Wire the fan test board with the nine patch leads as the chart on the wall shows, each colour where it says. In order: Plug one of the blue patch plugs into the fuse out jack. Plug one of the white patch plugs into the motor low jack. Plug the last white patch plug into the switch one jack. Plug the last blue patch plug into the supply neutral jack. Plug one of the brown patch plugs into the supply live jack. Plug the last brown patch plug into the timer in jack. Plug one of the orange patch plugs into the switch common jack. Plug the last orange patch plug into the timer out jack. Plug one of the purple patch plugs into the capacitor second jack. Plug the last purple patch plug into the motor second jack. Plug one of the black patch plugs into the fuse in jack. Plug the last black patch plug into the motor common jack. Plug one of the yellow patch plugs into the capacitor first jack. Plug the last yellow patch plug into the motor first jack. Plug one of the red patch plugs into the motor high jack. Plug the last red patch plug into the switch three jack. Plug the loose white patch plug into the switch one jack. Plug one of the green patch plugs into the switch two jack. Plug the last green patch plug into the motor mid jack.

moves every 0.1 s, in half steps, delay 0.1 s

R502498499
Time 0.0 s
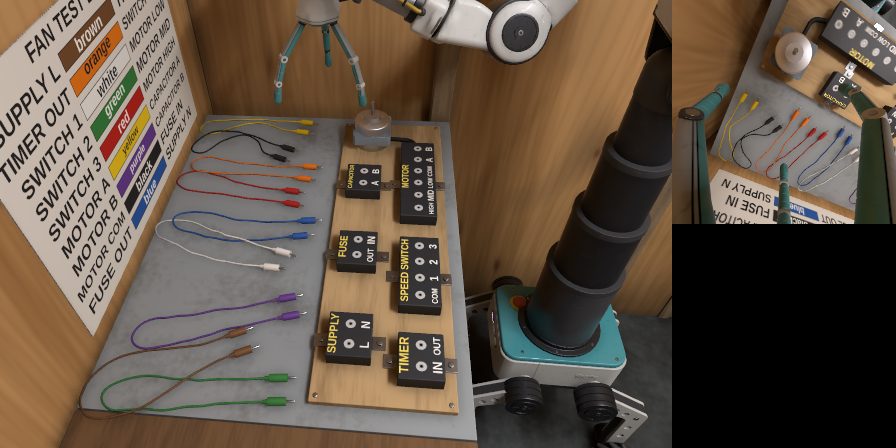C546 R490645487500600500488500401175t500404700i583548700m417548700e570603458

R491498504t500506500i495497500m505497500
R474498514t500512500i490494500m510494500
R469496516t500512500i490494500m510494500
R478496511t500511500i491495500m509495500
Rt500511500i490495500m510495500
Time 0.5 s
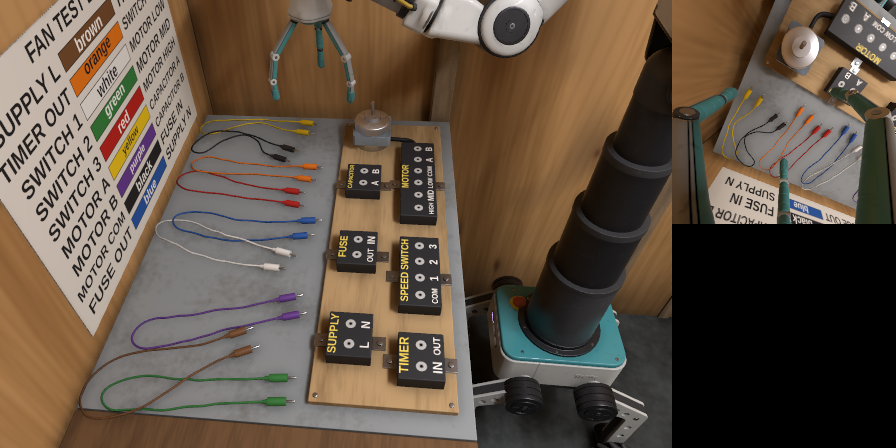C546 R485645490501600500488500401151t500419700i571541700m429541700e566601461

Rt500511500i491495500m509495500
Rt500511500i491495500m509495500
Rt500511500i491494500m509494500
Rt500511500i491494500m509494500
Rt500511500i490494500m510494500
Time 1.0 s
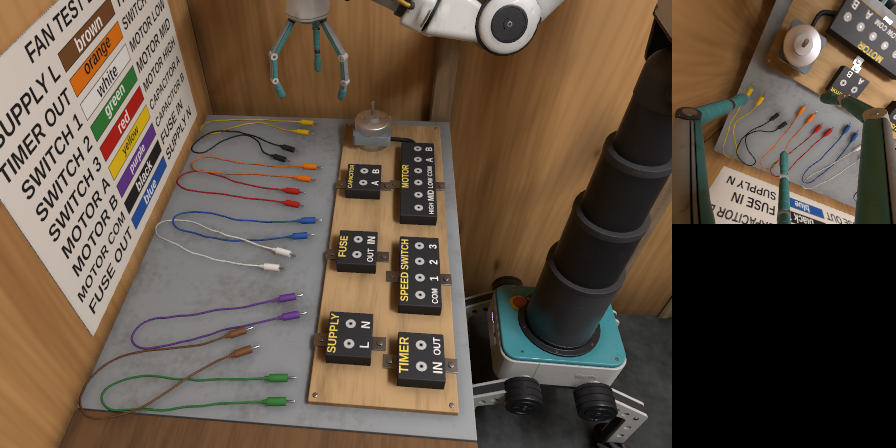C546 R485645490500600500488500401115t500438700i556532700m444532700e566601461

R503496497t500511500i490495500m510495500
Rt500511500i490495500m510495500
R503496497t500512500i490494500m510494500
Rt500512500i490494500m510494500
Rt500512500i490494500m510494500
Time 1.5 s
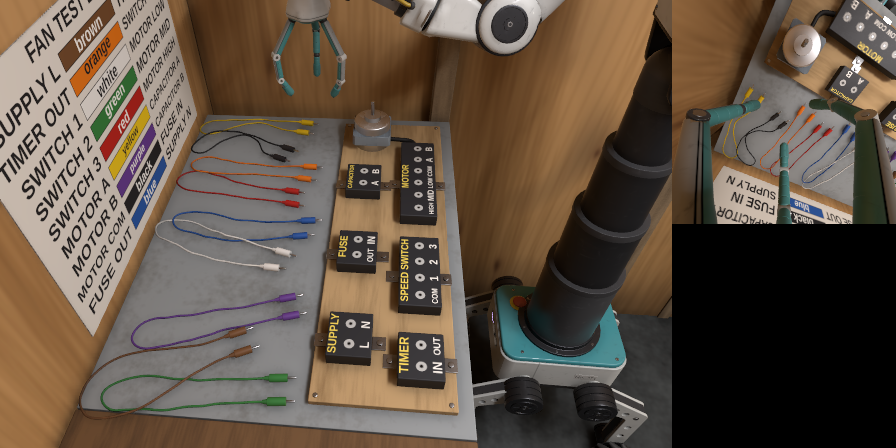C546 R485644489500600500488500401081t500455700i541524700m459524700e566601461

Rt500512500i489494500m511494500
Rt500512500i489494500m511494500
Rt500513500i489494500m511494500 B500502500
Rt500513500i489494500m511494500 B499509500
Rt500506500i489493500m511493500 B498520500
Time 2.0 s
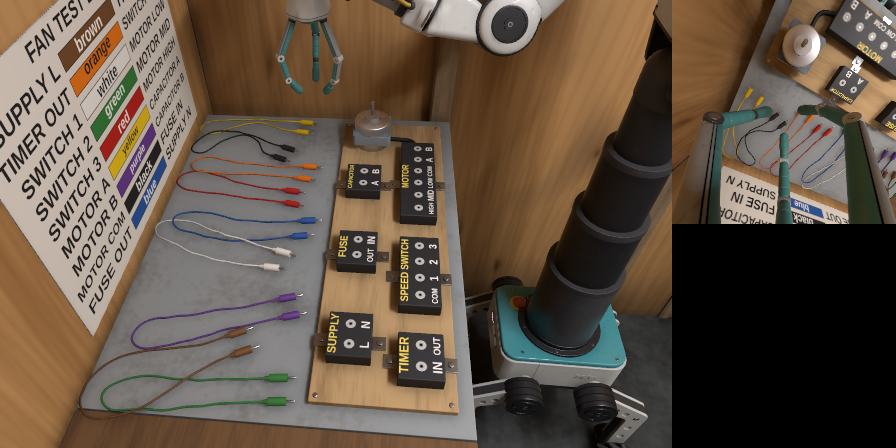C546 R485645489500600499488499401037t500478700i523513700m477513700e566601459

Rt500506500i495497500m505497500 B498531500
Ri495497500m505497500 B497541501
Rt500507498i493496498m507496498 B496550501
Rt500501500i498499500m502499500 B496556501
Rt500499500 B496560500
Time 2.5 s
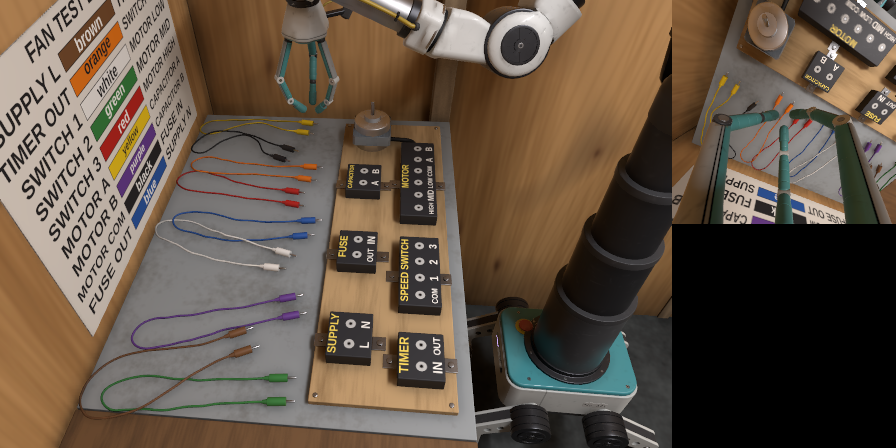C546 R484644467500600500489500401016t500486699i512507699m487507699e566601441

B495563500
B495565501
B495565501
B495563501
B496558501
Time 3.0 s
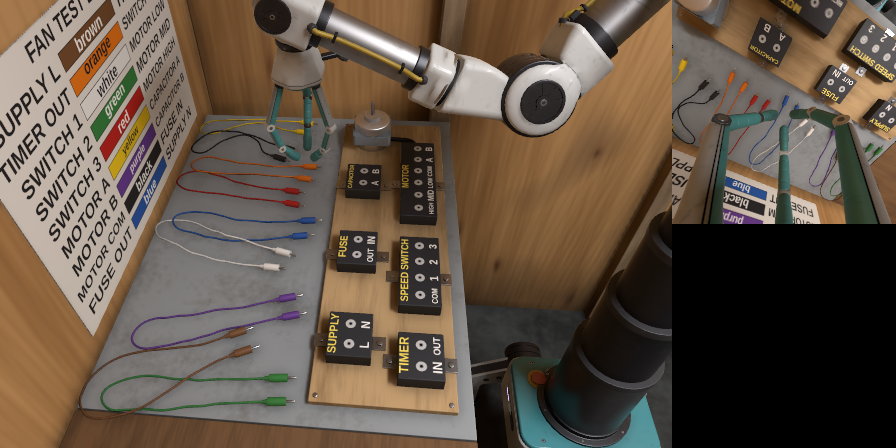C546 R483644428500600500489500401020t500484699i514508700m486508700e564601400

B497552501
B497545501
B497537500
B498526500
B499515500
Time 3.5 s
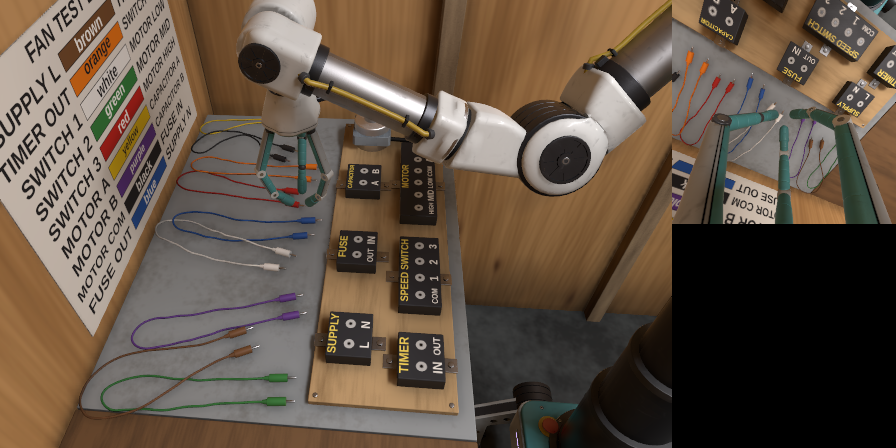C546 R481644404500600500489500401020t500484699i514508700m486508700e563601378

hold
hold
hold
hold
hold
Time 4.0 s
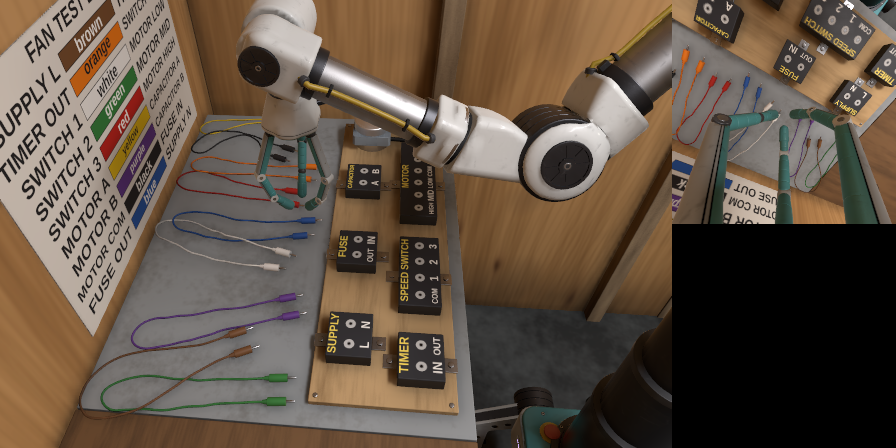C546 R482644405500600500489500401020t500484699i514508700m486508700e563601377

R502496494 B500500500
R499496498
R488490499501502504500e493498512
R470480496502502509500e489498526
R448470492502504515500e483496541
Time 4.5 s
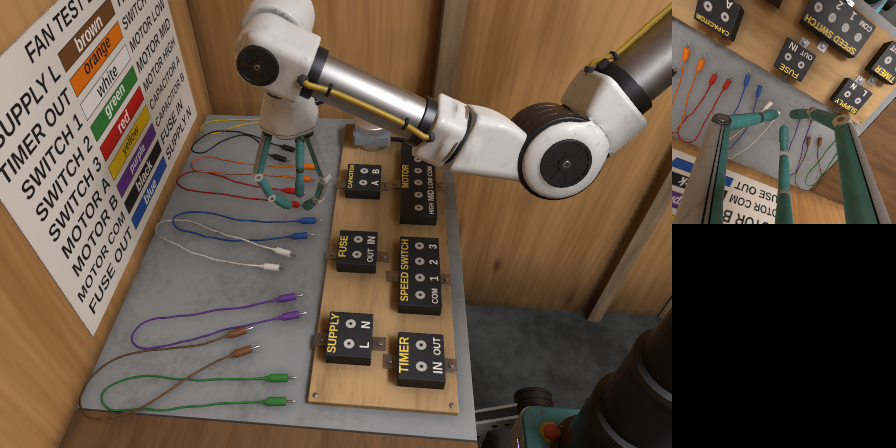C546 R479643404498600500488500401020t500484699i514508700m486508700e562601378

R430462490501506519500e477492556
R421458487501506521500e471490569
R420456483499508520500e470486581
R425464478497510518500e469482591
R435478479494512513500e473476600
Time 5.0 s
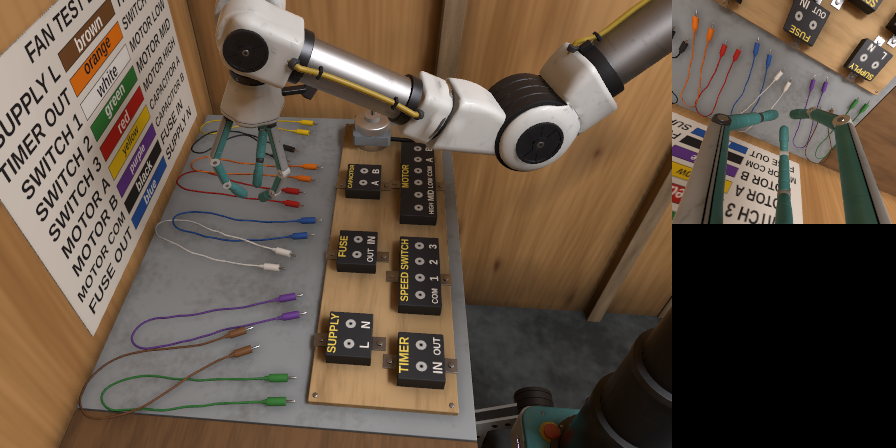C546 R463635402485599502484500401021t500484699i514508700m486508700e558599389

R452498485494516507500e475474607
R470516496492520500500e481470611
R489534510491524494500e485468610
R508548523493528488500e492466608
R523556537494530484500e496464600
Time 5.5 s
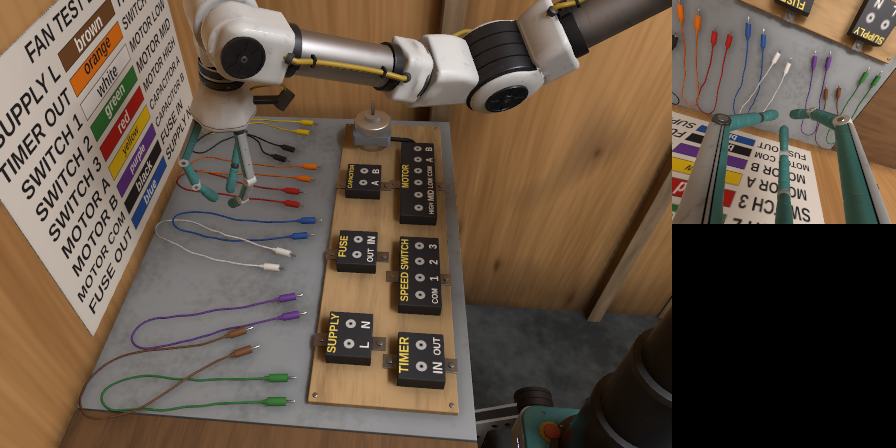C546 R454639402486599501467497406021t500484699i514508700m486508700e552592417

R531558546494532482500e501466589
R536554551494532484500e502470577
R537546547496528484500e504474561
R531532539497522489500e502478546
R520520524498514491500e501484527
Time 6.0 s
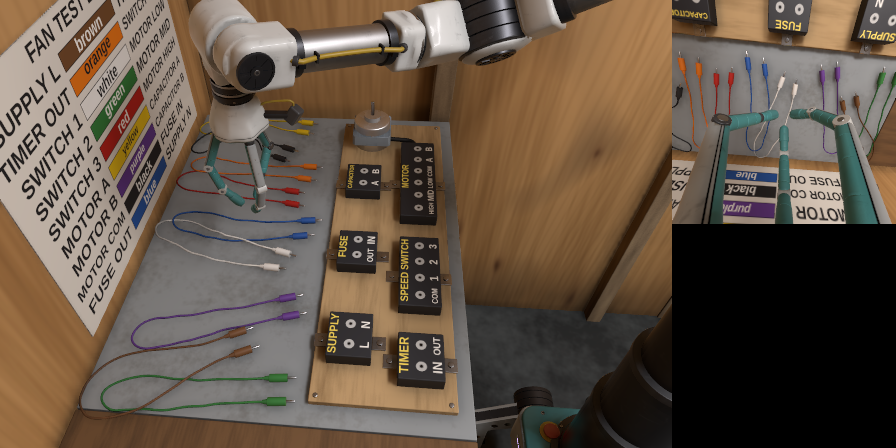C546 R462651413498600501447499415021t500484699i514508700m486508700e553586433

R512508509
hold
hold
hold
R500524500
R498552499500496500500
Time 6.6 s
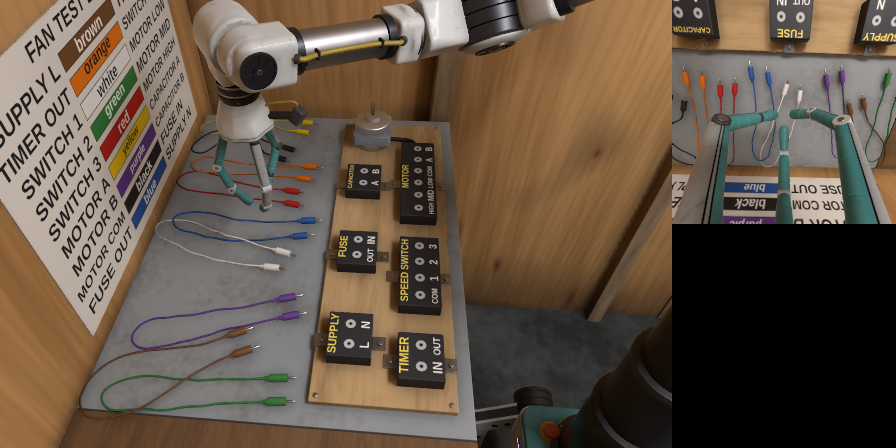C546 R463653414500600500444500417021t500484699i514508700m486508700e553585435

R498582499500494500500
R498596499
R500604500
R502602499501498502500
R502584499501498502500
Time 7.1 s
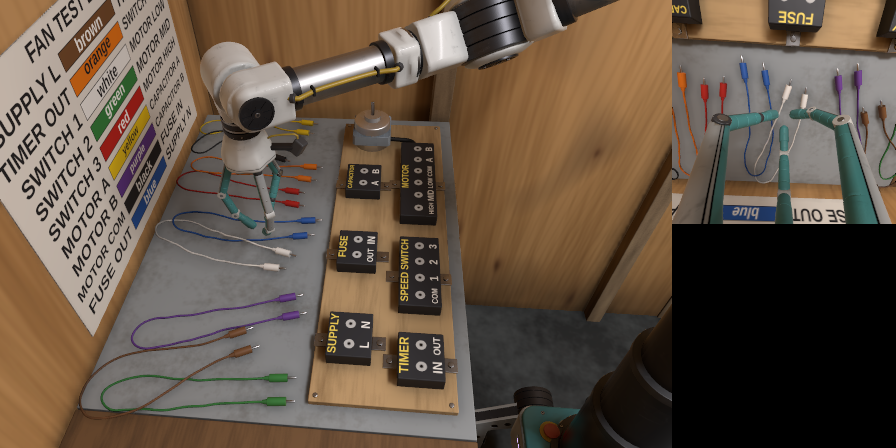C546 R462673414501600500446500416021t500484699i514508700m486508700e553589427

R502562499
R502538499
R502524499
hold
R503502497
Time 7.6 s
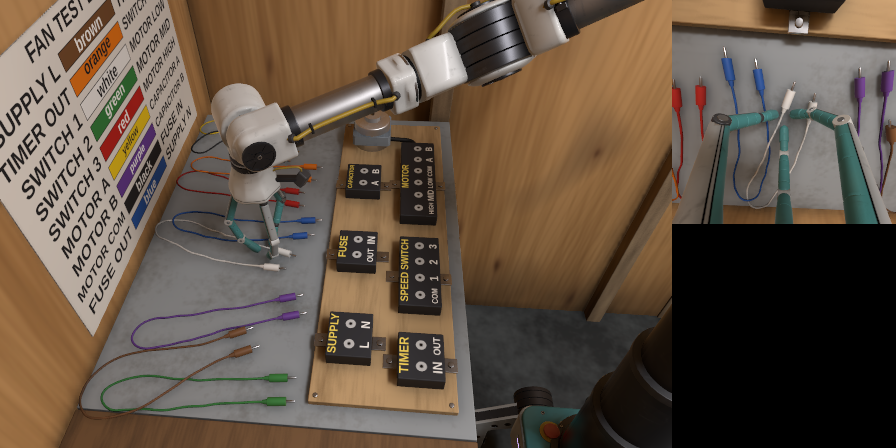C546 R462684415500600500447500415021t500484699i514508700m486508700e552590422

hold
Ri499500500
hold
Rt500502500i497499500m503499500
R502502499t500505500i496498500m505498500
Ri496498500
Rt500505500i496498500m504498500
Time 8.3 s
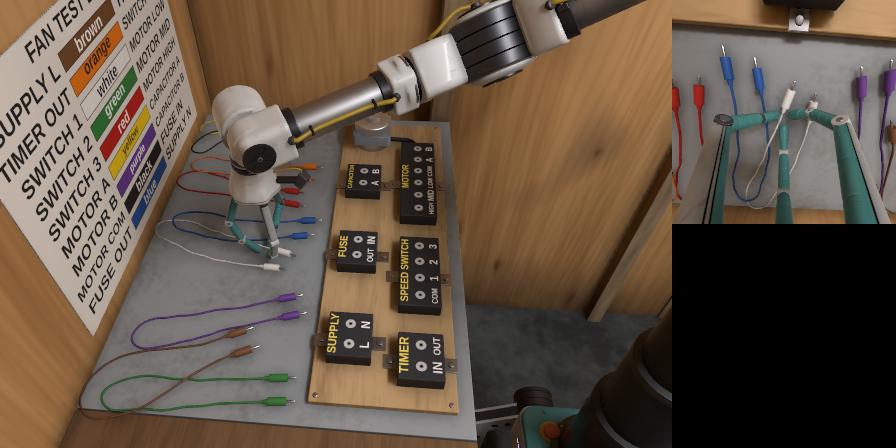C546 R462685414499600500447500415014t500487699i512506699m488507699e552590422

Rt500505500i496498500m504498500
Rt500505500i496498500m504497500
Rt500505500i496498500m504497500
Rt500505500i496498500m505497500
Rt500506500i495497500m505497500
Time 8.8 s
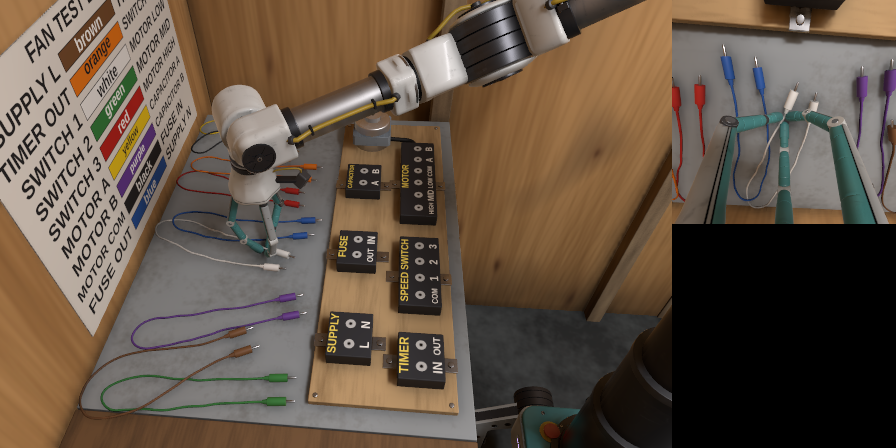C546 R462684415499600500447500415006t500492700i508505700m492505700e552590422

R505496497t500507499i495497499m506496499
R505486497t500508499i494496499m507495499
R505462497t500503499i493495499
R505434497i497497498m503497498
R505408497t500511496i490494495m511493495
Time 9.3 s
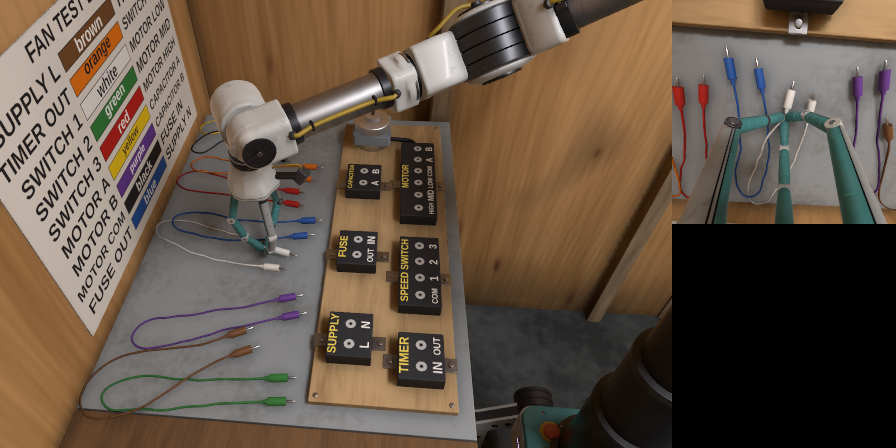C546 R462679415499600500447500415004t500492701i507504701m493504702e553590426

R505392497t500517494i484491492m517490492
R502384499t500520492i479487490m522487490e494470538
R502386499e489464532
R502402499
R502424499
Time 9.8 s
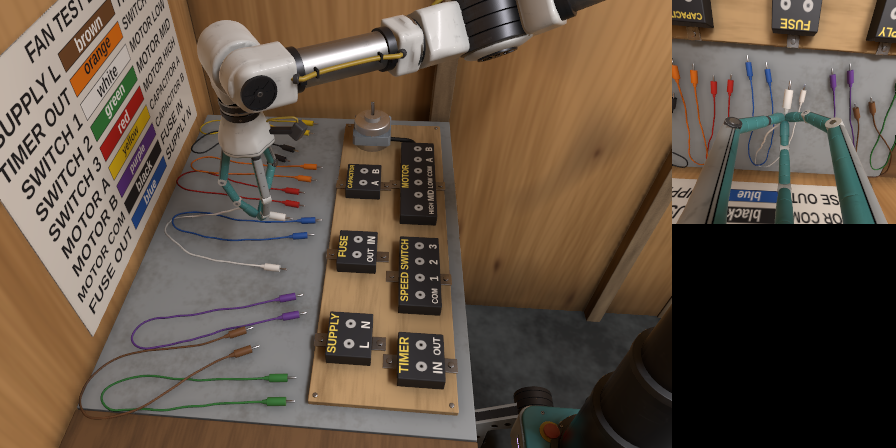C546 R462655415499600500447500415001t500495701i506505700m494505701e553585434

R503454497
hold
hold
hold
hold
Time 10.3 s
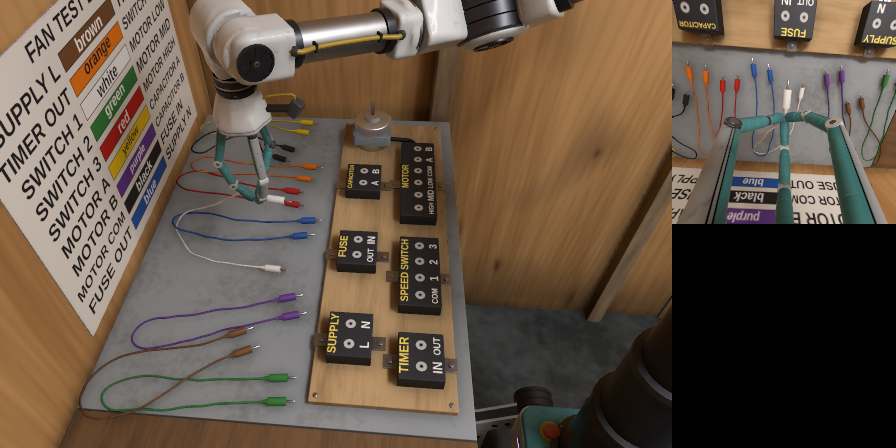C546 R462650415500600500447500415001t500495701i506504700m494505701e552584435

hold
hold
hold
R513500512500496500500
R524508525500490500500
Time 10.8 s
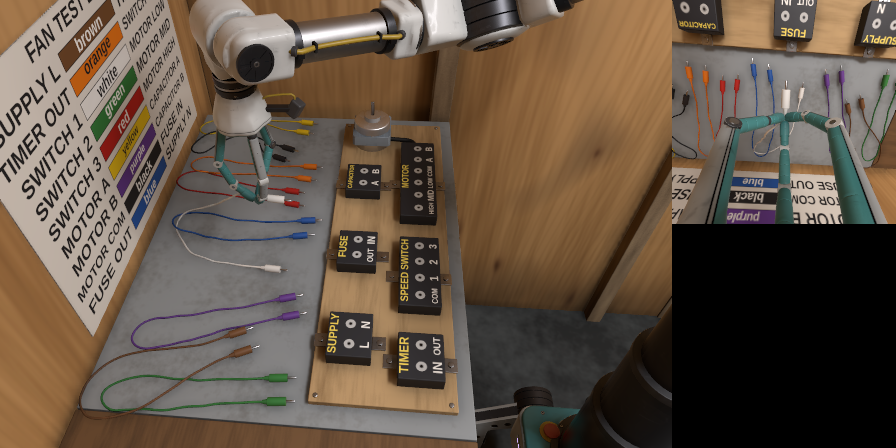C546 R463650415500600500448500415001t500495701i506504700m494505701e553584436

R538532543500486500500
R543556549500484500500
R543576547500484500500
R537586539500484500500
R528594528500488500500
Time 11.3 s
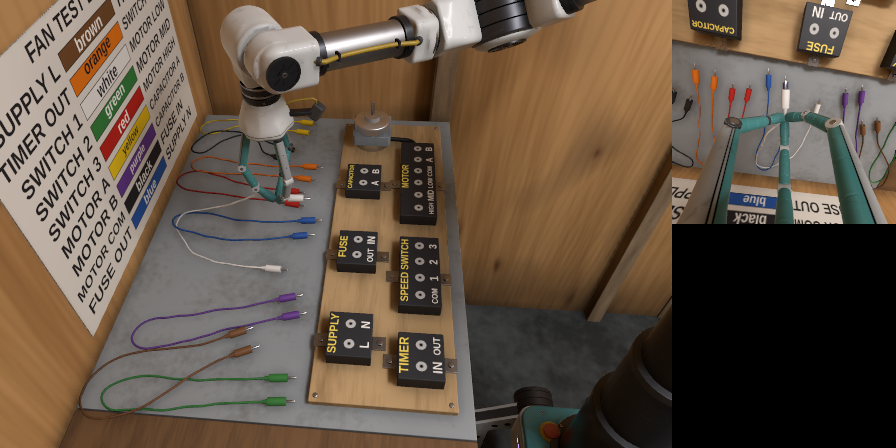C546 R471663425500600500458500409001t500495701i506504700m494505701e561590444

R520596520
R510582509500496500500
R506564502
R502544499
R503532497
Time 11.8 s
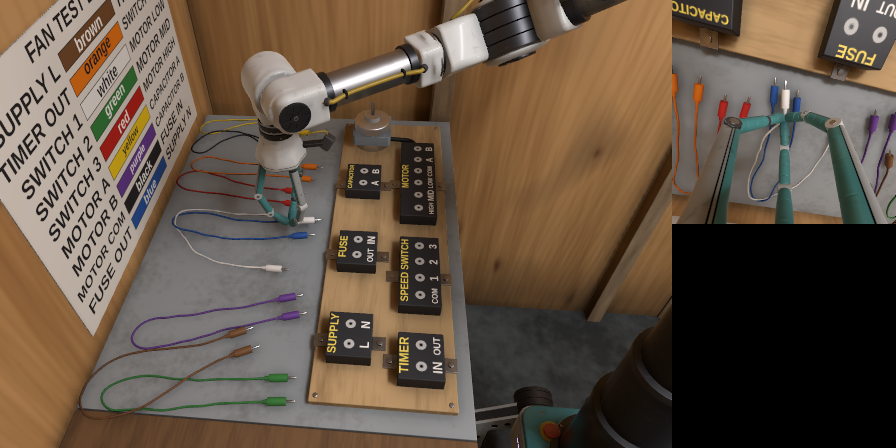C546 R473681428500600500461500408001t500495701i506504700m494505701e563594441

R503520497
R502512499
Rt500516494i482489492m518488492
Rt500518493i481488491m520487490
Rt500514495i486491494m515490493
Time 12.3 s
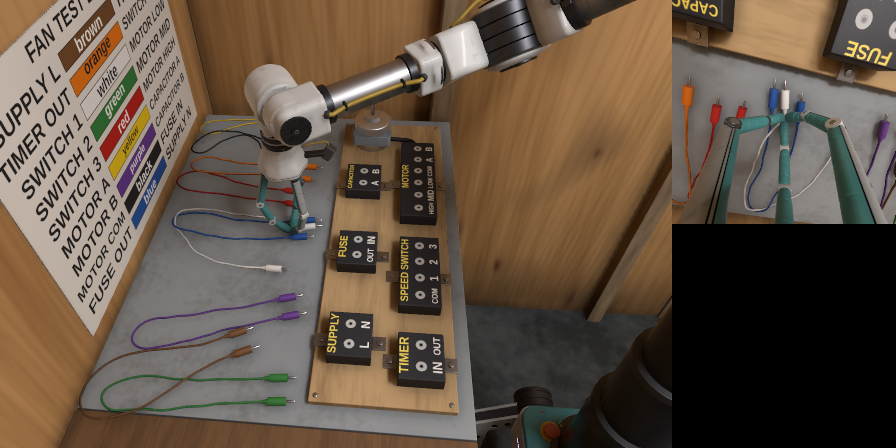C546 R473684428500600500461500408001t500495701i506504700m494505701e563595440

Rt500511496i489493495m511492495
R502498499
Rt500511496
R502496499t500504497i495496497m506496496
R501494498t500493498i505502498m495502498
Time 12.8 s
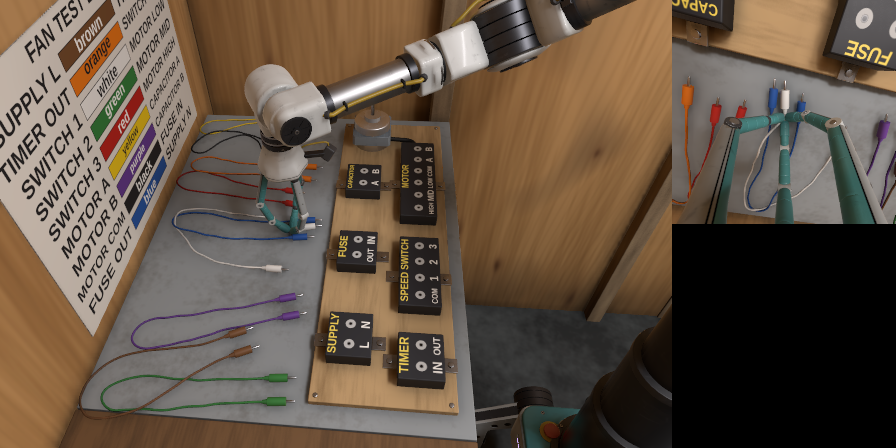C546 R473684428500600500461500408002t500494701i506505700m493505700e563595440

Rt500485499i511506499m489506499
R501490496t500484500i513507500m487507500
R503474497t500491501i509505501m491504501
R502448499t500498500i503502500m497501500
R502412499
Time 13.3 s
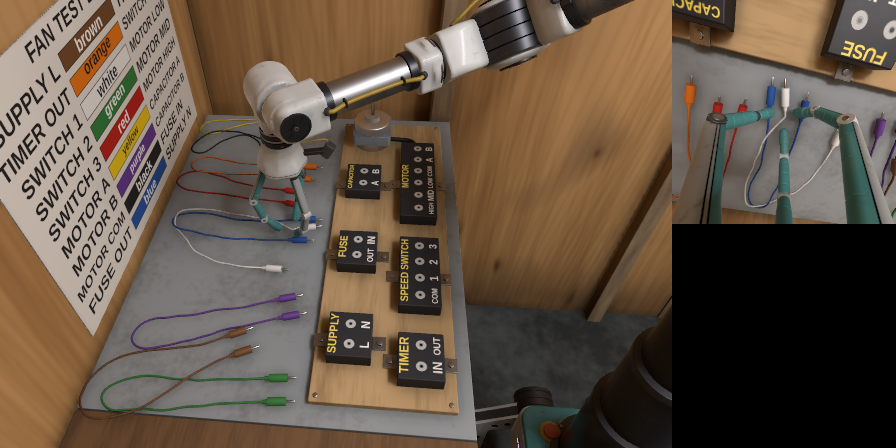C546 R473680428500600500461500408032t500478700i519511699m481511700e564594441

R500388492500494500500
R496392478500482500500
R492416467500472500500
R489456462501468498500
R491492464501470498500
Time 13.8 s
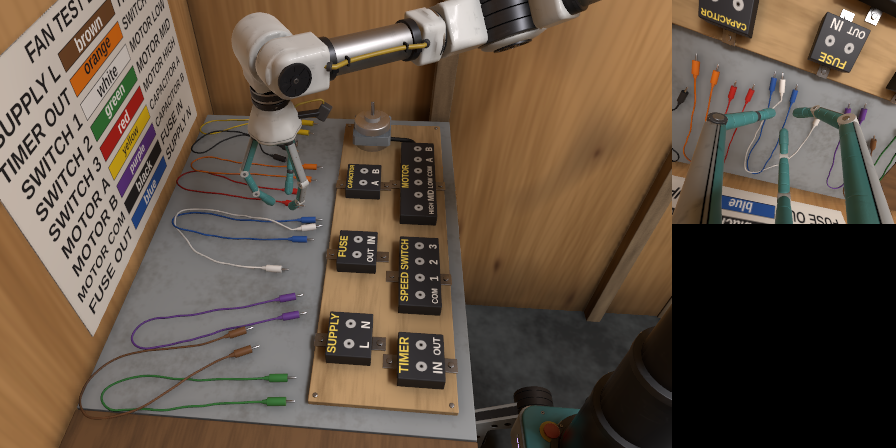C546 R472661423499600500474500403031t500478699i519511699m481511699e562589445

R493516471500478500500
R497526481500484500500
R501520490
hold
R501500498
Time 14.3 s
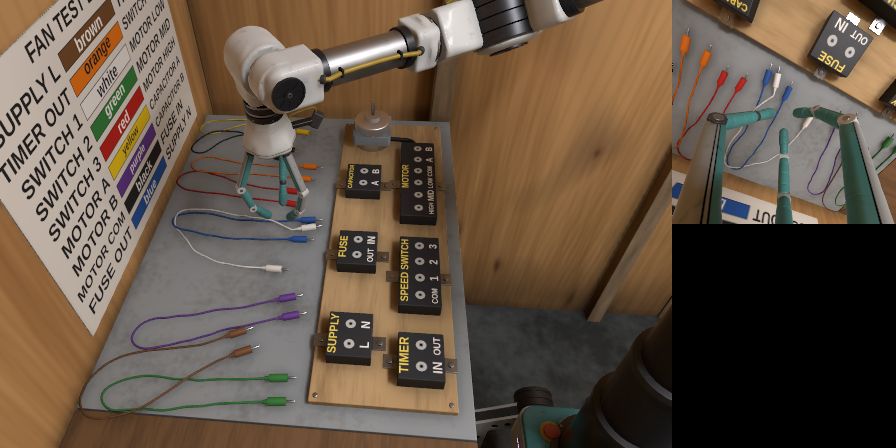C546 R470665420500600500486500401031t500478699i519511699m481511699e560589442

hold
hold
R501520498500508500500t500503500i498499500m502499500
R498546499500514500500t500505500i496498500m504498500
R498572499500516500500m504498500
R498582499502512501500t500501500i500499500m501500500
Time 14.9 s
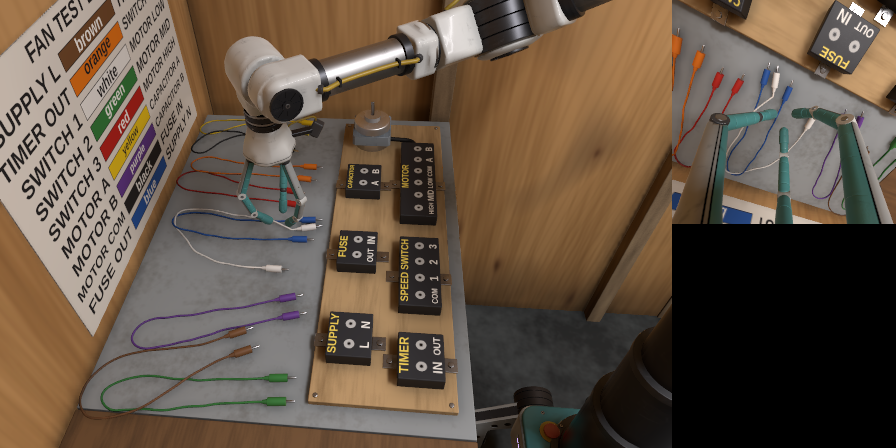C546 R470670420500600500481500402024t500482699i516510699m484509699e560590440

R501572498t500505498i494496498m506497498
R501554498501504502500t500501500i499499500m501499500
R502534499t500503499i497498499m504498499
R504520499t500506498i492496497m508495497
R502510499t500498501i501501501m499501501
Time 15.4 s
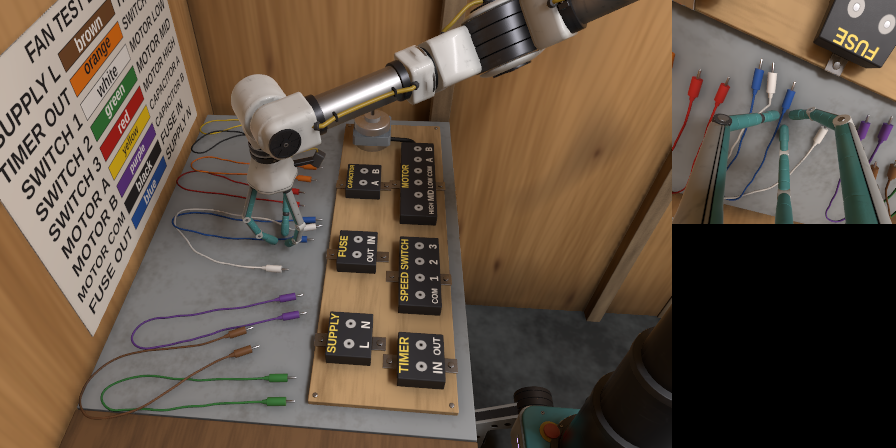C546 R469684420500600500476500403011t500488698i511506697m490506698e559594434

Rt500496502
hold
Rt500497501m496502501
R502500499t500497501i503501501
Rt500501501i500499501m501499501
Rt500504501i497498501m503498501
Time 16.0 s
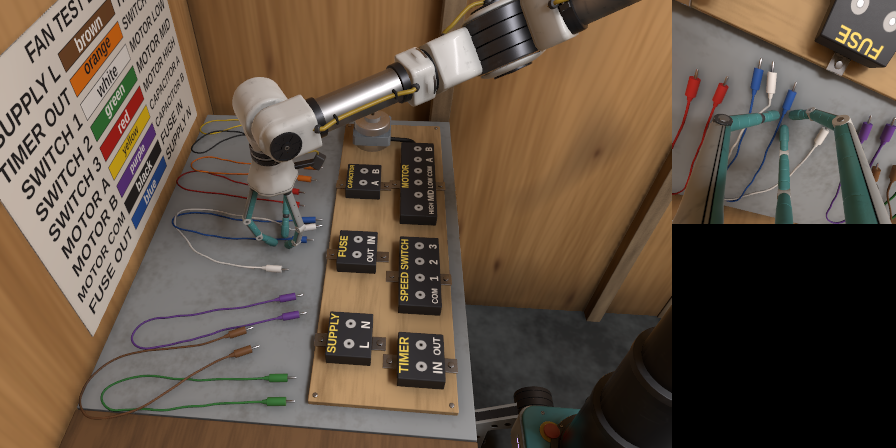C546 R469685420500600500476500403017t500485699i513507699m487508699e559594433

R502502499t500505500m504498500
Rt500506500i495497500m505497500
Rt500506500i495497500m505497500
Rt500506500m505497500
Rt500507499i495497499m505496499
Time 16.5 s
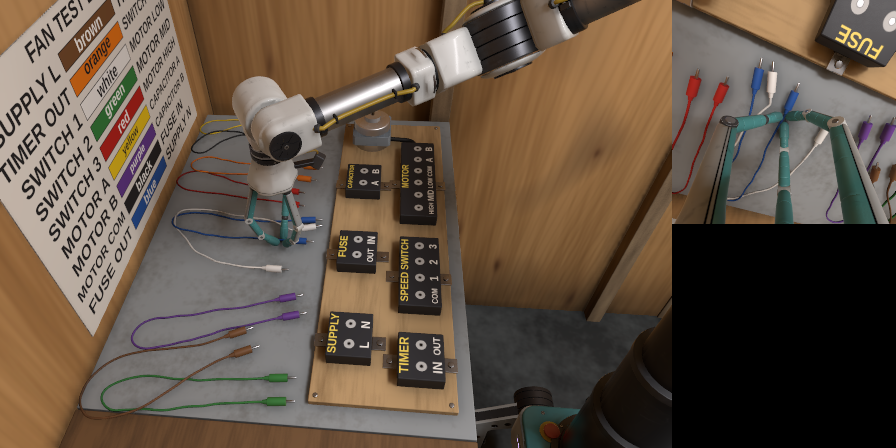C546 R469684420499600500476500403006t500492700i508505700m491506700e559594433

R505506497t500508499i494496499m506496499
R505504497t500504499
R505498497t500502499i494496499m506496499
R505486497i493495499m507495499
R504462499i497498499m508495499
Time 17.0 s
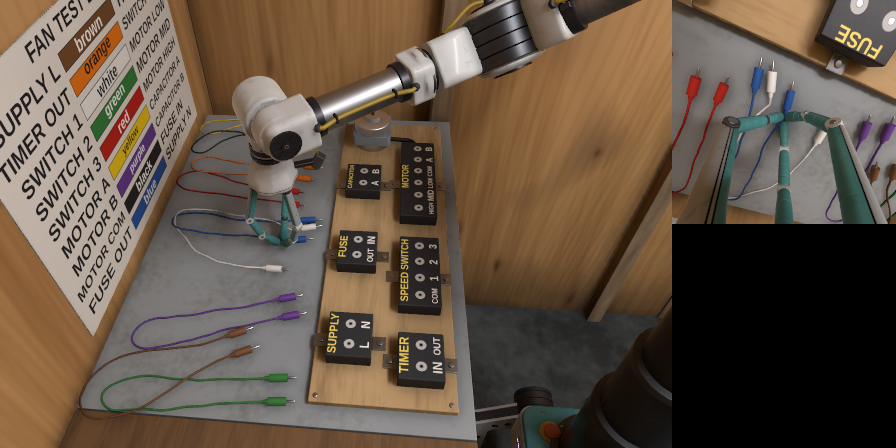C546 R469684420500600500476500403004t500492701i506504701m493504701e559594434

R504434499m508495498e498482531
R502408499t500508497i491495496m509495496
R502392499t500514495i484491493m515492493
R501384498t500518493i479487490m520488489
R503386497t500518493i479487490m520488490
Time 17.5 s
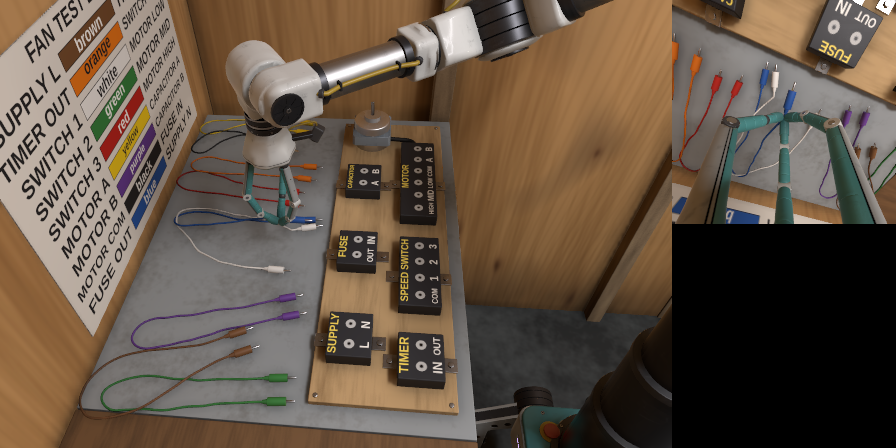C546 R469665420499600500476500403000t500493700i505504700m497503700e560589442

R503402497
R502424499
R502454499
hold
hold
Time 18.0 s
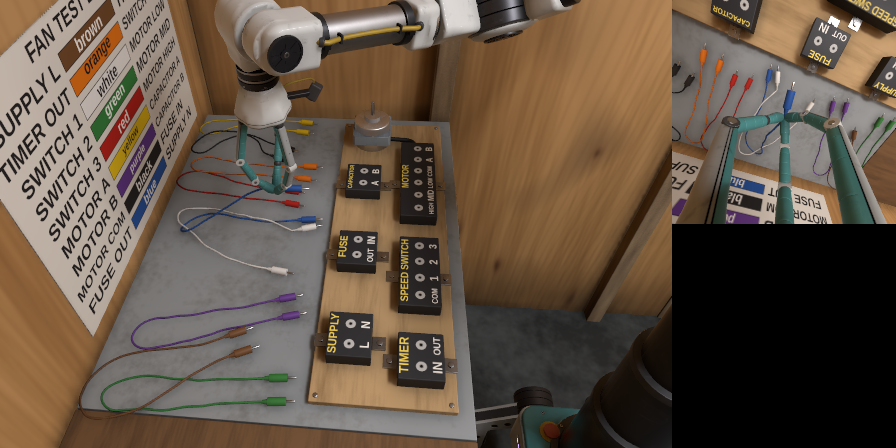C546 R469650420499600500476500403000t500493700i505504700m498503700e558585445

hold
hold
hold
R510496494500502506500
R519494491500506515500
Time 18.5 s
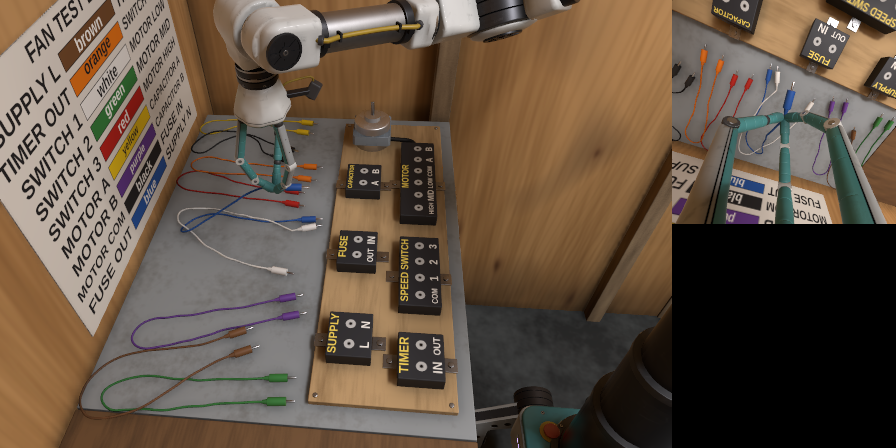C546 R470650420499600500476500403000t500493700i505504700m498503700e559586445

R532492488500510525500
R541490484499514533500
R546490481500516537500
R547492479502518540500
R547494477504518540500
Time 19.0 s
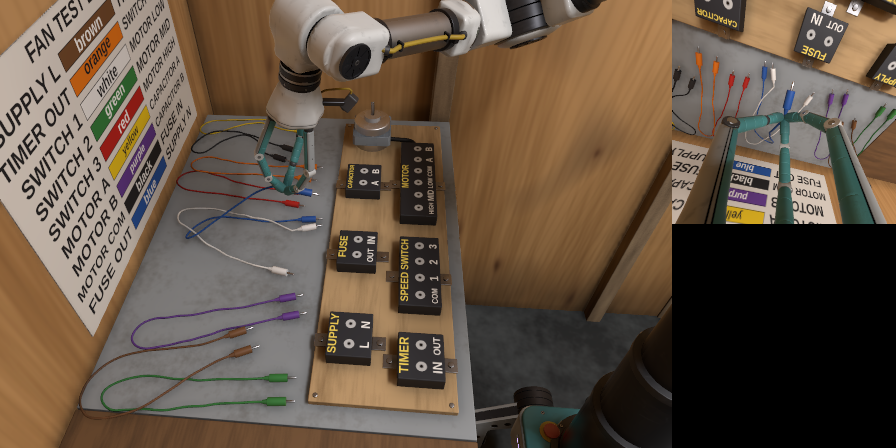C546 R476648417475597502466493406000t500493700i505504700m497503700e575595455

R548494476504516540500
R548496476506516539500
R547498477506516539500
R545502477508518539500
R545502477508518539500
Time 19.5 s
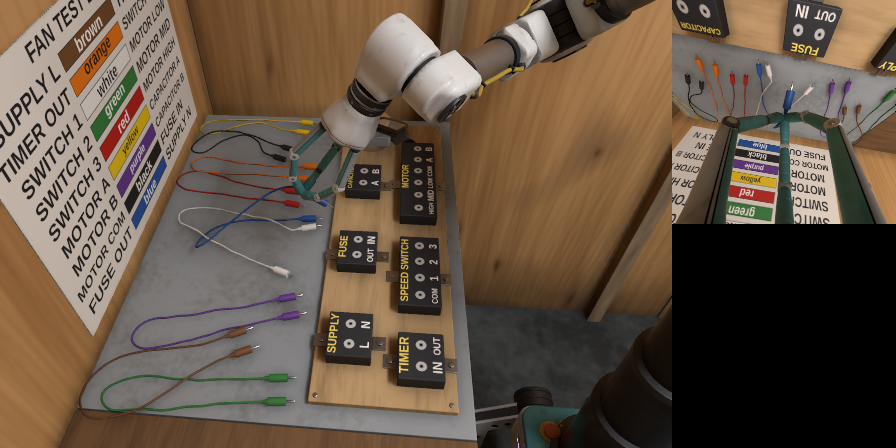C546 R484647413447584512457486411000t500493700i505504700m497503700e593604459

R546504475510518540500
R544504475512516540500
R544506475512516539500
R542508476514516539500
R542518476514518539500e547534471
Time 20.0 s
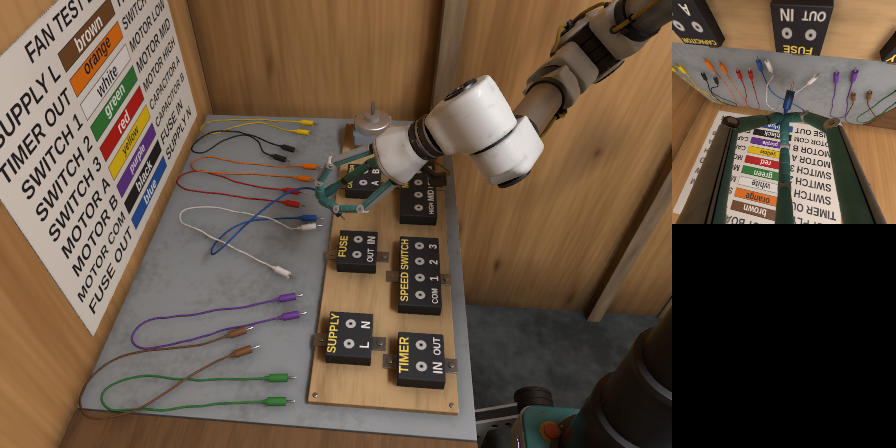C546 R492647409429566525452480415000t500493700i505504700m497503700e604612456

R542528476515518537500
R537540479514514533500
R527548483512510526500
R518548488
R508542494504502507500
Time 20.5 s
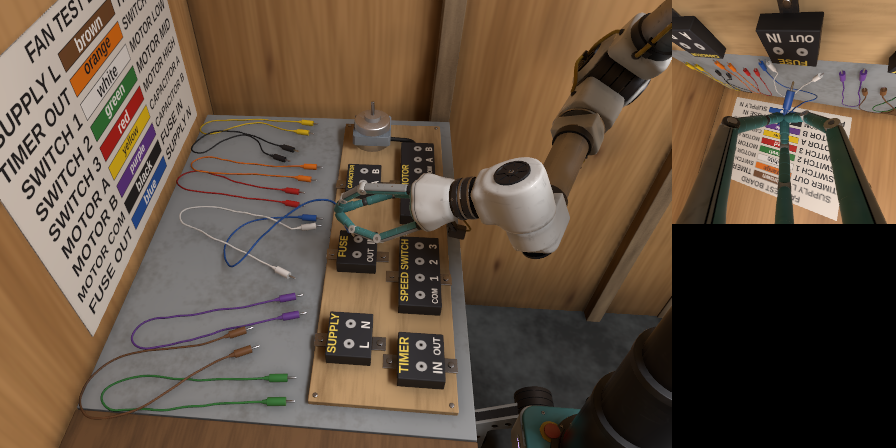C546 R499655406419543539448476418000t500493700i505504700m497503700e614620447

R503528497
R502520499
hold
hold
R501498498
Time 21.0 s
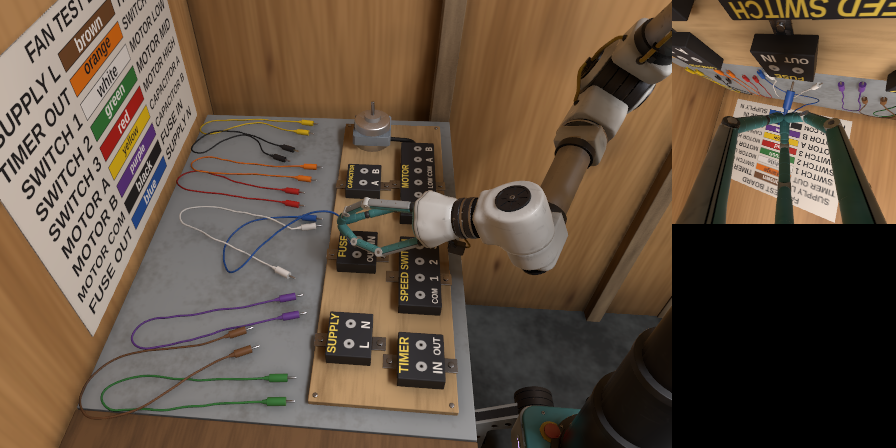C546 R499660406418542539448476418000t500493700i505504700m497503700e615620446

hold
hold
R499508496
R497518495
R500520494
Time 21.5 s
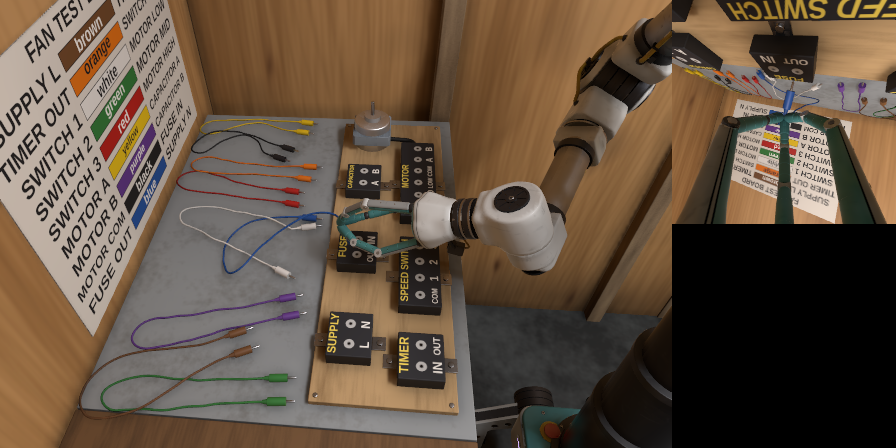C546 R499661406418542539448476418000t500493700i505504700m497503700e614621445

R501514496
R498514499
R493514504
R496510501
R501504496
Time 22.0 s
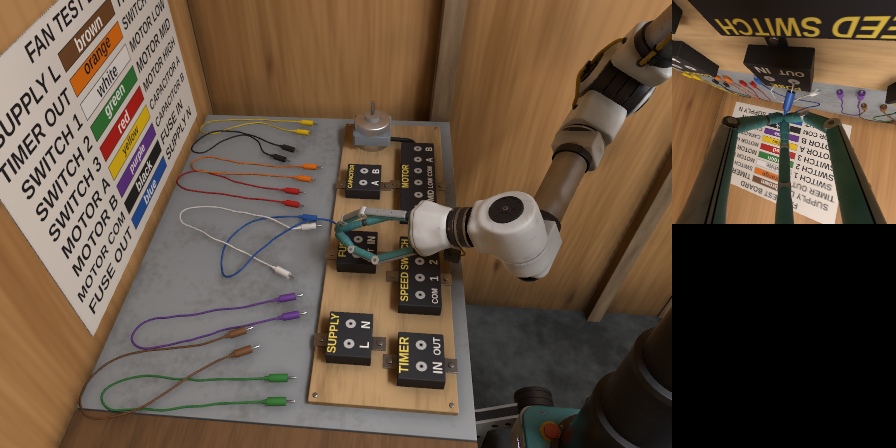C546 R498665406418542540448476418000t500493700i505504700m497503700e614621444

R507500496498502501500
R510498494
R512498493495504505500
R517498490490506508500
R524498488486508513500
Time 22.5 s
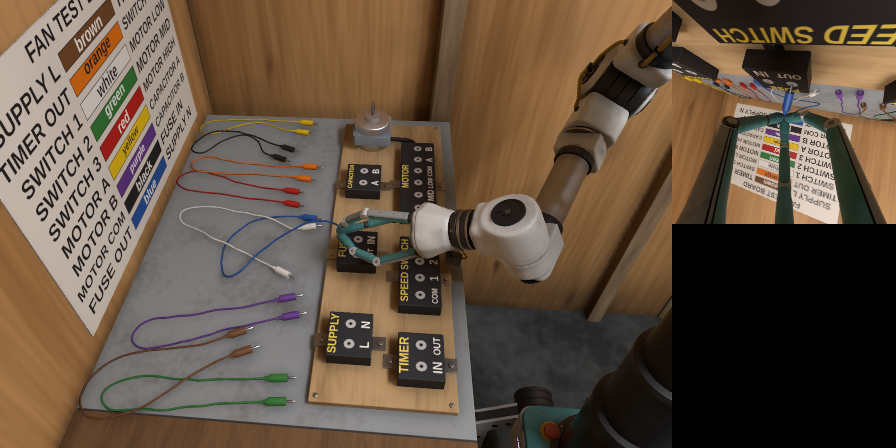C546 R499665405418541540447472420000t500493700i505504700m497503700e616622444

R529500485484508514500
R529500485484508514500e519504497
R526502486487508511500
R517506490492506506500
R510510494
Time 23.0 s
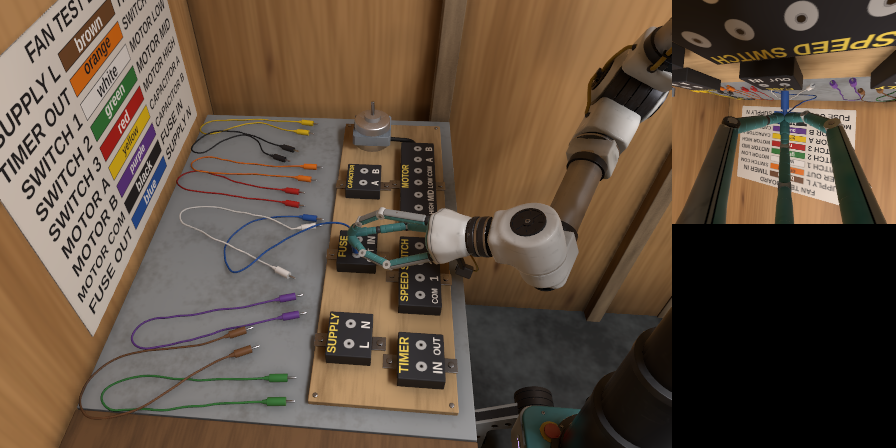C546 R504664403417538540446459427000t500493700i505504700m497503700e619623442

R505512497
R504516499
hold
hold
hold
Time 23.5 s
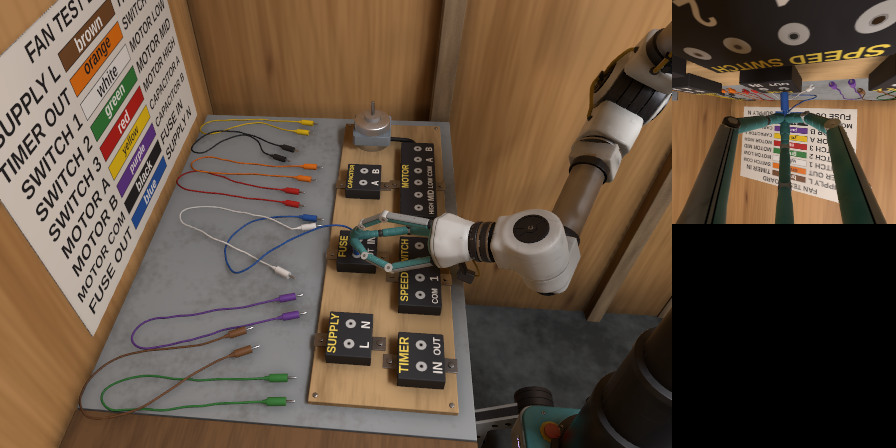C546 R505665402417537541446458428000t500494700i504505700m497504700e620623441

hold
R503512503
R505516505
R506522508
R506524508
R505524505
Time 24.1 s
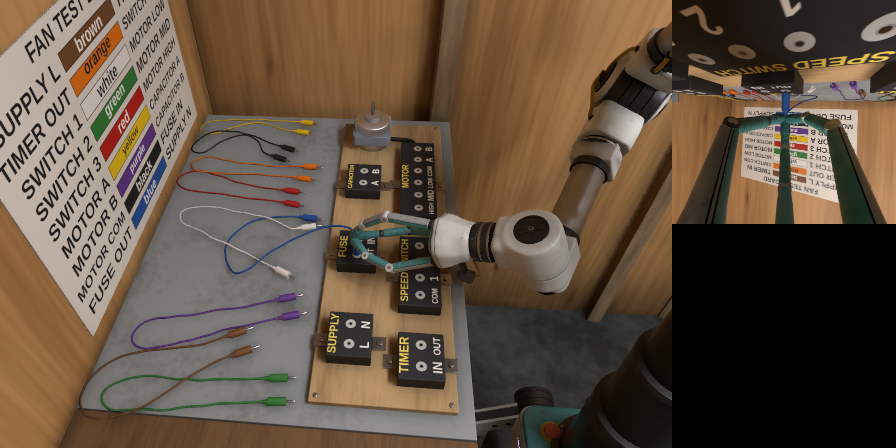C546 R505666403416537541446457428000t500496699i503506700m496505700e620623442

R501522502
R502520501
hold
hold
Rm520486490
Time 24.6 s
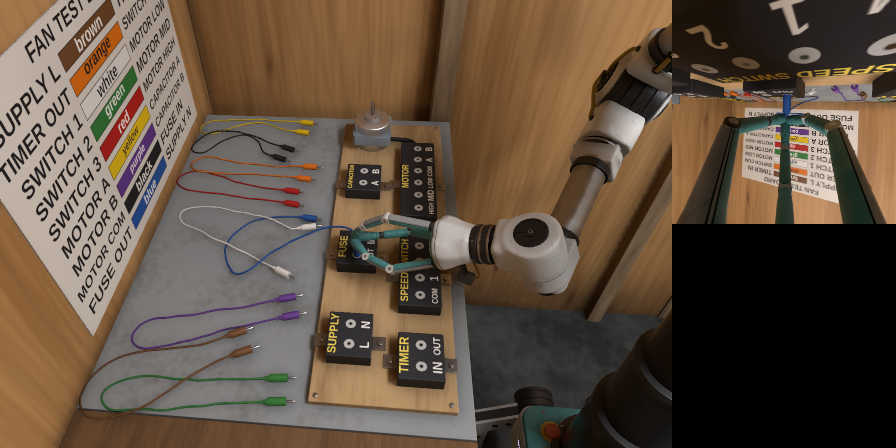C546 R505668404416536541446457428000t500497699i502508700m495505700e620623442

hold
R502514501t500513494i482484490m519486490
R502504499t500506496i490488493m512491493
R502496499t500492499i505497497m497499497
R501494498t500483501i515503499m487505499
R502492499t500482502i517504500m486506500
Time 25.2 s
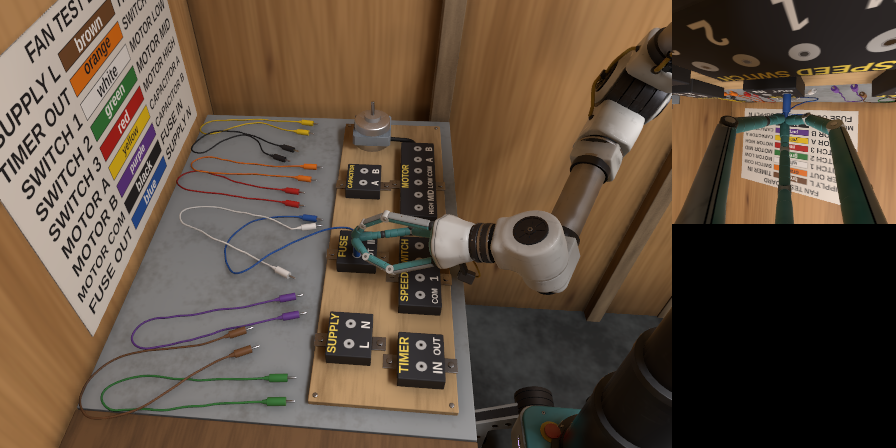C546 R506668403417538541445458428009t500488698i506508698m492506698e621623442

R510476494i517504502m486506502
R517456492498500499500t500497501i505502501m495503501
R516436494495500488500m500501500e502492517
R506426500490500477500t500501500i498500500m502499500e490490520
R492436506488498466500e477488517
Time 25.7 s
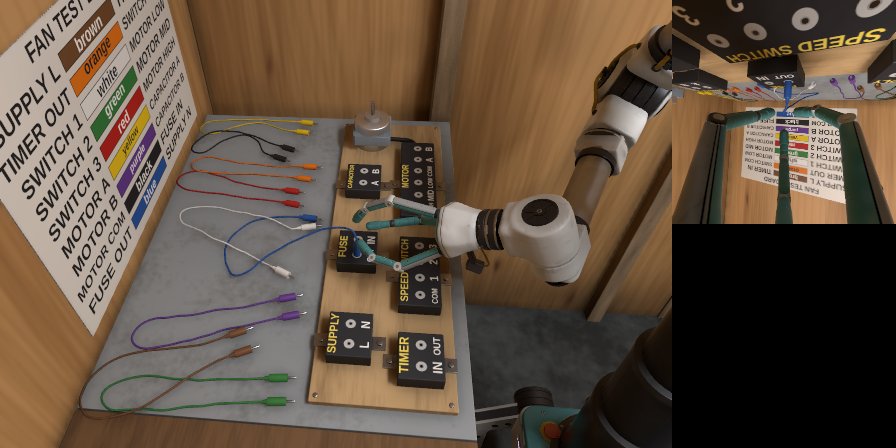C546 R508660403419542540444459429033t500478700i520511700m480512700e622623443

R480454511488498461500e466490512
R473466516488496460500
R469474516489494458500
R466476518489492458500
R466478520489492458500
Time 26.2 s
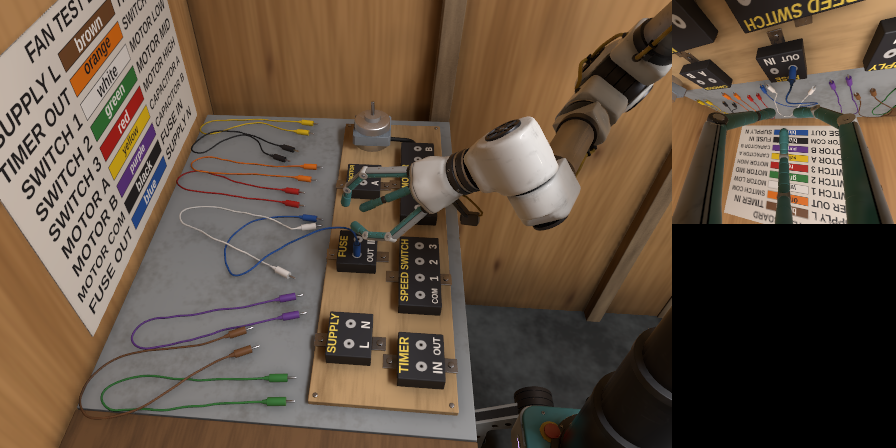C546 R503653406436570531434472430031t500478700i519511700m481511700e611620446

R465480522489490458500
R463482521489488458500
R461484523491486458500
R461488523491484458500
R460492525490480460500
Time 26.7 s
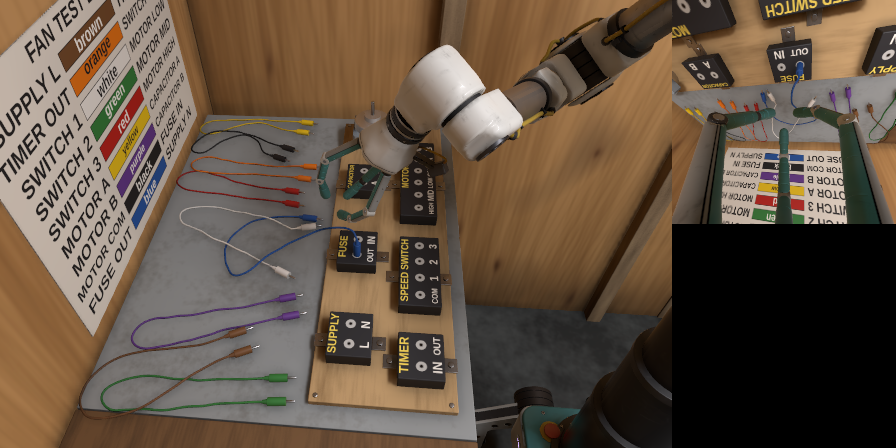C546 R496651411460590520435488425031t500478700i519511700m481511700e595614447

R458492526489478462500
R455492529491476464500
R453494529490474466500
R453496529492470469500
R452496531491468471500
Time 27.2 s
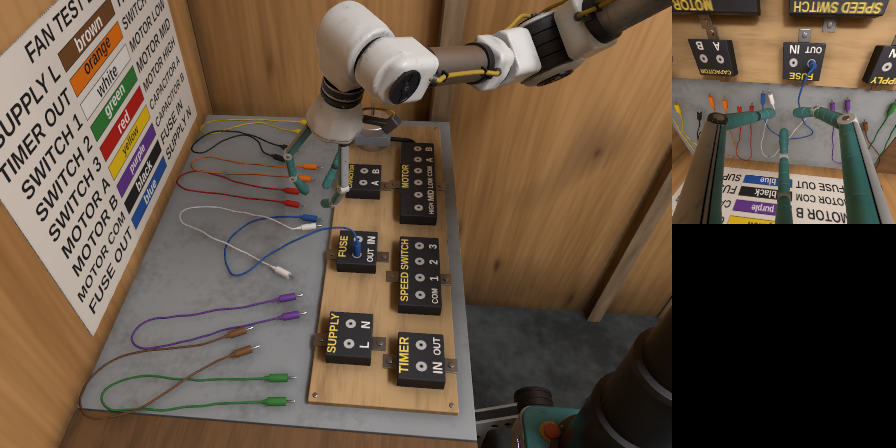C546 R487651417484598508449498414031t500478700i519511700m481511700e579604447

R450500532492464475500
R450506532493462480500
R450518532495460486500
R452530533496460491500
R462544527497466495500
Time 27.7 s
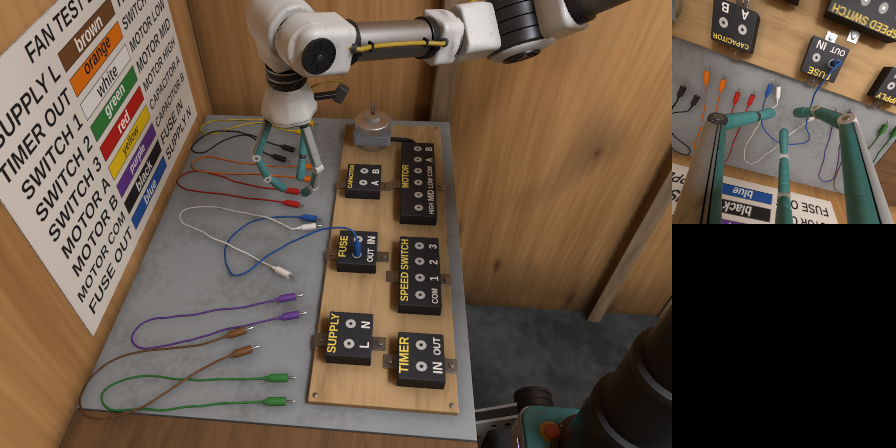C546 R476654425499600500476500403031t500478700i519511700m481511700e566594446

R473552517499476498500
R488552507500486500500
R496540501
R502524501
hold
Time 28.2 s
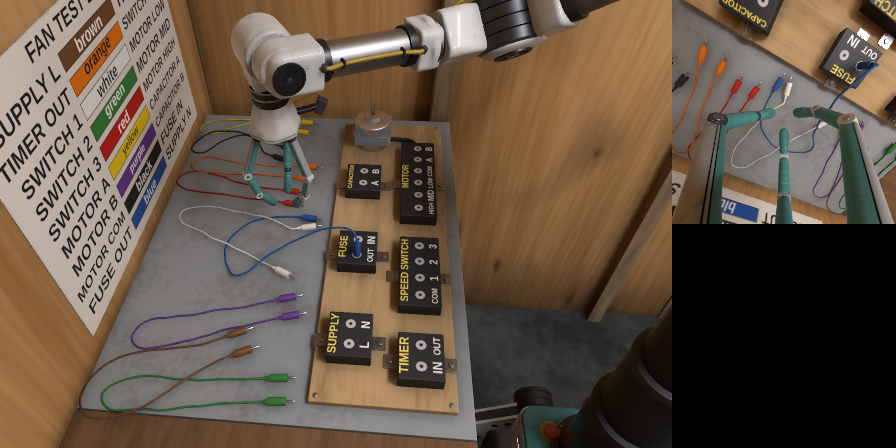C546 R472665427501600499487500401031t500478700i519511700m481511700e563593443

hold
hold
R505520497502508501500t500503500i497498500m503498500
R507546496502514501500t500505500i496497500m505497500
R510572494500514500500i496497500
R508580494499512502500t500504499i495497499m505497499
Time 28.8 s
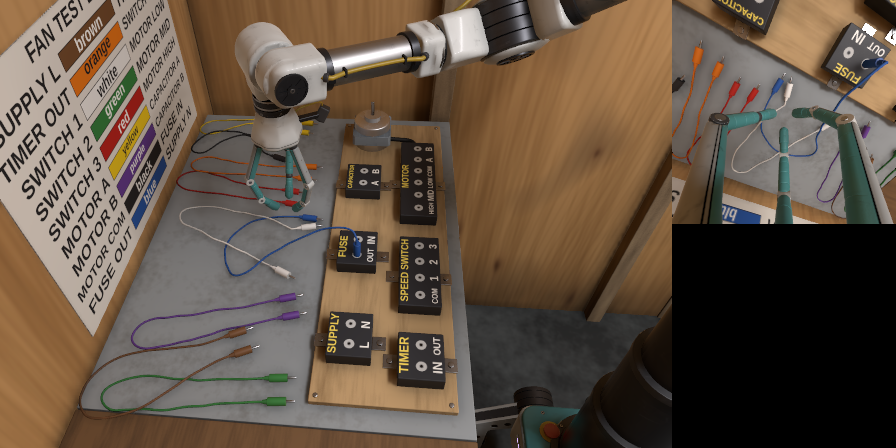C546 R473670427500600500482500402023t500482700i516509700m485509700e564595441

R505572497t500501500i498499500m501500500
R505556497
R503536497
R502520499
R502508501m499500500
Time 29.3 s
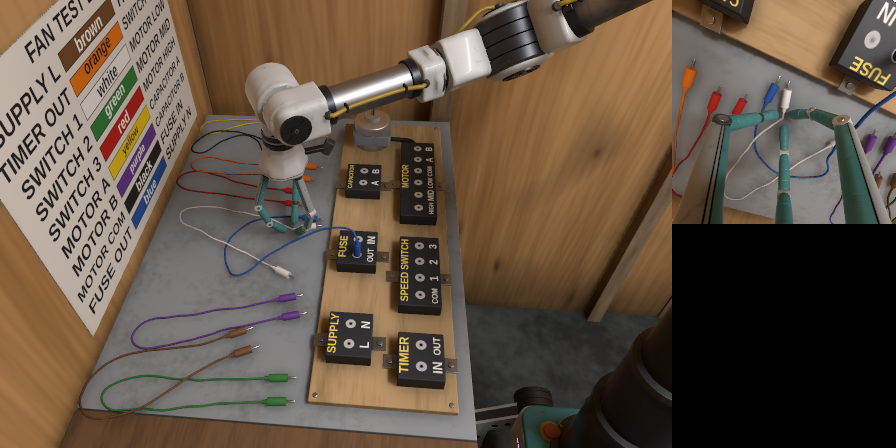C546 R474684427500600500478500402019t500484700i514508699m487508700e565598437

hold
hold
R502502499t500503500i498499500m502498500
Rt500505500i496498500m504497500
R502504499
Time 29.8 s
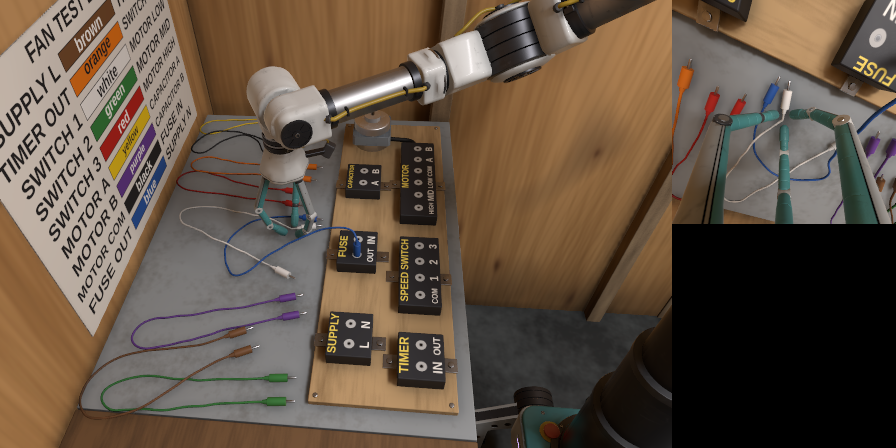C546 R474684427499600500478500402017t500485700i513508699m487507699e565598437

Rt500505500i496498500m504498500
Rt500505500i496498500m504498500
Rt500505500i496498500m504498500
Rt500505500i496498500m504498500
R503502497t500505500i496497500m504497500
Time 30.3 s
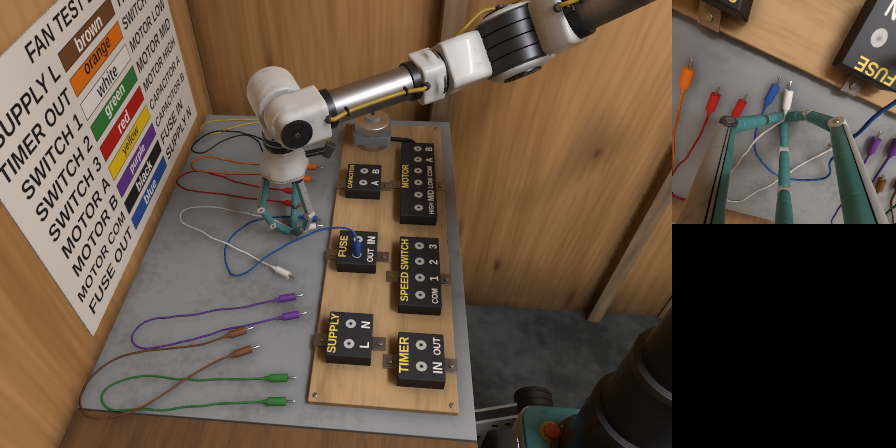C546 R473684427499600500478500402005t500492700i508505700m492505700e564598437

R503496497t500506500i496497500m505497500
R503484497t500507500i495497500
R503462497t500508499i494496499m507496499
R502434499t500503498i493495498m503497498
R502408499t500506498i496496498m505496498
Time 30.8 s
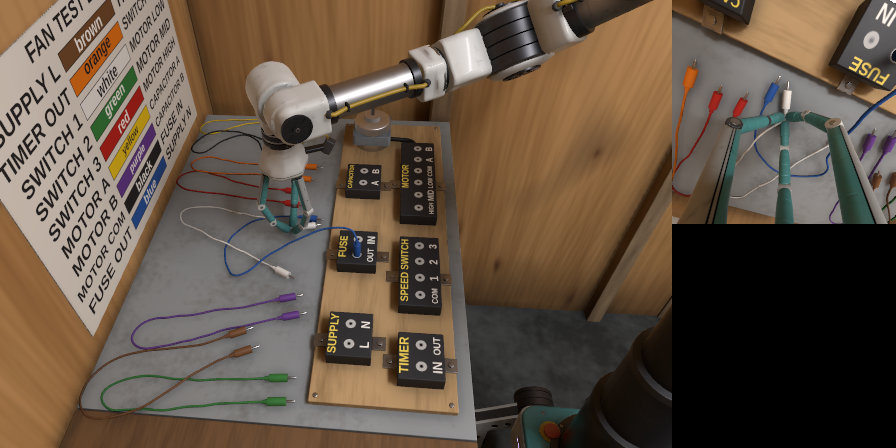C546 R474679427499600500478500402003t500494702i507505701m493505702e565597439

R502392499t500512496i489493495m511493495
R502384499t500517494i483490492m518490492
R503386497t500520491i479486489m522486489
R503402497t500519492
R501424498
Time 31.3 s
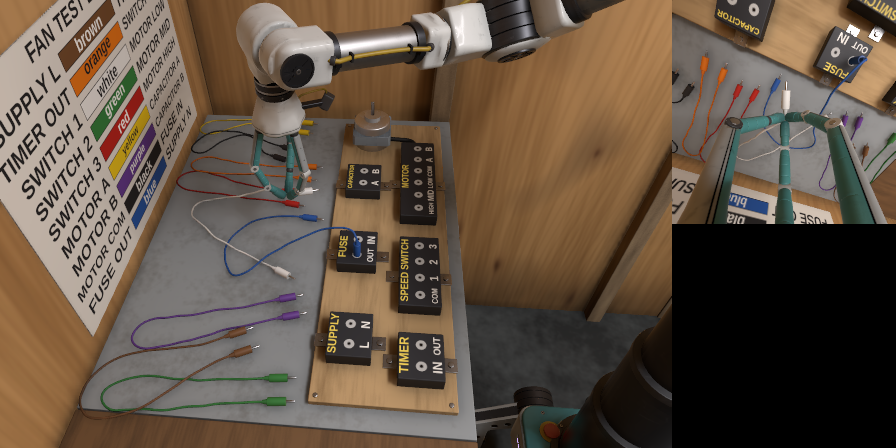C546 R474655427499600500478500402001t500495701i506505701m493505701e564593445

R503456497t500519492i479487490
R502478499m521486490
R502492499501500498500
hold
hold
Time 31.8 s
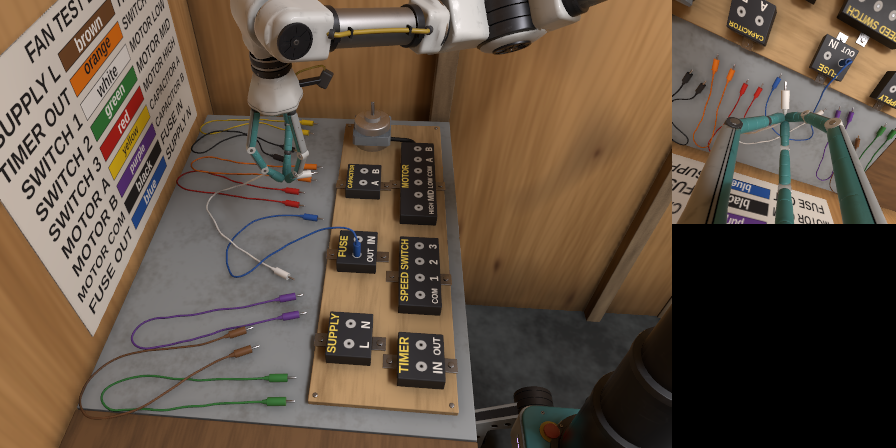C546 R474650427500600500478500402001t500495701i506505701m493505701e563591446

hold
hold
B500502500
B502512501
B505527501
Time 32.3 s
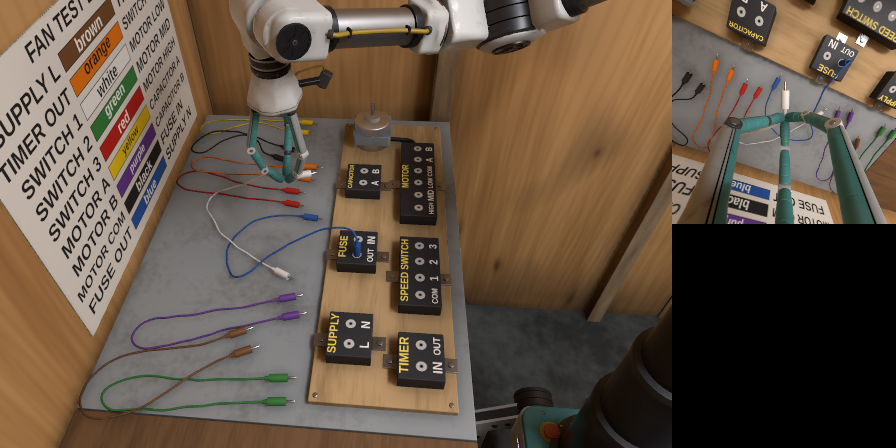C546 R474650427500600500478500402001t500495701i506505701m494505701e563591445

B508538501
B508541502
B506533502
B503516501
hold
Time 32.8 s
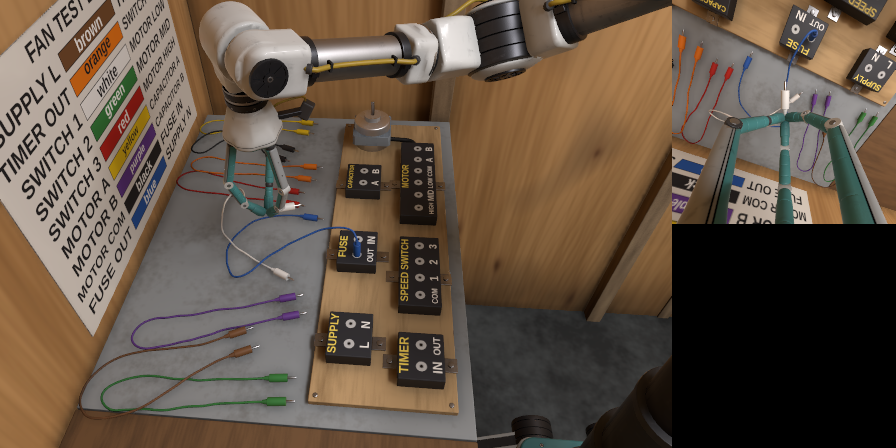C546 R467649403500600501479501402001t500495701i506505701m494505701e556591426

hold
R504502522
hold
hold
hold
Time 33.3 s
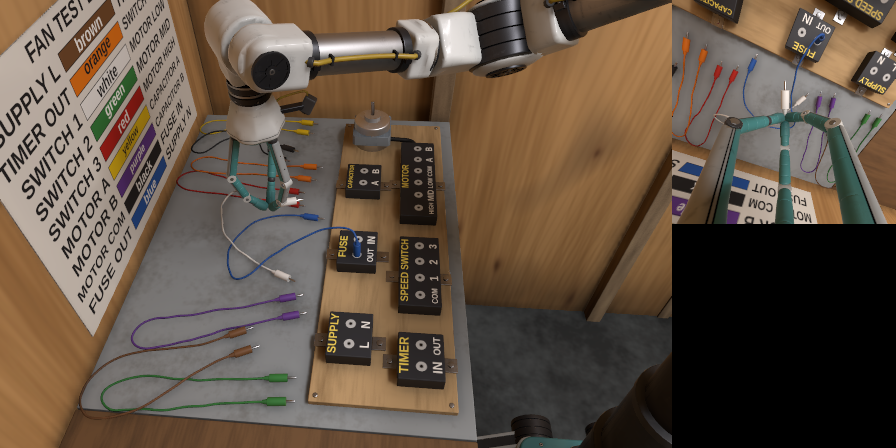C546 R468650410500600499479499402001t500495701i506505701m493505701e557591428

hold
hold
hold
hold
B500500500
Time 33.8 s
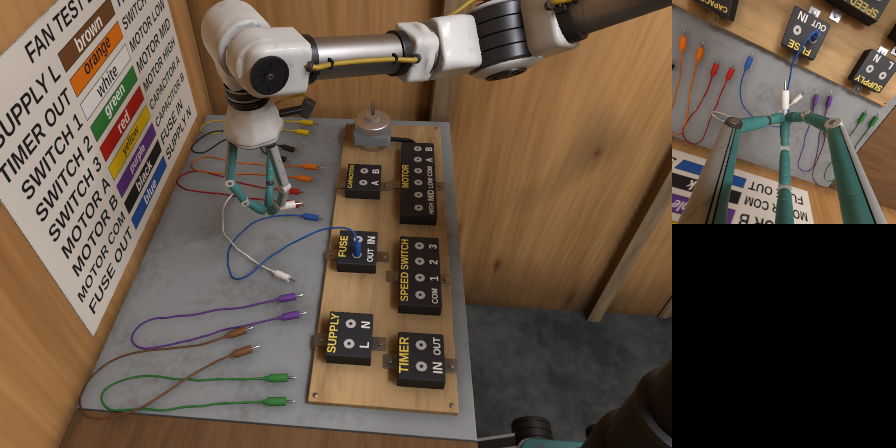C546 R468650408500600500479500402001t500495701i506505701m494505701e557591427

R504496499
R515494504498506506500
R531494515496510514500
R553492533494518521500
R571492544495524528500
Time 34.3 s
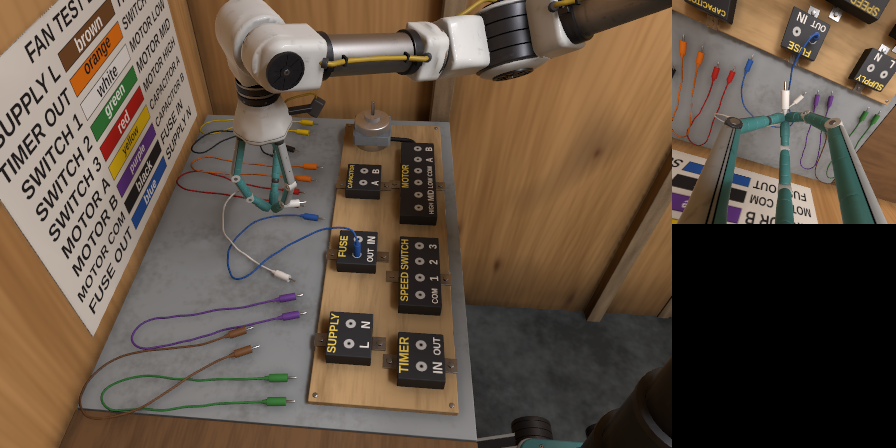C546 R472650410493600499473497404001t500495701i506505701m494505701e565595433

R580490548493528533500
R583492547495530534500
R583492547497530534500
R581494545499530535500
R579496544499528535500
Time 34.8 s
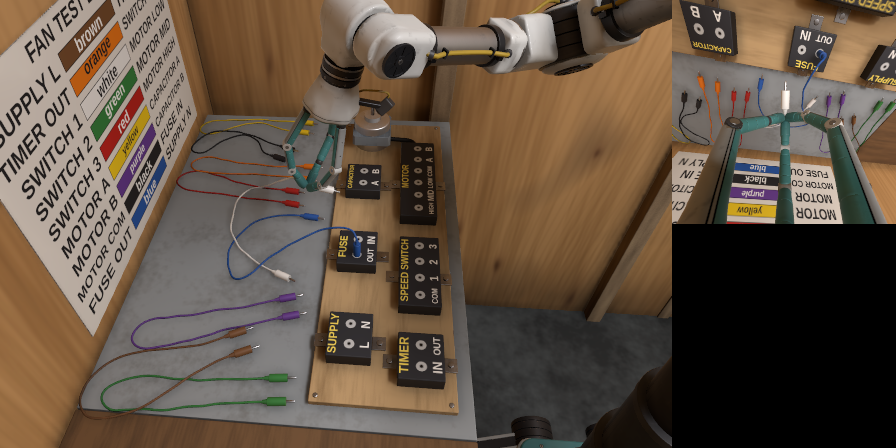C546 R488648422467594500455484412000t500495701i506505701m498505700e596602449

R579496544501528533500
R579498544503528534500e646506518
R578500542505530535500
R578502542507530535500
R578502542510530534500
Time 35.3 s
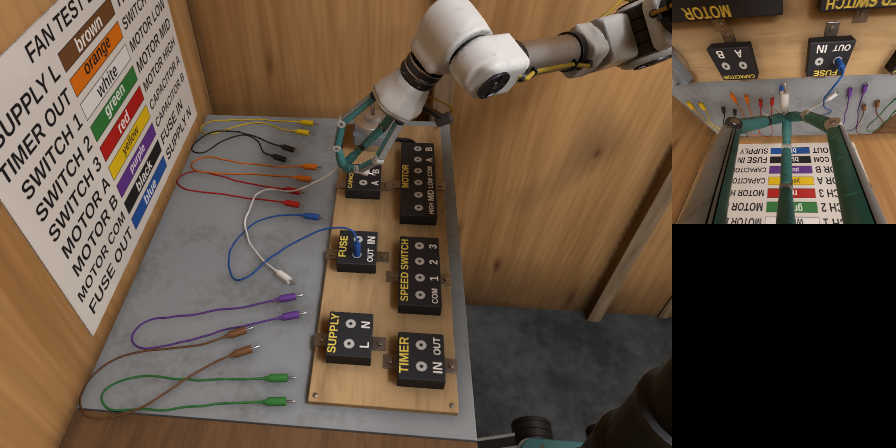C546 R502647432446584510443473422000t500496700i507504701m500505699e623604452

R578502542510528534500
R578502542512530532500
R578506542514530533500
R575510543516530533500
R575520543518530532500
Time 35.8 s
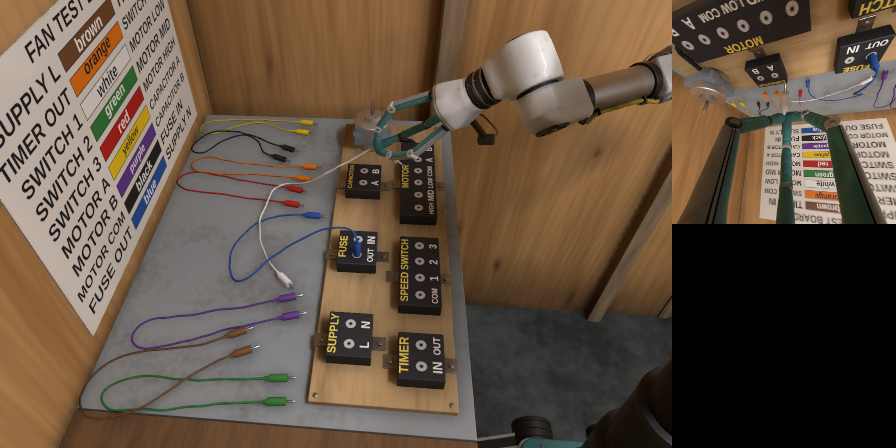C546 R520648444430564533434462435000t500496700i507504701m500505699e658608437

R574530541518530532500
R565542534518526526500
R552550524515520521500
R529548514
R513544506
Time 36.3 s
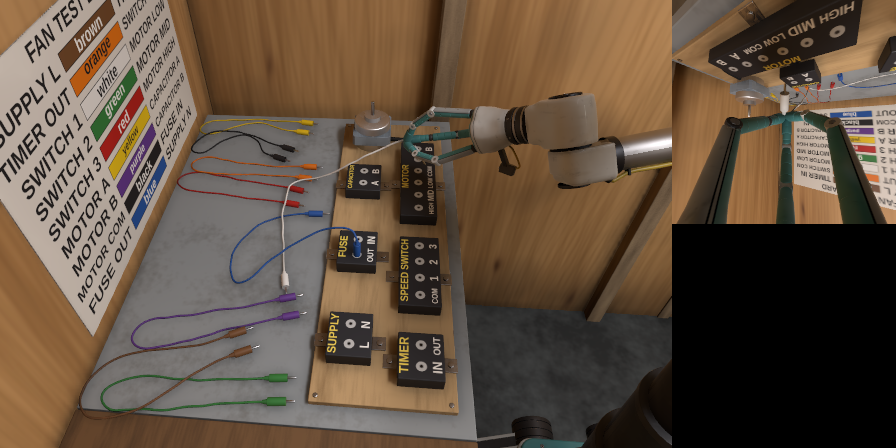C546 R533655453428546551431457442000t500496700i507504701m500505699e674614409

R502532501501502502500
R499522498
R499510498
hold
hold
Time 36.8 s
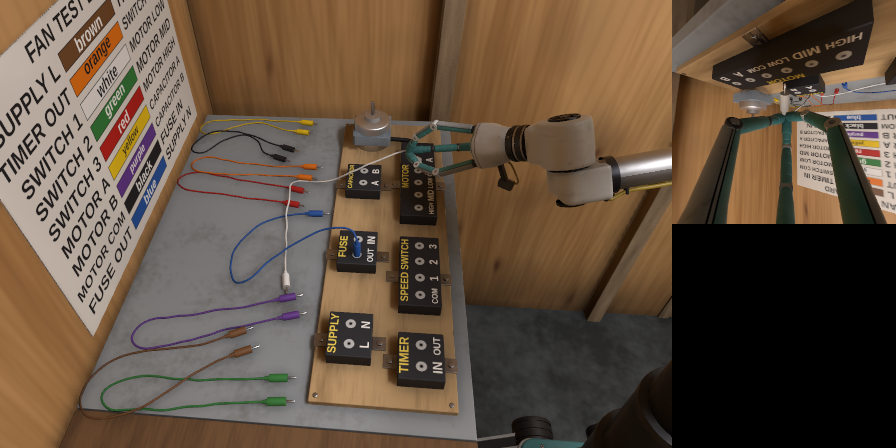C546 R533660453428545552431456442000t500496700i507504701m500505699e674615405

hold
hold
hold
R498498499
hold
hold
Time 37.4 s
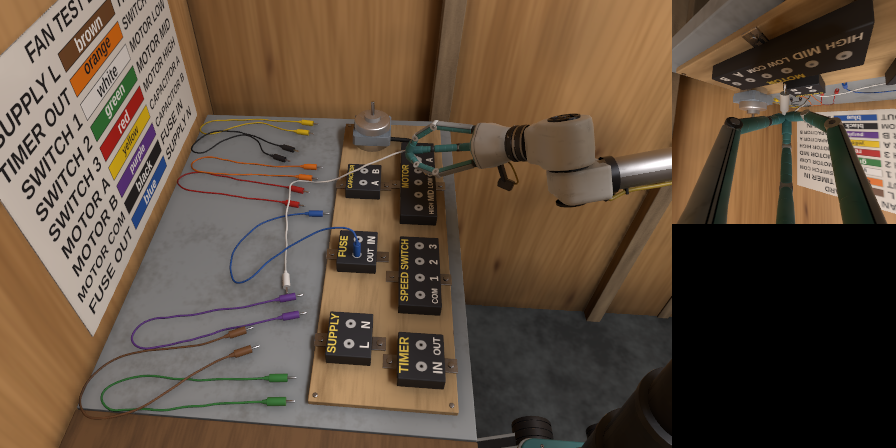C546 R533660453428545552431456442000t500496700i507504701m500505699e673615405

hold
hold
hold
hold
hold
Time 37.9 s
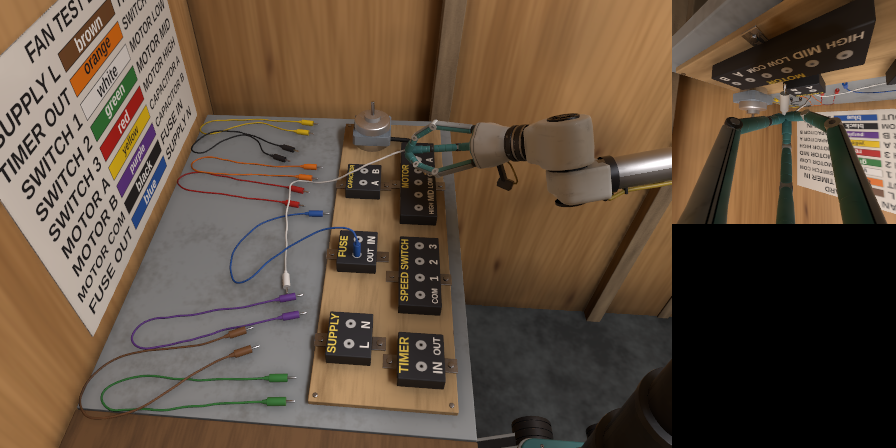C546 R533660453428545552431456442000t500496700i507504701m500505699e673616405

hold
hold
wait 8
R498502499506500508500
R498506501510500515500
R498510499515500521500e488524404
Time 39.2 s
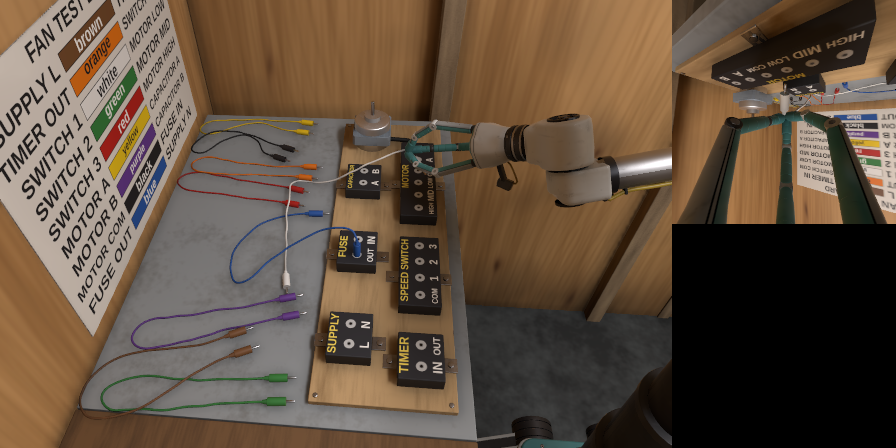C546 R532660454427543553432456442000t500496700i507504701m500505699e673617400

R497512497515500521500e481524400
R497516497515500521500e486514444
R497518497514500518500e495500517
R499514498509498513500e504492549
R498504499e505492543
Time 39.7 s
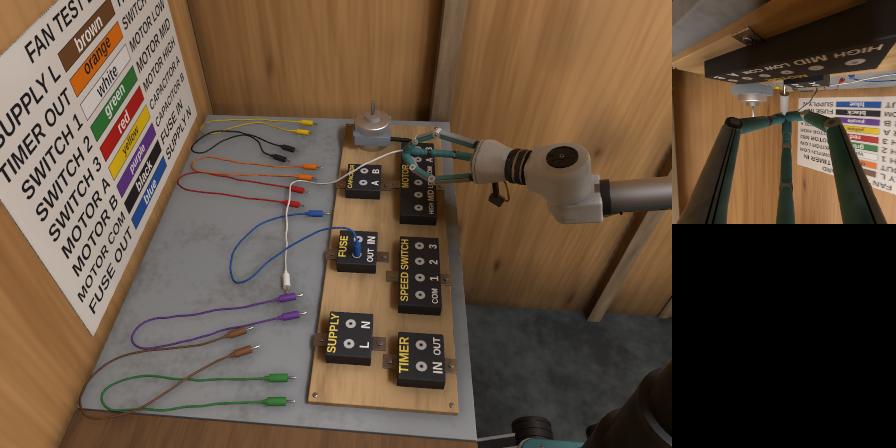C546 R532662454423526558437453438000t500497700i507504701m500505699e671620389

Re503496519
hold
hold
hold
hold
R499502496
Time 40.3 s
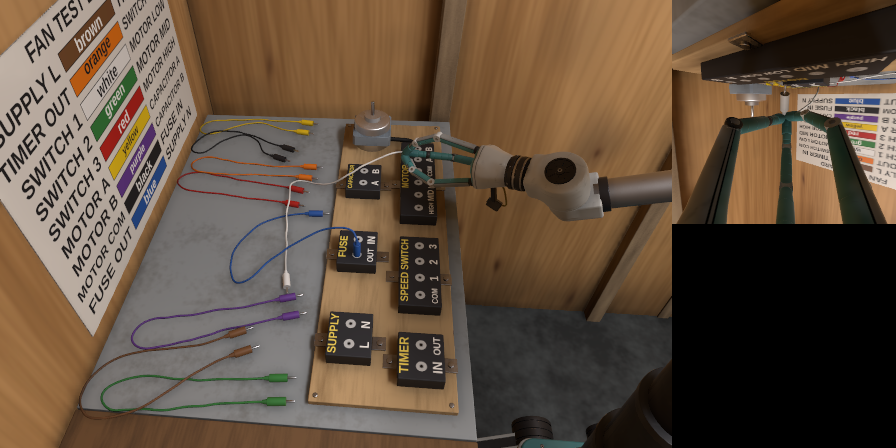C546 R531663454421523557440452436000t500497700i507504701m500505699e672619394

R500508494
R500510494
R501508496
R503506497
R505506495
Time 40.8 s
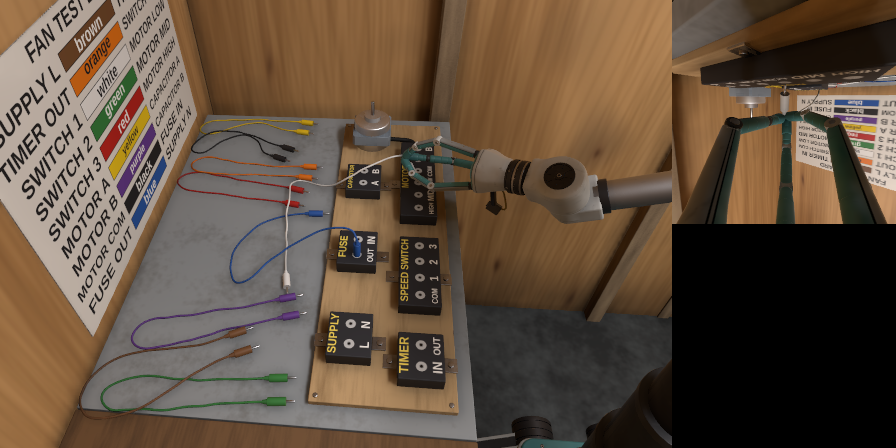C546 R532665453421523557440452436000t500497700i507504701m500505699e672619395

R503506495
R503506495
R503504495
R504502493498500499500
R509498490495500497500
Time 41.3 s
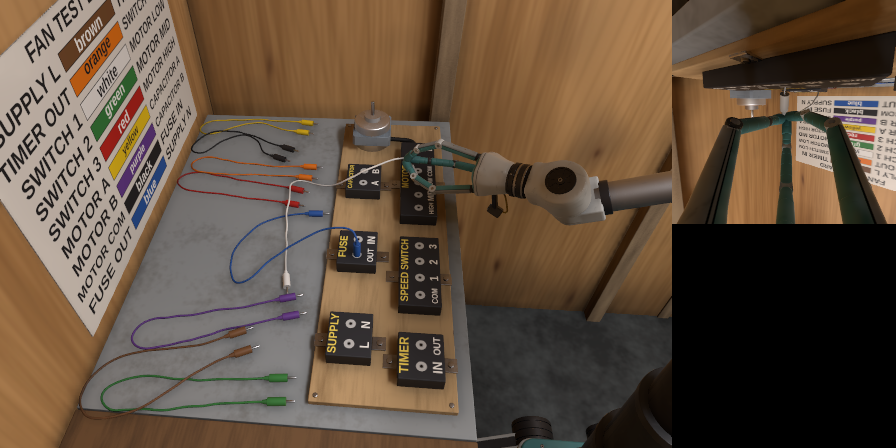C546 R532666453421523557440452436000t500497700i507503701m500506699e672618396

R514498487489502493500
R517496484486502490500
R520494480485502488500e497506396
R520494480486502490500e499500413
R519498482488502491500e502496445
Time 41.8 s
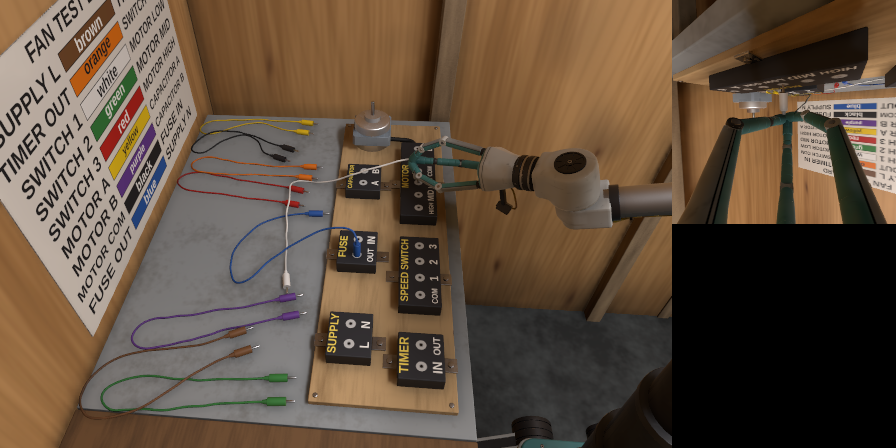C546 R536664450423533555436450441000t500499699i507504701m500507699e672619380

R513504489491502494500e501496473
R506510493e498500485
R503514497e493504486
R501514498e492504490
Re493504494
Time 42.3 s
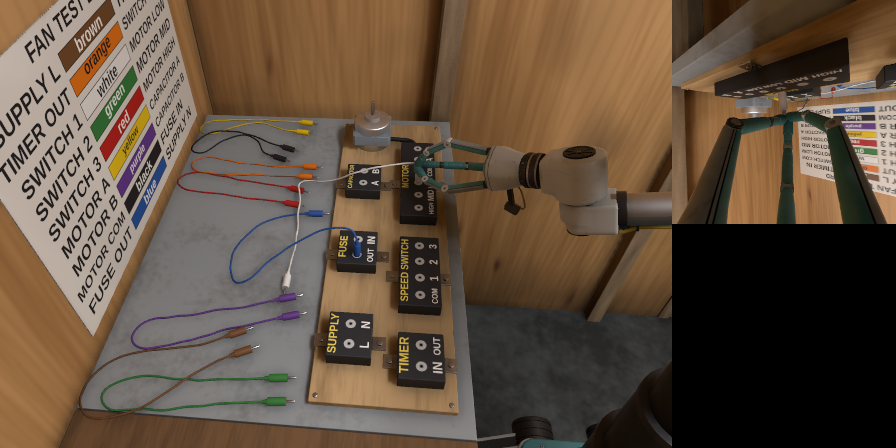C546 R537665448424536555435449444000t500499699i507505702m501508699e672619375

hold
hold
hold
hold
R501514502
R503518505
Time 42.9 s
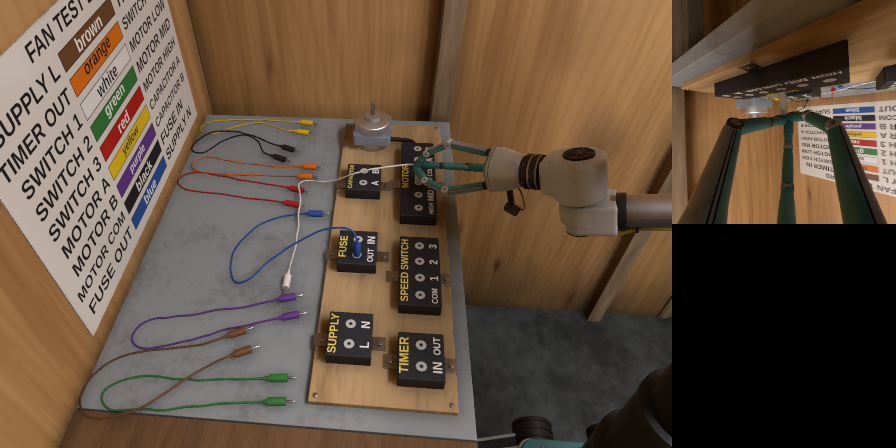C546 R537665448424536555435449443000t500500699i508506702m501508699e672619374

R503522505
R503524503
R501526502
R502522501
hold
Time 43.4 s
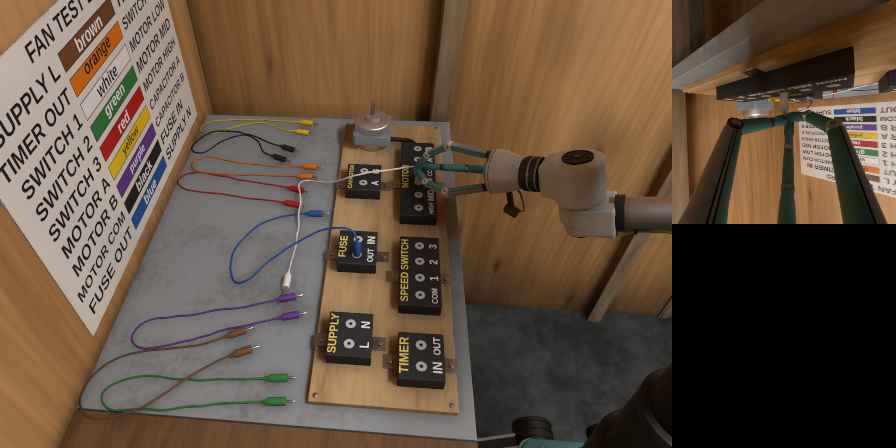C546 R538667449424535555435449443002t500501698i508507702m501509699e670620371

R501522498
hold
hold
hold
R500508500t500509496i480486490m512487493
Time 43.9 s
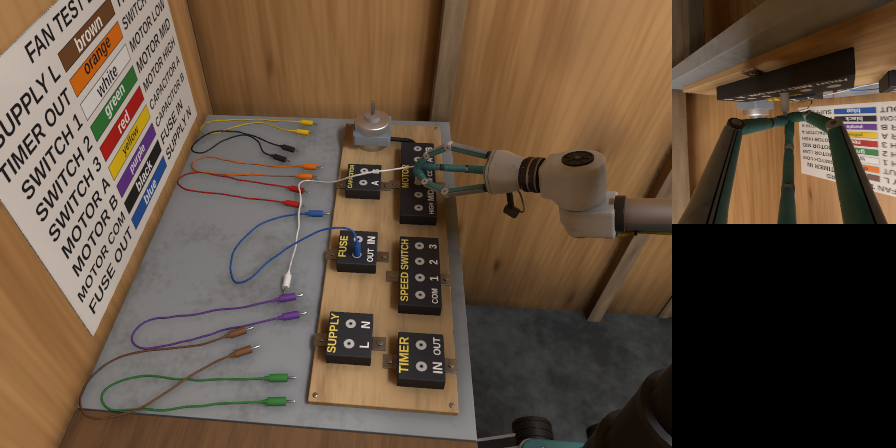C546 R538667449424535555435449443002t500502698i508507702m501510699e669620370

R500496500t500496499i492493494m500494497
R499494502t500482501i506501497m487502500
R502494501t500478501i511504498m482504501
R510480494t500478502i513506500m484503502
R511456489t500492501m490501502
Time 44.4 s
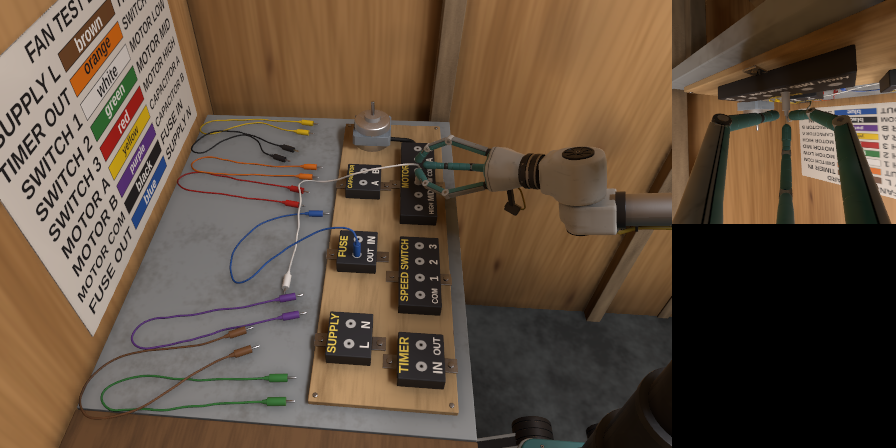C546 R538666449425537555435449444028t500479699i518510699m485512699e673618375

R506432487494500492500t500499500i502501500m496499500
R493424488486502482500t500502500i499500500
R473440491476502473500
R460462494471502468500
R447472496470502465500
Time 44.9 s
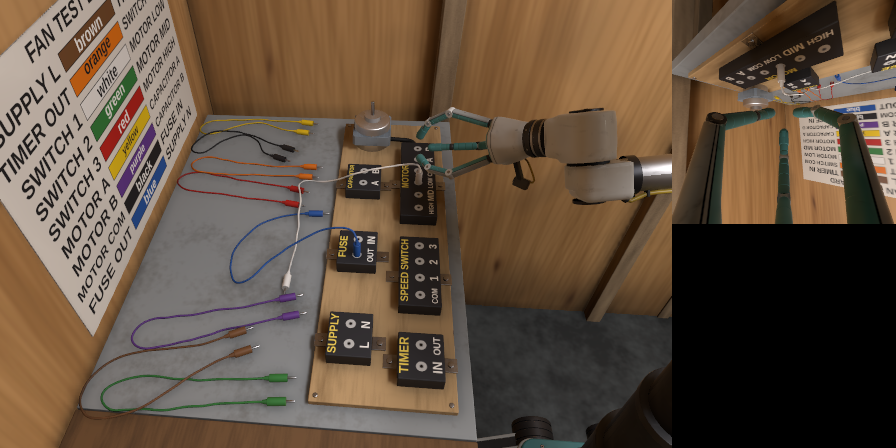C546 R536653448431552550428452451032t500478699i519511699m481511699e675615402

R444478500470502465500
R442480501470504465500
R441482505469506467500
R437482504469508467500
R434484505469510467500e346512556
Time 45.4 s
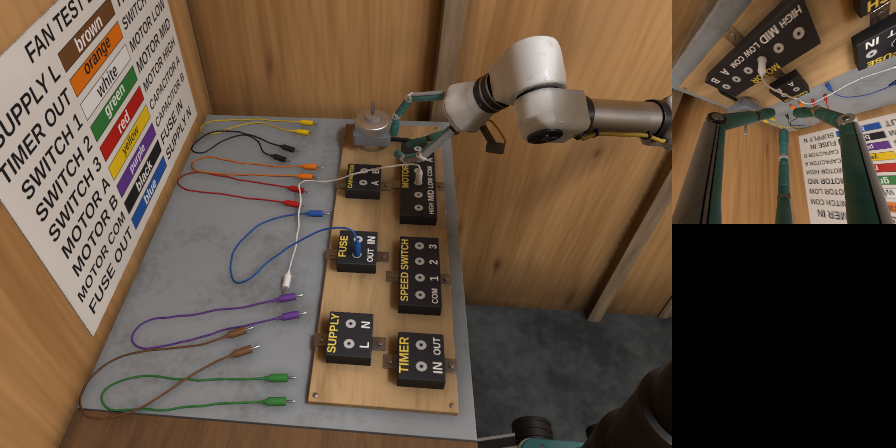C546 R524651448449577537415461463032t500478699i519511699m481511699e648621422

R432488507469510469500
R430490508469512469500
R428492508468514471500
R423492508470518471500
R419492507472520472500
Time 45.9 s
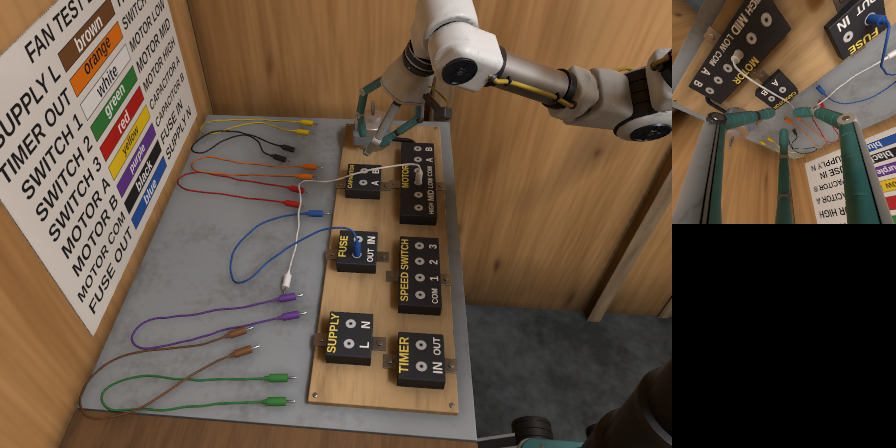C546 R511651449469593522406474478032t500478699i519511699m481511699e620621428

R413494508474522472500
R407494508476524475500
R402498509477528477500
R398500508480532480500
R395504507484534483500
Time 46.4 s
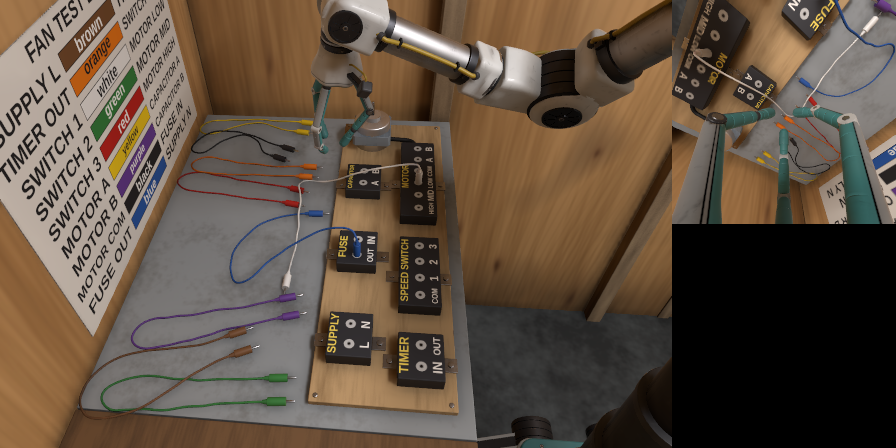C546 R489652451494600505400494503032t500478699i519511699m481511699e578609426

R403506507490532489500
R418508505495528495500
R441508503499522498500
R460508502500518500500
R479506501
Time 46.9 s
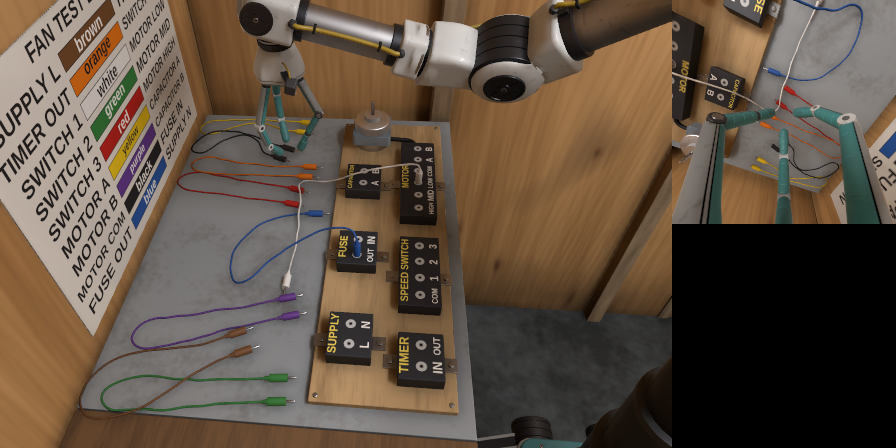C546 R472654452501600500403501524032t500478699i519511699m481511699e557595422

R492502500
hold
hold
hold
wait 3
R505496497
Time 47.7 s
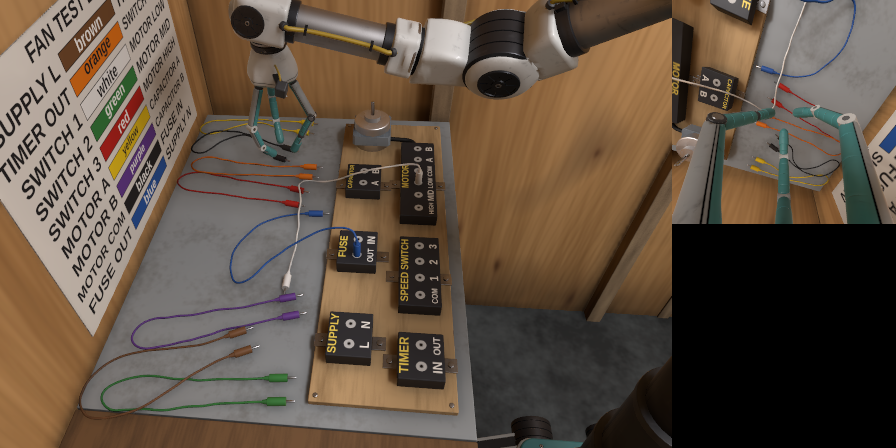C546 R470654453500600500403500525032t500478699i519511699m481511699e557594422

hold
hold
hold
R503498497
B499507500
B497519500
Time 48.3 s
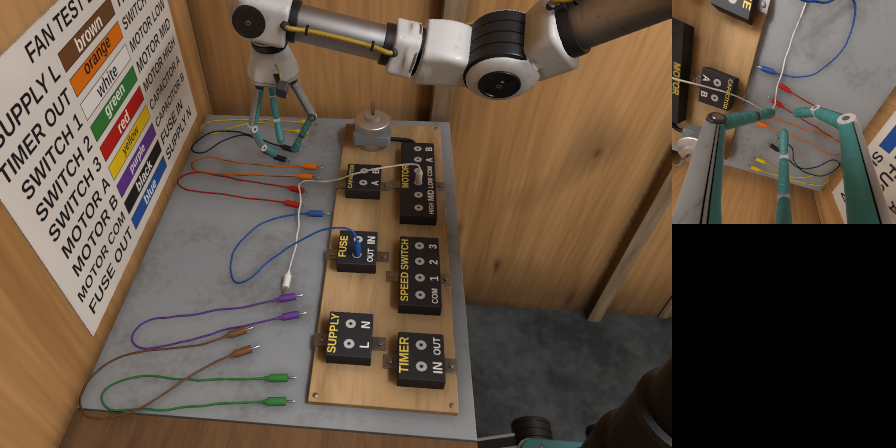C546 R471654452500600500403500525032t500478699i519511699m481511699e557594421

B495534500
B494546500
B493555500
B492559501
B492558501
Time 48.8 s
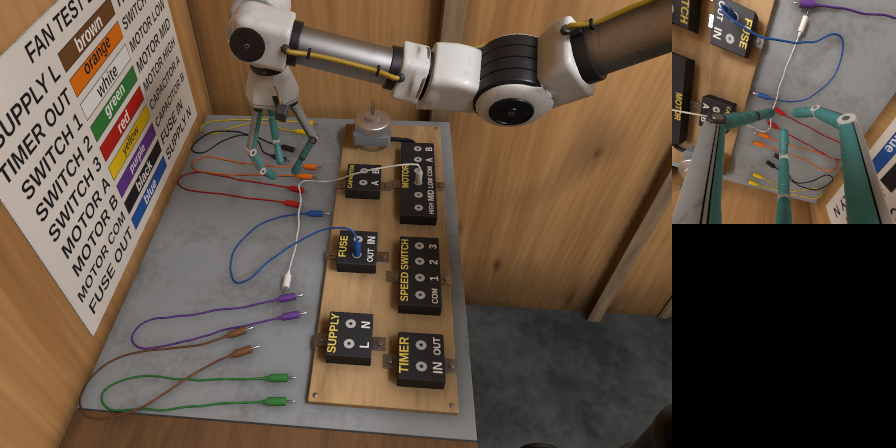C546 R471654429500600500403500525032t500478699i519511699m481511699e558595394

B493552500
B494543500
B495532500
B497519500
hold
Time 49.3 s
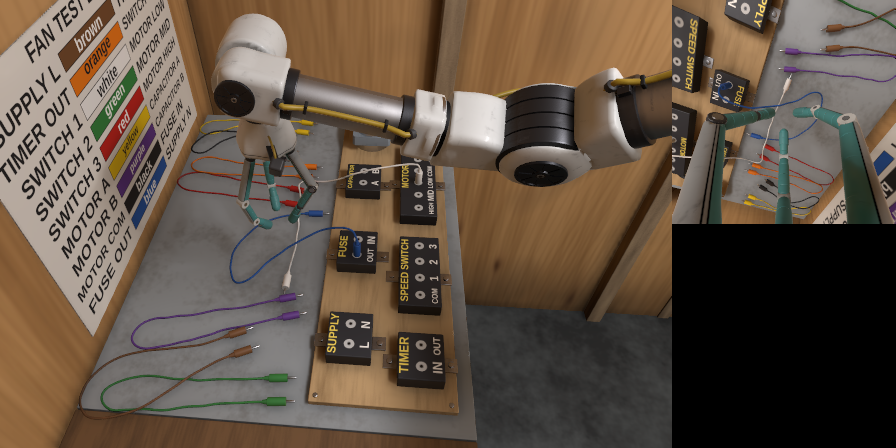C546 R472654403500600501403500525032t500478699i519511699m481511699e558594374

hold
hold
hold
hold
hold
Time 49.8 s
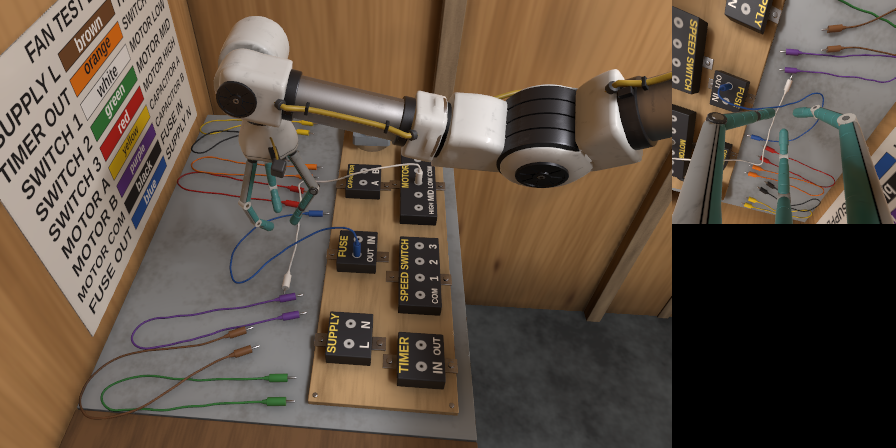C546 R472655405500600500403500525032t500478699i519511699m481511699e558594374

hold
hold
hold
hold
R503502495500510500500t500501500i499499500
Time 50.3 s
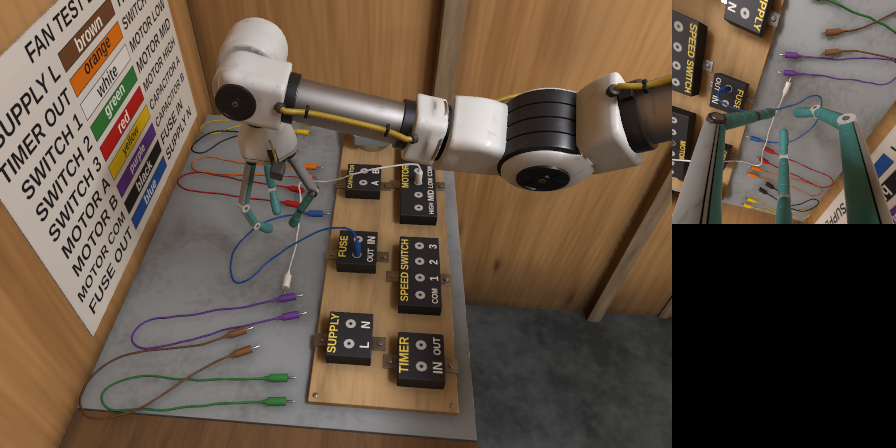C546 R472654404500600500403500525032t500478699i519511699m481511699e558595373

R505506491500520500500t500502499i497498499m502499499
R506512487500532500500t500507498i491495497m508496498
R506514487500538500500t500500501i499500500m500500501
R504516486502540501500t500503499i495497499m504498499
R504516486502540501500t500498501i504502502m498501501
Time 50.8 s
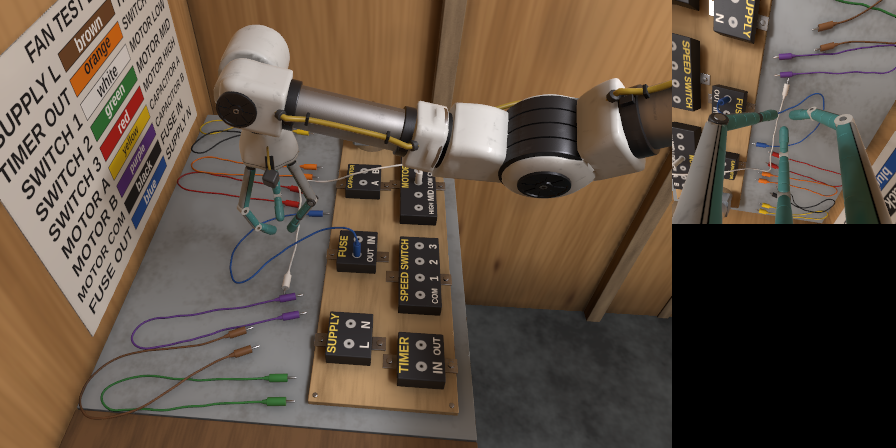C546 R473657402500600500410500544023t500481699i514509698m484509699e558596370

R504518486500542500500m499501501
R506518487500542500500
R506520485500542500500
R506522485500540500500
R506524485502540501500
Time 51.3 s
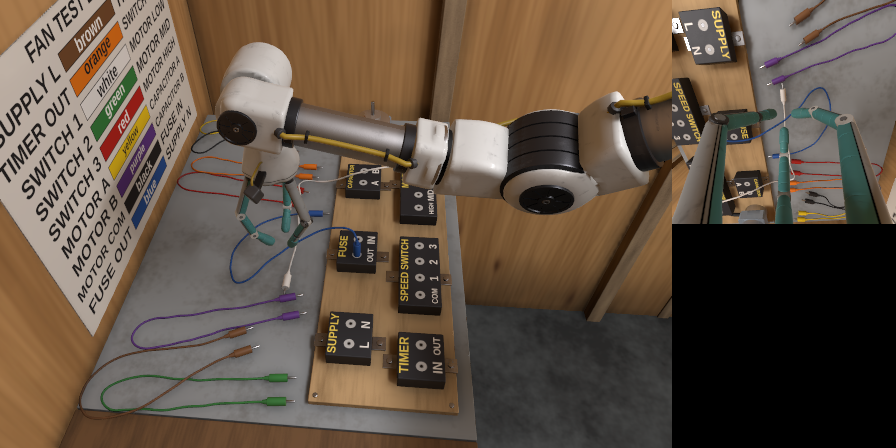C546 R473662400500600500429500570027t500481699i517510700m483510700e558599366

R504528485502540501500
R504532486502542501500
R506540487500540500500
R505558489499532502500
R505572491500520500500
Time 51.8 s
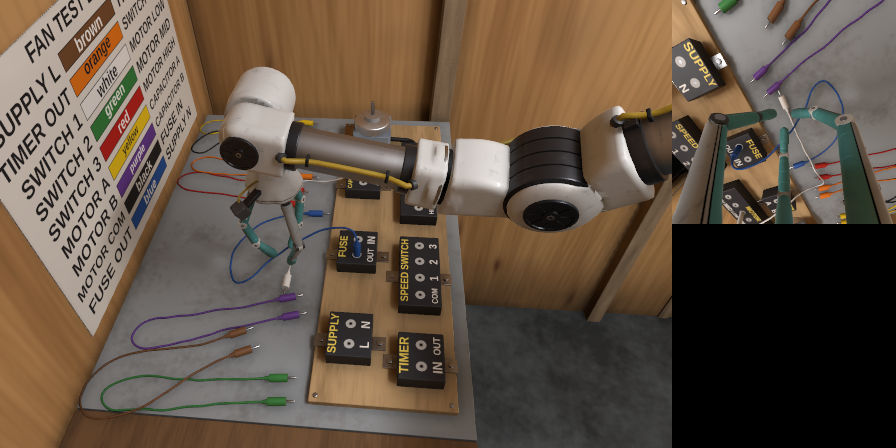C546 R474670397500600500454500589027t500481699i517510700m483510700e558601361

R503570495502510501500
R503554497
R503534497
R502520499
R501508502
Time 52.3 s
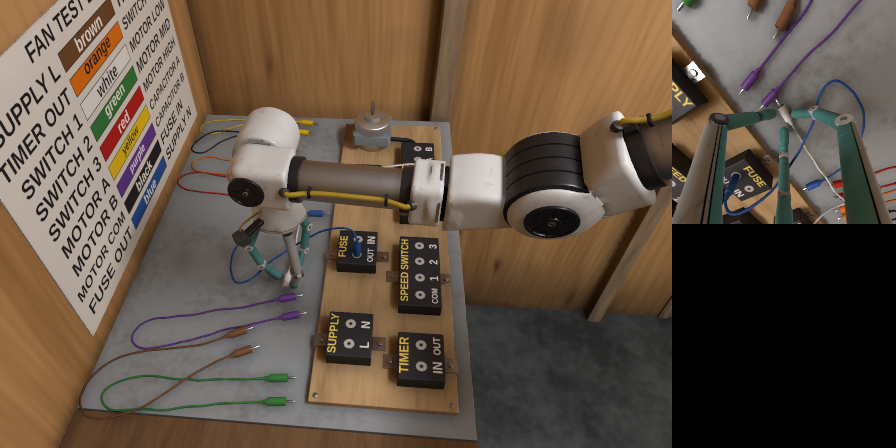C546 R474683396500600500460500592027t500481699i517510700m483510700e558601360

R502502507
R502498515
R503496519
R504496524
R504496524
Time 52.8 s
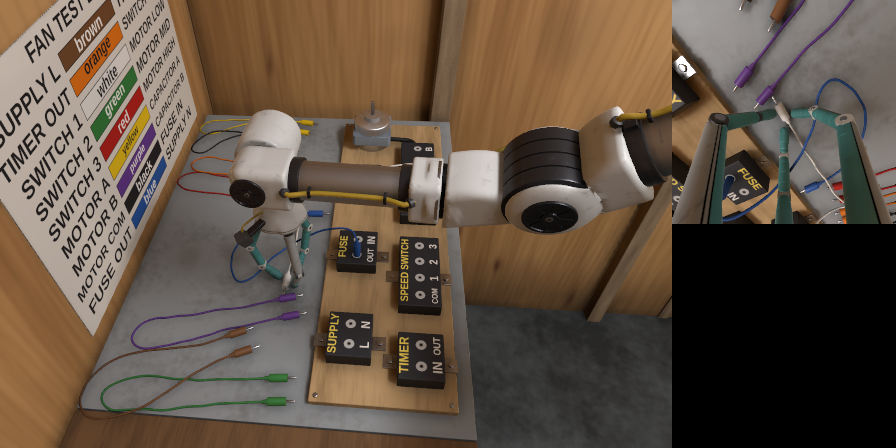C546 R474684400500600500460500592027t500481699i517510699m483510700e557599362

R503496519
R503496513
hold
hold
R502496499
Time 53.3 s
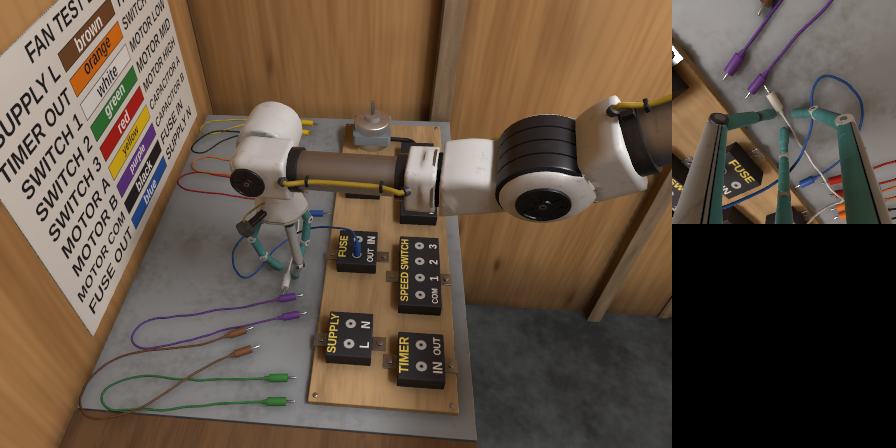C546 R474684403500600500460500592027t500481699i517509699m483510700e556597364

hold
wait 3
R503496497
hold
hold
R503498497t500504500i496498500m504497500
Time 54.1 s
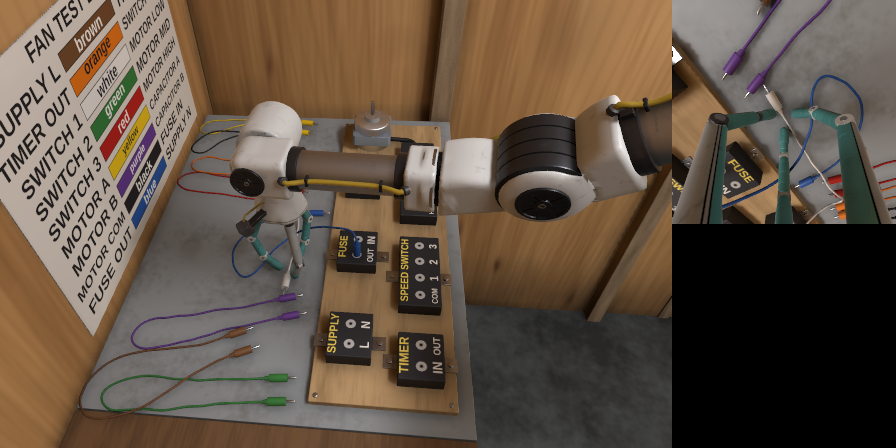C546 R474684404500600500460500592027t500481699i517510699m483510700e556597364

R503502497
Rt500504500i496498500m504497500
R503502497t500504500i496498500m505498500
Rt500504500i496498500
Rt500504500i496498500m505498500
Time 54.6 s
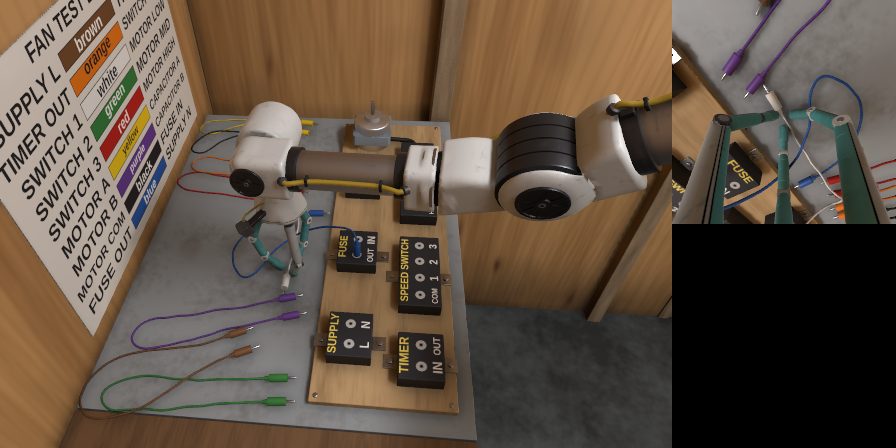C546 R473684404500600501460499592015t500487699i512507699m488506699e555596364

Rt500504500i496498500m504498500
Rt500504500i496498500m504498500
Rt500504500i496498500m504498500
R505500497t500504500i496498500m504498500
R505494497t500505500i496497500m505498500
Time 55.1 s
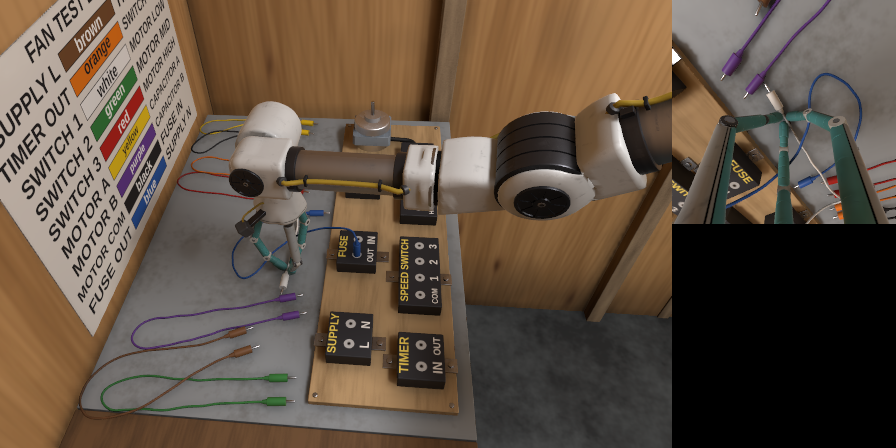C546 R473684404500600501460499592005t500492700i509505700m493504700e555596364

R505484497t500505500i495497500m505497500
R505460497t500506499i494496499m506497499
R503432497t500507499i493496499m507496499
R503408497t500504499i495497498m505497498
R503392497t500510496i488493495m512493495
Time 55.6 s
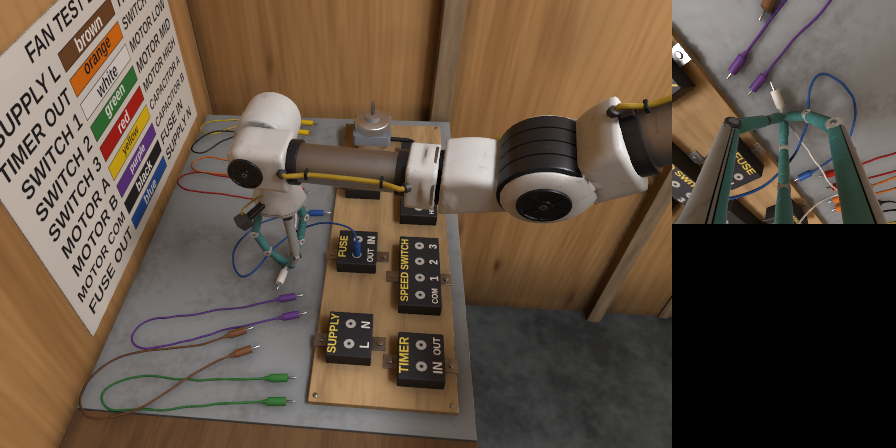C546 R474679404500600501460500592002t500495701i508505701m494504701e557598364

R503384497t500515494i481489491m519489491
R502386499t500518492i478487489m522487489
R503402497t500517493
R503424497
R503454497
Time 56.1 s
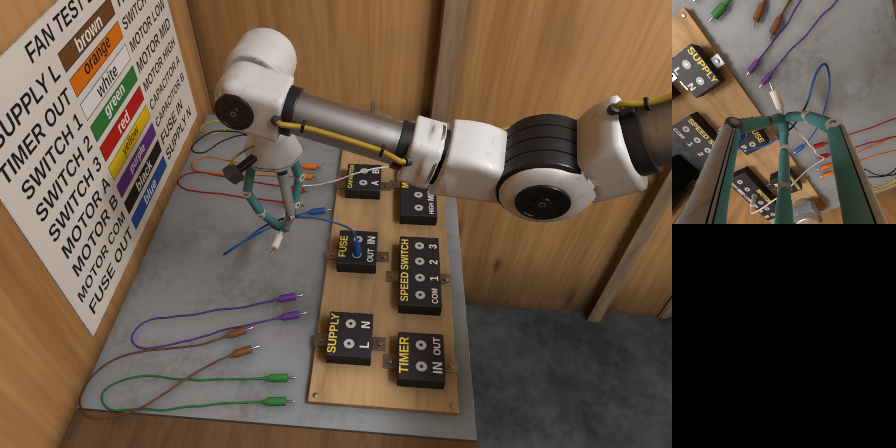C546 R474654403500600501460499592000t500497700i507504700m495503701e556597365

R502478499
hold
hold
hold
R510494494504494499500
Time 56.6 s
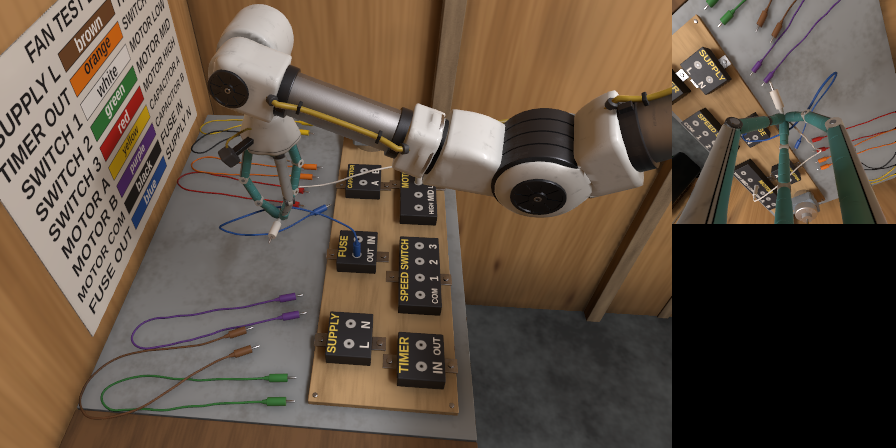C546 R474650404500600500460500592000t500497700i507504700m495503701e555596365

R519492493509488498500e517514507
R530492487518478496500
R539490486524472496500
R546492481528468495500
R546492481528466497500
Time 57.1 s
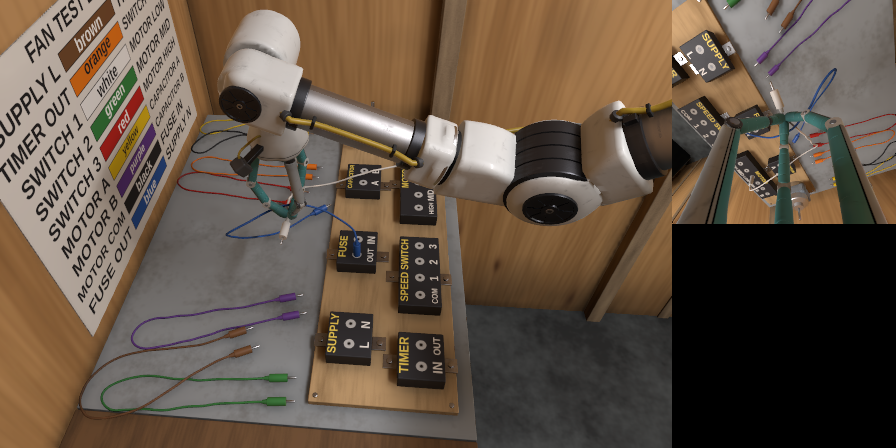C546 R478649403501600510450492586000t500497700i507504700m495503701e560601365

R548494482527466499500
R548494484527466499500
R548496482529466501500
R550496482528466503500
R550496482528466505500
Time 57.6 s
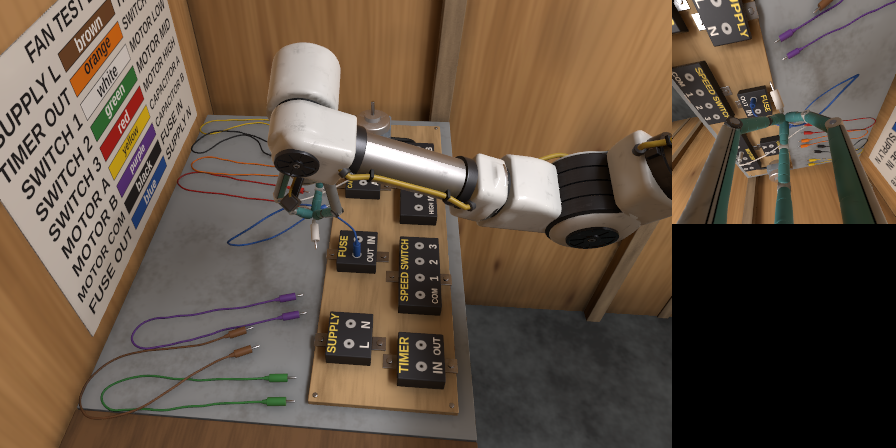C546 R489648400495594533428474564000t500497700i507504700m495503701e578615366

R550496484528466505500
R552498485527468507500
R552500485527466509500i479487490
R552500485527466509500
R551500487526466511500e607510547
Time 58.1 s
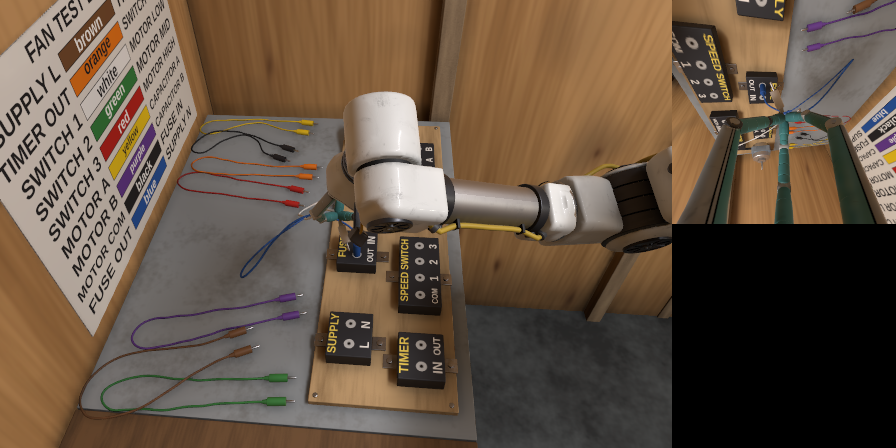C546 R498647399481586548417460539000t500497700i507504700m495503701e595621370

R551502487525466513500e611502550
R553502487523466514500e618494552
R553502487523466516500e621484551
R553502487522466518500e622474553
R553502489522466518500e624464554
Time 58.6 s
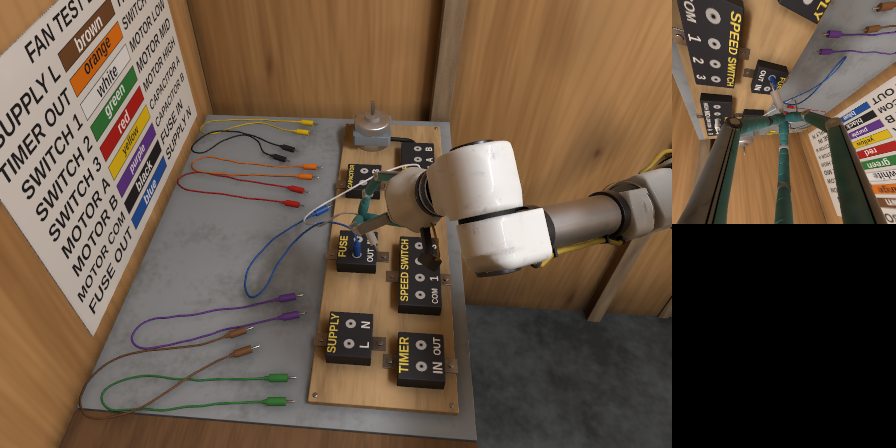C546 R509647396456571556416445504000t500497700i506504700m495503701e626620383

R553504489521466520500e624452554
R551508489519466522500e622442553
R551512489519466524500e617434550
R550520491517466523500
R550528491517466523500
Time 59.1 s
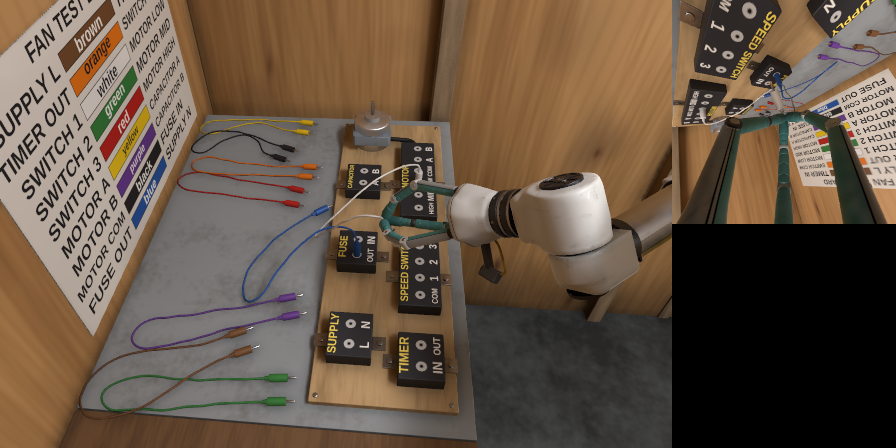C546 R518648395435555552427435477000t500497700i506504700m495503701e647611392

R544536491513470520500
R537542491510476517500
R522542494505484512500
R512540495
R502530499
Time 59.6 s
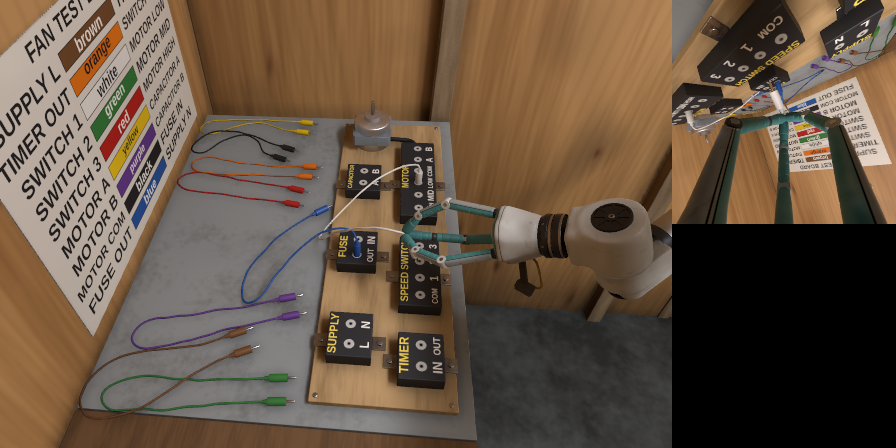C546 R526656392418540541444429457000t500497700i506504700m495503701e665601394

R501520498
hold
hold
hold
hold
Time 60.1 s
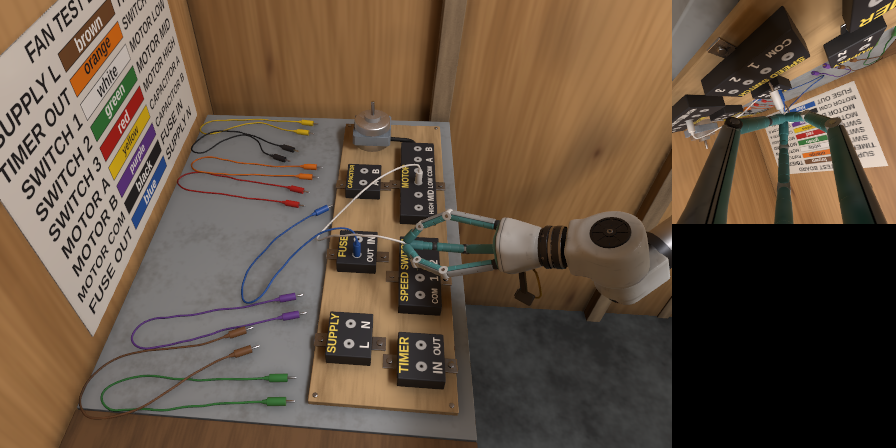C546 R526659392417540540445429457000t500497700i506504700m495503701e665602393

hold
R498498499
R496500499
R496500499
hold
hold
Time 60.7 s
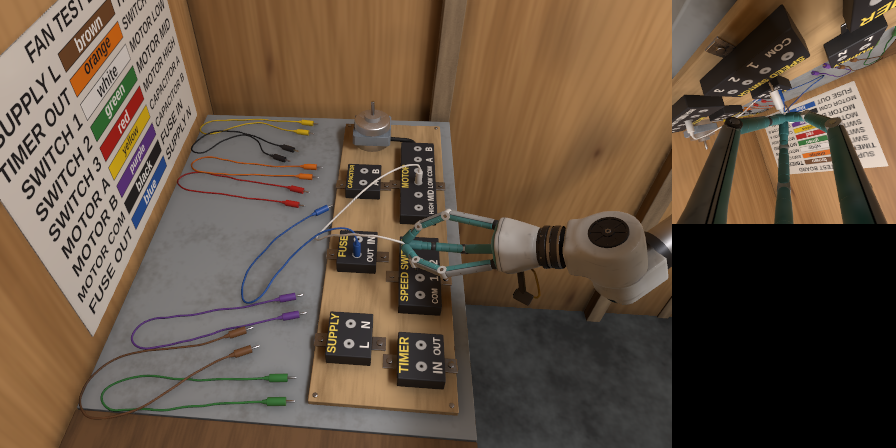C546 R525660392417540540445429457000t500497700i506504700m495503701e664603393

hold
R498498499496500491500
R496500499492500483500e481482532
R494500498490500477500
R494502498490500477500
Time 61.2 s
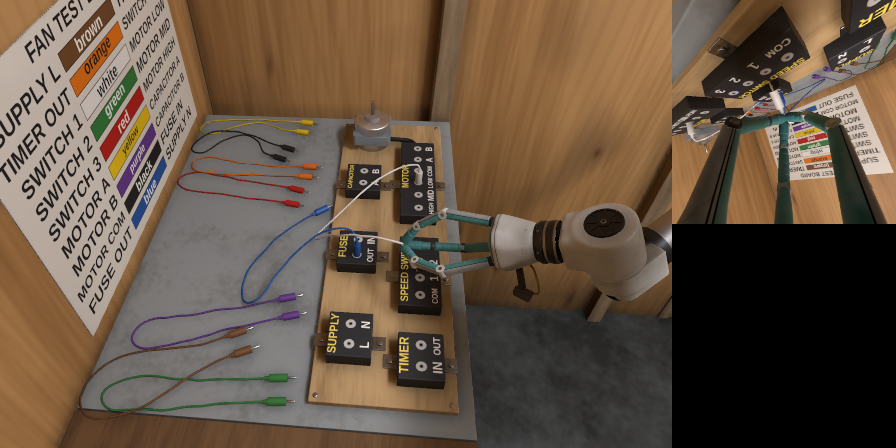C546 R525660393420546539441431459000t500497700i506504700m495503701e663602395

R497500497492500483500
hold
hold
hold
hold
R496506501
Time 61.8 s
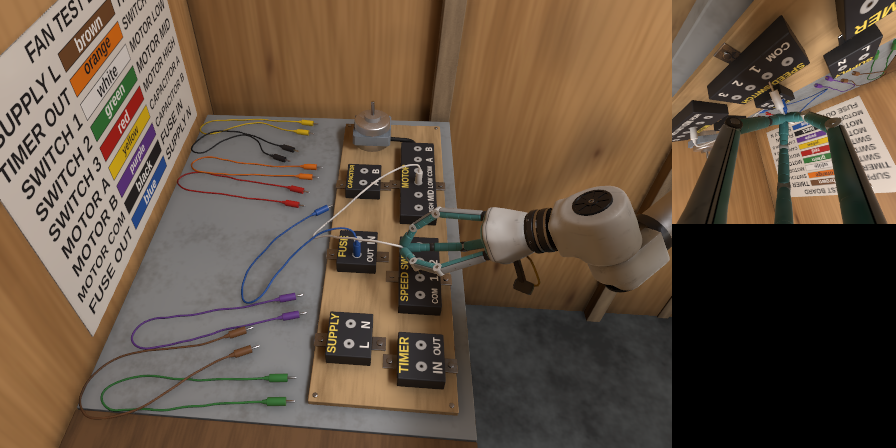C546 R525661392425554537434435462000t500497700i506504700m495503701e659599400

R493512502
R496514501
R501510498
R505508497
R505506497
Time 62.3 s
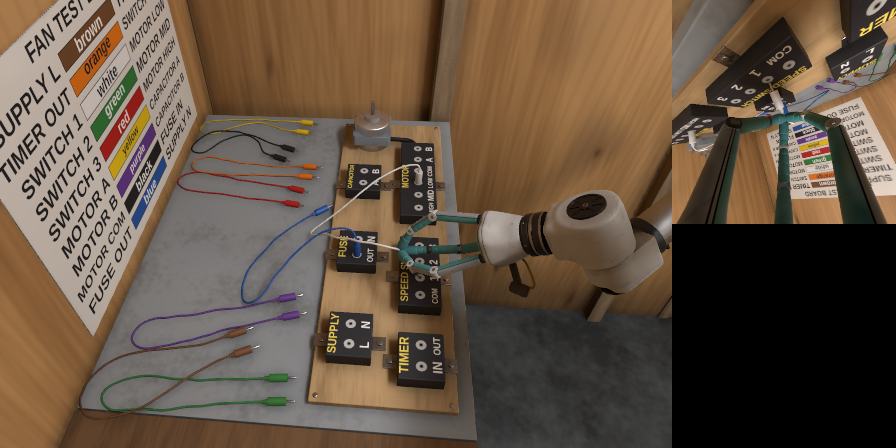C546 R524664393425554537434435462000t500497700i506504700m495503701e659601399

R505506497
R503504497
R505502495
R508502494503500503500
R512500493507498504500
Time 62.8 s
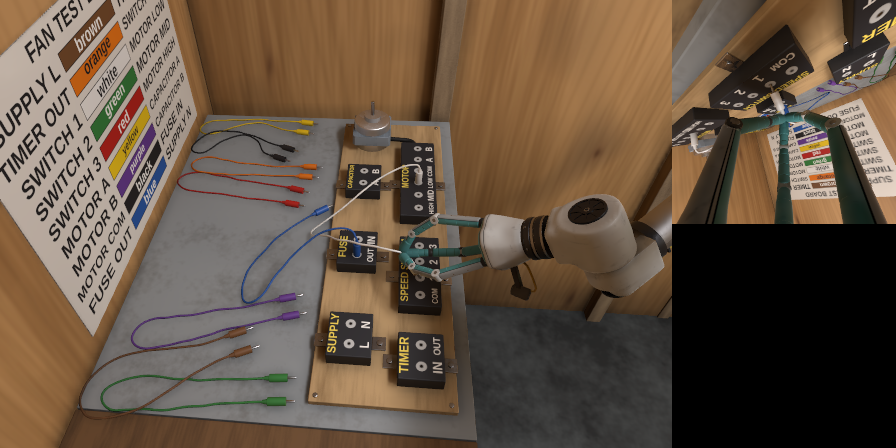C546 R525665392424554537435435462000t500497700i506504700m495503701e660601398

R517500490512496507500
R522500487516494510500t500511496i485490493m516490492
R527500484519494515500t500509496i487491494m515491493
R527500483519494515500t500511495i485490493m516490492
R527502484515496512500t500513495i483489492m518489491
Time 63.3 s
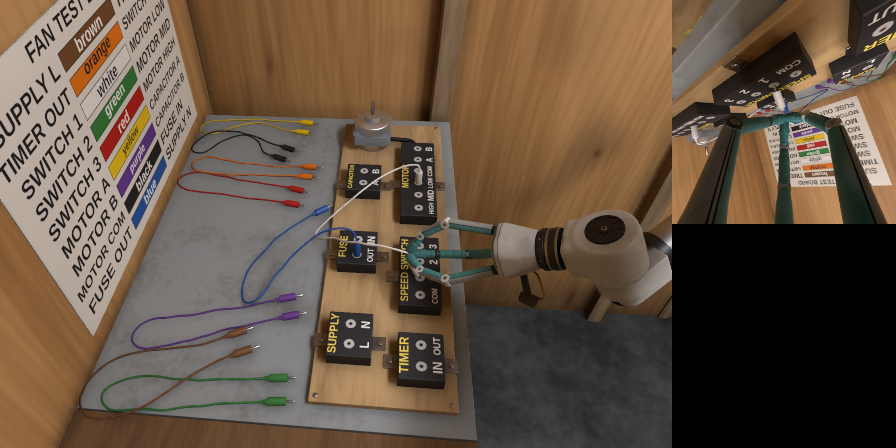C546 R528664391420545539440434454000t500497700i506505700m495504701e664602394

R518504488511496507500t500514494i481488491m520488490
R508504492t500515494i481487491m521487490
R501508496
R499508498
Rt500513495i482489492m518488491
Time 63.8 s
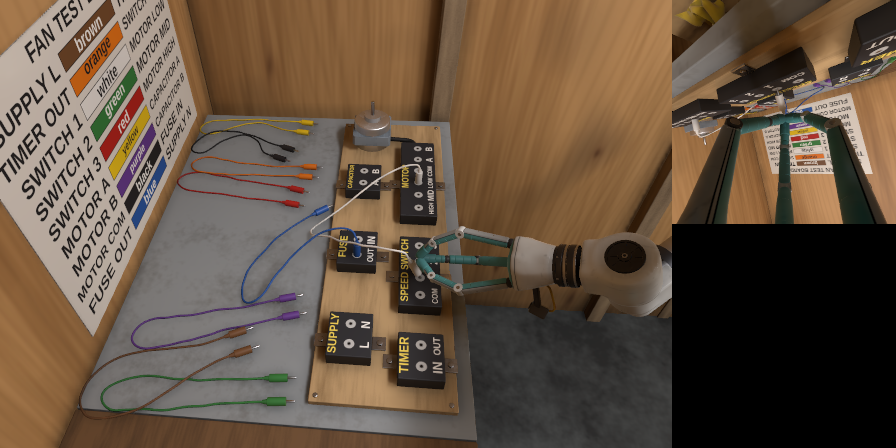C546 R531665389417538540445435448000t500497699i505504700m496504701e667603390

R501502498
hold
Rt500506498i491494497m510493496
Rt500503499i494496498m507495497
Ri495496497m506496497
Rt500503498i495496497
Rt500504498i494496497
Rt500505498i493496498m508496497
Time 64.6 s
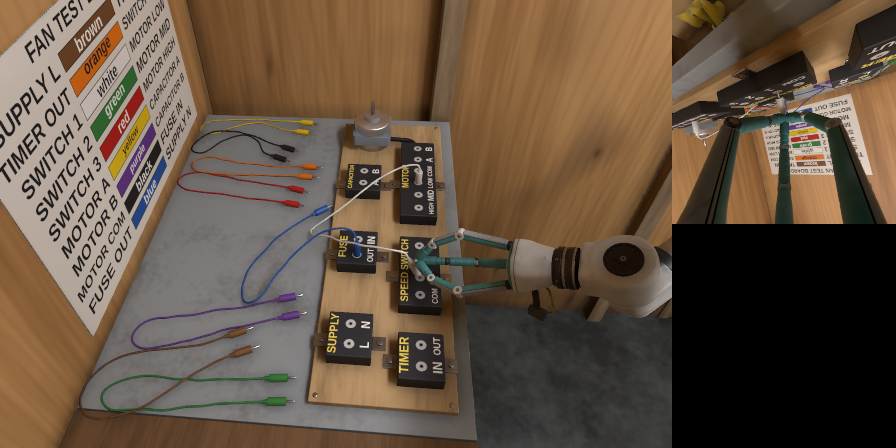C546 R531666389417538540445435448000t500496699i505504700m495504701e667603390

R505490497t500503498i494497497m506497497
R515472492t500496499i501500498m499501498
R523452490497498495500t500487500i509505499m490506499e519464528
R522436489493492486500t500484501i512507501m487508500e514438556
R514434493490486477500i510506501m489506501e494416583
R502446499487482470500t500496500
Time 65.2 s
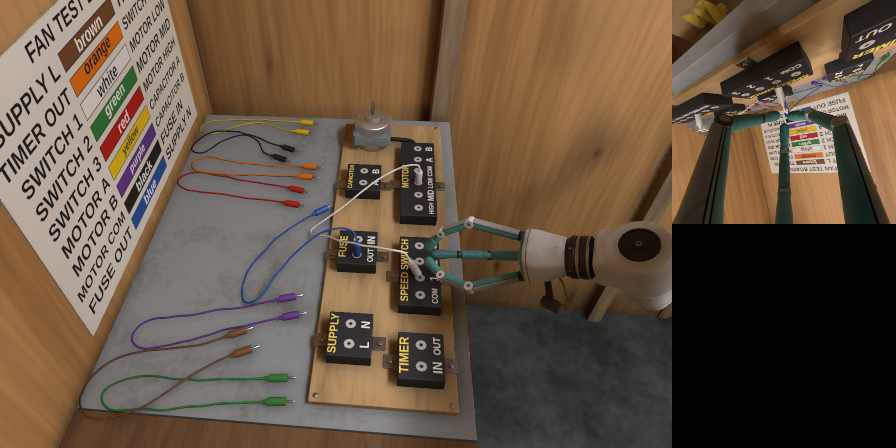C546 R535658388418543537443437448024t500481700i515509700m484510700e670594399

R493462502487482465500m499500500
R489474503487482463500
R487480503489480462500t500501500i500499500m501499500
R487486503490480460500
R487488503492480461500
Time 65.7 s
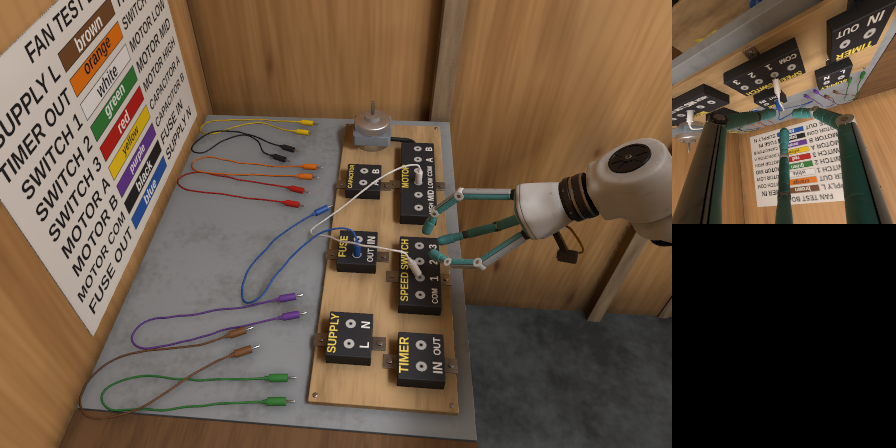C546 R534653388428567520436447444028t500480699i518510700m482510700e654570421

R487490503492480461500
R487492503494480461500
R485494502494482459500e414414529
R484494504496484462500e454470510
R487496503497484464500
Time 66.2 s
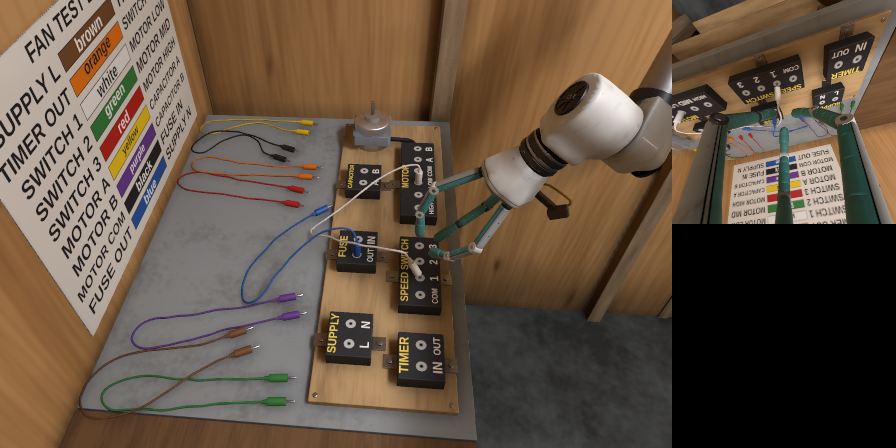C546 R532653389450586506431464436027t500480699i517510700m483510700e634549431

R492498500499484467500
R490500497499482465500
R488502497500482463500
R486506496500480461500
R486508496500480461500
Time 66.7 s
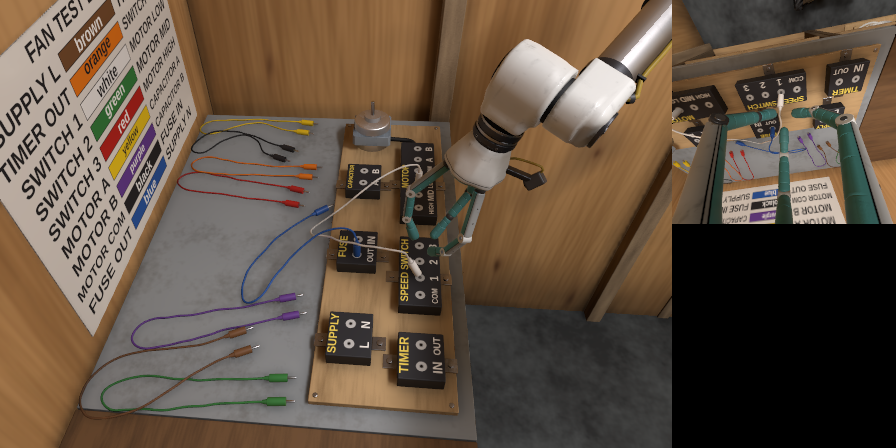C546 R531653389474597500433482428027t500480699i517510700m483510700e629564428

R487508494501482465500
R491506495504484470500
R495508497504488478500
R497508497502492484500
hold
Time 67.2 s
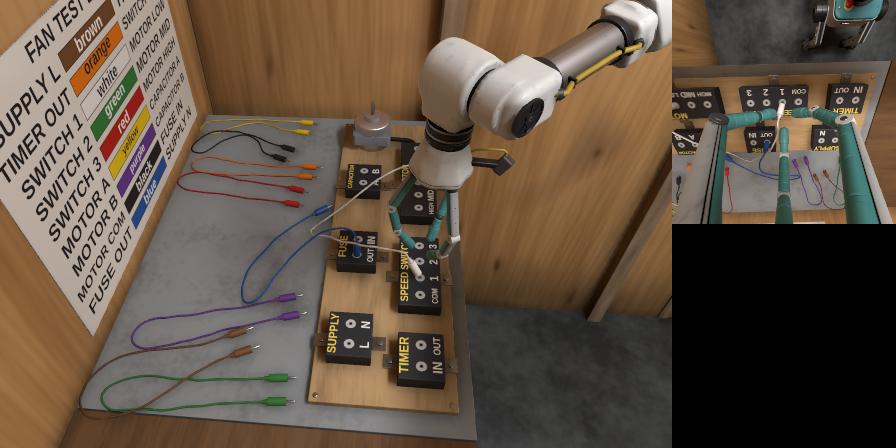C546 R530656389497600499440498420027t500480699i517510700m483510700e617577422

hold
hold
hold
hold
hold
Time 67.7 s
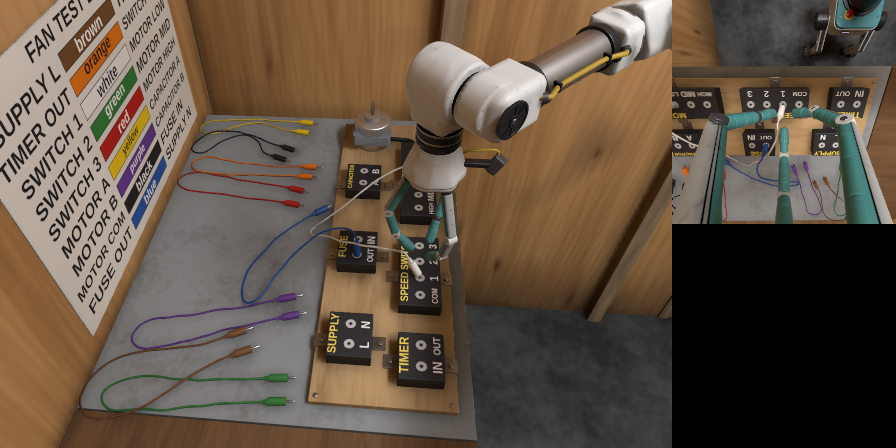C546 R530657389500600499441499419027t500480699i517510700m483510700e616578422

R502498499
hold
hold
R503498497
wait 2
R501502498500488500500t500501500i499500500
R498506499500478500500
R496512501502466501500
R493514502502460501500
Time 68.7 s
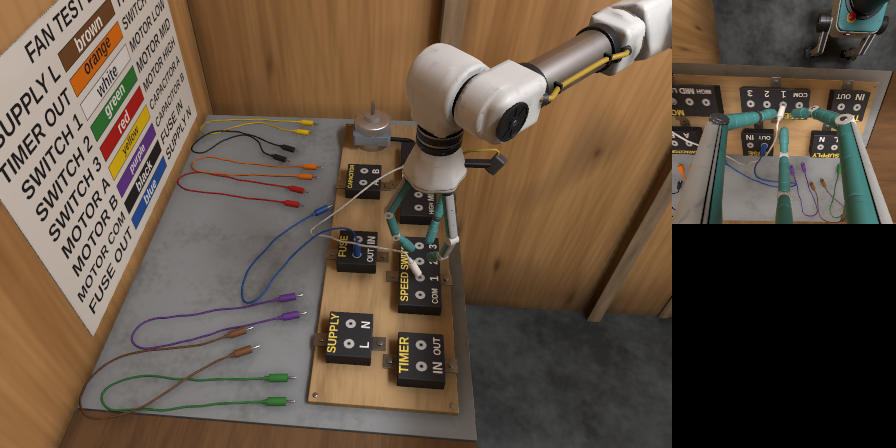C546 R530658389500600499448499415026t500481699i517510700m483510700e615578422

R493518502500456500500
R493520502500456500500
R496528501500456500500
R494532500500458500500
R496540501500470500500
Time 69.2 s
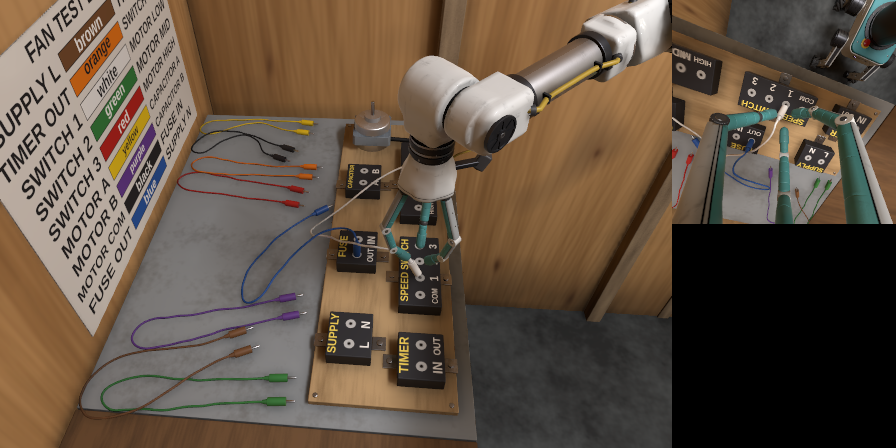C546 R528663390500600500479500402026t500481699i517510700m483510700e614579421

R498540499
R501534498
R503522497
R502510499
hold
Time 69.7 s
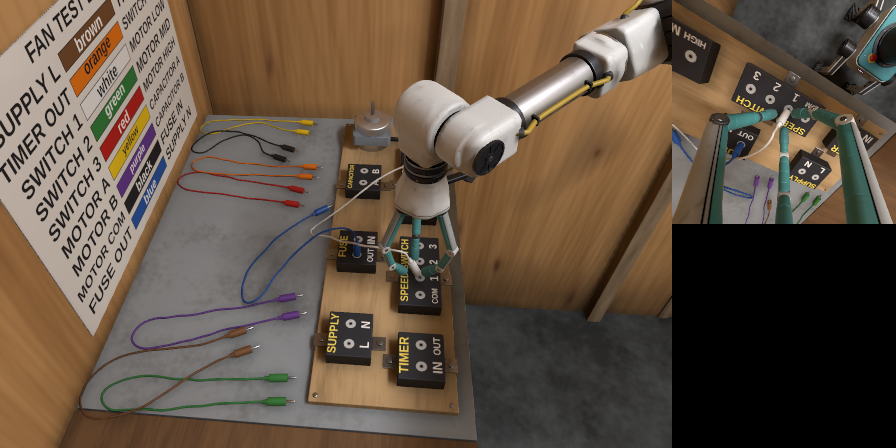C546 R528671391500600499489499401026t500481699i517510700m483510700e613582420

hold
hold
Rt500502500i498499500m503498500
Rt500505500i496497500m505497500
Ri496497500m505497500
Rt500505500i496497500m505497500
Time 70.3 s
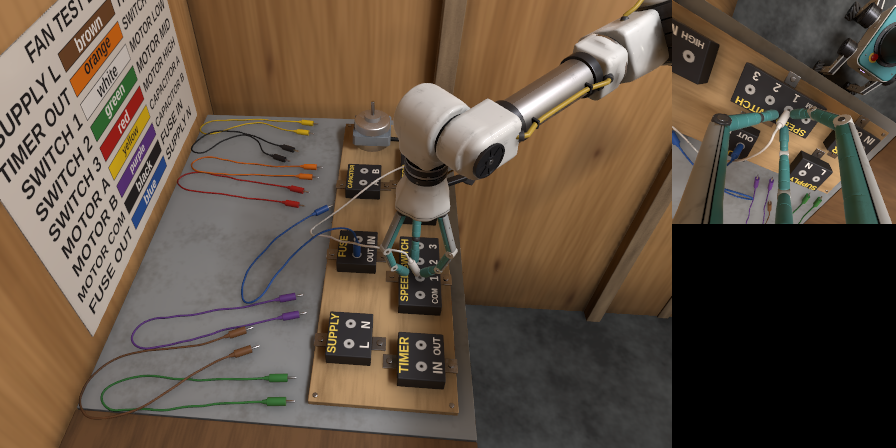C546 R528671391500600499489499401019t500485699i514508700m487508700e613582420

Rt500505500i496498500m505497500
Rt500499500i495498500m505497500
Rt500501499i499500499m502499499
Rt500507498i493496497m508495497
Rt500513496i487492494m513492494
Rt500513496i485491494m515491493
Rt500510497i489493496m512492495
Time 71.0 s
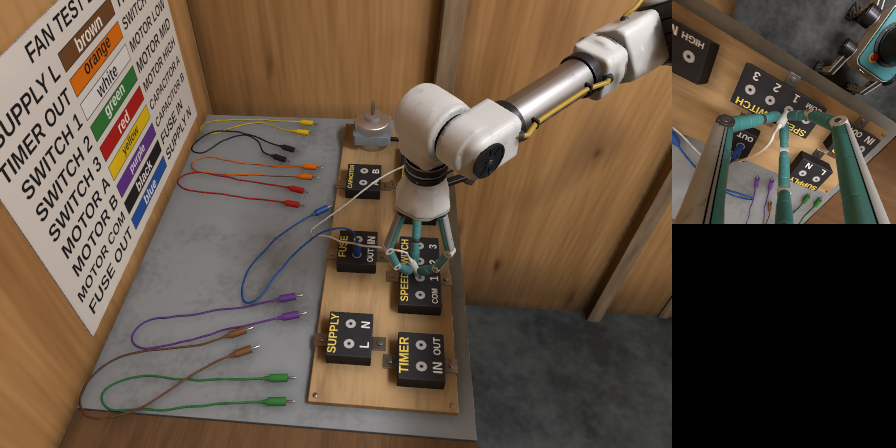C546 R528671391500600499489499401010t500488699i510506699m491505700e613582420

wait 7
R503498497501498502500
R505496495508498510500
R510496492511500520500
R515496492514500526500
R517498490515500529500t500511496i489492496m513491494
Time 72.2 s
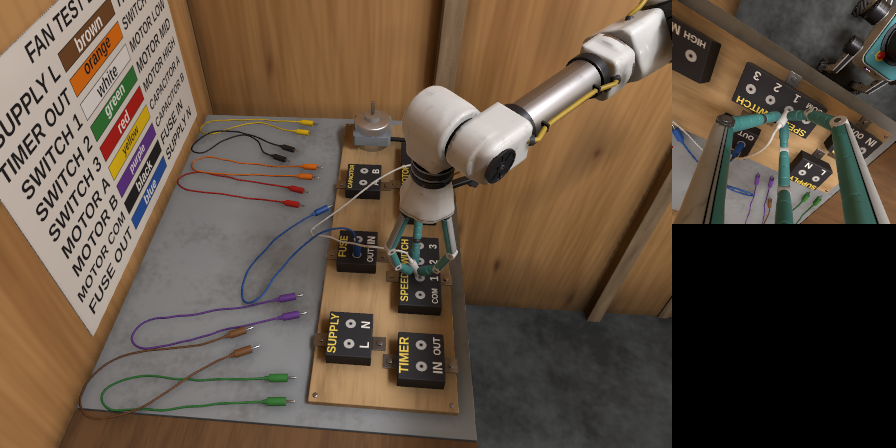C546 R528671391493600504489503401010t500488700i510506699m491505700e618580421

R517498490515500529500t500513495i488491495m516491492
R517498490515500529500t500514495i488490495m519489491
R517498490515500529500t500515494i488491495m520488490
R517500490515500529500
R517500490515500529500i491492496m518486490
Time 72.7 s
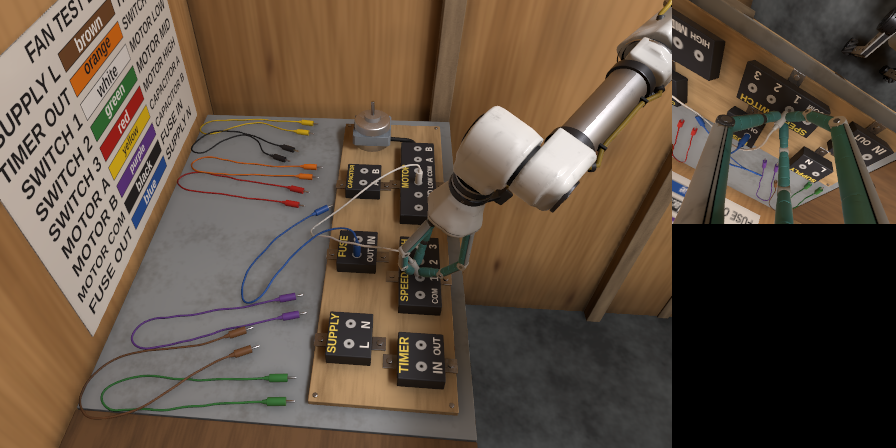C546 R530671390472595515488512401003t500490698i505502697m495507699e627578422

R513502491515500529500i491496496m513488493
R508502494511500520500t500510497m510490495
Rt500506499i494500499m505493498
Rt500500502i501504503m498497502
Rt500496501
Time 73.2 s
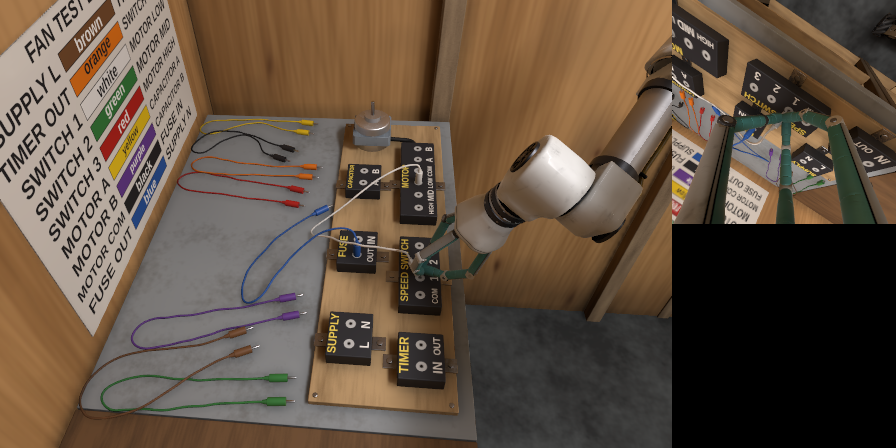C546 R531671389458588523485518403000t500492698i504499696m498505698e632580421

Ri499502502m500496501
R501498498t500498500i504504501m493500500
R502498499t500494501i508506501m487503500
R505496497t500490500i512508500m482506499
Rt500491500m489505500
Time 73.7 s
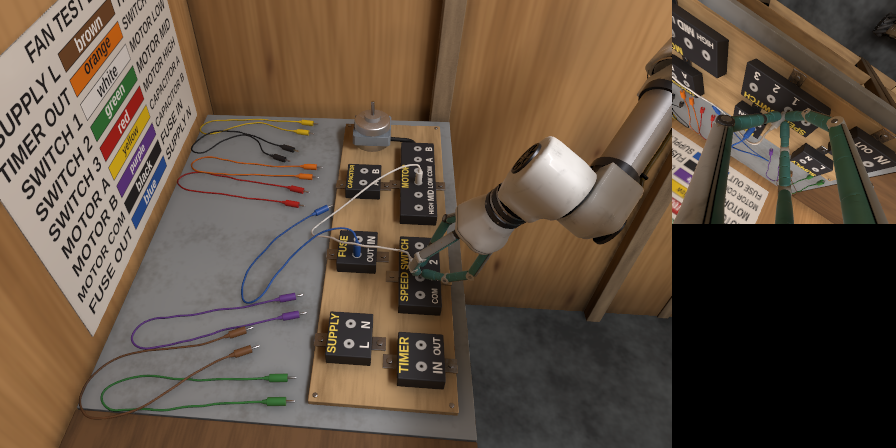C546 R531671389458588523485518403011t500487699i510505700m490506700e632580421

Rm497503500
hold
Rm502500500
R499496498495498495500
R496496501492498485500
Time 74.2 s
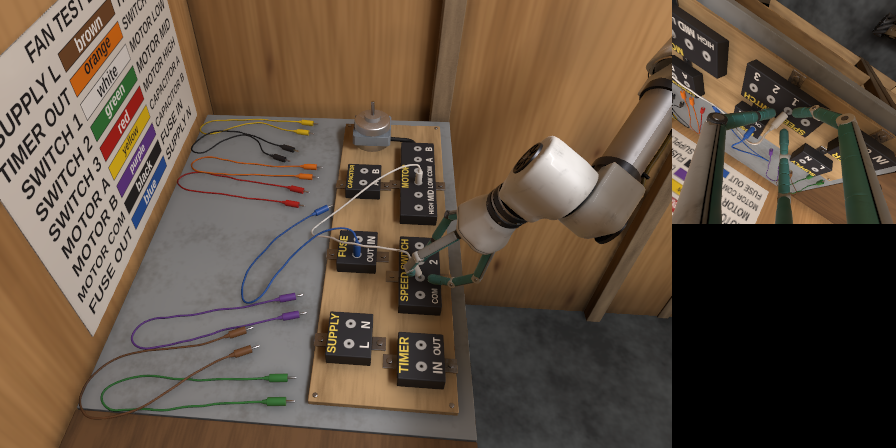C546 R531671389459588522486518403031t500479699i518510699m481511699e632579421

R491494504486496474500
R488496507482494466500
R486494507479494461500
R486494507480494459500
R486494505478494459500
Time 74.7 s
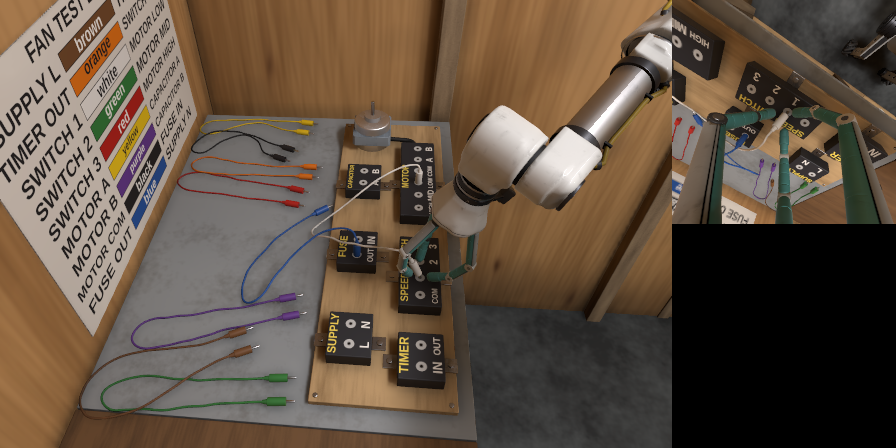C546 R530671390478597510492509401030t500479699i518510699m481511699e625577423

R486496505478494459500
R486496505478494459500
R486496505478494459500
R486496505478494459500
R485498502478494459500
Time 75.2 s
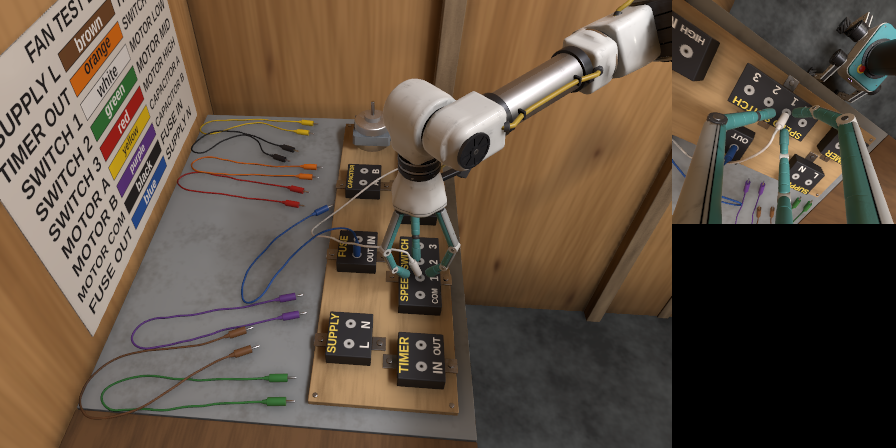C546 R528671391512599491497491400030t500479699i518510699m481511699e607582418

R487498503480492459500
R487500503479492461500
R489498503484494469500
R491498502488496476500
R498498499493498486500
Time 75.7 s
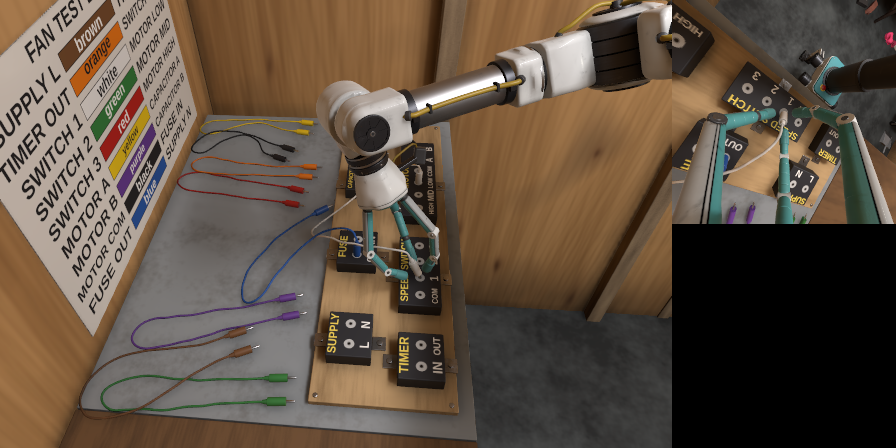C546 R527671391539589478497477403030t500479699i518510699m481511699e590587410

hold
R502498499501500498500
R502498499
hold
Rt500502500i498499500m502499500
Rt500504500i496498500m504497500
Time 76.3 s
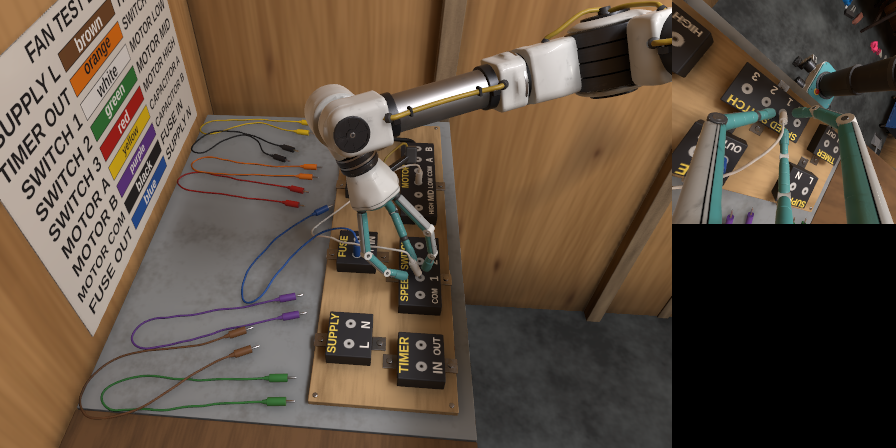C546 R527671391542588477497476403030t500479699i518510699m481511699e587587408

R502496499t500504500i496498500
Rt500504500i496498500m504498500
Rt500504500i496498500m504498500
Rt500504500i496498500m504498500
Rt500504500i496498500m504498500
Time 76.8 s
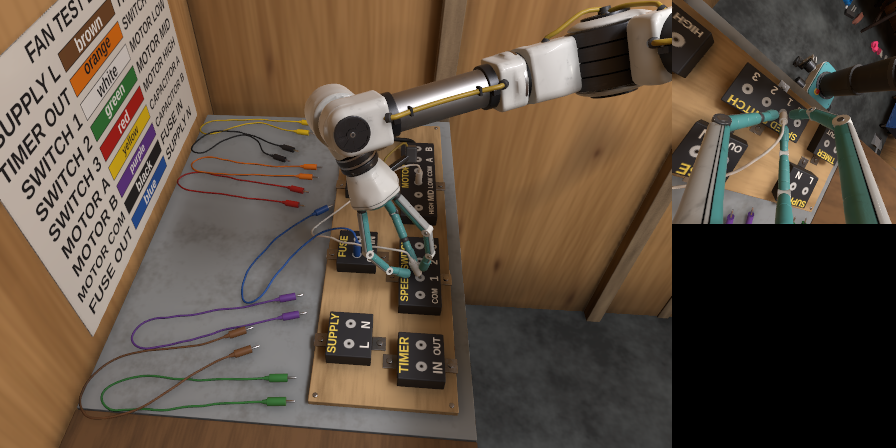C546 R527671391542588477497476403016t500485699i512507699m487507699e587587408

Rt500504500i496498500m504498500
Rt500501500i500499500m504498500
Rt500499500m504497500
Rt500504499i495497498m504498498
Rt500511496i486493495m510494495
Rt500513495i484491493m514492493
Rt500512496
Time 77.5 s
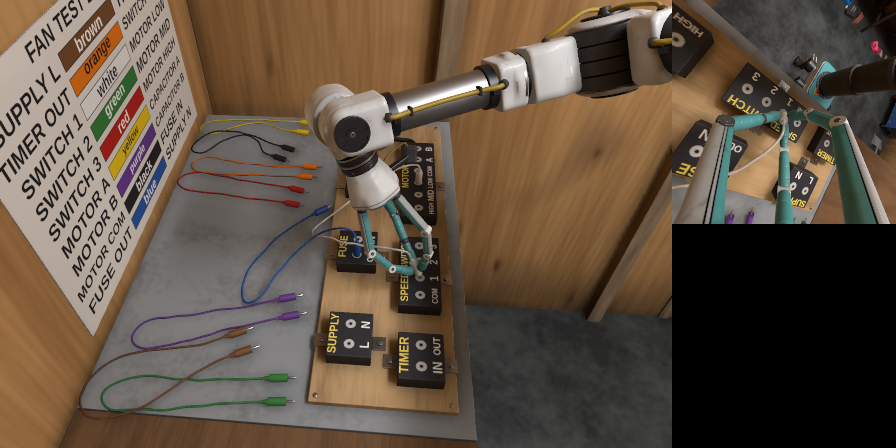C546 R527671391542588477497476403008t500489699i509506699m492505699e587587408

Ri486490494
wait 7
R503496497501500502500
R507494496506500510500
R512494495511500520500
R515492492514500524500
R517492490516500527500i485490493m515492494
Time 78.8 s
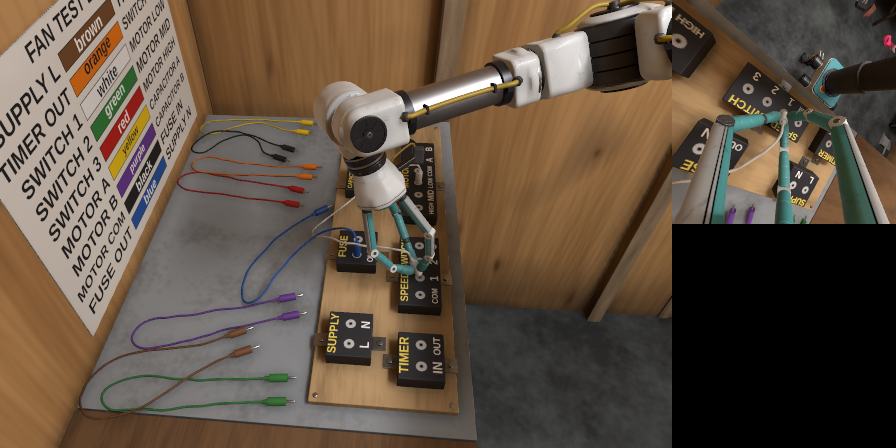C546 R527671391533593482499481402008t500489699i508505699m492504699e594586412

R519492491514500526500t500514495i484489493m517491493
R520494489513500528500t500517493i483489492m520491491
R520494489515500529500t500518493m522490490
R522494487515500529500i485489493
R522496487516500527500i486489494
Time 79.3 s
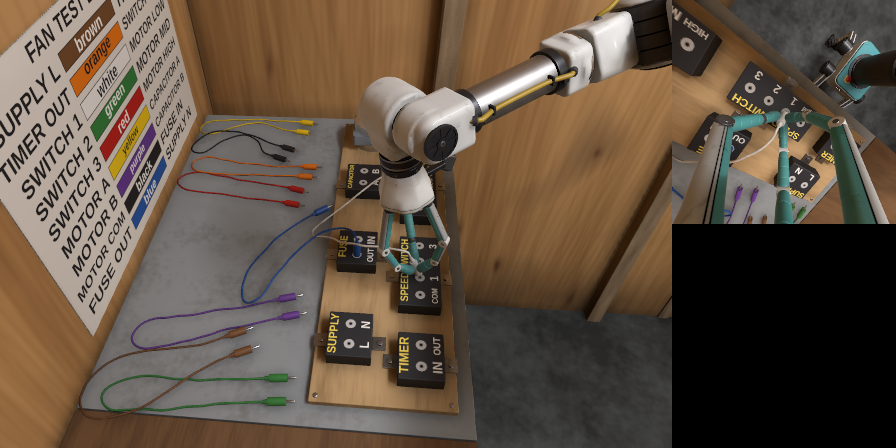C546 R528671390512599494502493400007t500488699i506504697m491504699e608582419

R522496487514500524500
R520496487508500517500i488490495m522490490
Rt499519493i491491496
Rt499518493i488493494m516487492
Rt500515495i487495494
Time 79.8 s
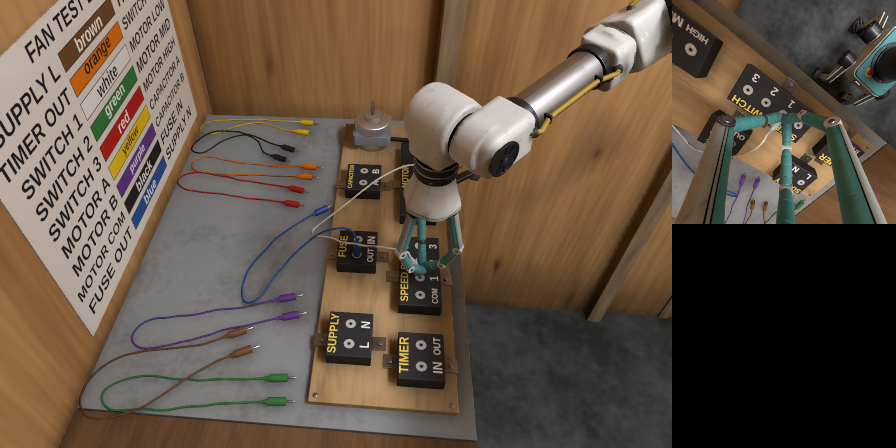C546 R531670389500600499502499400000t500492698i501499696m499506697e614579421

Rt500499502i504504504m495498503
Rt500501502i502503504m498496503
Rt500503501i501502504
Rt500503499i499500500m503496498
R501498498t500509496i490495495m511493494
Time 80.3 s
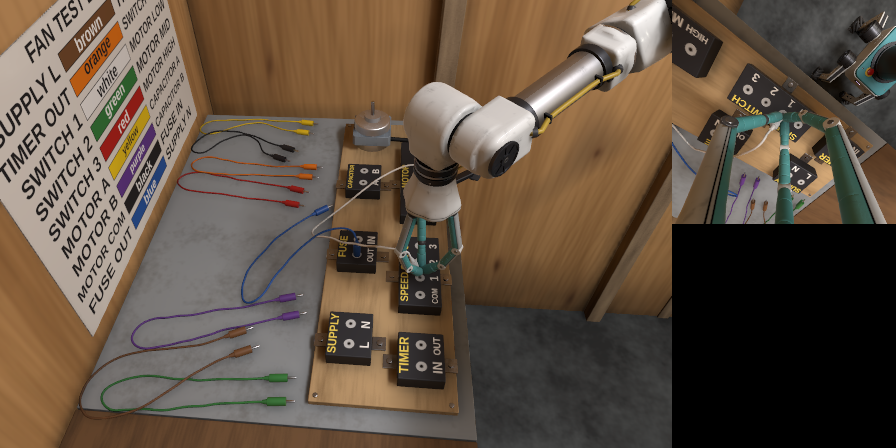C546 R531670389500600499502499400000t500492699i503500699m495504699e614579421

Rt500515494i483491491m518488490
Rt500517493i481490490m520487489
Ri480490490m520487490
Ri481491490m519488490
Rt500515494i482491491m518489491
R501498496t500507497i491497495m508494495
Rt500494500i506506500m494503500
Rt500487501i513510501m486507501
Ri513510502m487507501
Rt500491501m491505501
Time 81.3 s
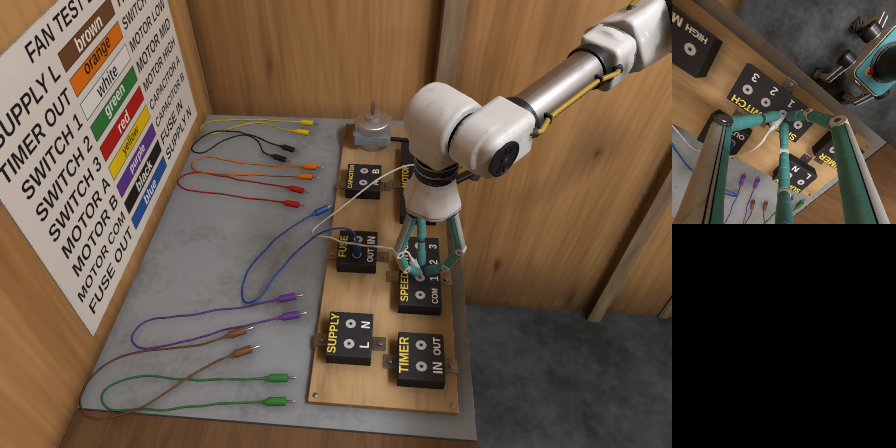C546 R531670389500600499502499400023t500481700i515509699m485509699e614578422

R502498499501500498500t500497500
R500498500498500493500t500499500
R493498502493500486500t500501500
R488500505487500478500
R486502507485500471500
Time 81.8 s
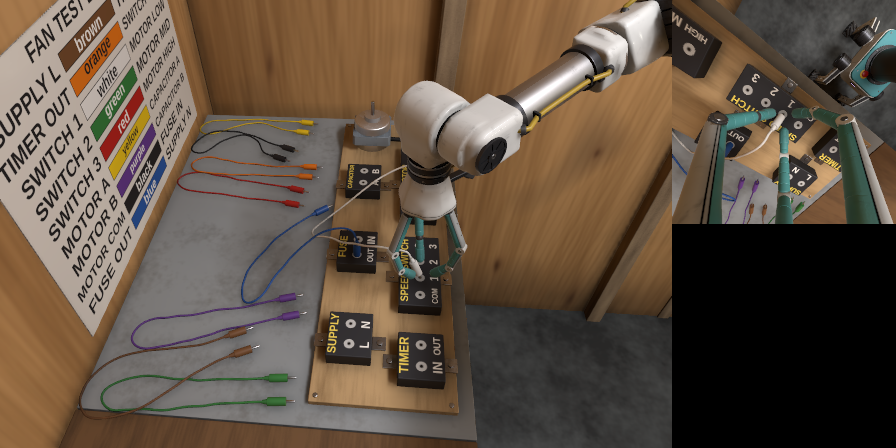C546 R530671390508600496502495400029t500479700i517511700m482510699e610580420

R484502504482500468500
R482502504482500466500
R484500504482498466500
R484500504484498469500
R489500503486500474500
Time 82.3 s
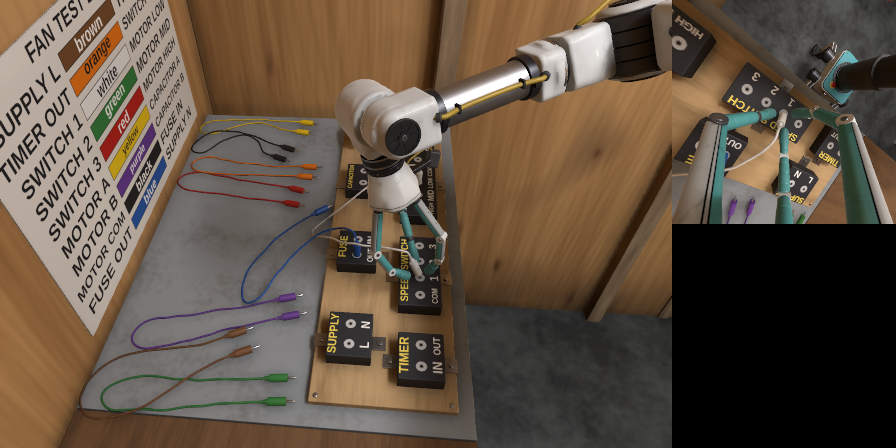C546 R528671391532593482499481402029t500479700i517511700m482510699e595586412

R492500500491500481500
hold
R501498498
hold
hold
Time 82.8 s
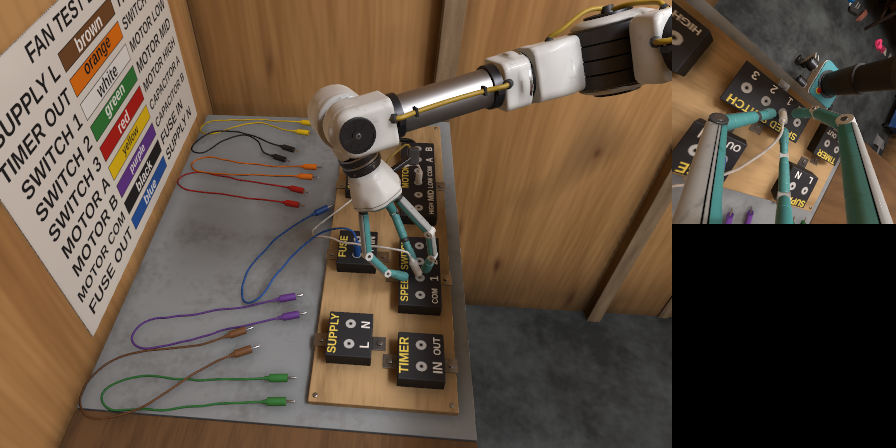C546 R527671391540589478498477403029t500479700i517511700m482510699e589587409

hold
hold
hold
R504496499
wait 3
R502500499t500502500i499499500m501499500
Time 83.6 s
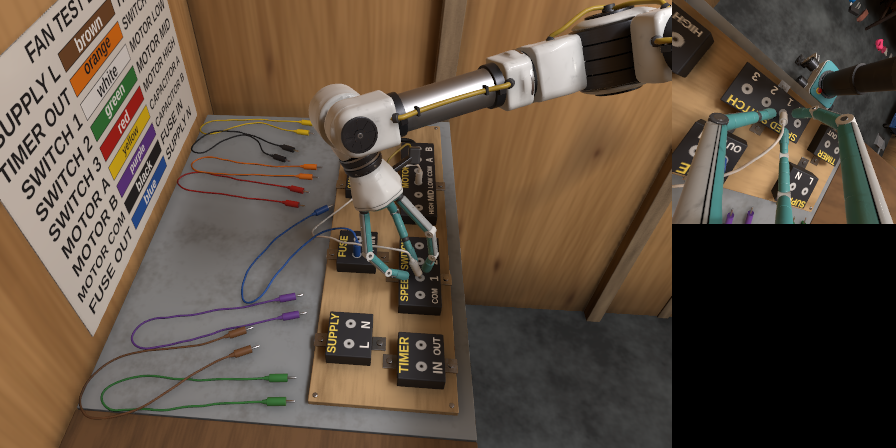C546 R527671391540589478498477403029t500479700i517511700m482510699e589587409

R505502497t500506500i496497500m504498500
hold
R505498497t500506500i496497500m504498500
Rt500506500i495497500m504497500
Rt500506500m504497500
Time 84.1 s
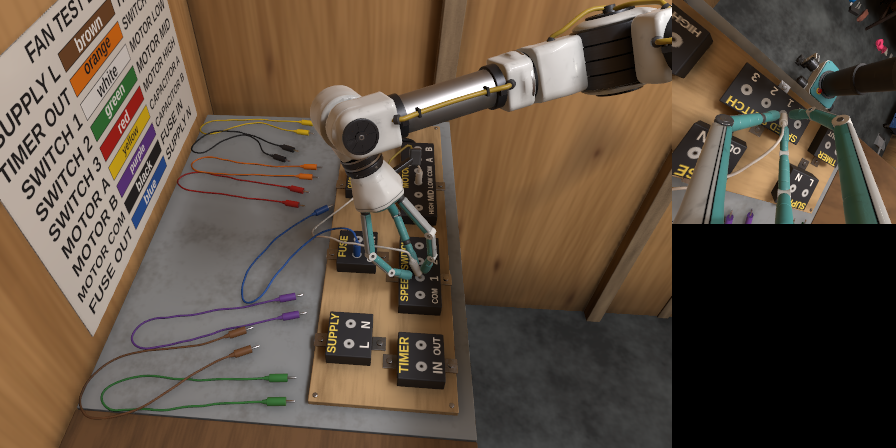C546 R528672391540589478498477403015t500488700i512507700m487507699e589587409

Rt500501500i495498500m504498500
Ri499500500m504498500
Rt500504499i498499499m502499499
Rt500513495i487492494m512493494
R501496498t500520492i478487490m521488490
R499492498501502498500t500520492
R499490498505514495500t500521492i475485488m523487489
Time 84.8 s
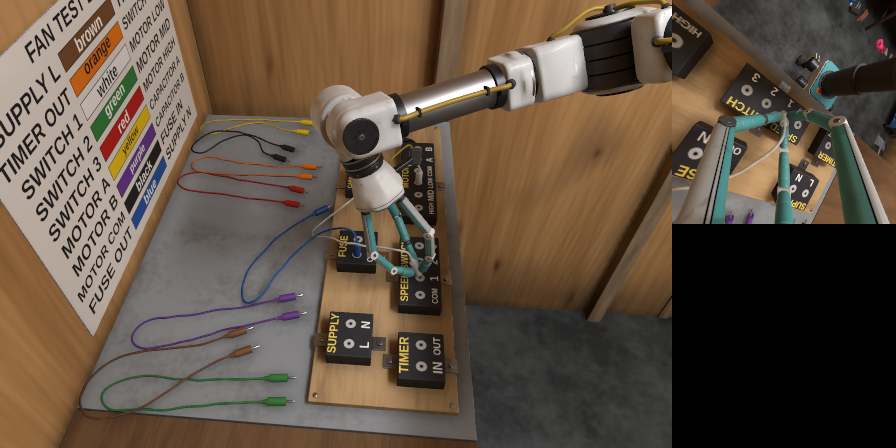C546 R528672391540589478498477403008t500490699i509505699m491505699e589587409

R499488498512526493500t500523490i473484486m526485487
R498488499517536492500t500525489i470482484m529483485
R498486499519540491500i470483484
R496486499519540491500m528482485
R498486499517536492500i469485484m527481485
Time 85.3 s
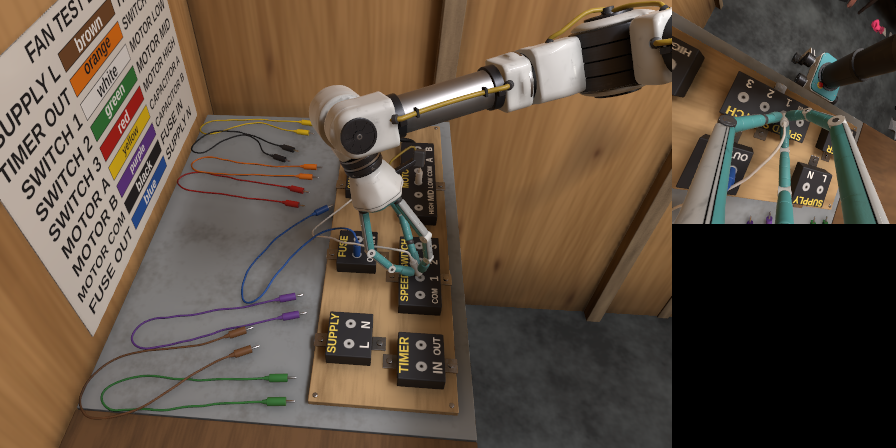C546 R528672391541589478475487404007t500491699i510503699m493506699e589588409

R499486498507514498500
R499484498495488505500i467487484m525479486
R499484498485468508500
R498486499483462510500i467488484m524478486
R496486499483460510500
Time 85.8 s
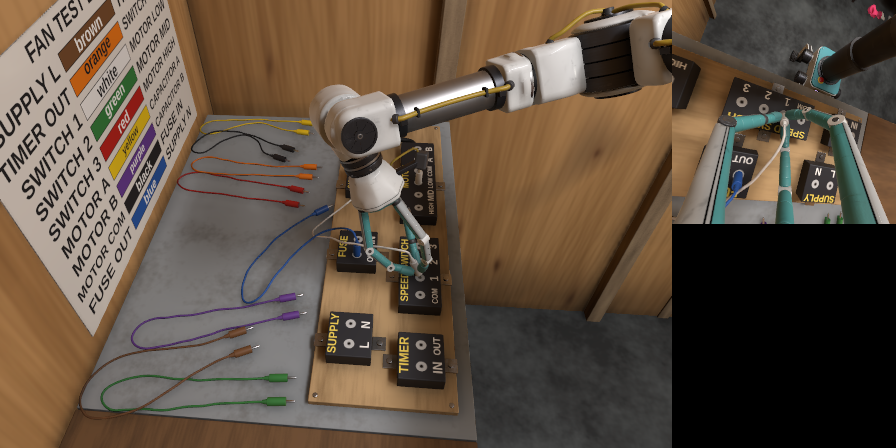C546 R528672391540589478473488404007t500490699i510503699m493506699e589588409

R496486499483460510500m526479484
R496486499482460512500
R496486499482460512500
R496486499482460512500i470485484m528482484
R494484498483464510500
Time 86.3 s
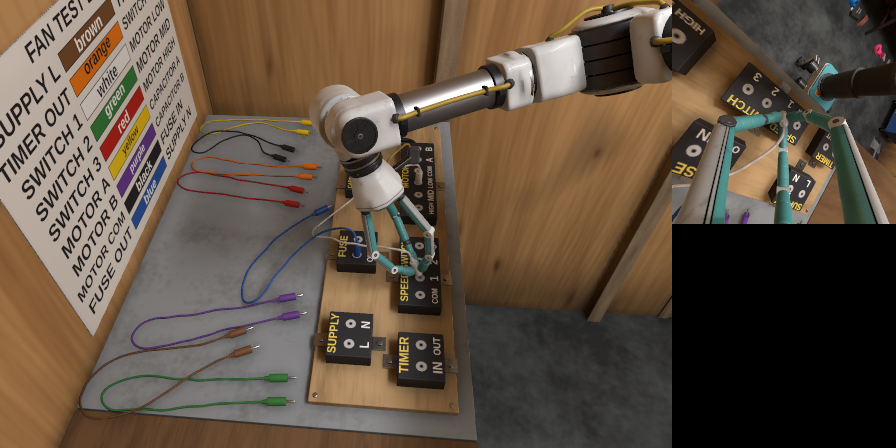C546 R528672391541589478508473404007t500490699i507506699m490503699e589587409

R494484498495486505500i472483484m530484484
R494484498507512498500i473482485m531486484
R492484498516532494500
R492484498517536492500i474481485
R494484500512526495500
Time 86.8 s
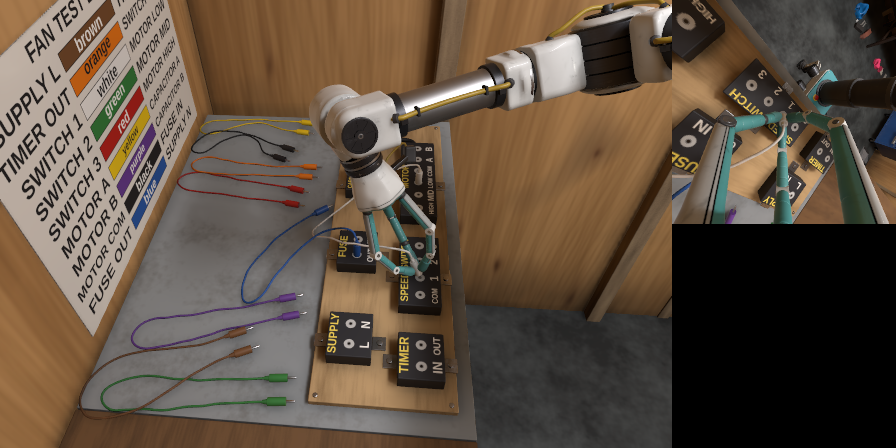C546 R528671391541589478507473404007t500490699i507506699m490503699e589587409

R494484500507514498500
hold
hold
hold
R494484498495488505500i472482484m530485484
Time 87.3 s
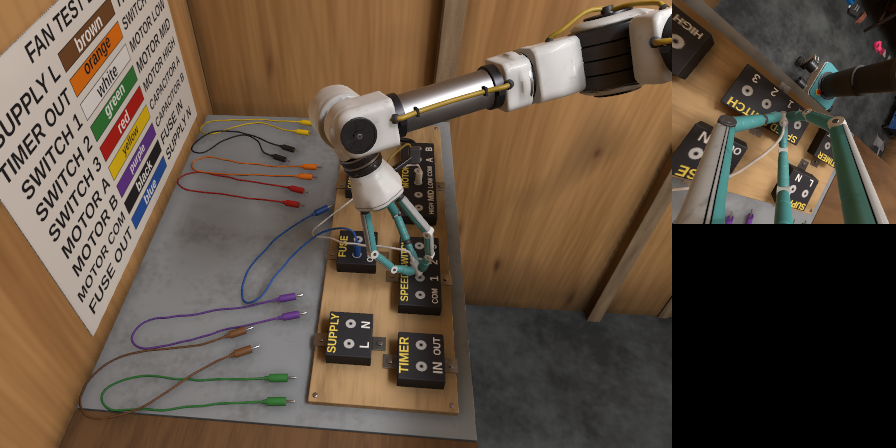C546 R528671391541589478498477403007t500490699i508505699m491504699e589587409

R494484498488474507500
R494484498485466510500
R494484498483462510500
R492484498482462512500i473479484m532487484
R492484498482462512500
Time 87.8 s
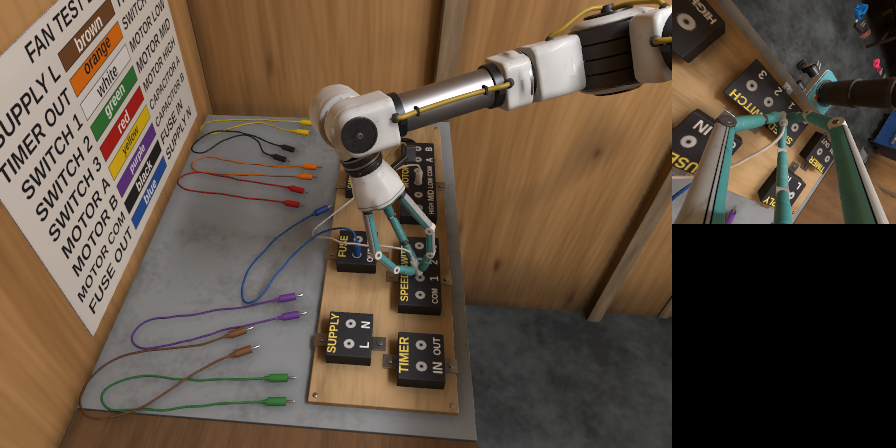C546 R528671391541588478519468407007t500490699i506506699m489501699e589587409

R492484498482462512500i476477484m533490484
R492484498482462512500
R493484496482462512500t500525490i476476484m534492484
R491484495482462512500i477475484m534493484
R491484495483462510500i478473484m535494484
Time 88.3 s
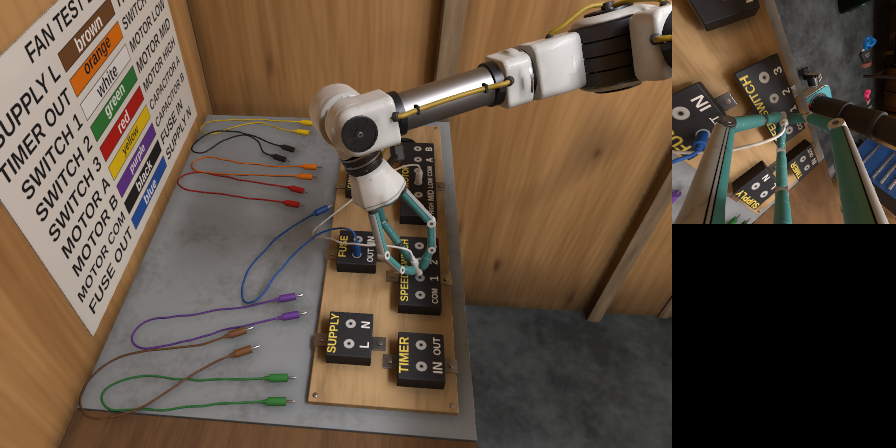C546 R528671391541589478547459422007t500490699i505508699m490500699e589586410

R493484496483462510500i478471484m534495485
R495484497482462512500i479469483m534497485
R496484499482462512500i479467482m531499486
R498486501483462510500i479466482m529501488
R497486503485464510500t500526489i471477483m526490487
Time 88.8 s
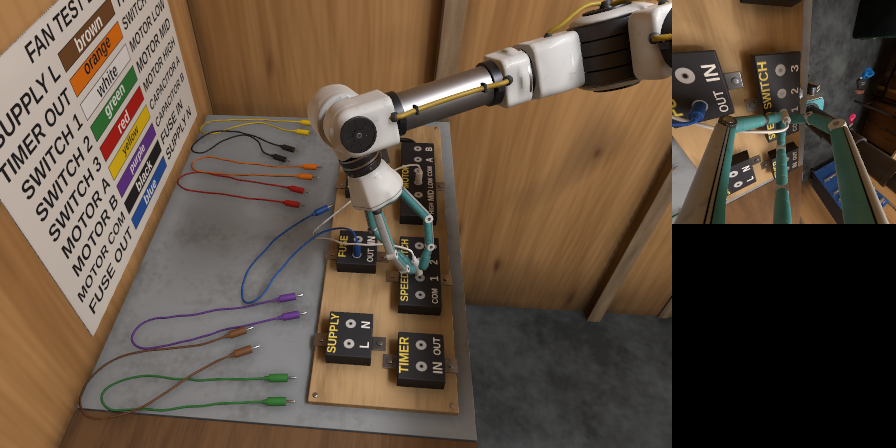C546 R527671390541589477570454445004t500491699i506510700m495498697e588586410

R497488503490474508500
hold
Rt500525489i485480488m527490487
hold
Rt500497501i508494505m503506503
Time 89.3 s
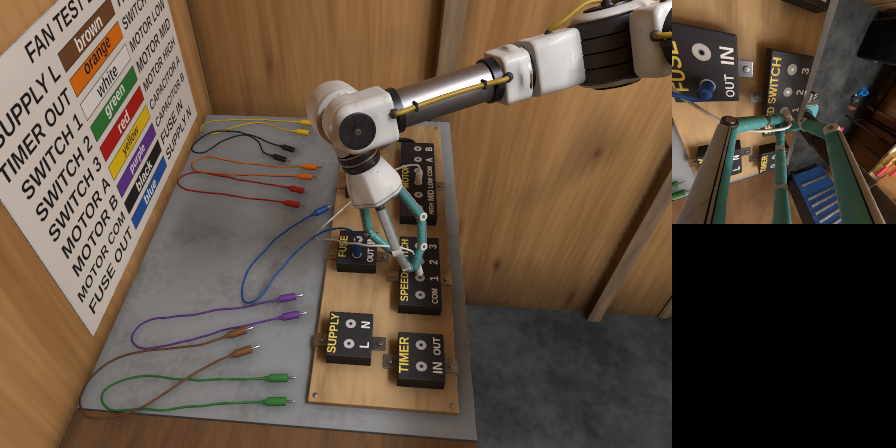C546 R527670391540589478578454458003t500495698i491506695m494496697e588585410

Rt500495501i518499505m497508503
Rt500490501i523502504m493510502
R505500503t500489500i528504502m489512501
Ri529503503m492510500
Rt500495500i530502504
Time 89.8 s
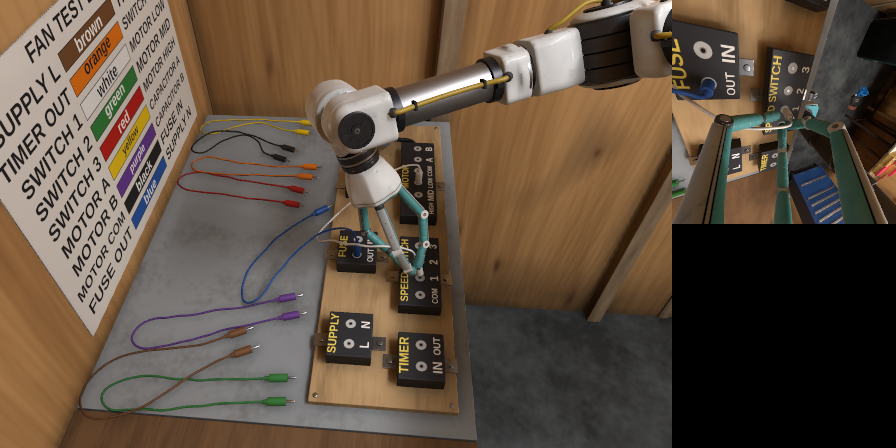C546 R526669390540589478578454458015t500484700i499511696m487506700e588585410

Ri527499504
Ri504499501
Ri492498500
Ri489498500
hold
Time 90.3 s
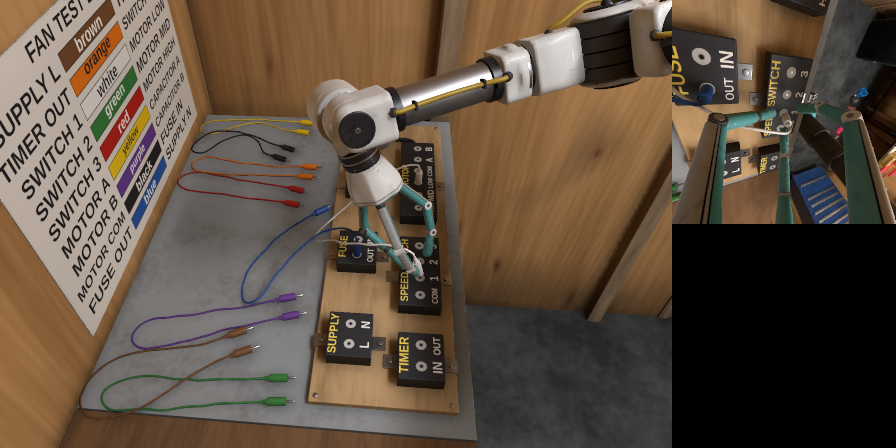C546 R527670392540589478578454458032t500479700i523511700m482510699e588585410

hold
hold
hold
R502498499500506500500
R504498499500514500500
R508498502500526500500
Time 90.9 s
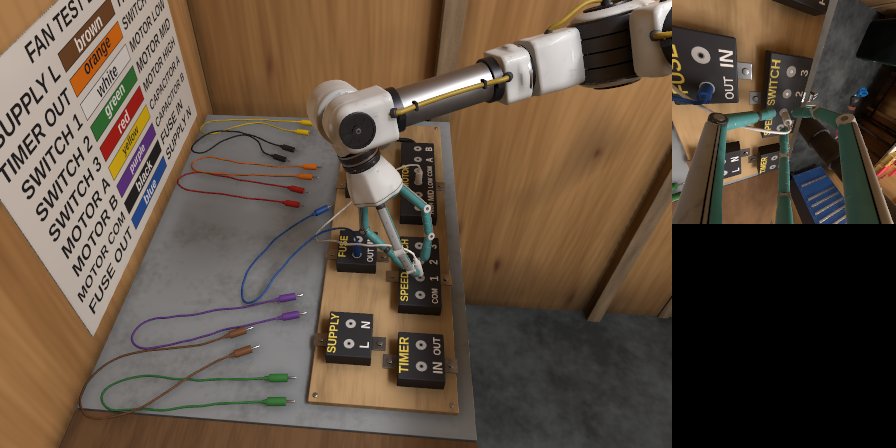C546 R527670391540589477577454456029t500479700i518511700m482510699e589585410

R510500503501534502500
R510500503501540502500
R510500503501540502500
R508500502501534502500
R506500500502526501500
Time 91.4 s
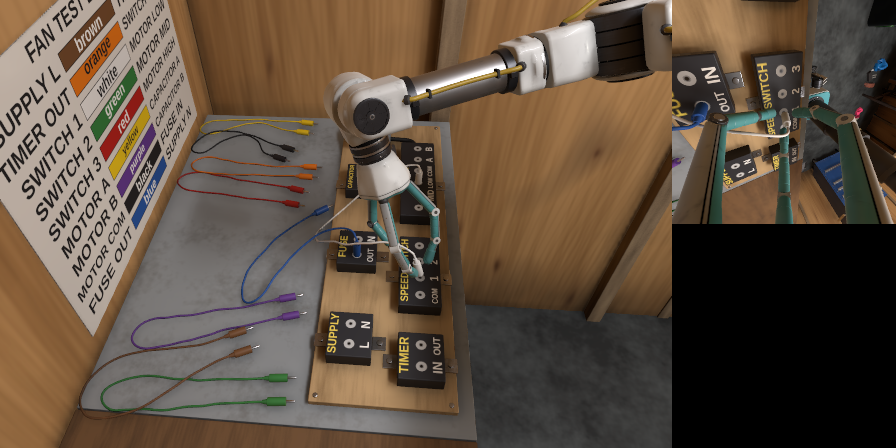C546 R528671392531589468563455437029t500479700i518511700m482510699e596584414

hold
R502498499500506500500
hold
hold
hold
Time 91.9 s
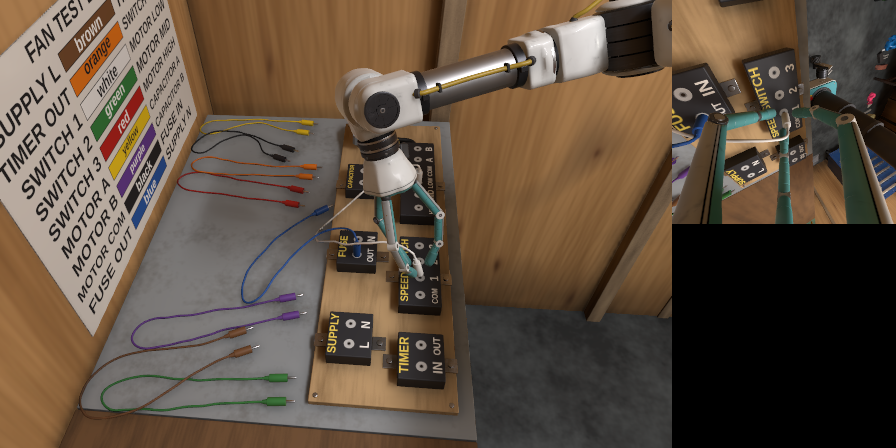C546 R528671392528590466558456431029t500479700i518511700m482510699e598584415

R503496495503488505500
R502496492506476508500
R503494488508468510500
R503494488508466510500
R503496488508466510500
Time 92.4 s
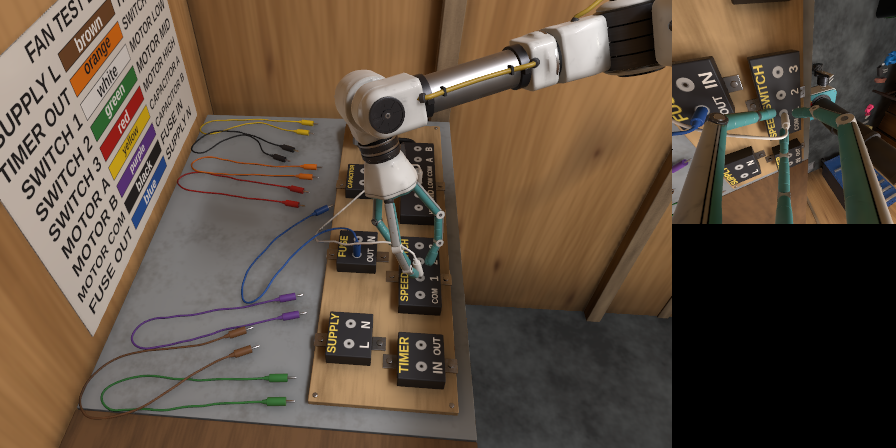C546 R528671391529592473569461439029t500479700i518511700m482510699e598583415

R503496490510466511500
R503496488510466511500
R503496488508468510500
R505496491504478507500
hold
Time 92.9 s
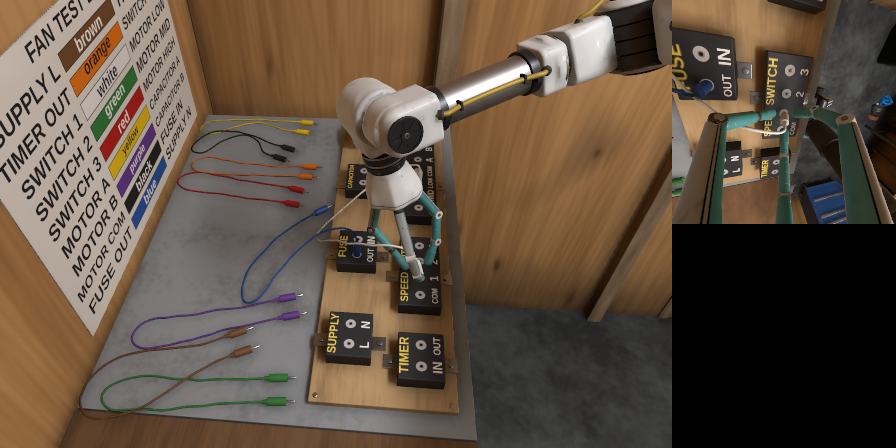C546 R528671390527595485584469455029t500479700i518511700m482510699e598583415

hold
hold
hold
Rt500505500i495497500m503498500
Rm504498500
Rt500505500i495497500m504498500
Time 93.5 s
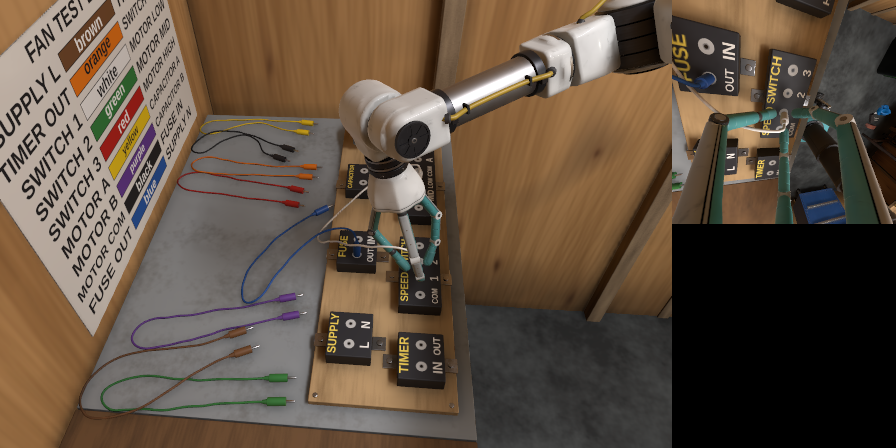C546 R529671390526596487586471459024t500482700i516509700m484509699e599583416

Rt500505500i495497500m504498500
Rt500505500i495497500m504498500
Rt500505500i495497500m504498500
Rt500505500i499500499m504498500
Rt500500499m504498500
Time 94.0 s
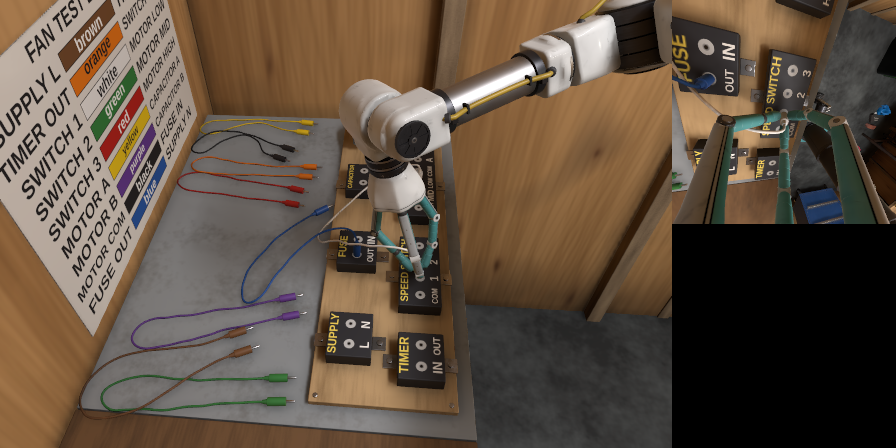C546 R529671390526596487586471459011t500488700i511506701m490506699e599583416

Rt500500499m504497500
Rt500508497i491494497m506496497
Rt500517494i481488492m516490492
Rt500518494i478487491m518489491
R501496498
Rt500517494
Rt500518493i478487490m519489491
hold
Rt500518493i477486489m520488490
Rt500519493
Ri476485489m521488490
Rm521487489
Rt500520492i475485488m522487489
hold
R503492497503500503500t500521492i474484487m523486488
R507490496508500510500
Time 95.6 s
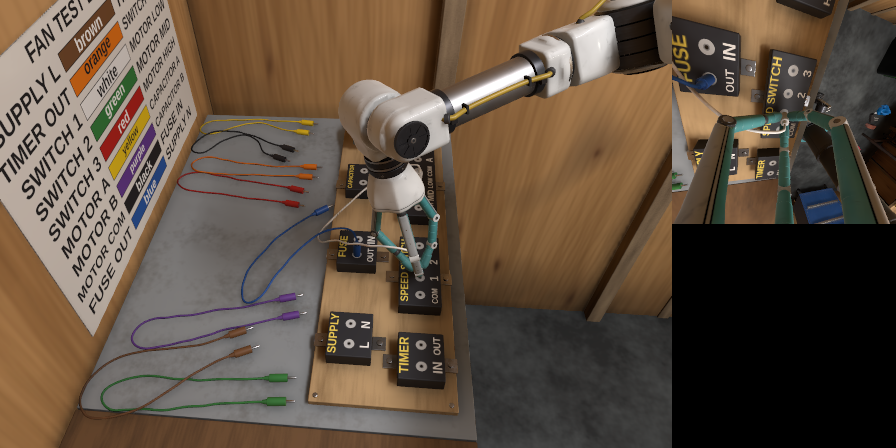C546 R528671390526596487587471459007t500491699i509506699m493505699e599583416

R512488495509500519500i473484487m524486488e537476524
R514486493510500523500t500523491i472483486m525485487
R517486492512500526500
R517486492512500526500
R517488490512500526500
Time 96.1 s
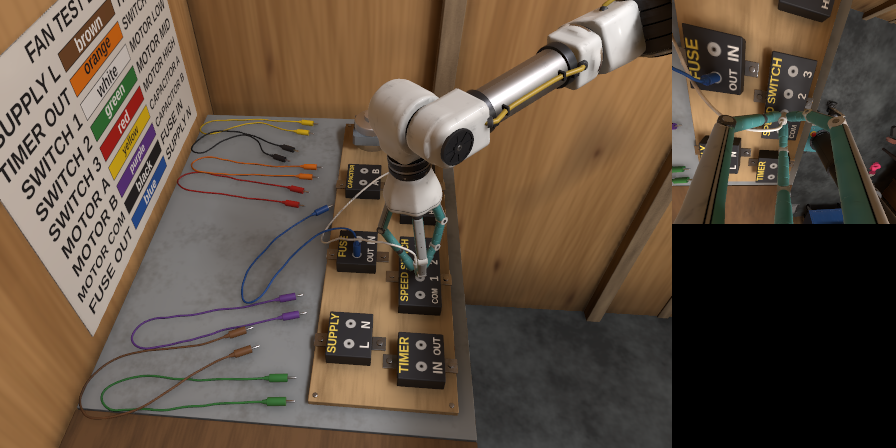C546 R529671390511599495590488457007t500488700i508505699m493503699e606579420

R519488491512500526500
R519488491512500526500
R520488489512500524500
R518488488509500519500
R515488490
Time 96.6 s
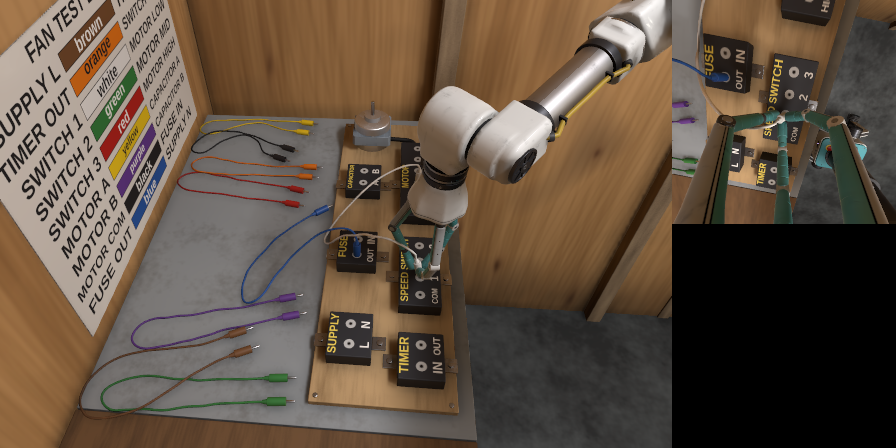C546 R530671389492600504590509457007t500486701i507503699m493501698e616574424

hold
hold
hold
Rt500533486i470484484m530487485
Rt500538483i465481480m534484481
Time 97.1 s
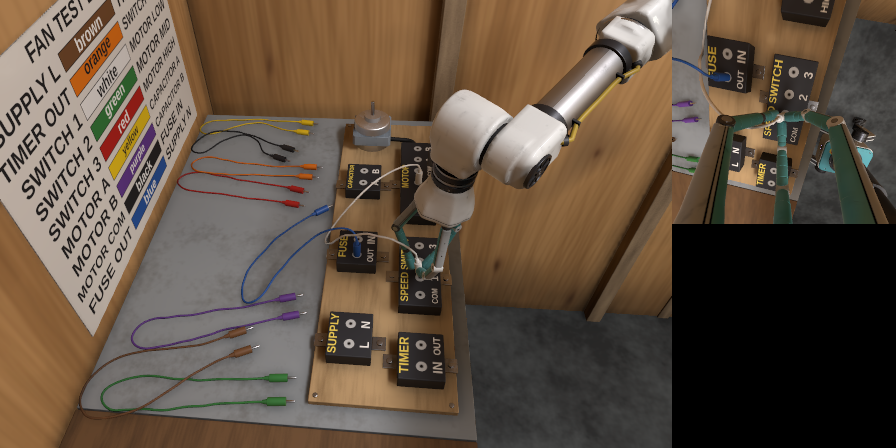C546 R531671389489599505590512457007t500485702i507503698m493500698e618573424

R510488492499500498500t500538482i464481479m535484480
R512488493498500493500t500539482m535484480
R513488491497500489500
R515488490495500488500
R517488490493500488500
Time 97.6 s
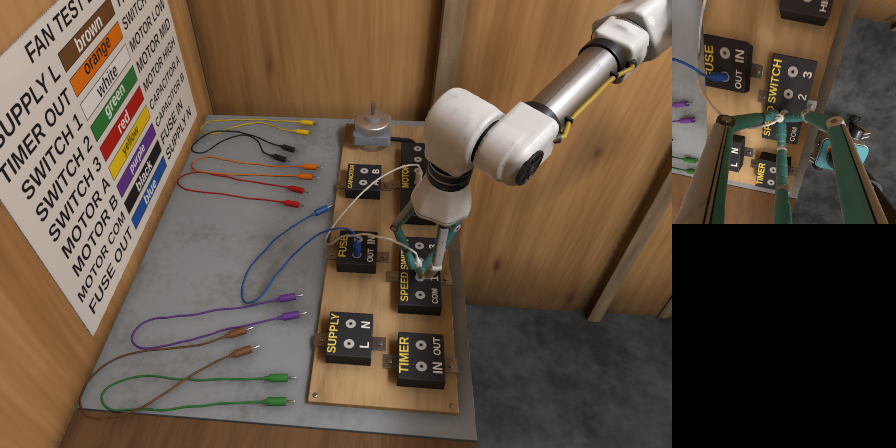C546 R531670389494600503590507457006t500484702i504503698m494498698e616574424

R518488488493500488500
hold
Ri484482487m532494484
R518496503501500496500
Ri485478486
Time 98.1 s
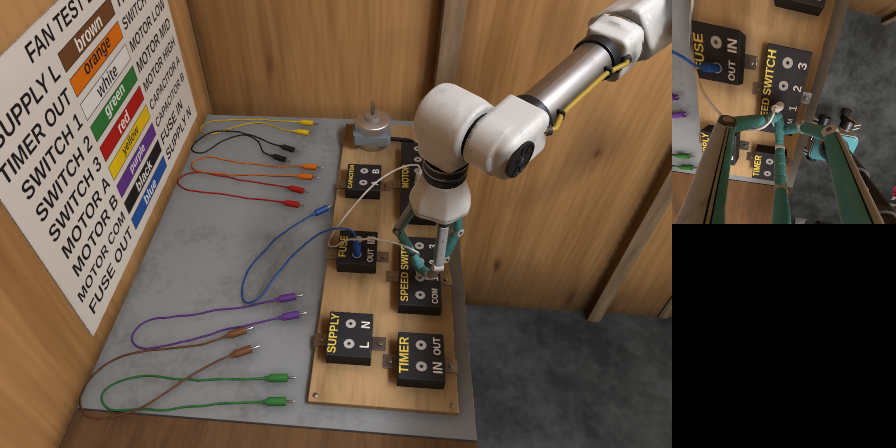C546 R533669387499600499590501457008t500491699i486506693m497494695e615574424

Rt500502501i514494507m499508505
Rt500504501i513493507m500507505
R502498501500500500500t500505500
Rt500509499i503492500m503504502
Rt500510498m505502501
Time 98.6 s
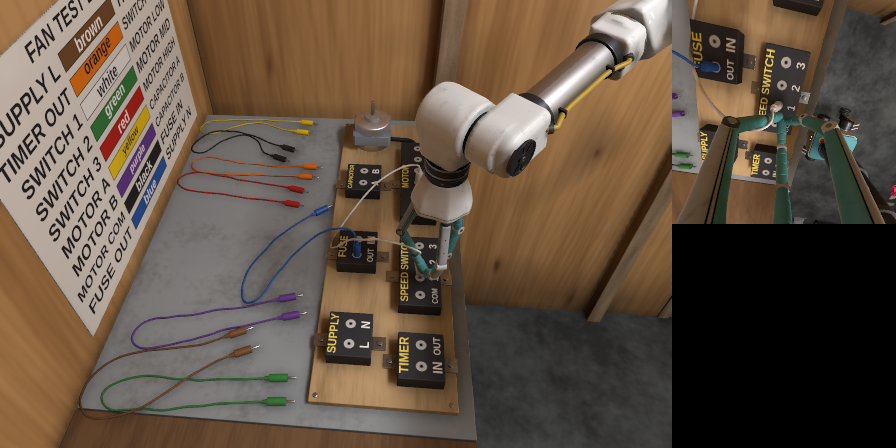C546 R533669387499600499591500458000t500492701i502504702m495499699e615574424

hold
Rm506500500
Rt500513495i487489494m511496496
Rt500524489i473481485m526487487
Rt500534482i460474473m538480476
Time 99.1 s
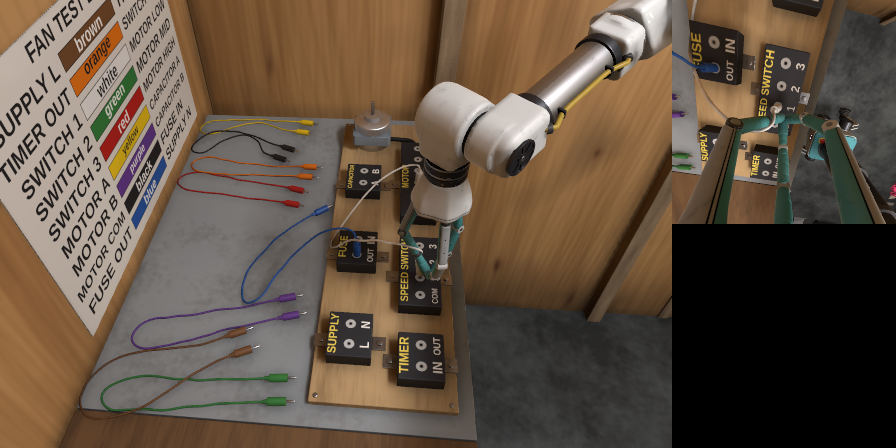C546 R533669387500600499591500458000t500496701i501504701m495500700e615574424

Rt500536481i459473472m541479475
Rt500534482i462473473
Rt500518490i484475484m536491480
Rt500512494i491477489
Rm530494483
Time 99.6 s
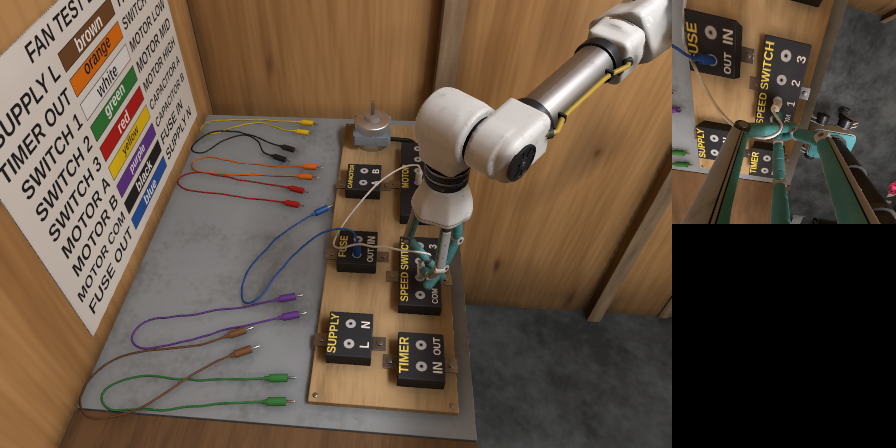C546 R534670384500600498591499458027t500517691i472502688m504486694e615575423

R500492515504498501500t500510495i491481490m528494484
R503494511504490501500t500495500i505489498m510500494
R504494509504482501500t500477506i529503508m487513504
R504494507504476501500t500468508i539509510m474521506
R503494503502476501500t500471507i537510509m477524506
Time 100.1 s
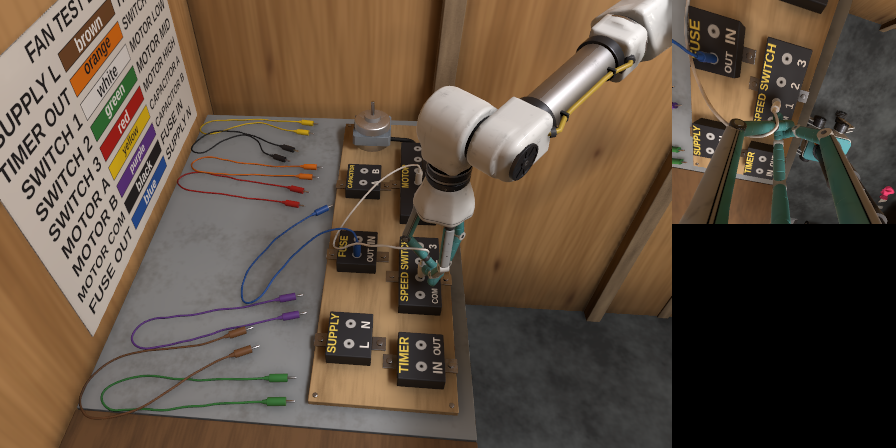C546 R534669386500600500594500467006t500503695i488505692m494489695e615574424

R503496497502482501500t500473505i530507507m487522505
Rt500478503i513502502
Rt500477504
R491496504t500480504
R488500499t500494501
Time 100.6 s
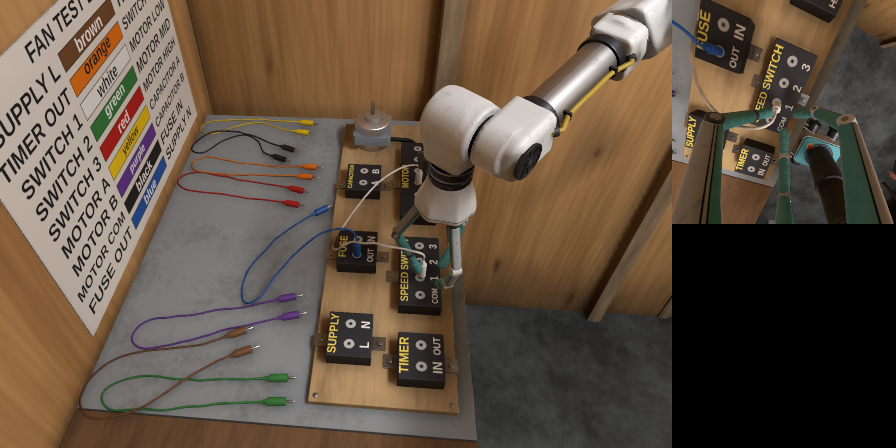C546 R534669386500600501597500475036t500470700i518511699m481511699e615573424

R484500500t500506499
R482500506t500509499
R484498514t500507499
R487496517t500503500
R489496518
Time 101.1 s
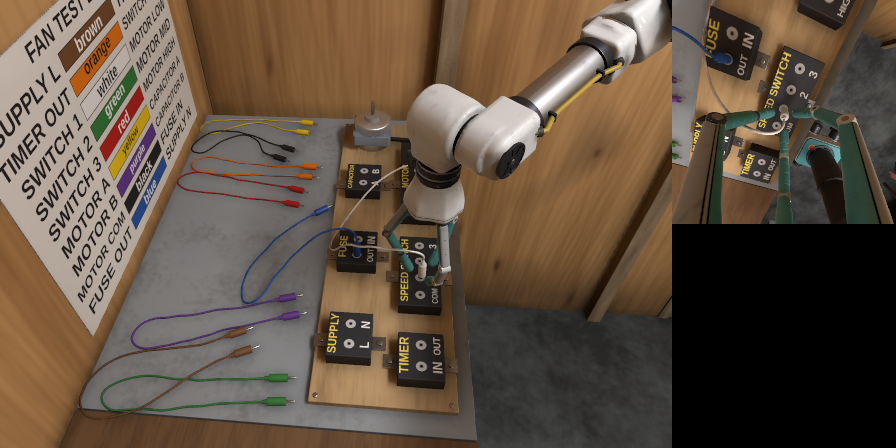C546 R530669389500600500597500475031t500478699i518511699m481511700e613575423

R486498515
R482498512
R481498507
R482496504
hold
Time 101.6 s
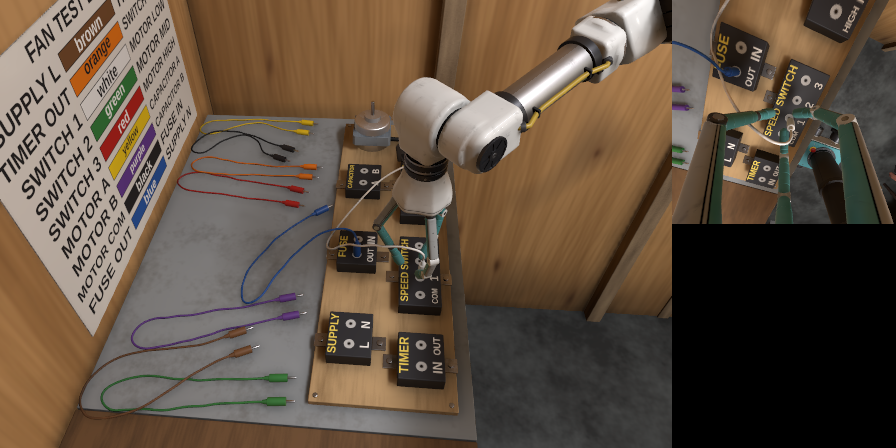C546 R527669392500600500597500475031t500478700i518511699m481511700e610576422

hold
R501498496500500500500
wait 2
R502496499
R507498496
R517500490
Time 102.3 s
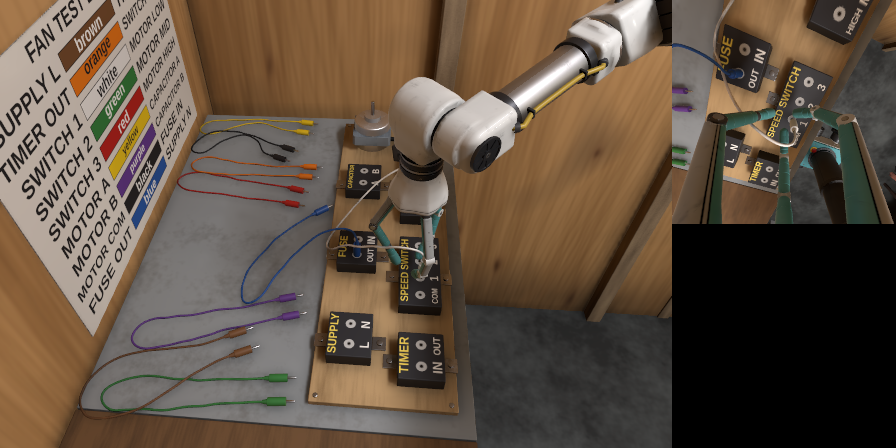C546 R526669392500600500597500475031t500478700i518511699m481511700e610576422

R524506486
R529510485
R524510488
hold
hold
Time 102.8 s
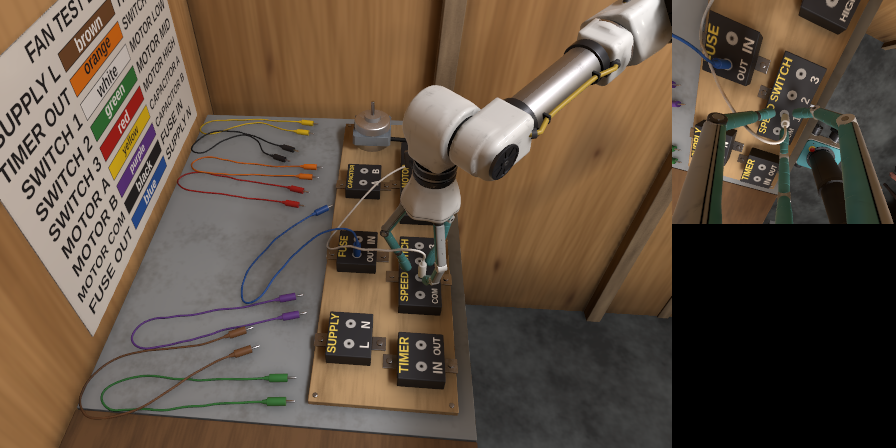C546 R531671389500600500597500475031t500478700i518511699m481511700e613575423

hold
Rt500503500i498498500m502498500
Rt500505500i496497500m504497500
Rt500505500m504497500
Rt500505500i496498500m504498500
Rt500505500i496498500m504498500
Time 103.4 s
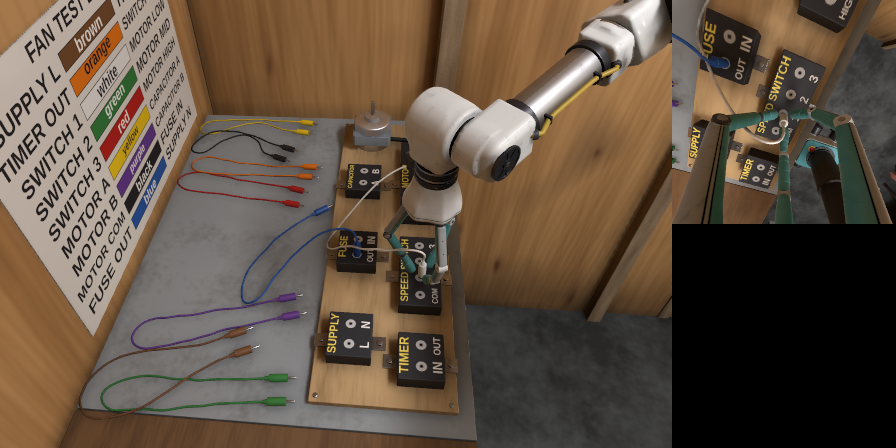C546 R531672389500600500597500475021t500483700i514508699m485508699e613575423

Rt500505500i496498500m504498500
Rt500505500i496498500m504498500
Rt500505500i496497500m504498500
Rt500500499i500499500m505498500
Rt500507497i493496497m507496497
Rt500517494i481489492m519489492
Rt500524491i472484486m527484486
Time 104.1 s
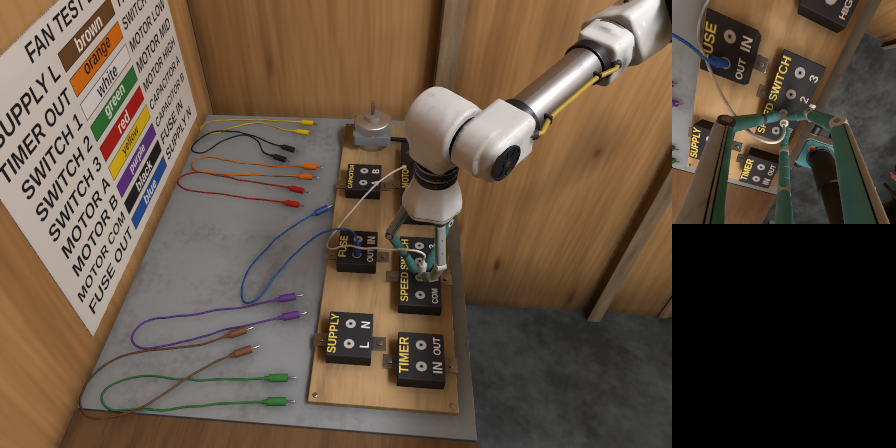C546 R531672389500600500597500475008t500490699i509506699m491505700e613575423

R502498499t500519493i477487490m522487490
Rt500519493i477486489m522487489
Rm523487489
Rt500520492i476486488
Ri476485488m524486488
Rt500521492i475485488m525486488
Rm525486487
Rt500523491i473484486m527485486
Rt500525489i470482484m530483484
R502494499i469482484
R502492499
R502490499
R502486499
R502484499
R502482499
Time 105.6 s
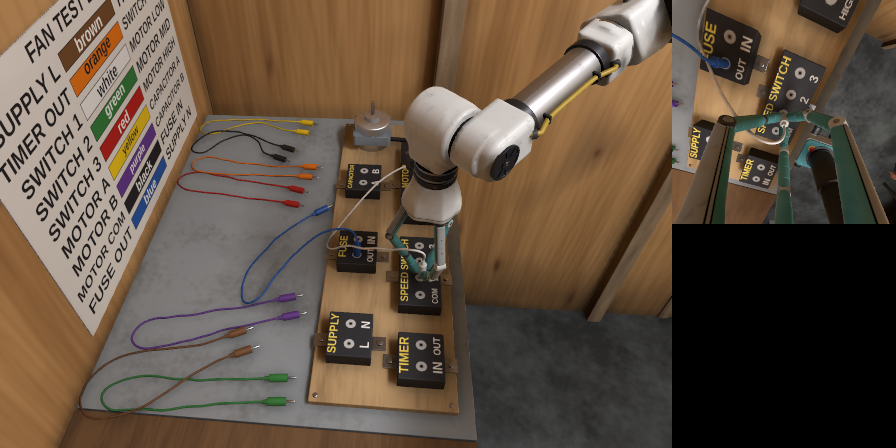C546 R531671389500600500597500475007t500490699i508505699m491504699e613575423

R502478499
R502476499
hold
hold
R501488496i470482484
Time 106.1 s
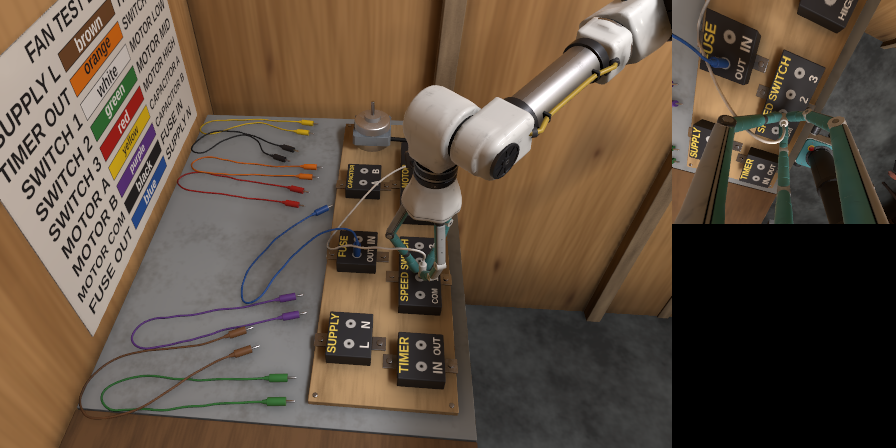C546 R531671389501600500597499475007t500490699i508505699m491504699e613575423

R501498496t500517493i479488489m522489489
R502500499t500501498i496497497m504498497
Rt500490500i508504500m492505500
R501498498t500489500i510506500m490507500
Rt500490501i510506501m490507501
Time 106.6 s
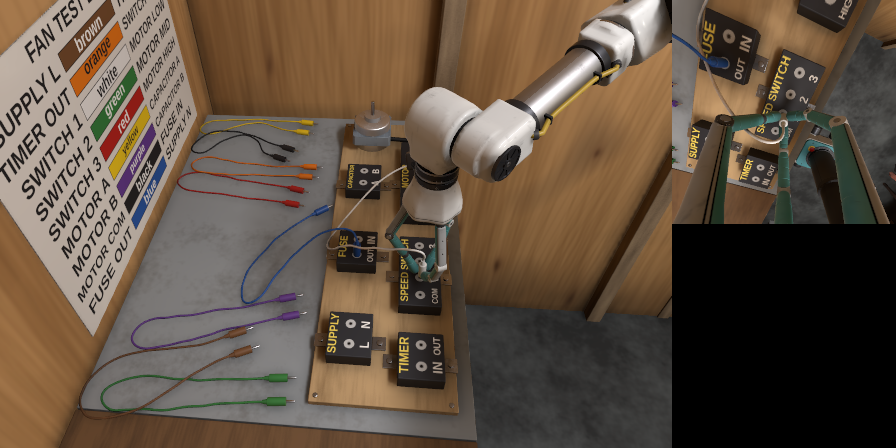C546 R531672389500600500597500475017t500484699i512507699m488507699e613575423

Rt500497501i504503501m496503501
hold
R494492500i499499500m501499500
R485488502t500501500
R479484503
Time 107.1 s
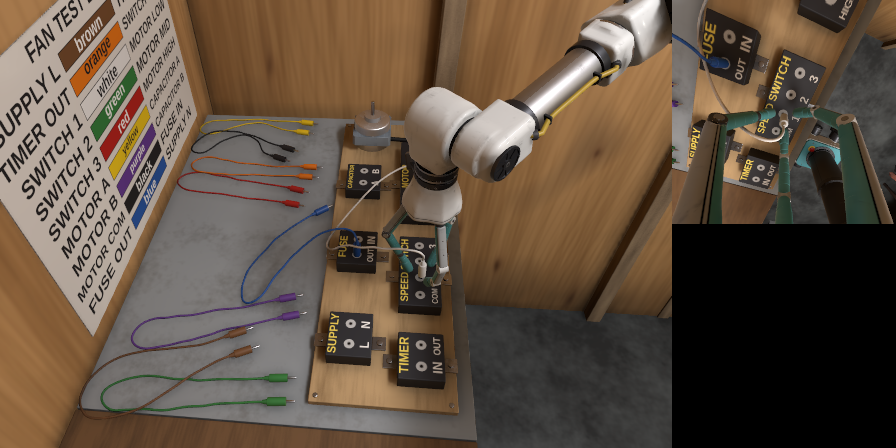C546 R530671389500600500597500475031t500479700i519511700m481511700e612576423

R479486503
hold
hold
R501496498
hold
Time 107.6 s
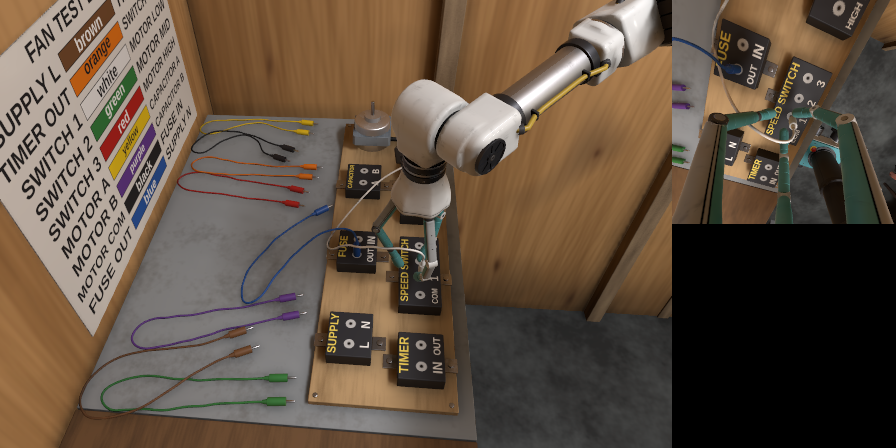C546 R527669390500600500597500475030t500479700i518510700m481511700e610576422

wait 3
Rt500505500i495497500m505497500
hold
Rt500505500i495497500m505497500
Rt500505500i495497500m505497500
Rt500505500i495497500m505497500
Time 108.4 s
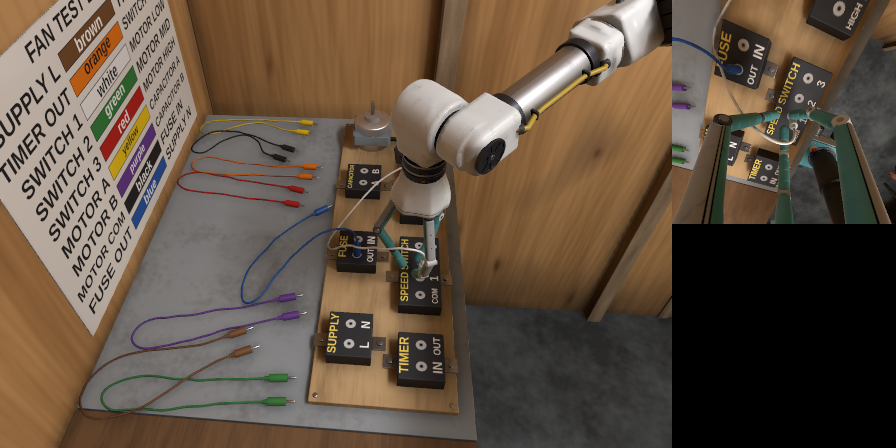C546 R527669390500600500597500475017t500485700i513507700m487507700e610576422

Rt500505500i495497500m505497500
Rt500505500i495497500m505497500
Rt500505500i495497500m505497500
Rt500506500i495497500m505497500
Rt500506500i495497500m505497500
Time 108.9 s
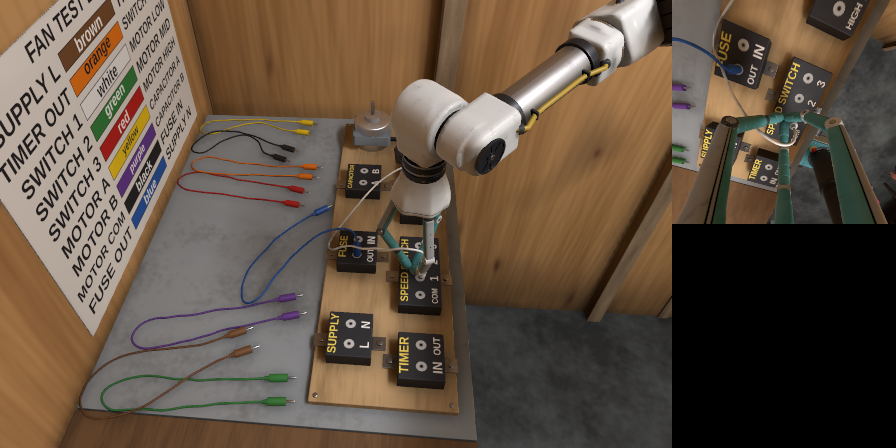C546 R527669390500600500597500475000t500493700i506503700m494503700e610576422

Rt500507499i494497499m506497499
Rt500504498i496498498m504498498
Rt500511496i486492494m513492494
Rt500521491i474484486m526484486
Rt500531485i462477477m538478477
Rt500533483i459476474m541476474
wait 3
R507496498
R511498497
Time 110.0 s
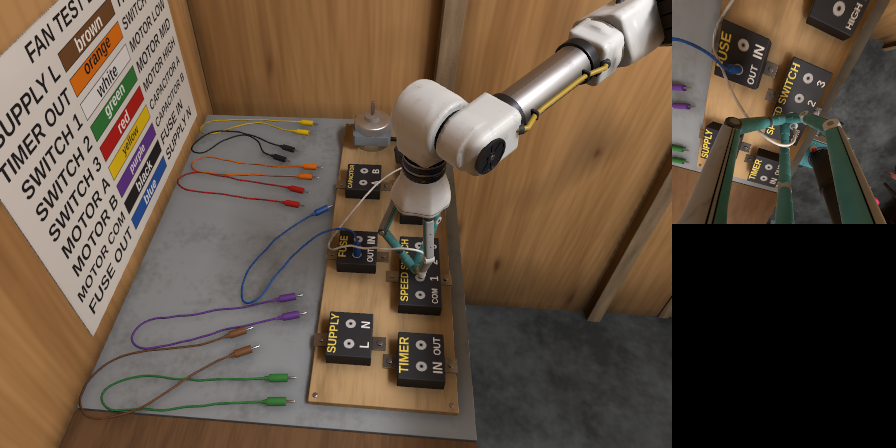C546 R527669390500600500597500475000t500498699i504504701m496504700e610576422

R514498495
R514498493
R516498494
R519498493i461476474
R520498493
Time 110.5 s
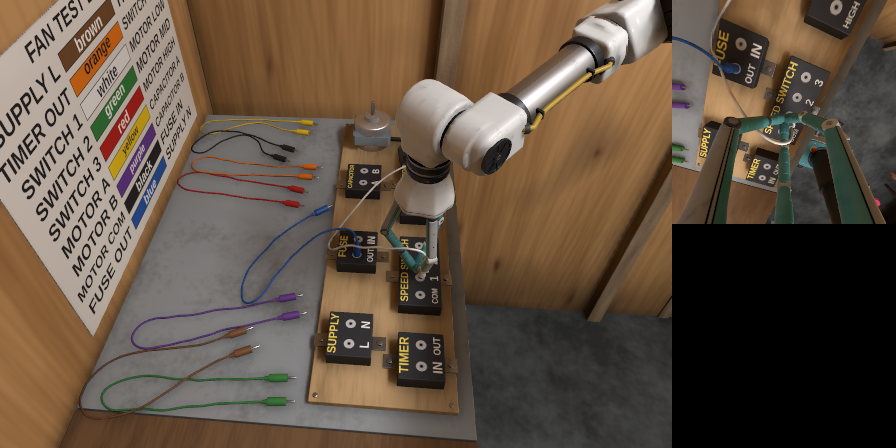C546 R528669390499600500597501474000t500496699i502502700m498502700e611575423

R523498492
R525498492
R525498492
R525498492
hold
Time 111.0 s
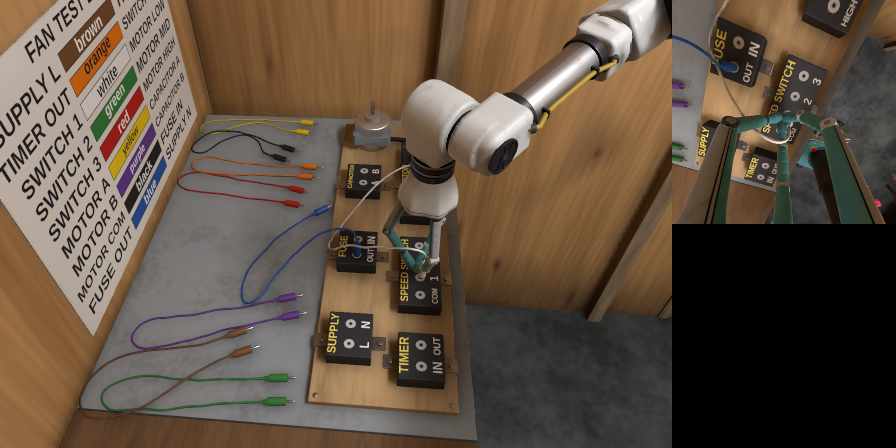C546 R529669390499600500597501474000t500492700i502498700m498498699e613574423

Rt500538482
R520498493
Rm538482475
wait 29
R509498496
R499498498
R492498500
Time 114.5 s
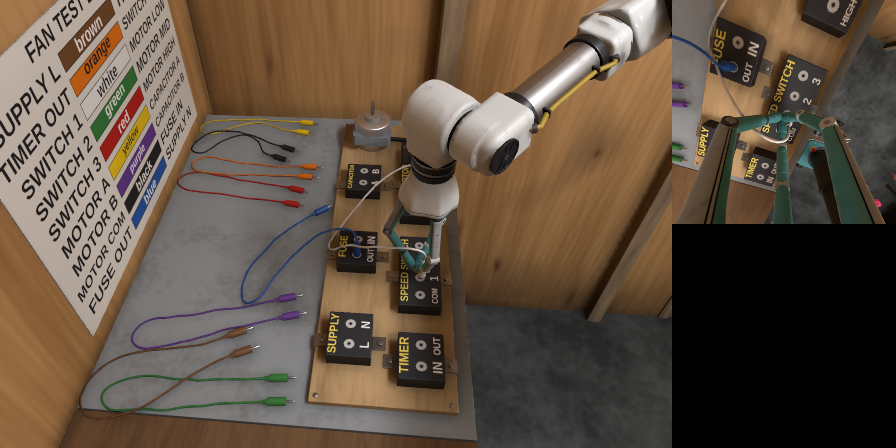C546 R529669390499600500597501474000t500492700i502498700m498498699e612575423

R487498501
Rt500536483
hold
Ri460477474
hold
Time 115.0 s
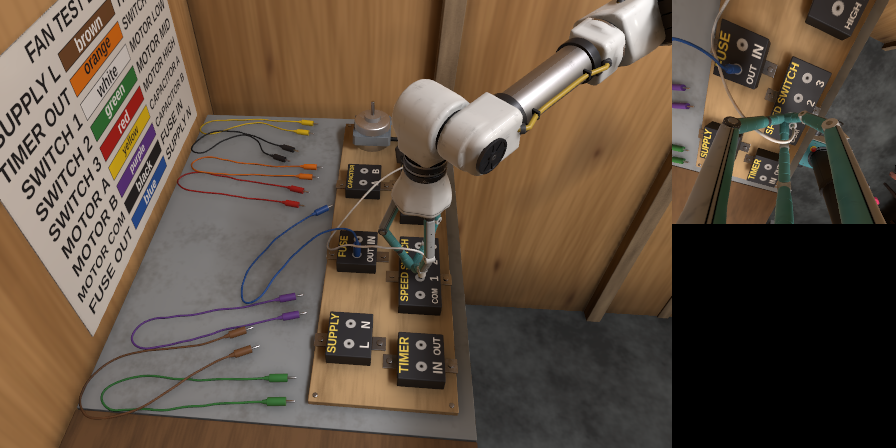C546 R527669390500600500597500475000t500496699i504502701m497502700e610576422

hold
hold
hold
R499496498
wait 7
Rt500526488i467481479m532481480
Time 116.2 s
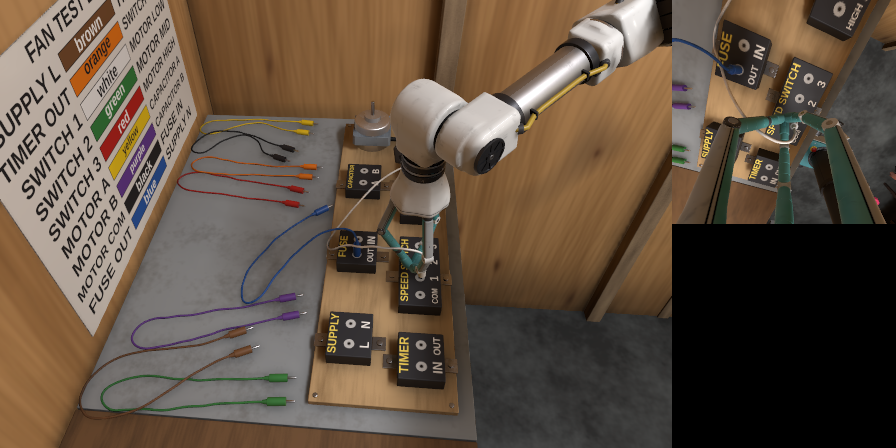C546 R526669390500600500597500475000t500496699i504502700m497502700e610576422

Rt500506495i488494491m511493492
Rt500487500i509506498m490505499
Rt500483501i515509500m485508500
Rt500485502
hold
Ri502501500
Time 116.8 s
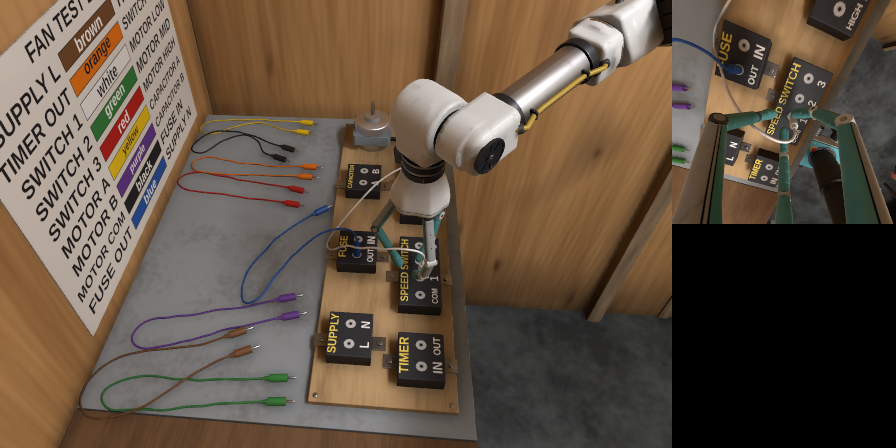C546 R526669390500600500597500475029t500479699i518510700m483510699e610576422

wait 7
R507498496
R514498495
R520498493
R525498492500502500500
R520498493500526500500
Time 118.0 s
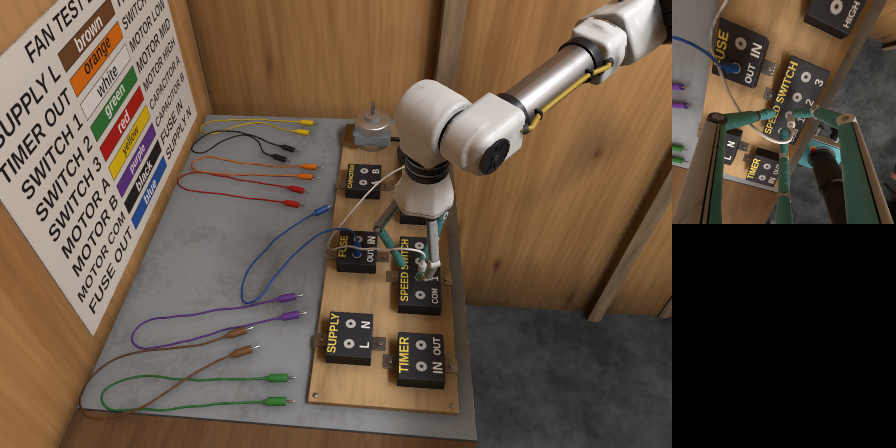C546 R529669390500600500597500474030t500478699i519511700m482510699e612575423

R511496497500562500500
R505498497500590500500
R503498497500602500500
R501498496500584500500
R502498499500558500500
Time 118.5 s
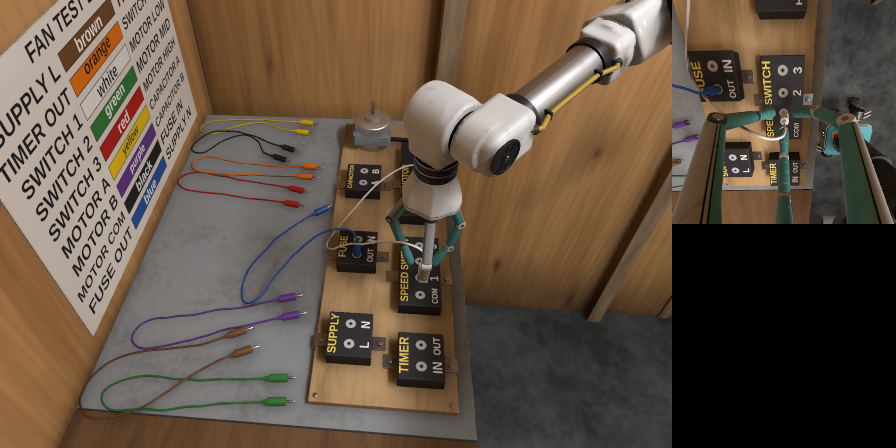C546 R530669389500600500575500434030t500478699i519511700m482511699e613576422

R507496498500530500500
R517496498
R523496498
R525498500
R518498501
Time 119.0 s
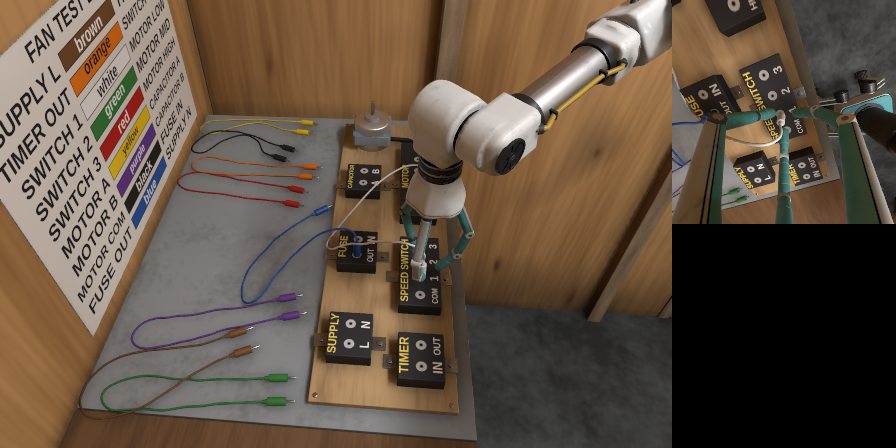C546 R533669389500600500555500416030t500478699i519511700m482511699e616575423

hold
hold
hold
Rt500504500i496498500m503498500
Rt500505500m504498500
Rt500505500i496498500m504498500
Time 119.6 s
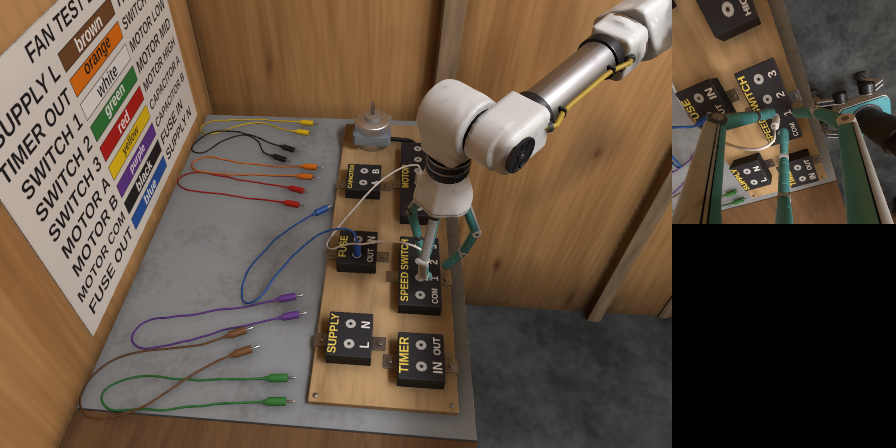C546 R535669390500600500555500416026t500481699i517510700m483510699e617575424

Rt500505500i496497500m504498500
Rt500505500i496497500m504498500
Rt500505500i496497500m504497500
Rt500505500i495498500m504497500
Rt500505500i495498500m504497500
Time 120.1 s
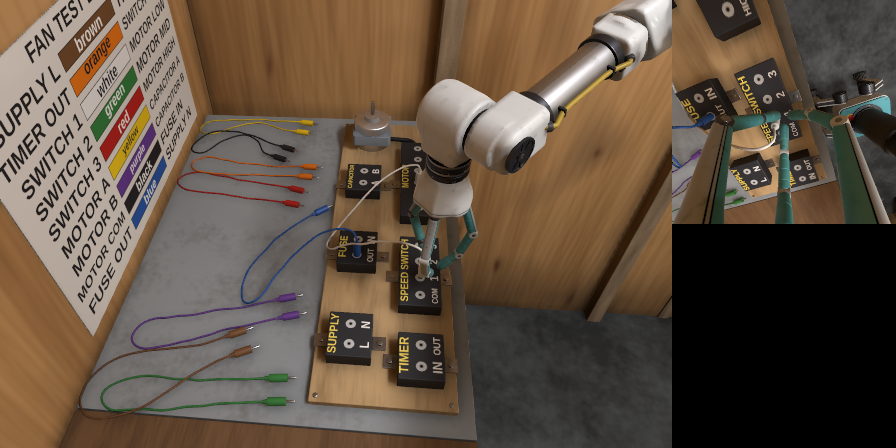C546 R535669390500600500555500416011t500489699i511506700m490506699e617575424

Rt500505500i495498500m504498500
Rt500505500i496497500m504498500
Rt500505500i496497500m504498500
Rt500502499i498499499m502499499
Rt500506498i493496497m507496497
Ri493495497
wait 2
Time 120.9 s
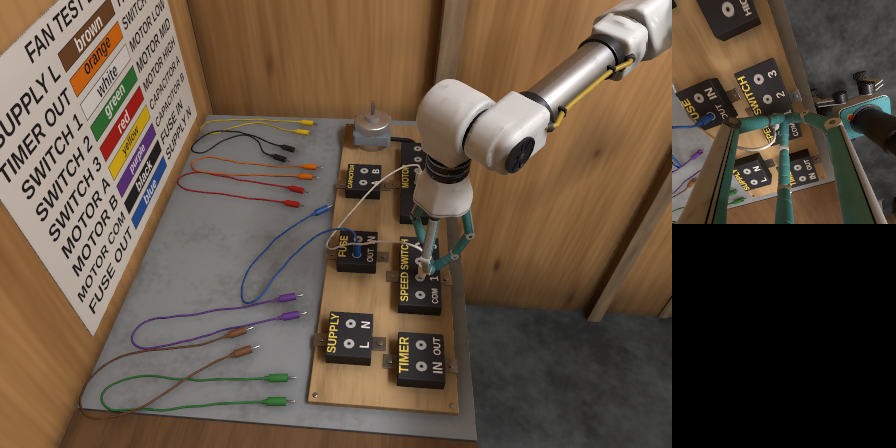C546 R535669390500600500555500416000t500495700i505503700m495503699e617575424

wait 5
R497498497
R493498496
R491498495
R491496495t500512495i485490493m515491494
R488496497t500522490i473483485m527484486
R486496496t500531484i461477475m538477476
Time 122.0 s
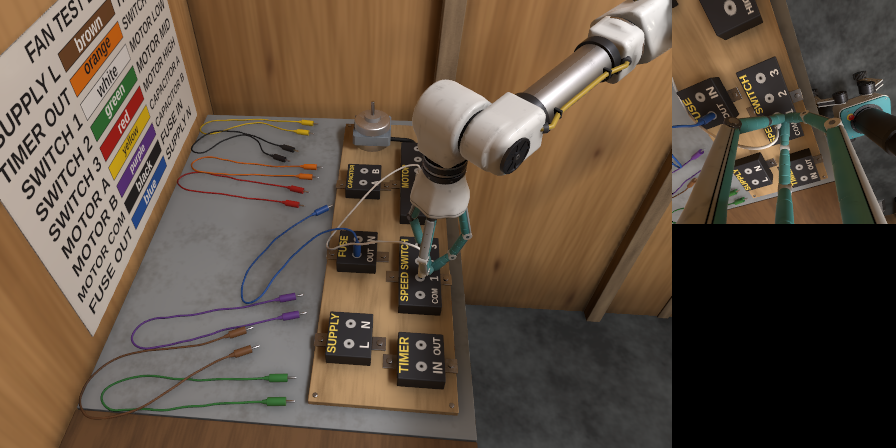C546 R534670390501600500555500416000t500497699i505503700m496504699e616576423

R483496495
R481496493
R479494492
R475494491
R473494491
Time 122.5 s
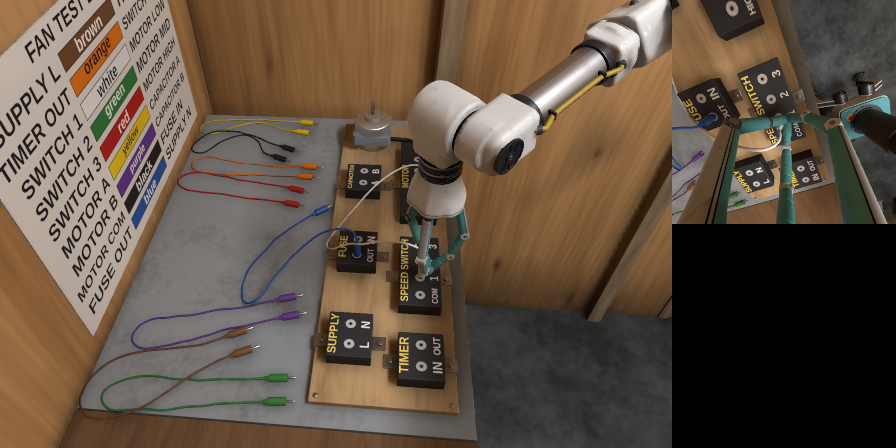C546 R533670390502600500555499416000t500500697i505504700m498506699e615577422

R472492490
Rt500526487i461476475
hold
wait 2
R470490488
R468490489
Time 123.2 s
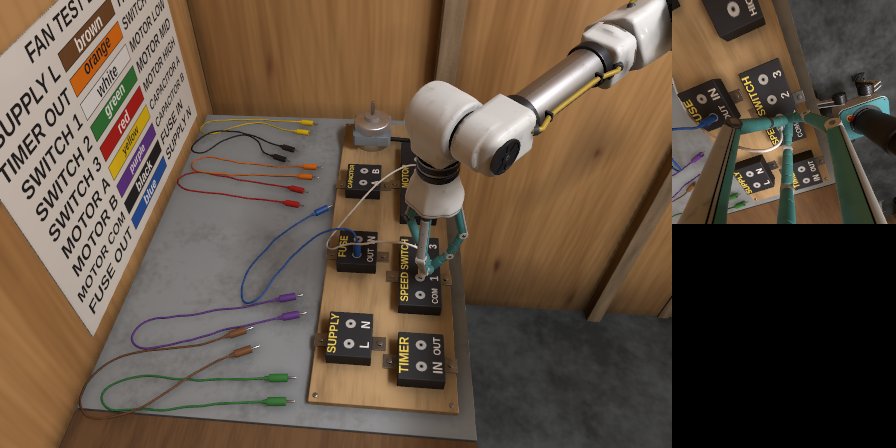C546 R533670391503600501555499416000t500501697i505504700m499508699e613578422

R464490488
R462488488
R460486487
R457486489
R454486488
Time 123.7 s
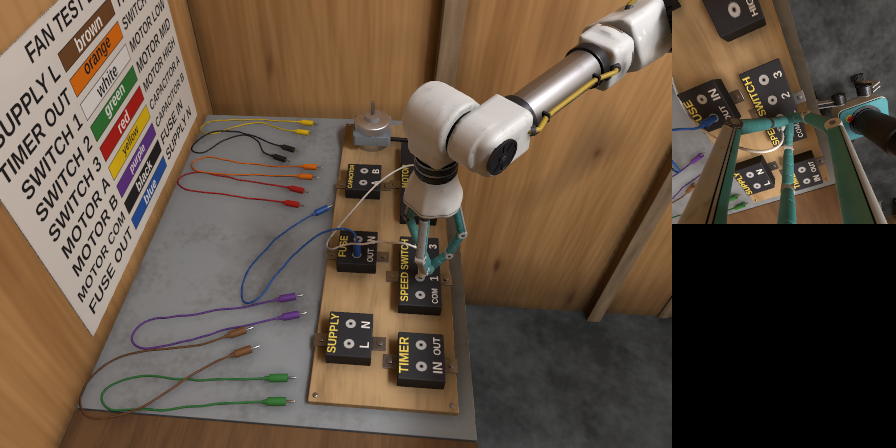C546 R533670391504600501555499416000t500502696i505504700m500509699e613579421

R454484488
R495500497500500500500
hold
hold
hold
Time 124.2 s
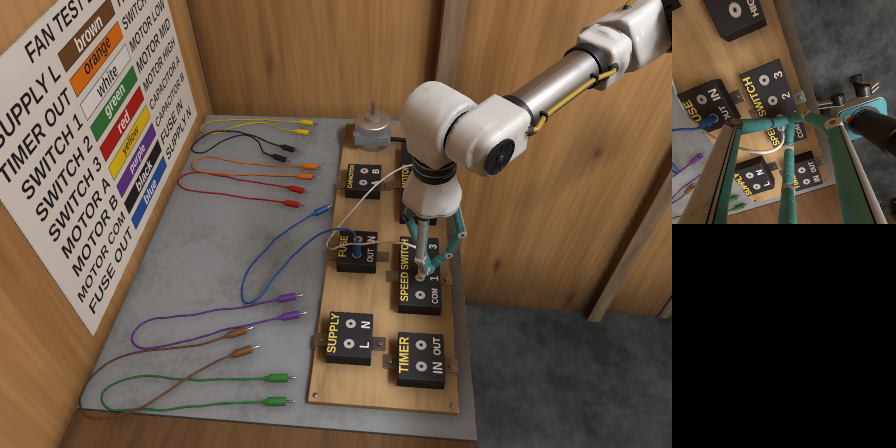C546 R533670391505600501555498417000t500502696i506504700m501510698e612578421

hold
hold
R493498494m533474478
R505496491t500520490i465480479m527478482
R516494486t500502497i484492490m507489493
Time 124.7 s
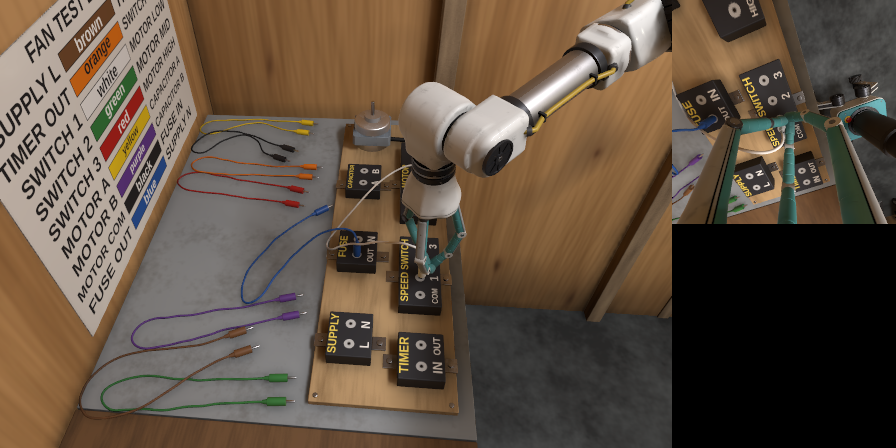C546 R533670391505600501555498417008t500507694i503492697m515506693e613578422

R520494487500500500500t500473507i523518508m467509511
Rt500471509i529523510m460513513
Rt500471508
Rm480503505
Ri501506501
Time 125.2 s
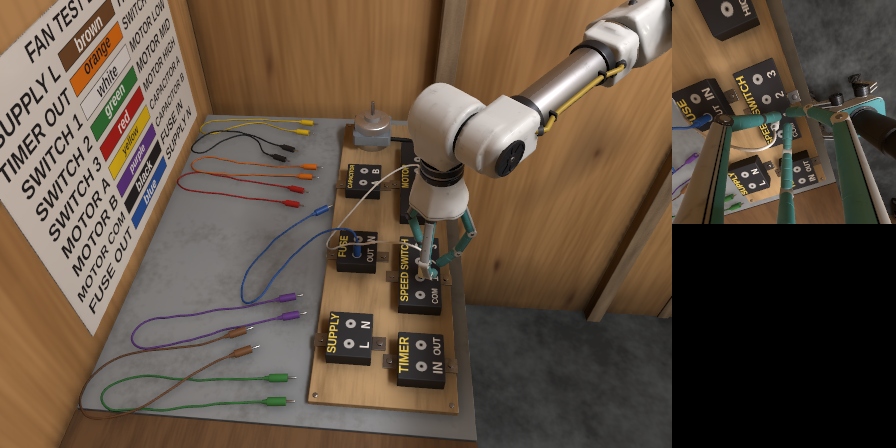C546 R535670389504600501555498417020t500485699i517504699m489512698e614577422

R501498496
R495502497i499503500
R485506496
R478510496
R478512496
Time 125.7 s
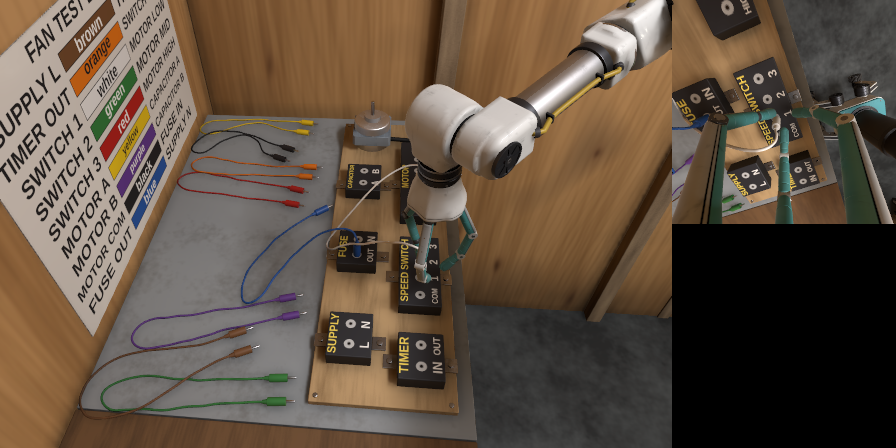C546 R533671389505600501555498416029t500479700i518510699m483510700e613579421

R486512496
R495514497
R501512498
R502510499
hold
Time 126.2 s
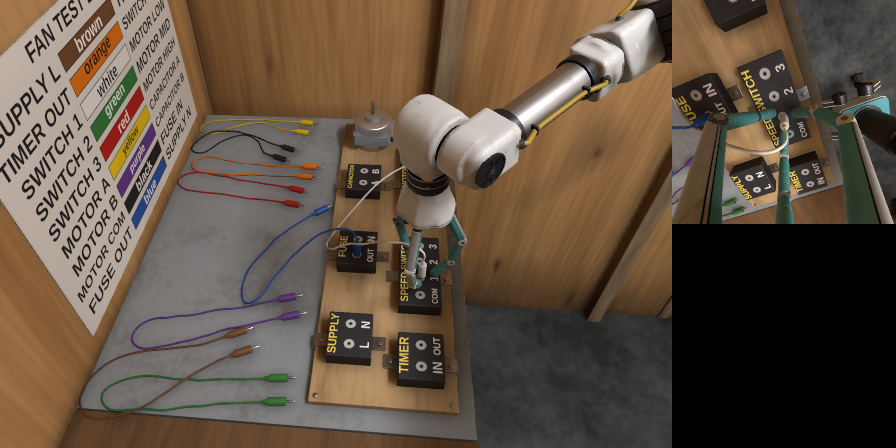C546 R531674389505600501555498417029t500479700i518510699m483510700e611581420

hold
hold
Rm499500500
hold
hold
R502498499
Rm499500500
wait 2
R502502499t500505500i496498500m504498500
hold
R502504499t500505500i496498500
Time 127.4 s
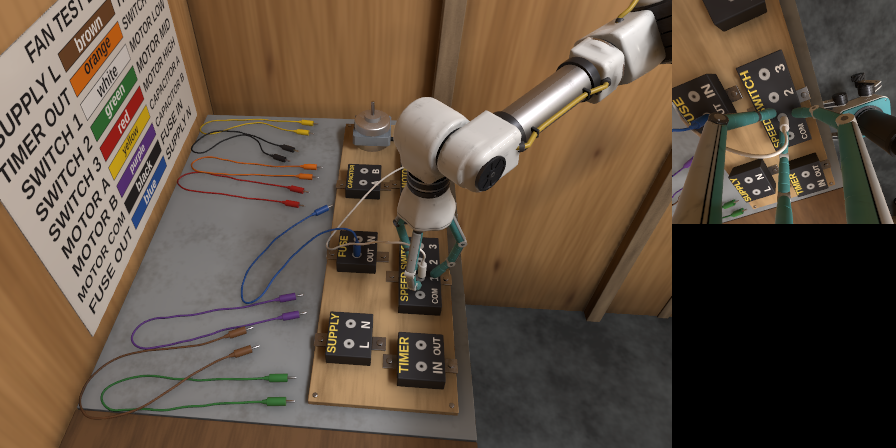C546 R531675389504600501555498417025t500482700i516509699m484510699e611581420

Rt500505500i496498500m504498500
Rt500505500i496498500m503498500
Rt500505500i496498500m503497500
Rt500505500i496498500m503498500
Rt500505500i499500500m503498500
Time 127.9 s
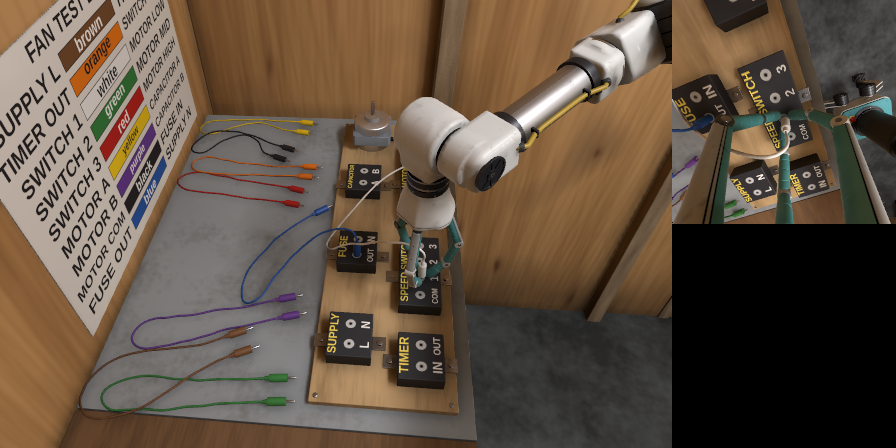C546 R530675390504600501555499416013t500488700i511506700m488507699e611581420

Rt500505500m504498501
Rt500501500i497498499m501499500
Rt500512495i482490493m514491494
Rt500523489i469482484m528484485
R503498497t500530485i461478477m537479479
R503494495
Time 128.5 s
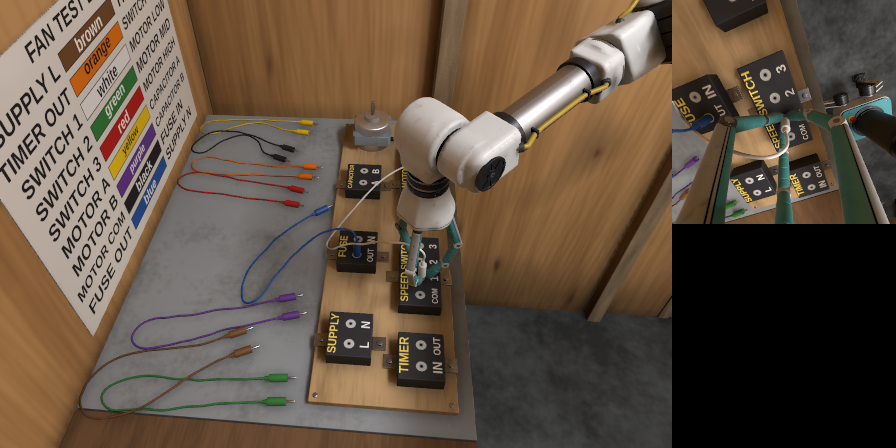C546 R531675390504600501555499416006t500493698i509505699m491504698e611581420

R503488495m536481480
R503482495i463479479
R503478495
R503474495
R503470495
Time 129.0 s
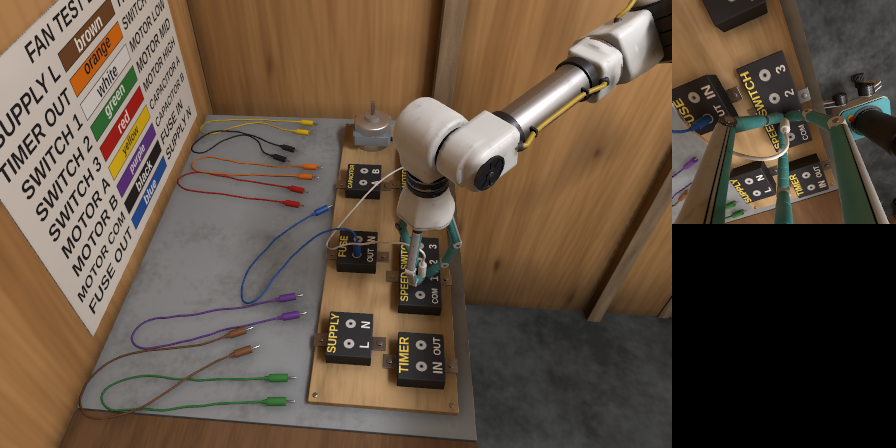C546 R531675390505600501555498417005t500493698i508504699m490504698e612581420

R502466494
R502464494
R502462494
R502462494
R500462494
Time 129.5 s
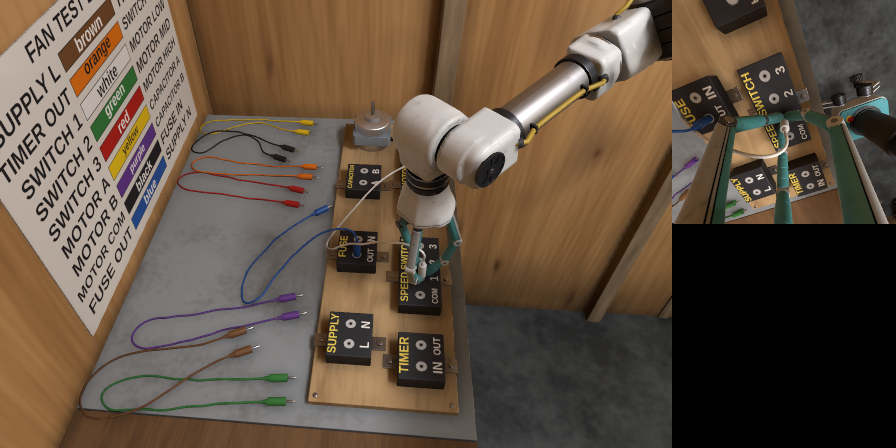C546 R531673390505600501555498416004t500493698i506497697m488503699e612580421

Rt500527487i465486480m533488482
Rm534489482
Rt500494502i499504502m500509503
Ri497503502m503508504
Rt500495502m504507503
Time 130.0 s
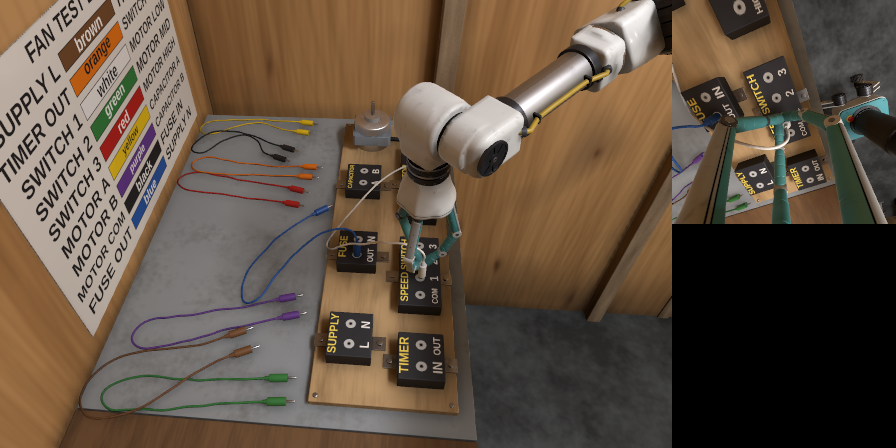C546 R531670391504600501555499416003t500493698i507499699m492496698e612579421

R503496490500502500500i498504500m506506501
R504498493499512502500t500510496i482495492m517500493
R503498497499524502500t500522490i469487483m531492484
Rt500530486i459481476m541486477
R503496495498512501500
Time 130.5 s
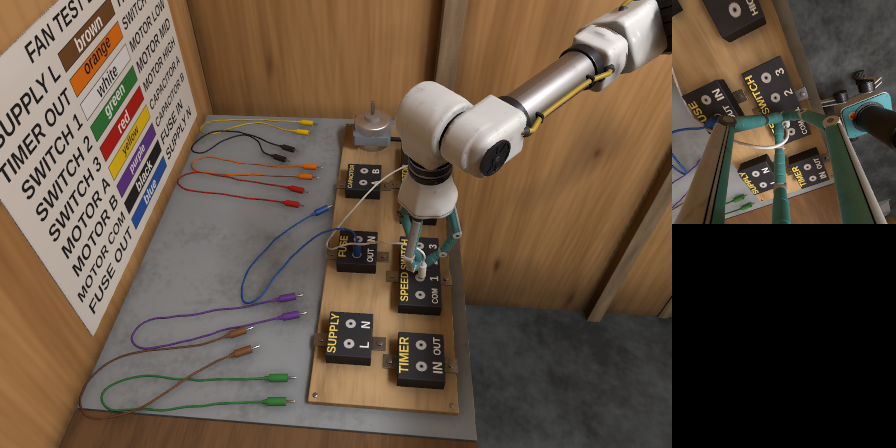C546 R531670391504600501547499412000t500494697i505499699m493495698e612579421

Rt500526488m539486478
Rt500492503i498501500m505507501
Rt500504499i485494494m517500495
R502496499500500500500t500516493i471486484m531492485
R502498499t500527487i461481475m541486476
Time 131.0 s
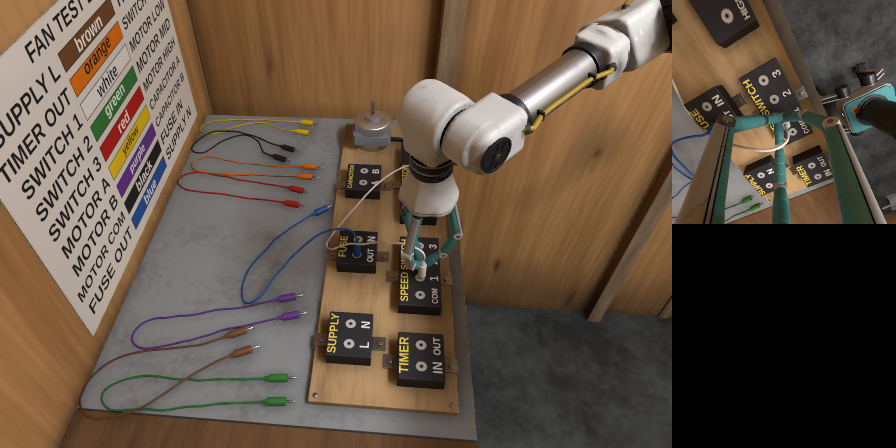C546 R531670391503600501544499410000t500493697i504500699m493495699e613578421

Ri462480476
Rm540486477
Rt500523490
R498496491499504502500t500522490i467480478m537485479
R500496494499514502500t500512495i480488487m524492488
R499496498499526504500t500497501i500500498m504504498
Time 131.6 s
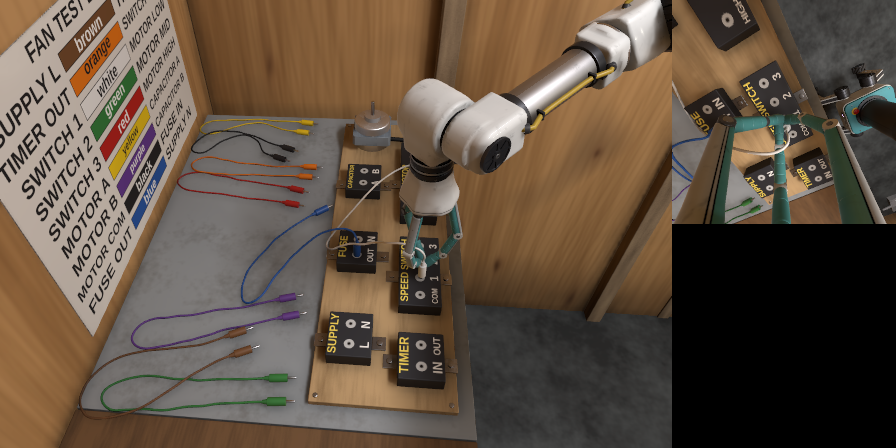C546 R531670392504600501544499410000t500495696i500502699m493494698e613578422

R498496499499534504500t500489503i512507501m492511501
R499496502499536504500t500489503i512507502m492511502
R501496502499536504500m495510502
R503496505501536504500t500498501m498507501
R501496504501536502500i501500500m501503500
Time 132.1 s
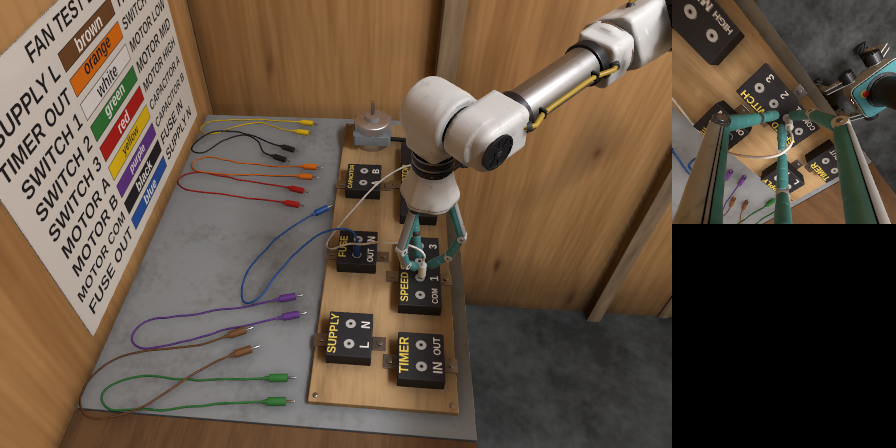C546 R531670393501600500519500402019t500484699i513509700m486507700e615578422

R503498503499532502500i500499500
R501498502499522502500t500501500m501499500
hold
hold
Rt500501500i499499499
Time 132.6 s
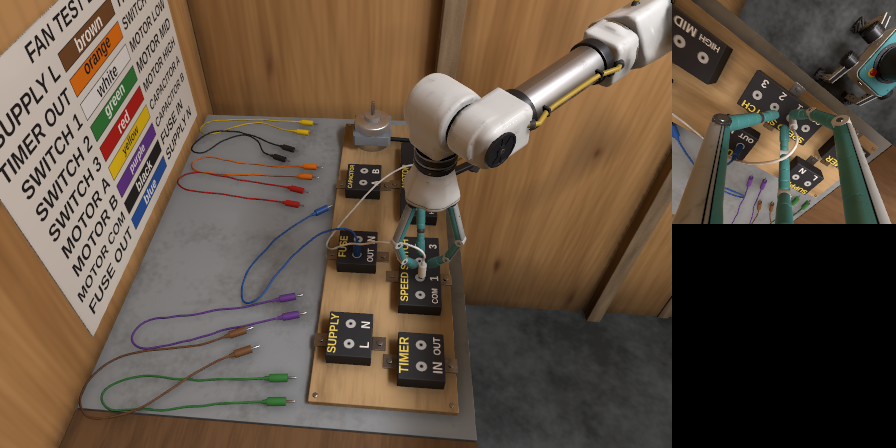C546 R531670394500600500500500400019t500485699i513508700m487508700e616578422

hold
Rt500503501i496497500m504497500
Rt500504500i496498500m505497499
Rt500505500i496498500m505497499
Rt500506500i495497500m505497500
R501496496
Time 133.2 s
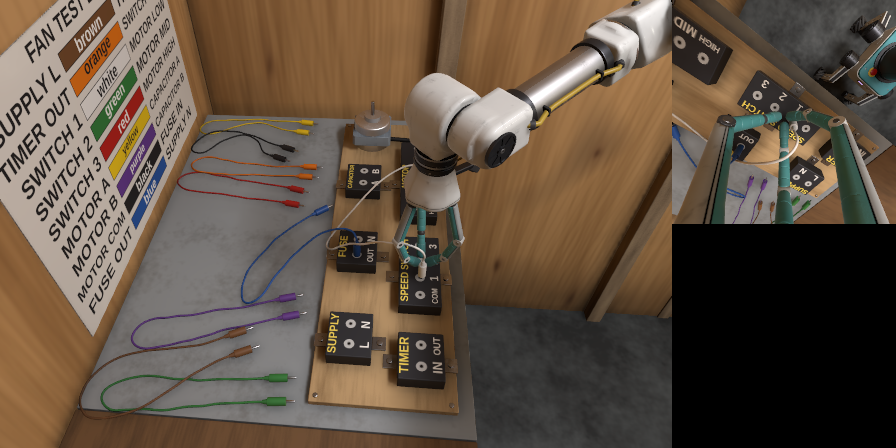C546 R531670394500600500501500400005t500491700i508505700m493504699e616578422

Rt500505500i496497500m504498500
Rt500503499i497498499m503498499
Rt500511496i486492494m514492494
Ri487493494m513492494
Rt500505499i494497498m506496498
hold
R502498494
R503498490t500505498i494496497
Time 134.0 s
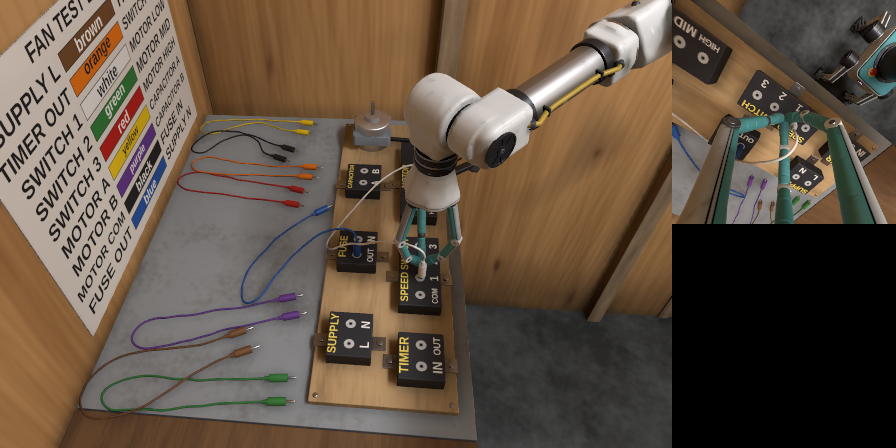C546 R531669393500600500501500400000t500495700i505503700m495503700e616578422

R502498486
R502498486i493496497
R502496486
R502496484
R501496482t500506498i494498498
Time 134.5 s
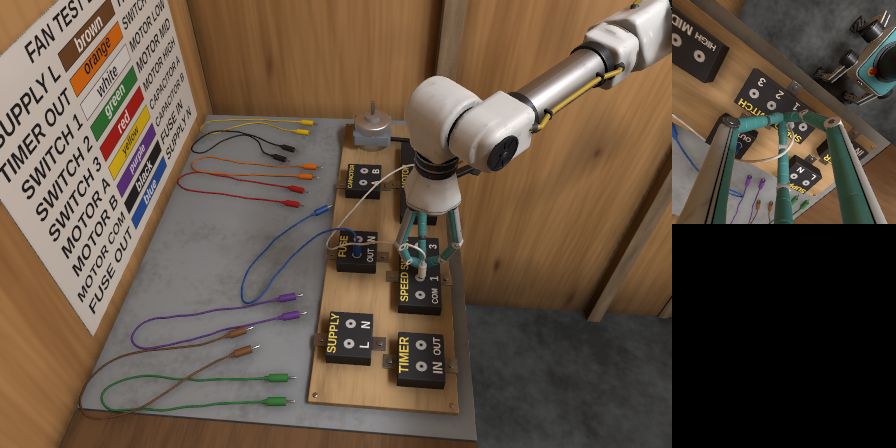C546 R531669392500600500501500400000t500493700i505501699m495500700e616579422

R501498480m507499498
R502498478
R502496476t500507497m506501498
R503496474
R501496471t500508497i494502498m506503498
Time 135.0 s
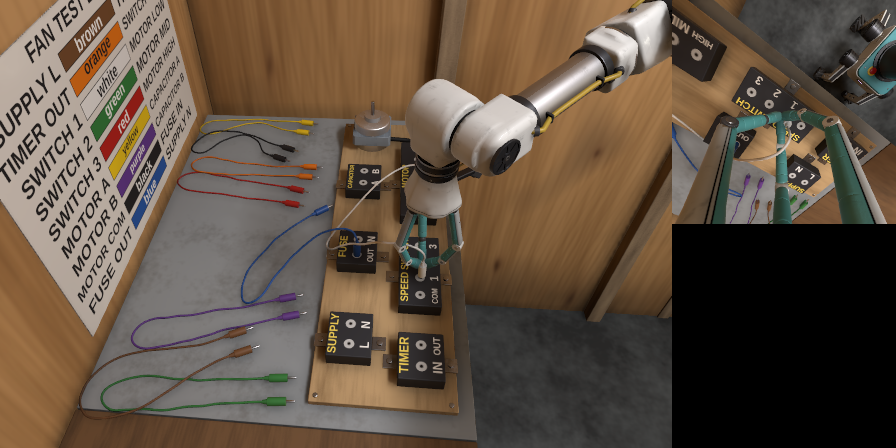C546 R531670390500600501500501400003t500490700i505497699m494497699e615580421

R501496471
R502496469t500509497
Rt500509497i494505499
Rm506507499
hold
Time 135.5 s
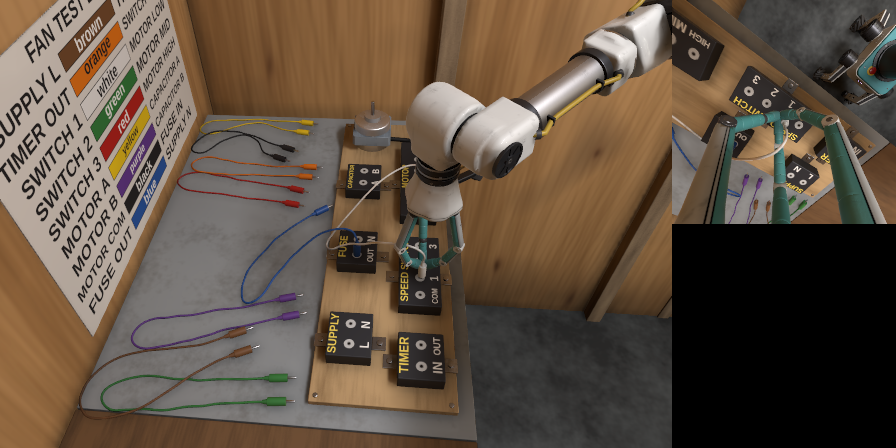C546 R531670390500600501500501400006t500488701i506495699m493494699e615581421

Rt500509497
hold
R501496473m506508499
R501496471i494506499
R501496467t500509497m506509499
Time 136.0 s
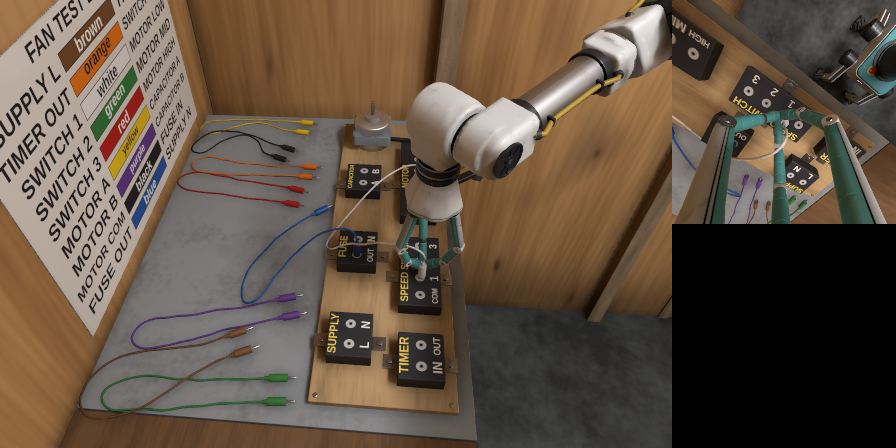C546 R531670389500600501500501400008t500488701i506494698m493493698e615581420

R501496465
R502496463
R502496461
R500496461t500517494i484502495m516506496
R498496460t500530488i470494486m530499487
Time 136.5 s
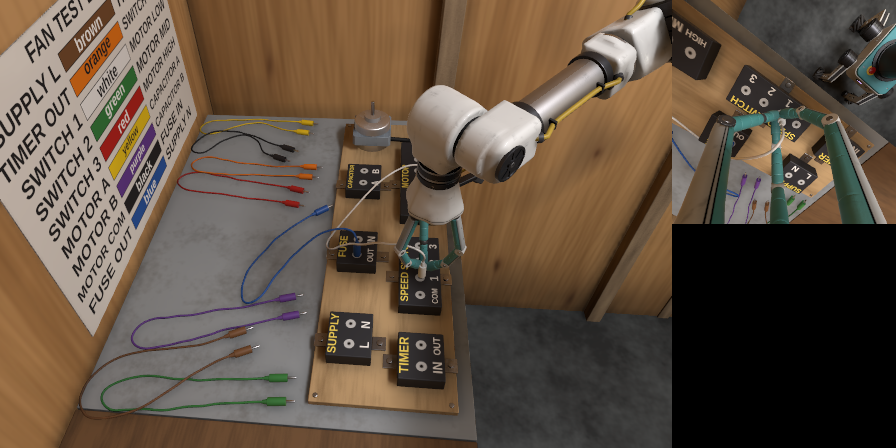C546 R531670388500600502500502400013t500486701i508494698m492488697e615582420

R498494460t500539482i460488478m541494479
R498494460
Rt500539482
hold
Rt500540482m540495479
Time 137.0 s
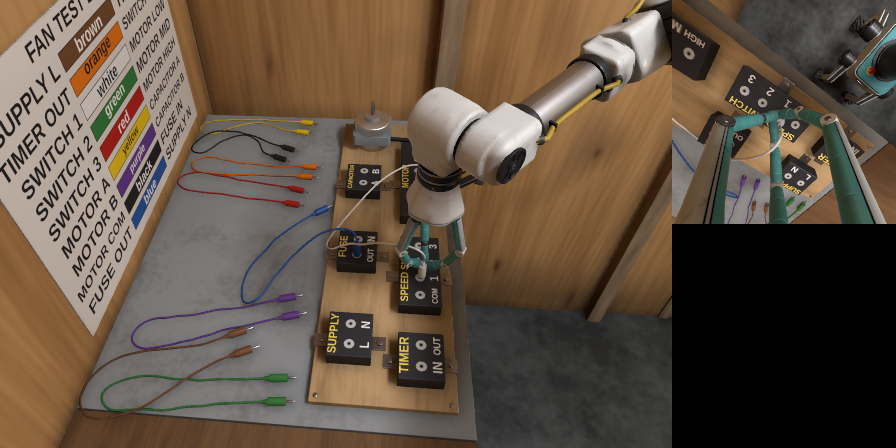C546 R532670388501600502499502400014t500487701i505491697m493486697e614582420

hold
R497494466i461489479m541495479
R497494479
R496494493
R497494505
R496494515
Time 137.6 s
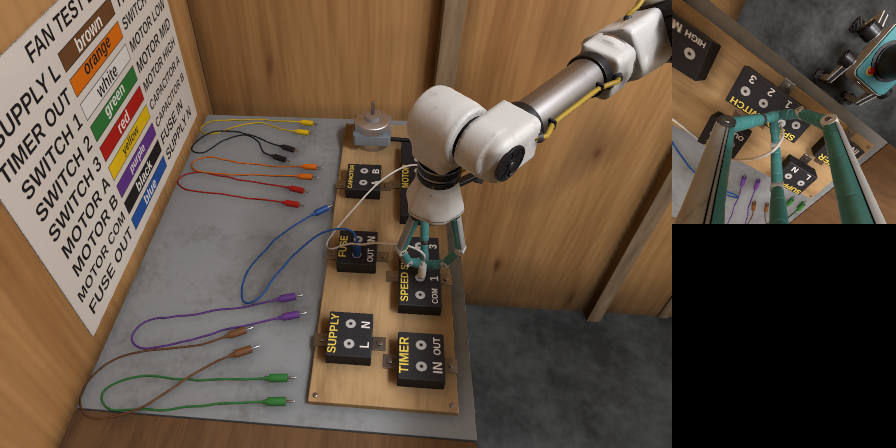C546 R532670389501600501500501400008t500490700i505494698m493488697e615581420

R496494524t500537483
R493494527
R492494523
hold
Ri473480481
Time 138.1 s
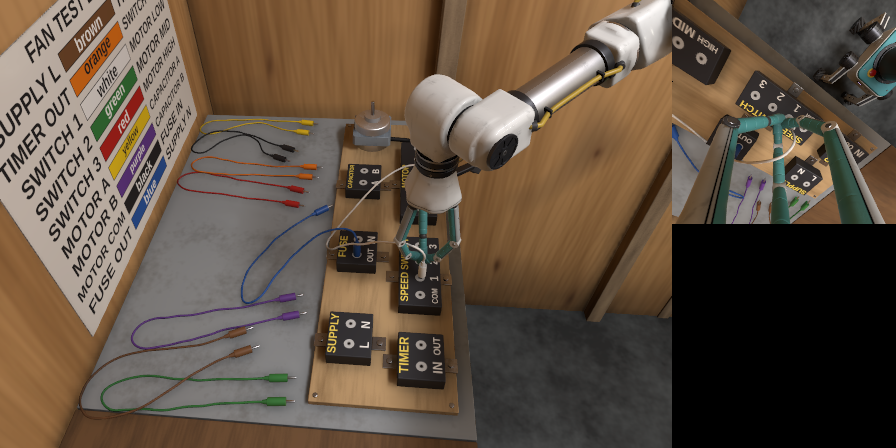C546 R531670394500600500501500400022t500509693i477497688m507482690e616578422

Rt500517492i491484492m525499489
Rt500516493
Rm524501490
R501496496500500500500t500516492i493485492m525501488
Rt500517492m525500488
hold
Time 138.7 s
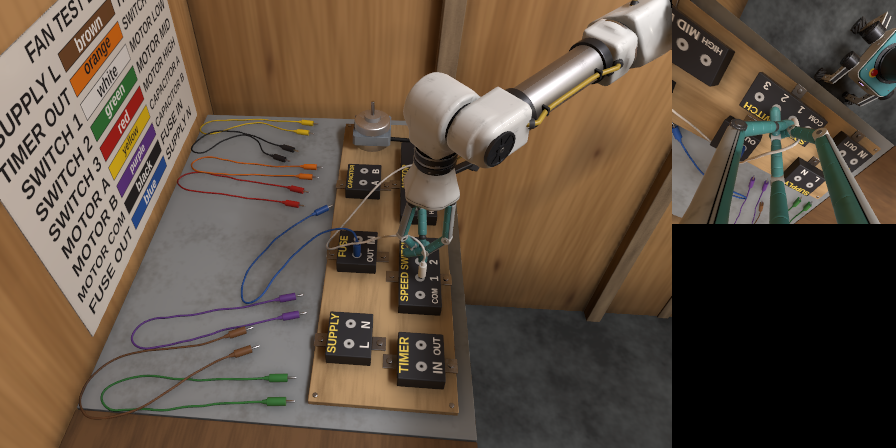C546 R531670395500600500500500400029t500512692i473496687m510480689e616578422

hold
Rt500516492i493484492
Rm524501488
Ri492488492m522498488
R501496490t500510494i498489495m517500491
R499494487t500491501i518500505m498511502
R500494485t500476506i536511511m476524509
Rt500474507i535515512m472527510
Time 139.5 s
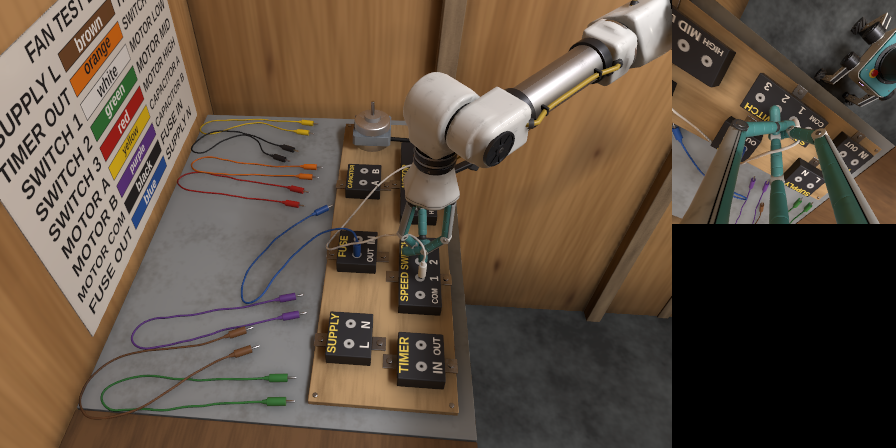C546 R531670394500600500500500400026t500510692i475496687m508479689e616578422

Rt500472506i536516511m477525508
Rt500482503i526509507
Ri517505503m498507501
Ri507499500
R502498494i501499500
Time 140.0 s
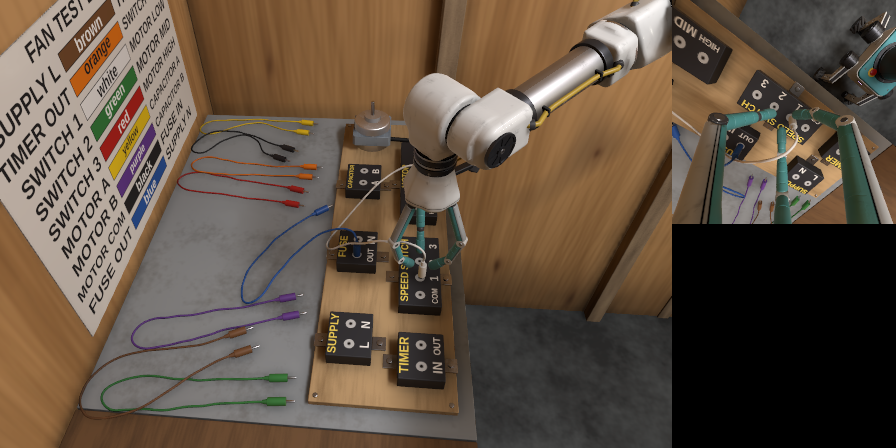C546 R531669393500600500501500400030t500479699i520512700m482508699e616578422

R502500486m500501500
R502502478i498499500
R501502473
R501502480
R501500488
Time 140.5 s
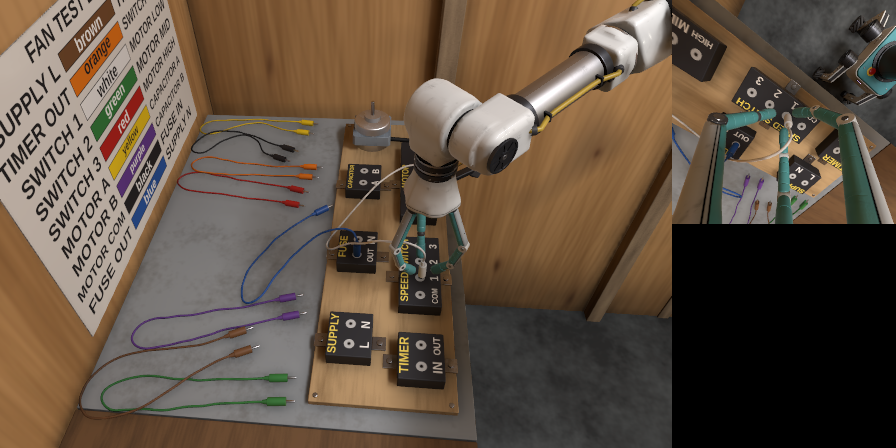C546 R531670390500600500501500400029t500479699i519510700m482510700e615580421

hold
hold
Ri499500500m501500500
Rt500505500i495498500m505498500
hold
R502498499t500505500i496497500m504497500
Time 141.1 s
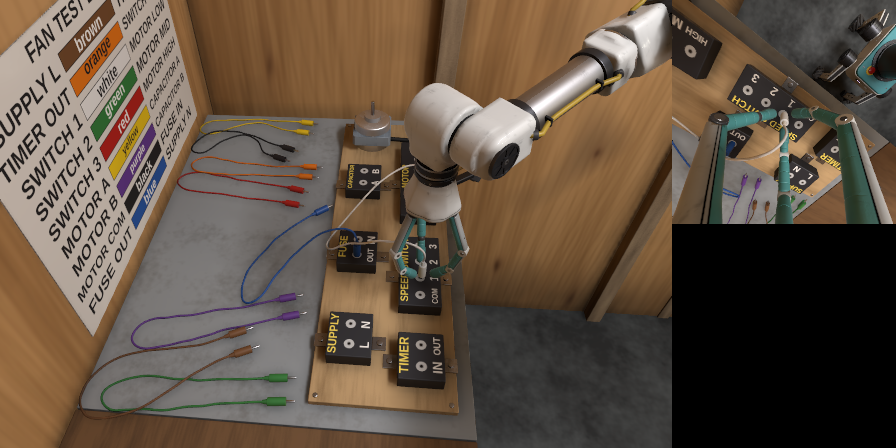C546 R531670389500600500501500400021t500483699i515509700m486509700e615580421

Rt500505500i496497500m504497500
Rt500505500i496497500m504497500
Rt500505500i495498500m505498500
Rt500505500i495498500m501500500
Rt500501500i497499499m503498499
R503498497t500509496i487492494m514491494
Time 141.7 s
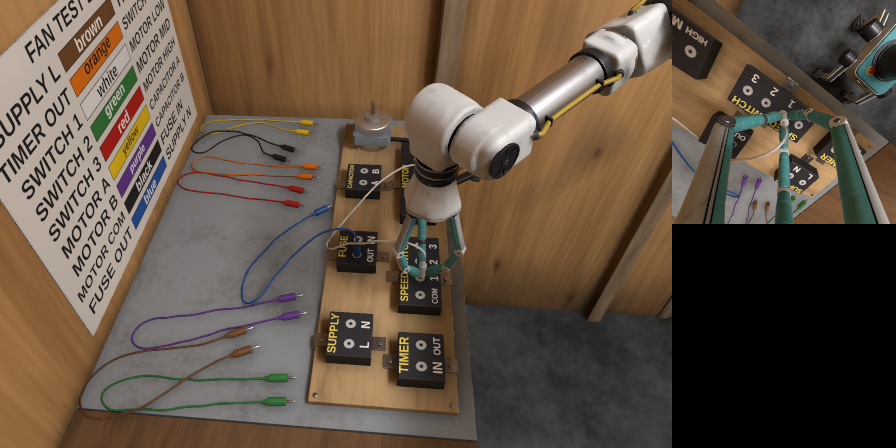C546 R531670389500600500501500400010t500489700i510506700m490506700e615580421

Rt500516493i479487489m523486489
Ri480488490m522488489
Rm522488490
Rt500514494i481489491
hold
hold
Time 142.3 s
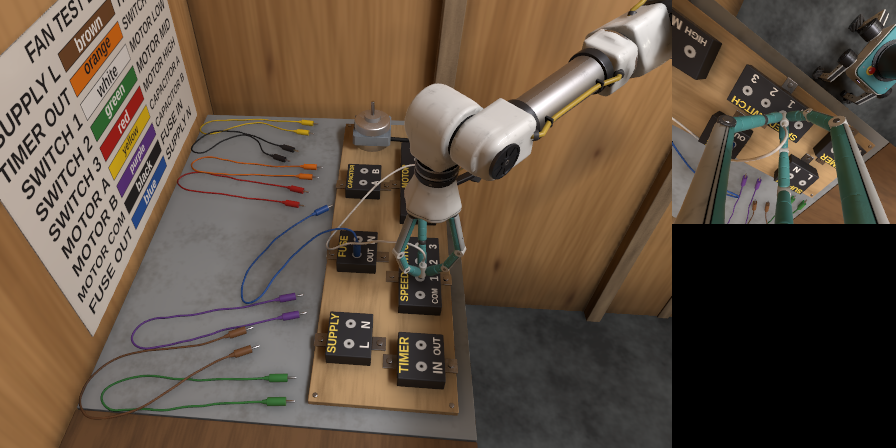C546 R531671389500600500501500400007t500491698i509505699m491505699e615580421

hold
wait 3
R502500499
R502504499
R502506499
R502508499t500515494i479488490m523487489
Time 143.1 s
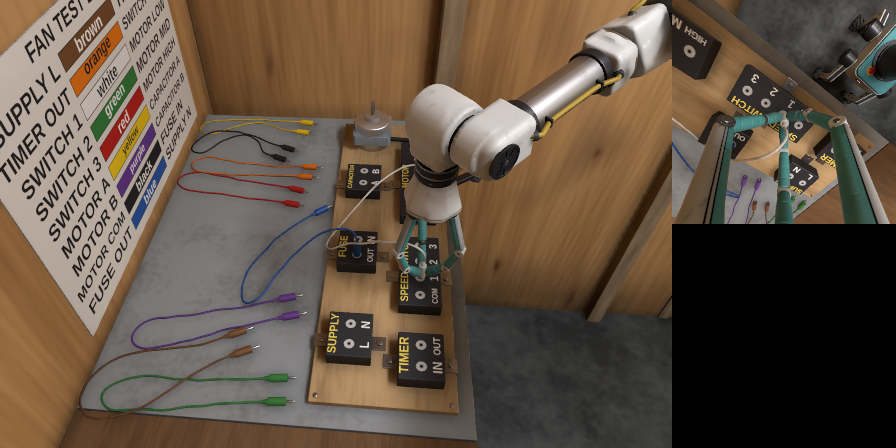C546 R531671389500600500501500400007t500491698i509505699m491505699e615580421

R502510499t500517494i476487489m525486488
R503514497t500519493i473485487m528484486
R503516497t500520492i472485486m529483485
hold
Rm528484486
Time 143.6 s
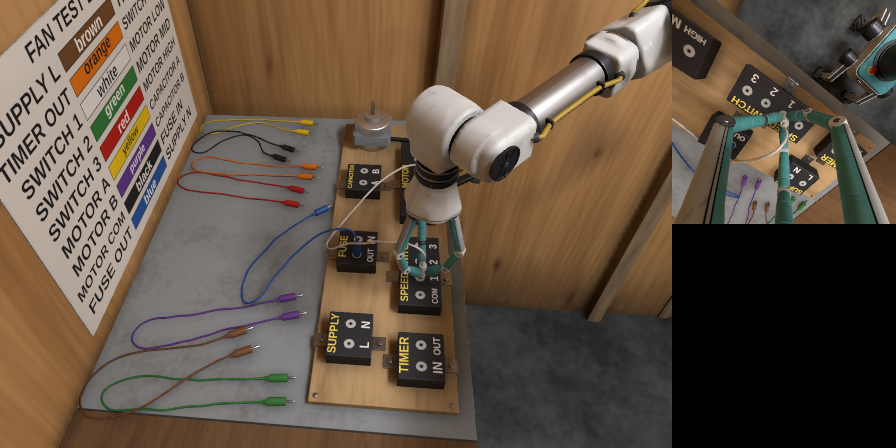C546 R531671389500600500501500400007t500491698i509505699m491505699e615581420

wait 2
R502510499t500515494i480489491m520488491
R502506499t500504499i494497498m506496498
R502502499t500499500i501500500m499500500
R502498499t500498500i501500500m499500500
Rt500498500i501500500m499500500
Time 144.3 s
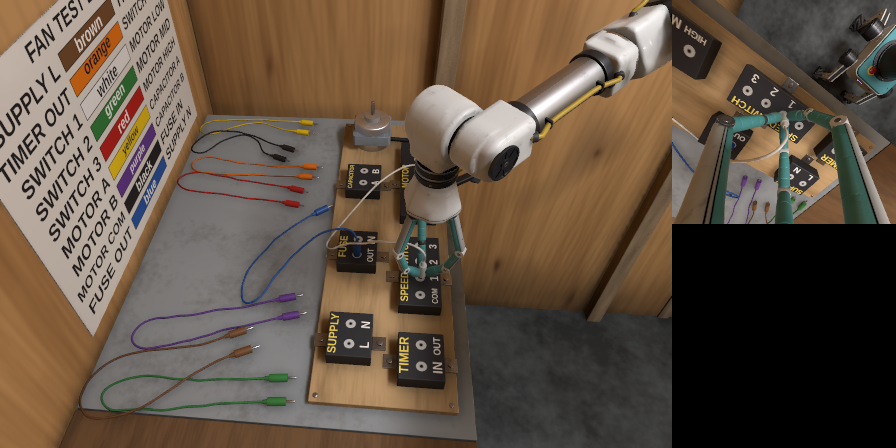C546 R531671389500600500501500400010t500490698i511506699m490506699e615581421

Rt500498500i501501500m499501500
Rt500494501i505503500m494503500
R501496496499502502500t500493501i506504500m493504500
R501496496499514502500t500494501m495503500
R501494496500528500500
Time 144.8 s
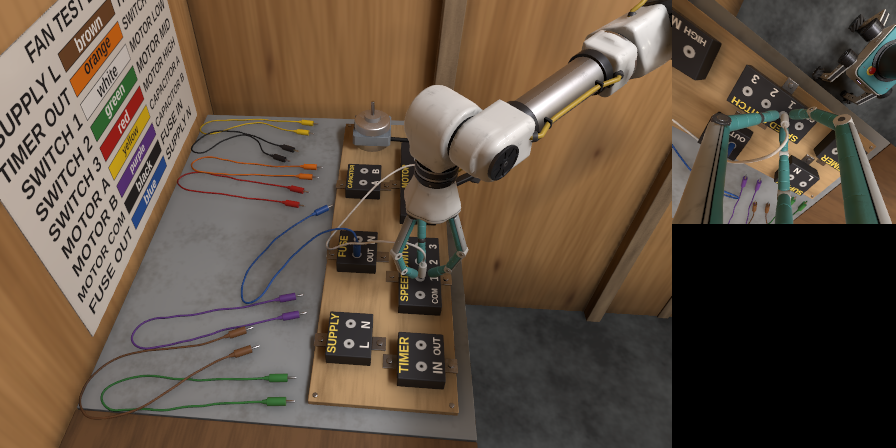C546 R531671389500600500500500400025t500482699i516509699m483510699e616580421

R501492496500538500500t500498500
R501492496500540500500
R502492499500540500500t500499500
R502492499500540500500
R501492498500542500500
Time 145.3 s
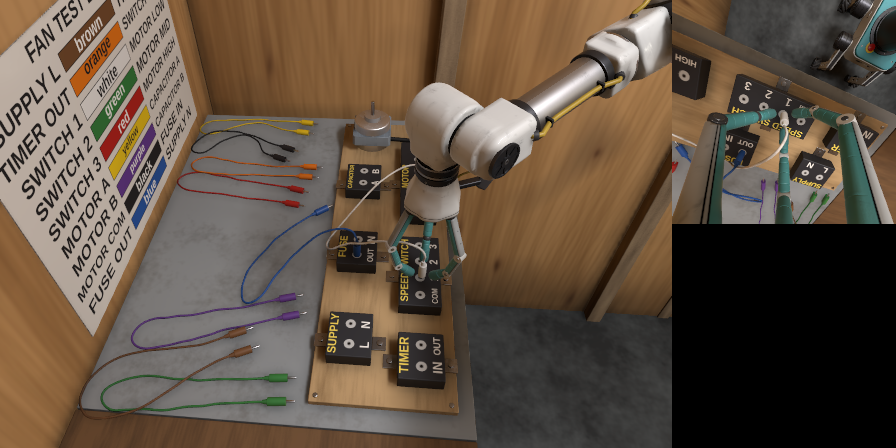C546 R531670389500600500474500403028t500480699i517510699m482510699e616582420

R501492496500542500500
R503492497500542500500
R501492498502538501500
R494494498502526501500
R484496498
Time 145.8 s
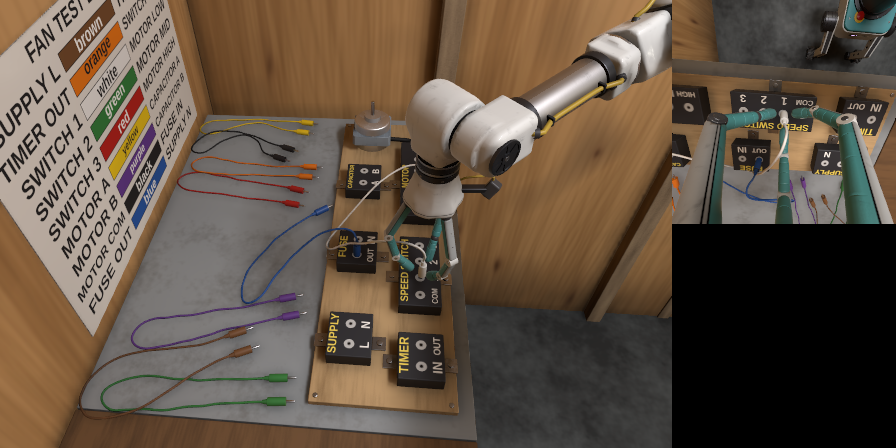C546 R531669389500600500445500416028t500480699i517510699m482510699e617583419

R477496500500504500500
R479498501
R487498501
hold
hold
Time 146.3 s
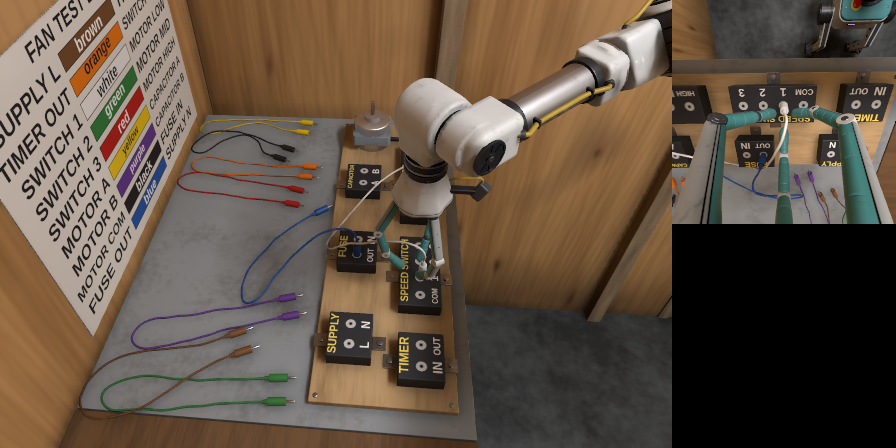C546 R527669390500600500440500420028t500480699i517510699m482510699e614585418

hold
Rt500504500i497498500m504498500
hold
Rt500504500m504498500
Rt500504500i497498500m504498500
Rt500504500m504498500
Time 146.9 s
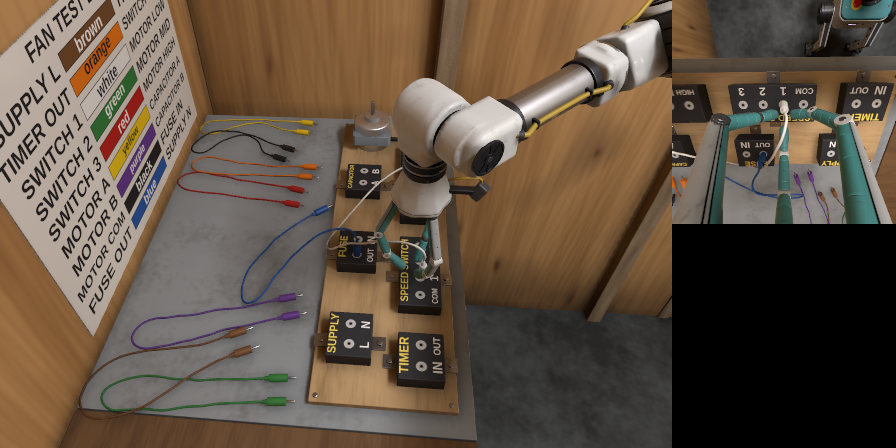C546 R526669390500600500440500420020t500484699i514508699m487508699e614586418

Rt500504500i497498500m504498500
Rt500504500i497498500m504498500
Rt500504500i497498500m504498500
Rt500504500i497498500m504498500
Rt500504500i497498500m504498500
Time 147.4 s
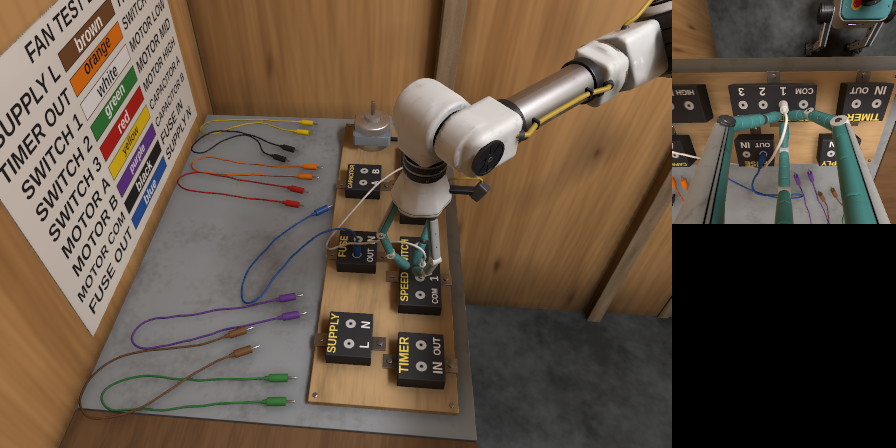C546 R527669390500600500440500420006t500491699i510505699m493505699e614586418

Rt500504500i497499500m504497500
Rt500504500i497499500
Rt500504500i497498501
Ri497498501
Ri495497500
Rt500505498i495497497m506496497
Rt500507498i493496497m508495497
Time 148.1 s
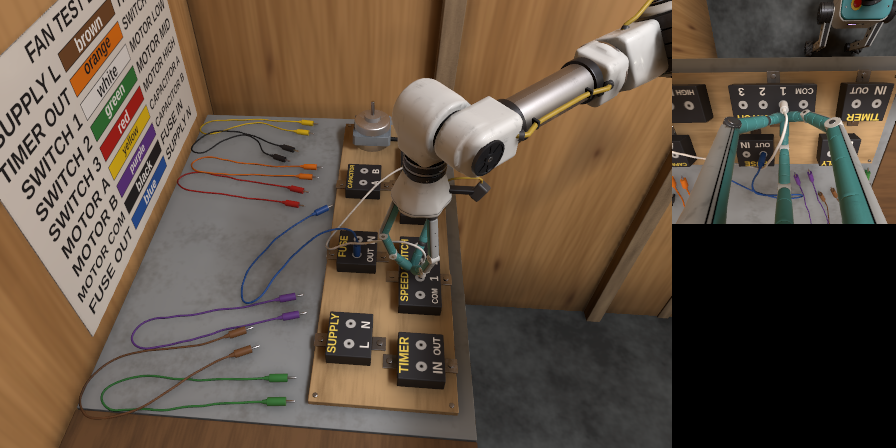C546 R527669390500600500440500420000t500496700i506503700m496504700e614586418

hold
Rt500506498
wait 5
R503496497
R507496498t500505498m507495497
R511498497
R513498497
R516498496i494496497
R518498496t500514494i483490491m518489491
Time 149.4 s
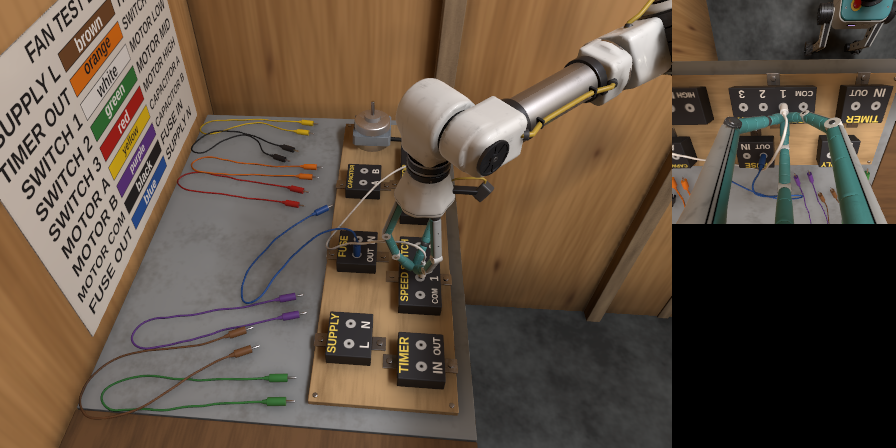C546 R528669390499600500440500420000t500496700i505504700m495504700e615585418

R520498495t500524488i471482483m531481482
R524498494t500531484i463477476m540475474
R527496493
R529496491t500528486
R534496488
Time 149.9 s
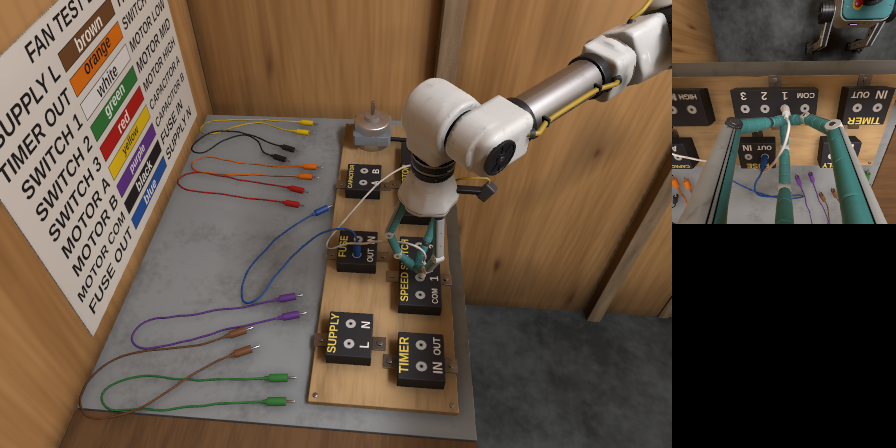C546 R529669390498600501440499420000t500501697i501506699m495504700e617583419

R537496487
R541496486
R544498483i469473478
R543498480
Rt500521489i486479488m533493482
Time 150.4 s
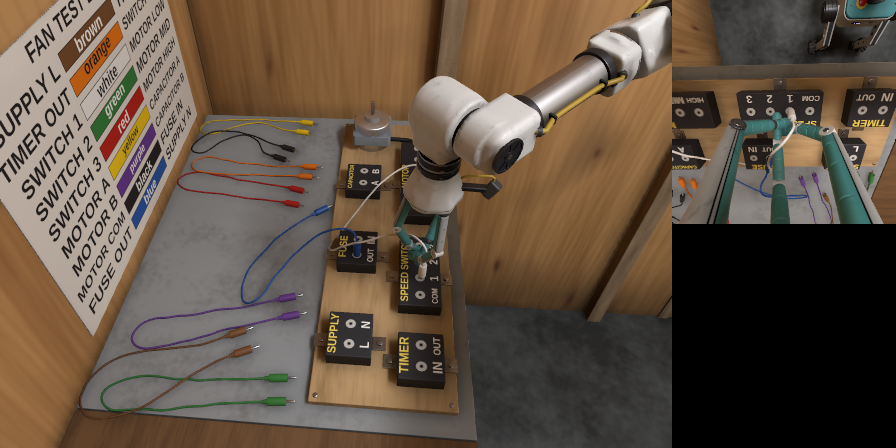C546 R531669393497600502439500421028t500512693i474497685m509480689e619581421

R532494465t500517491i494485494m525500489
Rm525500489
Rt500517490i494485493m526500488
Ri494485493
Rt500518490i494485493
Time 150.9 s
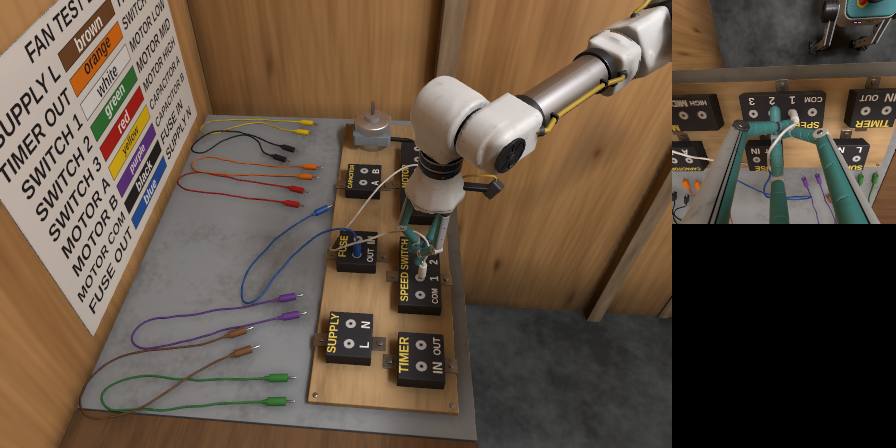C546 R531669393498600503438501421030t500513693i473496686m511479690e619582420

hold
hold
Ri494485492
Rt500517490
hold
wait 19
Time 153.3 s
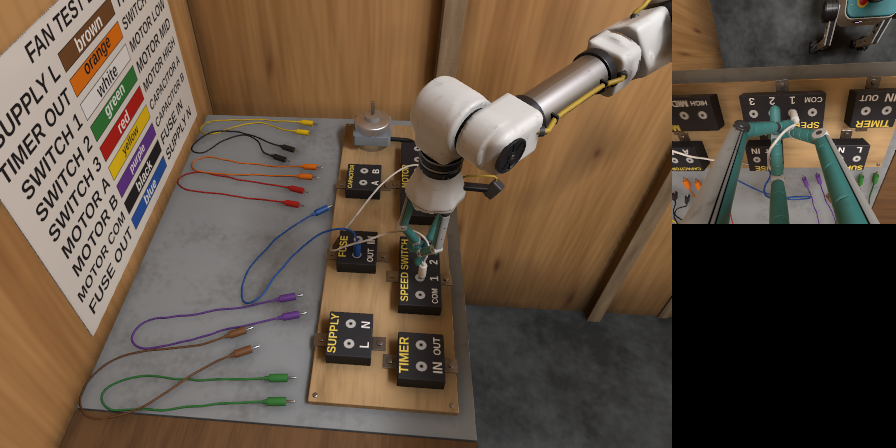C546 R531669393498600503438501421031t500514694i472496686m511479690e619582420

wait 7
R533496461
R536496460
R538496458
R540496457
R542496453
R544496452
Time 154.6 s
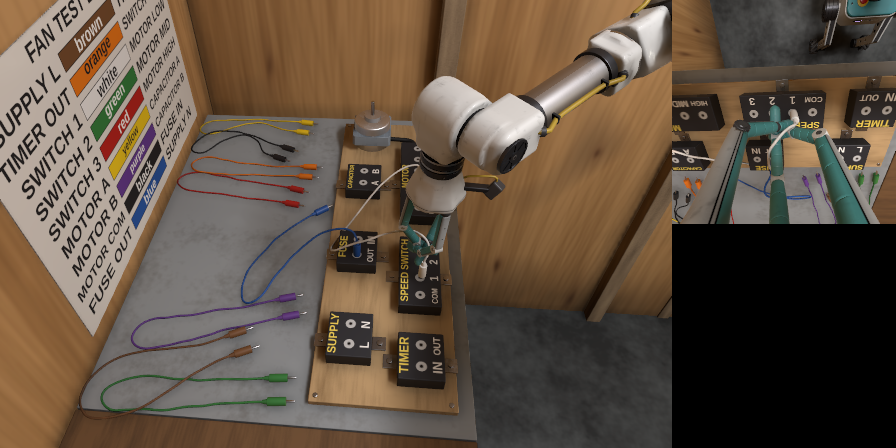C546 R531669393497600503438501422031t500514694i472496686m511479690e620581421

R546496450
R549496449
hold
R508490492502500501500
hold
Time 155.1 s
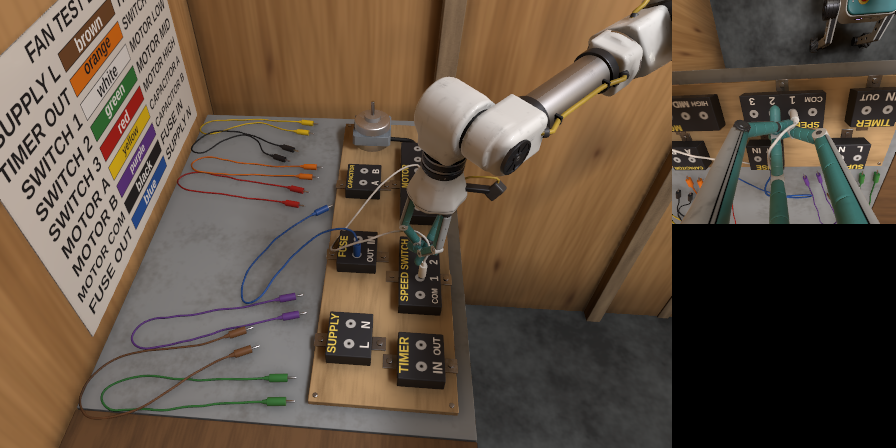C546 R531669393496600504437501422031t500514694i472496686m511479690e620582421

hold
hold
Rt500512493i498484495m520502490
R507504496496498499500
R507504496t500511494i495491496m516497491
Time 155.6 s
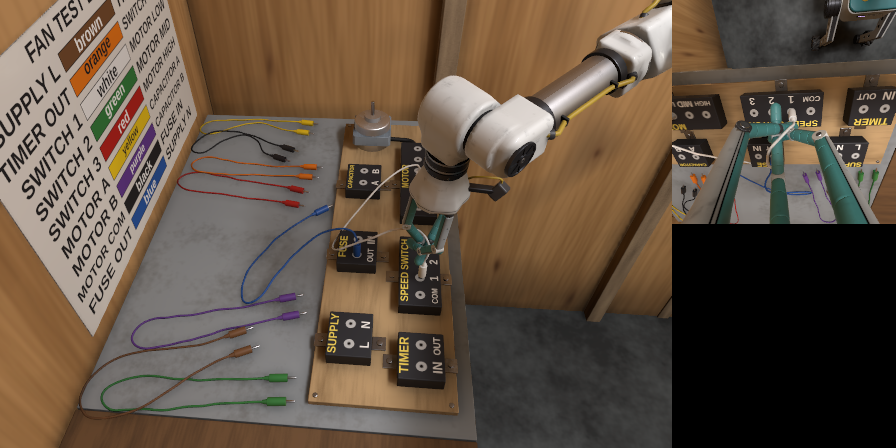C546 R531667392496600506437502422038t500518691i469497684m515478688e620581420

R502502494t500498500i508499503m503504499
R498500493t500476507i530512512m479518509
R492498492t500461509i543519515m464526512
R491498494499498498500t500460509i541518513m469524510
R491498495493494494500t500470506i527511507m483516504
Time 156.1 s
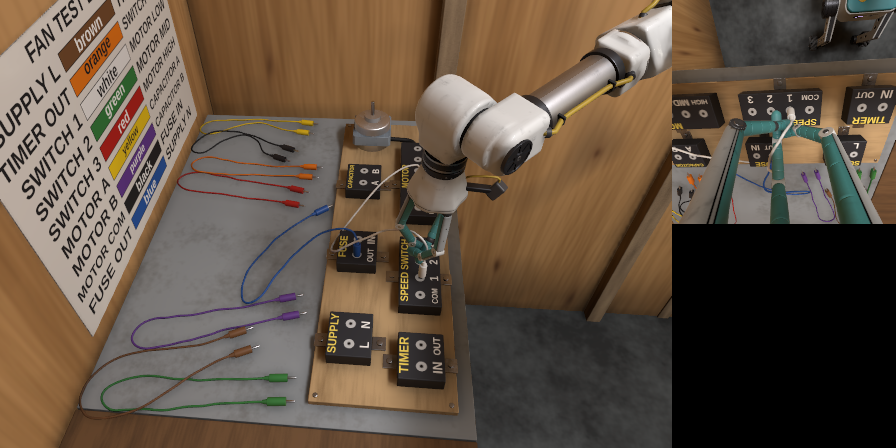C546 R530667392496600504437500422008t500504694i487506692m496489695e619582420

R488496497490490491500t500493501i517502503m497511501
R488494497491492494500t500501500i512498502
R487492494495496497500t500503500i506494501
R489494493t500502500i501495500
R491494494
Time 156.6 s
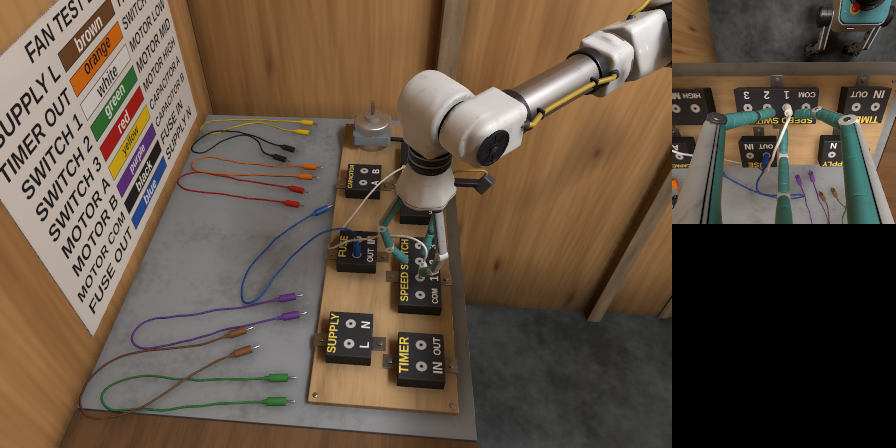C546 R528667391500600498441499419031t500479700i520512700m482510699e614583419

R495496495
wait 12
R501496498
hold
hold
R501496496500498500500
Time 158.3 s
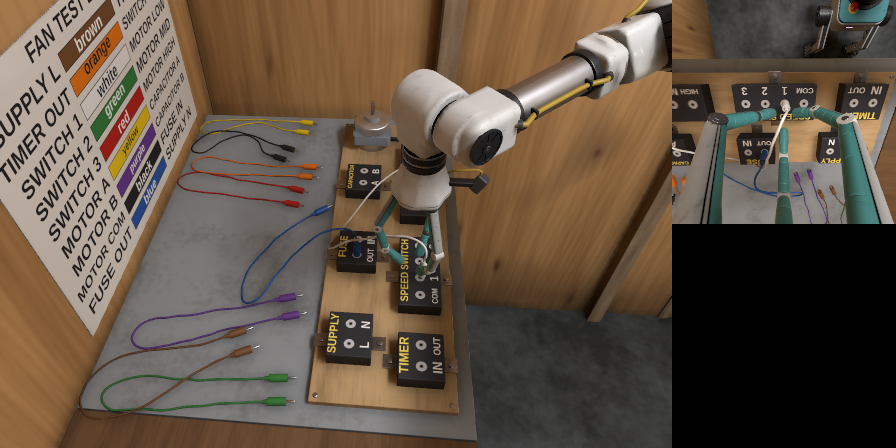C546 R527667390500600498441499419029t500479699i519510699m482510699e614584419

R505496495500486500500
R510496494500472500500
R512496493500462500500
R512496493500458500500
R513496491500458500500
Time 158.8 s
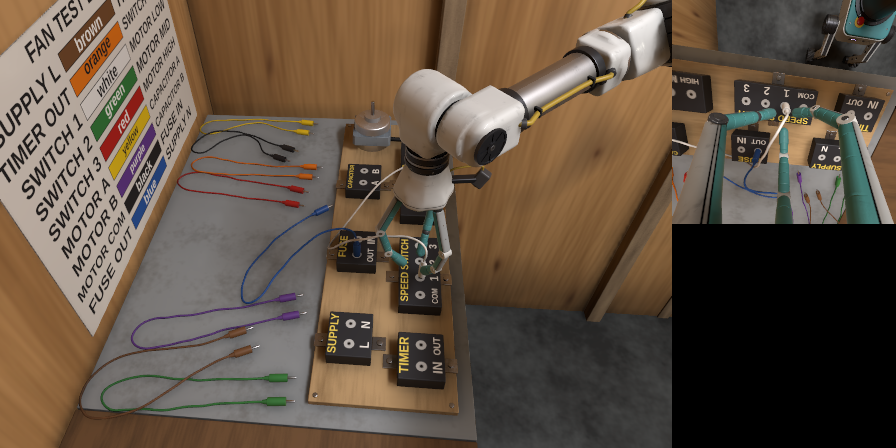C546 R528666390501600498459499409029t500479699i519510699m482510699e614582420

R512496493500458500500
R514496493500458500500
R514496493500460500500
R515496492500472500500
R520494489
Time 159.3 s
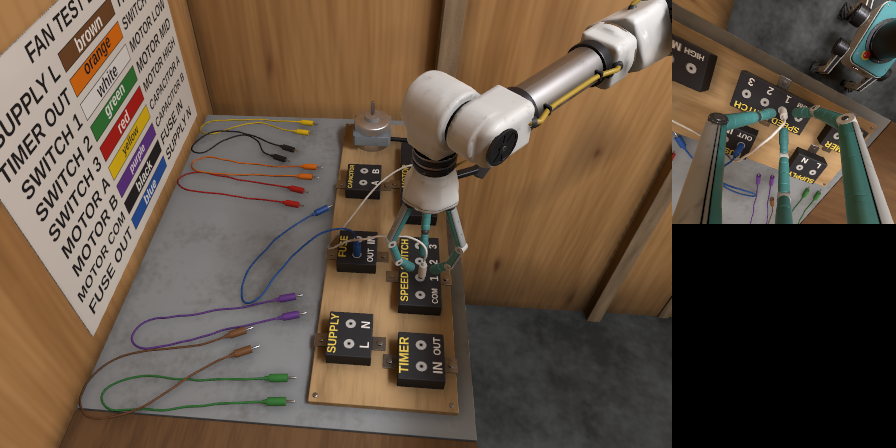C546 R531666388501600499488499401029t500479699i519510699m482510699e615579421

R522494489
R522494489498500501500
R514496493487500503500
R509496498474500503500
R503494503466500503500
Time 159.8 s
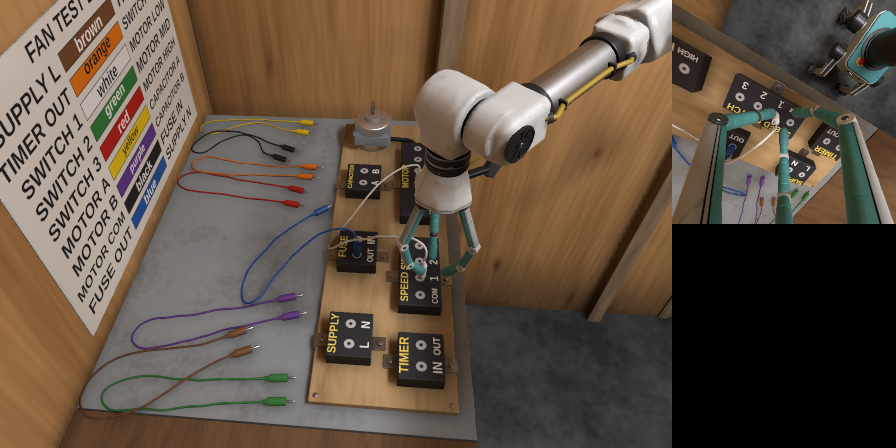C546 R534666387500600492490492401029t500479699i519510699m482510699e619575424

R503494503462500504500
R501494502460500504500
R501494502460500504500
R499494502462500504500
R500496500462500504500
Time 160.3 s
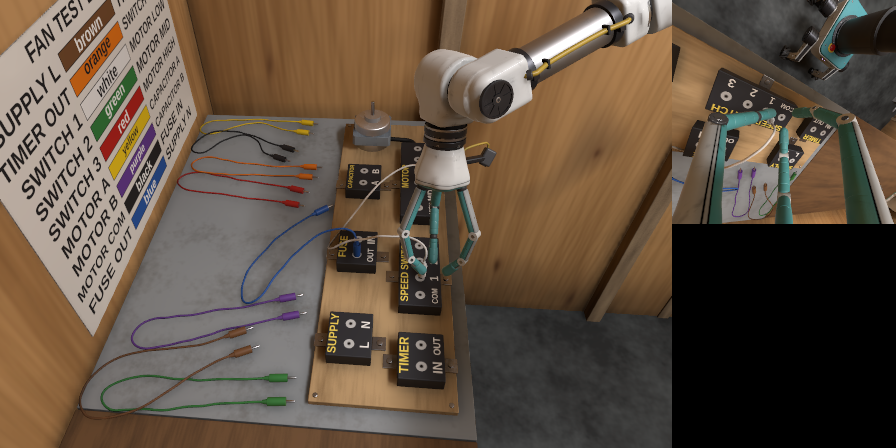C546 R534665386497593463490463408029t500479699i518510699m482510699e623568427

R500496500462502504500
R502496501461502506500
R502498501462500504500
R502496501464500505500
R501496498474500503500
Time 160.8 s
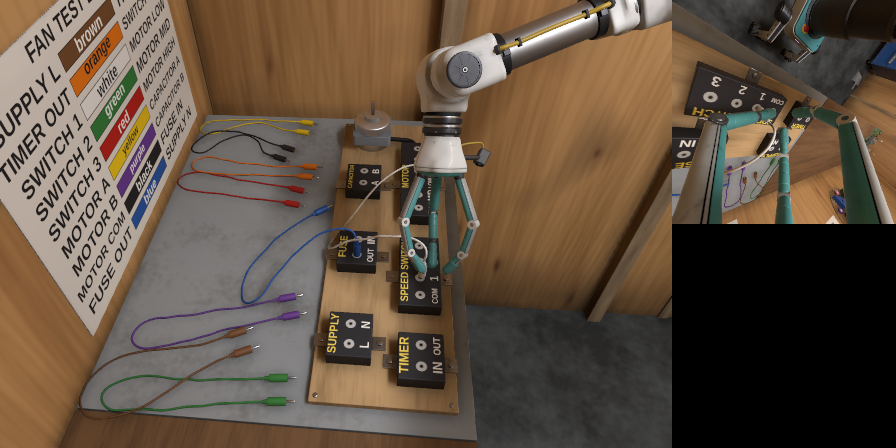C546 R534664385494579439492439421029t500479699i518510699m482510699e624569426

hold
hold
hold
R502498499500500500500
hold
hold
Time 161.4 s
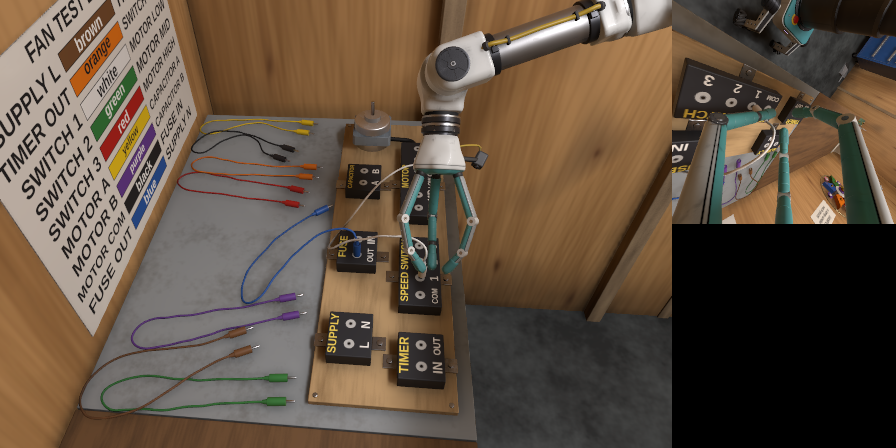C546 R534663384493574433492432427029t500479699i518510699m482510699e623572425

R499498498
R495498497
R490498497
R490496497
R488496497
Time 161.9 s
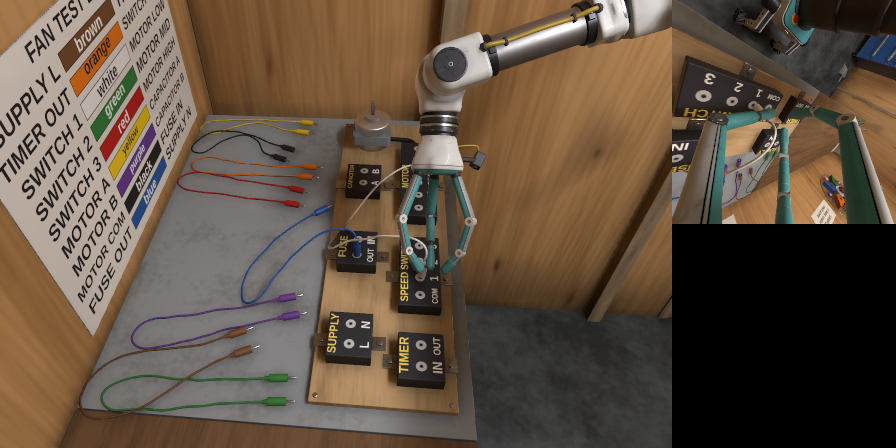C546 R533663384493574433492432427029t500480699i518510699m482510699e622573425

R488496499
R484496500t500499500
R479496501
R475496500
R471496500
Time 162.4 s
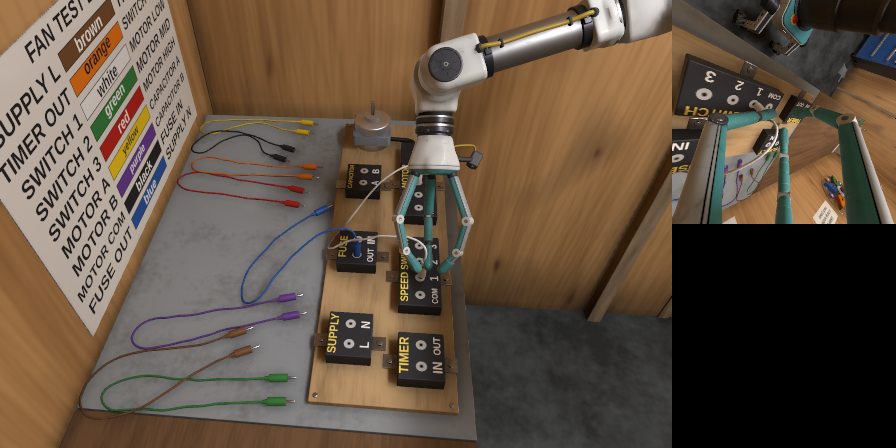C546 R532663384495574433491432427028t500480699i518510699m482510699e620575424

R467496501t500498501
R462494502t500497501
hold
hold
Rt500496501
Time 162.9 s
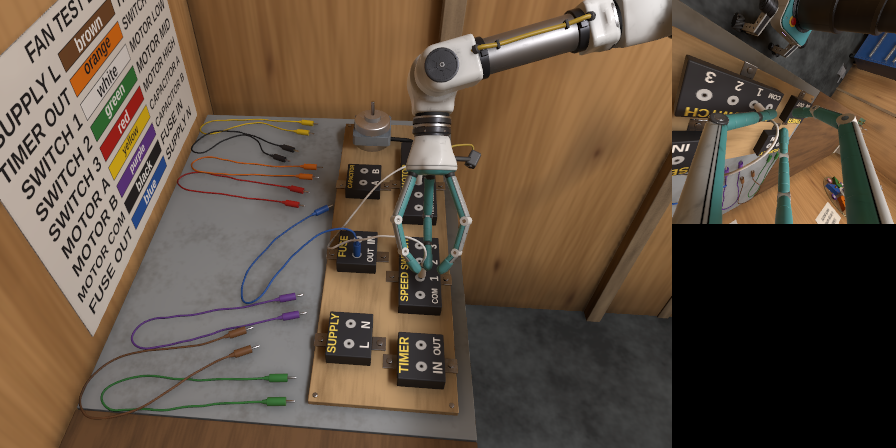C546 R532663384496574433489433427028t500481699i518510699m482510699e619576423

hold
Rt500495501
Rt500495502
hold
Rt500495502
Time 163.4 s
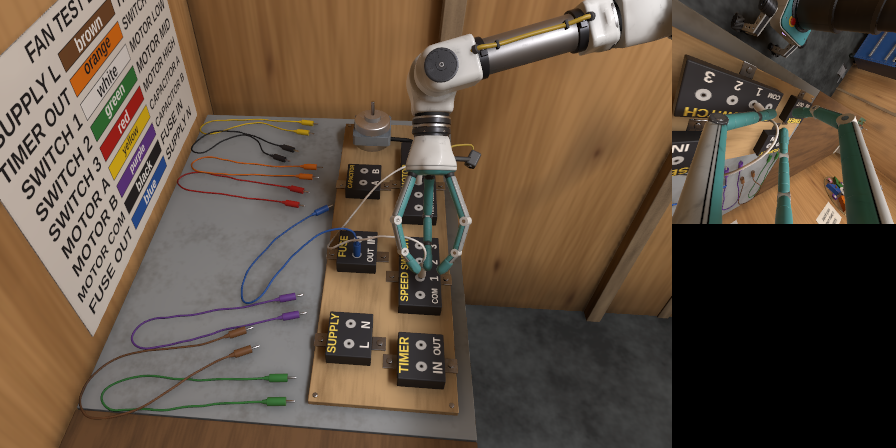C546 R532663384496574433489433427028t500480699i518510699m482510699e619576423

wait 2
Rt500494501
hold
R462496502
R460496504
R455496505
R453498504t500494502
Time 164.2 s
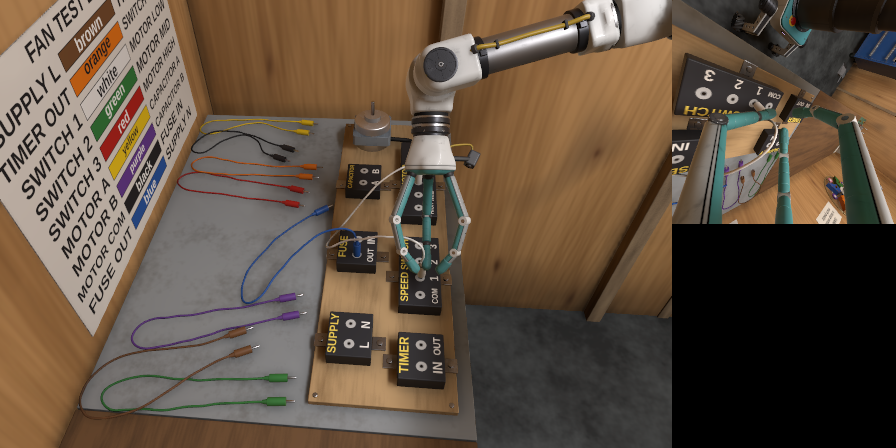C546 R531663384496574433489433427029t500480699i518510699m482510699e618577423

R451498505
R447496504t500493502
R443496505t500492502
R441496505t500491502
R438496506
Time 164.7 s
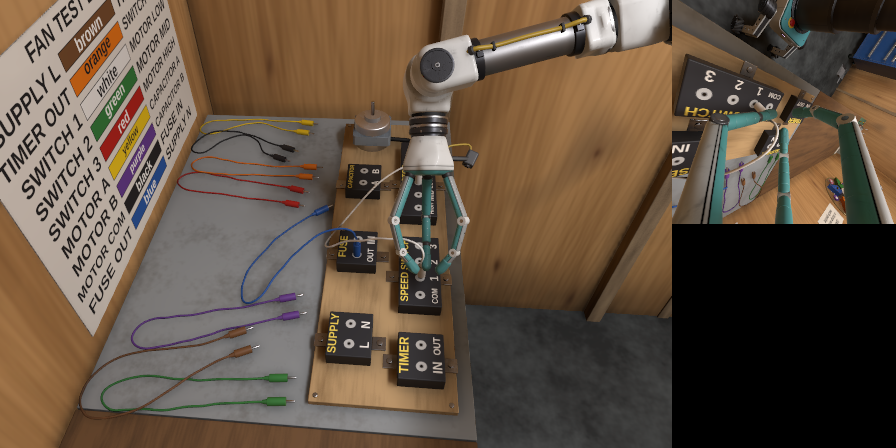C546 R531663384497574433488433427028t500481699i518510699m482510699e617578422

R438496506t500490502
R436496506
Rt500489502
Rt500489502
Rt500490503
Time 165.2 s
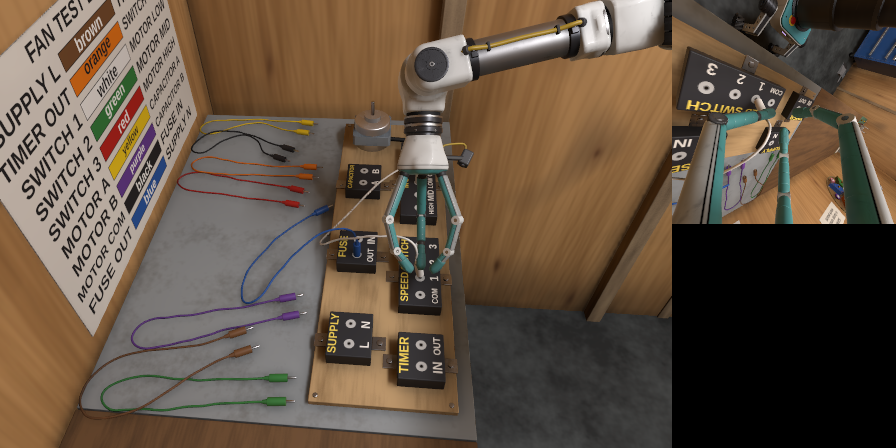C546 R529664385498574433487433427028t500480699i518510699m482510699e616579421

hold
hold
hold
hold
R448498507499496510500
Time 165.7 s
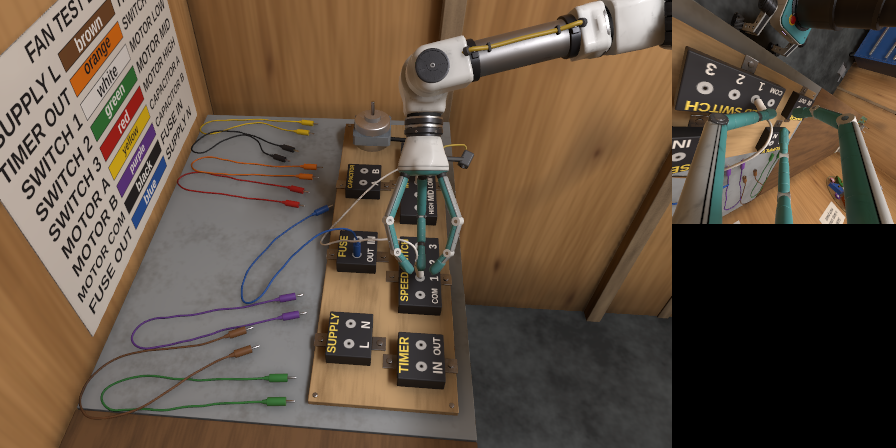C546 R529663384497574433487433427029t500480699i518510699m482510699e616579421

R447498506498496506500t500489503
R445500506499498502500
R443500505499498502500
R442502507499498502500
R440504507499496502500t500488502
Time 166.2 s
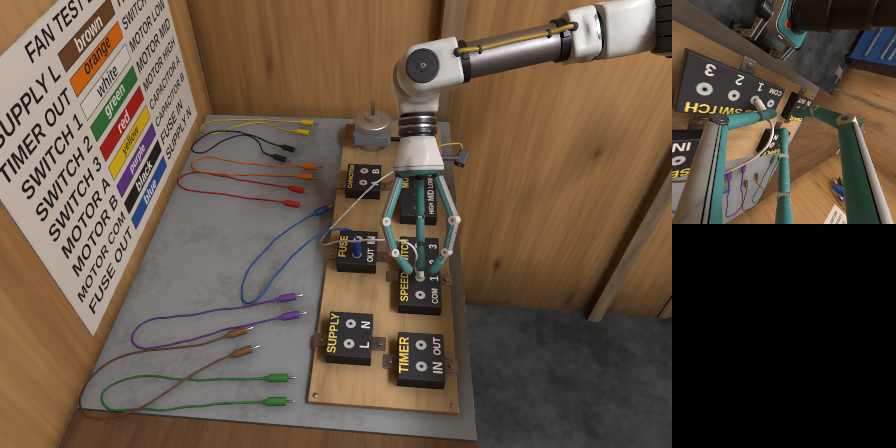C546 R529663384501573432484433427028t500481700i518510699m482510699e612581420

R440504507499496504500t500487502
R438504506499496504500
R435506510499498504500t500486503
R433506509499498504500t500485503
R487506501501500498500
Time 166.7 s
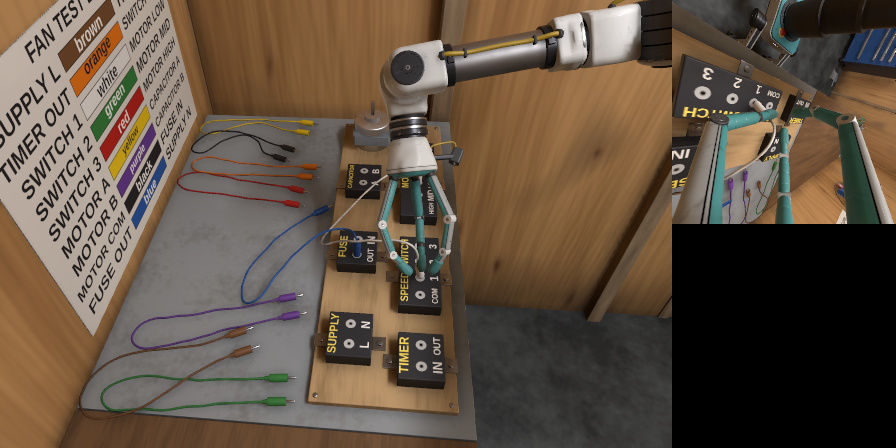C546 R529664384508572431477434428028t500482699i518510699m482510699e606584417

Rt500484503
R489506503
hold
Rt500483504
Rt500483504
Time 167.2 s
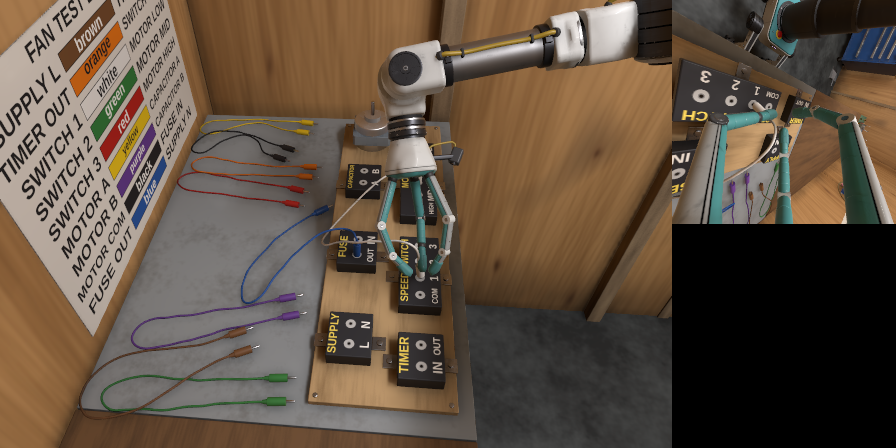C546 R529664384508572431476434429028t500481699i518510699m482510699e609582419

Rt500482504
hold
hold
Rt500482504
hold
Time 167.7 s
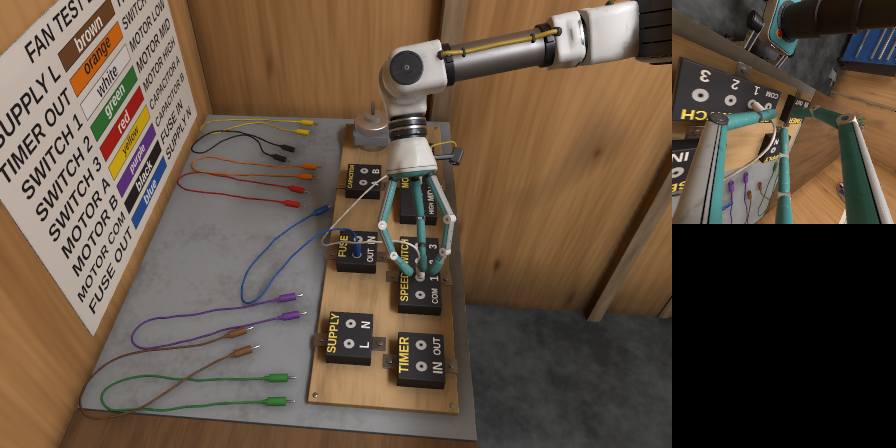C546 R529663384508572431476434429028t500480699i518510699m482510699e609582419

hold
Rt500481504
hold
hold
hold
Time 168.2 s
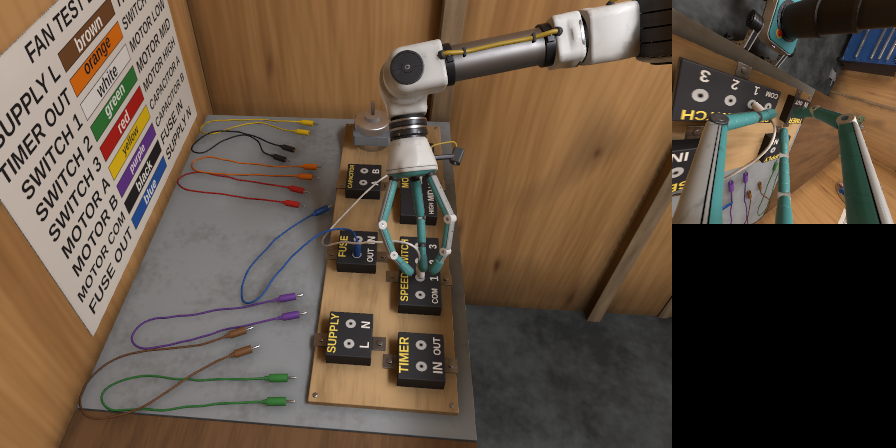C546 R529663384507572431476434429028t500480699i518510699m482510699e609582419

hold
Rt500480503
hold
hold
hold
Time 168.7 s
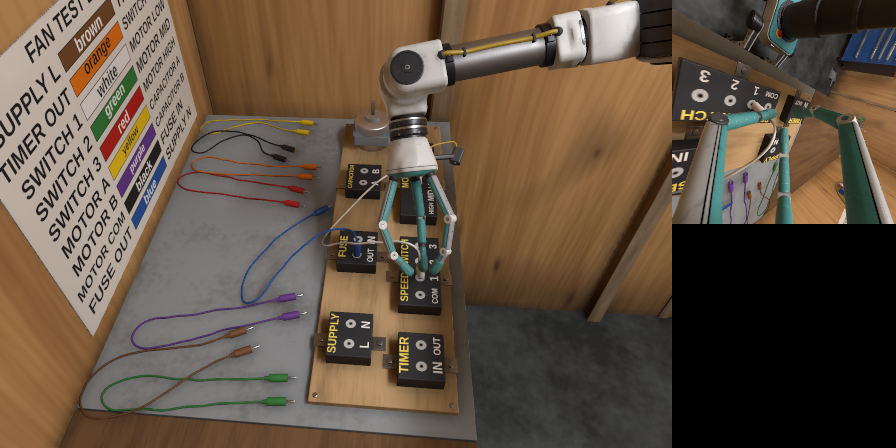C546 R529663384507572431476434429028t500480699i518510699m482510699e609582419

hold
Rt500480504
hold
hold
hold
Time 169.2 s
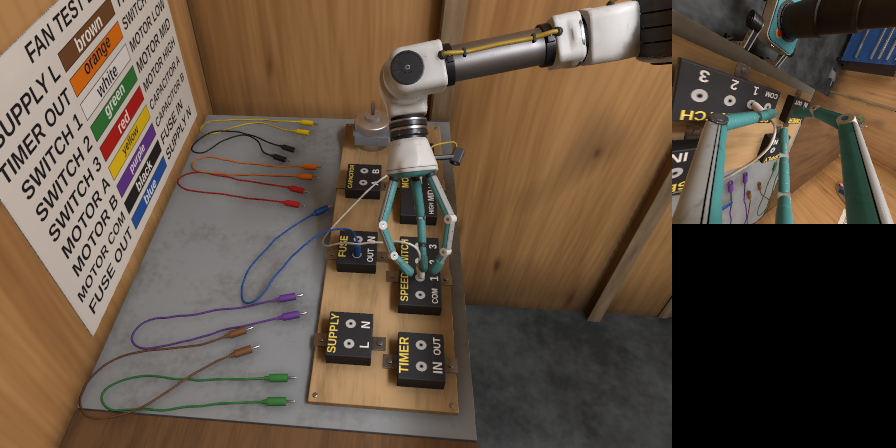C546 R529663384507572431476434429029t500480699i518510699m482510699e609582419

hold
hold
hold
hold
hold
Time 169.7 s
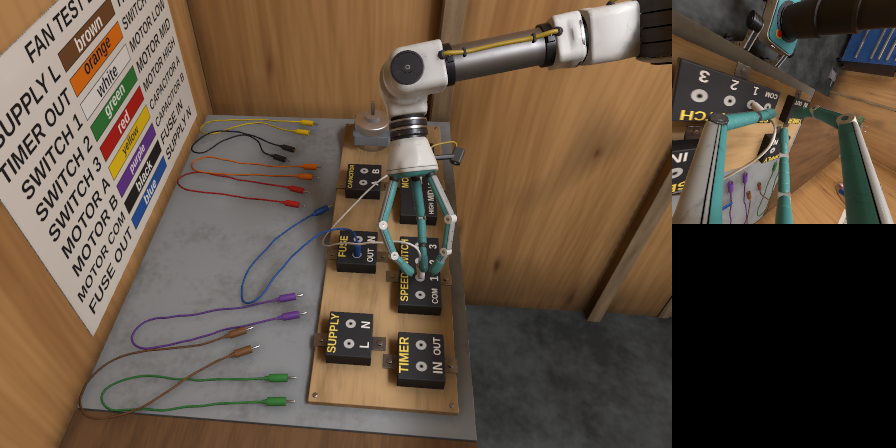C546 R529663384508572431476434429029t500480699i518510699m482510699e609582419

Rt500479503
hold
hold
hold
R492506506503498511500
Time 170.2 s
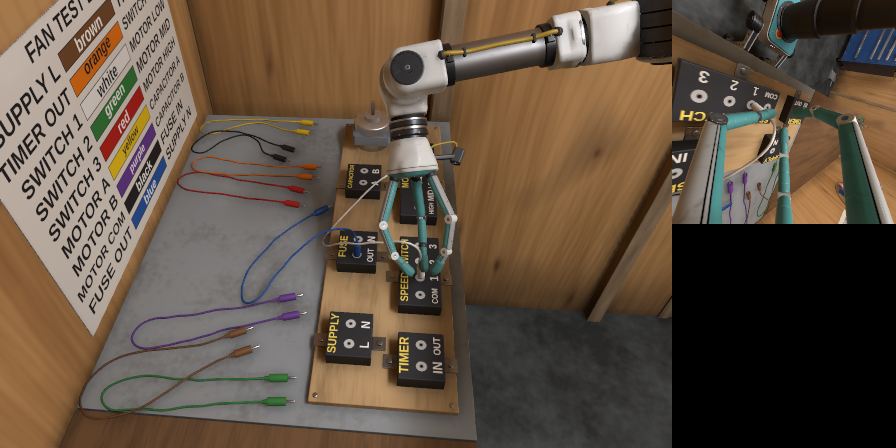C546 R529663383508572431476434429029t500480699i518510699m482510699e609582419

R503504505503498519500
R511502505504496524500t500480504
R519500505506496524500
R526498503506496524500
R532498504506500522500
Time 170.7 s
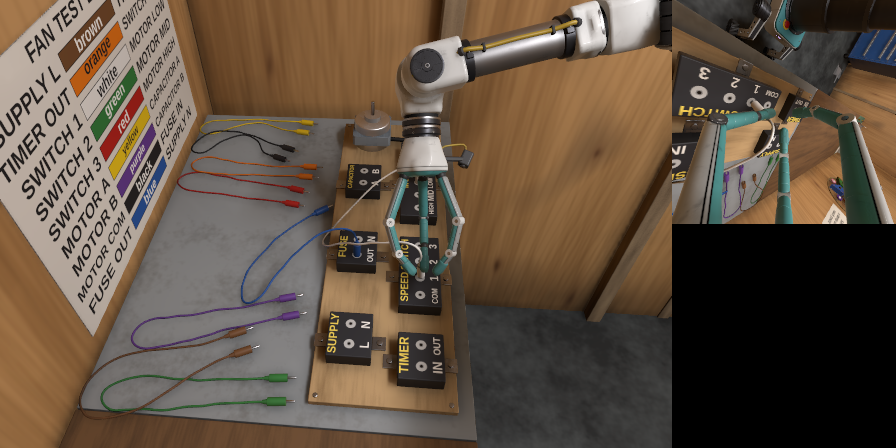C546 R530663383497573432487432428030t500478700i518510699m482510699e620576423

R528500503505512514500
R524500502503526503500t500484502
R520502501503538497500t500485502
R521502499503544495500t500487501
R519502499502544494500t500488501
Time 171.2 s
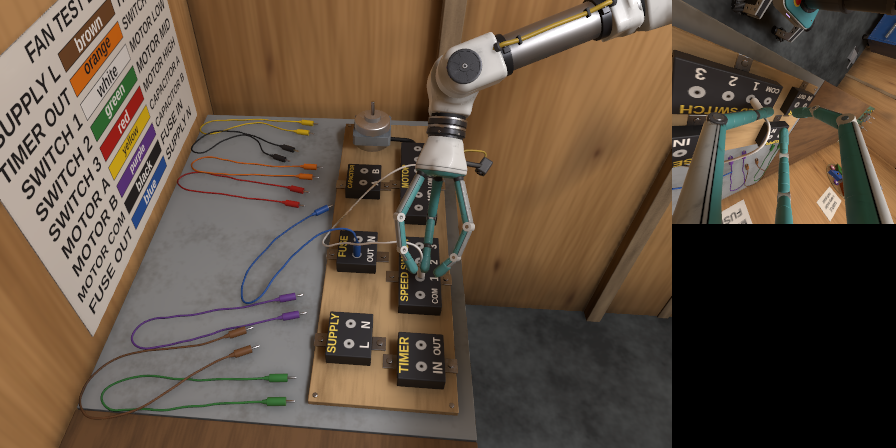C546 R530662383479573435483432429032t500475701i518510699m482510699e629565427

R519502499502544494500
R511502499501546496500t500493501
R500498494502546499500t500511498
R496498491502544499500t500514498
R498498491502542499500t500511498
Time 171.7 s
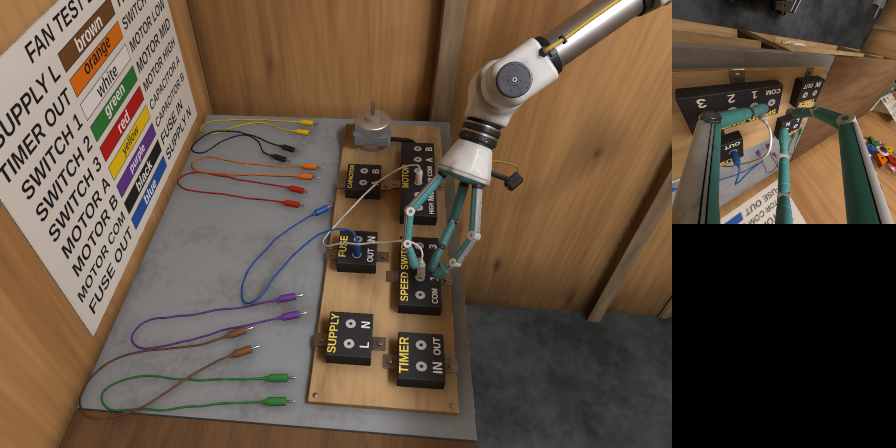C546 R531663384462574445460433437036t500468701i518510699m482510699e632553431

R500498494500534500500
R500496494499526502500
R497498497499520502500
R496500501502520501500
R498498493500518500500
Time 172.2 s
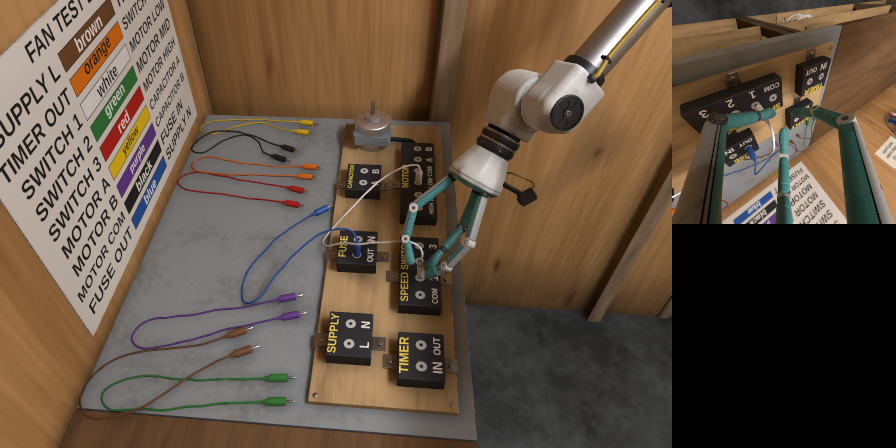C546 R529663385449575457445433449029t500479699i518510699m482510699e631545432

R500494484499516502500
R500494484498518501500e524522496
R506496485498518501500e531526494
R505496489499520502500e537532491
R502498494499524502500e554548485
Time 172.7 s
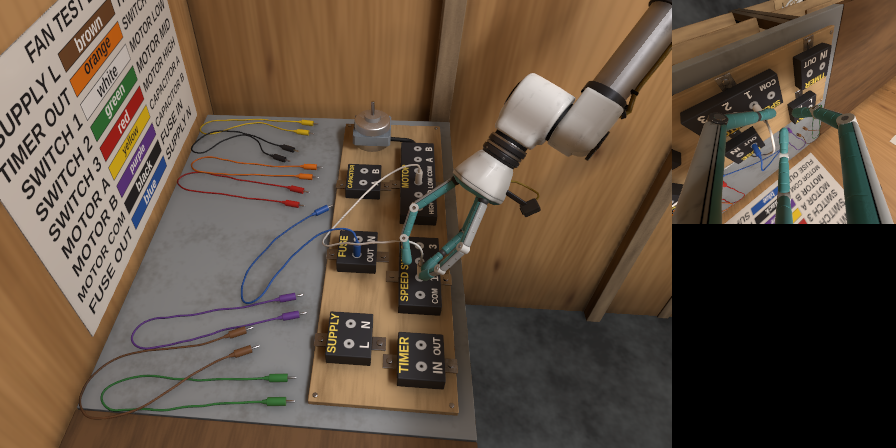C546 R529663384445575463439434456029t500479699i518510699m482510699e635549431

R499498498499534502500
R497498497499540502500
R499498498500542500500
R497496497500542500500e566596447
R495498497502544501500
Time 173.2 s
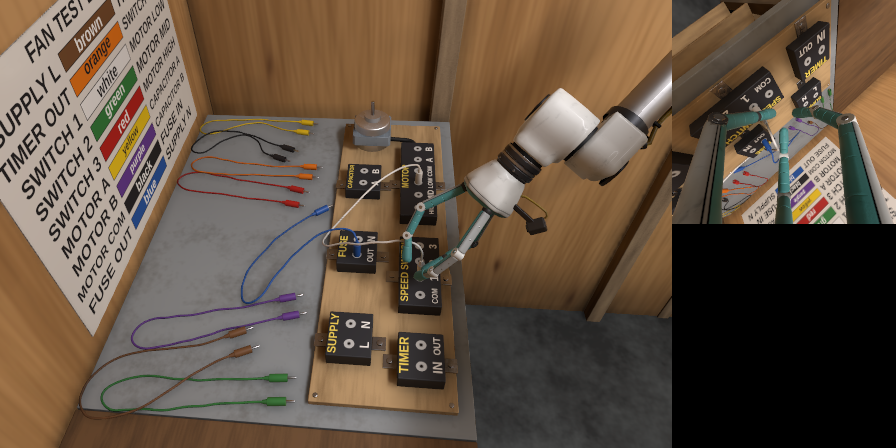C546 R528663384436574480430433476029t500479699i518510699m482510699e652569422

R495498497502544501500
R495498495500544500500
R495498497500544500500e525590430
R494498498500544500500
R494498498502542501500
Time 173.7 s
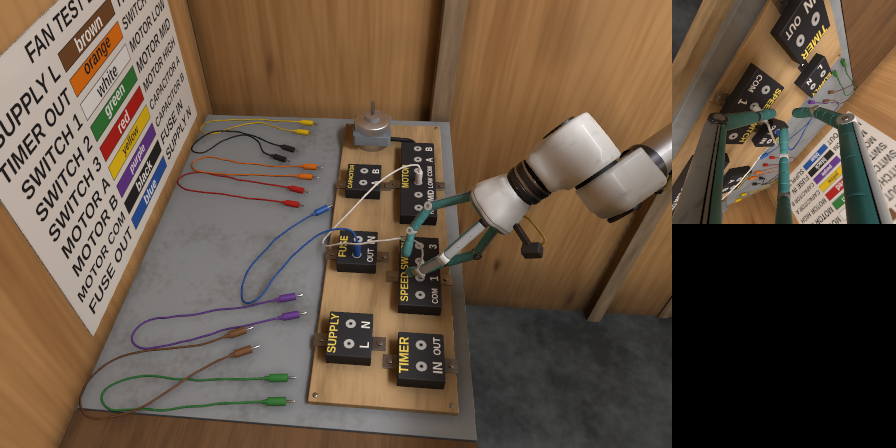C546 R526663386433575502425433500029t500479699i518510699m482510699e660592406

R496498499502542501500
R498498501502536501500
R501498504
R502498509
R505498512500502500500
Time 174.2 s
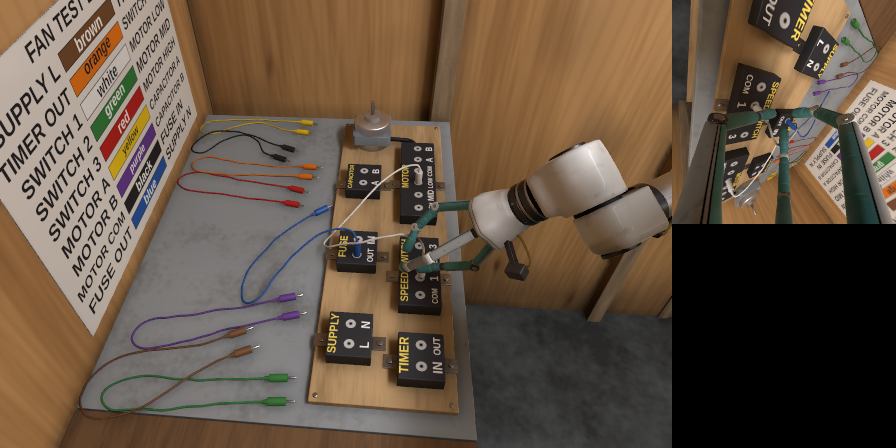C546 R526663387436574519428433519029t500479699i518510699m482510699e660604394

R505500512
R505500512
R504498516
R506498518
R506498522
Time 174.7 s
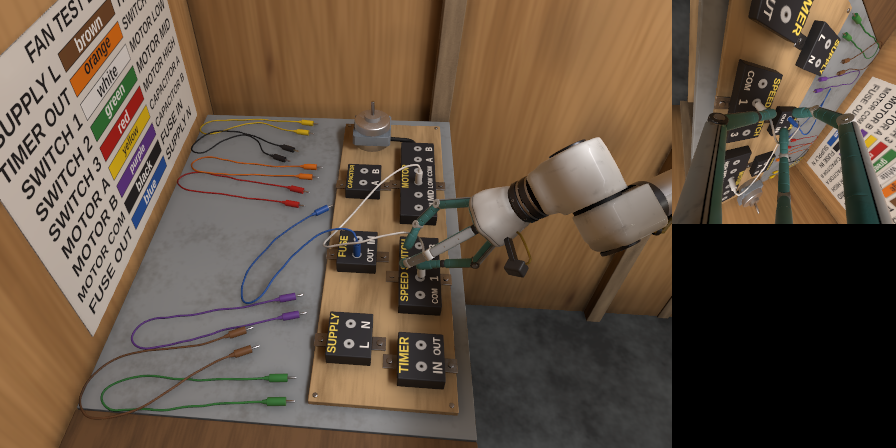C546 R526663389436574519428433520029t500479699i518510699m482510699e661603395

R507500527
R510500532
R512500534
R512500539
R513500543
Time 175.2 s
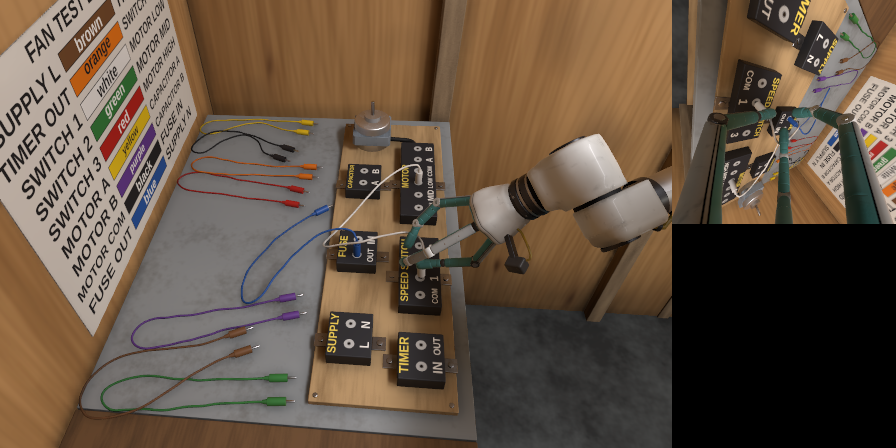C546 R526663389435574517429433521029t500479699i518510699m482510699e662601396

R513500545
hold
hold
Rt500501500
hold
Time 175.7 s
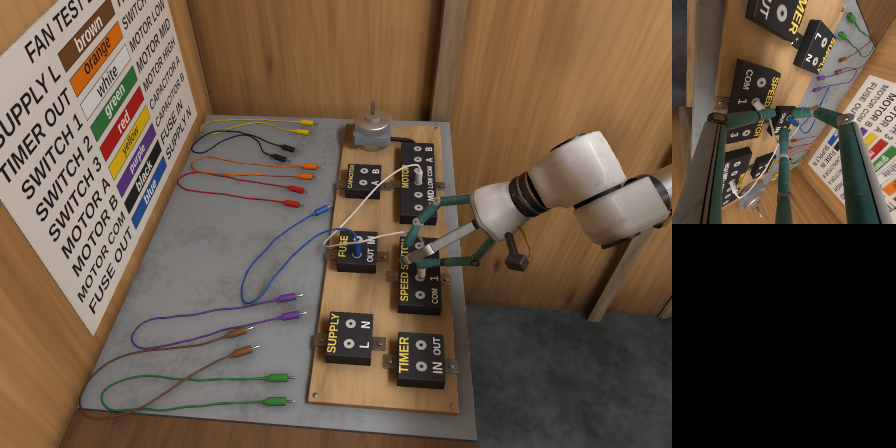C546 R526662389435574516430433522030t500478700i518510699m482510699e663600396

hold
R515502545t500502499
R516502550
R515502552
R516504556
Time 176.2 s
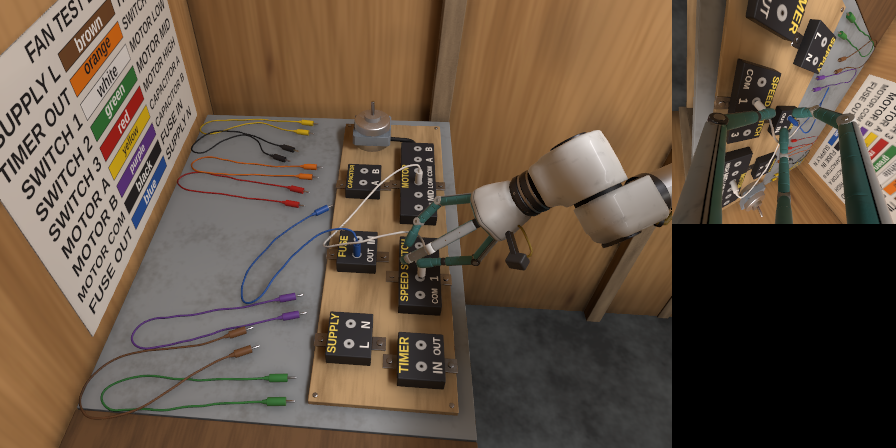C546 R526662390434574516430433523029t500479700i518510699m482510699e663600397

R516504558
R517504560
R517506560
R517508560
hold
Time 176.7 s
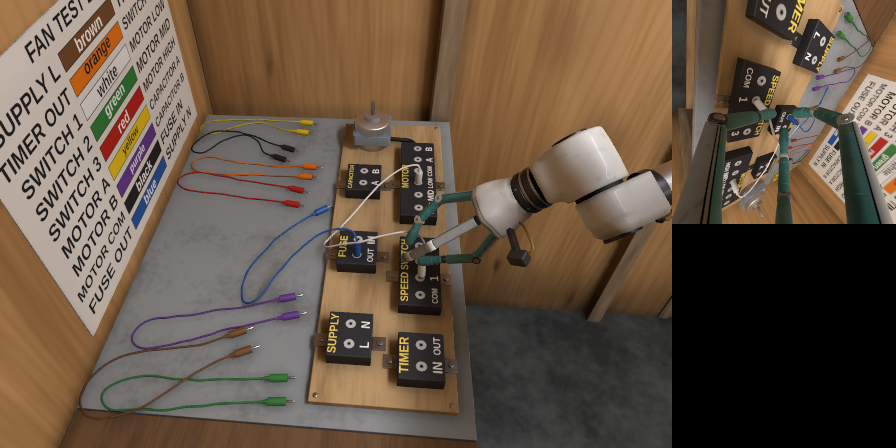C546 R527662390434574515430433523028t500481699i518510699m482510699e664598397

hold
R506502516t500497501
hold
hold
R499494489
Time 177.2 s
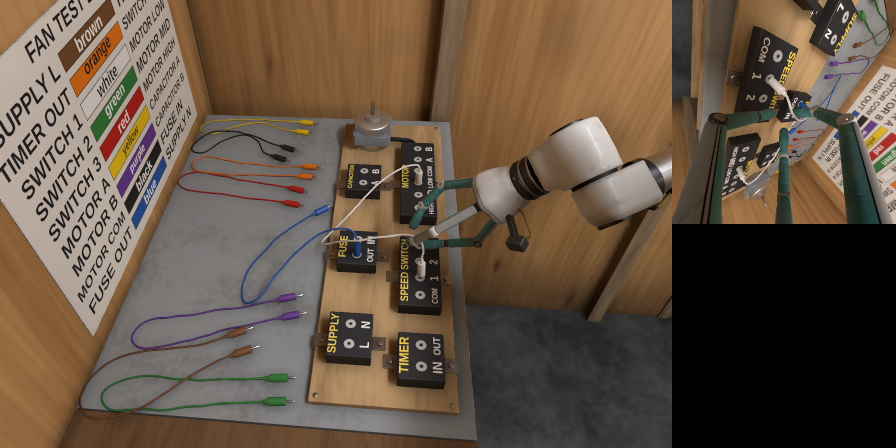C546 R529664400436574519428433520029t500479700i518510699m482510699e664597399

hold
hold
Re505508491
Re512528464
Re515548438
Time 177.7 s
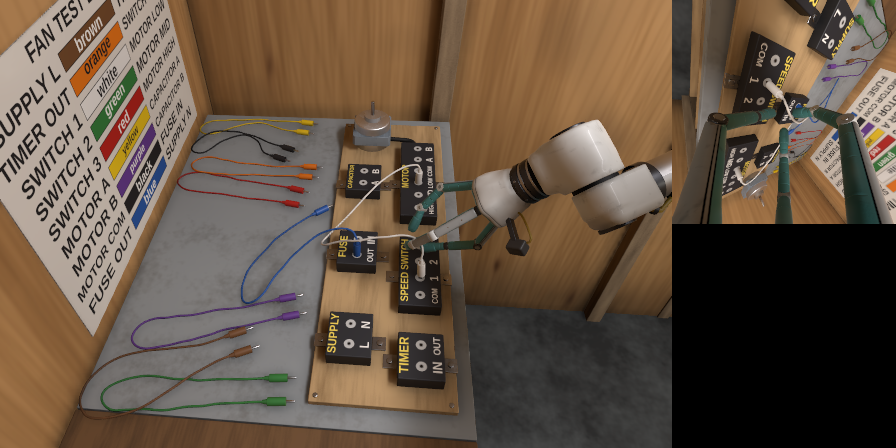C546 R529663398436574519428433519029t500479700i518510699m482510699e665600396

Re512558423
Re508558415
Re503558412
Re495554410
Re489554408
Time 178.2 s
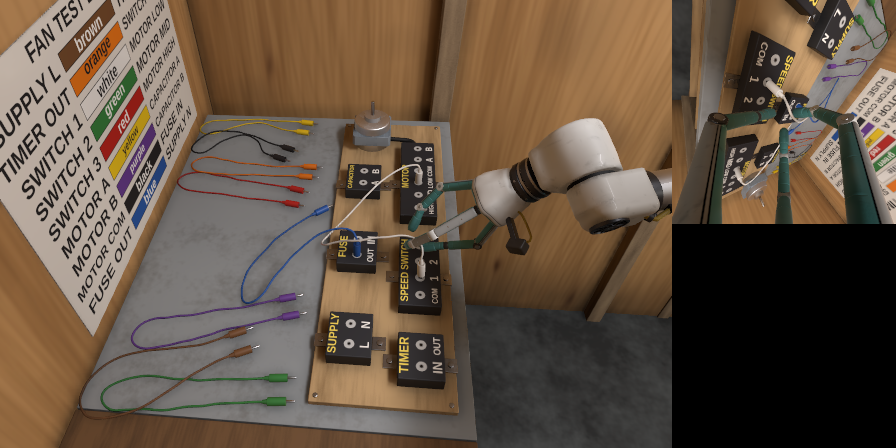C546 R529663398436574519428433519029t500479700i518510699m482510699e666613377

Re484550407
R502498499e481546408
R516496496e496526431
R531496494e519504460
R543494493e538486481
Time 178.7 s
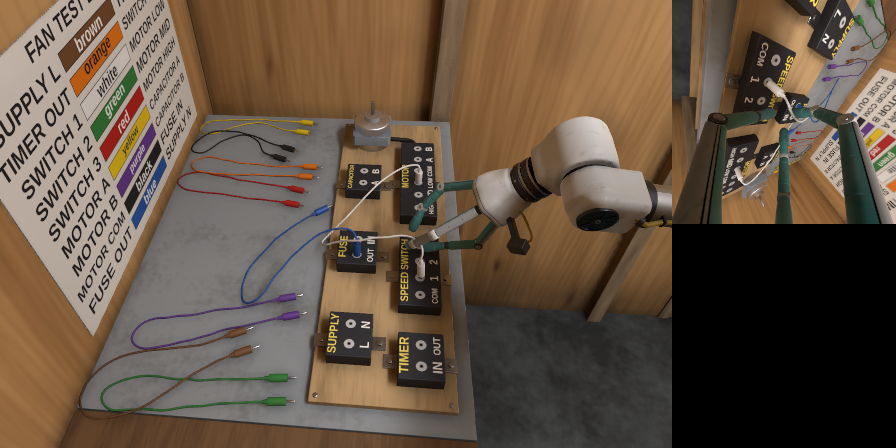C546 R530663398436574519428433519029t500479700i518510699m482510699e665621359

R545492493500498500500e545478493
R533494492500486500500e545468526
R515496490500472500500e539456564
R505498489500462500500i498499500e532444596
R501498488500458500500
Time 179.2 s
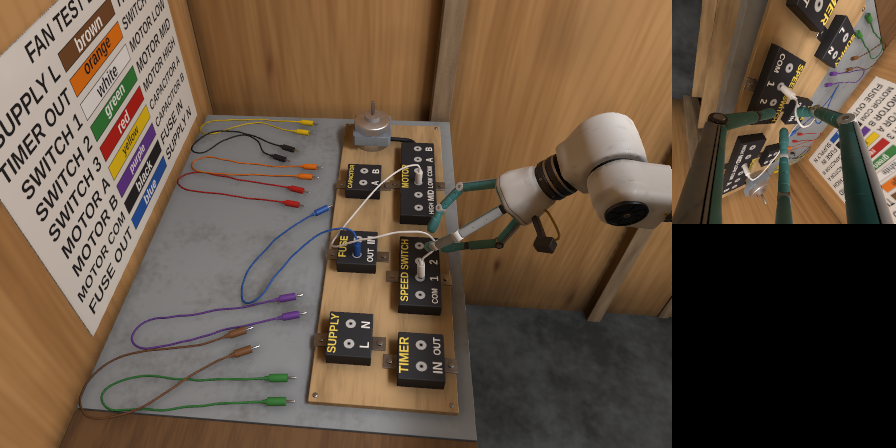C546 R537662396435574515427433513030t500479700i520511700m482510699e672616362

R500498485500456500500i498498499
R500498485500456500500i498498499
R500498485500456500500
R497498487498456499500
R497498487498456499500i501498500
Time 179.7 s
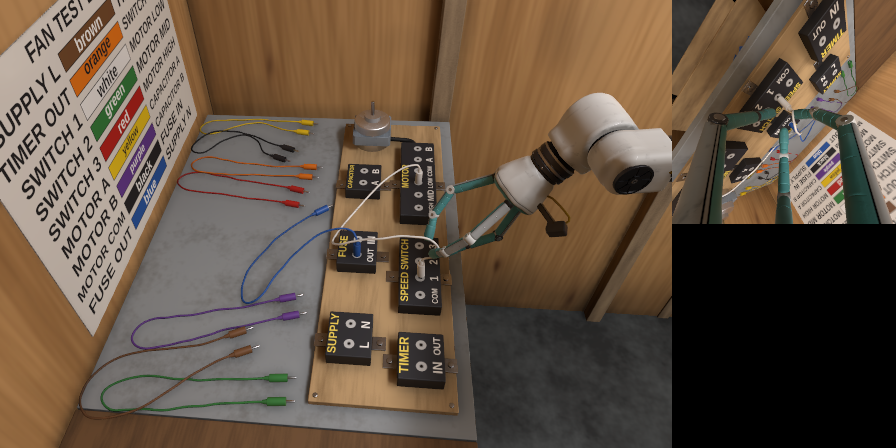C546 R537662392434574491427433486028t500479700i516511699m482510699e675598390

R495498486498456499500i502498500
R495500486500454500500i502500500
R496500484500454500500i501501500
R495500486500456500500
R494498484500456500500
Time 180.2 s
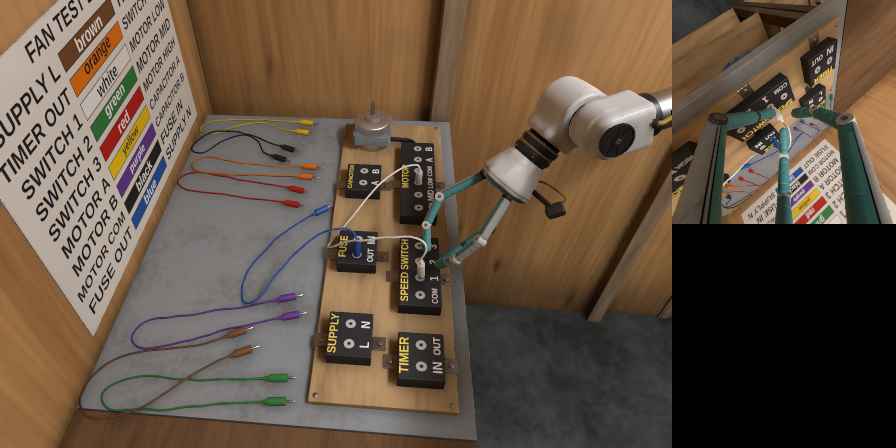C546 R536663389440574471435433465029t500479700i518510699m482510699e668582408

R494498484500456500500
R494498484500456500500
R494498484501456498500m502502500
R494498482501456498500
R493498481501456498500m503503500
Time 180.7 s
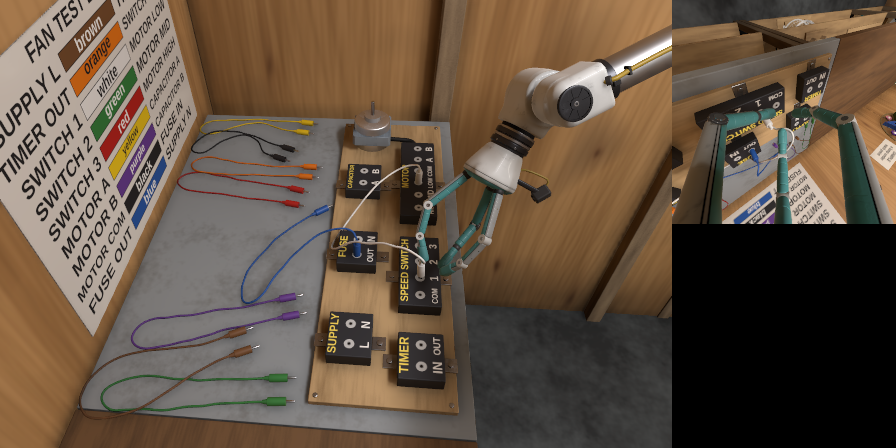C546 R536663385453574453450433445030t500479700i518510699m480508699e653568422

R493498481498458499500m504503500
R488496491498468499500m504503500
R481498501m503503500
R478498506
R479498509
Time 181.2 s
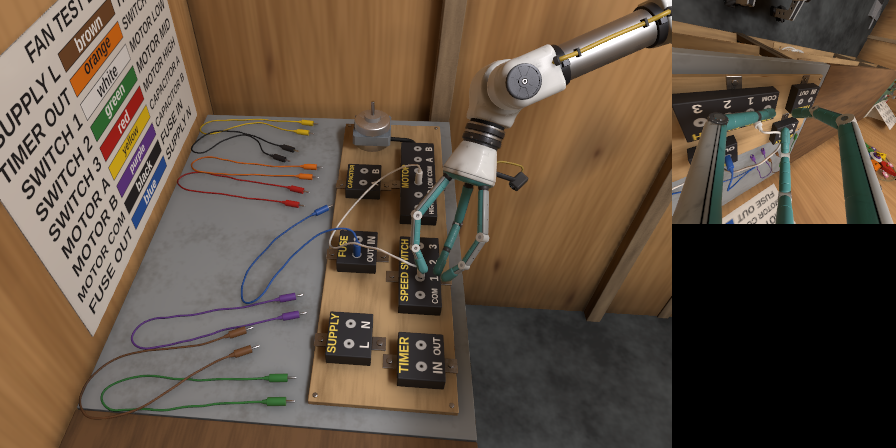C546 R534663382467574441466433434028t500479700i518510699m484512699e642570424

R481498507m499499500
R483498508m498498500
R483500508
R483498508
R478498511
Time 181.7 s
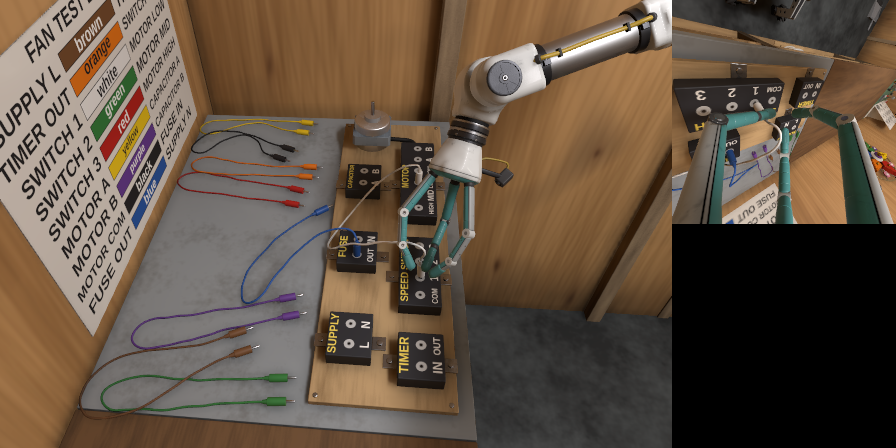C546 R530664384469574441466433434028t500480699i518510699m482511699e638574423

R471498515
R466496518
R461496521
R457496522t500497501
R452494524
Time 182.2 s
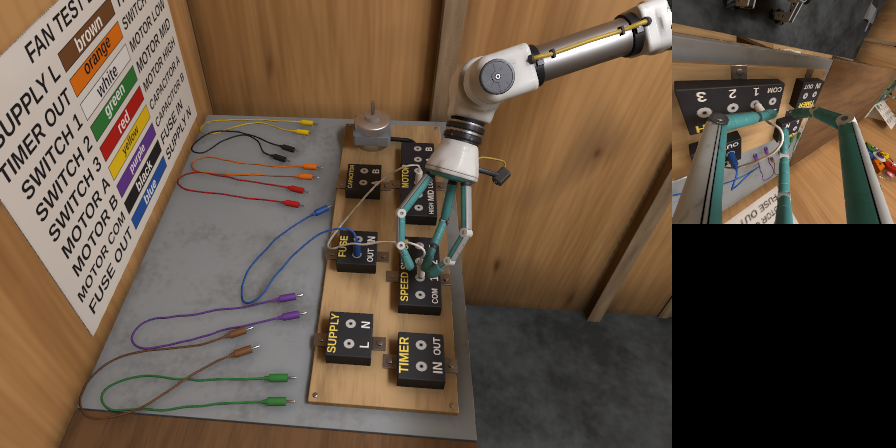C546 R530664384471574440464433435027t500481699i518510699m482510699e635577422

R450494526
R447494529t500496501
Rt500495502
hold
Rt500494502
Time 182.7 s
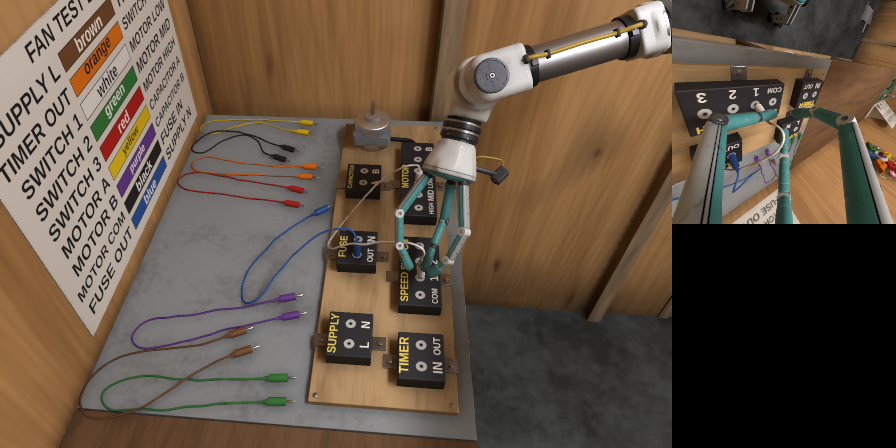C546 R530664384472574439462433436027t500482699i518510699m482510699e634578422

hold
Rt500493502
hold
R447494529t500492502
R444494533
R443494534t500491502
R441494536t500491503
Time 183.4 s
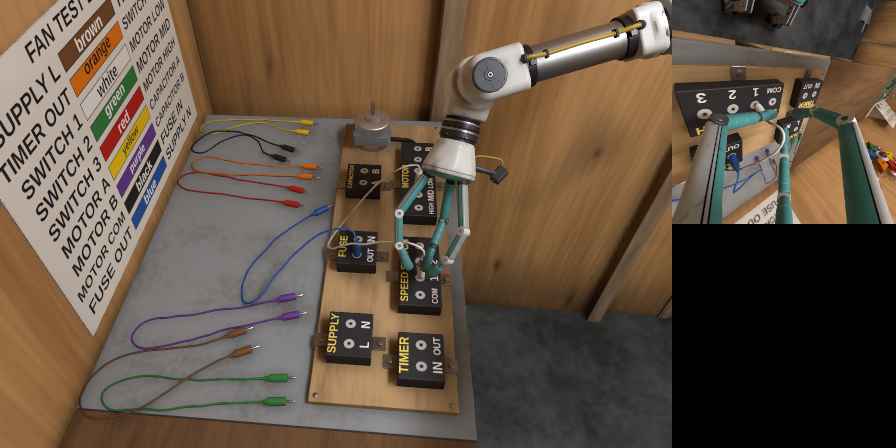C546 R529664384473574439461434436027t500482699i518510699m482510699e633578422

Rt500490503
hold
Rt500489503
hold
Rt500488503
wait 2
Rt500488502
R443494536t500487502
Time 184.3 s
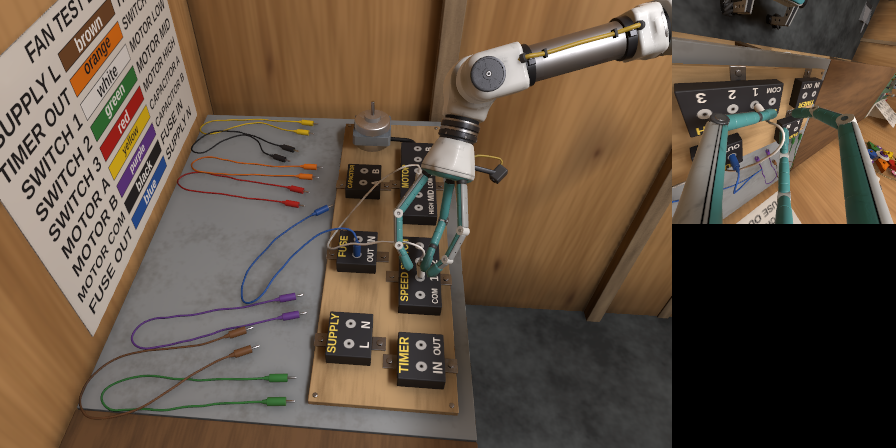C546 R529664384473574439461434436028t500480699i518510699m482510699e633578422

R443492536
Rt500487503
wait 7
R443494534509486519500
R442494530507474519500
R441494528507466519500
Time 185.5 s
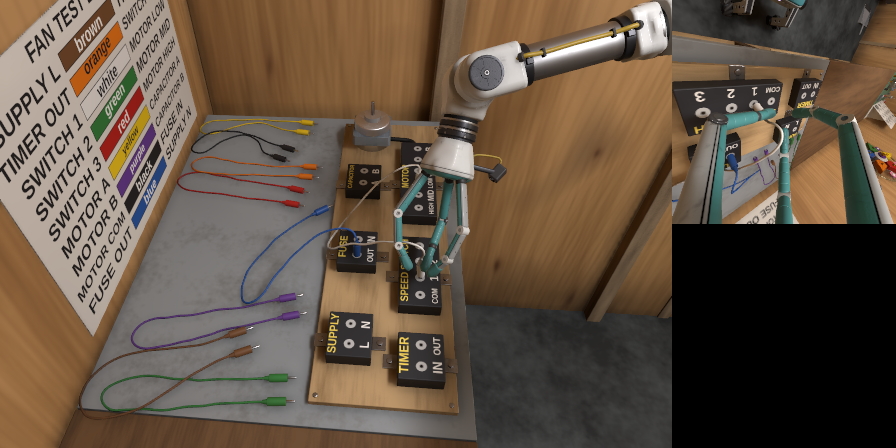C546 R529663384476574437464434434029t500478700i518510699m482510699e631579421

R439496525506464518500
R440496523505464520500
R439494519505464520500
R438494516505462520500
R437494512505464520500
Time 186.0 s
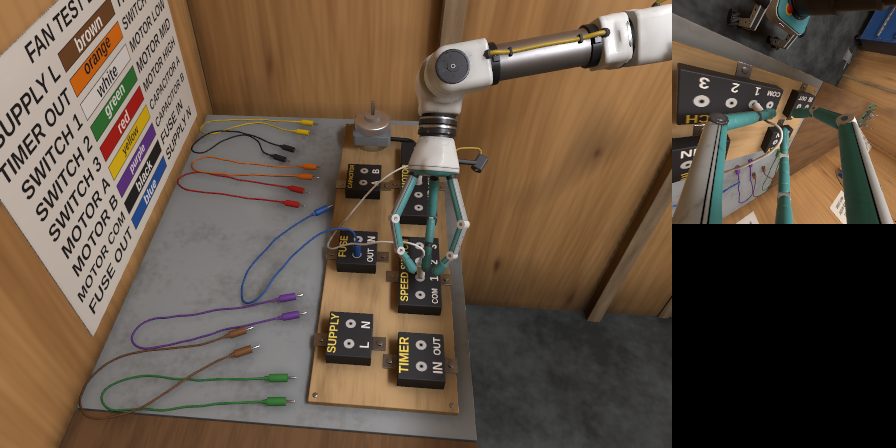C546 R531664384493574433482433428028t500480700i518510699m482510699e621584419

R437494512503474519500
R437492512503486521500
R490504499501502498500
R490504499501504498500
R490504499
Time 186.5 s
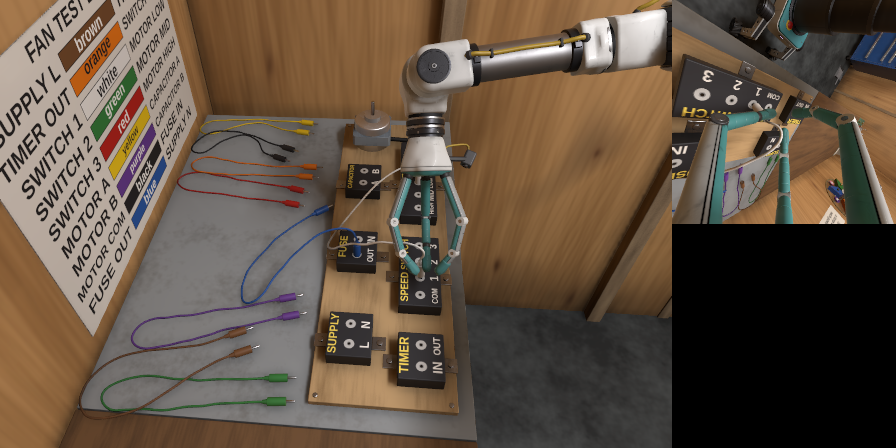C546 R531663384500574432485433427029t500479700i518510699m482510699e617586418

hold
hold
R504496501503494519500
R515492504505492528500t500490502
R519490513505500526500
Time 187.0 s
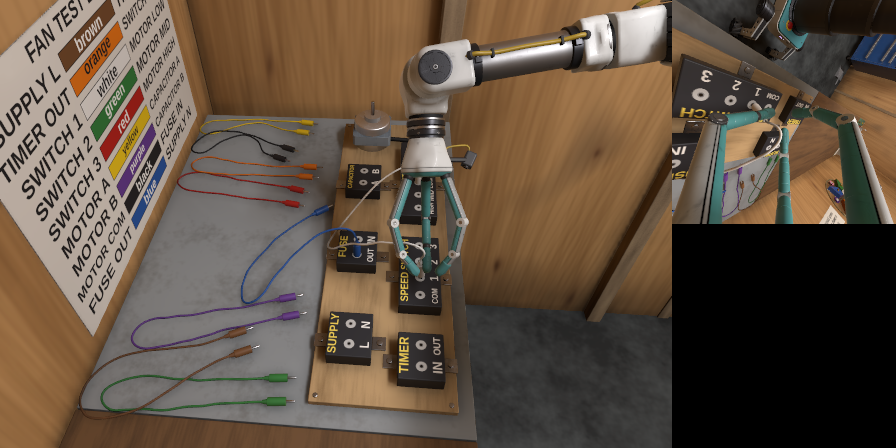C546 R532663384496574433491433426031t500476701i518510699m482510699e622583420

R515490523502508515500t500493501
R508492525500516506500t500501499
R504492524499520502500t500509498
R499494518500524500500t500509498
R493494512500528500500t500507499
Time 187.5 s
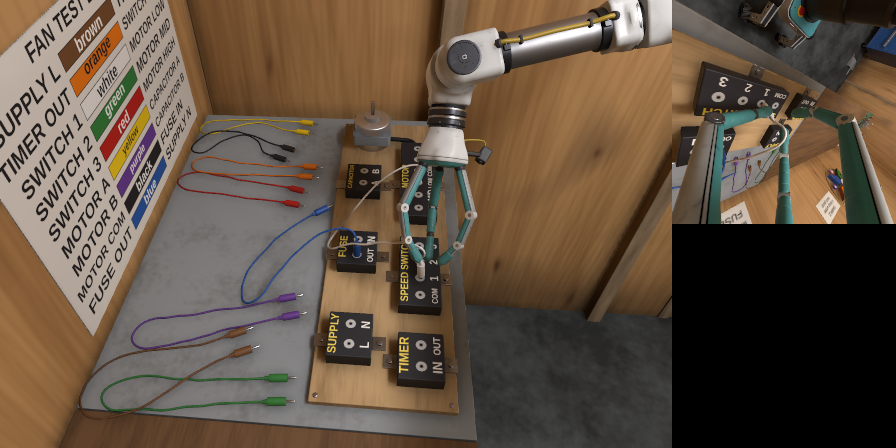C546 R533662389484574435487433427030t500477700i518510699m482511699e630577423

R485496508500530500500
R481498507500530500500
R481498507500532500500
R482498506500530500500
R483498493501522502500
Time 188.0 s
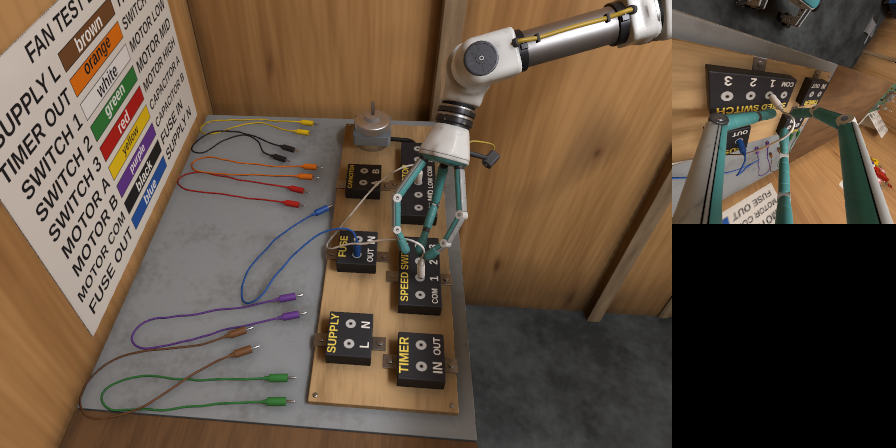C546 R528662392470574440470433432029t500480700i518510699m482511699e635574424

R484500481
R484502473
R485502469500500500500
R496502476
R507500483
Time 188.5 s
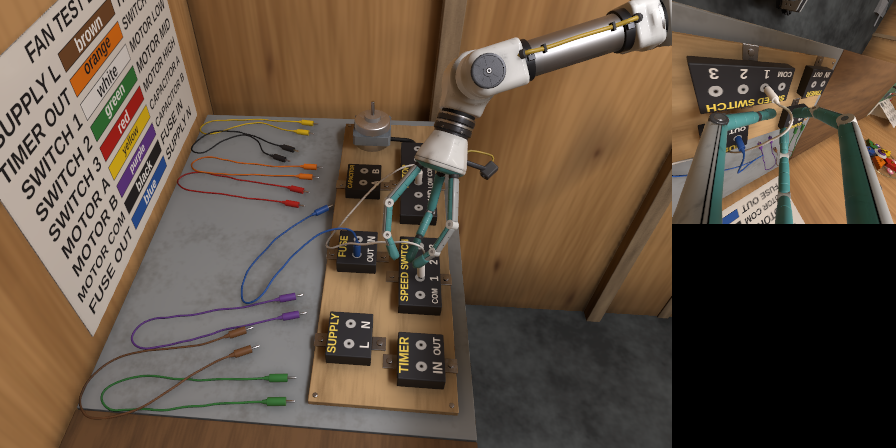C546 R524663388466574442467433433029t500480700i518510699m482511699e635576423

R516500488e507490504
R520498489
R520498489
R520498489
R523498485
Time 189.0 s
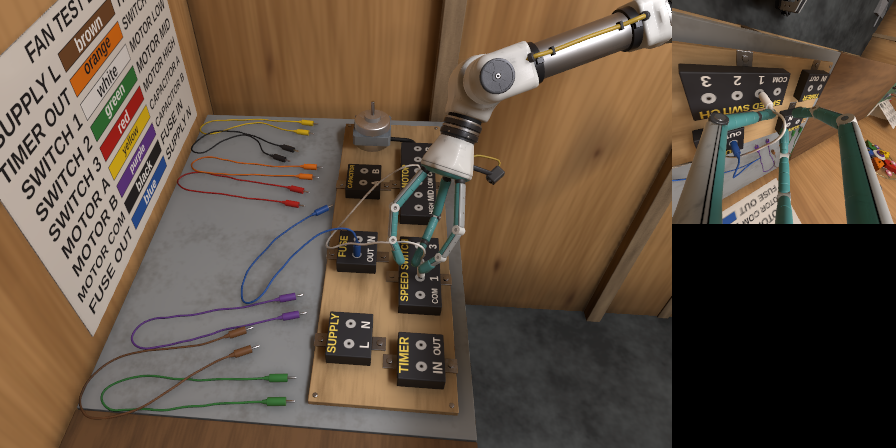C546 R526663386466574443468433433029t500480700i518510699m482511699e637573424

R527500484
R530500481
R535502478
R537502477
R542504476
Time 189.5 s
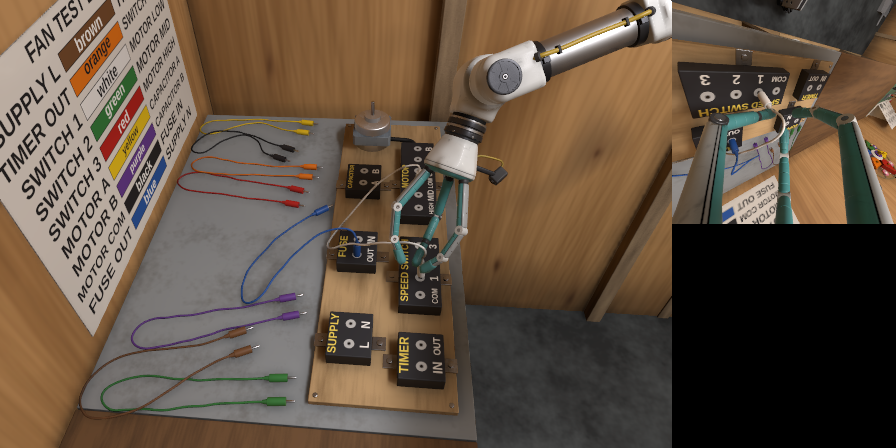C546 R527662386464574443470433432029t500479700i518510699m482511699e639571425

R544504475
R546506475t500501499
hold
Rt500502498
R546508475t500503498
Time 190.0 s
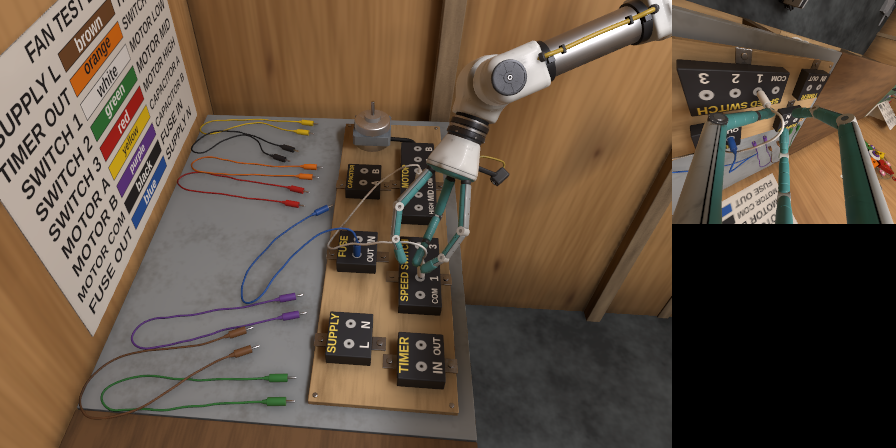C546 R527662386463574444472433431030t500477700i518510699m482511699e640570425

Rt500504498
hold
hold
Rt500505498
Rt500506498
hold
hold
Rt500507498
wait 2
R549508472t500507498
R550510468t500508498
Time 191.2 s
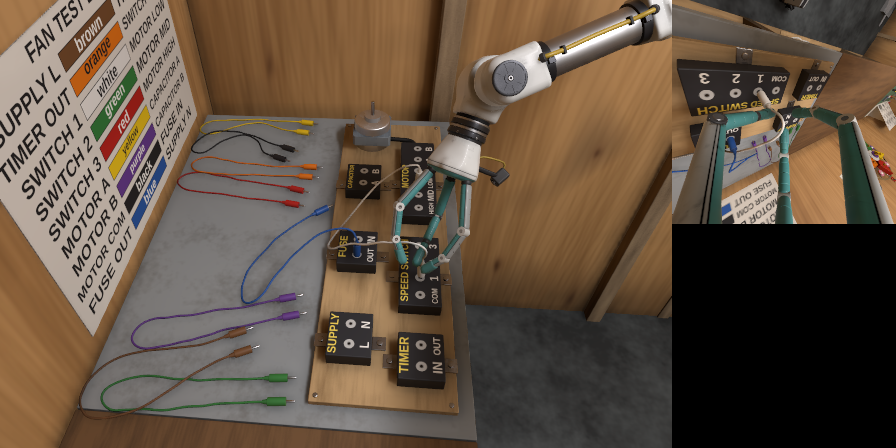C546 R527662386462574444472433431030t500478700i518510699m482511699e640569425

R553512464
R553512463
R553512463
Rt500508498
hold
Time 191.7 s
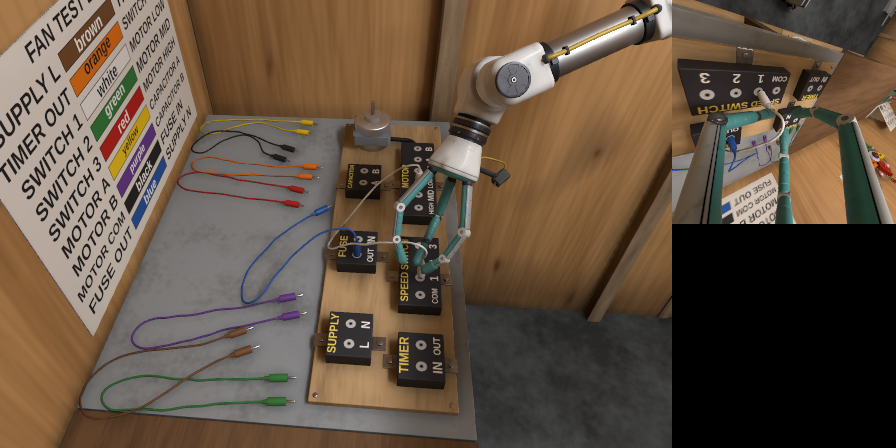C546 R527662386462574444473434430030t500478700i518510699m482511699e640569425

Rt500509498
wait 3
R556514461
R558514460t500510497
R561516458
R563516459
hold
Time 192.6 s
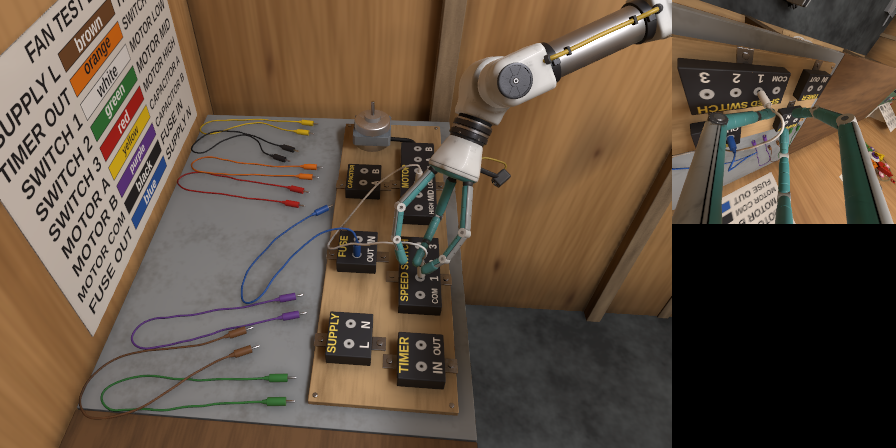C546 R527662386461574445473434430029t500479700i518510699m482511699e641568425

Rt500510497
hold
R561516458t500511497
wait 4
Rt500511497
hold
hold
hold
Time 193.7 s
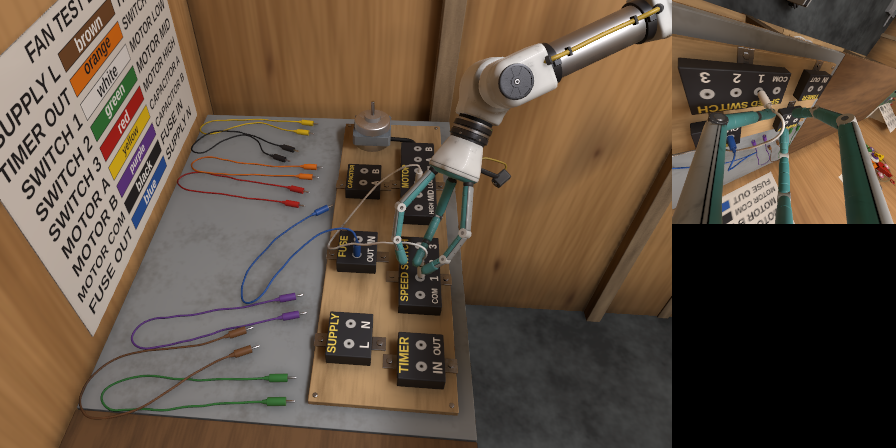C546 R527662386461574445474434430029t500479700i518510699m482511699e641568425

Rt500512497
hold
hold
hold
hold
hold
hold
hold
Rt500512496
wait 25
R549514465
R534512474
R521510483t500511497
R509506490
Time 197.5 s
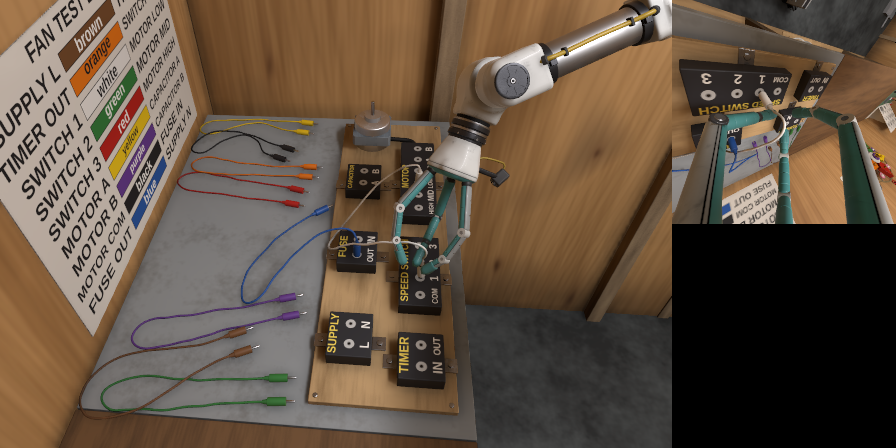C546 R527663386463574444472434430027t500482699i518510699m482511699e639570425

R496502499t500508498
R486500505494506490500
R488500507495518495500t500504499
R491498512499534498500t500499500
R501500511501542498500t500493502
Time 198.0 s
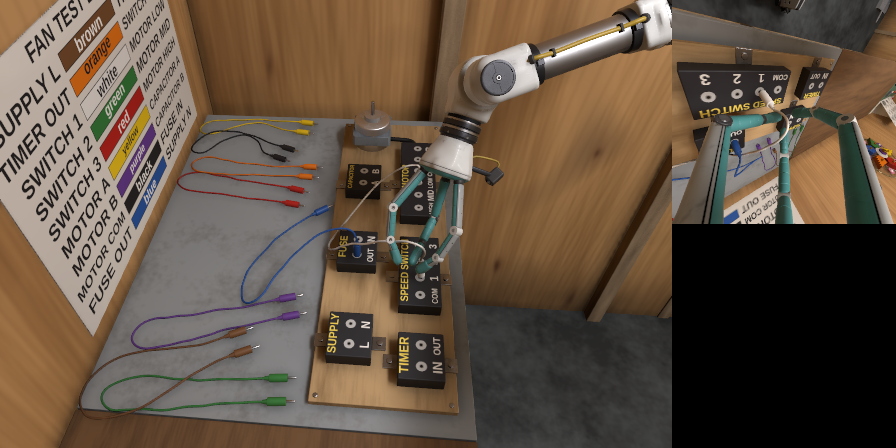C546 R525663387462574445462433436023t500488697i518510699m482511699e638573424

R504498507500546500500t500492502e532460511
R507498504500546500500t500494502
R506496502500546500500t500497501
R506496500500544500500
R507496498499544502500
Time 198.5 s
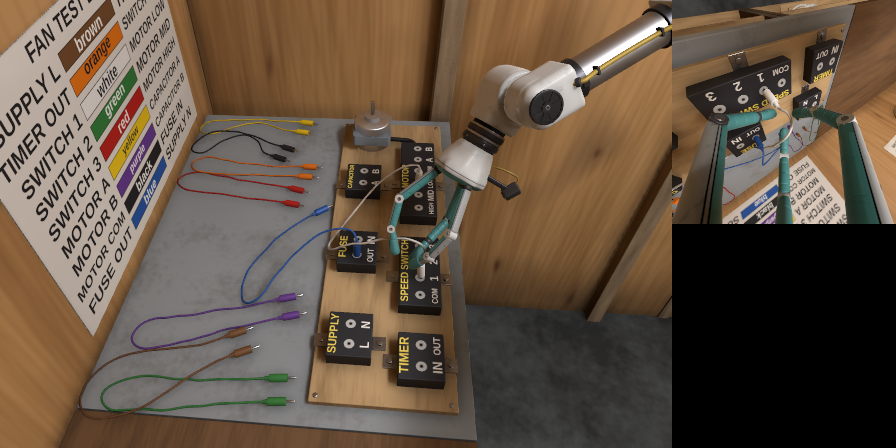C546 R524664390446575462442434452028t500480700i518510699m482511699e645566425

R507496498499544502500
R508496500499546502500
R506496500501546502500
R506498500501546502500
R506498500502546501500
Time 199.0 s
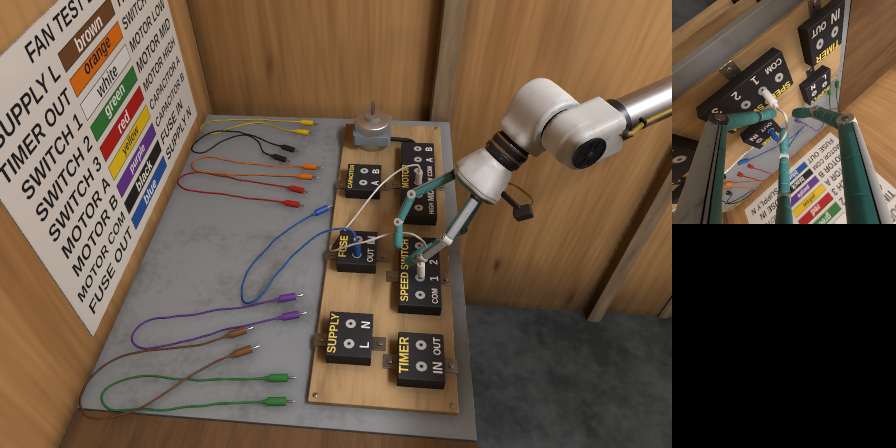C546 R525663392437575480430434473029t500480700i518510699m482511699e658583413

R508498500500546500500
R509498498500546500500
R507498498500546500500
R507498498502546501500
R507498498502544501500
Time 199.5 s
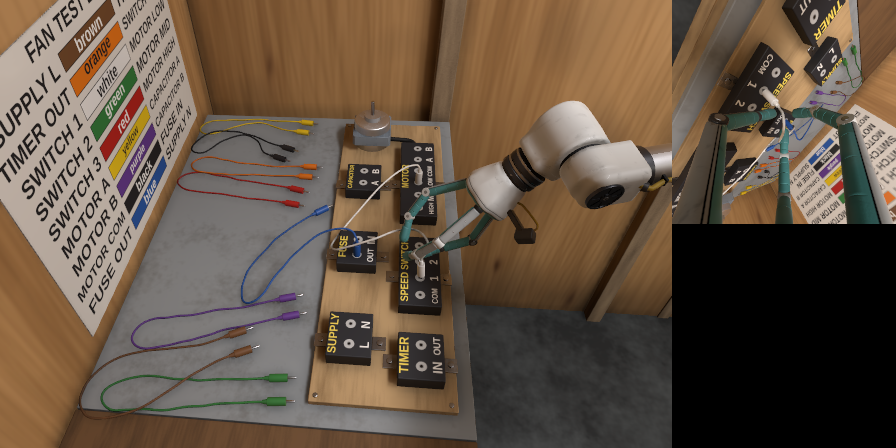C546 R526663394434575505425434501028t500480700i518510699m482511699e666608385

R507500498502544501500
R507498496502544501500
R507498496500546500500
R506498493500544500500
R500500492500530500500m500499500
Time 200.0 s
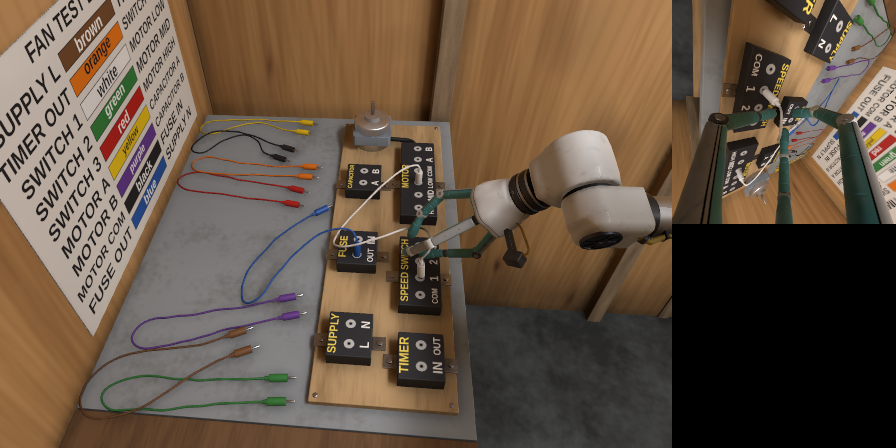C546 R528663395439575527430433526028t500480700i518510699m482511699e661622361

R495500488
R493500486
R492500483
R493500481
R489500478
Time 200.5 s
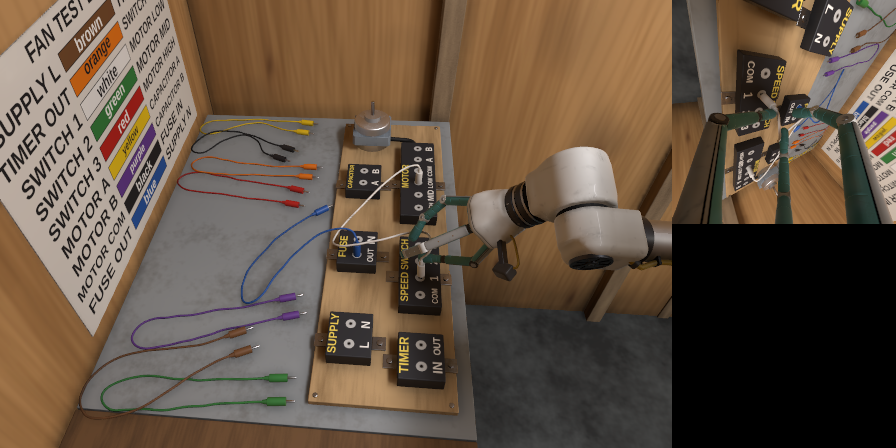C546 R528664393441575531432434530028t500480700i518510699m482510699e658624356

R489500472
R486502467
R483502462498500501500t500499500
R480502459
R479502455
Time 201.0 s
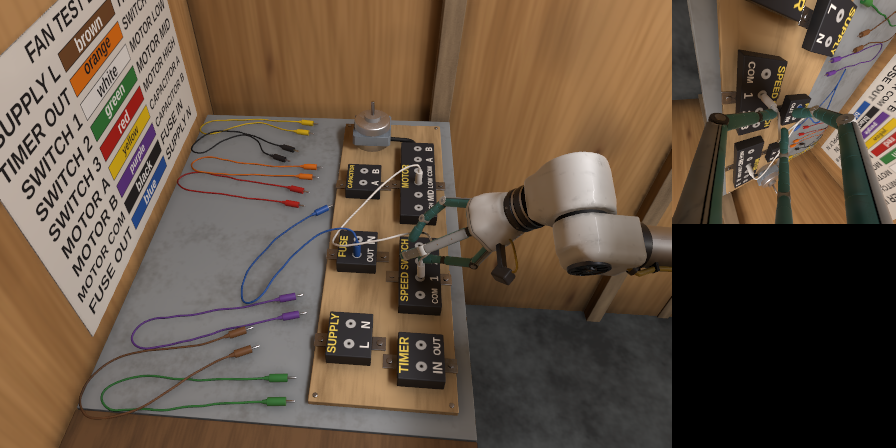C546 R527664393443575534431434529028t500481699i518510699m482510699e656626353

R477504453t500498501
R476504450
R477504448
Rt500497501
hold
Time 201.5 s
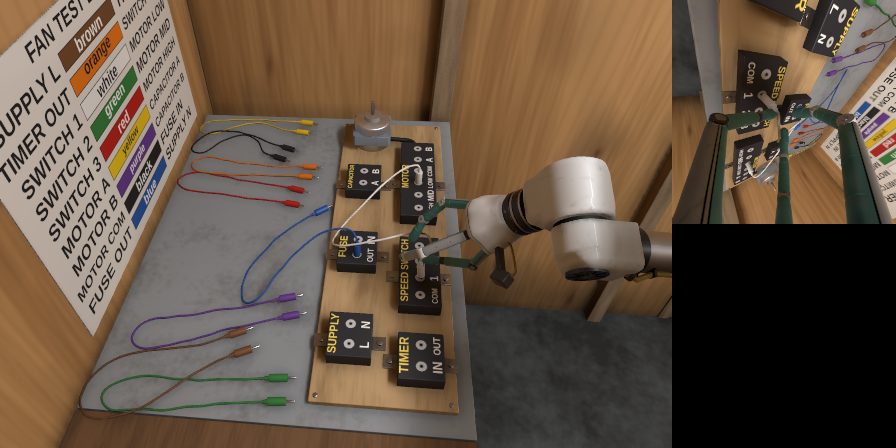C546 R527664393443574535430434527028t500481699i518510699m482510699e655626352

hold
R473504445
R472504443t500496501
R471504438
R470504436
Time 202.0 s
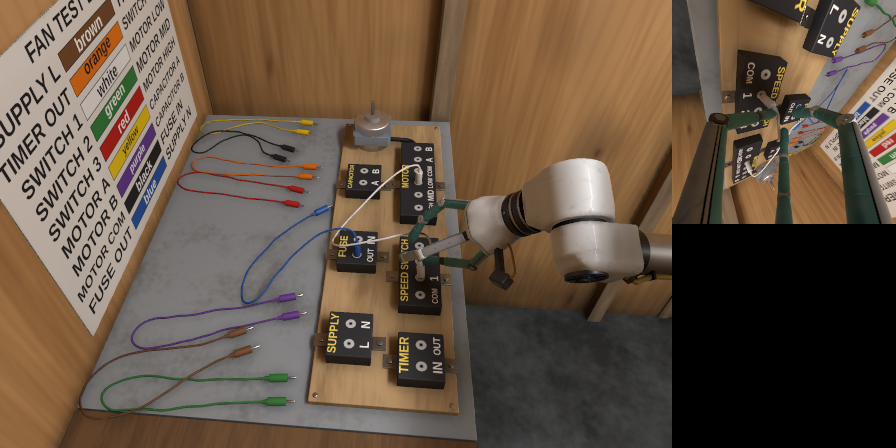C546 R527663392444574536430434527028t500480700i518510699m482510699e655626351

R470506436
hold
hold
R471508436
hold
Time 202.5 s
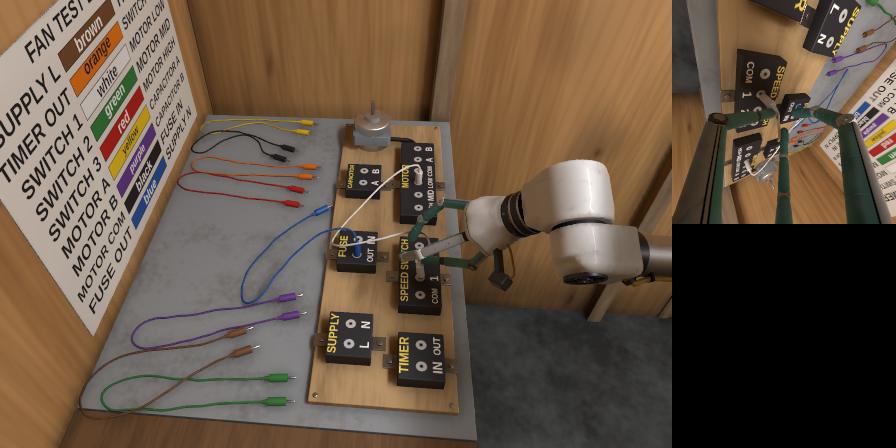C546 R527663392444574537430434526029t500479700i518510699m482510699e654627351

hold
hold
R471506436t500499500
hold
R473506439
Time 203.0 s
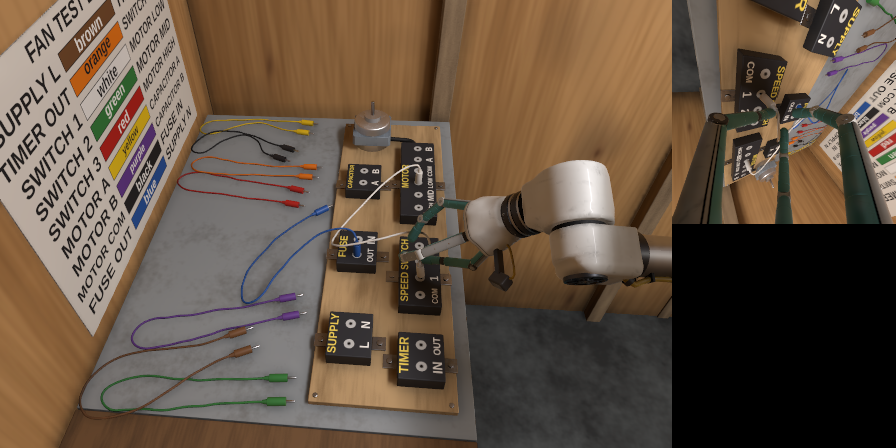C546 R527663392444574537430434526029t500479700i518510699m482510699e654627351

hold
hold
hold
Rt500500499
Rt500501500
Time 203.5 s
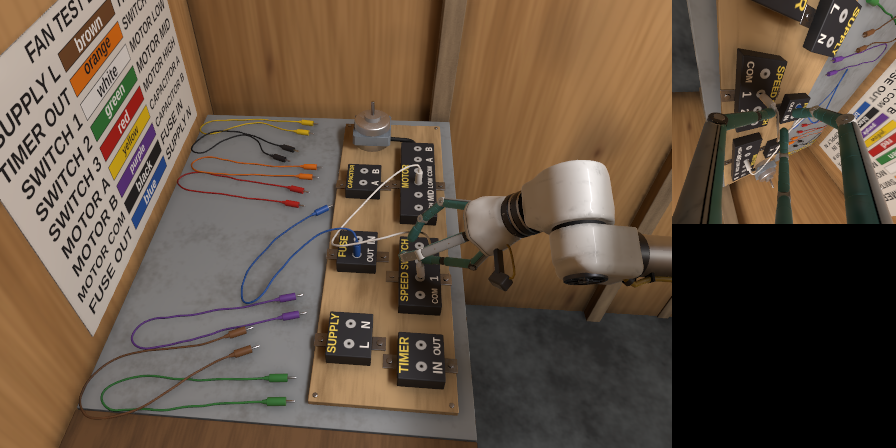C546 R527663392444574537430434526029t500479699i518510699m482510699e654627351

hold
hold
hold
hold
R471504445483510508500
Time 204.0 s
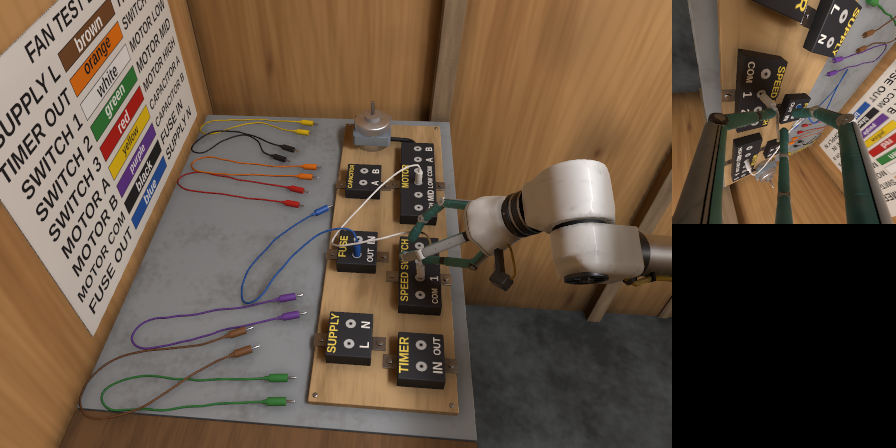C546 R527663392444574537430434526029t500479700i518510699m482510699e654627351

R474504452483522508500
R471504453485530508500
R469504454487532509500
R468502456487532509500
R468504458487530511500
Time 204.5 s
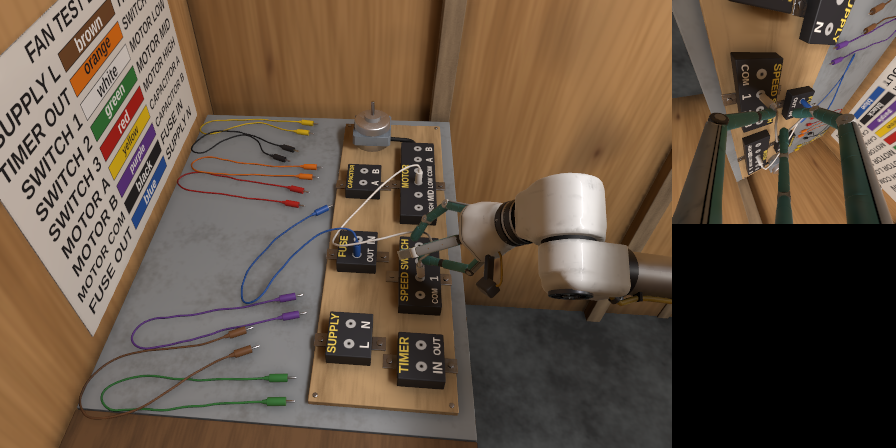C546 R528663393451574546436433538028t500480700i518510699m483510699e649629342

R465502460487530511500
R465502462487532509500t500500499
R462502463489532510500
R462502465489530510500
R462500465491520512500
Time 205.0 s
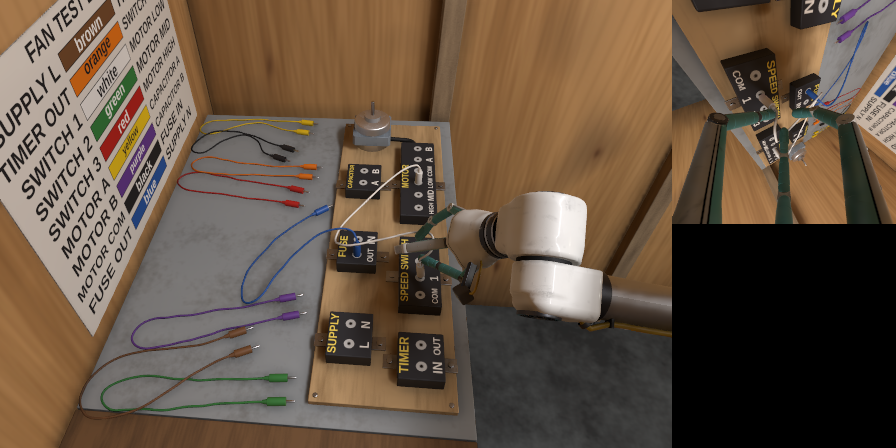C546 R528663394464574557448433554027t500481699i518510699m483510699e638631329

Rt500498501
R462500465491504510500
hold
R462500465m499500501
Rt500497501
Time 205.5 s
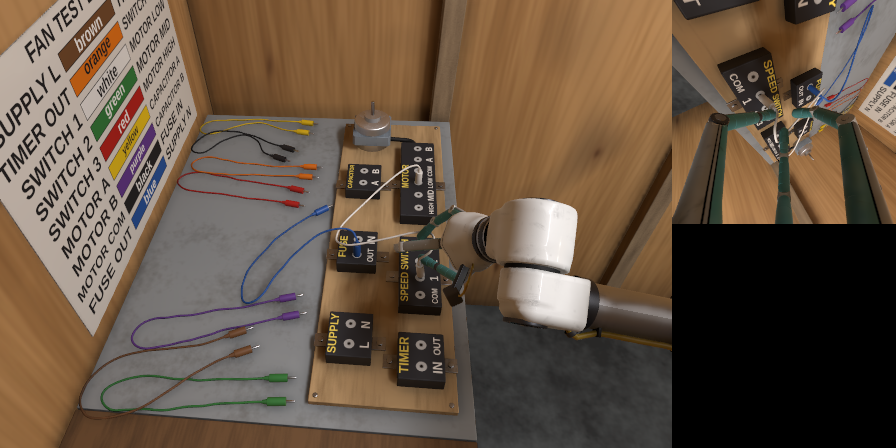C546 R528663394467574559451433556027t500481699i518510699m483510699e636632328

hold
hold
R465502468t500495501m500500499
R459502466
R455502465
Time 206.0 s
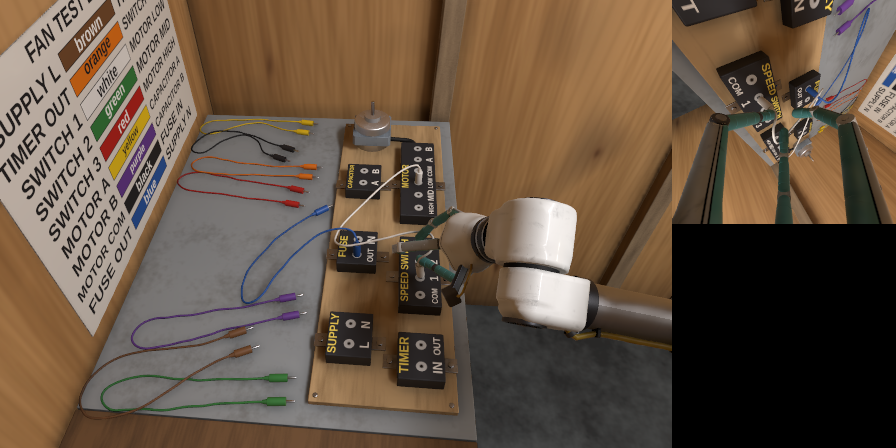C546 R528663393466574558452433557027t500482699i518510699m482510699e635632327

R454502463t500494501
hold
Rt500494501
R456504461
hold
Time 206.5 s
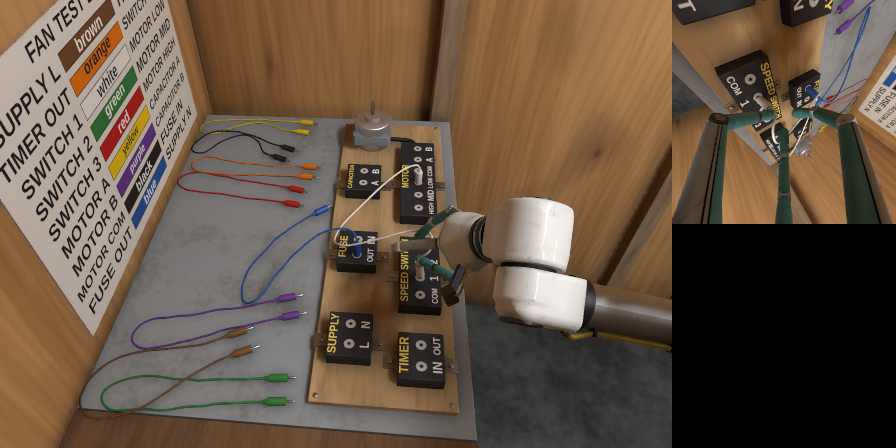C546 R527663393466574558452433557028t500481699i518510699m482510699e634632327

hold
Rt500493501
hold
Rt500493502
hold
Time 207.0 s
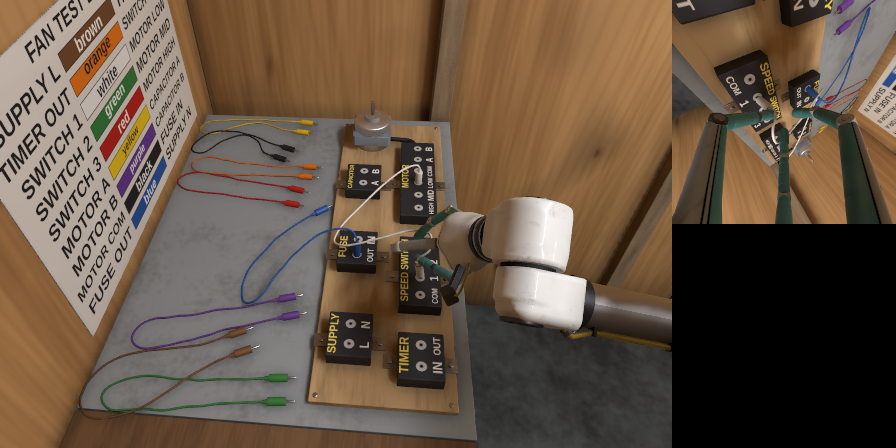C546 R527663394466574558451433557028t500481699i518510699m482510699e634632328

Rt500492502
hold
hold
R456504457
R452504456494500507500t500492502
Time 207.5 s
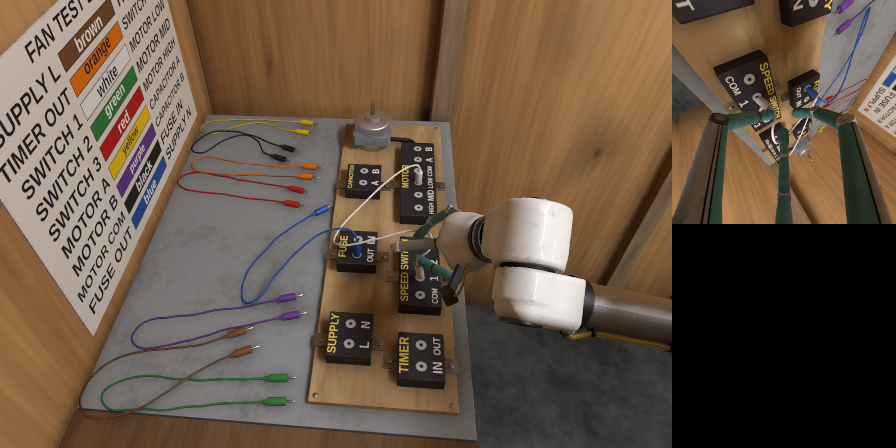C546 R527663394466574558451433557028t500481699i518510699m482511699e634632327

R450504456495500505500t500491502
R448504453495498505500
R448506453494498507500
hold
R450506454
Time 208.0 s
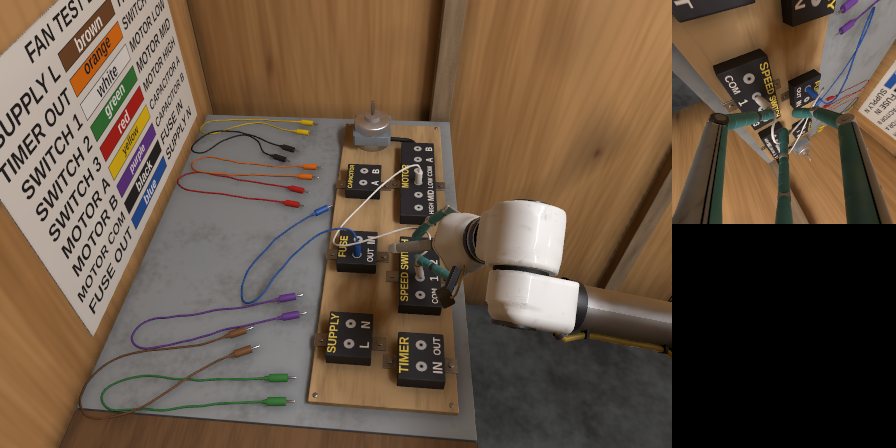C546 R526663394469574560449434555028t500480700i518510699m482511699e632632328

hold
hold
Rt500492501
hold
R452506454
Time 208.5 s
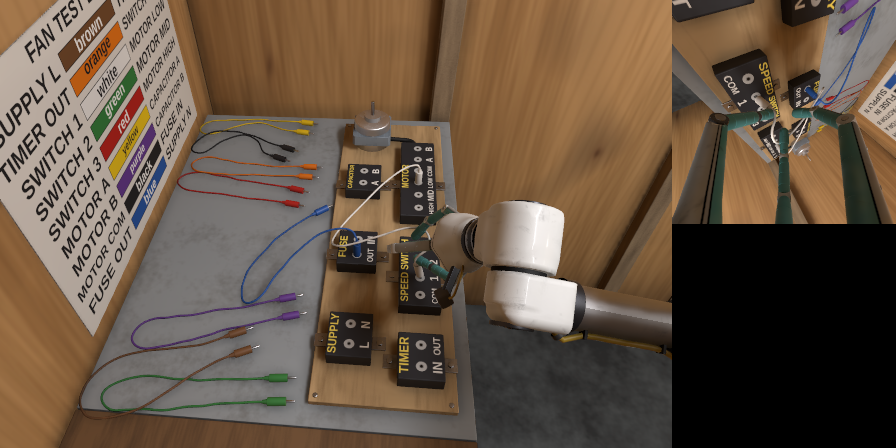C546 R526663394469574560449434555029t500480700i518510699m482511699e632632328

hold
R450504454
hold
R450506454
hold
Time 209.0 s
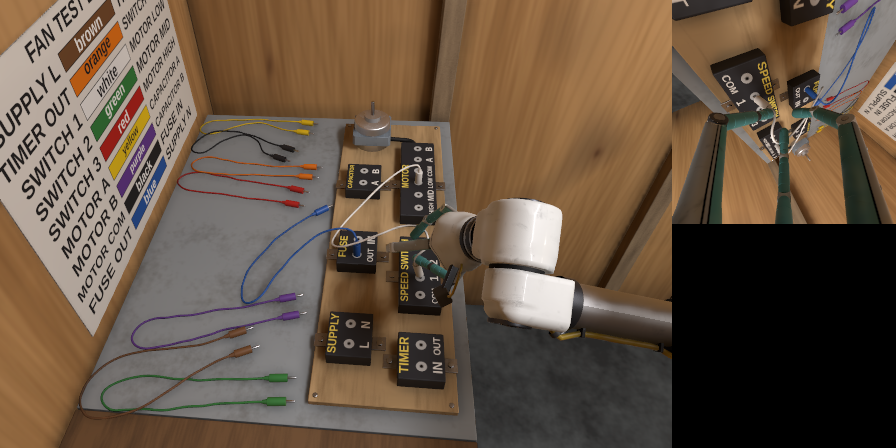C546 R526663394469574559448434555029t500478700i518510699m482511699e631632328

hold
Rt500494500
hold
hold
Rt500495500
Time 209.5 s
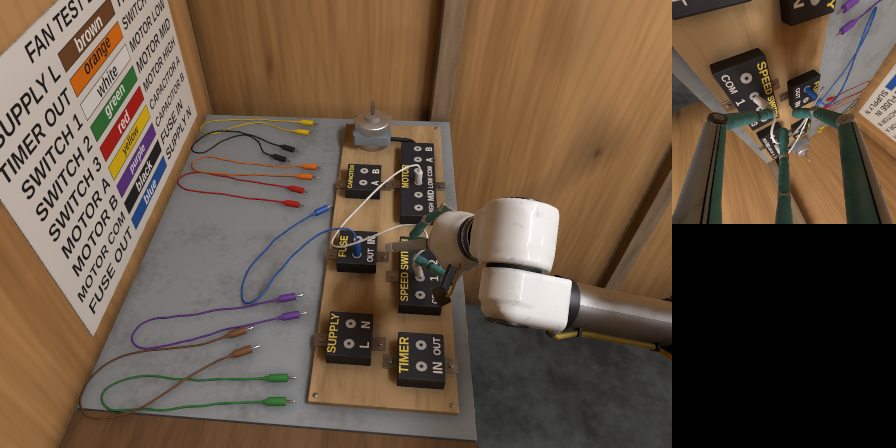C546 R525663394469574559448435555030t500478700i518510699m482511699e630632328

Rt500501499i497498499m503498499
Rt500507498i492495497m508495497
R452504454t500511497i487493496m513492496
R450502456t500509498i492495498m508495498
R447500459t500507498i498499500m502499500
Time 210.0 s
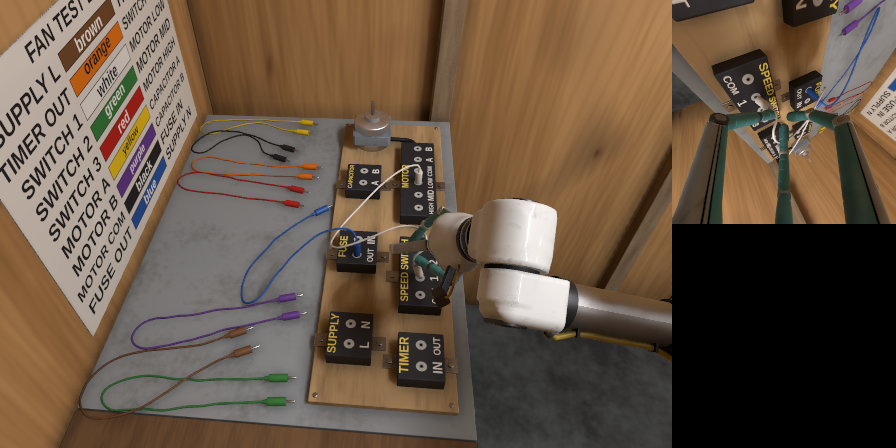C546 R526664394471575560447436555010t500482699i506504696m494504696e629632328

Rt500506499i502501502m498501502
R447500459i503502502m497501502
R450498456m498501502
R452498454t500506498
Ri501501501m499501501
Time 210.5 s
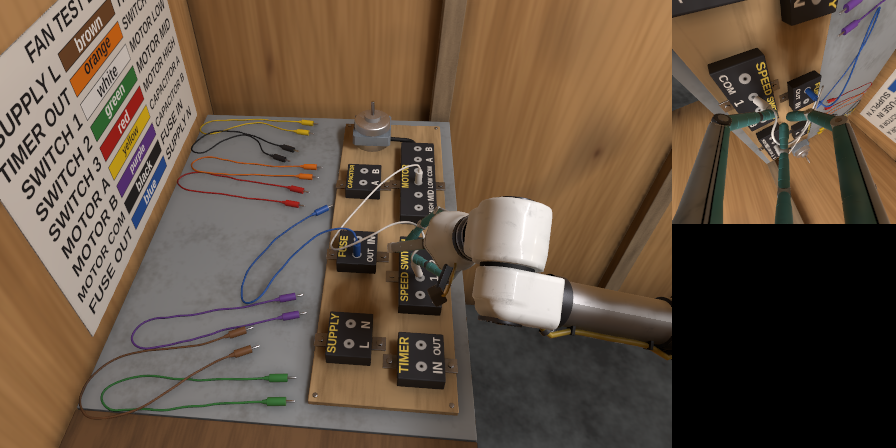C546 R524664395471575559446436555015t500481701i509505698m490506698e629632329

Rt500506498
Rm499500500
hold
hold
hold
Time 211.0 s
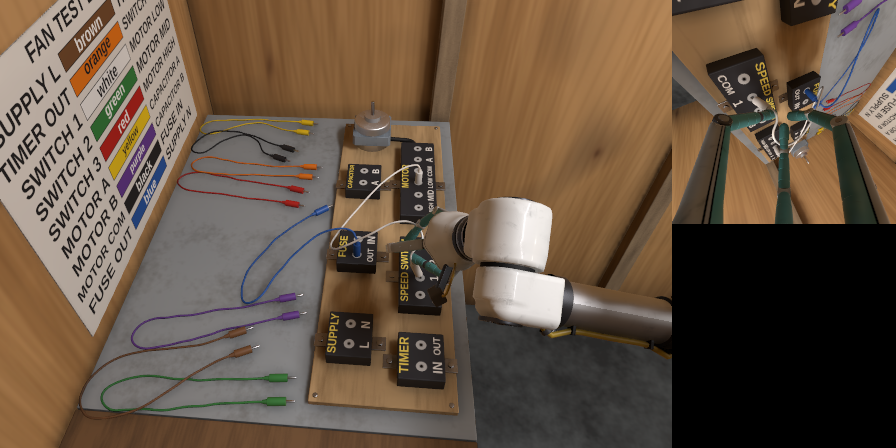C546 R524664395470575559446435554016t500482701i510506699m490506699e629632329

Rt500505498
hold
hold
hold
hold
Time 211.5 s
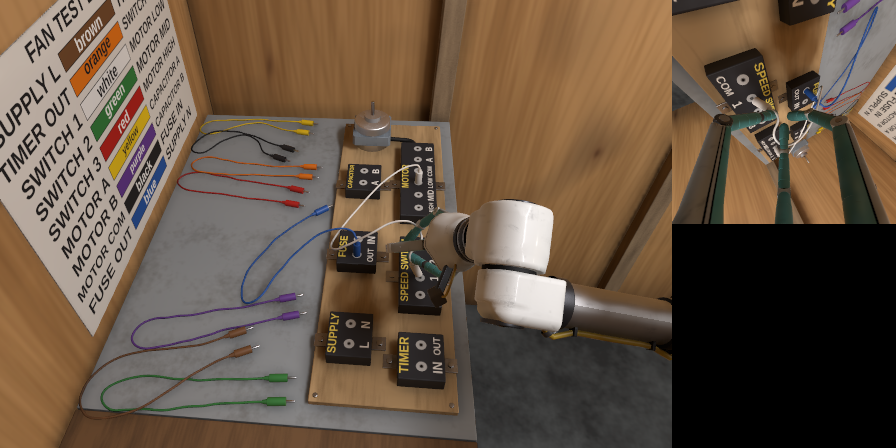C546 R524664395469574560448434554015t500483701i510506699m490506699e630632329

hold
hold
hold
hold
Rt500498500i504502501m497502501
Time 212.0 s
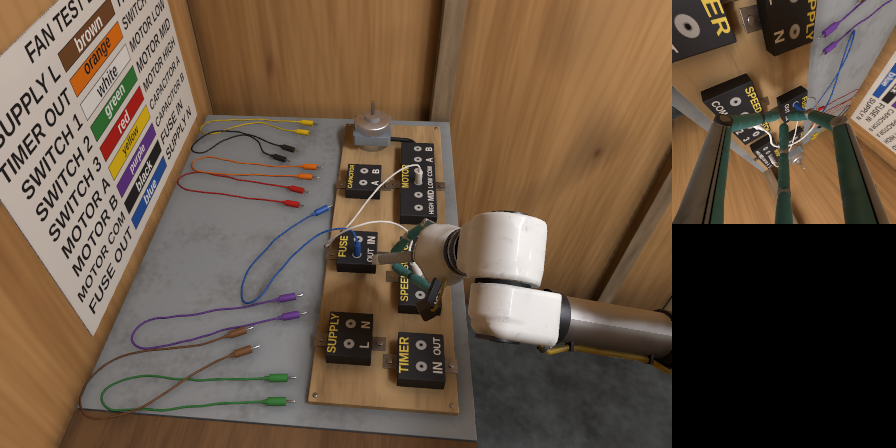C546 R517663387465574557451433556012t500487699i510506699m490506699e628632326

Rt500493501i508504501m493504501
hold
Rt500496500i504502500
hold
R508496494499498502500
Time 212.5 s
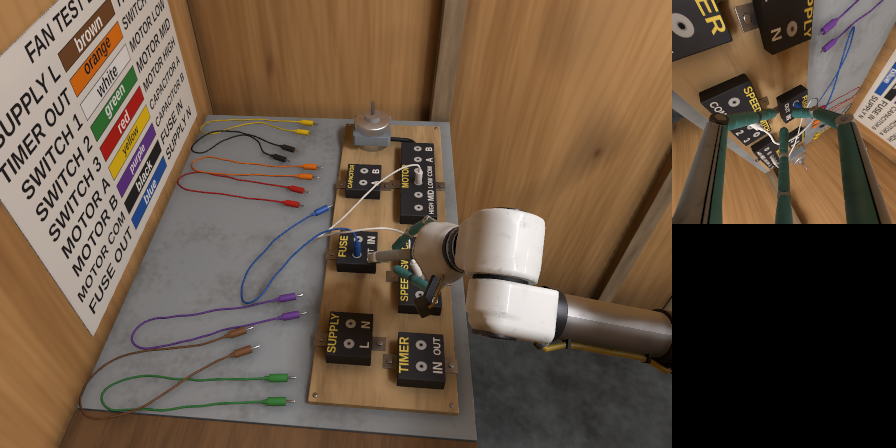C546 R518664389465575557452434557028t500480700i518510700m483510700e628632327

R517492484499490502500
R517492482499488502500
R511494489499492502500
hold
R501498496
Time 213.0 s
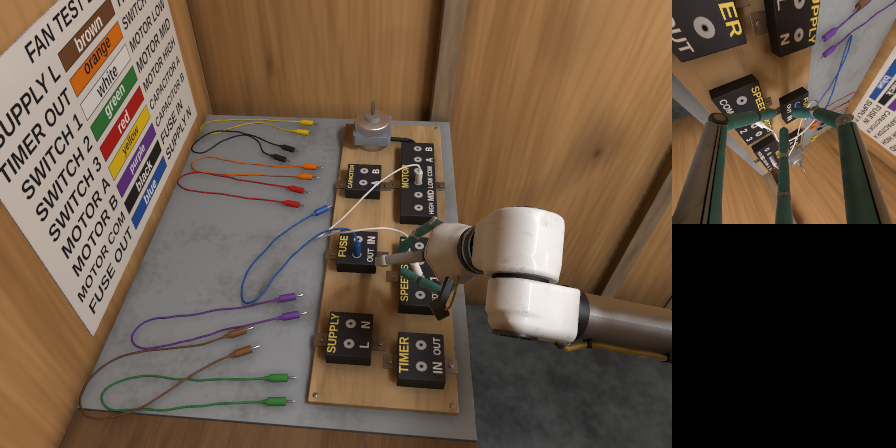C546 R520663387461574554450434555028t500480699i518510700m483510700e633632327

hold
R505496497499498502500
R516494488497492505500
R528492479493484511500
R532494480494472509500
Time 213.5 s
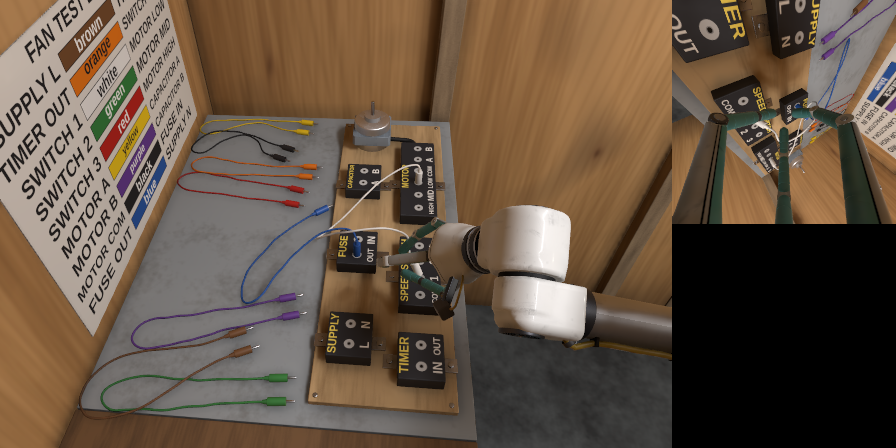C546 R521663386459574552449433555028t500480699i518510700m483510700e635632327

R527494491497464505500
R521496499498458501500
R516496502500456500500
R516496502500454500500
R516496502500454500500
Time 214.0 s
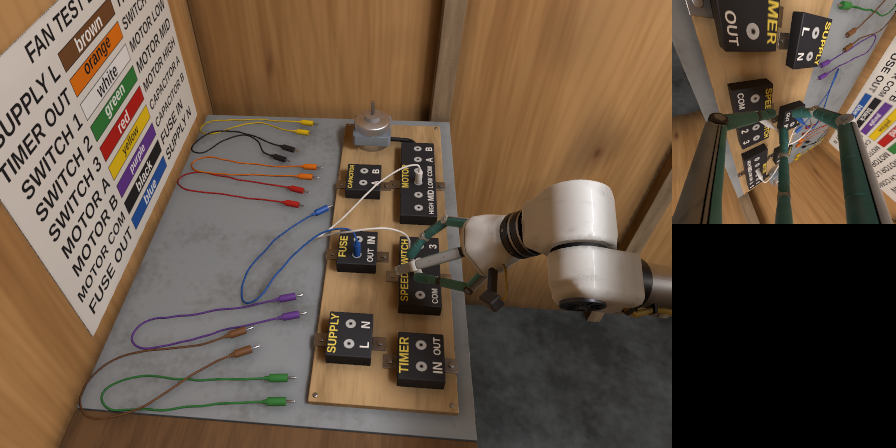C546 R525662383442574534436433537028t500480699i518510700m483510700e654628342

R516498502500454500500
R516498502498456499500
R514498502498456499500
R514496504498456499500e541436627
R507496506496454499500
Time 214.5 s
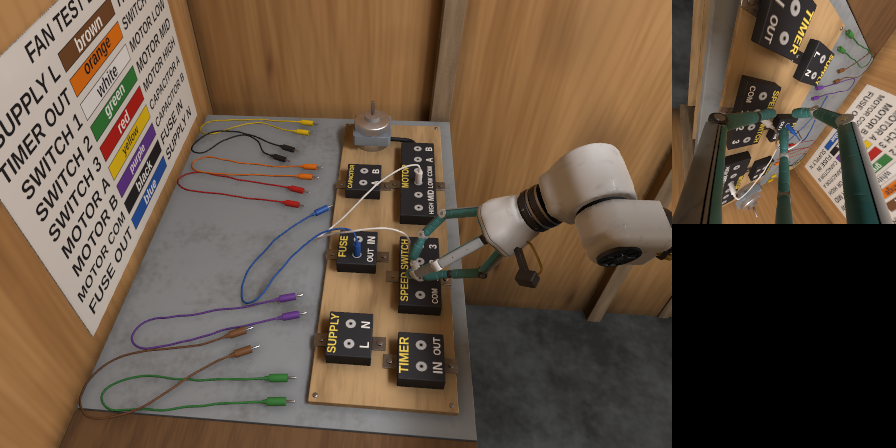C546 R528662383434574512427433513028t500480699i518510700m483510700e666618366

R502498507492456498500
R497498510489456495500
R495498509489456493500
R495496509489456493500
R495498509489456495500
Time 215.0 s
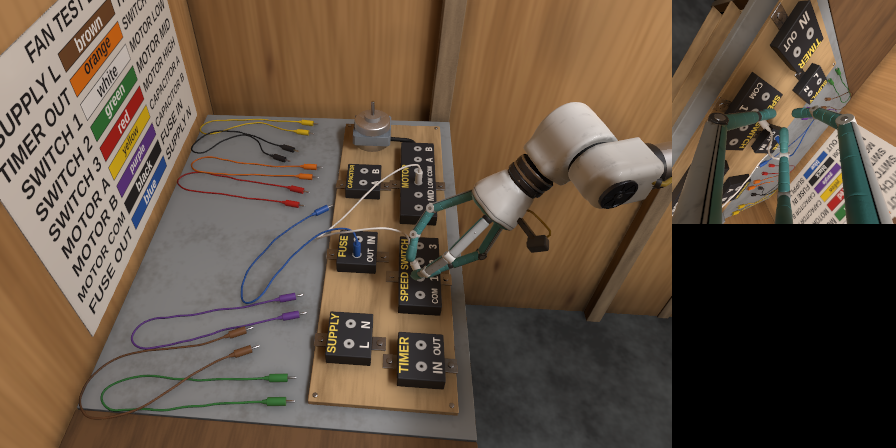C546 R528663383437576485424436492028t500480699i518510700m483510700e665599397

R495498509489456495500
R494498509489456495500
R492498508489458493500e421394595
R492498508489458493500e416414573
R494498509489458493500
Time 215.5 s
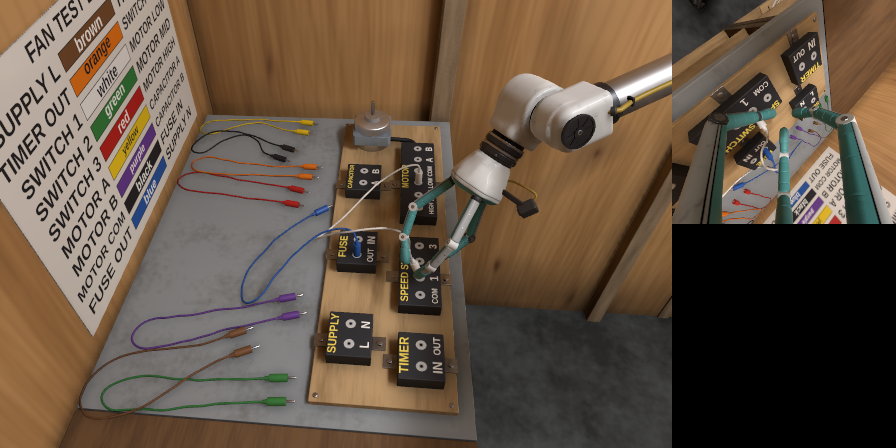C546 R527663384450577460427438472028t500480699i518510700m483510700e650576420

R494496509489456493500
R494496507488456493500
R493496504488456493500
R493496502487456494500
R491498502489456495500
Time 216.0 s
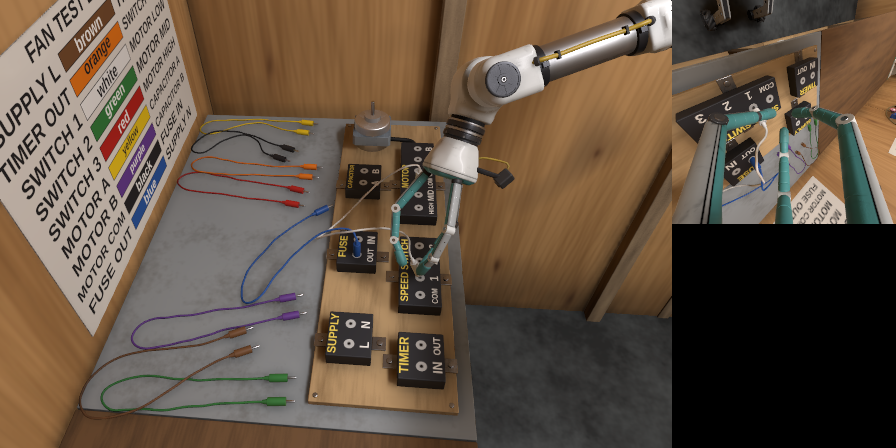C546 R527663385471574440437438454028t500480699i518510700m483510700e635577422

R491498502489456495500
R491498502491458494500
R491500502495472497500
R491502504497486497500
R490504506499496496500
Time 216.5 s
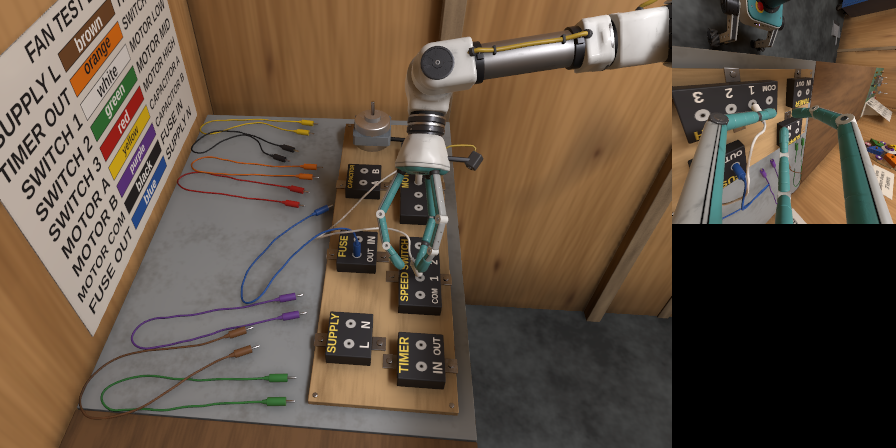C546 R526664386490570430448436444028t500480699i518510700m483510700e620586418

R488504505498498493500
R484506506497500489500
R480508507495502488500
R477510508495502488500
R475510510496500493500
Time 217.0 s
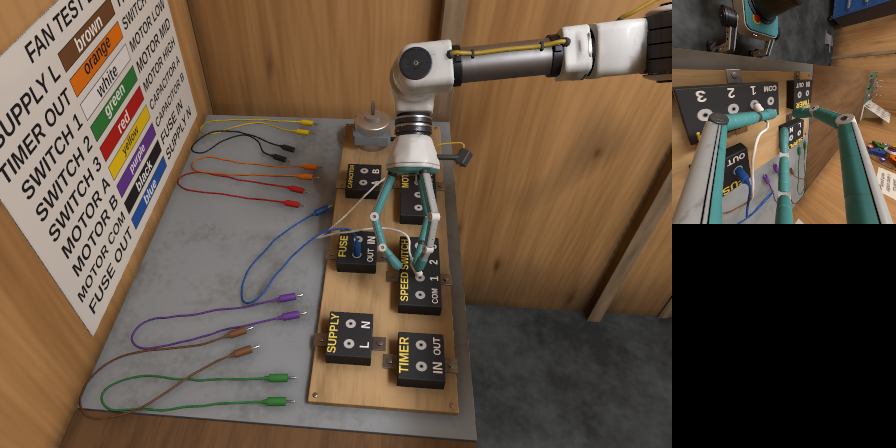C546 R525664387497568427442439446027t500481699i518510700m483510700e612589415

R472512511499500498500t500498501
R470514511
R470516513
R468516512t500497501
R468516512
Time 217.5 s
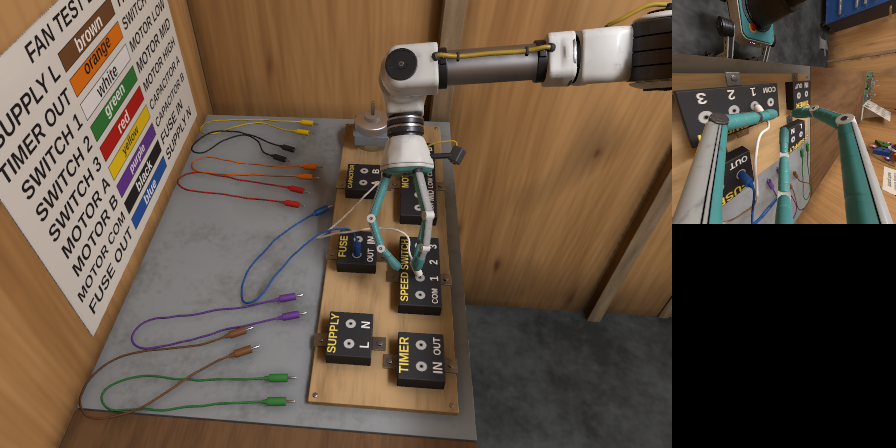C546 R525664387500567426439441447027t500482699i518510700m483510700e607590414

Rt500496502
hold
R468516512t500495502
hold
Rt500494502
R465518513
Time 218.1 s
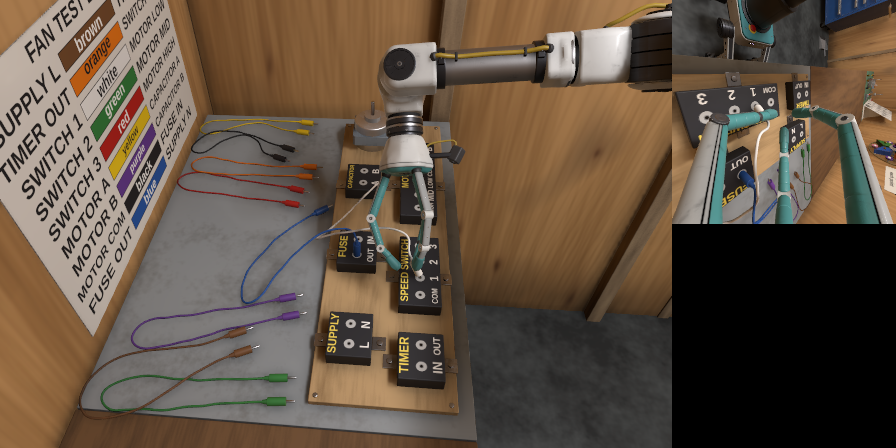C546 R525664387501567426438442447027t500481699i518510700m483510700e606590413

R462518517t500494502
R459518520t500493502
R457518522
R457518522
Rt500493502
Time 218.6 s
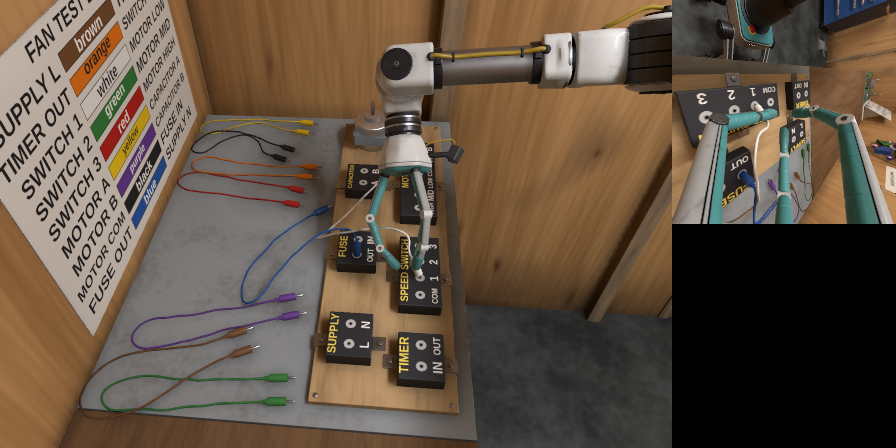C546 R525664387502566425438442447028t500480700i518510700m483510700e604590413

hold
hold
R459520522t500494501
R457520522
R456518524502498515500
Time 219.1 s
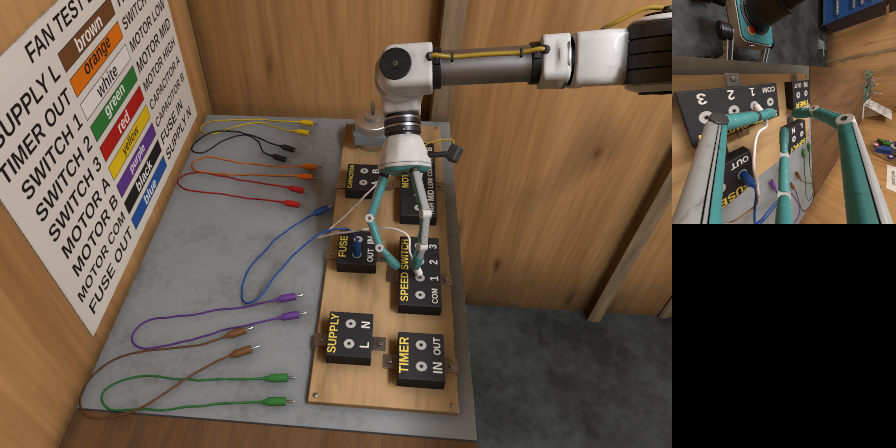C546 R524664387502566425437443448028t500479700i518510700m483510700e604590412

hold
hold
Rt500496501
Rt500497501
hold
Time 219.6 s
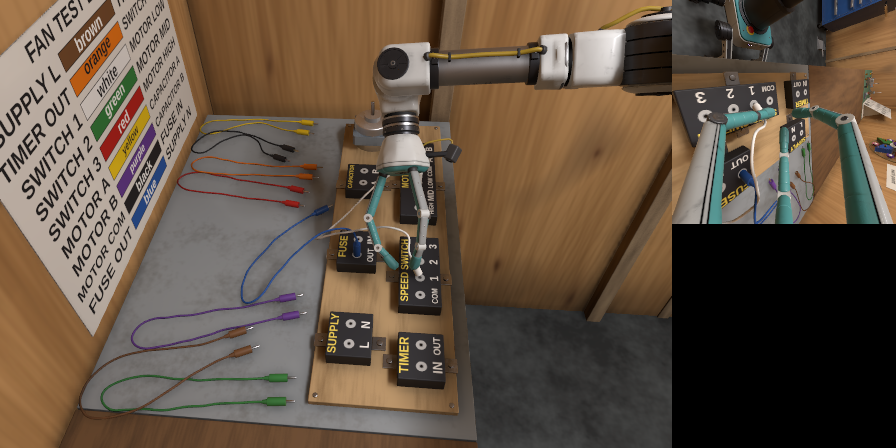C546 R524664387502566425437443448029t500478700i518510700m483510700e603590412

Rt500498501
hold
hold
Rt500498501
Rt500498500
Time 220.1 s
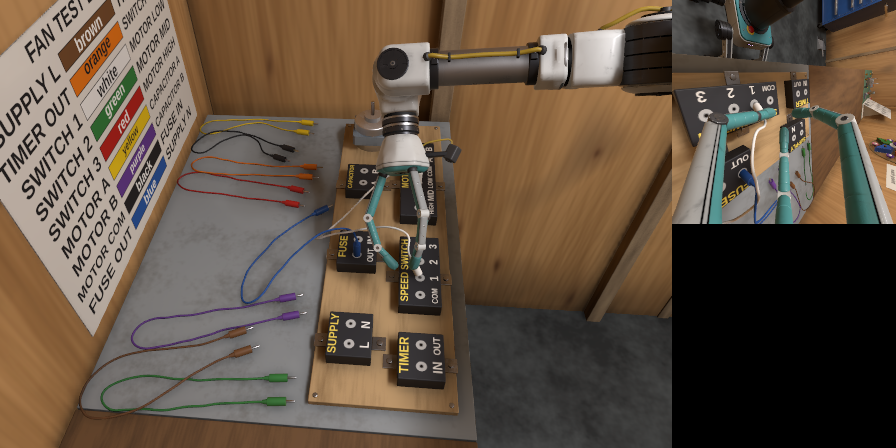C546 R524664387502566425437442448029t500478700i518510700m483510700e603590412

hold
Rt500498500
hold
Rt500498501
Rt500499501
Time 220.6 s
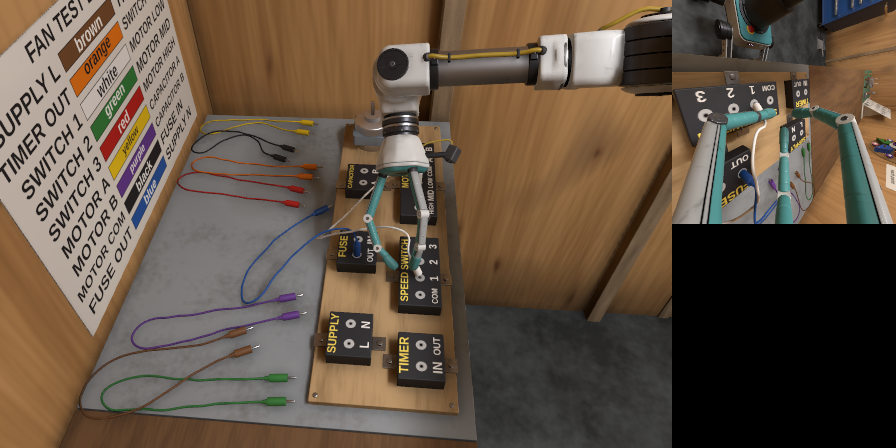C546 R524664387501566425437442448029t500479699i518510700m483510700e603591412

hold
R461516523
R459516520
Rt500495501
R496500501
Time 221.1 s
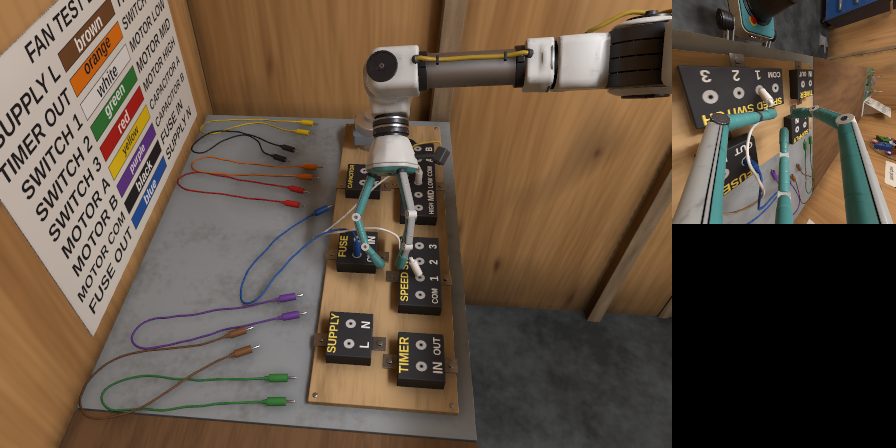C546 R518667391499567425440440447029t500479700i518510700m483510700e601591412

Rt500500499
Rt500502499
hold
hold
hold
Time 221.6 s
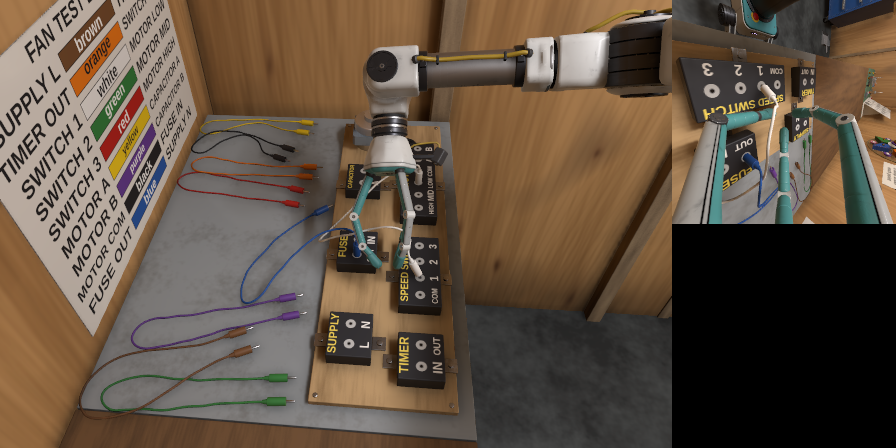C546 R518667390498567426441439447028t500480699i518510700m483510700e602591412

hold
R502498499
hold
hold
R504498499
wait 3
R508496508500502500500
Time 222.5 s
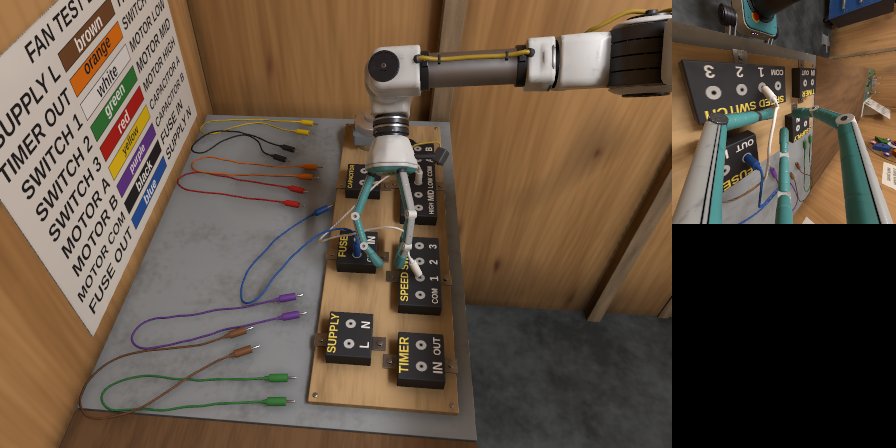C546 R518667390498567426441439447028t500480699i518510700m483510700e603591412

R514496518501504498500
R520496526499506498500
R523494523499506498500
R528486510497504495500
R534478497498502493500
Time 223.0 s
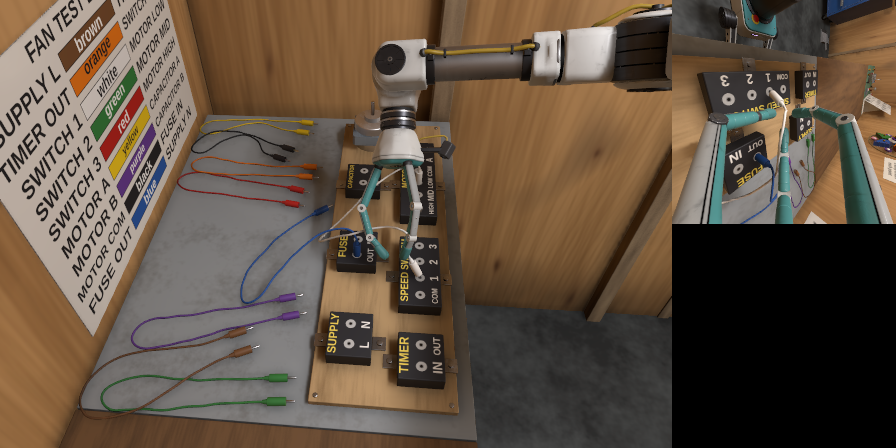C546 R521667395496567425439440449028t500480699i518510700m483510700e605590413

R532478488498500493500
R525482484
R521486485
R517486484
R510490480
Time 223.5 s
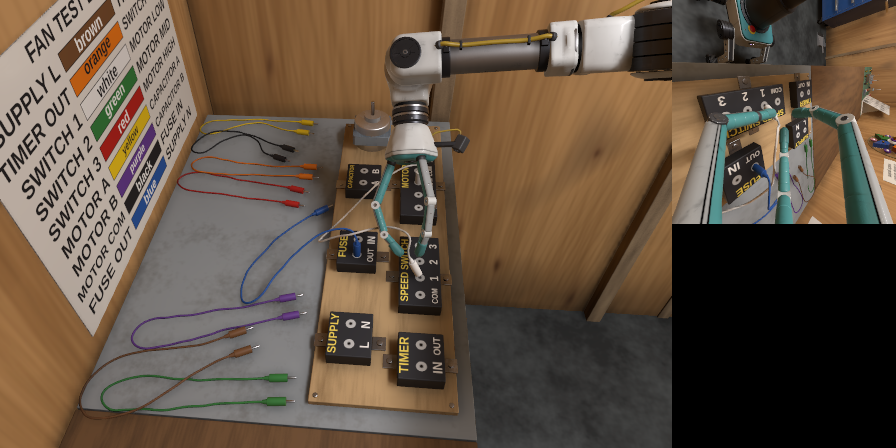C546 R527663392499566425436441450028t500480699i518510700m483510700e612587416

R500496477
R495502474
R491502471
R491502471
R491502473
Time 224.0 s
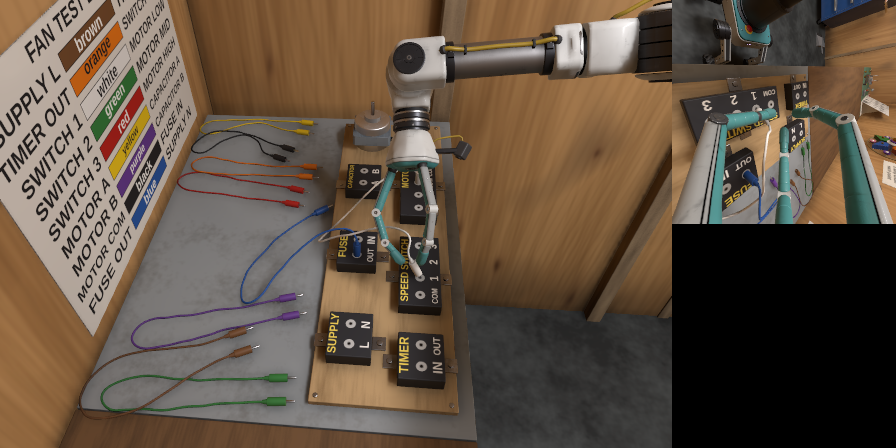C546 R526663388499566425436441450028t500480699i518510700m483510700e612588416

R490504483
R489506495
R489508503
R488508505
R488508505
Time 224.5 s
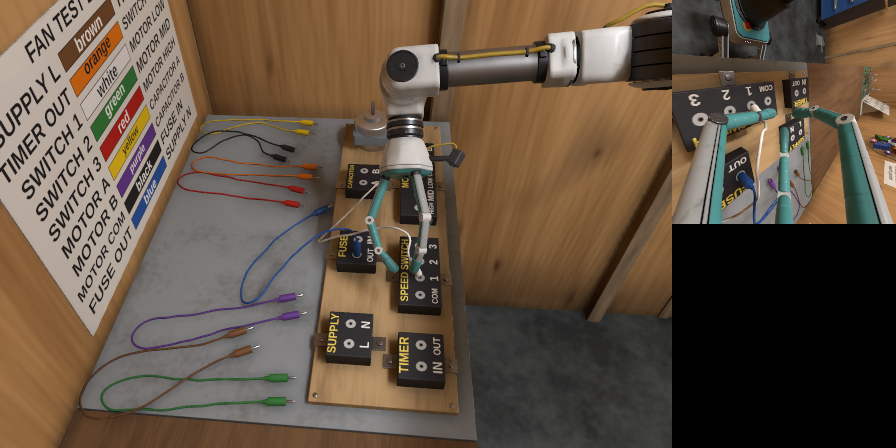C546 R523665386499565424436441450028t500480699i518510700m483510700e609590414

R488508505
R483510508
R478514511t500497501
R476516512
R472518513t500496502
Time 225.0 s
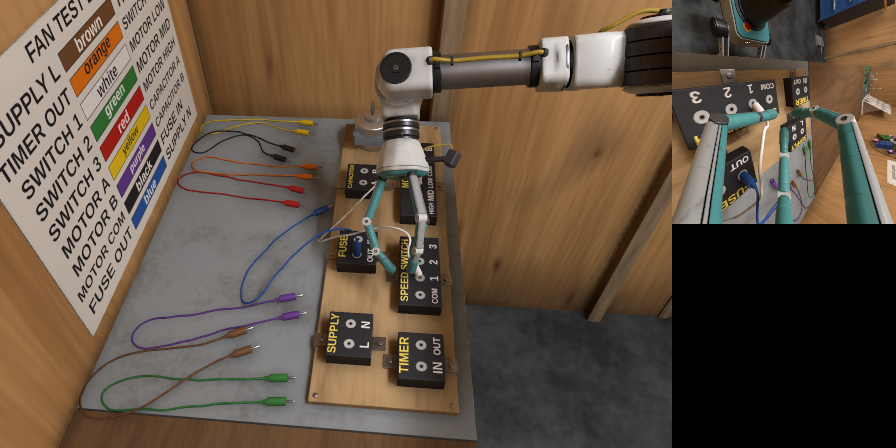C546 R523666386499565424435442451026t500482698i518510700m483510700e606591412

R469520515
R467522516500498506500t500495502
Rt500494502
Rt500493502
Rt500492502
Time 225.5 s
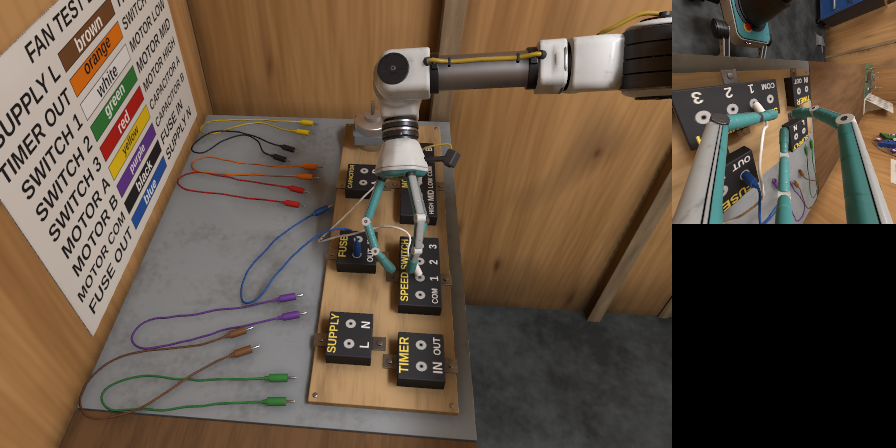C546 R523666387500566425434444451026t500483699i518510700m483510700e603592411

hold
Rt500491503
hold
Rt500491503
Rt500491503
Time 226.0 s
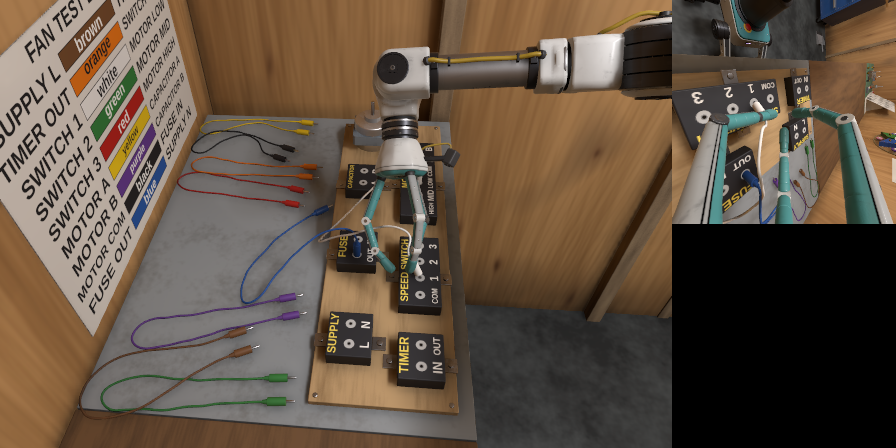C546 R522666387500566425433444451027t500482699i518510700m483510700e603591411

Rt500491503
Rt500490503
hold
hold
R469522515
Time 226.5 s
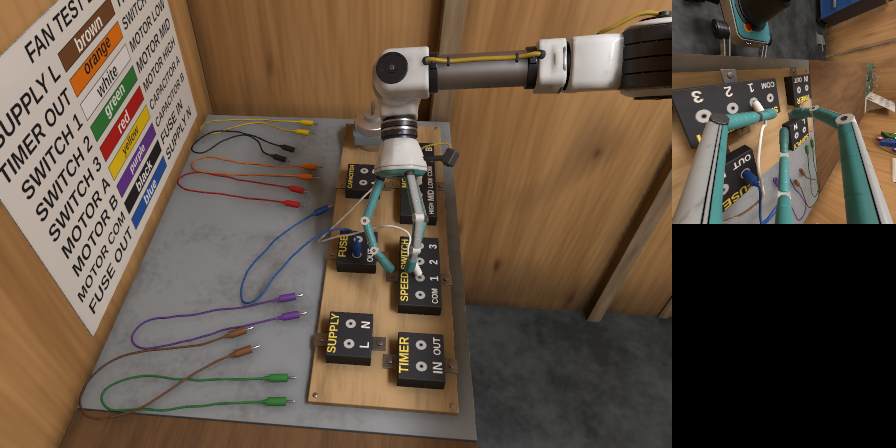C546 R522666387500566425433444451027t500481699i518510700m483510700e603591411

R469524516t500490503
R466524518
Rt500489502
R466524520
hold
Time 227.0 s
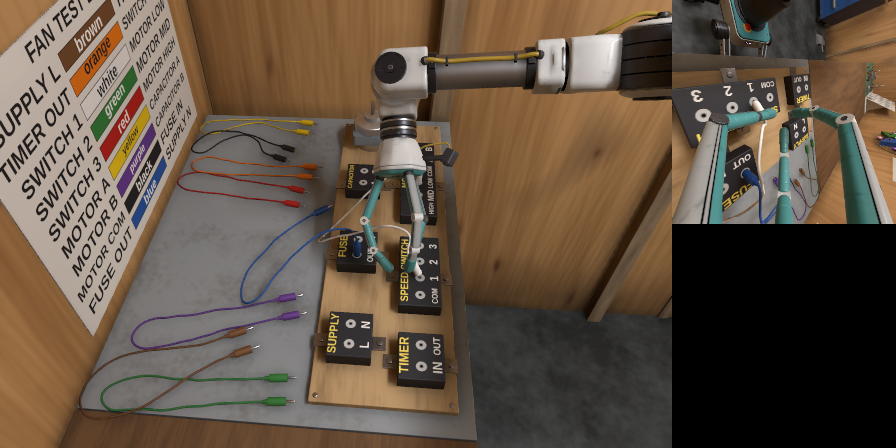C546 R522666387500566425433444451028t500480699i518510700m483510700e602592411

hold
hold
hold
hold
hold
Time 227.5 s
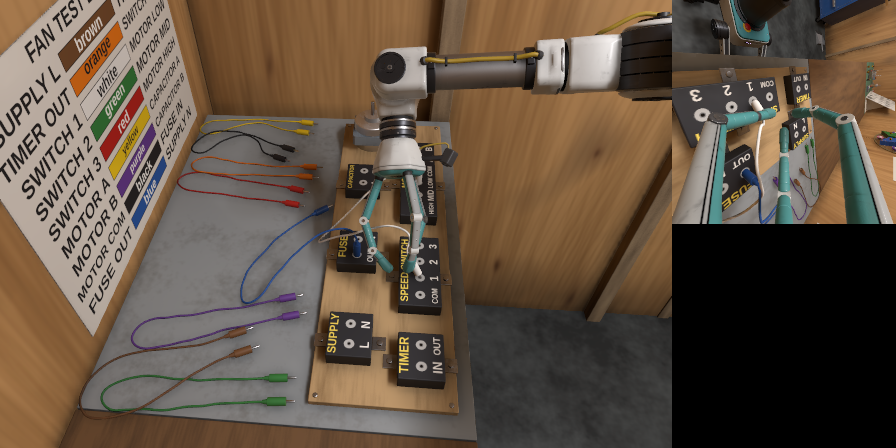C546 R522666387500566425433445451028t500479699i518510700m483510700e602592411

hold
R467524522t500491503
hold
hold
Rt500492502
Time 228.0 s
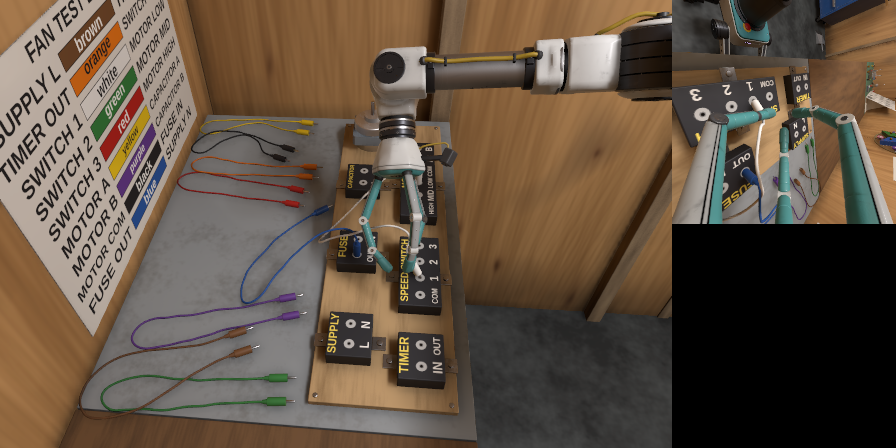C546 R521666387500566425433445451029t500479700i518510700m483510700e602592411

hold
hold
hold
hold
R468526520
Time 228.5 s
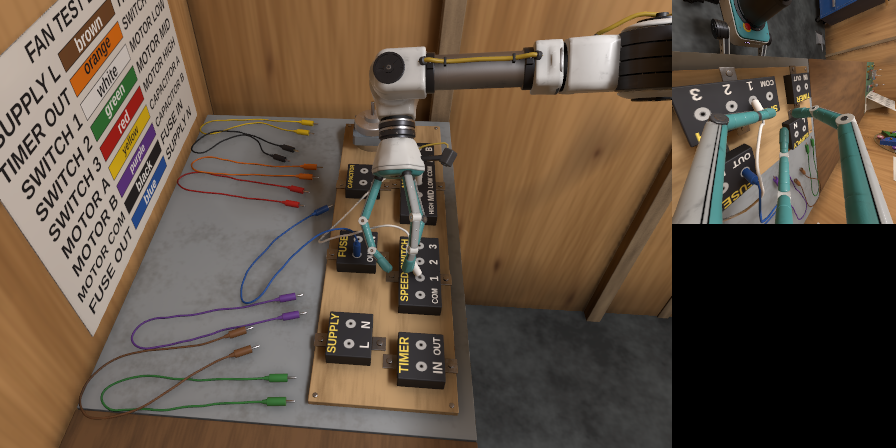C546 R521666387500566425433445451028t500479700i518510700m483510700e601592411

Rt500492501
Rt500492501
hold
Rt500492502
R469524523
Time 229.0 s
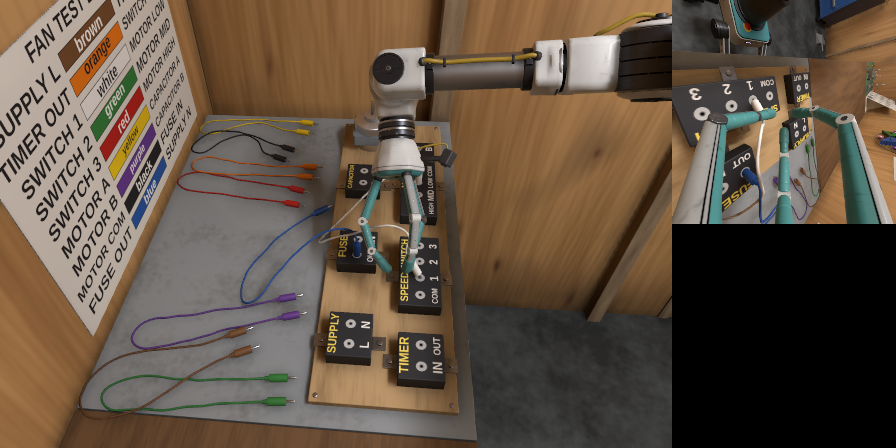C546 R521666387500566425432445451028t500480699i518510700m483510700e601592411

hold
hold
hold
Rt500491503
hold
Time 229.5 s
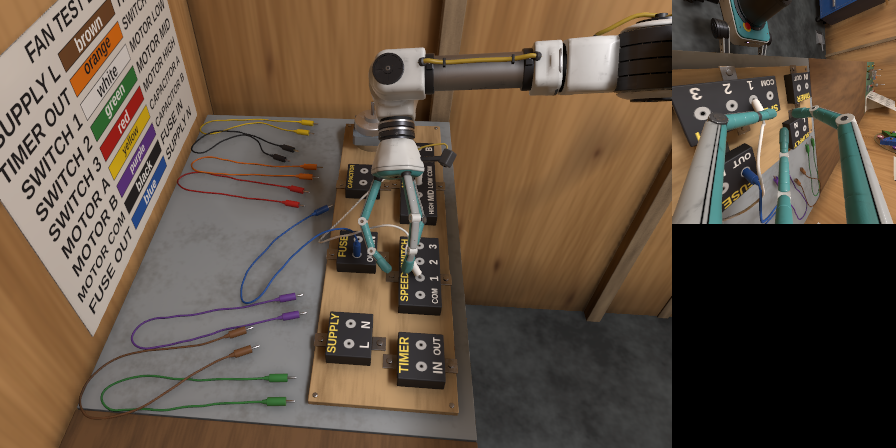C546 R521666387500566425433444451028t500480699i518510700m483510700e601592411

hold
hold
hold
hold
hold
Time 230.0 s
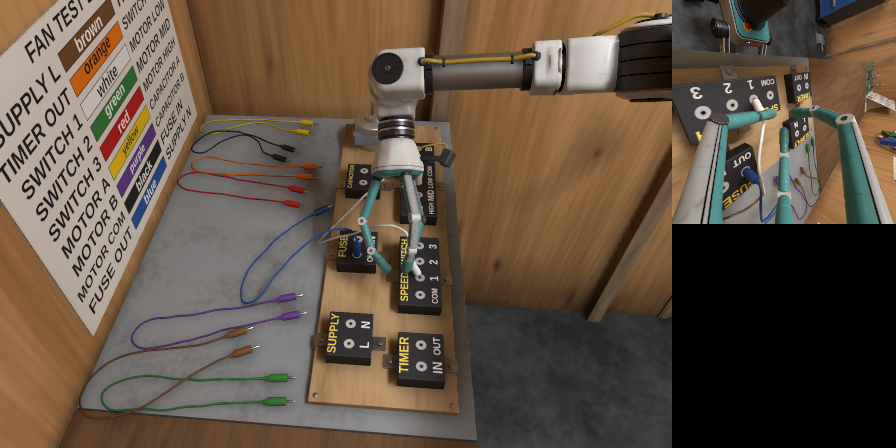C546 R521666387500566425433444451028t500480700i518510700m483510700e601592411

hold
Rt500490502
hold
hold
hold
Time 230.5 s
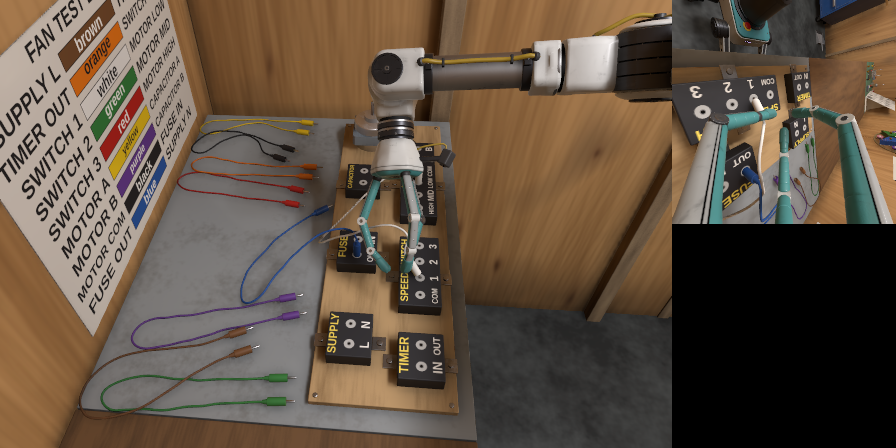C546 R521666387500566425433444451028t500480700i518510700m483510700e601592411

hold
hold
hold
hold
Rt500501500
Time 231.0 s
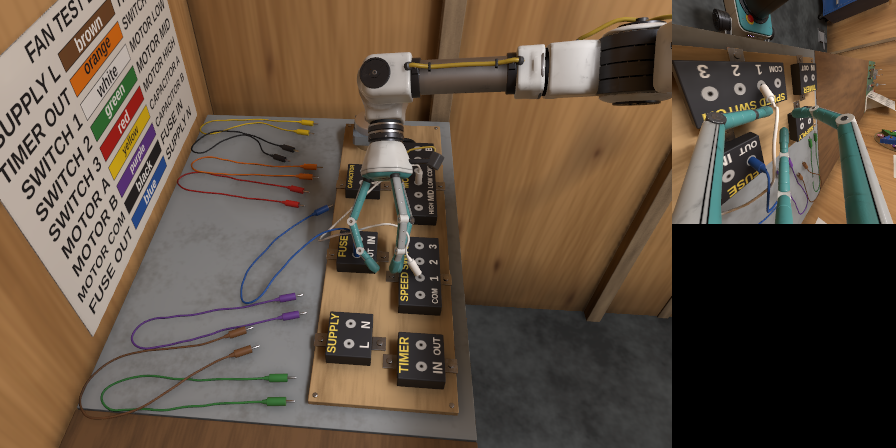C546 R516670391499566425435442451034t500471702i518510700m483510700e599592410

Rt500507498
Rt500508498
hold
hold
hold
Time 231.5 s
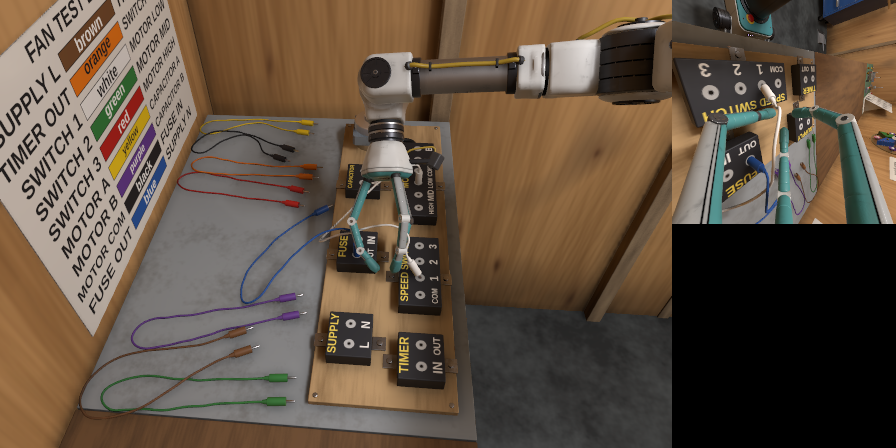C546 R517669390499566425437441450028t500479700i518510700m483510700e599592410

hold
hold
hold
hold
R508490510498498501500
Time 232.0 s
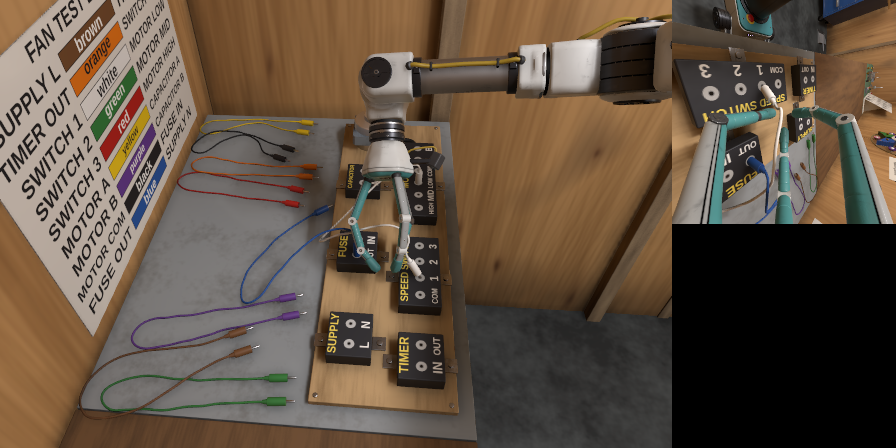C546 R517669390499566425437441450028t500479700i518510700m483510700e599592410

R515482523495498503500
R520478534495496503500
R522476533495496503500
R526476519493490502500
R528476503491486502500
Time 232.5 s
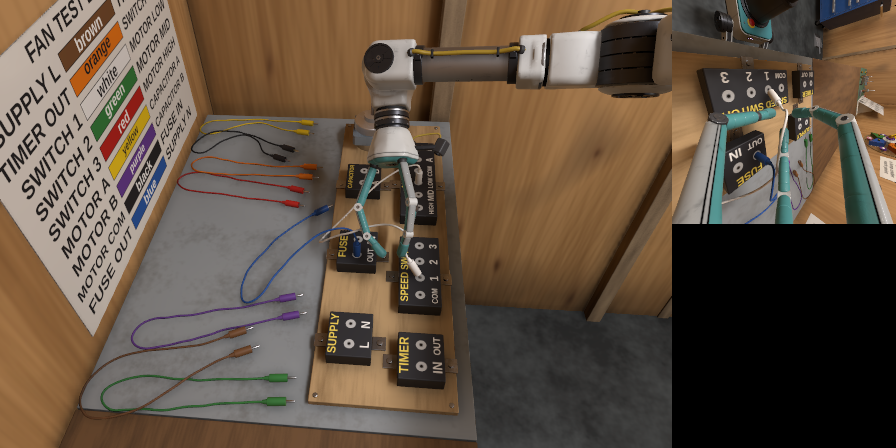C546 R520666396499563422439438451028t500479700i518510700m483510700e599590411

R527482491489484501500
R524486488491486502500
R521488485491486502500
R516488486494488500500
R512494478496492501500
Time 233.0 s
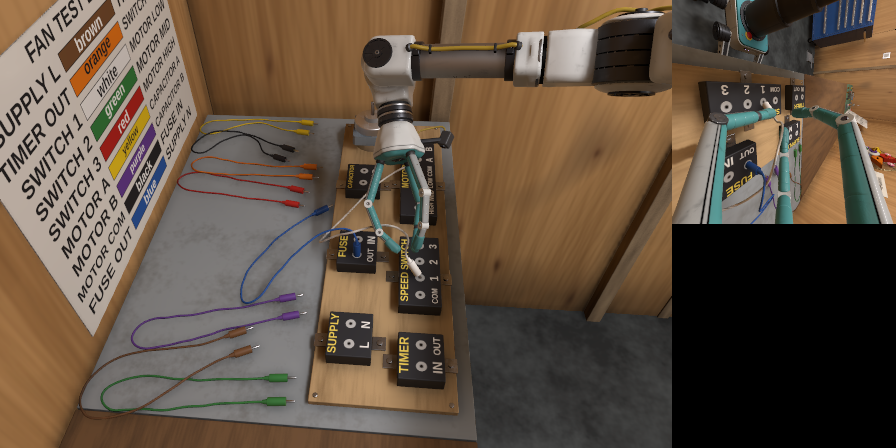C546 R526662394508557418446434449028t500479700i518510700m483510700e597590411

R505498472
R502502469
R500504469e497504497
R498506468e497504497
R498506470
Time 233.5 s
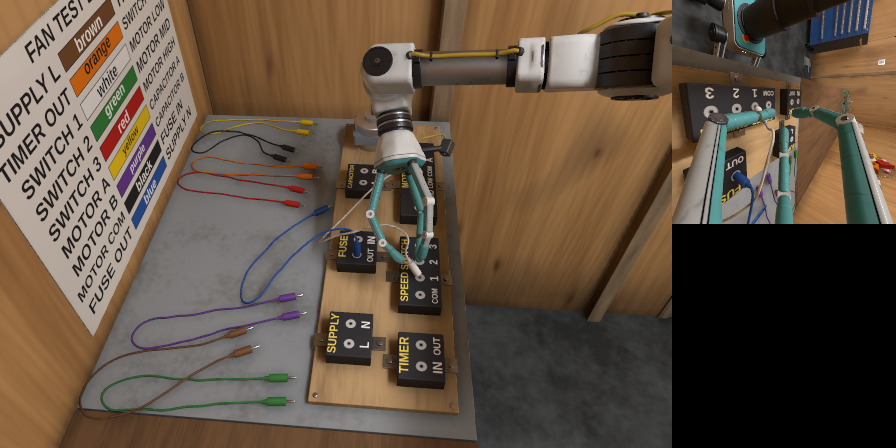C546 R526663389509556418447433448028t500479700i518510700m483510700e599591410

R495506480500500500500
R492508492
R487510501
R484510506
R484510506
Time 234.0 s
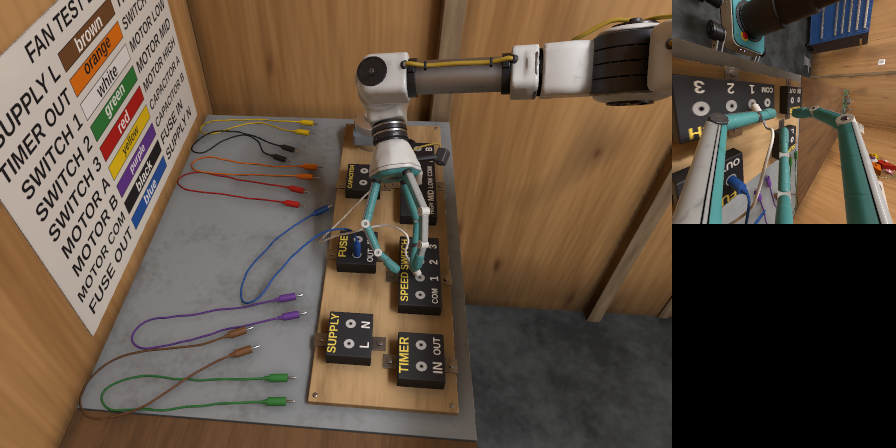C546 R523665387510556418447433448026t500483699i518510700m483510700e595592408

R483510508
R477512508t500495501
R473514509t500494502
R468516510t500493502
R466516512t500492502
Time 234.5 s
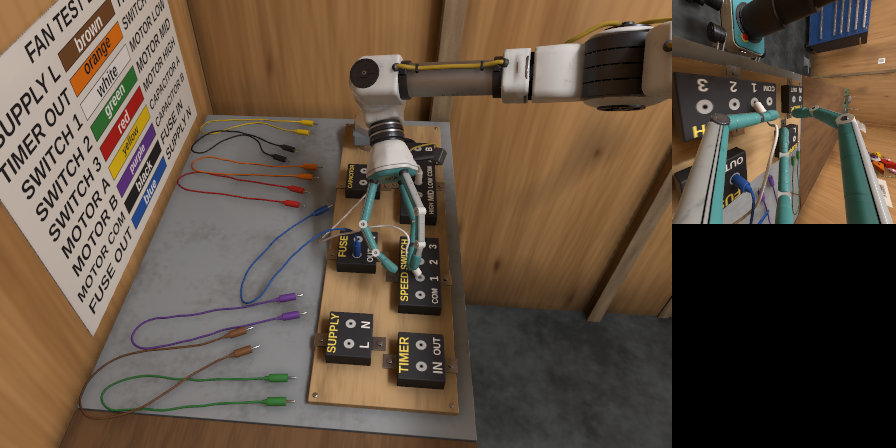C546 R523666387510556418445434449025t500484698i518510700m483510700e590592406

R464518511t500491502
R462518511t500490502
R461520512t500489503
R461520512500498506500t500488503
R461522512498498506500t500487503
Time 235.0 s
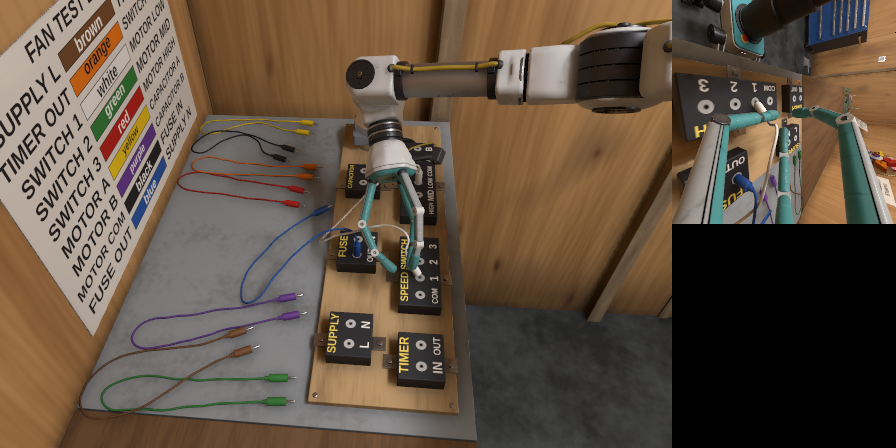C546 R523666388511556418443436449025t500484699i518510700m483510700e586591404

Rt500486503
R461522512t500485503
R488508507499500498500t500484503
Rt500483503
hold
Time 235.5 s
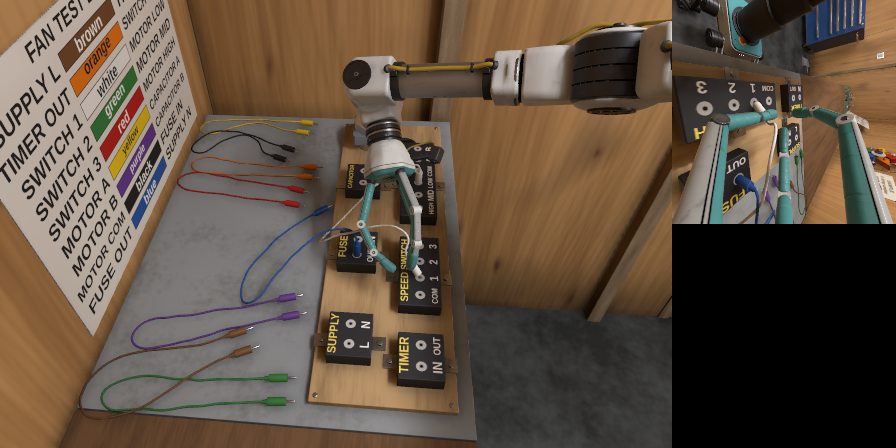C546 R523665387512555417439438451027t500482699i518510700m483510700e586591404

R490512508t500484503
hold
hold
R490510508t500484503
R492508506t500483503
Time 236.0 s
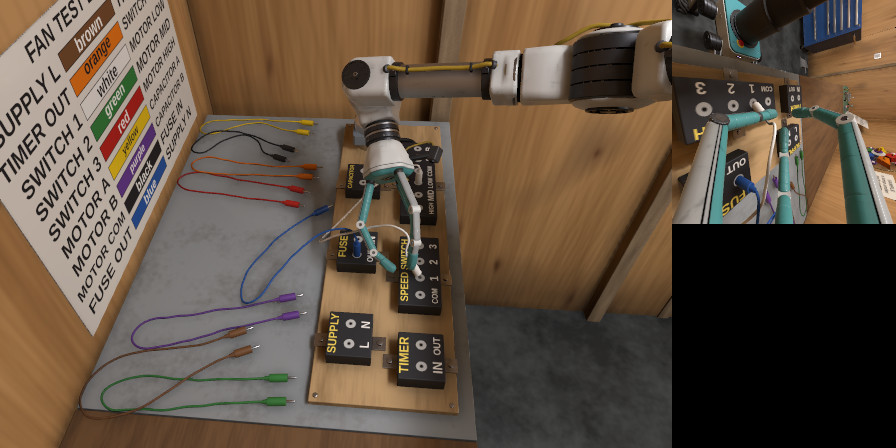C546 R523665387512554417439438451027t500481699i518510700m483510700e586591405

hold
R495508505t500483502
R495506505
R497506503501498504500
R499504504
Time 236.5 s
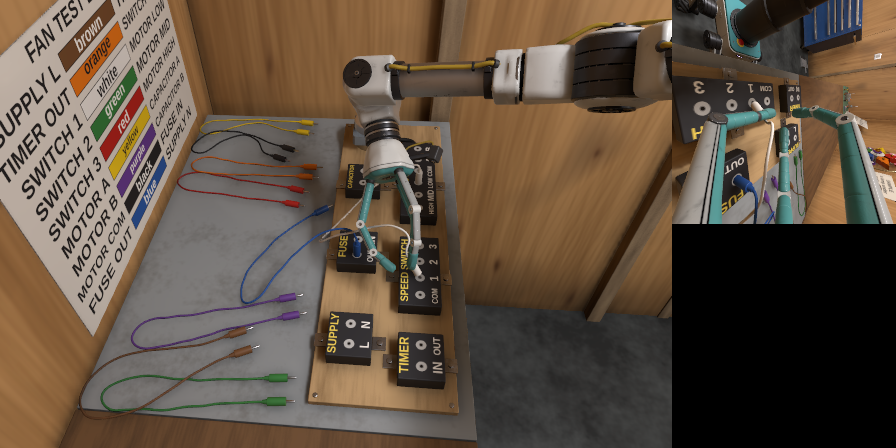C546 R522665387512554417440437451029t500478699i518510700m483510700e588592405

R499504504
R499502502
R503502503503500505500t500487502
R515500500509504513500
R521500497513510514500t500489502
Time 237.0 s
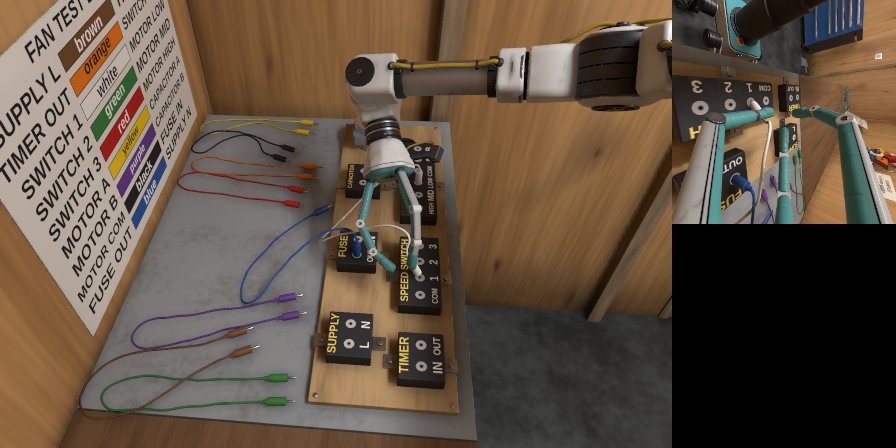C546 R523664387510556418441436450030t500477699i518510700m483510700e593592408

R519498497517520507500t500489503
R514500495518528496500t500490503
R505502495519534493500
R500500494517536490500t500497500
R498498493517536490500t500501500
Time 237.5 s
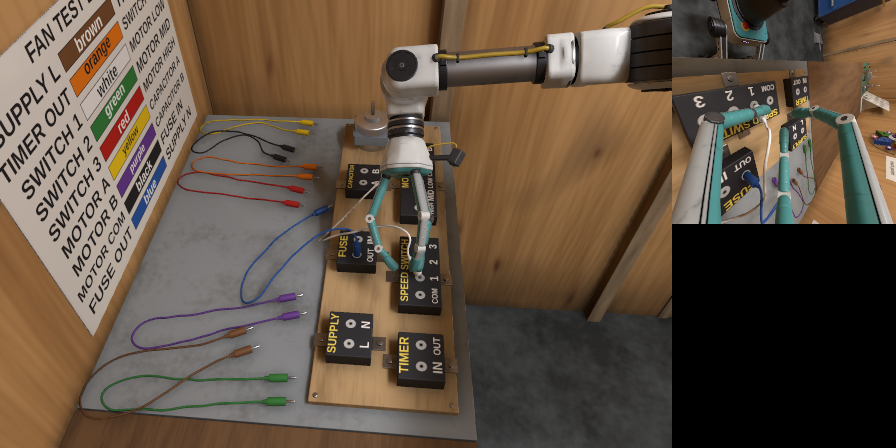C546 R523665387495567426431444455035t500469702i518510700m483510700e612589415

R498498493517536490500t500503499
R498498493517536490500t500505499
R497498495517538490500t500506499
R495498495519538491500t500507499e536466520
R497500495519536491500t500506499
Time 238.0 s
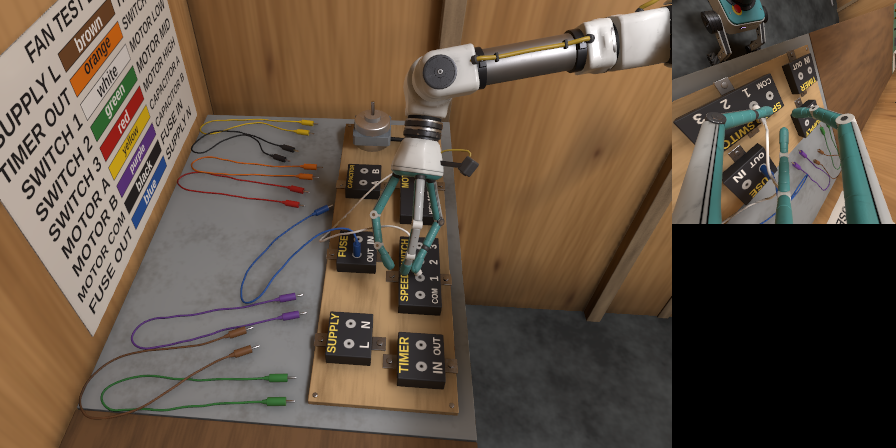C546 R522666387481577440415456470031t500476701i518510700m483510700e623583420

R497500495517536490500t500505499
R497500495517536490500t500503499
R497500495517536490500t500501499
R497500495517536490500t500499500
R497500497517536490500
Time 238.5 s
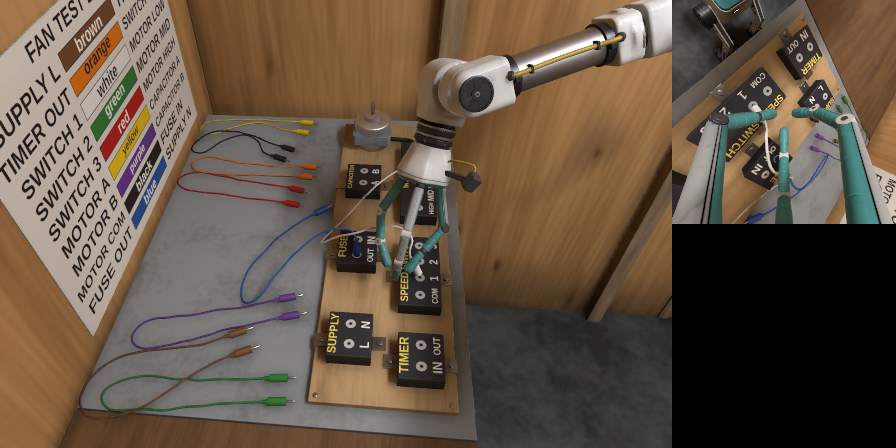C546 R520668388474587457406467490028t500481699i518510700m483510700e627578422

R497500497519536491500
R497500497519536491500
R497500497519536491500
R497500497517536490500
R498500501515532492500
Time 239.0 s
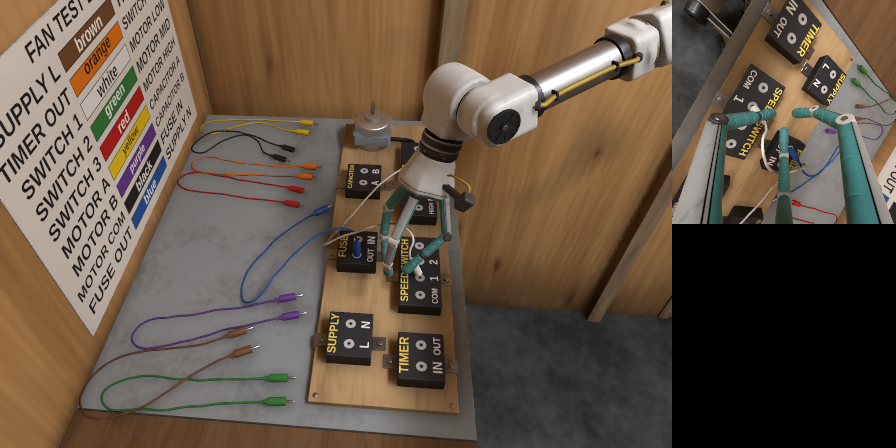C546 R519669389472593478404474512028t500480700i518510700m483510700e628581421

R501502504510522494500
R504502509
R505502514
R507502519
R508504523
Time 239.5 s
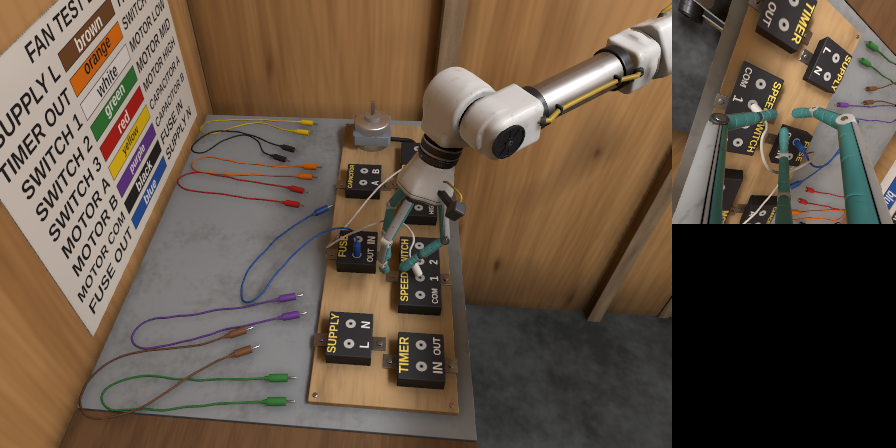C546 R519669391472595484405476521027t500482699i518510700m483510700e627582420

R509506527t500497501
R510508532t500496501
R513508537
R512510539t500495501
R514510541
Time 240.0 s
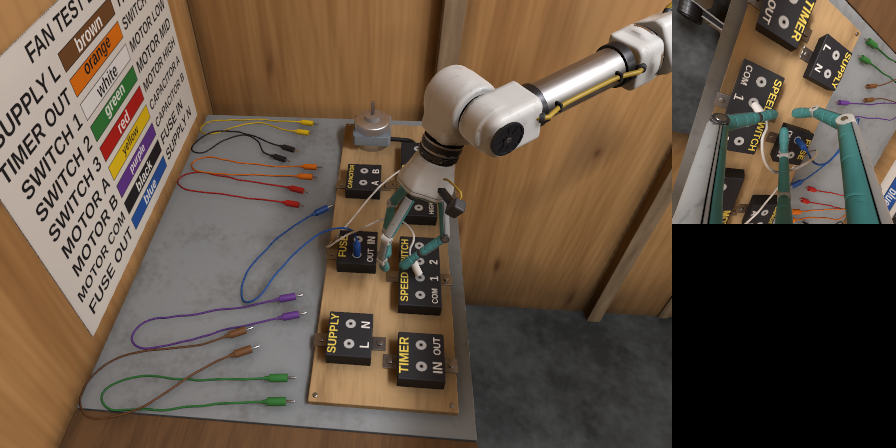C546 R519669392472595483406476522026t500482699i518510700m483510700e628581421

R513510543t500494501
R515512545t500493501
hold
Rt500491502
hold
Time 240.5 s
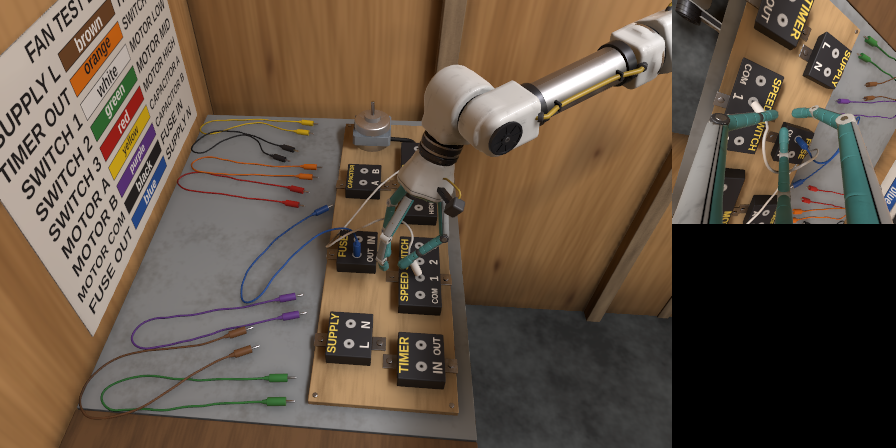C546 R518669393471594483406476523026t500483698i518510700m483510700e628581421

Rt500490502
Rt500489502
hold
R519512546t500488503
R520512551t500487503
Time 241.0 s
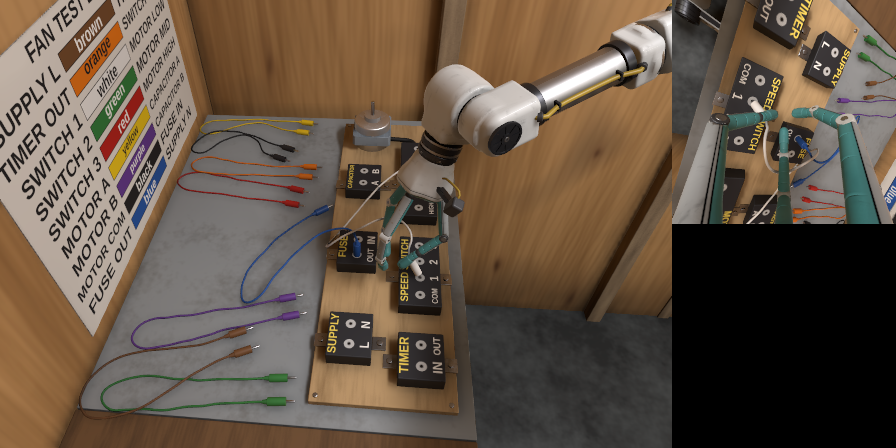C546 R518669393471594483406476524026t500483699i518510700m483510700e628581421

R519514555
R519516559t500487502
R519516559
Rt500487502
Rt500487502
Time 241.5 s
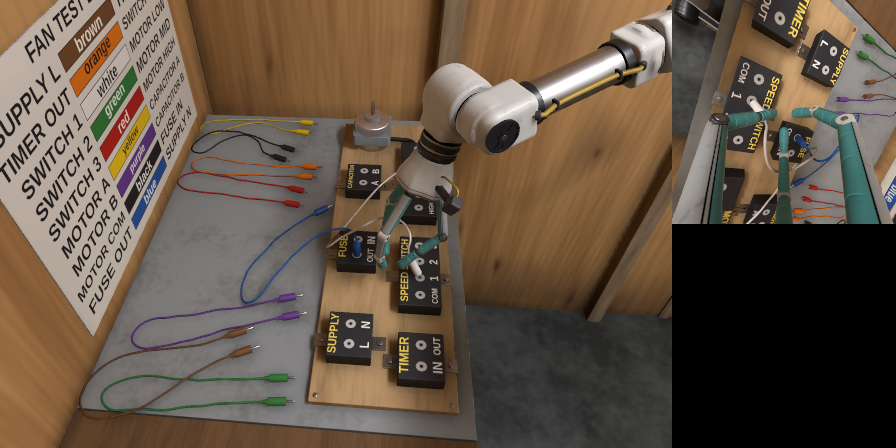C546 R518669393471594483406476525027t500481699i518510700m483510700e628581421

hold
Rt500487502
hold
hold
Rt500499500
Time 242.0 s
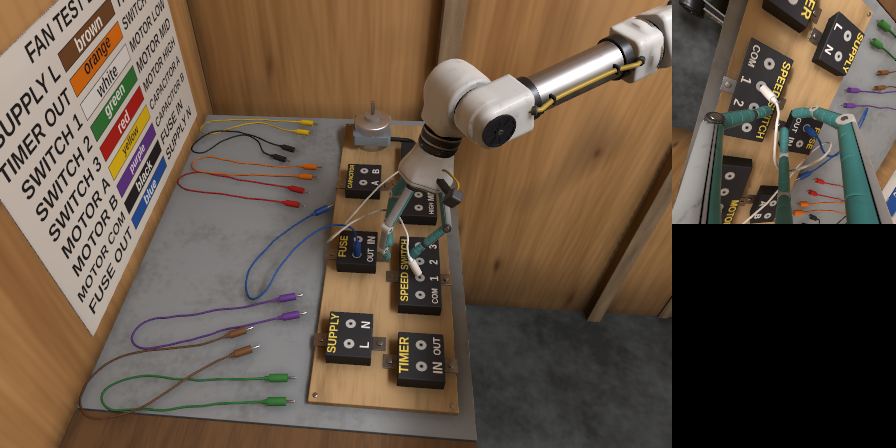C546 R521672402473595485405477523035t500468701i518510700m483510700e630579422

Rt500509499
Rt500511498m499501500
hold
Rm498501500
hold
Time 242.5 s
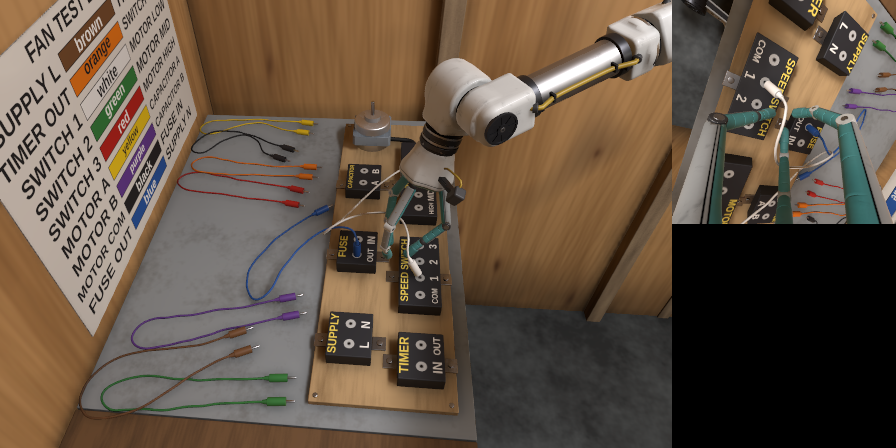C546 R521671401473595484405476520029t500479699i518510700m483510700e629579422

Rm499500500
hold
R502492499
R505478497
R506470493502504499500
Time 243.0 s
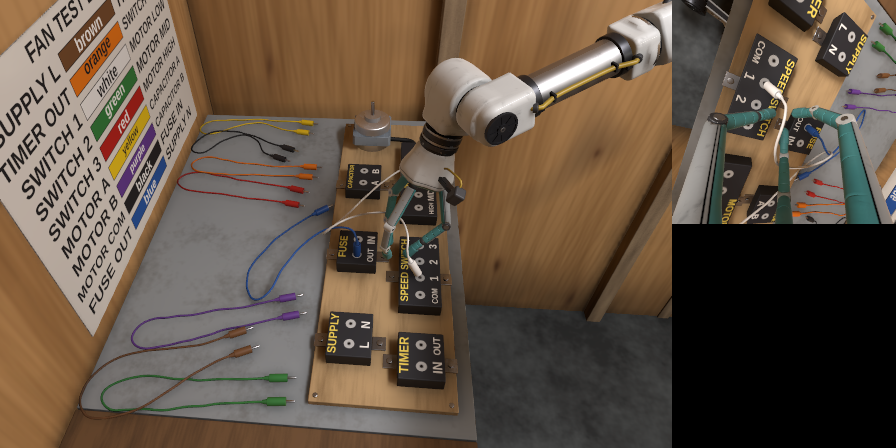C546 R521671401473595484405476520029t500479699i518510700m482511700e629579422

R508476492509516498500
R509488490514528495500m500499500
R509496488518536494500
R509498490518538494500
R507496489520538495500
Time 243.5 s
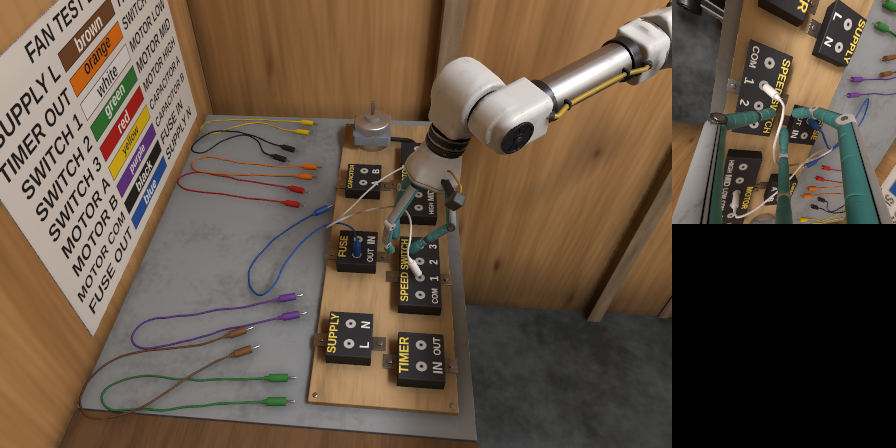C546 R522668400474597499410476537029t500479699i518510700m482510699e629581421

R506496491520538495500
R507498489520538495500
R506498491518538494500
R506498491518538494500
R506498491520536495500
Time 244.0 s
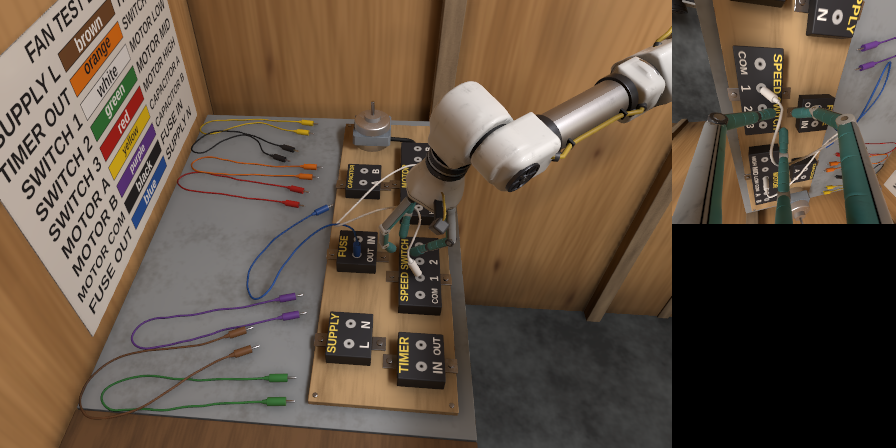C546 R524668400481596519423473558029t500479699i518510700m482510699e625592414

R506498491520536495500
R506500491520538495500
R506500491520538495500
R505500491520538495500
R506500493520538495500
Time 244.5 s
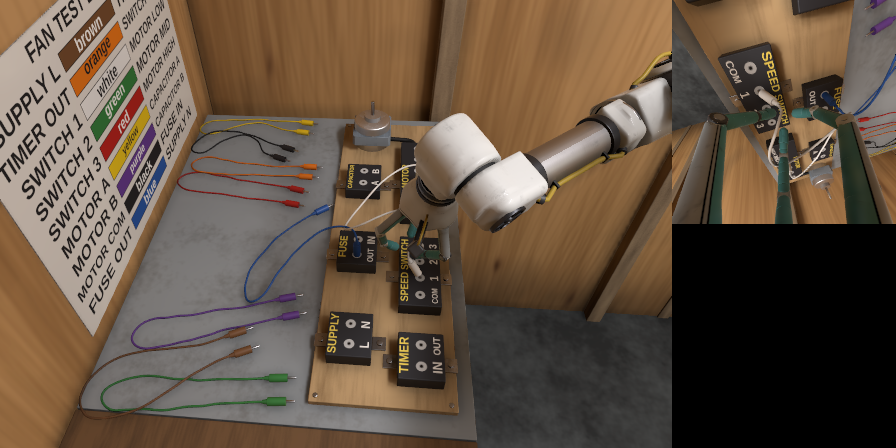C546 R526668400493593537441466573029t500479699i518510700m482510699e616603404

R502498492516532496500
R498500491511520497500
R492502490
R489502489
R487502488
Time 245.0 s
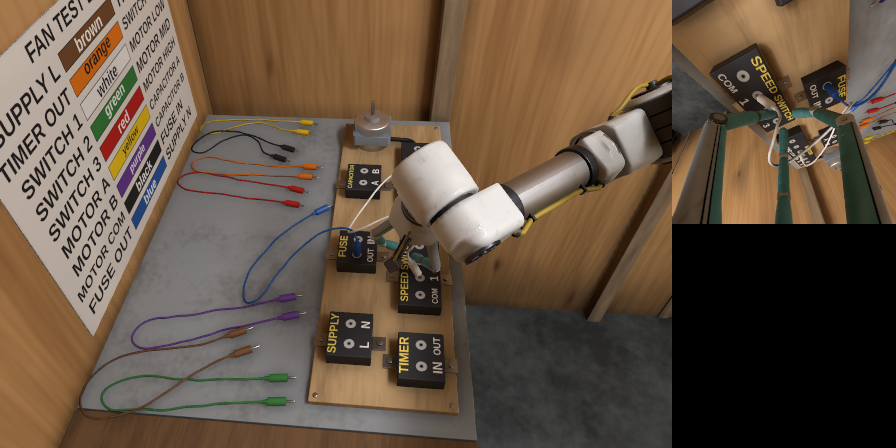C546 R525668399502589545451462579029t500479699i518510700m482510699e610608398

R483504487
R479504484499500502500
R476506481
R471506478
R467508477t500499501
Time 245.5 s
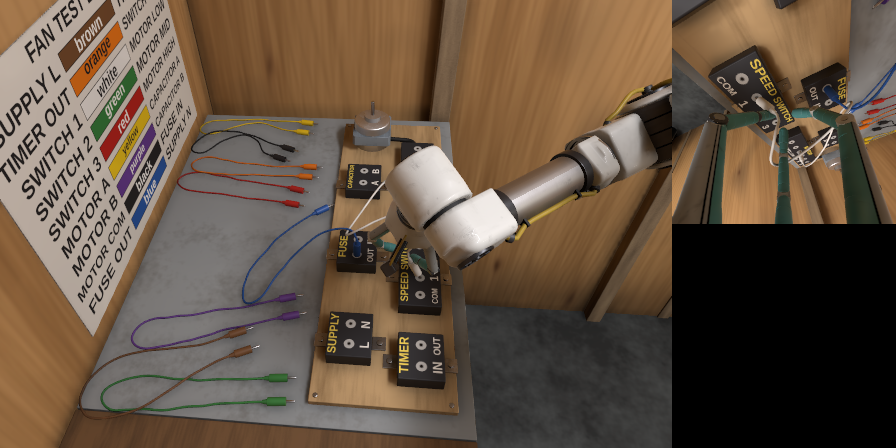C546 R525669399503589545450462578027t500481699i518510700m482510699e607609396

R464508474
R462508473
R460508473t500497501
R458508472
Rt500496502
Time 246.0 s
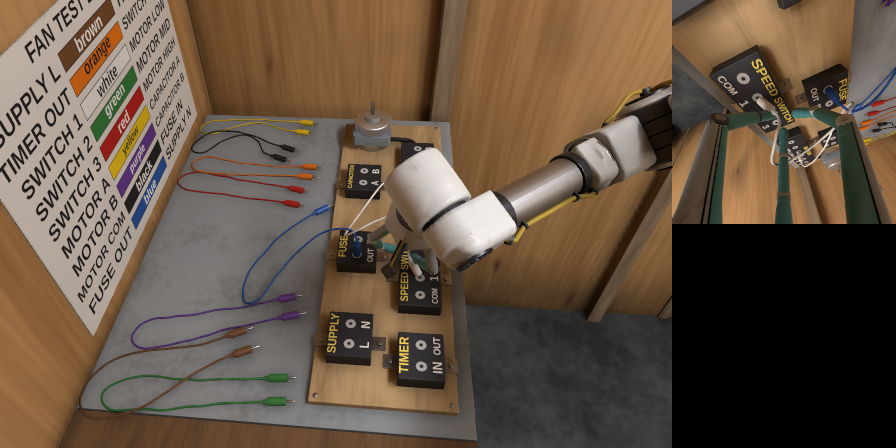C546 R525669399503589546449462577027t500482699i518510700m482510699e606609396

Rt500496502
hold
Rt500496501
R459510468e488504493
R459512468t500496501
R457512466t500495501
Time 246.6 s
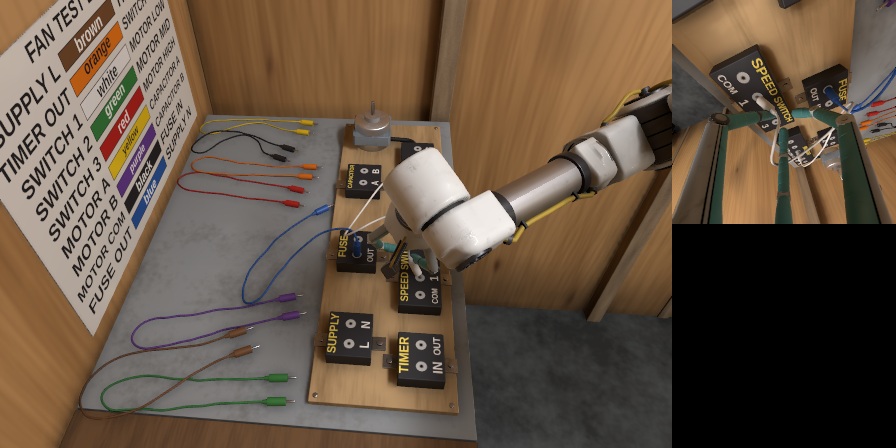C546 R525669399504589546448462577028t500481700i518510700m482510699e605608396

R457512466
R456514463
Rt500494501
Rt500493501
Rt500492502
Rt500491502
hold
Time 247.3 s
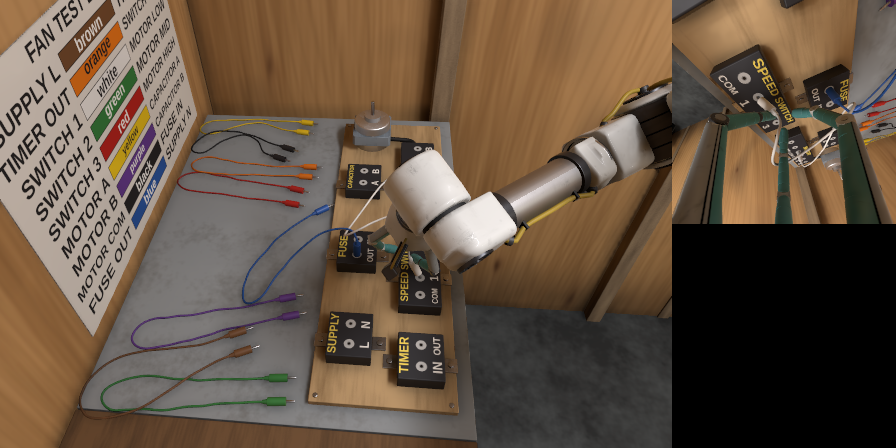C546 R525669399504589546448462577027t500482699i518510700m482510699e605609396

Rt500490503
hold
Rt500490503
Rt500490503
R458514464
Rt500490502
Rt500489502
hold
Rt500488502
hold
hold
R458514464t500488503
Rt500487503
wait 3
R458516464t500487503
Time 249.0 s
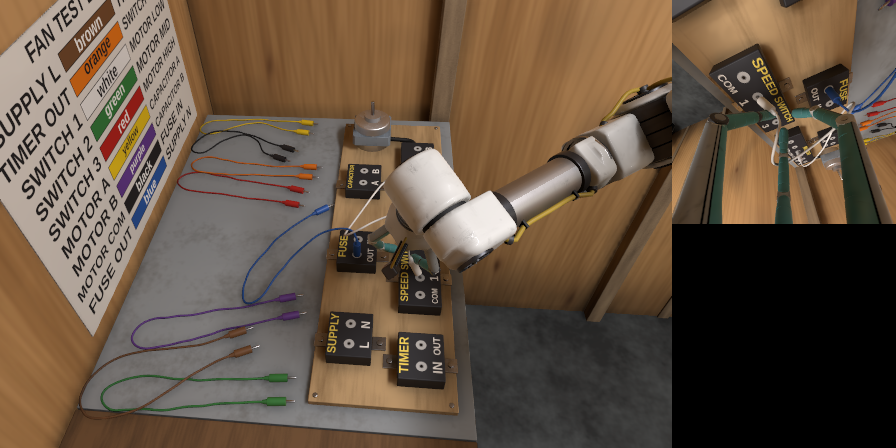C546 R525669399504589546448462577028t500481699i518510700m482510699e605608396

hold
R460516464
R460516464t500487503
hold
hold
Rt500487503
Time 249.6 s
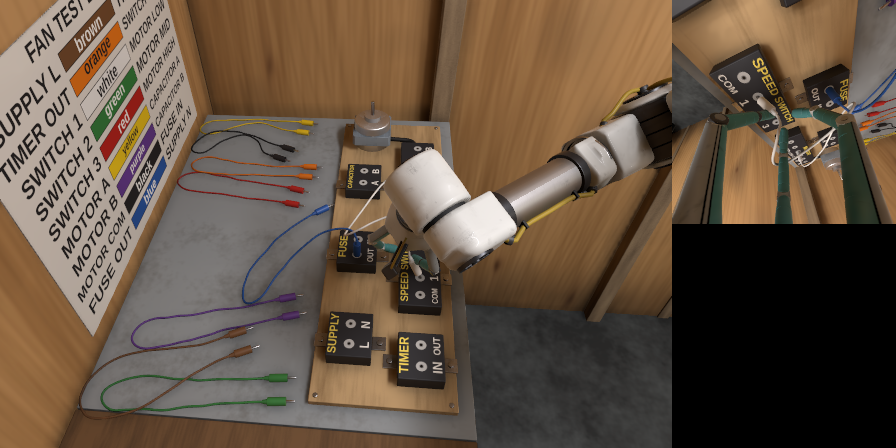C546 R526669399504589546448462577028t500480700i518510700m482510699e605608396

hold
hold
hold
hold
hold
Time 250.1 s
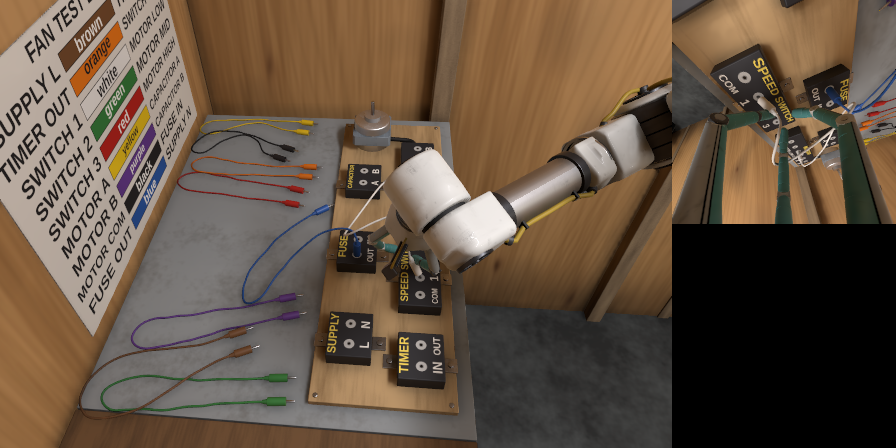C546 R526669399504589546448462577028t500480700i518510700m482510699e605608396

hold
hold
hold
hold
hold
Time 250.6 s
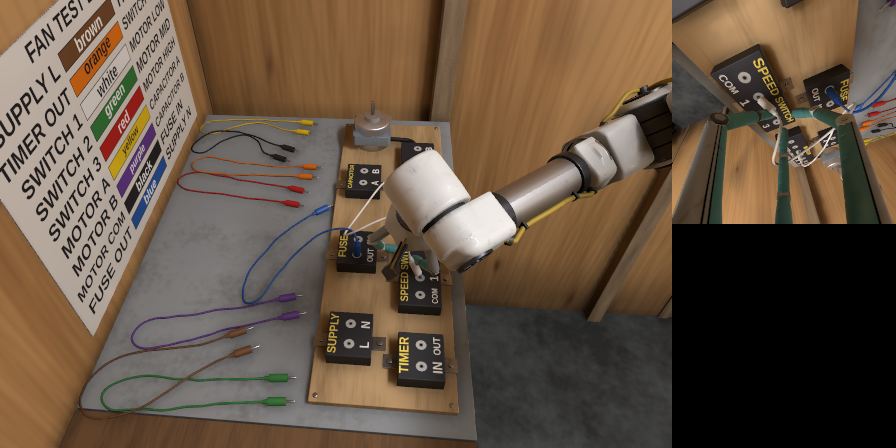C546 R526669399504589546448462577029t500479700i518510700m482510699e605609396

Rt500488502
hold
hold
hold
hold
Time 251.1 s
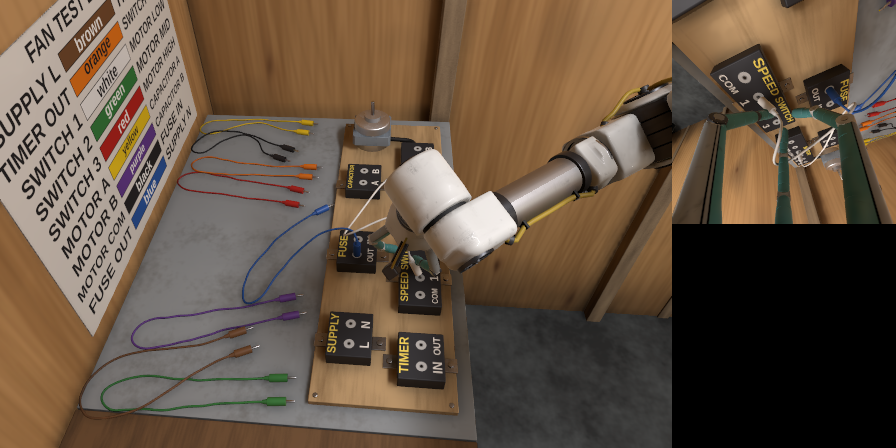C546 R526669399504589546448462576029t500479699i518510700m482510699e605608396

Rt500489502
hold
hold
R458516464t500490503
hold
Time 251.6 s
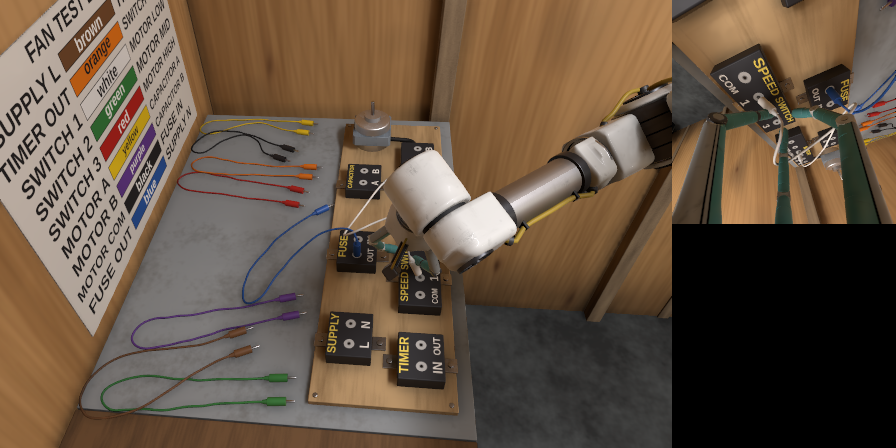C546 R526669399504589546448462576029t500478699i518510700m482510699e605608396

hold
Rt500490502
Rt500490502
hold
R457514466
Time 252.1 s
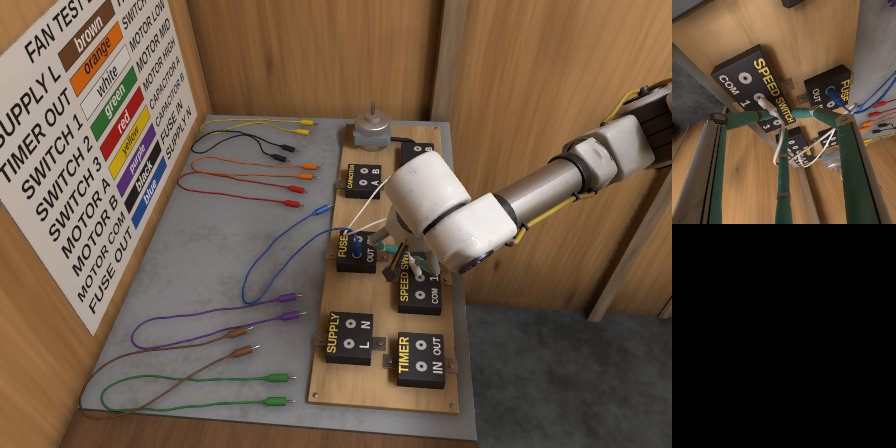C546 R526670399504588546448462576029t500479700i518510700m482510699e605609396

Rt500491502
hold
hold
hold
hold
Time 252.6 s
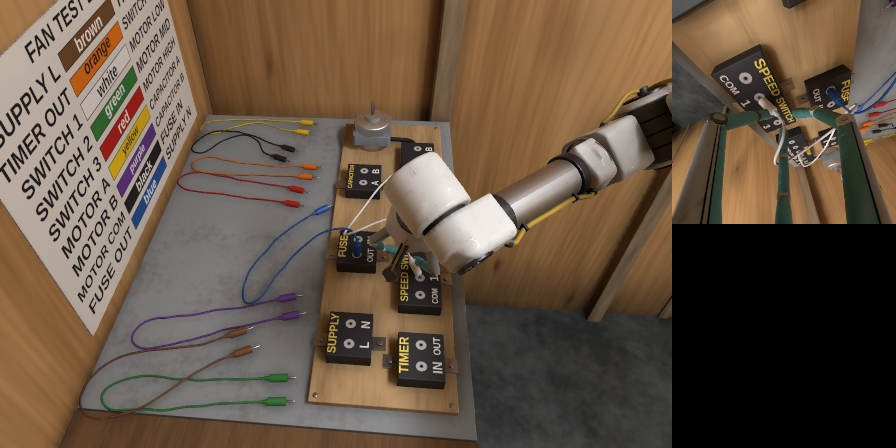C546 R526670399504588547448462576029t500479700i518510700m482510699e605609396

Rt500492502
hold
hold
hold
hold
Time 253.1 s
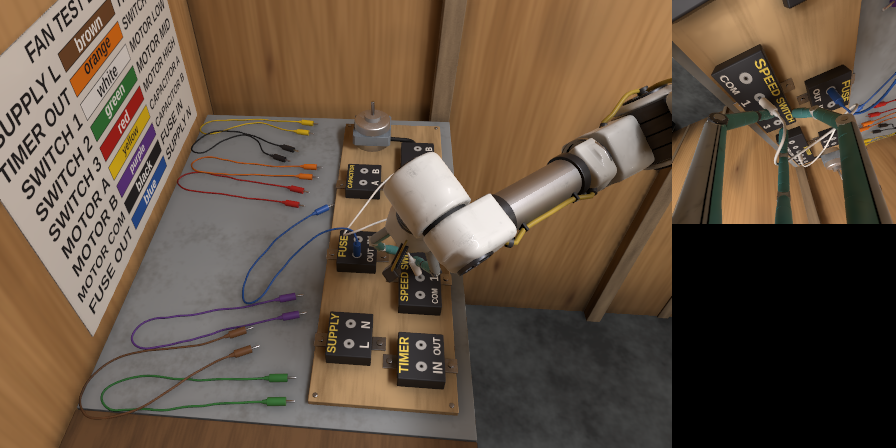C546 R526670399504588547447462576029t500479700i518510700m482510699e605609396

hold
Rt500493502
hold
hold
hold
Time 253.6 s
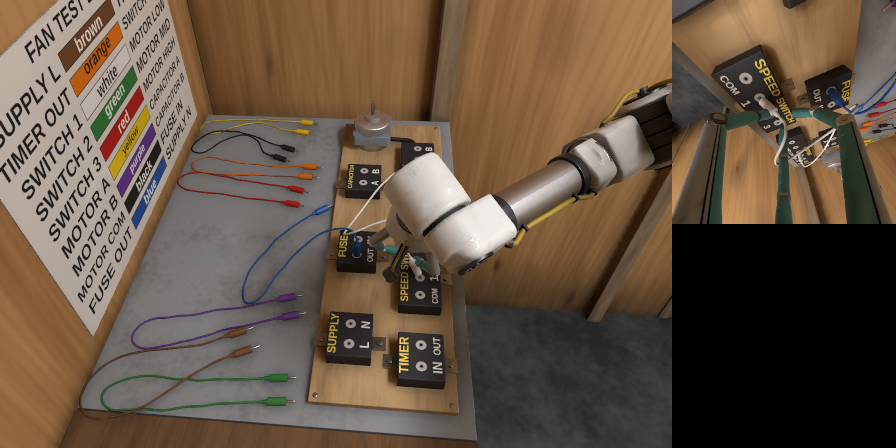C546 R526670398504588547447462576029t500479700i518510700m482510699e605609396

hold
hold
Rt500494502
hold
hold
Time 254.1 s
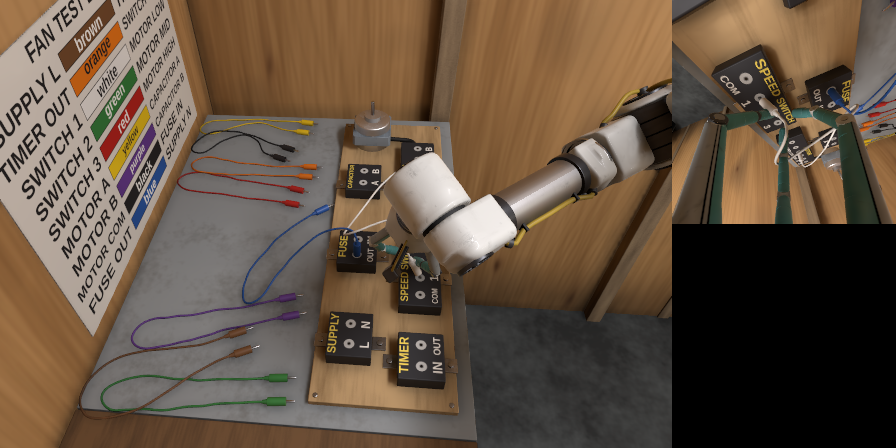C546 R526670398504588547447462576029t500479700i518510700m482510699e605609396

hold
hold
Rt500495501
hold
hold
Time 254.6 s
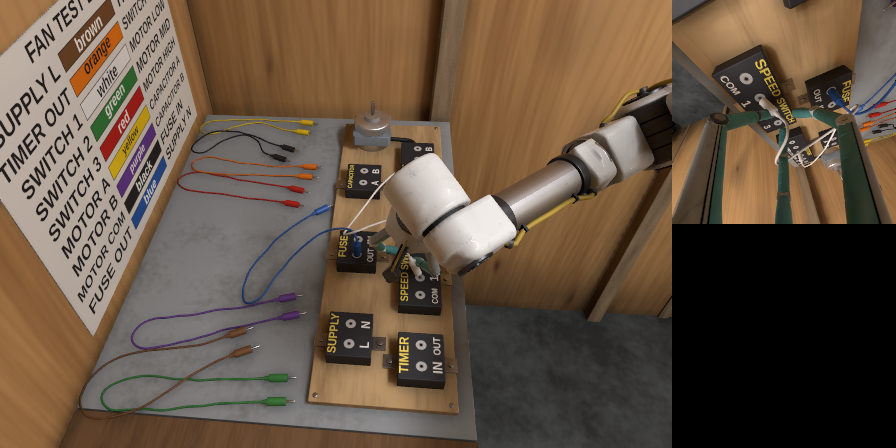C546 R526670398505588547447462576029t500479700i518510700m482510699e605609396

hold
Rt500495501
R460510471
R471504476496506514500
R480500480t500496501
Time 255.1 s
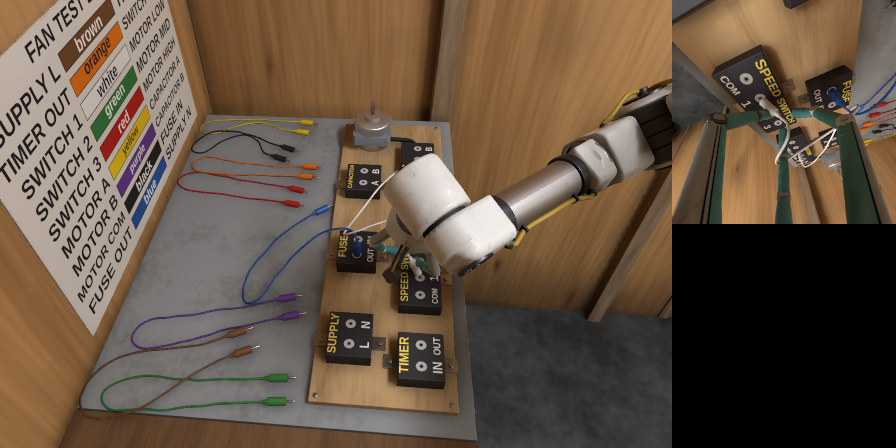C546 R526670398504588547447462576029t500479700i518510700m482510699e605609396

R491494487498508514500
R500490494
R507488498499506512500m500501500
R511488499499498512500t500498500
R510492501498484516500t500499500
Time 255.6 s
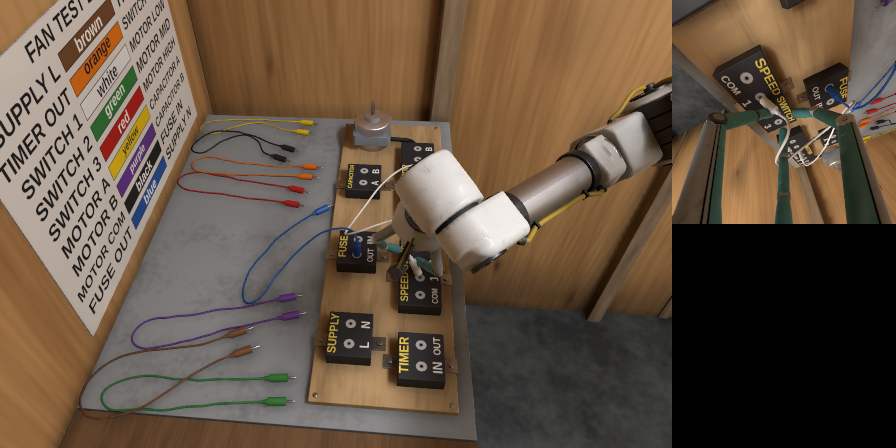C546 R527668398499589546451459577031t500476701i518510700m482510699e612608399

R506494500495470517500t500501500
R504498501492462514500t500503499
R499500502491460510500t500503499e553444556
R497500503490460508500t500503499
R498500501488460507500
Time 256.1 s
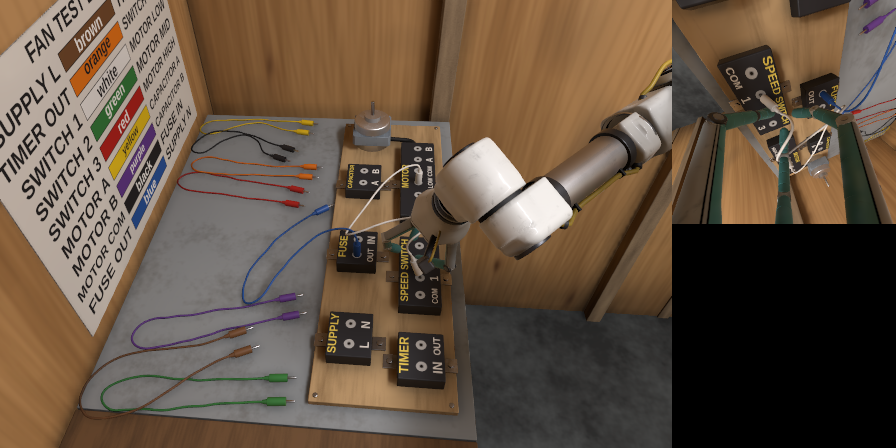C546 R526668398480590540438457565030t500478700i518510700m482510699e624598409

R498500501488458507500
R498500499488458507500
R498500501490458508500
R496500499490458508500
R496500499488460507500
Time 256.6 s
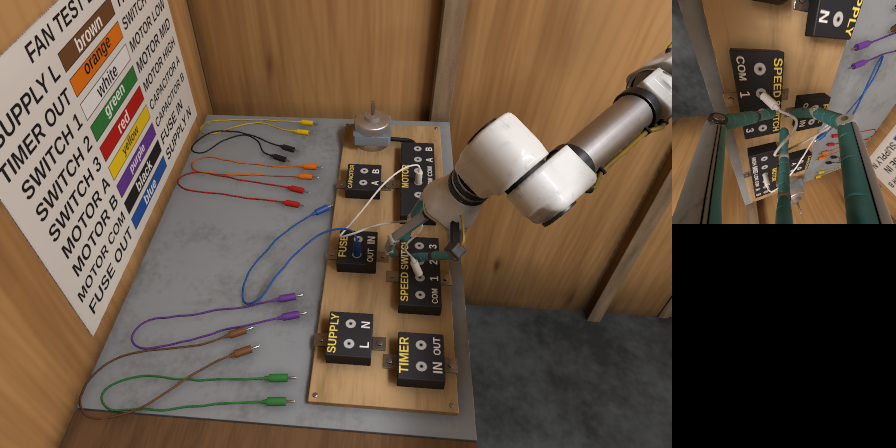C546 R524669398465591523422458546029t500479699i518510700m482510699e632585419

R496500499488460507500
R496500499488458507500
R496500499488458507500
R497500497490458508500
R497500497490458508500
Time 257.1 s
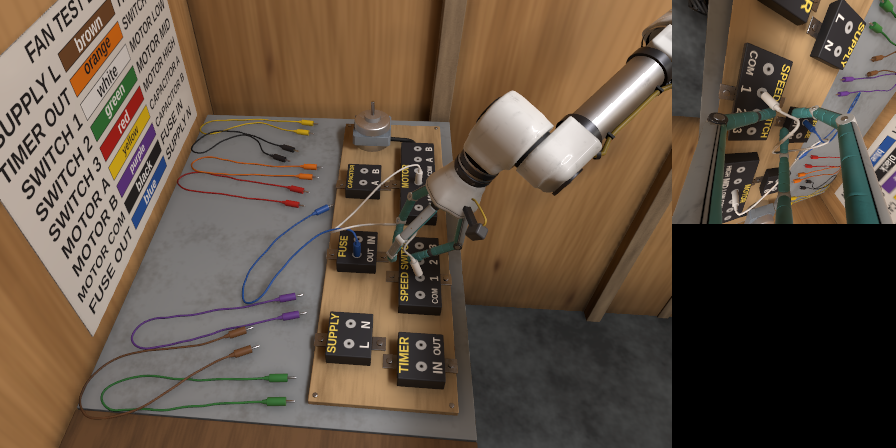C546 R522669397456590502413457523029t500479699i518510700m482511699e634570425

R497500497490458508500
R496498499488460505500
R497500497488460505500
R497498495490466506500
R499496487
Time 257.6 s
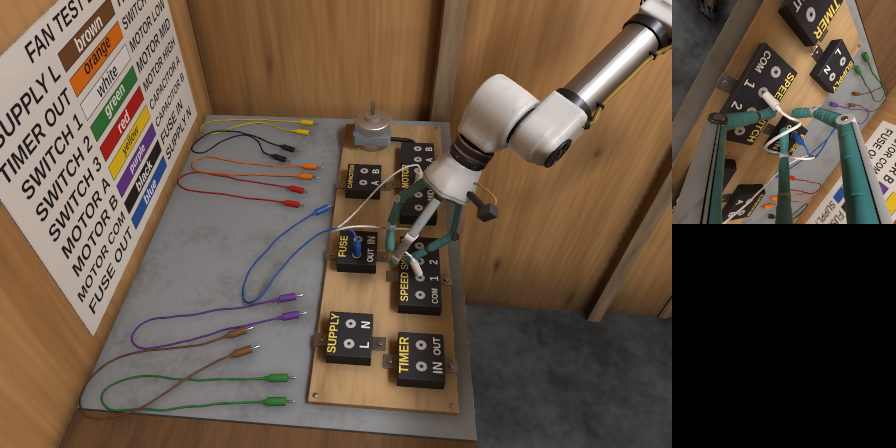C546 R521670395455587482411454501029t500479699i518510700m482511699e631561429

R503494482499492504500
R507492475501498504500
R509492475503498505500
R511490476504500507500
R512490472506500510500
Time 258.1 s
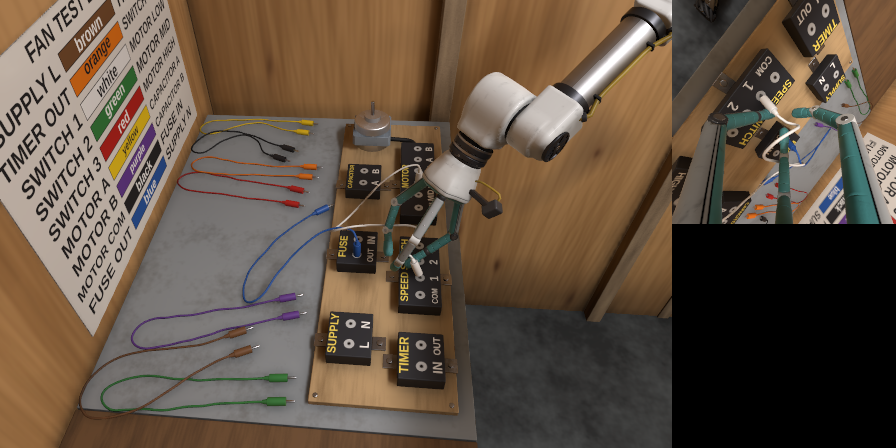C546 R521669393453585477413450493029t500479699i518510700m482511699e631559429

R515488467507500514500
R518486463507500514500
R521486462507502514500e528504497
R522486458505502514500
R523486454504502516500
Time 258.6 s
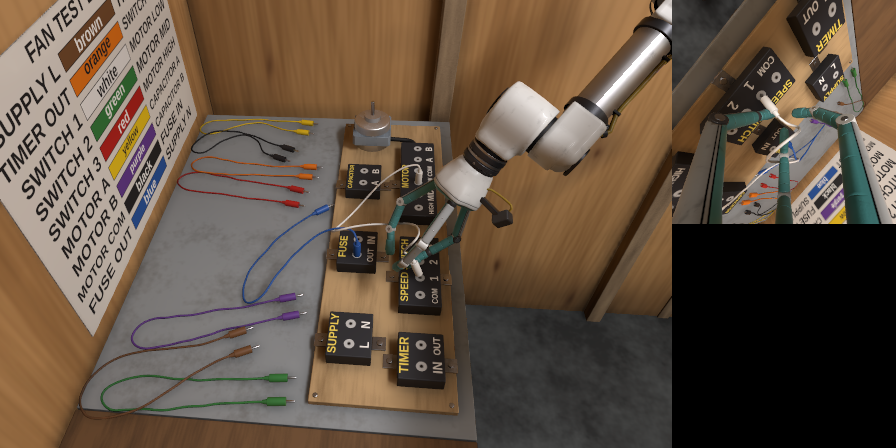C546 R522668392446582483418444489029t500479700i518510700m482511699e635560429

R526484451502502515500
R528484450501502513500
R529484448499502510500t500501499
R527486445
R526488443
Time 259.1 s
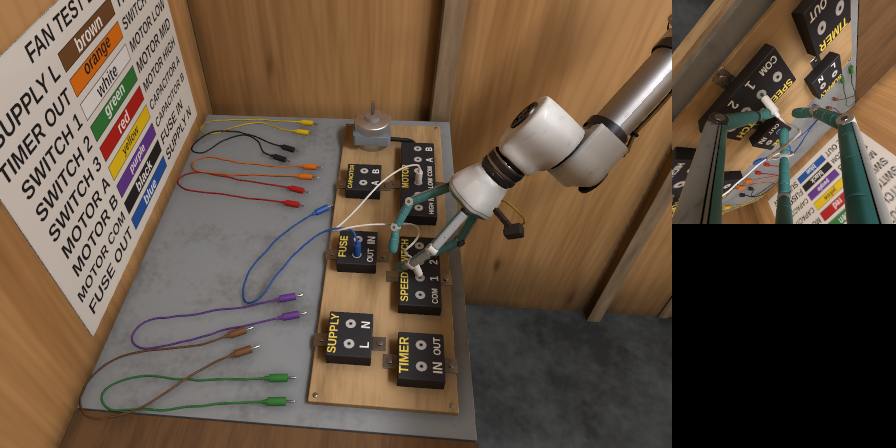C546 R523667392436576490426435483030t500478700i518510700m482511699e645568425

R522488442t500503498
R522488440t500504498
Rt500505498
Rt500506498
hold
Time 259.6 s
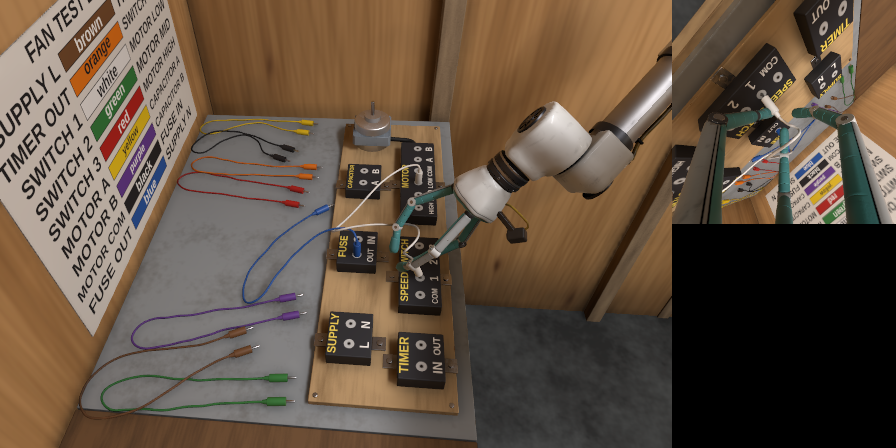C546 R523667391435575491427435482030t500477700i518510700m482511699e646569424

Rt500506497
R522488442
R520488439t500506497
R519488437
R518490434t500507497
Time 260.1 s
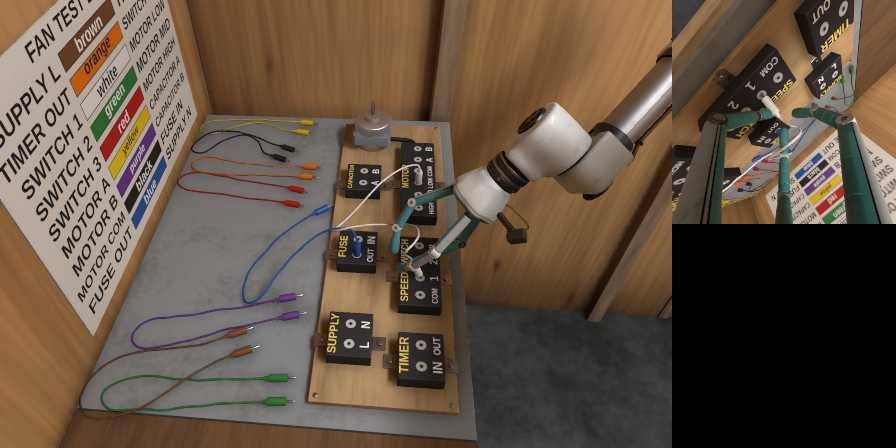C546 R523667391435576491426435481030t500478700i518510700m482511699e645569424

R515490429
R515490429
Rt500508497
R517490430
Rt500508497
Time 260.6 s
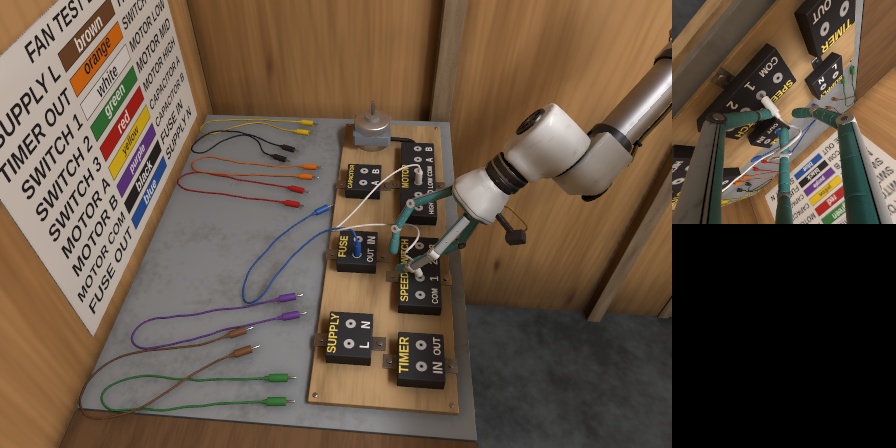C546 R523667391436576492426435481030t500478699i518510700m482511699e644570424

Rt500509498
hold
Rt500509498
hold
hold
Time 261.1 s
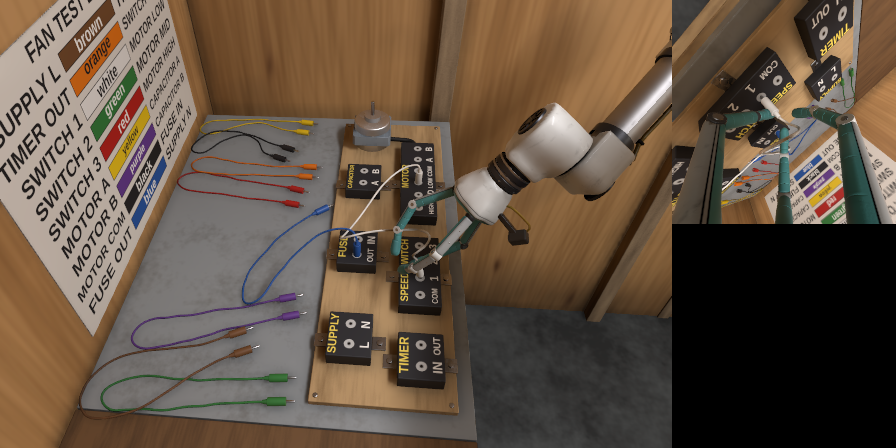C546 R524667390436576491426436480029t500479699i518510700m482511699e644569424

Rt500509499
R509492434485504500500
R512492433
R509494444
Rt500505499
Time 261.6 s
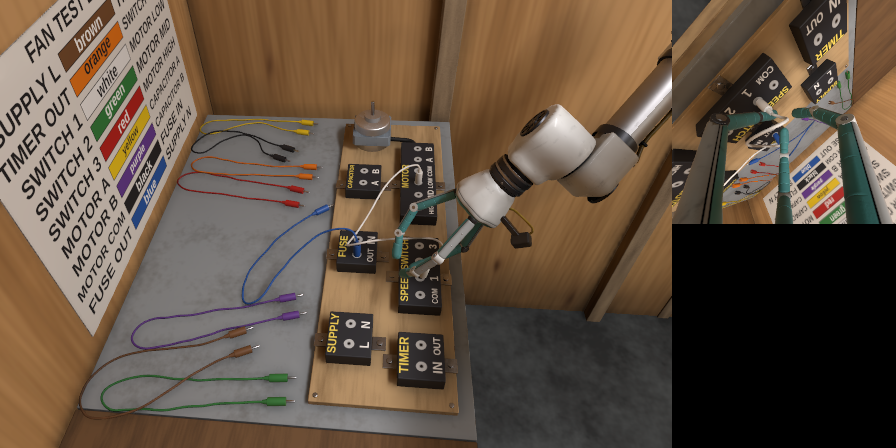C546 R524667388436576490426435480027t500483699i518510699m482511700e644569424

Rt500502500
Rt500497501
Rt500495501
Rt500494501
Rt500495501
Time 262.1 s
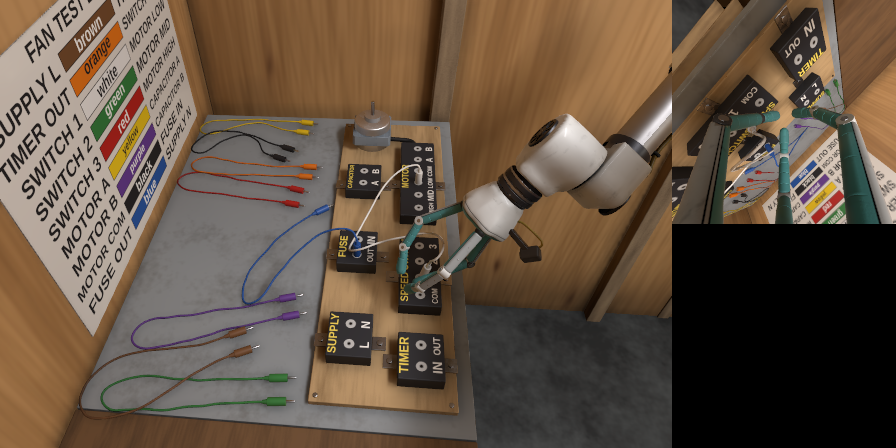C546 R525666380436576487426435485026t500484699i518510699m482511700e646571423

hold
hold
Rt500499500
R499498496
R500498494
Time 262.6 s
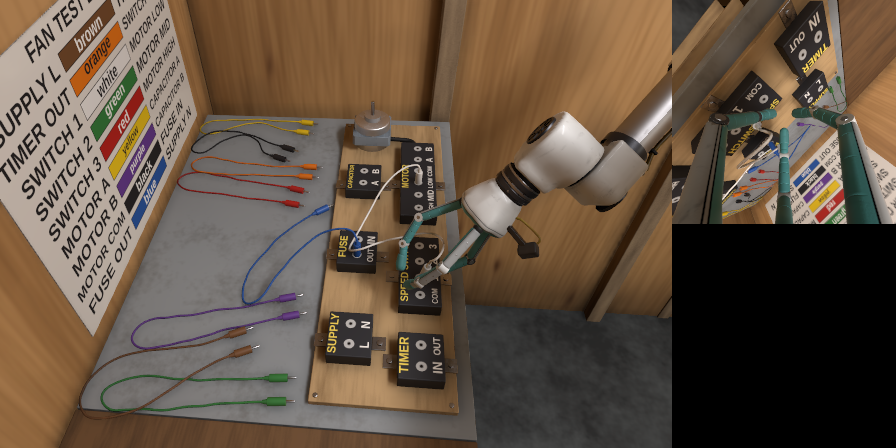C546 R525666382436576487426435486028t500480700i518510699m482511700e646571423

hold
R499496496
hold
hold
hold
R518494501
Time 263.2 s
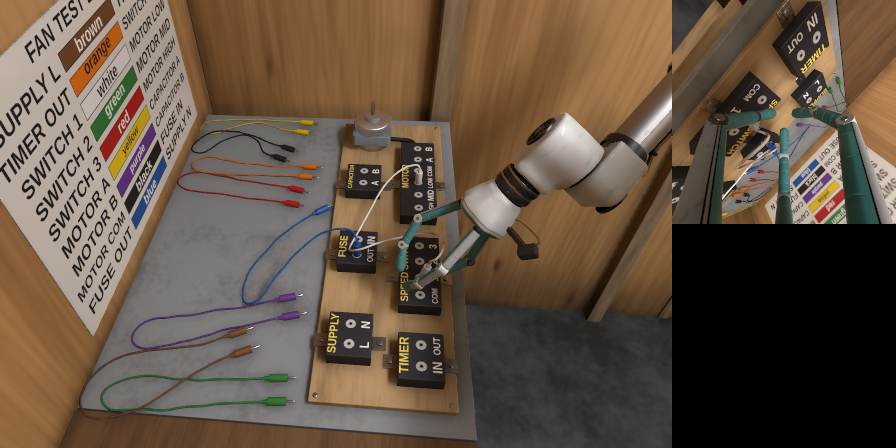C546 R525666381436576487426435486029t500480699i518510699m482511700e645571423

R538490504
R552488506
R552488508501498502500
R538488514506488510500
R523488523514476518500
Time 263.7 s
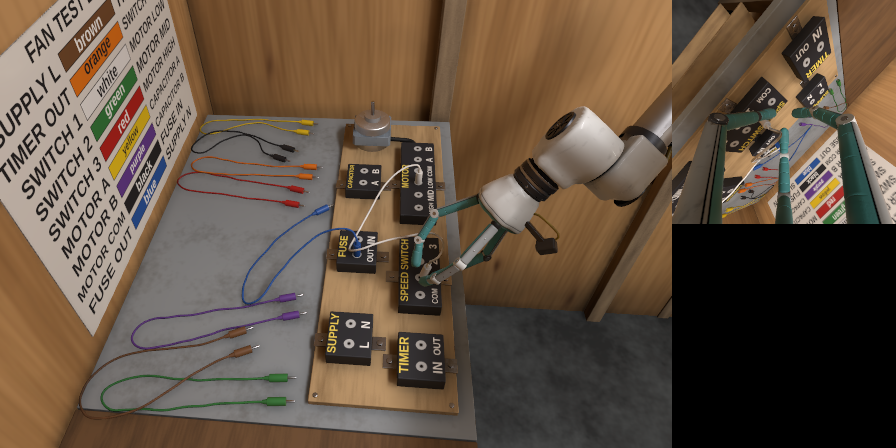C546 R533664383435575487426434485029t500480699i518510699m482511700e654566423

R513486528519468524500
R509488527519466524500
R503492526512476516500
R494496523
R488496522
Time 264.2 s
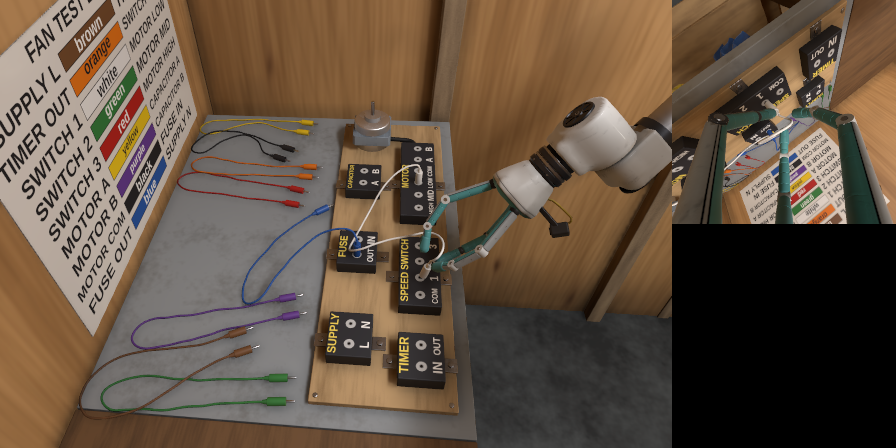C546 R535662388429567481442427463029t500480699i518510699m482511700e661565420

R485500519
R483502508
R480506499
R477510492
R475510491i499499500
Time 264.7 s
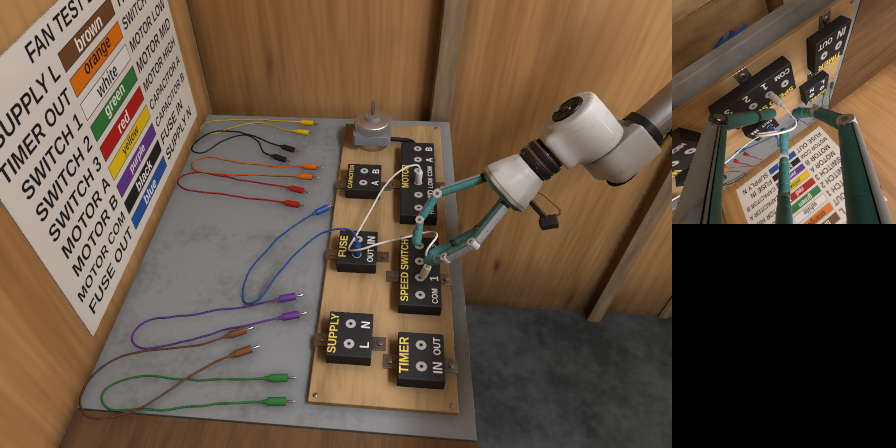C546 R531663391428567480442427463029t500480699i518510700m482511700e657566421

R476510489
R478508490
R487506486
R498502485
R505502481
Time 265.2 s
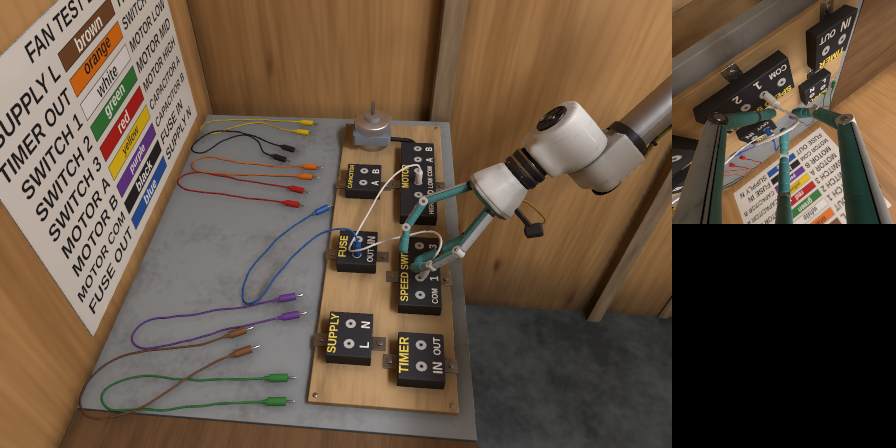C546 R527665389428567480442427463028t500480699i517510699m482511700e654569422

R508500477
R508500477
R512502472
R515502467
R517502461
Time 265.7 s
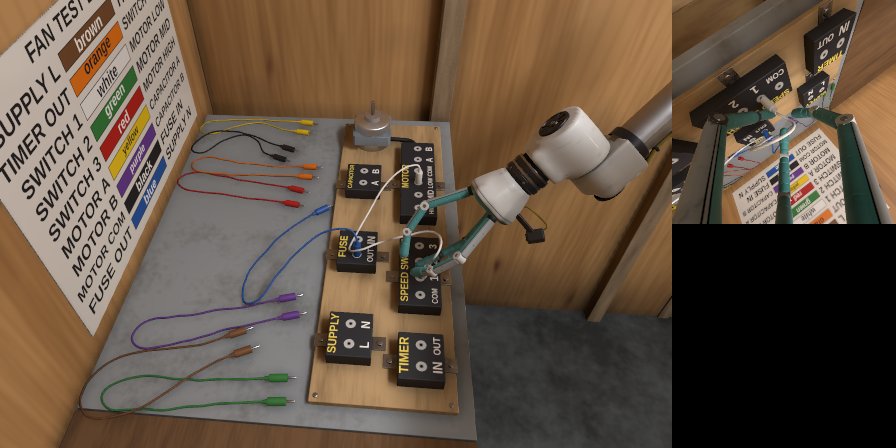C546 R527665388428567482443428461028t500480699i517510699m482511700e655571421

R518502457
R518504455
R521504452
R522504450
Rt500499501
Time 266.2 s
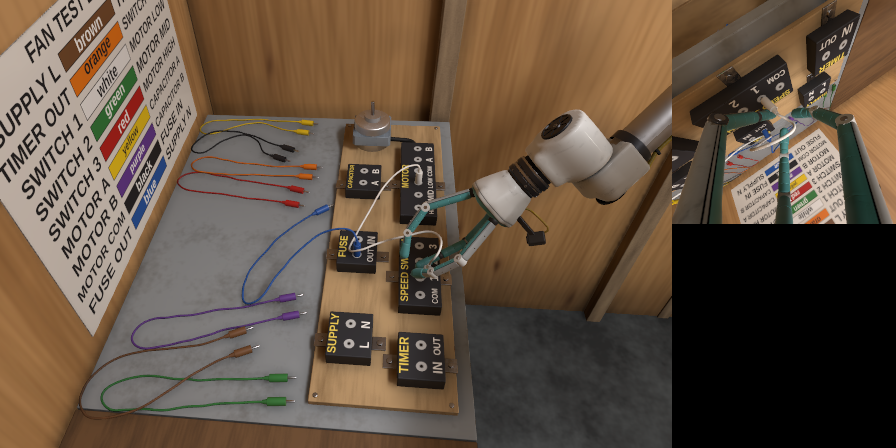C546 R527665387428567483443428459028t500480699i517510699m482511700e655572420

hold
hold
Rt500499500
hold
hold
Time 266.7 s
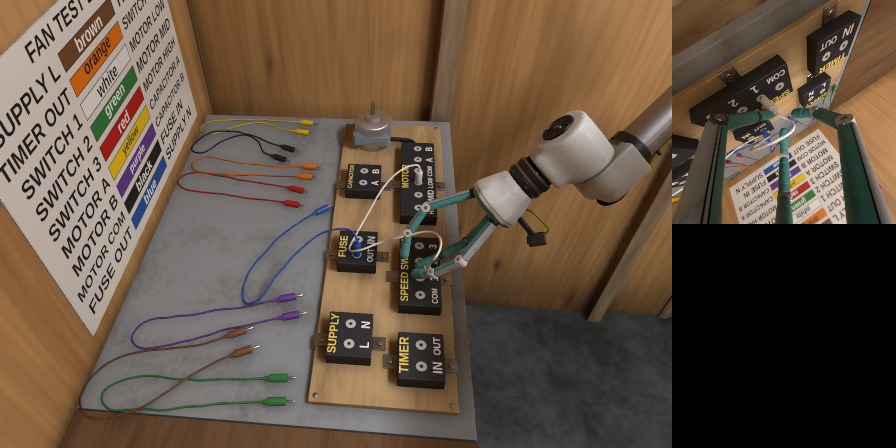C546 R527665387427567484444429458028t500479700i517510699m482511700e655572420

R522506448
R523506444
R524506440
R525508436t500501500
hold
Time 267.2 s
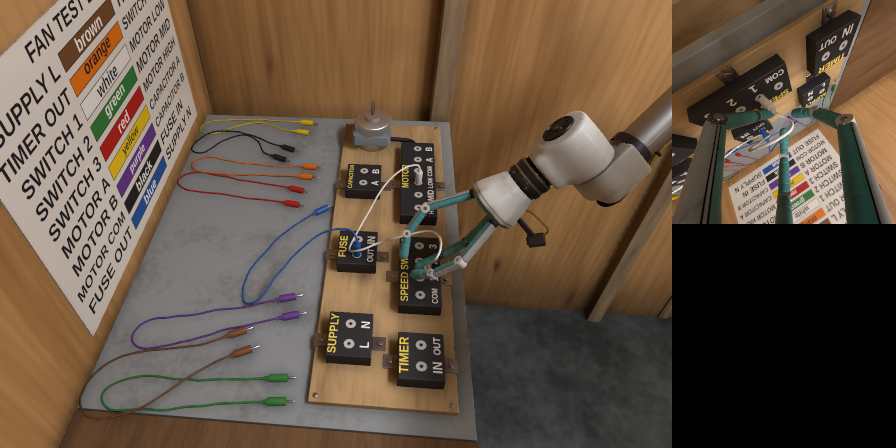C546 R527665387427567484444429457029t500478700i517510699m482511700e655572420

hold
R526508441t500502500
Rt500501500
hold
hold
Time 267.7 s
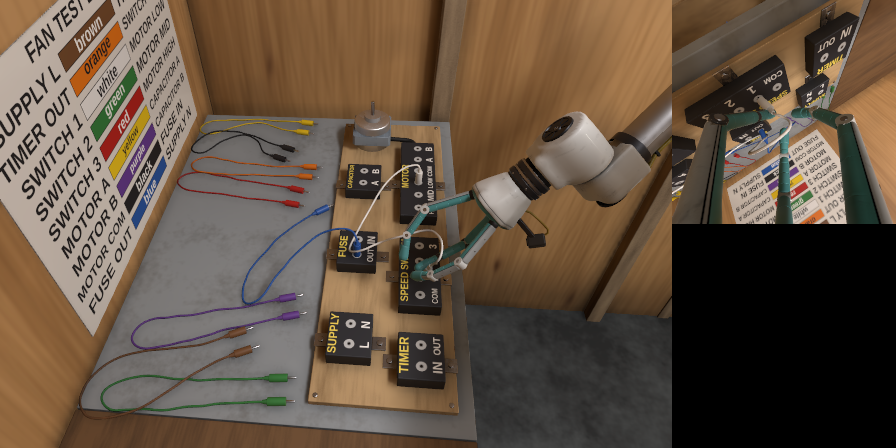C546 R530666380429567480444428459028t500480700i517510699m482511700e655573419

R502496486
R498502501t500499500
R497504505
R499502502
hold
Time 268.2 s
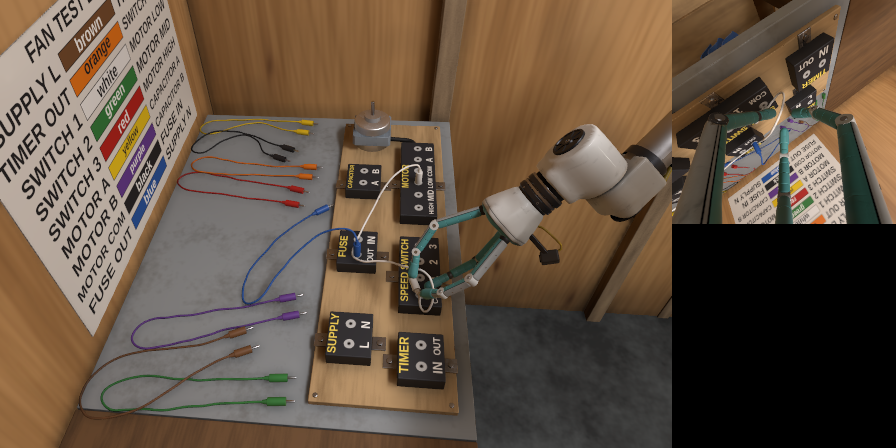C546 R530666378428567480442427463028t500479700i517510699m482511700e656574419

hold
hold
hold
hold
hold
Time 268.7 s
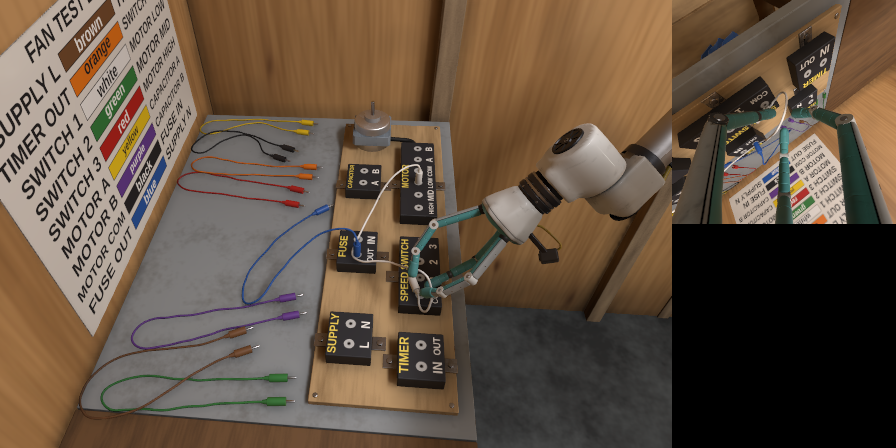C546 R530666378428567480442427463028t500479700i517510699m482511700e656574419

hold
R508490500t500504500i497498500m504498500e505486503
R518480503t500508498i491495497m509494497e515476504
R531468506t500502500i498499500m501499500e528462505
R539454508t500504499i495497499m505497499e536452504
R539440508t500499501i503502502m498501502e540438506
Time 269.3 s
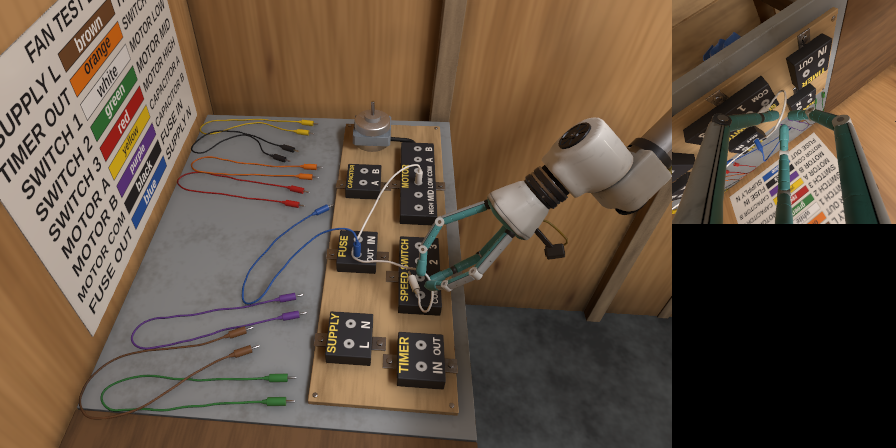C546 R533662379428567480442427463017t500484699i512507698m487507698e660568420

R533428507
R521428506t500498501i503502501e546456492
R512434503m499501500e562494471
R509450498e559516464
R508470494e538514475
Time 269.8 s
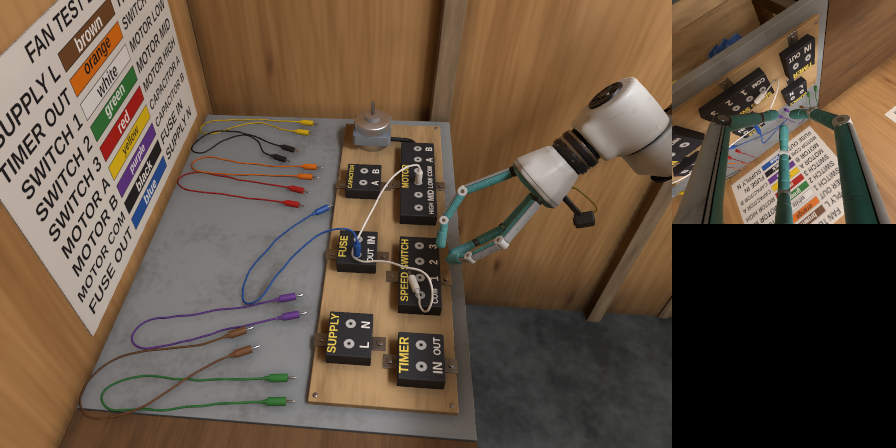C546 R539648381428567480442427463020t500484700i514508700m486508700e671561417

hold
hold
hold
hold
hold
R499500498
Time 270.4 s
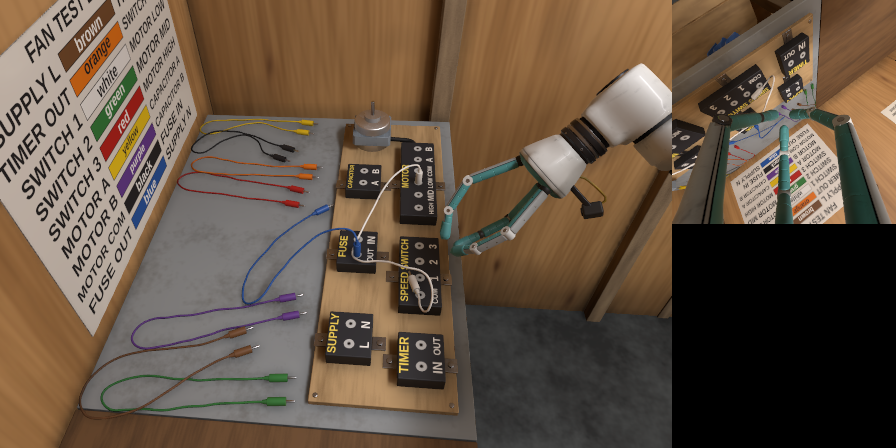C546 R540646381428567480442427463020t500484700i514508700m486508700e673562415

R497500495502498501500
R494502492
R490502489504496501500
R489504487504494501500e491510502
R488506482504490501500e491512502
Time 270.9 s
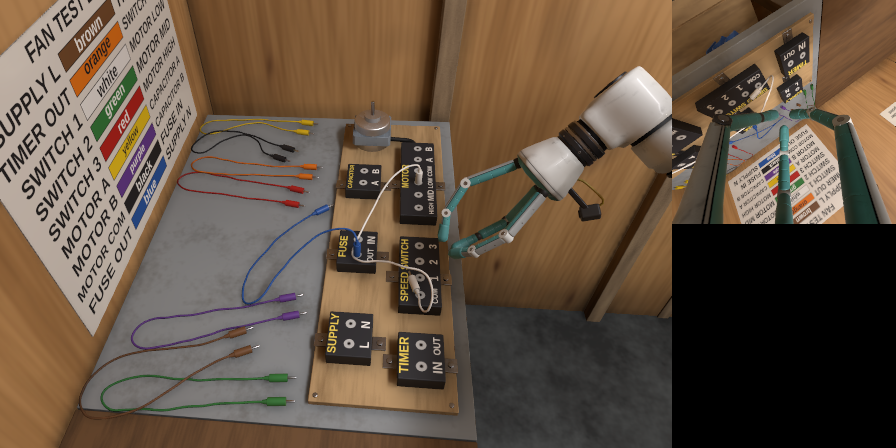C546 R538646379428567480444428460020t500484700i514508700m486508700e671564416

R487506480506490502500
R483508477508488502500e482516506
R482508474508486502500e478516506
R479510472508484502500e473518507
R477508469510482501500e471520507
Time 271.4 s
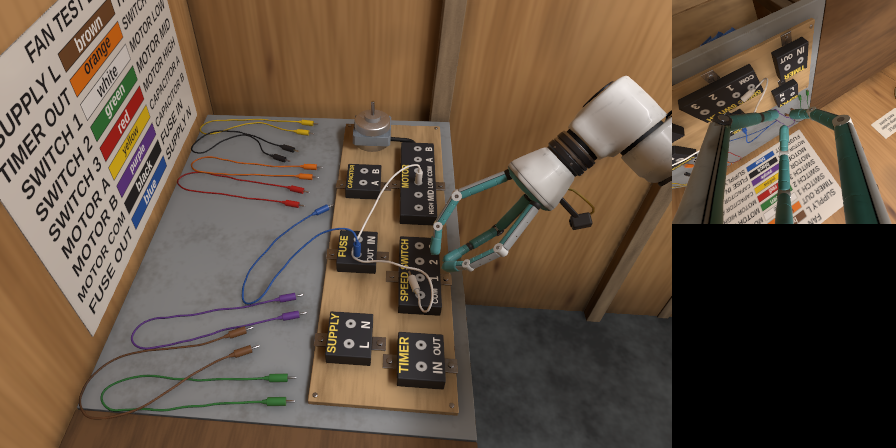C546 R535648375429567477448429452020t500484700i514508700m486508700e669568416

R476510467512480501500e467520508
R475510462514478502500e464520509
R473510462514476504500e461520508
R472510459515474504500e458518509
R472510457515472504500e454516510
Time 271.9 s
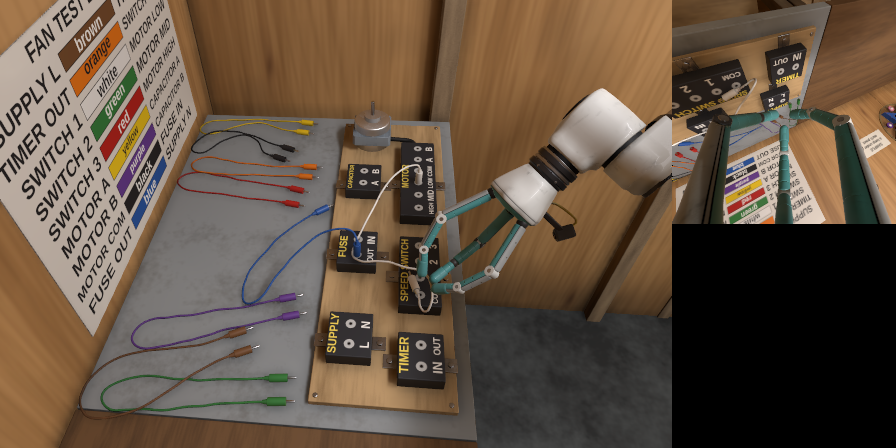C546 R529651367433568471460434436020t500484700i514508700m486508700e660575417

R473508453518470503500e451516512
R473508453520468503500e447516511
R475506454520466503500e445510512
R475506456522464504500e443506514
R476506456524462504500e440502515
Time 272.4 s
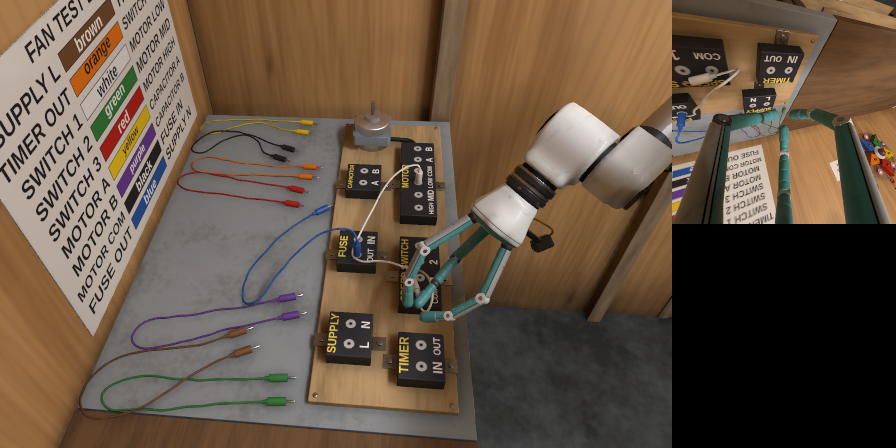C546 R523653356438571466480444419020t500484700i514508700m486508700e648580418

R476506458524460504500e438500515
R480506459526458505500e438494515
R481504464526456505500e438490515
R484502467528454505500e438486515
R487502472528454505500e438482515
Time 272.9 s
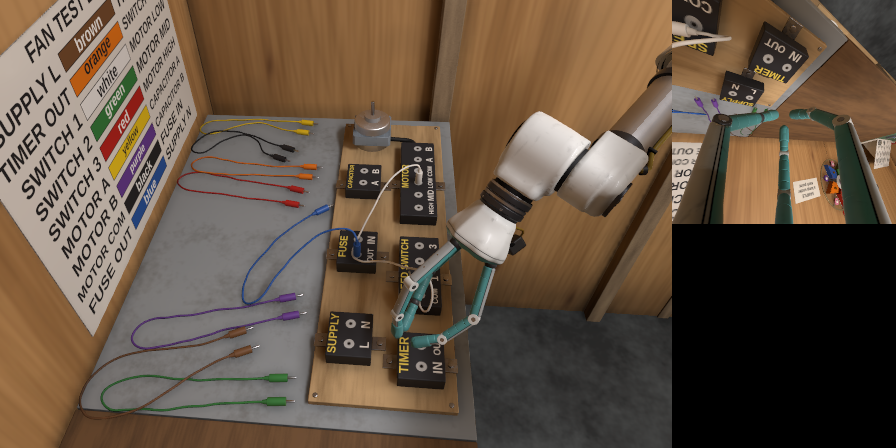C546 R519655348447576462511461408020t500484700i514508700m486508700e634581420

R488502476529452506500e440480515
R490500483529452506500e440474515
R492500490530452504500e442470516
R495498497530452504500e446466515
R496498501530450504500e449464513
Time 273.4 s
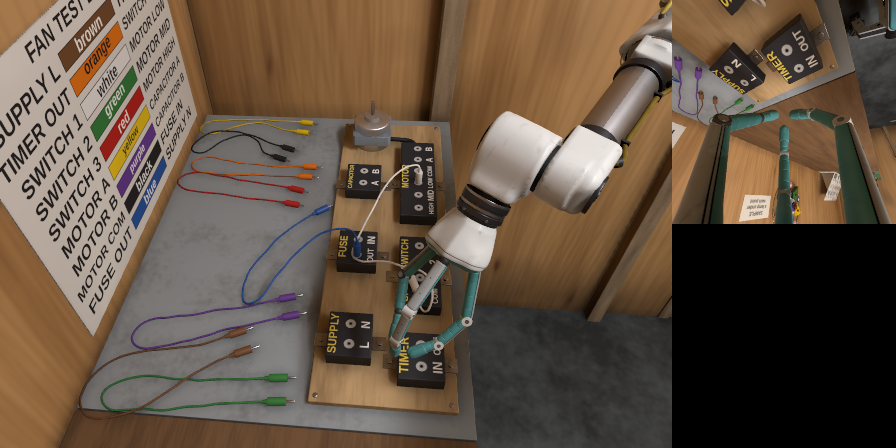C546 R517657345458583463546484413020t500484700i514508700m486508700e620577423

R498496508530450504500e451462512
R500496515531452502500e455460513
R501494521531454502500e460458512
R502492525529454501500e462456511
R504492530529454500500e466456510
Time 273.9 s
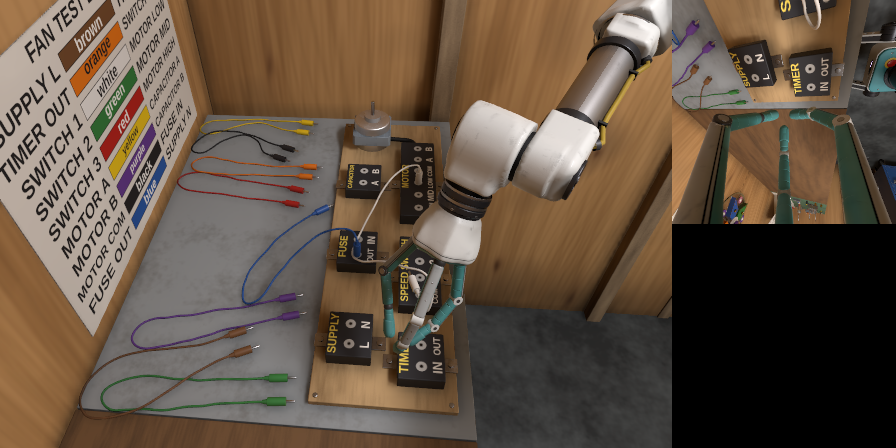C546 R517657348468590469573502431020t500484700i514508700m486508700e612571424

R505490535527456499500e471456509
R507488537526458497500e475456510
R508486539524458496500e479456509
R509484542524460496500e481456507
R509484544522462496500e484458506
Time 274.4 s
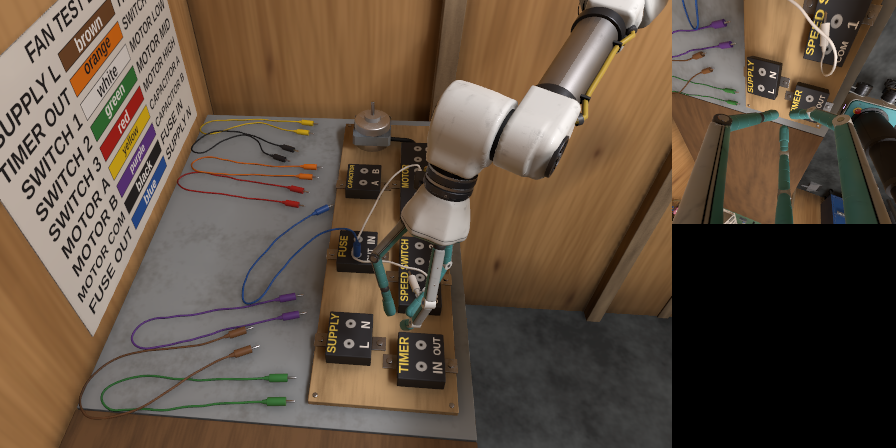C546 R519655358479595478591511461020t500484700i514508700m486508700e605562426

R511482544520464495500e488456507
R511482544518466494500e492460506
R511482542519468493500e494464507
R514482541517470492500e495466505
R514480539514472493500e499470504
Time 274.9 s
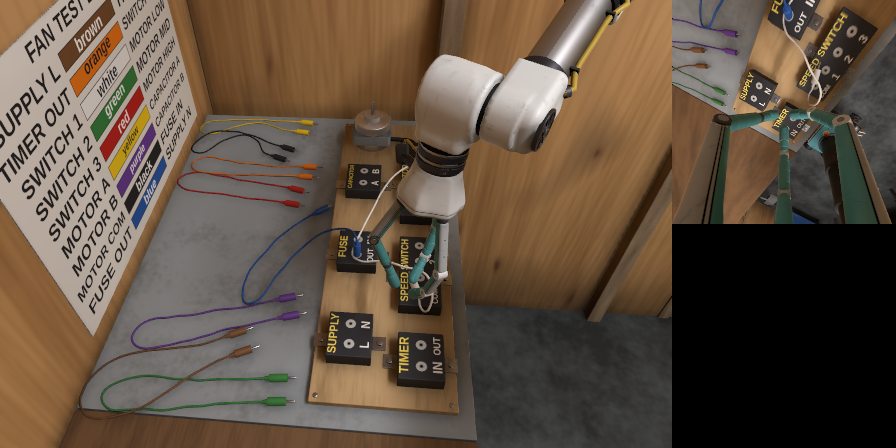C546 R522652369487598488599511489020t500484700i514508700m486508700e602553428

R514480539512474493500e501468504
R513482535512476493500e501472504
R512482532510478492500e501472504
R513482528508480494500e503478503
R512484526508482494500e503480503
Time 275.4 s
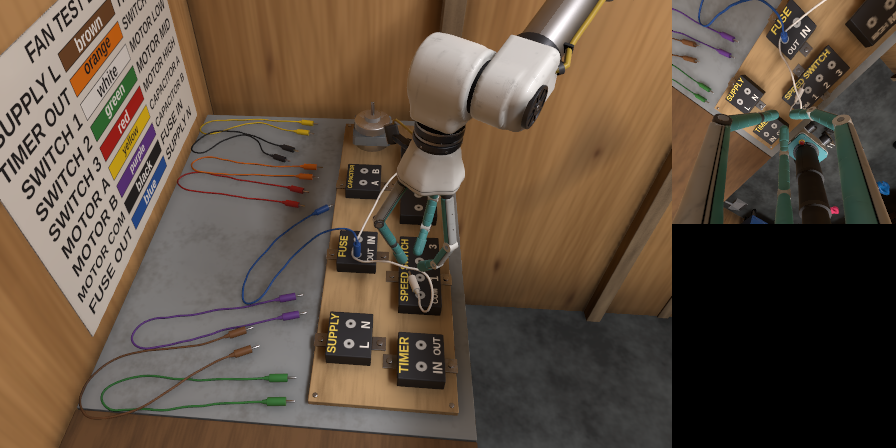C546 R525648379495600496599506511020t500484700i514508700m486508700e601545429

R513486522506484493500e505482503
R511486520505486495500e505482503
R510488517505490495500
R509488513505492497500
R508490510503492497500
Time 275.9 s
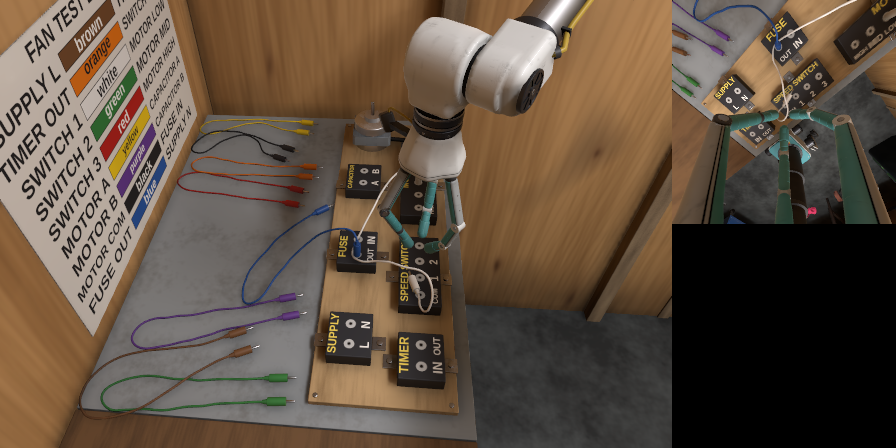C546 R527646383499600499598502520020t500484700i514508700m486508700e602542429

R505492505
R503494503
hold
hold
R502498499
hold
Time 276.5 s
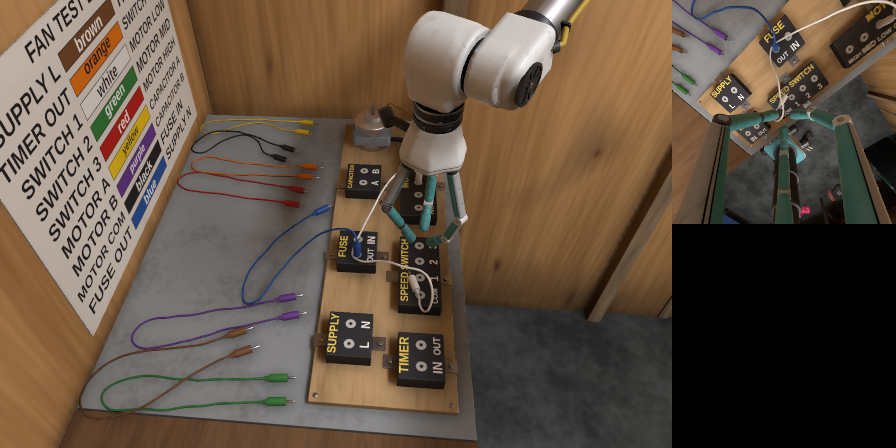C546 R528645385500600500597500523020t500484700i514508700m486508700e602542429

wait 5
R505522497t500495500i504502500m496502500
R506548500502502501500t500493500i505503500m494503500
R506576500t500495500e479518492
R504588499500504500500
R505596497
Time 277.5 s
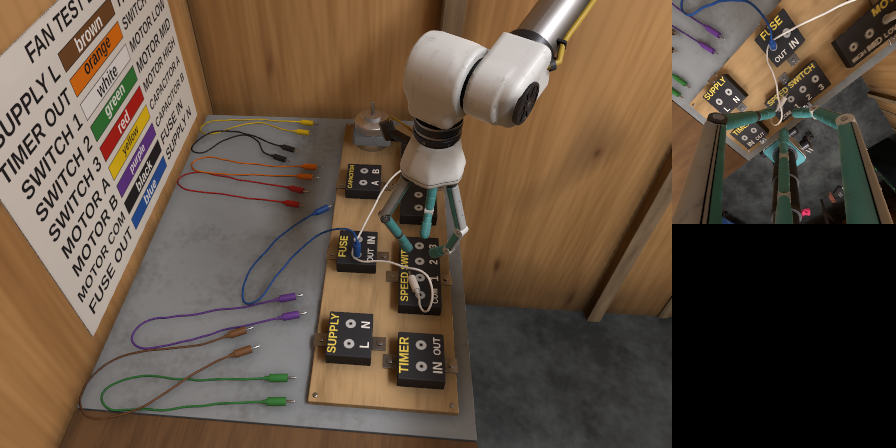C546 R528655385500600500598500522032t500478700i519511700m481511700e599545428

R505594497
R505578497
R502558499
R501536498
R501522498
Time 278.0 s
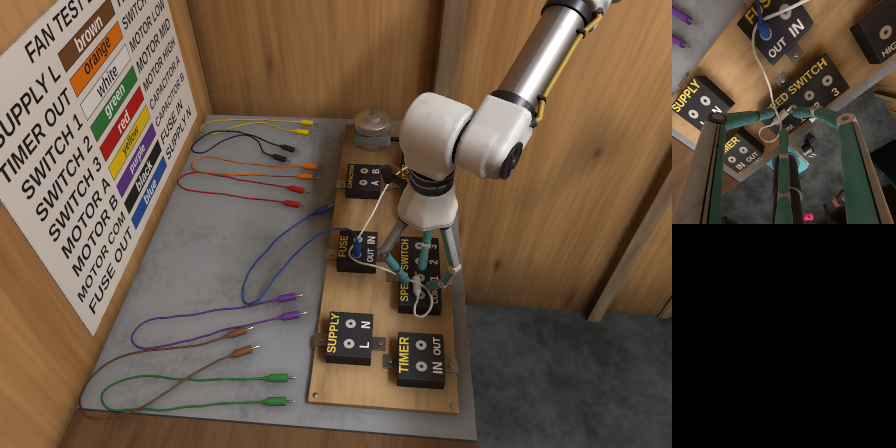C546 R529673385501600500598499521032t500478700i519511700m480511700e594551426

hold
hold
hold
R501498496502512501500i501500500
R502498494502524501500
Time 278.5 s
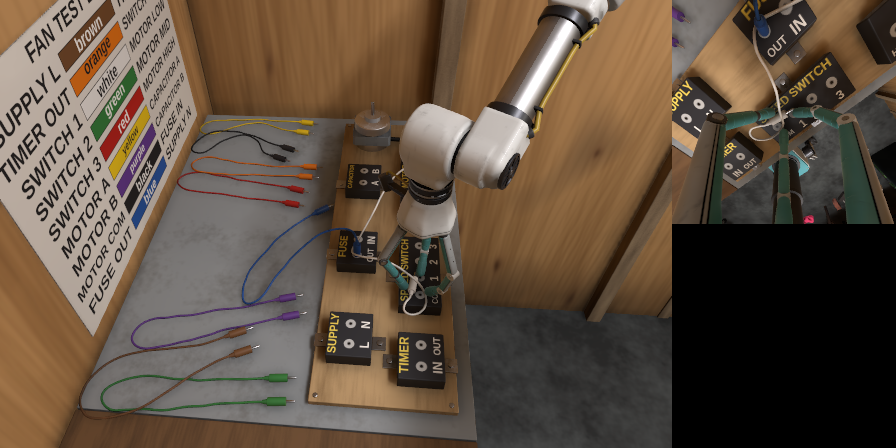C546 R529675385500600500598500521032t500478700i519511700m480511700e594551426

R502498494500532500500
R499498496500534500500
R499498496500534500500
R501498496500534500500
R502498494500534500500
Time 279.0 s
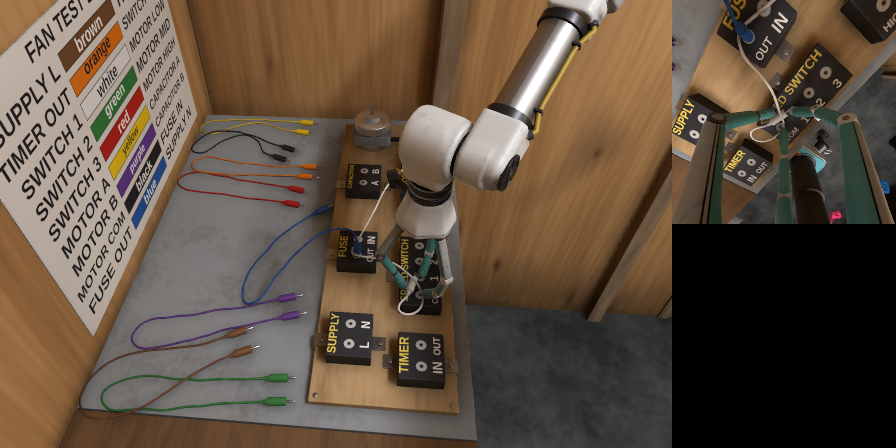C546 R528675385500600500600500499033t500478700i520511700m481512699e594552425

R501498496500532500500e498498499
R501498496500522500500
hold
hold
Rm500499500
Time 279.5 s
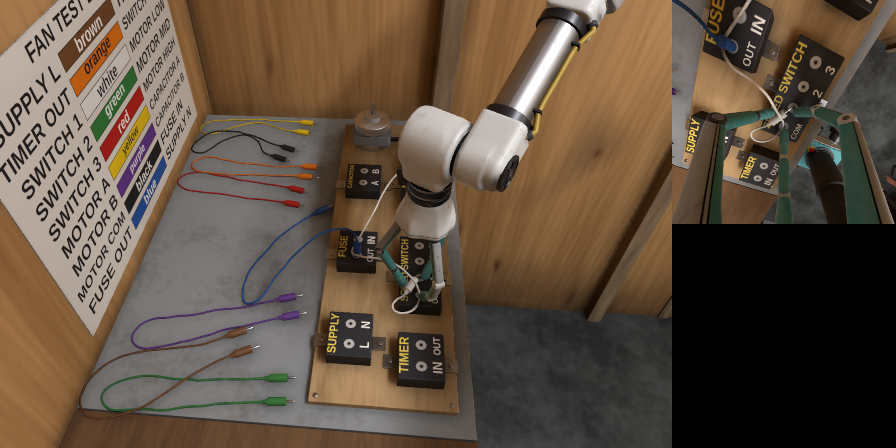C546 R528675384500600500598500479033t500478700i520511700m481512699e593552425

hold
R501494498t500503500i497499500m502498500
R502476499t500506498i493496498m507496498
R501452498502502501500t500517495i480489493m520488493
R501426498502508501500t500525491i470483487m530483487
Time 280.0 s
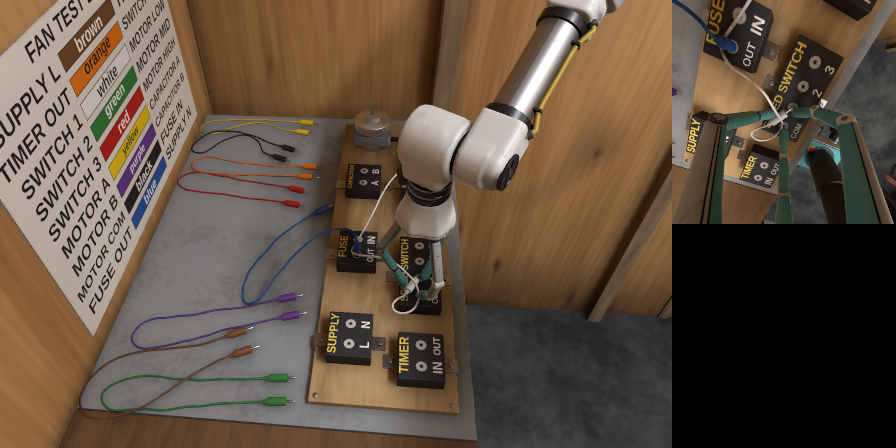C546 R528673385500600500598500479022t500482698i515508698m485508698e595551426

R499416498500516500500t500513496i484491494m516491494
R501434498500526500500t500502501i499500501m500499501
R498458499500536500500t500499502i503502503m497501503
R498478499501542498500t500498502i503502503m496502503
R496486501501544498500
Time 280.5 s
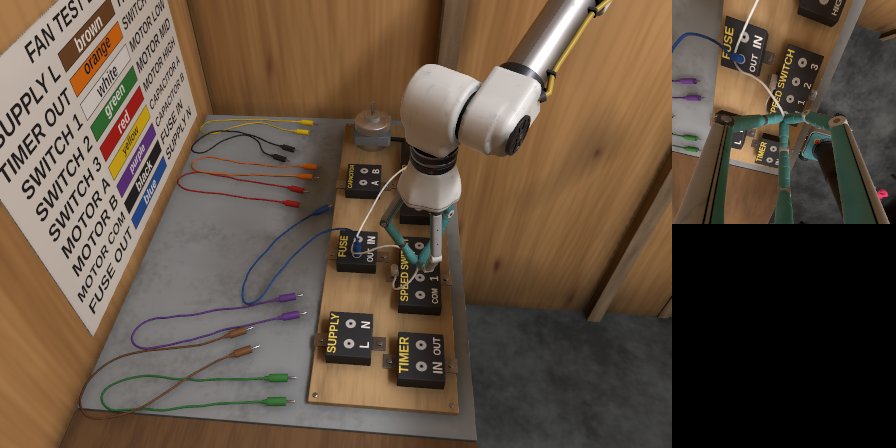C546 R528660385500600500594500465002t500491697i505504696m494503696e598547428

R496492499500544500500i502501501
R498496499500544500500t500492502i508505502m492505502
R498498499500542500500t500491501i509505501m491505501
R500498500500530500500m493504501
R501498498t500498500
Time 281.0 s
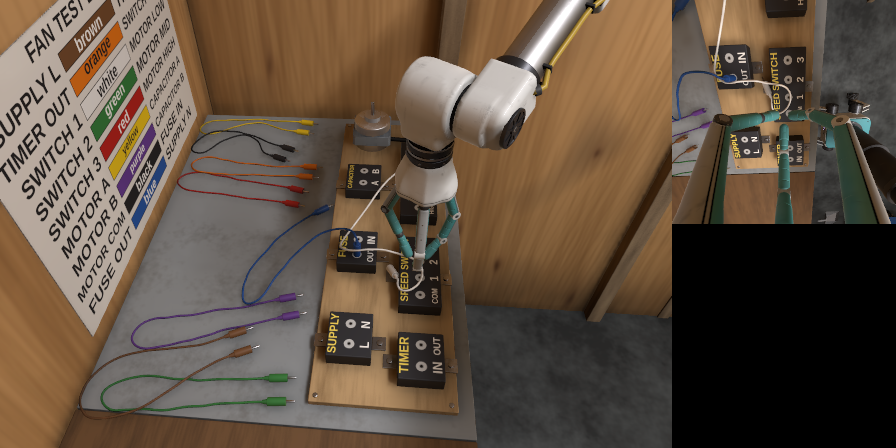C546 R527659385501600500575500433023t500482699i515509699m485509699e598548428

hold
hold
R505504497500490500500
R509512498500480500500
R513524499500470500500
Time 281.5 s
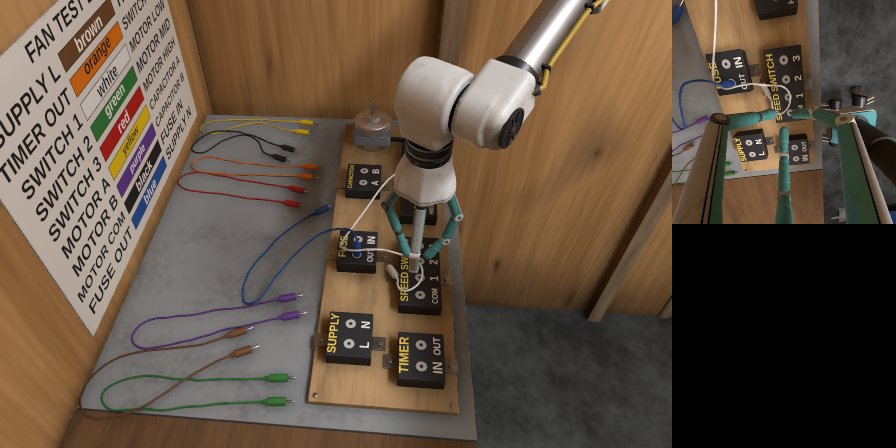C546 R527659385501600500574499433025t500481700i516510699m484509699e598548428

R515532500499466502500
R515546500499466502500
R512556501499470502500
R508554500502480501500
R504546499502490501500
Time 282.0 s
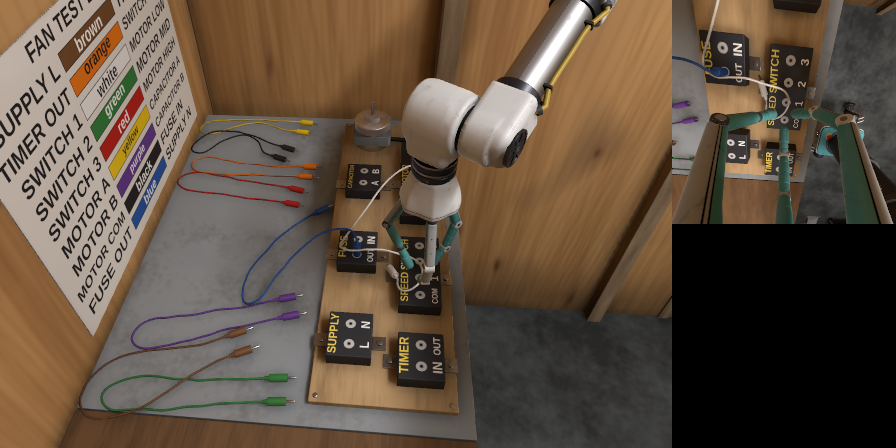C546 R530669386500600500588500453025t500481700i516510699m484509699e597551427

R503530497
R503520497
hold
hold
hold
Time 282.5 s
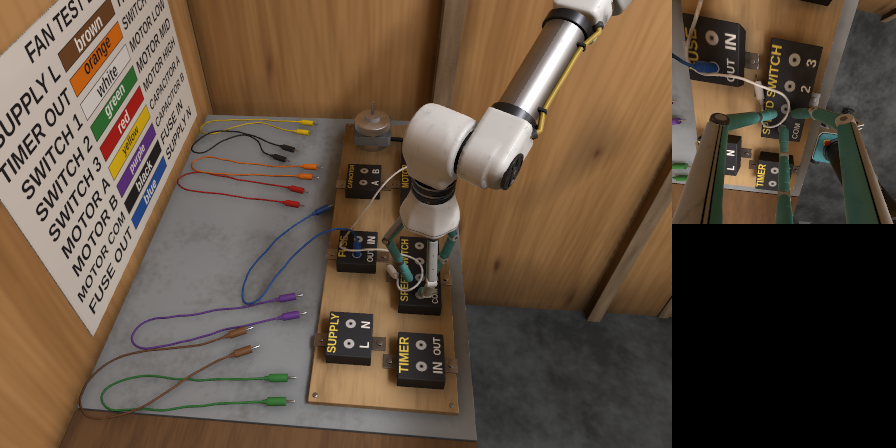C546 R530675386500600500589500455025t500481700i516510699m484509699e596553426

Rt500503500i498499500m502499500
Rt500505500i497498500m504498500
Rt500505500i497498500
Rt500505500i497498500m499500500
Rt500505500i497498500
Rt500505500i497498500
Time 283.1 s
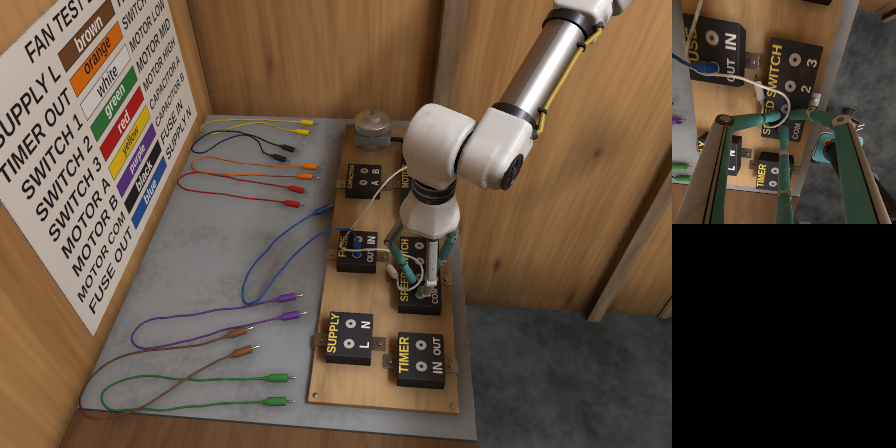C546 R530675386500600500589500455016t500489700i512507699m485508699e596553426

Rt500505500i497498500
Rt500505500i497498500
Rt500505500i496498500
Rt500505500i496498500
Rt500506500i496497500
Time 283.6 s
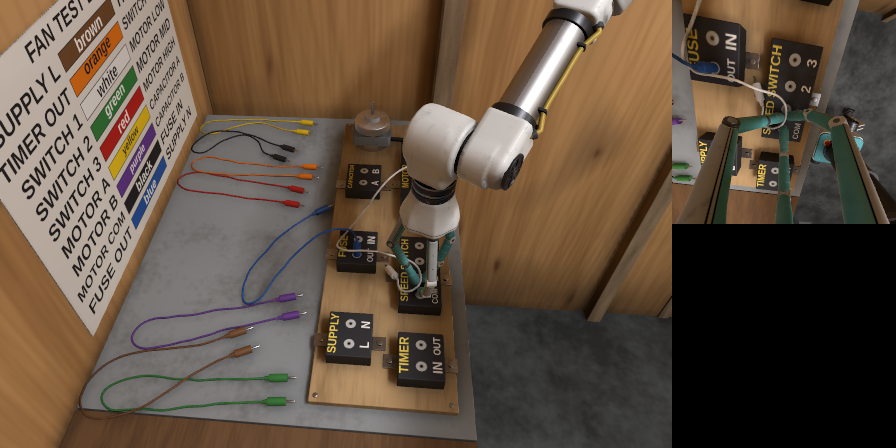C546 R530675386500600500589500455010t500494700i509505700m484509699e596553426

Rt500506499i495497499
Rt500506499i494496499
hold
Rt500507497i492495497m506497498
Rt500513494i486491493m513492495
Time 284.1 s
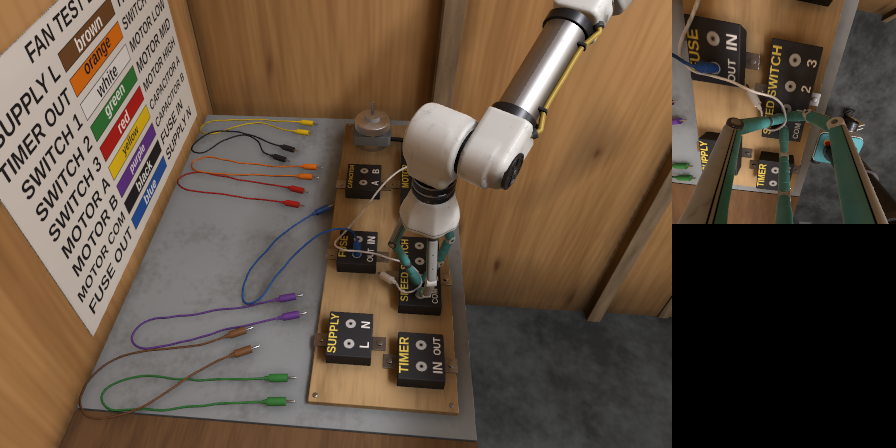C546 R530675386500600500589500455008t500497701i508506701m484509699e596553426

Rt500517492i480487490m518489493
Rt500516493m516491494
hold
hold
hold
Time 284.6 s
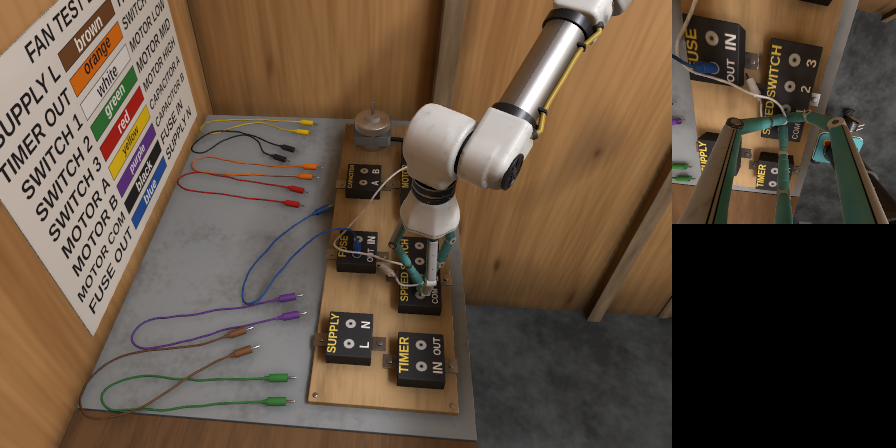C546 R530675386500600500589500455003t500499699i507506699m488505698e596553426

hold
hold
hold
hold
R502492499
R501484498500498500500
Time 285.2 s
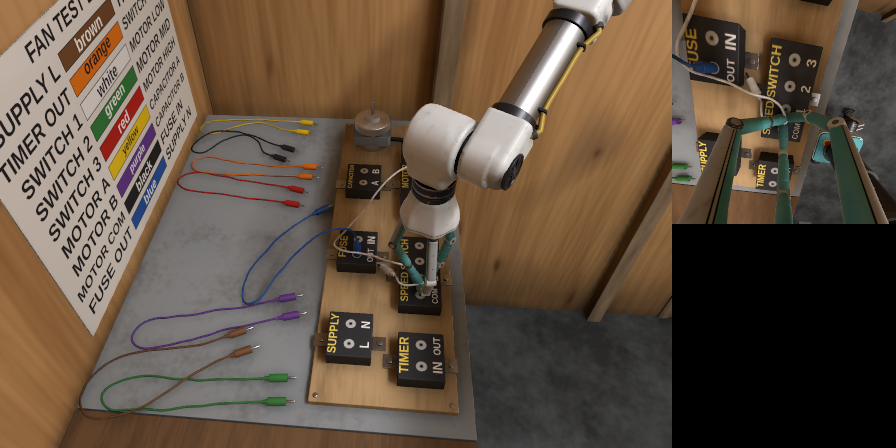C546 R530675386500600500589500455003t500499699i507506699m489505698e596553426

R501468498500492500500
R497452497500486500500
R488444497500476500500
R481444495500468500500
R473450493500464500500
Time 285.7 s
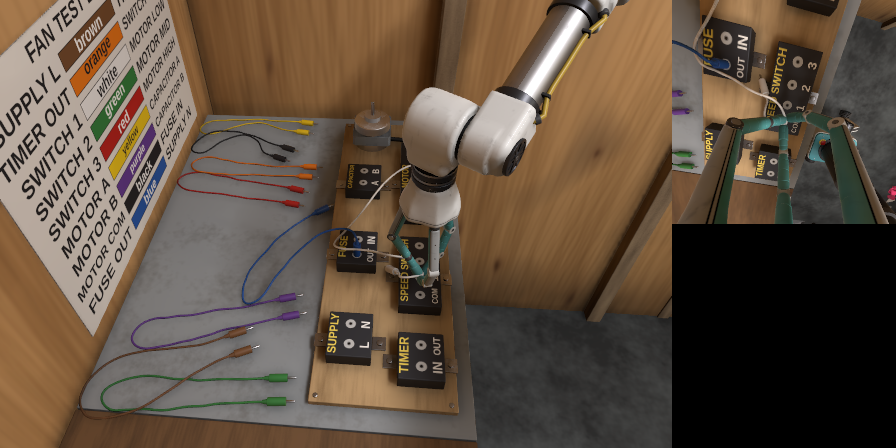C546 R528667386500600500594500465003t500499699i507506699m489505698e598550427

R469454492500462500500e484480498
R465456491500462500500
R465458493500464500500
R469464494501468498500
R474470495501474498500
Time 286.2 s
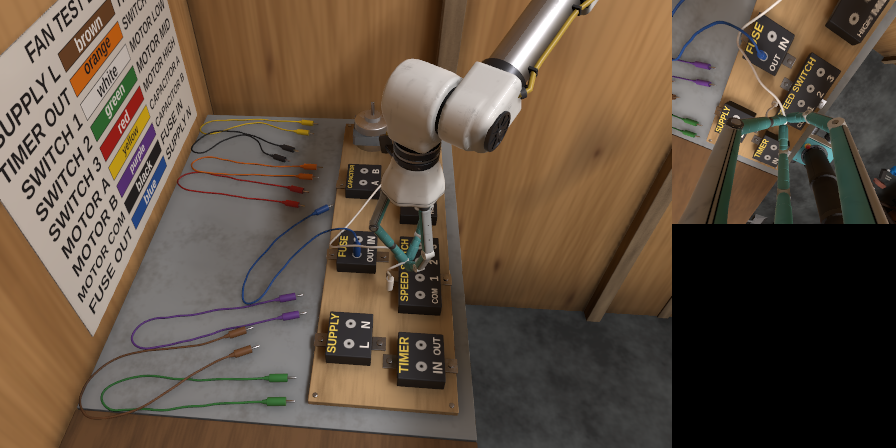C546 R521657385500600500600500493002t500499699i507506699m489505698e593547426

R481478495500480500500
R487484494500486500500
R493490496499492502500
hold
R501496498
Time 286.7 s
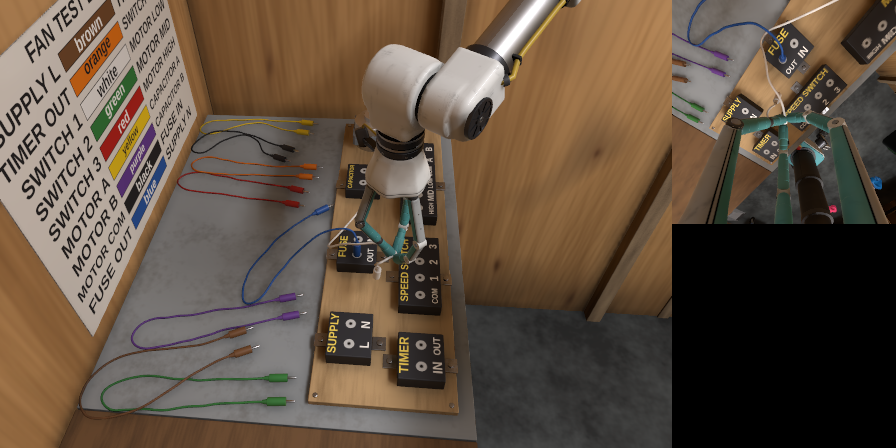C546 R517654384500600500600500505002t500499699i507506699m489505698e591546425

hold
hold
hold
hold
hold
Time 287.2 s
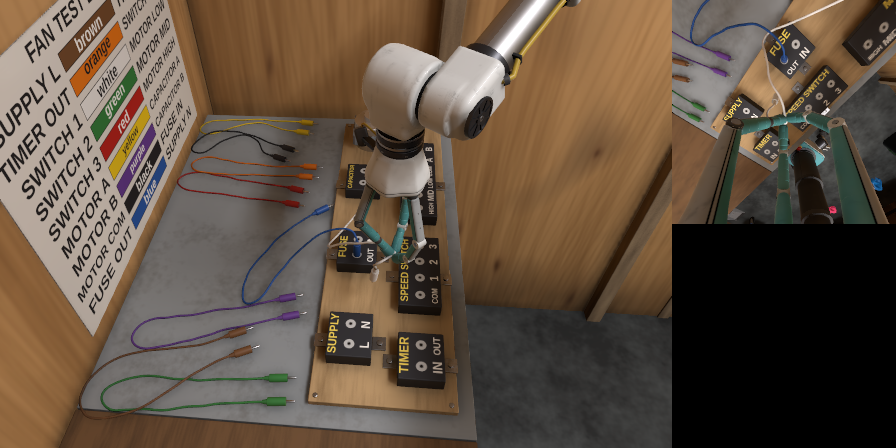C546 R517654384500600500600500506002t500499699i507506699m489505698e591546426

hold
hold
hold
hold
hold
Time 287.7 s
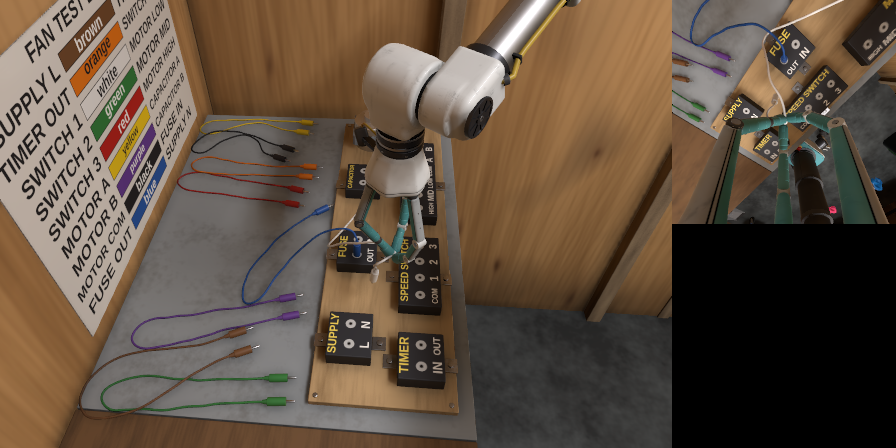C546 R517654384500600500600500505002t500499699i507506699m489505698e591546426

hold
hold
hold
hold
hold
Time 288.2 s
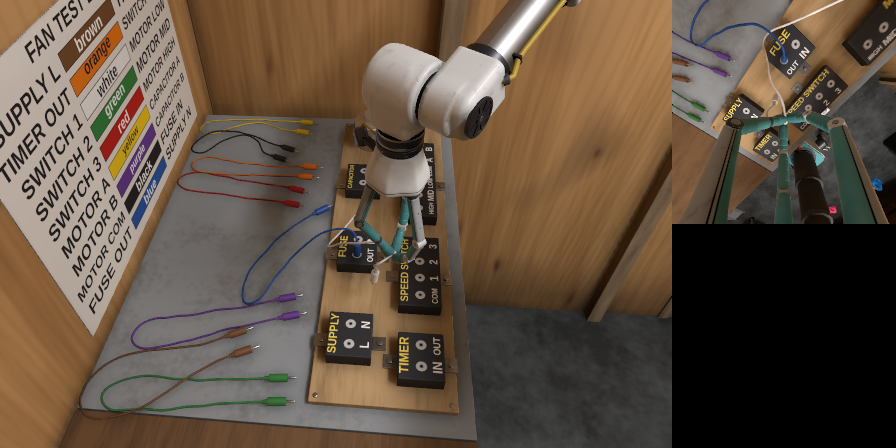C546 R517654384500600500600500505002t500499699i507506699m489505698e591546426

hold
hold
hold
hold
hold
hold
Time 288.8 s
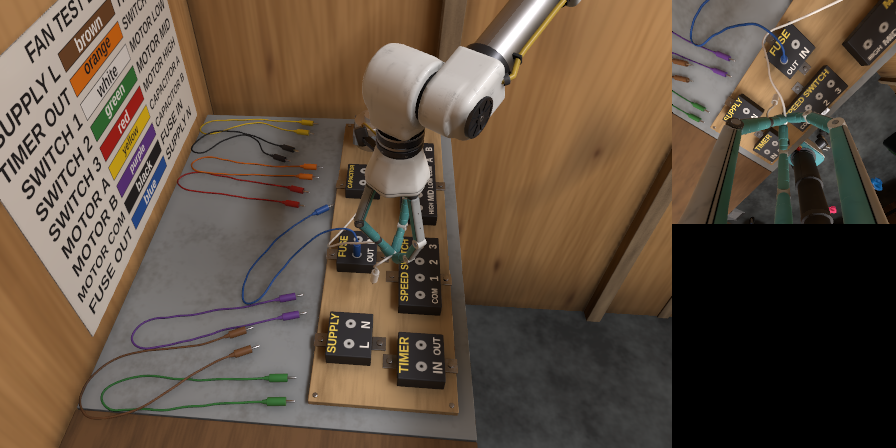C546 R517654384500600500600500505002t500499699i507506699m489505698e591546426

hold
hold
hold
hold
hold
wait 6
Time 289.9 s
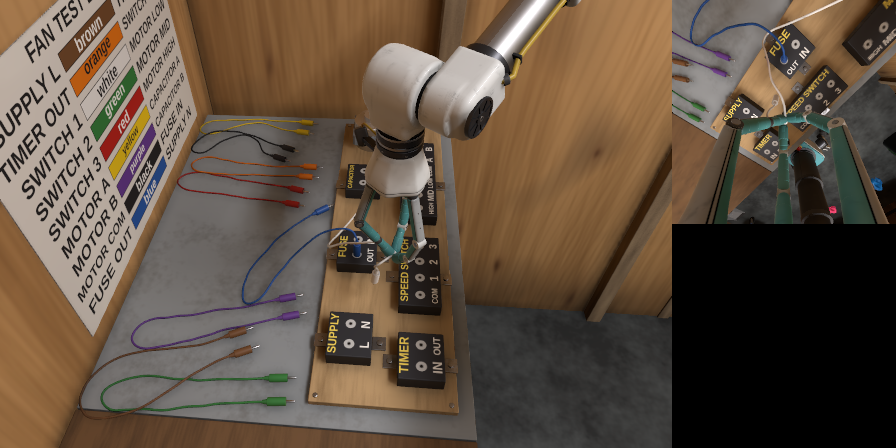C546 R517654384500600500600500505002t500499699i507507699m489505698e591546426

hold
hold
hold
hold
hold
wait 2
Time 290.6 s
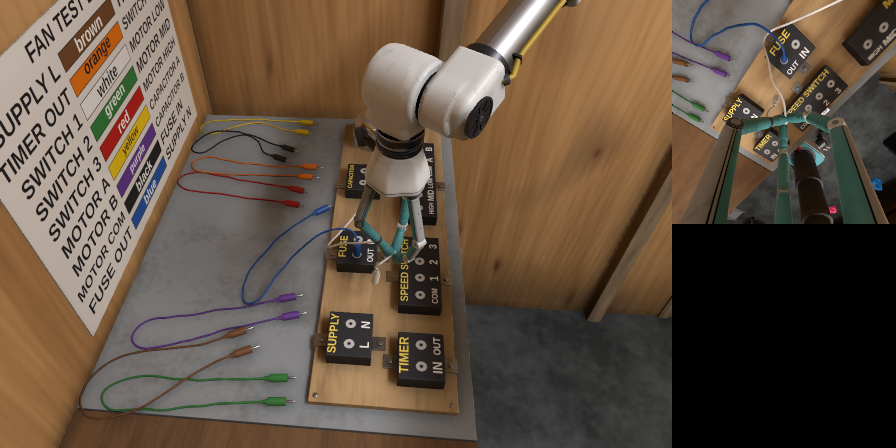C546 R517654384500600500600500505002t500499699i507507699m489505698e591546426

R505498497
R514506493
R525516490
R535526487
R537532485
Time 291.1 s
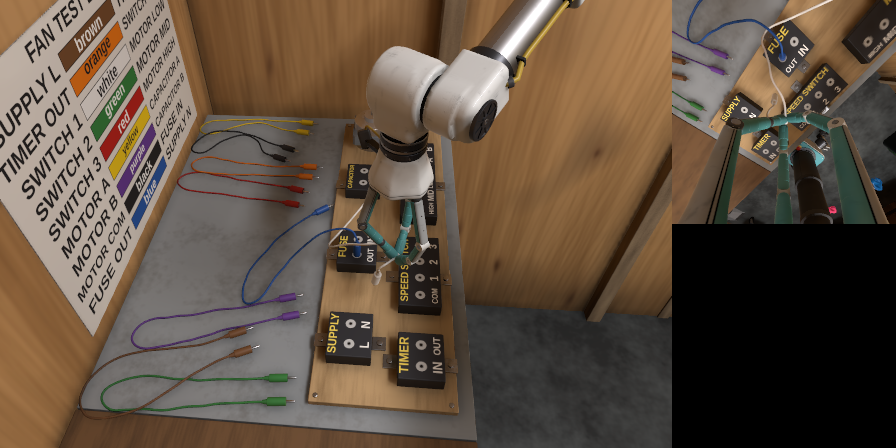C546 R519656383500600500600500505002t500499699i507507699m489505697e593547426

R525526490
R509516496
R486504505
R468496512
R452494518
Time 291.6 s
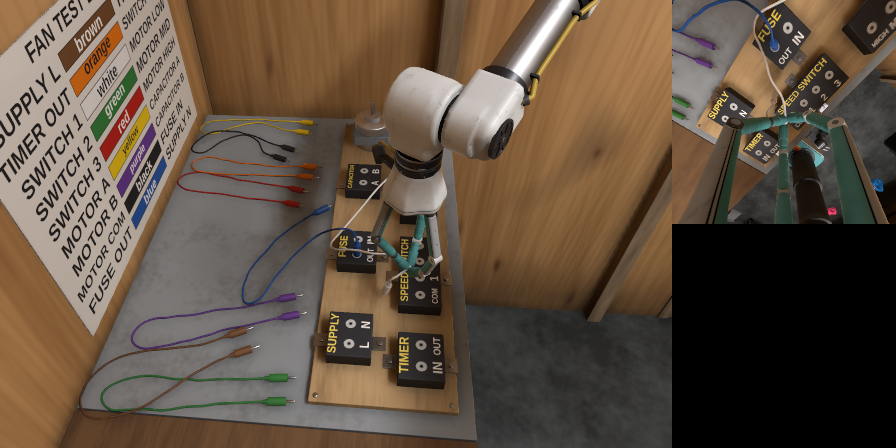C546 R522660382500600500600500505002t500499699i507507699m489505697e593548426

R443498520
R440504521
R443512520e456504480
R445520519502500501500
R448528515
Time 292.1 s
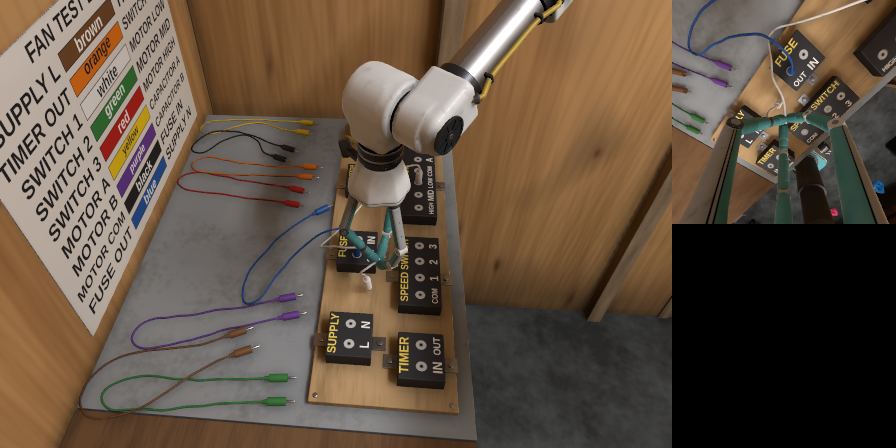C546 R510661387500600499600500505002t500500699i507507699m489505697e585549423

R453534512
R458540509
R463542507
R470542502
R479540501
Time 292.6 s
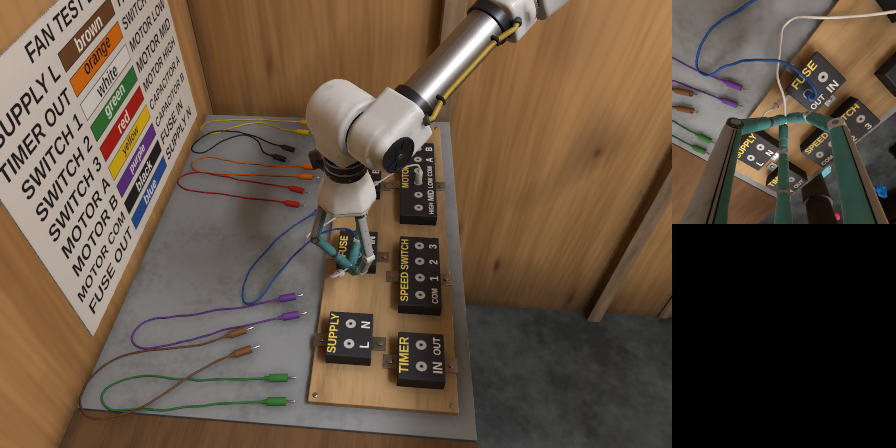C546 R499670391500600500600500505002t500500699i507507699m489505697e576553417

R485536500
R492528500
R496520499
R498510499
hold
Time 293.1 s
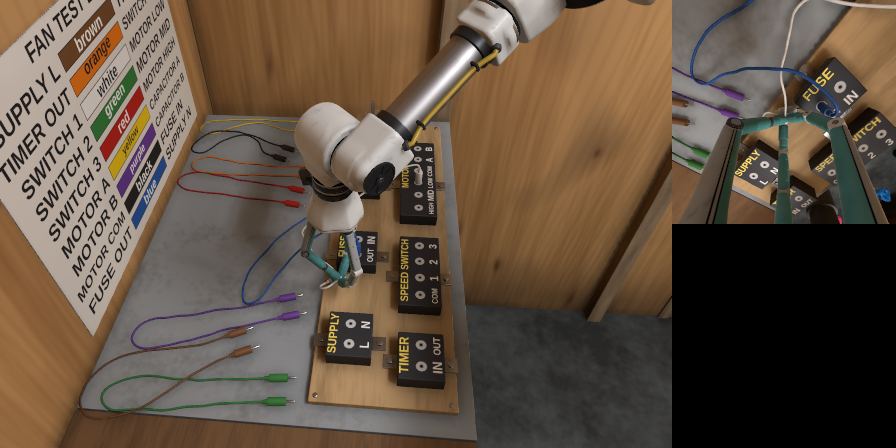C546 R495678391500600500600500505002t500500699i507507699m489505697e572558413

hold
Rt500512495i484488493m510495496
Rt500508498i490491496m505498499
Rt500507498i491492497m503499500
Ri490492496m504499499
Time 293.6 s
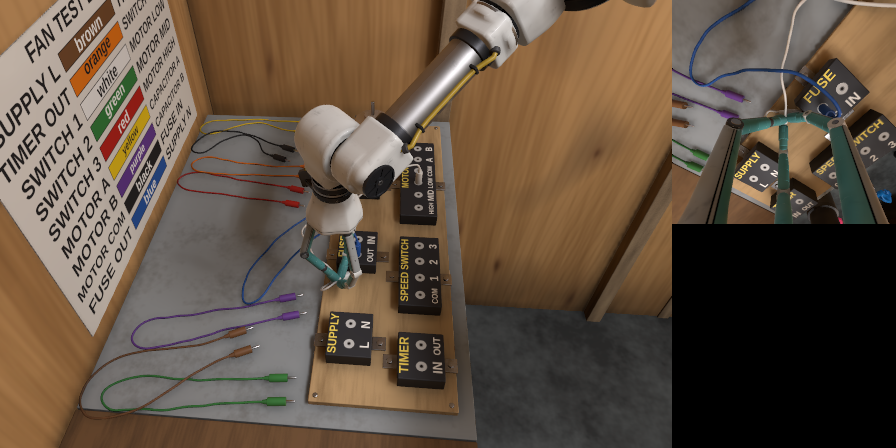C546 R495678391500600500600500505002t500499699i507507700m489505698e572558413

Rt500509497i488490495m507497498
Rt500510496i487489494m508496497
R502498499t500512495i485488493m510495496
R502490499t500513494i483487492m512494495
R503478497t500515494i481486491m514493495
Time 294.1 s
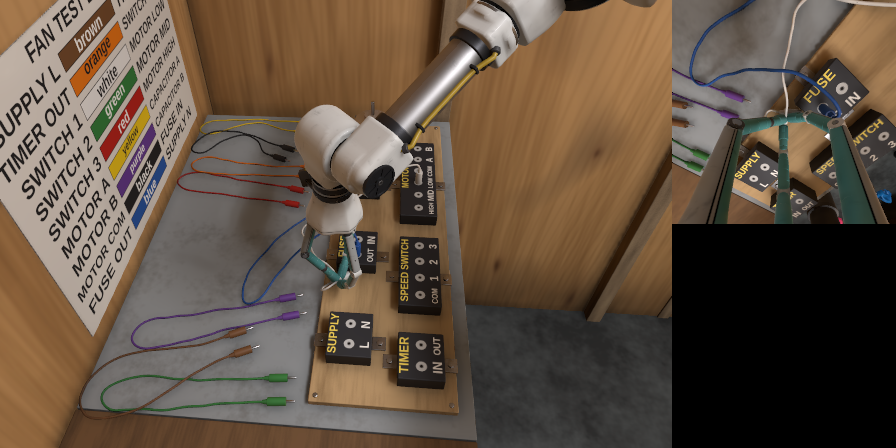C546 R495678391500600500600500505002t500500699i507507700m489505698e572558413

R507456496t500511496i486489494m508496497
R515438498
R525430498m509496497e526464526
R536432497500498500500t500511495i485488493
R542434497500496500500
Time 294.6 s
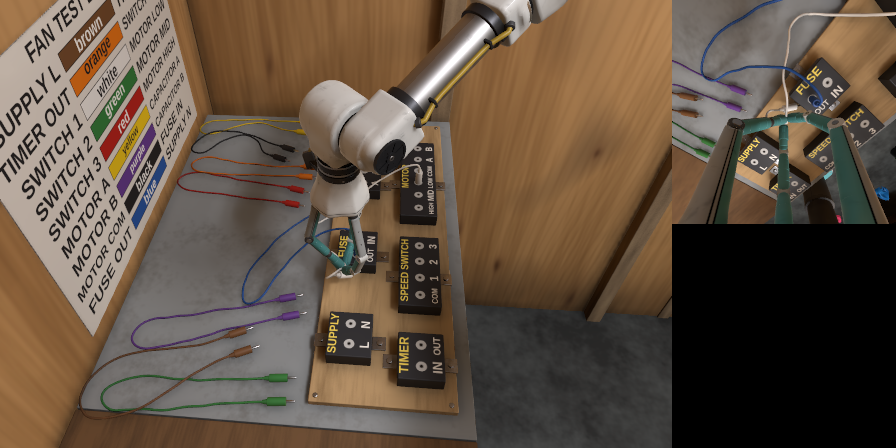C546 R499666391499600500600501506002t500500699i507507700m489505698e577551418

R549438496501492498500m510495496
R552442497501488498500t500512495
R557446497501484498500i484487493
R563454496498478499500m511495496
R568462495498472499500t500513495m511494496
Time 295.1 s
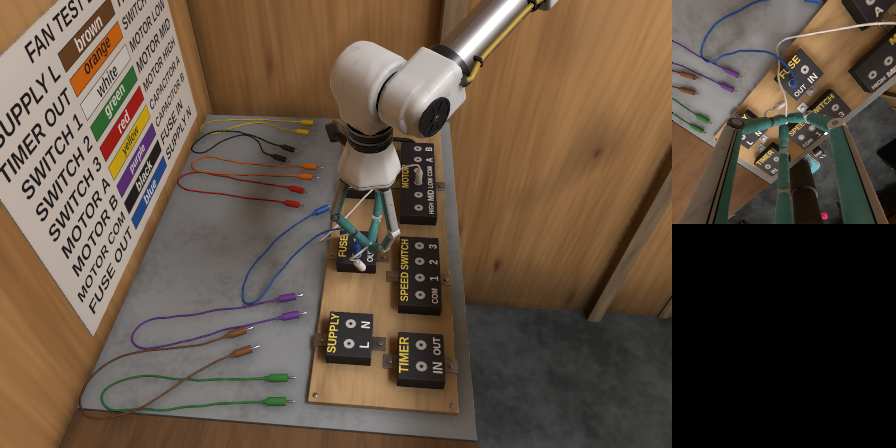C546 R511654391500600500599500516002t500500699i507507700m489505698e589546425

R573474497500468500500i483487492
R575486497501464498500m512494496
R577494498501464498500t500513494m512494495
R573498497501464498500t500514494i482486491m513494495
R565500497500468500500
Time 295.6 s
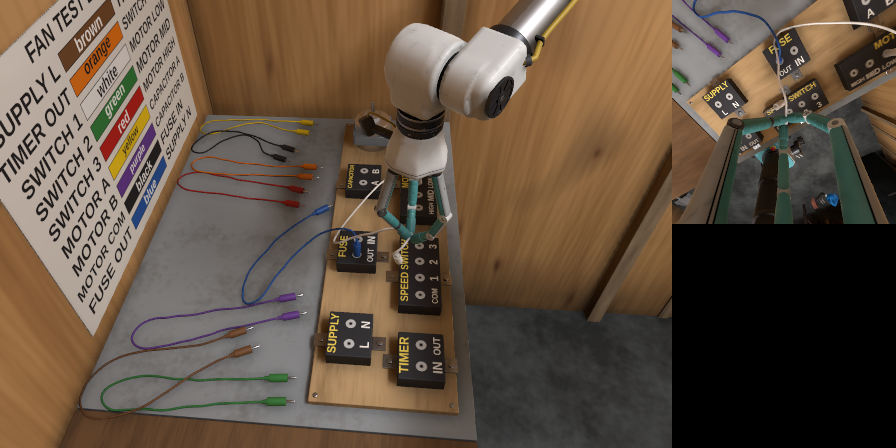C546 R527651391500600500591500541002t500500699i506507700m489505698e603544429

R555500496498474499500m513493495
R542500497498480499500
R532500496501486498500
R524500496
R516500496
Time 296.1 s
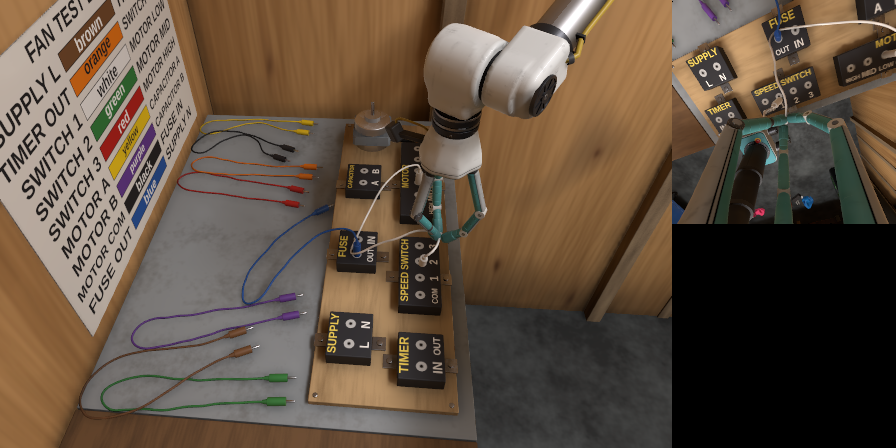C546 R536652390500600500584500555002t500500699i506507700m489505698e610543431

hold
R505498497
hold
hold
hold
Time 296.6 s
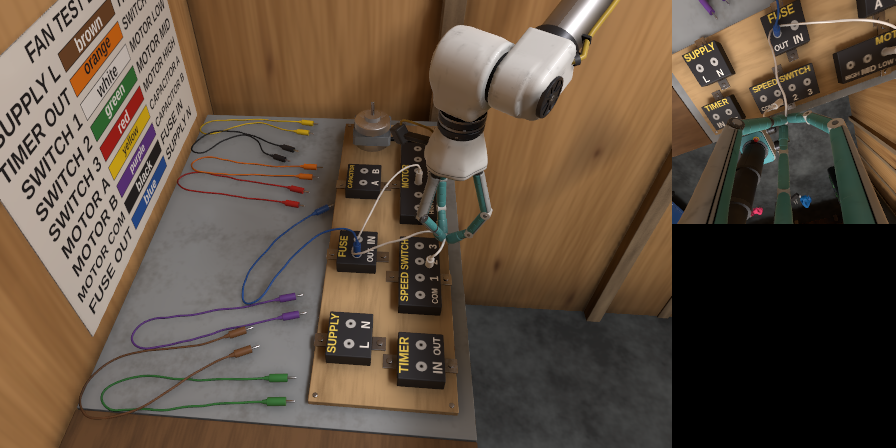C546 R537652390500600500584499555002t500500699i506507700m489505698e611543431

hold
hold
R502498501495504503500
R502498501490512508500
R505500503485522510500
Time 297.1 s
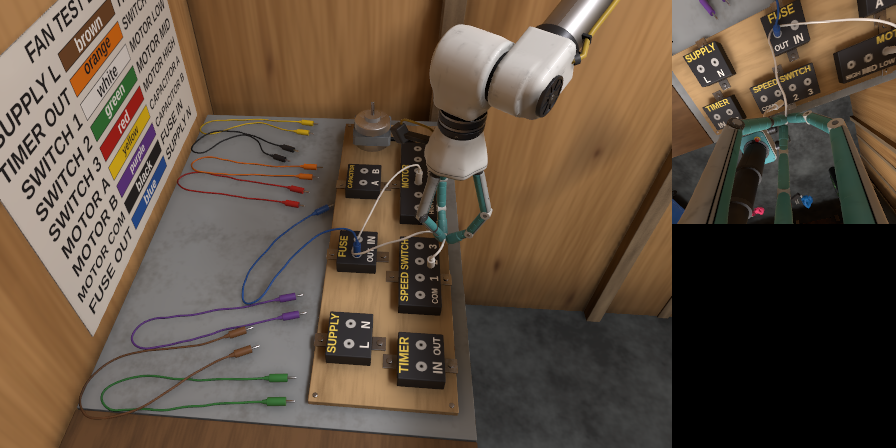C546 R537652390499600498585502552002t500500699i506507700m489505698e613543431

R505502505480528513500
R507504506477532515500
R505504505476534514500
R505504505476534514500
R505504505476534514500
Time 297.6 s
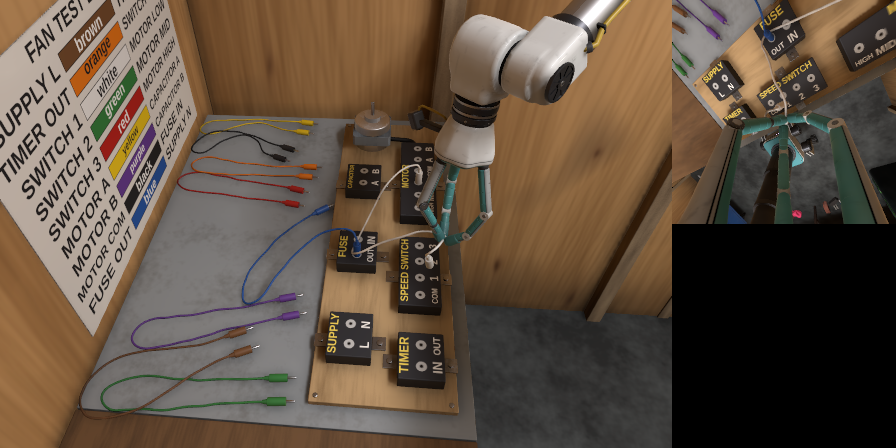C546 R537653391486598483594518529002t500500699i506507700m489505698e624541432

R507504504475534516500
R507504504477532517500
R508504502480528513500
R506502500483524510500
R502502499487518509500
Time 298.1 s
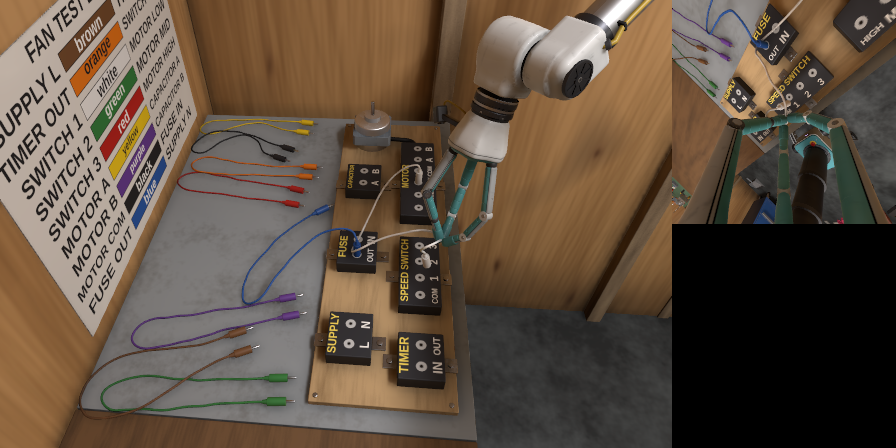C546 R537654391471591472595531502002t500500699i506507700m490505698e633539432

R502500499490512506500
R502500499495508505500
R503498497
hold
hold
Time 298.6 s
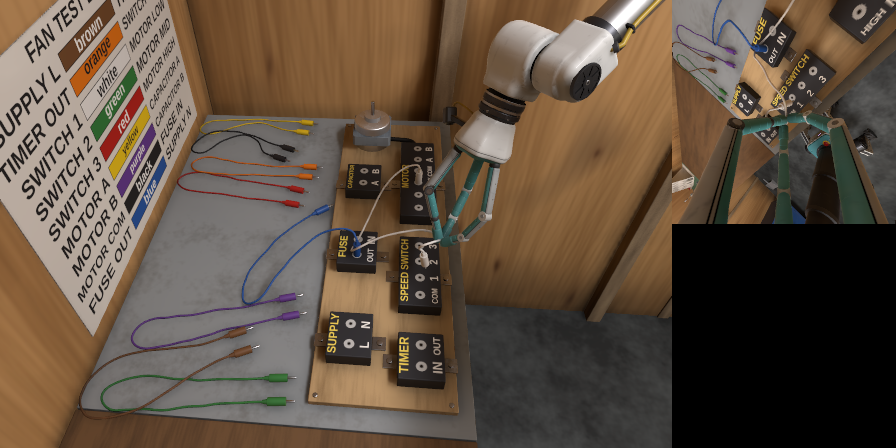C546 R537654392466589470594534494002t500500699i506507700m490505698e636538432

hold
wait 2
R497502495
R494508492
R490512489
R492512490
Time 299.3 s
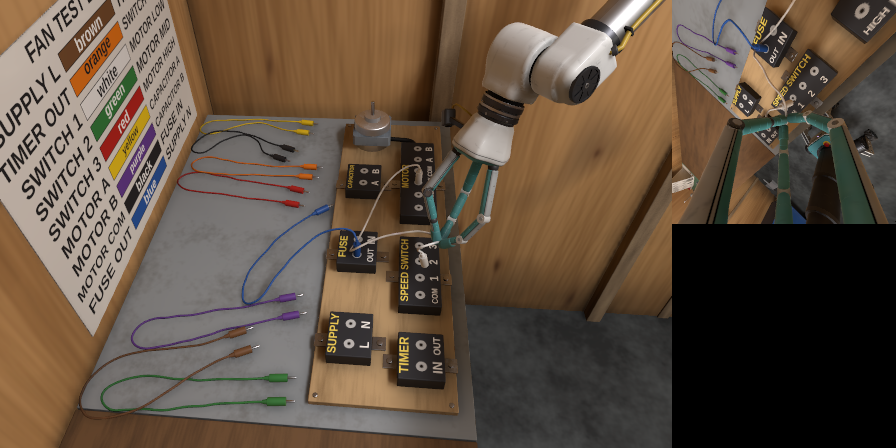C546 R535656391466589470594534495002t500500699i506507700m490505698e634539432

R494512490
R498510493
R499506496
R501504496
hold
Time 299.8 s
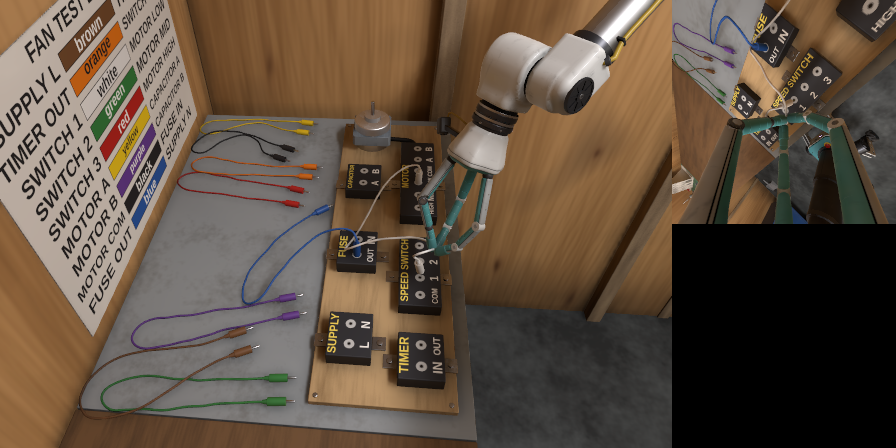C546 R534658390466589470594534495002t500500699i506507700m490505698e631540432

hold
hold
hold
R501500496
R499502496
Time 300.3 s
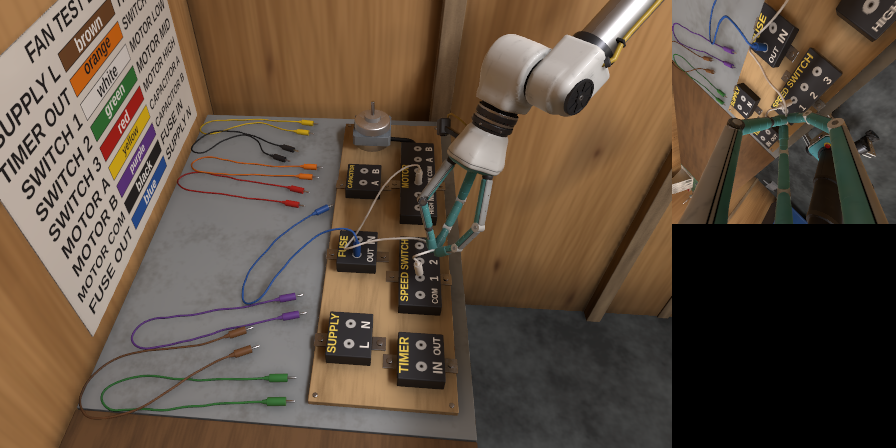C546 R534658390466589470594534495002t500500699i506507700m490505698e631540432

R499504496
R501506496
R505506497
R508506500
R510506501
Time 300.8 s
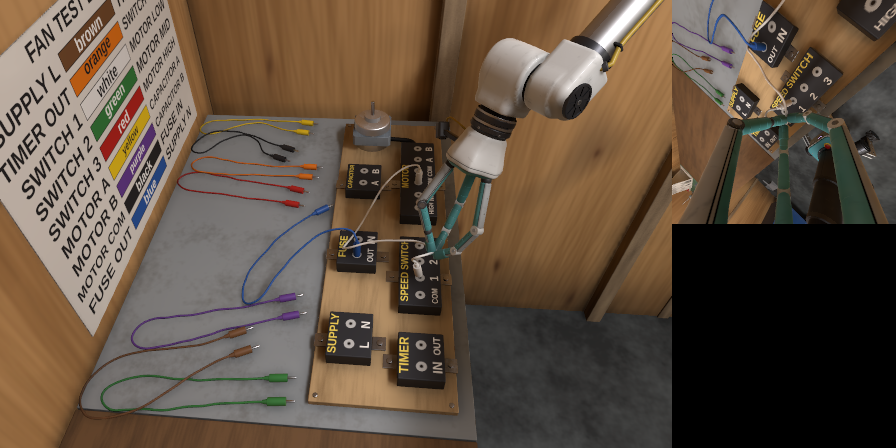C546 R534660390466589470594534495002t500500699i506507700m490505698e630541432

R512506503
R514506504
R514504504
R512504501
R510502501
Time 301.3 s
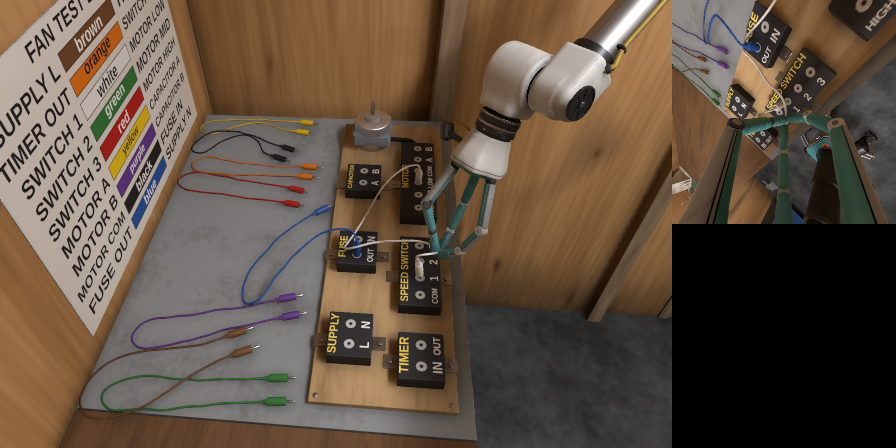C546 R537662391466589470594534495002t500500699i506507700m490505698e632540432

hold
hold
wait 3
R501498496
R500498494
hold
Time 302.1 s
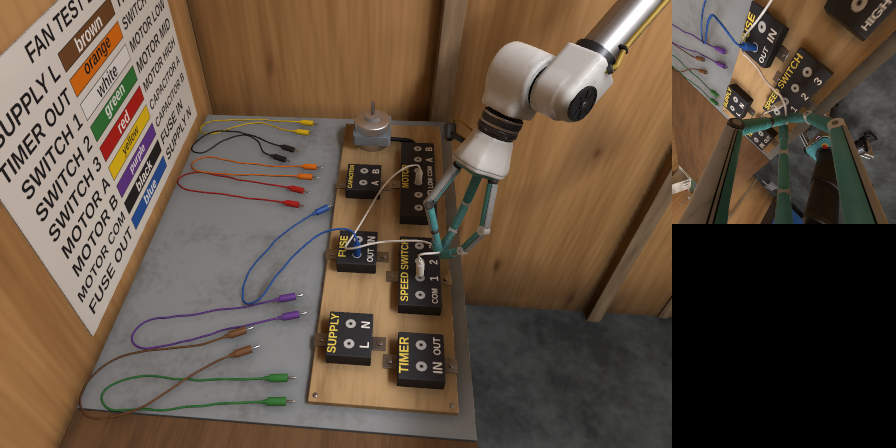C546 R537662392466589470594534495002t500500699i506507700m490505698e632540432

hold
R503498497
hold
hold
R504498499
R506500500
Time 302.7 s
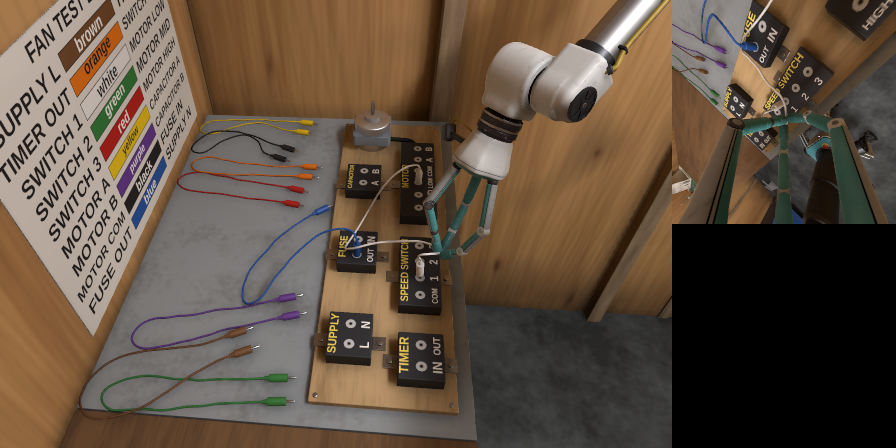C546 R537662392466589470594534495002t500500699i506507700m490505698e632540432

R508500502
R508500500
R506498500
R504498499
hold
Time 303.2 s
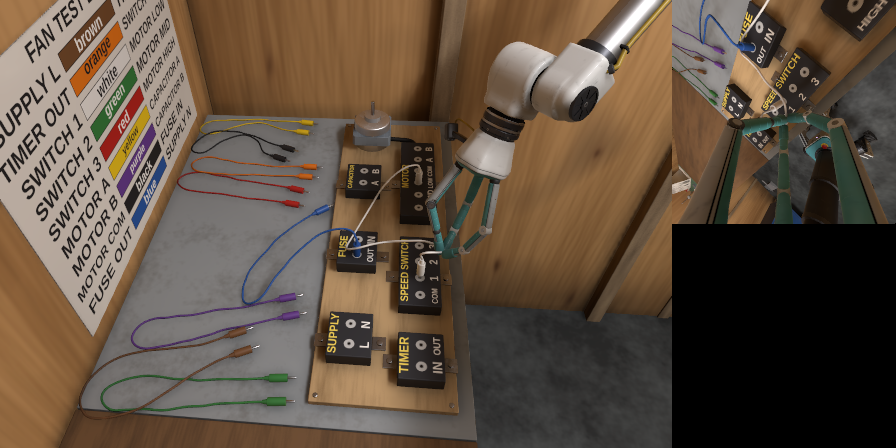C546 R538662392466589470594534494002t500500699i506507700m490505698e633540432

hold
hold
R498492506508494494500
R493486517516488488500
R488488528519484482500
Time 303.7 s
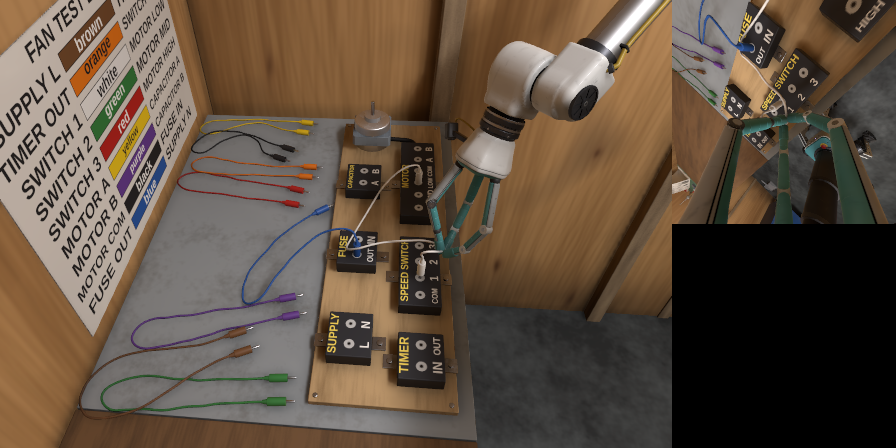C546 R538662394468590471595532497002t500500699i506507700m490505698e632540432

R487494534521482483500
R485506540522482481500
R485514541524482481500
R487524542524482481500
R487530542523482483500e439514496
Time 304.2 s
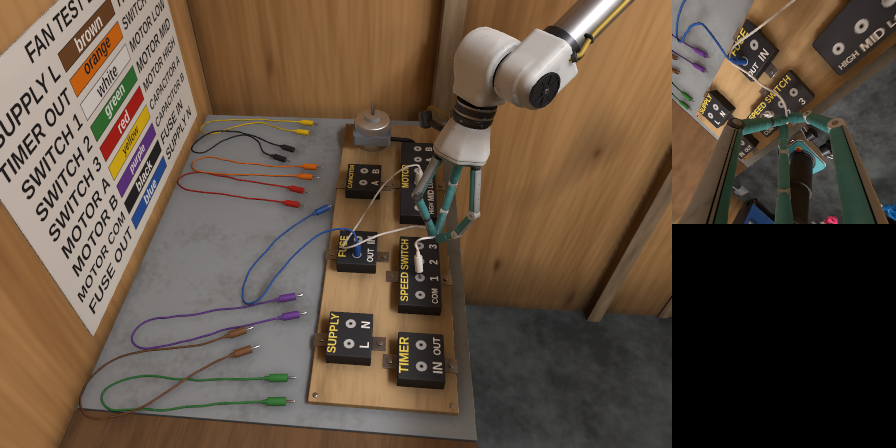C546 R536663402483597482597520513002t500500699i506507700m490506698e624542432

R490534539523484483500i482486491e438514494
R491534533521484485500e440514492
R495534526518486486500e444512491
R497530518515490490500e453512491
R501522513510494494500e469510494
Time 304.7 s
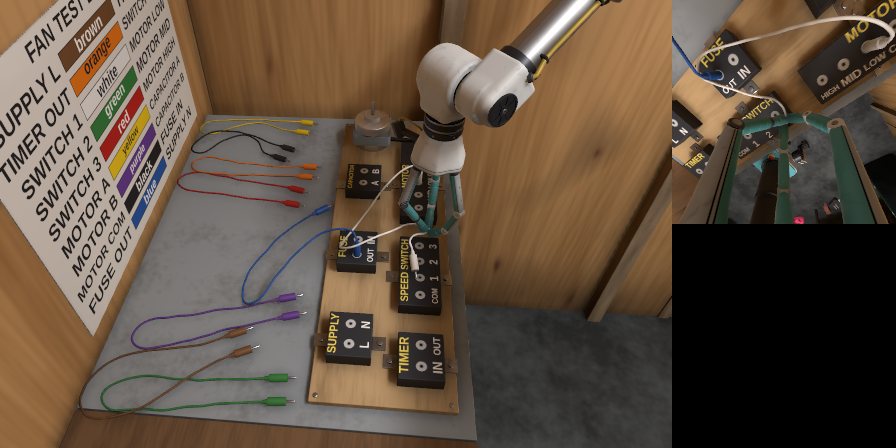C546 R535672412498600497596503528002t500500699i506507700m490506698e609546430

R504514507e488508497
R503506505
hold
hold
hold
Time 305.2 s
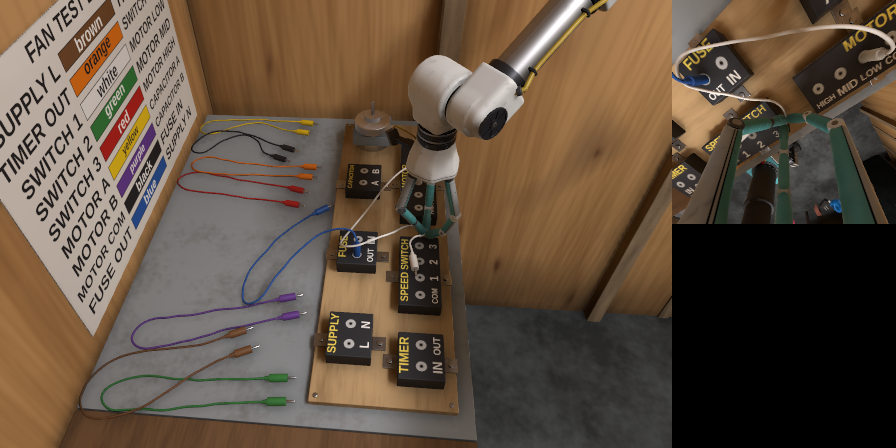C546 R535675414500600500595500530002t500501699i506507700m490506698e607547430

hold
hold
hold
R502496499
hold
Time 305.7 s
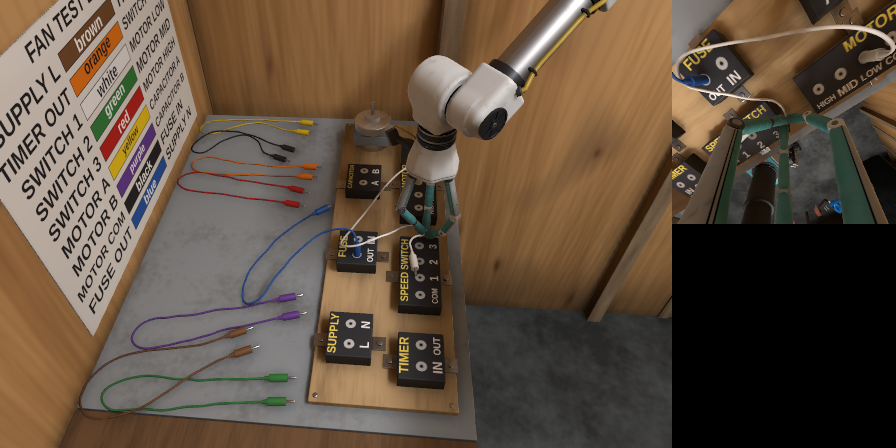C546 R535675414500600500595500530002t500501699i506507700m490506698e607547430

hold
hold
hold
hold
Rt500510495i485488492m511494496
Rt500497498i496494496m503498499
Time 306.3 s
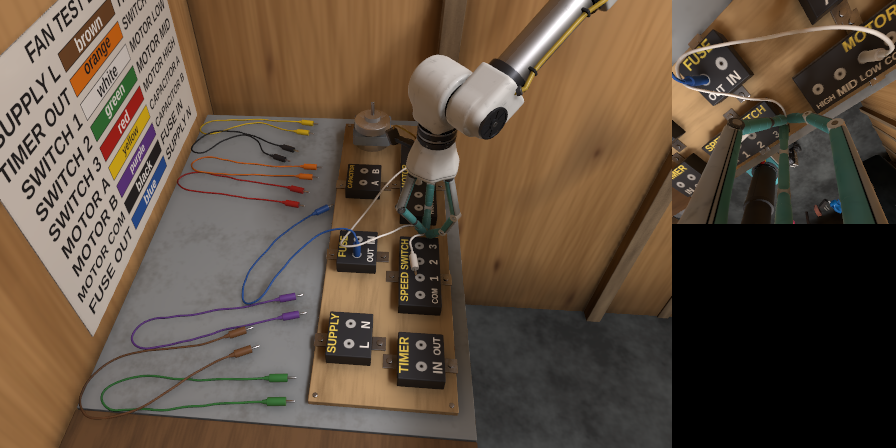C546 R535675414500600500595500530002t500501699i506507700m490506698e607547430

Rt500484500i508501499m495503501
Rt500481501i511504500m493506502
Rt500481502i512506501m492506502
Rt500493501i506503501m496502501
Rt500499500i501501500
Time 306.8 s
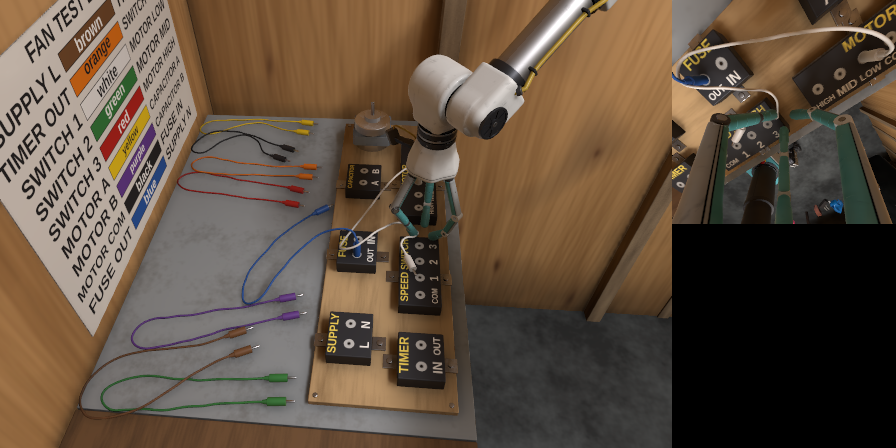C546 R535675414500600500595500530029t500478699i518510699m483510699e607547430

Rt500502500
hold
hold
Ri500499500
hold
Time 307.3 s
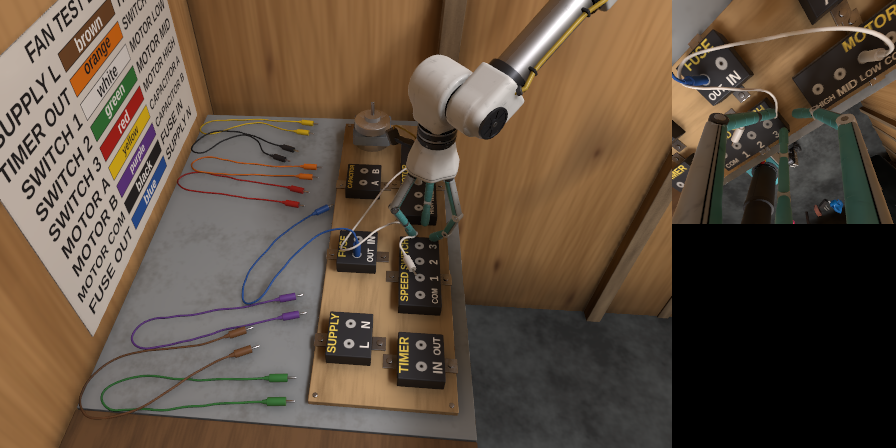C546 R535675414500600500595500530028t500480699i518510699m482510699e607547430

R502492499
R502484499
R501470496
R498454491
R492440483500510500500
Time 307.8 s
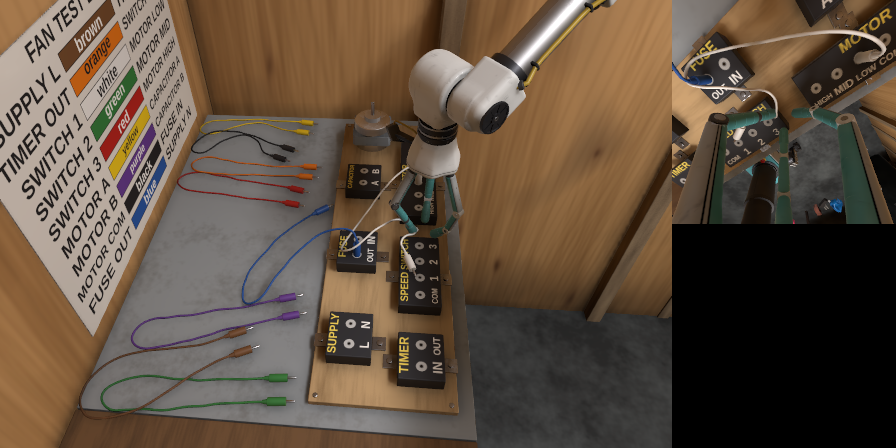C546 R535672414500600500595501530028t500480699i518510699m482510699e608546430

R484430473500524500500
R479430463501536498500
R476432458501540498500
R479448463501544498500
R485470471500544500500
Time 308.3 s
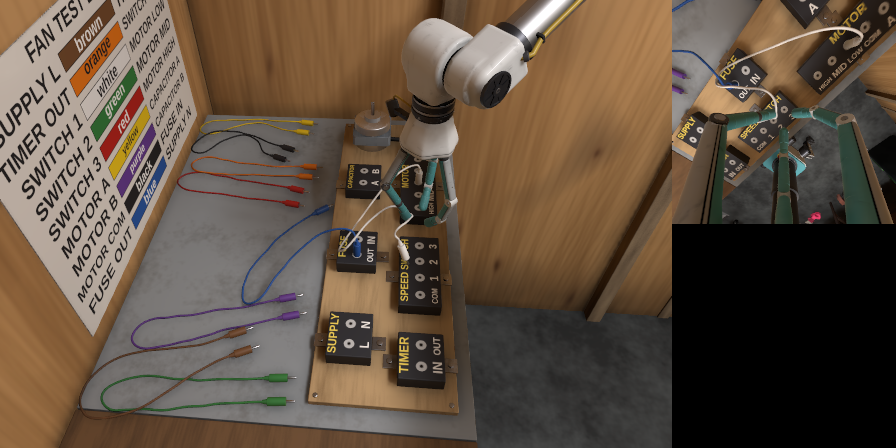C546 R530657407500600500600500505028t500480699i518510699m482510699e609543431

R493488481500552500500
R496496491500564500500
R499498496500582500500
R502498499500596500500e500500500
R502498499500606500500
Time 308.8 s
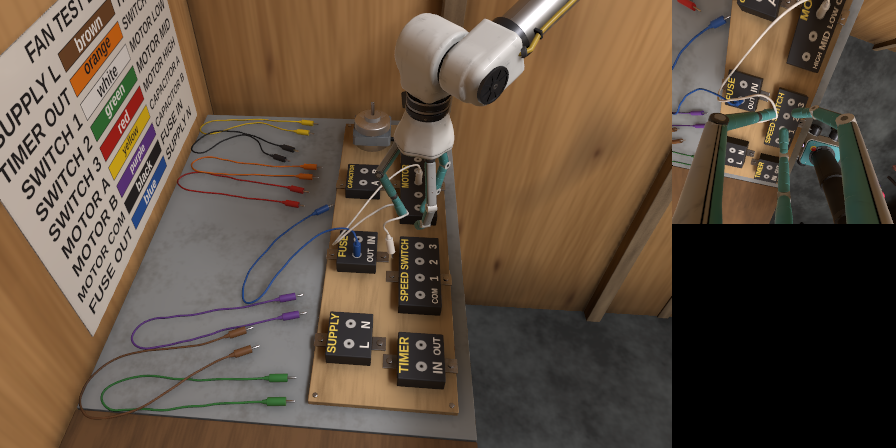C546 R529656405500600500588500453028t500480700i518510699m482510699e608543430

R502496499500610500500
R503498497500612500500
R503496497500612500500
R503496497500612500500e500500500
R502498499500612500500
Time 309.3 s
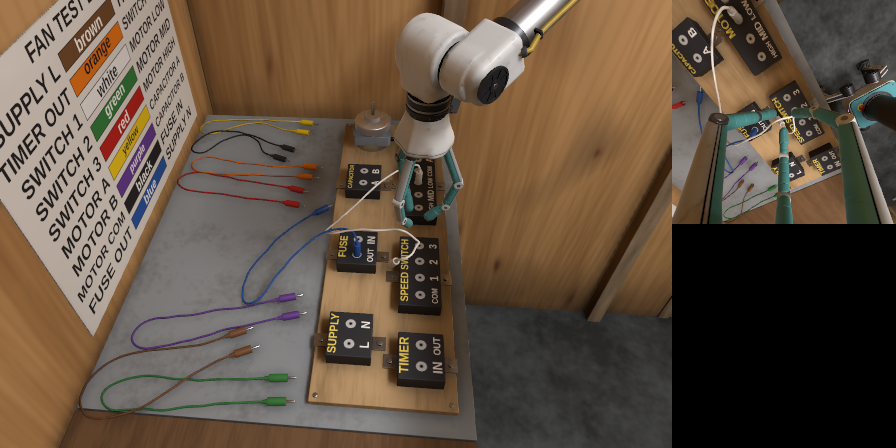C546 R529655405500600500522500402028t500480700i518510699m482510699e608544430

R501498498500612500500
R501498498500612500500
R501498496500612500500
R501496498500612500500e500500500
R503498497500612500500
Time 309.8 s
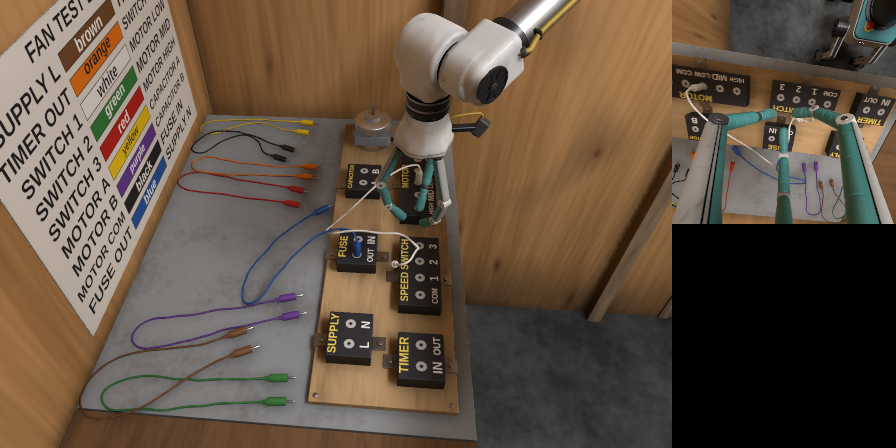C546 R528656405500600500439500421028t500480700i518510699m482510699e608544430

R502496499500612500500
R503498497500612500500
R502496499500612500500
R501496498500602500500e500498500
R502498499500586500500
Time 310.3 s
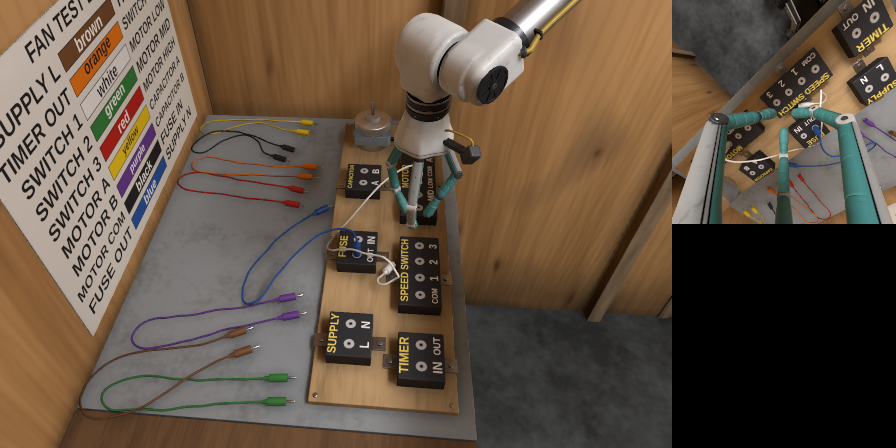C546 R529655406500600500401500486028t500480700i518510699m482510699e609545430

R501498496500560500500
R503498497
hold
hold
hold
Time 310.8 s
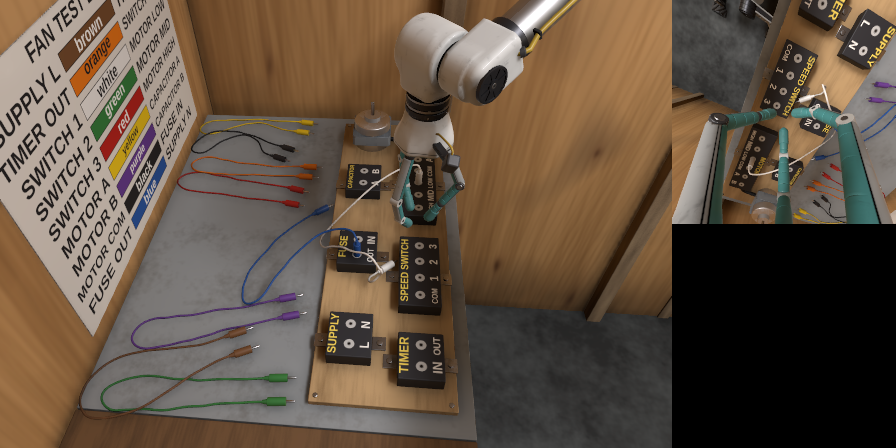C546 R529655405500600500402500520028t500480700i518510699m482510699e609544430

hold
hold
R490500489500490500500t500502499i498499499m503499499
R477504479500478500500t500507498i492496498m508496498
R454510463500466500500t500502500i498499500m502499500
R437514450500460500500t500505499i493497498m506496498e425514480
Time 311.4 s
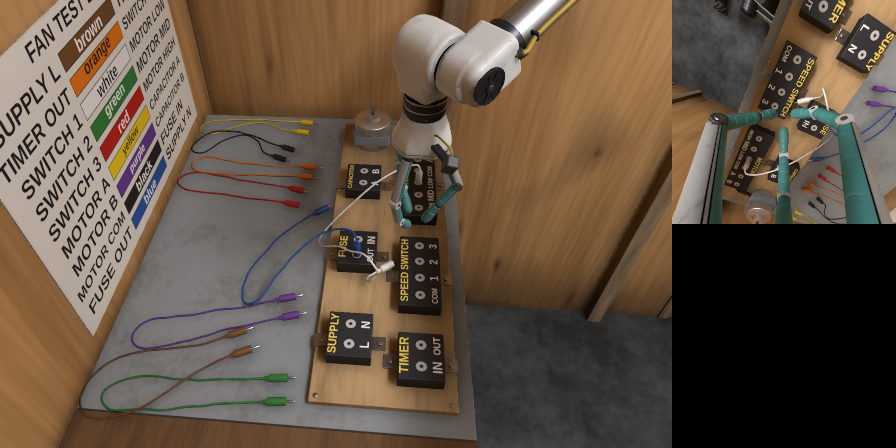C546 R526656403500600499401500512018t500485698i513507698m487507698e604546429

R429516442500456500500t500497501i503502501m496502501e417512476
R428516444502456501500t500497501m497502501
R442512453502454501500
R458508464499452502500i502501501
R477502479499444502500
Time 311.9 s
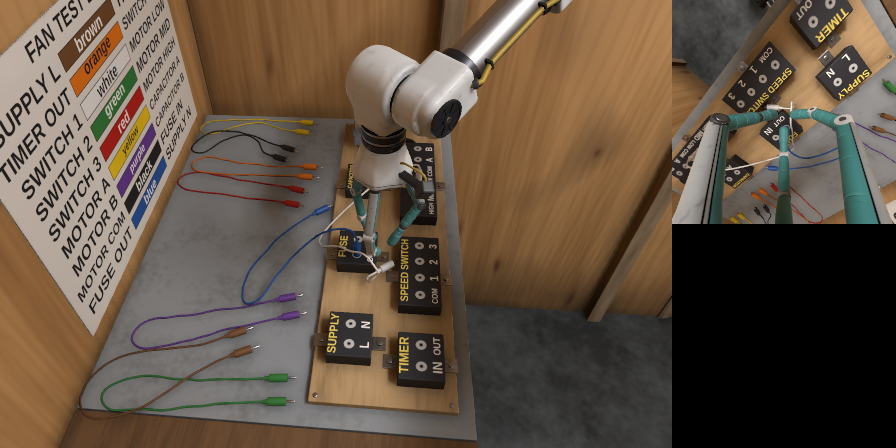C546 R511660393501600500403501478023t500482699i515509699m485509699e587549424

R492500490499430502500
R501498496500414500500
R502498499500402500500e498492499
R502498499500396500500
R501496498500394500500
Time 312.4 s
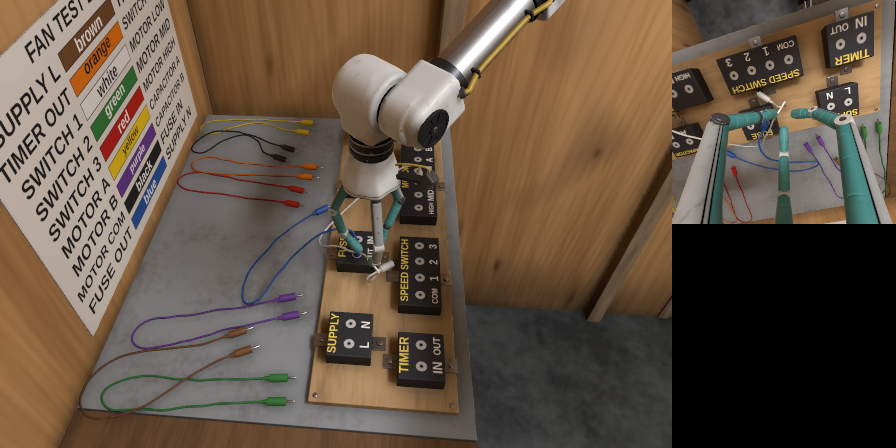C546 R509661391501600500433500425024t500482699i516509699m485509699e585548423

R501496496500392500500
R501496498499392502500e496496499
R502498499499392502500
R502498499500392500500
R503498497502392501500
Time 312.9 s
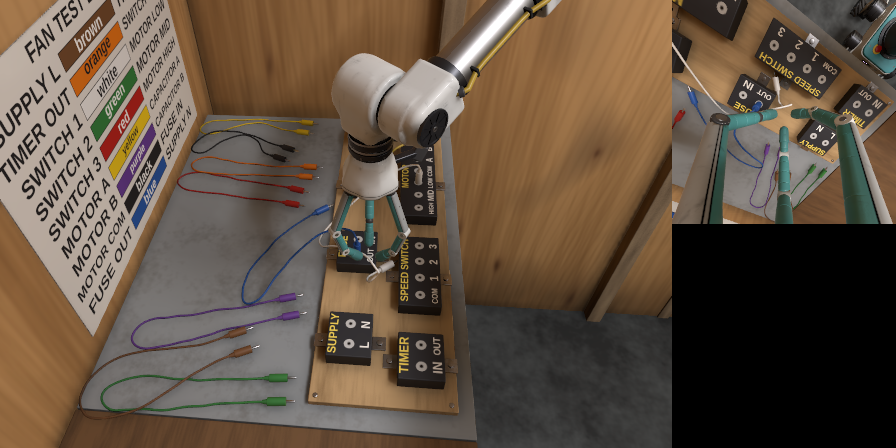C546 R509661391500600500511499401024t500482699i516509699m485509699e585547423

R501496496502394501500e496492499
R501496496500400500500
R502500499500410500500
R502518499500428500500
R502536499500446500500
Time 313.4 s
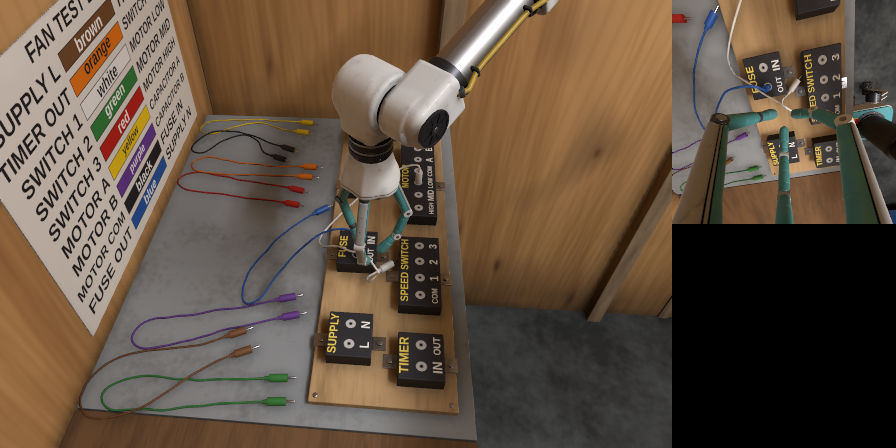C546 R509661391500600500577500436024t500482699i516509699m485509699e584546422

R503554497500468500500
R502564499
R503564497499496502500e481524487
R503558497
R502544499
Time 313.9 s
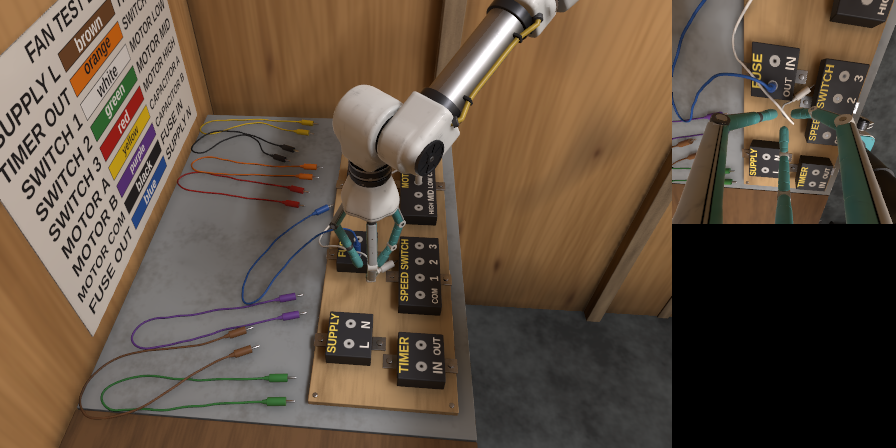C546 R509674391501600500588499452024t500482699i516509700m485509699e580551420

R502532499
R501520498
R502512499
hold
R501500498
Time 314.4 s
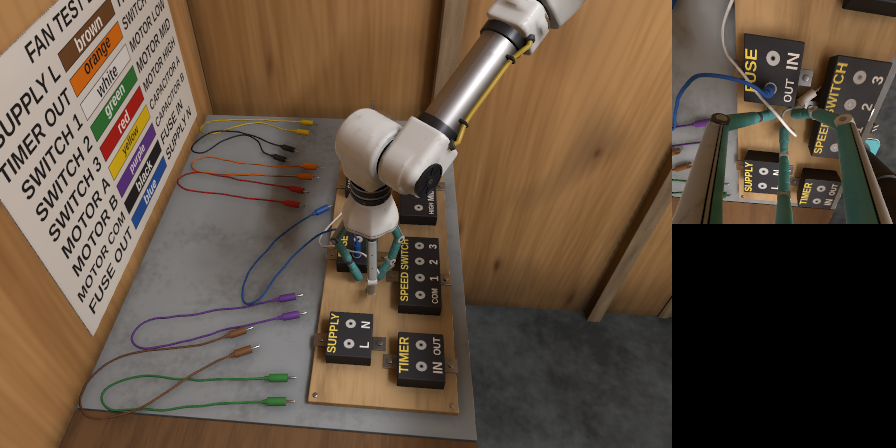C546 R509681391500600500588500452024t500482699i516509700m485509699e579554418

hold
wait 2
Rt500503500i498498500m502499500
Rt500505500i496497500m504498500
Rt500505500i496497500
Rt500505500i495498500m504498500
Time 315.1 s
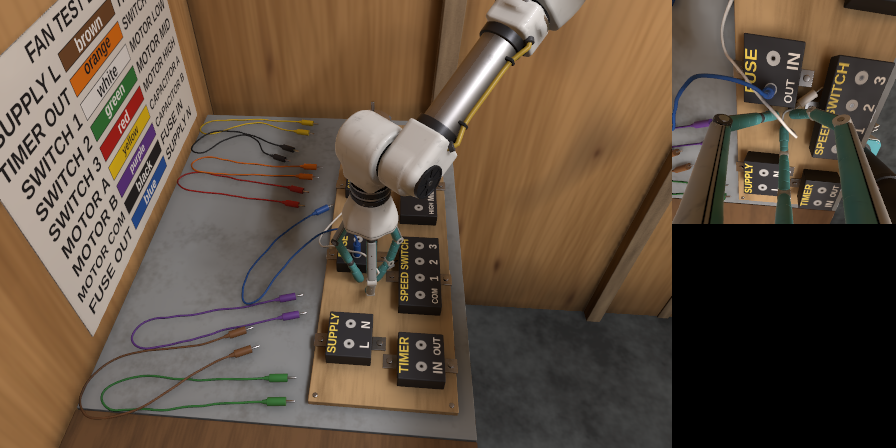C546 R509681391500600500588500452016t500486699i513507700m488507699e579554418

Rt500505500i495498500m503498500
Rt500505500i496498500m503498500
Rt500505500i496497500m503498500
Rt500505500i496497500m503498500
Rt500506500i495497500m503498501
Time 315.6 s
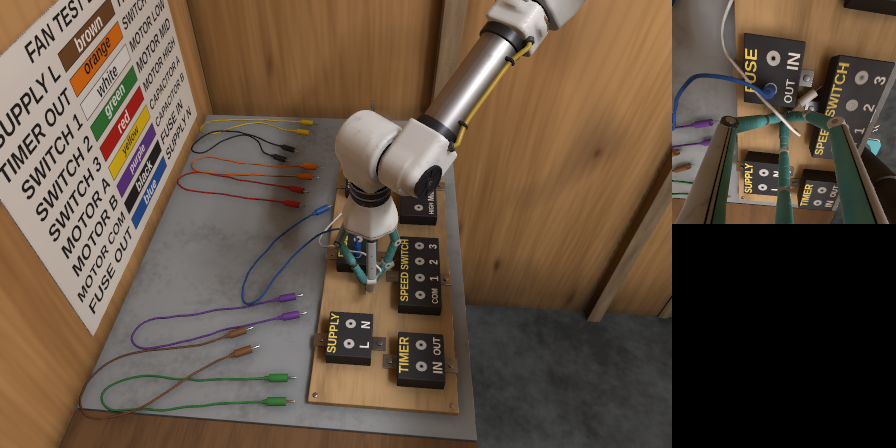C546 R509681391500600500588500452005t500493700i508505700m492505699e579554418

Rt500506499i494496499m504498500
Rt500508499i494496499m505497500
Rt500504499i497497499m506496499
Rm506496499
Rt500503498i497497498m507495498
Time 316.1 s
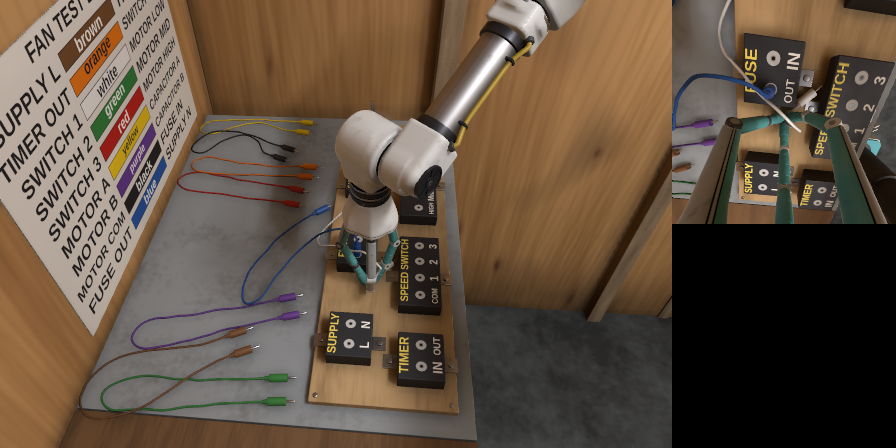C546 R509681391500600500588500452002t500494701i507505701m494504701e579554418

Rm507495498
Rt500510497i490493496m509494496
Rt500515494i483490492m515491492
Rt500519493i478487490m520488490
Ri479487490
Rt500517493
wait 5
R500496494500502500500
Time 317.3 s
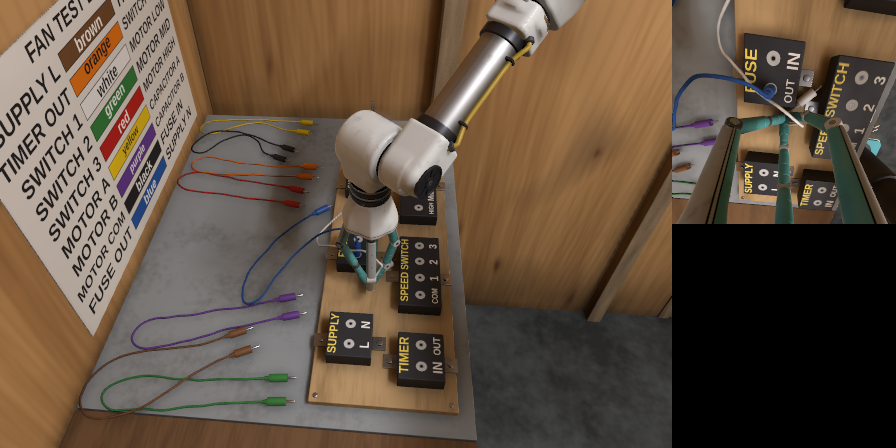C546 R509681391500600500588500452000t500497700i506504700m495503700e579554418

R495496488500506500500
R490498485502518501500
R486498482502528501500
R486498482500536500500
R488498484500538500500
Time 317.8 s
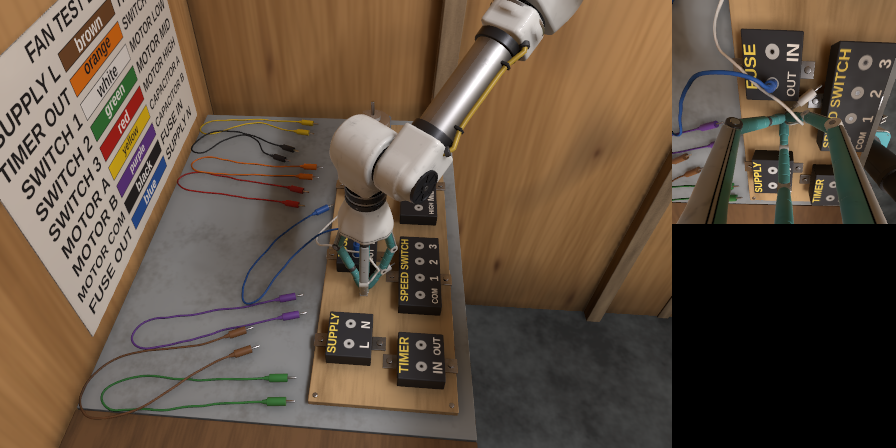C546 R506681388500600500579500439000t500497700i506504700m495503700e576555417

R490498485500540500500
R490498485500540500500
R490498485500540500500
R491498487500540500500
R491496487500538500500e486504490
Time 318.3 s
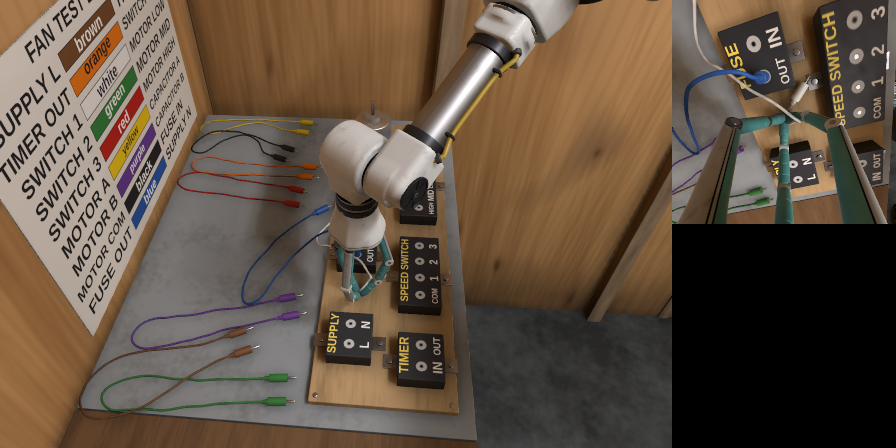C546 R503681386500600500560500420000t500497700i506504700m495503700e575557415

R491496487500538500500e486502490
R493496488500532500500
R496498491502524501500m520488490
R499498496502514501500
hold
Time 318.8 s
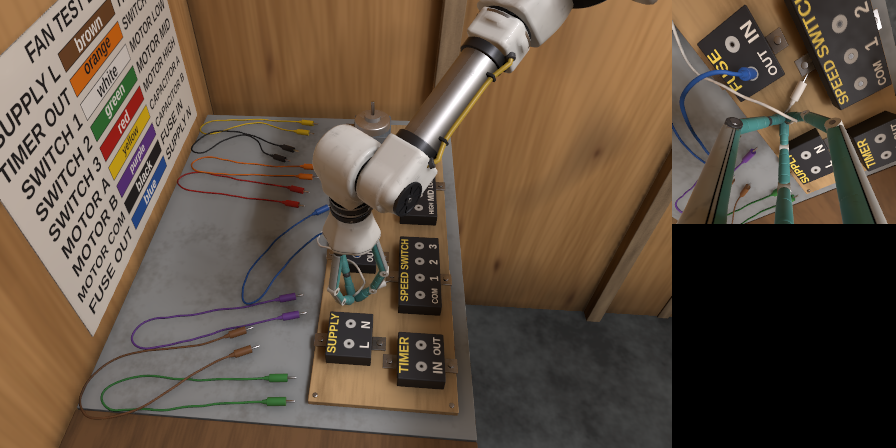C546 R501681384500600500537500407000t500497700i506504700m495503700e572557414

hold
hold
hold
Rt500511495i485490493m515491493
Rt500498498i497498497m502499497
Rt500487500i508504499m491505499
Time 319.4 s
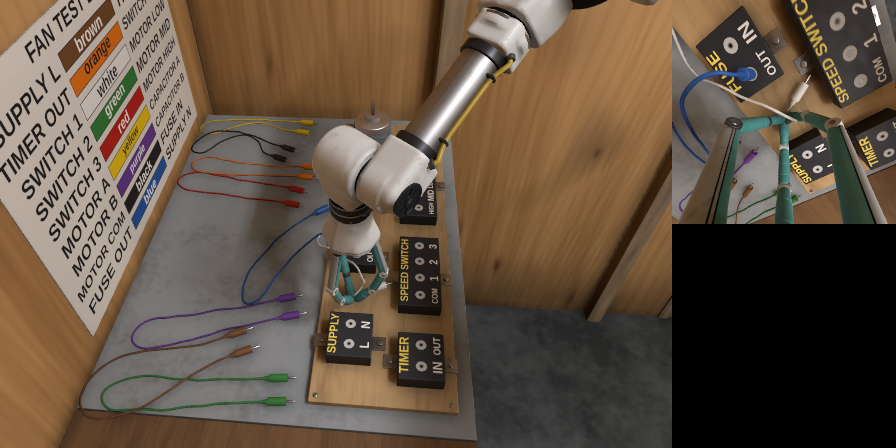C546 R501681384500600500537500407000t500496700i506504700m495503700e572557414

Rt500485500i510506499m488507499
Rt500486501i511507500
Rt500496500i505503500
Rm499501501
Ri499499500
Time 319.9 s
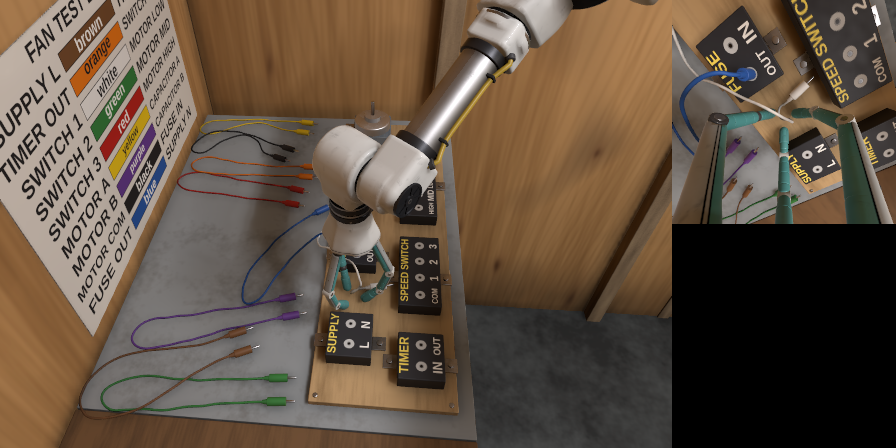C546 R501681384500600500537500407028t500480700i518510699m483510699e572557414

Rt500501500m501500500
hold
R501490496
R503480497
R502460499
R506440500500502500500
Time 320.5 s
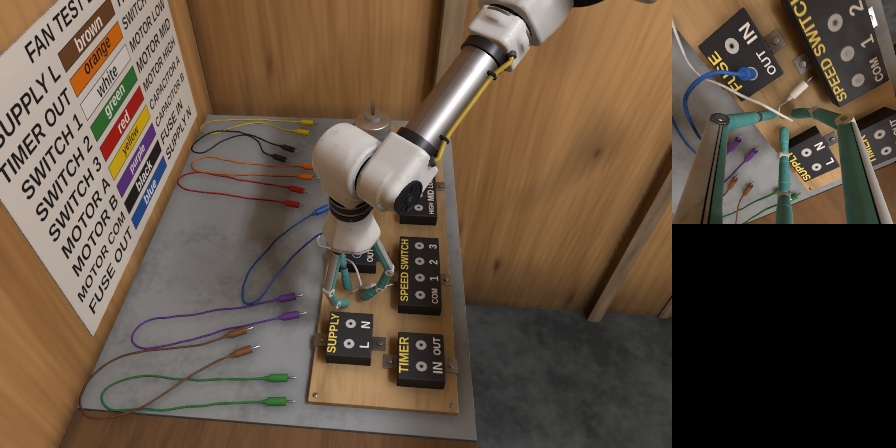C546 R502678384500600501537500407026t500481700i517509699m484510699e573556414

R508432500500512500500
R514434502500524500500
R514444502500534500500
R512454501500538500500
R510468501500534500500
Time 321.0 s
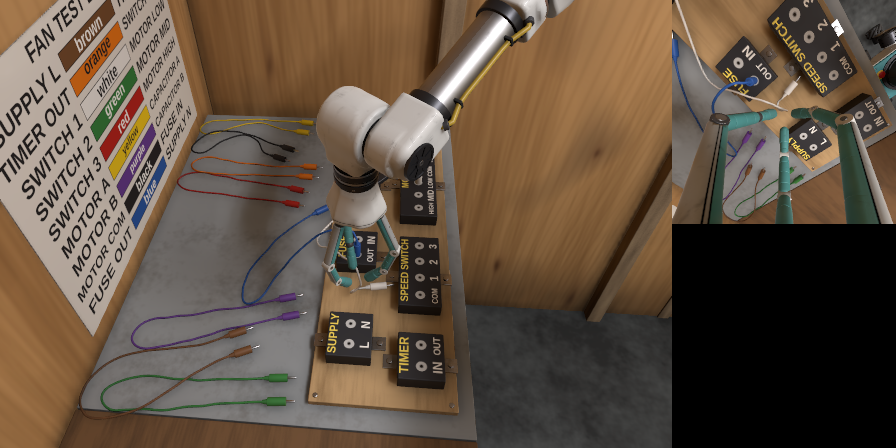C546 R504665384500600500519500402026t500481700i517509699m484510699e578551419

R508476500500528500500
R504486499500518500500
hold
R503496497
hold
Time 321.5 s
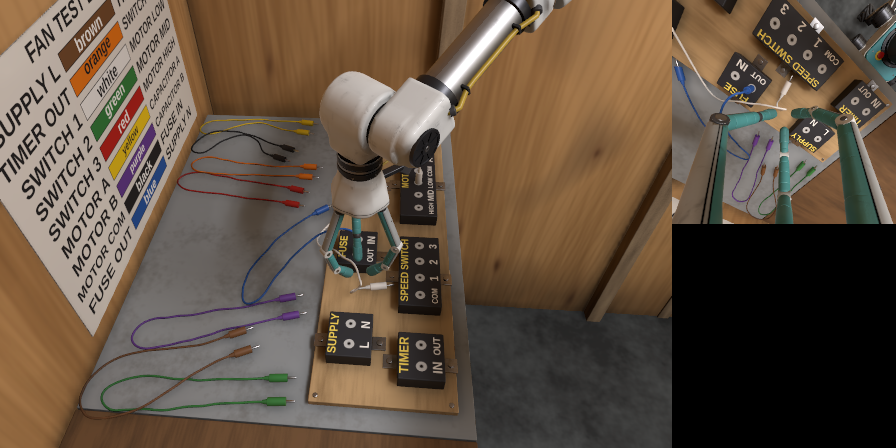C546 R504662385500600500506500400026t500481700i517509699m484510699e580550420

hold
R502500501500510500500t500502500i499500500m501499500e496496499
R503504505500522500500t500503499i498499499m502498499
R502506507500532500500t500507498i492496498m508495498
R504510509500538500500t500501500i499500500m501500500
R503512511500542500500t500504499i495497499m505497499
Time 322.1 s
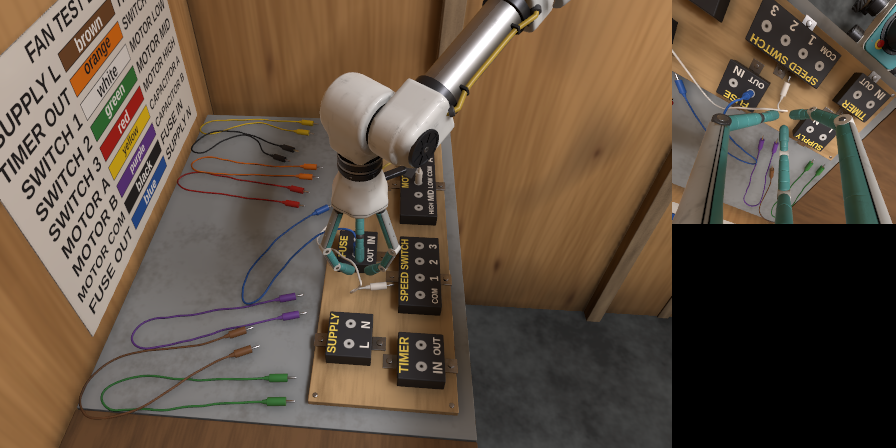C546 R505664386500600500492500400015t500486698i512507698m489507698e580550420

R503518511500542500500t500497501i502501501m497502501
R502528509500538500500t500498501i502501501
R502540507500532500500
R503554503500520500500
R502562501
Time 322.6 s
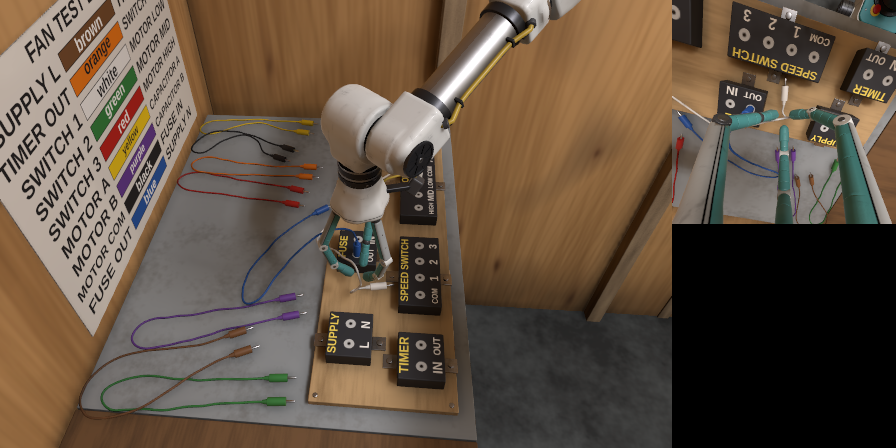C546 R505672388500600500463500407020t500484700i514508699m486508699e579554419

R502558499e483524485
R502544499
R501526496
R502514499
R503506497
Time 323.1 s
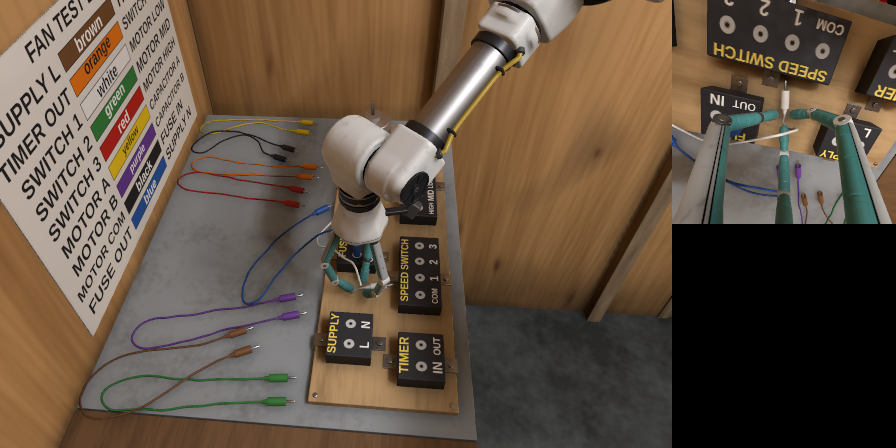C546 R505681389500600500462500408020t500484700i514508699m486508699e577558416

Rm499500501
hold
hold
Rt500506500i496498500m503499501
R502502499
Rt500506500i496498500m503498501
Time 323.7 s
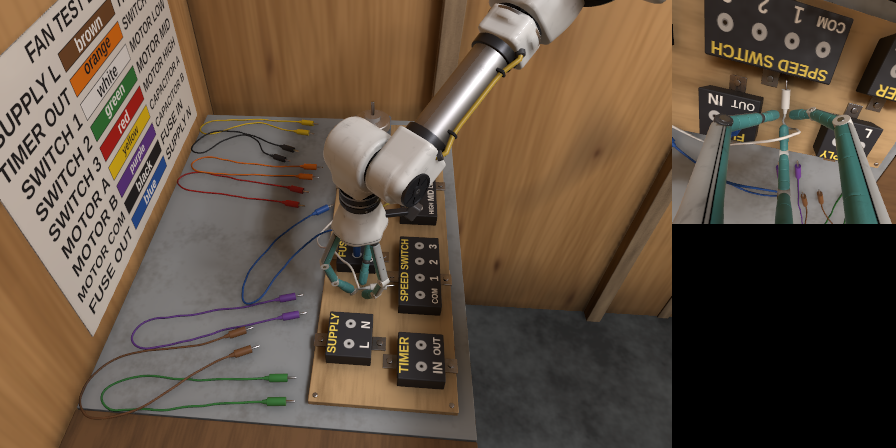C546 R505681388500600500462500408015t500487700i512507699m488507699e577558416

Rt500506500i496498501m504498501
Rt500506500i497498501
Rt500506500i496497500m500500501
Rt500506500i494496500
Rt500507499i494496499
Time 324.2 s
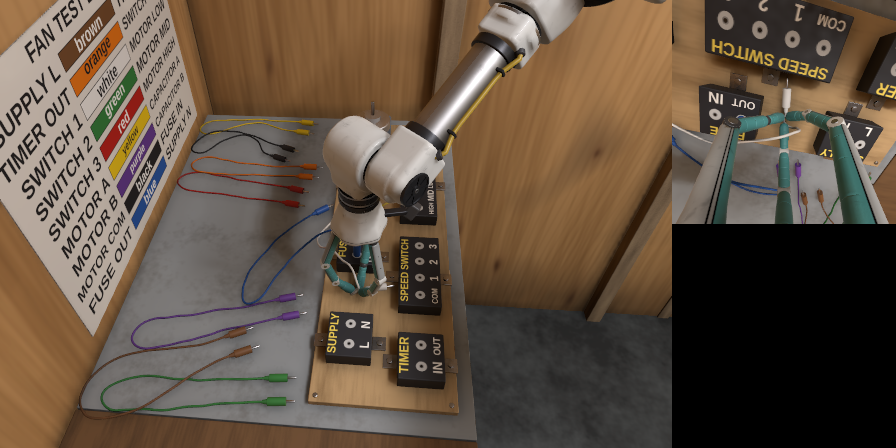C546 R504681389499600500462500408006t500495701i508505701m489507700e577558416

Rt500507499i493496499
Rt500505498i495497498m503498499
Rt500510496i488493495m510494497
Rt500516493i482489491m516490493
Rt500518492i478487490m519488492
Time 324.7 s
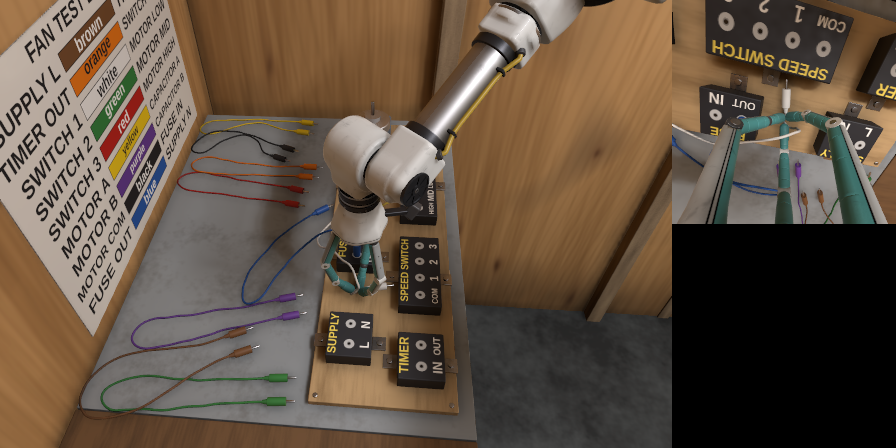C546 R504681389500600500462500408003t500497700i506505700m490507699e577558416

hold
Ri481487491
hold
Rm516488493
hold
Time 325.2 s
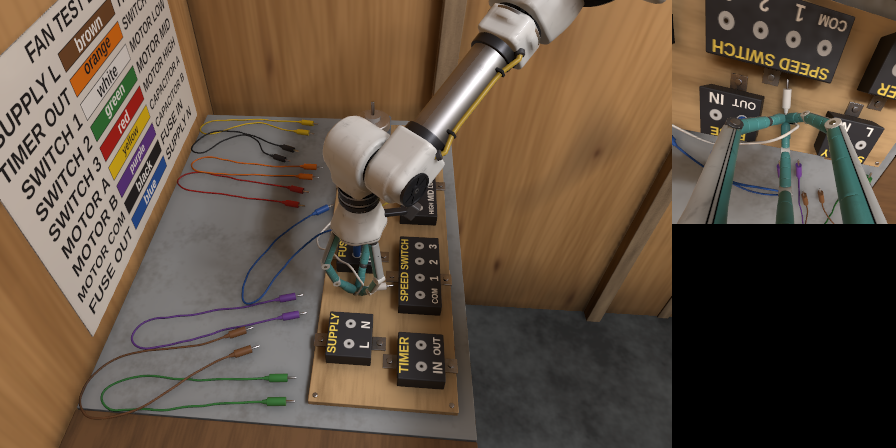C546 R504681389499600500462500408000t500497700i505504700m493507699e577558416

hold
hold
R507500496
R507494496
R507476496
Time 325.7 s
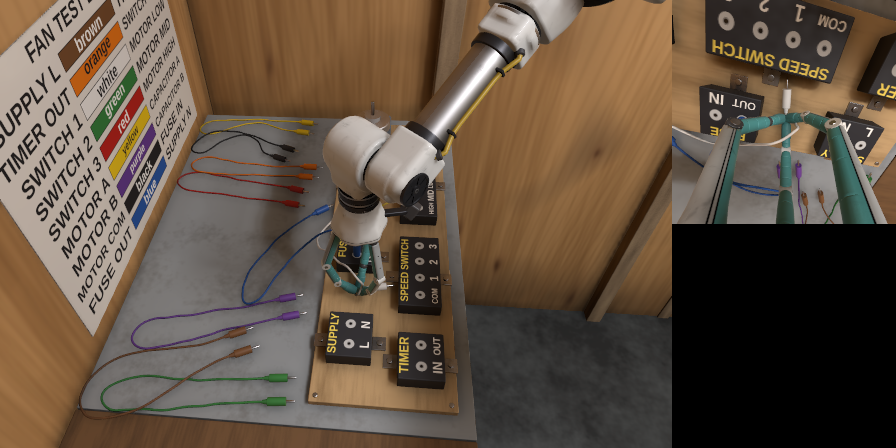C546 R505681389500600500462500408000t500497700i505504700m495508699e577558416

R503454497
R501428498
R502410499
R502404499
R502406499e520458518
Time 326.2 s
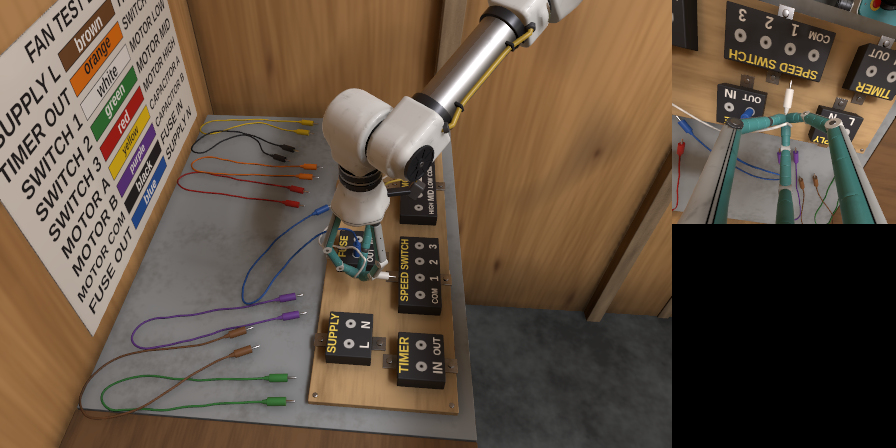C546 R505666389500600500462500408000t500498700i505505700m497505697e581552420

R501428498
R501458496
hold
R502494499
R502496499
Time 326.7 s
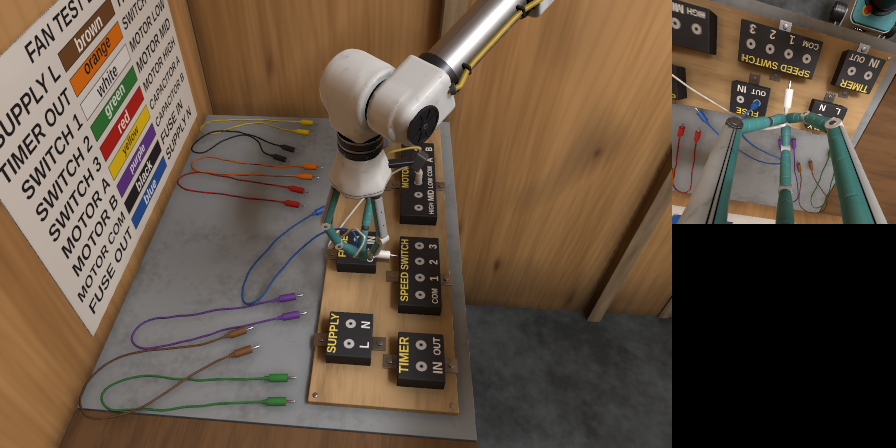C546 R505657389500600500462500408000t500498700i505505700m497505697e583548422

hold
hold
R509496498500502506500
R516494500502502517500
R529494501500504529500
R537492502500504537500
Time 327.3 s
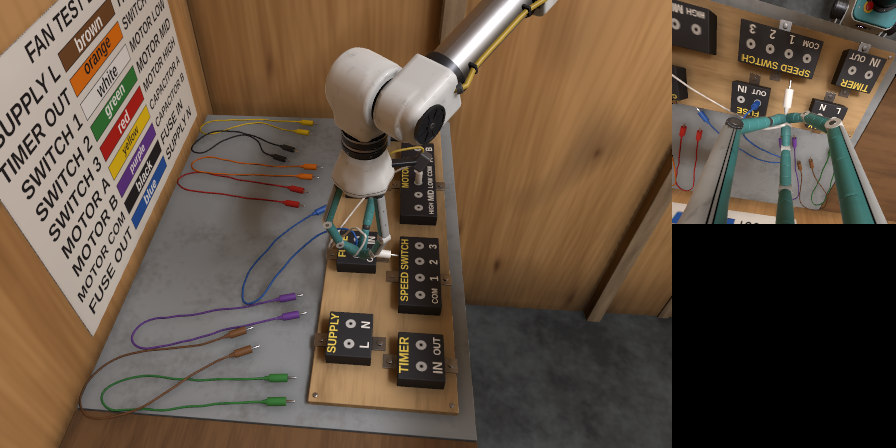C546 R506657389494600500461498408000t500498700i505505700m497505697e589547425

R541492501501504544500
R542494499500504546500
R542496499500504546500
R540498498502504546500
R539498500502502546500
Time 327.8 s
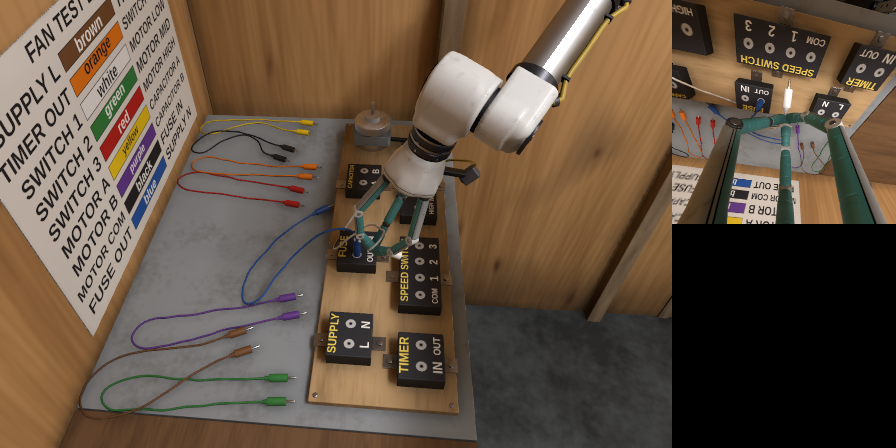C546 R512656390462593502460486409000t500498700i505505700m497505697e612548430

R540500498502502546500
R539502500503502544500
R540504498503502544500
R540510498503502544500
R538514496503502544500
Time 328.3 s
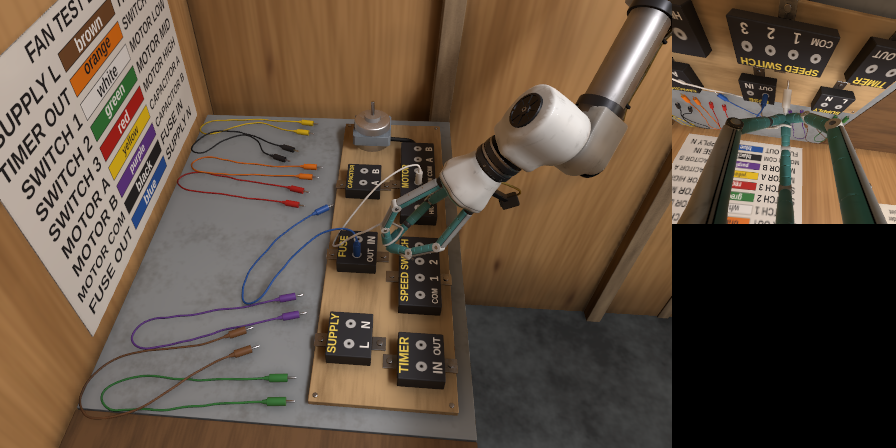C546 R519656391434575507464476410000t500498700i505505700m497505697e624548431

R535516495502500540500
R526514495501500535500
R518510494501500527500
R514510495501500519500
R509508496501500513500
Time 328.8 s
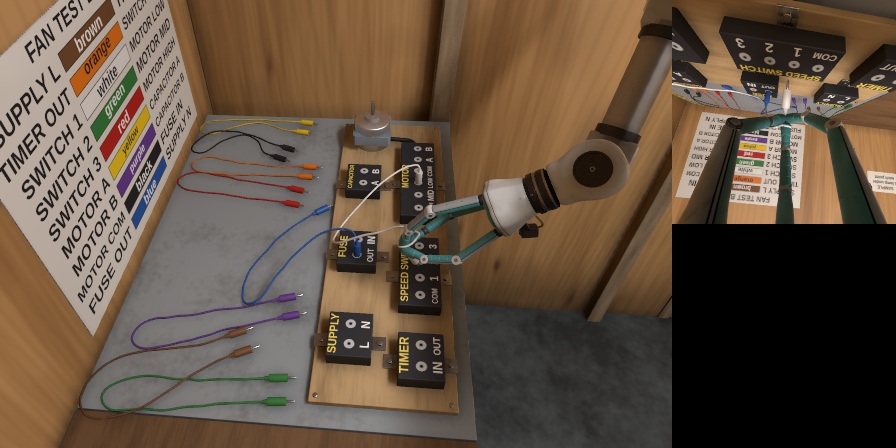C546 R524658391417554509470469410000t500498700i505505700m497505697e623553431

R507508498
hold
hold
hold
hold
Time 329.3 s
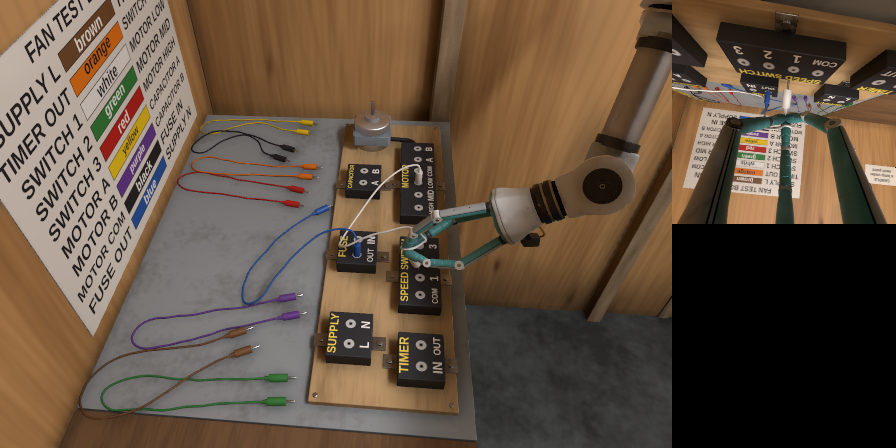C546 R525660391414551509471468410000t500498700i505505700m497505697e622555430

hold
hold
R499496496
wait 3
R499504496
R498510493
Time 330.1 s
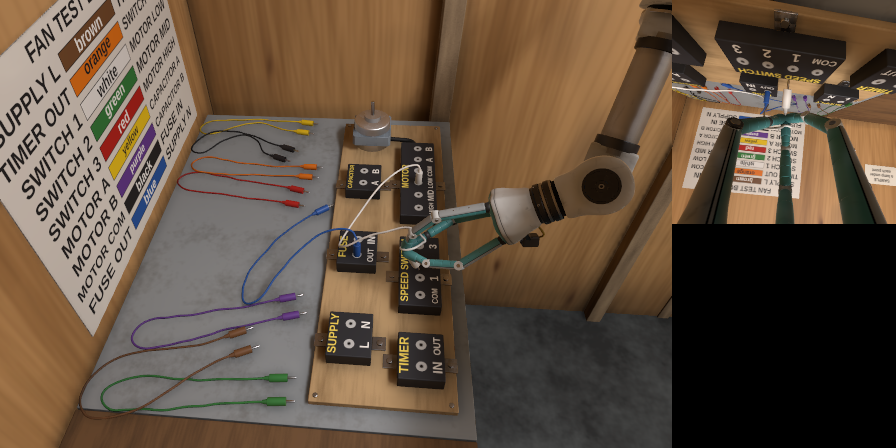C546 R524660391414551509472468410000t500498700i505505700m497505697e622555430

R496514493
R496514491
R500512494
R501510496
R499510498e486502498
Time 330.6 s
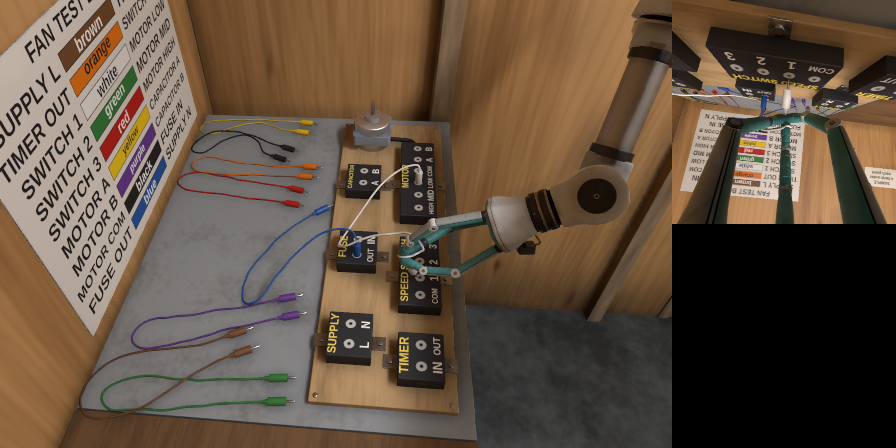C546 R524663390414551509472468410000t500498700i505505700m497505697e620558430

R495512497e486504498
hold
R502504499
R509498498499502502500
R511496497497502503500
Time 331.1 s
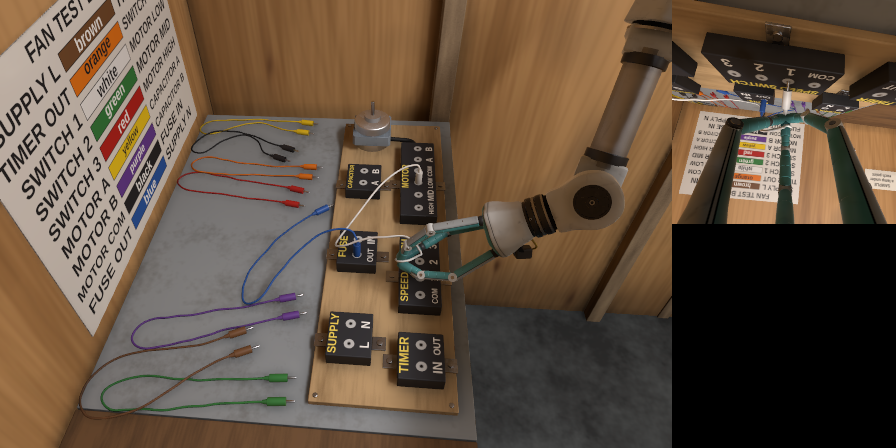C546 R523665390414551509471468410000t500498700i505505700m497505697e618559429

R516498496494504507500
R520498495493504511500
R528500495490506516500
R535500495487508519500
R534500497485508519500
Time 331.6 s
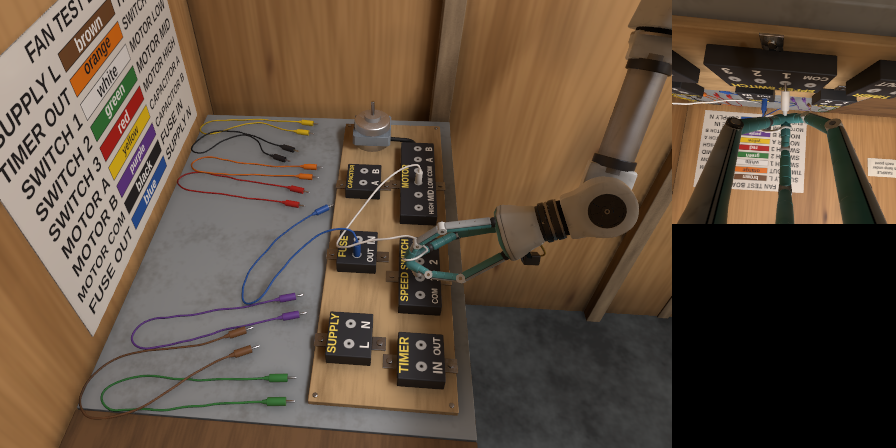C546 R527664389410543509471459413000t500498699i504505700m496505698e618561429

R530502498488506515500
R521504497493504511500
R511508497
R505510497
R502512499
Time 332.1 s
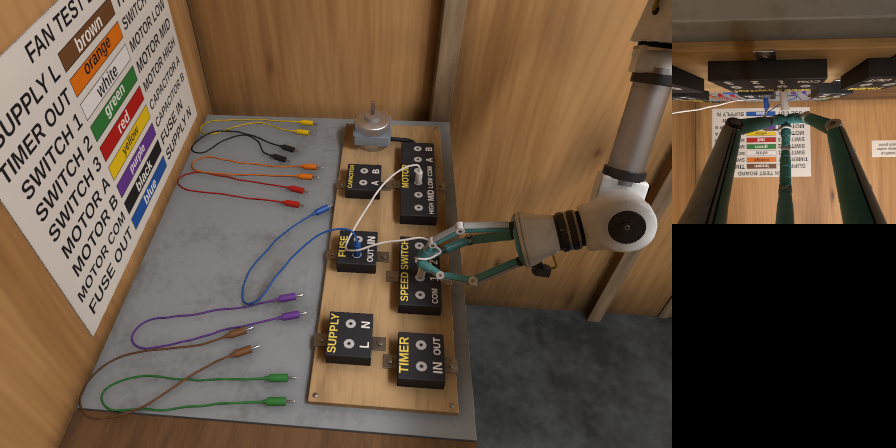C546 R531665389407536510472452417000t500499699i504505700m496506698e618565428

hold
hold
hold
hold
R501510504
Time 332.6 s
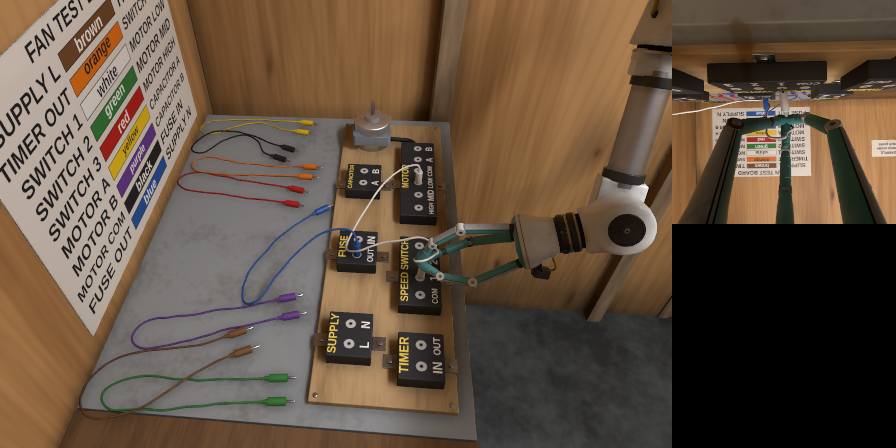C546 R531665389407536510473452417000t500500699i503506700m495506698e618565427

R502514509
R503518511
R504520507
R503522505
R504522501499500496500
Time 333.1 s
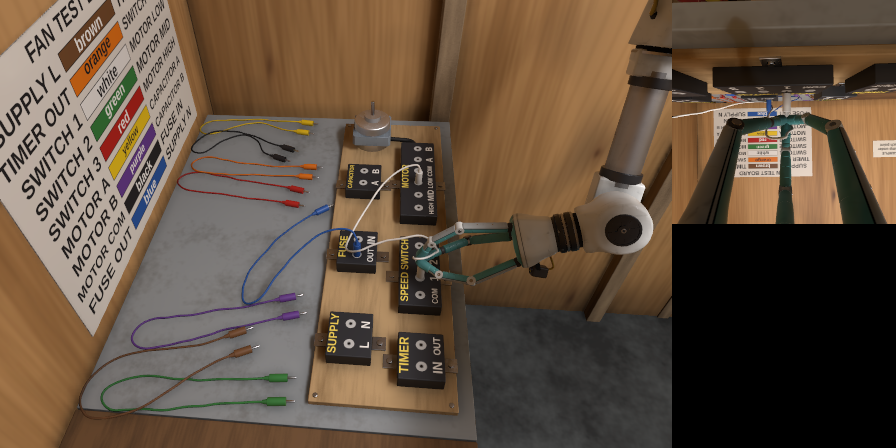C546 R531667391407536510473452417000t500501699i503507700m495507698e617566427

hold
R504514499
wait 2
R501504498t500509496i486486492m511489495
R501494496t500496499i498493496m501495498
R499492498t500482501i511500499m491501501
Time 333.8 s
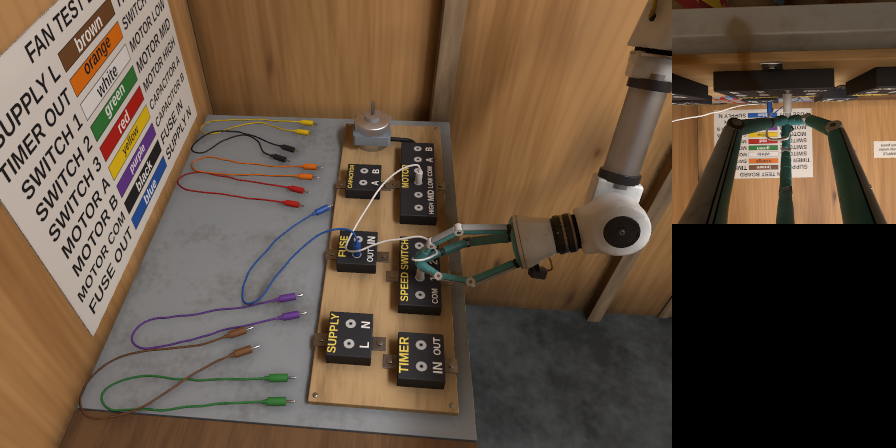C546 R531668391407536510472451417000t500501698i503508700m494507698e618565427

R501492498t500479502i516503500m487504502
R509478498t500481501i518504501
R517456498501500498500t500493500i512503500m491505501
R517434505499500487500t500499500i503501500m498501500
R511424513500500475500i499500500
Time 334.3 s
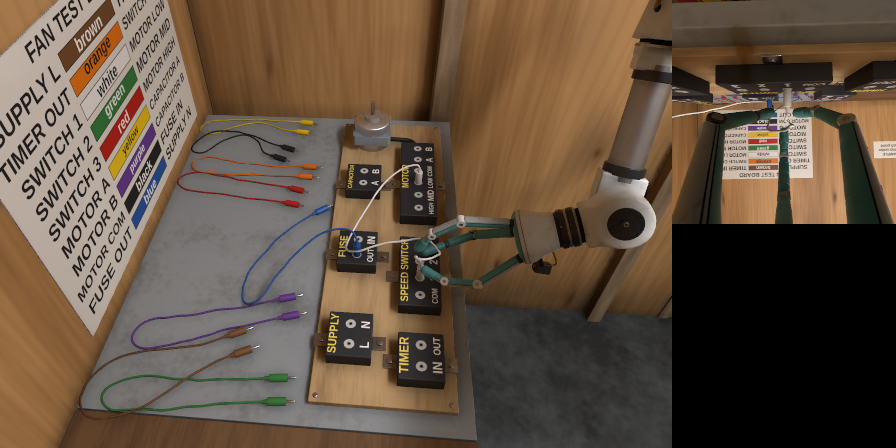C546 R533663391408538510471452417034t500477699i521512699m481511700e622559429

R495432519499500467500
R482450522498498460500t500501500m502499500
R472464526499498458500i499499500m501500500
R468470529499496456500m500501500
R468474529499496458500m499501500
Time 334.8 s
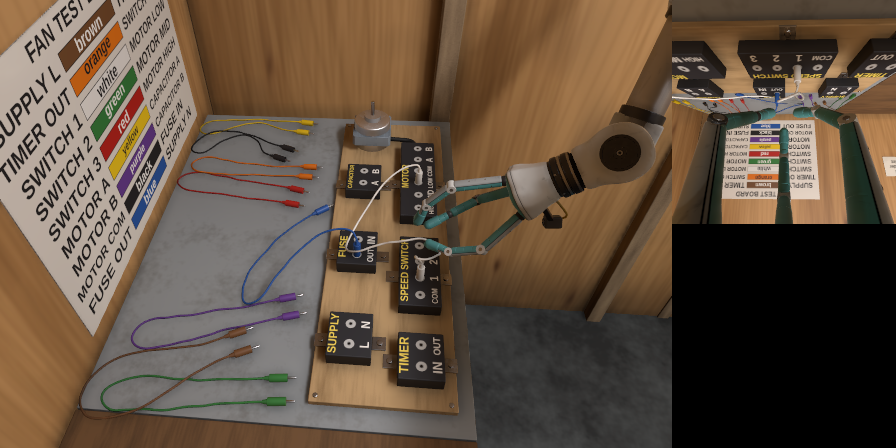C546 R531653397423563509459462417030t500479700i519511699m482510699e633542432

R466476526498496460500t500499500m499500500
R466482526498496462500
R465486530500496463500
R466490534500496461500
R464492536501494459500
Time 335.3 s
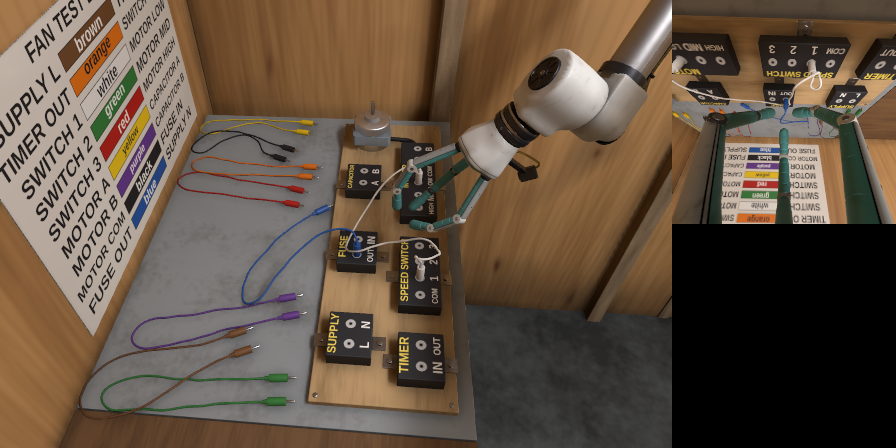C546 R524650404444583506452474416031t500478700i519511699m481511699e632540432

R461496537501492457500
R456496540502490455500
R451496543500488454500
R446496548499484456500e395530489
R441498557499482458500e385530482
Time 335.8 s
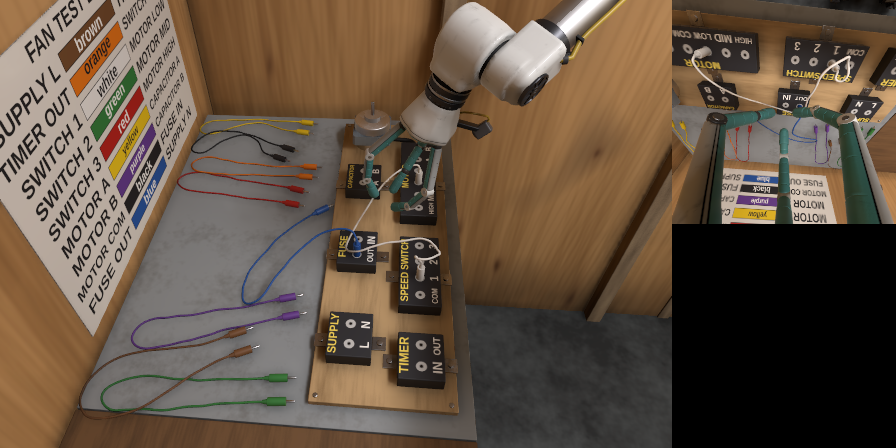C546 R517651413470595504452488413031t500478700i519511699m481511699e620545432

R432500567500478461500
R432504569501476467500
R438506562500478477500
R449508551502482486500
R467510539502486492500
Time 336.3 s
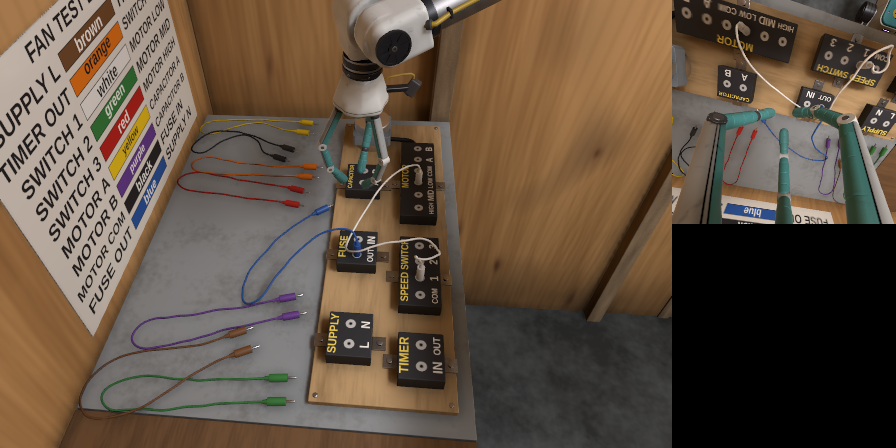C546 R502652429498600499466499406031t500478700i519511699m481511699e591553424

R479508525502490499500
R491504512
hold
hold
hold
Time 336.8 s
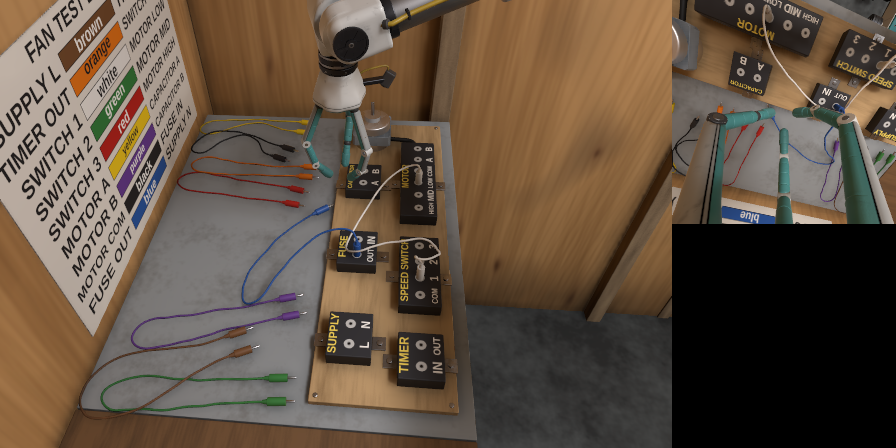C546 R498654434500600500472500404031t500478700i519511699m481511699e587554422

hold
hold
R504498499
hold
hold
R503496497
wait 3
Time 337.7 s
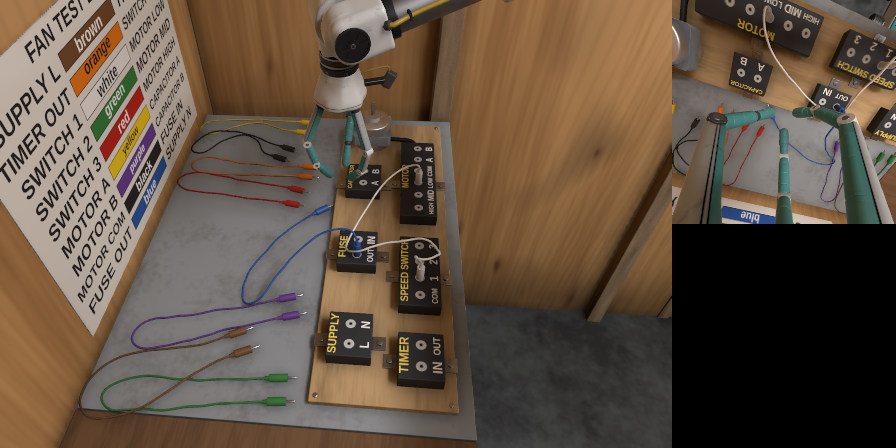C546 R499654434500600500472500404031t500478700i519511699m481511699e587554423

B509500500
B523500500
B536500499
B540500499
B536500500
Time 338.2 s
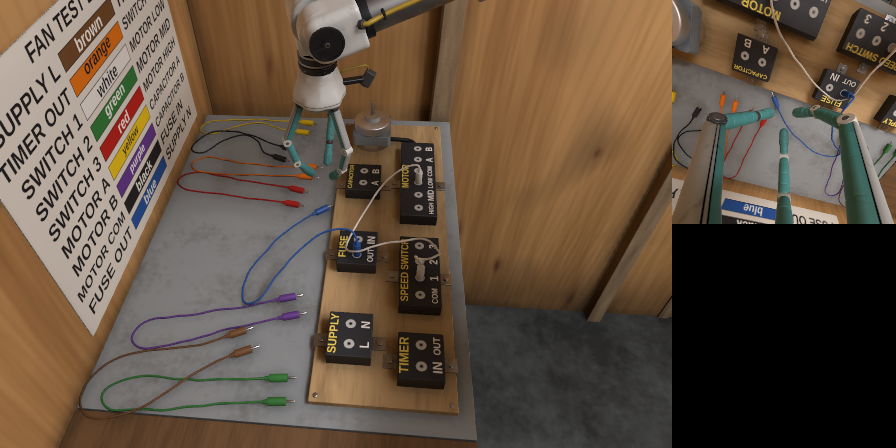C546 R485655435500600500471500404031t500478700i519511699m481511699e574554424

B522500500
R509492498500500500500
R511492497
hold
hold
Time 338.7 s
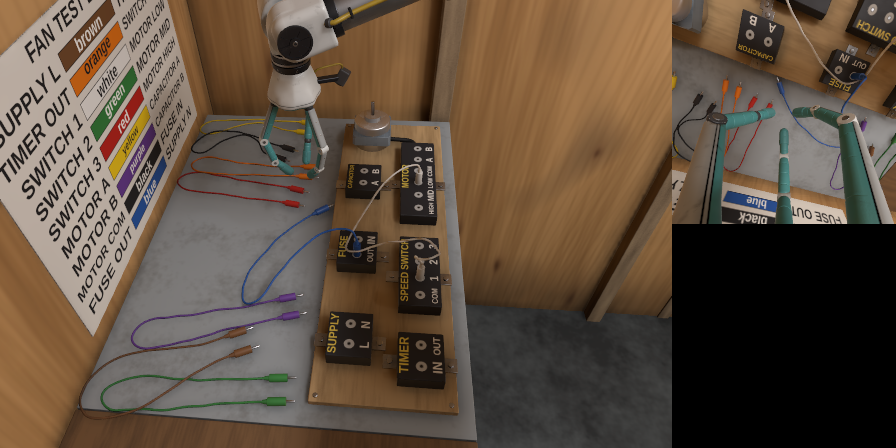C546 R481654436500600500471500404031t500478700i519511699m481511699e569554425

hold
hold
hold
R503522497t500505500i496498500m504498500
R503548495500502500500
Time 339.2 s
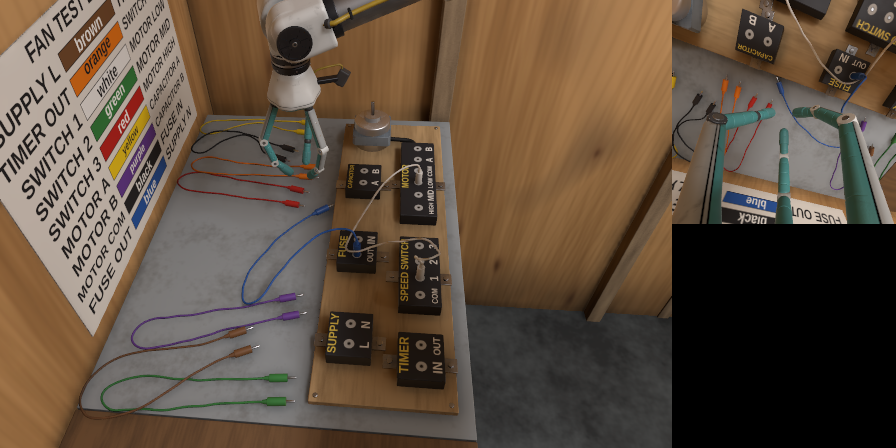C546 R480655436500600500471500404029t500479700i518510699m482510699e568555424

R506576493500504500500t500505500i496498500m504498500
R506590493501504502500t500504499i495498499m505497499
R505596497t500501500i499500500m501499500
R503596497
R503578497
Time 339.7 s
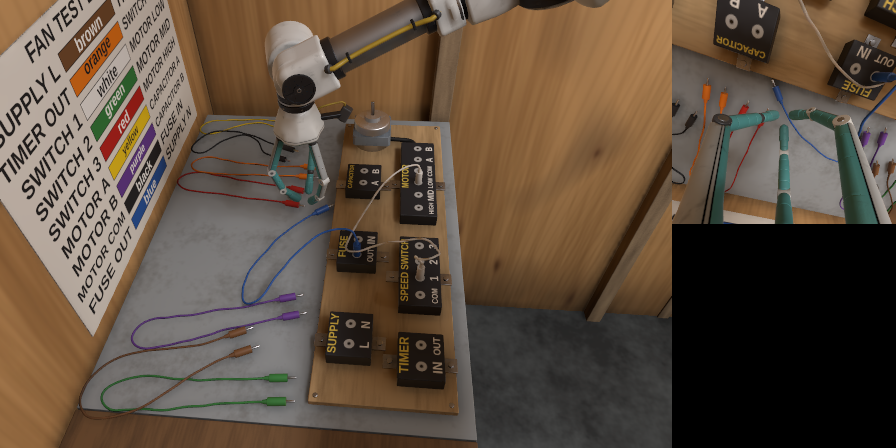C546 R481673435500600500469500405018t500485699i513508699m487507699e565562421

R503560497
R503536497
R502520499
R503508497
hold
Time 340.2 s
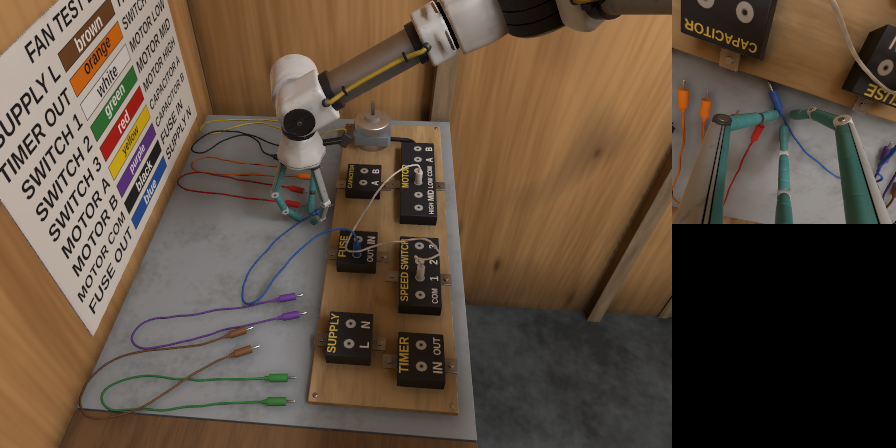C546 R481685435500600500469500405019t500484699i514508699m486508699e562568417

hold
R503500497t500505500i497498500m504498500
R503502497
Rt500505500i497498500
Rt500505500i497498500m504498500
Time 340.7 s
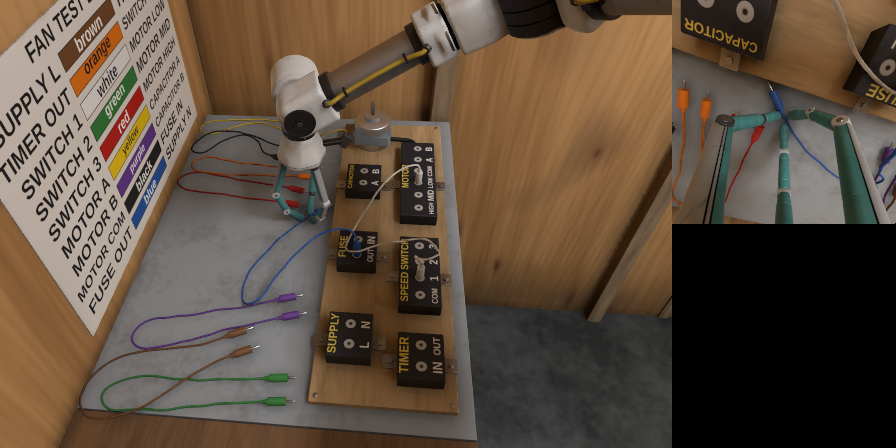C546 R481685435499600501469500405012t500488699i511507699m490506699e562569417

Ri497498500m504498500
Rt500505500i497498500m504498500
Rt500505500i497498500m504498500
Rt500505500i496498500m504497500
R503494495t500506500m504497500e492496498
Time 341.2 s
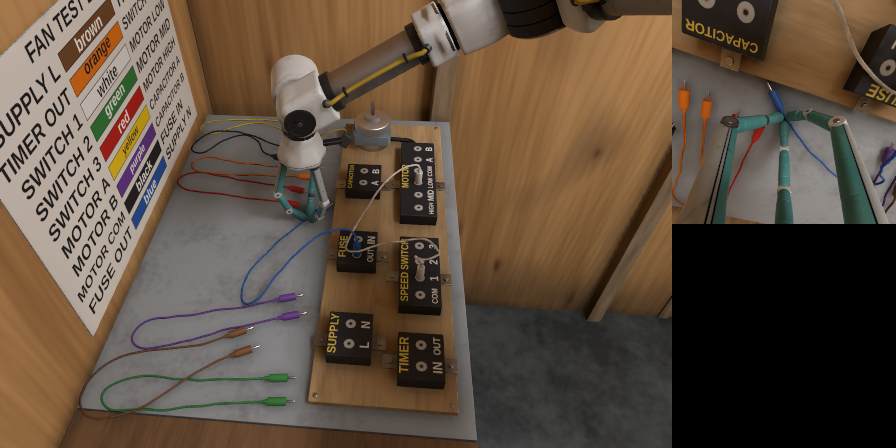C546 R481684436499600501469500405004t500493700i509505700m494504700e562569417

R503484495t500506500i495497500m505497500
R503460497t500507499i494497499m506497499
R502434499t500507499i494496499m507496499
R502406499t500506498i495497498m505497498
R503390497t500511495i489492495m512492494
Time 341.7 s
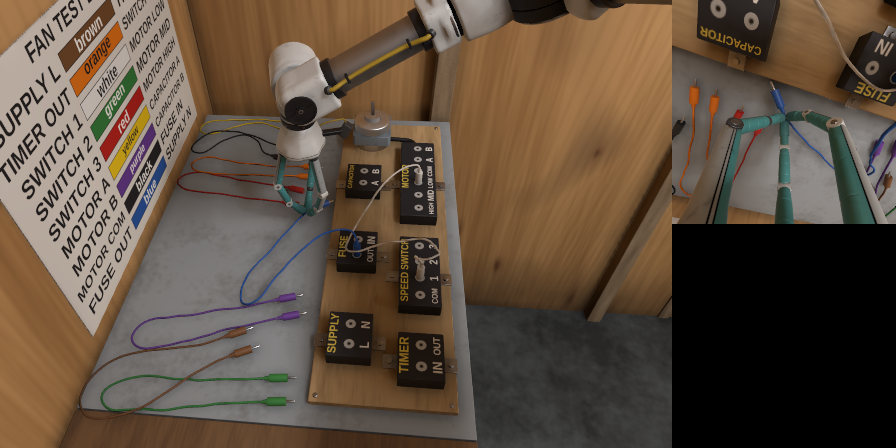C546 R481677435499600500469500405002t500496702i508506701m494504702e564565419

R501382496t500517493i482488492m519488491
R503384497t500519492i479487490m522486489
R503402497e510462515
R501424496
R503454497
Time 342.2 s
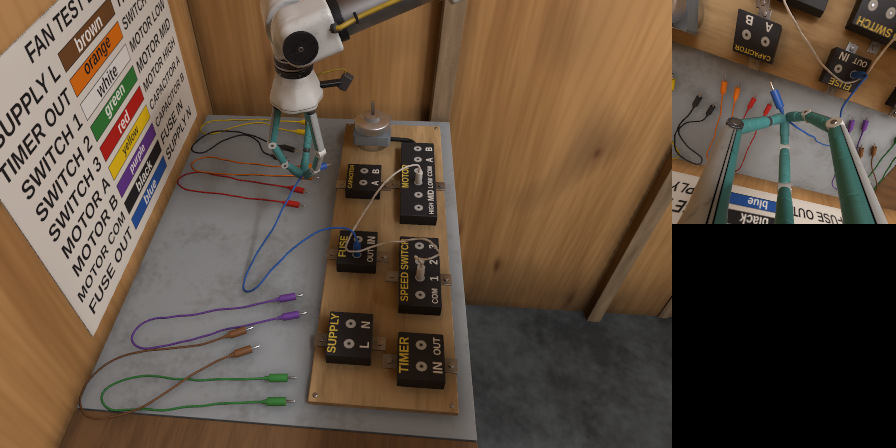C546 R481652435499600500469500405000t500497701i507505700m496504701e570553425

hold
R502492499
hold
hold
hold
R507494483497506505500
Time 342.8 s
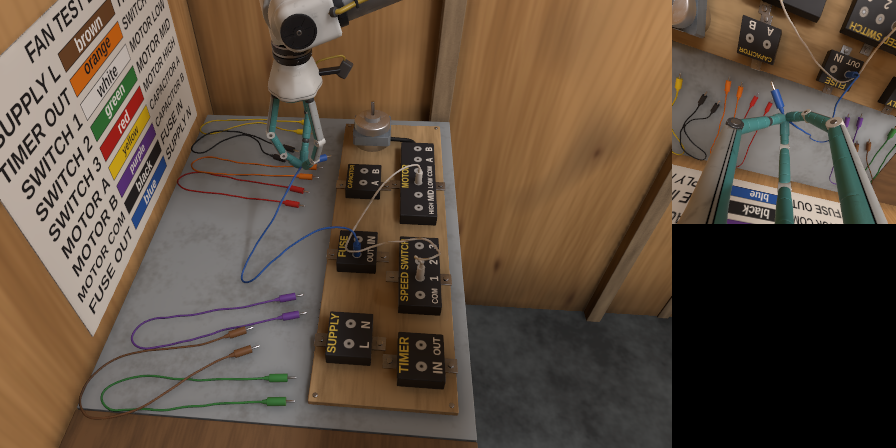C546 R481650435499600500469500405000t500497701i507505700m496504701e571553426

R513492468493512511500
R520490449489518520500
R524490434486524527500
R527490422485528531500
R528490418485530533500
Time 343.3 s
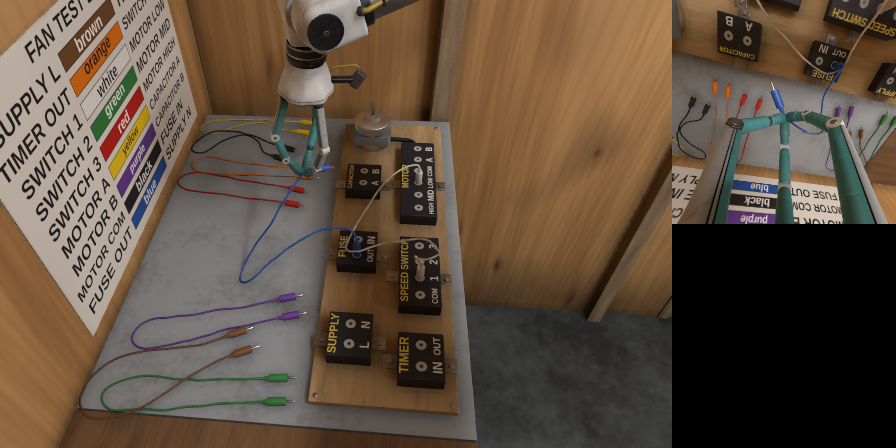C546 R483649426486599495459490409000t500497701i507505700m496504701e584550430

R529492417487528534500
R529494417489528534500
R529496415489528534500
R529498415490530537500
R529500415492528537500
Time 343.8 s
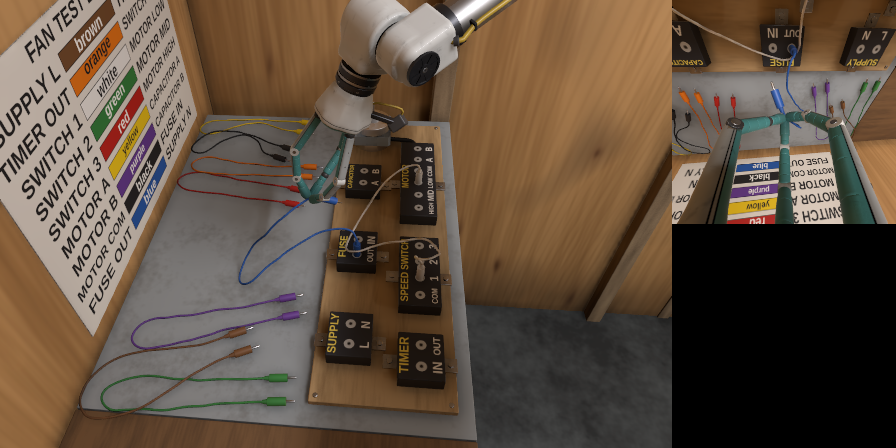C546 R487647408460591493445470422000t500497700i507505700m496504701e600547433

R528500412493528535500
R528502412495526536500
R526502410496528536500
R526504410498528537500
R524506409500528537500
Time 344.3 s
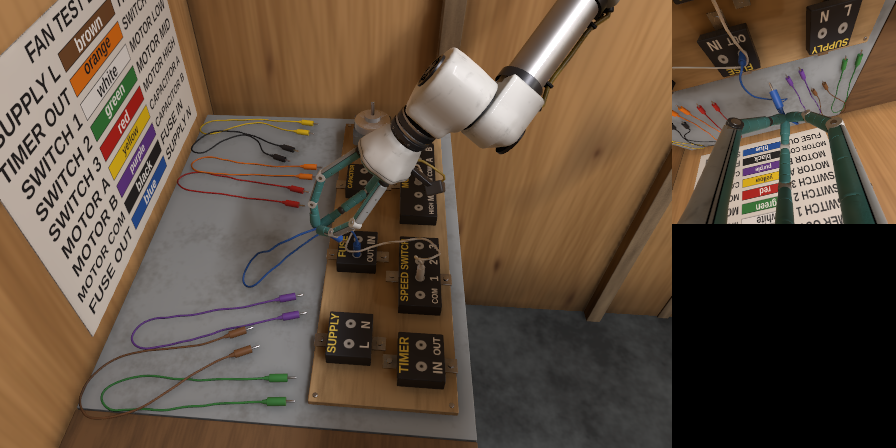C546 R491648390436577503439452436000t500498700i507505701m496505701e603551433

R522512411502528540500e464580480
R519522412504528538500e454602469
R517532422505524535500
R515542436505520526500
R511542459504514518500
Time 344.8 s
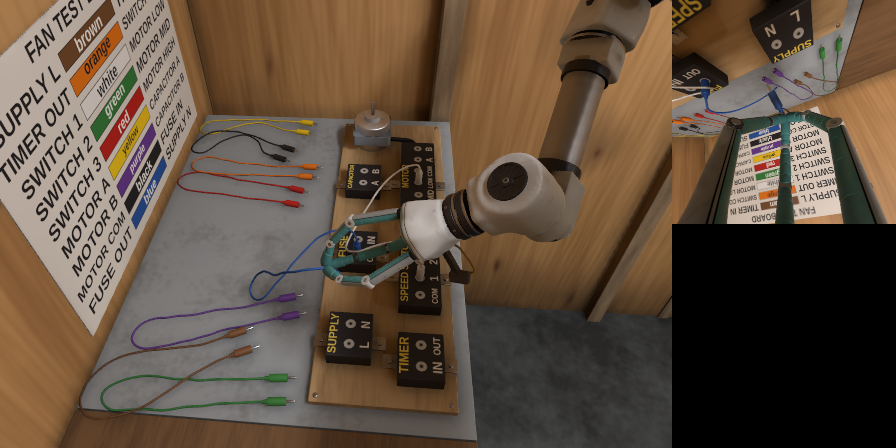C546 R494651374421559518442439446000t500498700i507505701m496505701e596569428

R508540479
R504530493
R502522499
hold
R501504498
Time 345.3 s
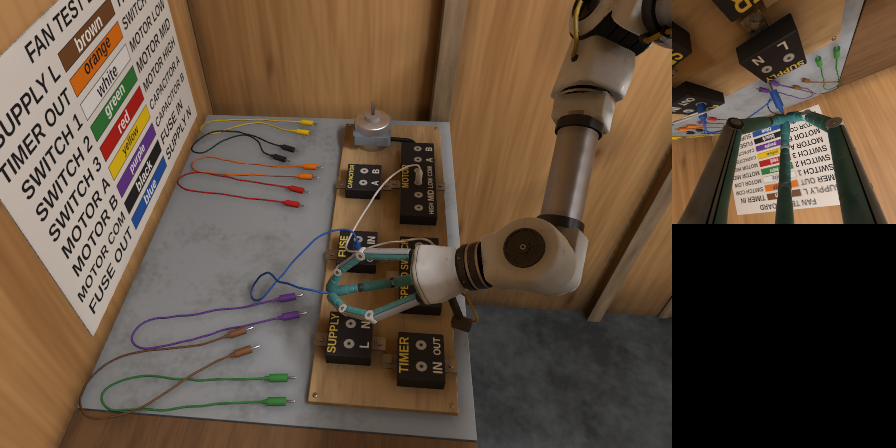C546 R495659369418553524444435449000t500498700i507505700m496504701e593581422

hold
hold
hold
hold
hold
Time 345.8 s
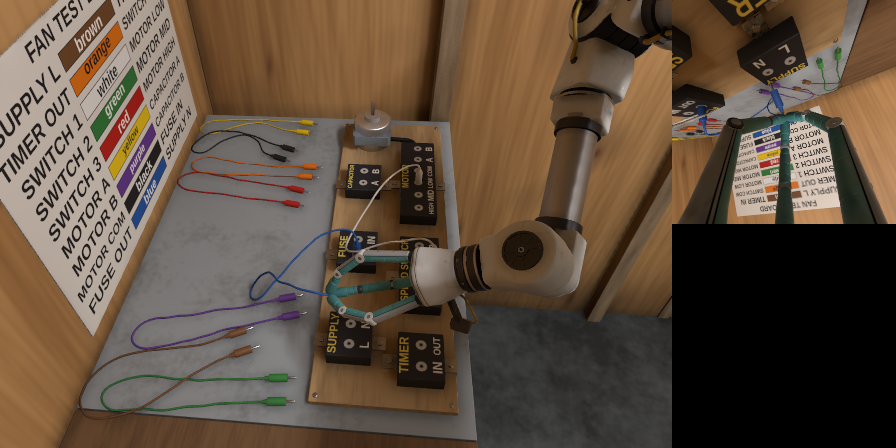C546 R495660369418553524443435449000t500498700i507505700m496504701e593581422

hold
hold
R499496498498500491500
R495496495496500482500
R493496494494500476500
R493496494492500475500
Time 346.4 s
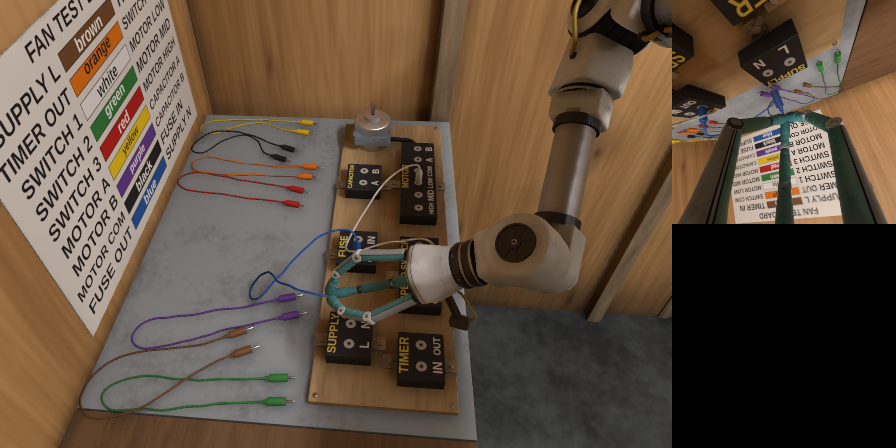C546 R495660369423560522438439450000t500498700i507505700m496504701e591579423

hold
R501496496
R503498497499500498500
hold
hold
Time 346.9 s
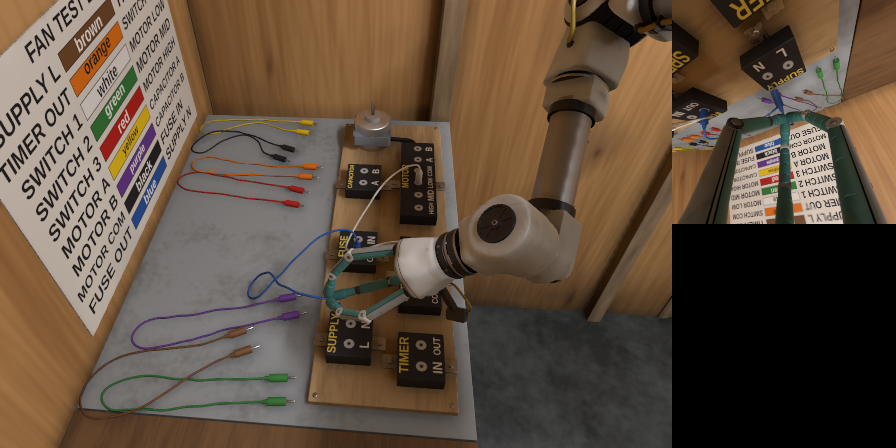C546 R495660369428566521434442452000t500498700i507505700m496504701e591578423

R499502498500500494500
R498508499499500489500
R499508498
R501508498
R496510499
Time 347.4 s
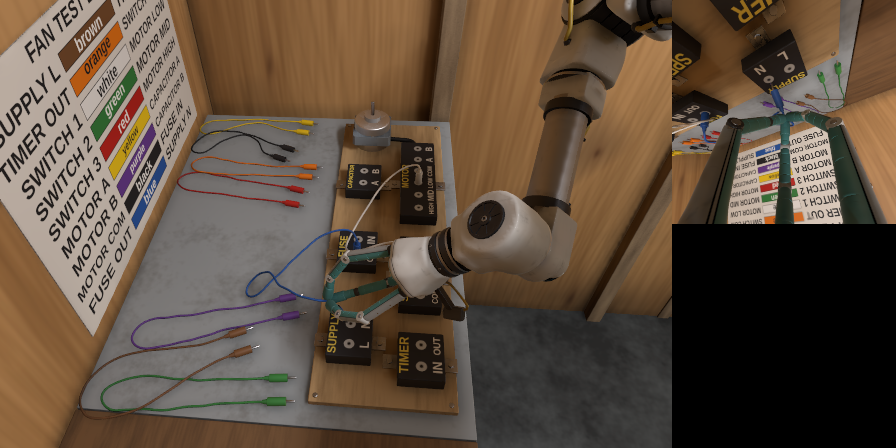C546 R494662369431570520431445452000t500498700i507504700m496504701e590577423

R492514500
R496510499
R503504497
R509500496501500502500
R511498497502500507500
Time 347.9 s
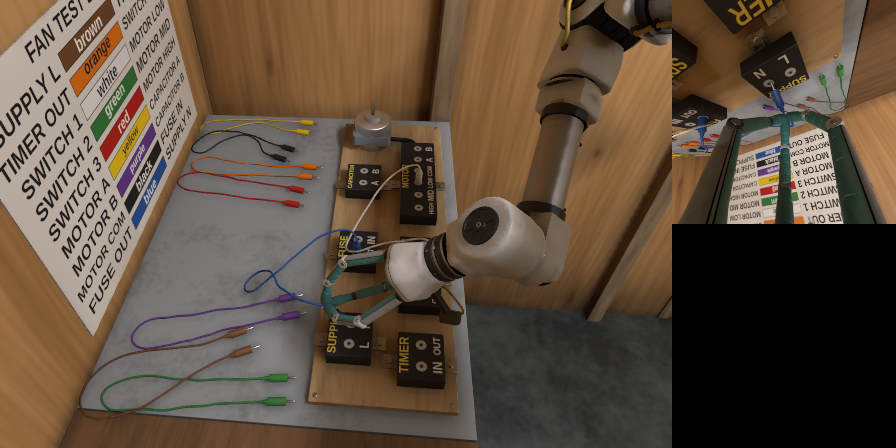C546 R494664369431569520431445452000t500498700i507505700m496505701e589579422

R513500497505500512500
R516500496508498517500e511506499
R522502496510498523500e512512495
R525502492513496528500
R529502491515496531500
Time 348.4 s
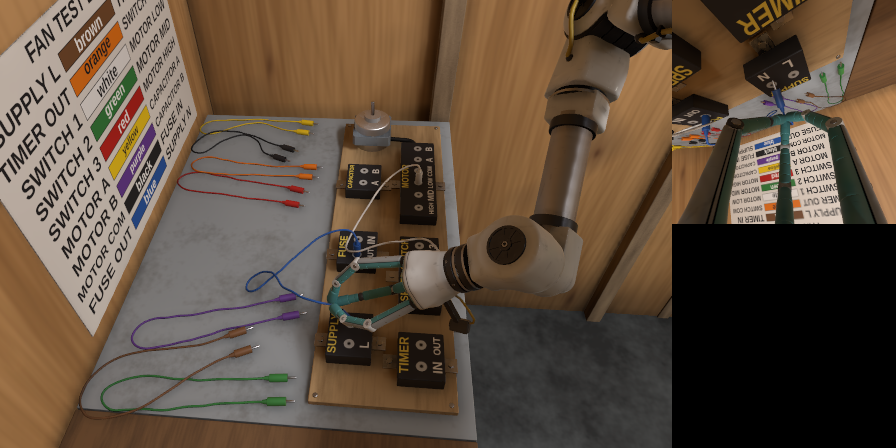C546 R497664369422558523440439448000t500498700i507505700m496505701e591582421

R527502491515496531500
R526502495513496528500
R522502494512496526500
R516504496508498517500
R507506496
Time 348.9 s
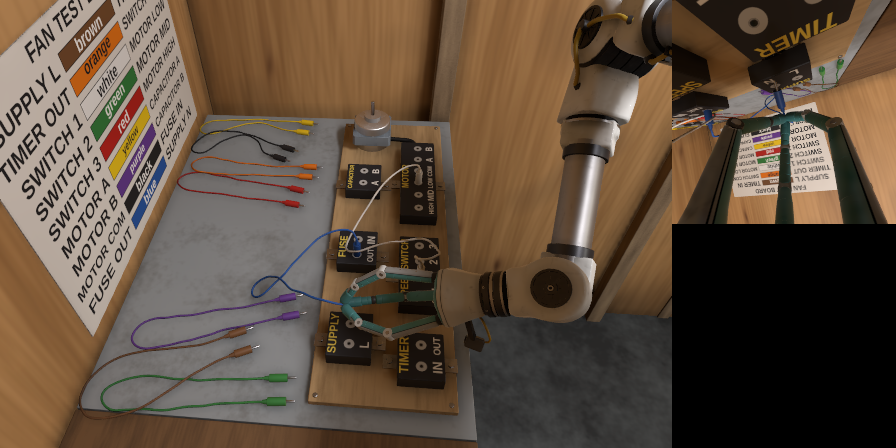C546 R501664368411539526454434440000t500498700i507504700m496505701e594588418

R503508497
R501508498
R502506499
hold
hold
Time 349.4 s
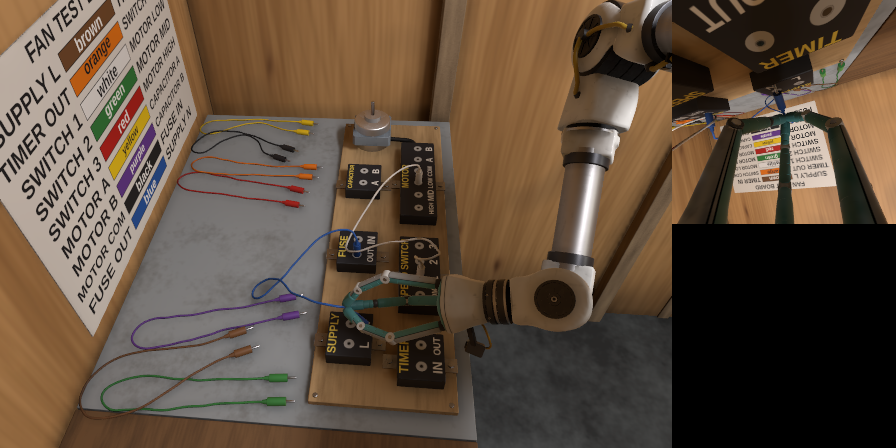C546 R501666367411538526455434440000t500498700i507504700m496505701e594589417

hold
R501490498499500498500
R501484498495502495500
R498476499492502490500
R496470499490504485500
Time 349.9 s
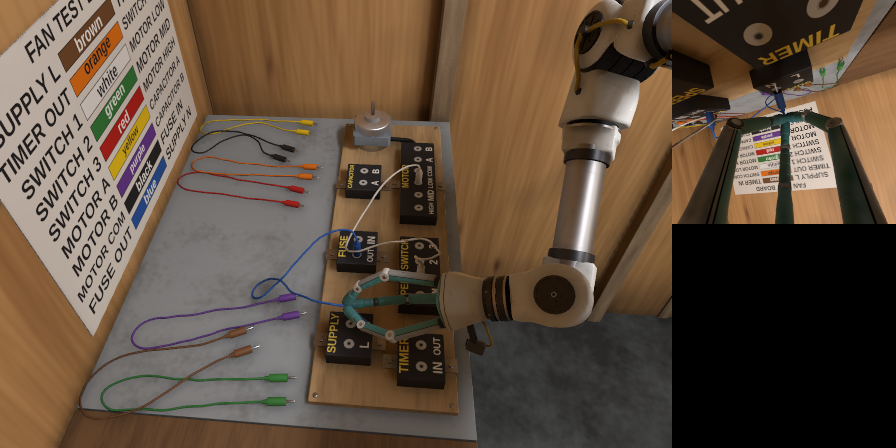C546 R501664368413541526452434442000t500498700i507504700m496505701e595587418

R489468501488504484500
R485470502488504482500
R478476504488504482500
R476482504488504482500
R476486504491504487500
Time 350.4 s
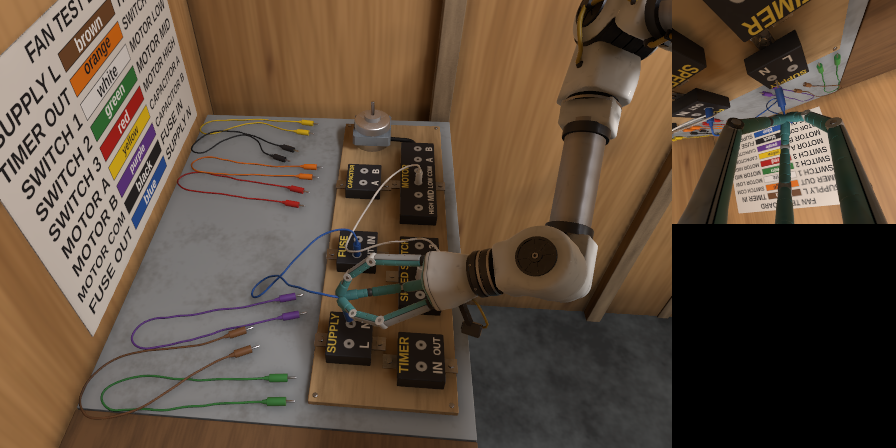C546 R498660369420555524442436450000t500498700i507504700m496505701e594581422

R481490503492502490500
R487494503494502492500
R491496502
hold
R498496499
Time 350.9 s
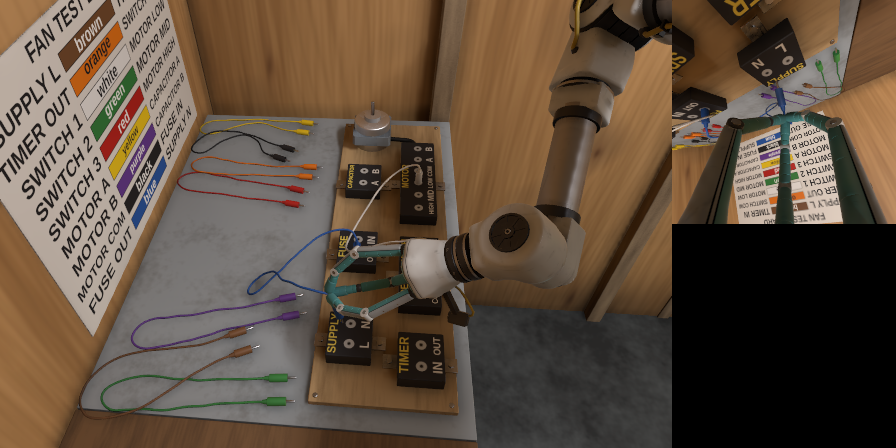C546 R495659370423560522437437454000t500498700i507504700m496505701e593579423

hold
hold
R501498496
R503498497
R509500498
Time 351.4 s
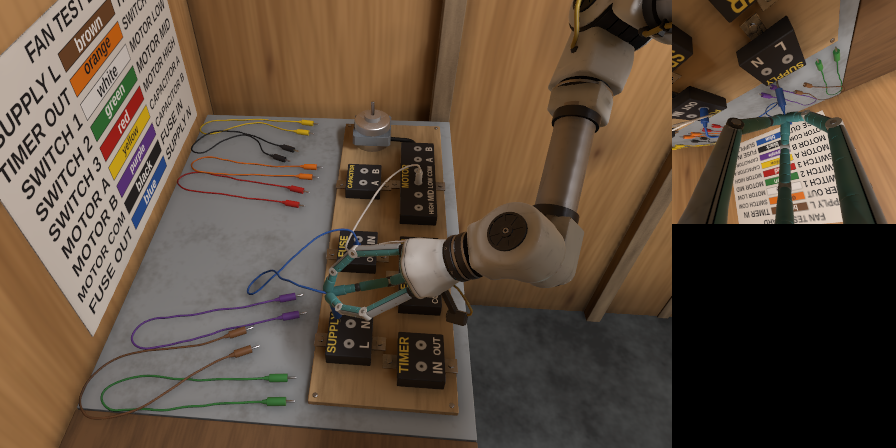C546 R494659370423560522437437454000t500498700i507504700m496505701e593579423

R516504502
R522506504
R520508503
R516508502e504488507
R510506501
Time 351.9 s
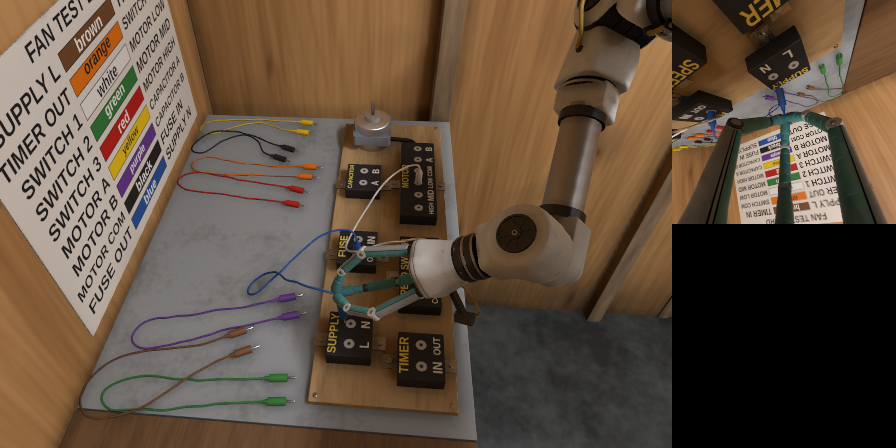C546 R498661371423560522437437454000t500498700i507504700m496505701e594578423

R504502499
hold
hold
R503498497
R505498497
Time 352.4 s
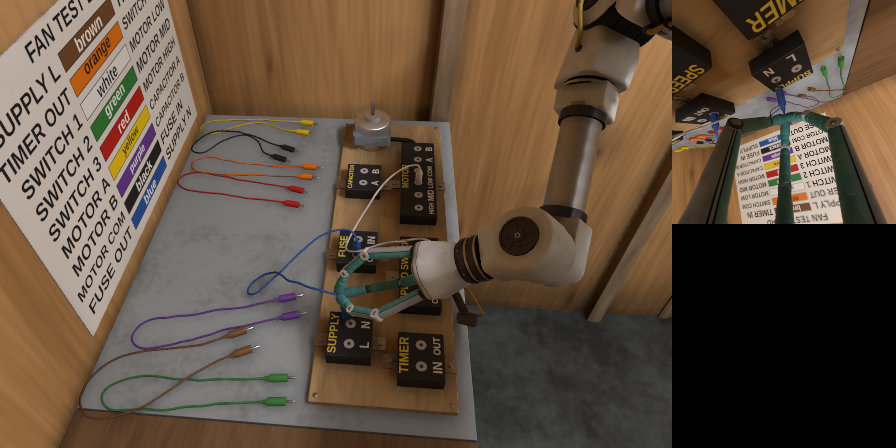C546 R498662371423560522437437454000t500498700i507504700m496505701e594578424

R507500498
R505502497
R503504497
R503504497
R505502495
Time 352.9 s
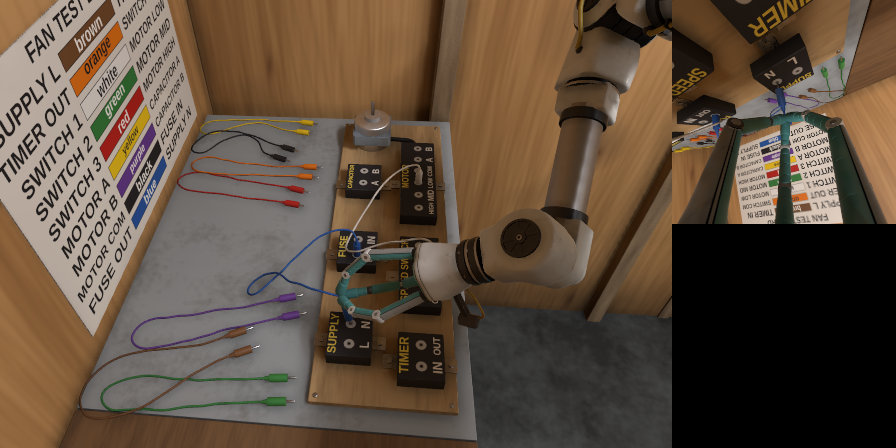C546 R499663371423560522437437454000t500499700i507504700m496505701e594578423

R508502492
R511502489
R511502489
R511502489
R509502488
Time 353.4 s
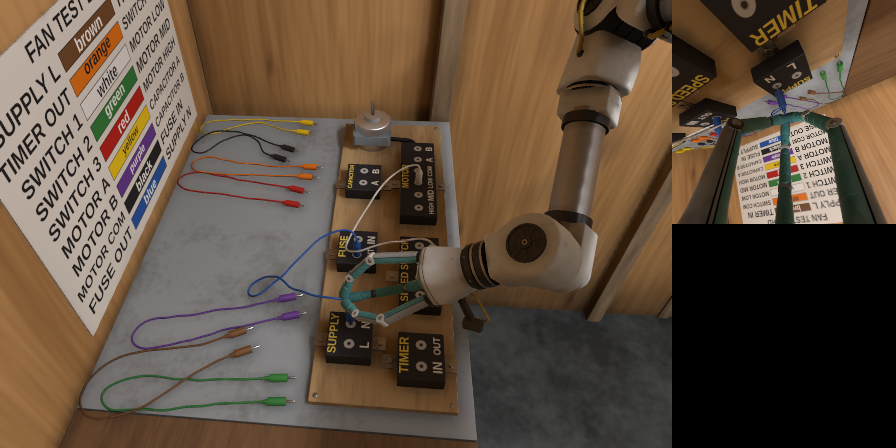C546 R501663369423560522437437454000t500499700i506505700m496505701e594579423

R506504491
R503504495
R503504497501500498500
hold
hold
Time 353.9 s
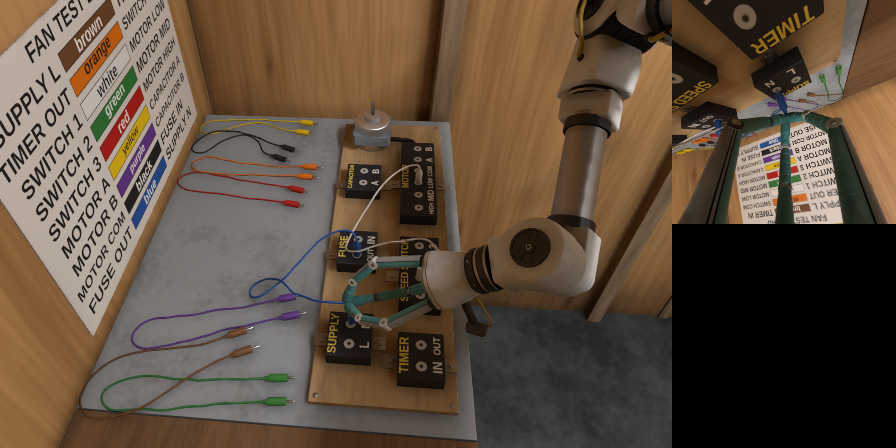C546 R501664368424560522437437454000t500499700i507505700m496505701e594580422

hold
R500500500500500506500
R499500502503500511500
R499502504504500516500
R499504502504500516500
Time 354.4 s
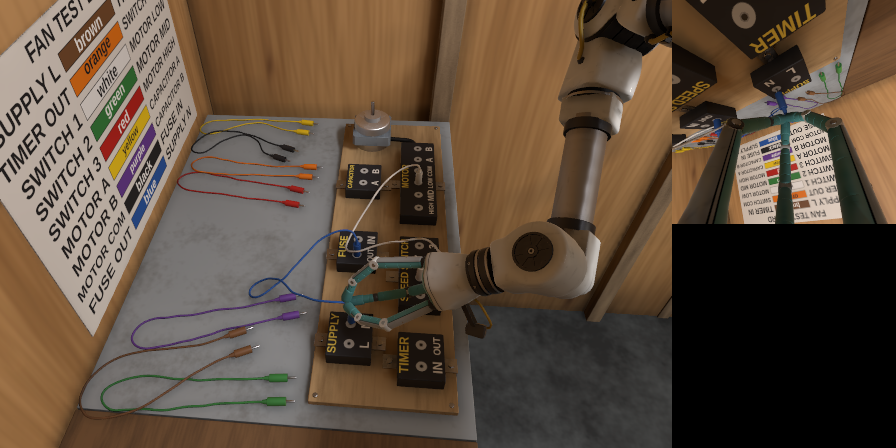C546 R501664368421557523440435453000t500499700i507505700m496505701e594581422

R499506502506500516500
R500506500504500516500
R502508499503500511500
hold
R502504499
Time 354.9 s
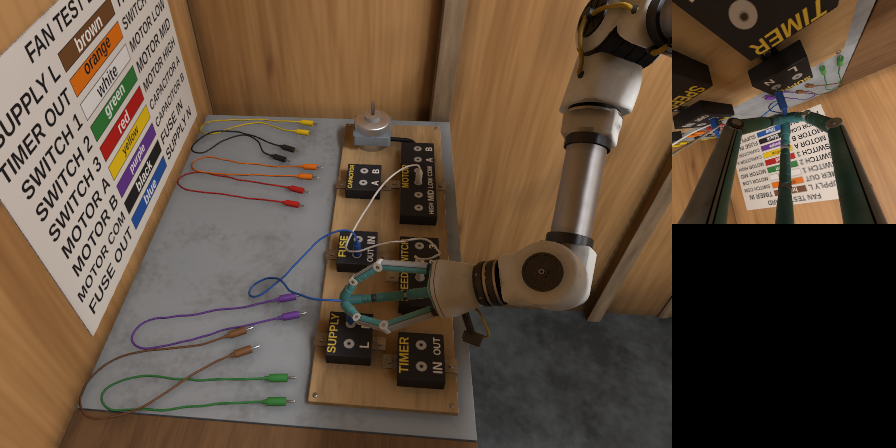C546 R500664369415547525447431451000t500499700i506505700m496505701e595585420

hold
hold
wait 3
R501504498
R499506498
R499508498
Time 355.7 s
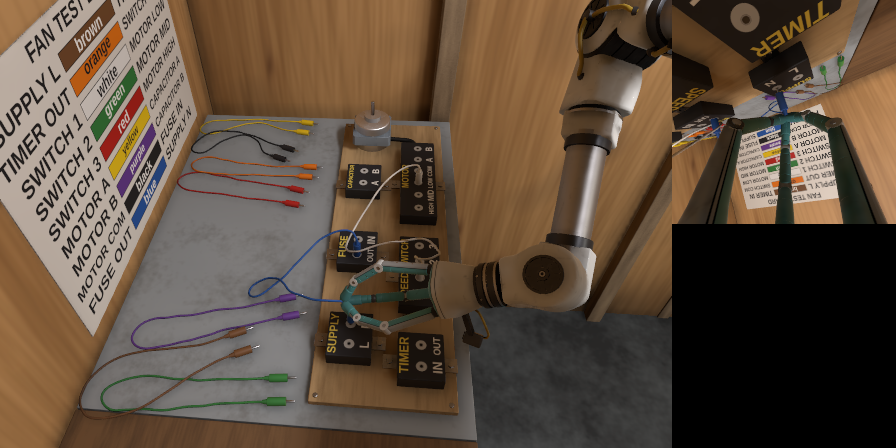C546 R500665369415547525447431451000t500499700i506505700m496505701e595585420

R499508496
R501508496
R501510496
hold
hold
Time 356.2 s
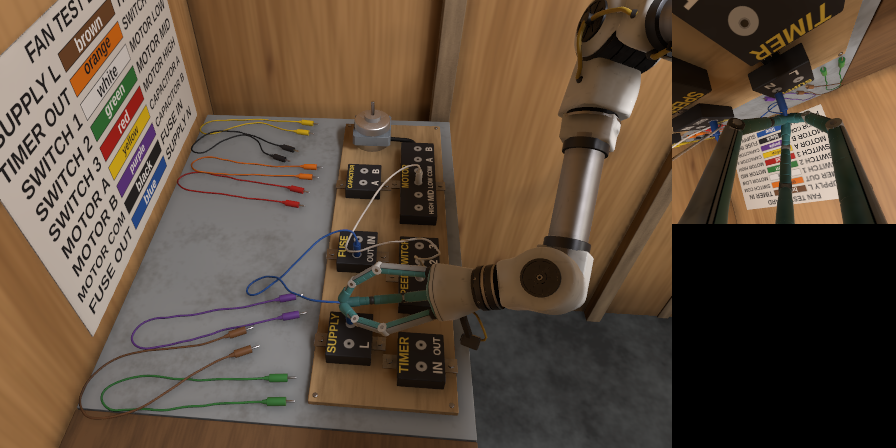C546 R500666369415547525447430451000t500500699i505506700m496506701e595586419

hold
R507508498
R509510496
R509512496
R507516496
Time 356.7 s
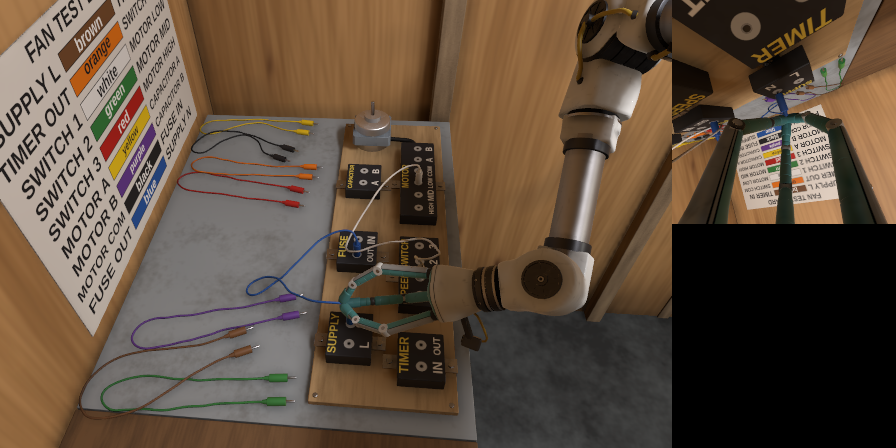C546 R500666369415547525448430451000t500501699i505506700m495507701e595586419

R505520497
R505520497
R504518499
hold
hold
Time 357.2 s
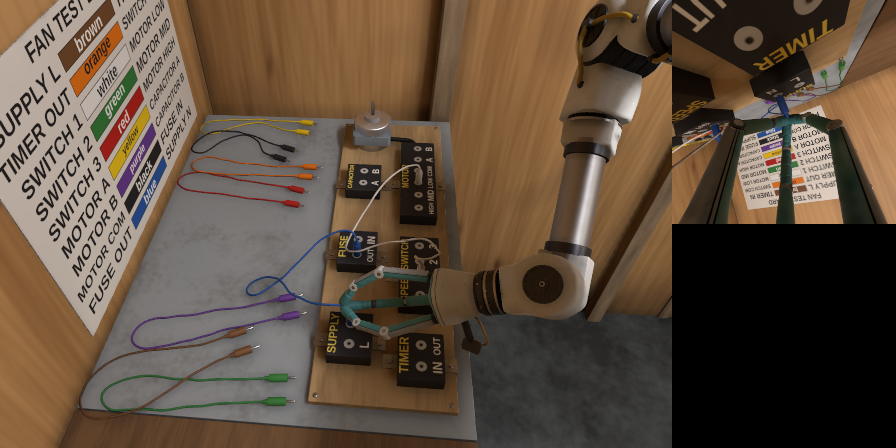C546 R501668369415546525448430451003t500503698i505509701m495509701e595587419

hold
hold
R503500497t500511495m521482489
R502494499t500502497i489488493m513487492
R501494498t500487500i503496497m498496496
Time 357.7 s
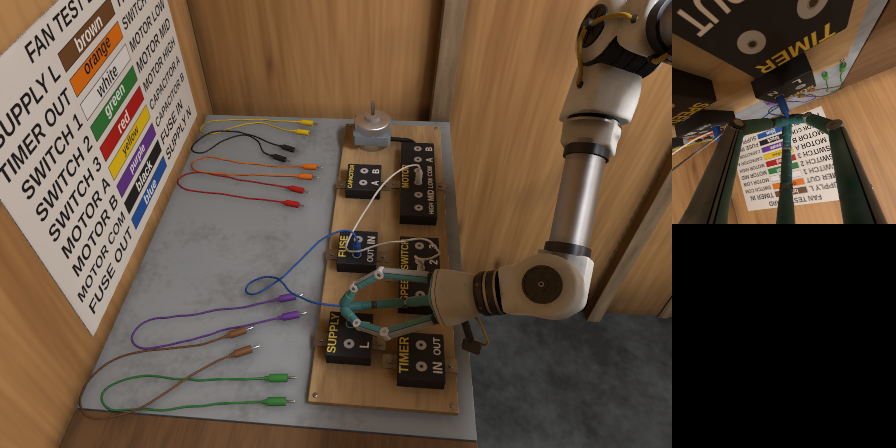C546 R501668369415547525447430451001t500502698i505508701m495508701e595587419

R503494497t500478502i512503499m487502499
R512478495t500477503i514505500m485505500
R519456493501500498500i516504501
R511432490499498487500t500496500i509502501m496502500e503452528
R495422488497498474500i501500500
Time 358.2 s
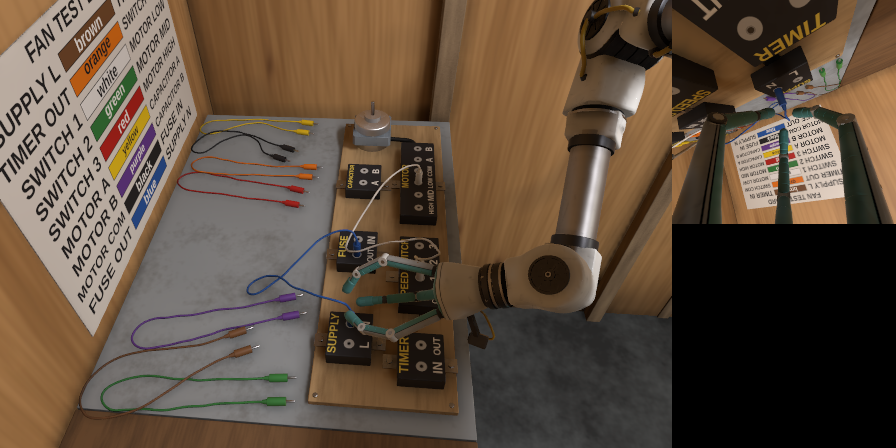C546 R503662368417549524445432451034t500477700i521511699m480511700e596583421

R476432487497496464500t500501500i498500500m501500500
R464450488497492458500
R456466488499490456500
R451472489502488455500
R452476487501484457500i499499500
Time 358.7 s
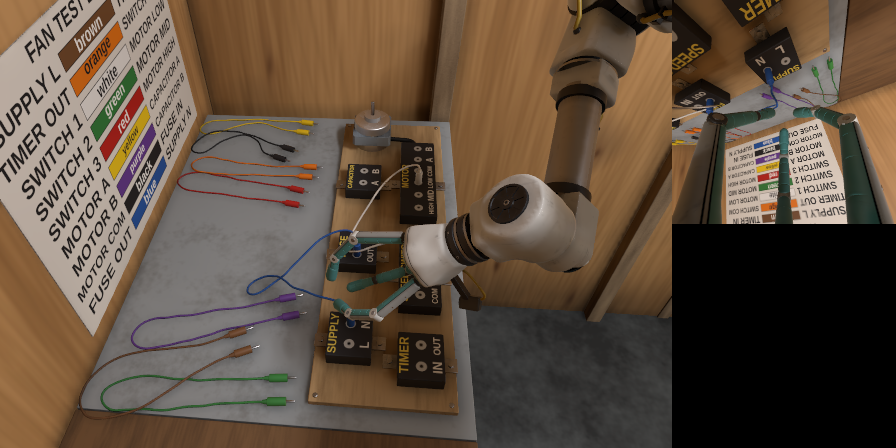C546 R496653366434573519430451448032t500478700i519512699m481511699e589574425

R451480489503482457500
R451482491503480459500
R449486490503478459500
R447488490502474461500
R447490488504472462500e428474483
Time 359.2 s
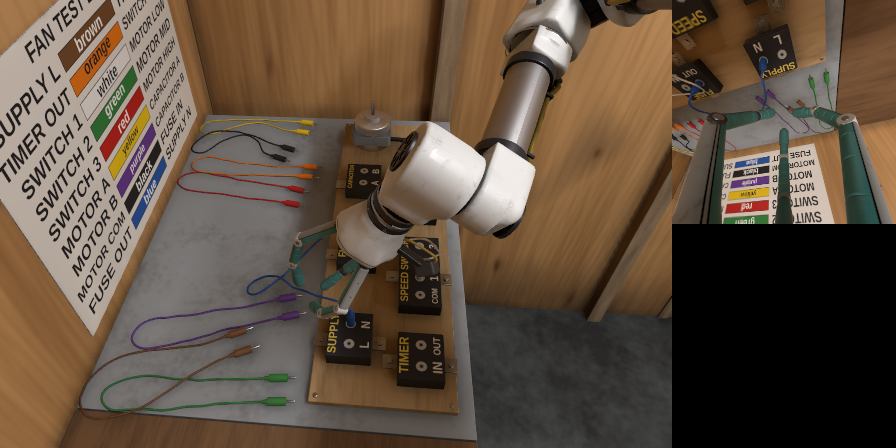C546 R485651364458590512428475436031t500478700i519511699m481511699e575569422

R449492490503470466500e428476476
R449494488502468468500e432478476
R449494488502466469500
R447494488501464471500
R447494490502462476500
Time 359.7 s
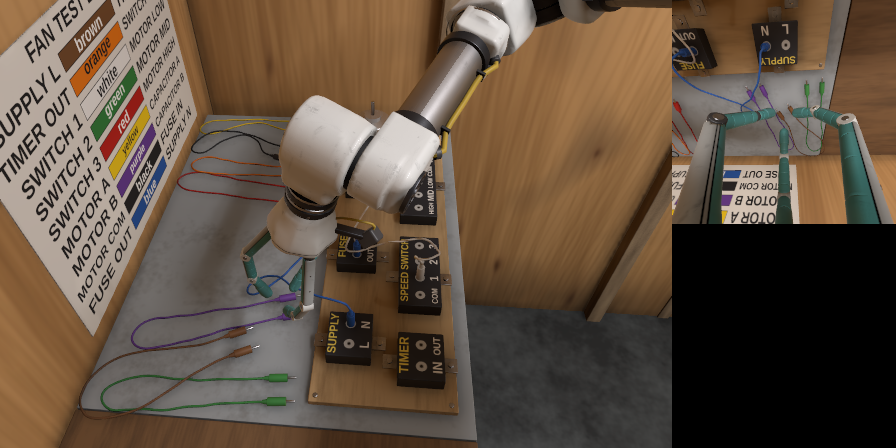C546 R475650362479598506442493419031t500478700i519511699m481511699e558565416

R449496490502460478500
R451496489501460482500
R451498489500458484500
R451500489500458485500
R451504489499456487500
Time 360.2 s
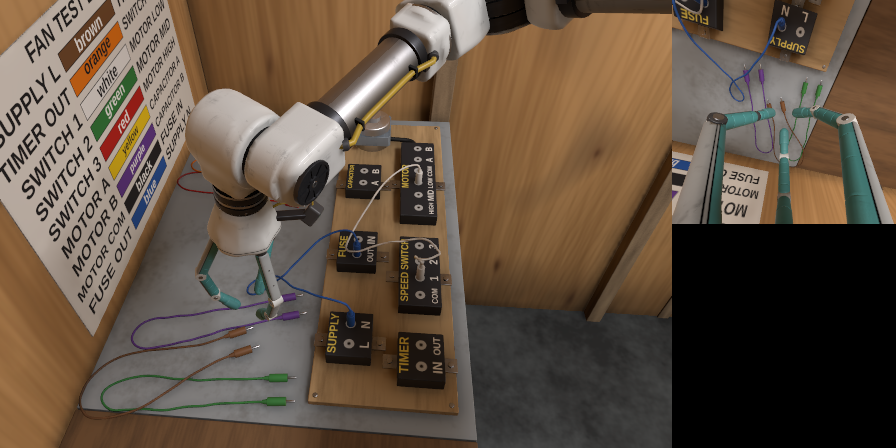C546 R464651360493600502470500404031t500478700i519511699m481511699e545563407

R451508489501456490500
R453514490500456492500
R455522490500454494500
R457528491501456498500
R467538493500462500500
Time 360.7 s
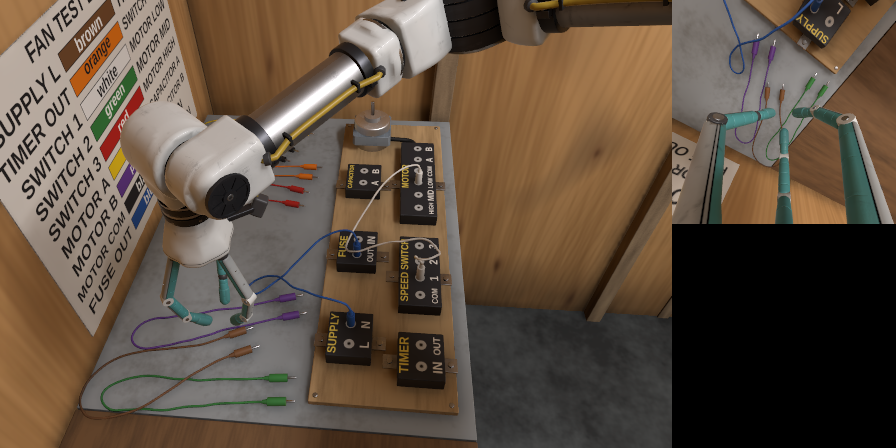C546 R453655358500600500505500400031t500478700i519511699m481511699e535564396

R477544494500472500500
R489546495e486516474
R495538497
R501524498501498502500
hold
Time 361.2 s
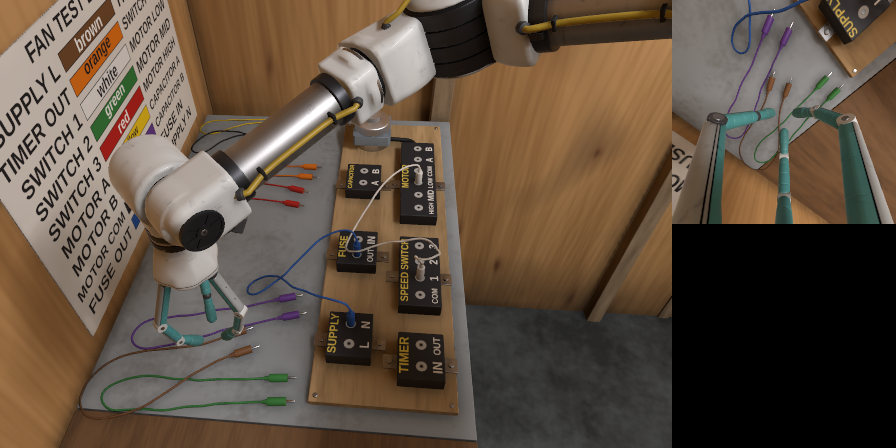C546 R449664357500600500517500401031t500478700i519511699m481511699e532567391

hold
hold
R503516497500490500500t500503500i498499500m502499500
R503538497500480500500t500505500i496498500m504497500
R505568497500474500500t500501500i499500500m501500500
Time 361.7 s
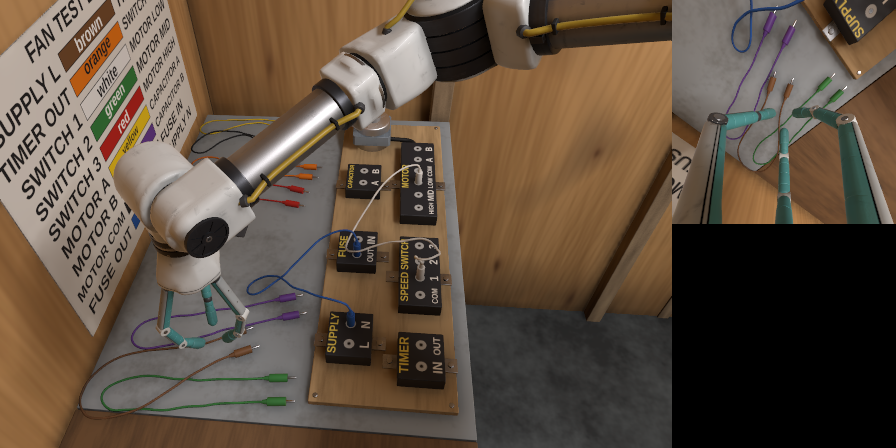C546 R450668357500600500523500403026t500481700i517510699m483510699e532569390

R503582497500476500500t500505498i494497498m506496498
R503578497500484500500t500502500i498499500m502499500
R503560497t500504499i495497499m505497499
R502538499t500508498i491494497m510495497
R502522499t500499501i501500501m499501501
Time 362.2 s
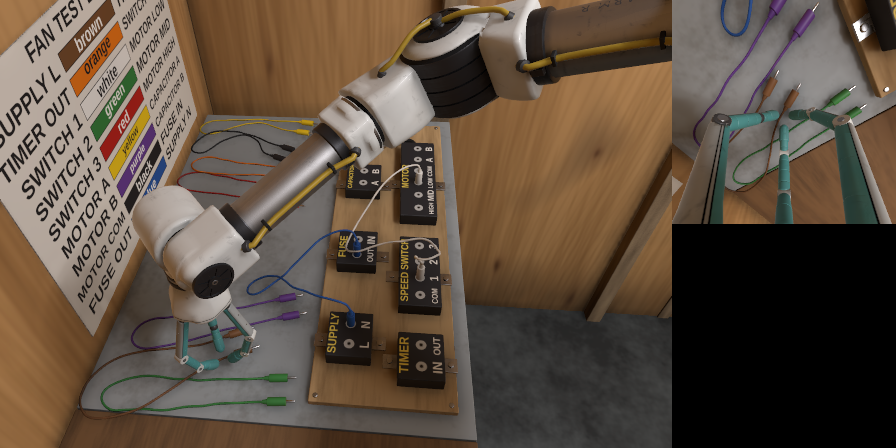C546 R450683357500600500534500406011t500487698i510506698m490506698e532576384

hold
hold
hold
Ri502501500m498501500
Rt500498500
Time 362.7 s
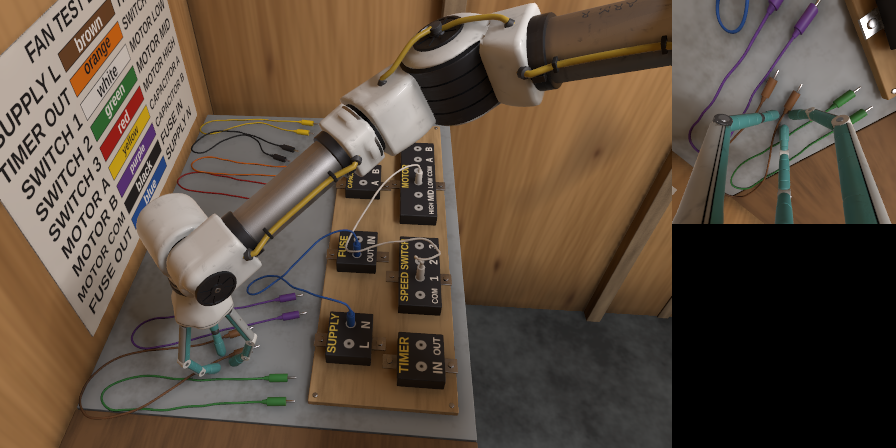C546 R450684357500600500534500406017t500485700i513507699m487508699e532577383

R502500499t500502500i498499500m502499500
Rt500505500i496498500m504498500
R502502499
Rt500505500i496498500m504497500
Rt500505500i496498500m504497500
Rt500505500i496498500
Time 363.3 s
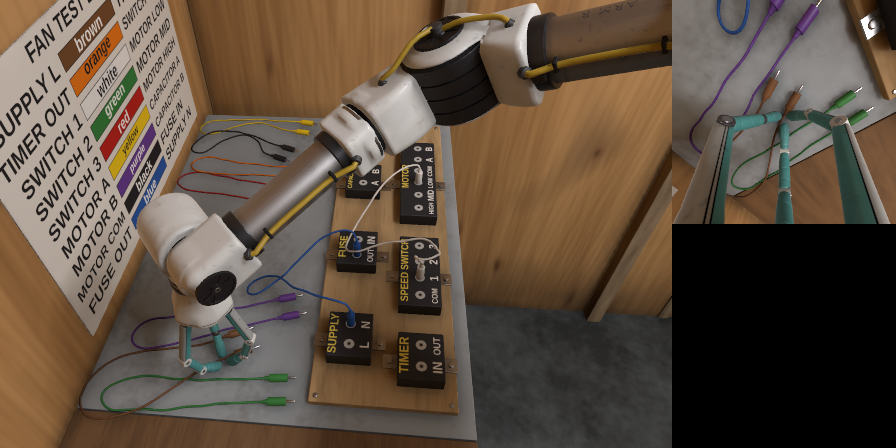C546 R450685357500600500534500406010t500489699i510506699m490506699e532577383

Rt500505500i496497500m504497500
Rt500506500i496497500m504497500
Ri495497500m505497500
R503496495t500508499i495496499m506496499
R503486495t500504499i494495499m507496499
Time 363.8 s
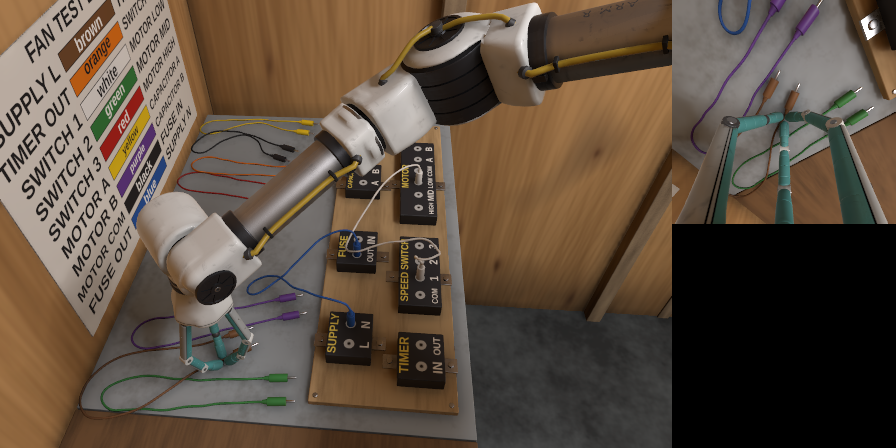C546 R450684357500600500534500406004t500492701i507505701m492505701e532576383

R503462497i493495498m508495498e500478516
R502434499t500505498i496497498m505497498e501466527
R502406499t500512496i489494495m511493495e503452536
R503390497t500517494i483490492m517490492
R501382496t500519492i479487489m521487489
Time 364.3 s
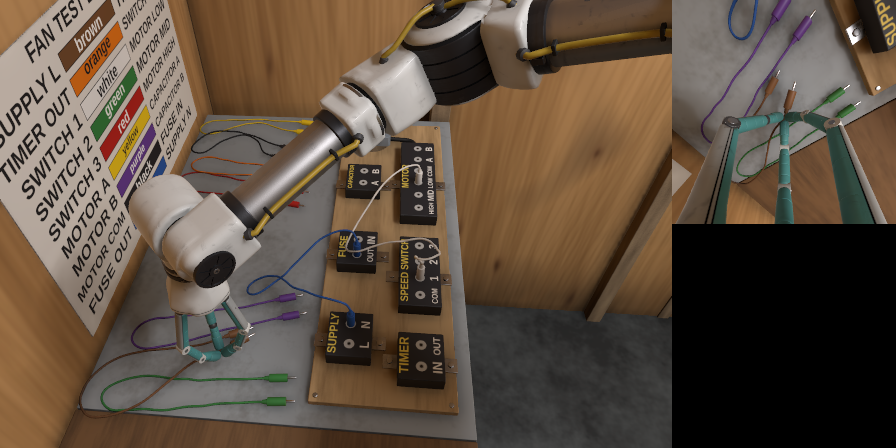C546 R450672357499600500534500406001t500493701i506504701m495504701e532569390

R503386497m519487490
R502402499i480487490
R502424499
R502456499
hold
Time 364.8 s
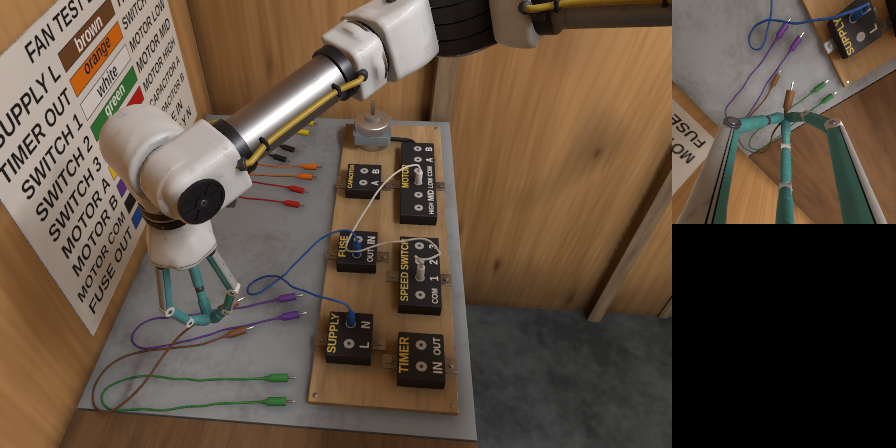C546 R450652357499600500534500406000t500494701i506504700m499504699e533561395

hold
hold
R513494499497504505500
R525492500493508512500
R543490503486512521500
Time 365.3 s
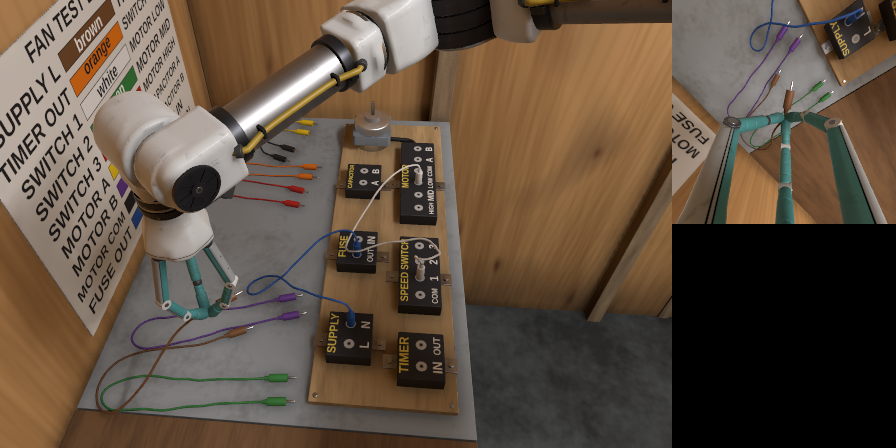C546 R451650357498600499533499405000t500494701i506504701m499504699e536561398

R557490505480516528500
R563490504479520534500e608504593
R565492503479520534500
R566494501479520534500
R564494501481520534500
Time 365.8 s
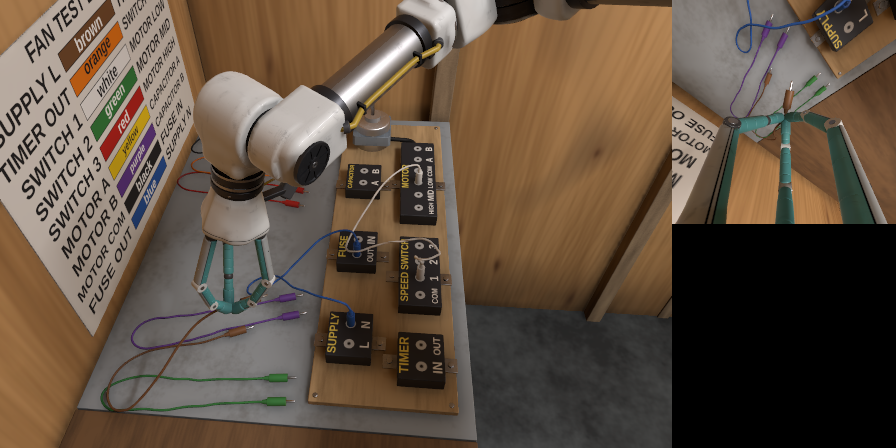C546 R461648358475596487520492402000t500494701i506504701m499504699e558562417

R565496499482520537500
R565498499482520537500
R565500499484520537500
R563500498485520540500
R563502496487520540500
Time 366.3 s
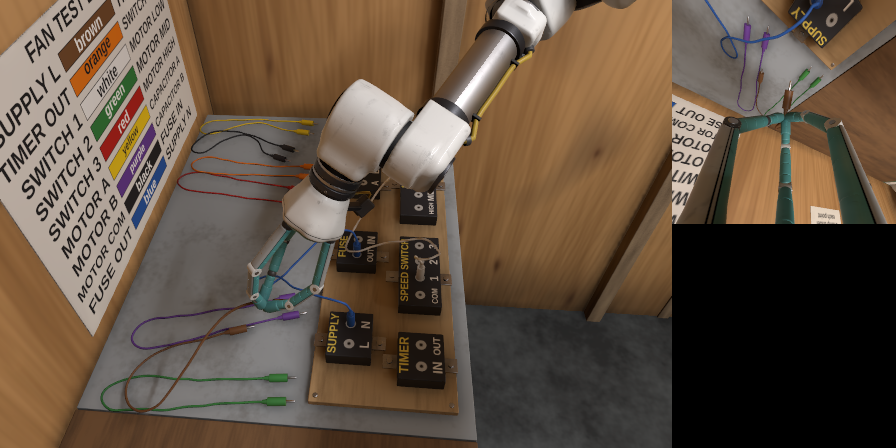C546 R473647358447583482508483402000t500494701i506504701m499504699e583565427

R565504497487520540500
R563506496490520539500
R563510496492518539500
R561520496491520541500
R559532495493518542500
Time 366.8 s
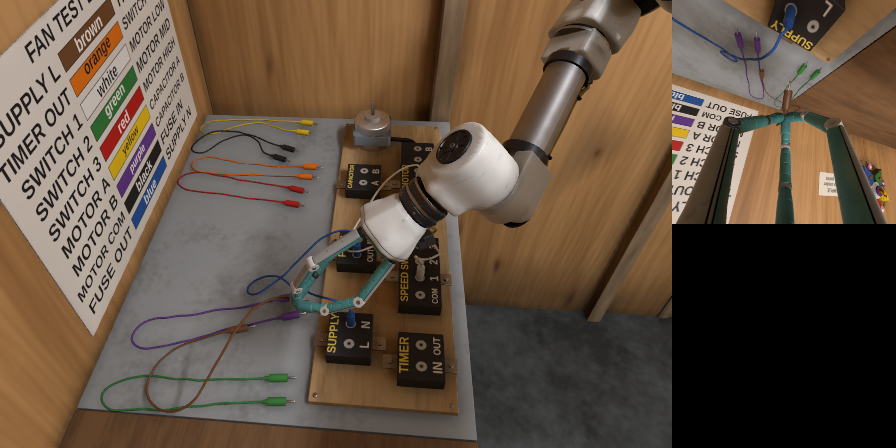C546 R485647358422562487498477403000t500494701i506504701m499504699e601570428

R552542493495516536500
R541548494497512528500
R524546496497508518500e513538481
R511540497
R502530499
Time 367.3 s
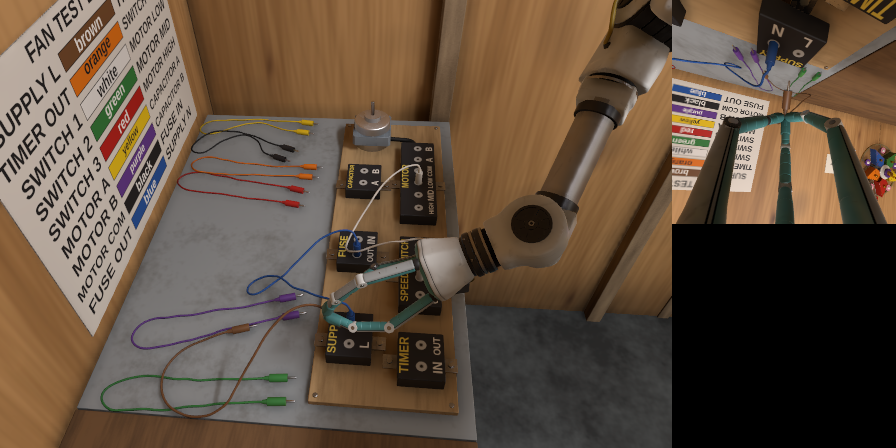C546 R494656358410543493494472404000t500494700i506504701m499504699e607581423

R501520496
hold
hold
hold
R501504496
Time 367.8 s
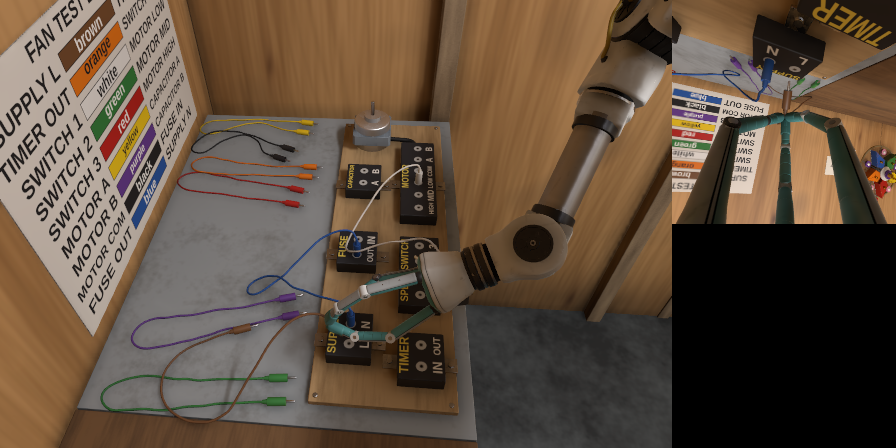C546 R494660358410542493494472404000t500494700i506504701m499504699e607583422

R500510494
R498514491
R499514489
R502512492
R503510497
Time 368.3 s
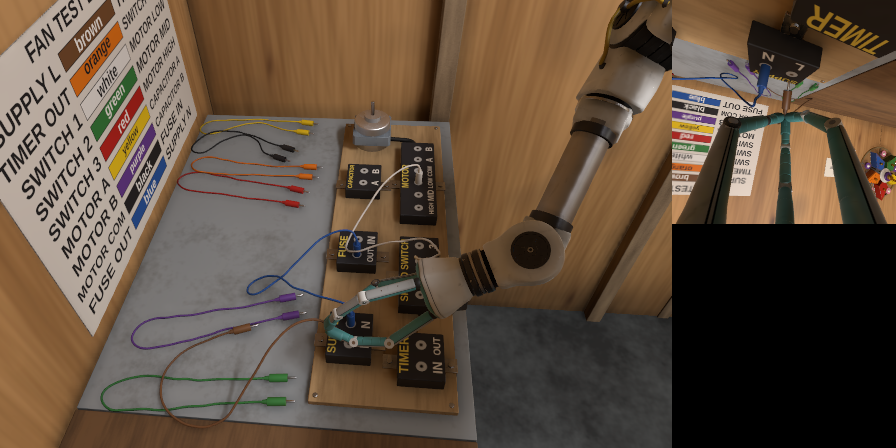C546 R494663357410542493494472404000t500494700i506504701m499504699e607586420

R499510498
R495512497
R497508495
R502504499
R508500500
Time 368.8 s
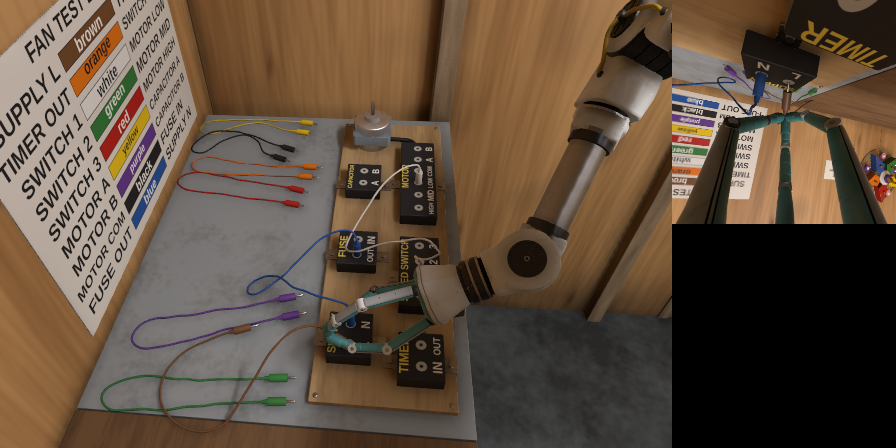C546 R493665357410542493494472404000t500494700i506504701m499504699e606587419

R510498501498502501500
R515498500491504502500
R520498501487506503500
R528498505482508504500
R532500504479510503500
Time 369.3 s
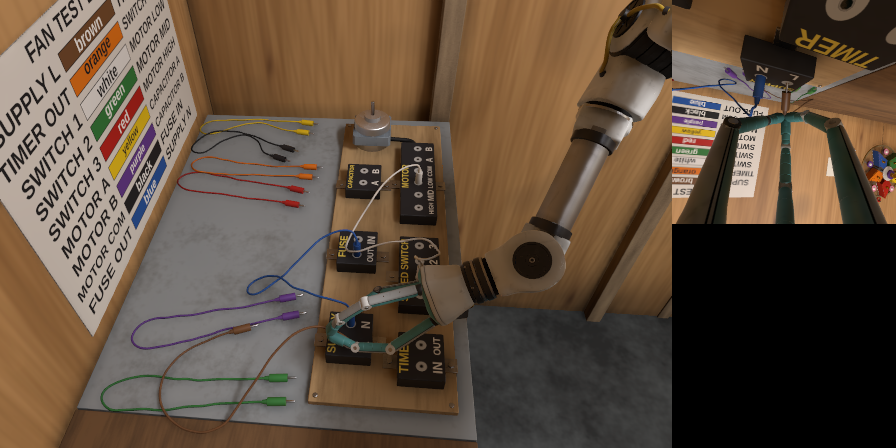C546 R495665357409540494492467406000t500495700i506504701m499504699e608586420

R534502505479510503500
R531502502479508503500
R520506501
R510510501
R504512501498502499500
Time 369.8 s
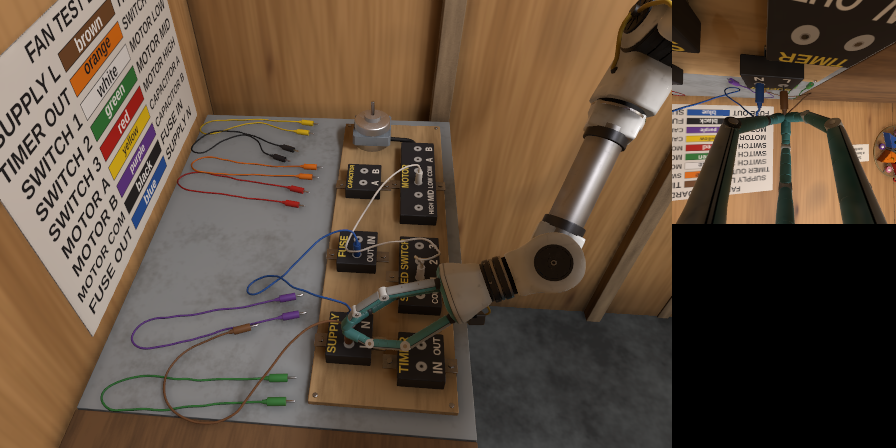C546 R500664358407537493488454412000t500495700i506504701m499504699e611585420

R501512498
hold
hold
hold
hold
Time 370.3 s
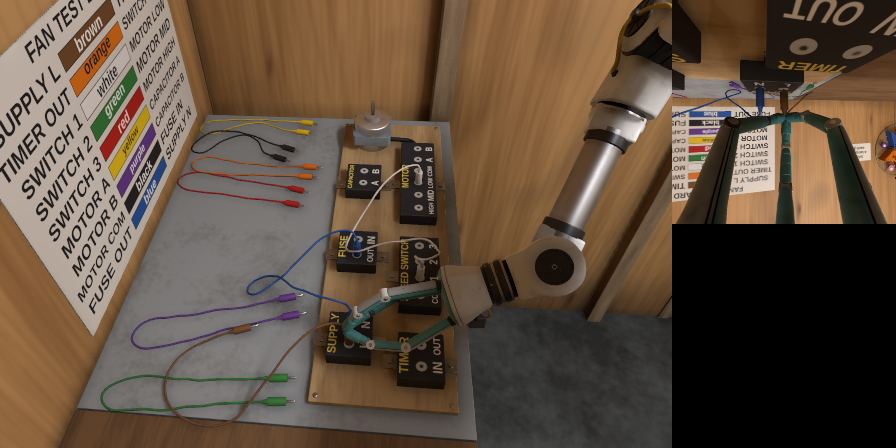C546 R500665358407537494487453413000t500495700i506505701m498505699e611586420

R502510501
R501514502
R501520502
R501522502
R502524501
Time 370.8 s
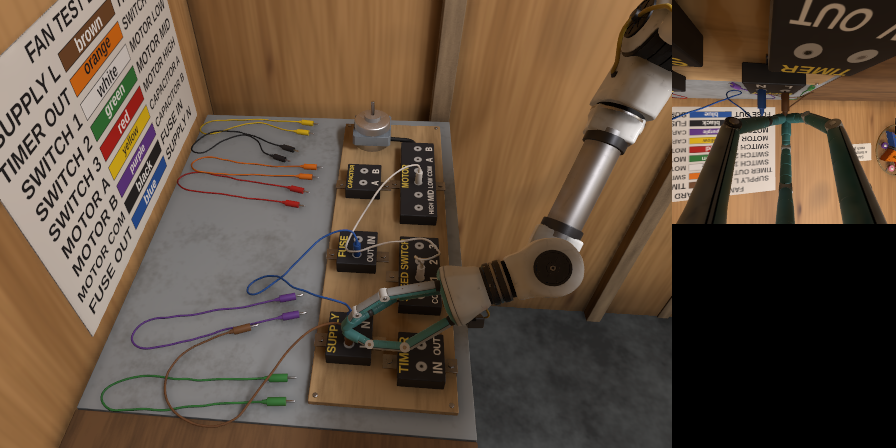C546 R500667359407536494487453413000t500497699i505506700m497506699e611587419

R502522499
hold
hold
hold
R502504499t500511496i484487492m514487493
R503494497t500499499i496493496m502494497
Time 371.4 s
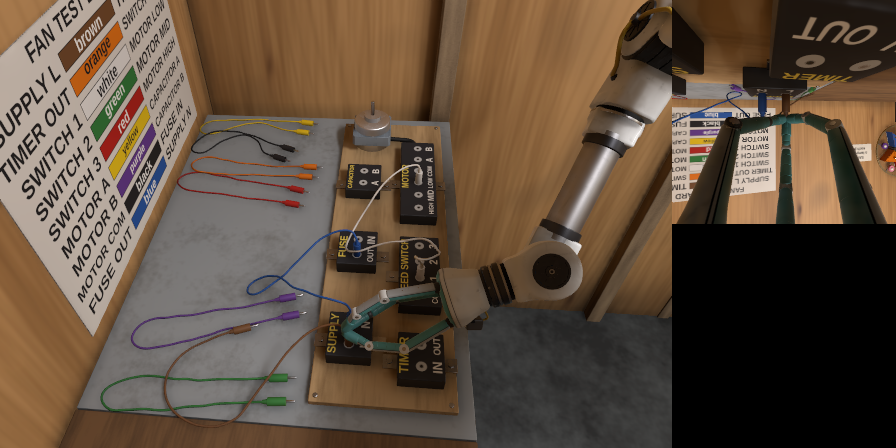C546 R500668359407536494488453413000t500498699i504507700m497506699e611587419

R501494498t500485500i509501498m489502499
R502492499t500481500i514505499m484505500
R511478499t500482501i515506500m483507501
R517456498501500498500t500493501m491504501e502462523
R512436501503500488500t500499500i502501500m498501500e499440533
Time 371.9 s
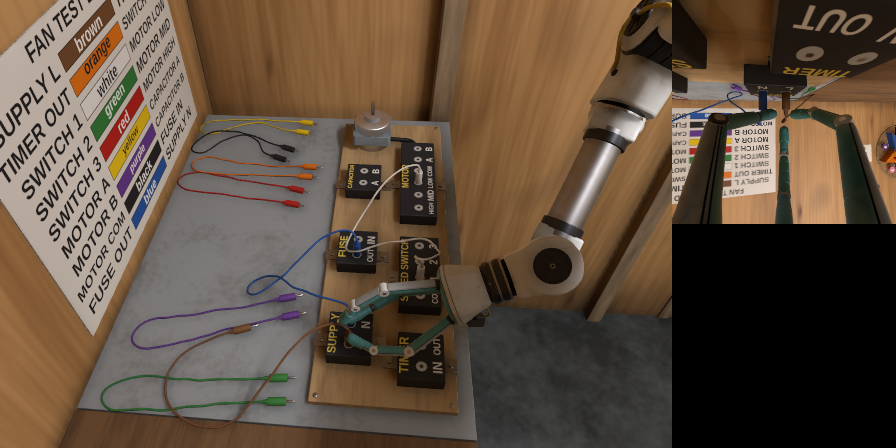C546 R501666359407537494487453413029t500479699i517510699m482510699e611586420

R501426502504500476500t500502500m501500500
R483436502507498465500
R469454500506498460500m501500500
R459468499509496459500
R456474501509494457500i499500500
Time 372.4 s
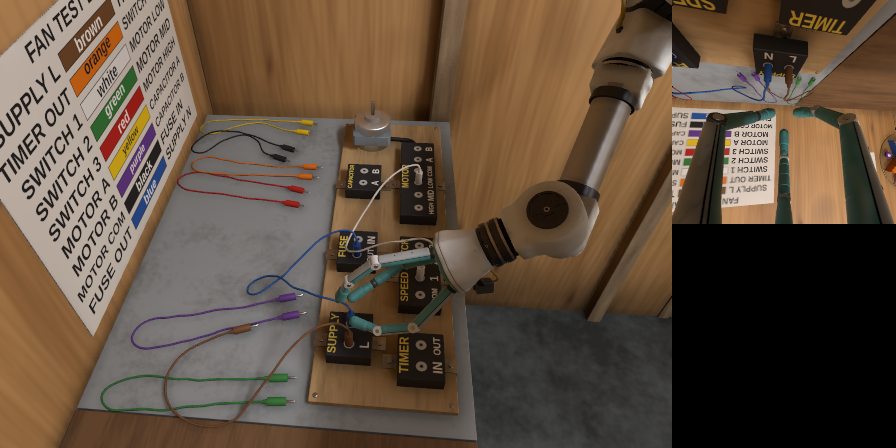C546 R500654361416554495479459411032t500479699i519511699m481511699e609573426

R454478502511494457500
R454480500511492457500
R452484500511490457500
R451484499511488457500
R448488501511488457500
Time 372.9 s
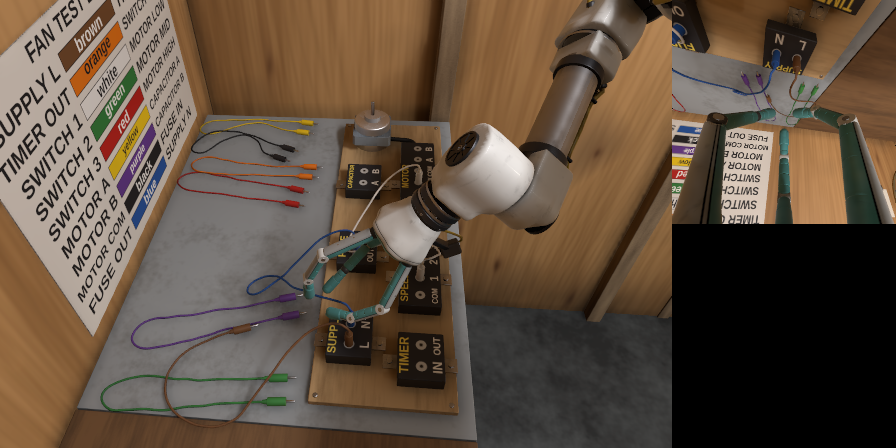C546 R489651362440580496474476407031t500479699i519511699m481511699e592571426

R446490502511486457500
R444490501511484459500
R440492500510480461500
R437494502512478464500
R435494501511476466500
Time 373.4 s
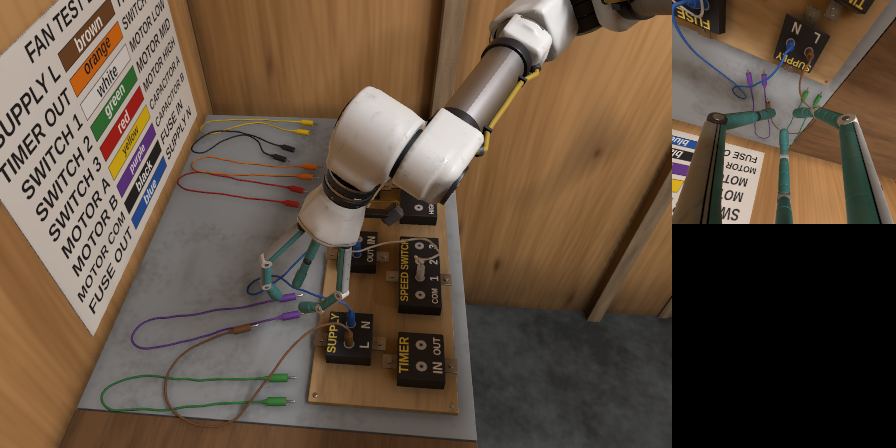C546 R479651363465594497479490403031t500479699i519511699m481511699e575572422

R431494502509472467500
R429496504508470469500
R424500505507466473500e403486439
R422506504506464477500
R422516506505462483500
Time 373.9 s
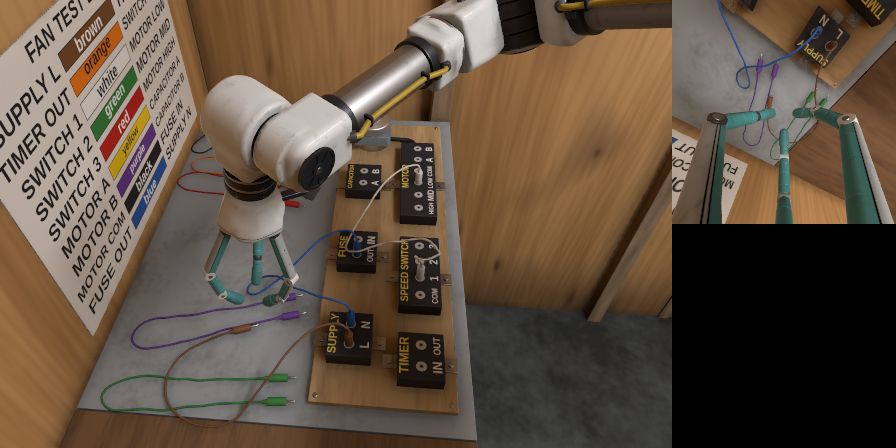C546 R463651365492600499503499400031t500479699i519511699m481511699e548570406

R426530505503462488500
R441544505502468494500
R460554504502476499500
R479550501
R494542498
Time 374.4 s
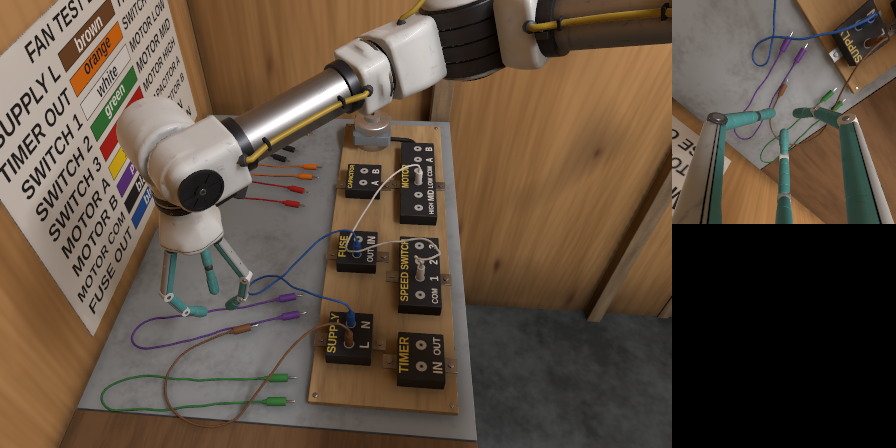C546 R449660366501600500527499404031t500479699i519511699m481511699e536572393

R501524498
hold
hold
hold
R501520502500508500500t500502500i499499500m502499500
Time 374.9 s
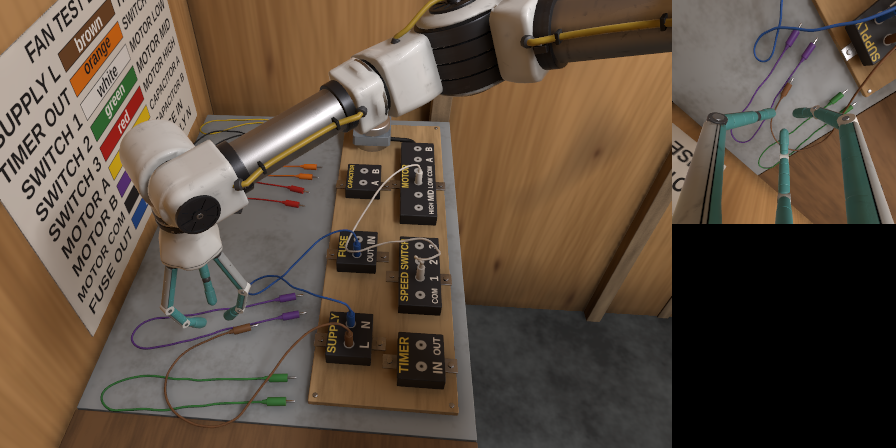C546 R449665366500600500528500404031t500479699i519511699m481511699e536573392

R501544504500514500500t500504500i497498500m503498500
R499570504500516500500t500504500m503498500
R499580502500514500500t500504500i497498500m503498500
R501572498t500504500i497498500m503498500
R502554499i497498500m503498500
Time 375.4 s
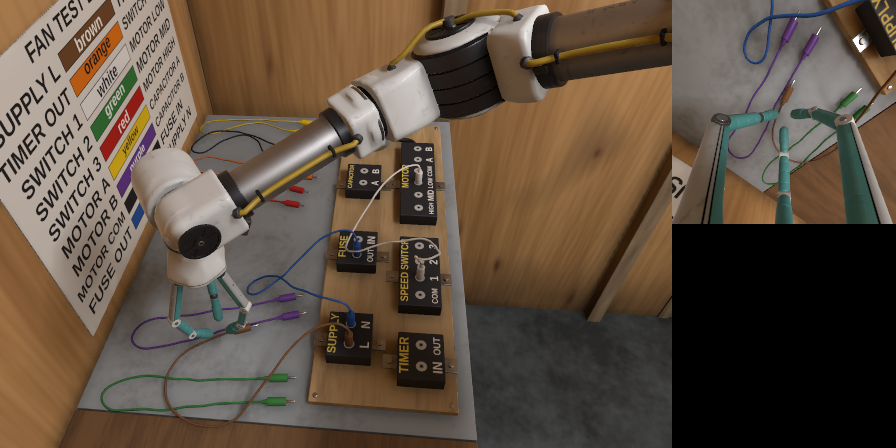C546 R448679367501600500519499402020t500485699i515509699m485508699e535580386

R502534499t500501500i500499500m501500500
R503518497t500505498i495497498m506497498
R503508495t500501500i499499500m501499500
R503504495t500502499i497499499m502498499
Rt500506499i492496498m507496498
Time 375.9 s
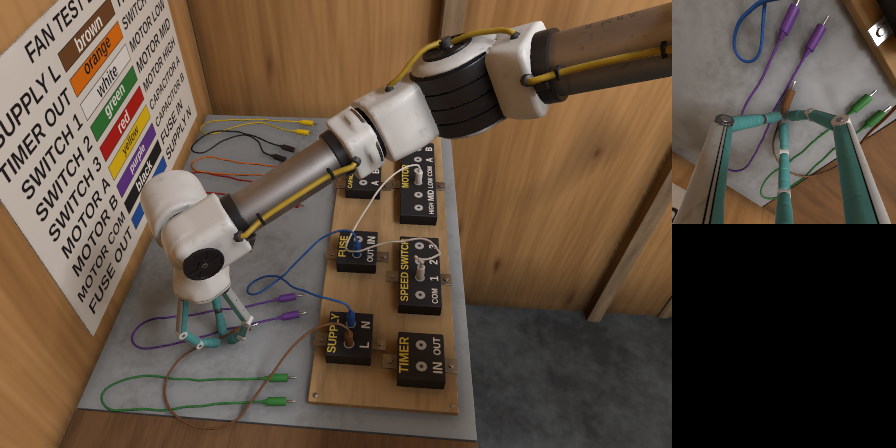C546 R448684367500600500518500402012t500488699i511506698m489506698e535582383

Rt500499500i500500501m500500501
Rt500503499i496497499m505498499
Rt500495502i505503502m496503502
Rm496503502
hold
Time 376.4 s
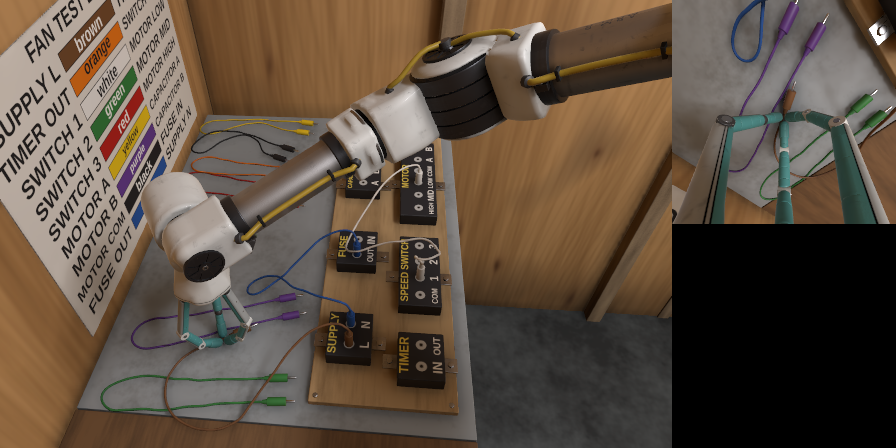C546 R448685367500600500518500402011t500488699i510506699m490506699e535582383

Rm498501501
R502498499
Rt500499500m498500500
Rt500503500i498499500m502498500
R502500499t500505500i496498500m504497500
R502502499
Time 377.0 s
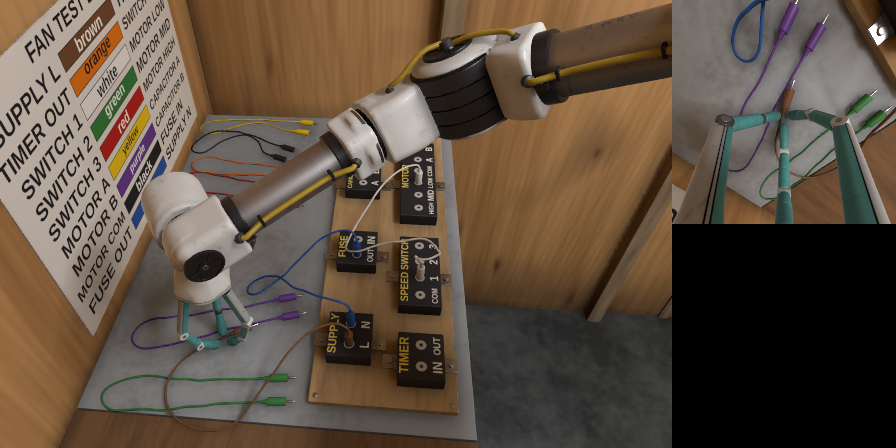C546 R448685367500600500518500402013t500488699i511507699m489506699e535582383

Rt500505500i496498500m504497500
Rt500505500i496497500m505497500
Rt500506500i496497500
Rt500507499i495497499m506496499
Rt500508499i494496499m506496499
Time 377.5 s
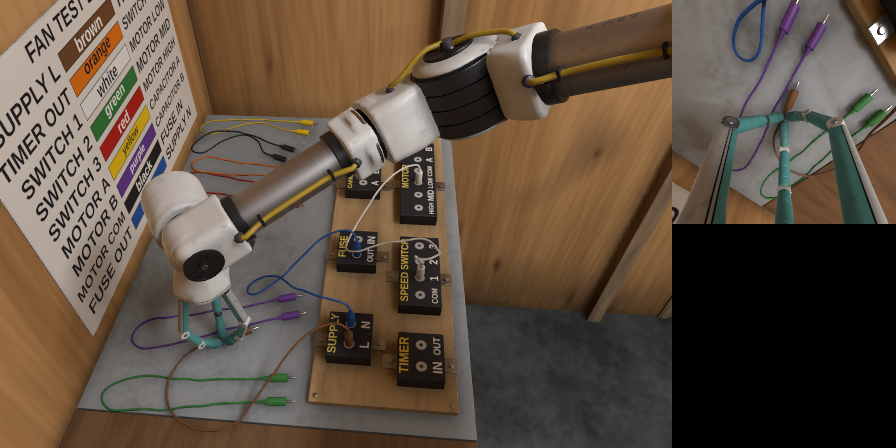C546 R448684367500600500518500402005t500493701i508505701m492505701e535582383

R505502497500500500500t500503499m507495499
R505496497i498498499
R505484497m508494498e500488508
R504460499t500509497i492495496m508495496
R502430499t500514495i485491494m514492493
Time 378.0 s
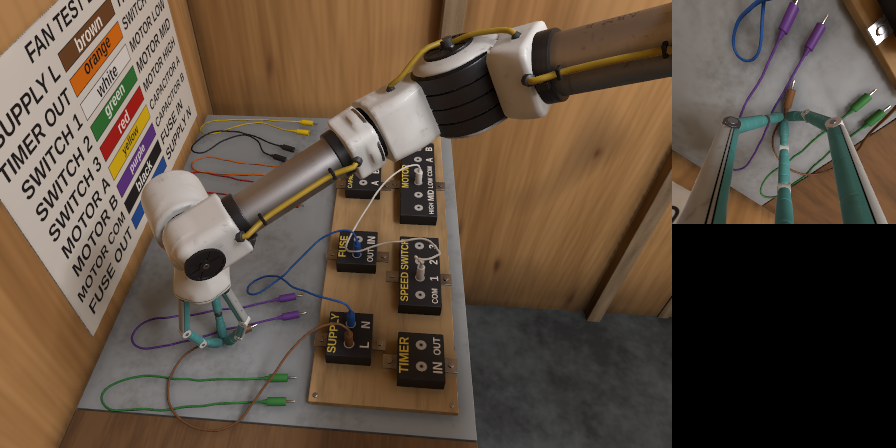C546 R448683367500600500518500402003t500492701i508505701m493504702e535580385

R502406499t500519492i479488490m520488489
R502390499
R501384496
R501386496i480488491
R503404497
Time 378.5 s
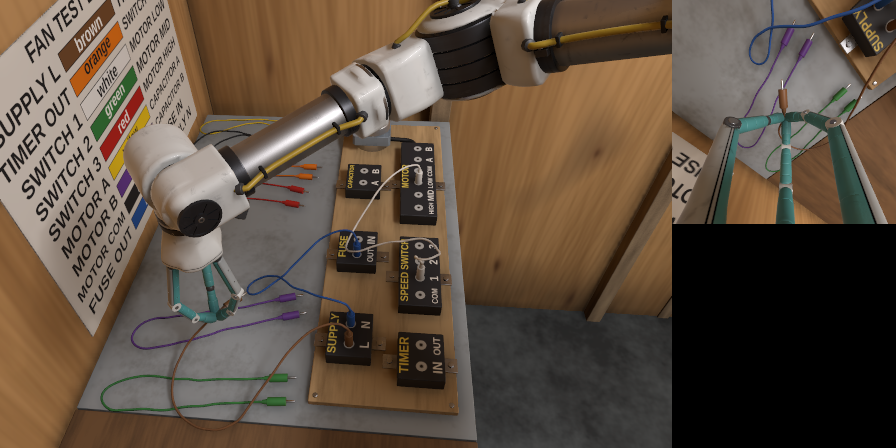C546 R448664367499600500518500402000t500494700i506504700m498505699e536574392

R503426497e496466515
R502456499
hold
hold
hold
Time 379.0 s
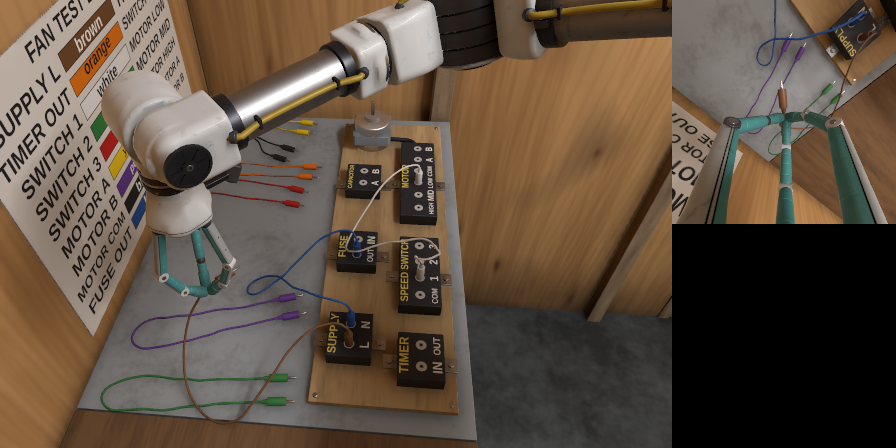C546 R448650367499600500518500402000t500494700i506504700m498505699e536567396

hold
R516496496497504505500
R533494492491510510500
R559492489485516517500
R578490488480520521500
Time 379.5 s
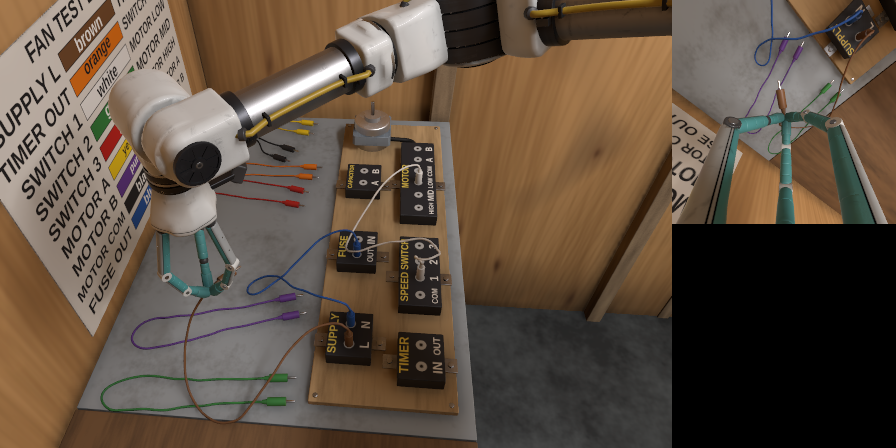C546 R451650366496600497515498401000t500494700i506504700m498505699e543568403

R587490484476522527500
R590490483476522529500
R591492479478522529500
R591494479478522529500
R591496479480522530500
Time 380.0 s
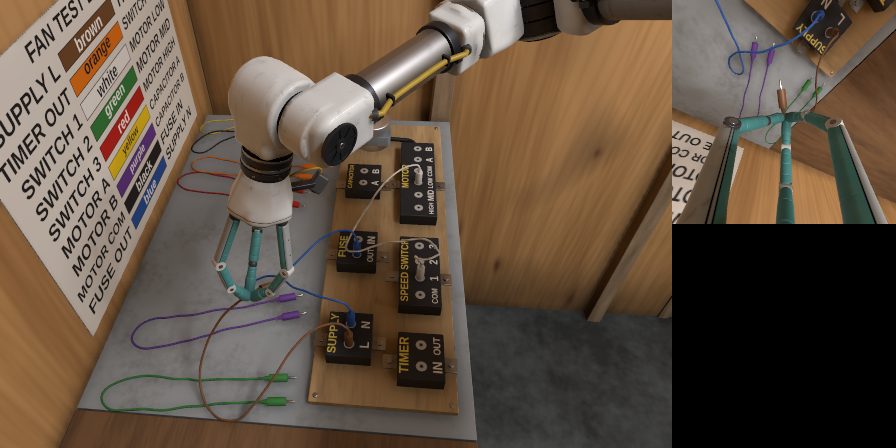C546 R467648362475596485501484401000t500494700i506504700m498505699e565570418

R589498478480522530500
R589500476482522530500
R589500476483522533500
R589500476485522533500
R590500474485522533500
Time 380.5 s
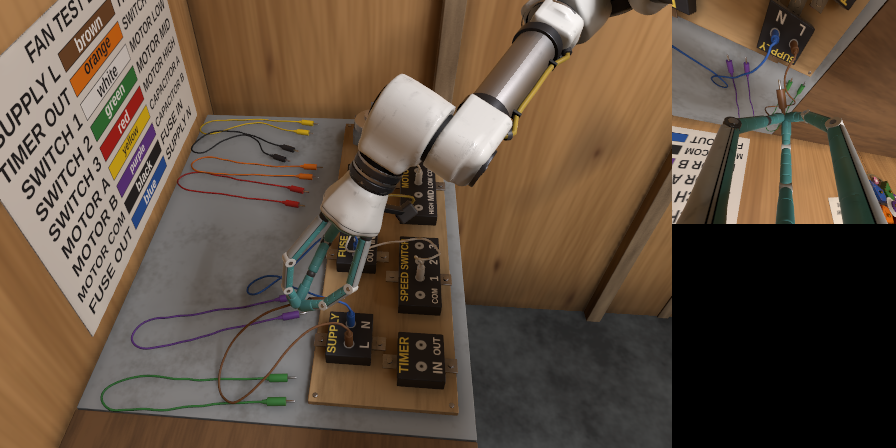C546 R487647357448583479488468406000t500495700i506504700m498505699e596567429

R590502472487522534500
R590504472488522536500
R590508472488522536500e569506496
R588514472490522537500e563520490
R586522471492522537500e559538483
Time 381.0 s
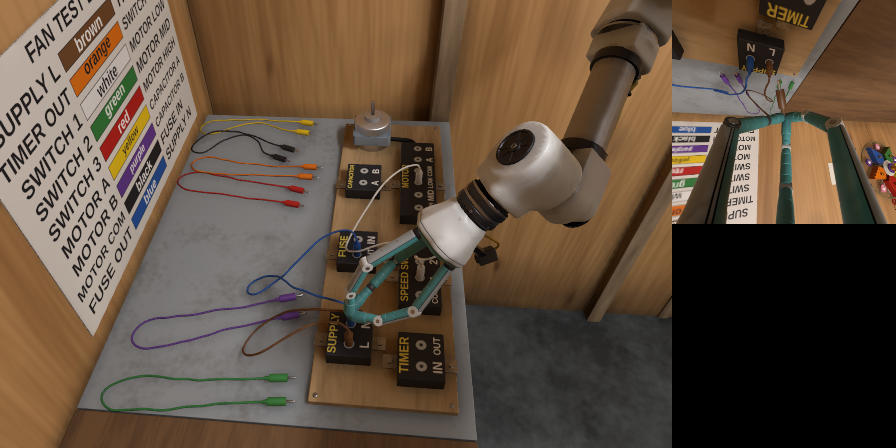C546 R505647352425564483482456412000t500495700i506504700m498505699e613568428

R584532473494522538500
R571538475496518532500
R555544480495514526500
R532542488498508516500
R514538493
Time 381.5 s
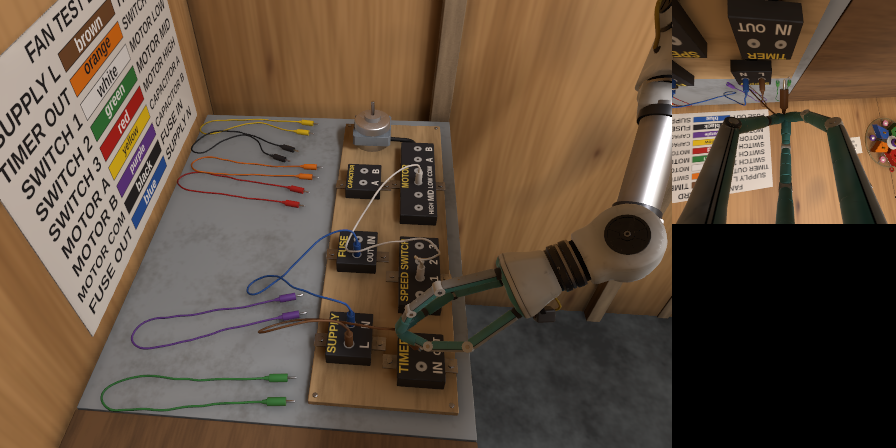C546 R520654348410544493481448417000t500496700i506503700m499504699e623582421

R503528497
R501520498
hold
hold
hold
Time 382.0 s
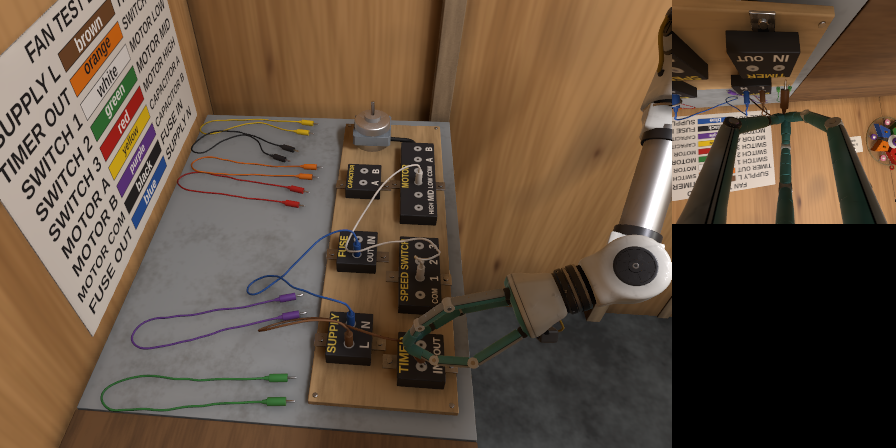C546 R521659348409542494481447417000t500496700i506503700m499504699e624584419

hold
hold
hold
R499500498
hold
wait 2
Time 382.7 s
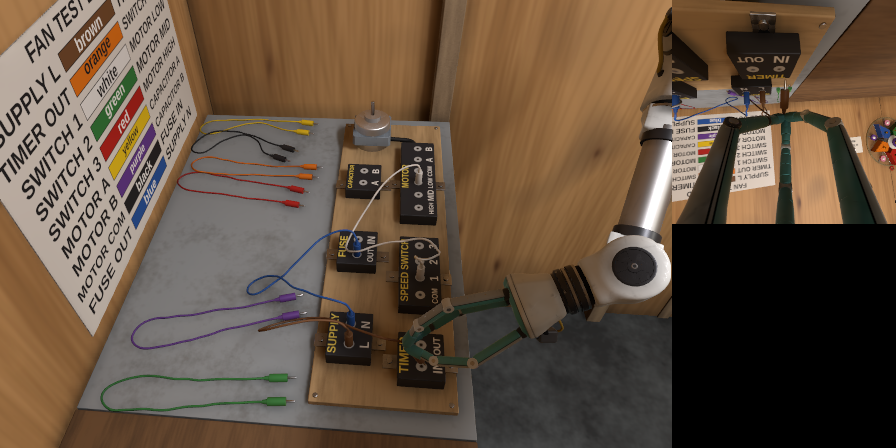C546 R521660348410542494481447417000t500496700i506503700m499504699e624584419

R498504501
R495510505
R494514509
R494514509
R497512505
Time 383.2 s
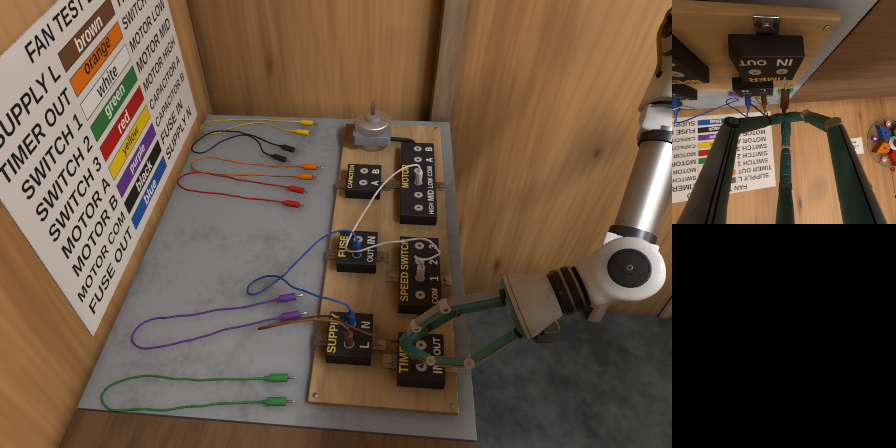C546 R520662349410542494481447417000t500496700i506503700m499504699e623585419

R500510500
R503508497
R503508497
R505508497
R505506497
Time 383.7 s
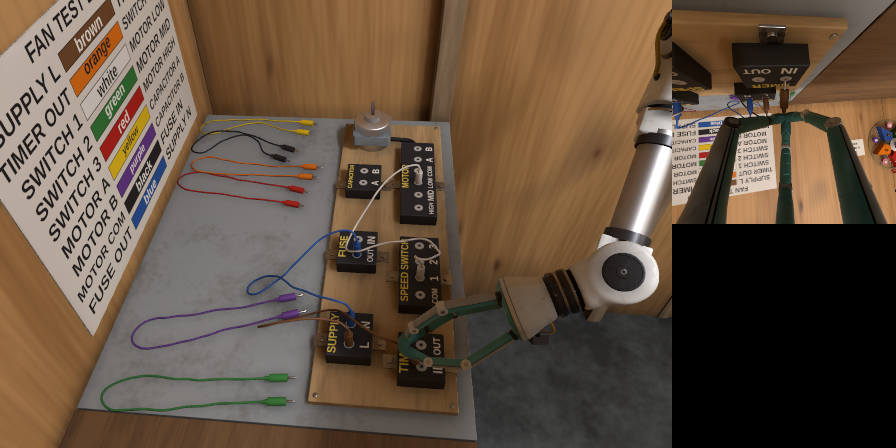C546 R520664350410542494481447417000t500496700i506503700m499504699e624586418

R505502497
R507500496502500501500
R512498495
R519498493503498503500
R523498492503498505500
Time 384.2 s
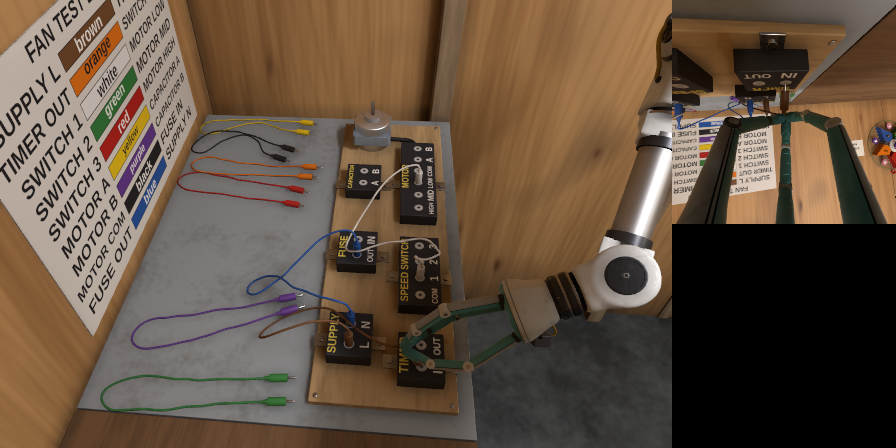C546 R521665350409542494482448417000t500496699i506503700m499504699e624586418

R527498493505498505500
R527498493505498505500
R525500492505498505500
R516502494
R507508496
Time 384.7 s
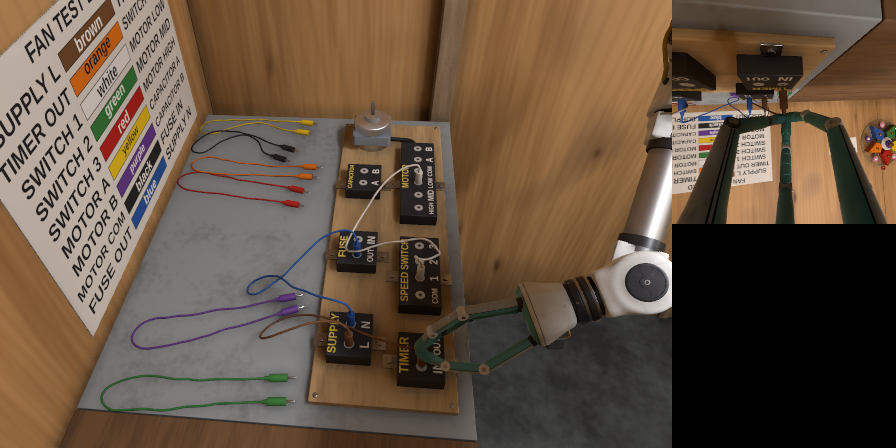C546 R526664348408538494485450415000t500497699i506503700m499505699e626586418

R501510498
R501512498
hold
hold
hold
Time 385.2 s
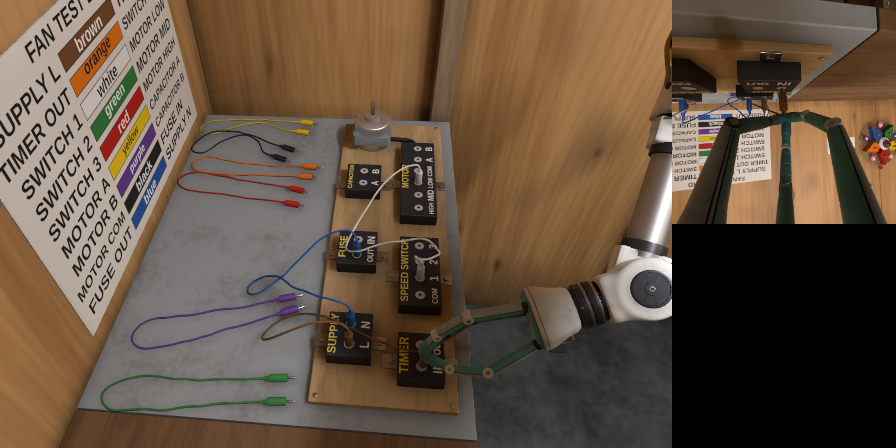C546 R527665348407537494486450415000t500497699i506504700m498505699e626587417

hold
hold
R499510502
R499514504
R500518506
R501522504
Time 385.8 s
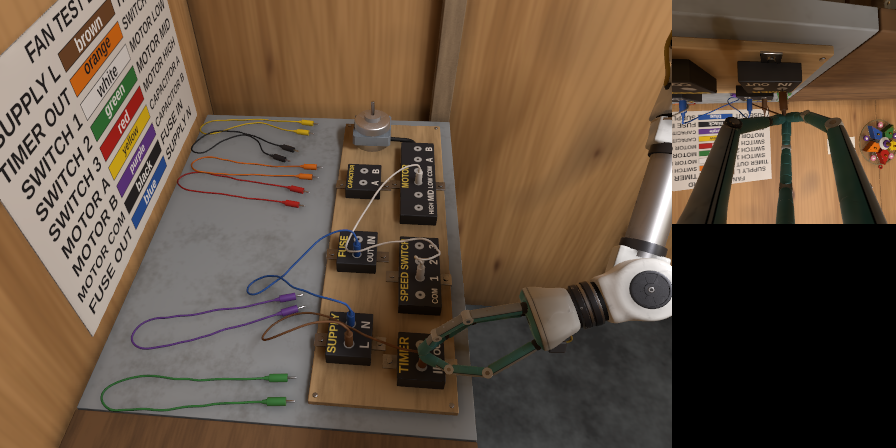C546 R527666348407537494486450415000t500498699i506504700m499506699e626587417

R501522502
R502524501t500513495
hold
hold
hold
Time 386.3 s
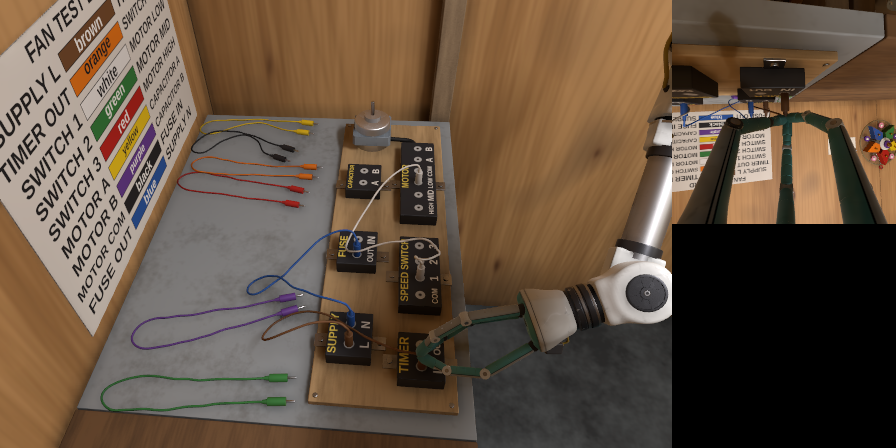C546 R526667349407536494486450415000t500500698i506506700m498507699e626588416

R502504499t500509496i483488492m513486493
R501494498t500497499i495494496m501493497
R501494498t500484501i508502499m488501500
R502492499t500480501i513505499m483504501
R511480499t500482502i515506501
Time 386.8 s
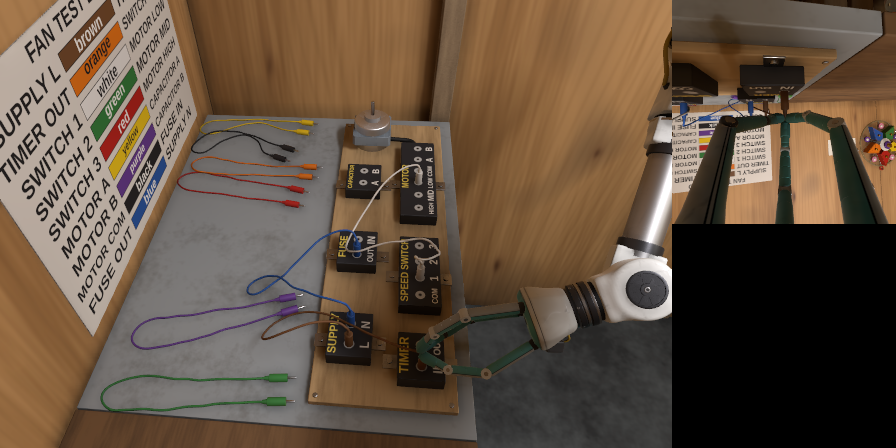C546 R527667349408537494486450415016t500485699i512507699m488507699e626587417

R514458502t500493501
R507434520500500492500t500499500i502501500
R489422541503498482500i499500500
R460430564503498472500
R436448578503498466500
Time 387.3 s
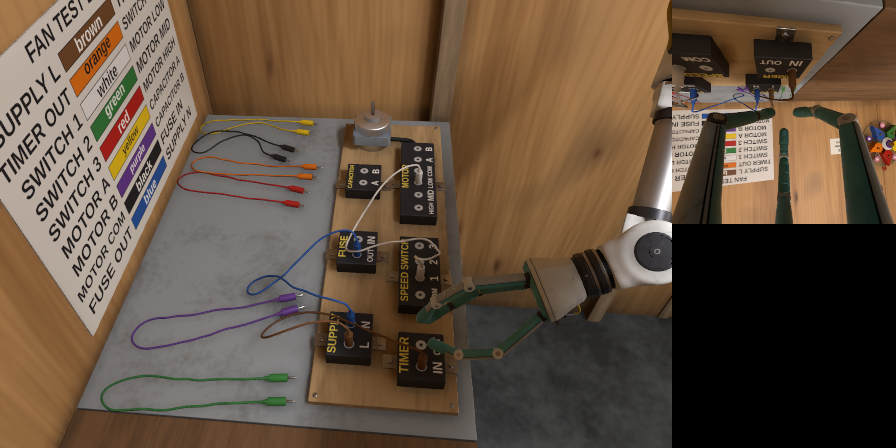C546 R527656354410544493483452414031t500478700i519511700m482511700e625577423

R421462587504498464500
R419470588504498462500
R419478586504498462500
R422484583504498464500
R425488579503500466500
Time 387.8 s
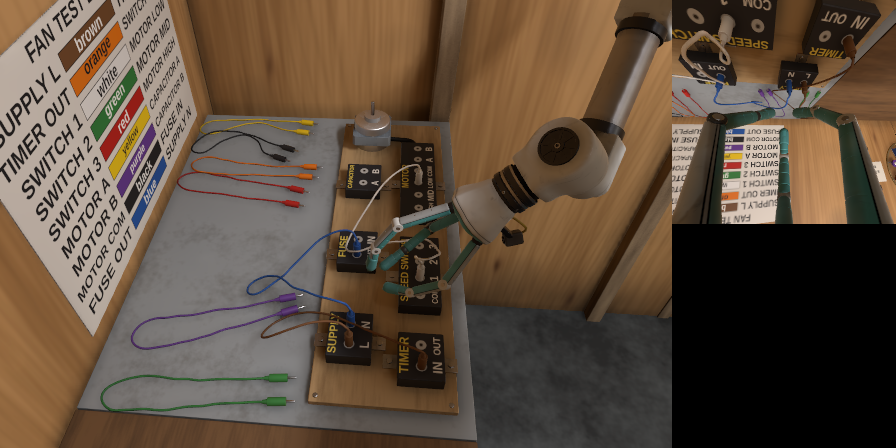C546 R509651376429570493471462412031t500478699i519511700m481511700e613550433

R430490575504500468500
R433492571504500468500
R435494572504500468500
R435496574505500466500
R430496576506498462500
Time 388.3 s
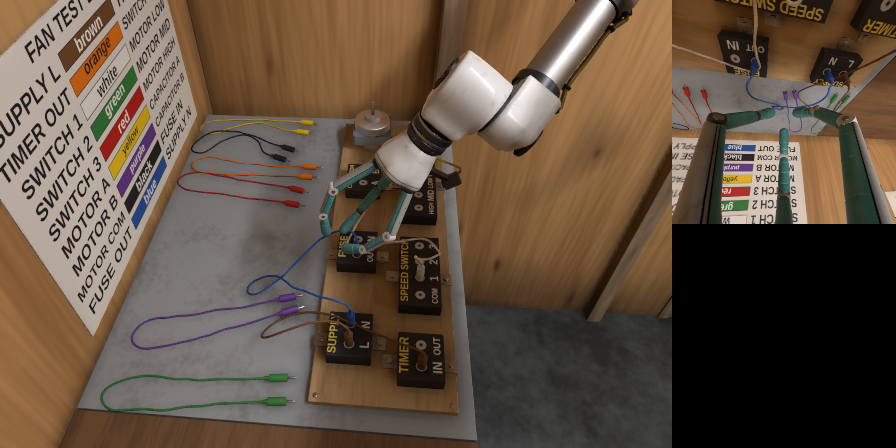C546 R494650394448585495463472411031t500478699i519511700m481511700e608552433

R423498579505498460500
R420498582505496458500
R418500584505496458500
R418502584505496460500
R418504584505498460500
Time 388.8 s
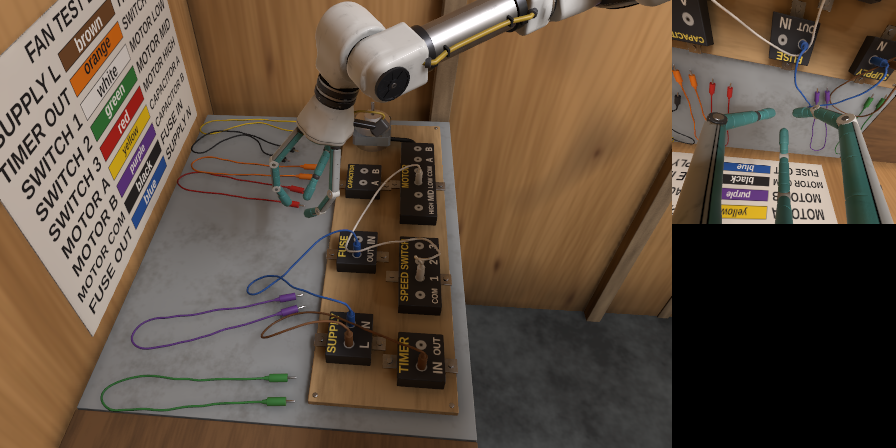C546 R478652414476597497459487410031t500478699i519511700m481511700e586569426

R427506574505498464500
R438506562508500469500
R457506546508500477500
R472506534506500485500
R486506521505500491500
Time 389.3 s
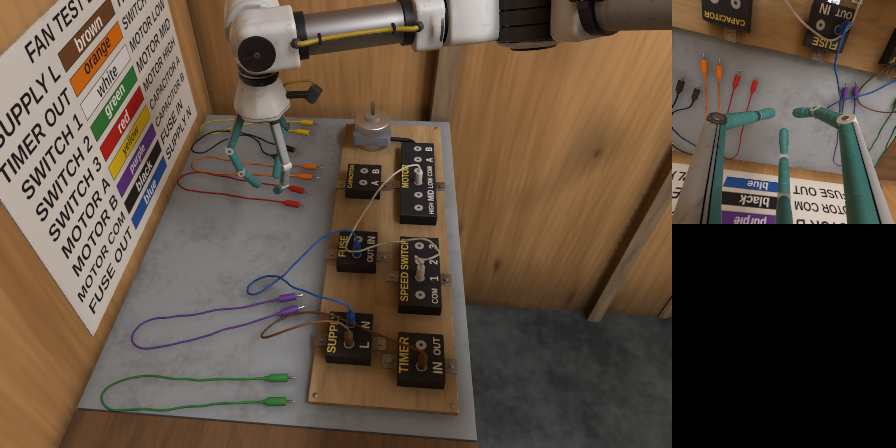C546 R466654427498600498459498409031t500478699i519511700m481511700e559573413

hold
hold
hold
hold
hold
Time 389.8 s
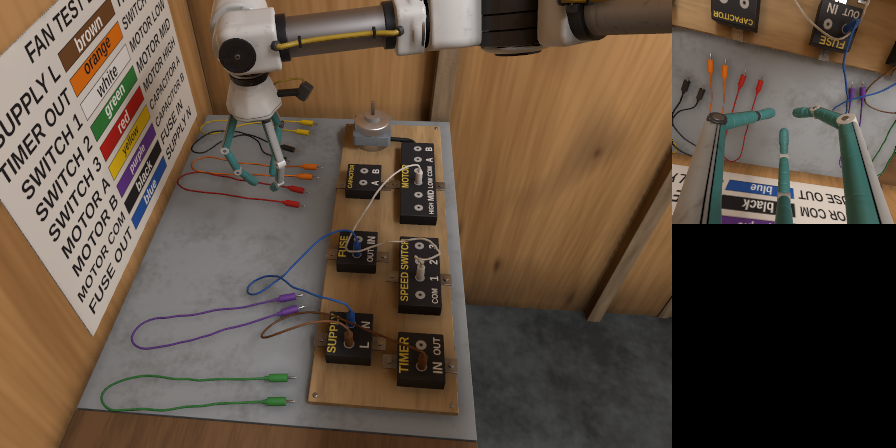C546 R465654429500600500459500409031t500478699i519511700m481511700e556573411

R502496499
R505496497
hold
R505496497
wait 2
B500498500
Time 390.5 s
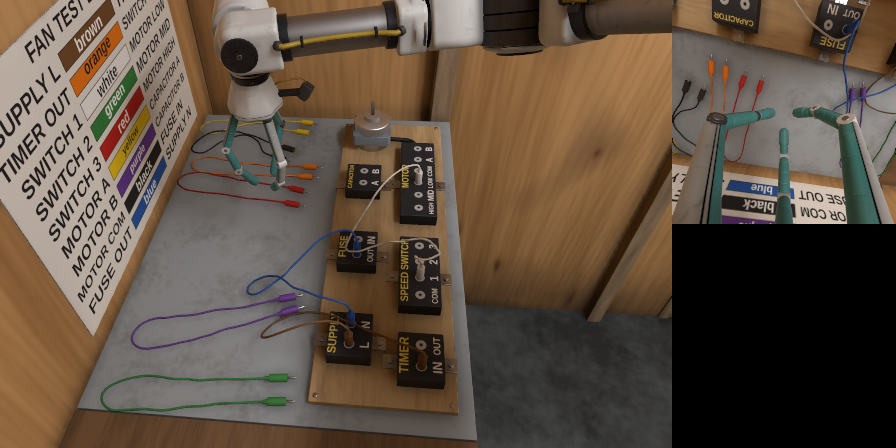C546 R465654429500600500459500409031t500478699i519511700m481511700e556573411

B500489500
B499476500
B498463501
B498454501
B498449501
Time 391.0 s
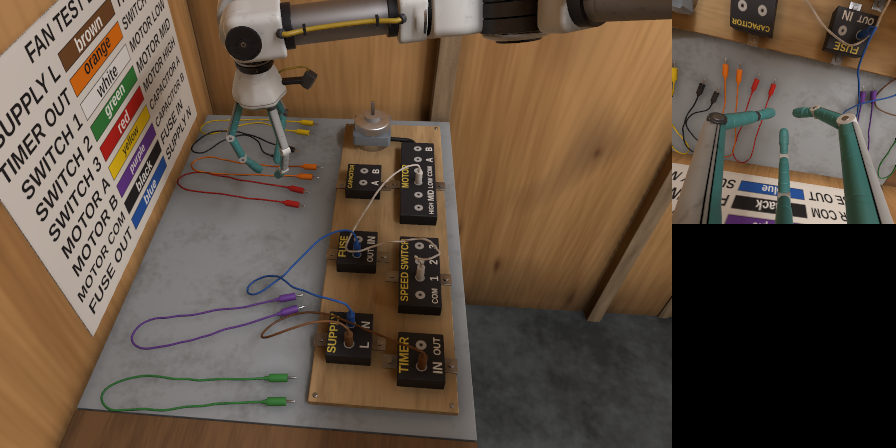C546 R467653442500600501459500409031t500478699i519511700m481511700e558573426

B498450500
B498457500
B498467500
B499480500
hold
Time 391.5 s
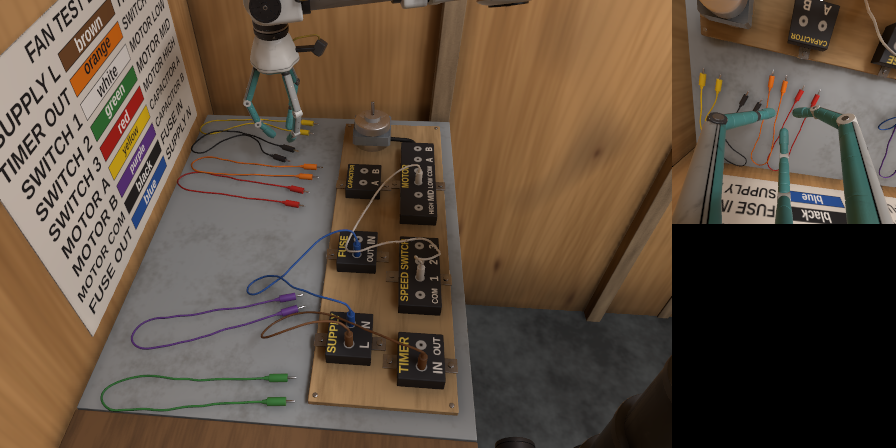C546 R470655466500600499459499409031t500478699i519511700m481511700e561573447

hold
hold
hold
hold
hold
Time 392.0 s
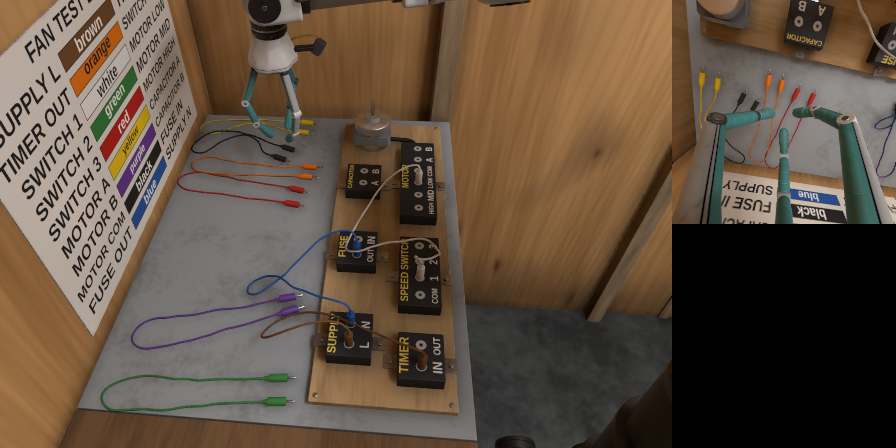C546 R470654463500600500459500409031t500478699i519511700m481511700e561573446

hold
hold
hold
hold
R505520497500494500500t500503500i497498500m503498500 B500500500
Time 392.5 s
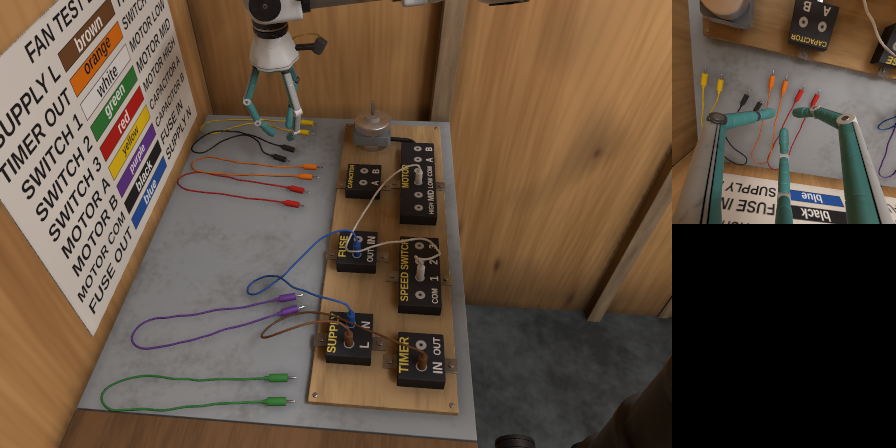C546 R470654465500600500459500409031t500478699i519511700m481511700e561573447

R506548500500490500500t500505500i496497500m504497500
R506578502500486500500t500505500i496498500m504498500
R506590502502486501500t500504499i494497498m506497498
R506598500502490501500t500501500i499500500m501500500
R505594497
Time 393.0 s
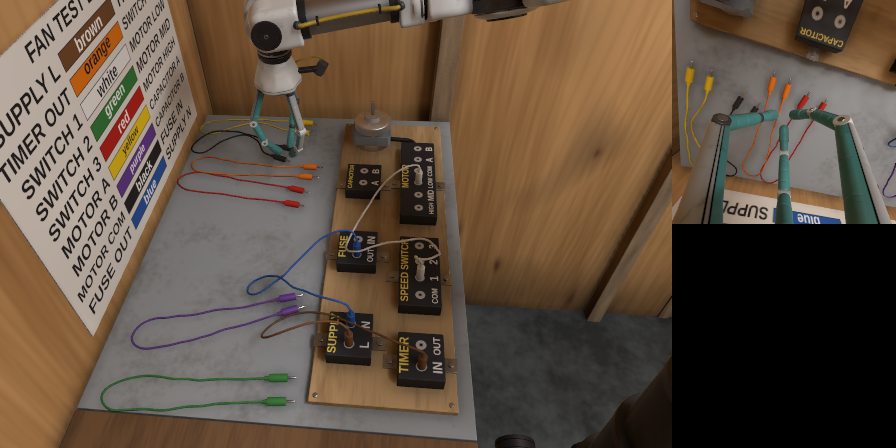C546 R471668465500600500466500406017t500484699i513507699m488507699e560577444

R505580497i502501501
R505558497
R505536497
R503520497
hold
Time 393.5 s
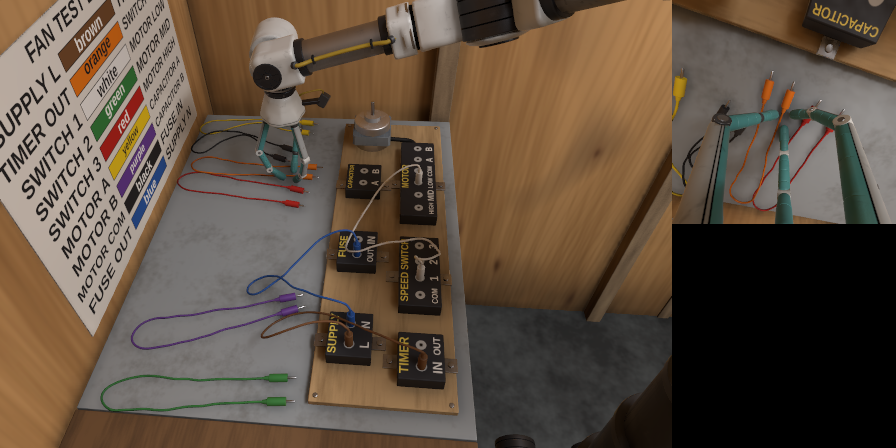C546 R471684465500600500468500405020t500484699i514508699m486508699e555583436

hold
hold
R503502497t500503500i498499500m502499500
R503504497t500505500i496498500m504498500
Rt500505500
Rt500505500i496498500m504498500
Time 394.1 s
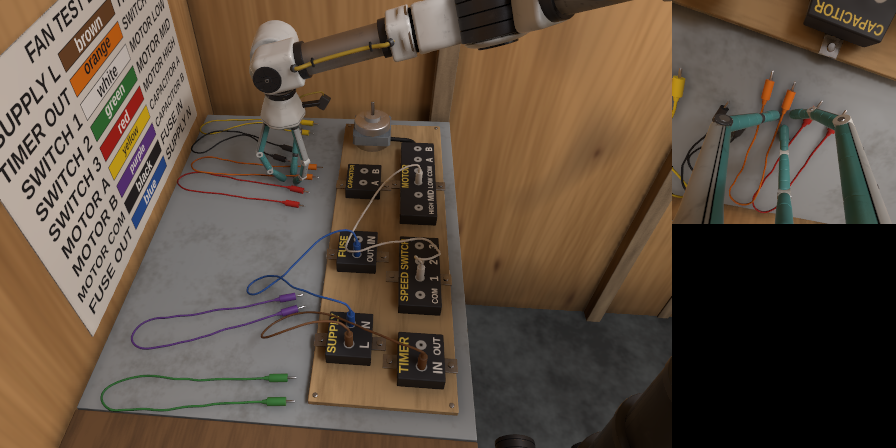C546 R471685465500600500468500405015t500487699i513507699m489507699e554583435

Rt500505500i496498500m504497500
Rt500505500i496498500
Rt500505500i496498500m504497500
R503502495t500505500i496497500m504497500
R503496495t500506500i496497500m504497500
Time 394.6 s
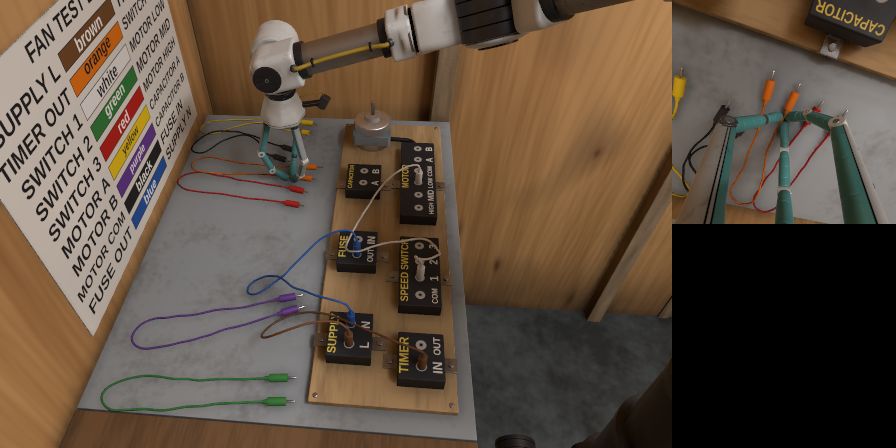C546 R471684466500600501467501405006t500491700i508505700m492505700e554583435

R503486495t500507500i496497500m505496500
R503462495t500508499i495496499m506496499
R503434497t500503499i494495499m507495499
R505406497t500502498i493494499m504497498
R505388497e522460543
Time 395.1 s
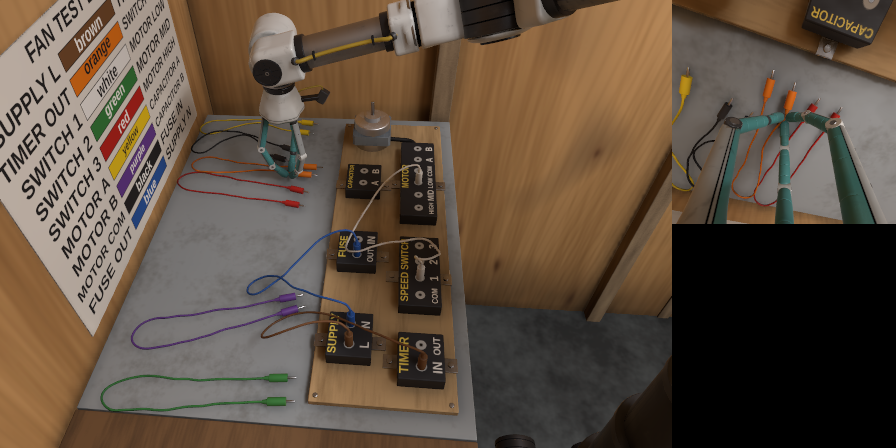C546 R471677465500600500467500405003t500492702i506504701m493504702e558581440

R503380497t500510497i492495496m509494496e518454540
R503382497t500516494i486492492m516491493
R503402497t500521492i480489489m522487490
R503424497
R503454497
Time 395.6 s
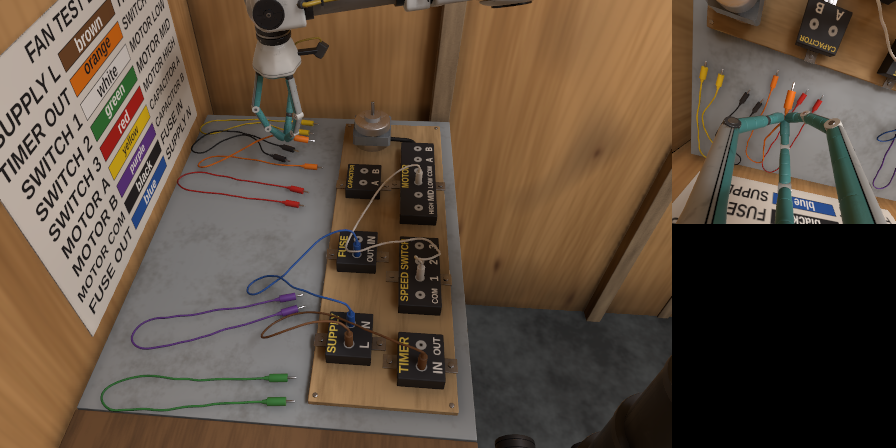C546 R471654465500600501468500405000t500494700i505504701m496504700e562572448

hold
hold
hold
hold
hold
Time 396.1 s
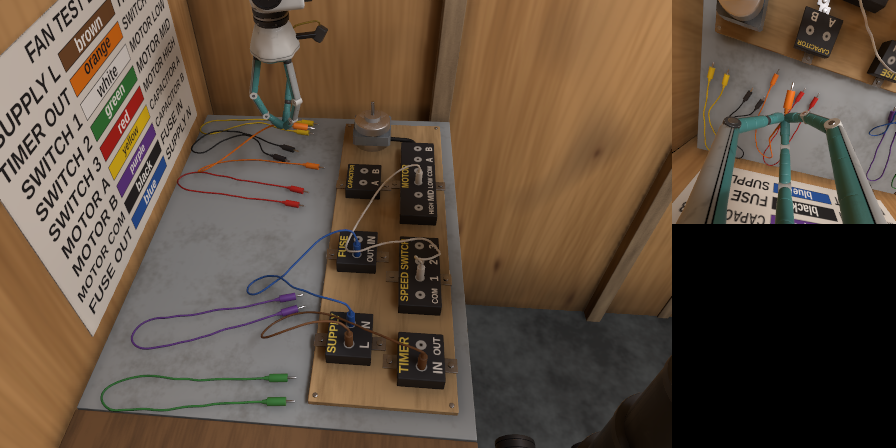C546 R471650465500600500467500405000t500494700i505504701m496504700e562571449

hold
B497504500
B490515500
B482529500
B476539499
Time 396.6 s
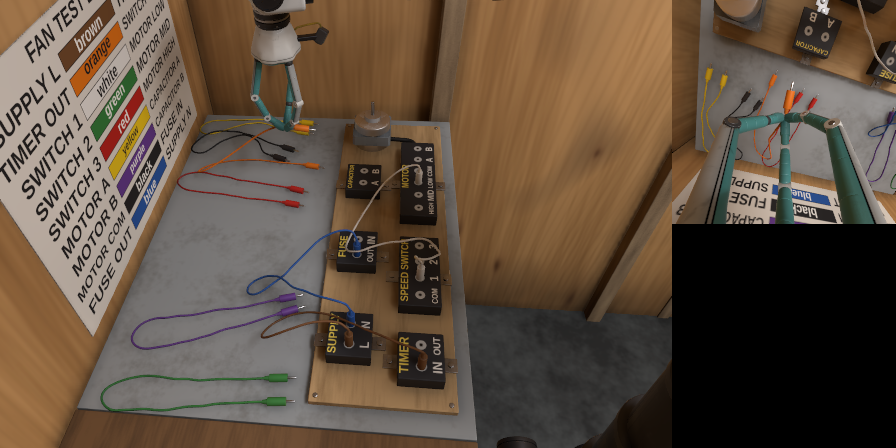C546 R473651463500600499467499405000t500494700i505504701m496504700e566571442

R505486483502498501500 B473542499
B475538499
B482528500
B491513500
hold
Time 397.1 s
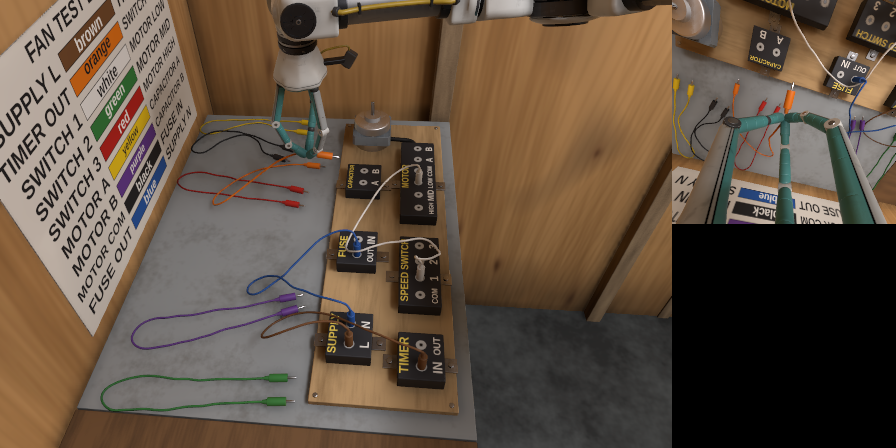C546 R484648438500600501468501405000t500494700i505504701m496504700e575571423

hold
hold
hold
hold
hold
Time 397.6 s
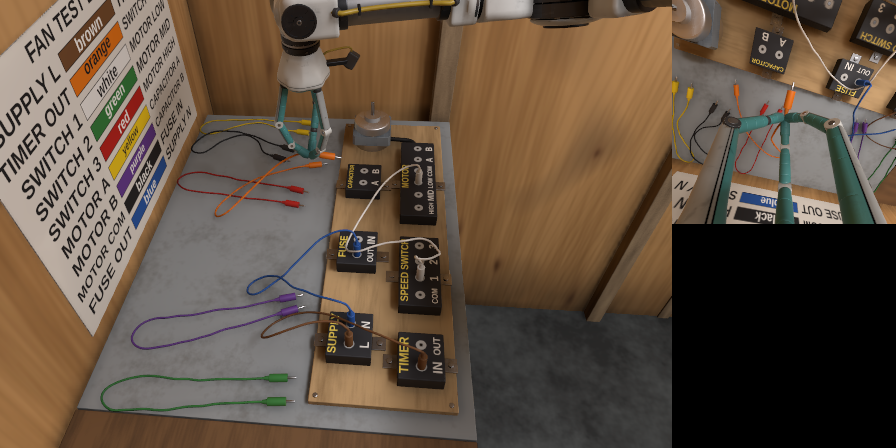C546 R484651443500600499468499405000t500494700i505504701m496504700e575571425

hold
hold
hold
hold
R514496485500502506500 B500500500
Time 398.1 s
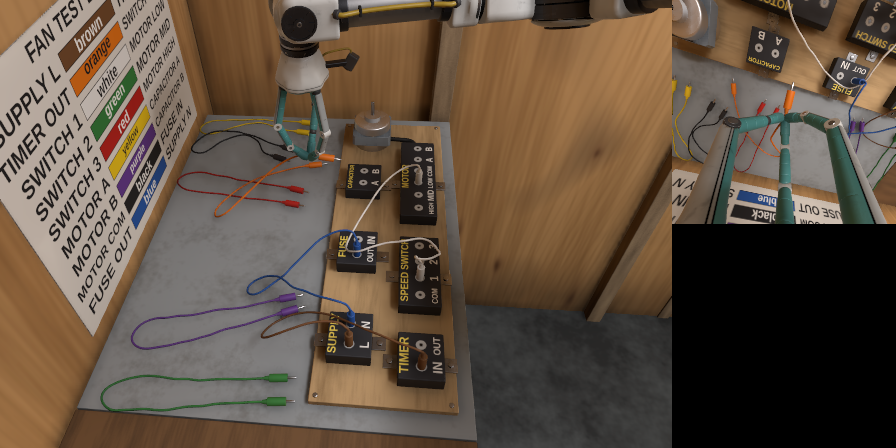C546 R484650441500600500468500405000t500494700i505504701m496504700e575571424

R527492468502504515500
R547490446503506526500
R560486429503508534500
R567488419502508540500
R568490415502508540500
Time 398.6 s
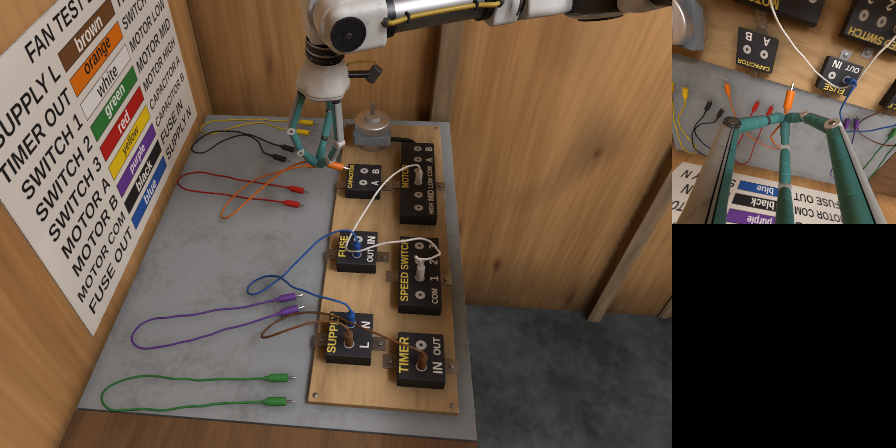C546 R491649432484599503464497407000t500494700i505504701m496504700e598570435

R569494413502508540500
R567496412502508540500
R567498410504508540500i481487490
R567500410504506540500
R566502408504506538500
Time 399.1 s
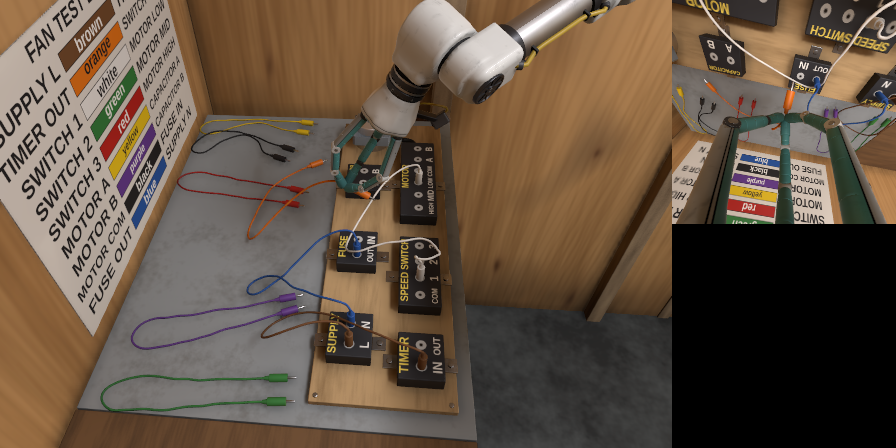C546 R503647414454589509460489409000t500494700i505505700m498504700e620562441

R566502410504506538500
R564504409506508541500
R563508411508508541500
R563518411508508541500
R562528417508508539500
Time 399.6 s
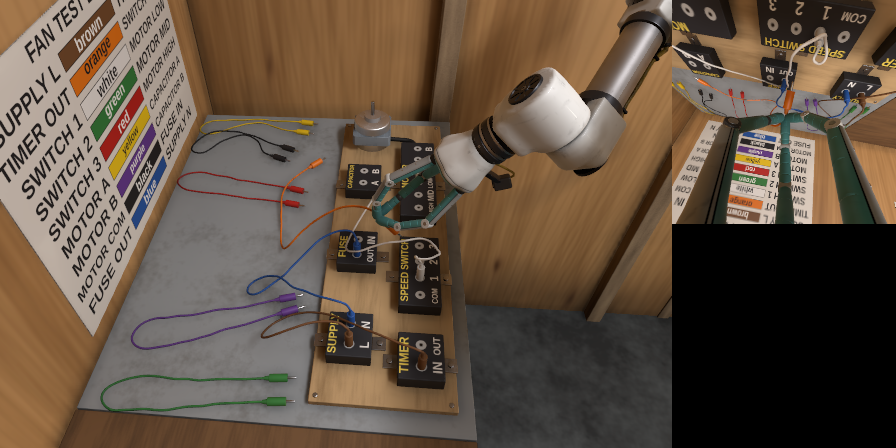C546 R516648395431571517459481411000t500494700i505505701m498504700e631570438

R552540431508508533500e543590454
R539548448508506525500
R520546470
R508540486502500507500
R501528496
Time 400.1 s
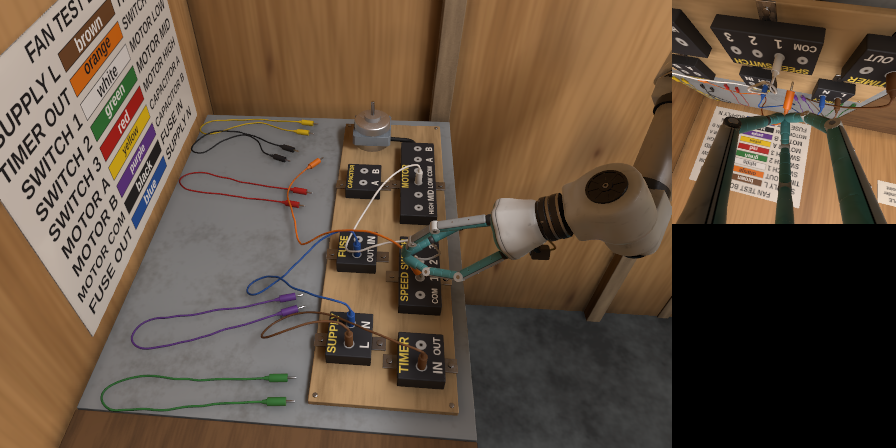C546 R524656383420555523459478411000t500494700i505505701m498504700e637587429

R501518498
R501508498
hold
hold
hold
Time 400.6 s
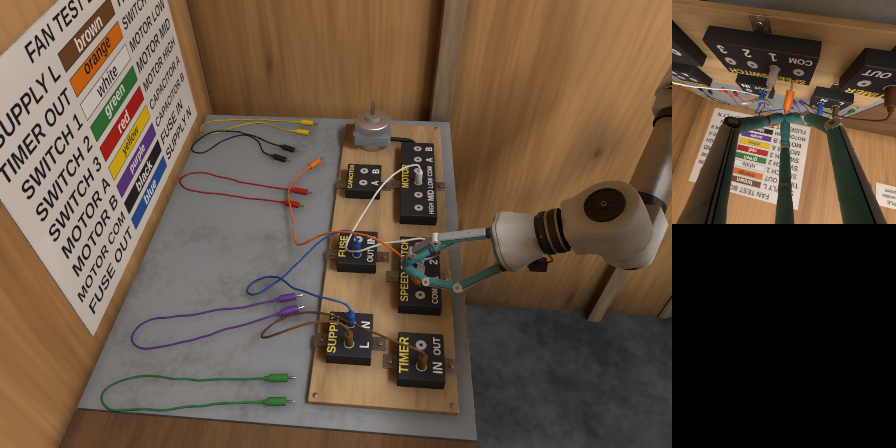C546 R524660383419554523460477411000t500494700i505505701m498504700e638588429

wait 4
R497504495
R494510492
R492514492
R494514492
R498512493
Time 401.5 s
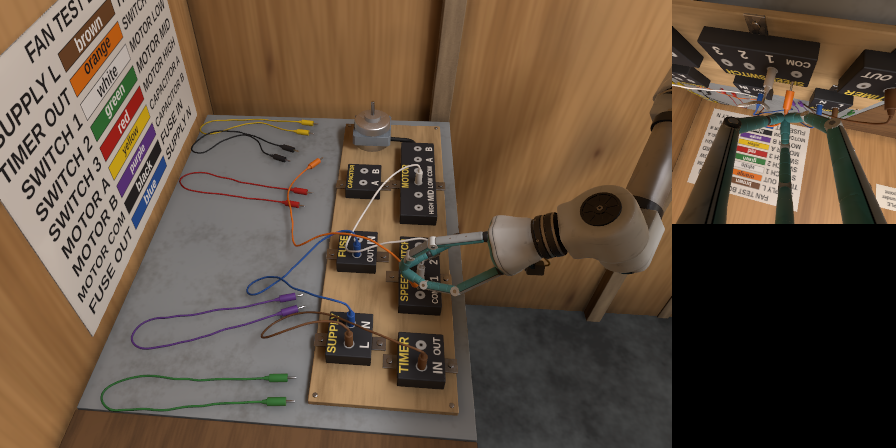C546 R523662382419554523460477411000t500494700i505505701m498504700e637591427

R502510494
R499510498
R496512499
R498508499
R503504497
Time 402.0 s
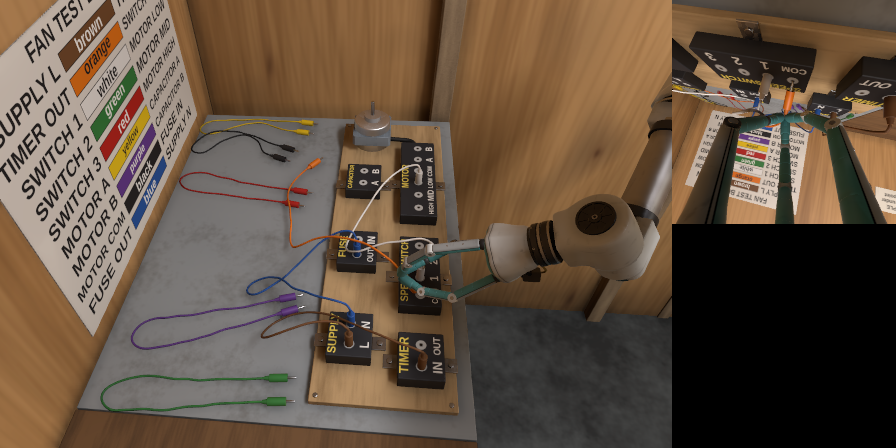C546 R523665382419554523460477411000t500494700i505505701m498504700e637592426

R507500496499502502500
R509498496497502505500
R514498495493504511500
R520500493492506514500
R527500491488510522500
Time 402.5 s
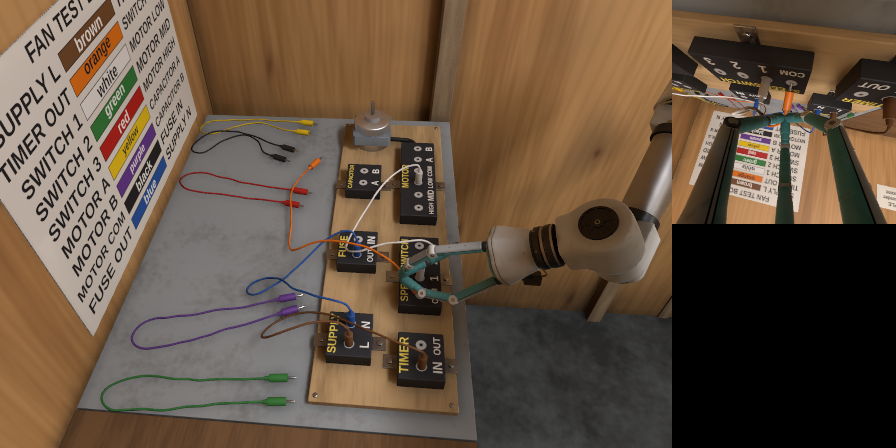C546 R524665382418552523459475412000t500494700i505505701m498504700e639593425

R534502490487510525500
R534504490485510525500
R531506492488508522500
R520508493492506514500
R509510496
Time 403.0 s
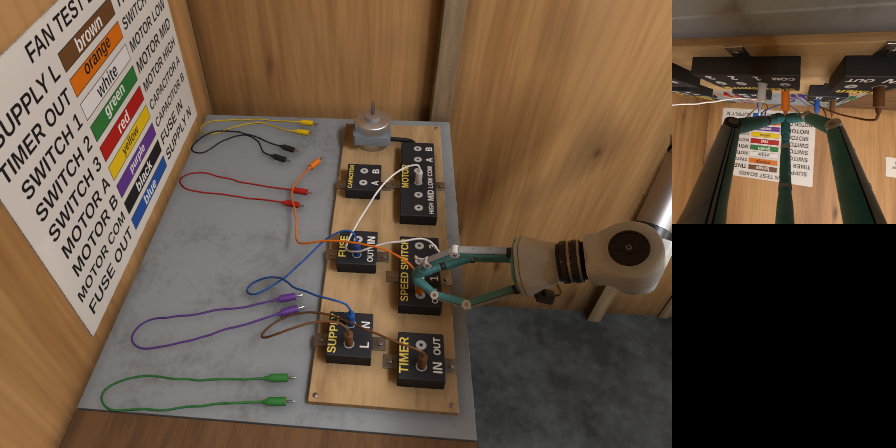C546 R530664380411539525459458419000t500495700i505505701m498504700e646595421

R503514497
R501516498
hold
hold
R502508499499500498500
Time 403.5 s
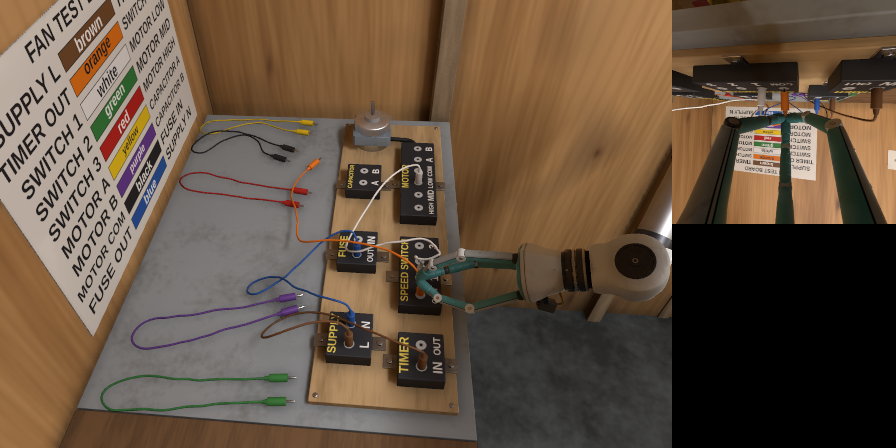C546 R530665380410536525460457420000t500496700i505506701m498504700e646596421

hold
hold
R502512501
R503516503
R505522505
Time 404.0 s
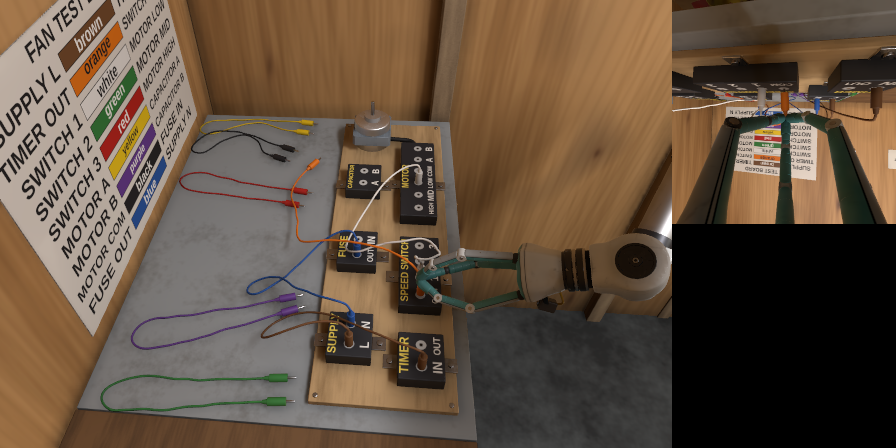C546 R530665380410536525460456420000t500496700i505506701m498505700e646596421

R505524505
R503526503
R502524501
hold
R502518499
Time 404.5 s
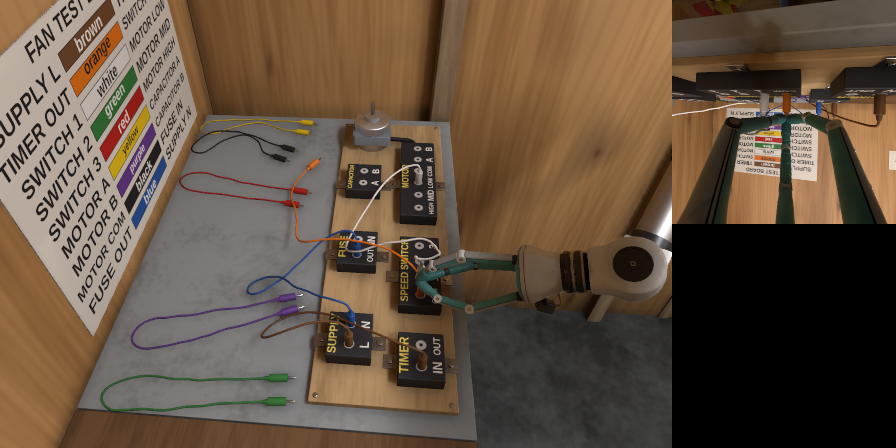C546 R531668381410536525460456420000t500498699i504508701m497506700e646597420

hold
hold
R501506498t500512495i484485491m516487492e494494507
R501496498t500499498i497492496m504494496
R501494498t500486500i510500498m490502499
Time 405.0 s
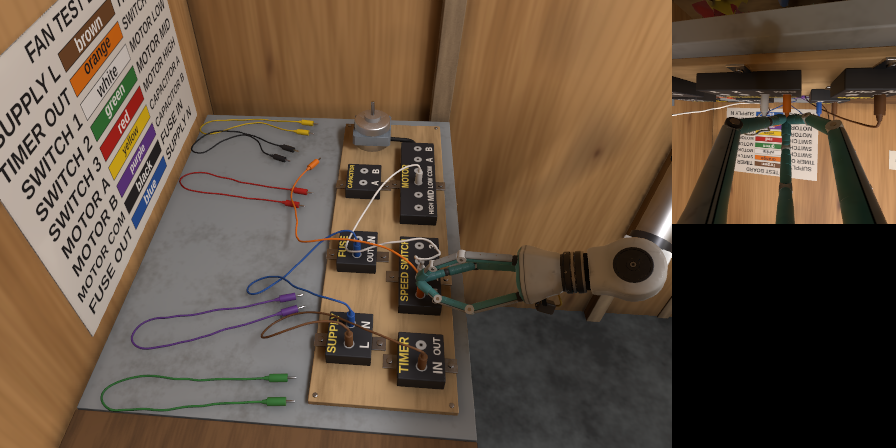C546 R531667381410536525460456420000t500497699i504508701m497506700e645596421

R502494499t500482501i515503499m485505500
R511478497t500483501i516505500m484507500
R518454496501500498500t500493500i509504501m487505501
R513432506499500487500t500499500i502501500m497501500
R501422519497500474500i499500500m501499500
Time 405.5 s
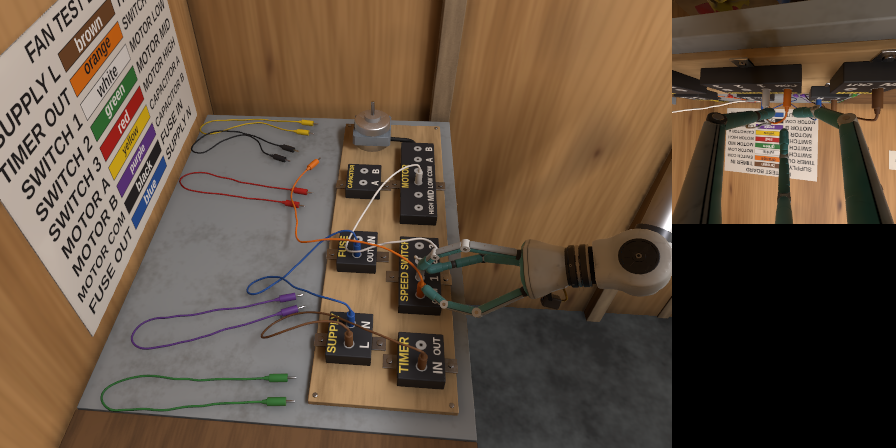C546 R532664381411538525459456420034t500477699i520511699m480512699e646594423

R483432531498498462500
R469452537497494458500
R462468542499492456500m501500500
R459474545500490454500
R458478547502488455500
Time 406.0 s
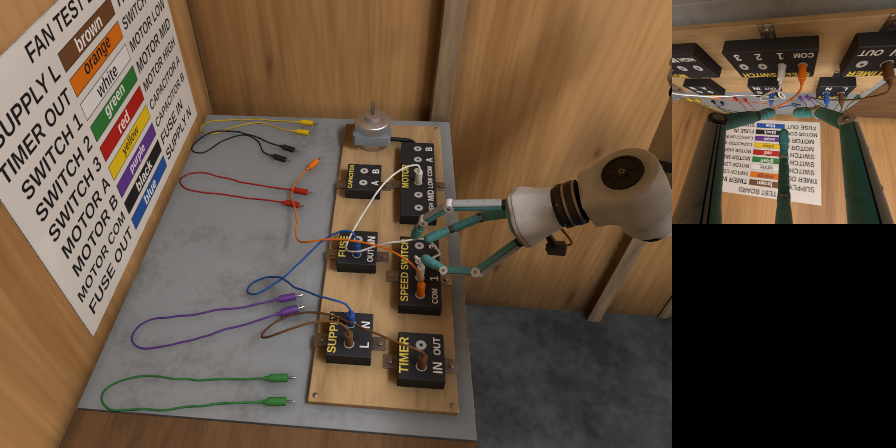C546 R529653389425563521451468419032t500478700i519511699m481511699e637573437

R458480547502486455500
R458484549503484457500
R458486549503482457500
R457488551503480459500
R456490550503478459500
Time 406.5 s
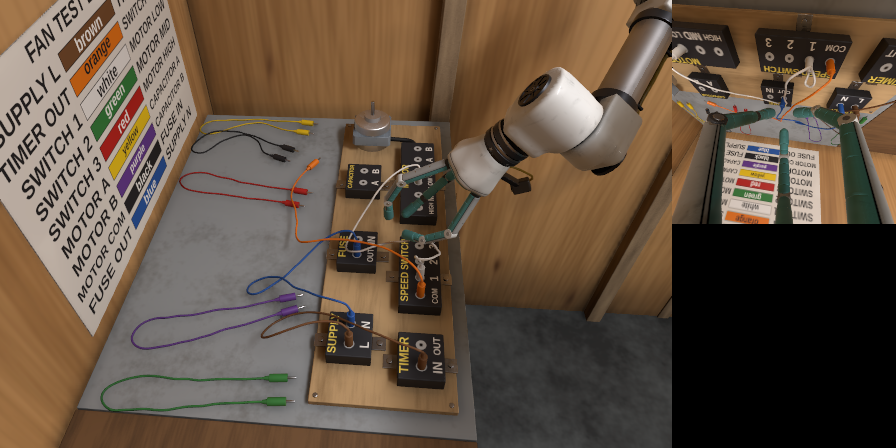C546 R520651400448584515454487412031t500478700i519511699m481511699e626562441

R455494552502474461500
R456494550502472463500
R455494552503468466500
R455494552502466468500
R455496552502464469500
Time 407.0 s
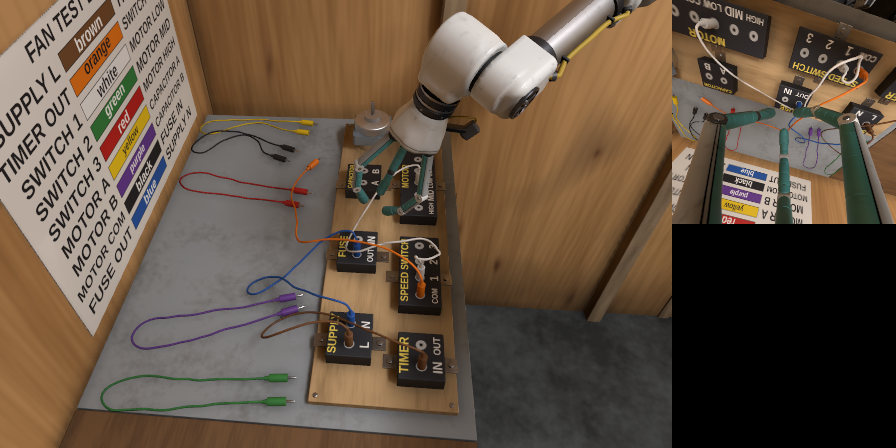C546 R511651413471595508471499404031t500478700i519511699m481511699e614566440

R453496552501464473500
R454498554502462476500
R454498554502460478500
R457500553501458482500
R457500553500456484500
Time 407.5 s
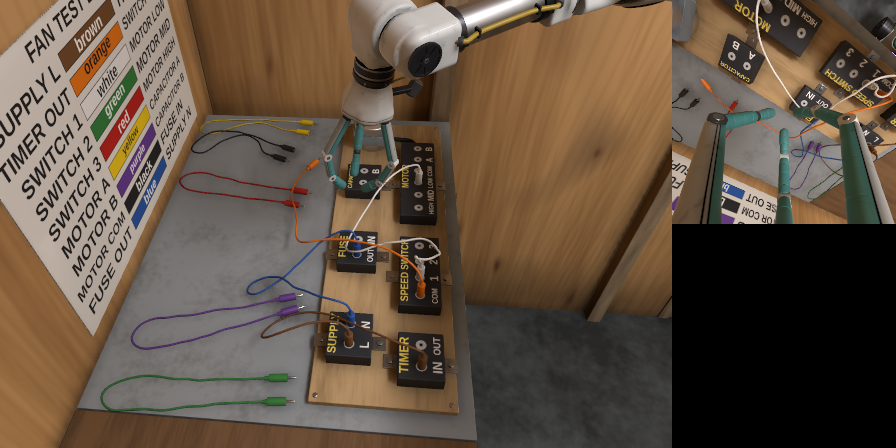C546 R502651425490599502501503400031t500478700i519511699m481511699e599571435

R459500553501456488500
R459502553501456490500
R459504551500456492500
R460504549502456494500
R466506543501460496500
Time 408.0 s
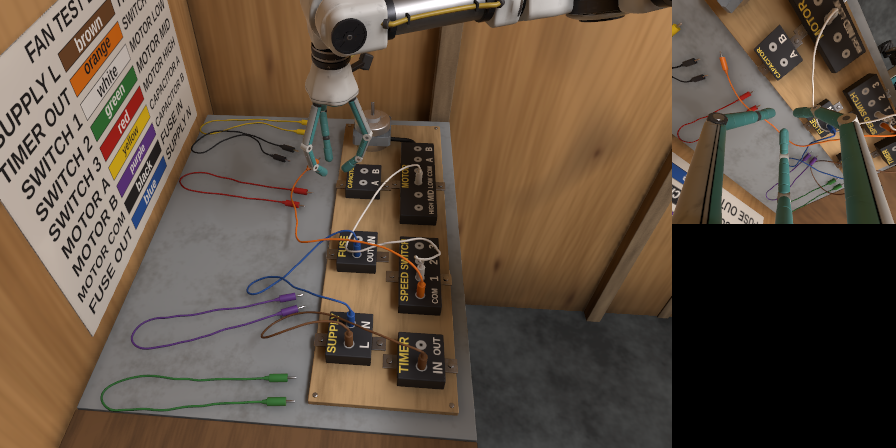C546 R492652437499600499535500406031t500478700i519511699m481511699e584572429

R474504535502466499500
R483504526502476501500
R489504518502484501500
R494502509502490501500
hold
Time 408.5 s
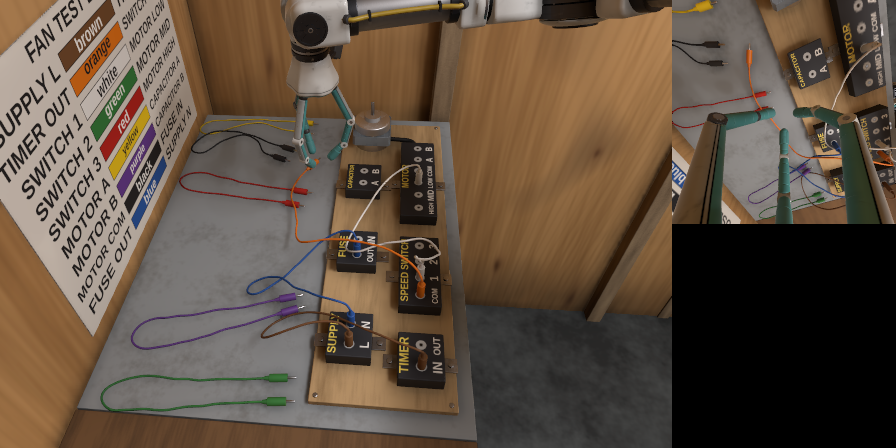C546 R487654444500600499553499415031t500478700i519511699m481511699e578572425

hold
hold
hold
hold
hold
hold
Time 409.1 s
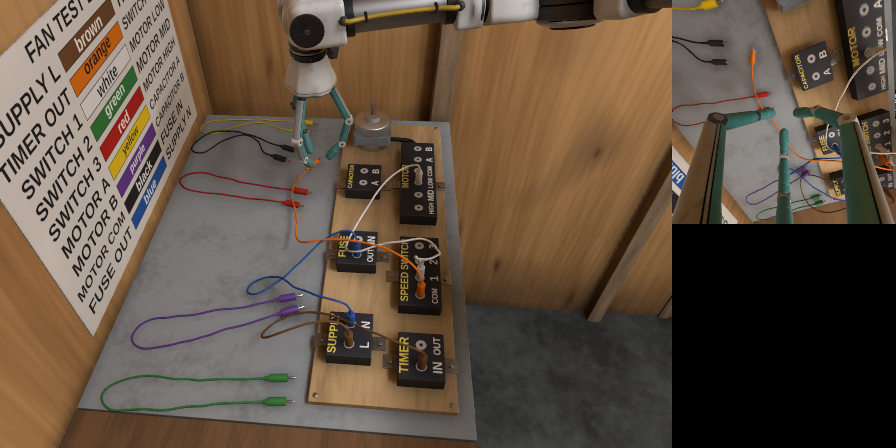C546 R487654445500600500555500416031t500478700i519511699m481511699e577572425

R505496497
hold
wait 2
B500499500
B504492500
B512478500
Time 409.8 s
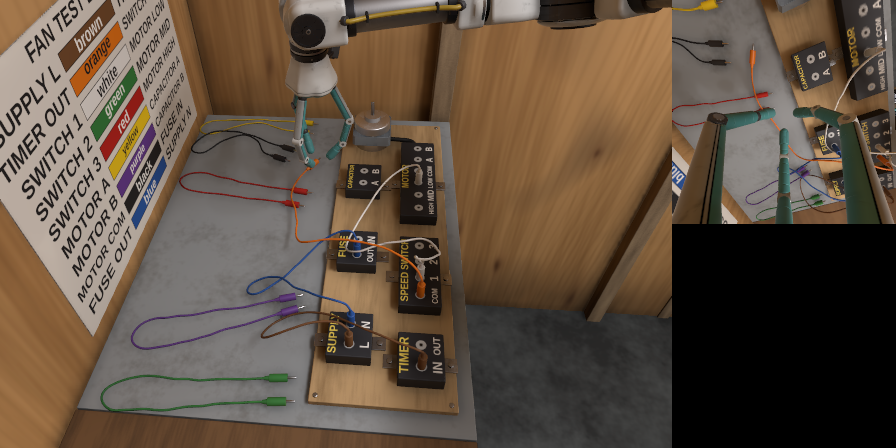C546 R487654445500600500555500416031t500478700i519511699m481511699e577572426

B519465501
B522457501
B522457501
B518464501
B512478500
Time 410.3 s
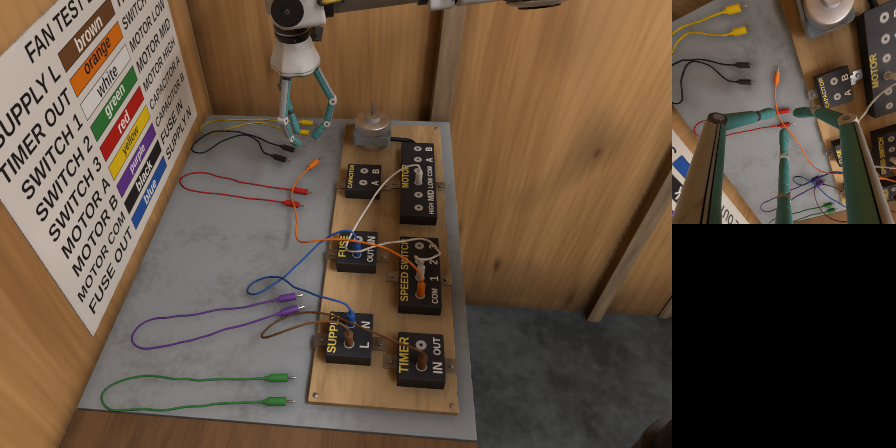C546 R478655467500600500555499416031t500478700i519511699m481511699e568572448

R503488482
hold
hold
hold
hold
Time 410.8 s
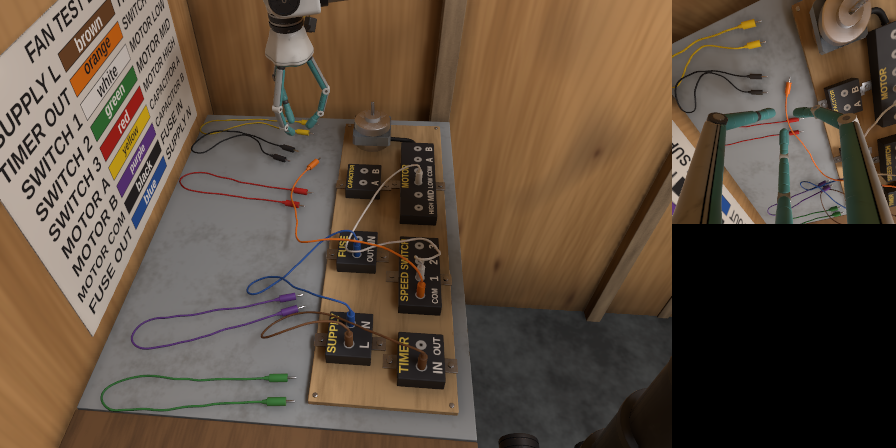C546 R477654467500600501555500417031t500478700i519511699m481511699e567572449

hold
hold
hold
hold
hold
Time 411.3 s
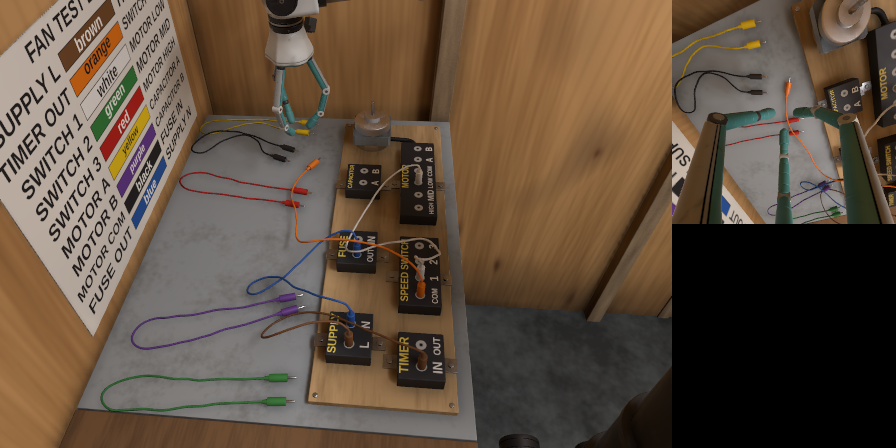C546 R477655470500600500555500417031t500478700i519511699m481511699e567572450

hold
hold
R505508495500490500500t500504500i497498500m503498500
R508522494500480500500t500505500i496498500
R510538492500470500500i496498500m504498500
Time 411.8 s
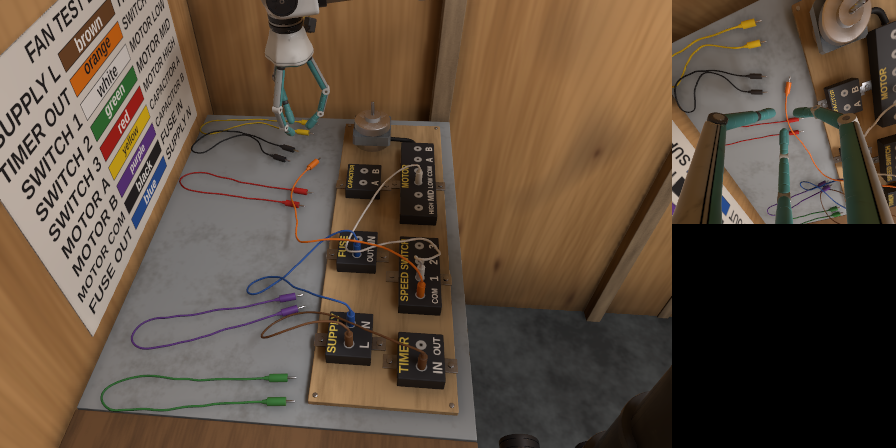C546 R477655469500600500558500418027t500481700i518510699m483510699e567572450

R510550492500464500500i499499500m502499500
R510564492499460502500t500506498i493496498m507496498
R511576490501462502500t500502500i499499500m501499500
R508586492501474502500t500505498i494496498m506497498
R506586493502486501500t500497501i502501501m497502501
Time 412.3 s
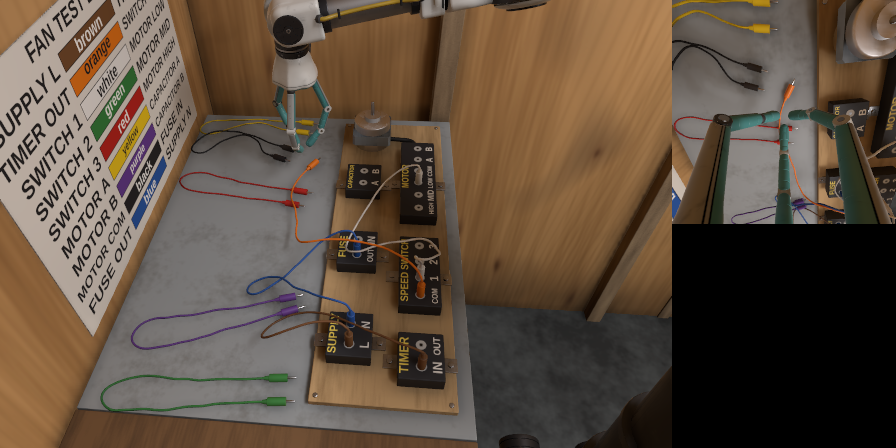C546 R479670468500600500578500437015t500486699i512507698m488507698e567578447

R505574497500494500500
R503554497m496502502
R502534499
R503520497
hold
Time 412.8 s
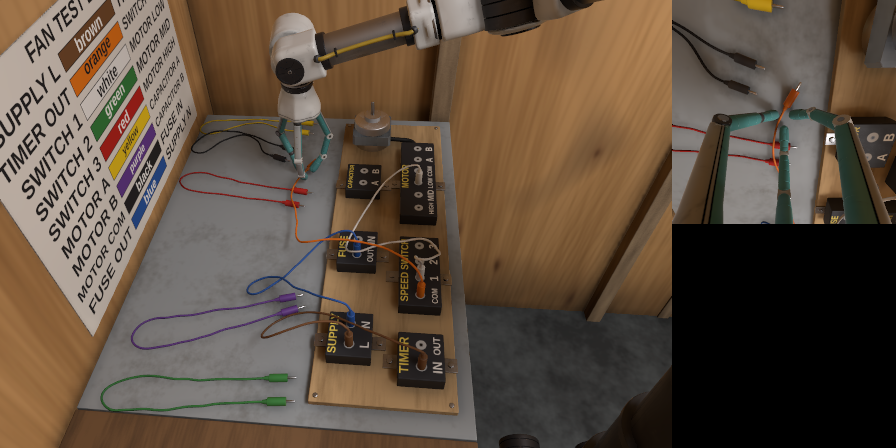C546 R479684468500600500580500440020t500484699i514508699m486508700e563582441

R503500497
hold
hold
R502500499t500501500m500499500
R502502499t500505500i497498500m504497500
hold
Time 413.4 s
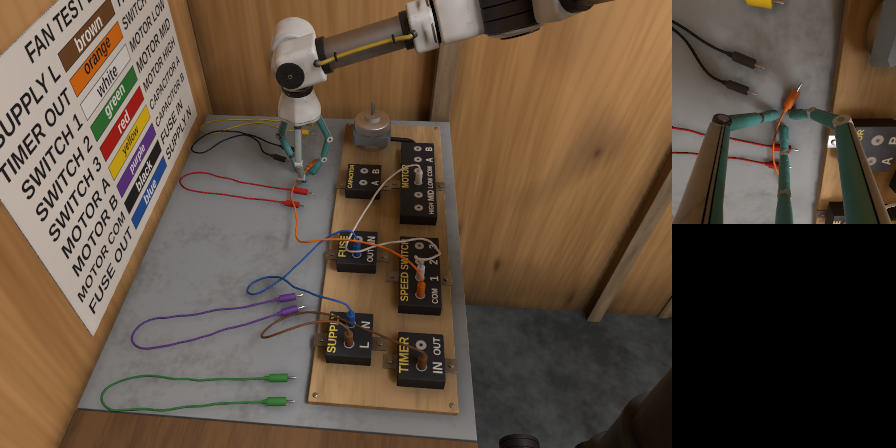C546 R479685467500600500580500441019t500484699i514508699m486509699e563583441

R505502497t500505500i497498500
Rt500505500i497498500m504497500
Ri497498500
Rt500505500i496498500m504497500
Rt500505500i496498500m504497500
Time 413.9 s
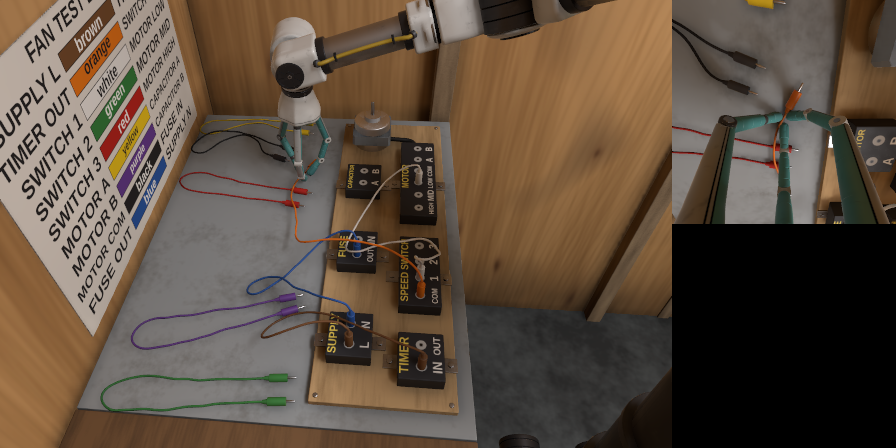C546 R478684467499600500580500441008t500491700i509505699m491506700e563583441

R507496498t500506500i496498500m505497500
R507484498t500507500i495497500
R504460499t500508499i494497499m506496499
R502434499t500504499i493496499m507495499
R503406497t500503498i492495498m503497498
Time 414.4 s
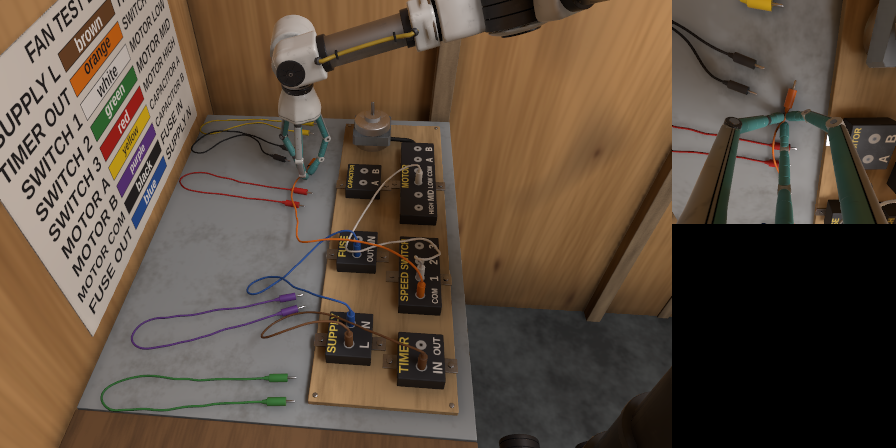C546 R479681468500600500580500441004t500494701i508505701m492506701e565581444

R503390497t500510496i491494496m509494496
R503382497t500516494i484491492m516491492
R503384497t500520492i479488489m521487490
R503402497m521487490e504460522
R503424497
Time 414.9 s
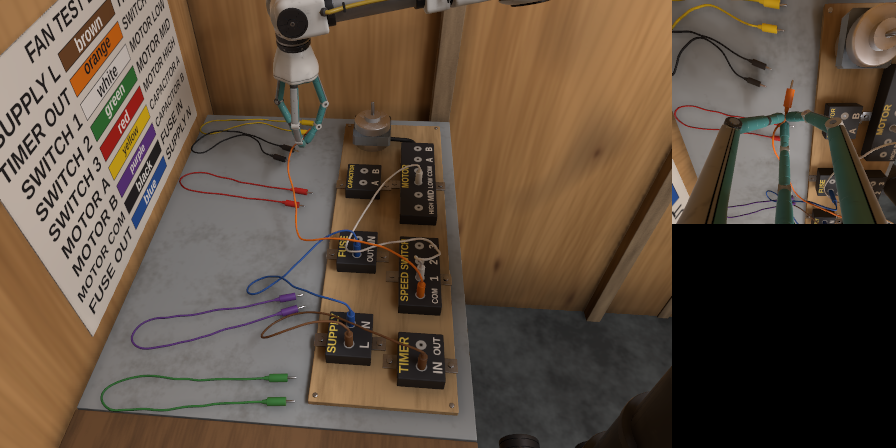C546 R479657468499600500580501440001t500495700i507505701m495505700e570572452

R502454499
hold
hold
hold
R503496497
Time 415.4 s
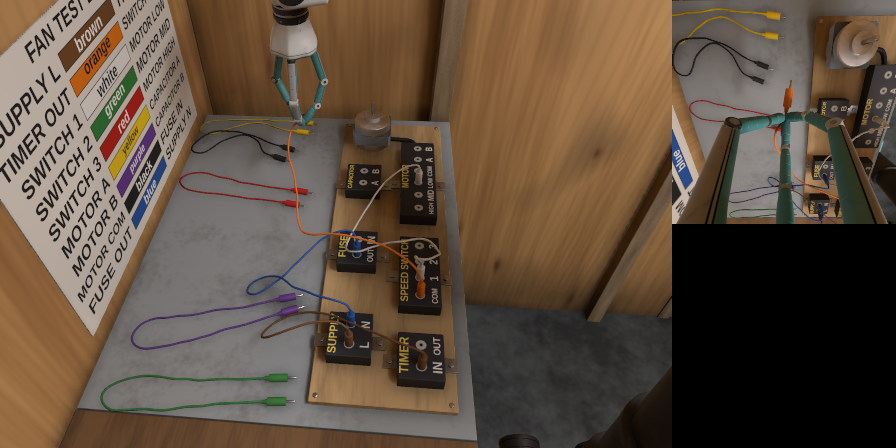C546 R479650468500600500580500440000t500495700i507505701m497505699e571569453

B496507500
B489519500
B481533500
B476543500
B473548500
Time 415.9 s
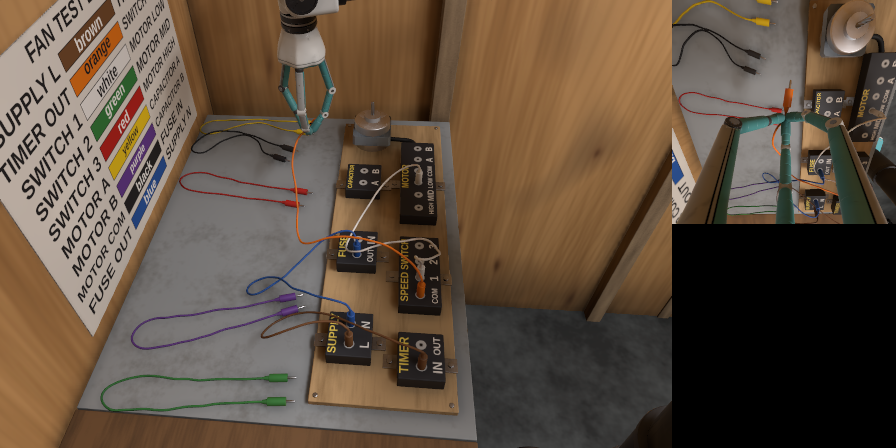C546 R485651455500600499580500440000t500495700i507505701m498505699e577569440

B472548500
B474544500
B479536500
B486524500
B493510500
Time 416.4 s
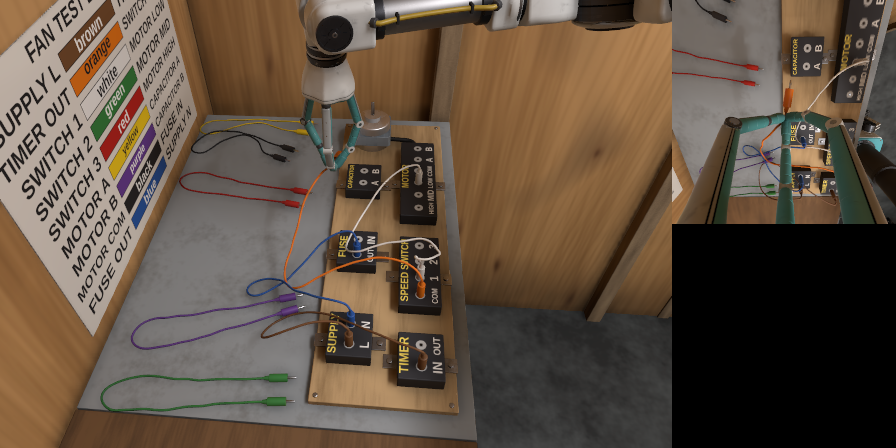C546 R495649429500600501580500440000t500495700i507505701m498505699e586569417

hold
hold
hold
hold
hold
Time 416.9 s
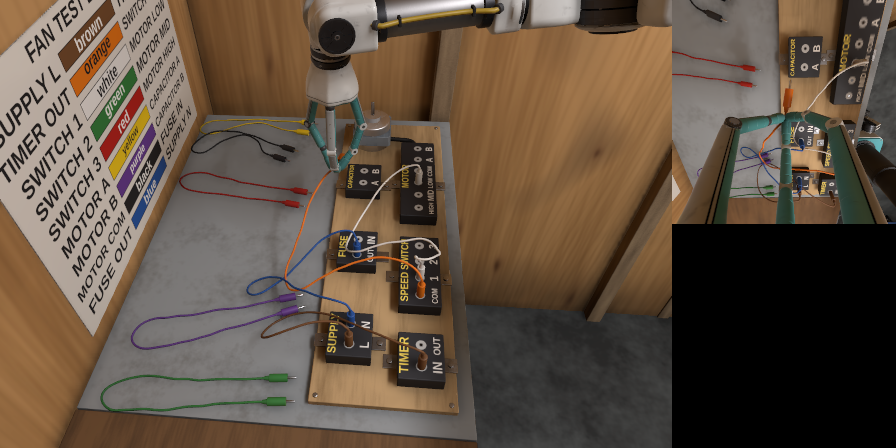C546 R496651433500600499580500440000t500495700i507505701m499505699e587569417

hold
hold
hold
R502496499
hold
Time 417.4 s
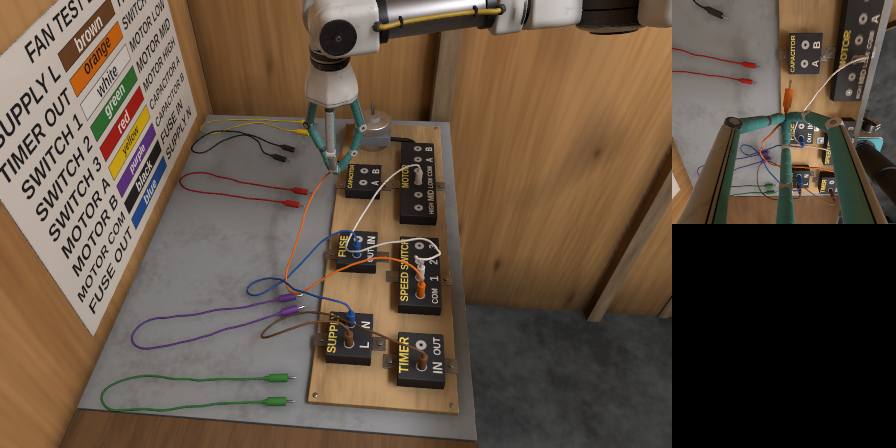C546 R495650431500600500580500440000t500495700i507505701m499505699e587569416

hold
hold
R507494488496506501500
R513494476491514502500
R521492462486524505500
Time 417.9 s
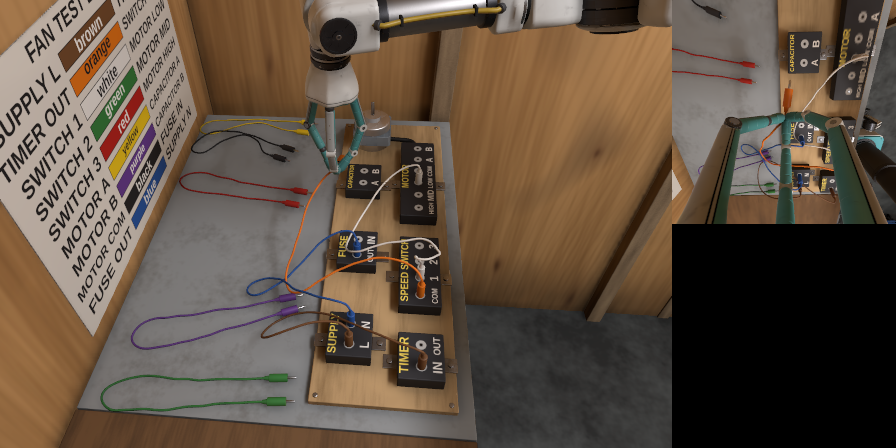C546 R496650429500600498578499438000t500495700i507505701m499505699e588569417

R524492450481532507500
R528490443478538511500
R528490441478538511500
R531490440480538513500
R529492439480538513500
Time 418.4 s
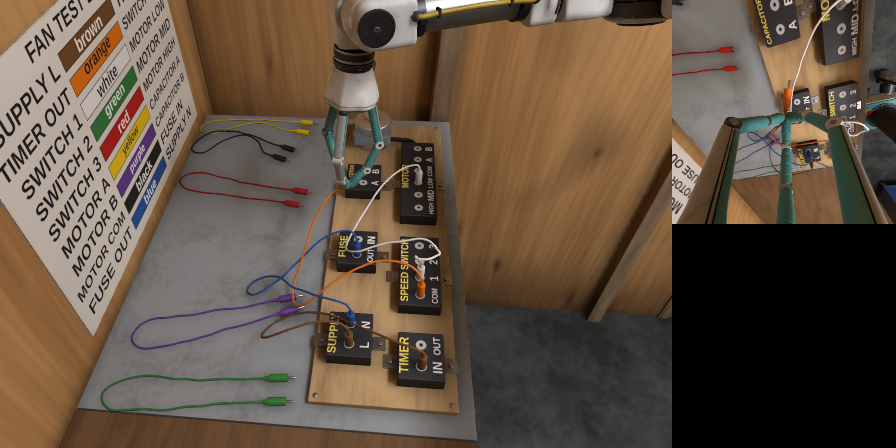C546 R501648417489598485559494419000t500495700i507505701m499505698e601569423

R531494440479538515500
R529496437479538515500
R531496438481538516500
R529496437483538518500
R531496438485538519500
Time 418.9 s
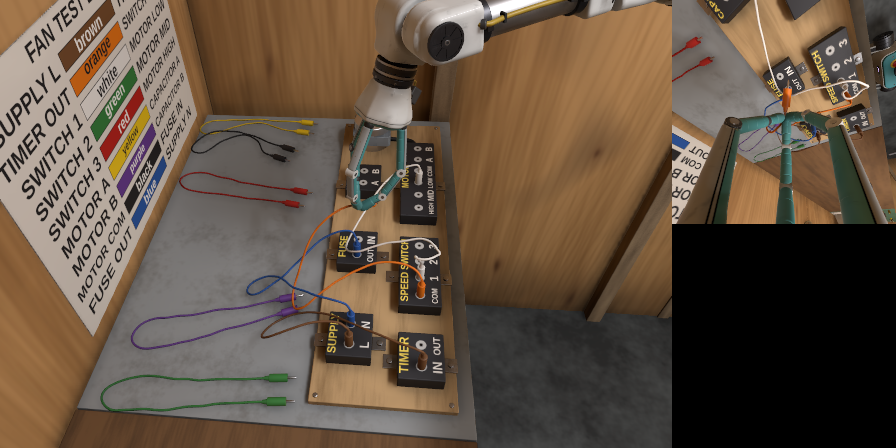C546 R506648403472593477533487407000t500495700i507504700m499505698e617564428

R532496436486538521500
R532498436486538521500
R532500434488538522500
R530500434488538522500
R531500430490538522500
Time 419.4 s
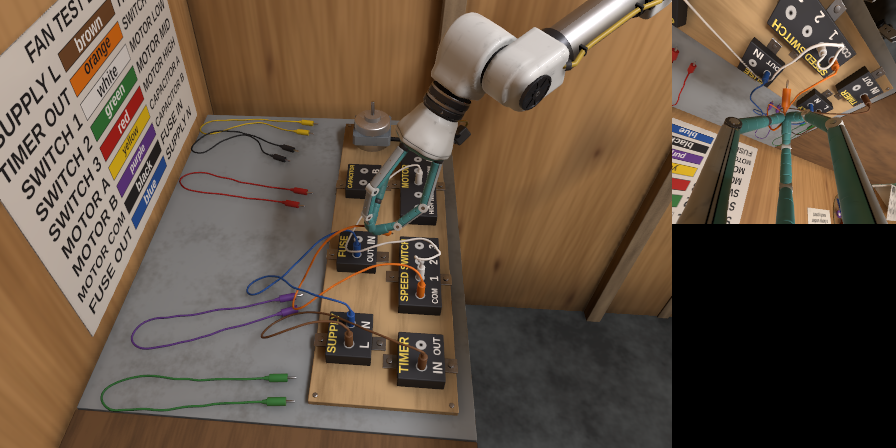C546 R510647391453586480510483402000t500495700i507504700m499505698e627557431

R532500428489538524500
R530502427491536525500
R529502429493536525500
R527502431495538526500
R527504431499540527500
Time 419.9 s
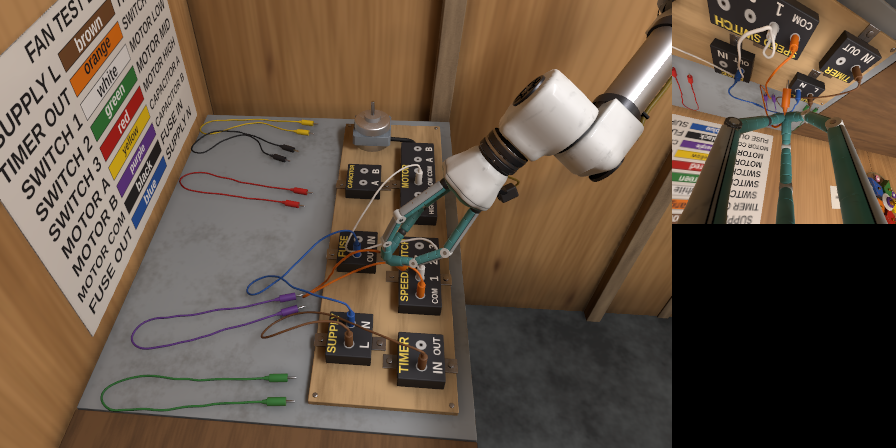C546 R516648375433574493483476405000t500495700i507504700m499505698e637569427

R526508433501540527500e550638429
R526516433502540525500e550646408
R526524434502538523500
R522532440503534521500
R520536449506526518500
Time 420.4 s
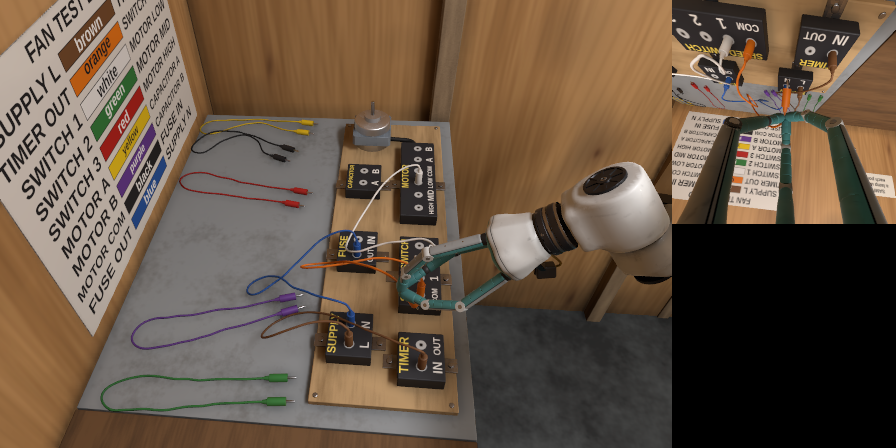C546 R521651362422561516460471413000t500495700i507504700m499505698e647601406

R513538468505516512500
R507538483
R502530494
R501522498
hold
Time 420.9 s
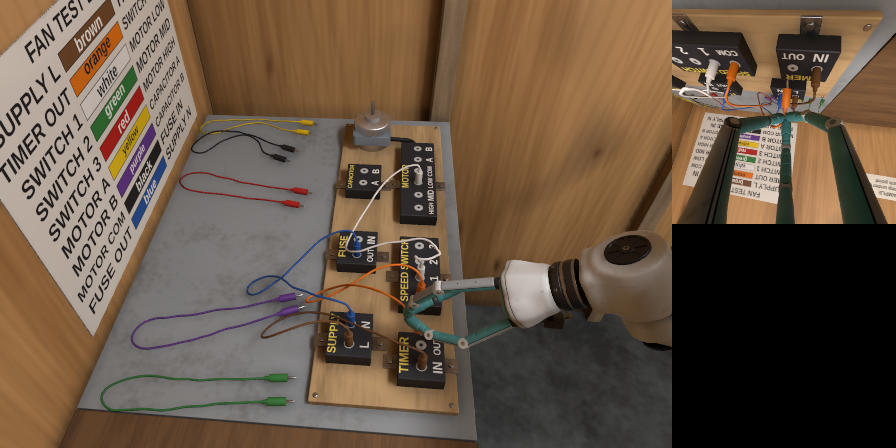C546 R522658359420556523455471415000t500495700i507504700m499505698e650609397

hold
hold
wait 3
R499498498
hold
hold
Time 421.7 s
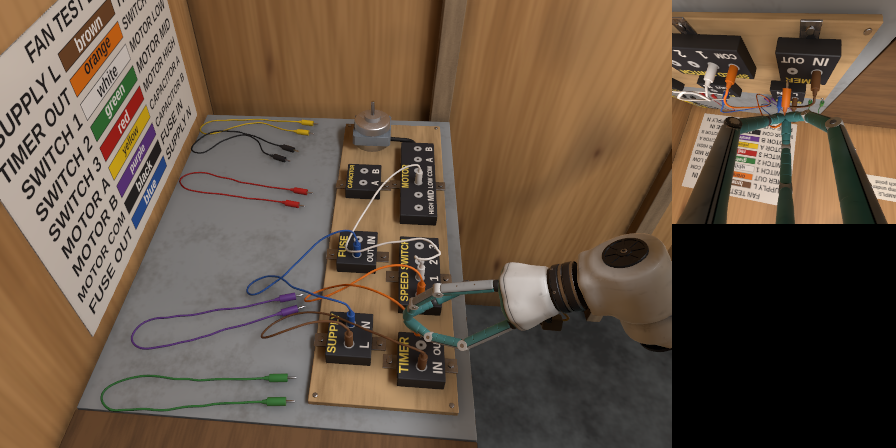C546 R522659359420556522456471415000t500495700i507504700m499505698e650609396

hold
R495508495499502498500
R490516491499502496500
R492518492
R498514493
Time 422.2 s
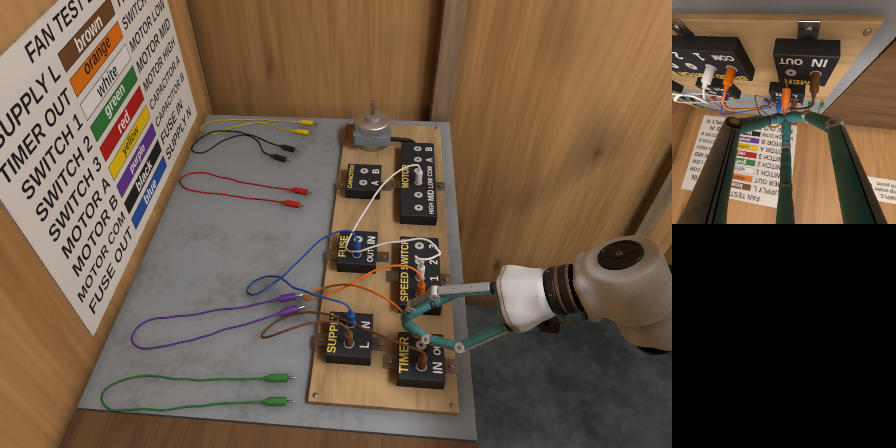C546 R521661358421557523455471416000t500495700i507504700m499505698e649610395

R497512497
R492512500
R494510500
R501506498
R507500498499500502500
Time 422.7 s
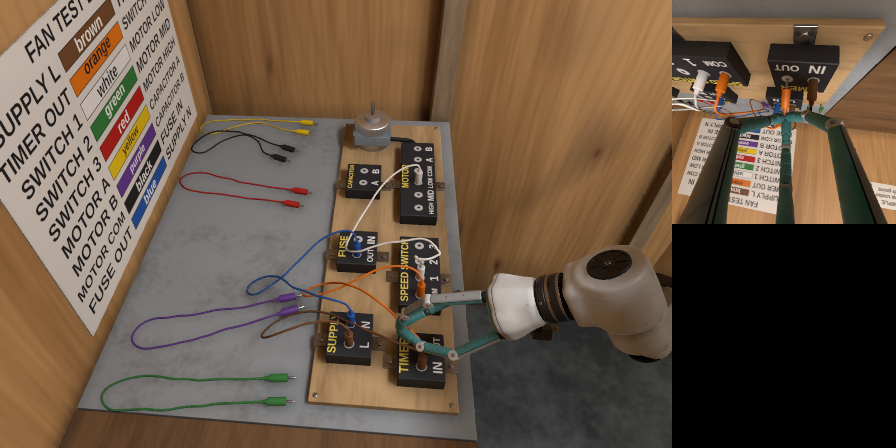C546 R520665358422558523454471416000t500495700i507504700m499505698e648612394

R509500496497500505500
R516500496495504511500
R522500496495506517500
R529500493493508525500e547496486
R535502493490510528500
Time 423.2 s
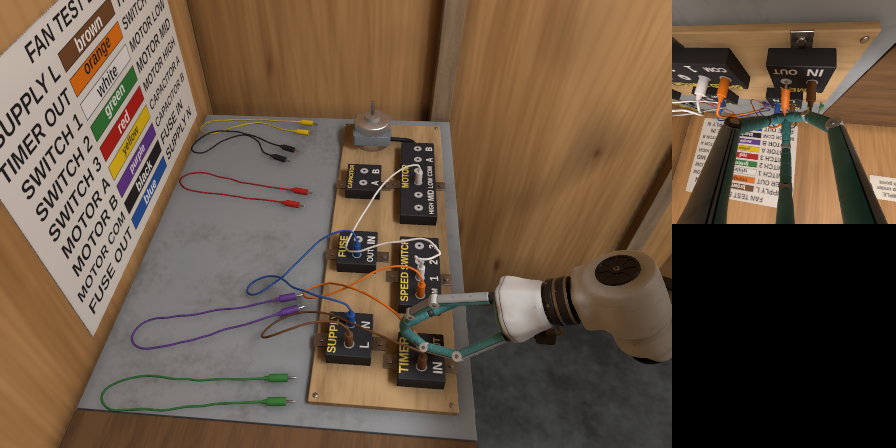C546 R522664358418552523455465418000t500495700i507504700m499505698e654612392

R536506491490508528500
R531508492491508527500
R520510493
R510510494
R502512499499500502500
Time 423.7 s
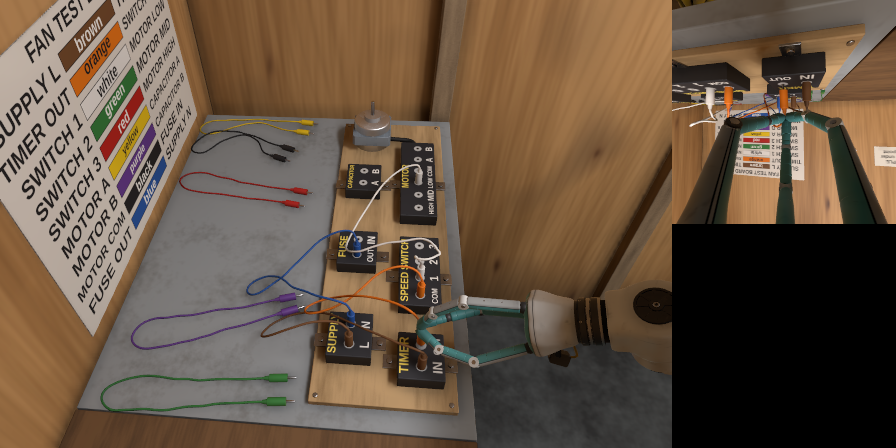C546 R528664357411538525458452423000t500496700i507505700m500505698e662612388

R500514500
R500512500
hold
R501506498
hold
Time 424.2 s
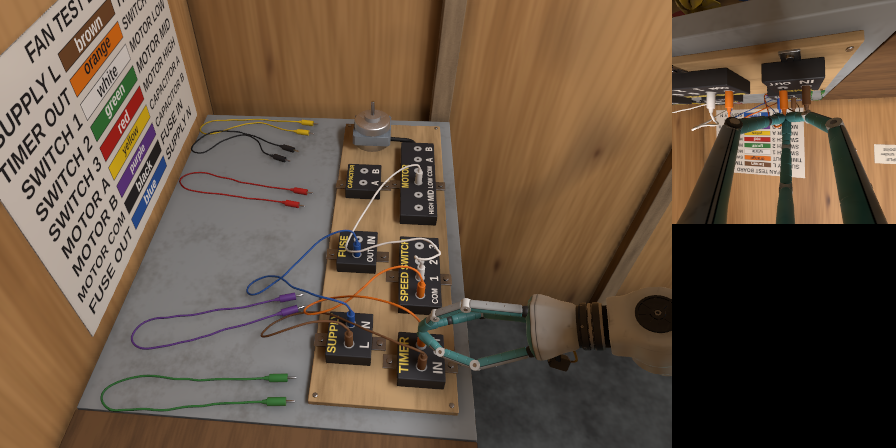C546 R528665357411537525458452423000t500496700i507505700m500505698e662612387

hold
R502510501
R501514502
R501518502
R501522502
R501524502
R502526501
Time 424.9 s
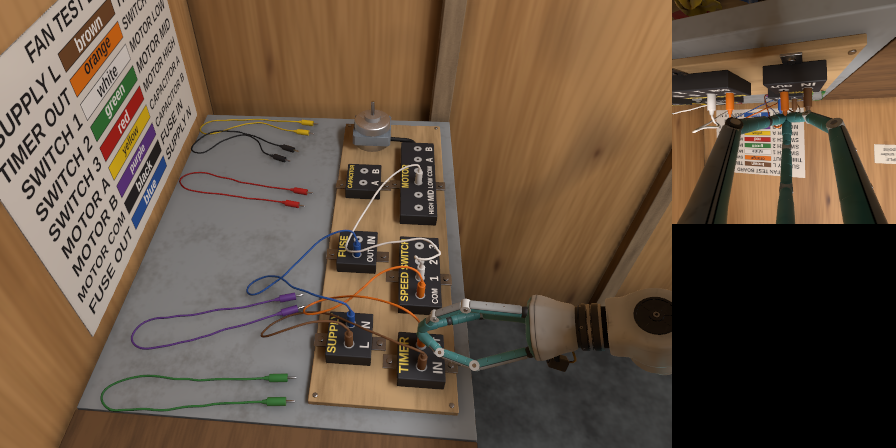C546 R528667357410537525458451423000t500497700i507506700m500506698e662612387

hold
hold
hold
R501504498t500513494i483487492m511488494
R501496498t500500497i494494495m499495498
R501494498t500486499i507501498m486502501
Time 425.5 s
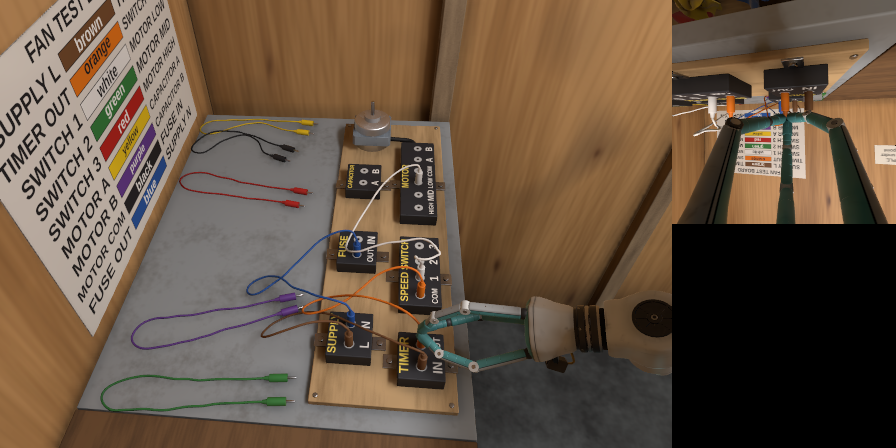C546 R528667358410536525458451423000t500497700i507506700m500506698e662612387

R502494499t500482500i511505499m481505502
R511478497t500483501i513506501m481506503
R516456496501500498500t500493501i507504501m486505502
R507436498497500487500m497501501e505478526
R493428502495500474500t500501500m502500500e482482537
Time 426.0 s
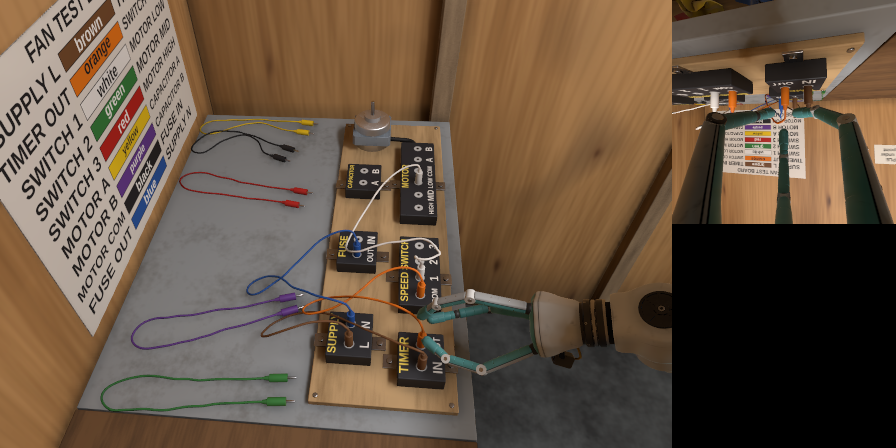C546 R530662357411538525458452423035t500477700i519511699m478512700e664610390

R473438509496498462500m504499500
R458456511497496456500
R449470513498494454500
R446476515498492454500
R446480517498490454500
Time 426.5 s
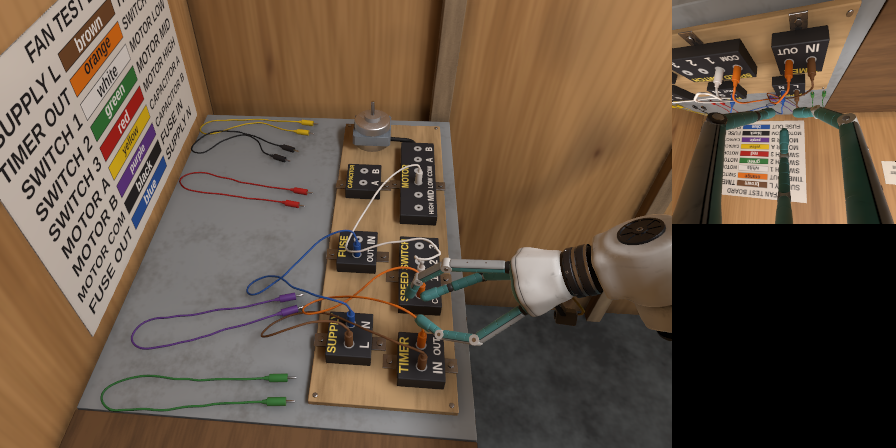C546 R523653360426563522447464423031t500478699i519511699m481511700e647609398

R444482516498488454500
R441484517500486454500
R439484519499484456500
R439486521501480457500
R437488520501478459500
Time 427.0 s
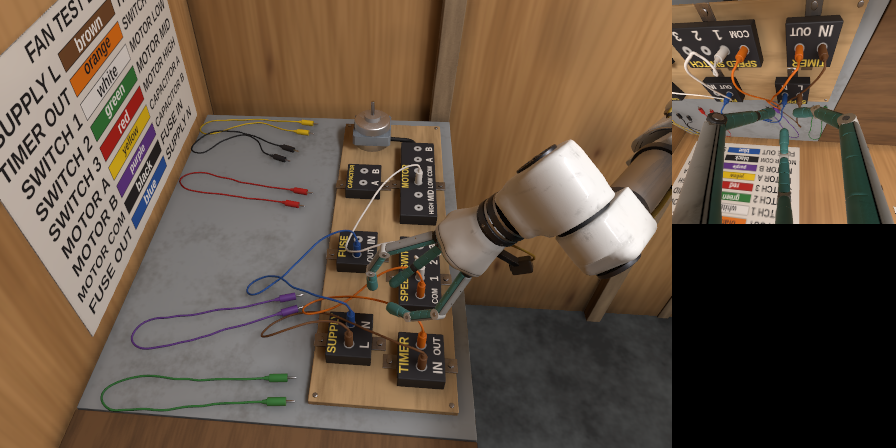C546 R511651365449585515446482418031t500478699i519511699m481511700e620606403

R435490520500476461500
R434492522500474463500
R432494523499472465500
R432494523499470467500
R430494523498466468500
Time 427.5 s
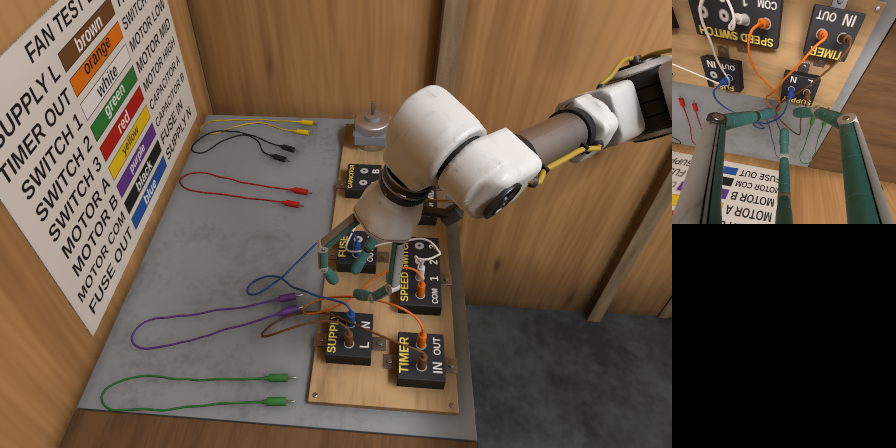C546 R497651370475596507460497408031t500478699i519511699m481511700e595599401

R429494525499464473500
R429496525498462477500
R429498525499460481500
R429504526500458484500
R429510525499458487500
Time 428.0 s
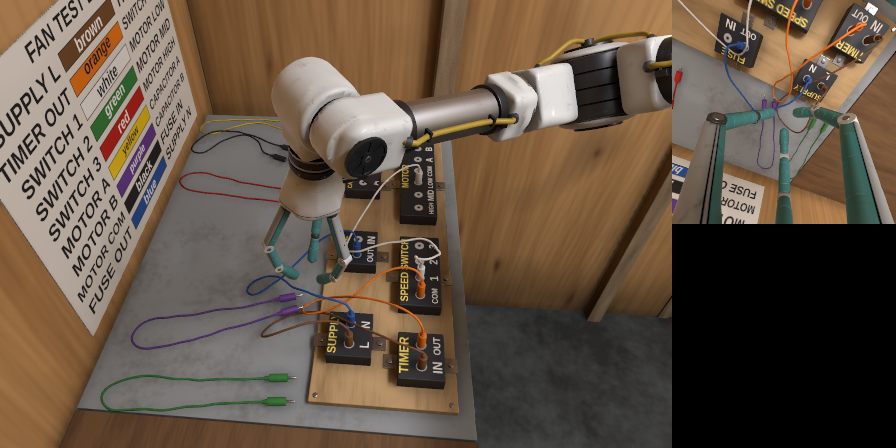C546 R482651376494600501488501401031t500478699i519511699m481511700e574589394

R429520525500456492500
R434528524500456494500
R447540519501464498500
R463548513500474500500
R483548508502486501500
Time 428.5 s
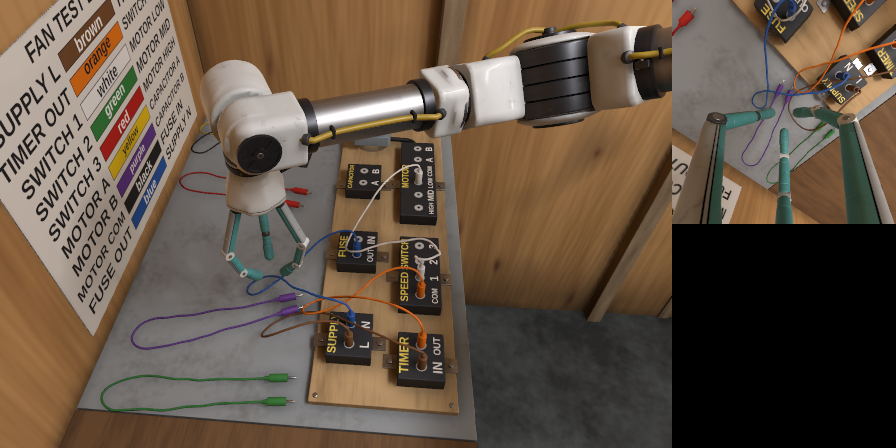C546 R468658381501600499520499402031t500478699i519511699m481511700e560582384

R493538502
R501524498501498502500
hold
hold
hold
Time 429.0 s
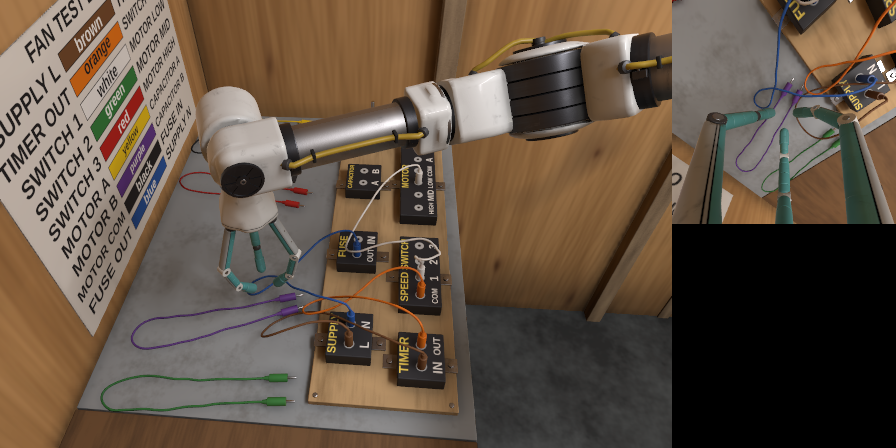C546 R466665382500600500524500403031t500478699i519511699m481511700e558583381

hold
hold
R504496499
hold
R505496497
hold
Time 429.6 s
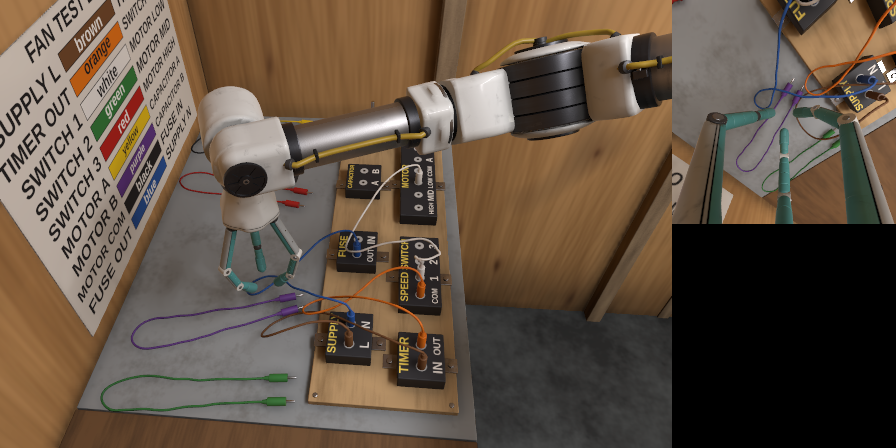C546 R466665382500600500524500403031t500478699i519511699m481511700e559583382

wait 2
R505496497
R507496496 B502500500
R512496495 B505499500
R517498492 B507498500
R521498491 B509498500
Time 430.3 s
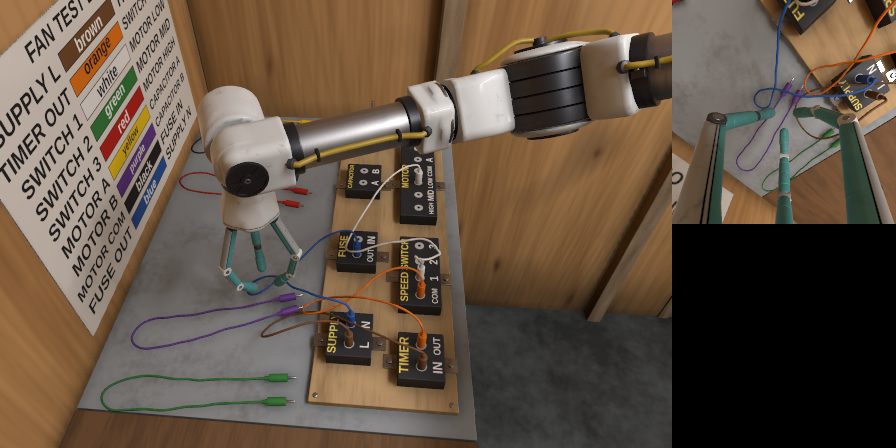C546 R466665382500600500524500403031t500478699i519511699m481511700e559584383

R530498489 B511497500
R530496487 B513496500
R533498486 B514496500
R535498487 B514496500
R537496485 B514496500
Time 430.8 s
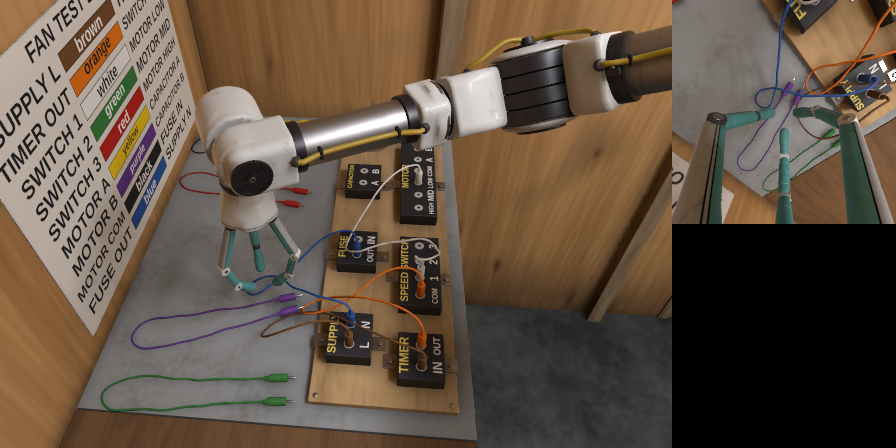C546 R466665382500600500524500403031t500478699i519511699m481511700e558587391

R538496483 B514496501
R535496485 B514497501
R533498484 B513497500
R530498487 B512497500
R528498489 B511497500
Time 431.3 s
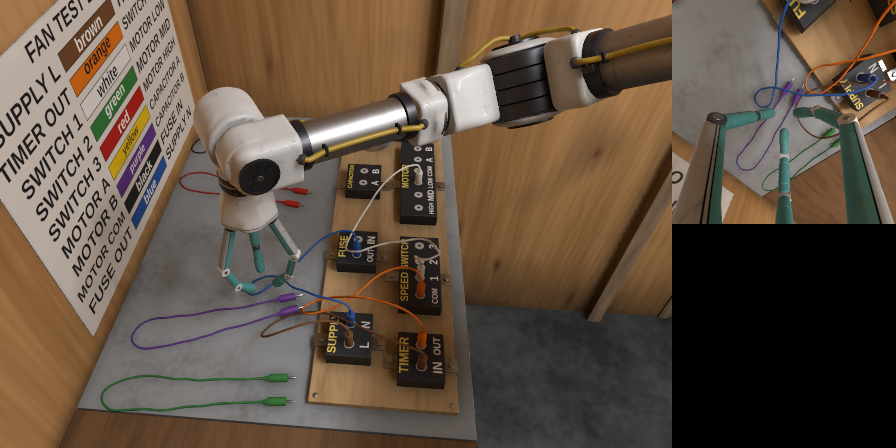C546 R466665381500600500524500403031t500478699i519511699m481511700e557590398

R523496490 B509497500
R519498493 B506498500
R514496493 B504499500
hold
hold
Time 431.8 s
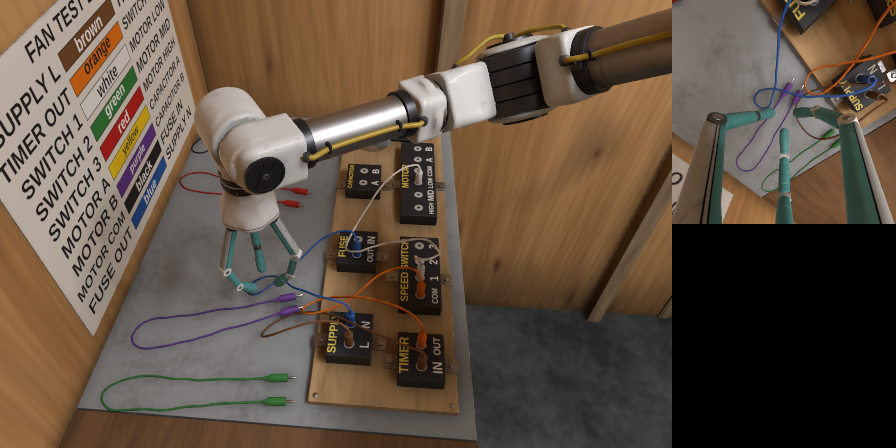C546 R466665382500600500524500403031t500478699i519511699m481511700e557591401

hold
hold
hold
R502508501500508500500t500505500i496498500m504497500
R503520503500518500500
R503536505500526500500t500504500i496498500
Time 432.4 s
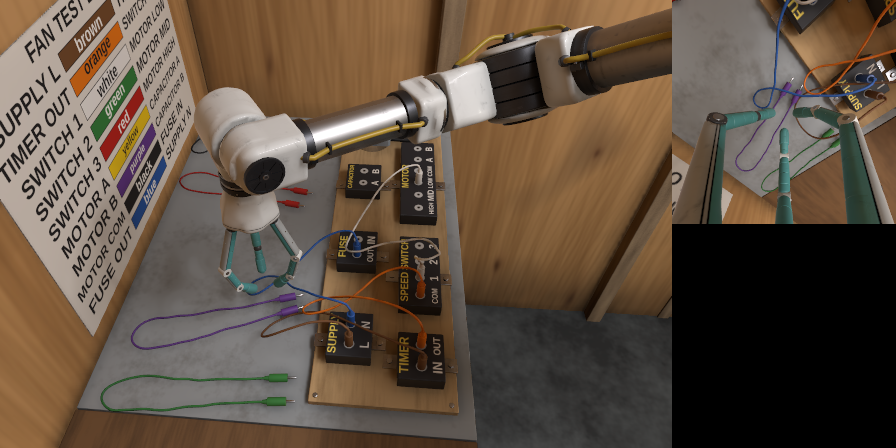C546 R466666381500600500522500402026t500481699i517510699m483510700e557592400

R502550507500530500500t500503499i497498499m505497498
R503564505502526501500t500507498i492495498m510494497
R501570502502520501500t500500501i499499500m500501500
R502562501t500498501m496502501
R502546501
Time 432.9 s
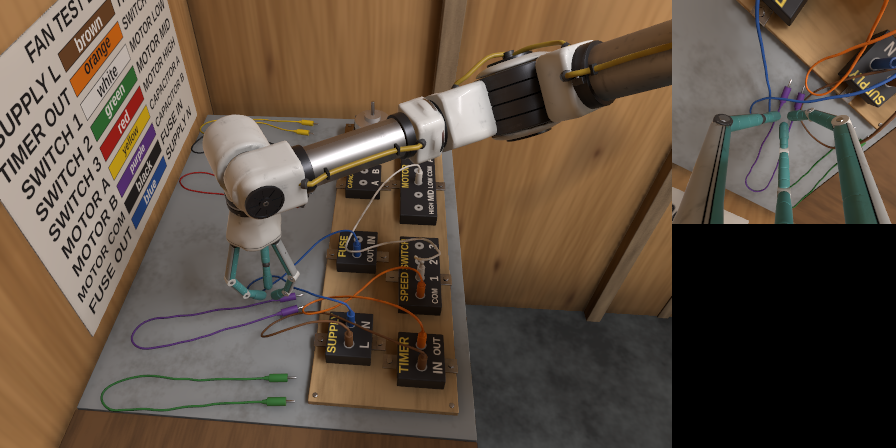C546 R466679383500600500503500400014t500486699i511507698m490506698e557596396

R502530499i502501501
R502516499
R502508499
hold
hold
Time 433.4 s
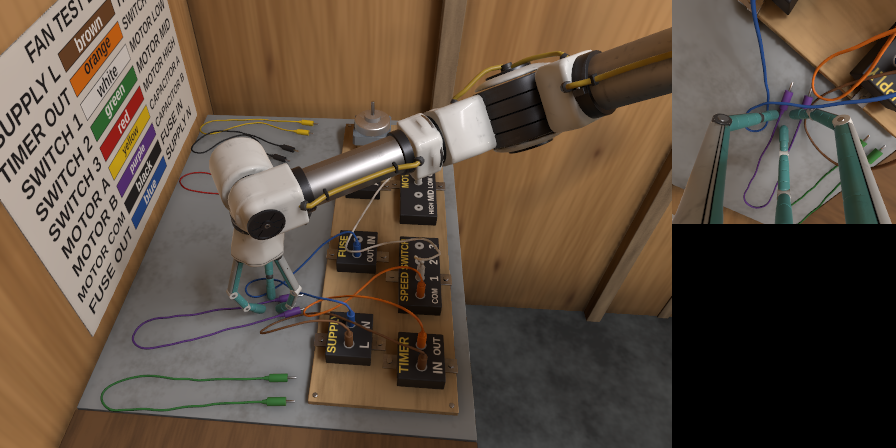C546 R466685383500600500502500400020t500484699i514508699m486508699e557598394

hold
R502502501t500503500i497498500m503499500
R501504502t500504500i496498500m504498500
Rt500505500
Rt500504500i496498500m503498500
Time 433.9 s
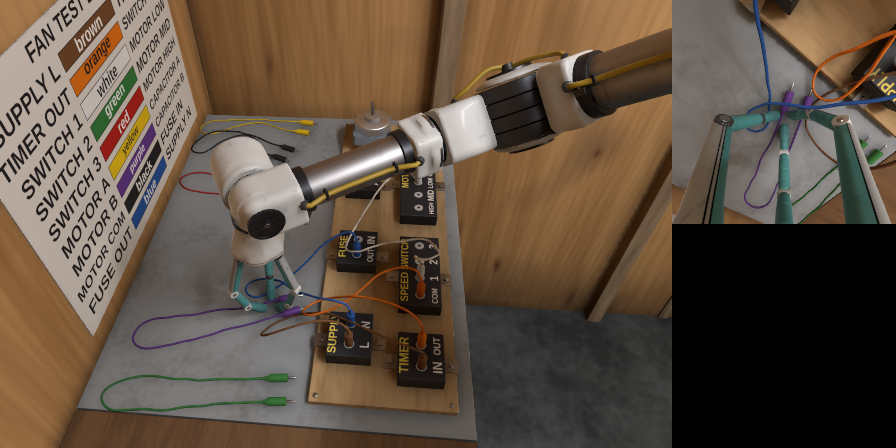C546 R466685384500600500502500400013t500488699i511507699m489506699e557597394

Rt500504500i497498500m503498500
Rt500504500i497498500m503498500
Rt500504500i497498500m503498500
R503502497t500505500i497498500m504498500
R499498496t500505500i497497500
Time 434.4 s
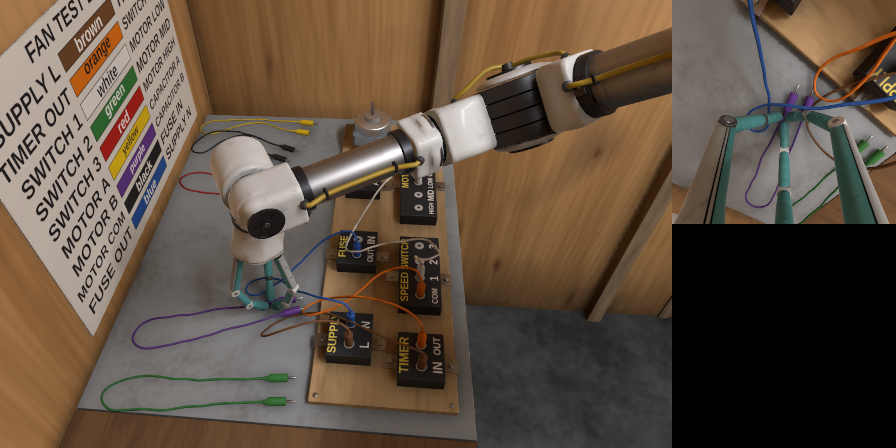C546 R466684384500600501502501400006t500491700i507505699m492505700e557597394

R491492495t500506500i496497500m504497500
R472488490t500507500m505496500
R449486488t500502499i495496499m506496499
R438480485i494495499m507495498
R437470487i494495499m508495498
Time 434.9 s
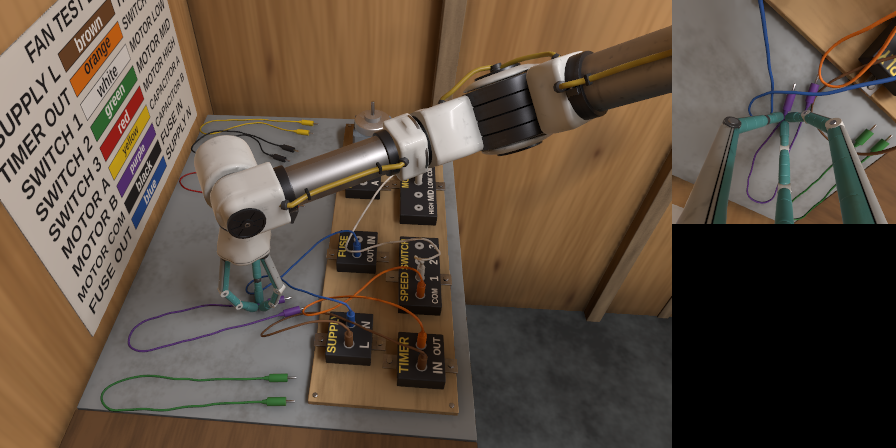C546 R458683382500600500502500400003t500491701i505504700m494504701e549595388

R449452488i494496499
R465440493t500507497i494496497m506496497
R483438495t500512496i489493495m511493495
R494444498i490493495m510494495
R501458498
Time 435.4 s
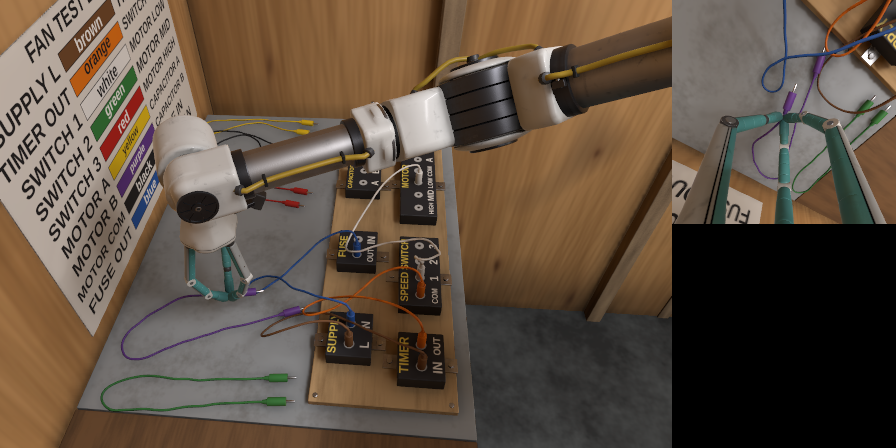C546 R450673381500600500502500400000t500491700i503503700m496503700e543589385

R502468499
R503480497
hold
hold
hold
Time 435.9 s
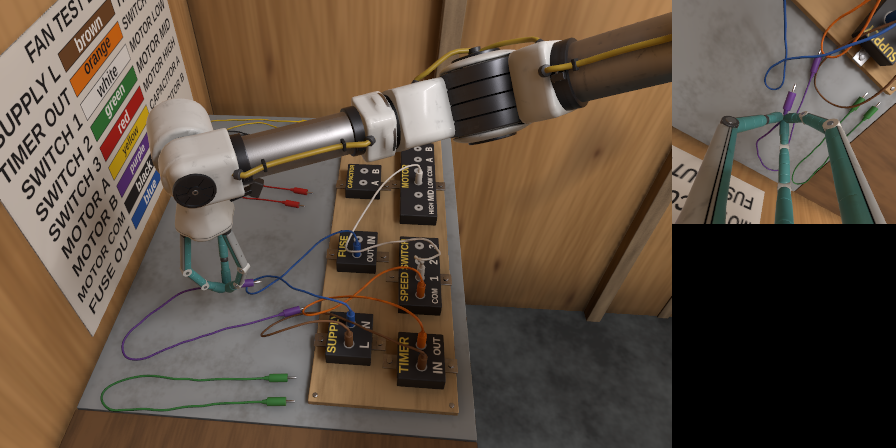C546 R450668381500600500502500400000t500492700i503503700m496503700e543588387

R507498514
R512498534
R519496561
R522498580
R526502590
R527510594
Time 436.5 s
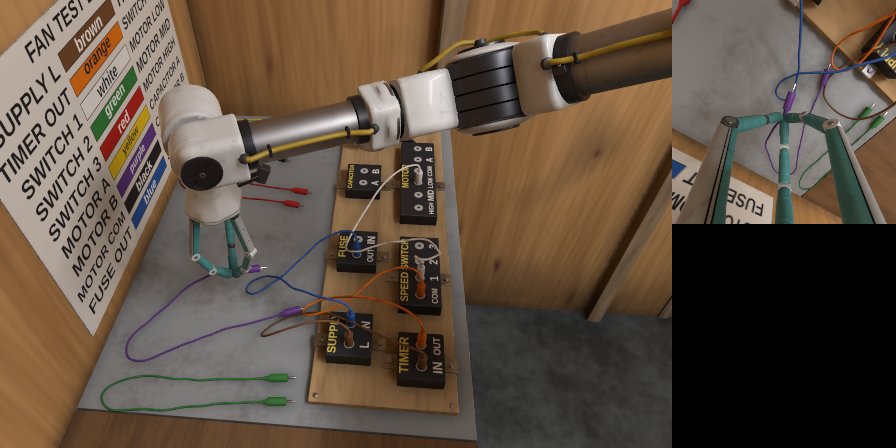C546 R453668393500600500502500400000t500492700i503503700m496503700e546587393

R528518590
R526526588
R525536585
R522542578
R517544559
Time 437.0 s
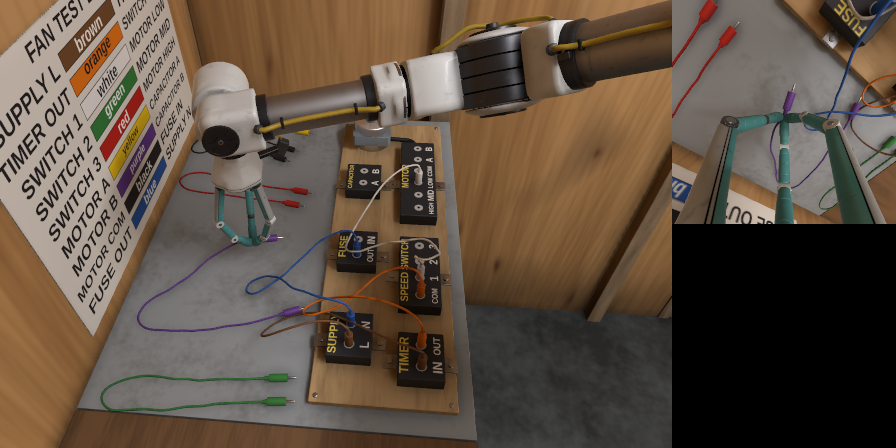C546 R459674413500600500502500400000t500492700i503503700m496503700e549586397

R513540537
R508532517
R505524505
R504516499
R503510497
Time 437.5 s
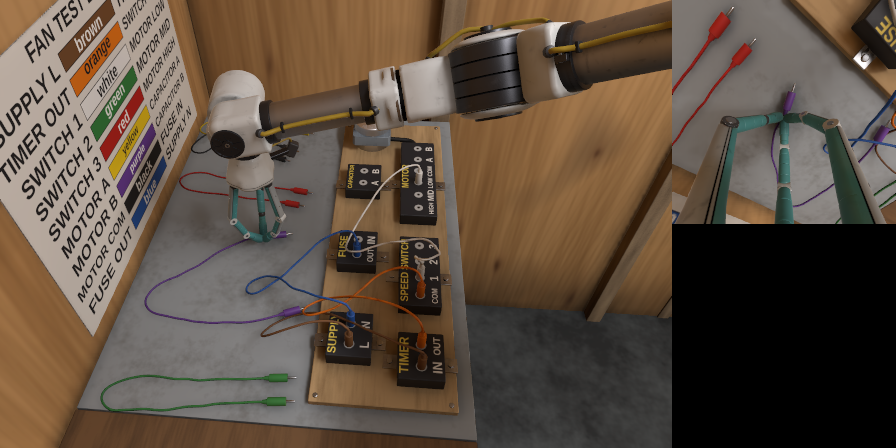C546 R460683421500600500502500400000t500492700i503503700m496503700e546586394

hold
hold
Ri490493495m511493495
Rm510494496
hold
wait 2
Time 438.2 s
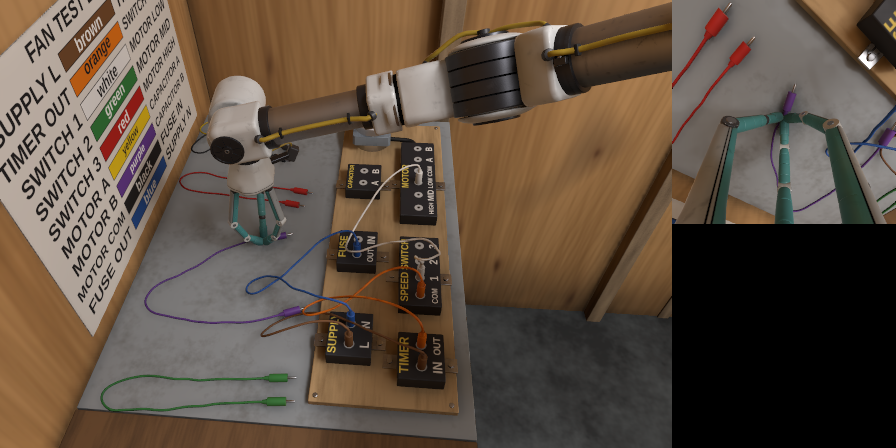C546 R460684421500600500502500400000t500492700i503503700m496503700e546586393

Rt500507497i493495496m507495496
Rt500500498i501499498m499500498
Rt500494499i509504499m492504499
Rt500493500i510505500m490505500
Rt500493500i509504500m490505500
Rt500497500i504502500m496502500
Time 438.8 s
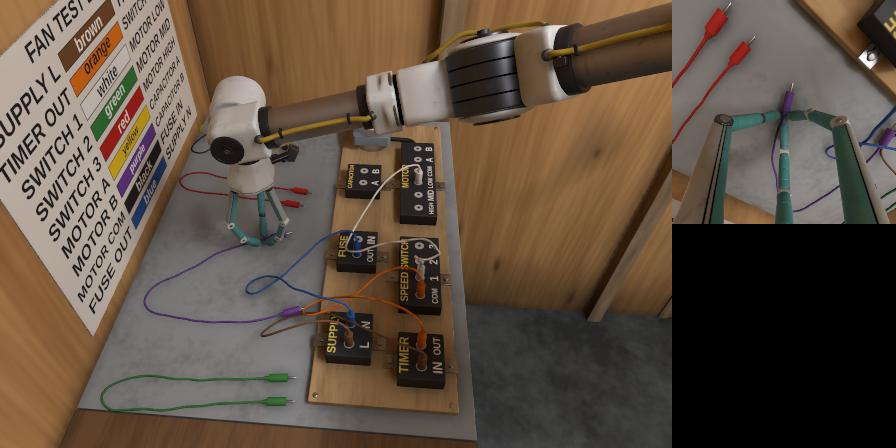C546 R460684421500600500502500400019t500484699i513508699m486508699e546586393

Ri501500500
R505496497m501499500
hold
hold
R505486497
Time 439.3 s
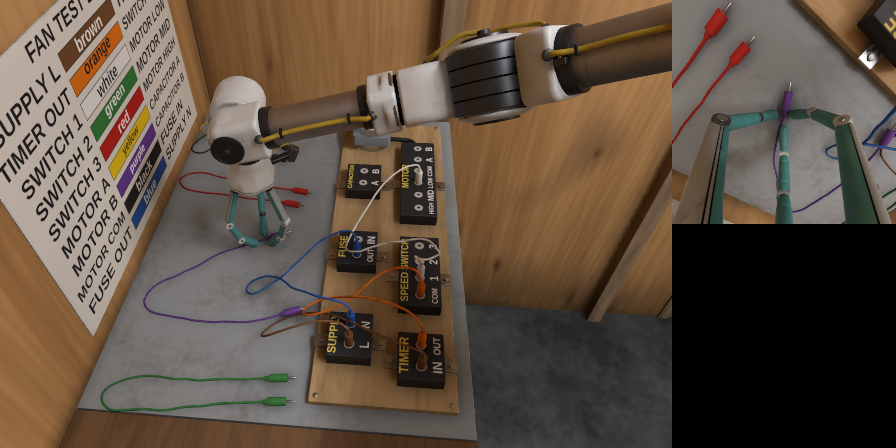C546 R460684421500600500502500400021t500483699i514508699m486508699e546586393

R505472495
R505442489
R504412478
R507404452
R507416419500496500500e523496529
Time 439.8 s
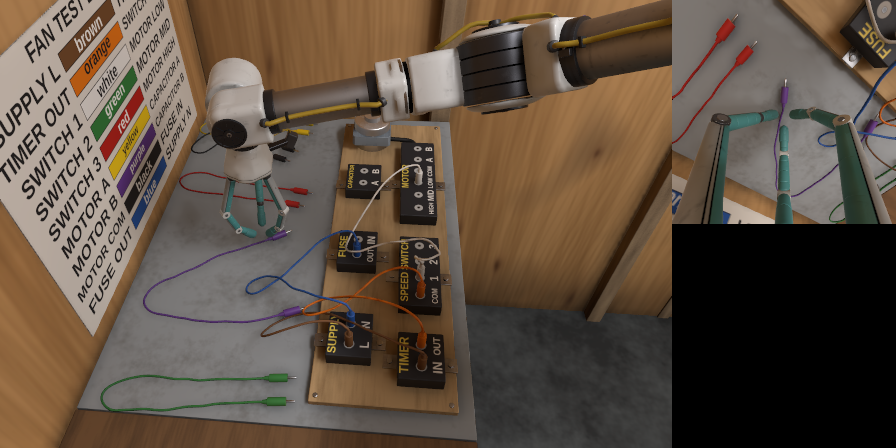C546 R460671417499600501502501400020t500483699i514508699m486508699e551586401

R511446391498494499500
R510472376498492499500
R509490372499492498500
R508496370499492498500
R507498382
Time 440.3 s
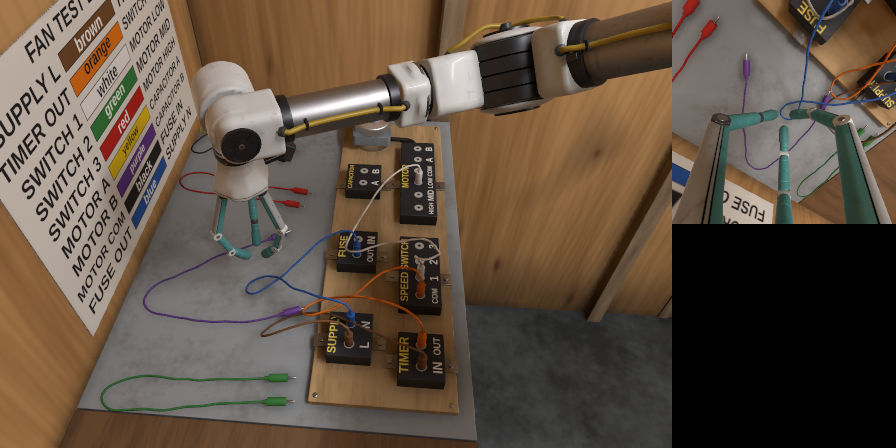C546 R462665391500600500508500400020t500483699i514508699m486508699e554590400

R508496401500496500500
R508498423500496500500
R507498444500496500500
R504498464
hold
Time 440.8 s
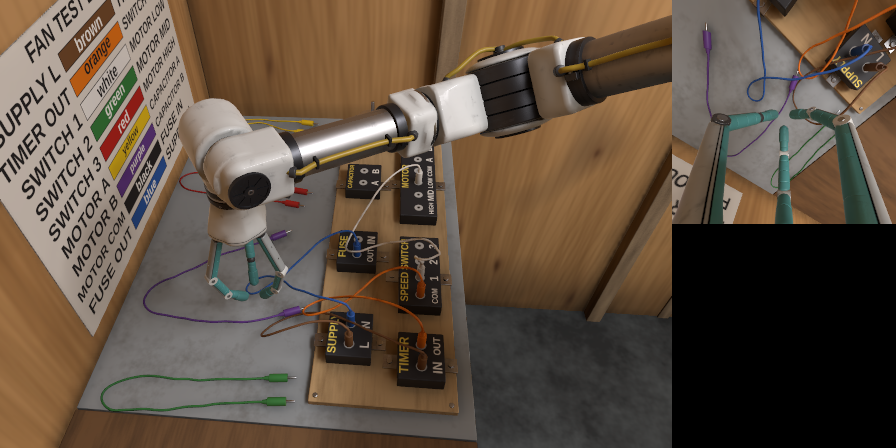C546 R463665375500600500510500401020t500483699i514508699m486508699e553593395

hold
hold
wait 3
R500498500
hold
hold
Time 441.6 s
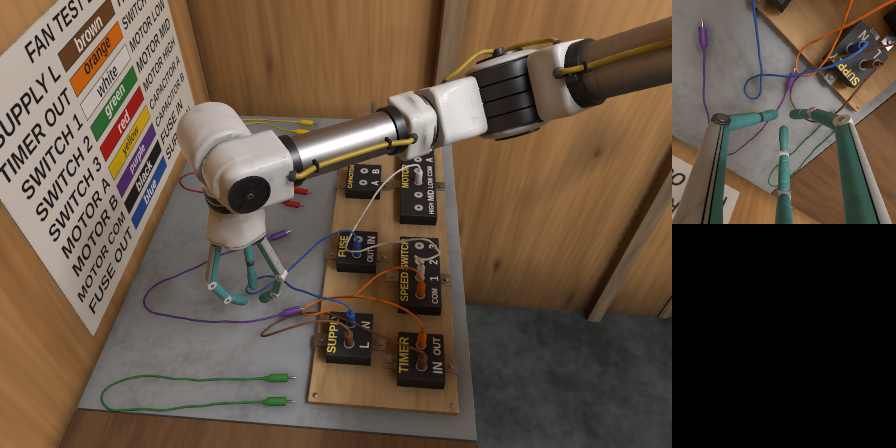C546 R463665374500600500511500401020t500483699i514508699m486508699e553593395

hold
R498520499500506500500
R492544500500514500500
R490570499500516500500
R490578497500514500500
R496570499
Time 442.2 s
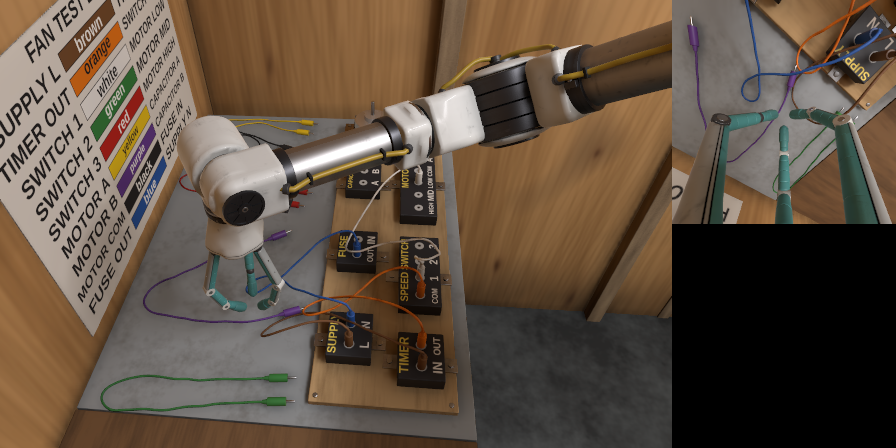C546 R461672375500600500504500400020t500483699i514508699m486508699e551594392

R501552498
R502534499
R502520499
R506508510501504502500
R512502518501508502500
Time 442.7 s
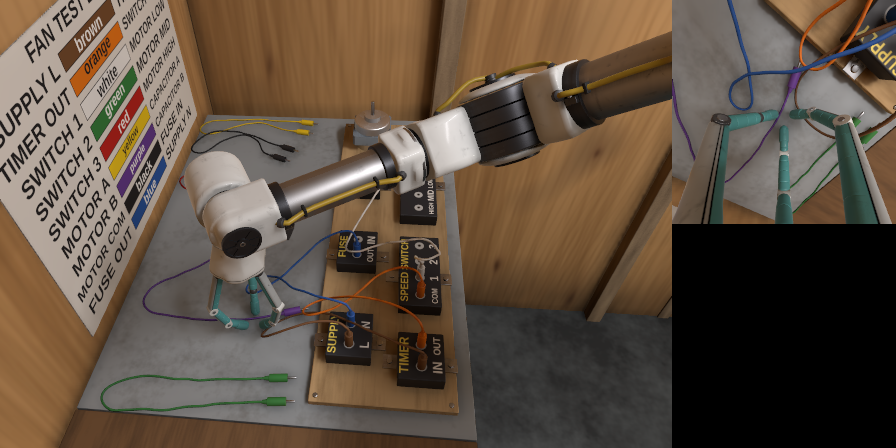C546 R460684375501600500501500400020t500483699i514508699m486508699e551597387

R519498522500512500500
R522496518500516500500
R525496513500516500500
R525496507500516500500
R524498502500514500500
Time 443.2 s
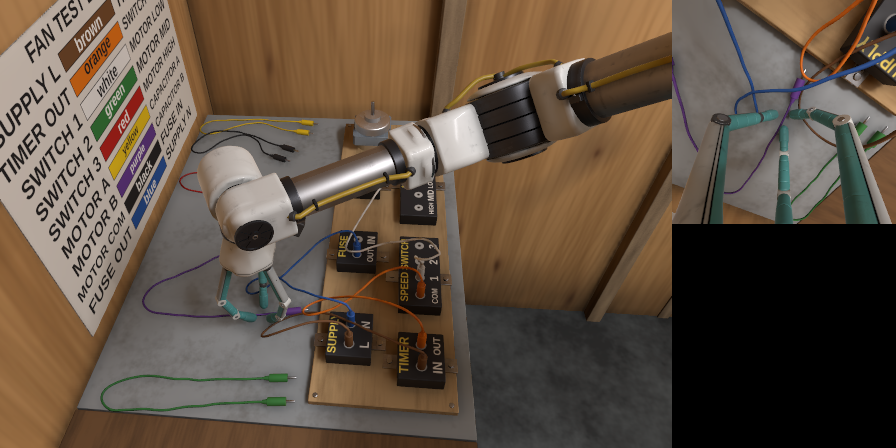C546 R464684379500600500492500400020t500483699i514508699m486508699e555598390

R519496499500512500500
R513498499500508500500
hold
hold
hold
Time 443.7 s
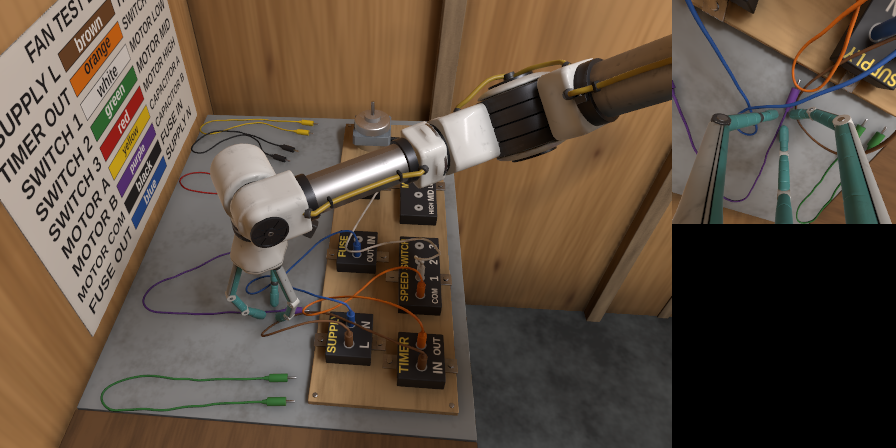C546 R467684380500600500484500401020t500483699i514508699m486508699e558600392

R505500497t500504500i496498500m504498500
R509504498
Rt500504500i496498500
Rt500504500i496497500m504498500
Rt500504500
Rt500504500i497497500m503498500
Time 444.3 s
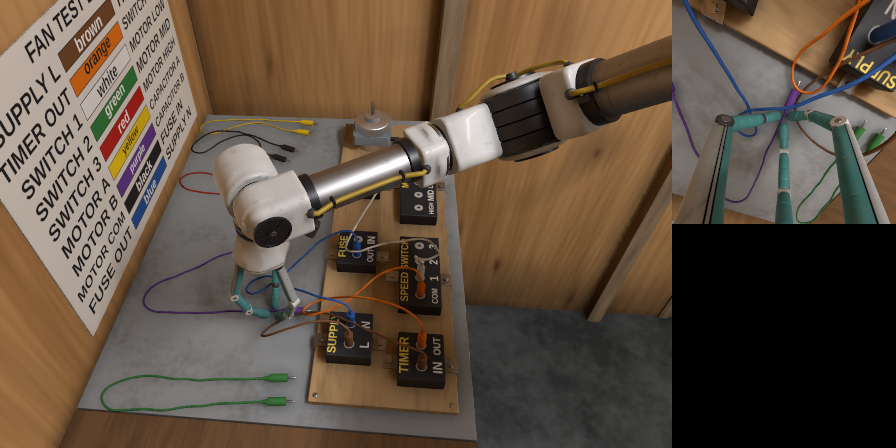C546 R468685380500600500484500401009t500489699i509506699m491506699e559600393

Rt500504500i497498500m503498500
Rt500504500i496498500m504498500
R497498495t500505500i496497500m504497500
R487494494t500506500i495497500m505497500
R463492492t500506499m505497499
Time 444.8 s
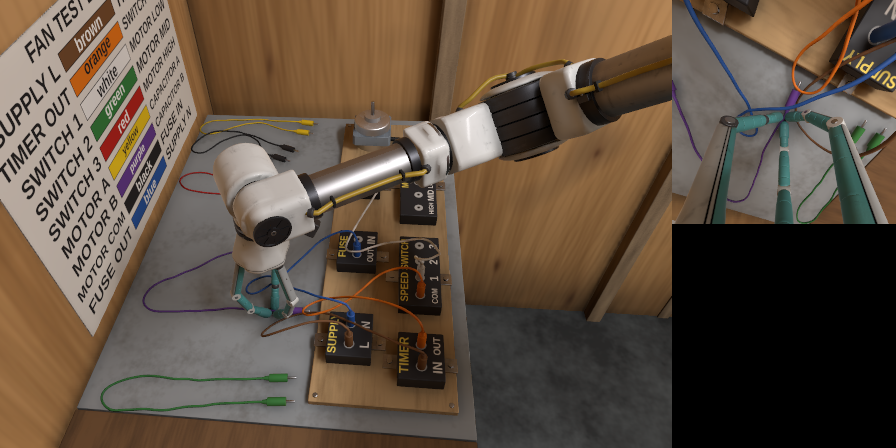C546 R468684380500600500484500401004t500492700i507504700m493505700e558600392

R440488490t500502499i493496499m506496499
R430478490m507495499
R434462491i497498499
R450442493t500504499i495498498m505498498
R470426496t500510497i489494495m510495495
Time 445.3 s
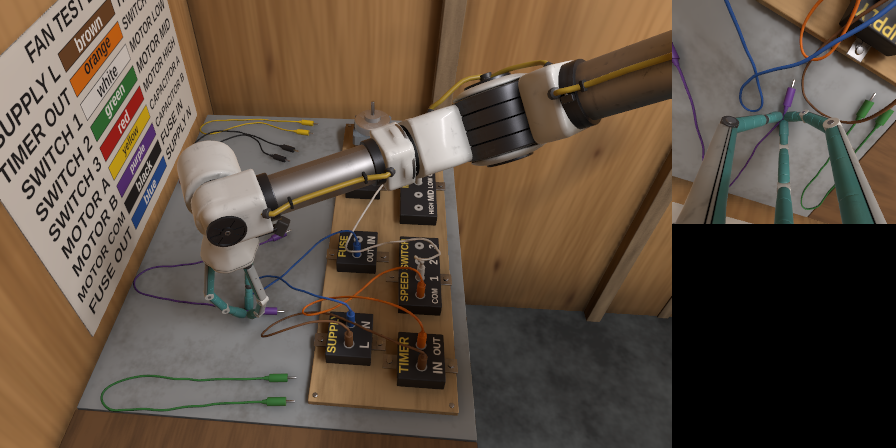C546 R454680378500600499484499401003t500490701i506503701m494503702e545593384

R486416496t500515495i482490492m517491492
R496412499t500517493i478487490m521488490
R501414498m519488490
R502414499t500517493i479487490
R503424497
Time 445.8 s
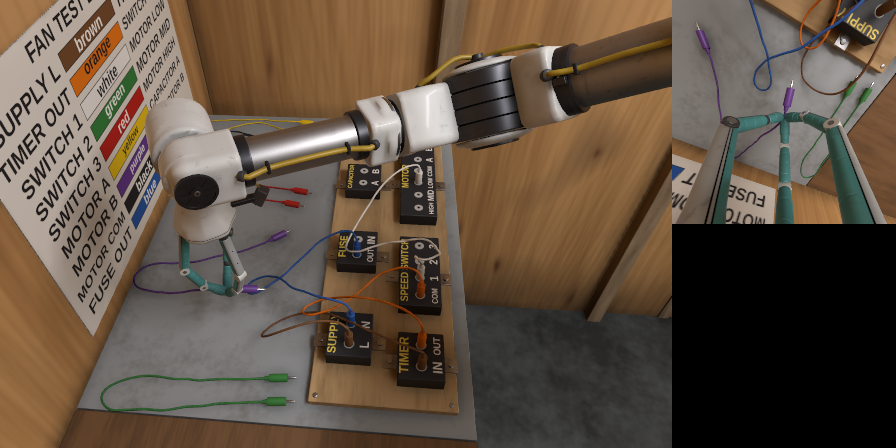C546 R451662378500600500484500401000t500492700i505503701m498502700e544589388

R502436499
R502454499
R501464498
R501478496
hold
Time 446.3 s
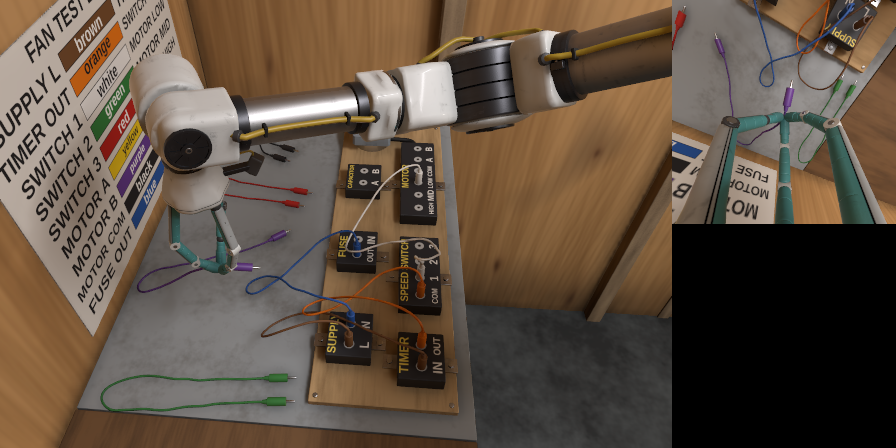C546 R451651378500600500484500401000t500493700i505503701m498502700e543586390

hold
hold
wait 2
R503498497
hold
hold
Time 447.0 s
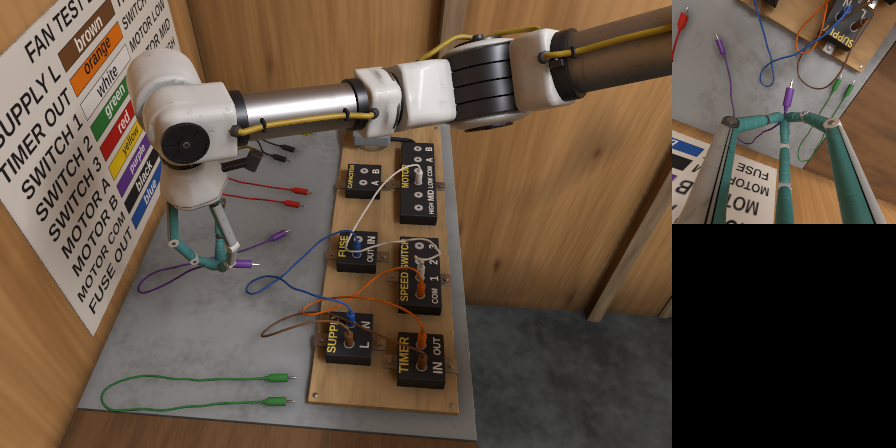C546 R451650378500600500484500401000t500493700i505503701m498502700e543586389

hold
hold
B499493500
B495480500
B491465501
B489454501
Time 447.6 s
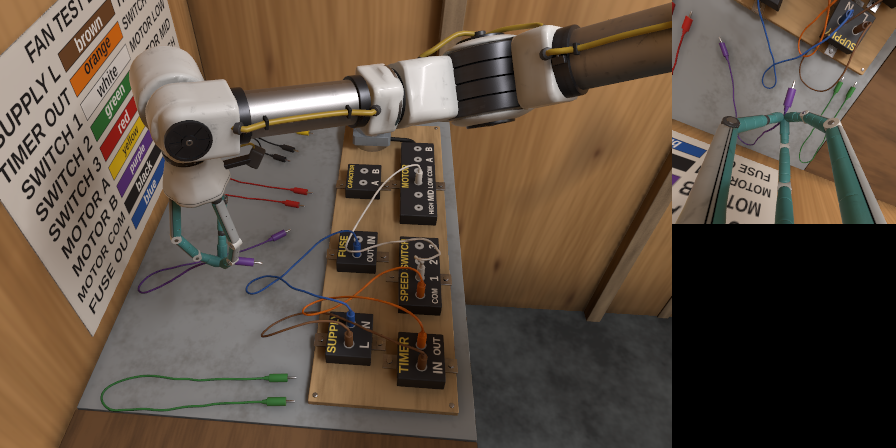C546 R454650383500600501484501401000t500493700i505503701m498502700e546586397

B488449501
B489453501
B491464501
B495479500
R500492477
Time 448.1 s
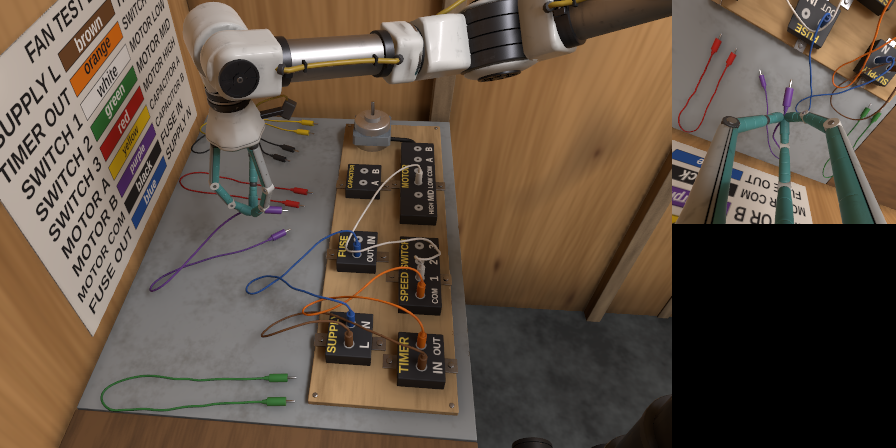C546 R462651410500600498484498401000t500493700i505503701m498502700e552586419

hold
hold
hold
hold
hold
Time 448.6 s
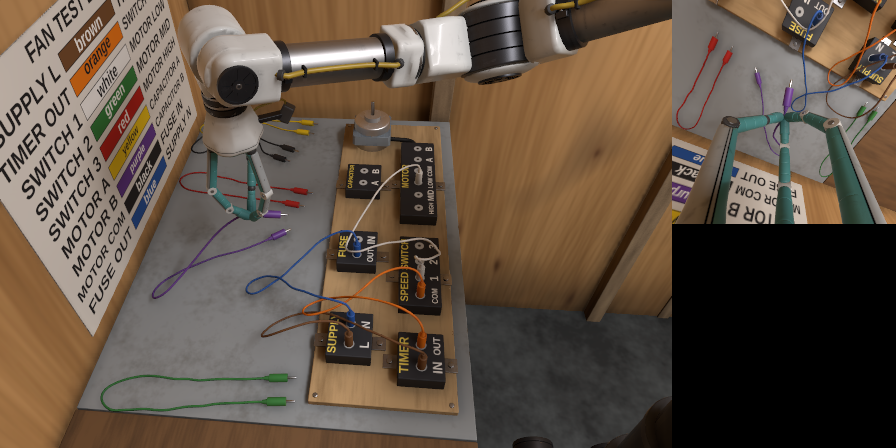C546 R461650404500600500484500401000t500493700i505503701m498502700e552586417

hold
hold
hold
hold
R503496497 B500500500
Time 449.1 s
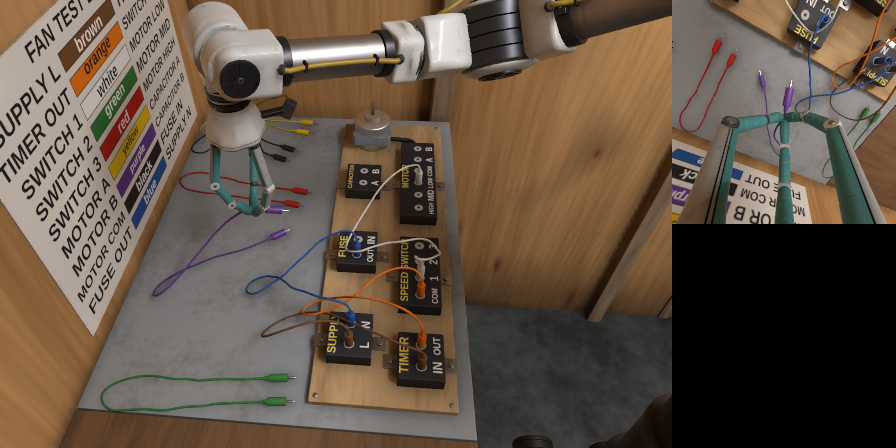C546 R461650406500600500484500401000t500493700i505503701m498502700e552586418

R504496499
R513494512498504506500
R524492525498510514500
R542490544498518522500
R555490556499524529500
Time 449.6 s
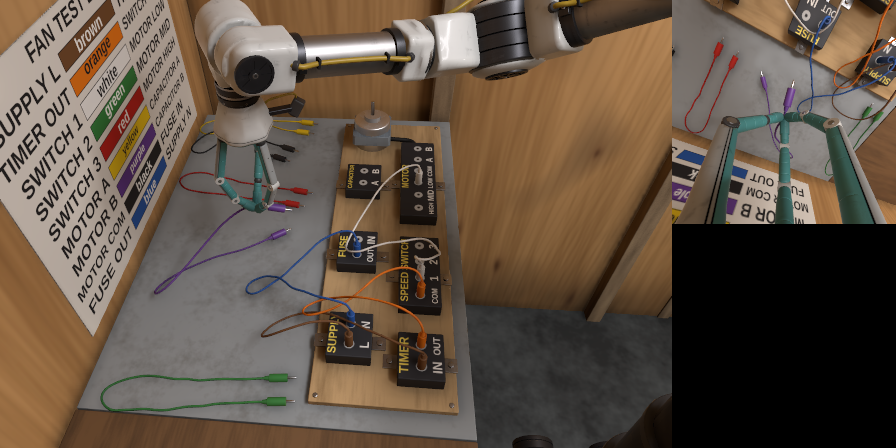C546 R464650410493600499479498402000t500493700i505503701m498502700e560589425

R562490564499526533500
R563490565499526535500
R562490564501526535500
R562492564503528534500
R562494562505528535500
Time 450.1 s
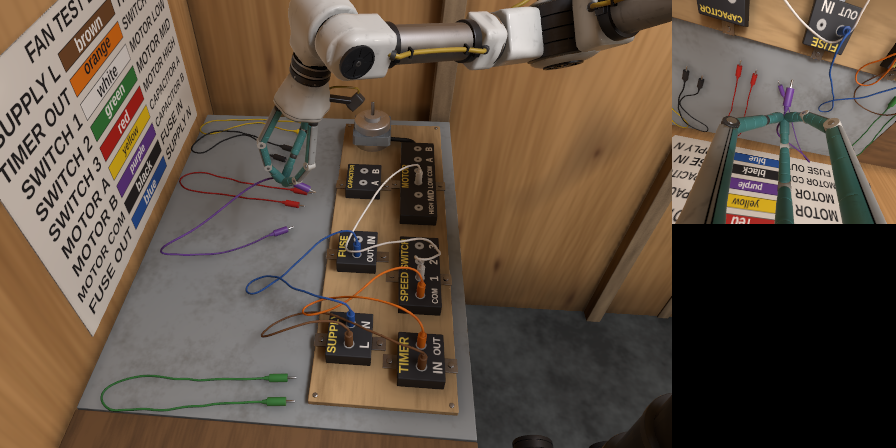C546 R475648424469595503462491408000t500493700i505504701m498502700e583595439

R560496562505528535500
R560498562508526533500
R560500562510526534500
R561502560510526532500
R559502559512528532500e611512496
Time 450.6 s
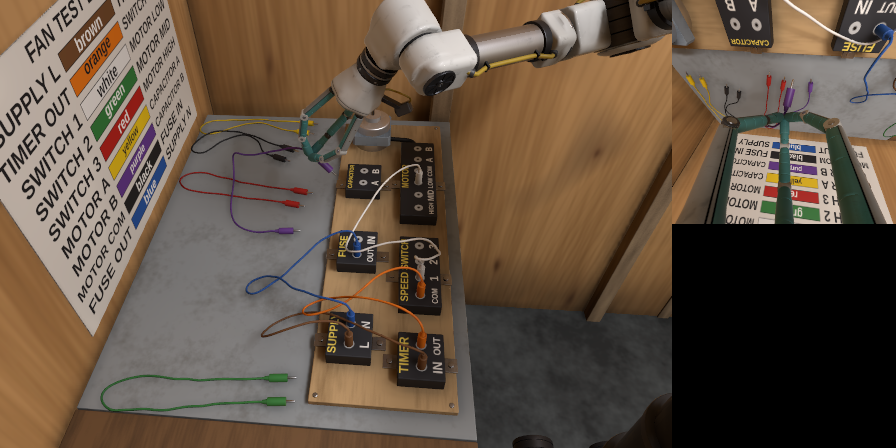C546 R488647441446582518446483418000t500493700i505504701m498502699e615595449

R559504559514528533500e604522482
R557508559516528533500e602532467
R557516559516528531500e595542453
R557524559519526530500
R549536550518524526500
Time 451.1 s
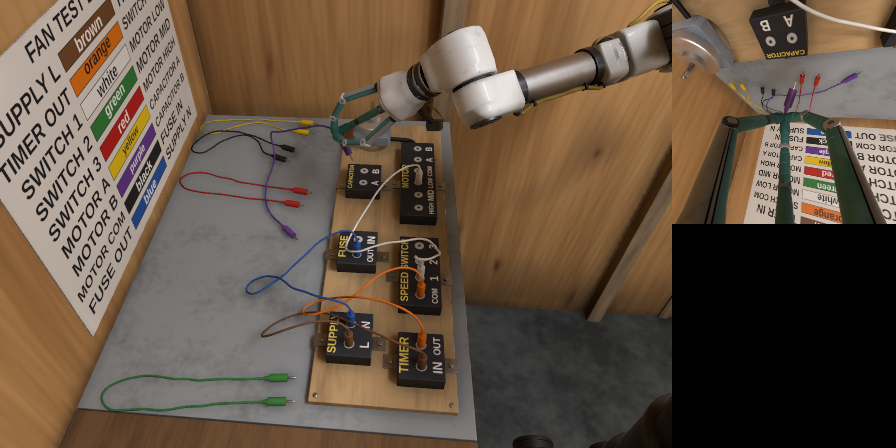C546 R500649456434564539434476428000t500493700i505503701m498503699e637603441

R539542539515518521500
R525542523509512513500
R514540510
R506530502
R502520499
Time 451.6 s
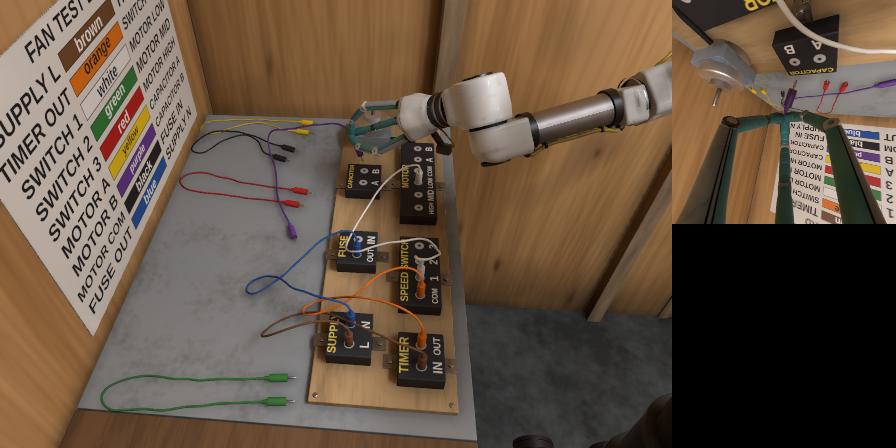C546 R505658463433556549431475433000t500493700i505503701m498503699e644610431

R501508498
hold
R501498498
hold
hold
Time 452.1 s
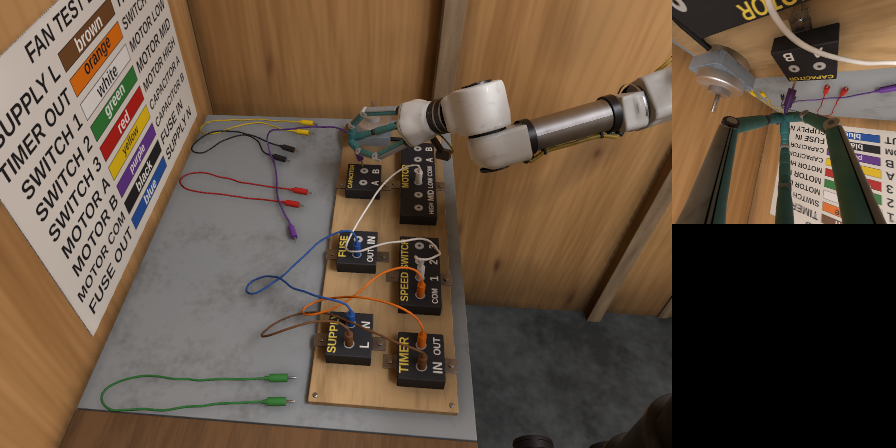C546 R505659463432555549431475433000t500493700i505503701m498503699e644611430

R501504502
R500510506
R502514509
R500514506
R503512503
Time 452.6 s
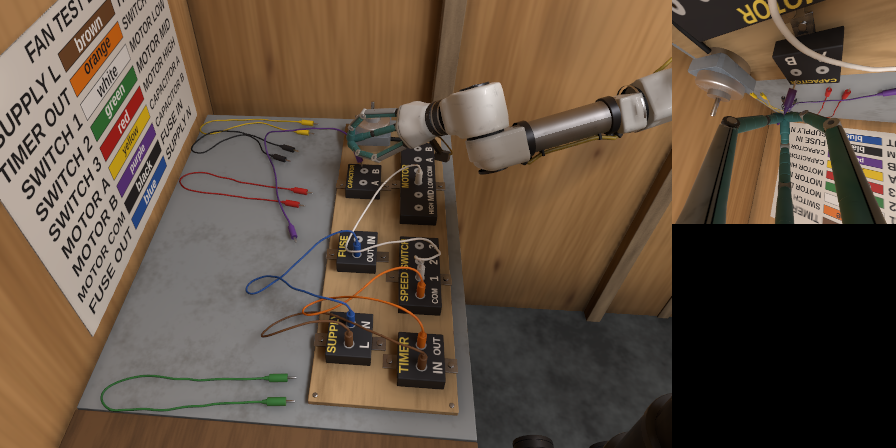C546 R505661464433555549431475433000t500493700i505503701m498503699e643611429

R502510499
R502508499
R501510498
R501506498
R503504495
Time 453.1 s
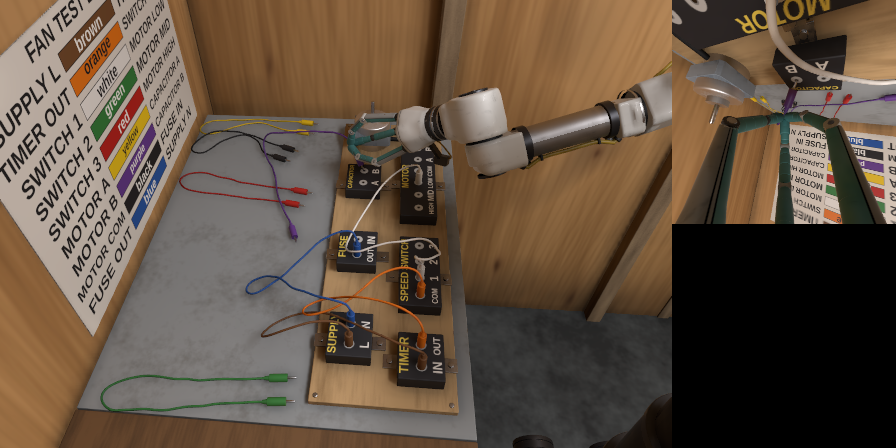C546 R505664465433555549431475433000t500493700i505503701m498503699e643612428

R506500493501500502500
R508498492501502504500
R511498489501504511500
R515500483502504515500
R521500477503506521500
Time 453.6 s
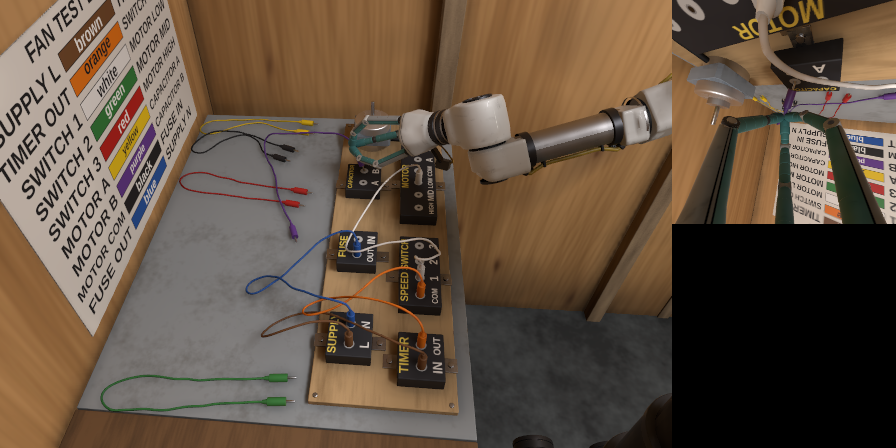C546 R506664464431552550431472433000t500493700i505503701m498503699e645614425

R526502474503506526500
R526502474503506526500
R523504477502506523500
R515506483
R506510491
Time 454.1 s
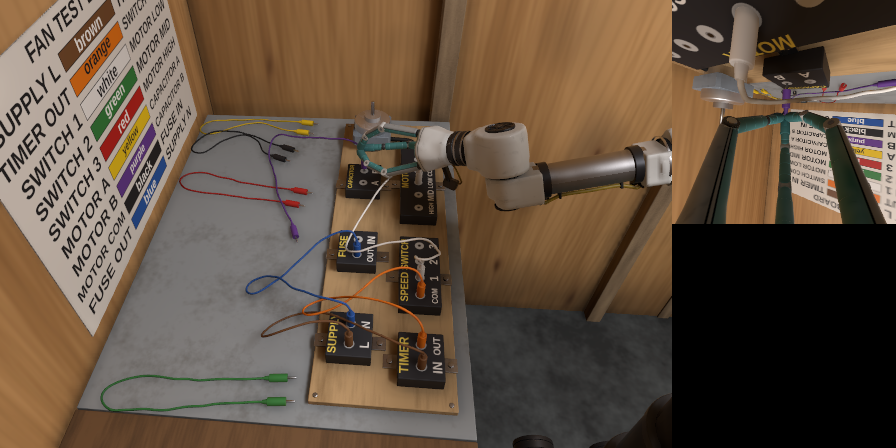C546 R510663459425538554434461436000t500494699i505503701m498503699e652622405

R503510497501500502500
R500512500
R501512498
hold
hold
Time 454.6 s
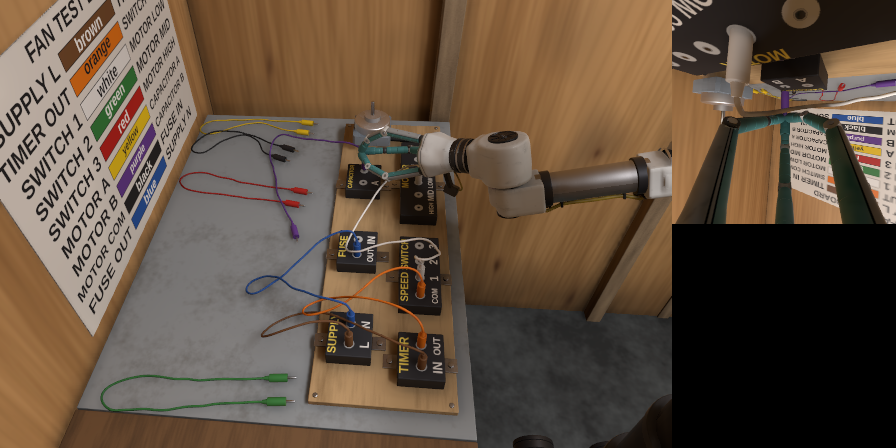C546 R510665458425537555434461436000t500495699i505504701m497503699e652623402

hold
hold
R501508502
R501512504
R502518507
R501520504
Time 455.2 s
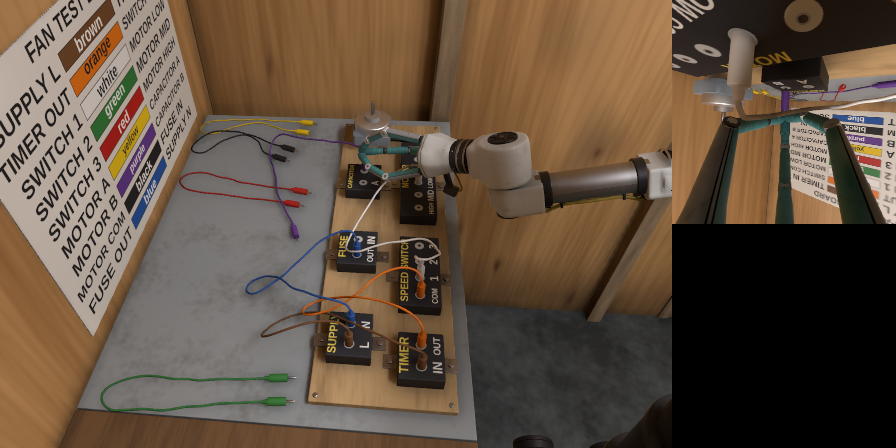C546 R510665459425536555434461436000t500496699i505504701m497504700e651623401

R501522502t500513495
R502522501
hold
R502518499
hold
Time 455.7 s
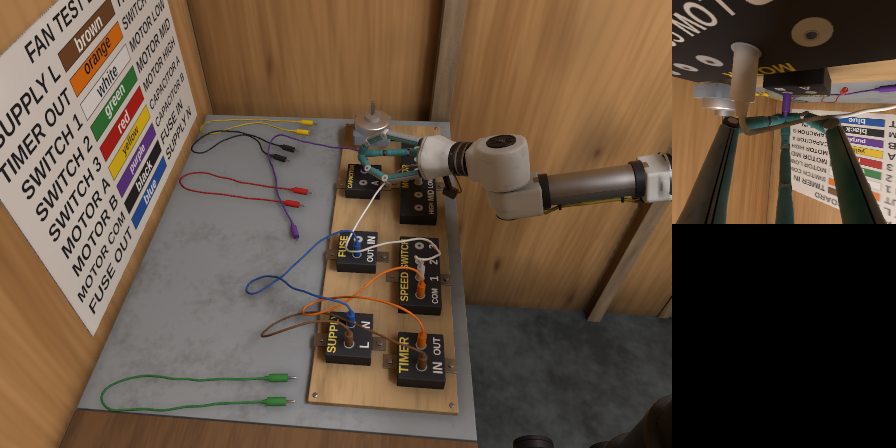C546 R510667460424536555435461436000t500496699i504505701m497504700e651624400

hold
hold
R503502497
R503494497t500508496i484489491m513489493
R503494497t500496499i498497496m500497497
R503492497t500485500i511505498m487505499
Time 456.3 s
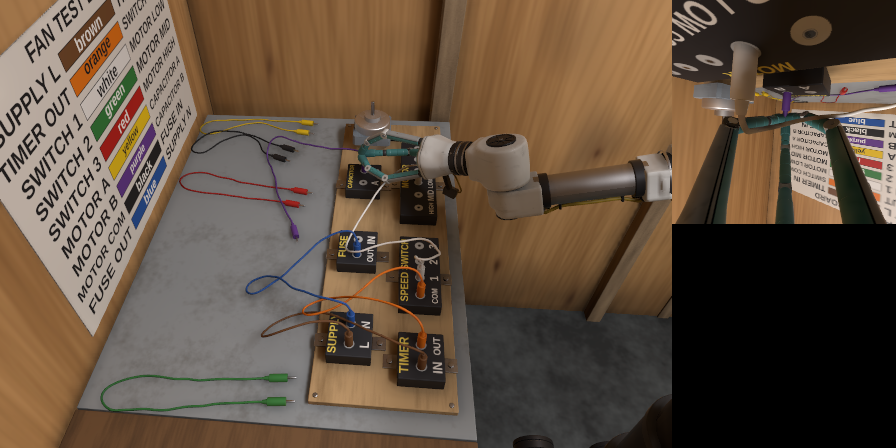C546 R510667460425537555434460436000t500495698i505504700m497504699e651624401

R510478492t500483502i514507499m484507501
R516456488499500498500t500486502i515507501m484508502
R512432485492500492500t500495501i507503501m493503501e522462572
R504422485484502481500i501500500m499501500e504448609
R490434489479502472500t500501500m501499500
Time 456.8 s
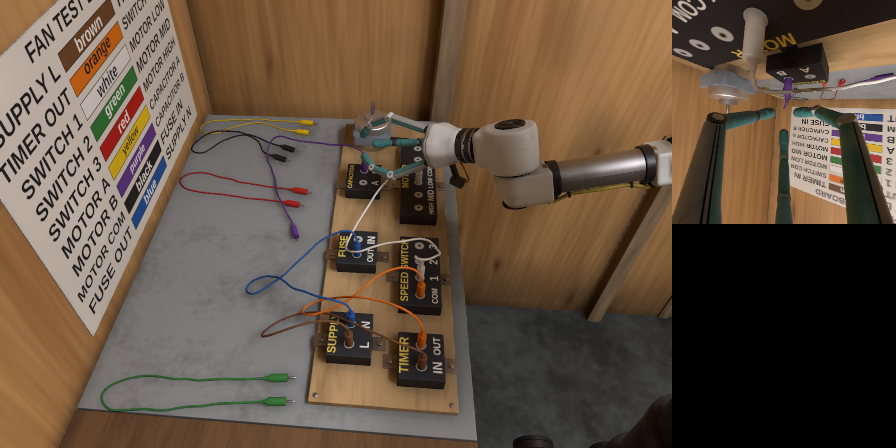C546 R512657458427542553432461438033t500477700i520511700m480511700e655618412

R480456490474502466500
R472472495471502463500
R468476496471502463500
R468478498470502465500
R466480497470504465500
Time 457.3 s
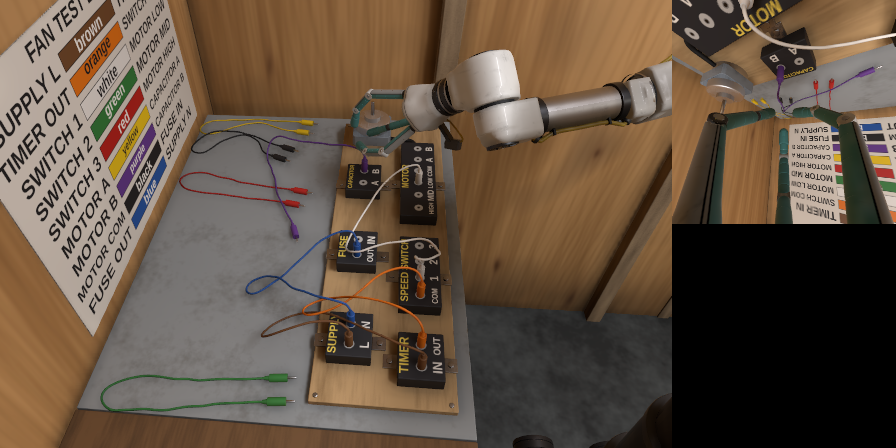C546 R508652457442570542422467447031t500478700i519511699m481511700e640609433

R465482499470506465500
R463484500470508465500
R461488500469508467500
R458490501469510467500
R456490501469510469500
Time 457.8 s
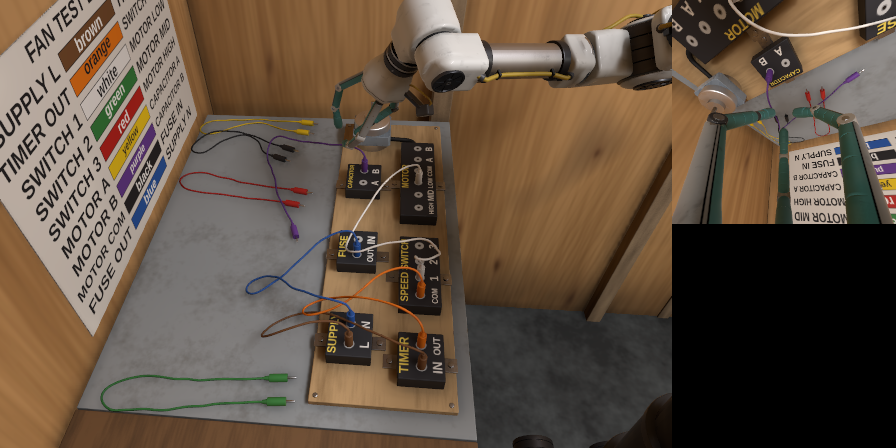C546 R500651456465590526412478458031t500478700i519511699m481511700e615605440

R454492500471512469500
R450494501471516469500
R444494500473518470500
R438498500474522472500
R434500499478526475500
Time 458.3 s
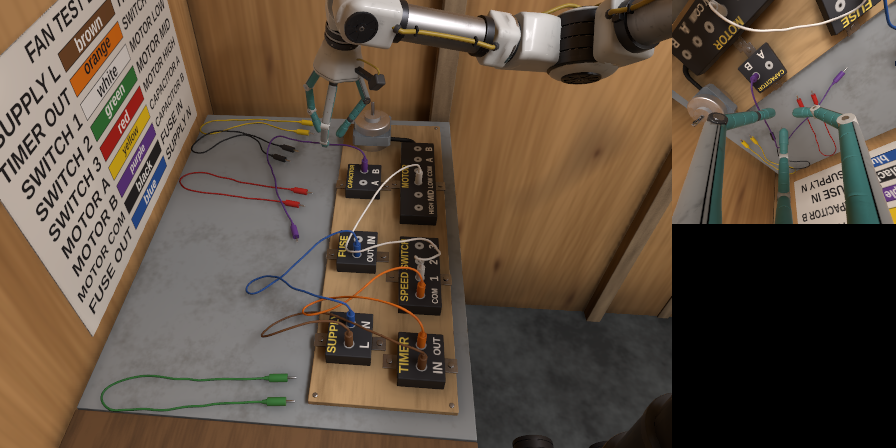C546 R490651456489599508404492473031t500478700i519511699m481511700e586599437

R438504498484528481500
R445506496491526487500
R460510495496520493500
R472510497499514498500
R486508496
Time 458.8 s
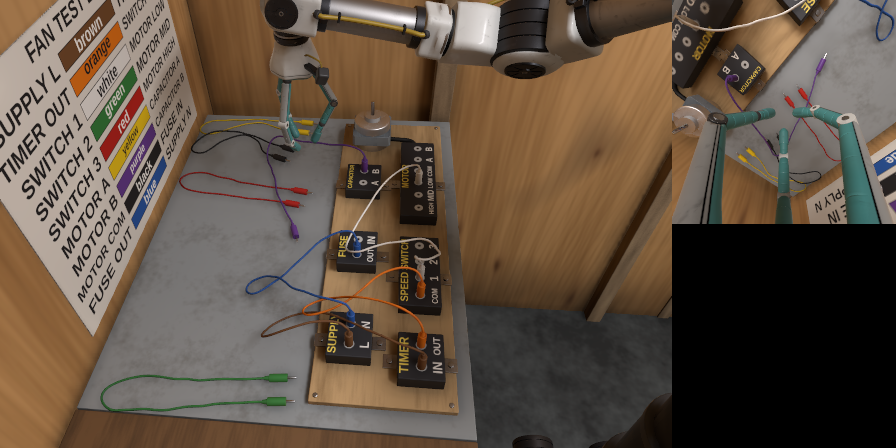C546 R479654455501600499400501491031t500478700i519511699m481511700e566592429

R497502497502504501500
hold
R502496499
hold
B500501500
B501510500
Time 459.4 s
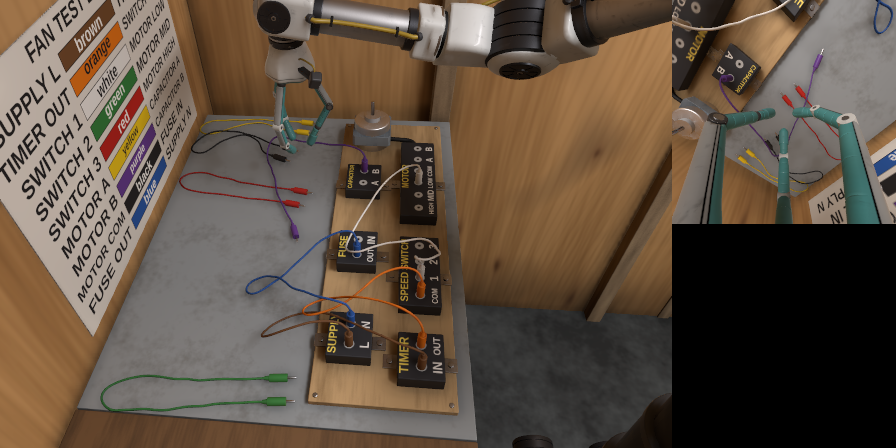C546 R478654455501600500400501493031t500478700i519511699m481511700e566591429

B503525500
B505539499
B506546499
B505545499
B504535500
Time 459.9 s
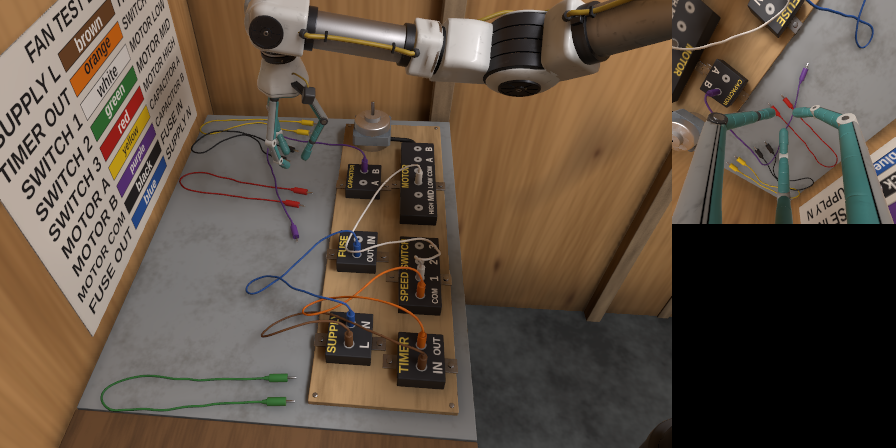C546 R475655442500600500400500493031t500478700i519511699m481511700e563592414

B502518500
hold
hold
hold
hold
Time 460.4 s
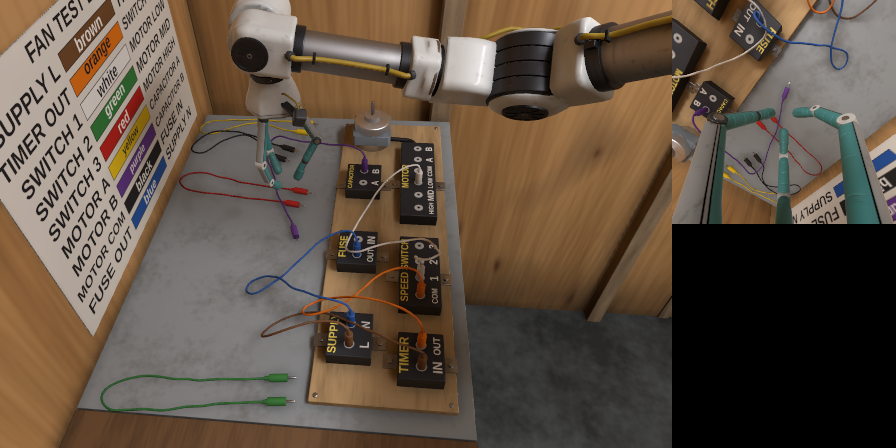C546 R473654432501600500400501493031t500478700i519511699m481511700e561591406

hold
hold
hold
hold
hold
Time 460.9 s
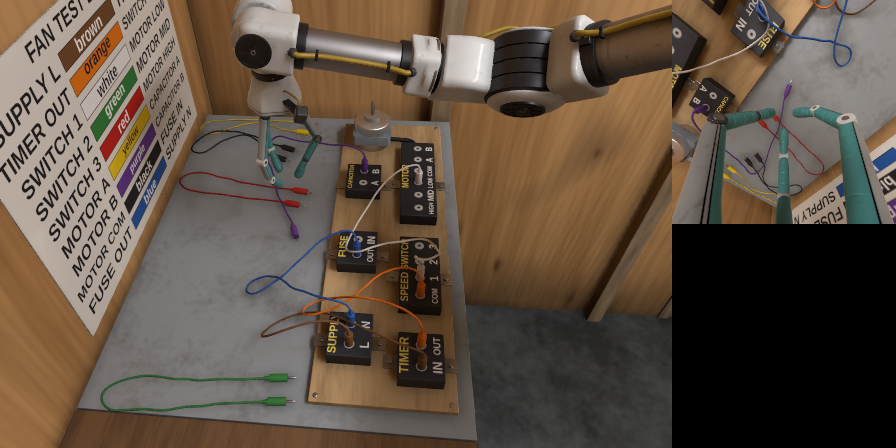C546 R473654431501600500400501493031t500478700i519511699m481511700e561592405

hold
hold
R502500499500498500500t500501500m501500500
R500522500500490500500t500505500i496498500m505498500
R498548499500482500500t500505500
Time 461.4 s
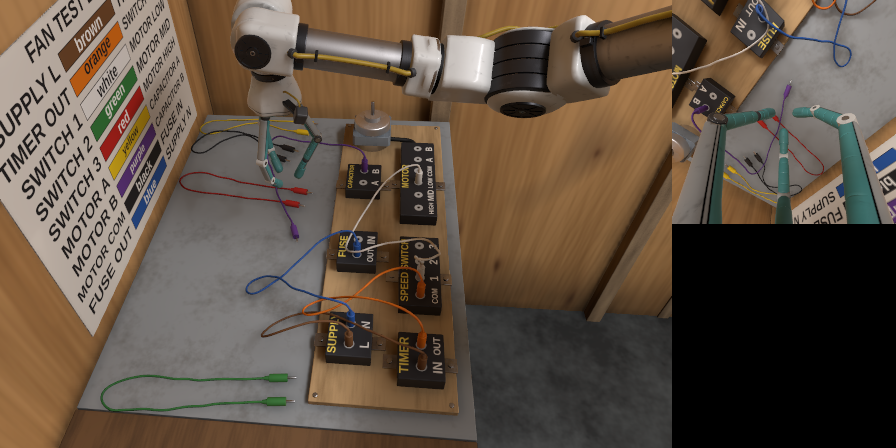C546 R473654432501600500400501493031t500478700i519511699m481511700e561591405

R498574501499476502500t500501500i499500500m501500500
R498588501499476502500t500505498i494497498m506496498
R500598500501482502500t500501500i498499500m501499500
R501596498501490502500
R502580499
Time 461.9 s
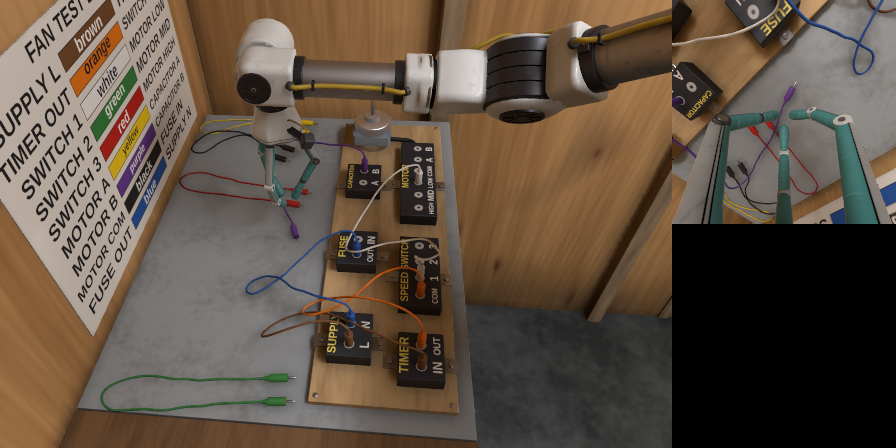C546 R472673433500600500403500477017t500485699i513508699m487507699e558593401

R502558499
R502536499
R503520497
R503508497
hold
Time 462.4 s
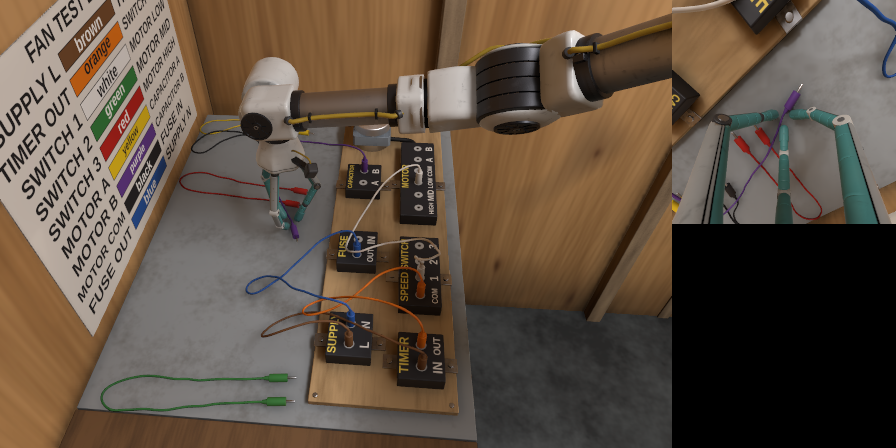C546 R472684433500600500403500476020t500484700i514508699m487508699e556593398

hold
hold
R503502497t500505500i496497500m504498500
hold
Rt500505500i496497500m504497500
Rt500505500i496498500m504497500
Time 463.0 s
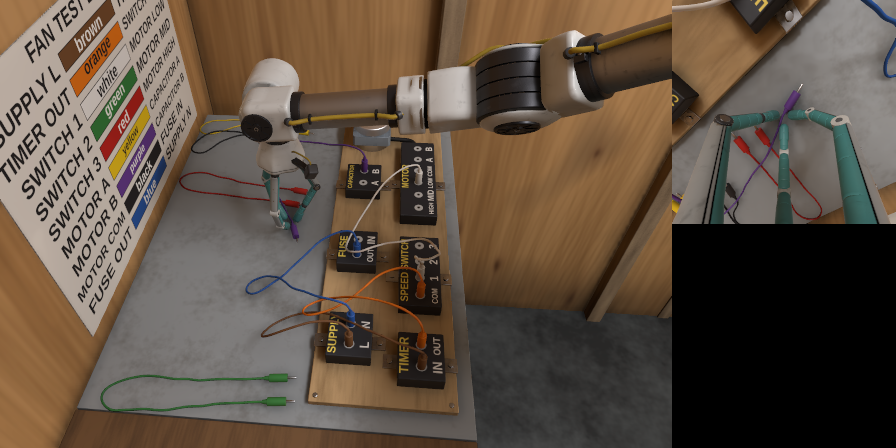C546 R472684433500600500403500476013t500487700i511506699m489506699e555593397

Rt500505500i496498500m504497500
Rt500506500i496498500m504497500
Rt500506500i496497500m505497500
Rt500506500i496497500m506497500
R503496495t500507499i495497499m506497499
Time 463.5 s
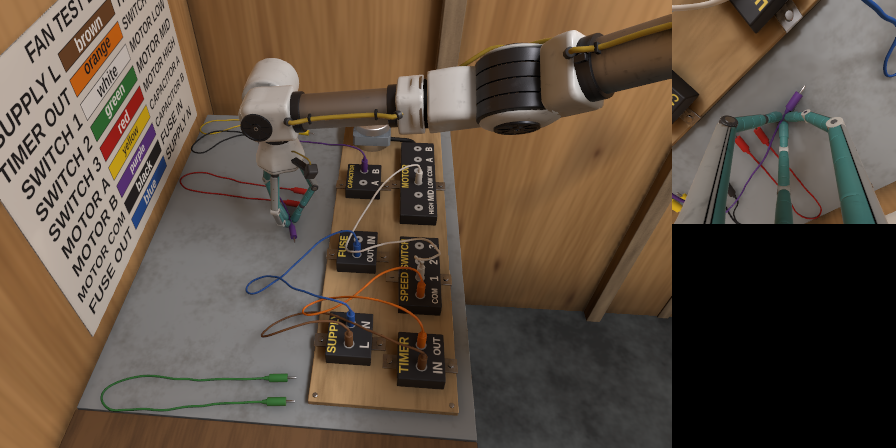C546 R472684433500600501403500476005t500491701i506504700m492505701e555593397

R503486495t500509499i494496499m507496499
R503462495t500504499i493496499m508496499
R505434497t500506498i496497498m505496498
R505406497t500512495i488492494m513492494
R505392497t500518493i482489491m519489491
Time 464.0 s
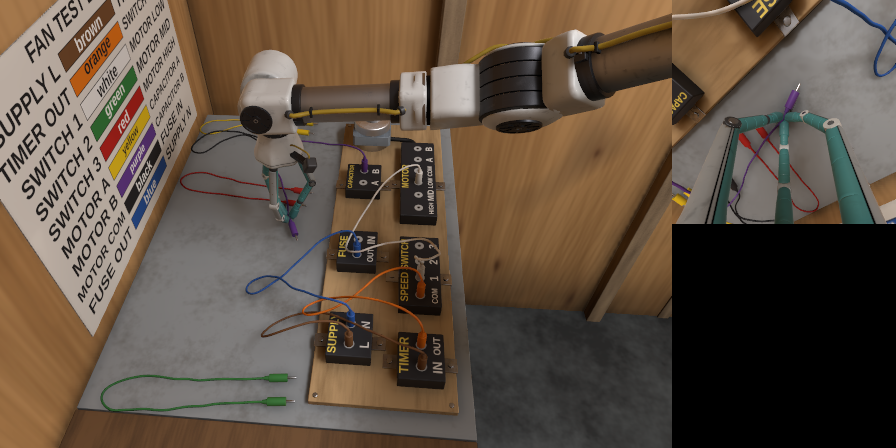C546 R472677433499600500403500476002t500493701i505504701m493504702e559594401

R503382497t500520492i479487490m522487489
R503386497
R502402499
R502424499
R502454499
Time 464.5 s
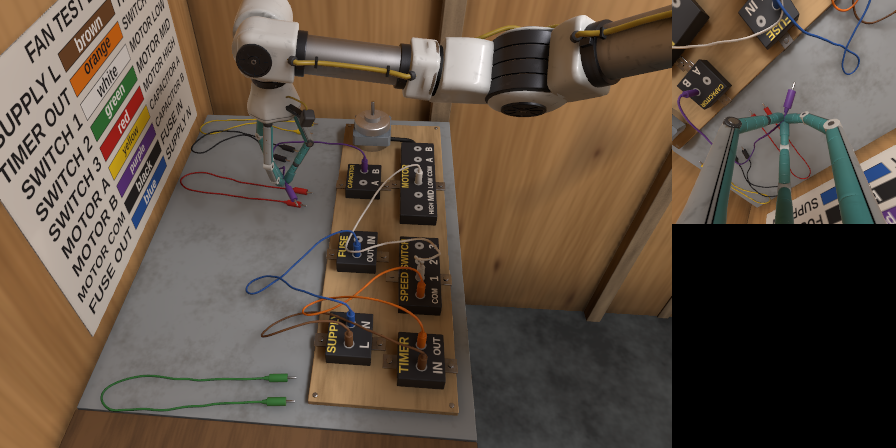C546 R472654433499600501403499476000t500494701i503504700m495504701e560590406

R503478497
hold
hold
hold
hold
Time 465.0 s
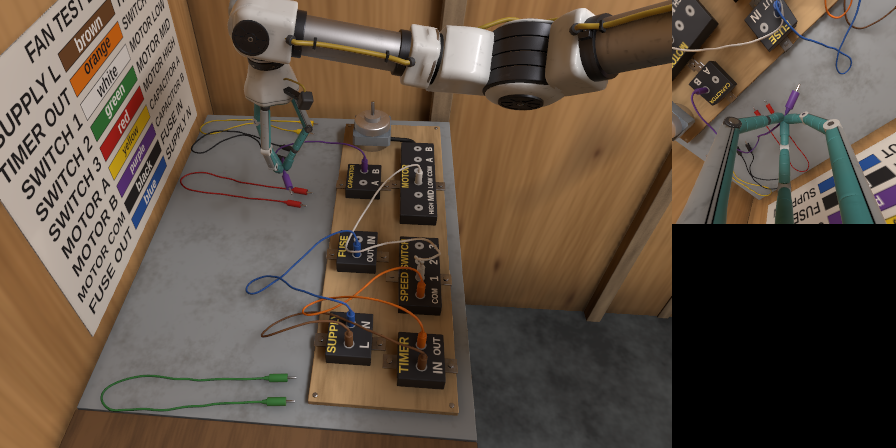C546 R472650433500600500403500476000t500494701i503504700m495504701e560589406

hold
R503496497
R503496495
hold
R503496497
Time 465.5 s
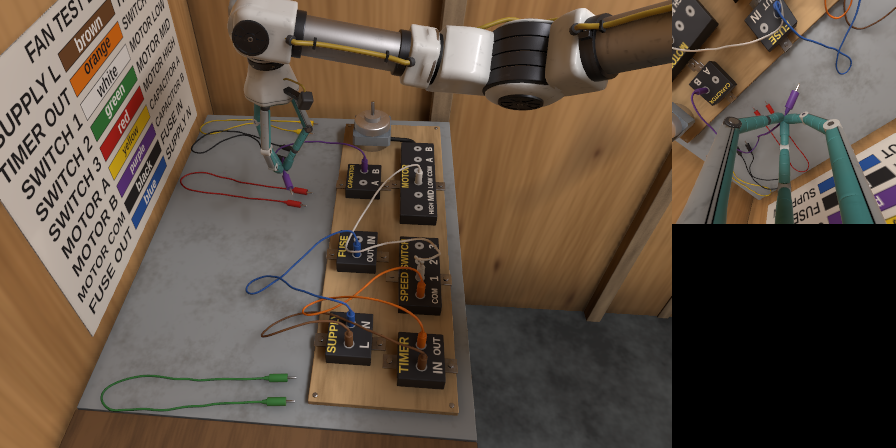C546 R472650433500600500403500476000t500494701i503504700m495504701e560590406

hold
hold
B498497500
B493487500
B486473501
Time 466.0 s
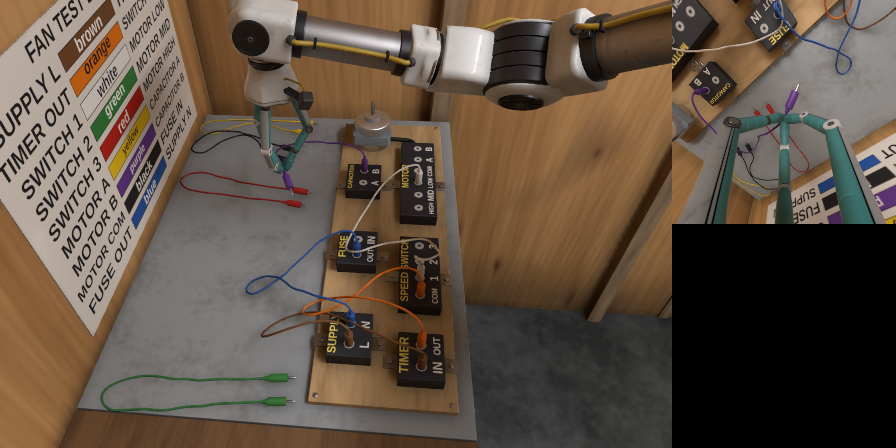C546 R472650433500600500403500476000t500494701i503504700m495504701e562589408

B480460501
B476453501
B475451500
B477456500
B482465501
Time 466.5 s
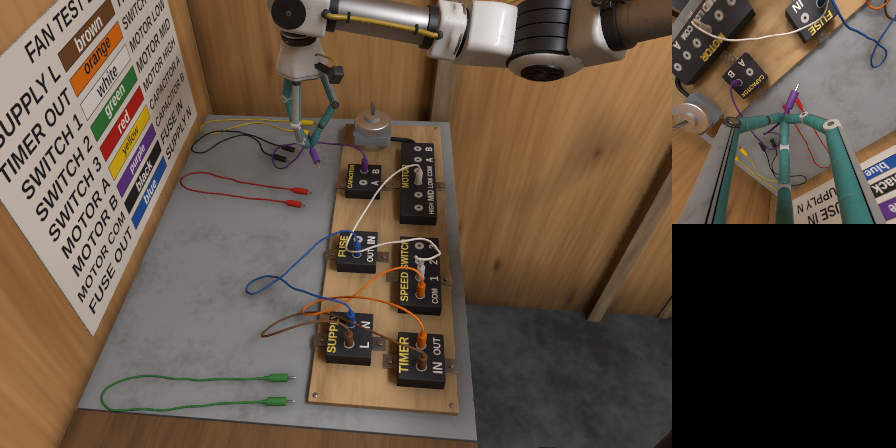C546 R487650456500600500403500476000t500494701i503504700m495504701e576589431

B488478501
B494492500
hold
hold
hold
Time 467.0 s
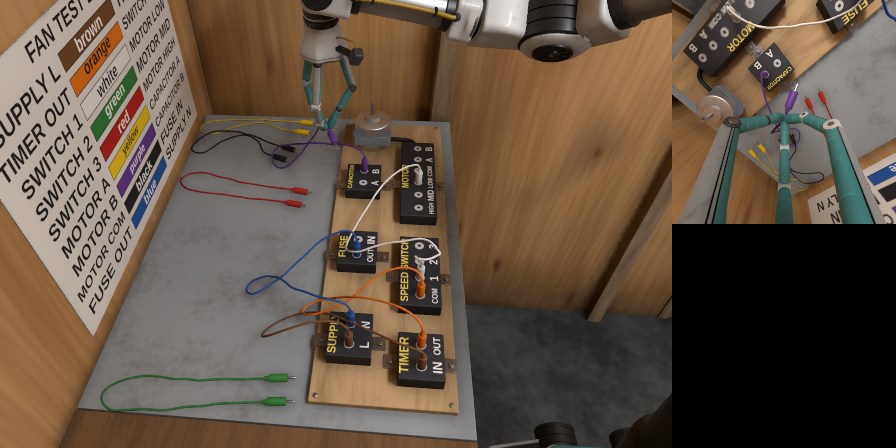C546 R491650463499600500403499476000t500494701i503504700m495504701e580590436

hold
hold
hold
hold
hold
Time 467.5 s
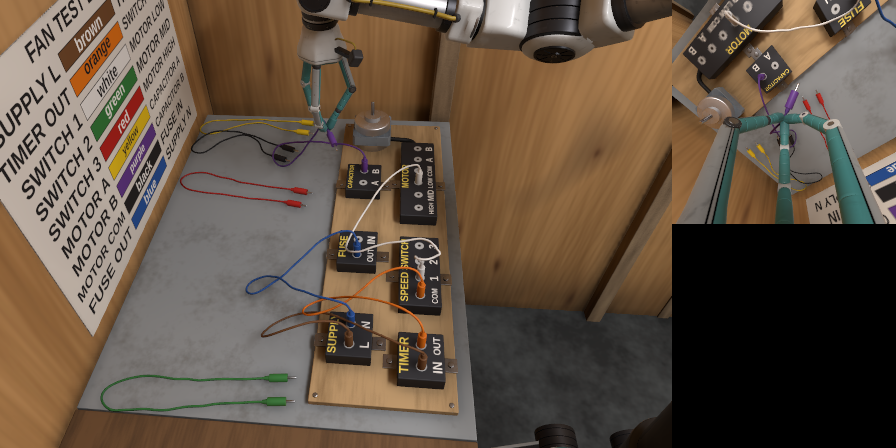C546 R491650463500600500403500476000t500494701i503504700m495504701e580589436

hold
hold
hold
hold
R512494501506496502500
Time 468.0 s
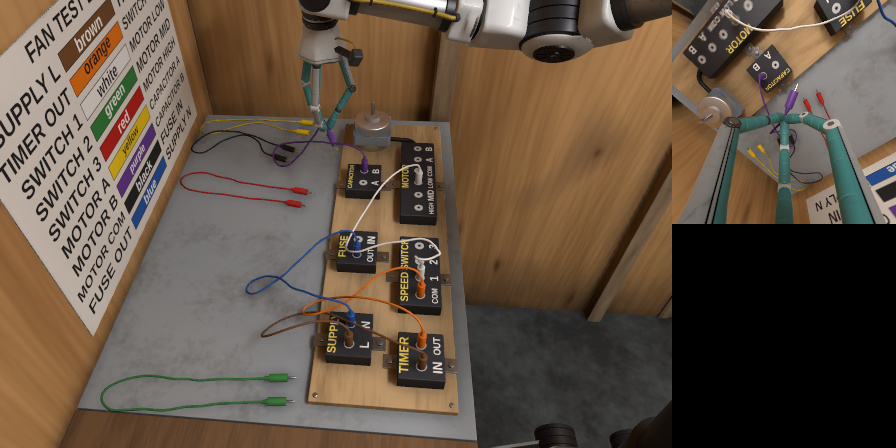C546 R491650462500600500403500476000t500494701i503504700m495504701e580590436

R524492504513492506500
R541490509522488510500
R553490510527484514500
R559490512531480515500
R559490512533480517500
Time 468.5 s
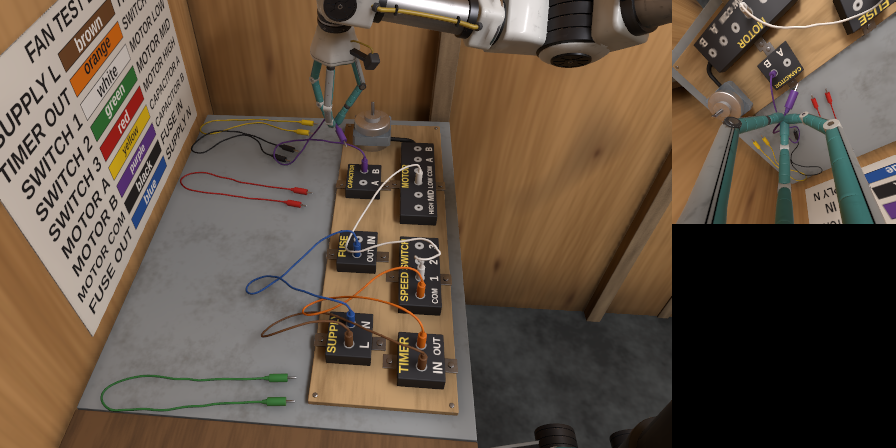C546 R498649465493599514405498468000t500494701i503504700m495504701e595596442

R558492514533480517500
R560494514530480518500
R560496514530478518500
R560498514530478520500
R560498514529480522500
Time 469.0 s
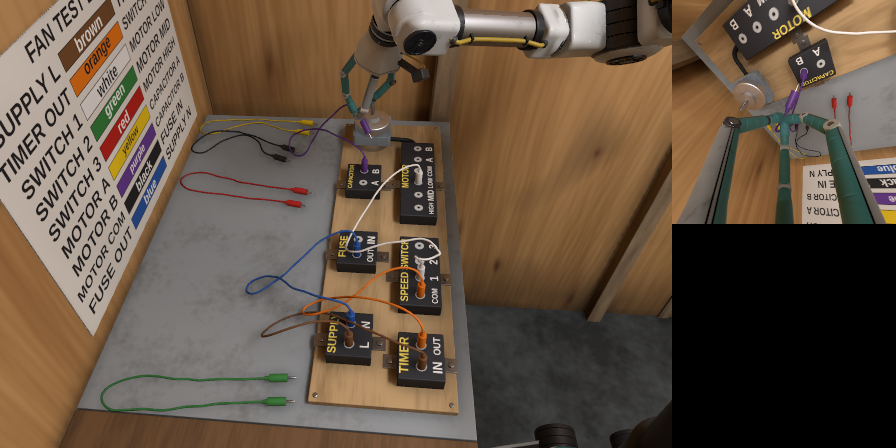C546 R510648470475590535413495452000t500494701i503504700m495504701e620599451

R562500515527480522500
R560502514527480524500
R560502514527480524500
R560504516526478526500
R560506516526478528500
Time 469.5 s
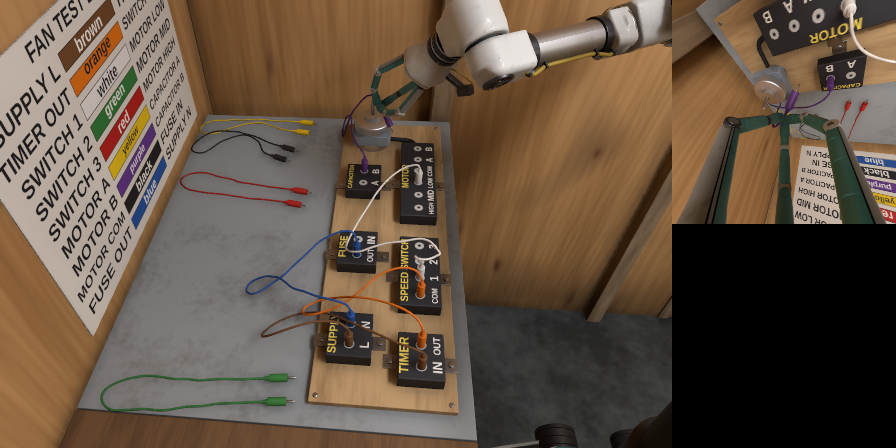C546 R521647475454575547422492437000t500494701i502504700m495505701e647594456

R560516516526478528500
R558526516526480528500
R552538514520484524500
R543546511516486519500
R528546505510492511500
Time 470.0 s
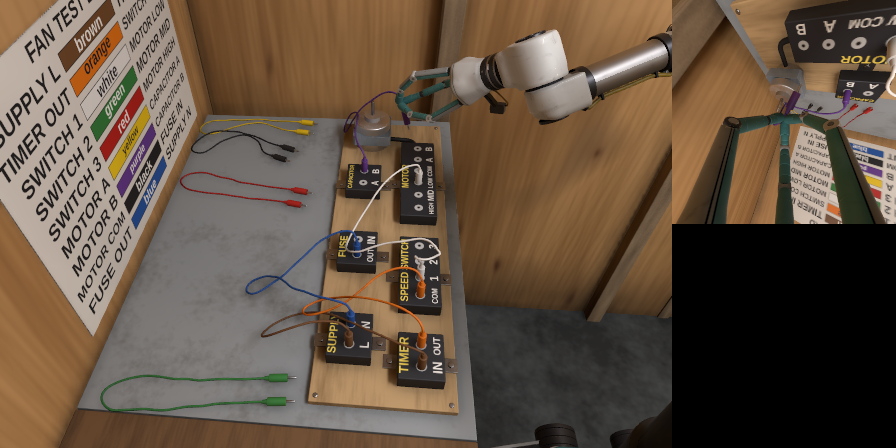C546 R531651479435557550434490426000t500494701i502504700m495505701e667594449

R512540501505496505500
R502530499
R501520498
hold
hold
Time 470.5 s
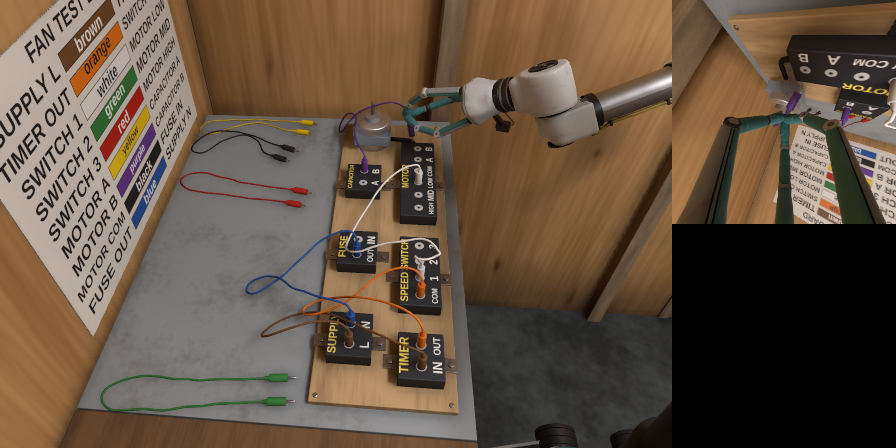C546 R534659480430551550437490423000t500494700i502505700m495505701e673600441

hold
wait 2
R498496499
R498496501
hold
hold
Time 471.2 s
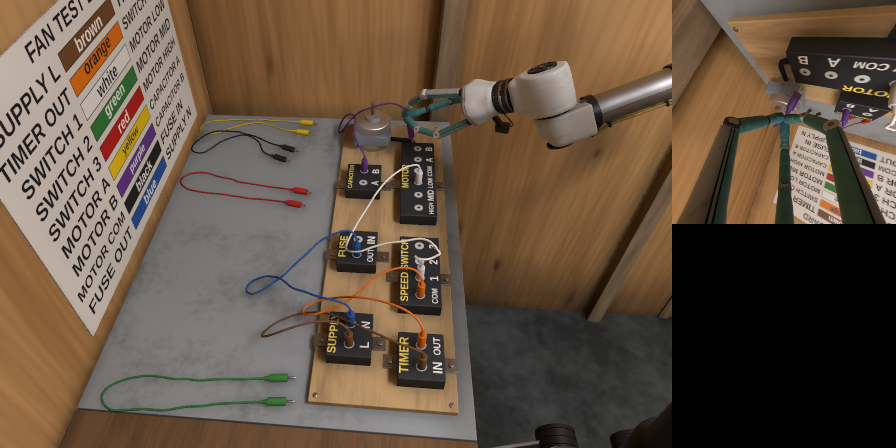C546 R534659480430551550437490423000t500494700i502505700m495505701e672600441

hold
R502502501499500498500
R503508503495500495500
R505512505494500490500
R507512506494500490500
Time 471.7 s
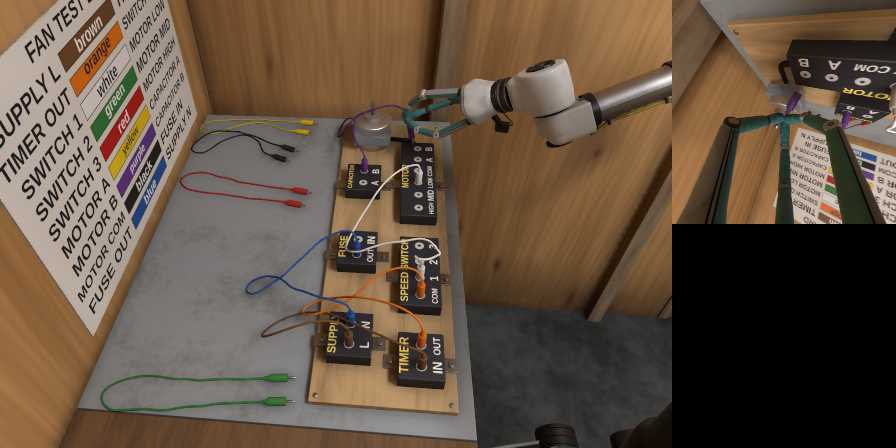C546 R534661481431554549437490423000t500494700i502505700m495505701e672599442

R506510502496500493500
R504510499
R498512501
R495512505
R496510501
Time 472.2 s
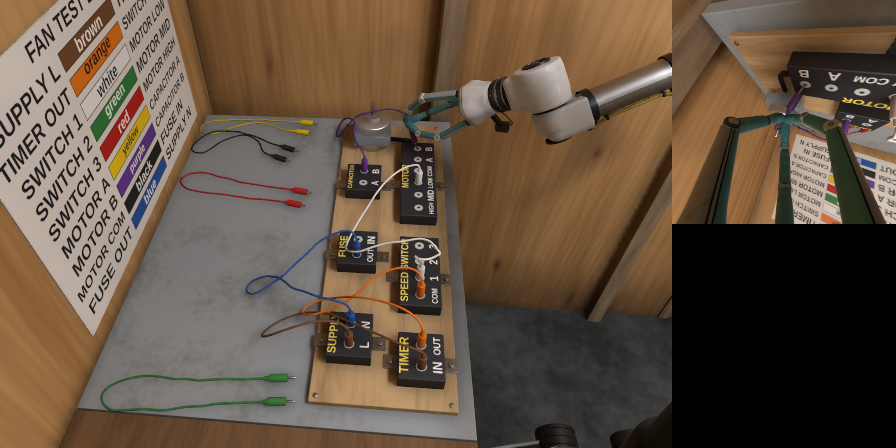C546 R535664482433558547437490423000t500494700i502505700m495505701e670597445

R501504496
R506498493499502502500
R506498491498502506500
R509498490499504512500
R510500486498506516500
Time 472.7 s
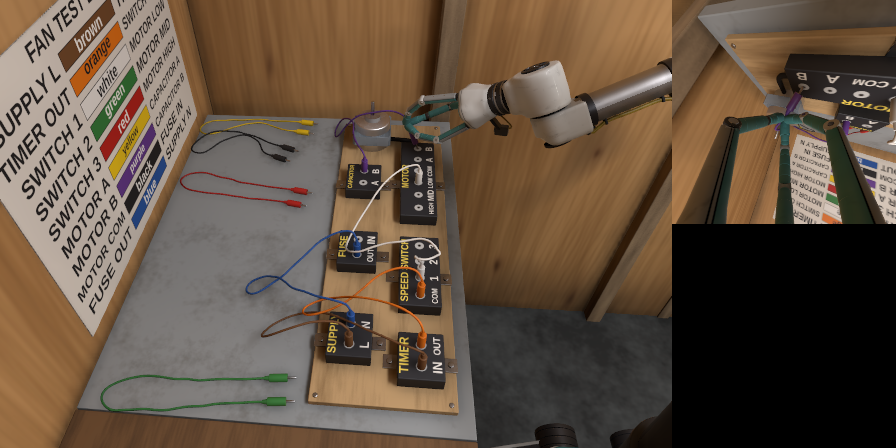C546 R535665481432556548436488424000t500494700i502505700m495505701e671600442

R513500483496508522500
R516500479496510524500
R518504478497512526500e526560395
R519504476497512528500
R516506477497510526500
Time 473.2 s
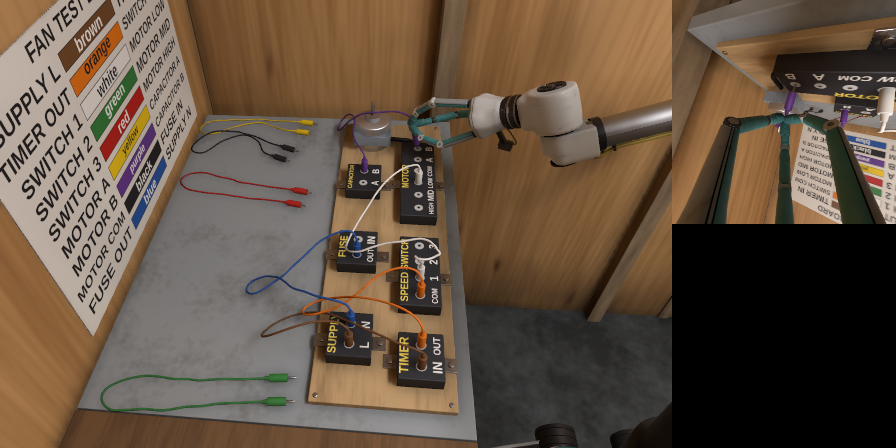C546 R538664478427545552434476429000t500494700i502505700m495505701e676609428

R515508481496508522500
R510510486498506514500
R506512493
R503514497499500502500
R500514500
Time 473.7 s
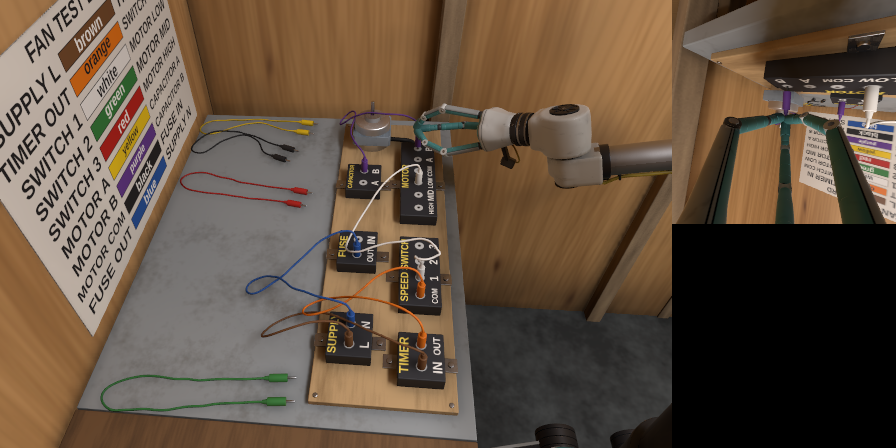C546 R540664475425537555434466432000t500495700i502505700m495505701e677619407

R500510500
hold
hold
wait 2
R499512502
R501516504
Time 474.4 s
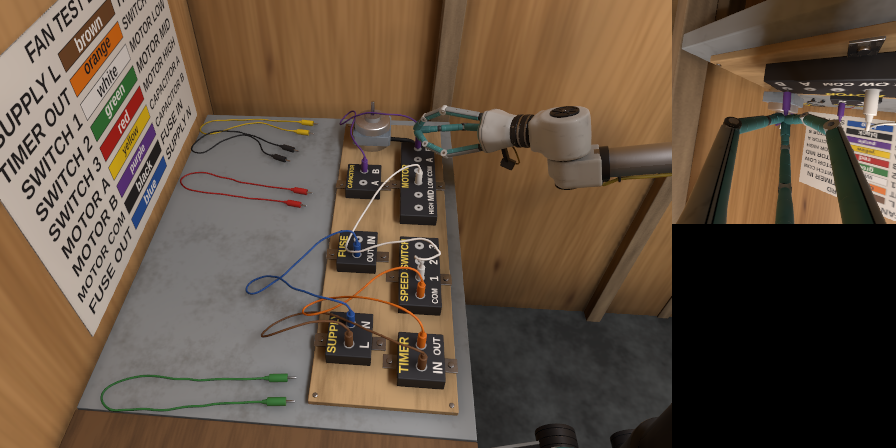C546 R540665475424536554435466432000t500495700i502505700m495505701e677619405

R503520505
R503524505
R503526503
R502526501
R501520498
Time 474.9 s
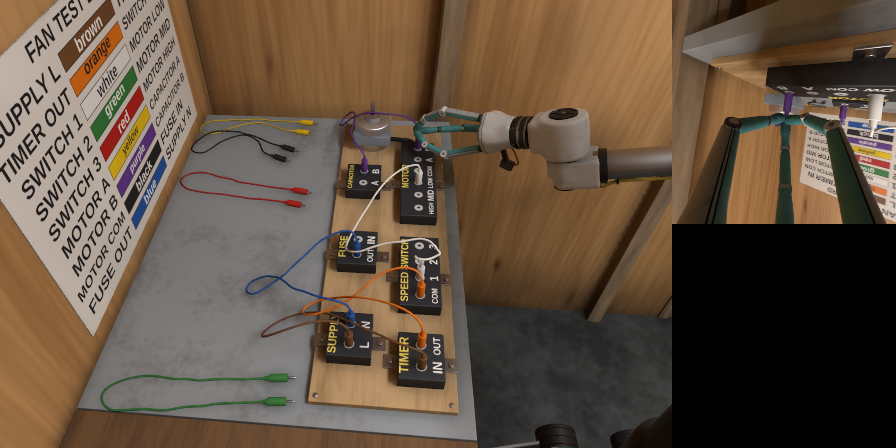C546 R540667476424536554435466432000t500495700i501506700m495506701e675621402

hold
hold
R500518500
hold
R500516500t500516493i484485491
R500506500t500509495i491489494m513490492
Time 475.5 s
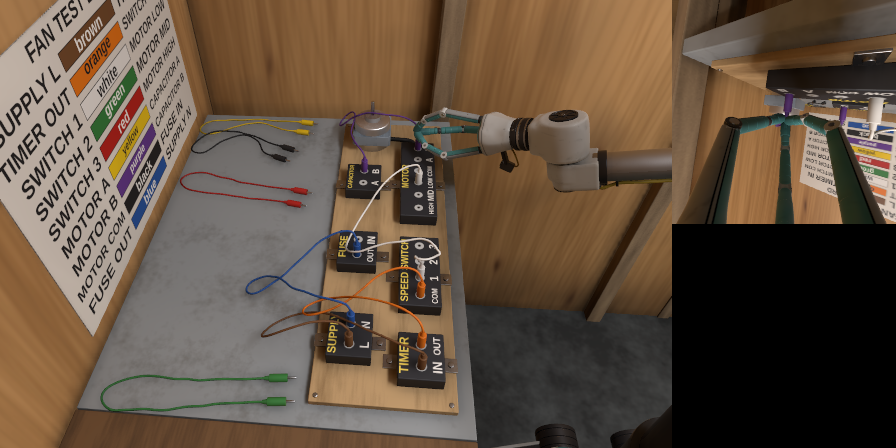C546 R540667476424536554435466432000t500496700i501506699m494506701e675621402

R500496500t500494499i506498499m499498497
R501494498t500484500i516504500m488504499
R501492496t500482501i519505501m487506500
R508476492i519505501m487506500
R510452486t500497500i507502501m494503500
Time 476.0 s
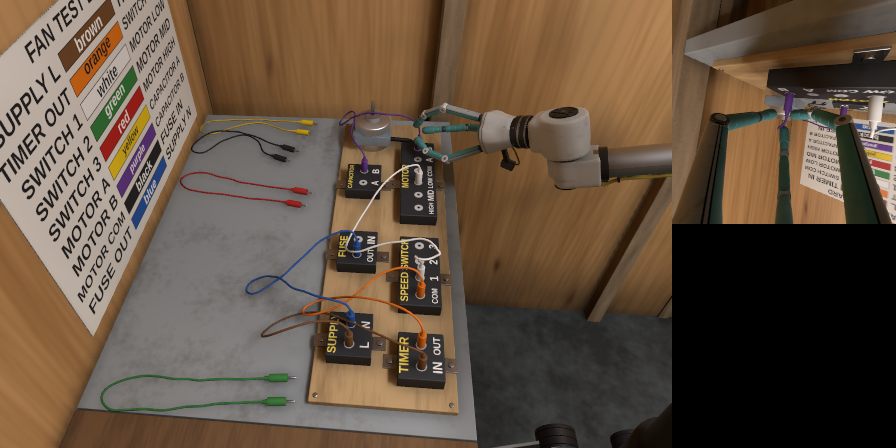C546 R541666476425537554435466432032t500477700i520511699m481511700e677619406

R497426472496500493500i500501500m499500500
R476416458488498484500i497499500m502499500
R444428446480496474500
R422452442476494465500
R410468441475492460500
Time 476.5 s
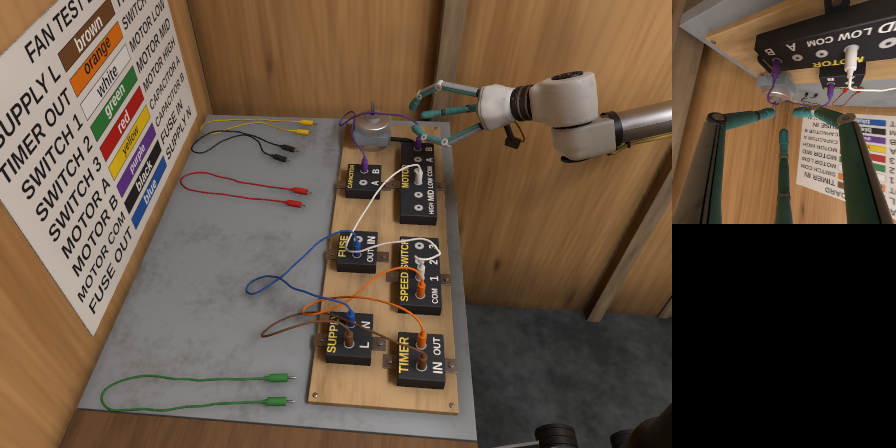C546 R534652468429551548432468434032t500478700i519511699m481511699e675606433

R408476442476492458500
R410484443475494460500
R410486443475494460500
R407490444475494460500
R405490446475492460500
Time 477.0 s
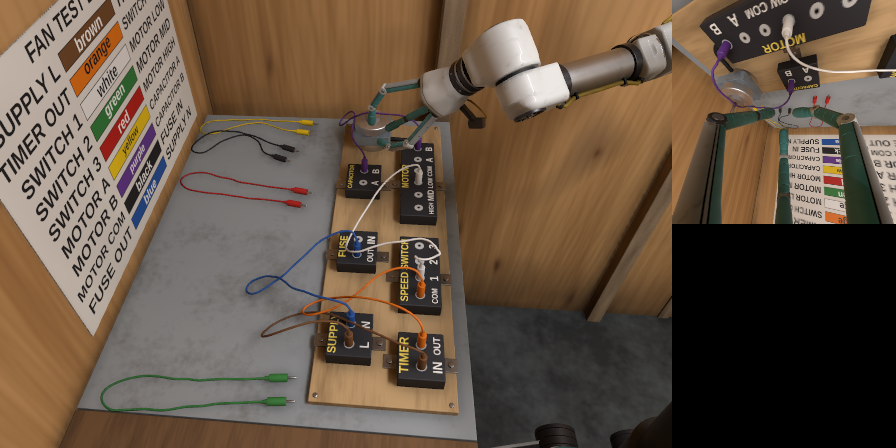C546 R514650455447578534427477436032t500478700i519511699m481511699e641602449

R405492446475492460500
R405492444475492460500
R405492444475494460500
R403494443477494461500
R403498443477492461500
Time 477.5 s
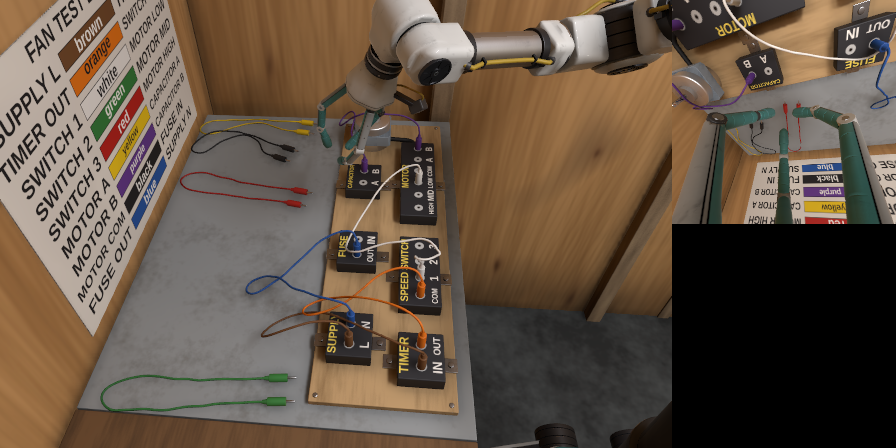C546 R494651442472595516424489435032t500478700i519511699m481511699e603601443

R405502444479492461500
R418502451482494466500
R432504459486496474500
R452504471491496481500
R468506479493498488500
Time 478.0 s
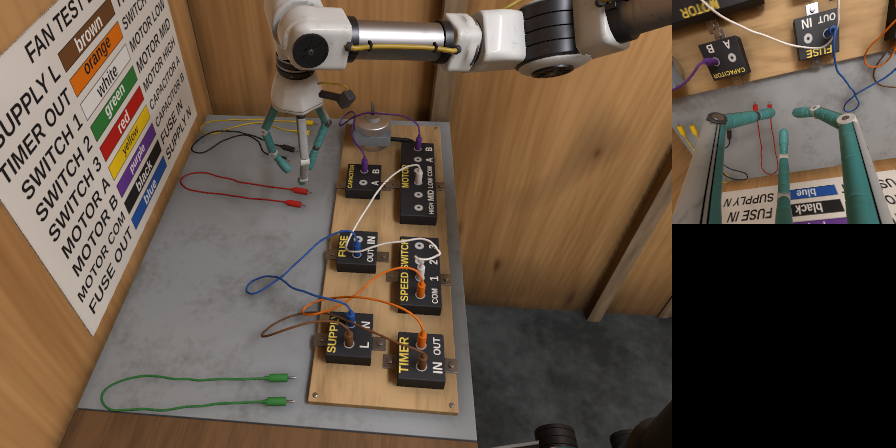C546 R477653431497600501426499433032t500478700i519511699m481511699e572590427

R485502488498498493500
hold
hold
R502498499
hold
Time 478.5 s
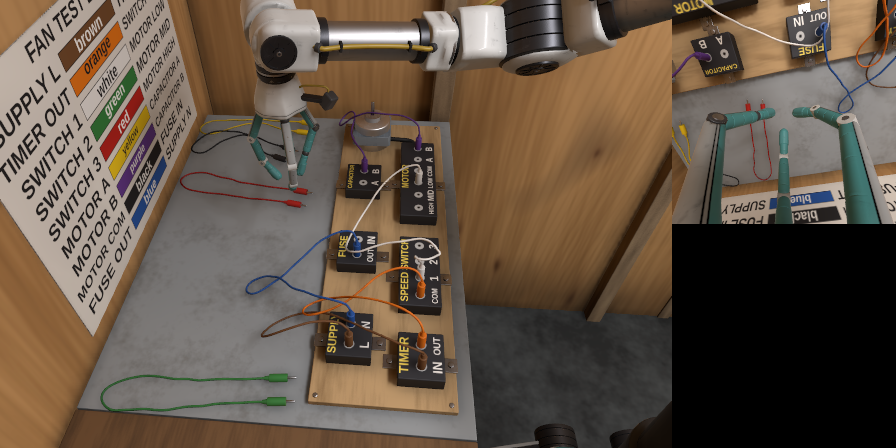C546 R475654430500600500427500432032t500478700i519511699m481511699e567587424

hold
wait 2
R505496497
hold
R505496497
hold
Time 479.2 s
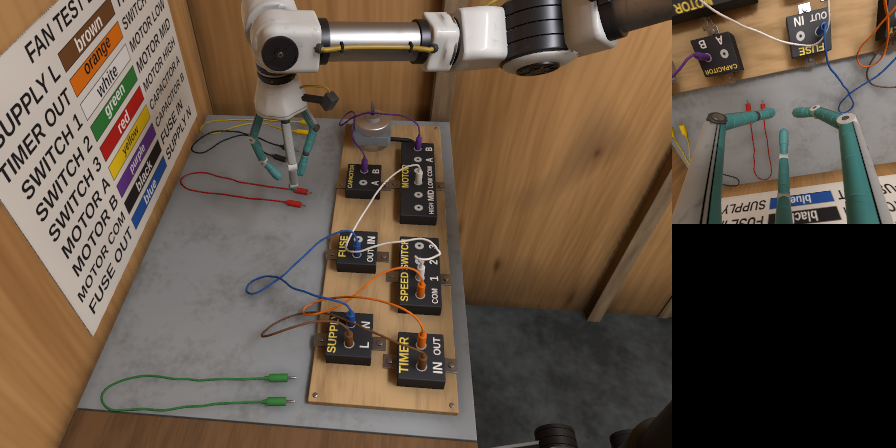C546 R475654430500600500427500432032t500478700i519511699m481511699e568587424

hold
B500499500
B503493500
B508482500
B514470500
B518459500
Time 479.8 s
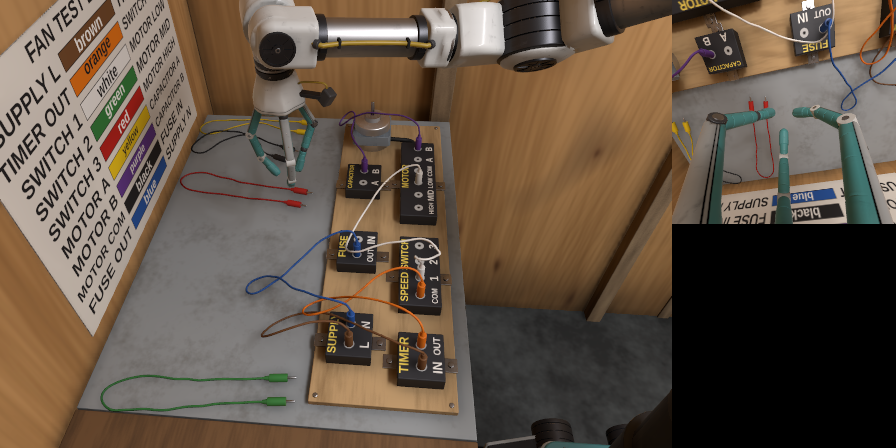C546 R473653435500600501427501432032t500478700i519511699m481511699e565587431

B522451500
B525446500
B526445500
B525446500
R504496493 B523450500
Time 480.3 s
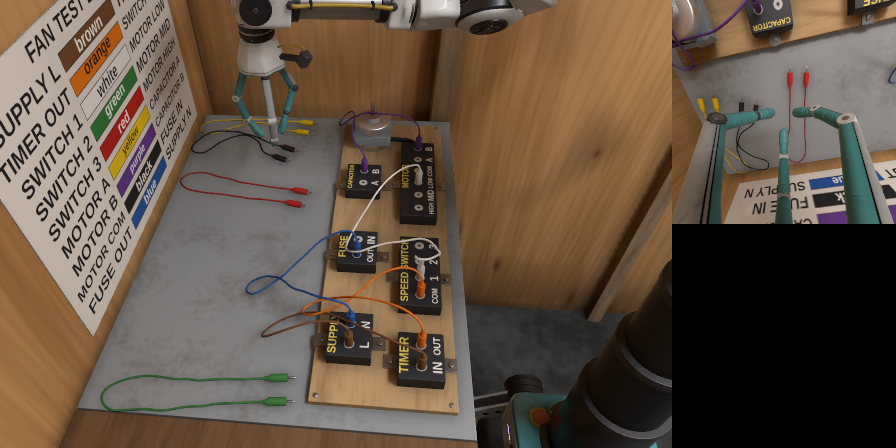C546 R463655468500600500427500432032t500478700i519511699m481511699e555587462

B520457501
B516466501
B511476500
B506488499
hold
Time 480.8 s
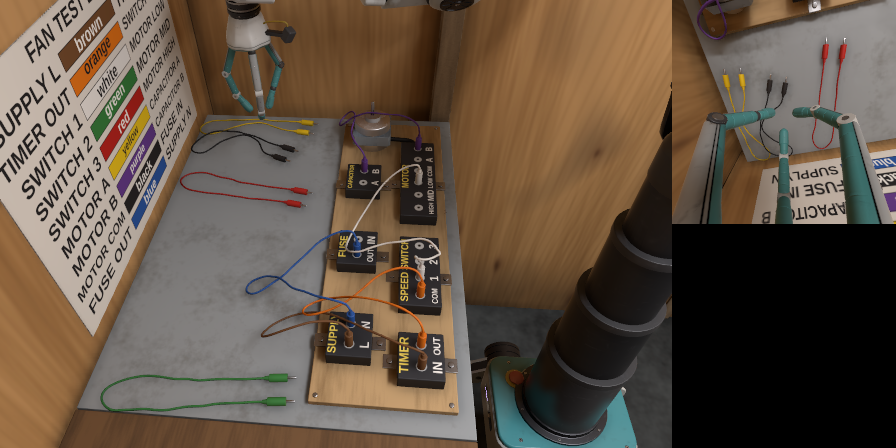C546 R456655485500600500427500432032t500478700i519511699m481511699e549588478

hold
hold
hold
hold
hold
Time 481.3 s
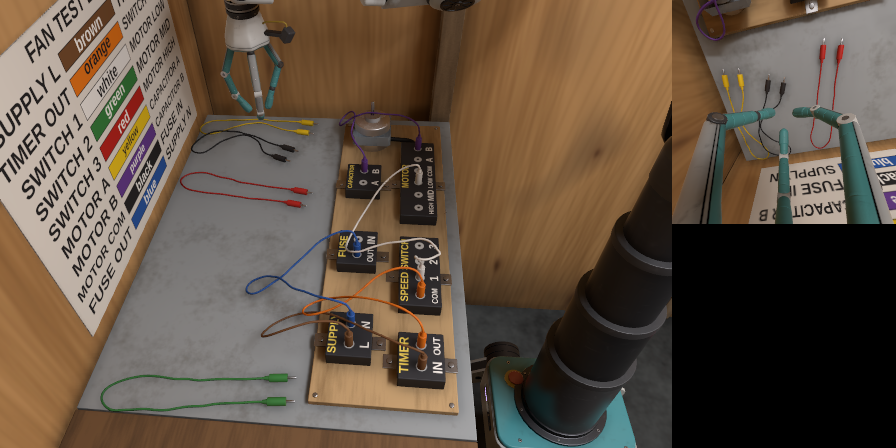C546 R457654483500600500427500432032t500478700i519511699m481511699e549588478

hold
hold
hold
hold
R503522497t500504500i497498500m503498500
R502548499t500505500i496498500m504498500
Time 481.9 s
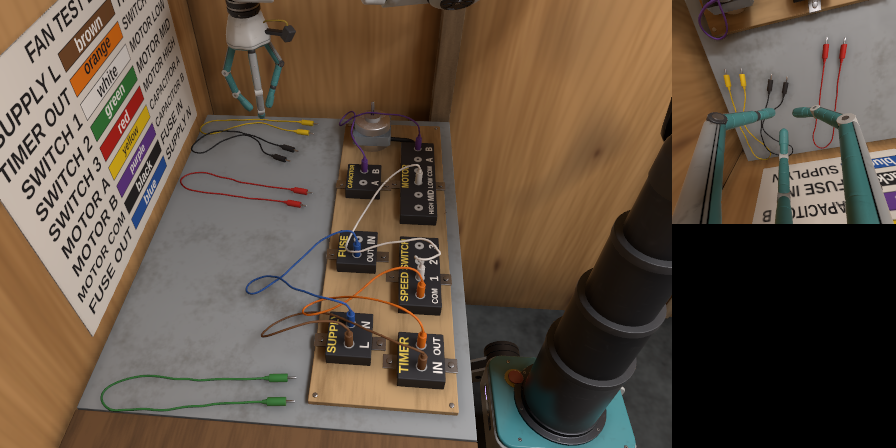C546 R457654484500600500427500432031t500478700i519511699m481511699e549588478

R502578499500502500500t500505500i496498500m504498500
R502590499t500503499i496498499m504498499
R503598497t500508498i490495497m510494497
R503596497t500500501i500500501m501500500
R503578497t500498501i503501501
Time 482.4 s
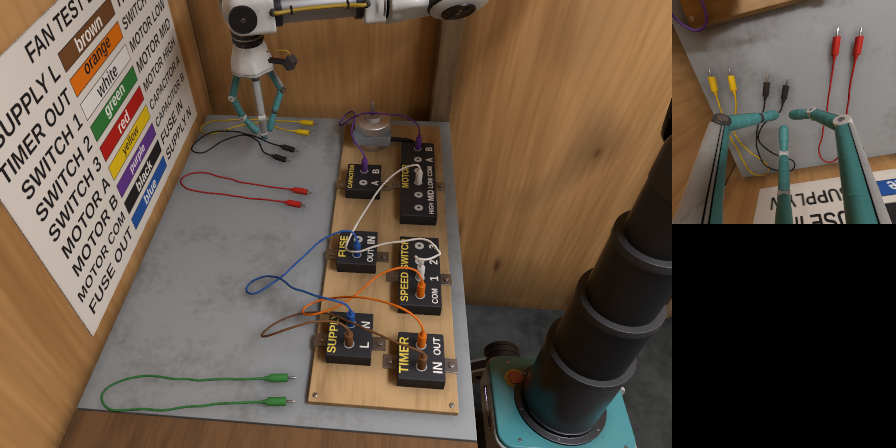C546 R457673484501600500426500433010t500488698i509506698m490505698e547591472

R504558499
R502536499
R502520499
R503508497
hold
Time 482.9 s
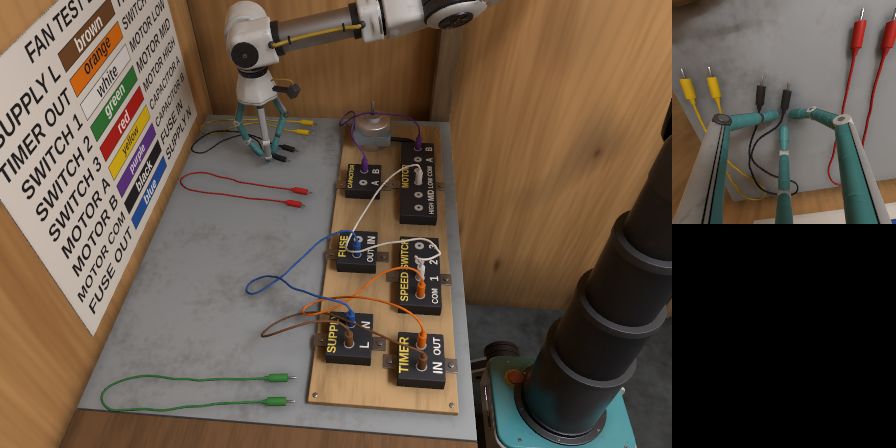C546 R457685485500600500426500433020t500484699i514508699m487508699e545591468

hold
Rt500502500i498500500m501499500
R503502497t500505500i496498500m503498500
hold
Rt500505500i497498500m503498500
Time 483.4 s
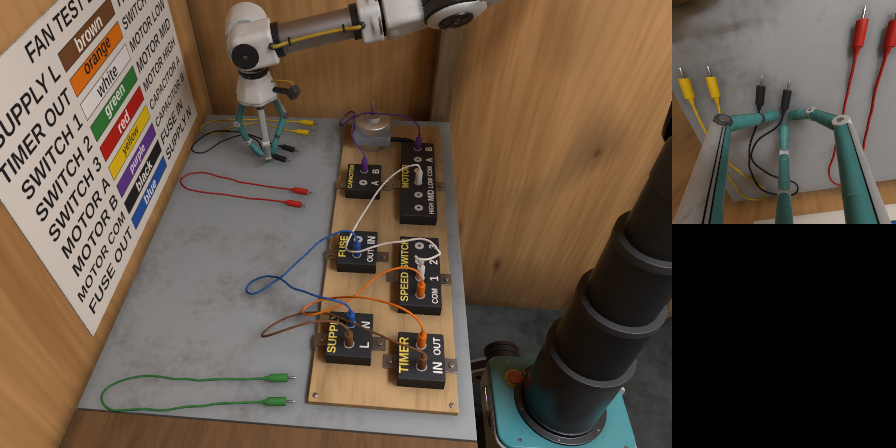C546 R456685485500600500426500433013t500488699i511506699m489507699e545591468

Rt500504500i497498500m503498500
R505502497t500505500i497498500m503498500
Ri497498500m503498500
Rt500505500i496498500m504498500
R505494495t500505500
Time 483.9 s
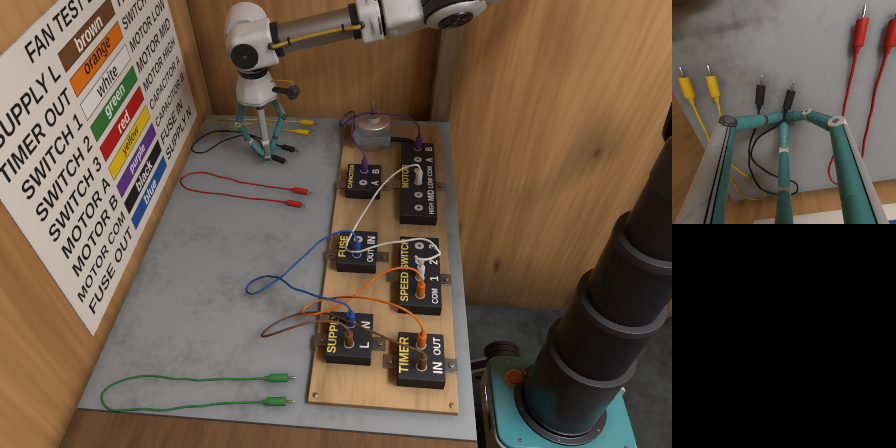C546 R456684485500600500426500433006t500491700i508504699m491505700e545590468

R505484495t500506500i496498500m505497500
R505460497t500507499i495497499
R502432499t500508499i494496499m506496499
R504406499t500503499m507495499
R505392497i498497499
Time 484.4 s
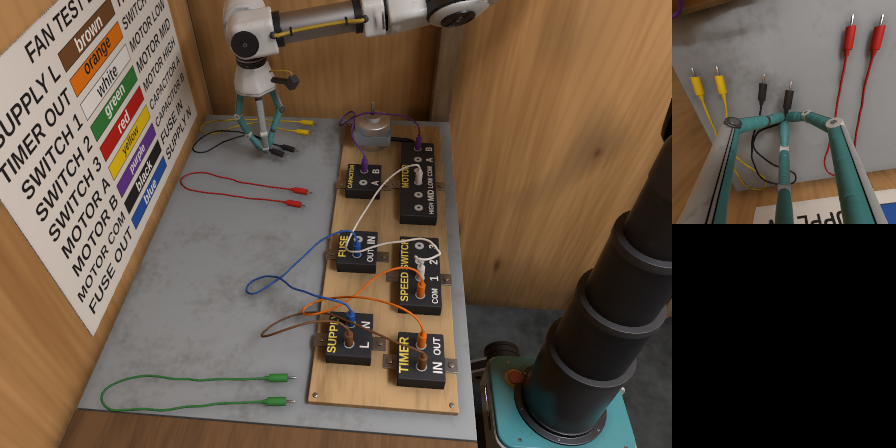C546 R456675485500600500426500433004t500494701i507505701m492505702e548591473

R505384497t500508497i493495497m508495496
R503386497t500515495i486492494m514492493
R503402497t500519492i480488490m521489489
R503424497t500519492i480487490m521487489
R502454499i480487490
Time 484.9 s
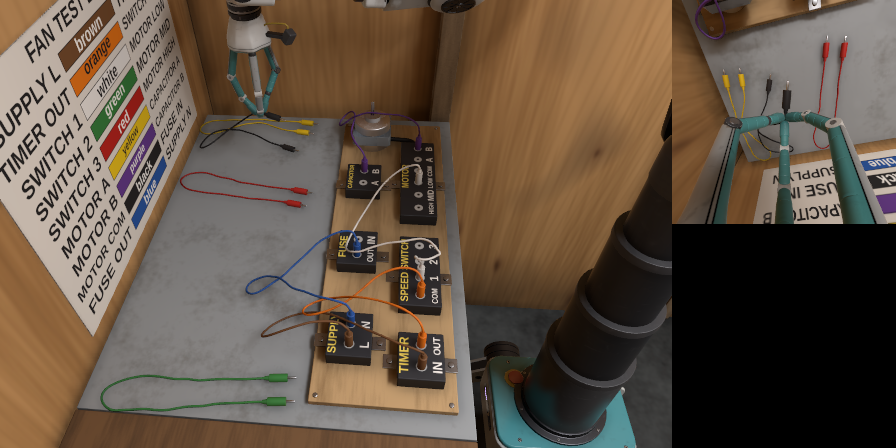C546 R457652484499600500426500433002t500495701i506505700m493505701e549588478

Rm521487490
hold
hold
hold
hold
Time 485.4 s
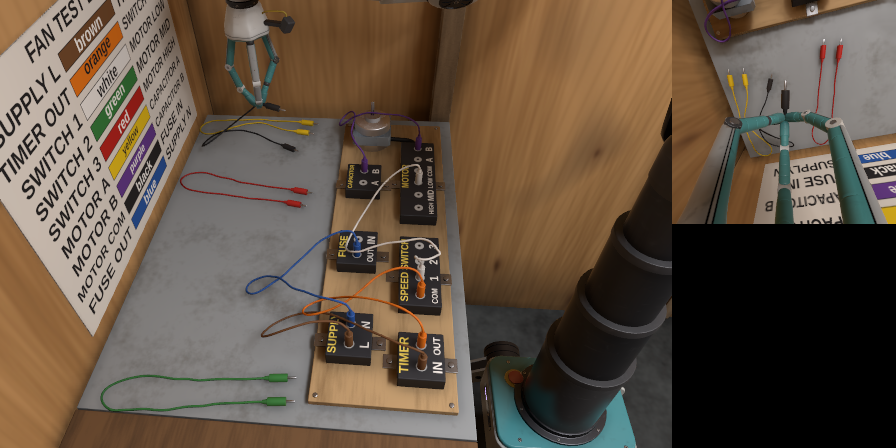C546 R457650485500600500426500433002t500495701i506505700m493505701e549587479

hold
hold
B496505500
B488515500
B479528500
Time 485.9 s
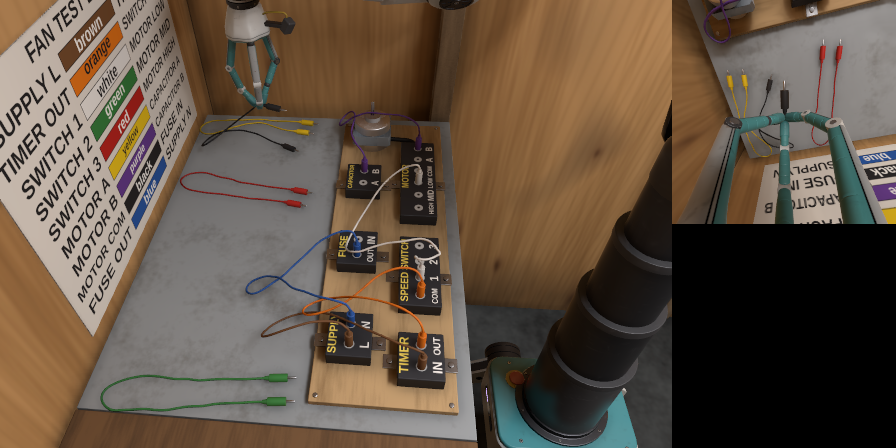C546 R458651483500600499426500433001t500495701i506505700m493505701e551587476

B472538501
B468543501
B468543501
B472537500
B479527500
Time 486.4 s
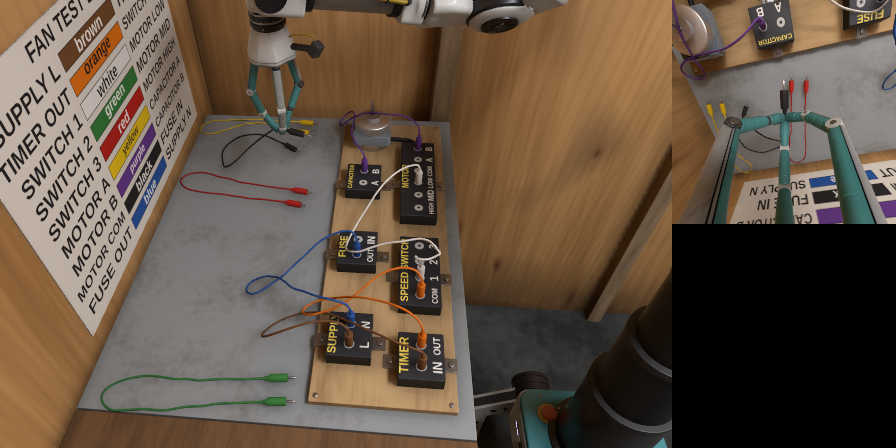C546 R472649456500600501426500432001t500495701i506505700m493505701e564587452

B487515500
hold
hold
R502502509
hold
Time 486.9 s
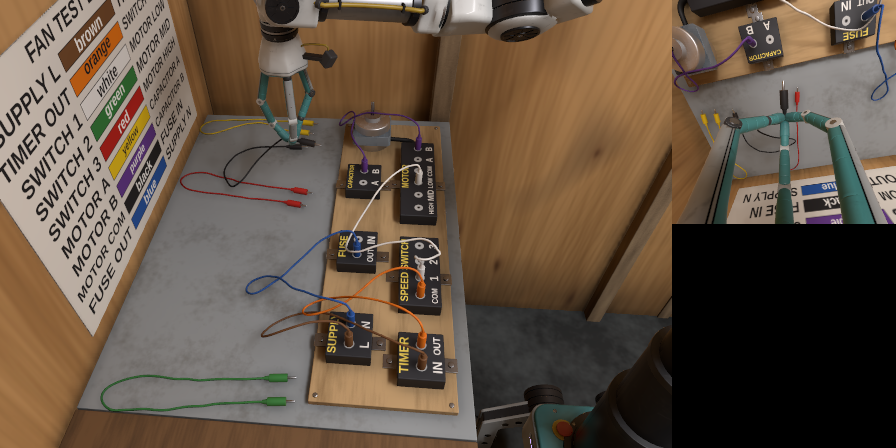C546 R475650455500600500426500433001t500495701i506505700m493505701e567587449

hold
hold
hold
hold
hold
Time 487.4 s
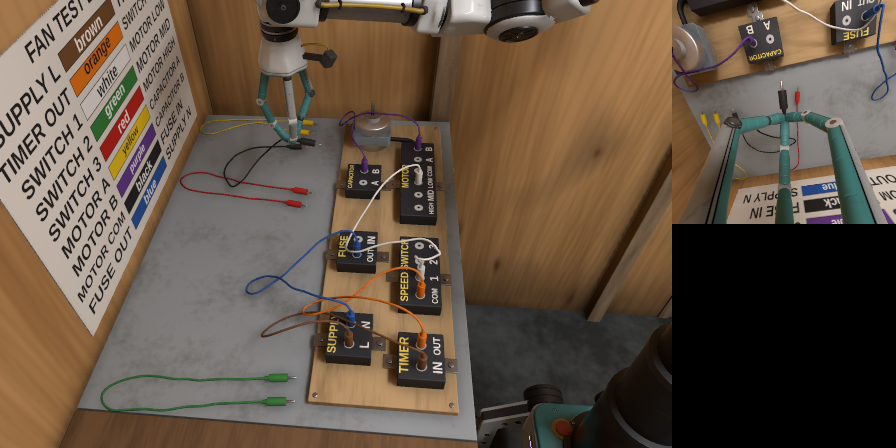C546 R475650454500600500426500433001t500495701i506505700m493505701e567587448

hold
R509496490502500507500
R519492476506502516500
R533490461509504527500
R543488449512504534500
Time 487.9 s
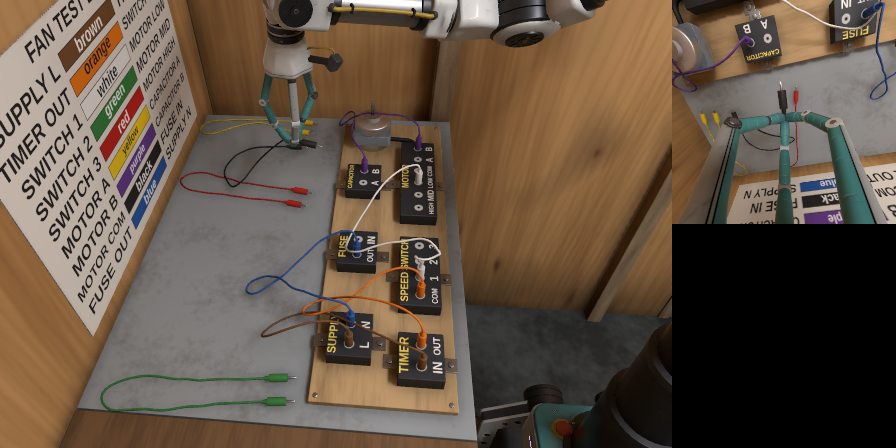C546 R477649451492600503426496433001t500495701i506505700m494505701e574593451

R548490445512506539500
R547492440514506539500
R547494440514506539500
R545496440514504541500
R545498440514504541500
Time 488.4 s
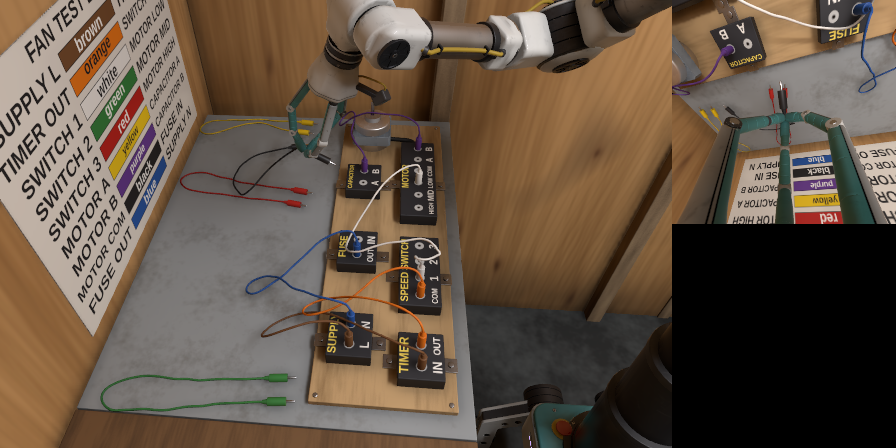C546 R485648439462591515426480435001t500495700i506505700m494505701e596607455

R545500440514504541500
R545502440516504540500
R545504440516506540500
R545504440516506540500
R543508441516506540500
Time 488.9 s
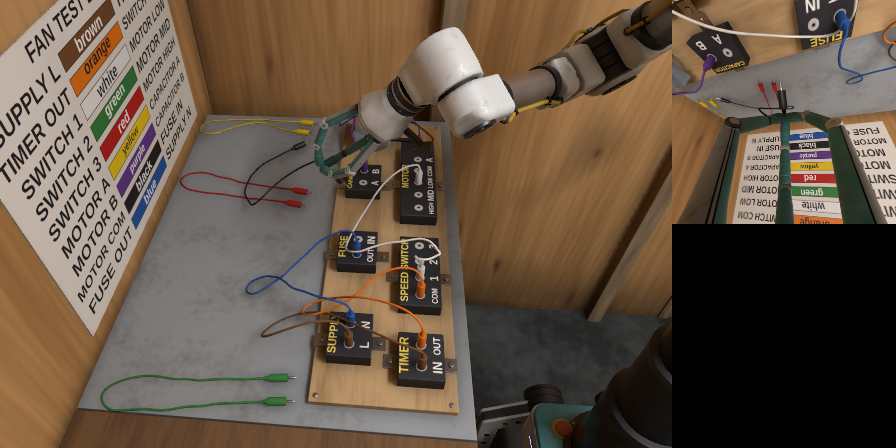C546 R493647427438573527432466435000t500495700i506505700m495505700e614617451

R543518441518504540500
R542530443518504540500
R536542450516504533500
R527548460512502526500
R517548476508500517500
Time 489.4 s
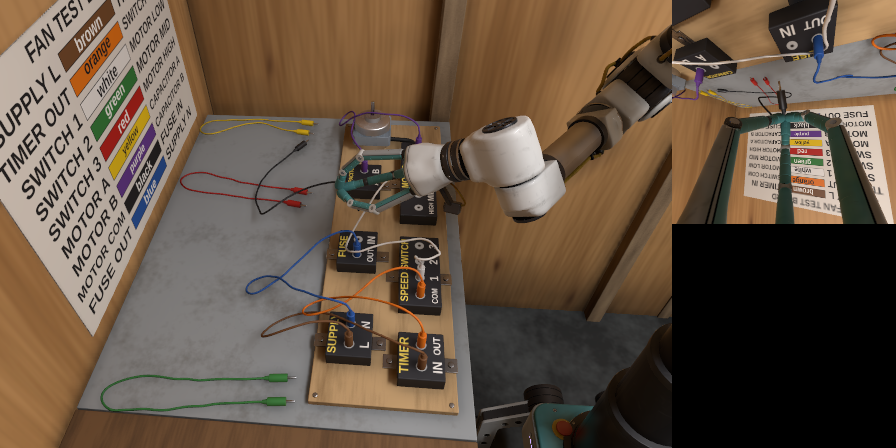C546 R500653416422551537440457432000t500495700i506504700m496505700e628623443

R507542489
R503530497
R502518499
R502508499
hold
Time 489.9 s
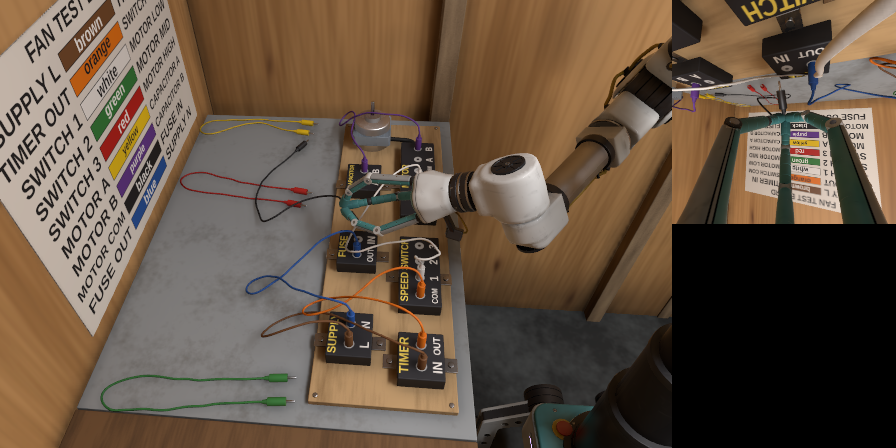C546 R501660415420547538442456431000t500495700i506504700m496505700e630624442

hold
R501498498
hold
hold
hold
R501498496
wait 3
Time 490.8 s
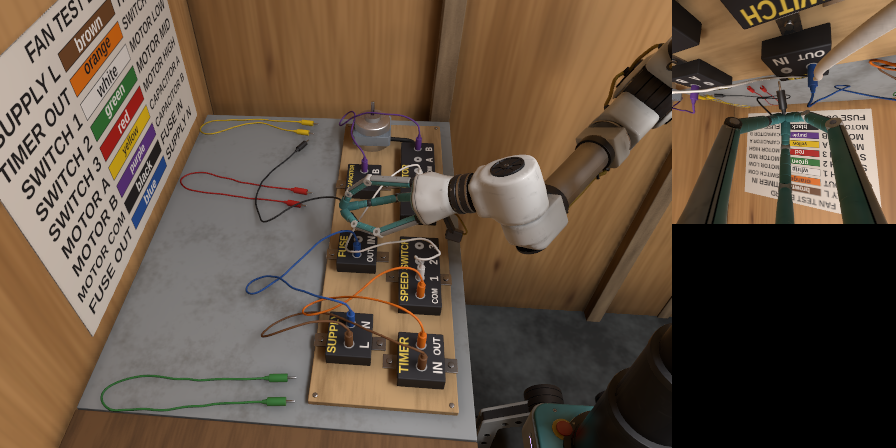C546 R501660415420547538442456431000t500496700i506504700m496505700e630624442

R496504493
R491508487
R490512485
R489514487
R494512490
R500510494e495498503
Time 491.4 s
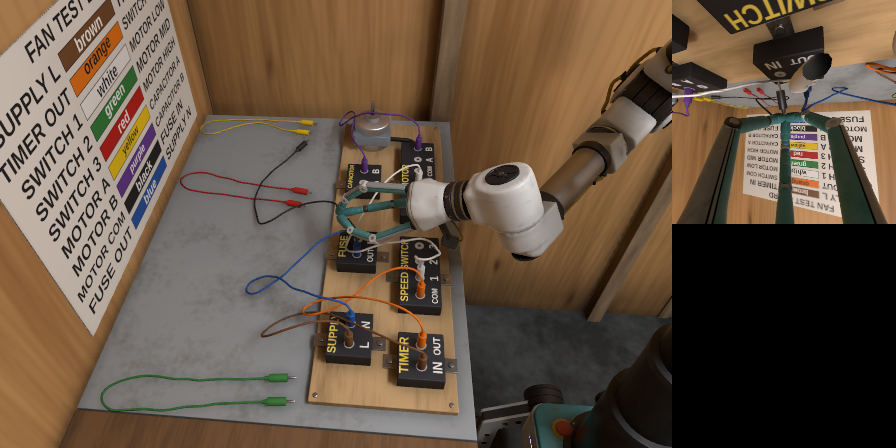C546 R499663413420547538442456431000t500496700i506504700m496505700e628625439

R503510497
R501510498
R502508499
R505504497
R509502496499500502500
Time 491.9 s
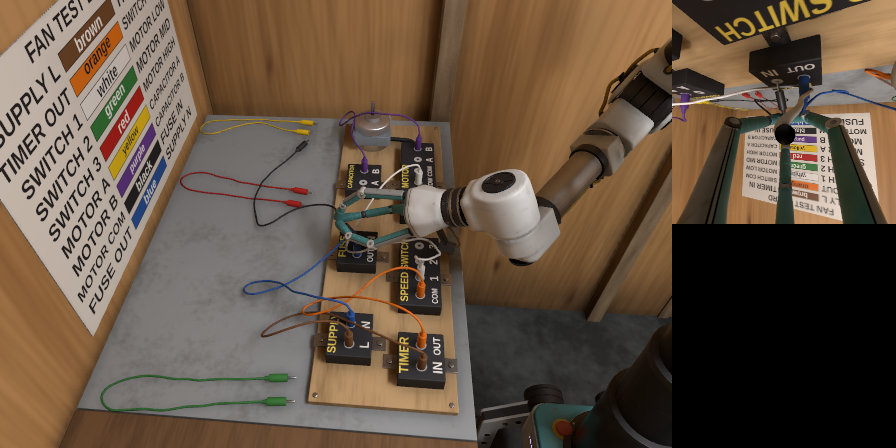C546 R498665413420547538442456431000t500496700i506504700m496505700e627625439

R511500497499502504500
R516500496497504505500
R520500493495504509500
R527500491493506512500
R533500492491506516500
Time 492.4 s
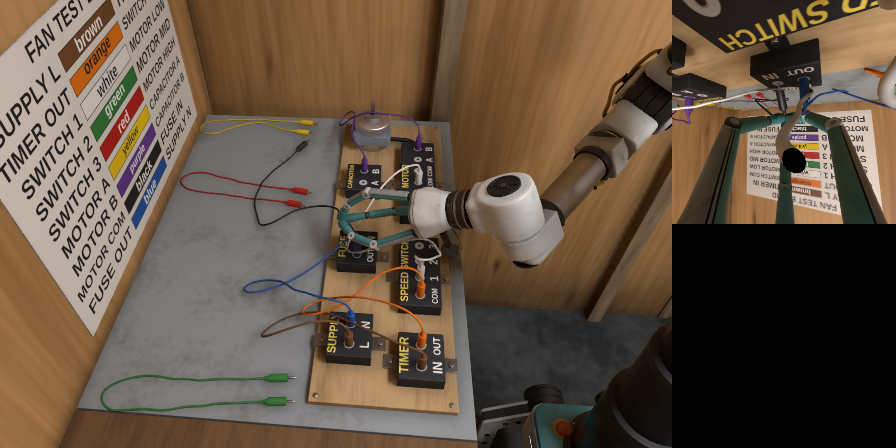C546 R500665413419545538442453433000t500496700i506505700m497505700e629625439

R535502493491506516500
R531504494494506515500
R520506495495504509500
R511510497
R504512499
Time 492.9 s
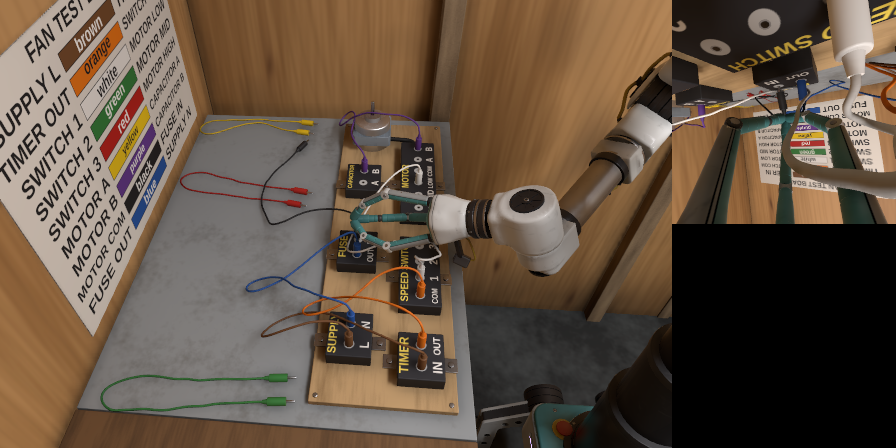C546 R506664411416537540445443439000t500497700i505505700m497506700e635626438

R502514501
hold
R502508499
R502508499
hold
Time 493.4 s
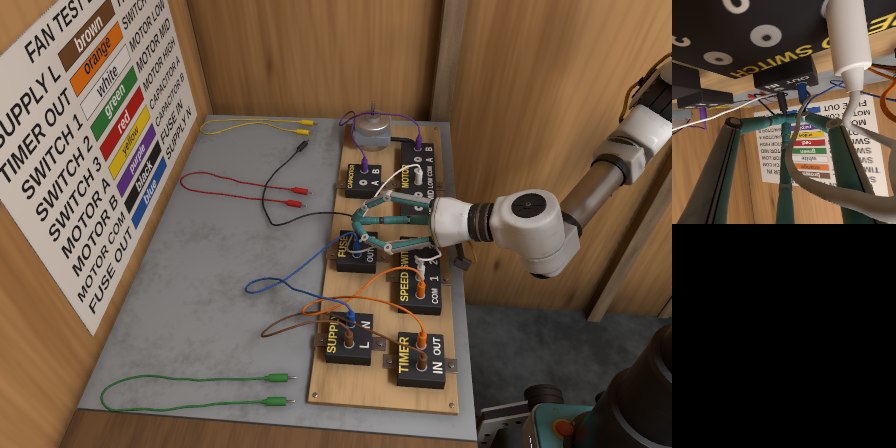C546 R506665412416537540446442439000t500498699i504506699m496507700e635626438

hold
hold
R502510501
R503514503
R505520505
R507524506
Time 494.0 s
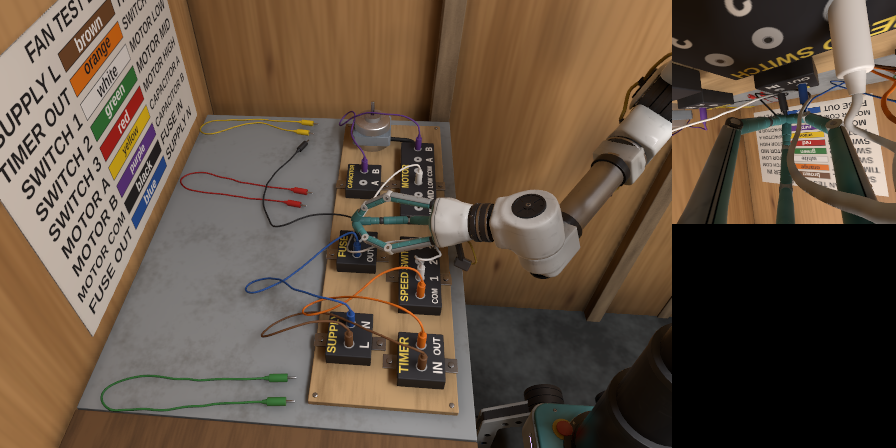C546 R506666412416537540446442439000t500499699i504506699m496508700e636626438

R505526505
R503526503
hold
hold
hold
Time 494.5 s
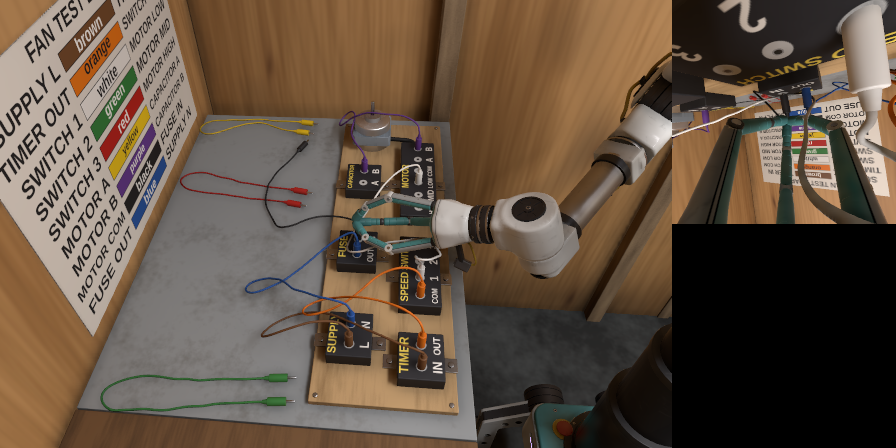C546 R507667413416536540446442439001t500501698i502509699m495508701e636626439

hold
R501504498t500511495i484485492m519484490
R501496498t500504498i491489495m511488493
R501496498t500489500i505497498m497496497
R503494497t500480501i515503500m488503499
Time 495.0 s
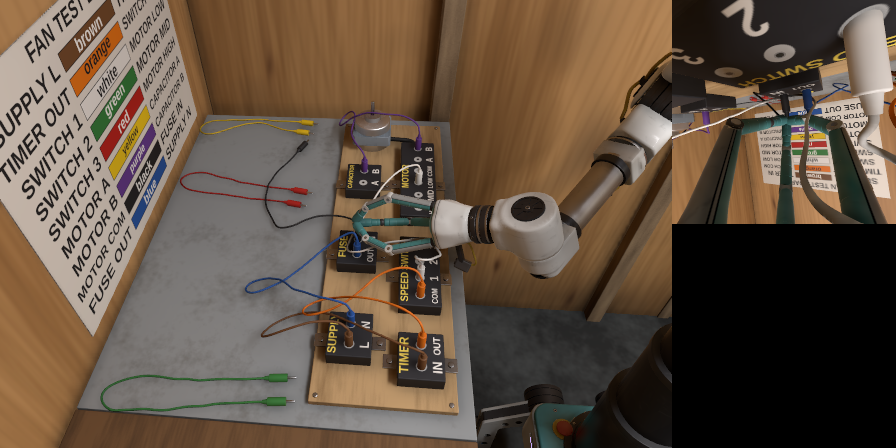C546 R507668413416537540446442439000t500500698i503508699m495507701e636626439

R512480495t500479502i517504501m486505500
R519456493499502498500i516504502m487505501e509496513
R518432503497500489500t500497500i505501500m496502500
R509420513494498476500i499500500
R497432526493496465500i498500500
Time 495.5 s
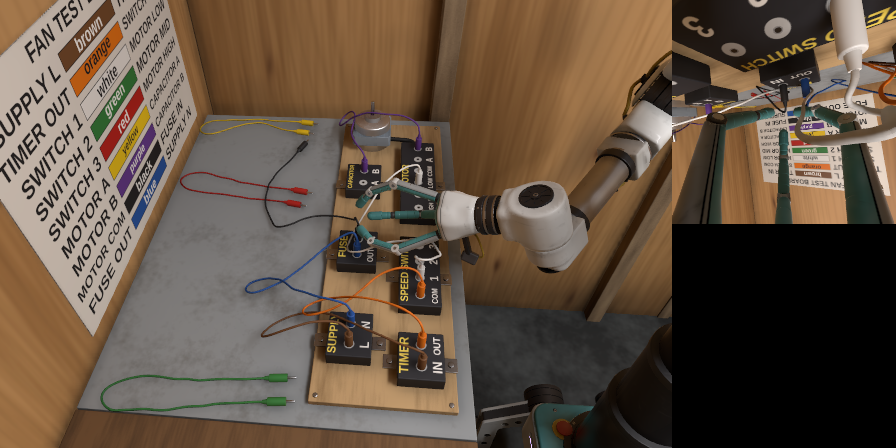C546 R509660413418542539443444440034t500478700i521511699m479511699e637625441

R485450533494494459500m501499500
R479466538497490456500
R477472539497486456500e435476541
R477478539499484456500e432470544
R477480541501482457500
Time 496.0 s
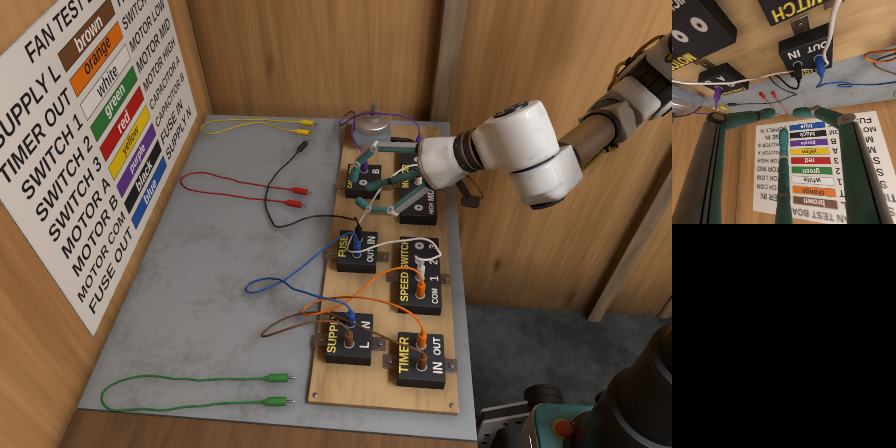C546 R506652421433567532432462437032t500478699i519511699m481511699e626621449

R477482541501480459500
R477484539500478461500
R479488540502474461500
R478490542502472463500
R477492541501470465500
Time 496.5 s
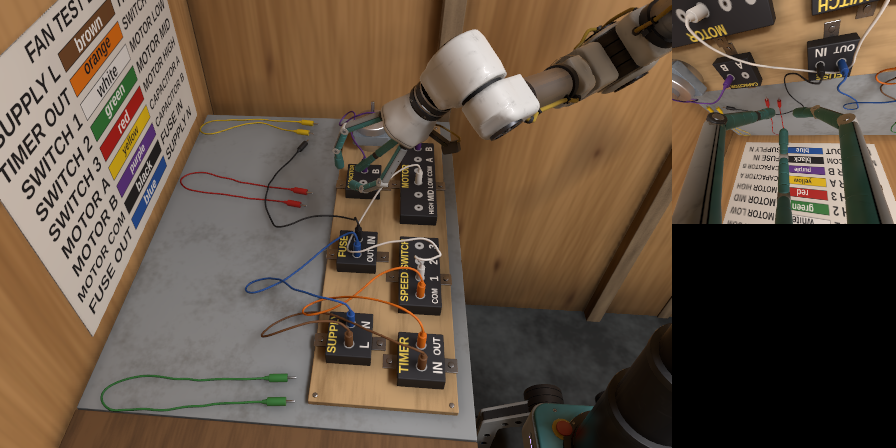C546 R502651430452585523436484425032t500478699i519511699m481511699e612612457

R477494541502470468500
R477494539502466468500
R479494540502466469500
R479494540501464471500
R479494540500462475500
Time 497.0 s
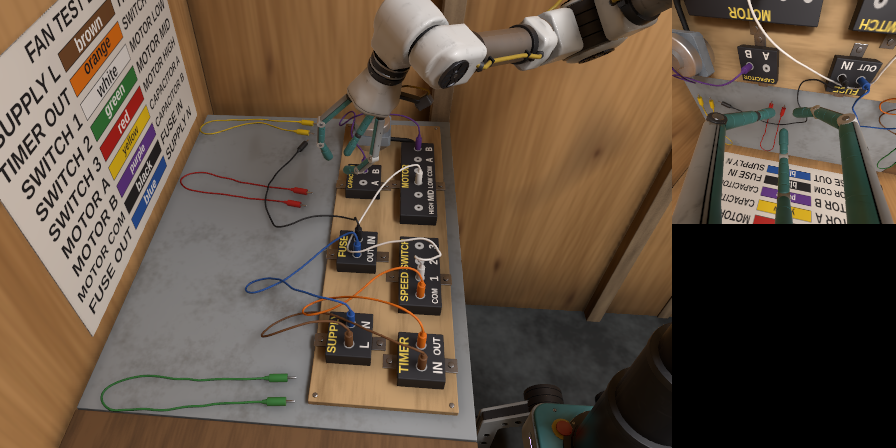C546 R498651439470594514454499411032t500478699i519511699m481510699e600603464

R479494540500460477500
R479496538499460479500
R480496536501460480500
R480496536501460482500
R480496536500458484500
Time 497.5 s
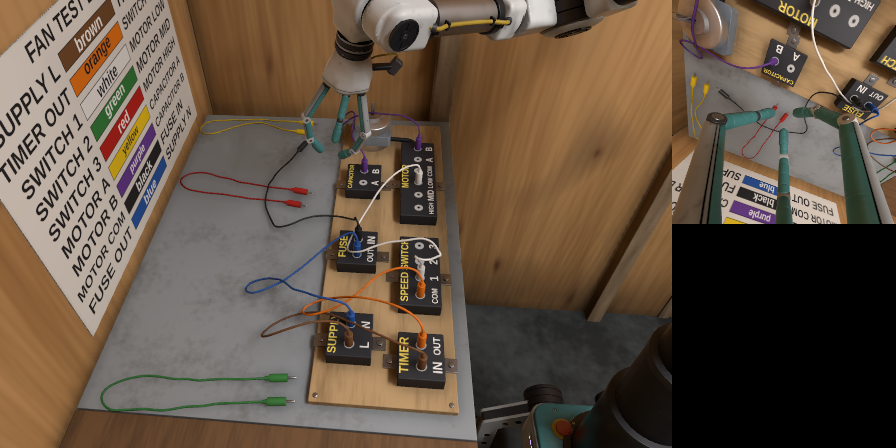C546 R494651448484598508484505401032t500478699i519511699m481510699e592594467

R482498537500458485500
R482498537499456487500
R482498537499456489500
R482500535499456489500
R482500535498456491500
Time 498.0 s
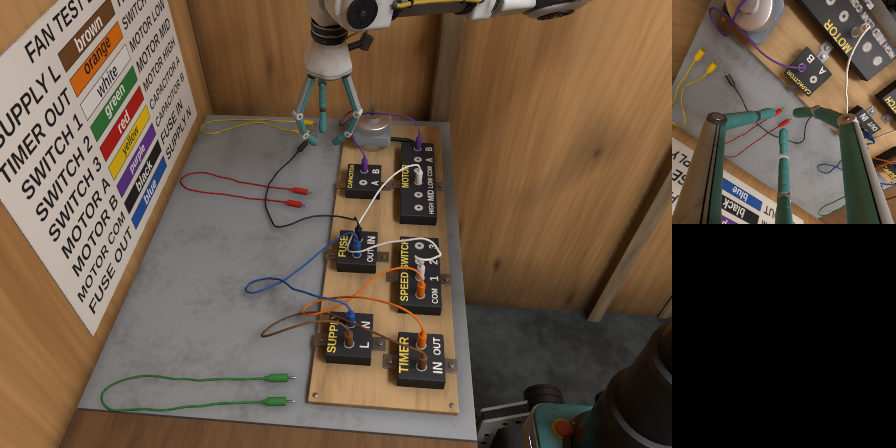C546 R490651456493600503518504402032t500478699i519511699m481510699e585587468

R485500533500456494500
R485500533500454494500
R485502531499454496500
R485502531499454496500
R485502531501456498500
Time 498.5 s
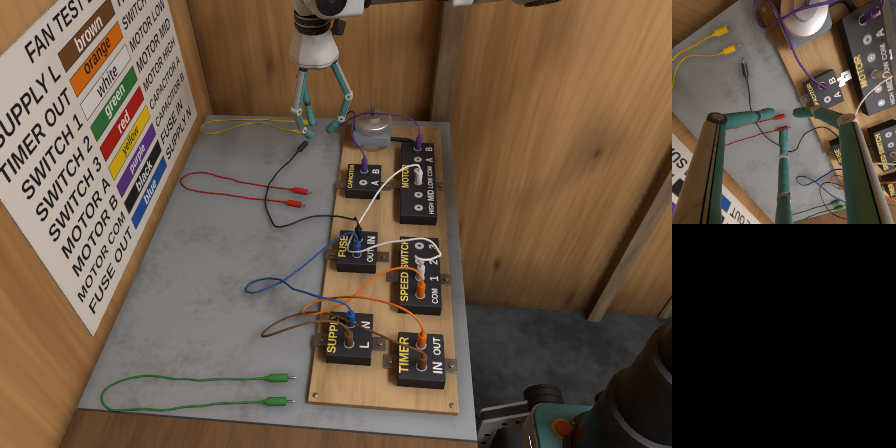C546 R486652464498600500551501414032t500478699i519511699m481510699e579581467

R486502529501456498500
R489504526501462498500
R490504520500468500500
R494504515500476500500
R497502510499482502500
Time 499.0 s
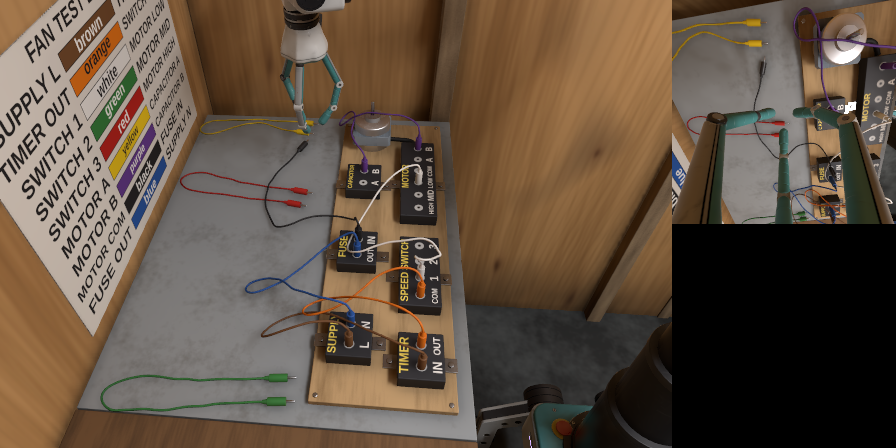C546 R483654471500600499575499433032t500478699i519511699m481510699e575578466

hold
R502498501502496501500
hold
hold
hold
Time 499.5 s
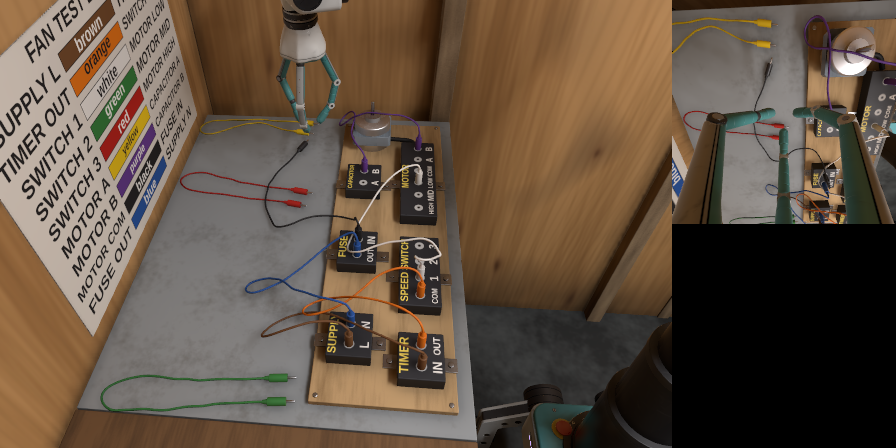C546 R483654472500600500579500438032t500478699i519511699m481510699e575578466

B501500500
B507494500
B518484500
B526477500
B525476501
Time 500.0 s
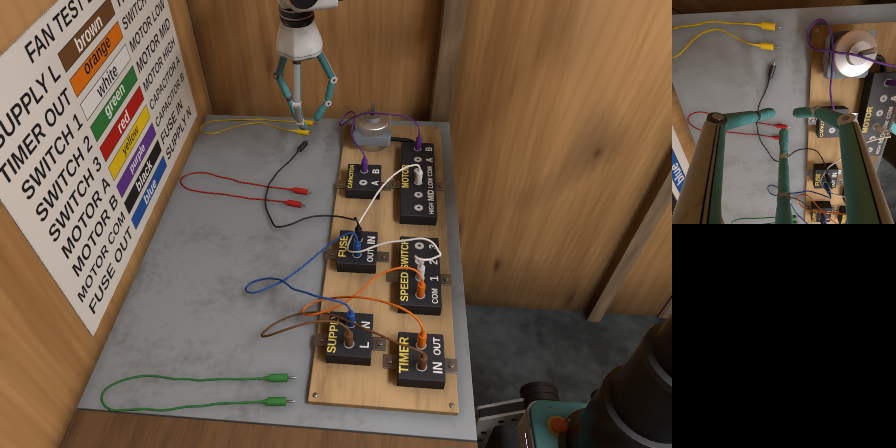C546 R478653475500600501579501438032t500478699i519511699m481511699e569578472

B517483501
hold
R508488486
hold
hold
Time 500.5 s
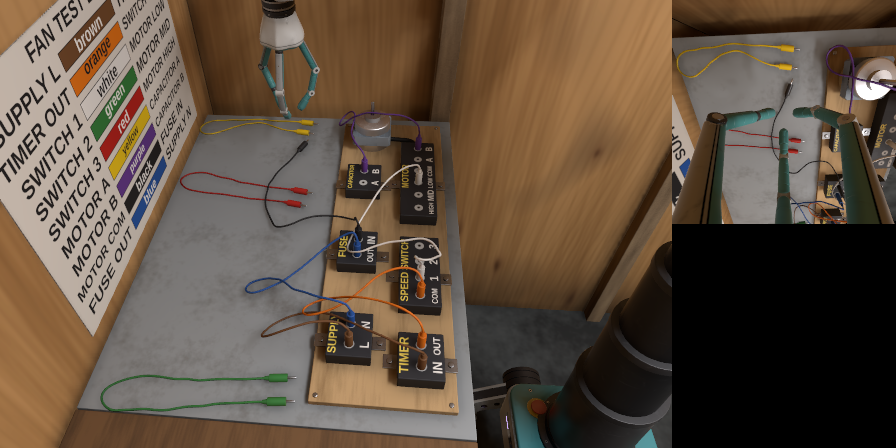C546 R473654483500600500579500438032t500478699i519511699m481510699e565578477

hold
hold
hold
hold
hold
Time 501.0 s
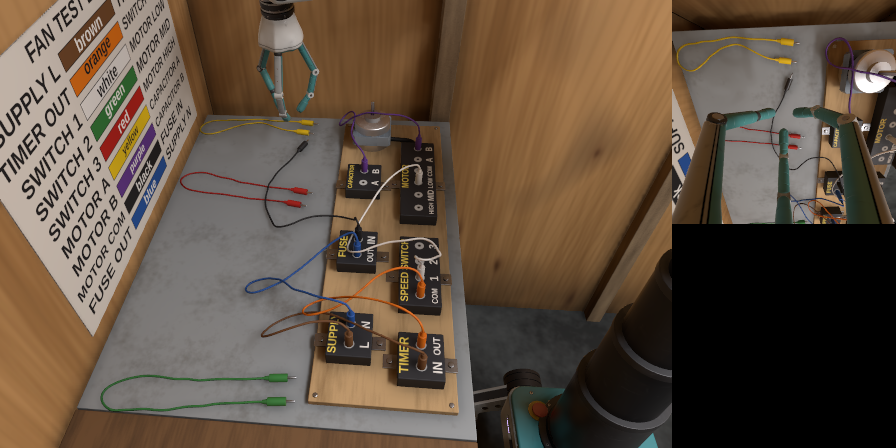C546 R472654482500600500579500438032t500478699i519511699m481510699e565578476

hold
hold
R504520499t500502500i498499500m502499500
R508548502t500505500i496497500m504498500
R509576505500502500500m504498500
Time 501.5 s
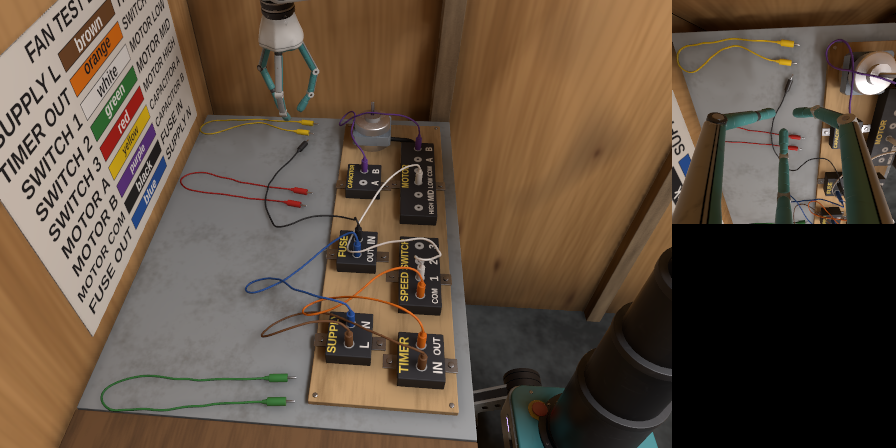C546 R472657483500600500579500438029t500479699i518511699m482510699e565579476

R509588505t500502499i497498499m503499499
R508596502t500507498i491495497m509495497
R506596500t500502500i498499500m502499500
R504580499t500505499i494497498m506497498
R502558499t500497501i504502502m496502502
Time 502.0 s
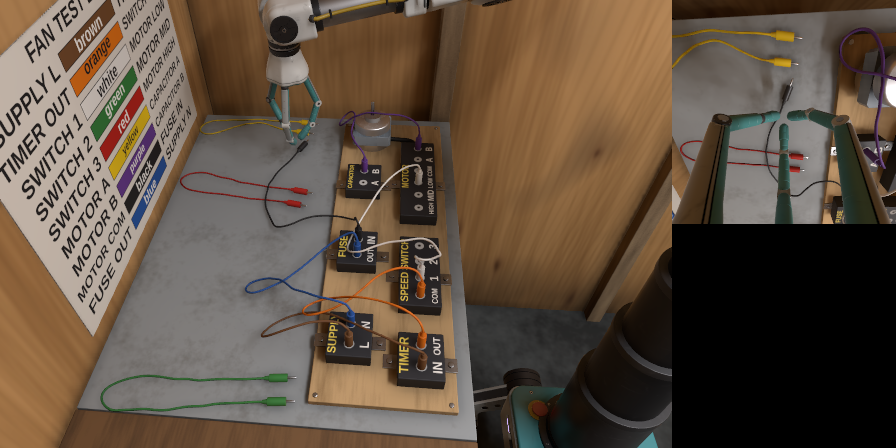C546 R473677484501600499578499438013t500486699i511506698m489506698e562585468

R502536499
R502520499
R503508497
hold
R505500497
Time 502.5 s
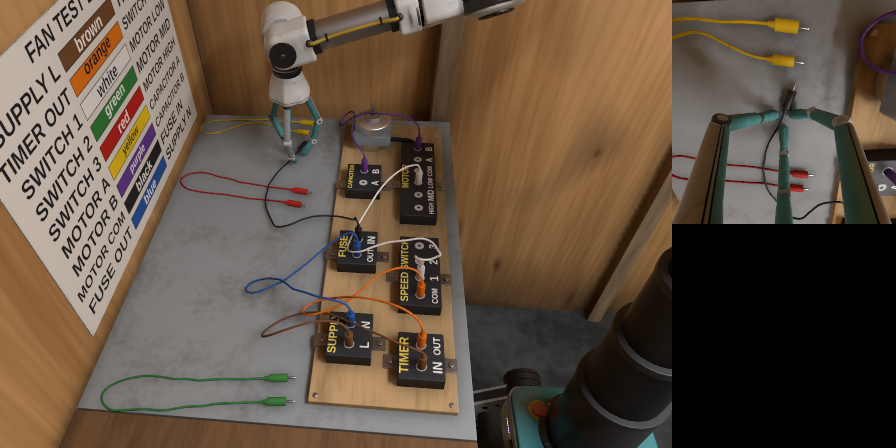C546 R473684484500600500578500438019t500484699i514508699m486508699e561586465

Ri500501500
Rm499501500
Rt500502500i498499500m502499500
Rt500504500i496498500m504498500
R503502497
Rt500504500i496498500m504498500
Rt500504500i496498500m504498500
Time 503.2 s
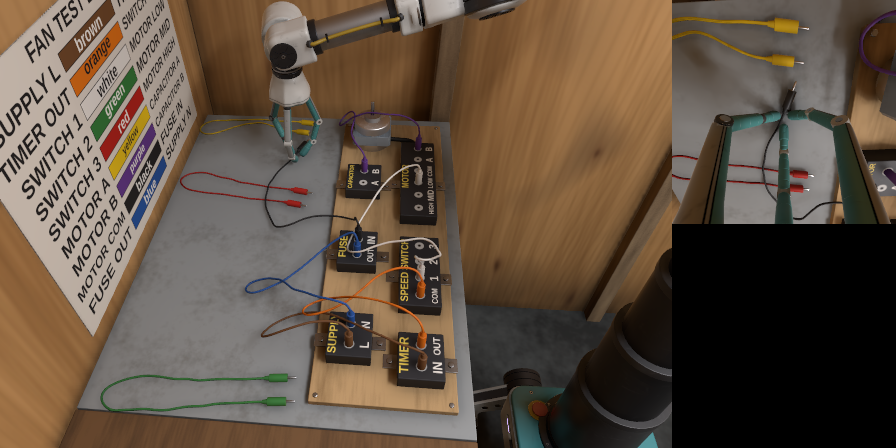C546 R473685484500600500578500438012t500488699i511506699m489506699e560586465

hold
Rt500504500i496498500m504498500
Rt500504500
R505500497t500504500i496498500m504497500
R507494498t500505500i496497500m504497500
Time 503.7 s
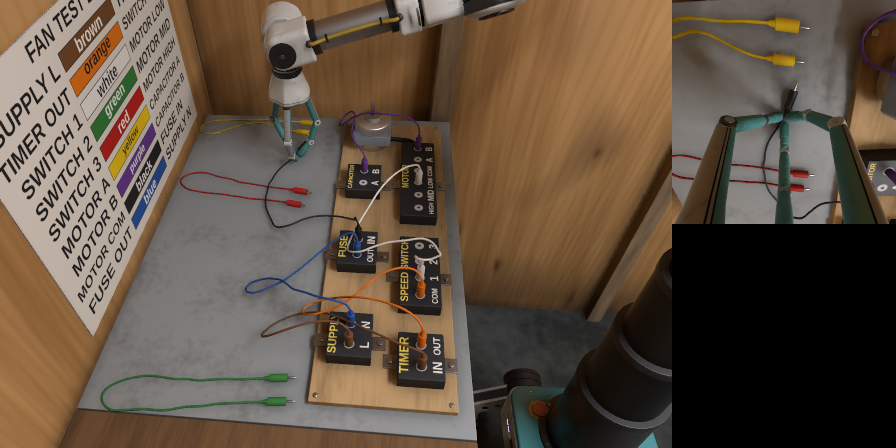C546 R473684484500600500578500438006t500492700i508505700m492506700e560586465

R507482498t500506500i495497500m505497500
R504460499t500507499i494497499m506496499
R502432499t500502499i493496499m507495499
R503408497i497497498m507495498
R503392497t500508497i492495496m508495496
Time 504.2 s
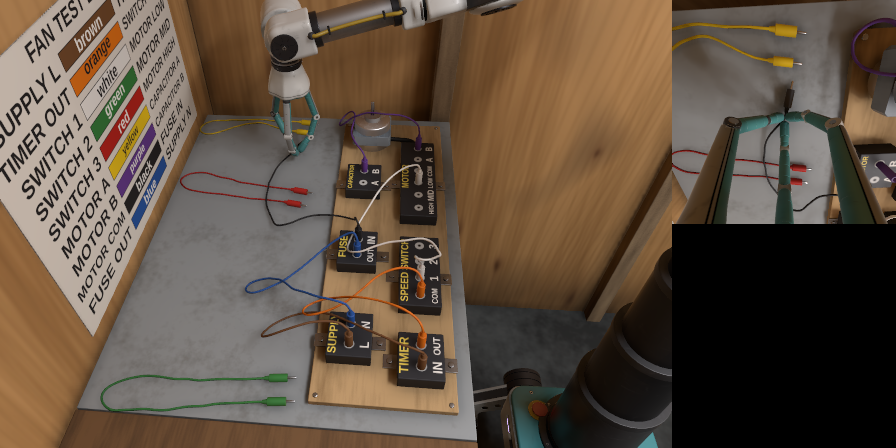C546 R473679484500600500578500438004t500493701i507505701m493505701e563585468

R503384497t500515495i486492493m514492493
R503384497t500519493i480488490m520488490
R503400497t500518493i479487490
R502422499
R503454497
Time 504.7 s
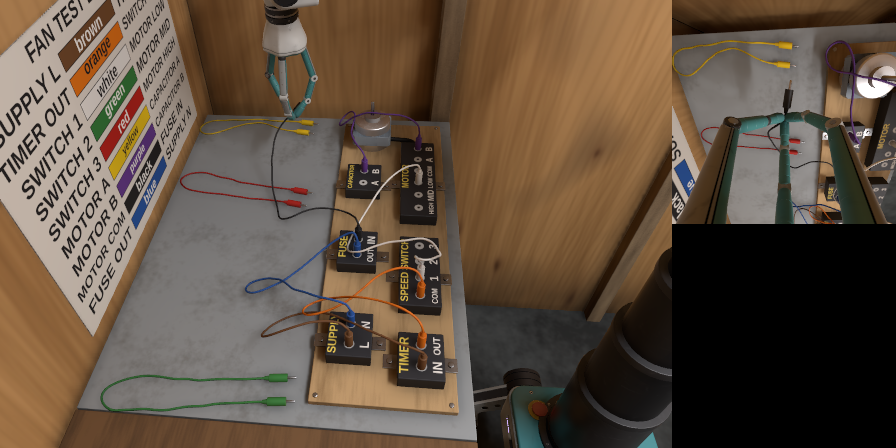C546 R473654484500600500578500438001t500494700i506505700m494504701e566578478

hold
hold
hold
hold
hold
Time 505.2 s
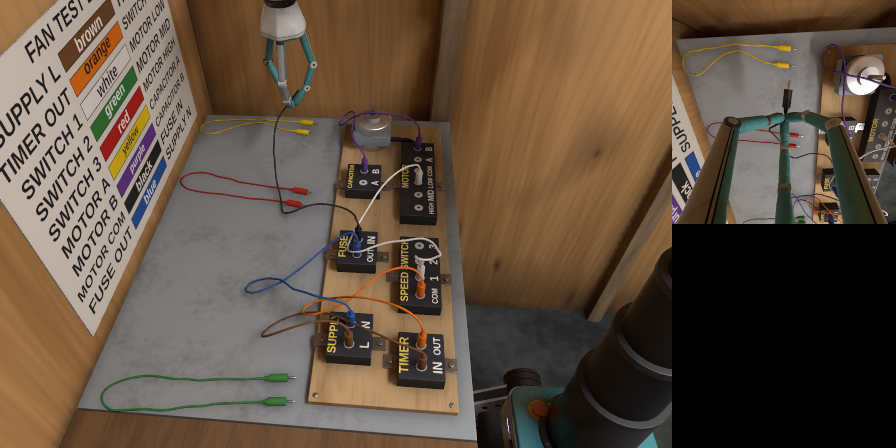C546 R473650484500600500578500438001t500494700i506505700m494504701e566577478

hold
R502496499
hold
R504496499
hold
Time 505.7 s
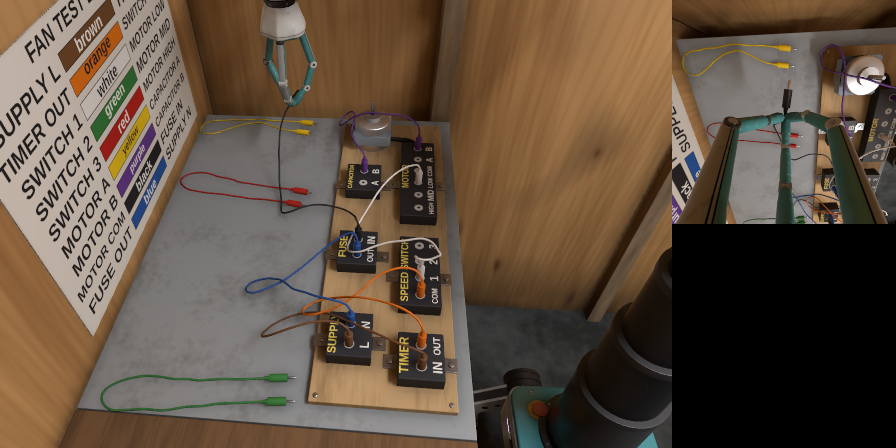C546 R473650484500600500578500438000t500494700i506504700m498504699e566577478

hold
hold
hold
B497507500
B491521500
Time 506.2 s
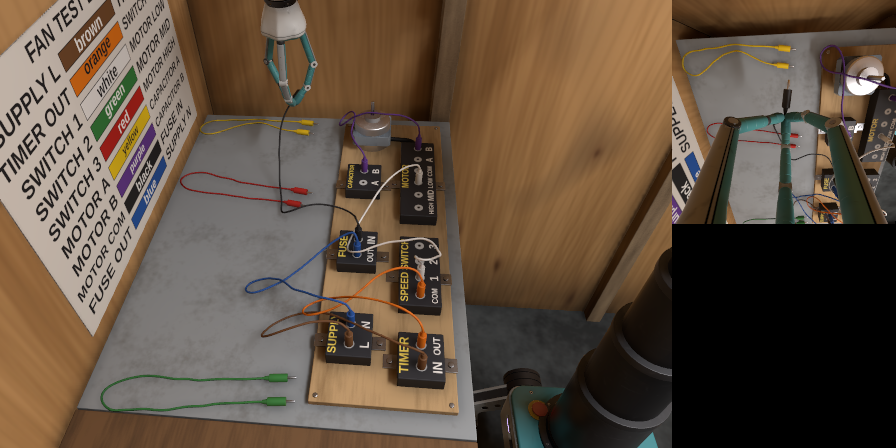C546 R474650484500600500578500438000t500494700i506504700m498504699e567577477

B485535500
R503488482 B481546500
B478551500
B478551500
B480545500
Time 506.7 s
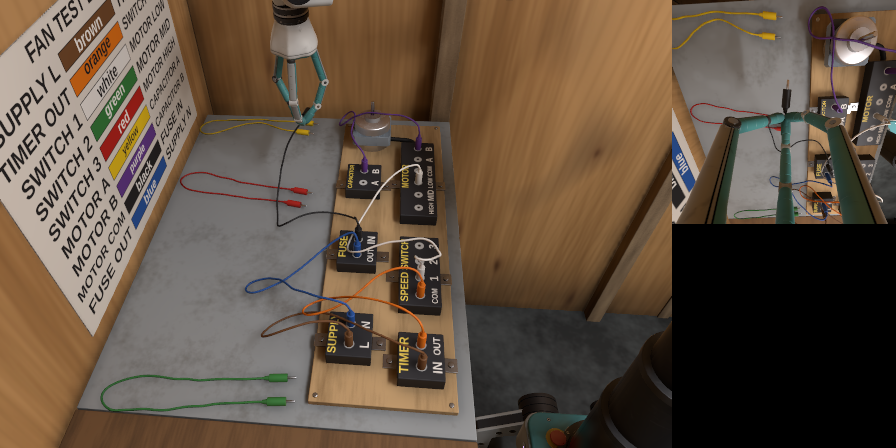C546 R481650460500600500578500438000t500494700i506504700m498504699e574577452

B484534500
B490521501
hold
hold
hold
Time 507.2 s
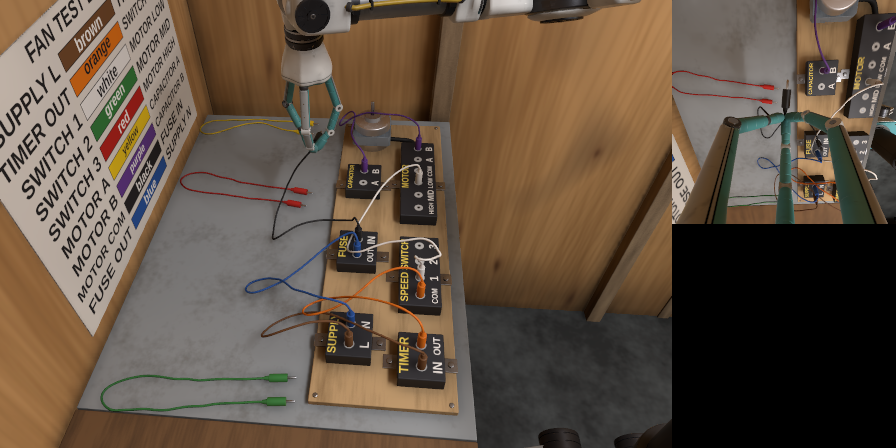C546 R485649445500600501578500438000t500494700i506504700m499504699e578577442

hold
hold
hold
R502492486502500501500
hold
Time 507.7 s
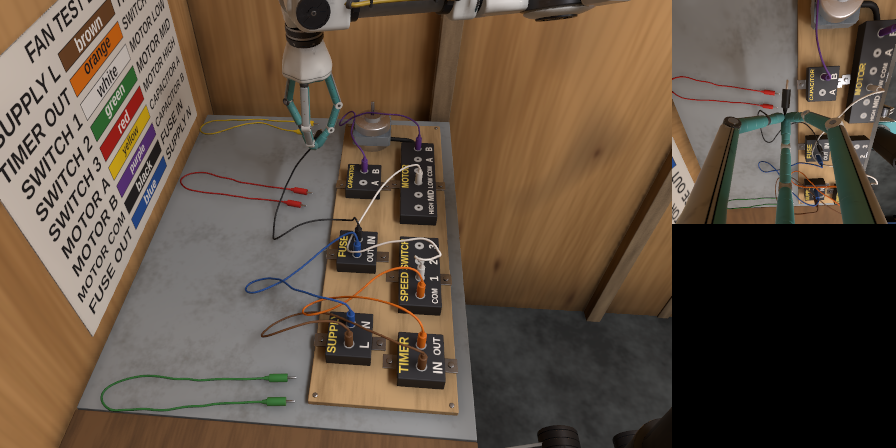C546 R485650448500600500578500438000t500494700i506504700m499504699e578577442

hold
hold
B500500500
hold
R509494498498504501500
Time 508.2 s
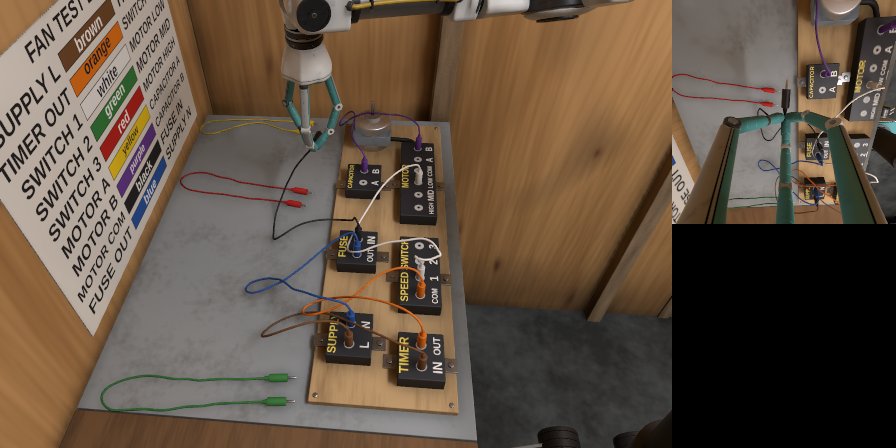C546 R485650447500600500578500438000t500494700i506504700m499504699e578577442

R518492501491508504500
R531492506484516506500
R543492511477524508500
R550492513472528511500
R554492514470530513500
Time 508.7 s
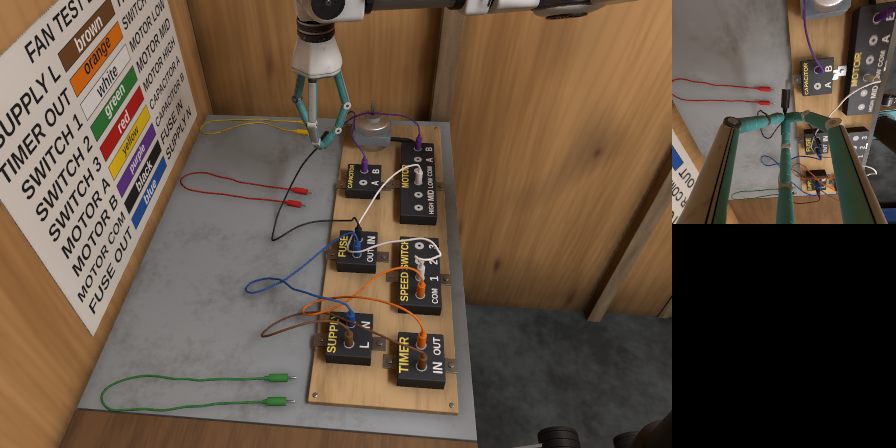C546 R490649448495599490571496429000t500494700i506505700m499504699e588579449

R556492515471530515500
R554492514471530515500
R555494513473530517500
R555494513473530517500
R557496511474530518500
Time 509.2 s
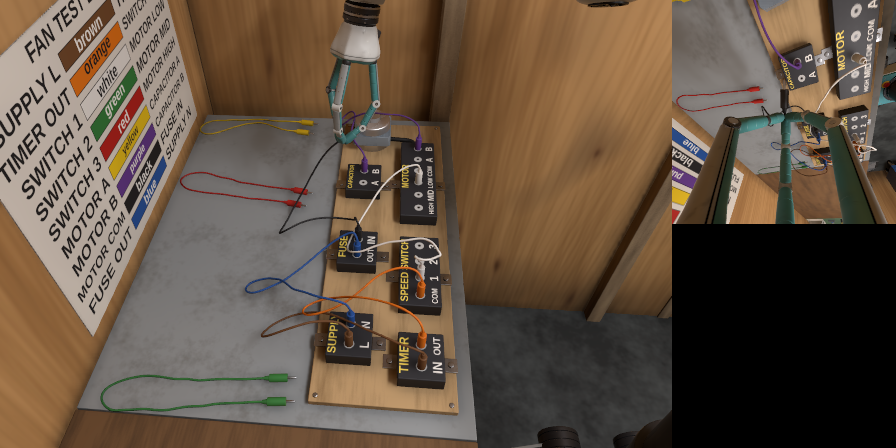C546 R500648450481594473555488418000t500494700i506504700m499504699e606579458

R557496511476530520500
R556498509475528522500
R555498511477528523500
R553500510479528523500e596438530
R552500508482526522500e583424529
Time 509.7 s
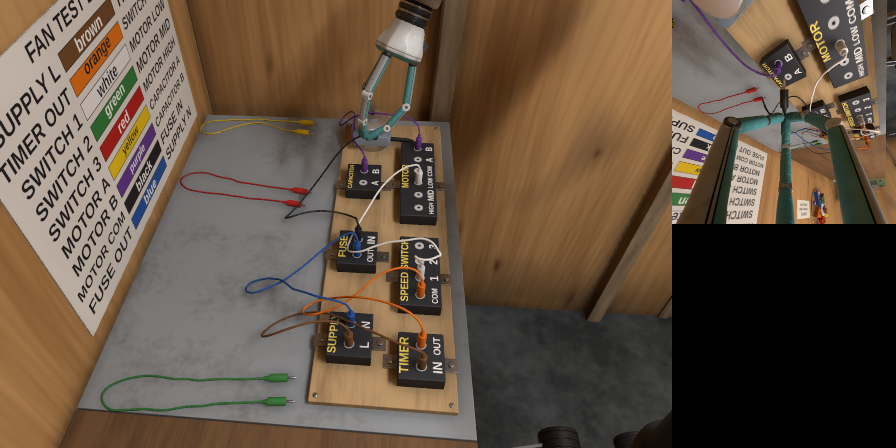C546 R512647452457582463536478409000t500494700i506504700m499504699e636570468

R548500505484526521500e571430521
R543500501484524521500e564458509
R541502501487522519500e568498493
R545504502486522521500e585544475
R552508506487526524500e605576456
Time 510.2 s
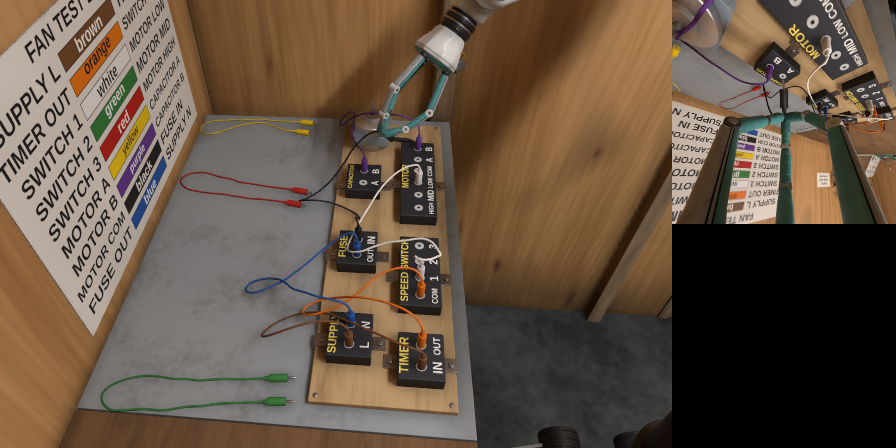C546 R520647454437569464523472407000t500494700i506504700m499504699e652562469

R558516509488528528500e613590441
R558524507488530530500
R552534506491528527500
R543542503492524523500
R529542500495518517500
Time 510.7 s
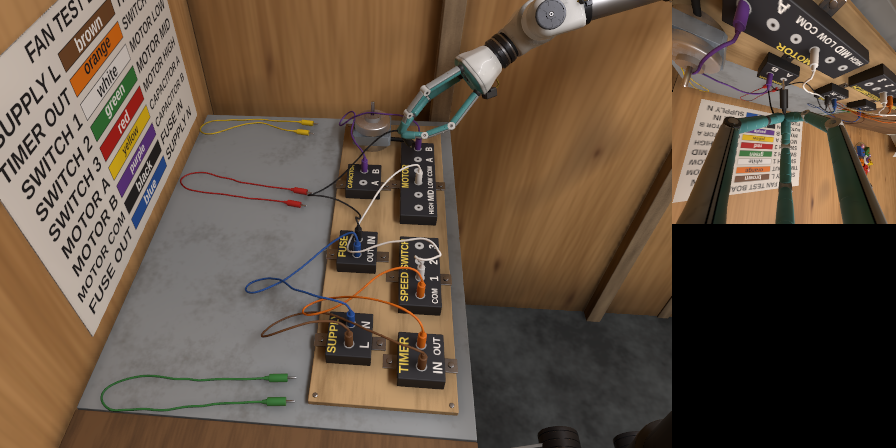C546 R530651456418551474509467406000t500494700i506504700m499504699e674579456

R515542498
R505534495
R499524496
R499514496
hold
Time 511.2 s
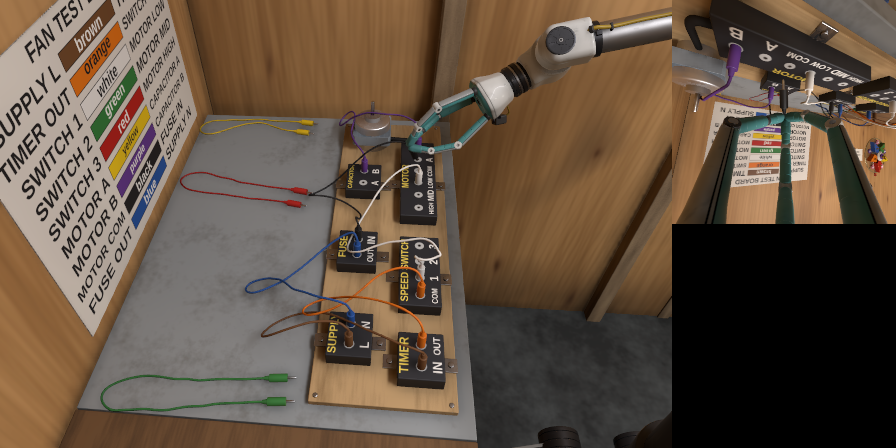C546 R533659457414546478506465406000t500494700i506504700m499504699e676588449

R501500498
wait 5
R499496498
hold
hold
R499498496
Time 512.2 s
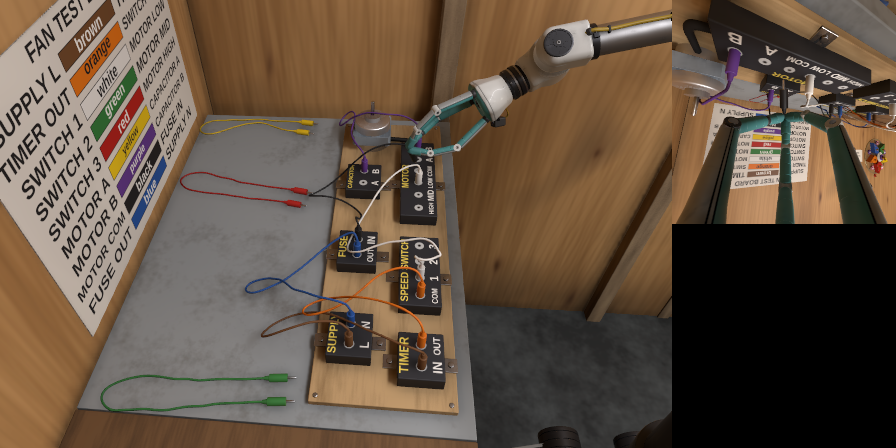C546 R533660457414546478506465406000t500494700i506504700m499504699e676588449

hold
R498498493502500492500
R498500491504500485500e477444548
R497502487505500481500e470430556
R498502485506500479500
R497500487504500485500
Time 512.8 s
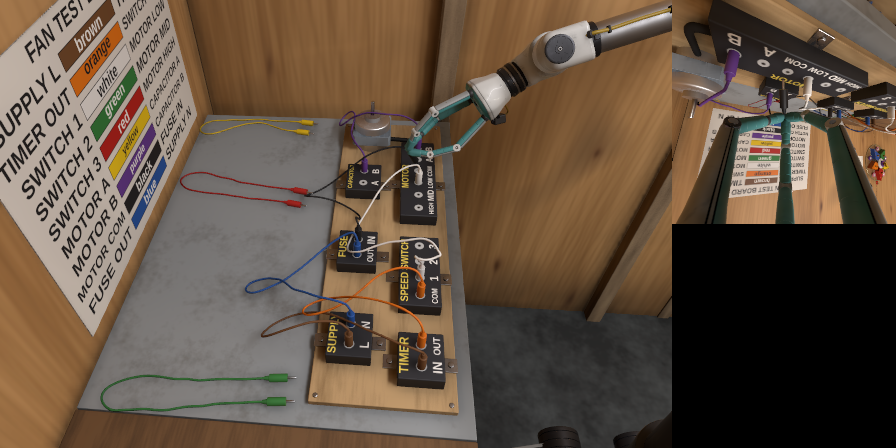C546 R532661456418552478504467406000t500494700i506504700m499504699e673580455

hold
hold
hold
hold
hold
R502496494
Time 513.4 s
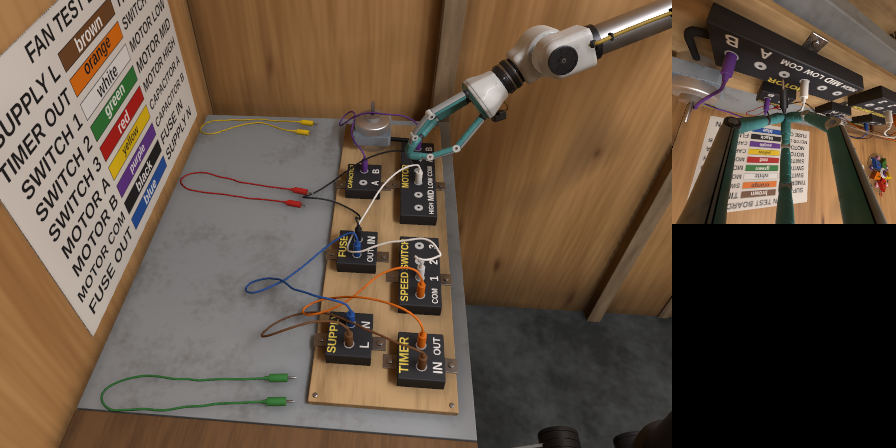C546 R532662455421558479501468405000t500494700i506504700m499504699e672579457

hold
R502496492
hold
hold
hold
R498502493
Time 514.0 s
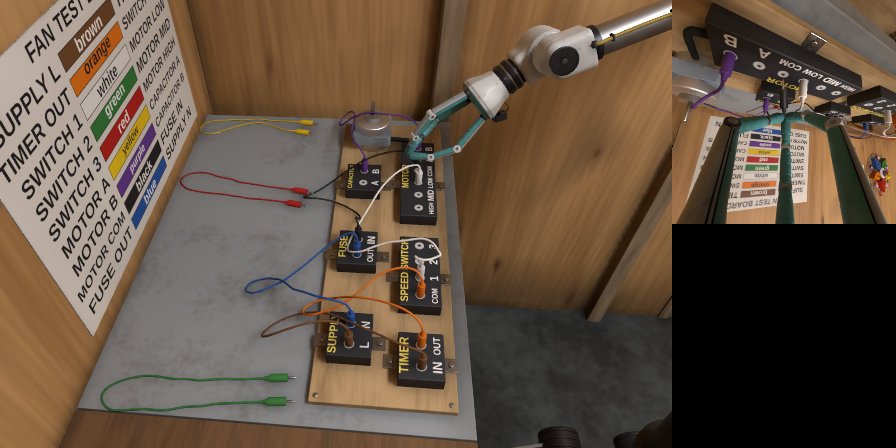C546 R533662455421558479501468405000t500494700i506504700m499504699e672579456

R498506491
R500508494
R501508496
R498510493
R492512490
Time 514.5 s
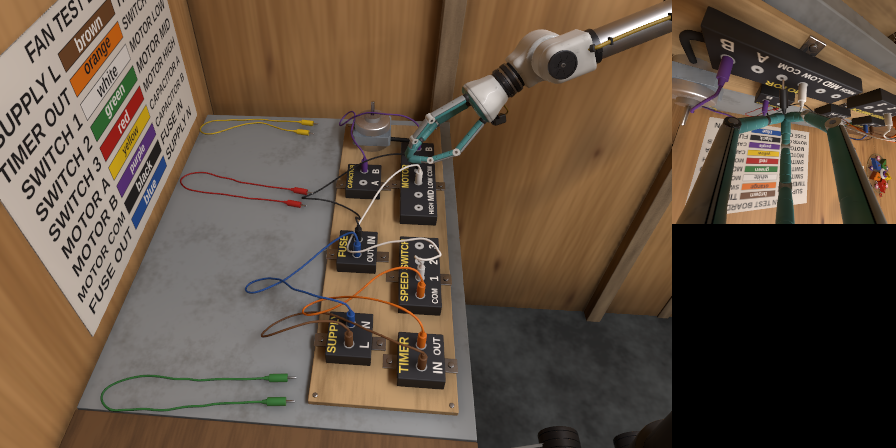C546 R532664454421558479501468405000t500494700i506504700m499504699e671581456

R496508493
R501504496
R506500500499502502500
R508500500497502503500
R510498503492504506500e496480514
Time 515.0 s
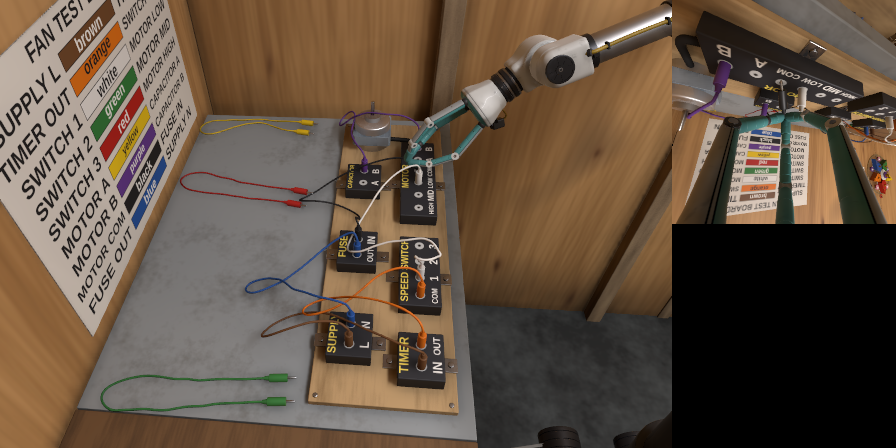C546 R532665454421557479501467406000t500494700i506504700m499504699e671581456

R512498503490506508500
R517498507485508510500e521526477
R519496507482508514500e535562445
R521496506479508515500
R521496506479508515500
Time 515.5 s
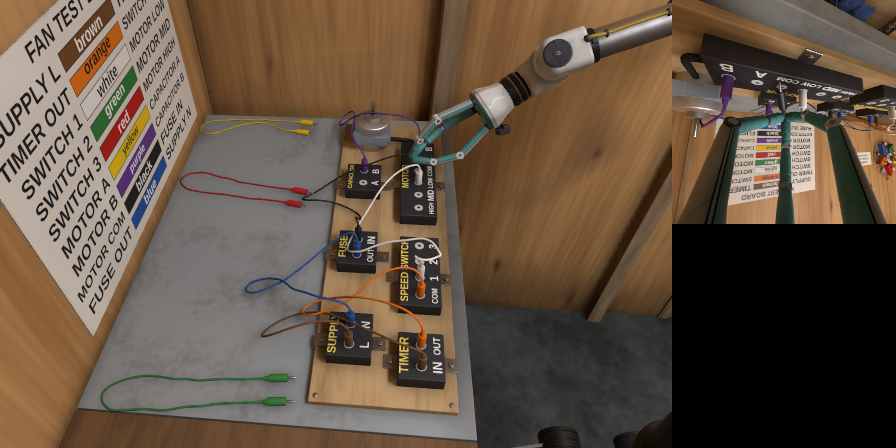C546 R536665457415548478499456410000t500494700i506504700m499504699e676586450

R519498507482508514500
R517500507484506514500
R511502505489504510500
R506504500
R502506499
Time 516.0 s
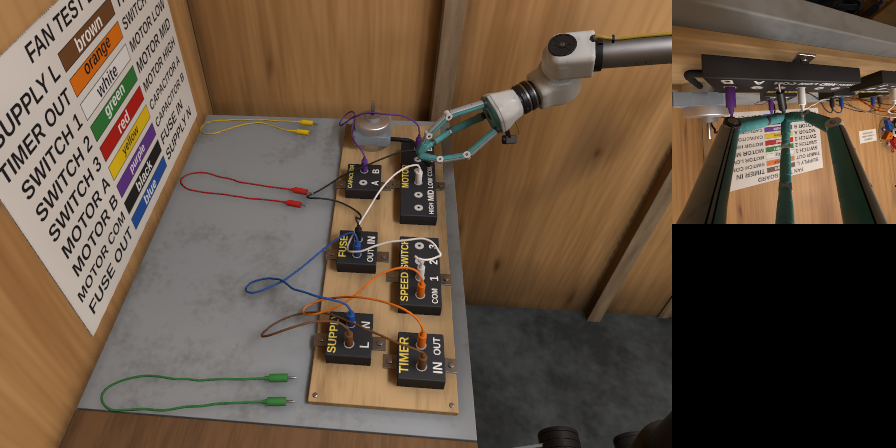C546 R538665458410538477500447415000t500494700i506504700m499504699e679598438

R501508498
R501506498
R501502498
hold
hold
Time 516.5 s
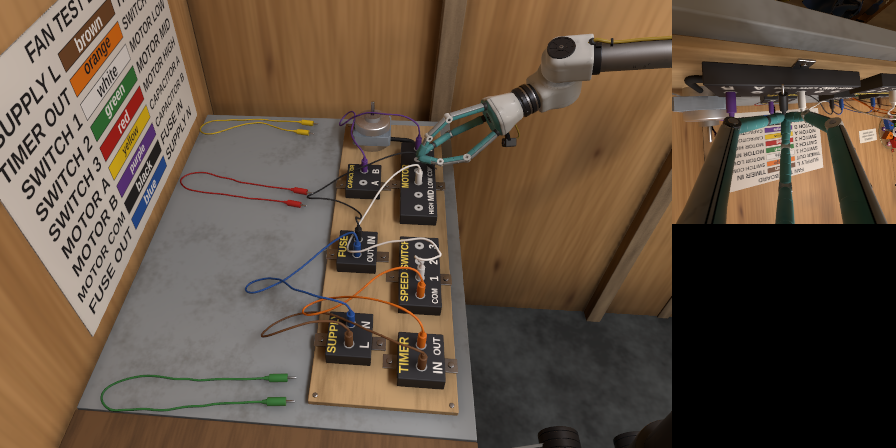C546 R539667458410538477499447415000t500494700i506504700m499504699e679599438

hold
hold
R498498499
hold
R500498500
hold
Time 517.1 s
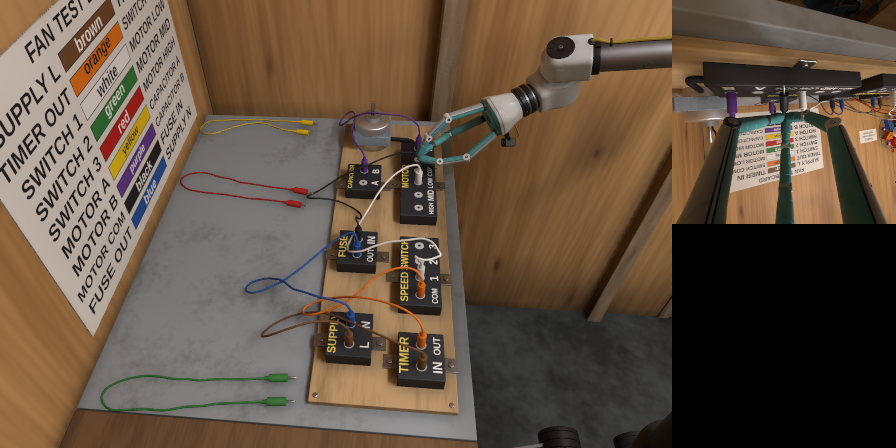C546 R538667459410538477499447415000t500494700i506504700m499504699e679599438

hold
hold
R499490498501500498500
R499482498503500497500
R495472497506498493500
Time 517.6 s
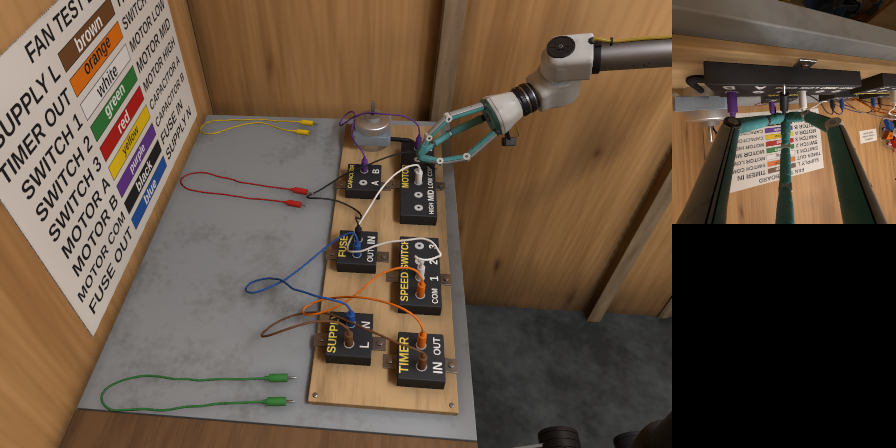C546 R538665459411539477499447415000t500494700i506504700m499504699e679598439

R490468497507498489500e496442555
R479468494507498489500e482432566
R472474490507498489500e469432568
R470482490506498491500e465446555
R473488491506498493500e466460543
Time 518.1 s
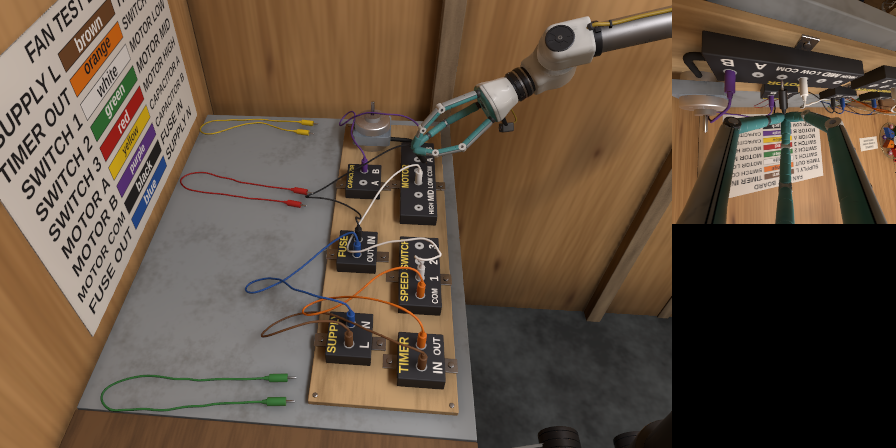C546 R534661458414546478497452412000t500494700i506504700m499504699e675583453

R479494492505498495500e472474528
R486496492e479486517
R493496494503500497500e488496507
R497496495501500498500e496506499
hold
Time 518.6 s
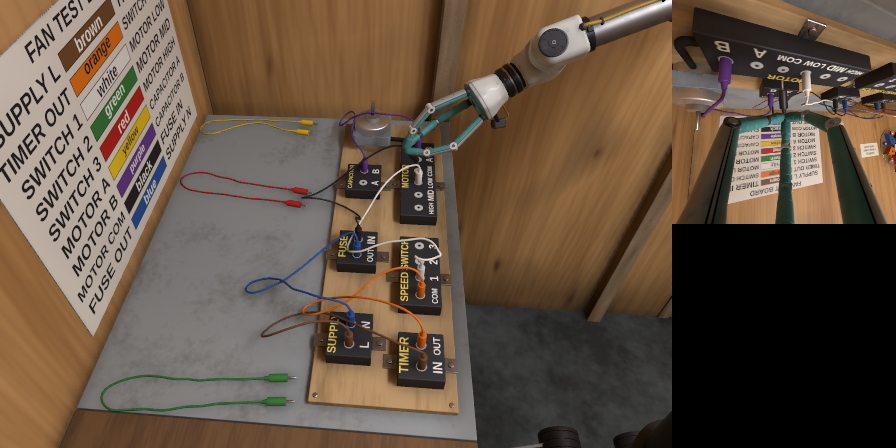C546 R531660457416549478496454411000t500494700i506504700m499504699e671578458

hold
hold
R502500501499502504500
R504504501495502509500
R506508500493504511500
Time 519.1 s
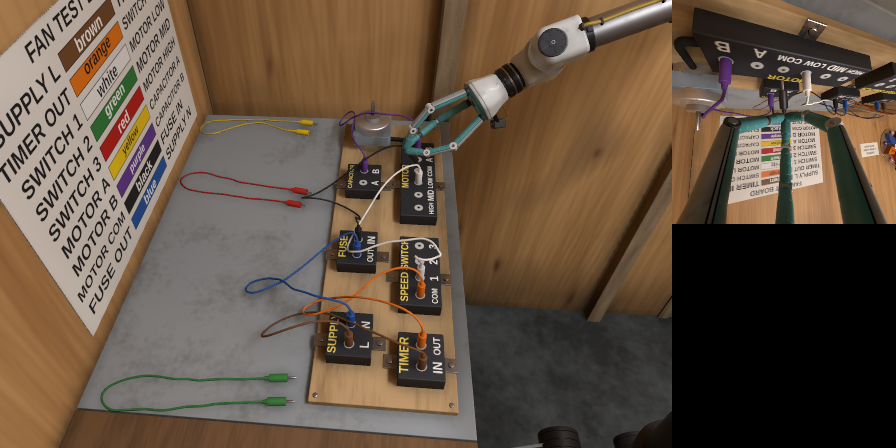C546 R531661458415547478497453412000t500494700i506504700m499504699e672582455

R507506498493502512500
R506506500493502512500
R504506499493502512500
R502504499494502509500
hold
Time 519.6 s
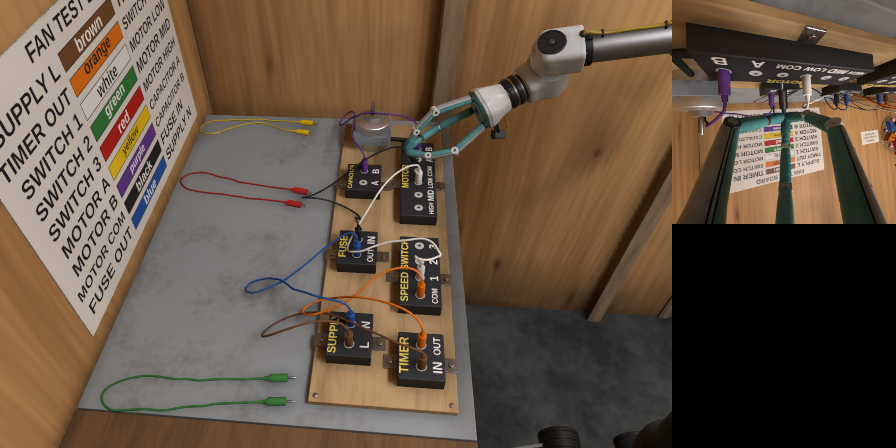C546 R532662458410538477500447415000t500494700i506504700m499504699e675596443

R501498498
hold
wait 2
R501502496
R503506497
R503508497
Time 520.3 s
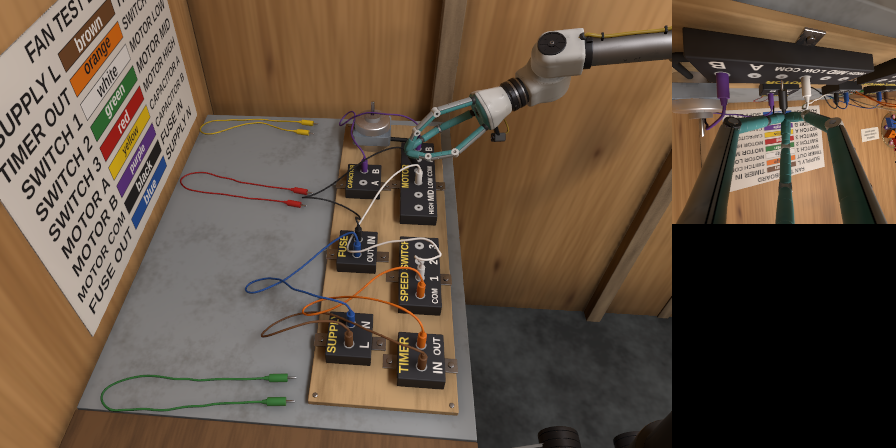C546 R532663458410538477500447415000t500494700i506504700m499504699e675597442

R501506498
R501504498
hold
R502498499
R504498499
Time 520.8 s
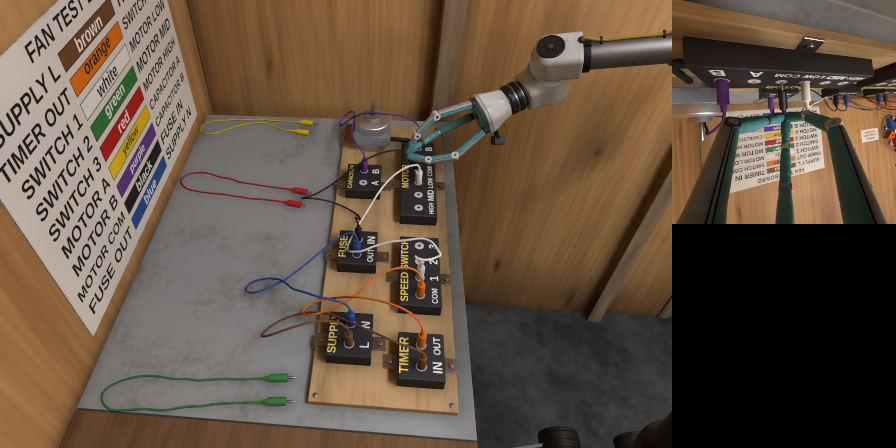C546 R532664458410537477500447415000t500494700i506504700m499504699e675598441

R511498499
R515498500
R521498499
R524500502
R526500503
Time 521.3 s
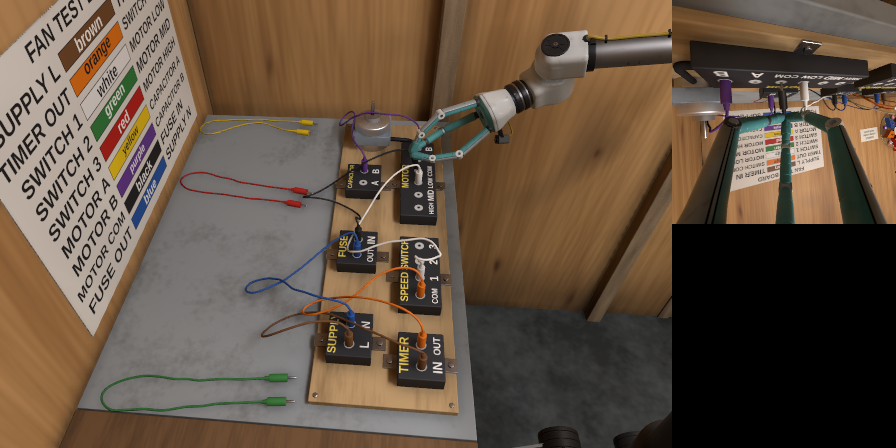C546 R536664458410537477500447415000t500495700i506505700m499504699e677598439

R522502502
R515506500
R507510498e499504498
R503512497
R501514498
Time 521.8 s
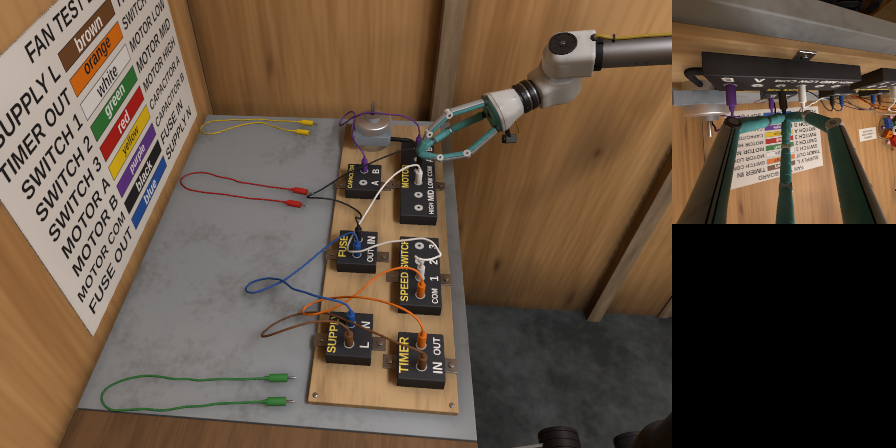C546 R538665458410537477500447415000t500495700i506505700m499505699e679598438

R501510498
hold
hold
hold
R502510501
R501514502
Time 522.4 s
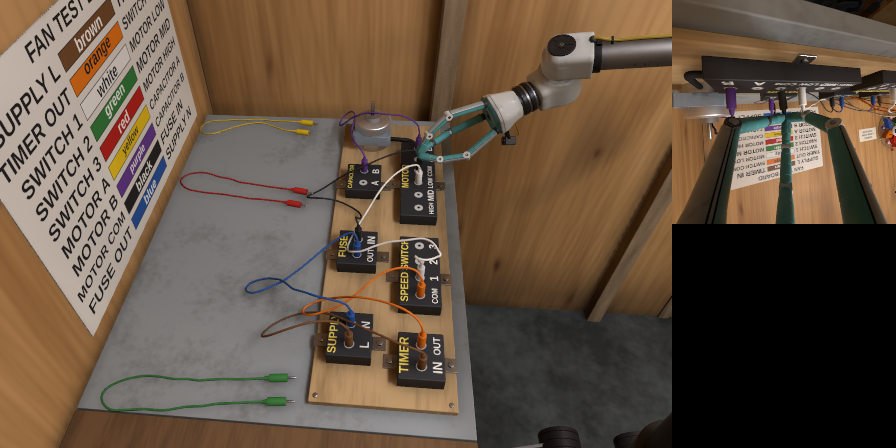C546 R538665458410537477500447415000t500496700i506505700m499505699e679599438

R501518502
R499522502
R499524502i480486490
R502524501
R502518499
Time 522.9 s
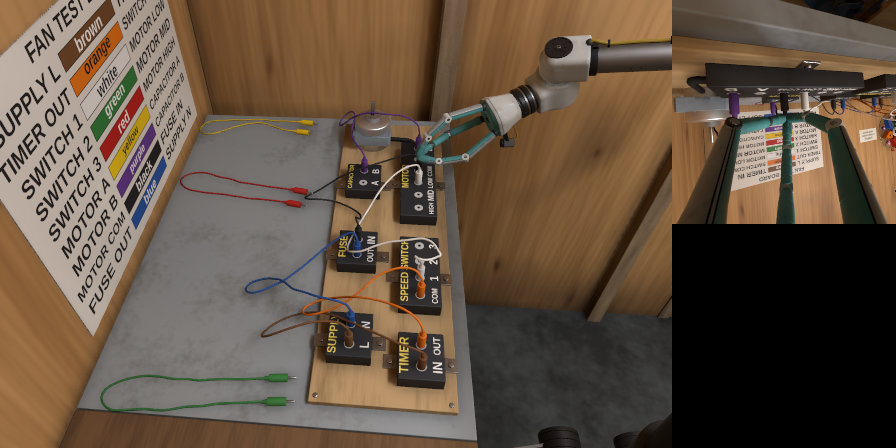C546 R538667459410536477500447415000t500498699i506507701m499507699e677601437

hold
hold
R502504499
R501496498t500508496i485487492m511488494
R501494498t500495499i498495496m498495498
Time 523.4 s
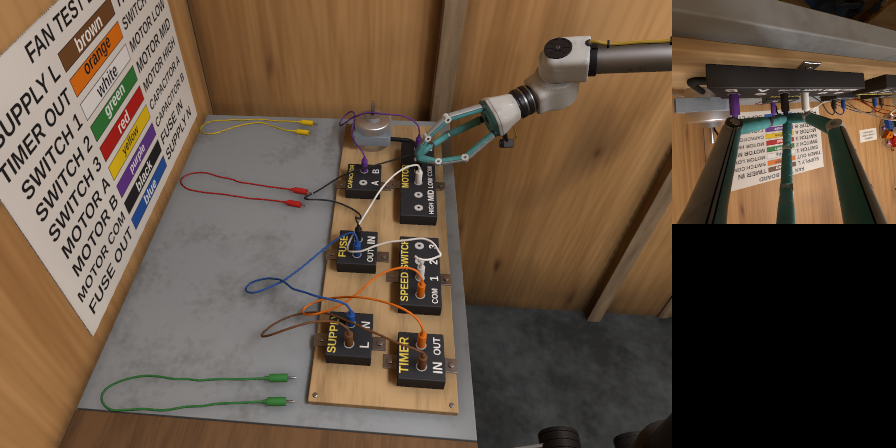C546 R538667459410537477500447415000t500498699i506507701m498507699e677601437

R501494498t500483501i510502499m486502500
R508482500t500481501i513505499m483505501
R514464504t500484501i514506501m483506502e520476511
R519436505t500495500i506503500m492503500e532458519
R524418502i501501500m498501500e537446522
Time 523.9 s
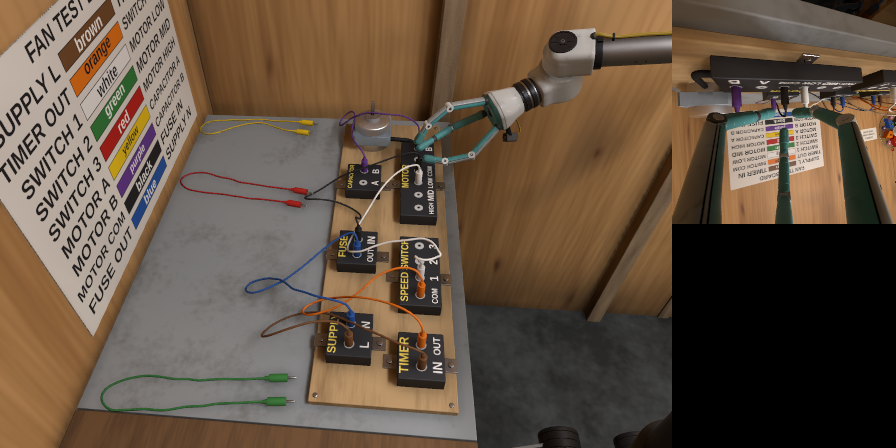C546 R539663460410538477499447415033t500477699i520511699m481511700e679598438

R520416501t500502500m501500500e536448520
R513428499t500501500i499500500e526458517
R504444499
R501460498
R499476498
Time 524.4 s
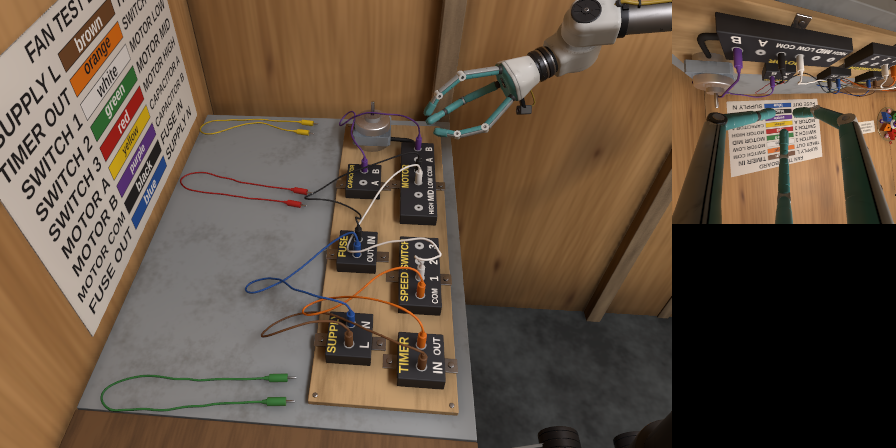C546 R543648461410538477499447415032t500478699i519511699m480511700e687586443

hold
hold
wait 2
R499498496m501500500
R495500495498500499500
R490504491496500499500
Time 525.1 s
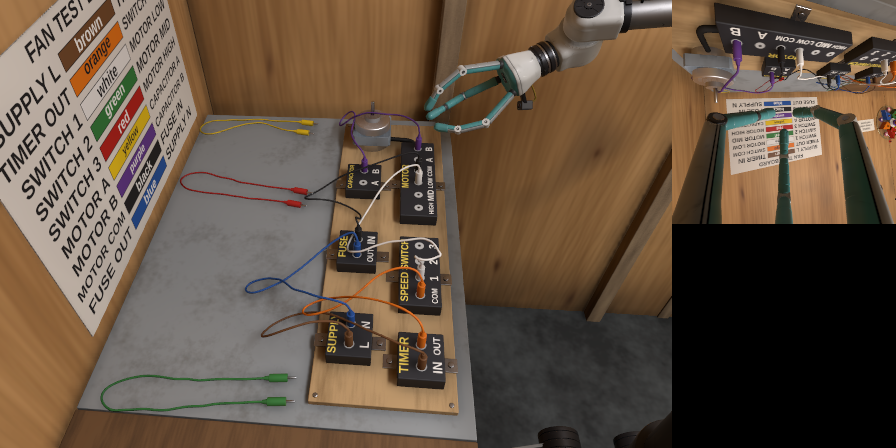C546 R543646461410537477500447415031t500478699i519511699m481511699e687585444

R485508488495498497500e480520499
R477514484491498495500e474528497
R472518480488496493500e466534497
R465520476486496492500e459536499
R460522473486496492500e452536500
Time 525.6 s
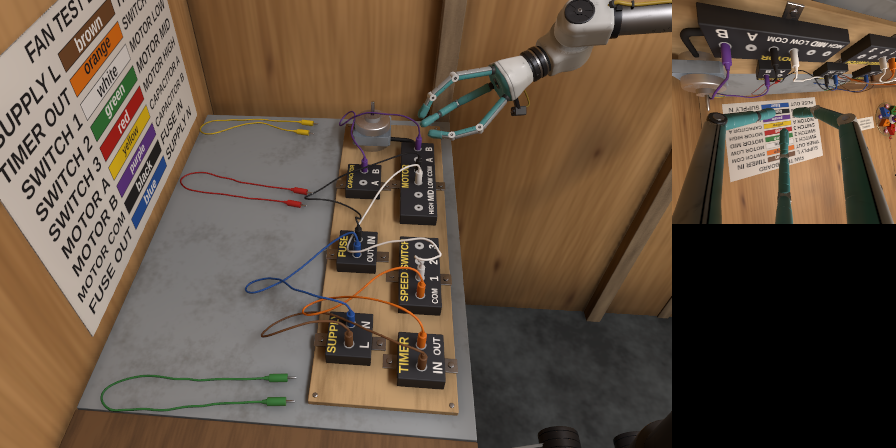C546 R538649458412538473499441419031t500478699i519511699m481511699e682590444

R452524469484496490500e446538500
R447526465483496487500e437538502
R441526464481494485500e429540502
R438526461482494481500e423538502
R432524459483494479500e417536503
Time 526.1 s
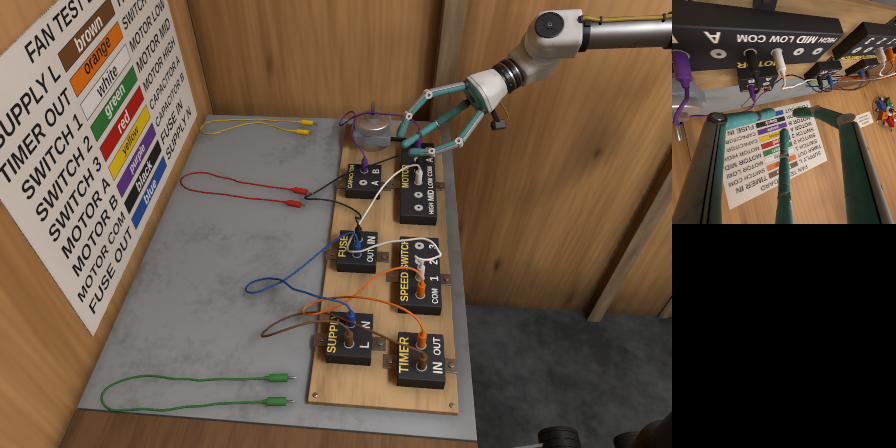C546 R527656450417542464497431428031t500478699i519511699m481511699e668599444

R430522461483494477500e410530505
R427520462484494475500e403526505
R424514465486496474500e400520504
R422510467489498472500e397514506
R423504471491498471500e393506505
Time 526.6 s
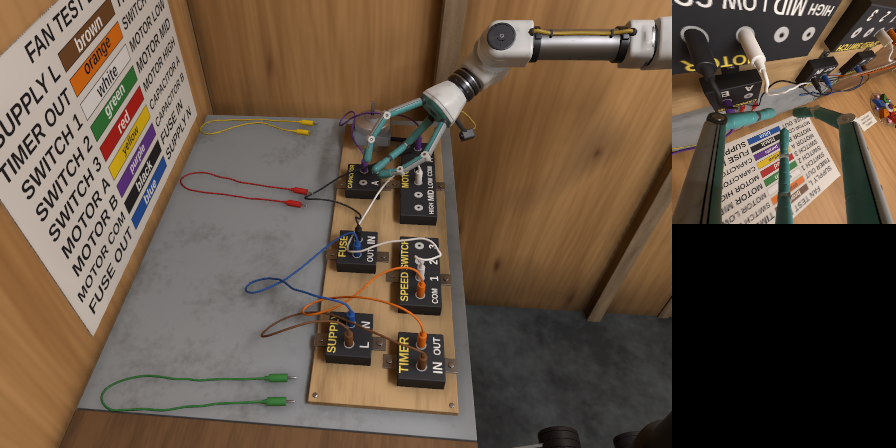C546 R511662441427551454486423437031t500478699i519511699m481511699e647604445

R423498477494500467500e393498506
R426492484499502467500e391492504
R428488491501506465500
R434486499505508466500
R445490506508510463500
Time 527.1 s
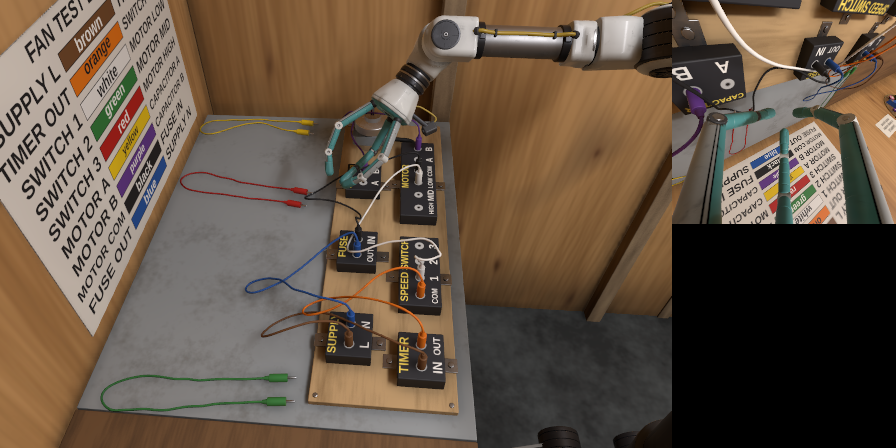C546 R496663438440564452469426440031t500478699i519511699m481511699e628603446

R458496511511512459500
R471500517512514456500
R483500524515516452500
R491496533519518453500
R498490539523518454500
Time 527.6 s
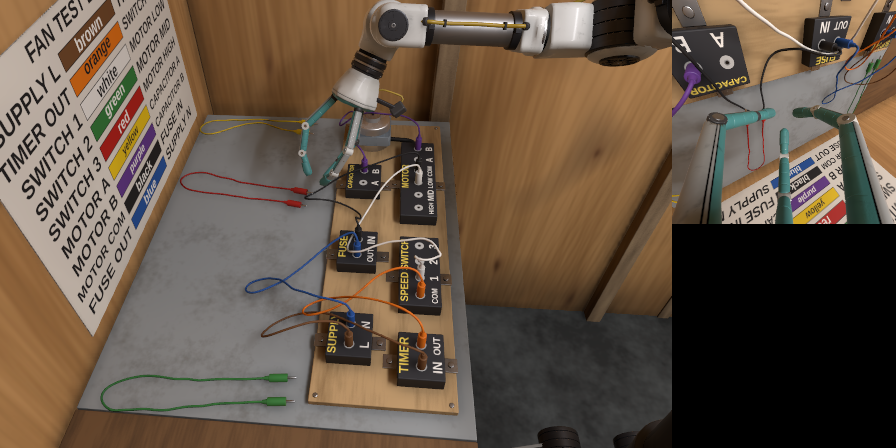C546 R488664442460583462442445440031t500478699i519511699m481511699e607597446

R503480542523520459500
R504472547524522463500e429454495
R506466547523524467500
R508460548524522471500
R507458543521520475500
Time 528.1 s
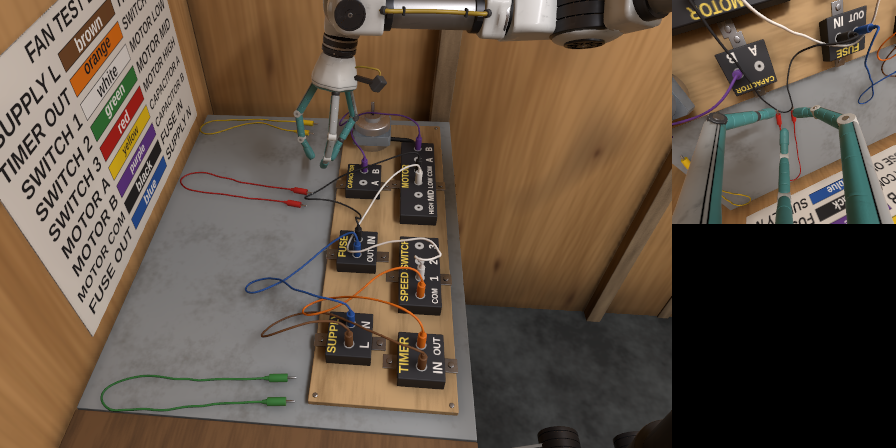C546 R490660455486598484419479446031t500478699i519511699m481511699e589587444

R508460539520518480500
R508462533517516484500e464468495
R508468525516512488500e471472499
R506474518511510490500
R506484510
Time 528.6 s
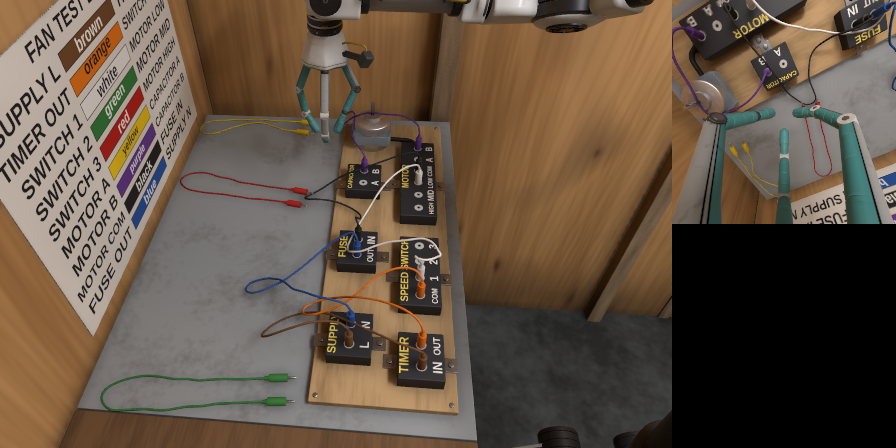C546 R492653463498600497411497454031t500478699i519511699m481511699e583581443

hold
hold
R503496497502500501500
hold
hold
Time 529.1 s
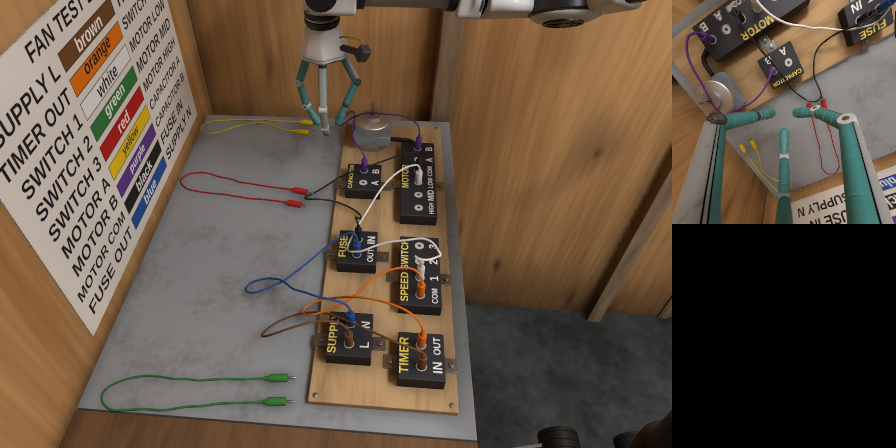C546 R492652465500600500410500457031t500478699i519511699m481511699e582580443

B501499500
B504493500
B509482500
B515469499
B521459499
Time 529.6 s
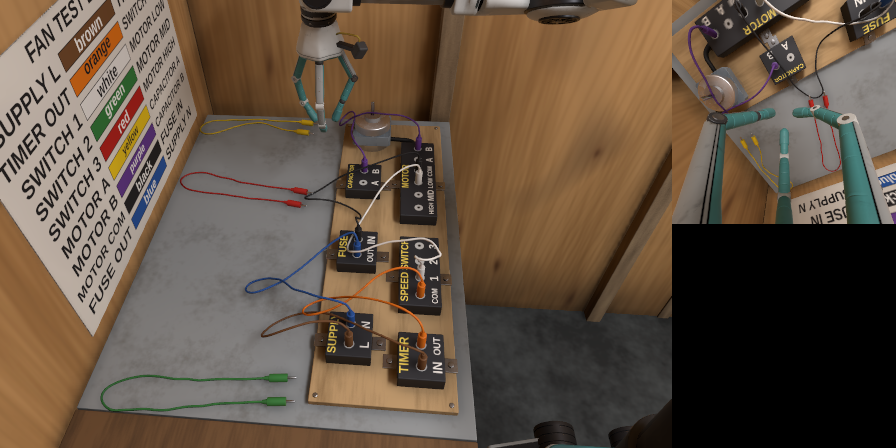C546 R489651471500600501410500457031t500478699i519511699m481511699e579580451

B526451499
R501504511 B528447499
B528447499
B527449499
B525454499
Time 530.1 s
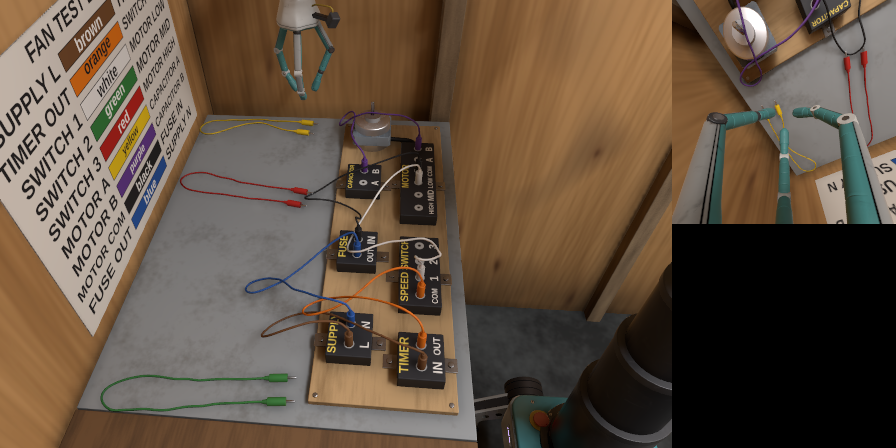C546 R478653504500600500410500457031t500478699i519511699m481511699e568580481

B521461499
B516471499
B510482499
hold
R504502499 B498503500
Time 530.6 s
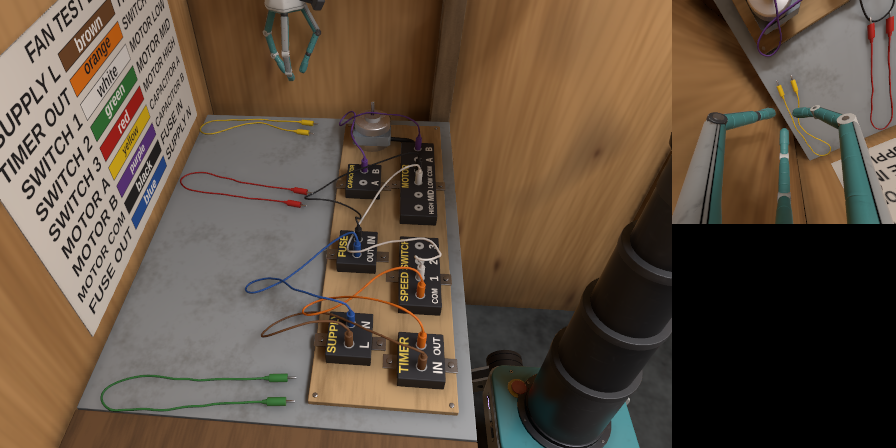C546 R473652515500600500409500457031t500478699i519511699m481511699e563581493

B496507500
hold
hold
hold
hold
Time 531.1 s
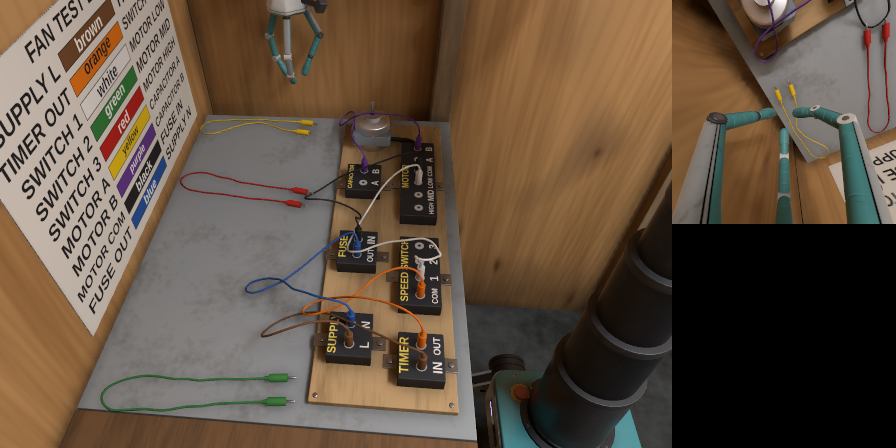C546 R474652513500600500410500457031t500478699i519511699m481511699e564580491

hold
hold
hold
hold
hold
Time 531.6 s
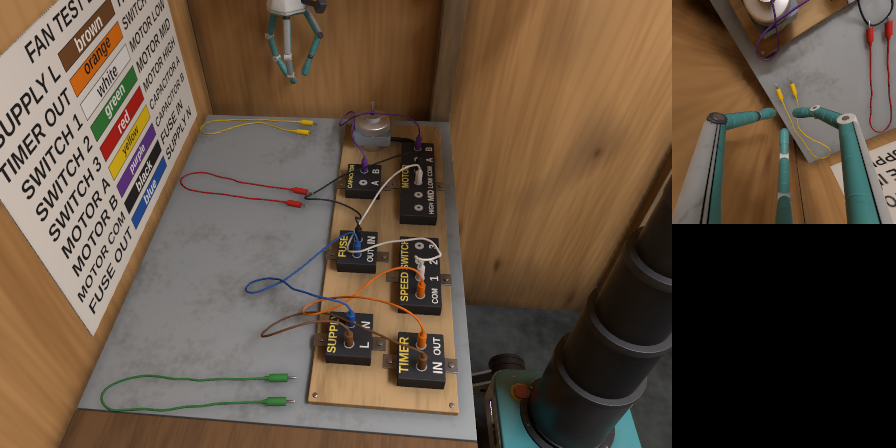C546 R474652513500600500410500457031t500478699i519511699m481511699e564580491

hold
hold
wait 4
R501502498502490501500t500505500i496498500m504497500
R499510498502480499500
R496520499505470497500t500504500i496498500
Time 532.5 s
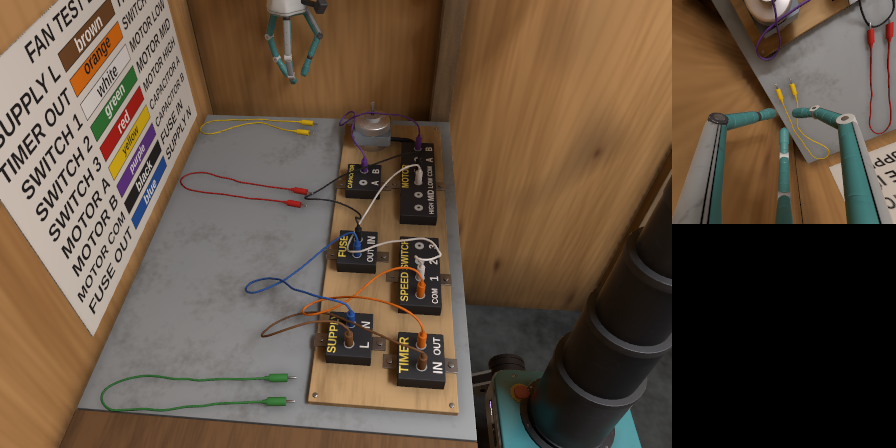C546 R474653513500600501412501453024t500482699i516509699m484509699e564580490

R494526498505464497500t500504499i495497499m505497499
R494530498505460497500t500501500i499499500m501500500
R494530498505460497500
R494534498505460497500
R494540498507460498500t500499500m499500500
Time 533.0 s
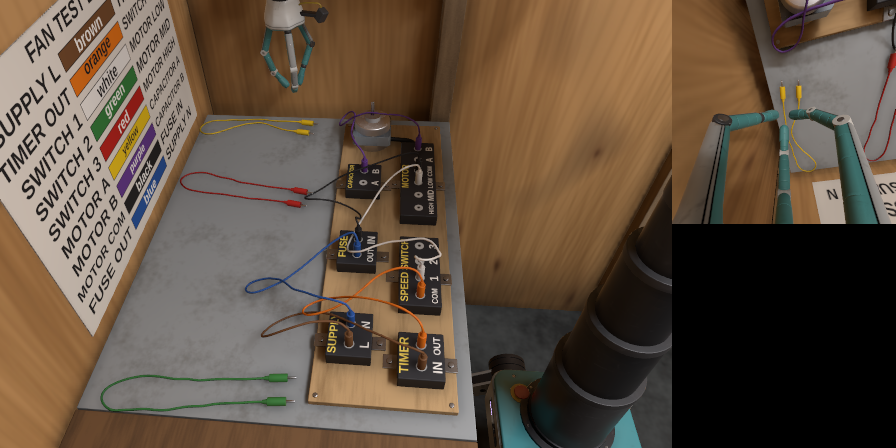C546 R472661514502600504430505429019t500484699i514508699m486508699e560580487

R495548497507460498500
R494558498504462499500
R497572497502472499500
R501582498502484501500
R503572497
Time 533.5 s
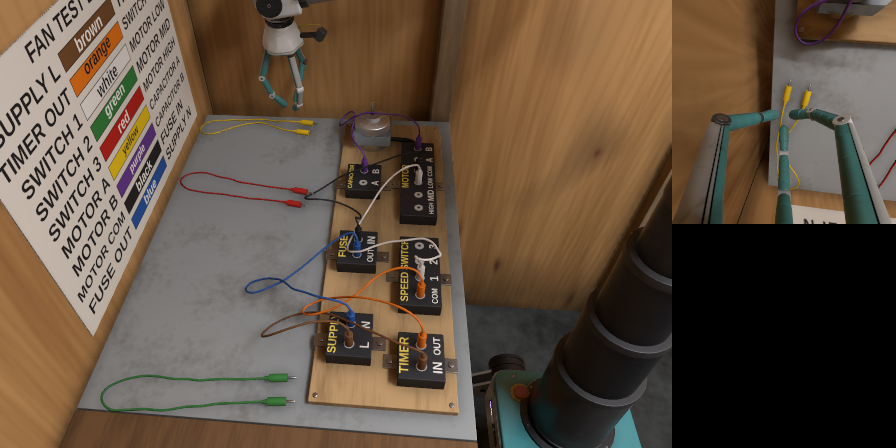C546 R470676514503600507449508414020t500484699i514508699m486508699e554583480

R505554497502498501500
R505532497
R505520495
hold
hold
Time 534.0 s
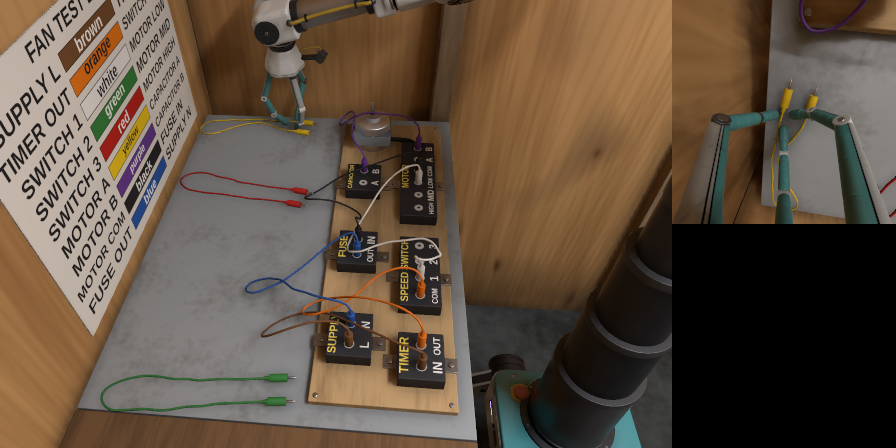C546 R470684515503600508450508414020t500484699i514508699m486508699e550583473

hold
hold
R507500496t500504500i497498500m504498500
R507502496
Rt500504500
Rt500504500i497499501m503498500
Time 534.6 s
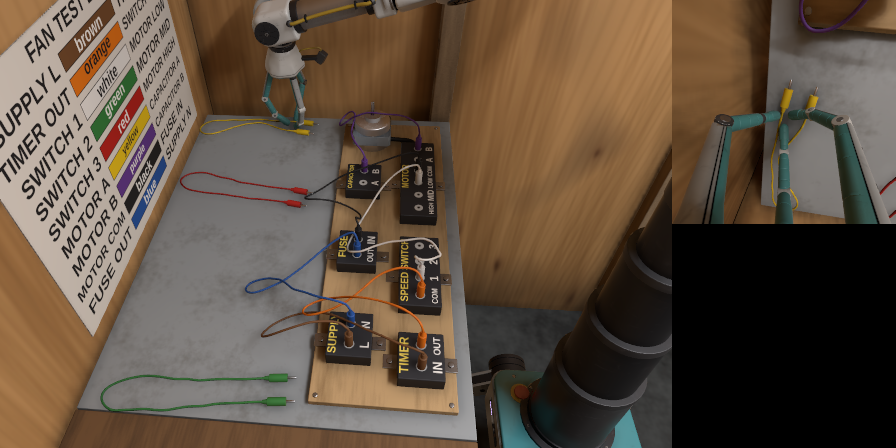C546 R470684515502600508450508414013t500487699i512506699m489506699e549583473

Rt500504500m503498501
Rt500505500i497499501
Rt500505500i496499500m504498500
Rt500505500i496498500m505497500
R509496496t500506500i496498500
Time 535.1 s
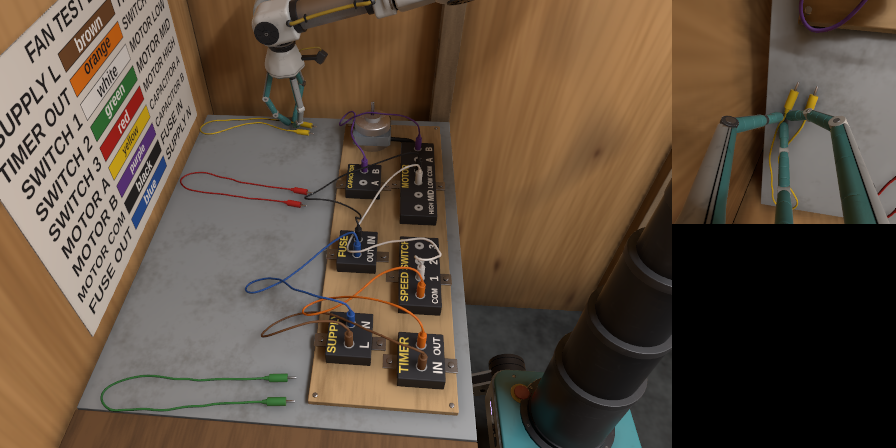C546 R470684515502600508450508414006t500493700i509505699m491505700e549583472

R510486494t500507500i496498500m505497500
R509470488t500508499i495497500m506496499
R506448479t500503498i494496499m507495498
R503428459i493495498m508494498
R499416444498500501500t500507497i494496497m506496497
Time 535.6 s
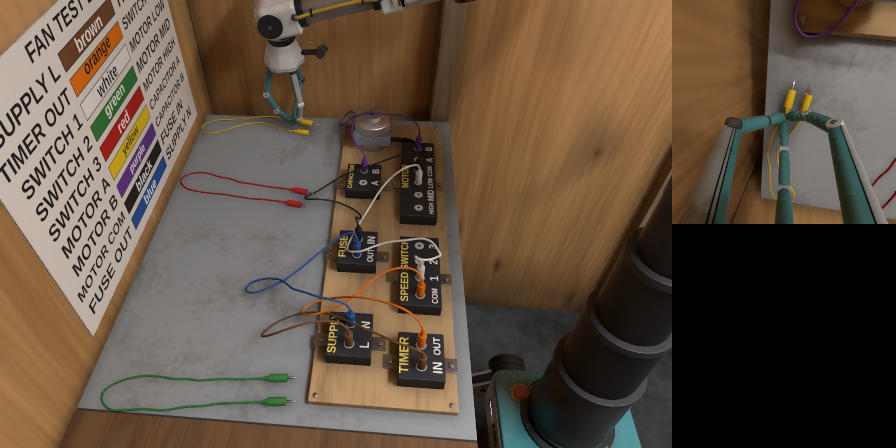C546 R470677512502600508450508414004t500493701i508504701m492504701e556585480

R497414433496500501500t500514496i488493494m512493494
R496414429493500502500t500518494i481489491m519490491e514488524
R497418427492500500500t500519493i479487490m521487490
R498420429491500502500m520487490
R497430435491500502500
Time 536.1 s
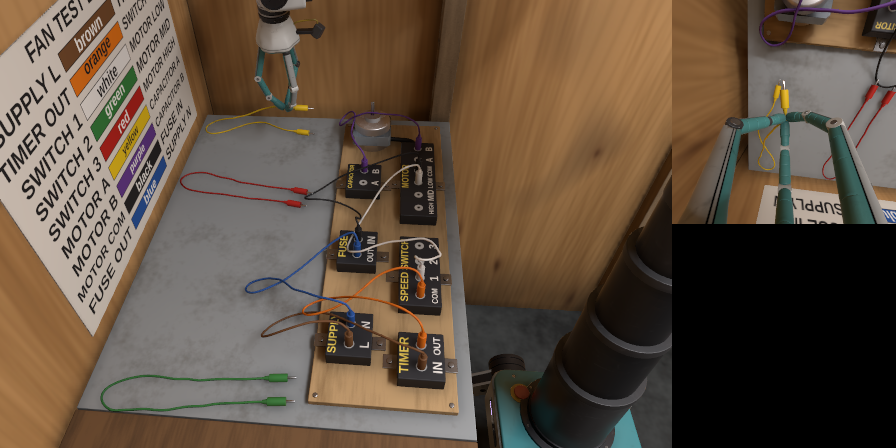C546 R469659496500600504450504413001t500497700i507506700m494506701e561583486

R498442446494500500500
R499458458494500500500
R500468469
R501480482
R502488492498500499500
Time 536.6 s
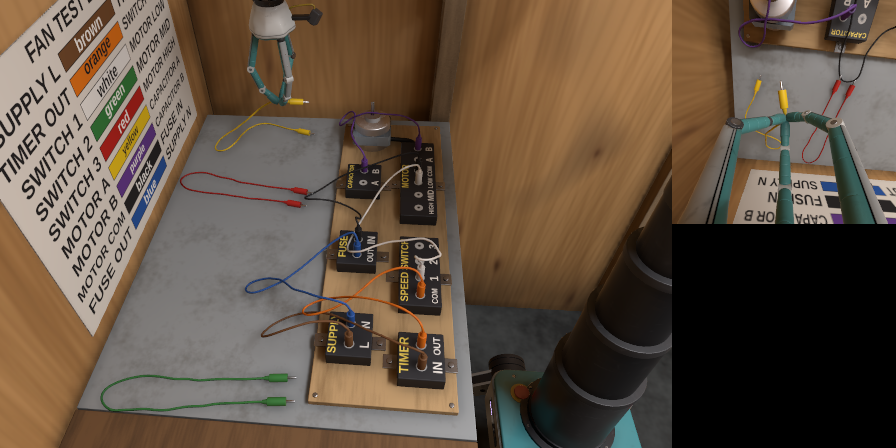C546 R468650487499600500450500413000t500497700i507506700m494506700e561583486

hold
hold
hold
hold
hold
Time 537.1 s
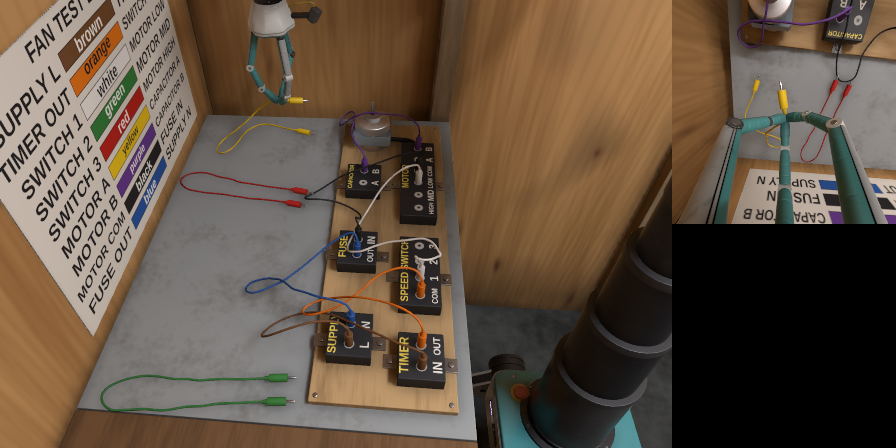C546 R468650487500600500450500413000t500497700i507506700m494506700e560582486

R505498497
hold
hold
hold
hold
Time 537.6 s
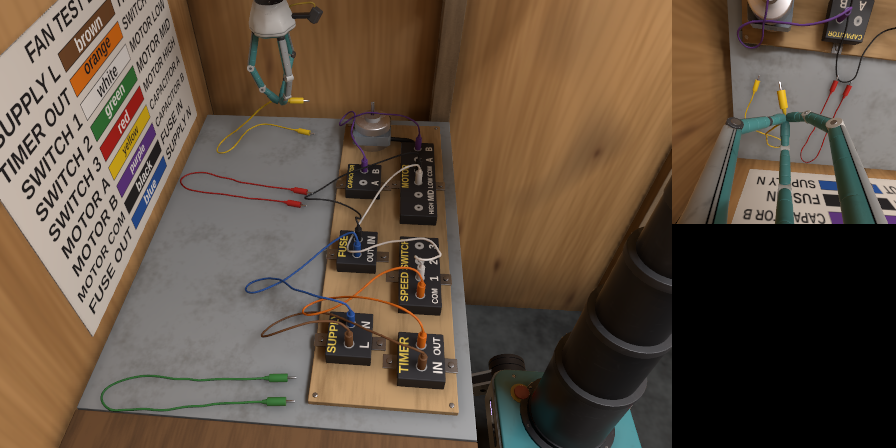C546 R468650487500600500450500413000t500497700i507506700m494506700e561583486

B494505500
B484513500
R506492493 B474522500
B465530501
B458535501
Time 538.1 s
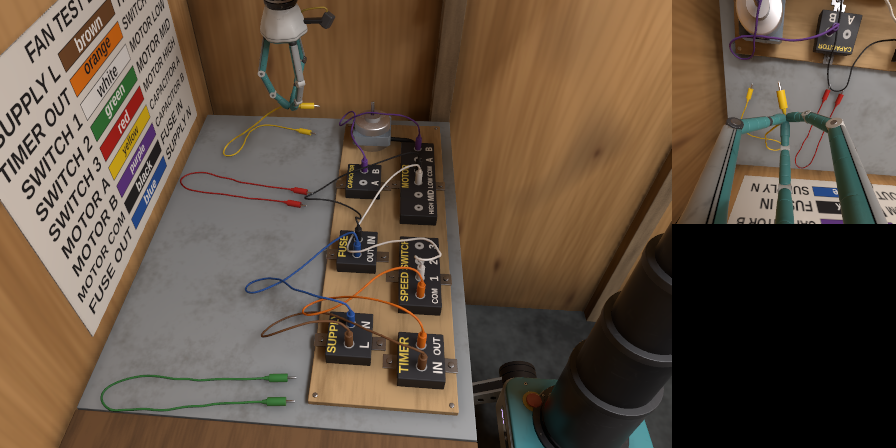C546 R478650478500600499450499413000t500497700i507506700m494506700e570583477

B455538500
B455538500
B457535501
B462530501
B470523500
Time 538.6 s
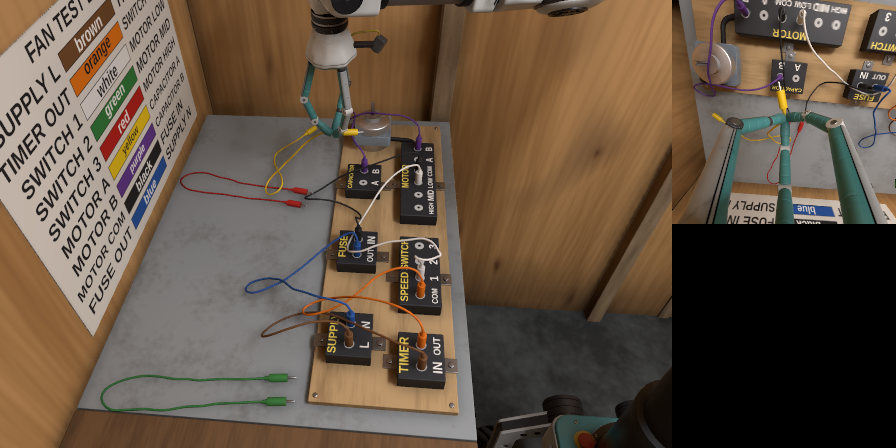C546 R499649454500600500451500413000t500497700i506506700m494506700e591583454

B480515500
hold
hold
hold
hold
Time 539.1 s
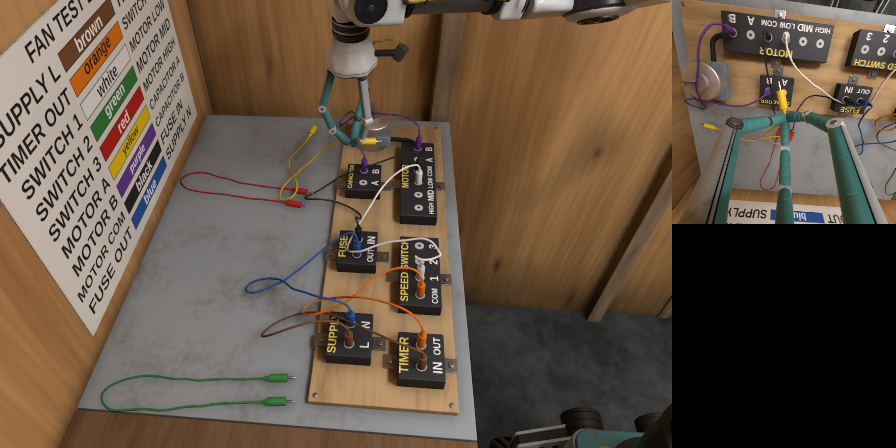C546 R503650451500600500450500413000t500497700i506506700m494506700e596582450

hold
hold
hold
hold
hold
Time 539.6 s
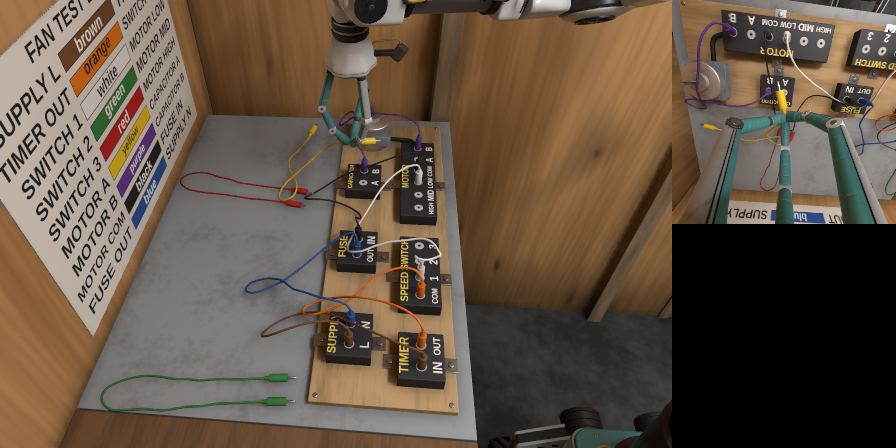C546 R503650451500600500450500413000t500497700i506506700m494506700e596583450

hold
R504496499498504506500
R506494500498510514500
R510494501497516526500
R512492501497520534500
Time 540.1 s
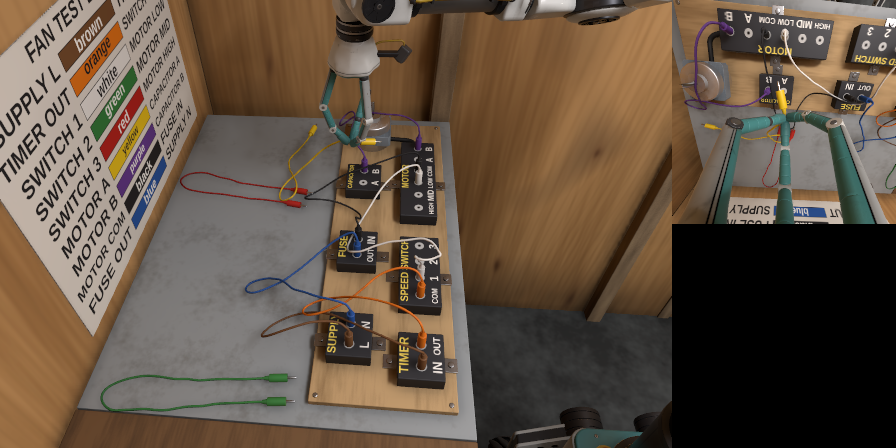C546 R503650451492600499446495416000t500497700i506506700m494506700e601585453

R514494502498522539500
R513494499498524539500
R511496499500524539500
R511496497502524540500
R511498497502522540500
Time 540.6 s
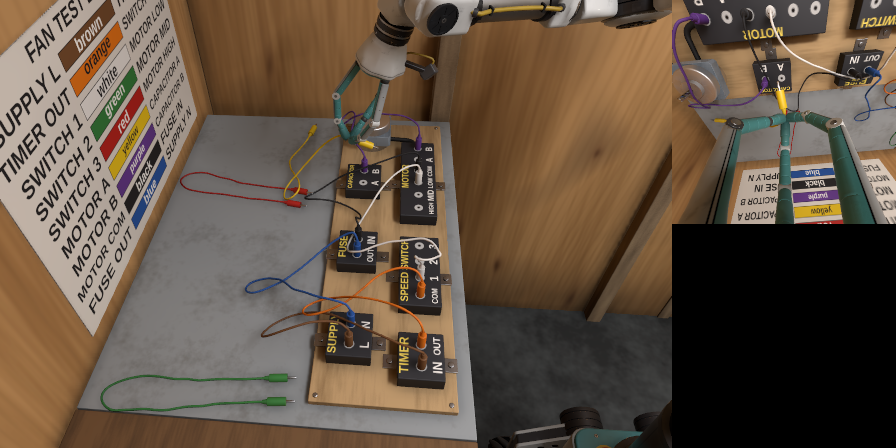C546 R504649452463593503436477427000t500497700i506505700m494506700e621591461

R511498497504522540500
R509500496506524539500
R509502496508524539500
R510502494508524539500
R510506494511524538500
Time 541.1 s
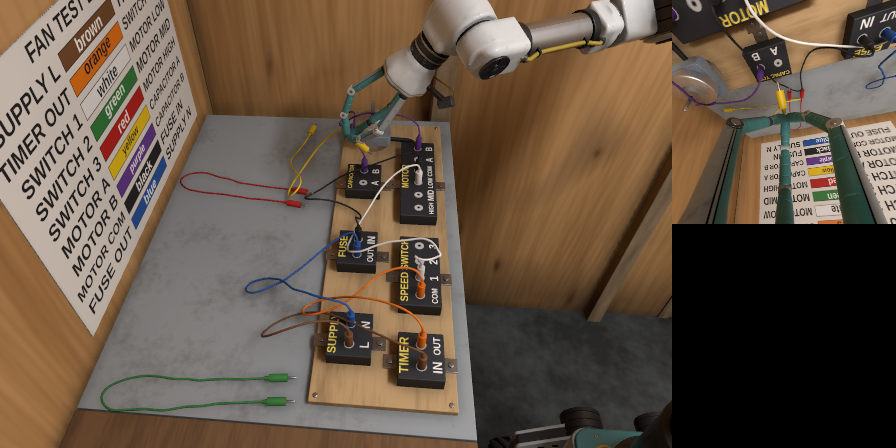C546 R504648452441580514433462436000t500497700i506505700m495506700e634597461

R508512494512524539500
R508524494515524537500
R507536496514520533500
R505544495512516526500
R505546495508510517500
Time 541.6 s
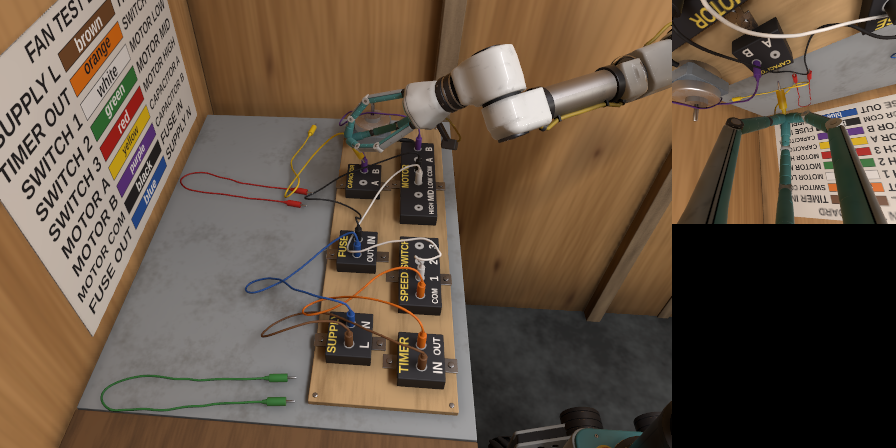C546 R504652453426560532435449444000t500497700i505505700m495506700e646611449

R503542497
R502530499
R502520499501500502500
R502510499
hold
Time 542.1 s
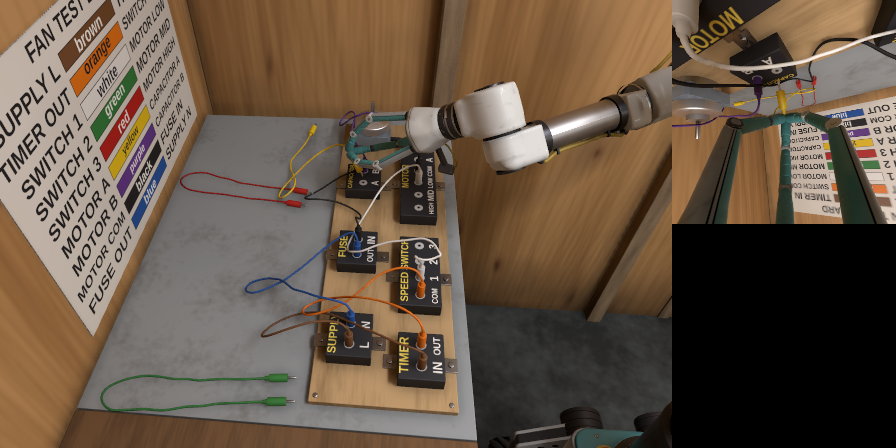C546 R504660453424554536436447444000t500497700i505505700m496506700e649617441

R501498498
hold
hold
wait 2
R498506499
R496516499
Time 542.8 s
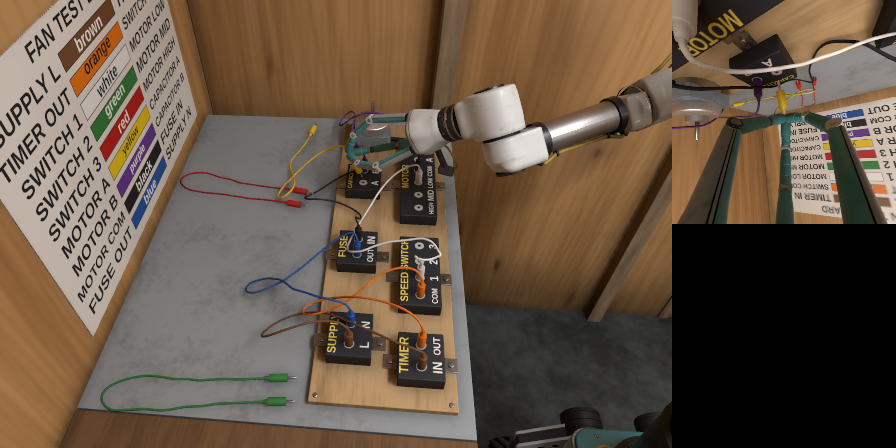C546 R504660453424554536436447444000t500497700i505505700m496506700e648617440

R498518499
R502512499
R500510500
R498510499
R499508498
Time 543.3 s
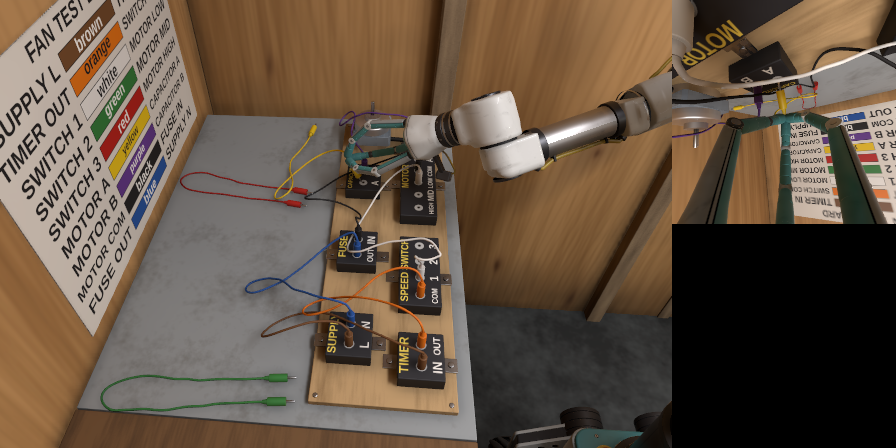C546 R504664453424554536436447444000t500497700i505505700m496506700e648618439

R505504497
R507500496
R510498494501500502500
R515498492504500507500
R520500489505500512500
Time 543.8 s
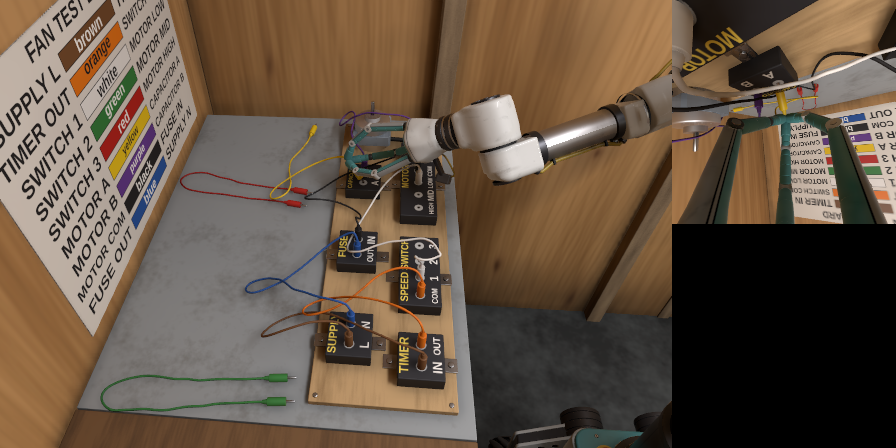C546 R504665453423553536437447444000t500498700i505505700m496506700e649619437

R526500486506500516500
R531500485507502519500
R529502485509502519500
R526504486508500517500
R519506491505500512500
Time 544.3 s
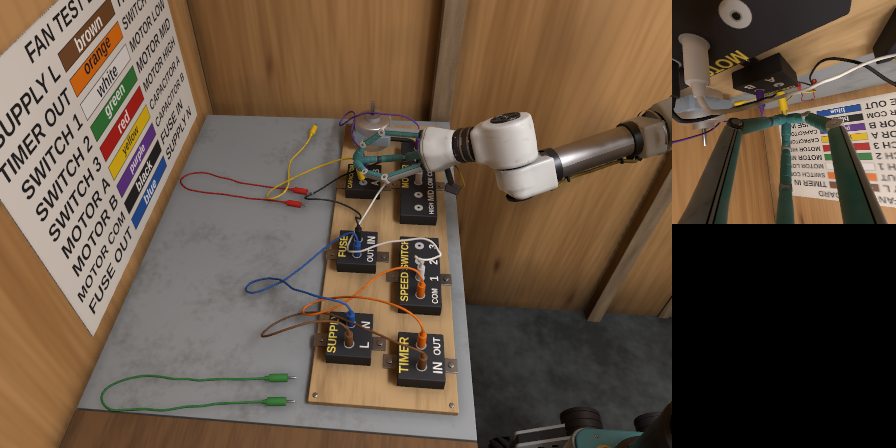C546 R509664451418541539443442442000t500499700i505506700m496506700e658624429

R510510494
R505512497
R502514499
R502512499
hold
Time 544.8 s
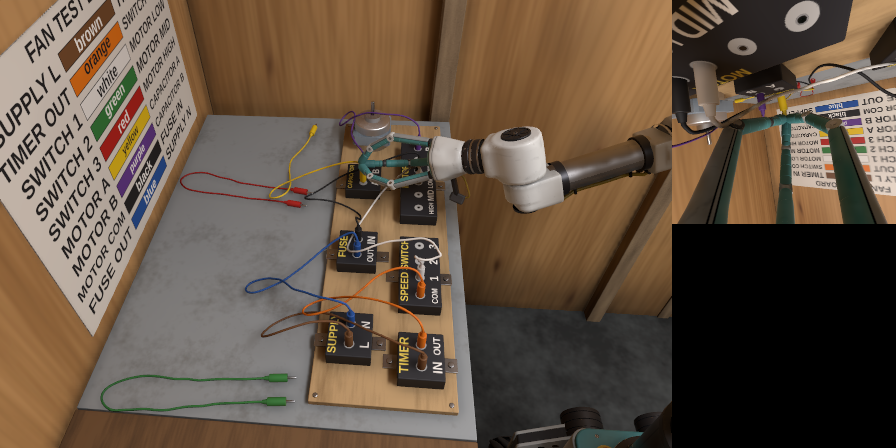C546 R510665450416537540446441440000t500500700i504506700m496507700e659625426

hold
R501510502
R503514505
R505520505
R505524505t500514494
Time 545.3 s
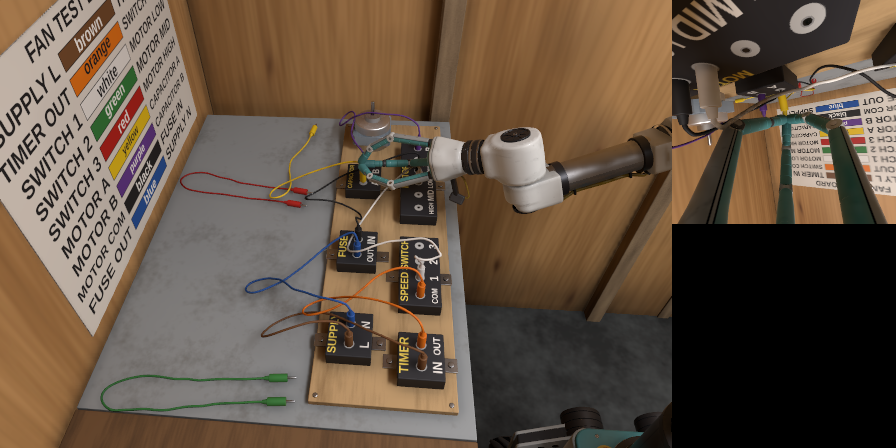C546 R510666451416537540446441440000t500500699i504507700m496507700e659625425

R503524503
R504526501
hold
hold
hold
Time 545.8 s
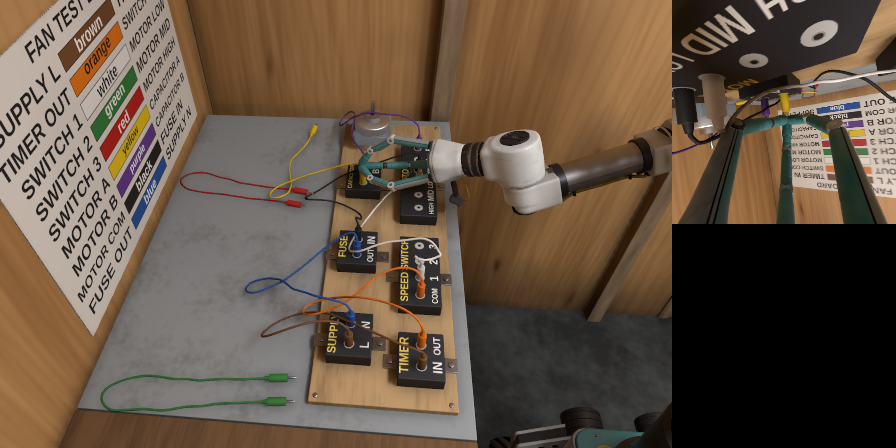C546 R511667451416537540446441440000t500501699i504508700m496508700e659625425

R502506499t500512494i484485491
R502496499t500504497i491489494m510489494
R502494499t500489499i504497498m496497498
R504494499500500500500t500480501i514503500m486503500
R512480495t500479501i515505501m484505501
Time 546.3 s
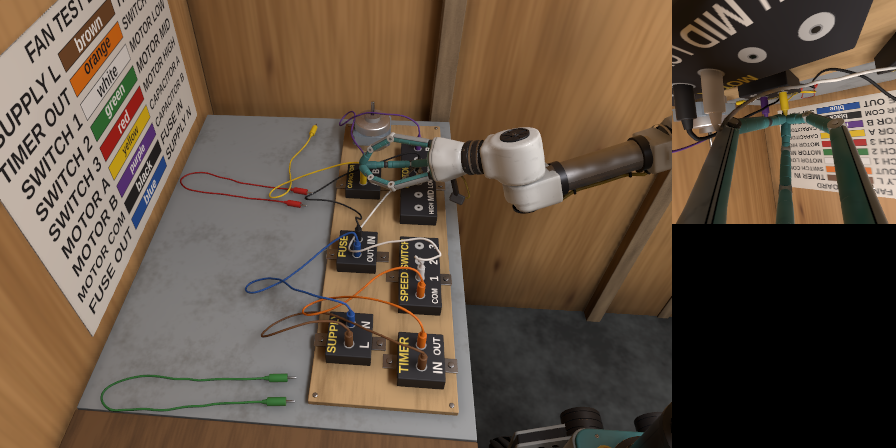C546 R511667451416538540445441440008t500491698i508507698m491506698e660625426

R520458493500500500500t500483501i514505501m487506501
R524432496499500489500t500489500i504502500m496502500
R523420500496498478500e498452593
R511432505495494465500t500502500m502499500
R502454509494492459500t500505500i499499500
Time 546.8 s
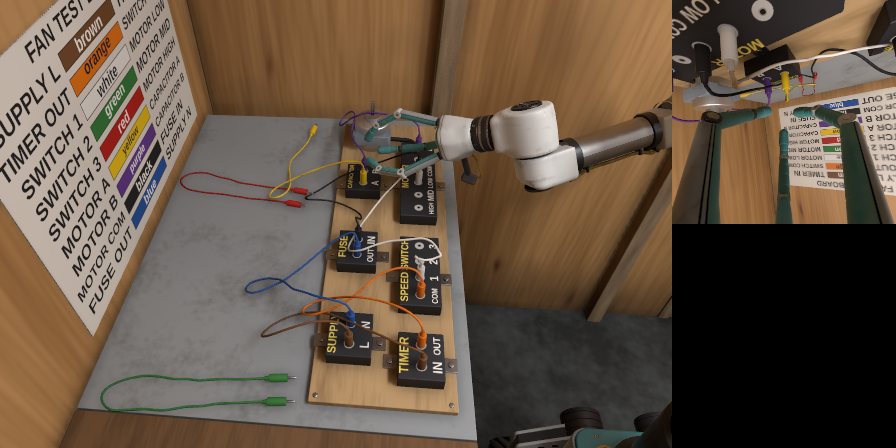C546 R515655451421548538440446441036t500473699i520511699m480511699e661618439

R497470512497490456500t500505500
R496474514497488456500t500503500
R496478515499484456500
R495480517501482457500
R493484517503478459500
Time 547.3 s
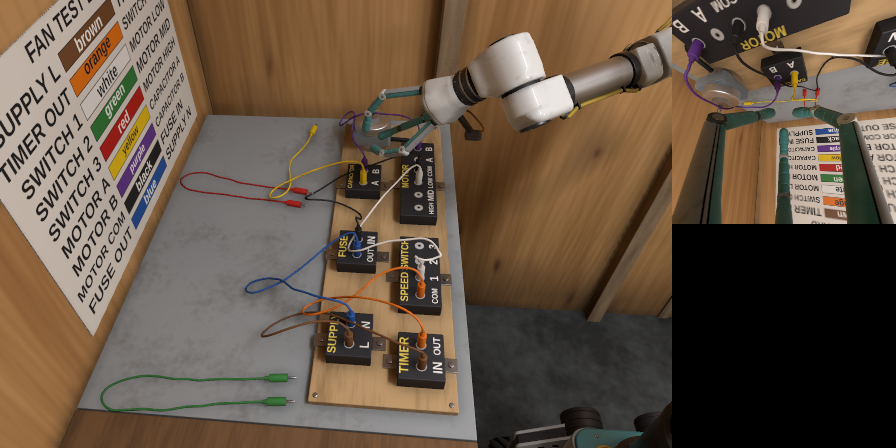C546 R515652455437572530432467435031t500478699i519511699m481511699e648604456

R493486517502476461500
R495488517504474462500
R495488517504474464500
R495490517503472466500
R495492517502470468500
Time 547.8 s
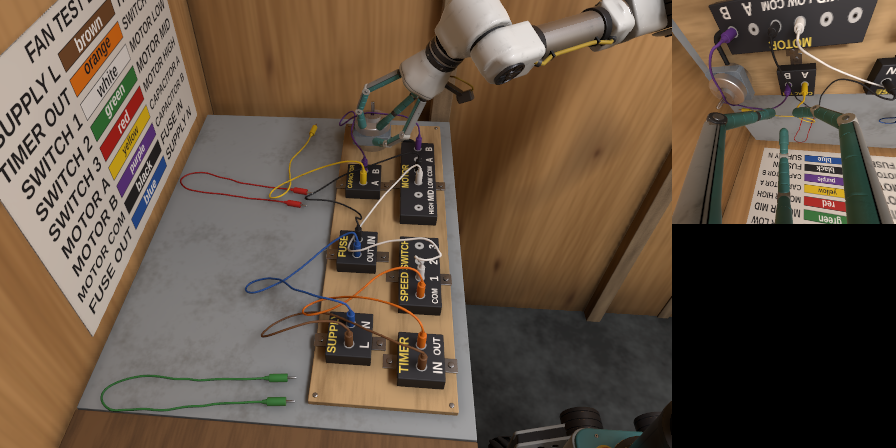C546 R514651458453585522438486423031t500478699i519511699m481511699e638595463

R495492517504468470500
R494494515503466472500
R494494515503464474500
R496494515503464474500
R495494517502464476500
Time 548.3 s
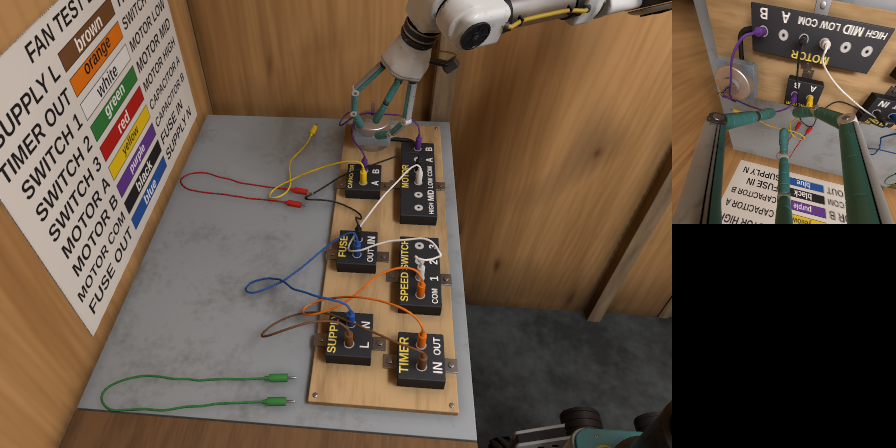C546 R514651462470594514462501408031t500478699i519511699m481511699e626587466

R496494515502462478500
R496494515501462480500
R496496514501460480500
R496496514503460482500
R496496514502458484500
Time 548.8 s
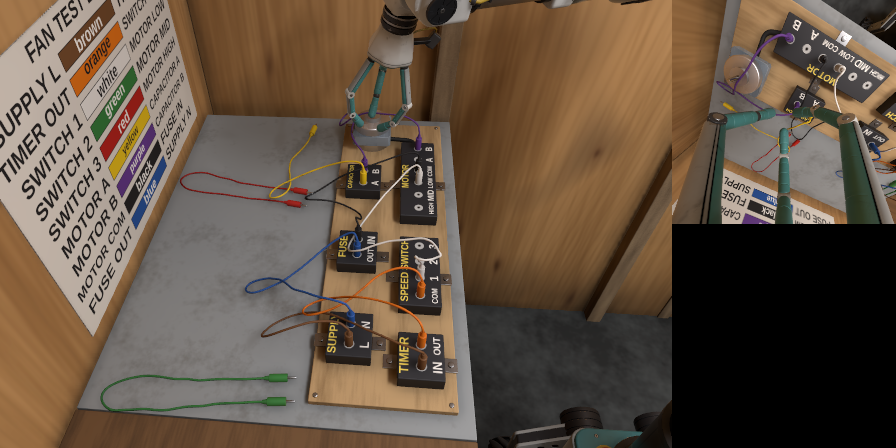C546 R513651465482598508488506401031t500478699i519511699m481511699e619583466

R496496514502458486500
R498498514499458487500
R496498514499458487500
R498498514501458490500
R497498512501458490500
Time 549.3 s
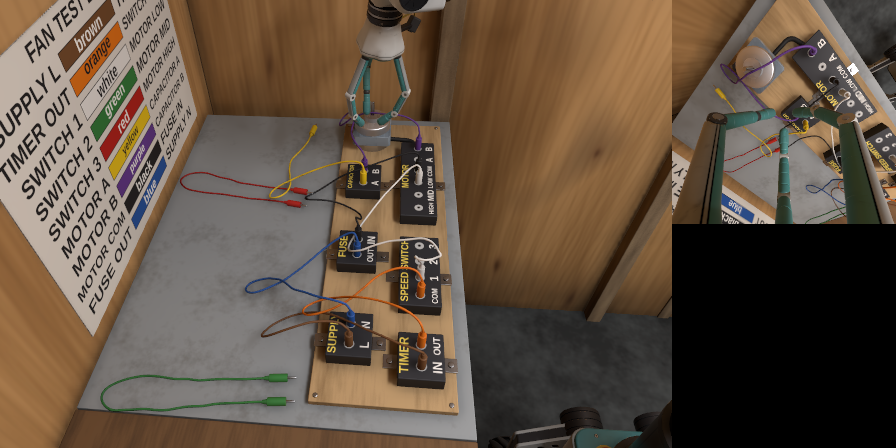C546 R513651469491600504525506403031t500478699i519511699m481511699e611579464

R499500512500458492500
R499500512500456492500
R499500512500456494500
R499500512500456494500
R499500512499456496500
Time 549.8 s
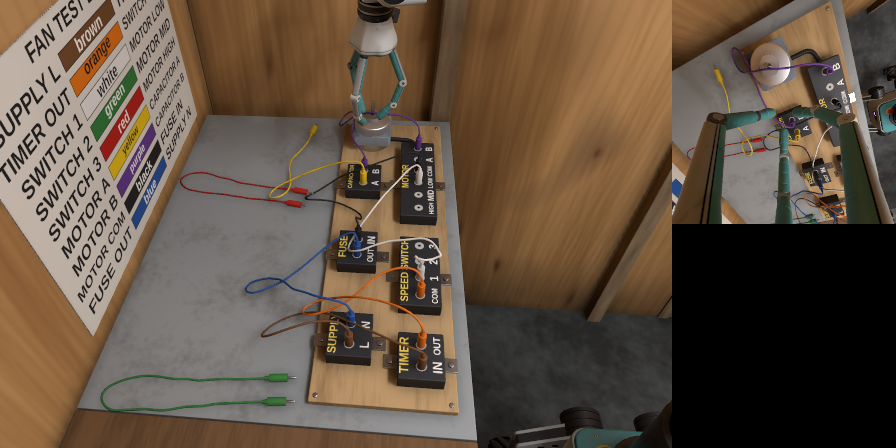C546 R512652472497600501556503417031t500478699i519511699m481511699e607576463

R499500512499456496500
R499502510499456496500
R499502510501456498500
R499504510501458498500
R502502509500462500500
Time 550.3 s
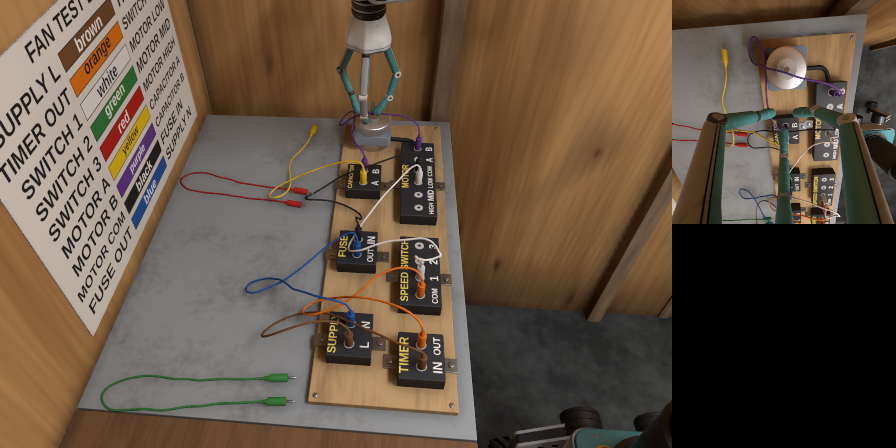C546 R512653475500600500579500439031t500478699i519511699m481511699e604575462

R500502506500470500500
R501502504500478500500
R501504502500484500500
hold
hold
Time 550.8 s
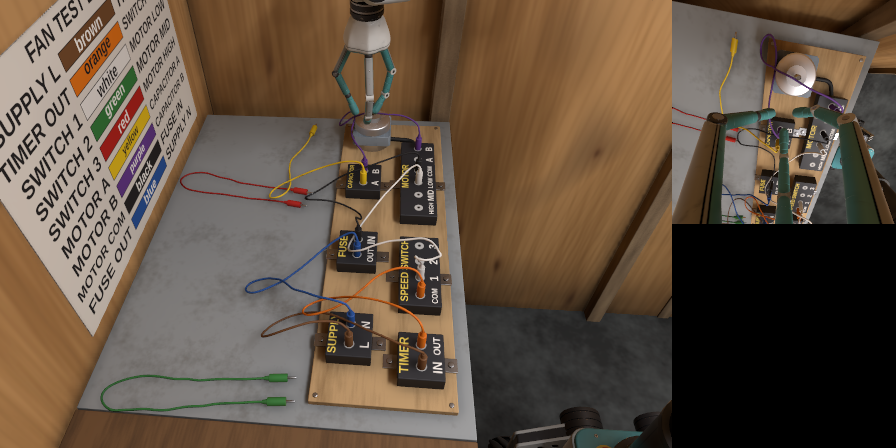C546 R511654477500600500590500456031t500478699i519511699m481511699e603574461

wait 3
R503496497
hold
hold
B503499500
B513493500
B527486500
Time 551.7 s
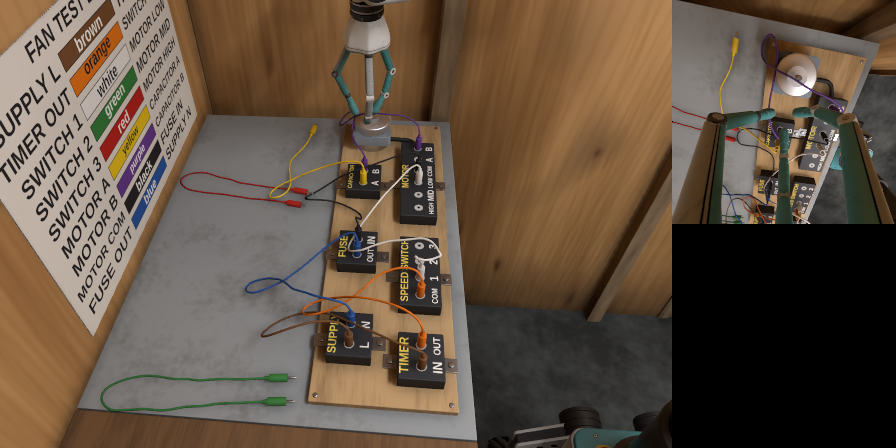C546 R510654477500600500590500456031t500478699i519511699m481511699e601574463

B539479500
B546475500
R501500502 B548473500
B545476501
B538480501
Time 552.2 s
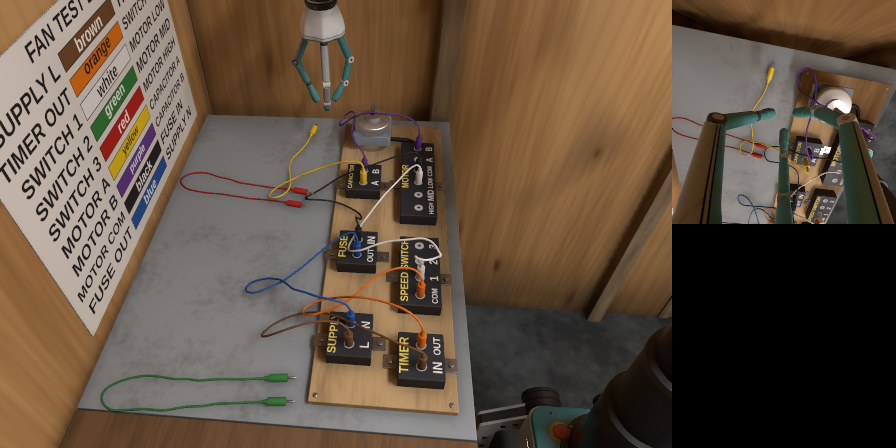C546 R487655494500600499590499456031t500478699i519511699m481511699e578574478

B527487500
B513494500
hold
hold
hold
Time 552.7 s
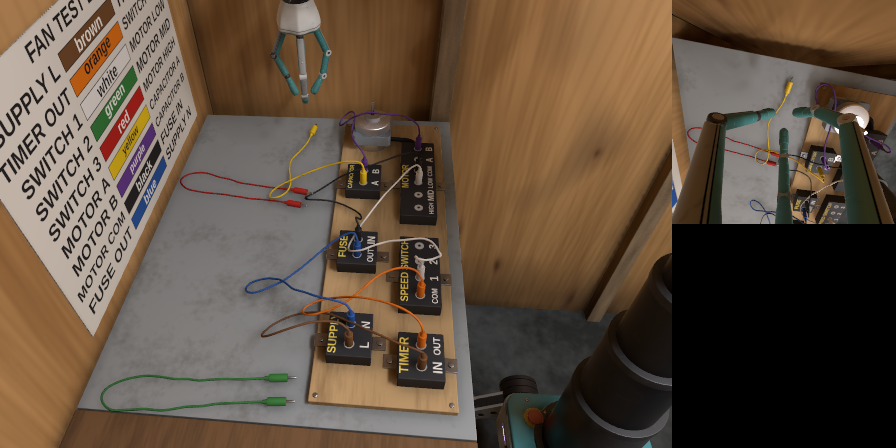C546 R480654497500600500590500456031t500478699i519511699m481511699e572574482

hold
hold
hold
hold
hold
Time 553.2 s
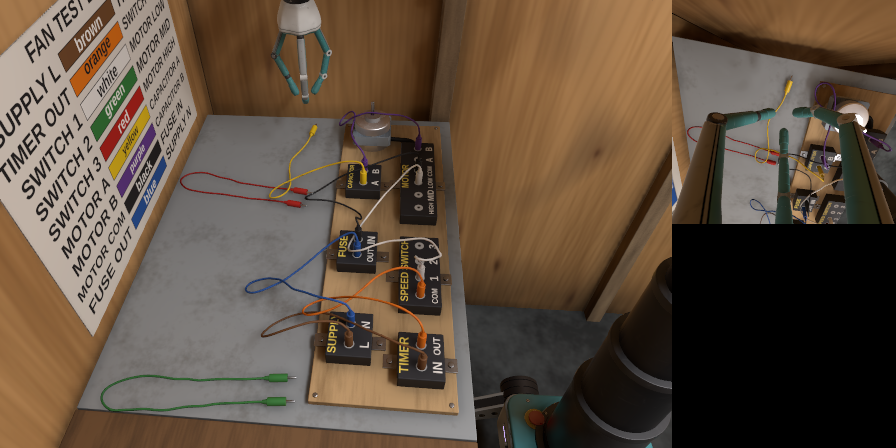C546 R480654497500600500590500456031t500478699i519511699m481511699e571574482

hold
hold
R504522499t500504500i496498500m504498500
R506548500
R506576500t500504500i496498500
R504588499t500503499i496498499m504498499
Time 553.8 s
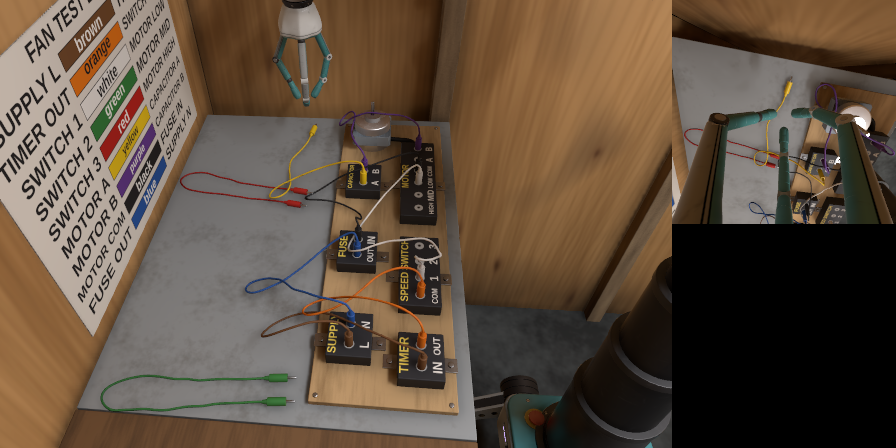C546 R480658497500600499590499456024t500482699i516509699m484509699e571575481

R504596499t500507498i491495497m510494497
R504596499t500501500i498499500m502499500
R503580497t500504499i495497498m505497498
R503558497t500497502i505503502m494503502
R503536497t500497501
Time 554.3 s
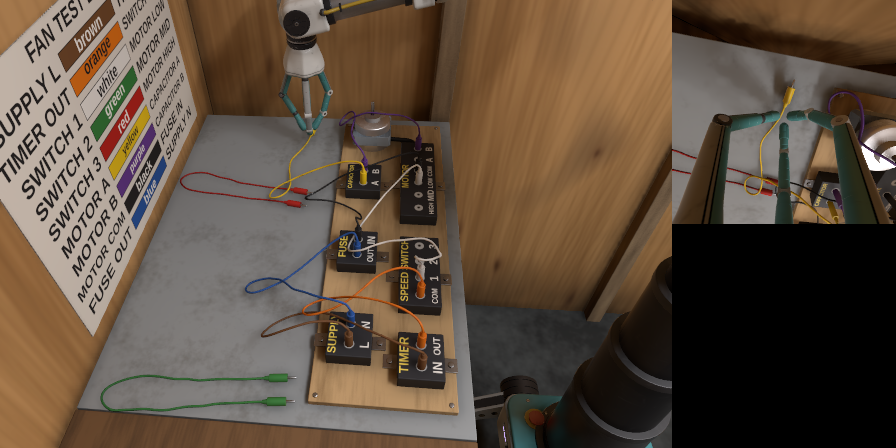C546 R481681498501600499590499456009t500488698i509505697m492505697e566583472

R504520499
R503508497
hold
hold
R505500497t500502500i498499500m502499500
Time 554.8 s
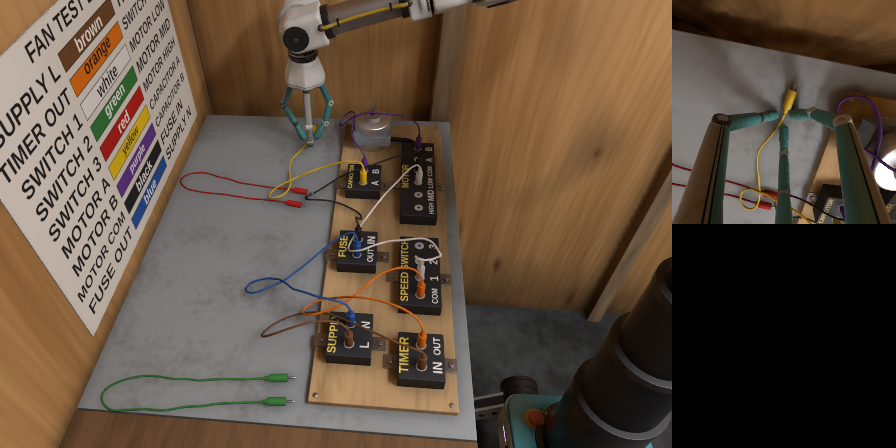C546 R481685498500600500590500456020t500484699i514508699m486508699e565584470

R505502497t500504500i496498500m504498500
Rt500504500
Rt500504500i496498500m504498500
Rt500504500i496498500m504498500
Rt500504500m504498500
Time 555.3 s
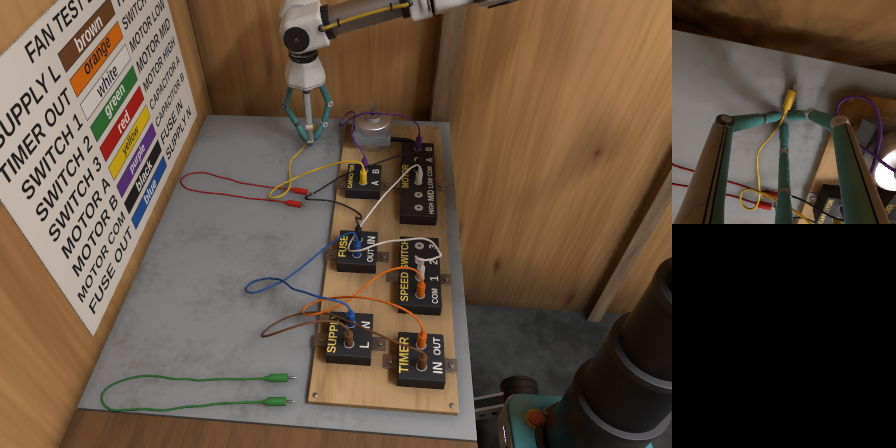C546 R481685498500600500590500456009t500489699i509506699m491506699e565584470

Rt500504500i497498500m504498500
R505500497t500505500i497498500m504497500
R505494497i496498500m504497500
R505484497t500506500i496497500m504497500
R504460499t500506500i495497500m505496500
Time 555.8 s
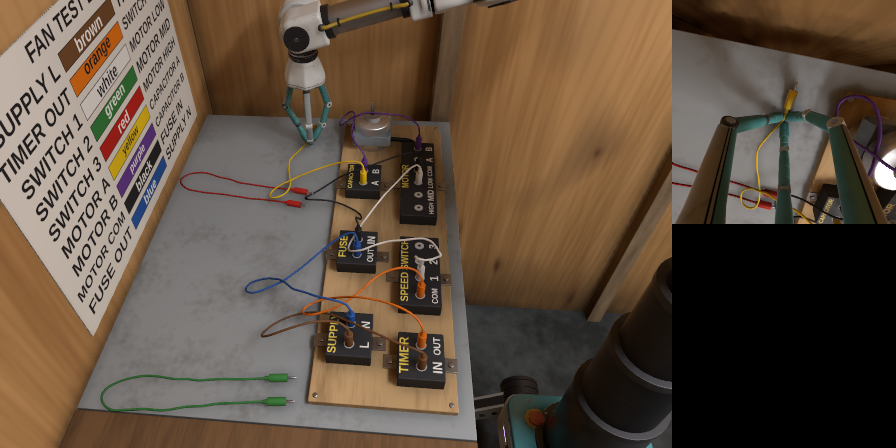C546 R481684498500600500590500456004t500492700i507505700m493505700e566584471

R502432499t500507499i494496499m506496499
R503406497t500502499i493495499m507495499
R503390497t500502498i496497498m504497498
R503382497t500510496i490494495m510493495
R503384497t500517494i484491492m517490492
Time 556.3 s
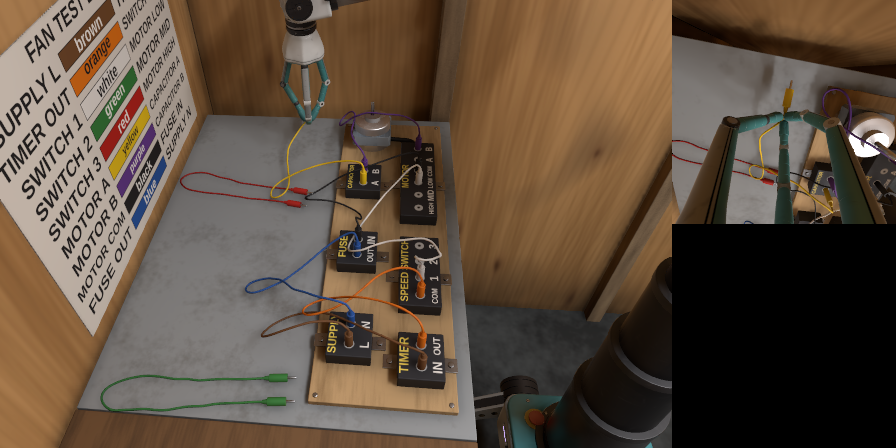C546 R481667498500600500590500456003t500492701i506503701m493504701e570580478

R503402497t500520493i479488490m521488490
R503424497
R502454499
hold
hold
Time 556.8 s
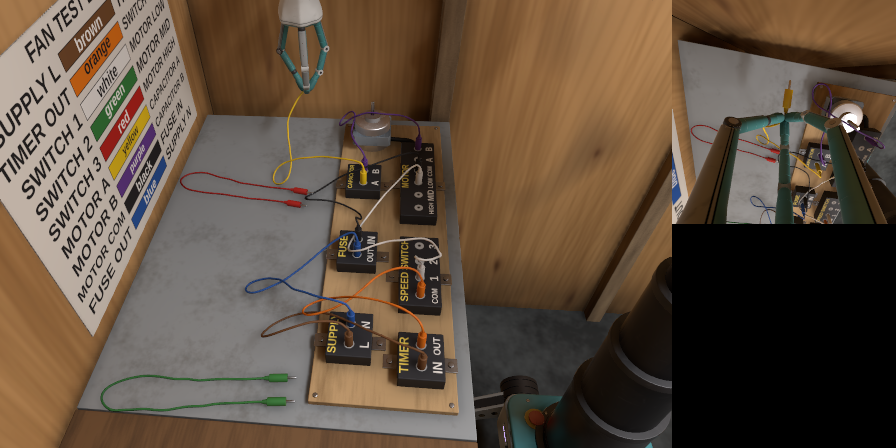C546 R481650498500600500590500456001t500494701i506504701m494504701e573573483

hold
B499500500
B494503500
B484510500
B472518500
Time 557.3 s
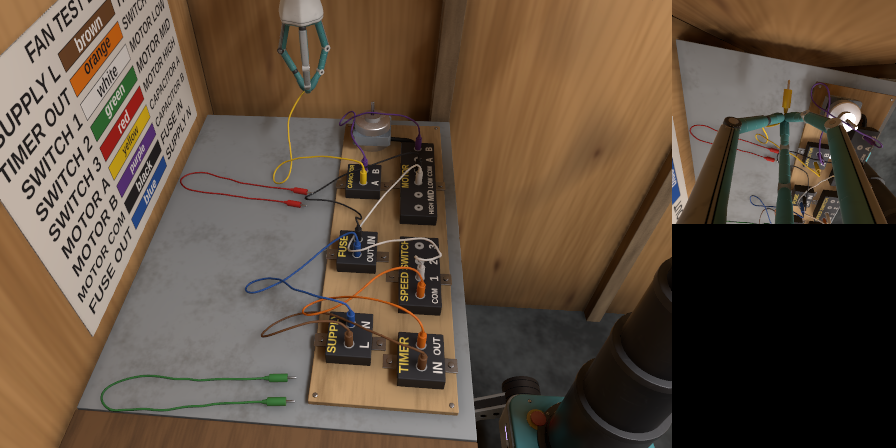C546 R483651497500600499590499456001t500494701i506504701m494504701e575573481

B462524500
B455528500
B450531500
B448531500
B449530500
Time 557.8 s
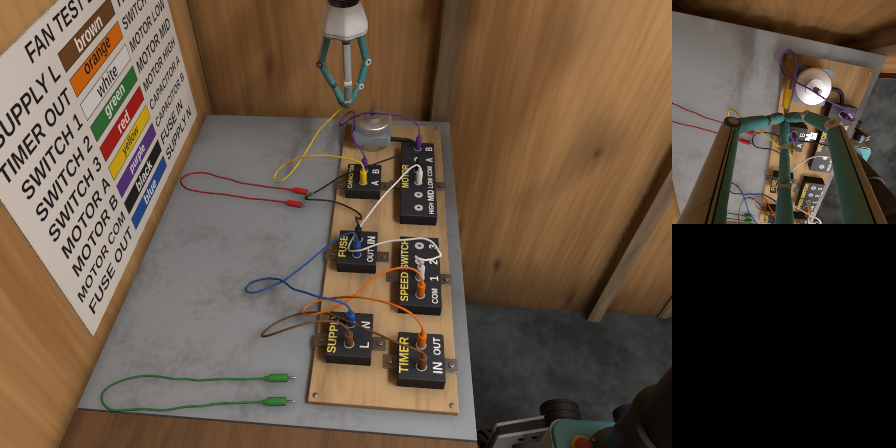C546 R507650478500600500590500456001t500494701i506504701m494504701e599573463

B453528500
B460524500
B470518500
B481511499
hold
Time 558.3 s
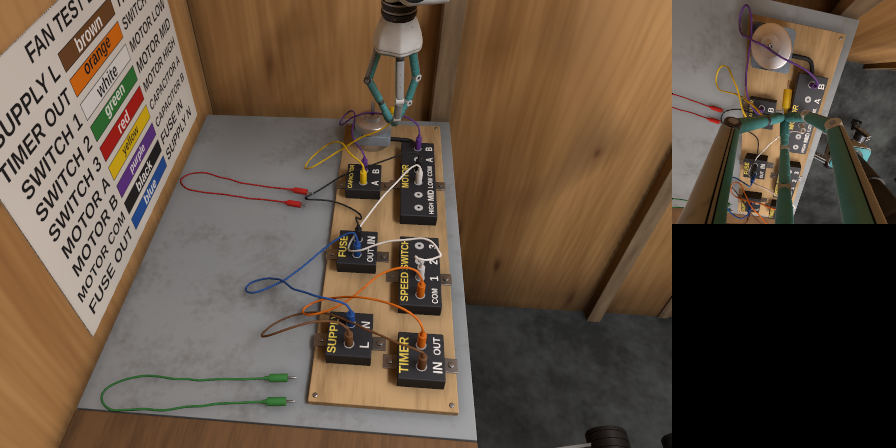C546 R525649464500600500590500456001t500494701i506504701m494504701e615573451

hold
hold
hold
hold
R505492491
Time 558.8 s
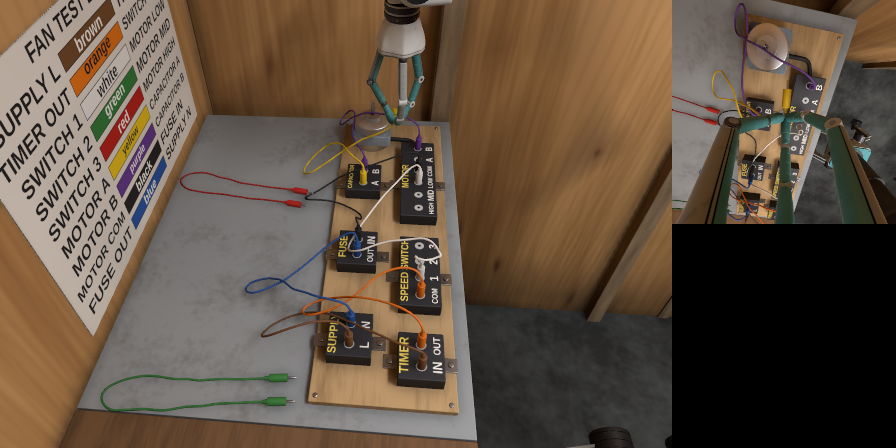C546 R525650466500600499590500456000t500494701i506505701m499504699e617573450

hold
hold
hold
hold
hold
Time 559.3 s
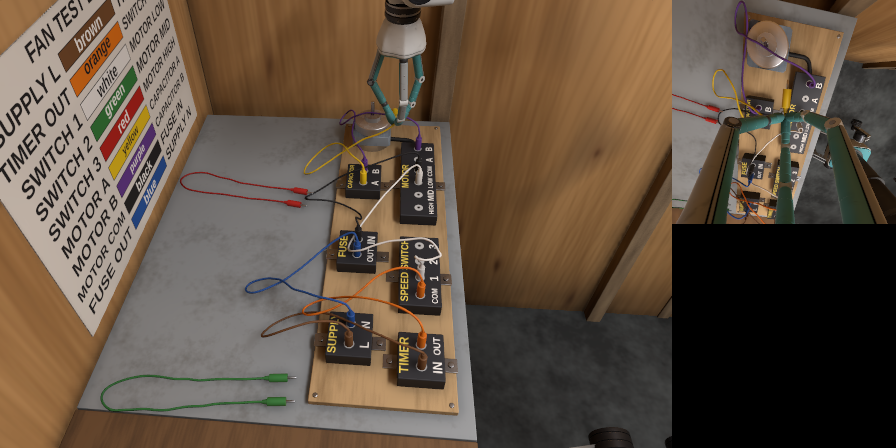C546 R525650465500600500590500456000t500494701i506504701m499504699e617573450

R504494499496508501500
R504492499492516500500
R508492502487526503500
R509492505484534504500
R511492507480538505500
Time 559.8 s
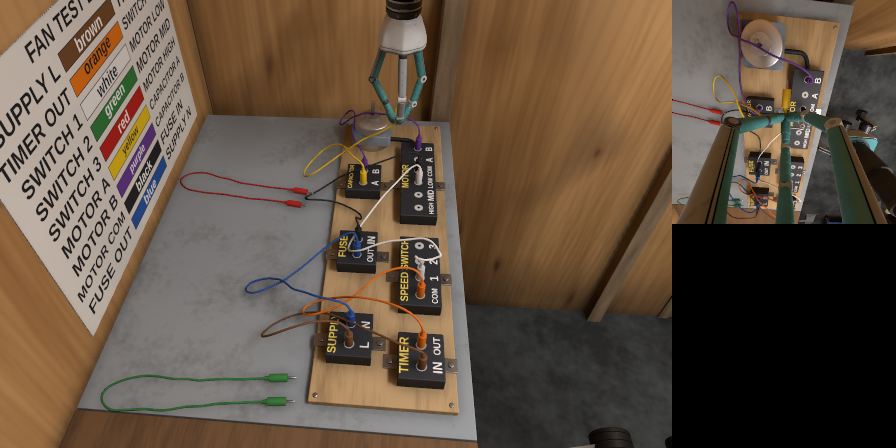C546 R526649465498600493583497444000t500494701i506504701m499504699e618573451

R511490507480540505500
R511492505480542507500
R512494503481542509500
R513492506481542509500
R514492504480540511500
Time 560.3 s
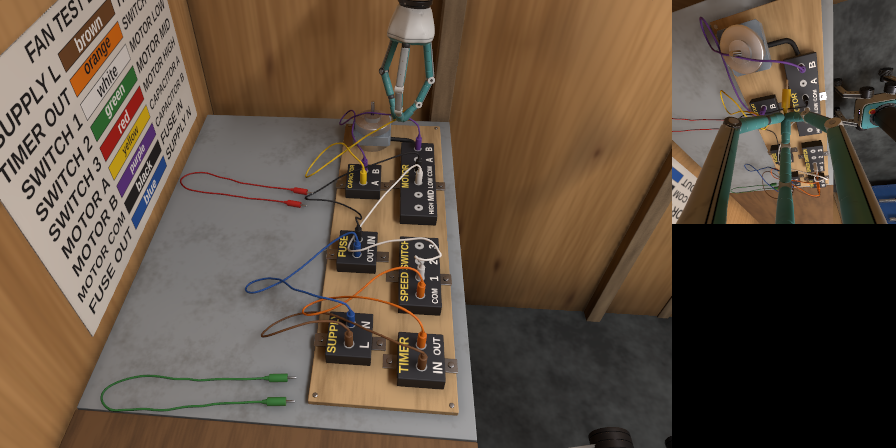C546 R527648466490598481564492424000t500494701i507504701m499504699e623574454

R514494504482540512500
R512496501484540514500
R514494502484542514500
R514494502485542517500
R514496502485540517500
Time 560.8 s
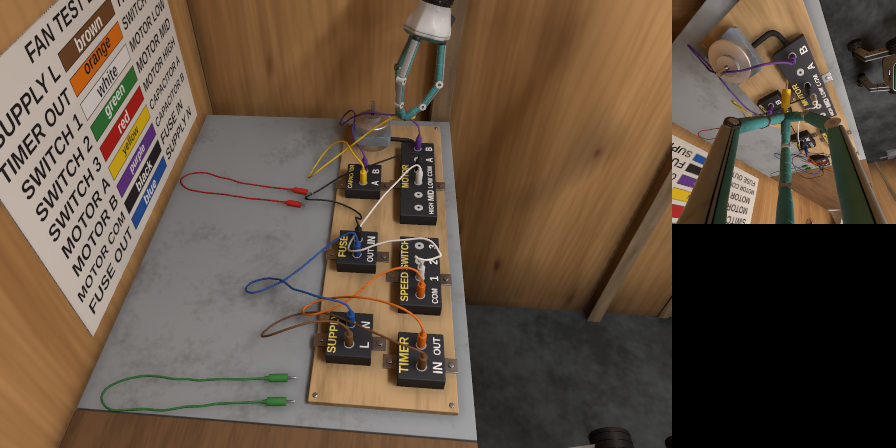C546 R528647467471592474535485407000t500494701i507504701m499504699e639575460

R513498499487540517500
R513498499489540518500
R513498499489542520500
R515498500490542520500
R515498498492542521500e566478518
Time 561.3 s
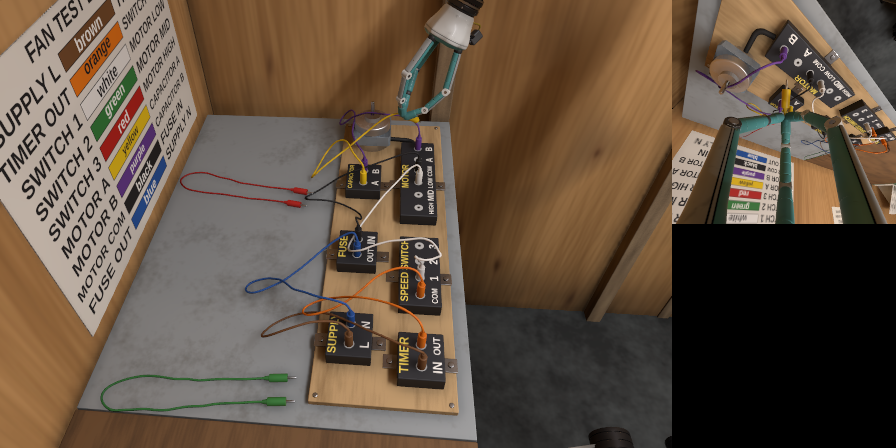C546 R530647468450584479506479402000t500494701i507504701m499504699e656573465

R513498497492540521500
R512500495494540521500
R512502495496540522500
R511500490496540522500
R511502490498540522500e552572466
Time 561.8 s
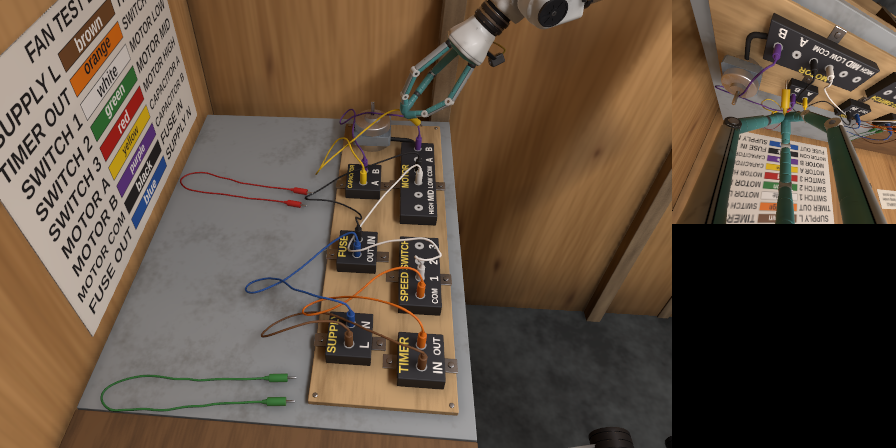C546 R531647469434575495479475405000t500494701i507504701m499504699e669572466

R511504490498542522500
R512508495502542523500
R509510496504542524500
R509518496506542522500
R509526496506542522500
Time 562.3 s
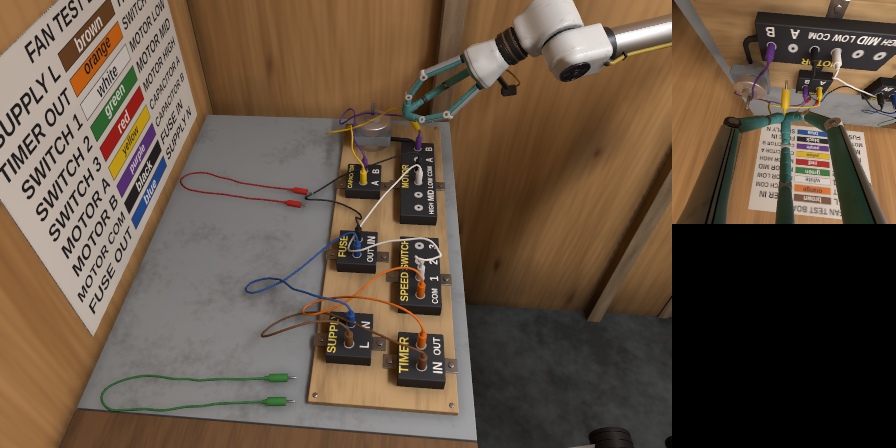C546 R532648469424564515458470414000t500494701i507504701m499504699e677592454

R507532496507538519500
R505536495507530514500
R503536495504520509500
R503536497503510505500
R502528499
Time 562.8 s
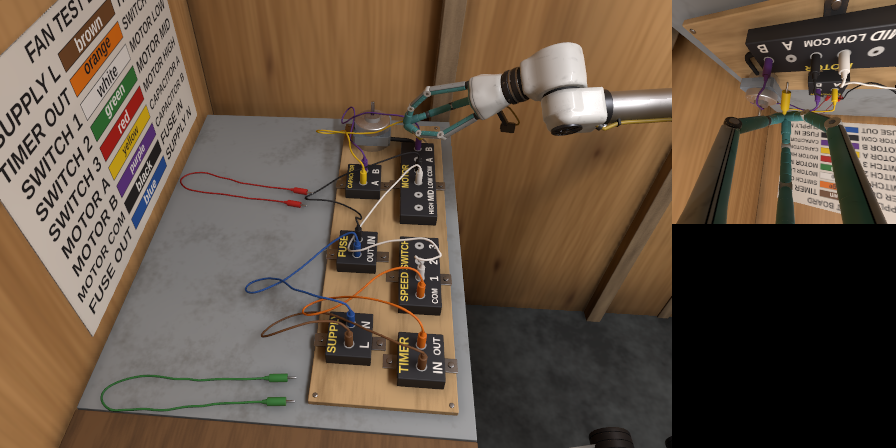C546 R533656470424555535443467425000t500495700i507504701m500504699e678616429

R502520499
R502510499
hold
hold
hold
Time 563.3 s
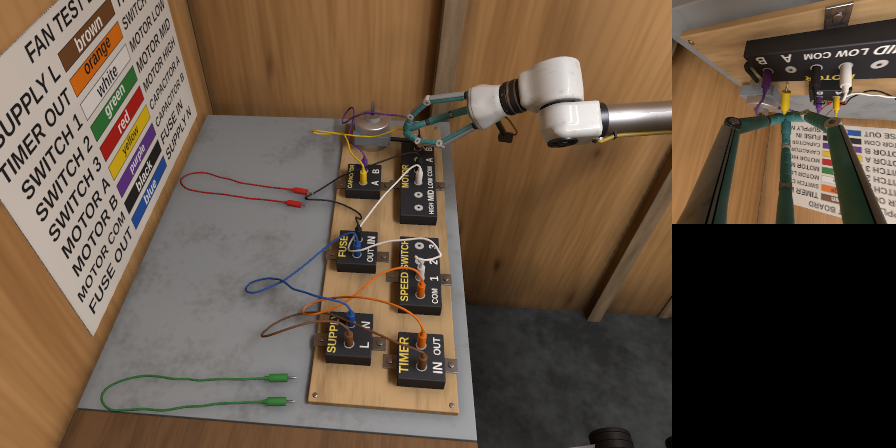C546 R533660470424554536442468425000t500495700i507504701m500504699e677619425

hold
R502502499500502508500
R504506499502504517500
R507512498500504523500
R507510498502504525500
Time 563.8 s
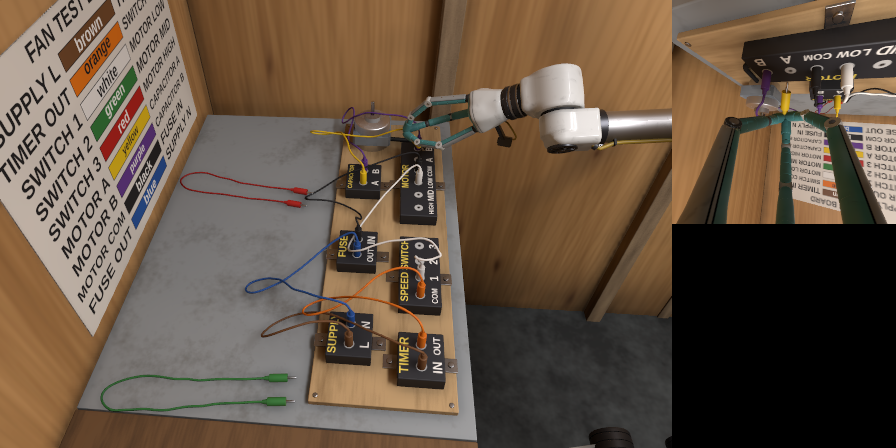C546 R533661470420548537444463426000t500495700i507504701m500504699e678622418

R507510498502504525500t500517493
R507512498502504523500
R507510498502506523500
R507510498502506523500
R505508497502504517500
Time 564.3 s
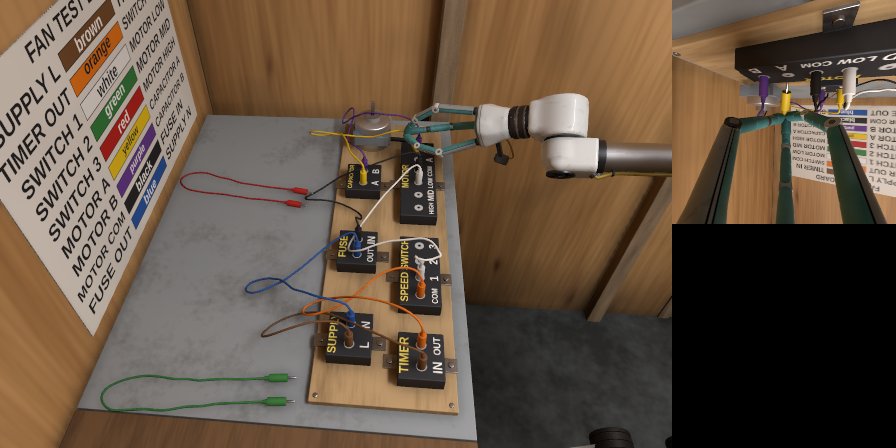C546 R534662471415534540448455427000t500495700i507504701m500504699e677628404

hold
hold
hold
hold
hold
hold
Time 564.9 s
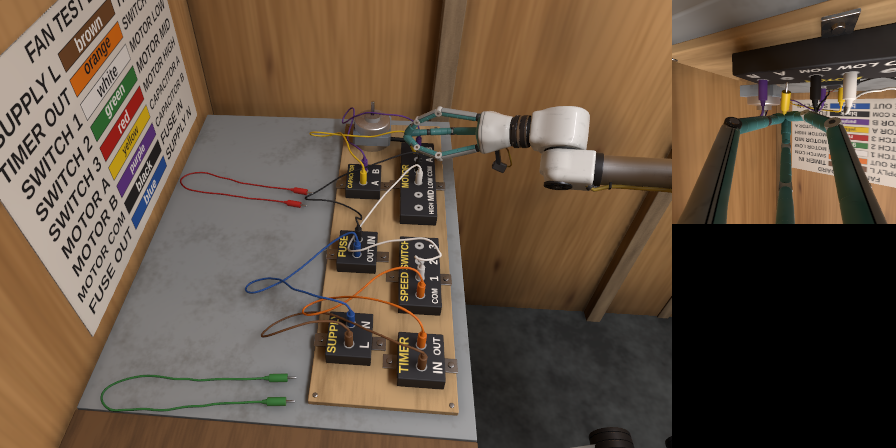C546 R534663471413529541450452428000t500495700i507504701m500504699e675630396

R501500498
R499504498
R499506498
R501506498
hold
hold
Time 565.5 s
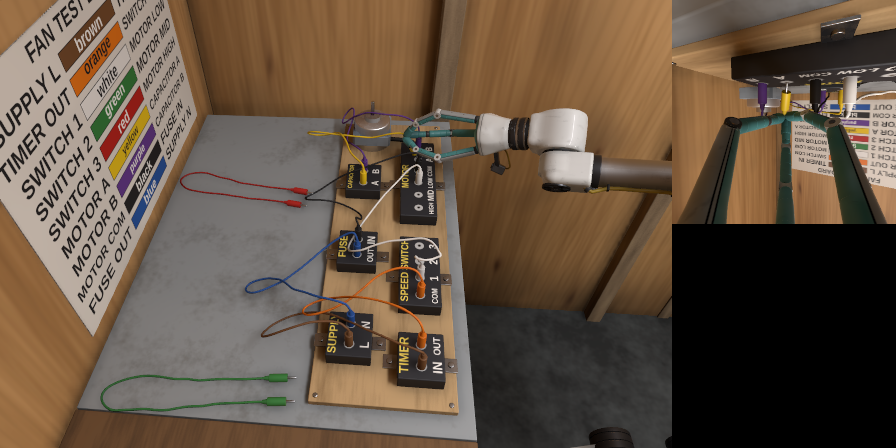C546 R533665471413529541450452428000t500496700i507504701m500504699e674630395

R503498497
R505496495498500499500
R510496492497500497500
R515494490495500495500
R520494487493500494500
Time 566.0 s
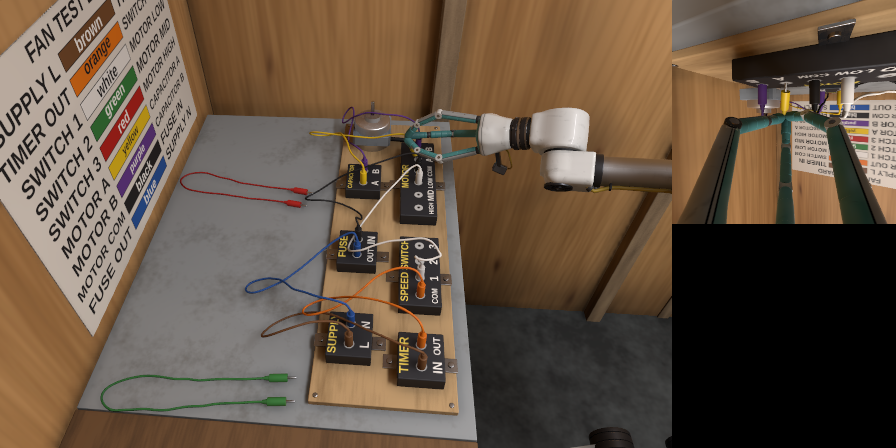C546 R535664470414531540449452429000t500496700i507504701m500504699e676630397

R523496483494500492500
R523496483494500492500
R521500485494502492500
R515504490
R508508492497500497500
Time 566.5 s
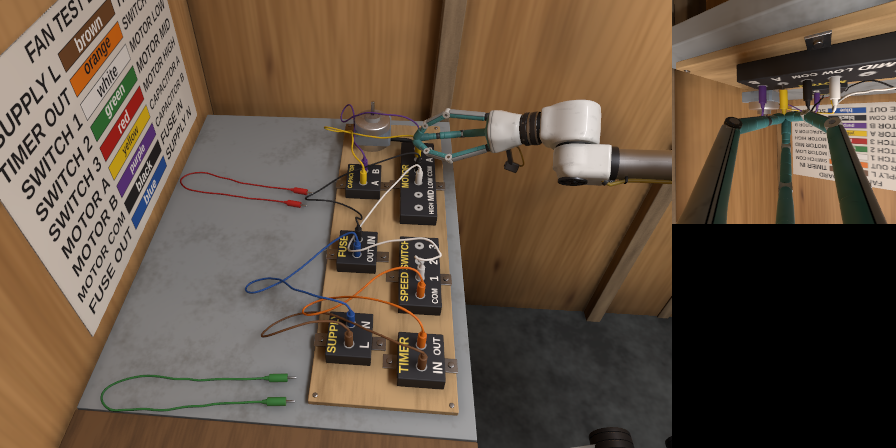C546 R539664467416536540447451431000t500496700i507504701m500504699e682628400

R505512495
R502514499
R502514499
hold
hold
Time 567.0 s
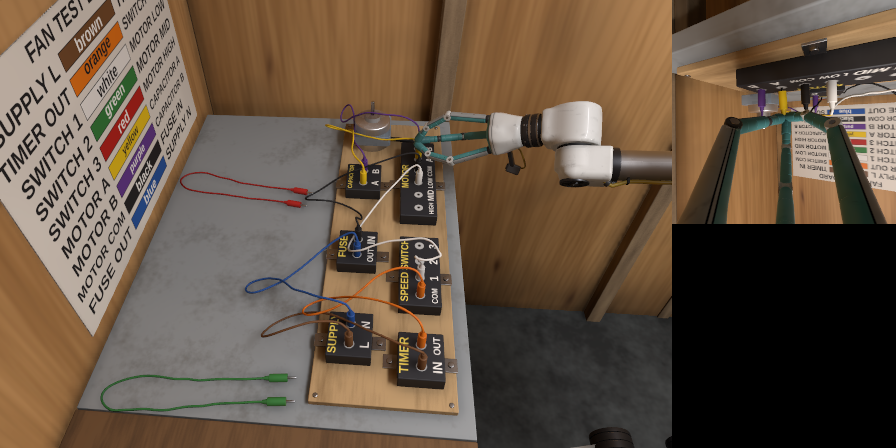C546 R539665467415537539447451431000t500497700i506504701m499505699e682628400

hold
R504512501
R505516505
R505522505
R505524505
R504526501
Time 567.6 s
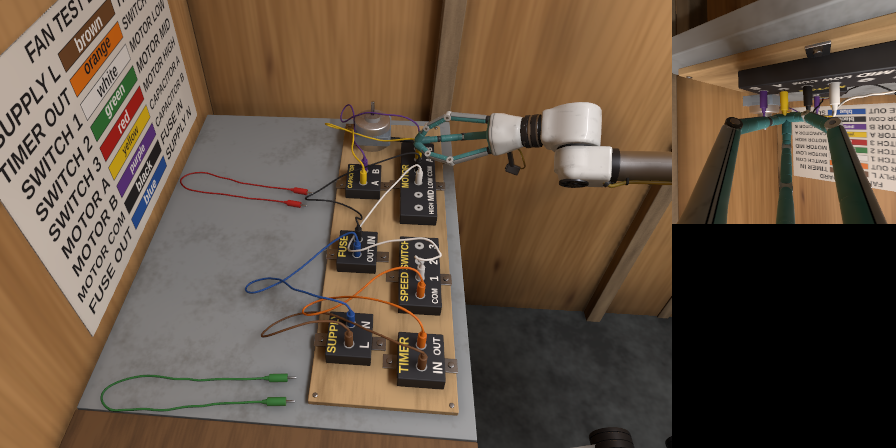C546 R539666467415536539447451431000t500498699i506505701m499506699e681628400

R504528501
hold
hold
hold
R502506499t500511495i482487491m513487493
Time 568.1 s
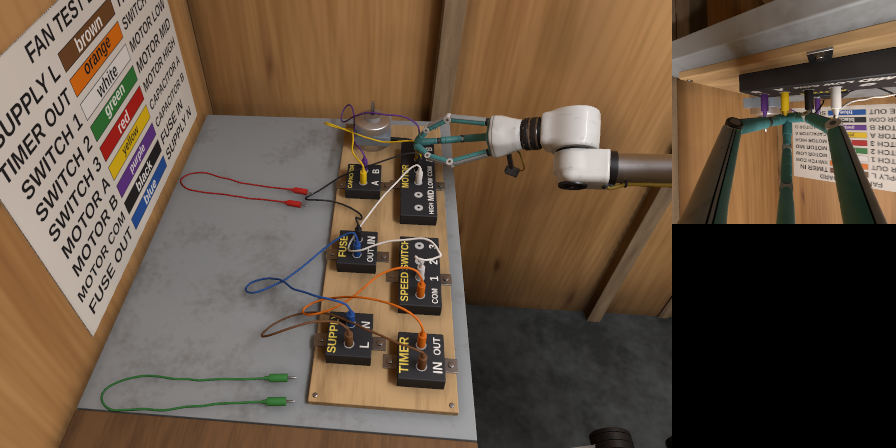C546 R539667468415536539447451431000t500499699i506506701m499507699e681628400

R502496499t500498498i494494495m501494497
R502494499t500485500i508502498m487501500
R505492497t500481501i512506499m483505501
R512476493t500482502i514507500m482507502
R517454490499500498500t500493501i508504501
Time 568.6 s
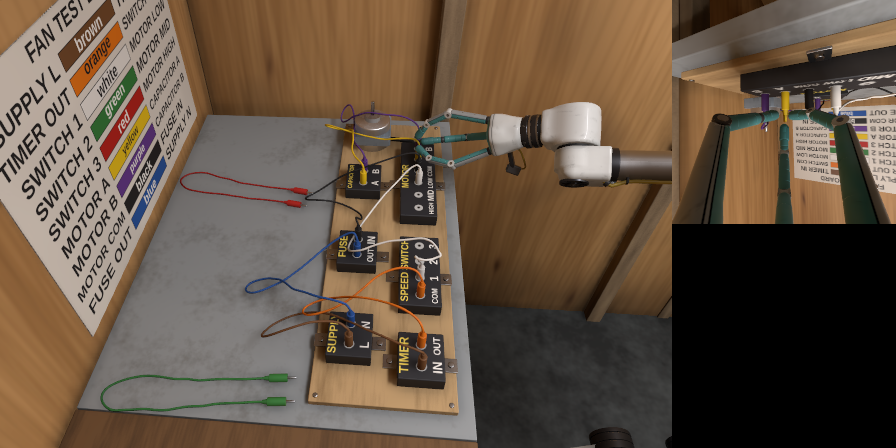C546 R540666468416537539446451431023t500481699i515509699m485509699e682628401

R519432491495500488500t500499500i502501500m498501500
R513422491490500477500
R500434492487498465500i499499500e500440639
R489454493484496459500
R483468495485496455500
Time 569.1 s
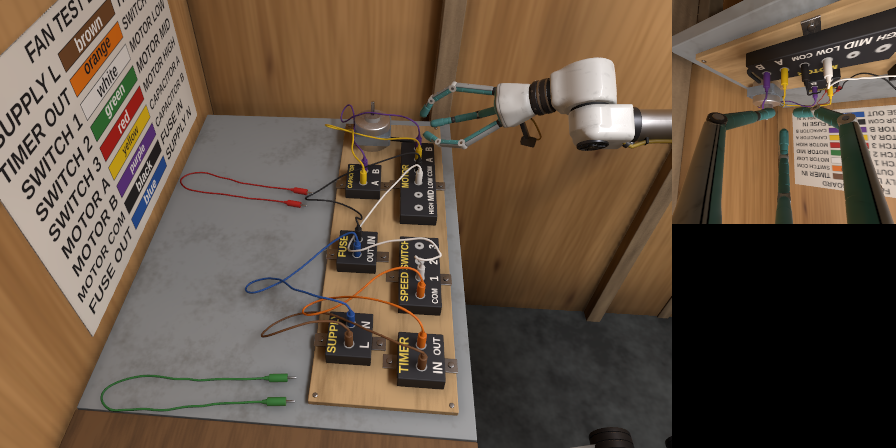C546 R542653466424555535438456435032t500478700i519511700m481511699e686618423

R480474499485496455500
R480478499487494455500
R479480501487492455500
R479482501487492455500
R477484502485490455500
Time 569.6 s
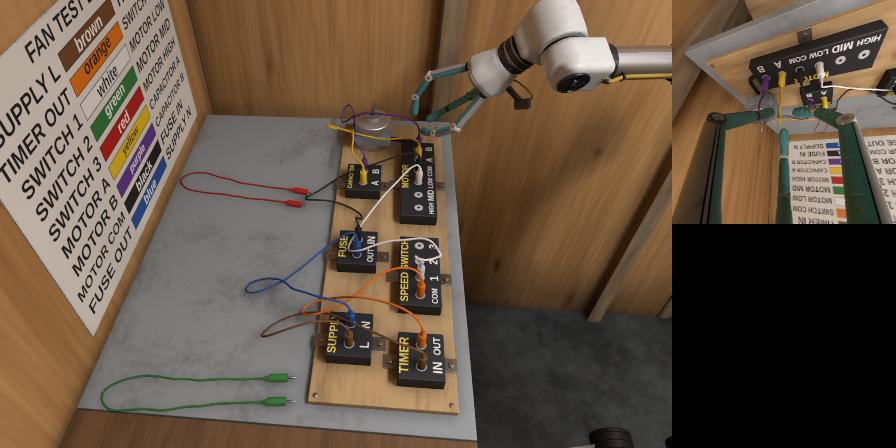C546 R538651466446580525429473435032t500478700i519511700m481511699e668605444

R475486502485488455500
R472488503487486457500
R473492501489484458500
R470492502488482460500
R468494502488480461500
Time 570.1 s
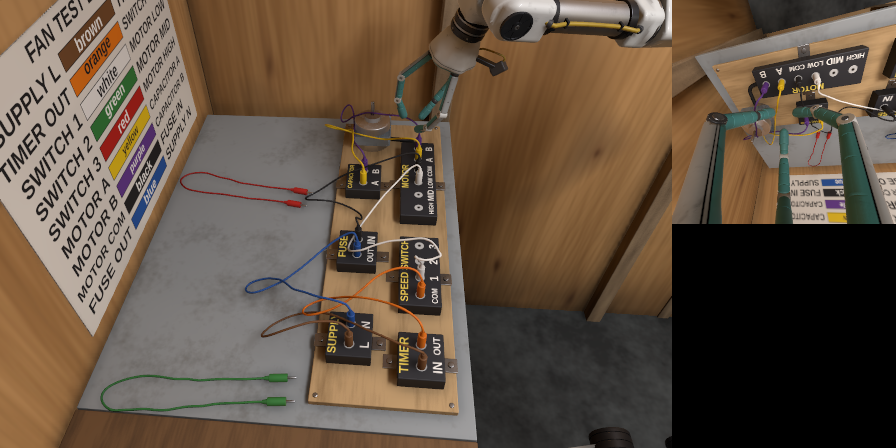C546 R534651466474596512430490430032t500478700i519511700m481511699e643595449

R465494501487478463500
R465498501488472466500
R463502498491468471500
R467504499495468480500
R471506499497472487500
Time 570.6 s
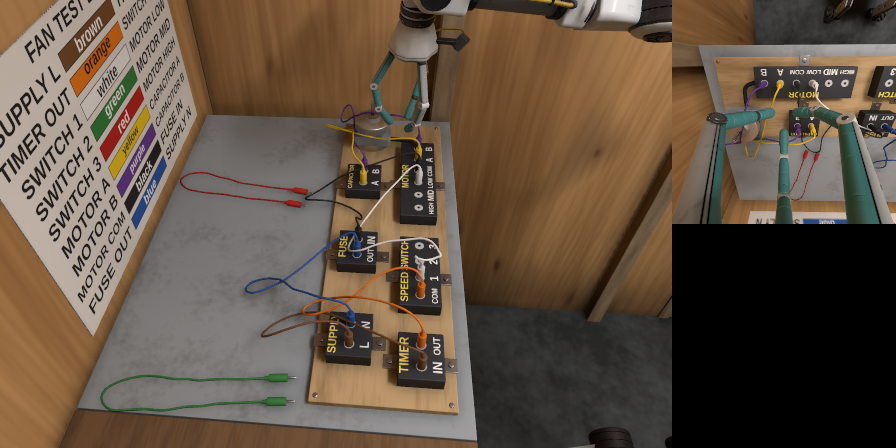C546 R527652466497600501445499416032t500478700i519511700m481511699e619586443

R482508499500478494500
R488510499501484498500
R494508498
hold
R501498498500500500500
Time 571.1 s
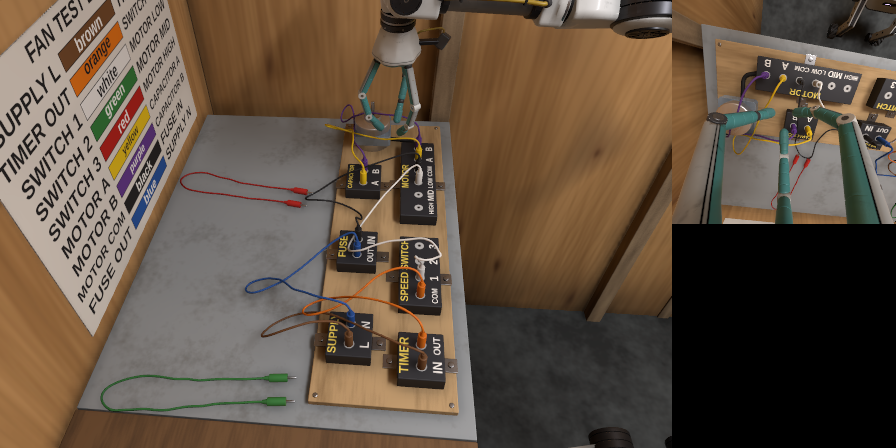C546 R524654466500600500455500411032t500478700i519511700m481511699e613584440

R503496497
hold
hold
B506503500
B517508500
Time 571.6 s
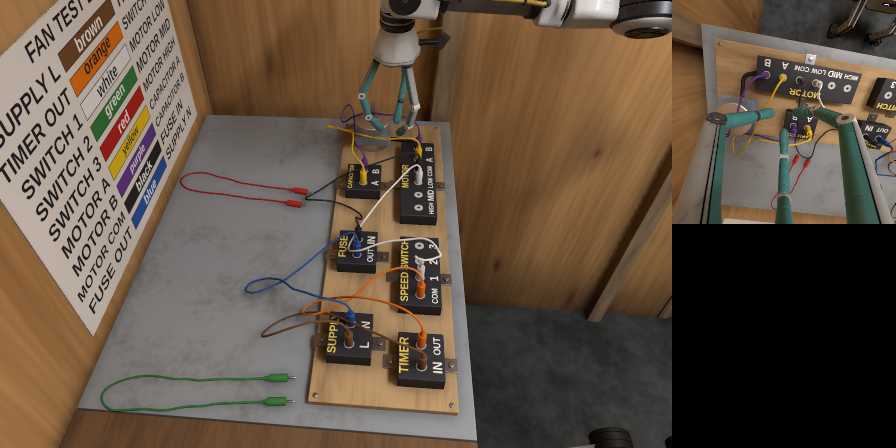C546 R524654466500600500455500411032t500478700i519511700m481511699e613584440

B529514500
B539519501
B547523501
B553525501
B556525501
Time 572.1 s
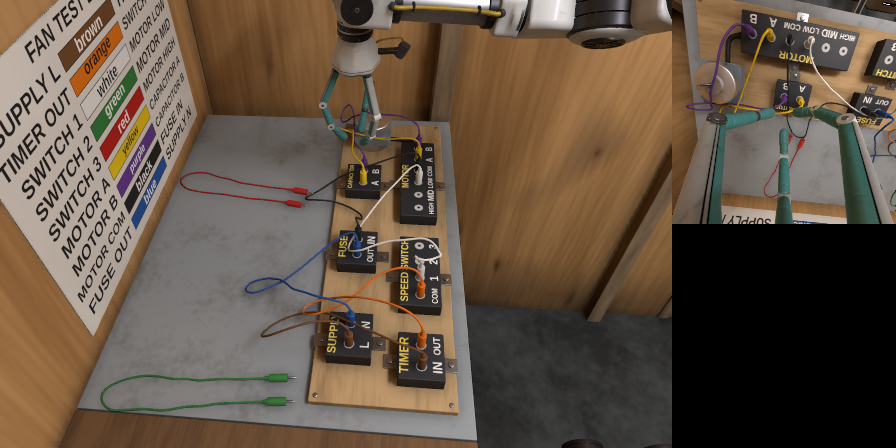C546 R499654457500600500455500411032t500478700i519511700m481511699e588584431

B556525501
B552524501
B546521501
B538517501
B528513501
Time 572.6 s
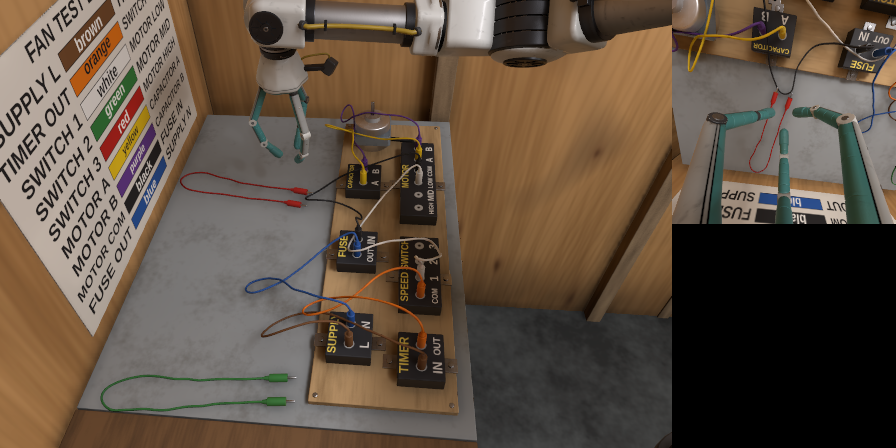C546 R471654446501600500456500410032t500478700i519511700m481511699e560584422

B516508500
hold
hold
hold
hold
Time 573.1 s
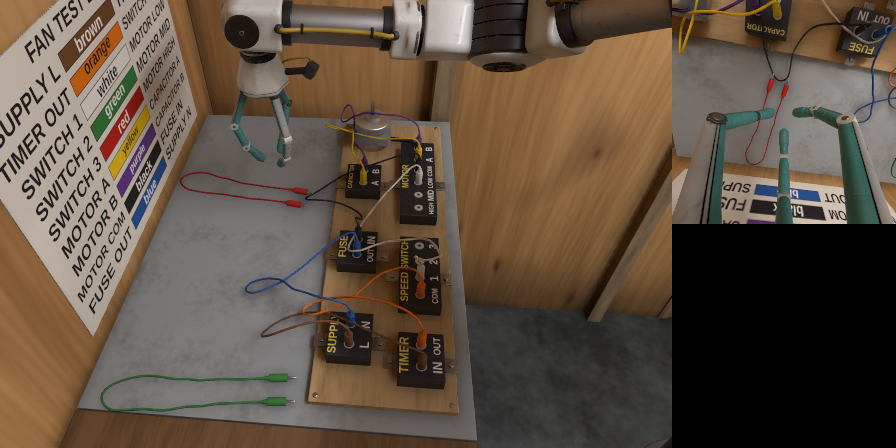C546 R467654446500600500455500410032t500478700i519511700m481511699e556584420

hold
hold
hold
hold
hold
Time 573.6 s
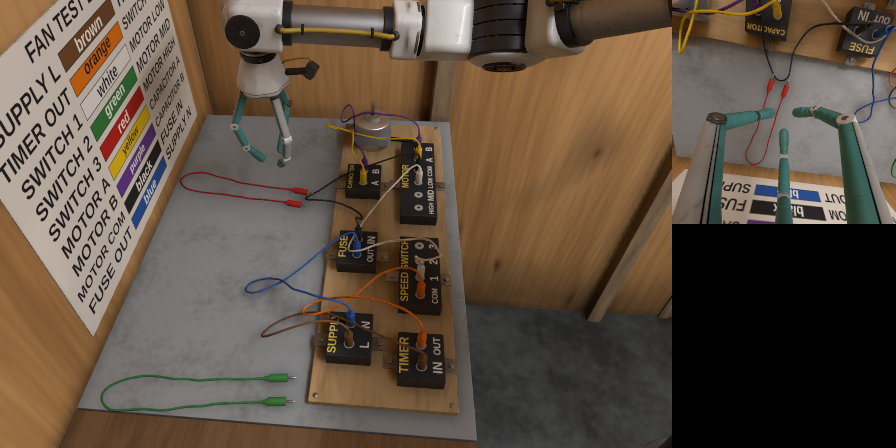C546 R467654445500600500456500410032t500478700i519511700m481511699e556584420

hold
B500497500
B499488501
B498477502
B497471502
B497476502
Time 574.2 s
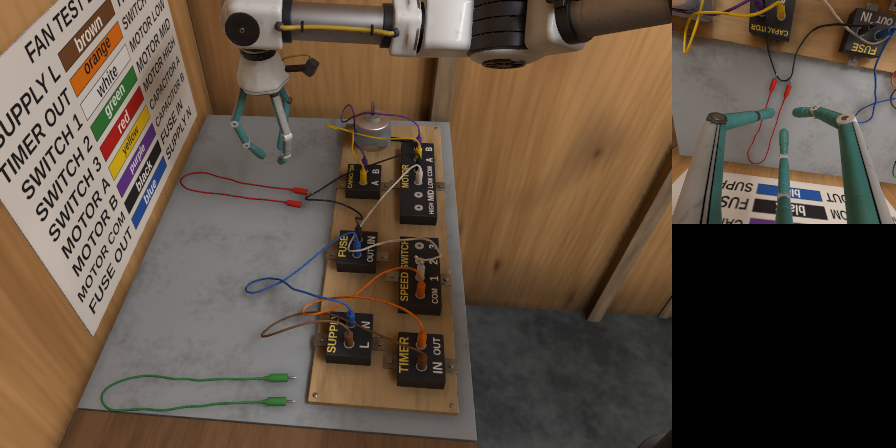C546 R467654450500600501456501410032t500478700i519511700m481511699e557583428

B499488501
hold
hold
hold
hold
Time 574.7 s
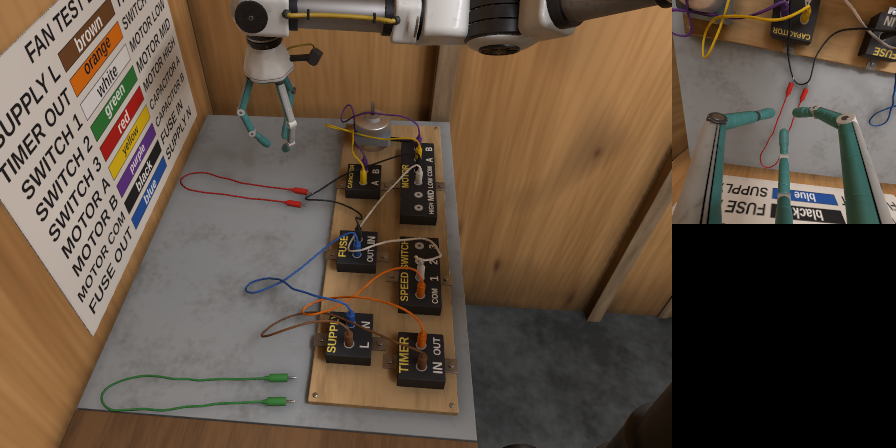C546 R468654455500600500456500410032t500478700i519511700m481511699e558584430

hold
hold
R505526505t500504500i497498500m503498500 B500500500
R505550505t500505500i495498500m504498500
R508578502t500505500i496498500m504498500
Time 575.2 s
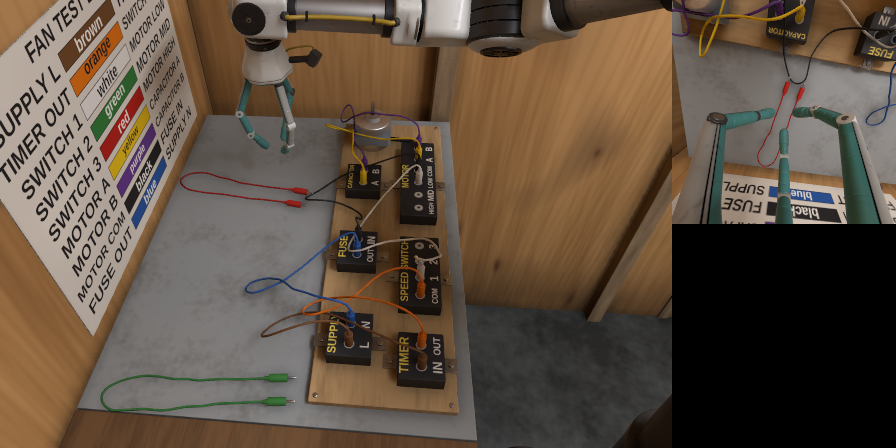C546 R468657455500600500456500410028t500480700i517510700m482510699e557585429

R503588503t500503499i496498499m504498499
R505598503t500508498i491495497m509495497
R504596501t500500501i499500500m501500500
R505580497t500498501i503501501m498501501
R503558497
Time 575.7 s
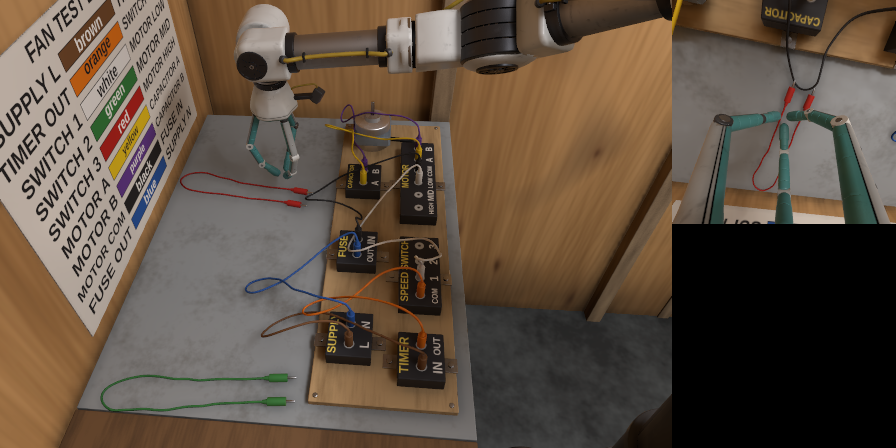C546 R469678456501600499456500410014t500486699i511506699m489507698e552588422

R505536497
R505522497
hold
hold
Ri500501500
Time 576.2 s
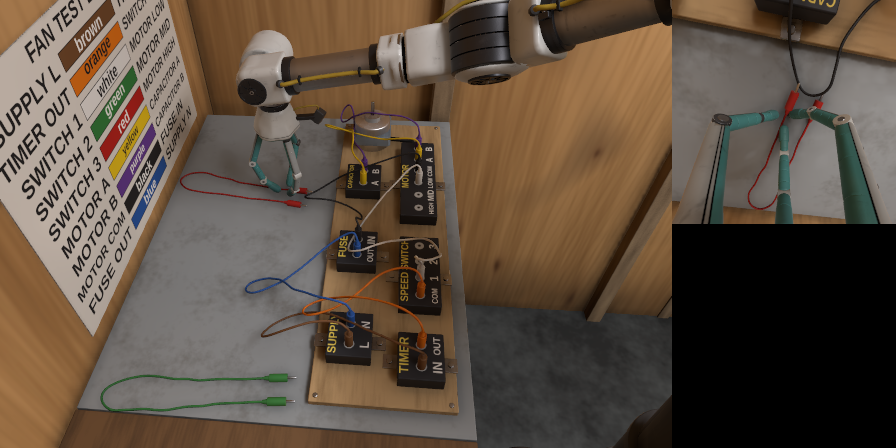C546 R469685456500600500456500410019t500484699i514508699m487508699e550588419

Rm499500501
hold
Rt500502501i498500501m501499501
R505504495t500504500i496499500m503498500
Rt500505500i496498500m504498500
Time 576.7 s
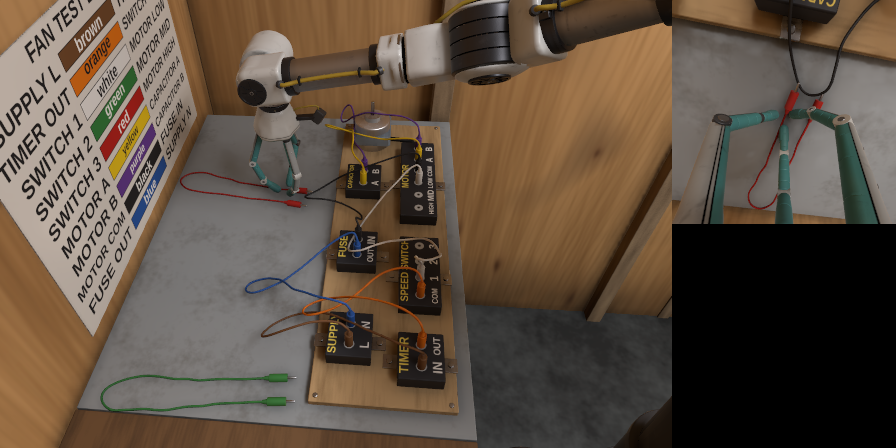C546 R469684456500600500456500410017t500485700i513508700m487507700e550588419

Rt500506500i496497500m504497500
Rt500505500i496498500m504498500
Rt500505500i496498500m504498500
Rt500506500i496498500m504497500
Ri496498500m504497500
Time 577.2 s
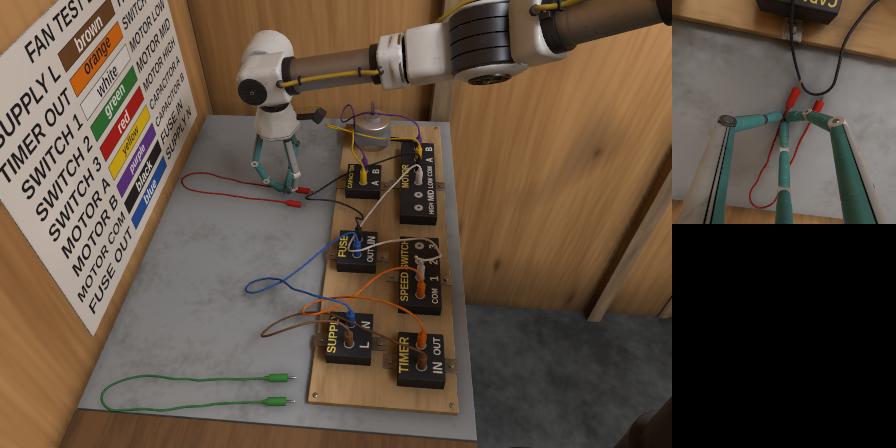C546 R469684457500600501456501410004t500491700i507504699m493504699e550588419

Rt500505500i496497500m504497500
Rt500506500i496497500m505497500
Rt500507500i495497500m505497500
Rt500508499i494496499m506496499
Rt500506498i497498498m504498498
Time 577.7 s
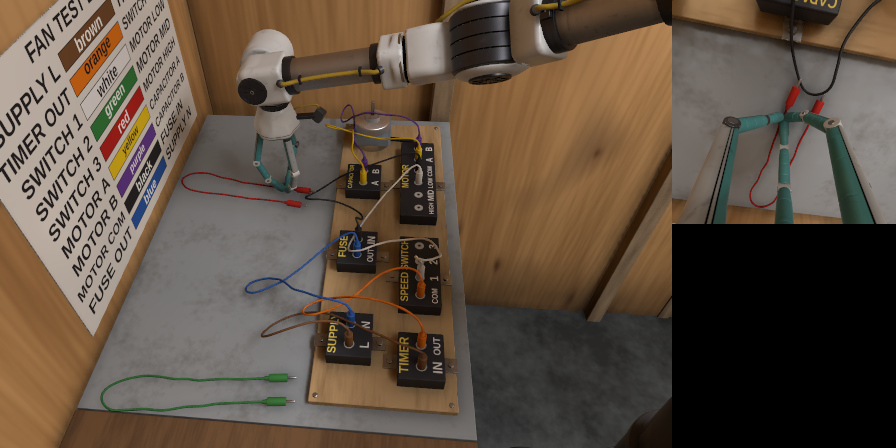C546 R469684457500600501456501410000t500493701i505503701m495503701e550587419

Rt500511496i490494495m510494495
Rt500516494i484490492m517490492
Rt500519492i480487490m521487490
Rt500518493
hold
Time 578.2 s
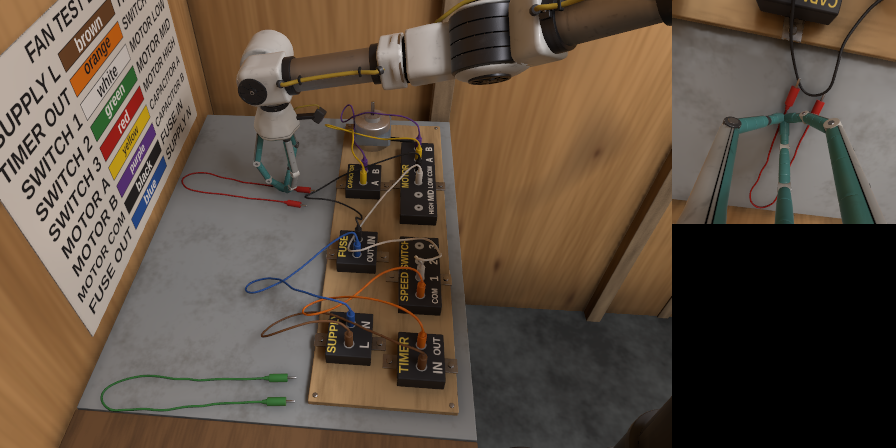C546 R469684457500600501456501410000t500495700i504503700m496503700e550588419

hold
hold
hold
hold
R504504493
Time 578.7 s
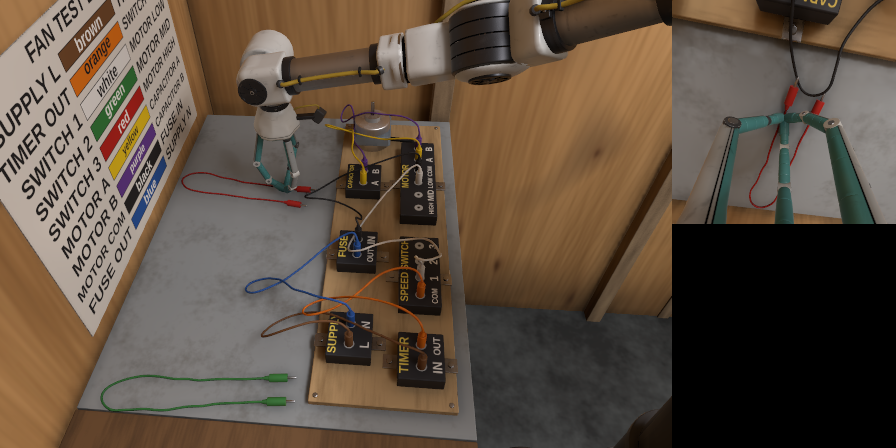C546 R469684457500600501456501410000t500495700i504503700m496503700e550588419

R504498493
R504486493
R504462493
R505434495
R505408497
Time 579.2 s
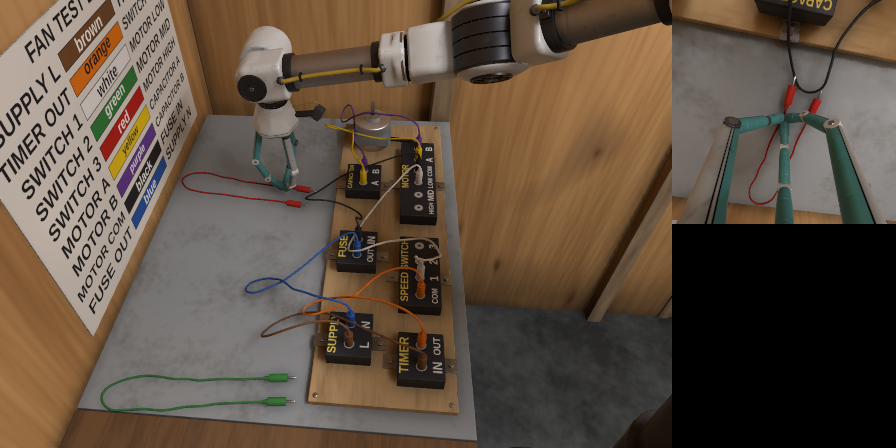C546 R468679456500600500456500410000t500495700i504503700m496503700e553588422

R505392497
R503382497
R505386497
R505402497
R503424497
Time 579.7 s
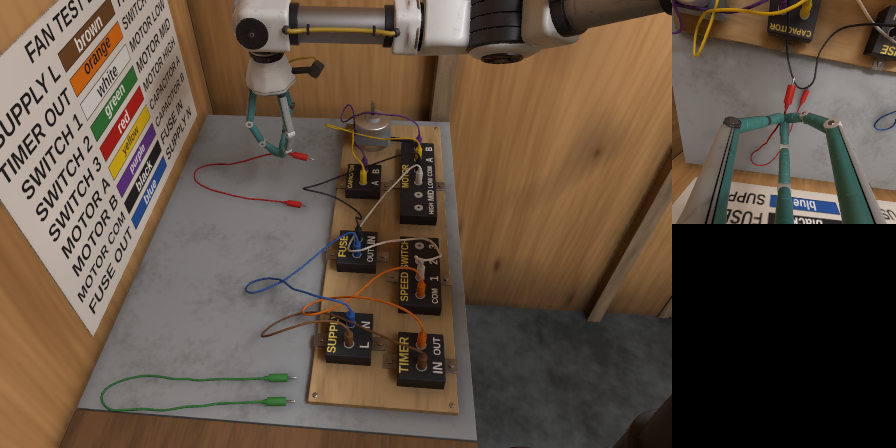C546 R469658456500600500456500410000t500495700i504503700m496503700e558585429

R501454496
hold
hold
hold
hold
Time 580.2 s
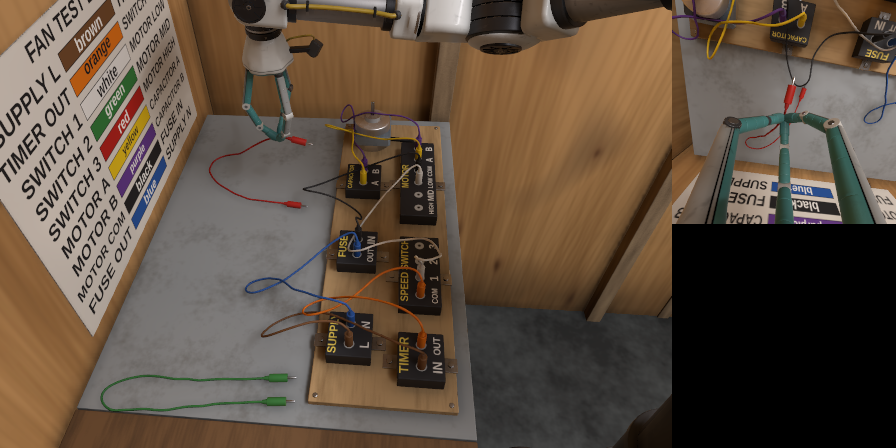C546 R469651456500600500456500410000t500495700i504503700m496503700e558583431

hold
R503506497500492500500
R503516497500484500500
R503532495500472500500
R502546494499462502500
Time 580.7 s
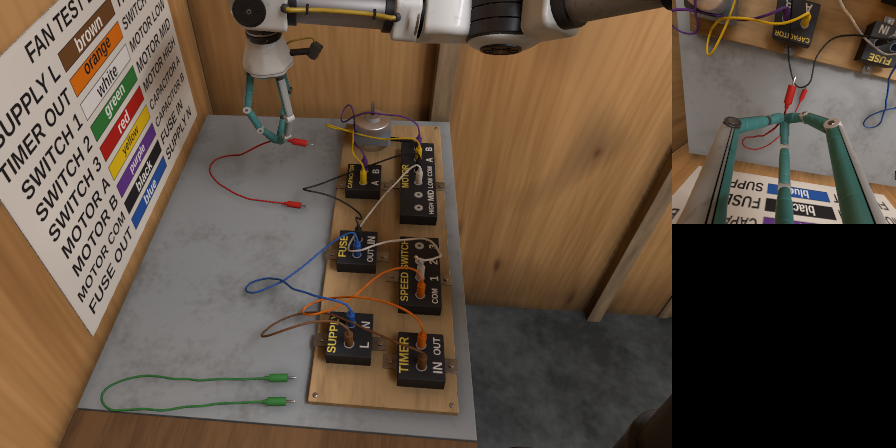C546 R469654456501600500464500407000t500495700i504503700m496503700e558583430

R502560494499456502500
R501572496500456500500
R501586496500464500500
R502596494502474501500
R503588497501484502500
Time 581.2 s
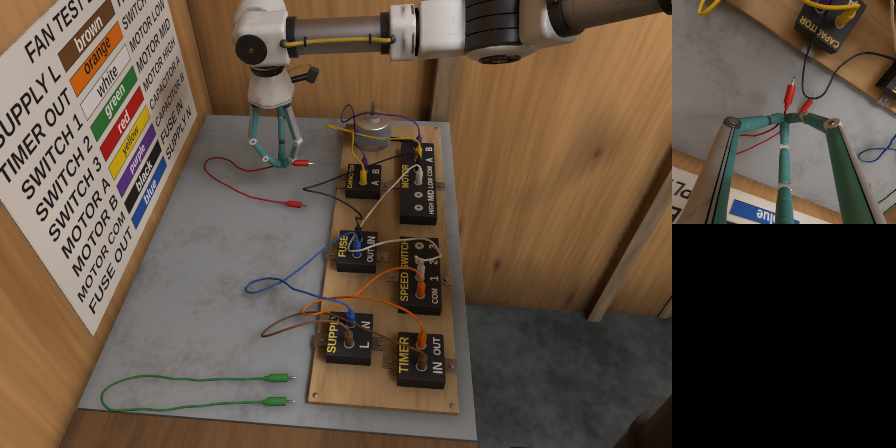C546 R468671456501600499493499400000t500495700i504503700m496503700e555586426

R505570497
R505548497
R505534495
R503520497
R503512497
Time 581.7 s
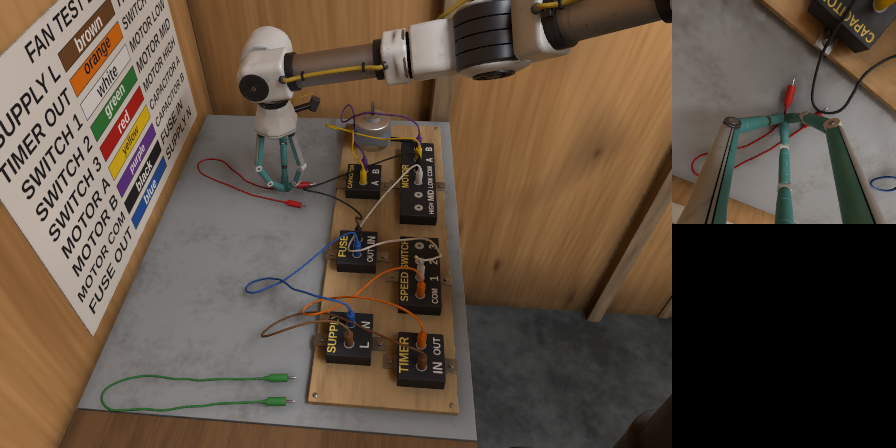C546 R468683456500600499496499400000t500495700i504503700m496503700e552588421

R503504497
hold
hold
hold
R503496497
hold
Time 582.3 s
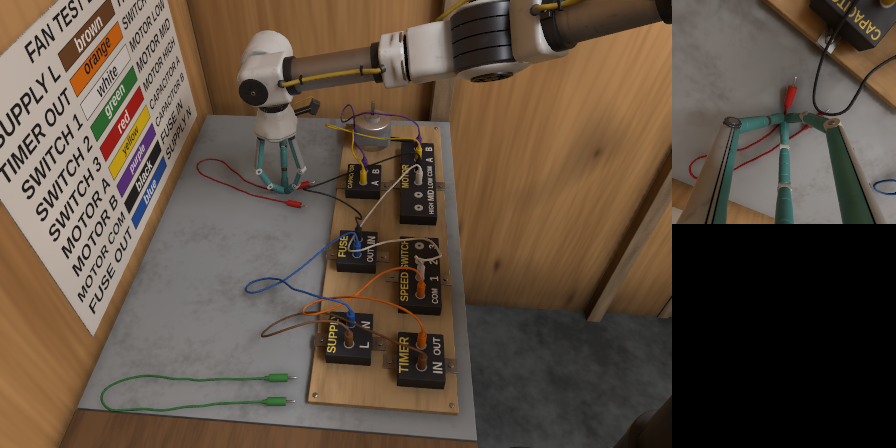C546 R468684456500600500496500400000t500495700i504503700m496503700e551587420

hold
hold
hold
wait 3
Rt500517493i481488491m519488491
Rt500510496i488492494m512492494
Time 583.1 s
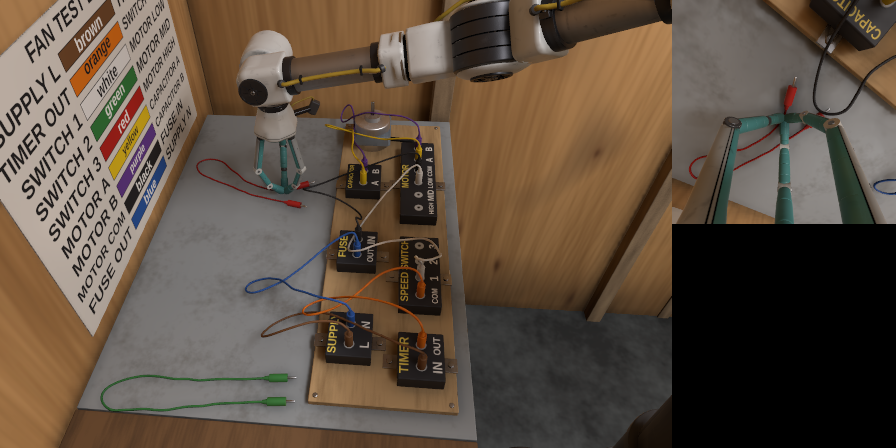C546 R468684456500600500496500400000t500495700i504503700m496503700e551587420

Rt500498498i500499498m499499498
Rt500491500i508504500m492504500
Rt500491500i509504500m491505500
hold
Rm498501500
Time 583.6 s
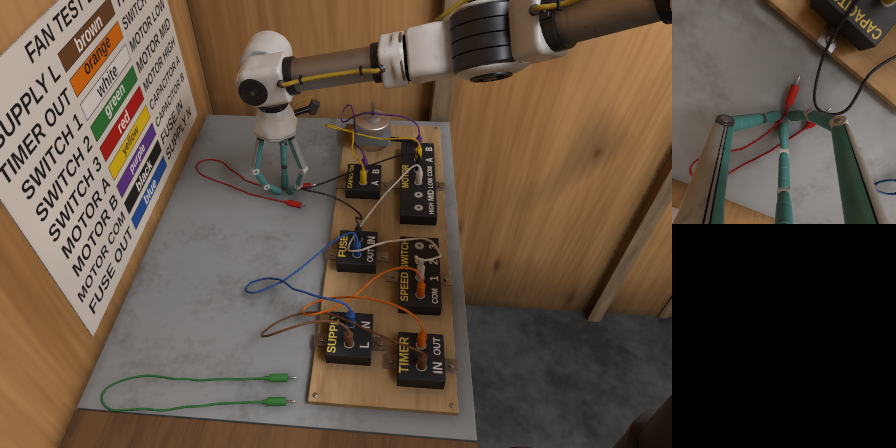C546 R468684456500600500496500400016t500485700i512507700m488507699e551587420

Ri500501500
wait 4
R505494497
hold
Ri500499500
R505494495
hold
hold
R507496498
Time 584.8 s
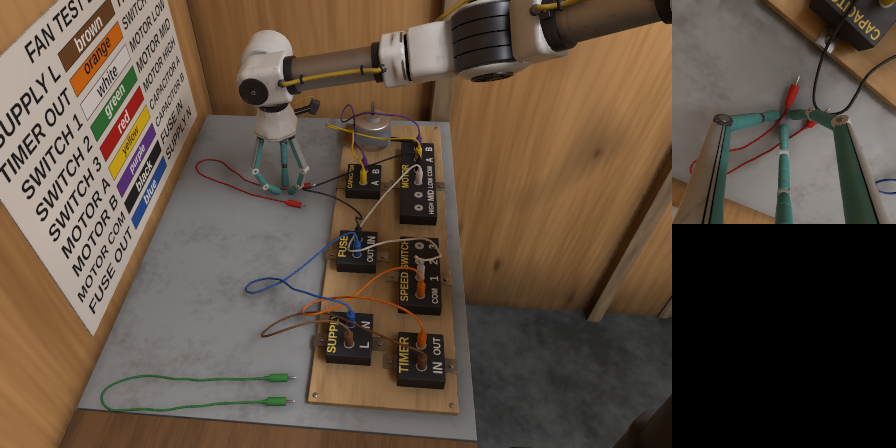C546 R468684456500600500496500400017t500485700i513507699m488507699e551588421

R513500497
R519502497
R519500497
hold
hold
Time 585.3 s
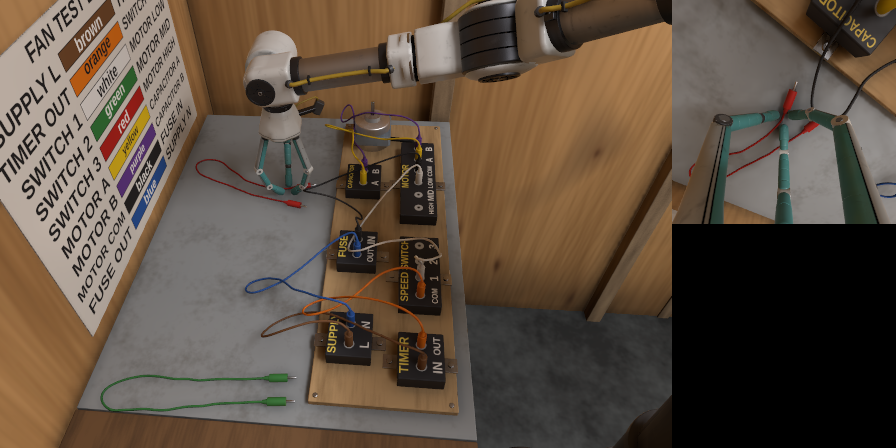C546 R470684456500600500496500400016t500485699i512507699m488507699e555589423

Rt500501500i501501500
Rm500501500
R505500497t500503500i498499500m502499500
Rt500505500i496498500m504498500
R505502497t500505500
Rt500505500i496498500m504498500
Rt500505500i496498500m504498500
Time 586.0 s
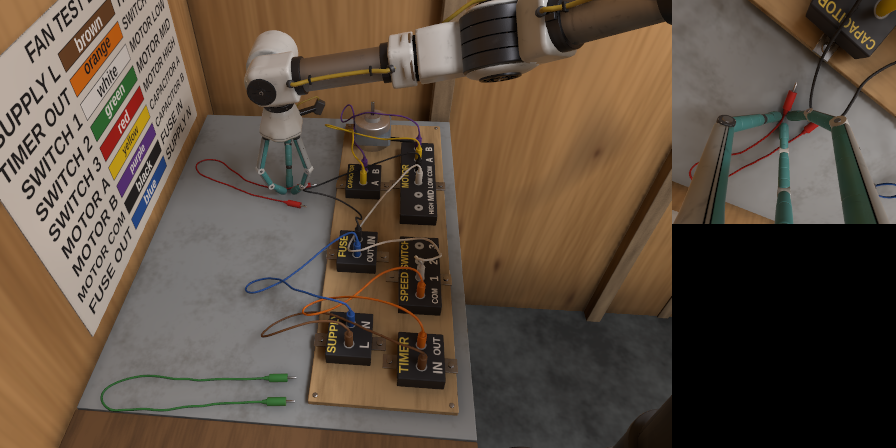C546 R471685456500600500496500400008t500490699i509506699m491506699e554589423

R503504495t500505500i496497500m504497500
Rt500506500i496497500m505497500
Rt500506500i495497500
R503504495t500507499i495496499m506496499
R504498493t500503499i494495499m507495499
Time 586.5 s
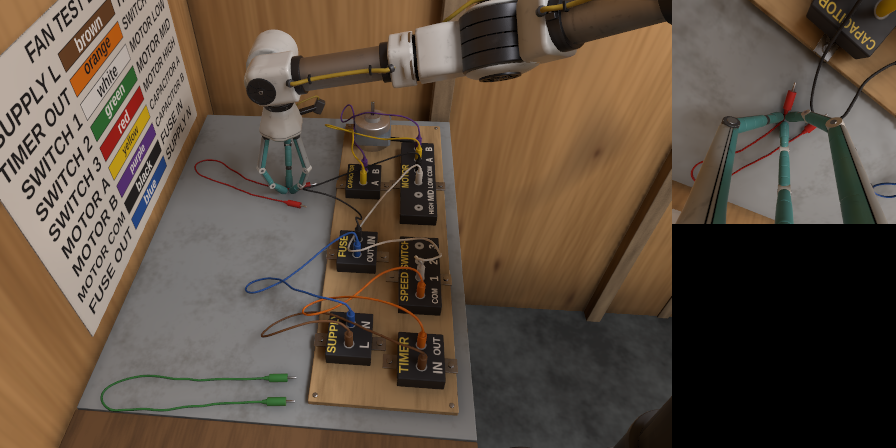C546 R470684456500600500496500400005t500493701i507505701m492506701e554589422

R506486493i493495499
R505464495t500506498i496497498m505497498
R504436499t500512496i489494495m512494495
R503408497t500518493i483490491m518490491
R503390497t500519492i479487489m521488489
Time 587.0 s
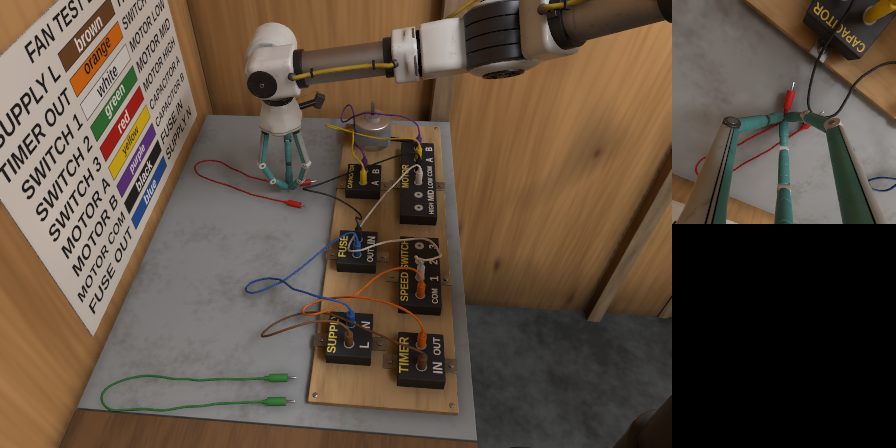C546 R471679456500600500496500400003t500493701i506505701m493504701e557589425

R503382497m520488490
R503386497i480487490
R503402497
R503424497t500516494i482488492m513490494
R502454499t500512496i488492495m508493497
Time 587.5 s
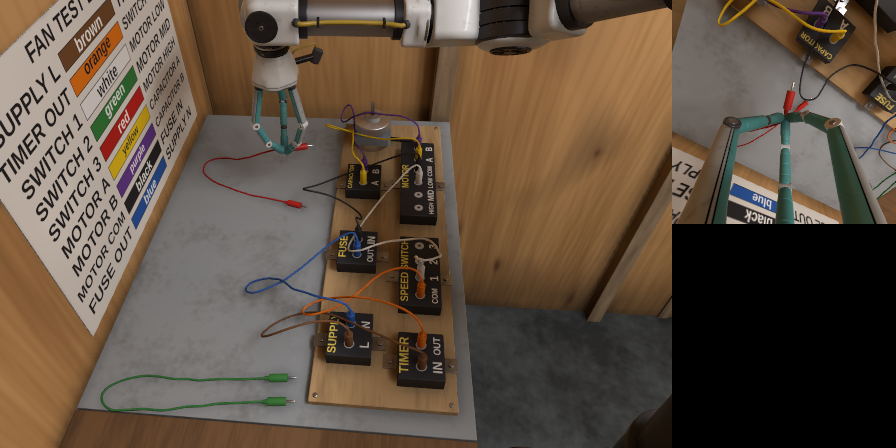C546 R471654456499600500496500400000t500494700i505504700m498504699e561583434

Rt500510496i489493495m506494497
hold
R503496497t500511496
hold
hold
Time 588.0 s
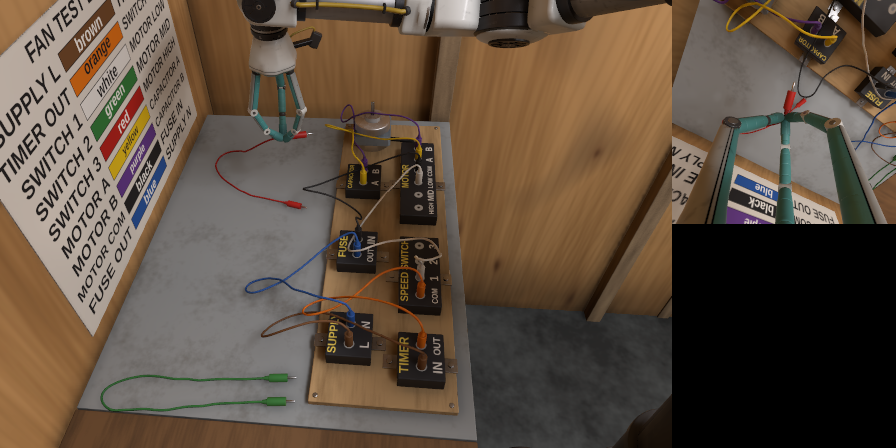C546 R471650456500600500496500400000t500494701i506505701m498504699e561582434

hold
Ri489492495 B500502500
B502512499
B504527498
B505537497
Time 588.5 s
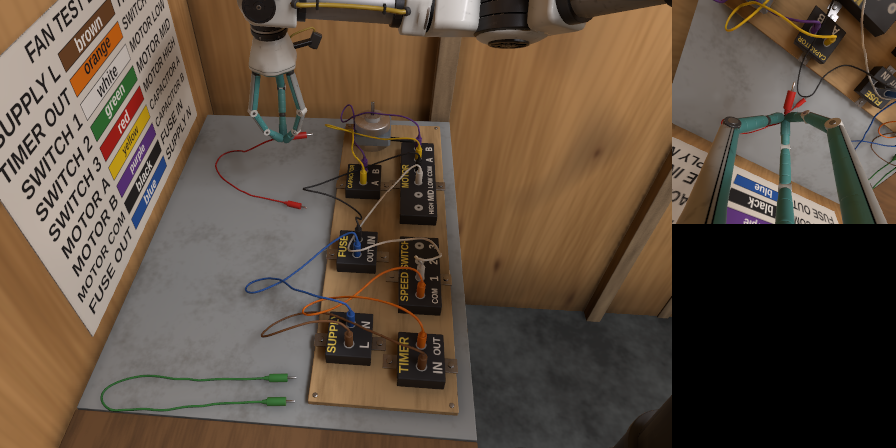C546 R470651455500600499496499400000t500494701i506505701m498504699e560582429

B504537498
B503526499
hold
hold
hold
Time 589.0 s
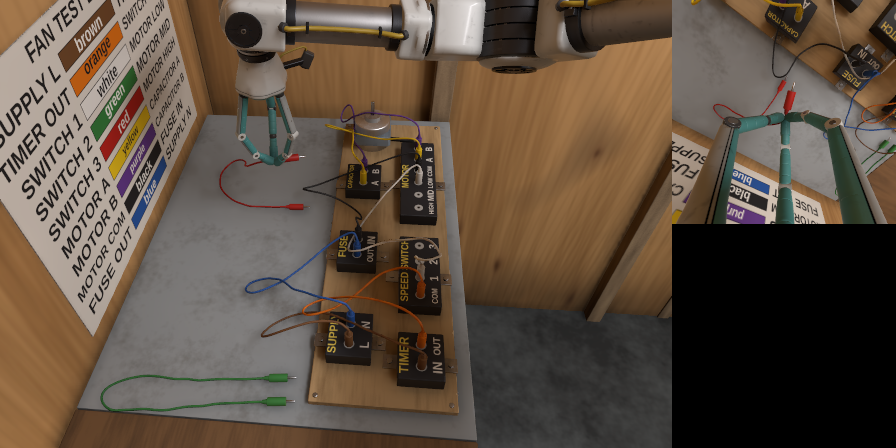C546 R468649436500600501496501400000t500494701i506505701m498504699e558582417

hold
R500498500500500500500
hold
R500490484
hold
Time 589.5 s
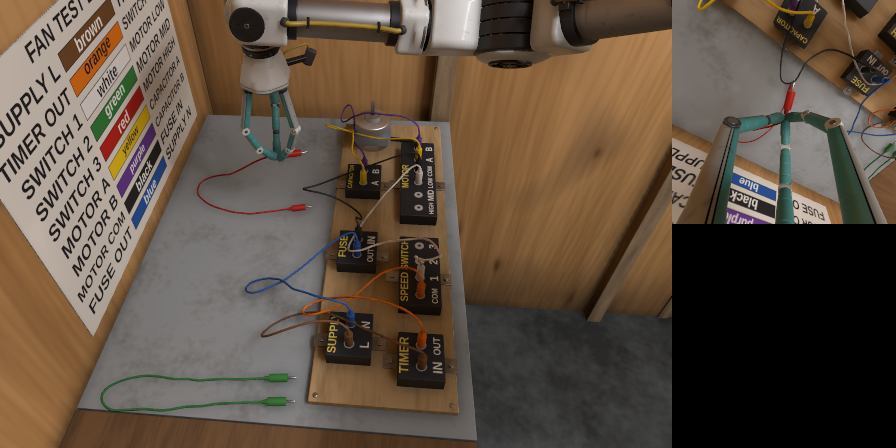C546 R468651443500600499495499400000t500494701i506505701m498504699e558582419

hold
hold
hold
R505496497499500502500 B500500500
R518494494498500508500
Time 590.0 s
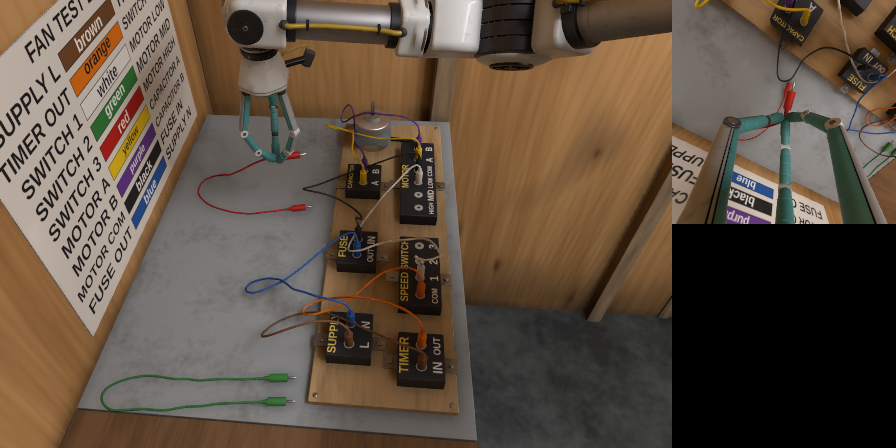C546 R468651441500600500495500400000t500494701i506505701m498504699e558582418

R537492491496500515500
R564490492495500528500
R583488491492498537500i488492495m507493497e668506576
R588488488491498541500t500513495i486491494m509492496e679488575
R584486487490498539500t500514495i484490493m511491495
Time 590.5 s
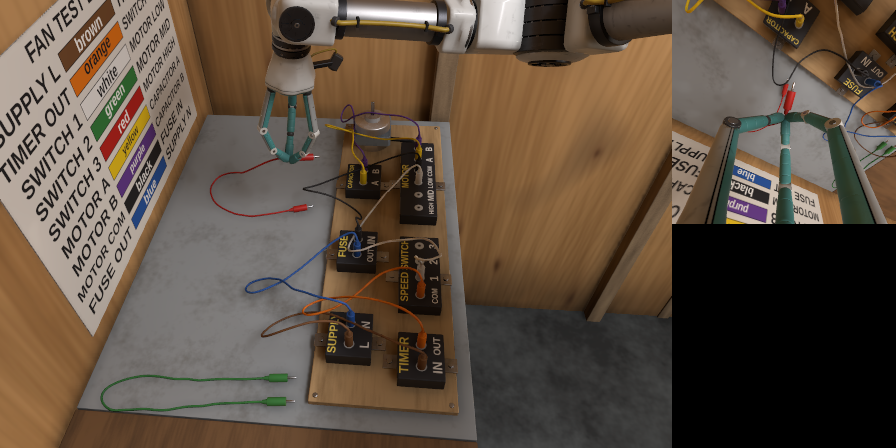C546 R478650439482598497496496400000t500494701i506505701m498504699e587585431

R574490485489498534500t500516494i482488492m513490494
R569492483489498532500t500518493i480487491m515489493e637476522
R567494483489498532500t500516494i482488492m513490494e628508495
R573496484491498535500t500515494i484489492m511491494e635550461
R584500487490498539500t500511496i489492495m506494497e646570435
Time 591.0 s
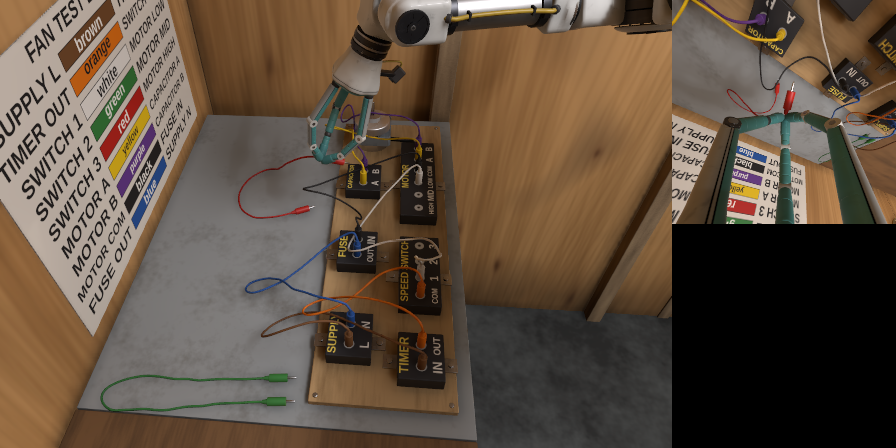C546 R491648436459591490499489401000t500494701i506505701m498504699e613581436

R594504490489498541500i488492495m507493497e652568419
R598504491489498543500t500513495i486491494m509492496
R596504488491500543500t500514495i484490493m511491495
R594506488490500545500t500511496i489492495m506493497
R595514486488500544500m507493497
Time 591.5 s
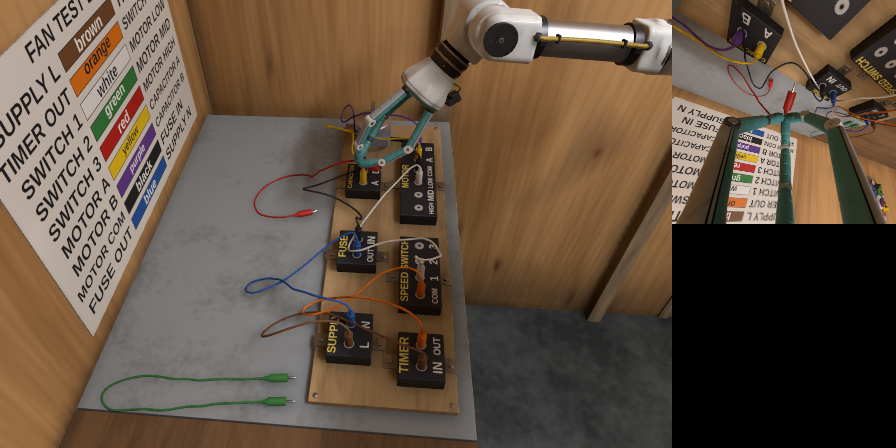C546 R509647433433572482506481402000t500494701i505504701m498504699e646595418

R592526487488498544500m506494497e589524398
R582538489489498541500
R565548488491500533500m507493497
R542548491494500521500
R520546493
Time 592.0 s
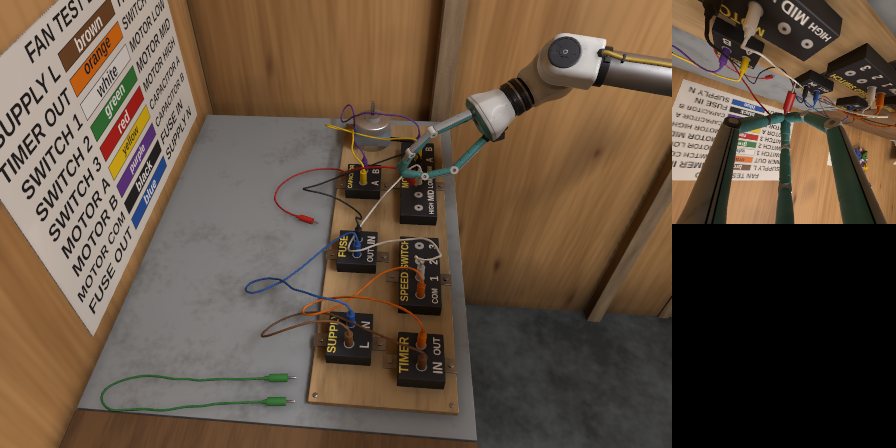C546 R527652430414545477513476404000t500494700i505504701m497504699e665601395

R505536497499498504500i489493495
R499526498
R499514498
hold
hold
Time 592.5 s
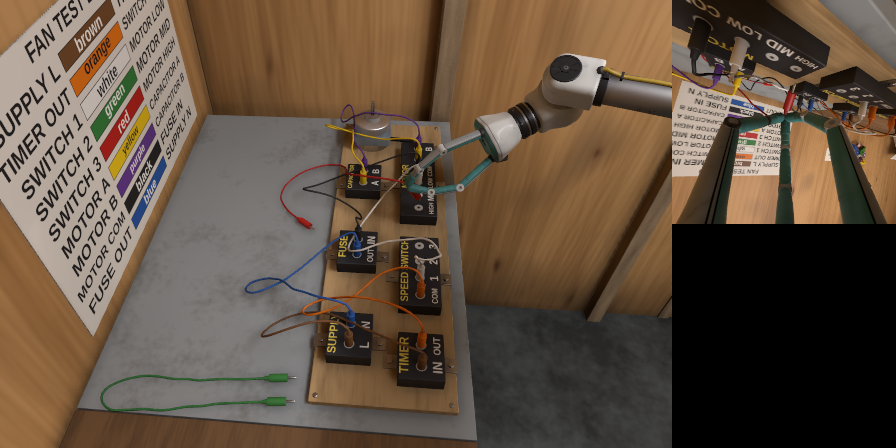C546 R529660430412541476515475404000t500494700i505504701m497504699e663605390

hold
hold
hold
R496500499
R494500498
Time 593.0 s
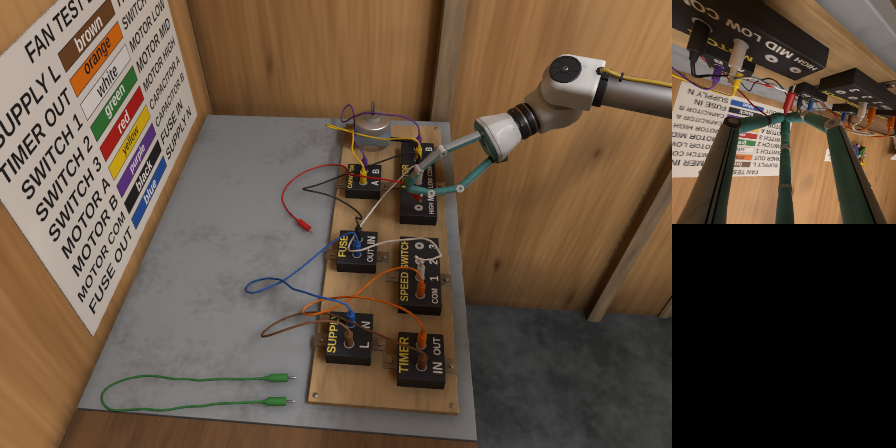C546 R530660429412541476515475404000t500494700i505504701m497504699e663605390

R494500498
hold
hold
hold
hold
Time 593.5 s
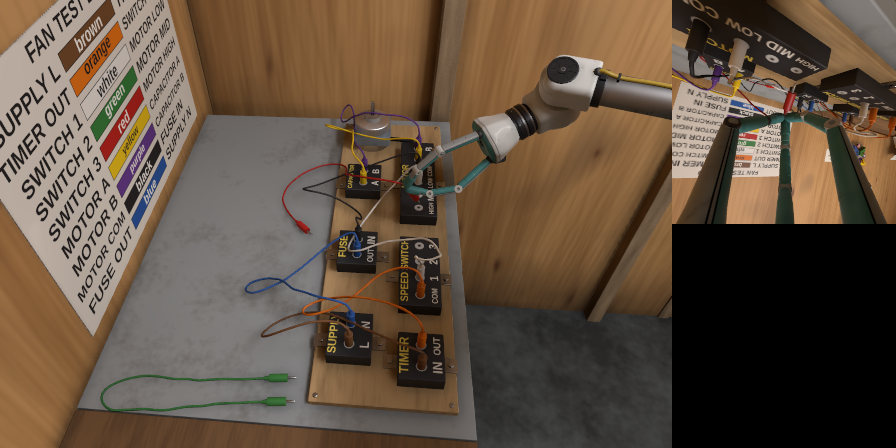C546 R529660430412541476515475404000t500494700i505504701m497504699e662606391

hold
R498504499502500501500
R496512499
R496516501
R494516500
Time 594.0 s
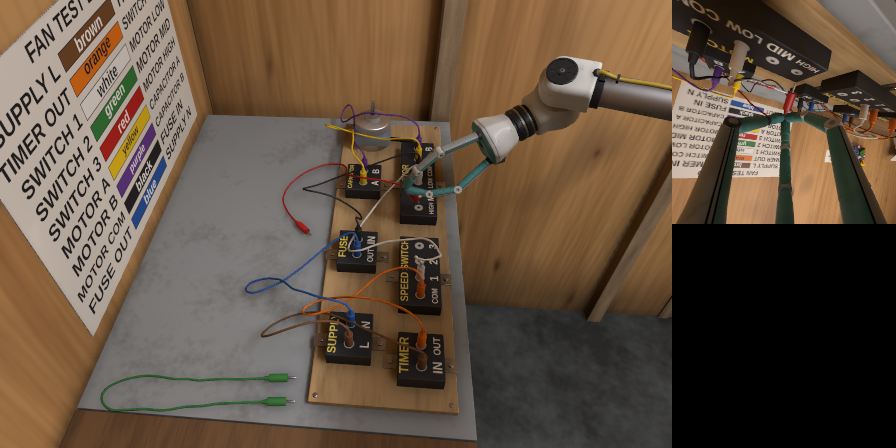C546 R529662430412541476515476404000t500494700i505504701m497504699e661607390

R498512501
R502510501
R504506499
R504506499
R504506499
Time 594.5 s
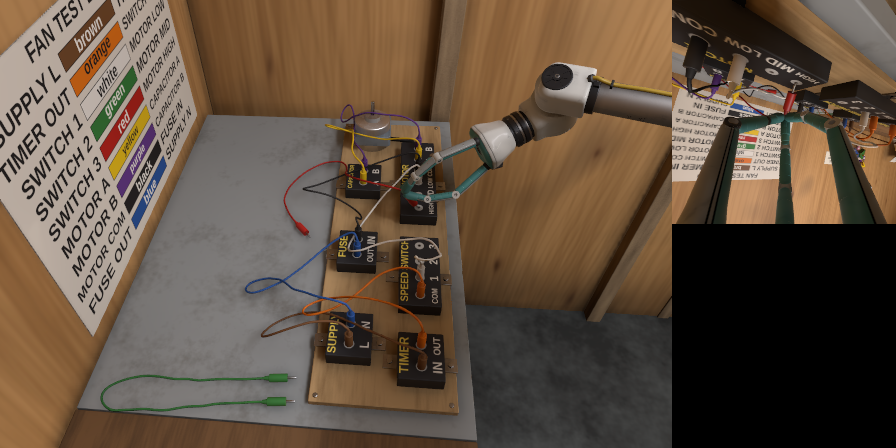C546 R529665430412541476515476404000t500494700i505504701m497504699e660608390

R504506499
R504502499498500499500
R506500500496502499500
R511498499492504498500t500511496i488492494m509492496
R516498500490506499500i489492495m508493496
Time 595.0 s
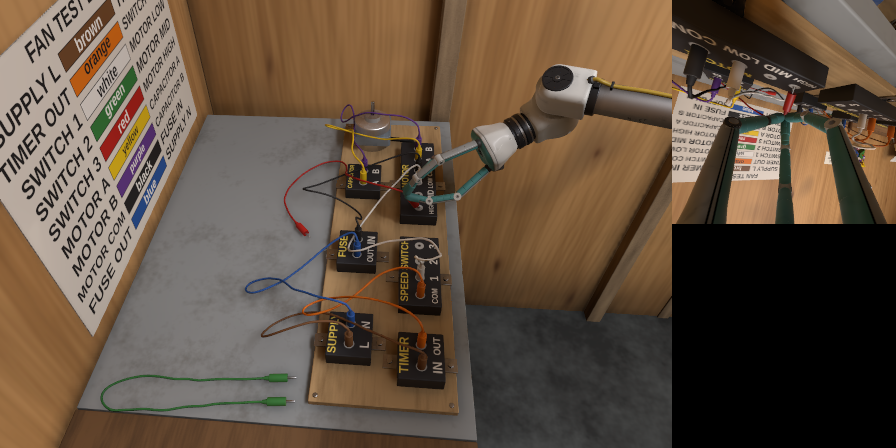C546 R529666431412540476514475404000t500495700i505504701m497504699e660608390

R524498502486506498500t500512495i487491494m510492495
R528500503482508497500t500513495i486490493m511491494
R529500501482508497500t500514494i484489492m513489493
R525502500484506498500t500515494i482488491m515488492
R517506498488504499500t500516494i481487491m517487492
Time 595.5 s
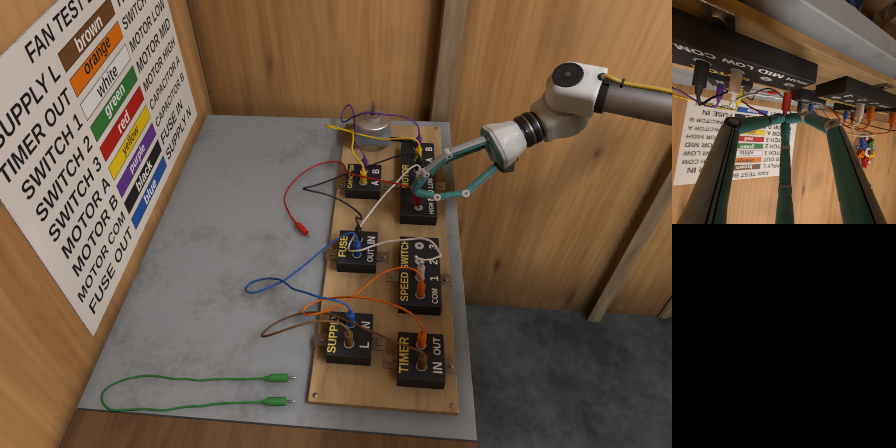C546 R534664431411538477509464407000t500496700i504505700m496505699e663607388

R508508500
R502512499
R501512498e494502509
R499510496
hold
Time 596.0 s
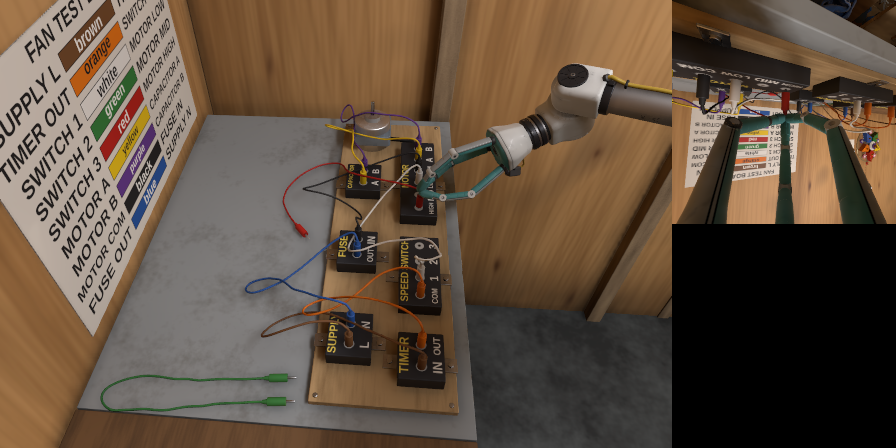C546 R536665432410537476508460409000t500497700i504505700m496505699e663607388

hold
R500512500
R499516502
R499520504
R498522501
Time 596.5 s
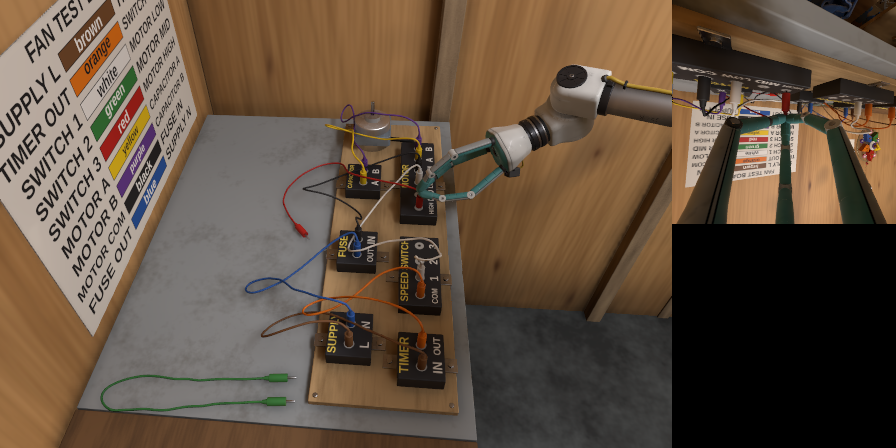C546 R536666432410537476508460409000t500498699i504506700m496505699e662608388

R498524499
R499522498i482485490
hold
hold
hold
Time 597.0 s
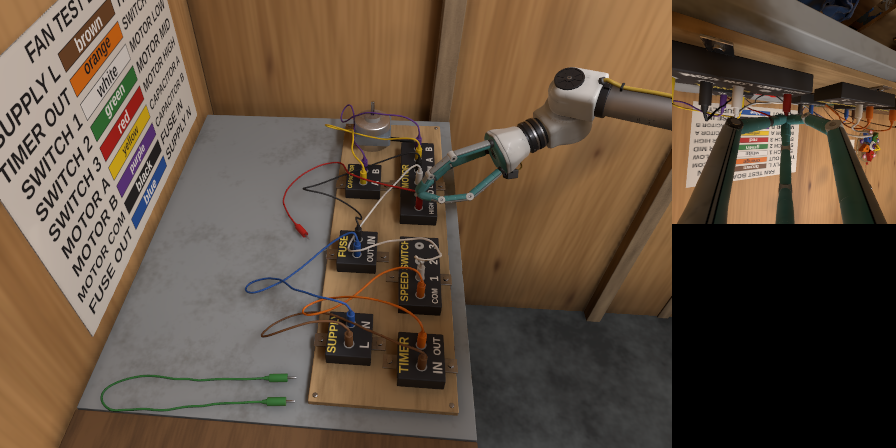C546 R535667433410536476508460409000t500499699i503507700m496506700e661608388

R499508498t500510495i485486492m515488492
R498498499t500498498i497493496m503494496
R498498501t500485500i511501499m490502499
R499494502t500481501i516504500m486505501
R508480502t500483502i518505501m485507502
R514458504502500499500t500493501
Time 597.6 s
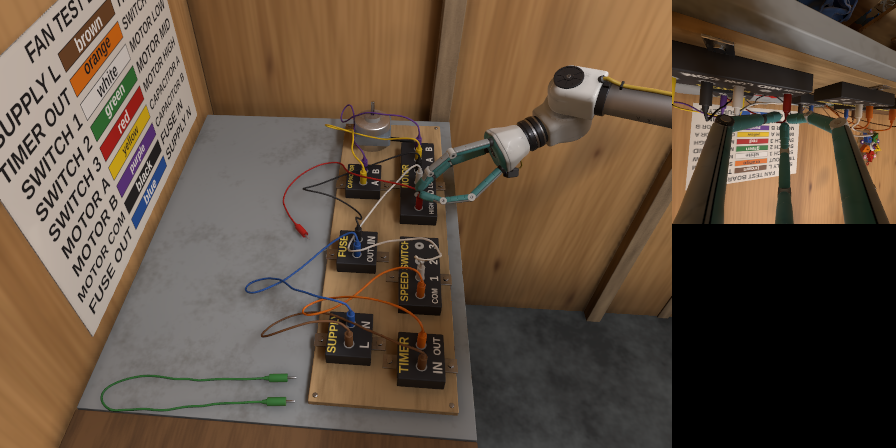C546 R536667433410537476507459409023t500481699i515509699m485509699e662607388

R510438503504500486500t500499500i502501500m498501500e535452532
R498428501505500474500e540428560
R476436498505500464500i498499500e525416585
R458454493506502460500e499422595
R448466492505504460500e476434597
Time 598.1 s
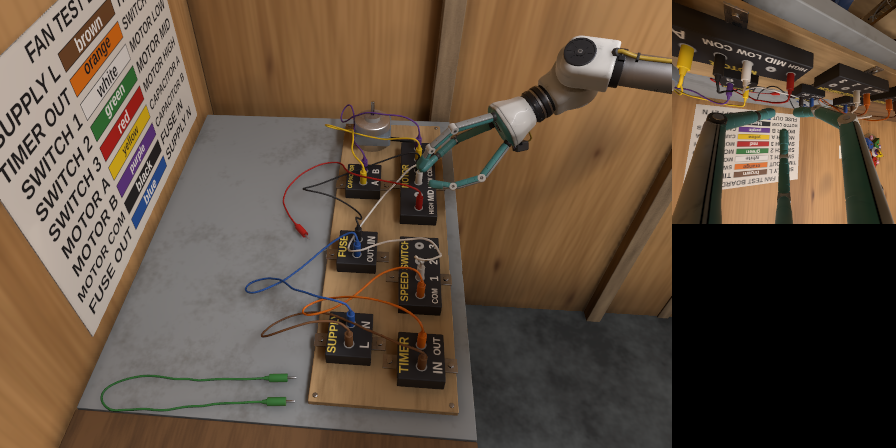C546 R536656434418552477501462408032t500478699i519511699m481511700e669593401

R444474491503508459500
R442478491503510459500
R440480490503510459500
R440480492503512459500
R440484492501514459500
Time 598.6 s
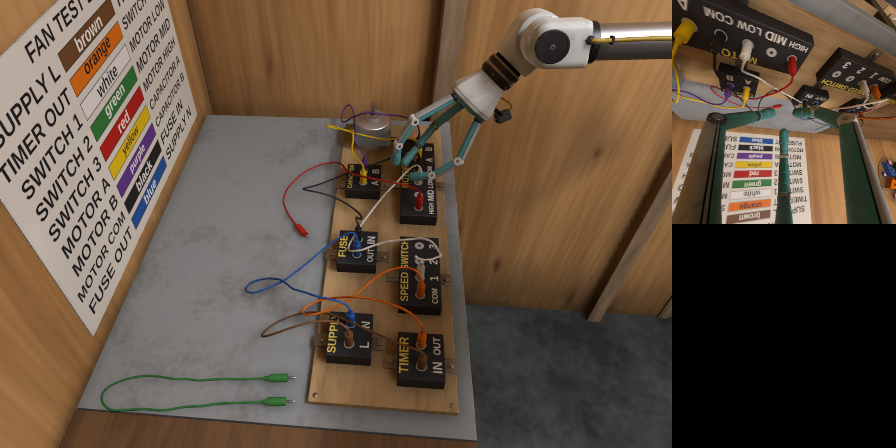C546 R525652433437576483484466407032t500478699i519511699m481511700e656584420

R438486492501516459500
R436488491501518459500
R434490491502520461500
R434492493502520463500
R439492494502520468500
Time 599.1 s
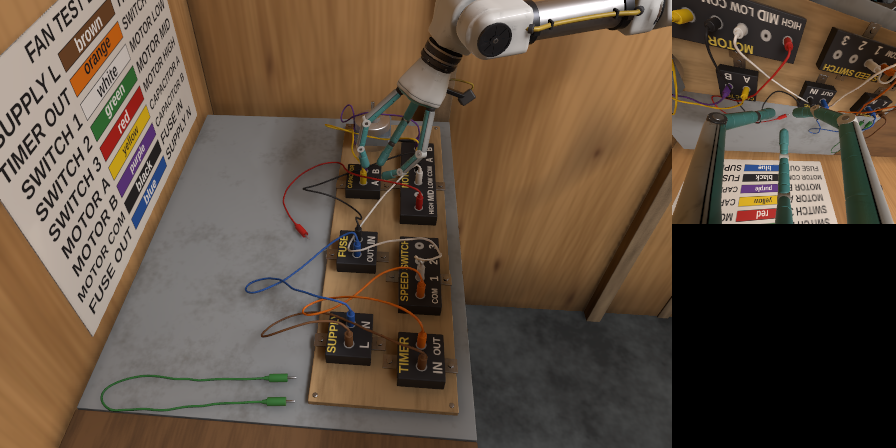C546 R512651432462592490463475411032t500478699i519511699m481511700e628573438

R449492499501522471500
R451494497500522475500e402530495
R444496493500524475500e396572470
R433496488500528475500e381582456
R423496488502532476500e372562453
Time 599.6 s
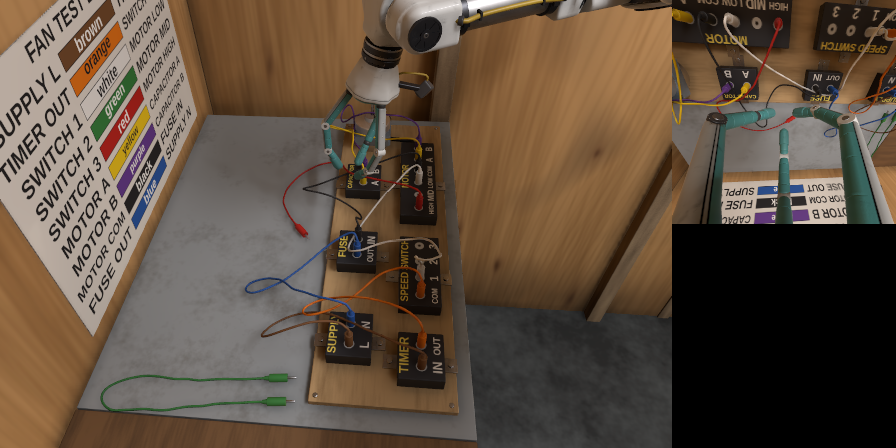C546 R501651432482598495443485419032t500478699i519511699m481511700e603579437

R421498487504534478500e372542453
R420502489505536481500
R422508490504538485500
R424520490503542488500
R430530490502540492500
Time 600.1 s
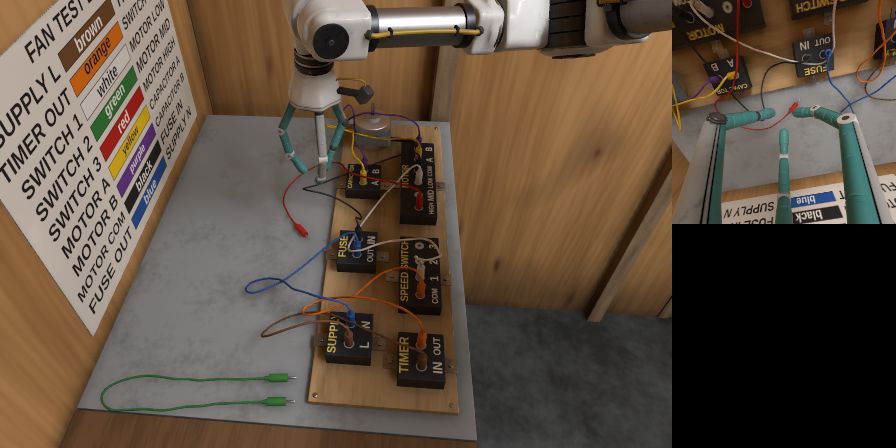C546 R483653431498600499422497438032t500478699i519511699m481511700e575587425

R444542491503532497500
R462548494502522499500
R482548497502512501500
R494538498
R503522497
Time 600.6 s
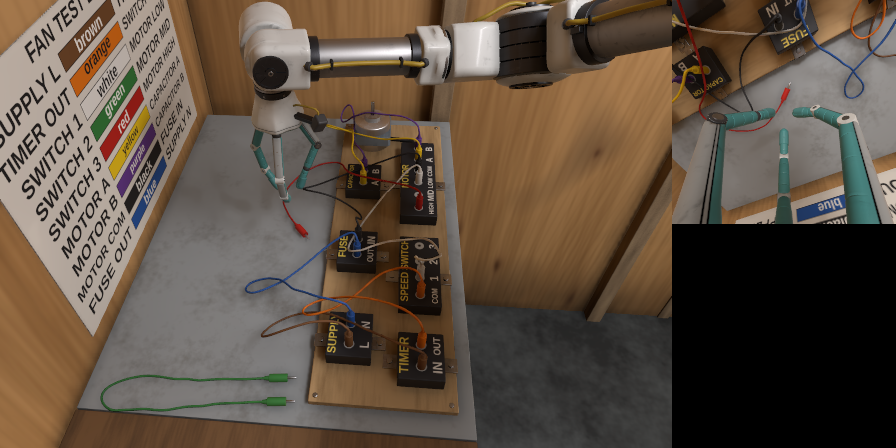C546 R473663430501600500411501455032t500478699i519511699m481511700e564590417

hold
R502498499
hold
hold
hold
hold
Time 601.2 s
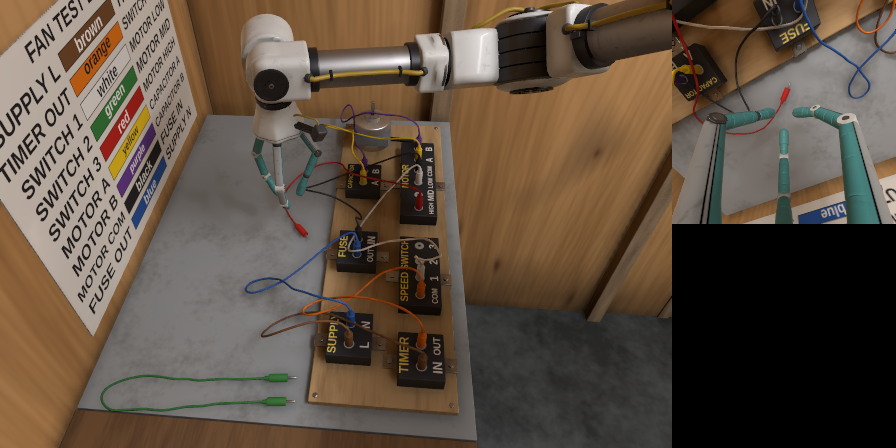C546 R473665430500600500411500455032t500478699i519511699m481511700e565591416

R505496497
hold
R505496497
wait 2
R501518504500504500500t500503500i497499500m503498500
R499544510500506500500t500505500i496498500m504497500
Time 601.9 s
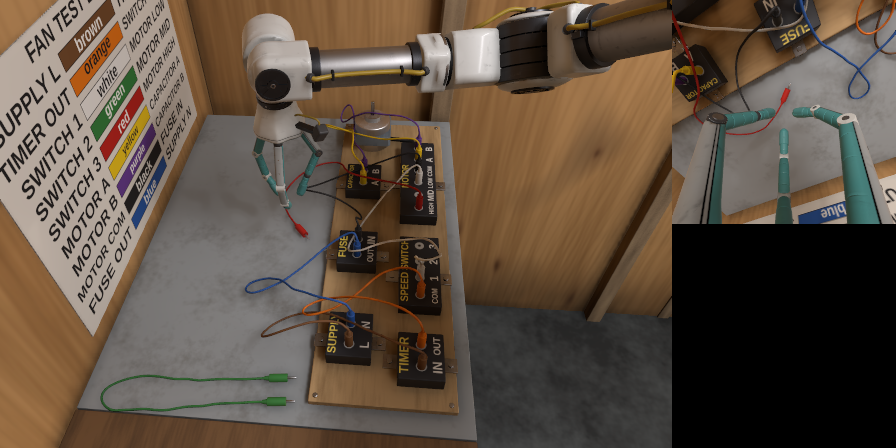C546 R474665430500600500411500455031t500478699i519511699m481511700e565591417

R497570512500506500500t500505500i496498500m504498500
R497580510502506501500t500503499i497498499m504498499
R499572504t500507498i491495497m510495497
R502556501t500501500i499499500m502499500
R502534499t500504499i495497499m505497499
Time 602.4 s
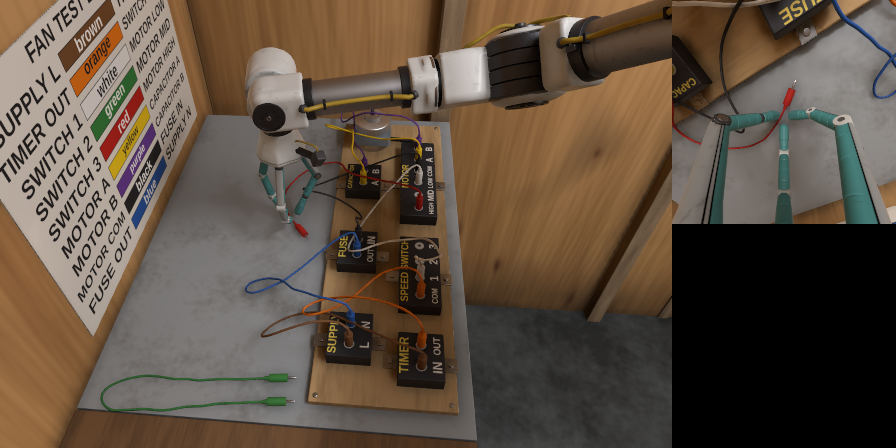C546 R473682432501600500409501459011t500487698i510506697m491505698e562594411

R503520497499500502500t500496501i504502502m495503502
R503508497t500497501
R503502497
Ri503502501
Rm497502501
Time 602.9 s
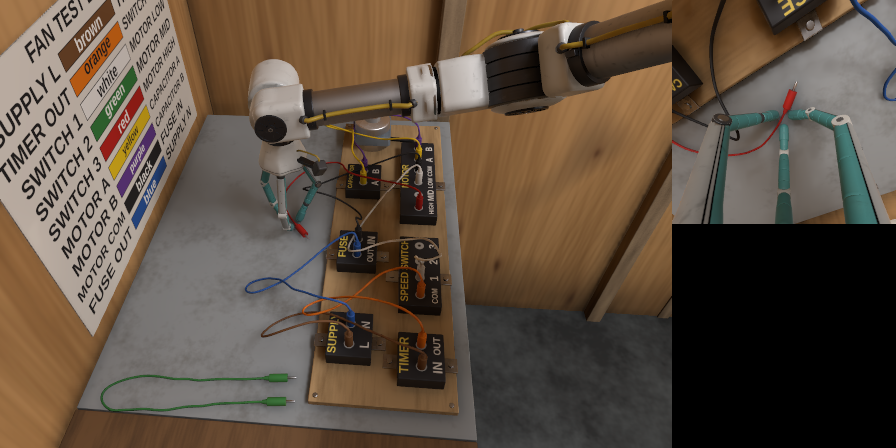C546 R473685432500600500409500459017t500485699i513507699m487507699e561595410

Rt500498501i503502501m496502501
Rt500501501i500500501m500500501
R503502497t500504501i497499501m503498501
Ri496498500
Rt500506500i495497500m505497500
Rt500506500i495497500m505497500
Rt500506500i496497500m505497500
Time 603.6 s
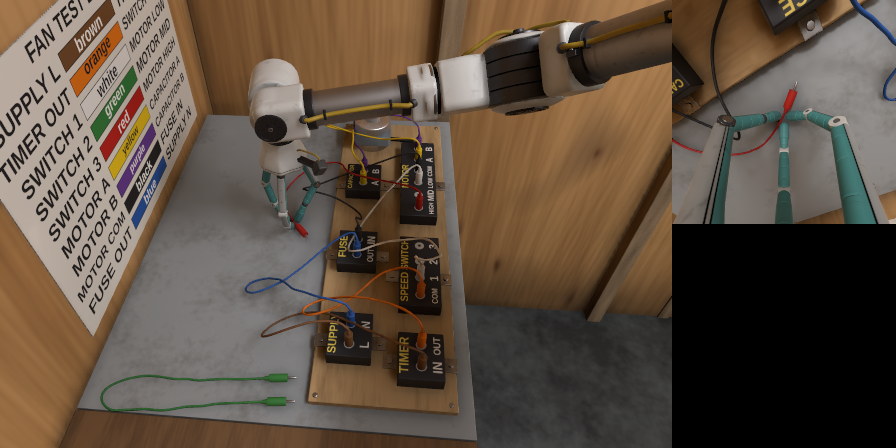C546 R473684433500600500409500459007t500490700i508505700m491505700e561595410

Rt500506500i495497500m505497500
Rt500507499i495497499m506497499
Rt500508499i494496499m506496499
R501498496t500505499i493496499m507496499
R501488496t500503499
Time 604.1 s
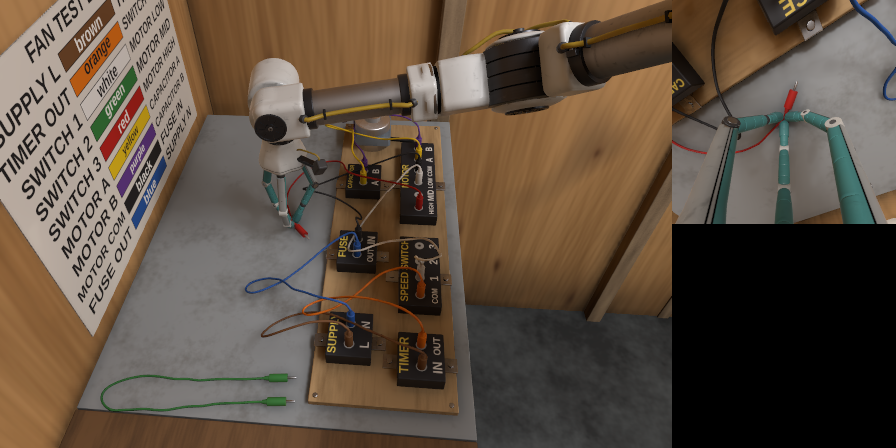C546 R473684433500600500409500459003t500492701i507504701m493504701e561595410

R503464497t500505498i496498498m504497498
R503436497t500511496i489494495m511494495
R503406497t500517494i483490492m517490492
R503390497t500519492i479487489m521487489
R502382499i479487490
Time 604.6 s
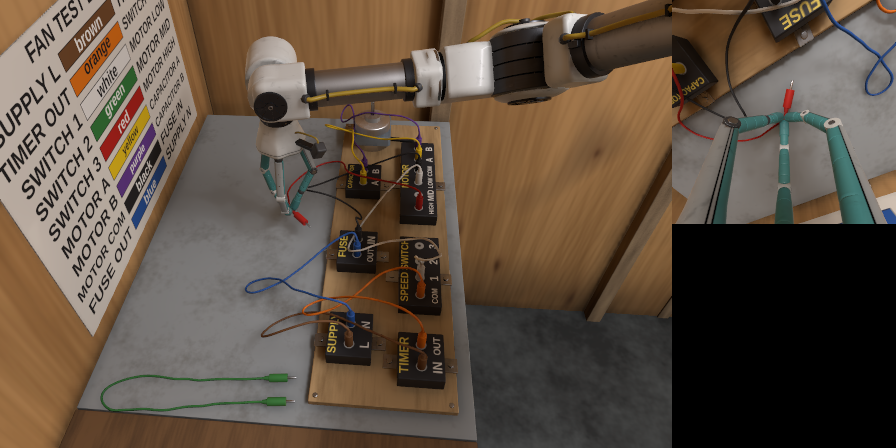C546 R473670432500600500409500459000t500493701i506504701m495504701e564592415

R502384499
R503402497m516488492
R503424497
R503456497
hold
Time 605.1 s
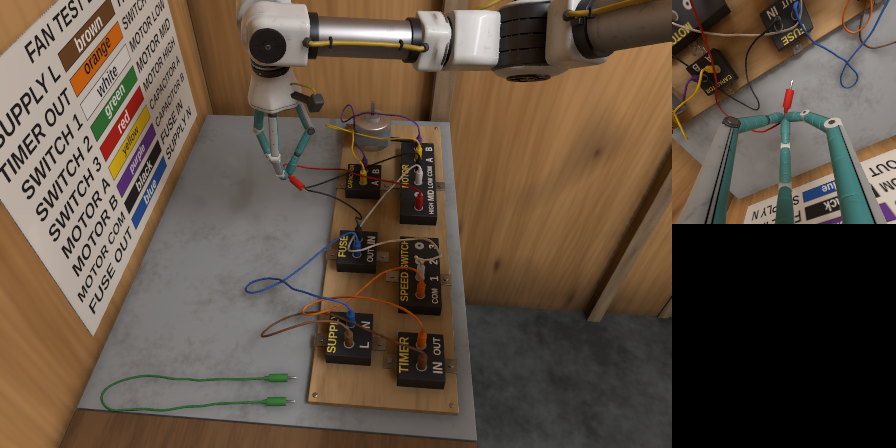C546 R473651432500600500409500459000t500493700i506504701m499503698e564587419

R502492499
hold
hold
hold
R517496492505498505500
R533492484511494511500
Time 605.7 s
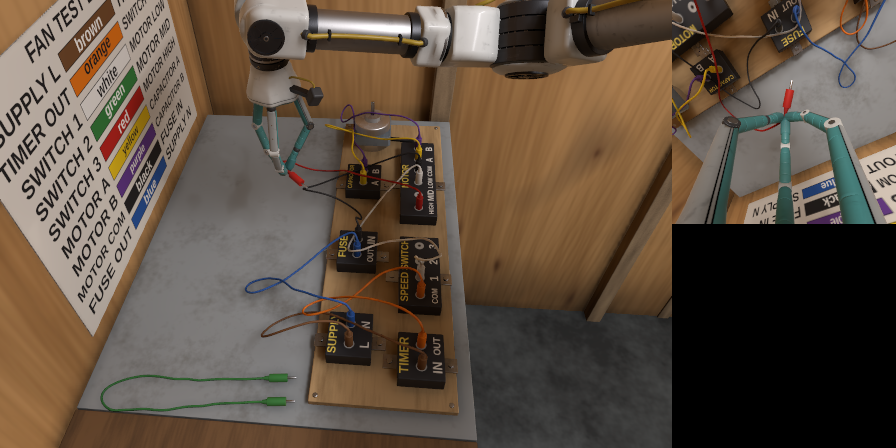C546 R473650432500600500409500459000t500493700i506504701m499503698e565587420

R557490474520490518500e596512542
R573488468524488525500
R583490462528486528500
R585492461527484530500
R585494461527484530500
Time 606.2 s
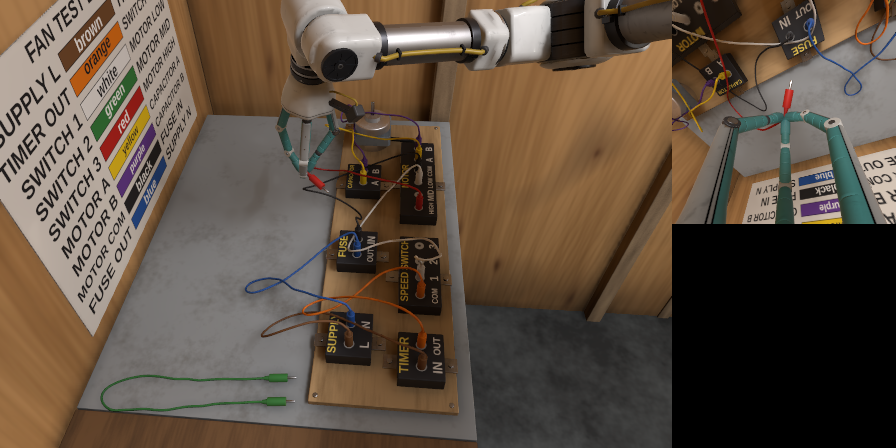C546 R485649428482597517413493451000t500493700i506504701m499503698e591588430

R585494461525484531500
R585496461524484533500
R585498463524484533500
R585502463522484533500
R583502462522484533500
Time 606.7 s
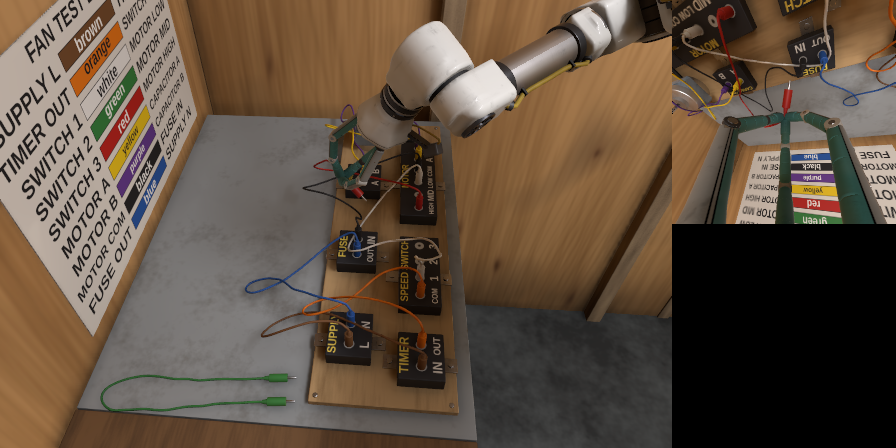C546 R503647421456584532423483438000t500493700i506504701m499503698e619579436

R583504462522484535500e618482486
R583506462521484537500e626496470
R584516465521484537500e636510449
R583526468521484537500e638518433
R573542474518486532500e621524427
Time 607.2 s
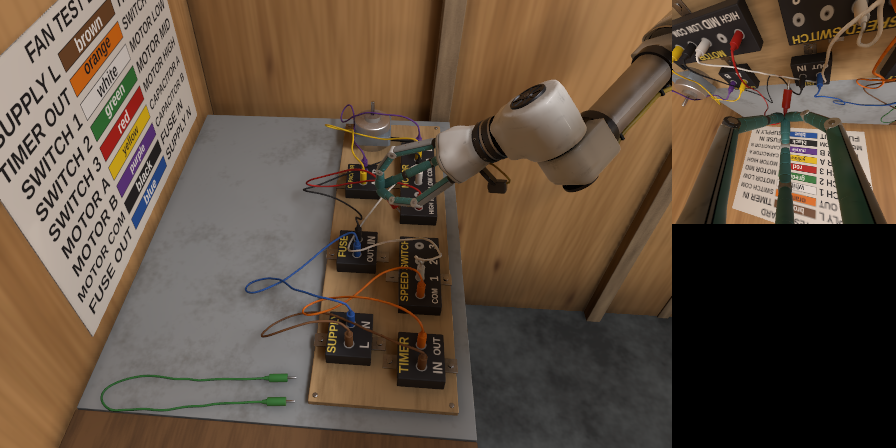C546 R519648413432564536437475426000t500493700i506504701m499503699e646579429

R558550478514490524500e593528430
R535552485508494515500e556528447
R515544492504496507500
R503532497
R498520499
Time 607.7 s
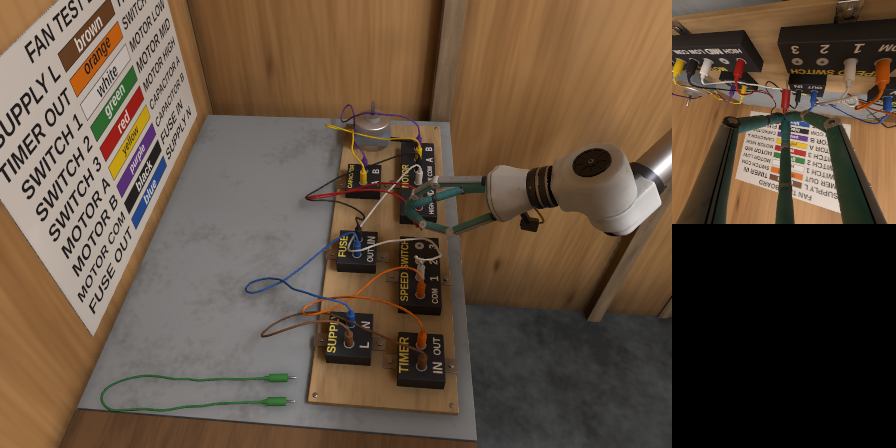C546 R528657410422550537446473421000t500493700i506504701m500503698e658585418

R498510499
R499504498
hold
hold
hold
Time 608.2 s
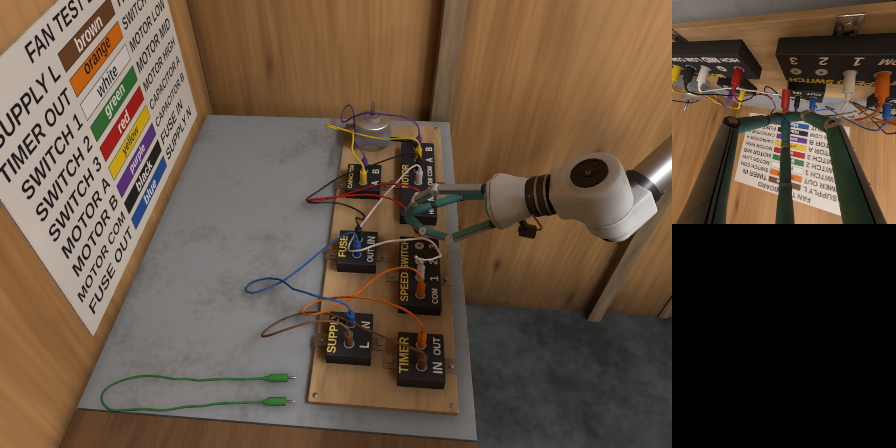C546 R528660410421550536446473421000t500493700i506504701m499503698e658586417

hold
hold
R496498499
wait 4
R496504493
R492510490
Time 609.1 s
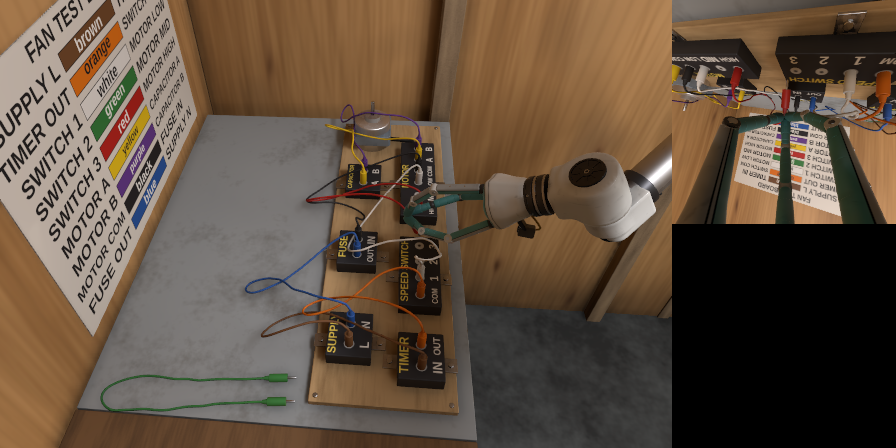C546 R527660410421550536446473421000t500493700i506504701m499503698e658586417

R489514487
R491514487
R495512488
R500510494
R495510497
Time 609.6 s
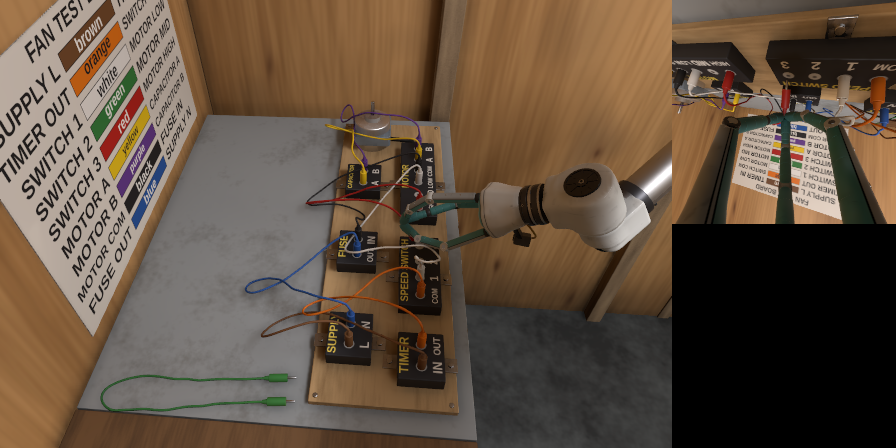C546 R526663408421550536446473421000t500493700i506504701m499503698e657590415

R492512500
R494510498
R502506499
R507500498499500502500
R507498496497502503500
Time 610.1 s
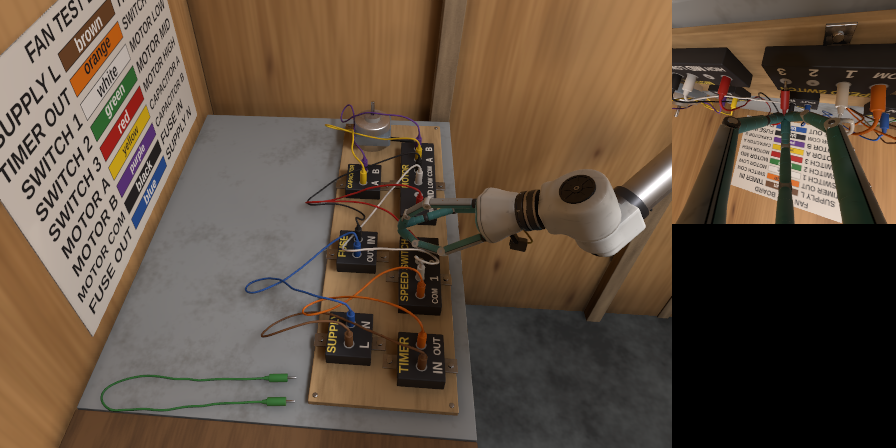C546 R525665408421550536446473421000t500493700i506503701m500503698e657592414

R512498495495504509500
R518500494492508514500t500516494i481489491m513489494
R524500494489510520500t500517493i479488490m514488493e533502469
R531502492486512523500t500518493i478488489m515488492
R531504492486510523500
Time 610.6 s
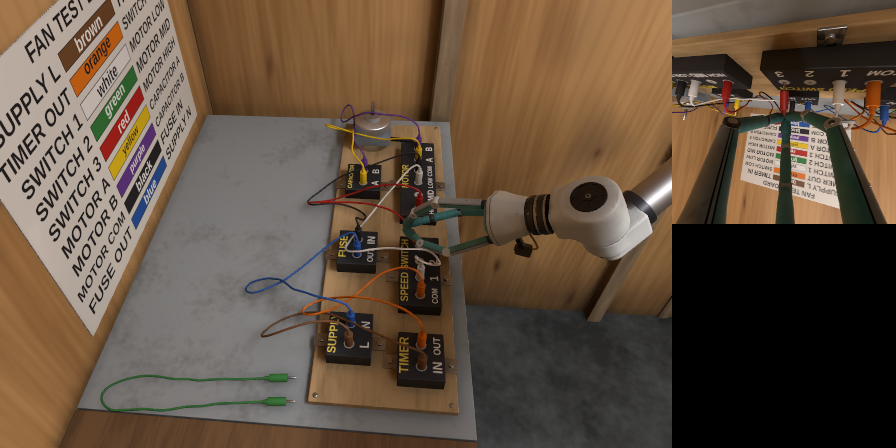C546 R528664408418544538445463425000t500494700i506504701m500504699e663592408

R529506491487508519500
R518508494493506512500
R509510498
R502514499
R500514500
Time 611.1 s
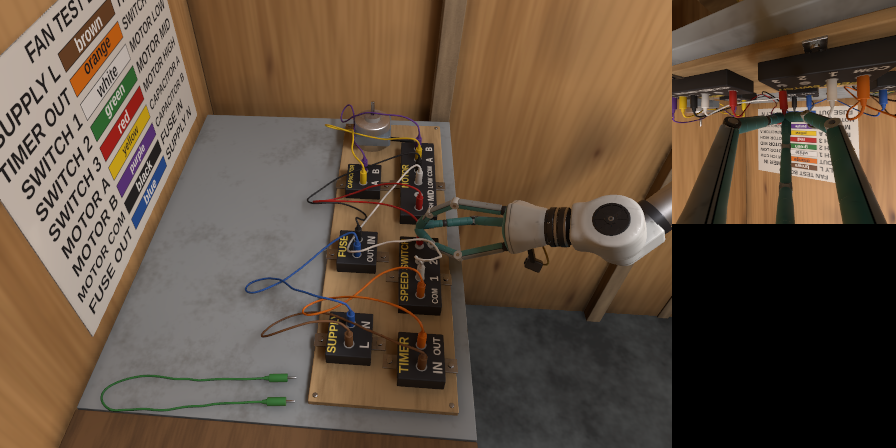C546 R533665407416537539446452431000t500494700i506504701m500504698e666593404

R499512498t500516494i480488491m514488494
Rt500517493i478487489m515487492
hold
hold
R499512502
R501516504
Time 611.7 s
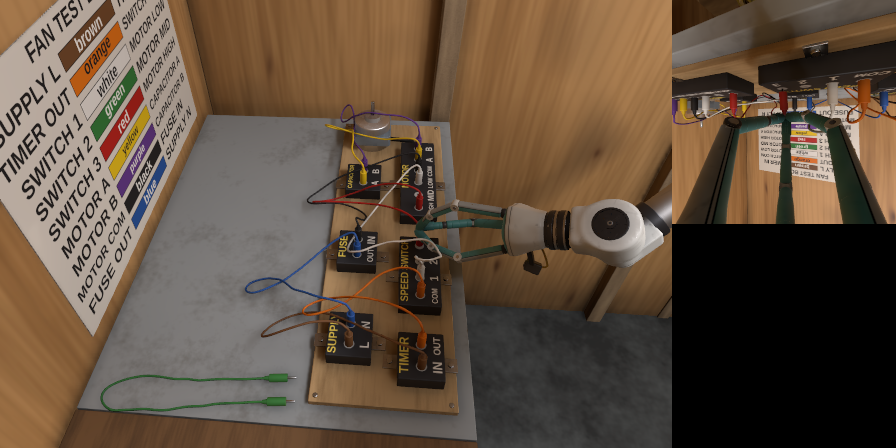C546 R533665407416536540447452431000t500495700i506505701m499505698e666594404

R501520504
R501522502
R502524501
R502524501
hold
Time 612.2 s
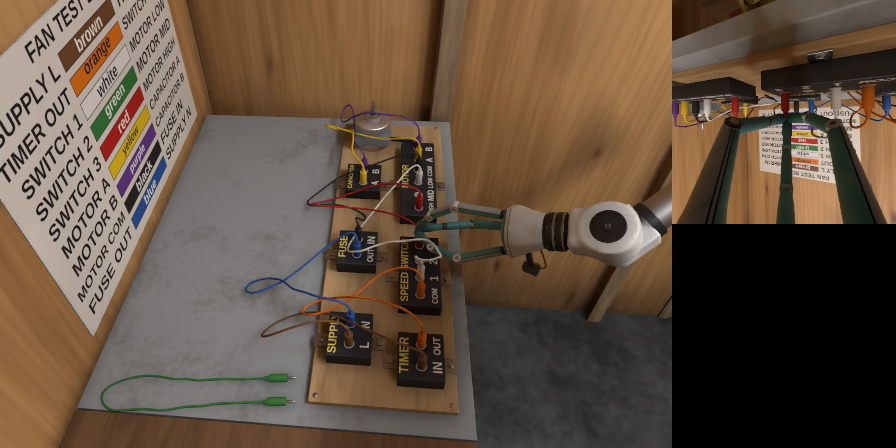C546 R533667408415536540447452430000t500497699i506507701m499507698e665594404

R501518498
hold
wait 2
R498506499t500510496i482485491m514486494
R498498499t500498498i495493495m502493497
R498496501t500485500i509501498m488501500
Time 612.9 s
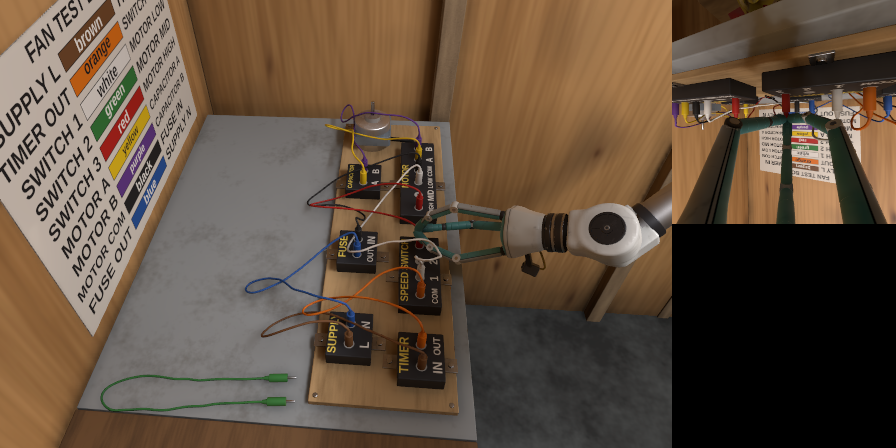C546 R533667408415536540447451431000t500498699i505507701m498507699e665594404

R500496500t500481501i513504499m483505501
R507480496t500482502i514505500m481506502
R511456489501498498500t500493501i508504501m485504502
R500432471496494491500t500499500i502501500m497501500e513458528
R478420457493486481500t500502500i499500500m502500500e492452552
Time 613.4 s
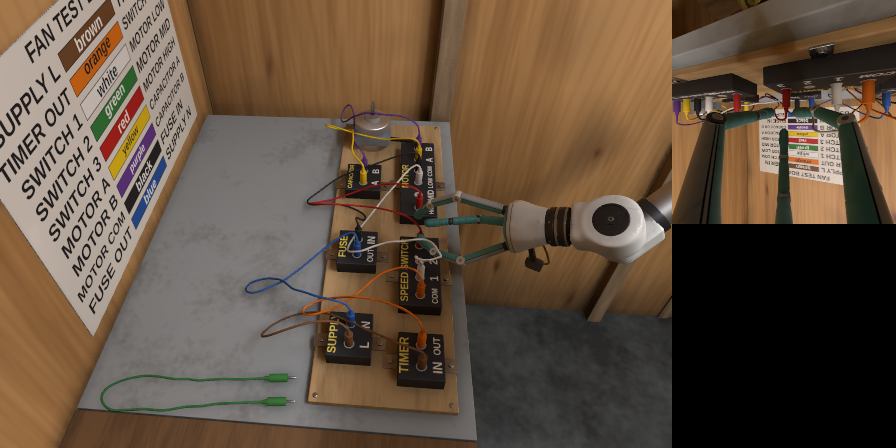C546 R534664408416538539446452431034t500476700i520511700m479511700e667591405

R449430445488480474500m504499500e453462576
R429450440488476468500e411472594
R418468437488476466500e376480601
R416476436491474463500e356482596
R416482436491474463500e348484579
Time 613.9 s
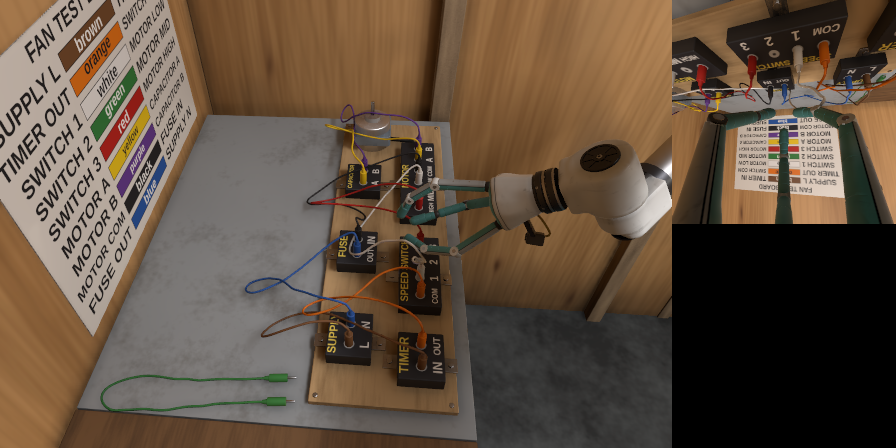C546 R523652396420556523448456427031t500478700i519511700m481511700e655584421

R418484437494474461500e352494558
R419488439496476462500e363512532
R421490440496476462500e368526512
R418490437496474462500e364534497
R414490434498474462500i497506500
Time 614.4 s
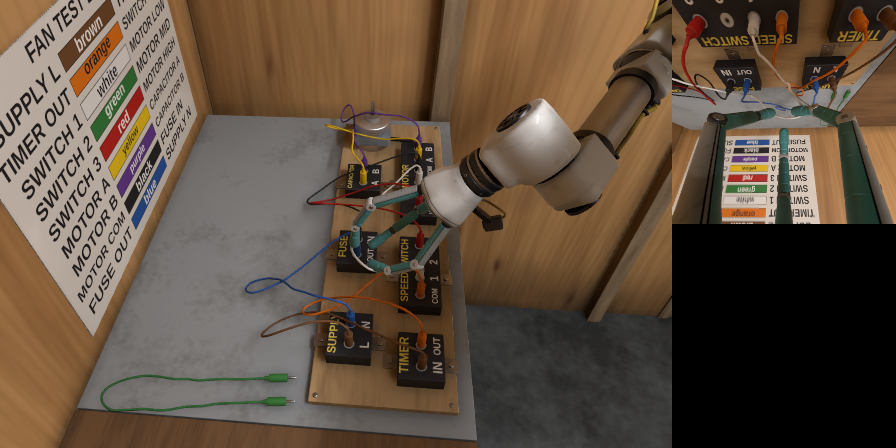C546 R506651382437577507451468419031t500478700i521506699m481511700e623587431

R411488431498474462500i496510501
R408486428500474463500i493518501
R403484422499474465500i491522502
R398484419501476465500i484533503
R395486414501478467500i477543504
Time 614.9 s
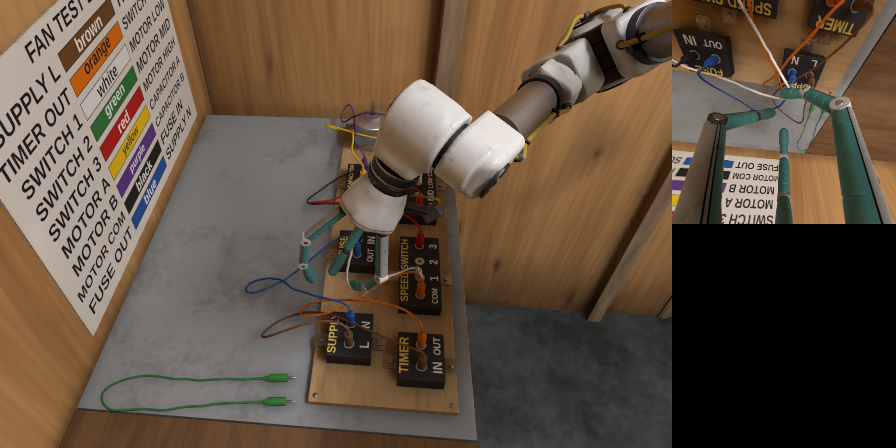C546 R491653370463593498462483409044t500478700i537479696m481511700e589596423

R389486406501480467500i473547502
R404512408505478464500i486545502
R416526428509478465500i502499500
R433540447507482473500i506489501
R452548464507486481500i506487501
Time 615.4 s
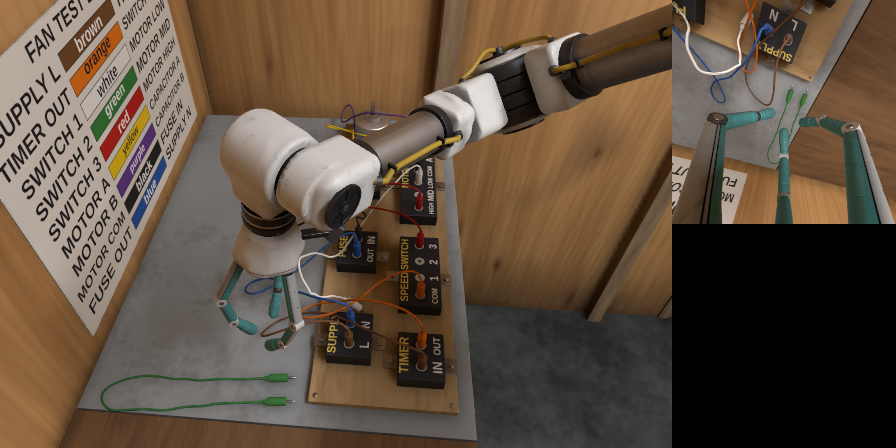C546 R470655351491600497477495403035t500478700i511526699m481511700e554596401

R476548481505492489500i504492500
R492540492
R499526498i501498500
R502512499
hold
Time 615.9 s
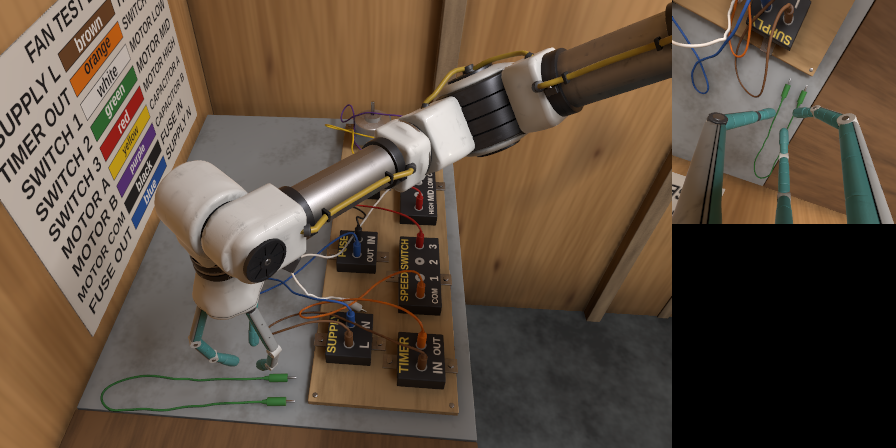C546 R464665347501600500483500401031t500478700i519511699m481511700e545596391

hold
hold
hold
hold
R505498497
hold
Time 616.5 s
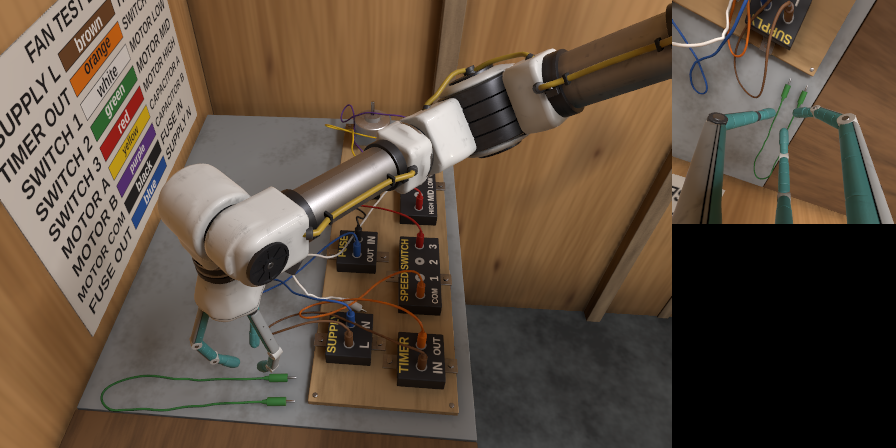C546 R464665347500600500483500401031t500478700i519511699m481511700e545596391

hold
hold
R504474501t500502500i498499500m502499500
R509450506t500505500i496497500m505497500
R524426527500502500500t500505500
R542420551500504500500t500505500i496498500m504498500
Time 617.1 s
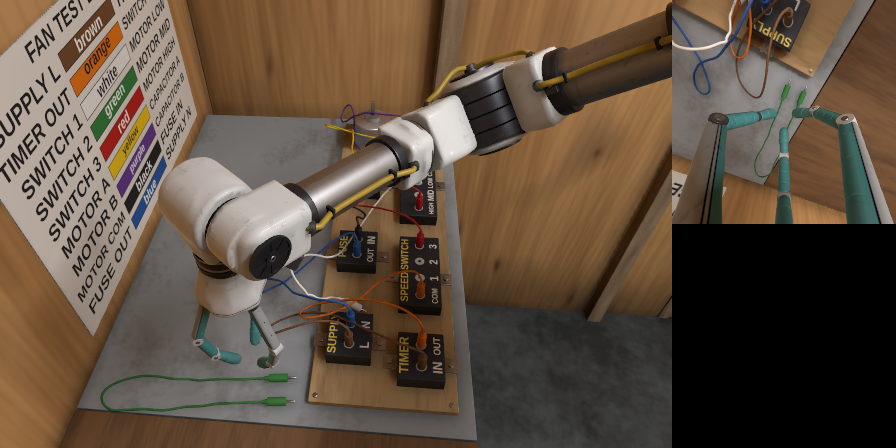C546 R465660348500600500483500401024t500482700i516509699m485509700e546595394

R560430576500504500500t500503499i496498499m504498499
R573448592500506500500t500507498i490495497m510494497
R579472598501506498500t500500501i499499500m501500500
R579486598501506498500t500498501i502501501m497502501
R570494587501504498500
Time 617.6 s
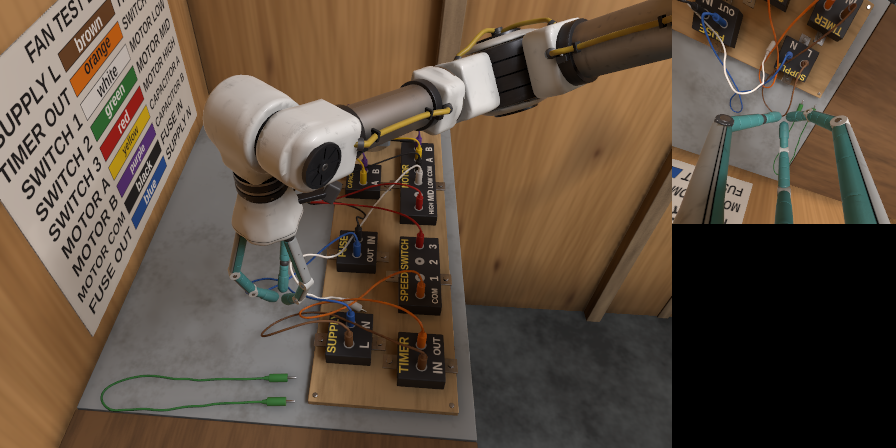C546 R479648367499600500479500402010t500487699i510506698m491505699e561591413

R558496571501504498500
R542498553
R532498535501502498500
R520498520500502500500
hold
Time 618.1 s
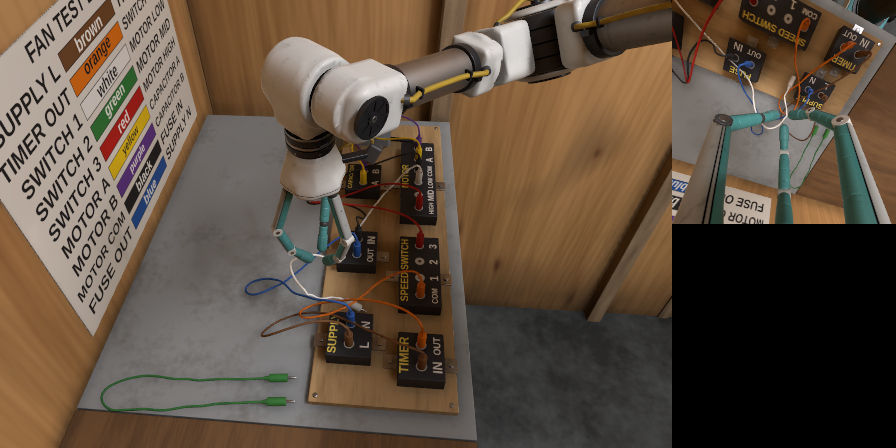C546 R490648380500600500477500403016t500485699i512507699m488507699e571588422

hold
hold
R502500494500490500500t500498500i502501500m498501500
R502504492500480500500
R503508490500468500500t500499500
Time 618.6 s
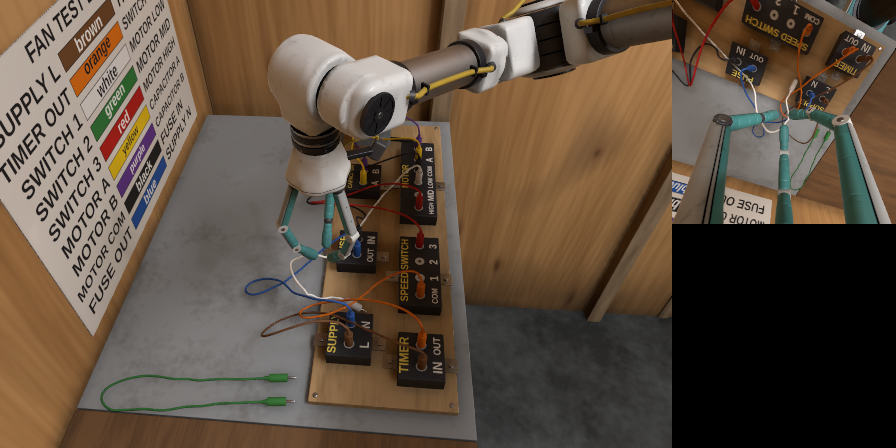C546 R491649381500600500480500402019t500484699i513508699m487508699e572588423

R503510490500462500500
R503514490500460500500
R503518490500460500500
R503528490500462500500
R503540490500466500500
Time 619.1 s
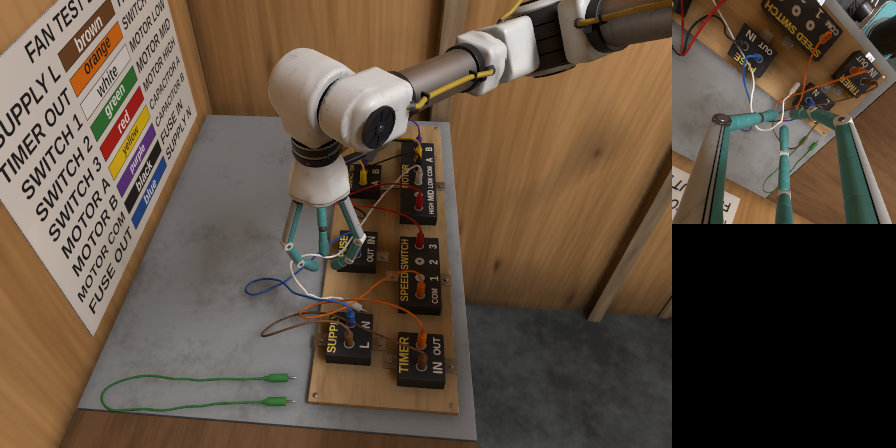C546 R491653379500600500511500401020t500484699i514508699m486508699e571588423

R504556493500478500500
R503568495
R503576497
R502574499
R502564499
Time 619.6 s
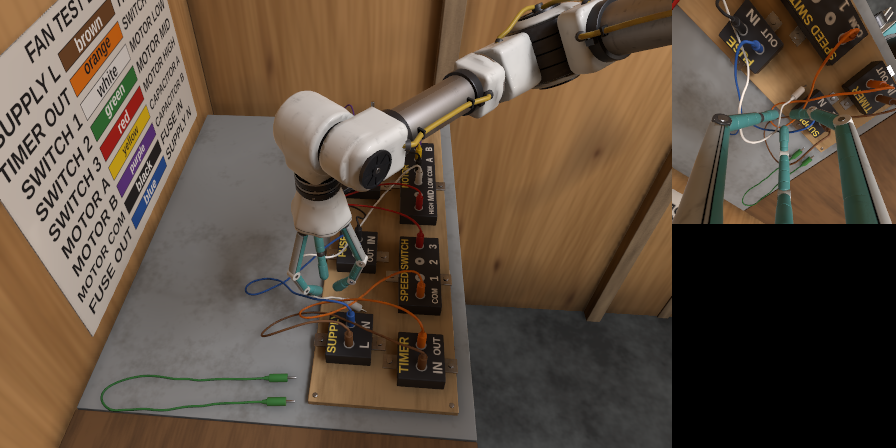C546 R491668378501600500521500402020t500484699i514508699m486508699e573592420

R502548499
R501532496
R502520499
hold
R502502499
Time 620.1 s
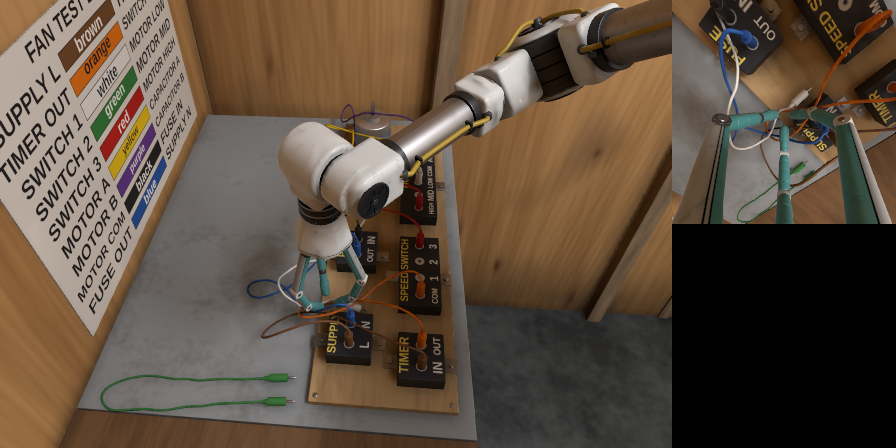C546 R491676378500600500521500402020t500484699i514508699m486508699e573594419

hold
hold
hold
hold
hold
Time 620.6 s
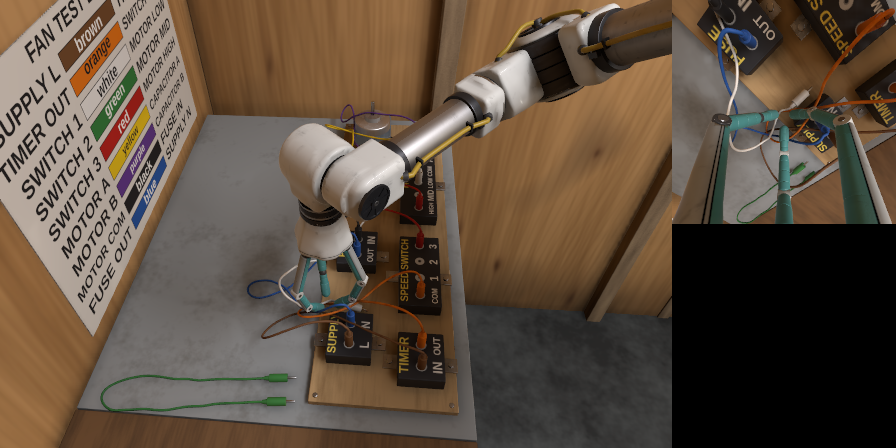C546 R491676378500600500521500402020t500484699i514508699m486508699e573594419

hold
R496498499500490500500t500501500m501499500
R490500497500484500500t500502500i499499500m502499500
R486500496500478500500t500506498i493496498m507496498
R488500497500480500500t500501500i500500501m500499500
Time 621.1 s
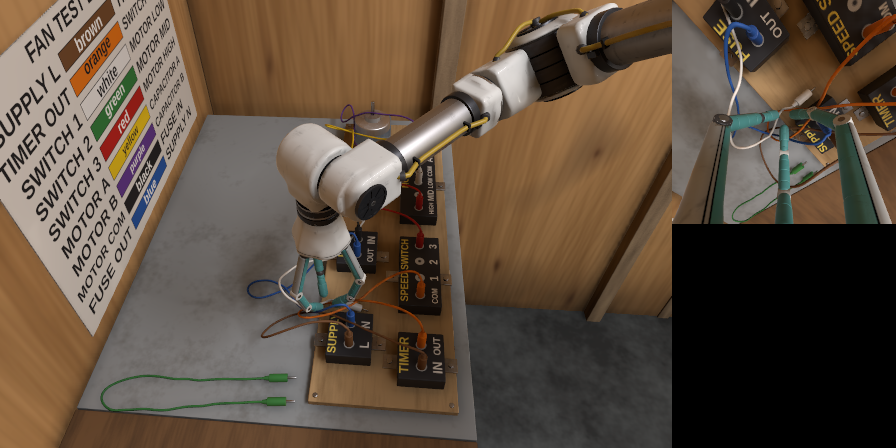C546 R490677378500600500529500404015t500486699i512507699m489507699e572594418

R492498498500486500500t500505499i495497498m505497498
Rt500498501i501501501m498501501
hold
hold
hold
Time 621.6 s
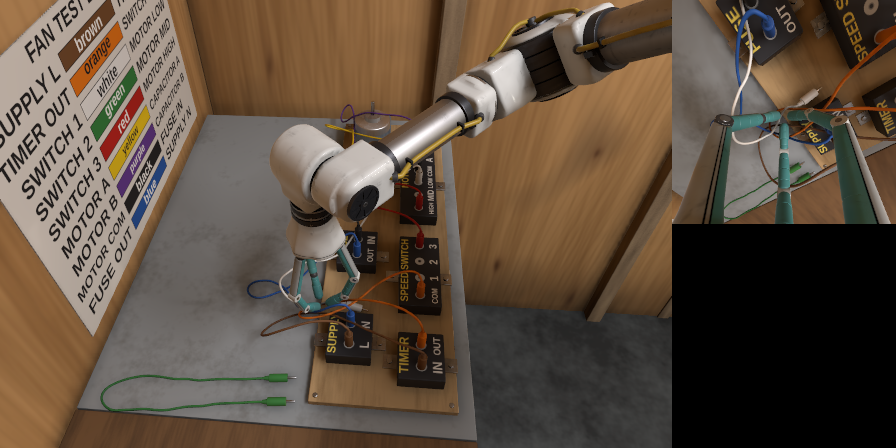C546 R489677378500600500534499406014t500486699i511507699m489506699e571594418

R502506499
R501514498
R500518500
R500516500
R500512500
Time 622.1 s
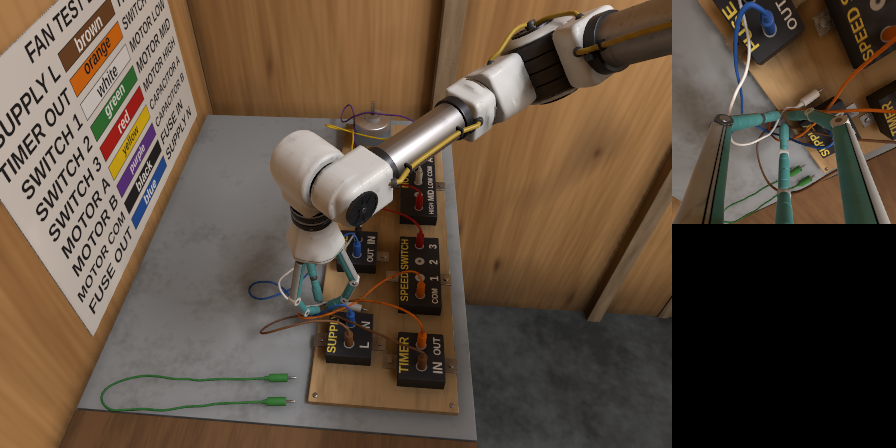C546 R488679378500600500534499406014t500486699i511507699m489506699e571594417

hold
Rm499501501
hold
Rm498501501
R502496499
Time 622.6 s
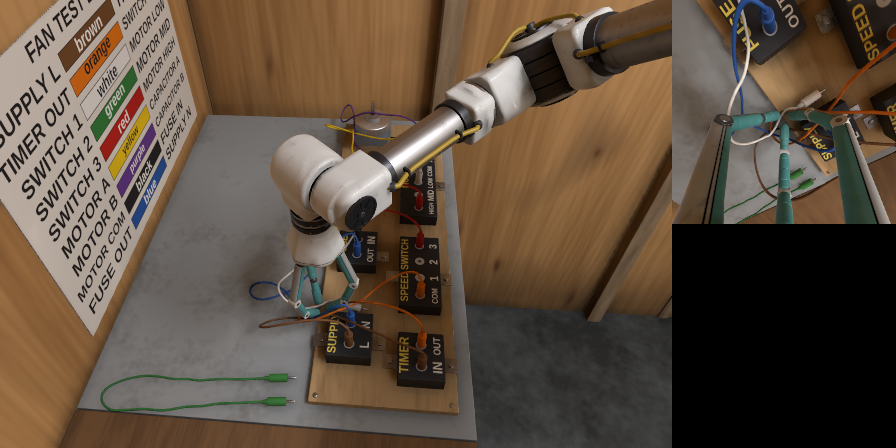C546 R488681379500600500534499406014t500486699i511507699m489507700e571595417

Rt500502500i498499500m502498500
Rt500505500i496498500m505497500
R502498501i496498500
Rt500505500i496497500m505497500
Rt500505500i496497500m505497499
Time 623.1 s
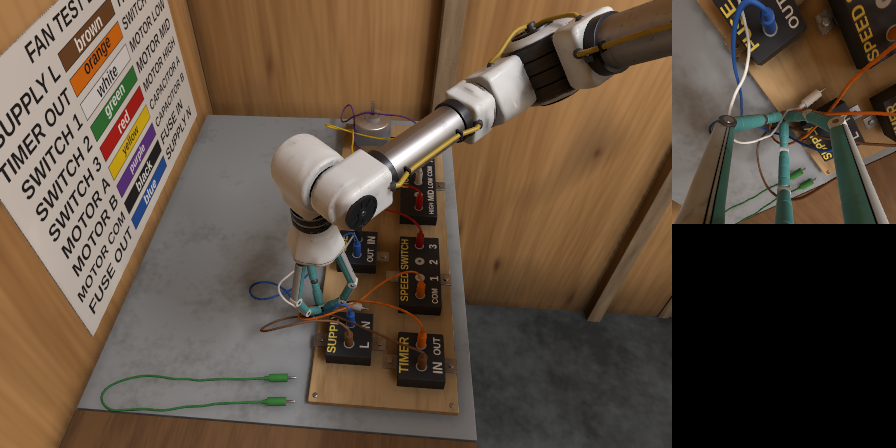C546 R488681379500600500534500406005t500491700i507505699m493504700e571595417

Rt500505500i496497500m505497499
Rt500506500i495497500m506496500
Rt500502499i494496499m505496499
Ri493496499m507496499
Rt500506498i495497497m506496497
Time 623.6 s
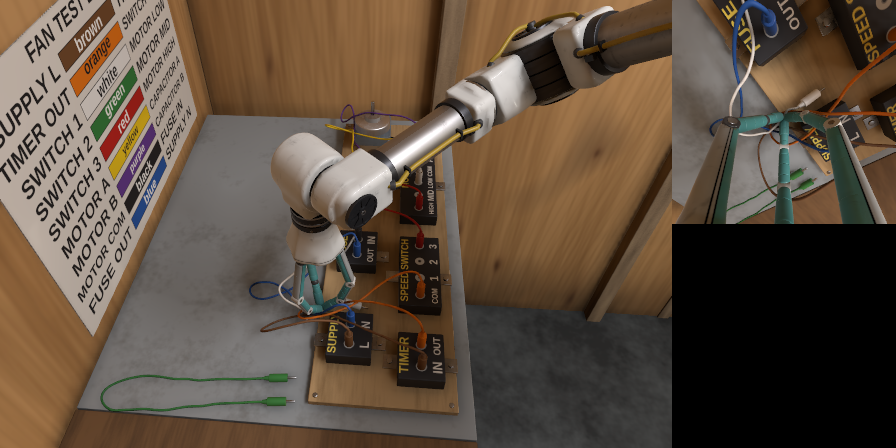C546 R488681379500600500534500406000t500491700i505503701m495503701e571595417

Rt500512496i489494494m512493494
Rt500517494i483490491m518490491
Rt500518493i481488491m520488490
hold
hold
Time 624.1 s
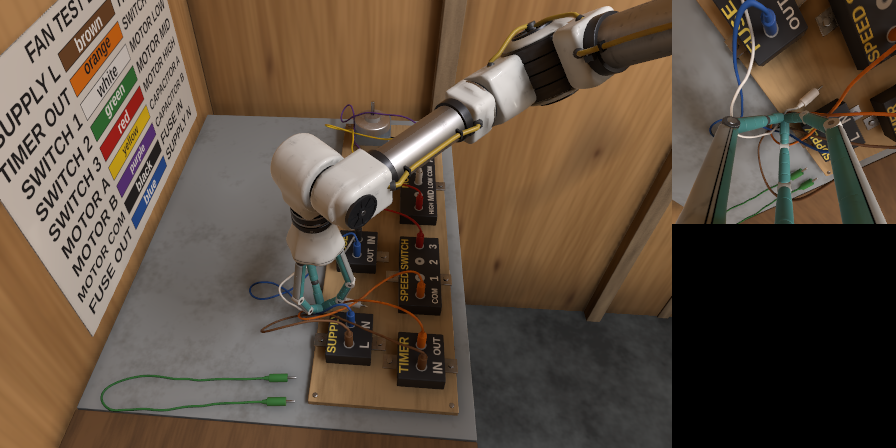C546 R488681379500600500534500406000t500494700i504503700m496503700e571595417

hold
hold
hold
hold
R501494498
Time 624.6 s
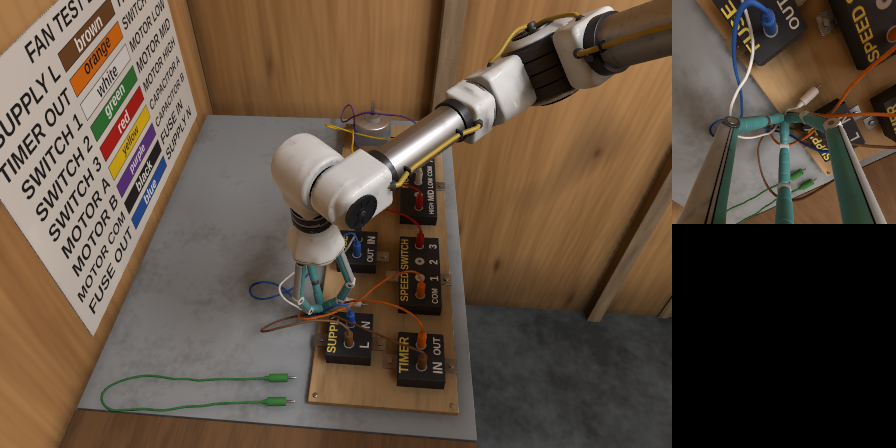C546 R488681379500600500534500406000t500494700i504503700m496503700e571595417

R501488498
R499480502
R499474504
R499470504
R499470504
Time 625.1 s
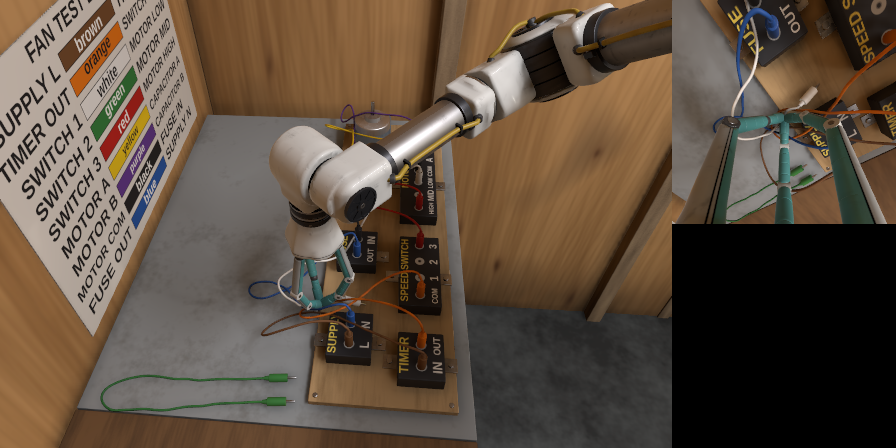C546 R488677380500600500534500406000t500494700i504503700m496503700e571593418

R499474502
R499480502
hold
hold
hold
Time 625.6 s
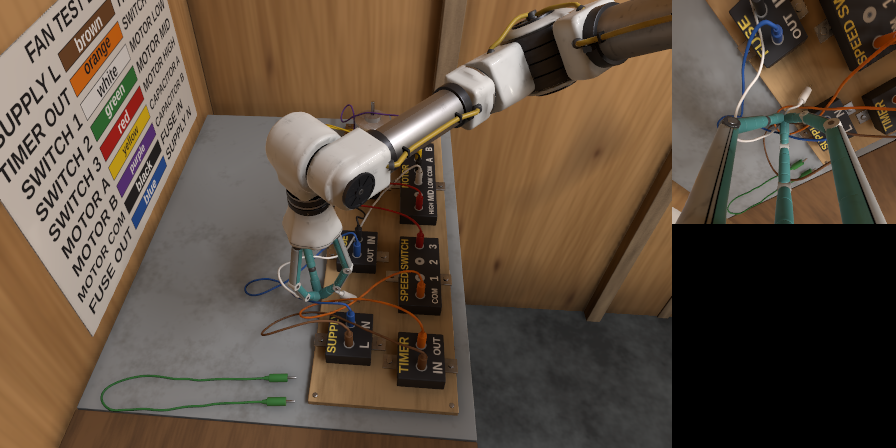C546 R488673380500600500534500406000t500494700i504503700m496503700e570592419

R502496499
R502496501
R504496507
R506498516
R510500525
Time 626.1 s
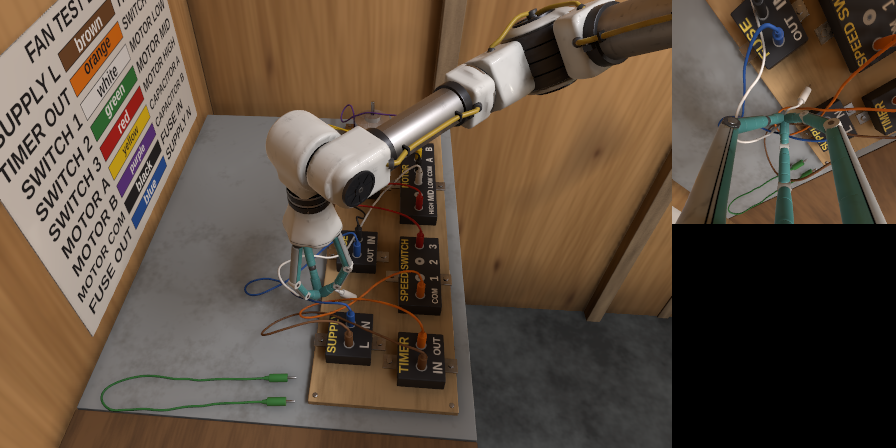C546 R488673382500600500534500406000t500494700i504503700m496503700e571592420

R511504530
R511508530
R507514529
R503520521
R498522514
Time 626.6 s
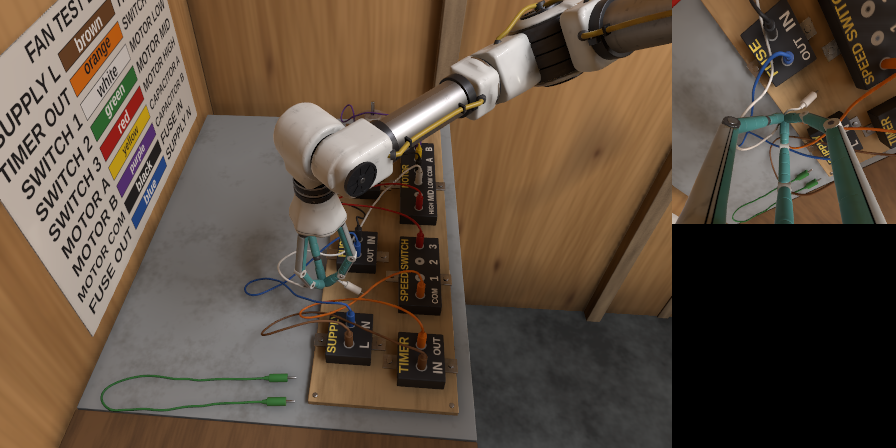C546 R489676389501600500534499406000t500494700i504503700m496503700e574590422

R495522505
R492520500501498502500
R494514498
R496510499
hold
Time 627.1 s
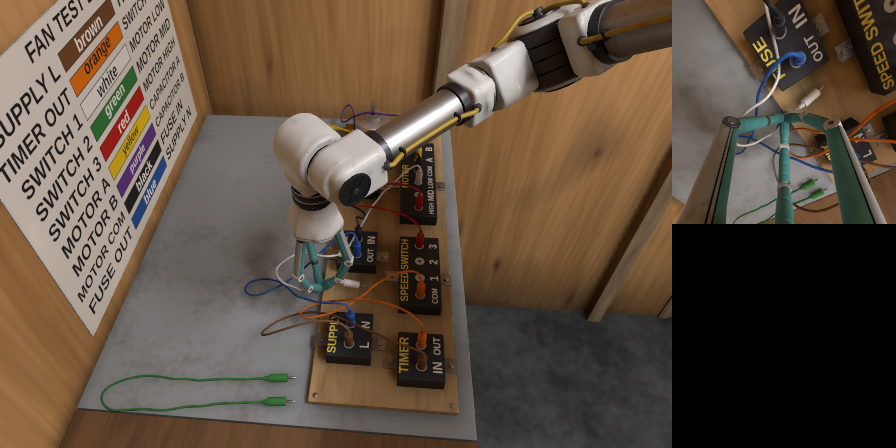C546 R488681390500600500535500406000t500494700i504503700m496503700e573592421

hold
hold
R502496499
Rt500513495i485490493m516490492
Rt500503498i496497497m504497496
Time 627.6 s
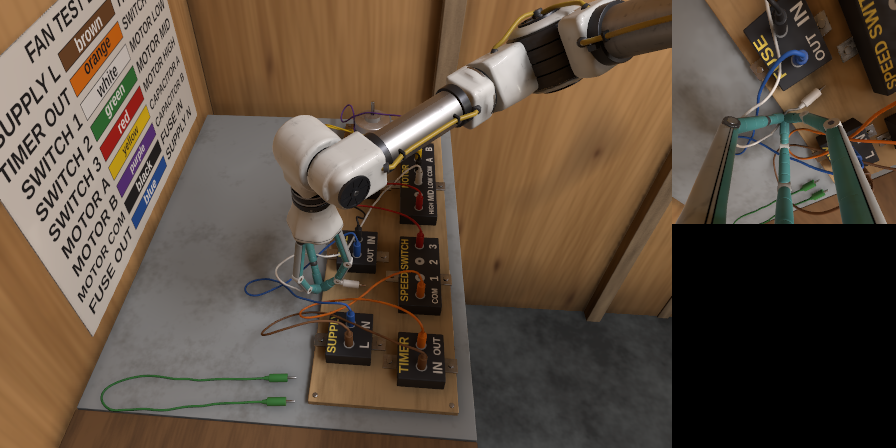C546 R488681390500600500535500406000t500494700i504503700m496503700e573592420

Rt500494499i506503499m494503498
Rt500491500i509504500m491504499
Rt500491501i509504501m492504501
Rt500496501i504502501
Rm499501500
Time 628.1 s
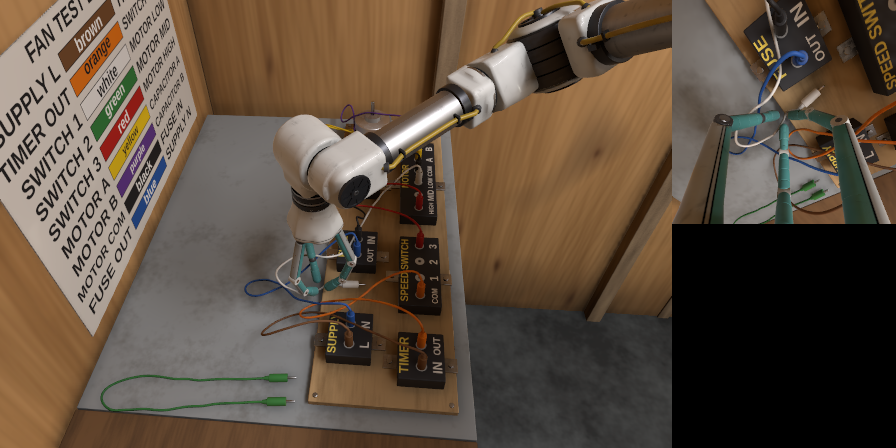C546 R488681390500600500535500406017t500485700i513507700m487507700e573592420

Rt500501500
R503496497500502500500
R503496497504512501500
R505496495508524502500
R510498494510534503500
R512498493512538503500
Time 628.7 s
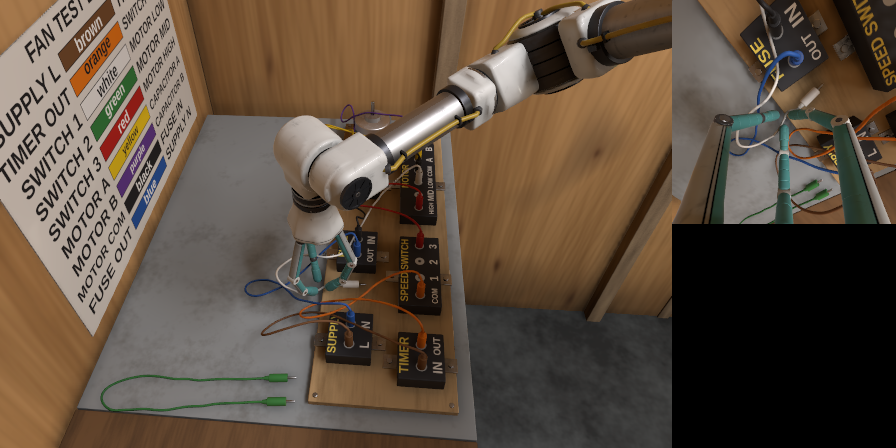C546 R488681390499600503526503404017t500485700i513507700m487507699e574593420

R514498493514542502500
R512496493514542502500
R512496495515544504500
R514498495515544504500
R514500493514542504500
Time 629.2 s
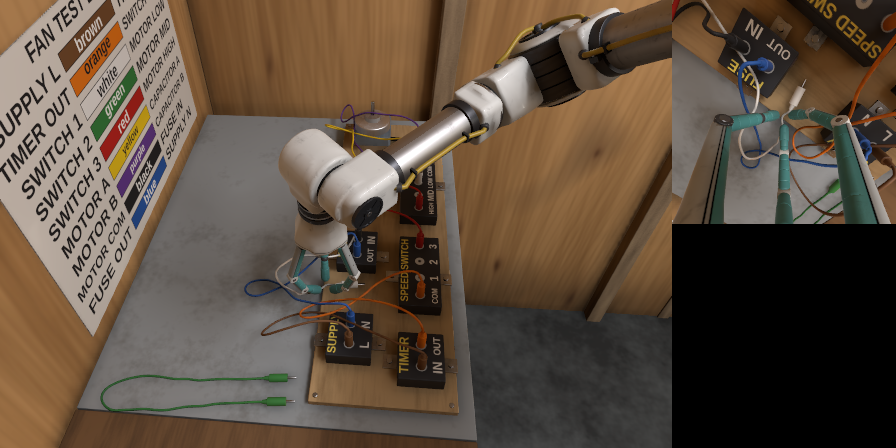C546 R490681390499599513494513401017t500485700i513507700m487507699e574597416

R512498495512540503500
R509498496512534501500
R507498496510528501500
R507498498506518502500
hold
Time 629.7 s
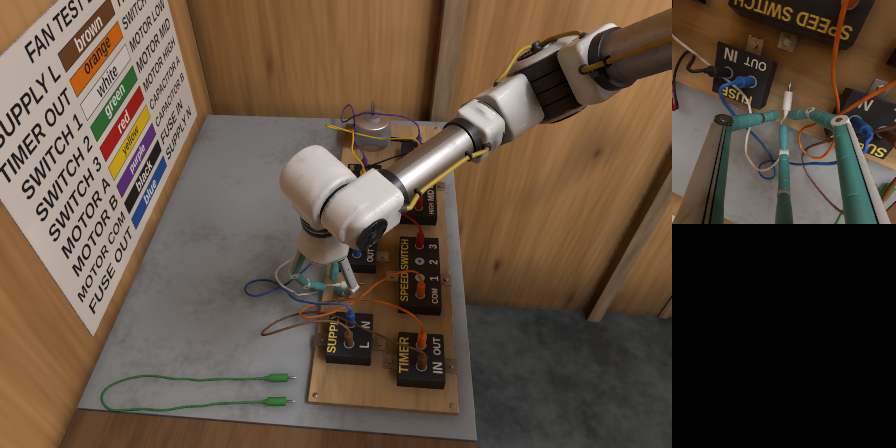C546 R493681390502598521469521407017t500485700i513507700m487507699e573600413

R503498497502502501500
hold
hold
hold
hold
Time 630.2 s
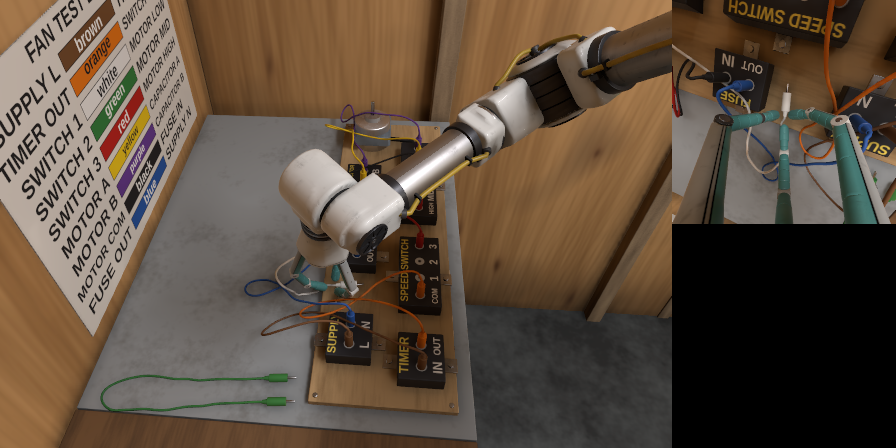C546 R493681389503597522465522409017t500485700i513507700m487507699e573601412

Ri500500499
R501498498t500505500i495498500m503498501
R498498499m504498500
R496498501t500506500i496498500m504497500
Rt500506500i495497500m505497500
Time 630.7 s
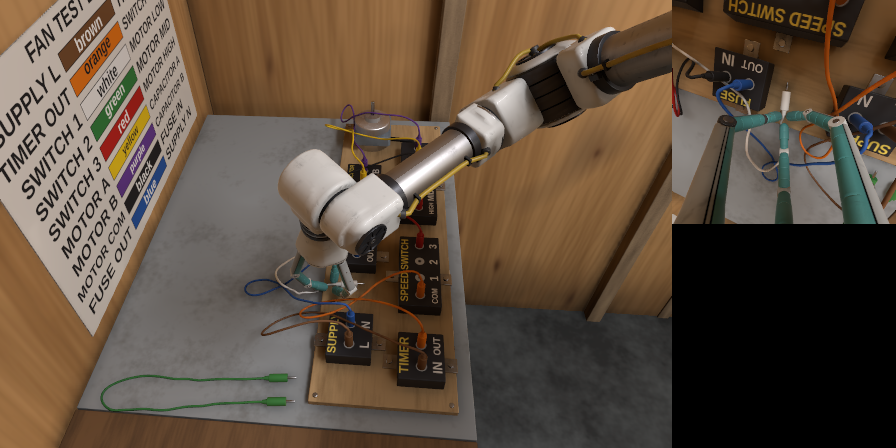C546 R492681390503597522465522409008t500491700i508505700m490506700e573601412

Rt500506500i495497500m505497500
Rt500506500m505497500
Rt500508499i494496499m506496499
Rt500503499i493495499m506496499
R501496498t500503498m507495498
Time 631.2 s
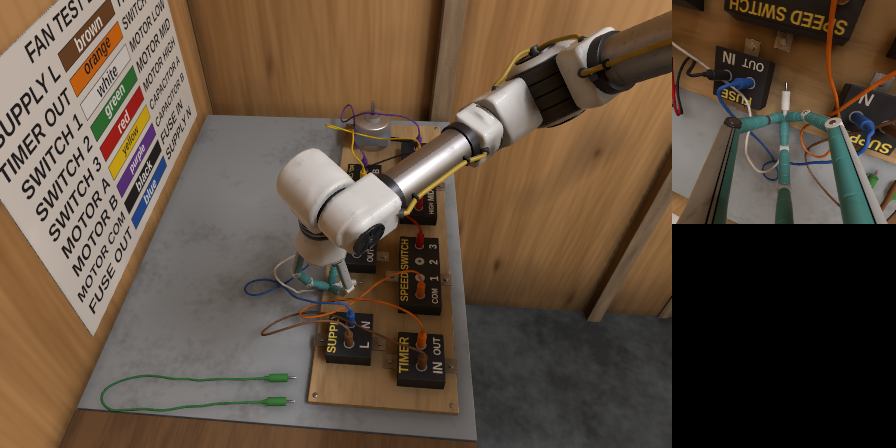C546 R492681390503597522465522409003t500493702i506505701m493505701e573601412

R501490498i497497498m508495498
R502476499t500510497i492495496m508495496
R502456499t500514495i487492494m513493494
R502436499t500512496i488493495m511493495
R501416498
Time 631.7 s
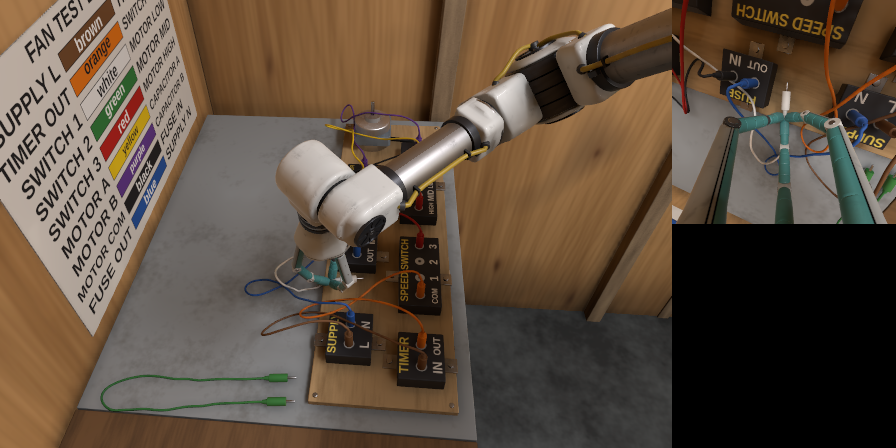C546 R492674390503597522465522409001t500493701i506504701m495504701e572599414

R501404498i489492495m510493495
R501398498
R502404499e483460524
R502420499e482450530
R502442499e484452529
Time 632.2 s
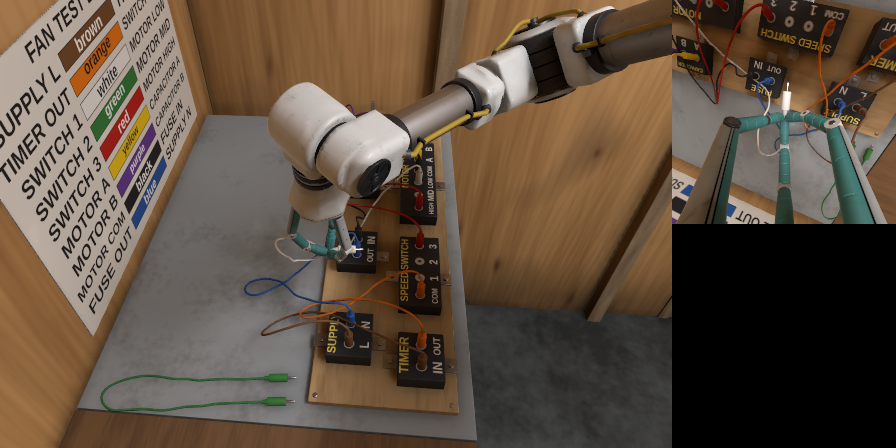C546 R492656390502597522465522409000t500493701i505504701m495504701e570594417

R503468497e489470518
hold
hold
hold
R501514498494500500500
R499534496485500502500
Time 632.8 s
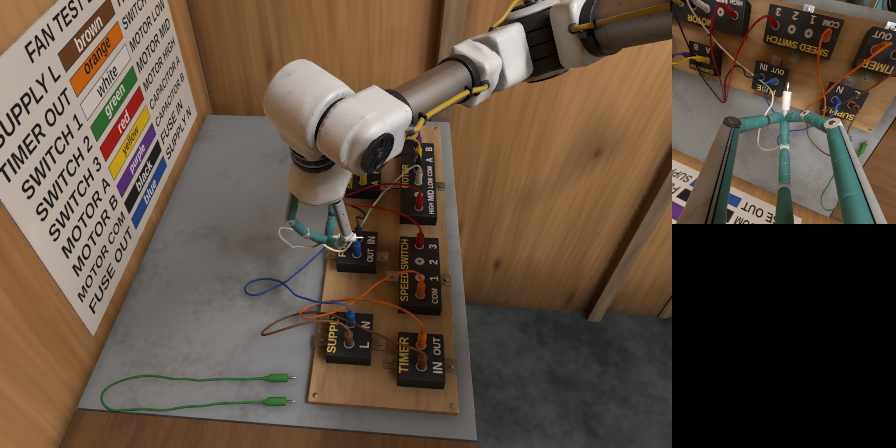C546 R492650390503597522465522409000t500493701i505504701m496504701e568588421

R501564496477498502500
R501584496472498503500
R501596498474498503500
R501596498478498504500t500513495i487491494m511492494
R501584498484500504500t500514495i485490494m513491494
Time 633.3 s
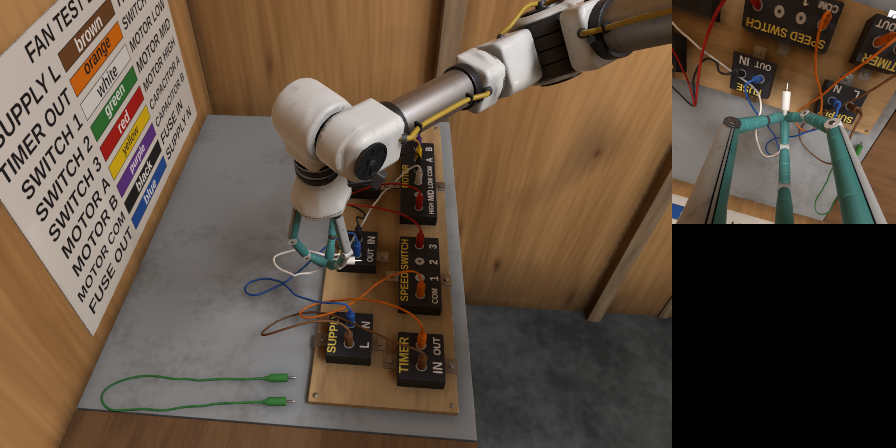C546 R492665388502600507466507406000t500493701i505504701m496504701e574591422

R502566499t500515494i484489492m515490493
R502546499t500514495i485490493m513491494
R502532499t500511496i489492495m509494496
R501520496
R503512497
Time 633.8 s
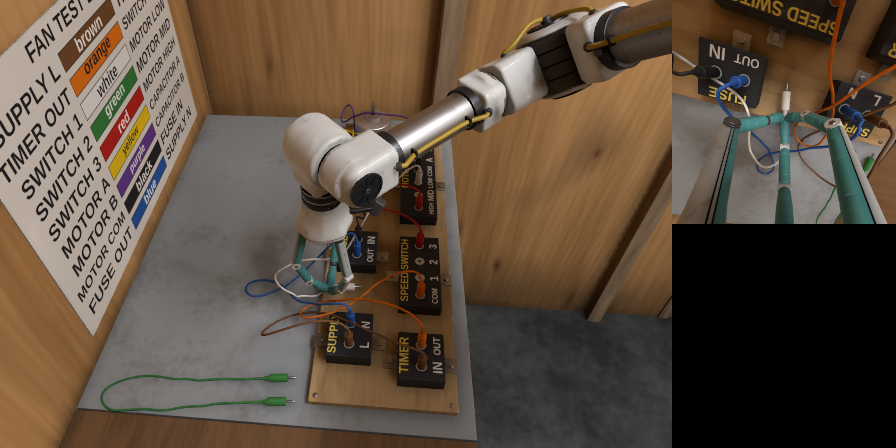C546 R492680388500600500466500406000t500494701i505504701m496504700e577595420

hold
R501504498t500513495i487491494m511492495
R501504498t500514495i485490493m513491494
Rt500515494i484489492m515490493
Rt500517493i482488491m516490492
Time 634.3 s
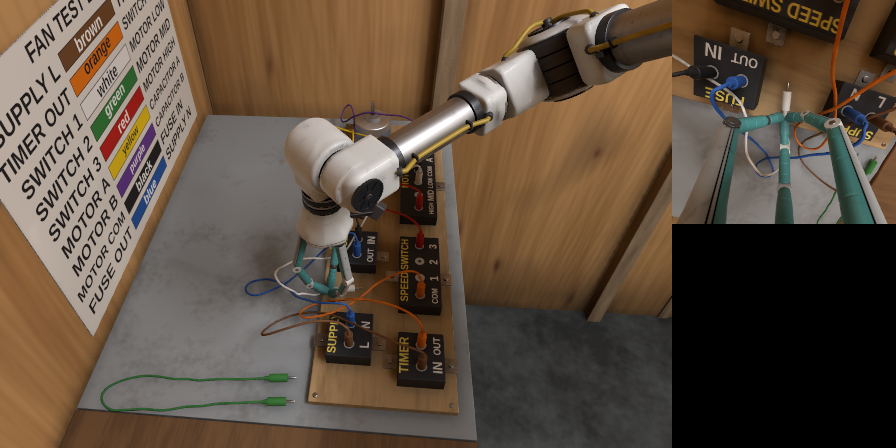C546 R492681388500600500466500406000t500494701i505504701m496503700e577595420

R501498498t500518493i480487490m518489491
hold
hold
hold
hold
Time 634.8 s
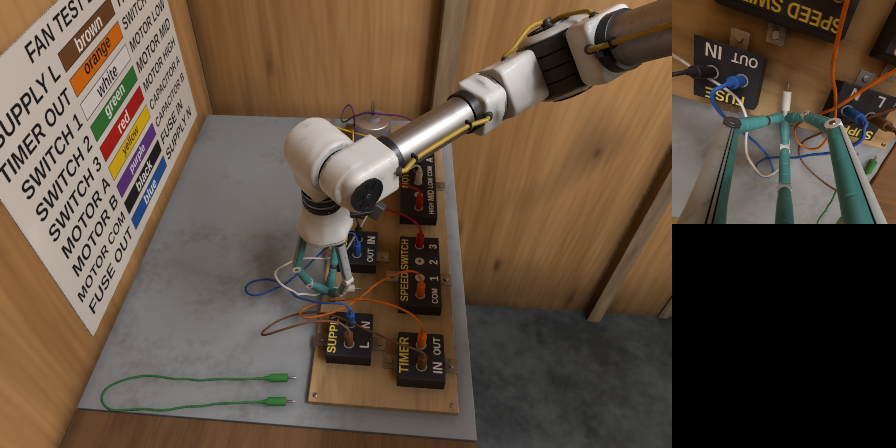C546 R491681388500600500466500406000t500494700i505504700m497503700e577595420

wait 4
Rt500514494i483489492m514490493
R502502499t500505497i493495496m505496497
Rt500495499i504501499m494502499
Rt500492499i507503499m491504500
Rt500492500i507503500m490504501
Rm491504502
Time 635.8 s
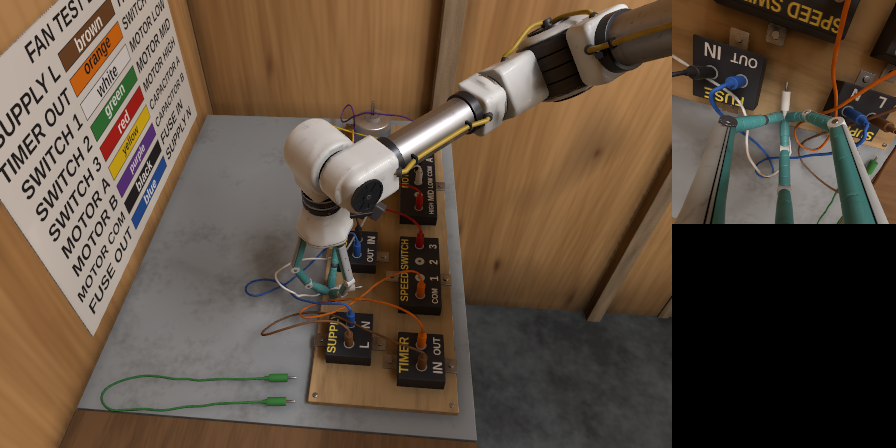C546 R492682388500600500466500406009t500488699i510506699m493505698e577595420

Rt500499500i501500500m491504502
hold
Rt500501500
Ri498499499m501500500
Rt500506498i491495497m509495497
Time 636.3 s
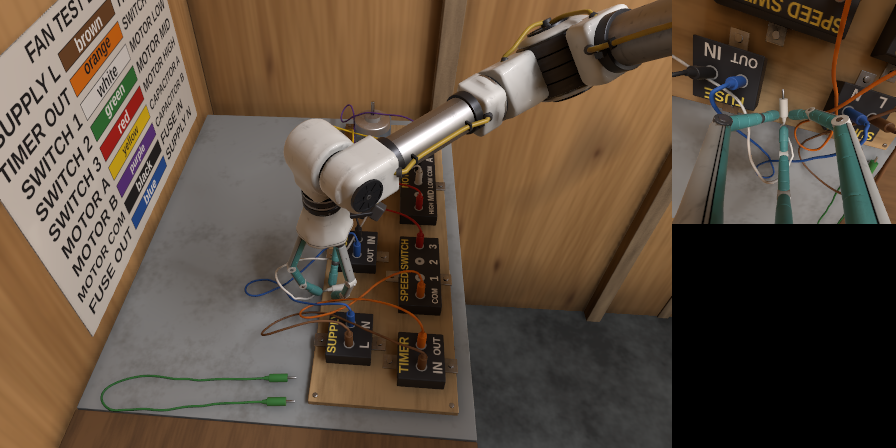C546 R492682388500600500466500406019t500486699i513507699m484509700e577595420

Rt500511496i485492494m516491494
Rt500512496i485491494m517491494
Rt500506499i493495498m507496498
Rt500500501i500498500m499501501
Ri501498500
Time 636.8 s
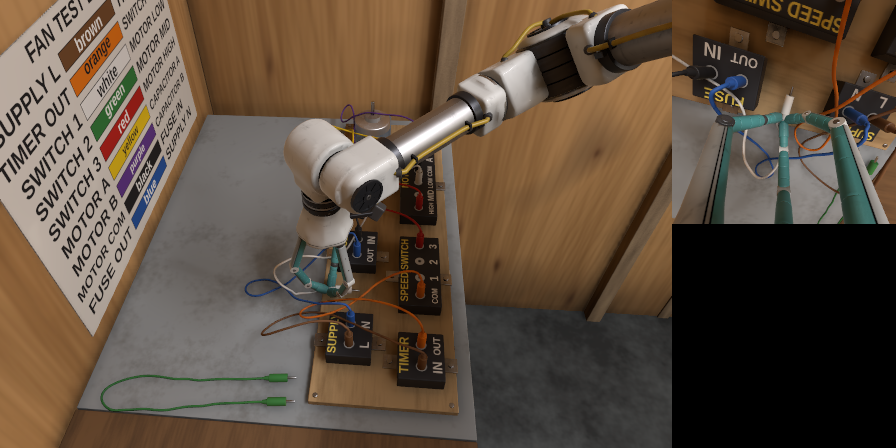C546 R492682388500600500466500406002t500491698i504505697m494503697e577595420

Rt500502500i500498500
R501496498t500501500i501499501m499501501
R501492498t500497500i505501501m495503501
Rt500494500i508503501m493504502
Rt500495501i507503501
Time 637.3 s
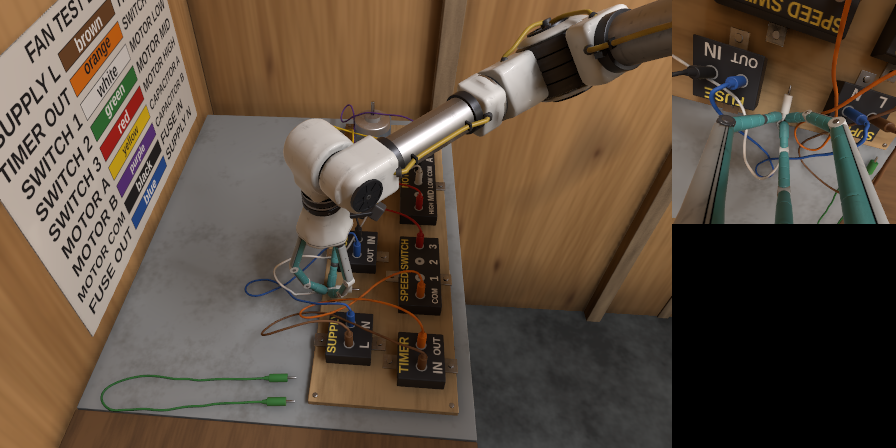C546 R491681388500600500466500406010t500488699i509505699m490506698e577595420

hold
hold
hold
R499500498t500503500i499499500m501499500
R494504498t500506500i496498500m504498500
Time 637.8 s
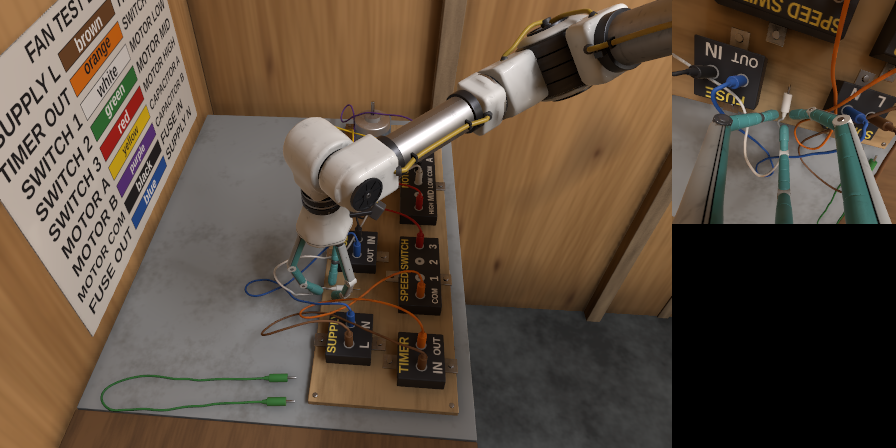C546 R491681388500600500466500406019t500484700i514508699m487508699e577595420

R494504498t500506500
Rt500506500i496498500m504498500
Rt500506500i496498500m504498500
Rt500506500i496497500m504498500
Rt500506500i500499500m504497500
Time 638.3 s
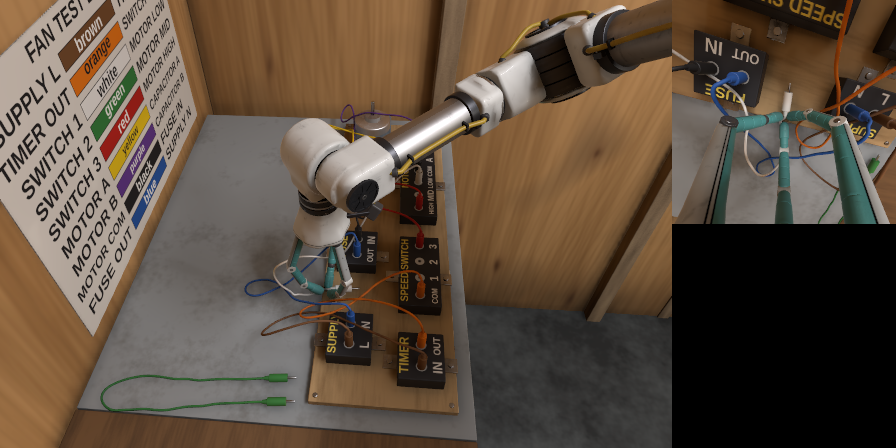C546 R490681388500600500466500406005t500493700i509506700m492505699e576595419

R501500496t500507499m504497500
R501494496t500508499m505497500
R501484496t500504498m505496499
R503464497m506495499
R502440499t500503498m507495498
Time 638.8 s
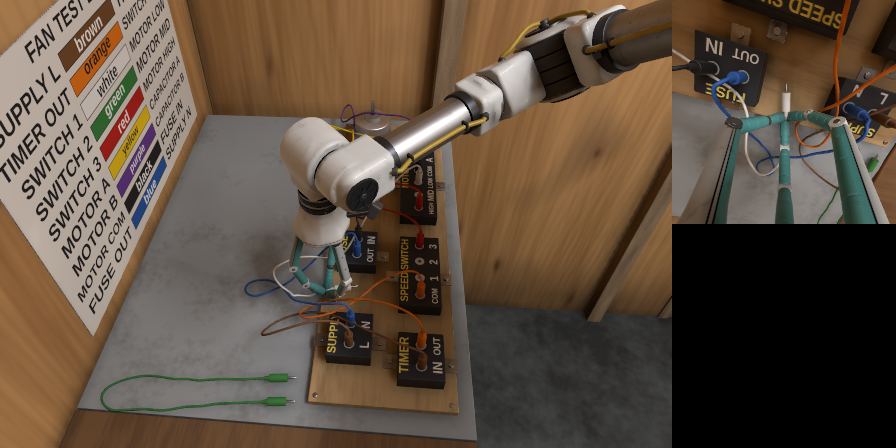C546 R490681388500600500466500406004t500495701i509507700m494505701e576595419

R502418499t500507498i495496498m506495497
R501404498t500512496i488493495m512492494
R501396498t500517493i482490492m518488490
R503398497t500515494i485491493m516489491
R502412499t500513495i487492495m514490493
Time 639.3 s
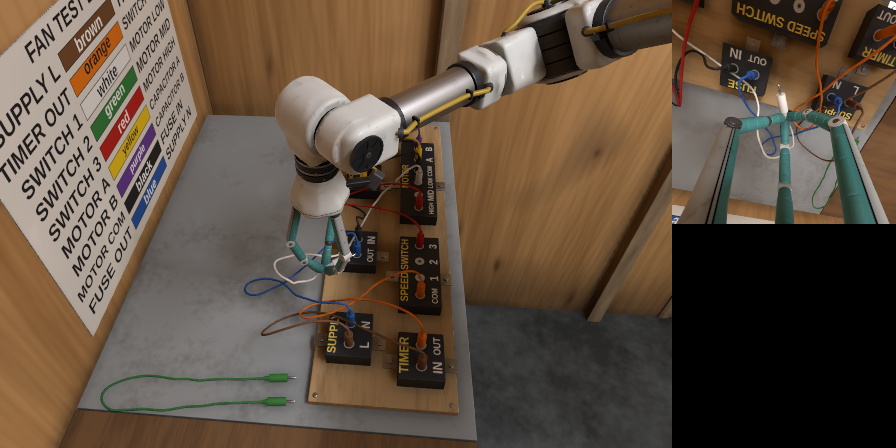C546 R490664388499600500466500406000t500496700i508505699m496504701e575590423

R502434499t500508497i493496497m509493495
R501460496
hold
Rm509493496
R502496499
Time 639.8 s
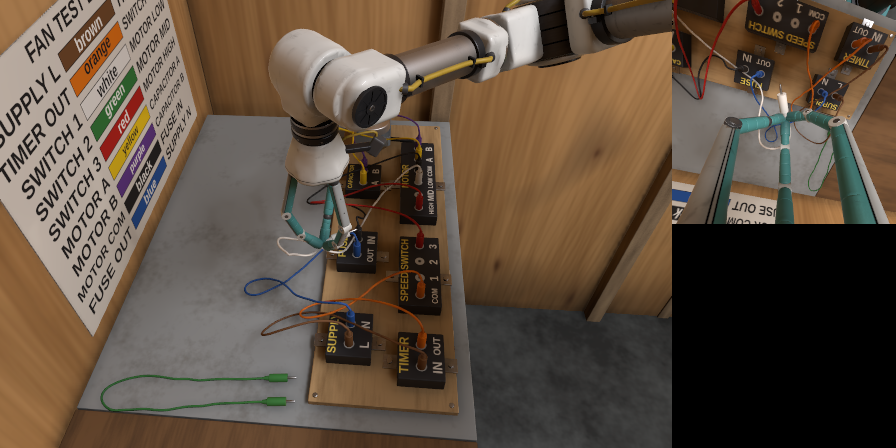C546 R490650388500600500466500406000t500496700i508505699m496504700e574585426

hold
hold
R511496499498502506500
R518494501496506515500
R532492502495510526500
R545492504493514533500
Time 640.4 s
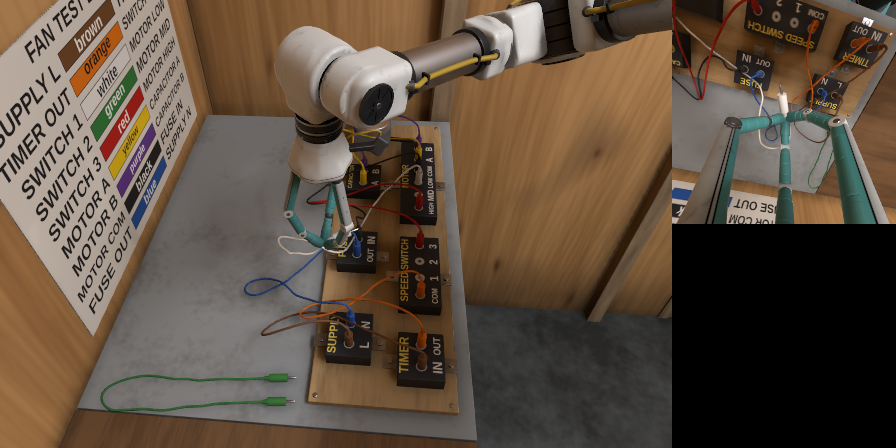C546 R492650388494600498464496407000t500496700i508505699m496505700e581584429

R549492503492516539500
R549492503491518541500t500509497i492495497m510492495
R548492500494518540500t500508498m509493496
R548494500494518540500t500508497
R548496500495516540500
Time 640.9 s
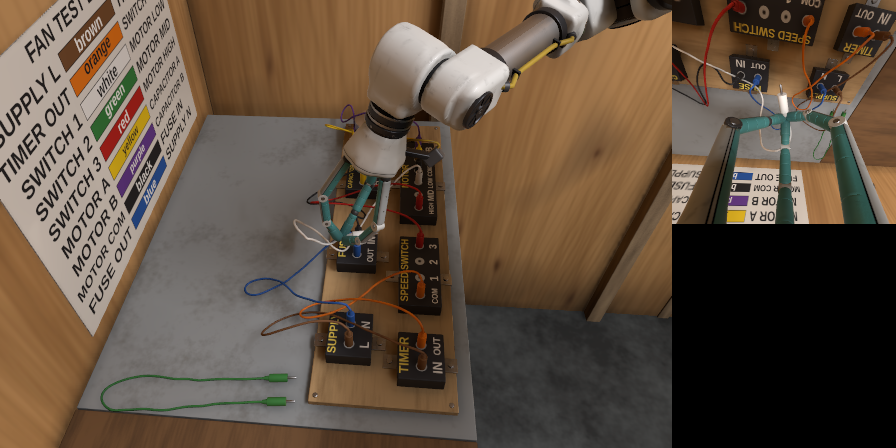C546 R500648390465594497455480413000t500497700i508505699m496505700e605573440

R548498498495516542500t500508497m509492496
R547498496497516541500
R548500492497516541500t500510496i490494496m511491494
R546502492499514541500t500508497i492495497m509492495
R545504493501514542500t500510496i490494496m511491494
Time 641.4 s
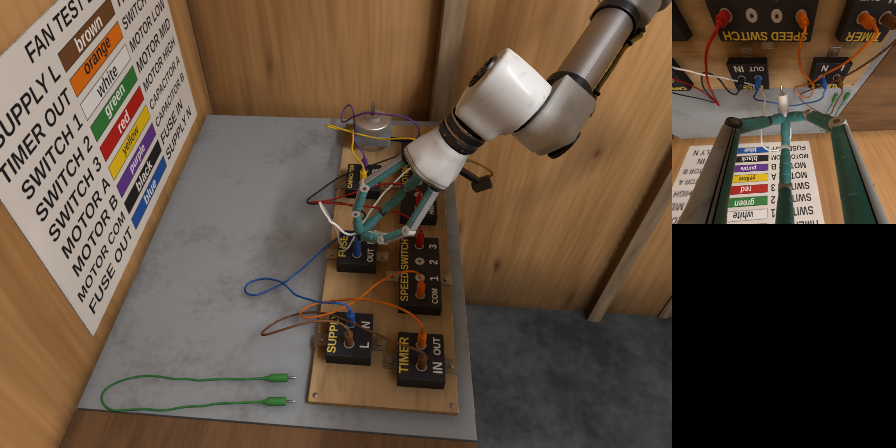C546 R508647390438578501453463420000t500497700i508505699m497505700e622563443

R547504496503516542500t500511496i488493496m513490494
R546506498503518542500t500513495i487492495m514489493
R546508500505518543500t500514494i485491494m516488492
R545512502507518543500t500515494i484490493m517487491e646594382
R544522499509518544500e636590364
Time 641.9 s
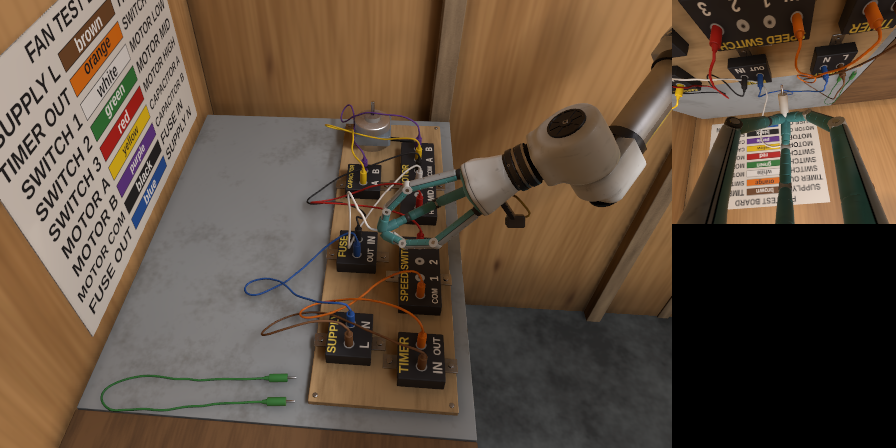C546 R516647390419558510456451424000t500497700i507505699m497505700e644576431

R542536499510518540500i484490493e612582358
R536550495508514533500
R526558495506510524500t500513495i486492494m514488493
R514554495504504516500t500509497i492495497m509491496
R503544497t500508497i494496497m507492496
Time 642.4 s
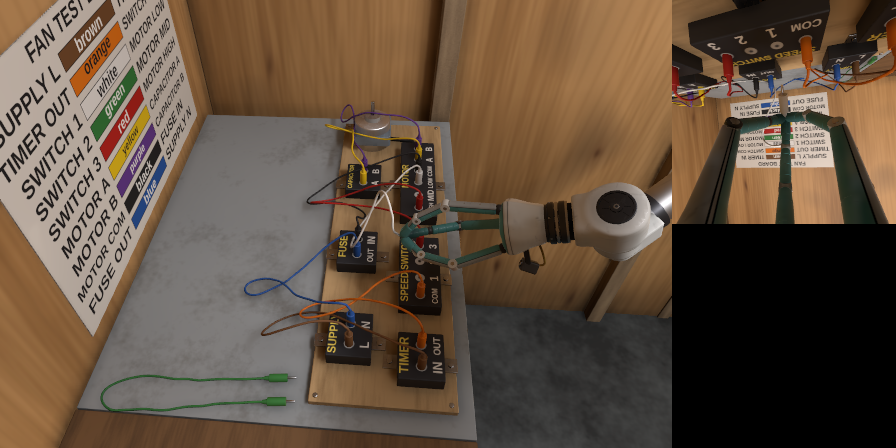C546 R524654391408532524461444427000t500497700i507505699m498505700e666594404

R499530498
R499518498
R499508498
hold
hold
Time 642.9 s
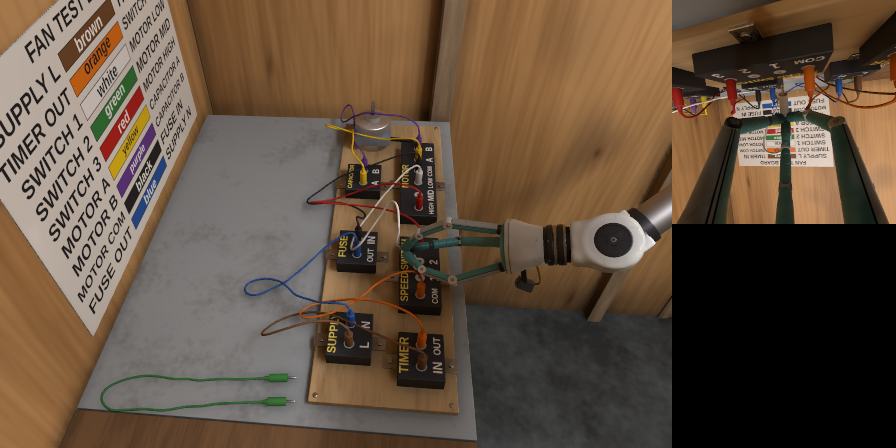C546 R525661391407529525463444426000t500496700i508505699m498505700e664597402

hold
R499498498
hold
R496500499
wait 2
R499498498
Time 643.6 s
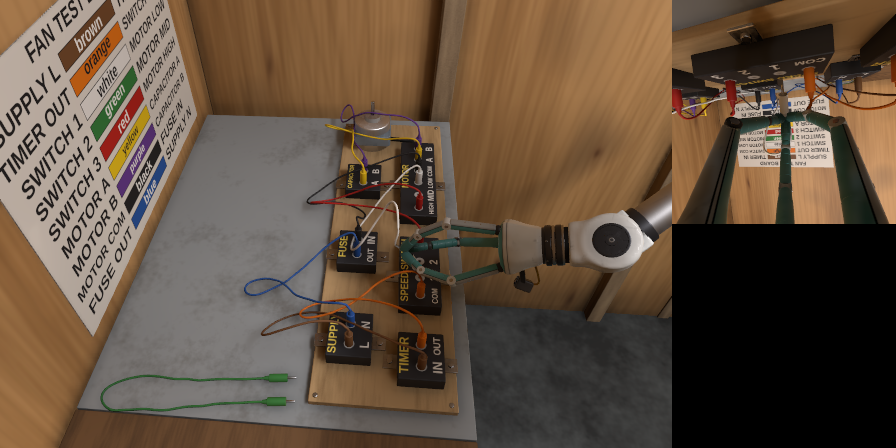C546 R525662391408529525463444426000t500496700i508505699m498505700e663597403

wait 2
R502500499501498504500
R505502497503496511500
R509506496506494518500
R512508495508494525500
R512508495508492525500
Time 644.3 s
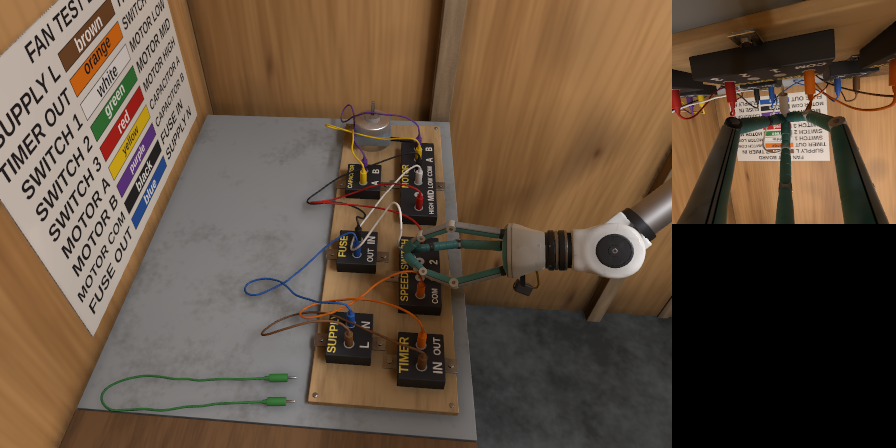C546 R526662391405519523470443424000t500496700i508505699m498505700e661597406

R512508495508492525500
R509506496507492520500
R509504498504494516500
R505502497
R501500496501498502500
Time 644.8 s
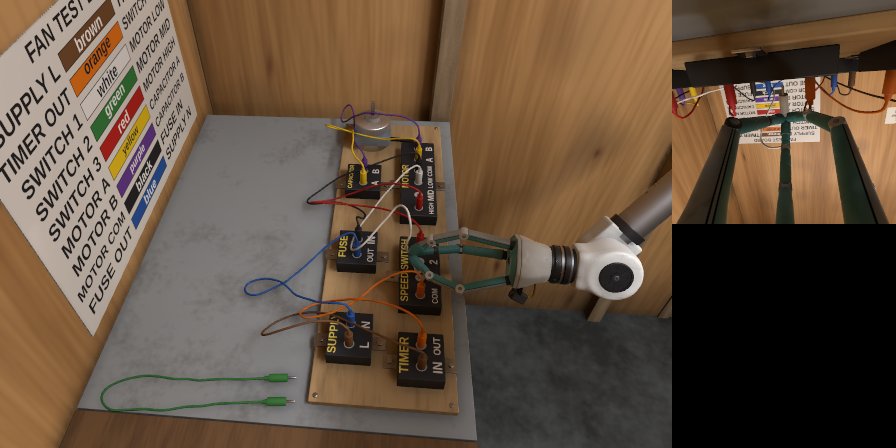C546 R528663390402504518483443420000t500496700i508505699m498505700e656598408

hold
R501498498
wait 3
R498500499
R498504499
R498506499
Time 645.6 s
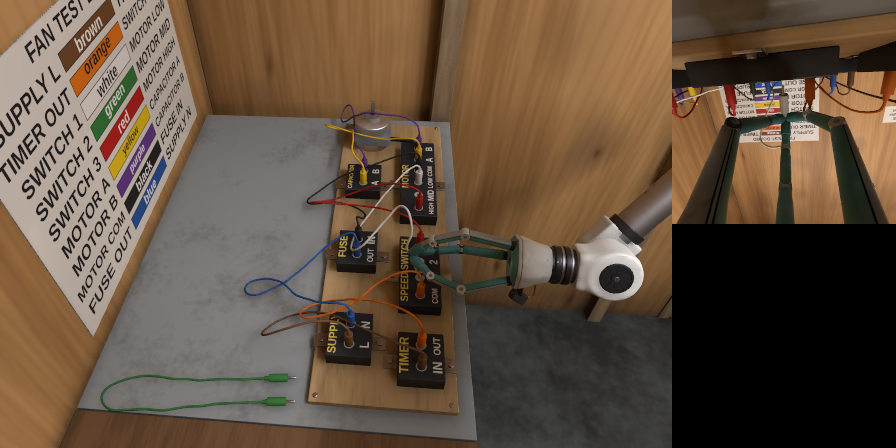C546 R528663390402504518483443420000t500496700i508505699m498505700e656598408

R498506499
R499506498
R501506498
R501504498
hold
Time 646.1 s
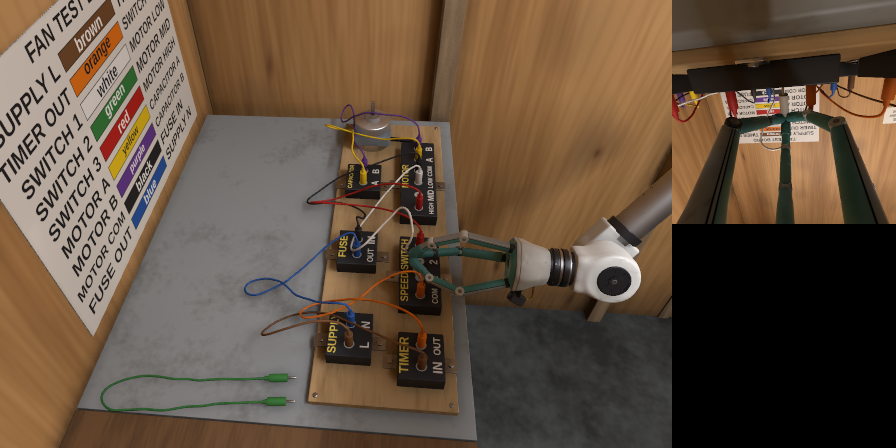C546 R528665391402504518483443420000t500496700i508505699m498505700e655599408

hold
hold
R501500498
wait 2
R502500499
R505500497t500509497i491494497m509491496
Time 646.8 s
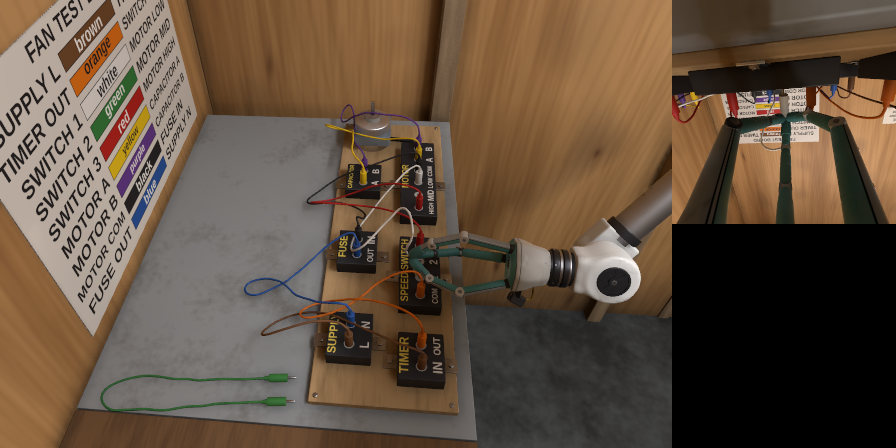C546 R528665391402504518483443420000t500497700i508505699m498505700e655599408

R507502496t500511496i489493496m511490495
R509502496t500512495i488492495m512489494
R511502497t500513494i486491494m514488492
R512502495t500515494i485490493m516487492
R510504494i484490493m516486491
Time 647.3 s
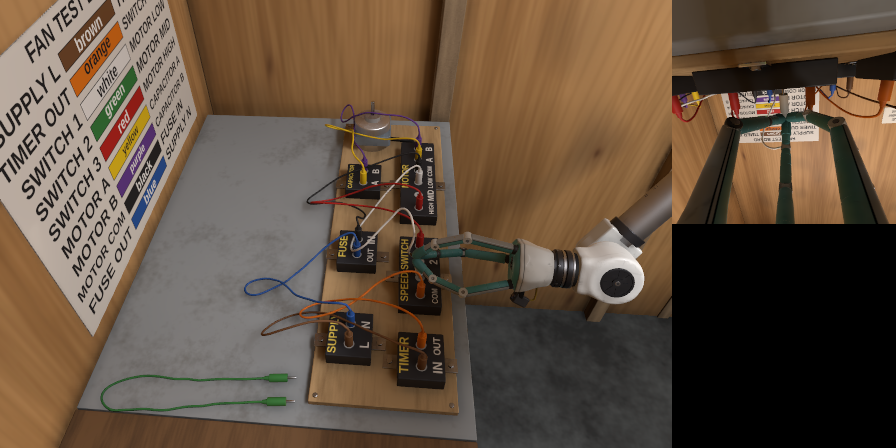C546 R530665390402504518483443420000t500497700i507505699m498505699e656598408

R507504496t500515494
R507506498
R504506499
R502506499
hold
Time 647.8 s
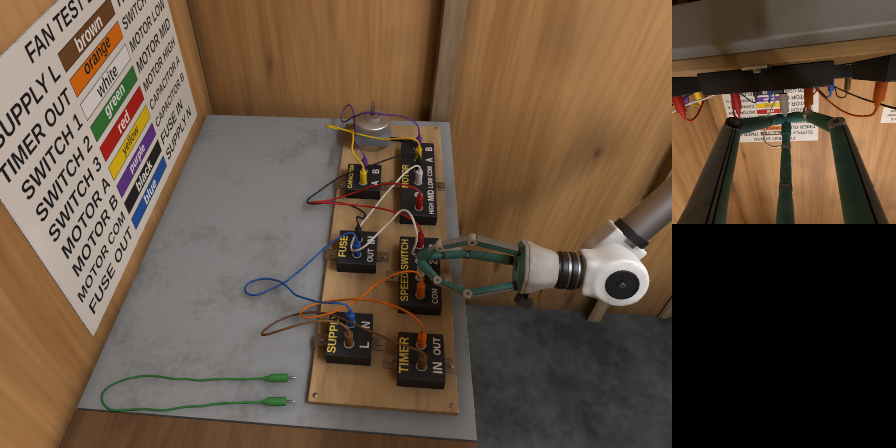C546 R531666390402504518483443420000t500497700i507505699m498505699e656599407

hold
R501502498
hold
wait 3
R501504498
R501508498
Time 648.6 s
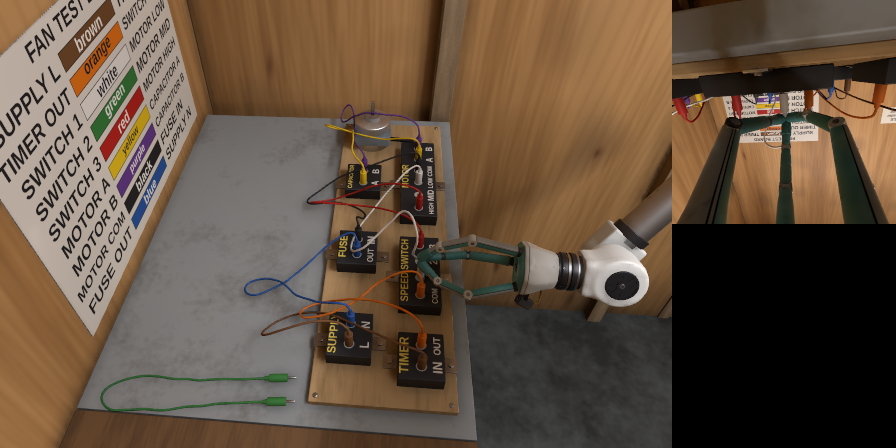C546 R531666390402504518483443420000t500497700i507505699m498505699e656599407

R500512500
R500514500
R501516498
R501518498
hold
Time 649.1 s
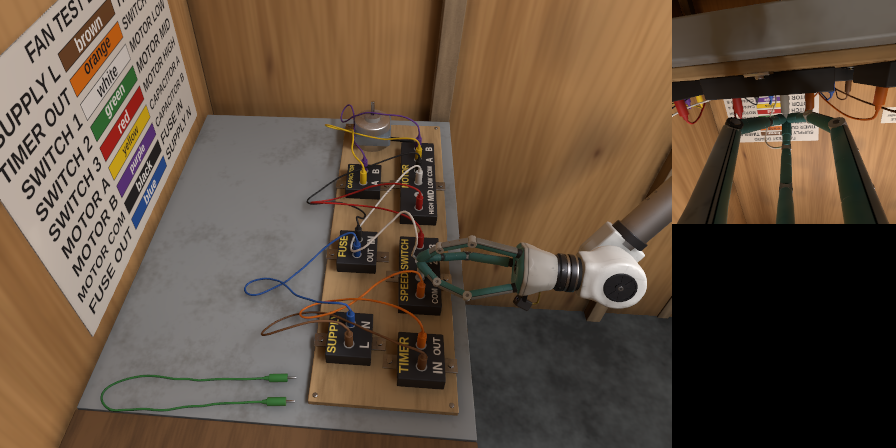C546 R531667390402503518483443420000t500498699i507507699m498506699e655600407

hold
hold
hold
R500504500t500511495i487489494m513487493
R498498501t500498498i497495497m501494497
Rt500485500i508501500m488502500
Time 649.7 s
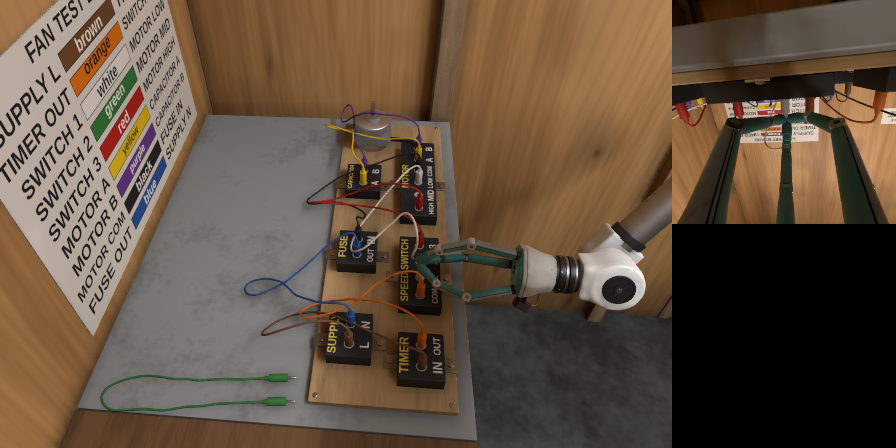C546 R531668390402503518483443420000t500498699i507507699m498506699e655600407

R502498501t500481501i512504501m483505501
R519490499t500483501i513504501m482506501
R537474493501500498500t500493500i507503501m492504500e530468510
R540452482498494485500t500499500i502501500m498501500e540438529
R531434471497490472500i499500500m501500500
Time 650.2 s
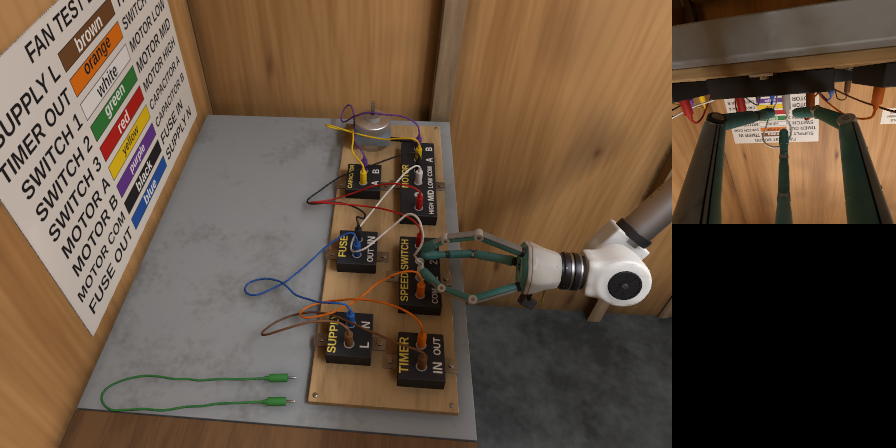C546 R535666390402505518482443420033t500477699i520511699m480511699e660594409

R514428456495486464500
R498432446494484459500
R487438441497482458500
R477442440498482460500e518462511
R467448439498482462500e476474535
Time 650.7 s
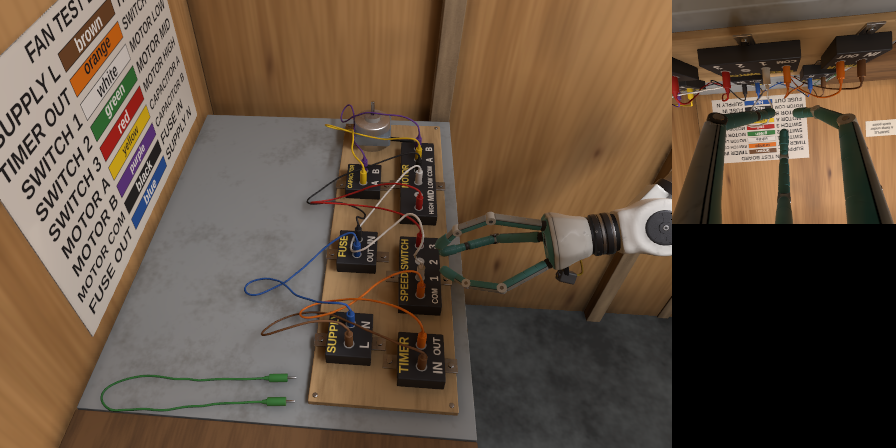C546 R537653380407535506475447419032t500478700i519511699m480511699e667578415

R455454443498484462500e421480572
R447464444500484461500e374484593
R442472447503484459500
R454482457504486464500
R468488471503490474500
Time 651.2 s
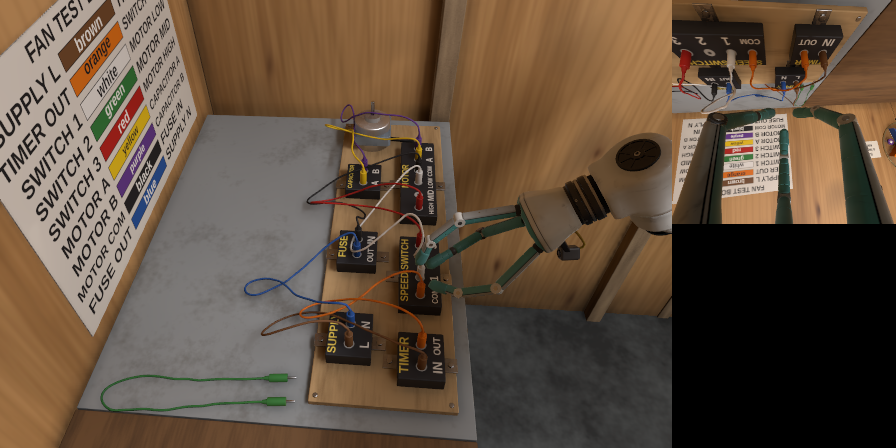C546 R527645367420560495471454416032t500478700i519511699m481511699e643577431

R480494480503494482500
R481494485503496488500
R481494485503496490500
R479494480501496490500e452500516
R479494472499494489500e422480529
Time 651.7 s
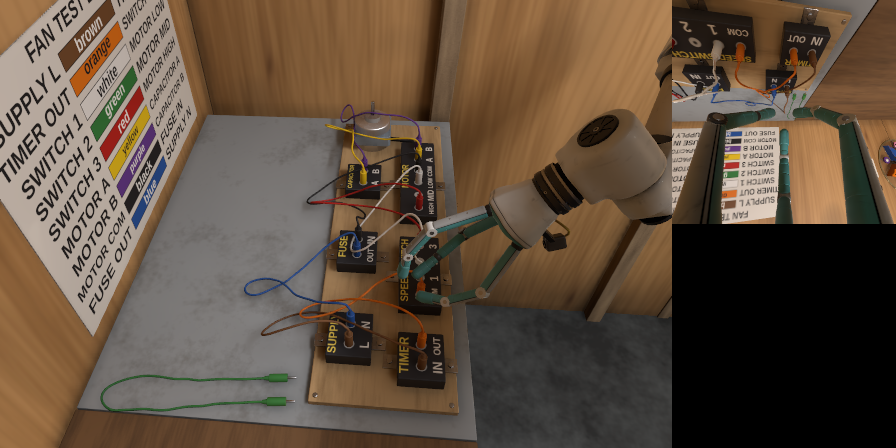C546 R523645363428569493469459414032t500478700i519511699m481511699e634580433

R479494478501494490500e397452543
R481494487501496490500e395434544
R484496490501496490500e404436534
R487496488500496492500e418440528
R488498493502496492500e428444522
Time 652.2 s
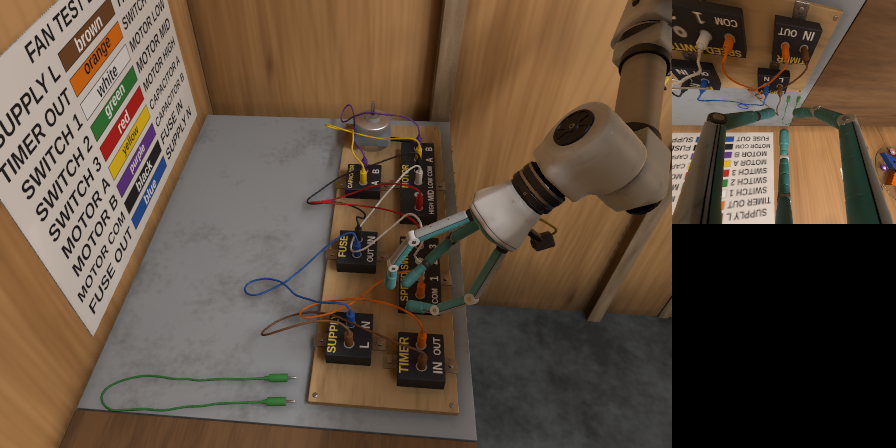C546 R519645359434574490470461413032t500478700i519511699m481511699e614574439

R487498501502498492500e440444517
R487498501502498492500e451454512
R487496494502498492500e459466508
R488496491502498492500e464474505
R486496490502498492500e466476503
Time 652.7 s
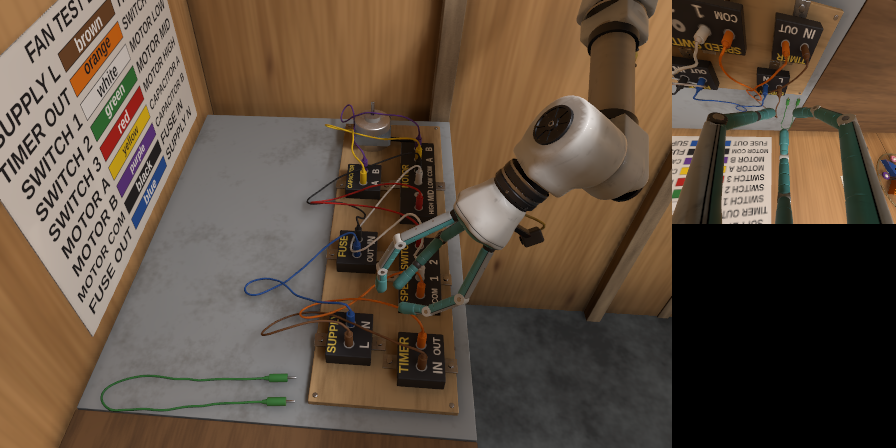C546 R516645358439578490469465412032t500478700i519511699m481511699e598564442

R486496490502498492500e470480502
R486496490502496492500
R489496489
R483496487500496492500
R458496478503492480500
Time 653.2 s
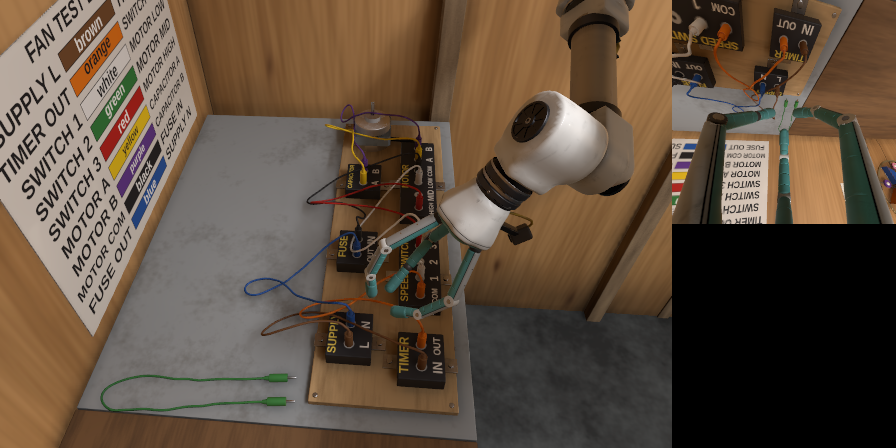C546 R513645357443582490469467411032t500478700i519511699m481511699e591563442

R426494466506488469500
R404494458510484461500
R396492456511484459500e357484445
R394492461513482458500
R392494469513482458500
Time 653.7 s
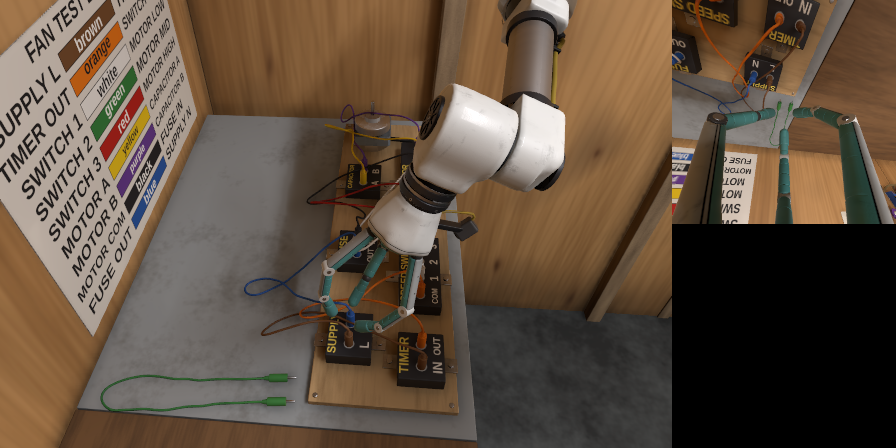C546 R496645350466593490472480406032t500478700i519511699m481511699e564562432

R385504480515484459500
R381516489515484460500
R387540497513486468500
R399560500511490476500
R429572504506494485500
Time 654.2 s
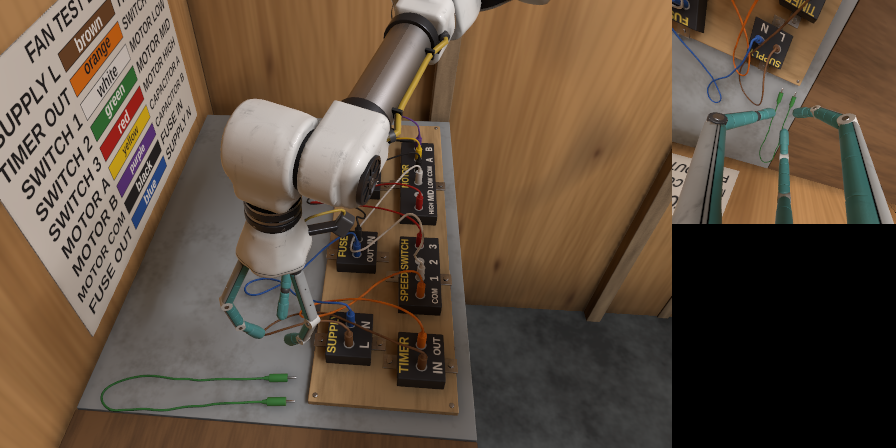C546 R471650348496600498481497402032t500478700i519511699m481511699e537560410

R458572503503498495500e470526449
R484562504
R498546501
R500526500
hold
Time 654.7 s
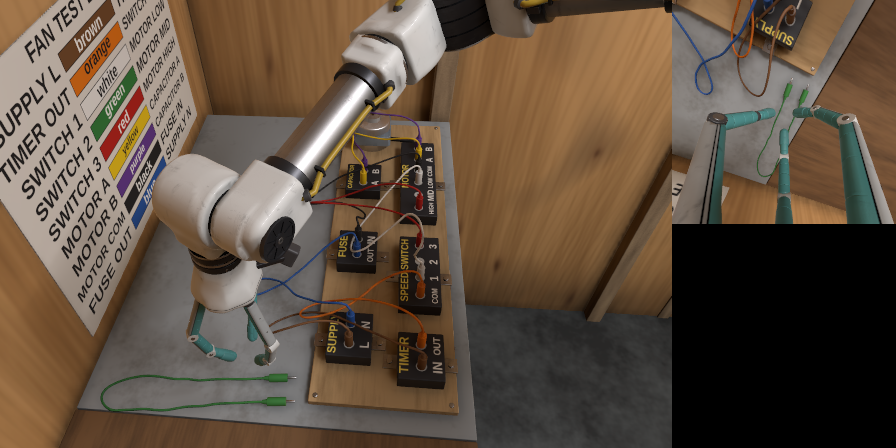C546 R464664349501600500482500402032t500478700i519511699m481511699e533565403

hold
R503498497
hold
hold
hold
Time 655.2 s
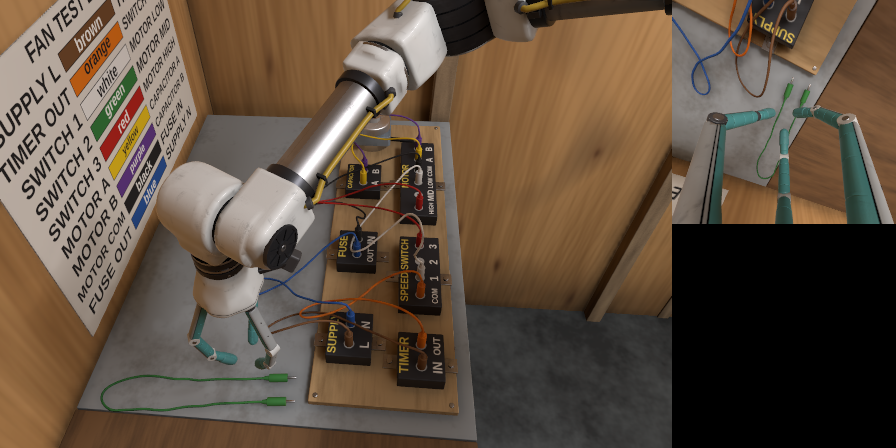C546 R464665349500600500482500402032t500478700i519511699m481511699e533566402

hold
R505496497
hold
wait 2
R502520499t500503500i498499500m502499500
R502546499t500505500i496497500m504497500
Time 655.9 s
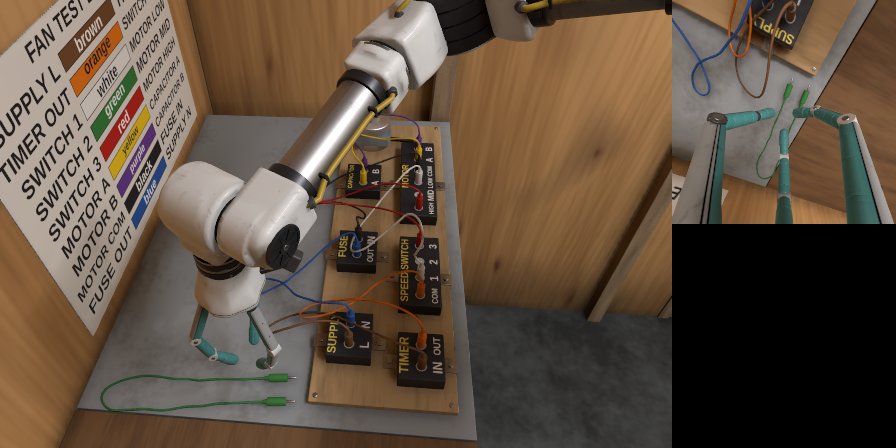C546 R464665349500600500482500402032t500478700i519511699m481511699e534566403

R503572497t500505500
R503582497t500502500i499499500m501499500
R503574497t500506498i493496498m507496498
R503556497t500501500i499500500m502499500
R501534498t500499500
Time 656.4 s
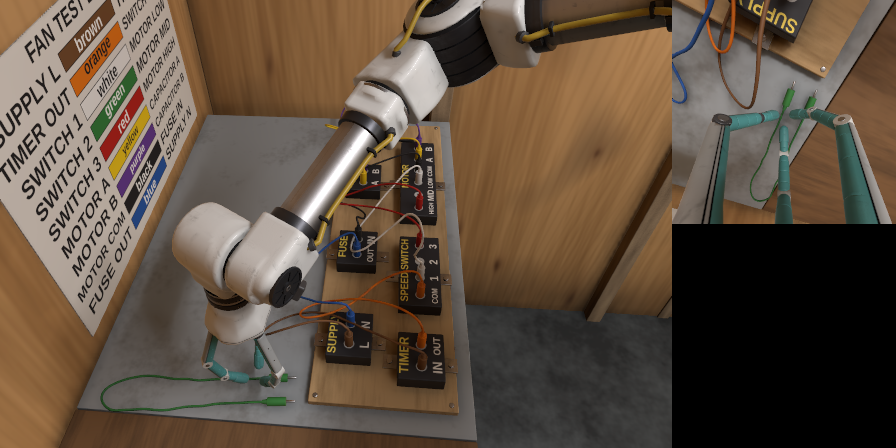C546 R464682348500600500482500402015t500487699i512507698m488507698e534574397

R502520499t500497501
R501508498
hold
hold
R502504499t500502500i498499500m501499500
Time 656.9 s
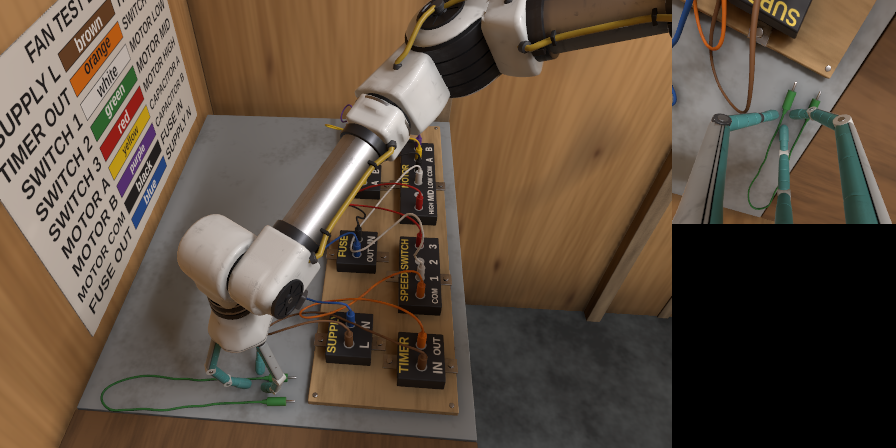C546 R464685348500600500482500402019t500484699i514508699m487507699e534576396

Rt500504500i496498500m503498500
hold
R502504499t500504500m504498500
Rt500504500i497498500
Rt500504500m503498500
Rt500504500i497498500m503498500
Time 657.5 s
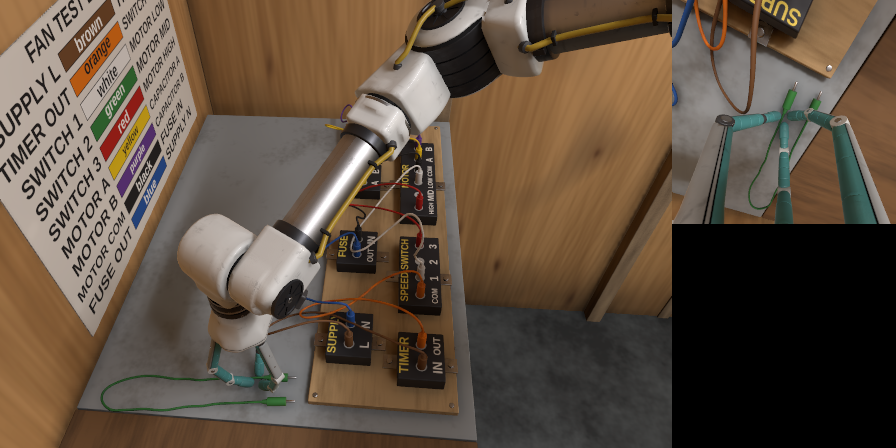C546 R464685349500600500482500402009t500489699i509505699m491505699e534576396

Rt500504500i497498500m503498500
R503496497t500504500i497498500m504498500
R503486497t500505500i497498500m504498500
R503462497t500505500i496498500m505497500e498476516
R502434499t500506500i496497500
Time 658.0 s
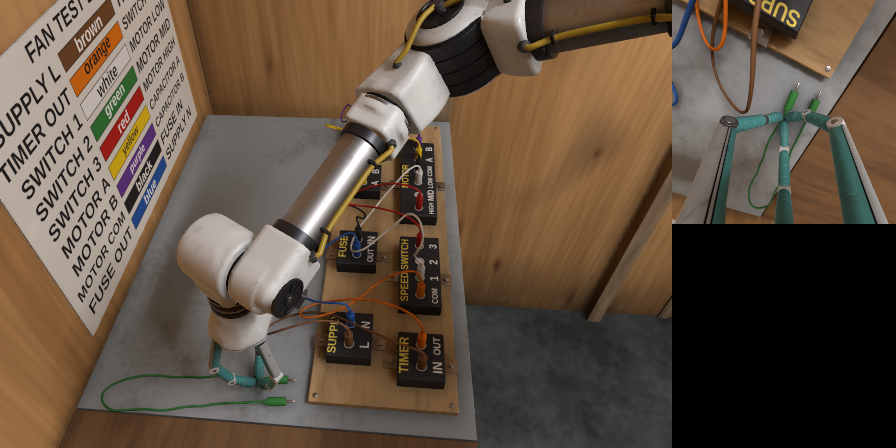C546 R464683348500600500482500402004t500492700i507505700m493505701e534574397

R502408499t500507499i495496499m506496499
R504392499t500503499i494495499m507495499
R502384499i493495498m508495498
R502386499t500506498i496497498m506496497
R501404496t500513496i489494495m512494494e495452517
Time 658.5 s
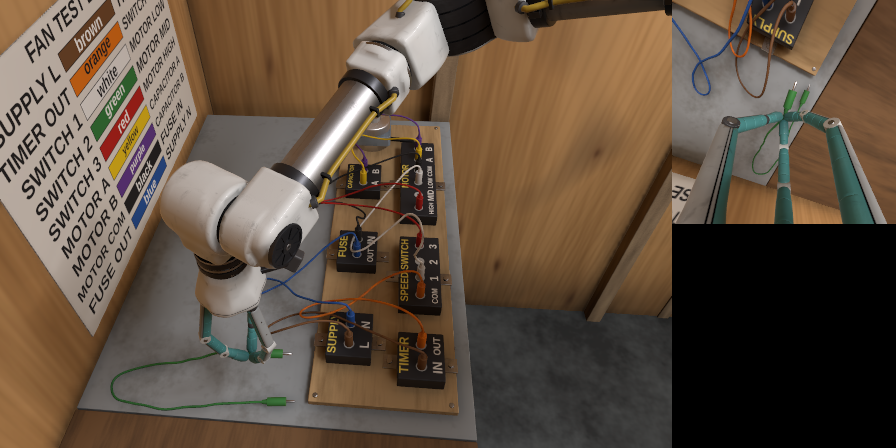C546 R464660348499600500482500402002t500491701i506503701m494503702e534564404

R501426498t500517494i483490492m518490491
R502454499t500519492i480487490m521487489
Rm519487490
hold
hold
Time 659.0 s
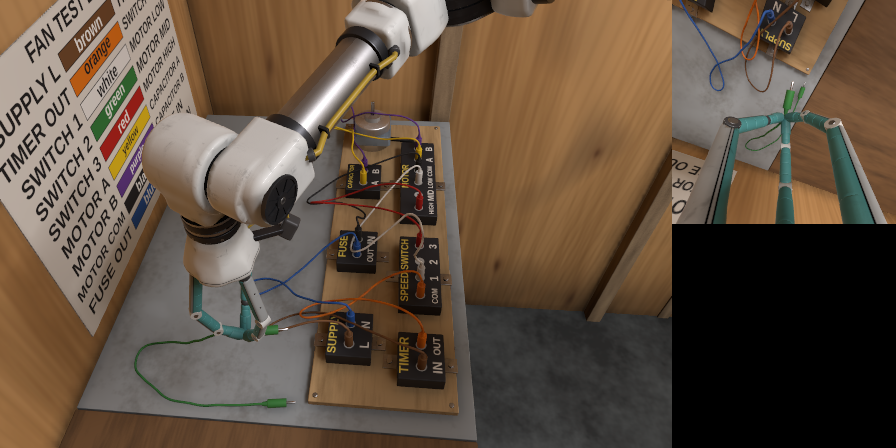C546 R464650349500600500482500402000t500494701i505504701m499504699e534559406

R501498496
hold
hold
hold
Re504518499
Re512548495
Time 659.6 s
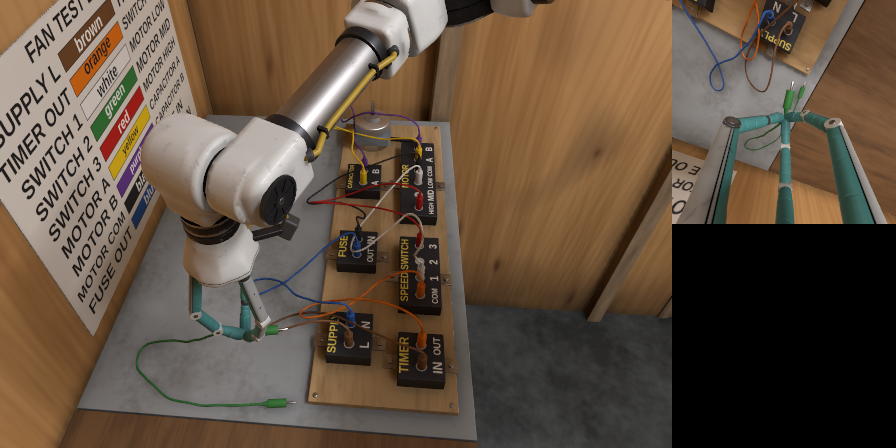C546 R464650348500600500482500402000t500494701i506504701m499504699e534559406

Re519570491
Re522576487
Re522578481
Re521578475
Re522576471
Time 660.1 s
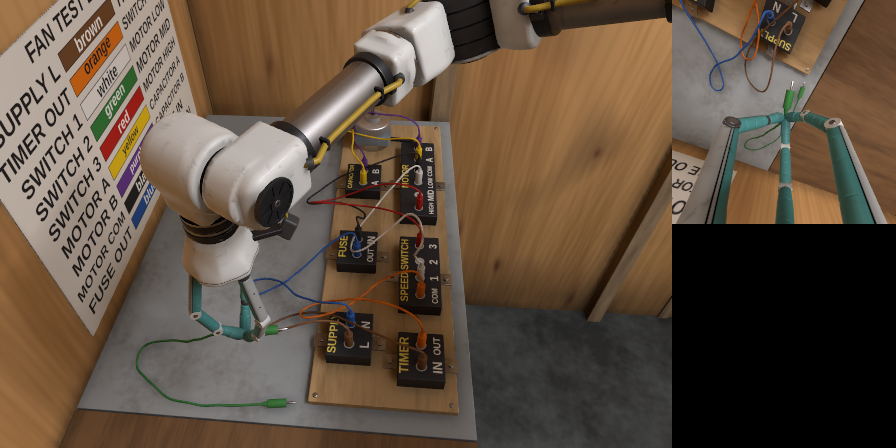C546 R464650348500600499482499402000t500494701i506504701m499504699e538575403

Re522574464
Re520572458
Re519570451
R511494497501500502500e523556469
R532484496500502506500e532534504
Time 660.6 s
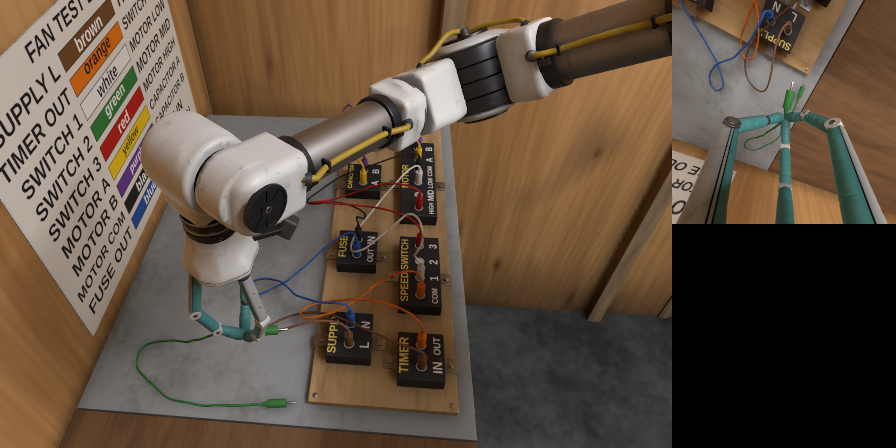C546 R464650348500600499482499402000t500494701i506504701m499504699e543591394

R561472498500504516500
R595462503499506529500
R619460513496506536500
R630464524495508540500
R629474535497508543500e662516597
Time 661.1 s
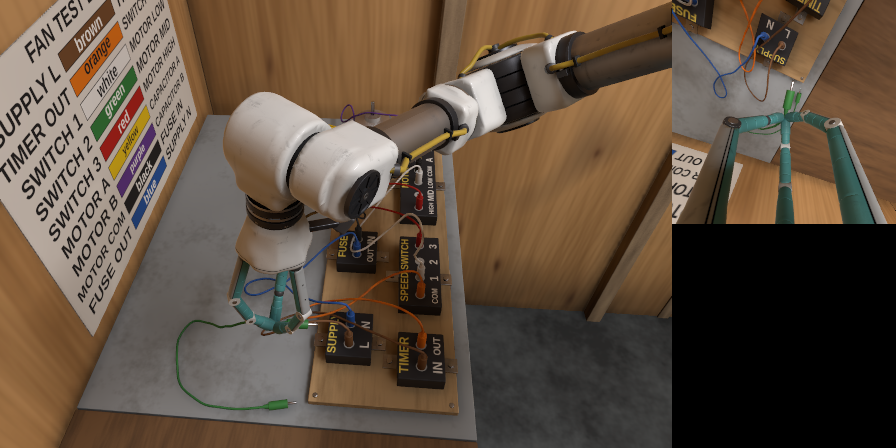C546 R480644350481598499479495402000t500494701i506504701m499504699e564597410

R627484542497508543500e678500593
R610490538498506537500e661484580
R572494525500504525500
R537498510499502512500
R515500504500502506500
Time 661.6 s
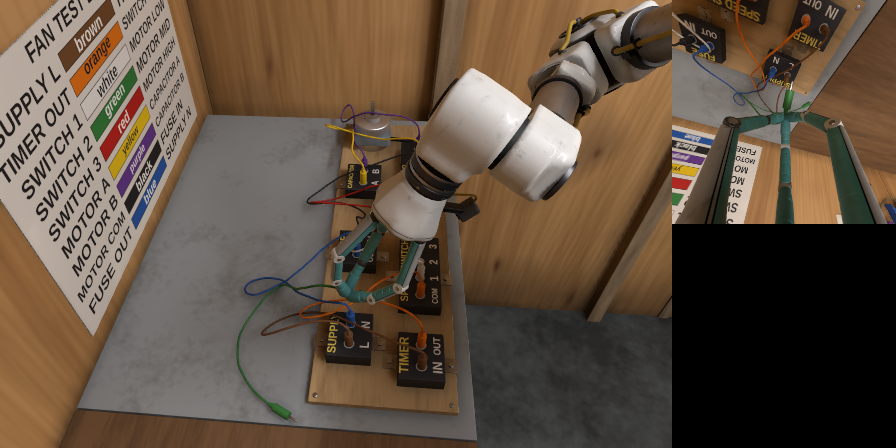C546 R502641358455589498477486404000t500494701i506504701m499504699e593596425

R514498504501500504500
R515498504501500504500
R517498507499502504500
R515498504498502506500
R513496497498500506500e533498507
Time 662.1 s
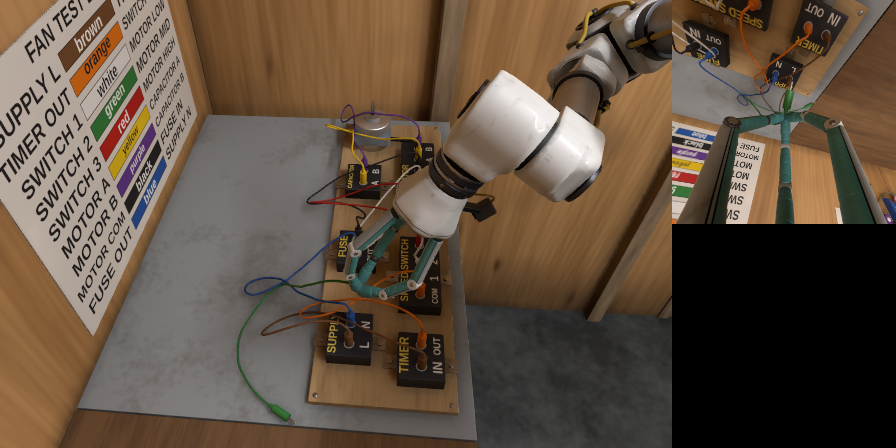C546 R504641359452588499476485404000t500494701i506504701m499503699e599594427

R496482470499492512500e542564453
R486474459498490516500e565630381
R495482480499496512500e596664319
R528506528503508503500e624650283
R537514547504512501500e613618265
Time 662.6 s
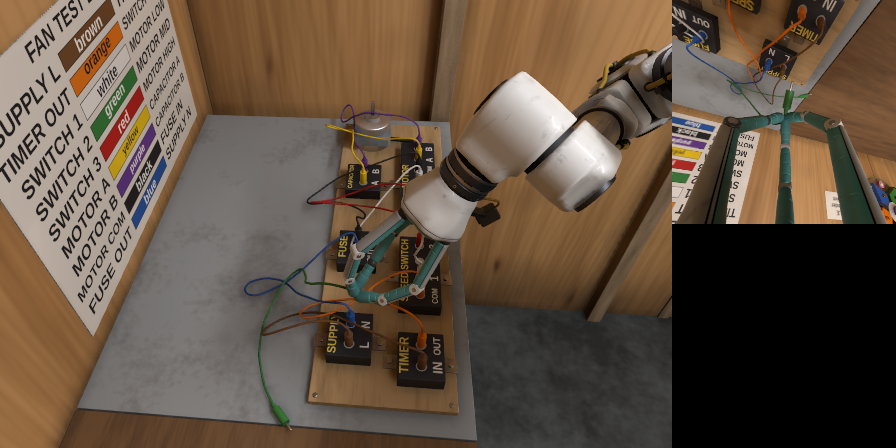C546 R503637355445583494482481403000t500494701i506504701m499503699e613619400

R528508536503510503500e577586260
R517500521503506505500e540556258
R522506512e518530254
R530512510504504501500e503504257
R528512505e495492318
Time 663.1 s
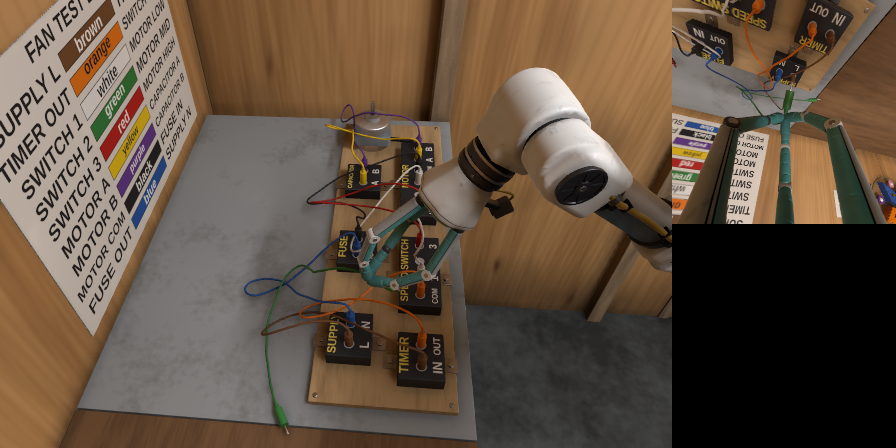C546 R509639362443582497478481404000t500494701i506504701m499503699e624631346

Re493490403
Rt500516493i482489491m515489493
Rt500512496i487492494m509492496
Rt500510496i489493495m507494497
hold
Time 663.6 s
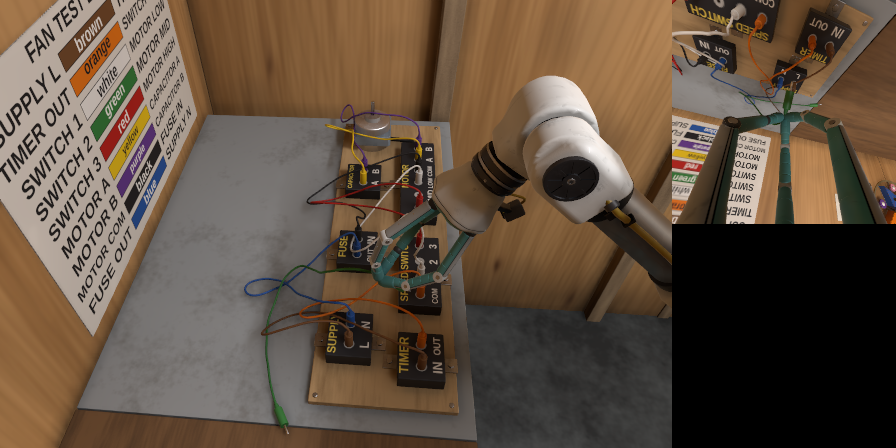C546 R511641363443582499476482404000t500493701i506504701m498503699e623630334

hold
hold
hold
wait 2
R501510502500502506500
R504522509502504517500
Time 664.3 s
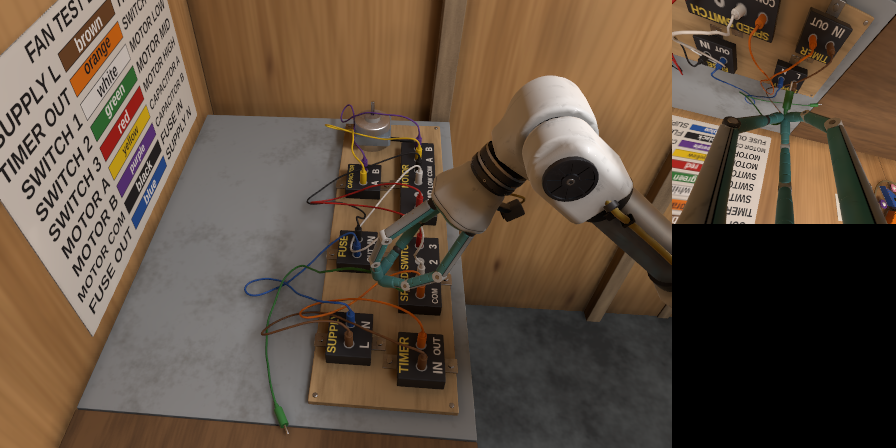C546 R511641364442581499476482405000t500493701i506504701m498503699e624630333

R509532521501506527500
R514530533502506538500t500512496i488493495m508493497e628464503
R522522541503508542500t500513496i486492494m510492496e642454519
R533514546503508544500t500514495i485491493m512491495
R553506551501508544500t500516494i483489492m513490494
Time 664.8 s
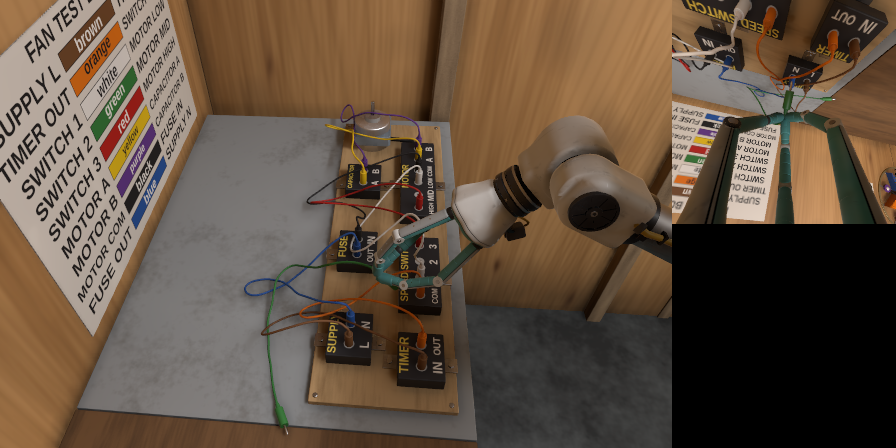C546 R513646371423564503477477405000t500494701i506504701m498503699e650622334

R573504559501508542500t500517493i481488491m515489493
R590502566501508533500t500518493i479487490m517488492
R599502572502506523500
R593506579t500514495i484491493m511490495
R575518582t500510496i489493495m507493497
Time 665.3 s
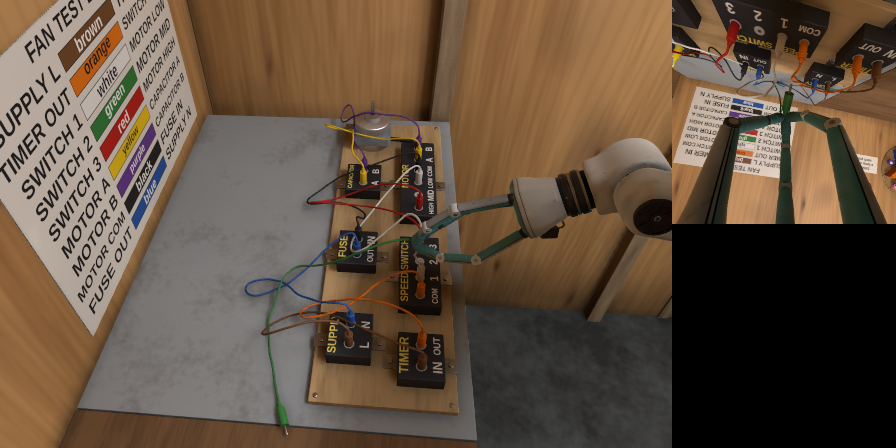C546 R531646386411545508478473406000t500494701i506504701m499504699e679603345

R537546572e531466587
R497570557e489508565
R466568534e461540537
R452550516e454548517
R453526504e458544503
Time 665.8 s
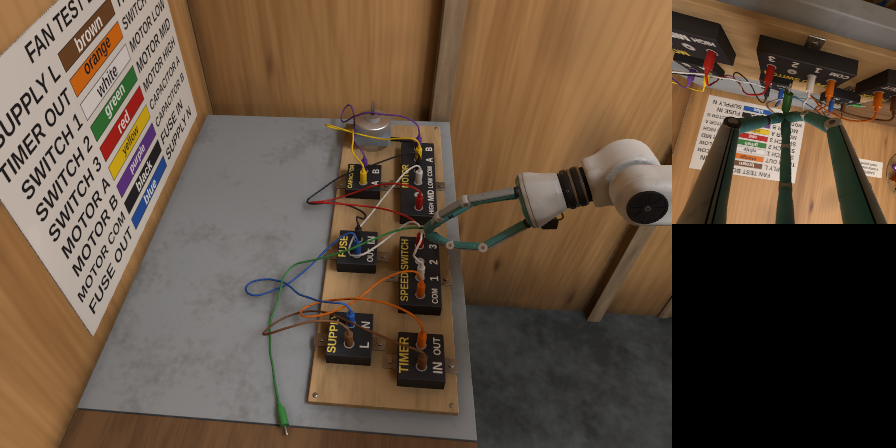C546 R532658399411544508479473406000t500494700i507504701m499504699e679603359

R461510500
R471502499
R480500499500500500500
hold
hold
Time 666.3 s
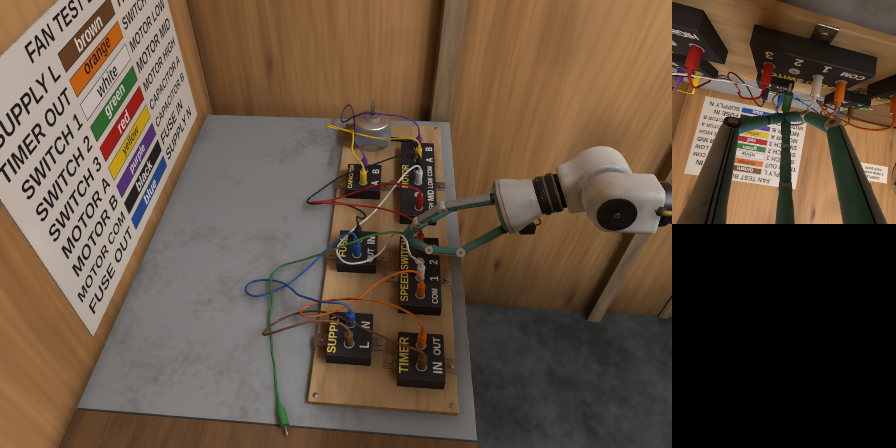C546 R526660399411544508478473406000t500494700i507504701m499504699e673608358

hold
hold
hold
hold
R498498499
hold
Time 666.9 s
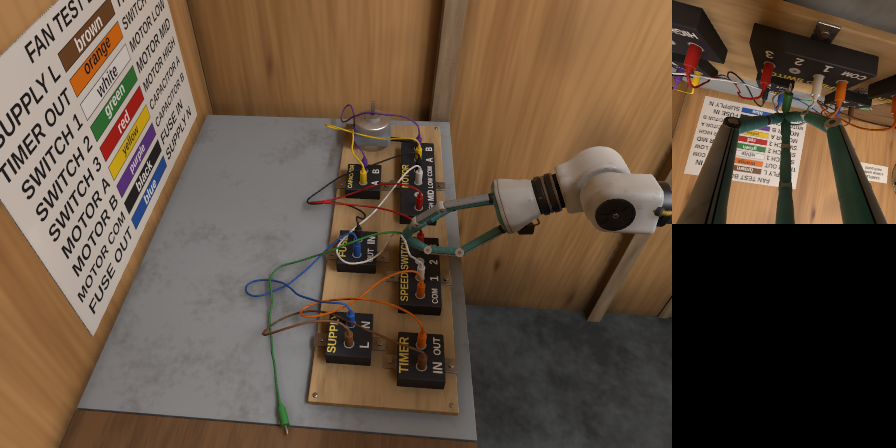C546 R526660399411544508478473406000t500494700i507504701m499504699e673608358

hold
R498500499
hold
R499502498499502504500
R499506498495502509500
R498510499493504517500
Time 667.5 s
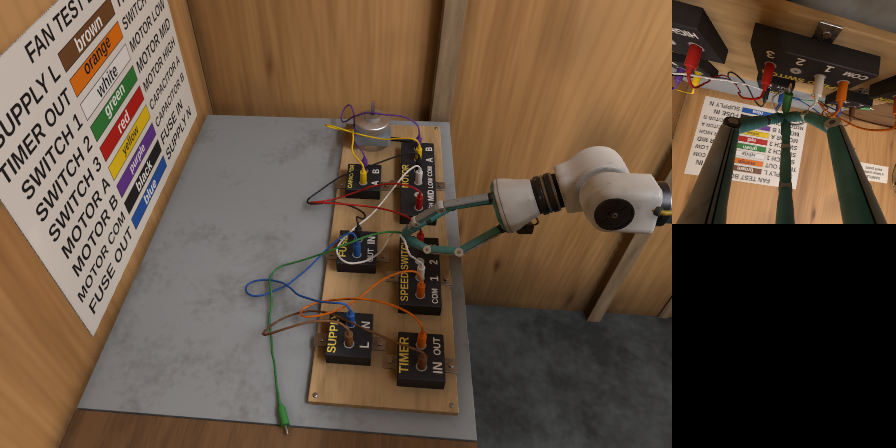C546 R526660399410543508478472407000t500494700i507504701m499504699e673608359

R499512502492504521500
R500514500490504520500
R500512500491504518500
R500510500493502517500
R502508501495502511500
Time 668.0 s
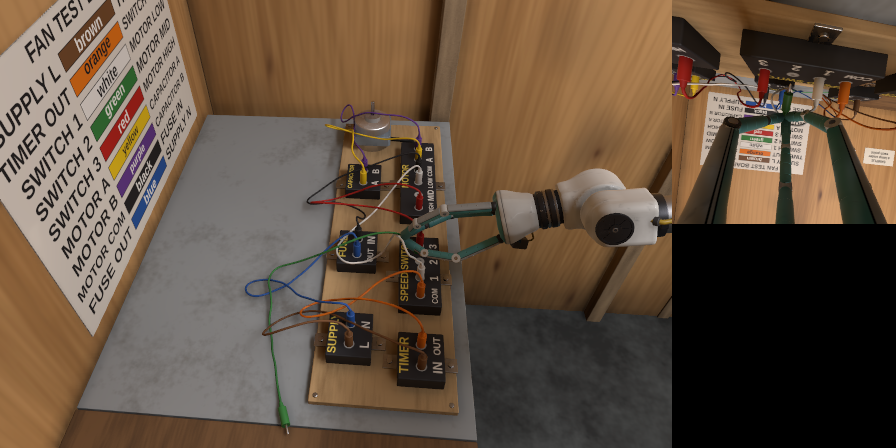C546 R525662400405531508480464409000t500494700i507504701m499504699e674606365

hold
R499500498499502504500
hold
R499498498500500500500
hold
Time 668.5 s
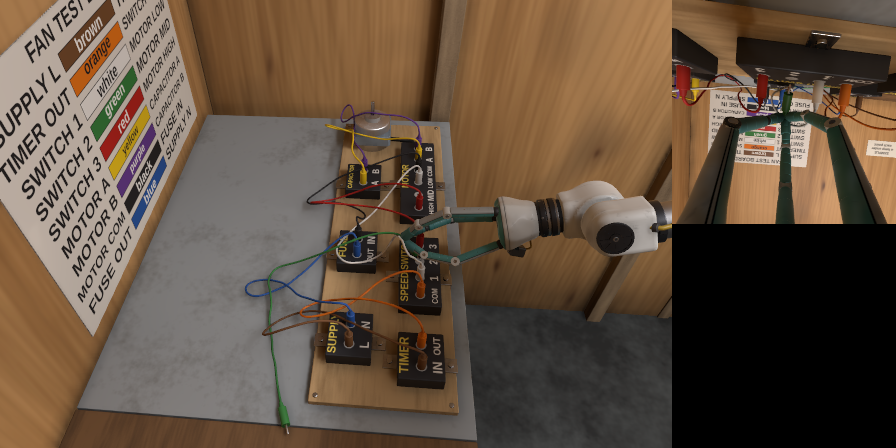C546 R525663400404526509481461410000t500494700i507504701m499504699e674605368

hold
hold
hold
hold
hold
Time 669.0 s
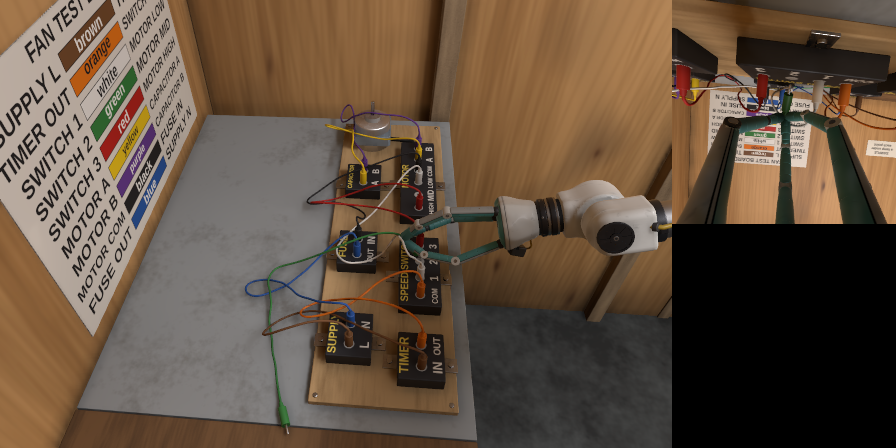C546 R526663400404526509481461410000t500494700i507504701m499504699e675605369

R497506497
R495514497
R495516497
R497510497
hold
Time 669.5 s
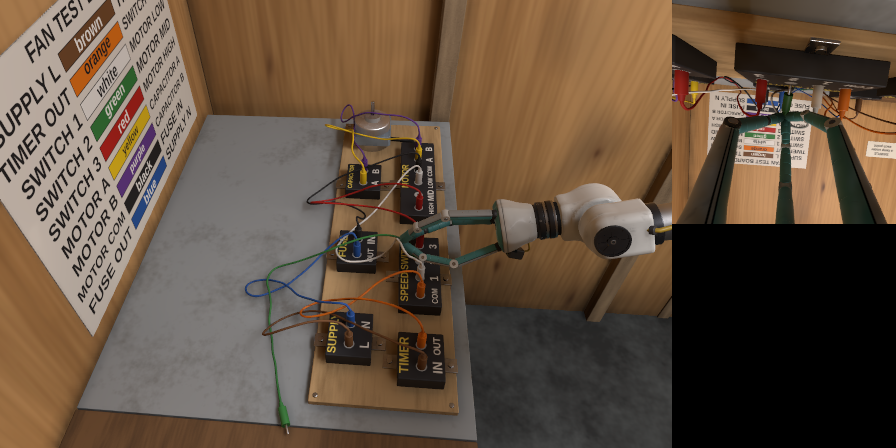C546 R525665400404526509481461410000t500494700i507504701m499504699e673606369

R501502496
R503500497
R505498497499500498500
R509496496497500495500
R514496495494502492500
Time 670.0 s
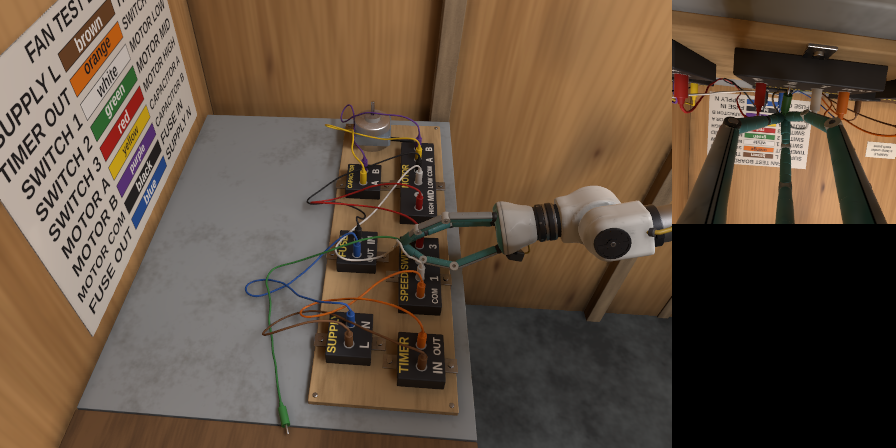C546 R526665399404527508481460410000t500494700i507504701m499504699e674605369

R520494493490502489500i487493494m508492496
R525494492489504487500t500511496i486492494m510491495
R527494491489504487500t500512495i484491493m512490494
R525498492491502487500t500514495i483489492m513489493
R516504494494502492500t500515494i481488491m515487492
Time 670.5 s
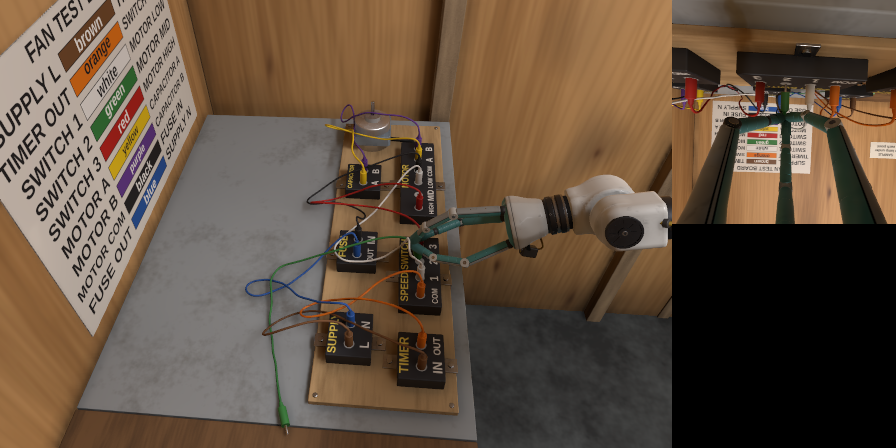C546 R530664398407535508476456414000t500496700i506504701m499505700e678603362

R507508498t500516494i479487490m517486491
R502512499499500498500
R501514498
R499512498
hold
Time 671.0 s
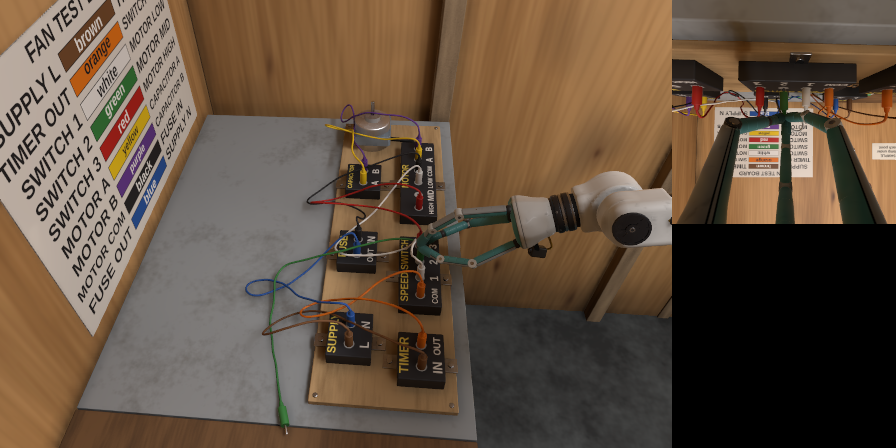C546 R532665398407537508475455415000t500497699i506505701m499505700e678603362

hold
hold
R500512500
R501516502
R501520502
R501524502
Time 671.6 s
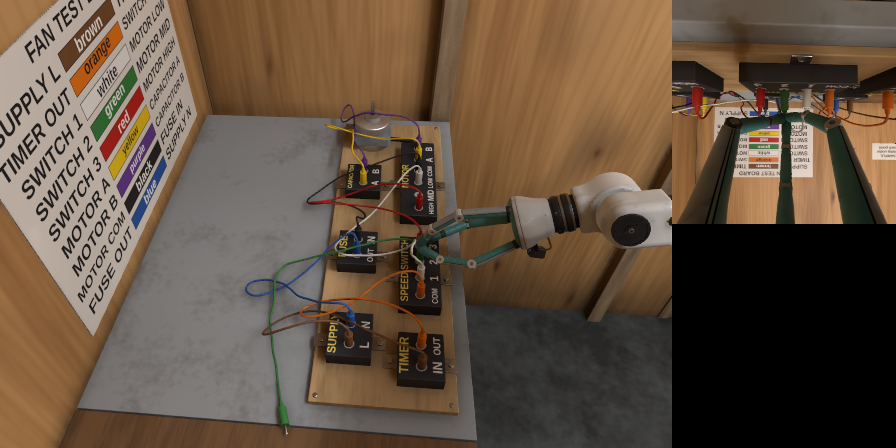C546 R532666399407536508475455414000t500497699i506505701m499505700e678603364

R502526499
R501524498
Ri480486490
hold
hold
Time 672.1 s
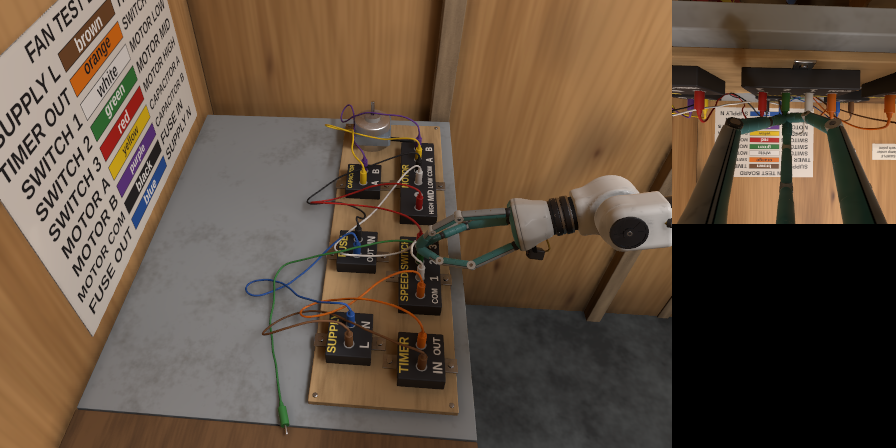C546 R532667399407535508475455414000t500499699i506506701m499507700e678603365

hold
hold
Re496500514
hold
hold
hold
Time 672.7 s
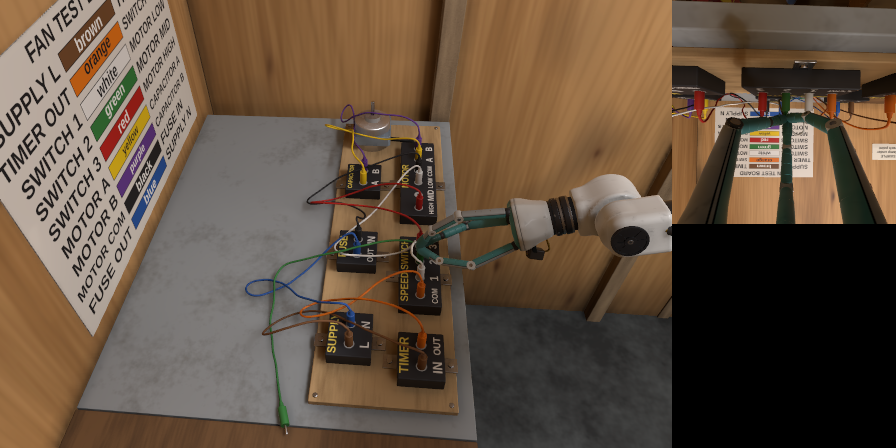C546 R532667399407536508475455414000t500499699i506506701m498507700e678603366

Rm517484491
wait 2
Re491510502
Re489512495
Re486514490
Re486518484
Re482522474
Re479528463
Rt500512495e476532452
R501510498t500506496i486489492m510488493e477526455
R499498498t500493499i500497496m497496497e483520462
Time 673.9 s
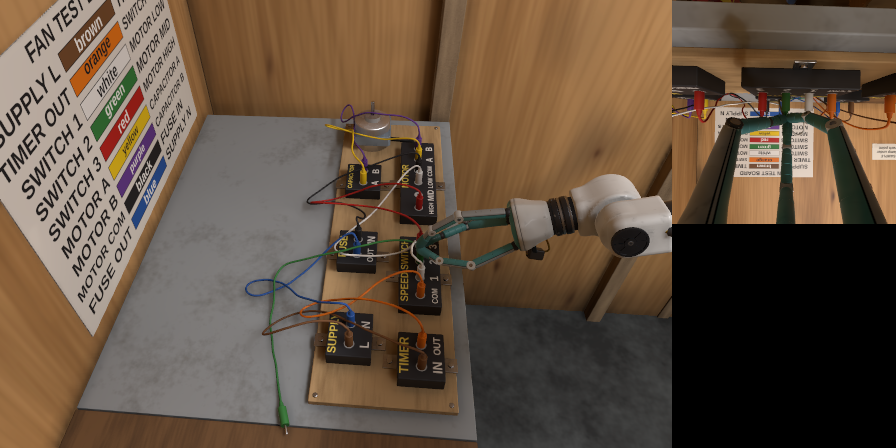C546 R532667400407536509474455415000t500500698i506508701m498508700e677603365

R497494495t500481502i510501499m487502500e485514477
R502492494t500480503i512503500m485503501e488506499
R517486498t500485502i512505501m485504502e500492500
R535474495t500496500i504502500m492502501e537452531
R541446480t500501500m499500500e549434534
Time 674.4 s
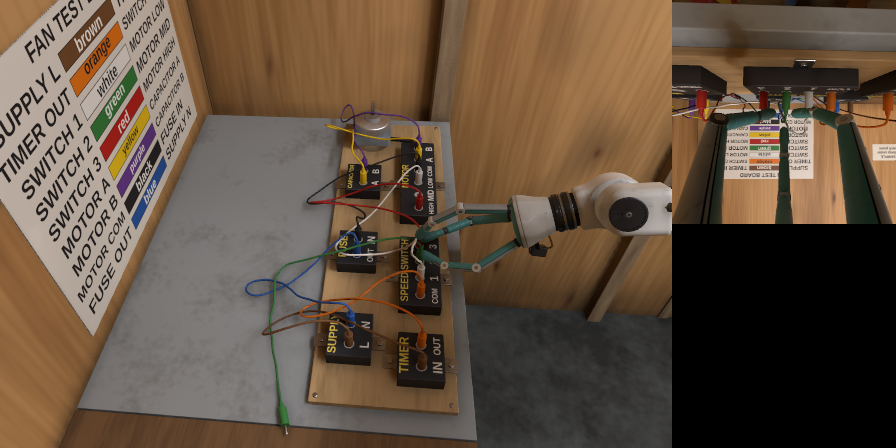C546 R535665400408538508474455415031t500478700i518511699m481510700e680602361

R531420461e549434519
R504416433500502500500t500501500e523470483
R472430410499504496500m501500500e505492503
R439450386497510487500e477514564
R413462367497516481500e438540614
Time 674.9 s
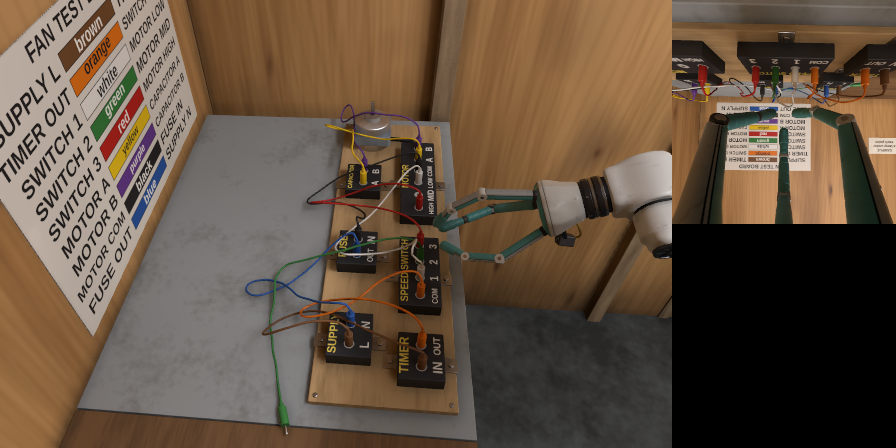C546 R537653390410542509471455415028t500480700i518510699m482510699e685594364

R398466369497526474500e392576624
R399468398497532472500
R412486420492528467500
R417494424489526464500
R418496426487524463500
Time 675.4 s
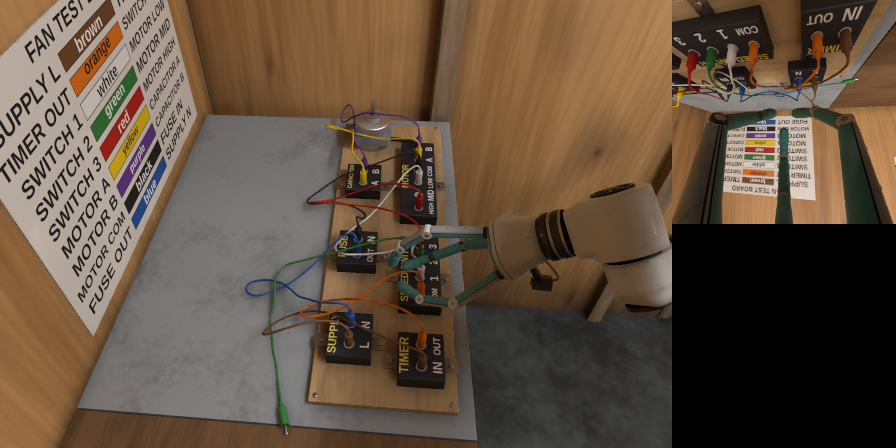C546 R516650368425561525444461427028t500480700i518510699m483510700e656617374

R417494430487526463500
R418494437485526463500
R420494441483526464500
R423494446482526466500
R424494451482526468500
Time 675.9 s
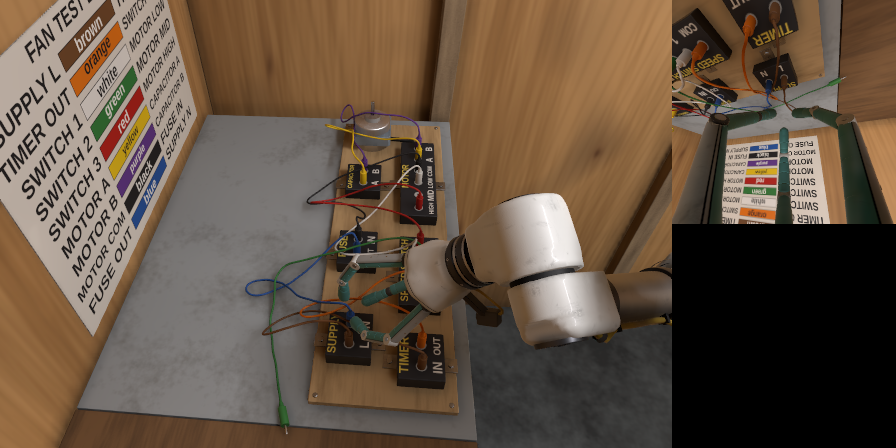C546 R501650356447579529424470442028t500480700i518510699m483510700e622632354

R425492455480528468500
R426492458479528470500
R430492461477528471500e359462439
R433494463476526473500e370456461
R437500471476526473500
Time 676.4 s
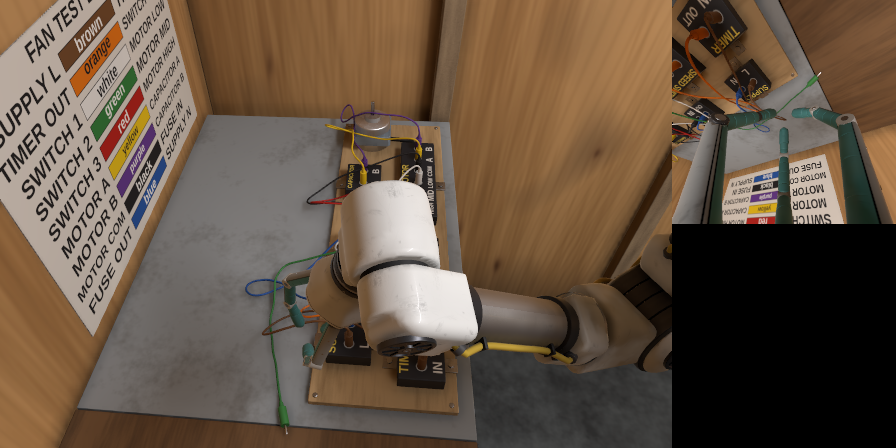C546 R484650345476594522407484466028t500480700i518510699m483510700e581626333

R440506478476526475500
R444518483473526476500
R451530491473526478500
R468542498476524481500
R484552500481518487500
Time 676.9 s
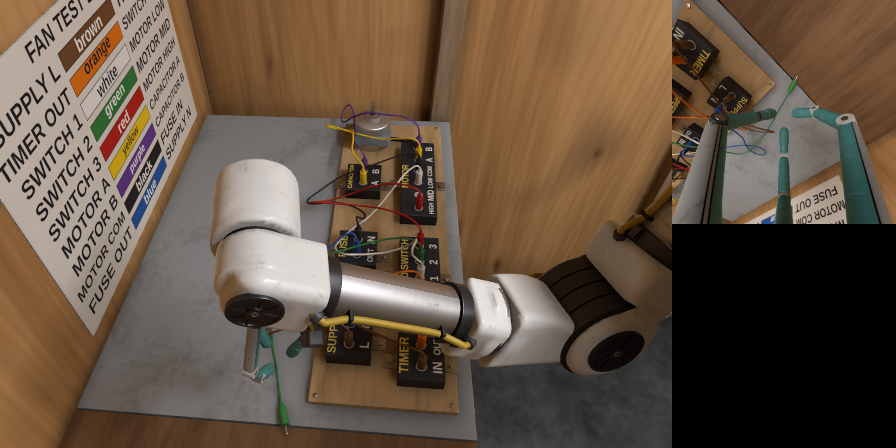C546 R474656341497600505401498488028t500480700i518510699m483510700e560616329

R496552499487510494500
R501544498
R501528498499502502500
hold
hold
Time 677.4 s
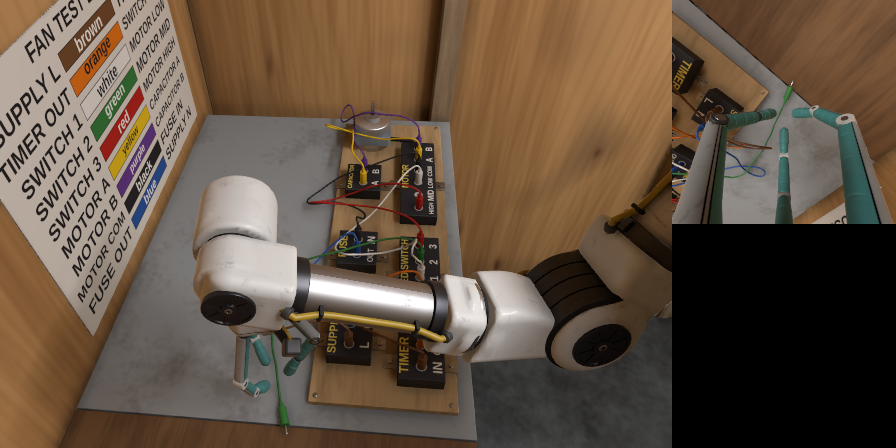C546 R473665341500600500400500493028t500480700i518510699m483510700e560616329

R502498499500500500500
hold
R502500499t500502500i499499500m501499500
R500516500m502499500
R496540499t500506498i493496498m507496498
R496566501500502500500t500502500i497499500m502499500
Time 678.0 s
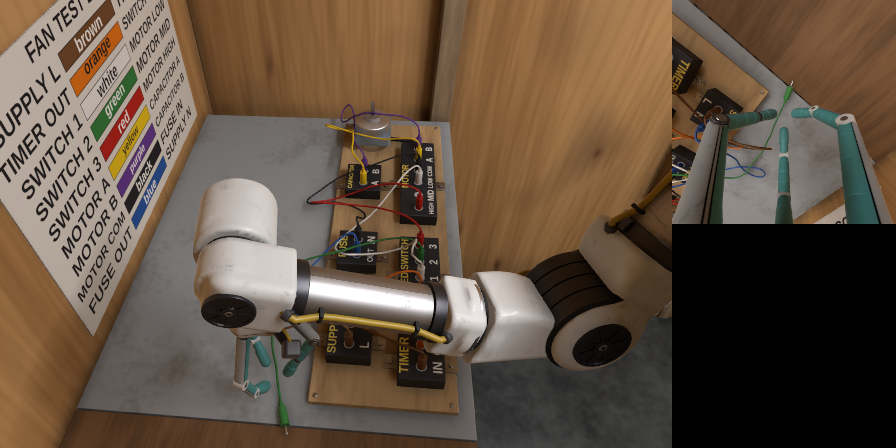C546 R473667341500600500400500493025t500482700i517509699m484509699e560616330

R496582499t500504499i496498499m504498499
R498576499t500499501i502501501m499501501
R501560498i501500501
R501538498
R502524499
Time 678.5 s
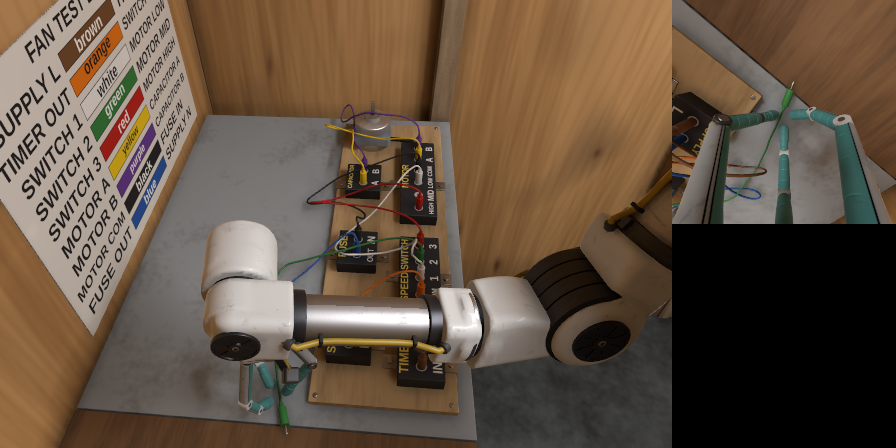C546 R472682341501600500400501494019t500484699i514508699m487508699e561617332

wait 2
Rm499500500
Ri500501500
hold
Rt500502500i499500500m500500501
R502504499t500505500i496498500m503498500
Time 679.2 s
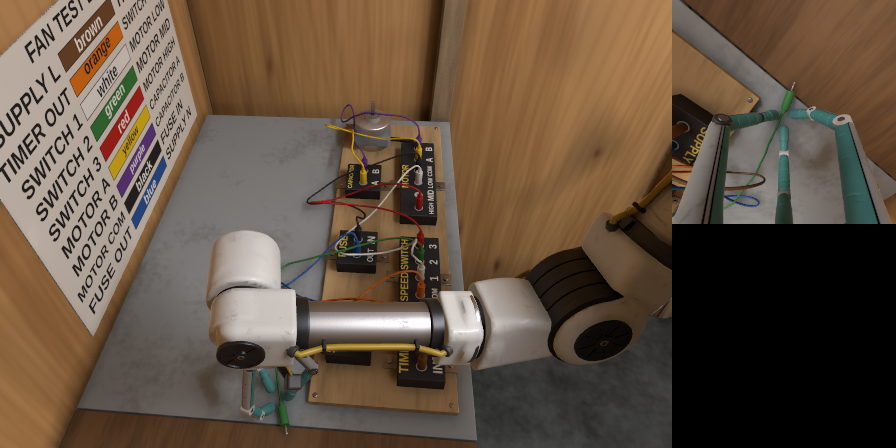C546 R472684341500600500400500494019t500484699i514508699m486508699e562618332

Rm504498500
Rt500505500i496498500m504498500
Rt500505500i496498500m504498500
Rt500505500m503498500
Rt500505500i496498500m504497500
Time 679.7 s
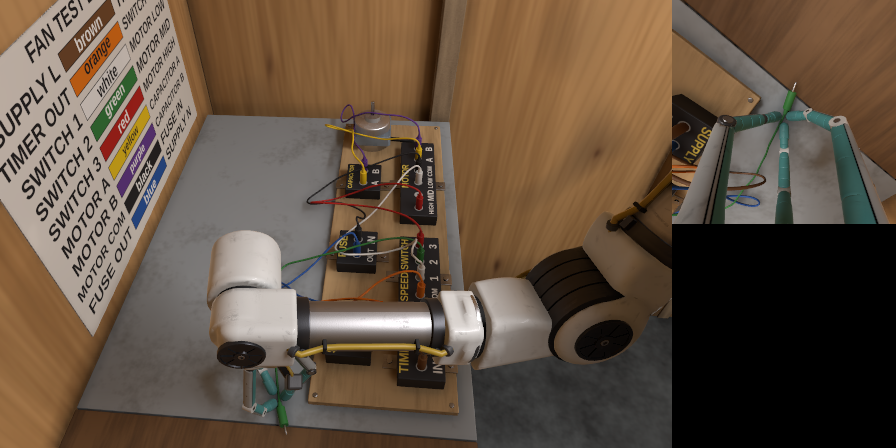C546 R472684341500600500400500494008t500490700i508505699m491506699e562618332

Rt500505500i496498500
Rt500506500i496497500m504497500
Rt500507500i496497500m505497500
R499506498t500508499i495496499
R494506500t500509499i494496499m507496499
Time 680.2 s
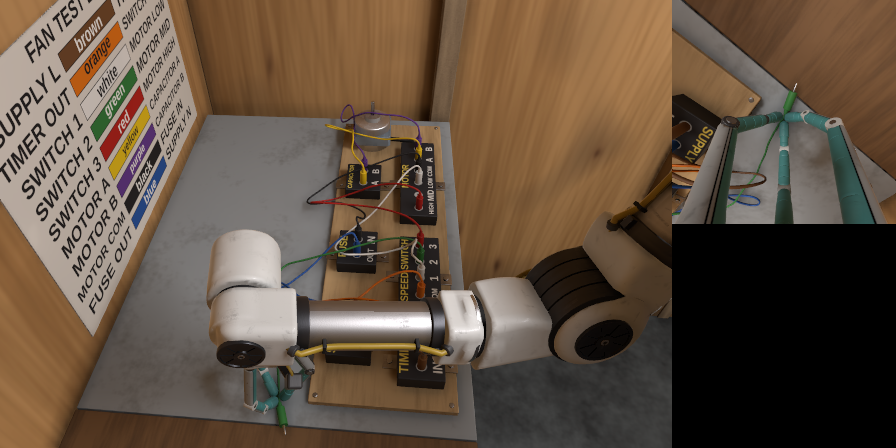C546 R472684341501600500400501494004t500491701i506504701m492505701e561618332

R484502504t500505499i494495499m507496499
R465502515t500504498i493495498m503498498
R445502527t500511496i491494496m510494496
R431502533t500517494i484491493m516491493
R426500536t500521492i479488490m521487490
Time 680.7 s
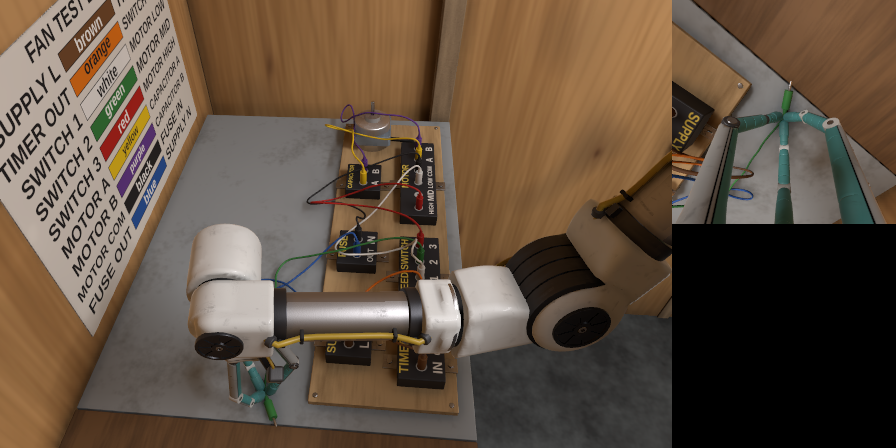C546 R463684345501600500400501494001t500492701i505503701m495504701e553613336

R435488532
R448468525t500520492
R467442514m517489491
R486424505
R500416500
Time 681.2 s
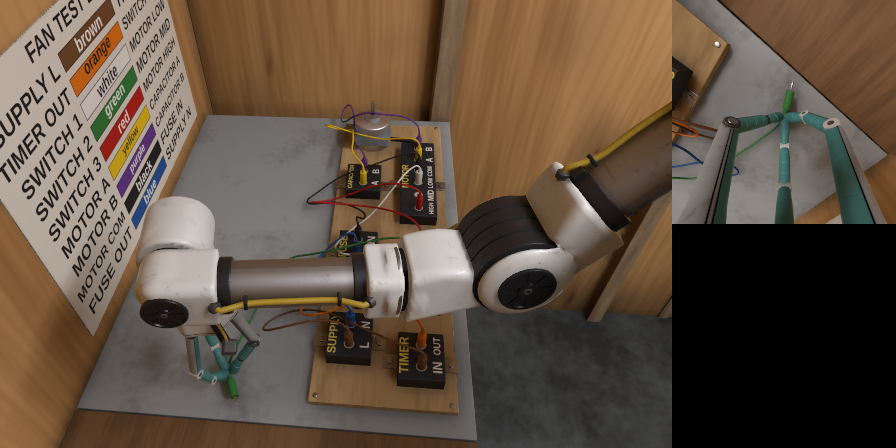C546 R452676351501600500400501494000t500493701i505503701m498502700e543605340

R502412499t500518493i481488491m516490492
R502412499t500514495i486492494m510493495
R501412498t500512496i488493495m508494496
R501422498
R501434496
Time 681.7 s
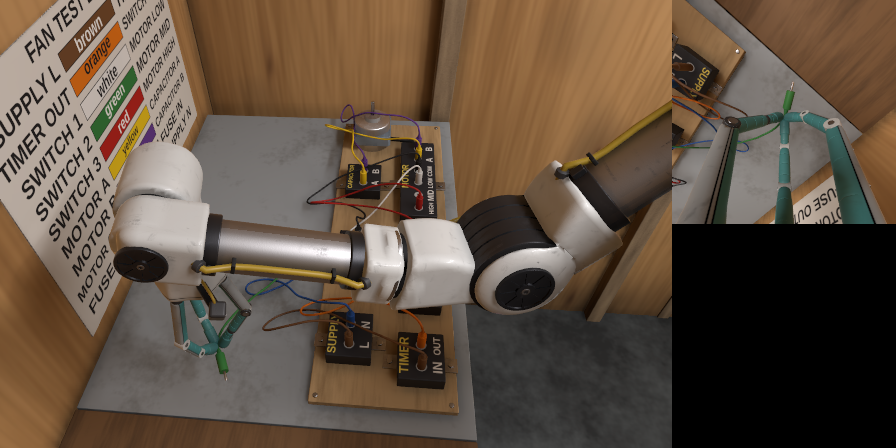C546 R452659351500600500400500494000t500493701i505504701m497503700e542604339

R503450497
R502462499
R502476499
hold
hold
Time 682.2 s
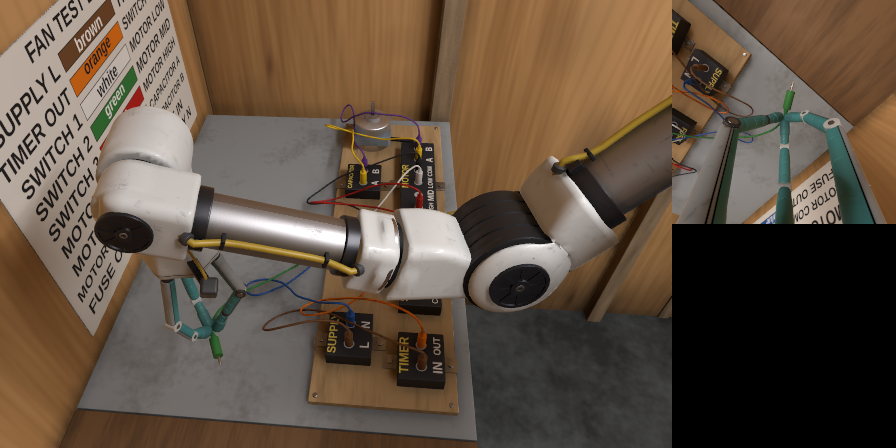C546 R452650351500600500400500494000t500493701i505504701m497503700e539601338

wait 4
R505496497
hold
hold
hold
R505498520504498501500
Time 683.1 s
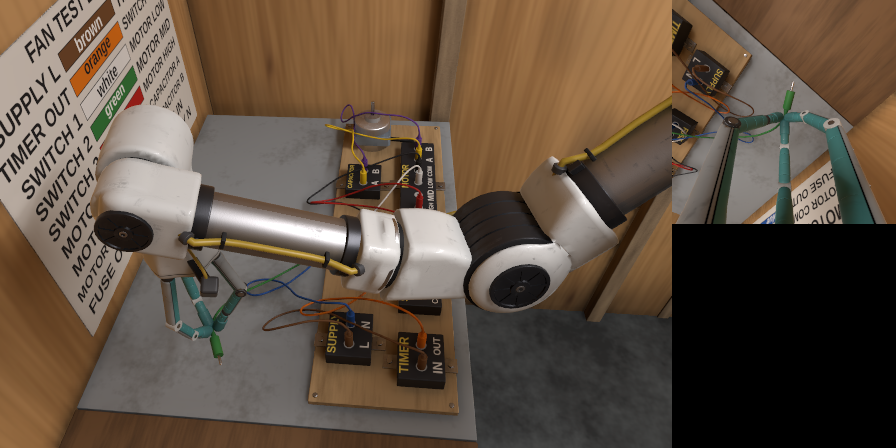C546 R453650351500600500400500494000t500493701i505504701m497503700e540601338

R511498544507494504500
R524492573516484509500
R538486589524476513500
R554482591529472516500
R567480588529470516500
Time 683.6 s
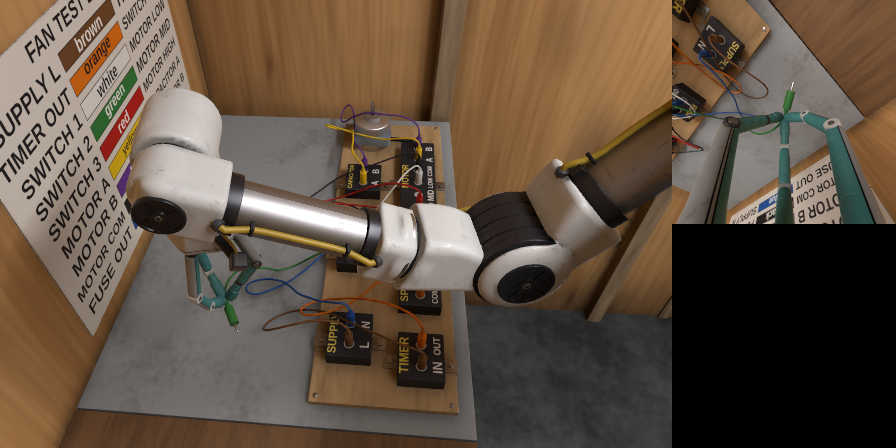C546 R458648367493599512402495481000t500493701i505504701m497503700e547610345

R577480583528470518500
R582480582528470520500
R587484579528470520500t500514495i487491494m510493495
R589484578527470522500t500512496i488492495m508494497
R591488576525470523500
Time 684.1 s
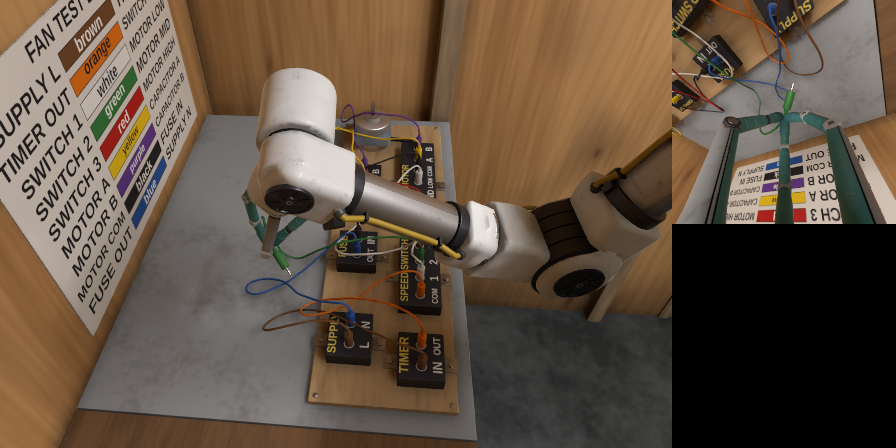C546 R475644387472592529411487456000t500493701i505504701m497503700e572625358

R593488577522470525500
R595490577522470525500m509494496
R596492575522470527500
R598496576519470528500
R598498576519470530500
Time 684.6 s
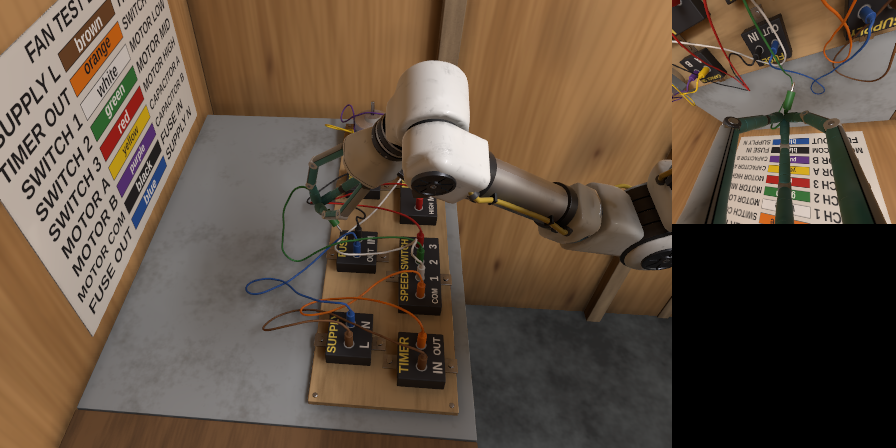C546 R492643403450580534425480436000t500493701i505504701m497503700e602630371

R600498576517470529500
R600500574516470531500
R600500576514470533500
R602502577513470535500t500513495i487491494m509493496
R604502577512470534500
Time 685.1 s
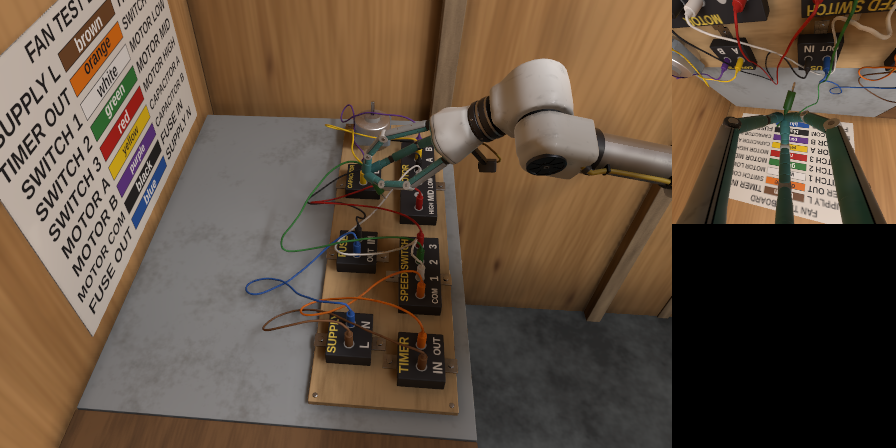C546 R515642422424560526451474417000t500493701i505504701m497503700e657614382

R605502580510470534500t500514495i486490493m511492495
R605506580507470535500t500516494i484489492m513491494
R599516578507472535500t500514495i486490493m511492495
R577548562505480526500t500513496i488491495m509493496
R549576542504488518500t500512496i488492495m508493496
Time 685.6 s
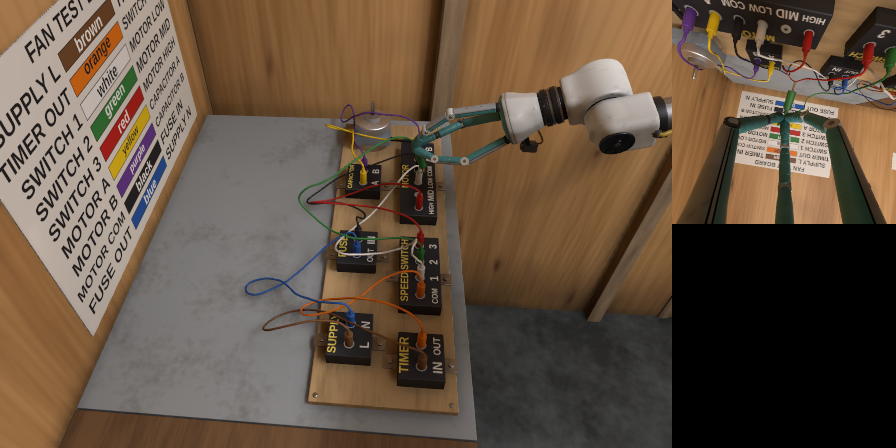C546 R536645438408538510477470407000t500493701i505504701m497503700e680581399

R512582518502494509500
R486570505
R473546499
R471528499
R478514498
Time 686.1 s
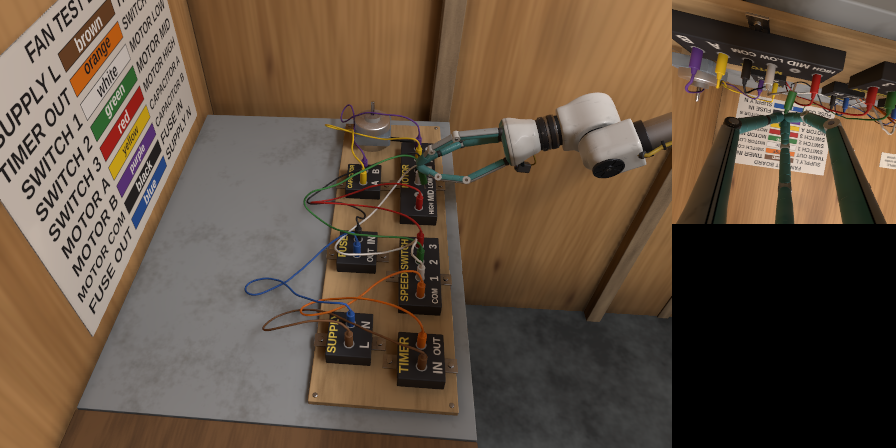C546 R535659441406534508481470407000t500493701i505505701m497504700e674586402

R482504499
hold
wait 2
R499498498
hold
hold
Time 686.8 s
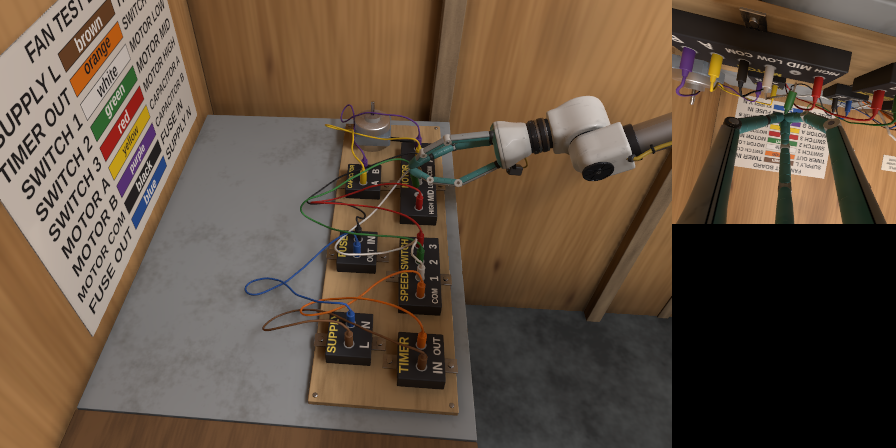C546 R533660441406534508481470407000t500493701i505505701m497504700e672587403

hold
R497498497
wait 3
R500502500
R503506503
R503506505
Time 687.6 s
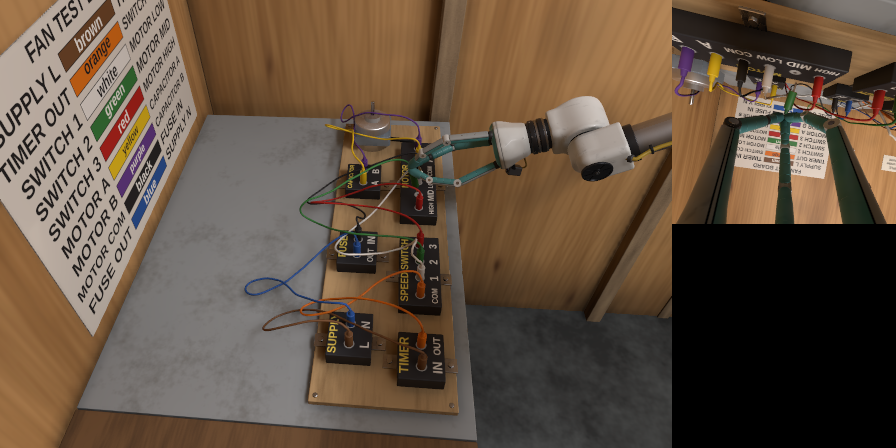C546 R533660441406534508481470407000t500493701i505505701m497504700e672588403

R503504505
hold
hold
hold
R501506496
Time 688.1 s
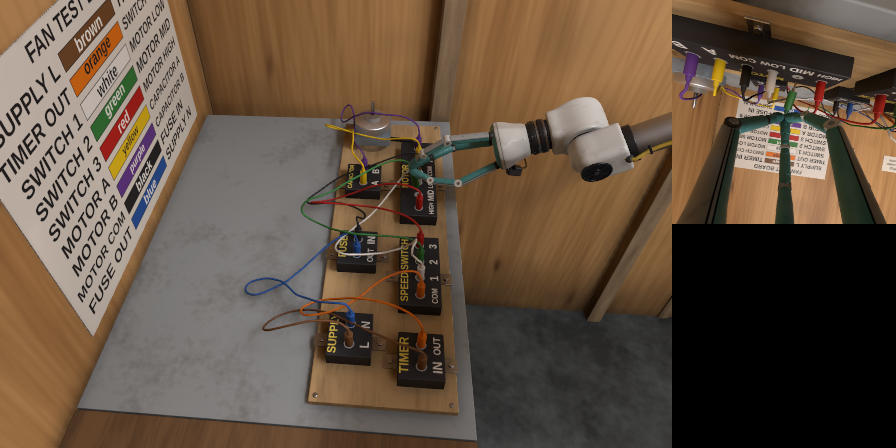C546 R533661442406534508481470407000t500493701i505505701m497504700e672587404

R503512497
R503514497
R501508498
R499504498
hold
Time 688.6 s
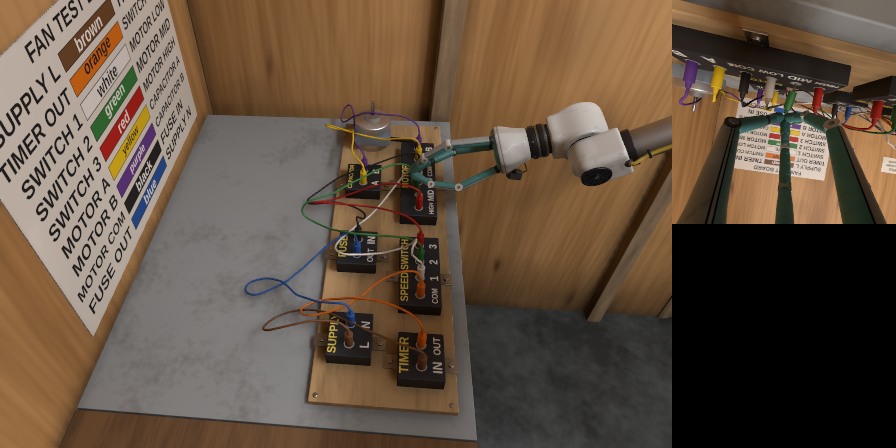C546 R534664442406534508481470407000t500493701i505505701m497504700e671588403

R501500496498500499500
Rt500512495i487491494m509492496
R503500495496502499500t500514495i486490493m511491495
R505502491495502497500t500515494i484489492m513490494
R507502489491504495500t500516493i482488491m514489493
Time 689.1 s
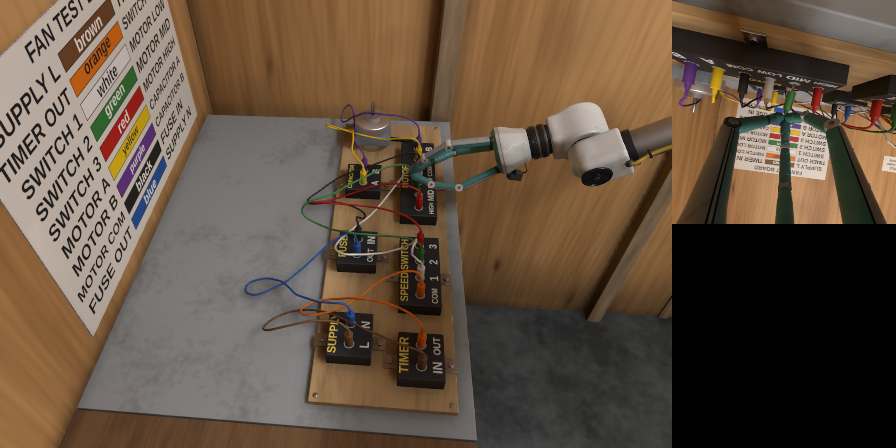C546 R534664442406534508480468407000t500493701i505505701m497504700e671588403

R509504488489504495500t500518493i480487490m516488492
R509504488489504495500t500519492i479486489m518487491
R509504490491502495500
R506506493
R503510497
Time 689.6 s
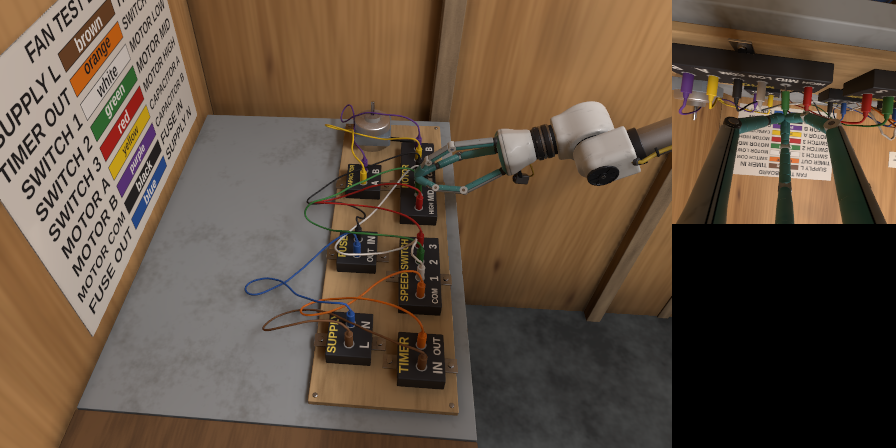C546 R536664440407537508477462410000t500494700i505505701m497504700e673586403

R501514498
R500516500
hold
hold
hold
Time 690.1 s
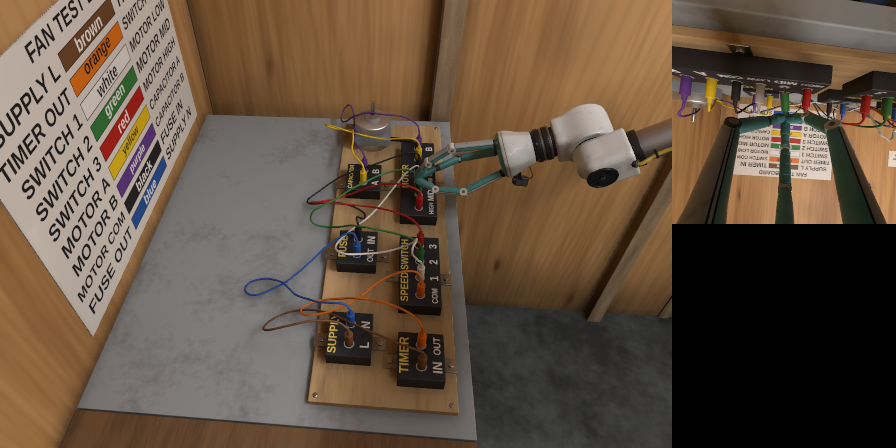C546 R536665439407537507478462410000t500496700i504506701m497504700e672587403

hold
R503516503
R504520507
R506524510e487498517
R504524509e487498517
R505528505e488502513
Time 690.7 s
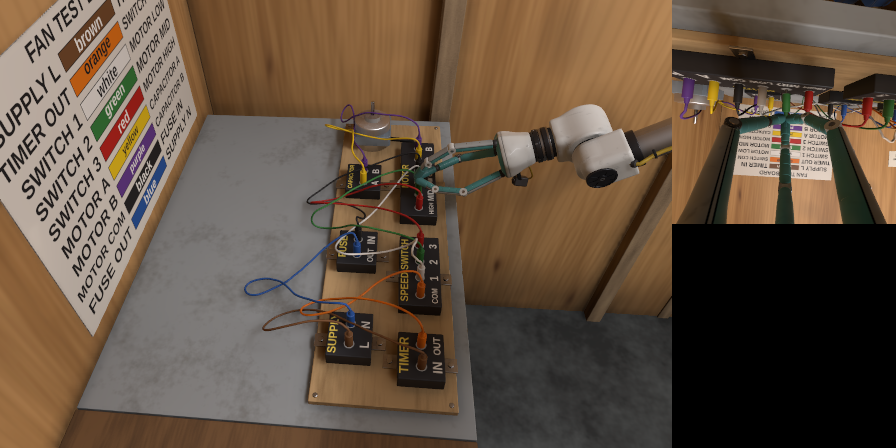C546 R536666441407536507478461410000t500497699i503507701m496505700e671587405

R503530503e490504508
R504528501499502496500e491506504
Re493504504
hold
Rt500512496i487482493m520487491
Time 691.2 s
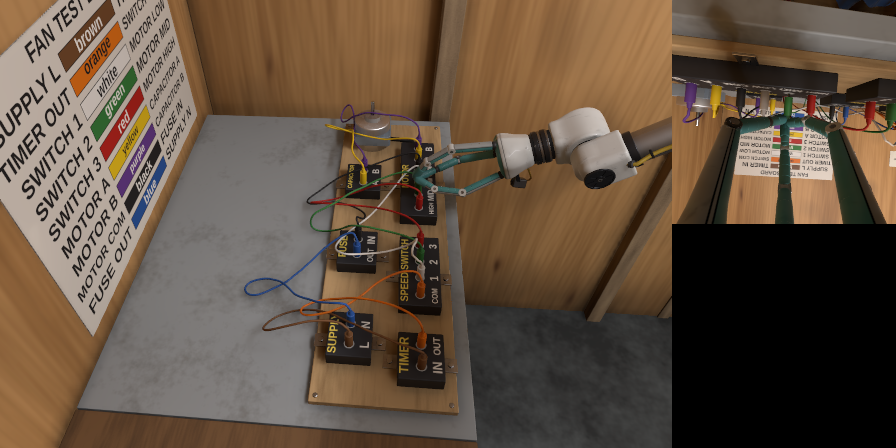C546 R536667442407535508478461411001t500499699i499510699m493505701e670587406

Rt500507498i494486496m514491494
R502518499t500506498m514491494
R501508498t500500499i500489498m508494496
R499498498t500490500i511495499m498500497
R499496498t500483501i518500500m492505498
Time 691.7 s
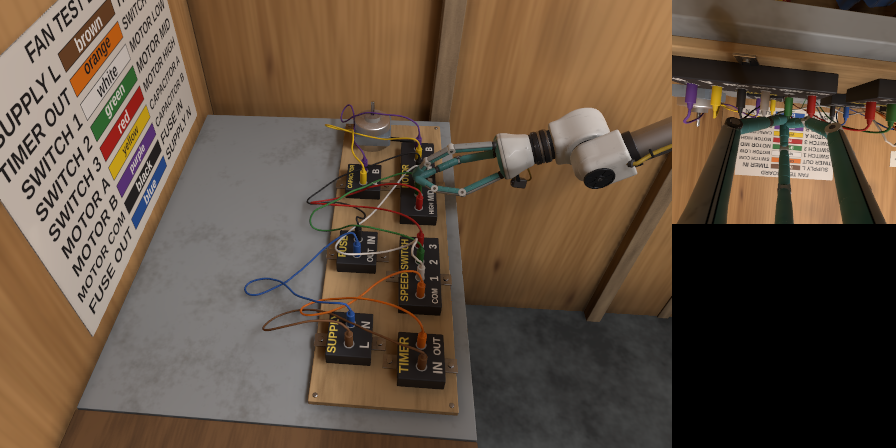C546 R536667442407536508477461411002t500498698i499510699m492505701e671587405

R501494498t500483502i518504501m491506499
R507478498i517502502m493505500
R513456497501500498500i510501501
R510430492499500489500t500500499i502499500m499500500
R496416491498502477500t500501500i497499500m501499500
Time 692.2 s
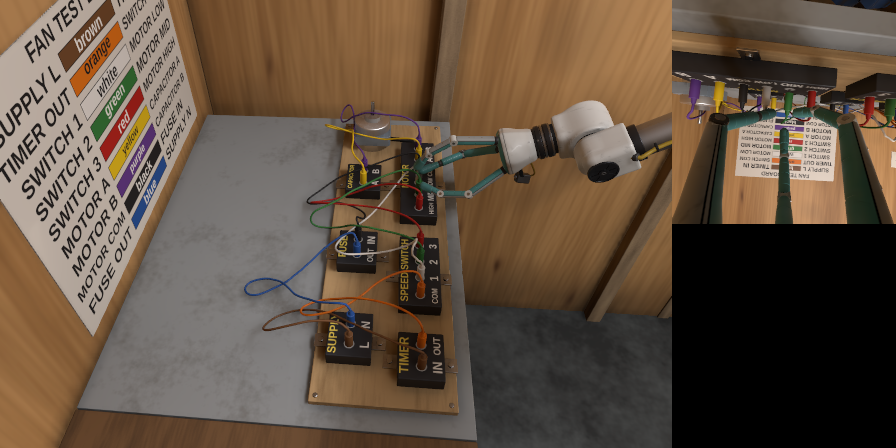C546 R538663442408538508476461411031t500479700i521511700m482511699e675582405

R472424490499502467500
R453444491498502460500
R442464491497502458500
R438476492495504457500e431498571
R438484492495504455500e416504575
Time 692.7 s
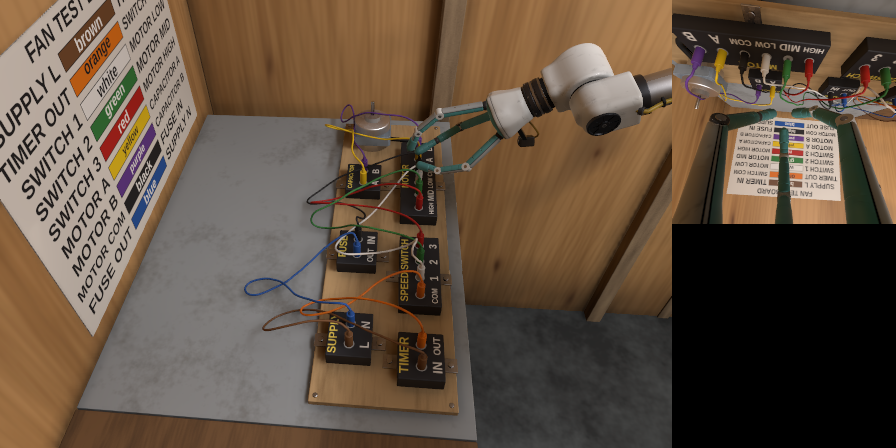C546 R531651440422562508465467412027t500480700i518510700m483510699e670577413

R439488490495504455500e399494585
R440490490495504455500e383470597
R440492492495504455500e369446604
R438492492493504455500
R440494492495502455500e339394600
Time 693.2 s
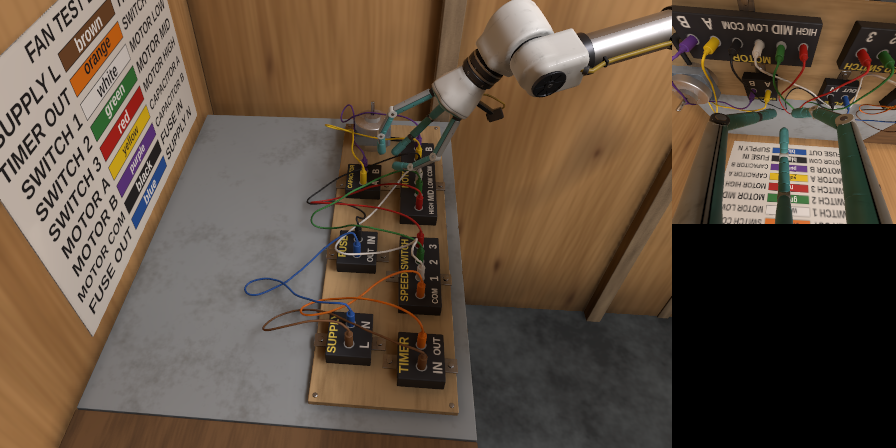C546 R519651439447584507453477415027t500480700i518510700m483510699e644571433

R450496493496502462500e350384580
R462496494496502470500e367382557
R469496494496502476500e371360542
R474496497497502479500e353332523
R472498503498502475500e326318501
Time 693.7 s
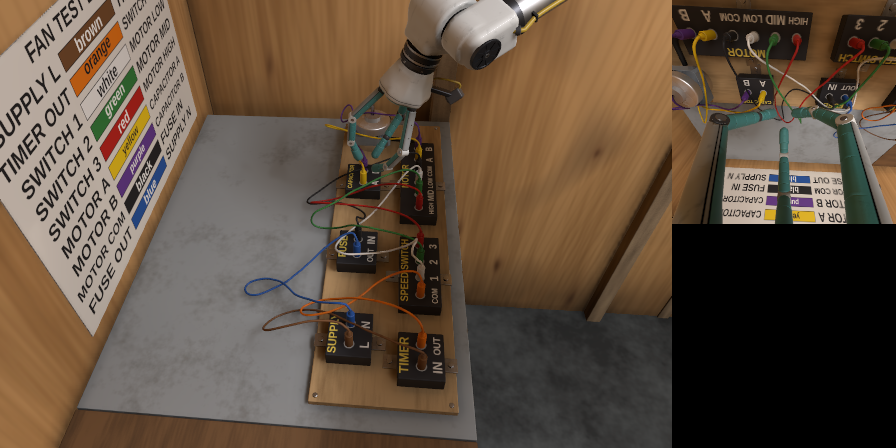C546 R510652437470595505447487416027t500480700i518510700m483510699e612541447

R467500501497502472500e317340474
R458502495495502472500
R457502491495502472500
R461504490495502474500
R472506490496502478500
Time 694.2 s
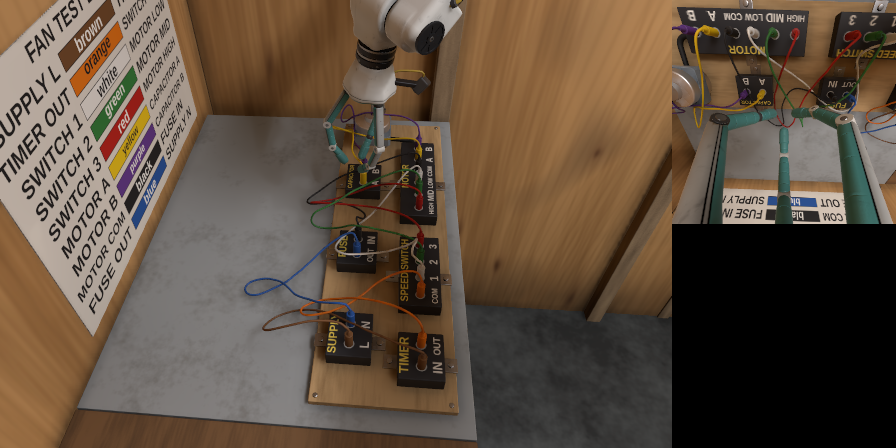C546 R503653438491600502444497418027t500480700i518510700m483510699e576517439

R480508490496502484500
R489504493498500491500
R497500495499500496500
hold
hold
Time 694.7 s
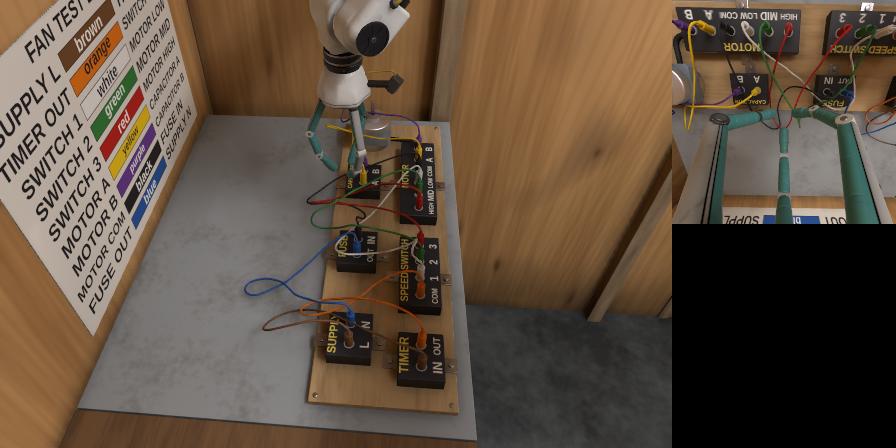C546 R500655437500600500443500418027t500480700i517510700m483510699e567518436

hold
hold
hold
R507496498
hold
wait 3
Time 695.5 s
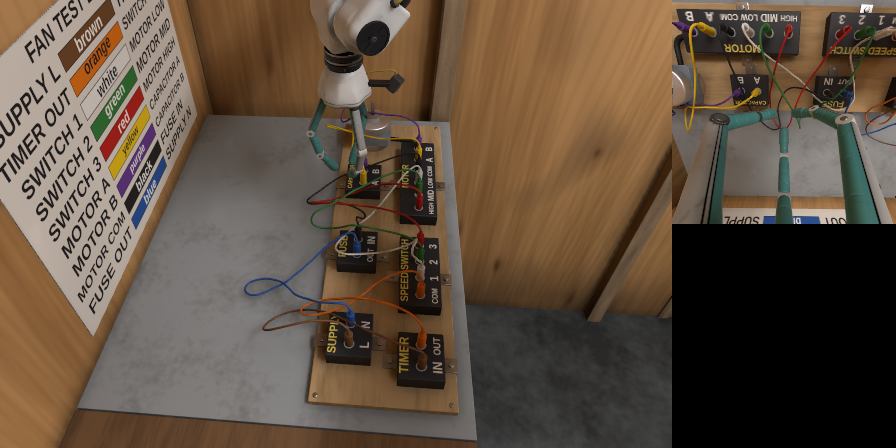C546 R501654437500600500443500418027t500480700i517510700m483510699e568517436

B496499500
B485497500
B469494501
B457491501
B450490501
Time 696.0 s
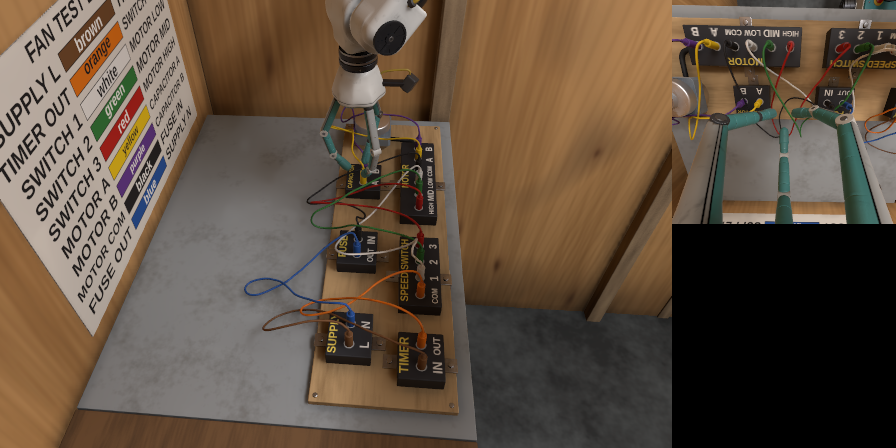C546 R512654437500600500443500418027t500480700i517510700m483510699e580518437

B448490502
B453491502
B464493501
B479496500
hold
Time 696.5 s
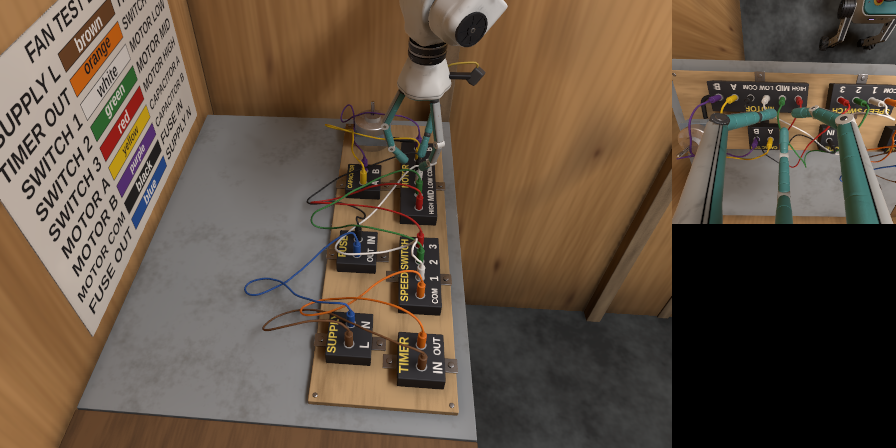C546 R534654440500600500443500418027t500480700i518510700m483510699e601518439

hold
hold
hold
hold
hold
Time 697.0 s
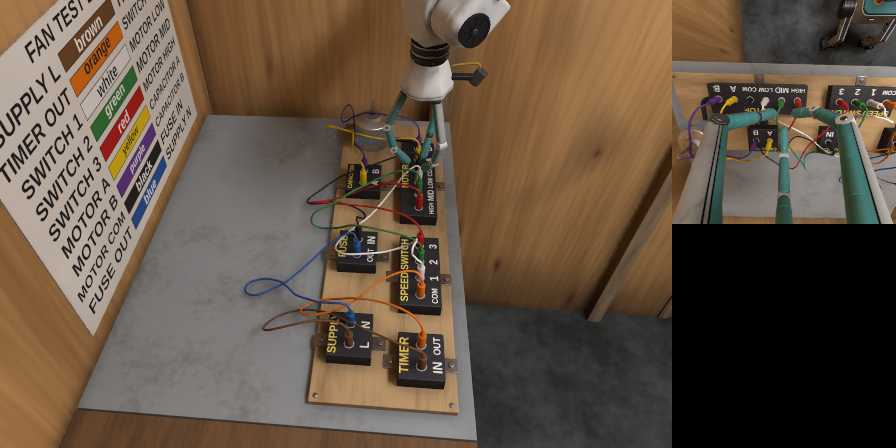C546 R534654439500600500443500418027t500480700i518510700m483510699e601517439

hold
hold
hold
R509514498
R513536499
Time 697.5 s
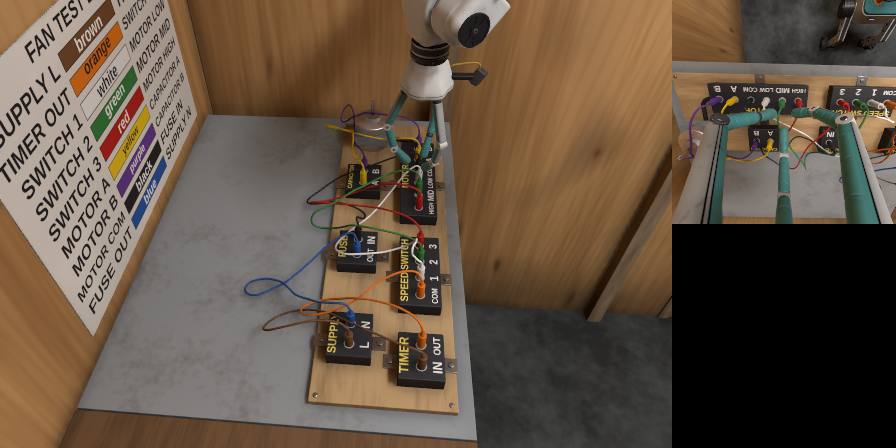C546 R534655440500600500443500418027t500480700i517510700m483510699e601518439

R515558500e475526491
R513568497e426504458
R509556498e390478423
R500528500501502502500e405476429
R498504501e451488460
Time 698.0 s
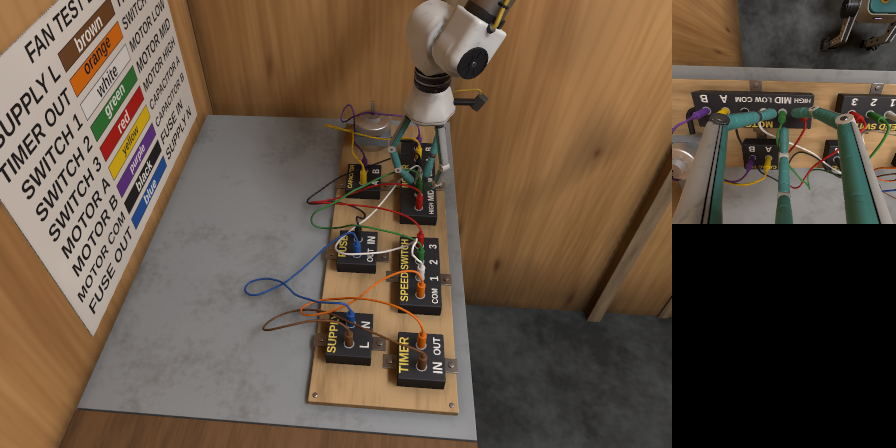C546 R536668440500600500443500418027t500480700i517510700m483510699e585516429

Re489504493
hold
hold
hold
hold
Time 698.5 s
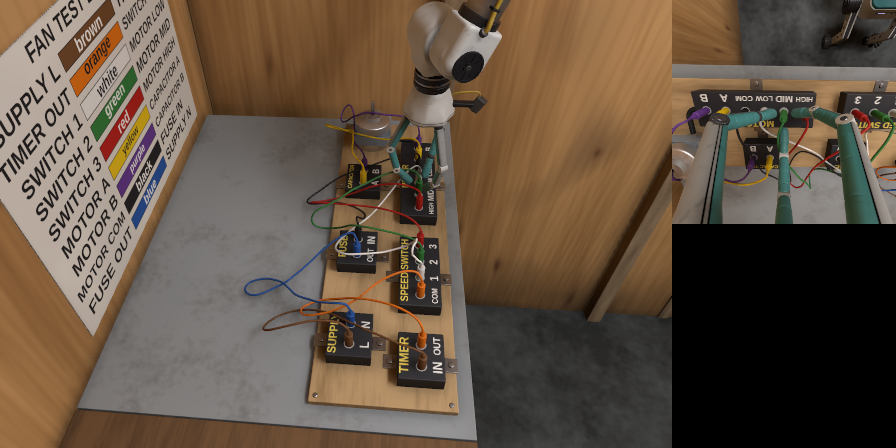C546 R535668441499600500443500418027t500480700i517510700m483510699e583515427

Rt500501500i499500500
Rt500506500i495498500m504498500
hold
Rt500506500i496497500m504498500
Rt500506500i496497500m504498500
Rt500506500i496497500m504498500
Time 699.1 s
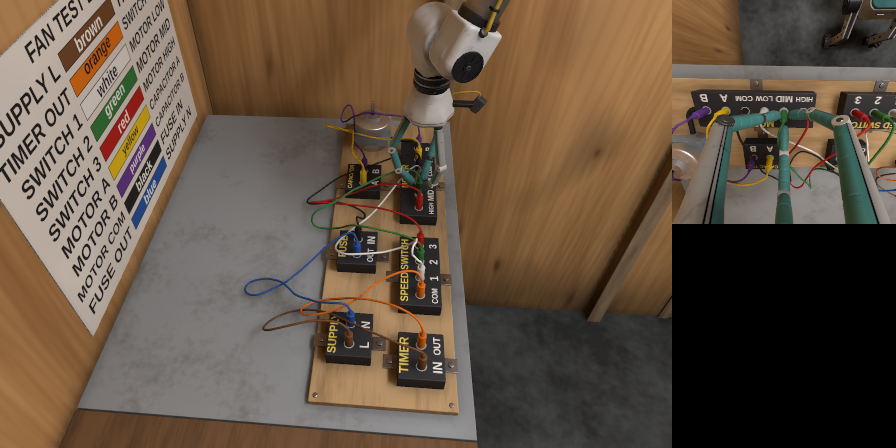C546 R536668441499600500443500418014t500489700i512507700m487508699e583515427

Rt500506500i495498500m504498500
Rt500500499i495498500m504497500
Rt500505498i495498498m504497499
Rt500510496i490494495m509494496
Rt500510497
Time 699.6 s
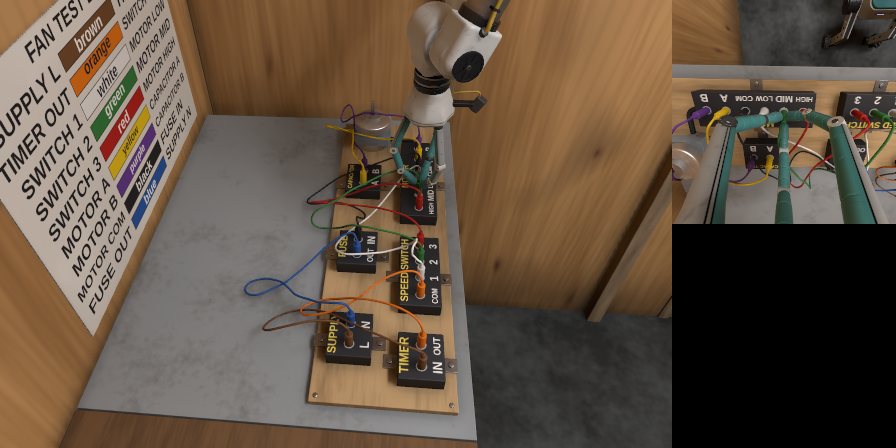C546 R536667441499600500443500418005t500493699i507504699m491505699e583515427

Ri492495497
hold
hold
R501500498
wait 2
R504500499
R506500500
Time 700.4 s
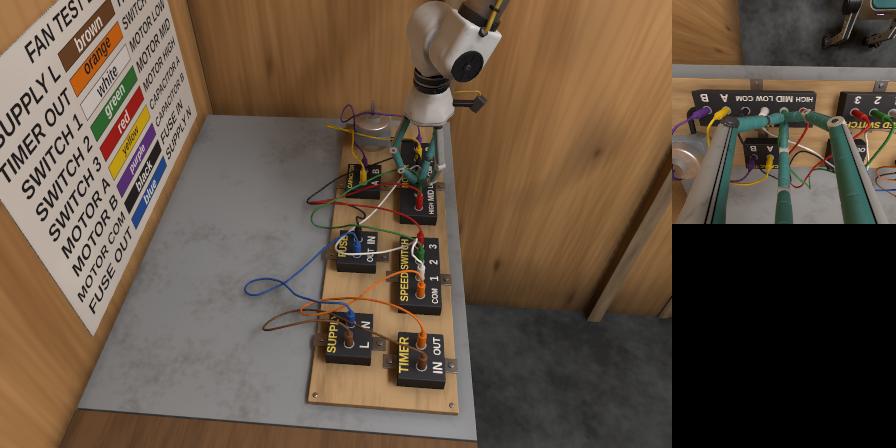C546 R536667441500600500443500418003t500494699i507503698m491505699e583515427

hold
R507500498502500501500
hold
hold
Rt500508498i491495497m509495497
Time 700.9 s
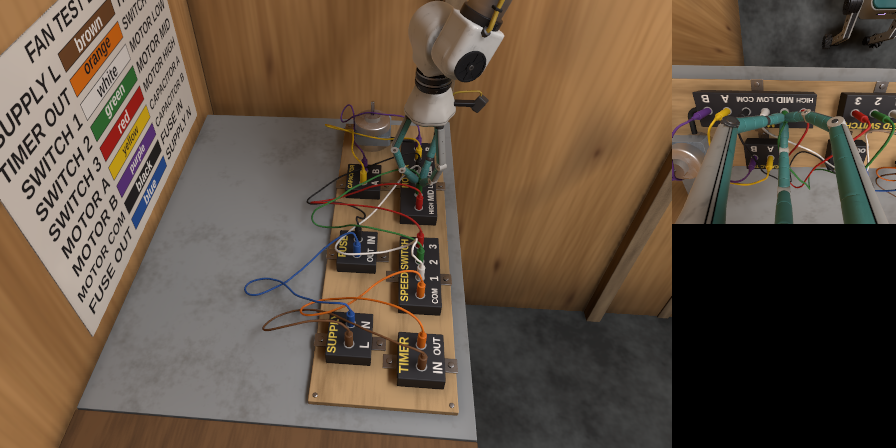C546 R536667441499600501443500418003t500495699i506504698m491505699e583515427

Rt500509497i490494496m511494496
Rt500510496i488493495m512493495e528524528
R502502499t500511496i487492495m514492495e536528535
R504506499t500511496i486491494m515491494e531532531
R504508499t500512495i484491493m516490493e514526516
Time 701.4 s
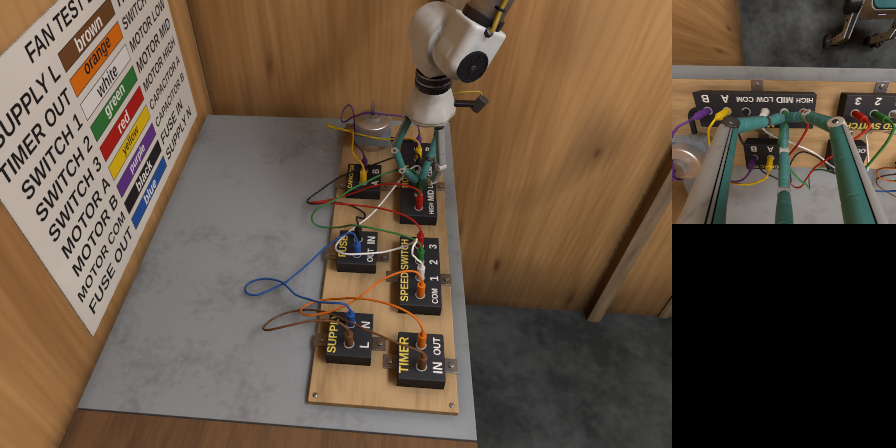C546 R536667441499600501443500418002t500496699i506504698m491505699e586516429

R505512497t500513494i483490492m517490492
R504514499t500514494i482489492m518489492e503522505
R506518500t500515494i481488491m520489491
R506520500t500516494i479488491m521488491e501526504
R506522500t500517494i478487490m522487490e499522502
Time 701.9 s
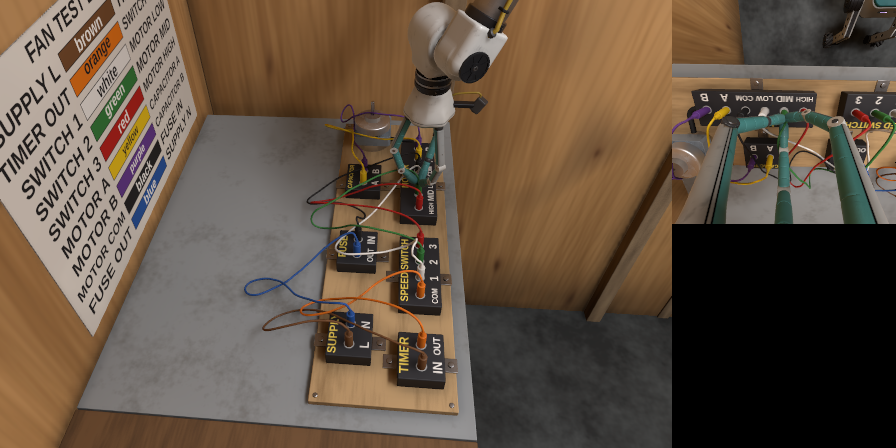C546 R536668441499600501443500418001t500496698i506504698m492504698e588518431

hold
hold
hold
R508518500
R510516501
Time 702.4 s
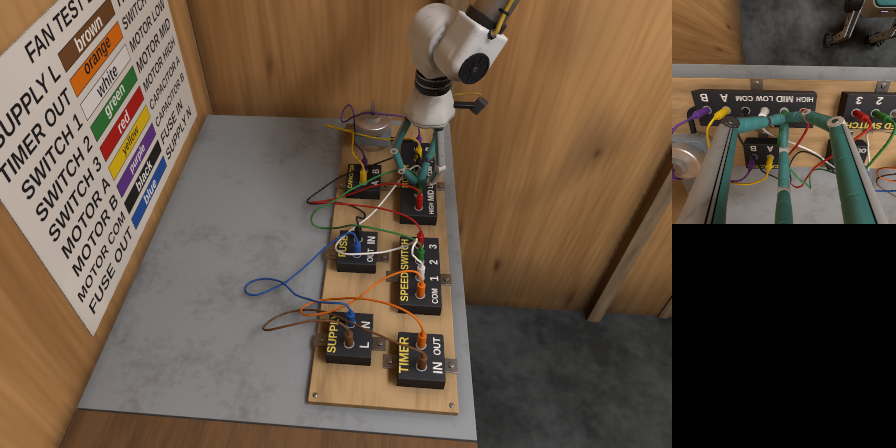C546 R536668441499600501443500418000t500496698i506504698m492504698e588519431

R512516501
R514514502
R512516501
R510512501
R509512498
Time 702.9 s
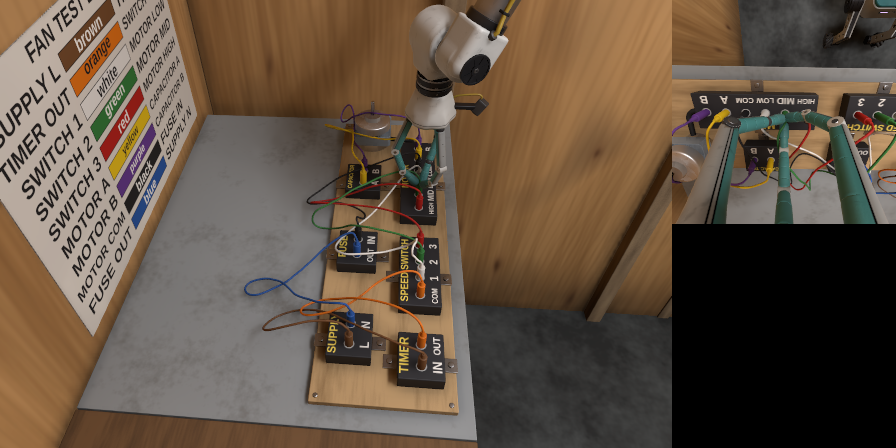C546 R536669441499600501443500418000t500497698i506504698m492505699e589519432

R509514498
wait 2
R509510498t500516493m522487490
R507506498t500506496i487493494m513492494
R507504498t500488500i505503499m496502499
R505500497t500477501i517510501m485509501
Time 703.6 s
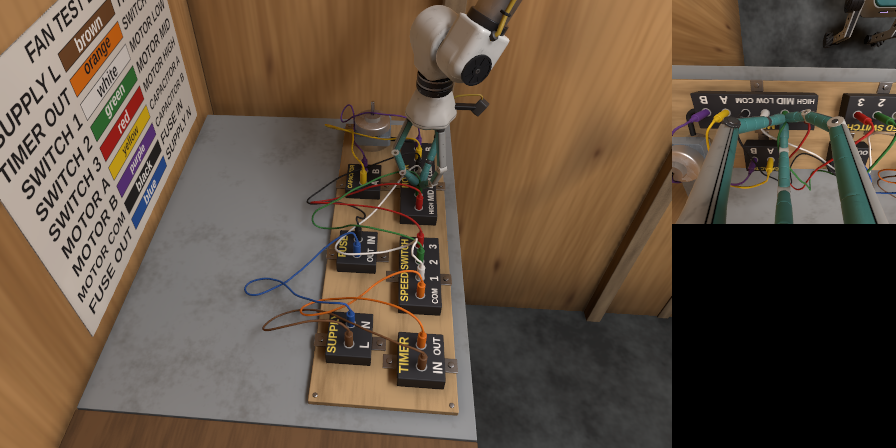C546 R536669441499600501443500418001t500496698i506503698m492504698e589519432

Rt500475502i520512502m482511502
R503494495t500486501m484510502
R503488495i505503501m495503501
R503478495
R505464495m502499500
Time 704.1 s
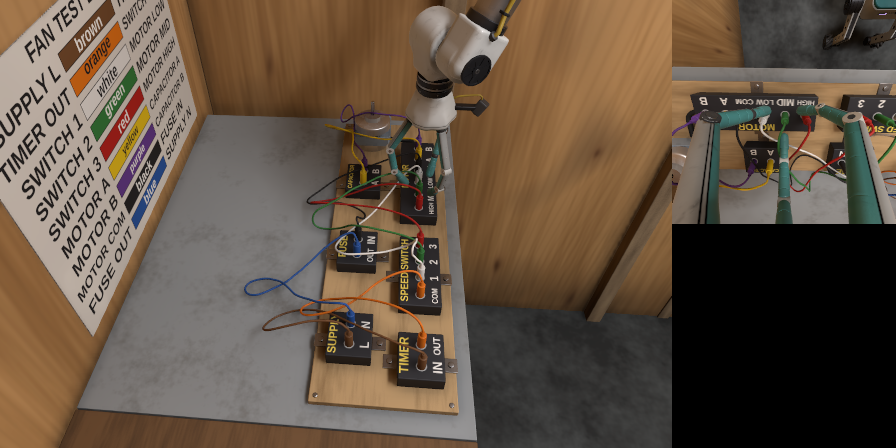C546 R537669441499600501443500418047t500471699i526515700m473516700e589518431

R509448490
R518426480e534450505
R527406470e543430501
R535396464e550422499
R540396459e555422496
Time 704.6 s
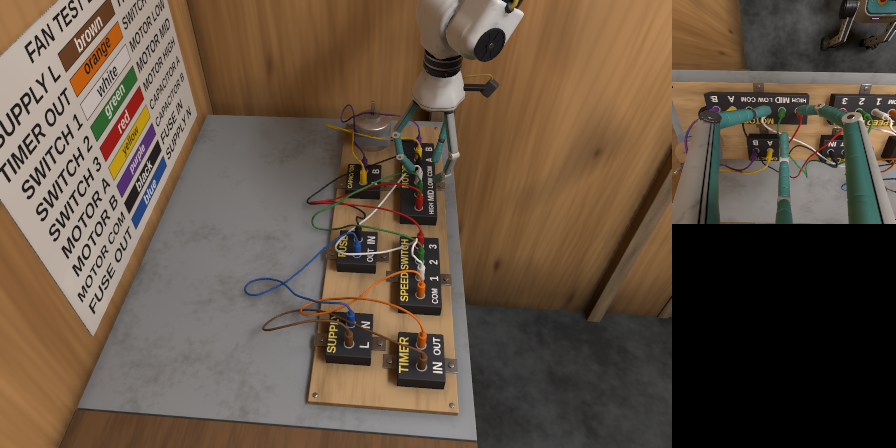C546 R540654438499600501443500418046t500471699i525515700m475515700e597504431

R545400454e556424492
R546406452e558430491
R543418456e564450501
R539436461e565474513
R534458468
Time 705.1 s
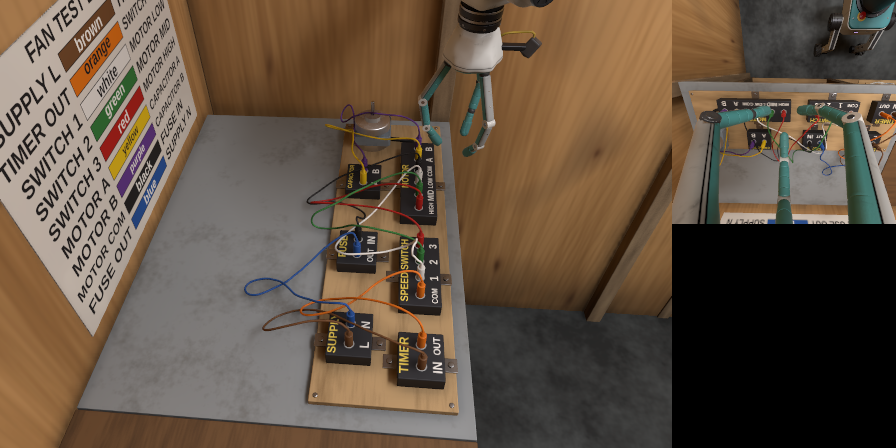C546 R549633428499600501443500418046t500471699i525515700m475515700e610488429

R526474474
R515488481
hold
hold
hold
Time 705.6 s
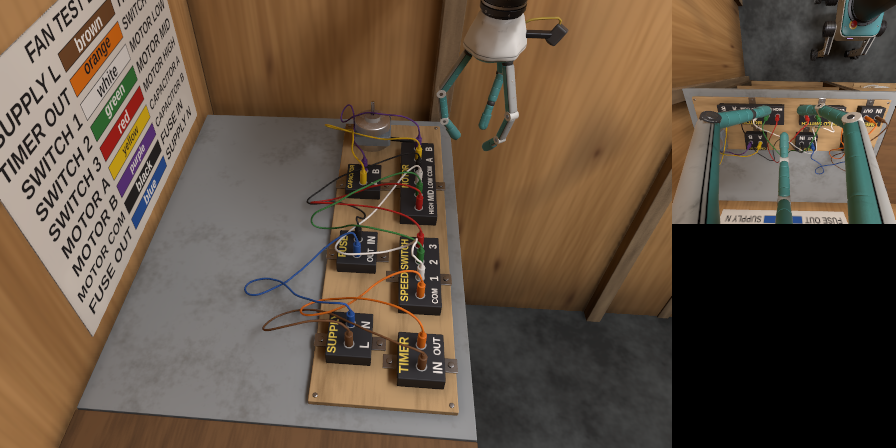C546 R553629424499600501443500418046t500471699i525515700m475515700e613486429

hold
hold
hold
R501498498
hold
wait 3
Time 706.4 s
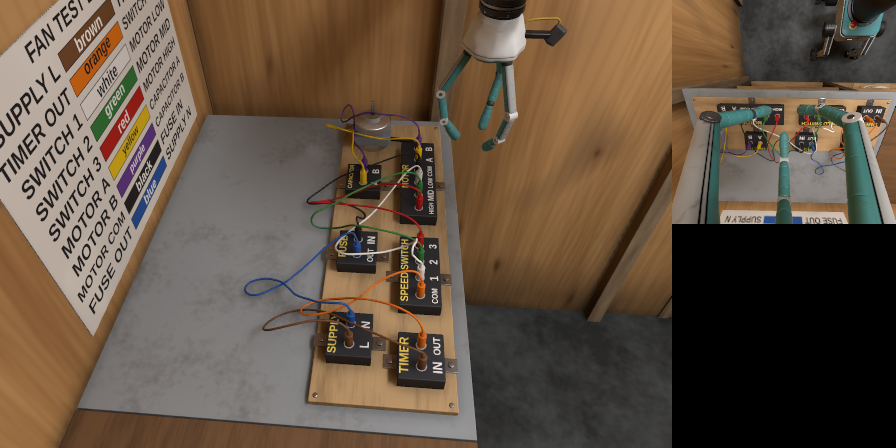C546 R552629424499600501443500418046t500471699i525515700m475515700e613486429

hold
hold
hold
hold
hold
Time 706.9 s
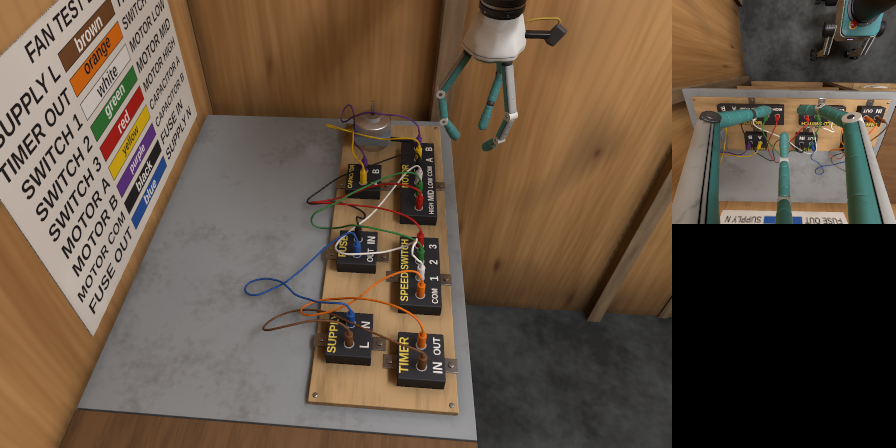C546 R553629424499600501443500418046t500471699i525515700m475515700e613486429

done
